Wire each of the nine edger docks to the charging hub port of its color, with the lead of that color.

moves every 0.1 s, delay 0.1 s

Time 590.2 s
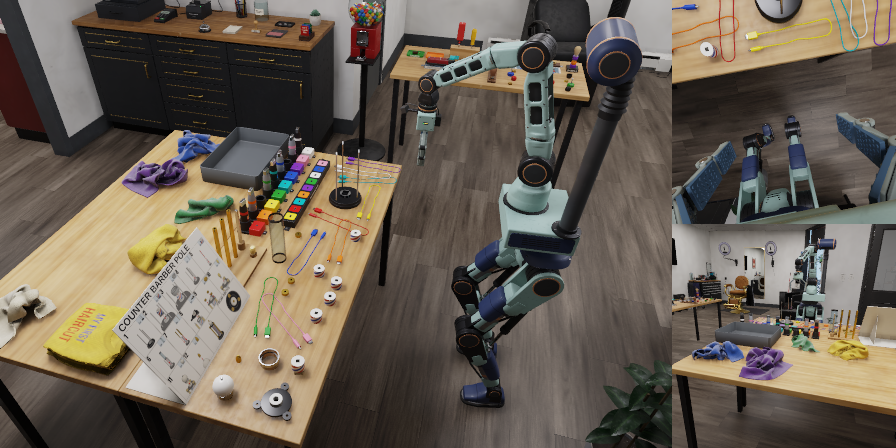C538 R580734650500600500518500598138e646624607

hold
B504499499
B514495495
B528490491
B541485487
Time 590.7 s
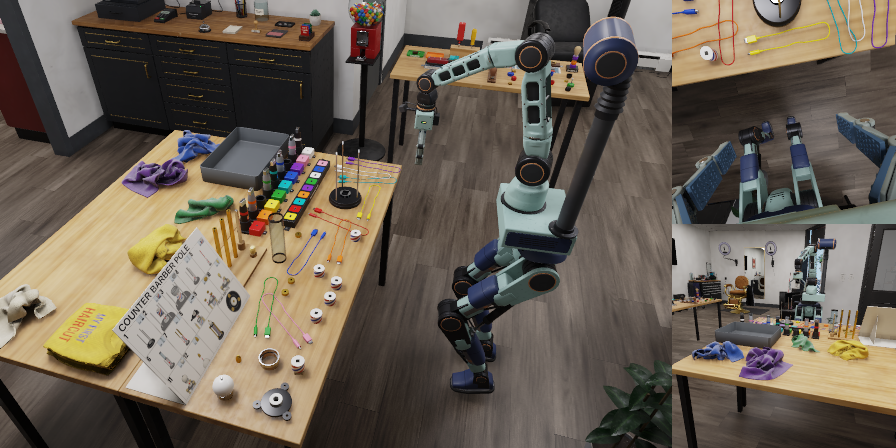C538 R578734653500600501519500598138e643624608

B550482484
B554481483
B553481483
B550482484
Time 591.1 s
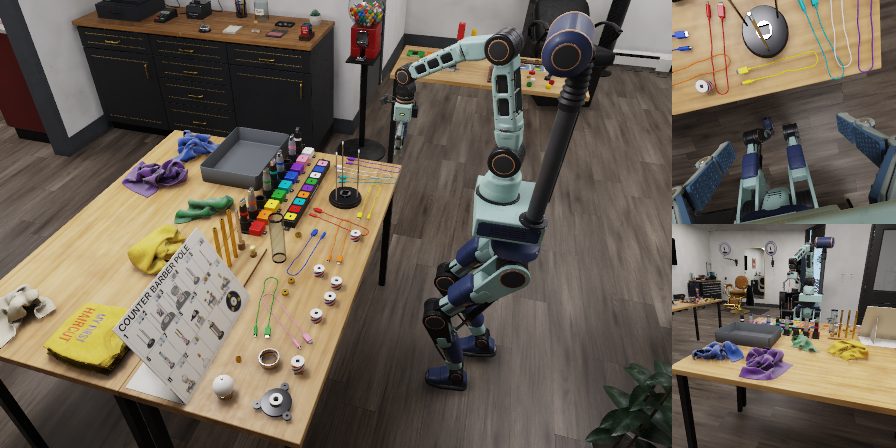C538 R560734669500600500524500597138e626624620

B541485486
B530489490
B517494494
hold
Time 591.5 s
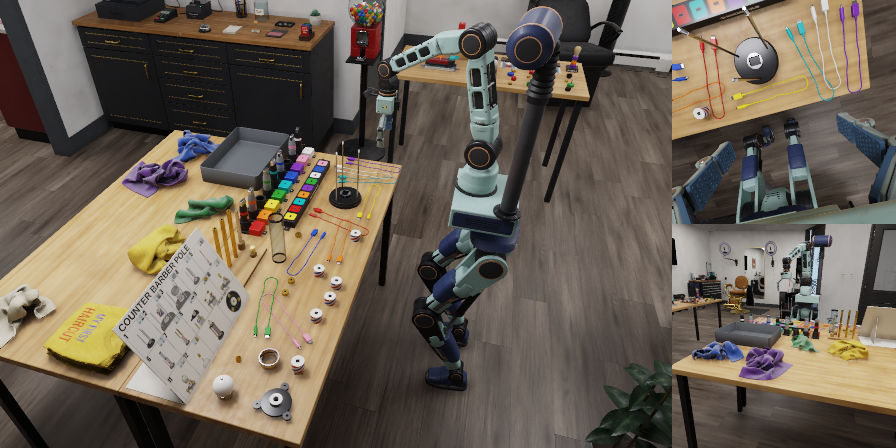C538 R548734683500600500527500596138e609624633

hold
hold
hold
hold
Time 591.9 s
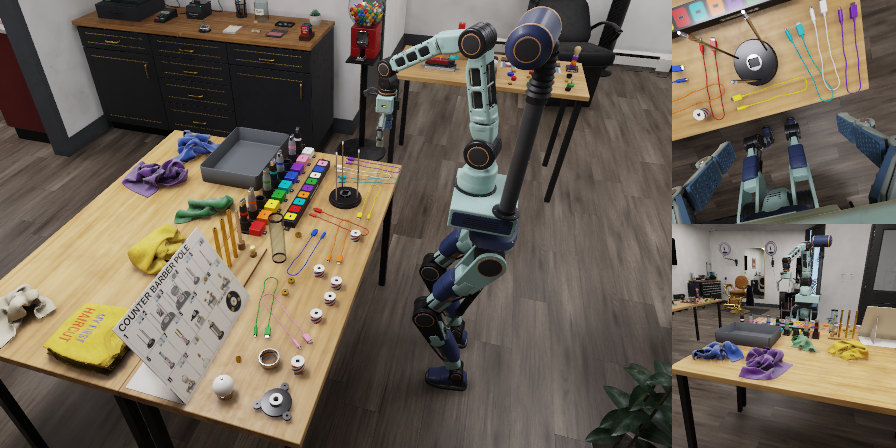C538 R548734683500600500528500596138e608624633

hold
R497506511501504503460
R493514524501509506460
R490520534501521509460
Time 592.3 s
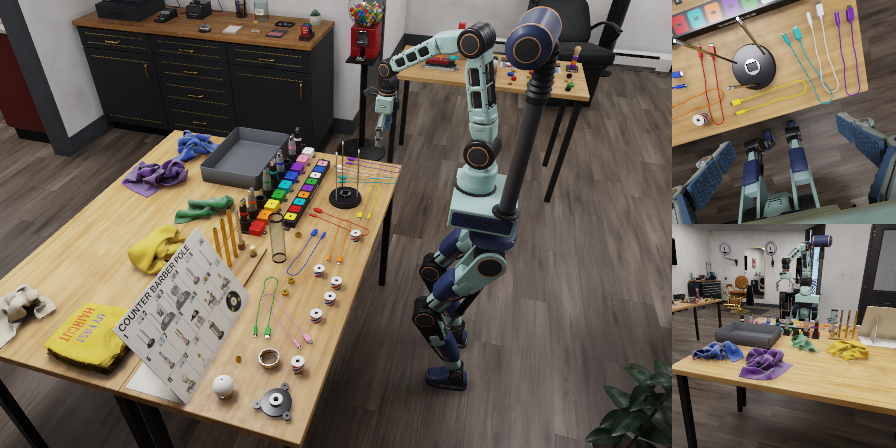C538 R547736686497600501532500595134e608624634

R487522539501532512460
R488520538500538514460
R489519536498540515460
R490518534496541515460
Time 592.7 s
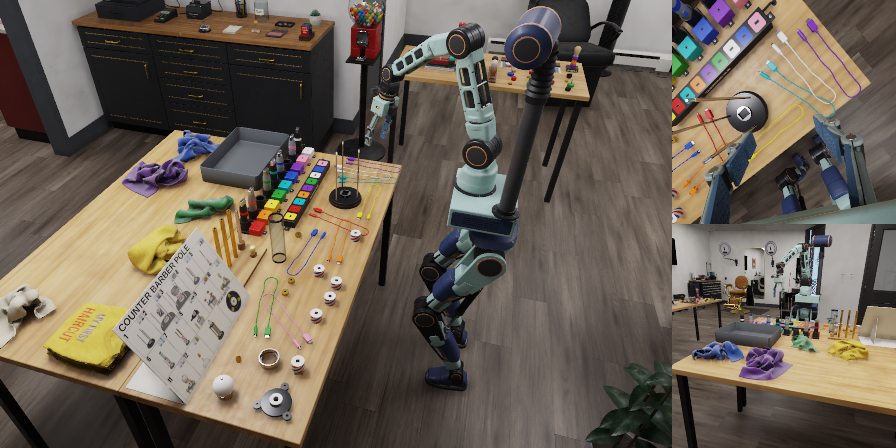C538 R542744700483599505566508575088e602627641

R490518533494541516461
R491517531492540517500
R492516529490539517500
R491516529488538518500
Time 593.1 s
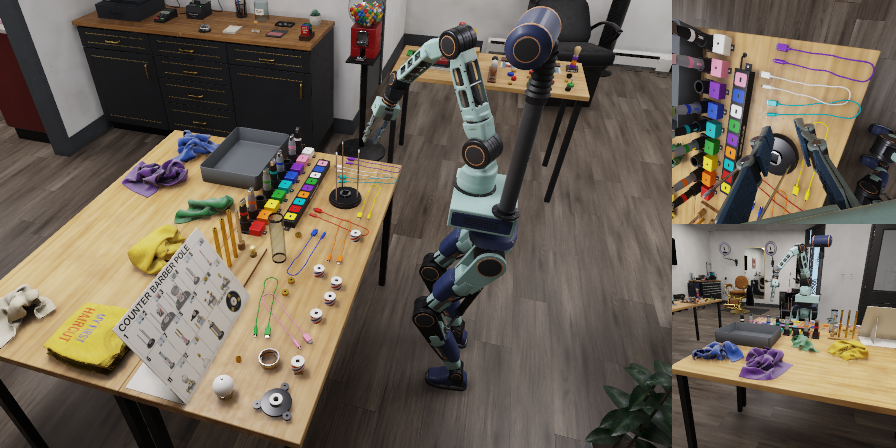C538 R537753716464592512593534515034e598631650

R491516529487537519500
R491516529485536519500
R491515529483535519500
R490516530481535520500
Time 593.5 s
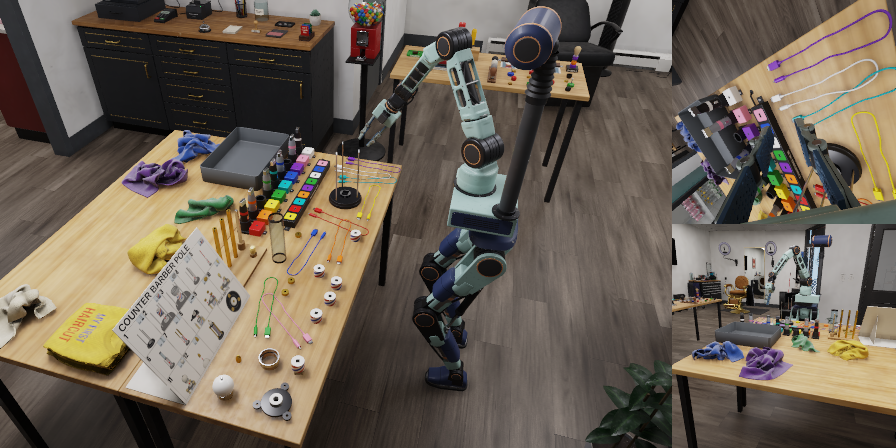C538 R533760729448583517572554457034e598637662

R490516529480533520500
R490516531479532520500
R489518533477531521500
R489520534476529521500
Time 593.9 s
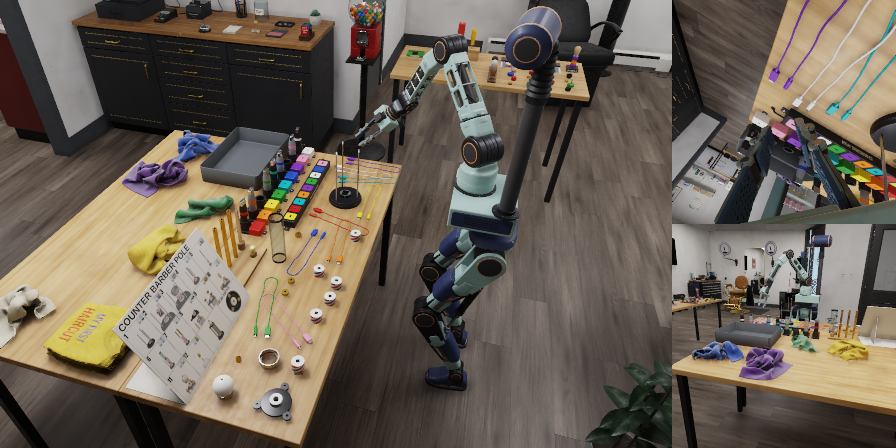C538 R529767742434572521525547415034e599646677

R489523534474528522500
R490530531474525520500
R492536525477521517500
R494535515485514511500
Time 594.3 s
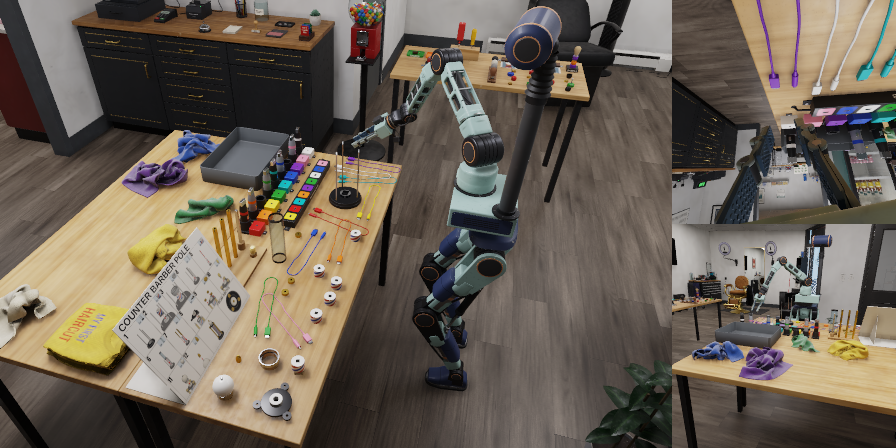C538 R524779756424560523479511403034e601663693

R497527505494506504500
R498513500
R500504499
hold
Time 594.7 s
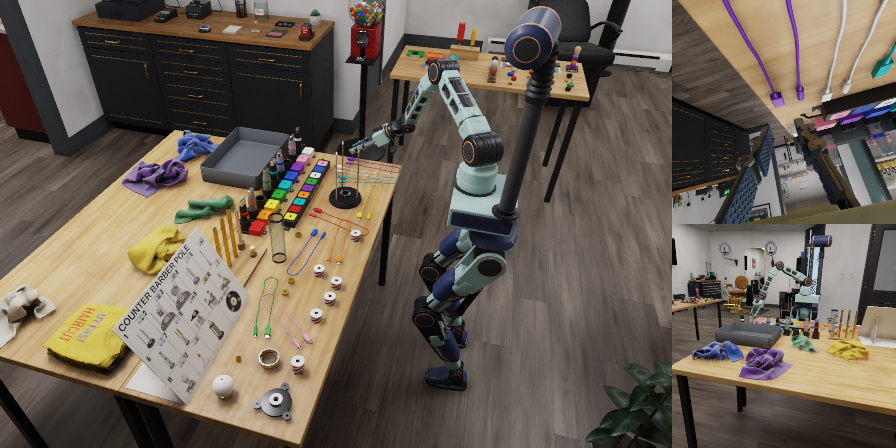C538 R523789759422557524470500405034e601675700

R500500500
R499501500500500500489
R498507500
R497513501500499500500
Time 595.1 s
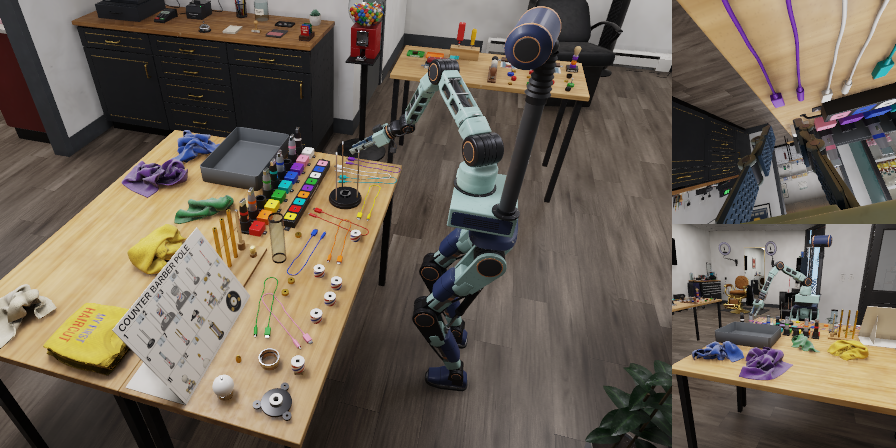C538 R523789759422558524470500405026e601675700

R497515502
R498515501
R498515500
R499514500
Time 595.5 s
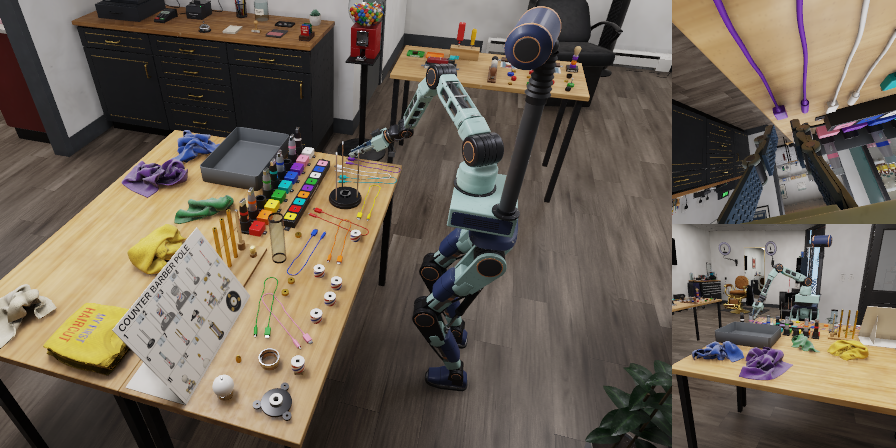C538 R522795759422558524471500404023e600680702

R499512501
R500511500
R500507500500499500500
hold
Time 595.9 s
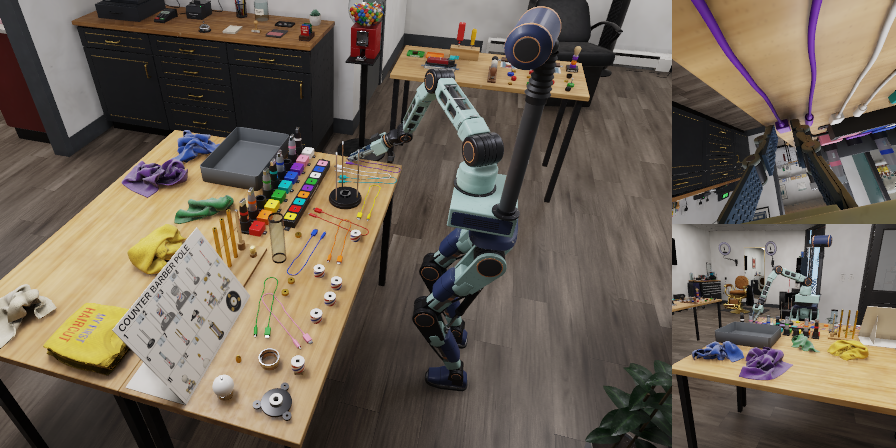C538 R522801759421557524471500404023e599685704

hold
R500502500500501500477
hold
hold
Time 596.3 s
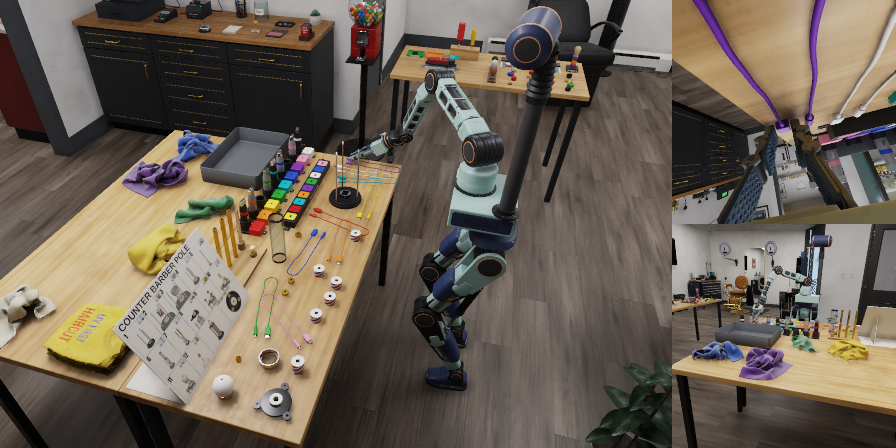C538 R522801760421557524471500404021e599686704

R500502499
hold
hold
hold
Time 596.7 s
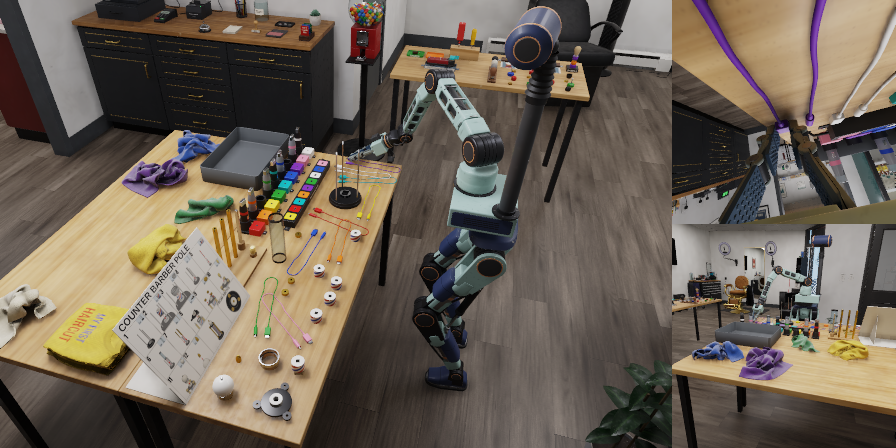C538 R522801760421557524471500404017e599686704

hold
R500489499
R500475499500499499500
R499462499504496497500
R497455498510491495500
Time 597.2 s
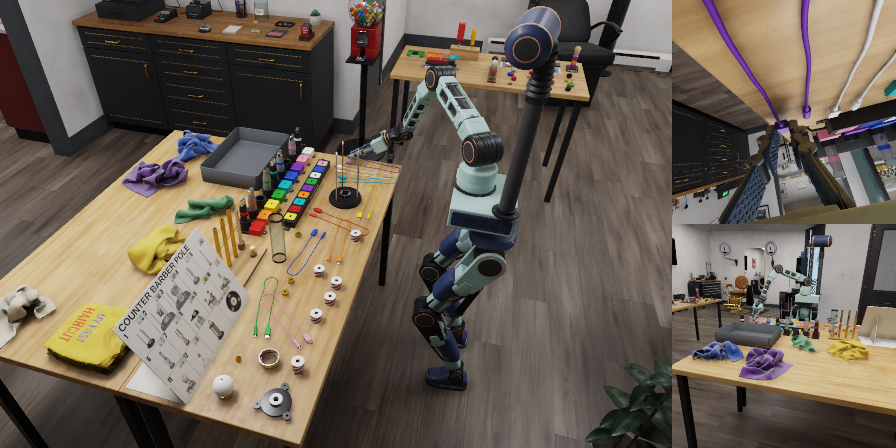C538 R522796759421557524471500404017e600681703

R494450495519483491500
R493450493526477488500
R492452493529474486500
R492456494529472486500
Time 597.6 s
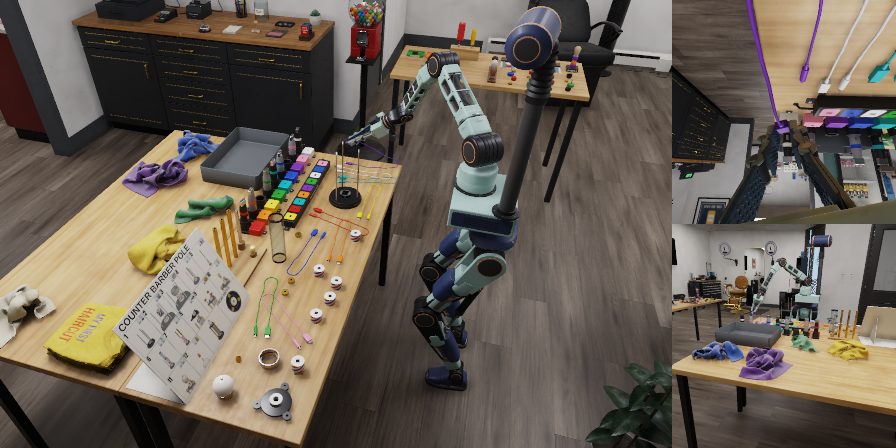C538 R520775757424561522495529404017e598664693

R491460492528471487500
R490464490528472487500
R486467487528471487500
R483471484527471487500
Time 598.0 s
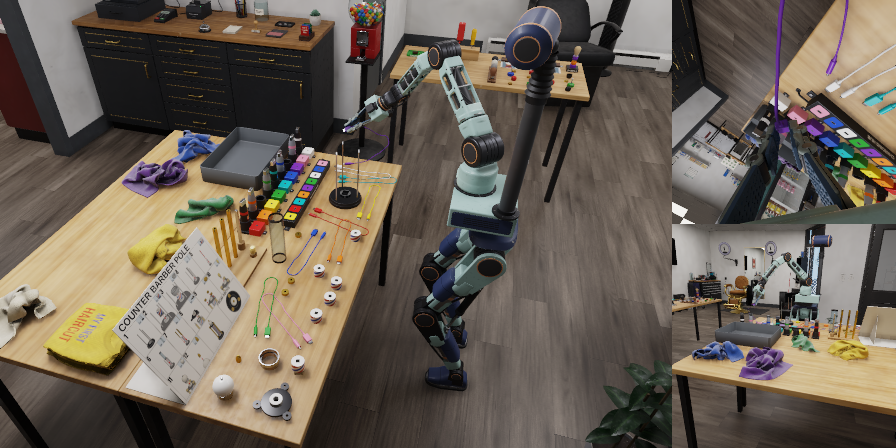C538 R516757753428567519541562434017e595652682

R479477481527470488500
R476484477527469488500
R474494475527470488500
R472501474527469489500
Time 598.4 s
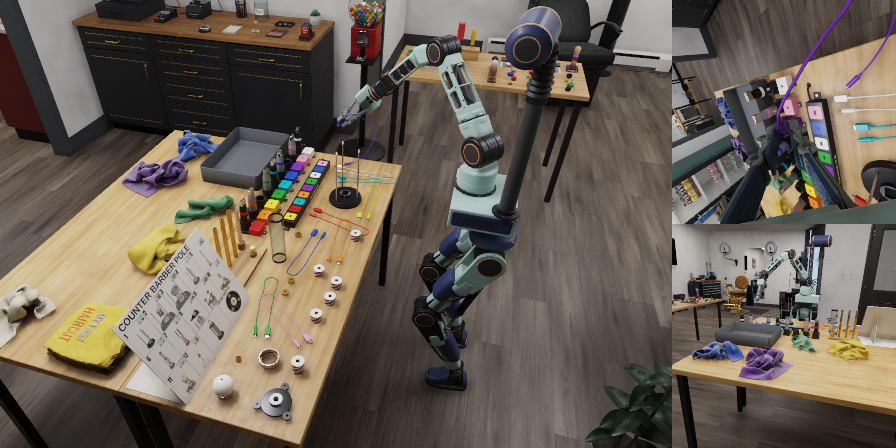C538 R508747745433573517572568489017e592646673

R472510474526468489500
R474516475525469488500
R477526478525468488500
R480535480525467489500
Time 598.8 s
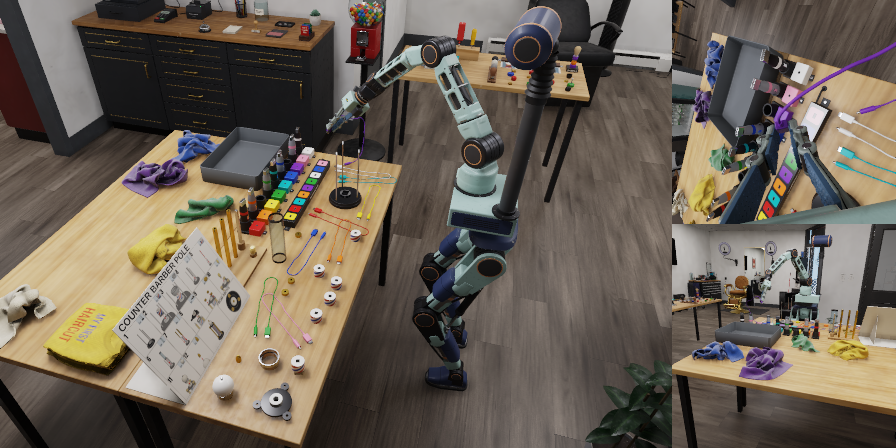C538 R496750734439577516573548549017e586646669

R485542486523469490500
R488545490521470490500
R490545494517475491500
R493542497511483494500
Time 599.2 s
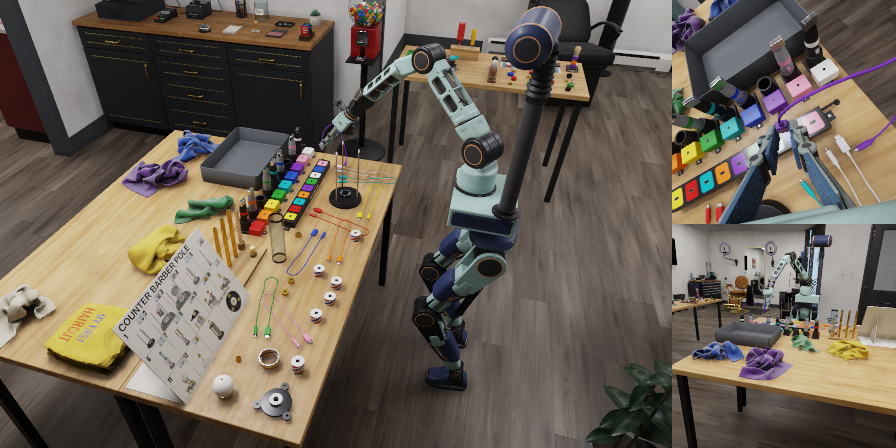C538 R488768727444581516543512589017e580654674

R496534499506491497500
R499525501
R500513500
R500504500
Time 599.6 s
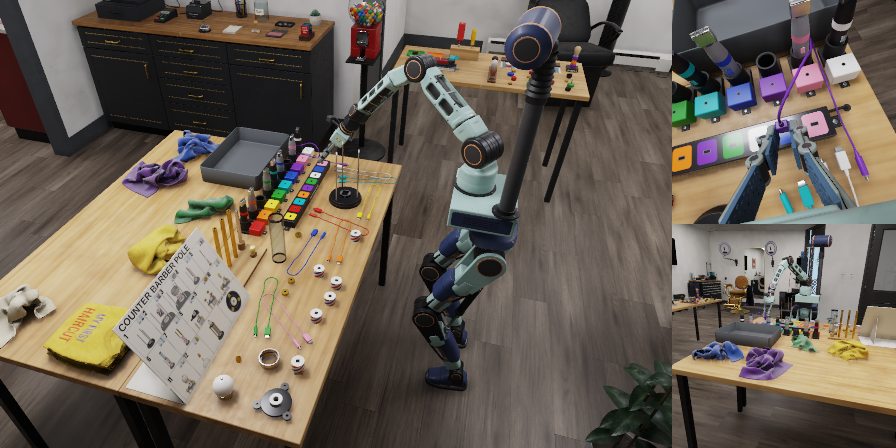C538 R486784726446583516528500596017e576664680

hold
R500500500
R500501500
R499504499
R497507498
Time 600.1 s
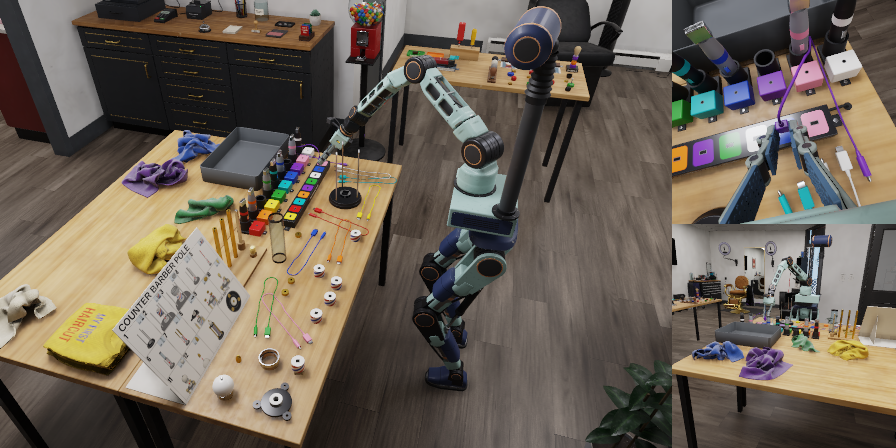C538 R486785726446582516528500596017e576665680

R498508499
R499507500
R500507501
R500508500
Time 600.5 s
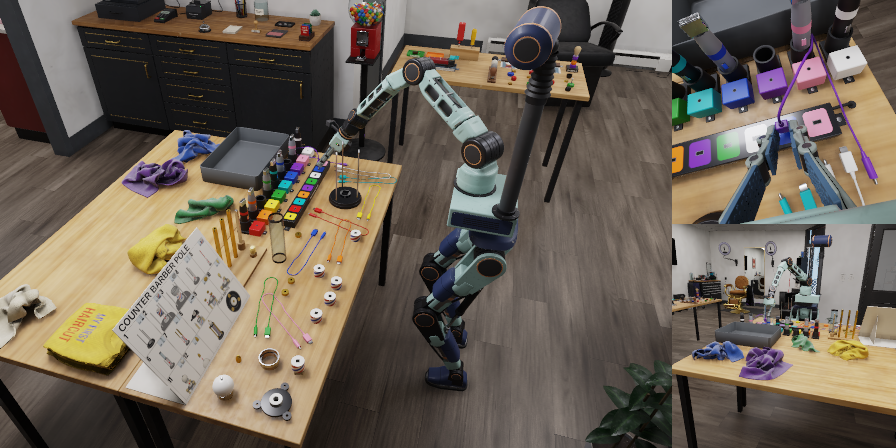C538 R485788726446582516528500596017e575667682

R501510500
R502512499
R502515499
R502517498
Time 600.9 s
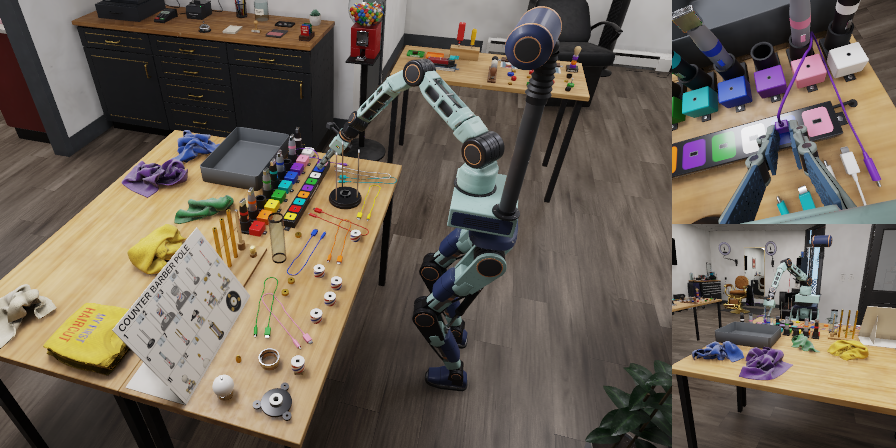C538 R485790726445582517528499596017e576670684

R502515498
hold
hold
R501510499
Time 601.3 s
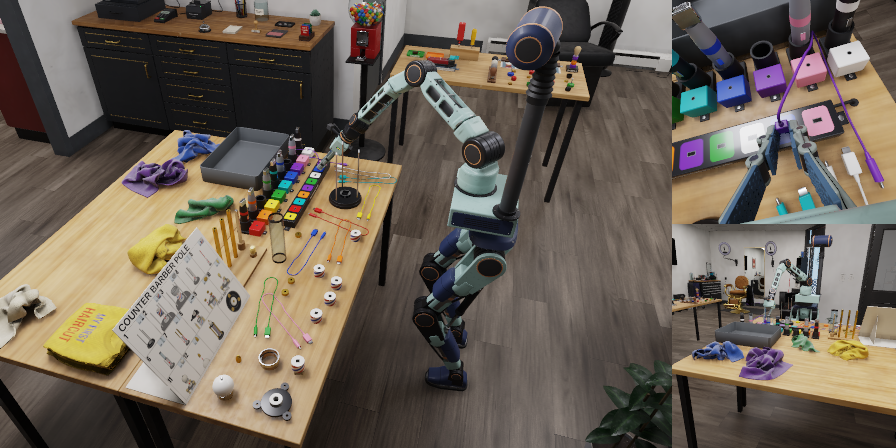C538 R485792726444581517529499596017e577671686

R501507499
R500503499
R500500499
hold
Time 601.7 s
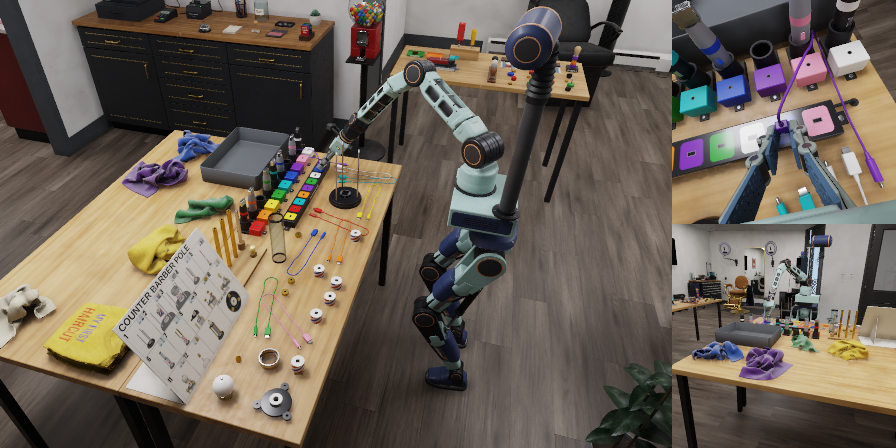C538 R485791726445582517529499596017e576671685

hold
R500500499499500500517
hold
hold
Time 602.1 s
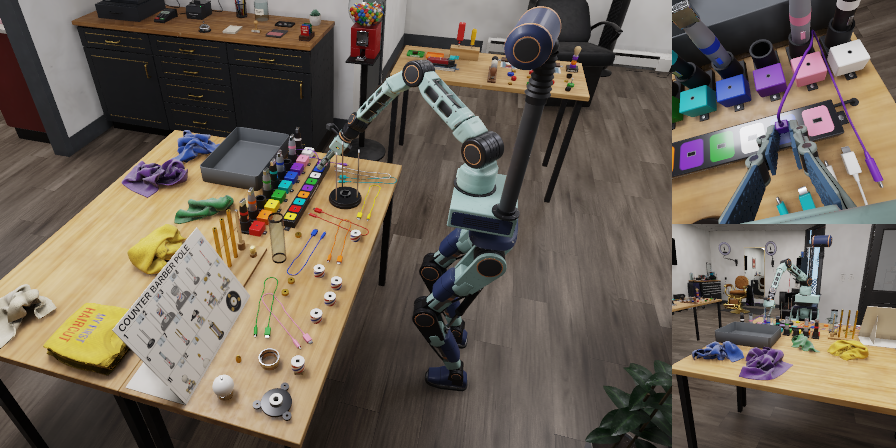C538 R485791726446582517529500596019e575670684

hold
hold
hold
R507490499
R514478497
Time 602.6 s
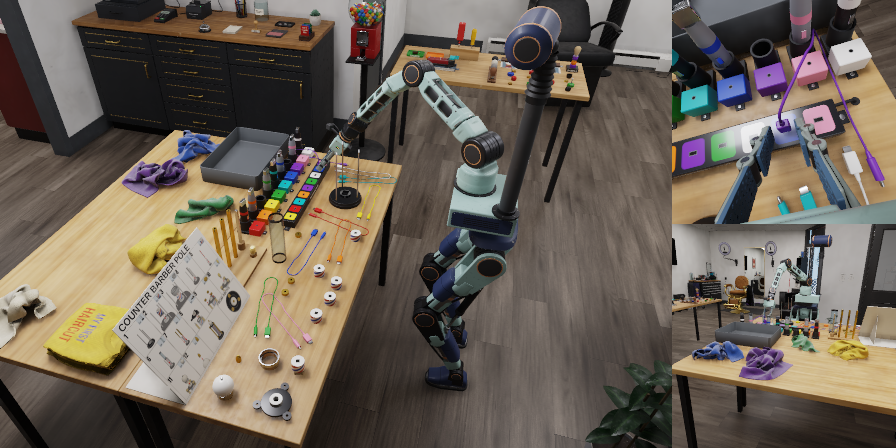C538 R485791726446582516529500596034e575670684

R518468495
R516464496500499500500
R506461505500497498500e500475476
R495462517499495496500
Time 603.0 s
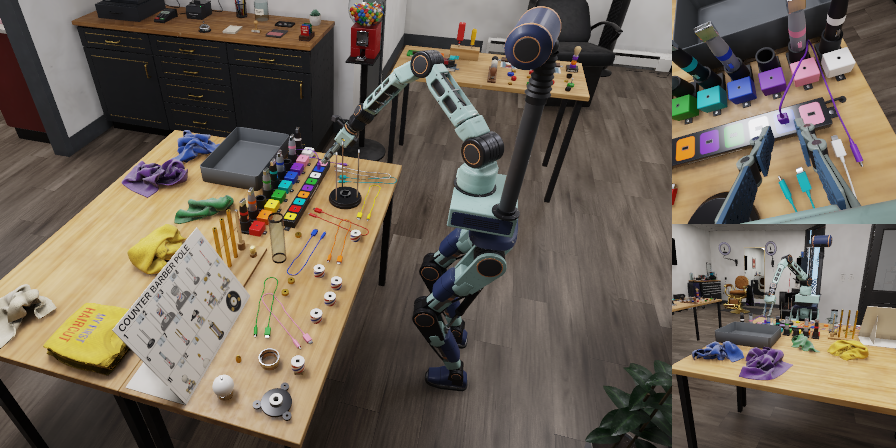C538 R492779724445582516528500596034e582659680

R481478528498493493500
R475496538497492491500
R473507537497497491500
R474507533499507493500
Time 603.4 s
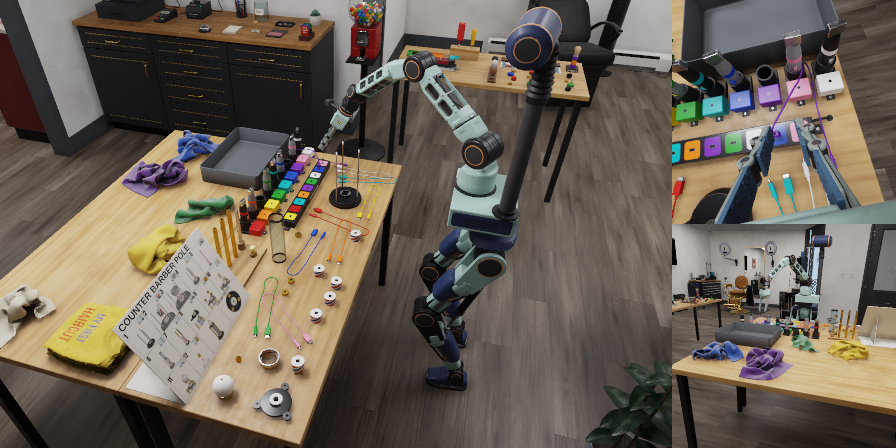C538 R486769736452587509519500598034e572663675

R473504528500514495500
R472503520500519497500
R469503502500530499500
R470501482502539501500
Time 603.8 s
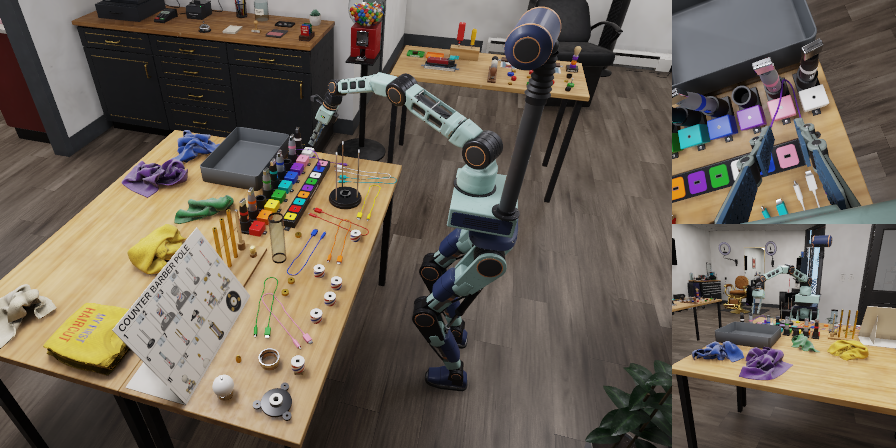C538 R475771748463592514536500593034e560685677

R485498468504541503500
R502496464505543504500
R512495464507543504500
R514496463508543503500
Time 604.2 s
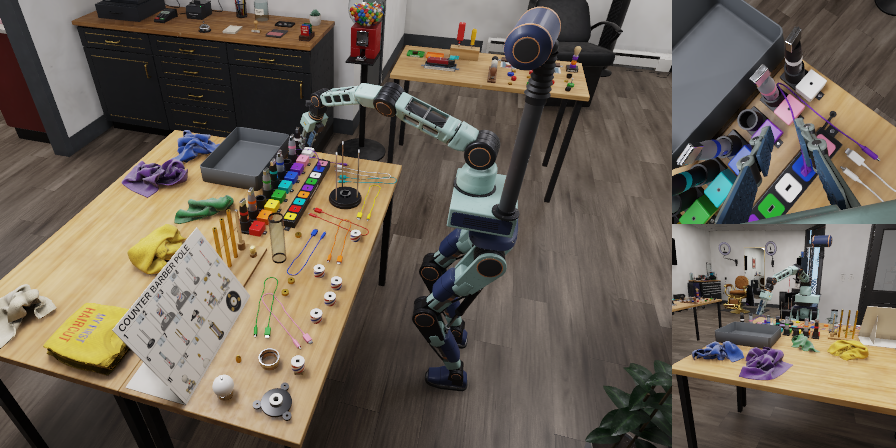C538 R469772736476590536582500557034e547683655

R516498461508543502500
R517503465508540501500
R515518474507536500500
R511530487504527499500
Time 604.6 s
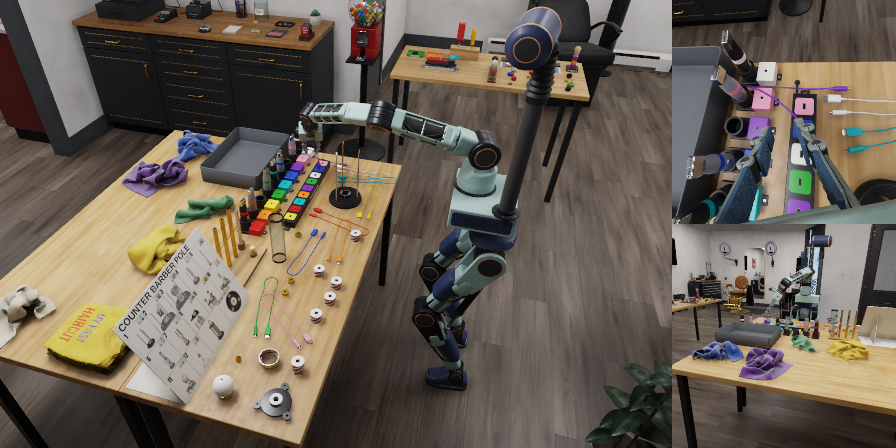C538 R475771720501584554600500497034e539688628

R508533498501514499500
R505525503500505499500
R502512502
hold
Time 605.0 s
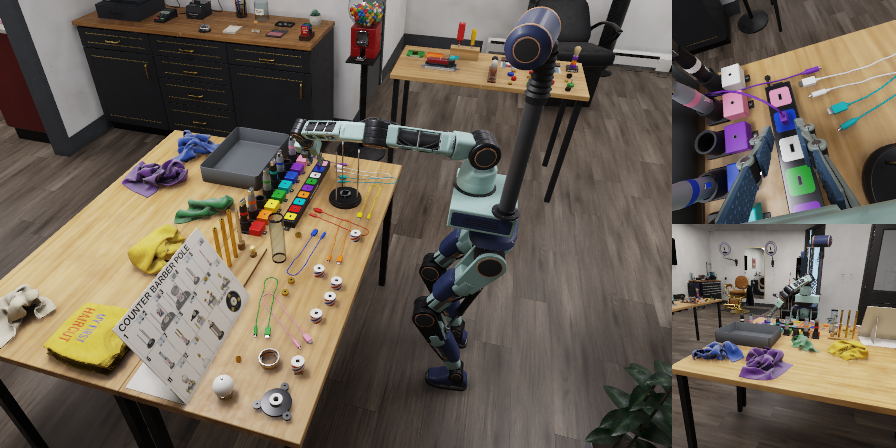C538 R479783718516582555596500472034e537703630

hold
hold
R502509507
R504518514
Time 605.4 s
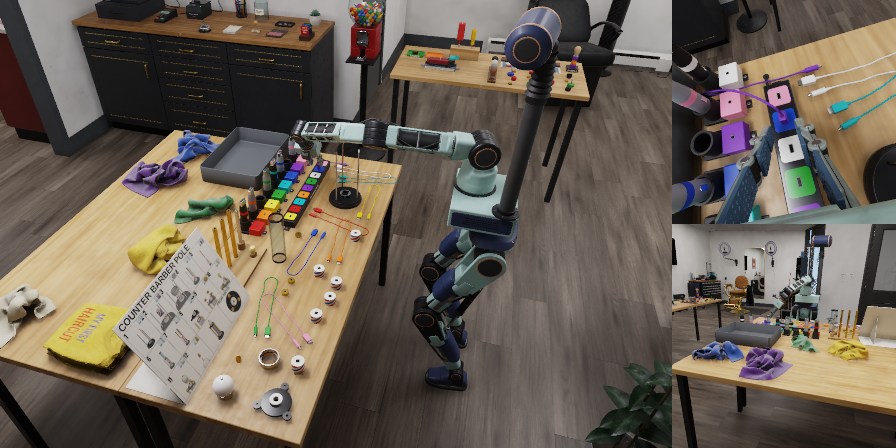C538 R479784718516582555596500472034e537704630

R505520515
R503515510
R502507505
R500502502
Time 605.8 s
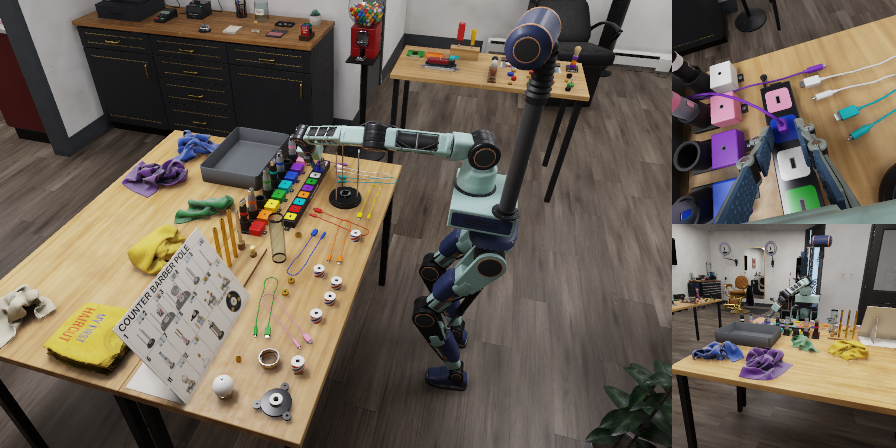C538 R481791723517582555596499472034e537708635

hold
hold
R500500500500500500466
hold
hold
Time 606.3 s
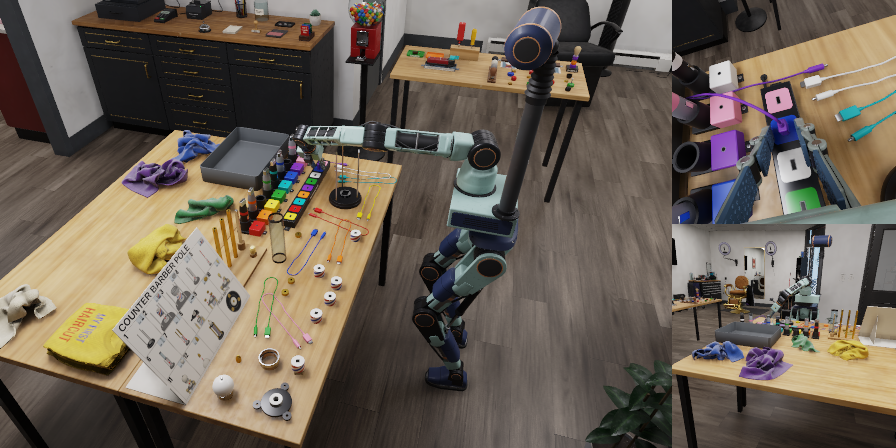C538 R481791724517582555596500472033e537709636

hold
hold
hold
hold
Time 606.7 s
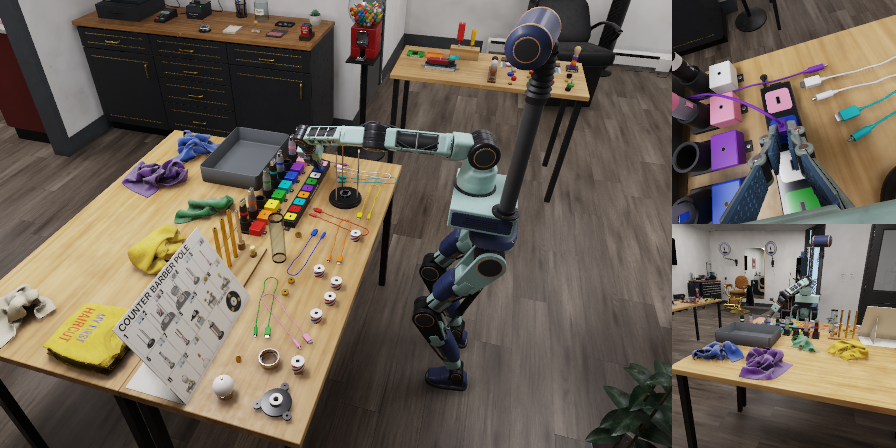C538 R481791724517582555596500472011e537709636

hold
R500494500
R500488500
R500479499e500490494
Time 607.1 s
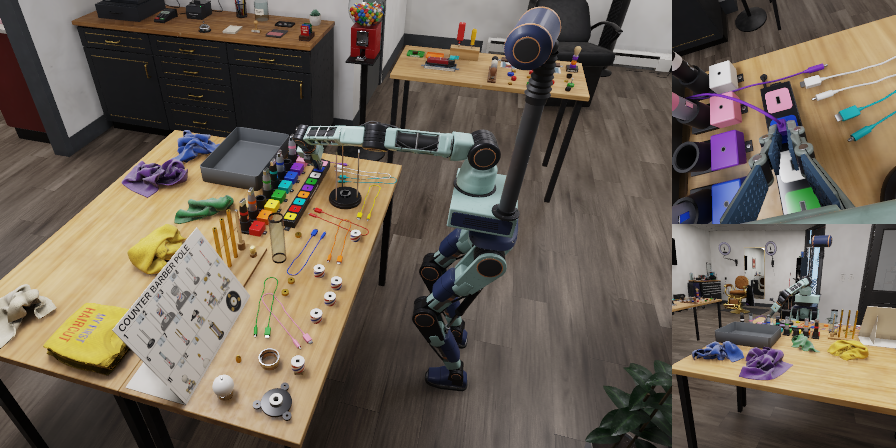C538 R481791724517582555596500472011e537708635

R499474496e499489492
R495485482
R491493470
R489498461
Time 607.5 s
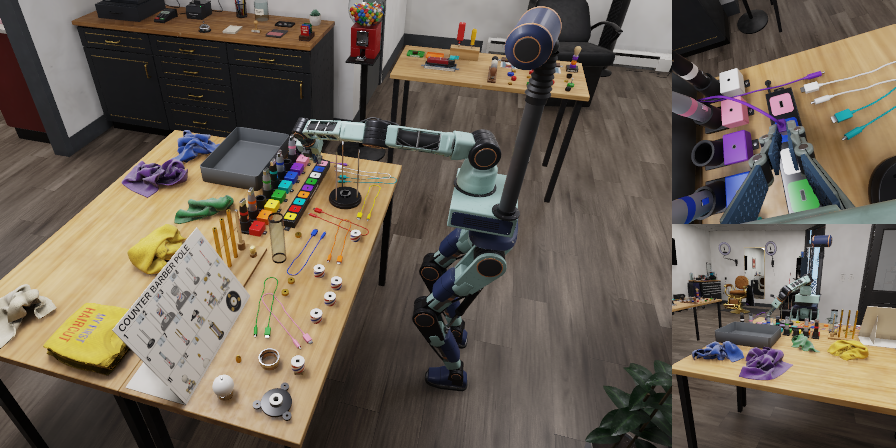C538 R480783721516582555596500472011e537704632

R488499460
R488500461
R488500460
R488500461
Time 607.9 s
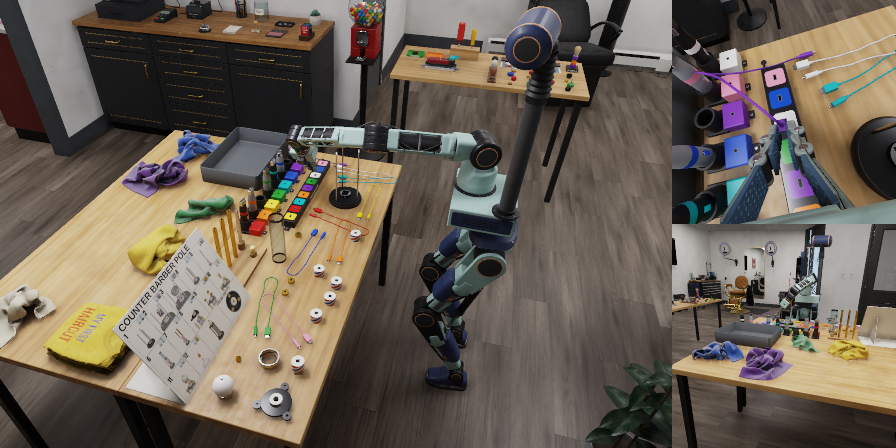C538 R475782704516582555596500472011e536703621

R488501463
R491506472
R496510484
R498508493
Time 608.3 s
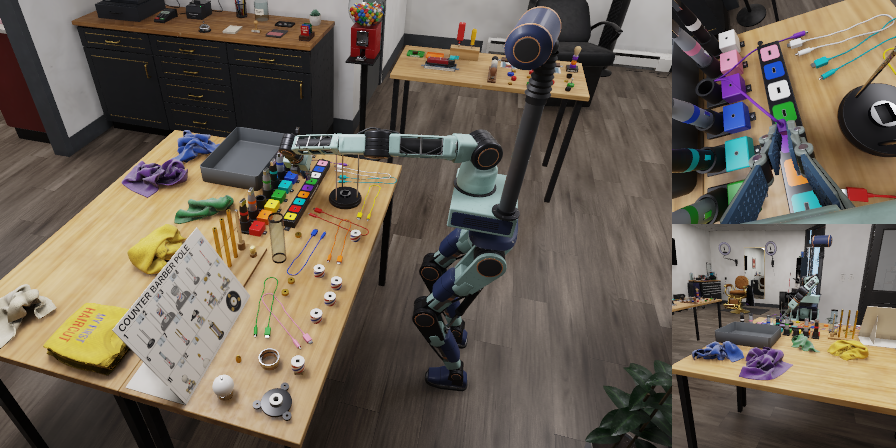C538 R470783688517582555596500472011e536705615

R499502498
hold
hold
R501504500
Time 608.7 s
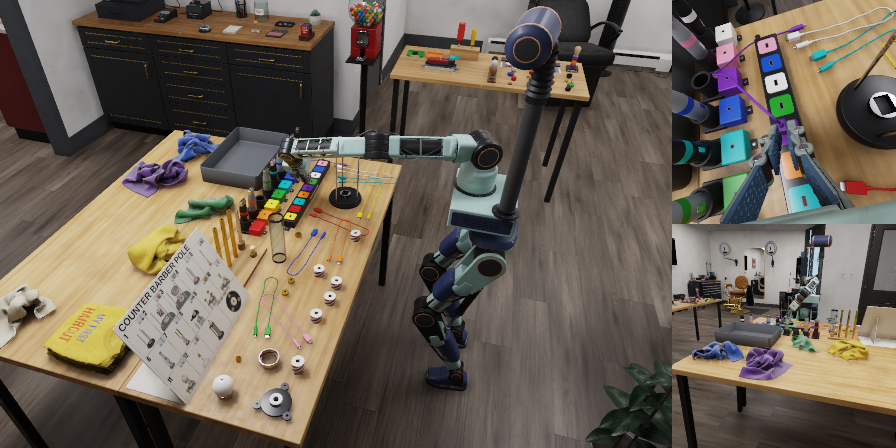C538 R470785686517582555596500472011e536706615

R502507500
R501508500
R500506500
R500507500
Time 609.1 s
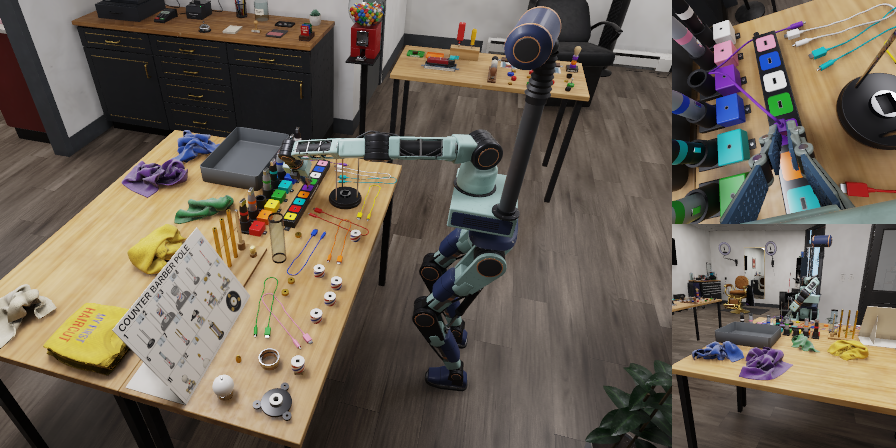C538 R470787686516582555596500472011e536707614

R501508500
R501510500
R501512500
R502515500
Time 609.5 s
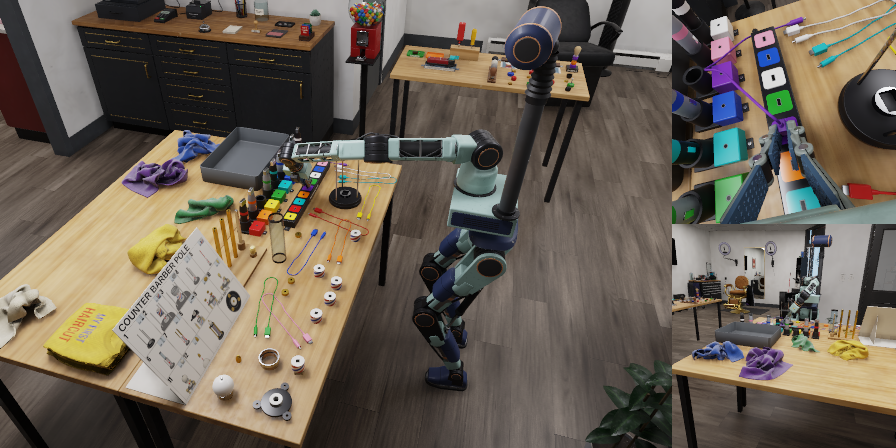C538 R470790686516582555596500472011e536709615

R503517500
R503514500
hold
hold
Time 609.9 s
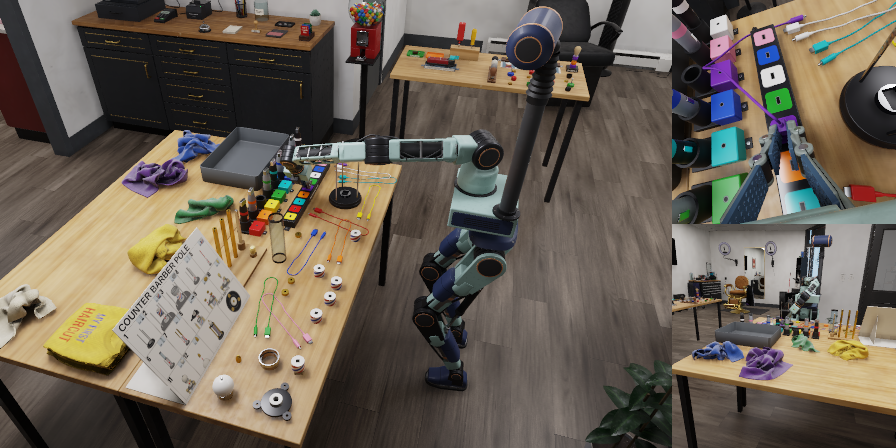C538 R470791686516581556596501472011e536710614

R502511500
R501507501
R501503501
R500500500
R500500499504500498500
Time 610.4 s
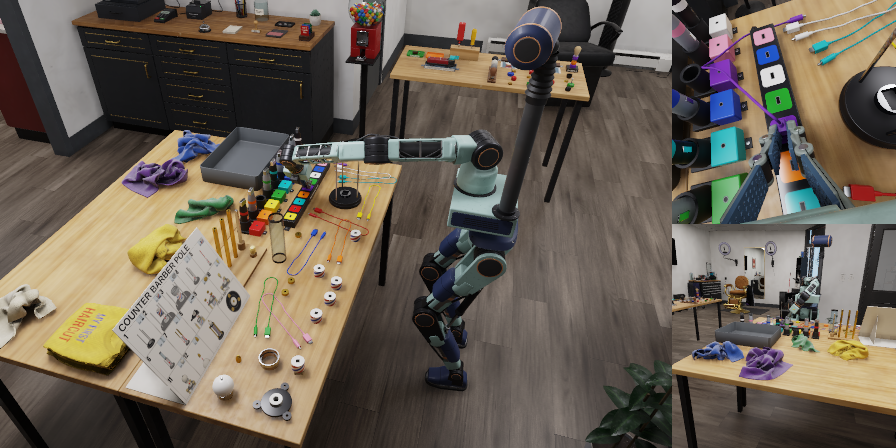C538 R470791686516582555596500472011e536709614

R499501497509500497500
R500504498507500497500
R501507499
R502512500
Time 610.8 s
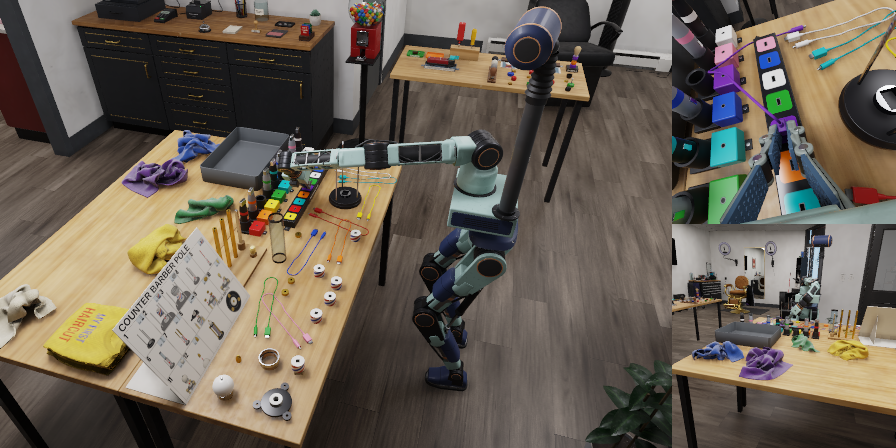C538 R470792685519576562596500472011e536714614

R502516500
R502517500
hold
hold
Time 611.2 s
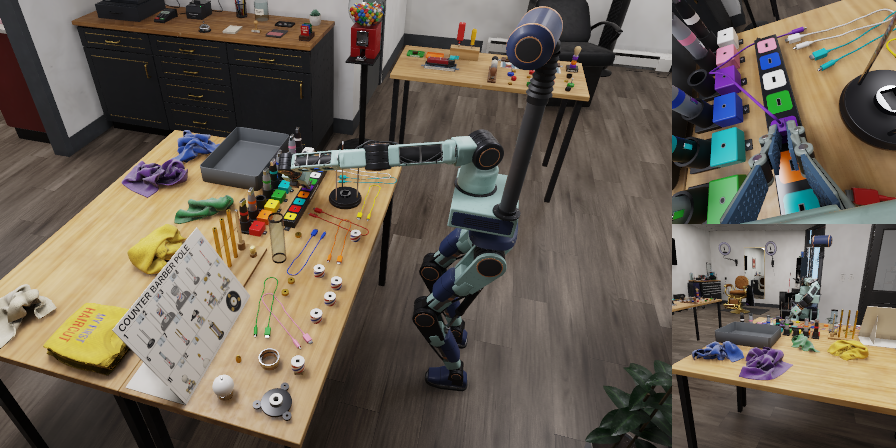C538 R470792685518575564596500472011e536715614

R502513500
R501508500
R500504500
R500500500499500500500
R500500499504500499500
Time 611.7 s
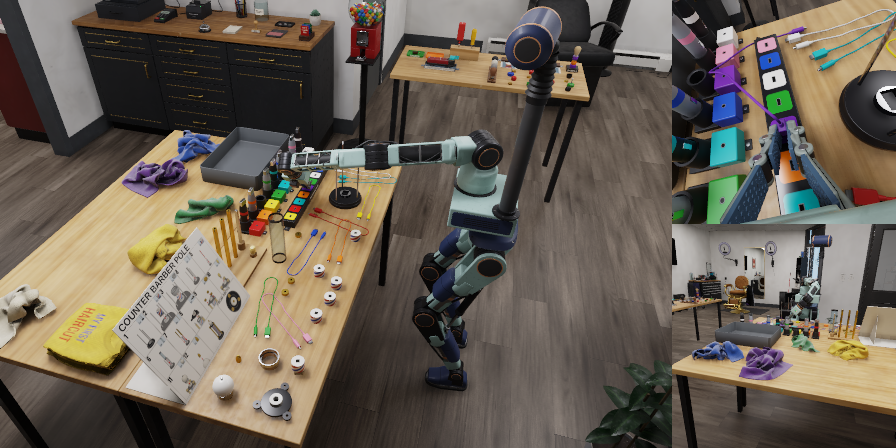C538 R470792685519575563596499472011e536715614

R500501497508500499500
R500504498507500499500
R501508498
R501512499
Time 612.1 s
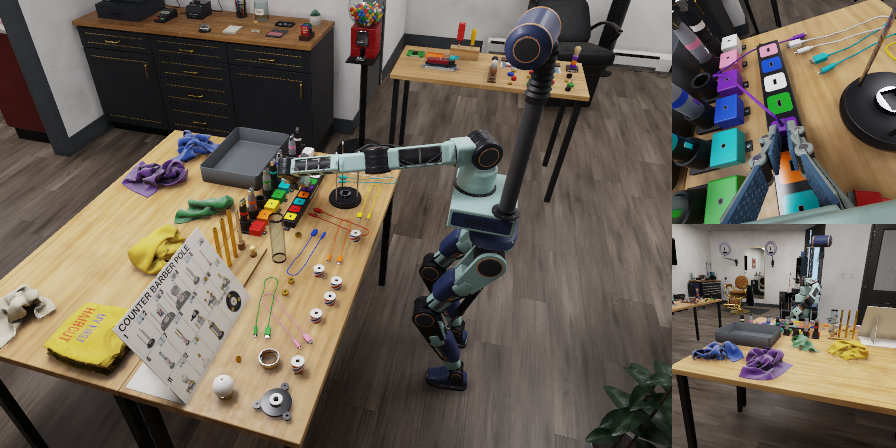C538 R470792685519570568596501472011e536718612

R502516498
R503517497
R503517496
R501517496
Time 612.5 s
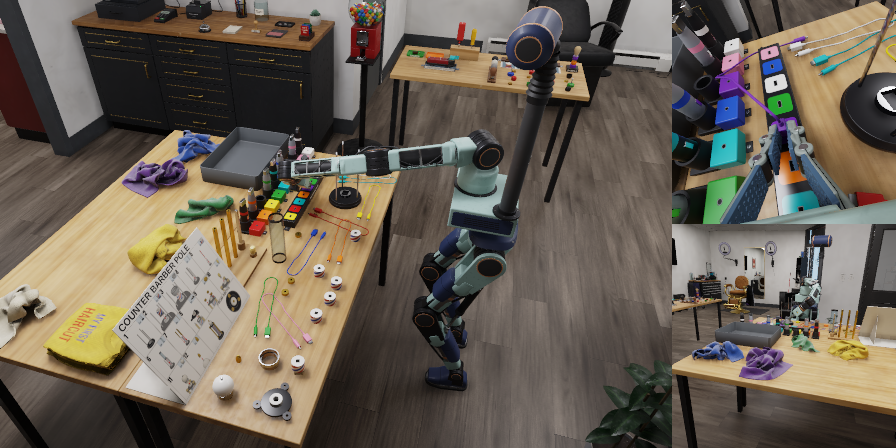C538 R470792685519568570596502473011e537719611

R500517497
hold
R501517498
R502517498
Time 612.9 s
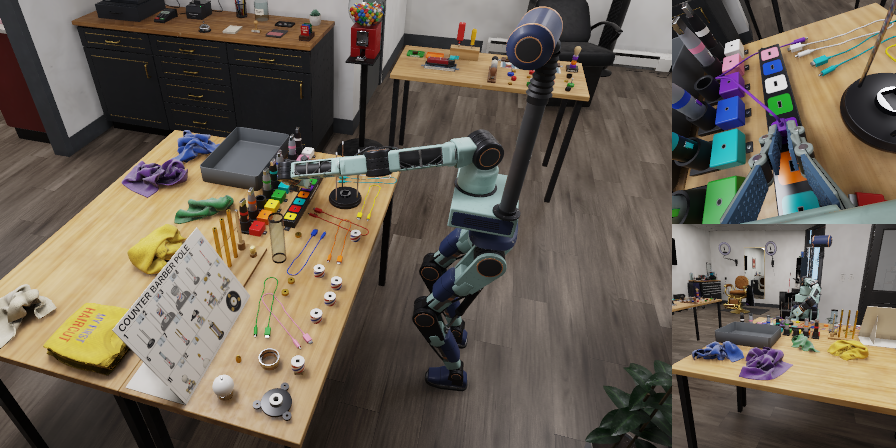C538 R470792685519568571596501473011e537720612

hold
hold
R501513498
R500508498
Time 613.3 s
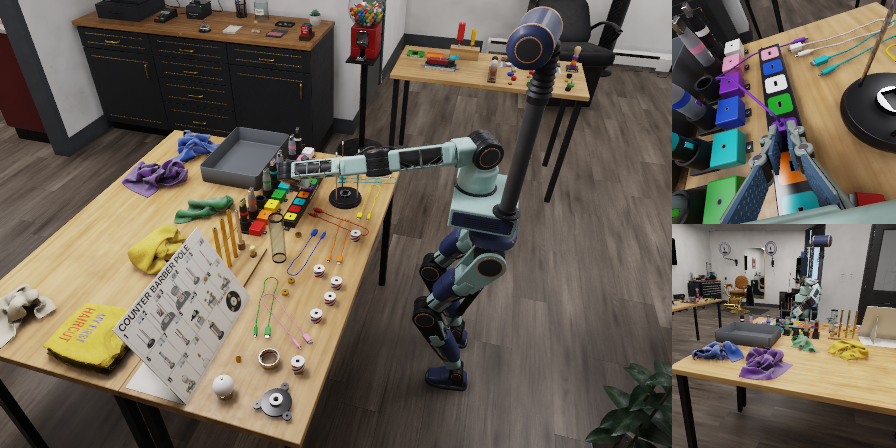C538 R470792685519568571596502473011e537720612

R500504498
R499500499497501500500
R500498500494501501500e500493501
R500498500491500502500
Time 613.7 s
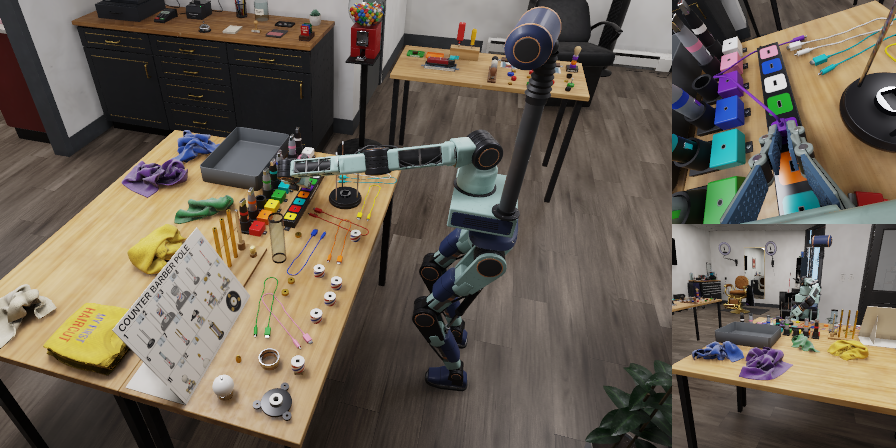C538 R470792685520570568596500472011e537718612

R501501499494500502500
R501505498
R501510498
R502514498
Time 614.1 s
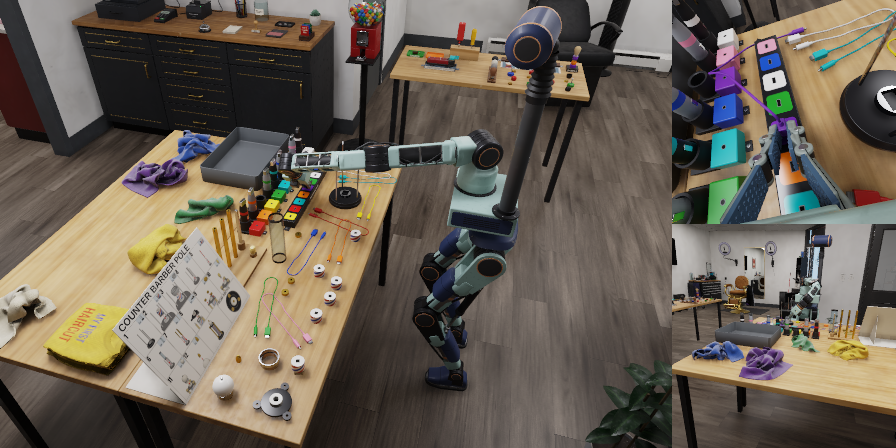C538 R470792686518574564596501472011e536715612

R502514498
hold
hold
R501510499
R500505499
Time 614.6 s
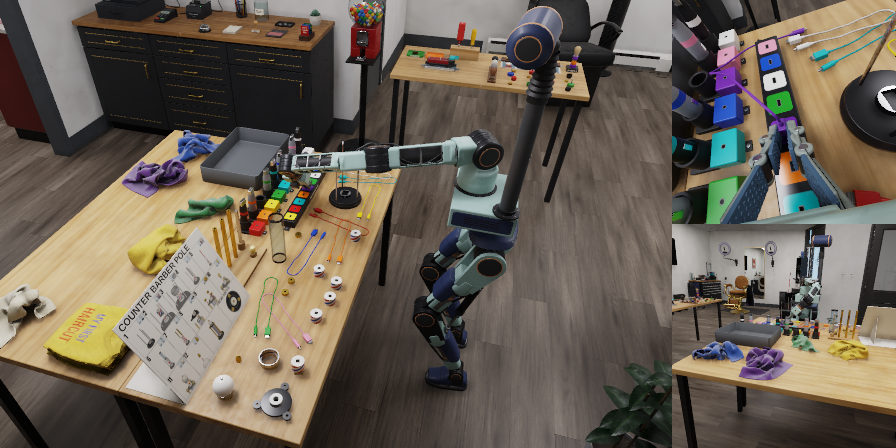C538 R470792686518574565596501472011e536716612

R500501499
R500498499
hold
hold
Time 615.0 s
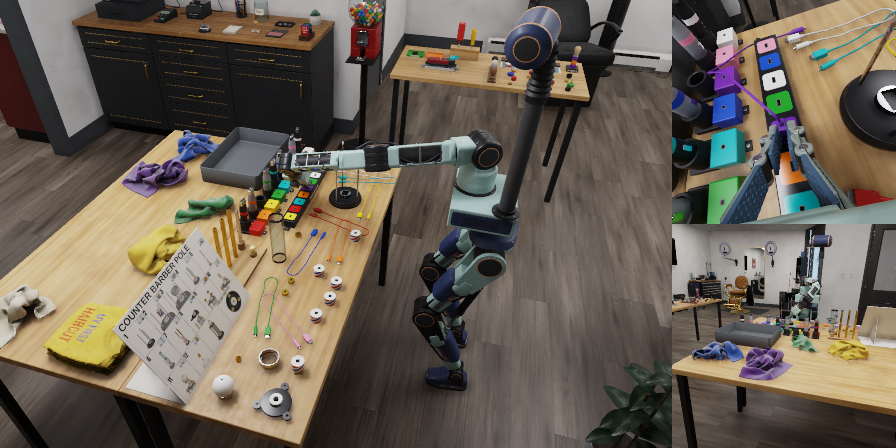C538 R470792686518575563596500472011e536715612

R499498498499500500523
hold
R500498498500500500500
hold
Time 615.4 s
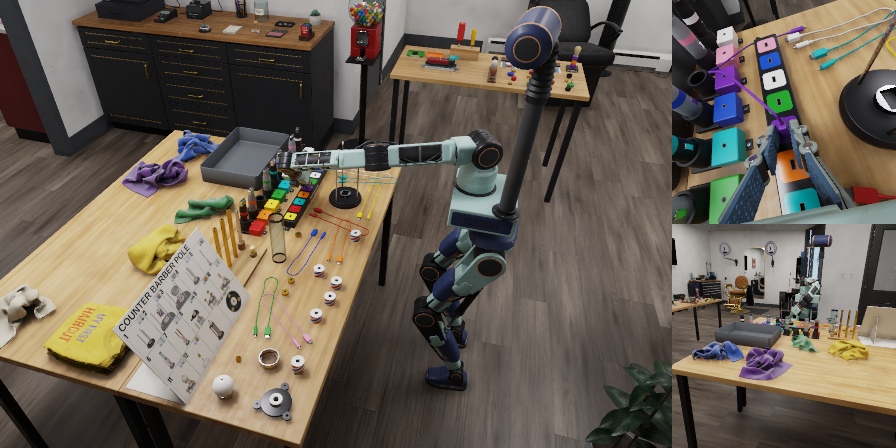C538 R470791685518576563596500472024e536715612

R500500501
hold
hold
hold
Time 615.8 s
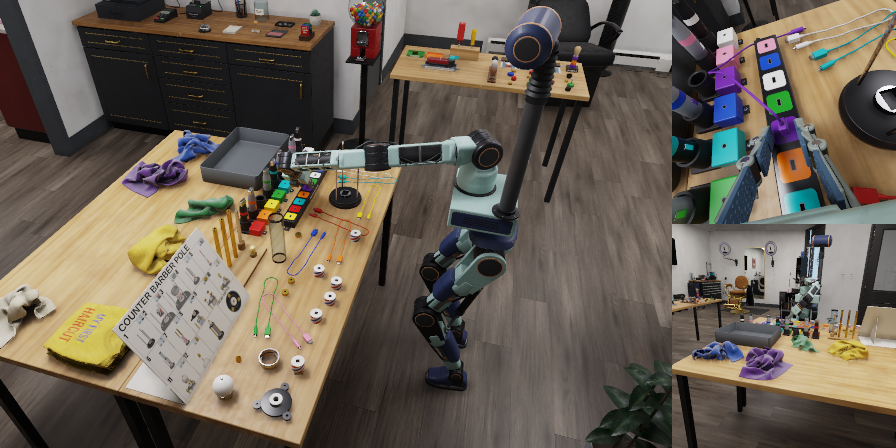C538 R470791685518575563596500472034e536715612

R498491492
R495481484
R494472480
R495466482499500500500
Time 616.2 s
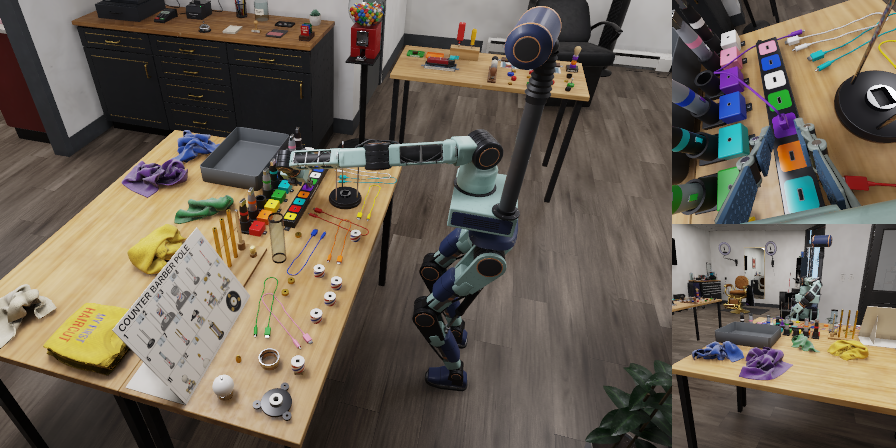C538 R469786681518575563596500472034e536712610

R498458489496497501500
R503453500493494502500
R512454515490490502500
R520461530487486502500
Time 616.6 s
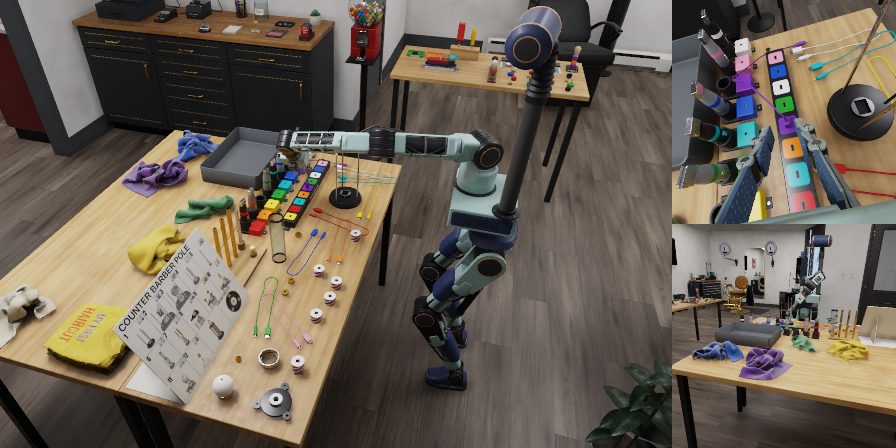C538 R469767678512580558598501478034e539697605

R526471541485483501500
R530480547484480500500
R531489548483477499500e520454553
R531494548483475498500e520468562
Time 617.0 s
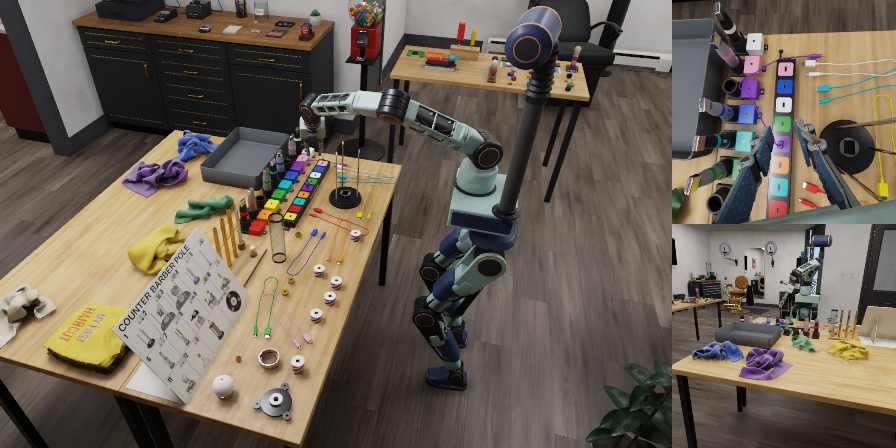C538 R480755697498592539600500506034e547670614

R532498550484472496500e518482569
R532501550484469494500
R531505549486467493500
R532510549488466492500
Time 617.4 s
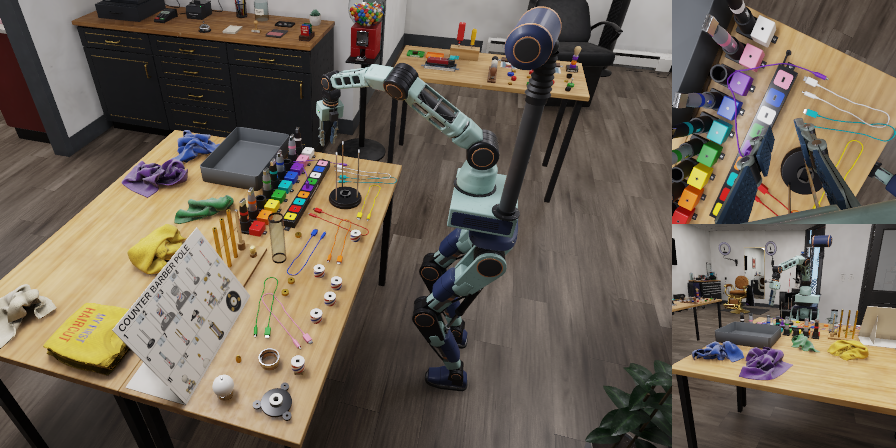C538 R494755718493599513588500548034e555661642

R531519547491466492500
R529527544493468493500
R526537538495469493500
R521544531497472494500
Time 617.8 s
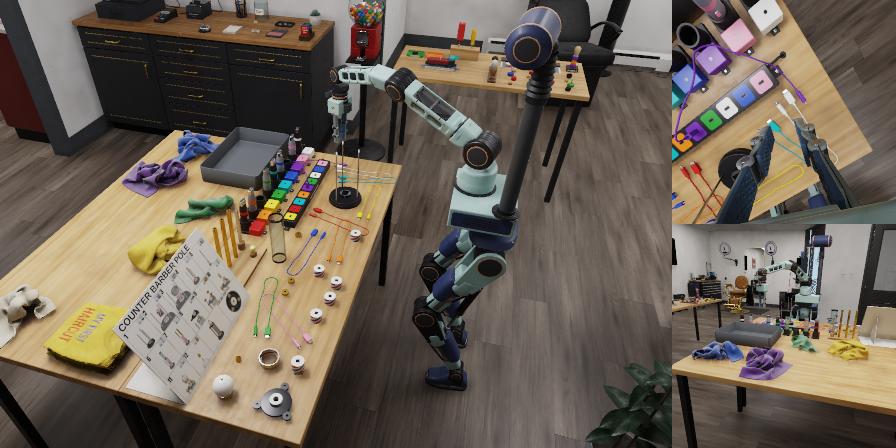C538 R507764738502600499554500584034e559675669

R513547521499478497500
R509545514500484500500
R505537508500491500500
R501525503501497500500
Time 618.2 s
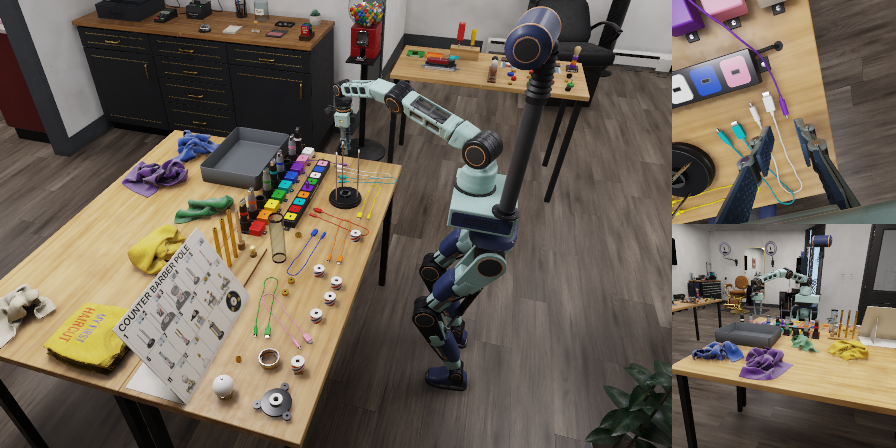C538 R513784746507600497527501596034e560692680

R499513500
hold
hold
hold
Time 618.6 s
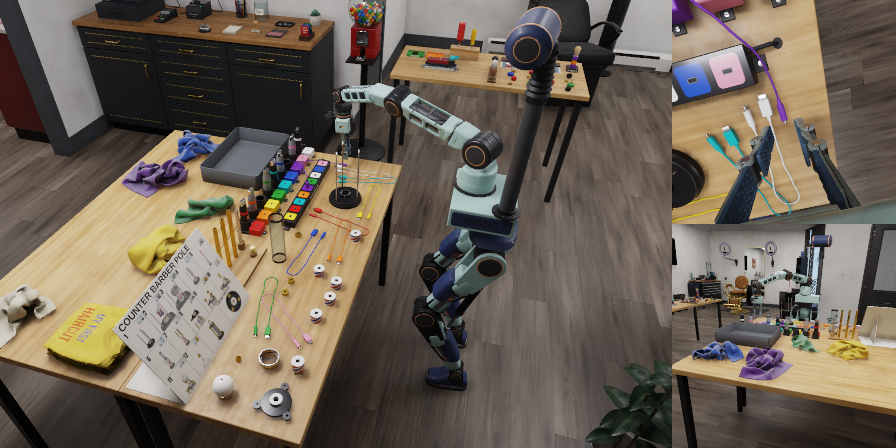C538 R513788747507600498526500597034e560696681

R500507500500500500483
R500514501
R500518501
R500517500
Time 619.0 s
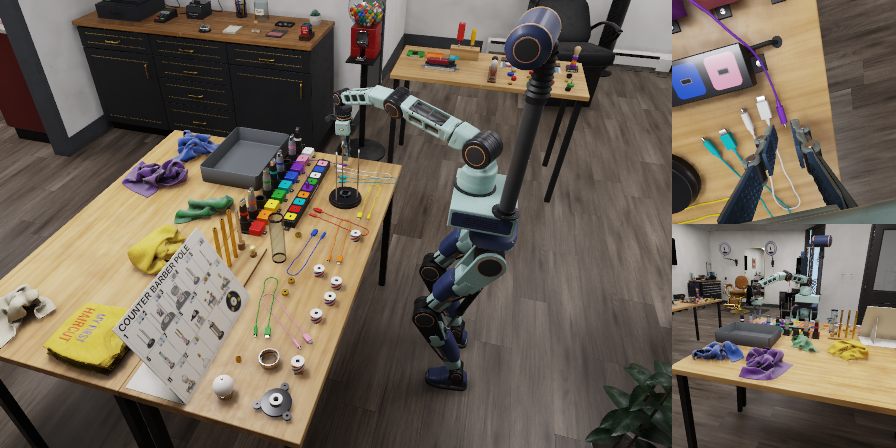C538 R513792747507600498526500597017e560698682

R501516500
R500514500
R500513500
R500512500
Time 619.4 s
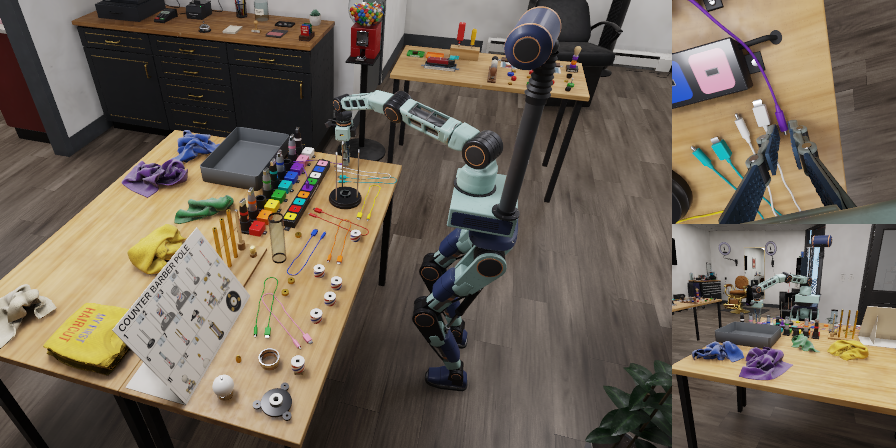C538 R513799747507600498526500597017e560702682

R500506501
R500502500
hold
R500501500500499500483
hold
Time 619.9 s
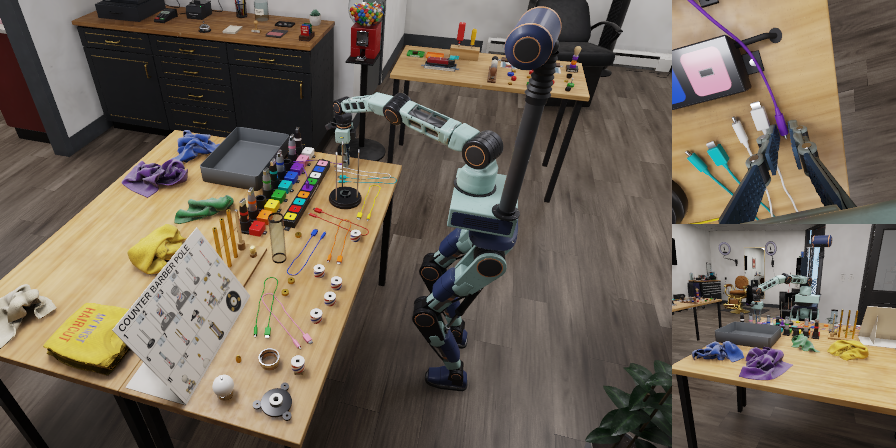C538 R513801747507600499526500597017e560704683

R501501500500500500500
hold
hold
hold
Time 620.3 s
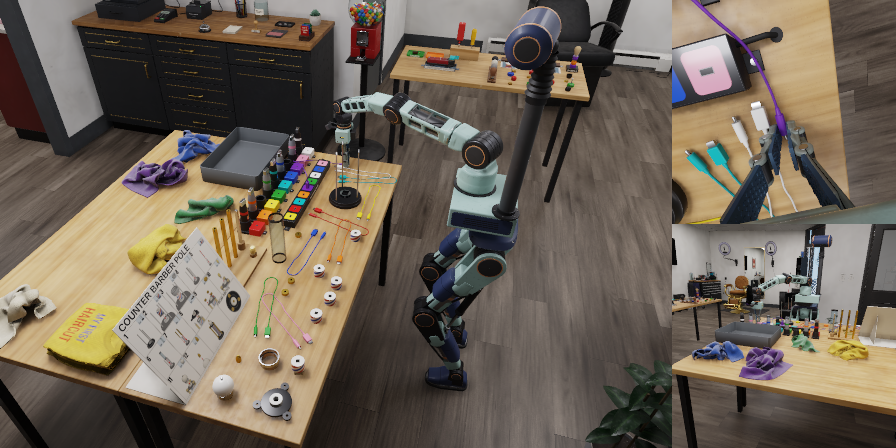C538 R513801747507600498525500597011e560704683

hold
hold
R500489500500497500500
R500478501500491500500
R501476503500479500500e499483494
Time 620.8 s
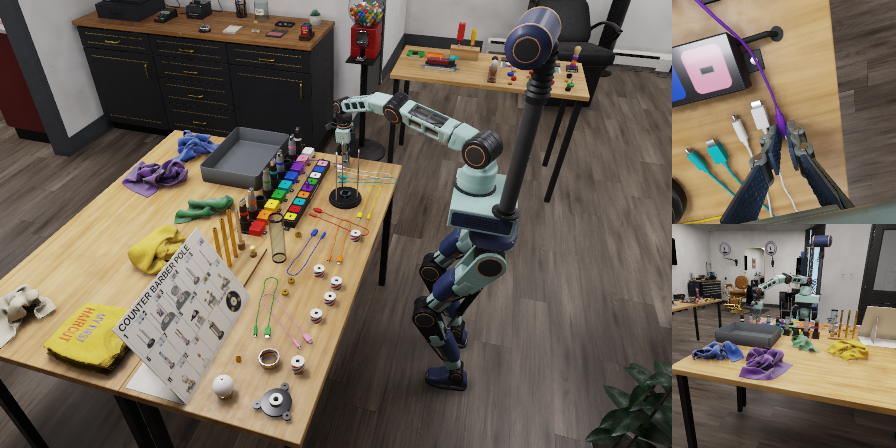C538 R513800747507600498523500597010e560702682

R503483503500468500500e498485497
R504488505500462499500
R506490507500461500500
R508494508500461500500
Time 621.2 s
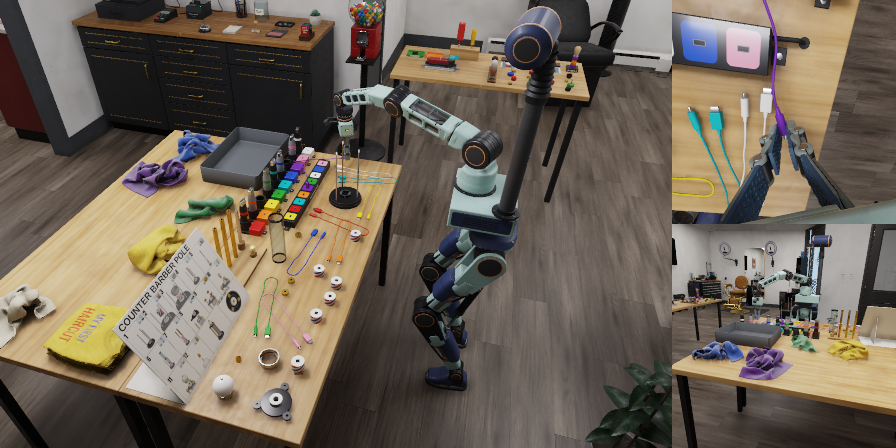C538 R514792748507600501488500599010e560695681

R508497509500462500500
R508500509500461500500
R508502509500460500500
R507505507500460500500
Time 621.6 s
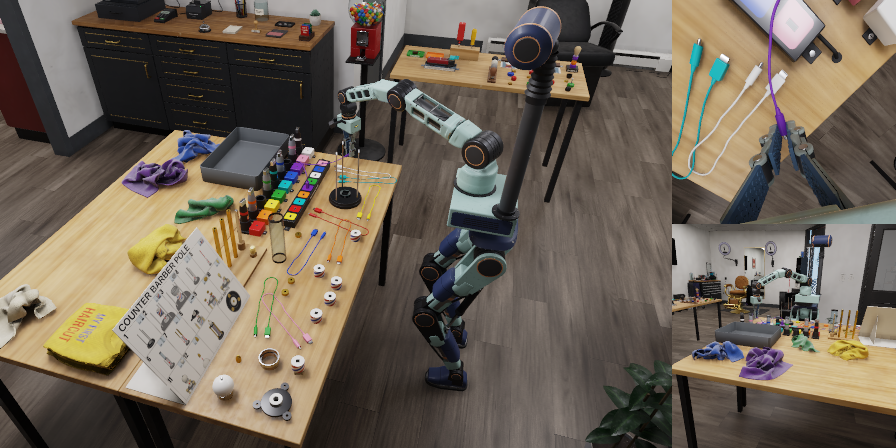C538 R517790752505600505429500571010e563690683

R505508506500461500500
R505512505500460500500
R504516504500462501500
R502519502500473501500
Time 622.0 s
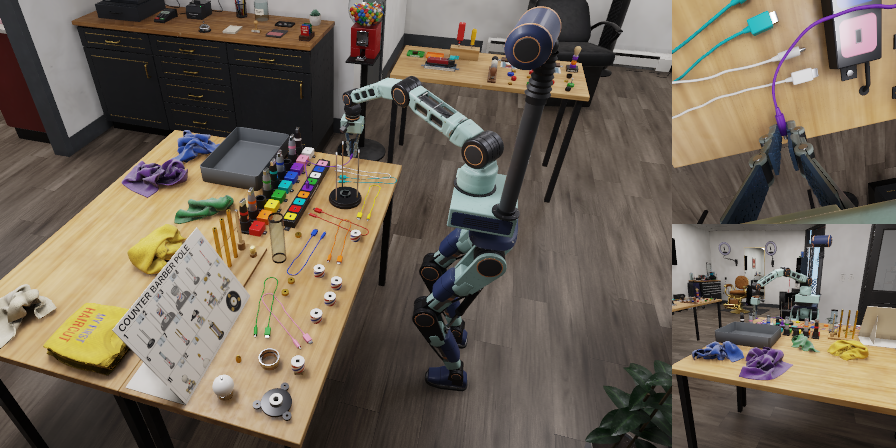C538 R520794755501600507402500518010e568688686

R501519500500485500500
R500512500501494500500
hold
R500500500500500500500
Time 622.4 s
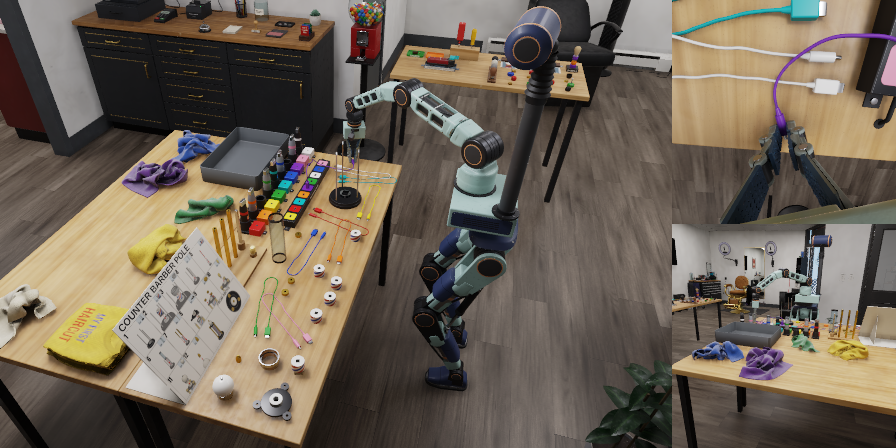C538 R521801756499600507400500491010e569691689

hold
hold
R500500500500500500513
hold
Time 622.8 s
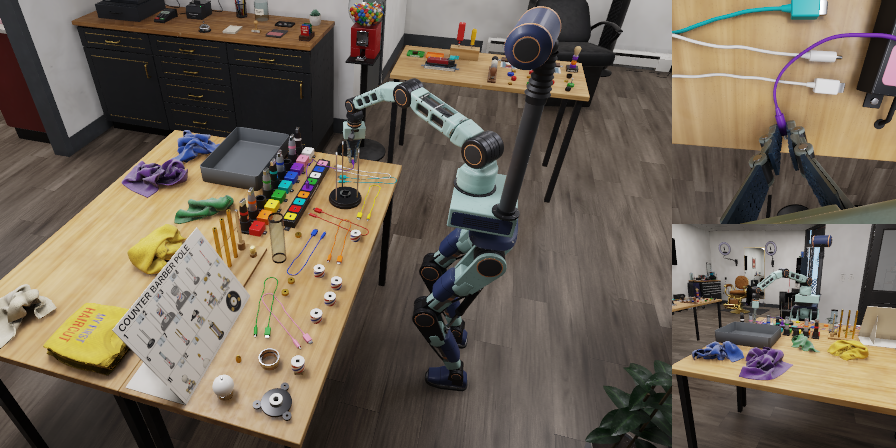C538 R521801756499600507400500490010e569691689

hold
hold
hold
hold
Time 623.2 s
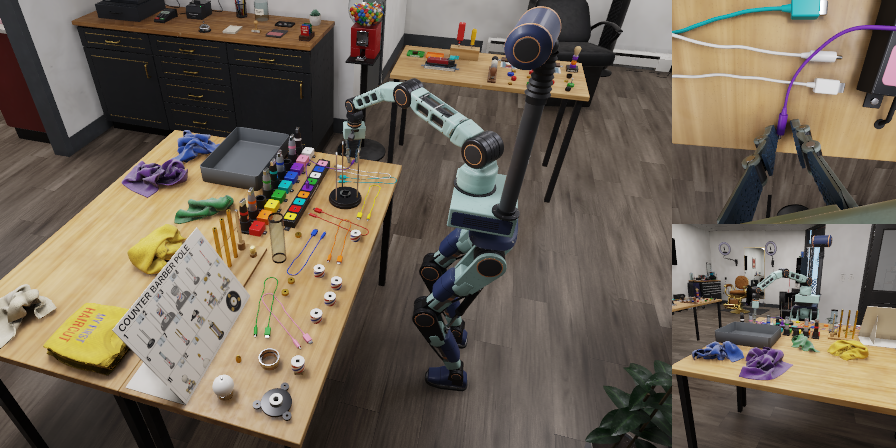C538 R521801756499600507400500490023e569691689

R500489500500500500510
R498476501
R489466504499504500500
R480464507500509500500
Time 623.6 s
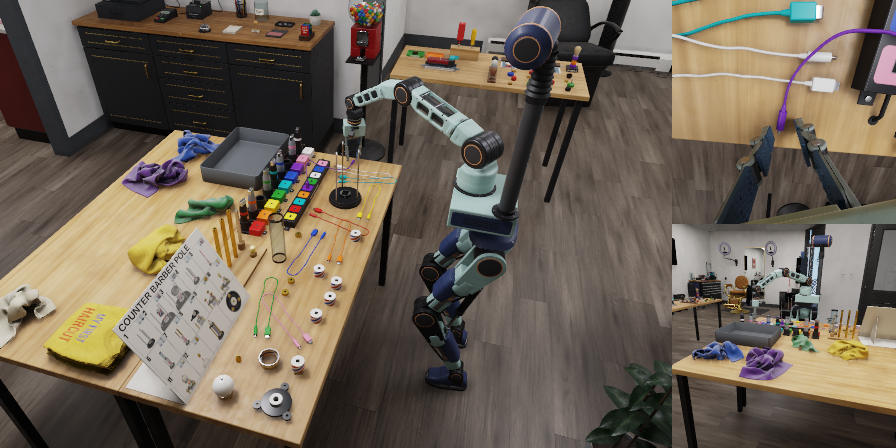C538 R520796756499600507400500490033e570688688

R474468509509518499500
R471472510519526497500
R472477505526526495500
R479485498529522492500
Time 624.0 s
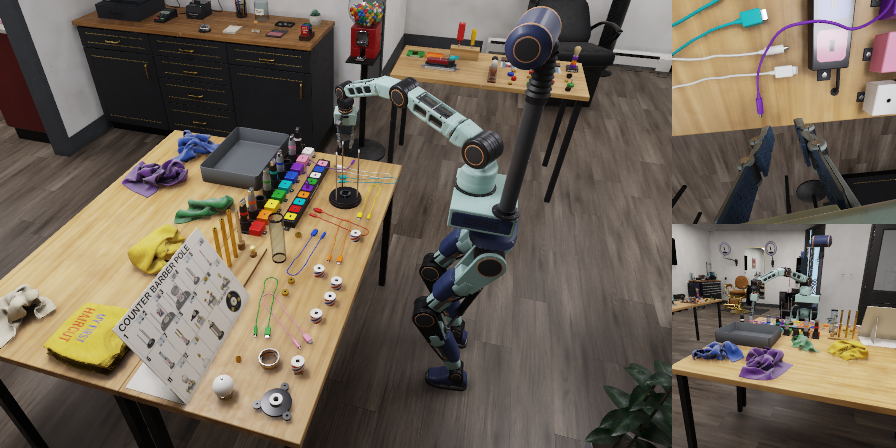C538 R512783759502599516401500510033e563689682

R496498491532518489500e456511439
R515512485533515486500
R526517483531513485500
R529518484525511487500
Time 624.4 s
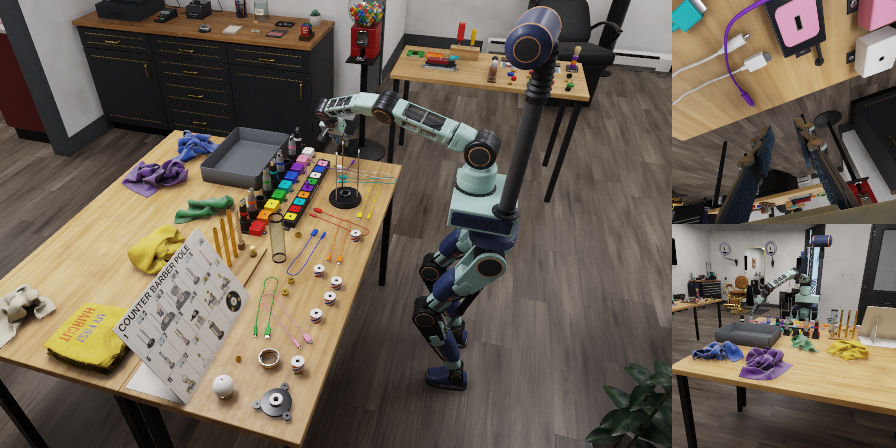C538 R507780757524582552409501541033e545694658

R525516487515507491500
R519513490506503496500
R511506495
hold
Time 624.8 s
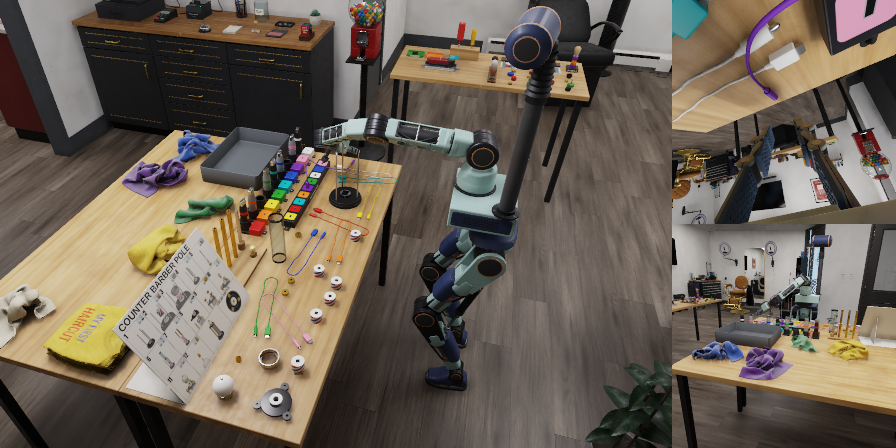C538 R518787750543557570415499553033e539705644

hold
R500501500
hold
hold
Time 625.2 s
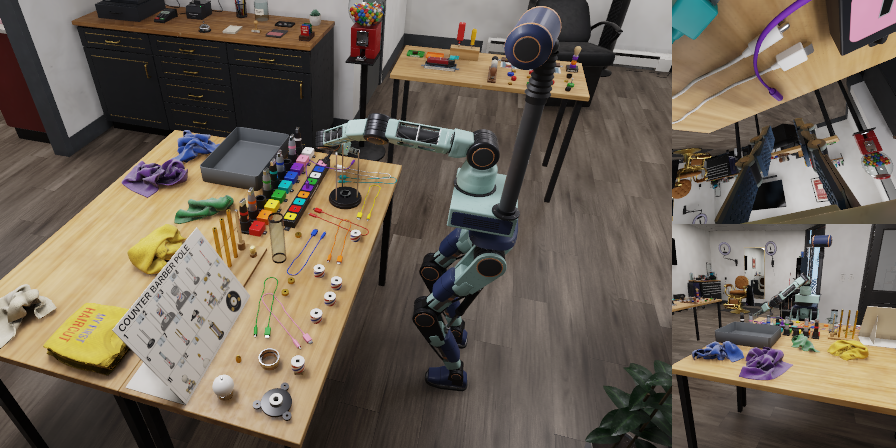C538 R519788750543557569415500553033e539705643

hold
hold
R500501500
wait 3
R501510500
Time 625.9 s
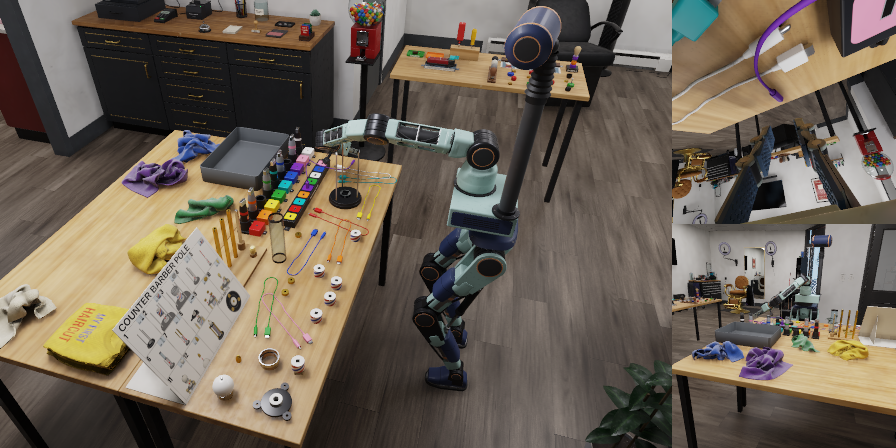C538 R519788750543558569415500553033e539705644

R501521500500499500500
R500525501
R499522501
R500519500
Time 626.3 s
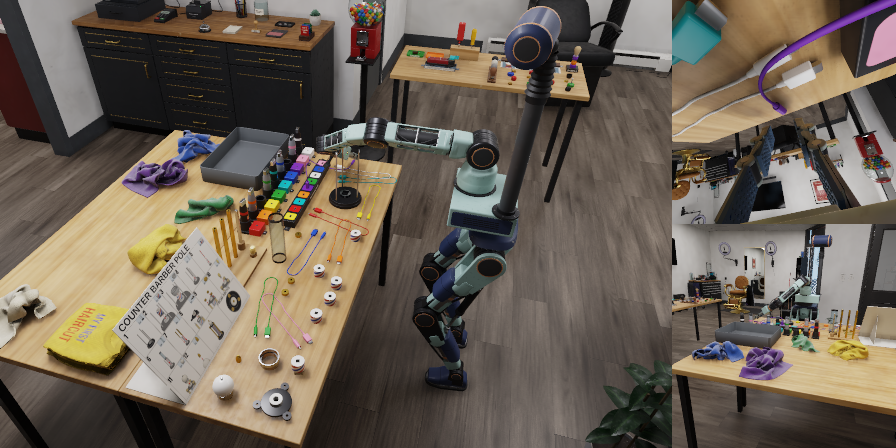C538 R519795750543557570415500553033e539710645

R500514500
R500507500
hold
hold
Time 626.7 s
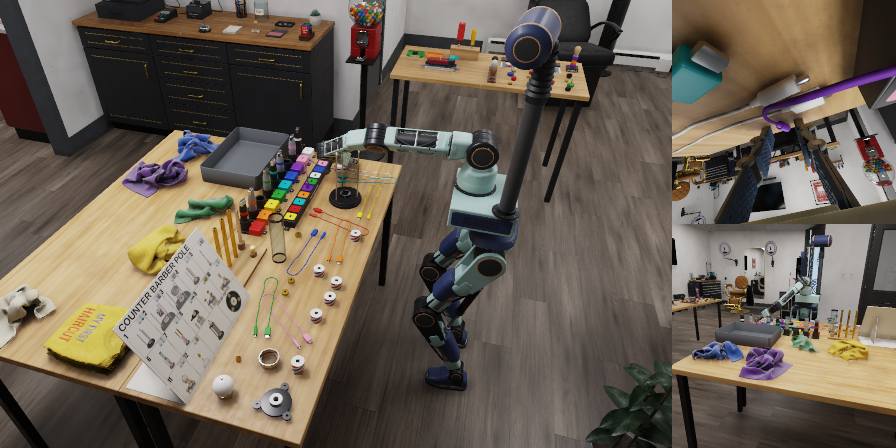C538 R519801750543557570415500553034e539715646

R500501500500500500467
hold
hold
hold
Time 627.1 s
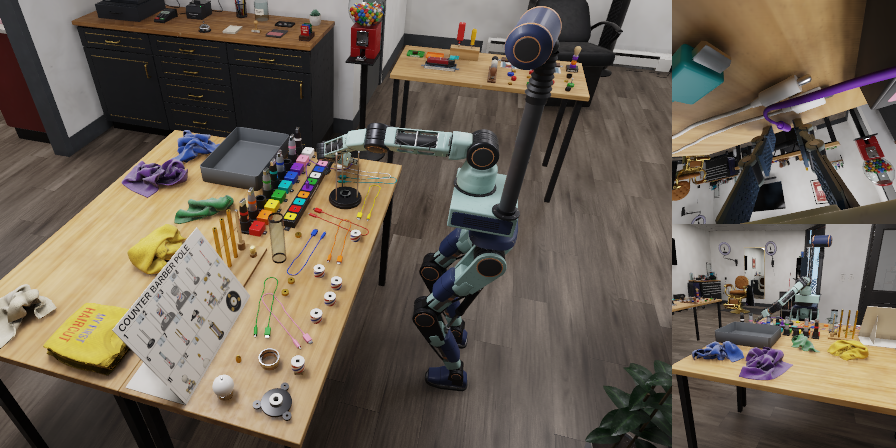C538 R519801750543557570415500553025e539715646

hold
hold
hold
R500500500
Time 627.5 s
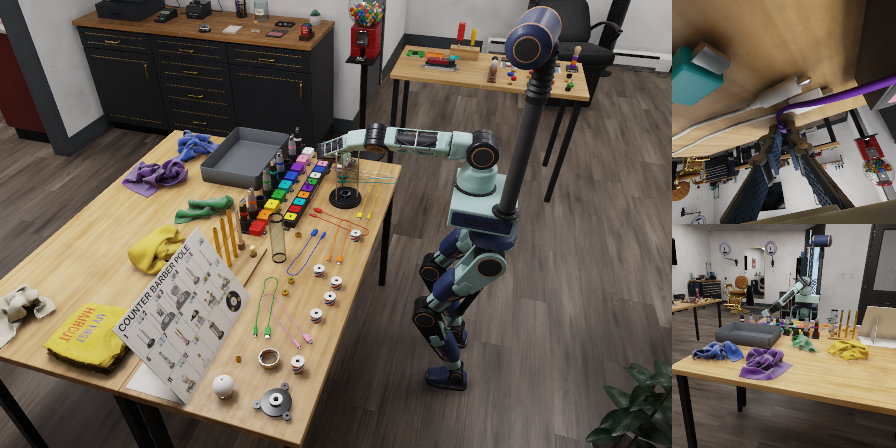C538 R519801750543557570415500553011e539715646

hold
hold
R500496500
R500491500
R500486500
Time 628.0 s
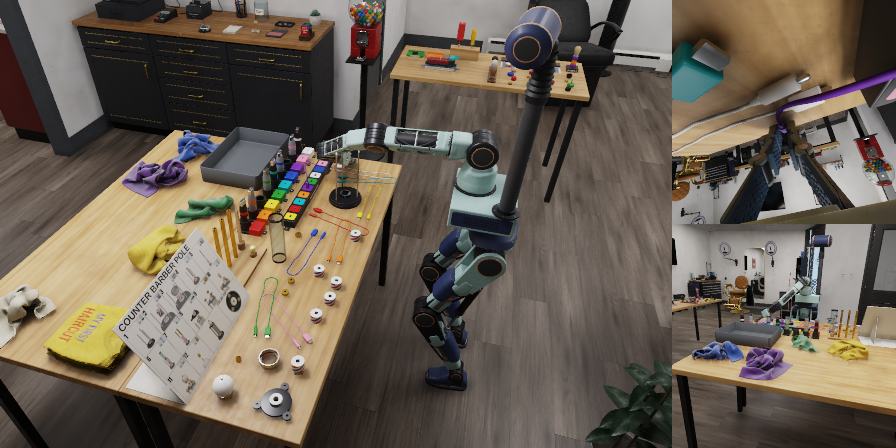C538 R519800750543557570415500552010e539714646

R500483500
R500479500
R500476500
R500473500
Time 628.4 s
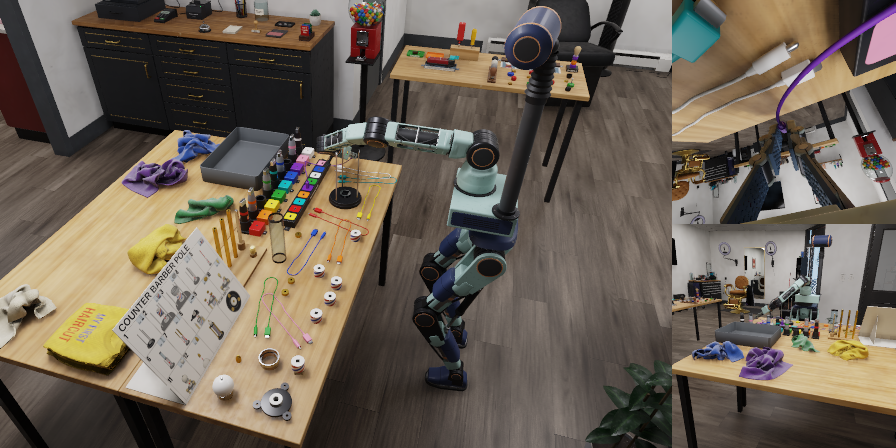C538 R519792750543557570415500552010e539708644

R500473500
R500475500
R500478500
R500487500
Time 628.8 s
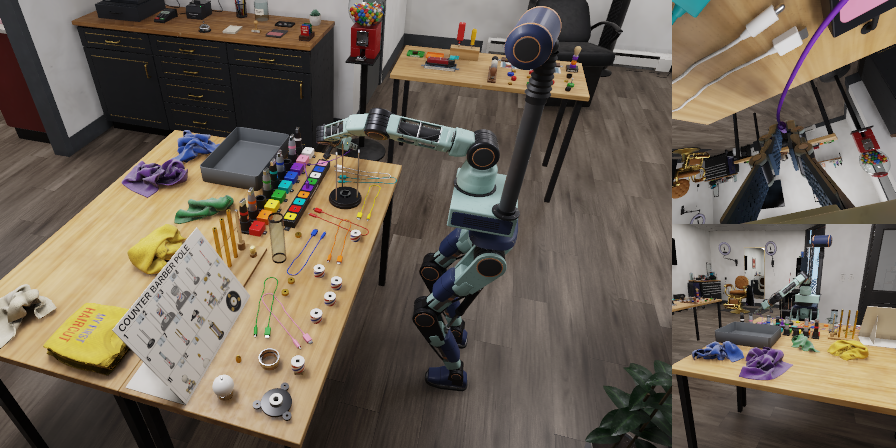C538 R519781750543558570415500552010e539700643

hold
hold
R500489500
R500475498e502483494
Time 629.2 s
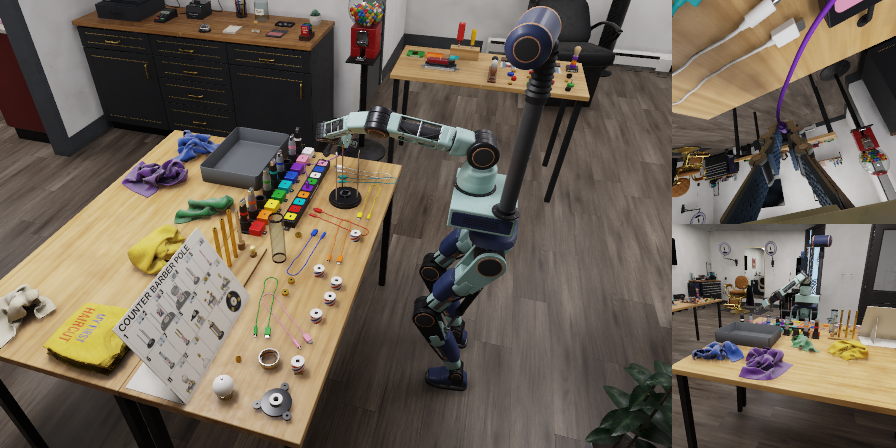C538 R519779750543557570415500553010e539697642

R500466491497503502500e505474495
R500465482493507504500e508469498
R500469467489512508500
R499475452485516512500
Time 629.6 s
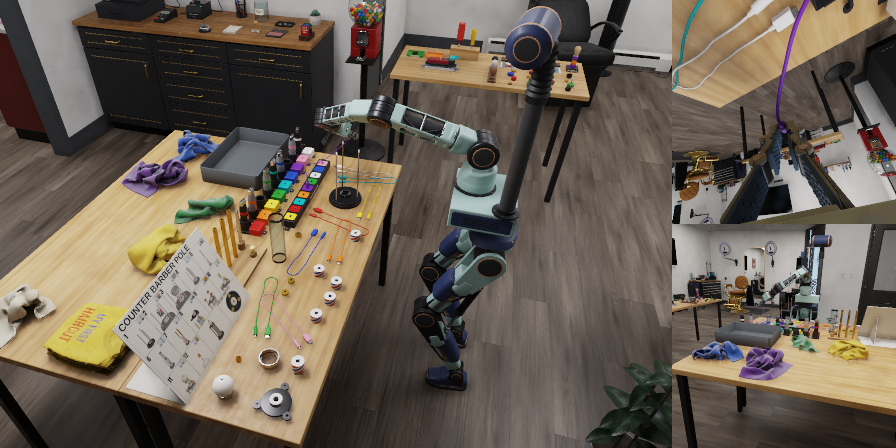C538 R519764744544564563418499558010e541687640

R497479445483519515500
R492481444482521518500
R481484446482524522500
R469487451482525524500
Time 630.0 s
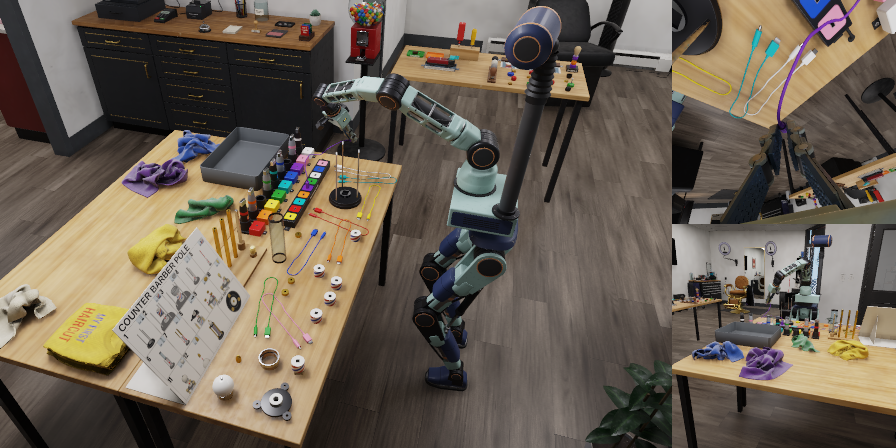C538 R517756724541584537435498576010e549669641

R456492462484525526500
R446497475487525528500e509494514
R441504490490525529500
R440510504493524529500
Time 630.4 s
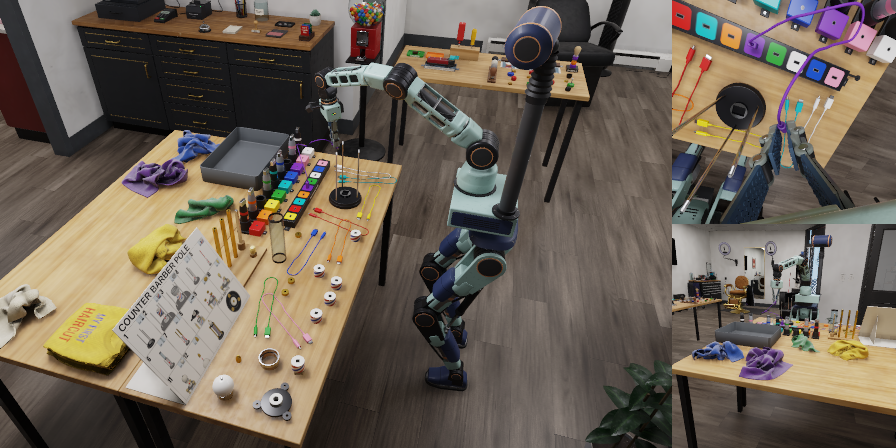C538 R497752706508600503471499596010e555662646

R446516520496523528500
R453521532499522527500
R460524541501521526500
R465525545503519523500
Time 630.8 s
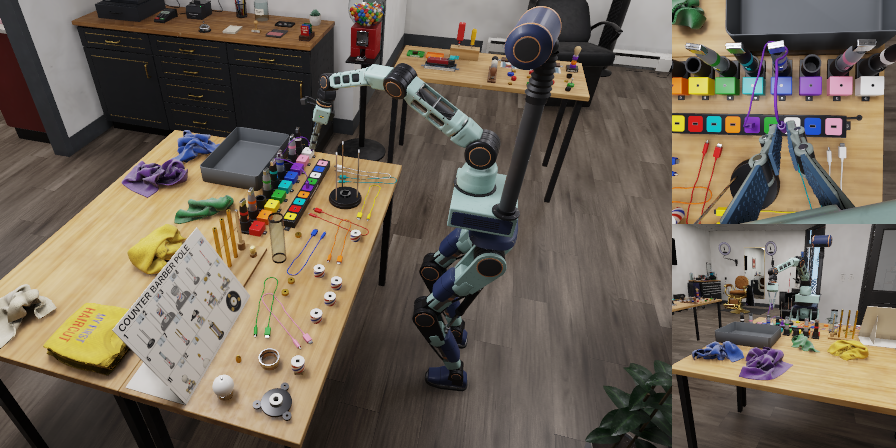C538 R475759715469595501504500600010e556666654

R471529541504517520500
R476532532504513516500
R484536521503509510500e495525513
R490538511502505505500e494525509
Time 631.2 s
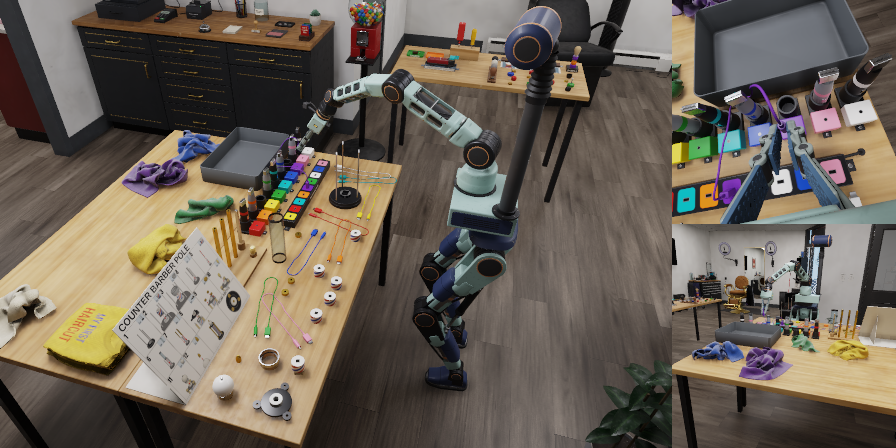C538 R462771730447584514526500597010e556674663

R494534504e495522507
R498526502e497516506
R500514501e499508504
Re500503501
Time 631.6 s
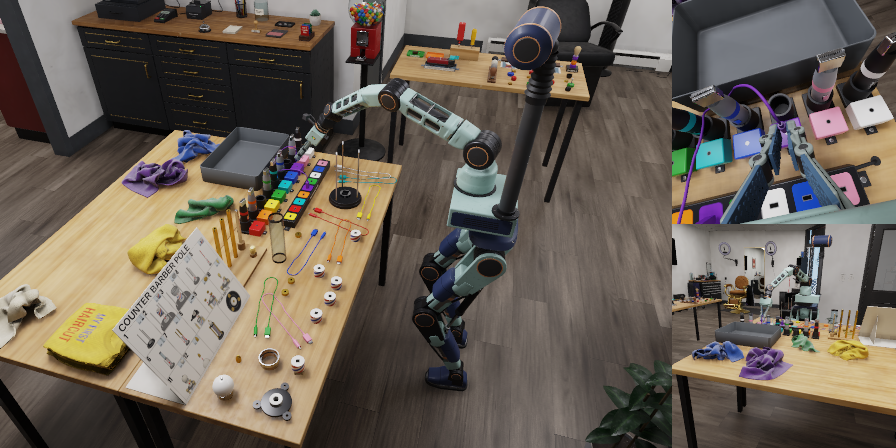C538 R460784732446582516529500596010e553683667

hold
hold
hold
hold
R500504500
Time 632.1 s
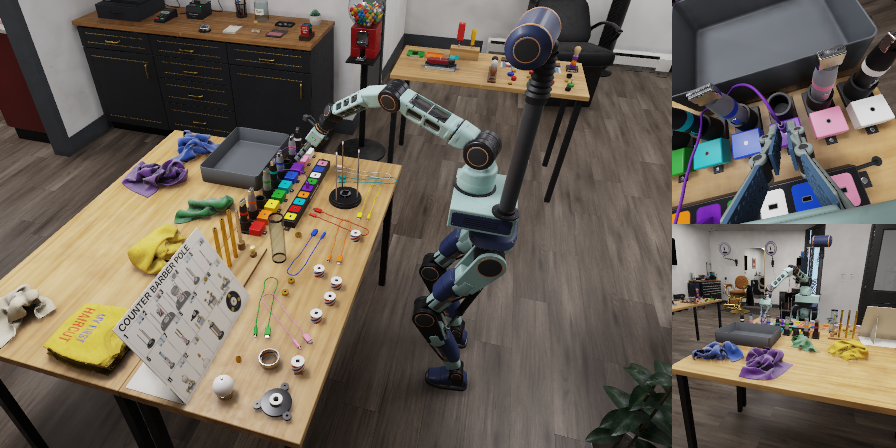C538 R460785732445582516529500596010e553684667

R500508500
R500509500
R500507500
R500507500
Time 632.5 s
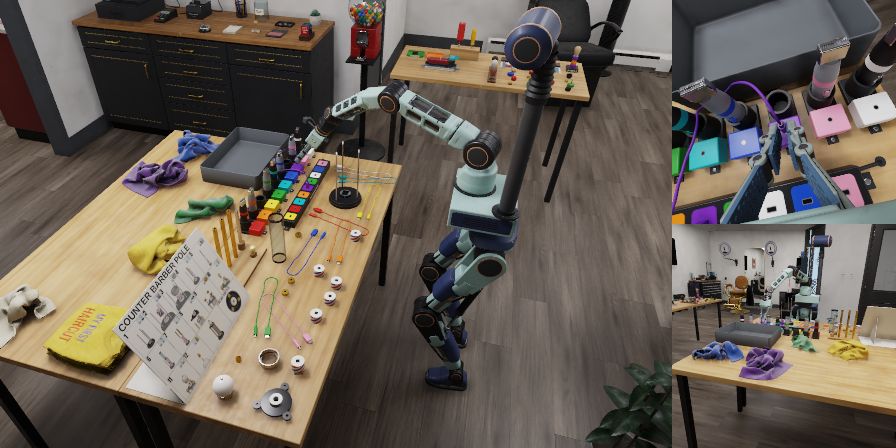C538 R460787732445582516528500596010e553686668

R501508500
R501510500
R502512499
R503516499
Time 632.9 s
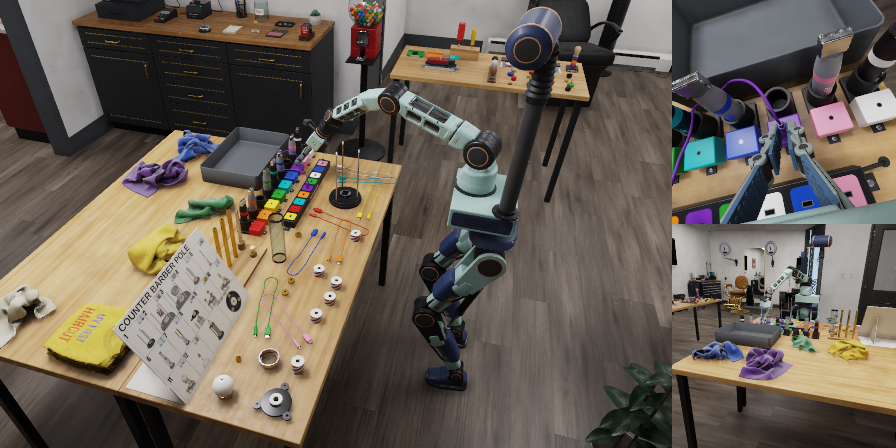C538 R460790732445582517528500596010e553687668

R503519499
R503519499
hold
hold
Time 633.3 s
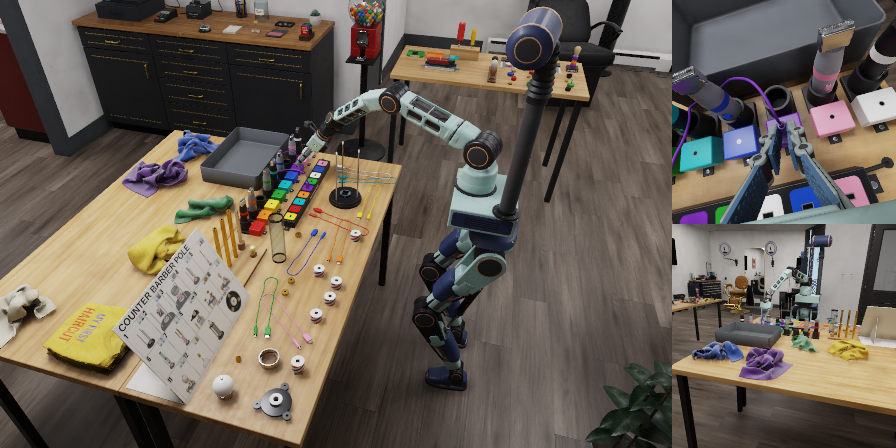C538 R460791732443581517529500596010e554688670

R502510499
R501505499
R501502500
R500499500
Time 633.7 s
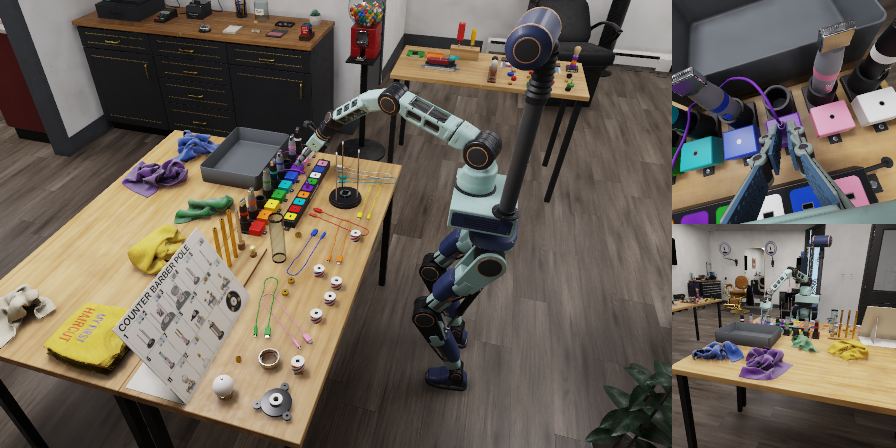C538 R460791732444581517529500596010e553688669

hold
hold
R500499500500500500523
hold
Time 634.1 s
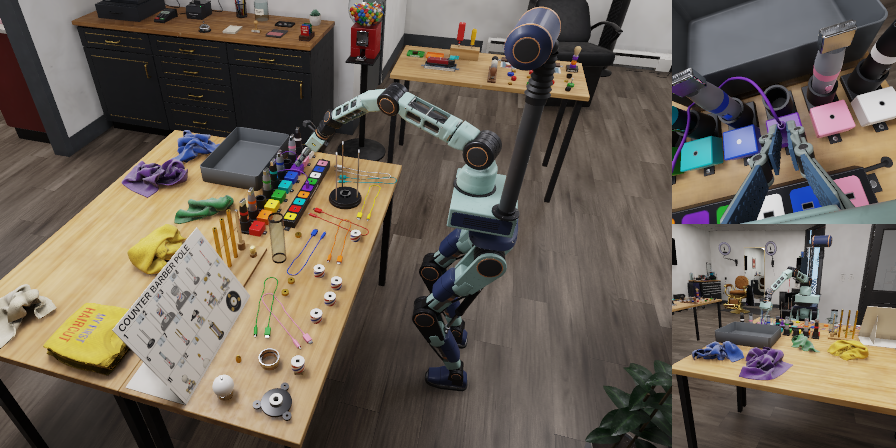C538 R460791732445582516529500596010e553688669

hold
hold
hold
hold
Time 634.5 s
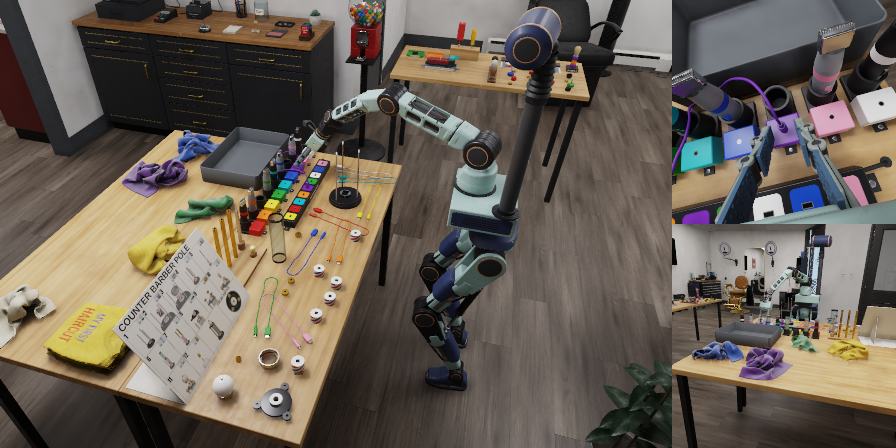C538 R460791732445582516529500596034e553688669

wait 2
R507490498
R514478496
R517467495e511464493
R518463495499501501500e512463491
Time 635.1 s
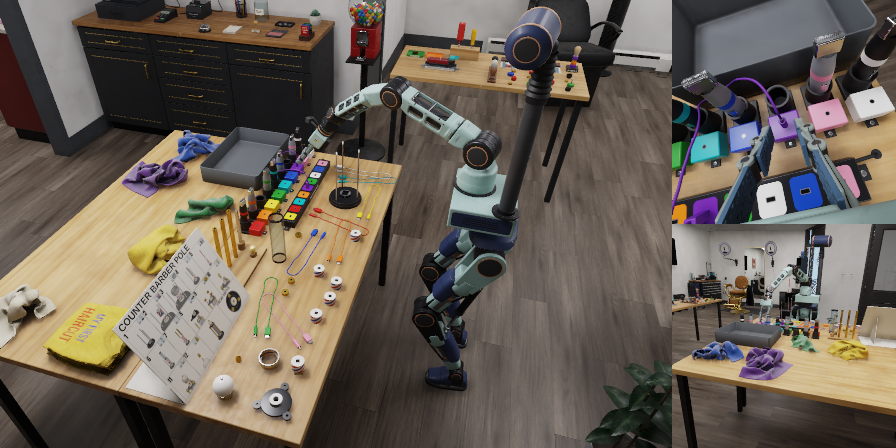C538 R464785731445582517529500596034e555682668

R516460497492510505500
R515461500485521508500
R519470504479528511500
R523482505476529512500
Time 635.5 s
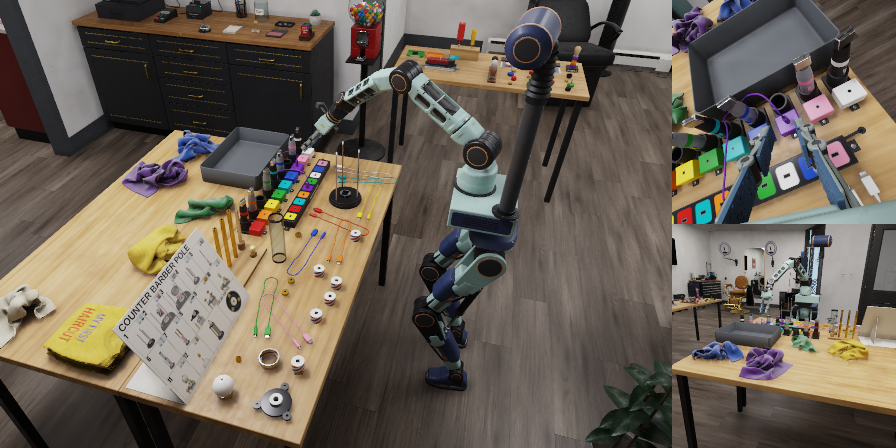C538 R471768730441579516547517587034e562666665

R526491508473530513500
R525495508473530513500
R524499507473529512500
R523499507472529512500
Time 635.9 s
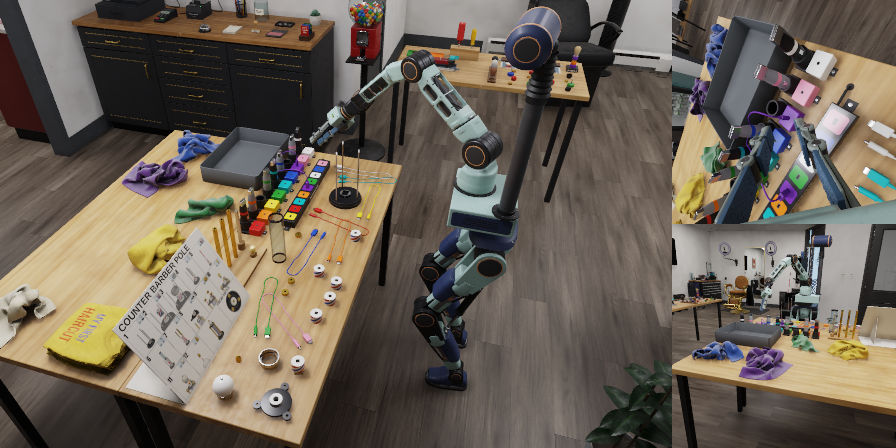C538 R482764733433573515571556543034e572658670

R522500507471528511500
R521500507471528511500e513496509
R521501506472528512500e513497509
R521503507471528512500
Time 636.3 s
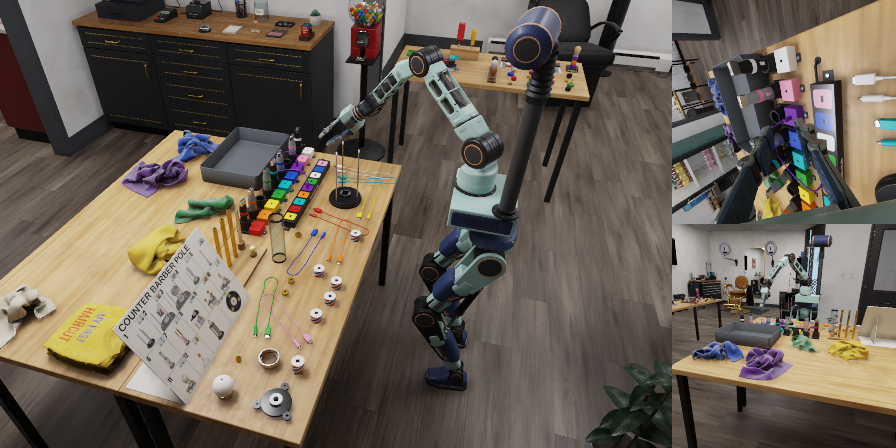C538 R492764736427567514565574482034e579656675

R521505507471527512500
R520508506471527512500
R518512506471526512500
R516515506471525512500
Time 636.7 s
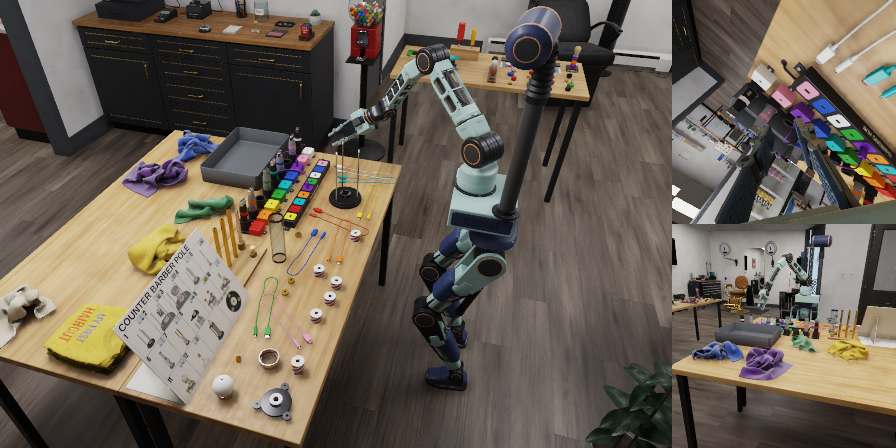C538 R501766739422560517533563429034e585656680

R514520505470525513500
R512524503469526514500
R509529503469524514500
R506532502471521513500
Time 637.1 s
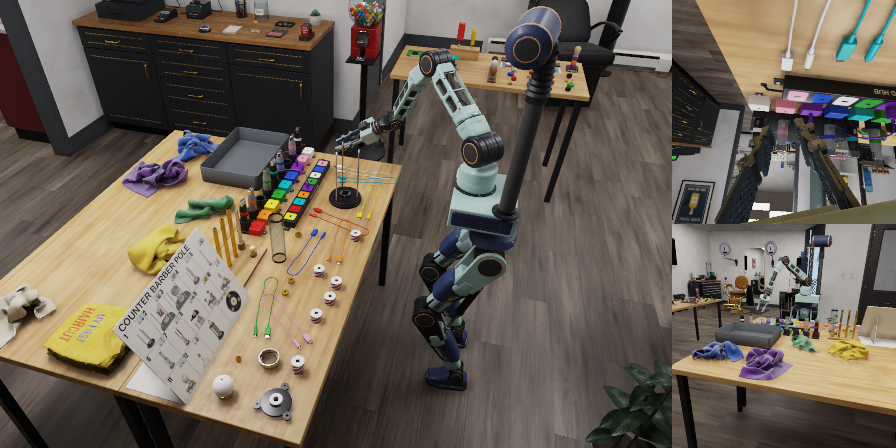C538 R506776741418553521490524403034e590662688

R504531501482513508500
R502526500493505503500
R500514500
hold
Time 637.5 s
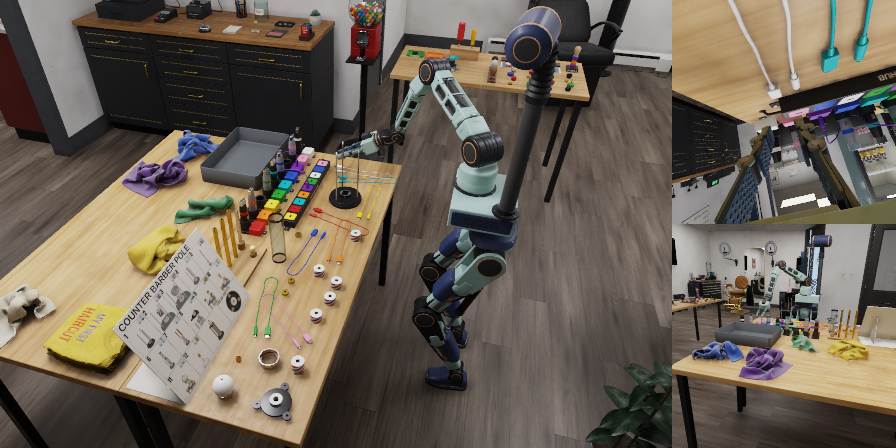C538 R508788742416550523473499404034e592674696

hold
hold
R500507500500500500493
R500514500
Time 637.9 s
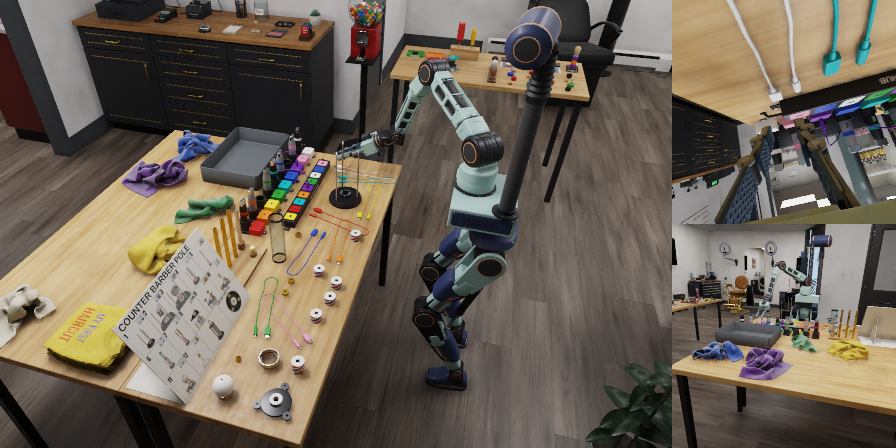C538 R508788742416550523474500404034e592674696

R500517500500499500500
R500515500
R500515500
R499514500
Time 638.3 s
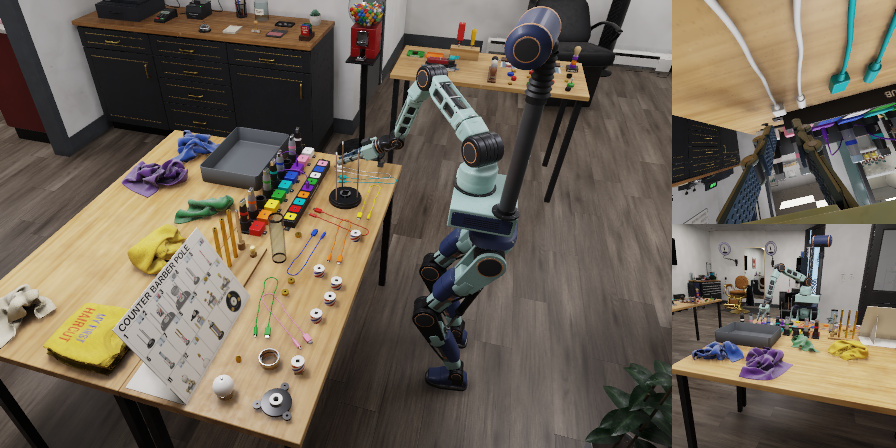C538 R508795742416550522475500403027e591680698

R500514500
R500512500
R500506500
R500502499
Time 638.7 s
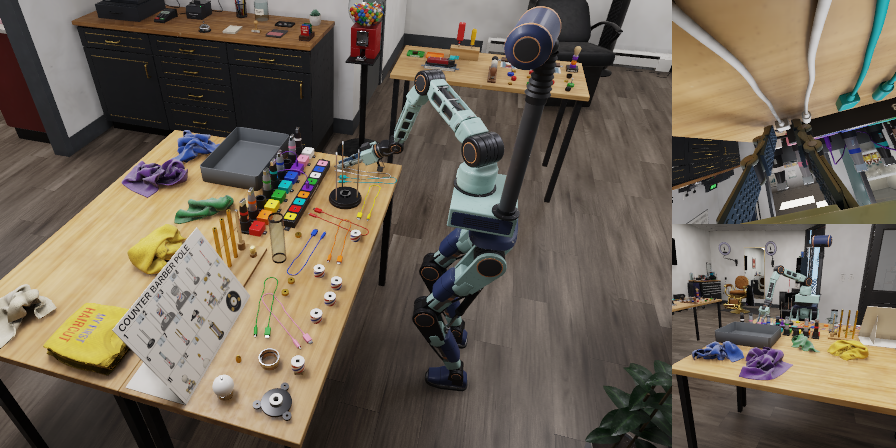C538 R507801742416550522474500403027e589685700

hold
R500500499500500500473
hold
R500500500
hold
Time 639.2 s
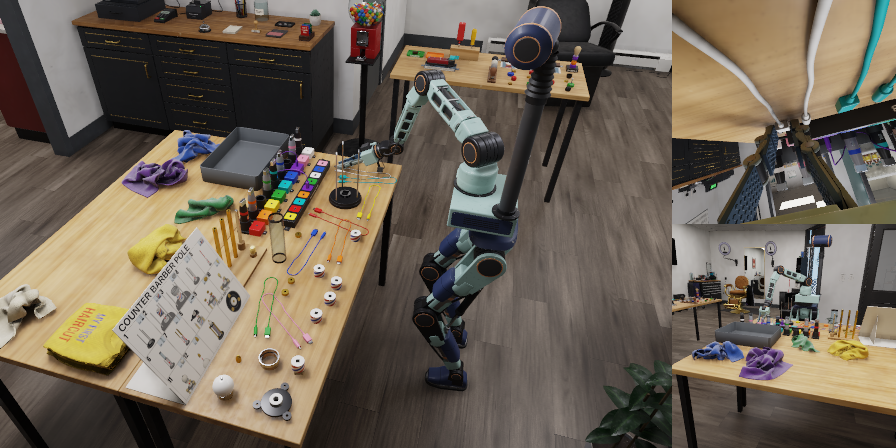C538 R508801742416550522474500403018e589686700

hold
hold
hold
hold
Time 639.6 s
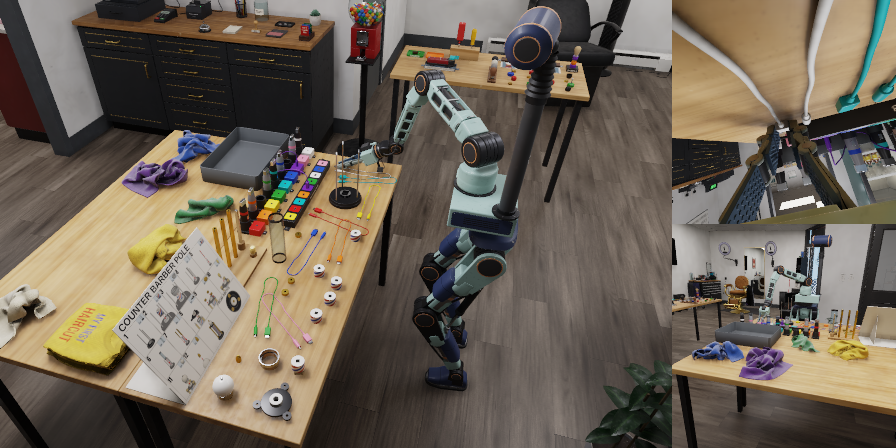C538 R508801742416550522474500403017e589686700

R500487500
R500474500
R503465499
R507463498
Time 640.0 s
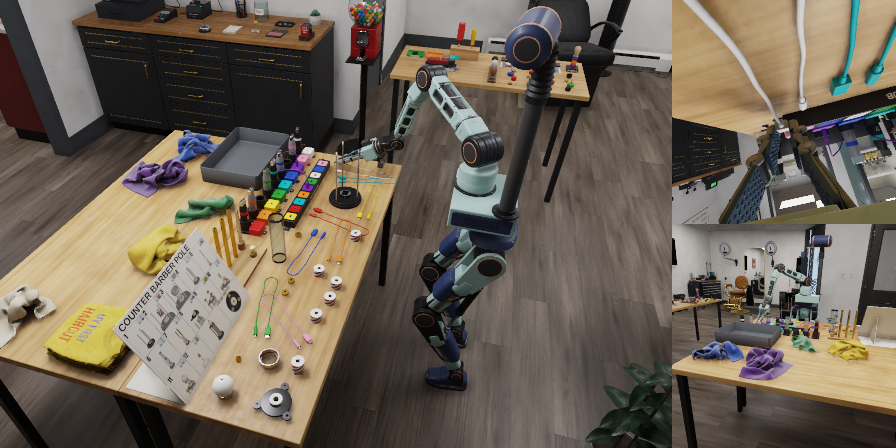C538 R508794742416550522474500403017e590681699

R514461497
R519462495501498500500
R522463494508494497500
R522464493515489494500
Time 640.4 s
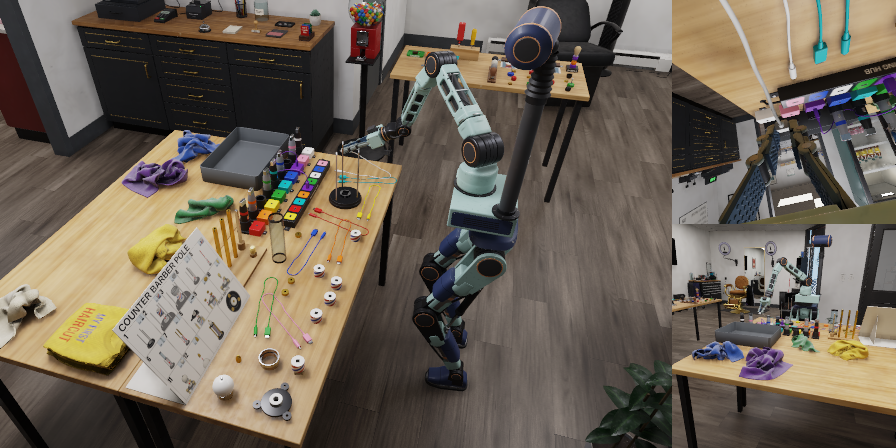C538 R513779740416550522475501403017e596665693

R522463493520483490500
R522464493522480487500
R521465493523478485500
R518466493523476484500
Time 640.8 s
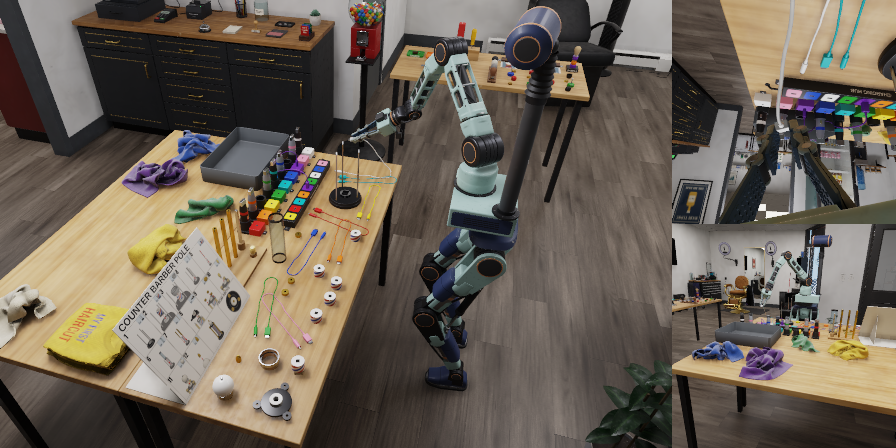C538 R524761737420557518503534406017e601650682

R516467494522475484500
R515469495522475485500
R515470495521475486500
R514471495520474486500
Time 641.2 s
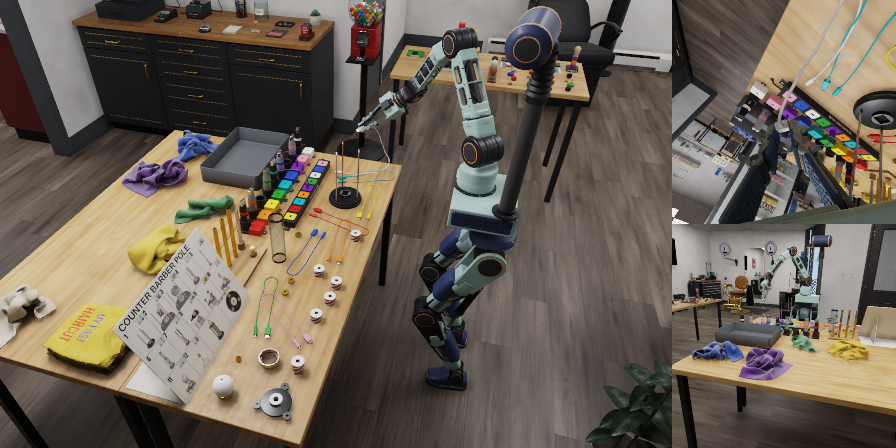C538 R532747734429569512545557431017e604638668

R513471495520473485500
R513470495520473485500
R513471495518473485500
R513470495517472485500
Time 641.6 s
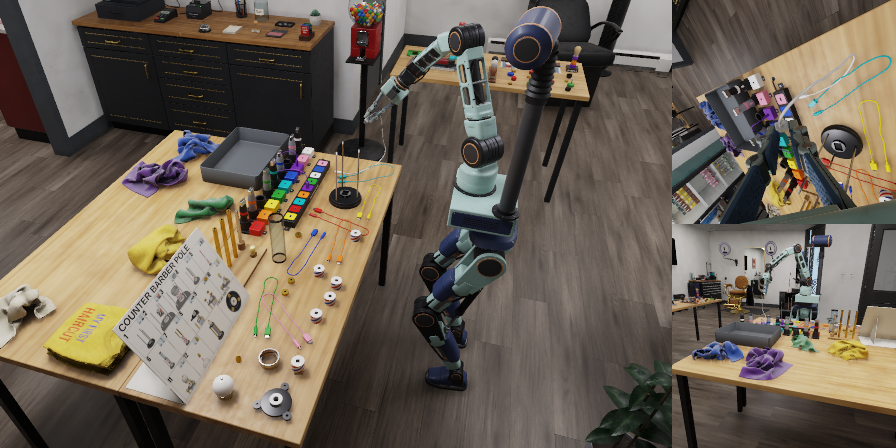C538 R538734731442581508577558474017e606631657

R513469495515471485500
R514468494514470485500
R514468494513470485500
R514467494512470485500
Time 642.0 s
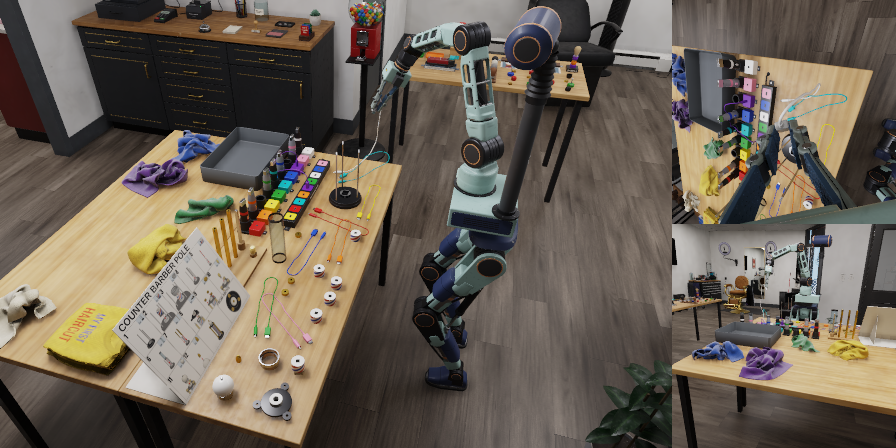C538 R545720729458590506589540523017e608628650

R515466493510469484500
R515464493508469484500
R515462493506469485500
R516461492503469485500
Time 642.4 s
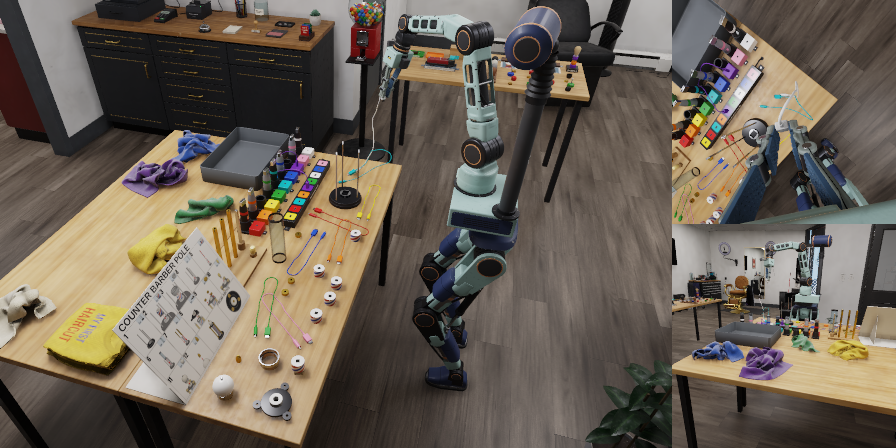C538 R552704726477597506574513566017e609627646

R517461491501470486500
R517461492499472488500
R516460492498476491500
R515461492498481493500
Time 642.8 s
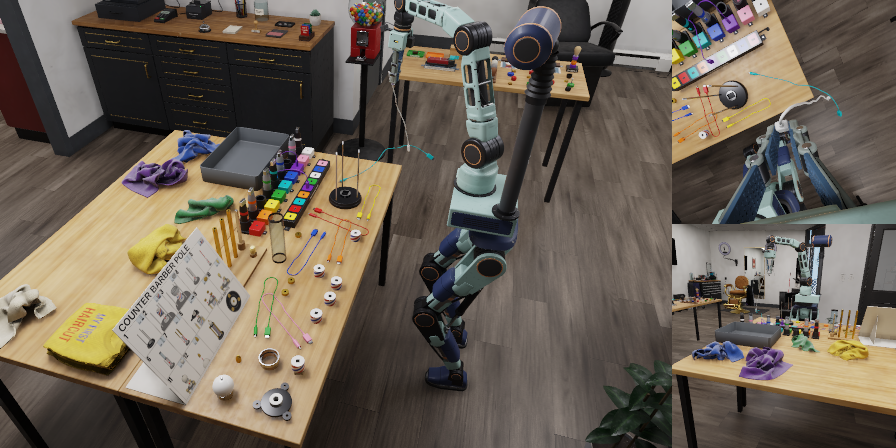C538 R559689723493600502545501589017e608627646

R513469493499490496500
R510477495
R506487498
hold
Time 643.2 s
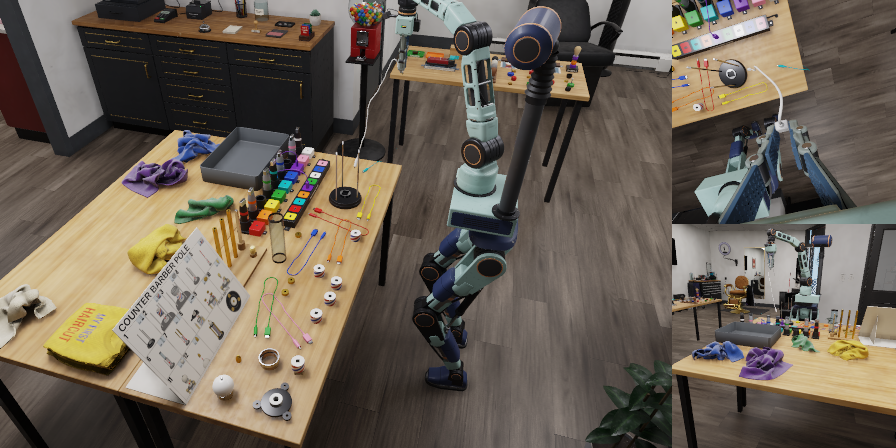C538 R565674720500600501529499596017e608627647

R499500500
hold
hold
hold
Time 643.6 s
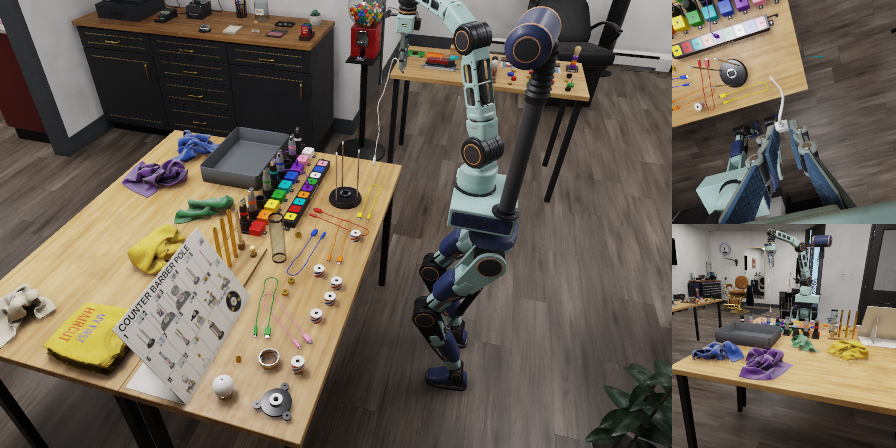C538 R565674720500600500529500596017e608627647

hold
hold
hold
hold
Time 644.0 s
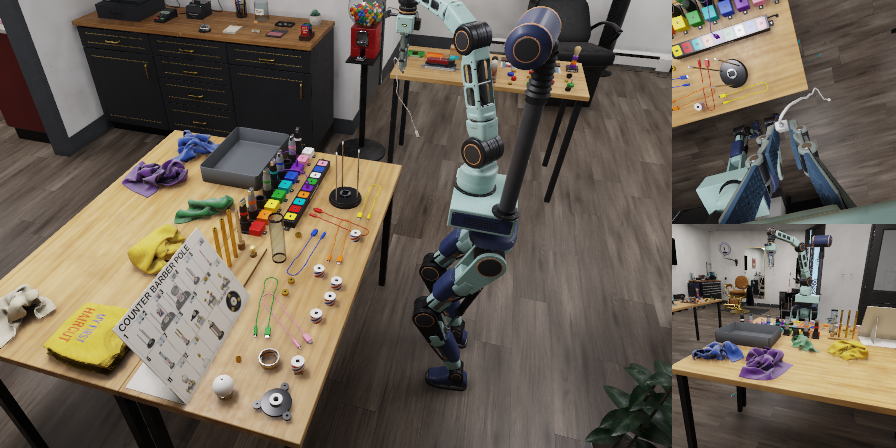C538 R565674720500600500529500596017e608627647

hold
hold
hold
hold
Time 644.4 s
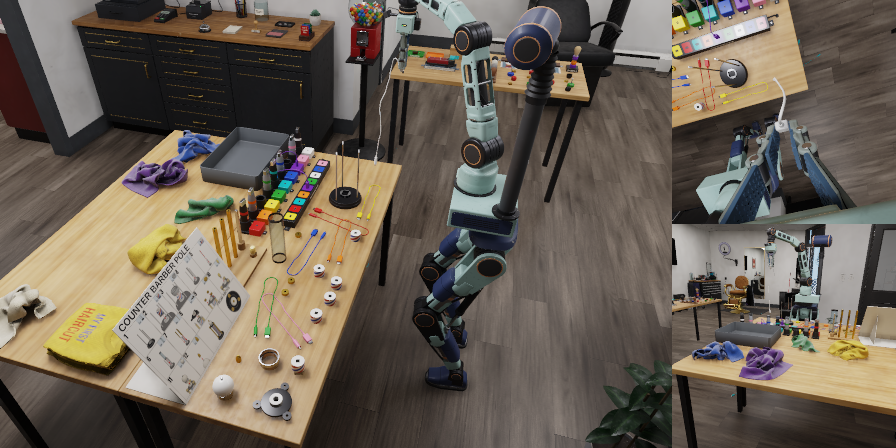C538 R565674720500600500529500596017e608627647

hold
hold
hold
hold
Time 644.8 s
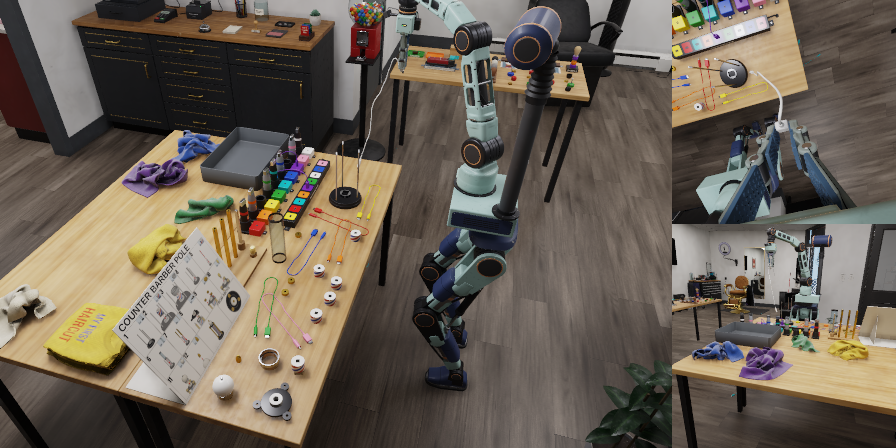C538 R565674720500600500529500596017e608627647

hold
hold
hold
hold
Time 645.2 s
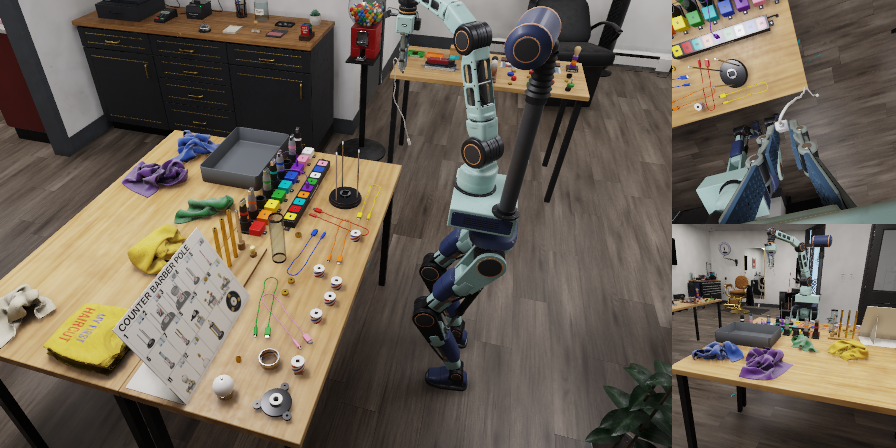C538 R565674720500600500529500596017e608627647

hold
hold
hold
hold
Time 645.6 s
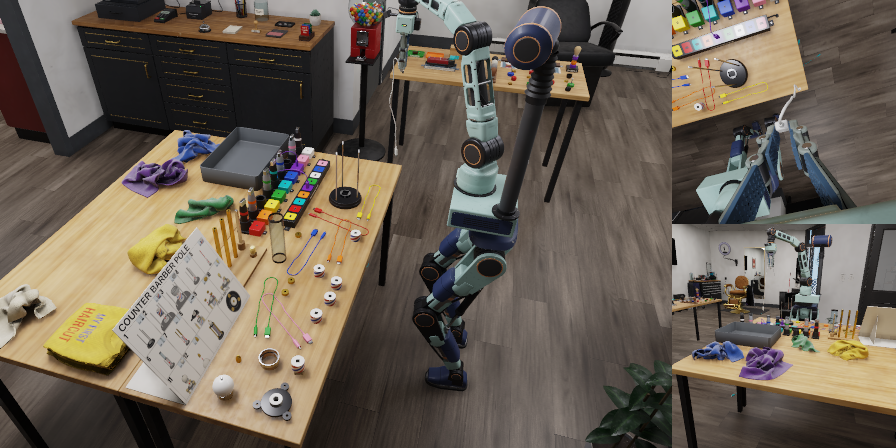C538 R565674720500600500529500596017e608627647

hold
hold
hold
hold
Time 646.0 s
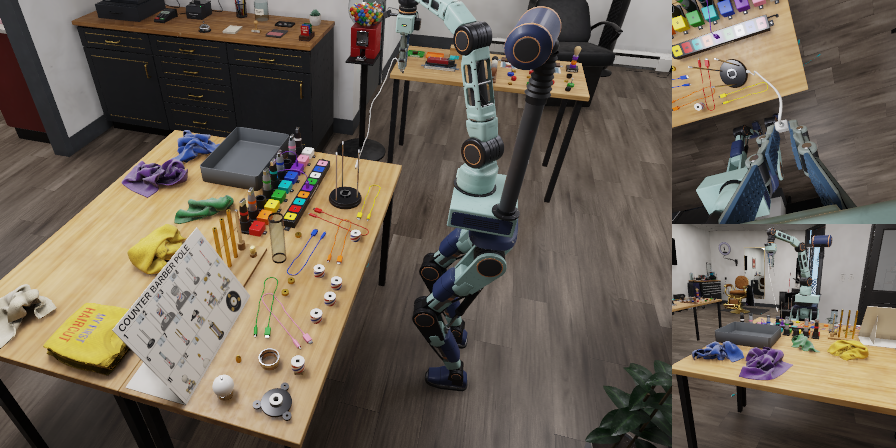C538 R565674720500600500529500596017e608627647

hold
hold
hold
hold
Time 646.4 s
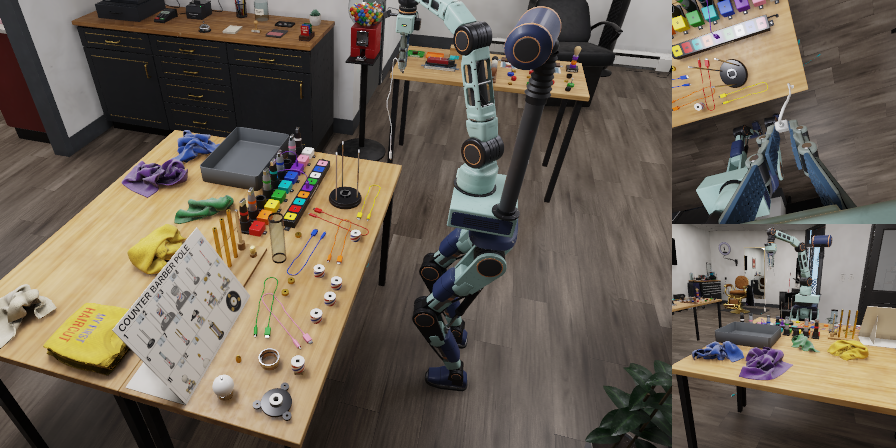C538 R565674720500600500529500596017e608627647

hold
hold
hold
hold
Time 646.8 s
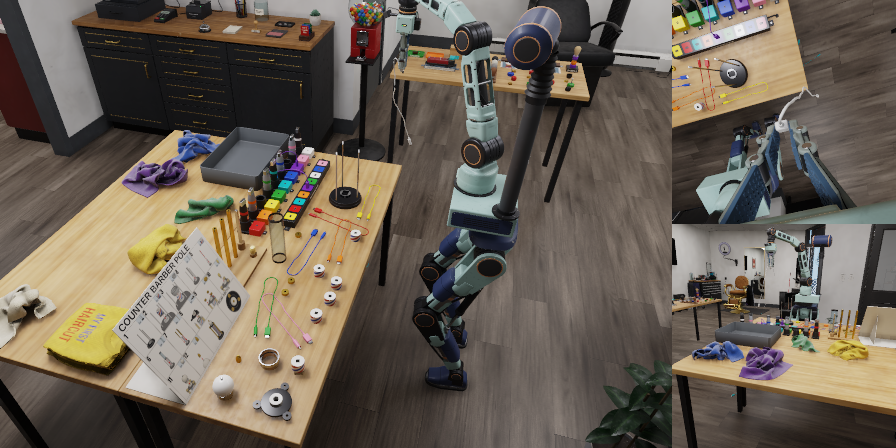C538 R565674720500600500529500596017e608627647

hold
hold
hold
hold
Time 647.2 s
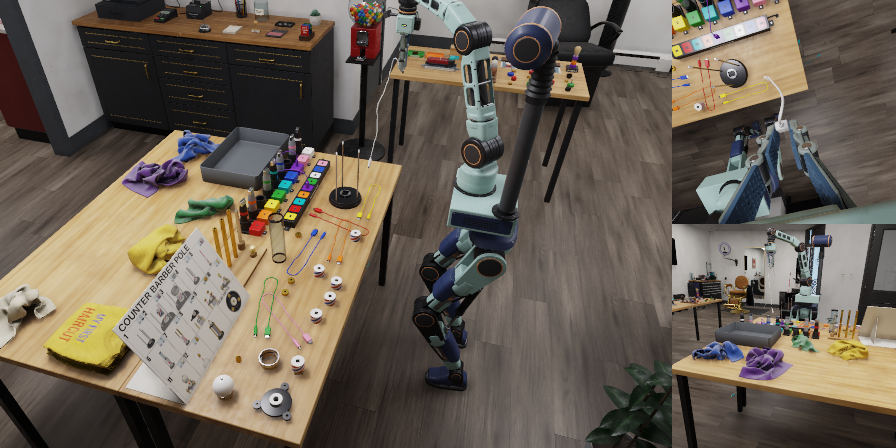C538 R565674720500600500529500596017e608627647

hold
hold
hold
hold
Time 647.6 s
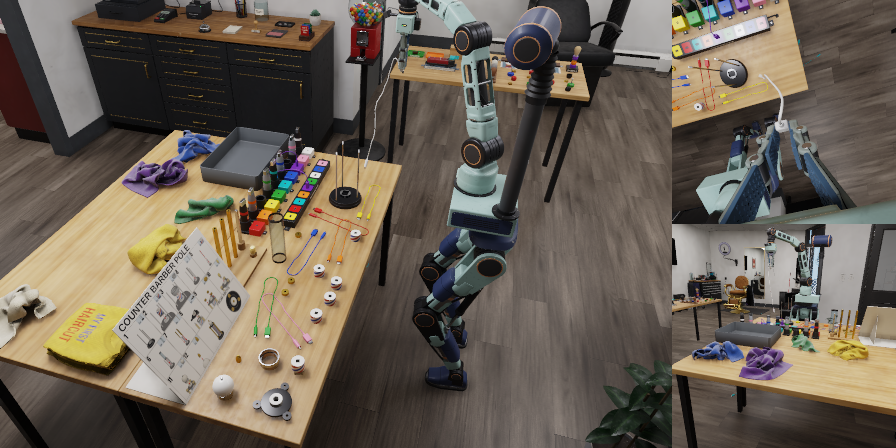C538 R565674720500600500529500596017e608627647

hold
hold
hold
hold
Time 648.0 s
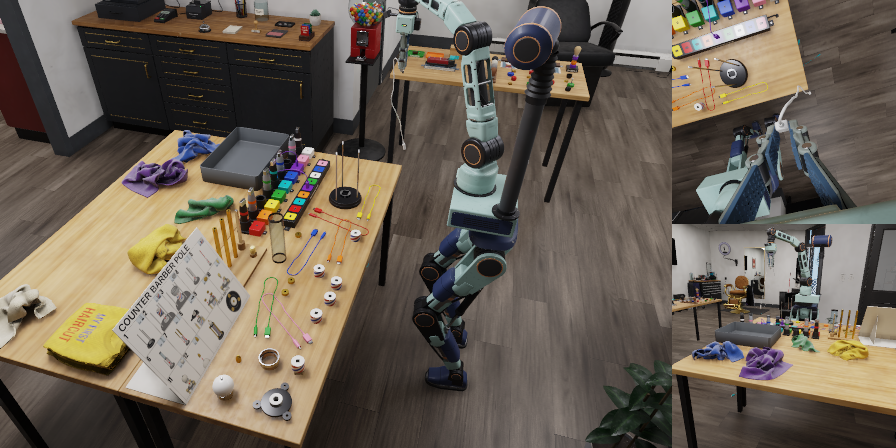C538 R565674720500600500529500596017e608627647

hold
hold
hold
hold
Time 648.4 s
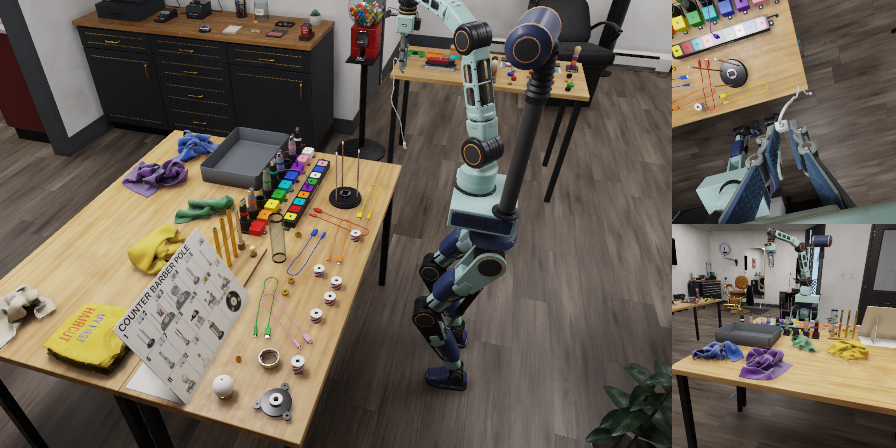C538 R565674720500600500529500596017e608627647

hold
hold
hold
hold
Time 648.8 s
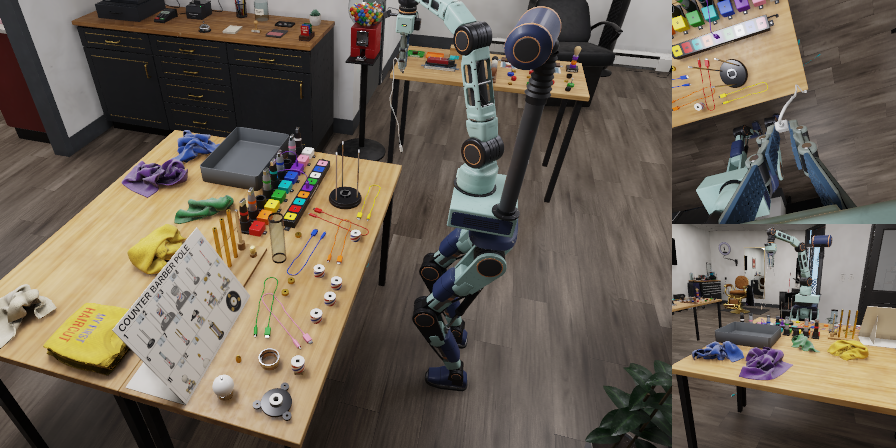C538 R565674720500600500529500596017e608627647

hold
hold
hold
hold
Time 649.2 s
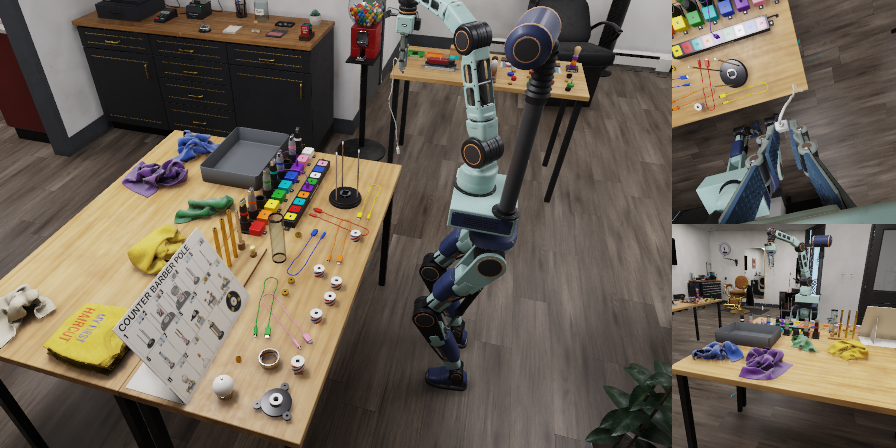C538 R565674720500600500529500596017e608627647

hold
hold
hold
hold
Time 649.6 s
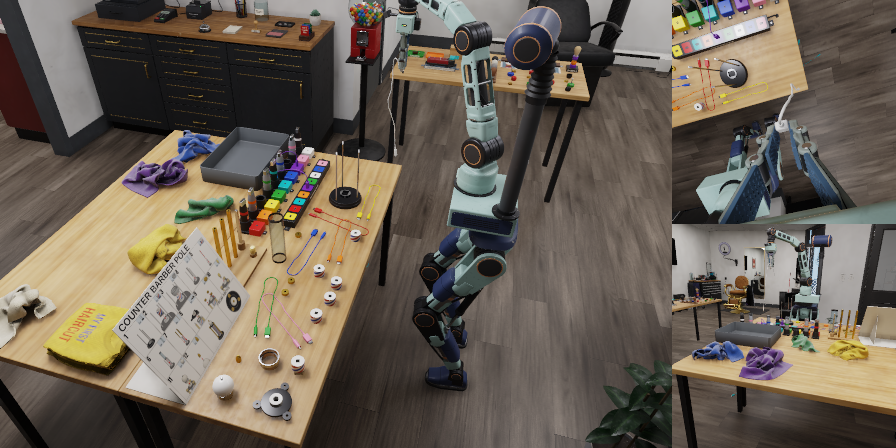C538 R565674720500600500529500596017e608627647

hold
hold
hold
hold
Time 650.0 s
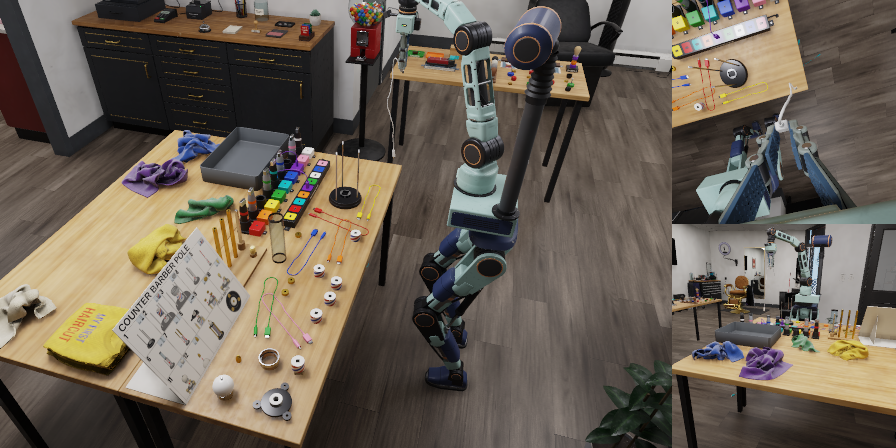C538 R565674720500600500529500596017e608627647

hold
hold
hold
hold
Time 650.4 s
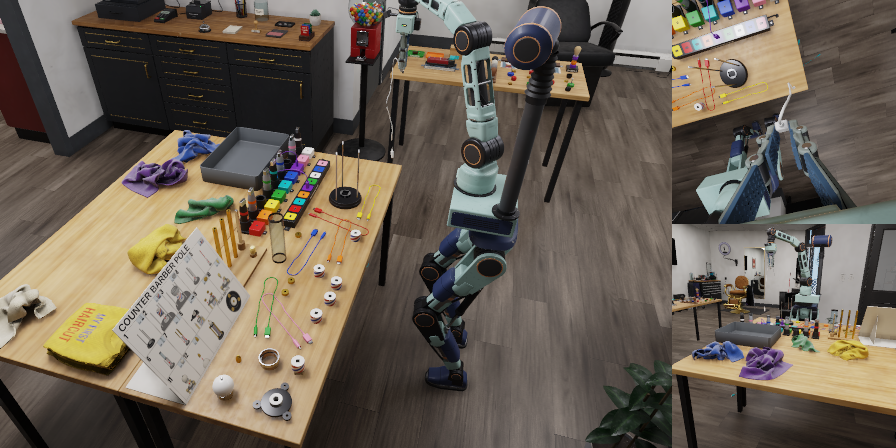C538 R565674720500600500529500596017e608627647

hold
hold
hold
hold
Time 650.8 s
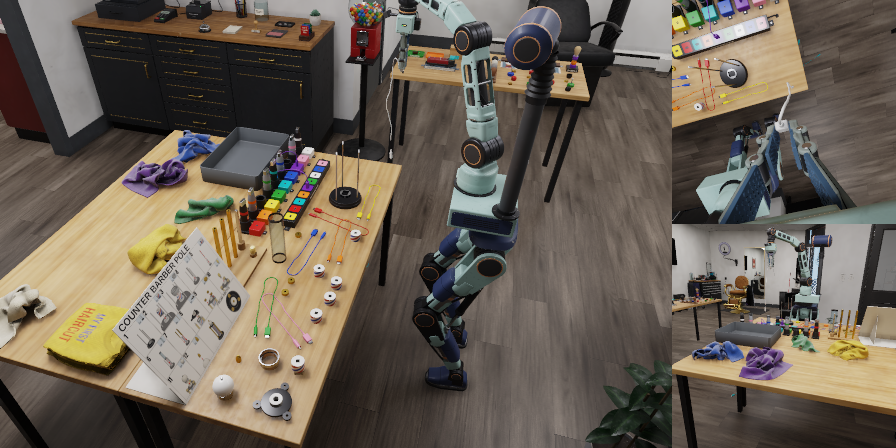C538 R565674720500600500529500596017e608627647

hold
hold
hold
hold
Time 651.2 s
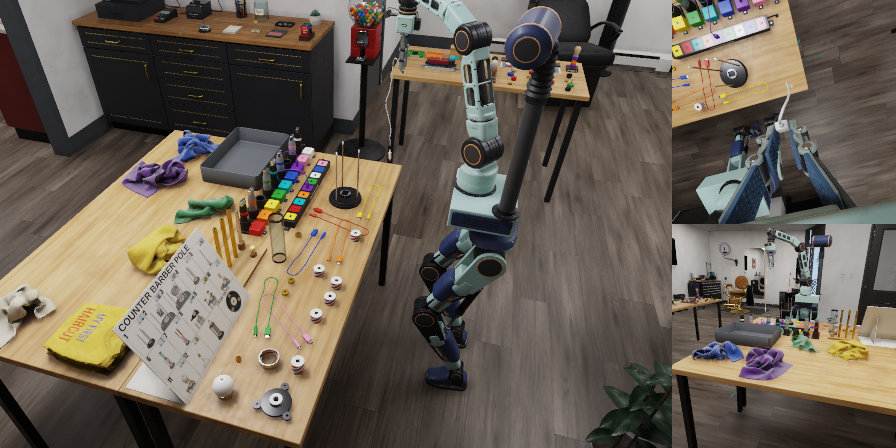C538 R565674720500600500529500596017e608627647

hold
hold
hold
hold
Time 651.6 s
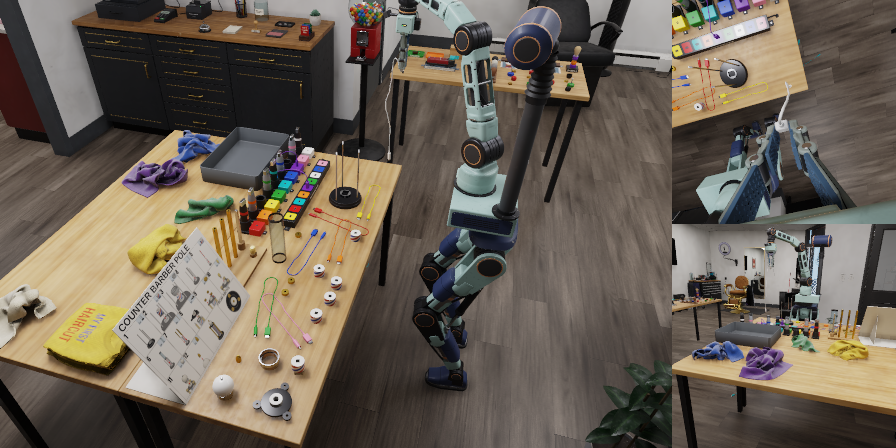C538 R565674720500600500529500596017e608627647

hold
hold
hold
hold
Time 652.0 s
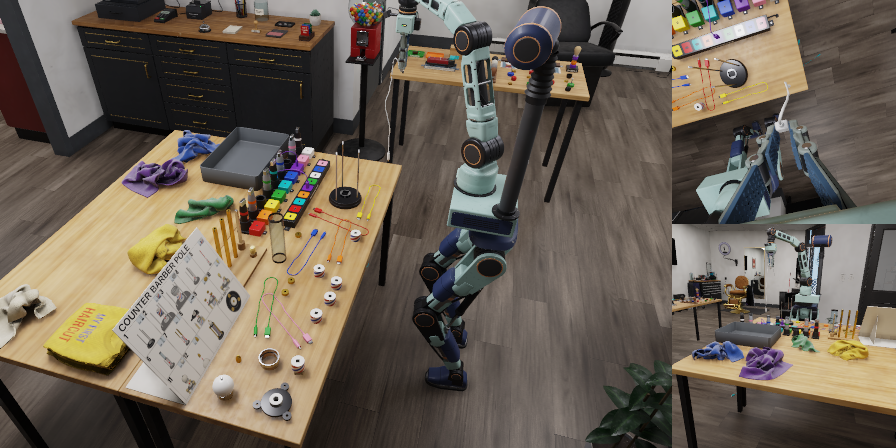C538 R565674720500600500529500596017e608627647

hold
hold
hold
hold
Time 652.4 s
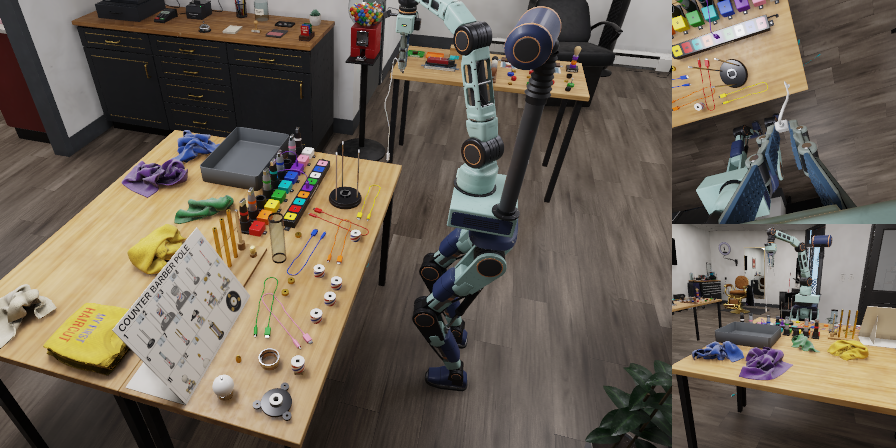C538 R565674720500600500529500596017e608627647

hold
hold
hold
hold
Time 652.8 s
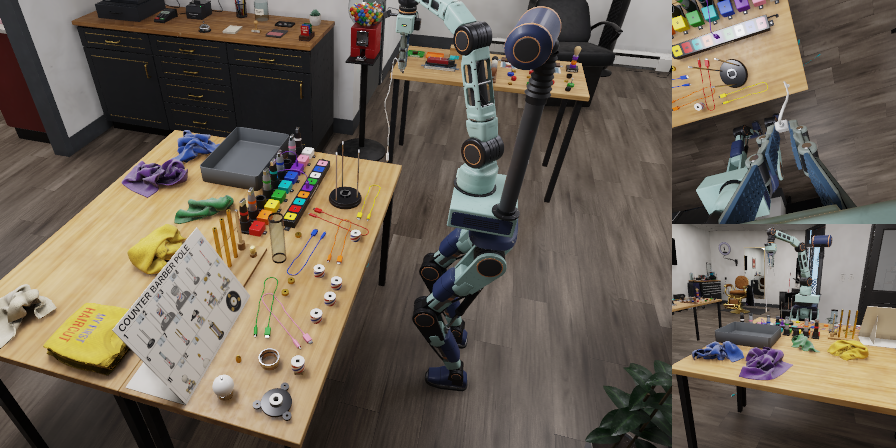C538 R565674720500600500529500596017e608627647

hold
hold
hold
hold
hold
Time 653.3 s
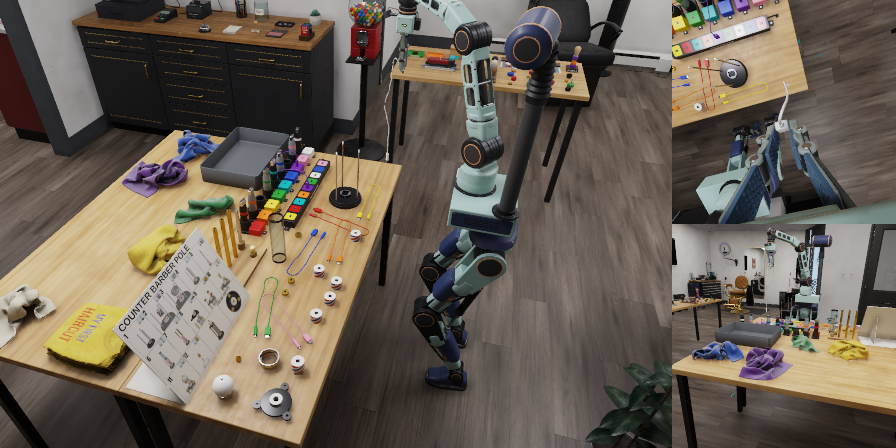C538 R565674720500600500529500596017e608627647

hold
R497504500
R493508500
R490511500
R489513500
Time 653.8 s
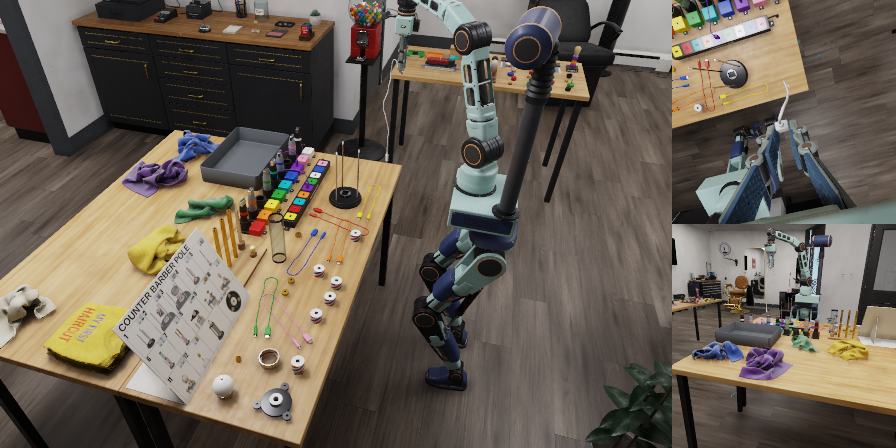C538 R564675720500600500529500596017e608627647

R490511500
R492508500
R493508500
R493509500
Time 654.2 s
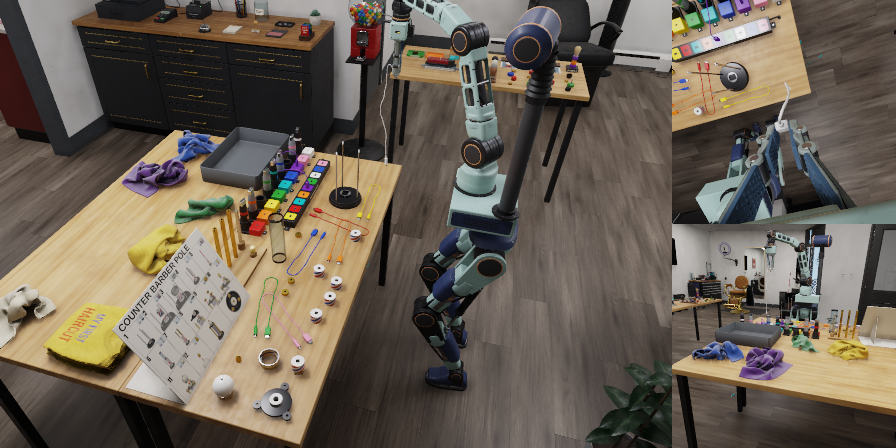C538 R559680720500600500529500596017e606628648

R491510500
R489511501
R490510501
R493509500
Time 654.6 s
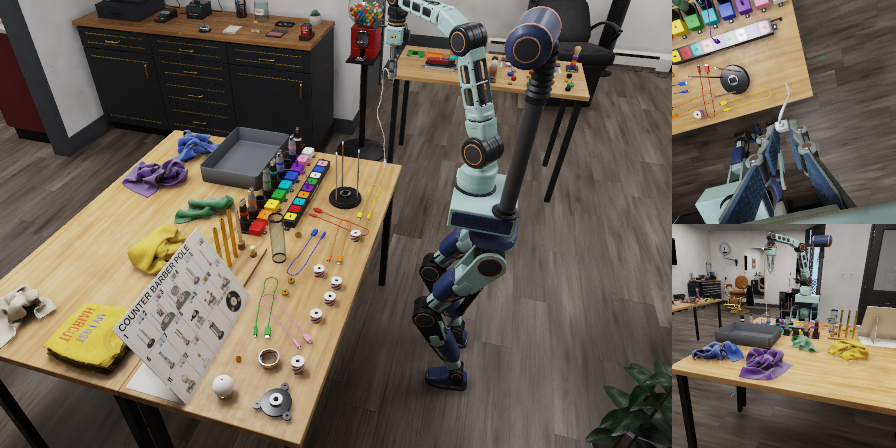C538 R556684720500600500529500596017e605629649

R497512499
R499515499
R499516500
R499518500
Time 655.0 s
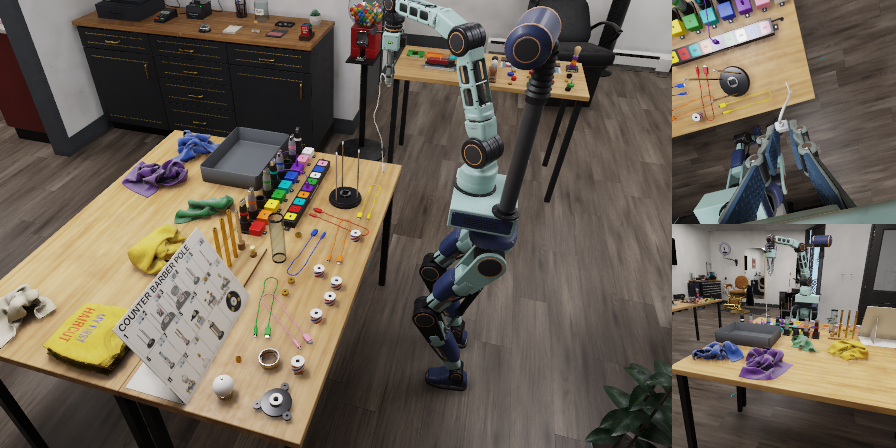C538 R554690720500600500528500596017e604629649

R498525500500500501500
R495531501501500502500
R482537505501500504500
R467540508502500505500
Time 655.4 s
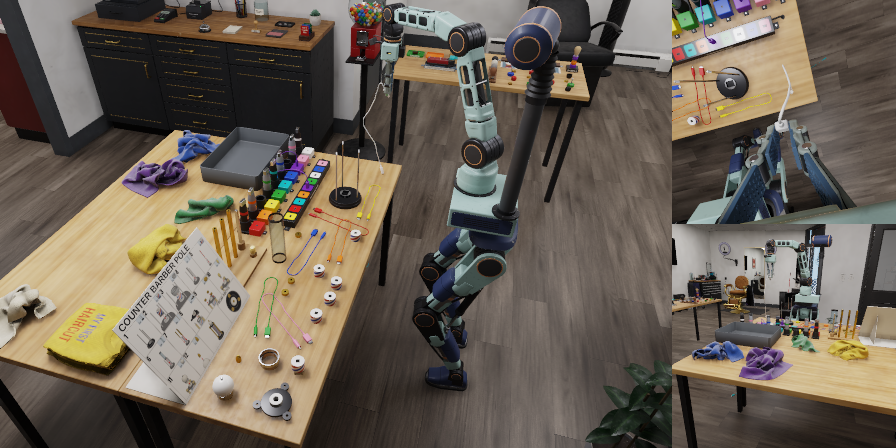C538 R552701721498600501528500596017e604629649

R458541511502500506500
R456540511503500508500
R457539512503500509500
R457539511503500509500
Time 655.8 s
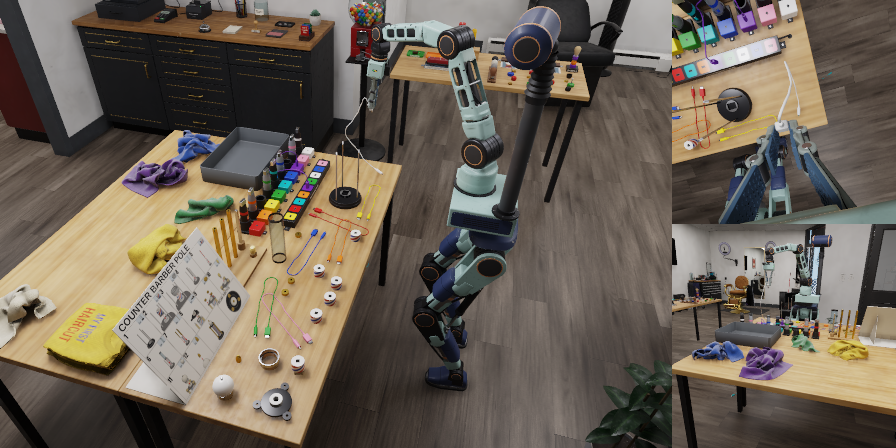C538 R536719725490599503528500596017e597633655

R455539512504500510500
R455539511504500510500
R456540509503500510500
R456540507503500510500
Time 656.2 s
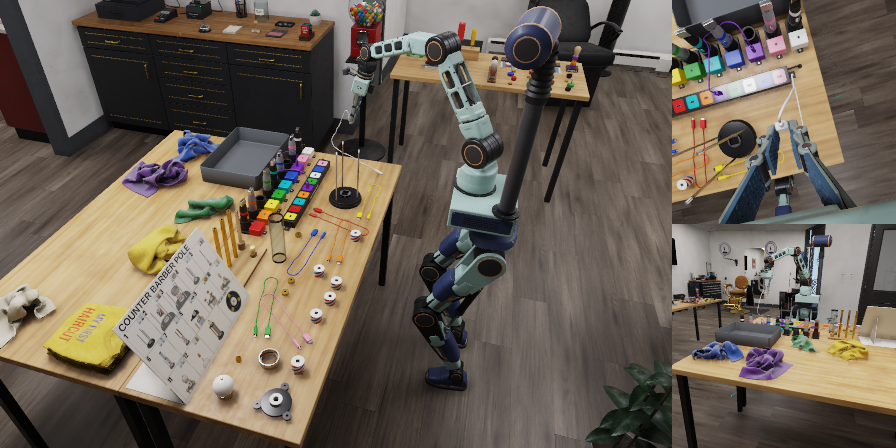C538 R519734729479597506528500596017e588641662

R456540498504500510500
R459538488504500510500
R462537475503500509500
R465534469503500508500
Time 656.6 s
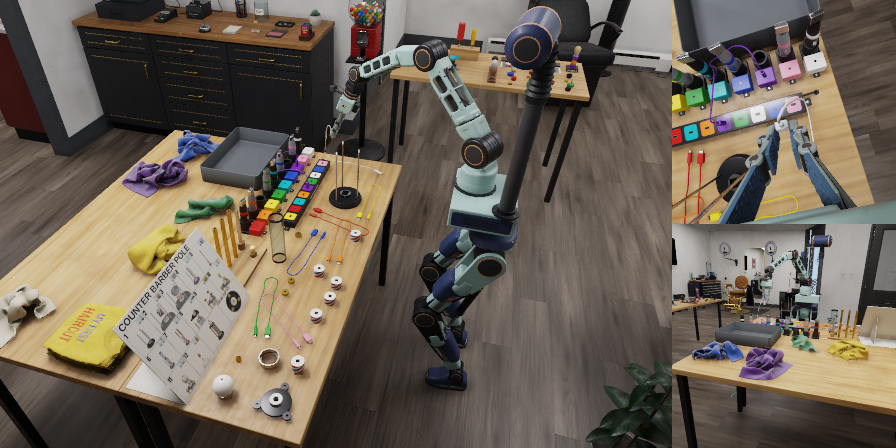C538 R498754728464593510528500596017e580649668

R470535468503500507500
R477536474502500506500
R485537485501500504500
R491537494500500503500
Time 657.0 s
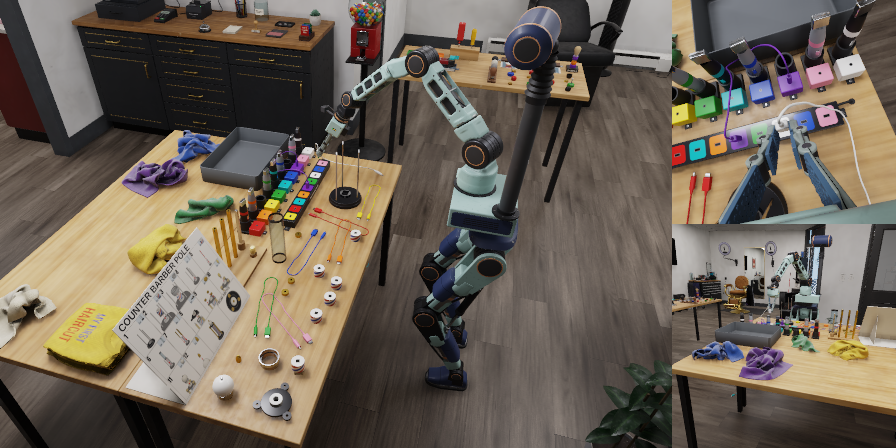C538 R484770715455588514528499596017e574654667

R495532499500500502500
R498524501
R500513500
hold
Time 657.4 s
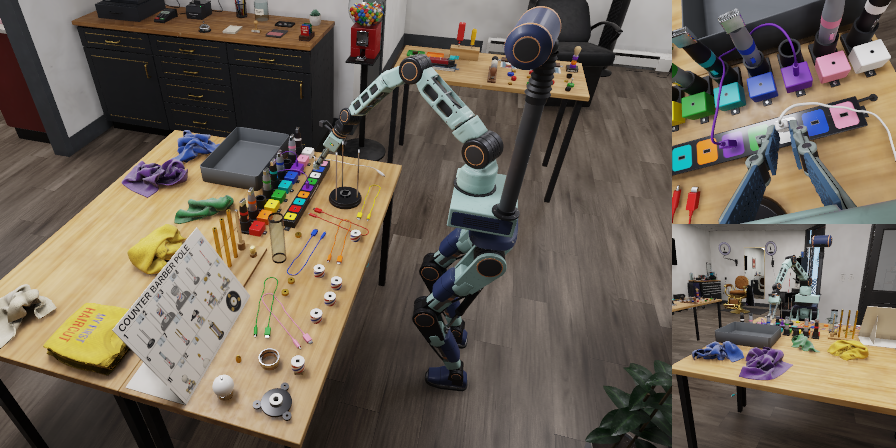C538 R482784714452587514528500596017e570662672

R501500500
R500500500
hold
hold
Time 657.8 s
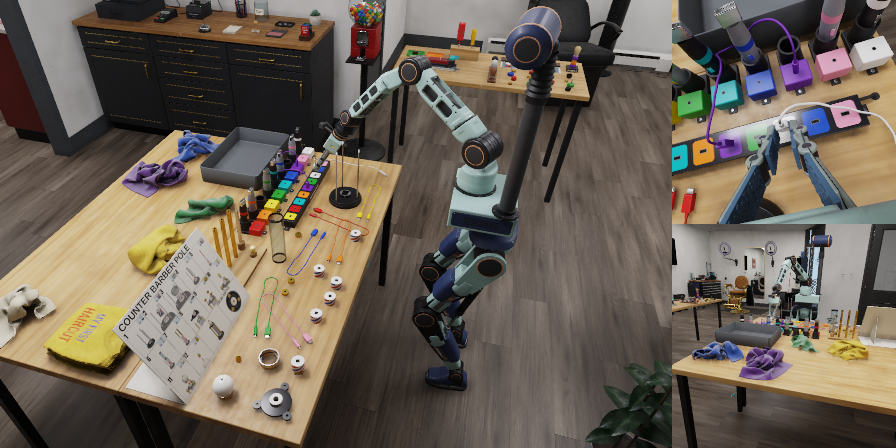C538 R482785714452587514528500596017e570663673

hold
hold
hold
hold
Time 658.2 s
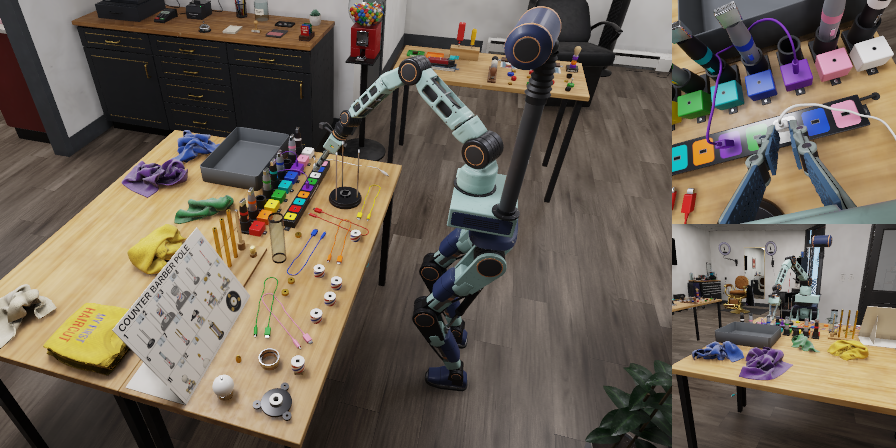C538 R482785714452587514528500596017e570663673

hold
hold
hold
hold
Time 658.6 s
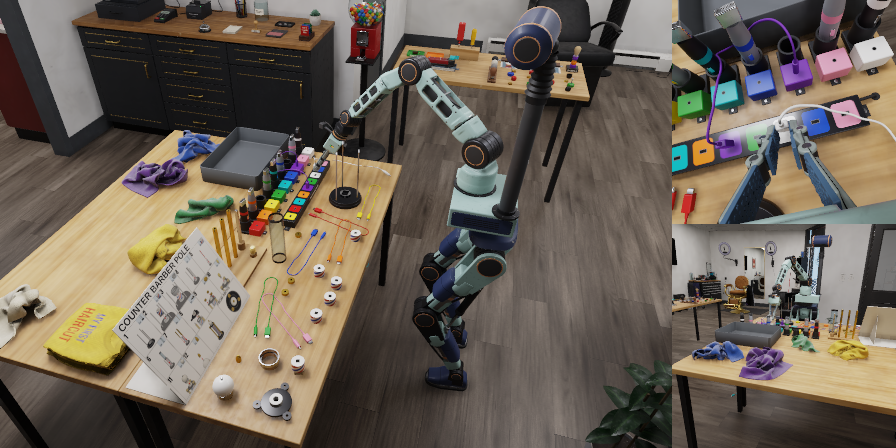C538 R482785714452587514528500596017e570663673

hold
hold
hold
hold
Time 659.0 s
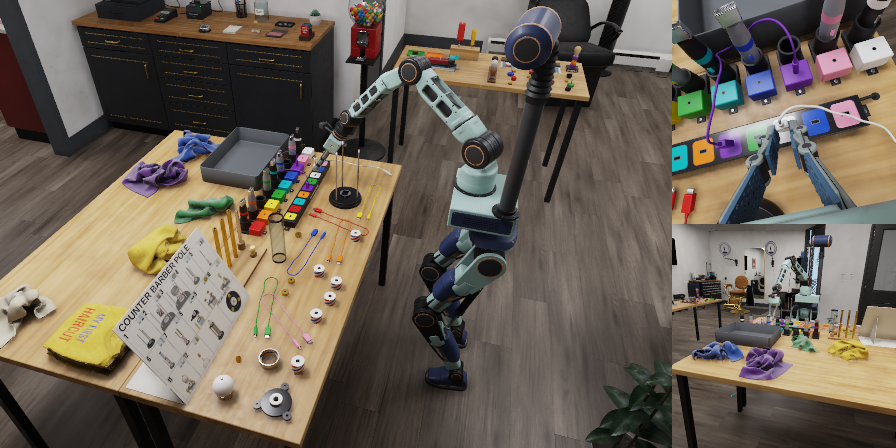C538 R482785714452587514528500596017e570663673

hold
hold
hold
hold
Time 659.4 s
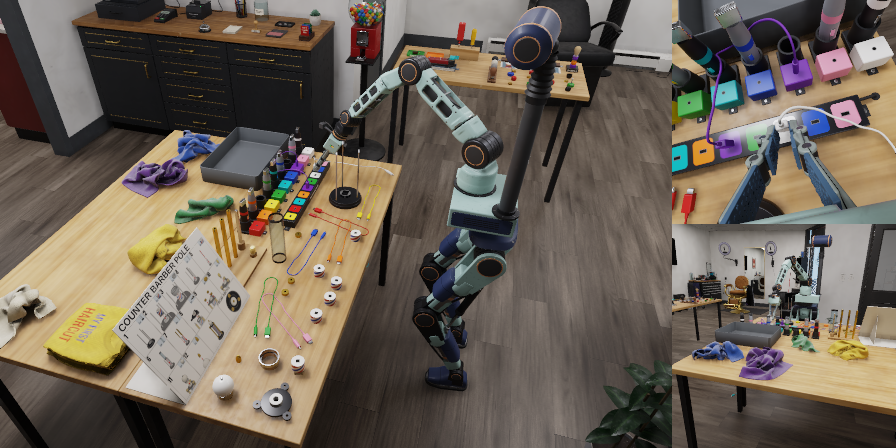C538 R482785714452587514528500596017e570663673

hold
hold
R500503500
R500507500
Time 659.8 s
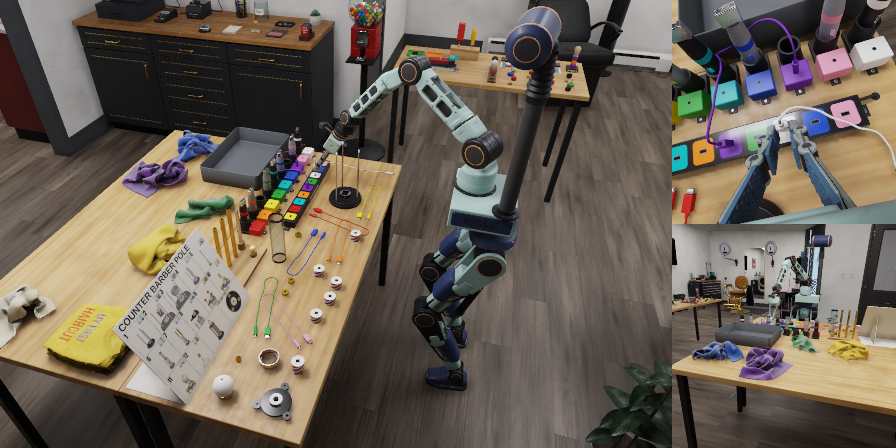C538 R482785714452587514528500596017e570663673

R500508500
R500506501
R500506500
R500508499
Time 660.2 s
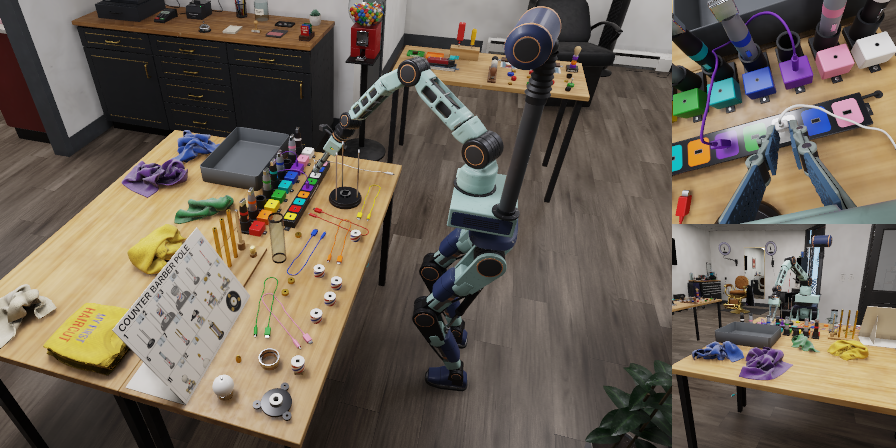C538 R482788714452587514528500596017e569665674

R500510499
R501512499
R502515499
R502518499
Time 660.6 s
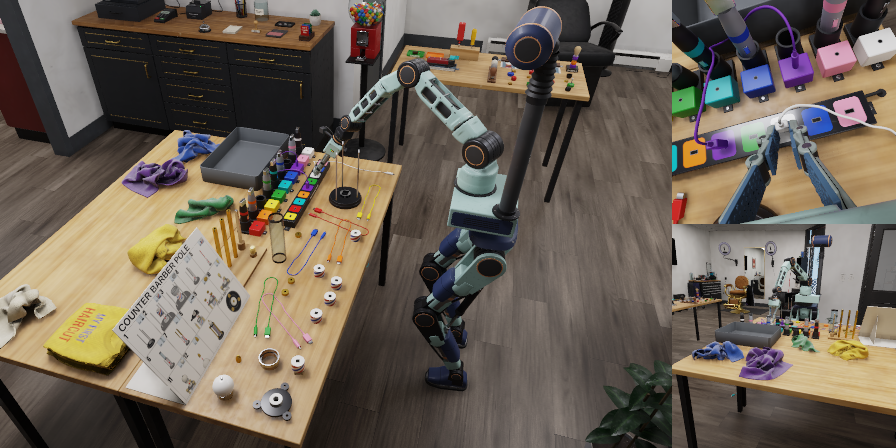C538 R482790714451586515528500596017e569667675

R502518499
hold
hold
R501509500
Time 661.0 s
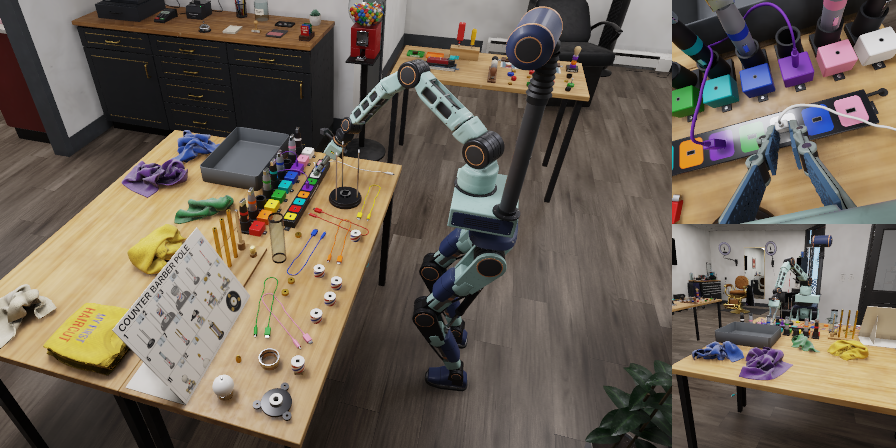C538 R482791714450585515528499596017e569668676

R501504500
R500501500
R500498500
R500497500
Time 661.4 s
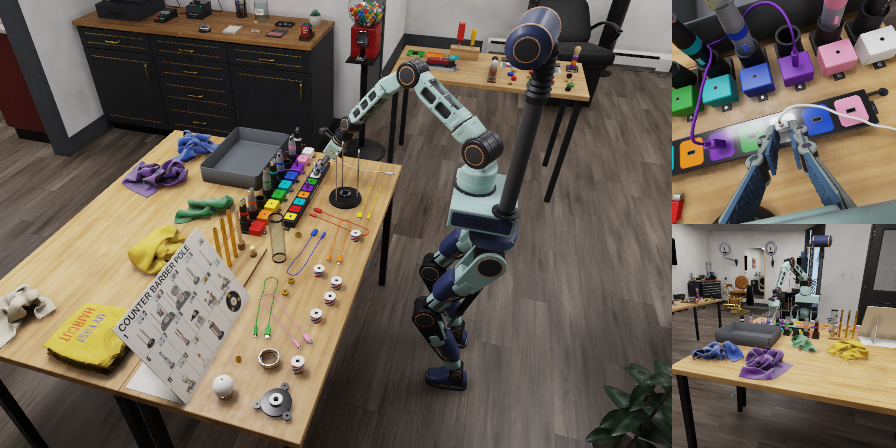C538 R482791714452586515528500596017e569667675

hold
hold
R500498500500500500517
hold
hold
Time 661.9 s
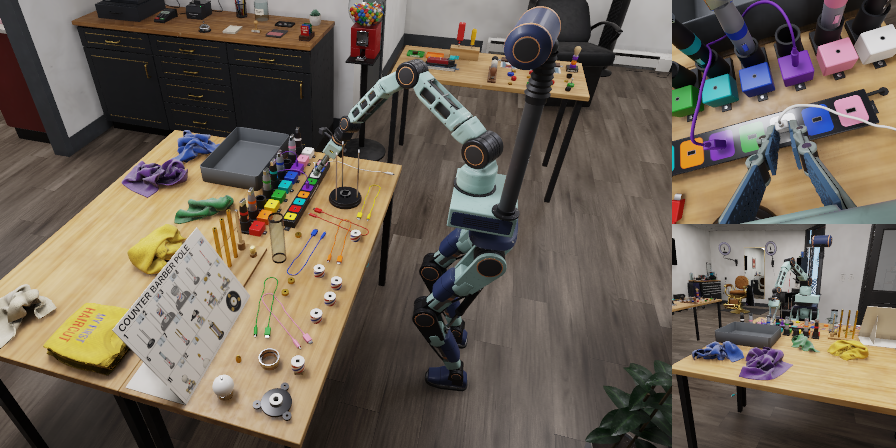C538 R482791714452587514528500596017e568667675

hold
hold
hold
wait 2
R507489501
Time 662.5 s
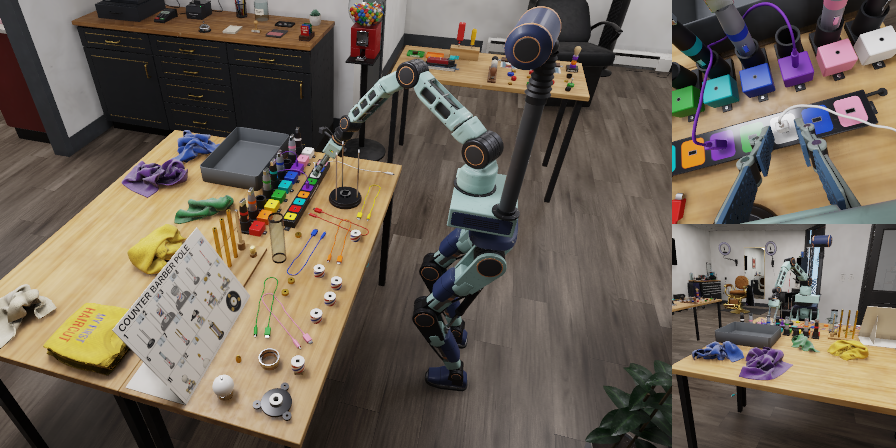C538 R482791714452587514528500596034e568667675

R514477502
R518466504
R519462507499500498500
R520456511497499492500
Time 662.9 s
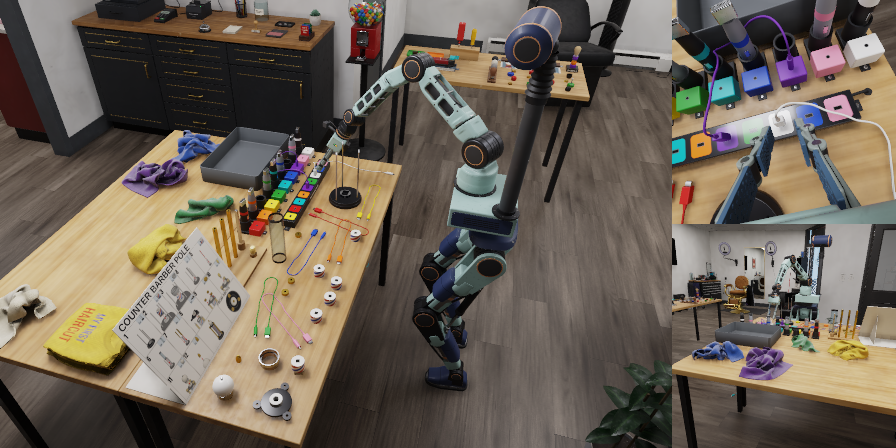C538 R487782715452587515528500596034e574659674

R524452514496498486500
R533455513494498480500
R545462511493498475500
R555474510493497471500
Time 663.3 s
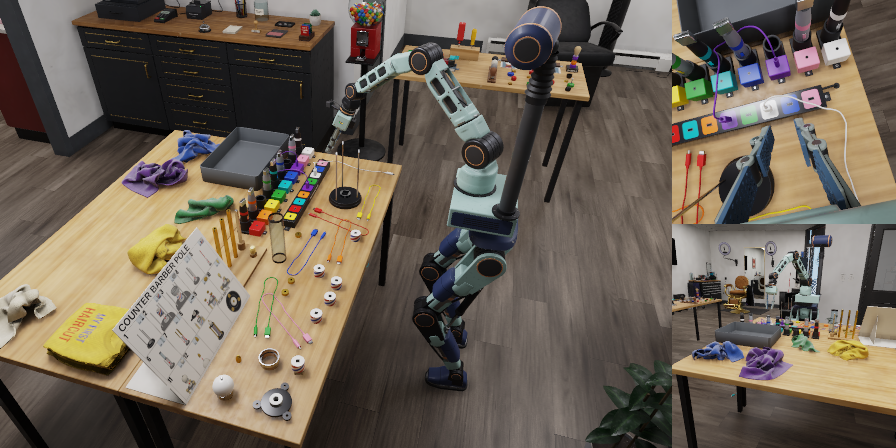C538 R498762720469595508526500596034e577650666

R562486510492497469500
R565496510492497468500
R566503511492497467500
R564512510493497467500
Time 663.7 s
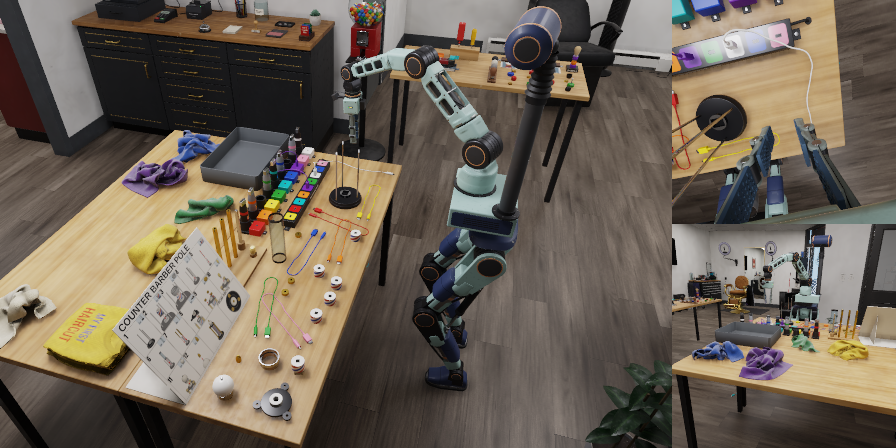C538 R524755724512599497522500598034e573655667

R560522509494497468500
R551535507494497470500
R540546506495497472500
R528551505496497477500
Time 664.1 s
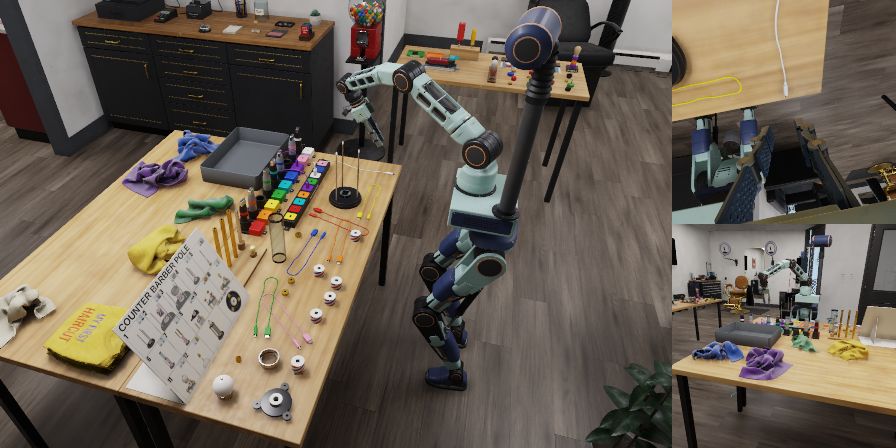C538 R550763728555583490518500598034e564673674

R519550502497498482500
R510541501499499490500
R504530500500499496500
R501515500
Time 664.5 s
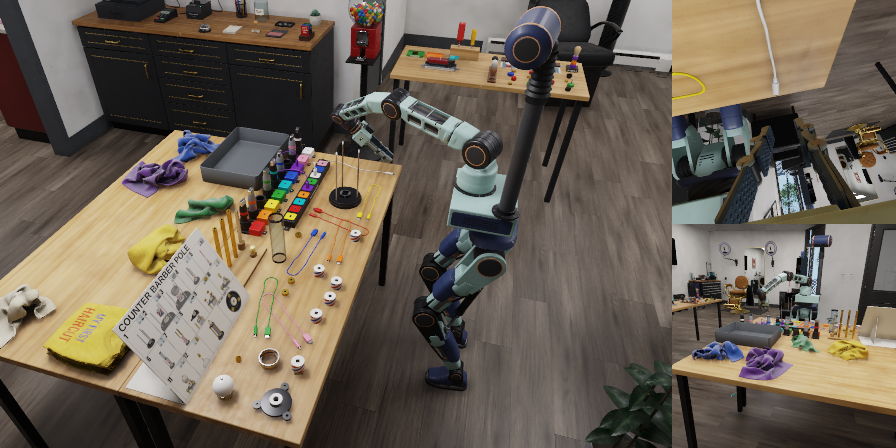C538 R558784730575565488516500599034e558699679

R499505500
hold
hold
R500500500
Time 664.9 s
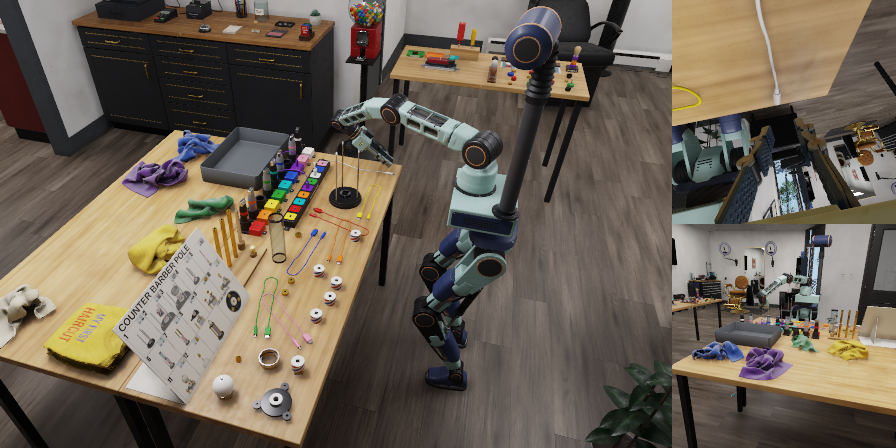C538 R558788730576564488515500599034e557703680

hold
R500506500
R500515501
R501522501500499500500
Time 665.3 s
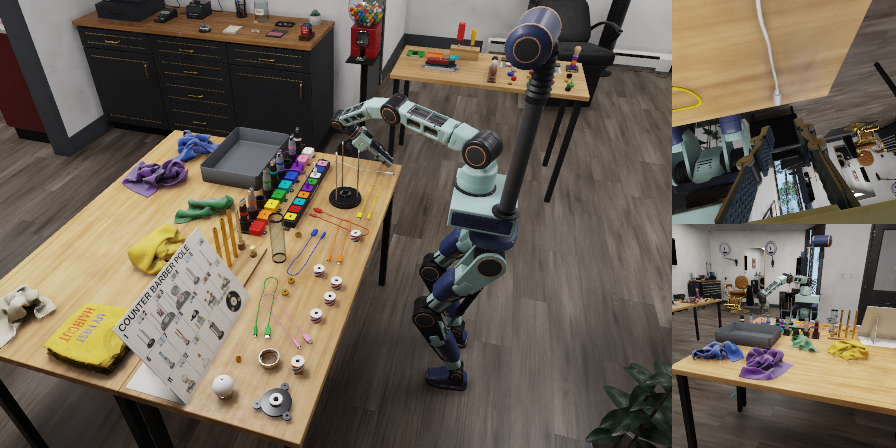C538 R558789730576564488515500599034e557704680

R501523500
R500520500500499500500
R500516500
R501511500
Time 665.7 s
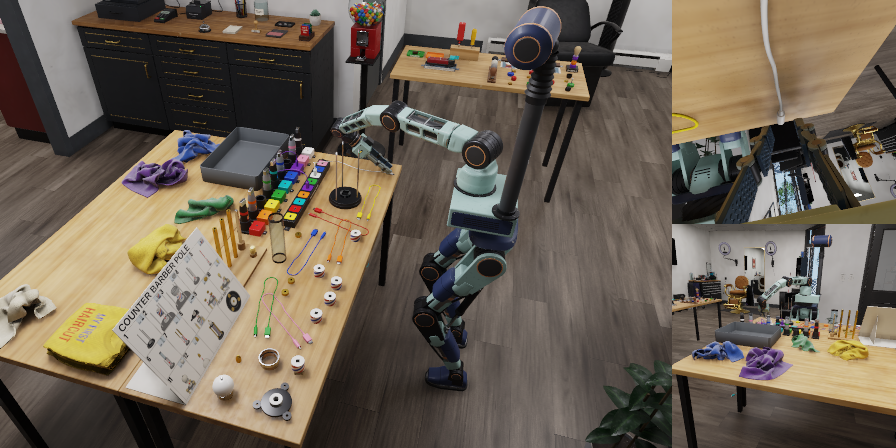C538 R559798730576564489514500599034e557712680

R500504500
hold
R500500500500500500466
hold
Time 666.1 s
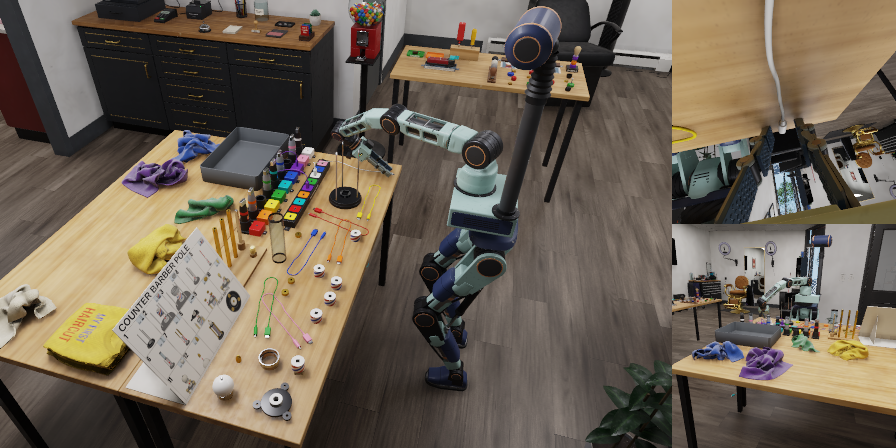C538 R559801730576564489514500599034e557714681

hold
R500500500
hold
hold
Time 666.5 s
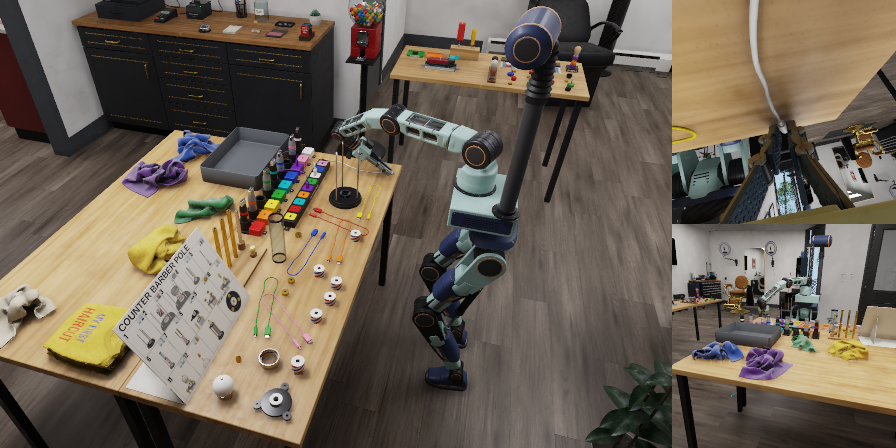C538 R559801730576564489514500599011e558714681

hold
hold
R499487500
R499473500500500501500
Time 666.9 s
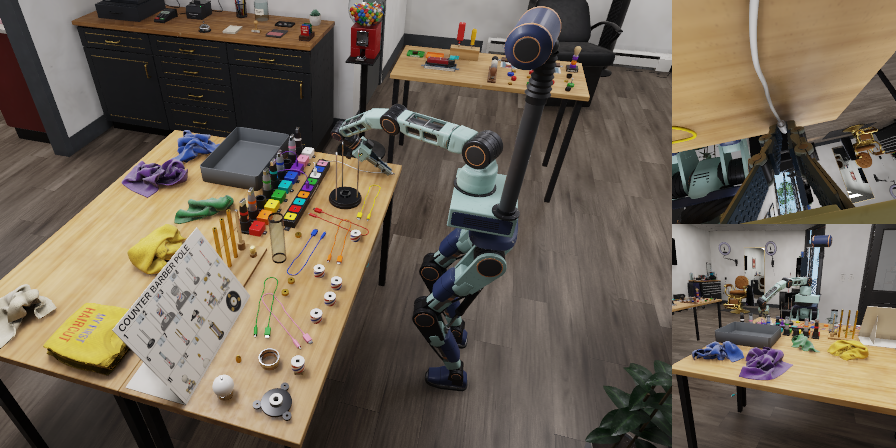C538 R559801730576564489514500599010e558714681

R495461502501501505500
R489455505501502509500
R478452509502503514500
R469452513504505519500
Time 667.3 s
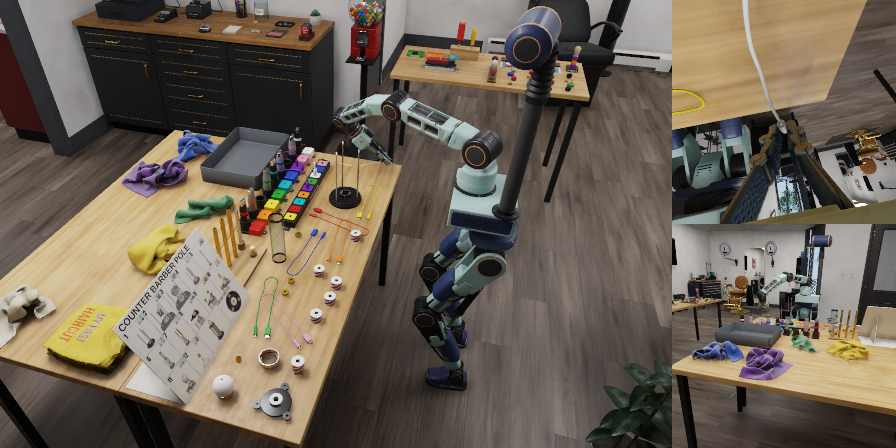C538 R556785731571570489515500599010e558697679

R459455517505506523500
R453465520505505526500
R446476524506505528500
R442485525508506529500
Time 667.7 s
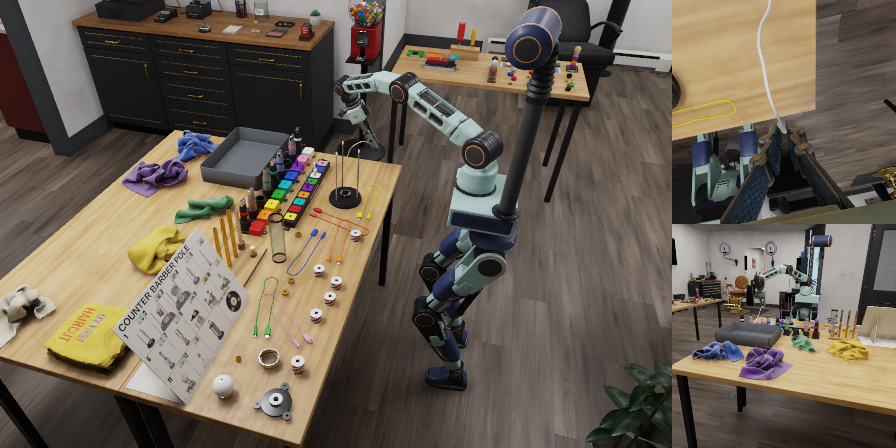C538 R539766738543590490522500597010e565681681

R439492526509507530500
R438498527510506530500
R439501527511506529500
R438503527511506529500
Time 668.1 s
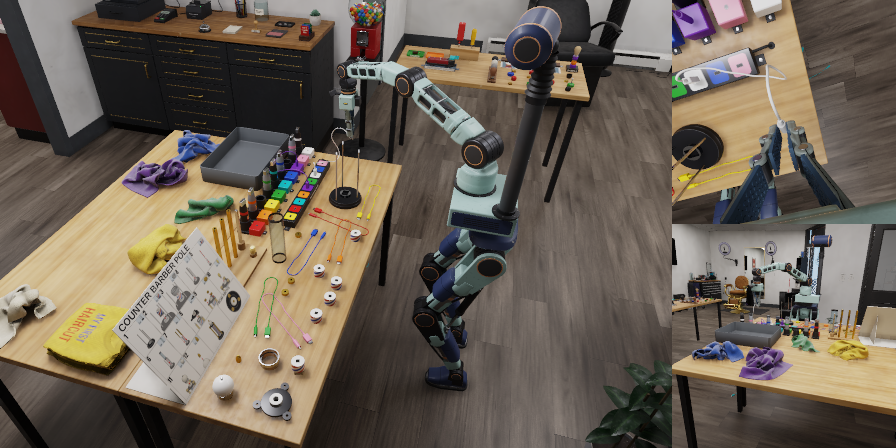C538 R514762749501600500531500595010e570678683

R438506527511506528500
R441510527511506526500
R446519524510505523500
R452528521510504520500
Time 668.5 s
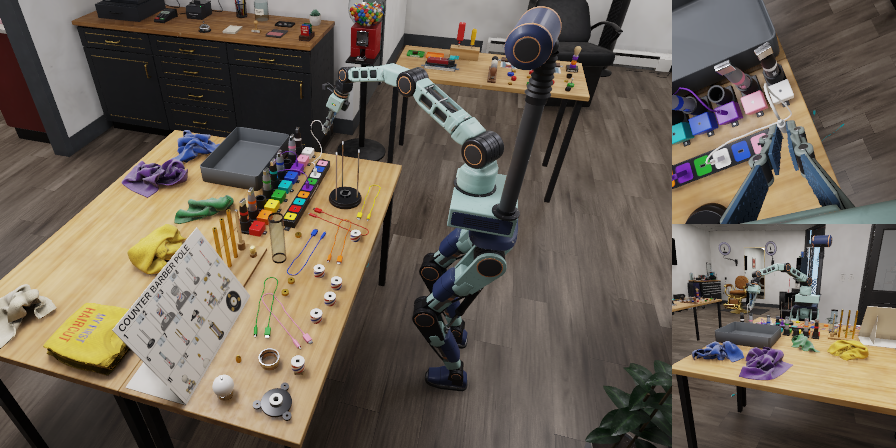C538 R487763760463591516540500592010e571680686

R467536515508503515500
R482540509506502511500
R493537504
R497532501501501502500
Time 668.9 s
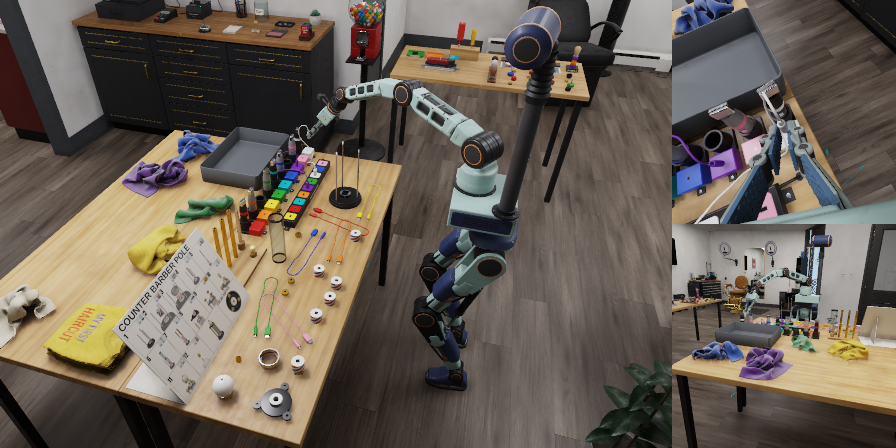C538 R472775767445579527544500590010e570692689

R499518499
R500507499
hold
hold
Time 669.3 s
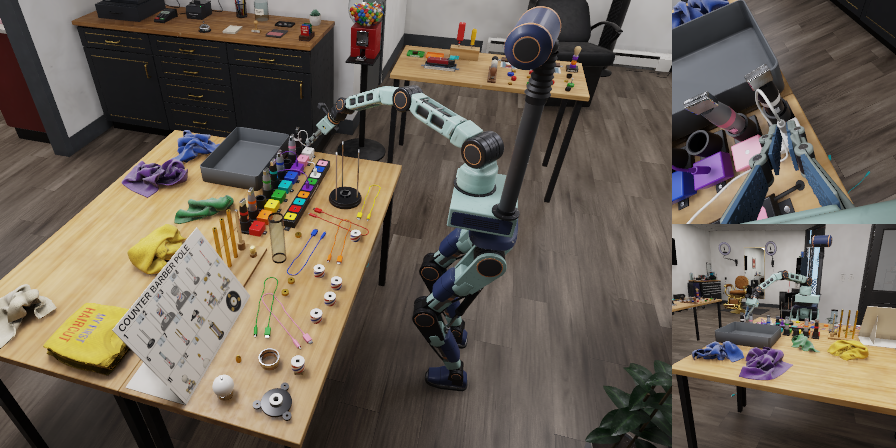C538 R471785767443577529545500589010e569697690

hold
hold
R500504499
R499507499
R499508499
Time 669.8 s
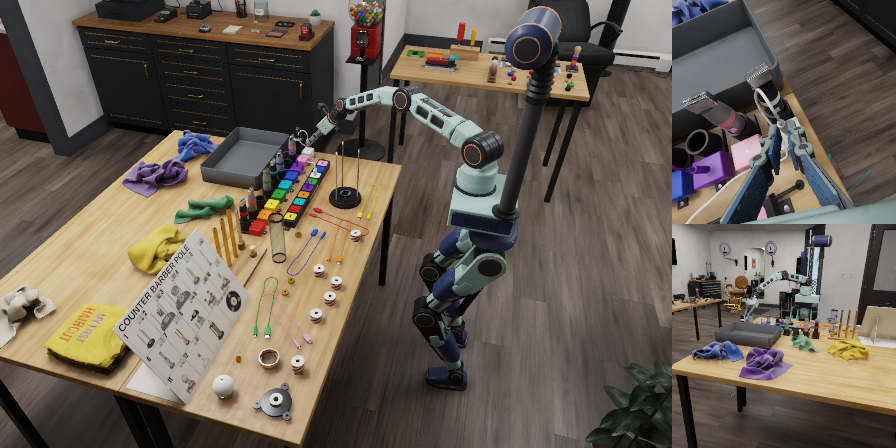C538 R471786767443577529545500589010e569698690

R500507500
R500507500
R500508500
R501510499
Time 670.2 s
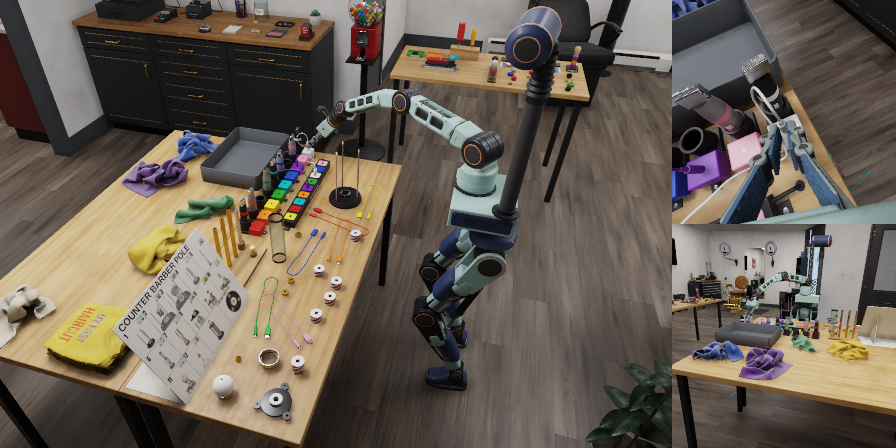C538 R471789767443577529545500589010e569700691

R501512499
R502516498
R503519498
R503519498
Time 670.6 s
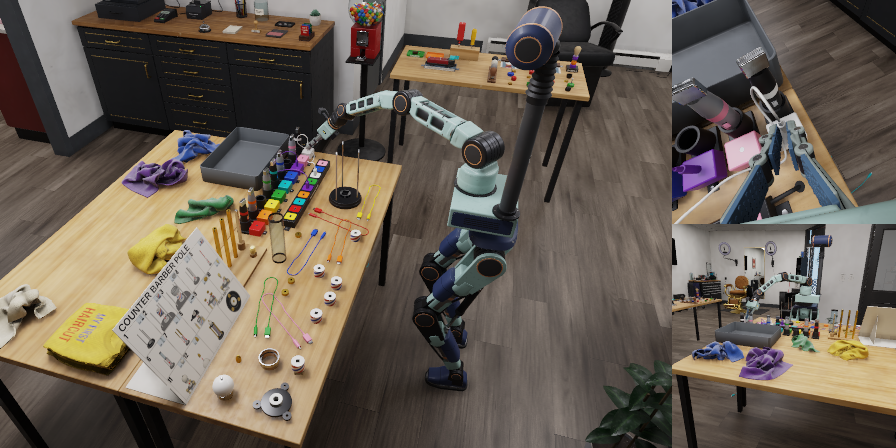C538 R471790767442576530545499589010e569701691

hold
hold
hold
hold
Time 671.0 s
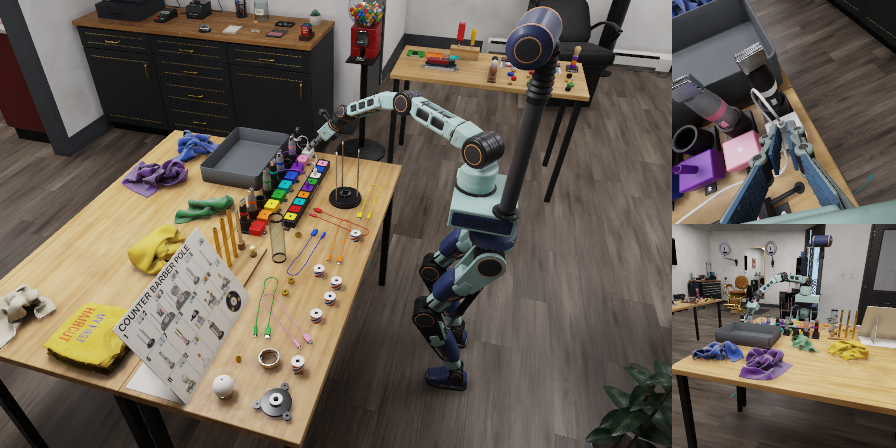C538 R471792767441575530545499589010e570702692

R501509498
R501505499
R500502499
R500499500
hold
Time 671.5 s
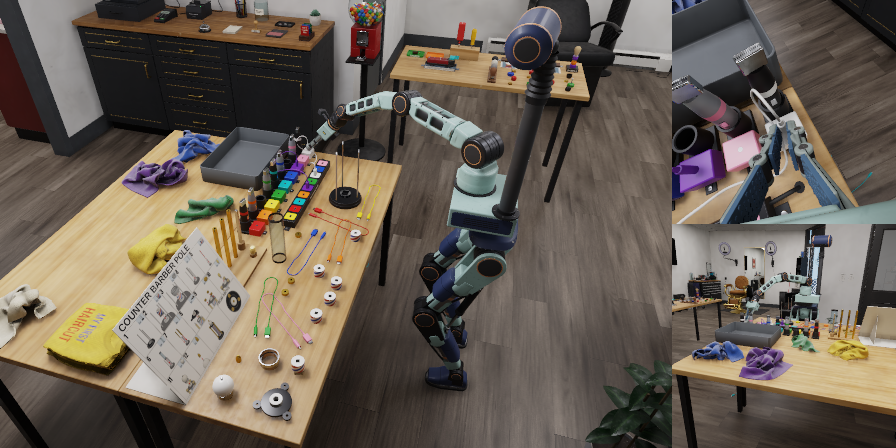C538 R471792767442576529545500589010e569702691

R500498500
hold
hold
R500499499500500500523
hold
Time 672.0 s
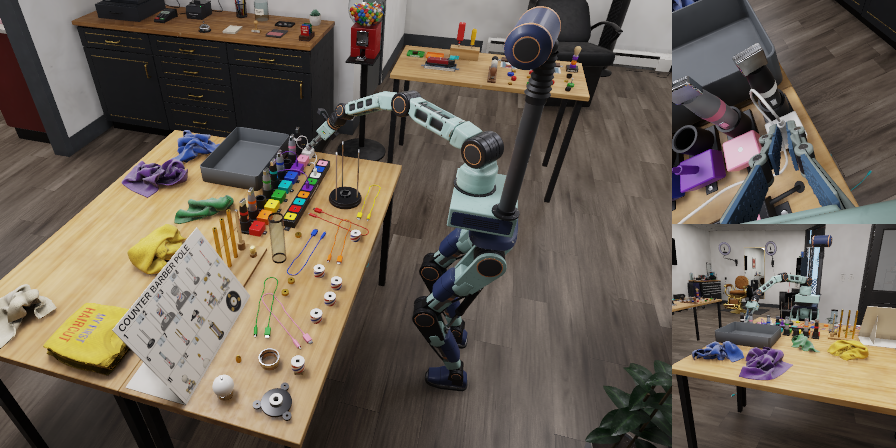C538 R471792767443577529545500589010e568702691

hold
hold
hold
R500500500
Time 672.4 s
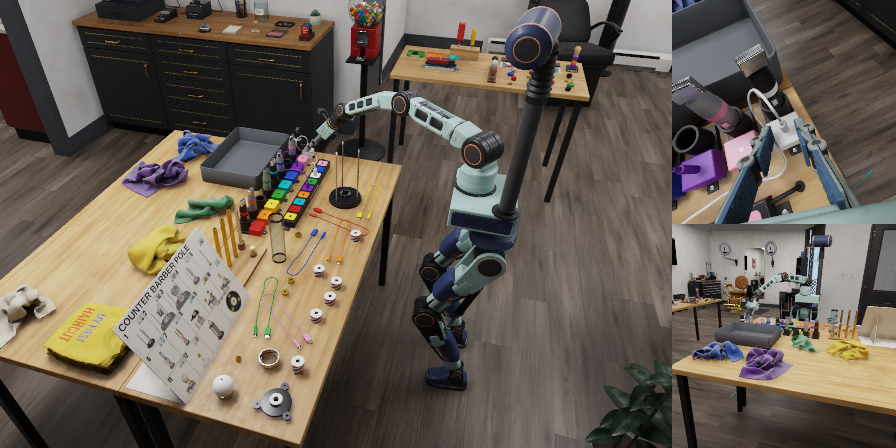C538 R471791767443577529545500589034e568702691

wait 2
R507491497
R515480493
R519468492
R518463490500499499500
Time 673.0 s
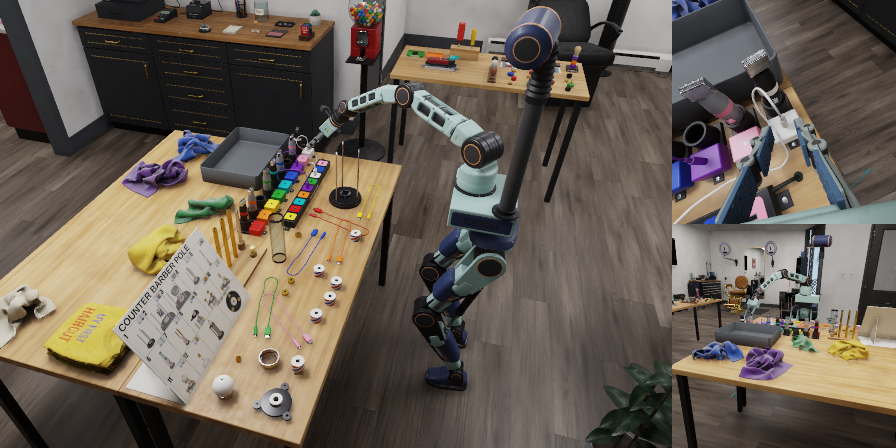C538 R475785765443577529545500589034e571694691

R509458486504493497500
R500455480508487494500
R486460469511485491500
R475470458512485488500
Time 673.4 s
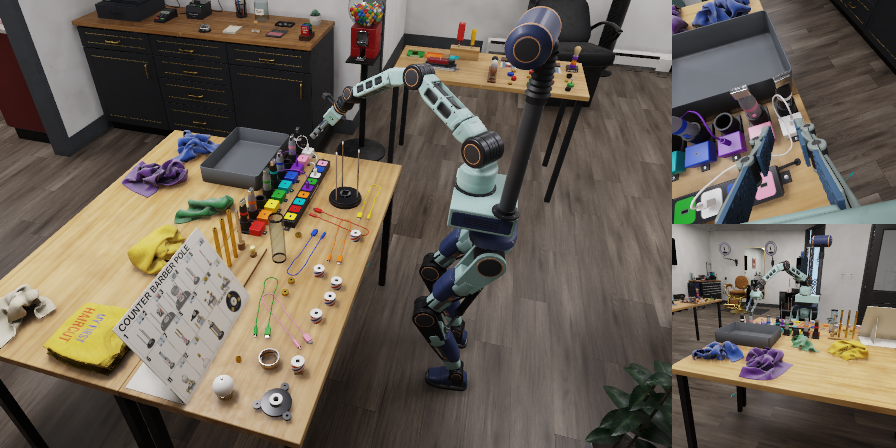C538 R478767758443577529533489594034e576675687

R471477450513485486500
R475480447513485485500
R480484444513484484500
R484488441513484484500
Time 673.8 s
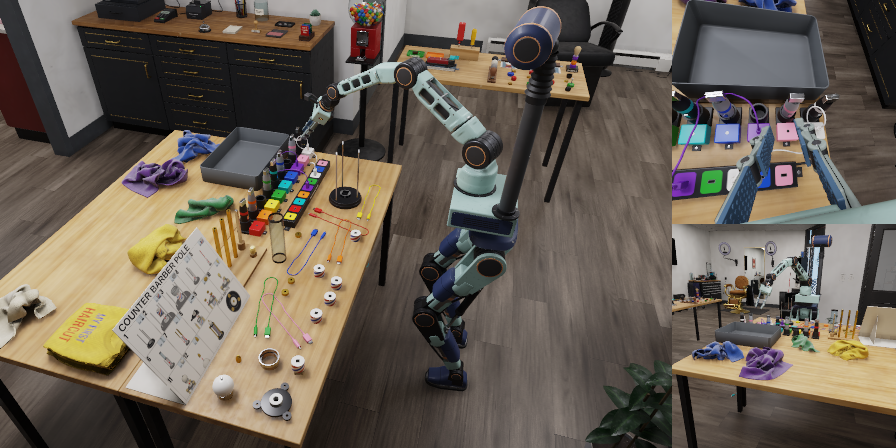C538 R467757736453582532506467594034e566664669

R489493440513483484500
R493495439513482483500
R496498439513483483500
R498500439513483483500
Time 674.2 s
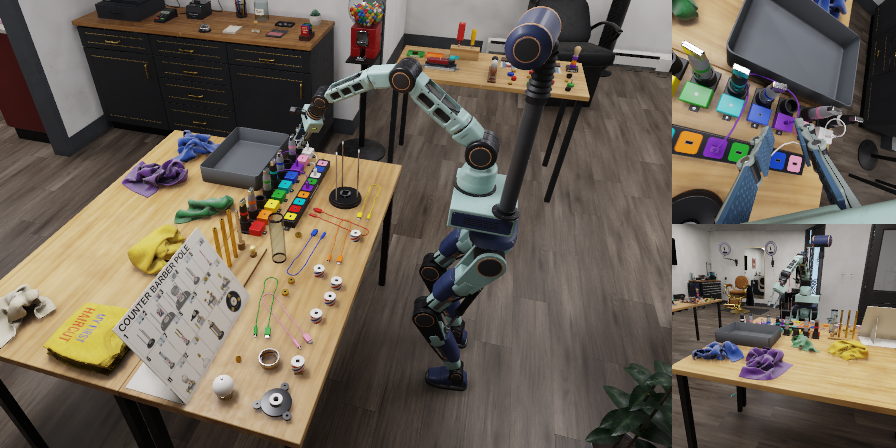C538 R463754710464585538473451583034e559658648

R499501437513483483500e491498448
R499500439513484483500e492502450
R499500438514484482500e493505454
R500502440514485481500e493509457
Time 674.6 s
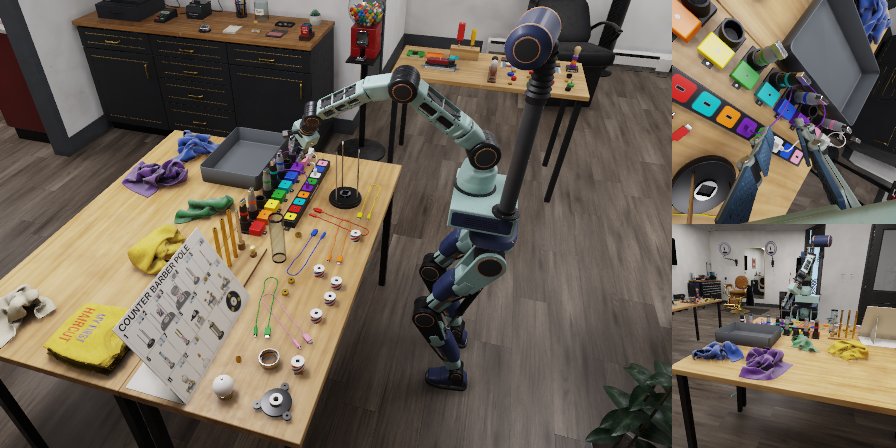C538 R463754682475584548440447561034e555656626

R502504440514486481500
R504507438514487480500
R508511441513489480500
R511516442512490479500
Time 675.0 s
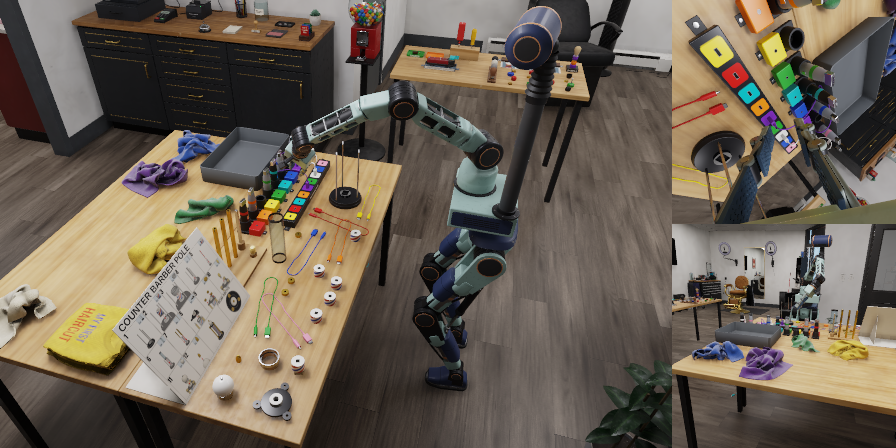C538 R464756656487578562416458535034e552662608

R516521445511492479500
R520526448509493479500
R524531454507495480500
R524535458505496482500
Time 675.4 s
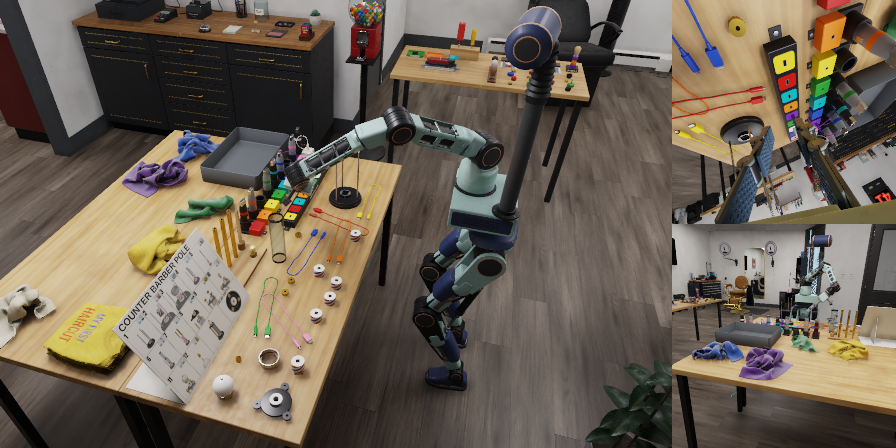C538 R472765632502569572403482519034e549675593

R520540467503499486500
R514541478501501491500
R507536489500501495500
R503527496
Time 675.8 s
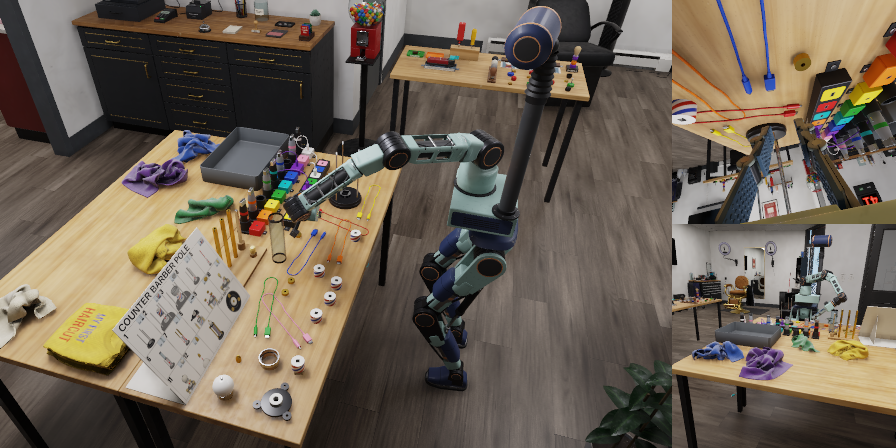C538 R480782619513564576401500517034e545693586

R501515500
hold
R499500500
hold
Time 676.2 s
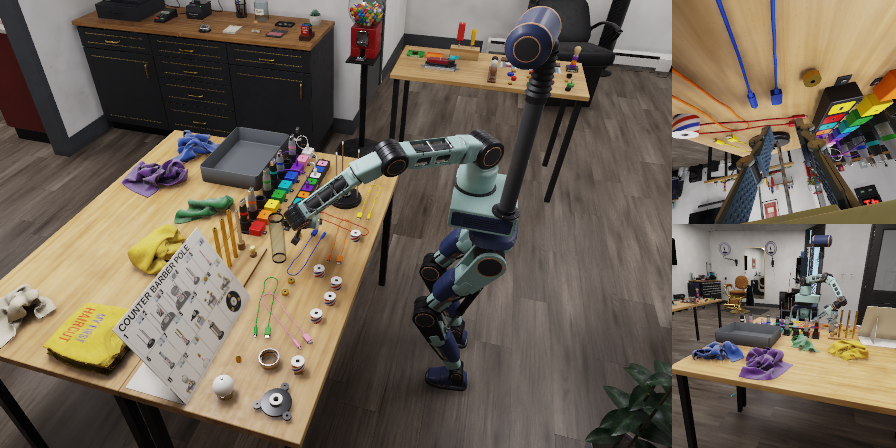C538 R480788619513564576402500517034e544699586

hold
R500510500
R500521500
R500525500
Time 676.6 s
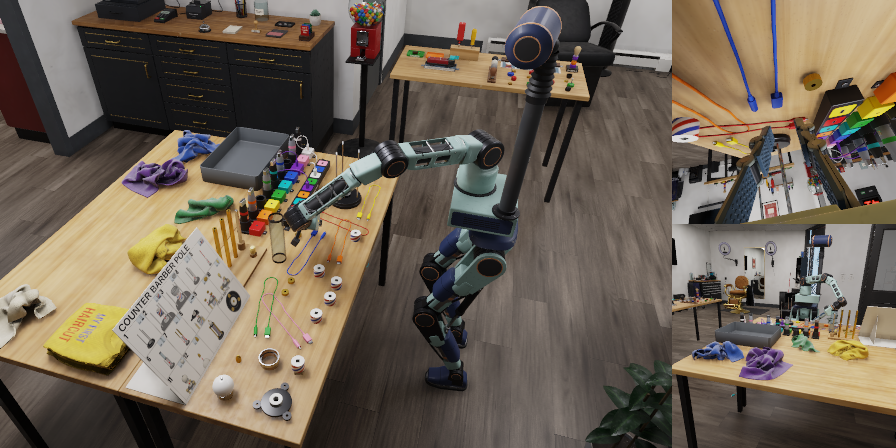C538 R480791619513564575402500517034e544700586

R501521500
R501518500
R500513500
R500508500
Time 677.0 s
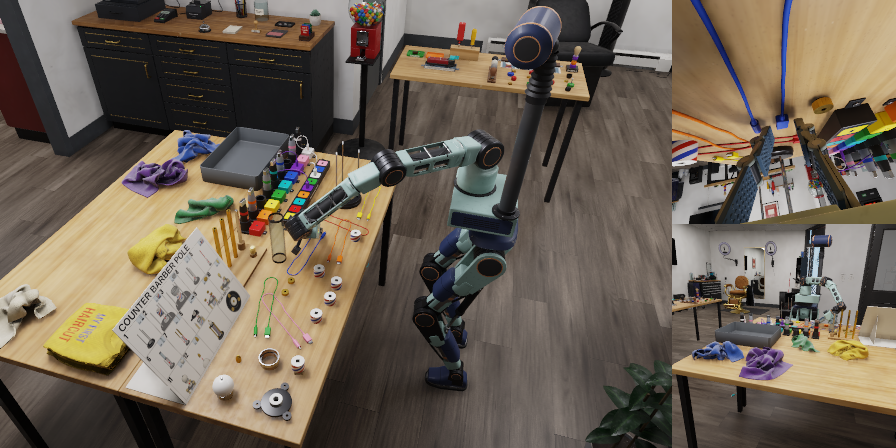C538 R480800619514564576402500518034e543709586

hold
hold
R499500500500500500466
hold
R500500500
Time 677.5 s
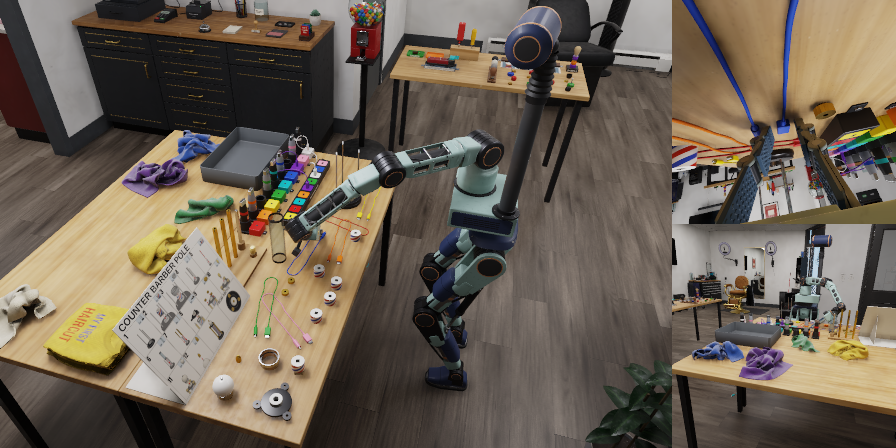C538 R480801619513564575402500517034e543710586

hold
hold
hold
hold
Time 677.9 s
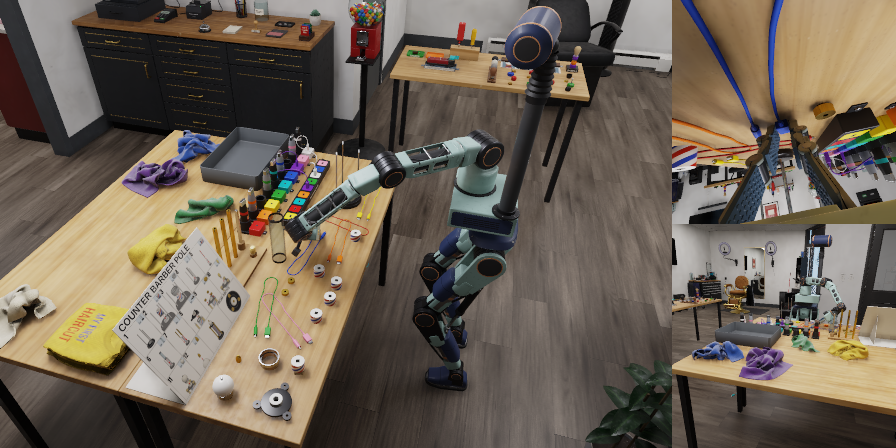C538 R480801619513564576402500518017e543710586

hold
R500488500
R500474500
R501464500
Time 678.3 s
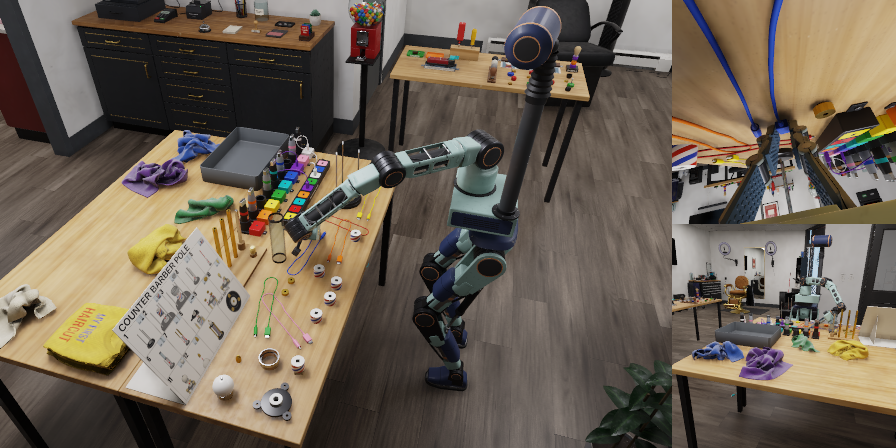C538 R480799619513564576402500517017e543709586

R503459501
R506455501499500500500
R508451501497502502500
R510449501495511510500
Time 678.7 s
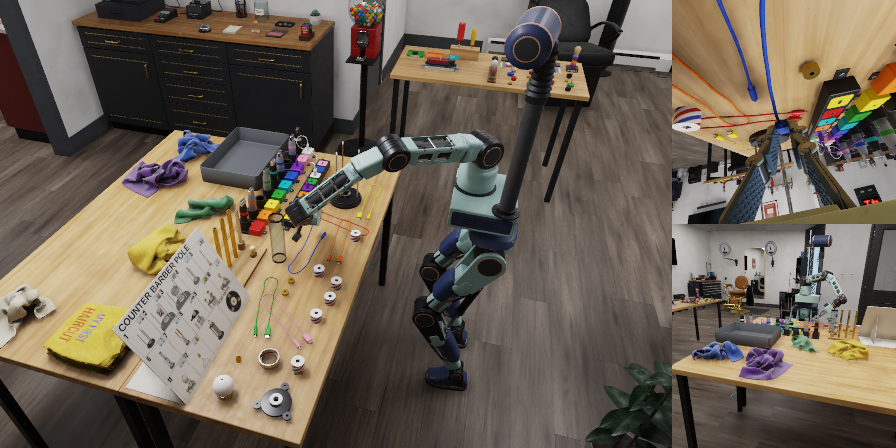C538 R481782619513565575401500517017e546692586

R511449501493520519500
R510450500490524525500
R509449499488524527500
R508449497486525528500
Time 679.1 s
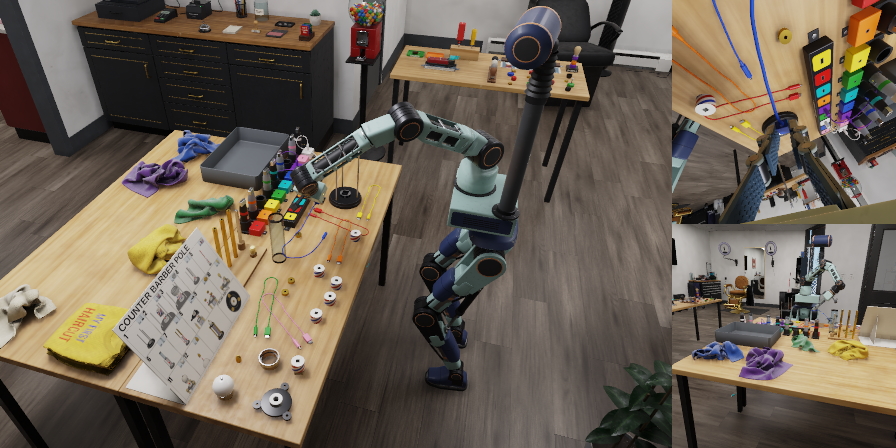C538 R486760619511576564411478541017e555666590

R507450495484526527500e542448518
R507449495482526524500e541456520
R506449494481526521500
R506449494482526516500
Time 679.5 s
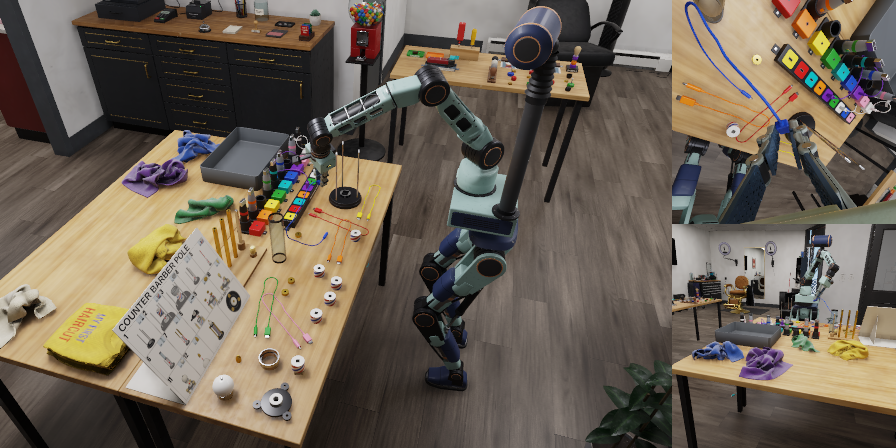C538 R489737618497591542447463577017e573643598

R505449494483525512500
R504450493484522508500
R505449493486521505500
R506449493489519503500
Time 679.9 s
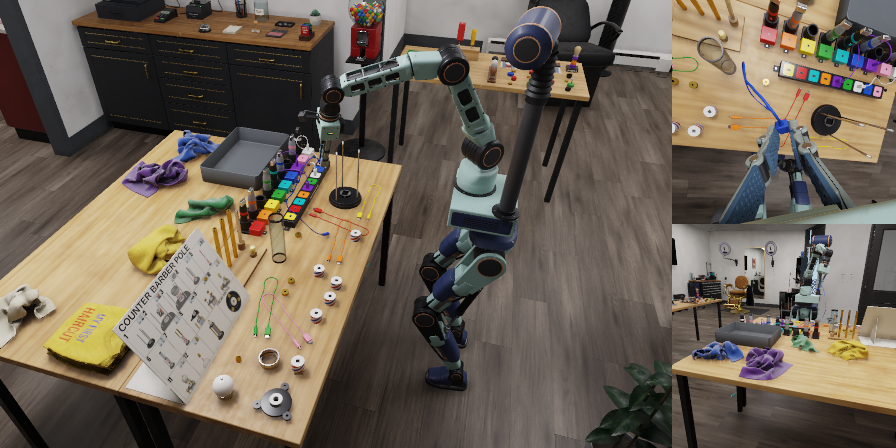C538 R492715615489598519486480597017e586632607

R506449493491517503500
R505449494493515504500
R505450494495514504500
R505451494496512504500
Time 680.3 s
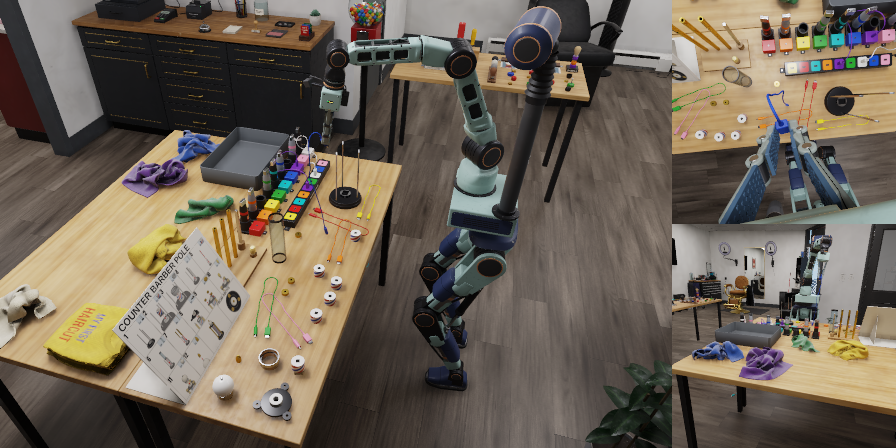C538 R494695612487599509511493599017e591629611

R505453494497510503500
R505462495
R503475497
R500488498
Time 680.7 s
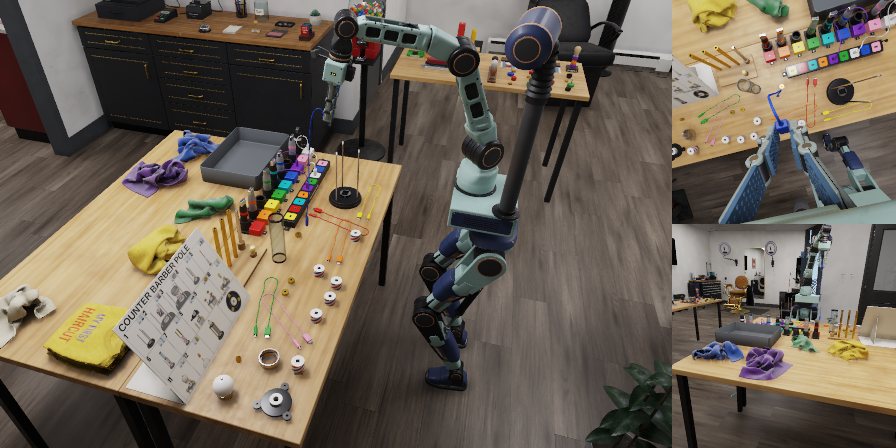C538 R497672610483598505528500596017e593629611

R500496499
hold
hold
hold
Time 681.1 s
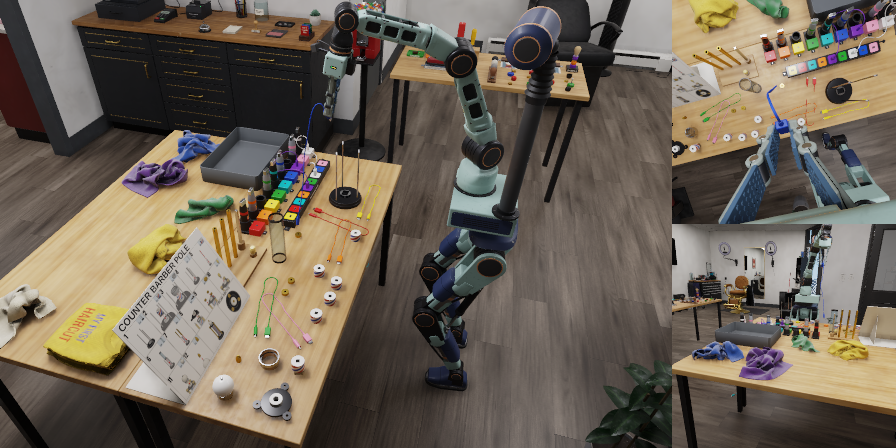C538 R497669609483598505528499596017e591629611

hold
hold
hold
hold
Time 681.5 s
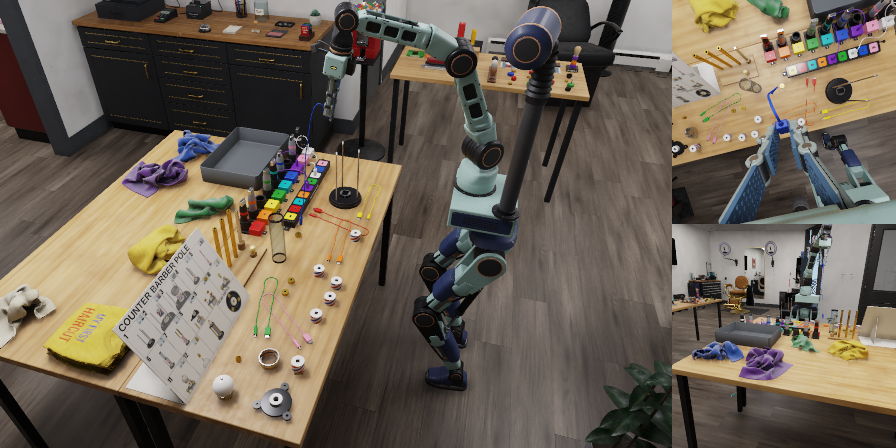C538 R497669609483598505528499596017e591629611

hold
hold
hold
hold
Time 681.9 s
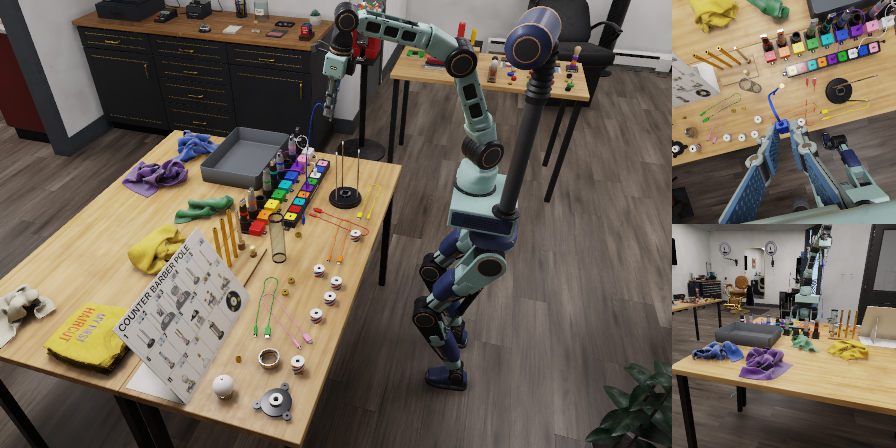C538 R497669609483598505528499596017e591629611

hold
hold
hold
hold
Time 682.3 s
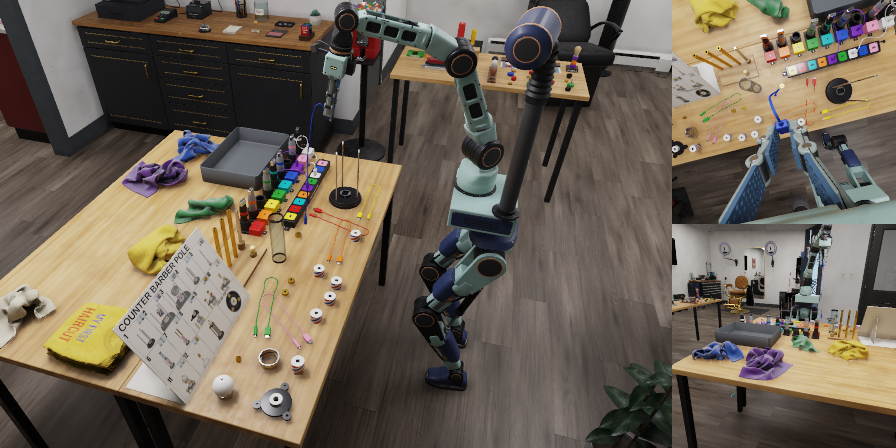C538 R497669609483598505528499596017e591629611

hold
hold
hold
hold
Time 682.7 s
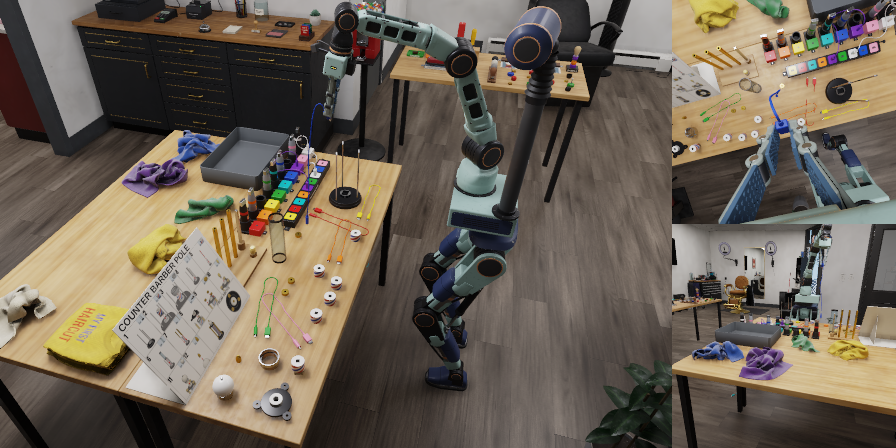C538 R497669609483598505528499596017e591629611

hold
hold
hold
hold
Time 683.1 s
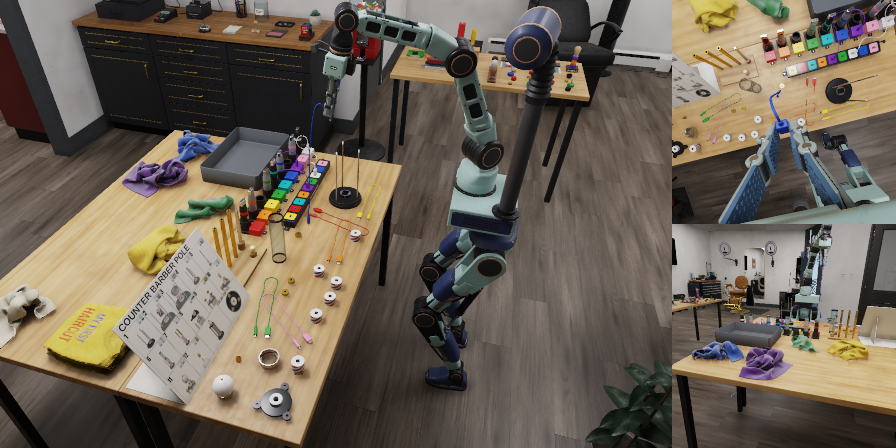C538 R497669609483598505528499596017e591629611

hold
hold
hold
hold
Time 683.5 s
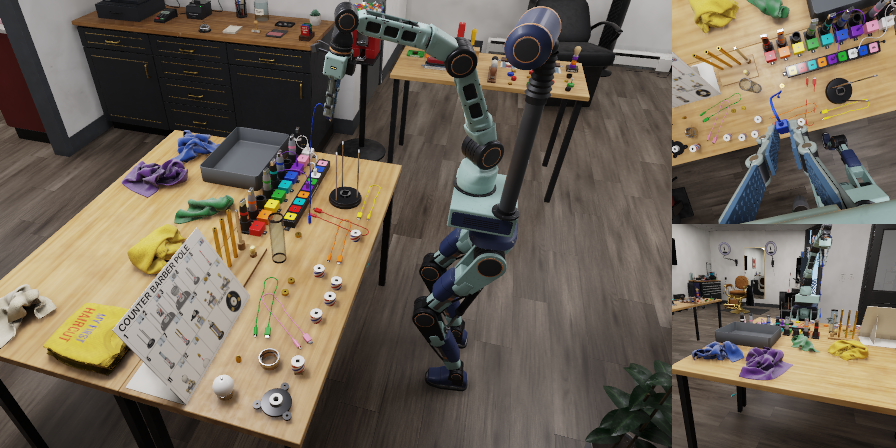C538 R497669609483598505528499596017e591629611

hold
hold
hold
hold
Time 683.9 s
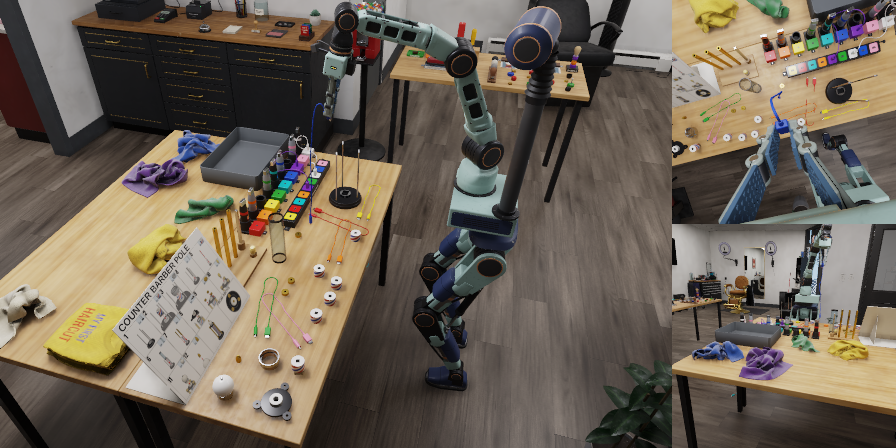C538 R497669609483598505528499596017e591629611

hold
hold
hold
hold
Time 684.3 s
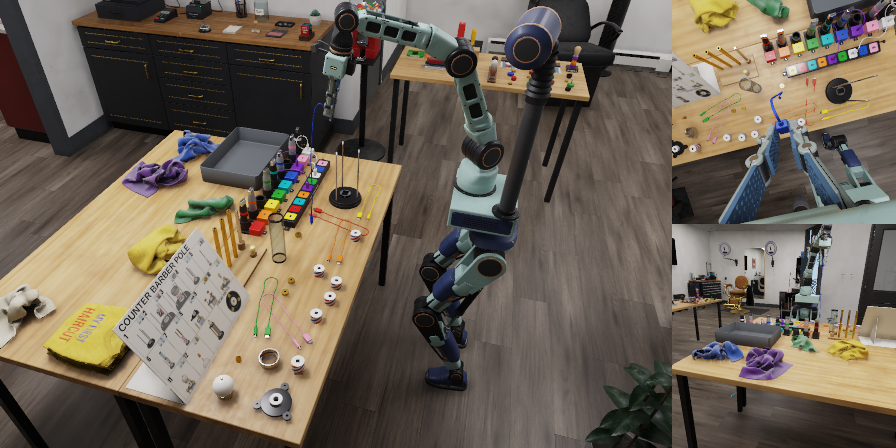C538 R497669609483598505528499596017e591629611

hold
hold
hold
hold
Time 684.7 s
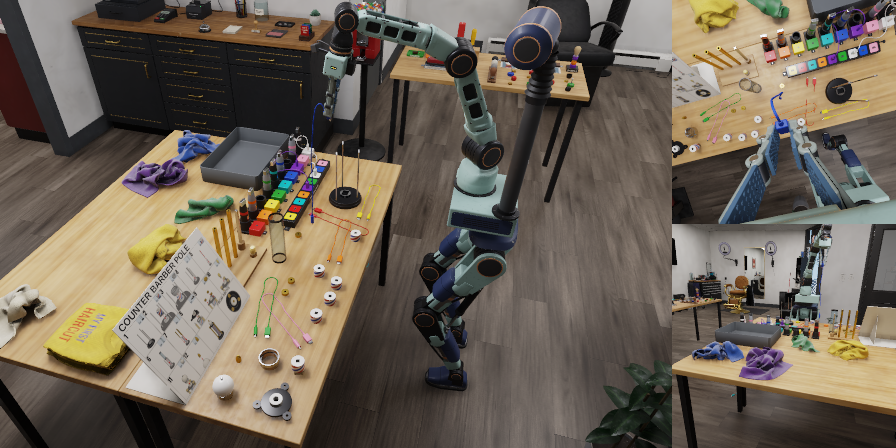C538 R497669609483598505528499596017e591629611

hold
hold
hold
hold
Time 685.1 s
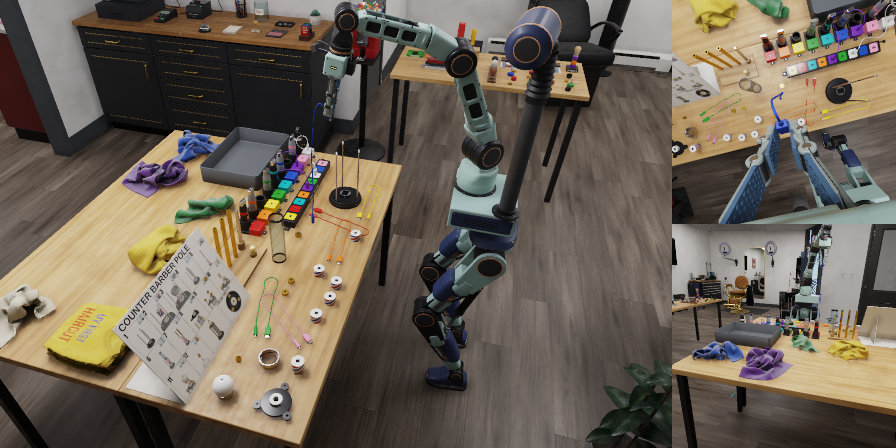C538 R497669609483598505528499596017e591629611

hold
hold
hold
hold
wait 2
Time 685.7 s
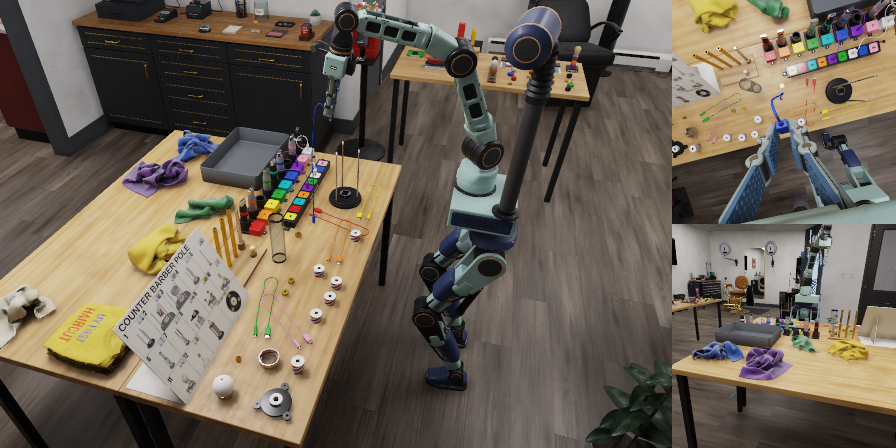C538 R497669609483598505528499596017e591629611

R499500507
R498499514
R497499522499501500500
R497499526
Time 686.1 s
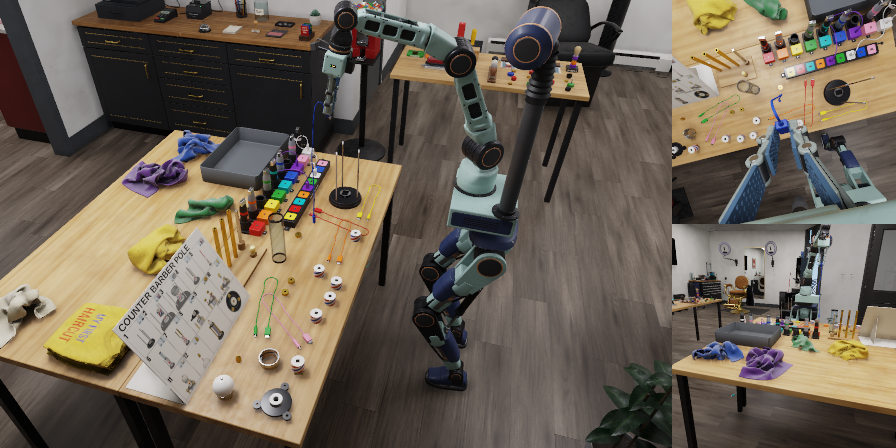C538 R497668613483598505528500596017e591629612

R498499529500500500500
R499498531
R499498536
R499498543
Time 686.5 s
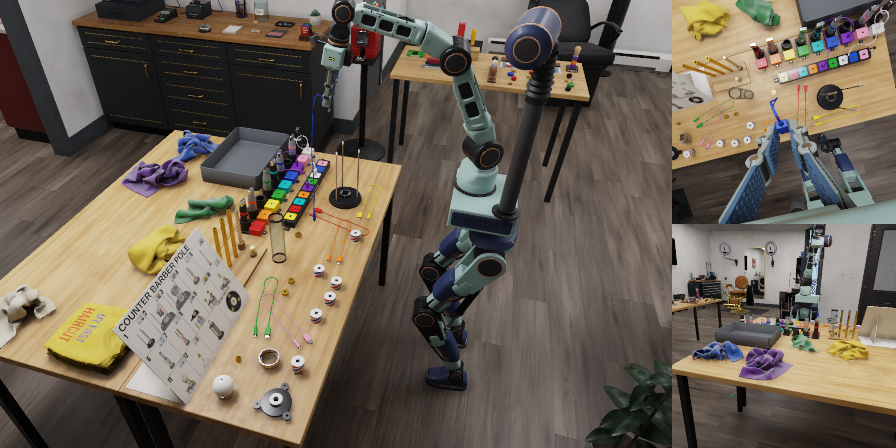C538 R496668626484599505528500596017e589630615

R500498551
R501498556
R502498558
R504498559e488507518
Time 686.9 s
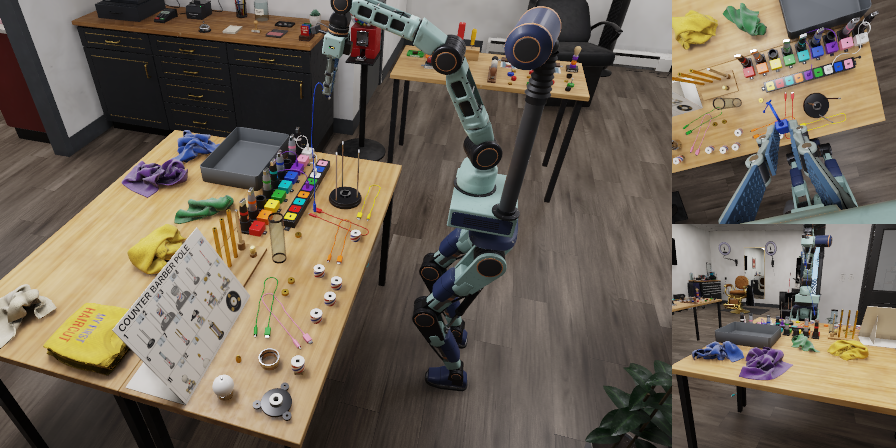C538 R496667649484599504528500596017e586631622

R508499560e489507519
R510500558
R514502557
R518503556
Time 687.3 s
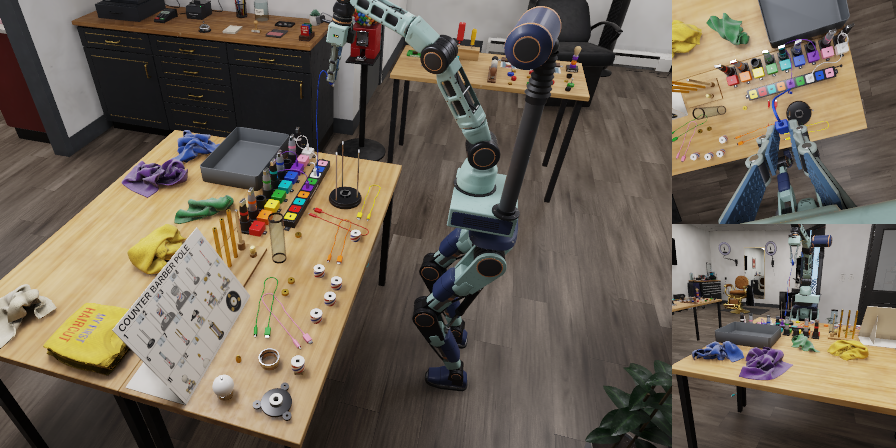C538 R499667675484599504528500596017e581634631

R522504552
R526506550
R529509546
R532510544
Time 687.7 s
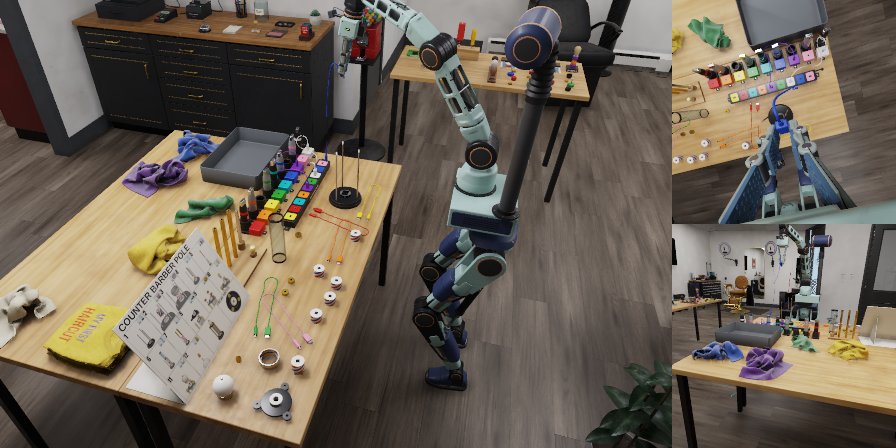C538 R509669698483599504528501596017e582636642

R536512541
R539514539
R540515535501500500500
R541516533
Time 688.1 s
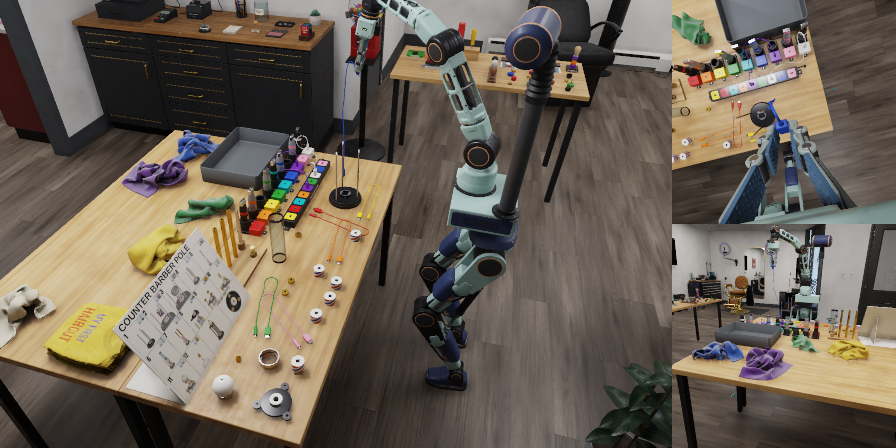C538 R525675716483598504528500596017e588634647

R538514527
R534513522
R530512517
R526511515
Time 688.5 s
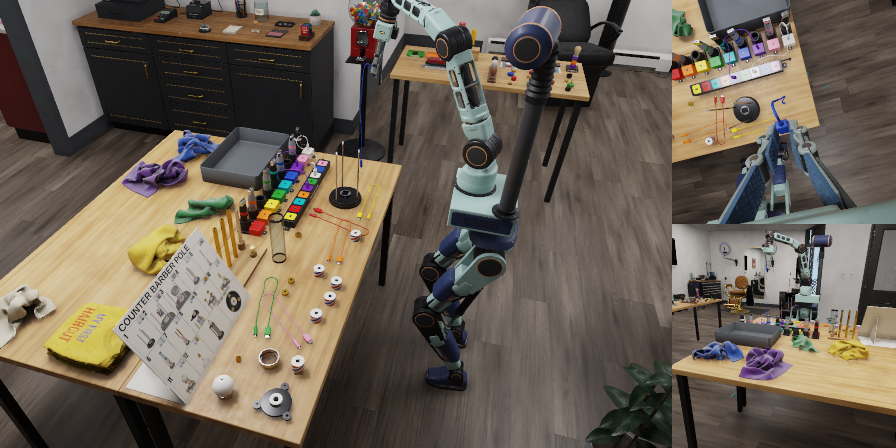C538 R541682727483598505528500596017e594632649

R523510513
R521509511
R517507508
R511505506
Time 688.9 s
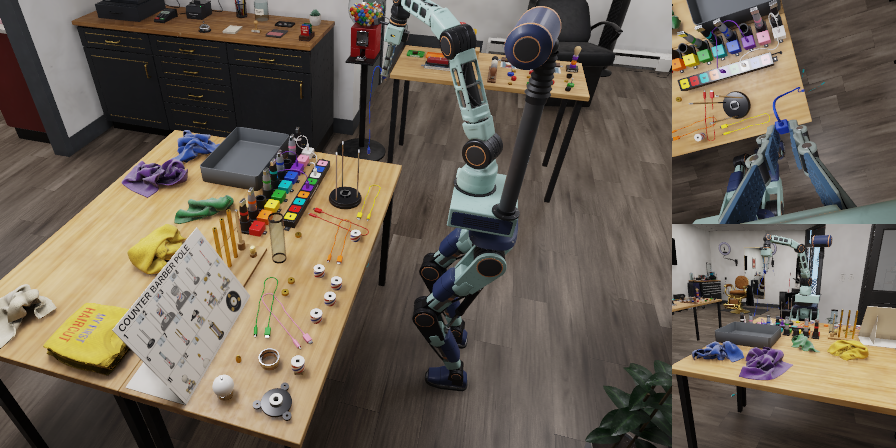C538 R550686732483598505528500596017e598631650

R505510503
R502516501
R500518500
R499520500
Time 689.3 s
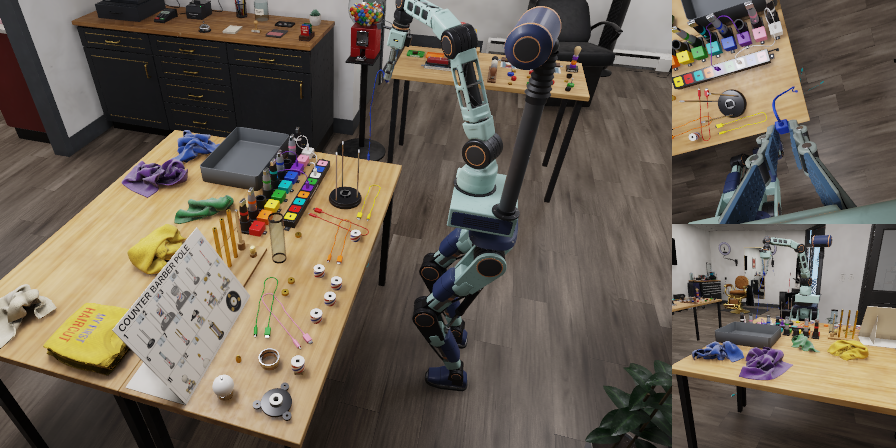C538 R553691734483598505528500596017e599631650

R496528501500501500500e493502498
R490536502500503500500
R476541506501506500500
R463544509501508501500
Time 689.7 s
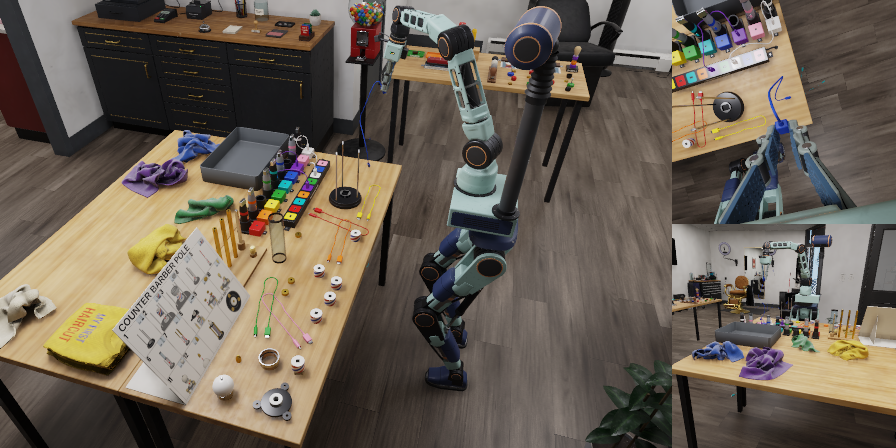C538 R550705735483598505531500595017e596631650

R456544511502510504500
R455544512503512506500
R456544512504511508500
R454544512505509510500
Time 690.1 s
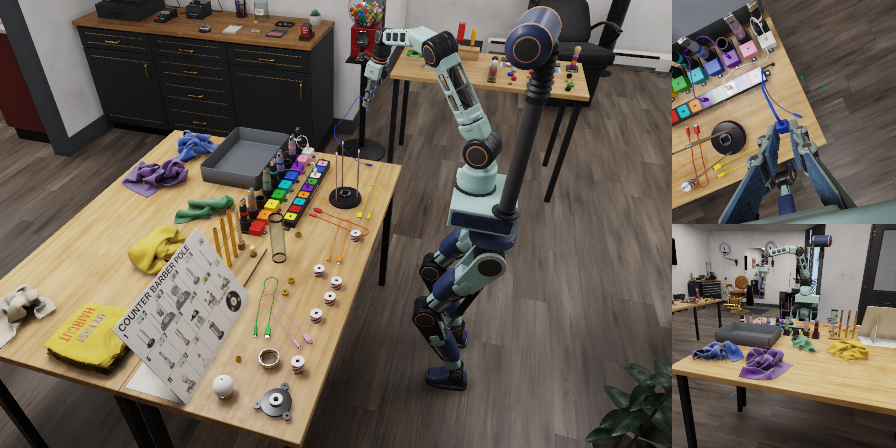C538 R534722739480598510543500590017e585638654

R454543511506505511500
R454544509507501511500
R455545502507496512500
R456544493507492512500
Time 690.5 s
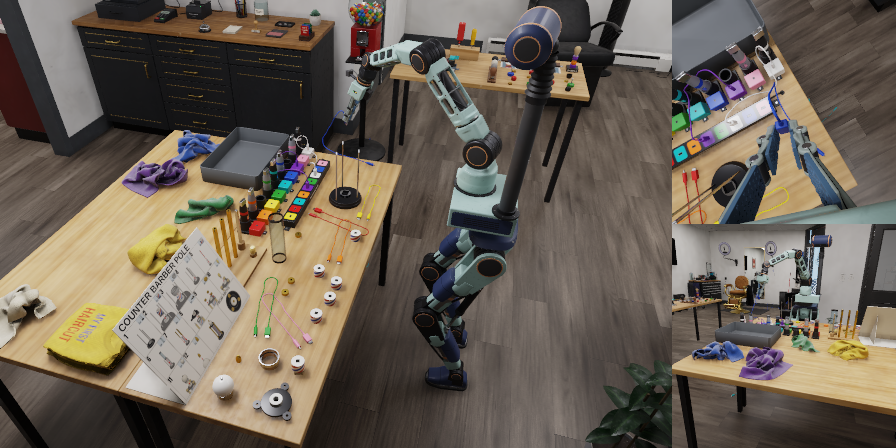C538 R511744743466592519549500587017e577646659

R460540481506490512500
R462539470505488511500
R467537467505489510500e509510523
R473538469503491509500e513515531
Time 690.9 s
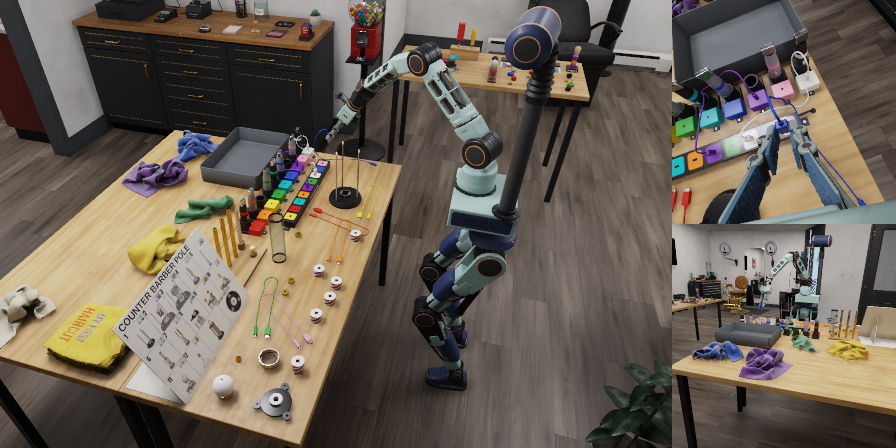C538 R494762734448583520535500594017e576651666

R480540479502494507500e516523541
R488538492501497505500e519531546
R493534498e517531539
R496525501e512526528
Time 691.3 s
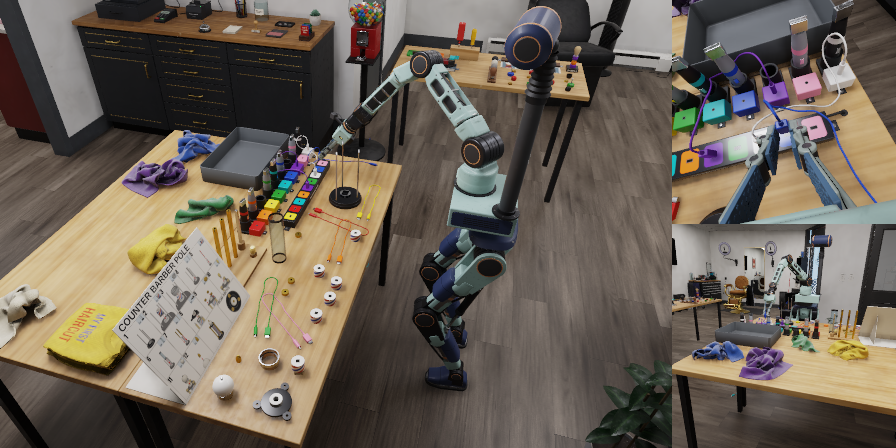C538 R486780726440578518529500596017e581661681

R498513501e507514515
Re504504505
Re501500500
Re500500500
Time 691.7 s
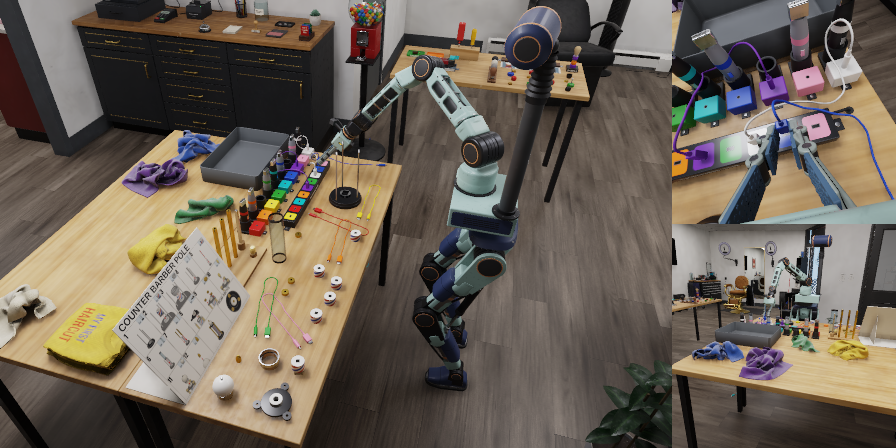C538 R486785726439577518529500596017e584668689

Re500499500
Re500500500
hold
hold
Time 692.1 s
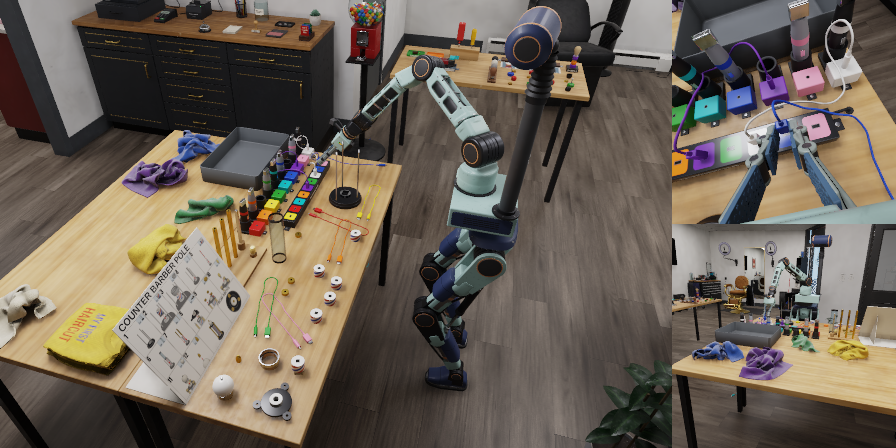C538 R486785726439577518528500596017e584668689

R500504499
R500508499
R500508499
R501507500
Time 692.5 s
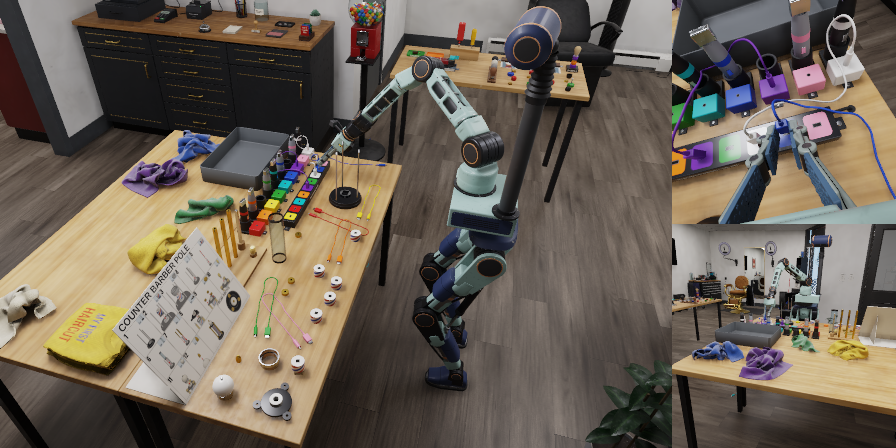C538 R486787726439577518528500596017e584669689

R500507500
R500507500
R501509499
R502513499
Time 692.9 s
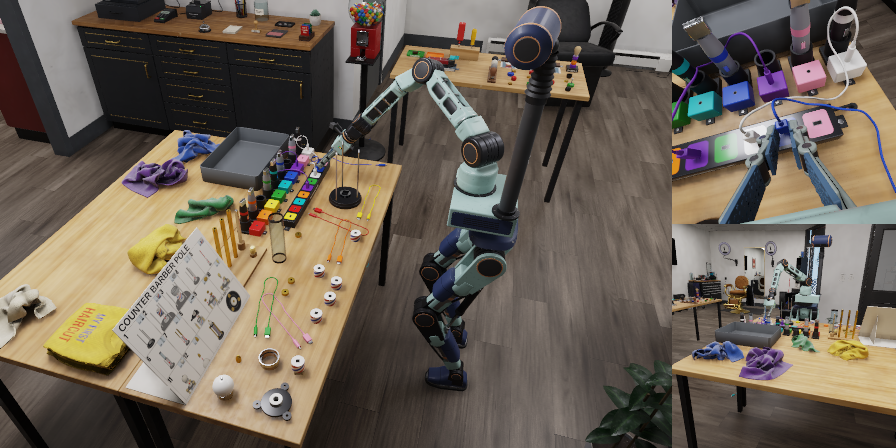C538 R486789726439577518528500596017e585672691

R502515499
R502517499
R503514499
hold
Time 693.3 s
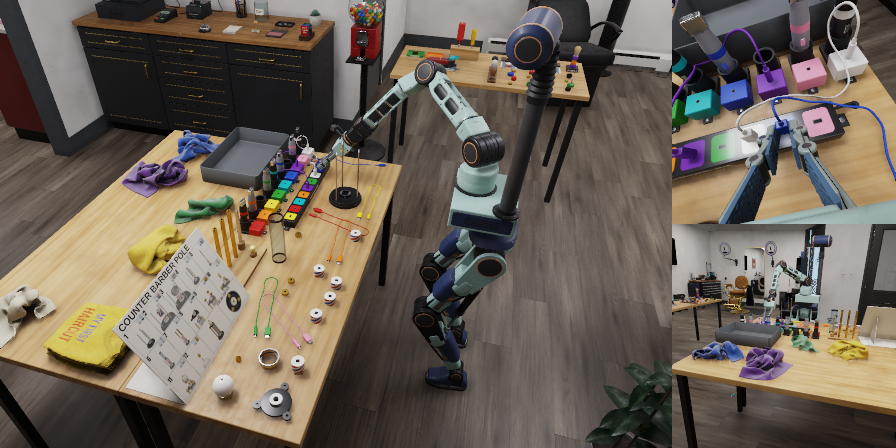C538 R486791726438576519529500596017e588676695

R502514499
hold
R502513499
R501509499
R501505499
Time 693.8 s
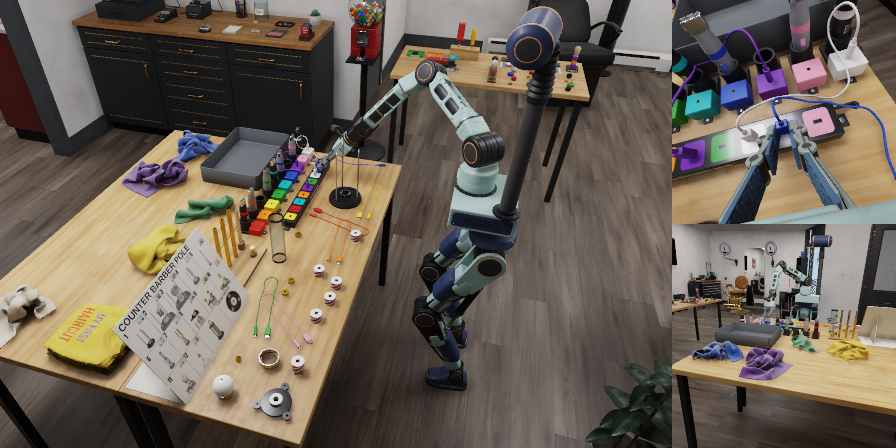C538 R486791726438576518528500596017e588676695

R500501500
R500499500
R500498500
hold
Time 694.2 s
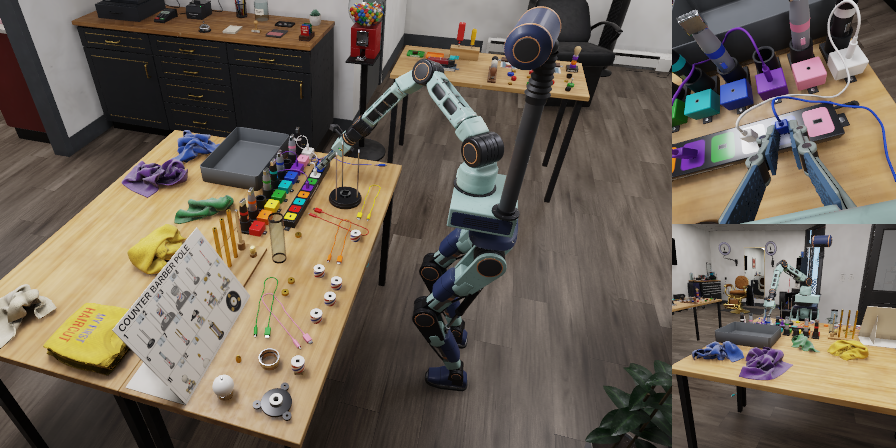C538 R486791726439577518528500596017e586674693

hold
R501498500500500500517
hold
hold
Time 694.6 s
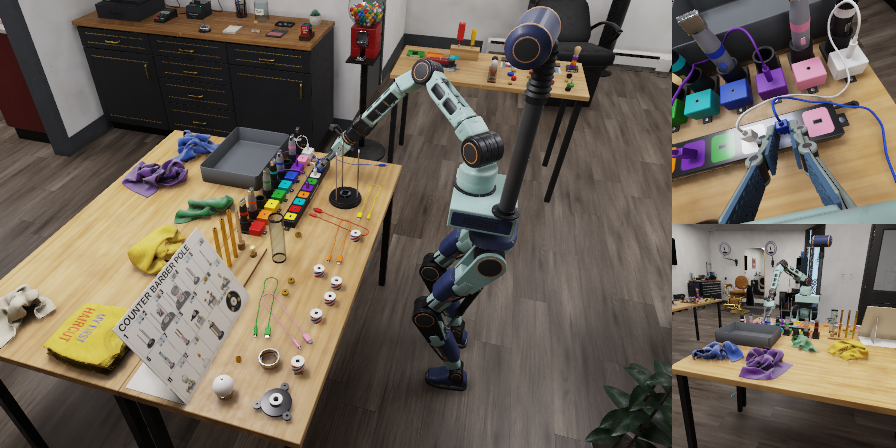C538 R486791726439577518528500596021e585673692

hold
hold
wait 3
R507491497
R515480495
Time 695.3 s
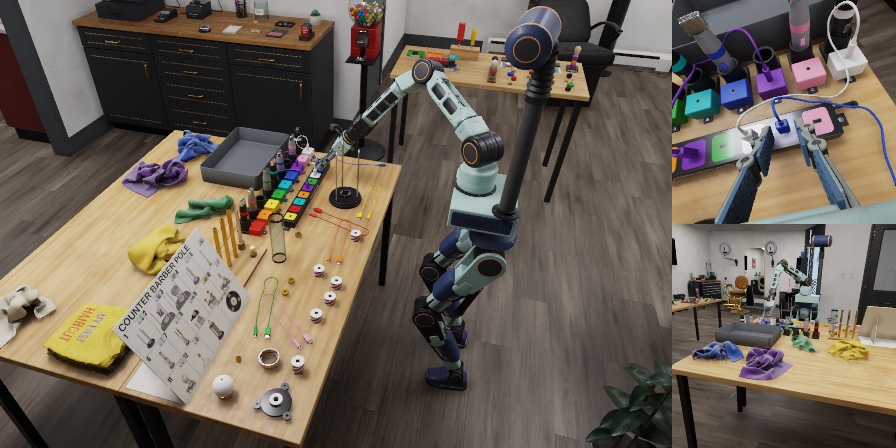C538 R486791726439578518528500596034e585673692

R519470494
R520465495500499500500
R521459498500493500500
R524457502499487499500
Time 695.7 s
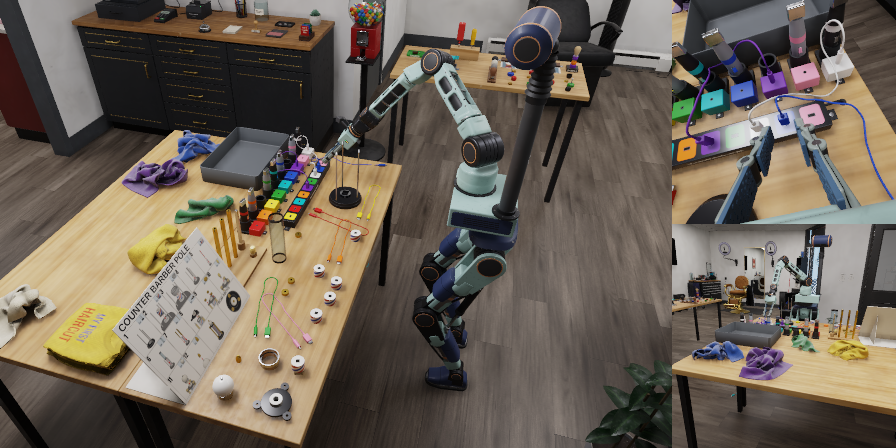C538 R493779724439577518528500596034e593662689

R535468510499482494500
R546482517499478487500
R550493520499477476500
R549499519501478467500
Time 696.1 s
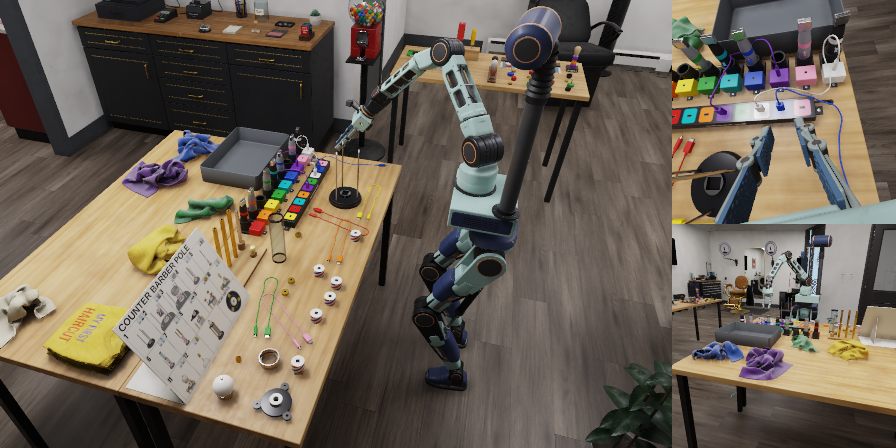C538 R508765728444583503504499600034e597650681

R545502518504482461500
R545503518507485459500
R542505518510487459500
R542508518513489459500
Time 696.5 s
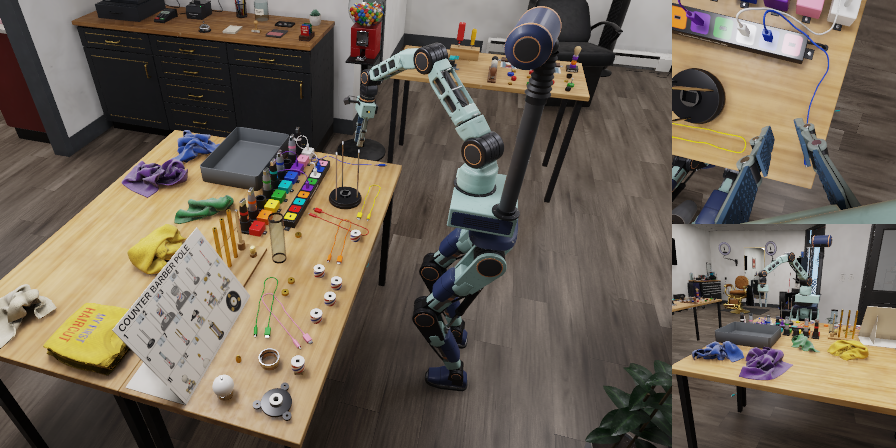C538 R529765736493600498475500597034e581655675

R541517518514491459500
R538525517515493459500
R528534513515496463500
R518540508513499470500
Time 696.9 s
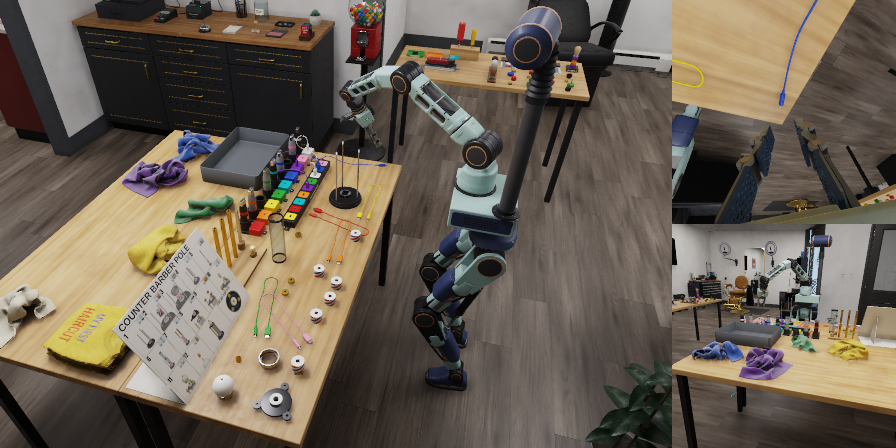C538 R546772744549585519463501593034e561672670

R509537504508500482500
R504528502503500493500
R501514500
hold
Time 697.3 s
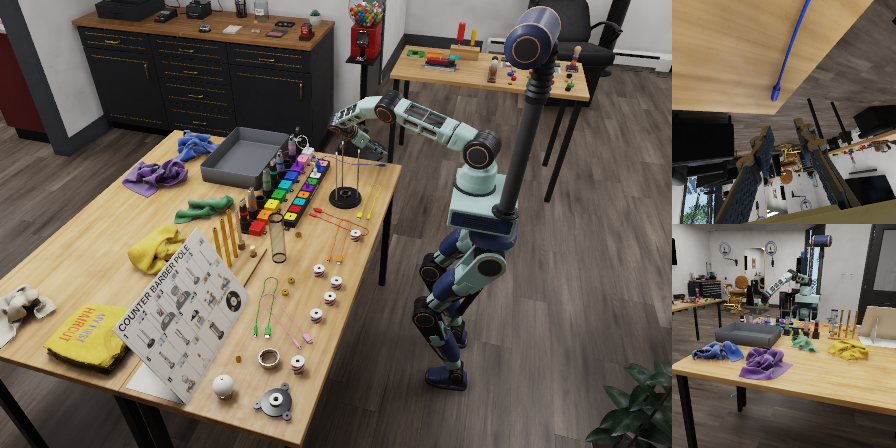C538 R551786746571565528463500593034e551696669

R499501500
hold
R500502500
R500510500
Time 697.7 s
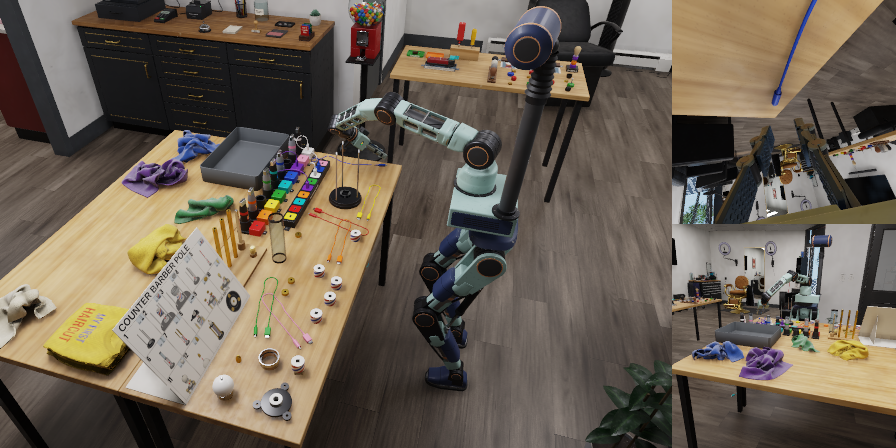C538 R551788746571565529462500593034e550697669

R500520500
R500524501
R500522501501499500500
R500517500
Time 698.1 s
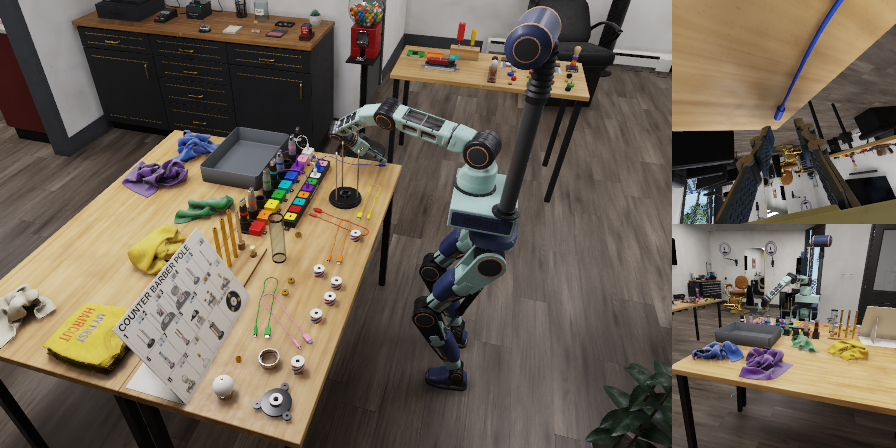C538 R551796746571564529463500593034e550703670

R500514500
R500508500500500500500
hold
hold
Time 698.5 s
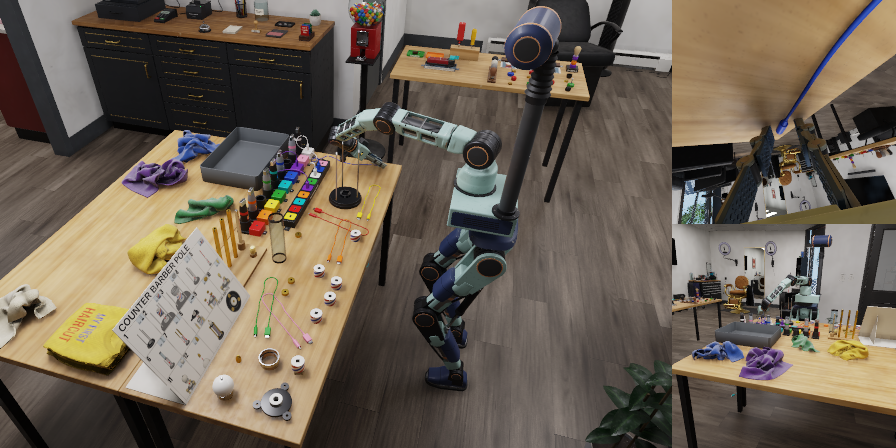C538 R551801746571564530462500592034e550708670

R500501500500500500466
hold
hold
hold
hold
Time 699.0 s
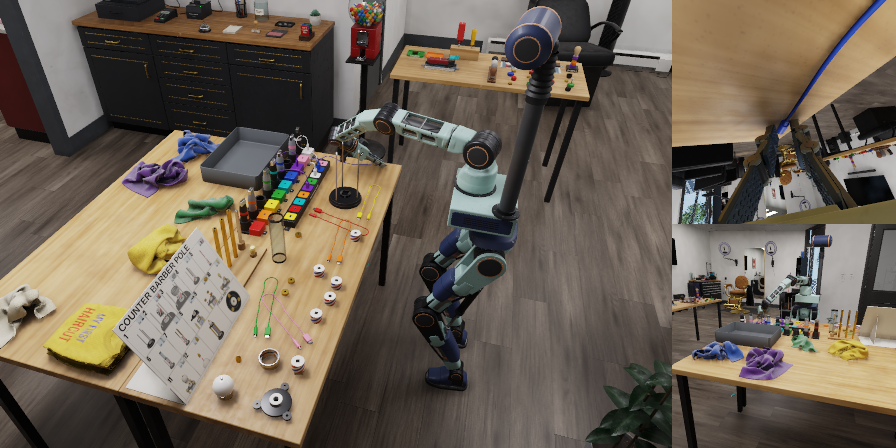C538 R551801746571564529462500592015e550708670

hold
hold
hold
hold
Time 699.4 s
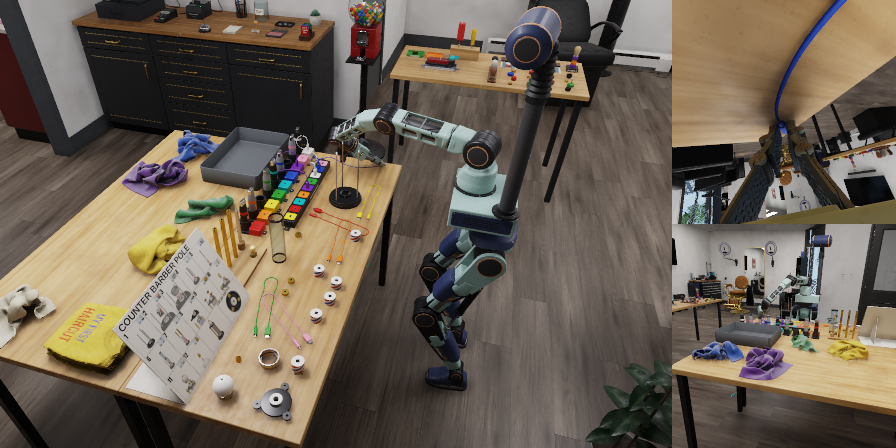C538 R551801746571564530462500592010e550708670

hold
R500487500
R499474500499500501500
R495464498498500504500e500466493
R490459496497501507500
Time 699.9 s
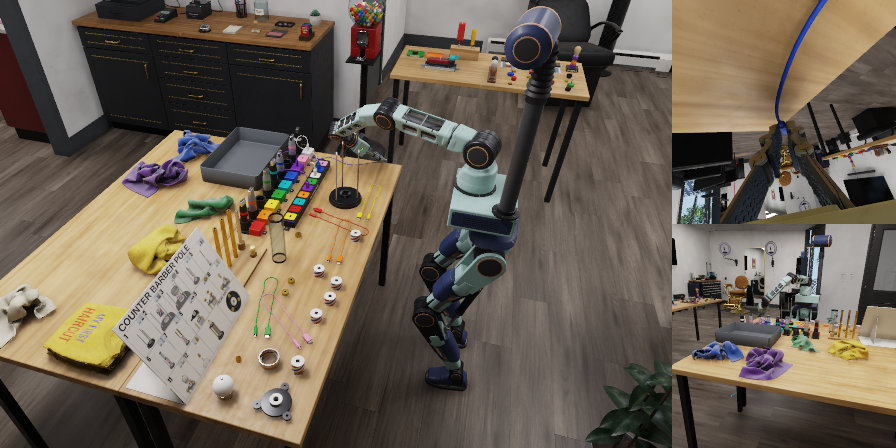C538 R551794746570566529462500592010e550703670

R480455493495502511500
R471454490493503516500
R462457488492503520500
R457463486492503522500
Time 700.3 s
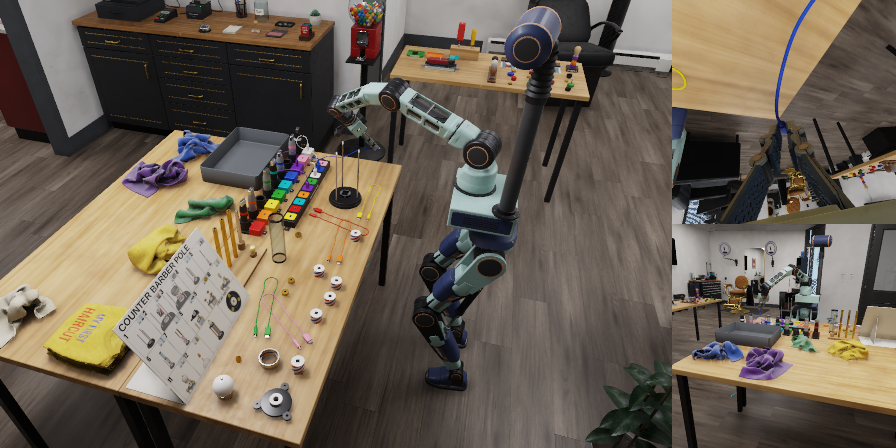C538 R541774743556580522464500593010e554683668

R450472483492504524500
R446482482491505525500
R442489481491506527500
R440494481492508528500
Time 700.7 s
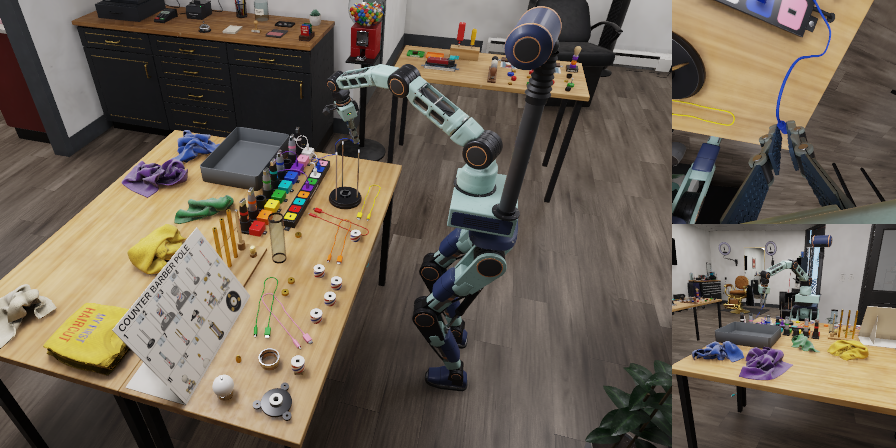C538 R519763735524597508470500595010e561672670

R440498481494509529500
R439501480494511529500
R441502480495512528500
R440504481497513527500
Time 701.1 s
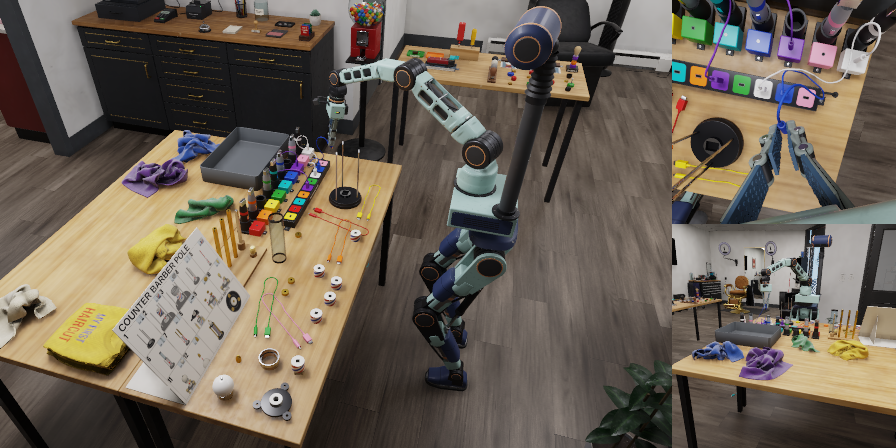C538 R492762726483598497484500599010e566666672

R441507481499513525500
R443512482499512523500
R449520484500511521500
R458528487501509517500
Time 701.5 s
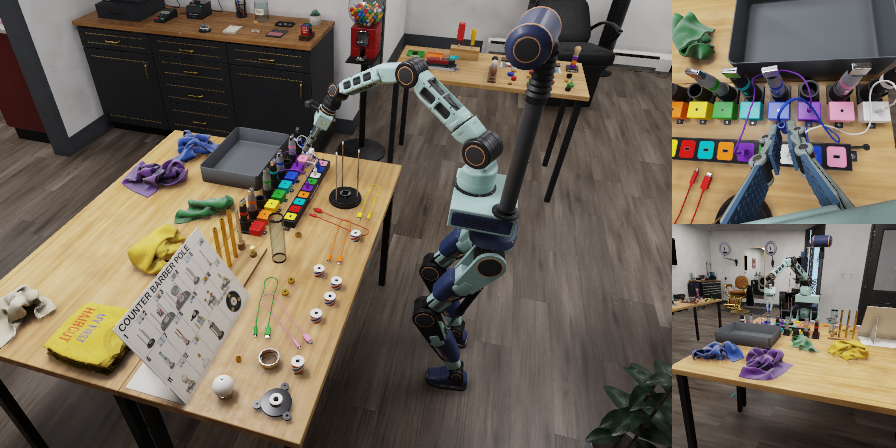C538 R467765718449586501502500600010e567665672

R471535492501507512500
R484538497501504507500
R494535500501502504500
R498527500
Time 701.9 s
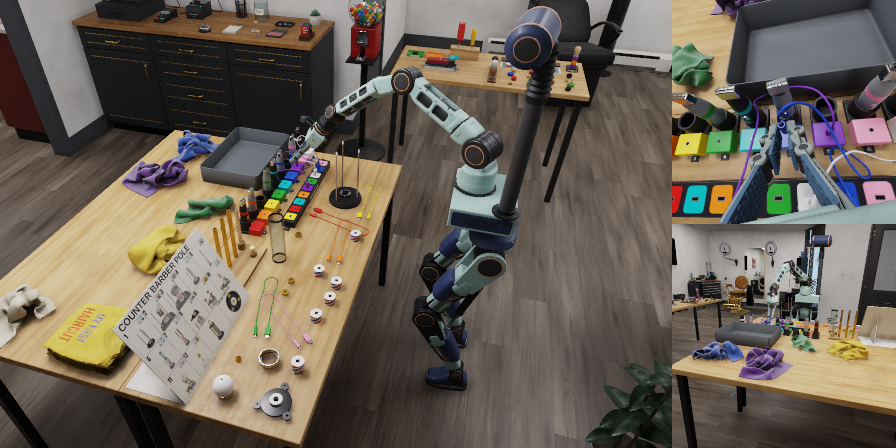C538 R456779715437577507511500599010e565674676

R500516500
hold
R501501500
hold
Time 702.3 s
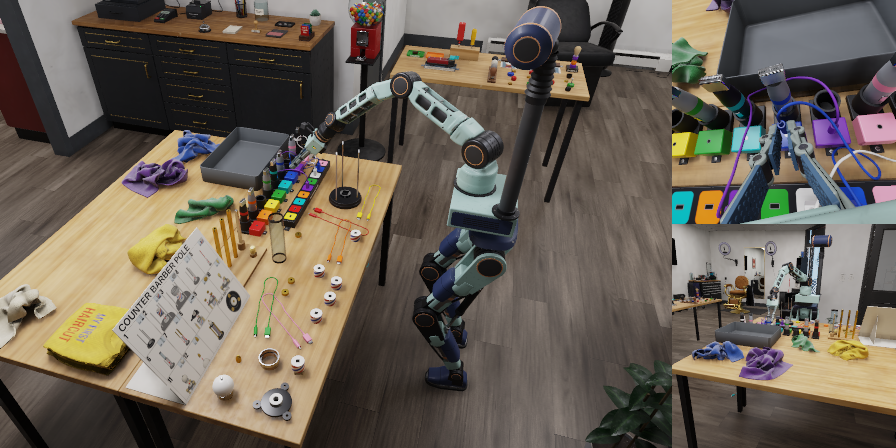C538 R456784715436577508511500599010e564679679

hold
hold
R500505499500500502500
R499508499500500503500
R499508499
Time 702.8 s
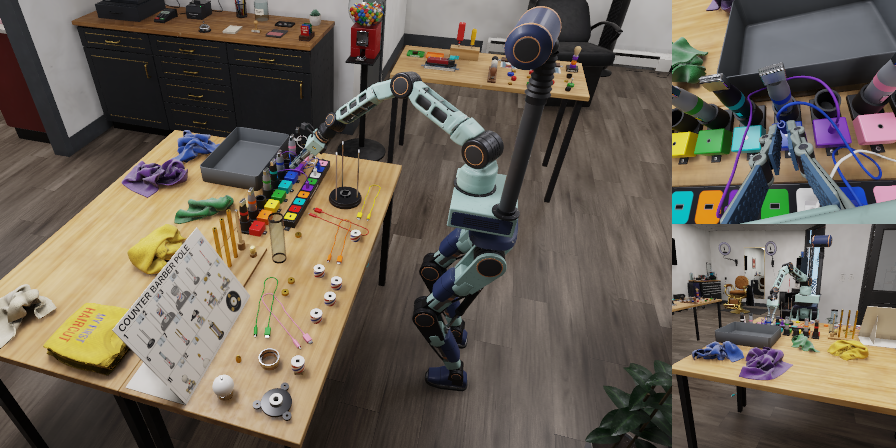C538 R456785714436576508511500599010e565680680

R500507499
R500507500
R500508500
R501510499
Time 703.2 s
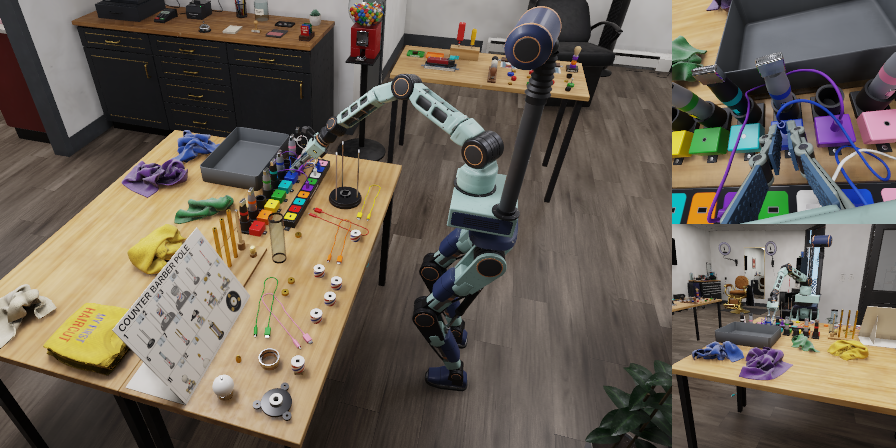C538 R456788714434575508511500599010e566683682

R502512499
R503515499
R503517499
R503514498
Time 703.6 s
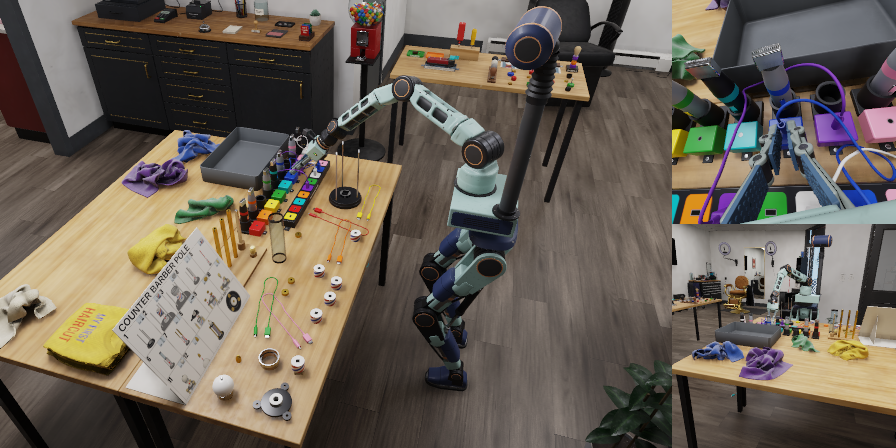C538 R456791714433574508512499599010e566685684

R503514498
hold
hold
R502510499
R501505499
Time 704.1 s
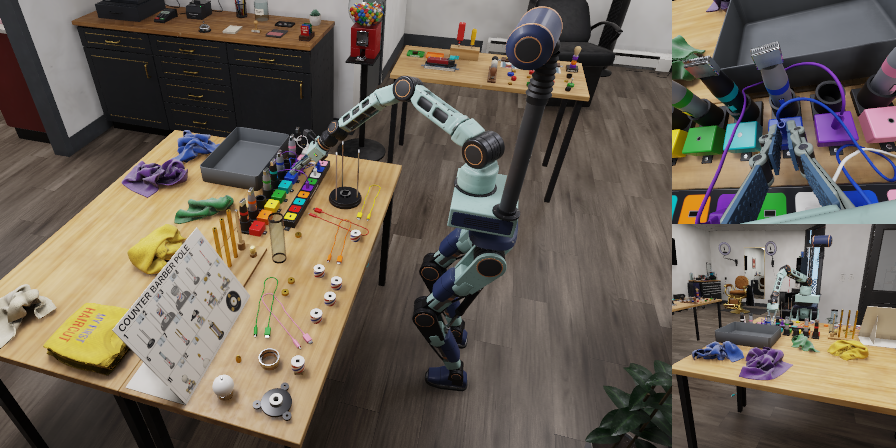C538 R456791714432573508512500599010e567686685

R500501499
R500499499
R500498500
hold
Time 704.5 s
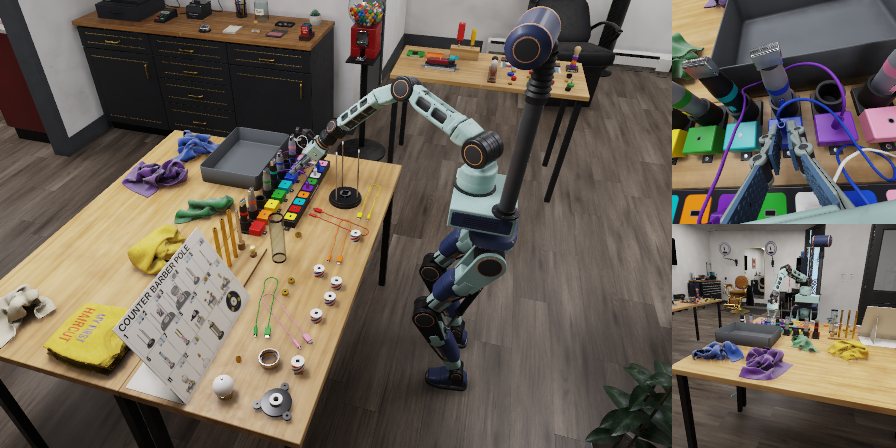C538 R455791715434575508512500599010e566685683

hold
R500498499500500501523
hold
hold
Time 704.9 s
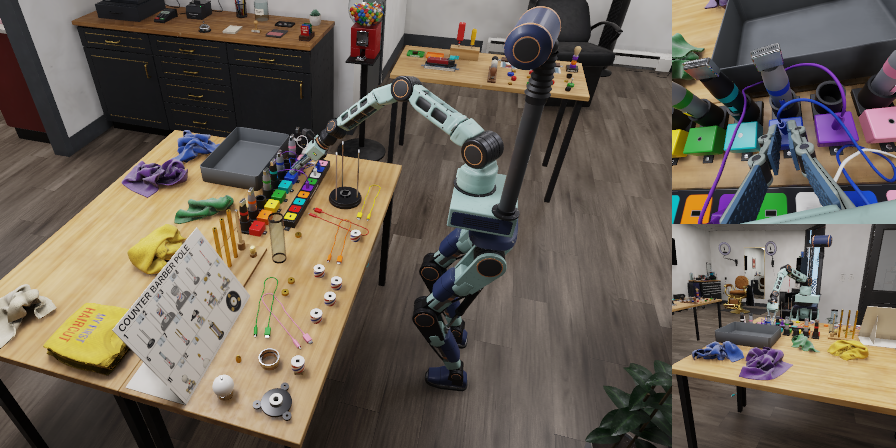C538 R455791714434574508511500599017e566685683

hold
hold
hold
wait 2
R508492500
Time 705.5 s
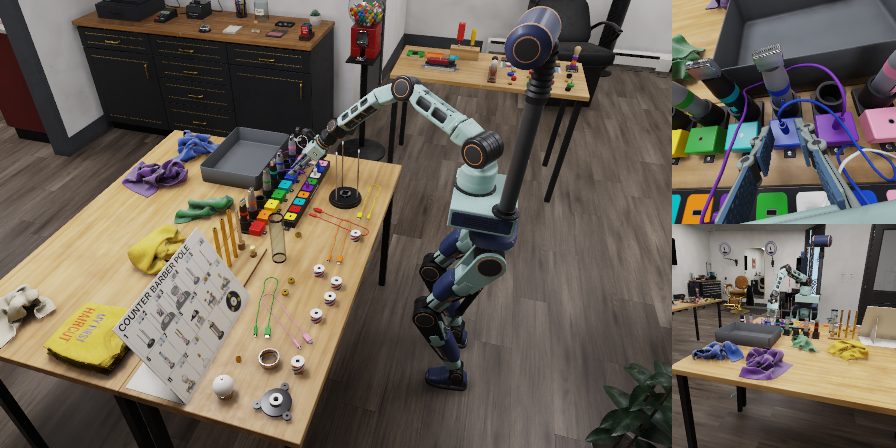C538 R455791714434574508511500599034e566684683

R515483499
R520474498
R520470497500499499500
R518462498500499498500
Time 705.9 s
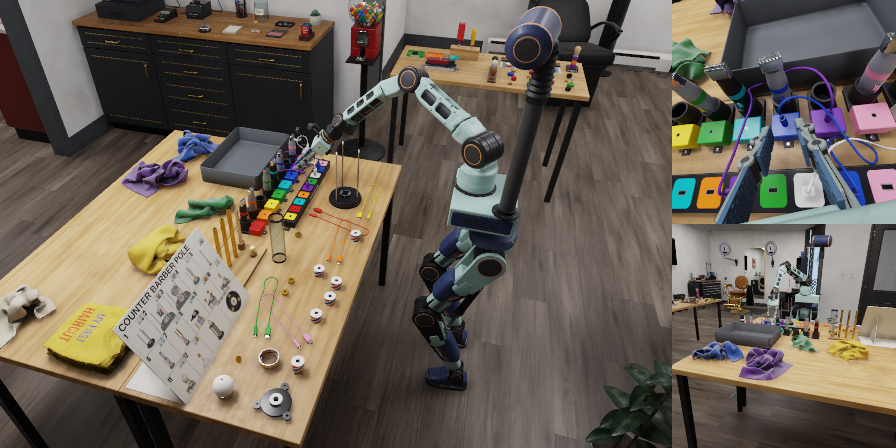C538 R462783714434574508511500599034e571677685

R518457500499500497500e509460479
R522455502499500496500
R529456504499501495500
R535457506499508494500
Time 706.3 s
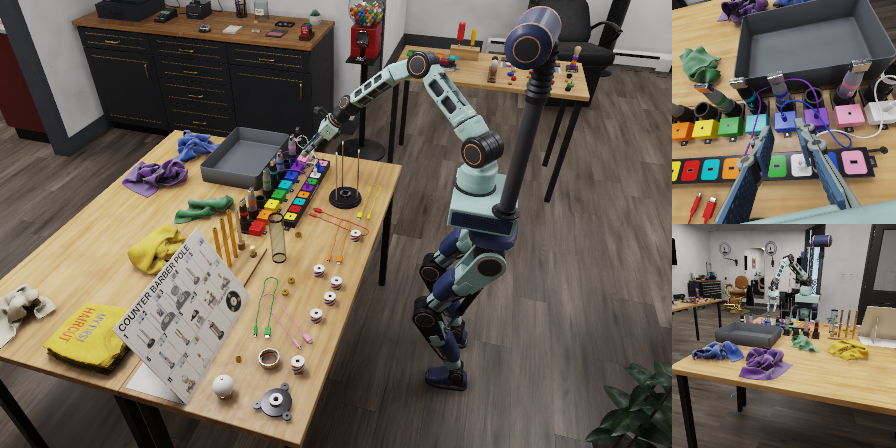C538 R472764714437577507511500599034e578660678

R536459507499514494500
R535461506499515496500
R532466507499512497500
R525475506499507498500
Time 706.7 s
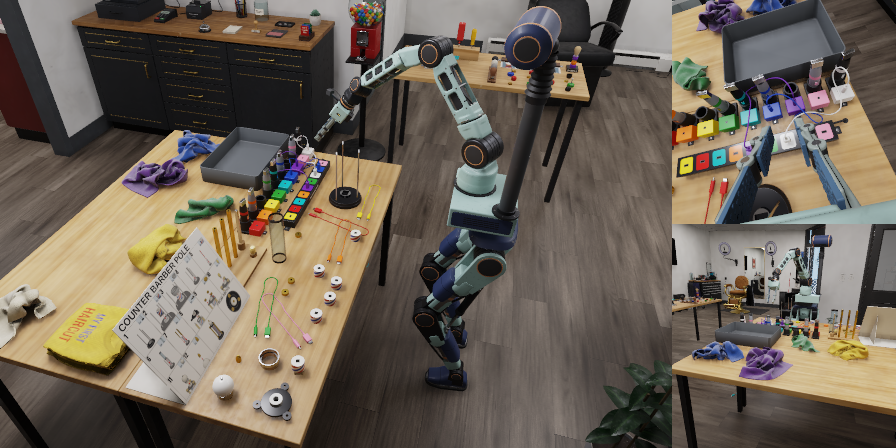C538 R487747717444581517529500596034e584643663

R516483504
R508492501
hold
hold
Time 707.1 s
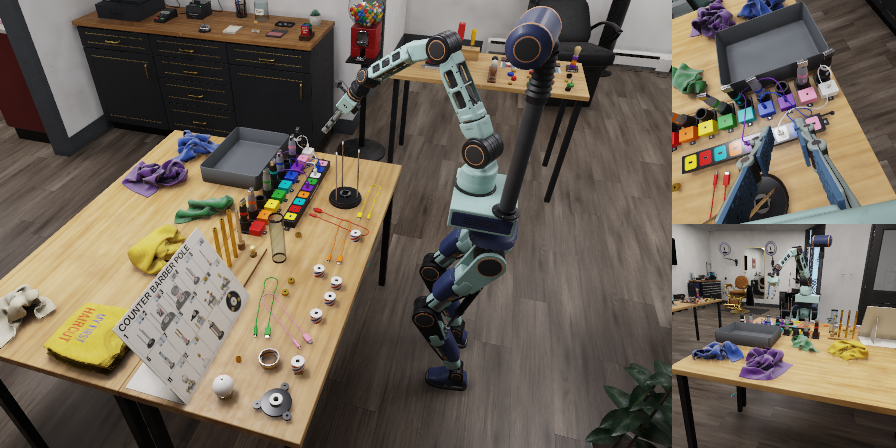C538 R493740718446582519533500594034e589638657

hold
hold
R500500500 B499502500
B499506500
B500510500
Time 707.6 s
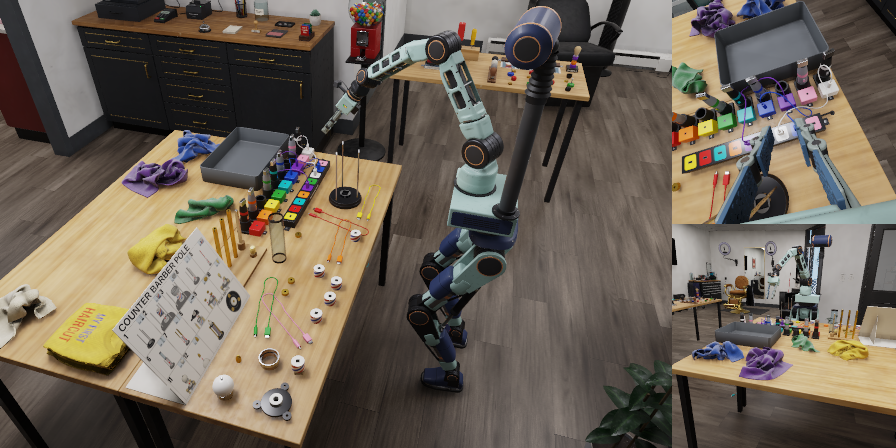C538 R493741718446582519533500594034e589638657

B500514500
B500518500
B500522501
B500525501
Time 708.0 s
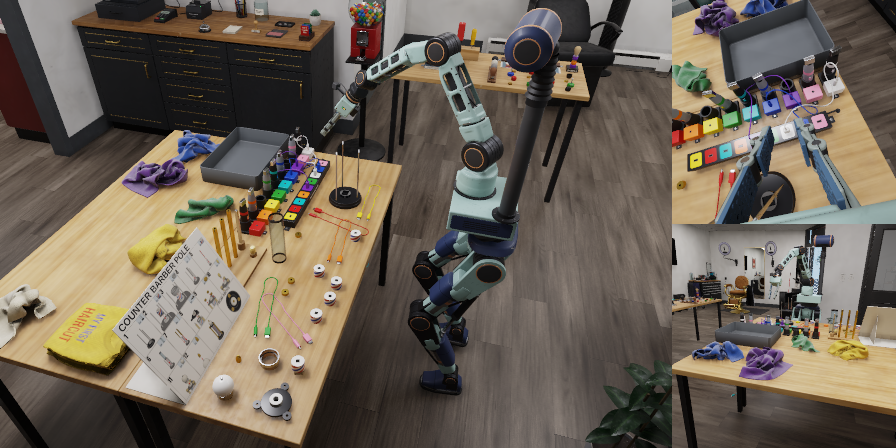C538 R492741712446582519533500594034e587638651

B500528500
B500530500
B500533500
B500535501
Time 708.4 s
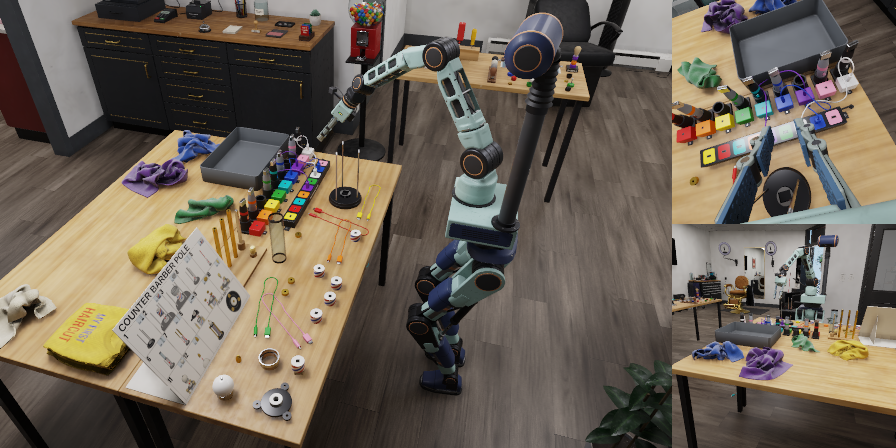C538 R488741701446582519533500594034e584638640

B500537501
R500500500 B500537500
B500537500
B500537500
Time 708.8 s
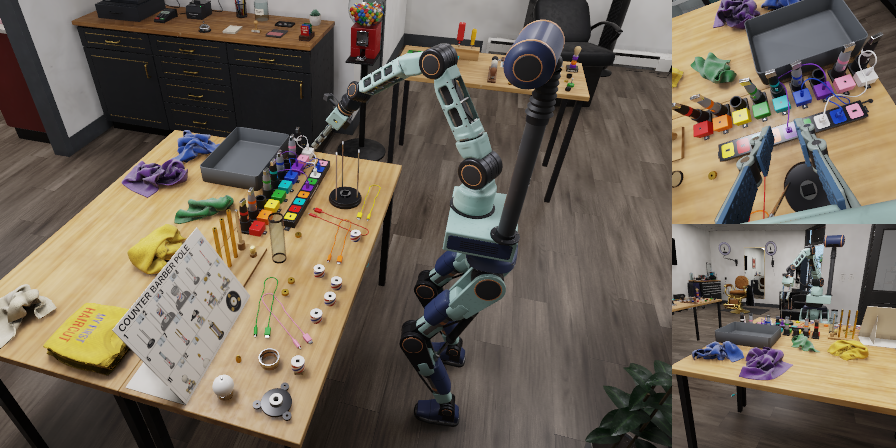C538 R483741685446582519533500595034e579638624

B500538501
B500537501
B500535500
B500534500
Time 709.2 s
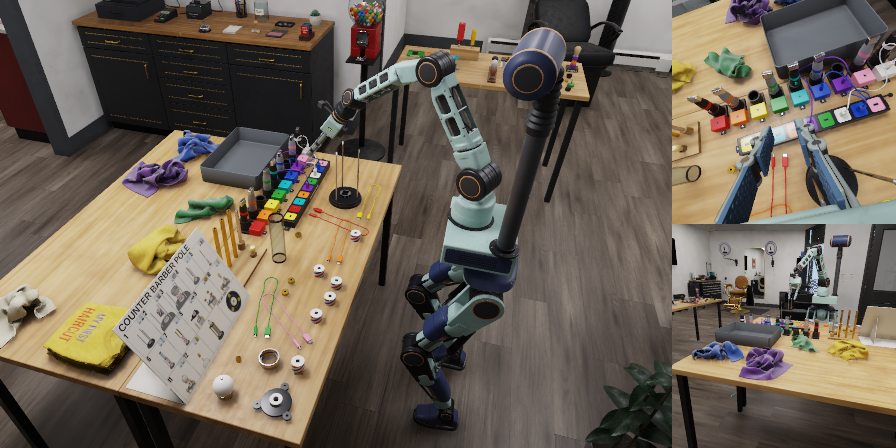C538 R479741669446582519532500595034e574638608

B500532500
B500529501
B500526501
B499523500
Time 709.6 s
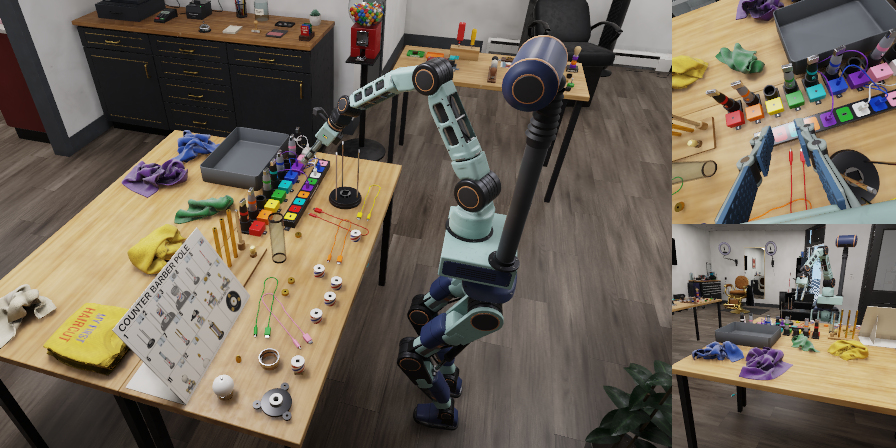C538 R475741655446582519532500595034e570638595

B499519500
B500515500
B501511500
B500507500
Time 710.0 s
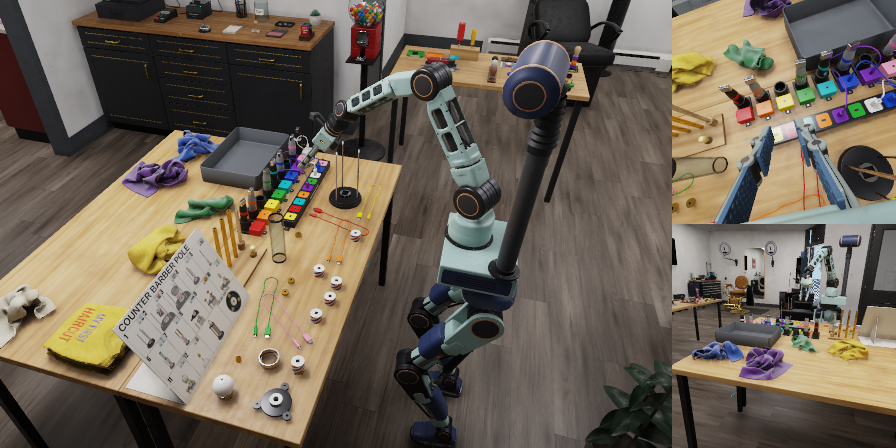C538 R472740647446582519532500595034e568638586

B500503500
hold
hold
hold
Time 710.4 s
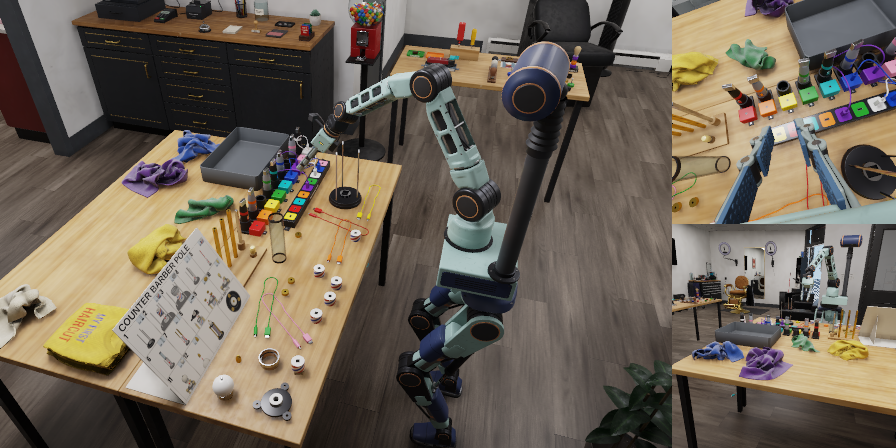C538 R472741645446582519532500595034e568638585

hold
R504508502505495499500
R508517505511489497500
R510522507518482495500
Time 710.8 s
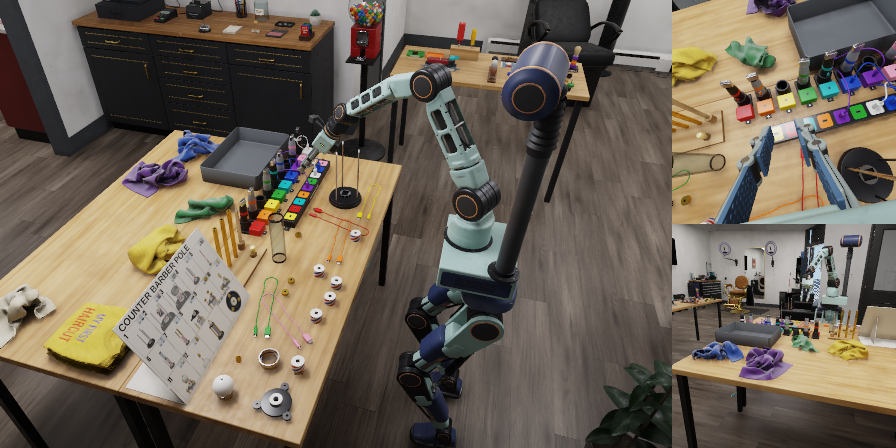C538 R473743646446582520527494596034e568638585

R510524507524477493500
R510522506527474491500
R510521506529472489500
R509519506529473489500
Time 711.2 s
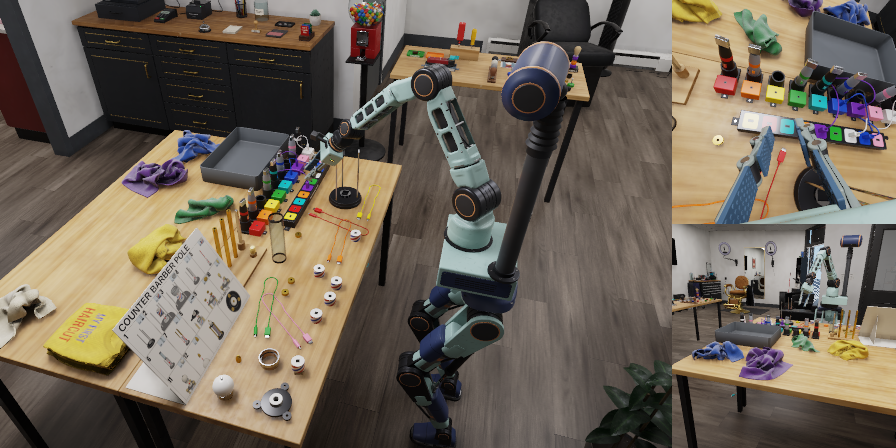C538 R477753649446578530490458590034e569640590

R508518505529473488500
R507517505528472486500
R507517505527472485500
R507516505526472486500
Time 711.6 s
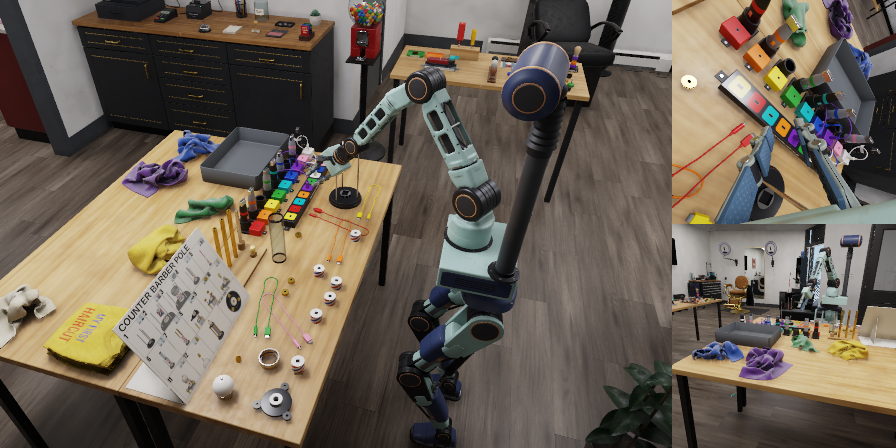C538 R480761652445573540447432551034e566642591

R507515504526472486500
R507515504526472486500e486509500
R506515504526471487500
R507516505527471487500
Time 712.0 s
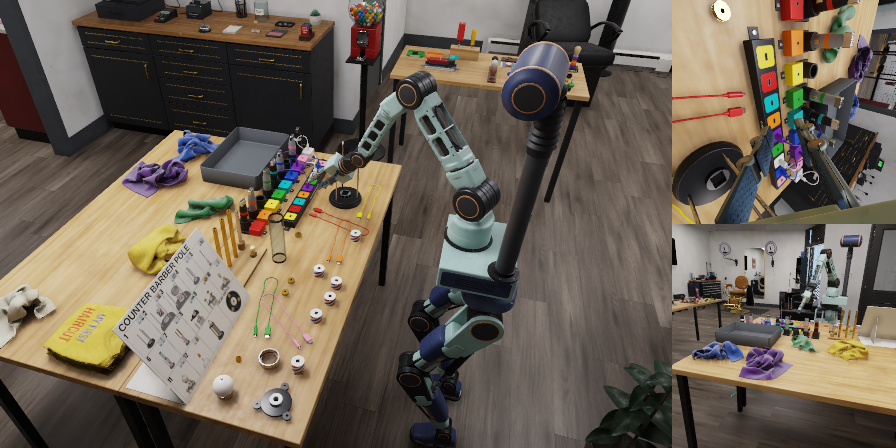C538 R483768653441568544423436495034e559645590

R505517504527471487500
R504518503527471487500
R505519503528472487500
R505523503529473487500
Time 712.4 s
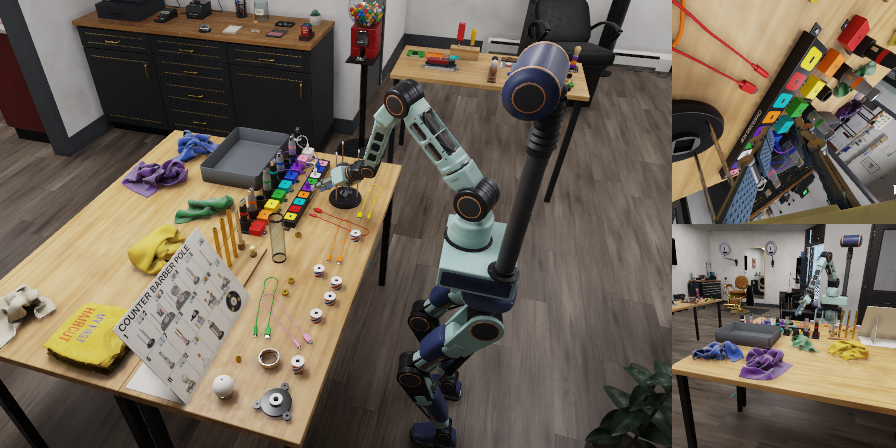C538 R486775655434562543429466439034e551652591

R503525503527477488500e472531498
R502526502518486492500
R501522501508495497500
R500513500
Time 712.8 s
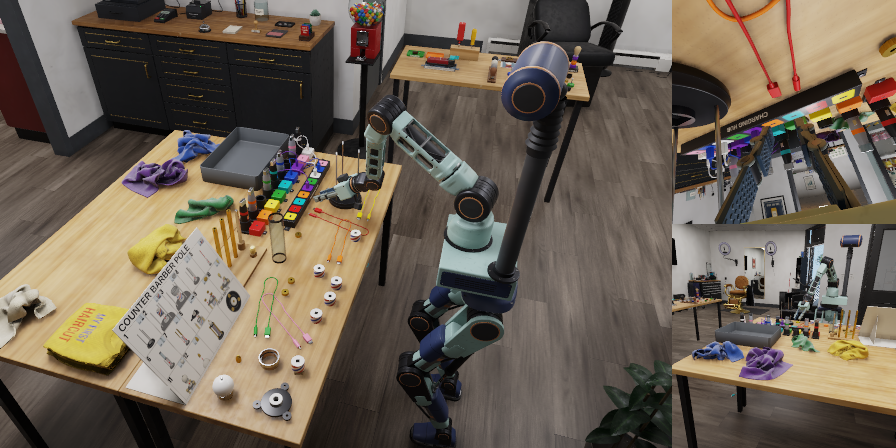C538 R487786656430557543447499415034e540665590

hold
hold
R501500500
hold
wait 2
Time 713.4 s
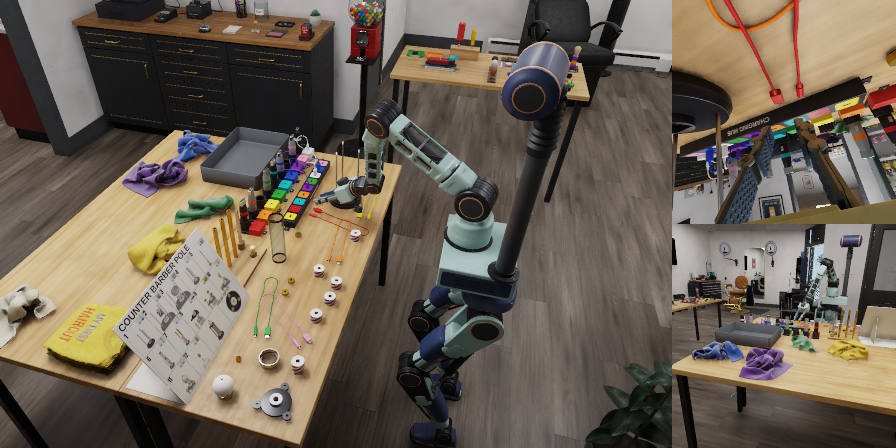C538 R487788656430557543447500415034e537668590

R500499501
hold
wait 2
R499507500500499500490
R500514499
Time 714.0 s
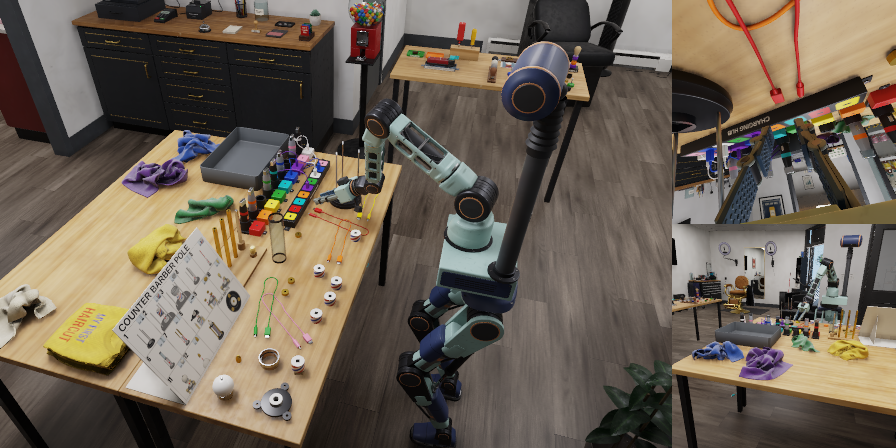C538 R487788656430557543447500415034e538668590

R500518499500499500500e491517501
R500516500500499500500e487519496
R500516500
R500515500
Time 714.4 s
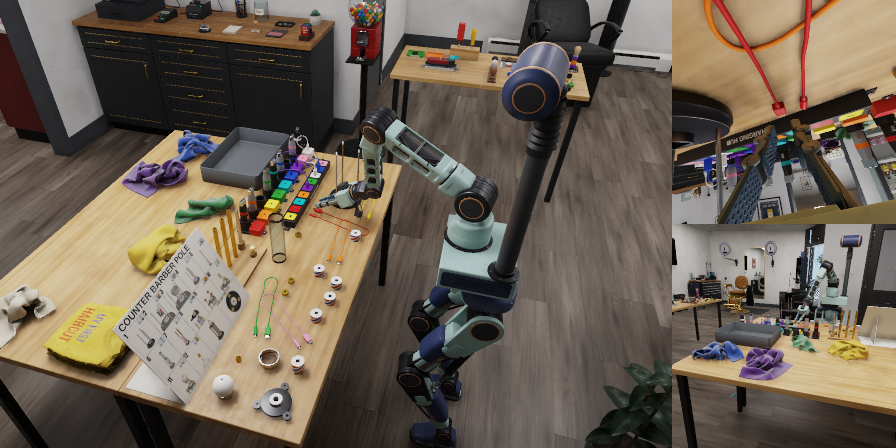C538 R487795656429557542449500414024e534675591

R500513500
R500511499
R500507499
R500502500
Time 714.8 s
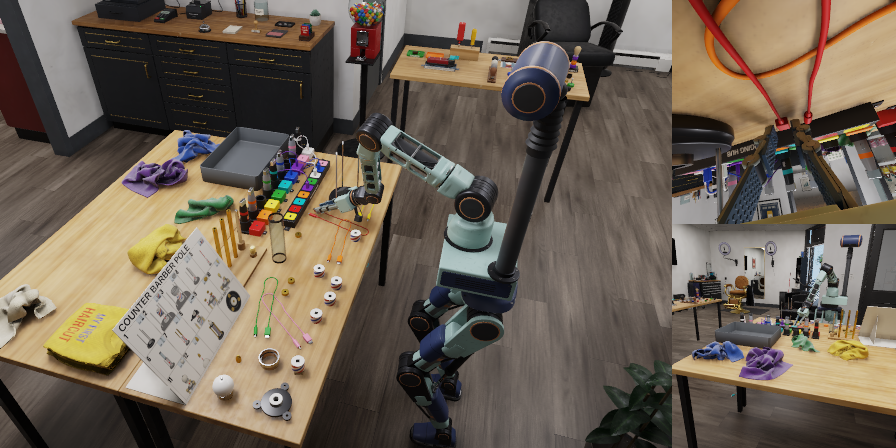C538 R487801656430557542449500414024e532681591

hold
R500500500500500500476
hold
hold
hold
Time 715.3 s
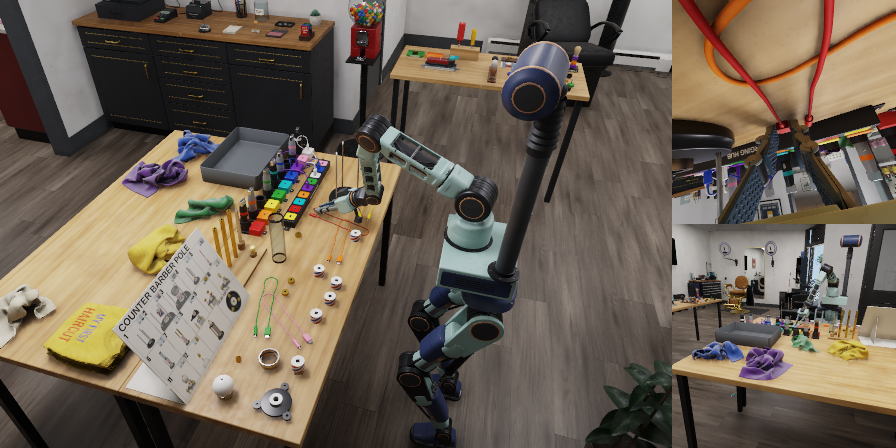C538 R487801656430557542449500414018e531681591

hold
hold
hold
hold
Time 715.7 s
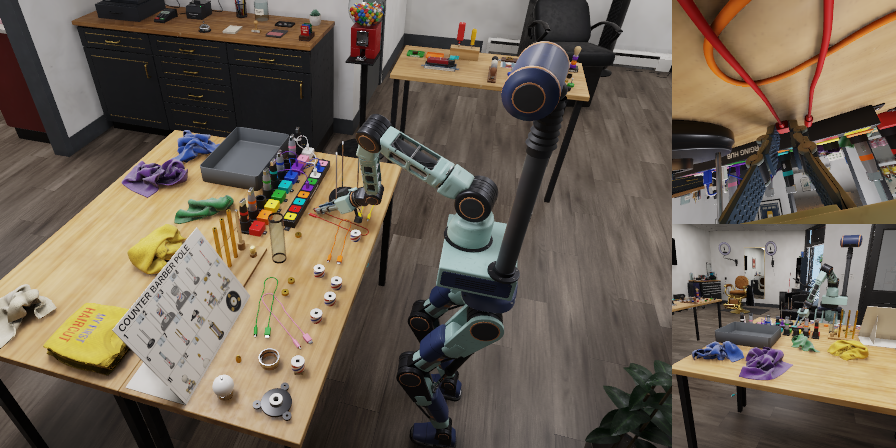C538 R487801656430557542449500414017e531681591

R500487500
R501473500
R507464496
R514463492
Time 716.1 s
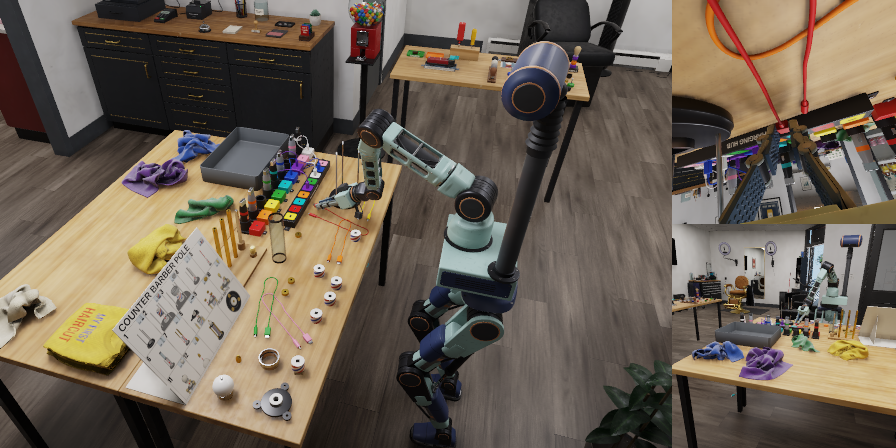C538 R487794656430557542449500414017e533676590

R524466488499500499500
R533470483497502497500e524460490
R537474480490510498500
R538476480482520499500
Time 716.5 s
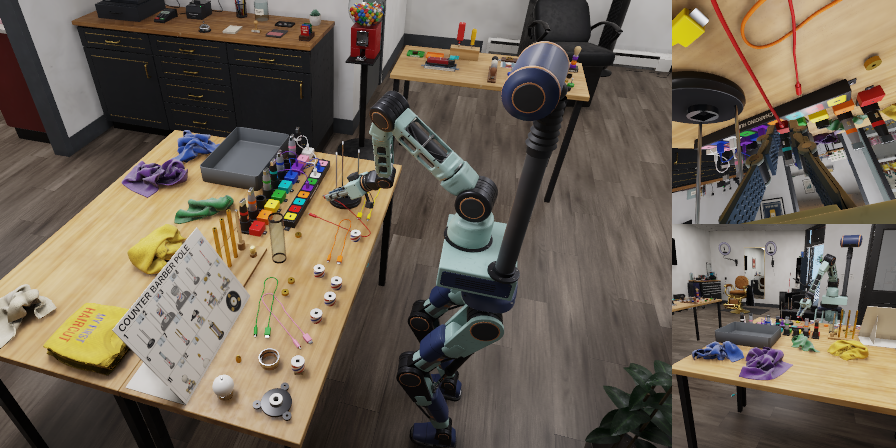C538 R499779650433561542446498416017e541660585

R535477482477527500500
R530478484476531501500
R527478486477534502500
R523478488478534503500
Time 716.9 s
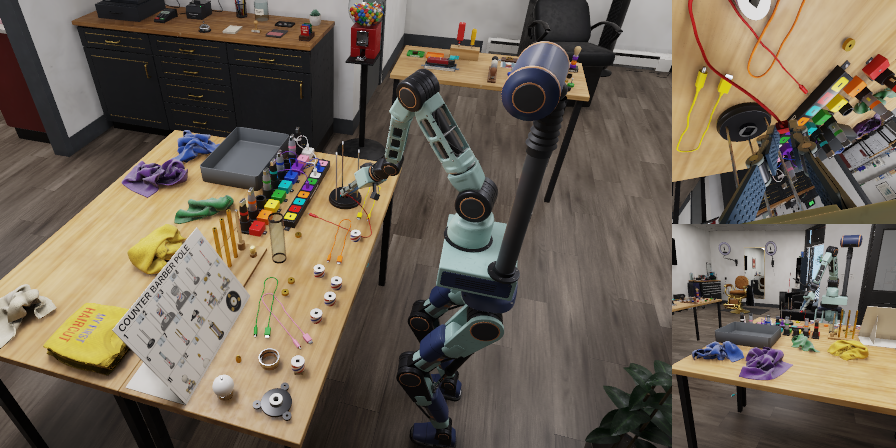C538 R514769642450574545417475450017e558640577

R520478489478534503500
R518476490479535504500
R516474491480536504500
R514472492480537504500
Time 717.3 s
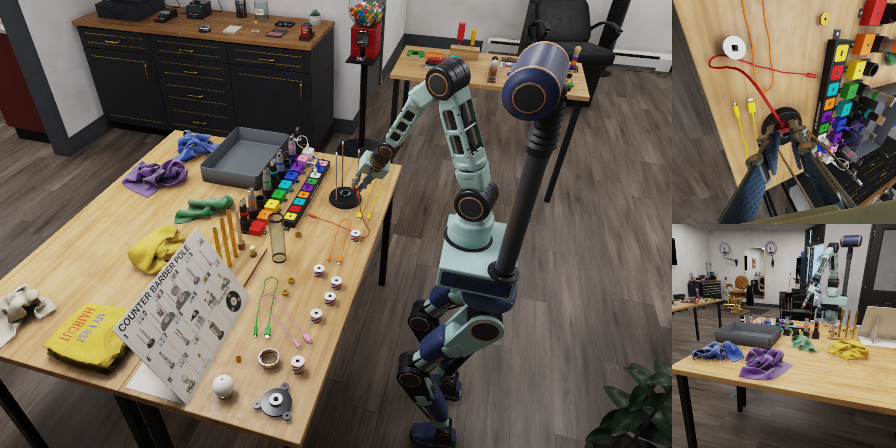C538 R523759638468586541408462507017e576629570

R512470492481536504500
R510468492481536504500
R509465493481536503500
R507461494481536503500
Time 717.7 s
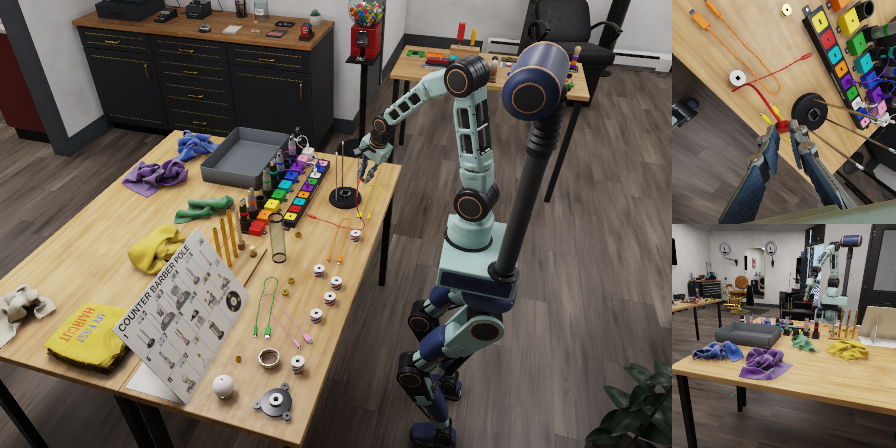C538 R528745634482594528430468563017e587625564

R505456495482536501500
R504452496483535498500
R502450496485530496500
R502451496488525495500
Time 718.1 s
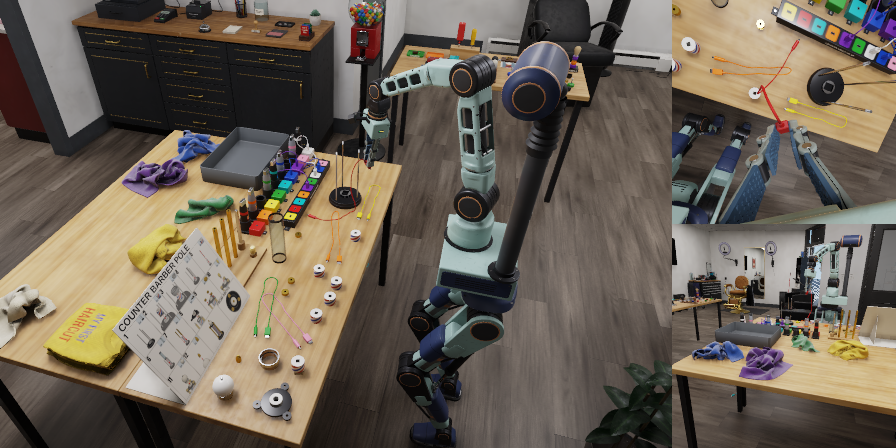C538 R531725632493599510472488595017e590624563

R503451496491522495500
R503453497494519495500
R501471498497511497500
R500491500
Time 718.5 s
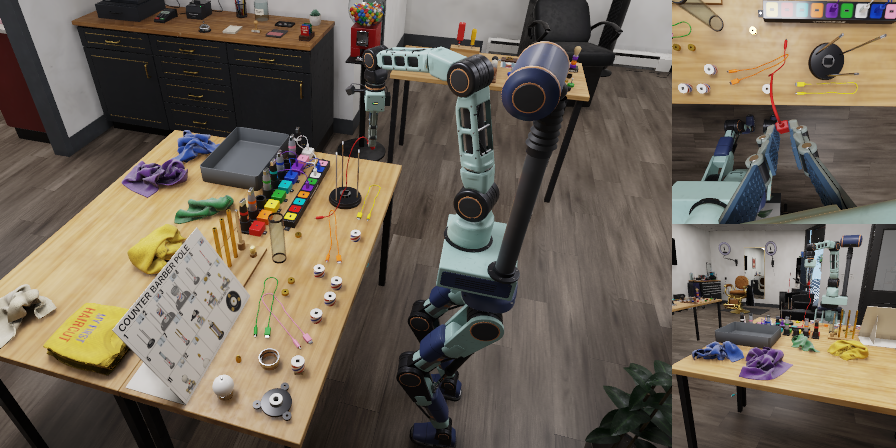C538 R533705630500600500502500600017e589624564

hold
hold
hold
hold
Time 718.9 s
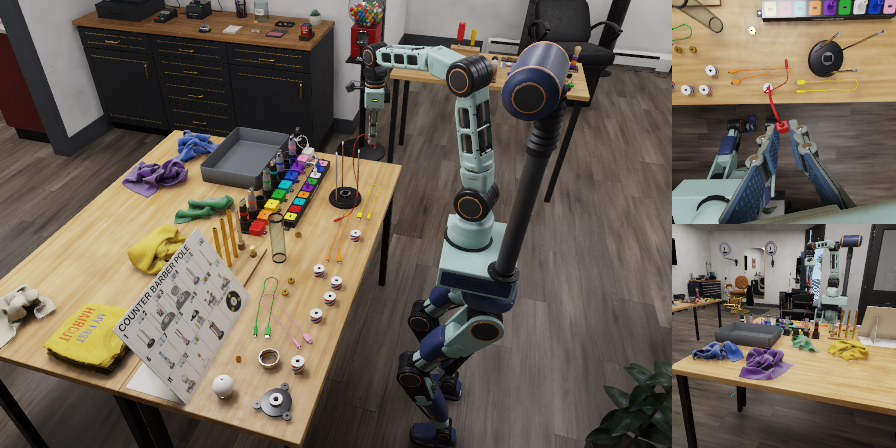C538 R533704630501600499503501600017e588624564

R499500500
hold
R499500500
hold
hold
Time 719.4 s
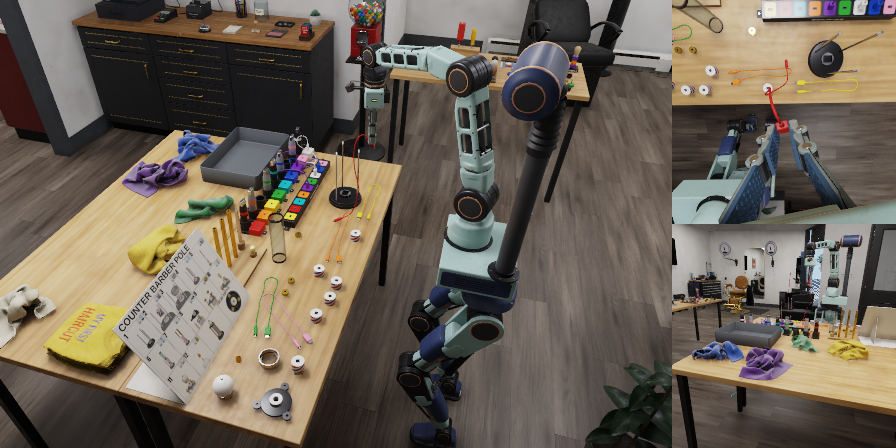C538 R532704630501600499503501600017e588624564

R501490499500503500500
R501478499500506500500
R502471498501507500500
R502470498500508500500
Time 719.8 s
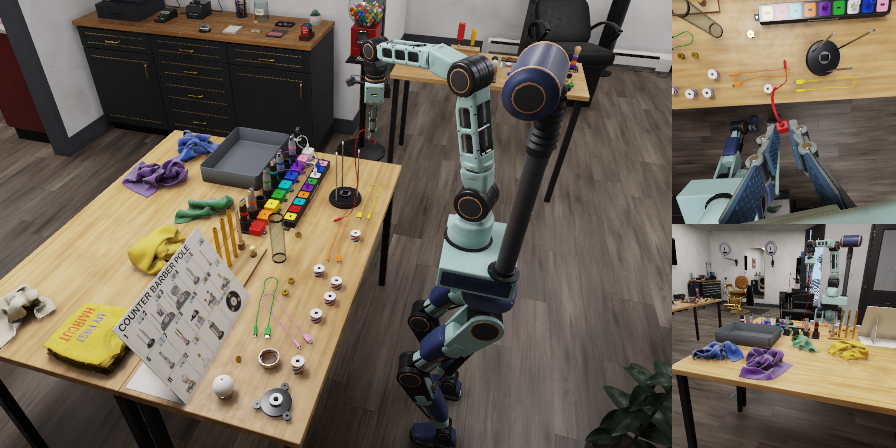C538 R533698630501600500509500600017e589624564

R502469497500508500500
R502470498500508500500
R502472498500508500500
R501475498500507501500
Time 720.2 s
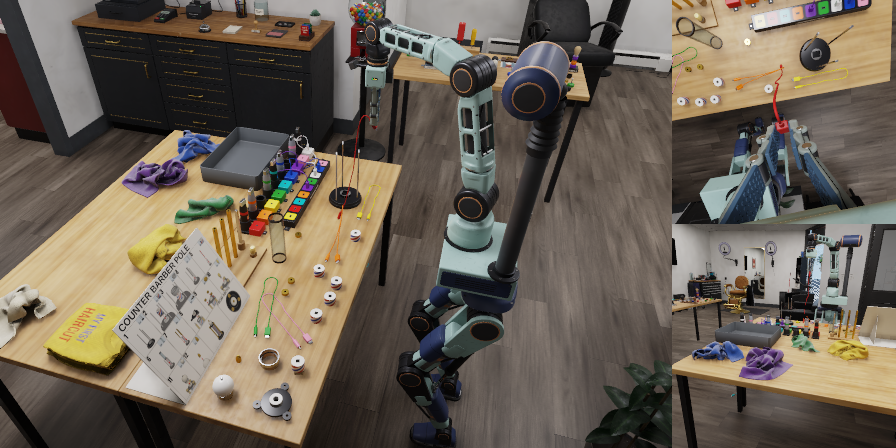C538 R534686629501600500519500598017e590624562

R501480498500505501500
R501487499500503500500
R500494500
R500498500
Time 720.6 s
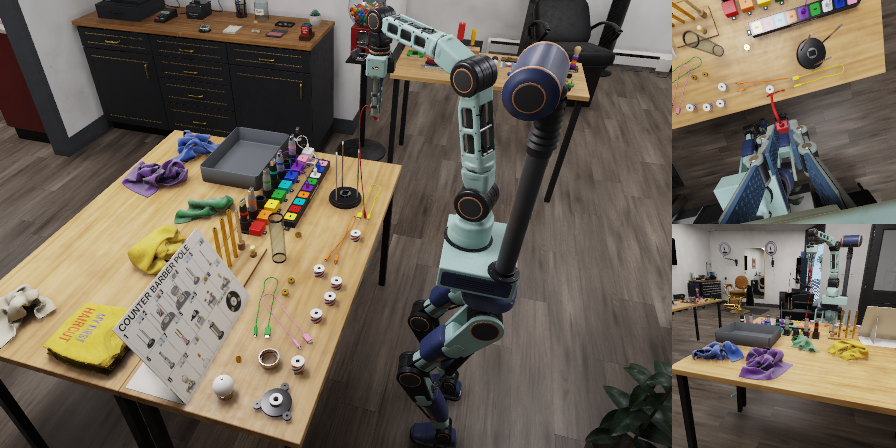C538 R534677628500600500528500596017e590624562

hold
hold
hold
hold
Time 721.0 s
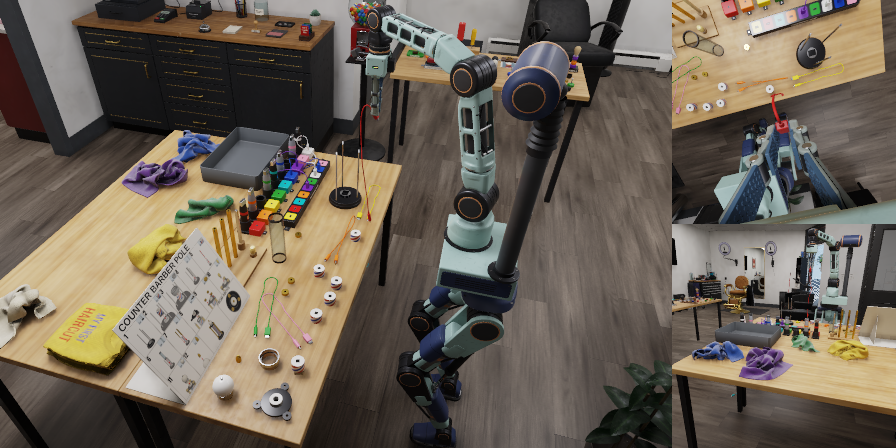C538 R534677628500600500528500596017e590624562

hold
R500500500500501500500
hold
hold
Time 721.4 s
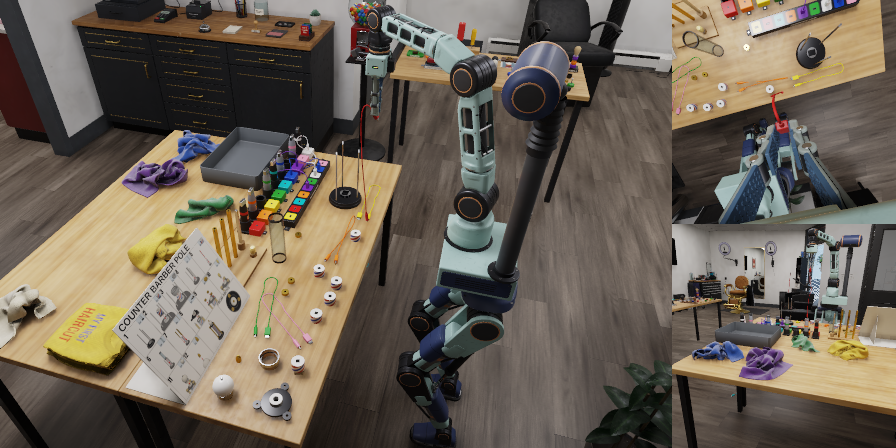C538 R534677628500600500528500596017e590624562

hold
hold
hold
hold
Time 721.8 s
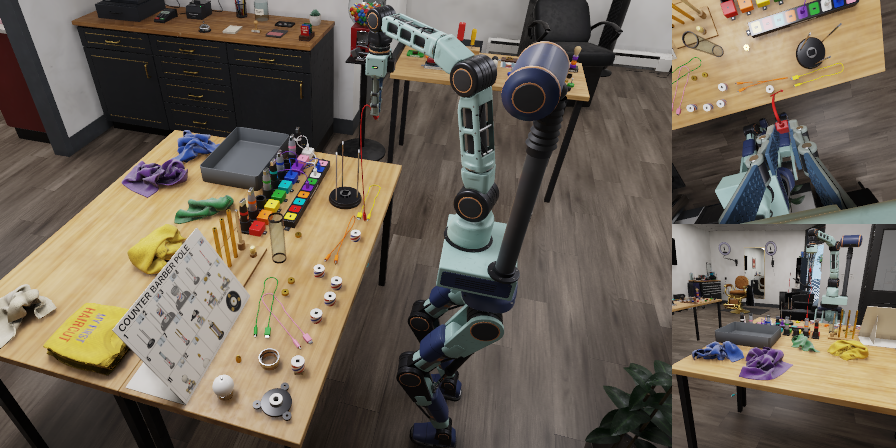C538 R534677628500600500528500596017e590624562

hold
hold
hold
hold
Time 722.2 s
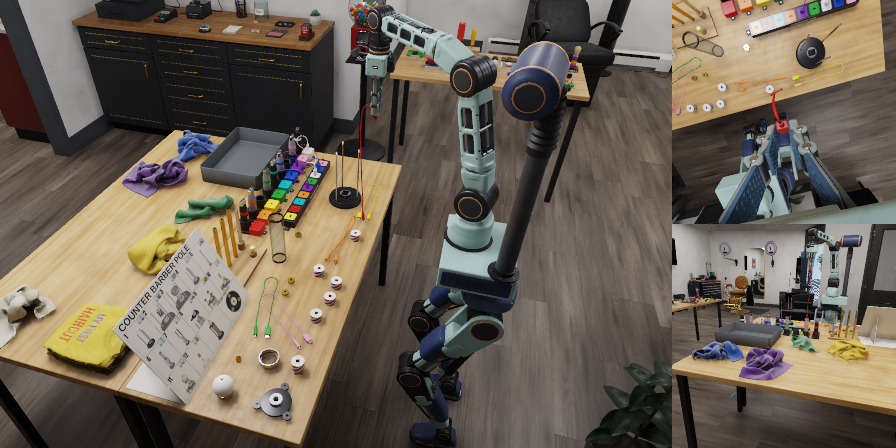C538 R534677628500600500528500596017e590624562

hold
hold
hold
hold
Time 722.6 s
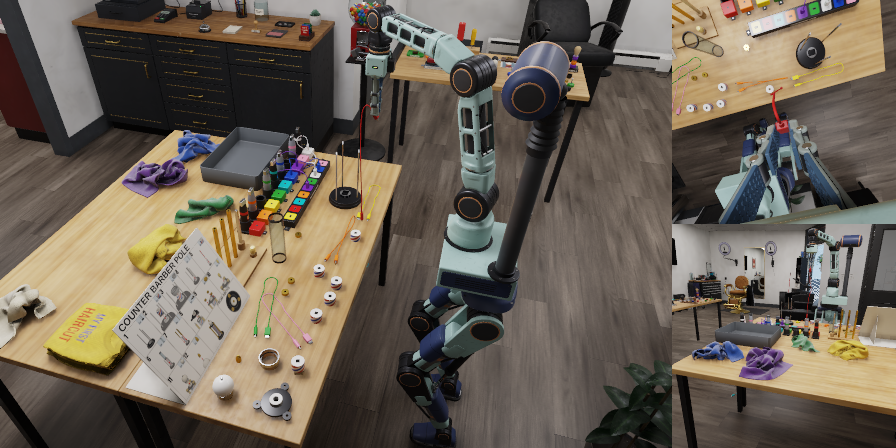C538 R534677628500600500528500596017e590624562

hold
hold
hold
hold
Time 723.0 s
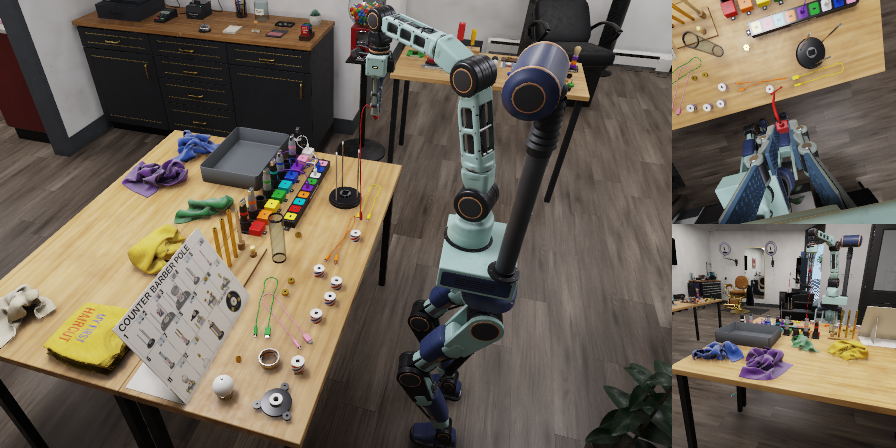C538 R534677628500600500528500596017e590624562

hold
hold
hold
hold
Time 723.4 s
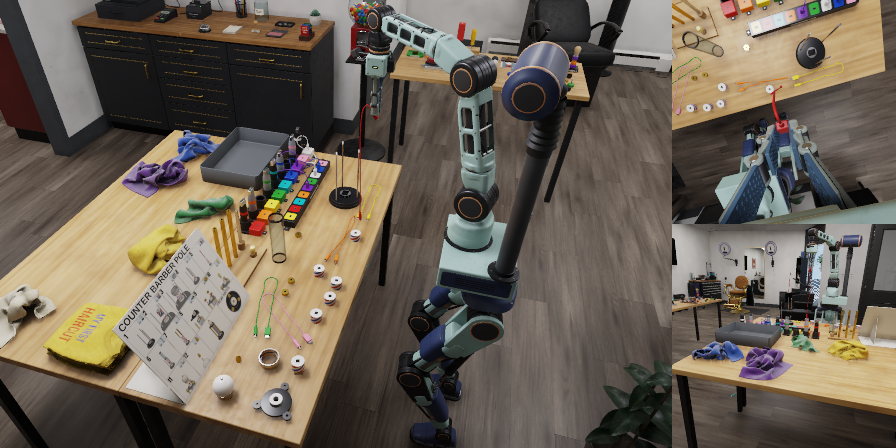C538 R534677628500600500528500596017e590624562

hold
hold
hold
hold
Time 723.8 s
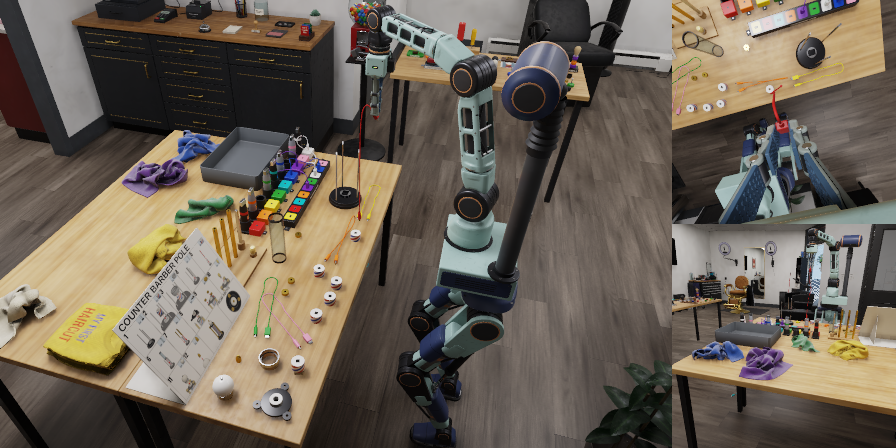C538 R534677628500600500528500596017e590624562

hold
hold
hold
hold
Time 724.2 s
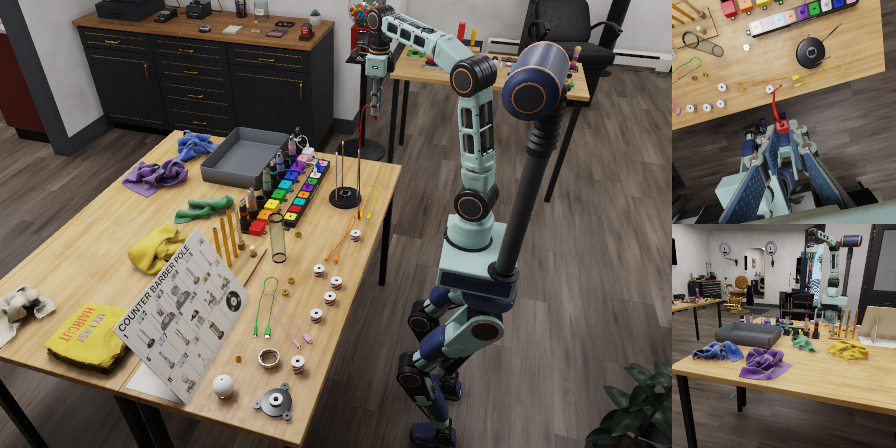C538 R534677628500600500528500596017e590624562

hold
hold
hold
hold
R495501498500497500500
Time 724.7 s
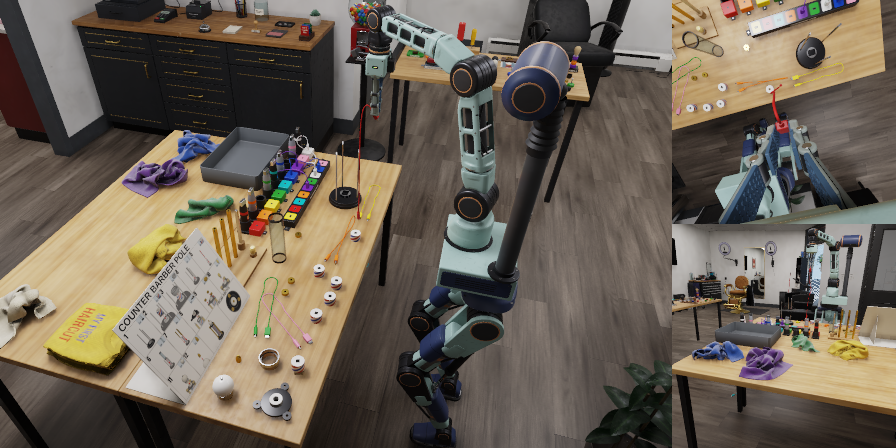C538 R534677628500600500528500596017e590624562

R488501495499493499500
R482502492499490498500
R478503490500488497500
R476503488500486497500
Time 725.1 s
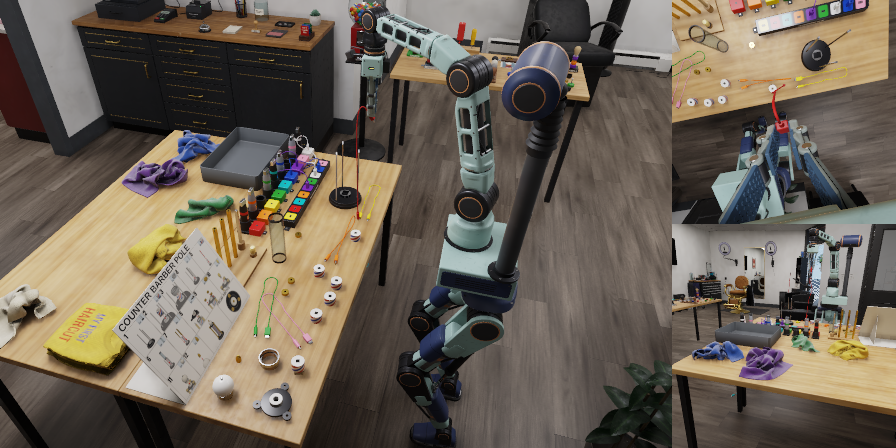C538 R530677626502600499520500598017e587624564

R474503487500485497500
R470504485500482497500e478507501
R465504483500479497500e474509501
R459505480500476496500e470511503
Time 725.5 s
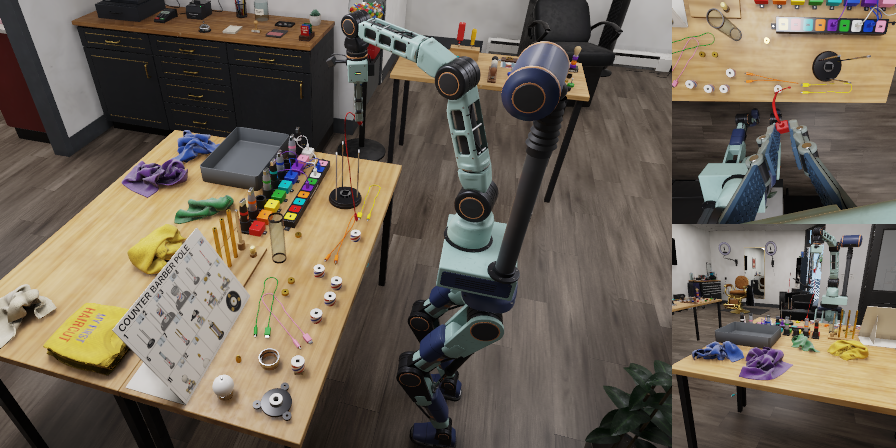C538 R518679620507600501496500600017e580627565

R457506480501475495500
R459506481502476496500
R464504482502479497500
R470503485501482498500
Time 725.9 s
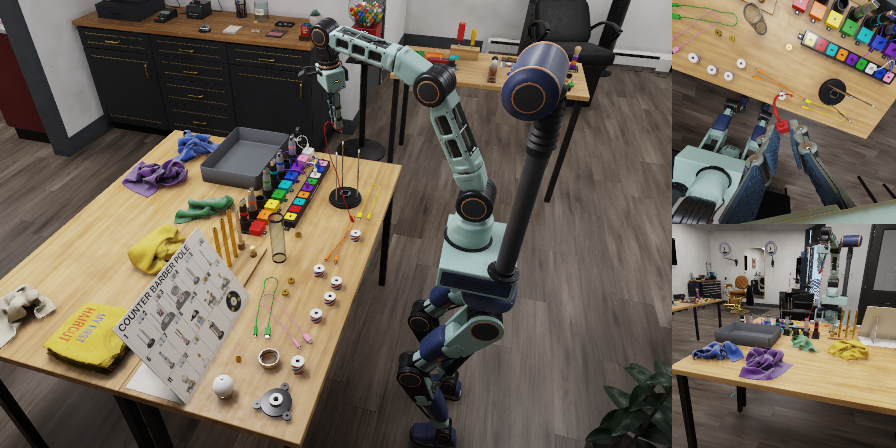C538 R500681612513599506461500592017e566632566

R474503488501485498500
R476503489501487498500
R479503490502488498500
R484502492501490499500
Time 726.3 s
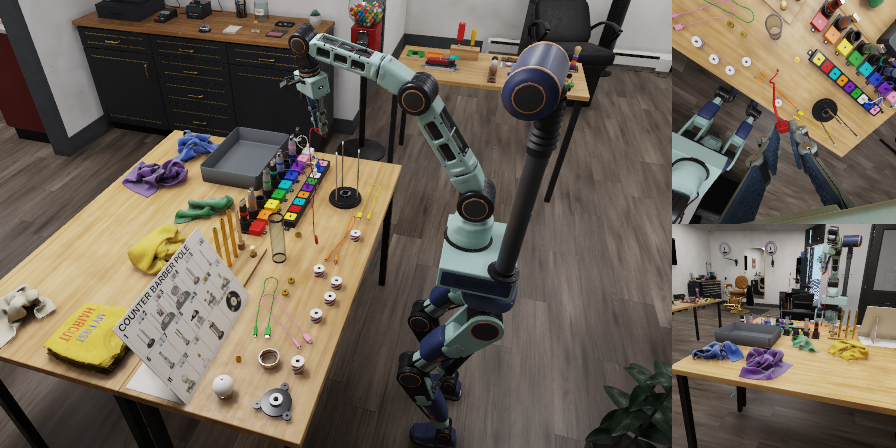C538 R488682606515598511439500579017e556638566

R488502494501493500500
R494508498501497500500
R498514500
R500517500
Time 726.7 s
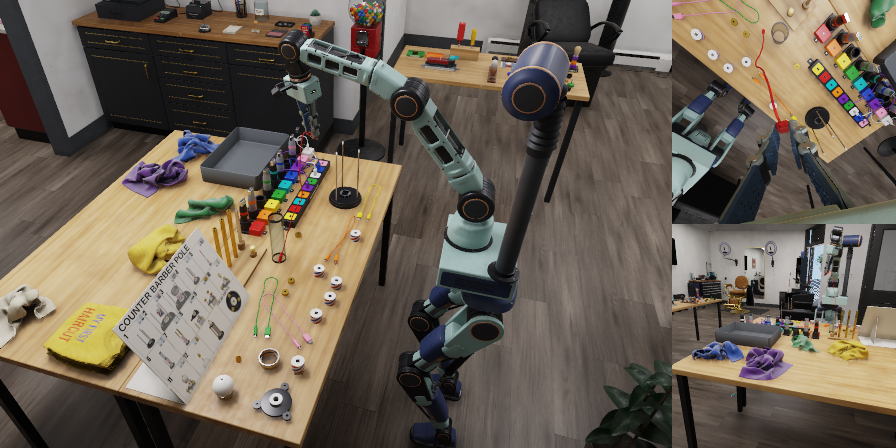C538 R483684603515598515431500572017e552641565

R501517500
R500523500
R499531503499500501500
R495540513497504504500
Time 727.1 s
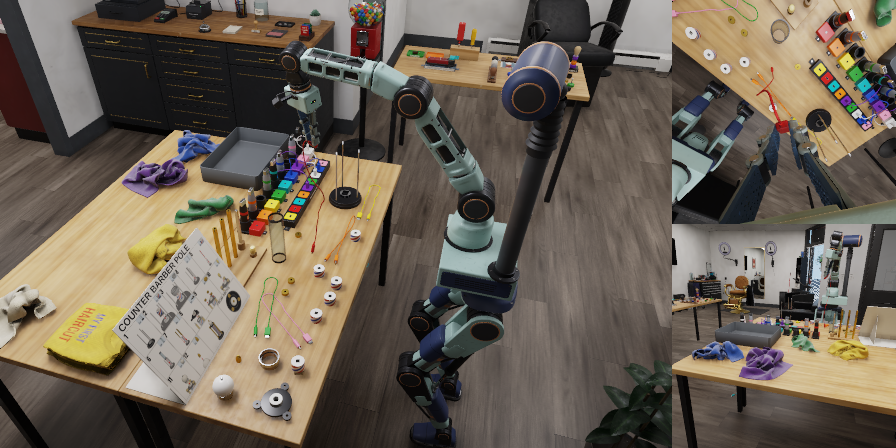C538 R483691603515598515431499572017e554639564

R492545524494509507500
R490547532492513510500
R489548534491516512500
R489547533492518514500
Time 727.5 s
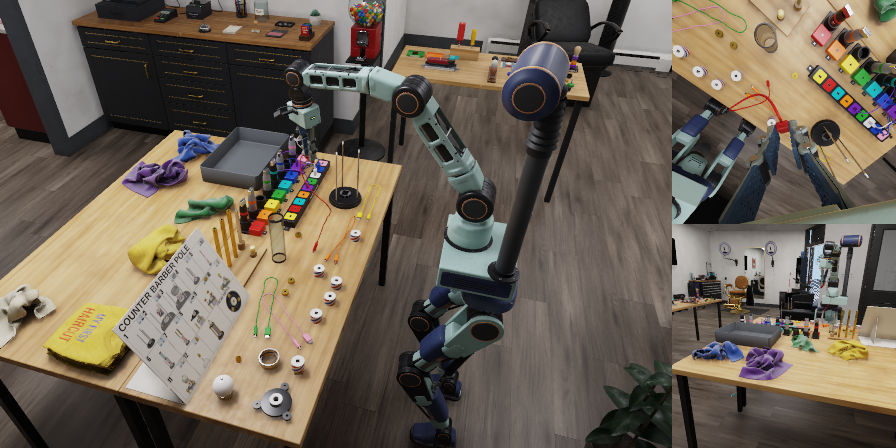C538 R479712612507600505440500580017e553641570

R488547533493519516500
R488547534494522517500
R488547534495523518500
R488547534496524518500
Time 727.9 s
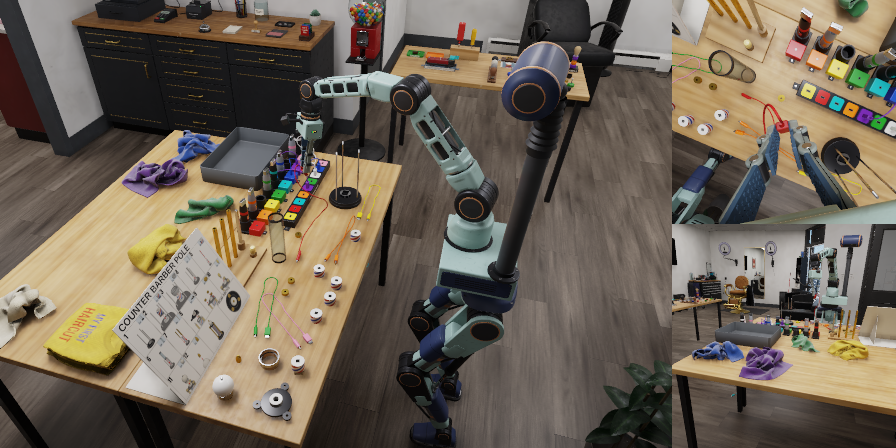C538 R474733626486599494466500594017e554644580

R488547534498525517500
R489546534500524516500
R489547534501523515500
R490546530502520513500
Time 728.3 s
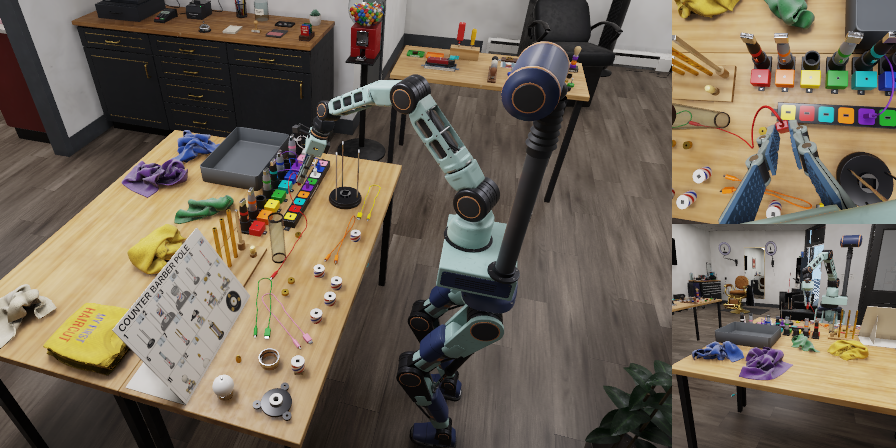C538 R469753641460592500500500600017e555648590

R492544522503516511500
R493541513503512508500
R494537506502508505500
R495531502501503503500
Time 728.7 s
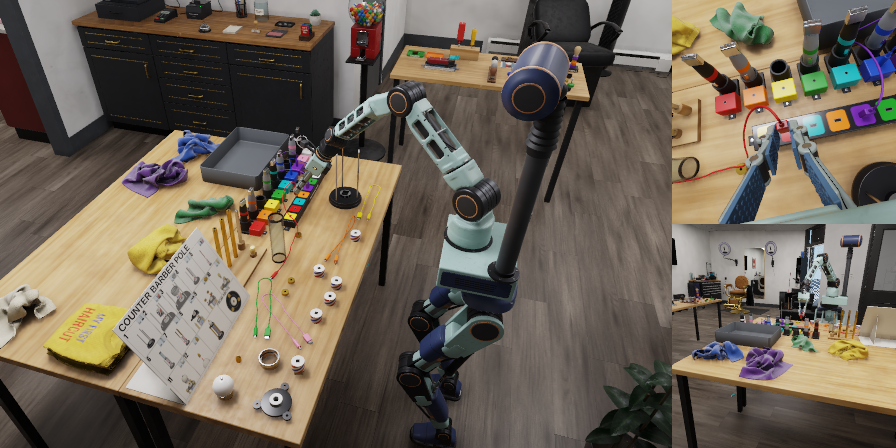C538 R465773651448584514525500597017e554657600

R497524500
R499512500
R500504500
hold
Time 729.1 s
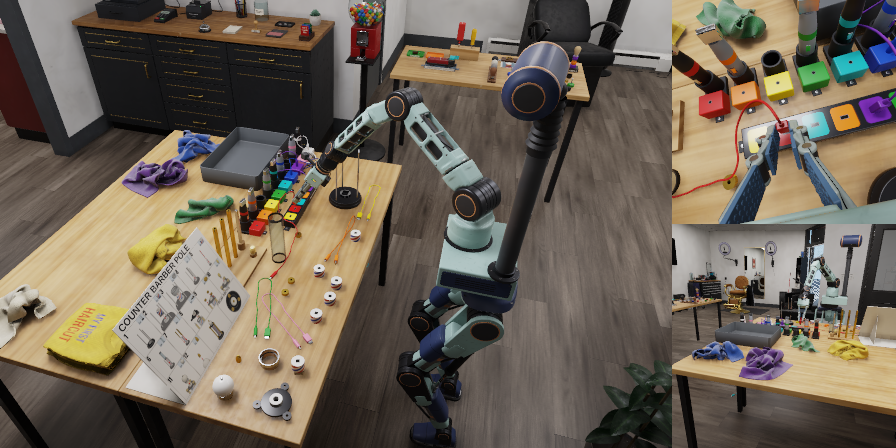C538 R464783651446583516528500596017e554664606

hold
R500504499
R500507499
R499508499
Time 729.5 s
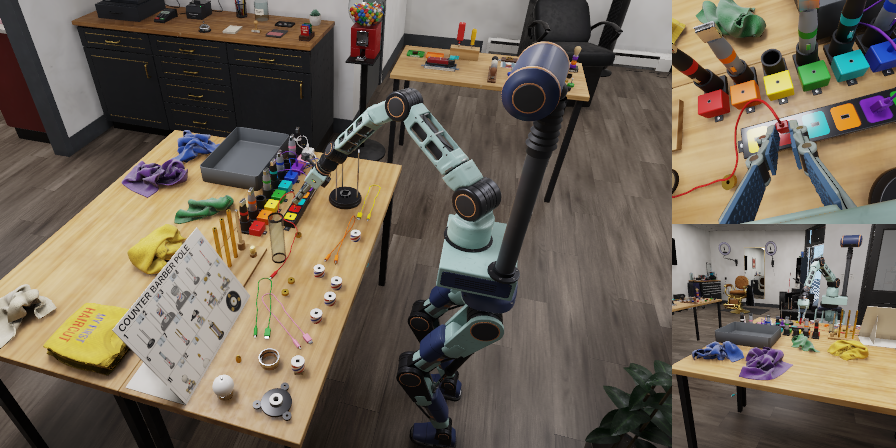C538 R464785651446583516528500596017e554664607

R500507500
R500507500
R500508500
R501509500
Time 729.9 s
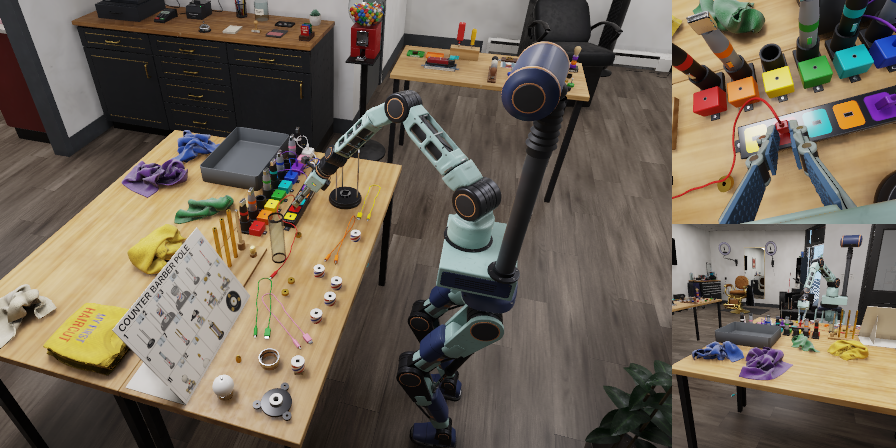C538 R463788651446583516528500596017e554667608

R501512499
R502516499
R502518499
R502518499
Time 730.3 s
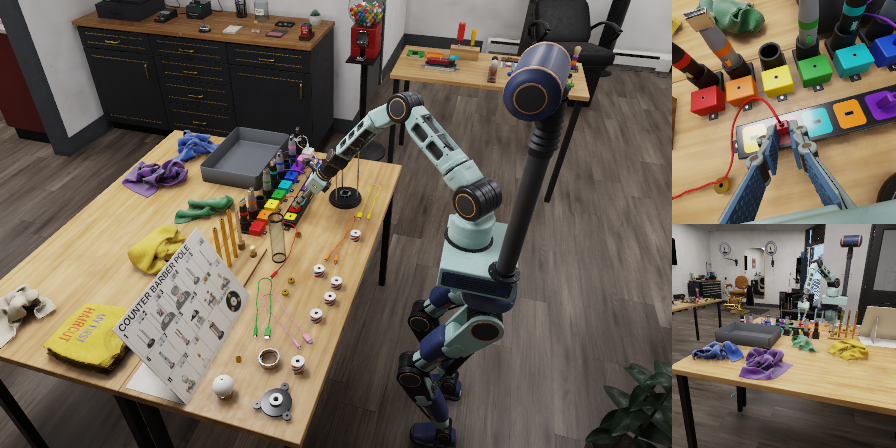C538 R464790651444581517528499596017e555669611

hold
hold
hold
R501509499
R500505499
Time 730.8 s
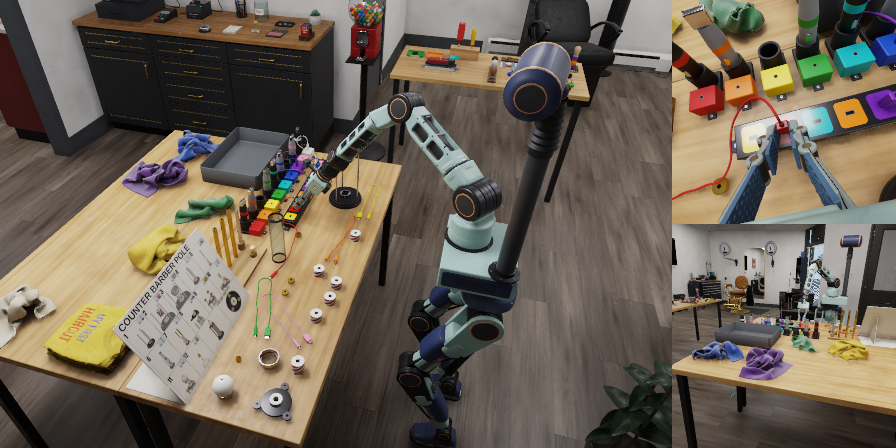C538 R464790651444581517528499596017e556670613

R500501499
R500499499
R500498499
hold
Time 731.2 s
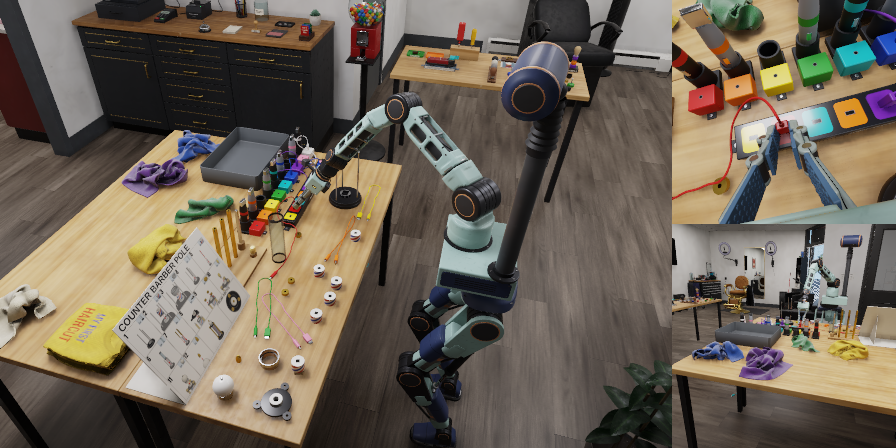C538 R464790651446582516528499596017e554669610

hold
R500498500499500500517
hold
hold
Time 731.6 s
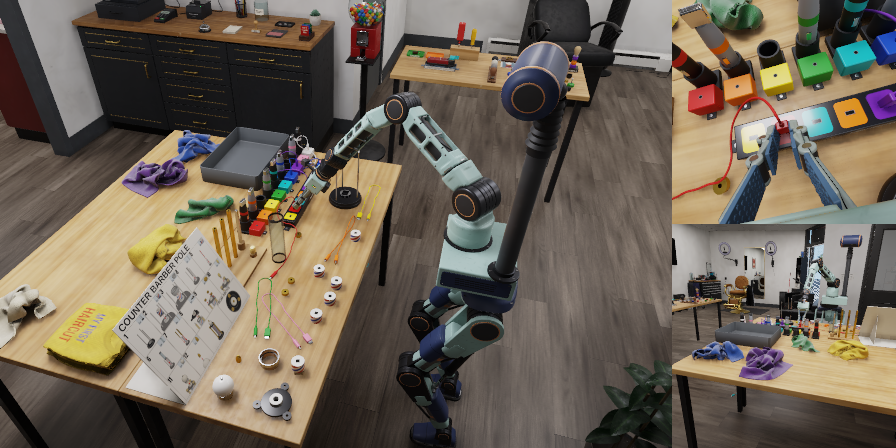C538 R463790651446583516528500596017e554668610

hold
hold
hold
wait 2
R507490497
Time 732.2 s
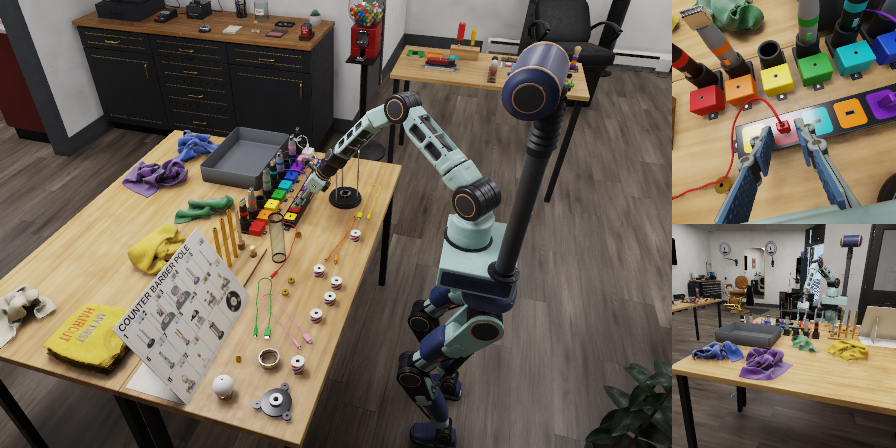C538 R463789651446583516528500596034e554668609

R514478495
R518466495500501500500e514469485
R519461495498503500500e514465479
R521459488492510501500e514463473
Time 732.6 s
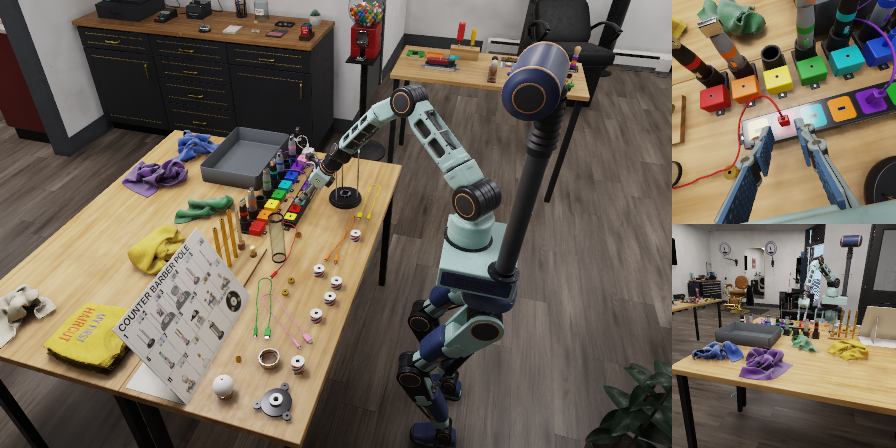C538 R469781650446582516529500596034e558660607

R527461481486518502500e515462467
R536475470481523501500
R543489461476525500500
R542497453474526500500
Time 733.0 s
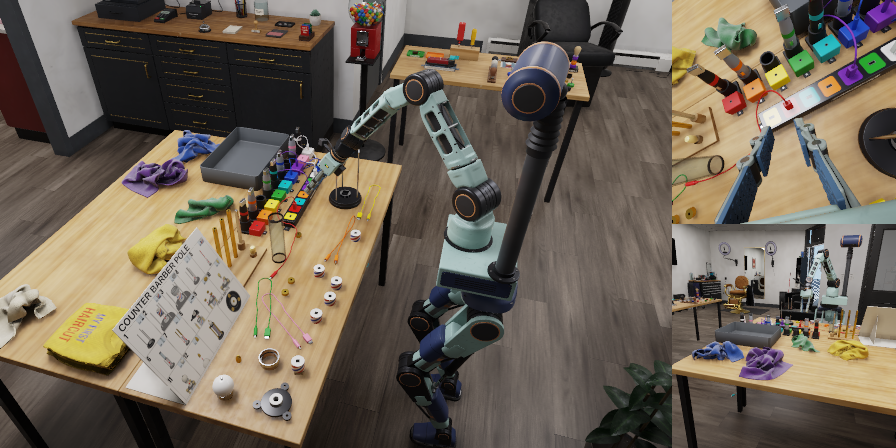C538 R481765641447584513550518585034e566644594

R537499447472528500500
R524499442471528500500
R512500437470530500500
R499500437470531499500
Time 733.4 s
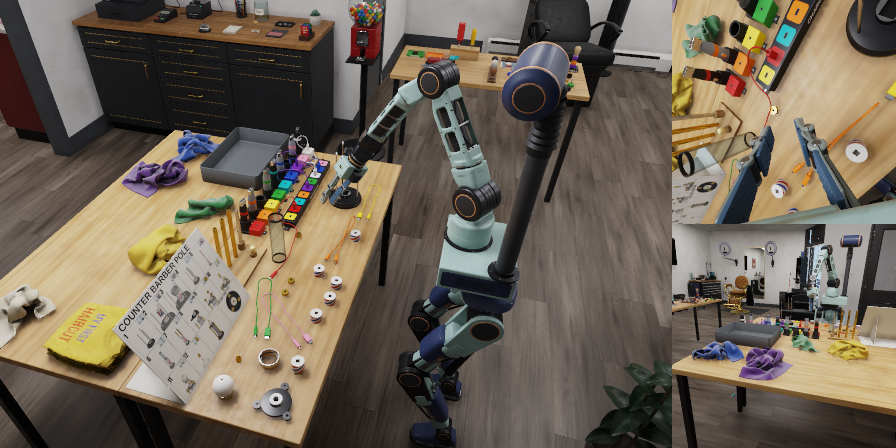C538 R496764619449586500577545545034e574635584

R490500440470532500500
R483501443470532501500
R479503447470532501500
R473505452469530501500
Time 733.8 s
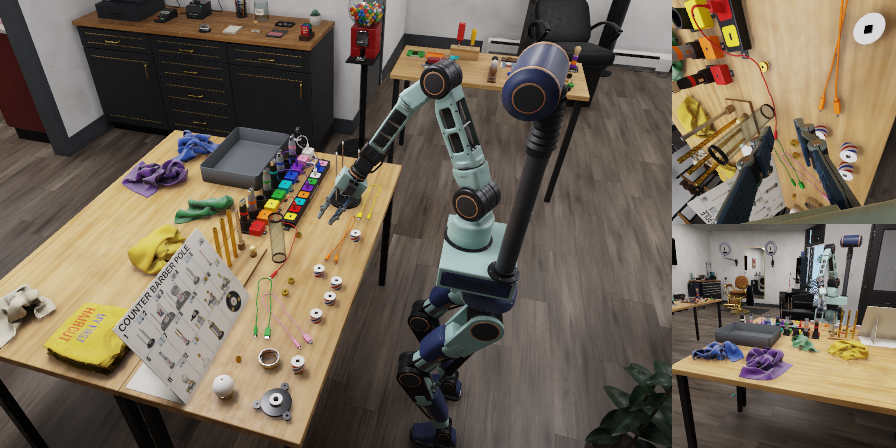C538 R493764593446583487583552481034e573633578

R465507456468530502500
R456510466469529503500
R448514472468528503500
R443518481470523503500
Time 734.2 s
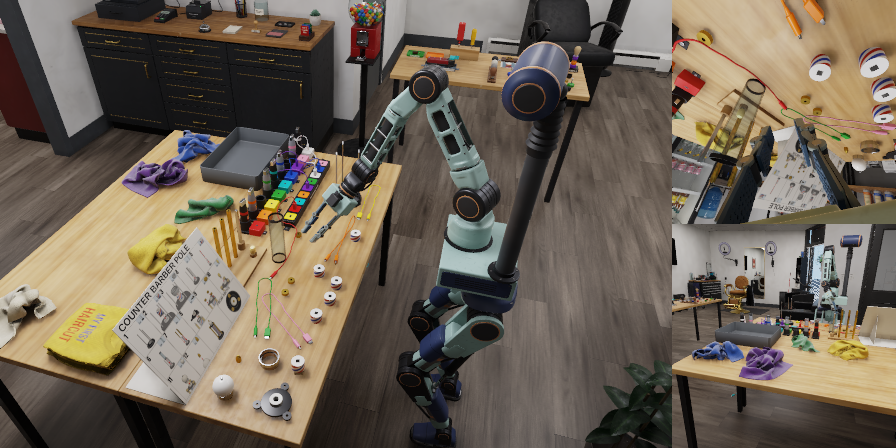C538 R478767574436573477561530427034e564638582

R443521488474518503500
R452528493483509504500
R464534495493500505500
R479534497
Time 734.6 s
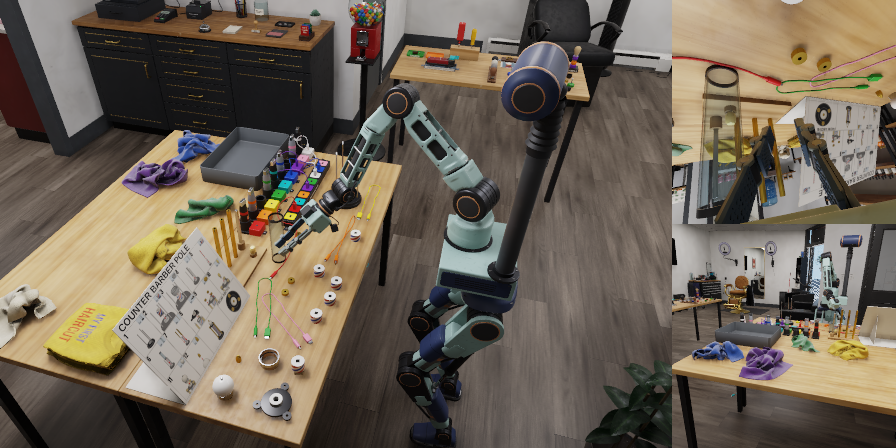C538 R455776567426560469538500408034e548656591

R492528500
R499514501
hold
R500501501
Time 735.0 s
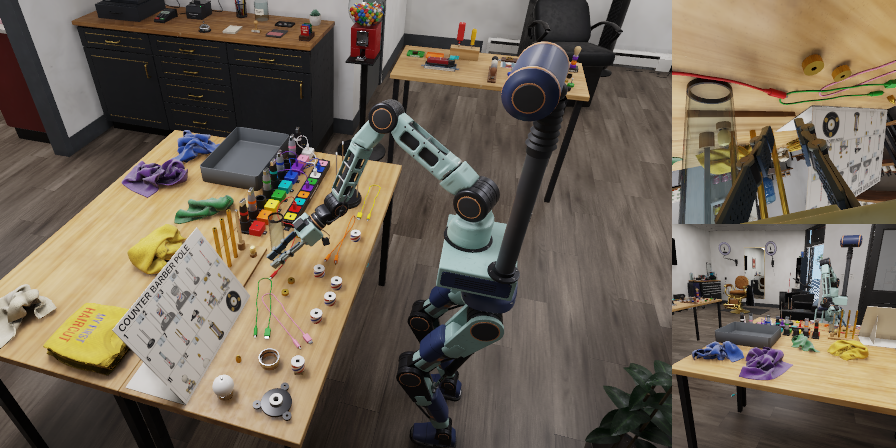C538 R450788566425558467540499408034e540668594

hold
R500502500
R500510500e497510506
R500519500500499500500e494517507
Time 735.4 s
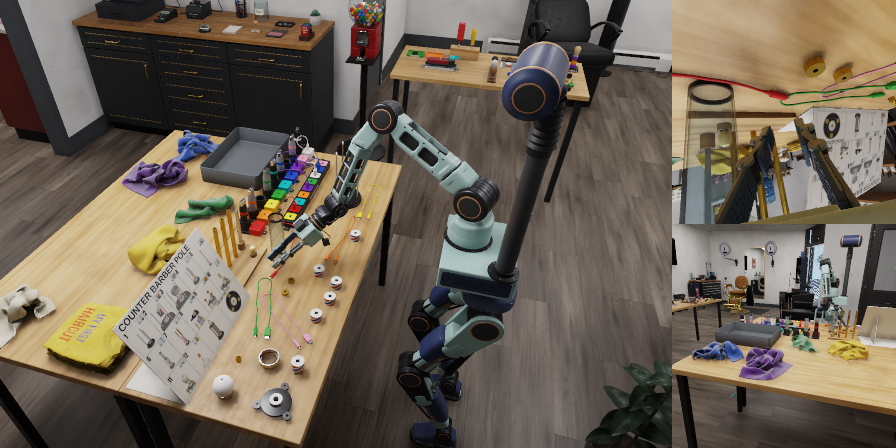C538 R450788566425558467540500408034e540668594

R500523500
R501522499
R501518500
R500514501
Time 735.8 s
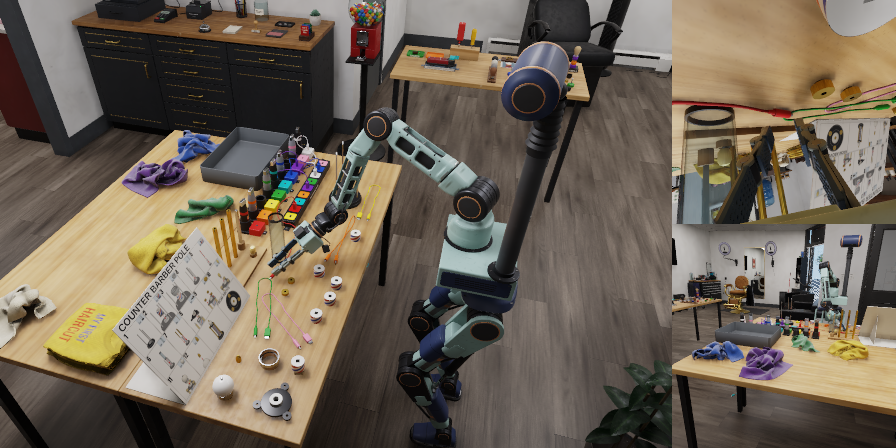C538 R450797566426558466541500409034e536676596

R500507500
hold
hold
R500500500500500500466
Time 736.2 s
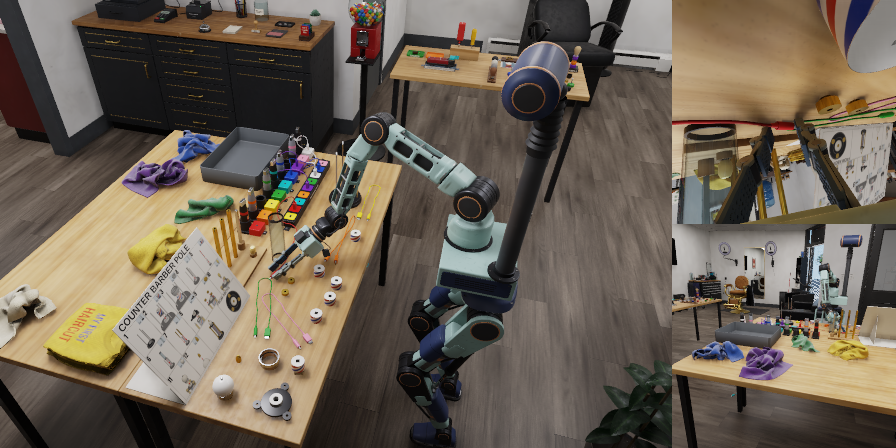C538 R450801566425558466541500409034e535679596

hold
hold
hold
hold
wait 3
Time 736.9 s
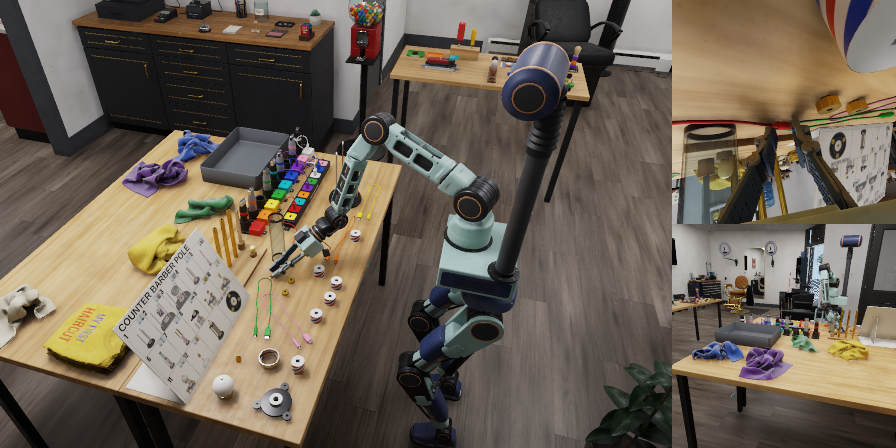C538 R450801566425558466541500409023e535679596

hold
hold
hold
hold
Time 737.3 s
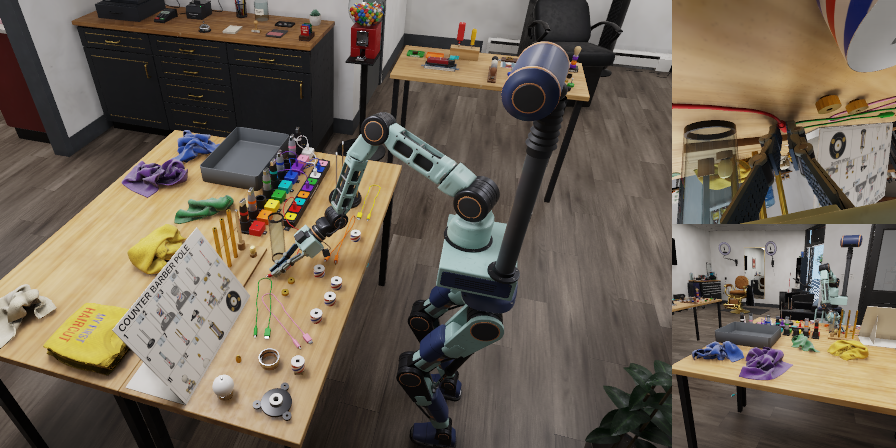C538 R450801566425557466541500409010e535679596

R500487500
R501473501501500500500
R505461502505496501500
R510455505511491502500
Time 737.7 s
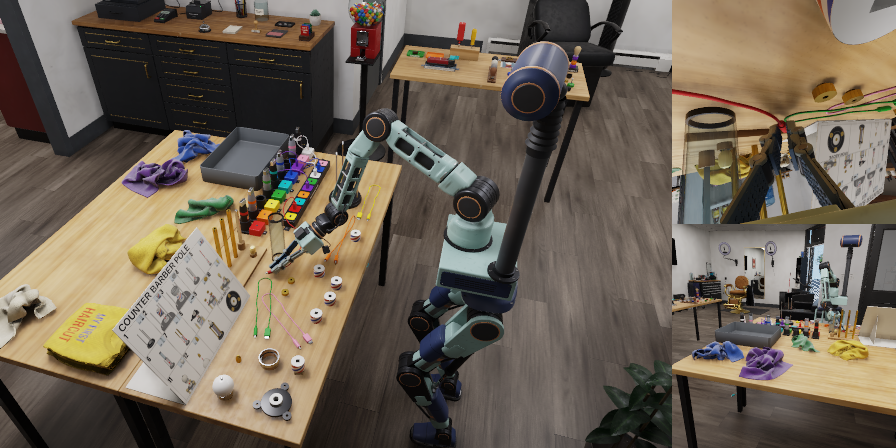C538 R450797566425557467541500409010e537674595

R520451509519484504500
R528450513527478506500
R530452521532474506500
R528458528534474506500
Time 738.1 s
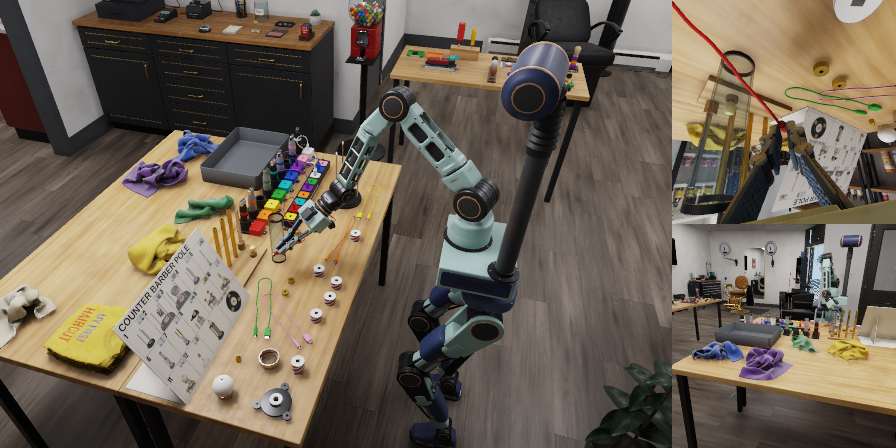C538 R458774570429562468558528424010e549653588

R523466537534474505500
R519472544535474504500
R512479551535474503500
R506485553535474503500
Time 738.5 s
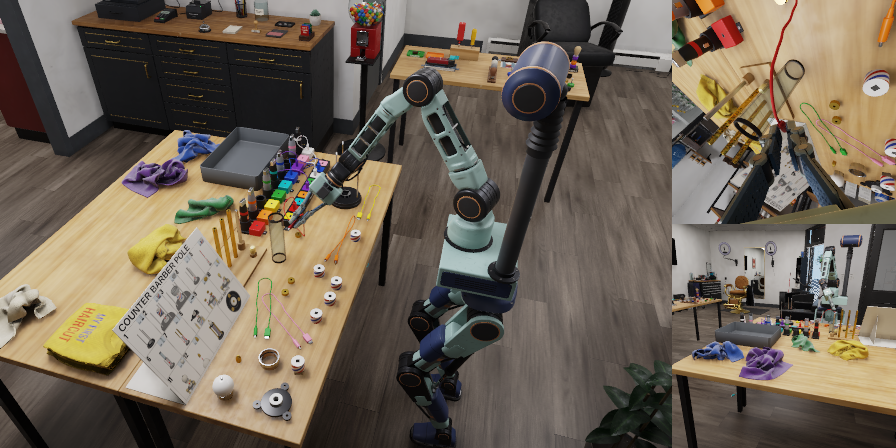C538 R469758585434572477575561475010e563638580

R493491554535474501500
R479496552535474499500
R462503545535473498500
R450510535533474497500
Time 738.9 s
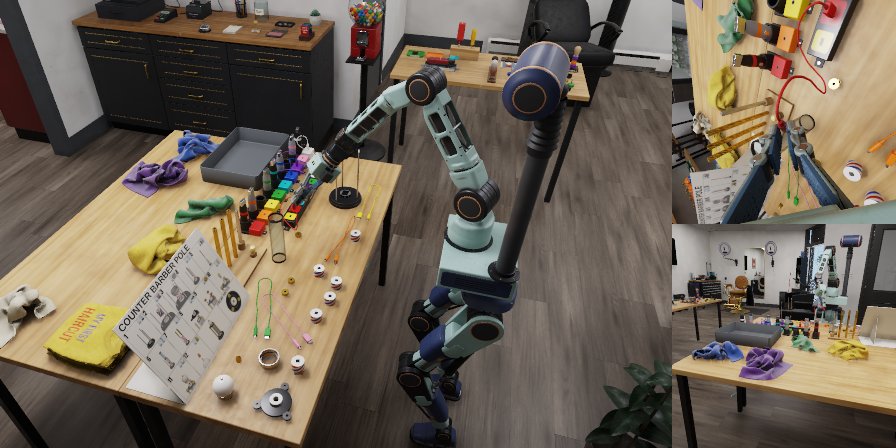C538 R466753609439579491571559539010e562638580

R443517527532475497500
R444522519529477498500
R449529512526480498500
R456536507522483497500
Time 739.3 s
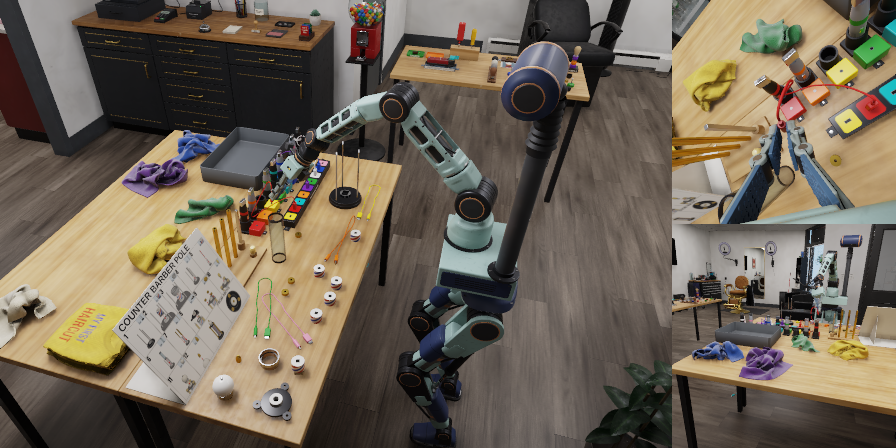C538 R444760622444582507548526584010e544652579

R469541502516486498500
R483541501511490499500
R493536500506495499500
R498529499
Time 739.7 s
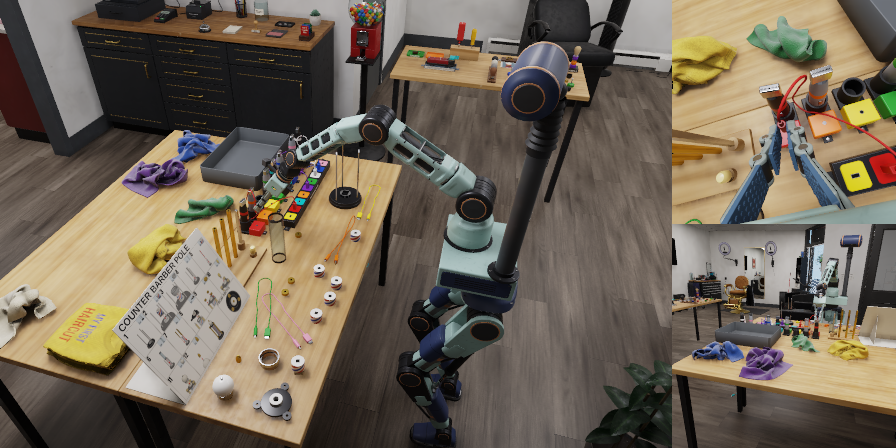C538 R430774624445582515530503595010e532669579

R499516499
hold
hold
hold
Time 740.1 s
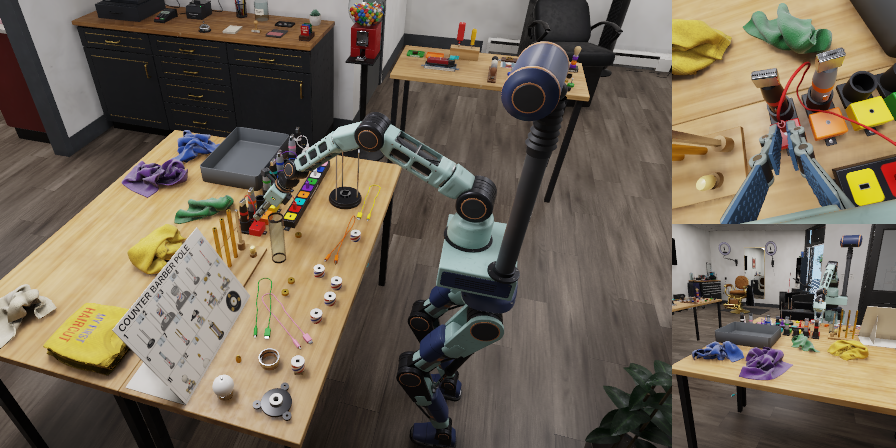C538 R429784624445582517528499596010e529674580

hold
hold
R501500499
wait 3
R500504500
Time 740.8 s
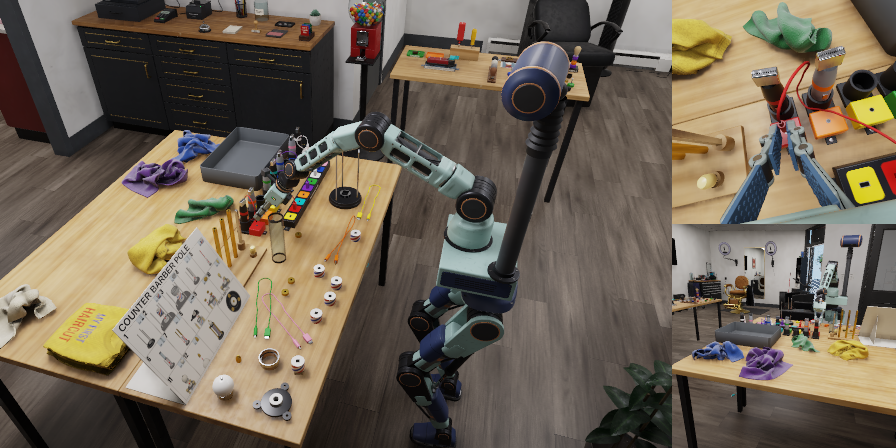C538 R429784624445582516528500596010e530673580

R500507500
R500508500
R500507500
R500507499
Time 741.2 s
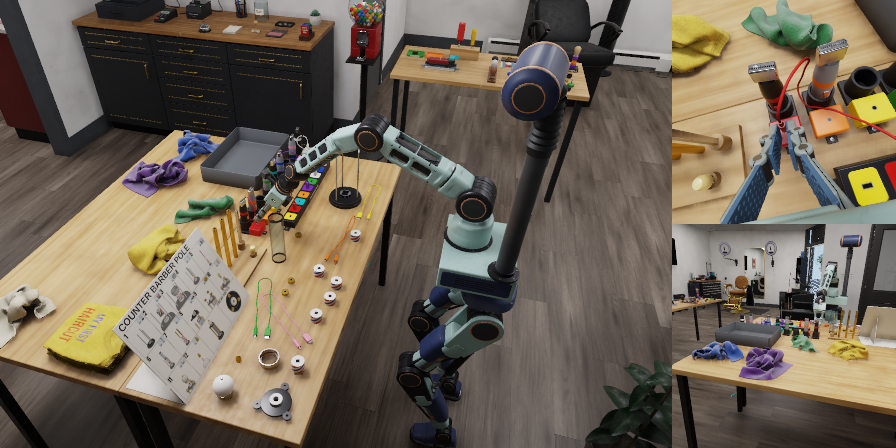C538 R429787624445582517528500596010e529675581

R500508499
R501510500
R502512500
R503515500
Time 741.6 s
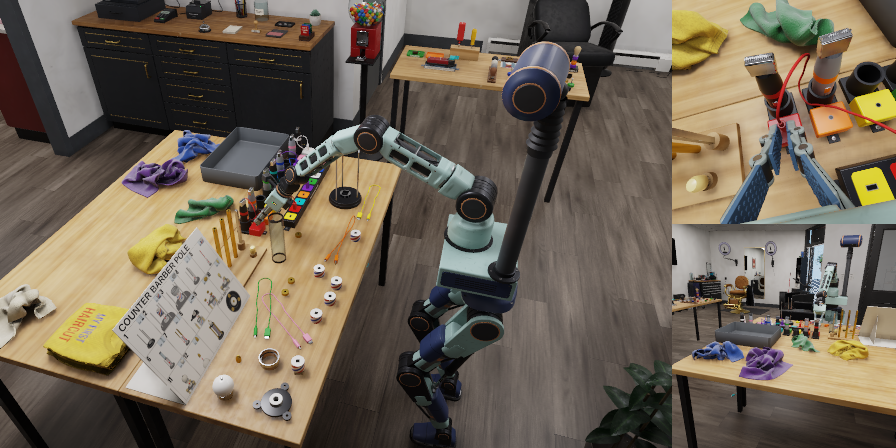C538 R429789623444581517528500596010e529676582

R504517499
R504517499
hold
hold
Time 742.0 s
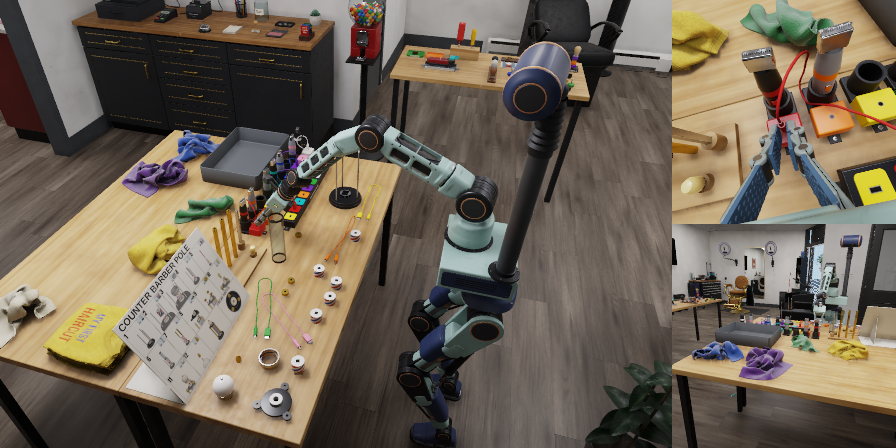C538 R429791623442580517528499596010e529677584

R503509499
R502504500
R501501500
R500499500
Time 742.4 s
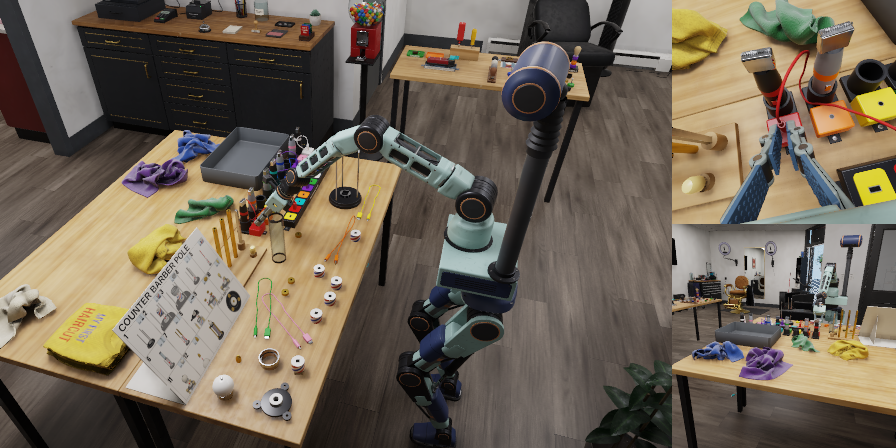C538 R429791624444581517528500596010e529677583

R500498500
R500498500500500500500
hold
hold
R500498500500500500524
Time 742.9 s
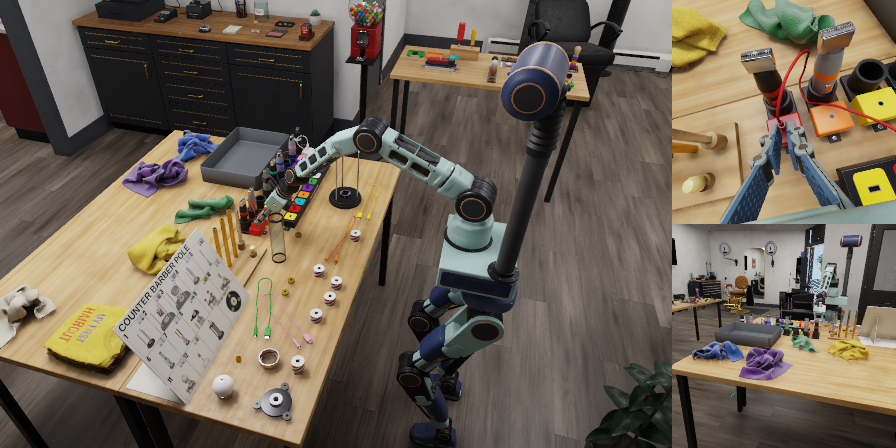C538 R429791624445582516528500596010e528677582

hold
hold
hold
hold
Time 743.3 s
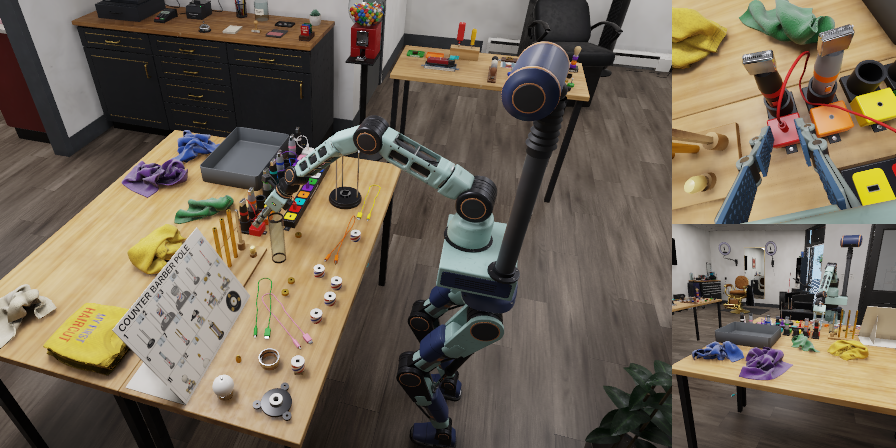C538 R429790624445582516528500596034e528677582

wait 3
R507490498
R515478496
R518466495
R519461493497502500500
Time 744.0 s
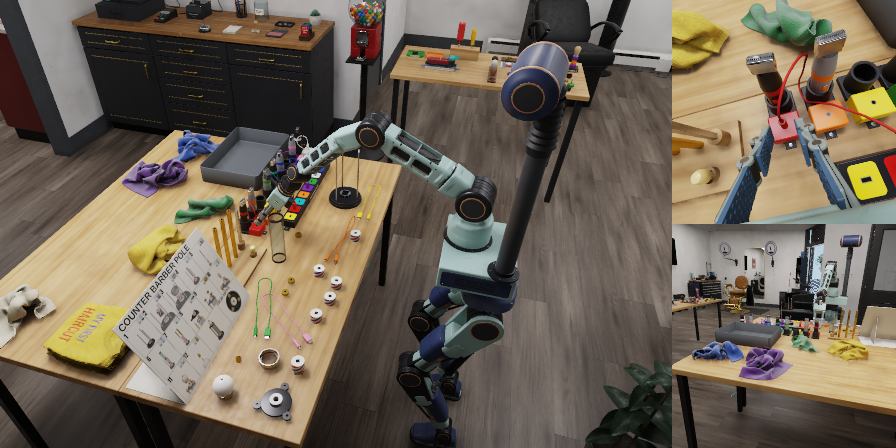C538 R432785623445582517528500596034e531672582

R522458490488506501500
R529458487478511501500e531464504
R541471480470514498500e530470507
R550487472465514493500
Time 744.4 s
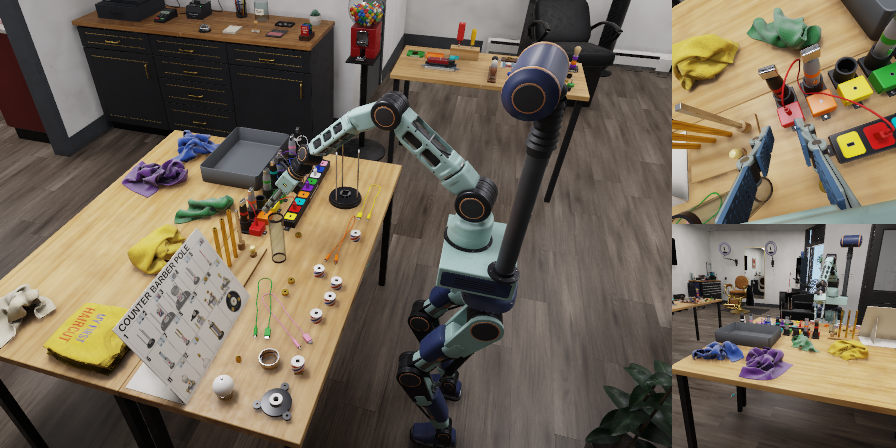C538 R443768619445583508537516592034e543655582

R555496470462516489500
R555499471463518486500
R554501471463520483500
R549502473464519482500
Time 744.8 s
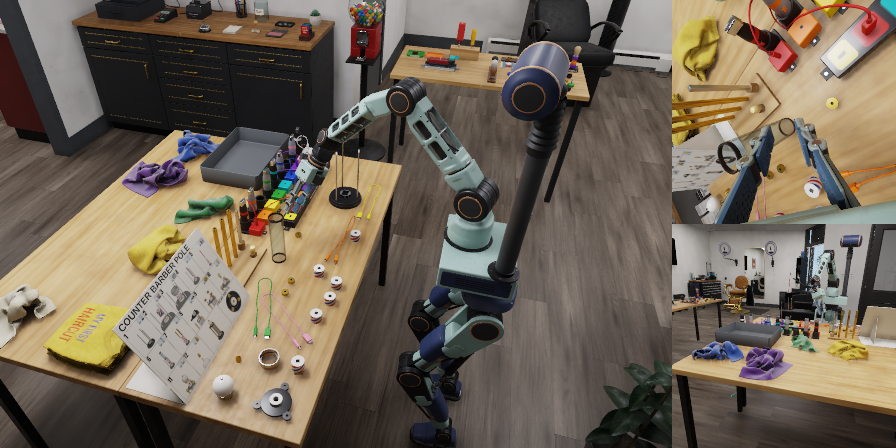C538 R466764607455586475562550561034e553648585

R547504475464519481500
R545507476465517479500
R544513476465515474500
R541521478468513472500
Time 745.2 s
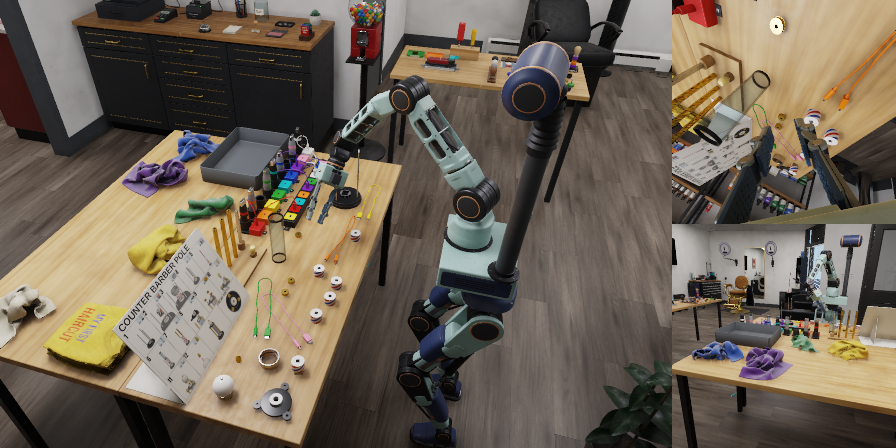C538 R487765596466575444587548512034e554650592

R533533482474509471500
R525541487481506472500
R513538493489502482500
R505529497496500493500
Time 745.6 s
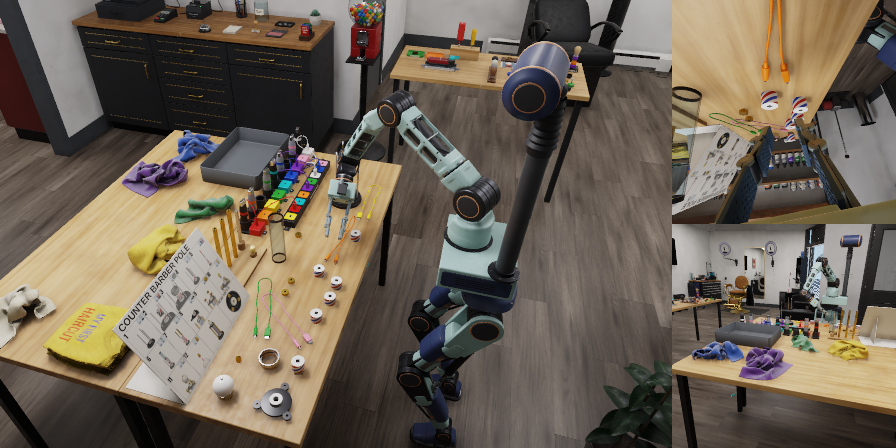C538 R501779588485559421599507486034e546668602

R502516500
hold
hold
hold
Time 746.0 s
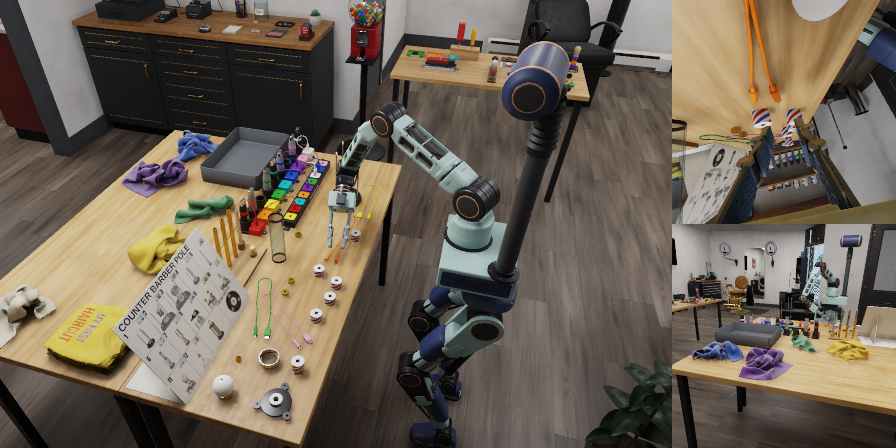C538 R503787587489557419599500486034e543676604

hold
hold
R500507500500500500493
R500514501500499500500
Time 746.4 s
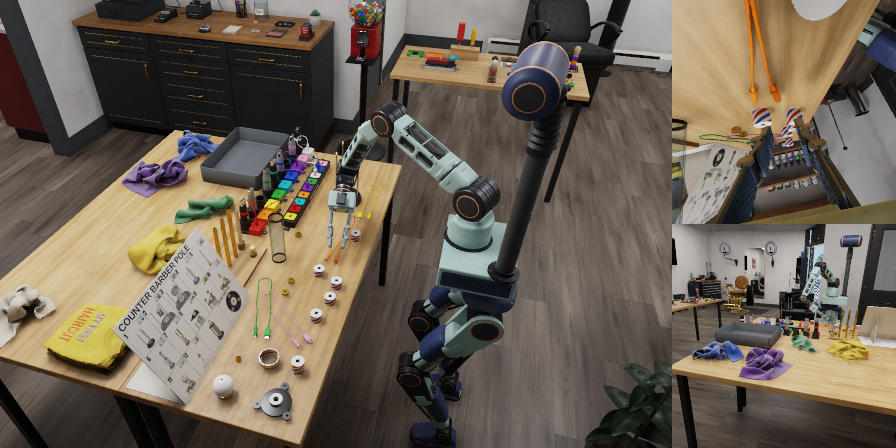C538 R503787588488557419599500486034e543675604

R499517501
R500517500500499500500
R500516500
R500515501
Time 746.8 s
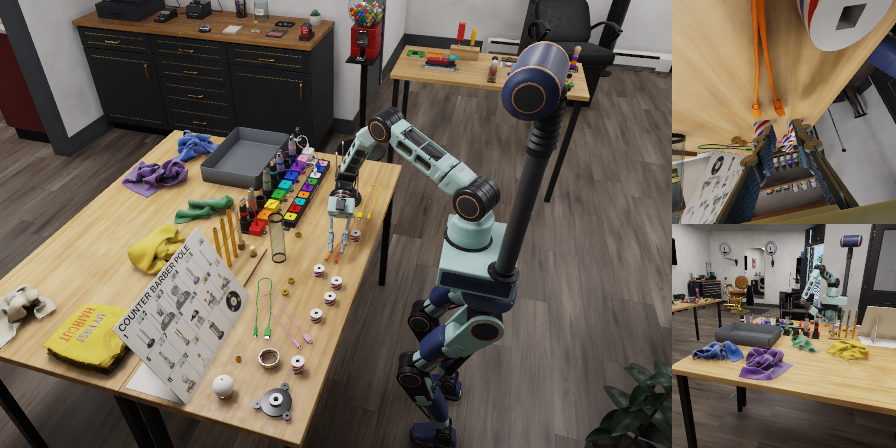C538 R503794588490557419599500488027e541681606

R500513501
R500511500
R500507499
hold
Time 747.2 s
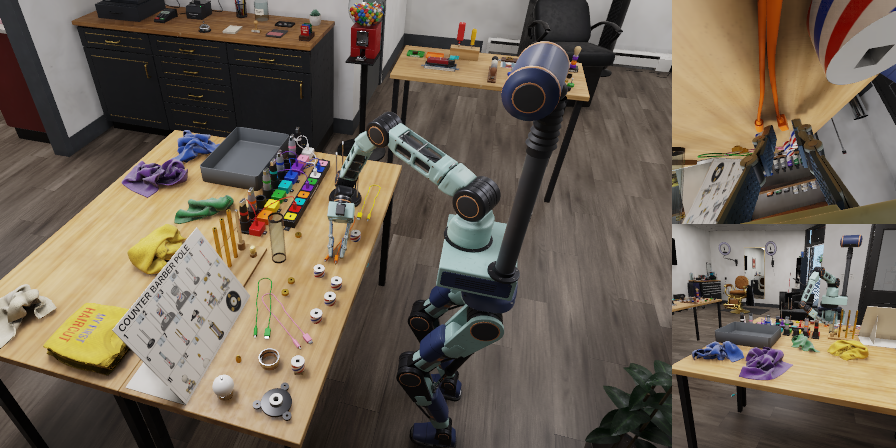C538 R503799588490557419599500488027e541686607

hold
R500500501500499500473
hold
R500500500500500500500
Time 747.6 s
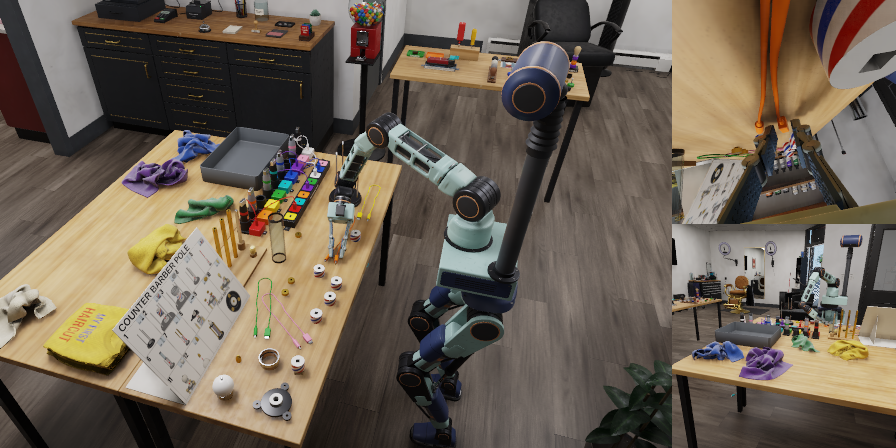C538 R503800588490557419599500488020e540687607

hold
hold
hold
hold
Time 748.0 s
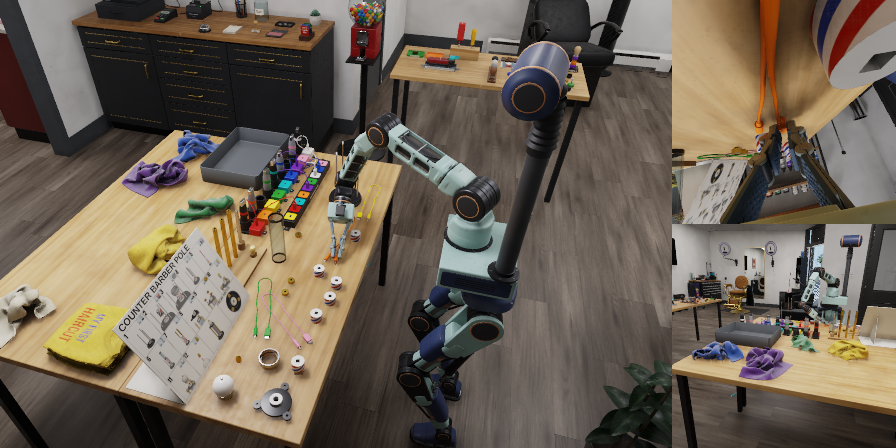C538 R503800588490557419599500488011e540687607

hold
R500487500e499490494
R500474501
R499463502502500500500
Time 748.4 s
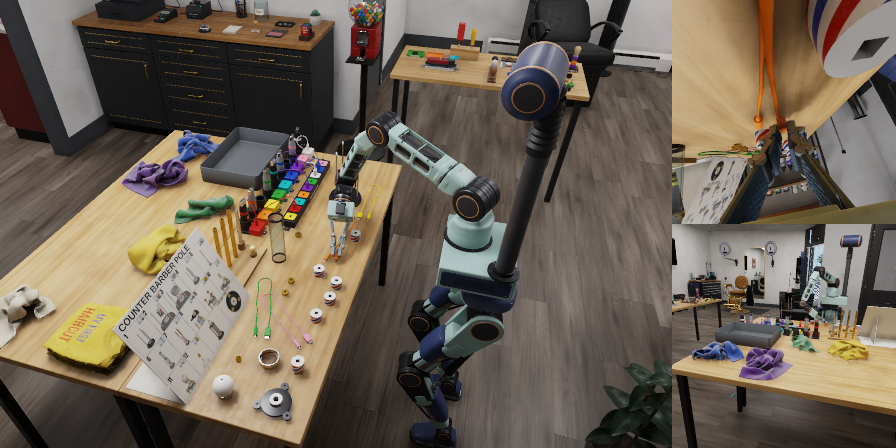C538 R503798588490557419599500488011e540685606

R497458506503500499500
R494452512506502498500
R491449518509506498500
R489447522512517497500
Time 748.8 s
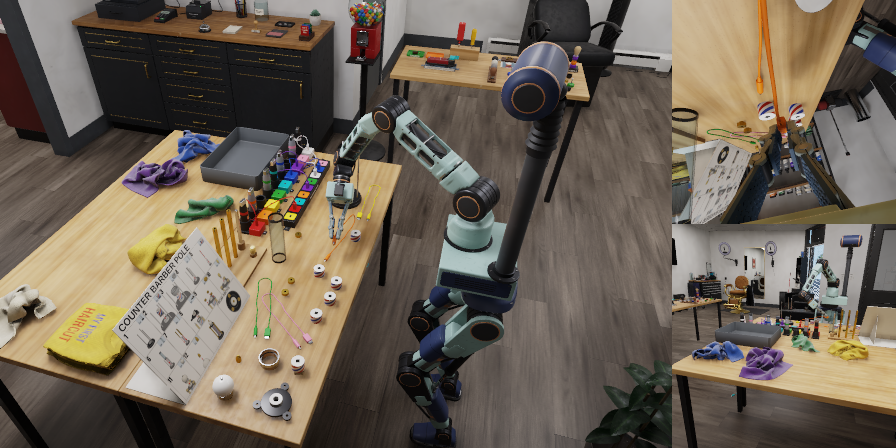C538 R501777592488564424599500485011e544669600

R488449525514529496500
R486454531516533497500
R483461537518532498500
R480471544523523501500
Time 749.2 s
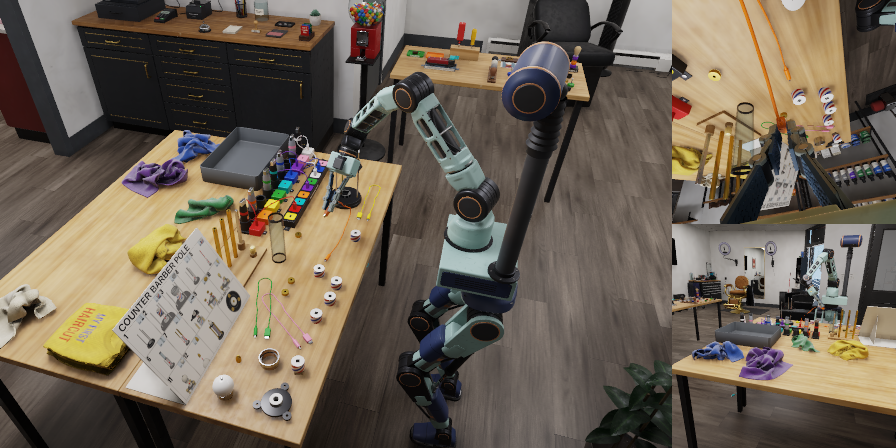C538 R495755604465579450584504446011e556645586

R476478552528516503500
R475486556531509501500
R474494558532504498500
R474501558531499494500
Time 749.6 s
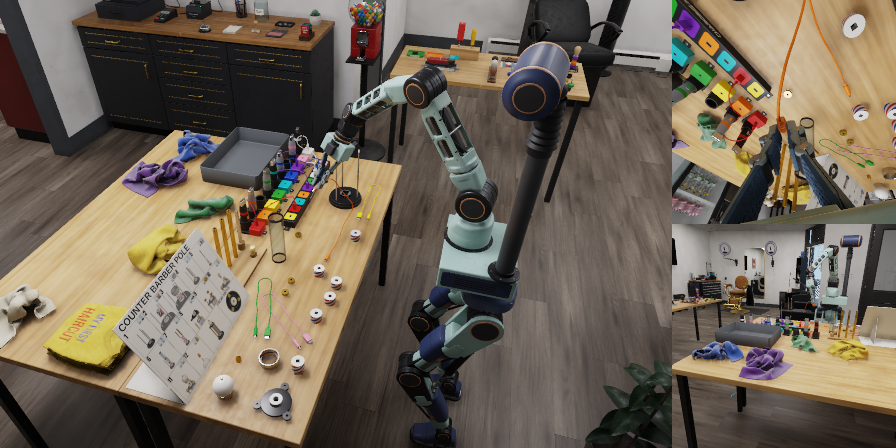C538 R485747626456590494571530436011e562636574

R474506558531497490500
R475513556530495485500
R475519554529494481500
R477529548525494476500
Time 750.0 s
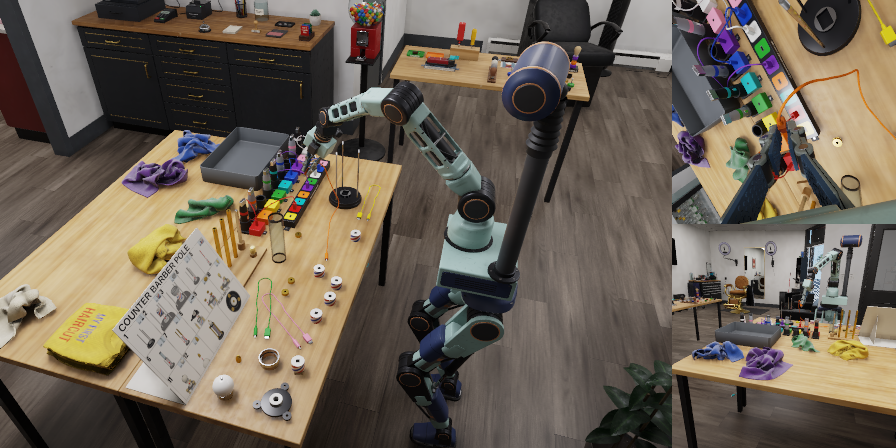C538 R474750651471590532580541457011e547646569

R481537543521494473500
R485543533515495473500
R491544525508497475500
R497544518503498480500
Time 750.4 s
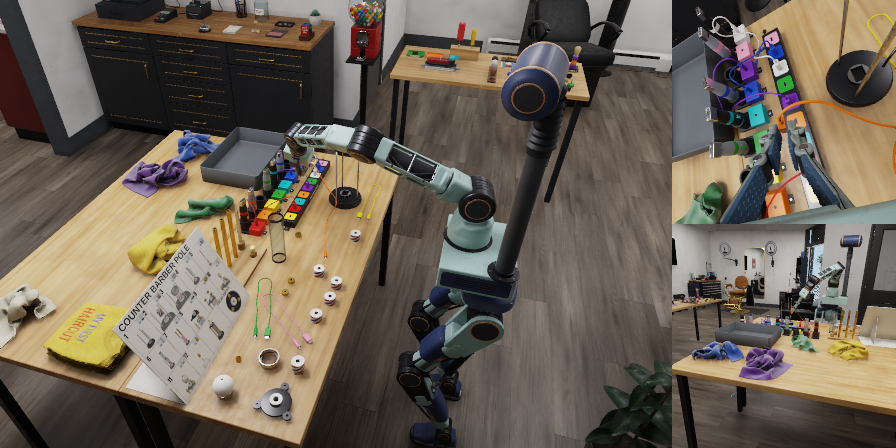C538 R466765668502584554594517471011e524677568

R500543512500498486500
R502537506499499493500
R502530502
R501516501
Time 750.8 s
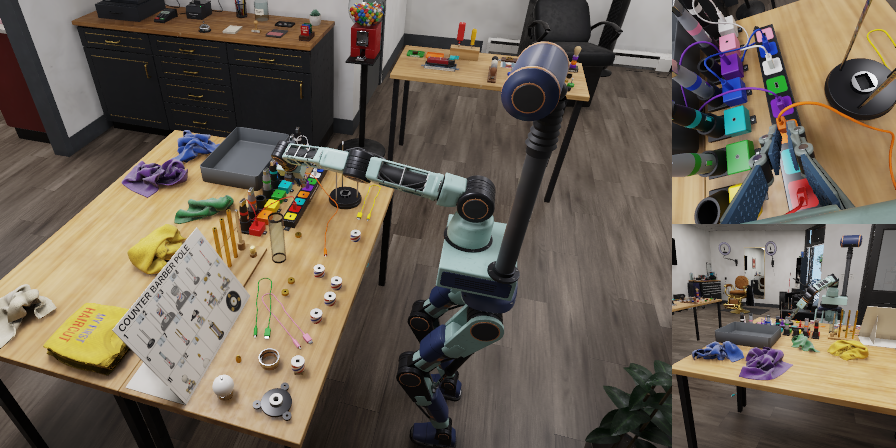C538 R466782673516582555596500472011e521703580

R500506500
hold
hold
hold
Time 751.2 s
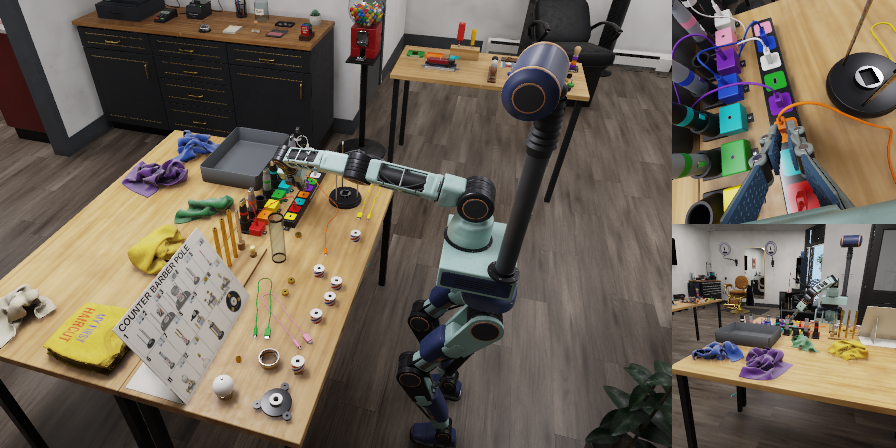C538 R466785673516582555596500472011e521706581

R501503500
R501507501
R501508501
R500506500
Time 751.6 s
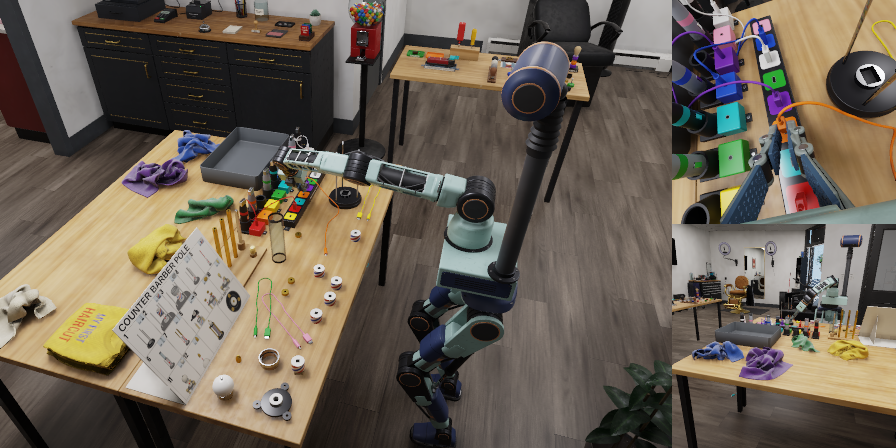C538 R466787673516582555596500472011e521707581

R500506499
R500508500
R500510500
R501512499
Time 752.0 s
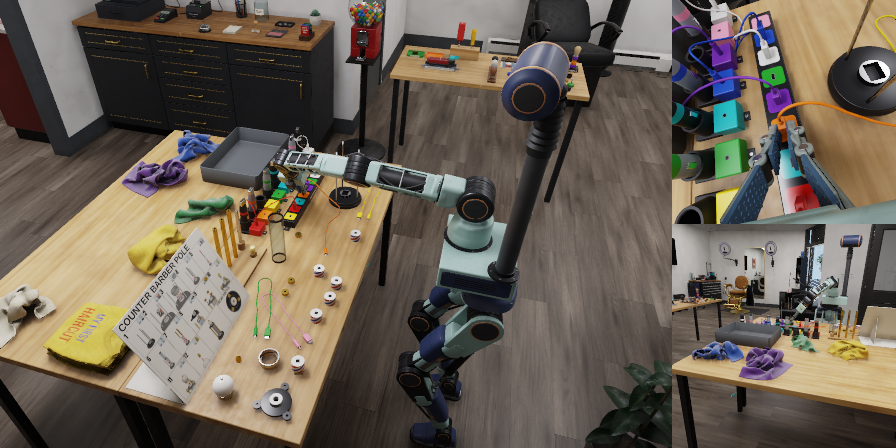C538 R466789673516582555596501472011e521708581

R502515499
R502518499
R502518499
hold
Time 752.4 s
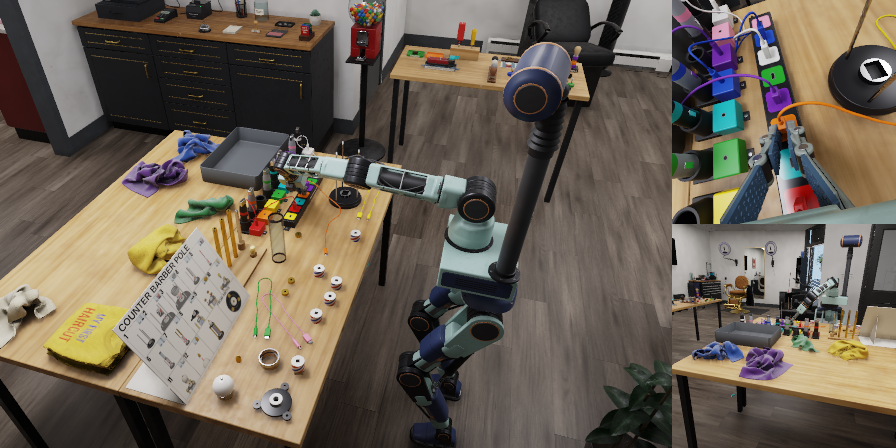C538 R466790673516581557596501472011e520710580

hold
R502509500
R501504500
R501501500
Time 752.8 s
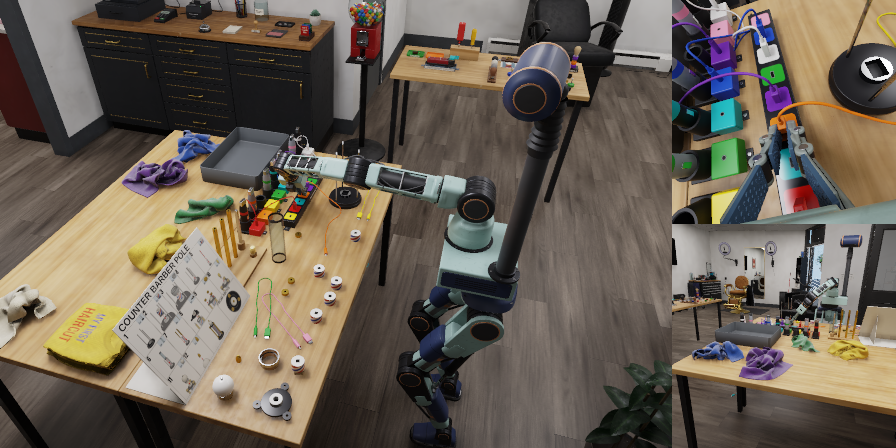C538 R466791673516581556596501472011e521710581

R500498500
hold
hold
R500498500500500500523
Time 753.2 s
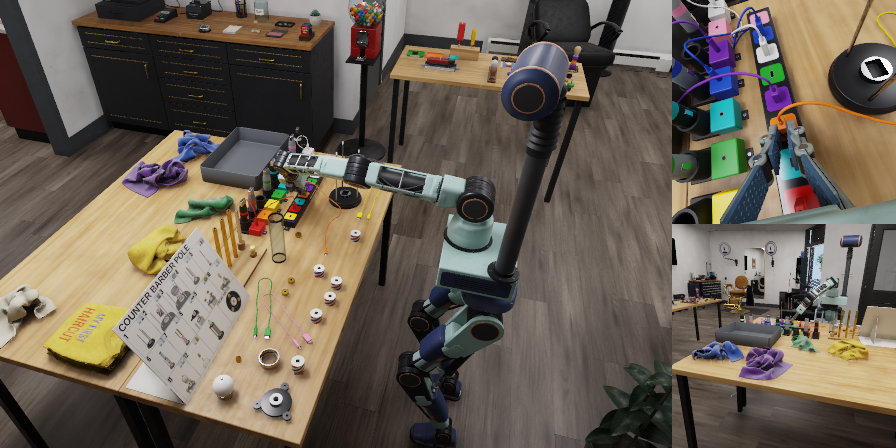C538 R466791673516582555596500472011e521710582

hold
hold
hold
hold
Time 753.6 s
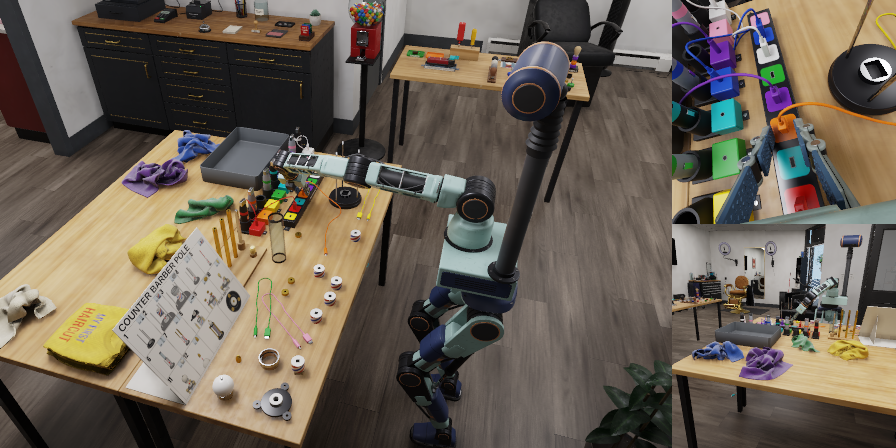C538 R466791673516582555596500472034e521710582

hold
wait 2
R498490493
R496479486
R494468482
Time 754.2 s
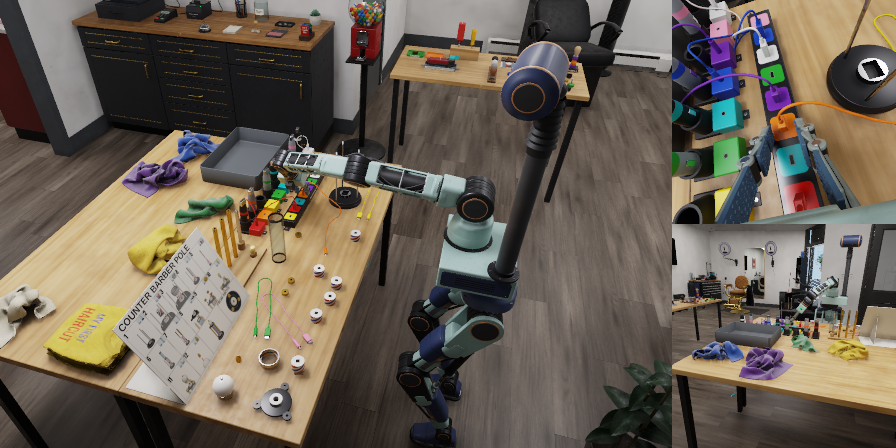C538 R465788671516582555596500472034e521708581

R496463482498500500500
R499458479490499502500e505460492
R504458475479497505500e513452506
R513470464469496508500
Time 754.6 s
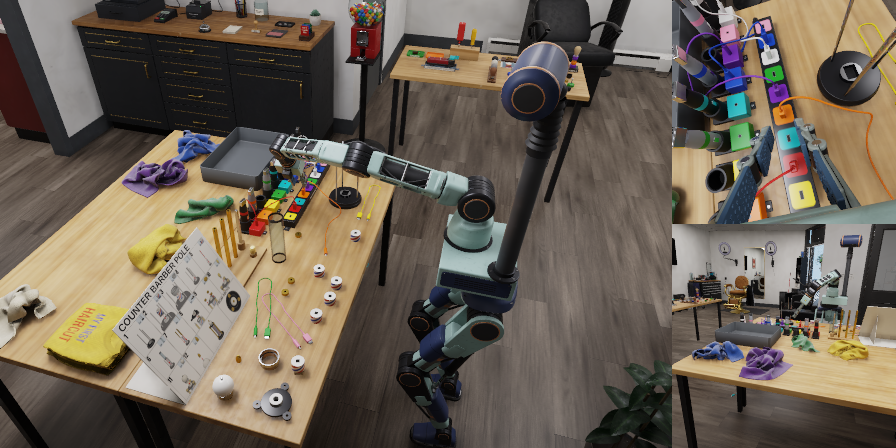C538 R464771662513588546597500474034e520694574

R521486452463495509500
R522494446460494509500
R522497446458494508500
R522499448458493506500
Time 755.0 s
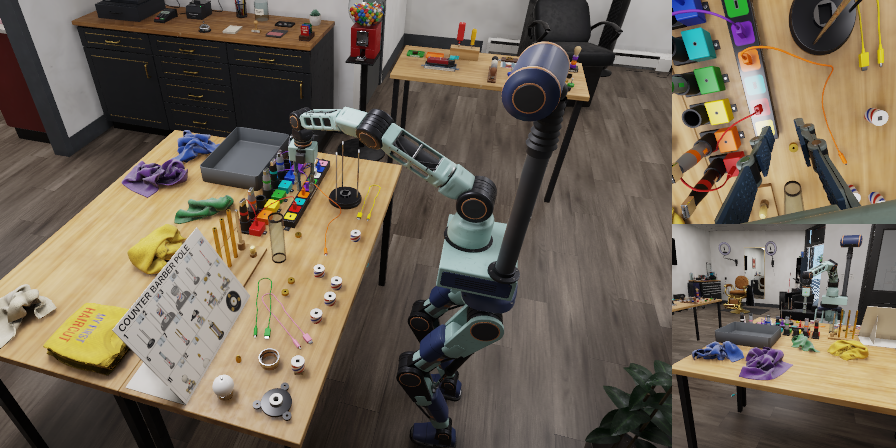C538 R473764642499600495598500482034e531673582

R523501446457492506500
R523503445458491504500
R525507445460490503500
R524517448467491501500
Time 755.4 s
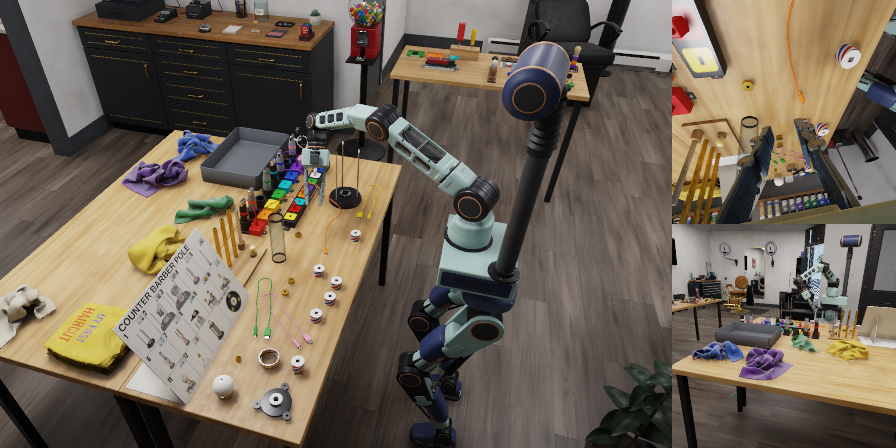C538 R483765618497579438600500495034e539676599

R522527453476491500500
R516537466487493499500
R511543479495495499500
R506538490
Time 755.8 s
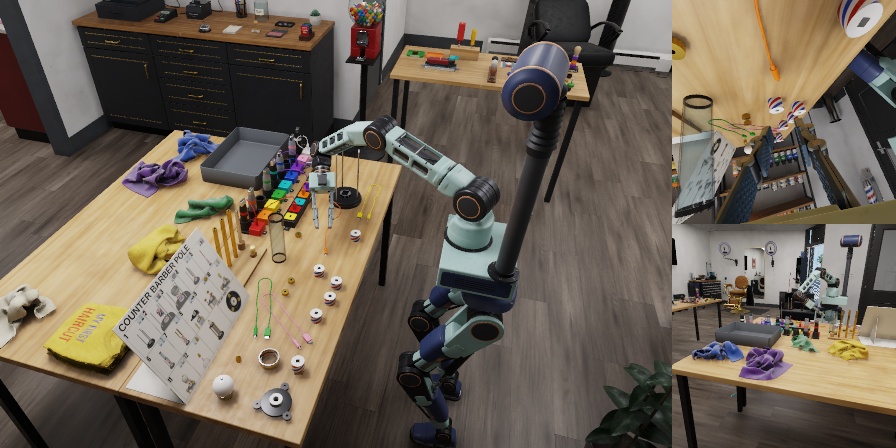C538 R491778601506557418600500507034e538688605

R502528496
R500514500
hold
hold
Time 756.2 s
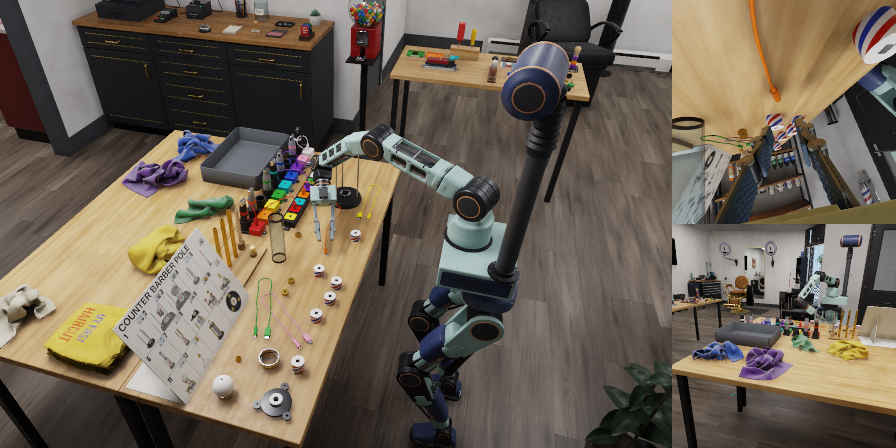C538 R492788599507557418600500508034e536696605

R500500500
R500502500
R500510500
R500520500
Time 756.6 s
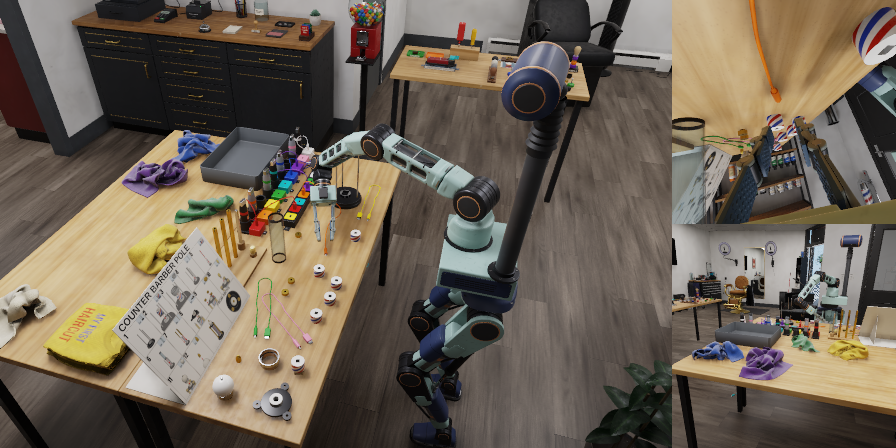C538 R492789599507557418600500508034e536696605

R501524500e496519498
R501522500e496519499
R500518499e498516501
R500514500e500511501
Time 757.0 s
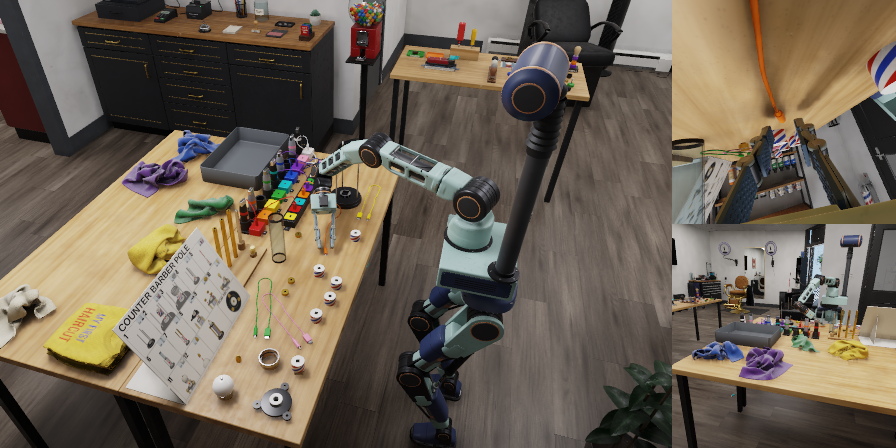C538 R492797599507557418600500508034e535704606

R500507500e501505502
R500502500e501500501
hold
R500500500501499500466
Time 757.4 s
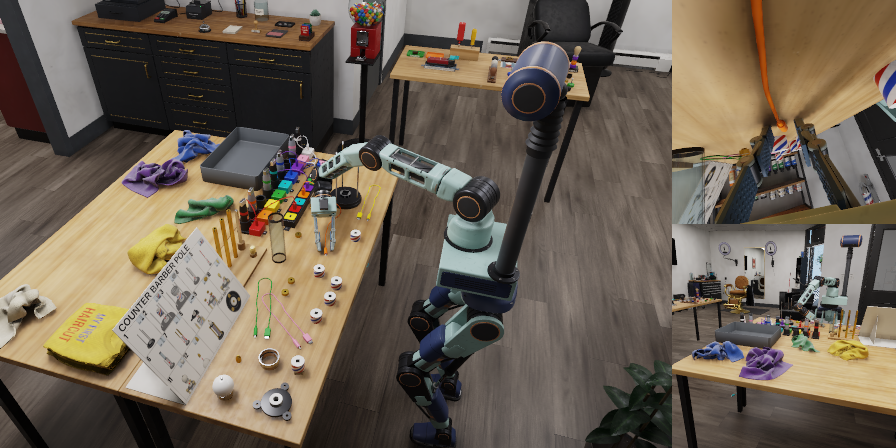C538 R492801599507557418600500508034e535707606

hold
hold
hold
hold
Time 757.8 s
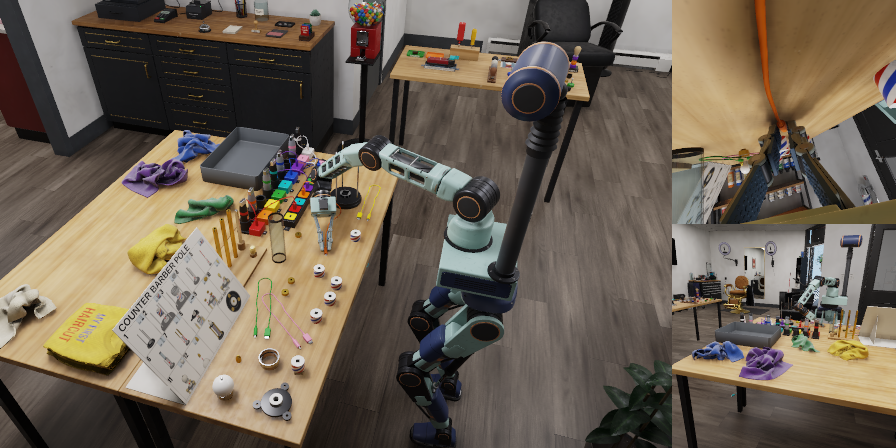C538 R492801599508558419600500509011e535706606

hold
hold
hold
R500488500
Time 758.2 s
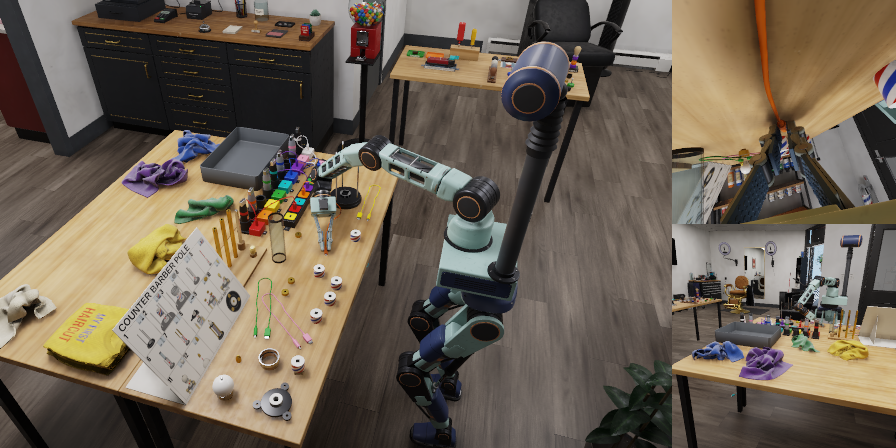C538 R492801599508558419600500509010e535706606

R499475501
R497464502504498501500
R495459504510496501500
R489454508518492502500
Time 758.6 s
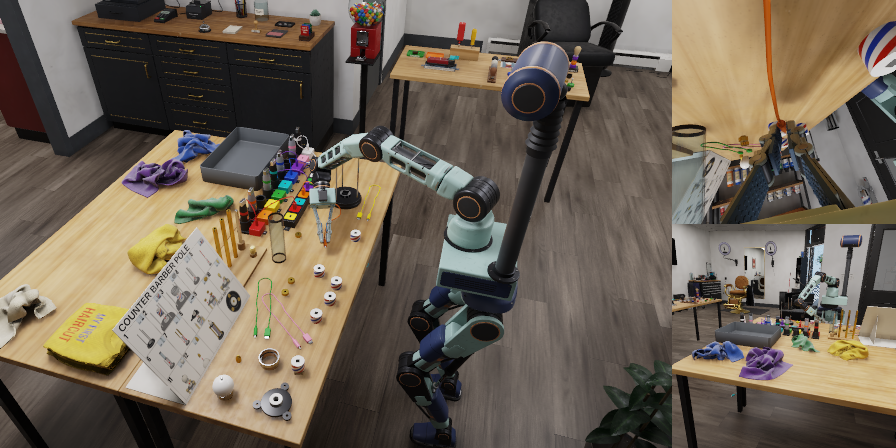C538 R491789599508561421599500510010e535697604

R482450512524489503500
R474453516529486505500
R467459522532485508500
R459471527534484511500
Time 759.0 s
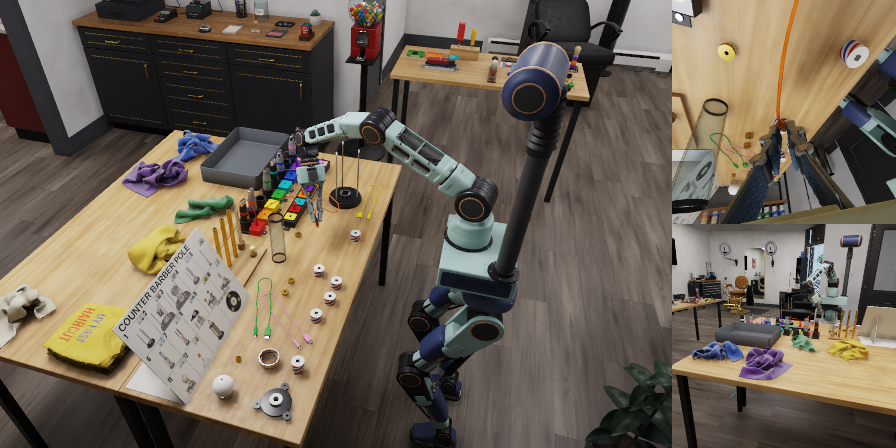C538 R482769605514587452596500528010e534674590

R453483531534484513500
R448493534534485515500
R447499534533486517500
R446504534531486519500
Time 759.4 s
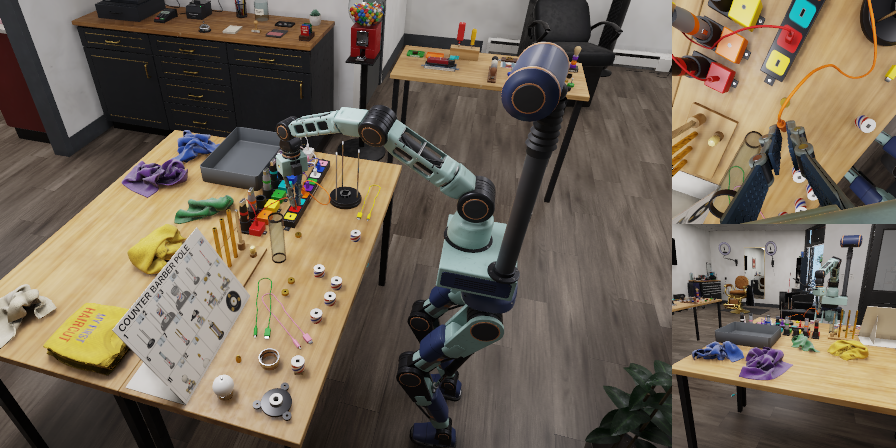C538 R462762619499600501587500549010e532665573

R448510532528486519500e491504474
R455522529524488518500
R465531523519490515500
R478537516513493511500
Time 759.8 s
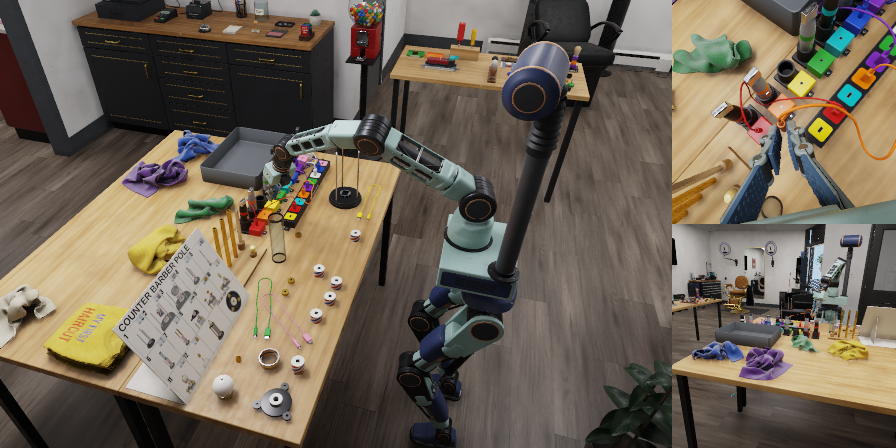C538 R442766630473591533578500563010e528667563

R490539509508496507500
R497535505
R500528502501499501500
R500515501
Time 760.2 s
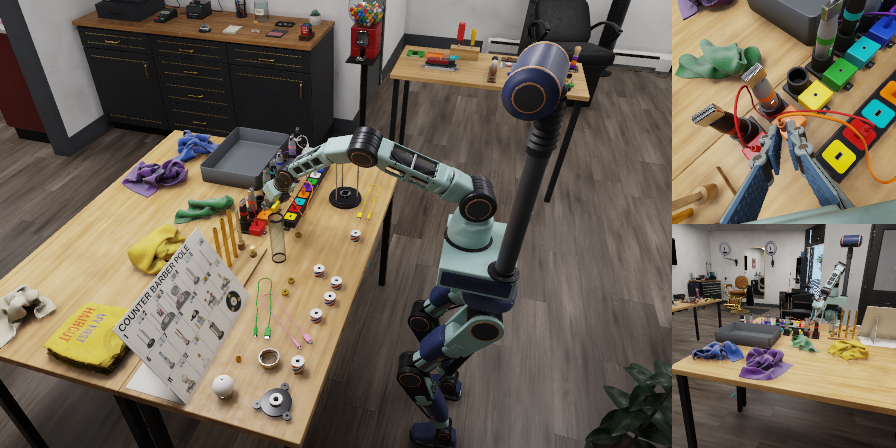C538 R436783635461582542573500569010e523676563

hold
hold
hold
R500508501
R498514503
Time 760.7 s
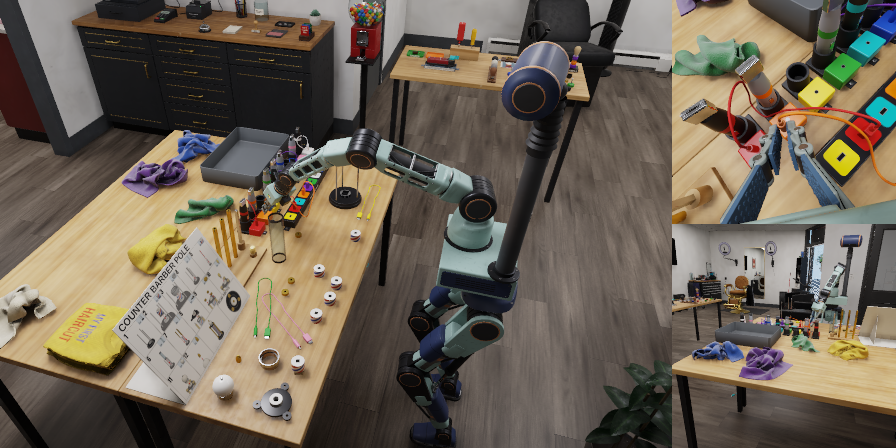C538 R436785635460582542572500569010e523679563

R496511506
R494504509
R495501511
R495500511
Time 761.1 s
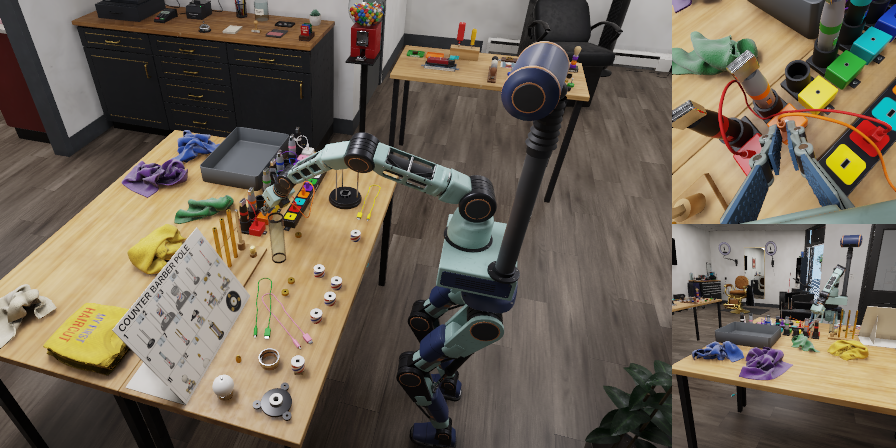C538 R434789637461582542572500569010e521683566

hold
R500499500
R501498499
hold
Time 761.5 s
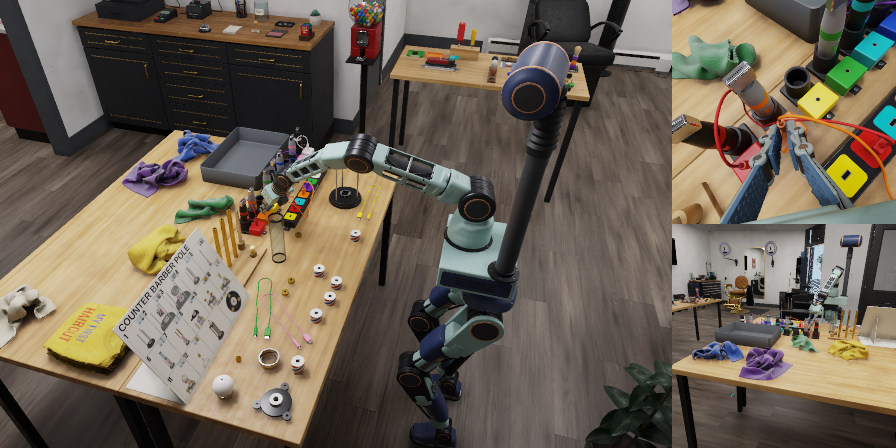C538 R433789640460582542572500569010e521685568

hold
hold
R500503499
R500506499
R501509499
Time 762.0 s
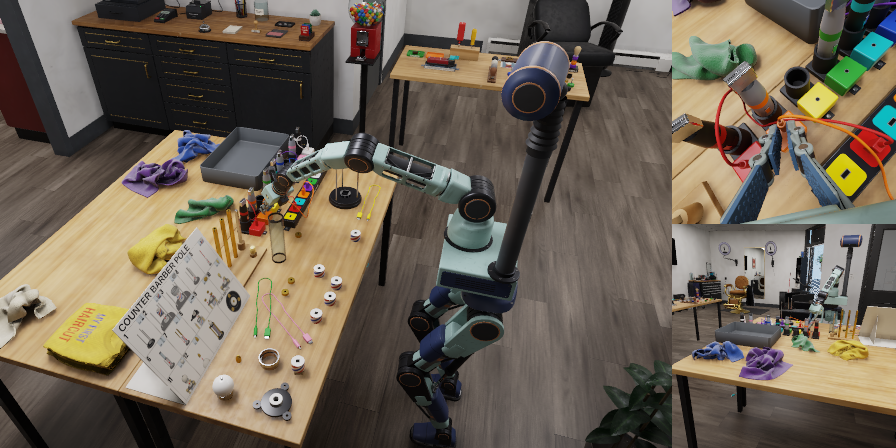C538 R433789640460582542572500569010e521685568

R501512499
R502515499
R503517498
R503516498
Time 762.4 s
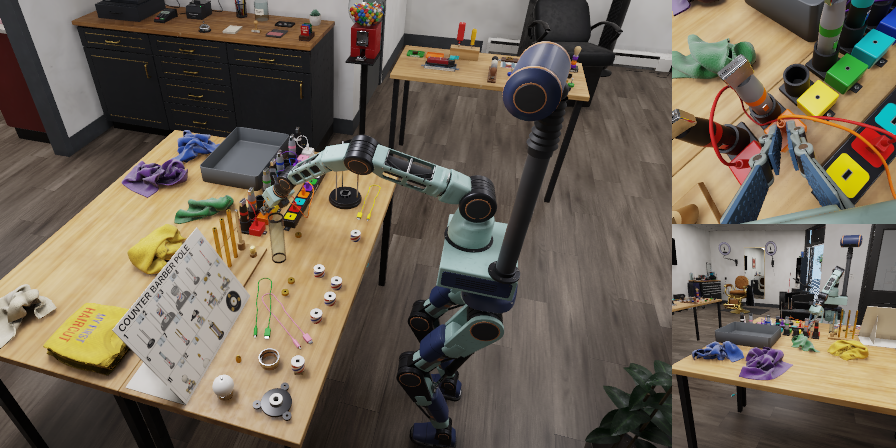C538 R433791640459581543572500569010e521686567

R503513498
hold
hold
R502509498
R501504499
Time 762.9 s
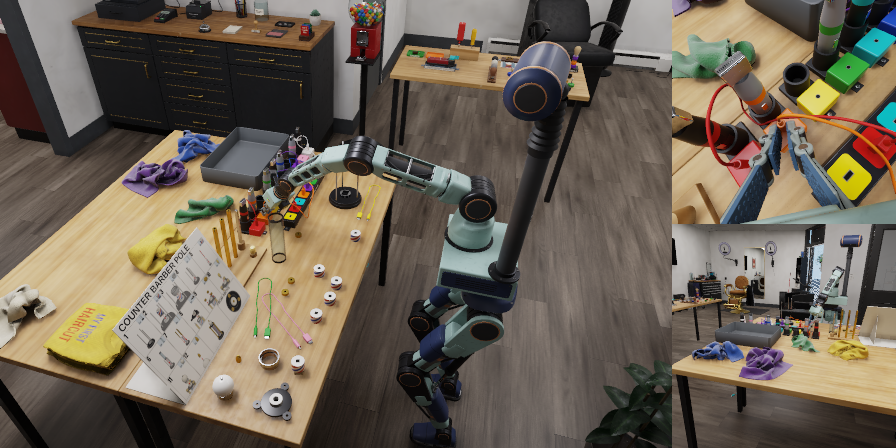C538 R433792640459580543572500569010e520687567

R500501499
R499499499
R499498499
hold
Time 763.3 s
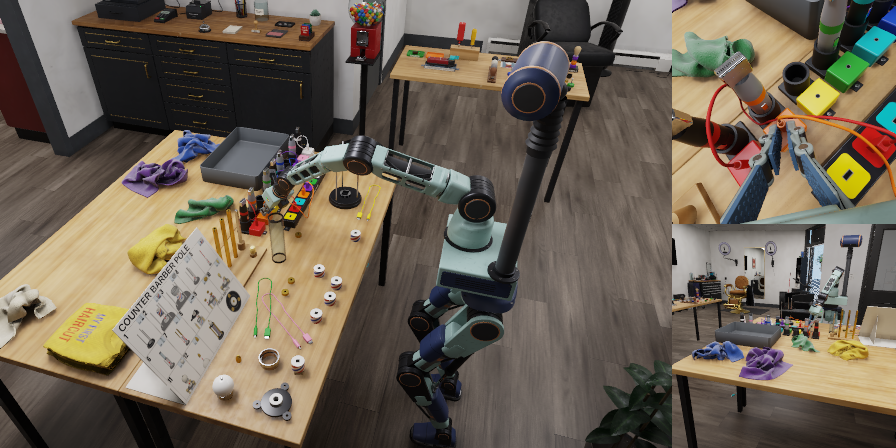C538 R433792640460582542572500569010e521687568

hold
R499498499500500500523
hold
hold
hold
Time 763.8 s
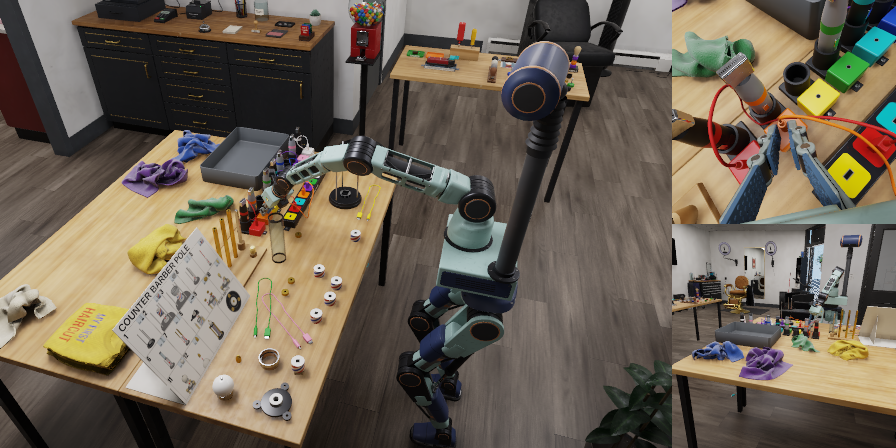C538 R433791639461582542573499569019e521687567

R501501501
hold
hold
hold
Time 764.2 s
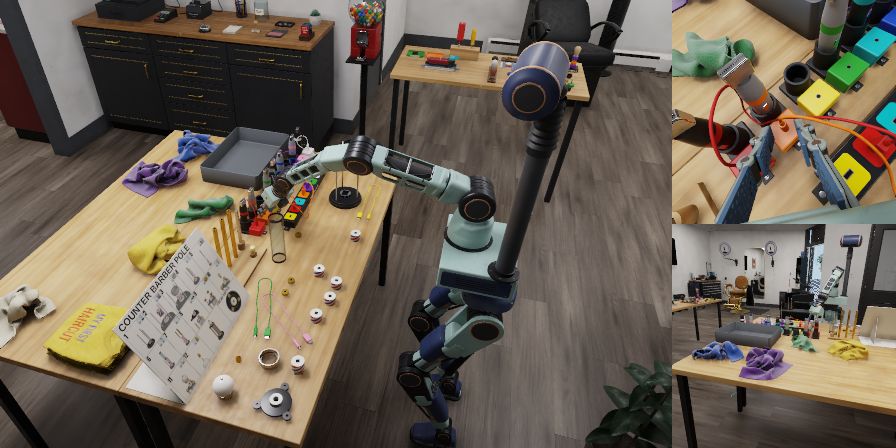C538 R433791640461582542573500569034e521686568

R505490495
R510479490
R512468486
R513464486499500501500
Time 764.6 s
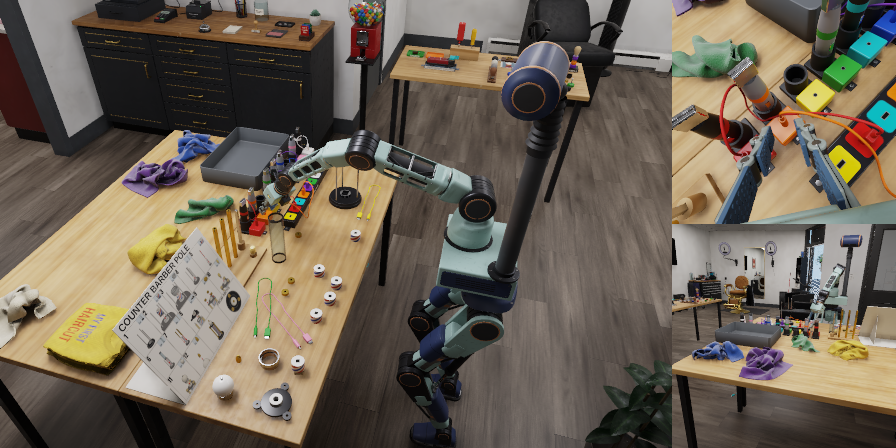C538 R436785637460582542572500569034e522681566

R516459486494503504500
R522459485489507508500
R534470480483510509500
R547483475478512509500
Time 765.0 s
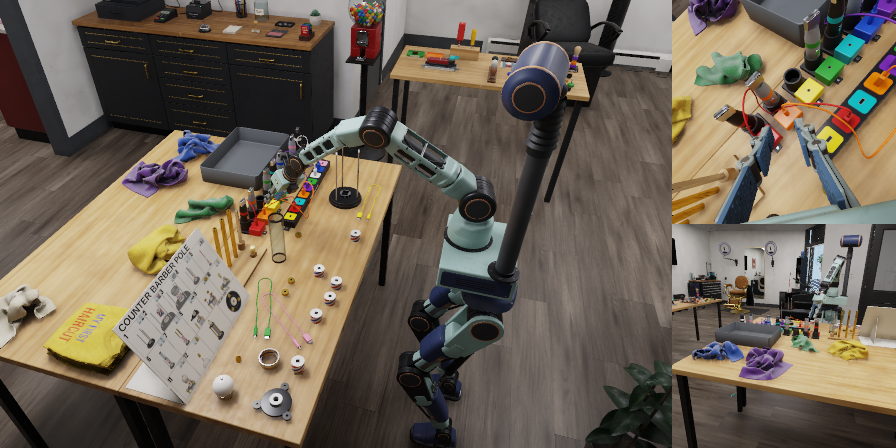C538 R444768630456582535576514563034e531662564

R554492482476514508500
R557496490474515507500
R558498498472516504500e552480544
R560498505470517503500e549488538
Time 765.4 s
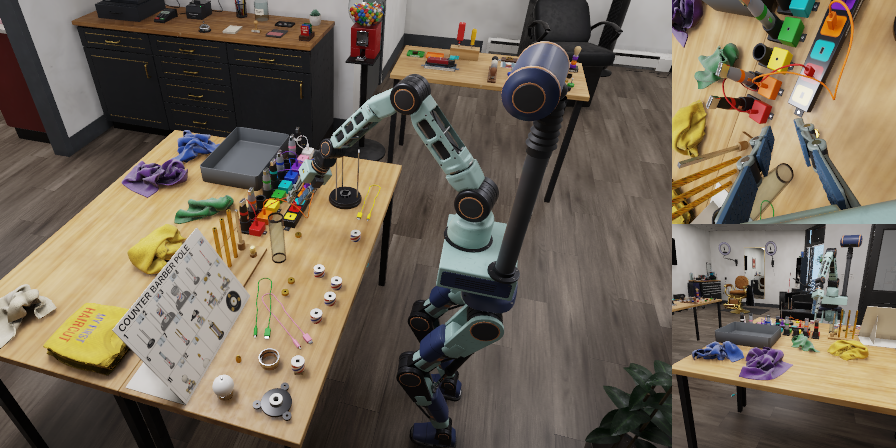C538 R468765623451586515584541536034e554644579

R559499509469517503500e546495538
R560501513467516503500e543501538
R558502516465514503500
R555504519464513502500
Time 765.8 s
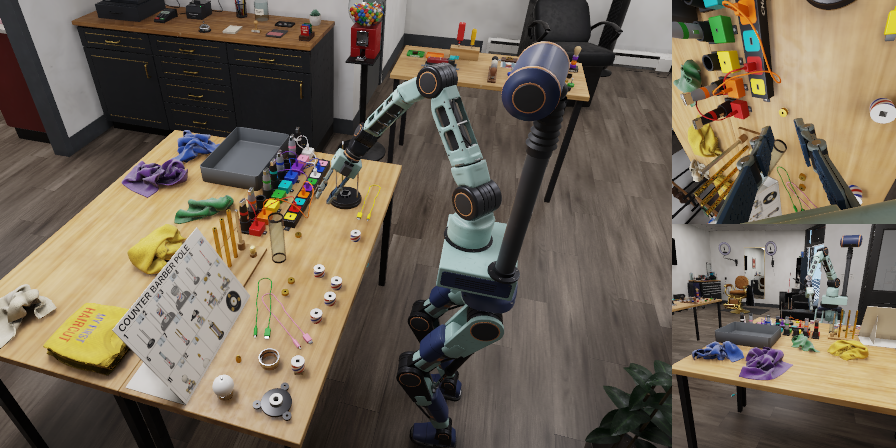C538 R494764628448585488586551492034e574640595

R554508525462511499500
R550512530462508495500
R544519537464507491500
R535526540468507489500
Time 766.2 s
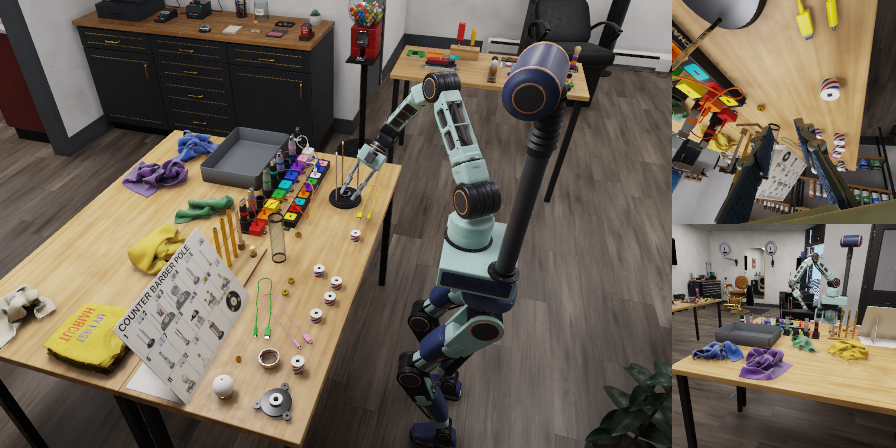C538 R517768639447570452583532455034e582654615

R526534534474508489500
R518540525481510491500
R510536514490507495500
R504529505497503498500
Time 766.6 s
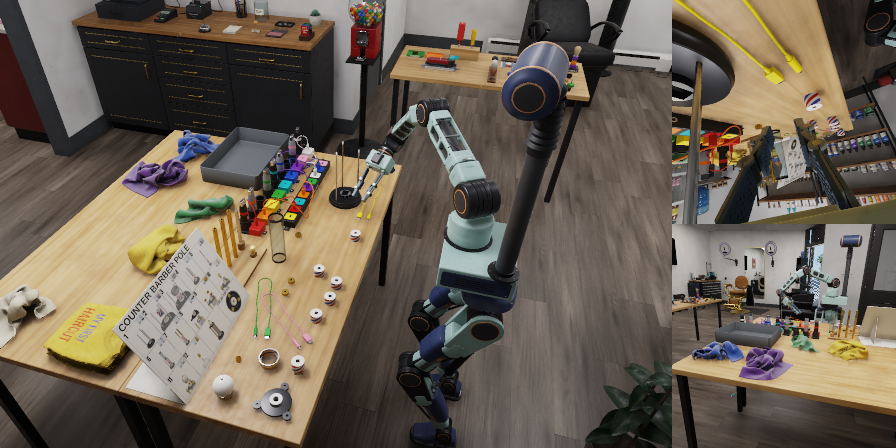C538 R527782652450558436579501439034e582683632

R501517501
hold
R500501501500500500500
hold
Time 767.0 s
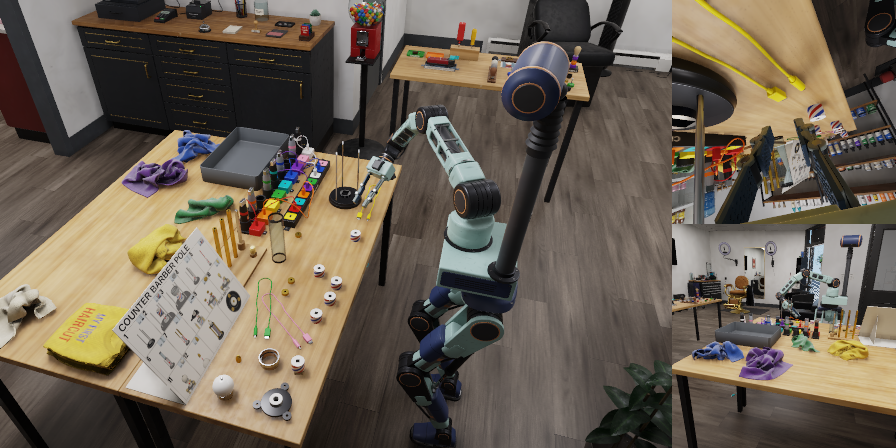C538 R527788653449557436579500438034e582690634

hold
R500510500
R501521500
R501525500
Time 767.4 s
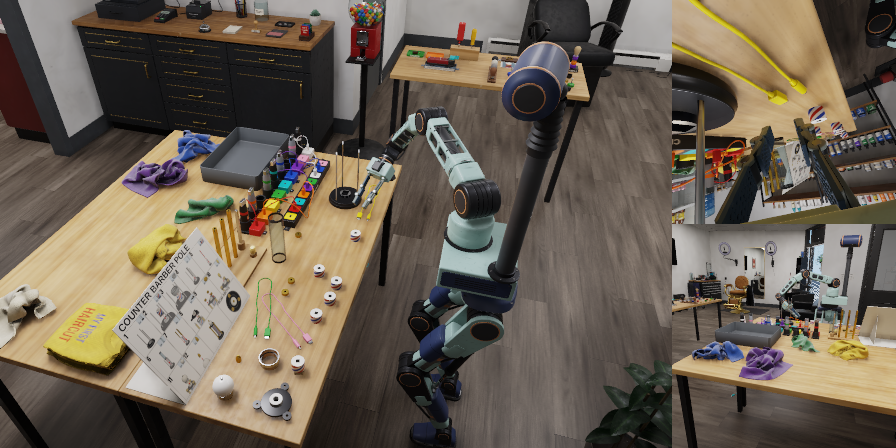C538 R527791653450557435579500438034e582692635

R500521500
R500518500
R500514500
R500508500
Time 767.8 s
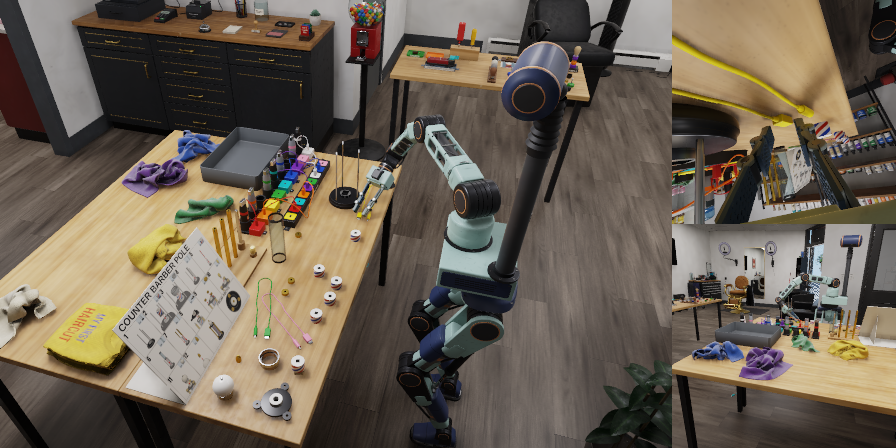C538 R527800653450557435579500438034e582700636

hold
hold
R500500500500500500466
hold
hold
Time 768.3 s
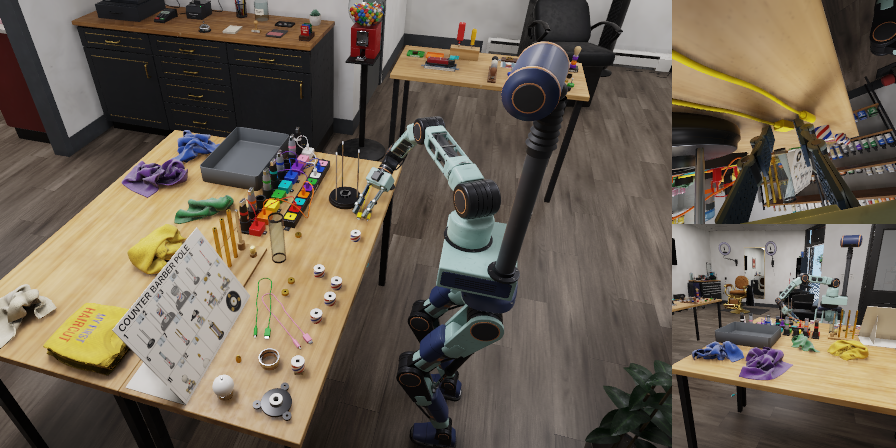C538 R527801653449557435579500438030e582702636

hold
hold
hold
hold
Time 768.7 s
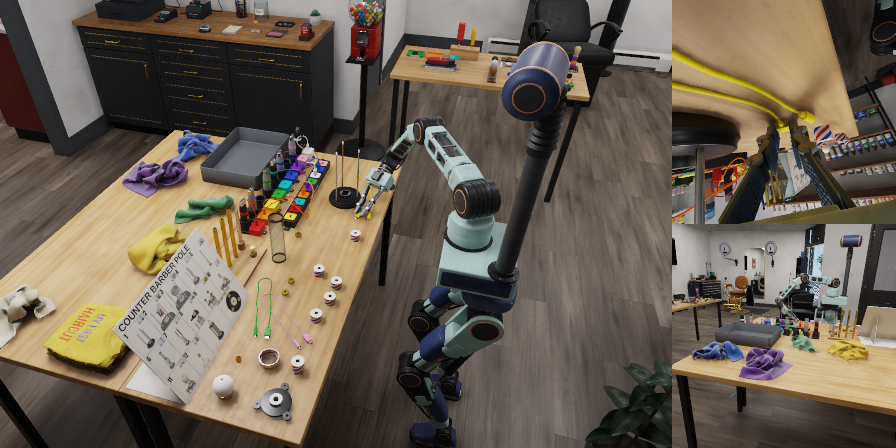C538 R527801653449557435579500438017e582702636

hold
R500487500
R500473500
R501462498
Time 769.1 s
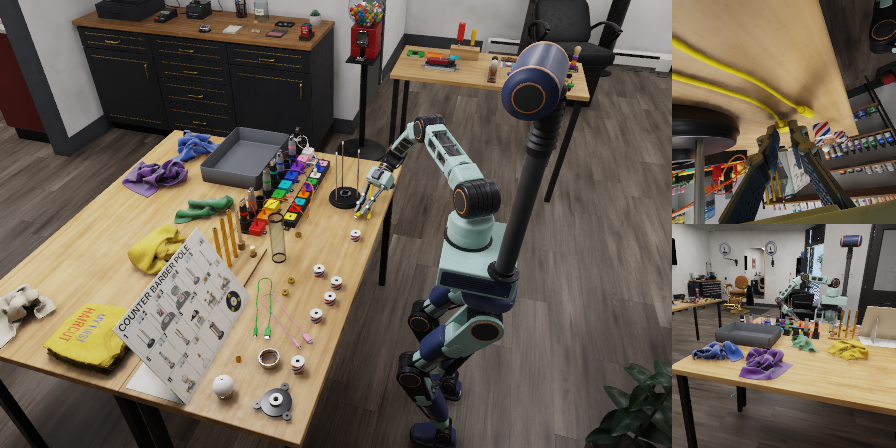C538 R527797653449557436579500438017e582700636

R502457495500500500500
R504451492501500501500
R506447489503498503500
R506447488510491511500
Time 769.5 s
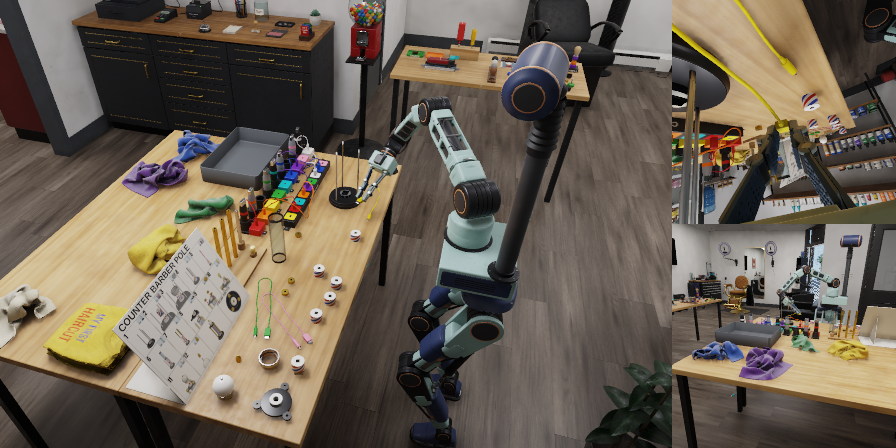C538 R529777650448558437578502438017e584682632

R506446488518483520500
R506448490524478524500
R505453494526476524500
R504457497528476523500
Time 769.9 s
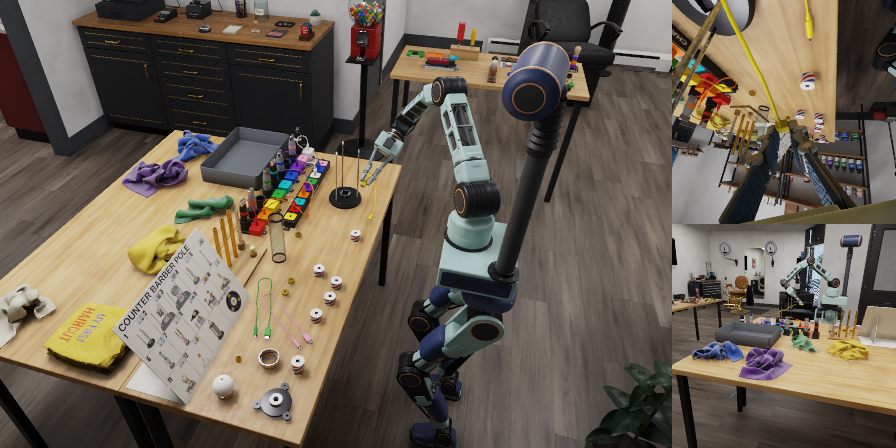C538 R531755646446561442584541465017e590660622

R504458499528475522500
R504459500529474521500
R503461501529475519500
R503461502529475519500
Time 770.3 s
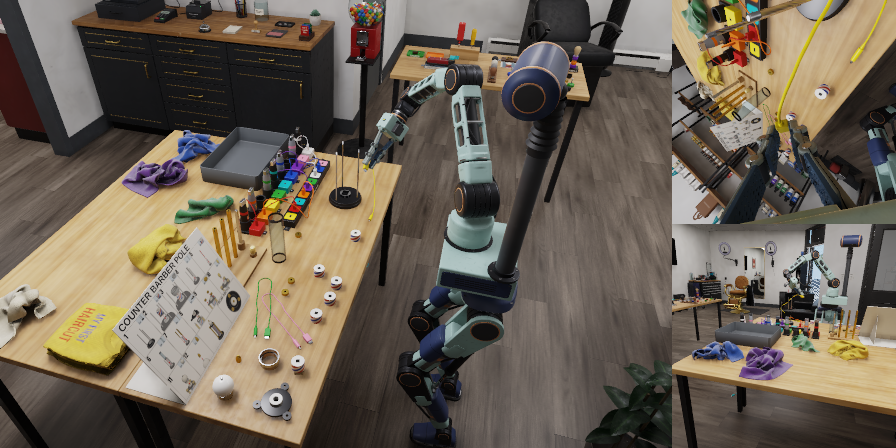C538 R533736645446567449568570521017e597646611

R503461502529473518500
R503460503530473517500
R503459504530473515500
R504457504530472514500
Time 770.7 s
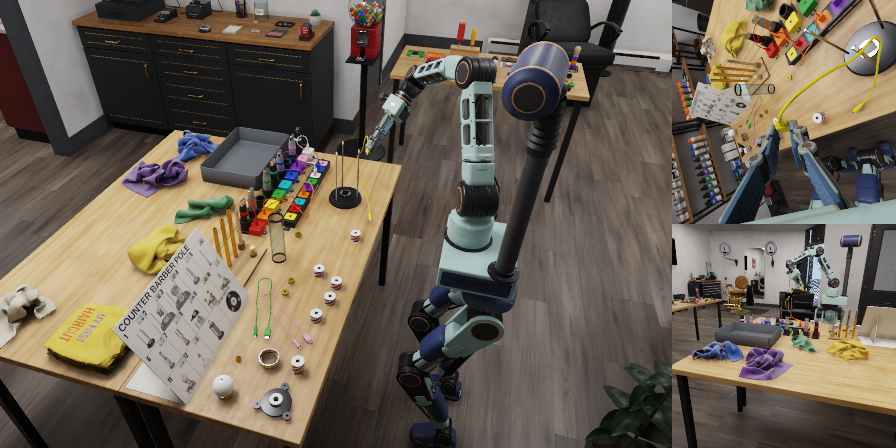C538 R534721646446573458536565567017e602637600

R504454505531471513500
R503451504530471511500
R503448504529472509500
R504448505524475506500
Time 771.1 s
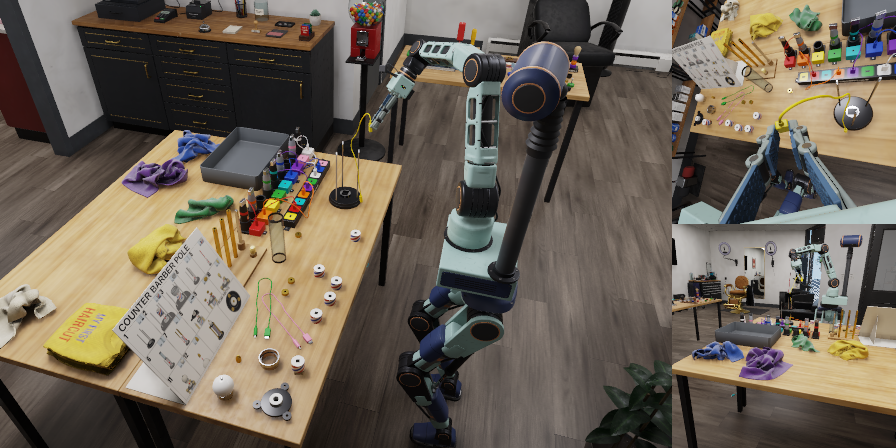C538 R536698648447580472484523596017e604630588

R505449505518479504500
R504460504510488503500
R502471503
R501486501
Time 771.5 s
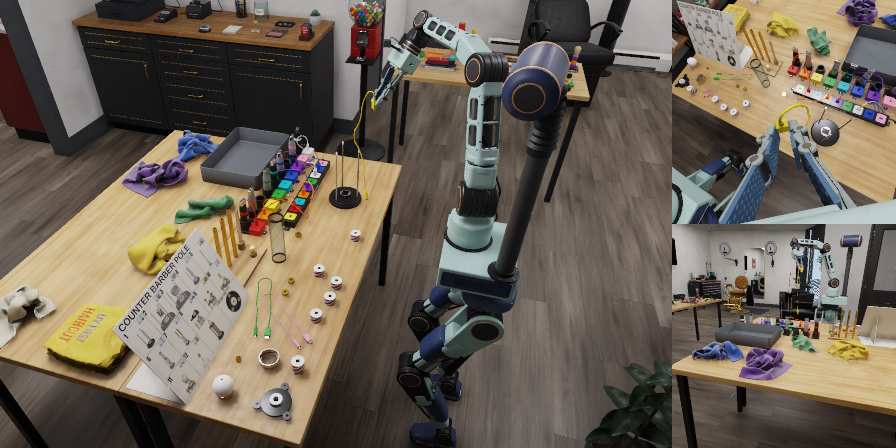C538 R538678650448583478460499592017e604628583

R500496501499500500500
hold
hold
hold
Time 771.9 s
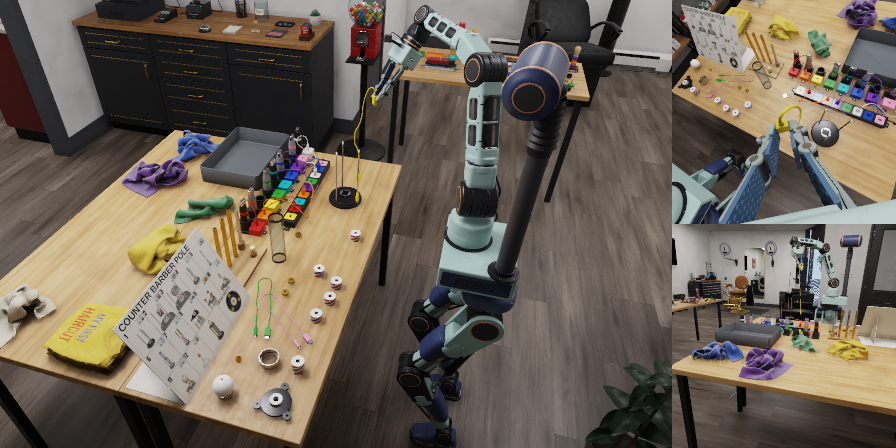C538 R538676650448583477460500591017e604628584

hold
hold
hold
hold
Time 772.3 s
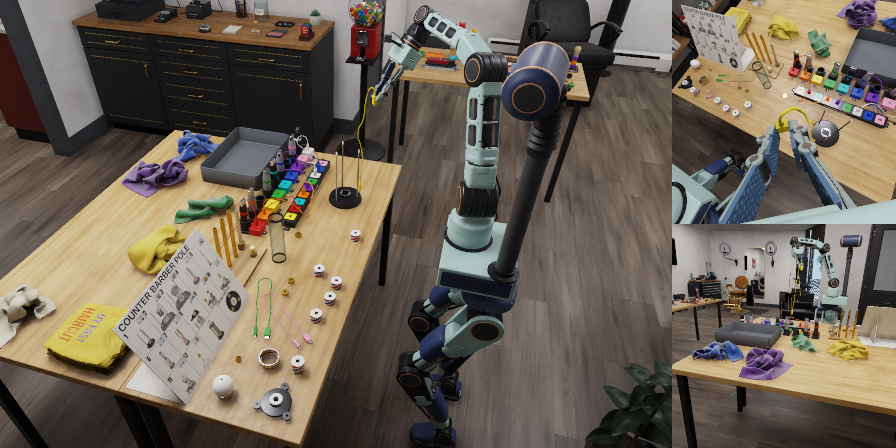C538 R538676650448583477460500592017e604628584

hold
hold
hold
hold
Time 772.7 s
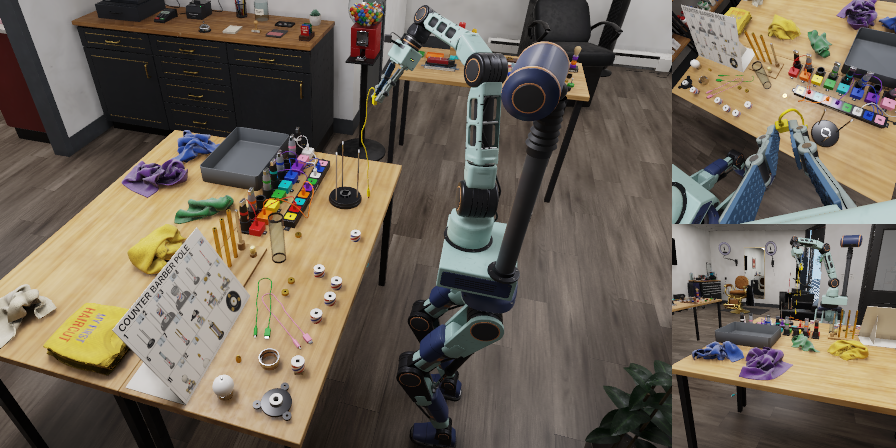C538 R538676650448583477460500592017e604628584

hold
hold
hold
hold
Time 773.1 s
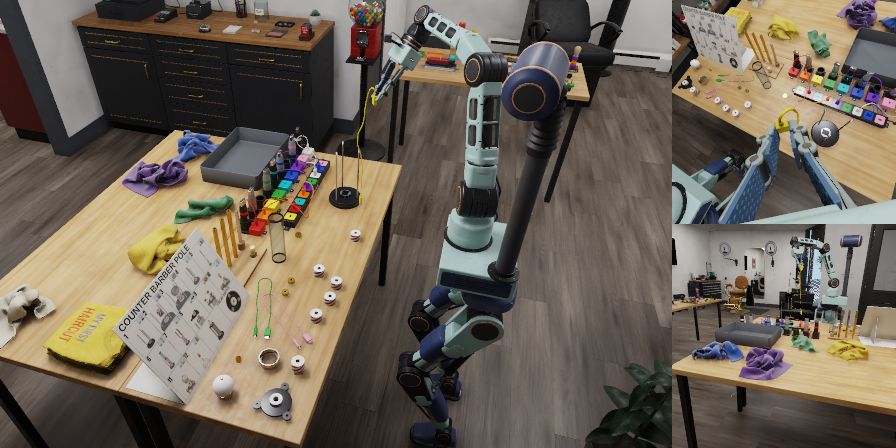C538 R538676650448583477460500592017e604628584

hold
hold
hold
hold
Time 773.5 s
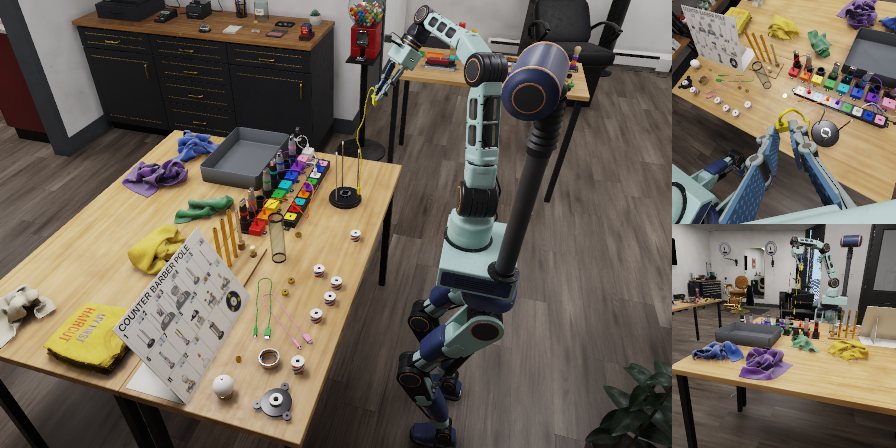C538 R538676650448583477460500592017e604628584

hold
hold
hold
hold
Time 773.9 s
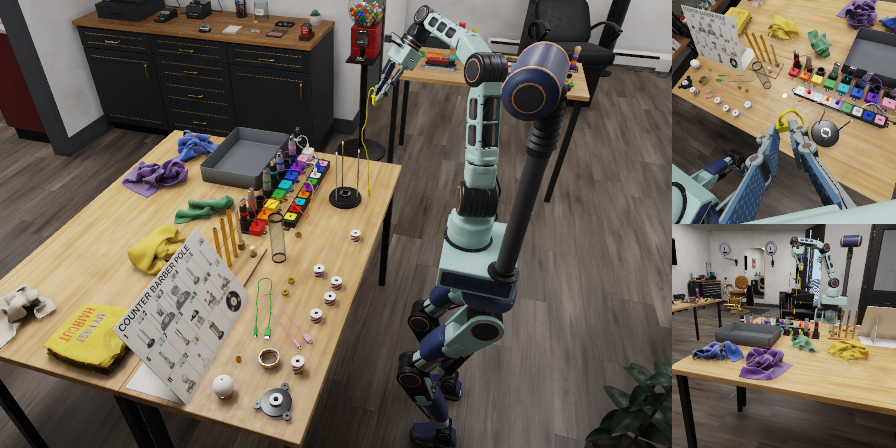C538 R538676650448583477460500592017e604628584

hold
hold
hold
hold
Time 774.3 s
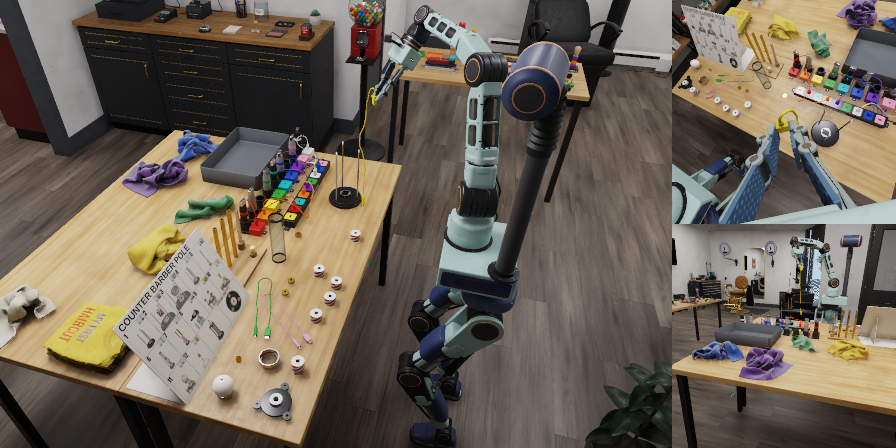C538 R538676650448583477460500592017e604628584

hold
hold
hold
hold
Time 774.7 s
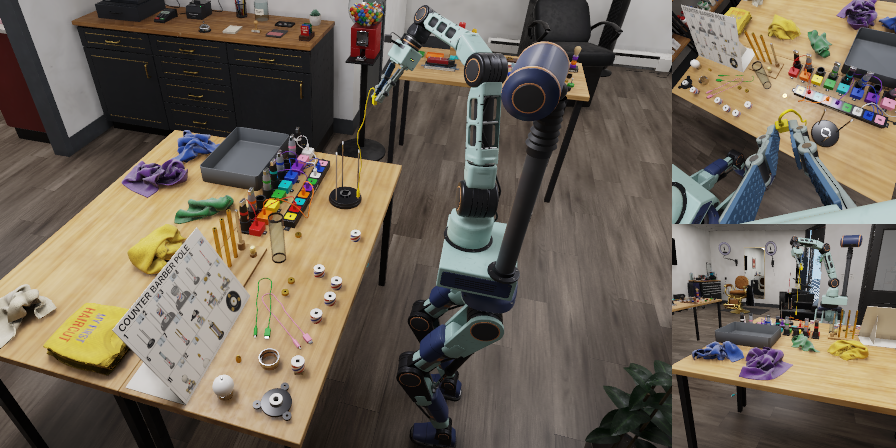C538 R538676650448583477460500592017e604628584

hold
hold
hold
hold
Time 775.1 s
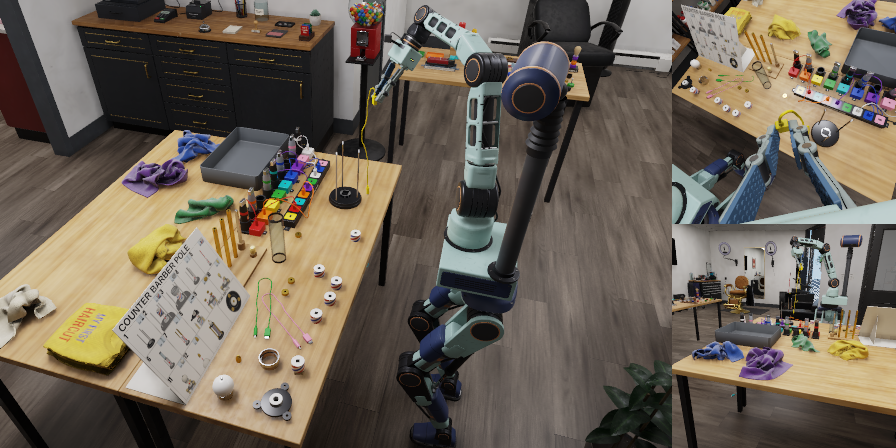C538 R538676650448583477460500592017e604628584

hold
hold
hold
hold
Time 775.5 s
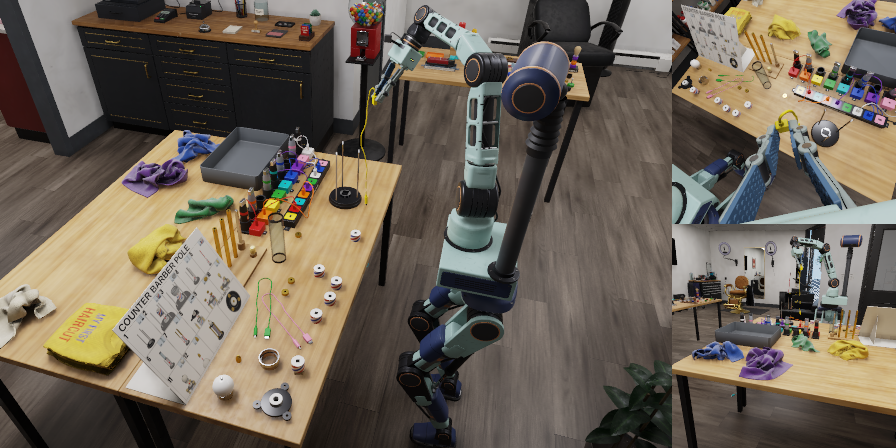C538 R538676650448583477460500592017e604628584

hold
hold
hold
hold
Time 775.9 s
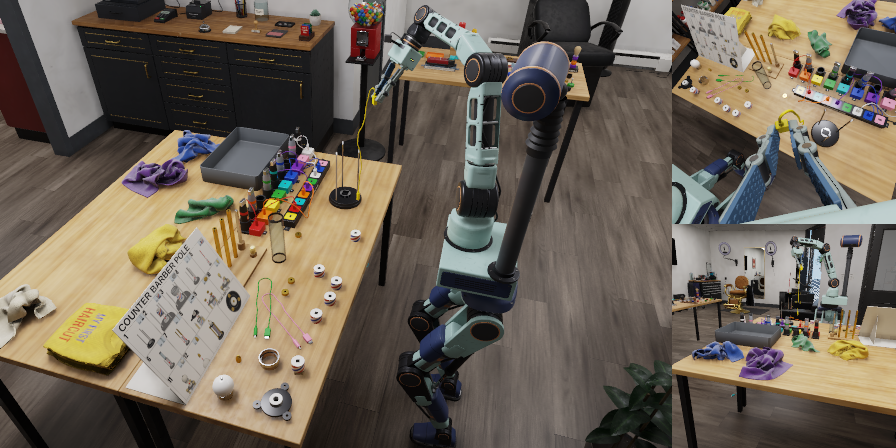C538 R538676650448583477460500592017e604628584

hold
hold
hold
hold
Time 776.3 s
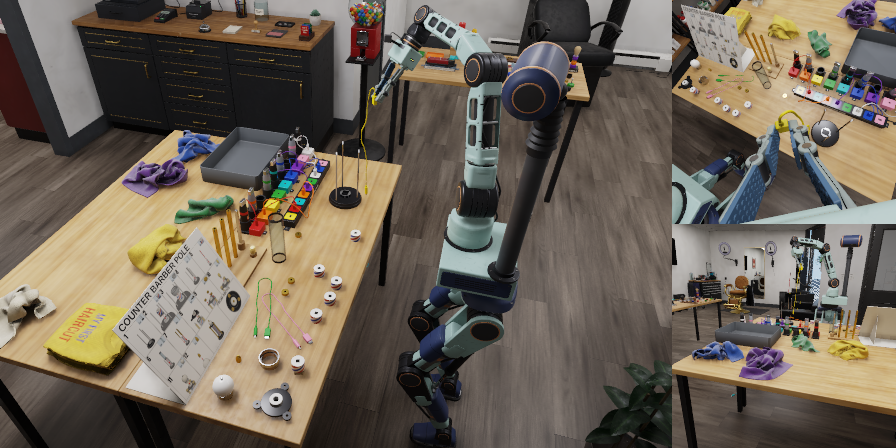C538 R538676650448583477460500592017e604628584

hold
hold
hold
hold
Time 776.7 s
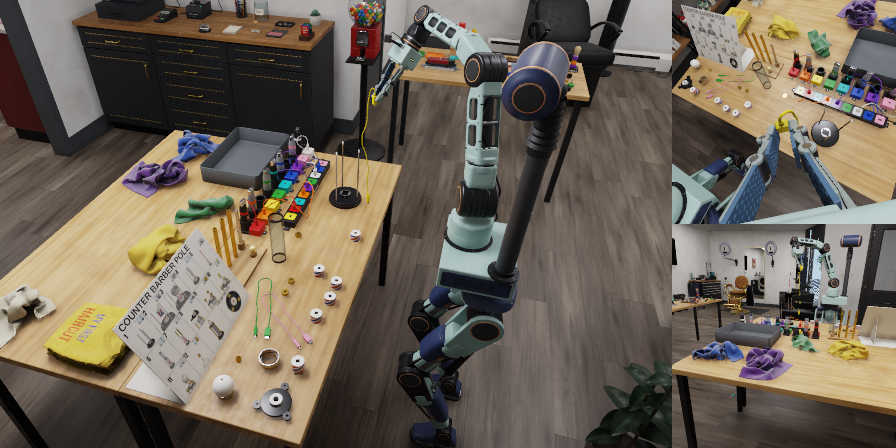C538 R538676650448583477460500592017e604628584

hold
hold
hold
hold
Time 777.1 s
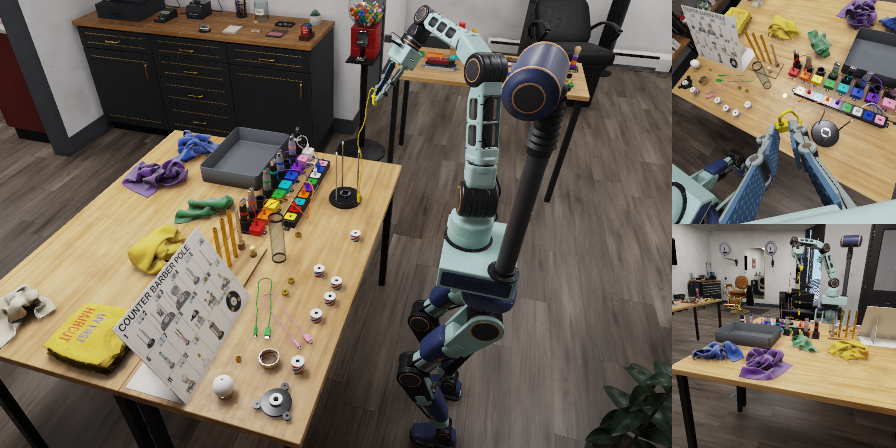C538 R538676650448583477460500592017e604628584

hold
hold
hold
hold
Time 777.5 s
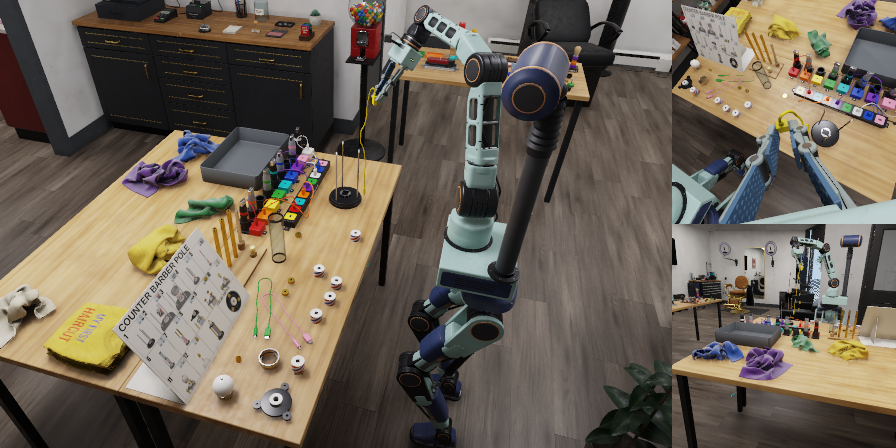C538 R538676650448583477460500592017e604628584

hold
hold
hold
hold
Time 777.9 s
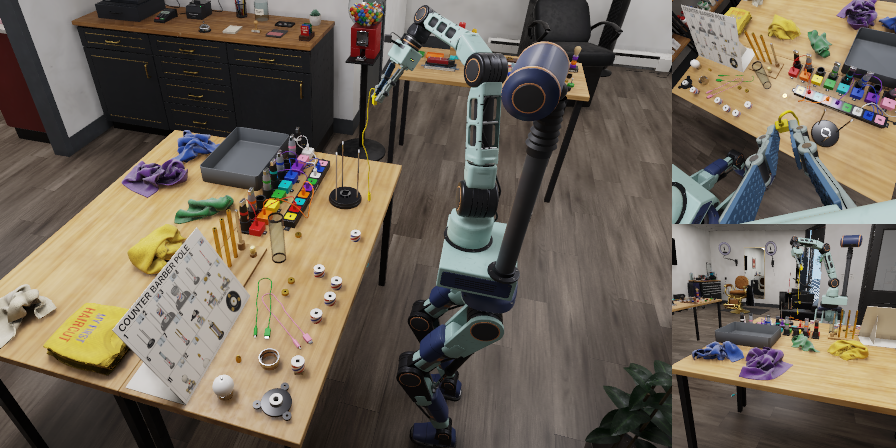C538 R538676650448583477460500592017e604628584

hold
hold
hold
hold
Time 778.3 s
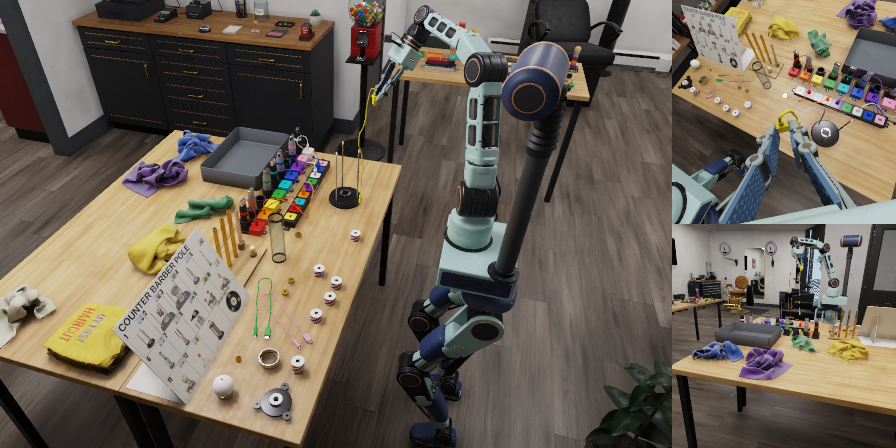C538 R538676650448583477460500592017e604628584

hold
hold
hold
hold
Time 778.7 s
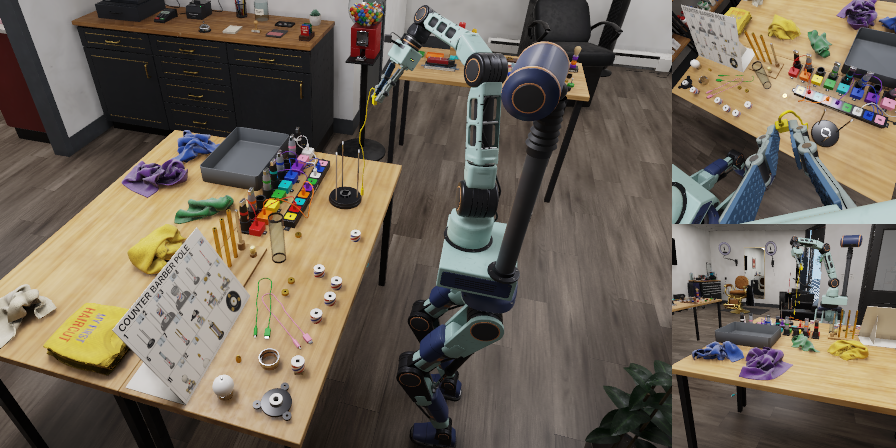C538 R538676650448583477460500592017e604628584

hold
hold
hold
hold
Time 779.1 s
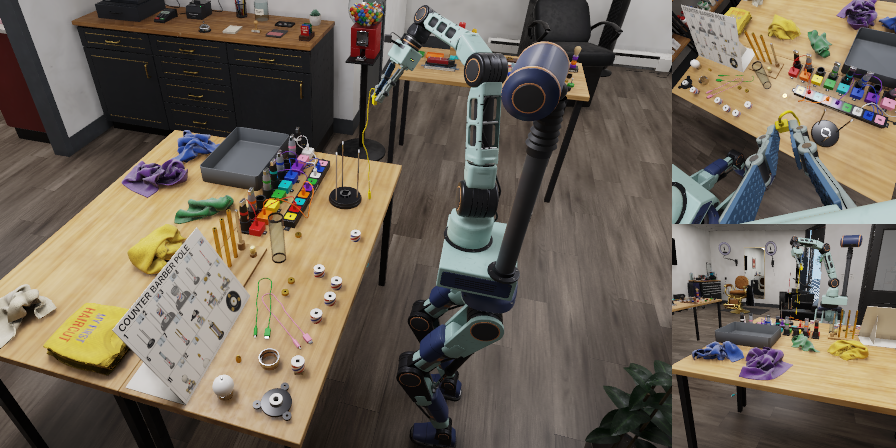C538 R538676650448583477460500592017e604628584

hold
hold
hold
hold
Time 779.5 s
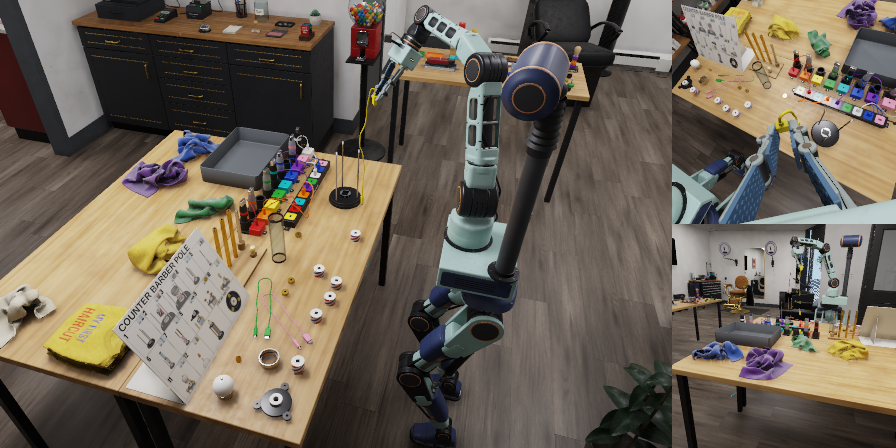C538 R538676650448583477460500592017e604628584

hold
hold
hold
hold
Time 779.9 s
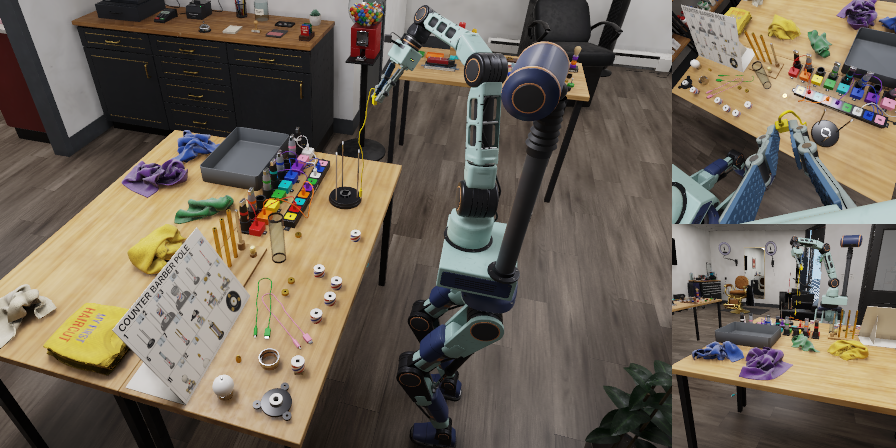C538 R538676650448583477460500592017e604628584

hold
hold
hold
hold
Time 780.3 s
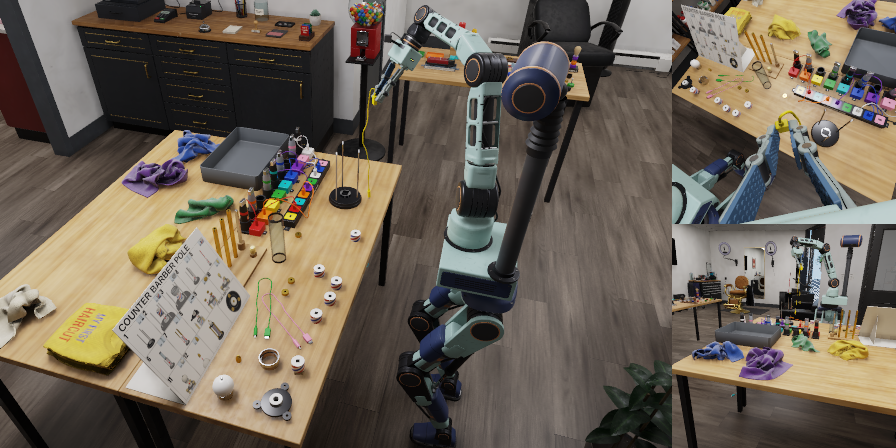C538 R538676650448583477460500592017e604628584

hold
hold
hold
hold
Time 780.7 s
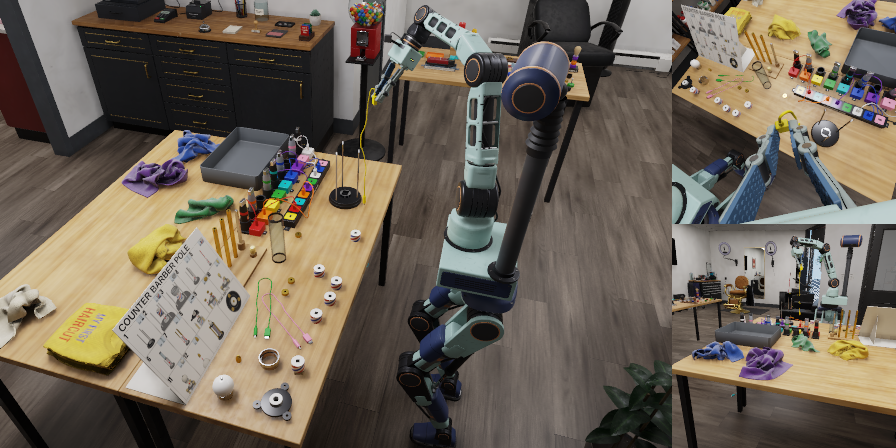C538 R538676650448583477460500592017e604628584

hold
hold
hold
hold
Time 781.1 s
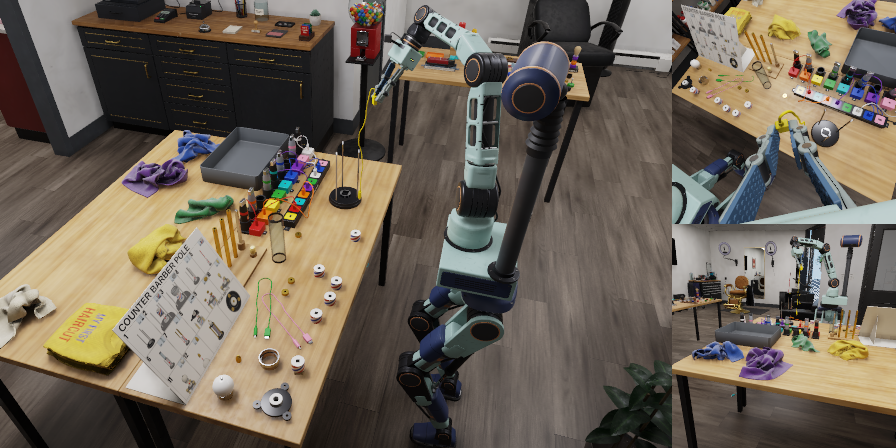C538 R538676650448583477460500592017e604628584

hold
hold
hold
hold
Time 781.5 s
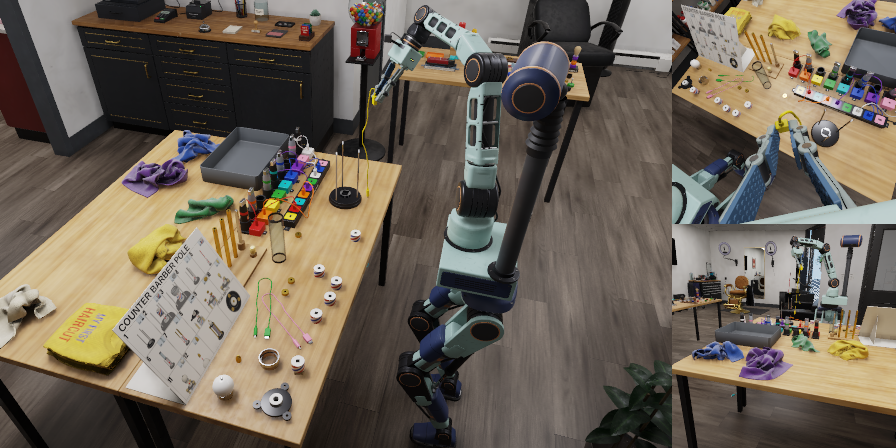C538 R538676650448583477460500592017e604628584

hold
hold
hold
hold
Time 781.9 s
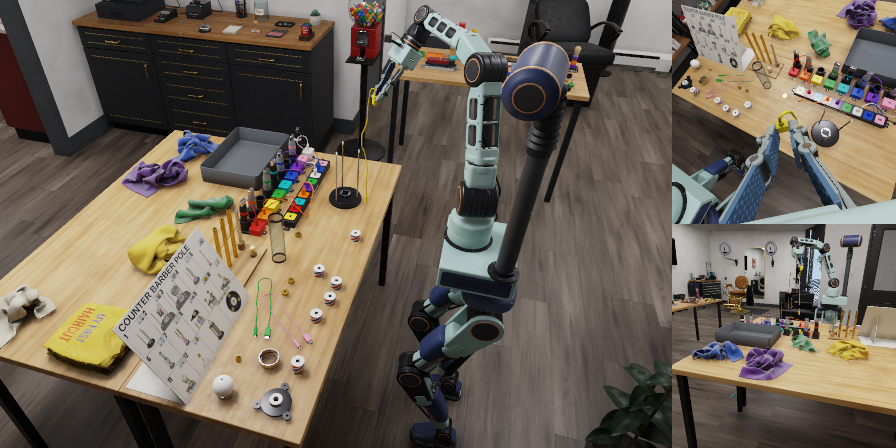C538 R538676650448583477460500592017e604628584

hold
hold
hold
hold
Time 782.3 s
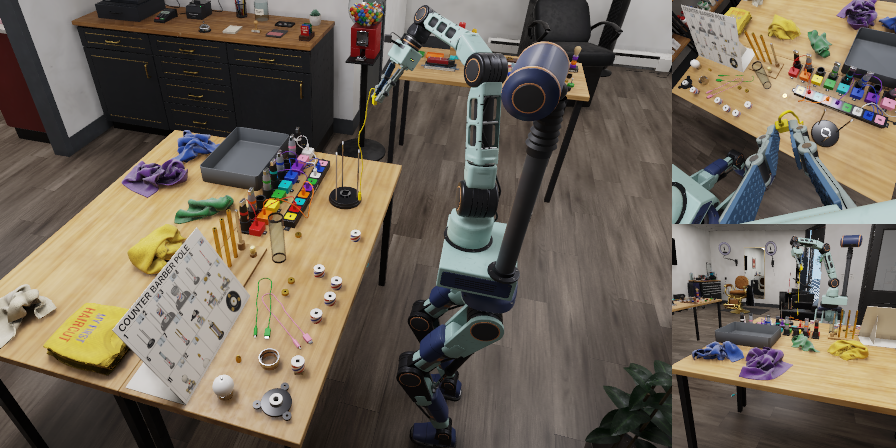C538 R538676650448583477460500592017e604628584

hold
hold
hold
hold
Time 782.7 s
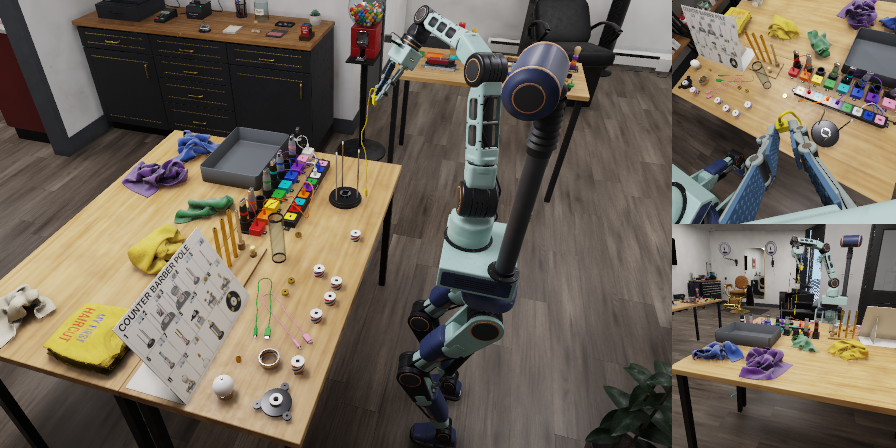C538 R538676650448583477460500592017e604628584

hold
hold
hold
hold
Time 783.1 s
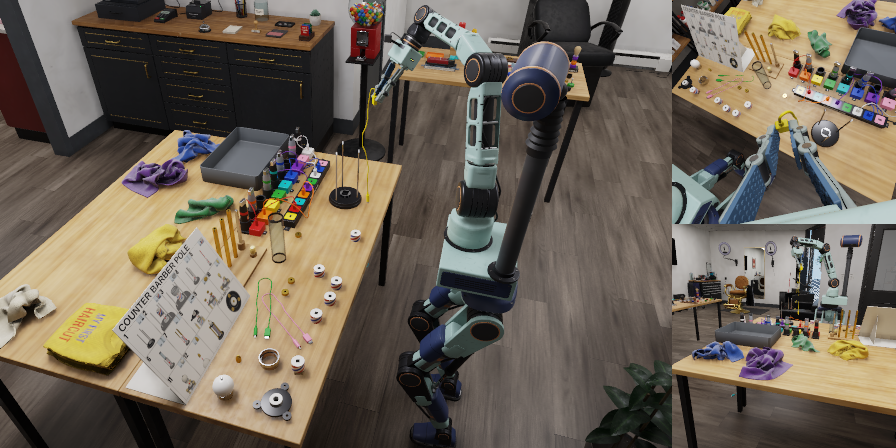C538 R538676650448583477460500592017e604628584

hold
hold
hold
hold
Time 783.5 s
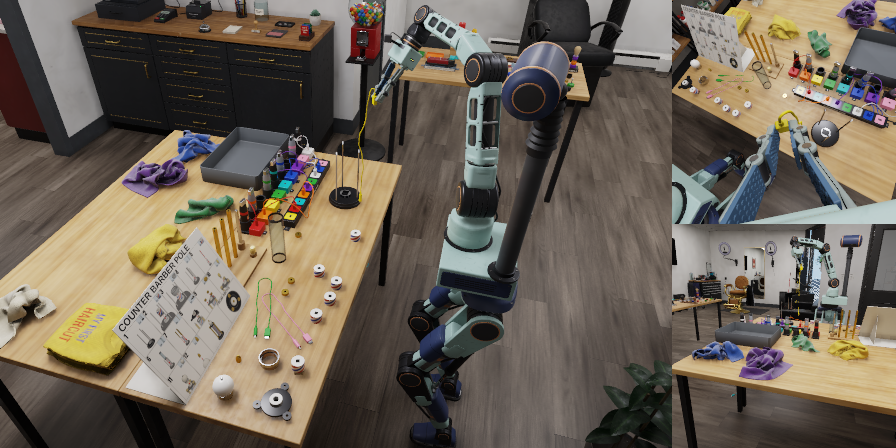C538 R538676650448583477460500592017e604628584

hold
hold
hold
hold
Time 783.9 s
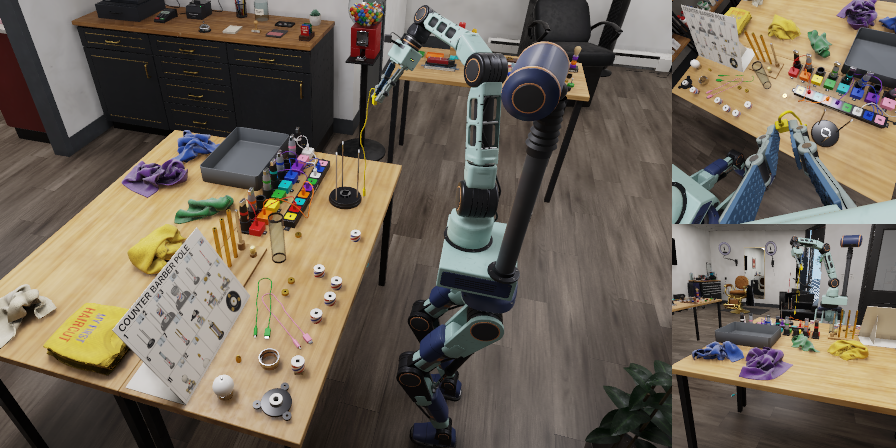C538 R538676650448583477460500592017e604628584

hold
hold
hold
hold
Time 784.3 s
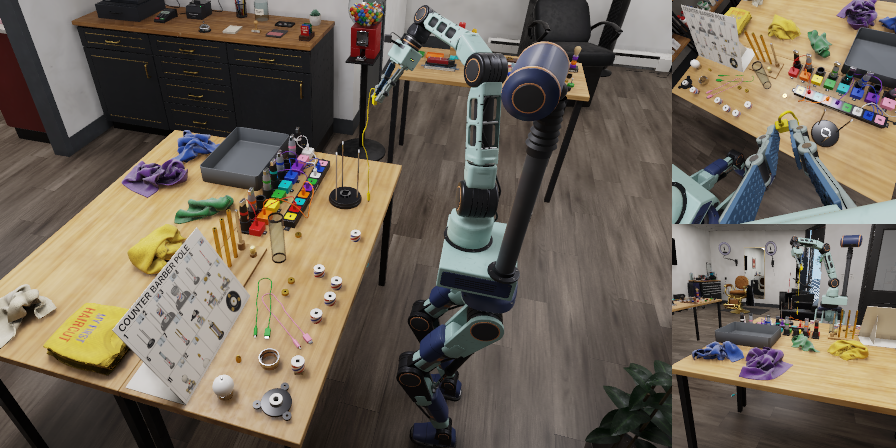C538 R538676650448583477460500592017e604628584

hold
hold
hold
hold
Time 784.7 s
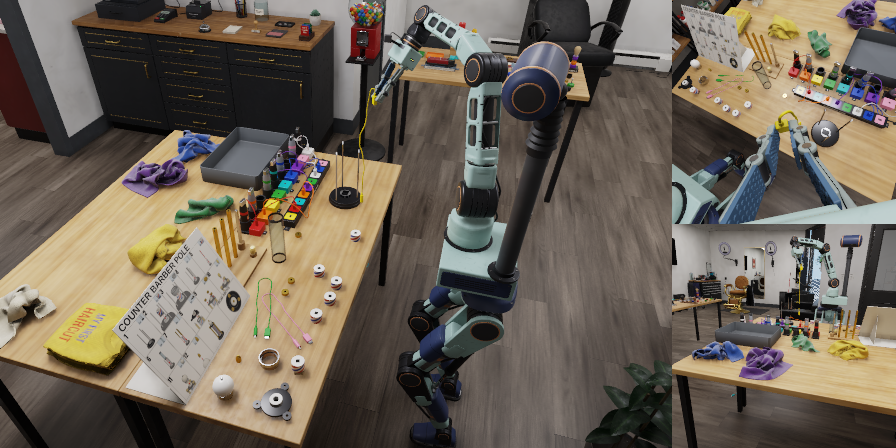C538 R538676650448583477460500592017e604628584

hold
hold
hold
hold
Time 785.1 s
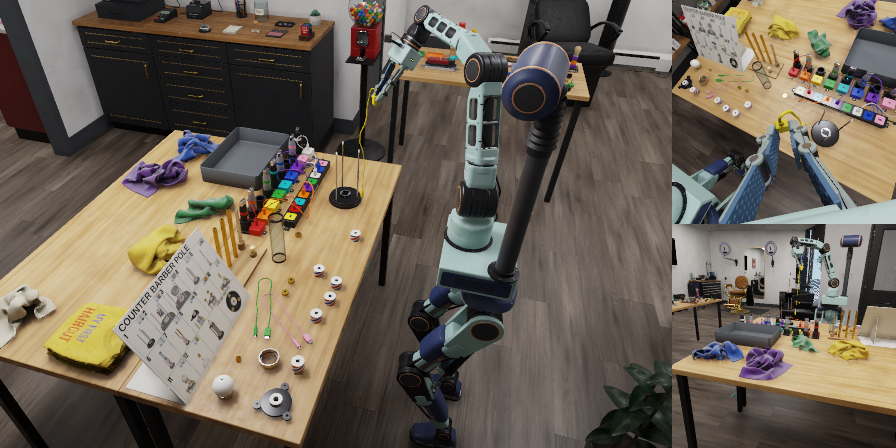C538 R538676650448583477460500592017e604628584

hold
hold
hold
hold
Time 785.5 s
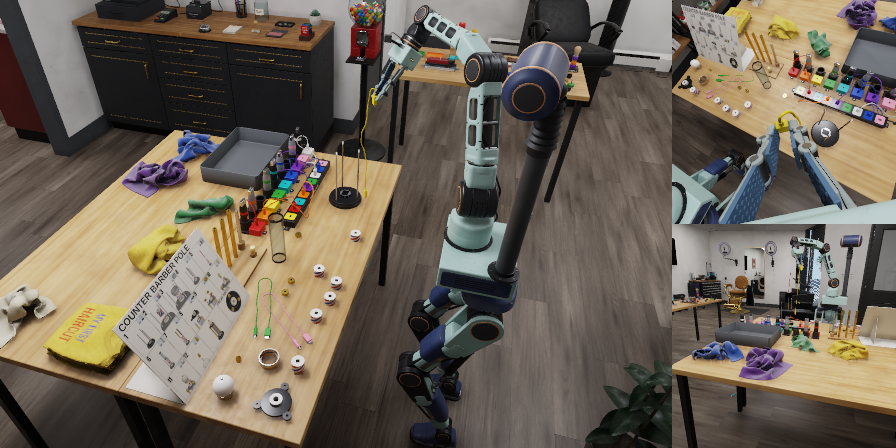C538 R538676650448583477460500592017e604628584

hold
hold
hold
hold
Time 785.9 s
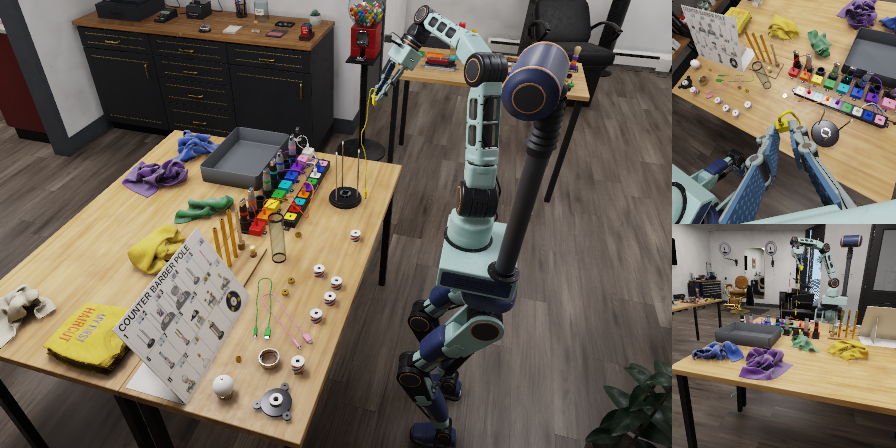C538 R538676650448583477460500592017e604628584

hold
hold
hold
hold
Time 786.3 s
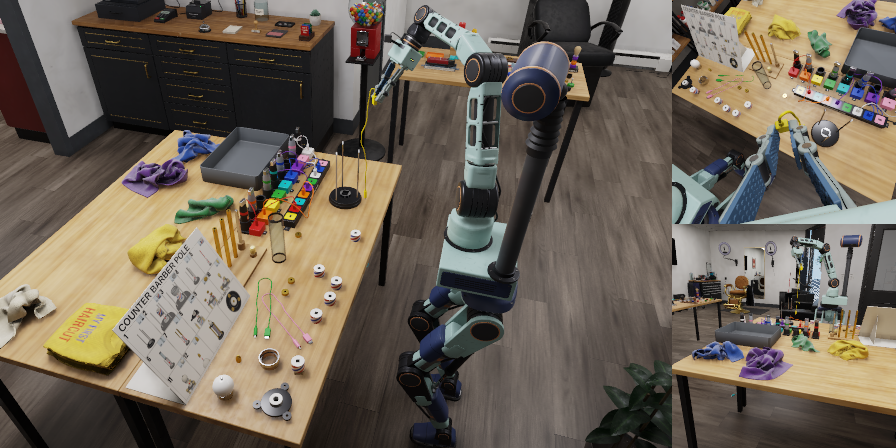C538 R538676650448583477460500592017e604628584

hold
hold
hold
hold
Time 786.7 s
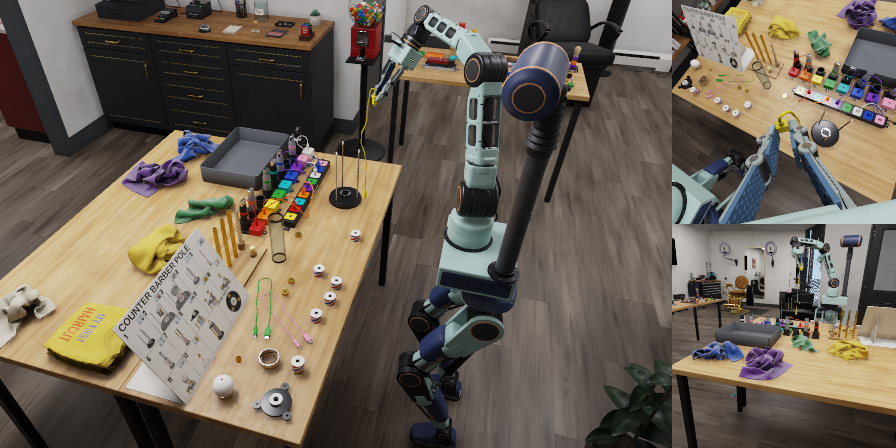C538 R538676650448583477460500592017e604628584

hold
hold
hold
R499500499
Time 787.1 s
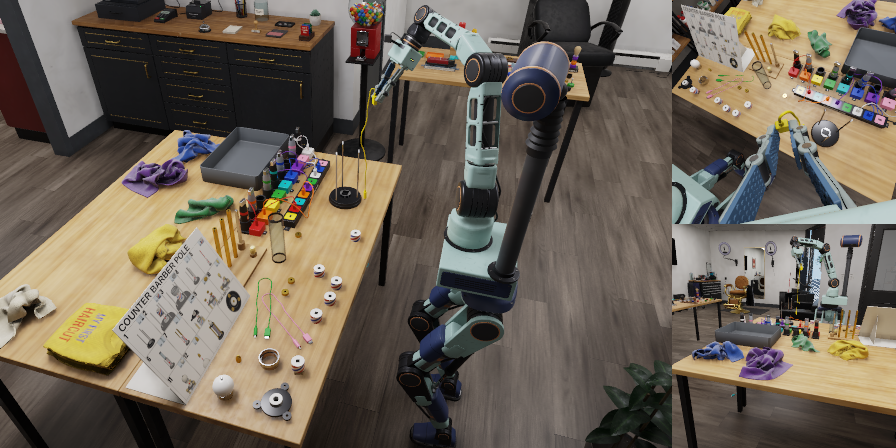C538 R538676650448583477460500592017e604628584

R496500495500497500500
R492500489500493500500
R488500484500489500500
R486501479500487500500
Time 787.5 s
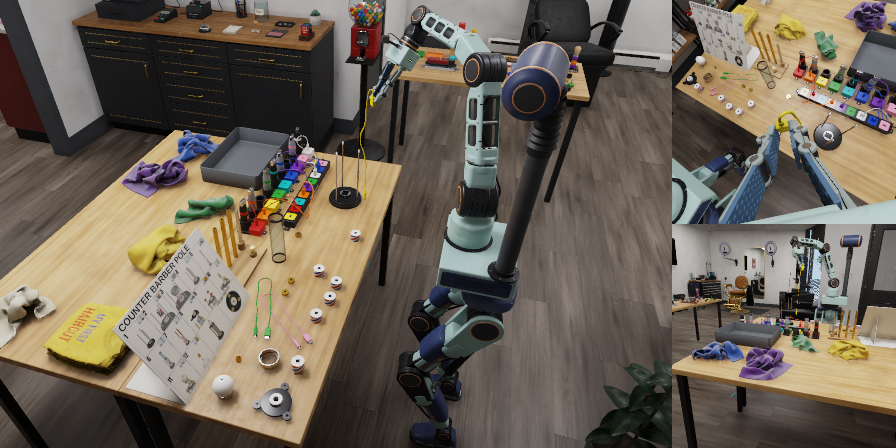C538 R536676647450583474453500588017e604629584

R485503477500487500500
R484504475500487500500
R483506470500486500500
R480507465500484500500e496499498
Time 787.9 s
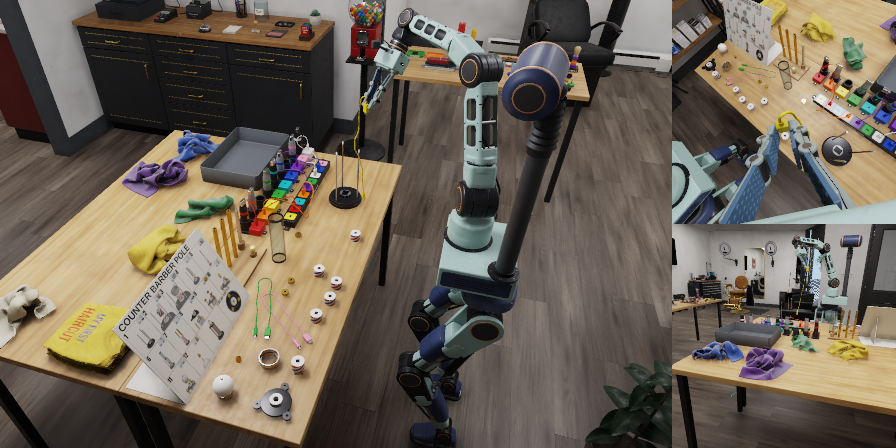C538 R529677637456583465437500577017e601629585

R477510460500483500500
R478512460500484500500
R479511461499485501500
R482510465499487500500
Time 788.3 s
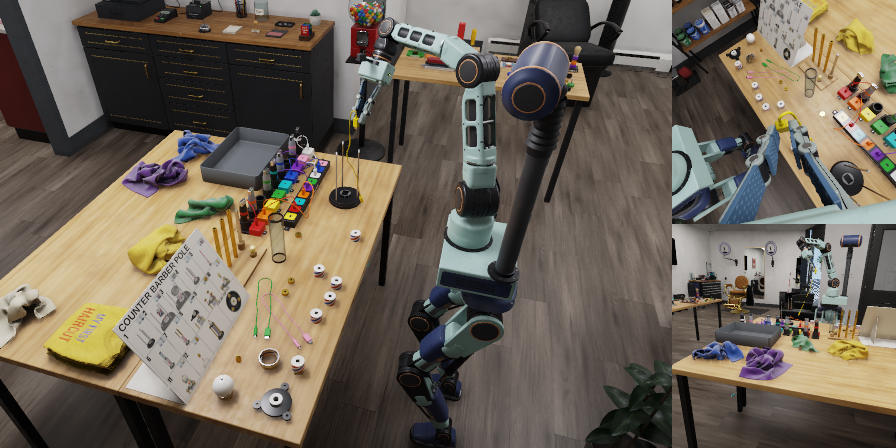C538 R519682619467583455419500559017e599628583

R485510471500490500500
R487509474500492500500
R489510476500494500500
R491511480500496500500
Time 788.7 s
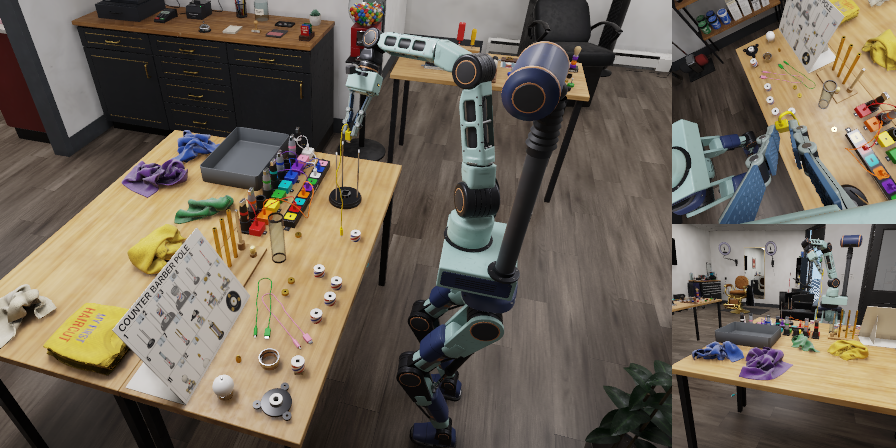C538 R513686606474583450411500546017e596628582

R494510485
R497508489
R498510494
R499515498
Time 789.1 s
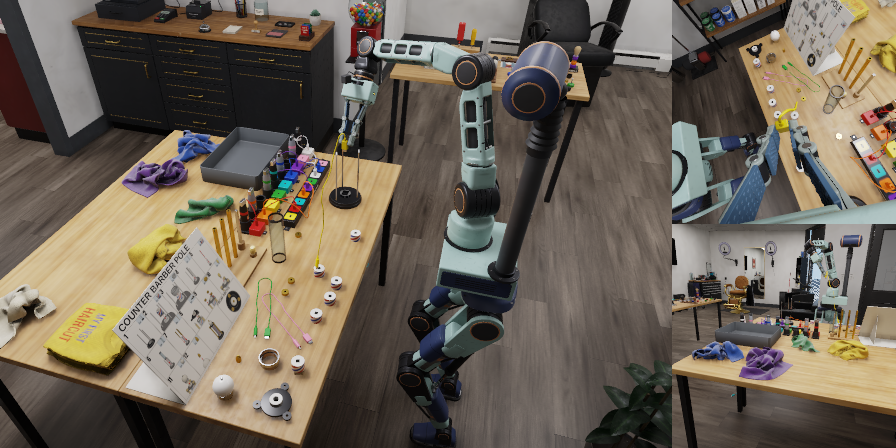C538 R511691600475583449410500544017e595627579

R499518501
R500519501
R498525500500504500500
R493534501500508500500
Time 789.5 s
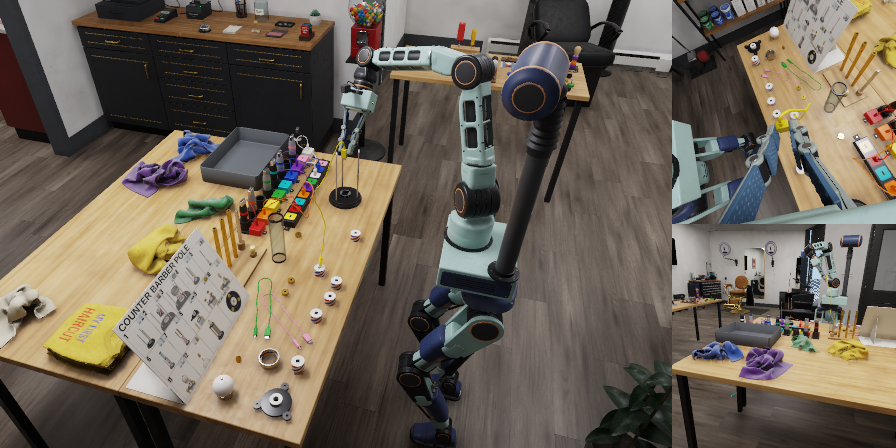C538 R510699600475582449411500545017e595627580

R479539506501513500500
R465542510501518500500
R458543512501521500500
R456543513501524500500
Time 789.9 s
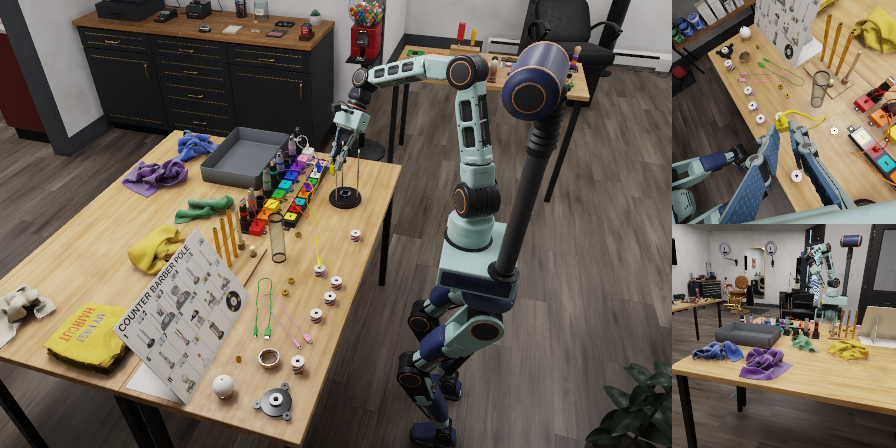C538 R499717603465583456422501563017e592629584

R457542513501526501500
R456542513501528501500
R457542514501529500500
R459542516501529500500
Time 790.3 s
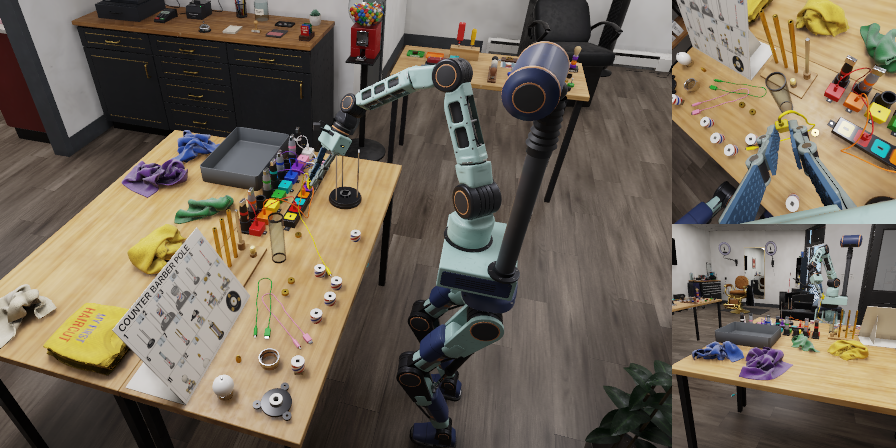C538 R480736608451583472452501588017e584634591

R463543523501529500500
R469543531501529500500
R478540540501527501500
R487537546502525501500
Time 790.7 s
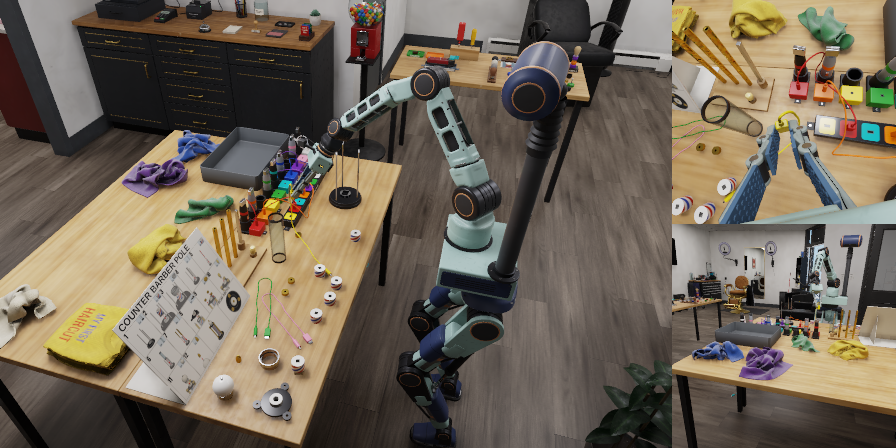C538 R465755619444583495492501600017e569642594

R493537546501522500500
R495537540501519500500
R495538525501514500500
R495538512501509500500
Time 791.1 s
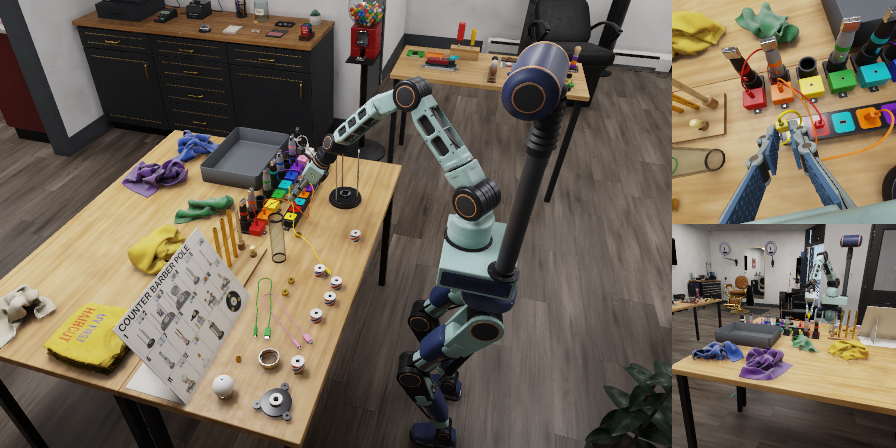C538 R462771637446583512522500598017e558652598

R495534504501505501500
R497526502
R499513501
hold
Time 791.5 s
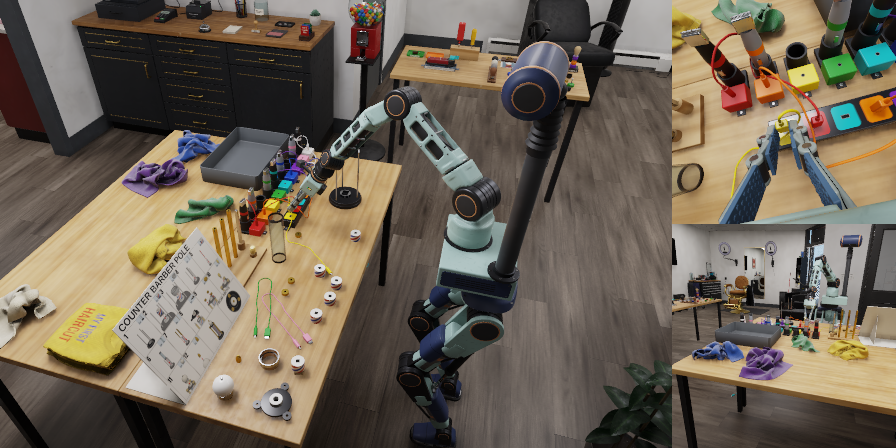C538 R460784639446582516528500596017e552661603

hold
hold
R492498502
R486497504
R490505503
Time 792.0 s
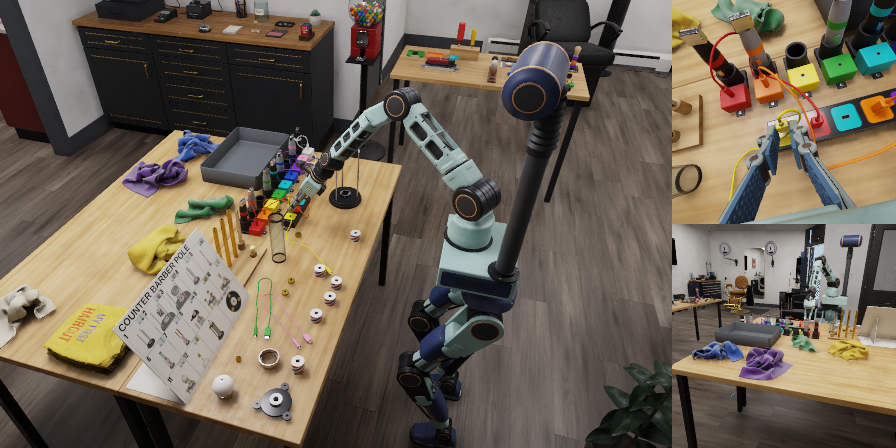C538 R460784639446582516528500596017e551663603

R498512500
R506511499500500500500
R511507498
R512502496
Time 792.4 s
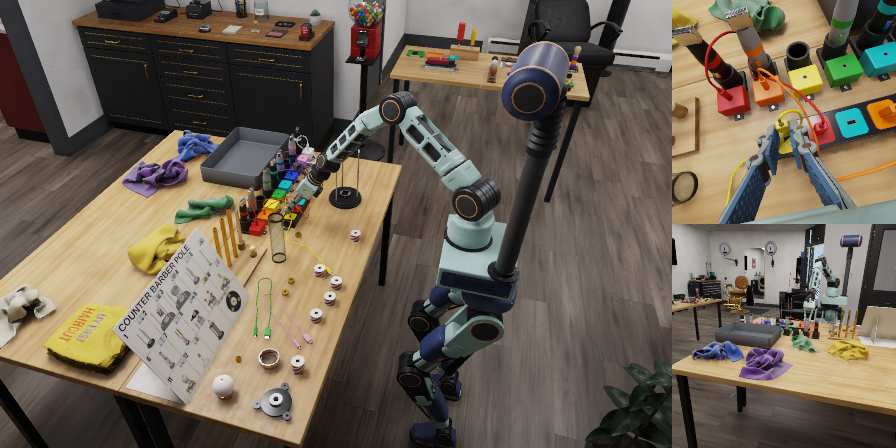C538 R457788640446583516528500596017e549665603

R511500496
R503499498
R497499502
hold
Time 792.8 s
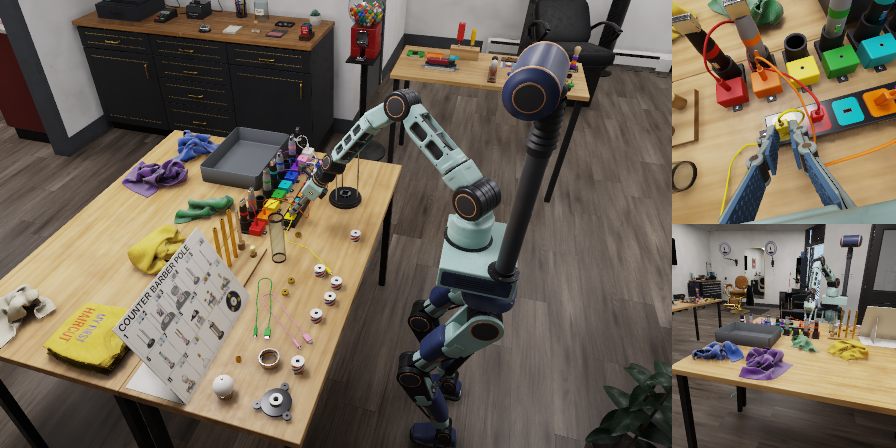C538 R461788638446582516528500596017e552664605

hold
hold
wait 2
R499501500
R499504500
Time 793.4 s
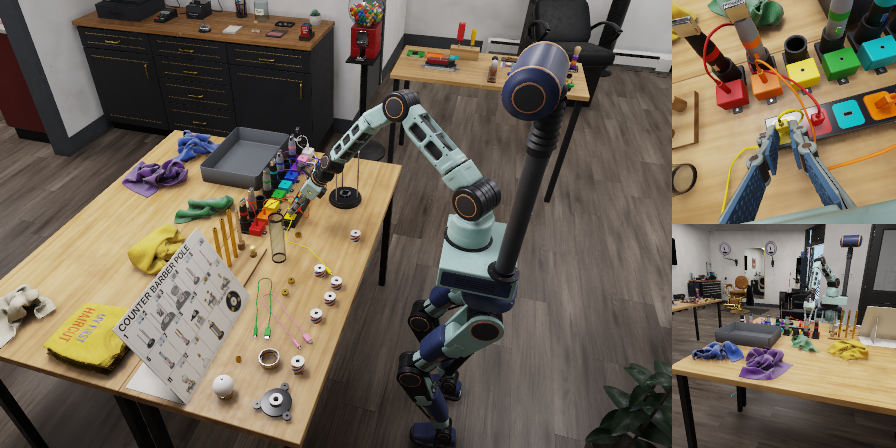C538 R460788639446583516528500596017e552664605

R500507500
R501509500
R501513500
R501516499
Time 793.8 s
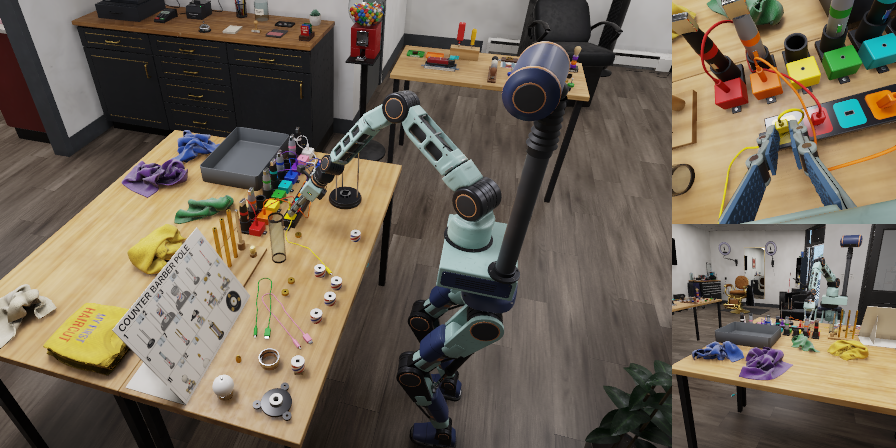C538 R460789639446582516528500596017e551666606

R502519499
R501519499
hold
hold
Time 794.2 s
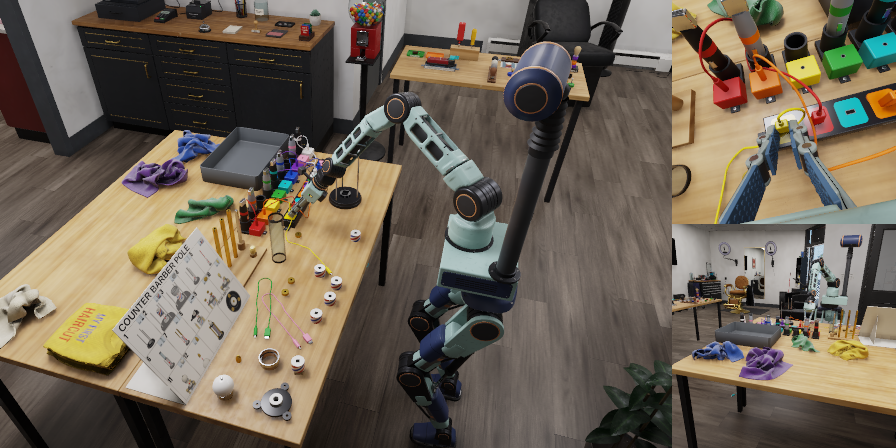C538 R460791639444581517528499596017e552668608

R501512500
R500508500
R500504500
R500501500
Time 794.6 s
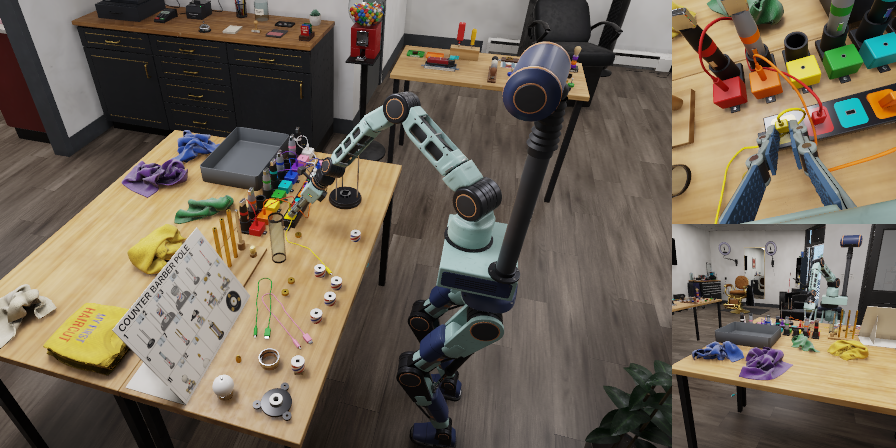C538 R460791639445582517528499596017e552667607

R500500500498501500500
hold
R501504500
R502508500
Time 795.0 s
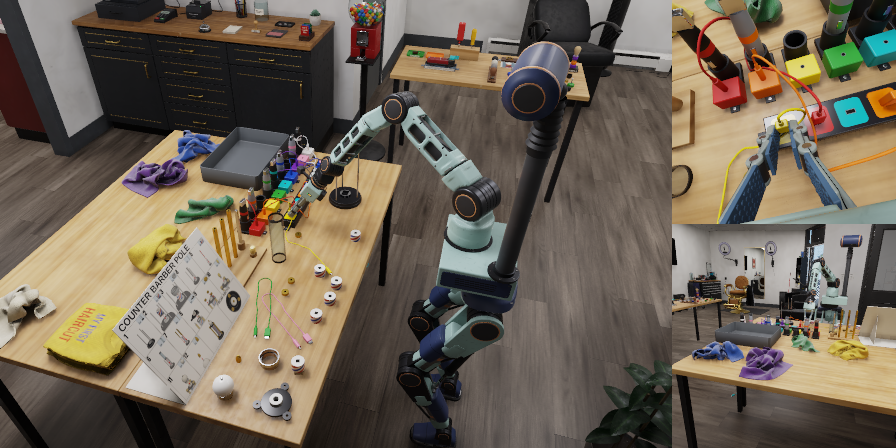C538 R460791639446582516529500596017e551666606

R502513500
R502517500
R503518501
R503518502498500498500
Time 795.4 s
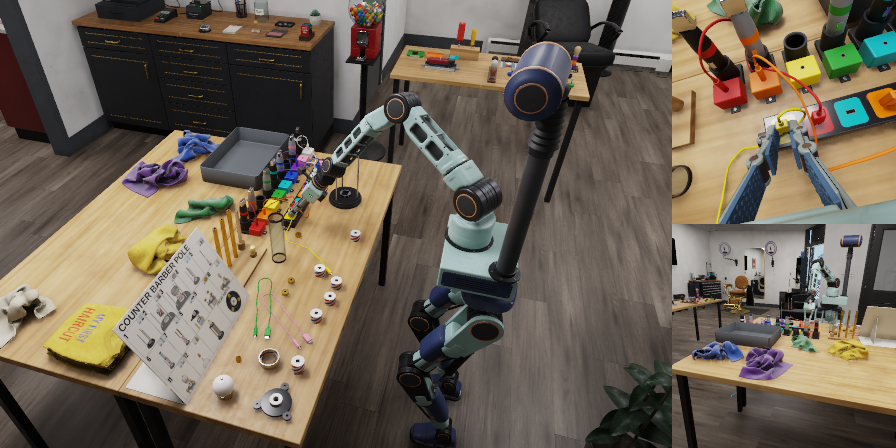C538 R460791639444581517528500596017e553668608

R504518501
R504518500
hold
R503518500
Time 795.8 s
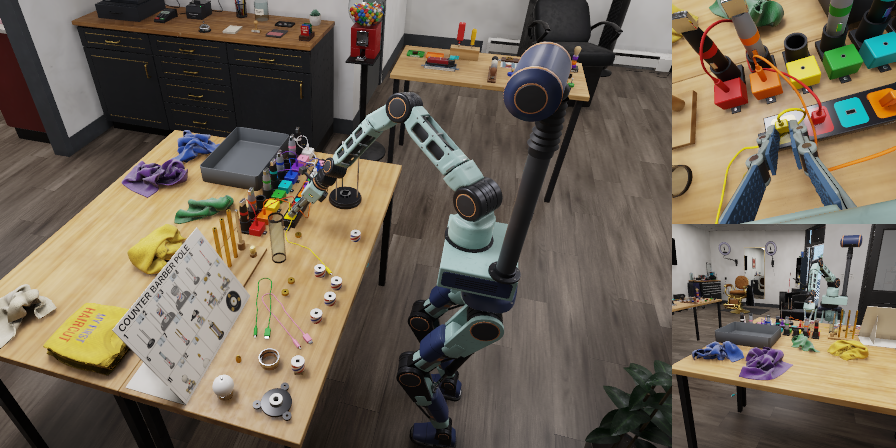C538 R460791639443580516528500596017e554668610

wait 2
R502513500
R501509500
R500505500
R500501500
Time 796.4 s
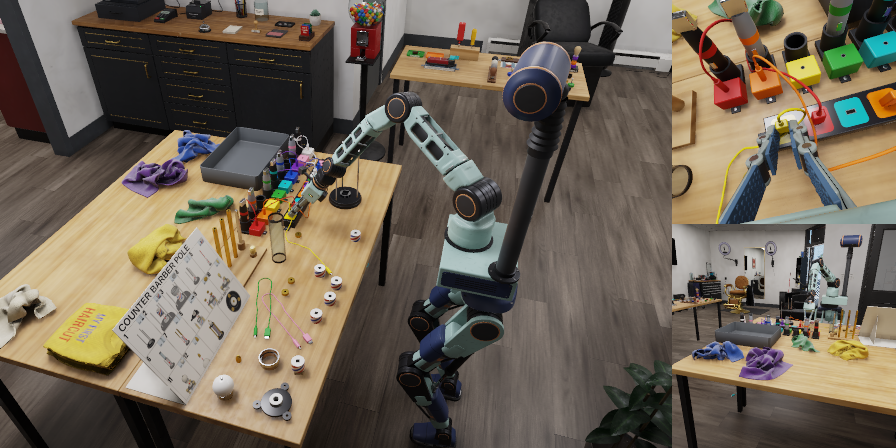C538 R460791639444581516528500596017e553668609

R500500500
hold
R501504500499500500500
R502508500
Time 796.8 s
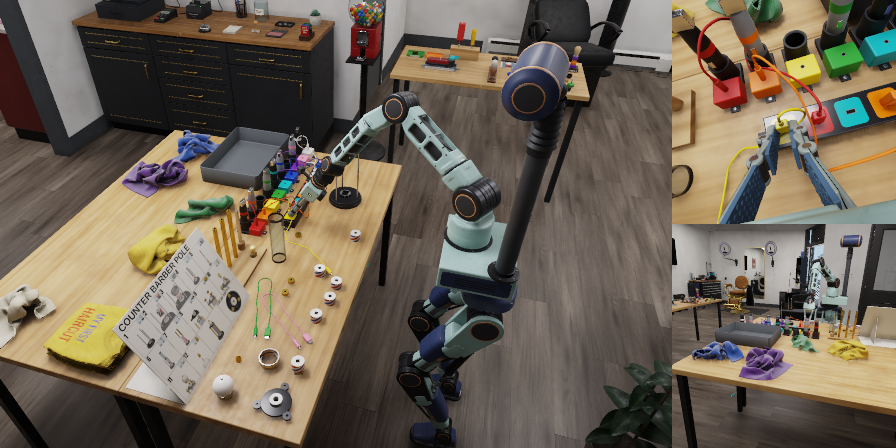C538 R460791639445582516528501596017e552667607

R502513500
R503517500
R503518501
R503518502
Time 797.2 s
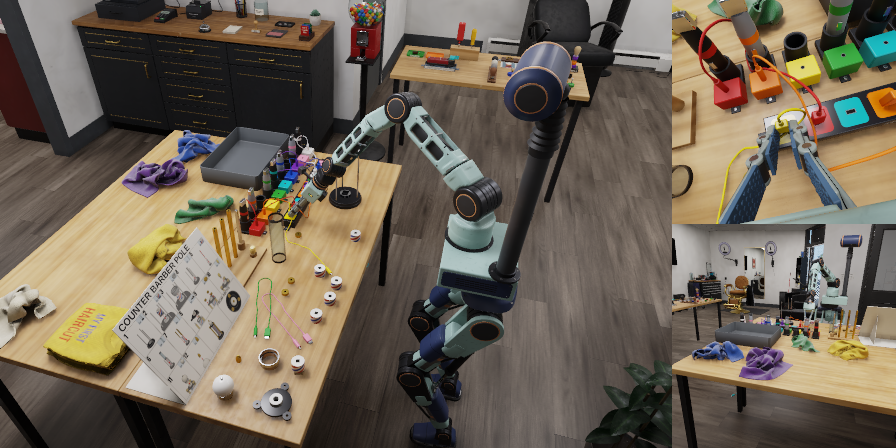C538 R460791639444581516528501596017e553668609

R504518501
R505518499
R504518499
R503518500
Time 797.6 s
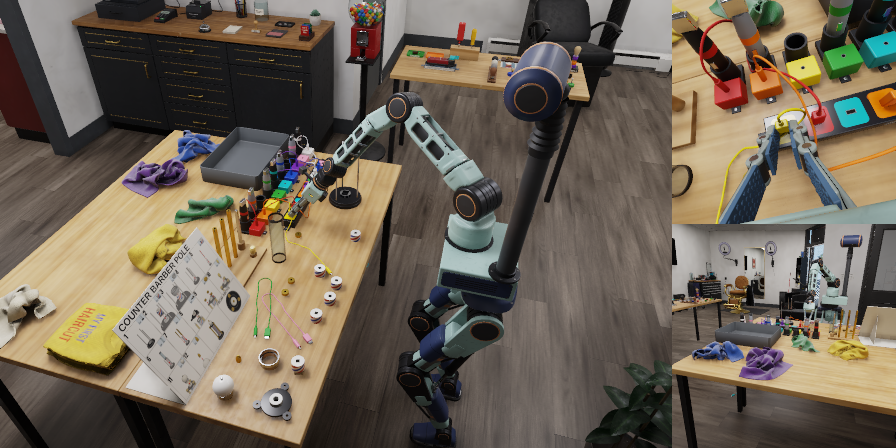C538 R460791639443580516528501596017e554668610

hold
hold
R501508500499500496500
R500498501
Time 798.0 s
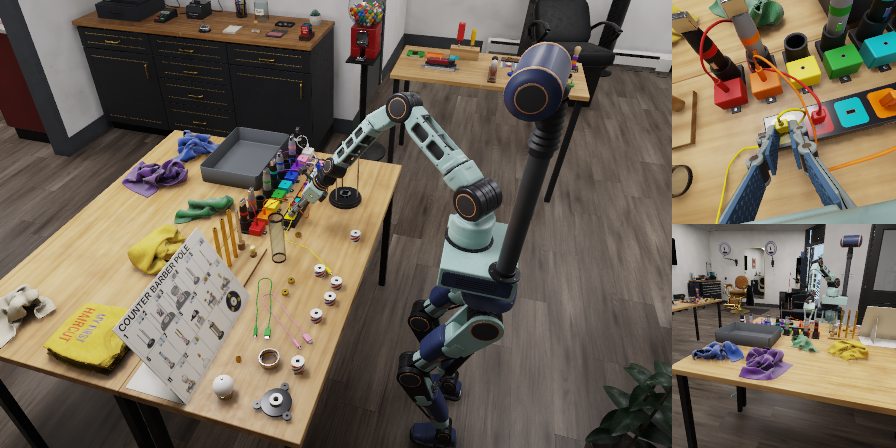C538 R460791639443581516528501596017e554668610

R500494501
R501492500
R502492500
R504492499
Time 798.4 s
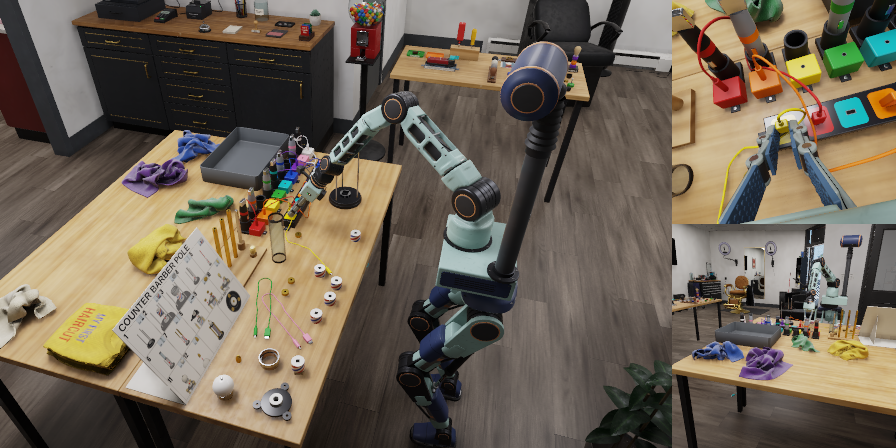C538 R460790639446583515528500596017e551666606

R509493498
R513493496
R515493496
R515494496500500499500
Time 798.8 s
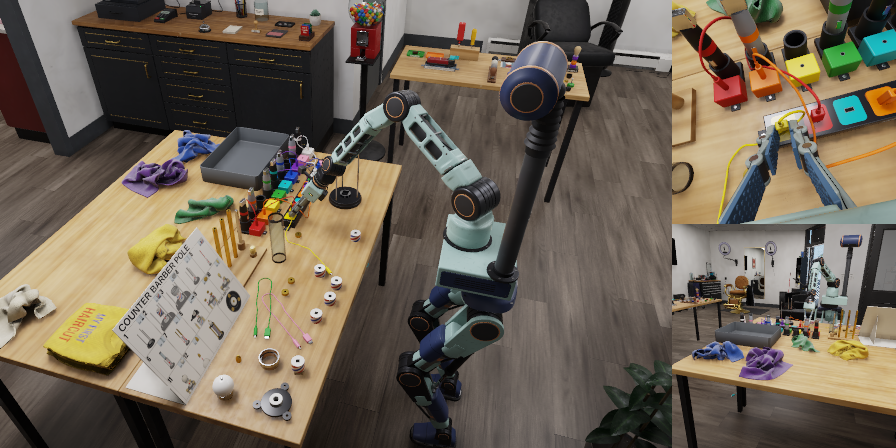C538 R461790638445582516528500596017e554665607

R506494498
R495496502
R487498504
R489499503
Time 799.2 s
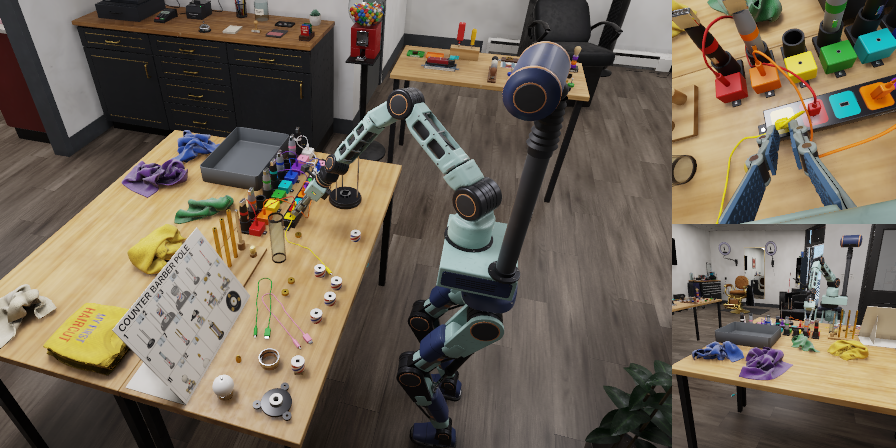C538 R463788638446583516528500596017e554664606

R493499502
hold
hold
hold
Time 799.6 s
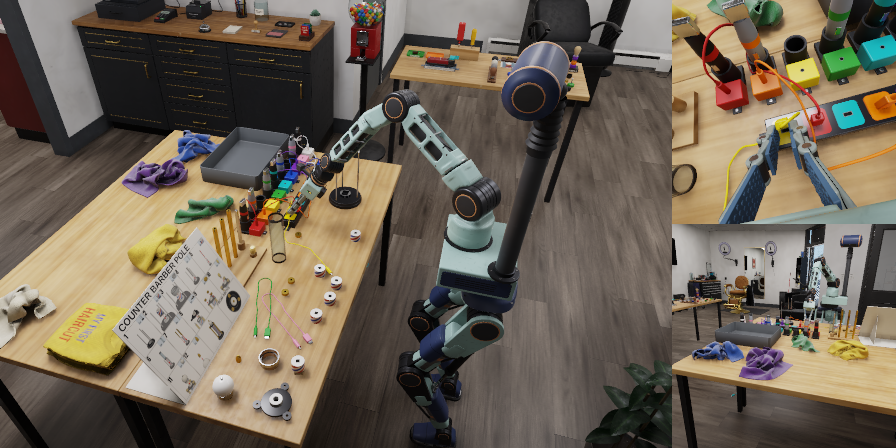C538 R460788639446583516528500596017e551665605

R498499500499500496500
R496497501497500492500
R494495502497500489500e468502463
R494495502497500487500e468508464
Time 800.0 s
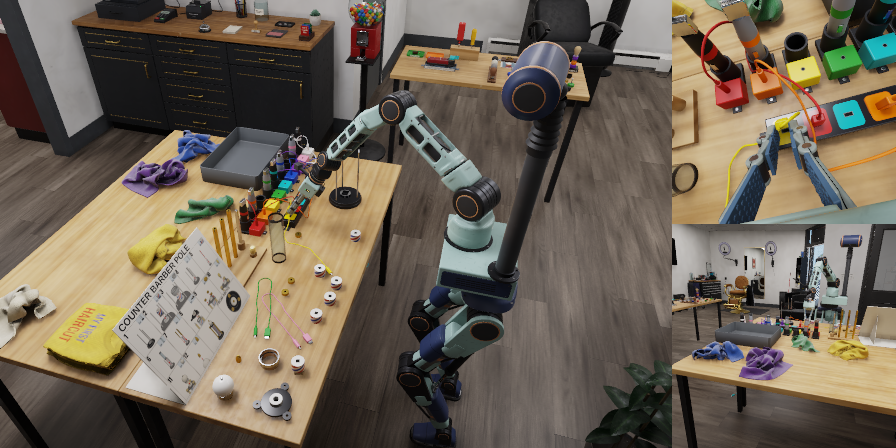C538 R459787639451586514528501596017e547664600

R493496501497500487500e472515473
R494497502497501487500
R495499501497501489500
R495500501497500490500
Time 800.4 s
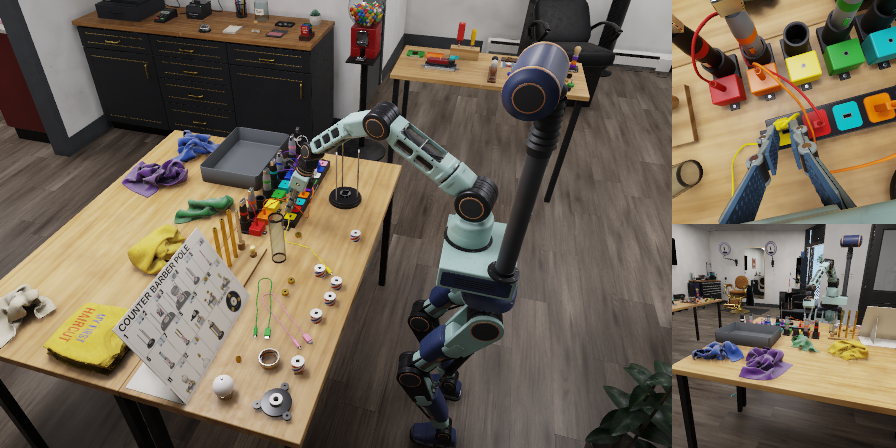C538 R457786640469595509528500596017e535670588

R496501501498500492500
R497500501498500494500
hold
hold
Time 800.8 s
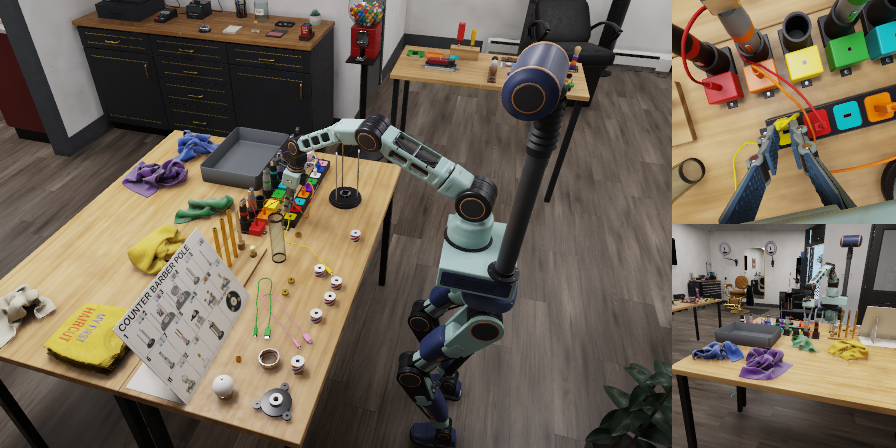C538 R455785640481598506528500596017e530679587

hold
hold
R506503498
R512505497
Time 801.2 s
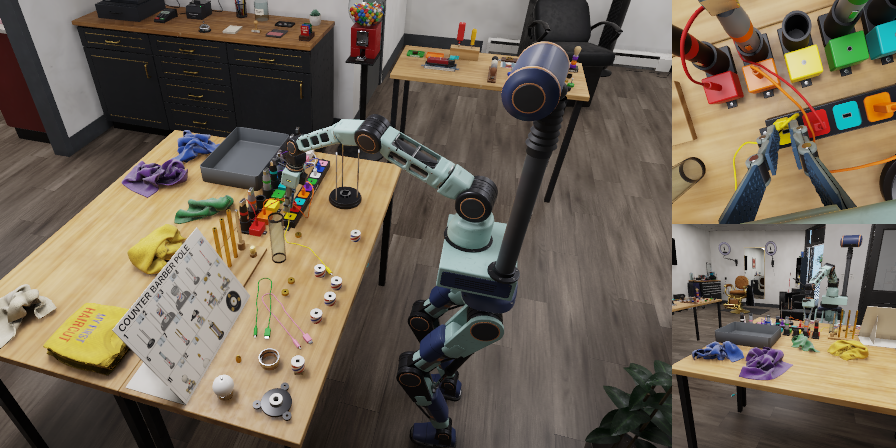C538 R455785640482598505528500596017e530679587

R515503496
R515501495
R515500495
R513500496
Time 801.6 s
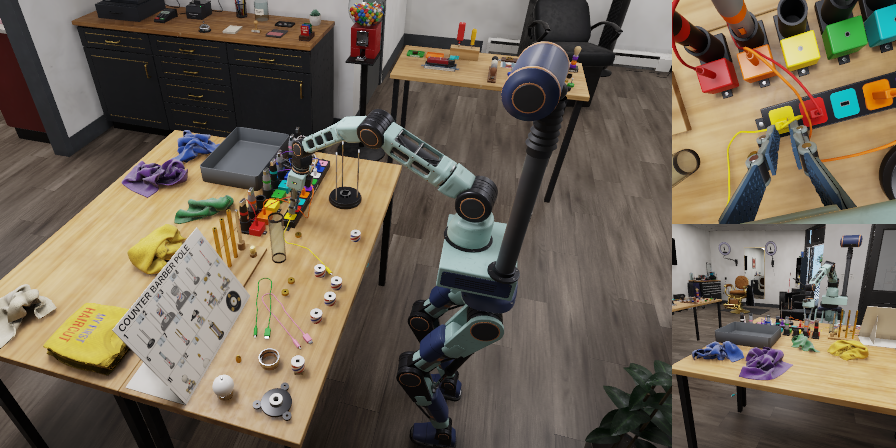C538 R461787639481598505528500596017e532674586

R503498499
R492498502
R488499504
R491500503
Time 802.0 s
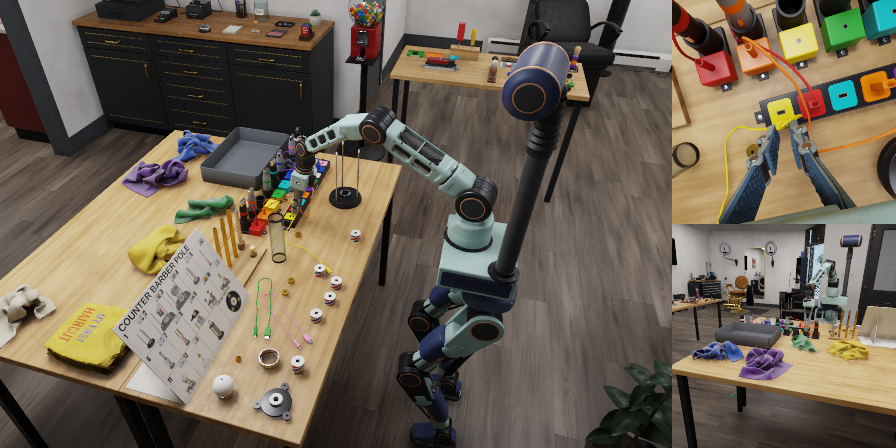C538 R462786638481598505528500596017e533672586

R495500501
R498500500
hold
hold
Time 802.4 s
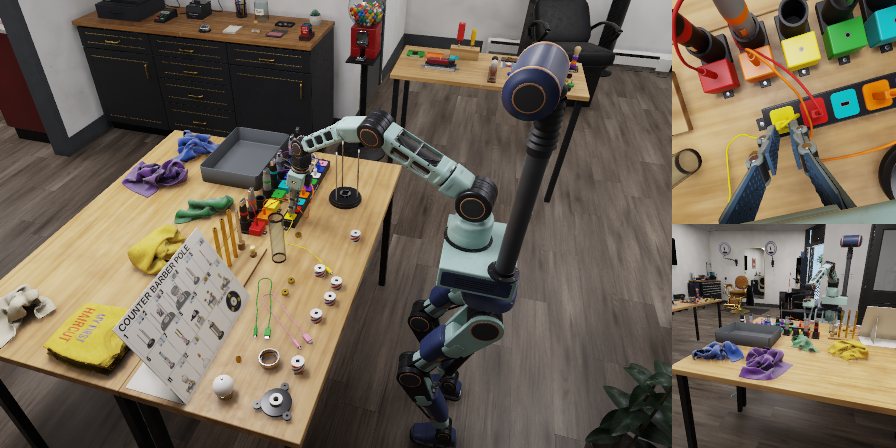C538 R460786639482598505528500596017e532675586

R508496500
R514493500
R513498500
R506506500
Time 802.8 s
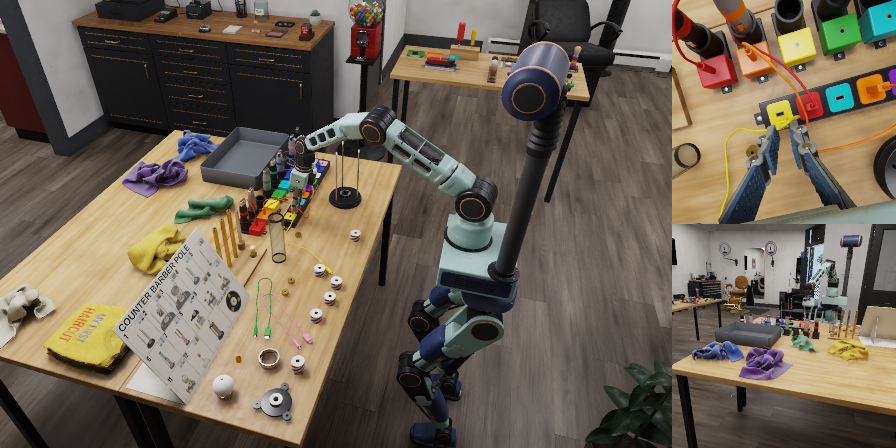C538 R463784639481598506528500596017e533671586

R496507500
R488503500
R484501500
R483500500
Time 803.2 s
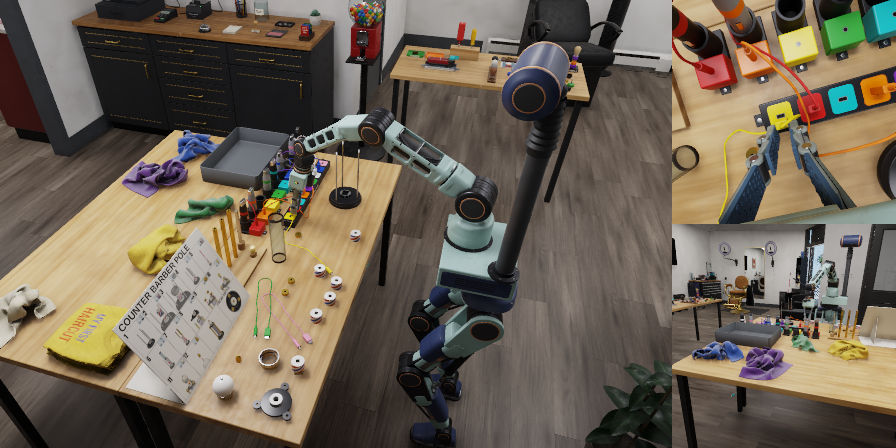C538 R461787639482598505528500596017e533673587

R484500500
R487500500
R498499500
R509498501
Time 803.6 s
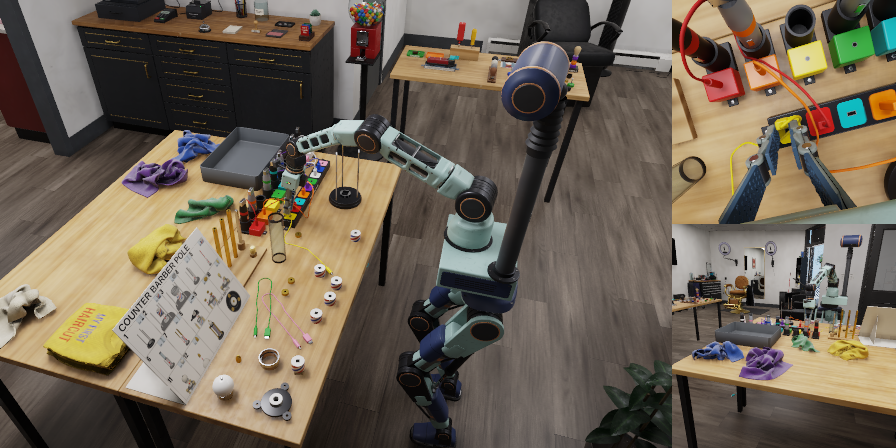C538 R455787639482598505528500596017e530679587

R513498501
R511499500
hold
hold
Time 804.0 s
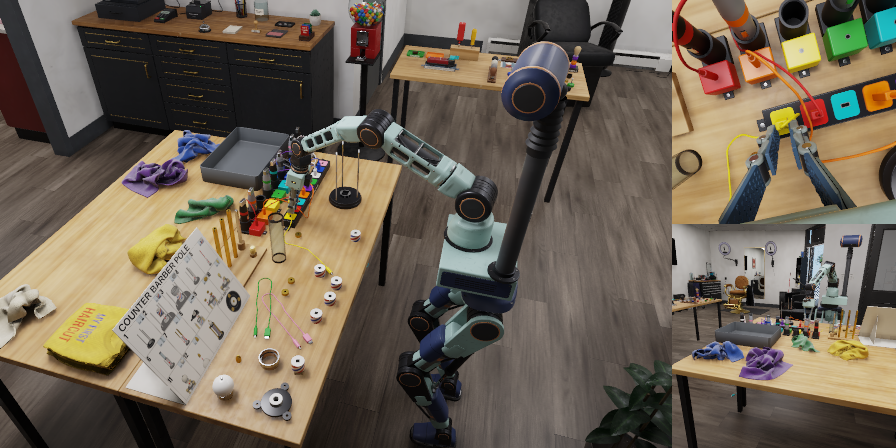C538 R460786639481598505528500596017e532675587

hold
R501489500
R503477500500498500500
R504470501500490500500
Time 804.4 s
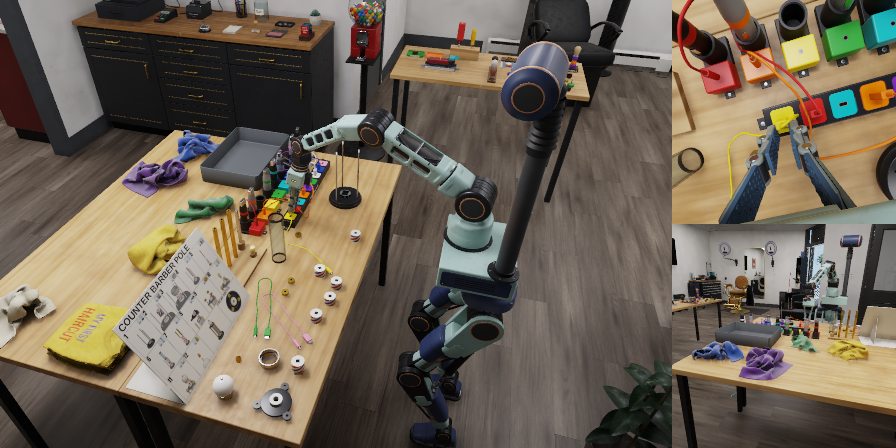C538 R460783639481598505528500596017e532673586

R504473501500480500500
R503481502500471500500
R504490502500464500500
R504496503500462499500e506509519
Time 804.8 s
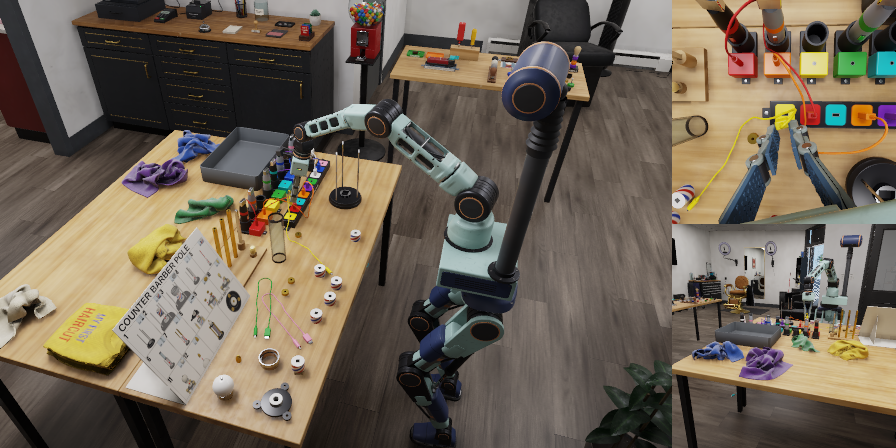C538 R462773639481598499494499600017e537668589

R503496503499461500500e504513518
R503496502499462500500
R504496503500463500500
R503497503500469500500
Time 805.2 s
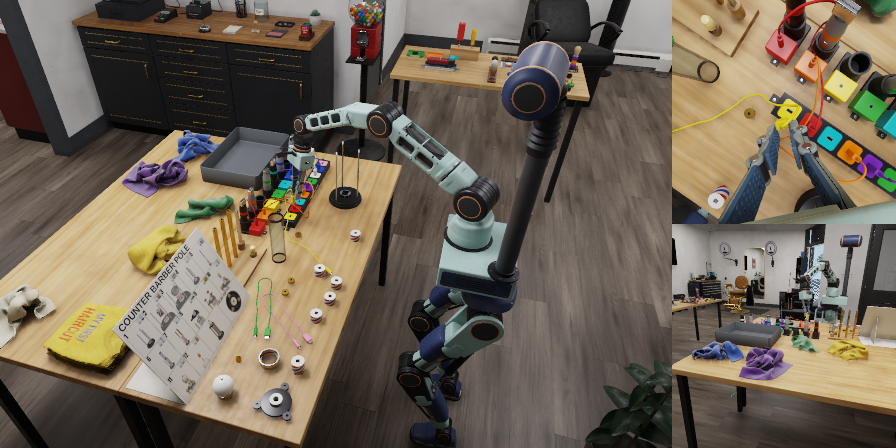C538 R463771641485598488439500580017e540673598

R502498502500477500500
R501499501500488500500
hold
hold
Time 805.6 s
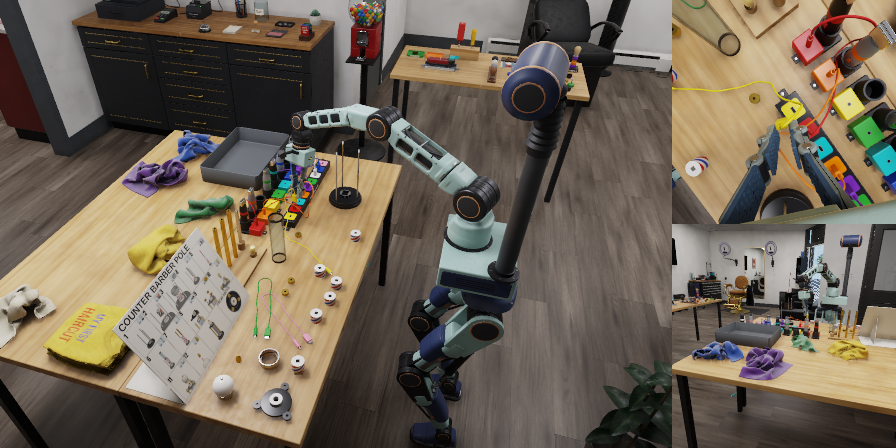C538 R464770642489598485420500559017e540678601

R500501500500500500500
R498501499
R489505497
R478511495
R476520494500505500500
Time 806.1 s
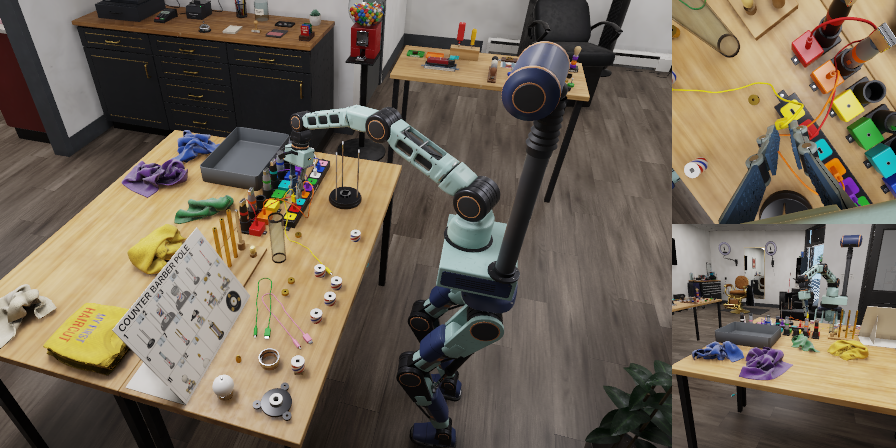C538 R463770641489598484420500559017e538680601

R480526495500512501500
R489525497500522501500
R498520499501531500500
R505511500501538500500
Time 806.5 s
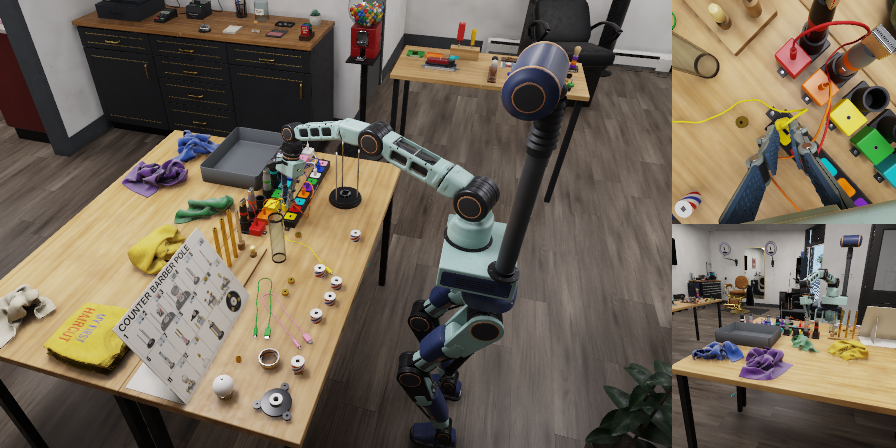C538 R454781639486598486432501573017e534690600

R508505500500541501500
R509502501500542500500
R509503501500542499500
R509503501500537499500
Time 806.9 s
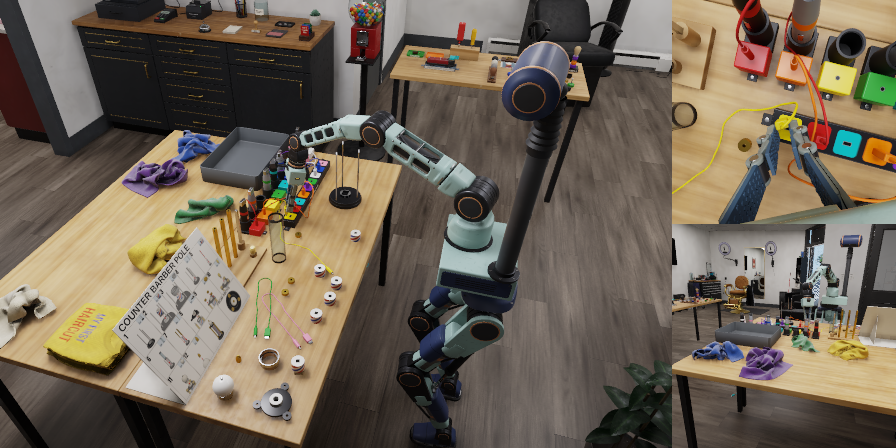C538 R457784639480598497485500599017e534678594

R508503501500529500500
R505501501500516500500
hold
R500500501500501499500
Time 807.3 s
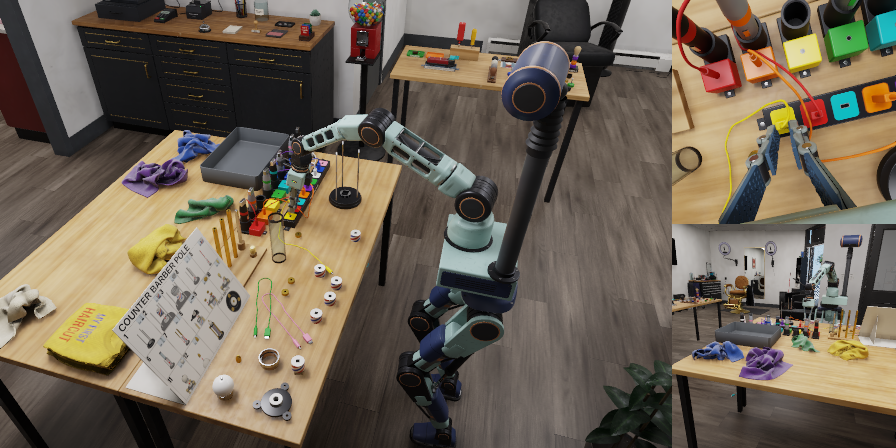C538 R460785639481598505527500596017e533674588

R500500500
hold
hold
R500501499
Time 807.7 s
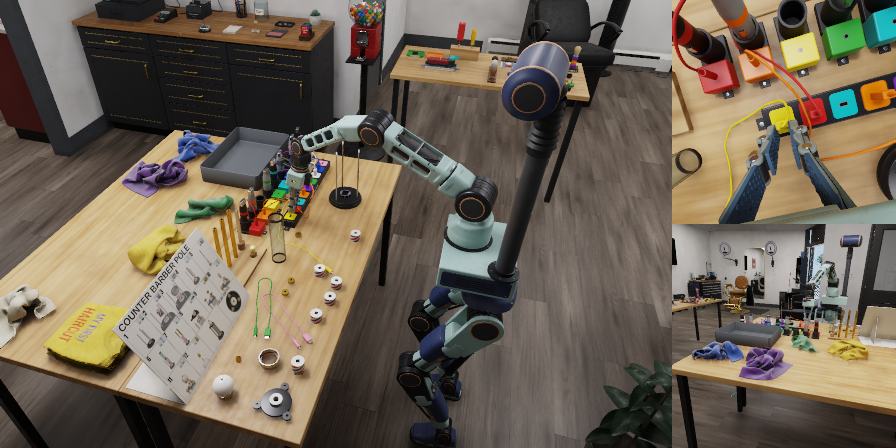C538 R460785639482598505528500596017e532674587

R500503499
R500506499
R500508499
R500510500
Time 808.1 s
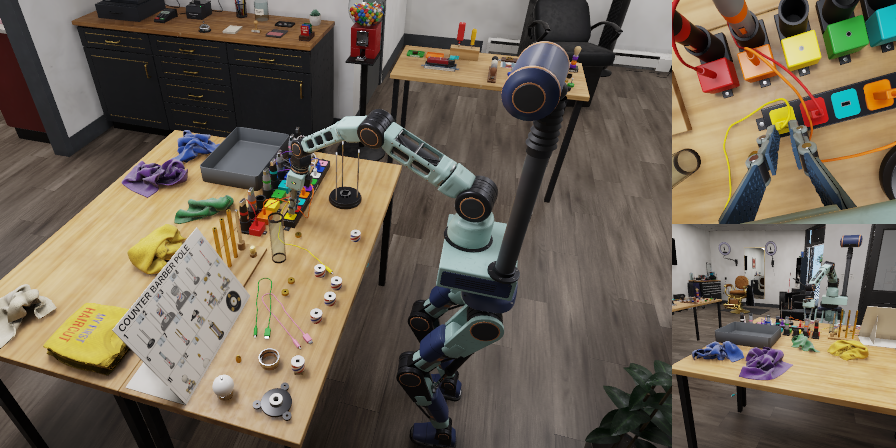C538 R460787639482598505528500596017e532675587

R501512500
R501516500500500500500
R501519499
R501519499
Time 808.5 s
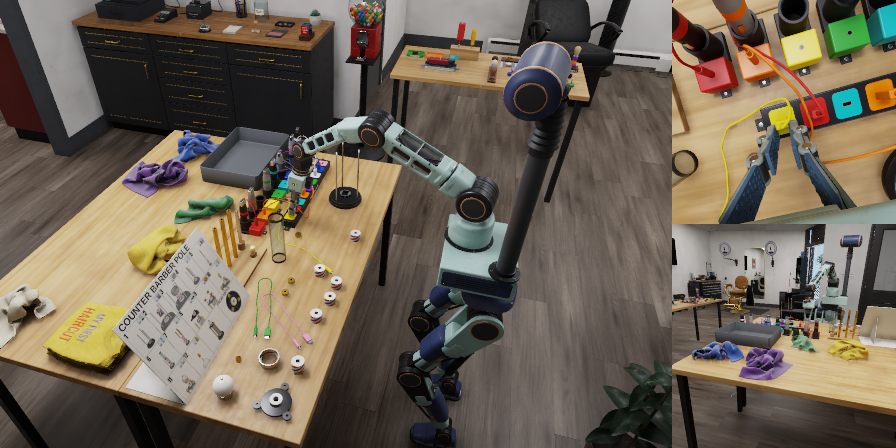C538 R460788639480598506528500596017e532676588

R502518499
hold
hold
hold
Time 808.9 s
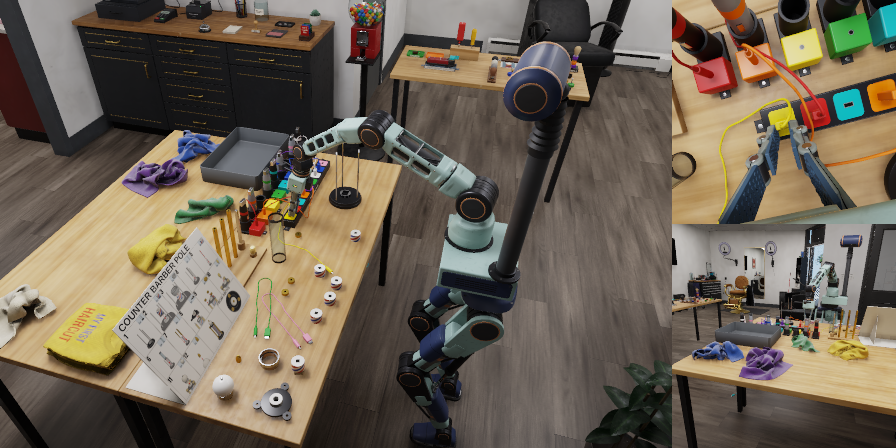C538 R460790639480598506528500596017e532676588

R502509499e496506497
R501505499
R500501500
R500498500
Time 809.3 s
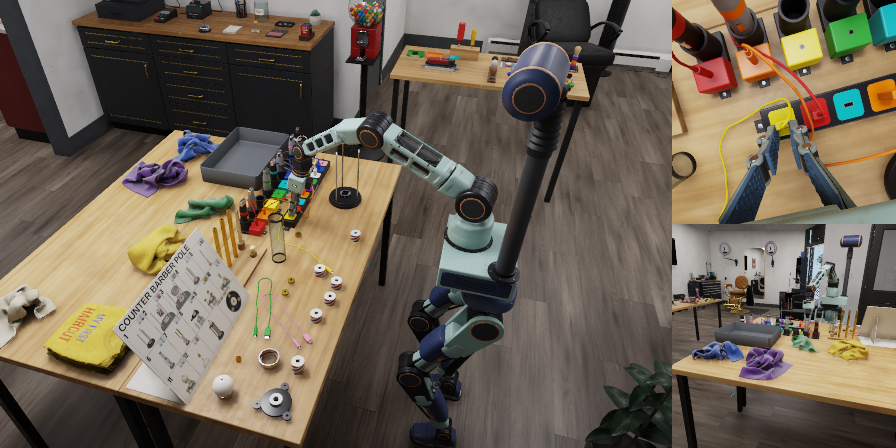C538 R460790639481598506528500596017e531676587

hold
hold
R500498500500500500517
hold
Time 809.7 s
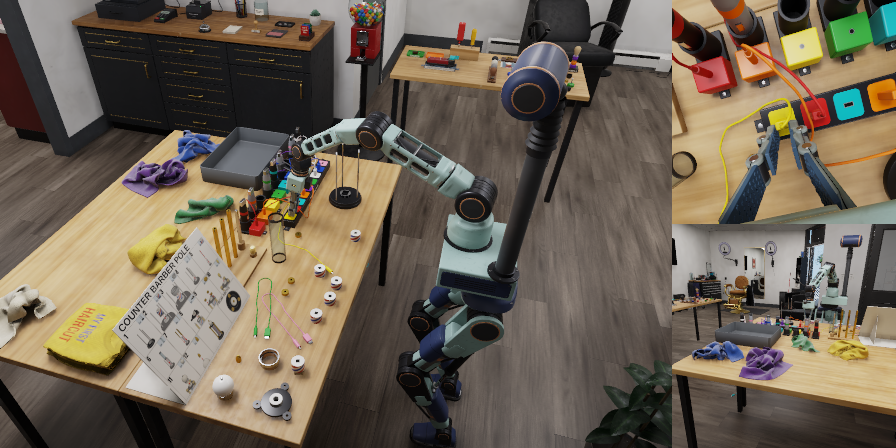C538 R460789639482598506528500596017e531677587

hold
hold
R500500500
hold
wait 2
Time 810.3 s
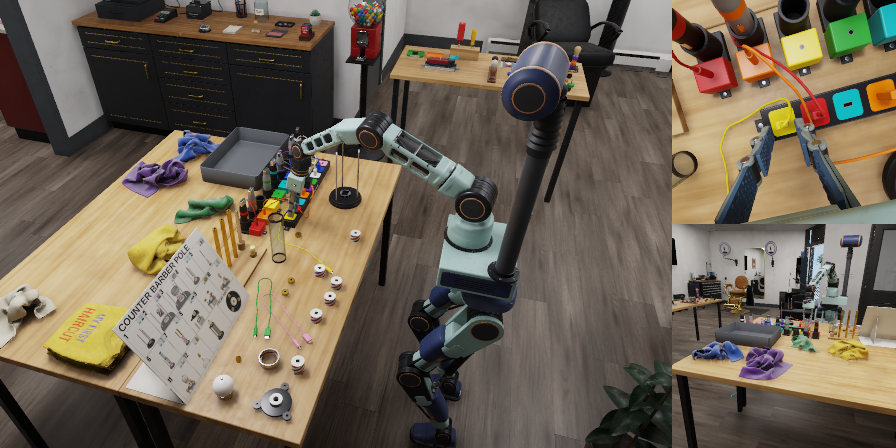C538 R460789639482598506528500596034e531676587

R502488499
R505475498
R506464498
R506460497499501499500
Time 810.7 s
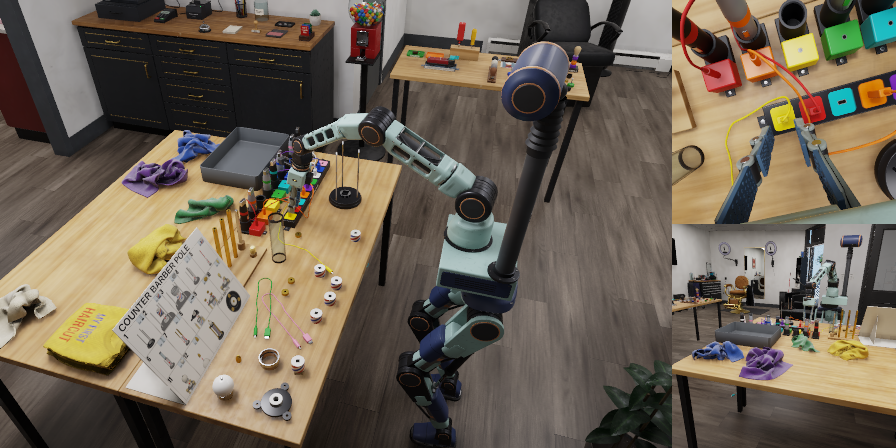C538 R461782638481598506528500596034e533672586

R508456492498504494500
R511458483496508488500
R516476465493513483500
R522496450490516479500
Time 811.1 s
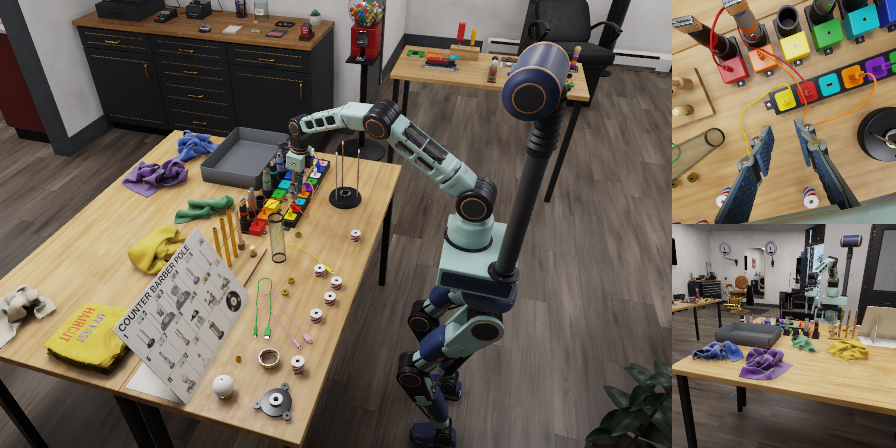C538 R465763633493600503536500593034e535664581

R524504441487518476500
R525503440485519476500
R525505440483518477500
R525508441481517478500
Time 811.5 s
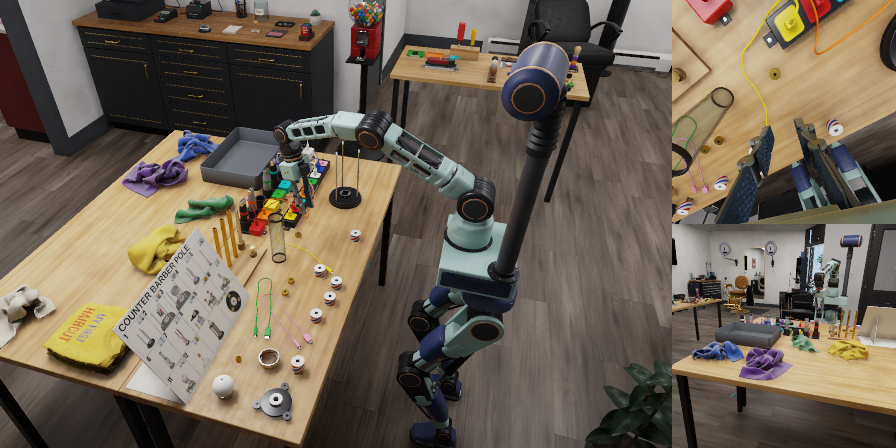C538 R476764608524595481560500580034e530670575

R523517445481515480500
R521527451482514482500
R516538463485511486500
R509542478489507492500
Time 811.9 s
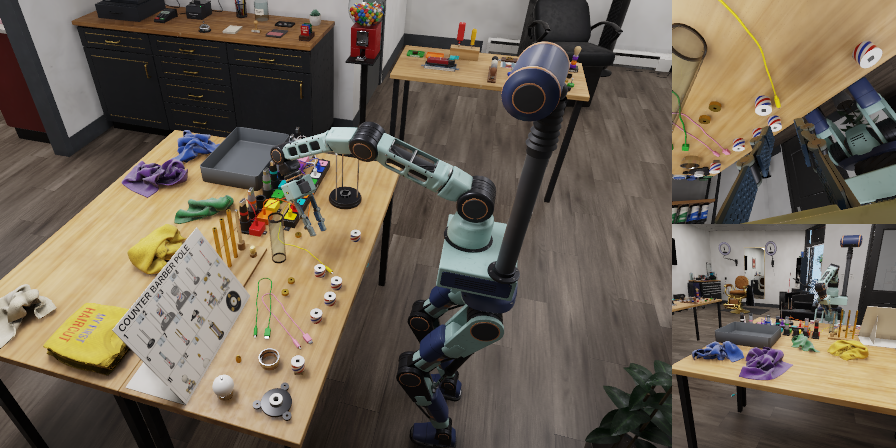C538 R486773586542577452576499565034e525681578

R504537489493504496500
R502528496
R501515499
hold
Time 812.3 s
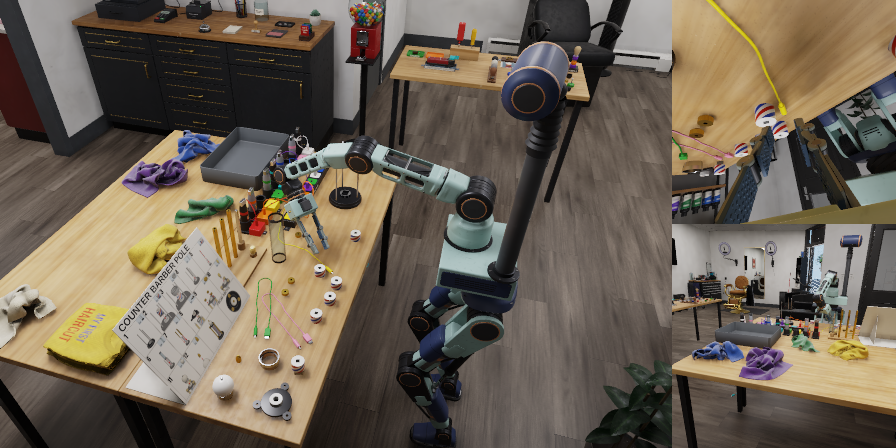C538 R488787582543570444579500561034e523694582

hold
hold
R500510500501500500492e496508497
R500521501501500500488
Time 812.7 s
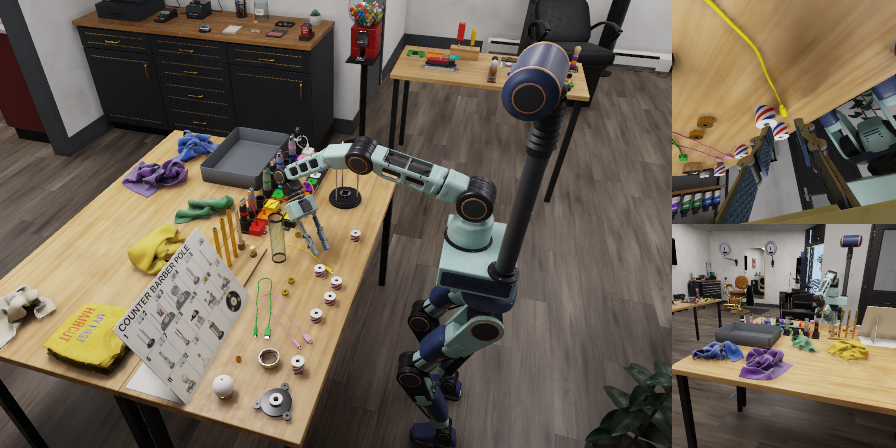C538 R487788582543571444579500561034e523695582

R500525500500500500500
R501522501
R501518500
R500514500
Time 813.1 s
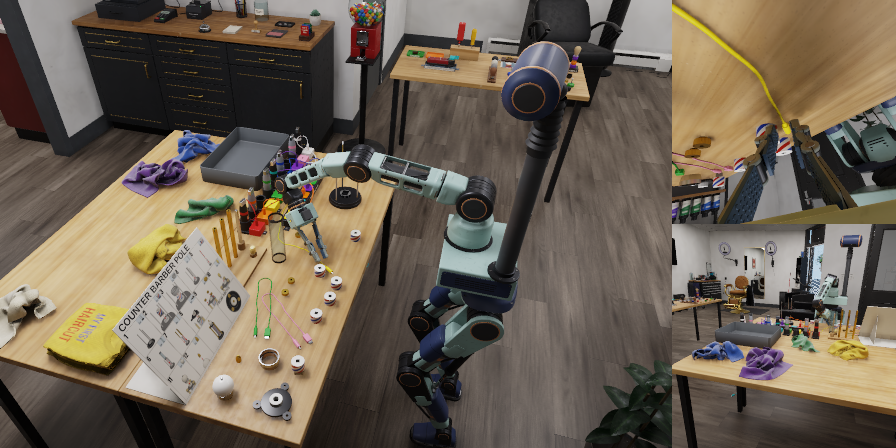C538 R488798582543571444579500561022e522702582

R499508500
R500503500
hold
R500500500500500500478
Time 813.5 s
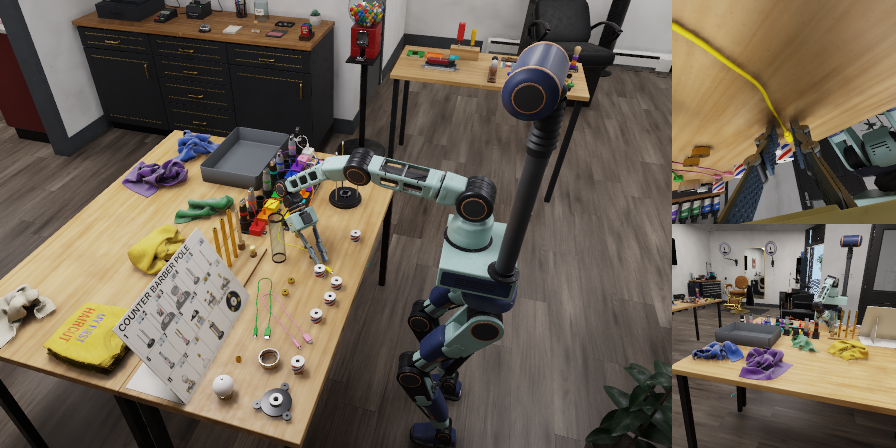C538 R488801582543571444579500561022e521705582

R500500500
hold
hold
hold
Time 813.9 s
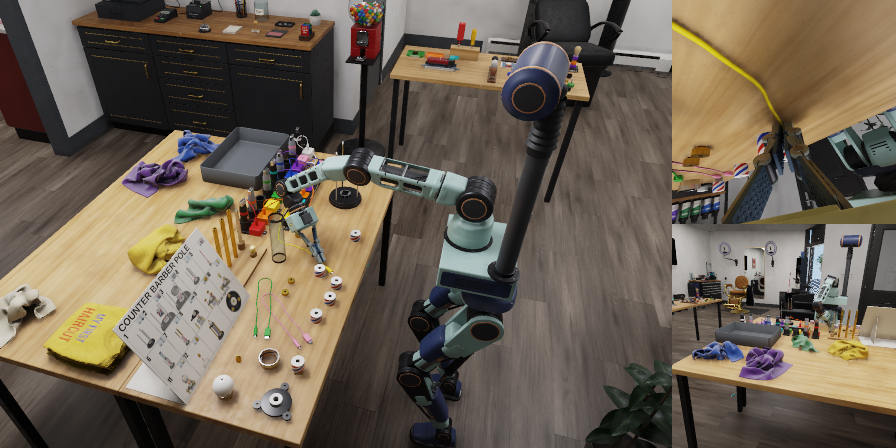C538 R488801582543571444579500561003e521705582

hold
hold
hold
R496499506
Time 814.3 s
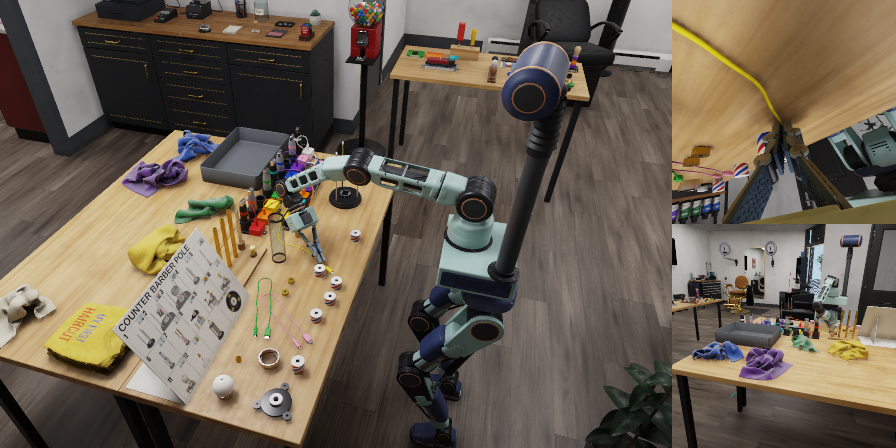C538 R488801582543571444579500561001e521705582

R492498512
R491499515
R491501515
R491501514
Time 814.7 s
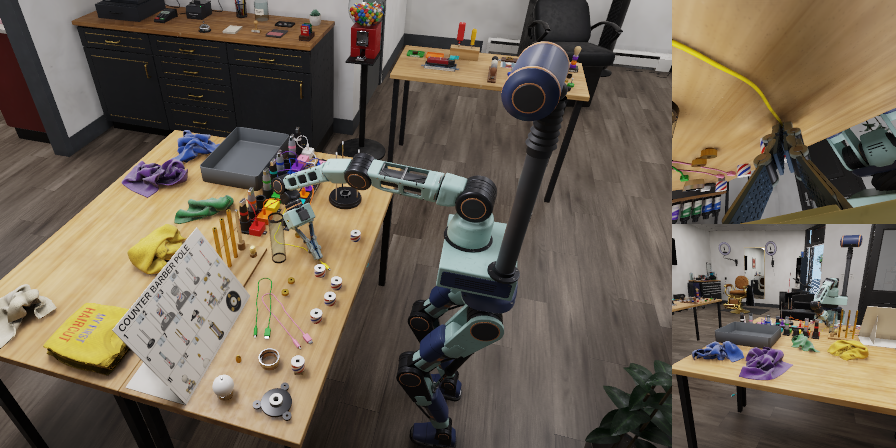C538 R484800587543571444579500561001e522712585

R492501511500500500522
R496501506
hold
hold
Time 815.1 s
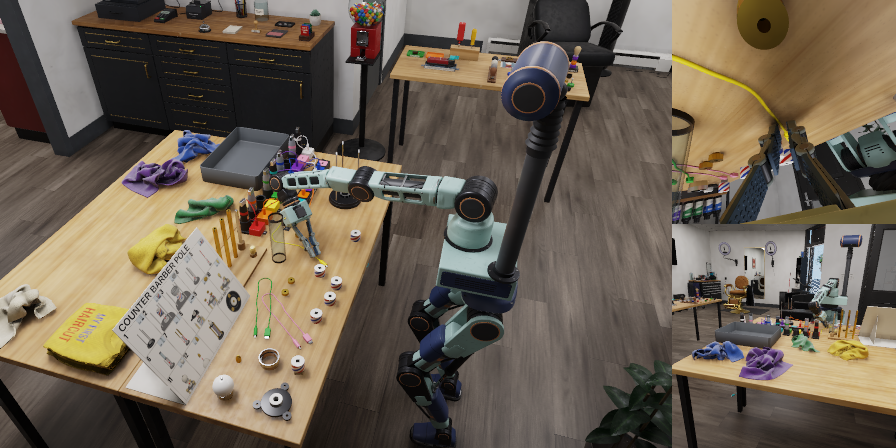C538 R482800591543571444579499561018e526726590

hold
hold
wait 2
R504500494500497500497
R509501488500495500500
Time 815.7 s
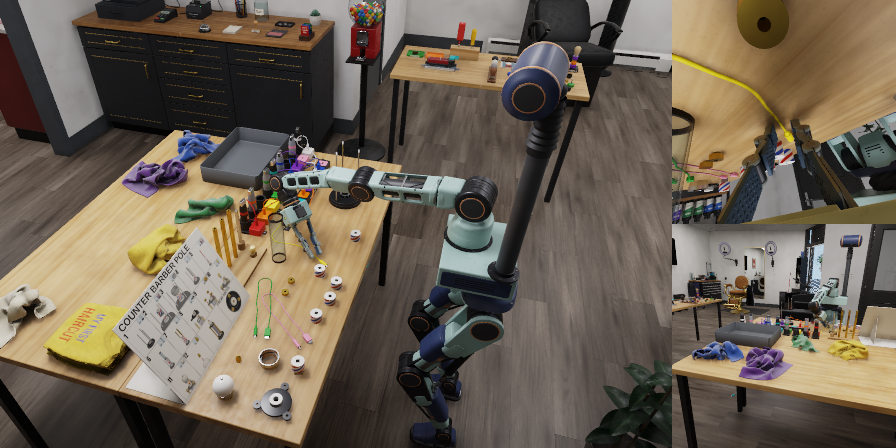C538 R482801591544571444579500561024e526726590

R511500485
R511500487
R511500488
R510499489500499500500
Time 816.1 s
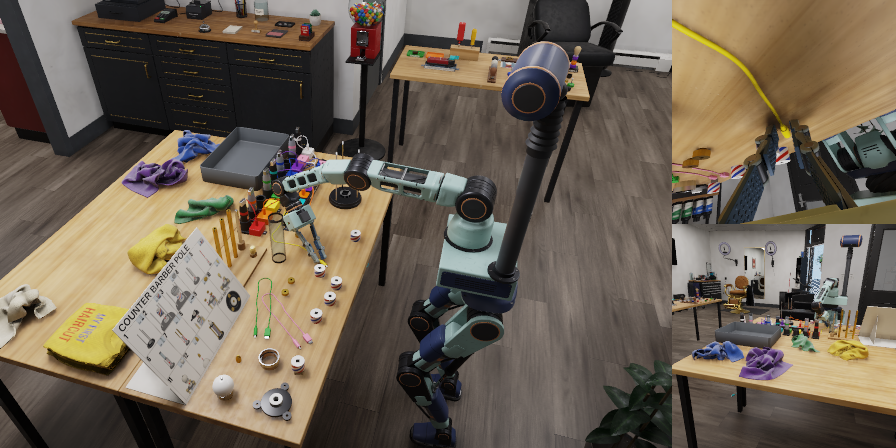C538 R487801584546571446576500564021e522711584

R506499493
hold
hold
R500500500500500500479
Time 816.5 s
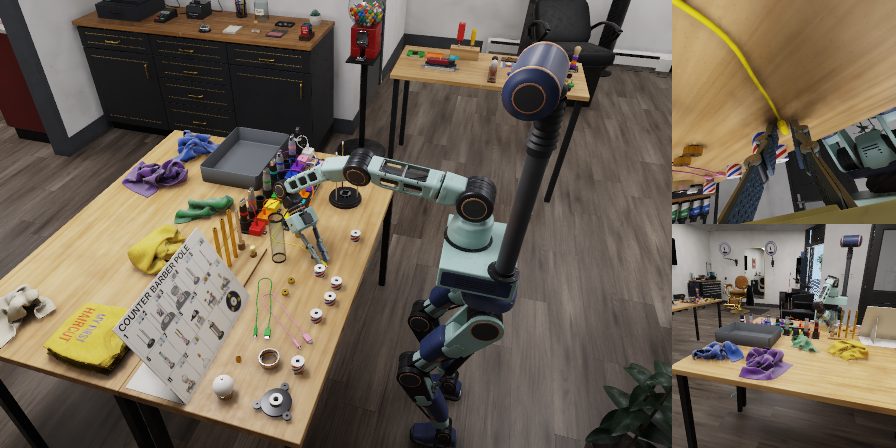C538 R489800582546571446576500565021e521705582

hold
hold
hold
hold
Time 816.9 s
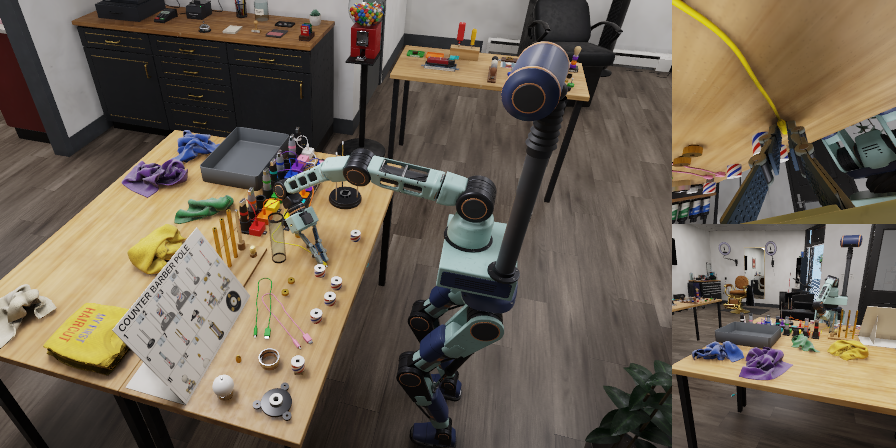C538 R489800582546571446576500565011e521705582

hold
hold
hold
R500487500
R499473501
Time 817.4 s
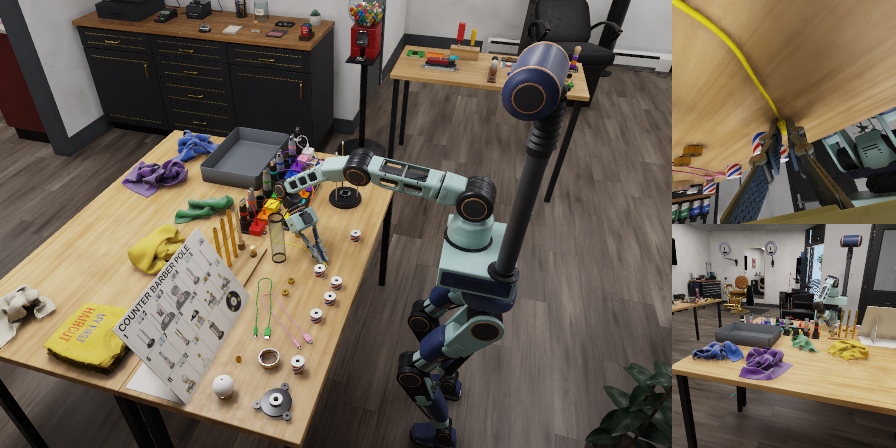C538 R489800582546571446576500565010e521705582

R497462505502499501500
R495456510504497503500
R490452519508494507500
R484452527512492511500
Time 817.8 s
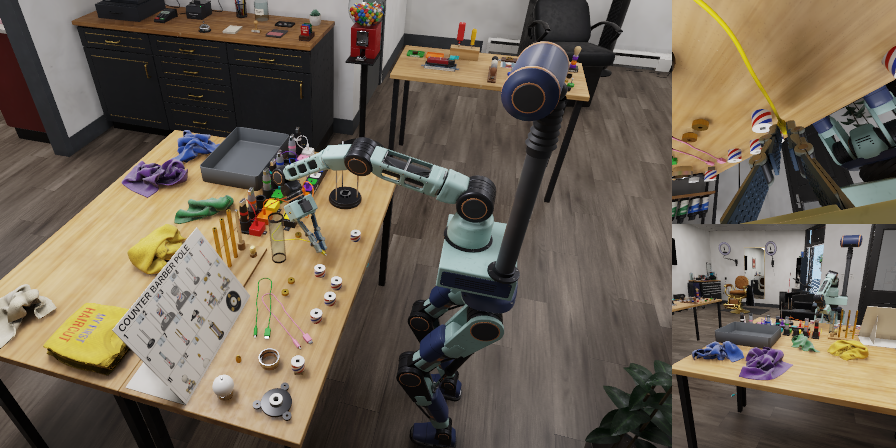C538 R487785584545574449575500566010e522693580

R479456536514491514500e509463487
R475463544516490517500
R471475550517489520500
R469485553518489522500
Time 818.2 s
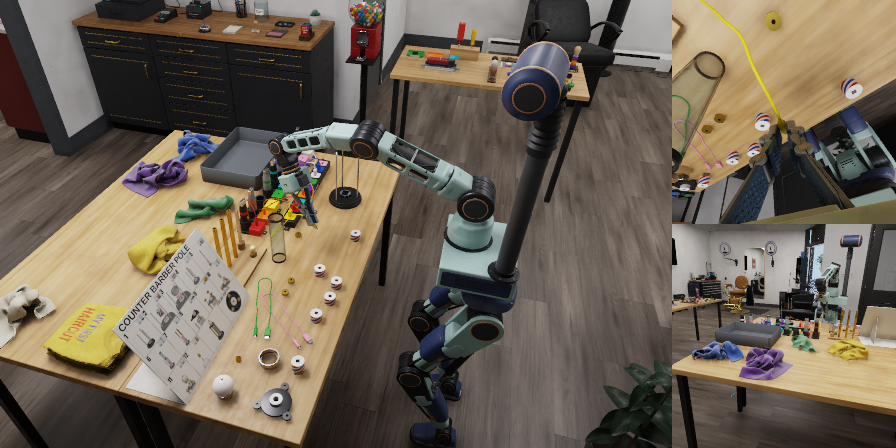C538 R479766599533590471565500576010e526676575

R467492557519489525500
R466496557519489528500
R467500556518489529500
R466503555517489530500
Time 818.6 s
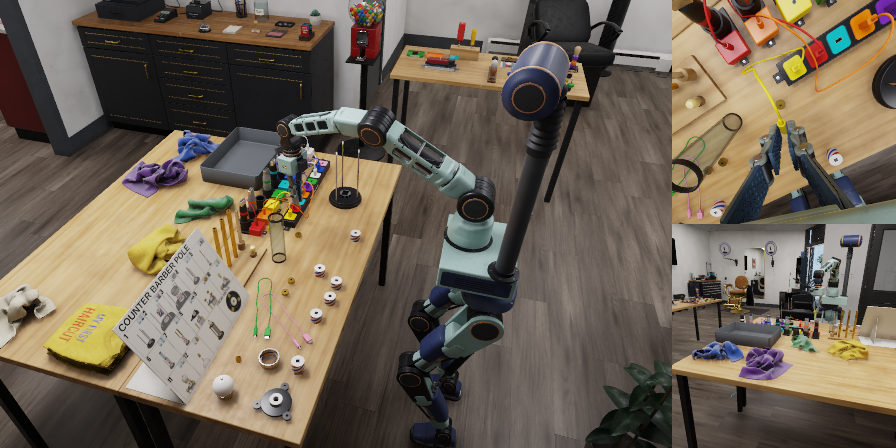C538 R464762623500600499551501586010e532665575

R466507556515489530500
R467511555513490530500
R471519549511492527500
R475527542509493523500
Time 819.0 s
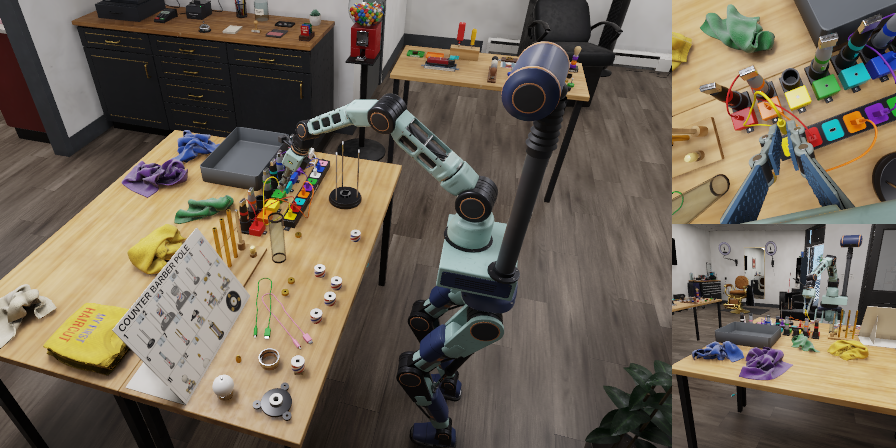C538 R449764647457589516536500593010e540661586

R481535528506495518500
R488536514503497512500
R493532505502499507500
R497527501
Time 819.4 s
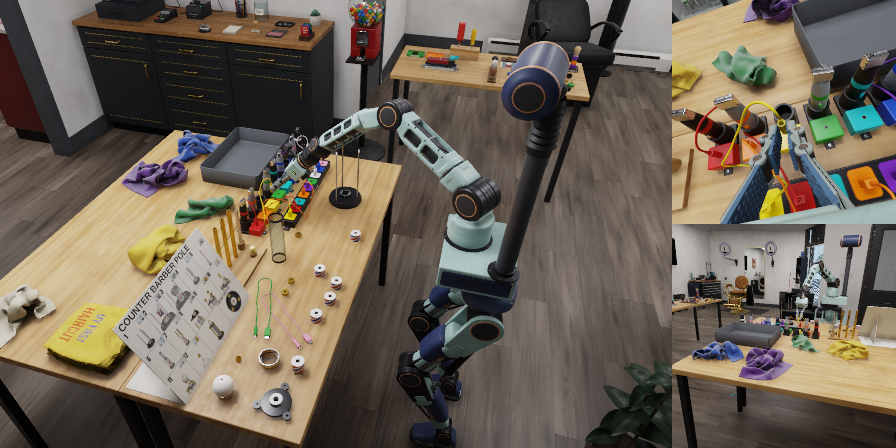C538 R441778659434573520528500596010e549675610

R499517500
hold
hold
hold
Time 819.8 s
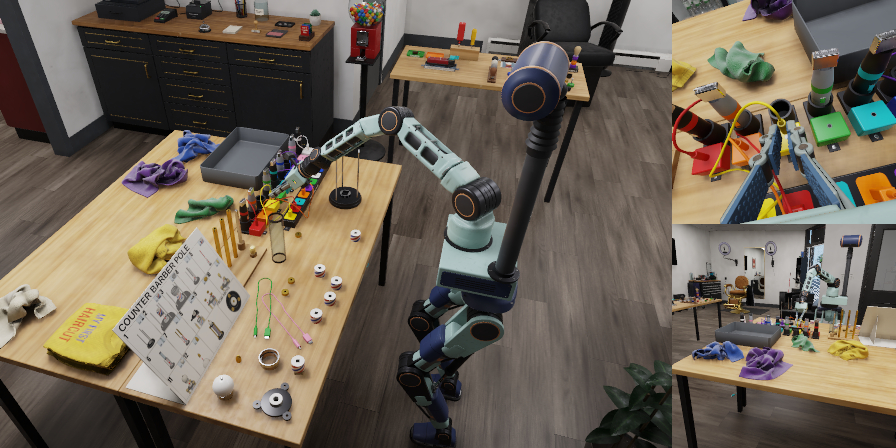C538 R440785660432570520528499596010e550682615

hold
hold
hold
R500504499
R500507499
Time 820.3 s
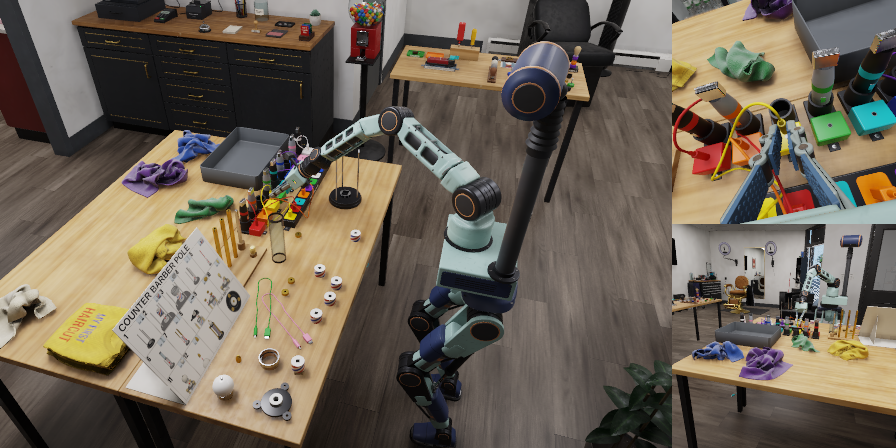C538 R440785660432571520528500596010e550682615

R500508500
R500506500
R500506500
R500508500
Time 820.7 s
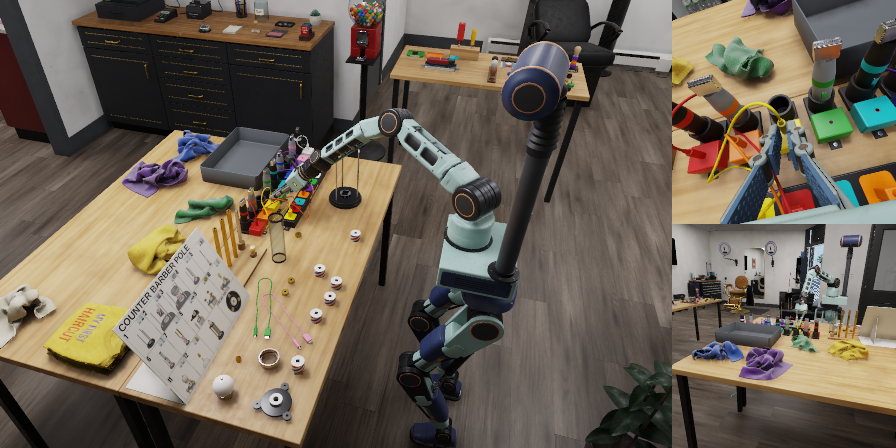C538 R440788660432571520528500596010e550685616

R501510500
R502512499
R503514498
R503517498
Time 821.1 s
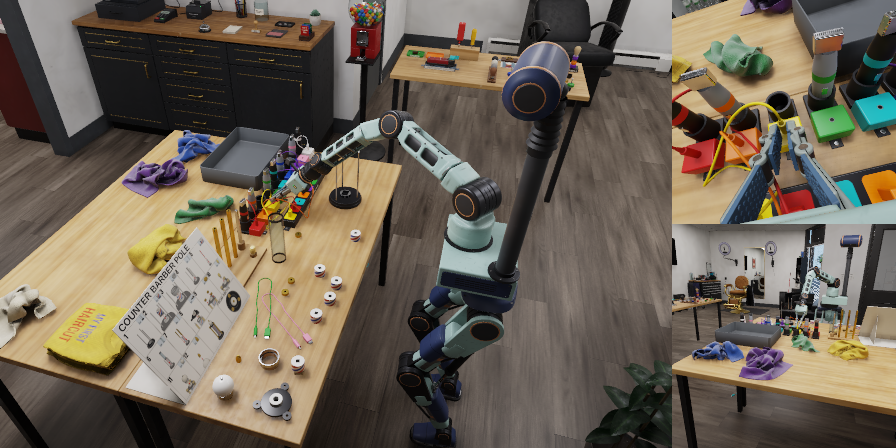C538 R440790660432570521528499596010e551687617

R503514498
hold
hold
R502509498
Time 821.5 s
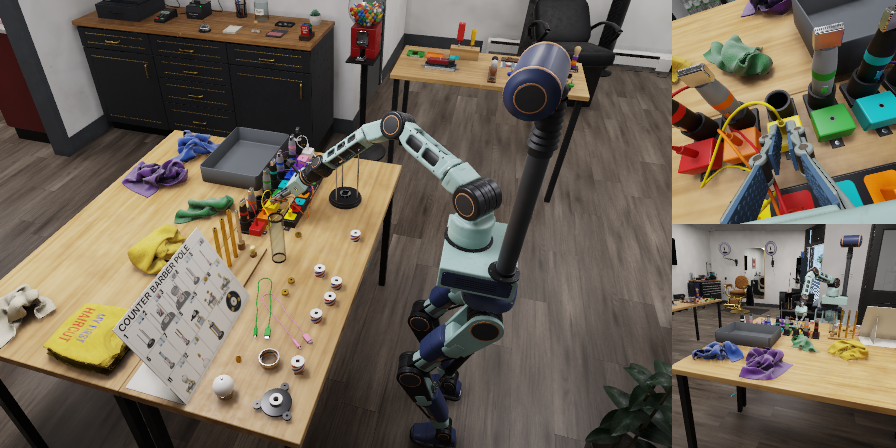C538 R440792660431569521529499596010e552689619

R501504499
R500501499
R500498500
hold
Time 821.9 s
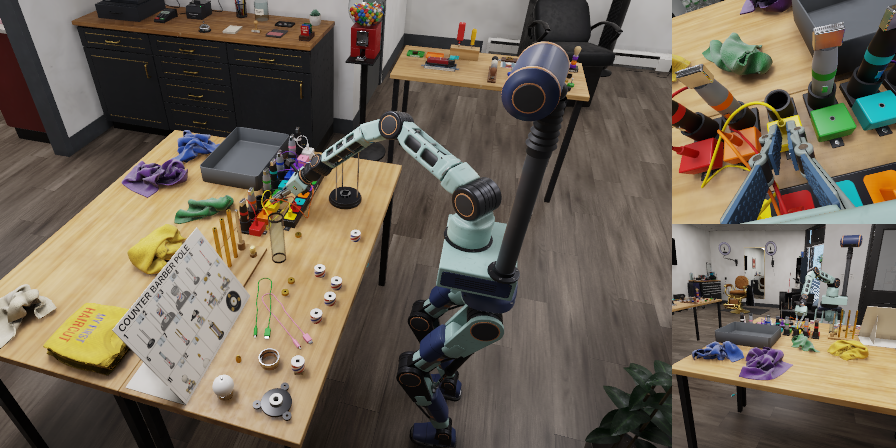C538 R440791660432570521528500596010e551688618

hold
R500498499500500500523
hold
hold
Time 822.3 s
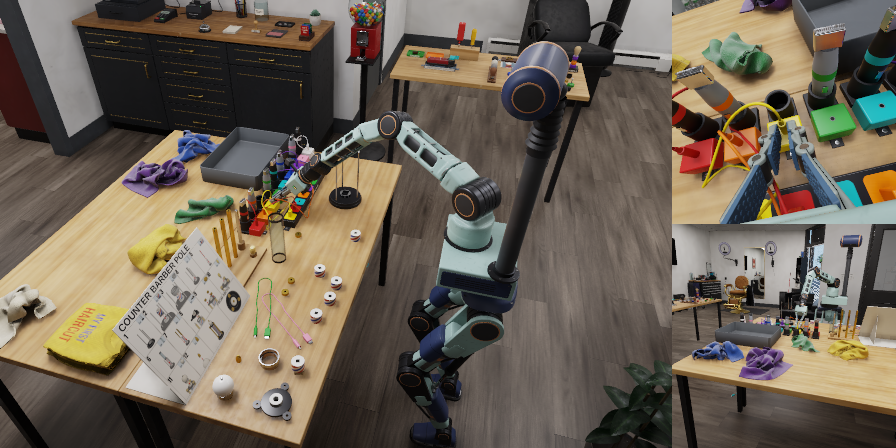C538 R440791660432571520528500596016e550687617

hold
hold
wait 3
R509491498
R518481495
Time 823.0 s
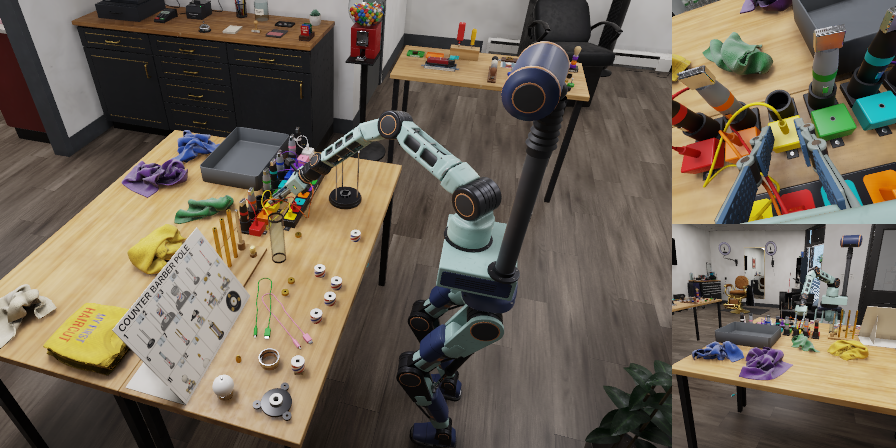C538 R440791660432571520528500596034e550687617

R522470494
R522466492499499499500
R524461488498499495500
R528462482497500491500
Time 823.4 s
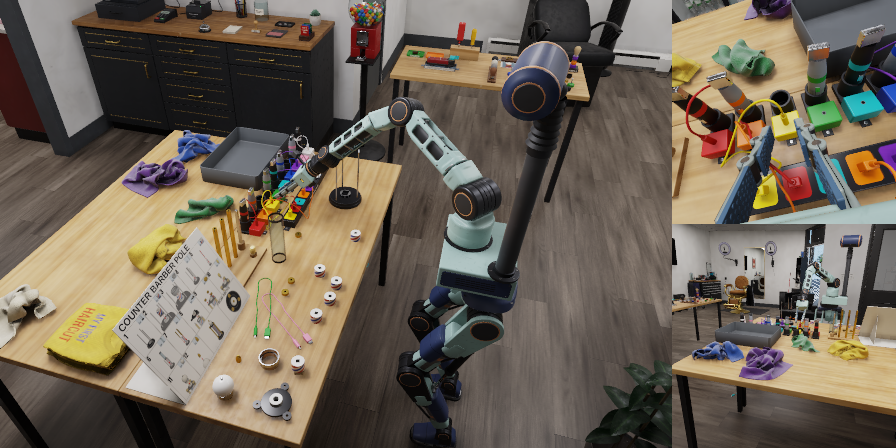C538 R449779657432571520528500596034e559674617

R534471471496500488500e491448448
R542484463495500485500e490455444
R544491458495501483500e489464443
R544494454494503481500
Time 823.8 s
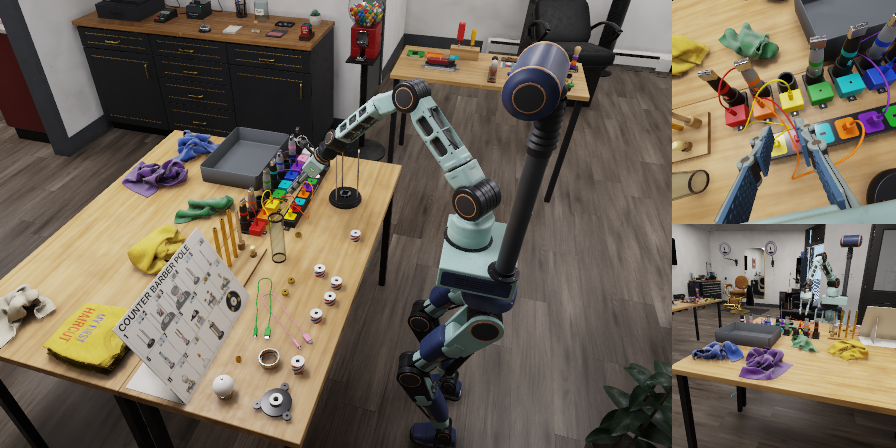C538 R464767645445582516528500596034e558652598

R538494450493507480500
R532495445492510479500
R523496442492512479500
R517498439491513479500
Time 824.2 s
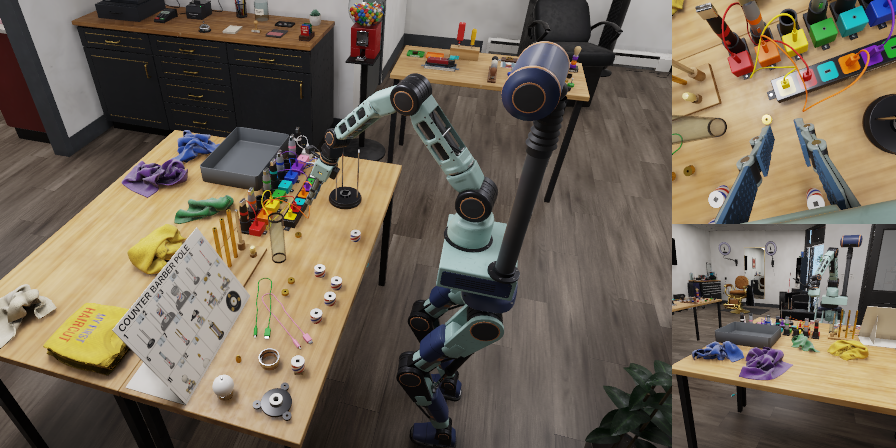C538 R479765627467594511534501594034e553642573

R510499436489515478500
R505499437488516479500
R501500435486517480500
R499500435485517481500
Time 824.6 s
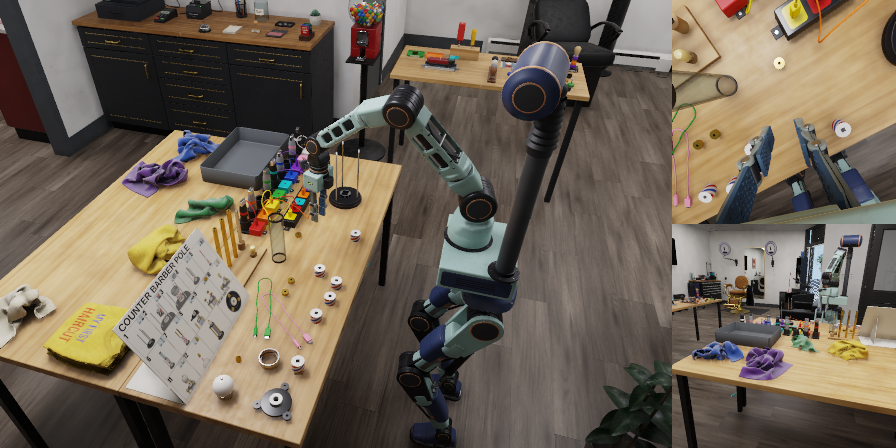C538 R486764597502600498556500583034e545645558

R498500435484517482500
R498500434483518484500
R497500434482518486500
R495501435482519488500
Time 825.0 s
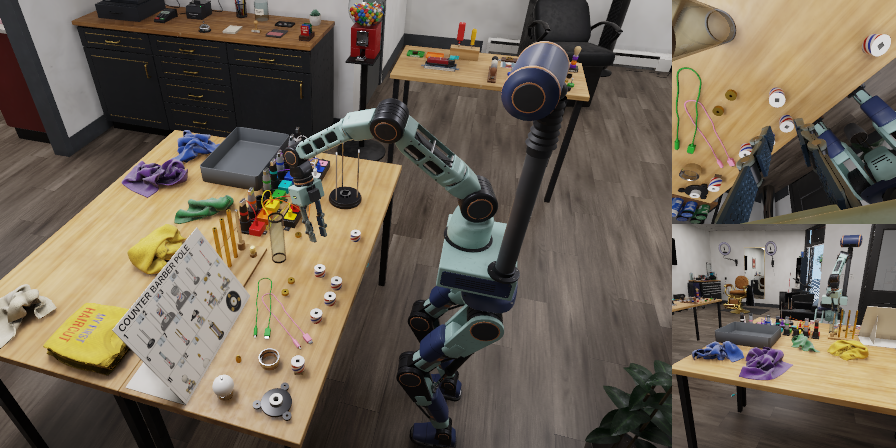C538 R486764569524593473576500565034e537653555

R489502434481519489500e486519500
R483504437482518491500
R476507439482518493500
R470509443483518494500
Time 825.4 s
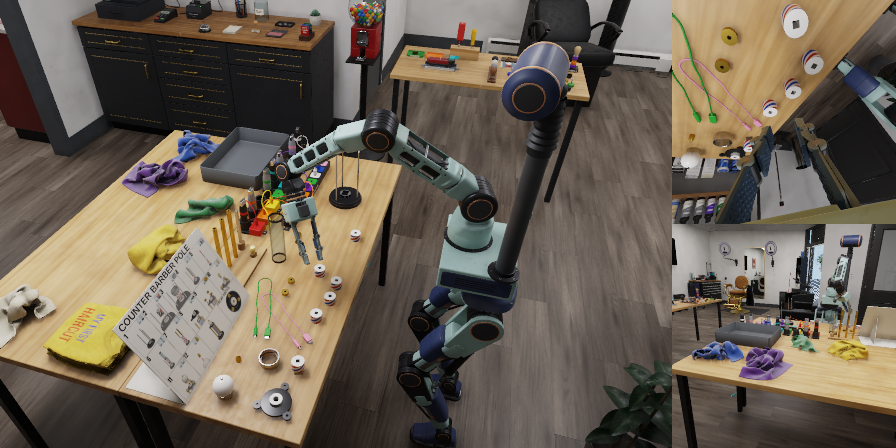C538 R482765541527578443591500542034e531661555

R463511448485518496500
R457513454487517498500
R454515458490515499500
R453519462494514500500
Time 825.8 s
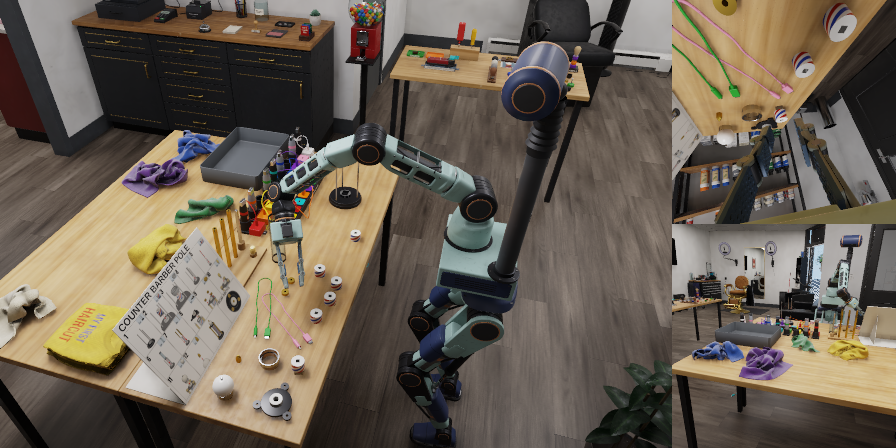C538 R468769518515562423598500518034e525672556

R461527468498512500500e487531488
R470534476499510501500e489531488
R483534486500506501500
R493527495
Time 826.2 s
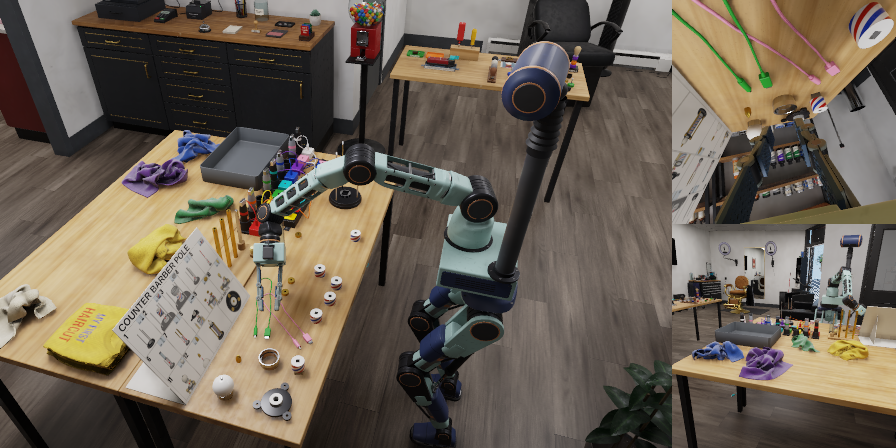C538 R451780505502557418600499502034e519687552

R498515499
R500506500500501501500
hold
hold
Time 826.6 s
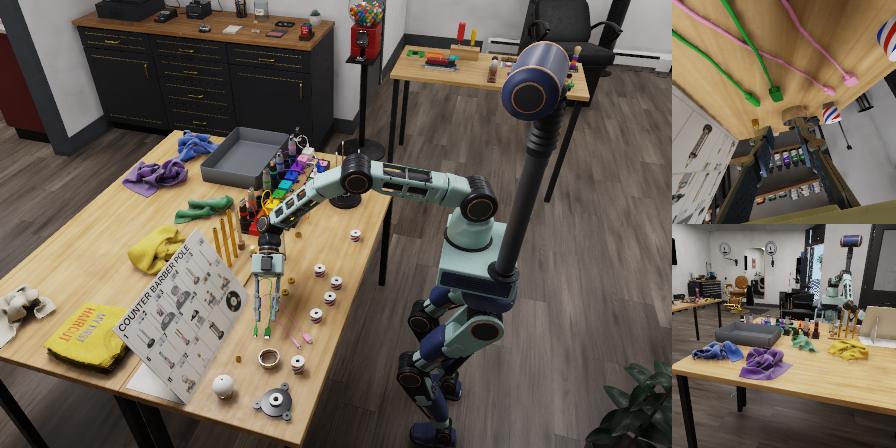C538 R450788503500557418600500500034e517692552

R500511500
R500521500500499500500
R500525500
R500522501
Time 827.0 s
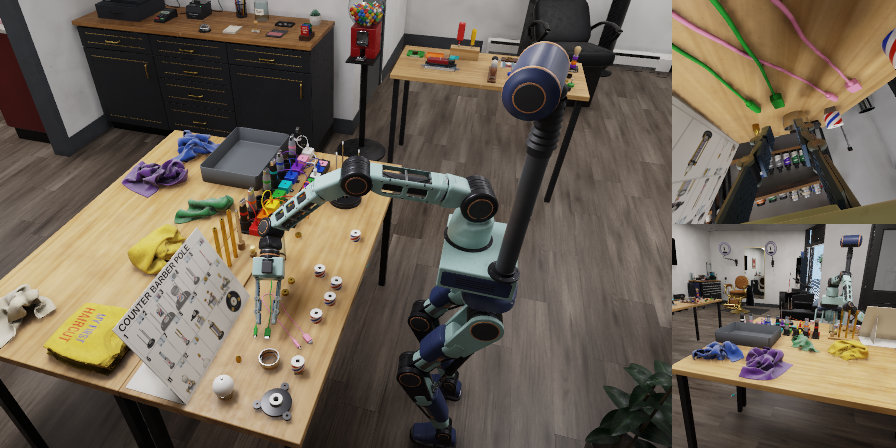C538 R450792503500557418600500500034e517696552

R500518501
R500514500
R500507499
hold
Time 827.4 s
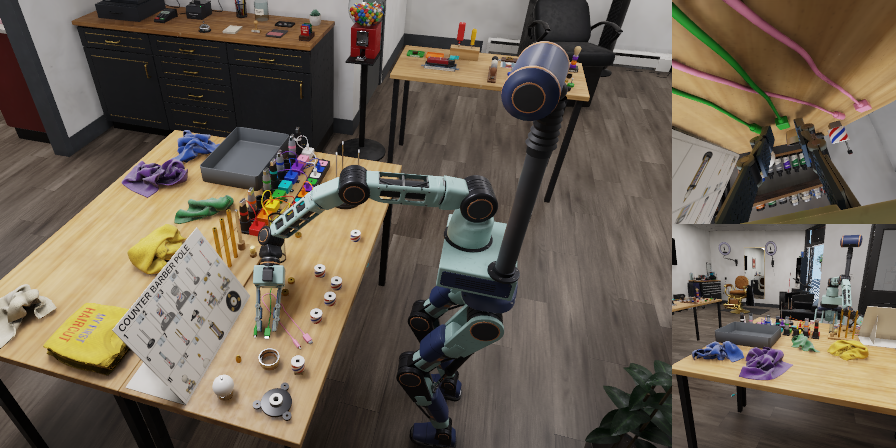C538 R450800504500557418600500500034e516703553

hold
R500500500500500500466
hold
hold
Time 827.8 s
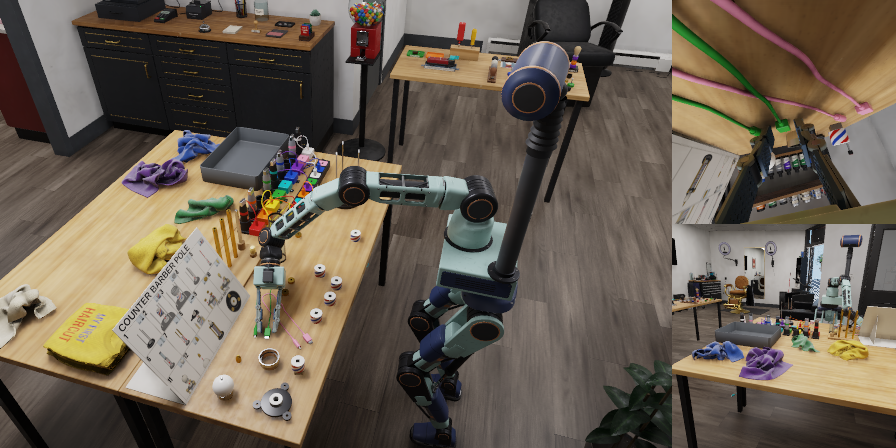C538 R450801503500557418600500500031e516703553

hold
hold
hold
hold
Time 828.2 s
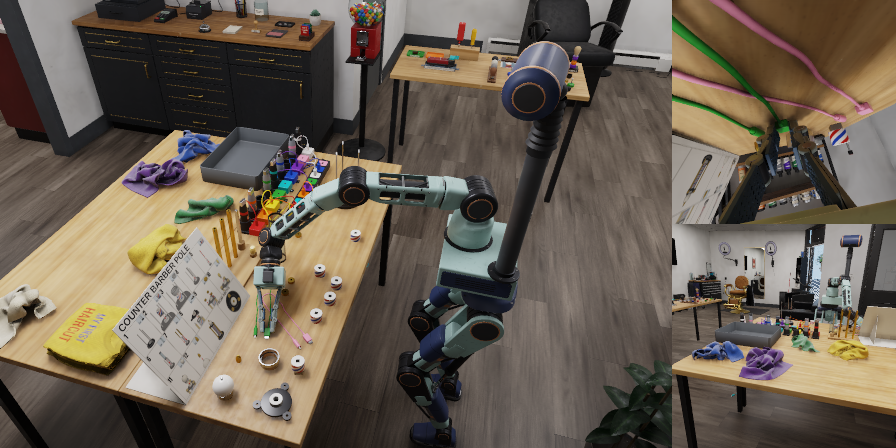C538 R450801503500557418600500500017e515703553

hold
R500487500
R500473500
R501463501
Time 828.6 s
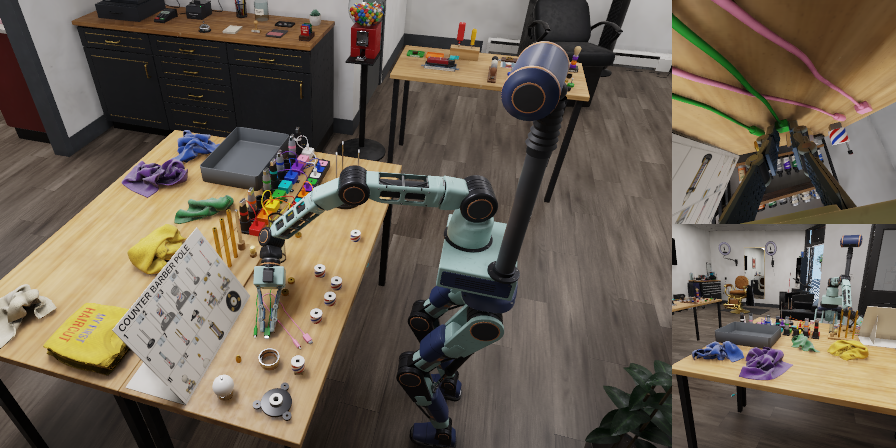C538 R450799503500557418600500500017e516702553

R502460502
R502455504501499500500
R504453505504499500500e511461492
R505454506509499499500e517456484
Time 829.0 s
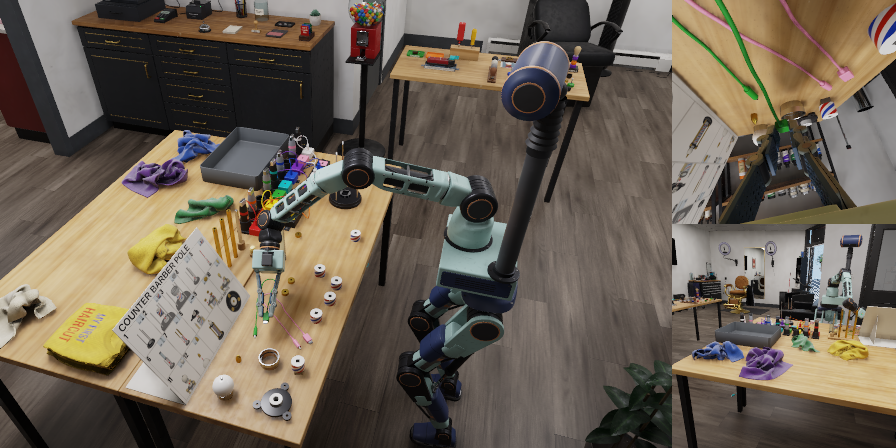C538 R450781504500558418600501500017e519686553

R505452506514499499500e520454479
R506451507519493500500
R506452507522487501500
R505453507524484502500
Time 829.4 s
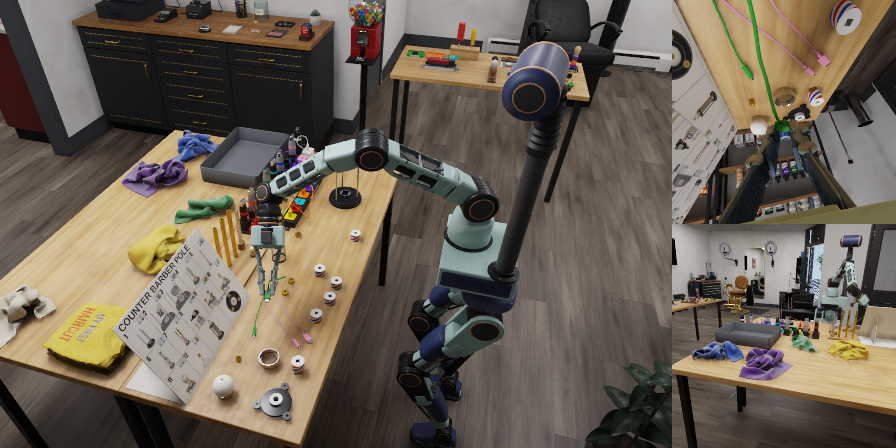C538 R453760507503573431600500504017e527667545

R505453508524481504500
R505451508525478506500
R505452508524477508500
R504453508523475510500
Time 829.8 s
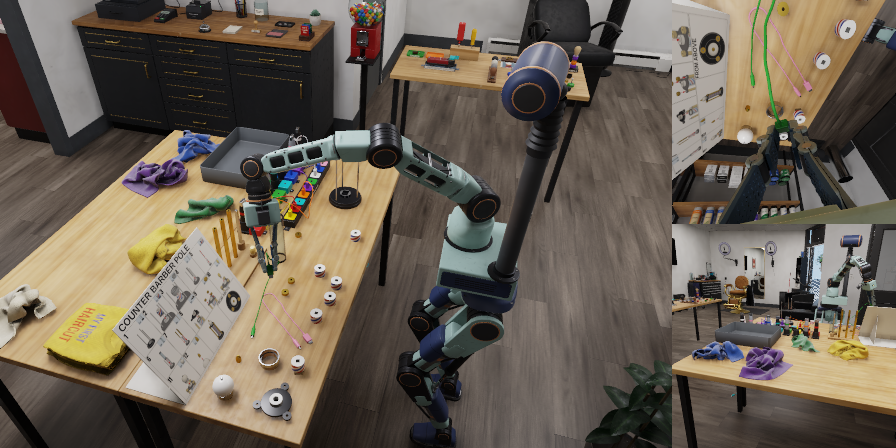C538 R455739511511593464595501531017e534659534

R504451508521473511500
R505451507519473512500
R504451508517473513500
R504452507513474514500
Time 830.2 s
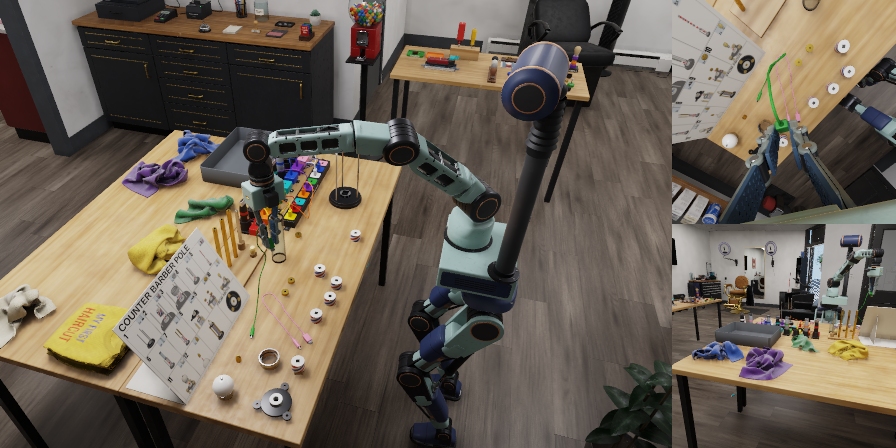C538 R457718514502600497576501565017e543651526

R504452507511475514500e538471497
R505452507509477513500e538473502
R504451506507479512500
R504451507505484511500
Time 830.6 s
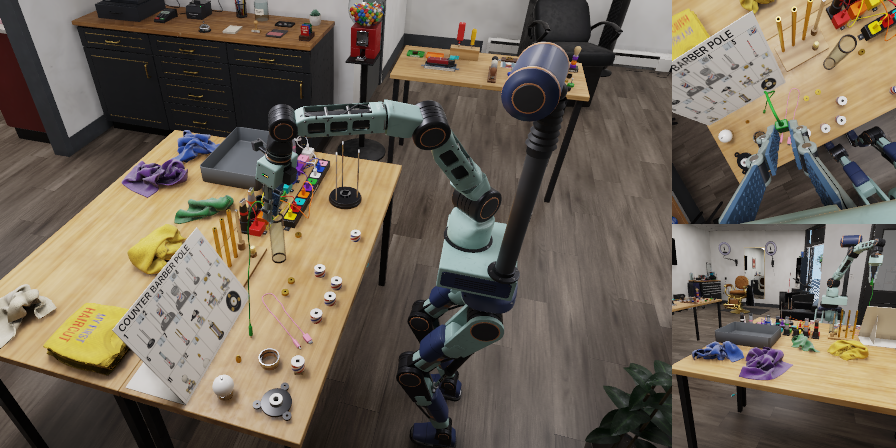C538 R459697517479597511546500589017e560638525

R504453507504488509500
R504462505502493505500
R502473503
R500486501
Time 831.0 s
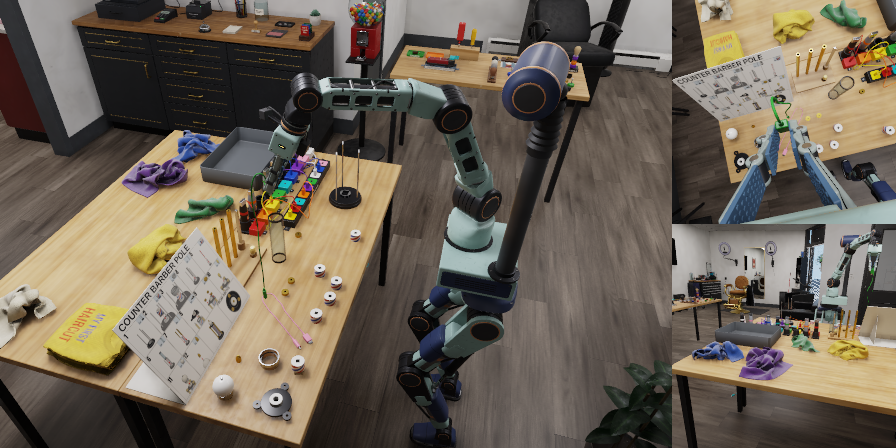C538 R461677520464593510528500596017e570631530

R500496500
hold
hold
hold
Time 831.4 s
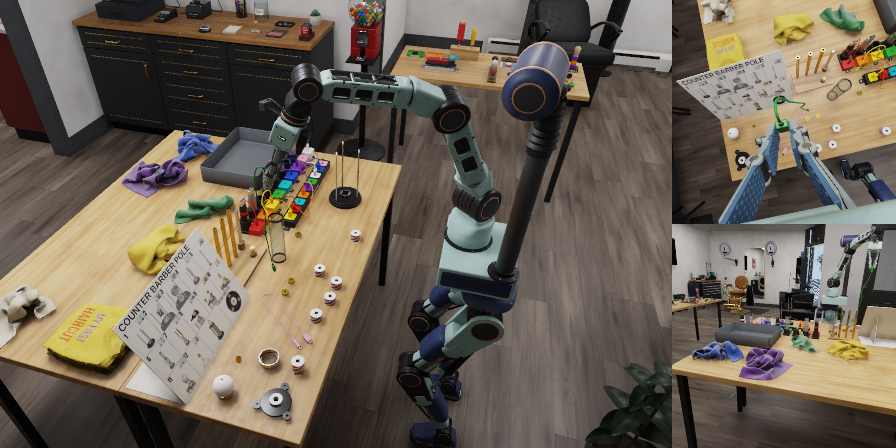C538 R461673521465593510528500596017e569632530

hold
hold
hold
hold
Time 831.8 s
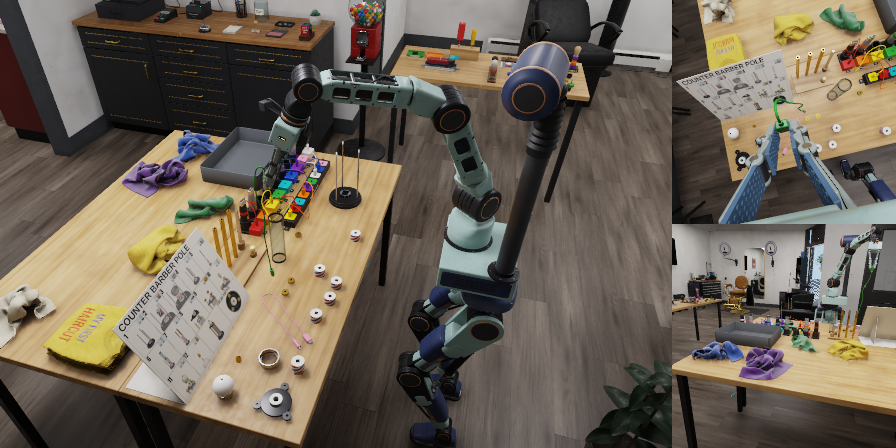C538 R461674521465593510528500596017e569632530

hold
hold
hold
hold
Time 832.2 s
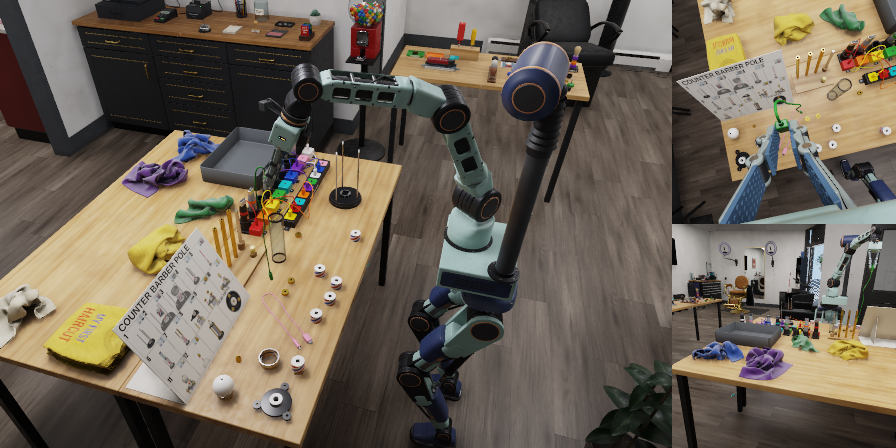C538 R461674521465593510528500596017e569632530

hold
hold
hold
hold
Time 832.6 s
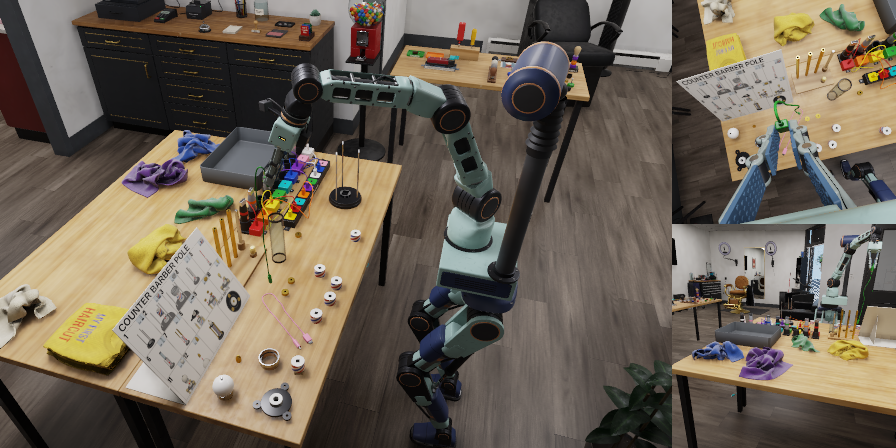C538 R461674521465593510528500596017e569632530

hold
hold
hold
hold
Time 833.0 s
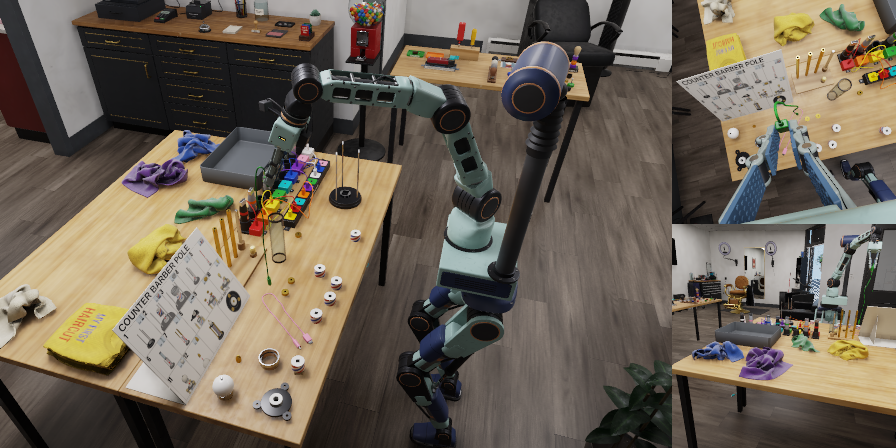C538 R461674521465593510528500596017e569632530

hold
hold
hold
hold
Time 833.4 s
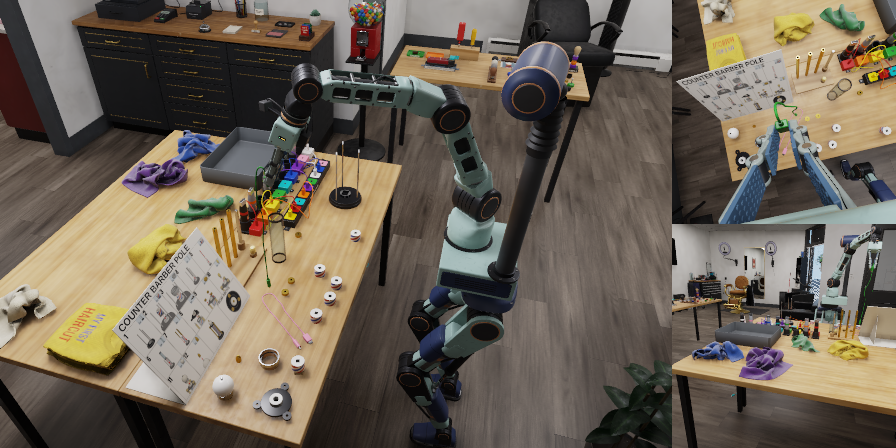C538 R461674521465593510528500596017e569632530

hold
hold
hold
hold
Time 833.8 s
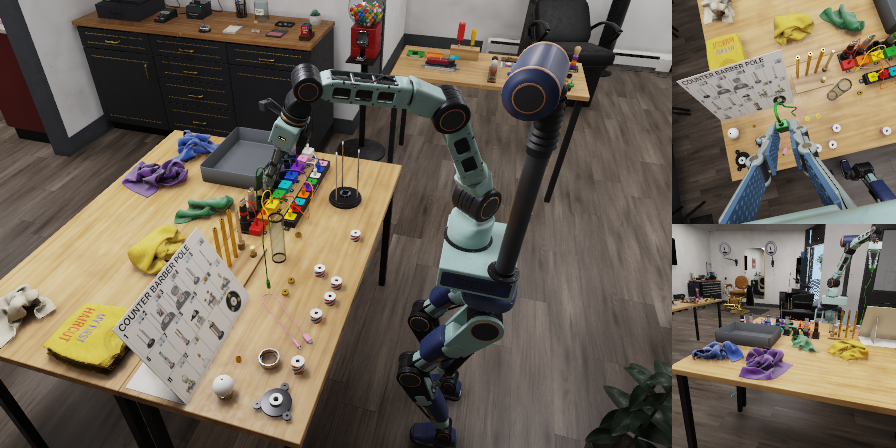C538 R461674521465593510528500596017e569632530

hold
hold
hold
hold
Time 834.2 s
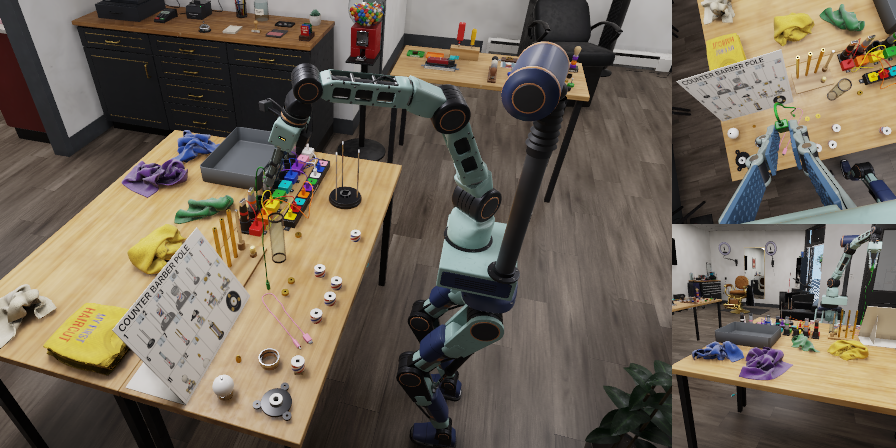C538 R461674521465593510528500596017e569632530

hold
hold
hold
hold
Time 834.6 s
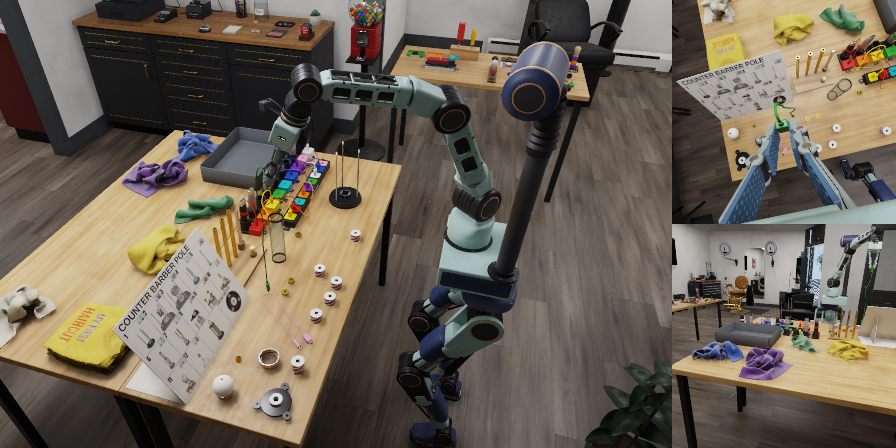C538 R461674521465593510528500596017e569632530

hold
hold
hold
hold
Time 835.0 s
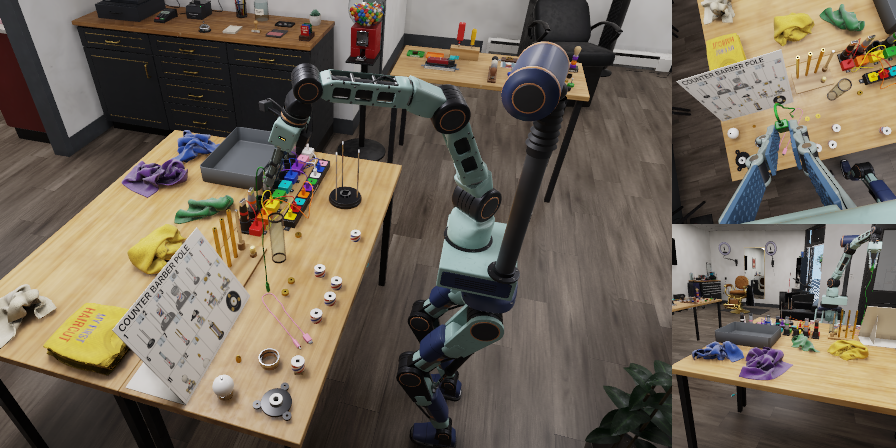C538 R461674521465593510528500596017e569632530

hold
hold
hold
hold
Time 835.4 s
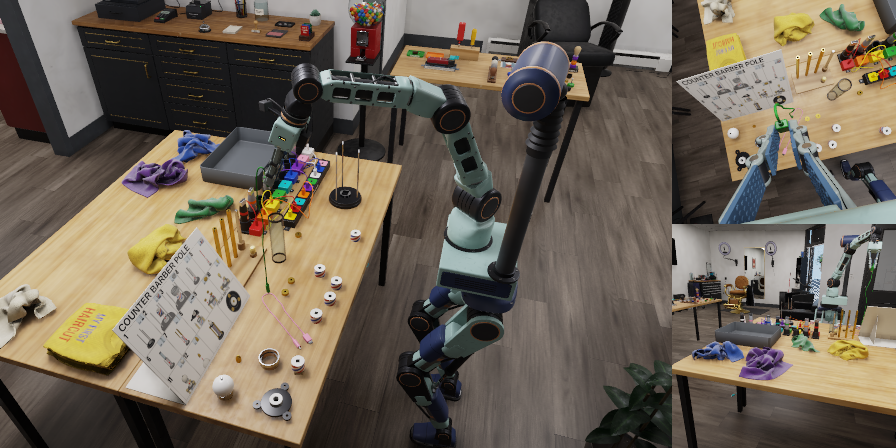C538 R461674521465593510528500596017e569632530

hold
hold
hold
hold
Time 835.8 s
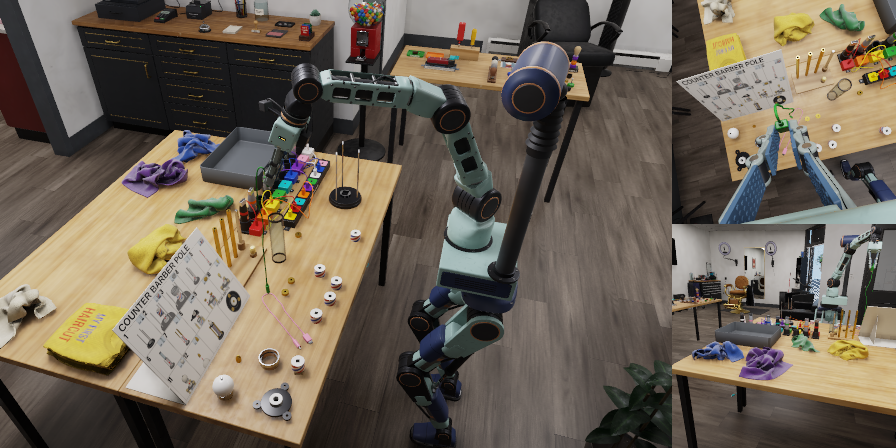C538 R461674521465593510528500596017e569632530

hold
hold
hold
hold
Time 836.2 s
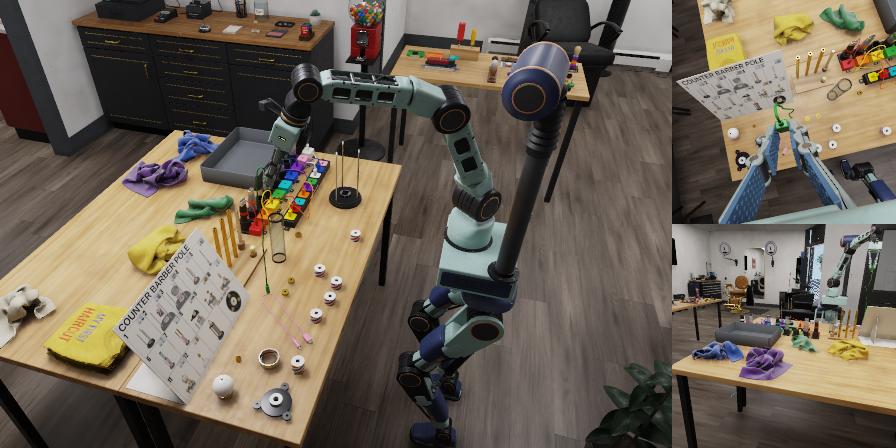C538 R461674521465593510528500596017e569632530

hold
R504500505500500498500
R509500511499500496500
R514499517498500493500
R517499522497500491500
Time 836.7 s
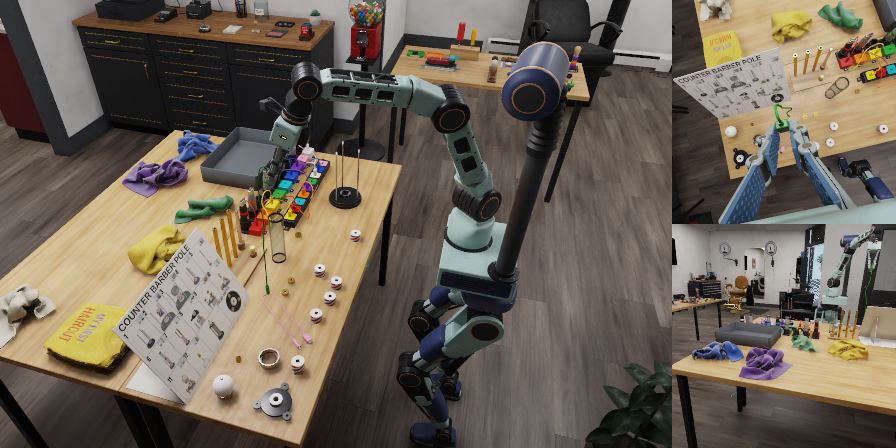C538 R463674523467594510528500596017e569631531

R518500523497500490500
R519500524497500490500
R522501529497500488500
R526502536496500487500
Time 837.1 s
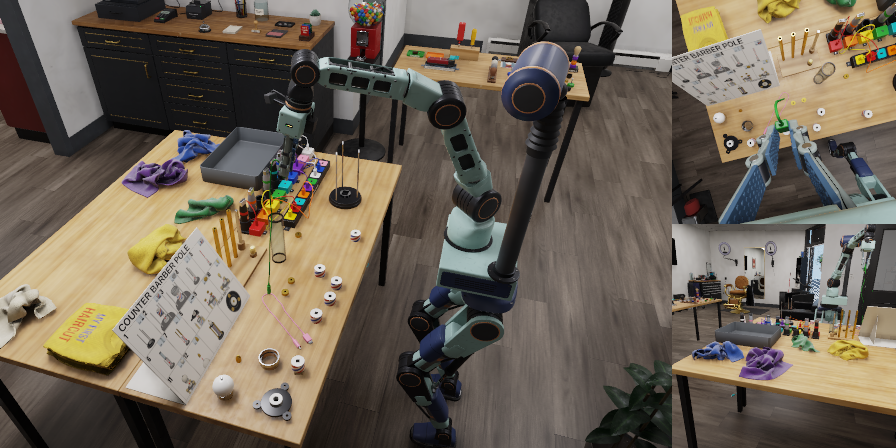C538 R471673533480598506528500596017e568631535

R529504542496500486500
R533504546496500486500
R534506548496500486500
R533508549497500487500
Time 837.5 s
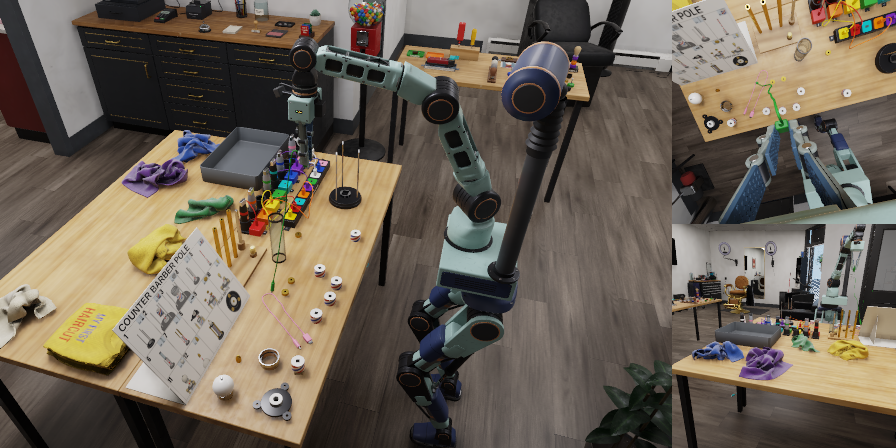C538 R482675548498600500528500596017e567631542

R531510549498500489500
R529510547498500491500
R526510543499500493500e500500509
R522510538499500494500
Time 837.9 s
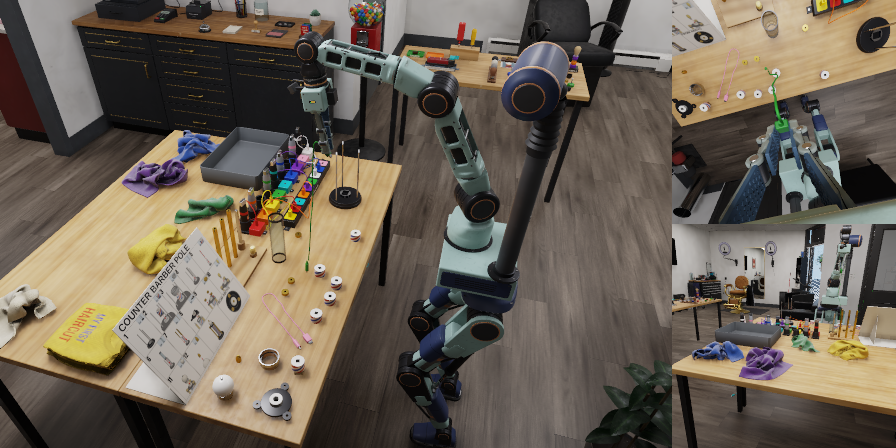C538 R497679571516598495528501596017e567630549

R517509530500500496500
R514508526500500498500
R513508524500500499500
R511508523
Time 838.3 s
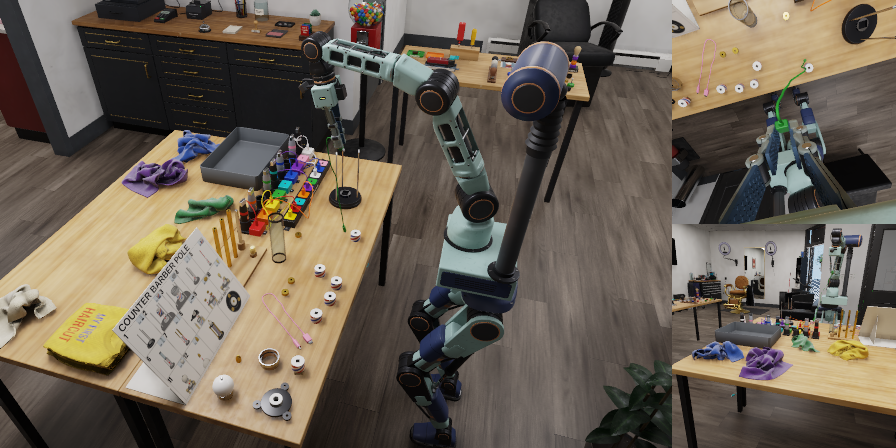C538 R505683586523597493528501596017e567630553

R509507518
R506506512
R503509505
R500514501
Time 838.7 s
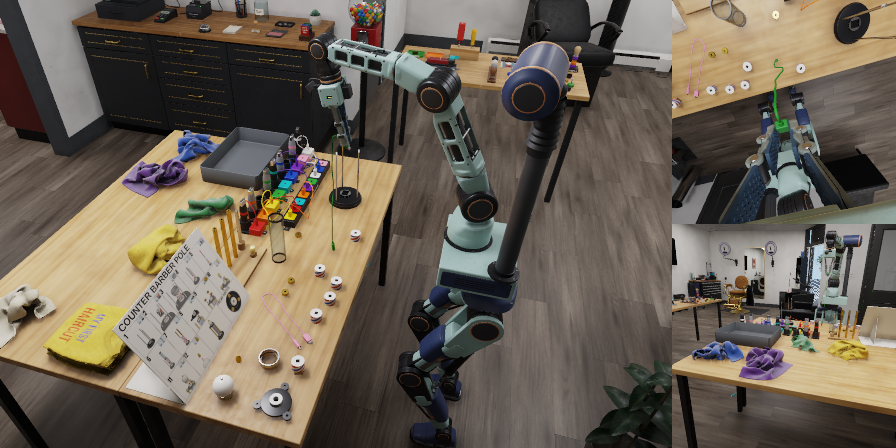C538 R509686594523597493528501596017e568630555

R499516500
R499518500
R499525501
R497532505501500501500
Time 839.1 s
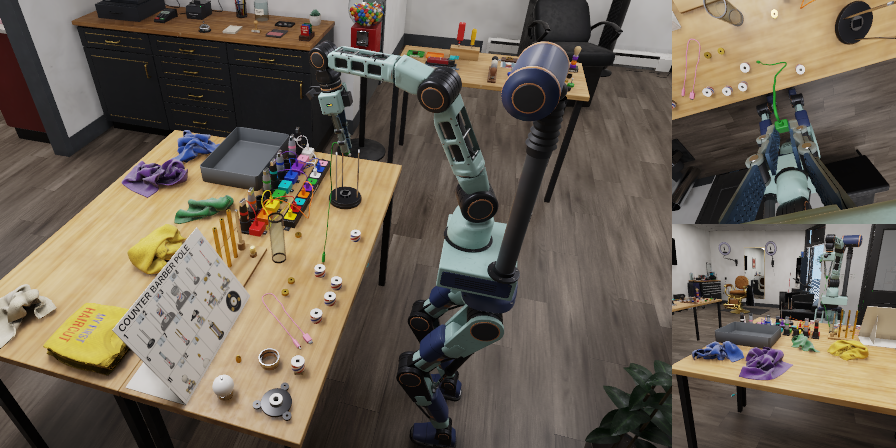C538 R509693594523597493528500596017e568630554

R490538518502501504500
R482539532502501507500
R478540540503502509500
R477539541504502511500e484510510
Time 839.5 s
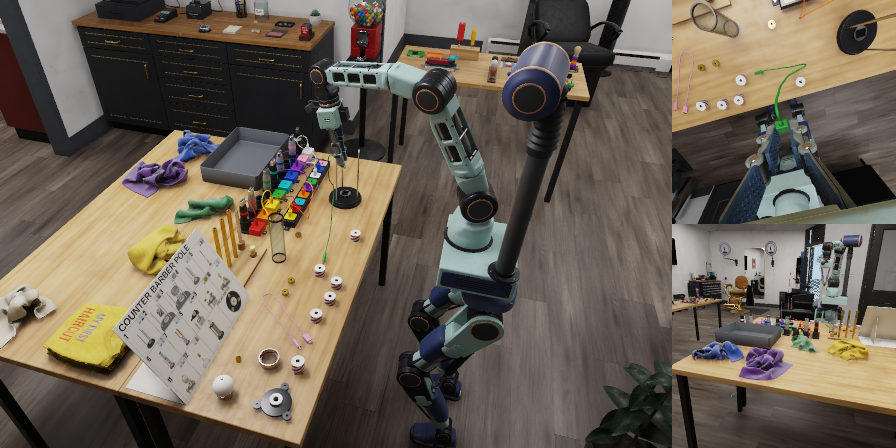C538 R505709602518598494529500596017e564632557

R478538541505502513500
R477538542505501513500
R477538542505501514500
R476540542506501515500
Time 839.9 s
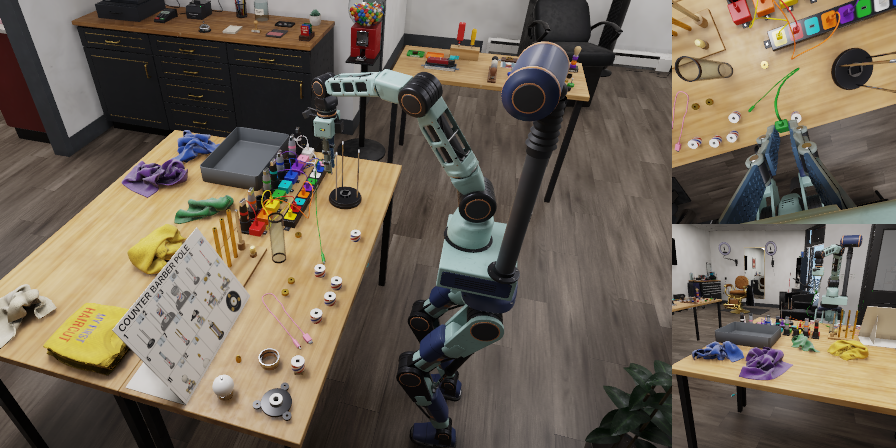C538 R495726619502600499531500595017e556637562

R476538541506500516500
R476539542506499517500
R477538542506499517500
R477539542506499517500
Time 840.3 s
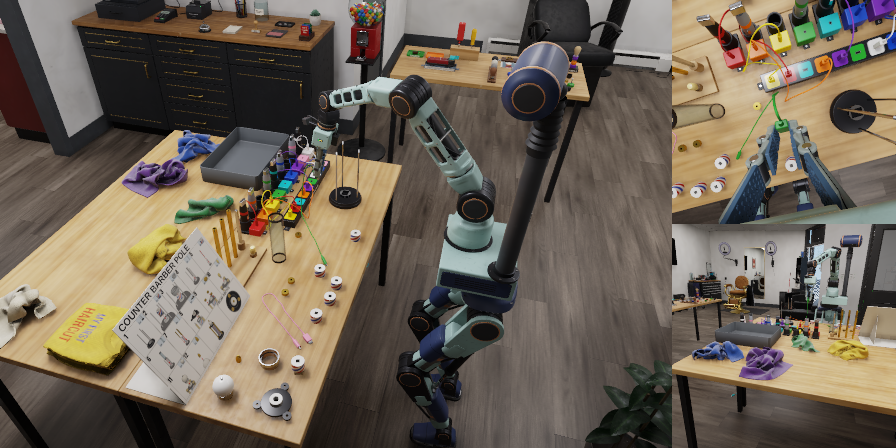C538 R484743637480598506531500595017e552643572

R477538541506499516500
R477538541506499515500
R479539537505499514500e500527542
R483539529504499512500
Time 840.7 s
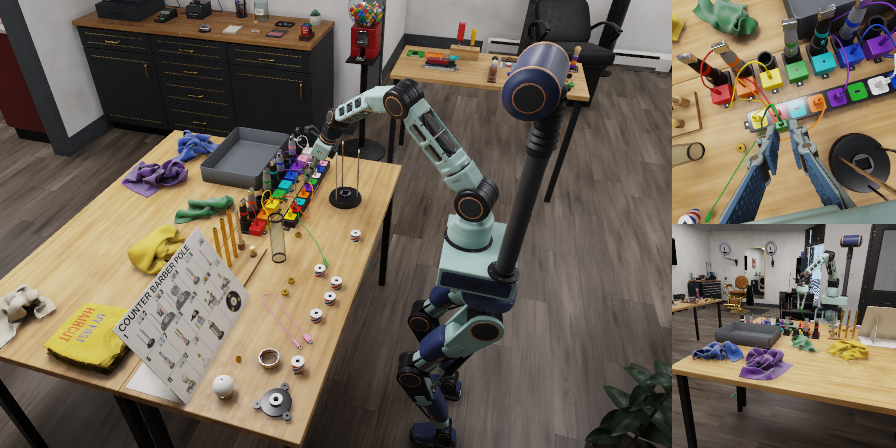C538 R474761655458590513529500596017e550652588

R487538518503499509500
R491537508502500506500
R494532503
R497525501
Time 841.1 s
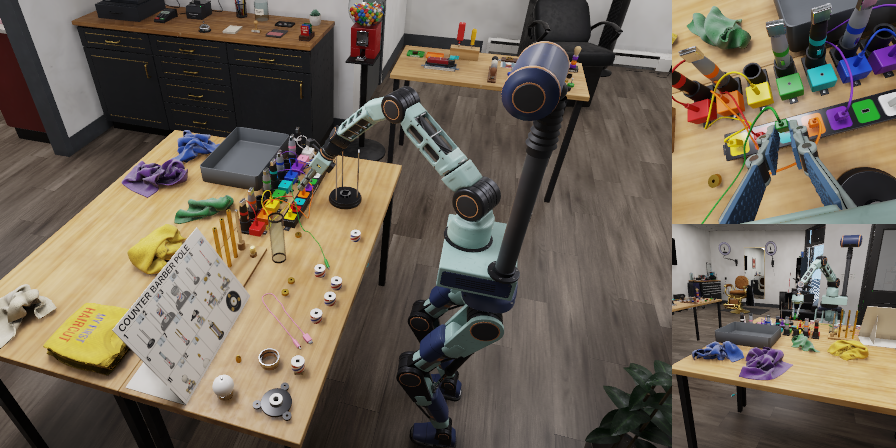C538 R468778664447583516528500596017e551664603

R499513500
hold
R500500500
hold
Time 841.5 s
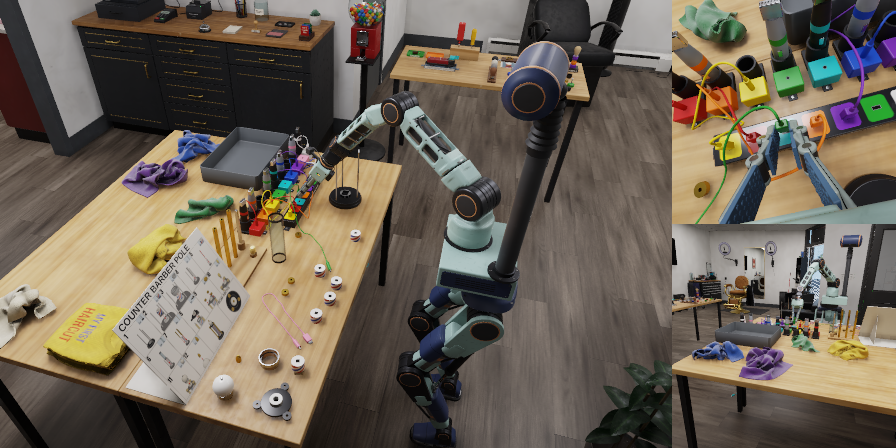C538 R467785664446583516528500596017e551668607

hold
hold
hold
hold
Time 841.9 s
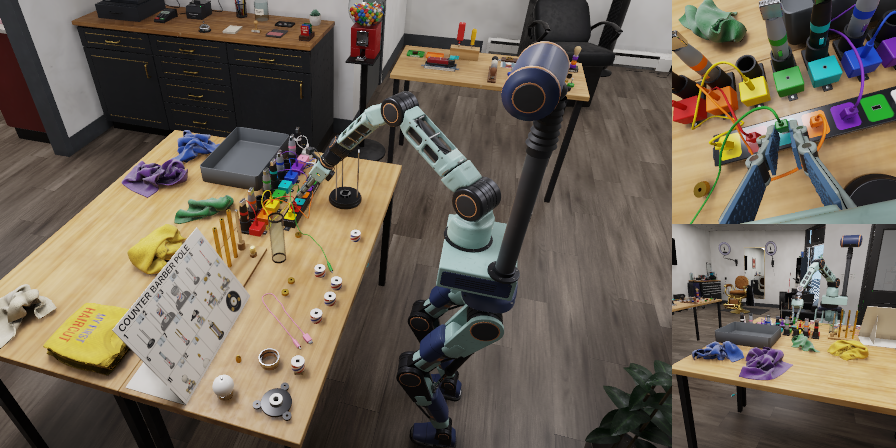C538 R467785664446583516528500596017e551668607

hold
hold
hold
hold
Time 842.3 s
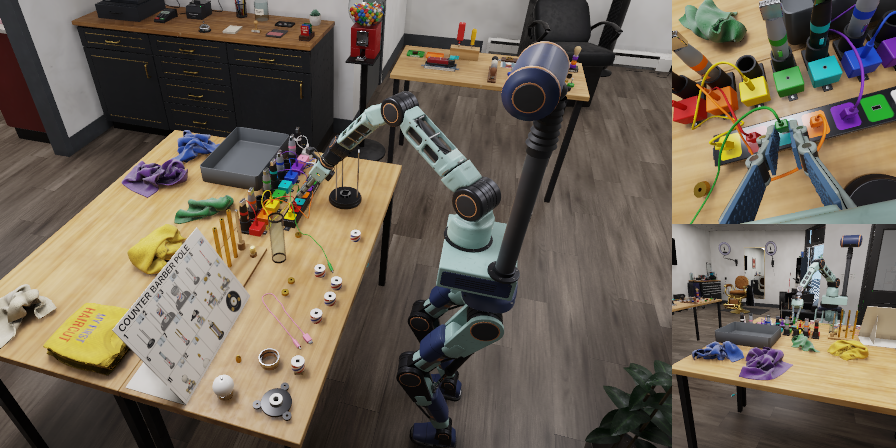C538 R467785664446583516528500596017e551668607

hold
hold
hold
hold
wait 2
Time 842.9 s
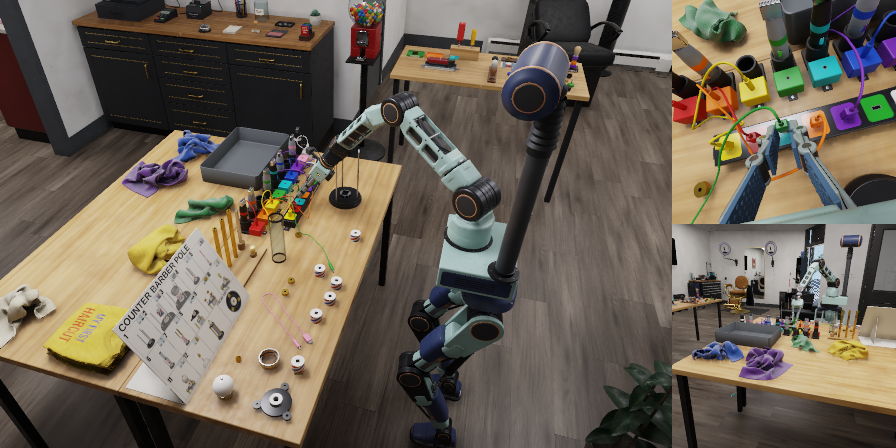C538 R467785664446583516528500596017e551668607

hold
hold
hold
hold
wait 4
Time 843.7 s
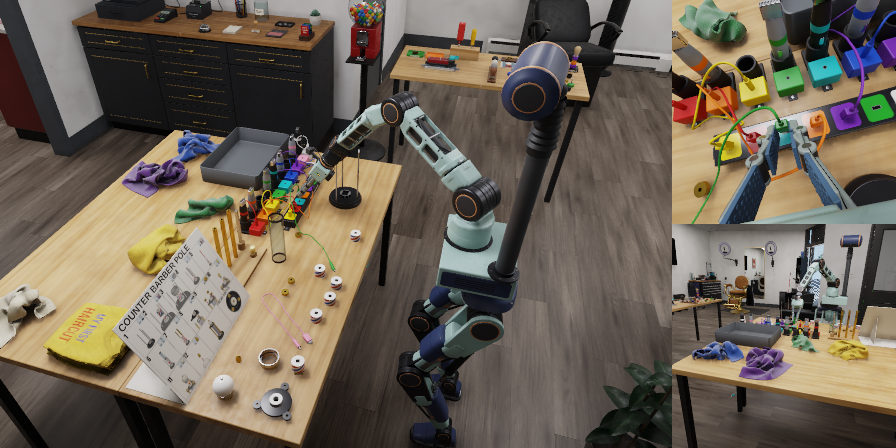C538 R467785664446583516528500596017e551668607

hold
hold
hold
hold
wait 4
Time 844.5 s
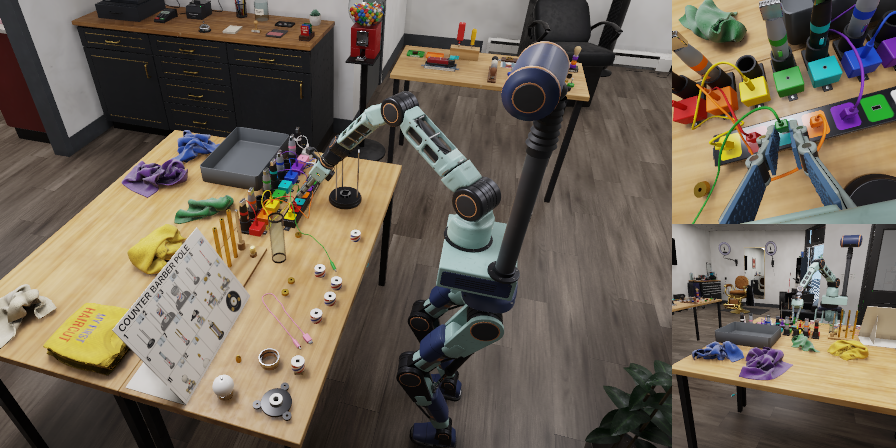C538 R467785664446583516528500596017e551668607

hold
hold
hold
hold
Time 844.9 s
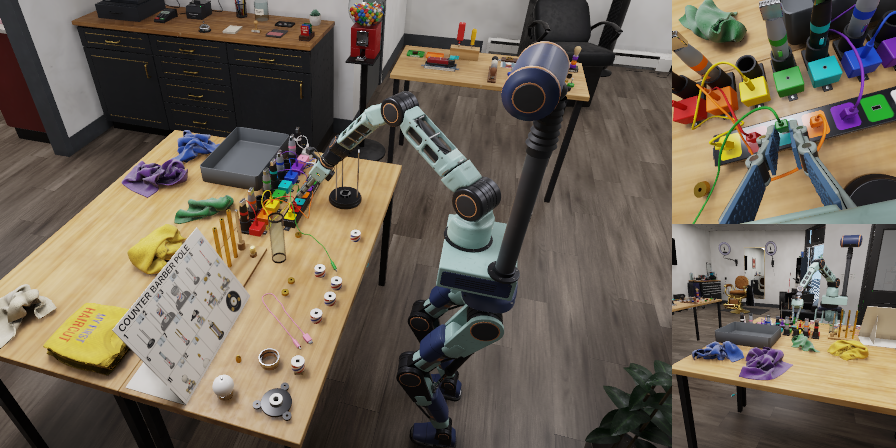C538 R467785664446583516528500596017e551668607

R500503499
R500507499
R500508499
R500506500
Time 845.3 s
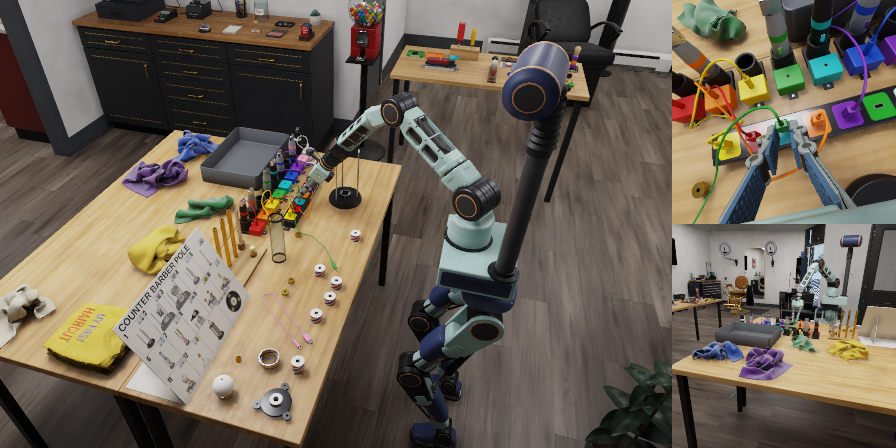C538 R467787664446583516528500596017e551669607

R500507500
R500508500
R500510500
R501512499
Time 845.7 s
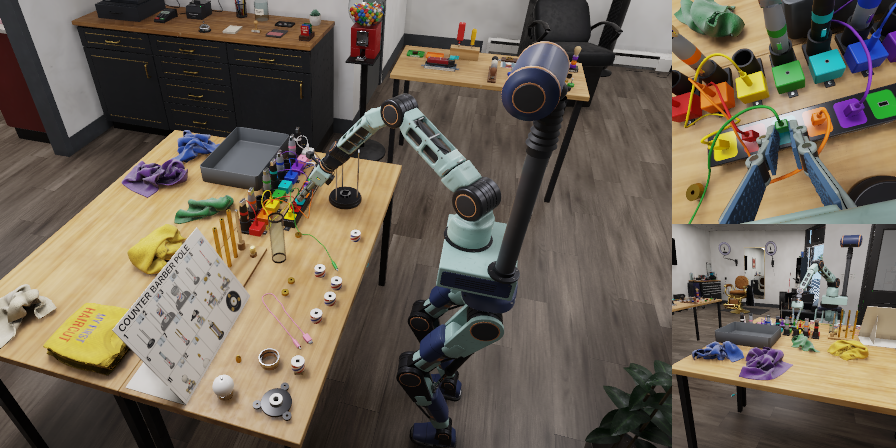C538 R467789664446582516528500596017e551671609

R502516499
R502518499
R502518499
hold
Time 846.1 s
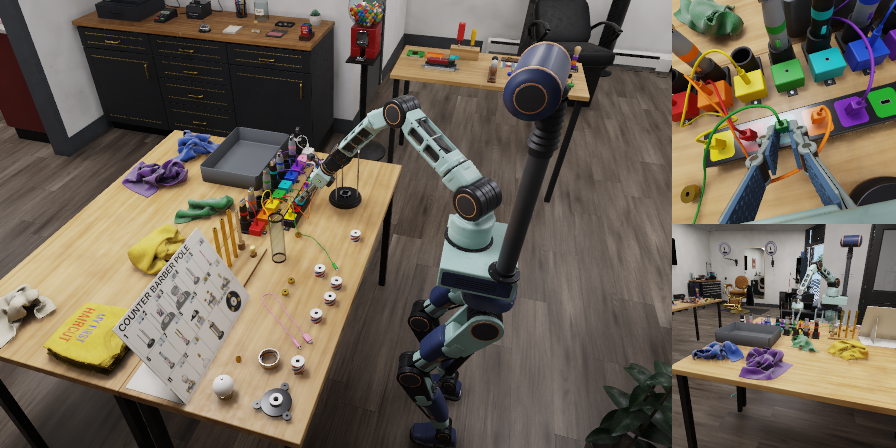C538 R467791664444581517528500596017e553672612

hold
R501511499
R500507499
R500503499
R500500500
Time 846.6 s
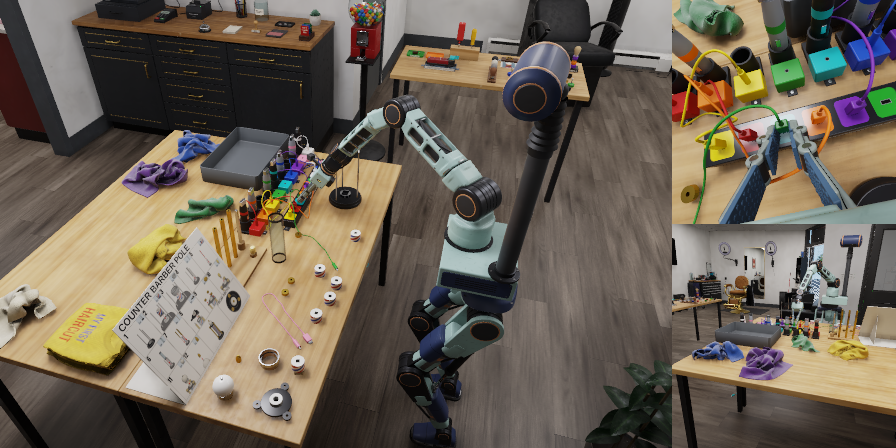C538 R467791664445582517528500596017e553672612

R500500500
hold
hold
R500500499500500500517
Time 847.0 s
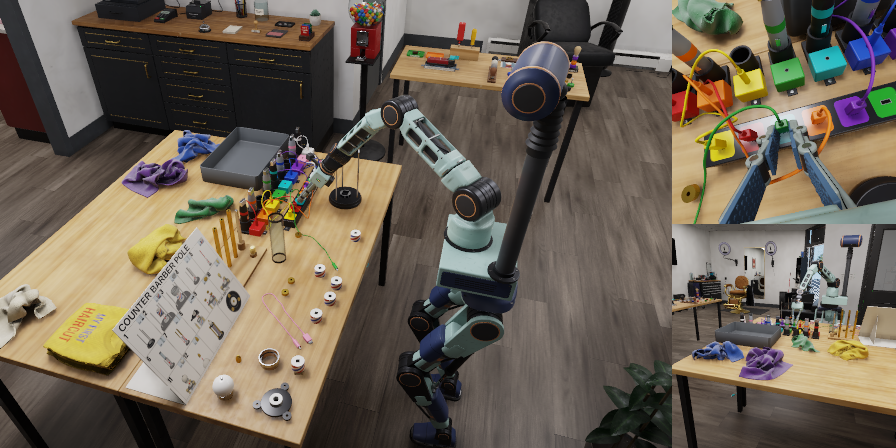C538 R467791664446582516528500596017e551672610

hold
hold
hold
hold
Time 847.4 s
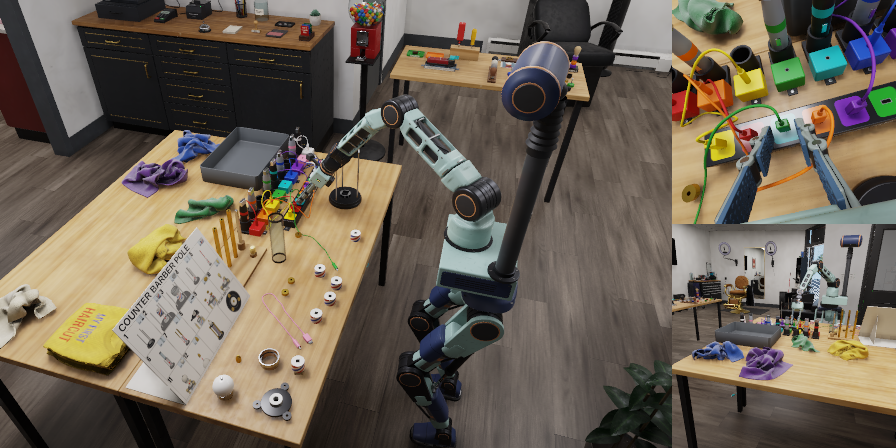C538 R467791664446582516528500596034e551672610

hold
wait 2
R505490497
R511480493e507479491
R515471490e510471487
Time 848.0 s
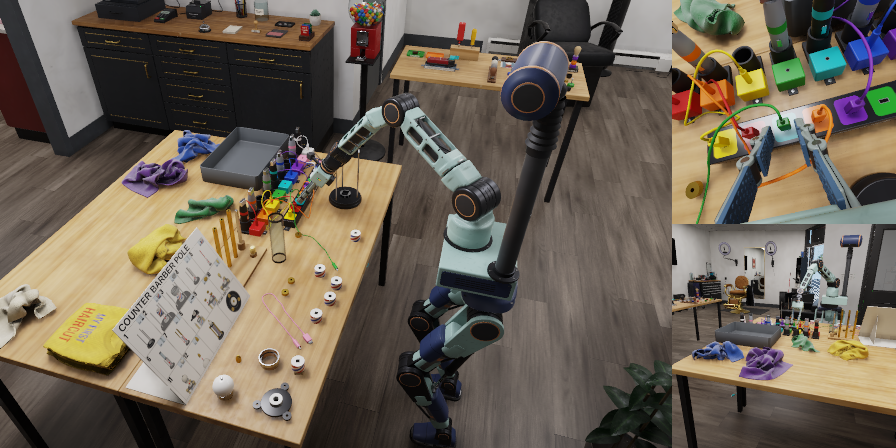C538 R469788663446582516528500596034e552670610

R514467487499499499500e509469481
R512462483498499494500e493469463
R510459476496499487500e479472446
R510466463494498481500e473481442
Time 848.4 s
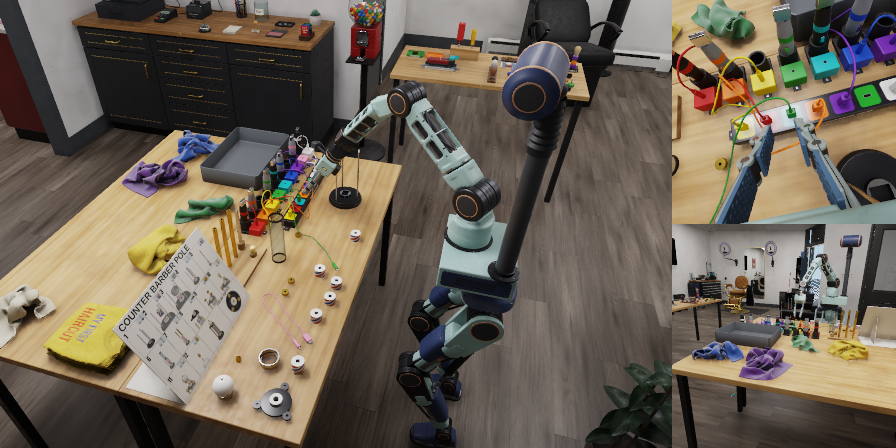C538 R475773656450585514527500596034e554657600

R515479453493499476500
R517490447492503472500
R518495444490509469500
R519498443488514468500
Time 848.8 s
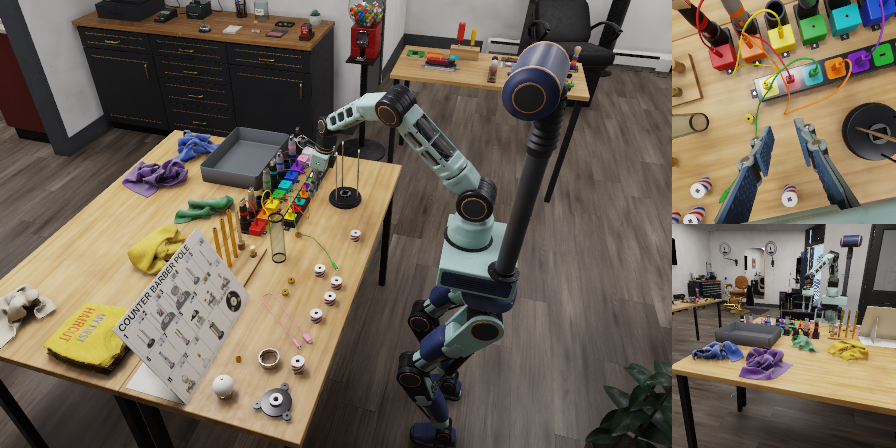C538 R480765638478597505528501596034e544652577

R520500444487517468500
R519501444484521469500
R518503442482523471500
R519506442480525474500
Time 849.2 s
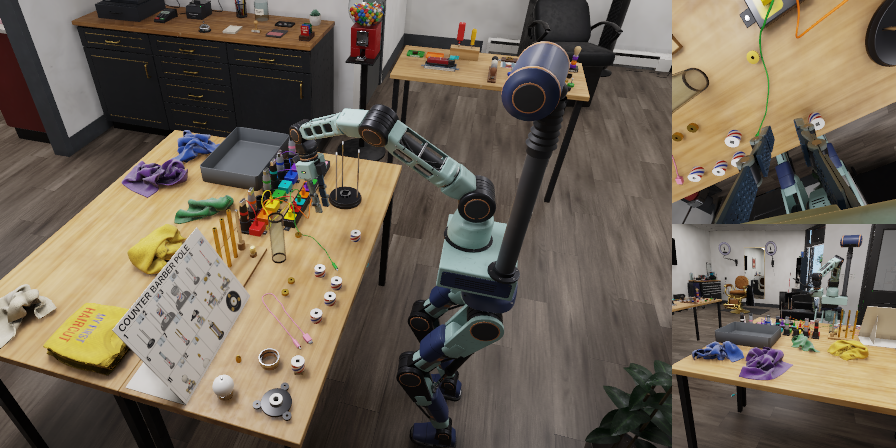C538 R490764611527595481555501583034e532663569

R518510443479526477500
R516519447478525481500e489532515
R514528453479522485500
R510536466483518489500
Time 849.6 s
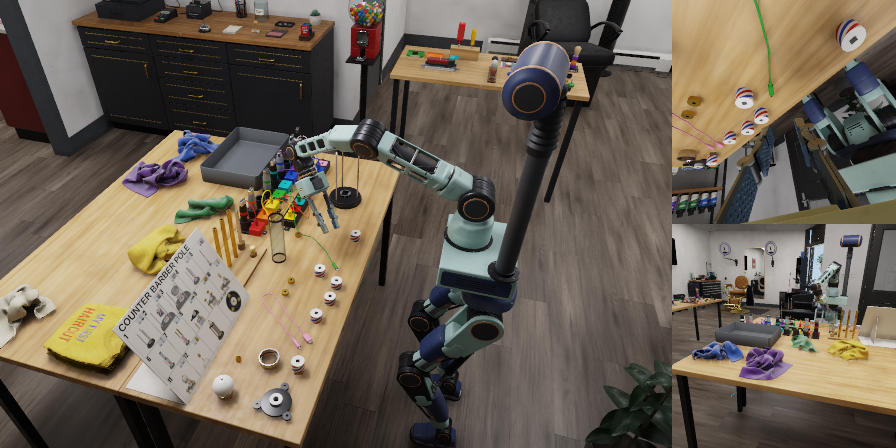C538 R497771587540572443582501558034e526676574

R506539478487514492500
R504535489492508496500
R502527496
R500513499
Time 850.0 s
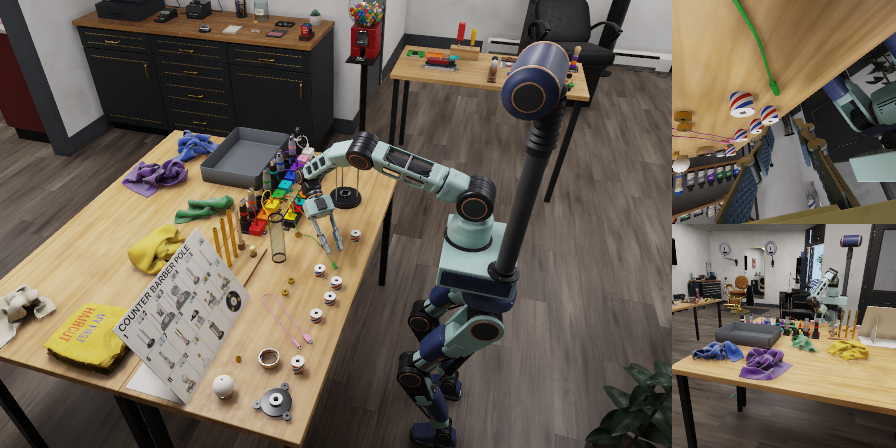C538 R500786579535557426590500543034e523690581

R500504501500500500500
hold
hold
R500510499
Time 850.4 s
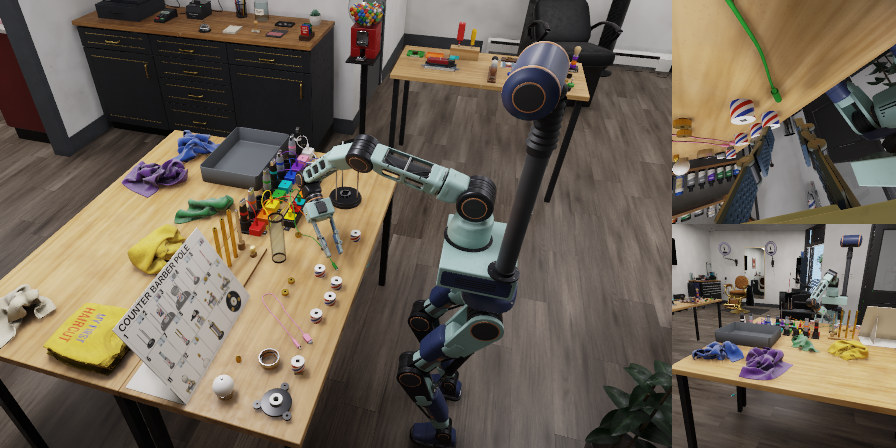C538 R500788579535557426590500543034e523693582

R500520500
R500524500
R501522500
R501518500
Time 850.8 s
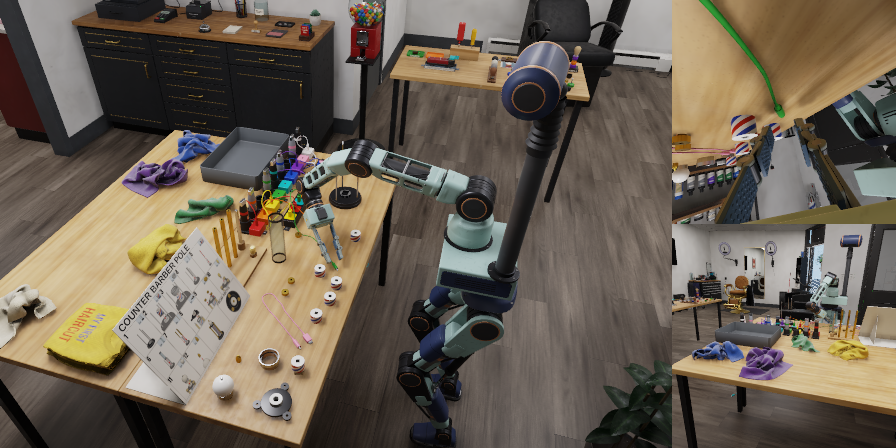C538 R500796579535557426590500543034e523699583

R500514500
R500508500
hold
hold
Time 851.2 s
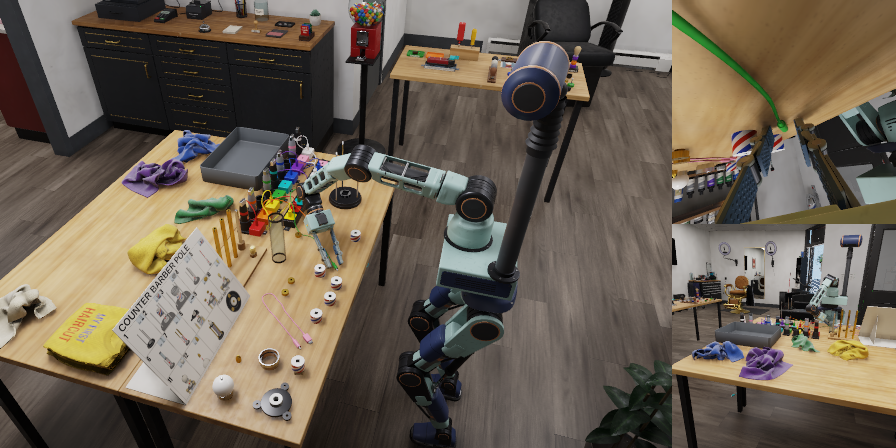C538 R500801579535557426590500543034e522703584

R500500500500499500466
hold
hold
hold
hold
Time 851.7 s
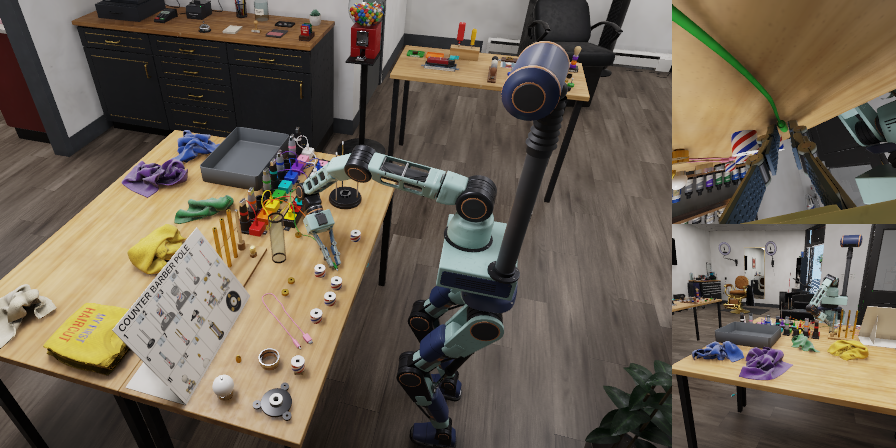C538 R500801579536557426590500544011e522704584

hold
hold
hold
hold
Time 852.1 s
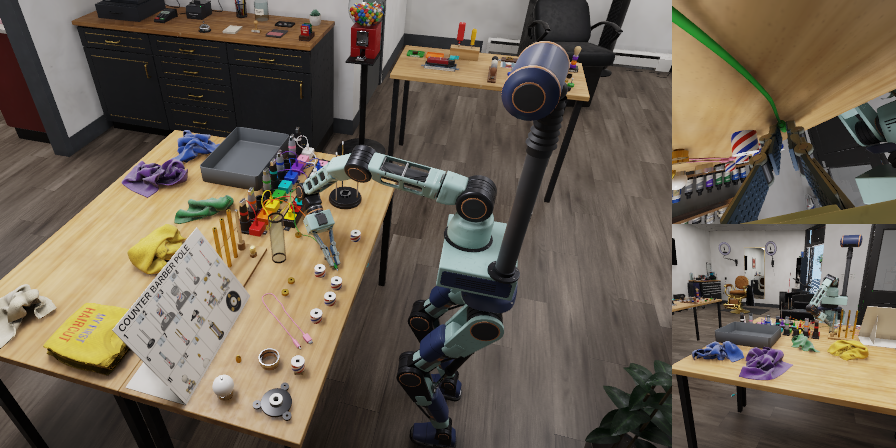C538 R500801579536557426590500544010e522704584

hold
R500488500
R499475501501500500500e500479493
R497465505503499501500e501471489
R493460509505497503500
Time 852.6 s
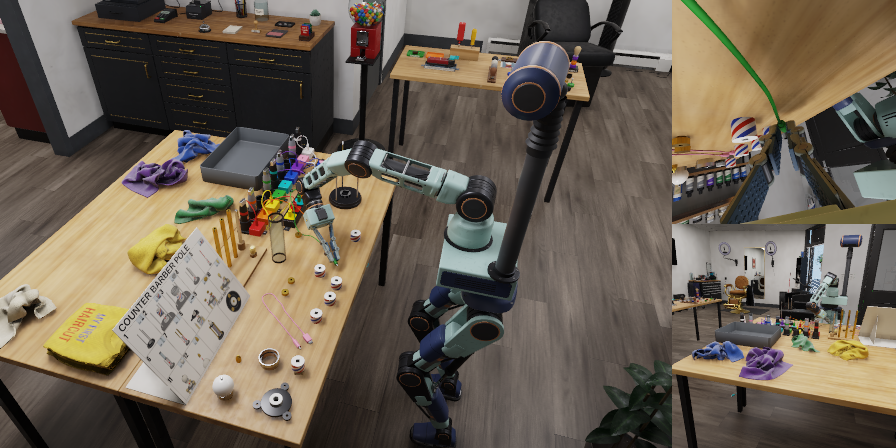C538 R500794579536558427590500544010e522699583

R487456519509495505500
R482457527512493506500
R478456533515492508500
R477458534516491509500
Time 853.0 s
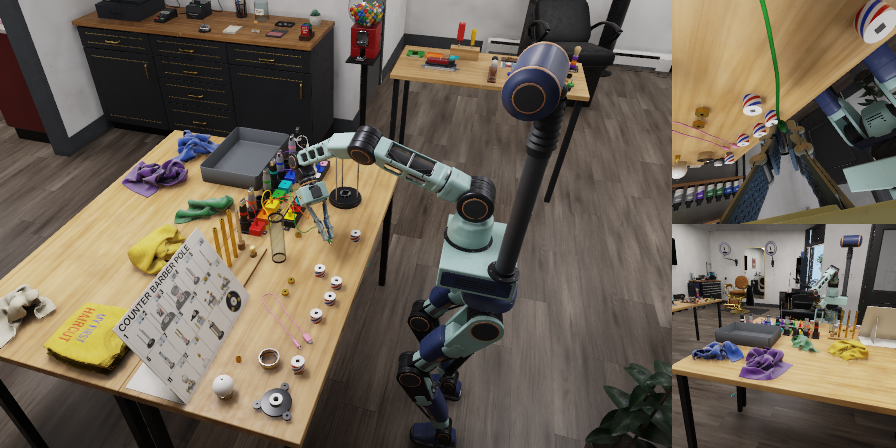C538 R493775589535572440586500551010e524684579

R476459535517491511500
R474460537518491513500
R473462539518490514500
R471465540518489515500
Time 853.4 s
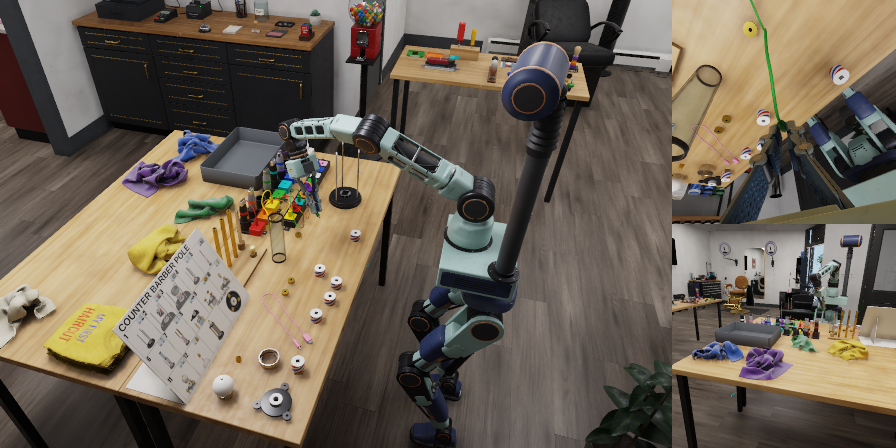C538 R482757604527590465578500562010e528673575

R468470541518489516500e506485491
R466474542518488517500
R464478544517487518500
R463481546516487519500
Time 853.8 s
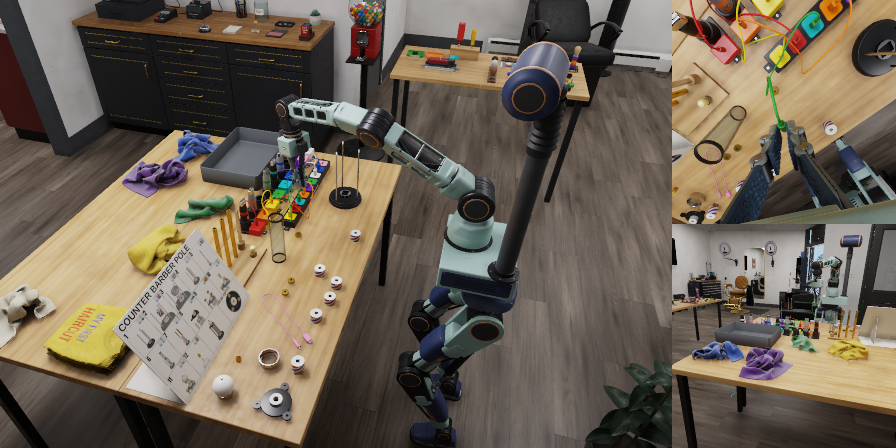C538 R468744622508600494566500575010e531666572

R463488549515487520500
R465495550513488520500
R469505550511488520500
R474515553510487519500
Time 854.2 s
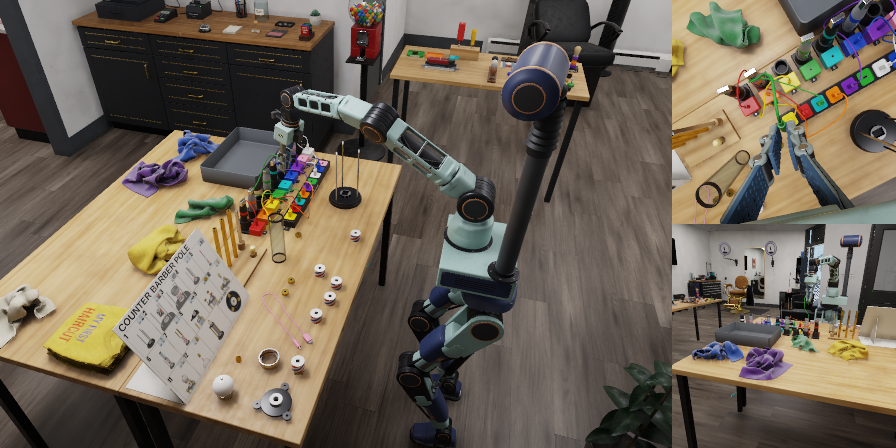C538 R452739643478597512550500587010e533665576

R484527549509488518500
R491538547508489517500
R498545543506491514500e509517535
R502547538503493510500e508526536
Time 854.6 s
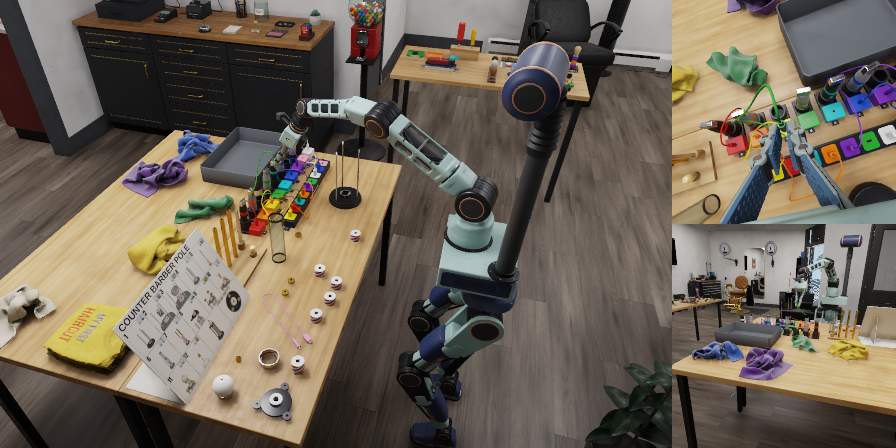C538 R446751664453586517534500594010e537668589

R503549531502496506500
R502548525500498503500
R498546515
R497542507500500500500
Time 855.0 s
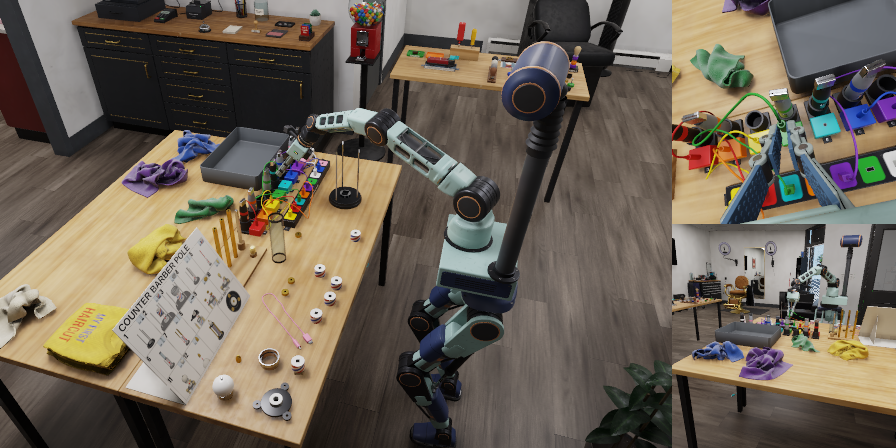C538 R446771677445582516528500596010e539682603

R497534501
R498526500
R500515500
hold
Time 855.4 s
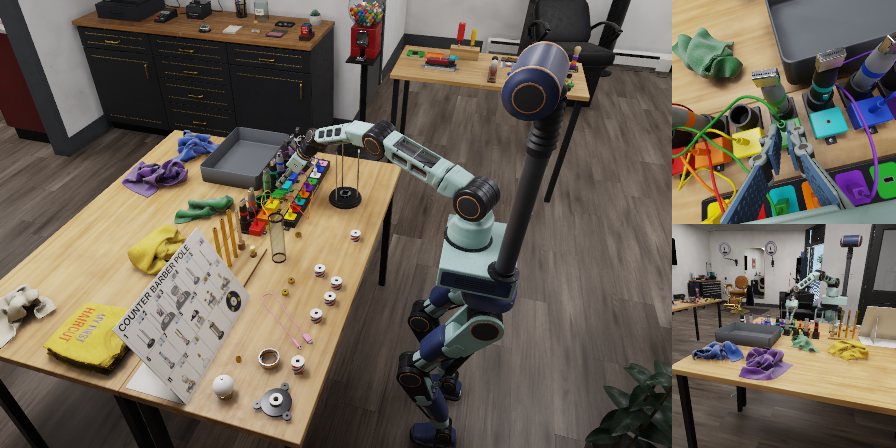C538 R445785678446582516528500596010e537693606

hold
hold
R500504500500500502500
R501508499501500503500
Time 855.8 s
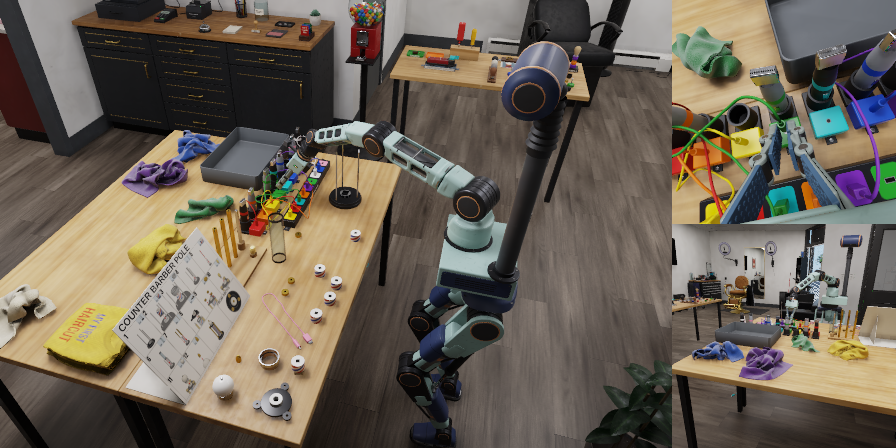C538 R445785678445582516528500596010e537694607

R502509499
R500507499500500501500
R500507500
R500508500
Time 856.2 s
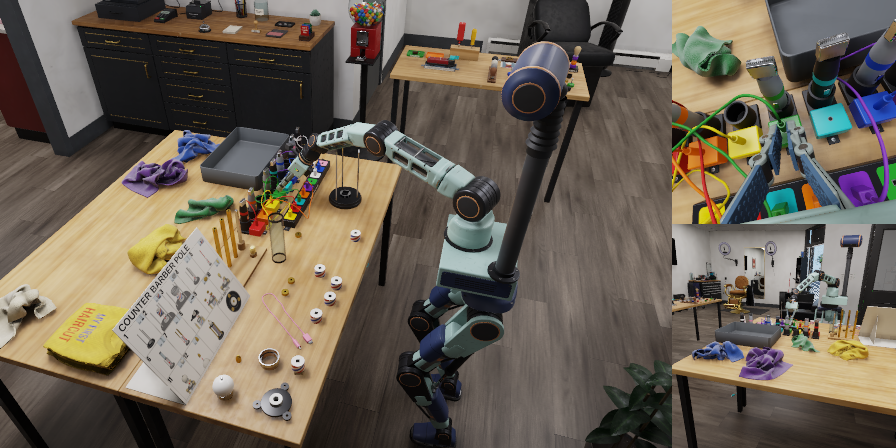C538 R445788678443580517528500596010e538694608

R501509499
R502512499
R502516498
R503518498
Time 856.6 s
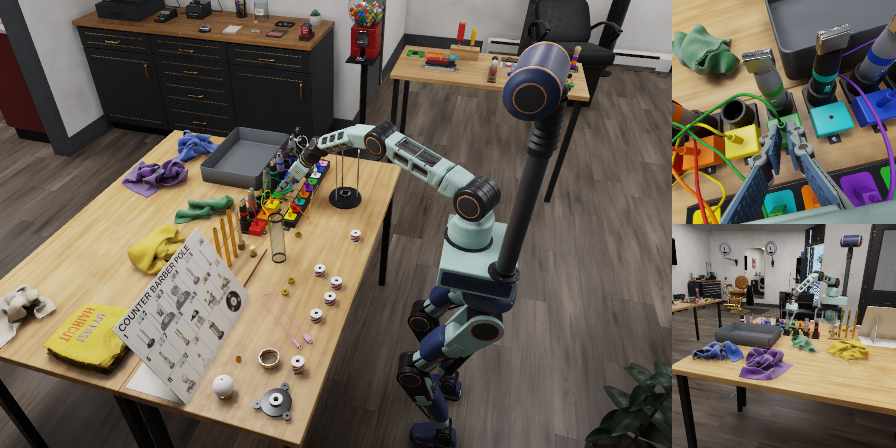C538 R445790678442579517528500596010e539695608

R503518498
hold
R503514498
hold
R503513498
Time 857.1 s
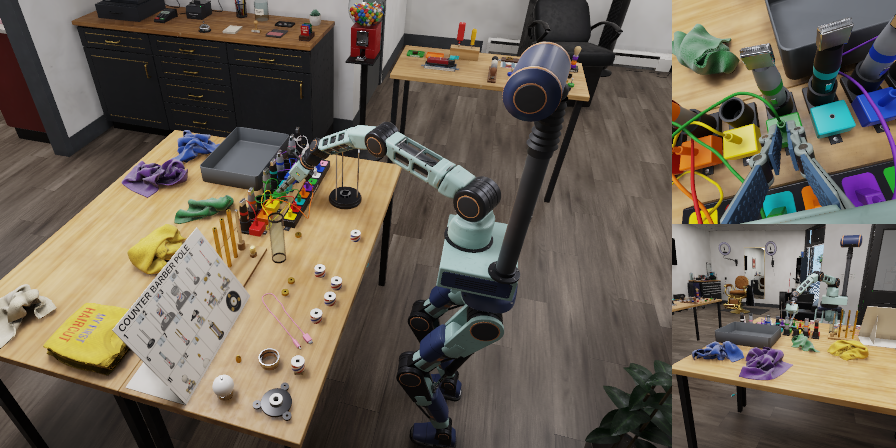C538 R445792678441579518528500596010e539696609

R502509499
R501505499
R500501499
R500499500
R500498500
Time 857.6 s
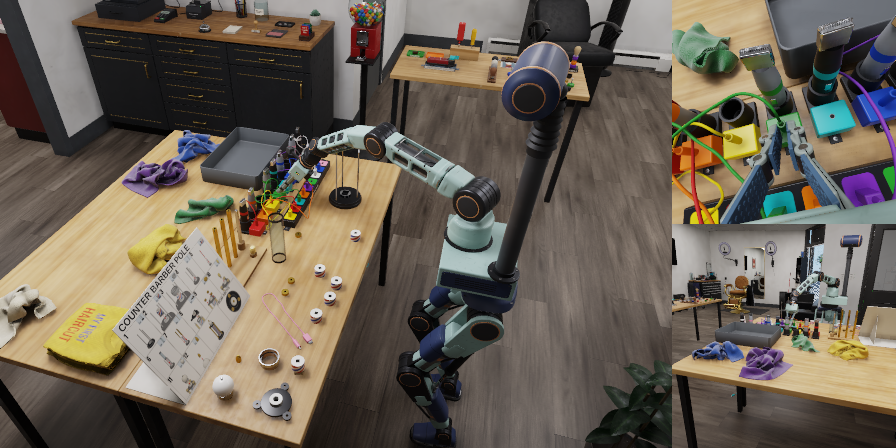C538 R445792678442580517528500596010e539696609

hold
hold
R500498500500500500524
hold
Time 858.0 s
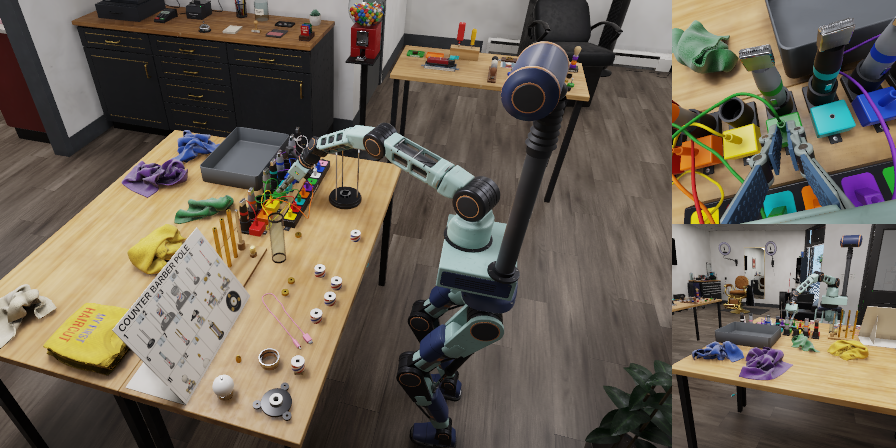C538 R445791678443580517528500596010e538696608

hold
hold
hold
hold
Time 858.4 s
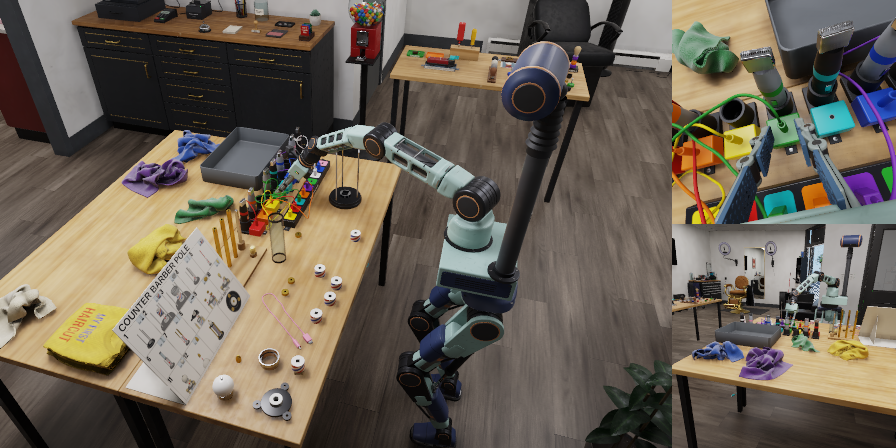C538 R445791678443580517528500596034e538696608

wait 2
R508490497
R515479495
R519467495e508460493
R519464494499499498497e507462489
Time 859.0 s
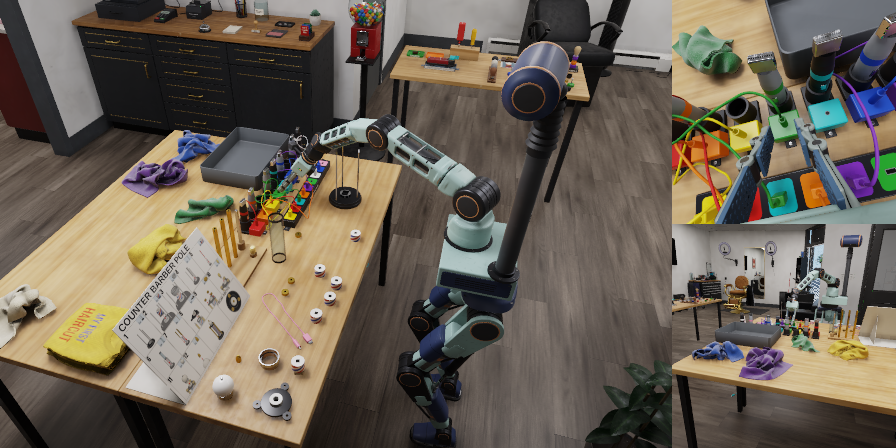C538 R449785676443580517528500596034e540689608

R520463488496496488500
R524466482493495477495
R527486476491499469500
R529509474491504466500
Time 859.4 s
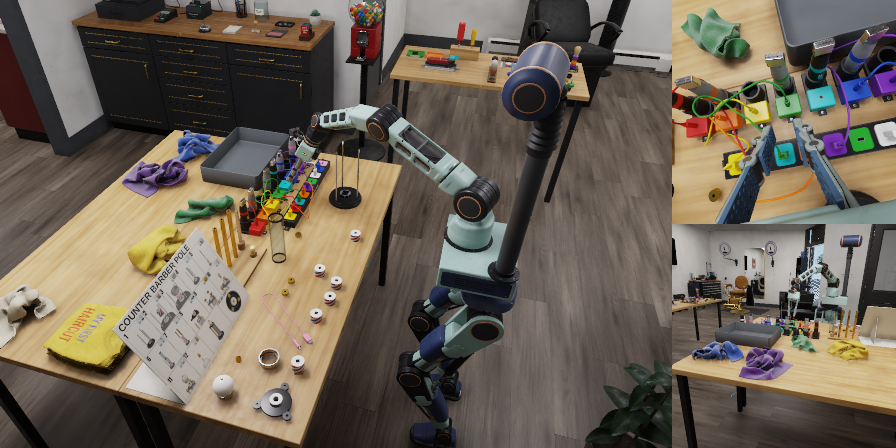C538 R459770671461592509524501597029e540677601

R521523482495504477500
R510524491498502491500
R505514497
hold
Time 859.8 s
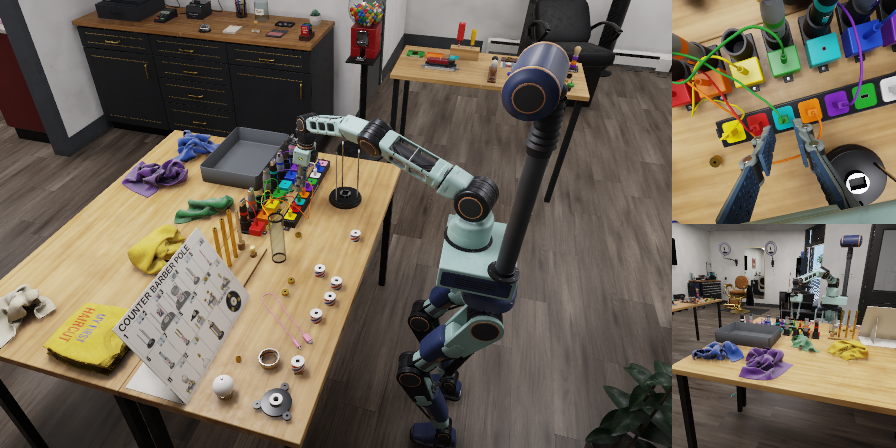C538 R466778664487599504528500596029e533688598

hold
R500500500
R500502500
R499509500
R498517500
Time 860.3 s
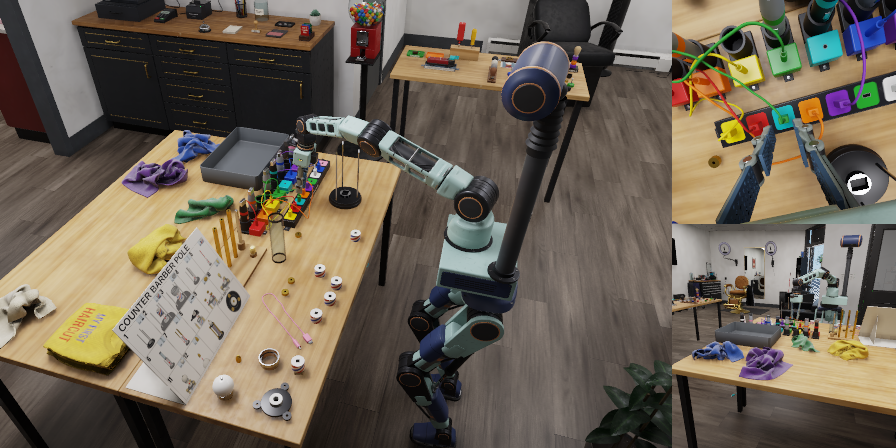C538 R466779664487599504528500596029e533689599

R497521501
R497521501
R498518501
R498513501
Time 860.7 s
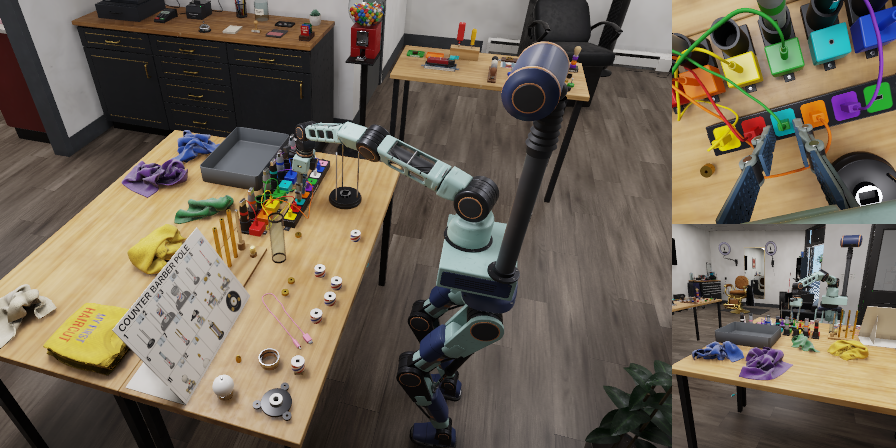C538 R465787664487599504528500596029e532695600

R499507500
hold
hold
hold
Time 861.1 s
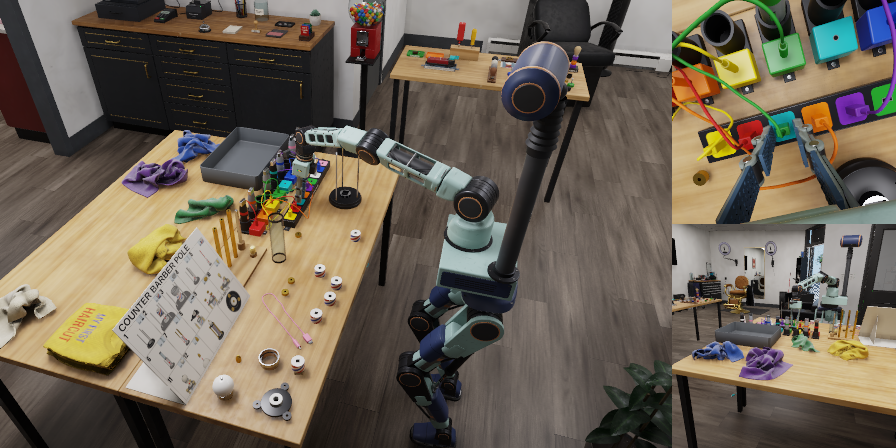C538 R465791665487599504528500596029e532698601

R500500500500500500471
hold
hold
hold
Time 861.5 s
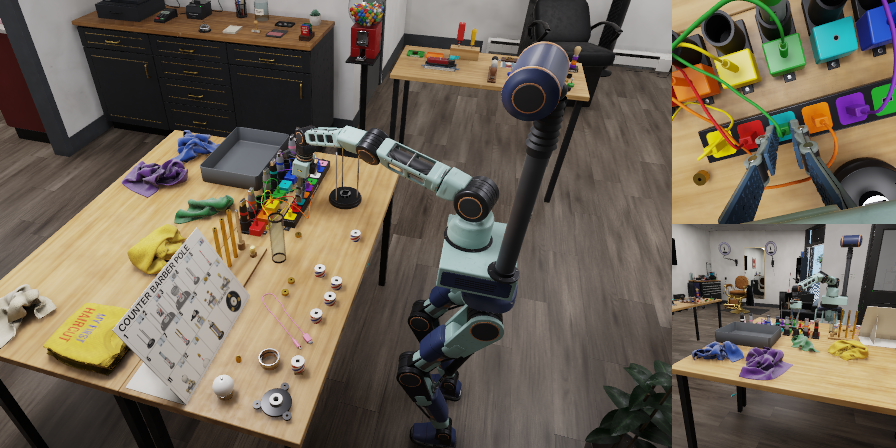C538 R465791665487599504528500596019e532698601

hold
hold
hold
hold
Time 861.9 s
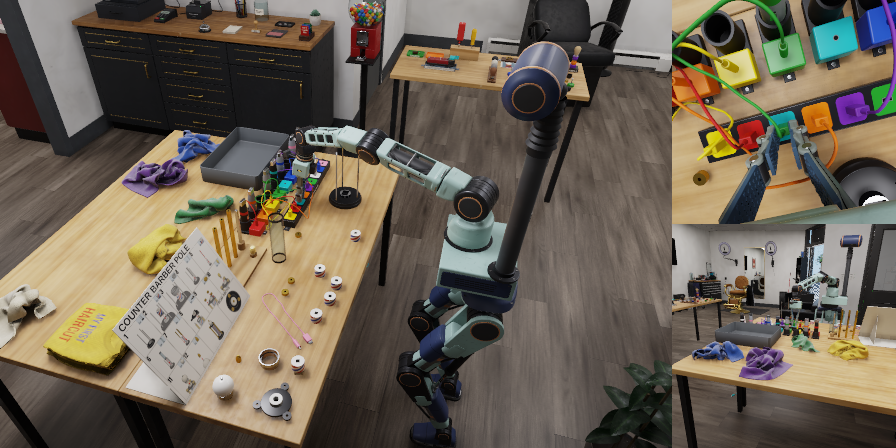C538 R465791665487599504528500596017e532698601

R500494500
R500487500
R499477500
R500465500
R500459500
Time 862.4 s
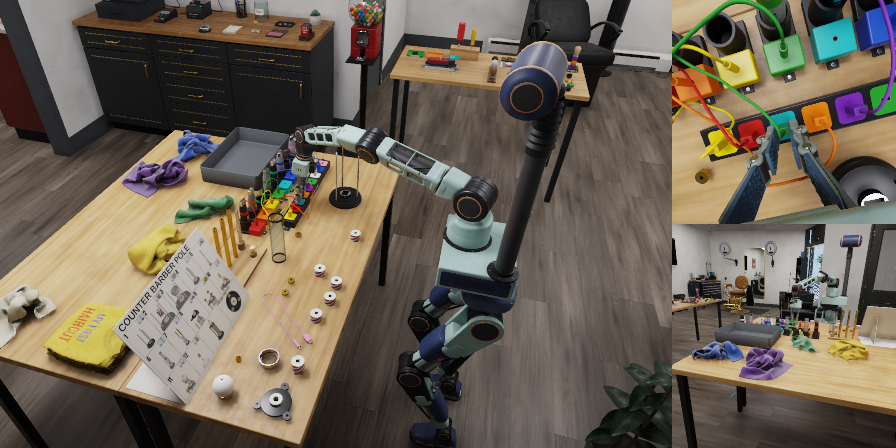C538 R465788665488599503528500596017e532696600

R500465500
R500469500
R501475500
R500485500
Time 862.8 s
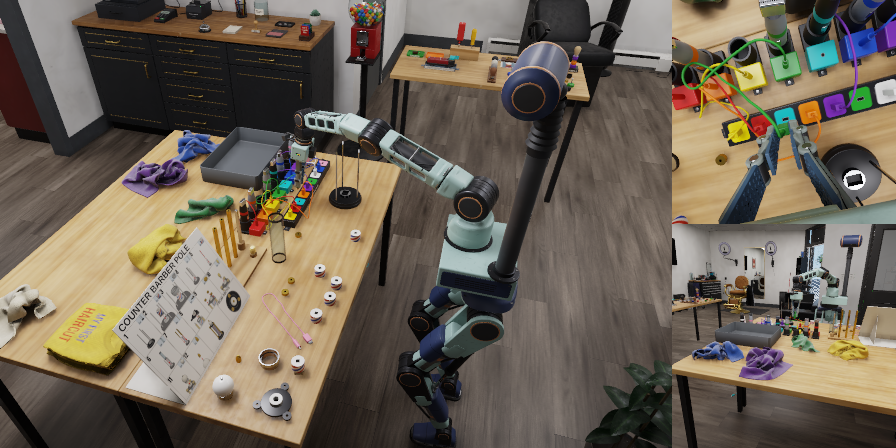C538 R465771664487599504528500596017e534688599

hold
hold
hold
hold
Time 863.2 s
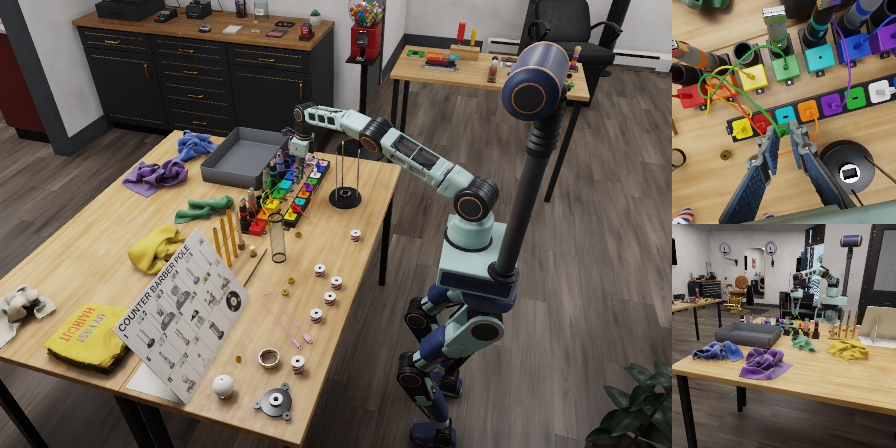C538 R465768664487599504528500596017e534687599

B500498500
B500494500
R500500501 B500488500
B500482500
B500476500
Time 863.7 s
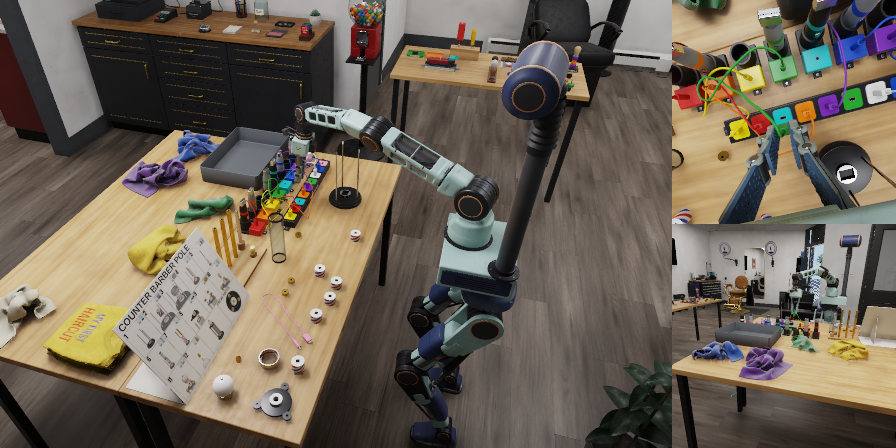C538 R465768667487599504528500596017e535687602

B500471500
B500468500
B500466500
B500466501
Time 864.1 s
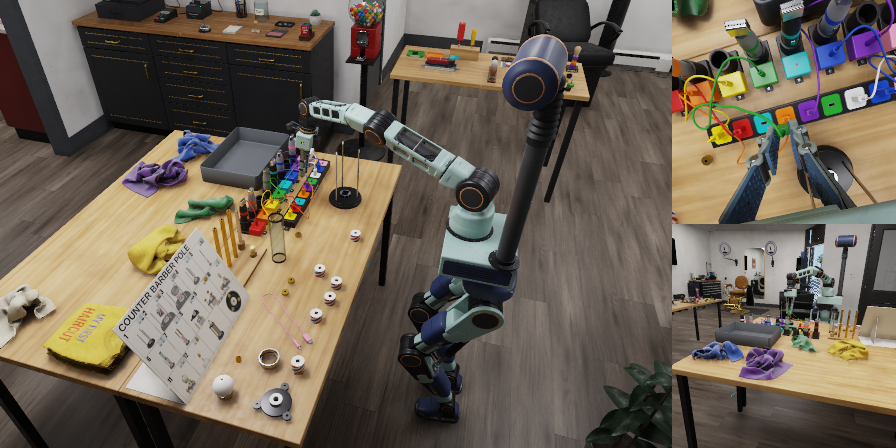C538 R469768679487599504528500596017e538687613

B500466501
B500468500
B500471500
B500475500
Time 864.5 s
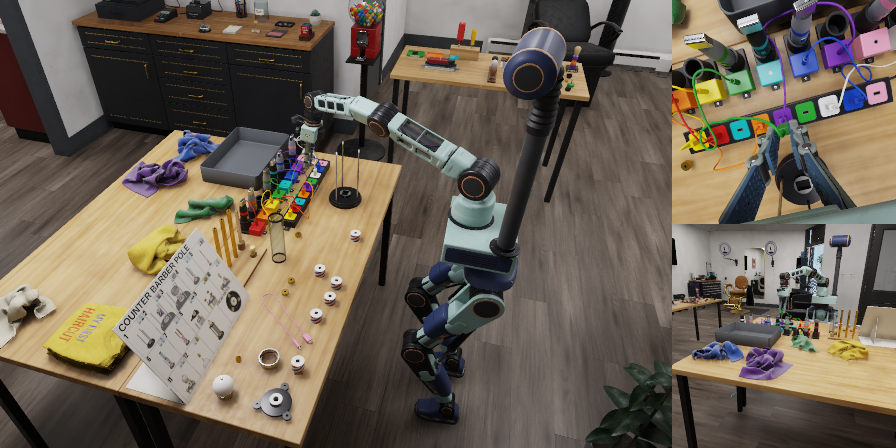C538 R473768693487599504528500596017e542687628

B500480500
B500485500
B500492500
hold
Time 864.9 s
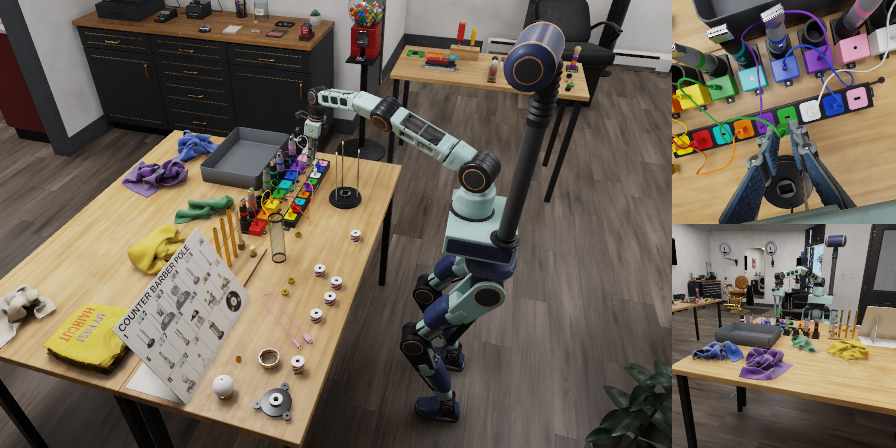C538 R475768702487599504528500596017e545687637

hold
B500500500
hold
hold
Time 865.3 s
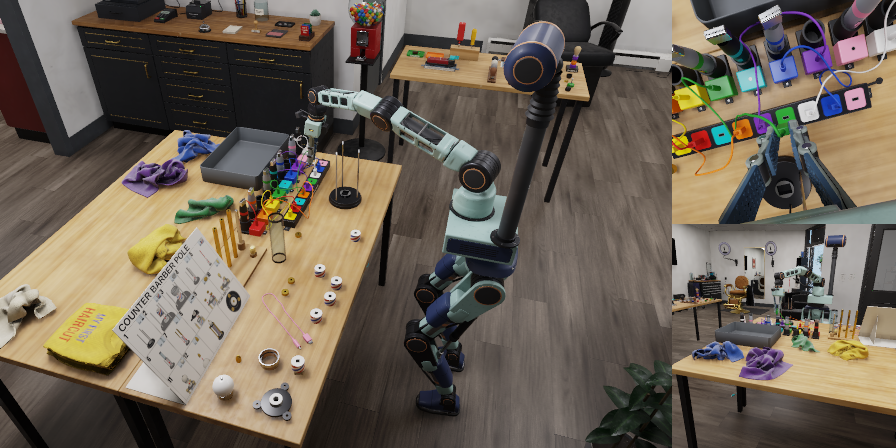C538 R475768702487599504528500596017e545687637

hold
hold
hold
hold
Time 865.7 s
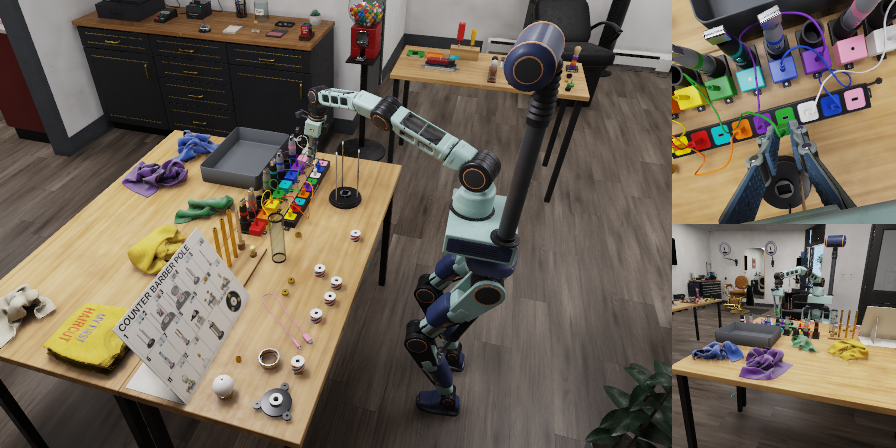C538 R475768702487599504528500596017e545687637

R501511499
R501523499
R500529499
R500529499
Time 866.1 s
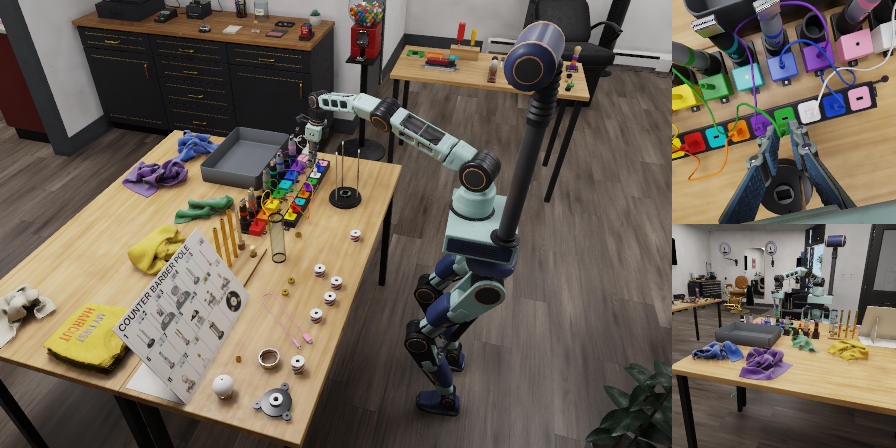C538 R476774702487599504528500596017e545688637

R500525499
R500520499
R500511500
hold
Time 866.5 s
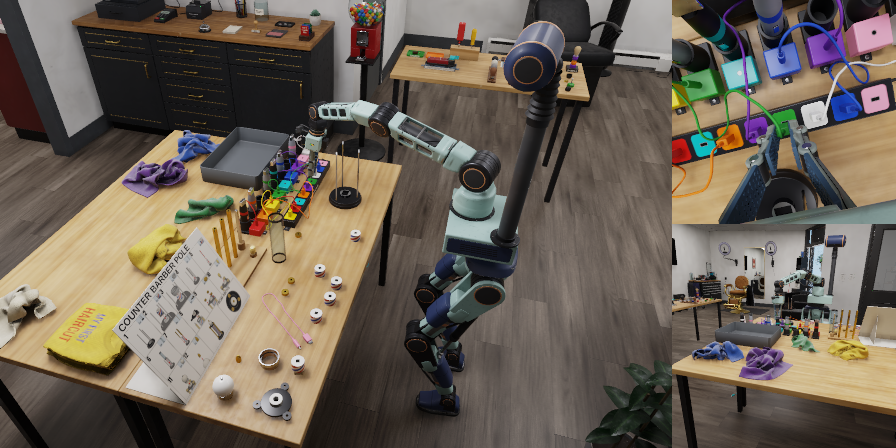C538 R476784702487599504528500596017e544693638

hold
hold
R500503501
R501507501
R501508501
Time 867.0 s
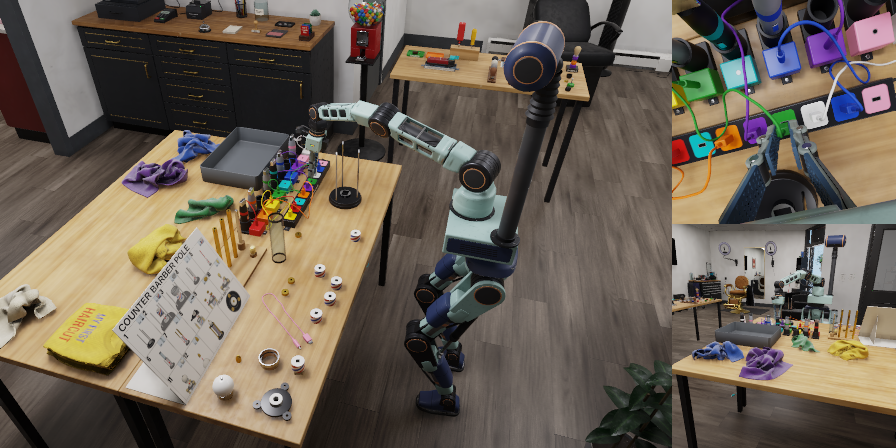C538 R476785702487599504528500596017e544694638

R500507500
R499506500
R500508500
R501510500
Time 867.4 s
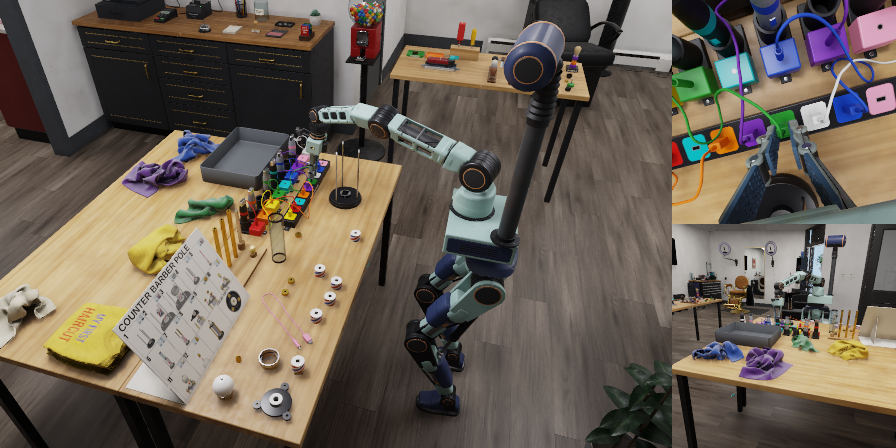C538 R476788702487599504528500596017e543695638

R501513499
R502516499
R502519499
R502519500
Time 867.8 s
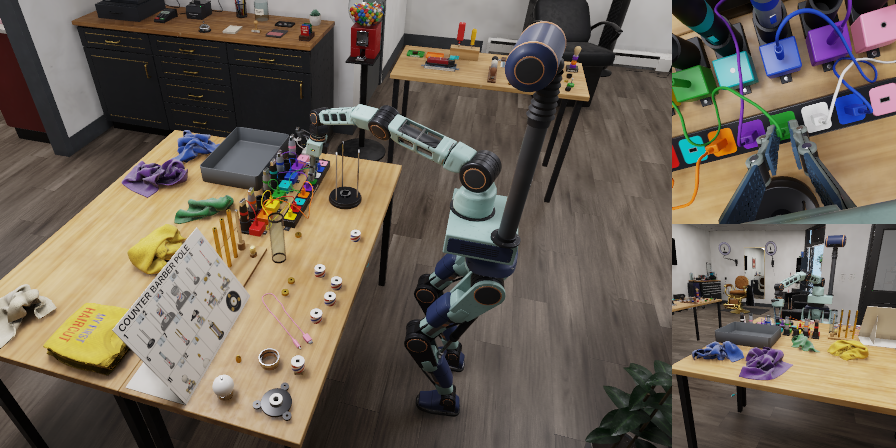C538 R476790702486599504528500596017e543696638

hold
hold
R501510500
R501505500
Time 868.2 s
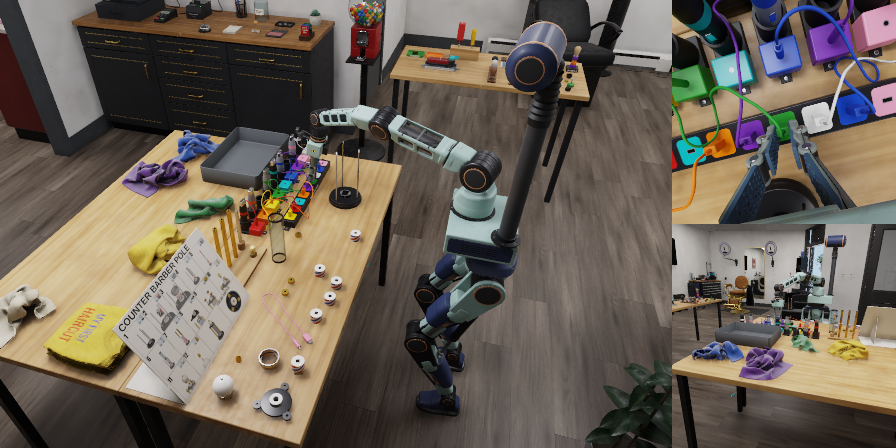C538 R476791702486599504528500596017e543697639

R500501500
R500498500
R500497500
hold
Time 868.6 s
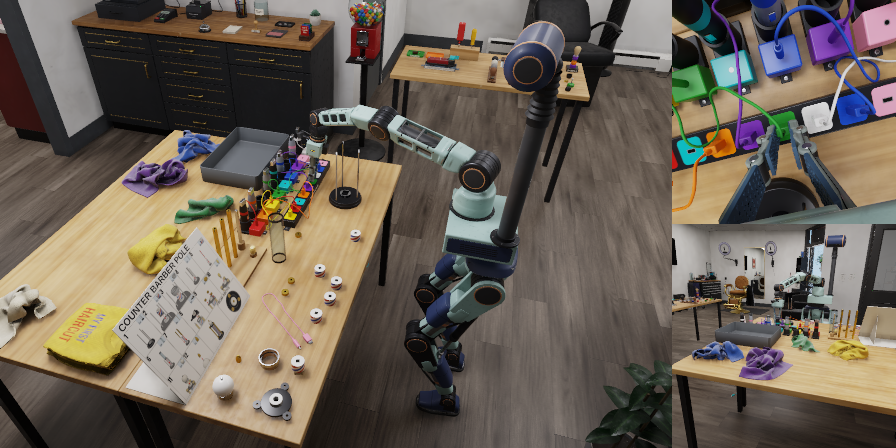C538 R476791702487599503528501596017e543697639

hold
R500497500501500500517
hold
hold
hold
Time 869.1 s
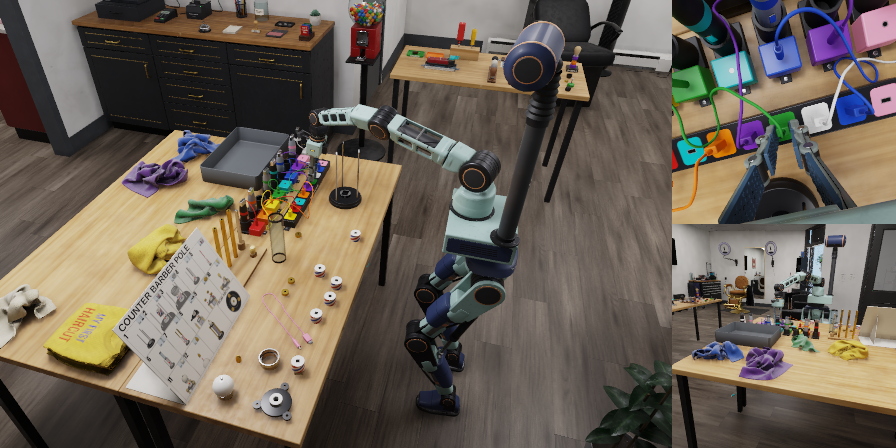C538 R476790702487599504528500596024e543696638

hold
hold
hold
hold
R500488500
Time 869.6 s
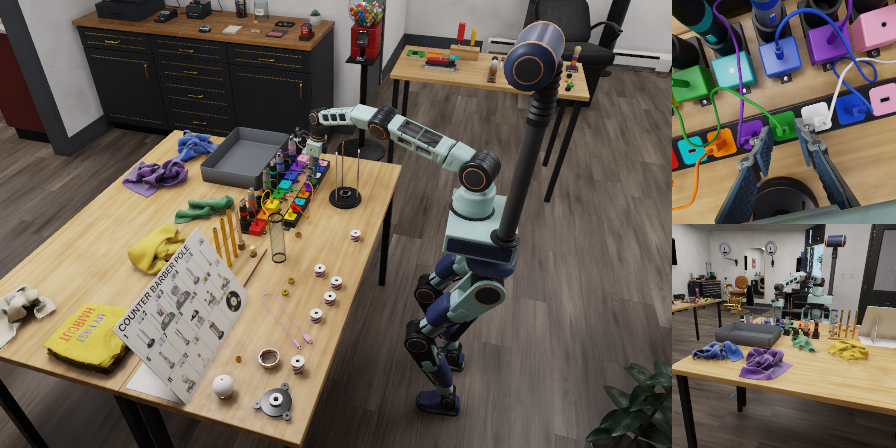C538 R476790702487599504528500596034e543696638

R500474500
R498462501
R497458499499500499500
R495456492499501497500
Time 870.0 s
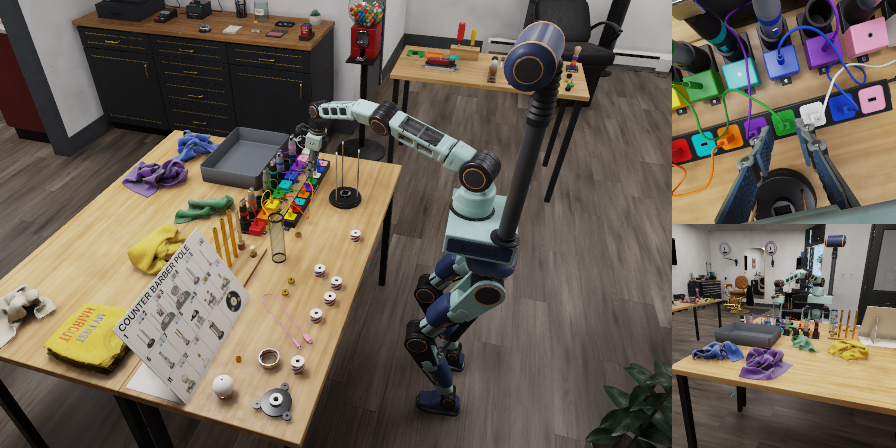C538 R475780702487599504528500596034e544691638

R494459480498502495500
R495474461498503493500
R499491446497505492500e487476462
R501500437497506491500
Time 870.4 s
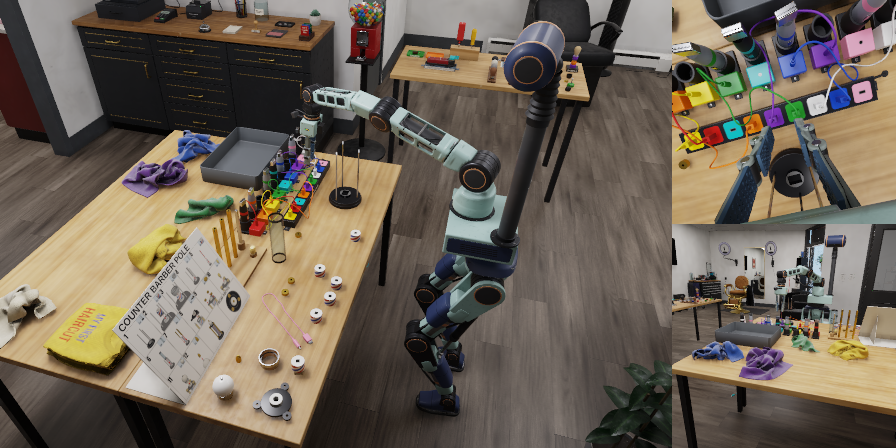C538 R474764693493600502531500595034e543685633

R502501437496506491500
R502501438496506490500
R502501436495507489500
R502501436494508489500
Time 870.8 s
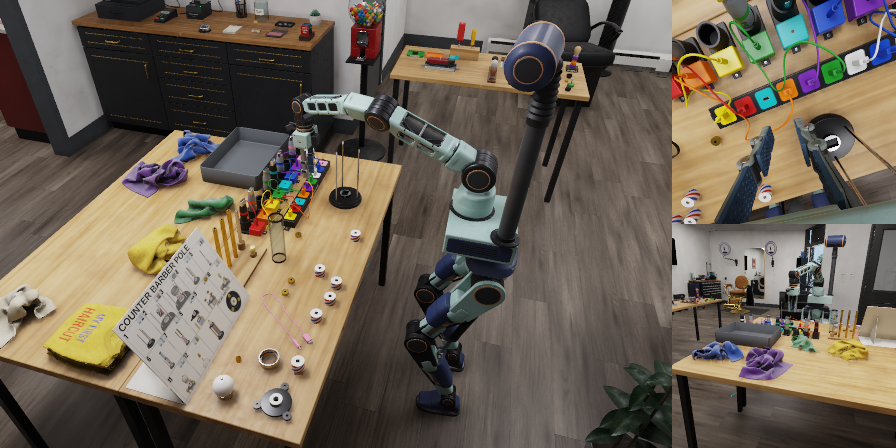C538 R474764666506600498540500592034e538676616

R502501438494508489500
R502500437493508489500
R502501436493508489500
R502501437493509489500e492511481
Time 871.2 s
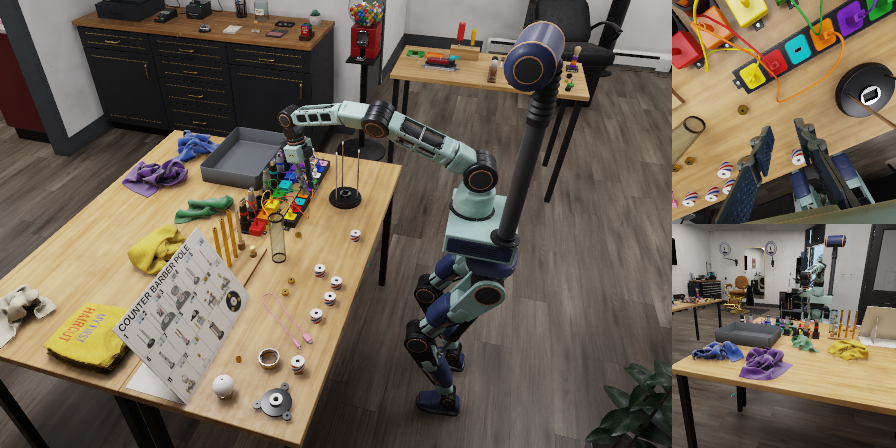C538 R475764638522597488550500586034e535677605

R502500437492509490500e493510482
R501499438492509491500e494509484
R502499438492509491500
R502500437491509491500
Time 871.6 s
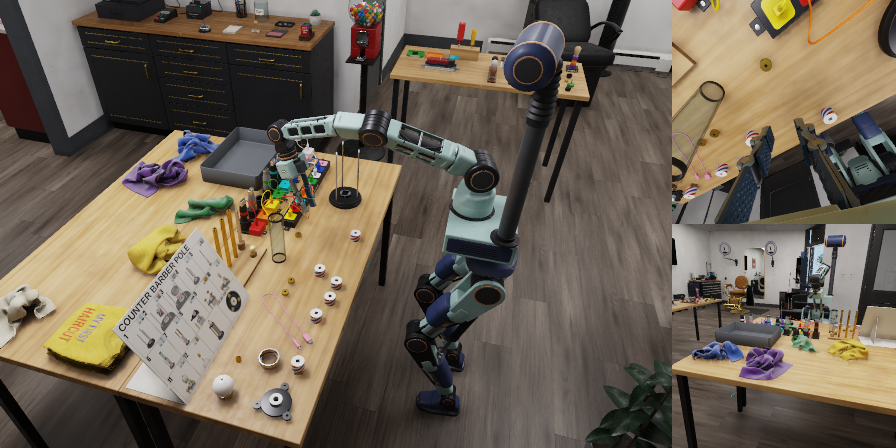C538 R476764610533591474562500579034e532680596

R502500437491509491500
R501500438492510492500
R501500437492510493500
R501499436492509494500
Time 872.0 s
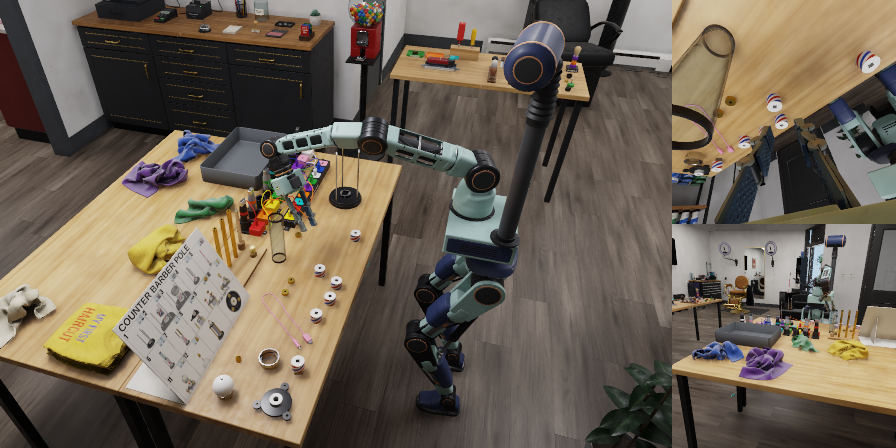C538 R477764582540582459572499570034e531683590

R501500438492509494500
R501501438492509495500e501500479
R501503437493509496500e502498478
R501505438494509497500e502498479
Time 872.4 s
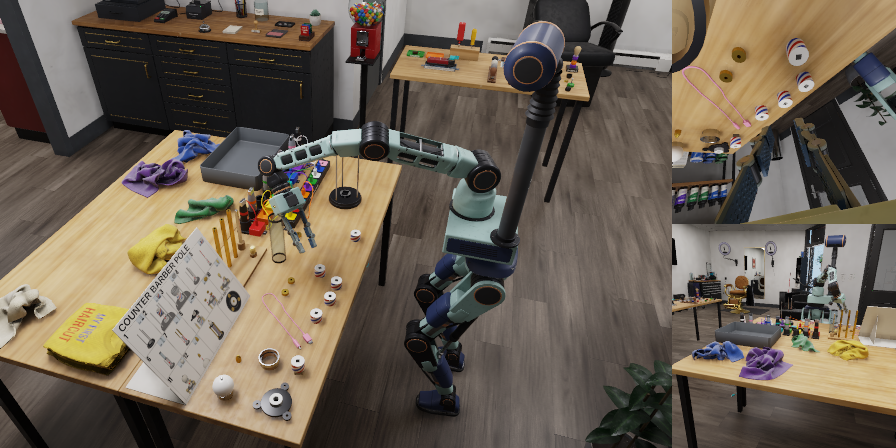C538 R478764554541572445581500559034e531683581

R501507438494509497500
R501511439495508497500
R500513440496507498500
R500516440498507500500
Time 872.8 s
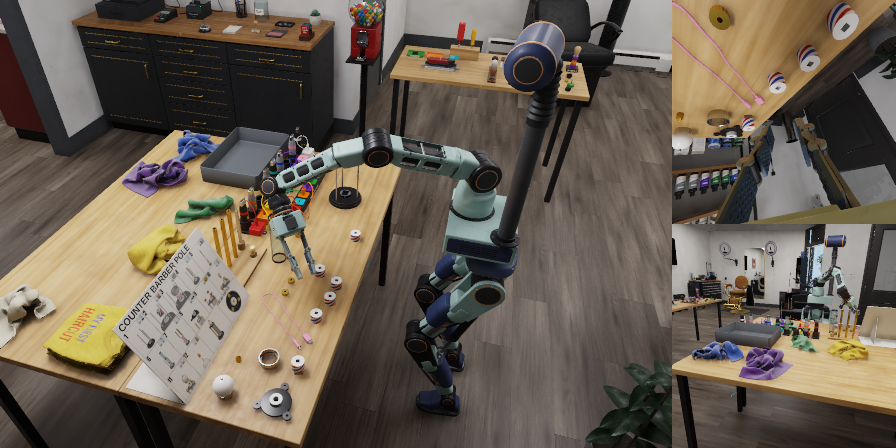C538 R479767527537565434587499549034e532684572

R501519443500506501500
R501527455500505501500
R500534467500505501500
R499533483
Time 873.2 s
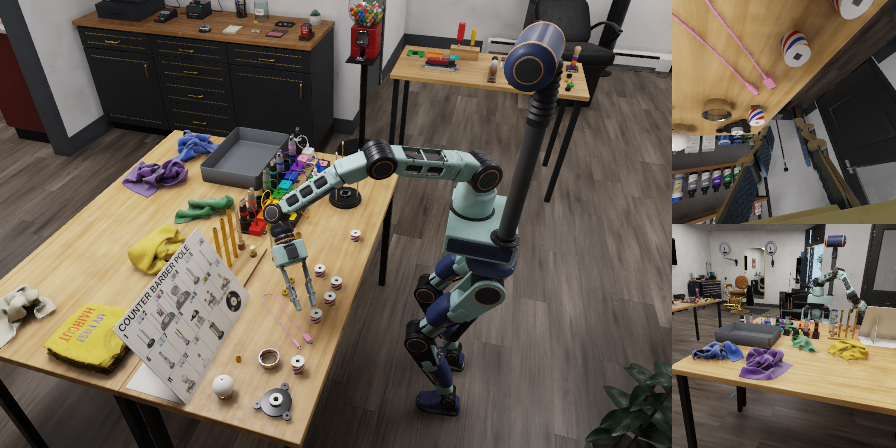C538 R480776502532564430591499541034e533688563

R499526493
R499515500
hold
hold
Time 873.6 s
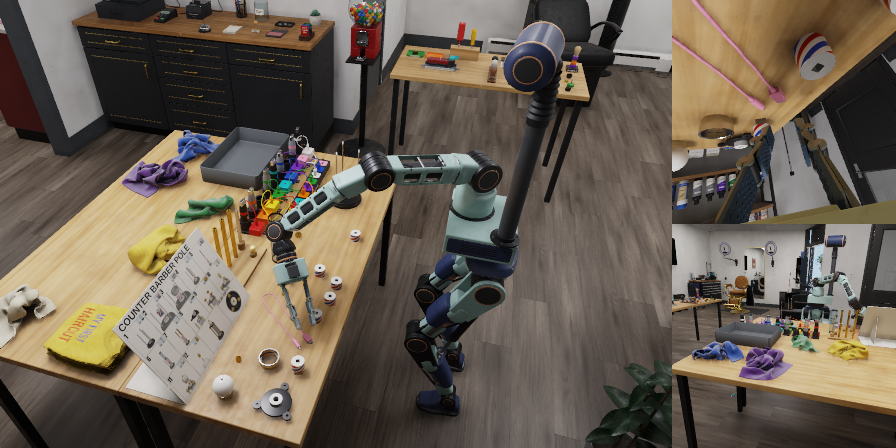C538 R479787497530564429592500539034e532696561

hold
R500510501
R500521501e497518497
R500525501500499499500
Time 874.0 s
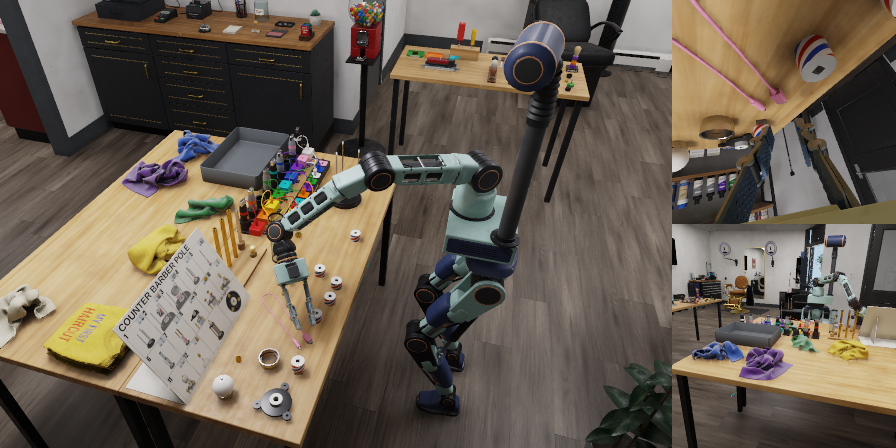C538 R479789498529564429592500539034e531696561

R501521500
R500518501
R500513500
R500508500
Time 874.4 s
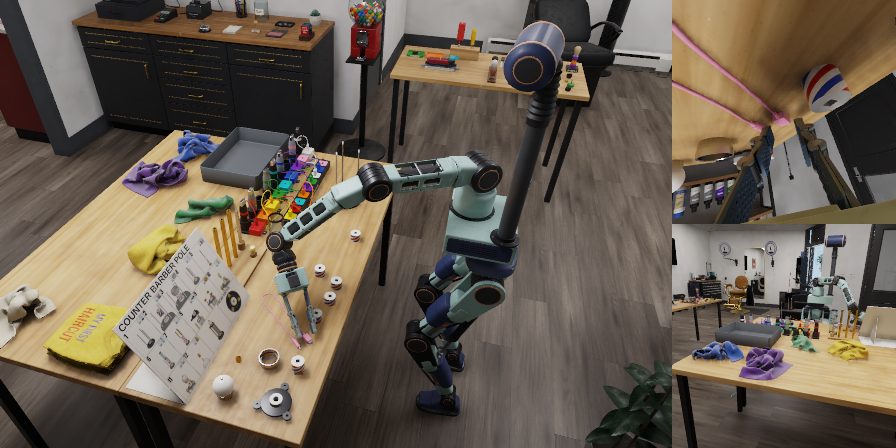C538 R480798498531564430592499540034e530706561

hold
hold
R500500499500500500466
hold
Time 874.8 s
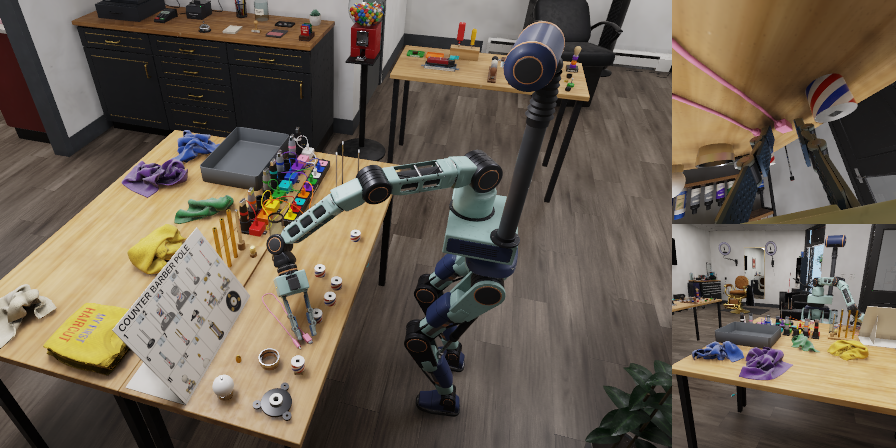C538 R479800498531564430592500539034e530707561

hold
hold
hold
hold
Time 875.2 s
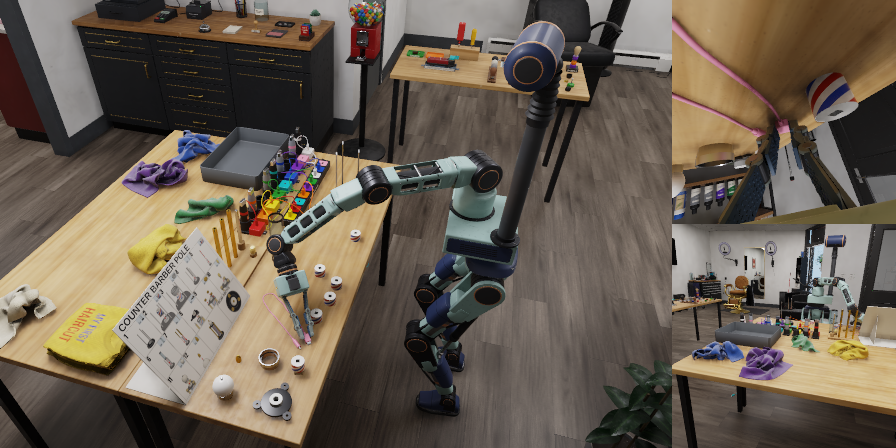C538 R479800498531564430592500540017e530707561

hold
hold
R500487500
R500473500
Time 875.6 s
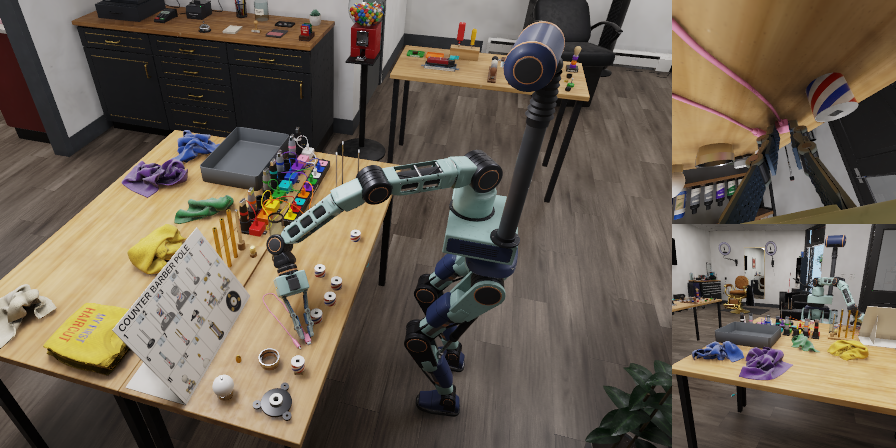C538 R479800498531564430592500540017e530707561

R500463501
R500460502
R498456504502499501500
R497453505505497502500
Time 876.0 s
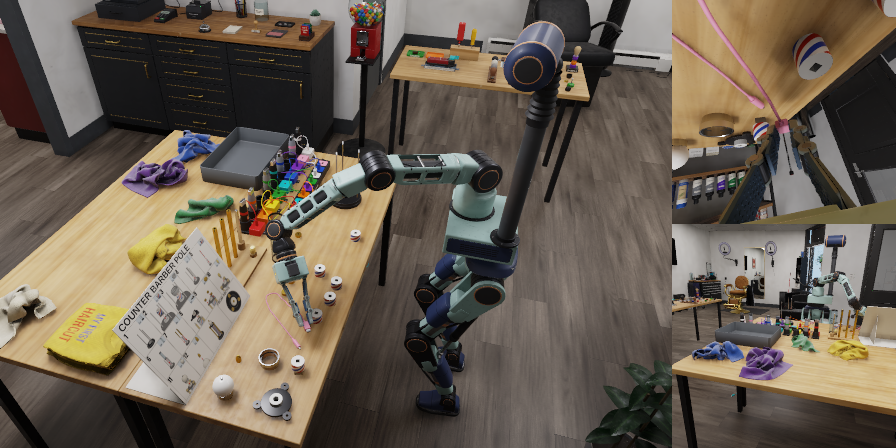C538 R479784499530564430592500539017e532695561

R497451506510494504500e514469488
R498453507515491507500
R498451506518488510500
R497452506520488511500
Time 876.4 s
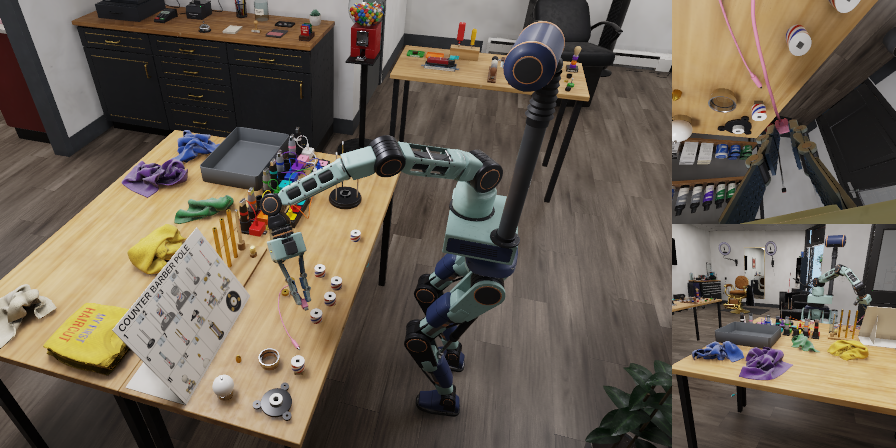C538 R478762501530578445588500548017e538680557

R496452507521487513500
R497452507522486515500
R497452507522485518500
R496452507521484519500
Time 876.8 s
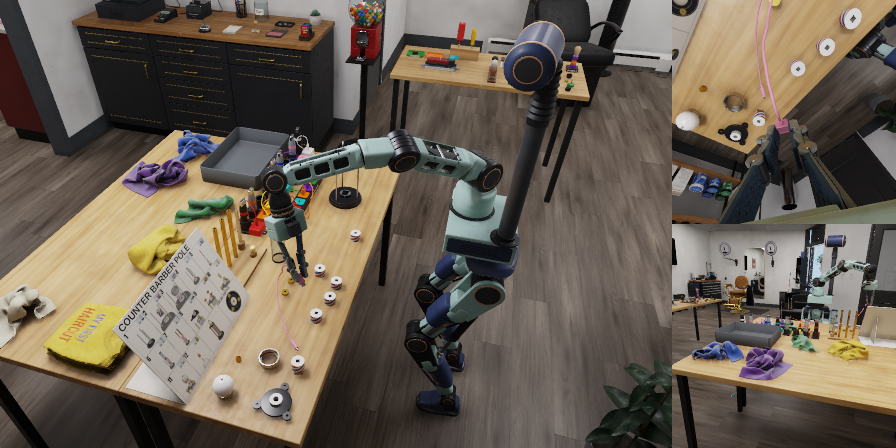C538 R477741505519596478576500565017e546671548

R495450507520484520500
R496451507518484520500
R496451507516484521500e541471482
R496451507515484521500
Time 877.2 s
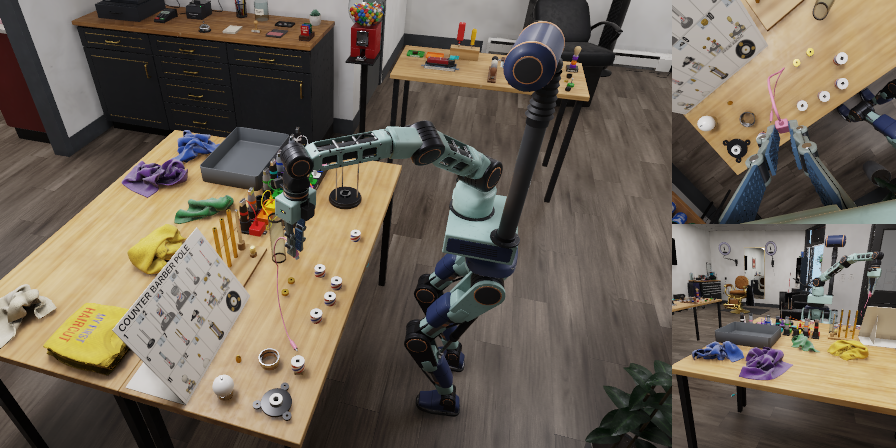C538 R475720508490599506559501581017e559660540

R495451507513485520500
R496451507511486519500
R496451506508487518500
R496450505507488516500
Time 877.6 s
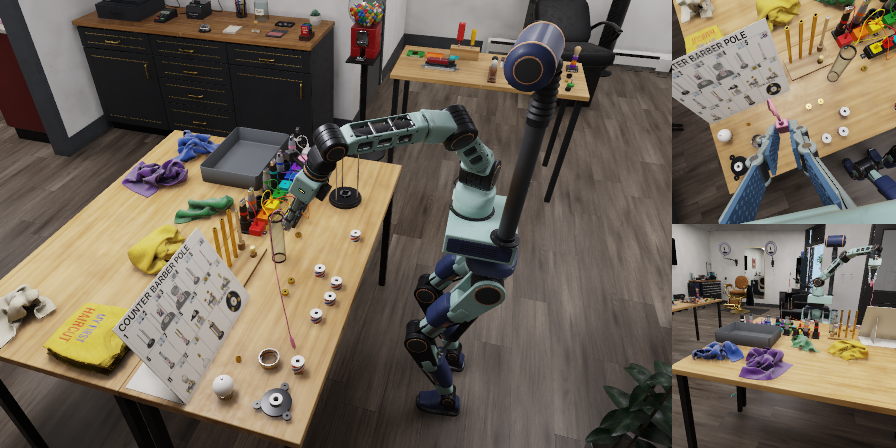C538 R473698511459589517539500592017e578648537

R496451506505491512500
R496455506503495508500
R497463505501498504500
R498473503
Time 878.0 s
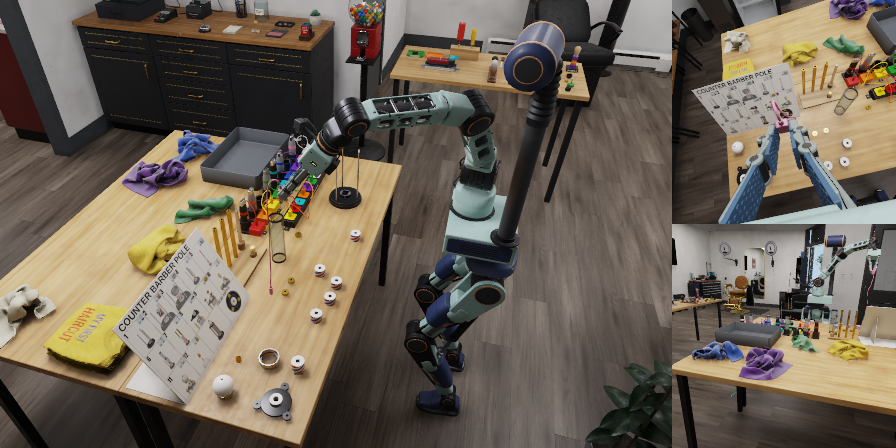C538 R471677514443580517528500596017e587640542

R499485501
hold
hold
hold
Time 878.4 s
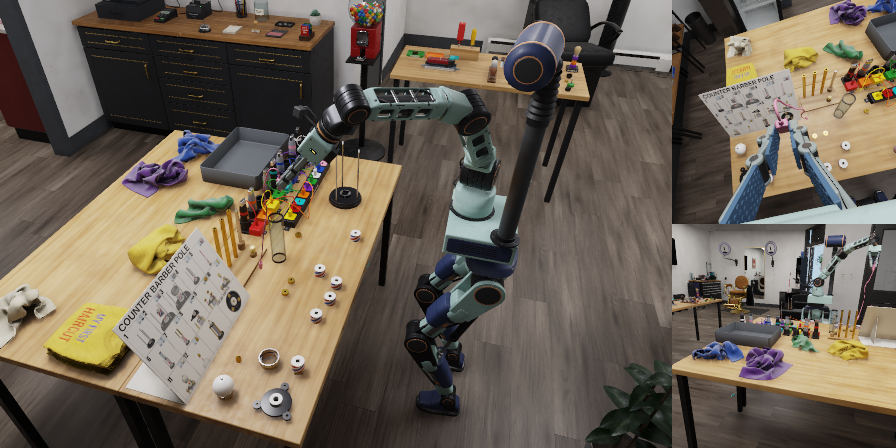C538 R471672514442580517528500596017e586640543

hold
hold
hold
hold
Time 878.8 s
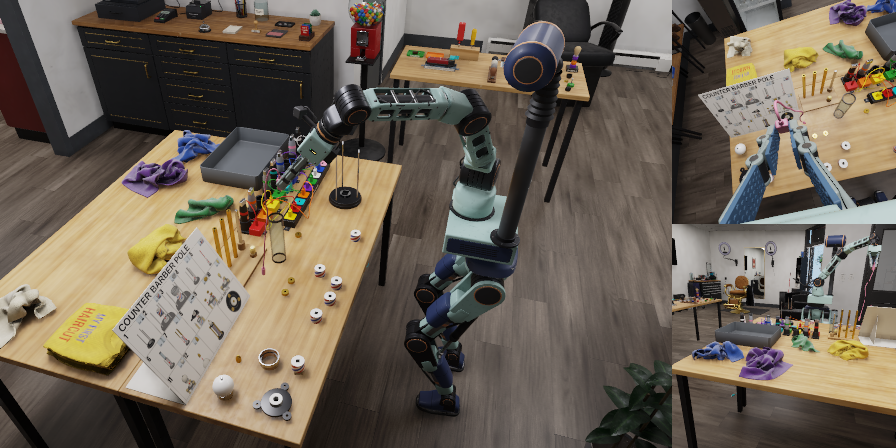C538 R471672514442580517528500596017e586640543

hold
hold
hold
hold
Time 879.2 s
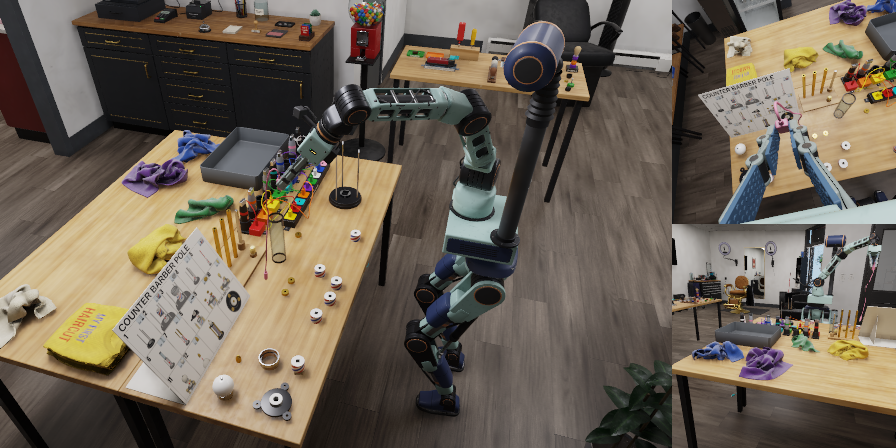C538 R471672514442580517528500596017e586640543

hold
hold
hold
hold
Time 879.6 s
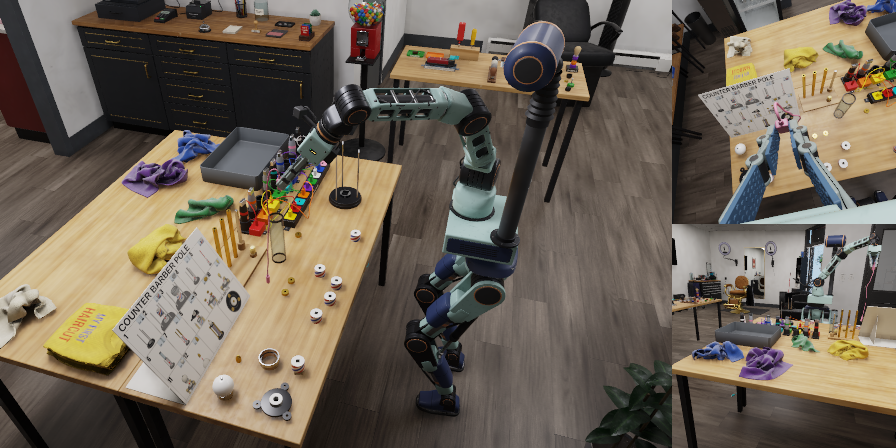C538 R471672514442580517528500596017e586640543

hold
hold
hold
hold
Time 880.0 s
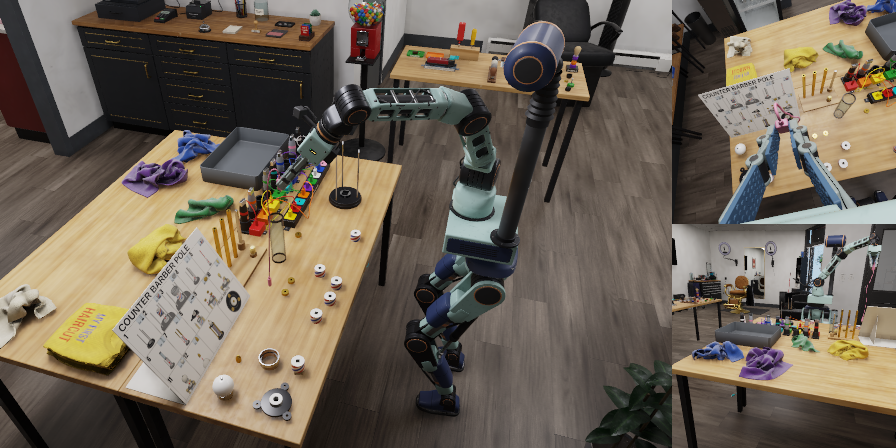C538 R471672514442580517528500596017e586640543

hold
hold
hold
hold
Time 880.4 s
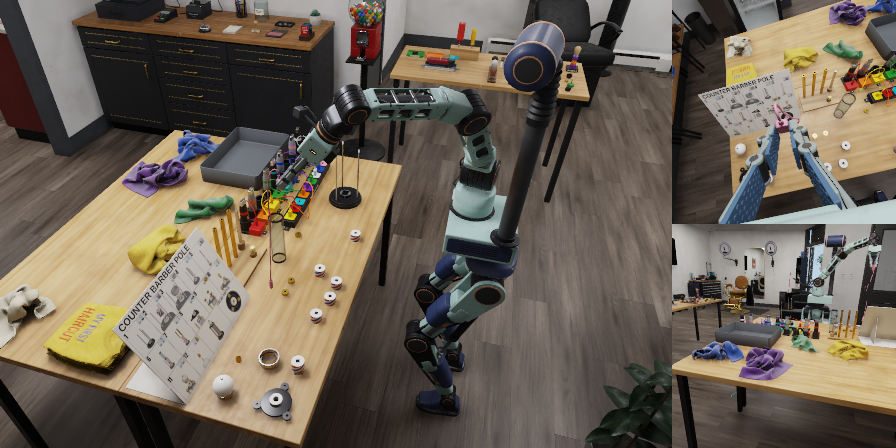C538 R471672514442580517528500596017e586640543

hold
hold
hold
hold
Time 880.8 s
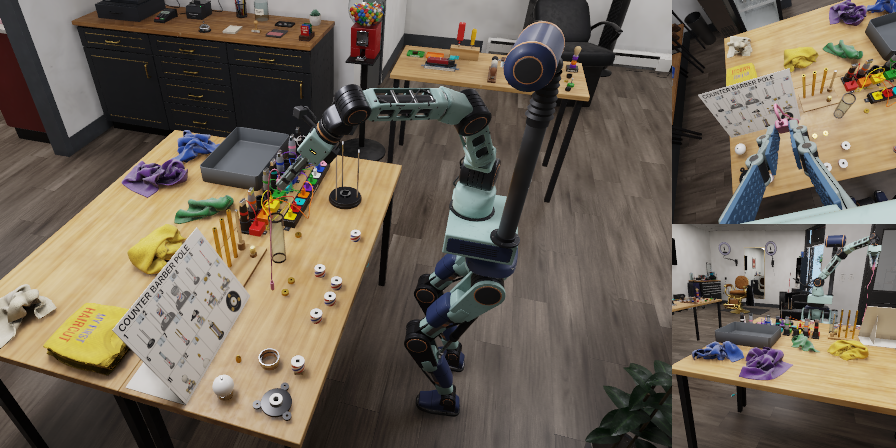C538 R471672514442580517528500596017e586640543

hold
hold
hold
hold
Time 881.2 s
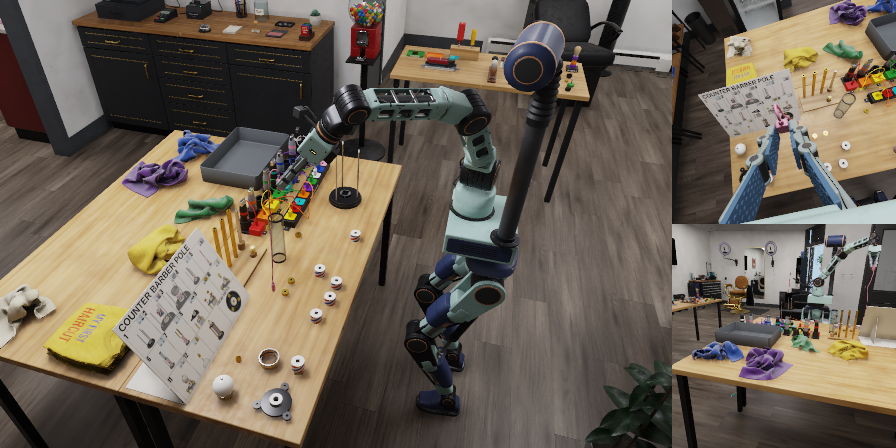C538 R471672514442580517528500596017e586640543

hold
hold
hold
hold
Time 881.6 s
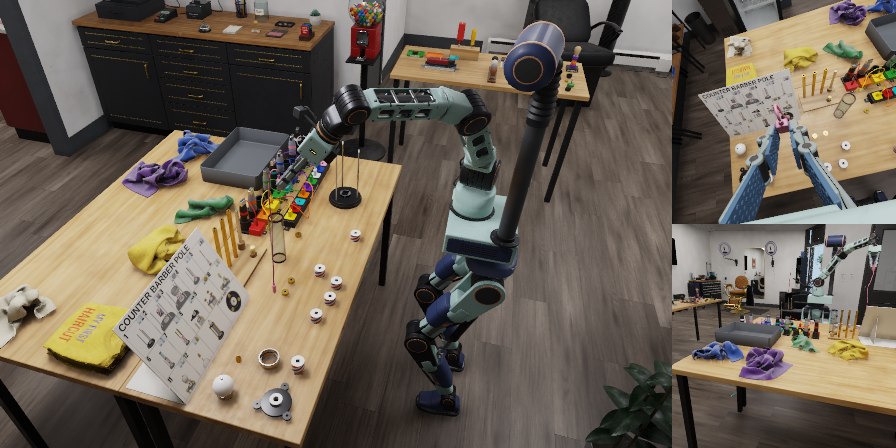C538 R471672514442580517528500596017e586640543

hold
hold
hold
hold
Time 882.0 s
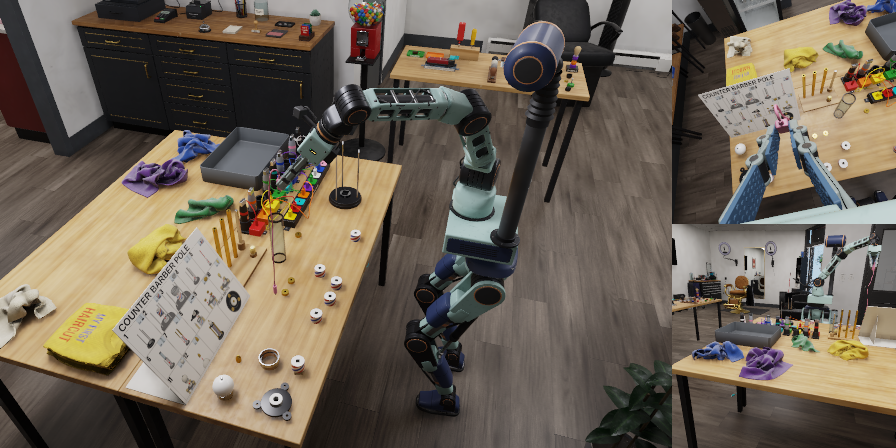C538 R471672514442580517528500596017e586640543

hold
hold
hold
hold
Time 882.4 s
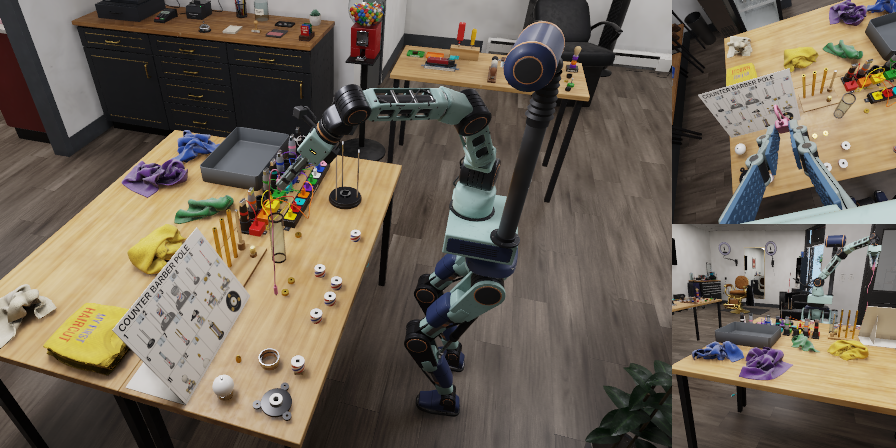C538 R471672514442580517528500596017e586640543

hold
hold
hold
hold
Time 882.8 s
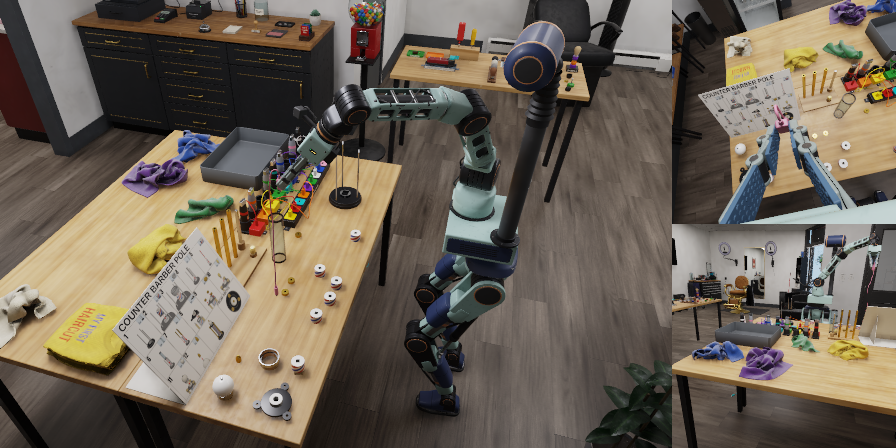C538 R471672514442580517528500596017e586640543

hold
hold
hold
hold
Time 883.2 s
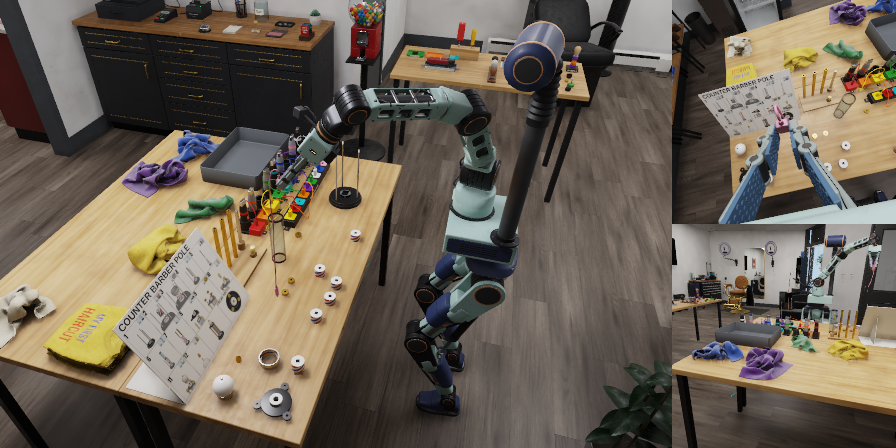C538 R471672514442580517528500596017e586640543

hold
hold
hold
hold
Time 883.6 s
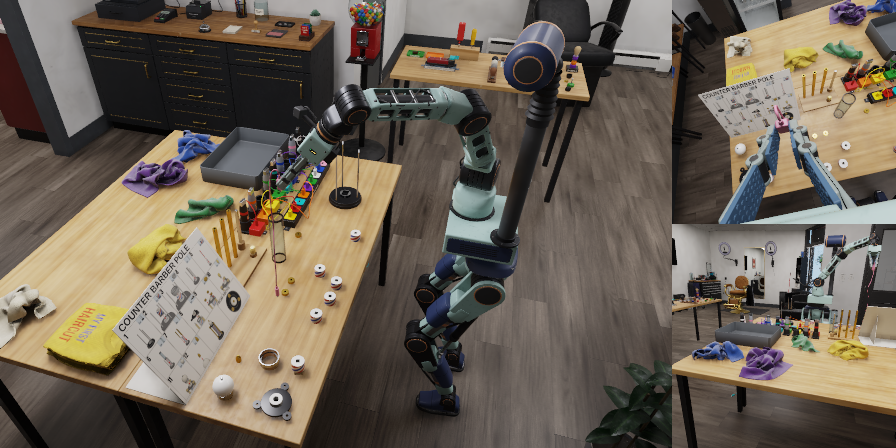C538 R471672514442580517528500596017e586640543

hold
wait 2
R500499507500504500500
R502499515500508500500
R503499522500513500500
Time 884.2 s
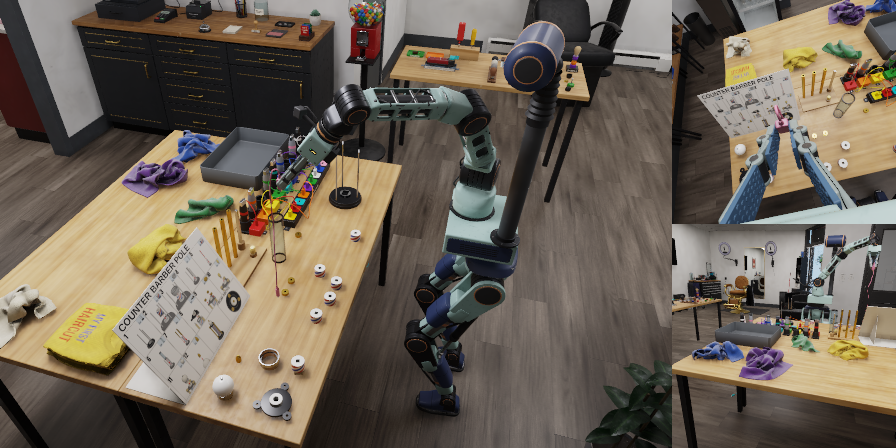C538 R471672515443580518530500595017e585640543

R504497527501516500500
R504498530501517500500
R504498533500517500500
R505497538500519500500
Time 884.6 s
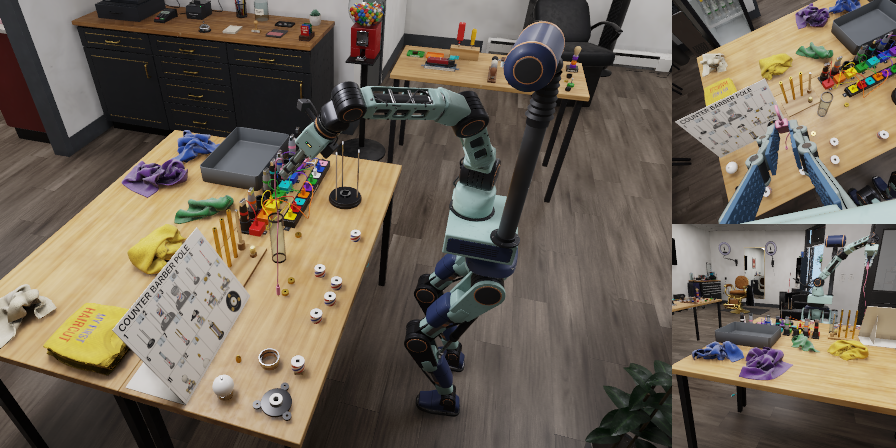C538 R473671526448580531551500586017e584641542

R506496545500522500500e491505499
R506497552500524500500
R507497557501524499500
R507496561501523499500
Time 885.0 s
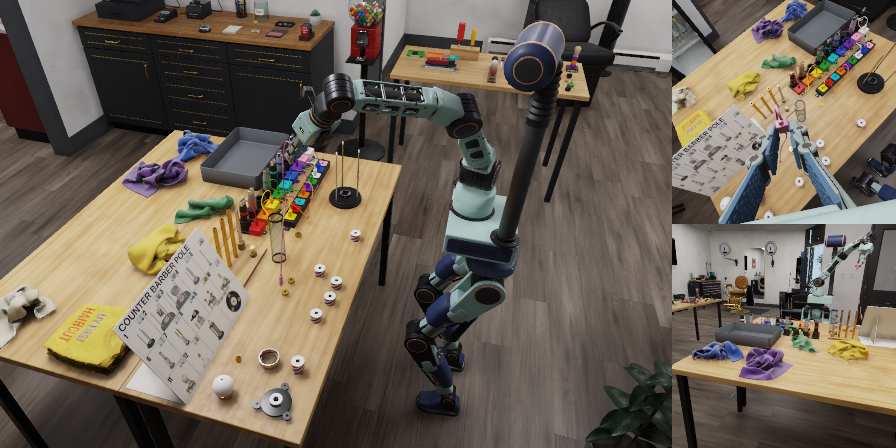C538 R475670546460580545575501566017e581642543

R506496562500521500500
R505496562500518500500
R504496560500514500500
R503497562501512500500
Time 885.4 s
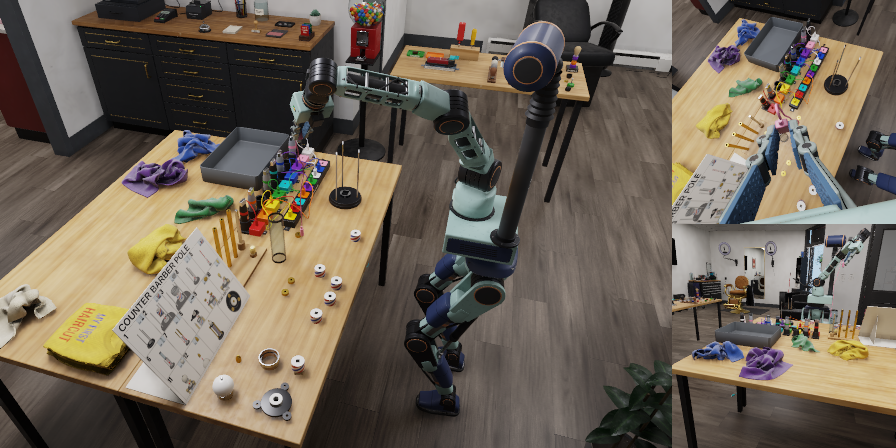C538 R477668572477580555592500539017e575642548

R504497561501509500500
R504497561501506500500
R504497561500504500500e498494517
R504497562e499494517
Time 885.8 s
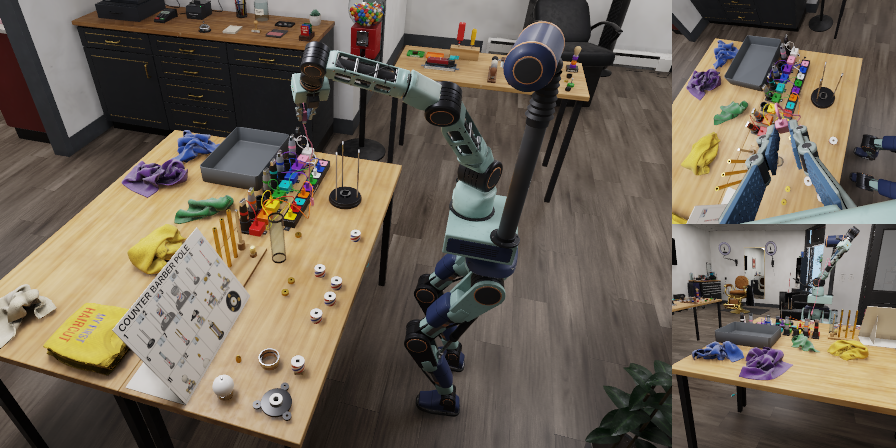C538 R479667599485580558597499526017e572640556

R504497560
R506497560501500501500
R507498561
R508499560
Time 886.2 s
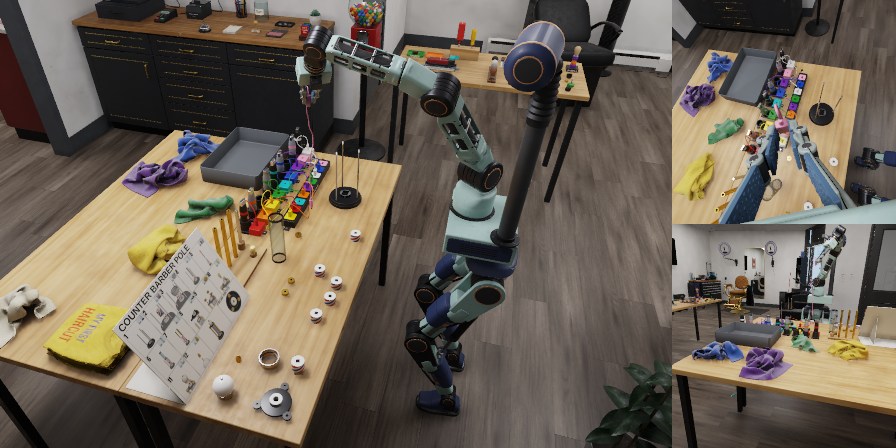C538 R481666627486580558597500524017e571637565

R510498560
R512499559
R514500559
R518502557500500500500
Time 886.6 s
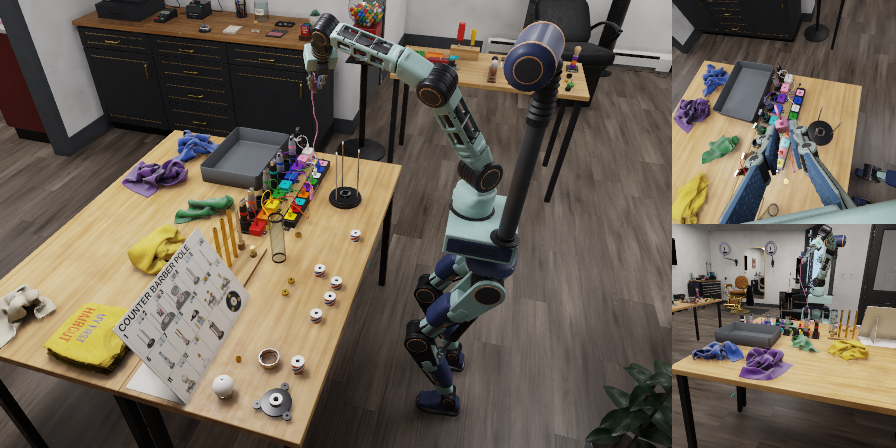C538 R485666653486580558597500524017e570635576

R523504554499500500500
R528508550498500500500
R531511545498500500500
R533513538497500499500
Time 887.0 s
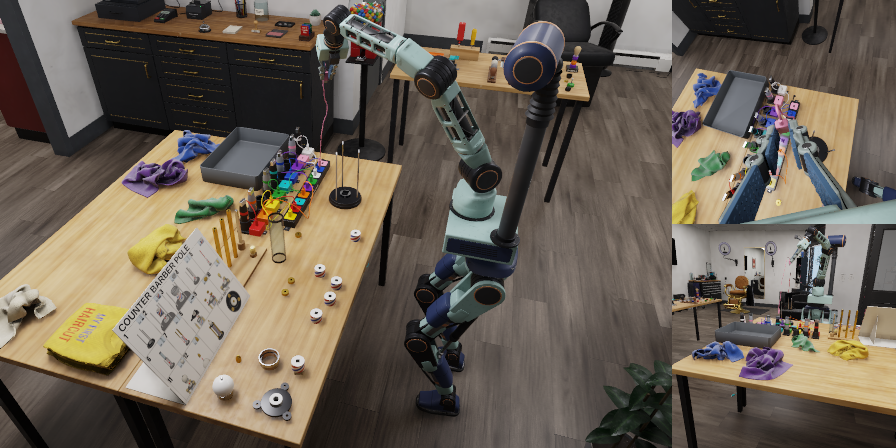C538 R495668677486581556597500524017e571634586

R536515534497500499500e509495512
R538517530496500499500
R540519526496500499500
R539519522496501499500
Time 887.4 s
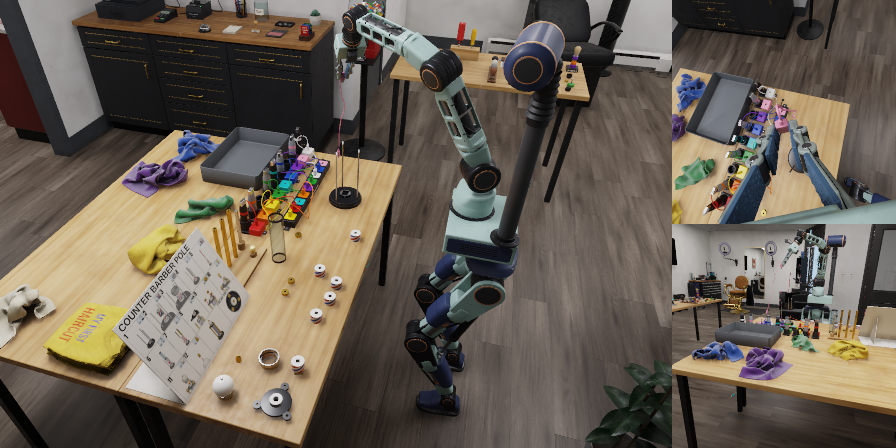C538 R510675693487584552597500524017e576631592

R536518516495501499500
R531516510496500498500
R528515506496500498500
R525514503496500499500
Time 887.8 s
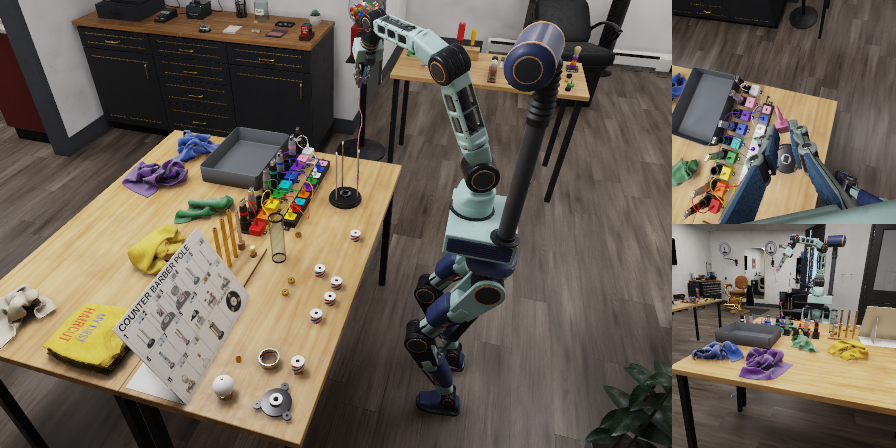C538 R526683701489588546597500524017e582629596

R523514502497500499500
R518511501498500499500
R513508501
R506511502499501500500
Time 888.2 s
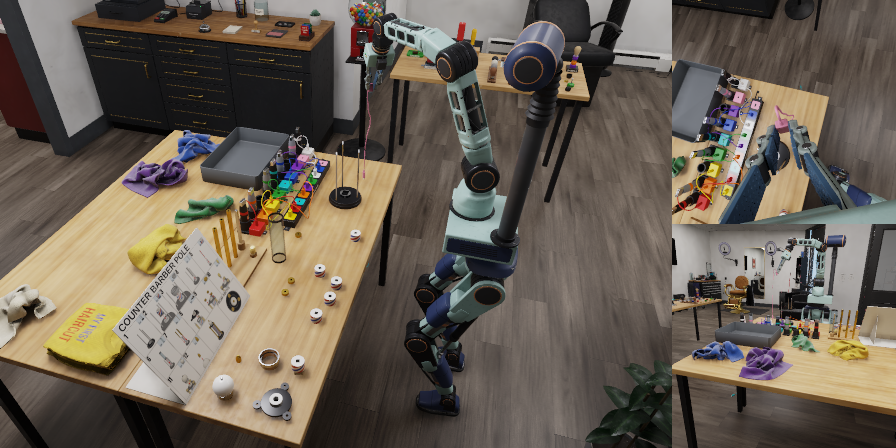C538 R536688702490590542597500524017e587627596

R501515502
R497517502
R496518504
R492522511
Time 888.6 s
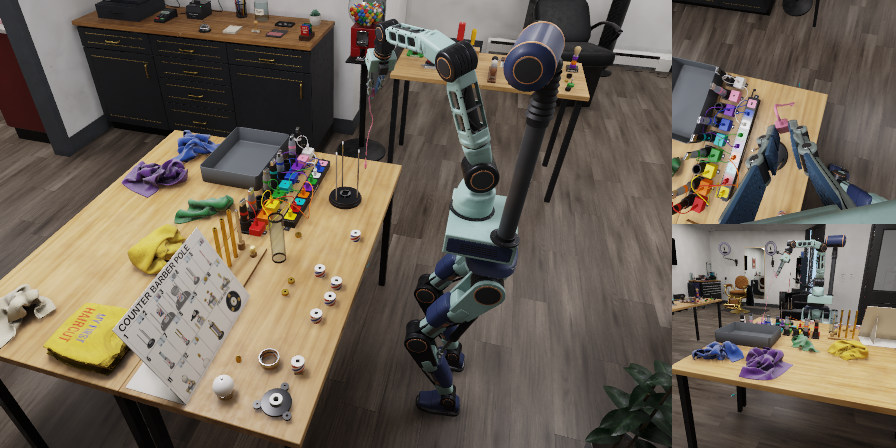C538 R537694703490591541597500523017e586627597

R486525518
R481529524502501500500
R479531528503502500500
R478532530504502501500
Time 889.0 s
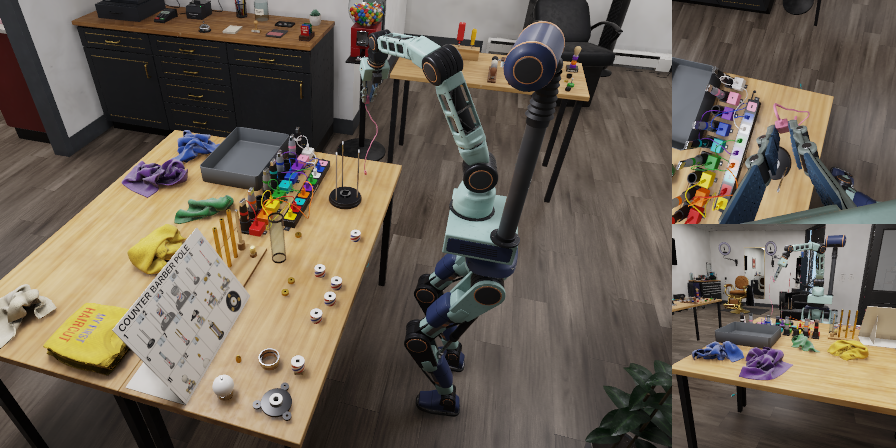C538 R531705710491590542597500523017e576632602

R477533531504501501500
R478533532505497502500
R479535535505491502500
R481535538505486502500
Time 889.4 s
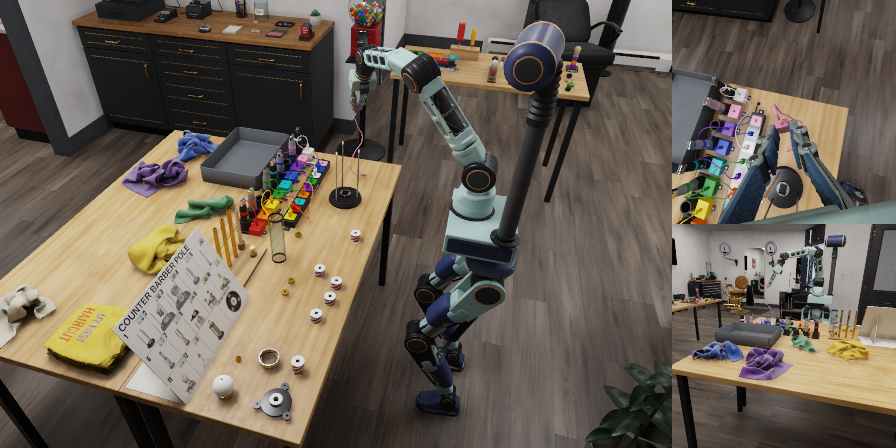C538 R521720723490588546597499522017e564643612

R482536541505482502500e500521541
R483538544505478503500e509523549
R484540545505474503500e518526557
R481542538504471504500e524531558
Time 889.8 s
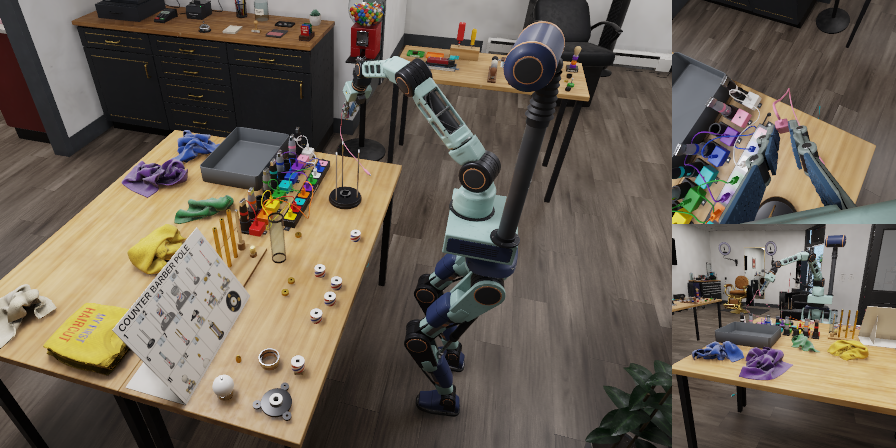C538 R513737741476585547589499546017e563653630

R475545524504470504500
R470544500504470504500
R468539478503471504500
R469537468502474504500
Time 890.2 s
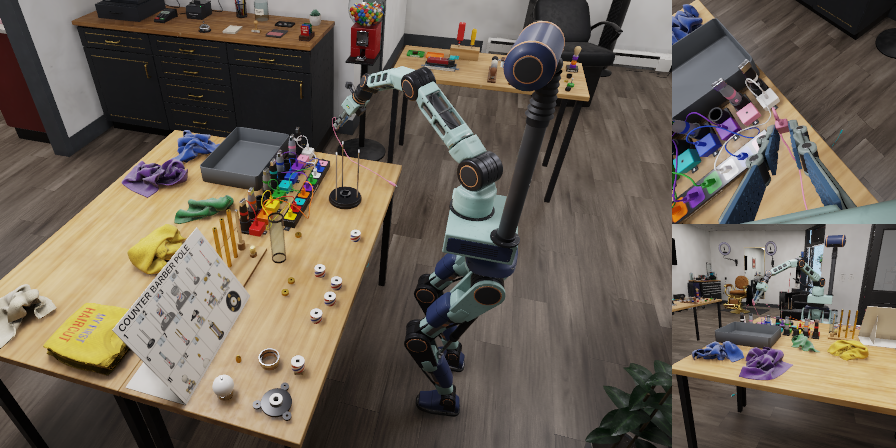C538 R503757751454581536561500579017e572667652

R473538470501478503500
R480540480501484502500
R487539491500490502500
R493534498500495502500
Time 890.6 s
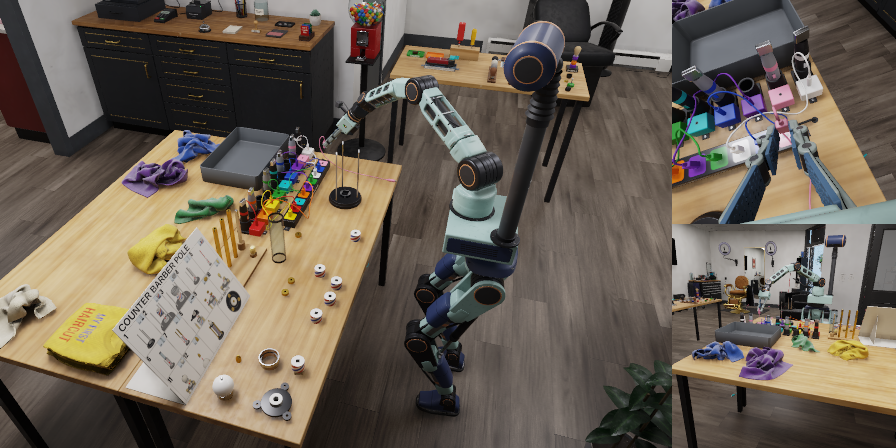C538 R491773739442579521532499595017e575677660

R497527500
R500514500
R500504500
hold
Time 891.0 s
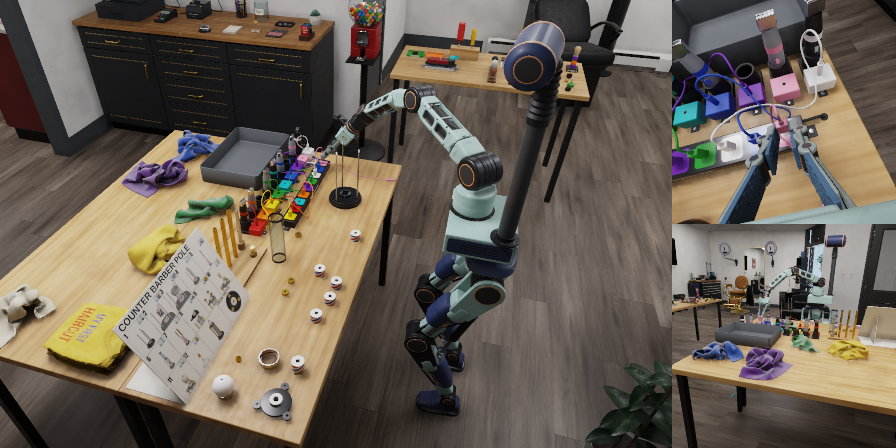C538 R490785739439577518528500596017e576686664

hold
R500503500500500501500
R501507500501500503500
R501508500
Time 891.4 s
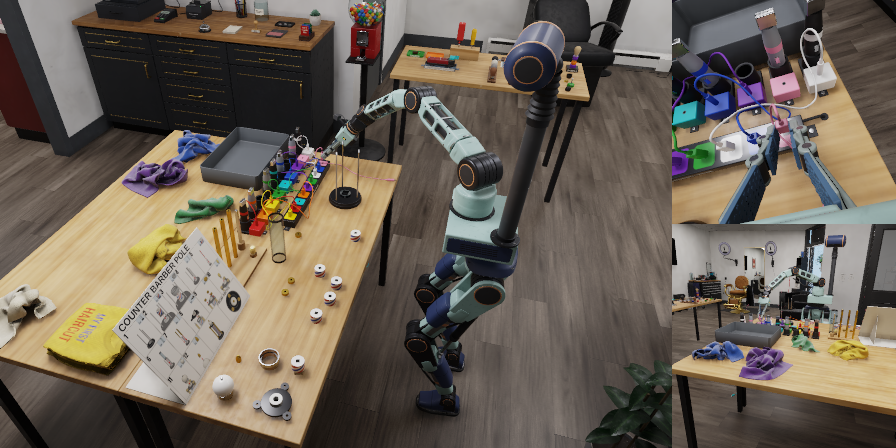C538 R490786739438577518528500596017e576687664

R501506500
R500506499
R500508499
R500510500
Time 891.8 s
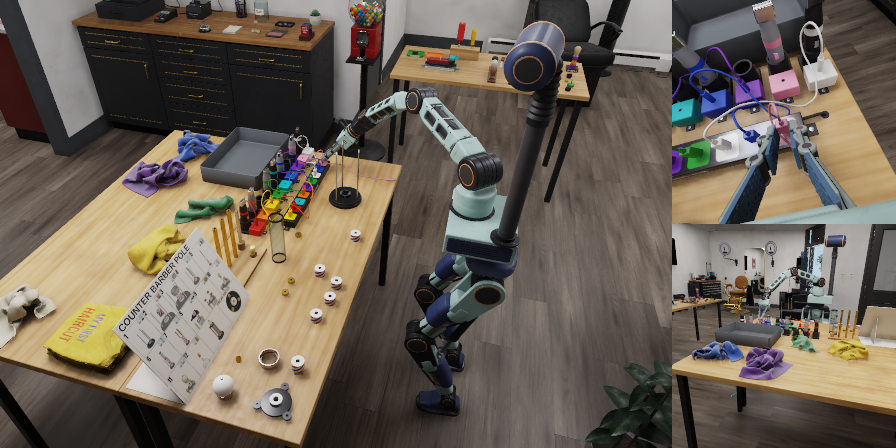C538 R490789738437576519528500596017e578688666

R500512499
R501515499
R501518498
R501517498
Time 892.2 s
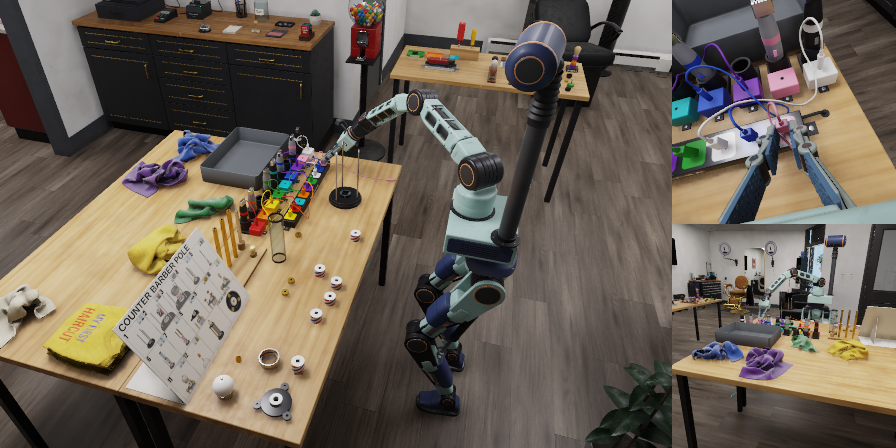C538 R490791739436575519528499596017e579690667

hold
hold
R500509499
R500504499
R499501499
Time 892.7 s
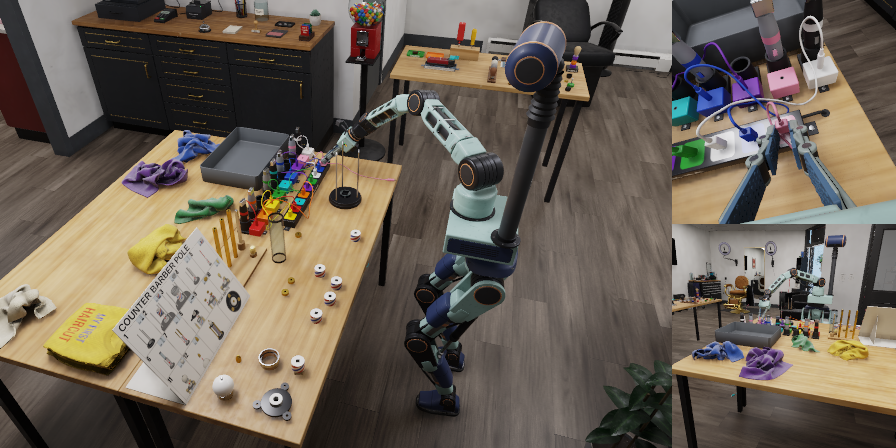C538 R490791739436574520528499596017e579691667

R499498500
hold
hold
R499498499500500500517
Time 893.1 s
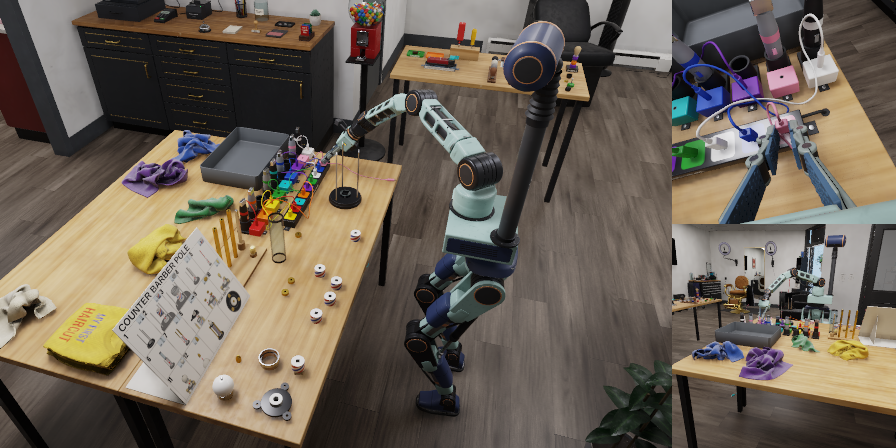C538 R490791739438576519528500596017e578690666

hold
R500499500
hold
hold
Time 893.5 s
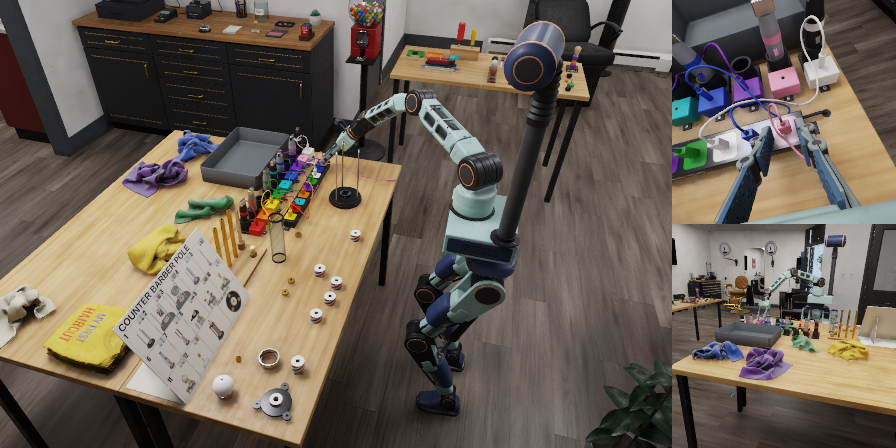C538 R489790738438576519528500596034e577690666

hold
R507492498
R514483496e510478498
R518475495e513471496
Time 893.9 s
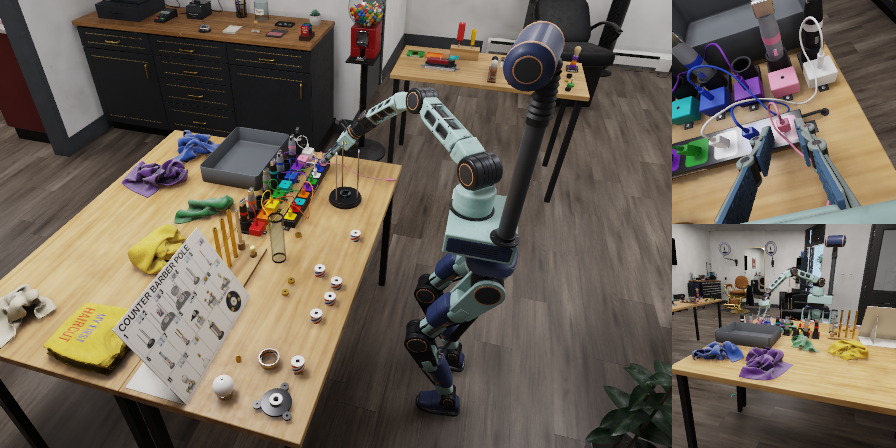C538 R491788738438576519528500596034e578688666

R518473494499499499500e511470493
R516468495498496493500
R514467496496493484500
R512470494493494474500
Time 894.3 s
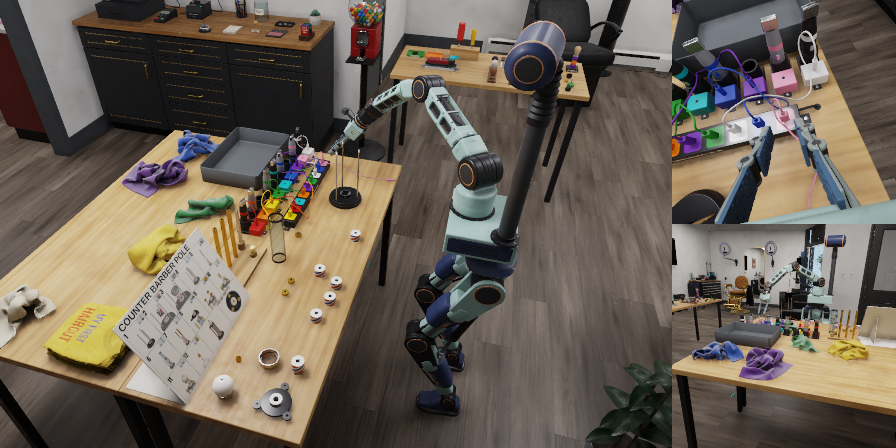C538 R499775736442580515525500597034e581676663

R515477493491498468500
R520482490492503468500
R524486489494507472500
R521489489496506483500
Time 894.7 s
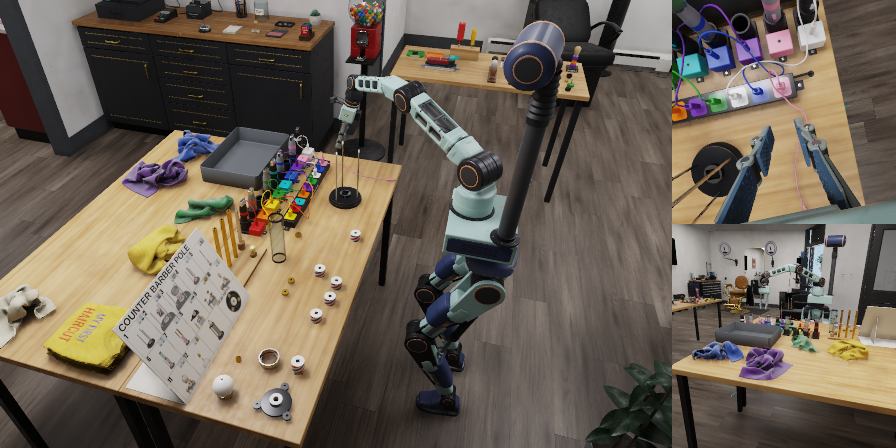C538 R506766733477597505523501597034e566680656

R517492491
R510495495
hold
hold
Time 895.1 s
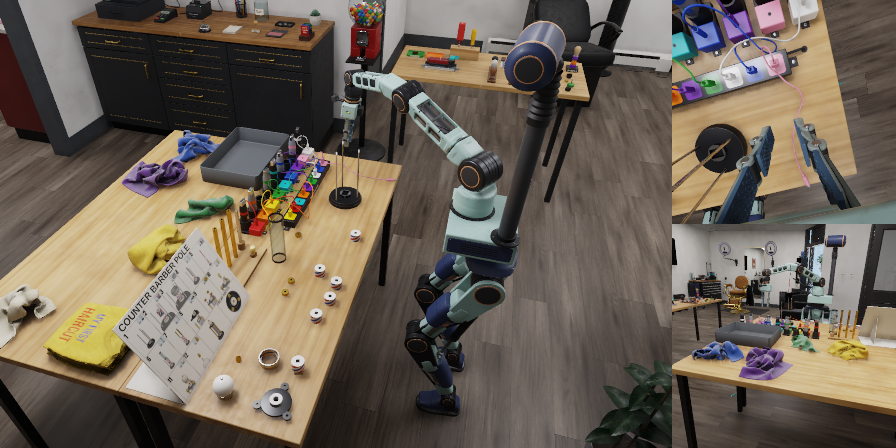C538 R513762729491600503528500596034e564679653

R500501500
hold
B500498500
B500494500
B500490500
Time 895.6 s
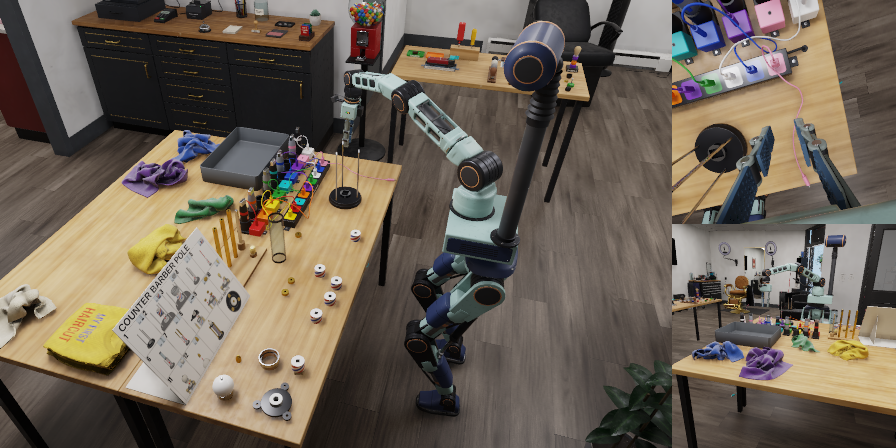C538 R513762730492600502528500596034e564679654

B500486500
B500483500
B500479500
B500476500
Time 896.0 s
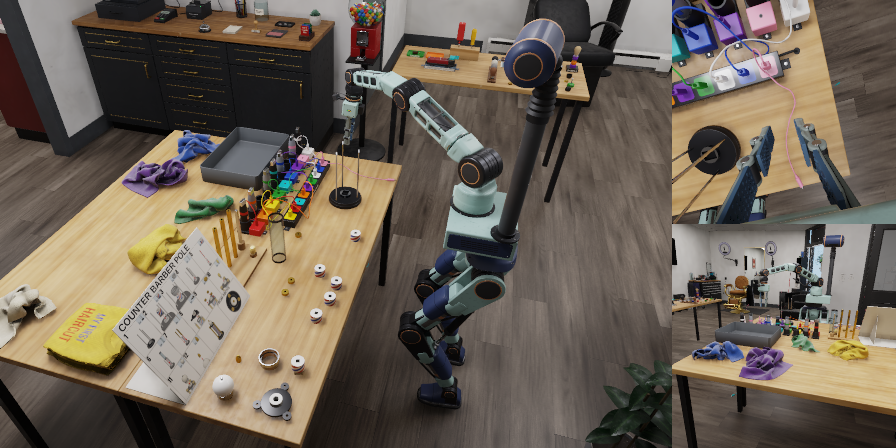C538 R515762735492600503528500596034e565679659

B500472500
B500470500
B500468500
B499466500
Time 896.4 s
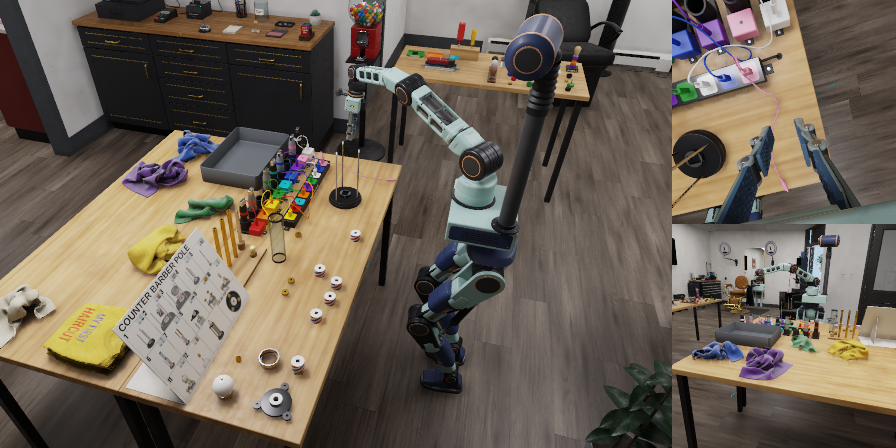C538 R518762746492600502528500596034e568679670

B499464500
B500463500
R500500500 B500463500
B500462500
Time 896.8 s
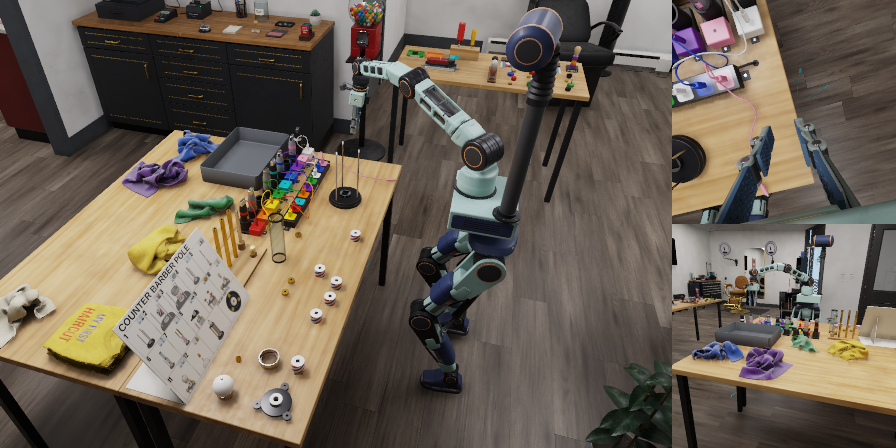C538 R522762761492600502528500596034e573679685

B500462500
B500463500
B500464500
B500465500
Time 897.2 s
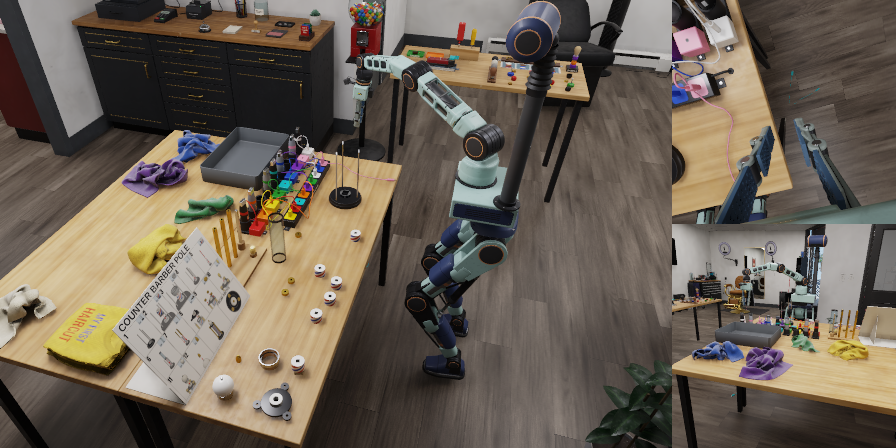C538 R527762777492600502528500596034e578679701

B500467501
B500469501
B500472500
B500475499
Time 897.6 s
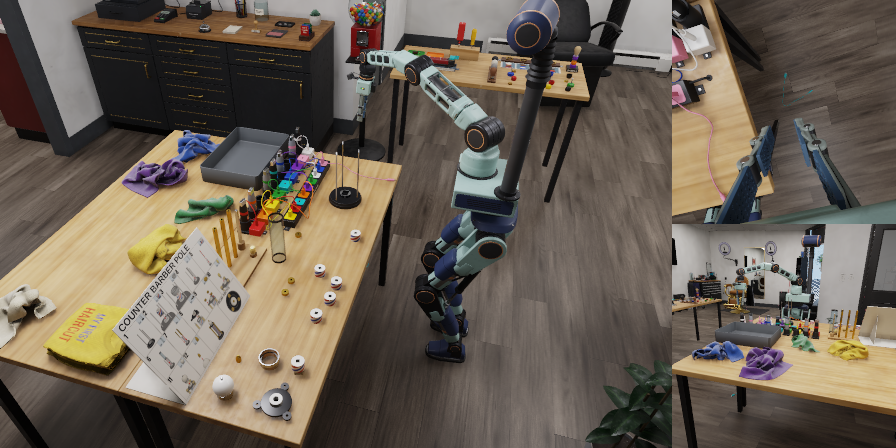C538 R531762791492600502528500596034e581679715

B500478500
B500481500
B499485500
B499489500
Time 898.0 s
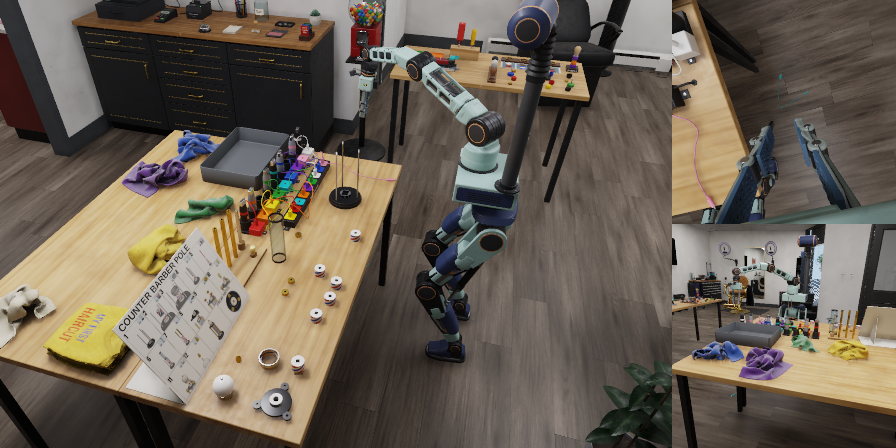C538 R534762801492600502528500596034e584679725

B500493500
B501496500
hold
hold
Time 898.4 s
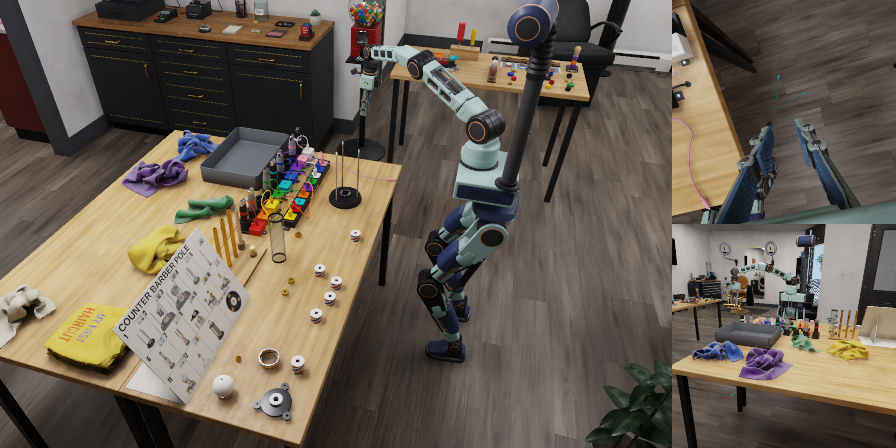C538 R535762804492600502528500596034e585679728

hold
hold
R503502488499500498500
R507504474498499495500
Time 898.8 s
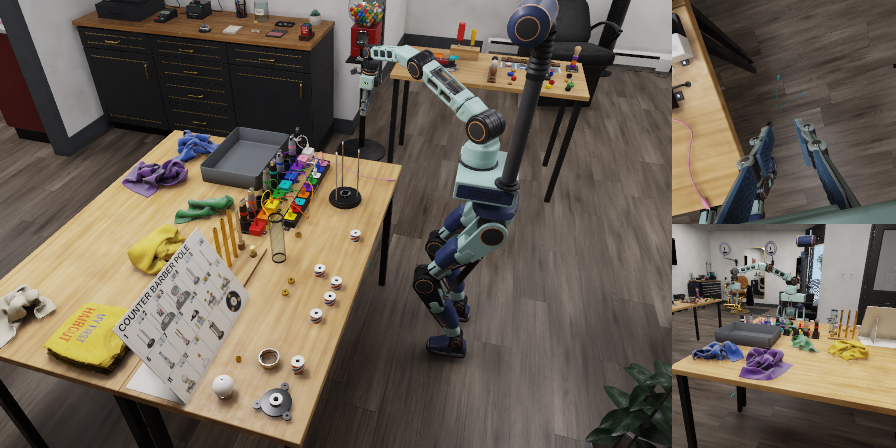C538 R535762804492600502528500596034e585679728

R510505460498498490500
R513507450497497486500
R515508444495496483500
R516508442494496481500
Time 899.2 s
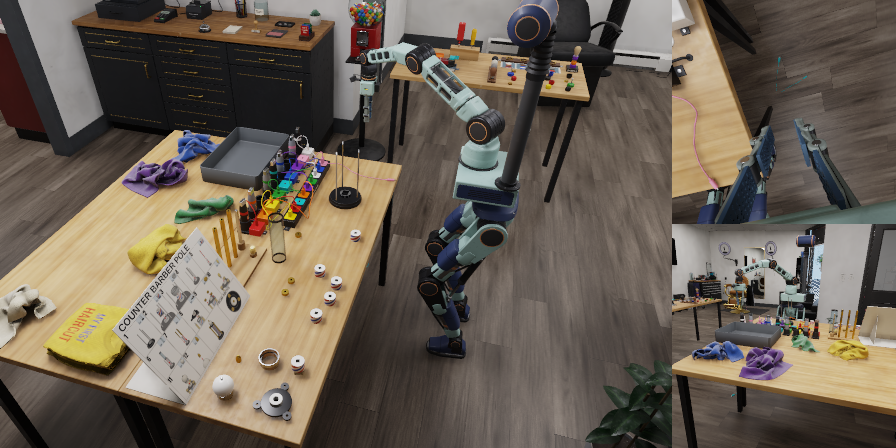C538 R539765788505600499526500597034e581669719

R516509442495496479500
R516509442495496477500
R515509441495496476500
R516509442495496476500
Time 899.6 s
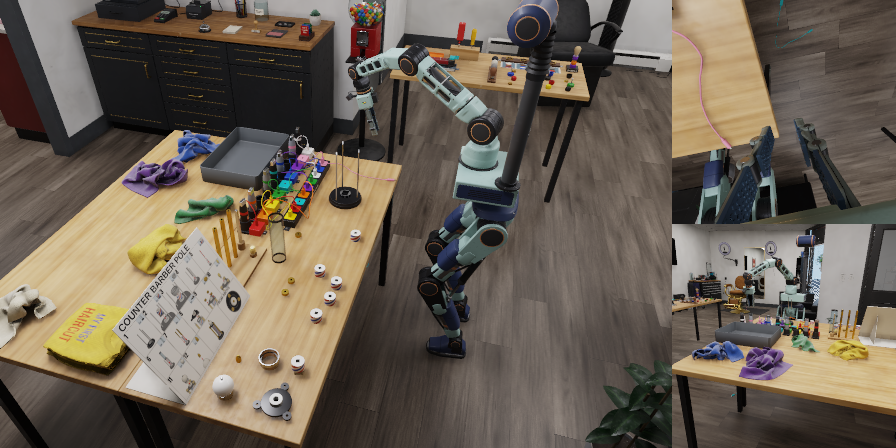C538 R546769763534594494520500598034e572667706

R516508441495496477500
R516508442496496478500
R515510442496496479500e478519468
R514513444497497481500
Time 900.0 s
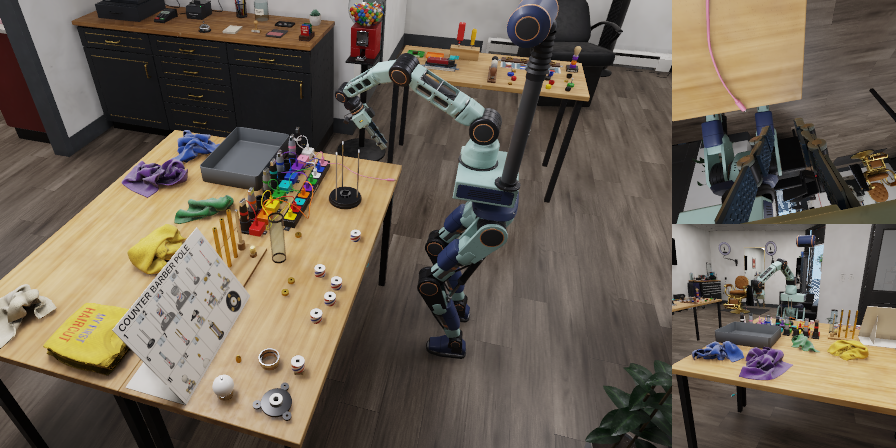C538 R553772738564577492513500599034e563672693

R511521455498498484500
R509529467498498488500
R505530482499499494500
R502525493499500498500
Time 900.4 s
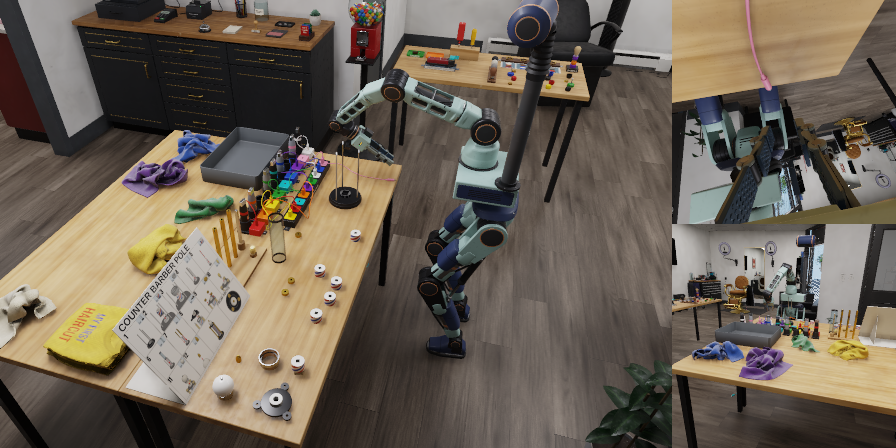C538 R558781718581559493509500600034e555683682

R500514499
hold
hold
hold
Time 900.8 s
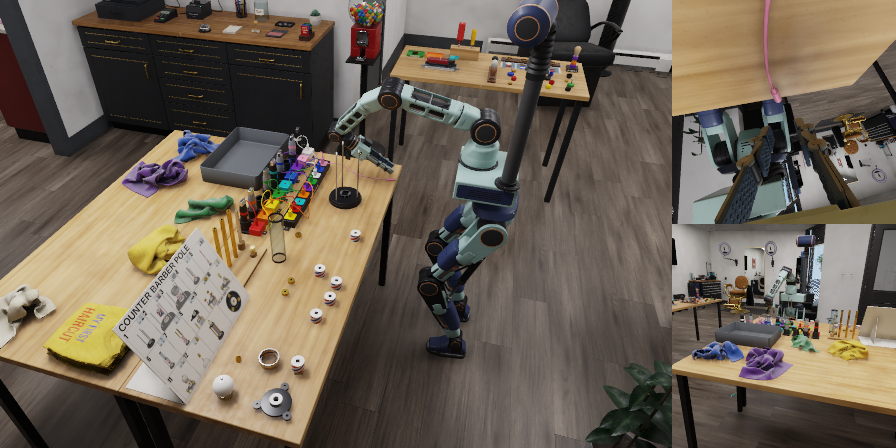C538 R559788716582557493508500600034e553689683

R500510500
R500521500
R500524501
R501522501
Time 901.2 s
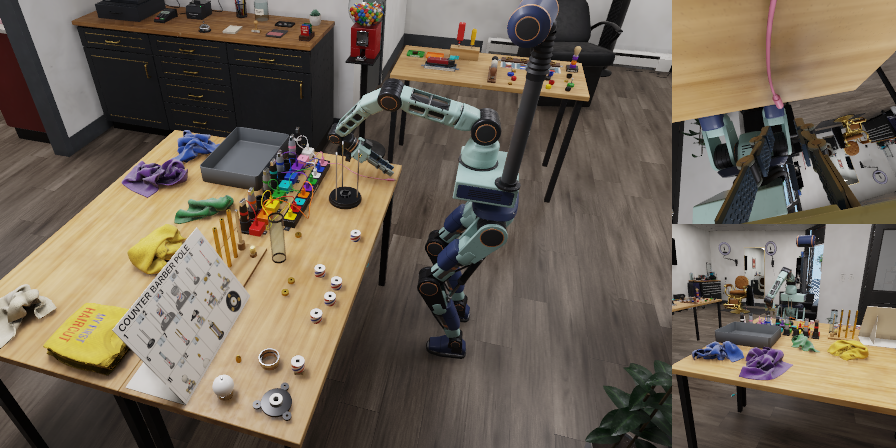C538 R559792716582557493509500600034e552692683

R501518500
R500514499
R499507500
R500502500
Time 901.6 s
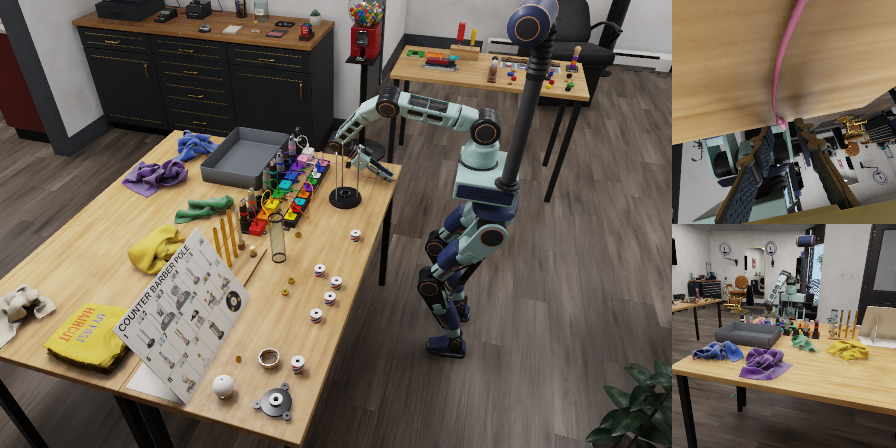C538 R559801717582557493509500600034e551698685

hold
R500500500500500500466
hold
hold
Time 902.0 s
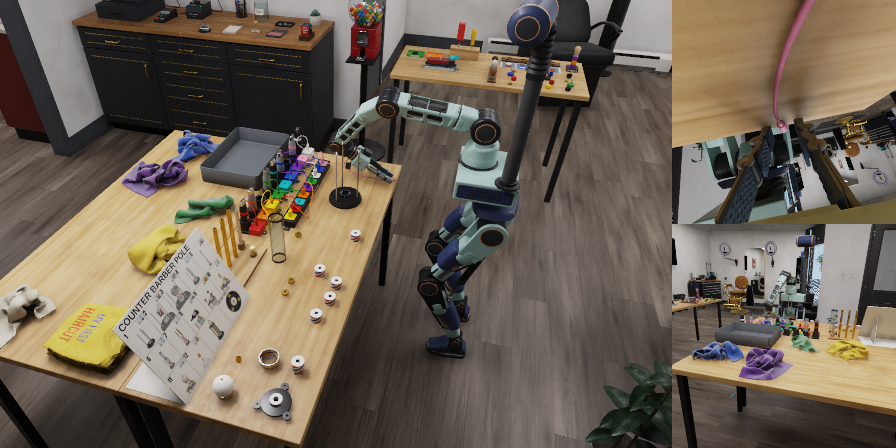C538 R559801717582557493509500600031e551699685

hold
hold
hold
hold
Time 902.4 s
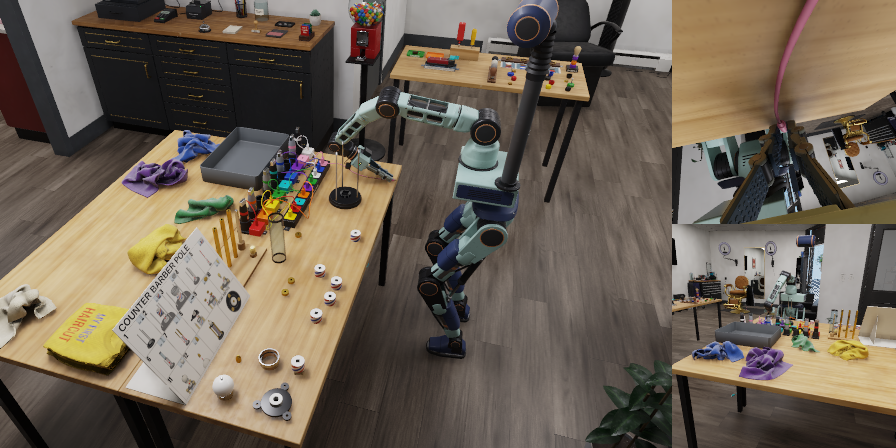C538 R559801717582557493509500600011e551699685

hold
R500487500
R499473501500500501500
R493463505501500504500
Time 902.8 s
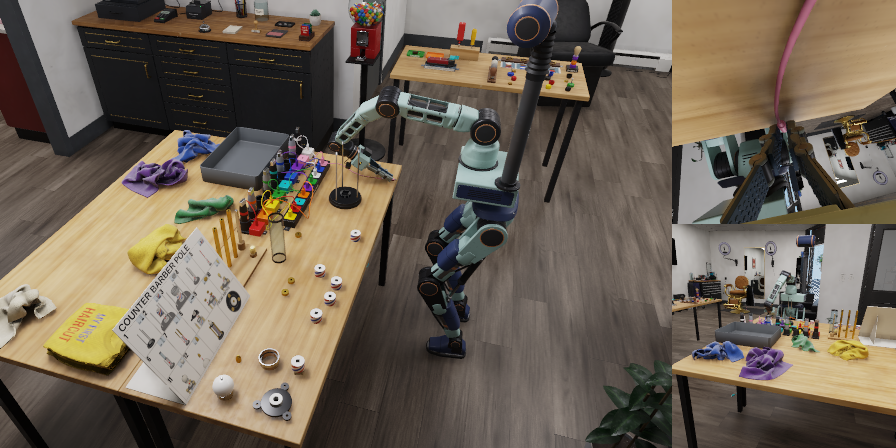C538 R559799717582557493509500600010e552697685

R486459511501501508500
R475459520501502513500
R466461528502503518500
R460464533503504521500
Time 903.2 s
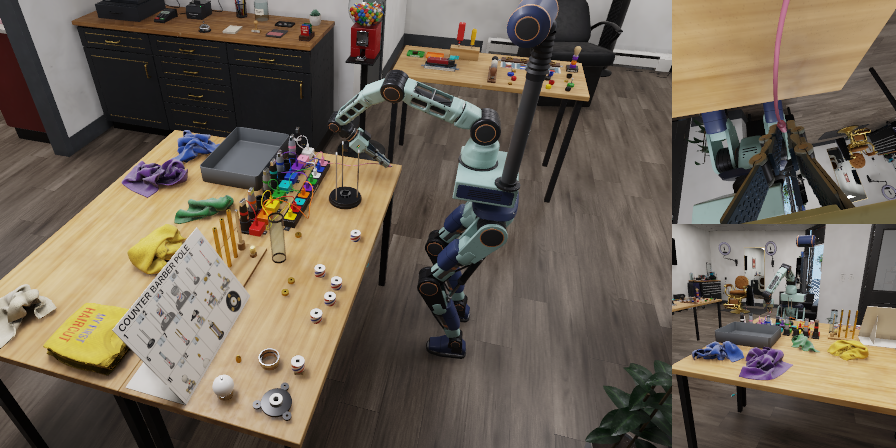C538 R553782721574567493510500600010e556681685

R459467533503504524500
R454471534504504526500e518474511
R451477533505504527500
R447484533506504528500
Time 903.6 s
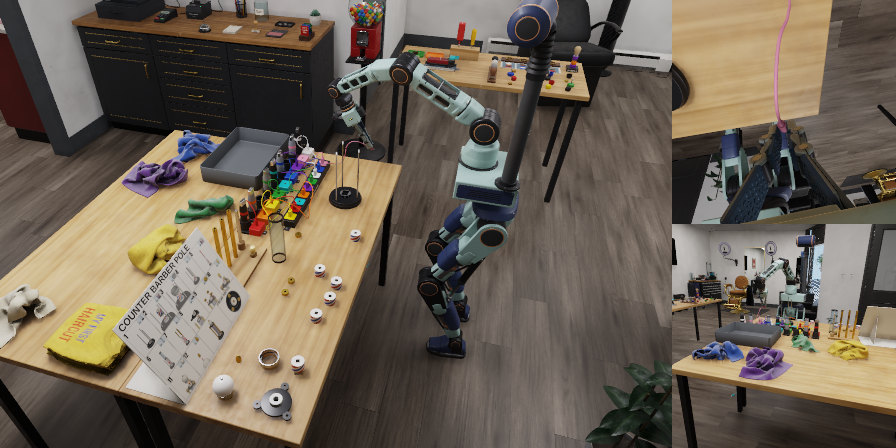C538 R534767736545589492516500599010e564668691

R445488533506504529500
R444493532506504529500
R442497531507504528500
R441500528507503527500
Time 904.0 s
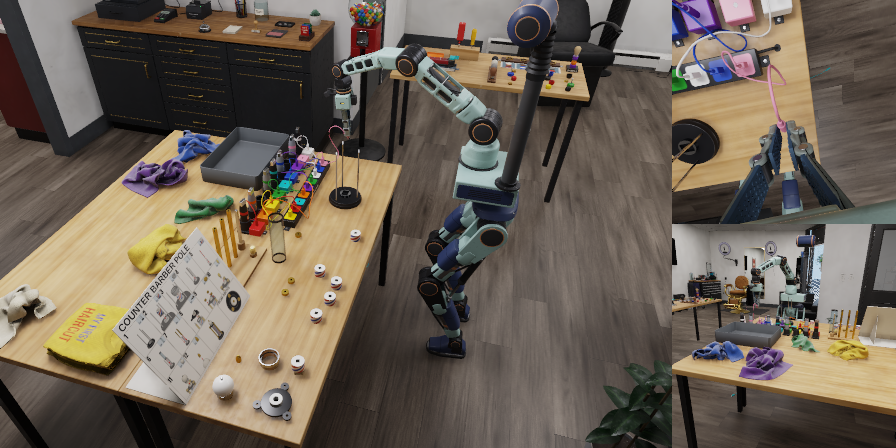C538 R511761750505600498522500598010e570663697

R439502522507503527500
R439506511507502525500
R440512498507502523500
R451521481506502519500
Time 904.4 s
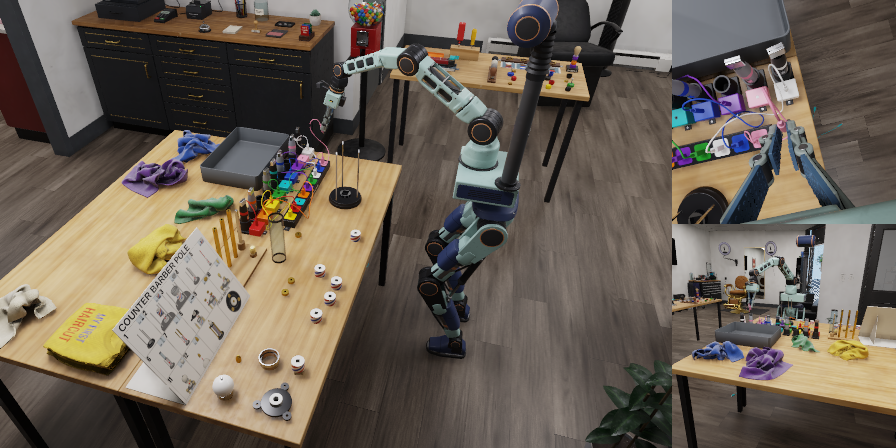C538 R485762759467594508526500597010e571665701

R464529471505502516500
R476536477503501511500
R486541488501500506500
R494537496
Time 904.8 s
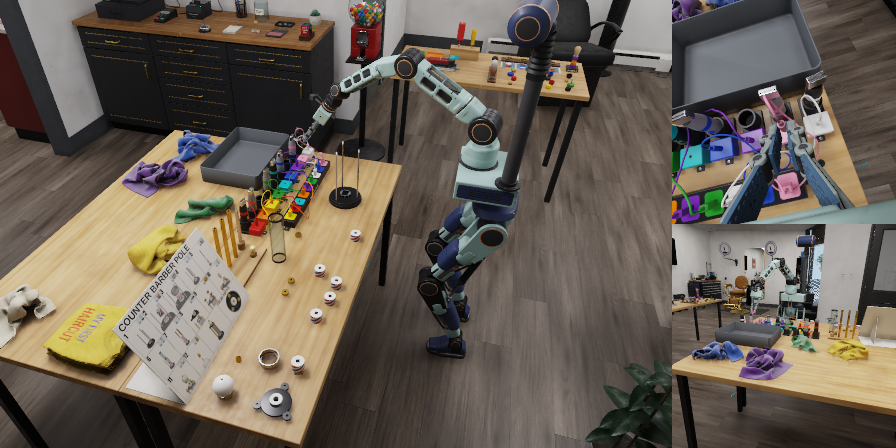C538 R468773751447583516528500596010e568669700

R498529498500500501500
R500516498
hold
hold
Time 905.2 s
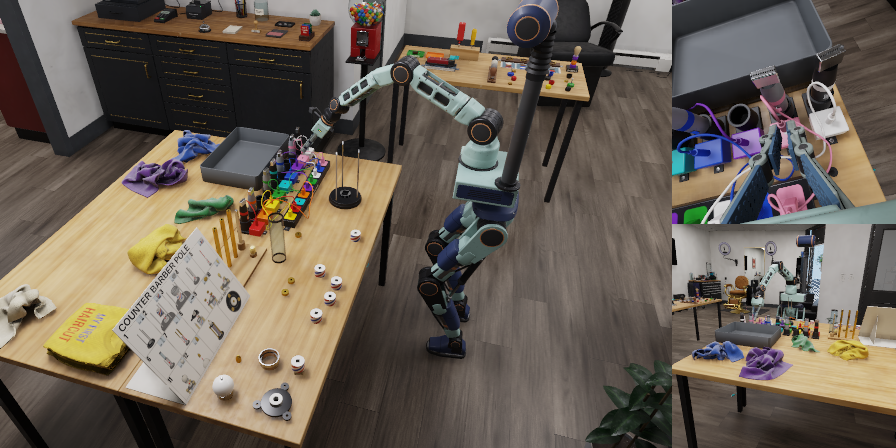C538 R466785750445582516528500596010e566676704

R500500500
R500501500
R500504500
R500508499
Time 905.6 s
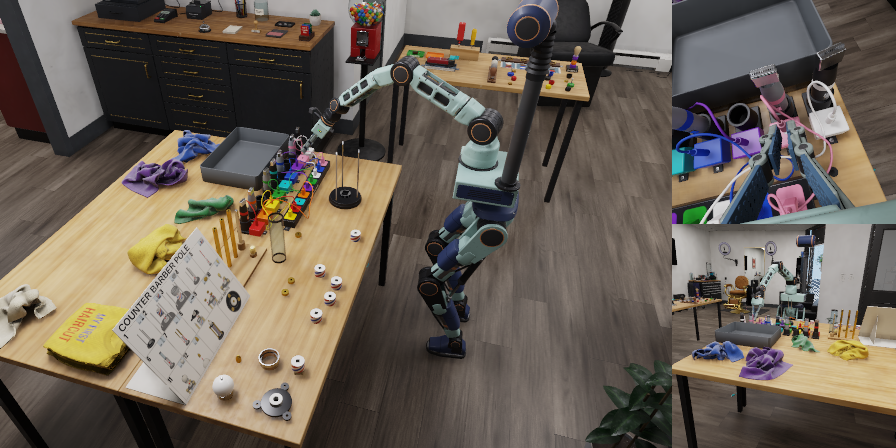C538 R466785750445582516528500596010e566676704

R500508499
R500507500
R501507500
R500508500
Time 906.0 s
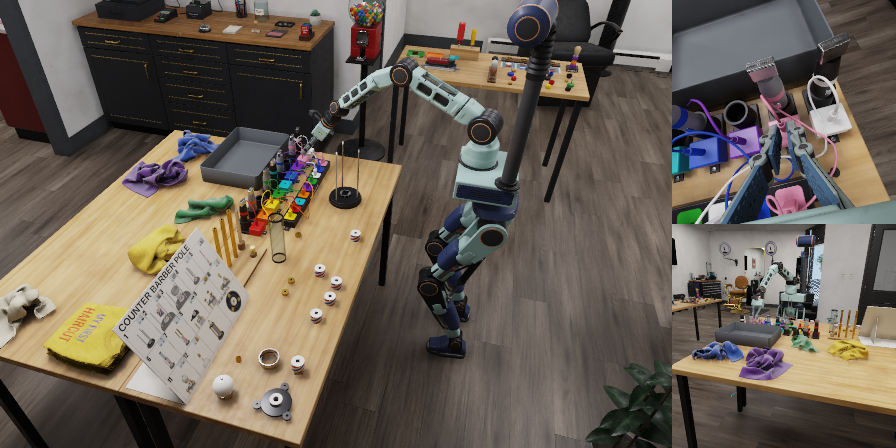C538 R466788750445582516528500596010e566678705

R501509499
R502512499
R502516499
R503518499
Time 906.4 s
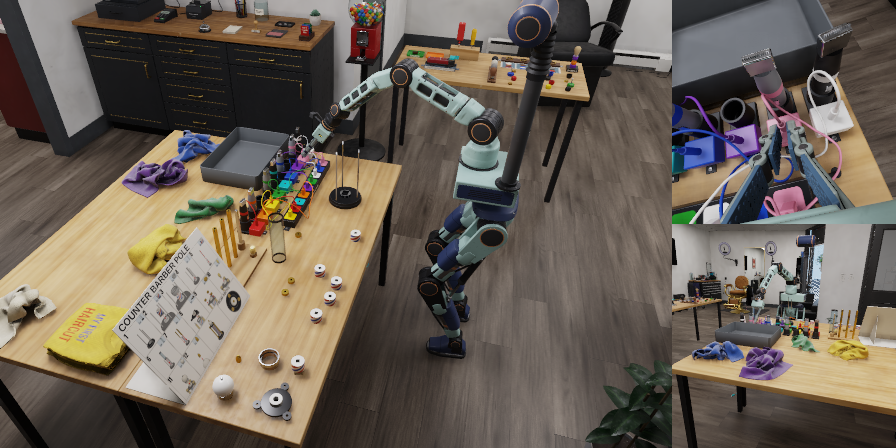C538 R466790750444581516528500596010e566679706

R503518499
hold
hold
R502509499
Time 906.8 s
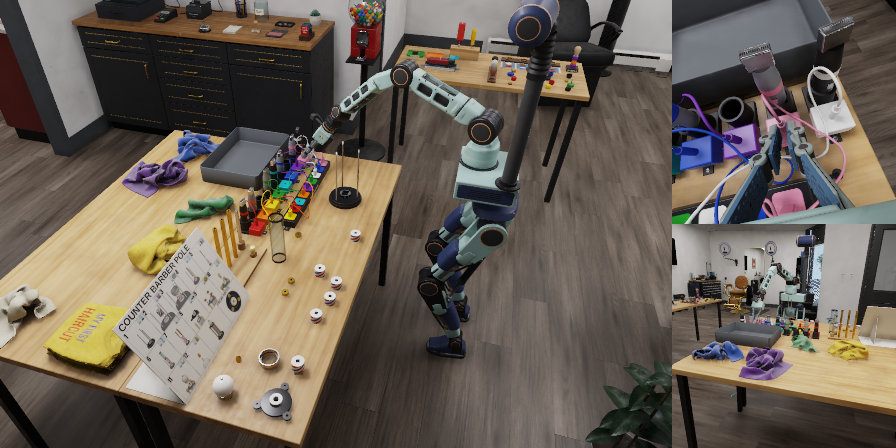C538 R466792750443580517528500596010e566680707

R501505500
R500501500
R500499500
R500498500
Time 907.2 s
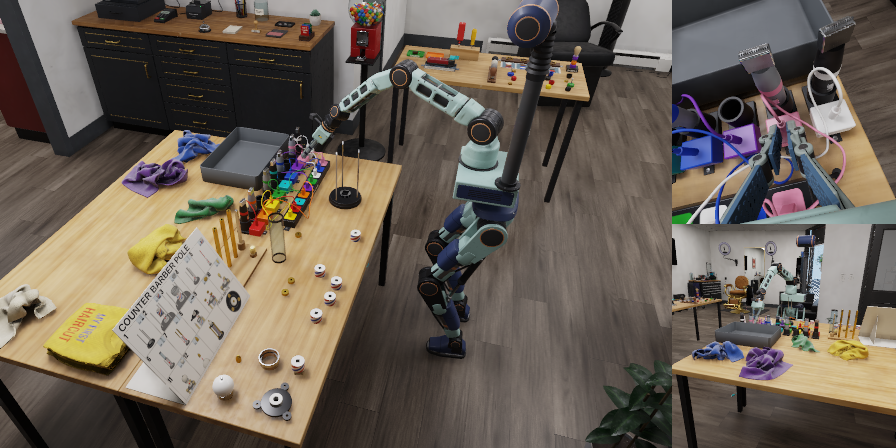C538 R466792750444582516528500596010e565680706

hold
hold
R500498500500500500523
hold
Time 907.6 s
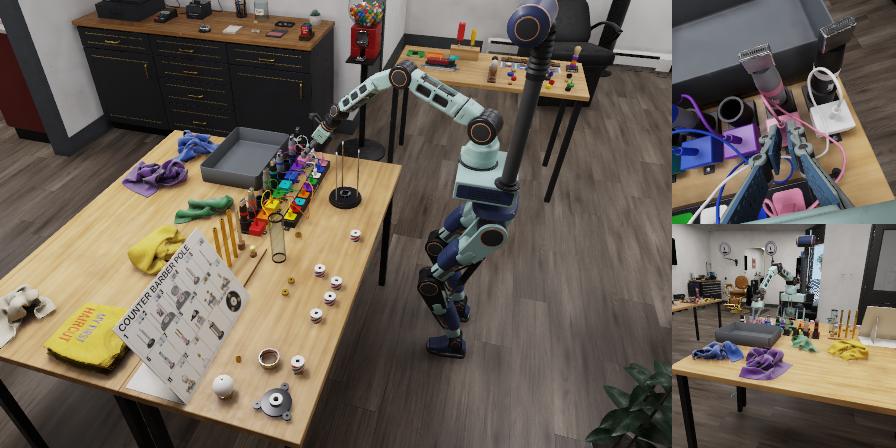C538 R466791750445582516528500596010e565680706

hold
hold
hold
hold
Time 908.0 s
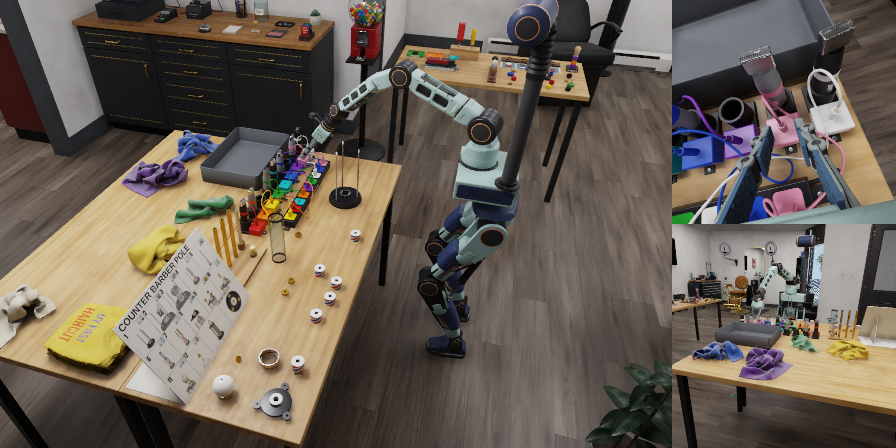C538 R466791750445582516528500596033e565680705

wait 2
R507490498
R514478496
R518467495
R519463494500500499500e514464487
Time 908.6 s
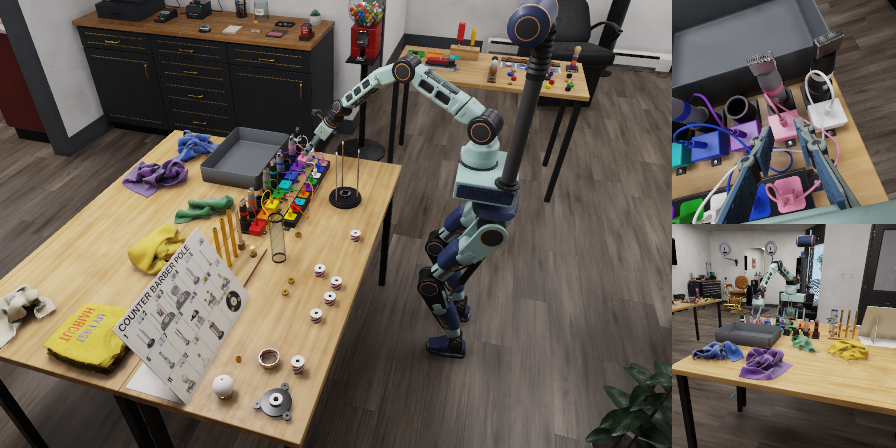C538 R470784749445582516528500596034e568674705

R522459493498500494500
R528457490496501489500
R540468485494501482500
R552481480493501477500
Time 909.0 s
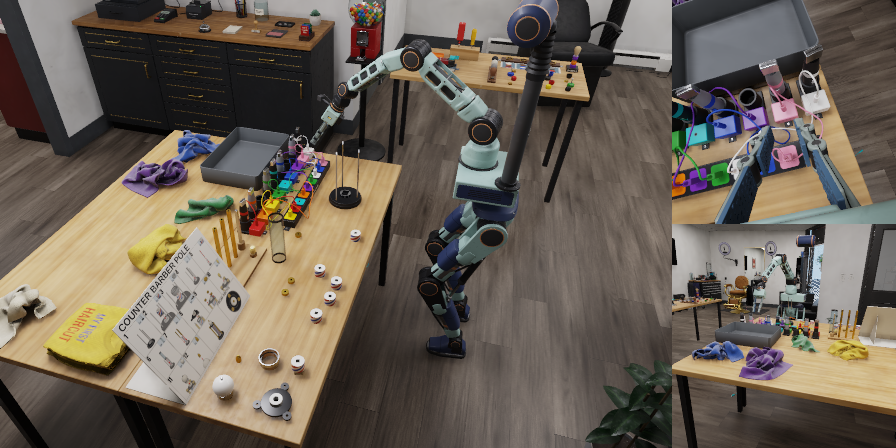C538 R481767745454588513529501596034e573659696

R556488479493500476500
R552490481494499478500
R540493485496499486500
R527497490498500494500
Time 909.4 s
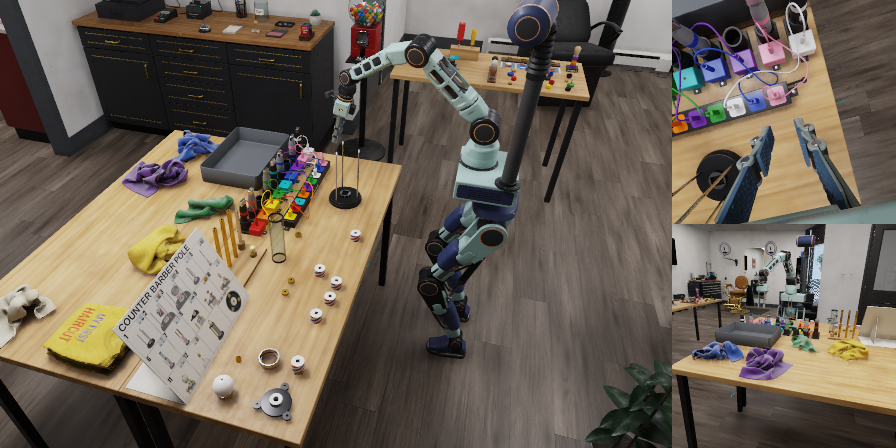C538 R504762737483598505528500596034e575651686

R516499494
hold
hold
hold
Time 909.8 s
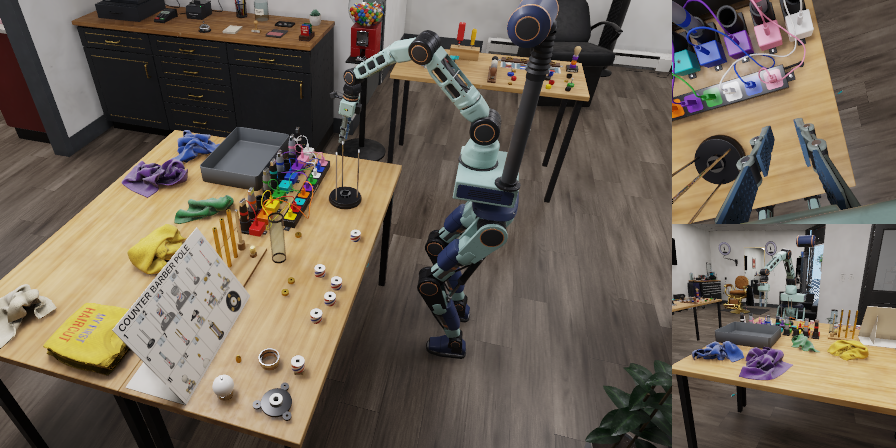C538 R509761734486599504529500596034e578648684

hold
B500499499
B501496498
B502493497
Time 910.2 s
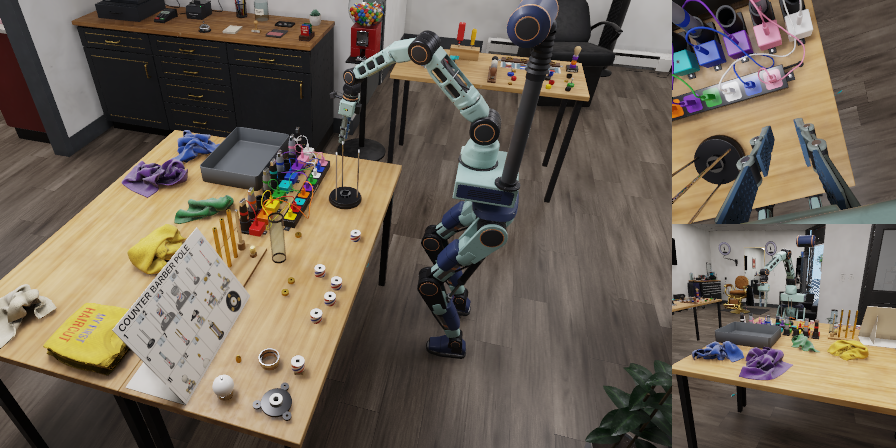C538 R509761735486599504529500596034e578648685

B502490497
B502487495
B503484494
B504481493
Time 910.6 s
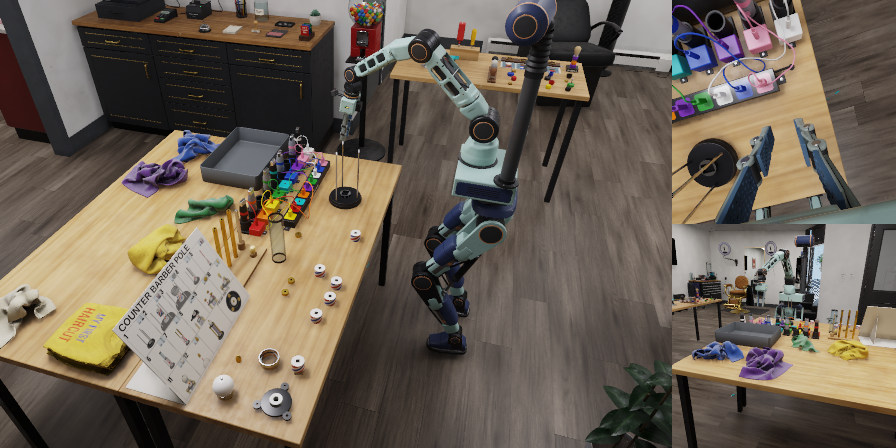C538 R511761741487599504530500595034e579648690

B504479492
B504477491
B505474490
B506472489
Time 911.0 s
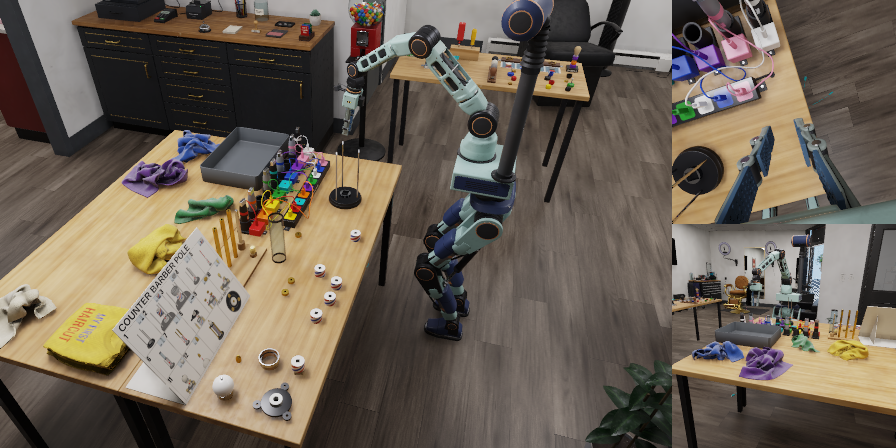C538 R514761755487599504532500595034e580648701

B506470488
B506468487
B506467487
B506465487
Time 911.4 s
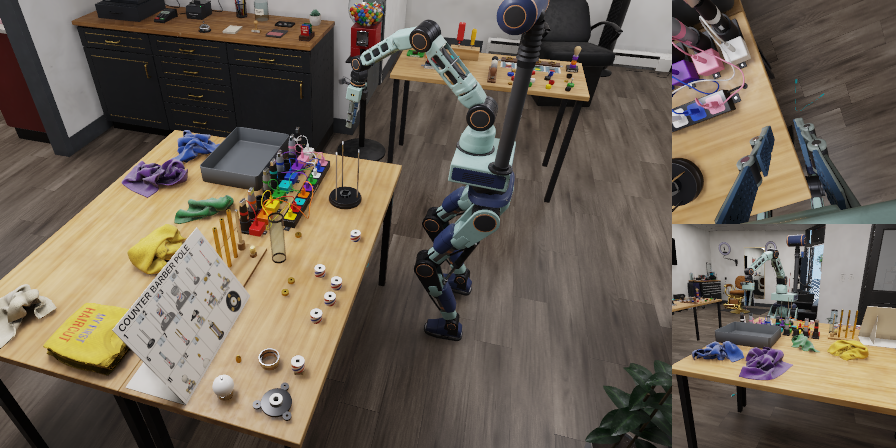C538 R519761773487599505536500593034e583648716

B507464486
B507463485
B507462485
B507461485
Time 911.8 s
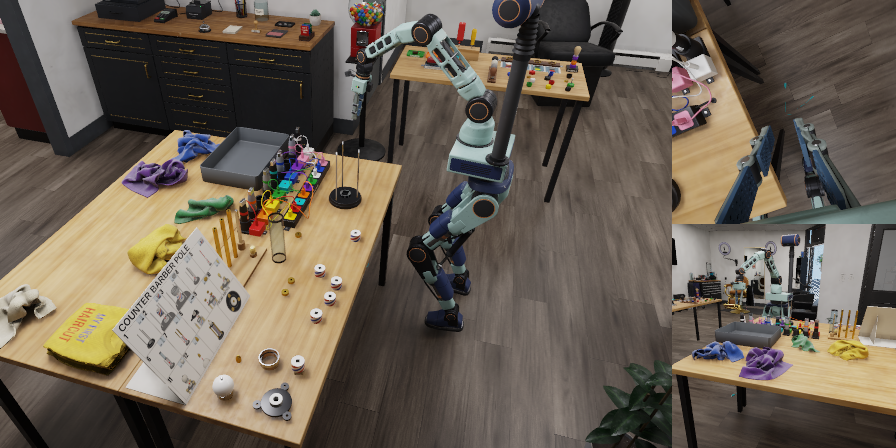C538 R525761795487599505540500592034e587648735

B507461485
B507461485
B508461485
B508462485
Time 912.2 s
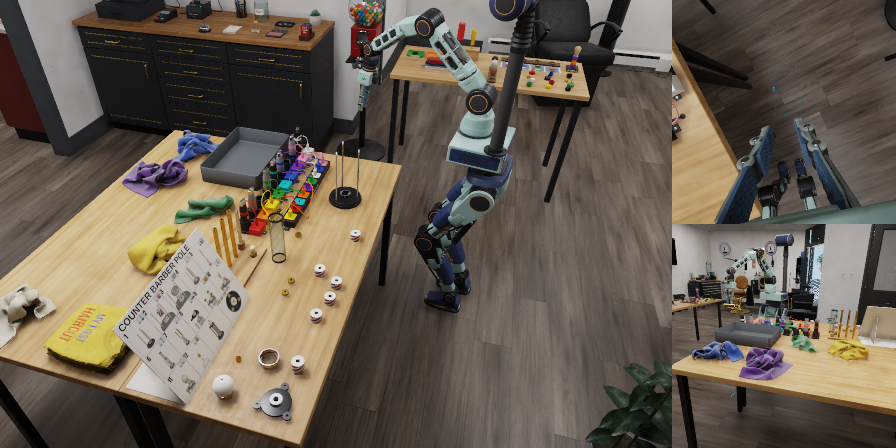C538 R534761818487599506544500590034e592648755

B507461485
B507461485
B507463485
B507464486
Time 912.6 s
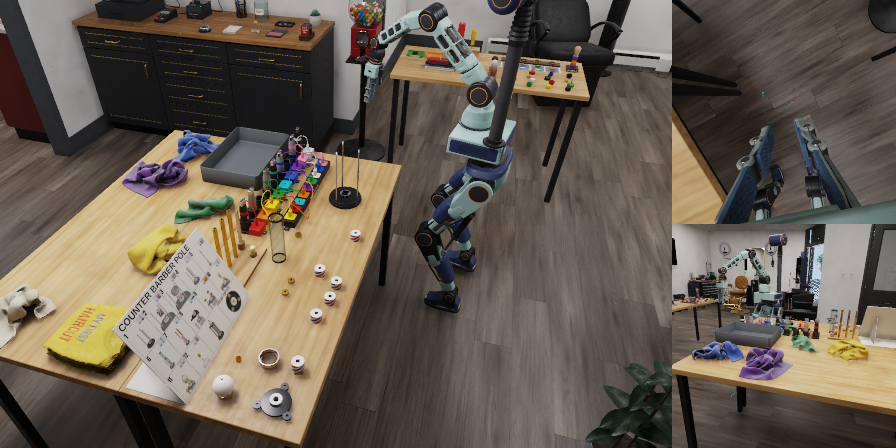C538 R542761837488599507548500588034e599648774

B506466487
B506468487
B506469487
B506471489
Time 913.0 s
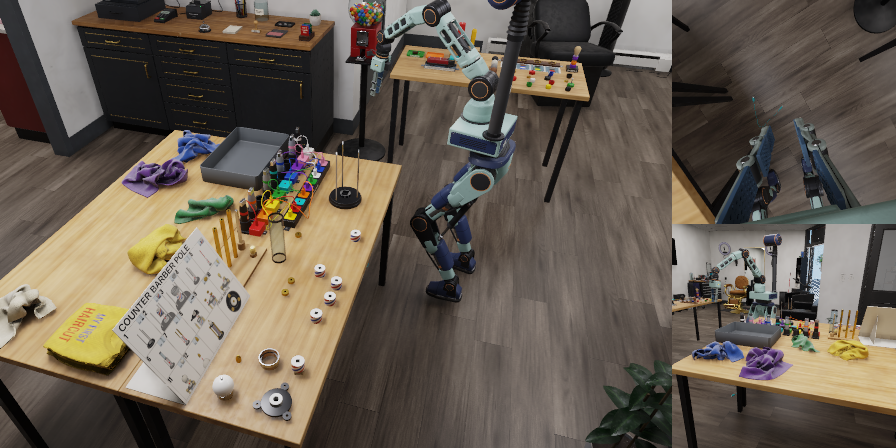C538 R552761859488599507552500586034e605648792

B505472490
B505475490
B504478491
B504480492
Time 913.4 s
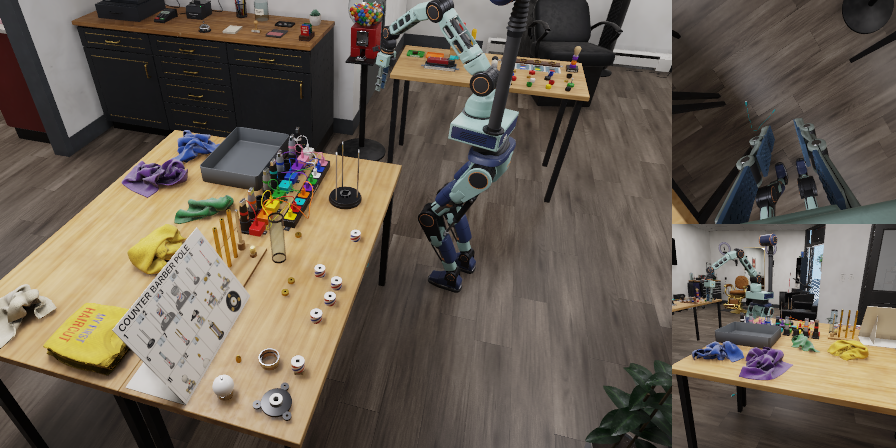C538 R559761874488599507554500584034e610648805

B503482493
B503485494
B503488496
B502491497
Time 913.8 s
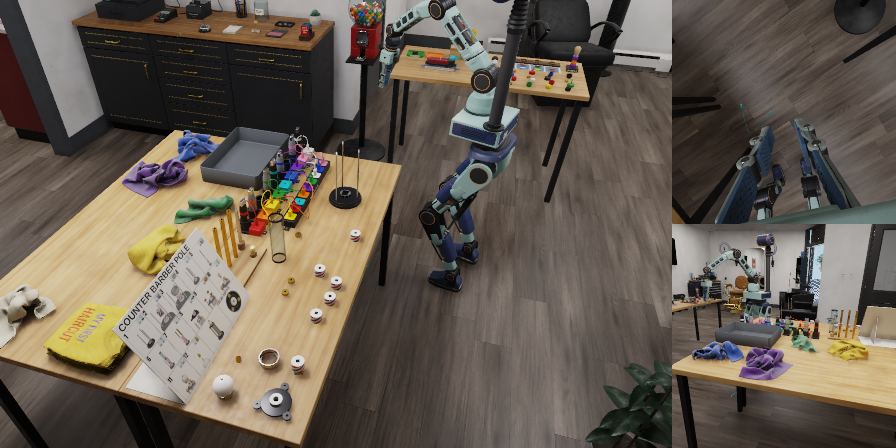C538 R564761883488599508556500583034e614648814

R500500500 B501494497
B500497498
B503499499
B512500495
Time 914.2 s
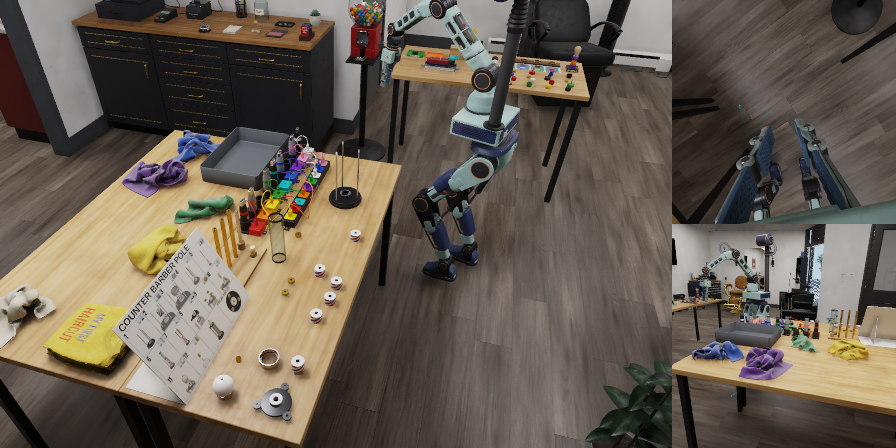C538 R566761886488599508557500582034e616648817

B524501489
B536502484
B547502480
B555502476
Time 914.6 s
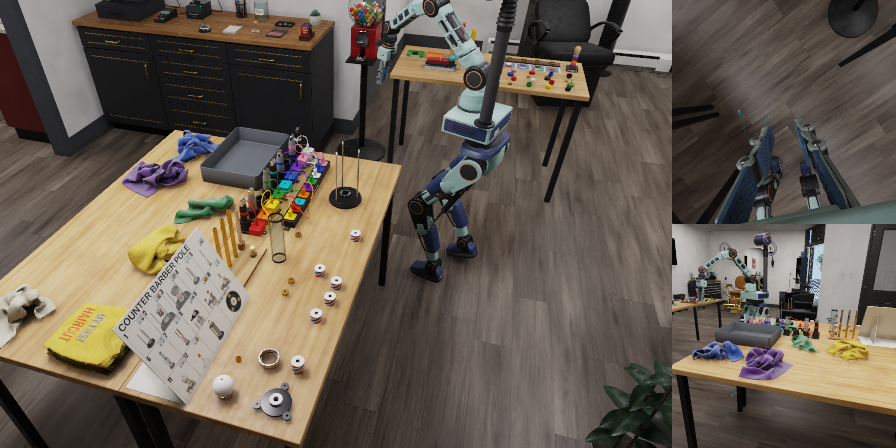C538 R560761896488599508560500580034e609648824

B560502473
B564502471
B563502472
B560502473
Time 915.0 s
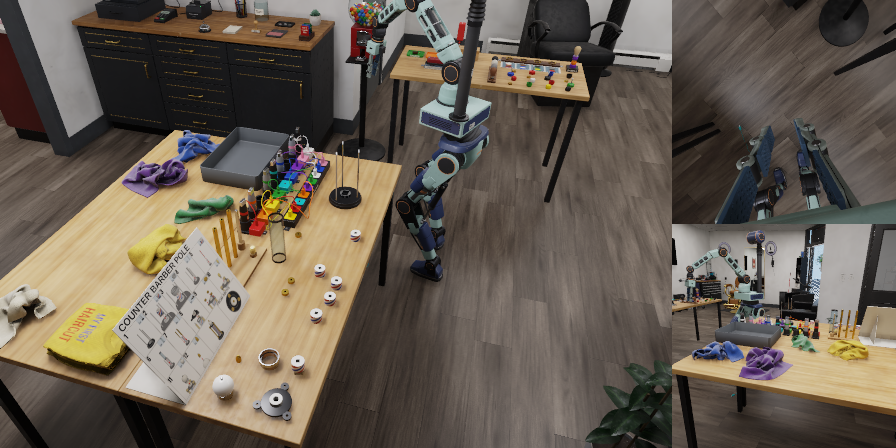C538 R548761919489599509566500575034e592648843

B555501475
B547501479
B539501483
B527501488
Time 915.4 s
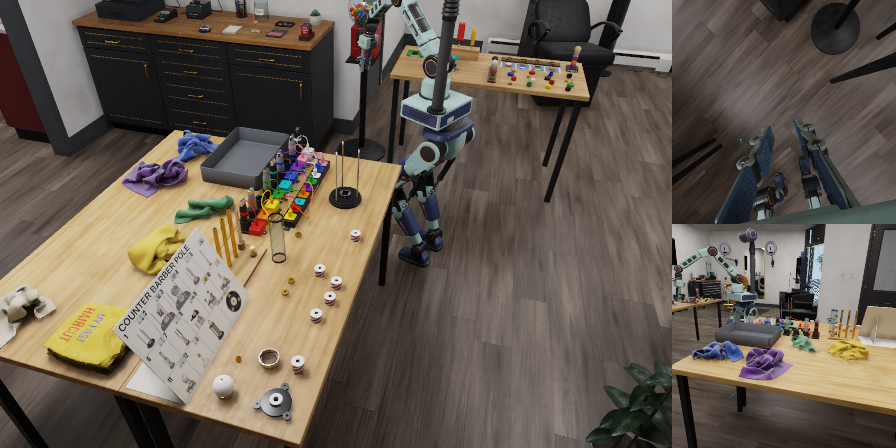C538 R539761941490599510571500570034e576648862

B515501493
hold
hold
hold
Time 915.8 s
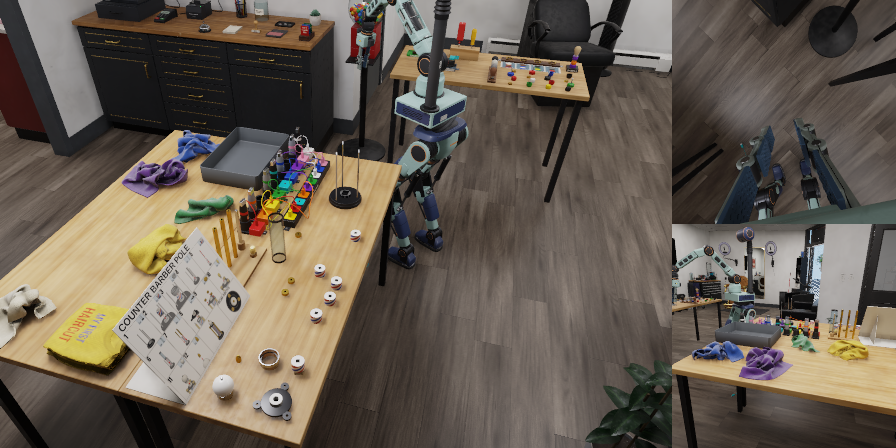C538 R537761946490599510573500569034e572648869

hold
hold
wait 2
R500501499
R499505498500498498500
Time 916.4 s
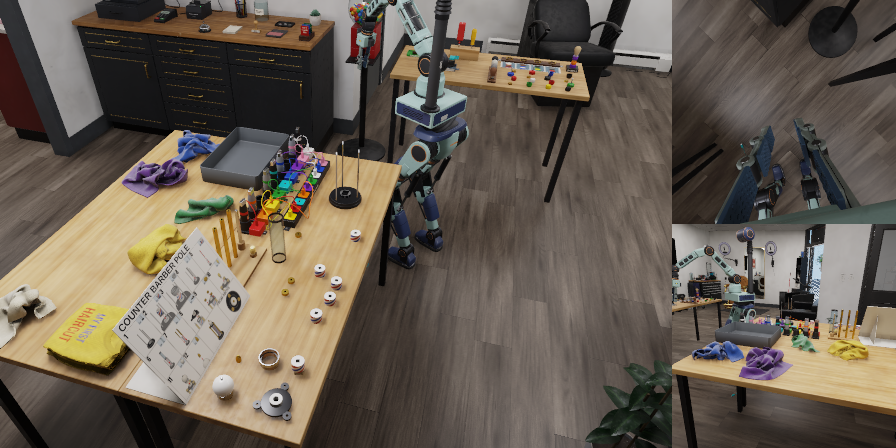C538 R537761946490599510573500569034e572648868

R498510495500495496500
R497515492500493493500
R496519489500491491500e487509500
R495524487501488489500e485512500
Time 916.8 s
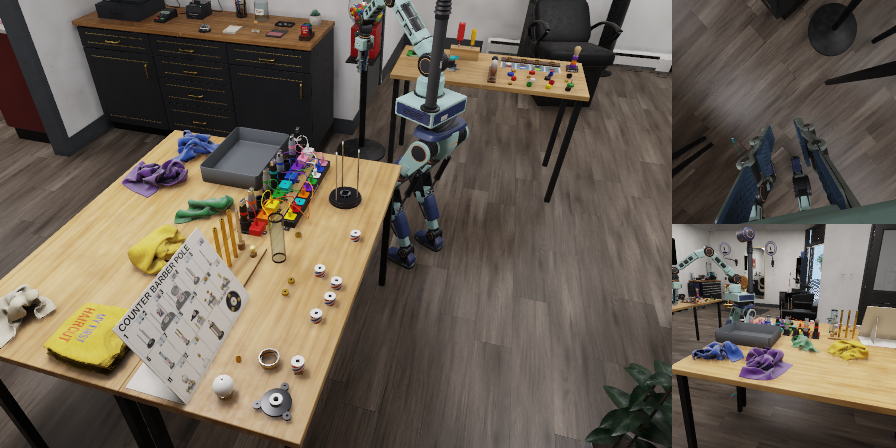C538 R536766943497599510566495575034e569650868

R495528486501485487500e481515499
R493530484501483486500e477518497
R491532484502480484500e474520495
R490533484503477483500e471523492
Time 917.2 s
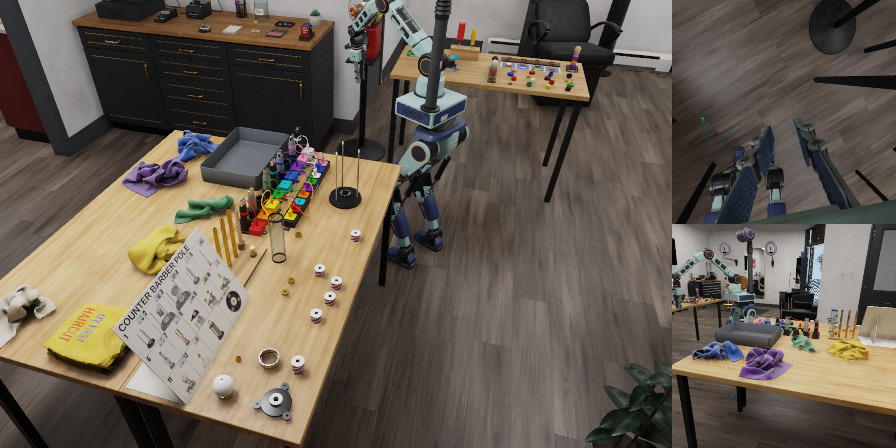C538 R534777938512599512548484586034e561656868

R487535483504475483500e470525489
R484535483505473483500e469528486
R480536482506470482500e468531483
R474537480506468482500e468533479
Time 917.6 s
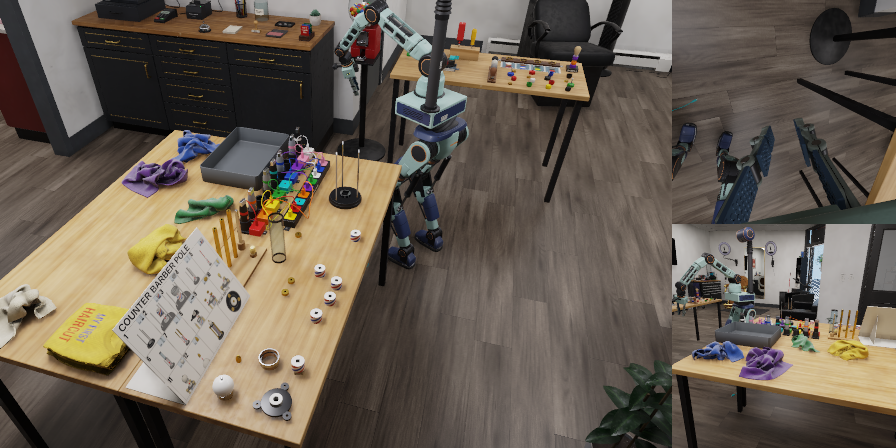C538 R528794929532590528501470595034e548667864

R470537479506466484500e469534476
R465540474506464485500e470536470
R461541470506463486500e473538468
R457543463505461487500e476539466
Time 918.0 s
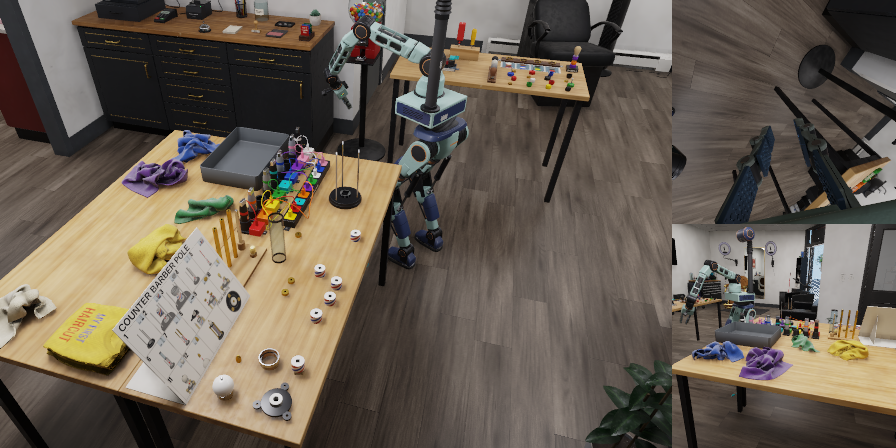C538 R514811919531579553447468578034e535683853

R456545457504460488500e479539463
R457547450503460489500e483539462
R459550441502460490500e487539461
R463551434502461491500e491539459
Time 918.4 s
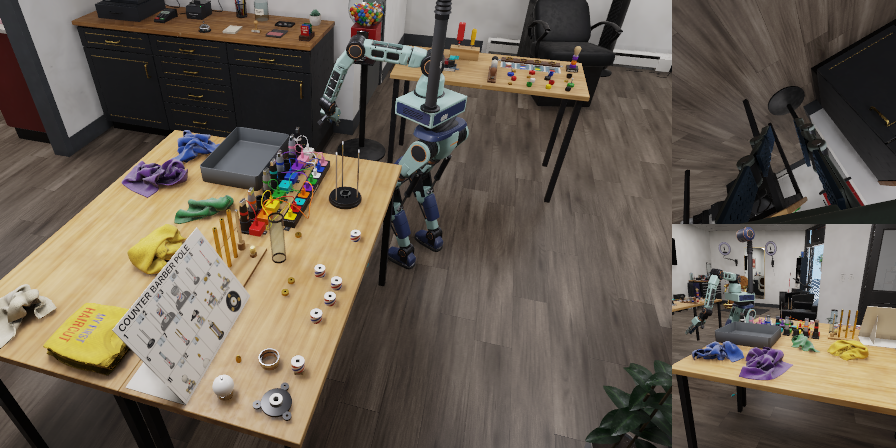C538 R497828902512571569411477539034e525700838

R469551429501462492500e495538460
R478551426499463492500e498537461
R485552423497464493500e502533461
R494548425497466493500e504532466
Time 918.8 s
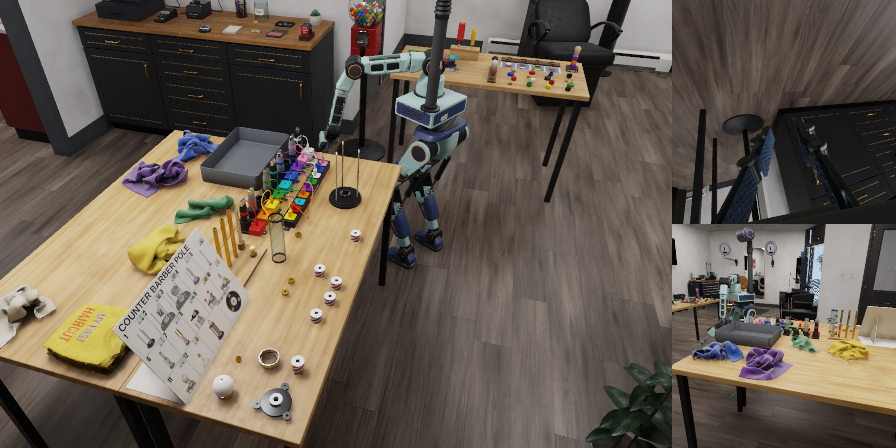C538 R483854867478571566403492477034e523718821

R501546425497468494500e507529469
R508543431496472494500e508528473
R513539436496474494500e509524476
R516533443496477495500e509521480
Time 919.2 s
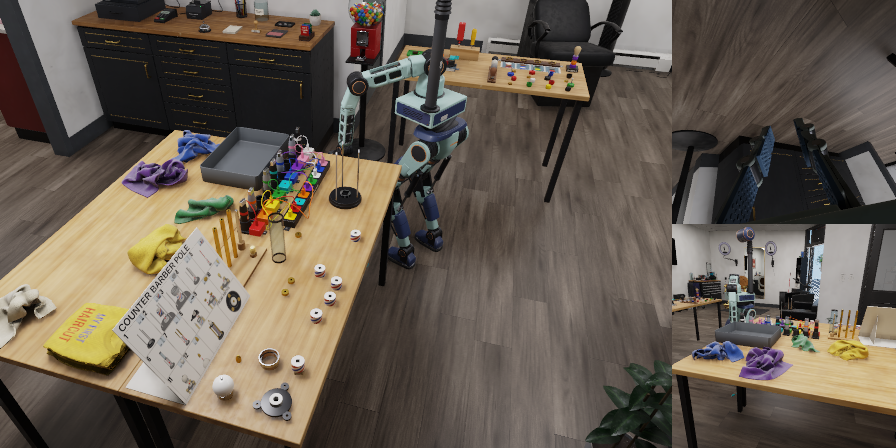C538 R485874836459577548423499436034e526732807

R519529450496480495500
R519525457497483495500
R517521466497486496500
R514515474497490498500
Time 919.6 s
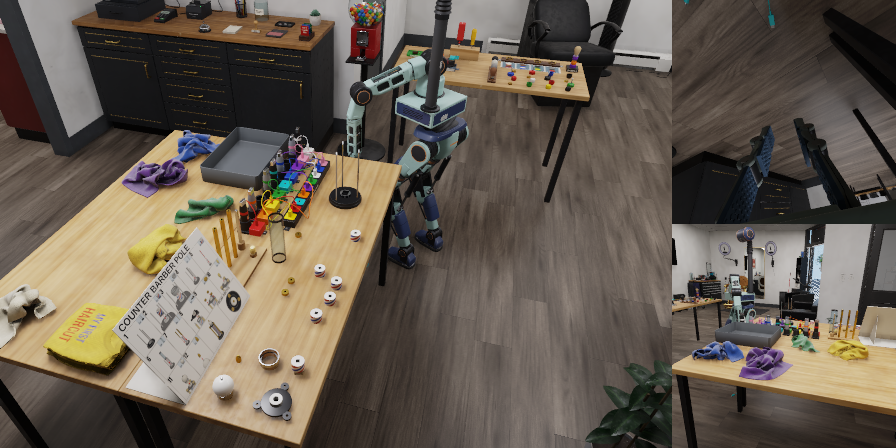C538 R493886814453582532444501417034e530740798

R510510483498493498500
R505505491
R502502497
hold
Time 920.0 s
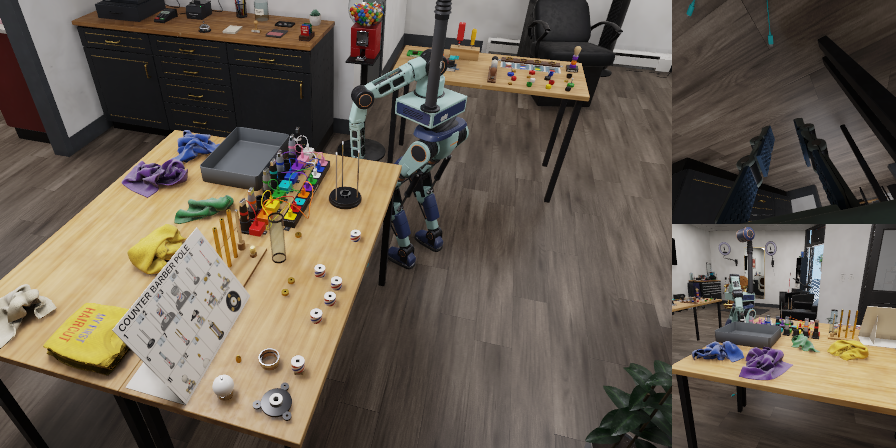C538 R497890808452584527452500412034e532743796

hold
hold
R500502501
R500506500e500505500
R500509500e499509499
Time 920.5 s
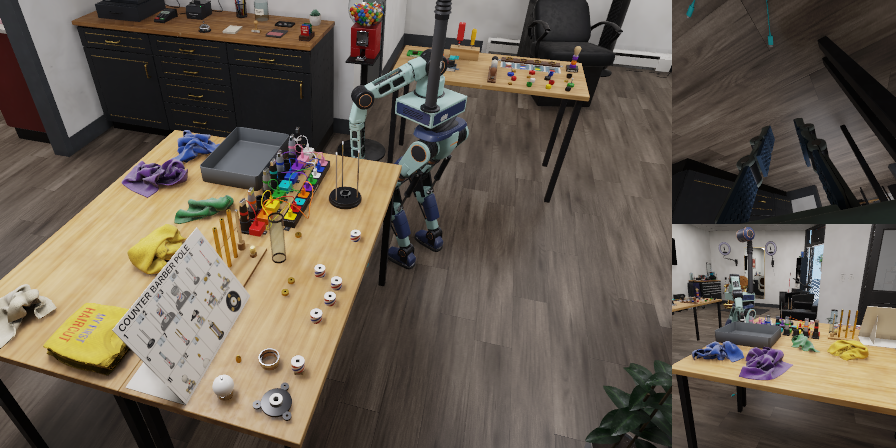C538 R497890808452584526452500413034e532744796

R500512500e499512499
R499516500e500516500
R500520500e500520500
R500523500e500522500
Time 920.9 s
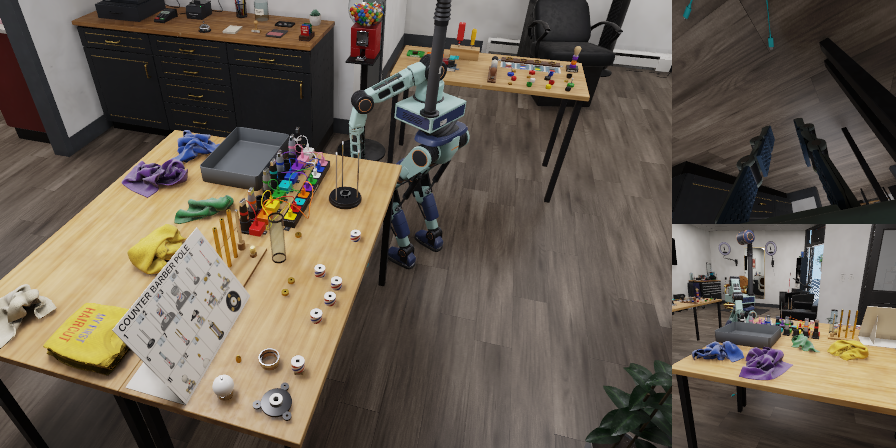C538 R496897808452584526452500413034e532749796

R500525500e501525500
R500527500e502527500
R500525500e501525500
R500523500e500523501
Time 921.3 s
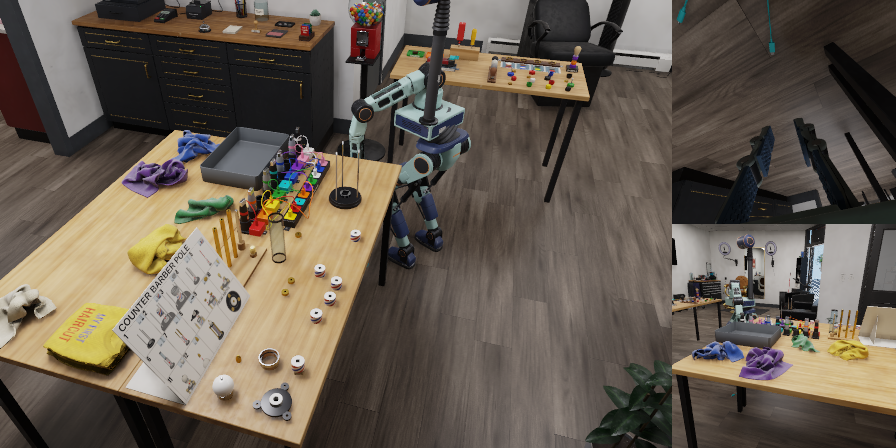C538 R497908808453584527451500413034e532761796

R500521500e500521501
R500519500e500519500
R499517500e499517500
R500520500e499519500
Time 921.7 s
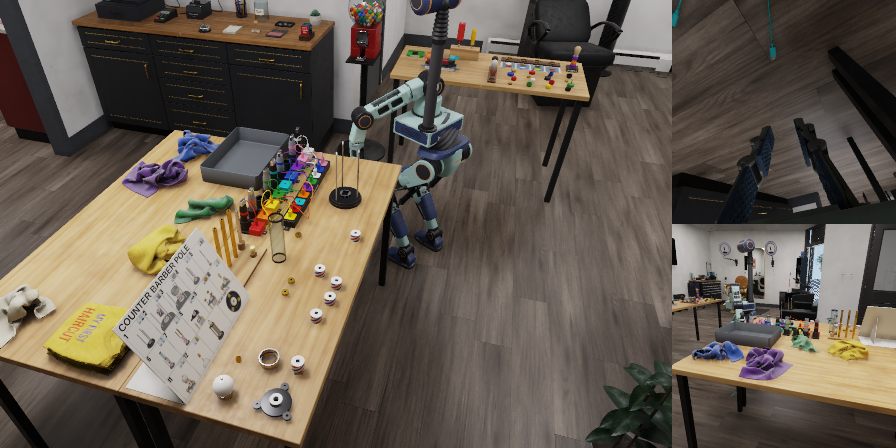C538 R497917808452584527451500413034e533770796

R500522500e500522500
R500522500e501522500
R500519500e500519500
R500518500e499518500
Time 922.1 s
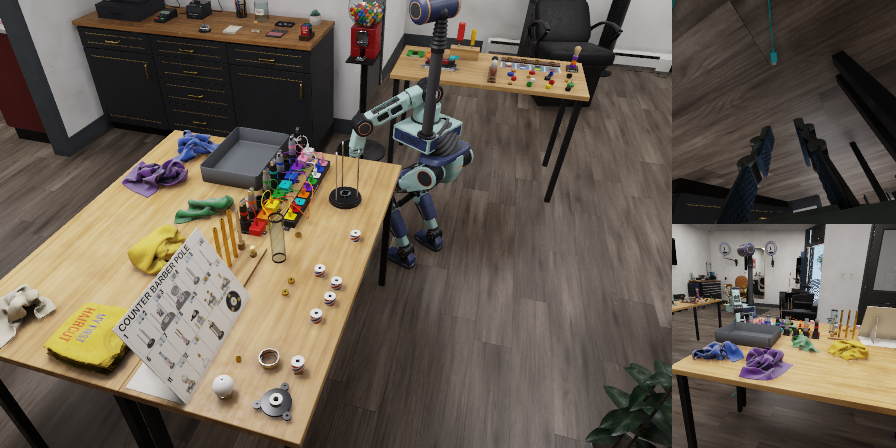C538 R497927808452584527451500413034e533779796

R500520500e500520500
R500521500e500521500
R500521500e500521500
R500520500e500520500
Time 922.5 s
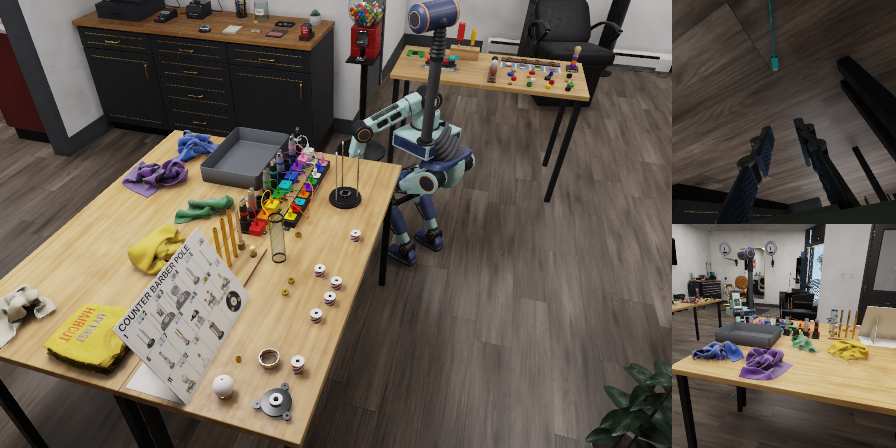C538 R497935808452584527451500413034e533788796

R500520500e500520500
R500519500e499519500
R500522500e500522500
R500521500e500521500
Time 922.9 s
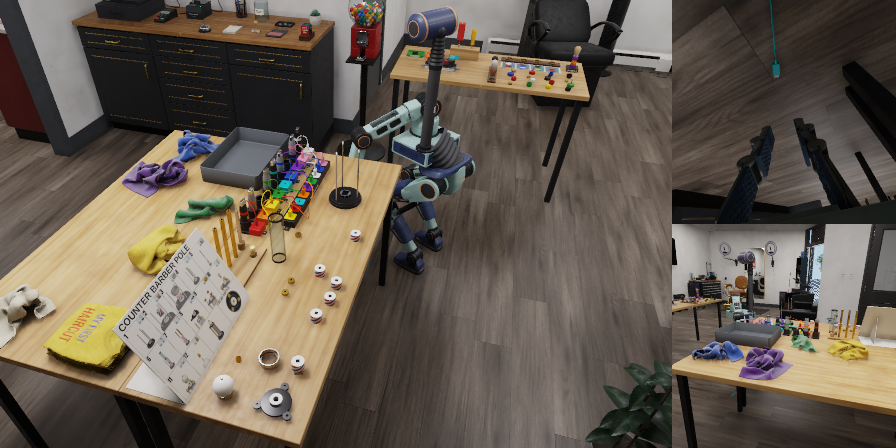C538 R497944808452584527452500413034e532797796

R500520500e500520500
R500520500e500520500
R500521500e500520500
R500521500e500521500
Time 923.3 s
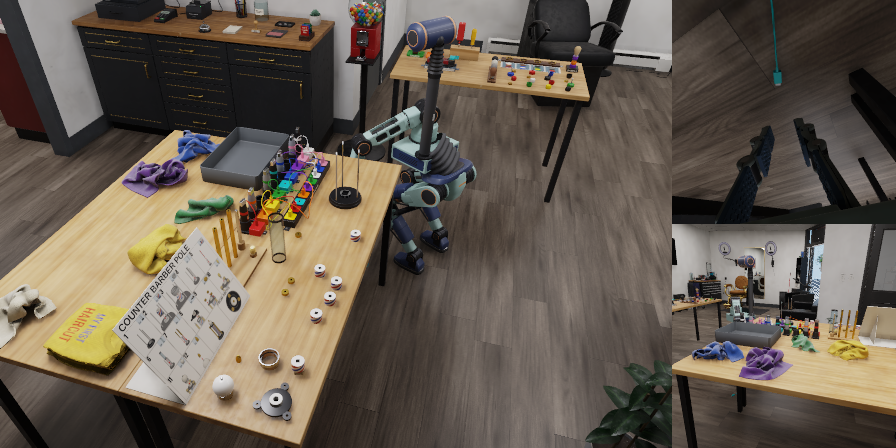C538 R497954808452584527451500413034e533806796

R500521500e500521500
R500520500e500520500
R500519500e500519500
R500518500e499518500
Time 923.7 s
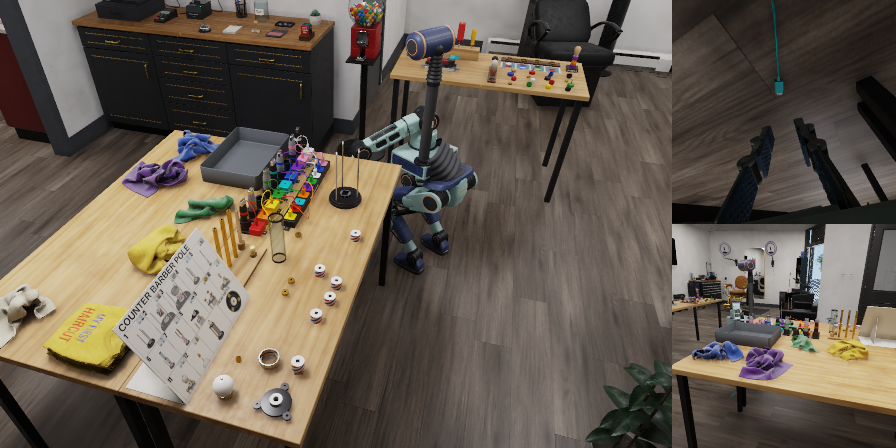C538 R496963808452584527451500413034e533815796

R500520500e499520501
R500521500e499520501
R500518500e499518500
R500513500e498514499
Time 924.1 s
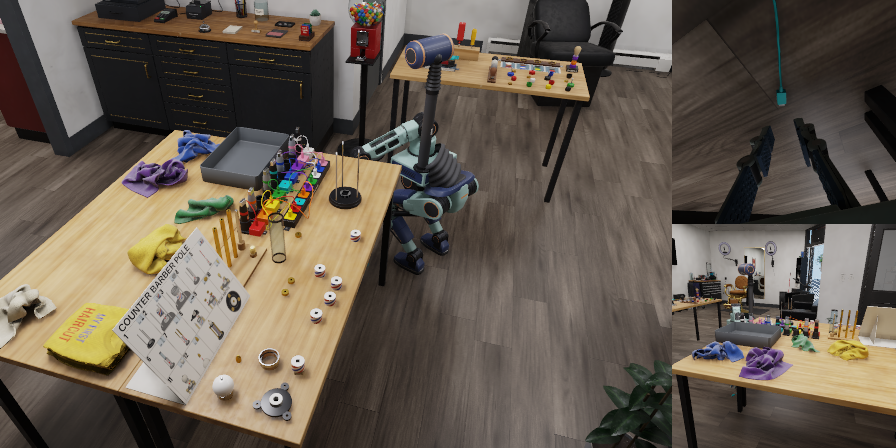C538 R497971808452584527451500413034e532824796

R500511500e499511500
R500508500e500508500
hold
hold
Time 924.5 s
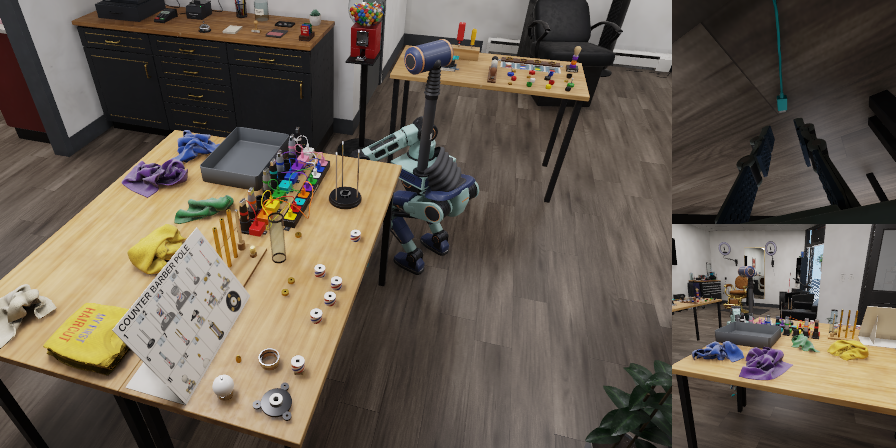C538 R496975808452584527451500413034e532829796

hold
hold
hold
Re497502512
R501501500e496502519
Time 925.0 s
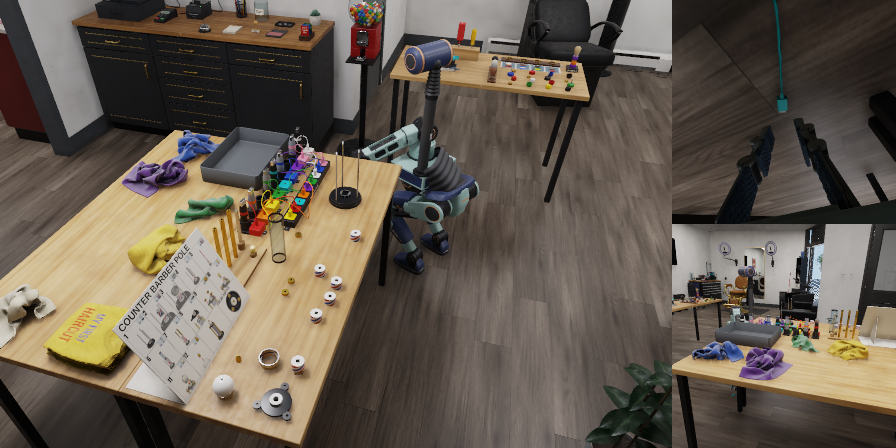C538 R496975808452584527452500412034e532829796

R500503500e498504518
R497512499500499500500e503513511
R496522499e509523504
R496527499499499500500e513527500
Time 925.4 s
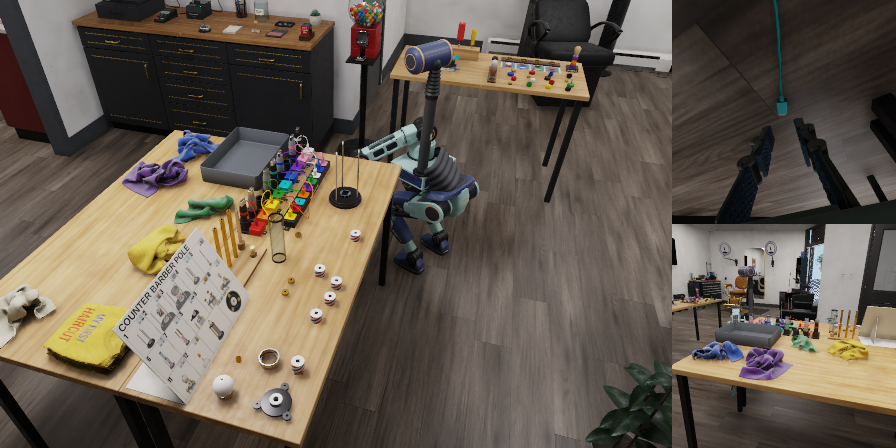C538 R496979808452584527452501412034e531832802

R496526499e514527500
R498522499e511523506
R500515499e508518511
R500508500e505510509
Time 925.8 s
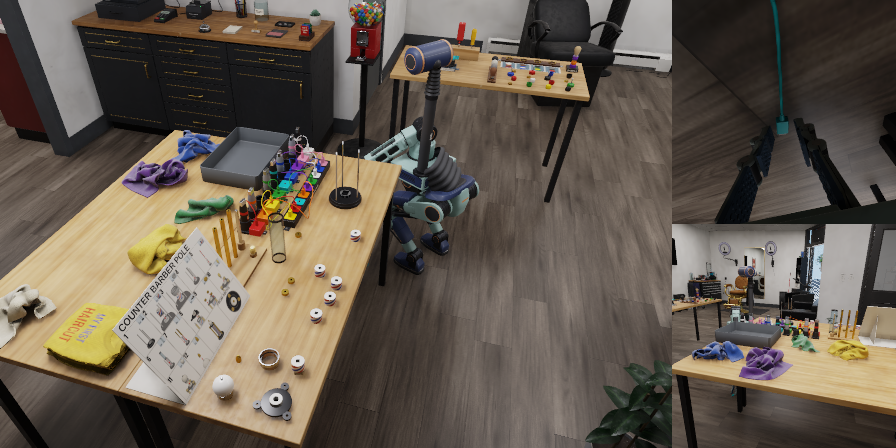C538 R494989808452584526452500412034e537843803

hold
hold
R500500500500500500466
hold
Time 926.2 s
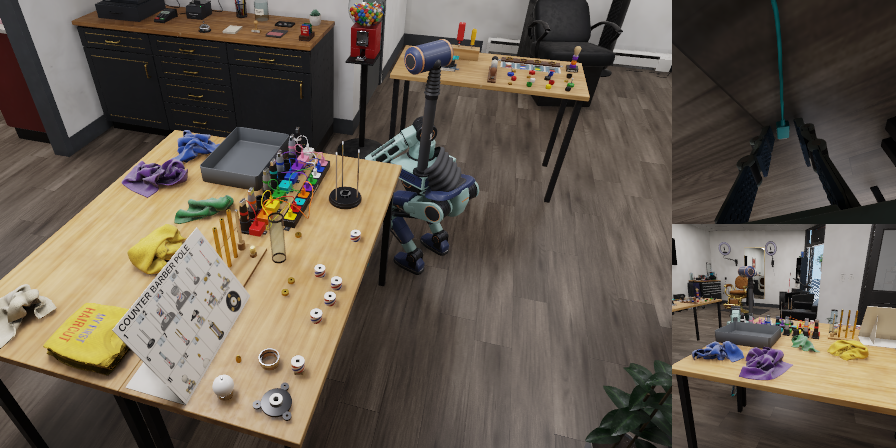C538 R495990808452584526452500412034e538846805

hold
hold
hold
hold
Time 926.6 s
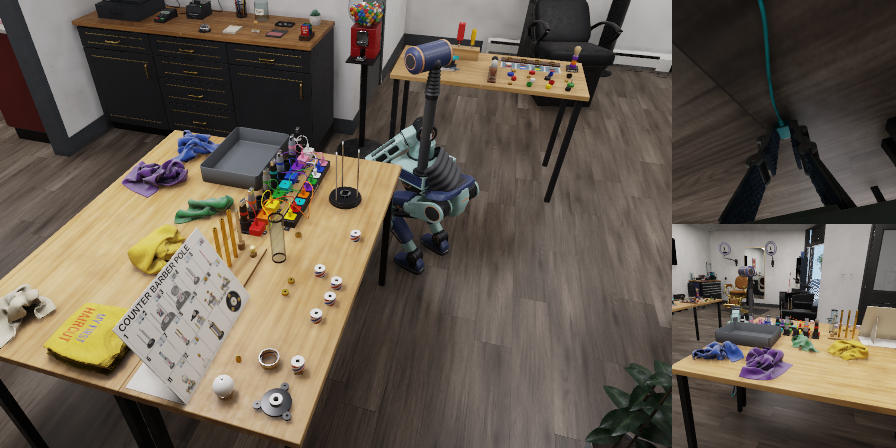C538 R495990808452584526452500412017e538846805

hold
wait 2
R500497500
R500493500e500493501
R500489501e501489501
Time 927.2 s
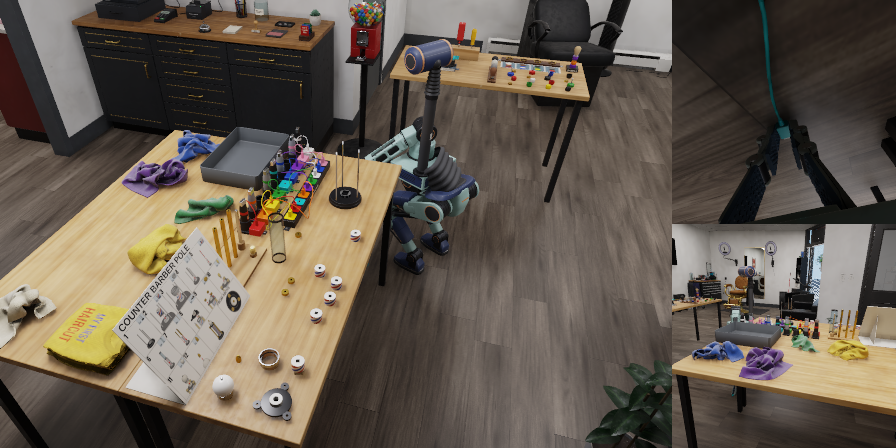C538 R495990808452584526452500412017e538845805

R500486500e501486500
R500483500e500483500
R500479500e499479500
R500476500e498476500
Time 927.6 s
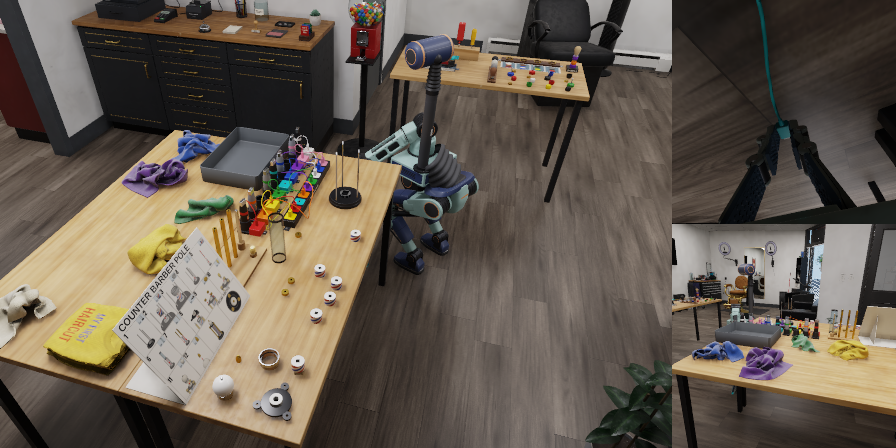C538 R494983808452584526452500412017e538839806

R500475500e497475500
R500479500e499479500
R500479500e500479500
R500480500e501480500
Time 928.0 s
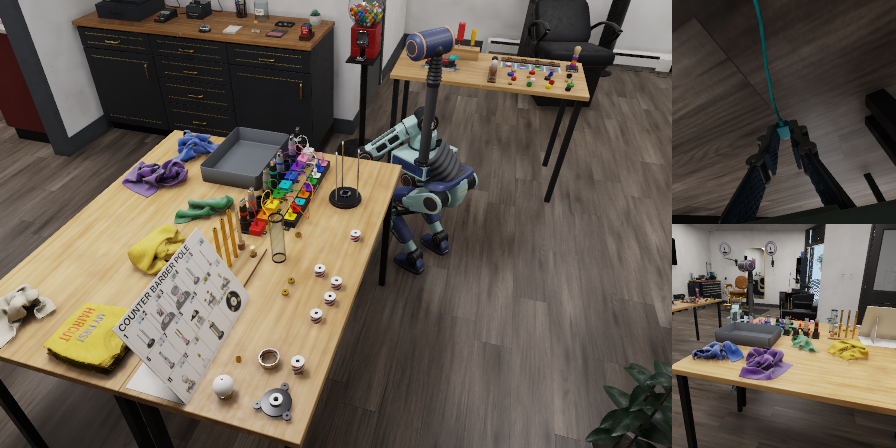C538 R494973808452584526452500412017e537828806

R500480500e501480500
R500480500e501480500
R500477500e499477500
R500479500e500478500
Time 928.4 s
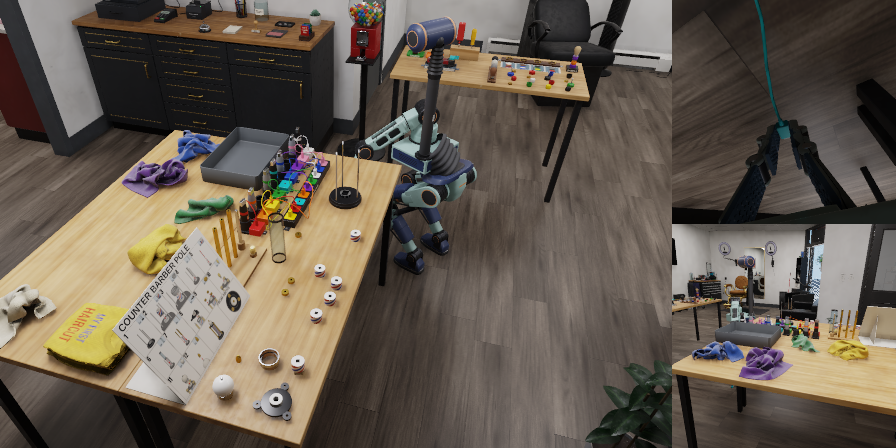C538 R494964808452584526452500412017e537819806

R500479500e500479500
R500480500e501480499
R500479500e500479500
R500480500e500480500
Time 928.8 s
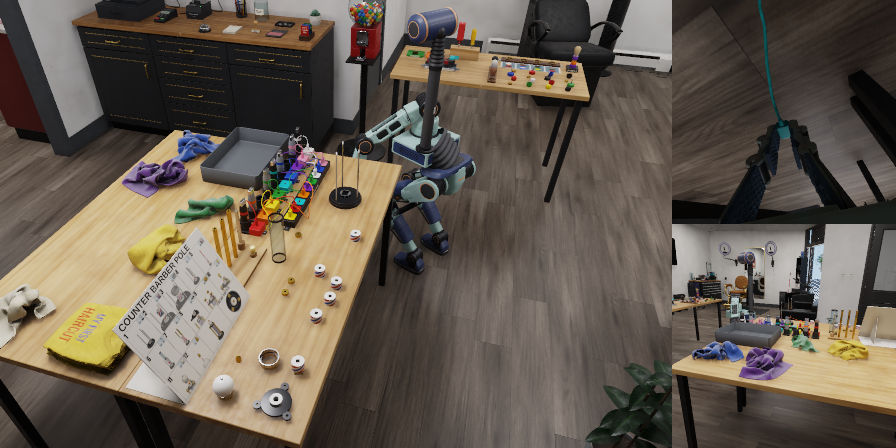C538 R494954808452584526452500412017e537810806

R500480500e500480500
R500479500e500479500
R500479500e500479500
R500480500e500480500
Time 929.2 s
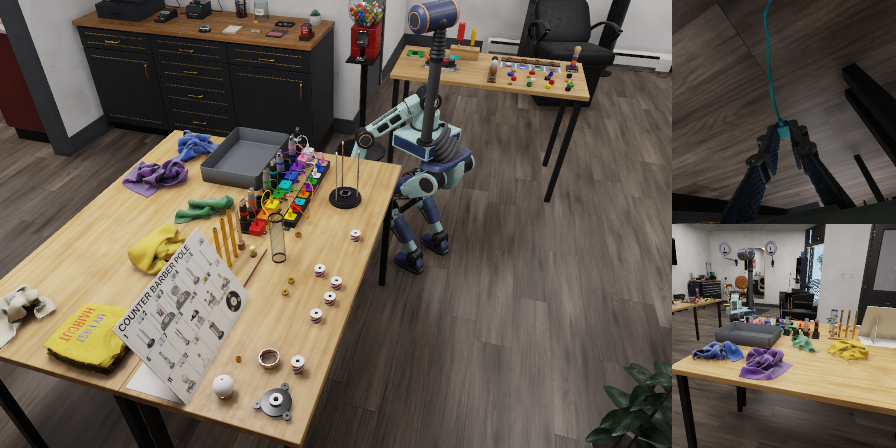C538 R494945808452584526452500412017e537801806

R500481500e501481500
R500480500e501480500
R500478500e500478500
R500478500e500478500
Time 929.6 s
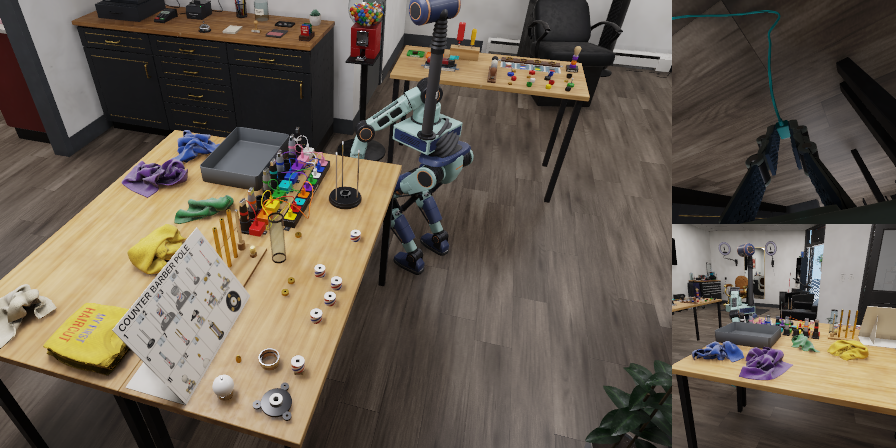C538 R494936808452584526452500412017e537792806

R500478501e499478500
R500479500e500480500
R500479500e500479500
R500480500e501480499
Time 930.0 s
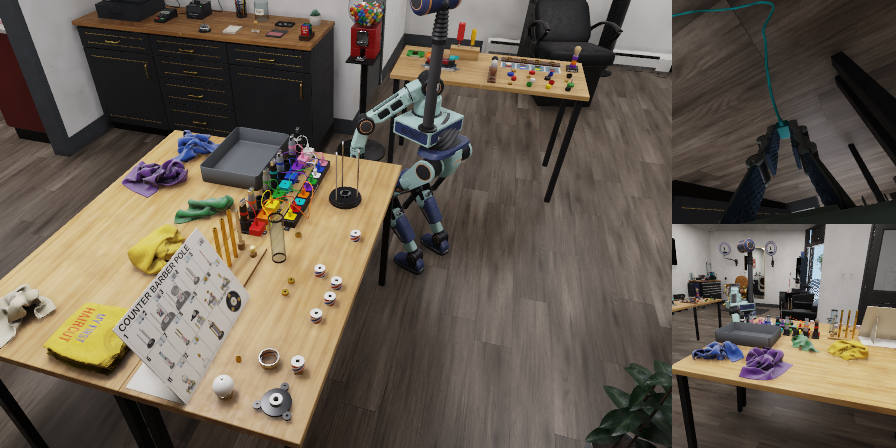C538 R494927808452584526452500412017e537782806

R500479500e500479500
R500479500e500479500
R500479500e500479500
R500479500e500479500
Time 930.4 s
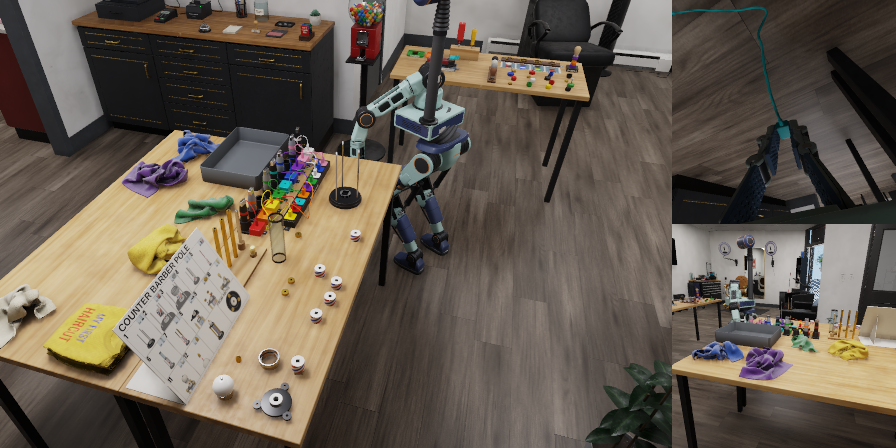C538 R494918808452584526452500412017e537773806

R500480500e500480500
R500481500e501481500
R500484500e503484500
R500488500e504489499
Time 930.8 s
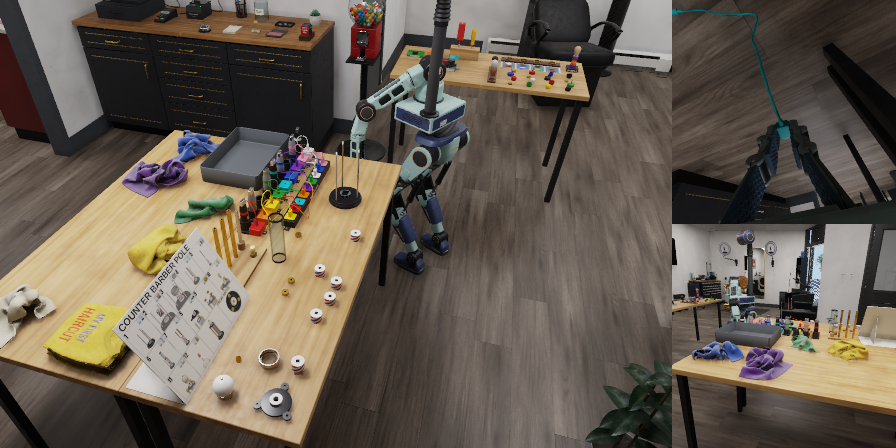C538 R494909808452584526452500412017e537764806

R500492500e502492499
R500495500e500495500
hold
hold
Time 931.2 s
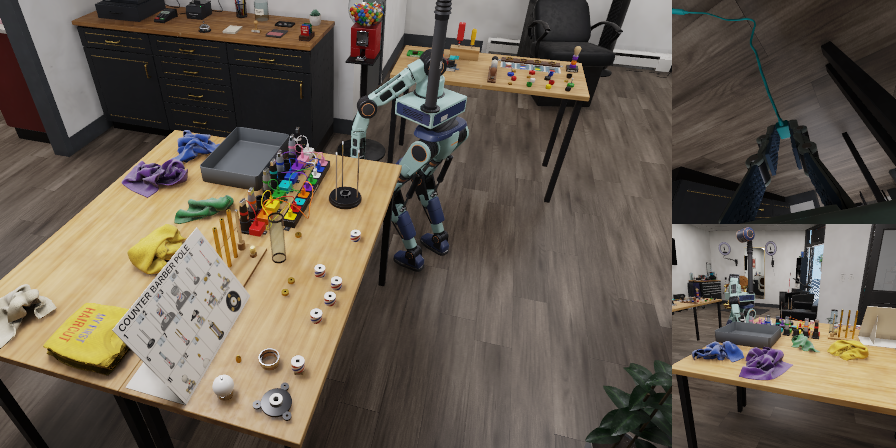C538 R495905808452584526452500412017e538760805

hold
hold
hold
hold
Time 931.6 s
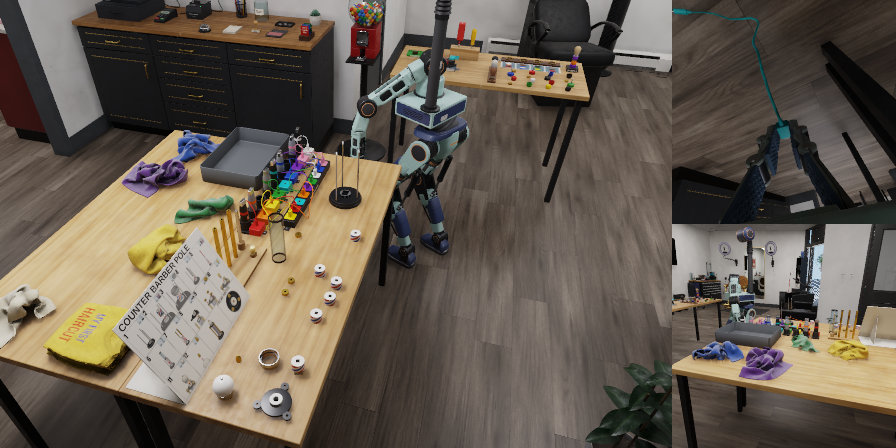C538 R494905808452584526452500412017e538760806

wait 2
R499498502
R496496506500502500500
R493493511499505499500
R490490515499507498500
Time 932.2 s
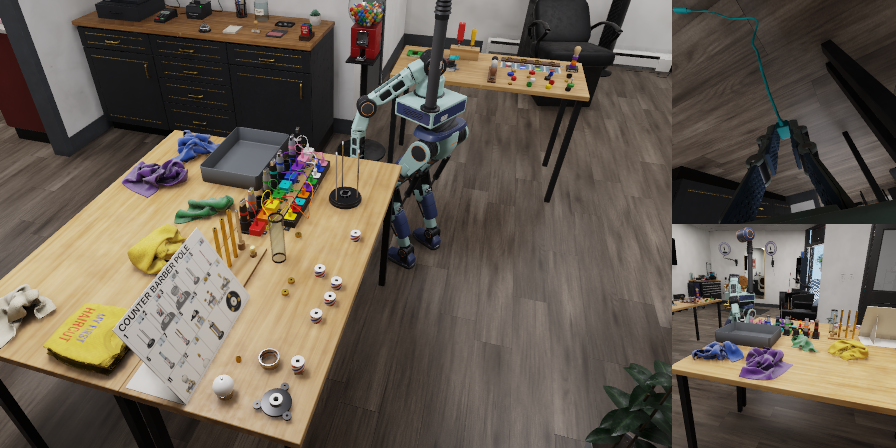C538 R494904809452584526451500413017e537759806

R488486519499509498500
R487483524499511498500
R486481528498513498500
R485479531498514497500
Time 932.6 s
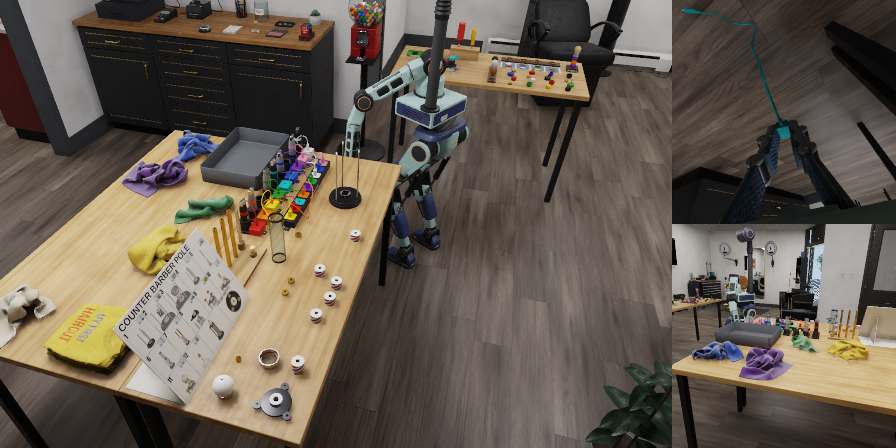C538 R489898817458586531440500420017e533753811

R486477533498514497500
R486475536498515497500
R488474539497517497500
R490471541496519497500
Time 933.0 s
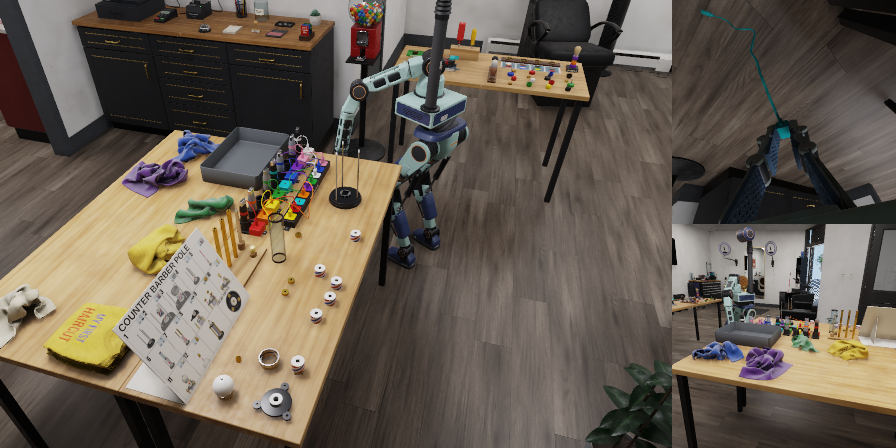C538 R482888832469588536424500435017e528743820

R492467546496521497500
R494464551495523497500
R497460556494525498500
R502457558493527498500
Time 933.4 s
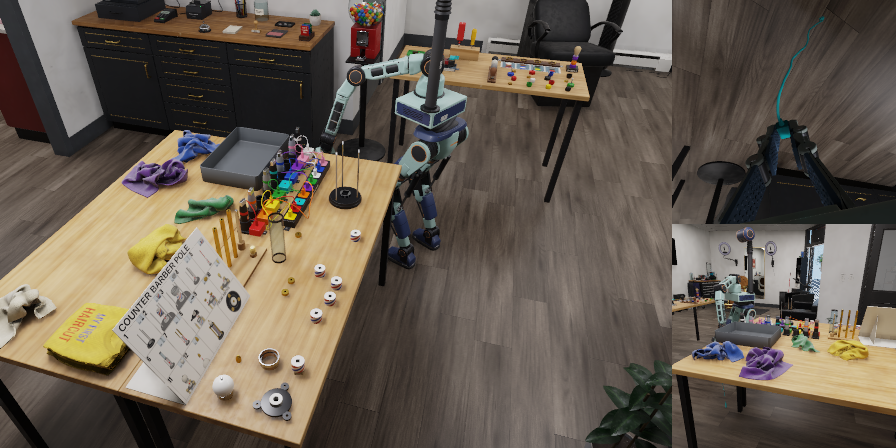C538 R479874852485592537408500462017e527731837

R507453561493530498500
R513450563492532499500
R519446564491535500500e526462552
R525443563490537502500e530459548
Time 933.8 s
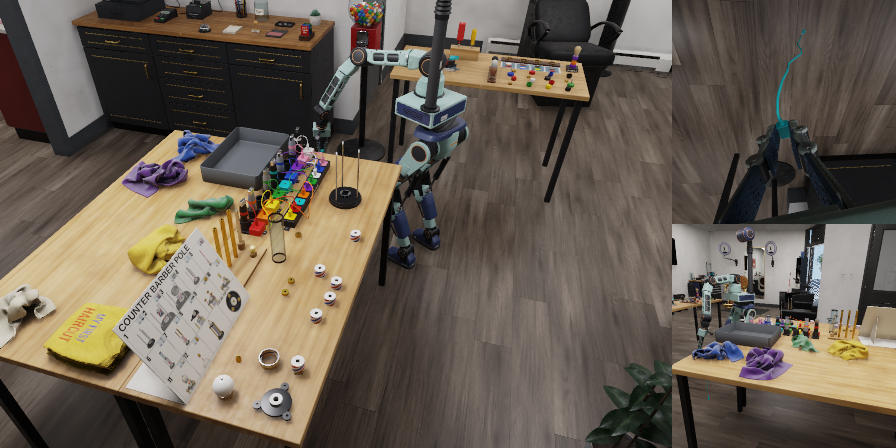C538 R482854879501596529400500505017e533717862

R530440561490539504500e538456547
R537437558490541505500e545452543
R541435555491543506500e548449535
R541438547492541507500e547450524
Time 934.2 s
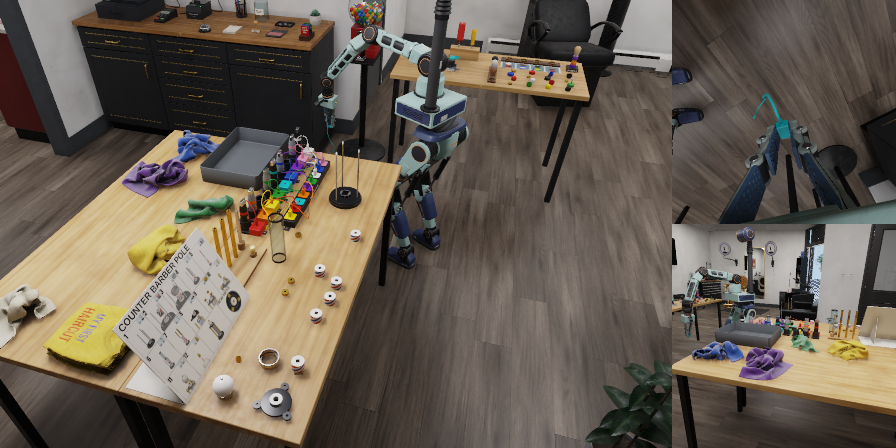C538 R495827906507599511420499560017e550696882

R540441541494540508500e546449514
R538445534496537508500e541452505
R535449528497533507500e536455497
R533451524498531507500e531458491
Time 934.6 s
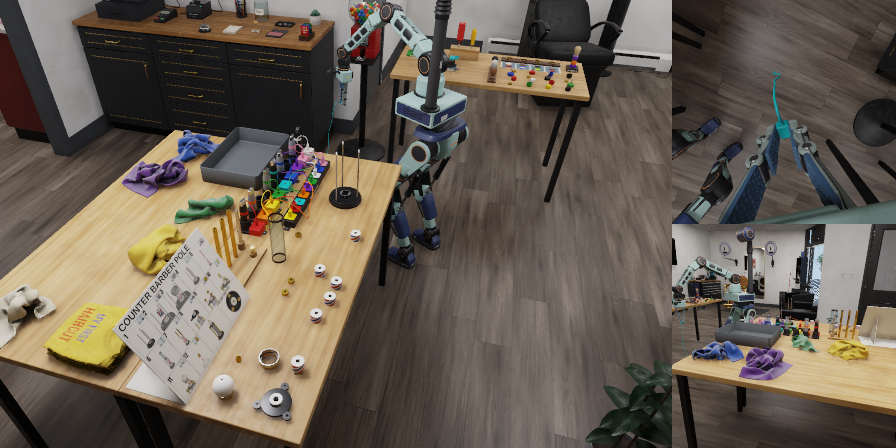C538 R512801924497600500468499595017e570673889

R530454521499528507500e527461486
R527455520500526507500e523464483
R526458517500525506500e519467480
R524460515501523505500e516471479
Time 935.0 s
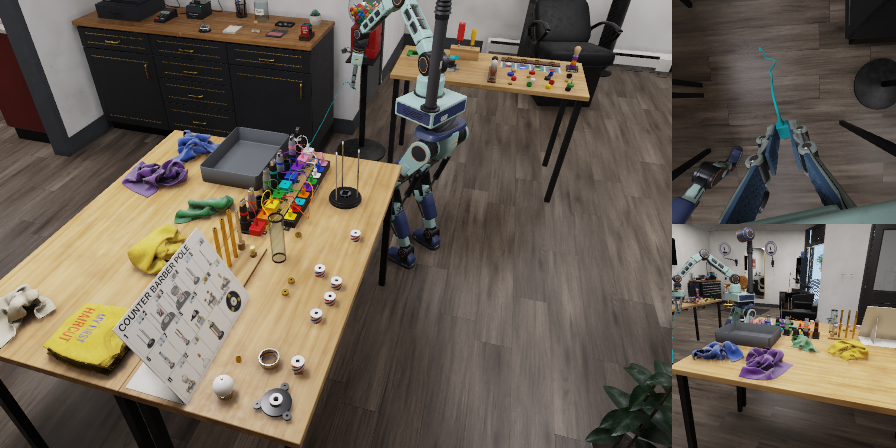C538 R526780934485599502511500599017e583656883

R522462514502521505500e513474478
R521464513502519505500e511477478
R518467511502516504500e508481479
R516470510502514503500e506483481
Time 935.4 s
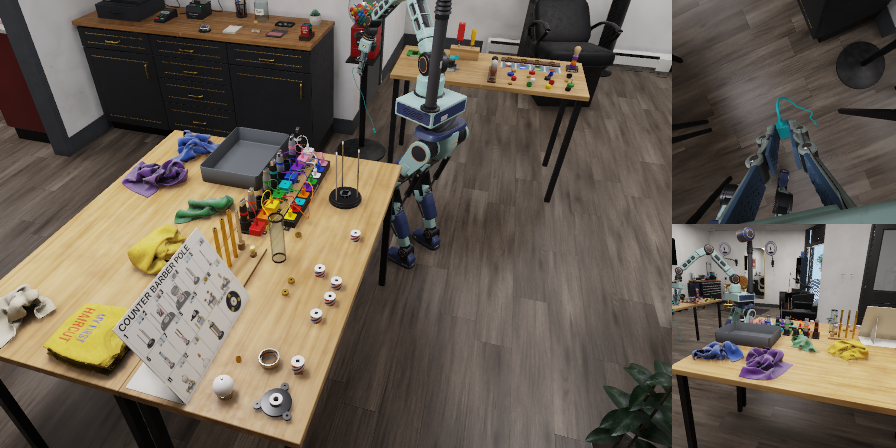C538 R536763940478597510543500590017e590644874

R514473508502513503500e505486482
R513477507502511502500e504489485
R510481506501509501500e504492488
R507485504501506501500e503494491
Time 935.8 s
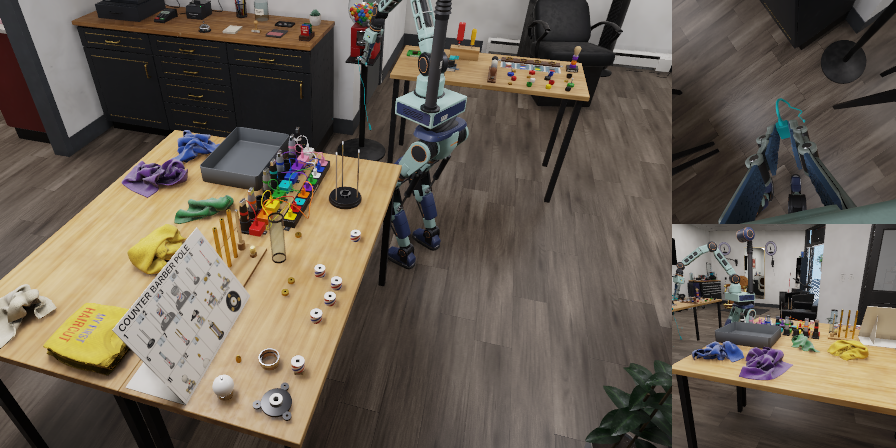C538 R542751944477596518560500580017e592637866

R505491503501504501500e501496494
R503496501
hold
hold
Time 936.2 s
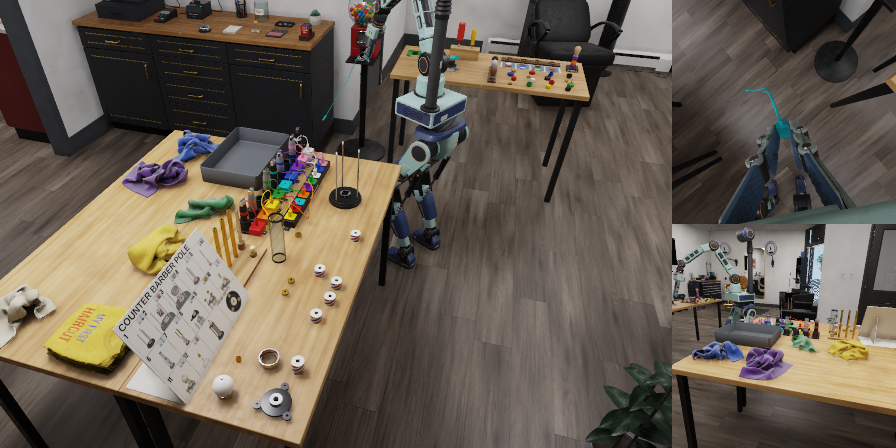C538 R544747945477595520565500576017e593635863

hold
hold
hold
hold
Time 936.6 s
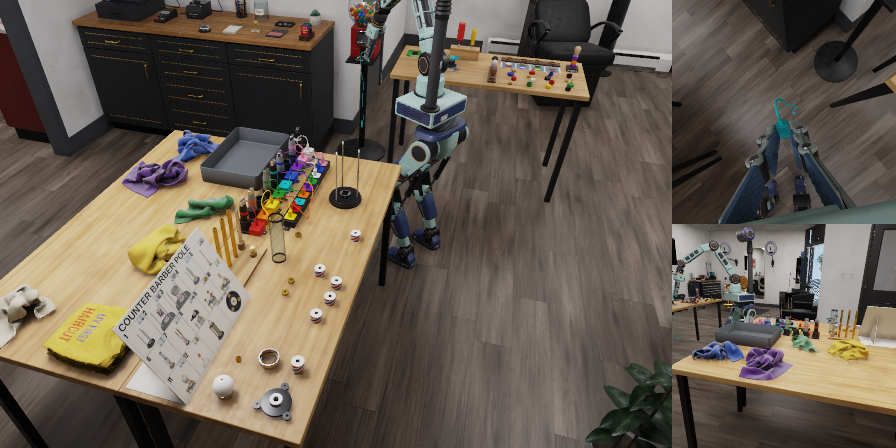C538 R545747945477595520565500576017e593635863

R508490502500502500500
R518478504499504500500
R528467505499506499500
R533461507499507499500
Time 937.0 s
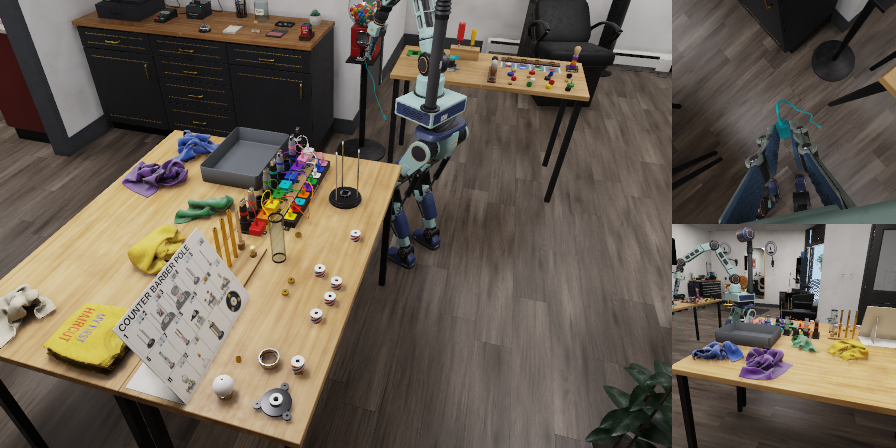C538 R548742946477595521568500574017e595634861

R535457507498507499500
R537456508498508499500
R538457506498508499500
R539459505499508498500
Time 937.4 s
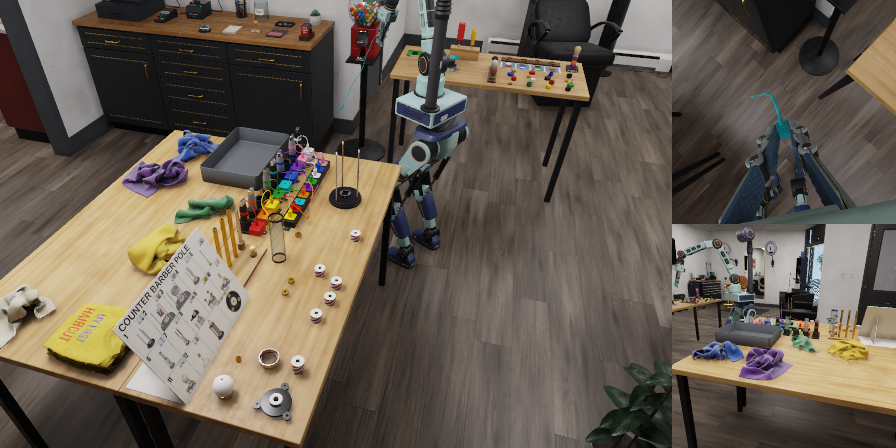C538 R564724949481596521575500566017e601629855

R540459503499508498500
R540462501498508499500
R541462500498508499500
R542465498499508499500
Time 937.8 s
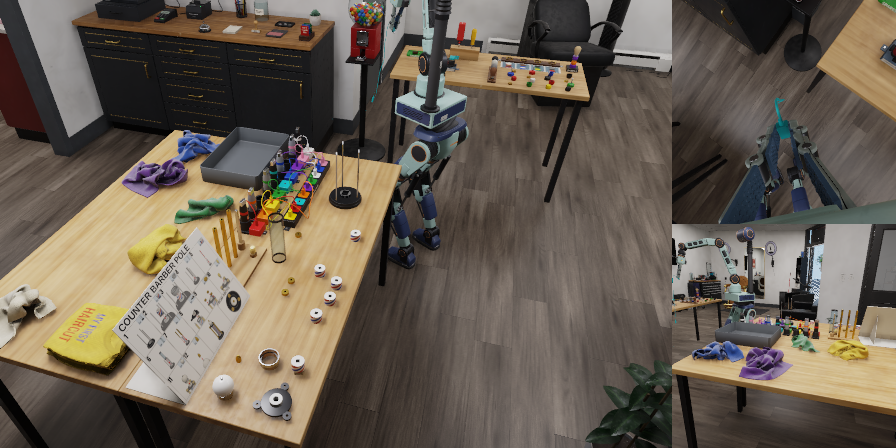C538 R581706950485597521583500556017e605627850

R543466496499509499500
R543467494499509499500
R542469494498508499500
R542470494498508499500
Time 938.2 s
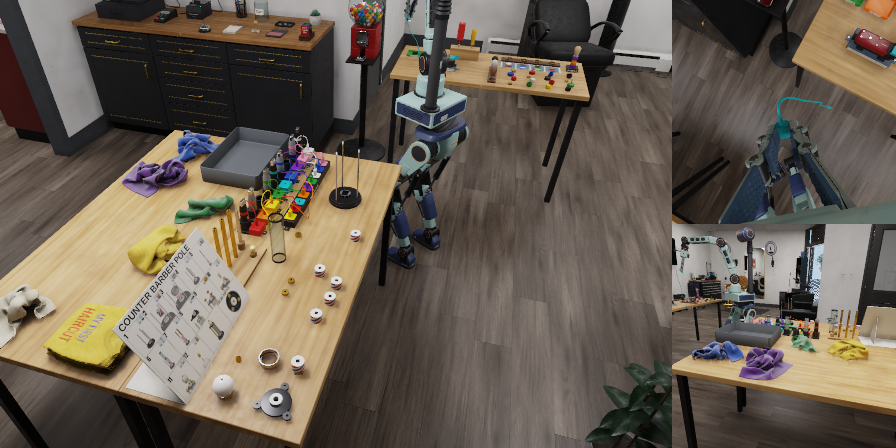C538 R600691949489597521589500545017e609625846

R542471494498508499500
R540472494499508499500
R533477495499506499500
R523483497499504500500
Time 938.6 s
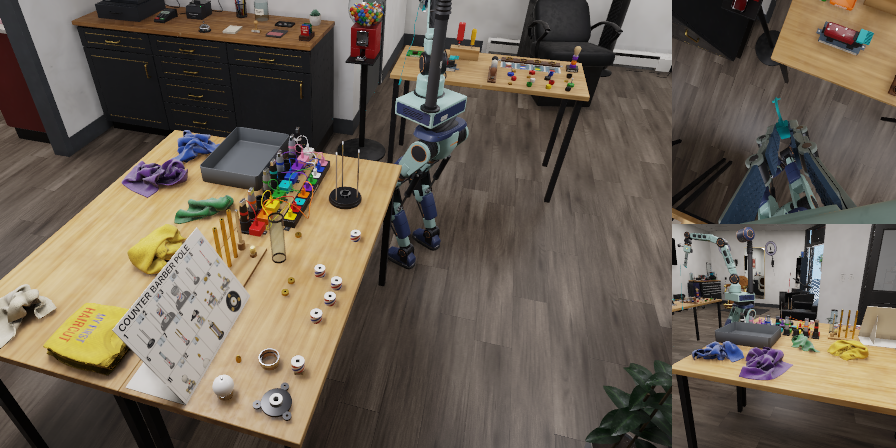C538 R618678946493598520594500533017e612625846

R512492499
R504498500500501499500
hold
hold
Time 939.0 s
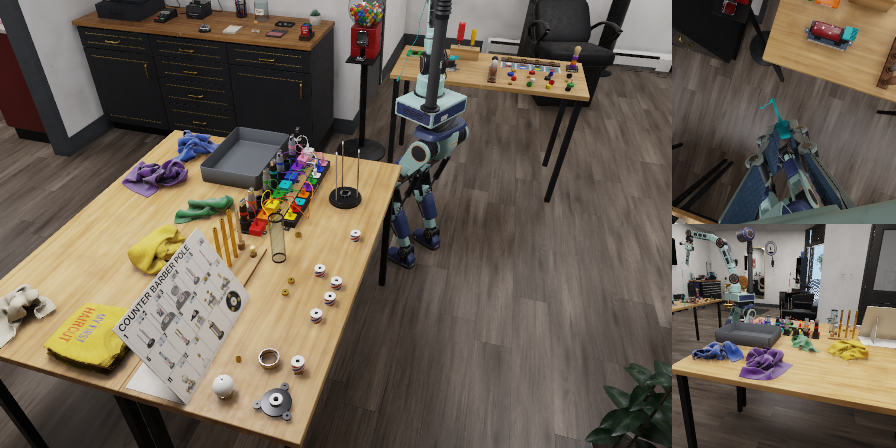C538 R625673945494598520595500530017e613626848

hold
hold
hold
hold
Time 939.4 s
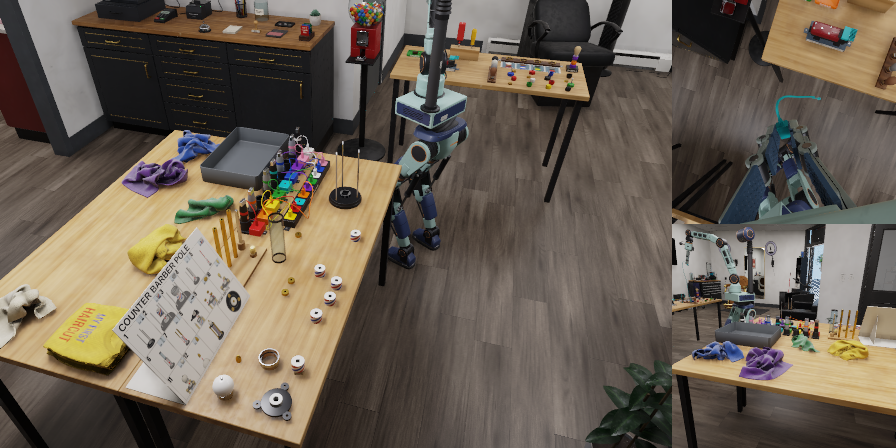C538 R624673945494598520596500530017e613626848

hold
hold
B499500500
B493500504
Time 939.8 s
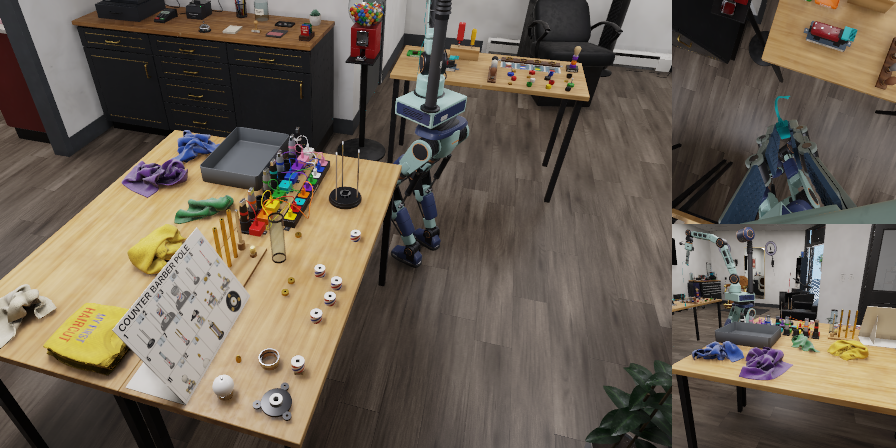C538 R624673945494598520596500530017e613626848

B483499510
B471498516
B459497522
B450496528
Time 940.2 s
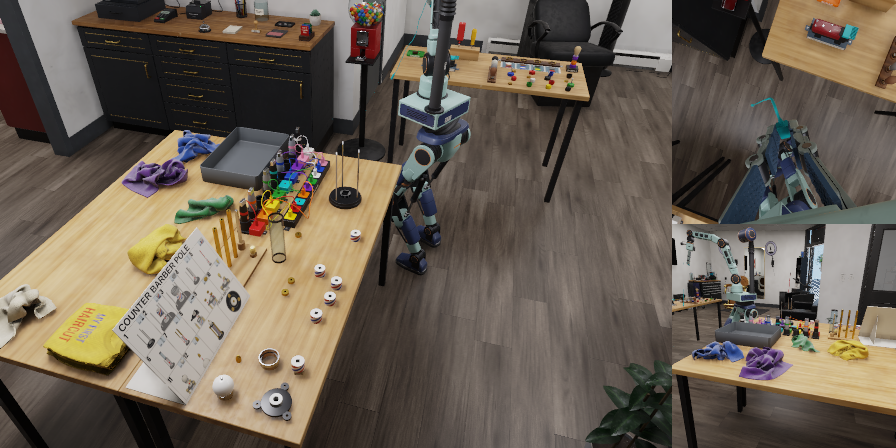C538 R626673941494598519595500532017e617626843

B444495532
B439494535
B437494535
B436494536
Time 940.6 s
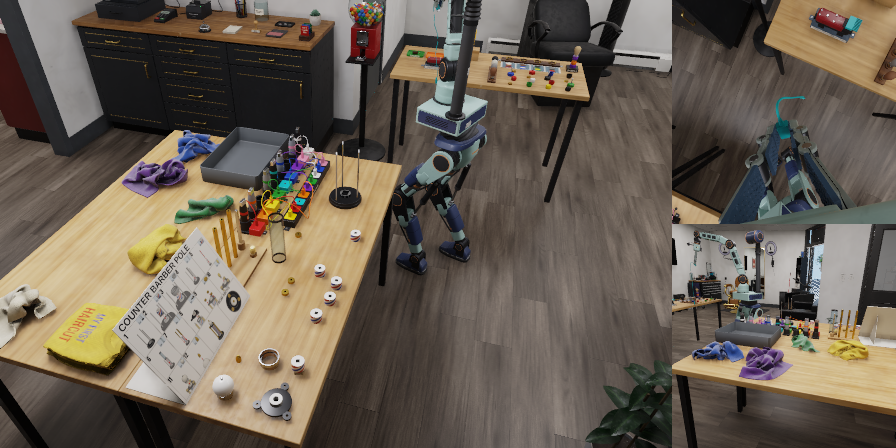C538 R632673926492598519591500541017e633626827

B438494535
B444495532
B452496527
B460497522
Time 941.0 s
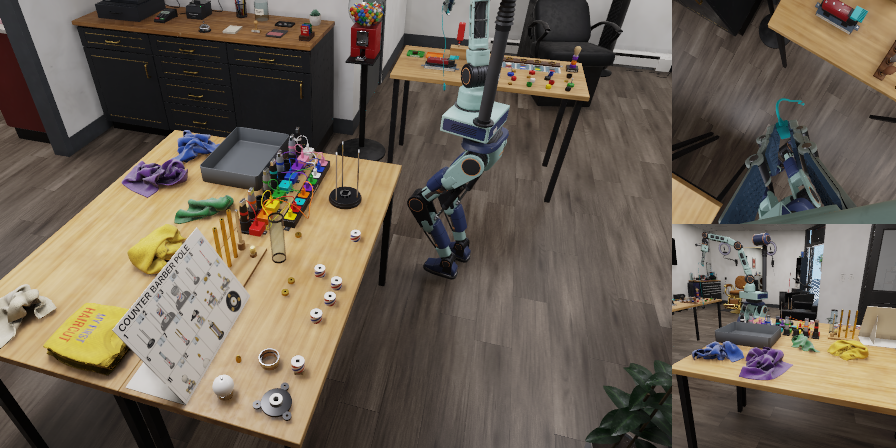C538 R642673909490598518586500550017e652626812

B470498517
B483499510
hold
B500501500
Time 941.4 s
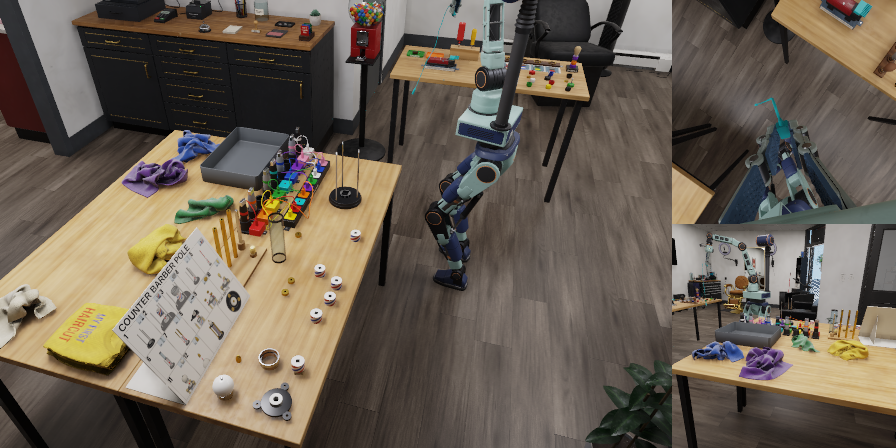C538 R647673901489598518584500555017e663626804

B500503500
B499505501
B499507501
B499508502
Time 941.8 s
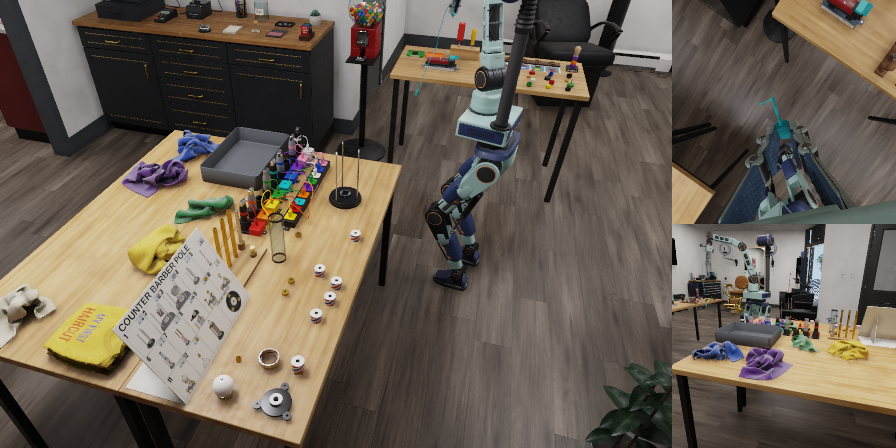C538 R646673900489598517584500555017e662626804

B498510502
B498512502
B498514503
B497516503
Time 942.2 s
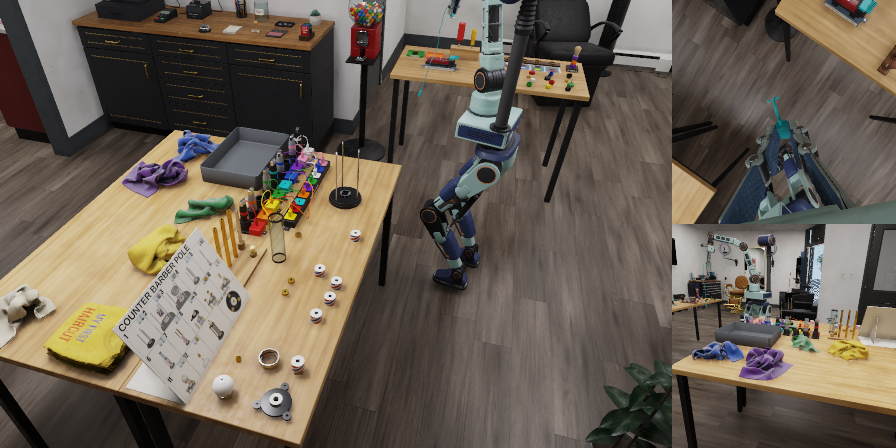C538 R644673896489598517583500555017e660626799

B497518503
B497519503
B497520504
B497522504
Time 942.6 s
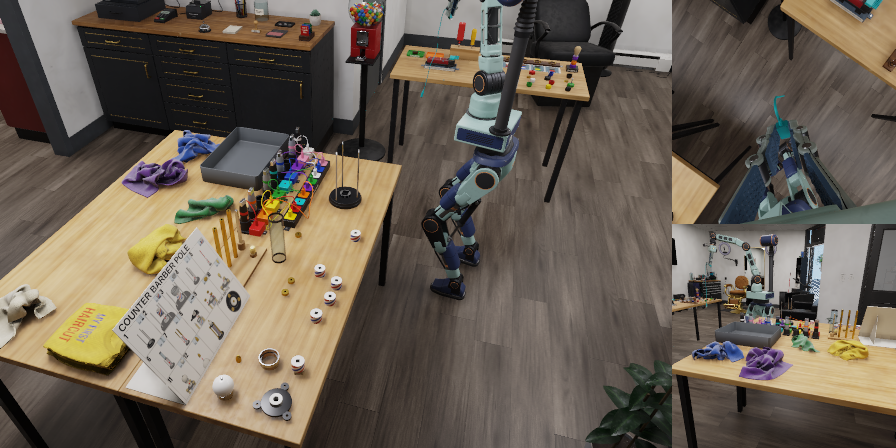C538 R640673889489598517583500556017e658626792

B497523505
B497525505
B496527505
B496528505
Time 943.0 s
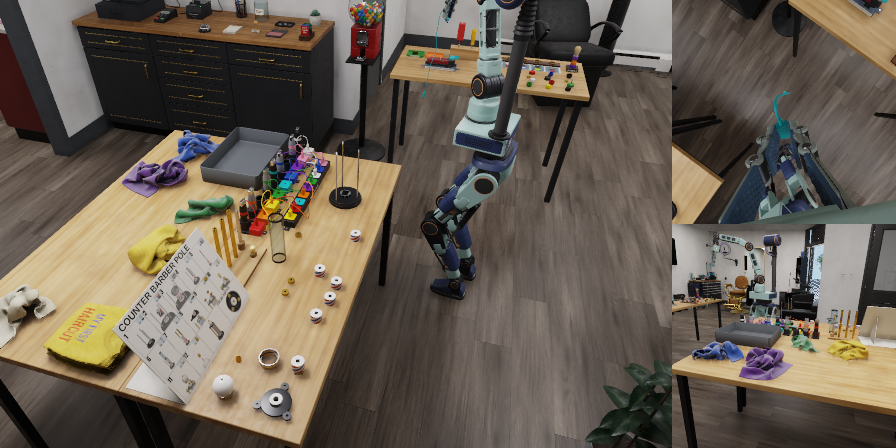C538 R634673879488598517582500557017e653626782

B496529505
B496531506
B495532506
B495532506
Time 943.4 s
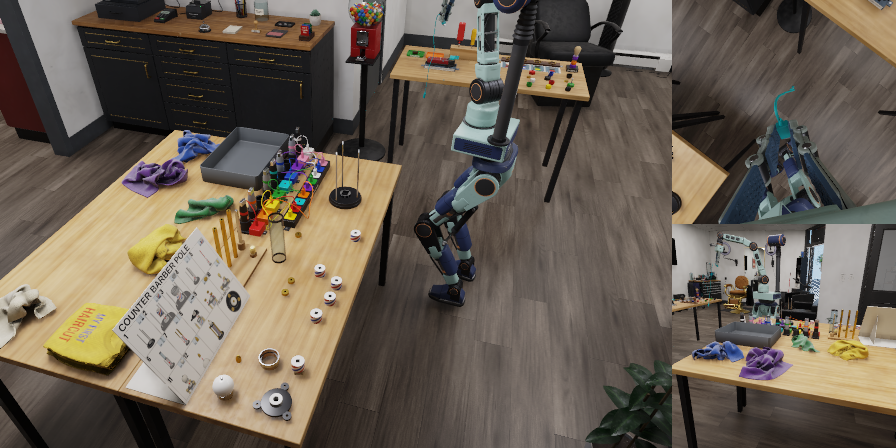C538 R628673866488598517581500559017e648626770

B495534506
B495535506
B495535507
B495536507
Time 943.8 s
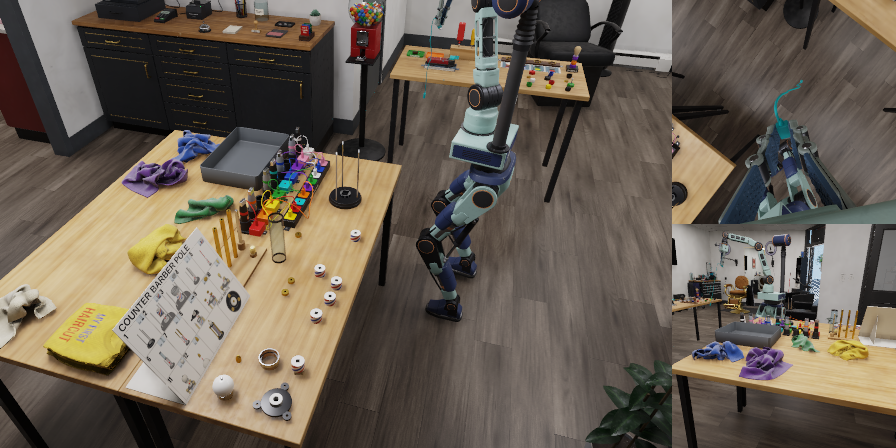C538 R621673851488598517580500560017e643626755

B495538507
B495538507
B495538507
B494539507
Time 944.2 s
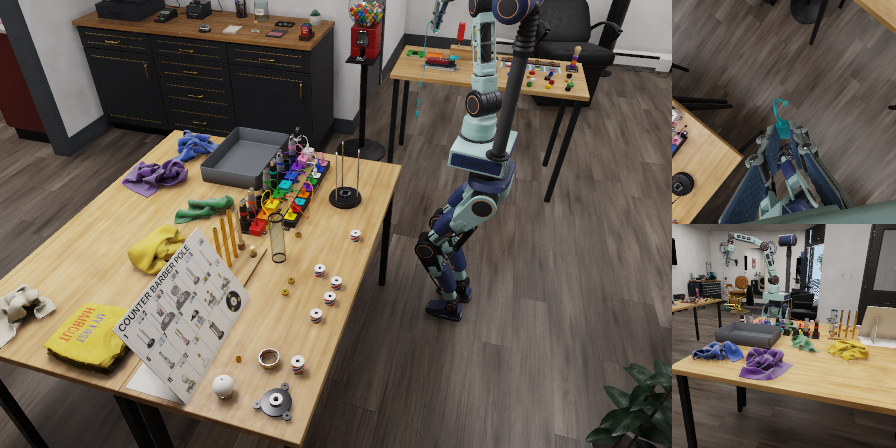C538 R613673834487598516579500562017e637626739

B494539507
B494540508
B494540508
B494540507
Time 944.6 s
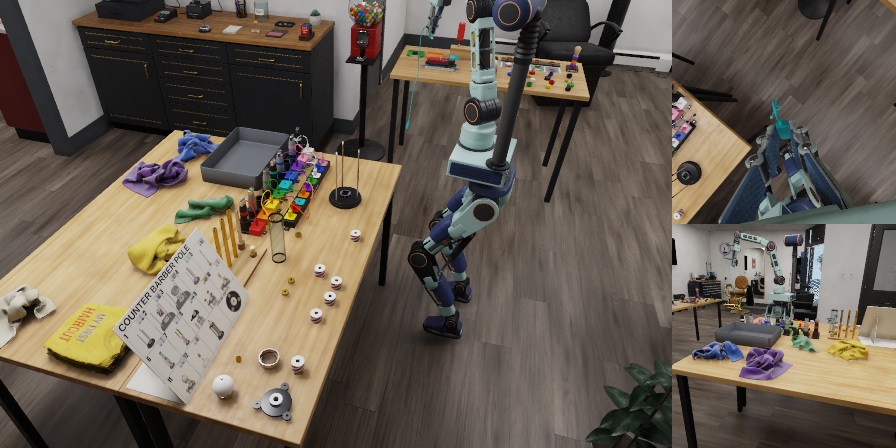C538 R605673816487598516577500564017e632626722

B494541507
B495541507
B495541508
B494540508
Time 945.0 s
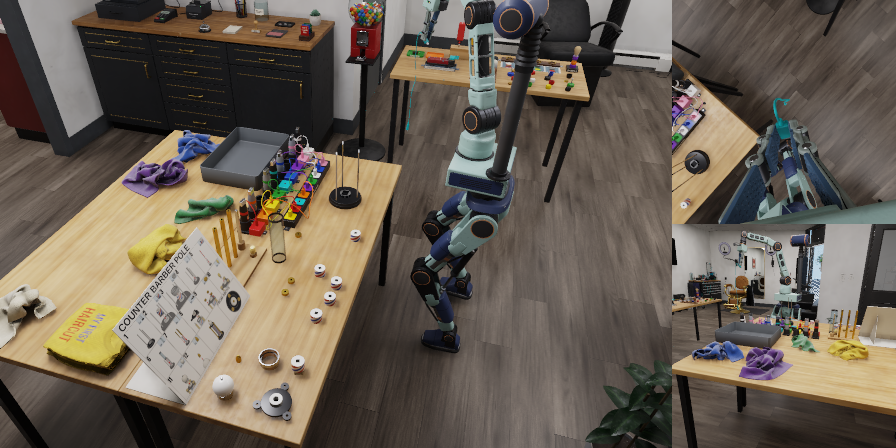C538 R598673798487598516576500565017e626626704

B494540507
B494540507
B494540508
B494539508
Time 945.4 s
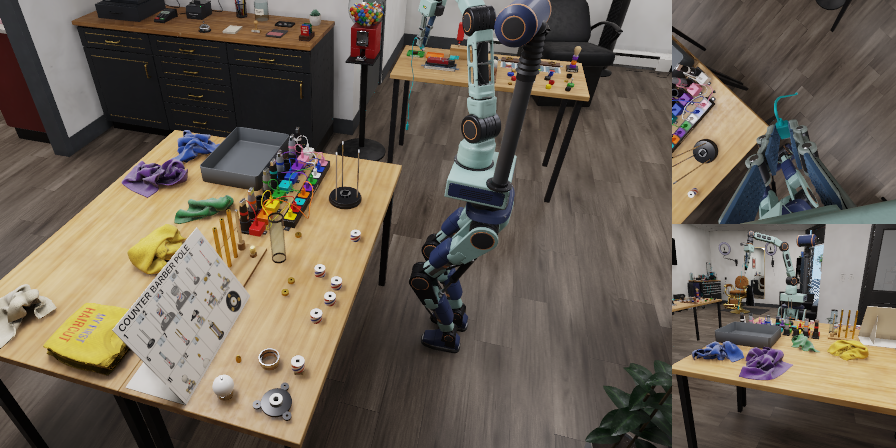C538 R591673780486598515574500567017e622626686

B495538507
B495537506
B495537507
B495536507
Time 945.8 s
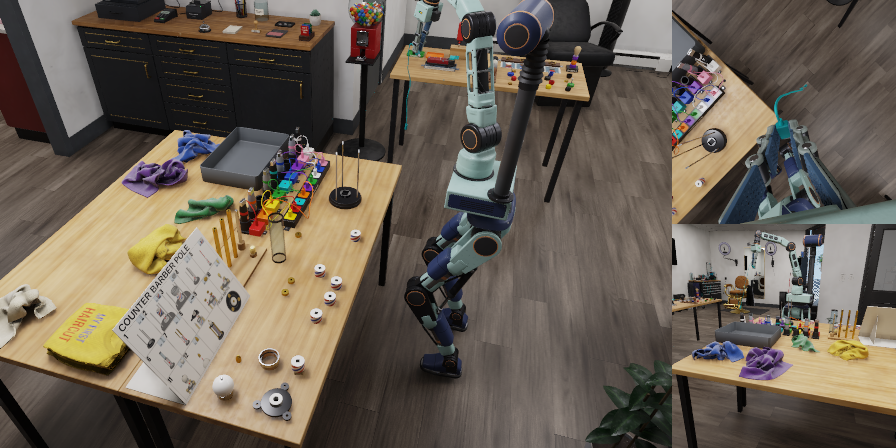C538 R584673762486598515573500569017e617626669

B495535506
B495535506
B495534506
B495533506
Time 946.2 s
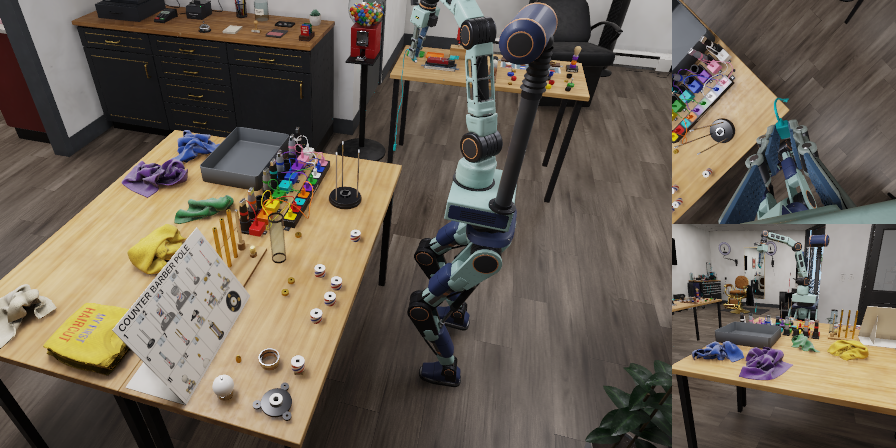C538 R579673745486598515571500570017e613626653

B495531506
B496529506
B496529506
B496527505
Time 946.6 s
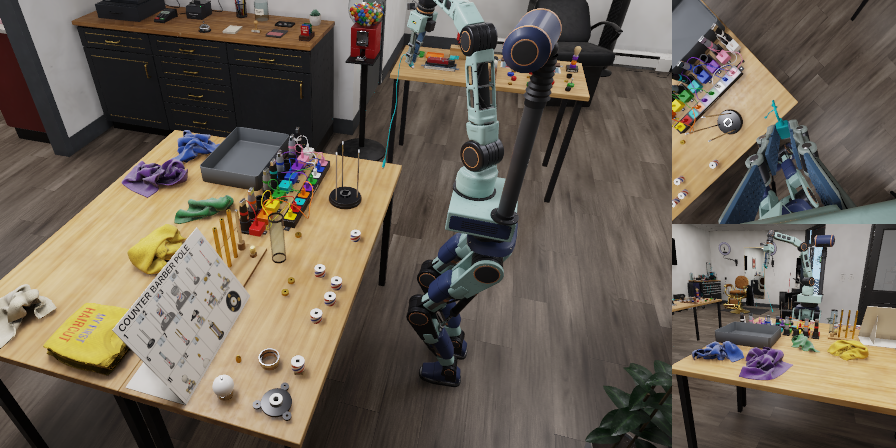C538 R574673730485598515570500571017e611626639

B496526504
B497524504
B497523504
B497521504
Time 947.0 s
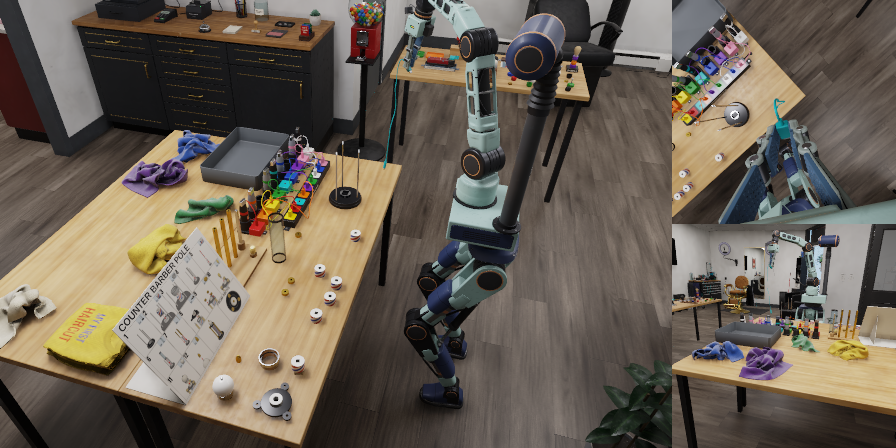C538 R571673718485598514569500572017e608626627

B497520504
B498518504
B498517503
B498515503
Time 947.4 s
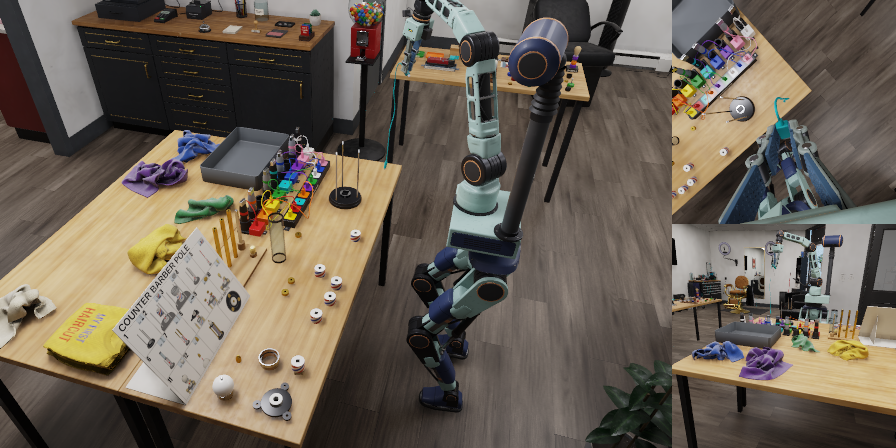C538 R568673708485598514568500573017e607626618

B498513502
B498511502
B499509502
B499507502
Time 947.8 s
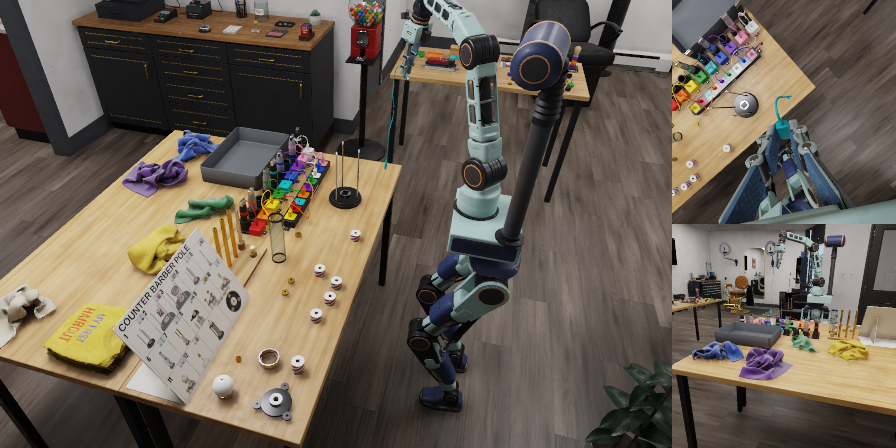C538 R566673702485598514568500574017e606626612

B499506501
B499504500
B500502500
hold
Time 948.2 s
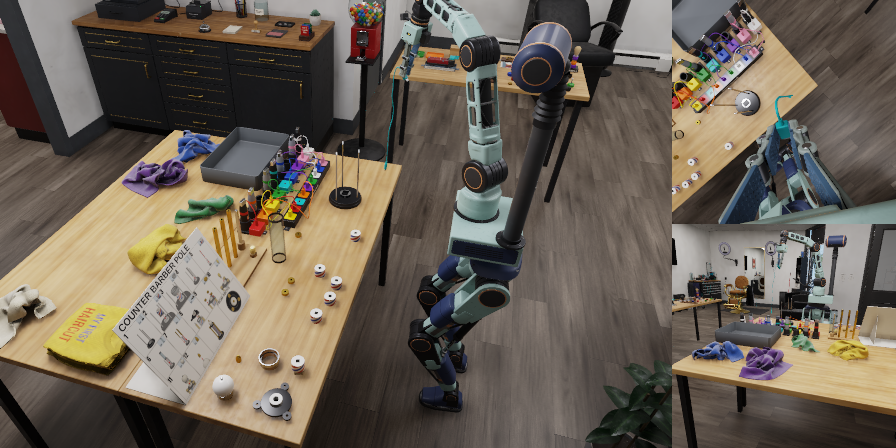C538 R565673699485598514567500574017e605626609

hold
hold
hold
hold
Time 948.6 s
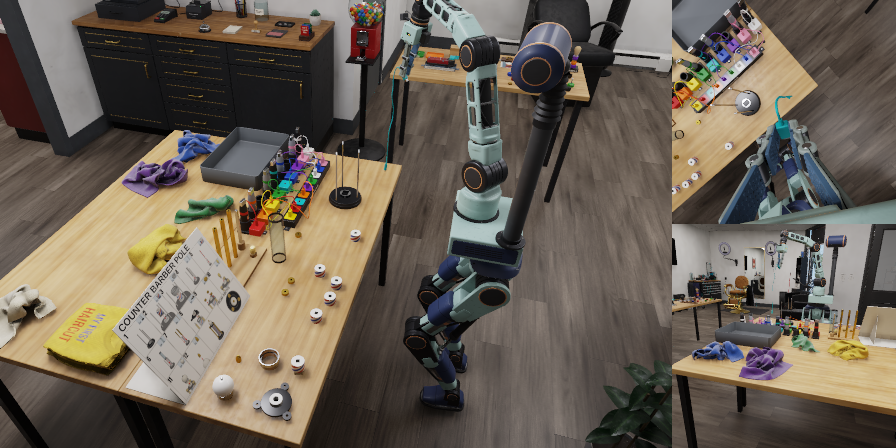C538 R565673699485598514567500574017e605626609

hold
hold
hold
hold
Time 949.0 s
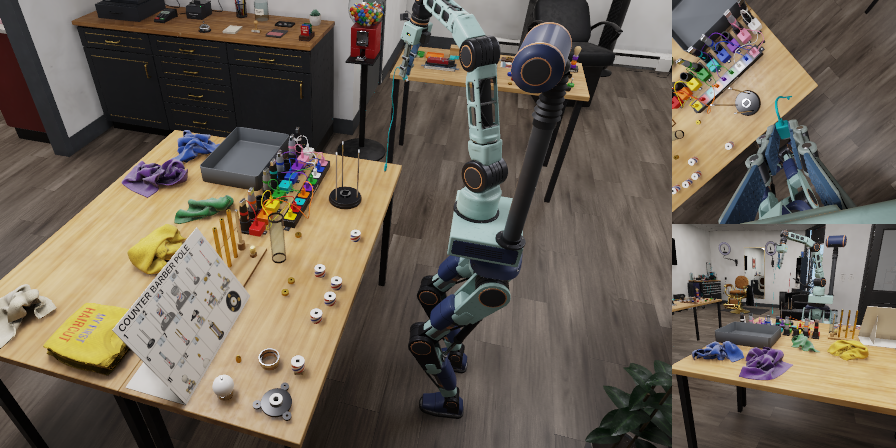C538 R565673699485598514567500574017e605626609

hold
hold
hold
hold
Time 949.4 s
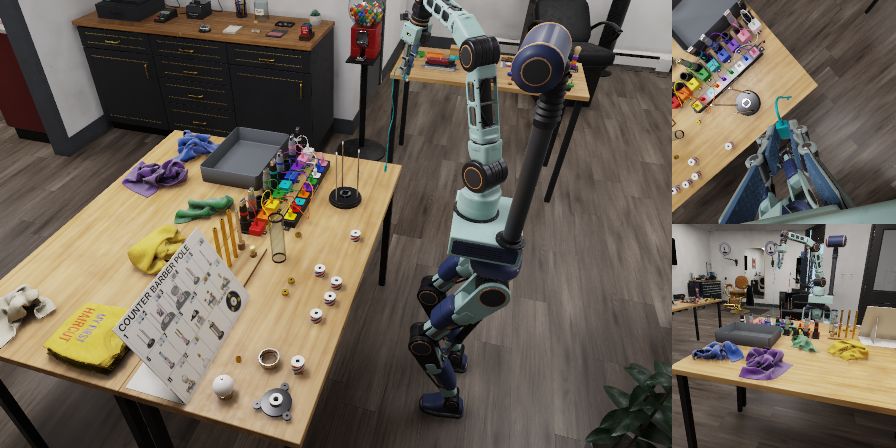C538 R565673699485598514567500574017e605626609

hold
hold
hold
hold
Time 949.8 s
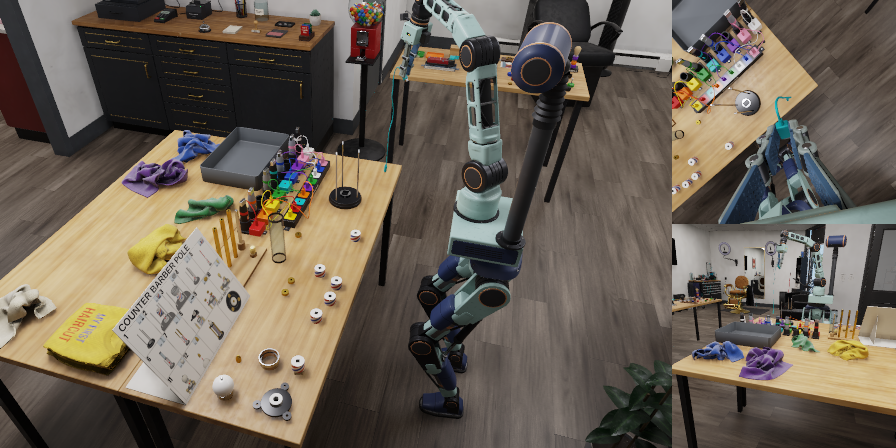C538 R565673699485598514567500574017e605626609

hold
hold
hold
hold
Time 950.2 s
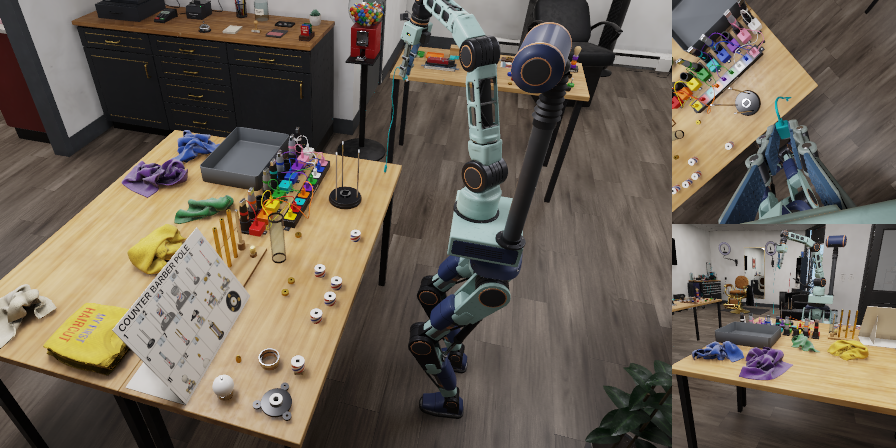C538 R565673699485598514567500574017e605626609

hold
hold
hold
hold
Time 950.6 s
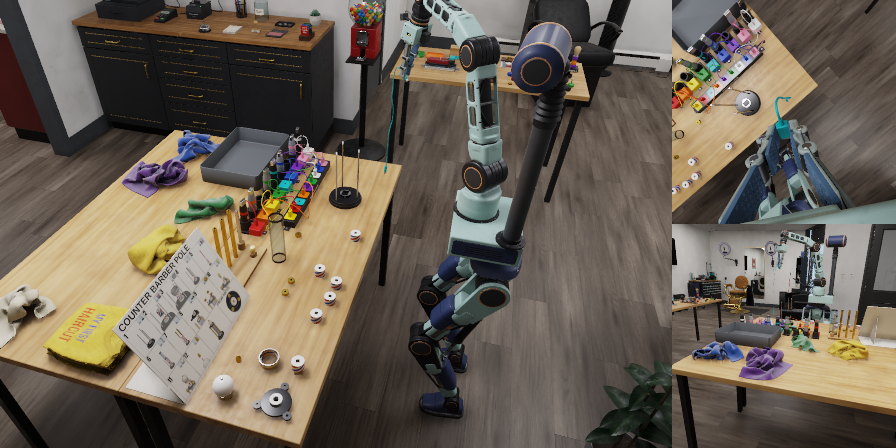C538 R565673699485598514567500574017e605626609

hold
hold
hold
hold
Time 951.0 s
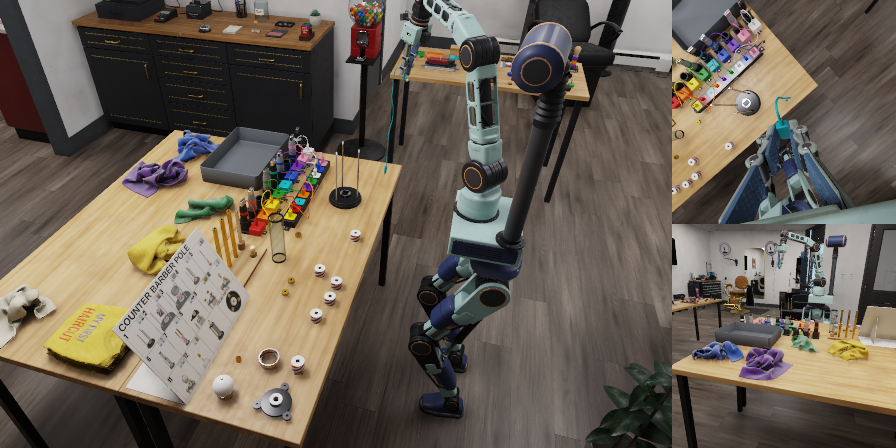C538 R565673699485598514567500574017e605626609

R500499494499498499500
R500499487497496497500
R499498479496495495500
R499497475495493494500
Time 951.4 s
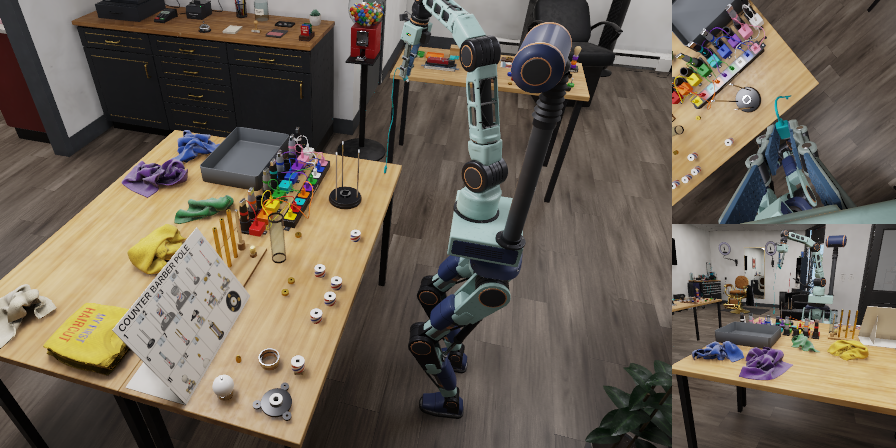C538 R565673697486598513566500575017e605626609

R498497472495493494500
R497498470495493494500
R495499465494491492500
R493499460494490491500
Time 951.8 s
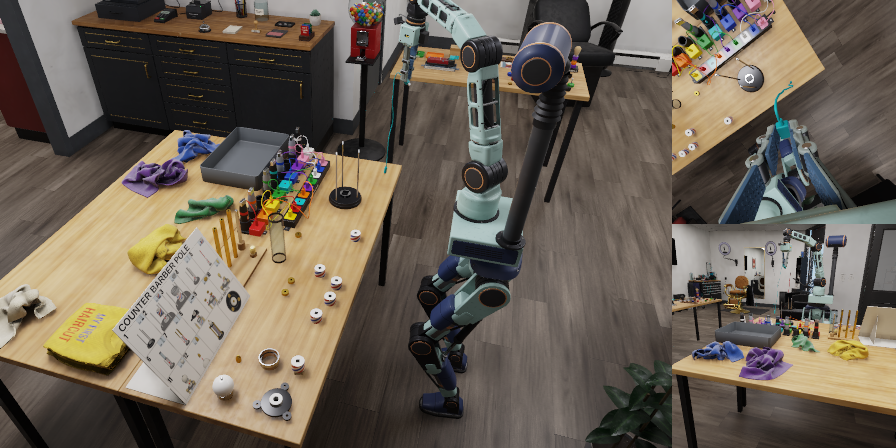C538 R564672685494600504557500582017e605625605

R490498454494490490500
R488498449494490490500
R484500448494490491500
R481501448495491491500
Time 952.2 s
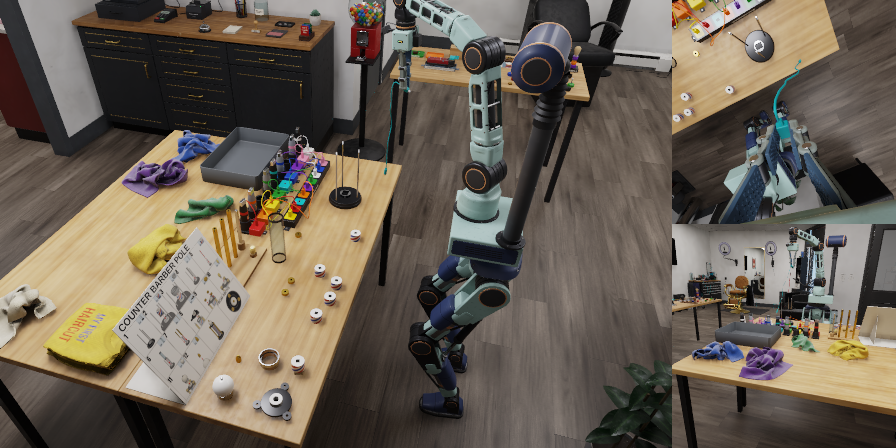C538 R561671665509600497544499590017e606624600

R477502451496493492500
R474503452496494494500
R471505454497495495500
R468505455498496497500
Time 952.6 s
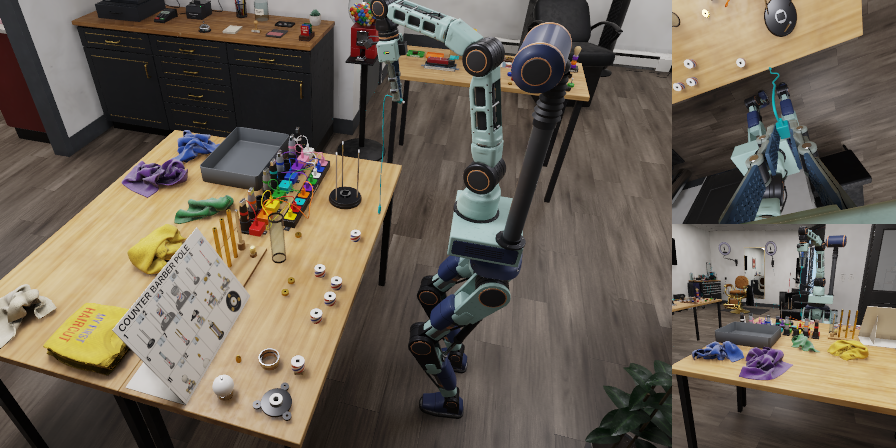C538 R551672643522597493533499595017e604623596

R464506455498498498500
R464507458498499499500
R462508460499499499500
R463508462
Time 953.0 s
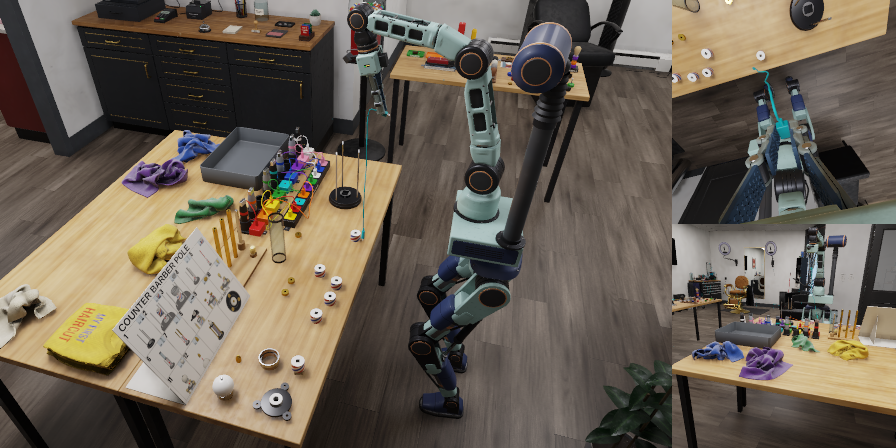C538 R536675623527596492528500596017e597625595

R466507465
R471506470
R476505476
R479504480
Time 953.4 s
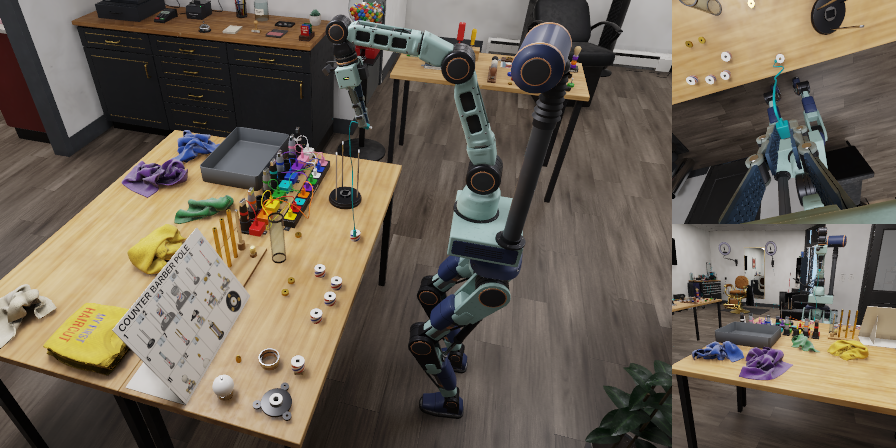C538 R522678608528596493528499596017e587628594

R481504481
R483504483
R486503486
R491503490
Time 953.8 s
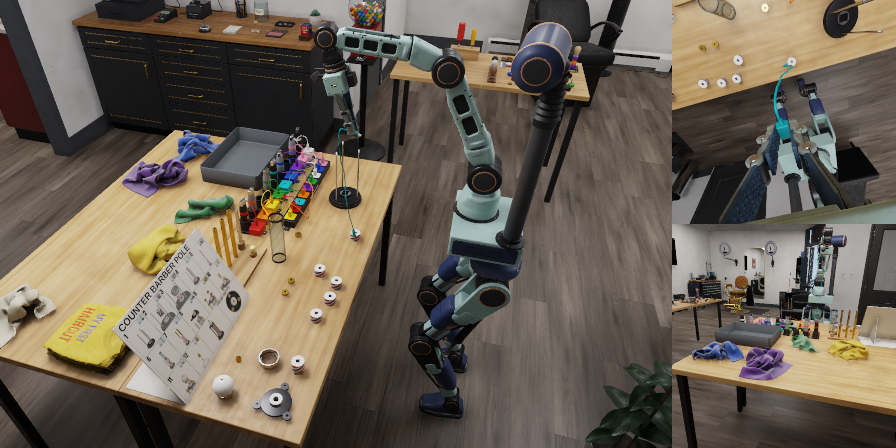C538 R513679599527596492528500596017e579631594

R496508495
R499514499
R500518501
R500519501500500501500
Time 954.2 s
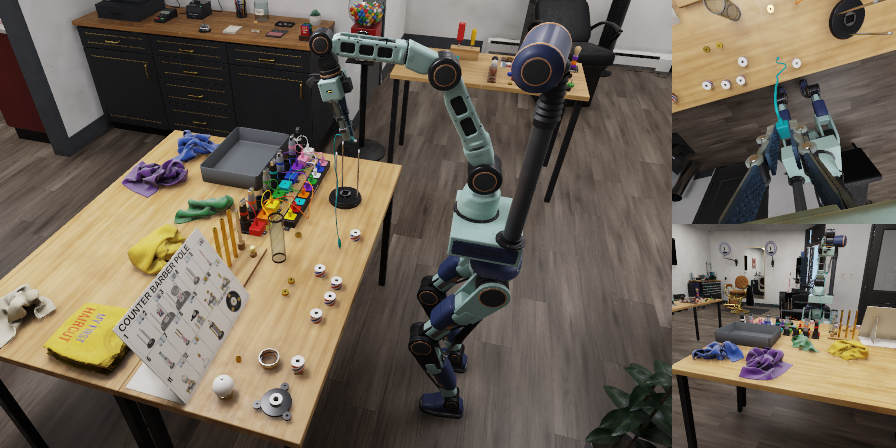C538 R511683596527596492528500596017e578632593

R499526502501500503500
R496534505502501506500
R487541516503503510500
R478543527504505514500
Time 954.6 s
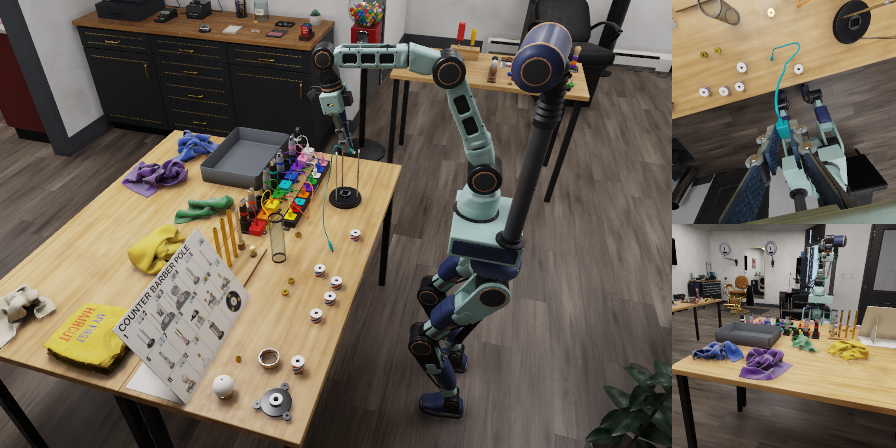C538 R510695597523597493528500596017e581630593

R473544532506506516500
R472544533508507518500
R472544534509507520500
R472543535509506521500
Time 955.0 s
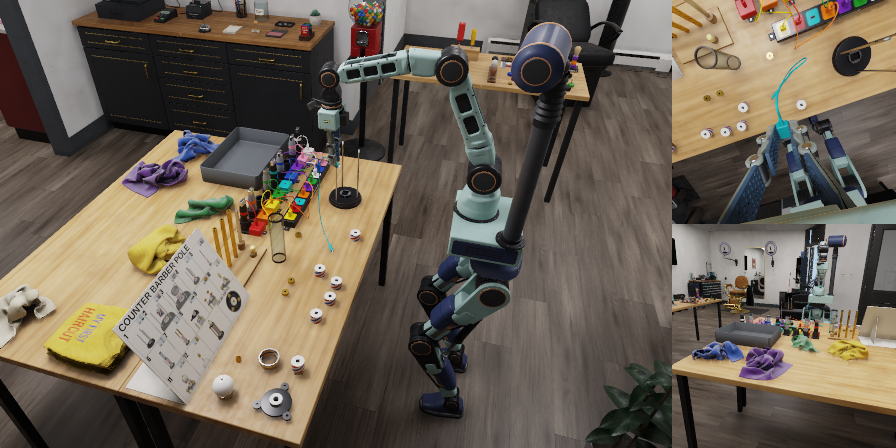C538 R499715610501600500537499593017e583629594

R474542536510505522500
R475543539511503523500
R476542540511501523500
R478541541511498523500
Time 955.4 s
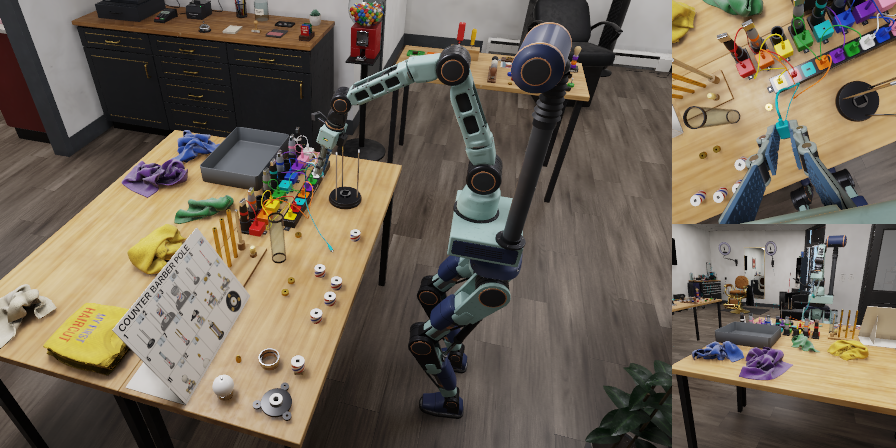C538 R487734626470594515543500590017e584629595

R480542542510495523500
R482541543510494522500
R483540544509493521500e468528535
R484540543508493519500e467537543
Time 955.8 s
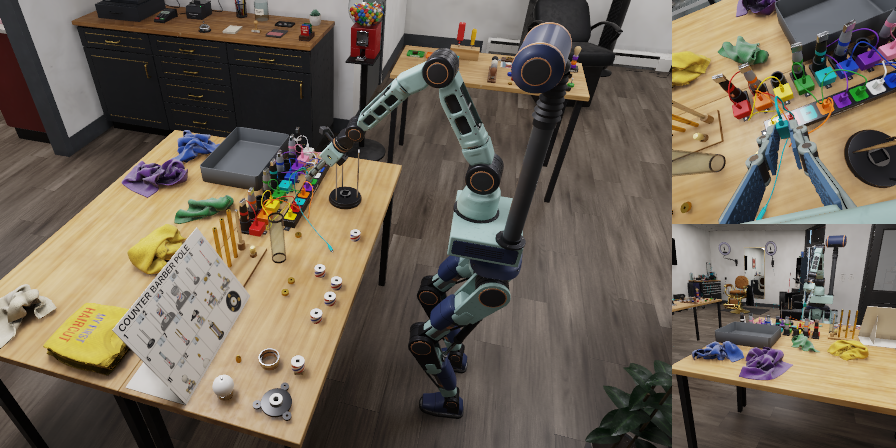C538 R478752644440576524538500592017e575635603

R485540538506494517500e468543546
R486541534505495514500e470547542
R488540523503497509500
R490539513501499504500
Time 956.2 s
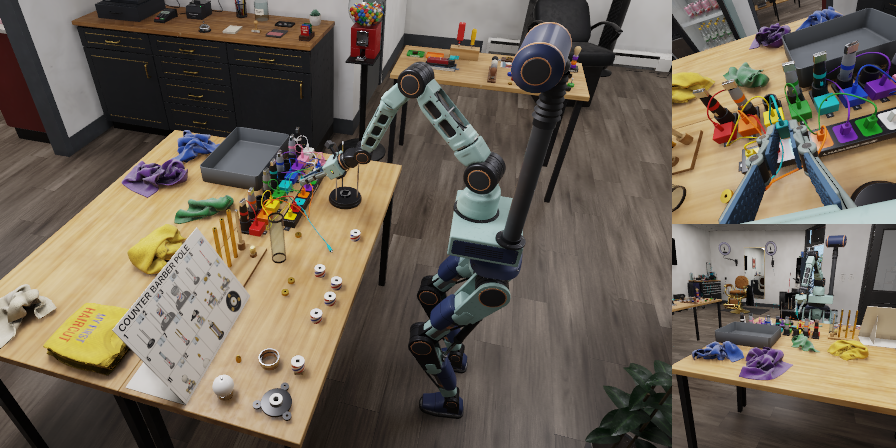C538 R471770660421557524529500596017e562653622

R493533506
R496527502
R498514500
hold
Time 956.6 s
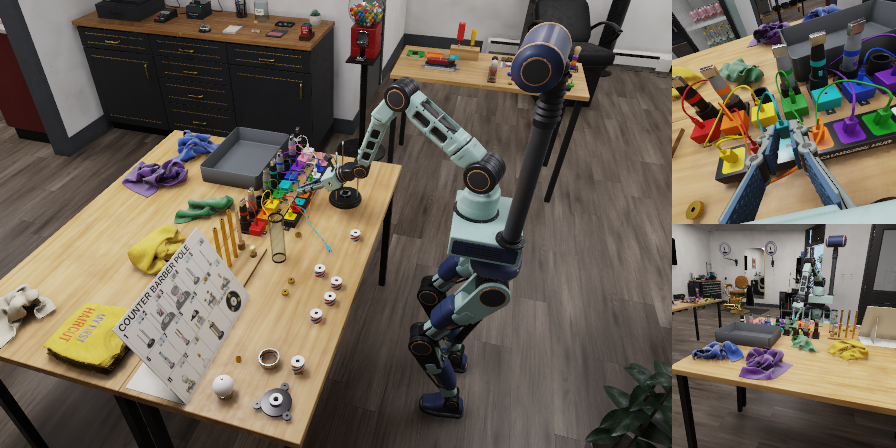C538 R468784664419554524528500596017e554666628

R500500500500500500500
hold
R500501500
R501504500501500502500
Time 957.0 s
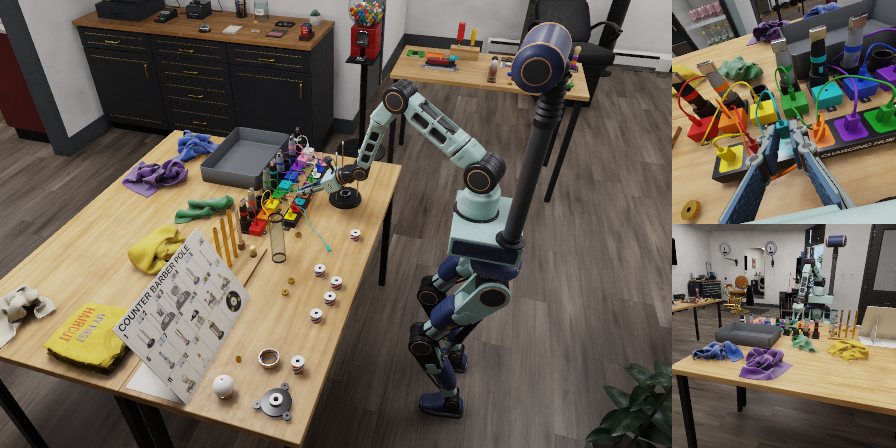C538 R468786664419553524528500596017e553667628

R501507499501500503500
R500508499
R500506500
R500506500
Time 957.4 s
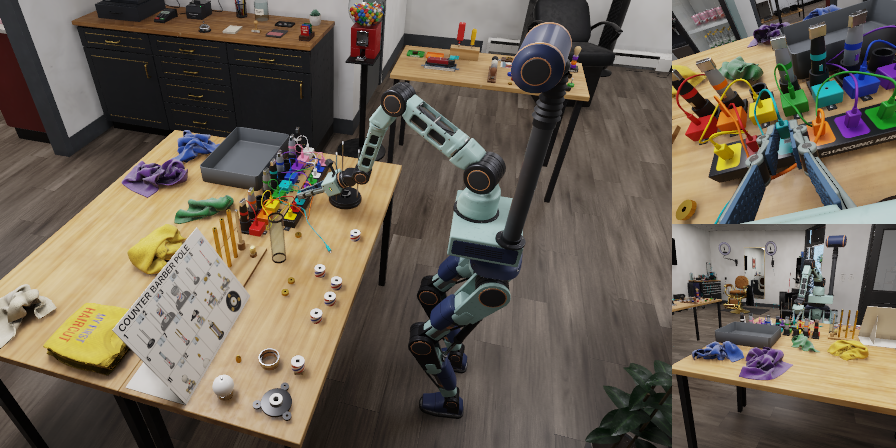C538 R468788664418551524528500596017e552670629

R500508500
R501510500
R501512500
R501516500
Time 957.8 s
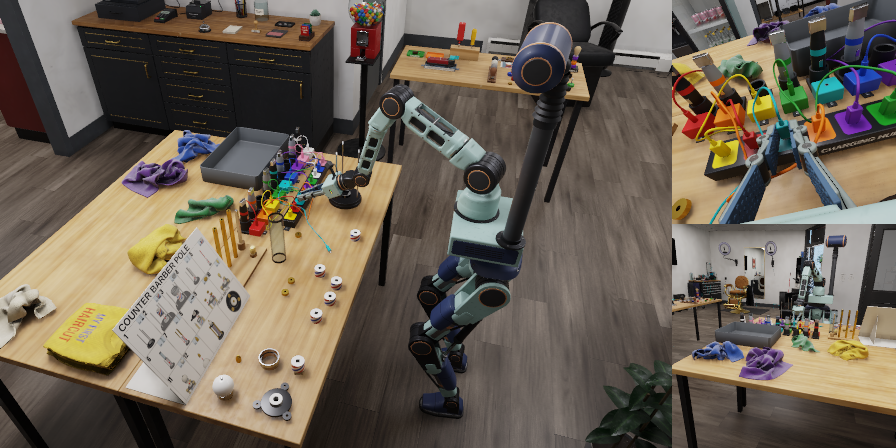C538 R468790664417551524528500596017e551673629

R501518500
R501516500
hold
hold
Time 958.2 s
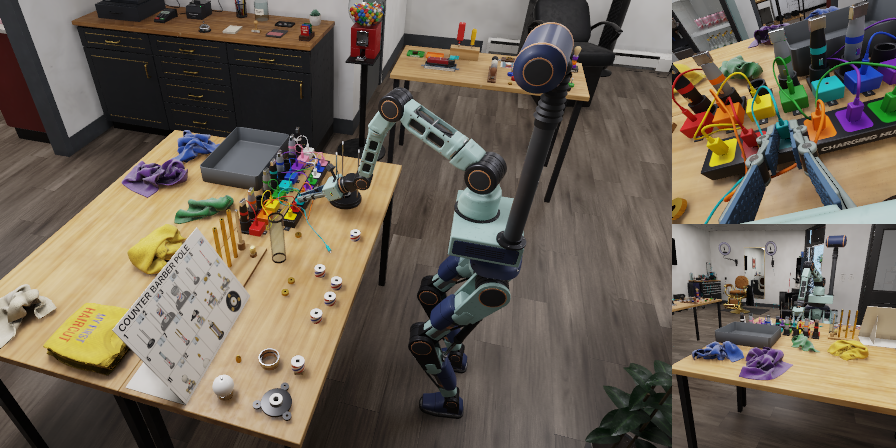C538 R468792664416548525528500596017e550676630

R501510500
R500505500
R500502500
R499499500
hold
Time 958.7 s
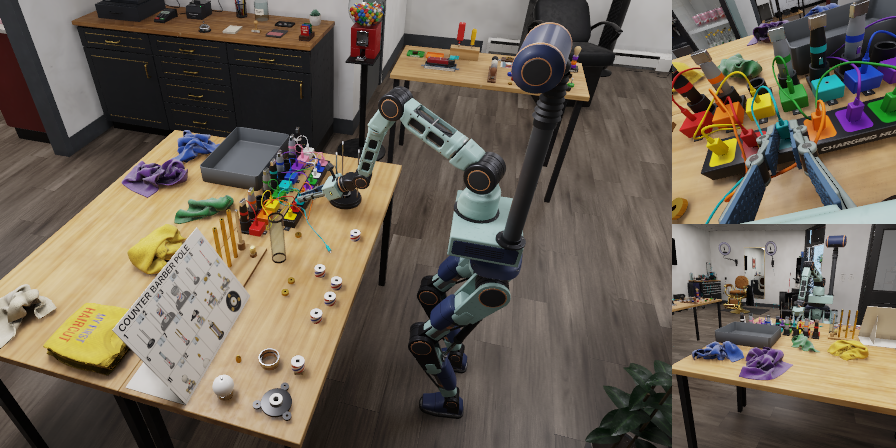C538 R468792664417550524528500596017e551674630

R500499500
hold
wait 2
R500499500500500500517
hold
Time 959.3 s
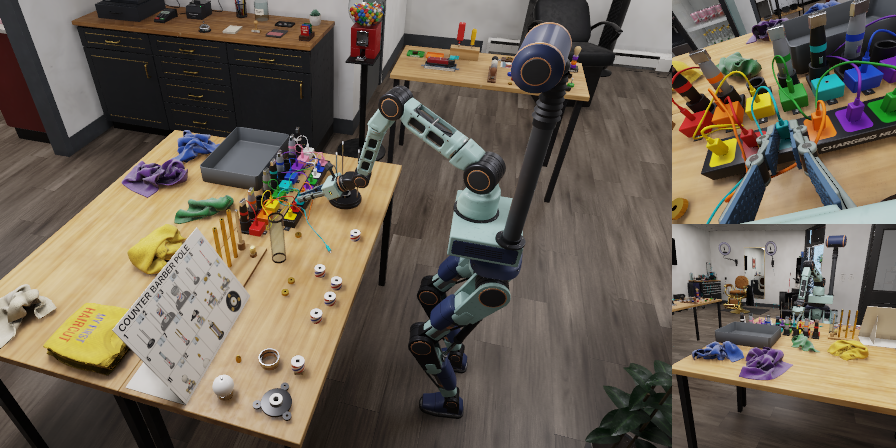C538 R468792664418551524528500596017e551674629

hold
hold
hold
hold
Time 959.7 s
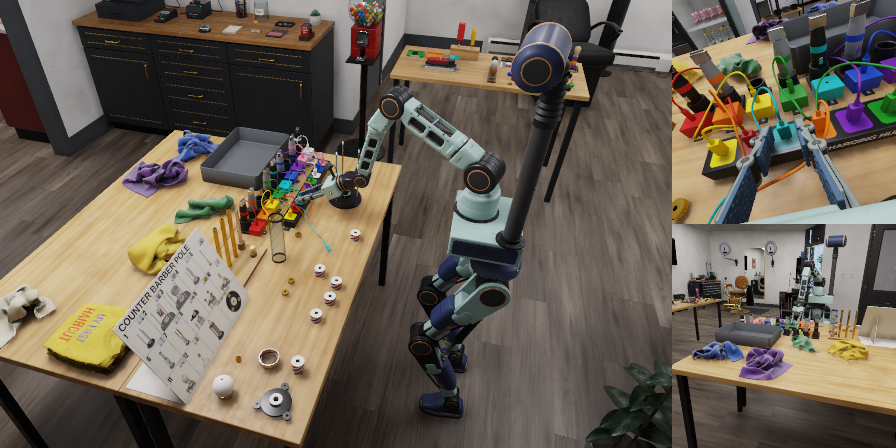C538 R468792664418551524528500596034e551673629

R509494495
R519487490
R523479487
R523474485499501498500
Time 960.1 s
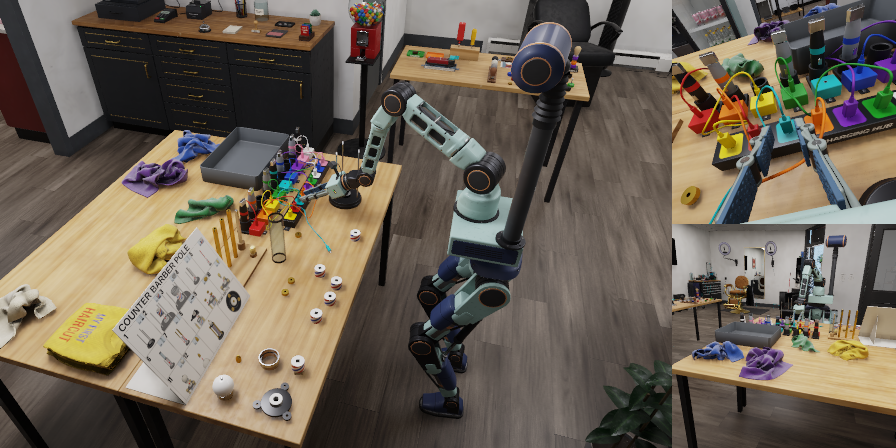C538 R474788661418551524528500596034e552670628

R518465481496504489500
R513460478493508480500
R509466477491513478500
R507477479491518479500
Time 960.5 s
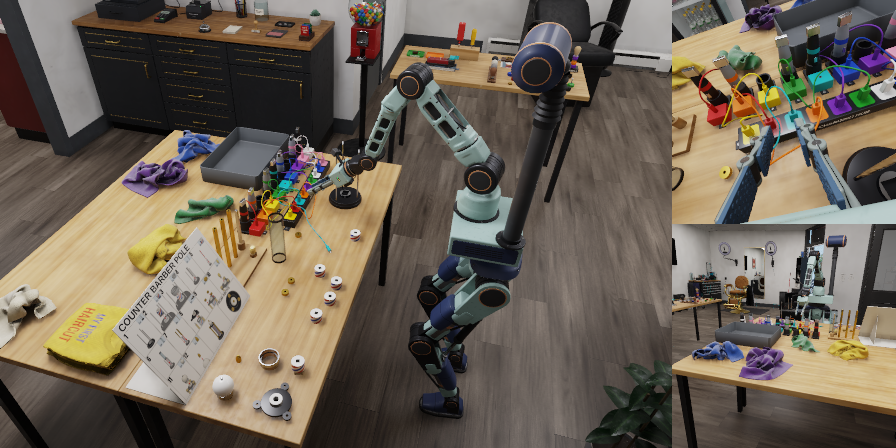C538 R481773653431567527537500593034e562650617

R505483478489521480500
R505487471485523479500
R506489466481526478500
R507494464478526477500
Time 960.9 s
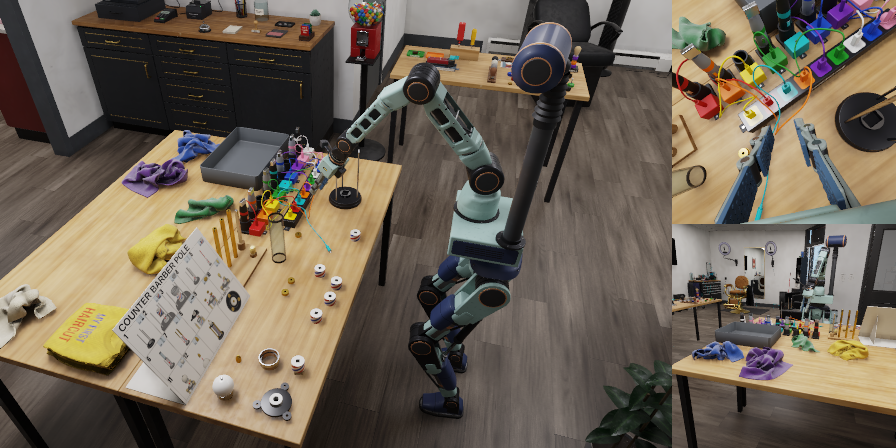C538 R484766642466590527564501577034e563642592

R508497463475523477500
R509500462471520478500
R509502460467516479500
R509505459465510480500
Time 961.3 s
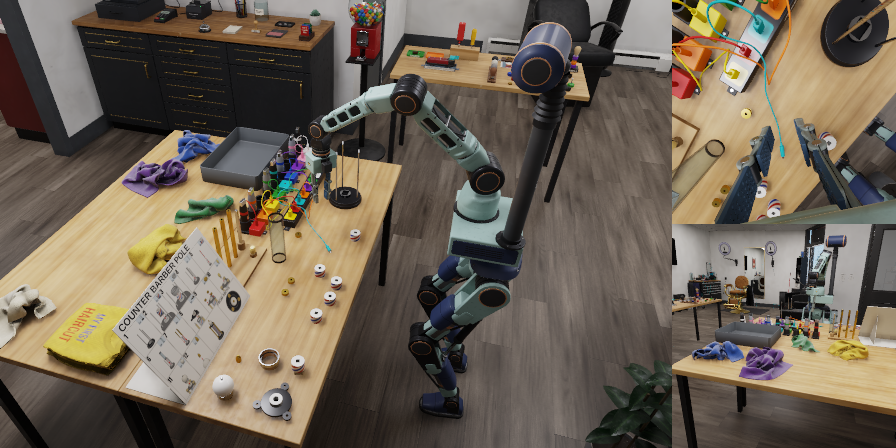C538 R488764628499600501584500554034e554649590

R509510460463506481500
R509519461461504481500
R507528465463502483500
R506537474469503487500
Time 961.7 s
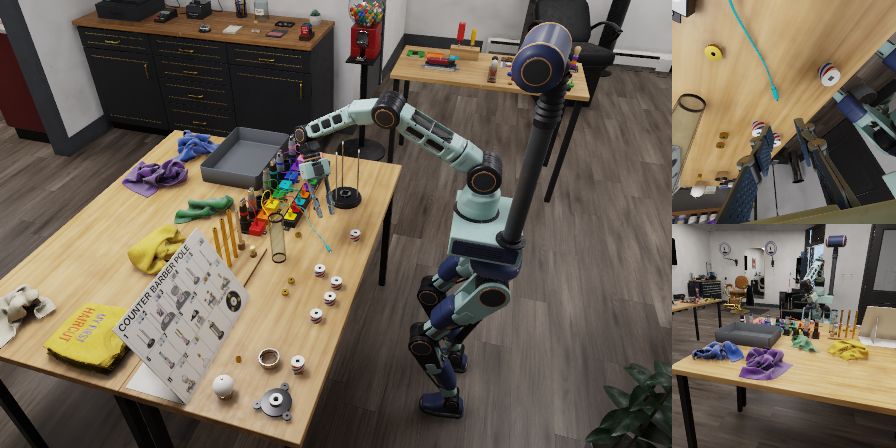C538 R492770609528579445590499544034e543670608

R504541484478504491500
R503536492488504495500
R501527497
R500513499
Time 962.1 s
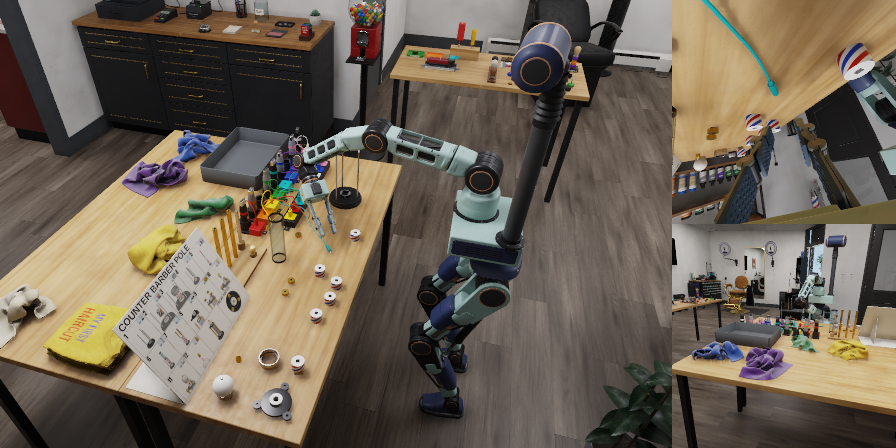C538 R494786603533557425592499540034e537699620

hold
hold
R500502500
R500511500500499500500
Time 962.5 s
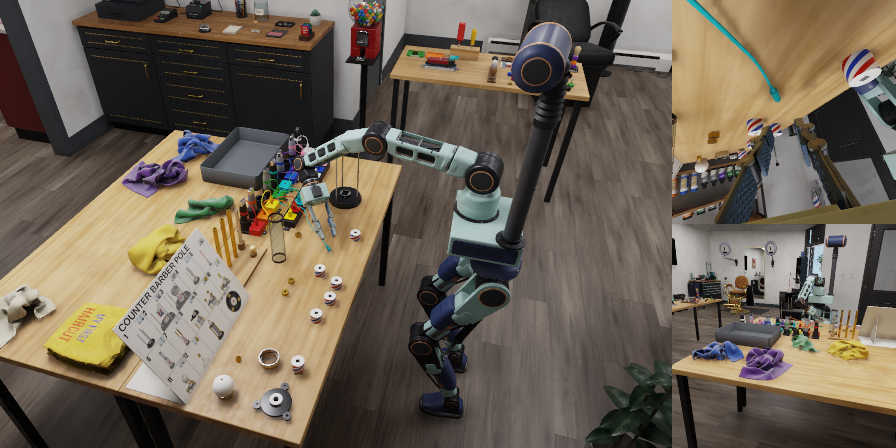C538 R494788602532557425592500539034e537701621

R499520500
R499523500500499500500
R500521501
R500518501
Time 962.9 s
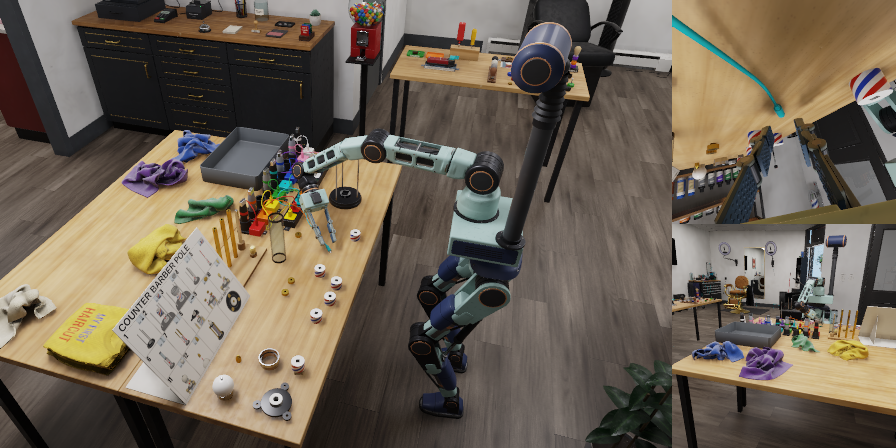C538 R494796602534557425591500541034e537709621

R500514500
R500507500
hold
hold
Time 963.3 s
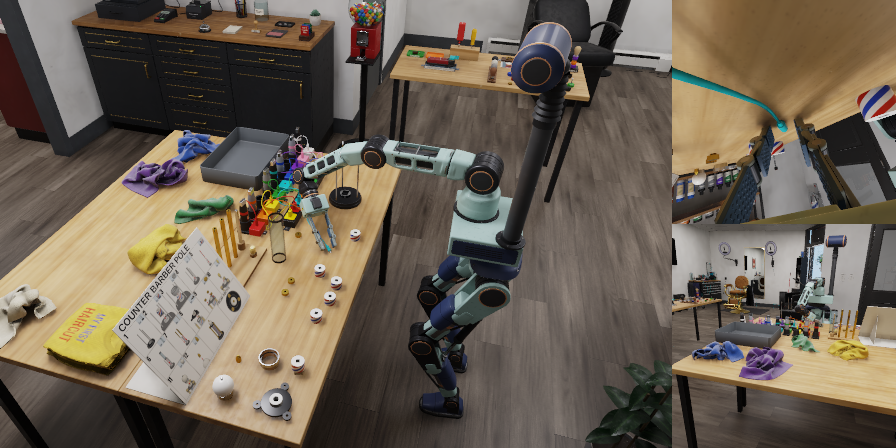C538 R494801603534557425591500541034e537714621

R500500500500500500466
hold
hold
hold
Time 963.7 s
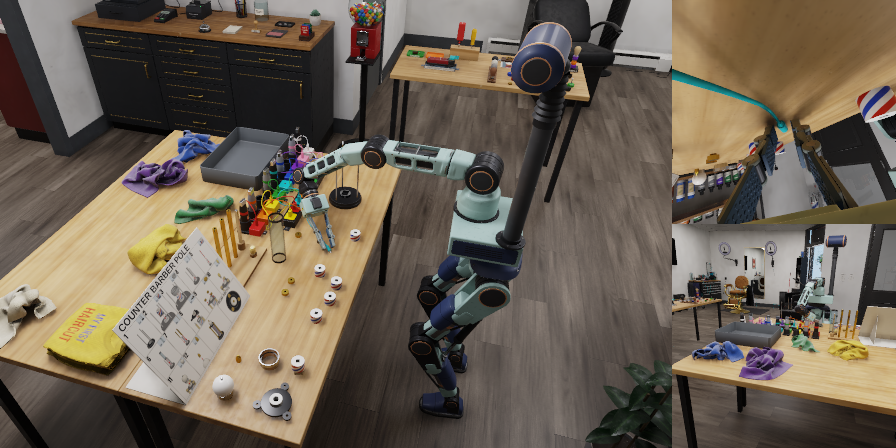C538 R494801603534557425591500541024e537714621

hold
hold
hold
hold
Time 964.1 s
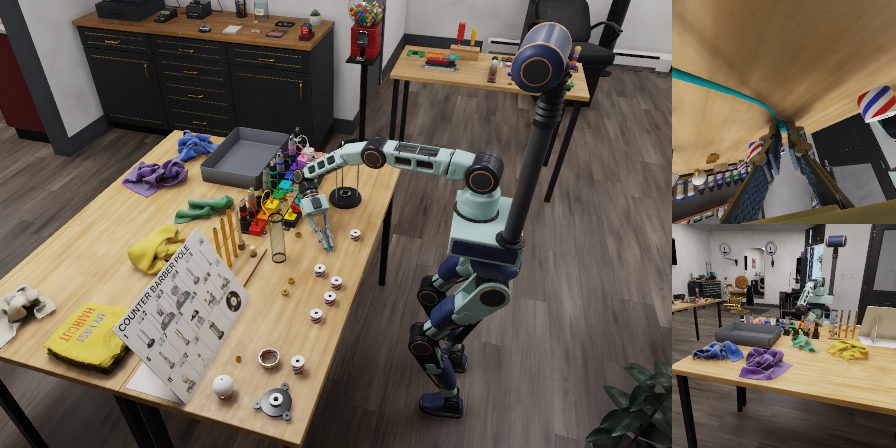C538 R494801603534557425591500541010e537714621

R500487500
R499474501
R497463505502499501500
R496458510504498502500
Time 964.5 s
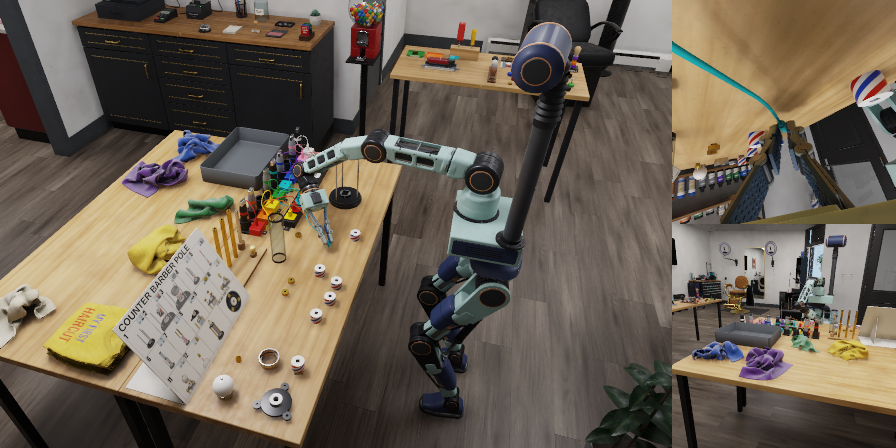C538 R494794603533558425591500541010e537709621

R492453520510495505500
R488453530515492507500
R484458538518490509500
R481464545521488512500
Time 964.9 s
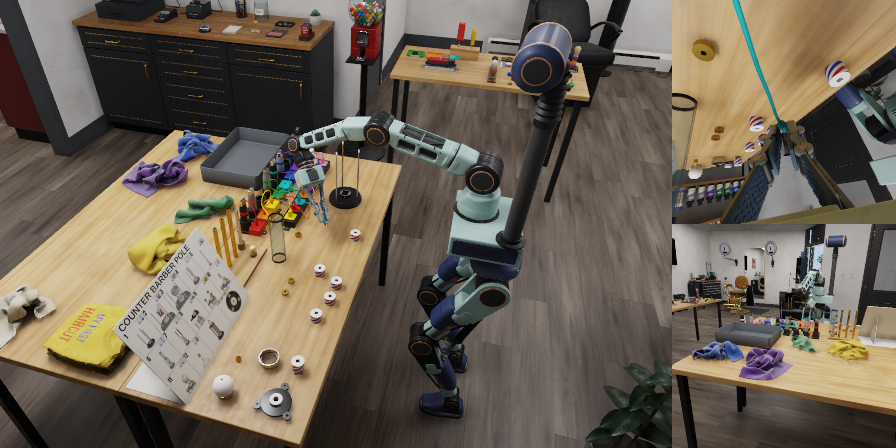C538 R489773613533572440588500548010e538691619

R478473550522487514500
R476482554522486516500
R475490558523485518500
R475495559522485520500
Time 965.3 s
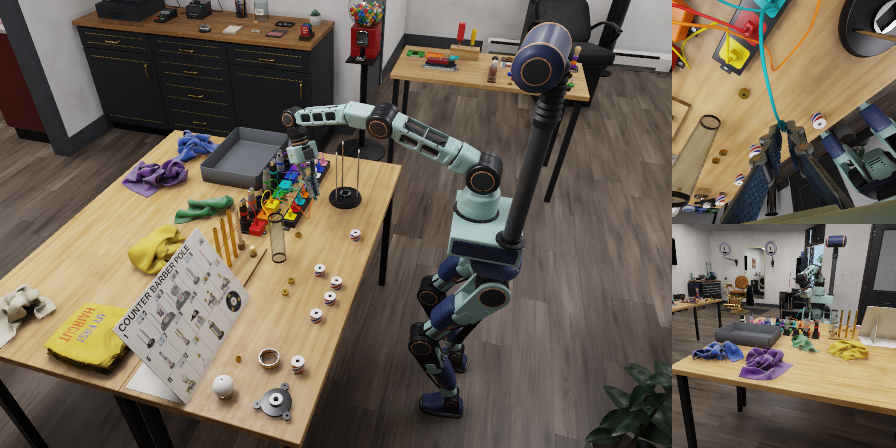C538 R479763636523593472576500565010e540682615

R474498559521484522500
R474501559519484522500e510475494
R474503558517484522500e511481501
R473504558516484522500
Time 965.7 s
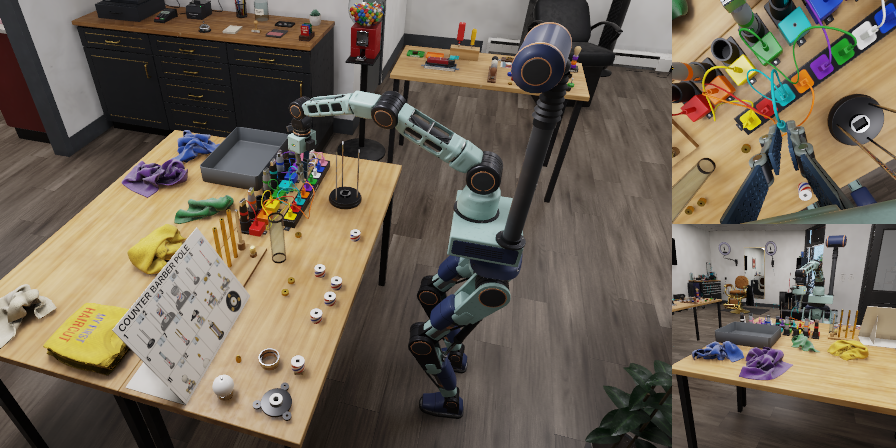C538 R468762661495600503558501581010e543672613

R474507559514485522500
R475510557511486521500
R477519552508487519500
R480527543507489517500
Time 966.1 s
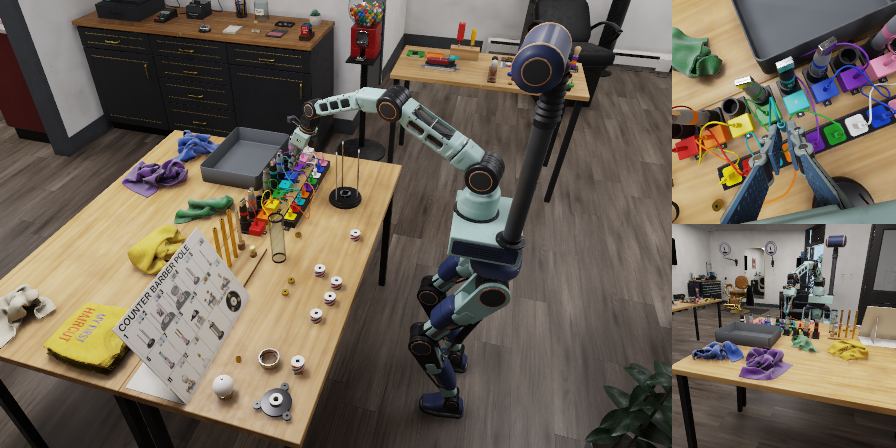C538 R456765686463591516538500592010e548671623

R486535527505493514500
R491539513503495510500
R495535504
R498528501500500502500
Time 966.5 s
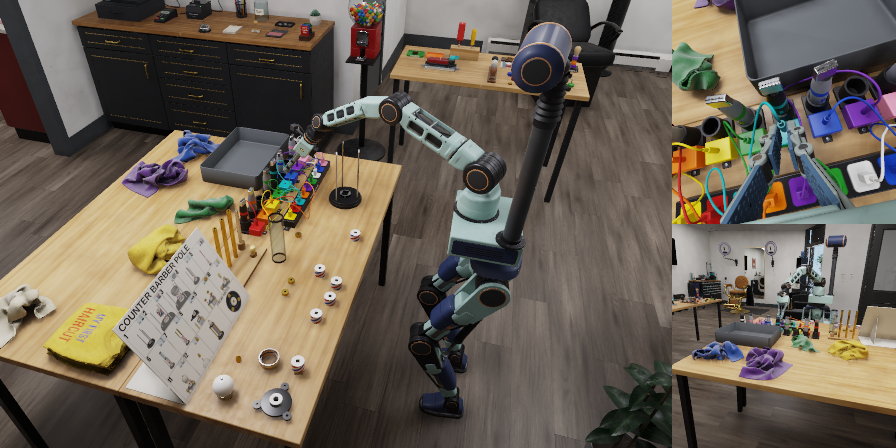C538 R451779696446583516528500596010e552682637

R499517500
hold
hold
hold
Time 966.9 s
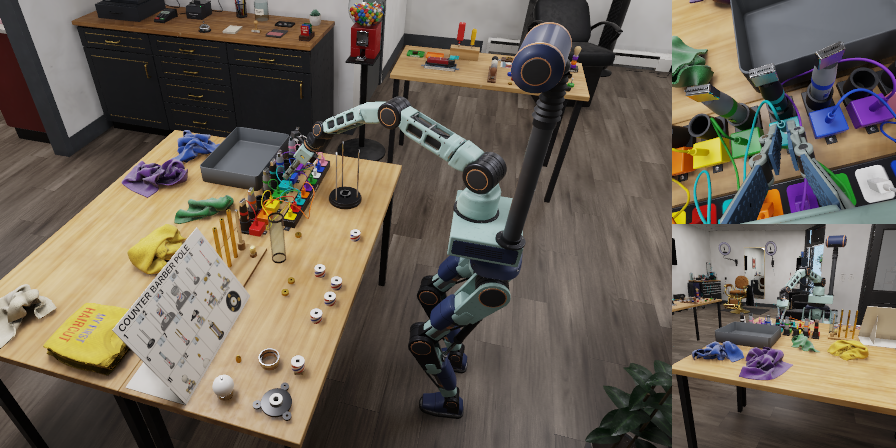C538 R450785696445582516528500596010e551687639

R500504499
R500507499
R499508499
R500506500
R500507499
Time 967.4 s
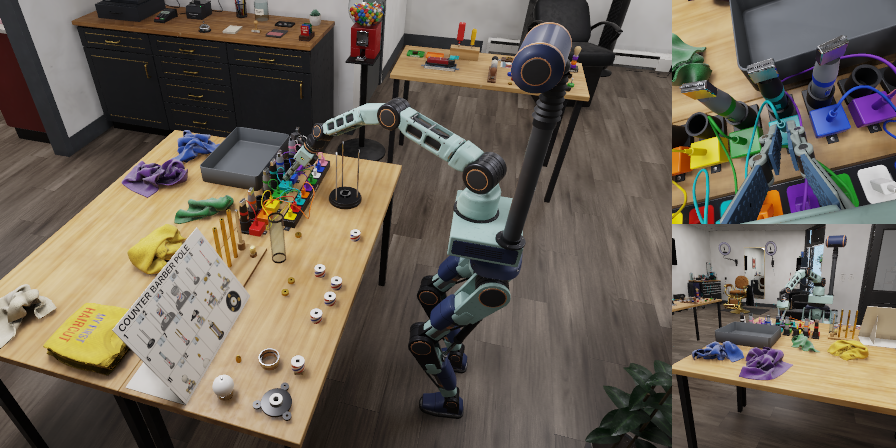C538 R450787696445582516529500596010e551688639

R500508500
R501510499
R502512499
R503516498
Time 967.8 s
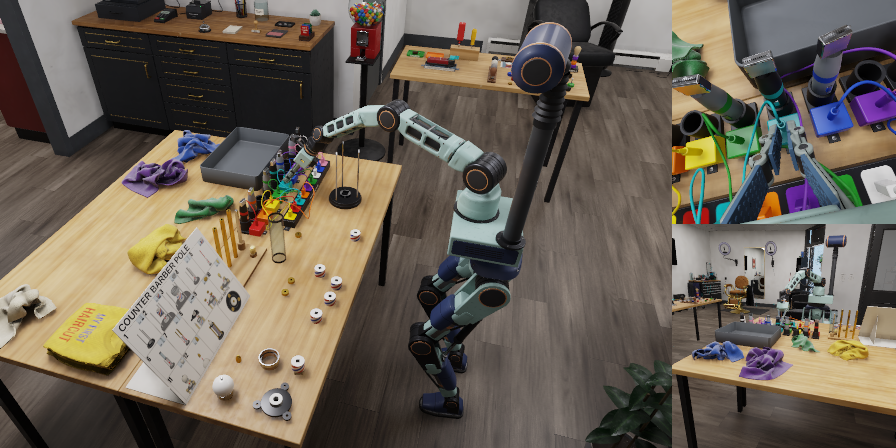C538 R450789696445582516529500596010e551690639

R503518498
R503518498
hold
hold
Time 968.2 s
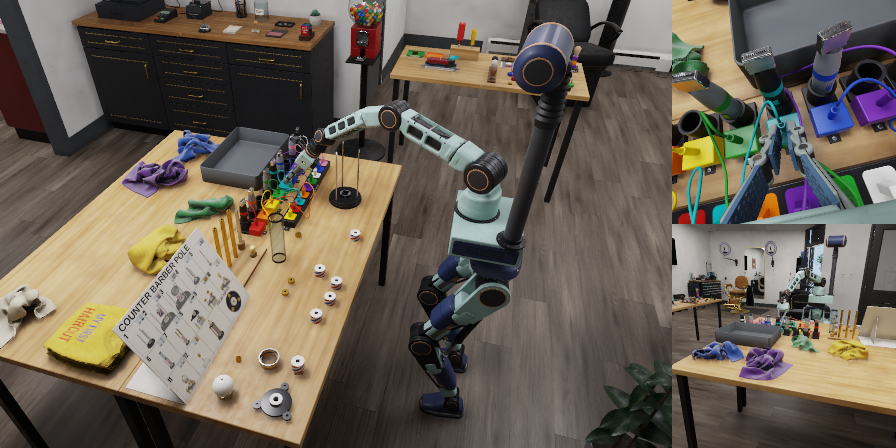C538 R450790696443580517529500596010e552690641

R502513498
R501508499
R500504499
R499500500
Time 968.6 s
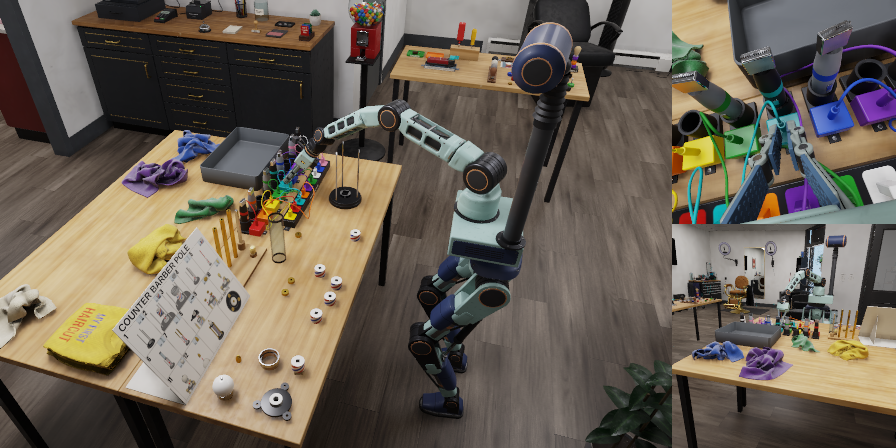C538 R450790696444581517529500596010e551690640

R499499499500500498500
R499499499501500497500
R500503499
R502509499
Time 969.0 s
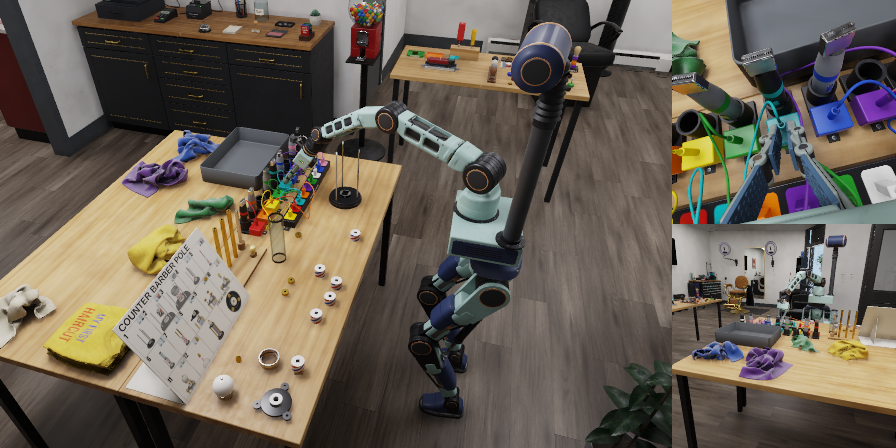C538 R450790696447583517529499596010e549691638

R503514499
R503518498
R502519497
R502519496498499497500
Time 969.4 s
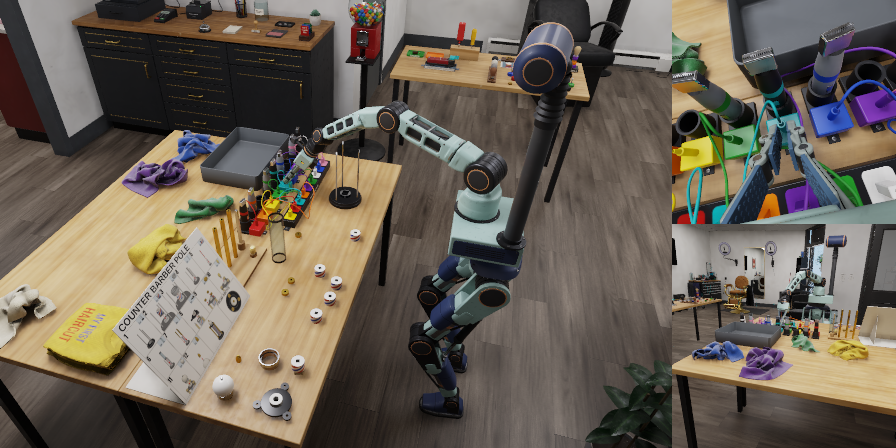C538 R450790696445582518529498596010e550691639

R501517498
R501514499
hold
R502514498
hold
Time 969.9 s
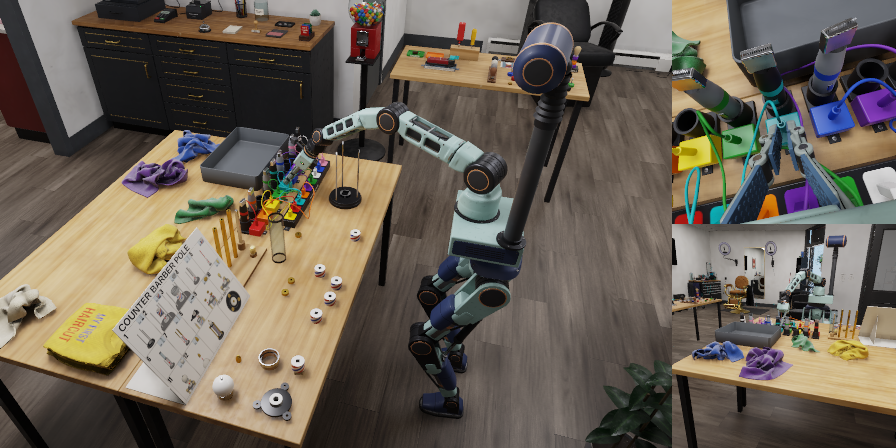C538 R450791696445582518528498596010e550692639

hold
R501509498
R501505499
R500501499
R500498500
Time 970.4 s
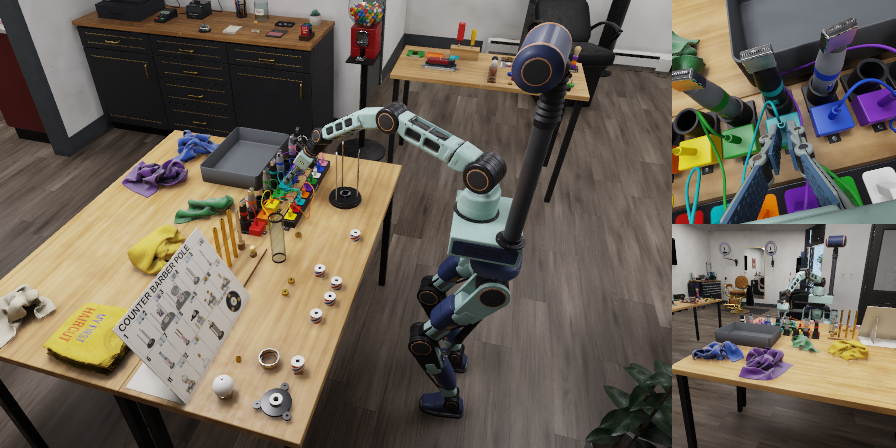C538 R450791696446582517528498596010e550691639

hold
hold
R500498499500500500523
hold
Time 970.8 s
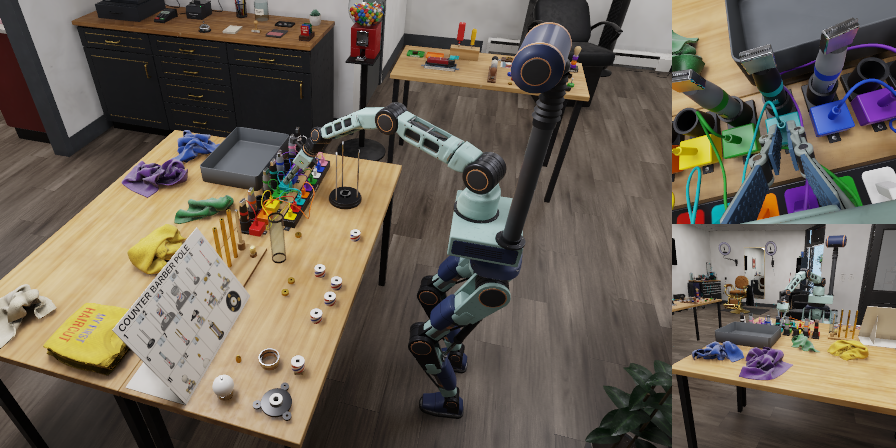C538 R450791696447583516528499596010e549692638

hold
hold
hold
hold
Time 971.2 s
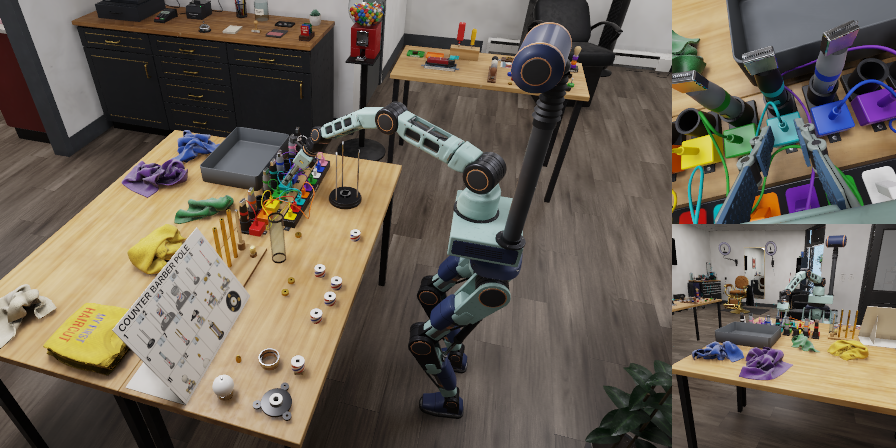C538 R450791696447583516528499596034e549691638

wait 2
R507489498
R513477496
R517466496
R517462494499501499500
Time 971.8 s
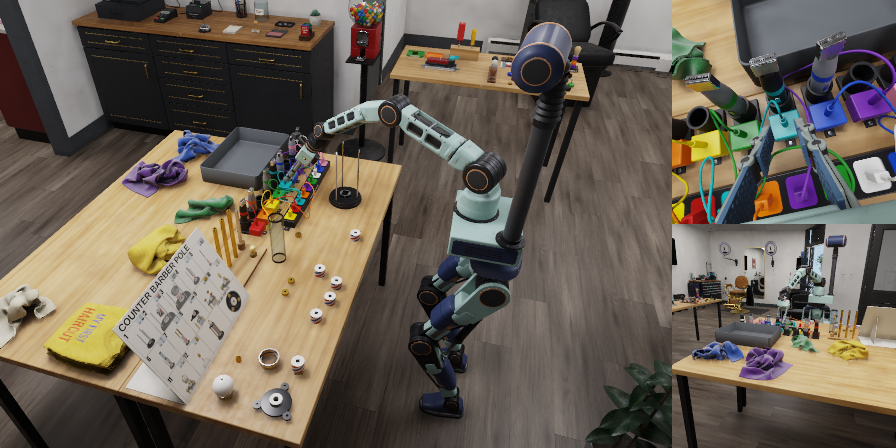C538 R454784694447583517528499596034e552684638

R513454489497502494500
R510450481496502489500
R508456466495504485500
R510464454494506483500
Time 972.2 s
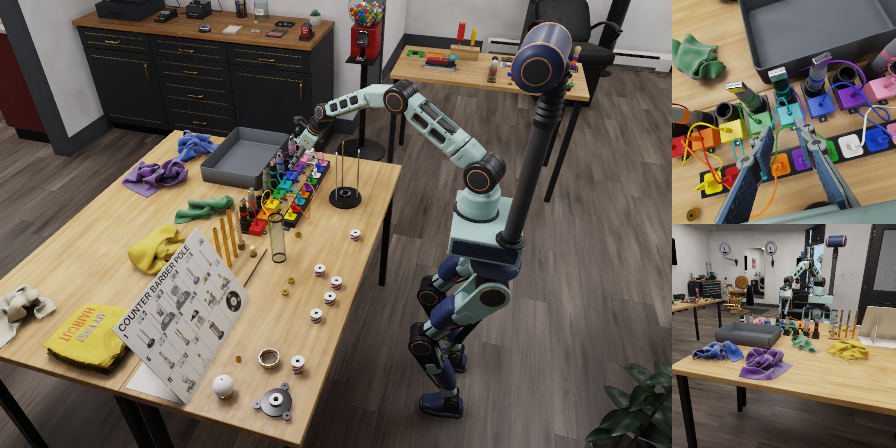C538 R459765688456589515531499595034e554669631

R517469449494507484500
R524473450494508487500
R528475452496507491500
R527478457497505493500
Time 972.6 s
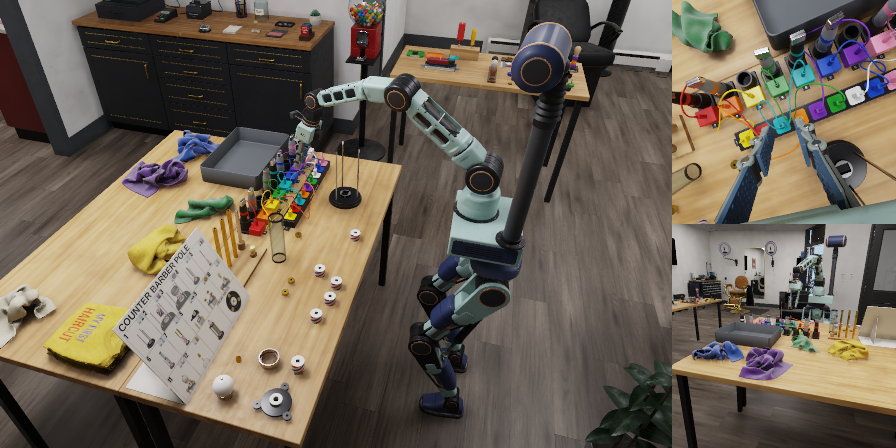C538 R468751667476597510541500591034e553658615

R522483465498503496500
R515489477
R508495487
hold
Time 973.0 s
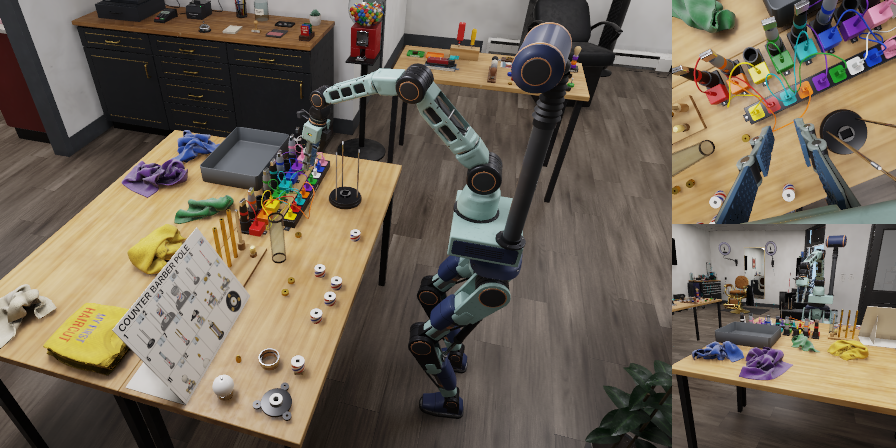C538 R477745654480598510544500590034e560647604

hold
hold
hold
hold
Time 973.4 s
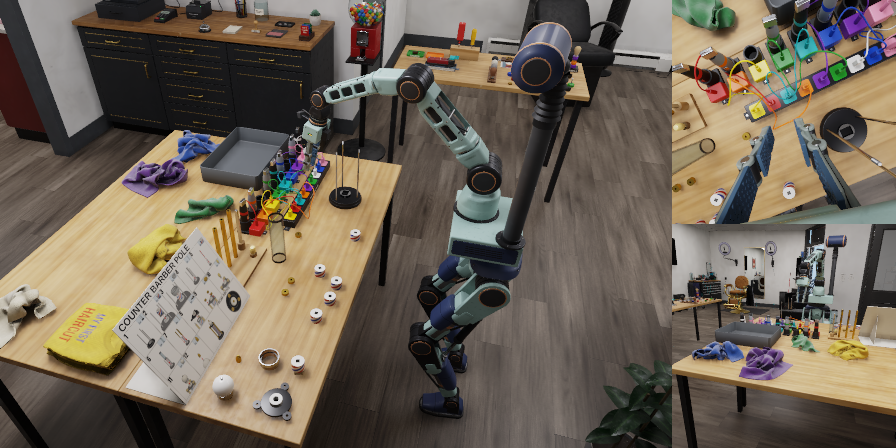C538 R477745653481598510544500590034e560646604

hold
hold
hold
hold
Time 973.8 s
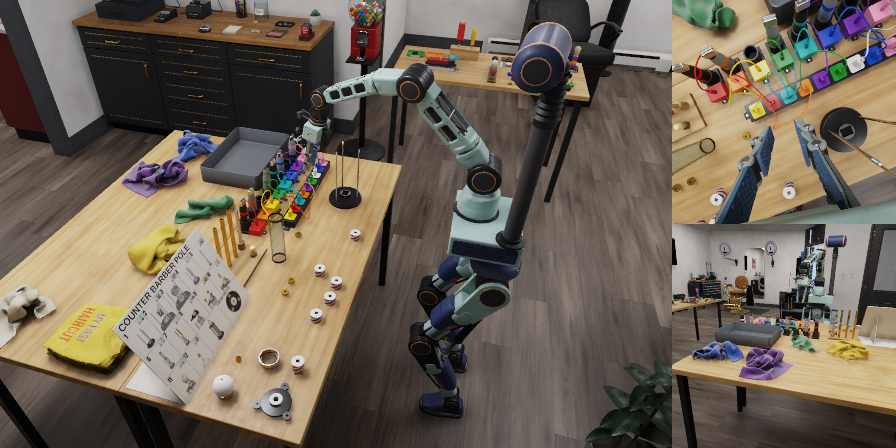C538 R477745653481598509544500590034e560646604

hold
hold
hold
hold
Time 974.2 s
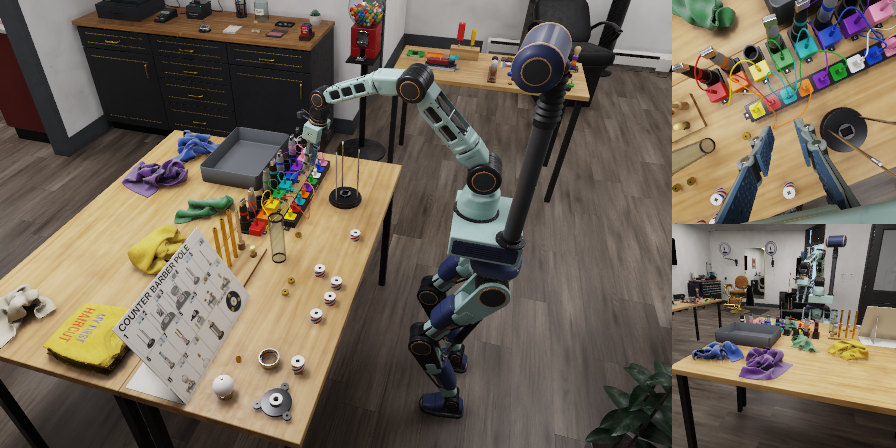C538 R477745653481598509544500590034e560646604

done
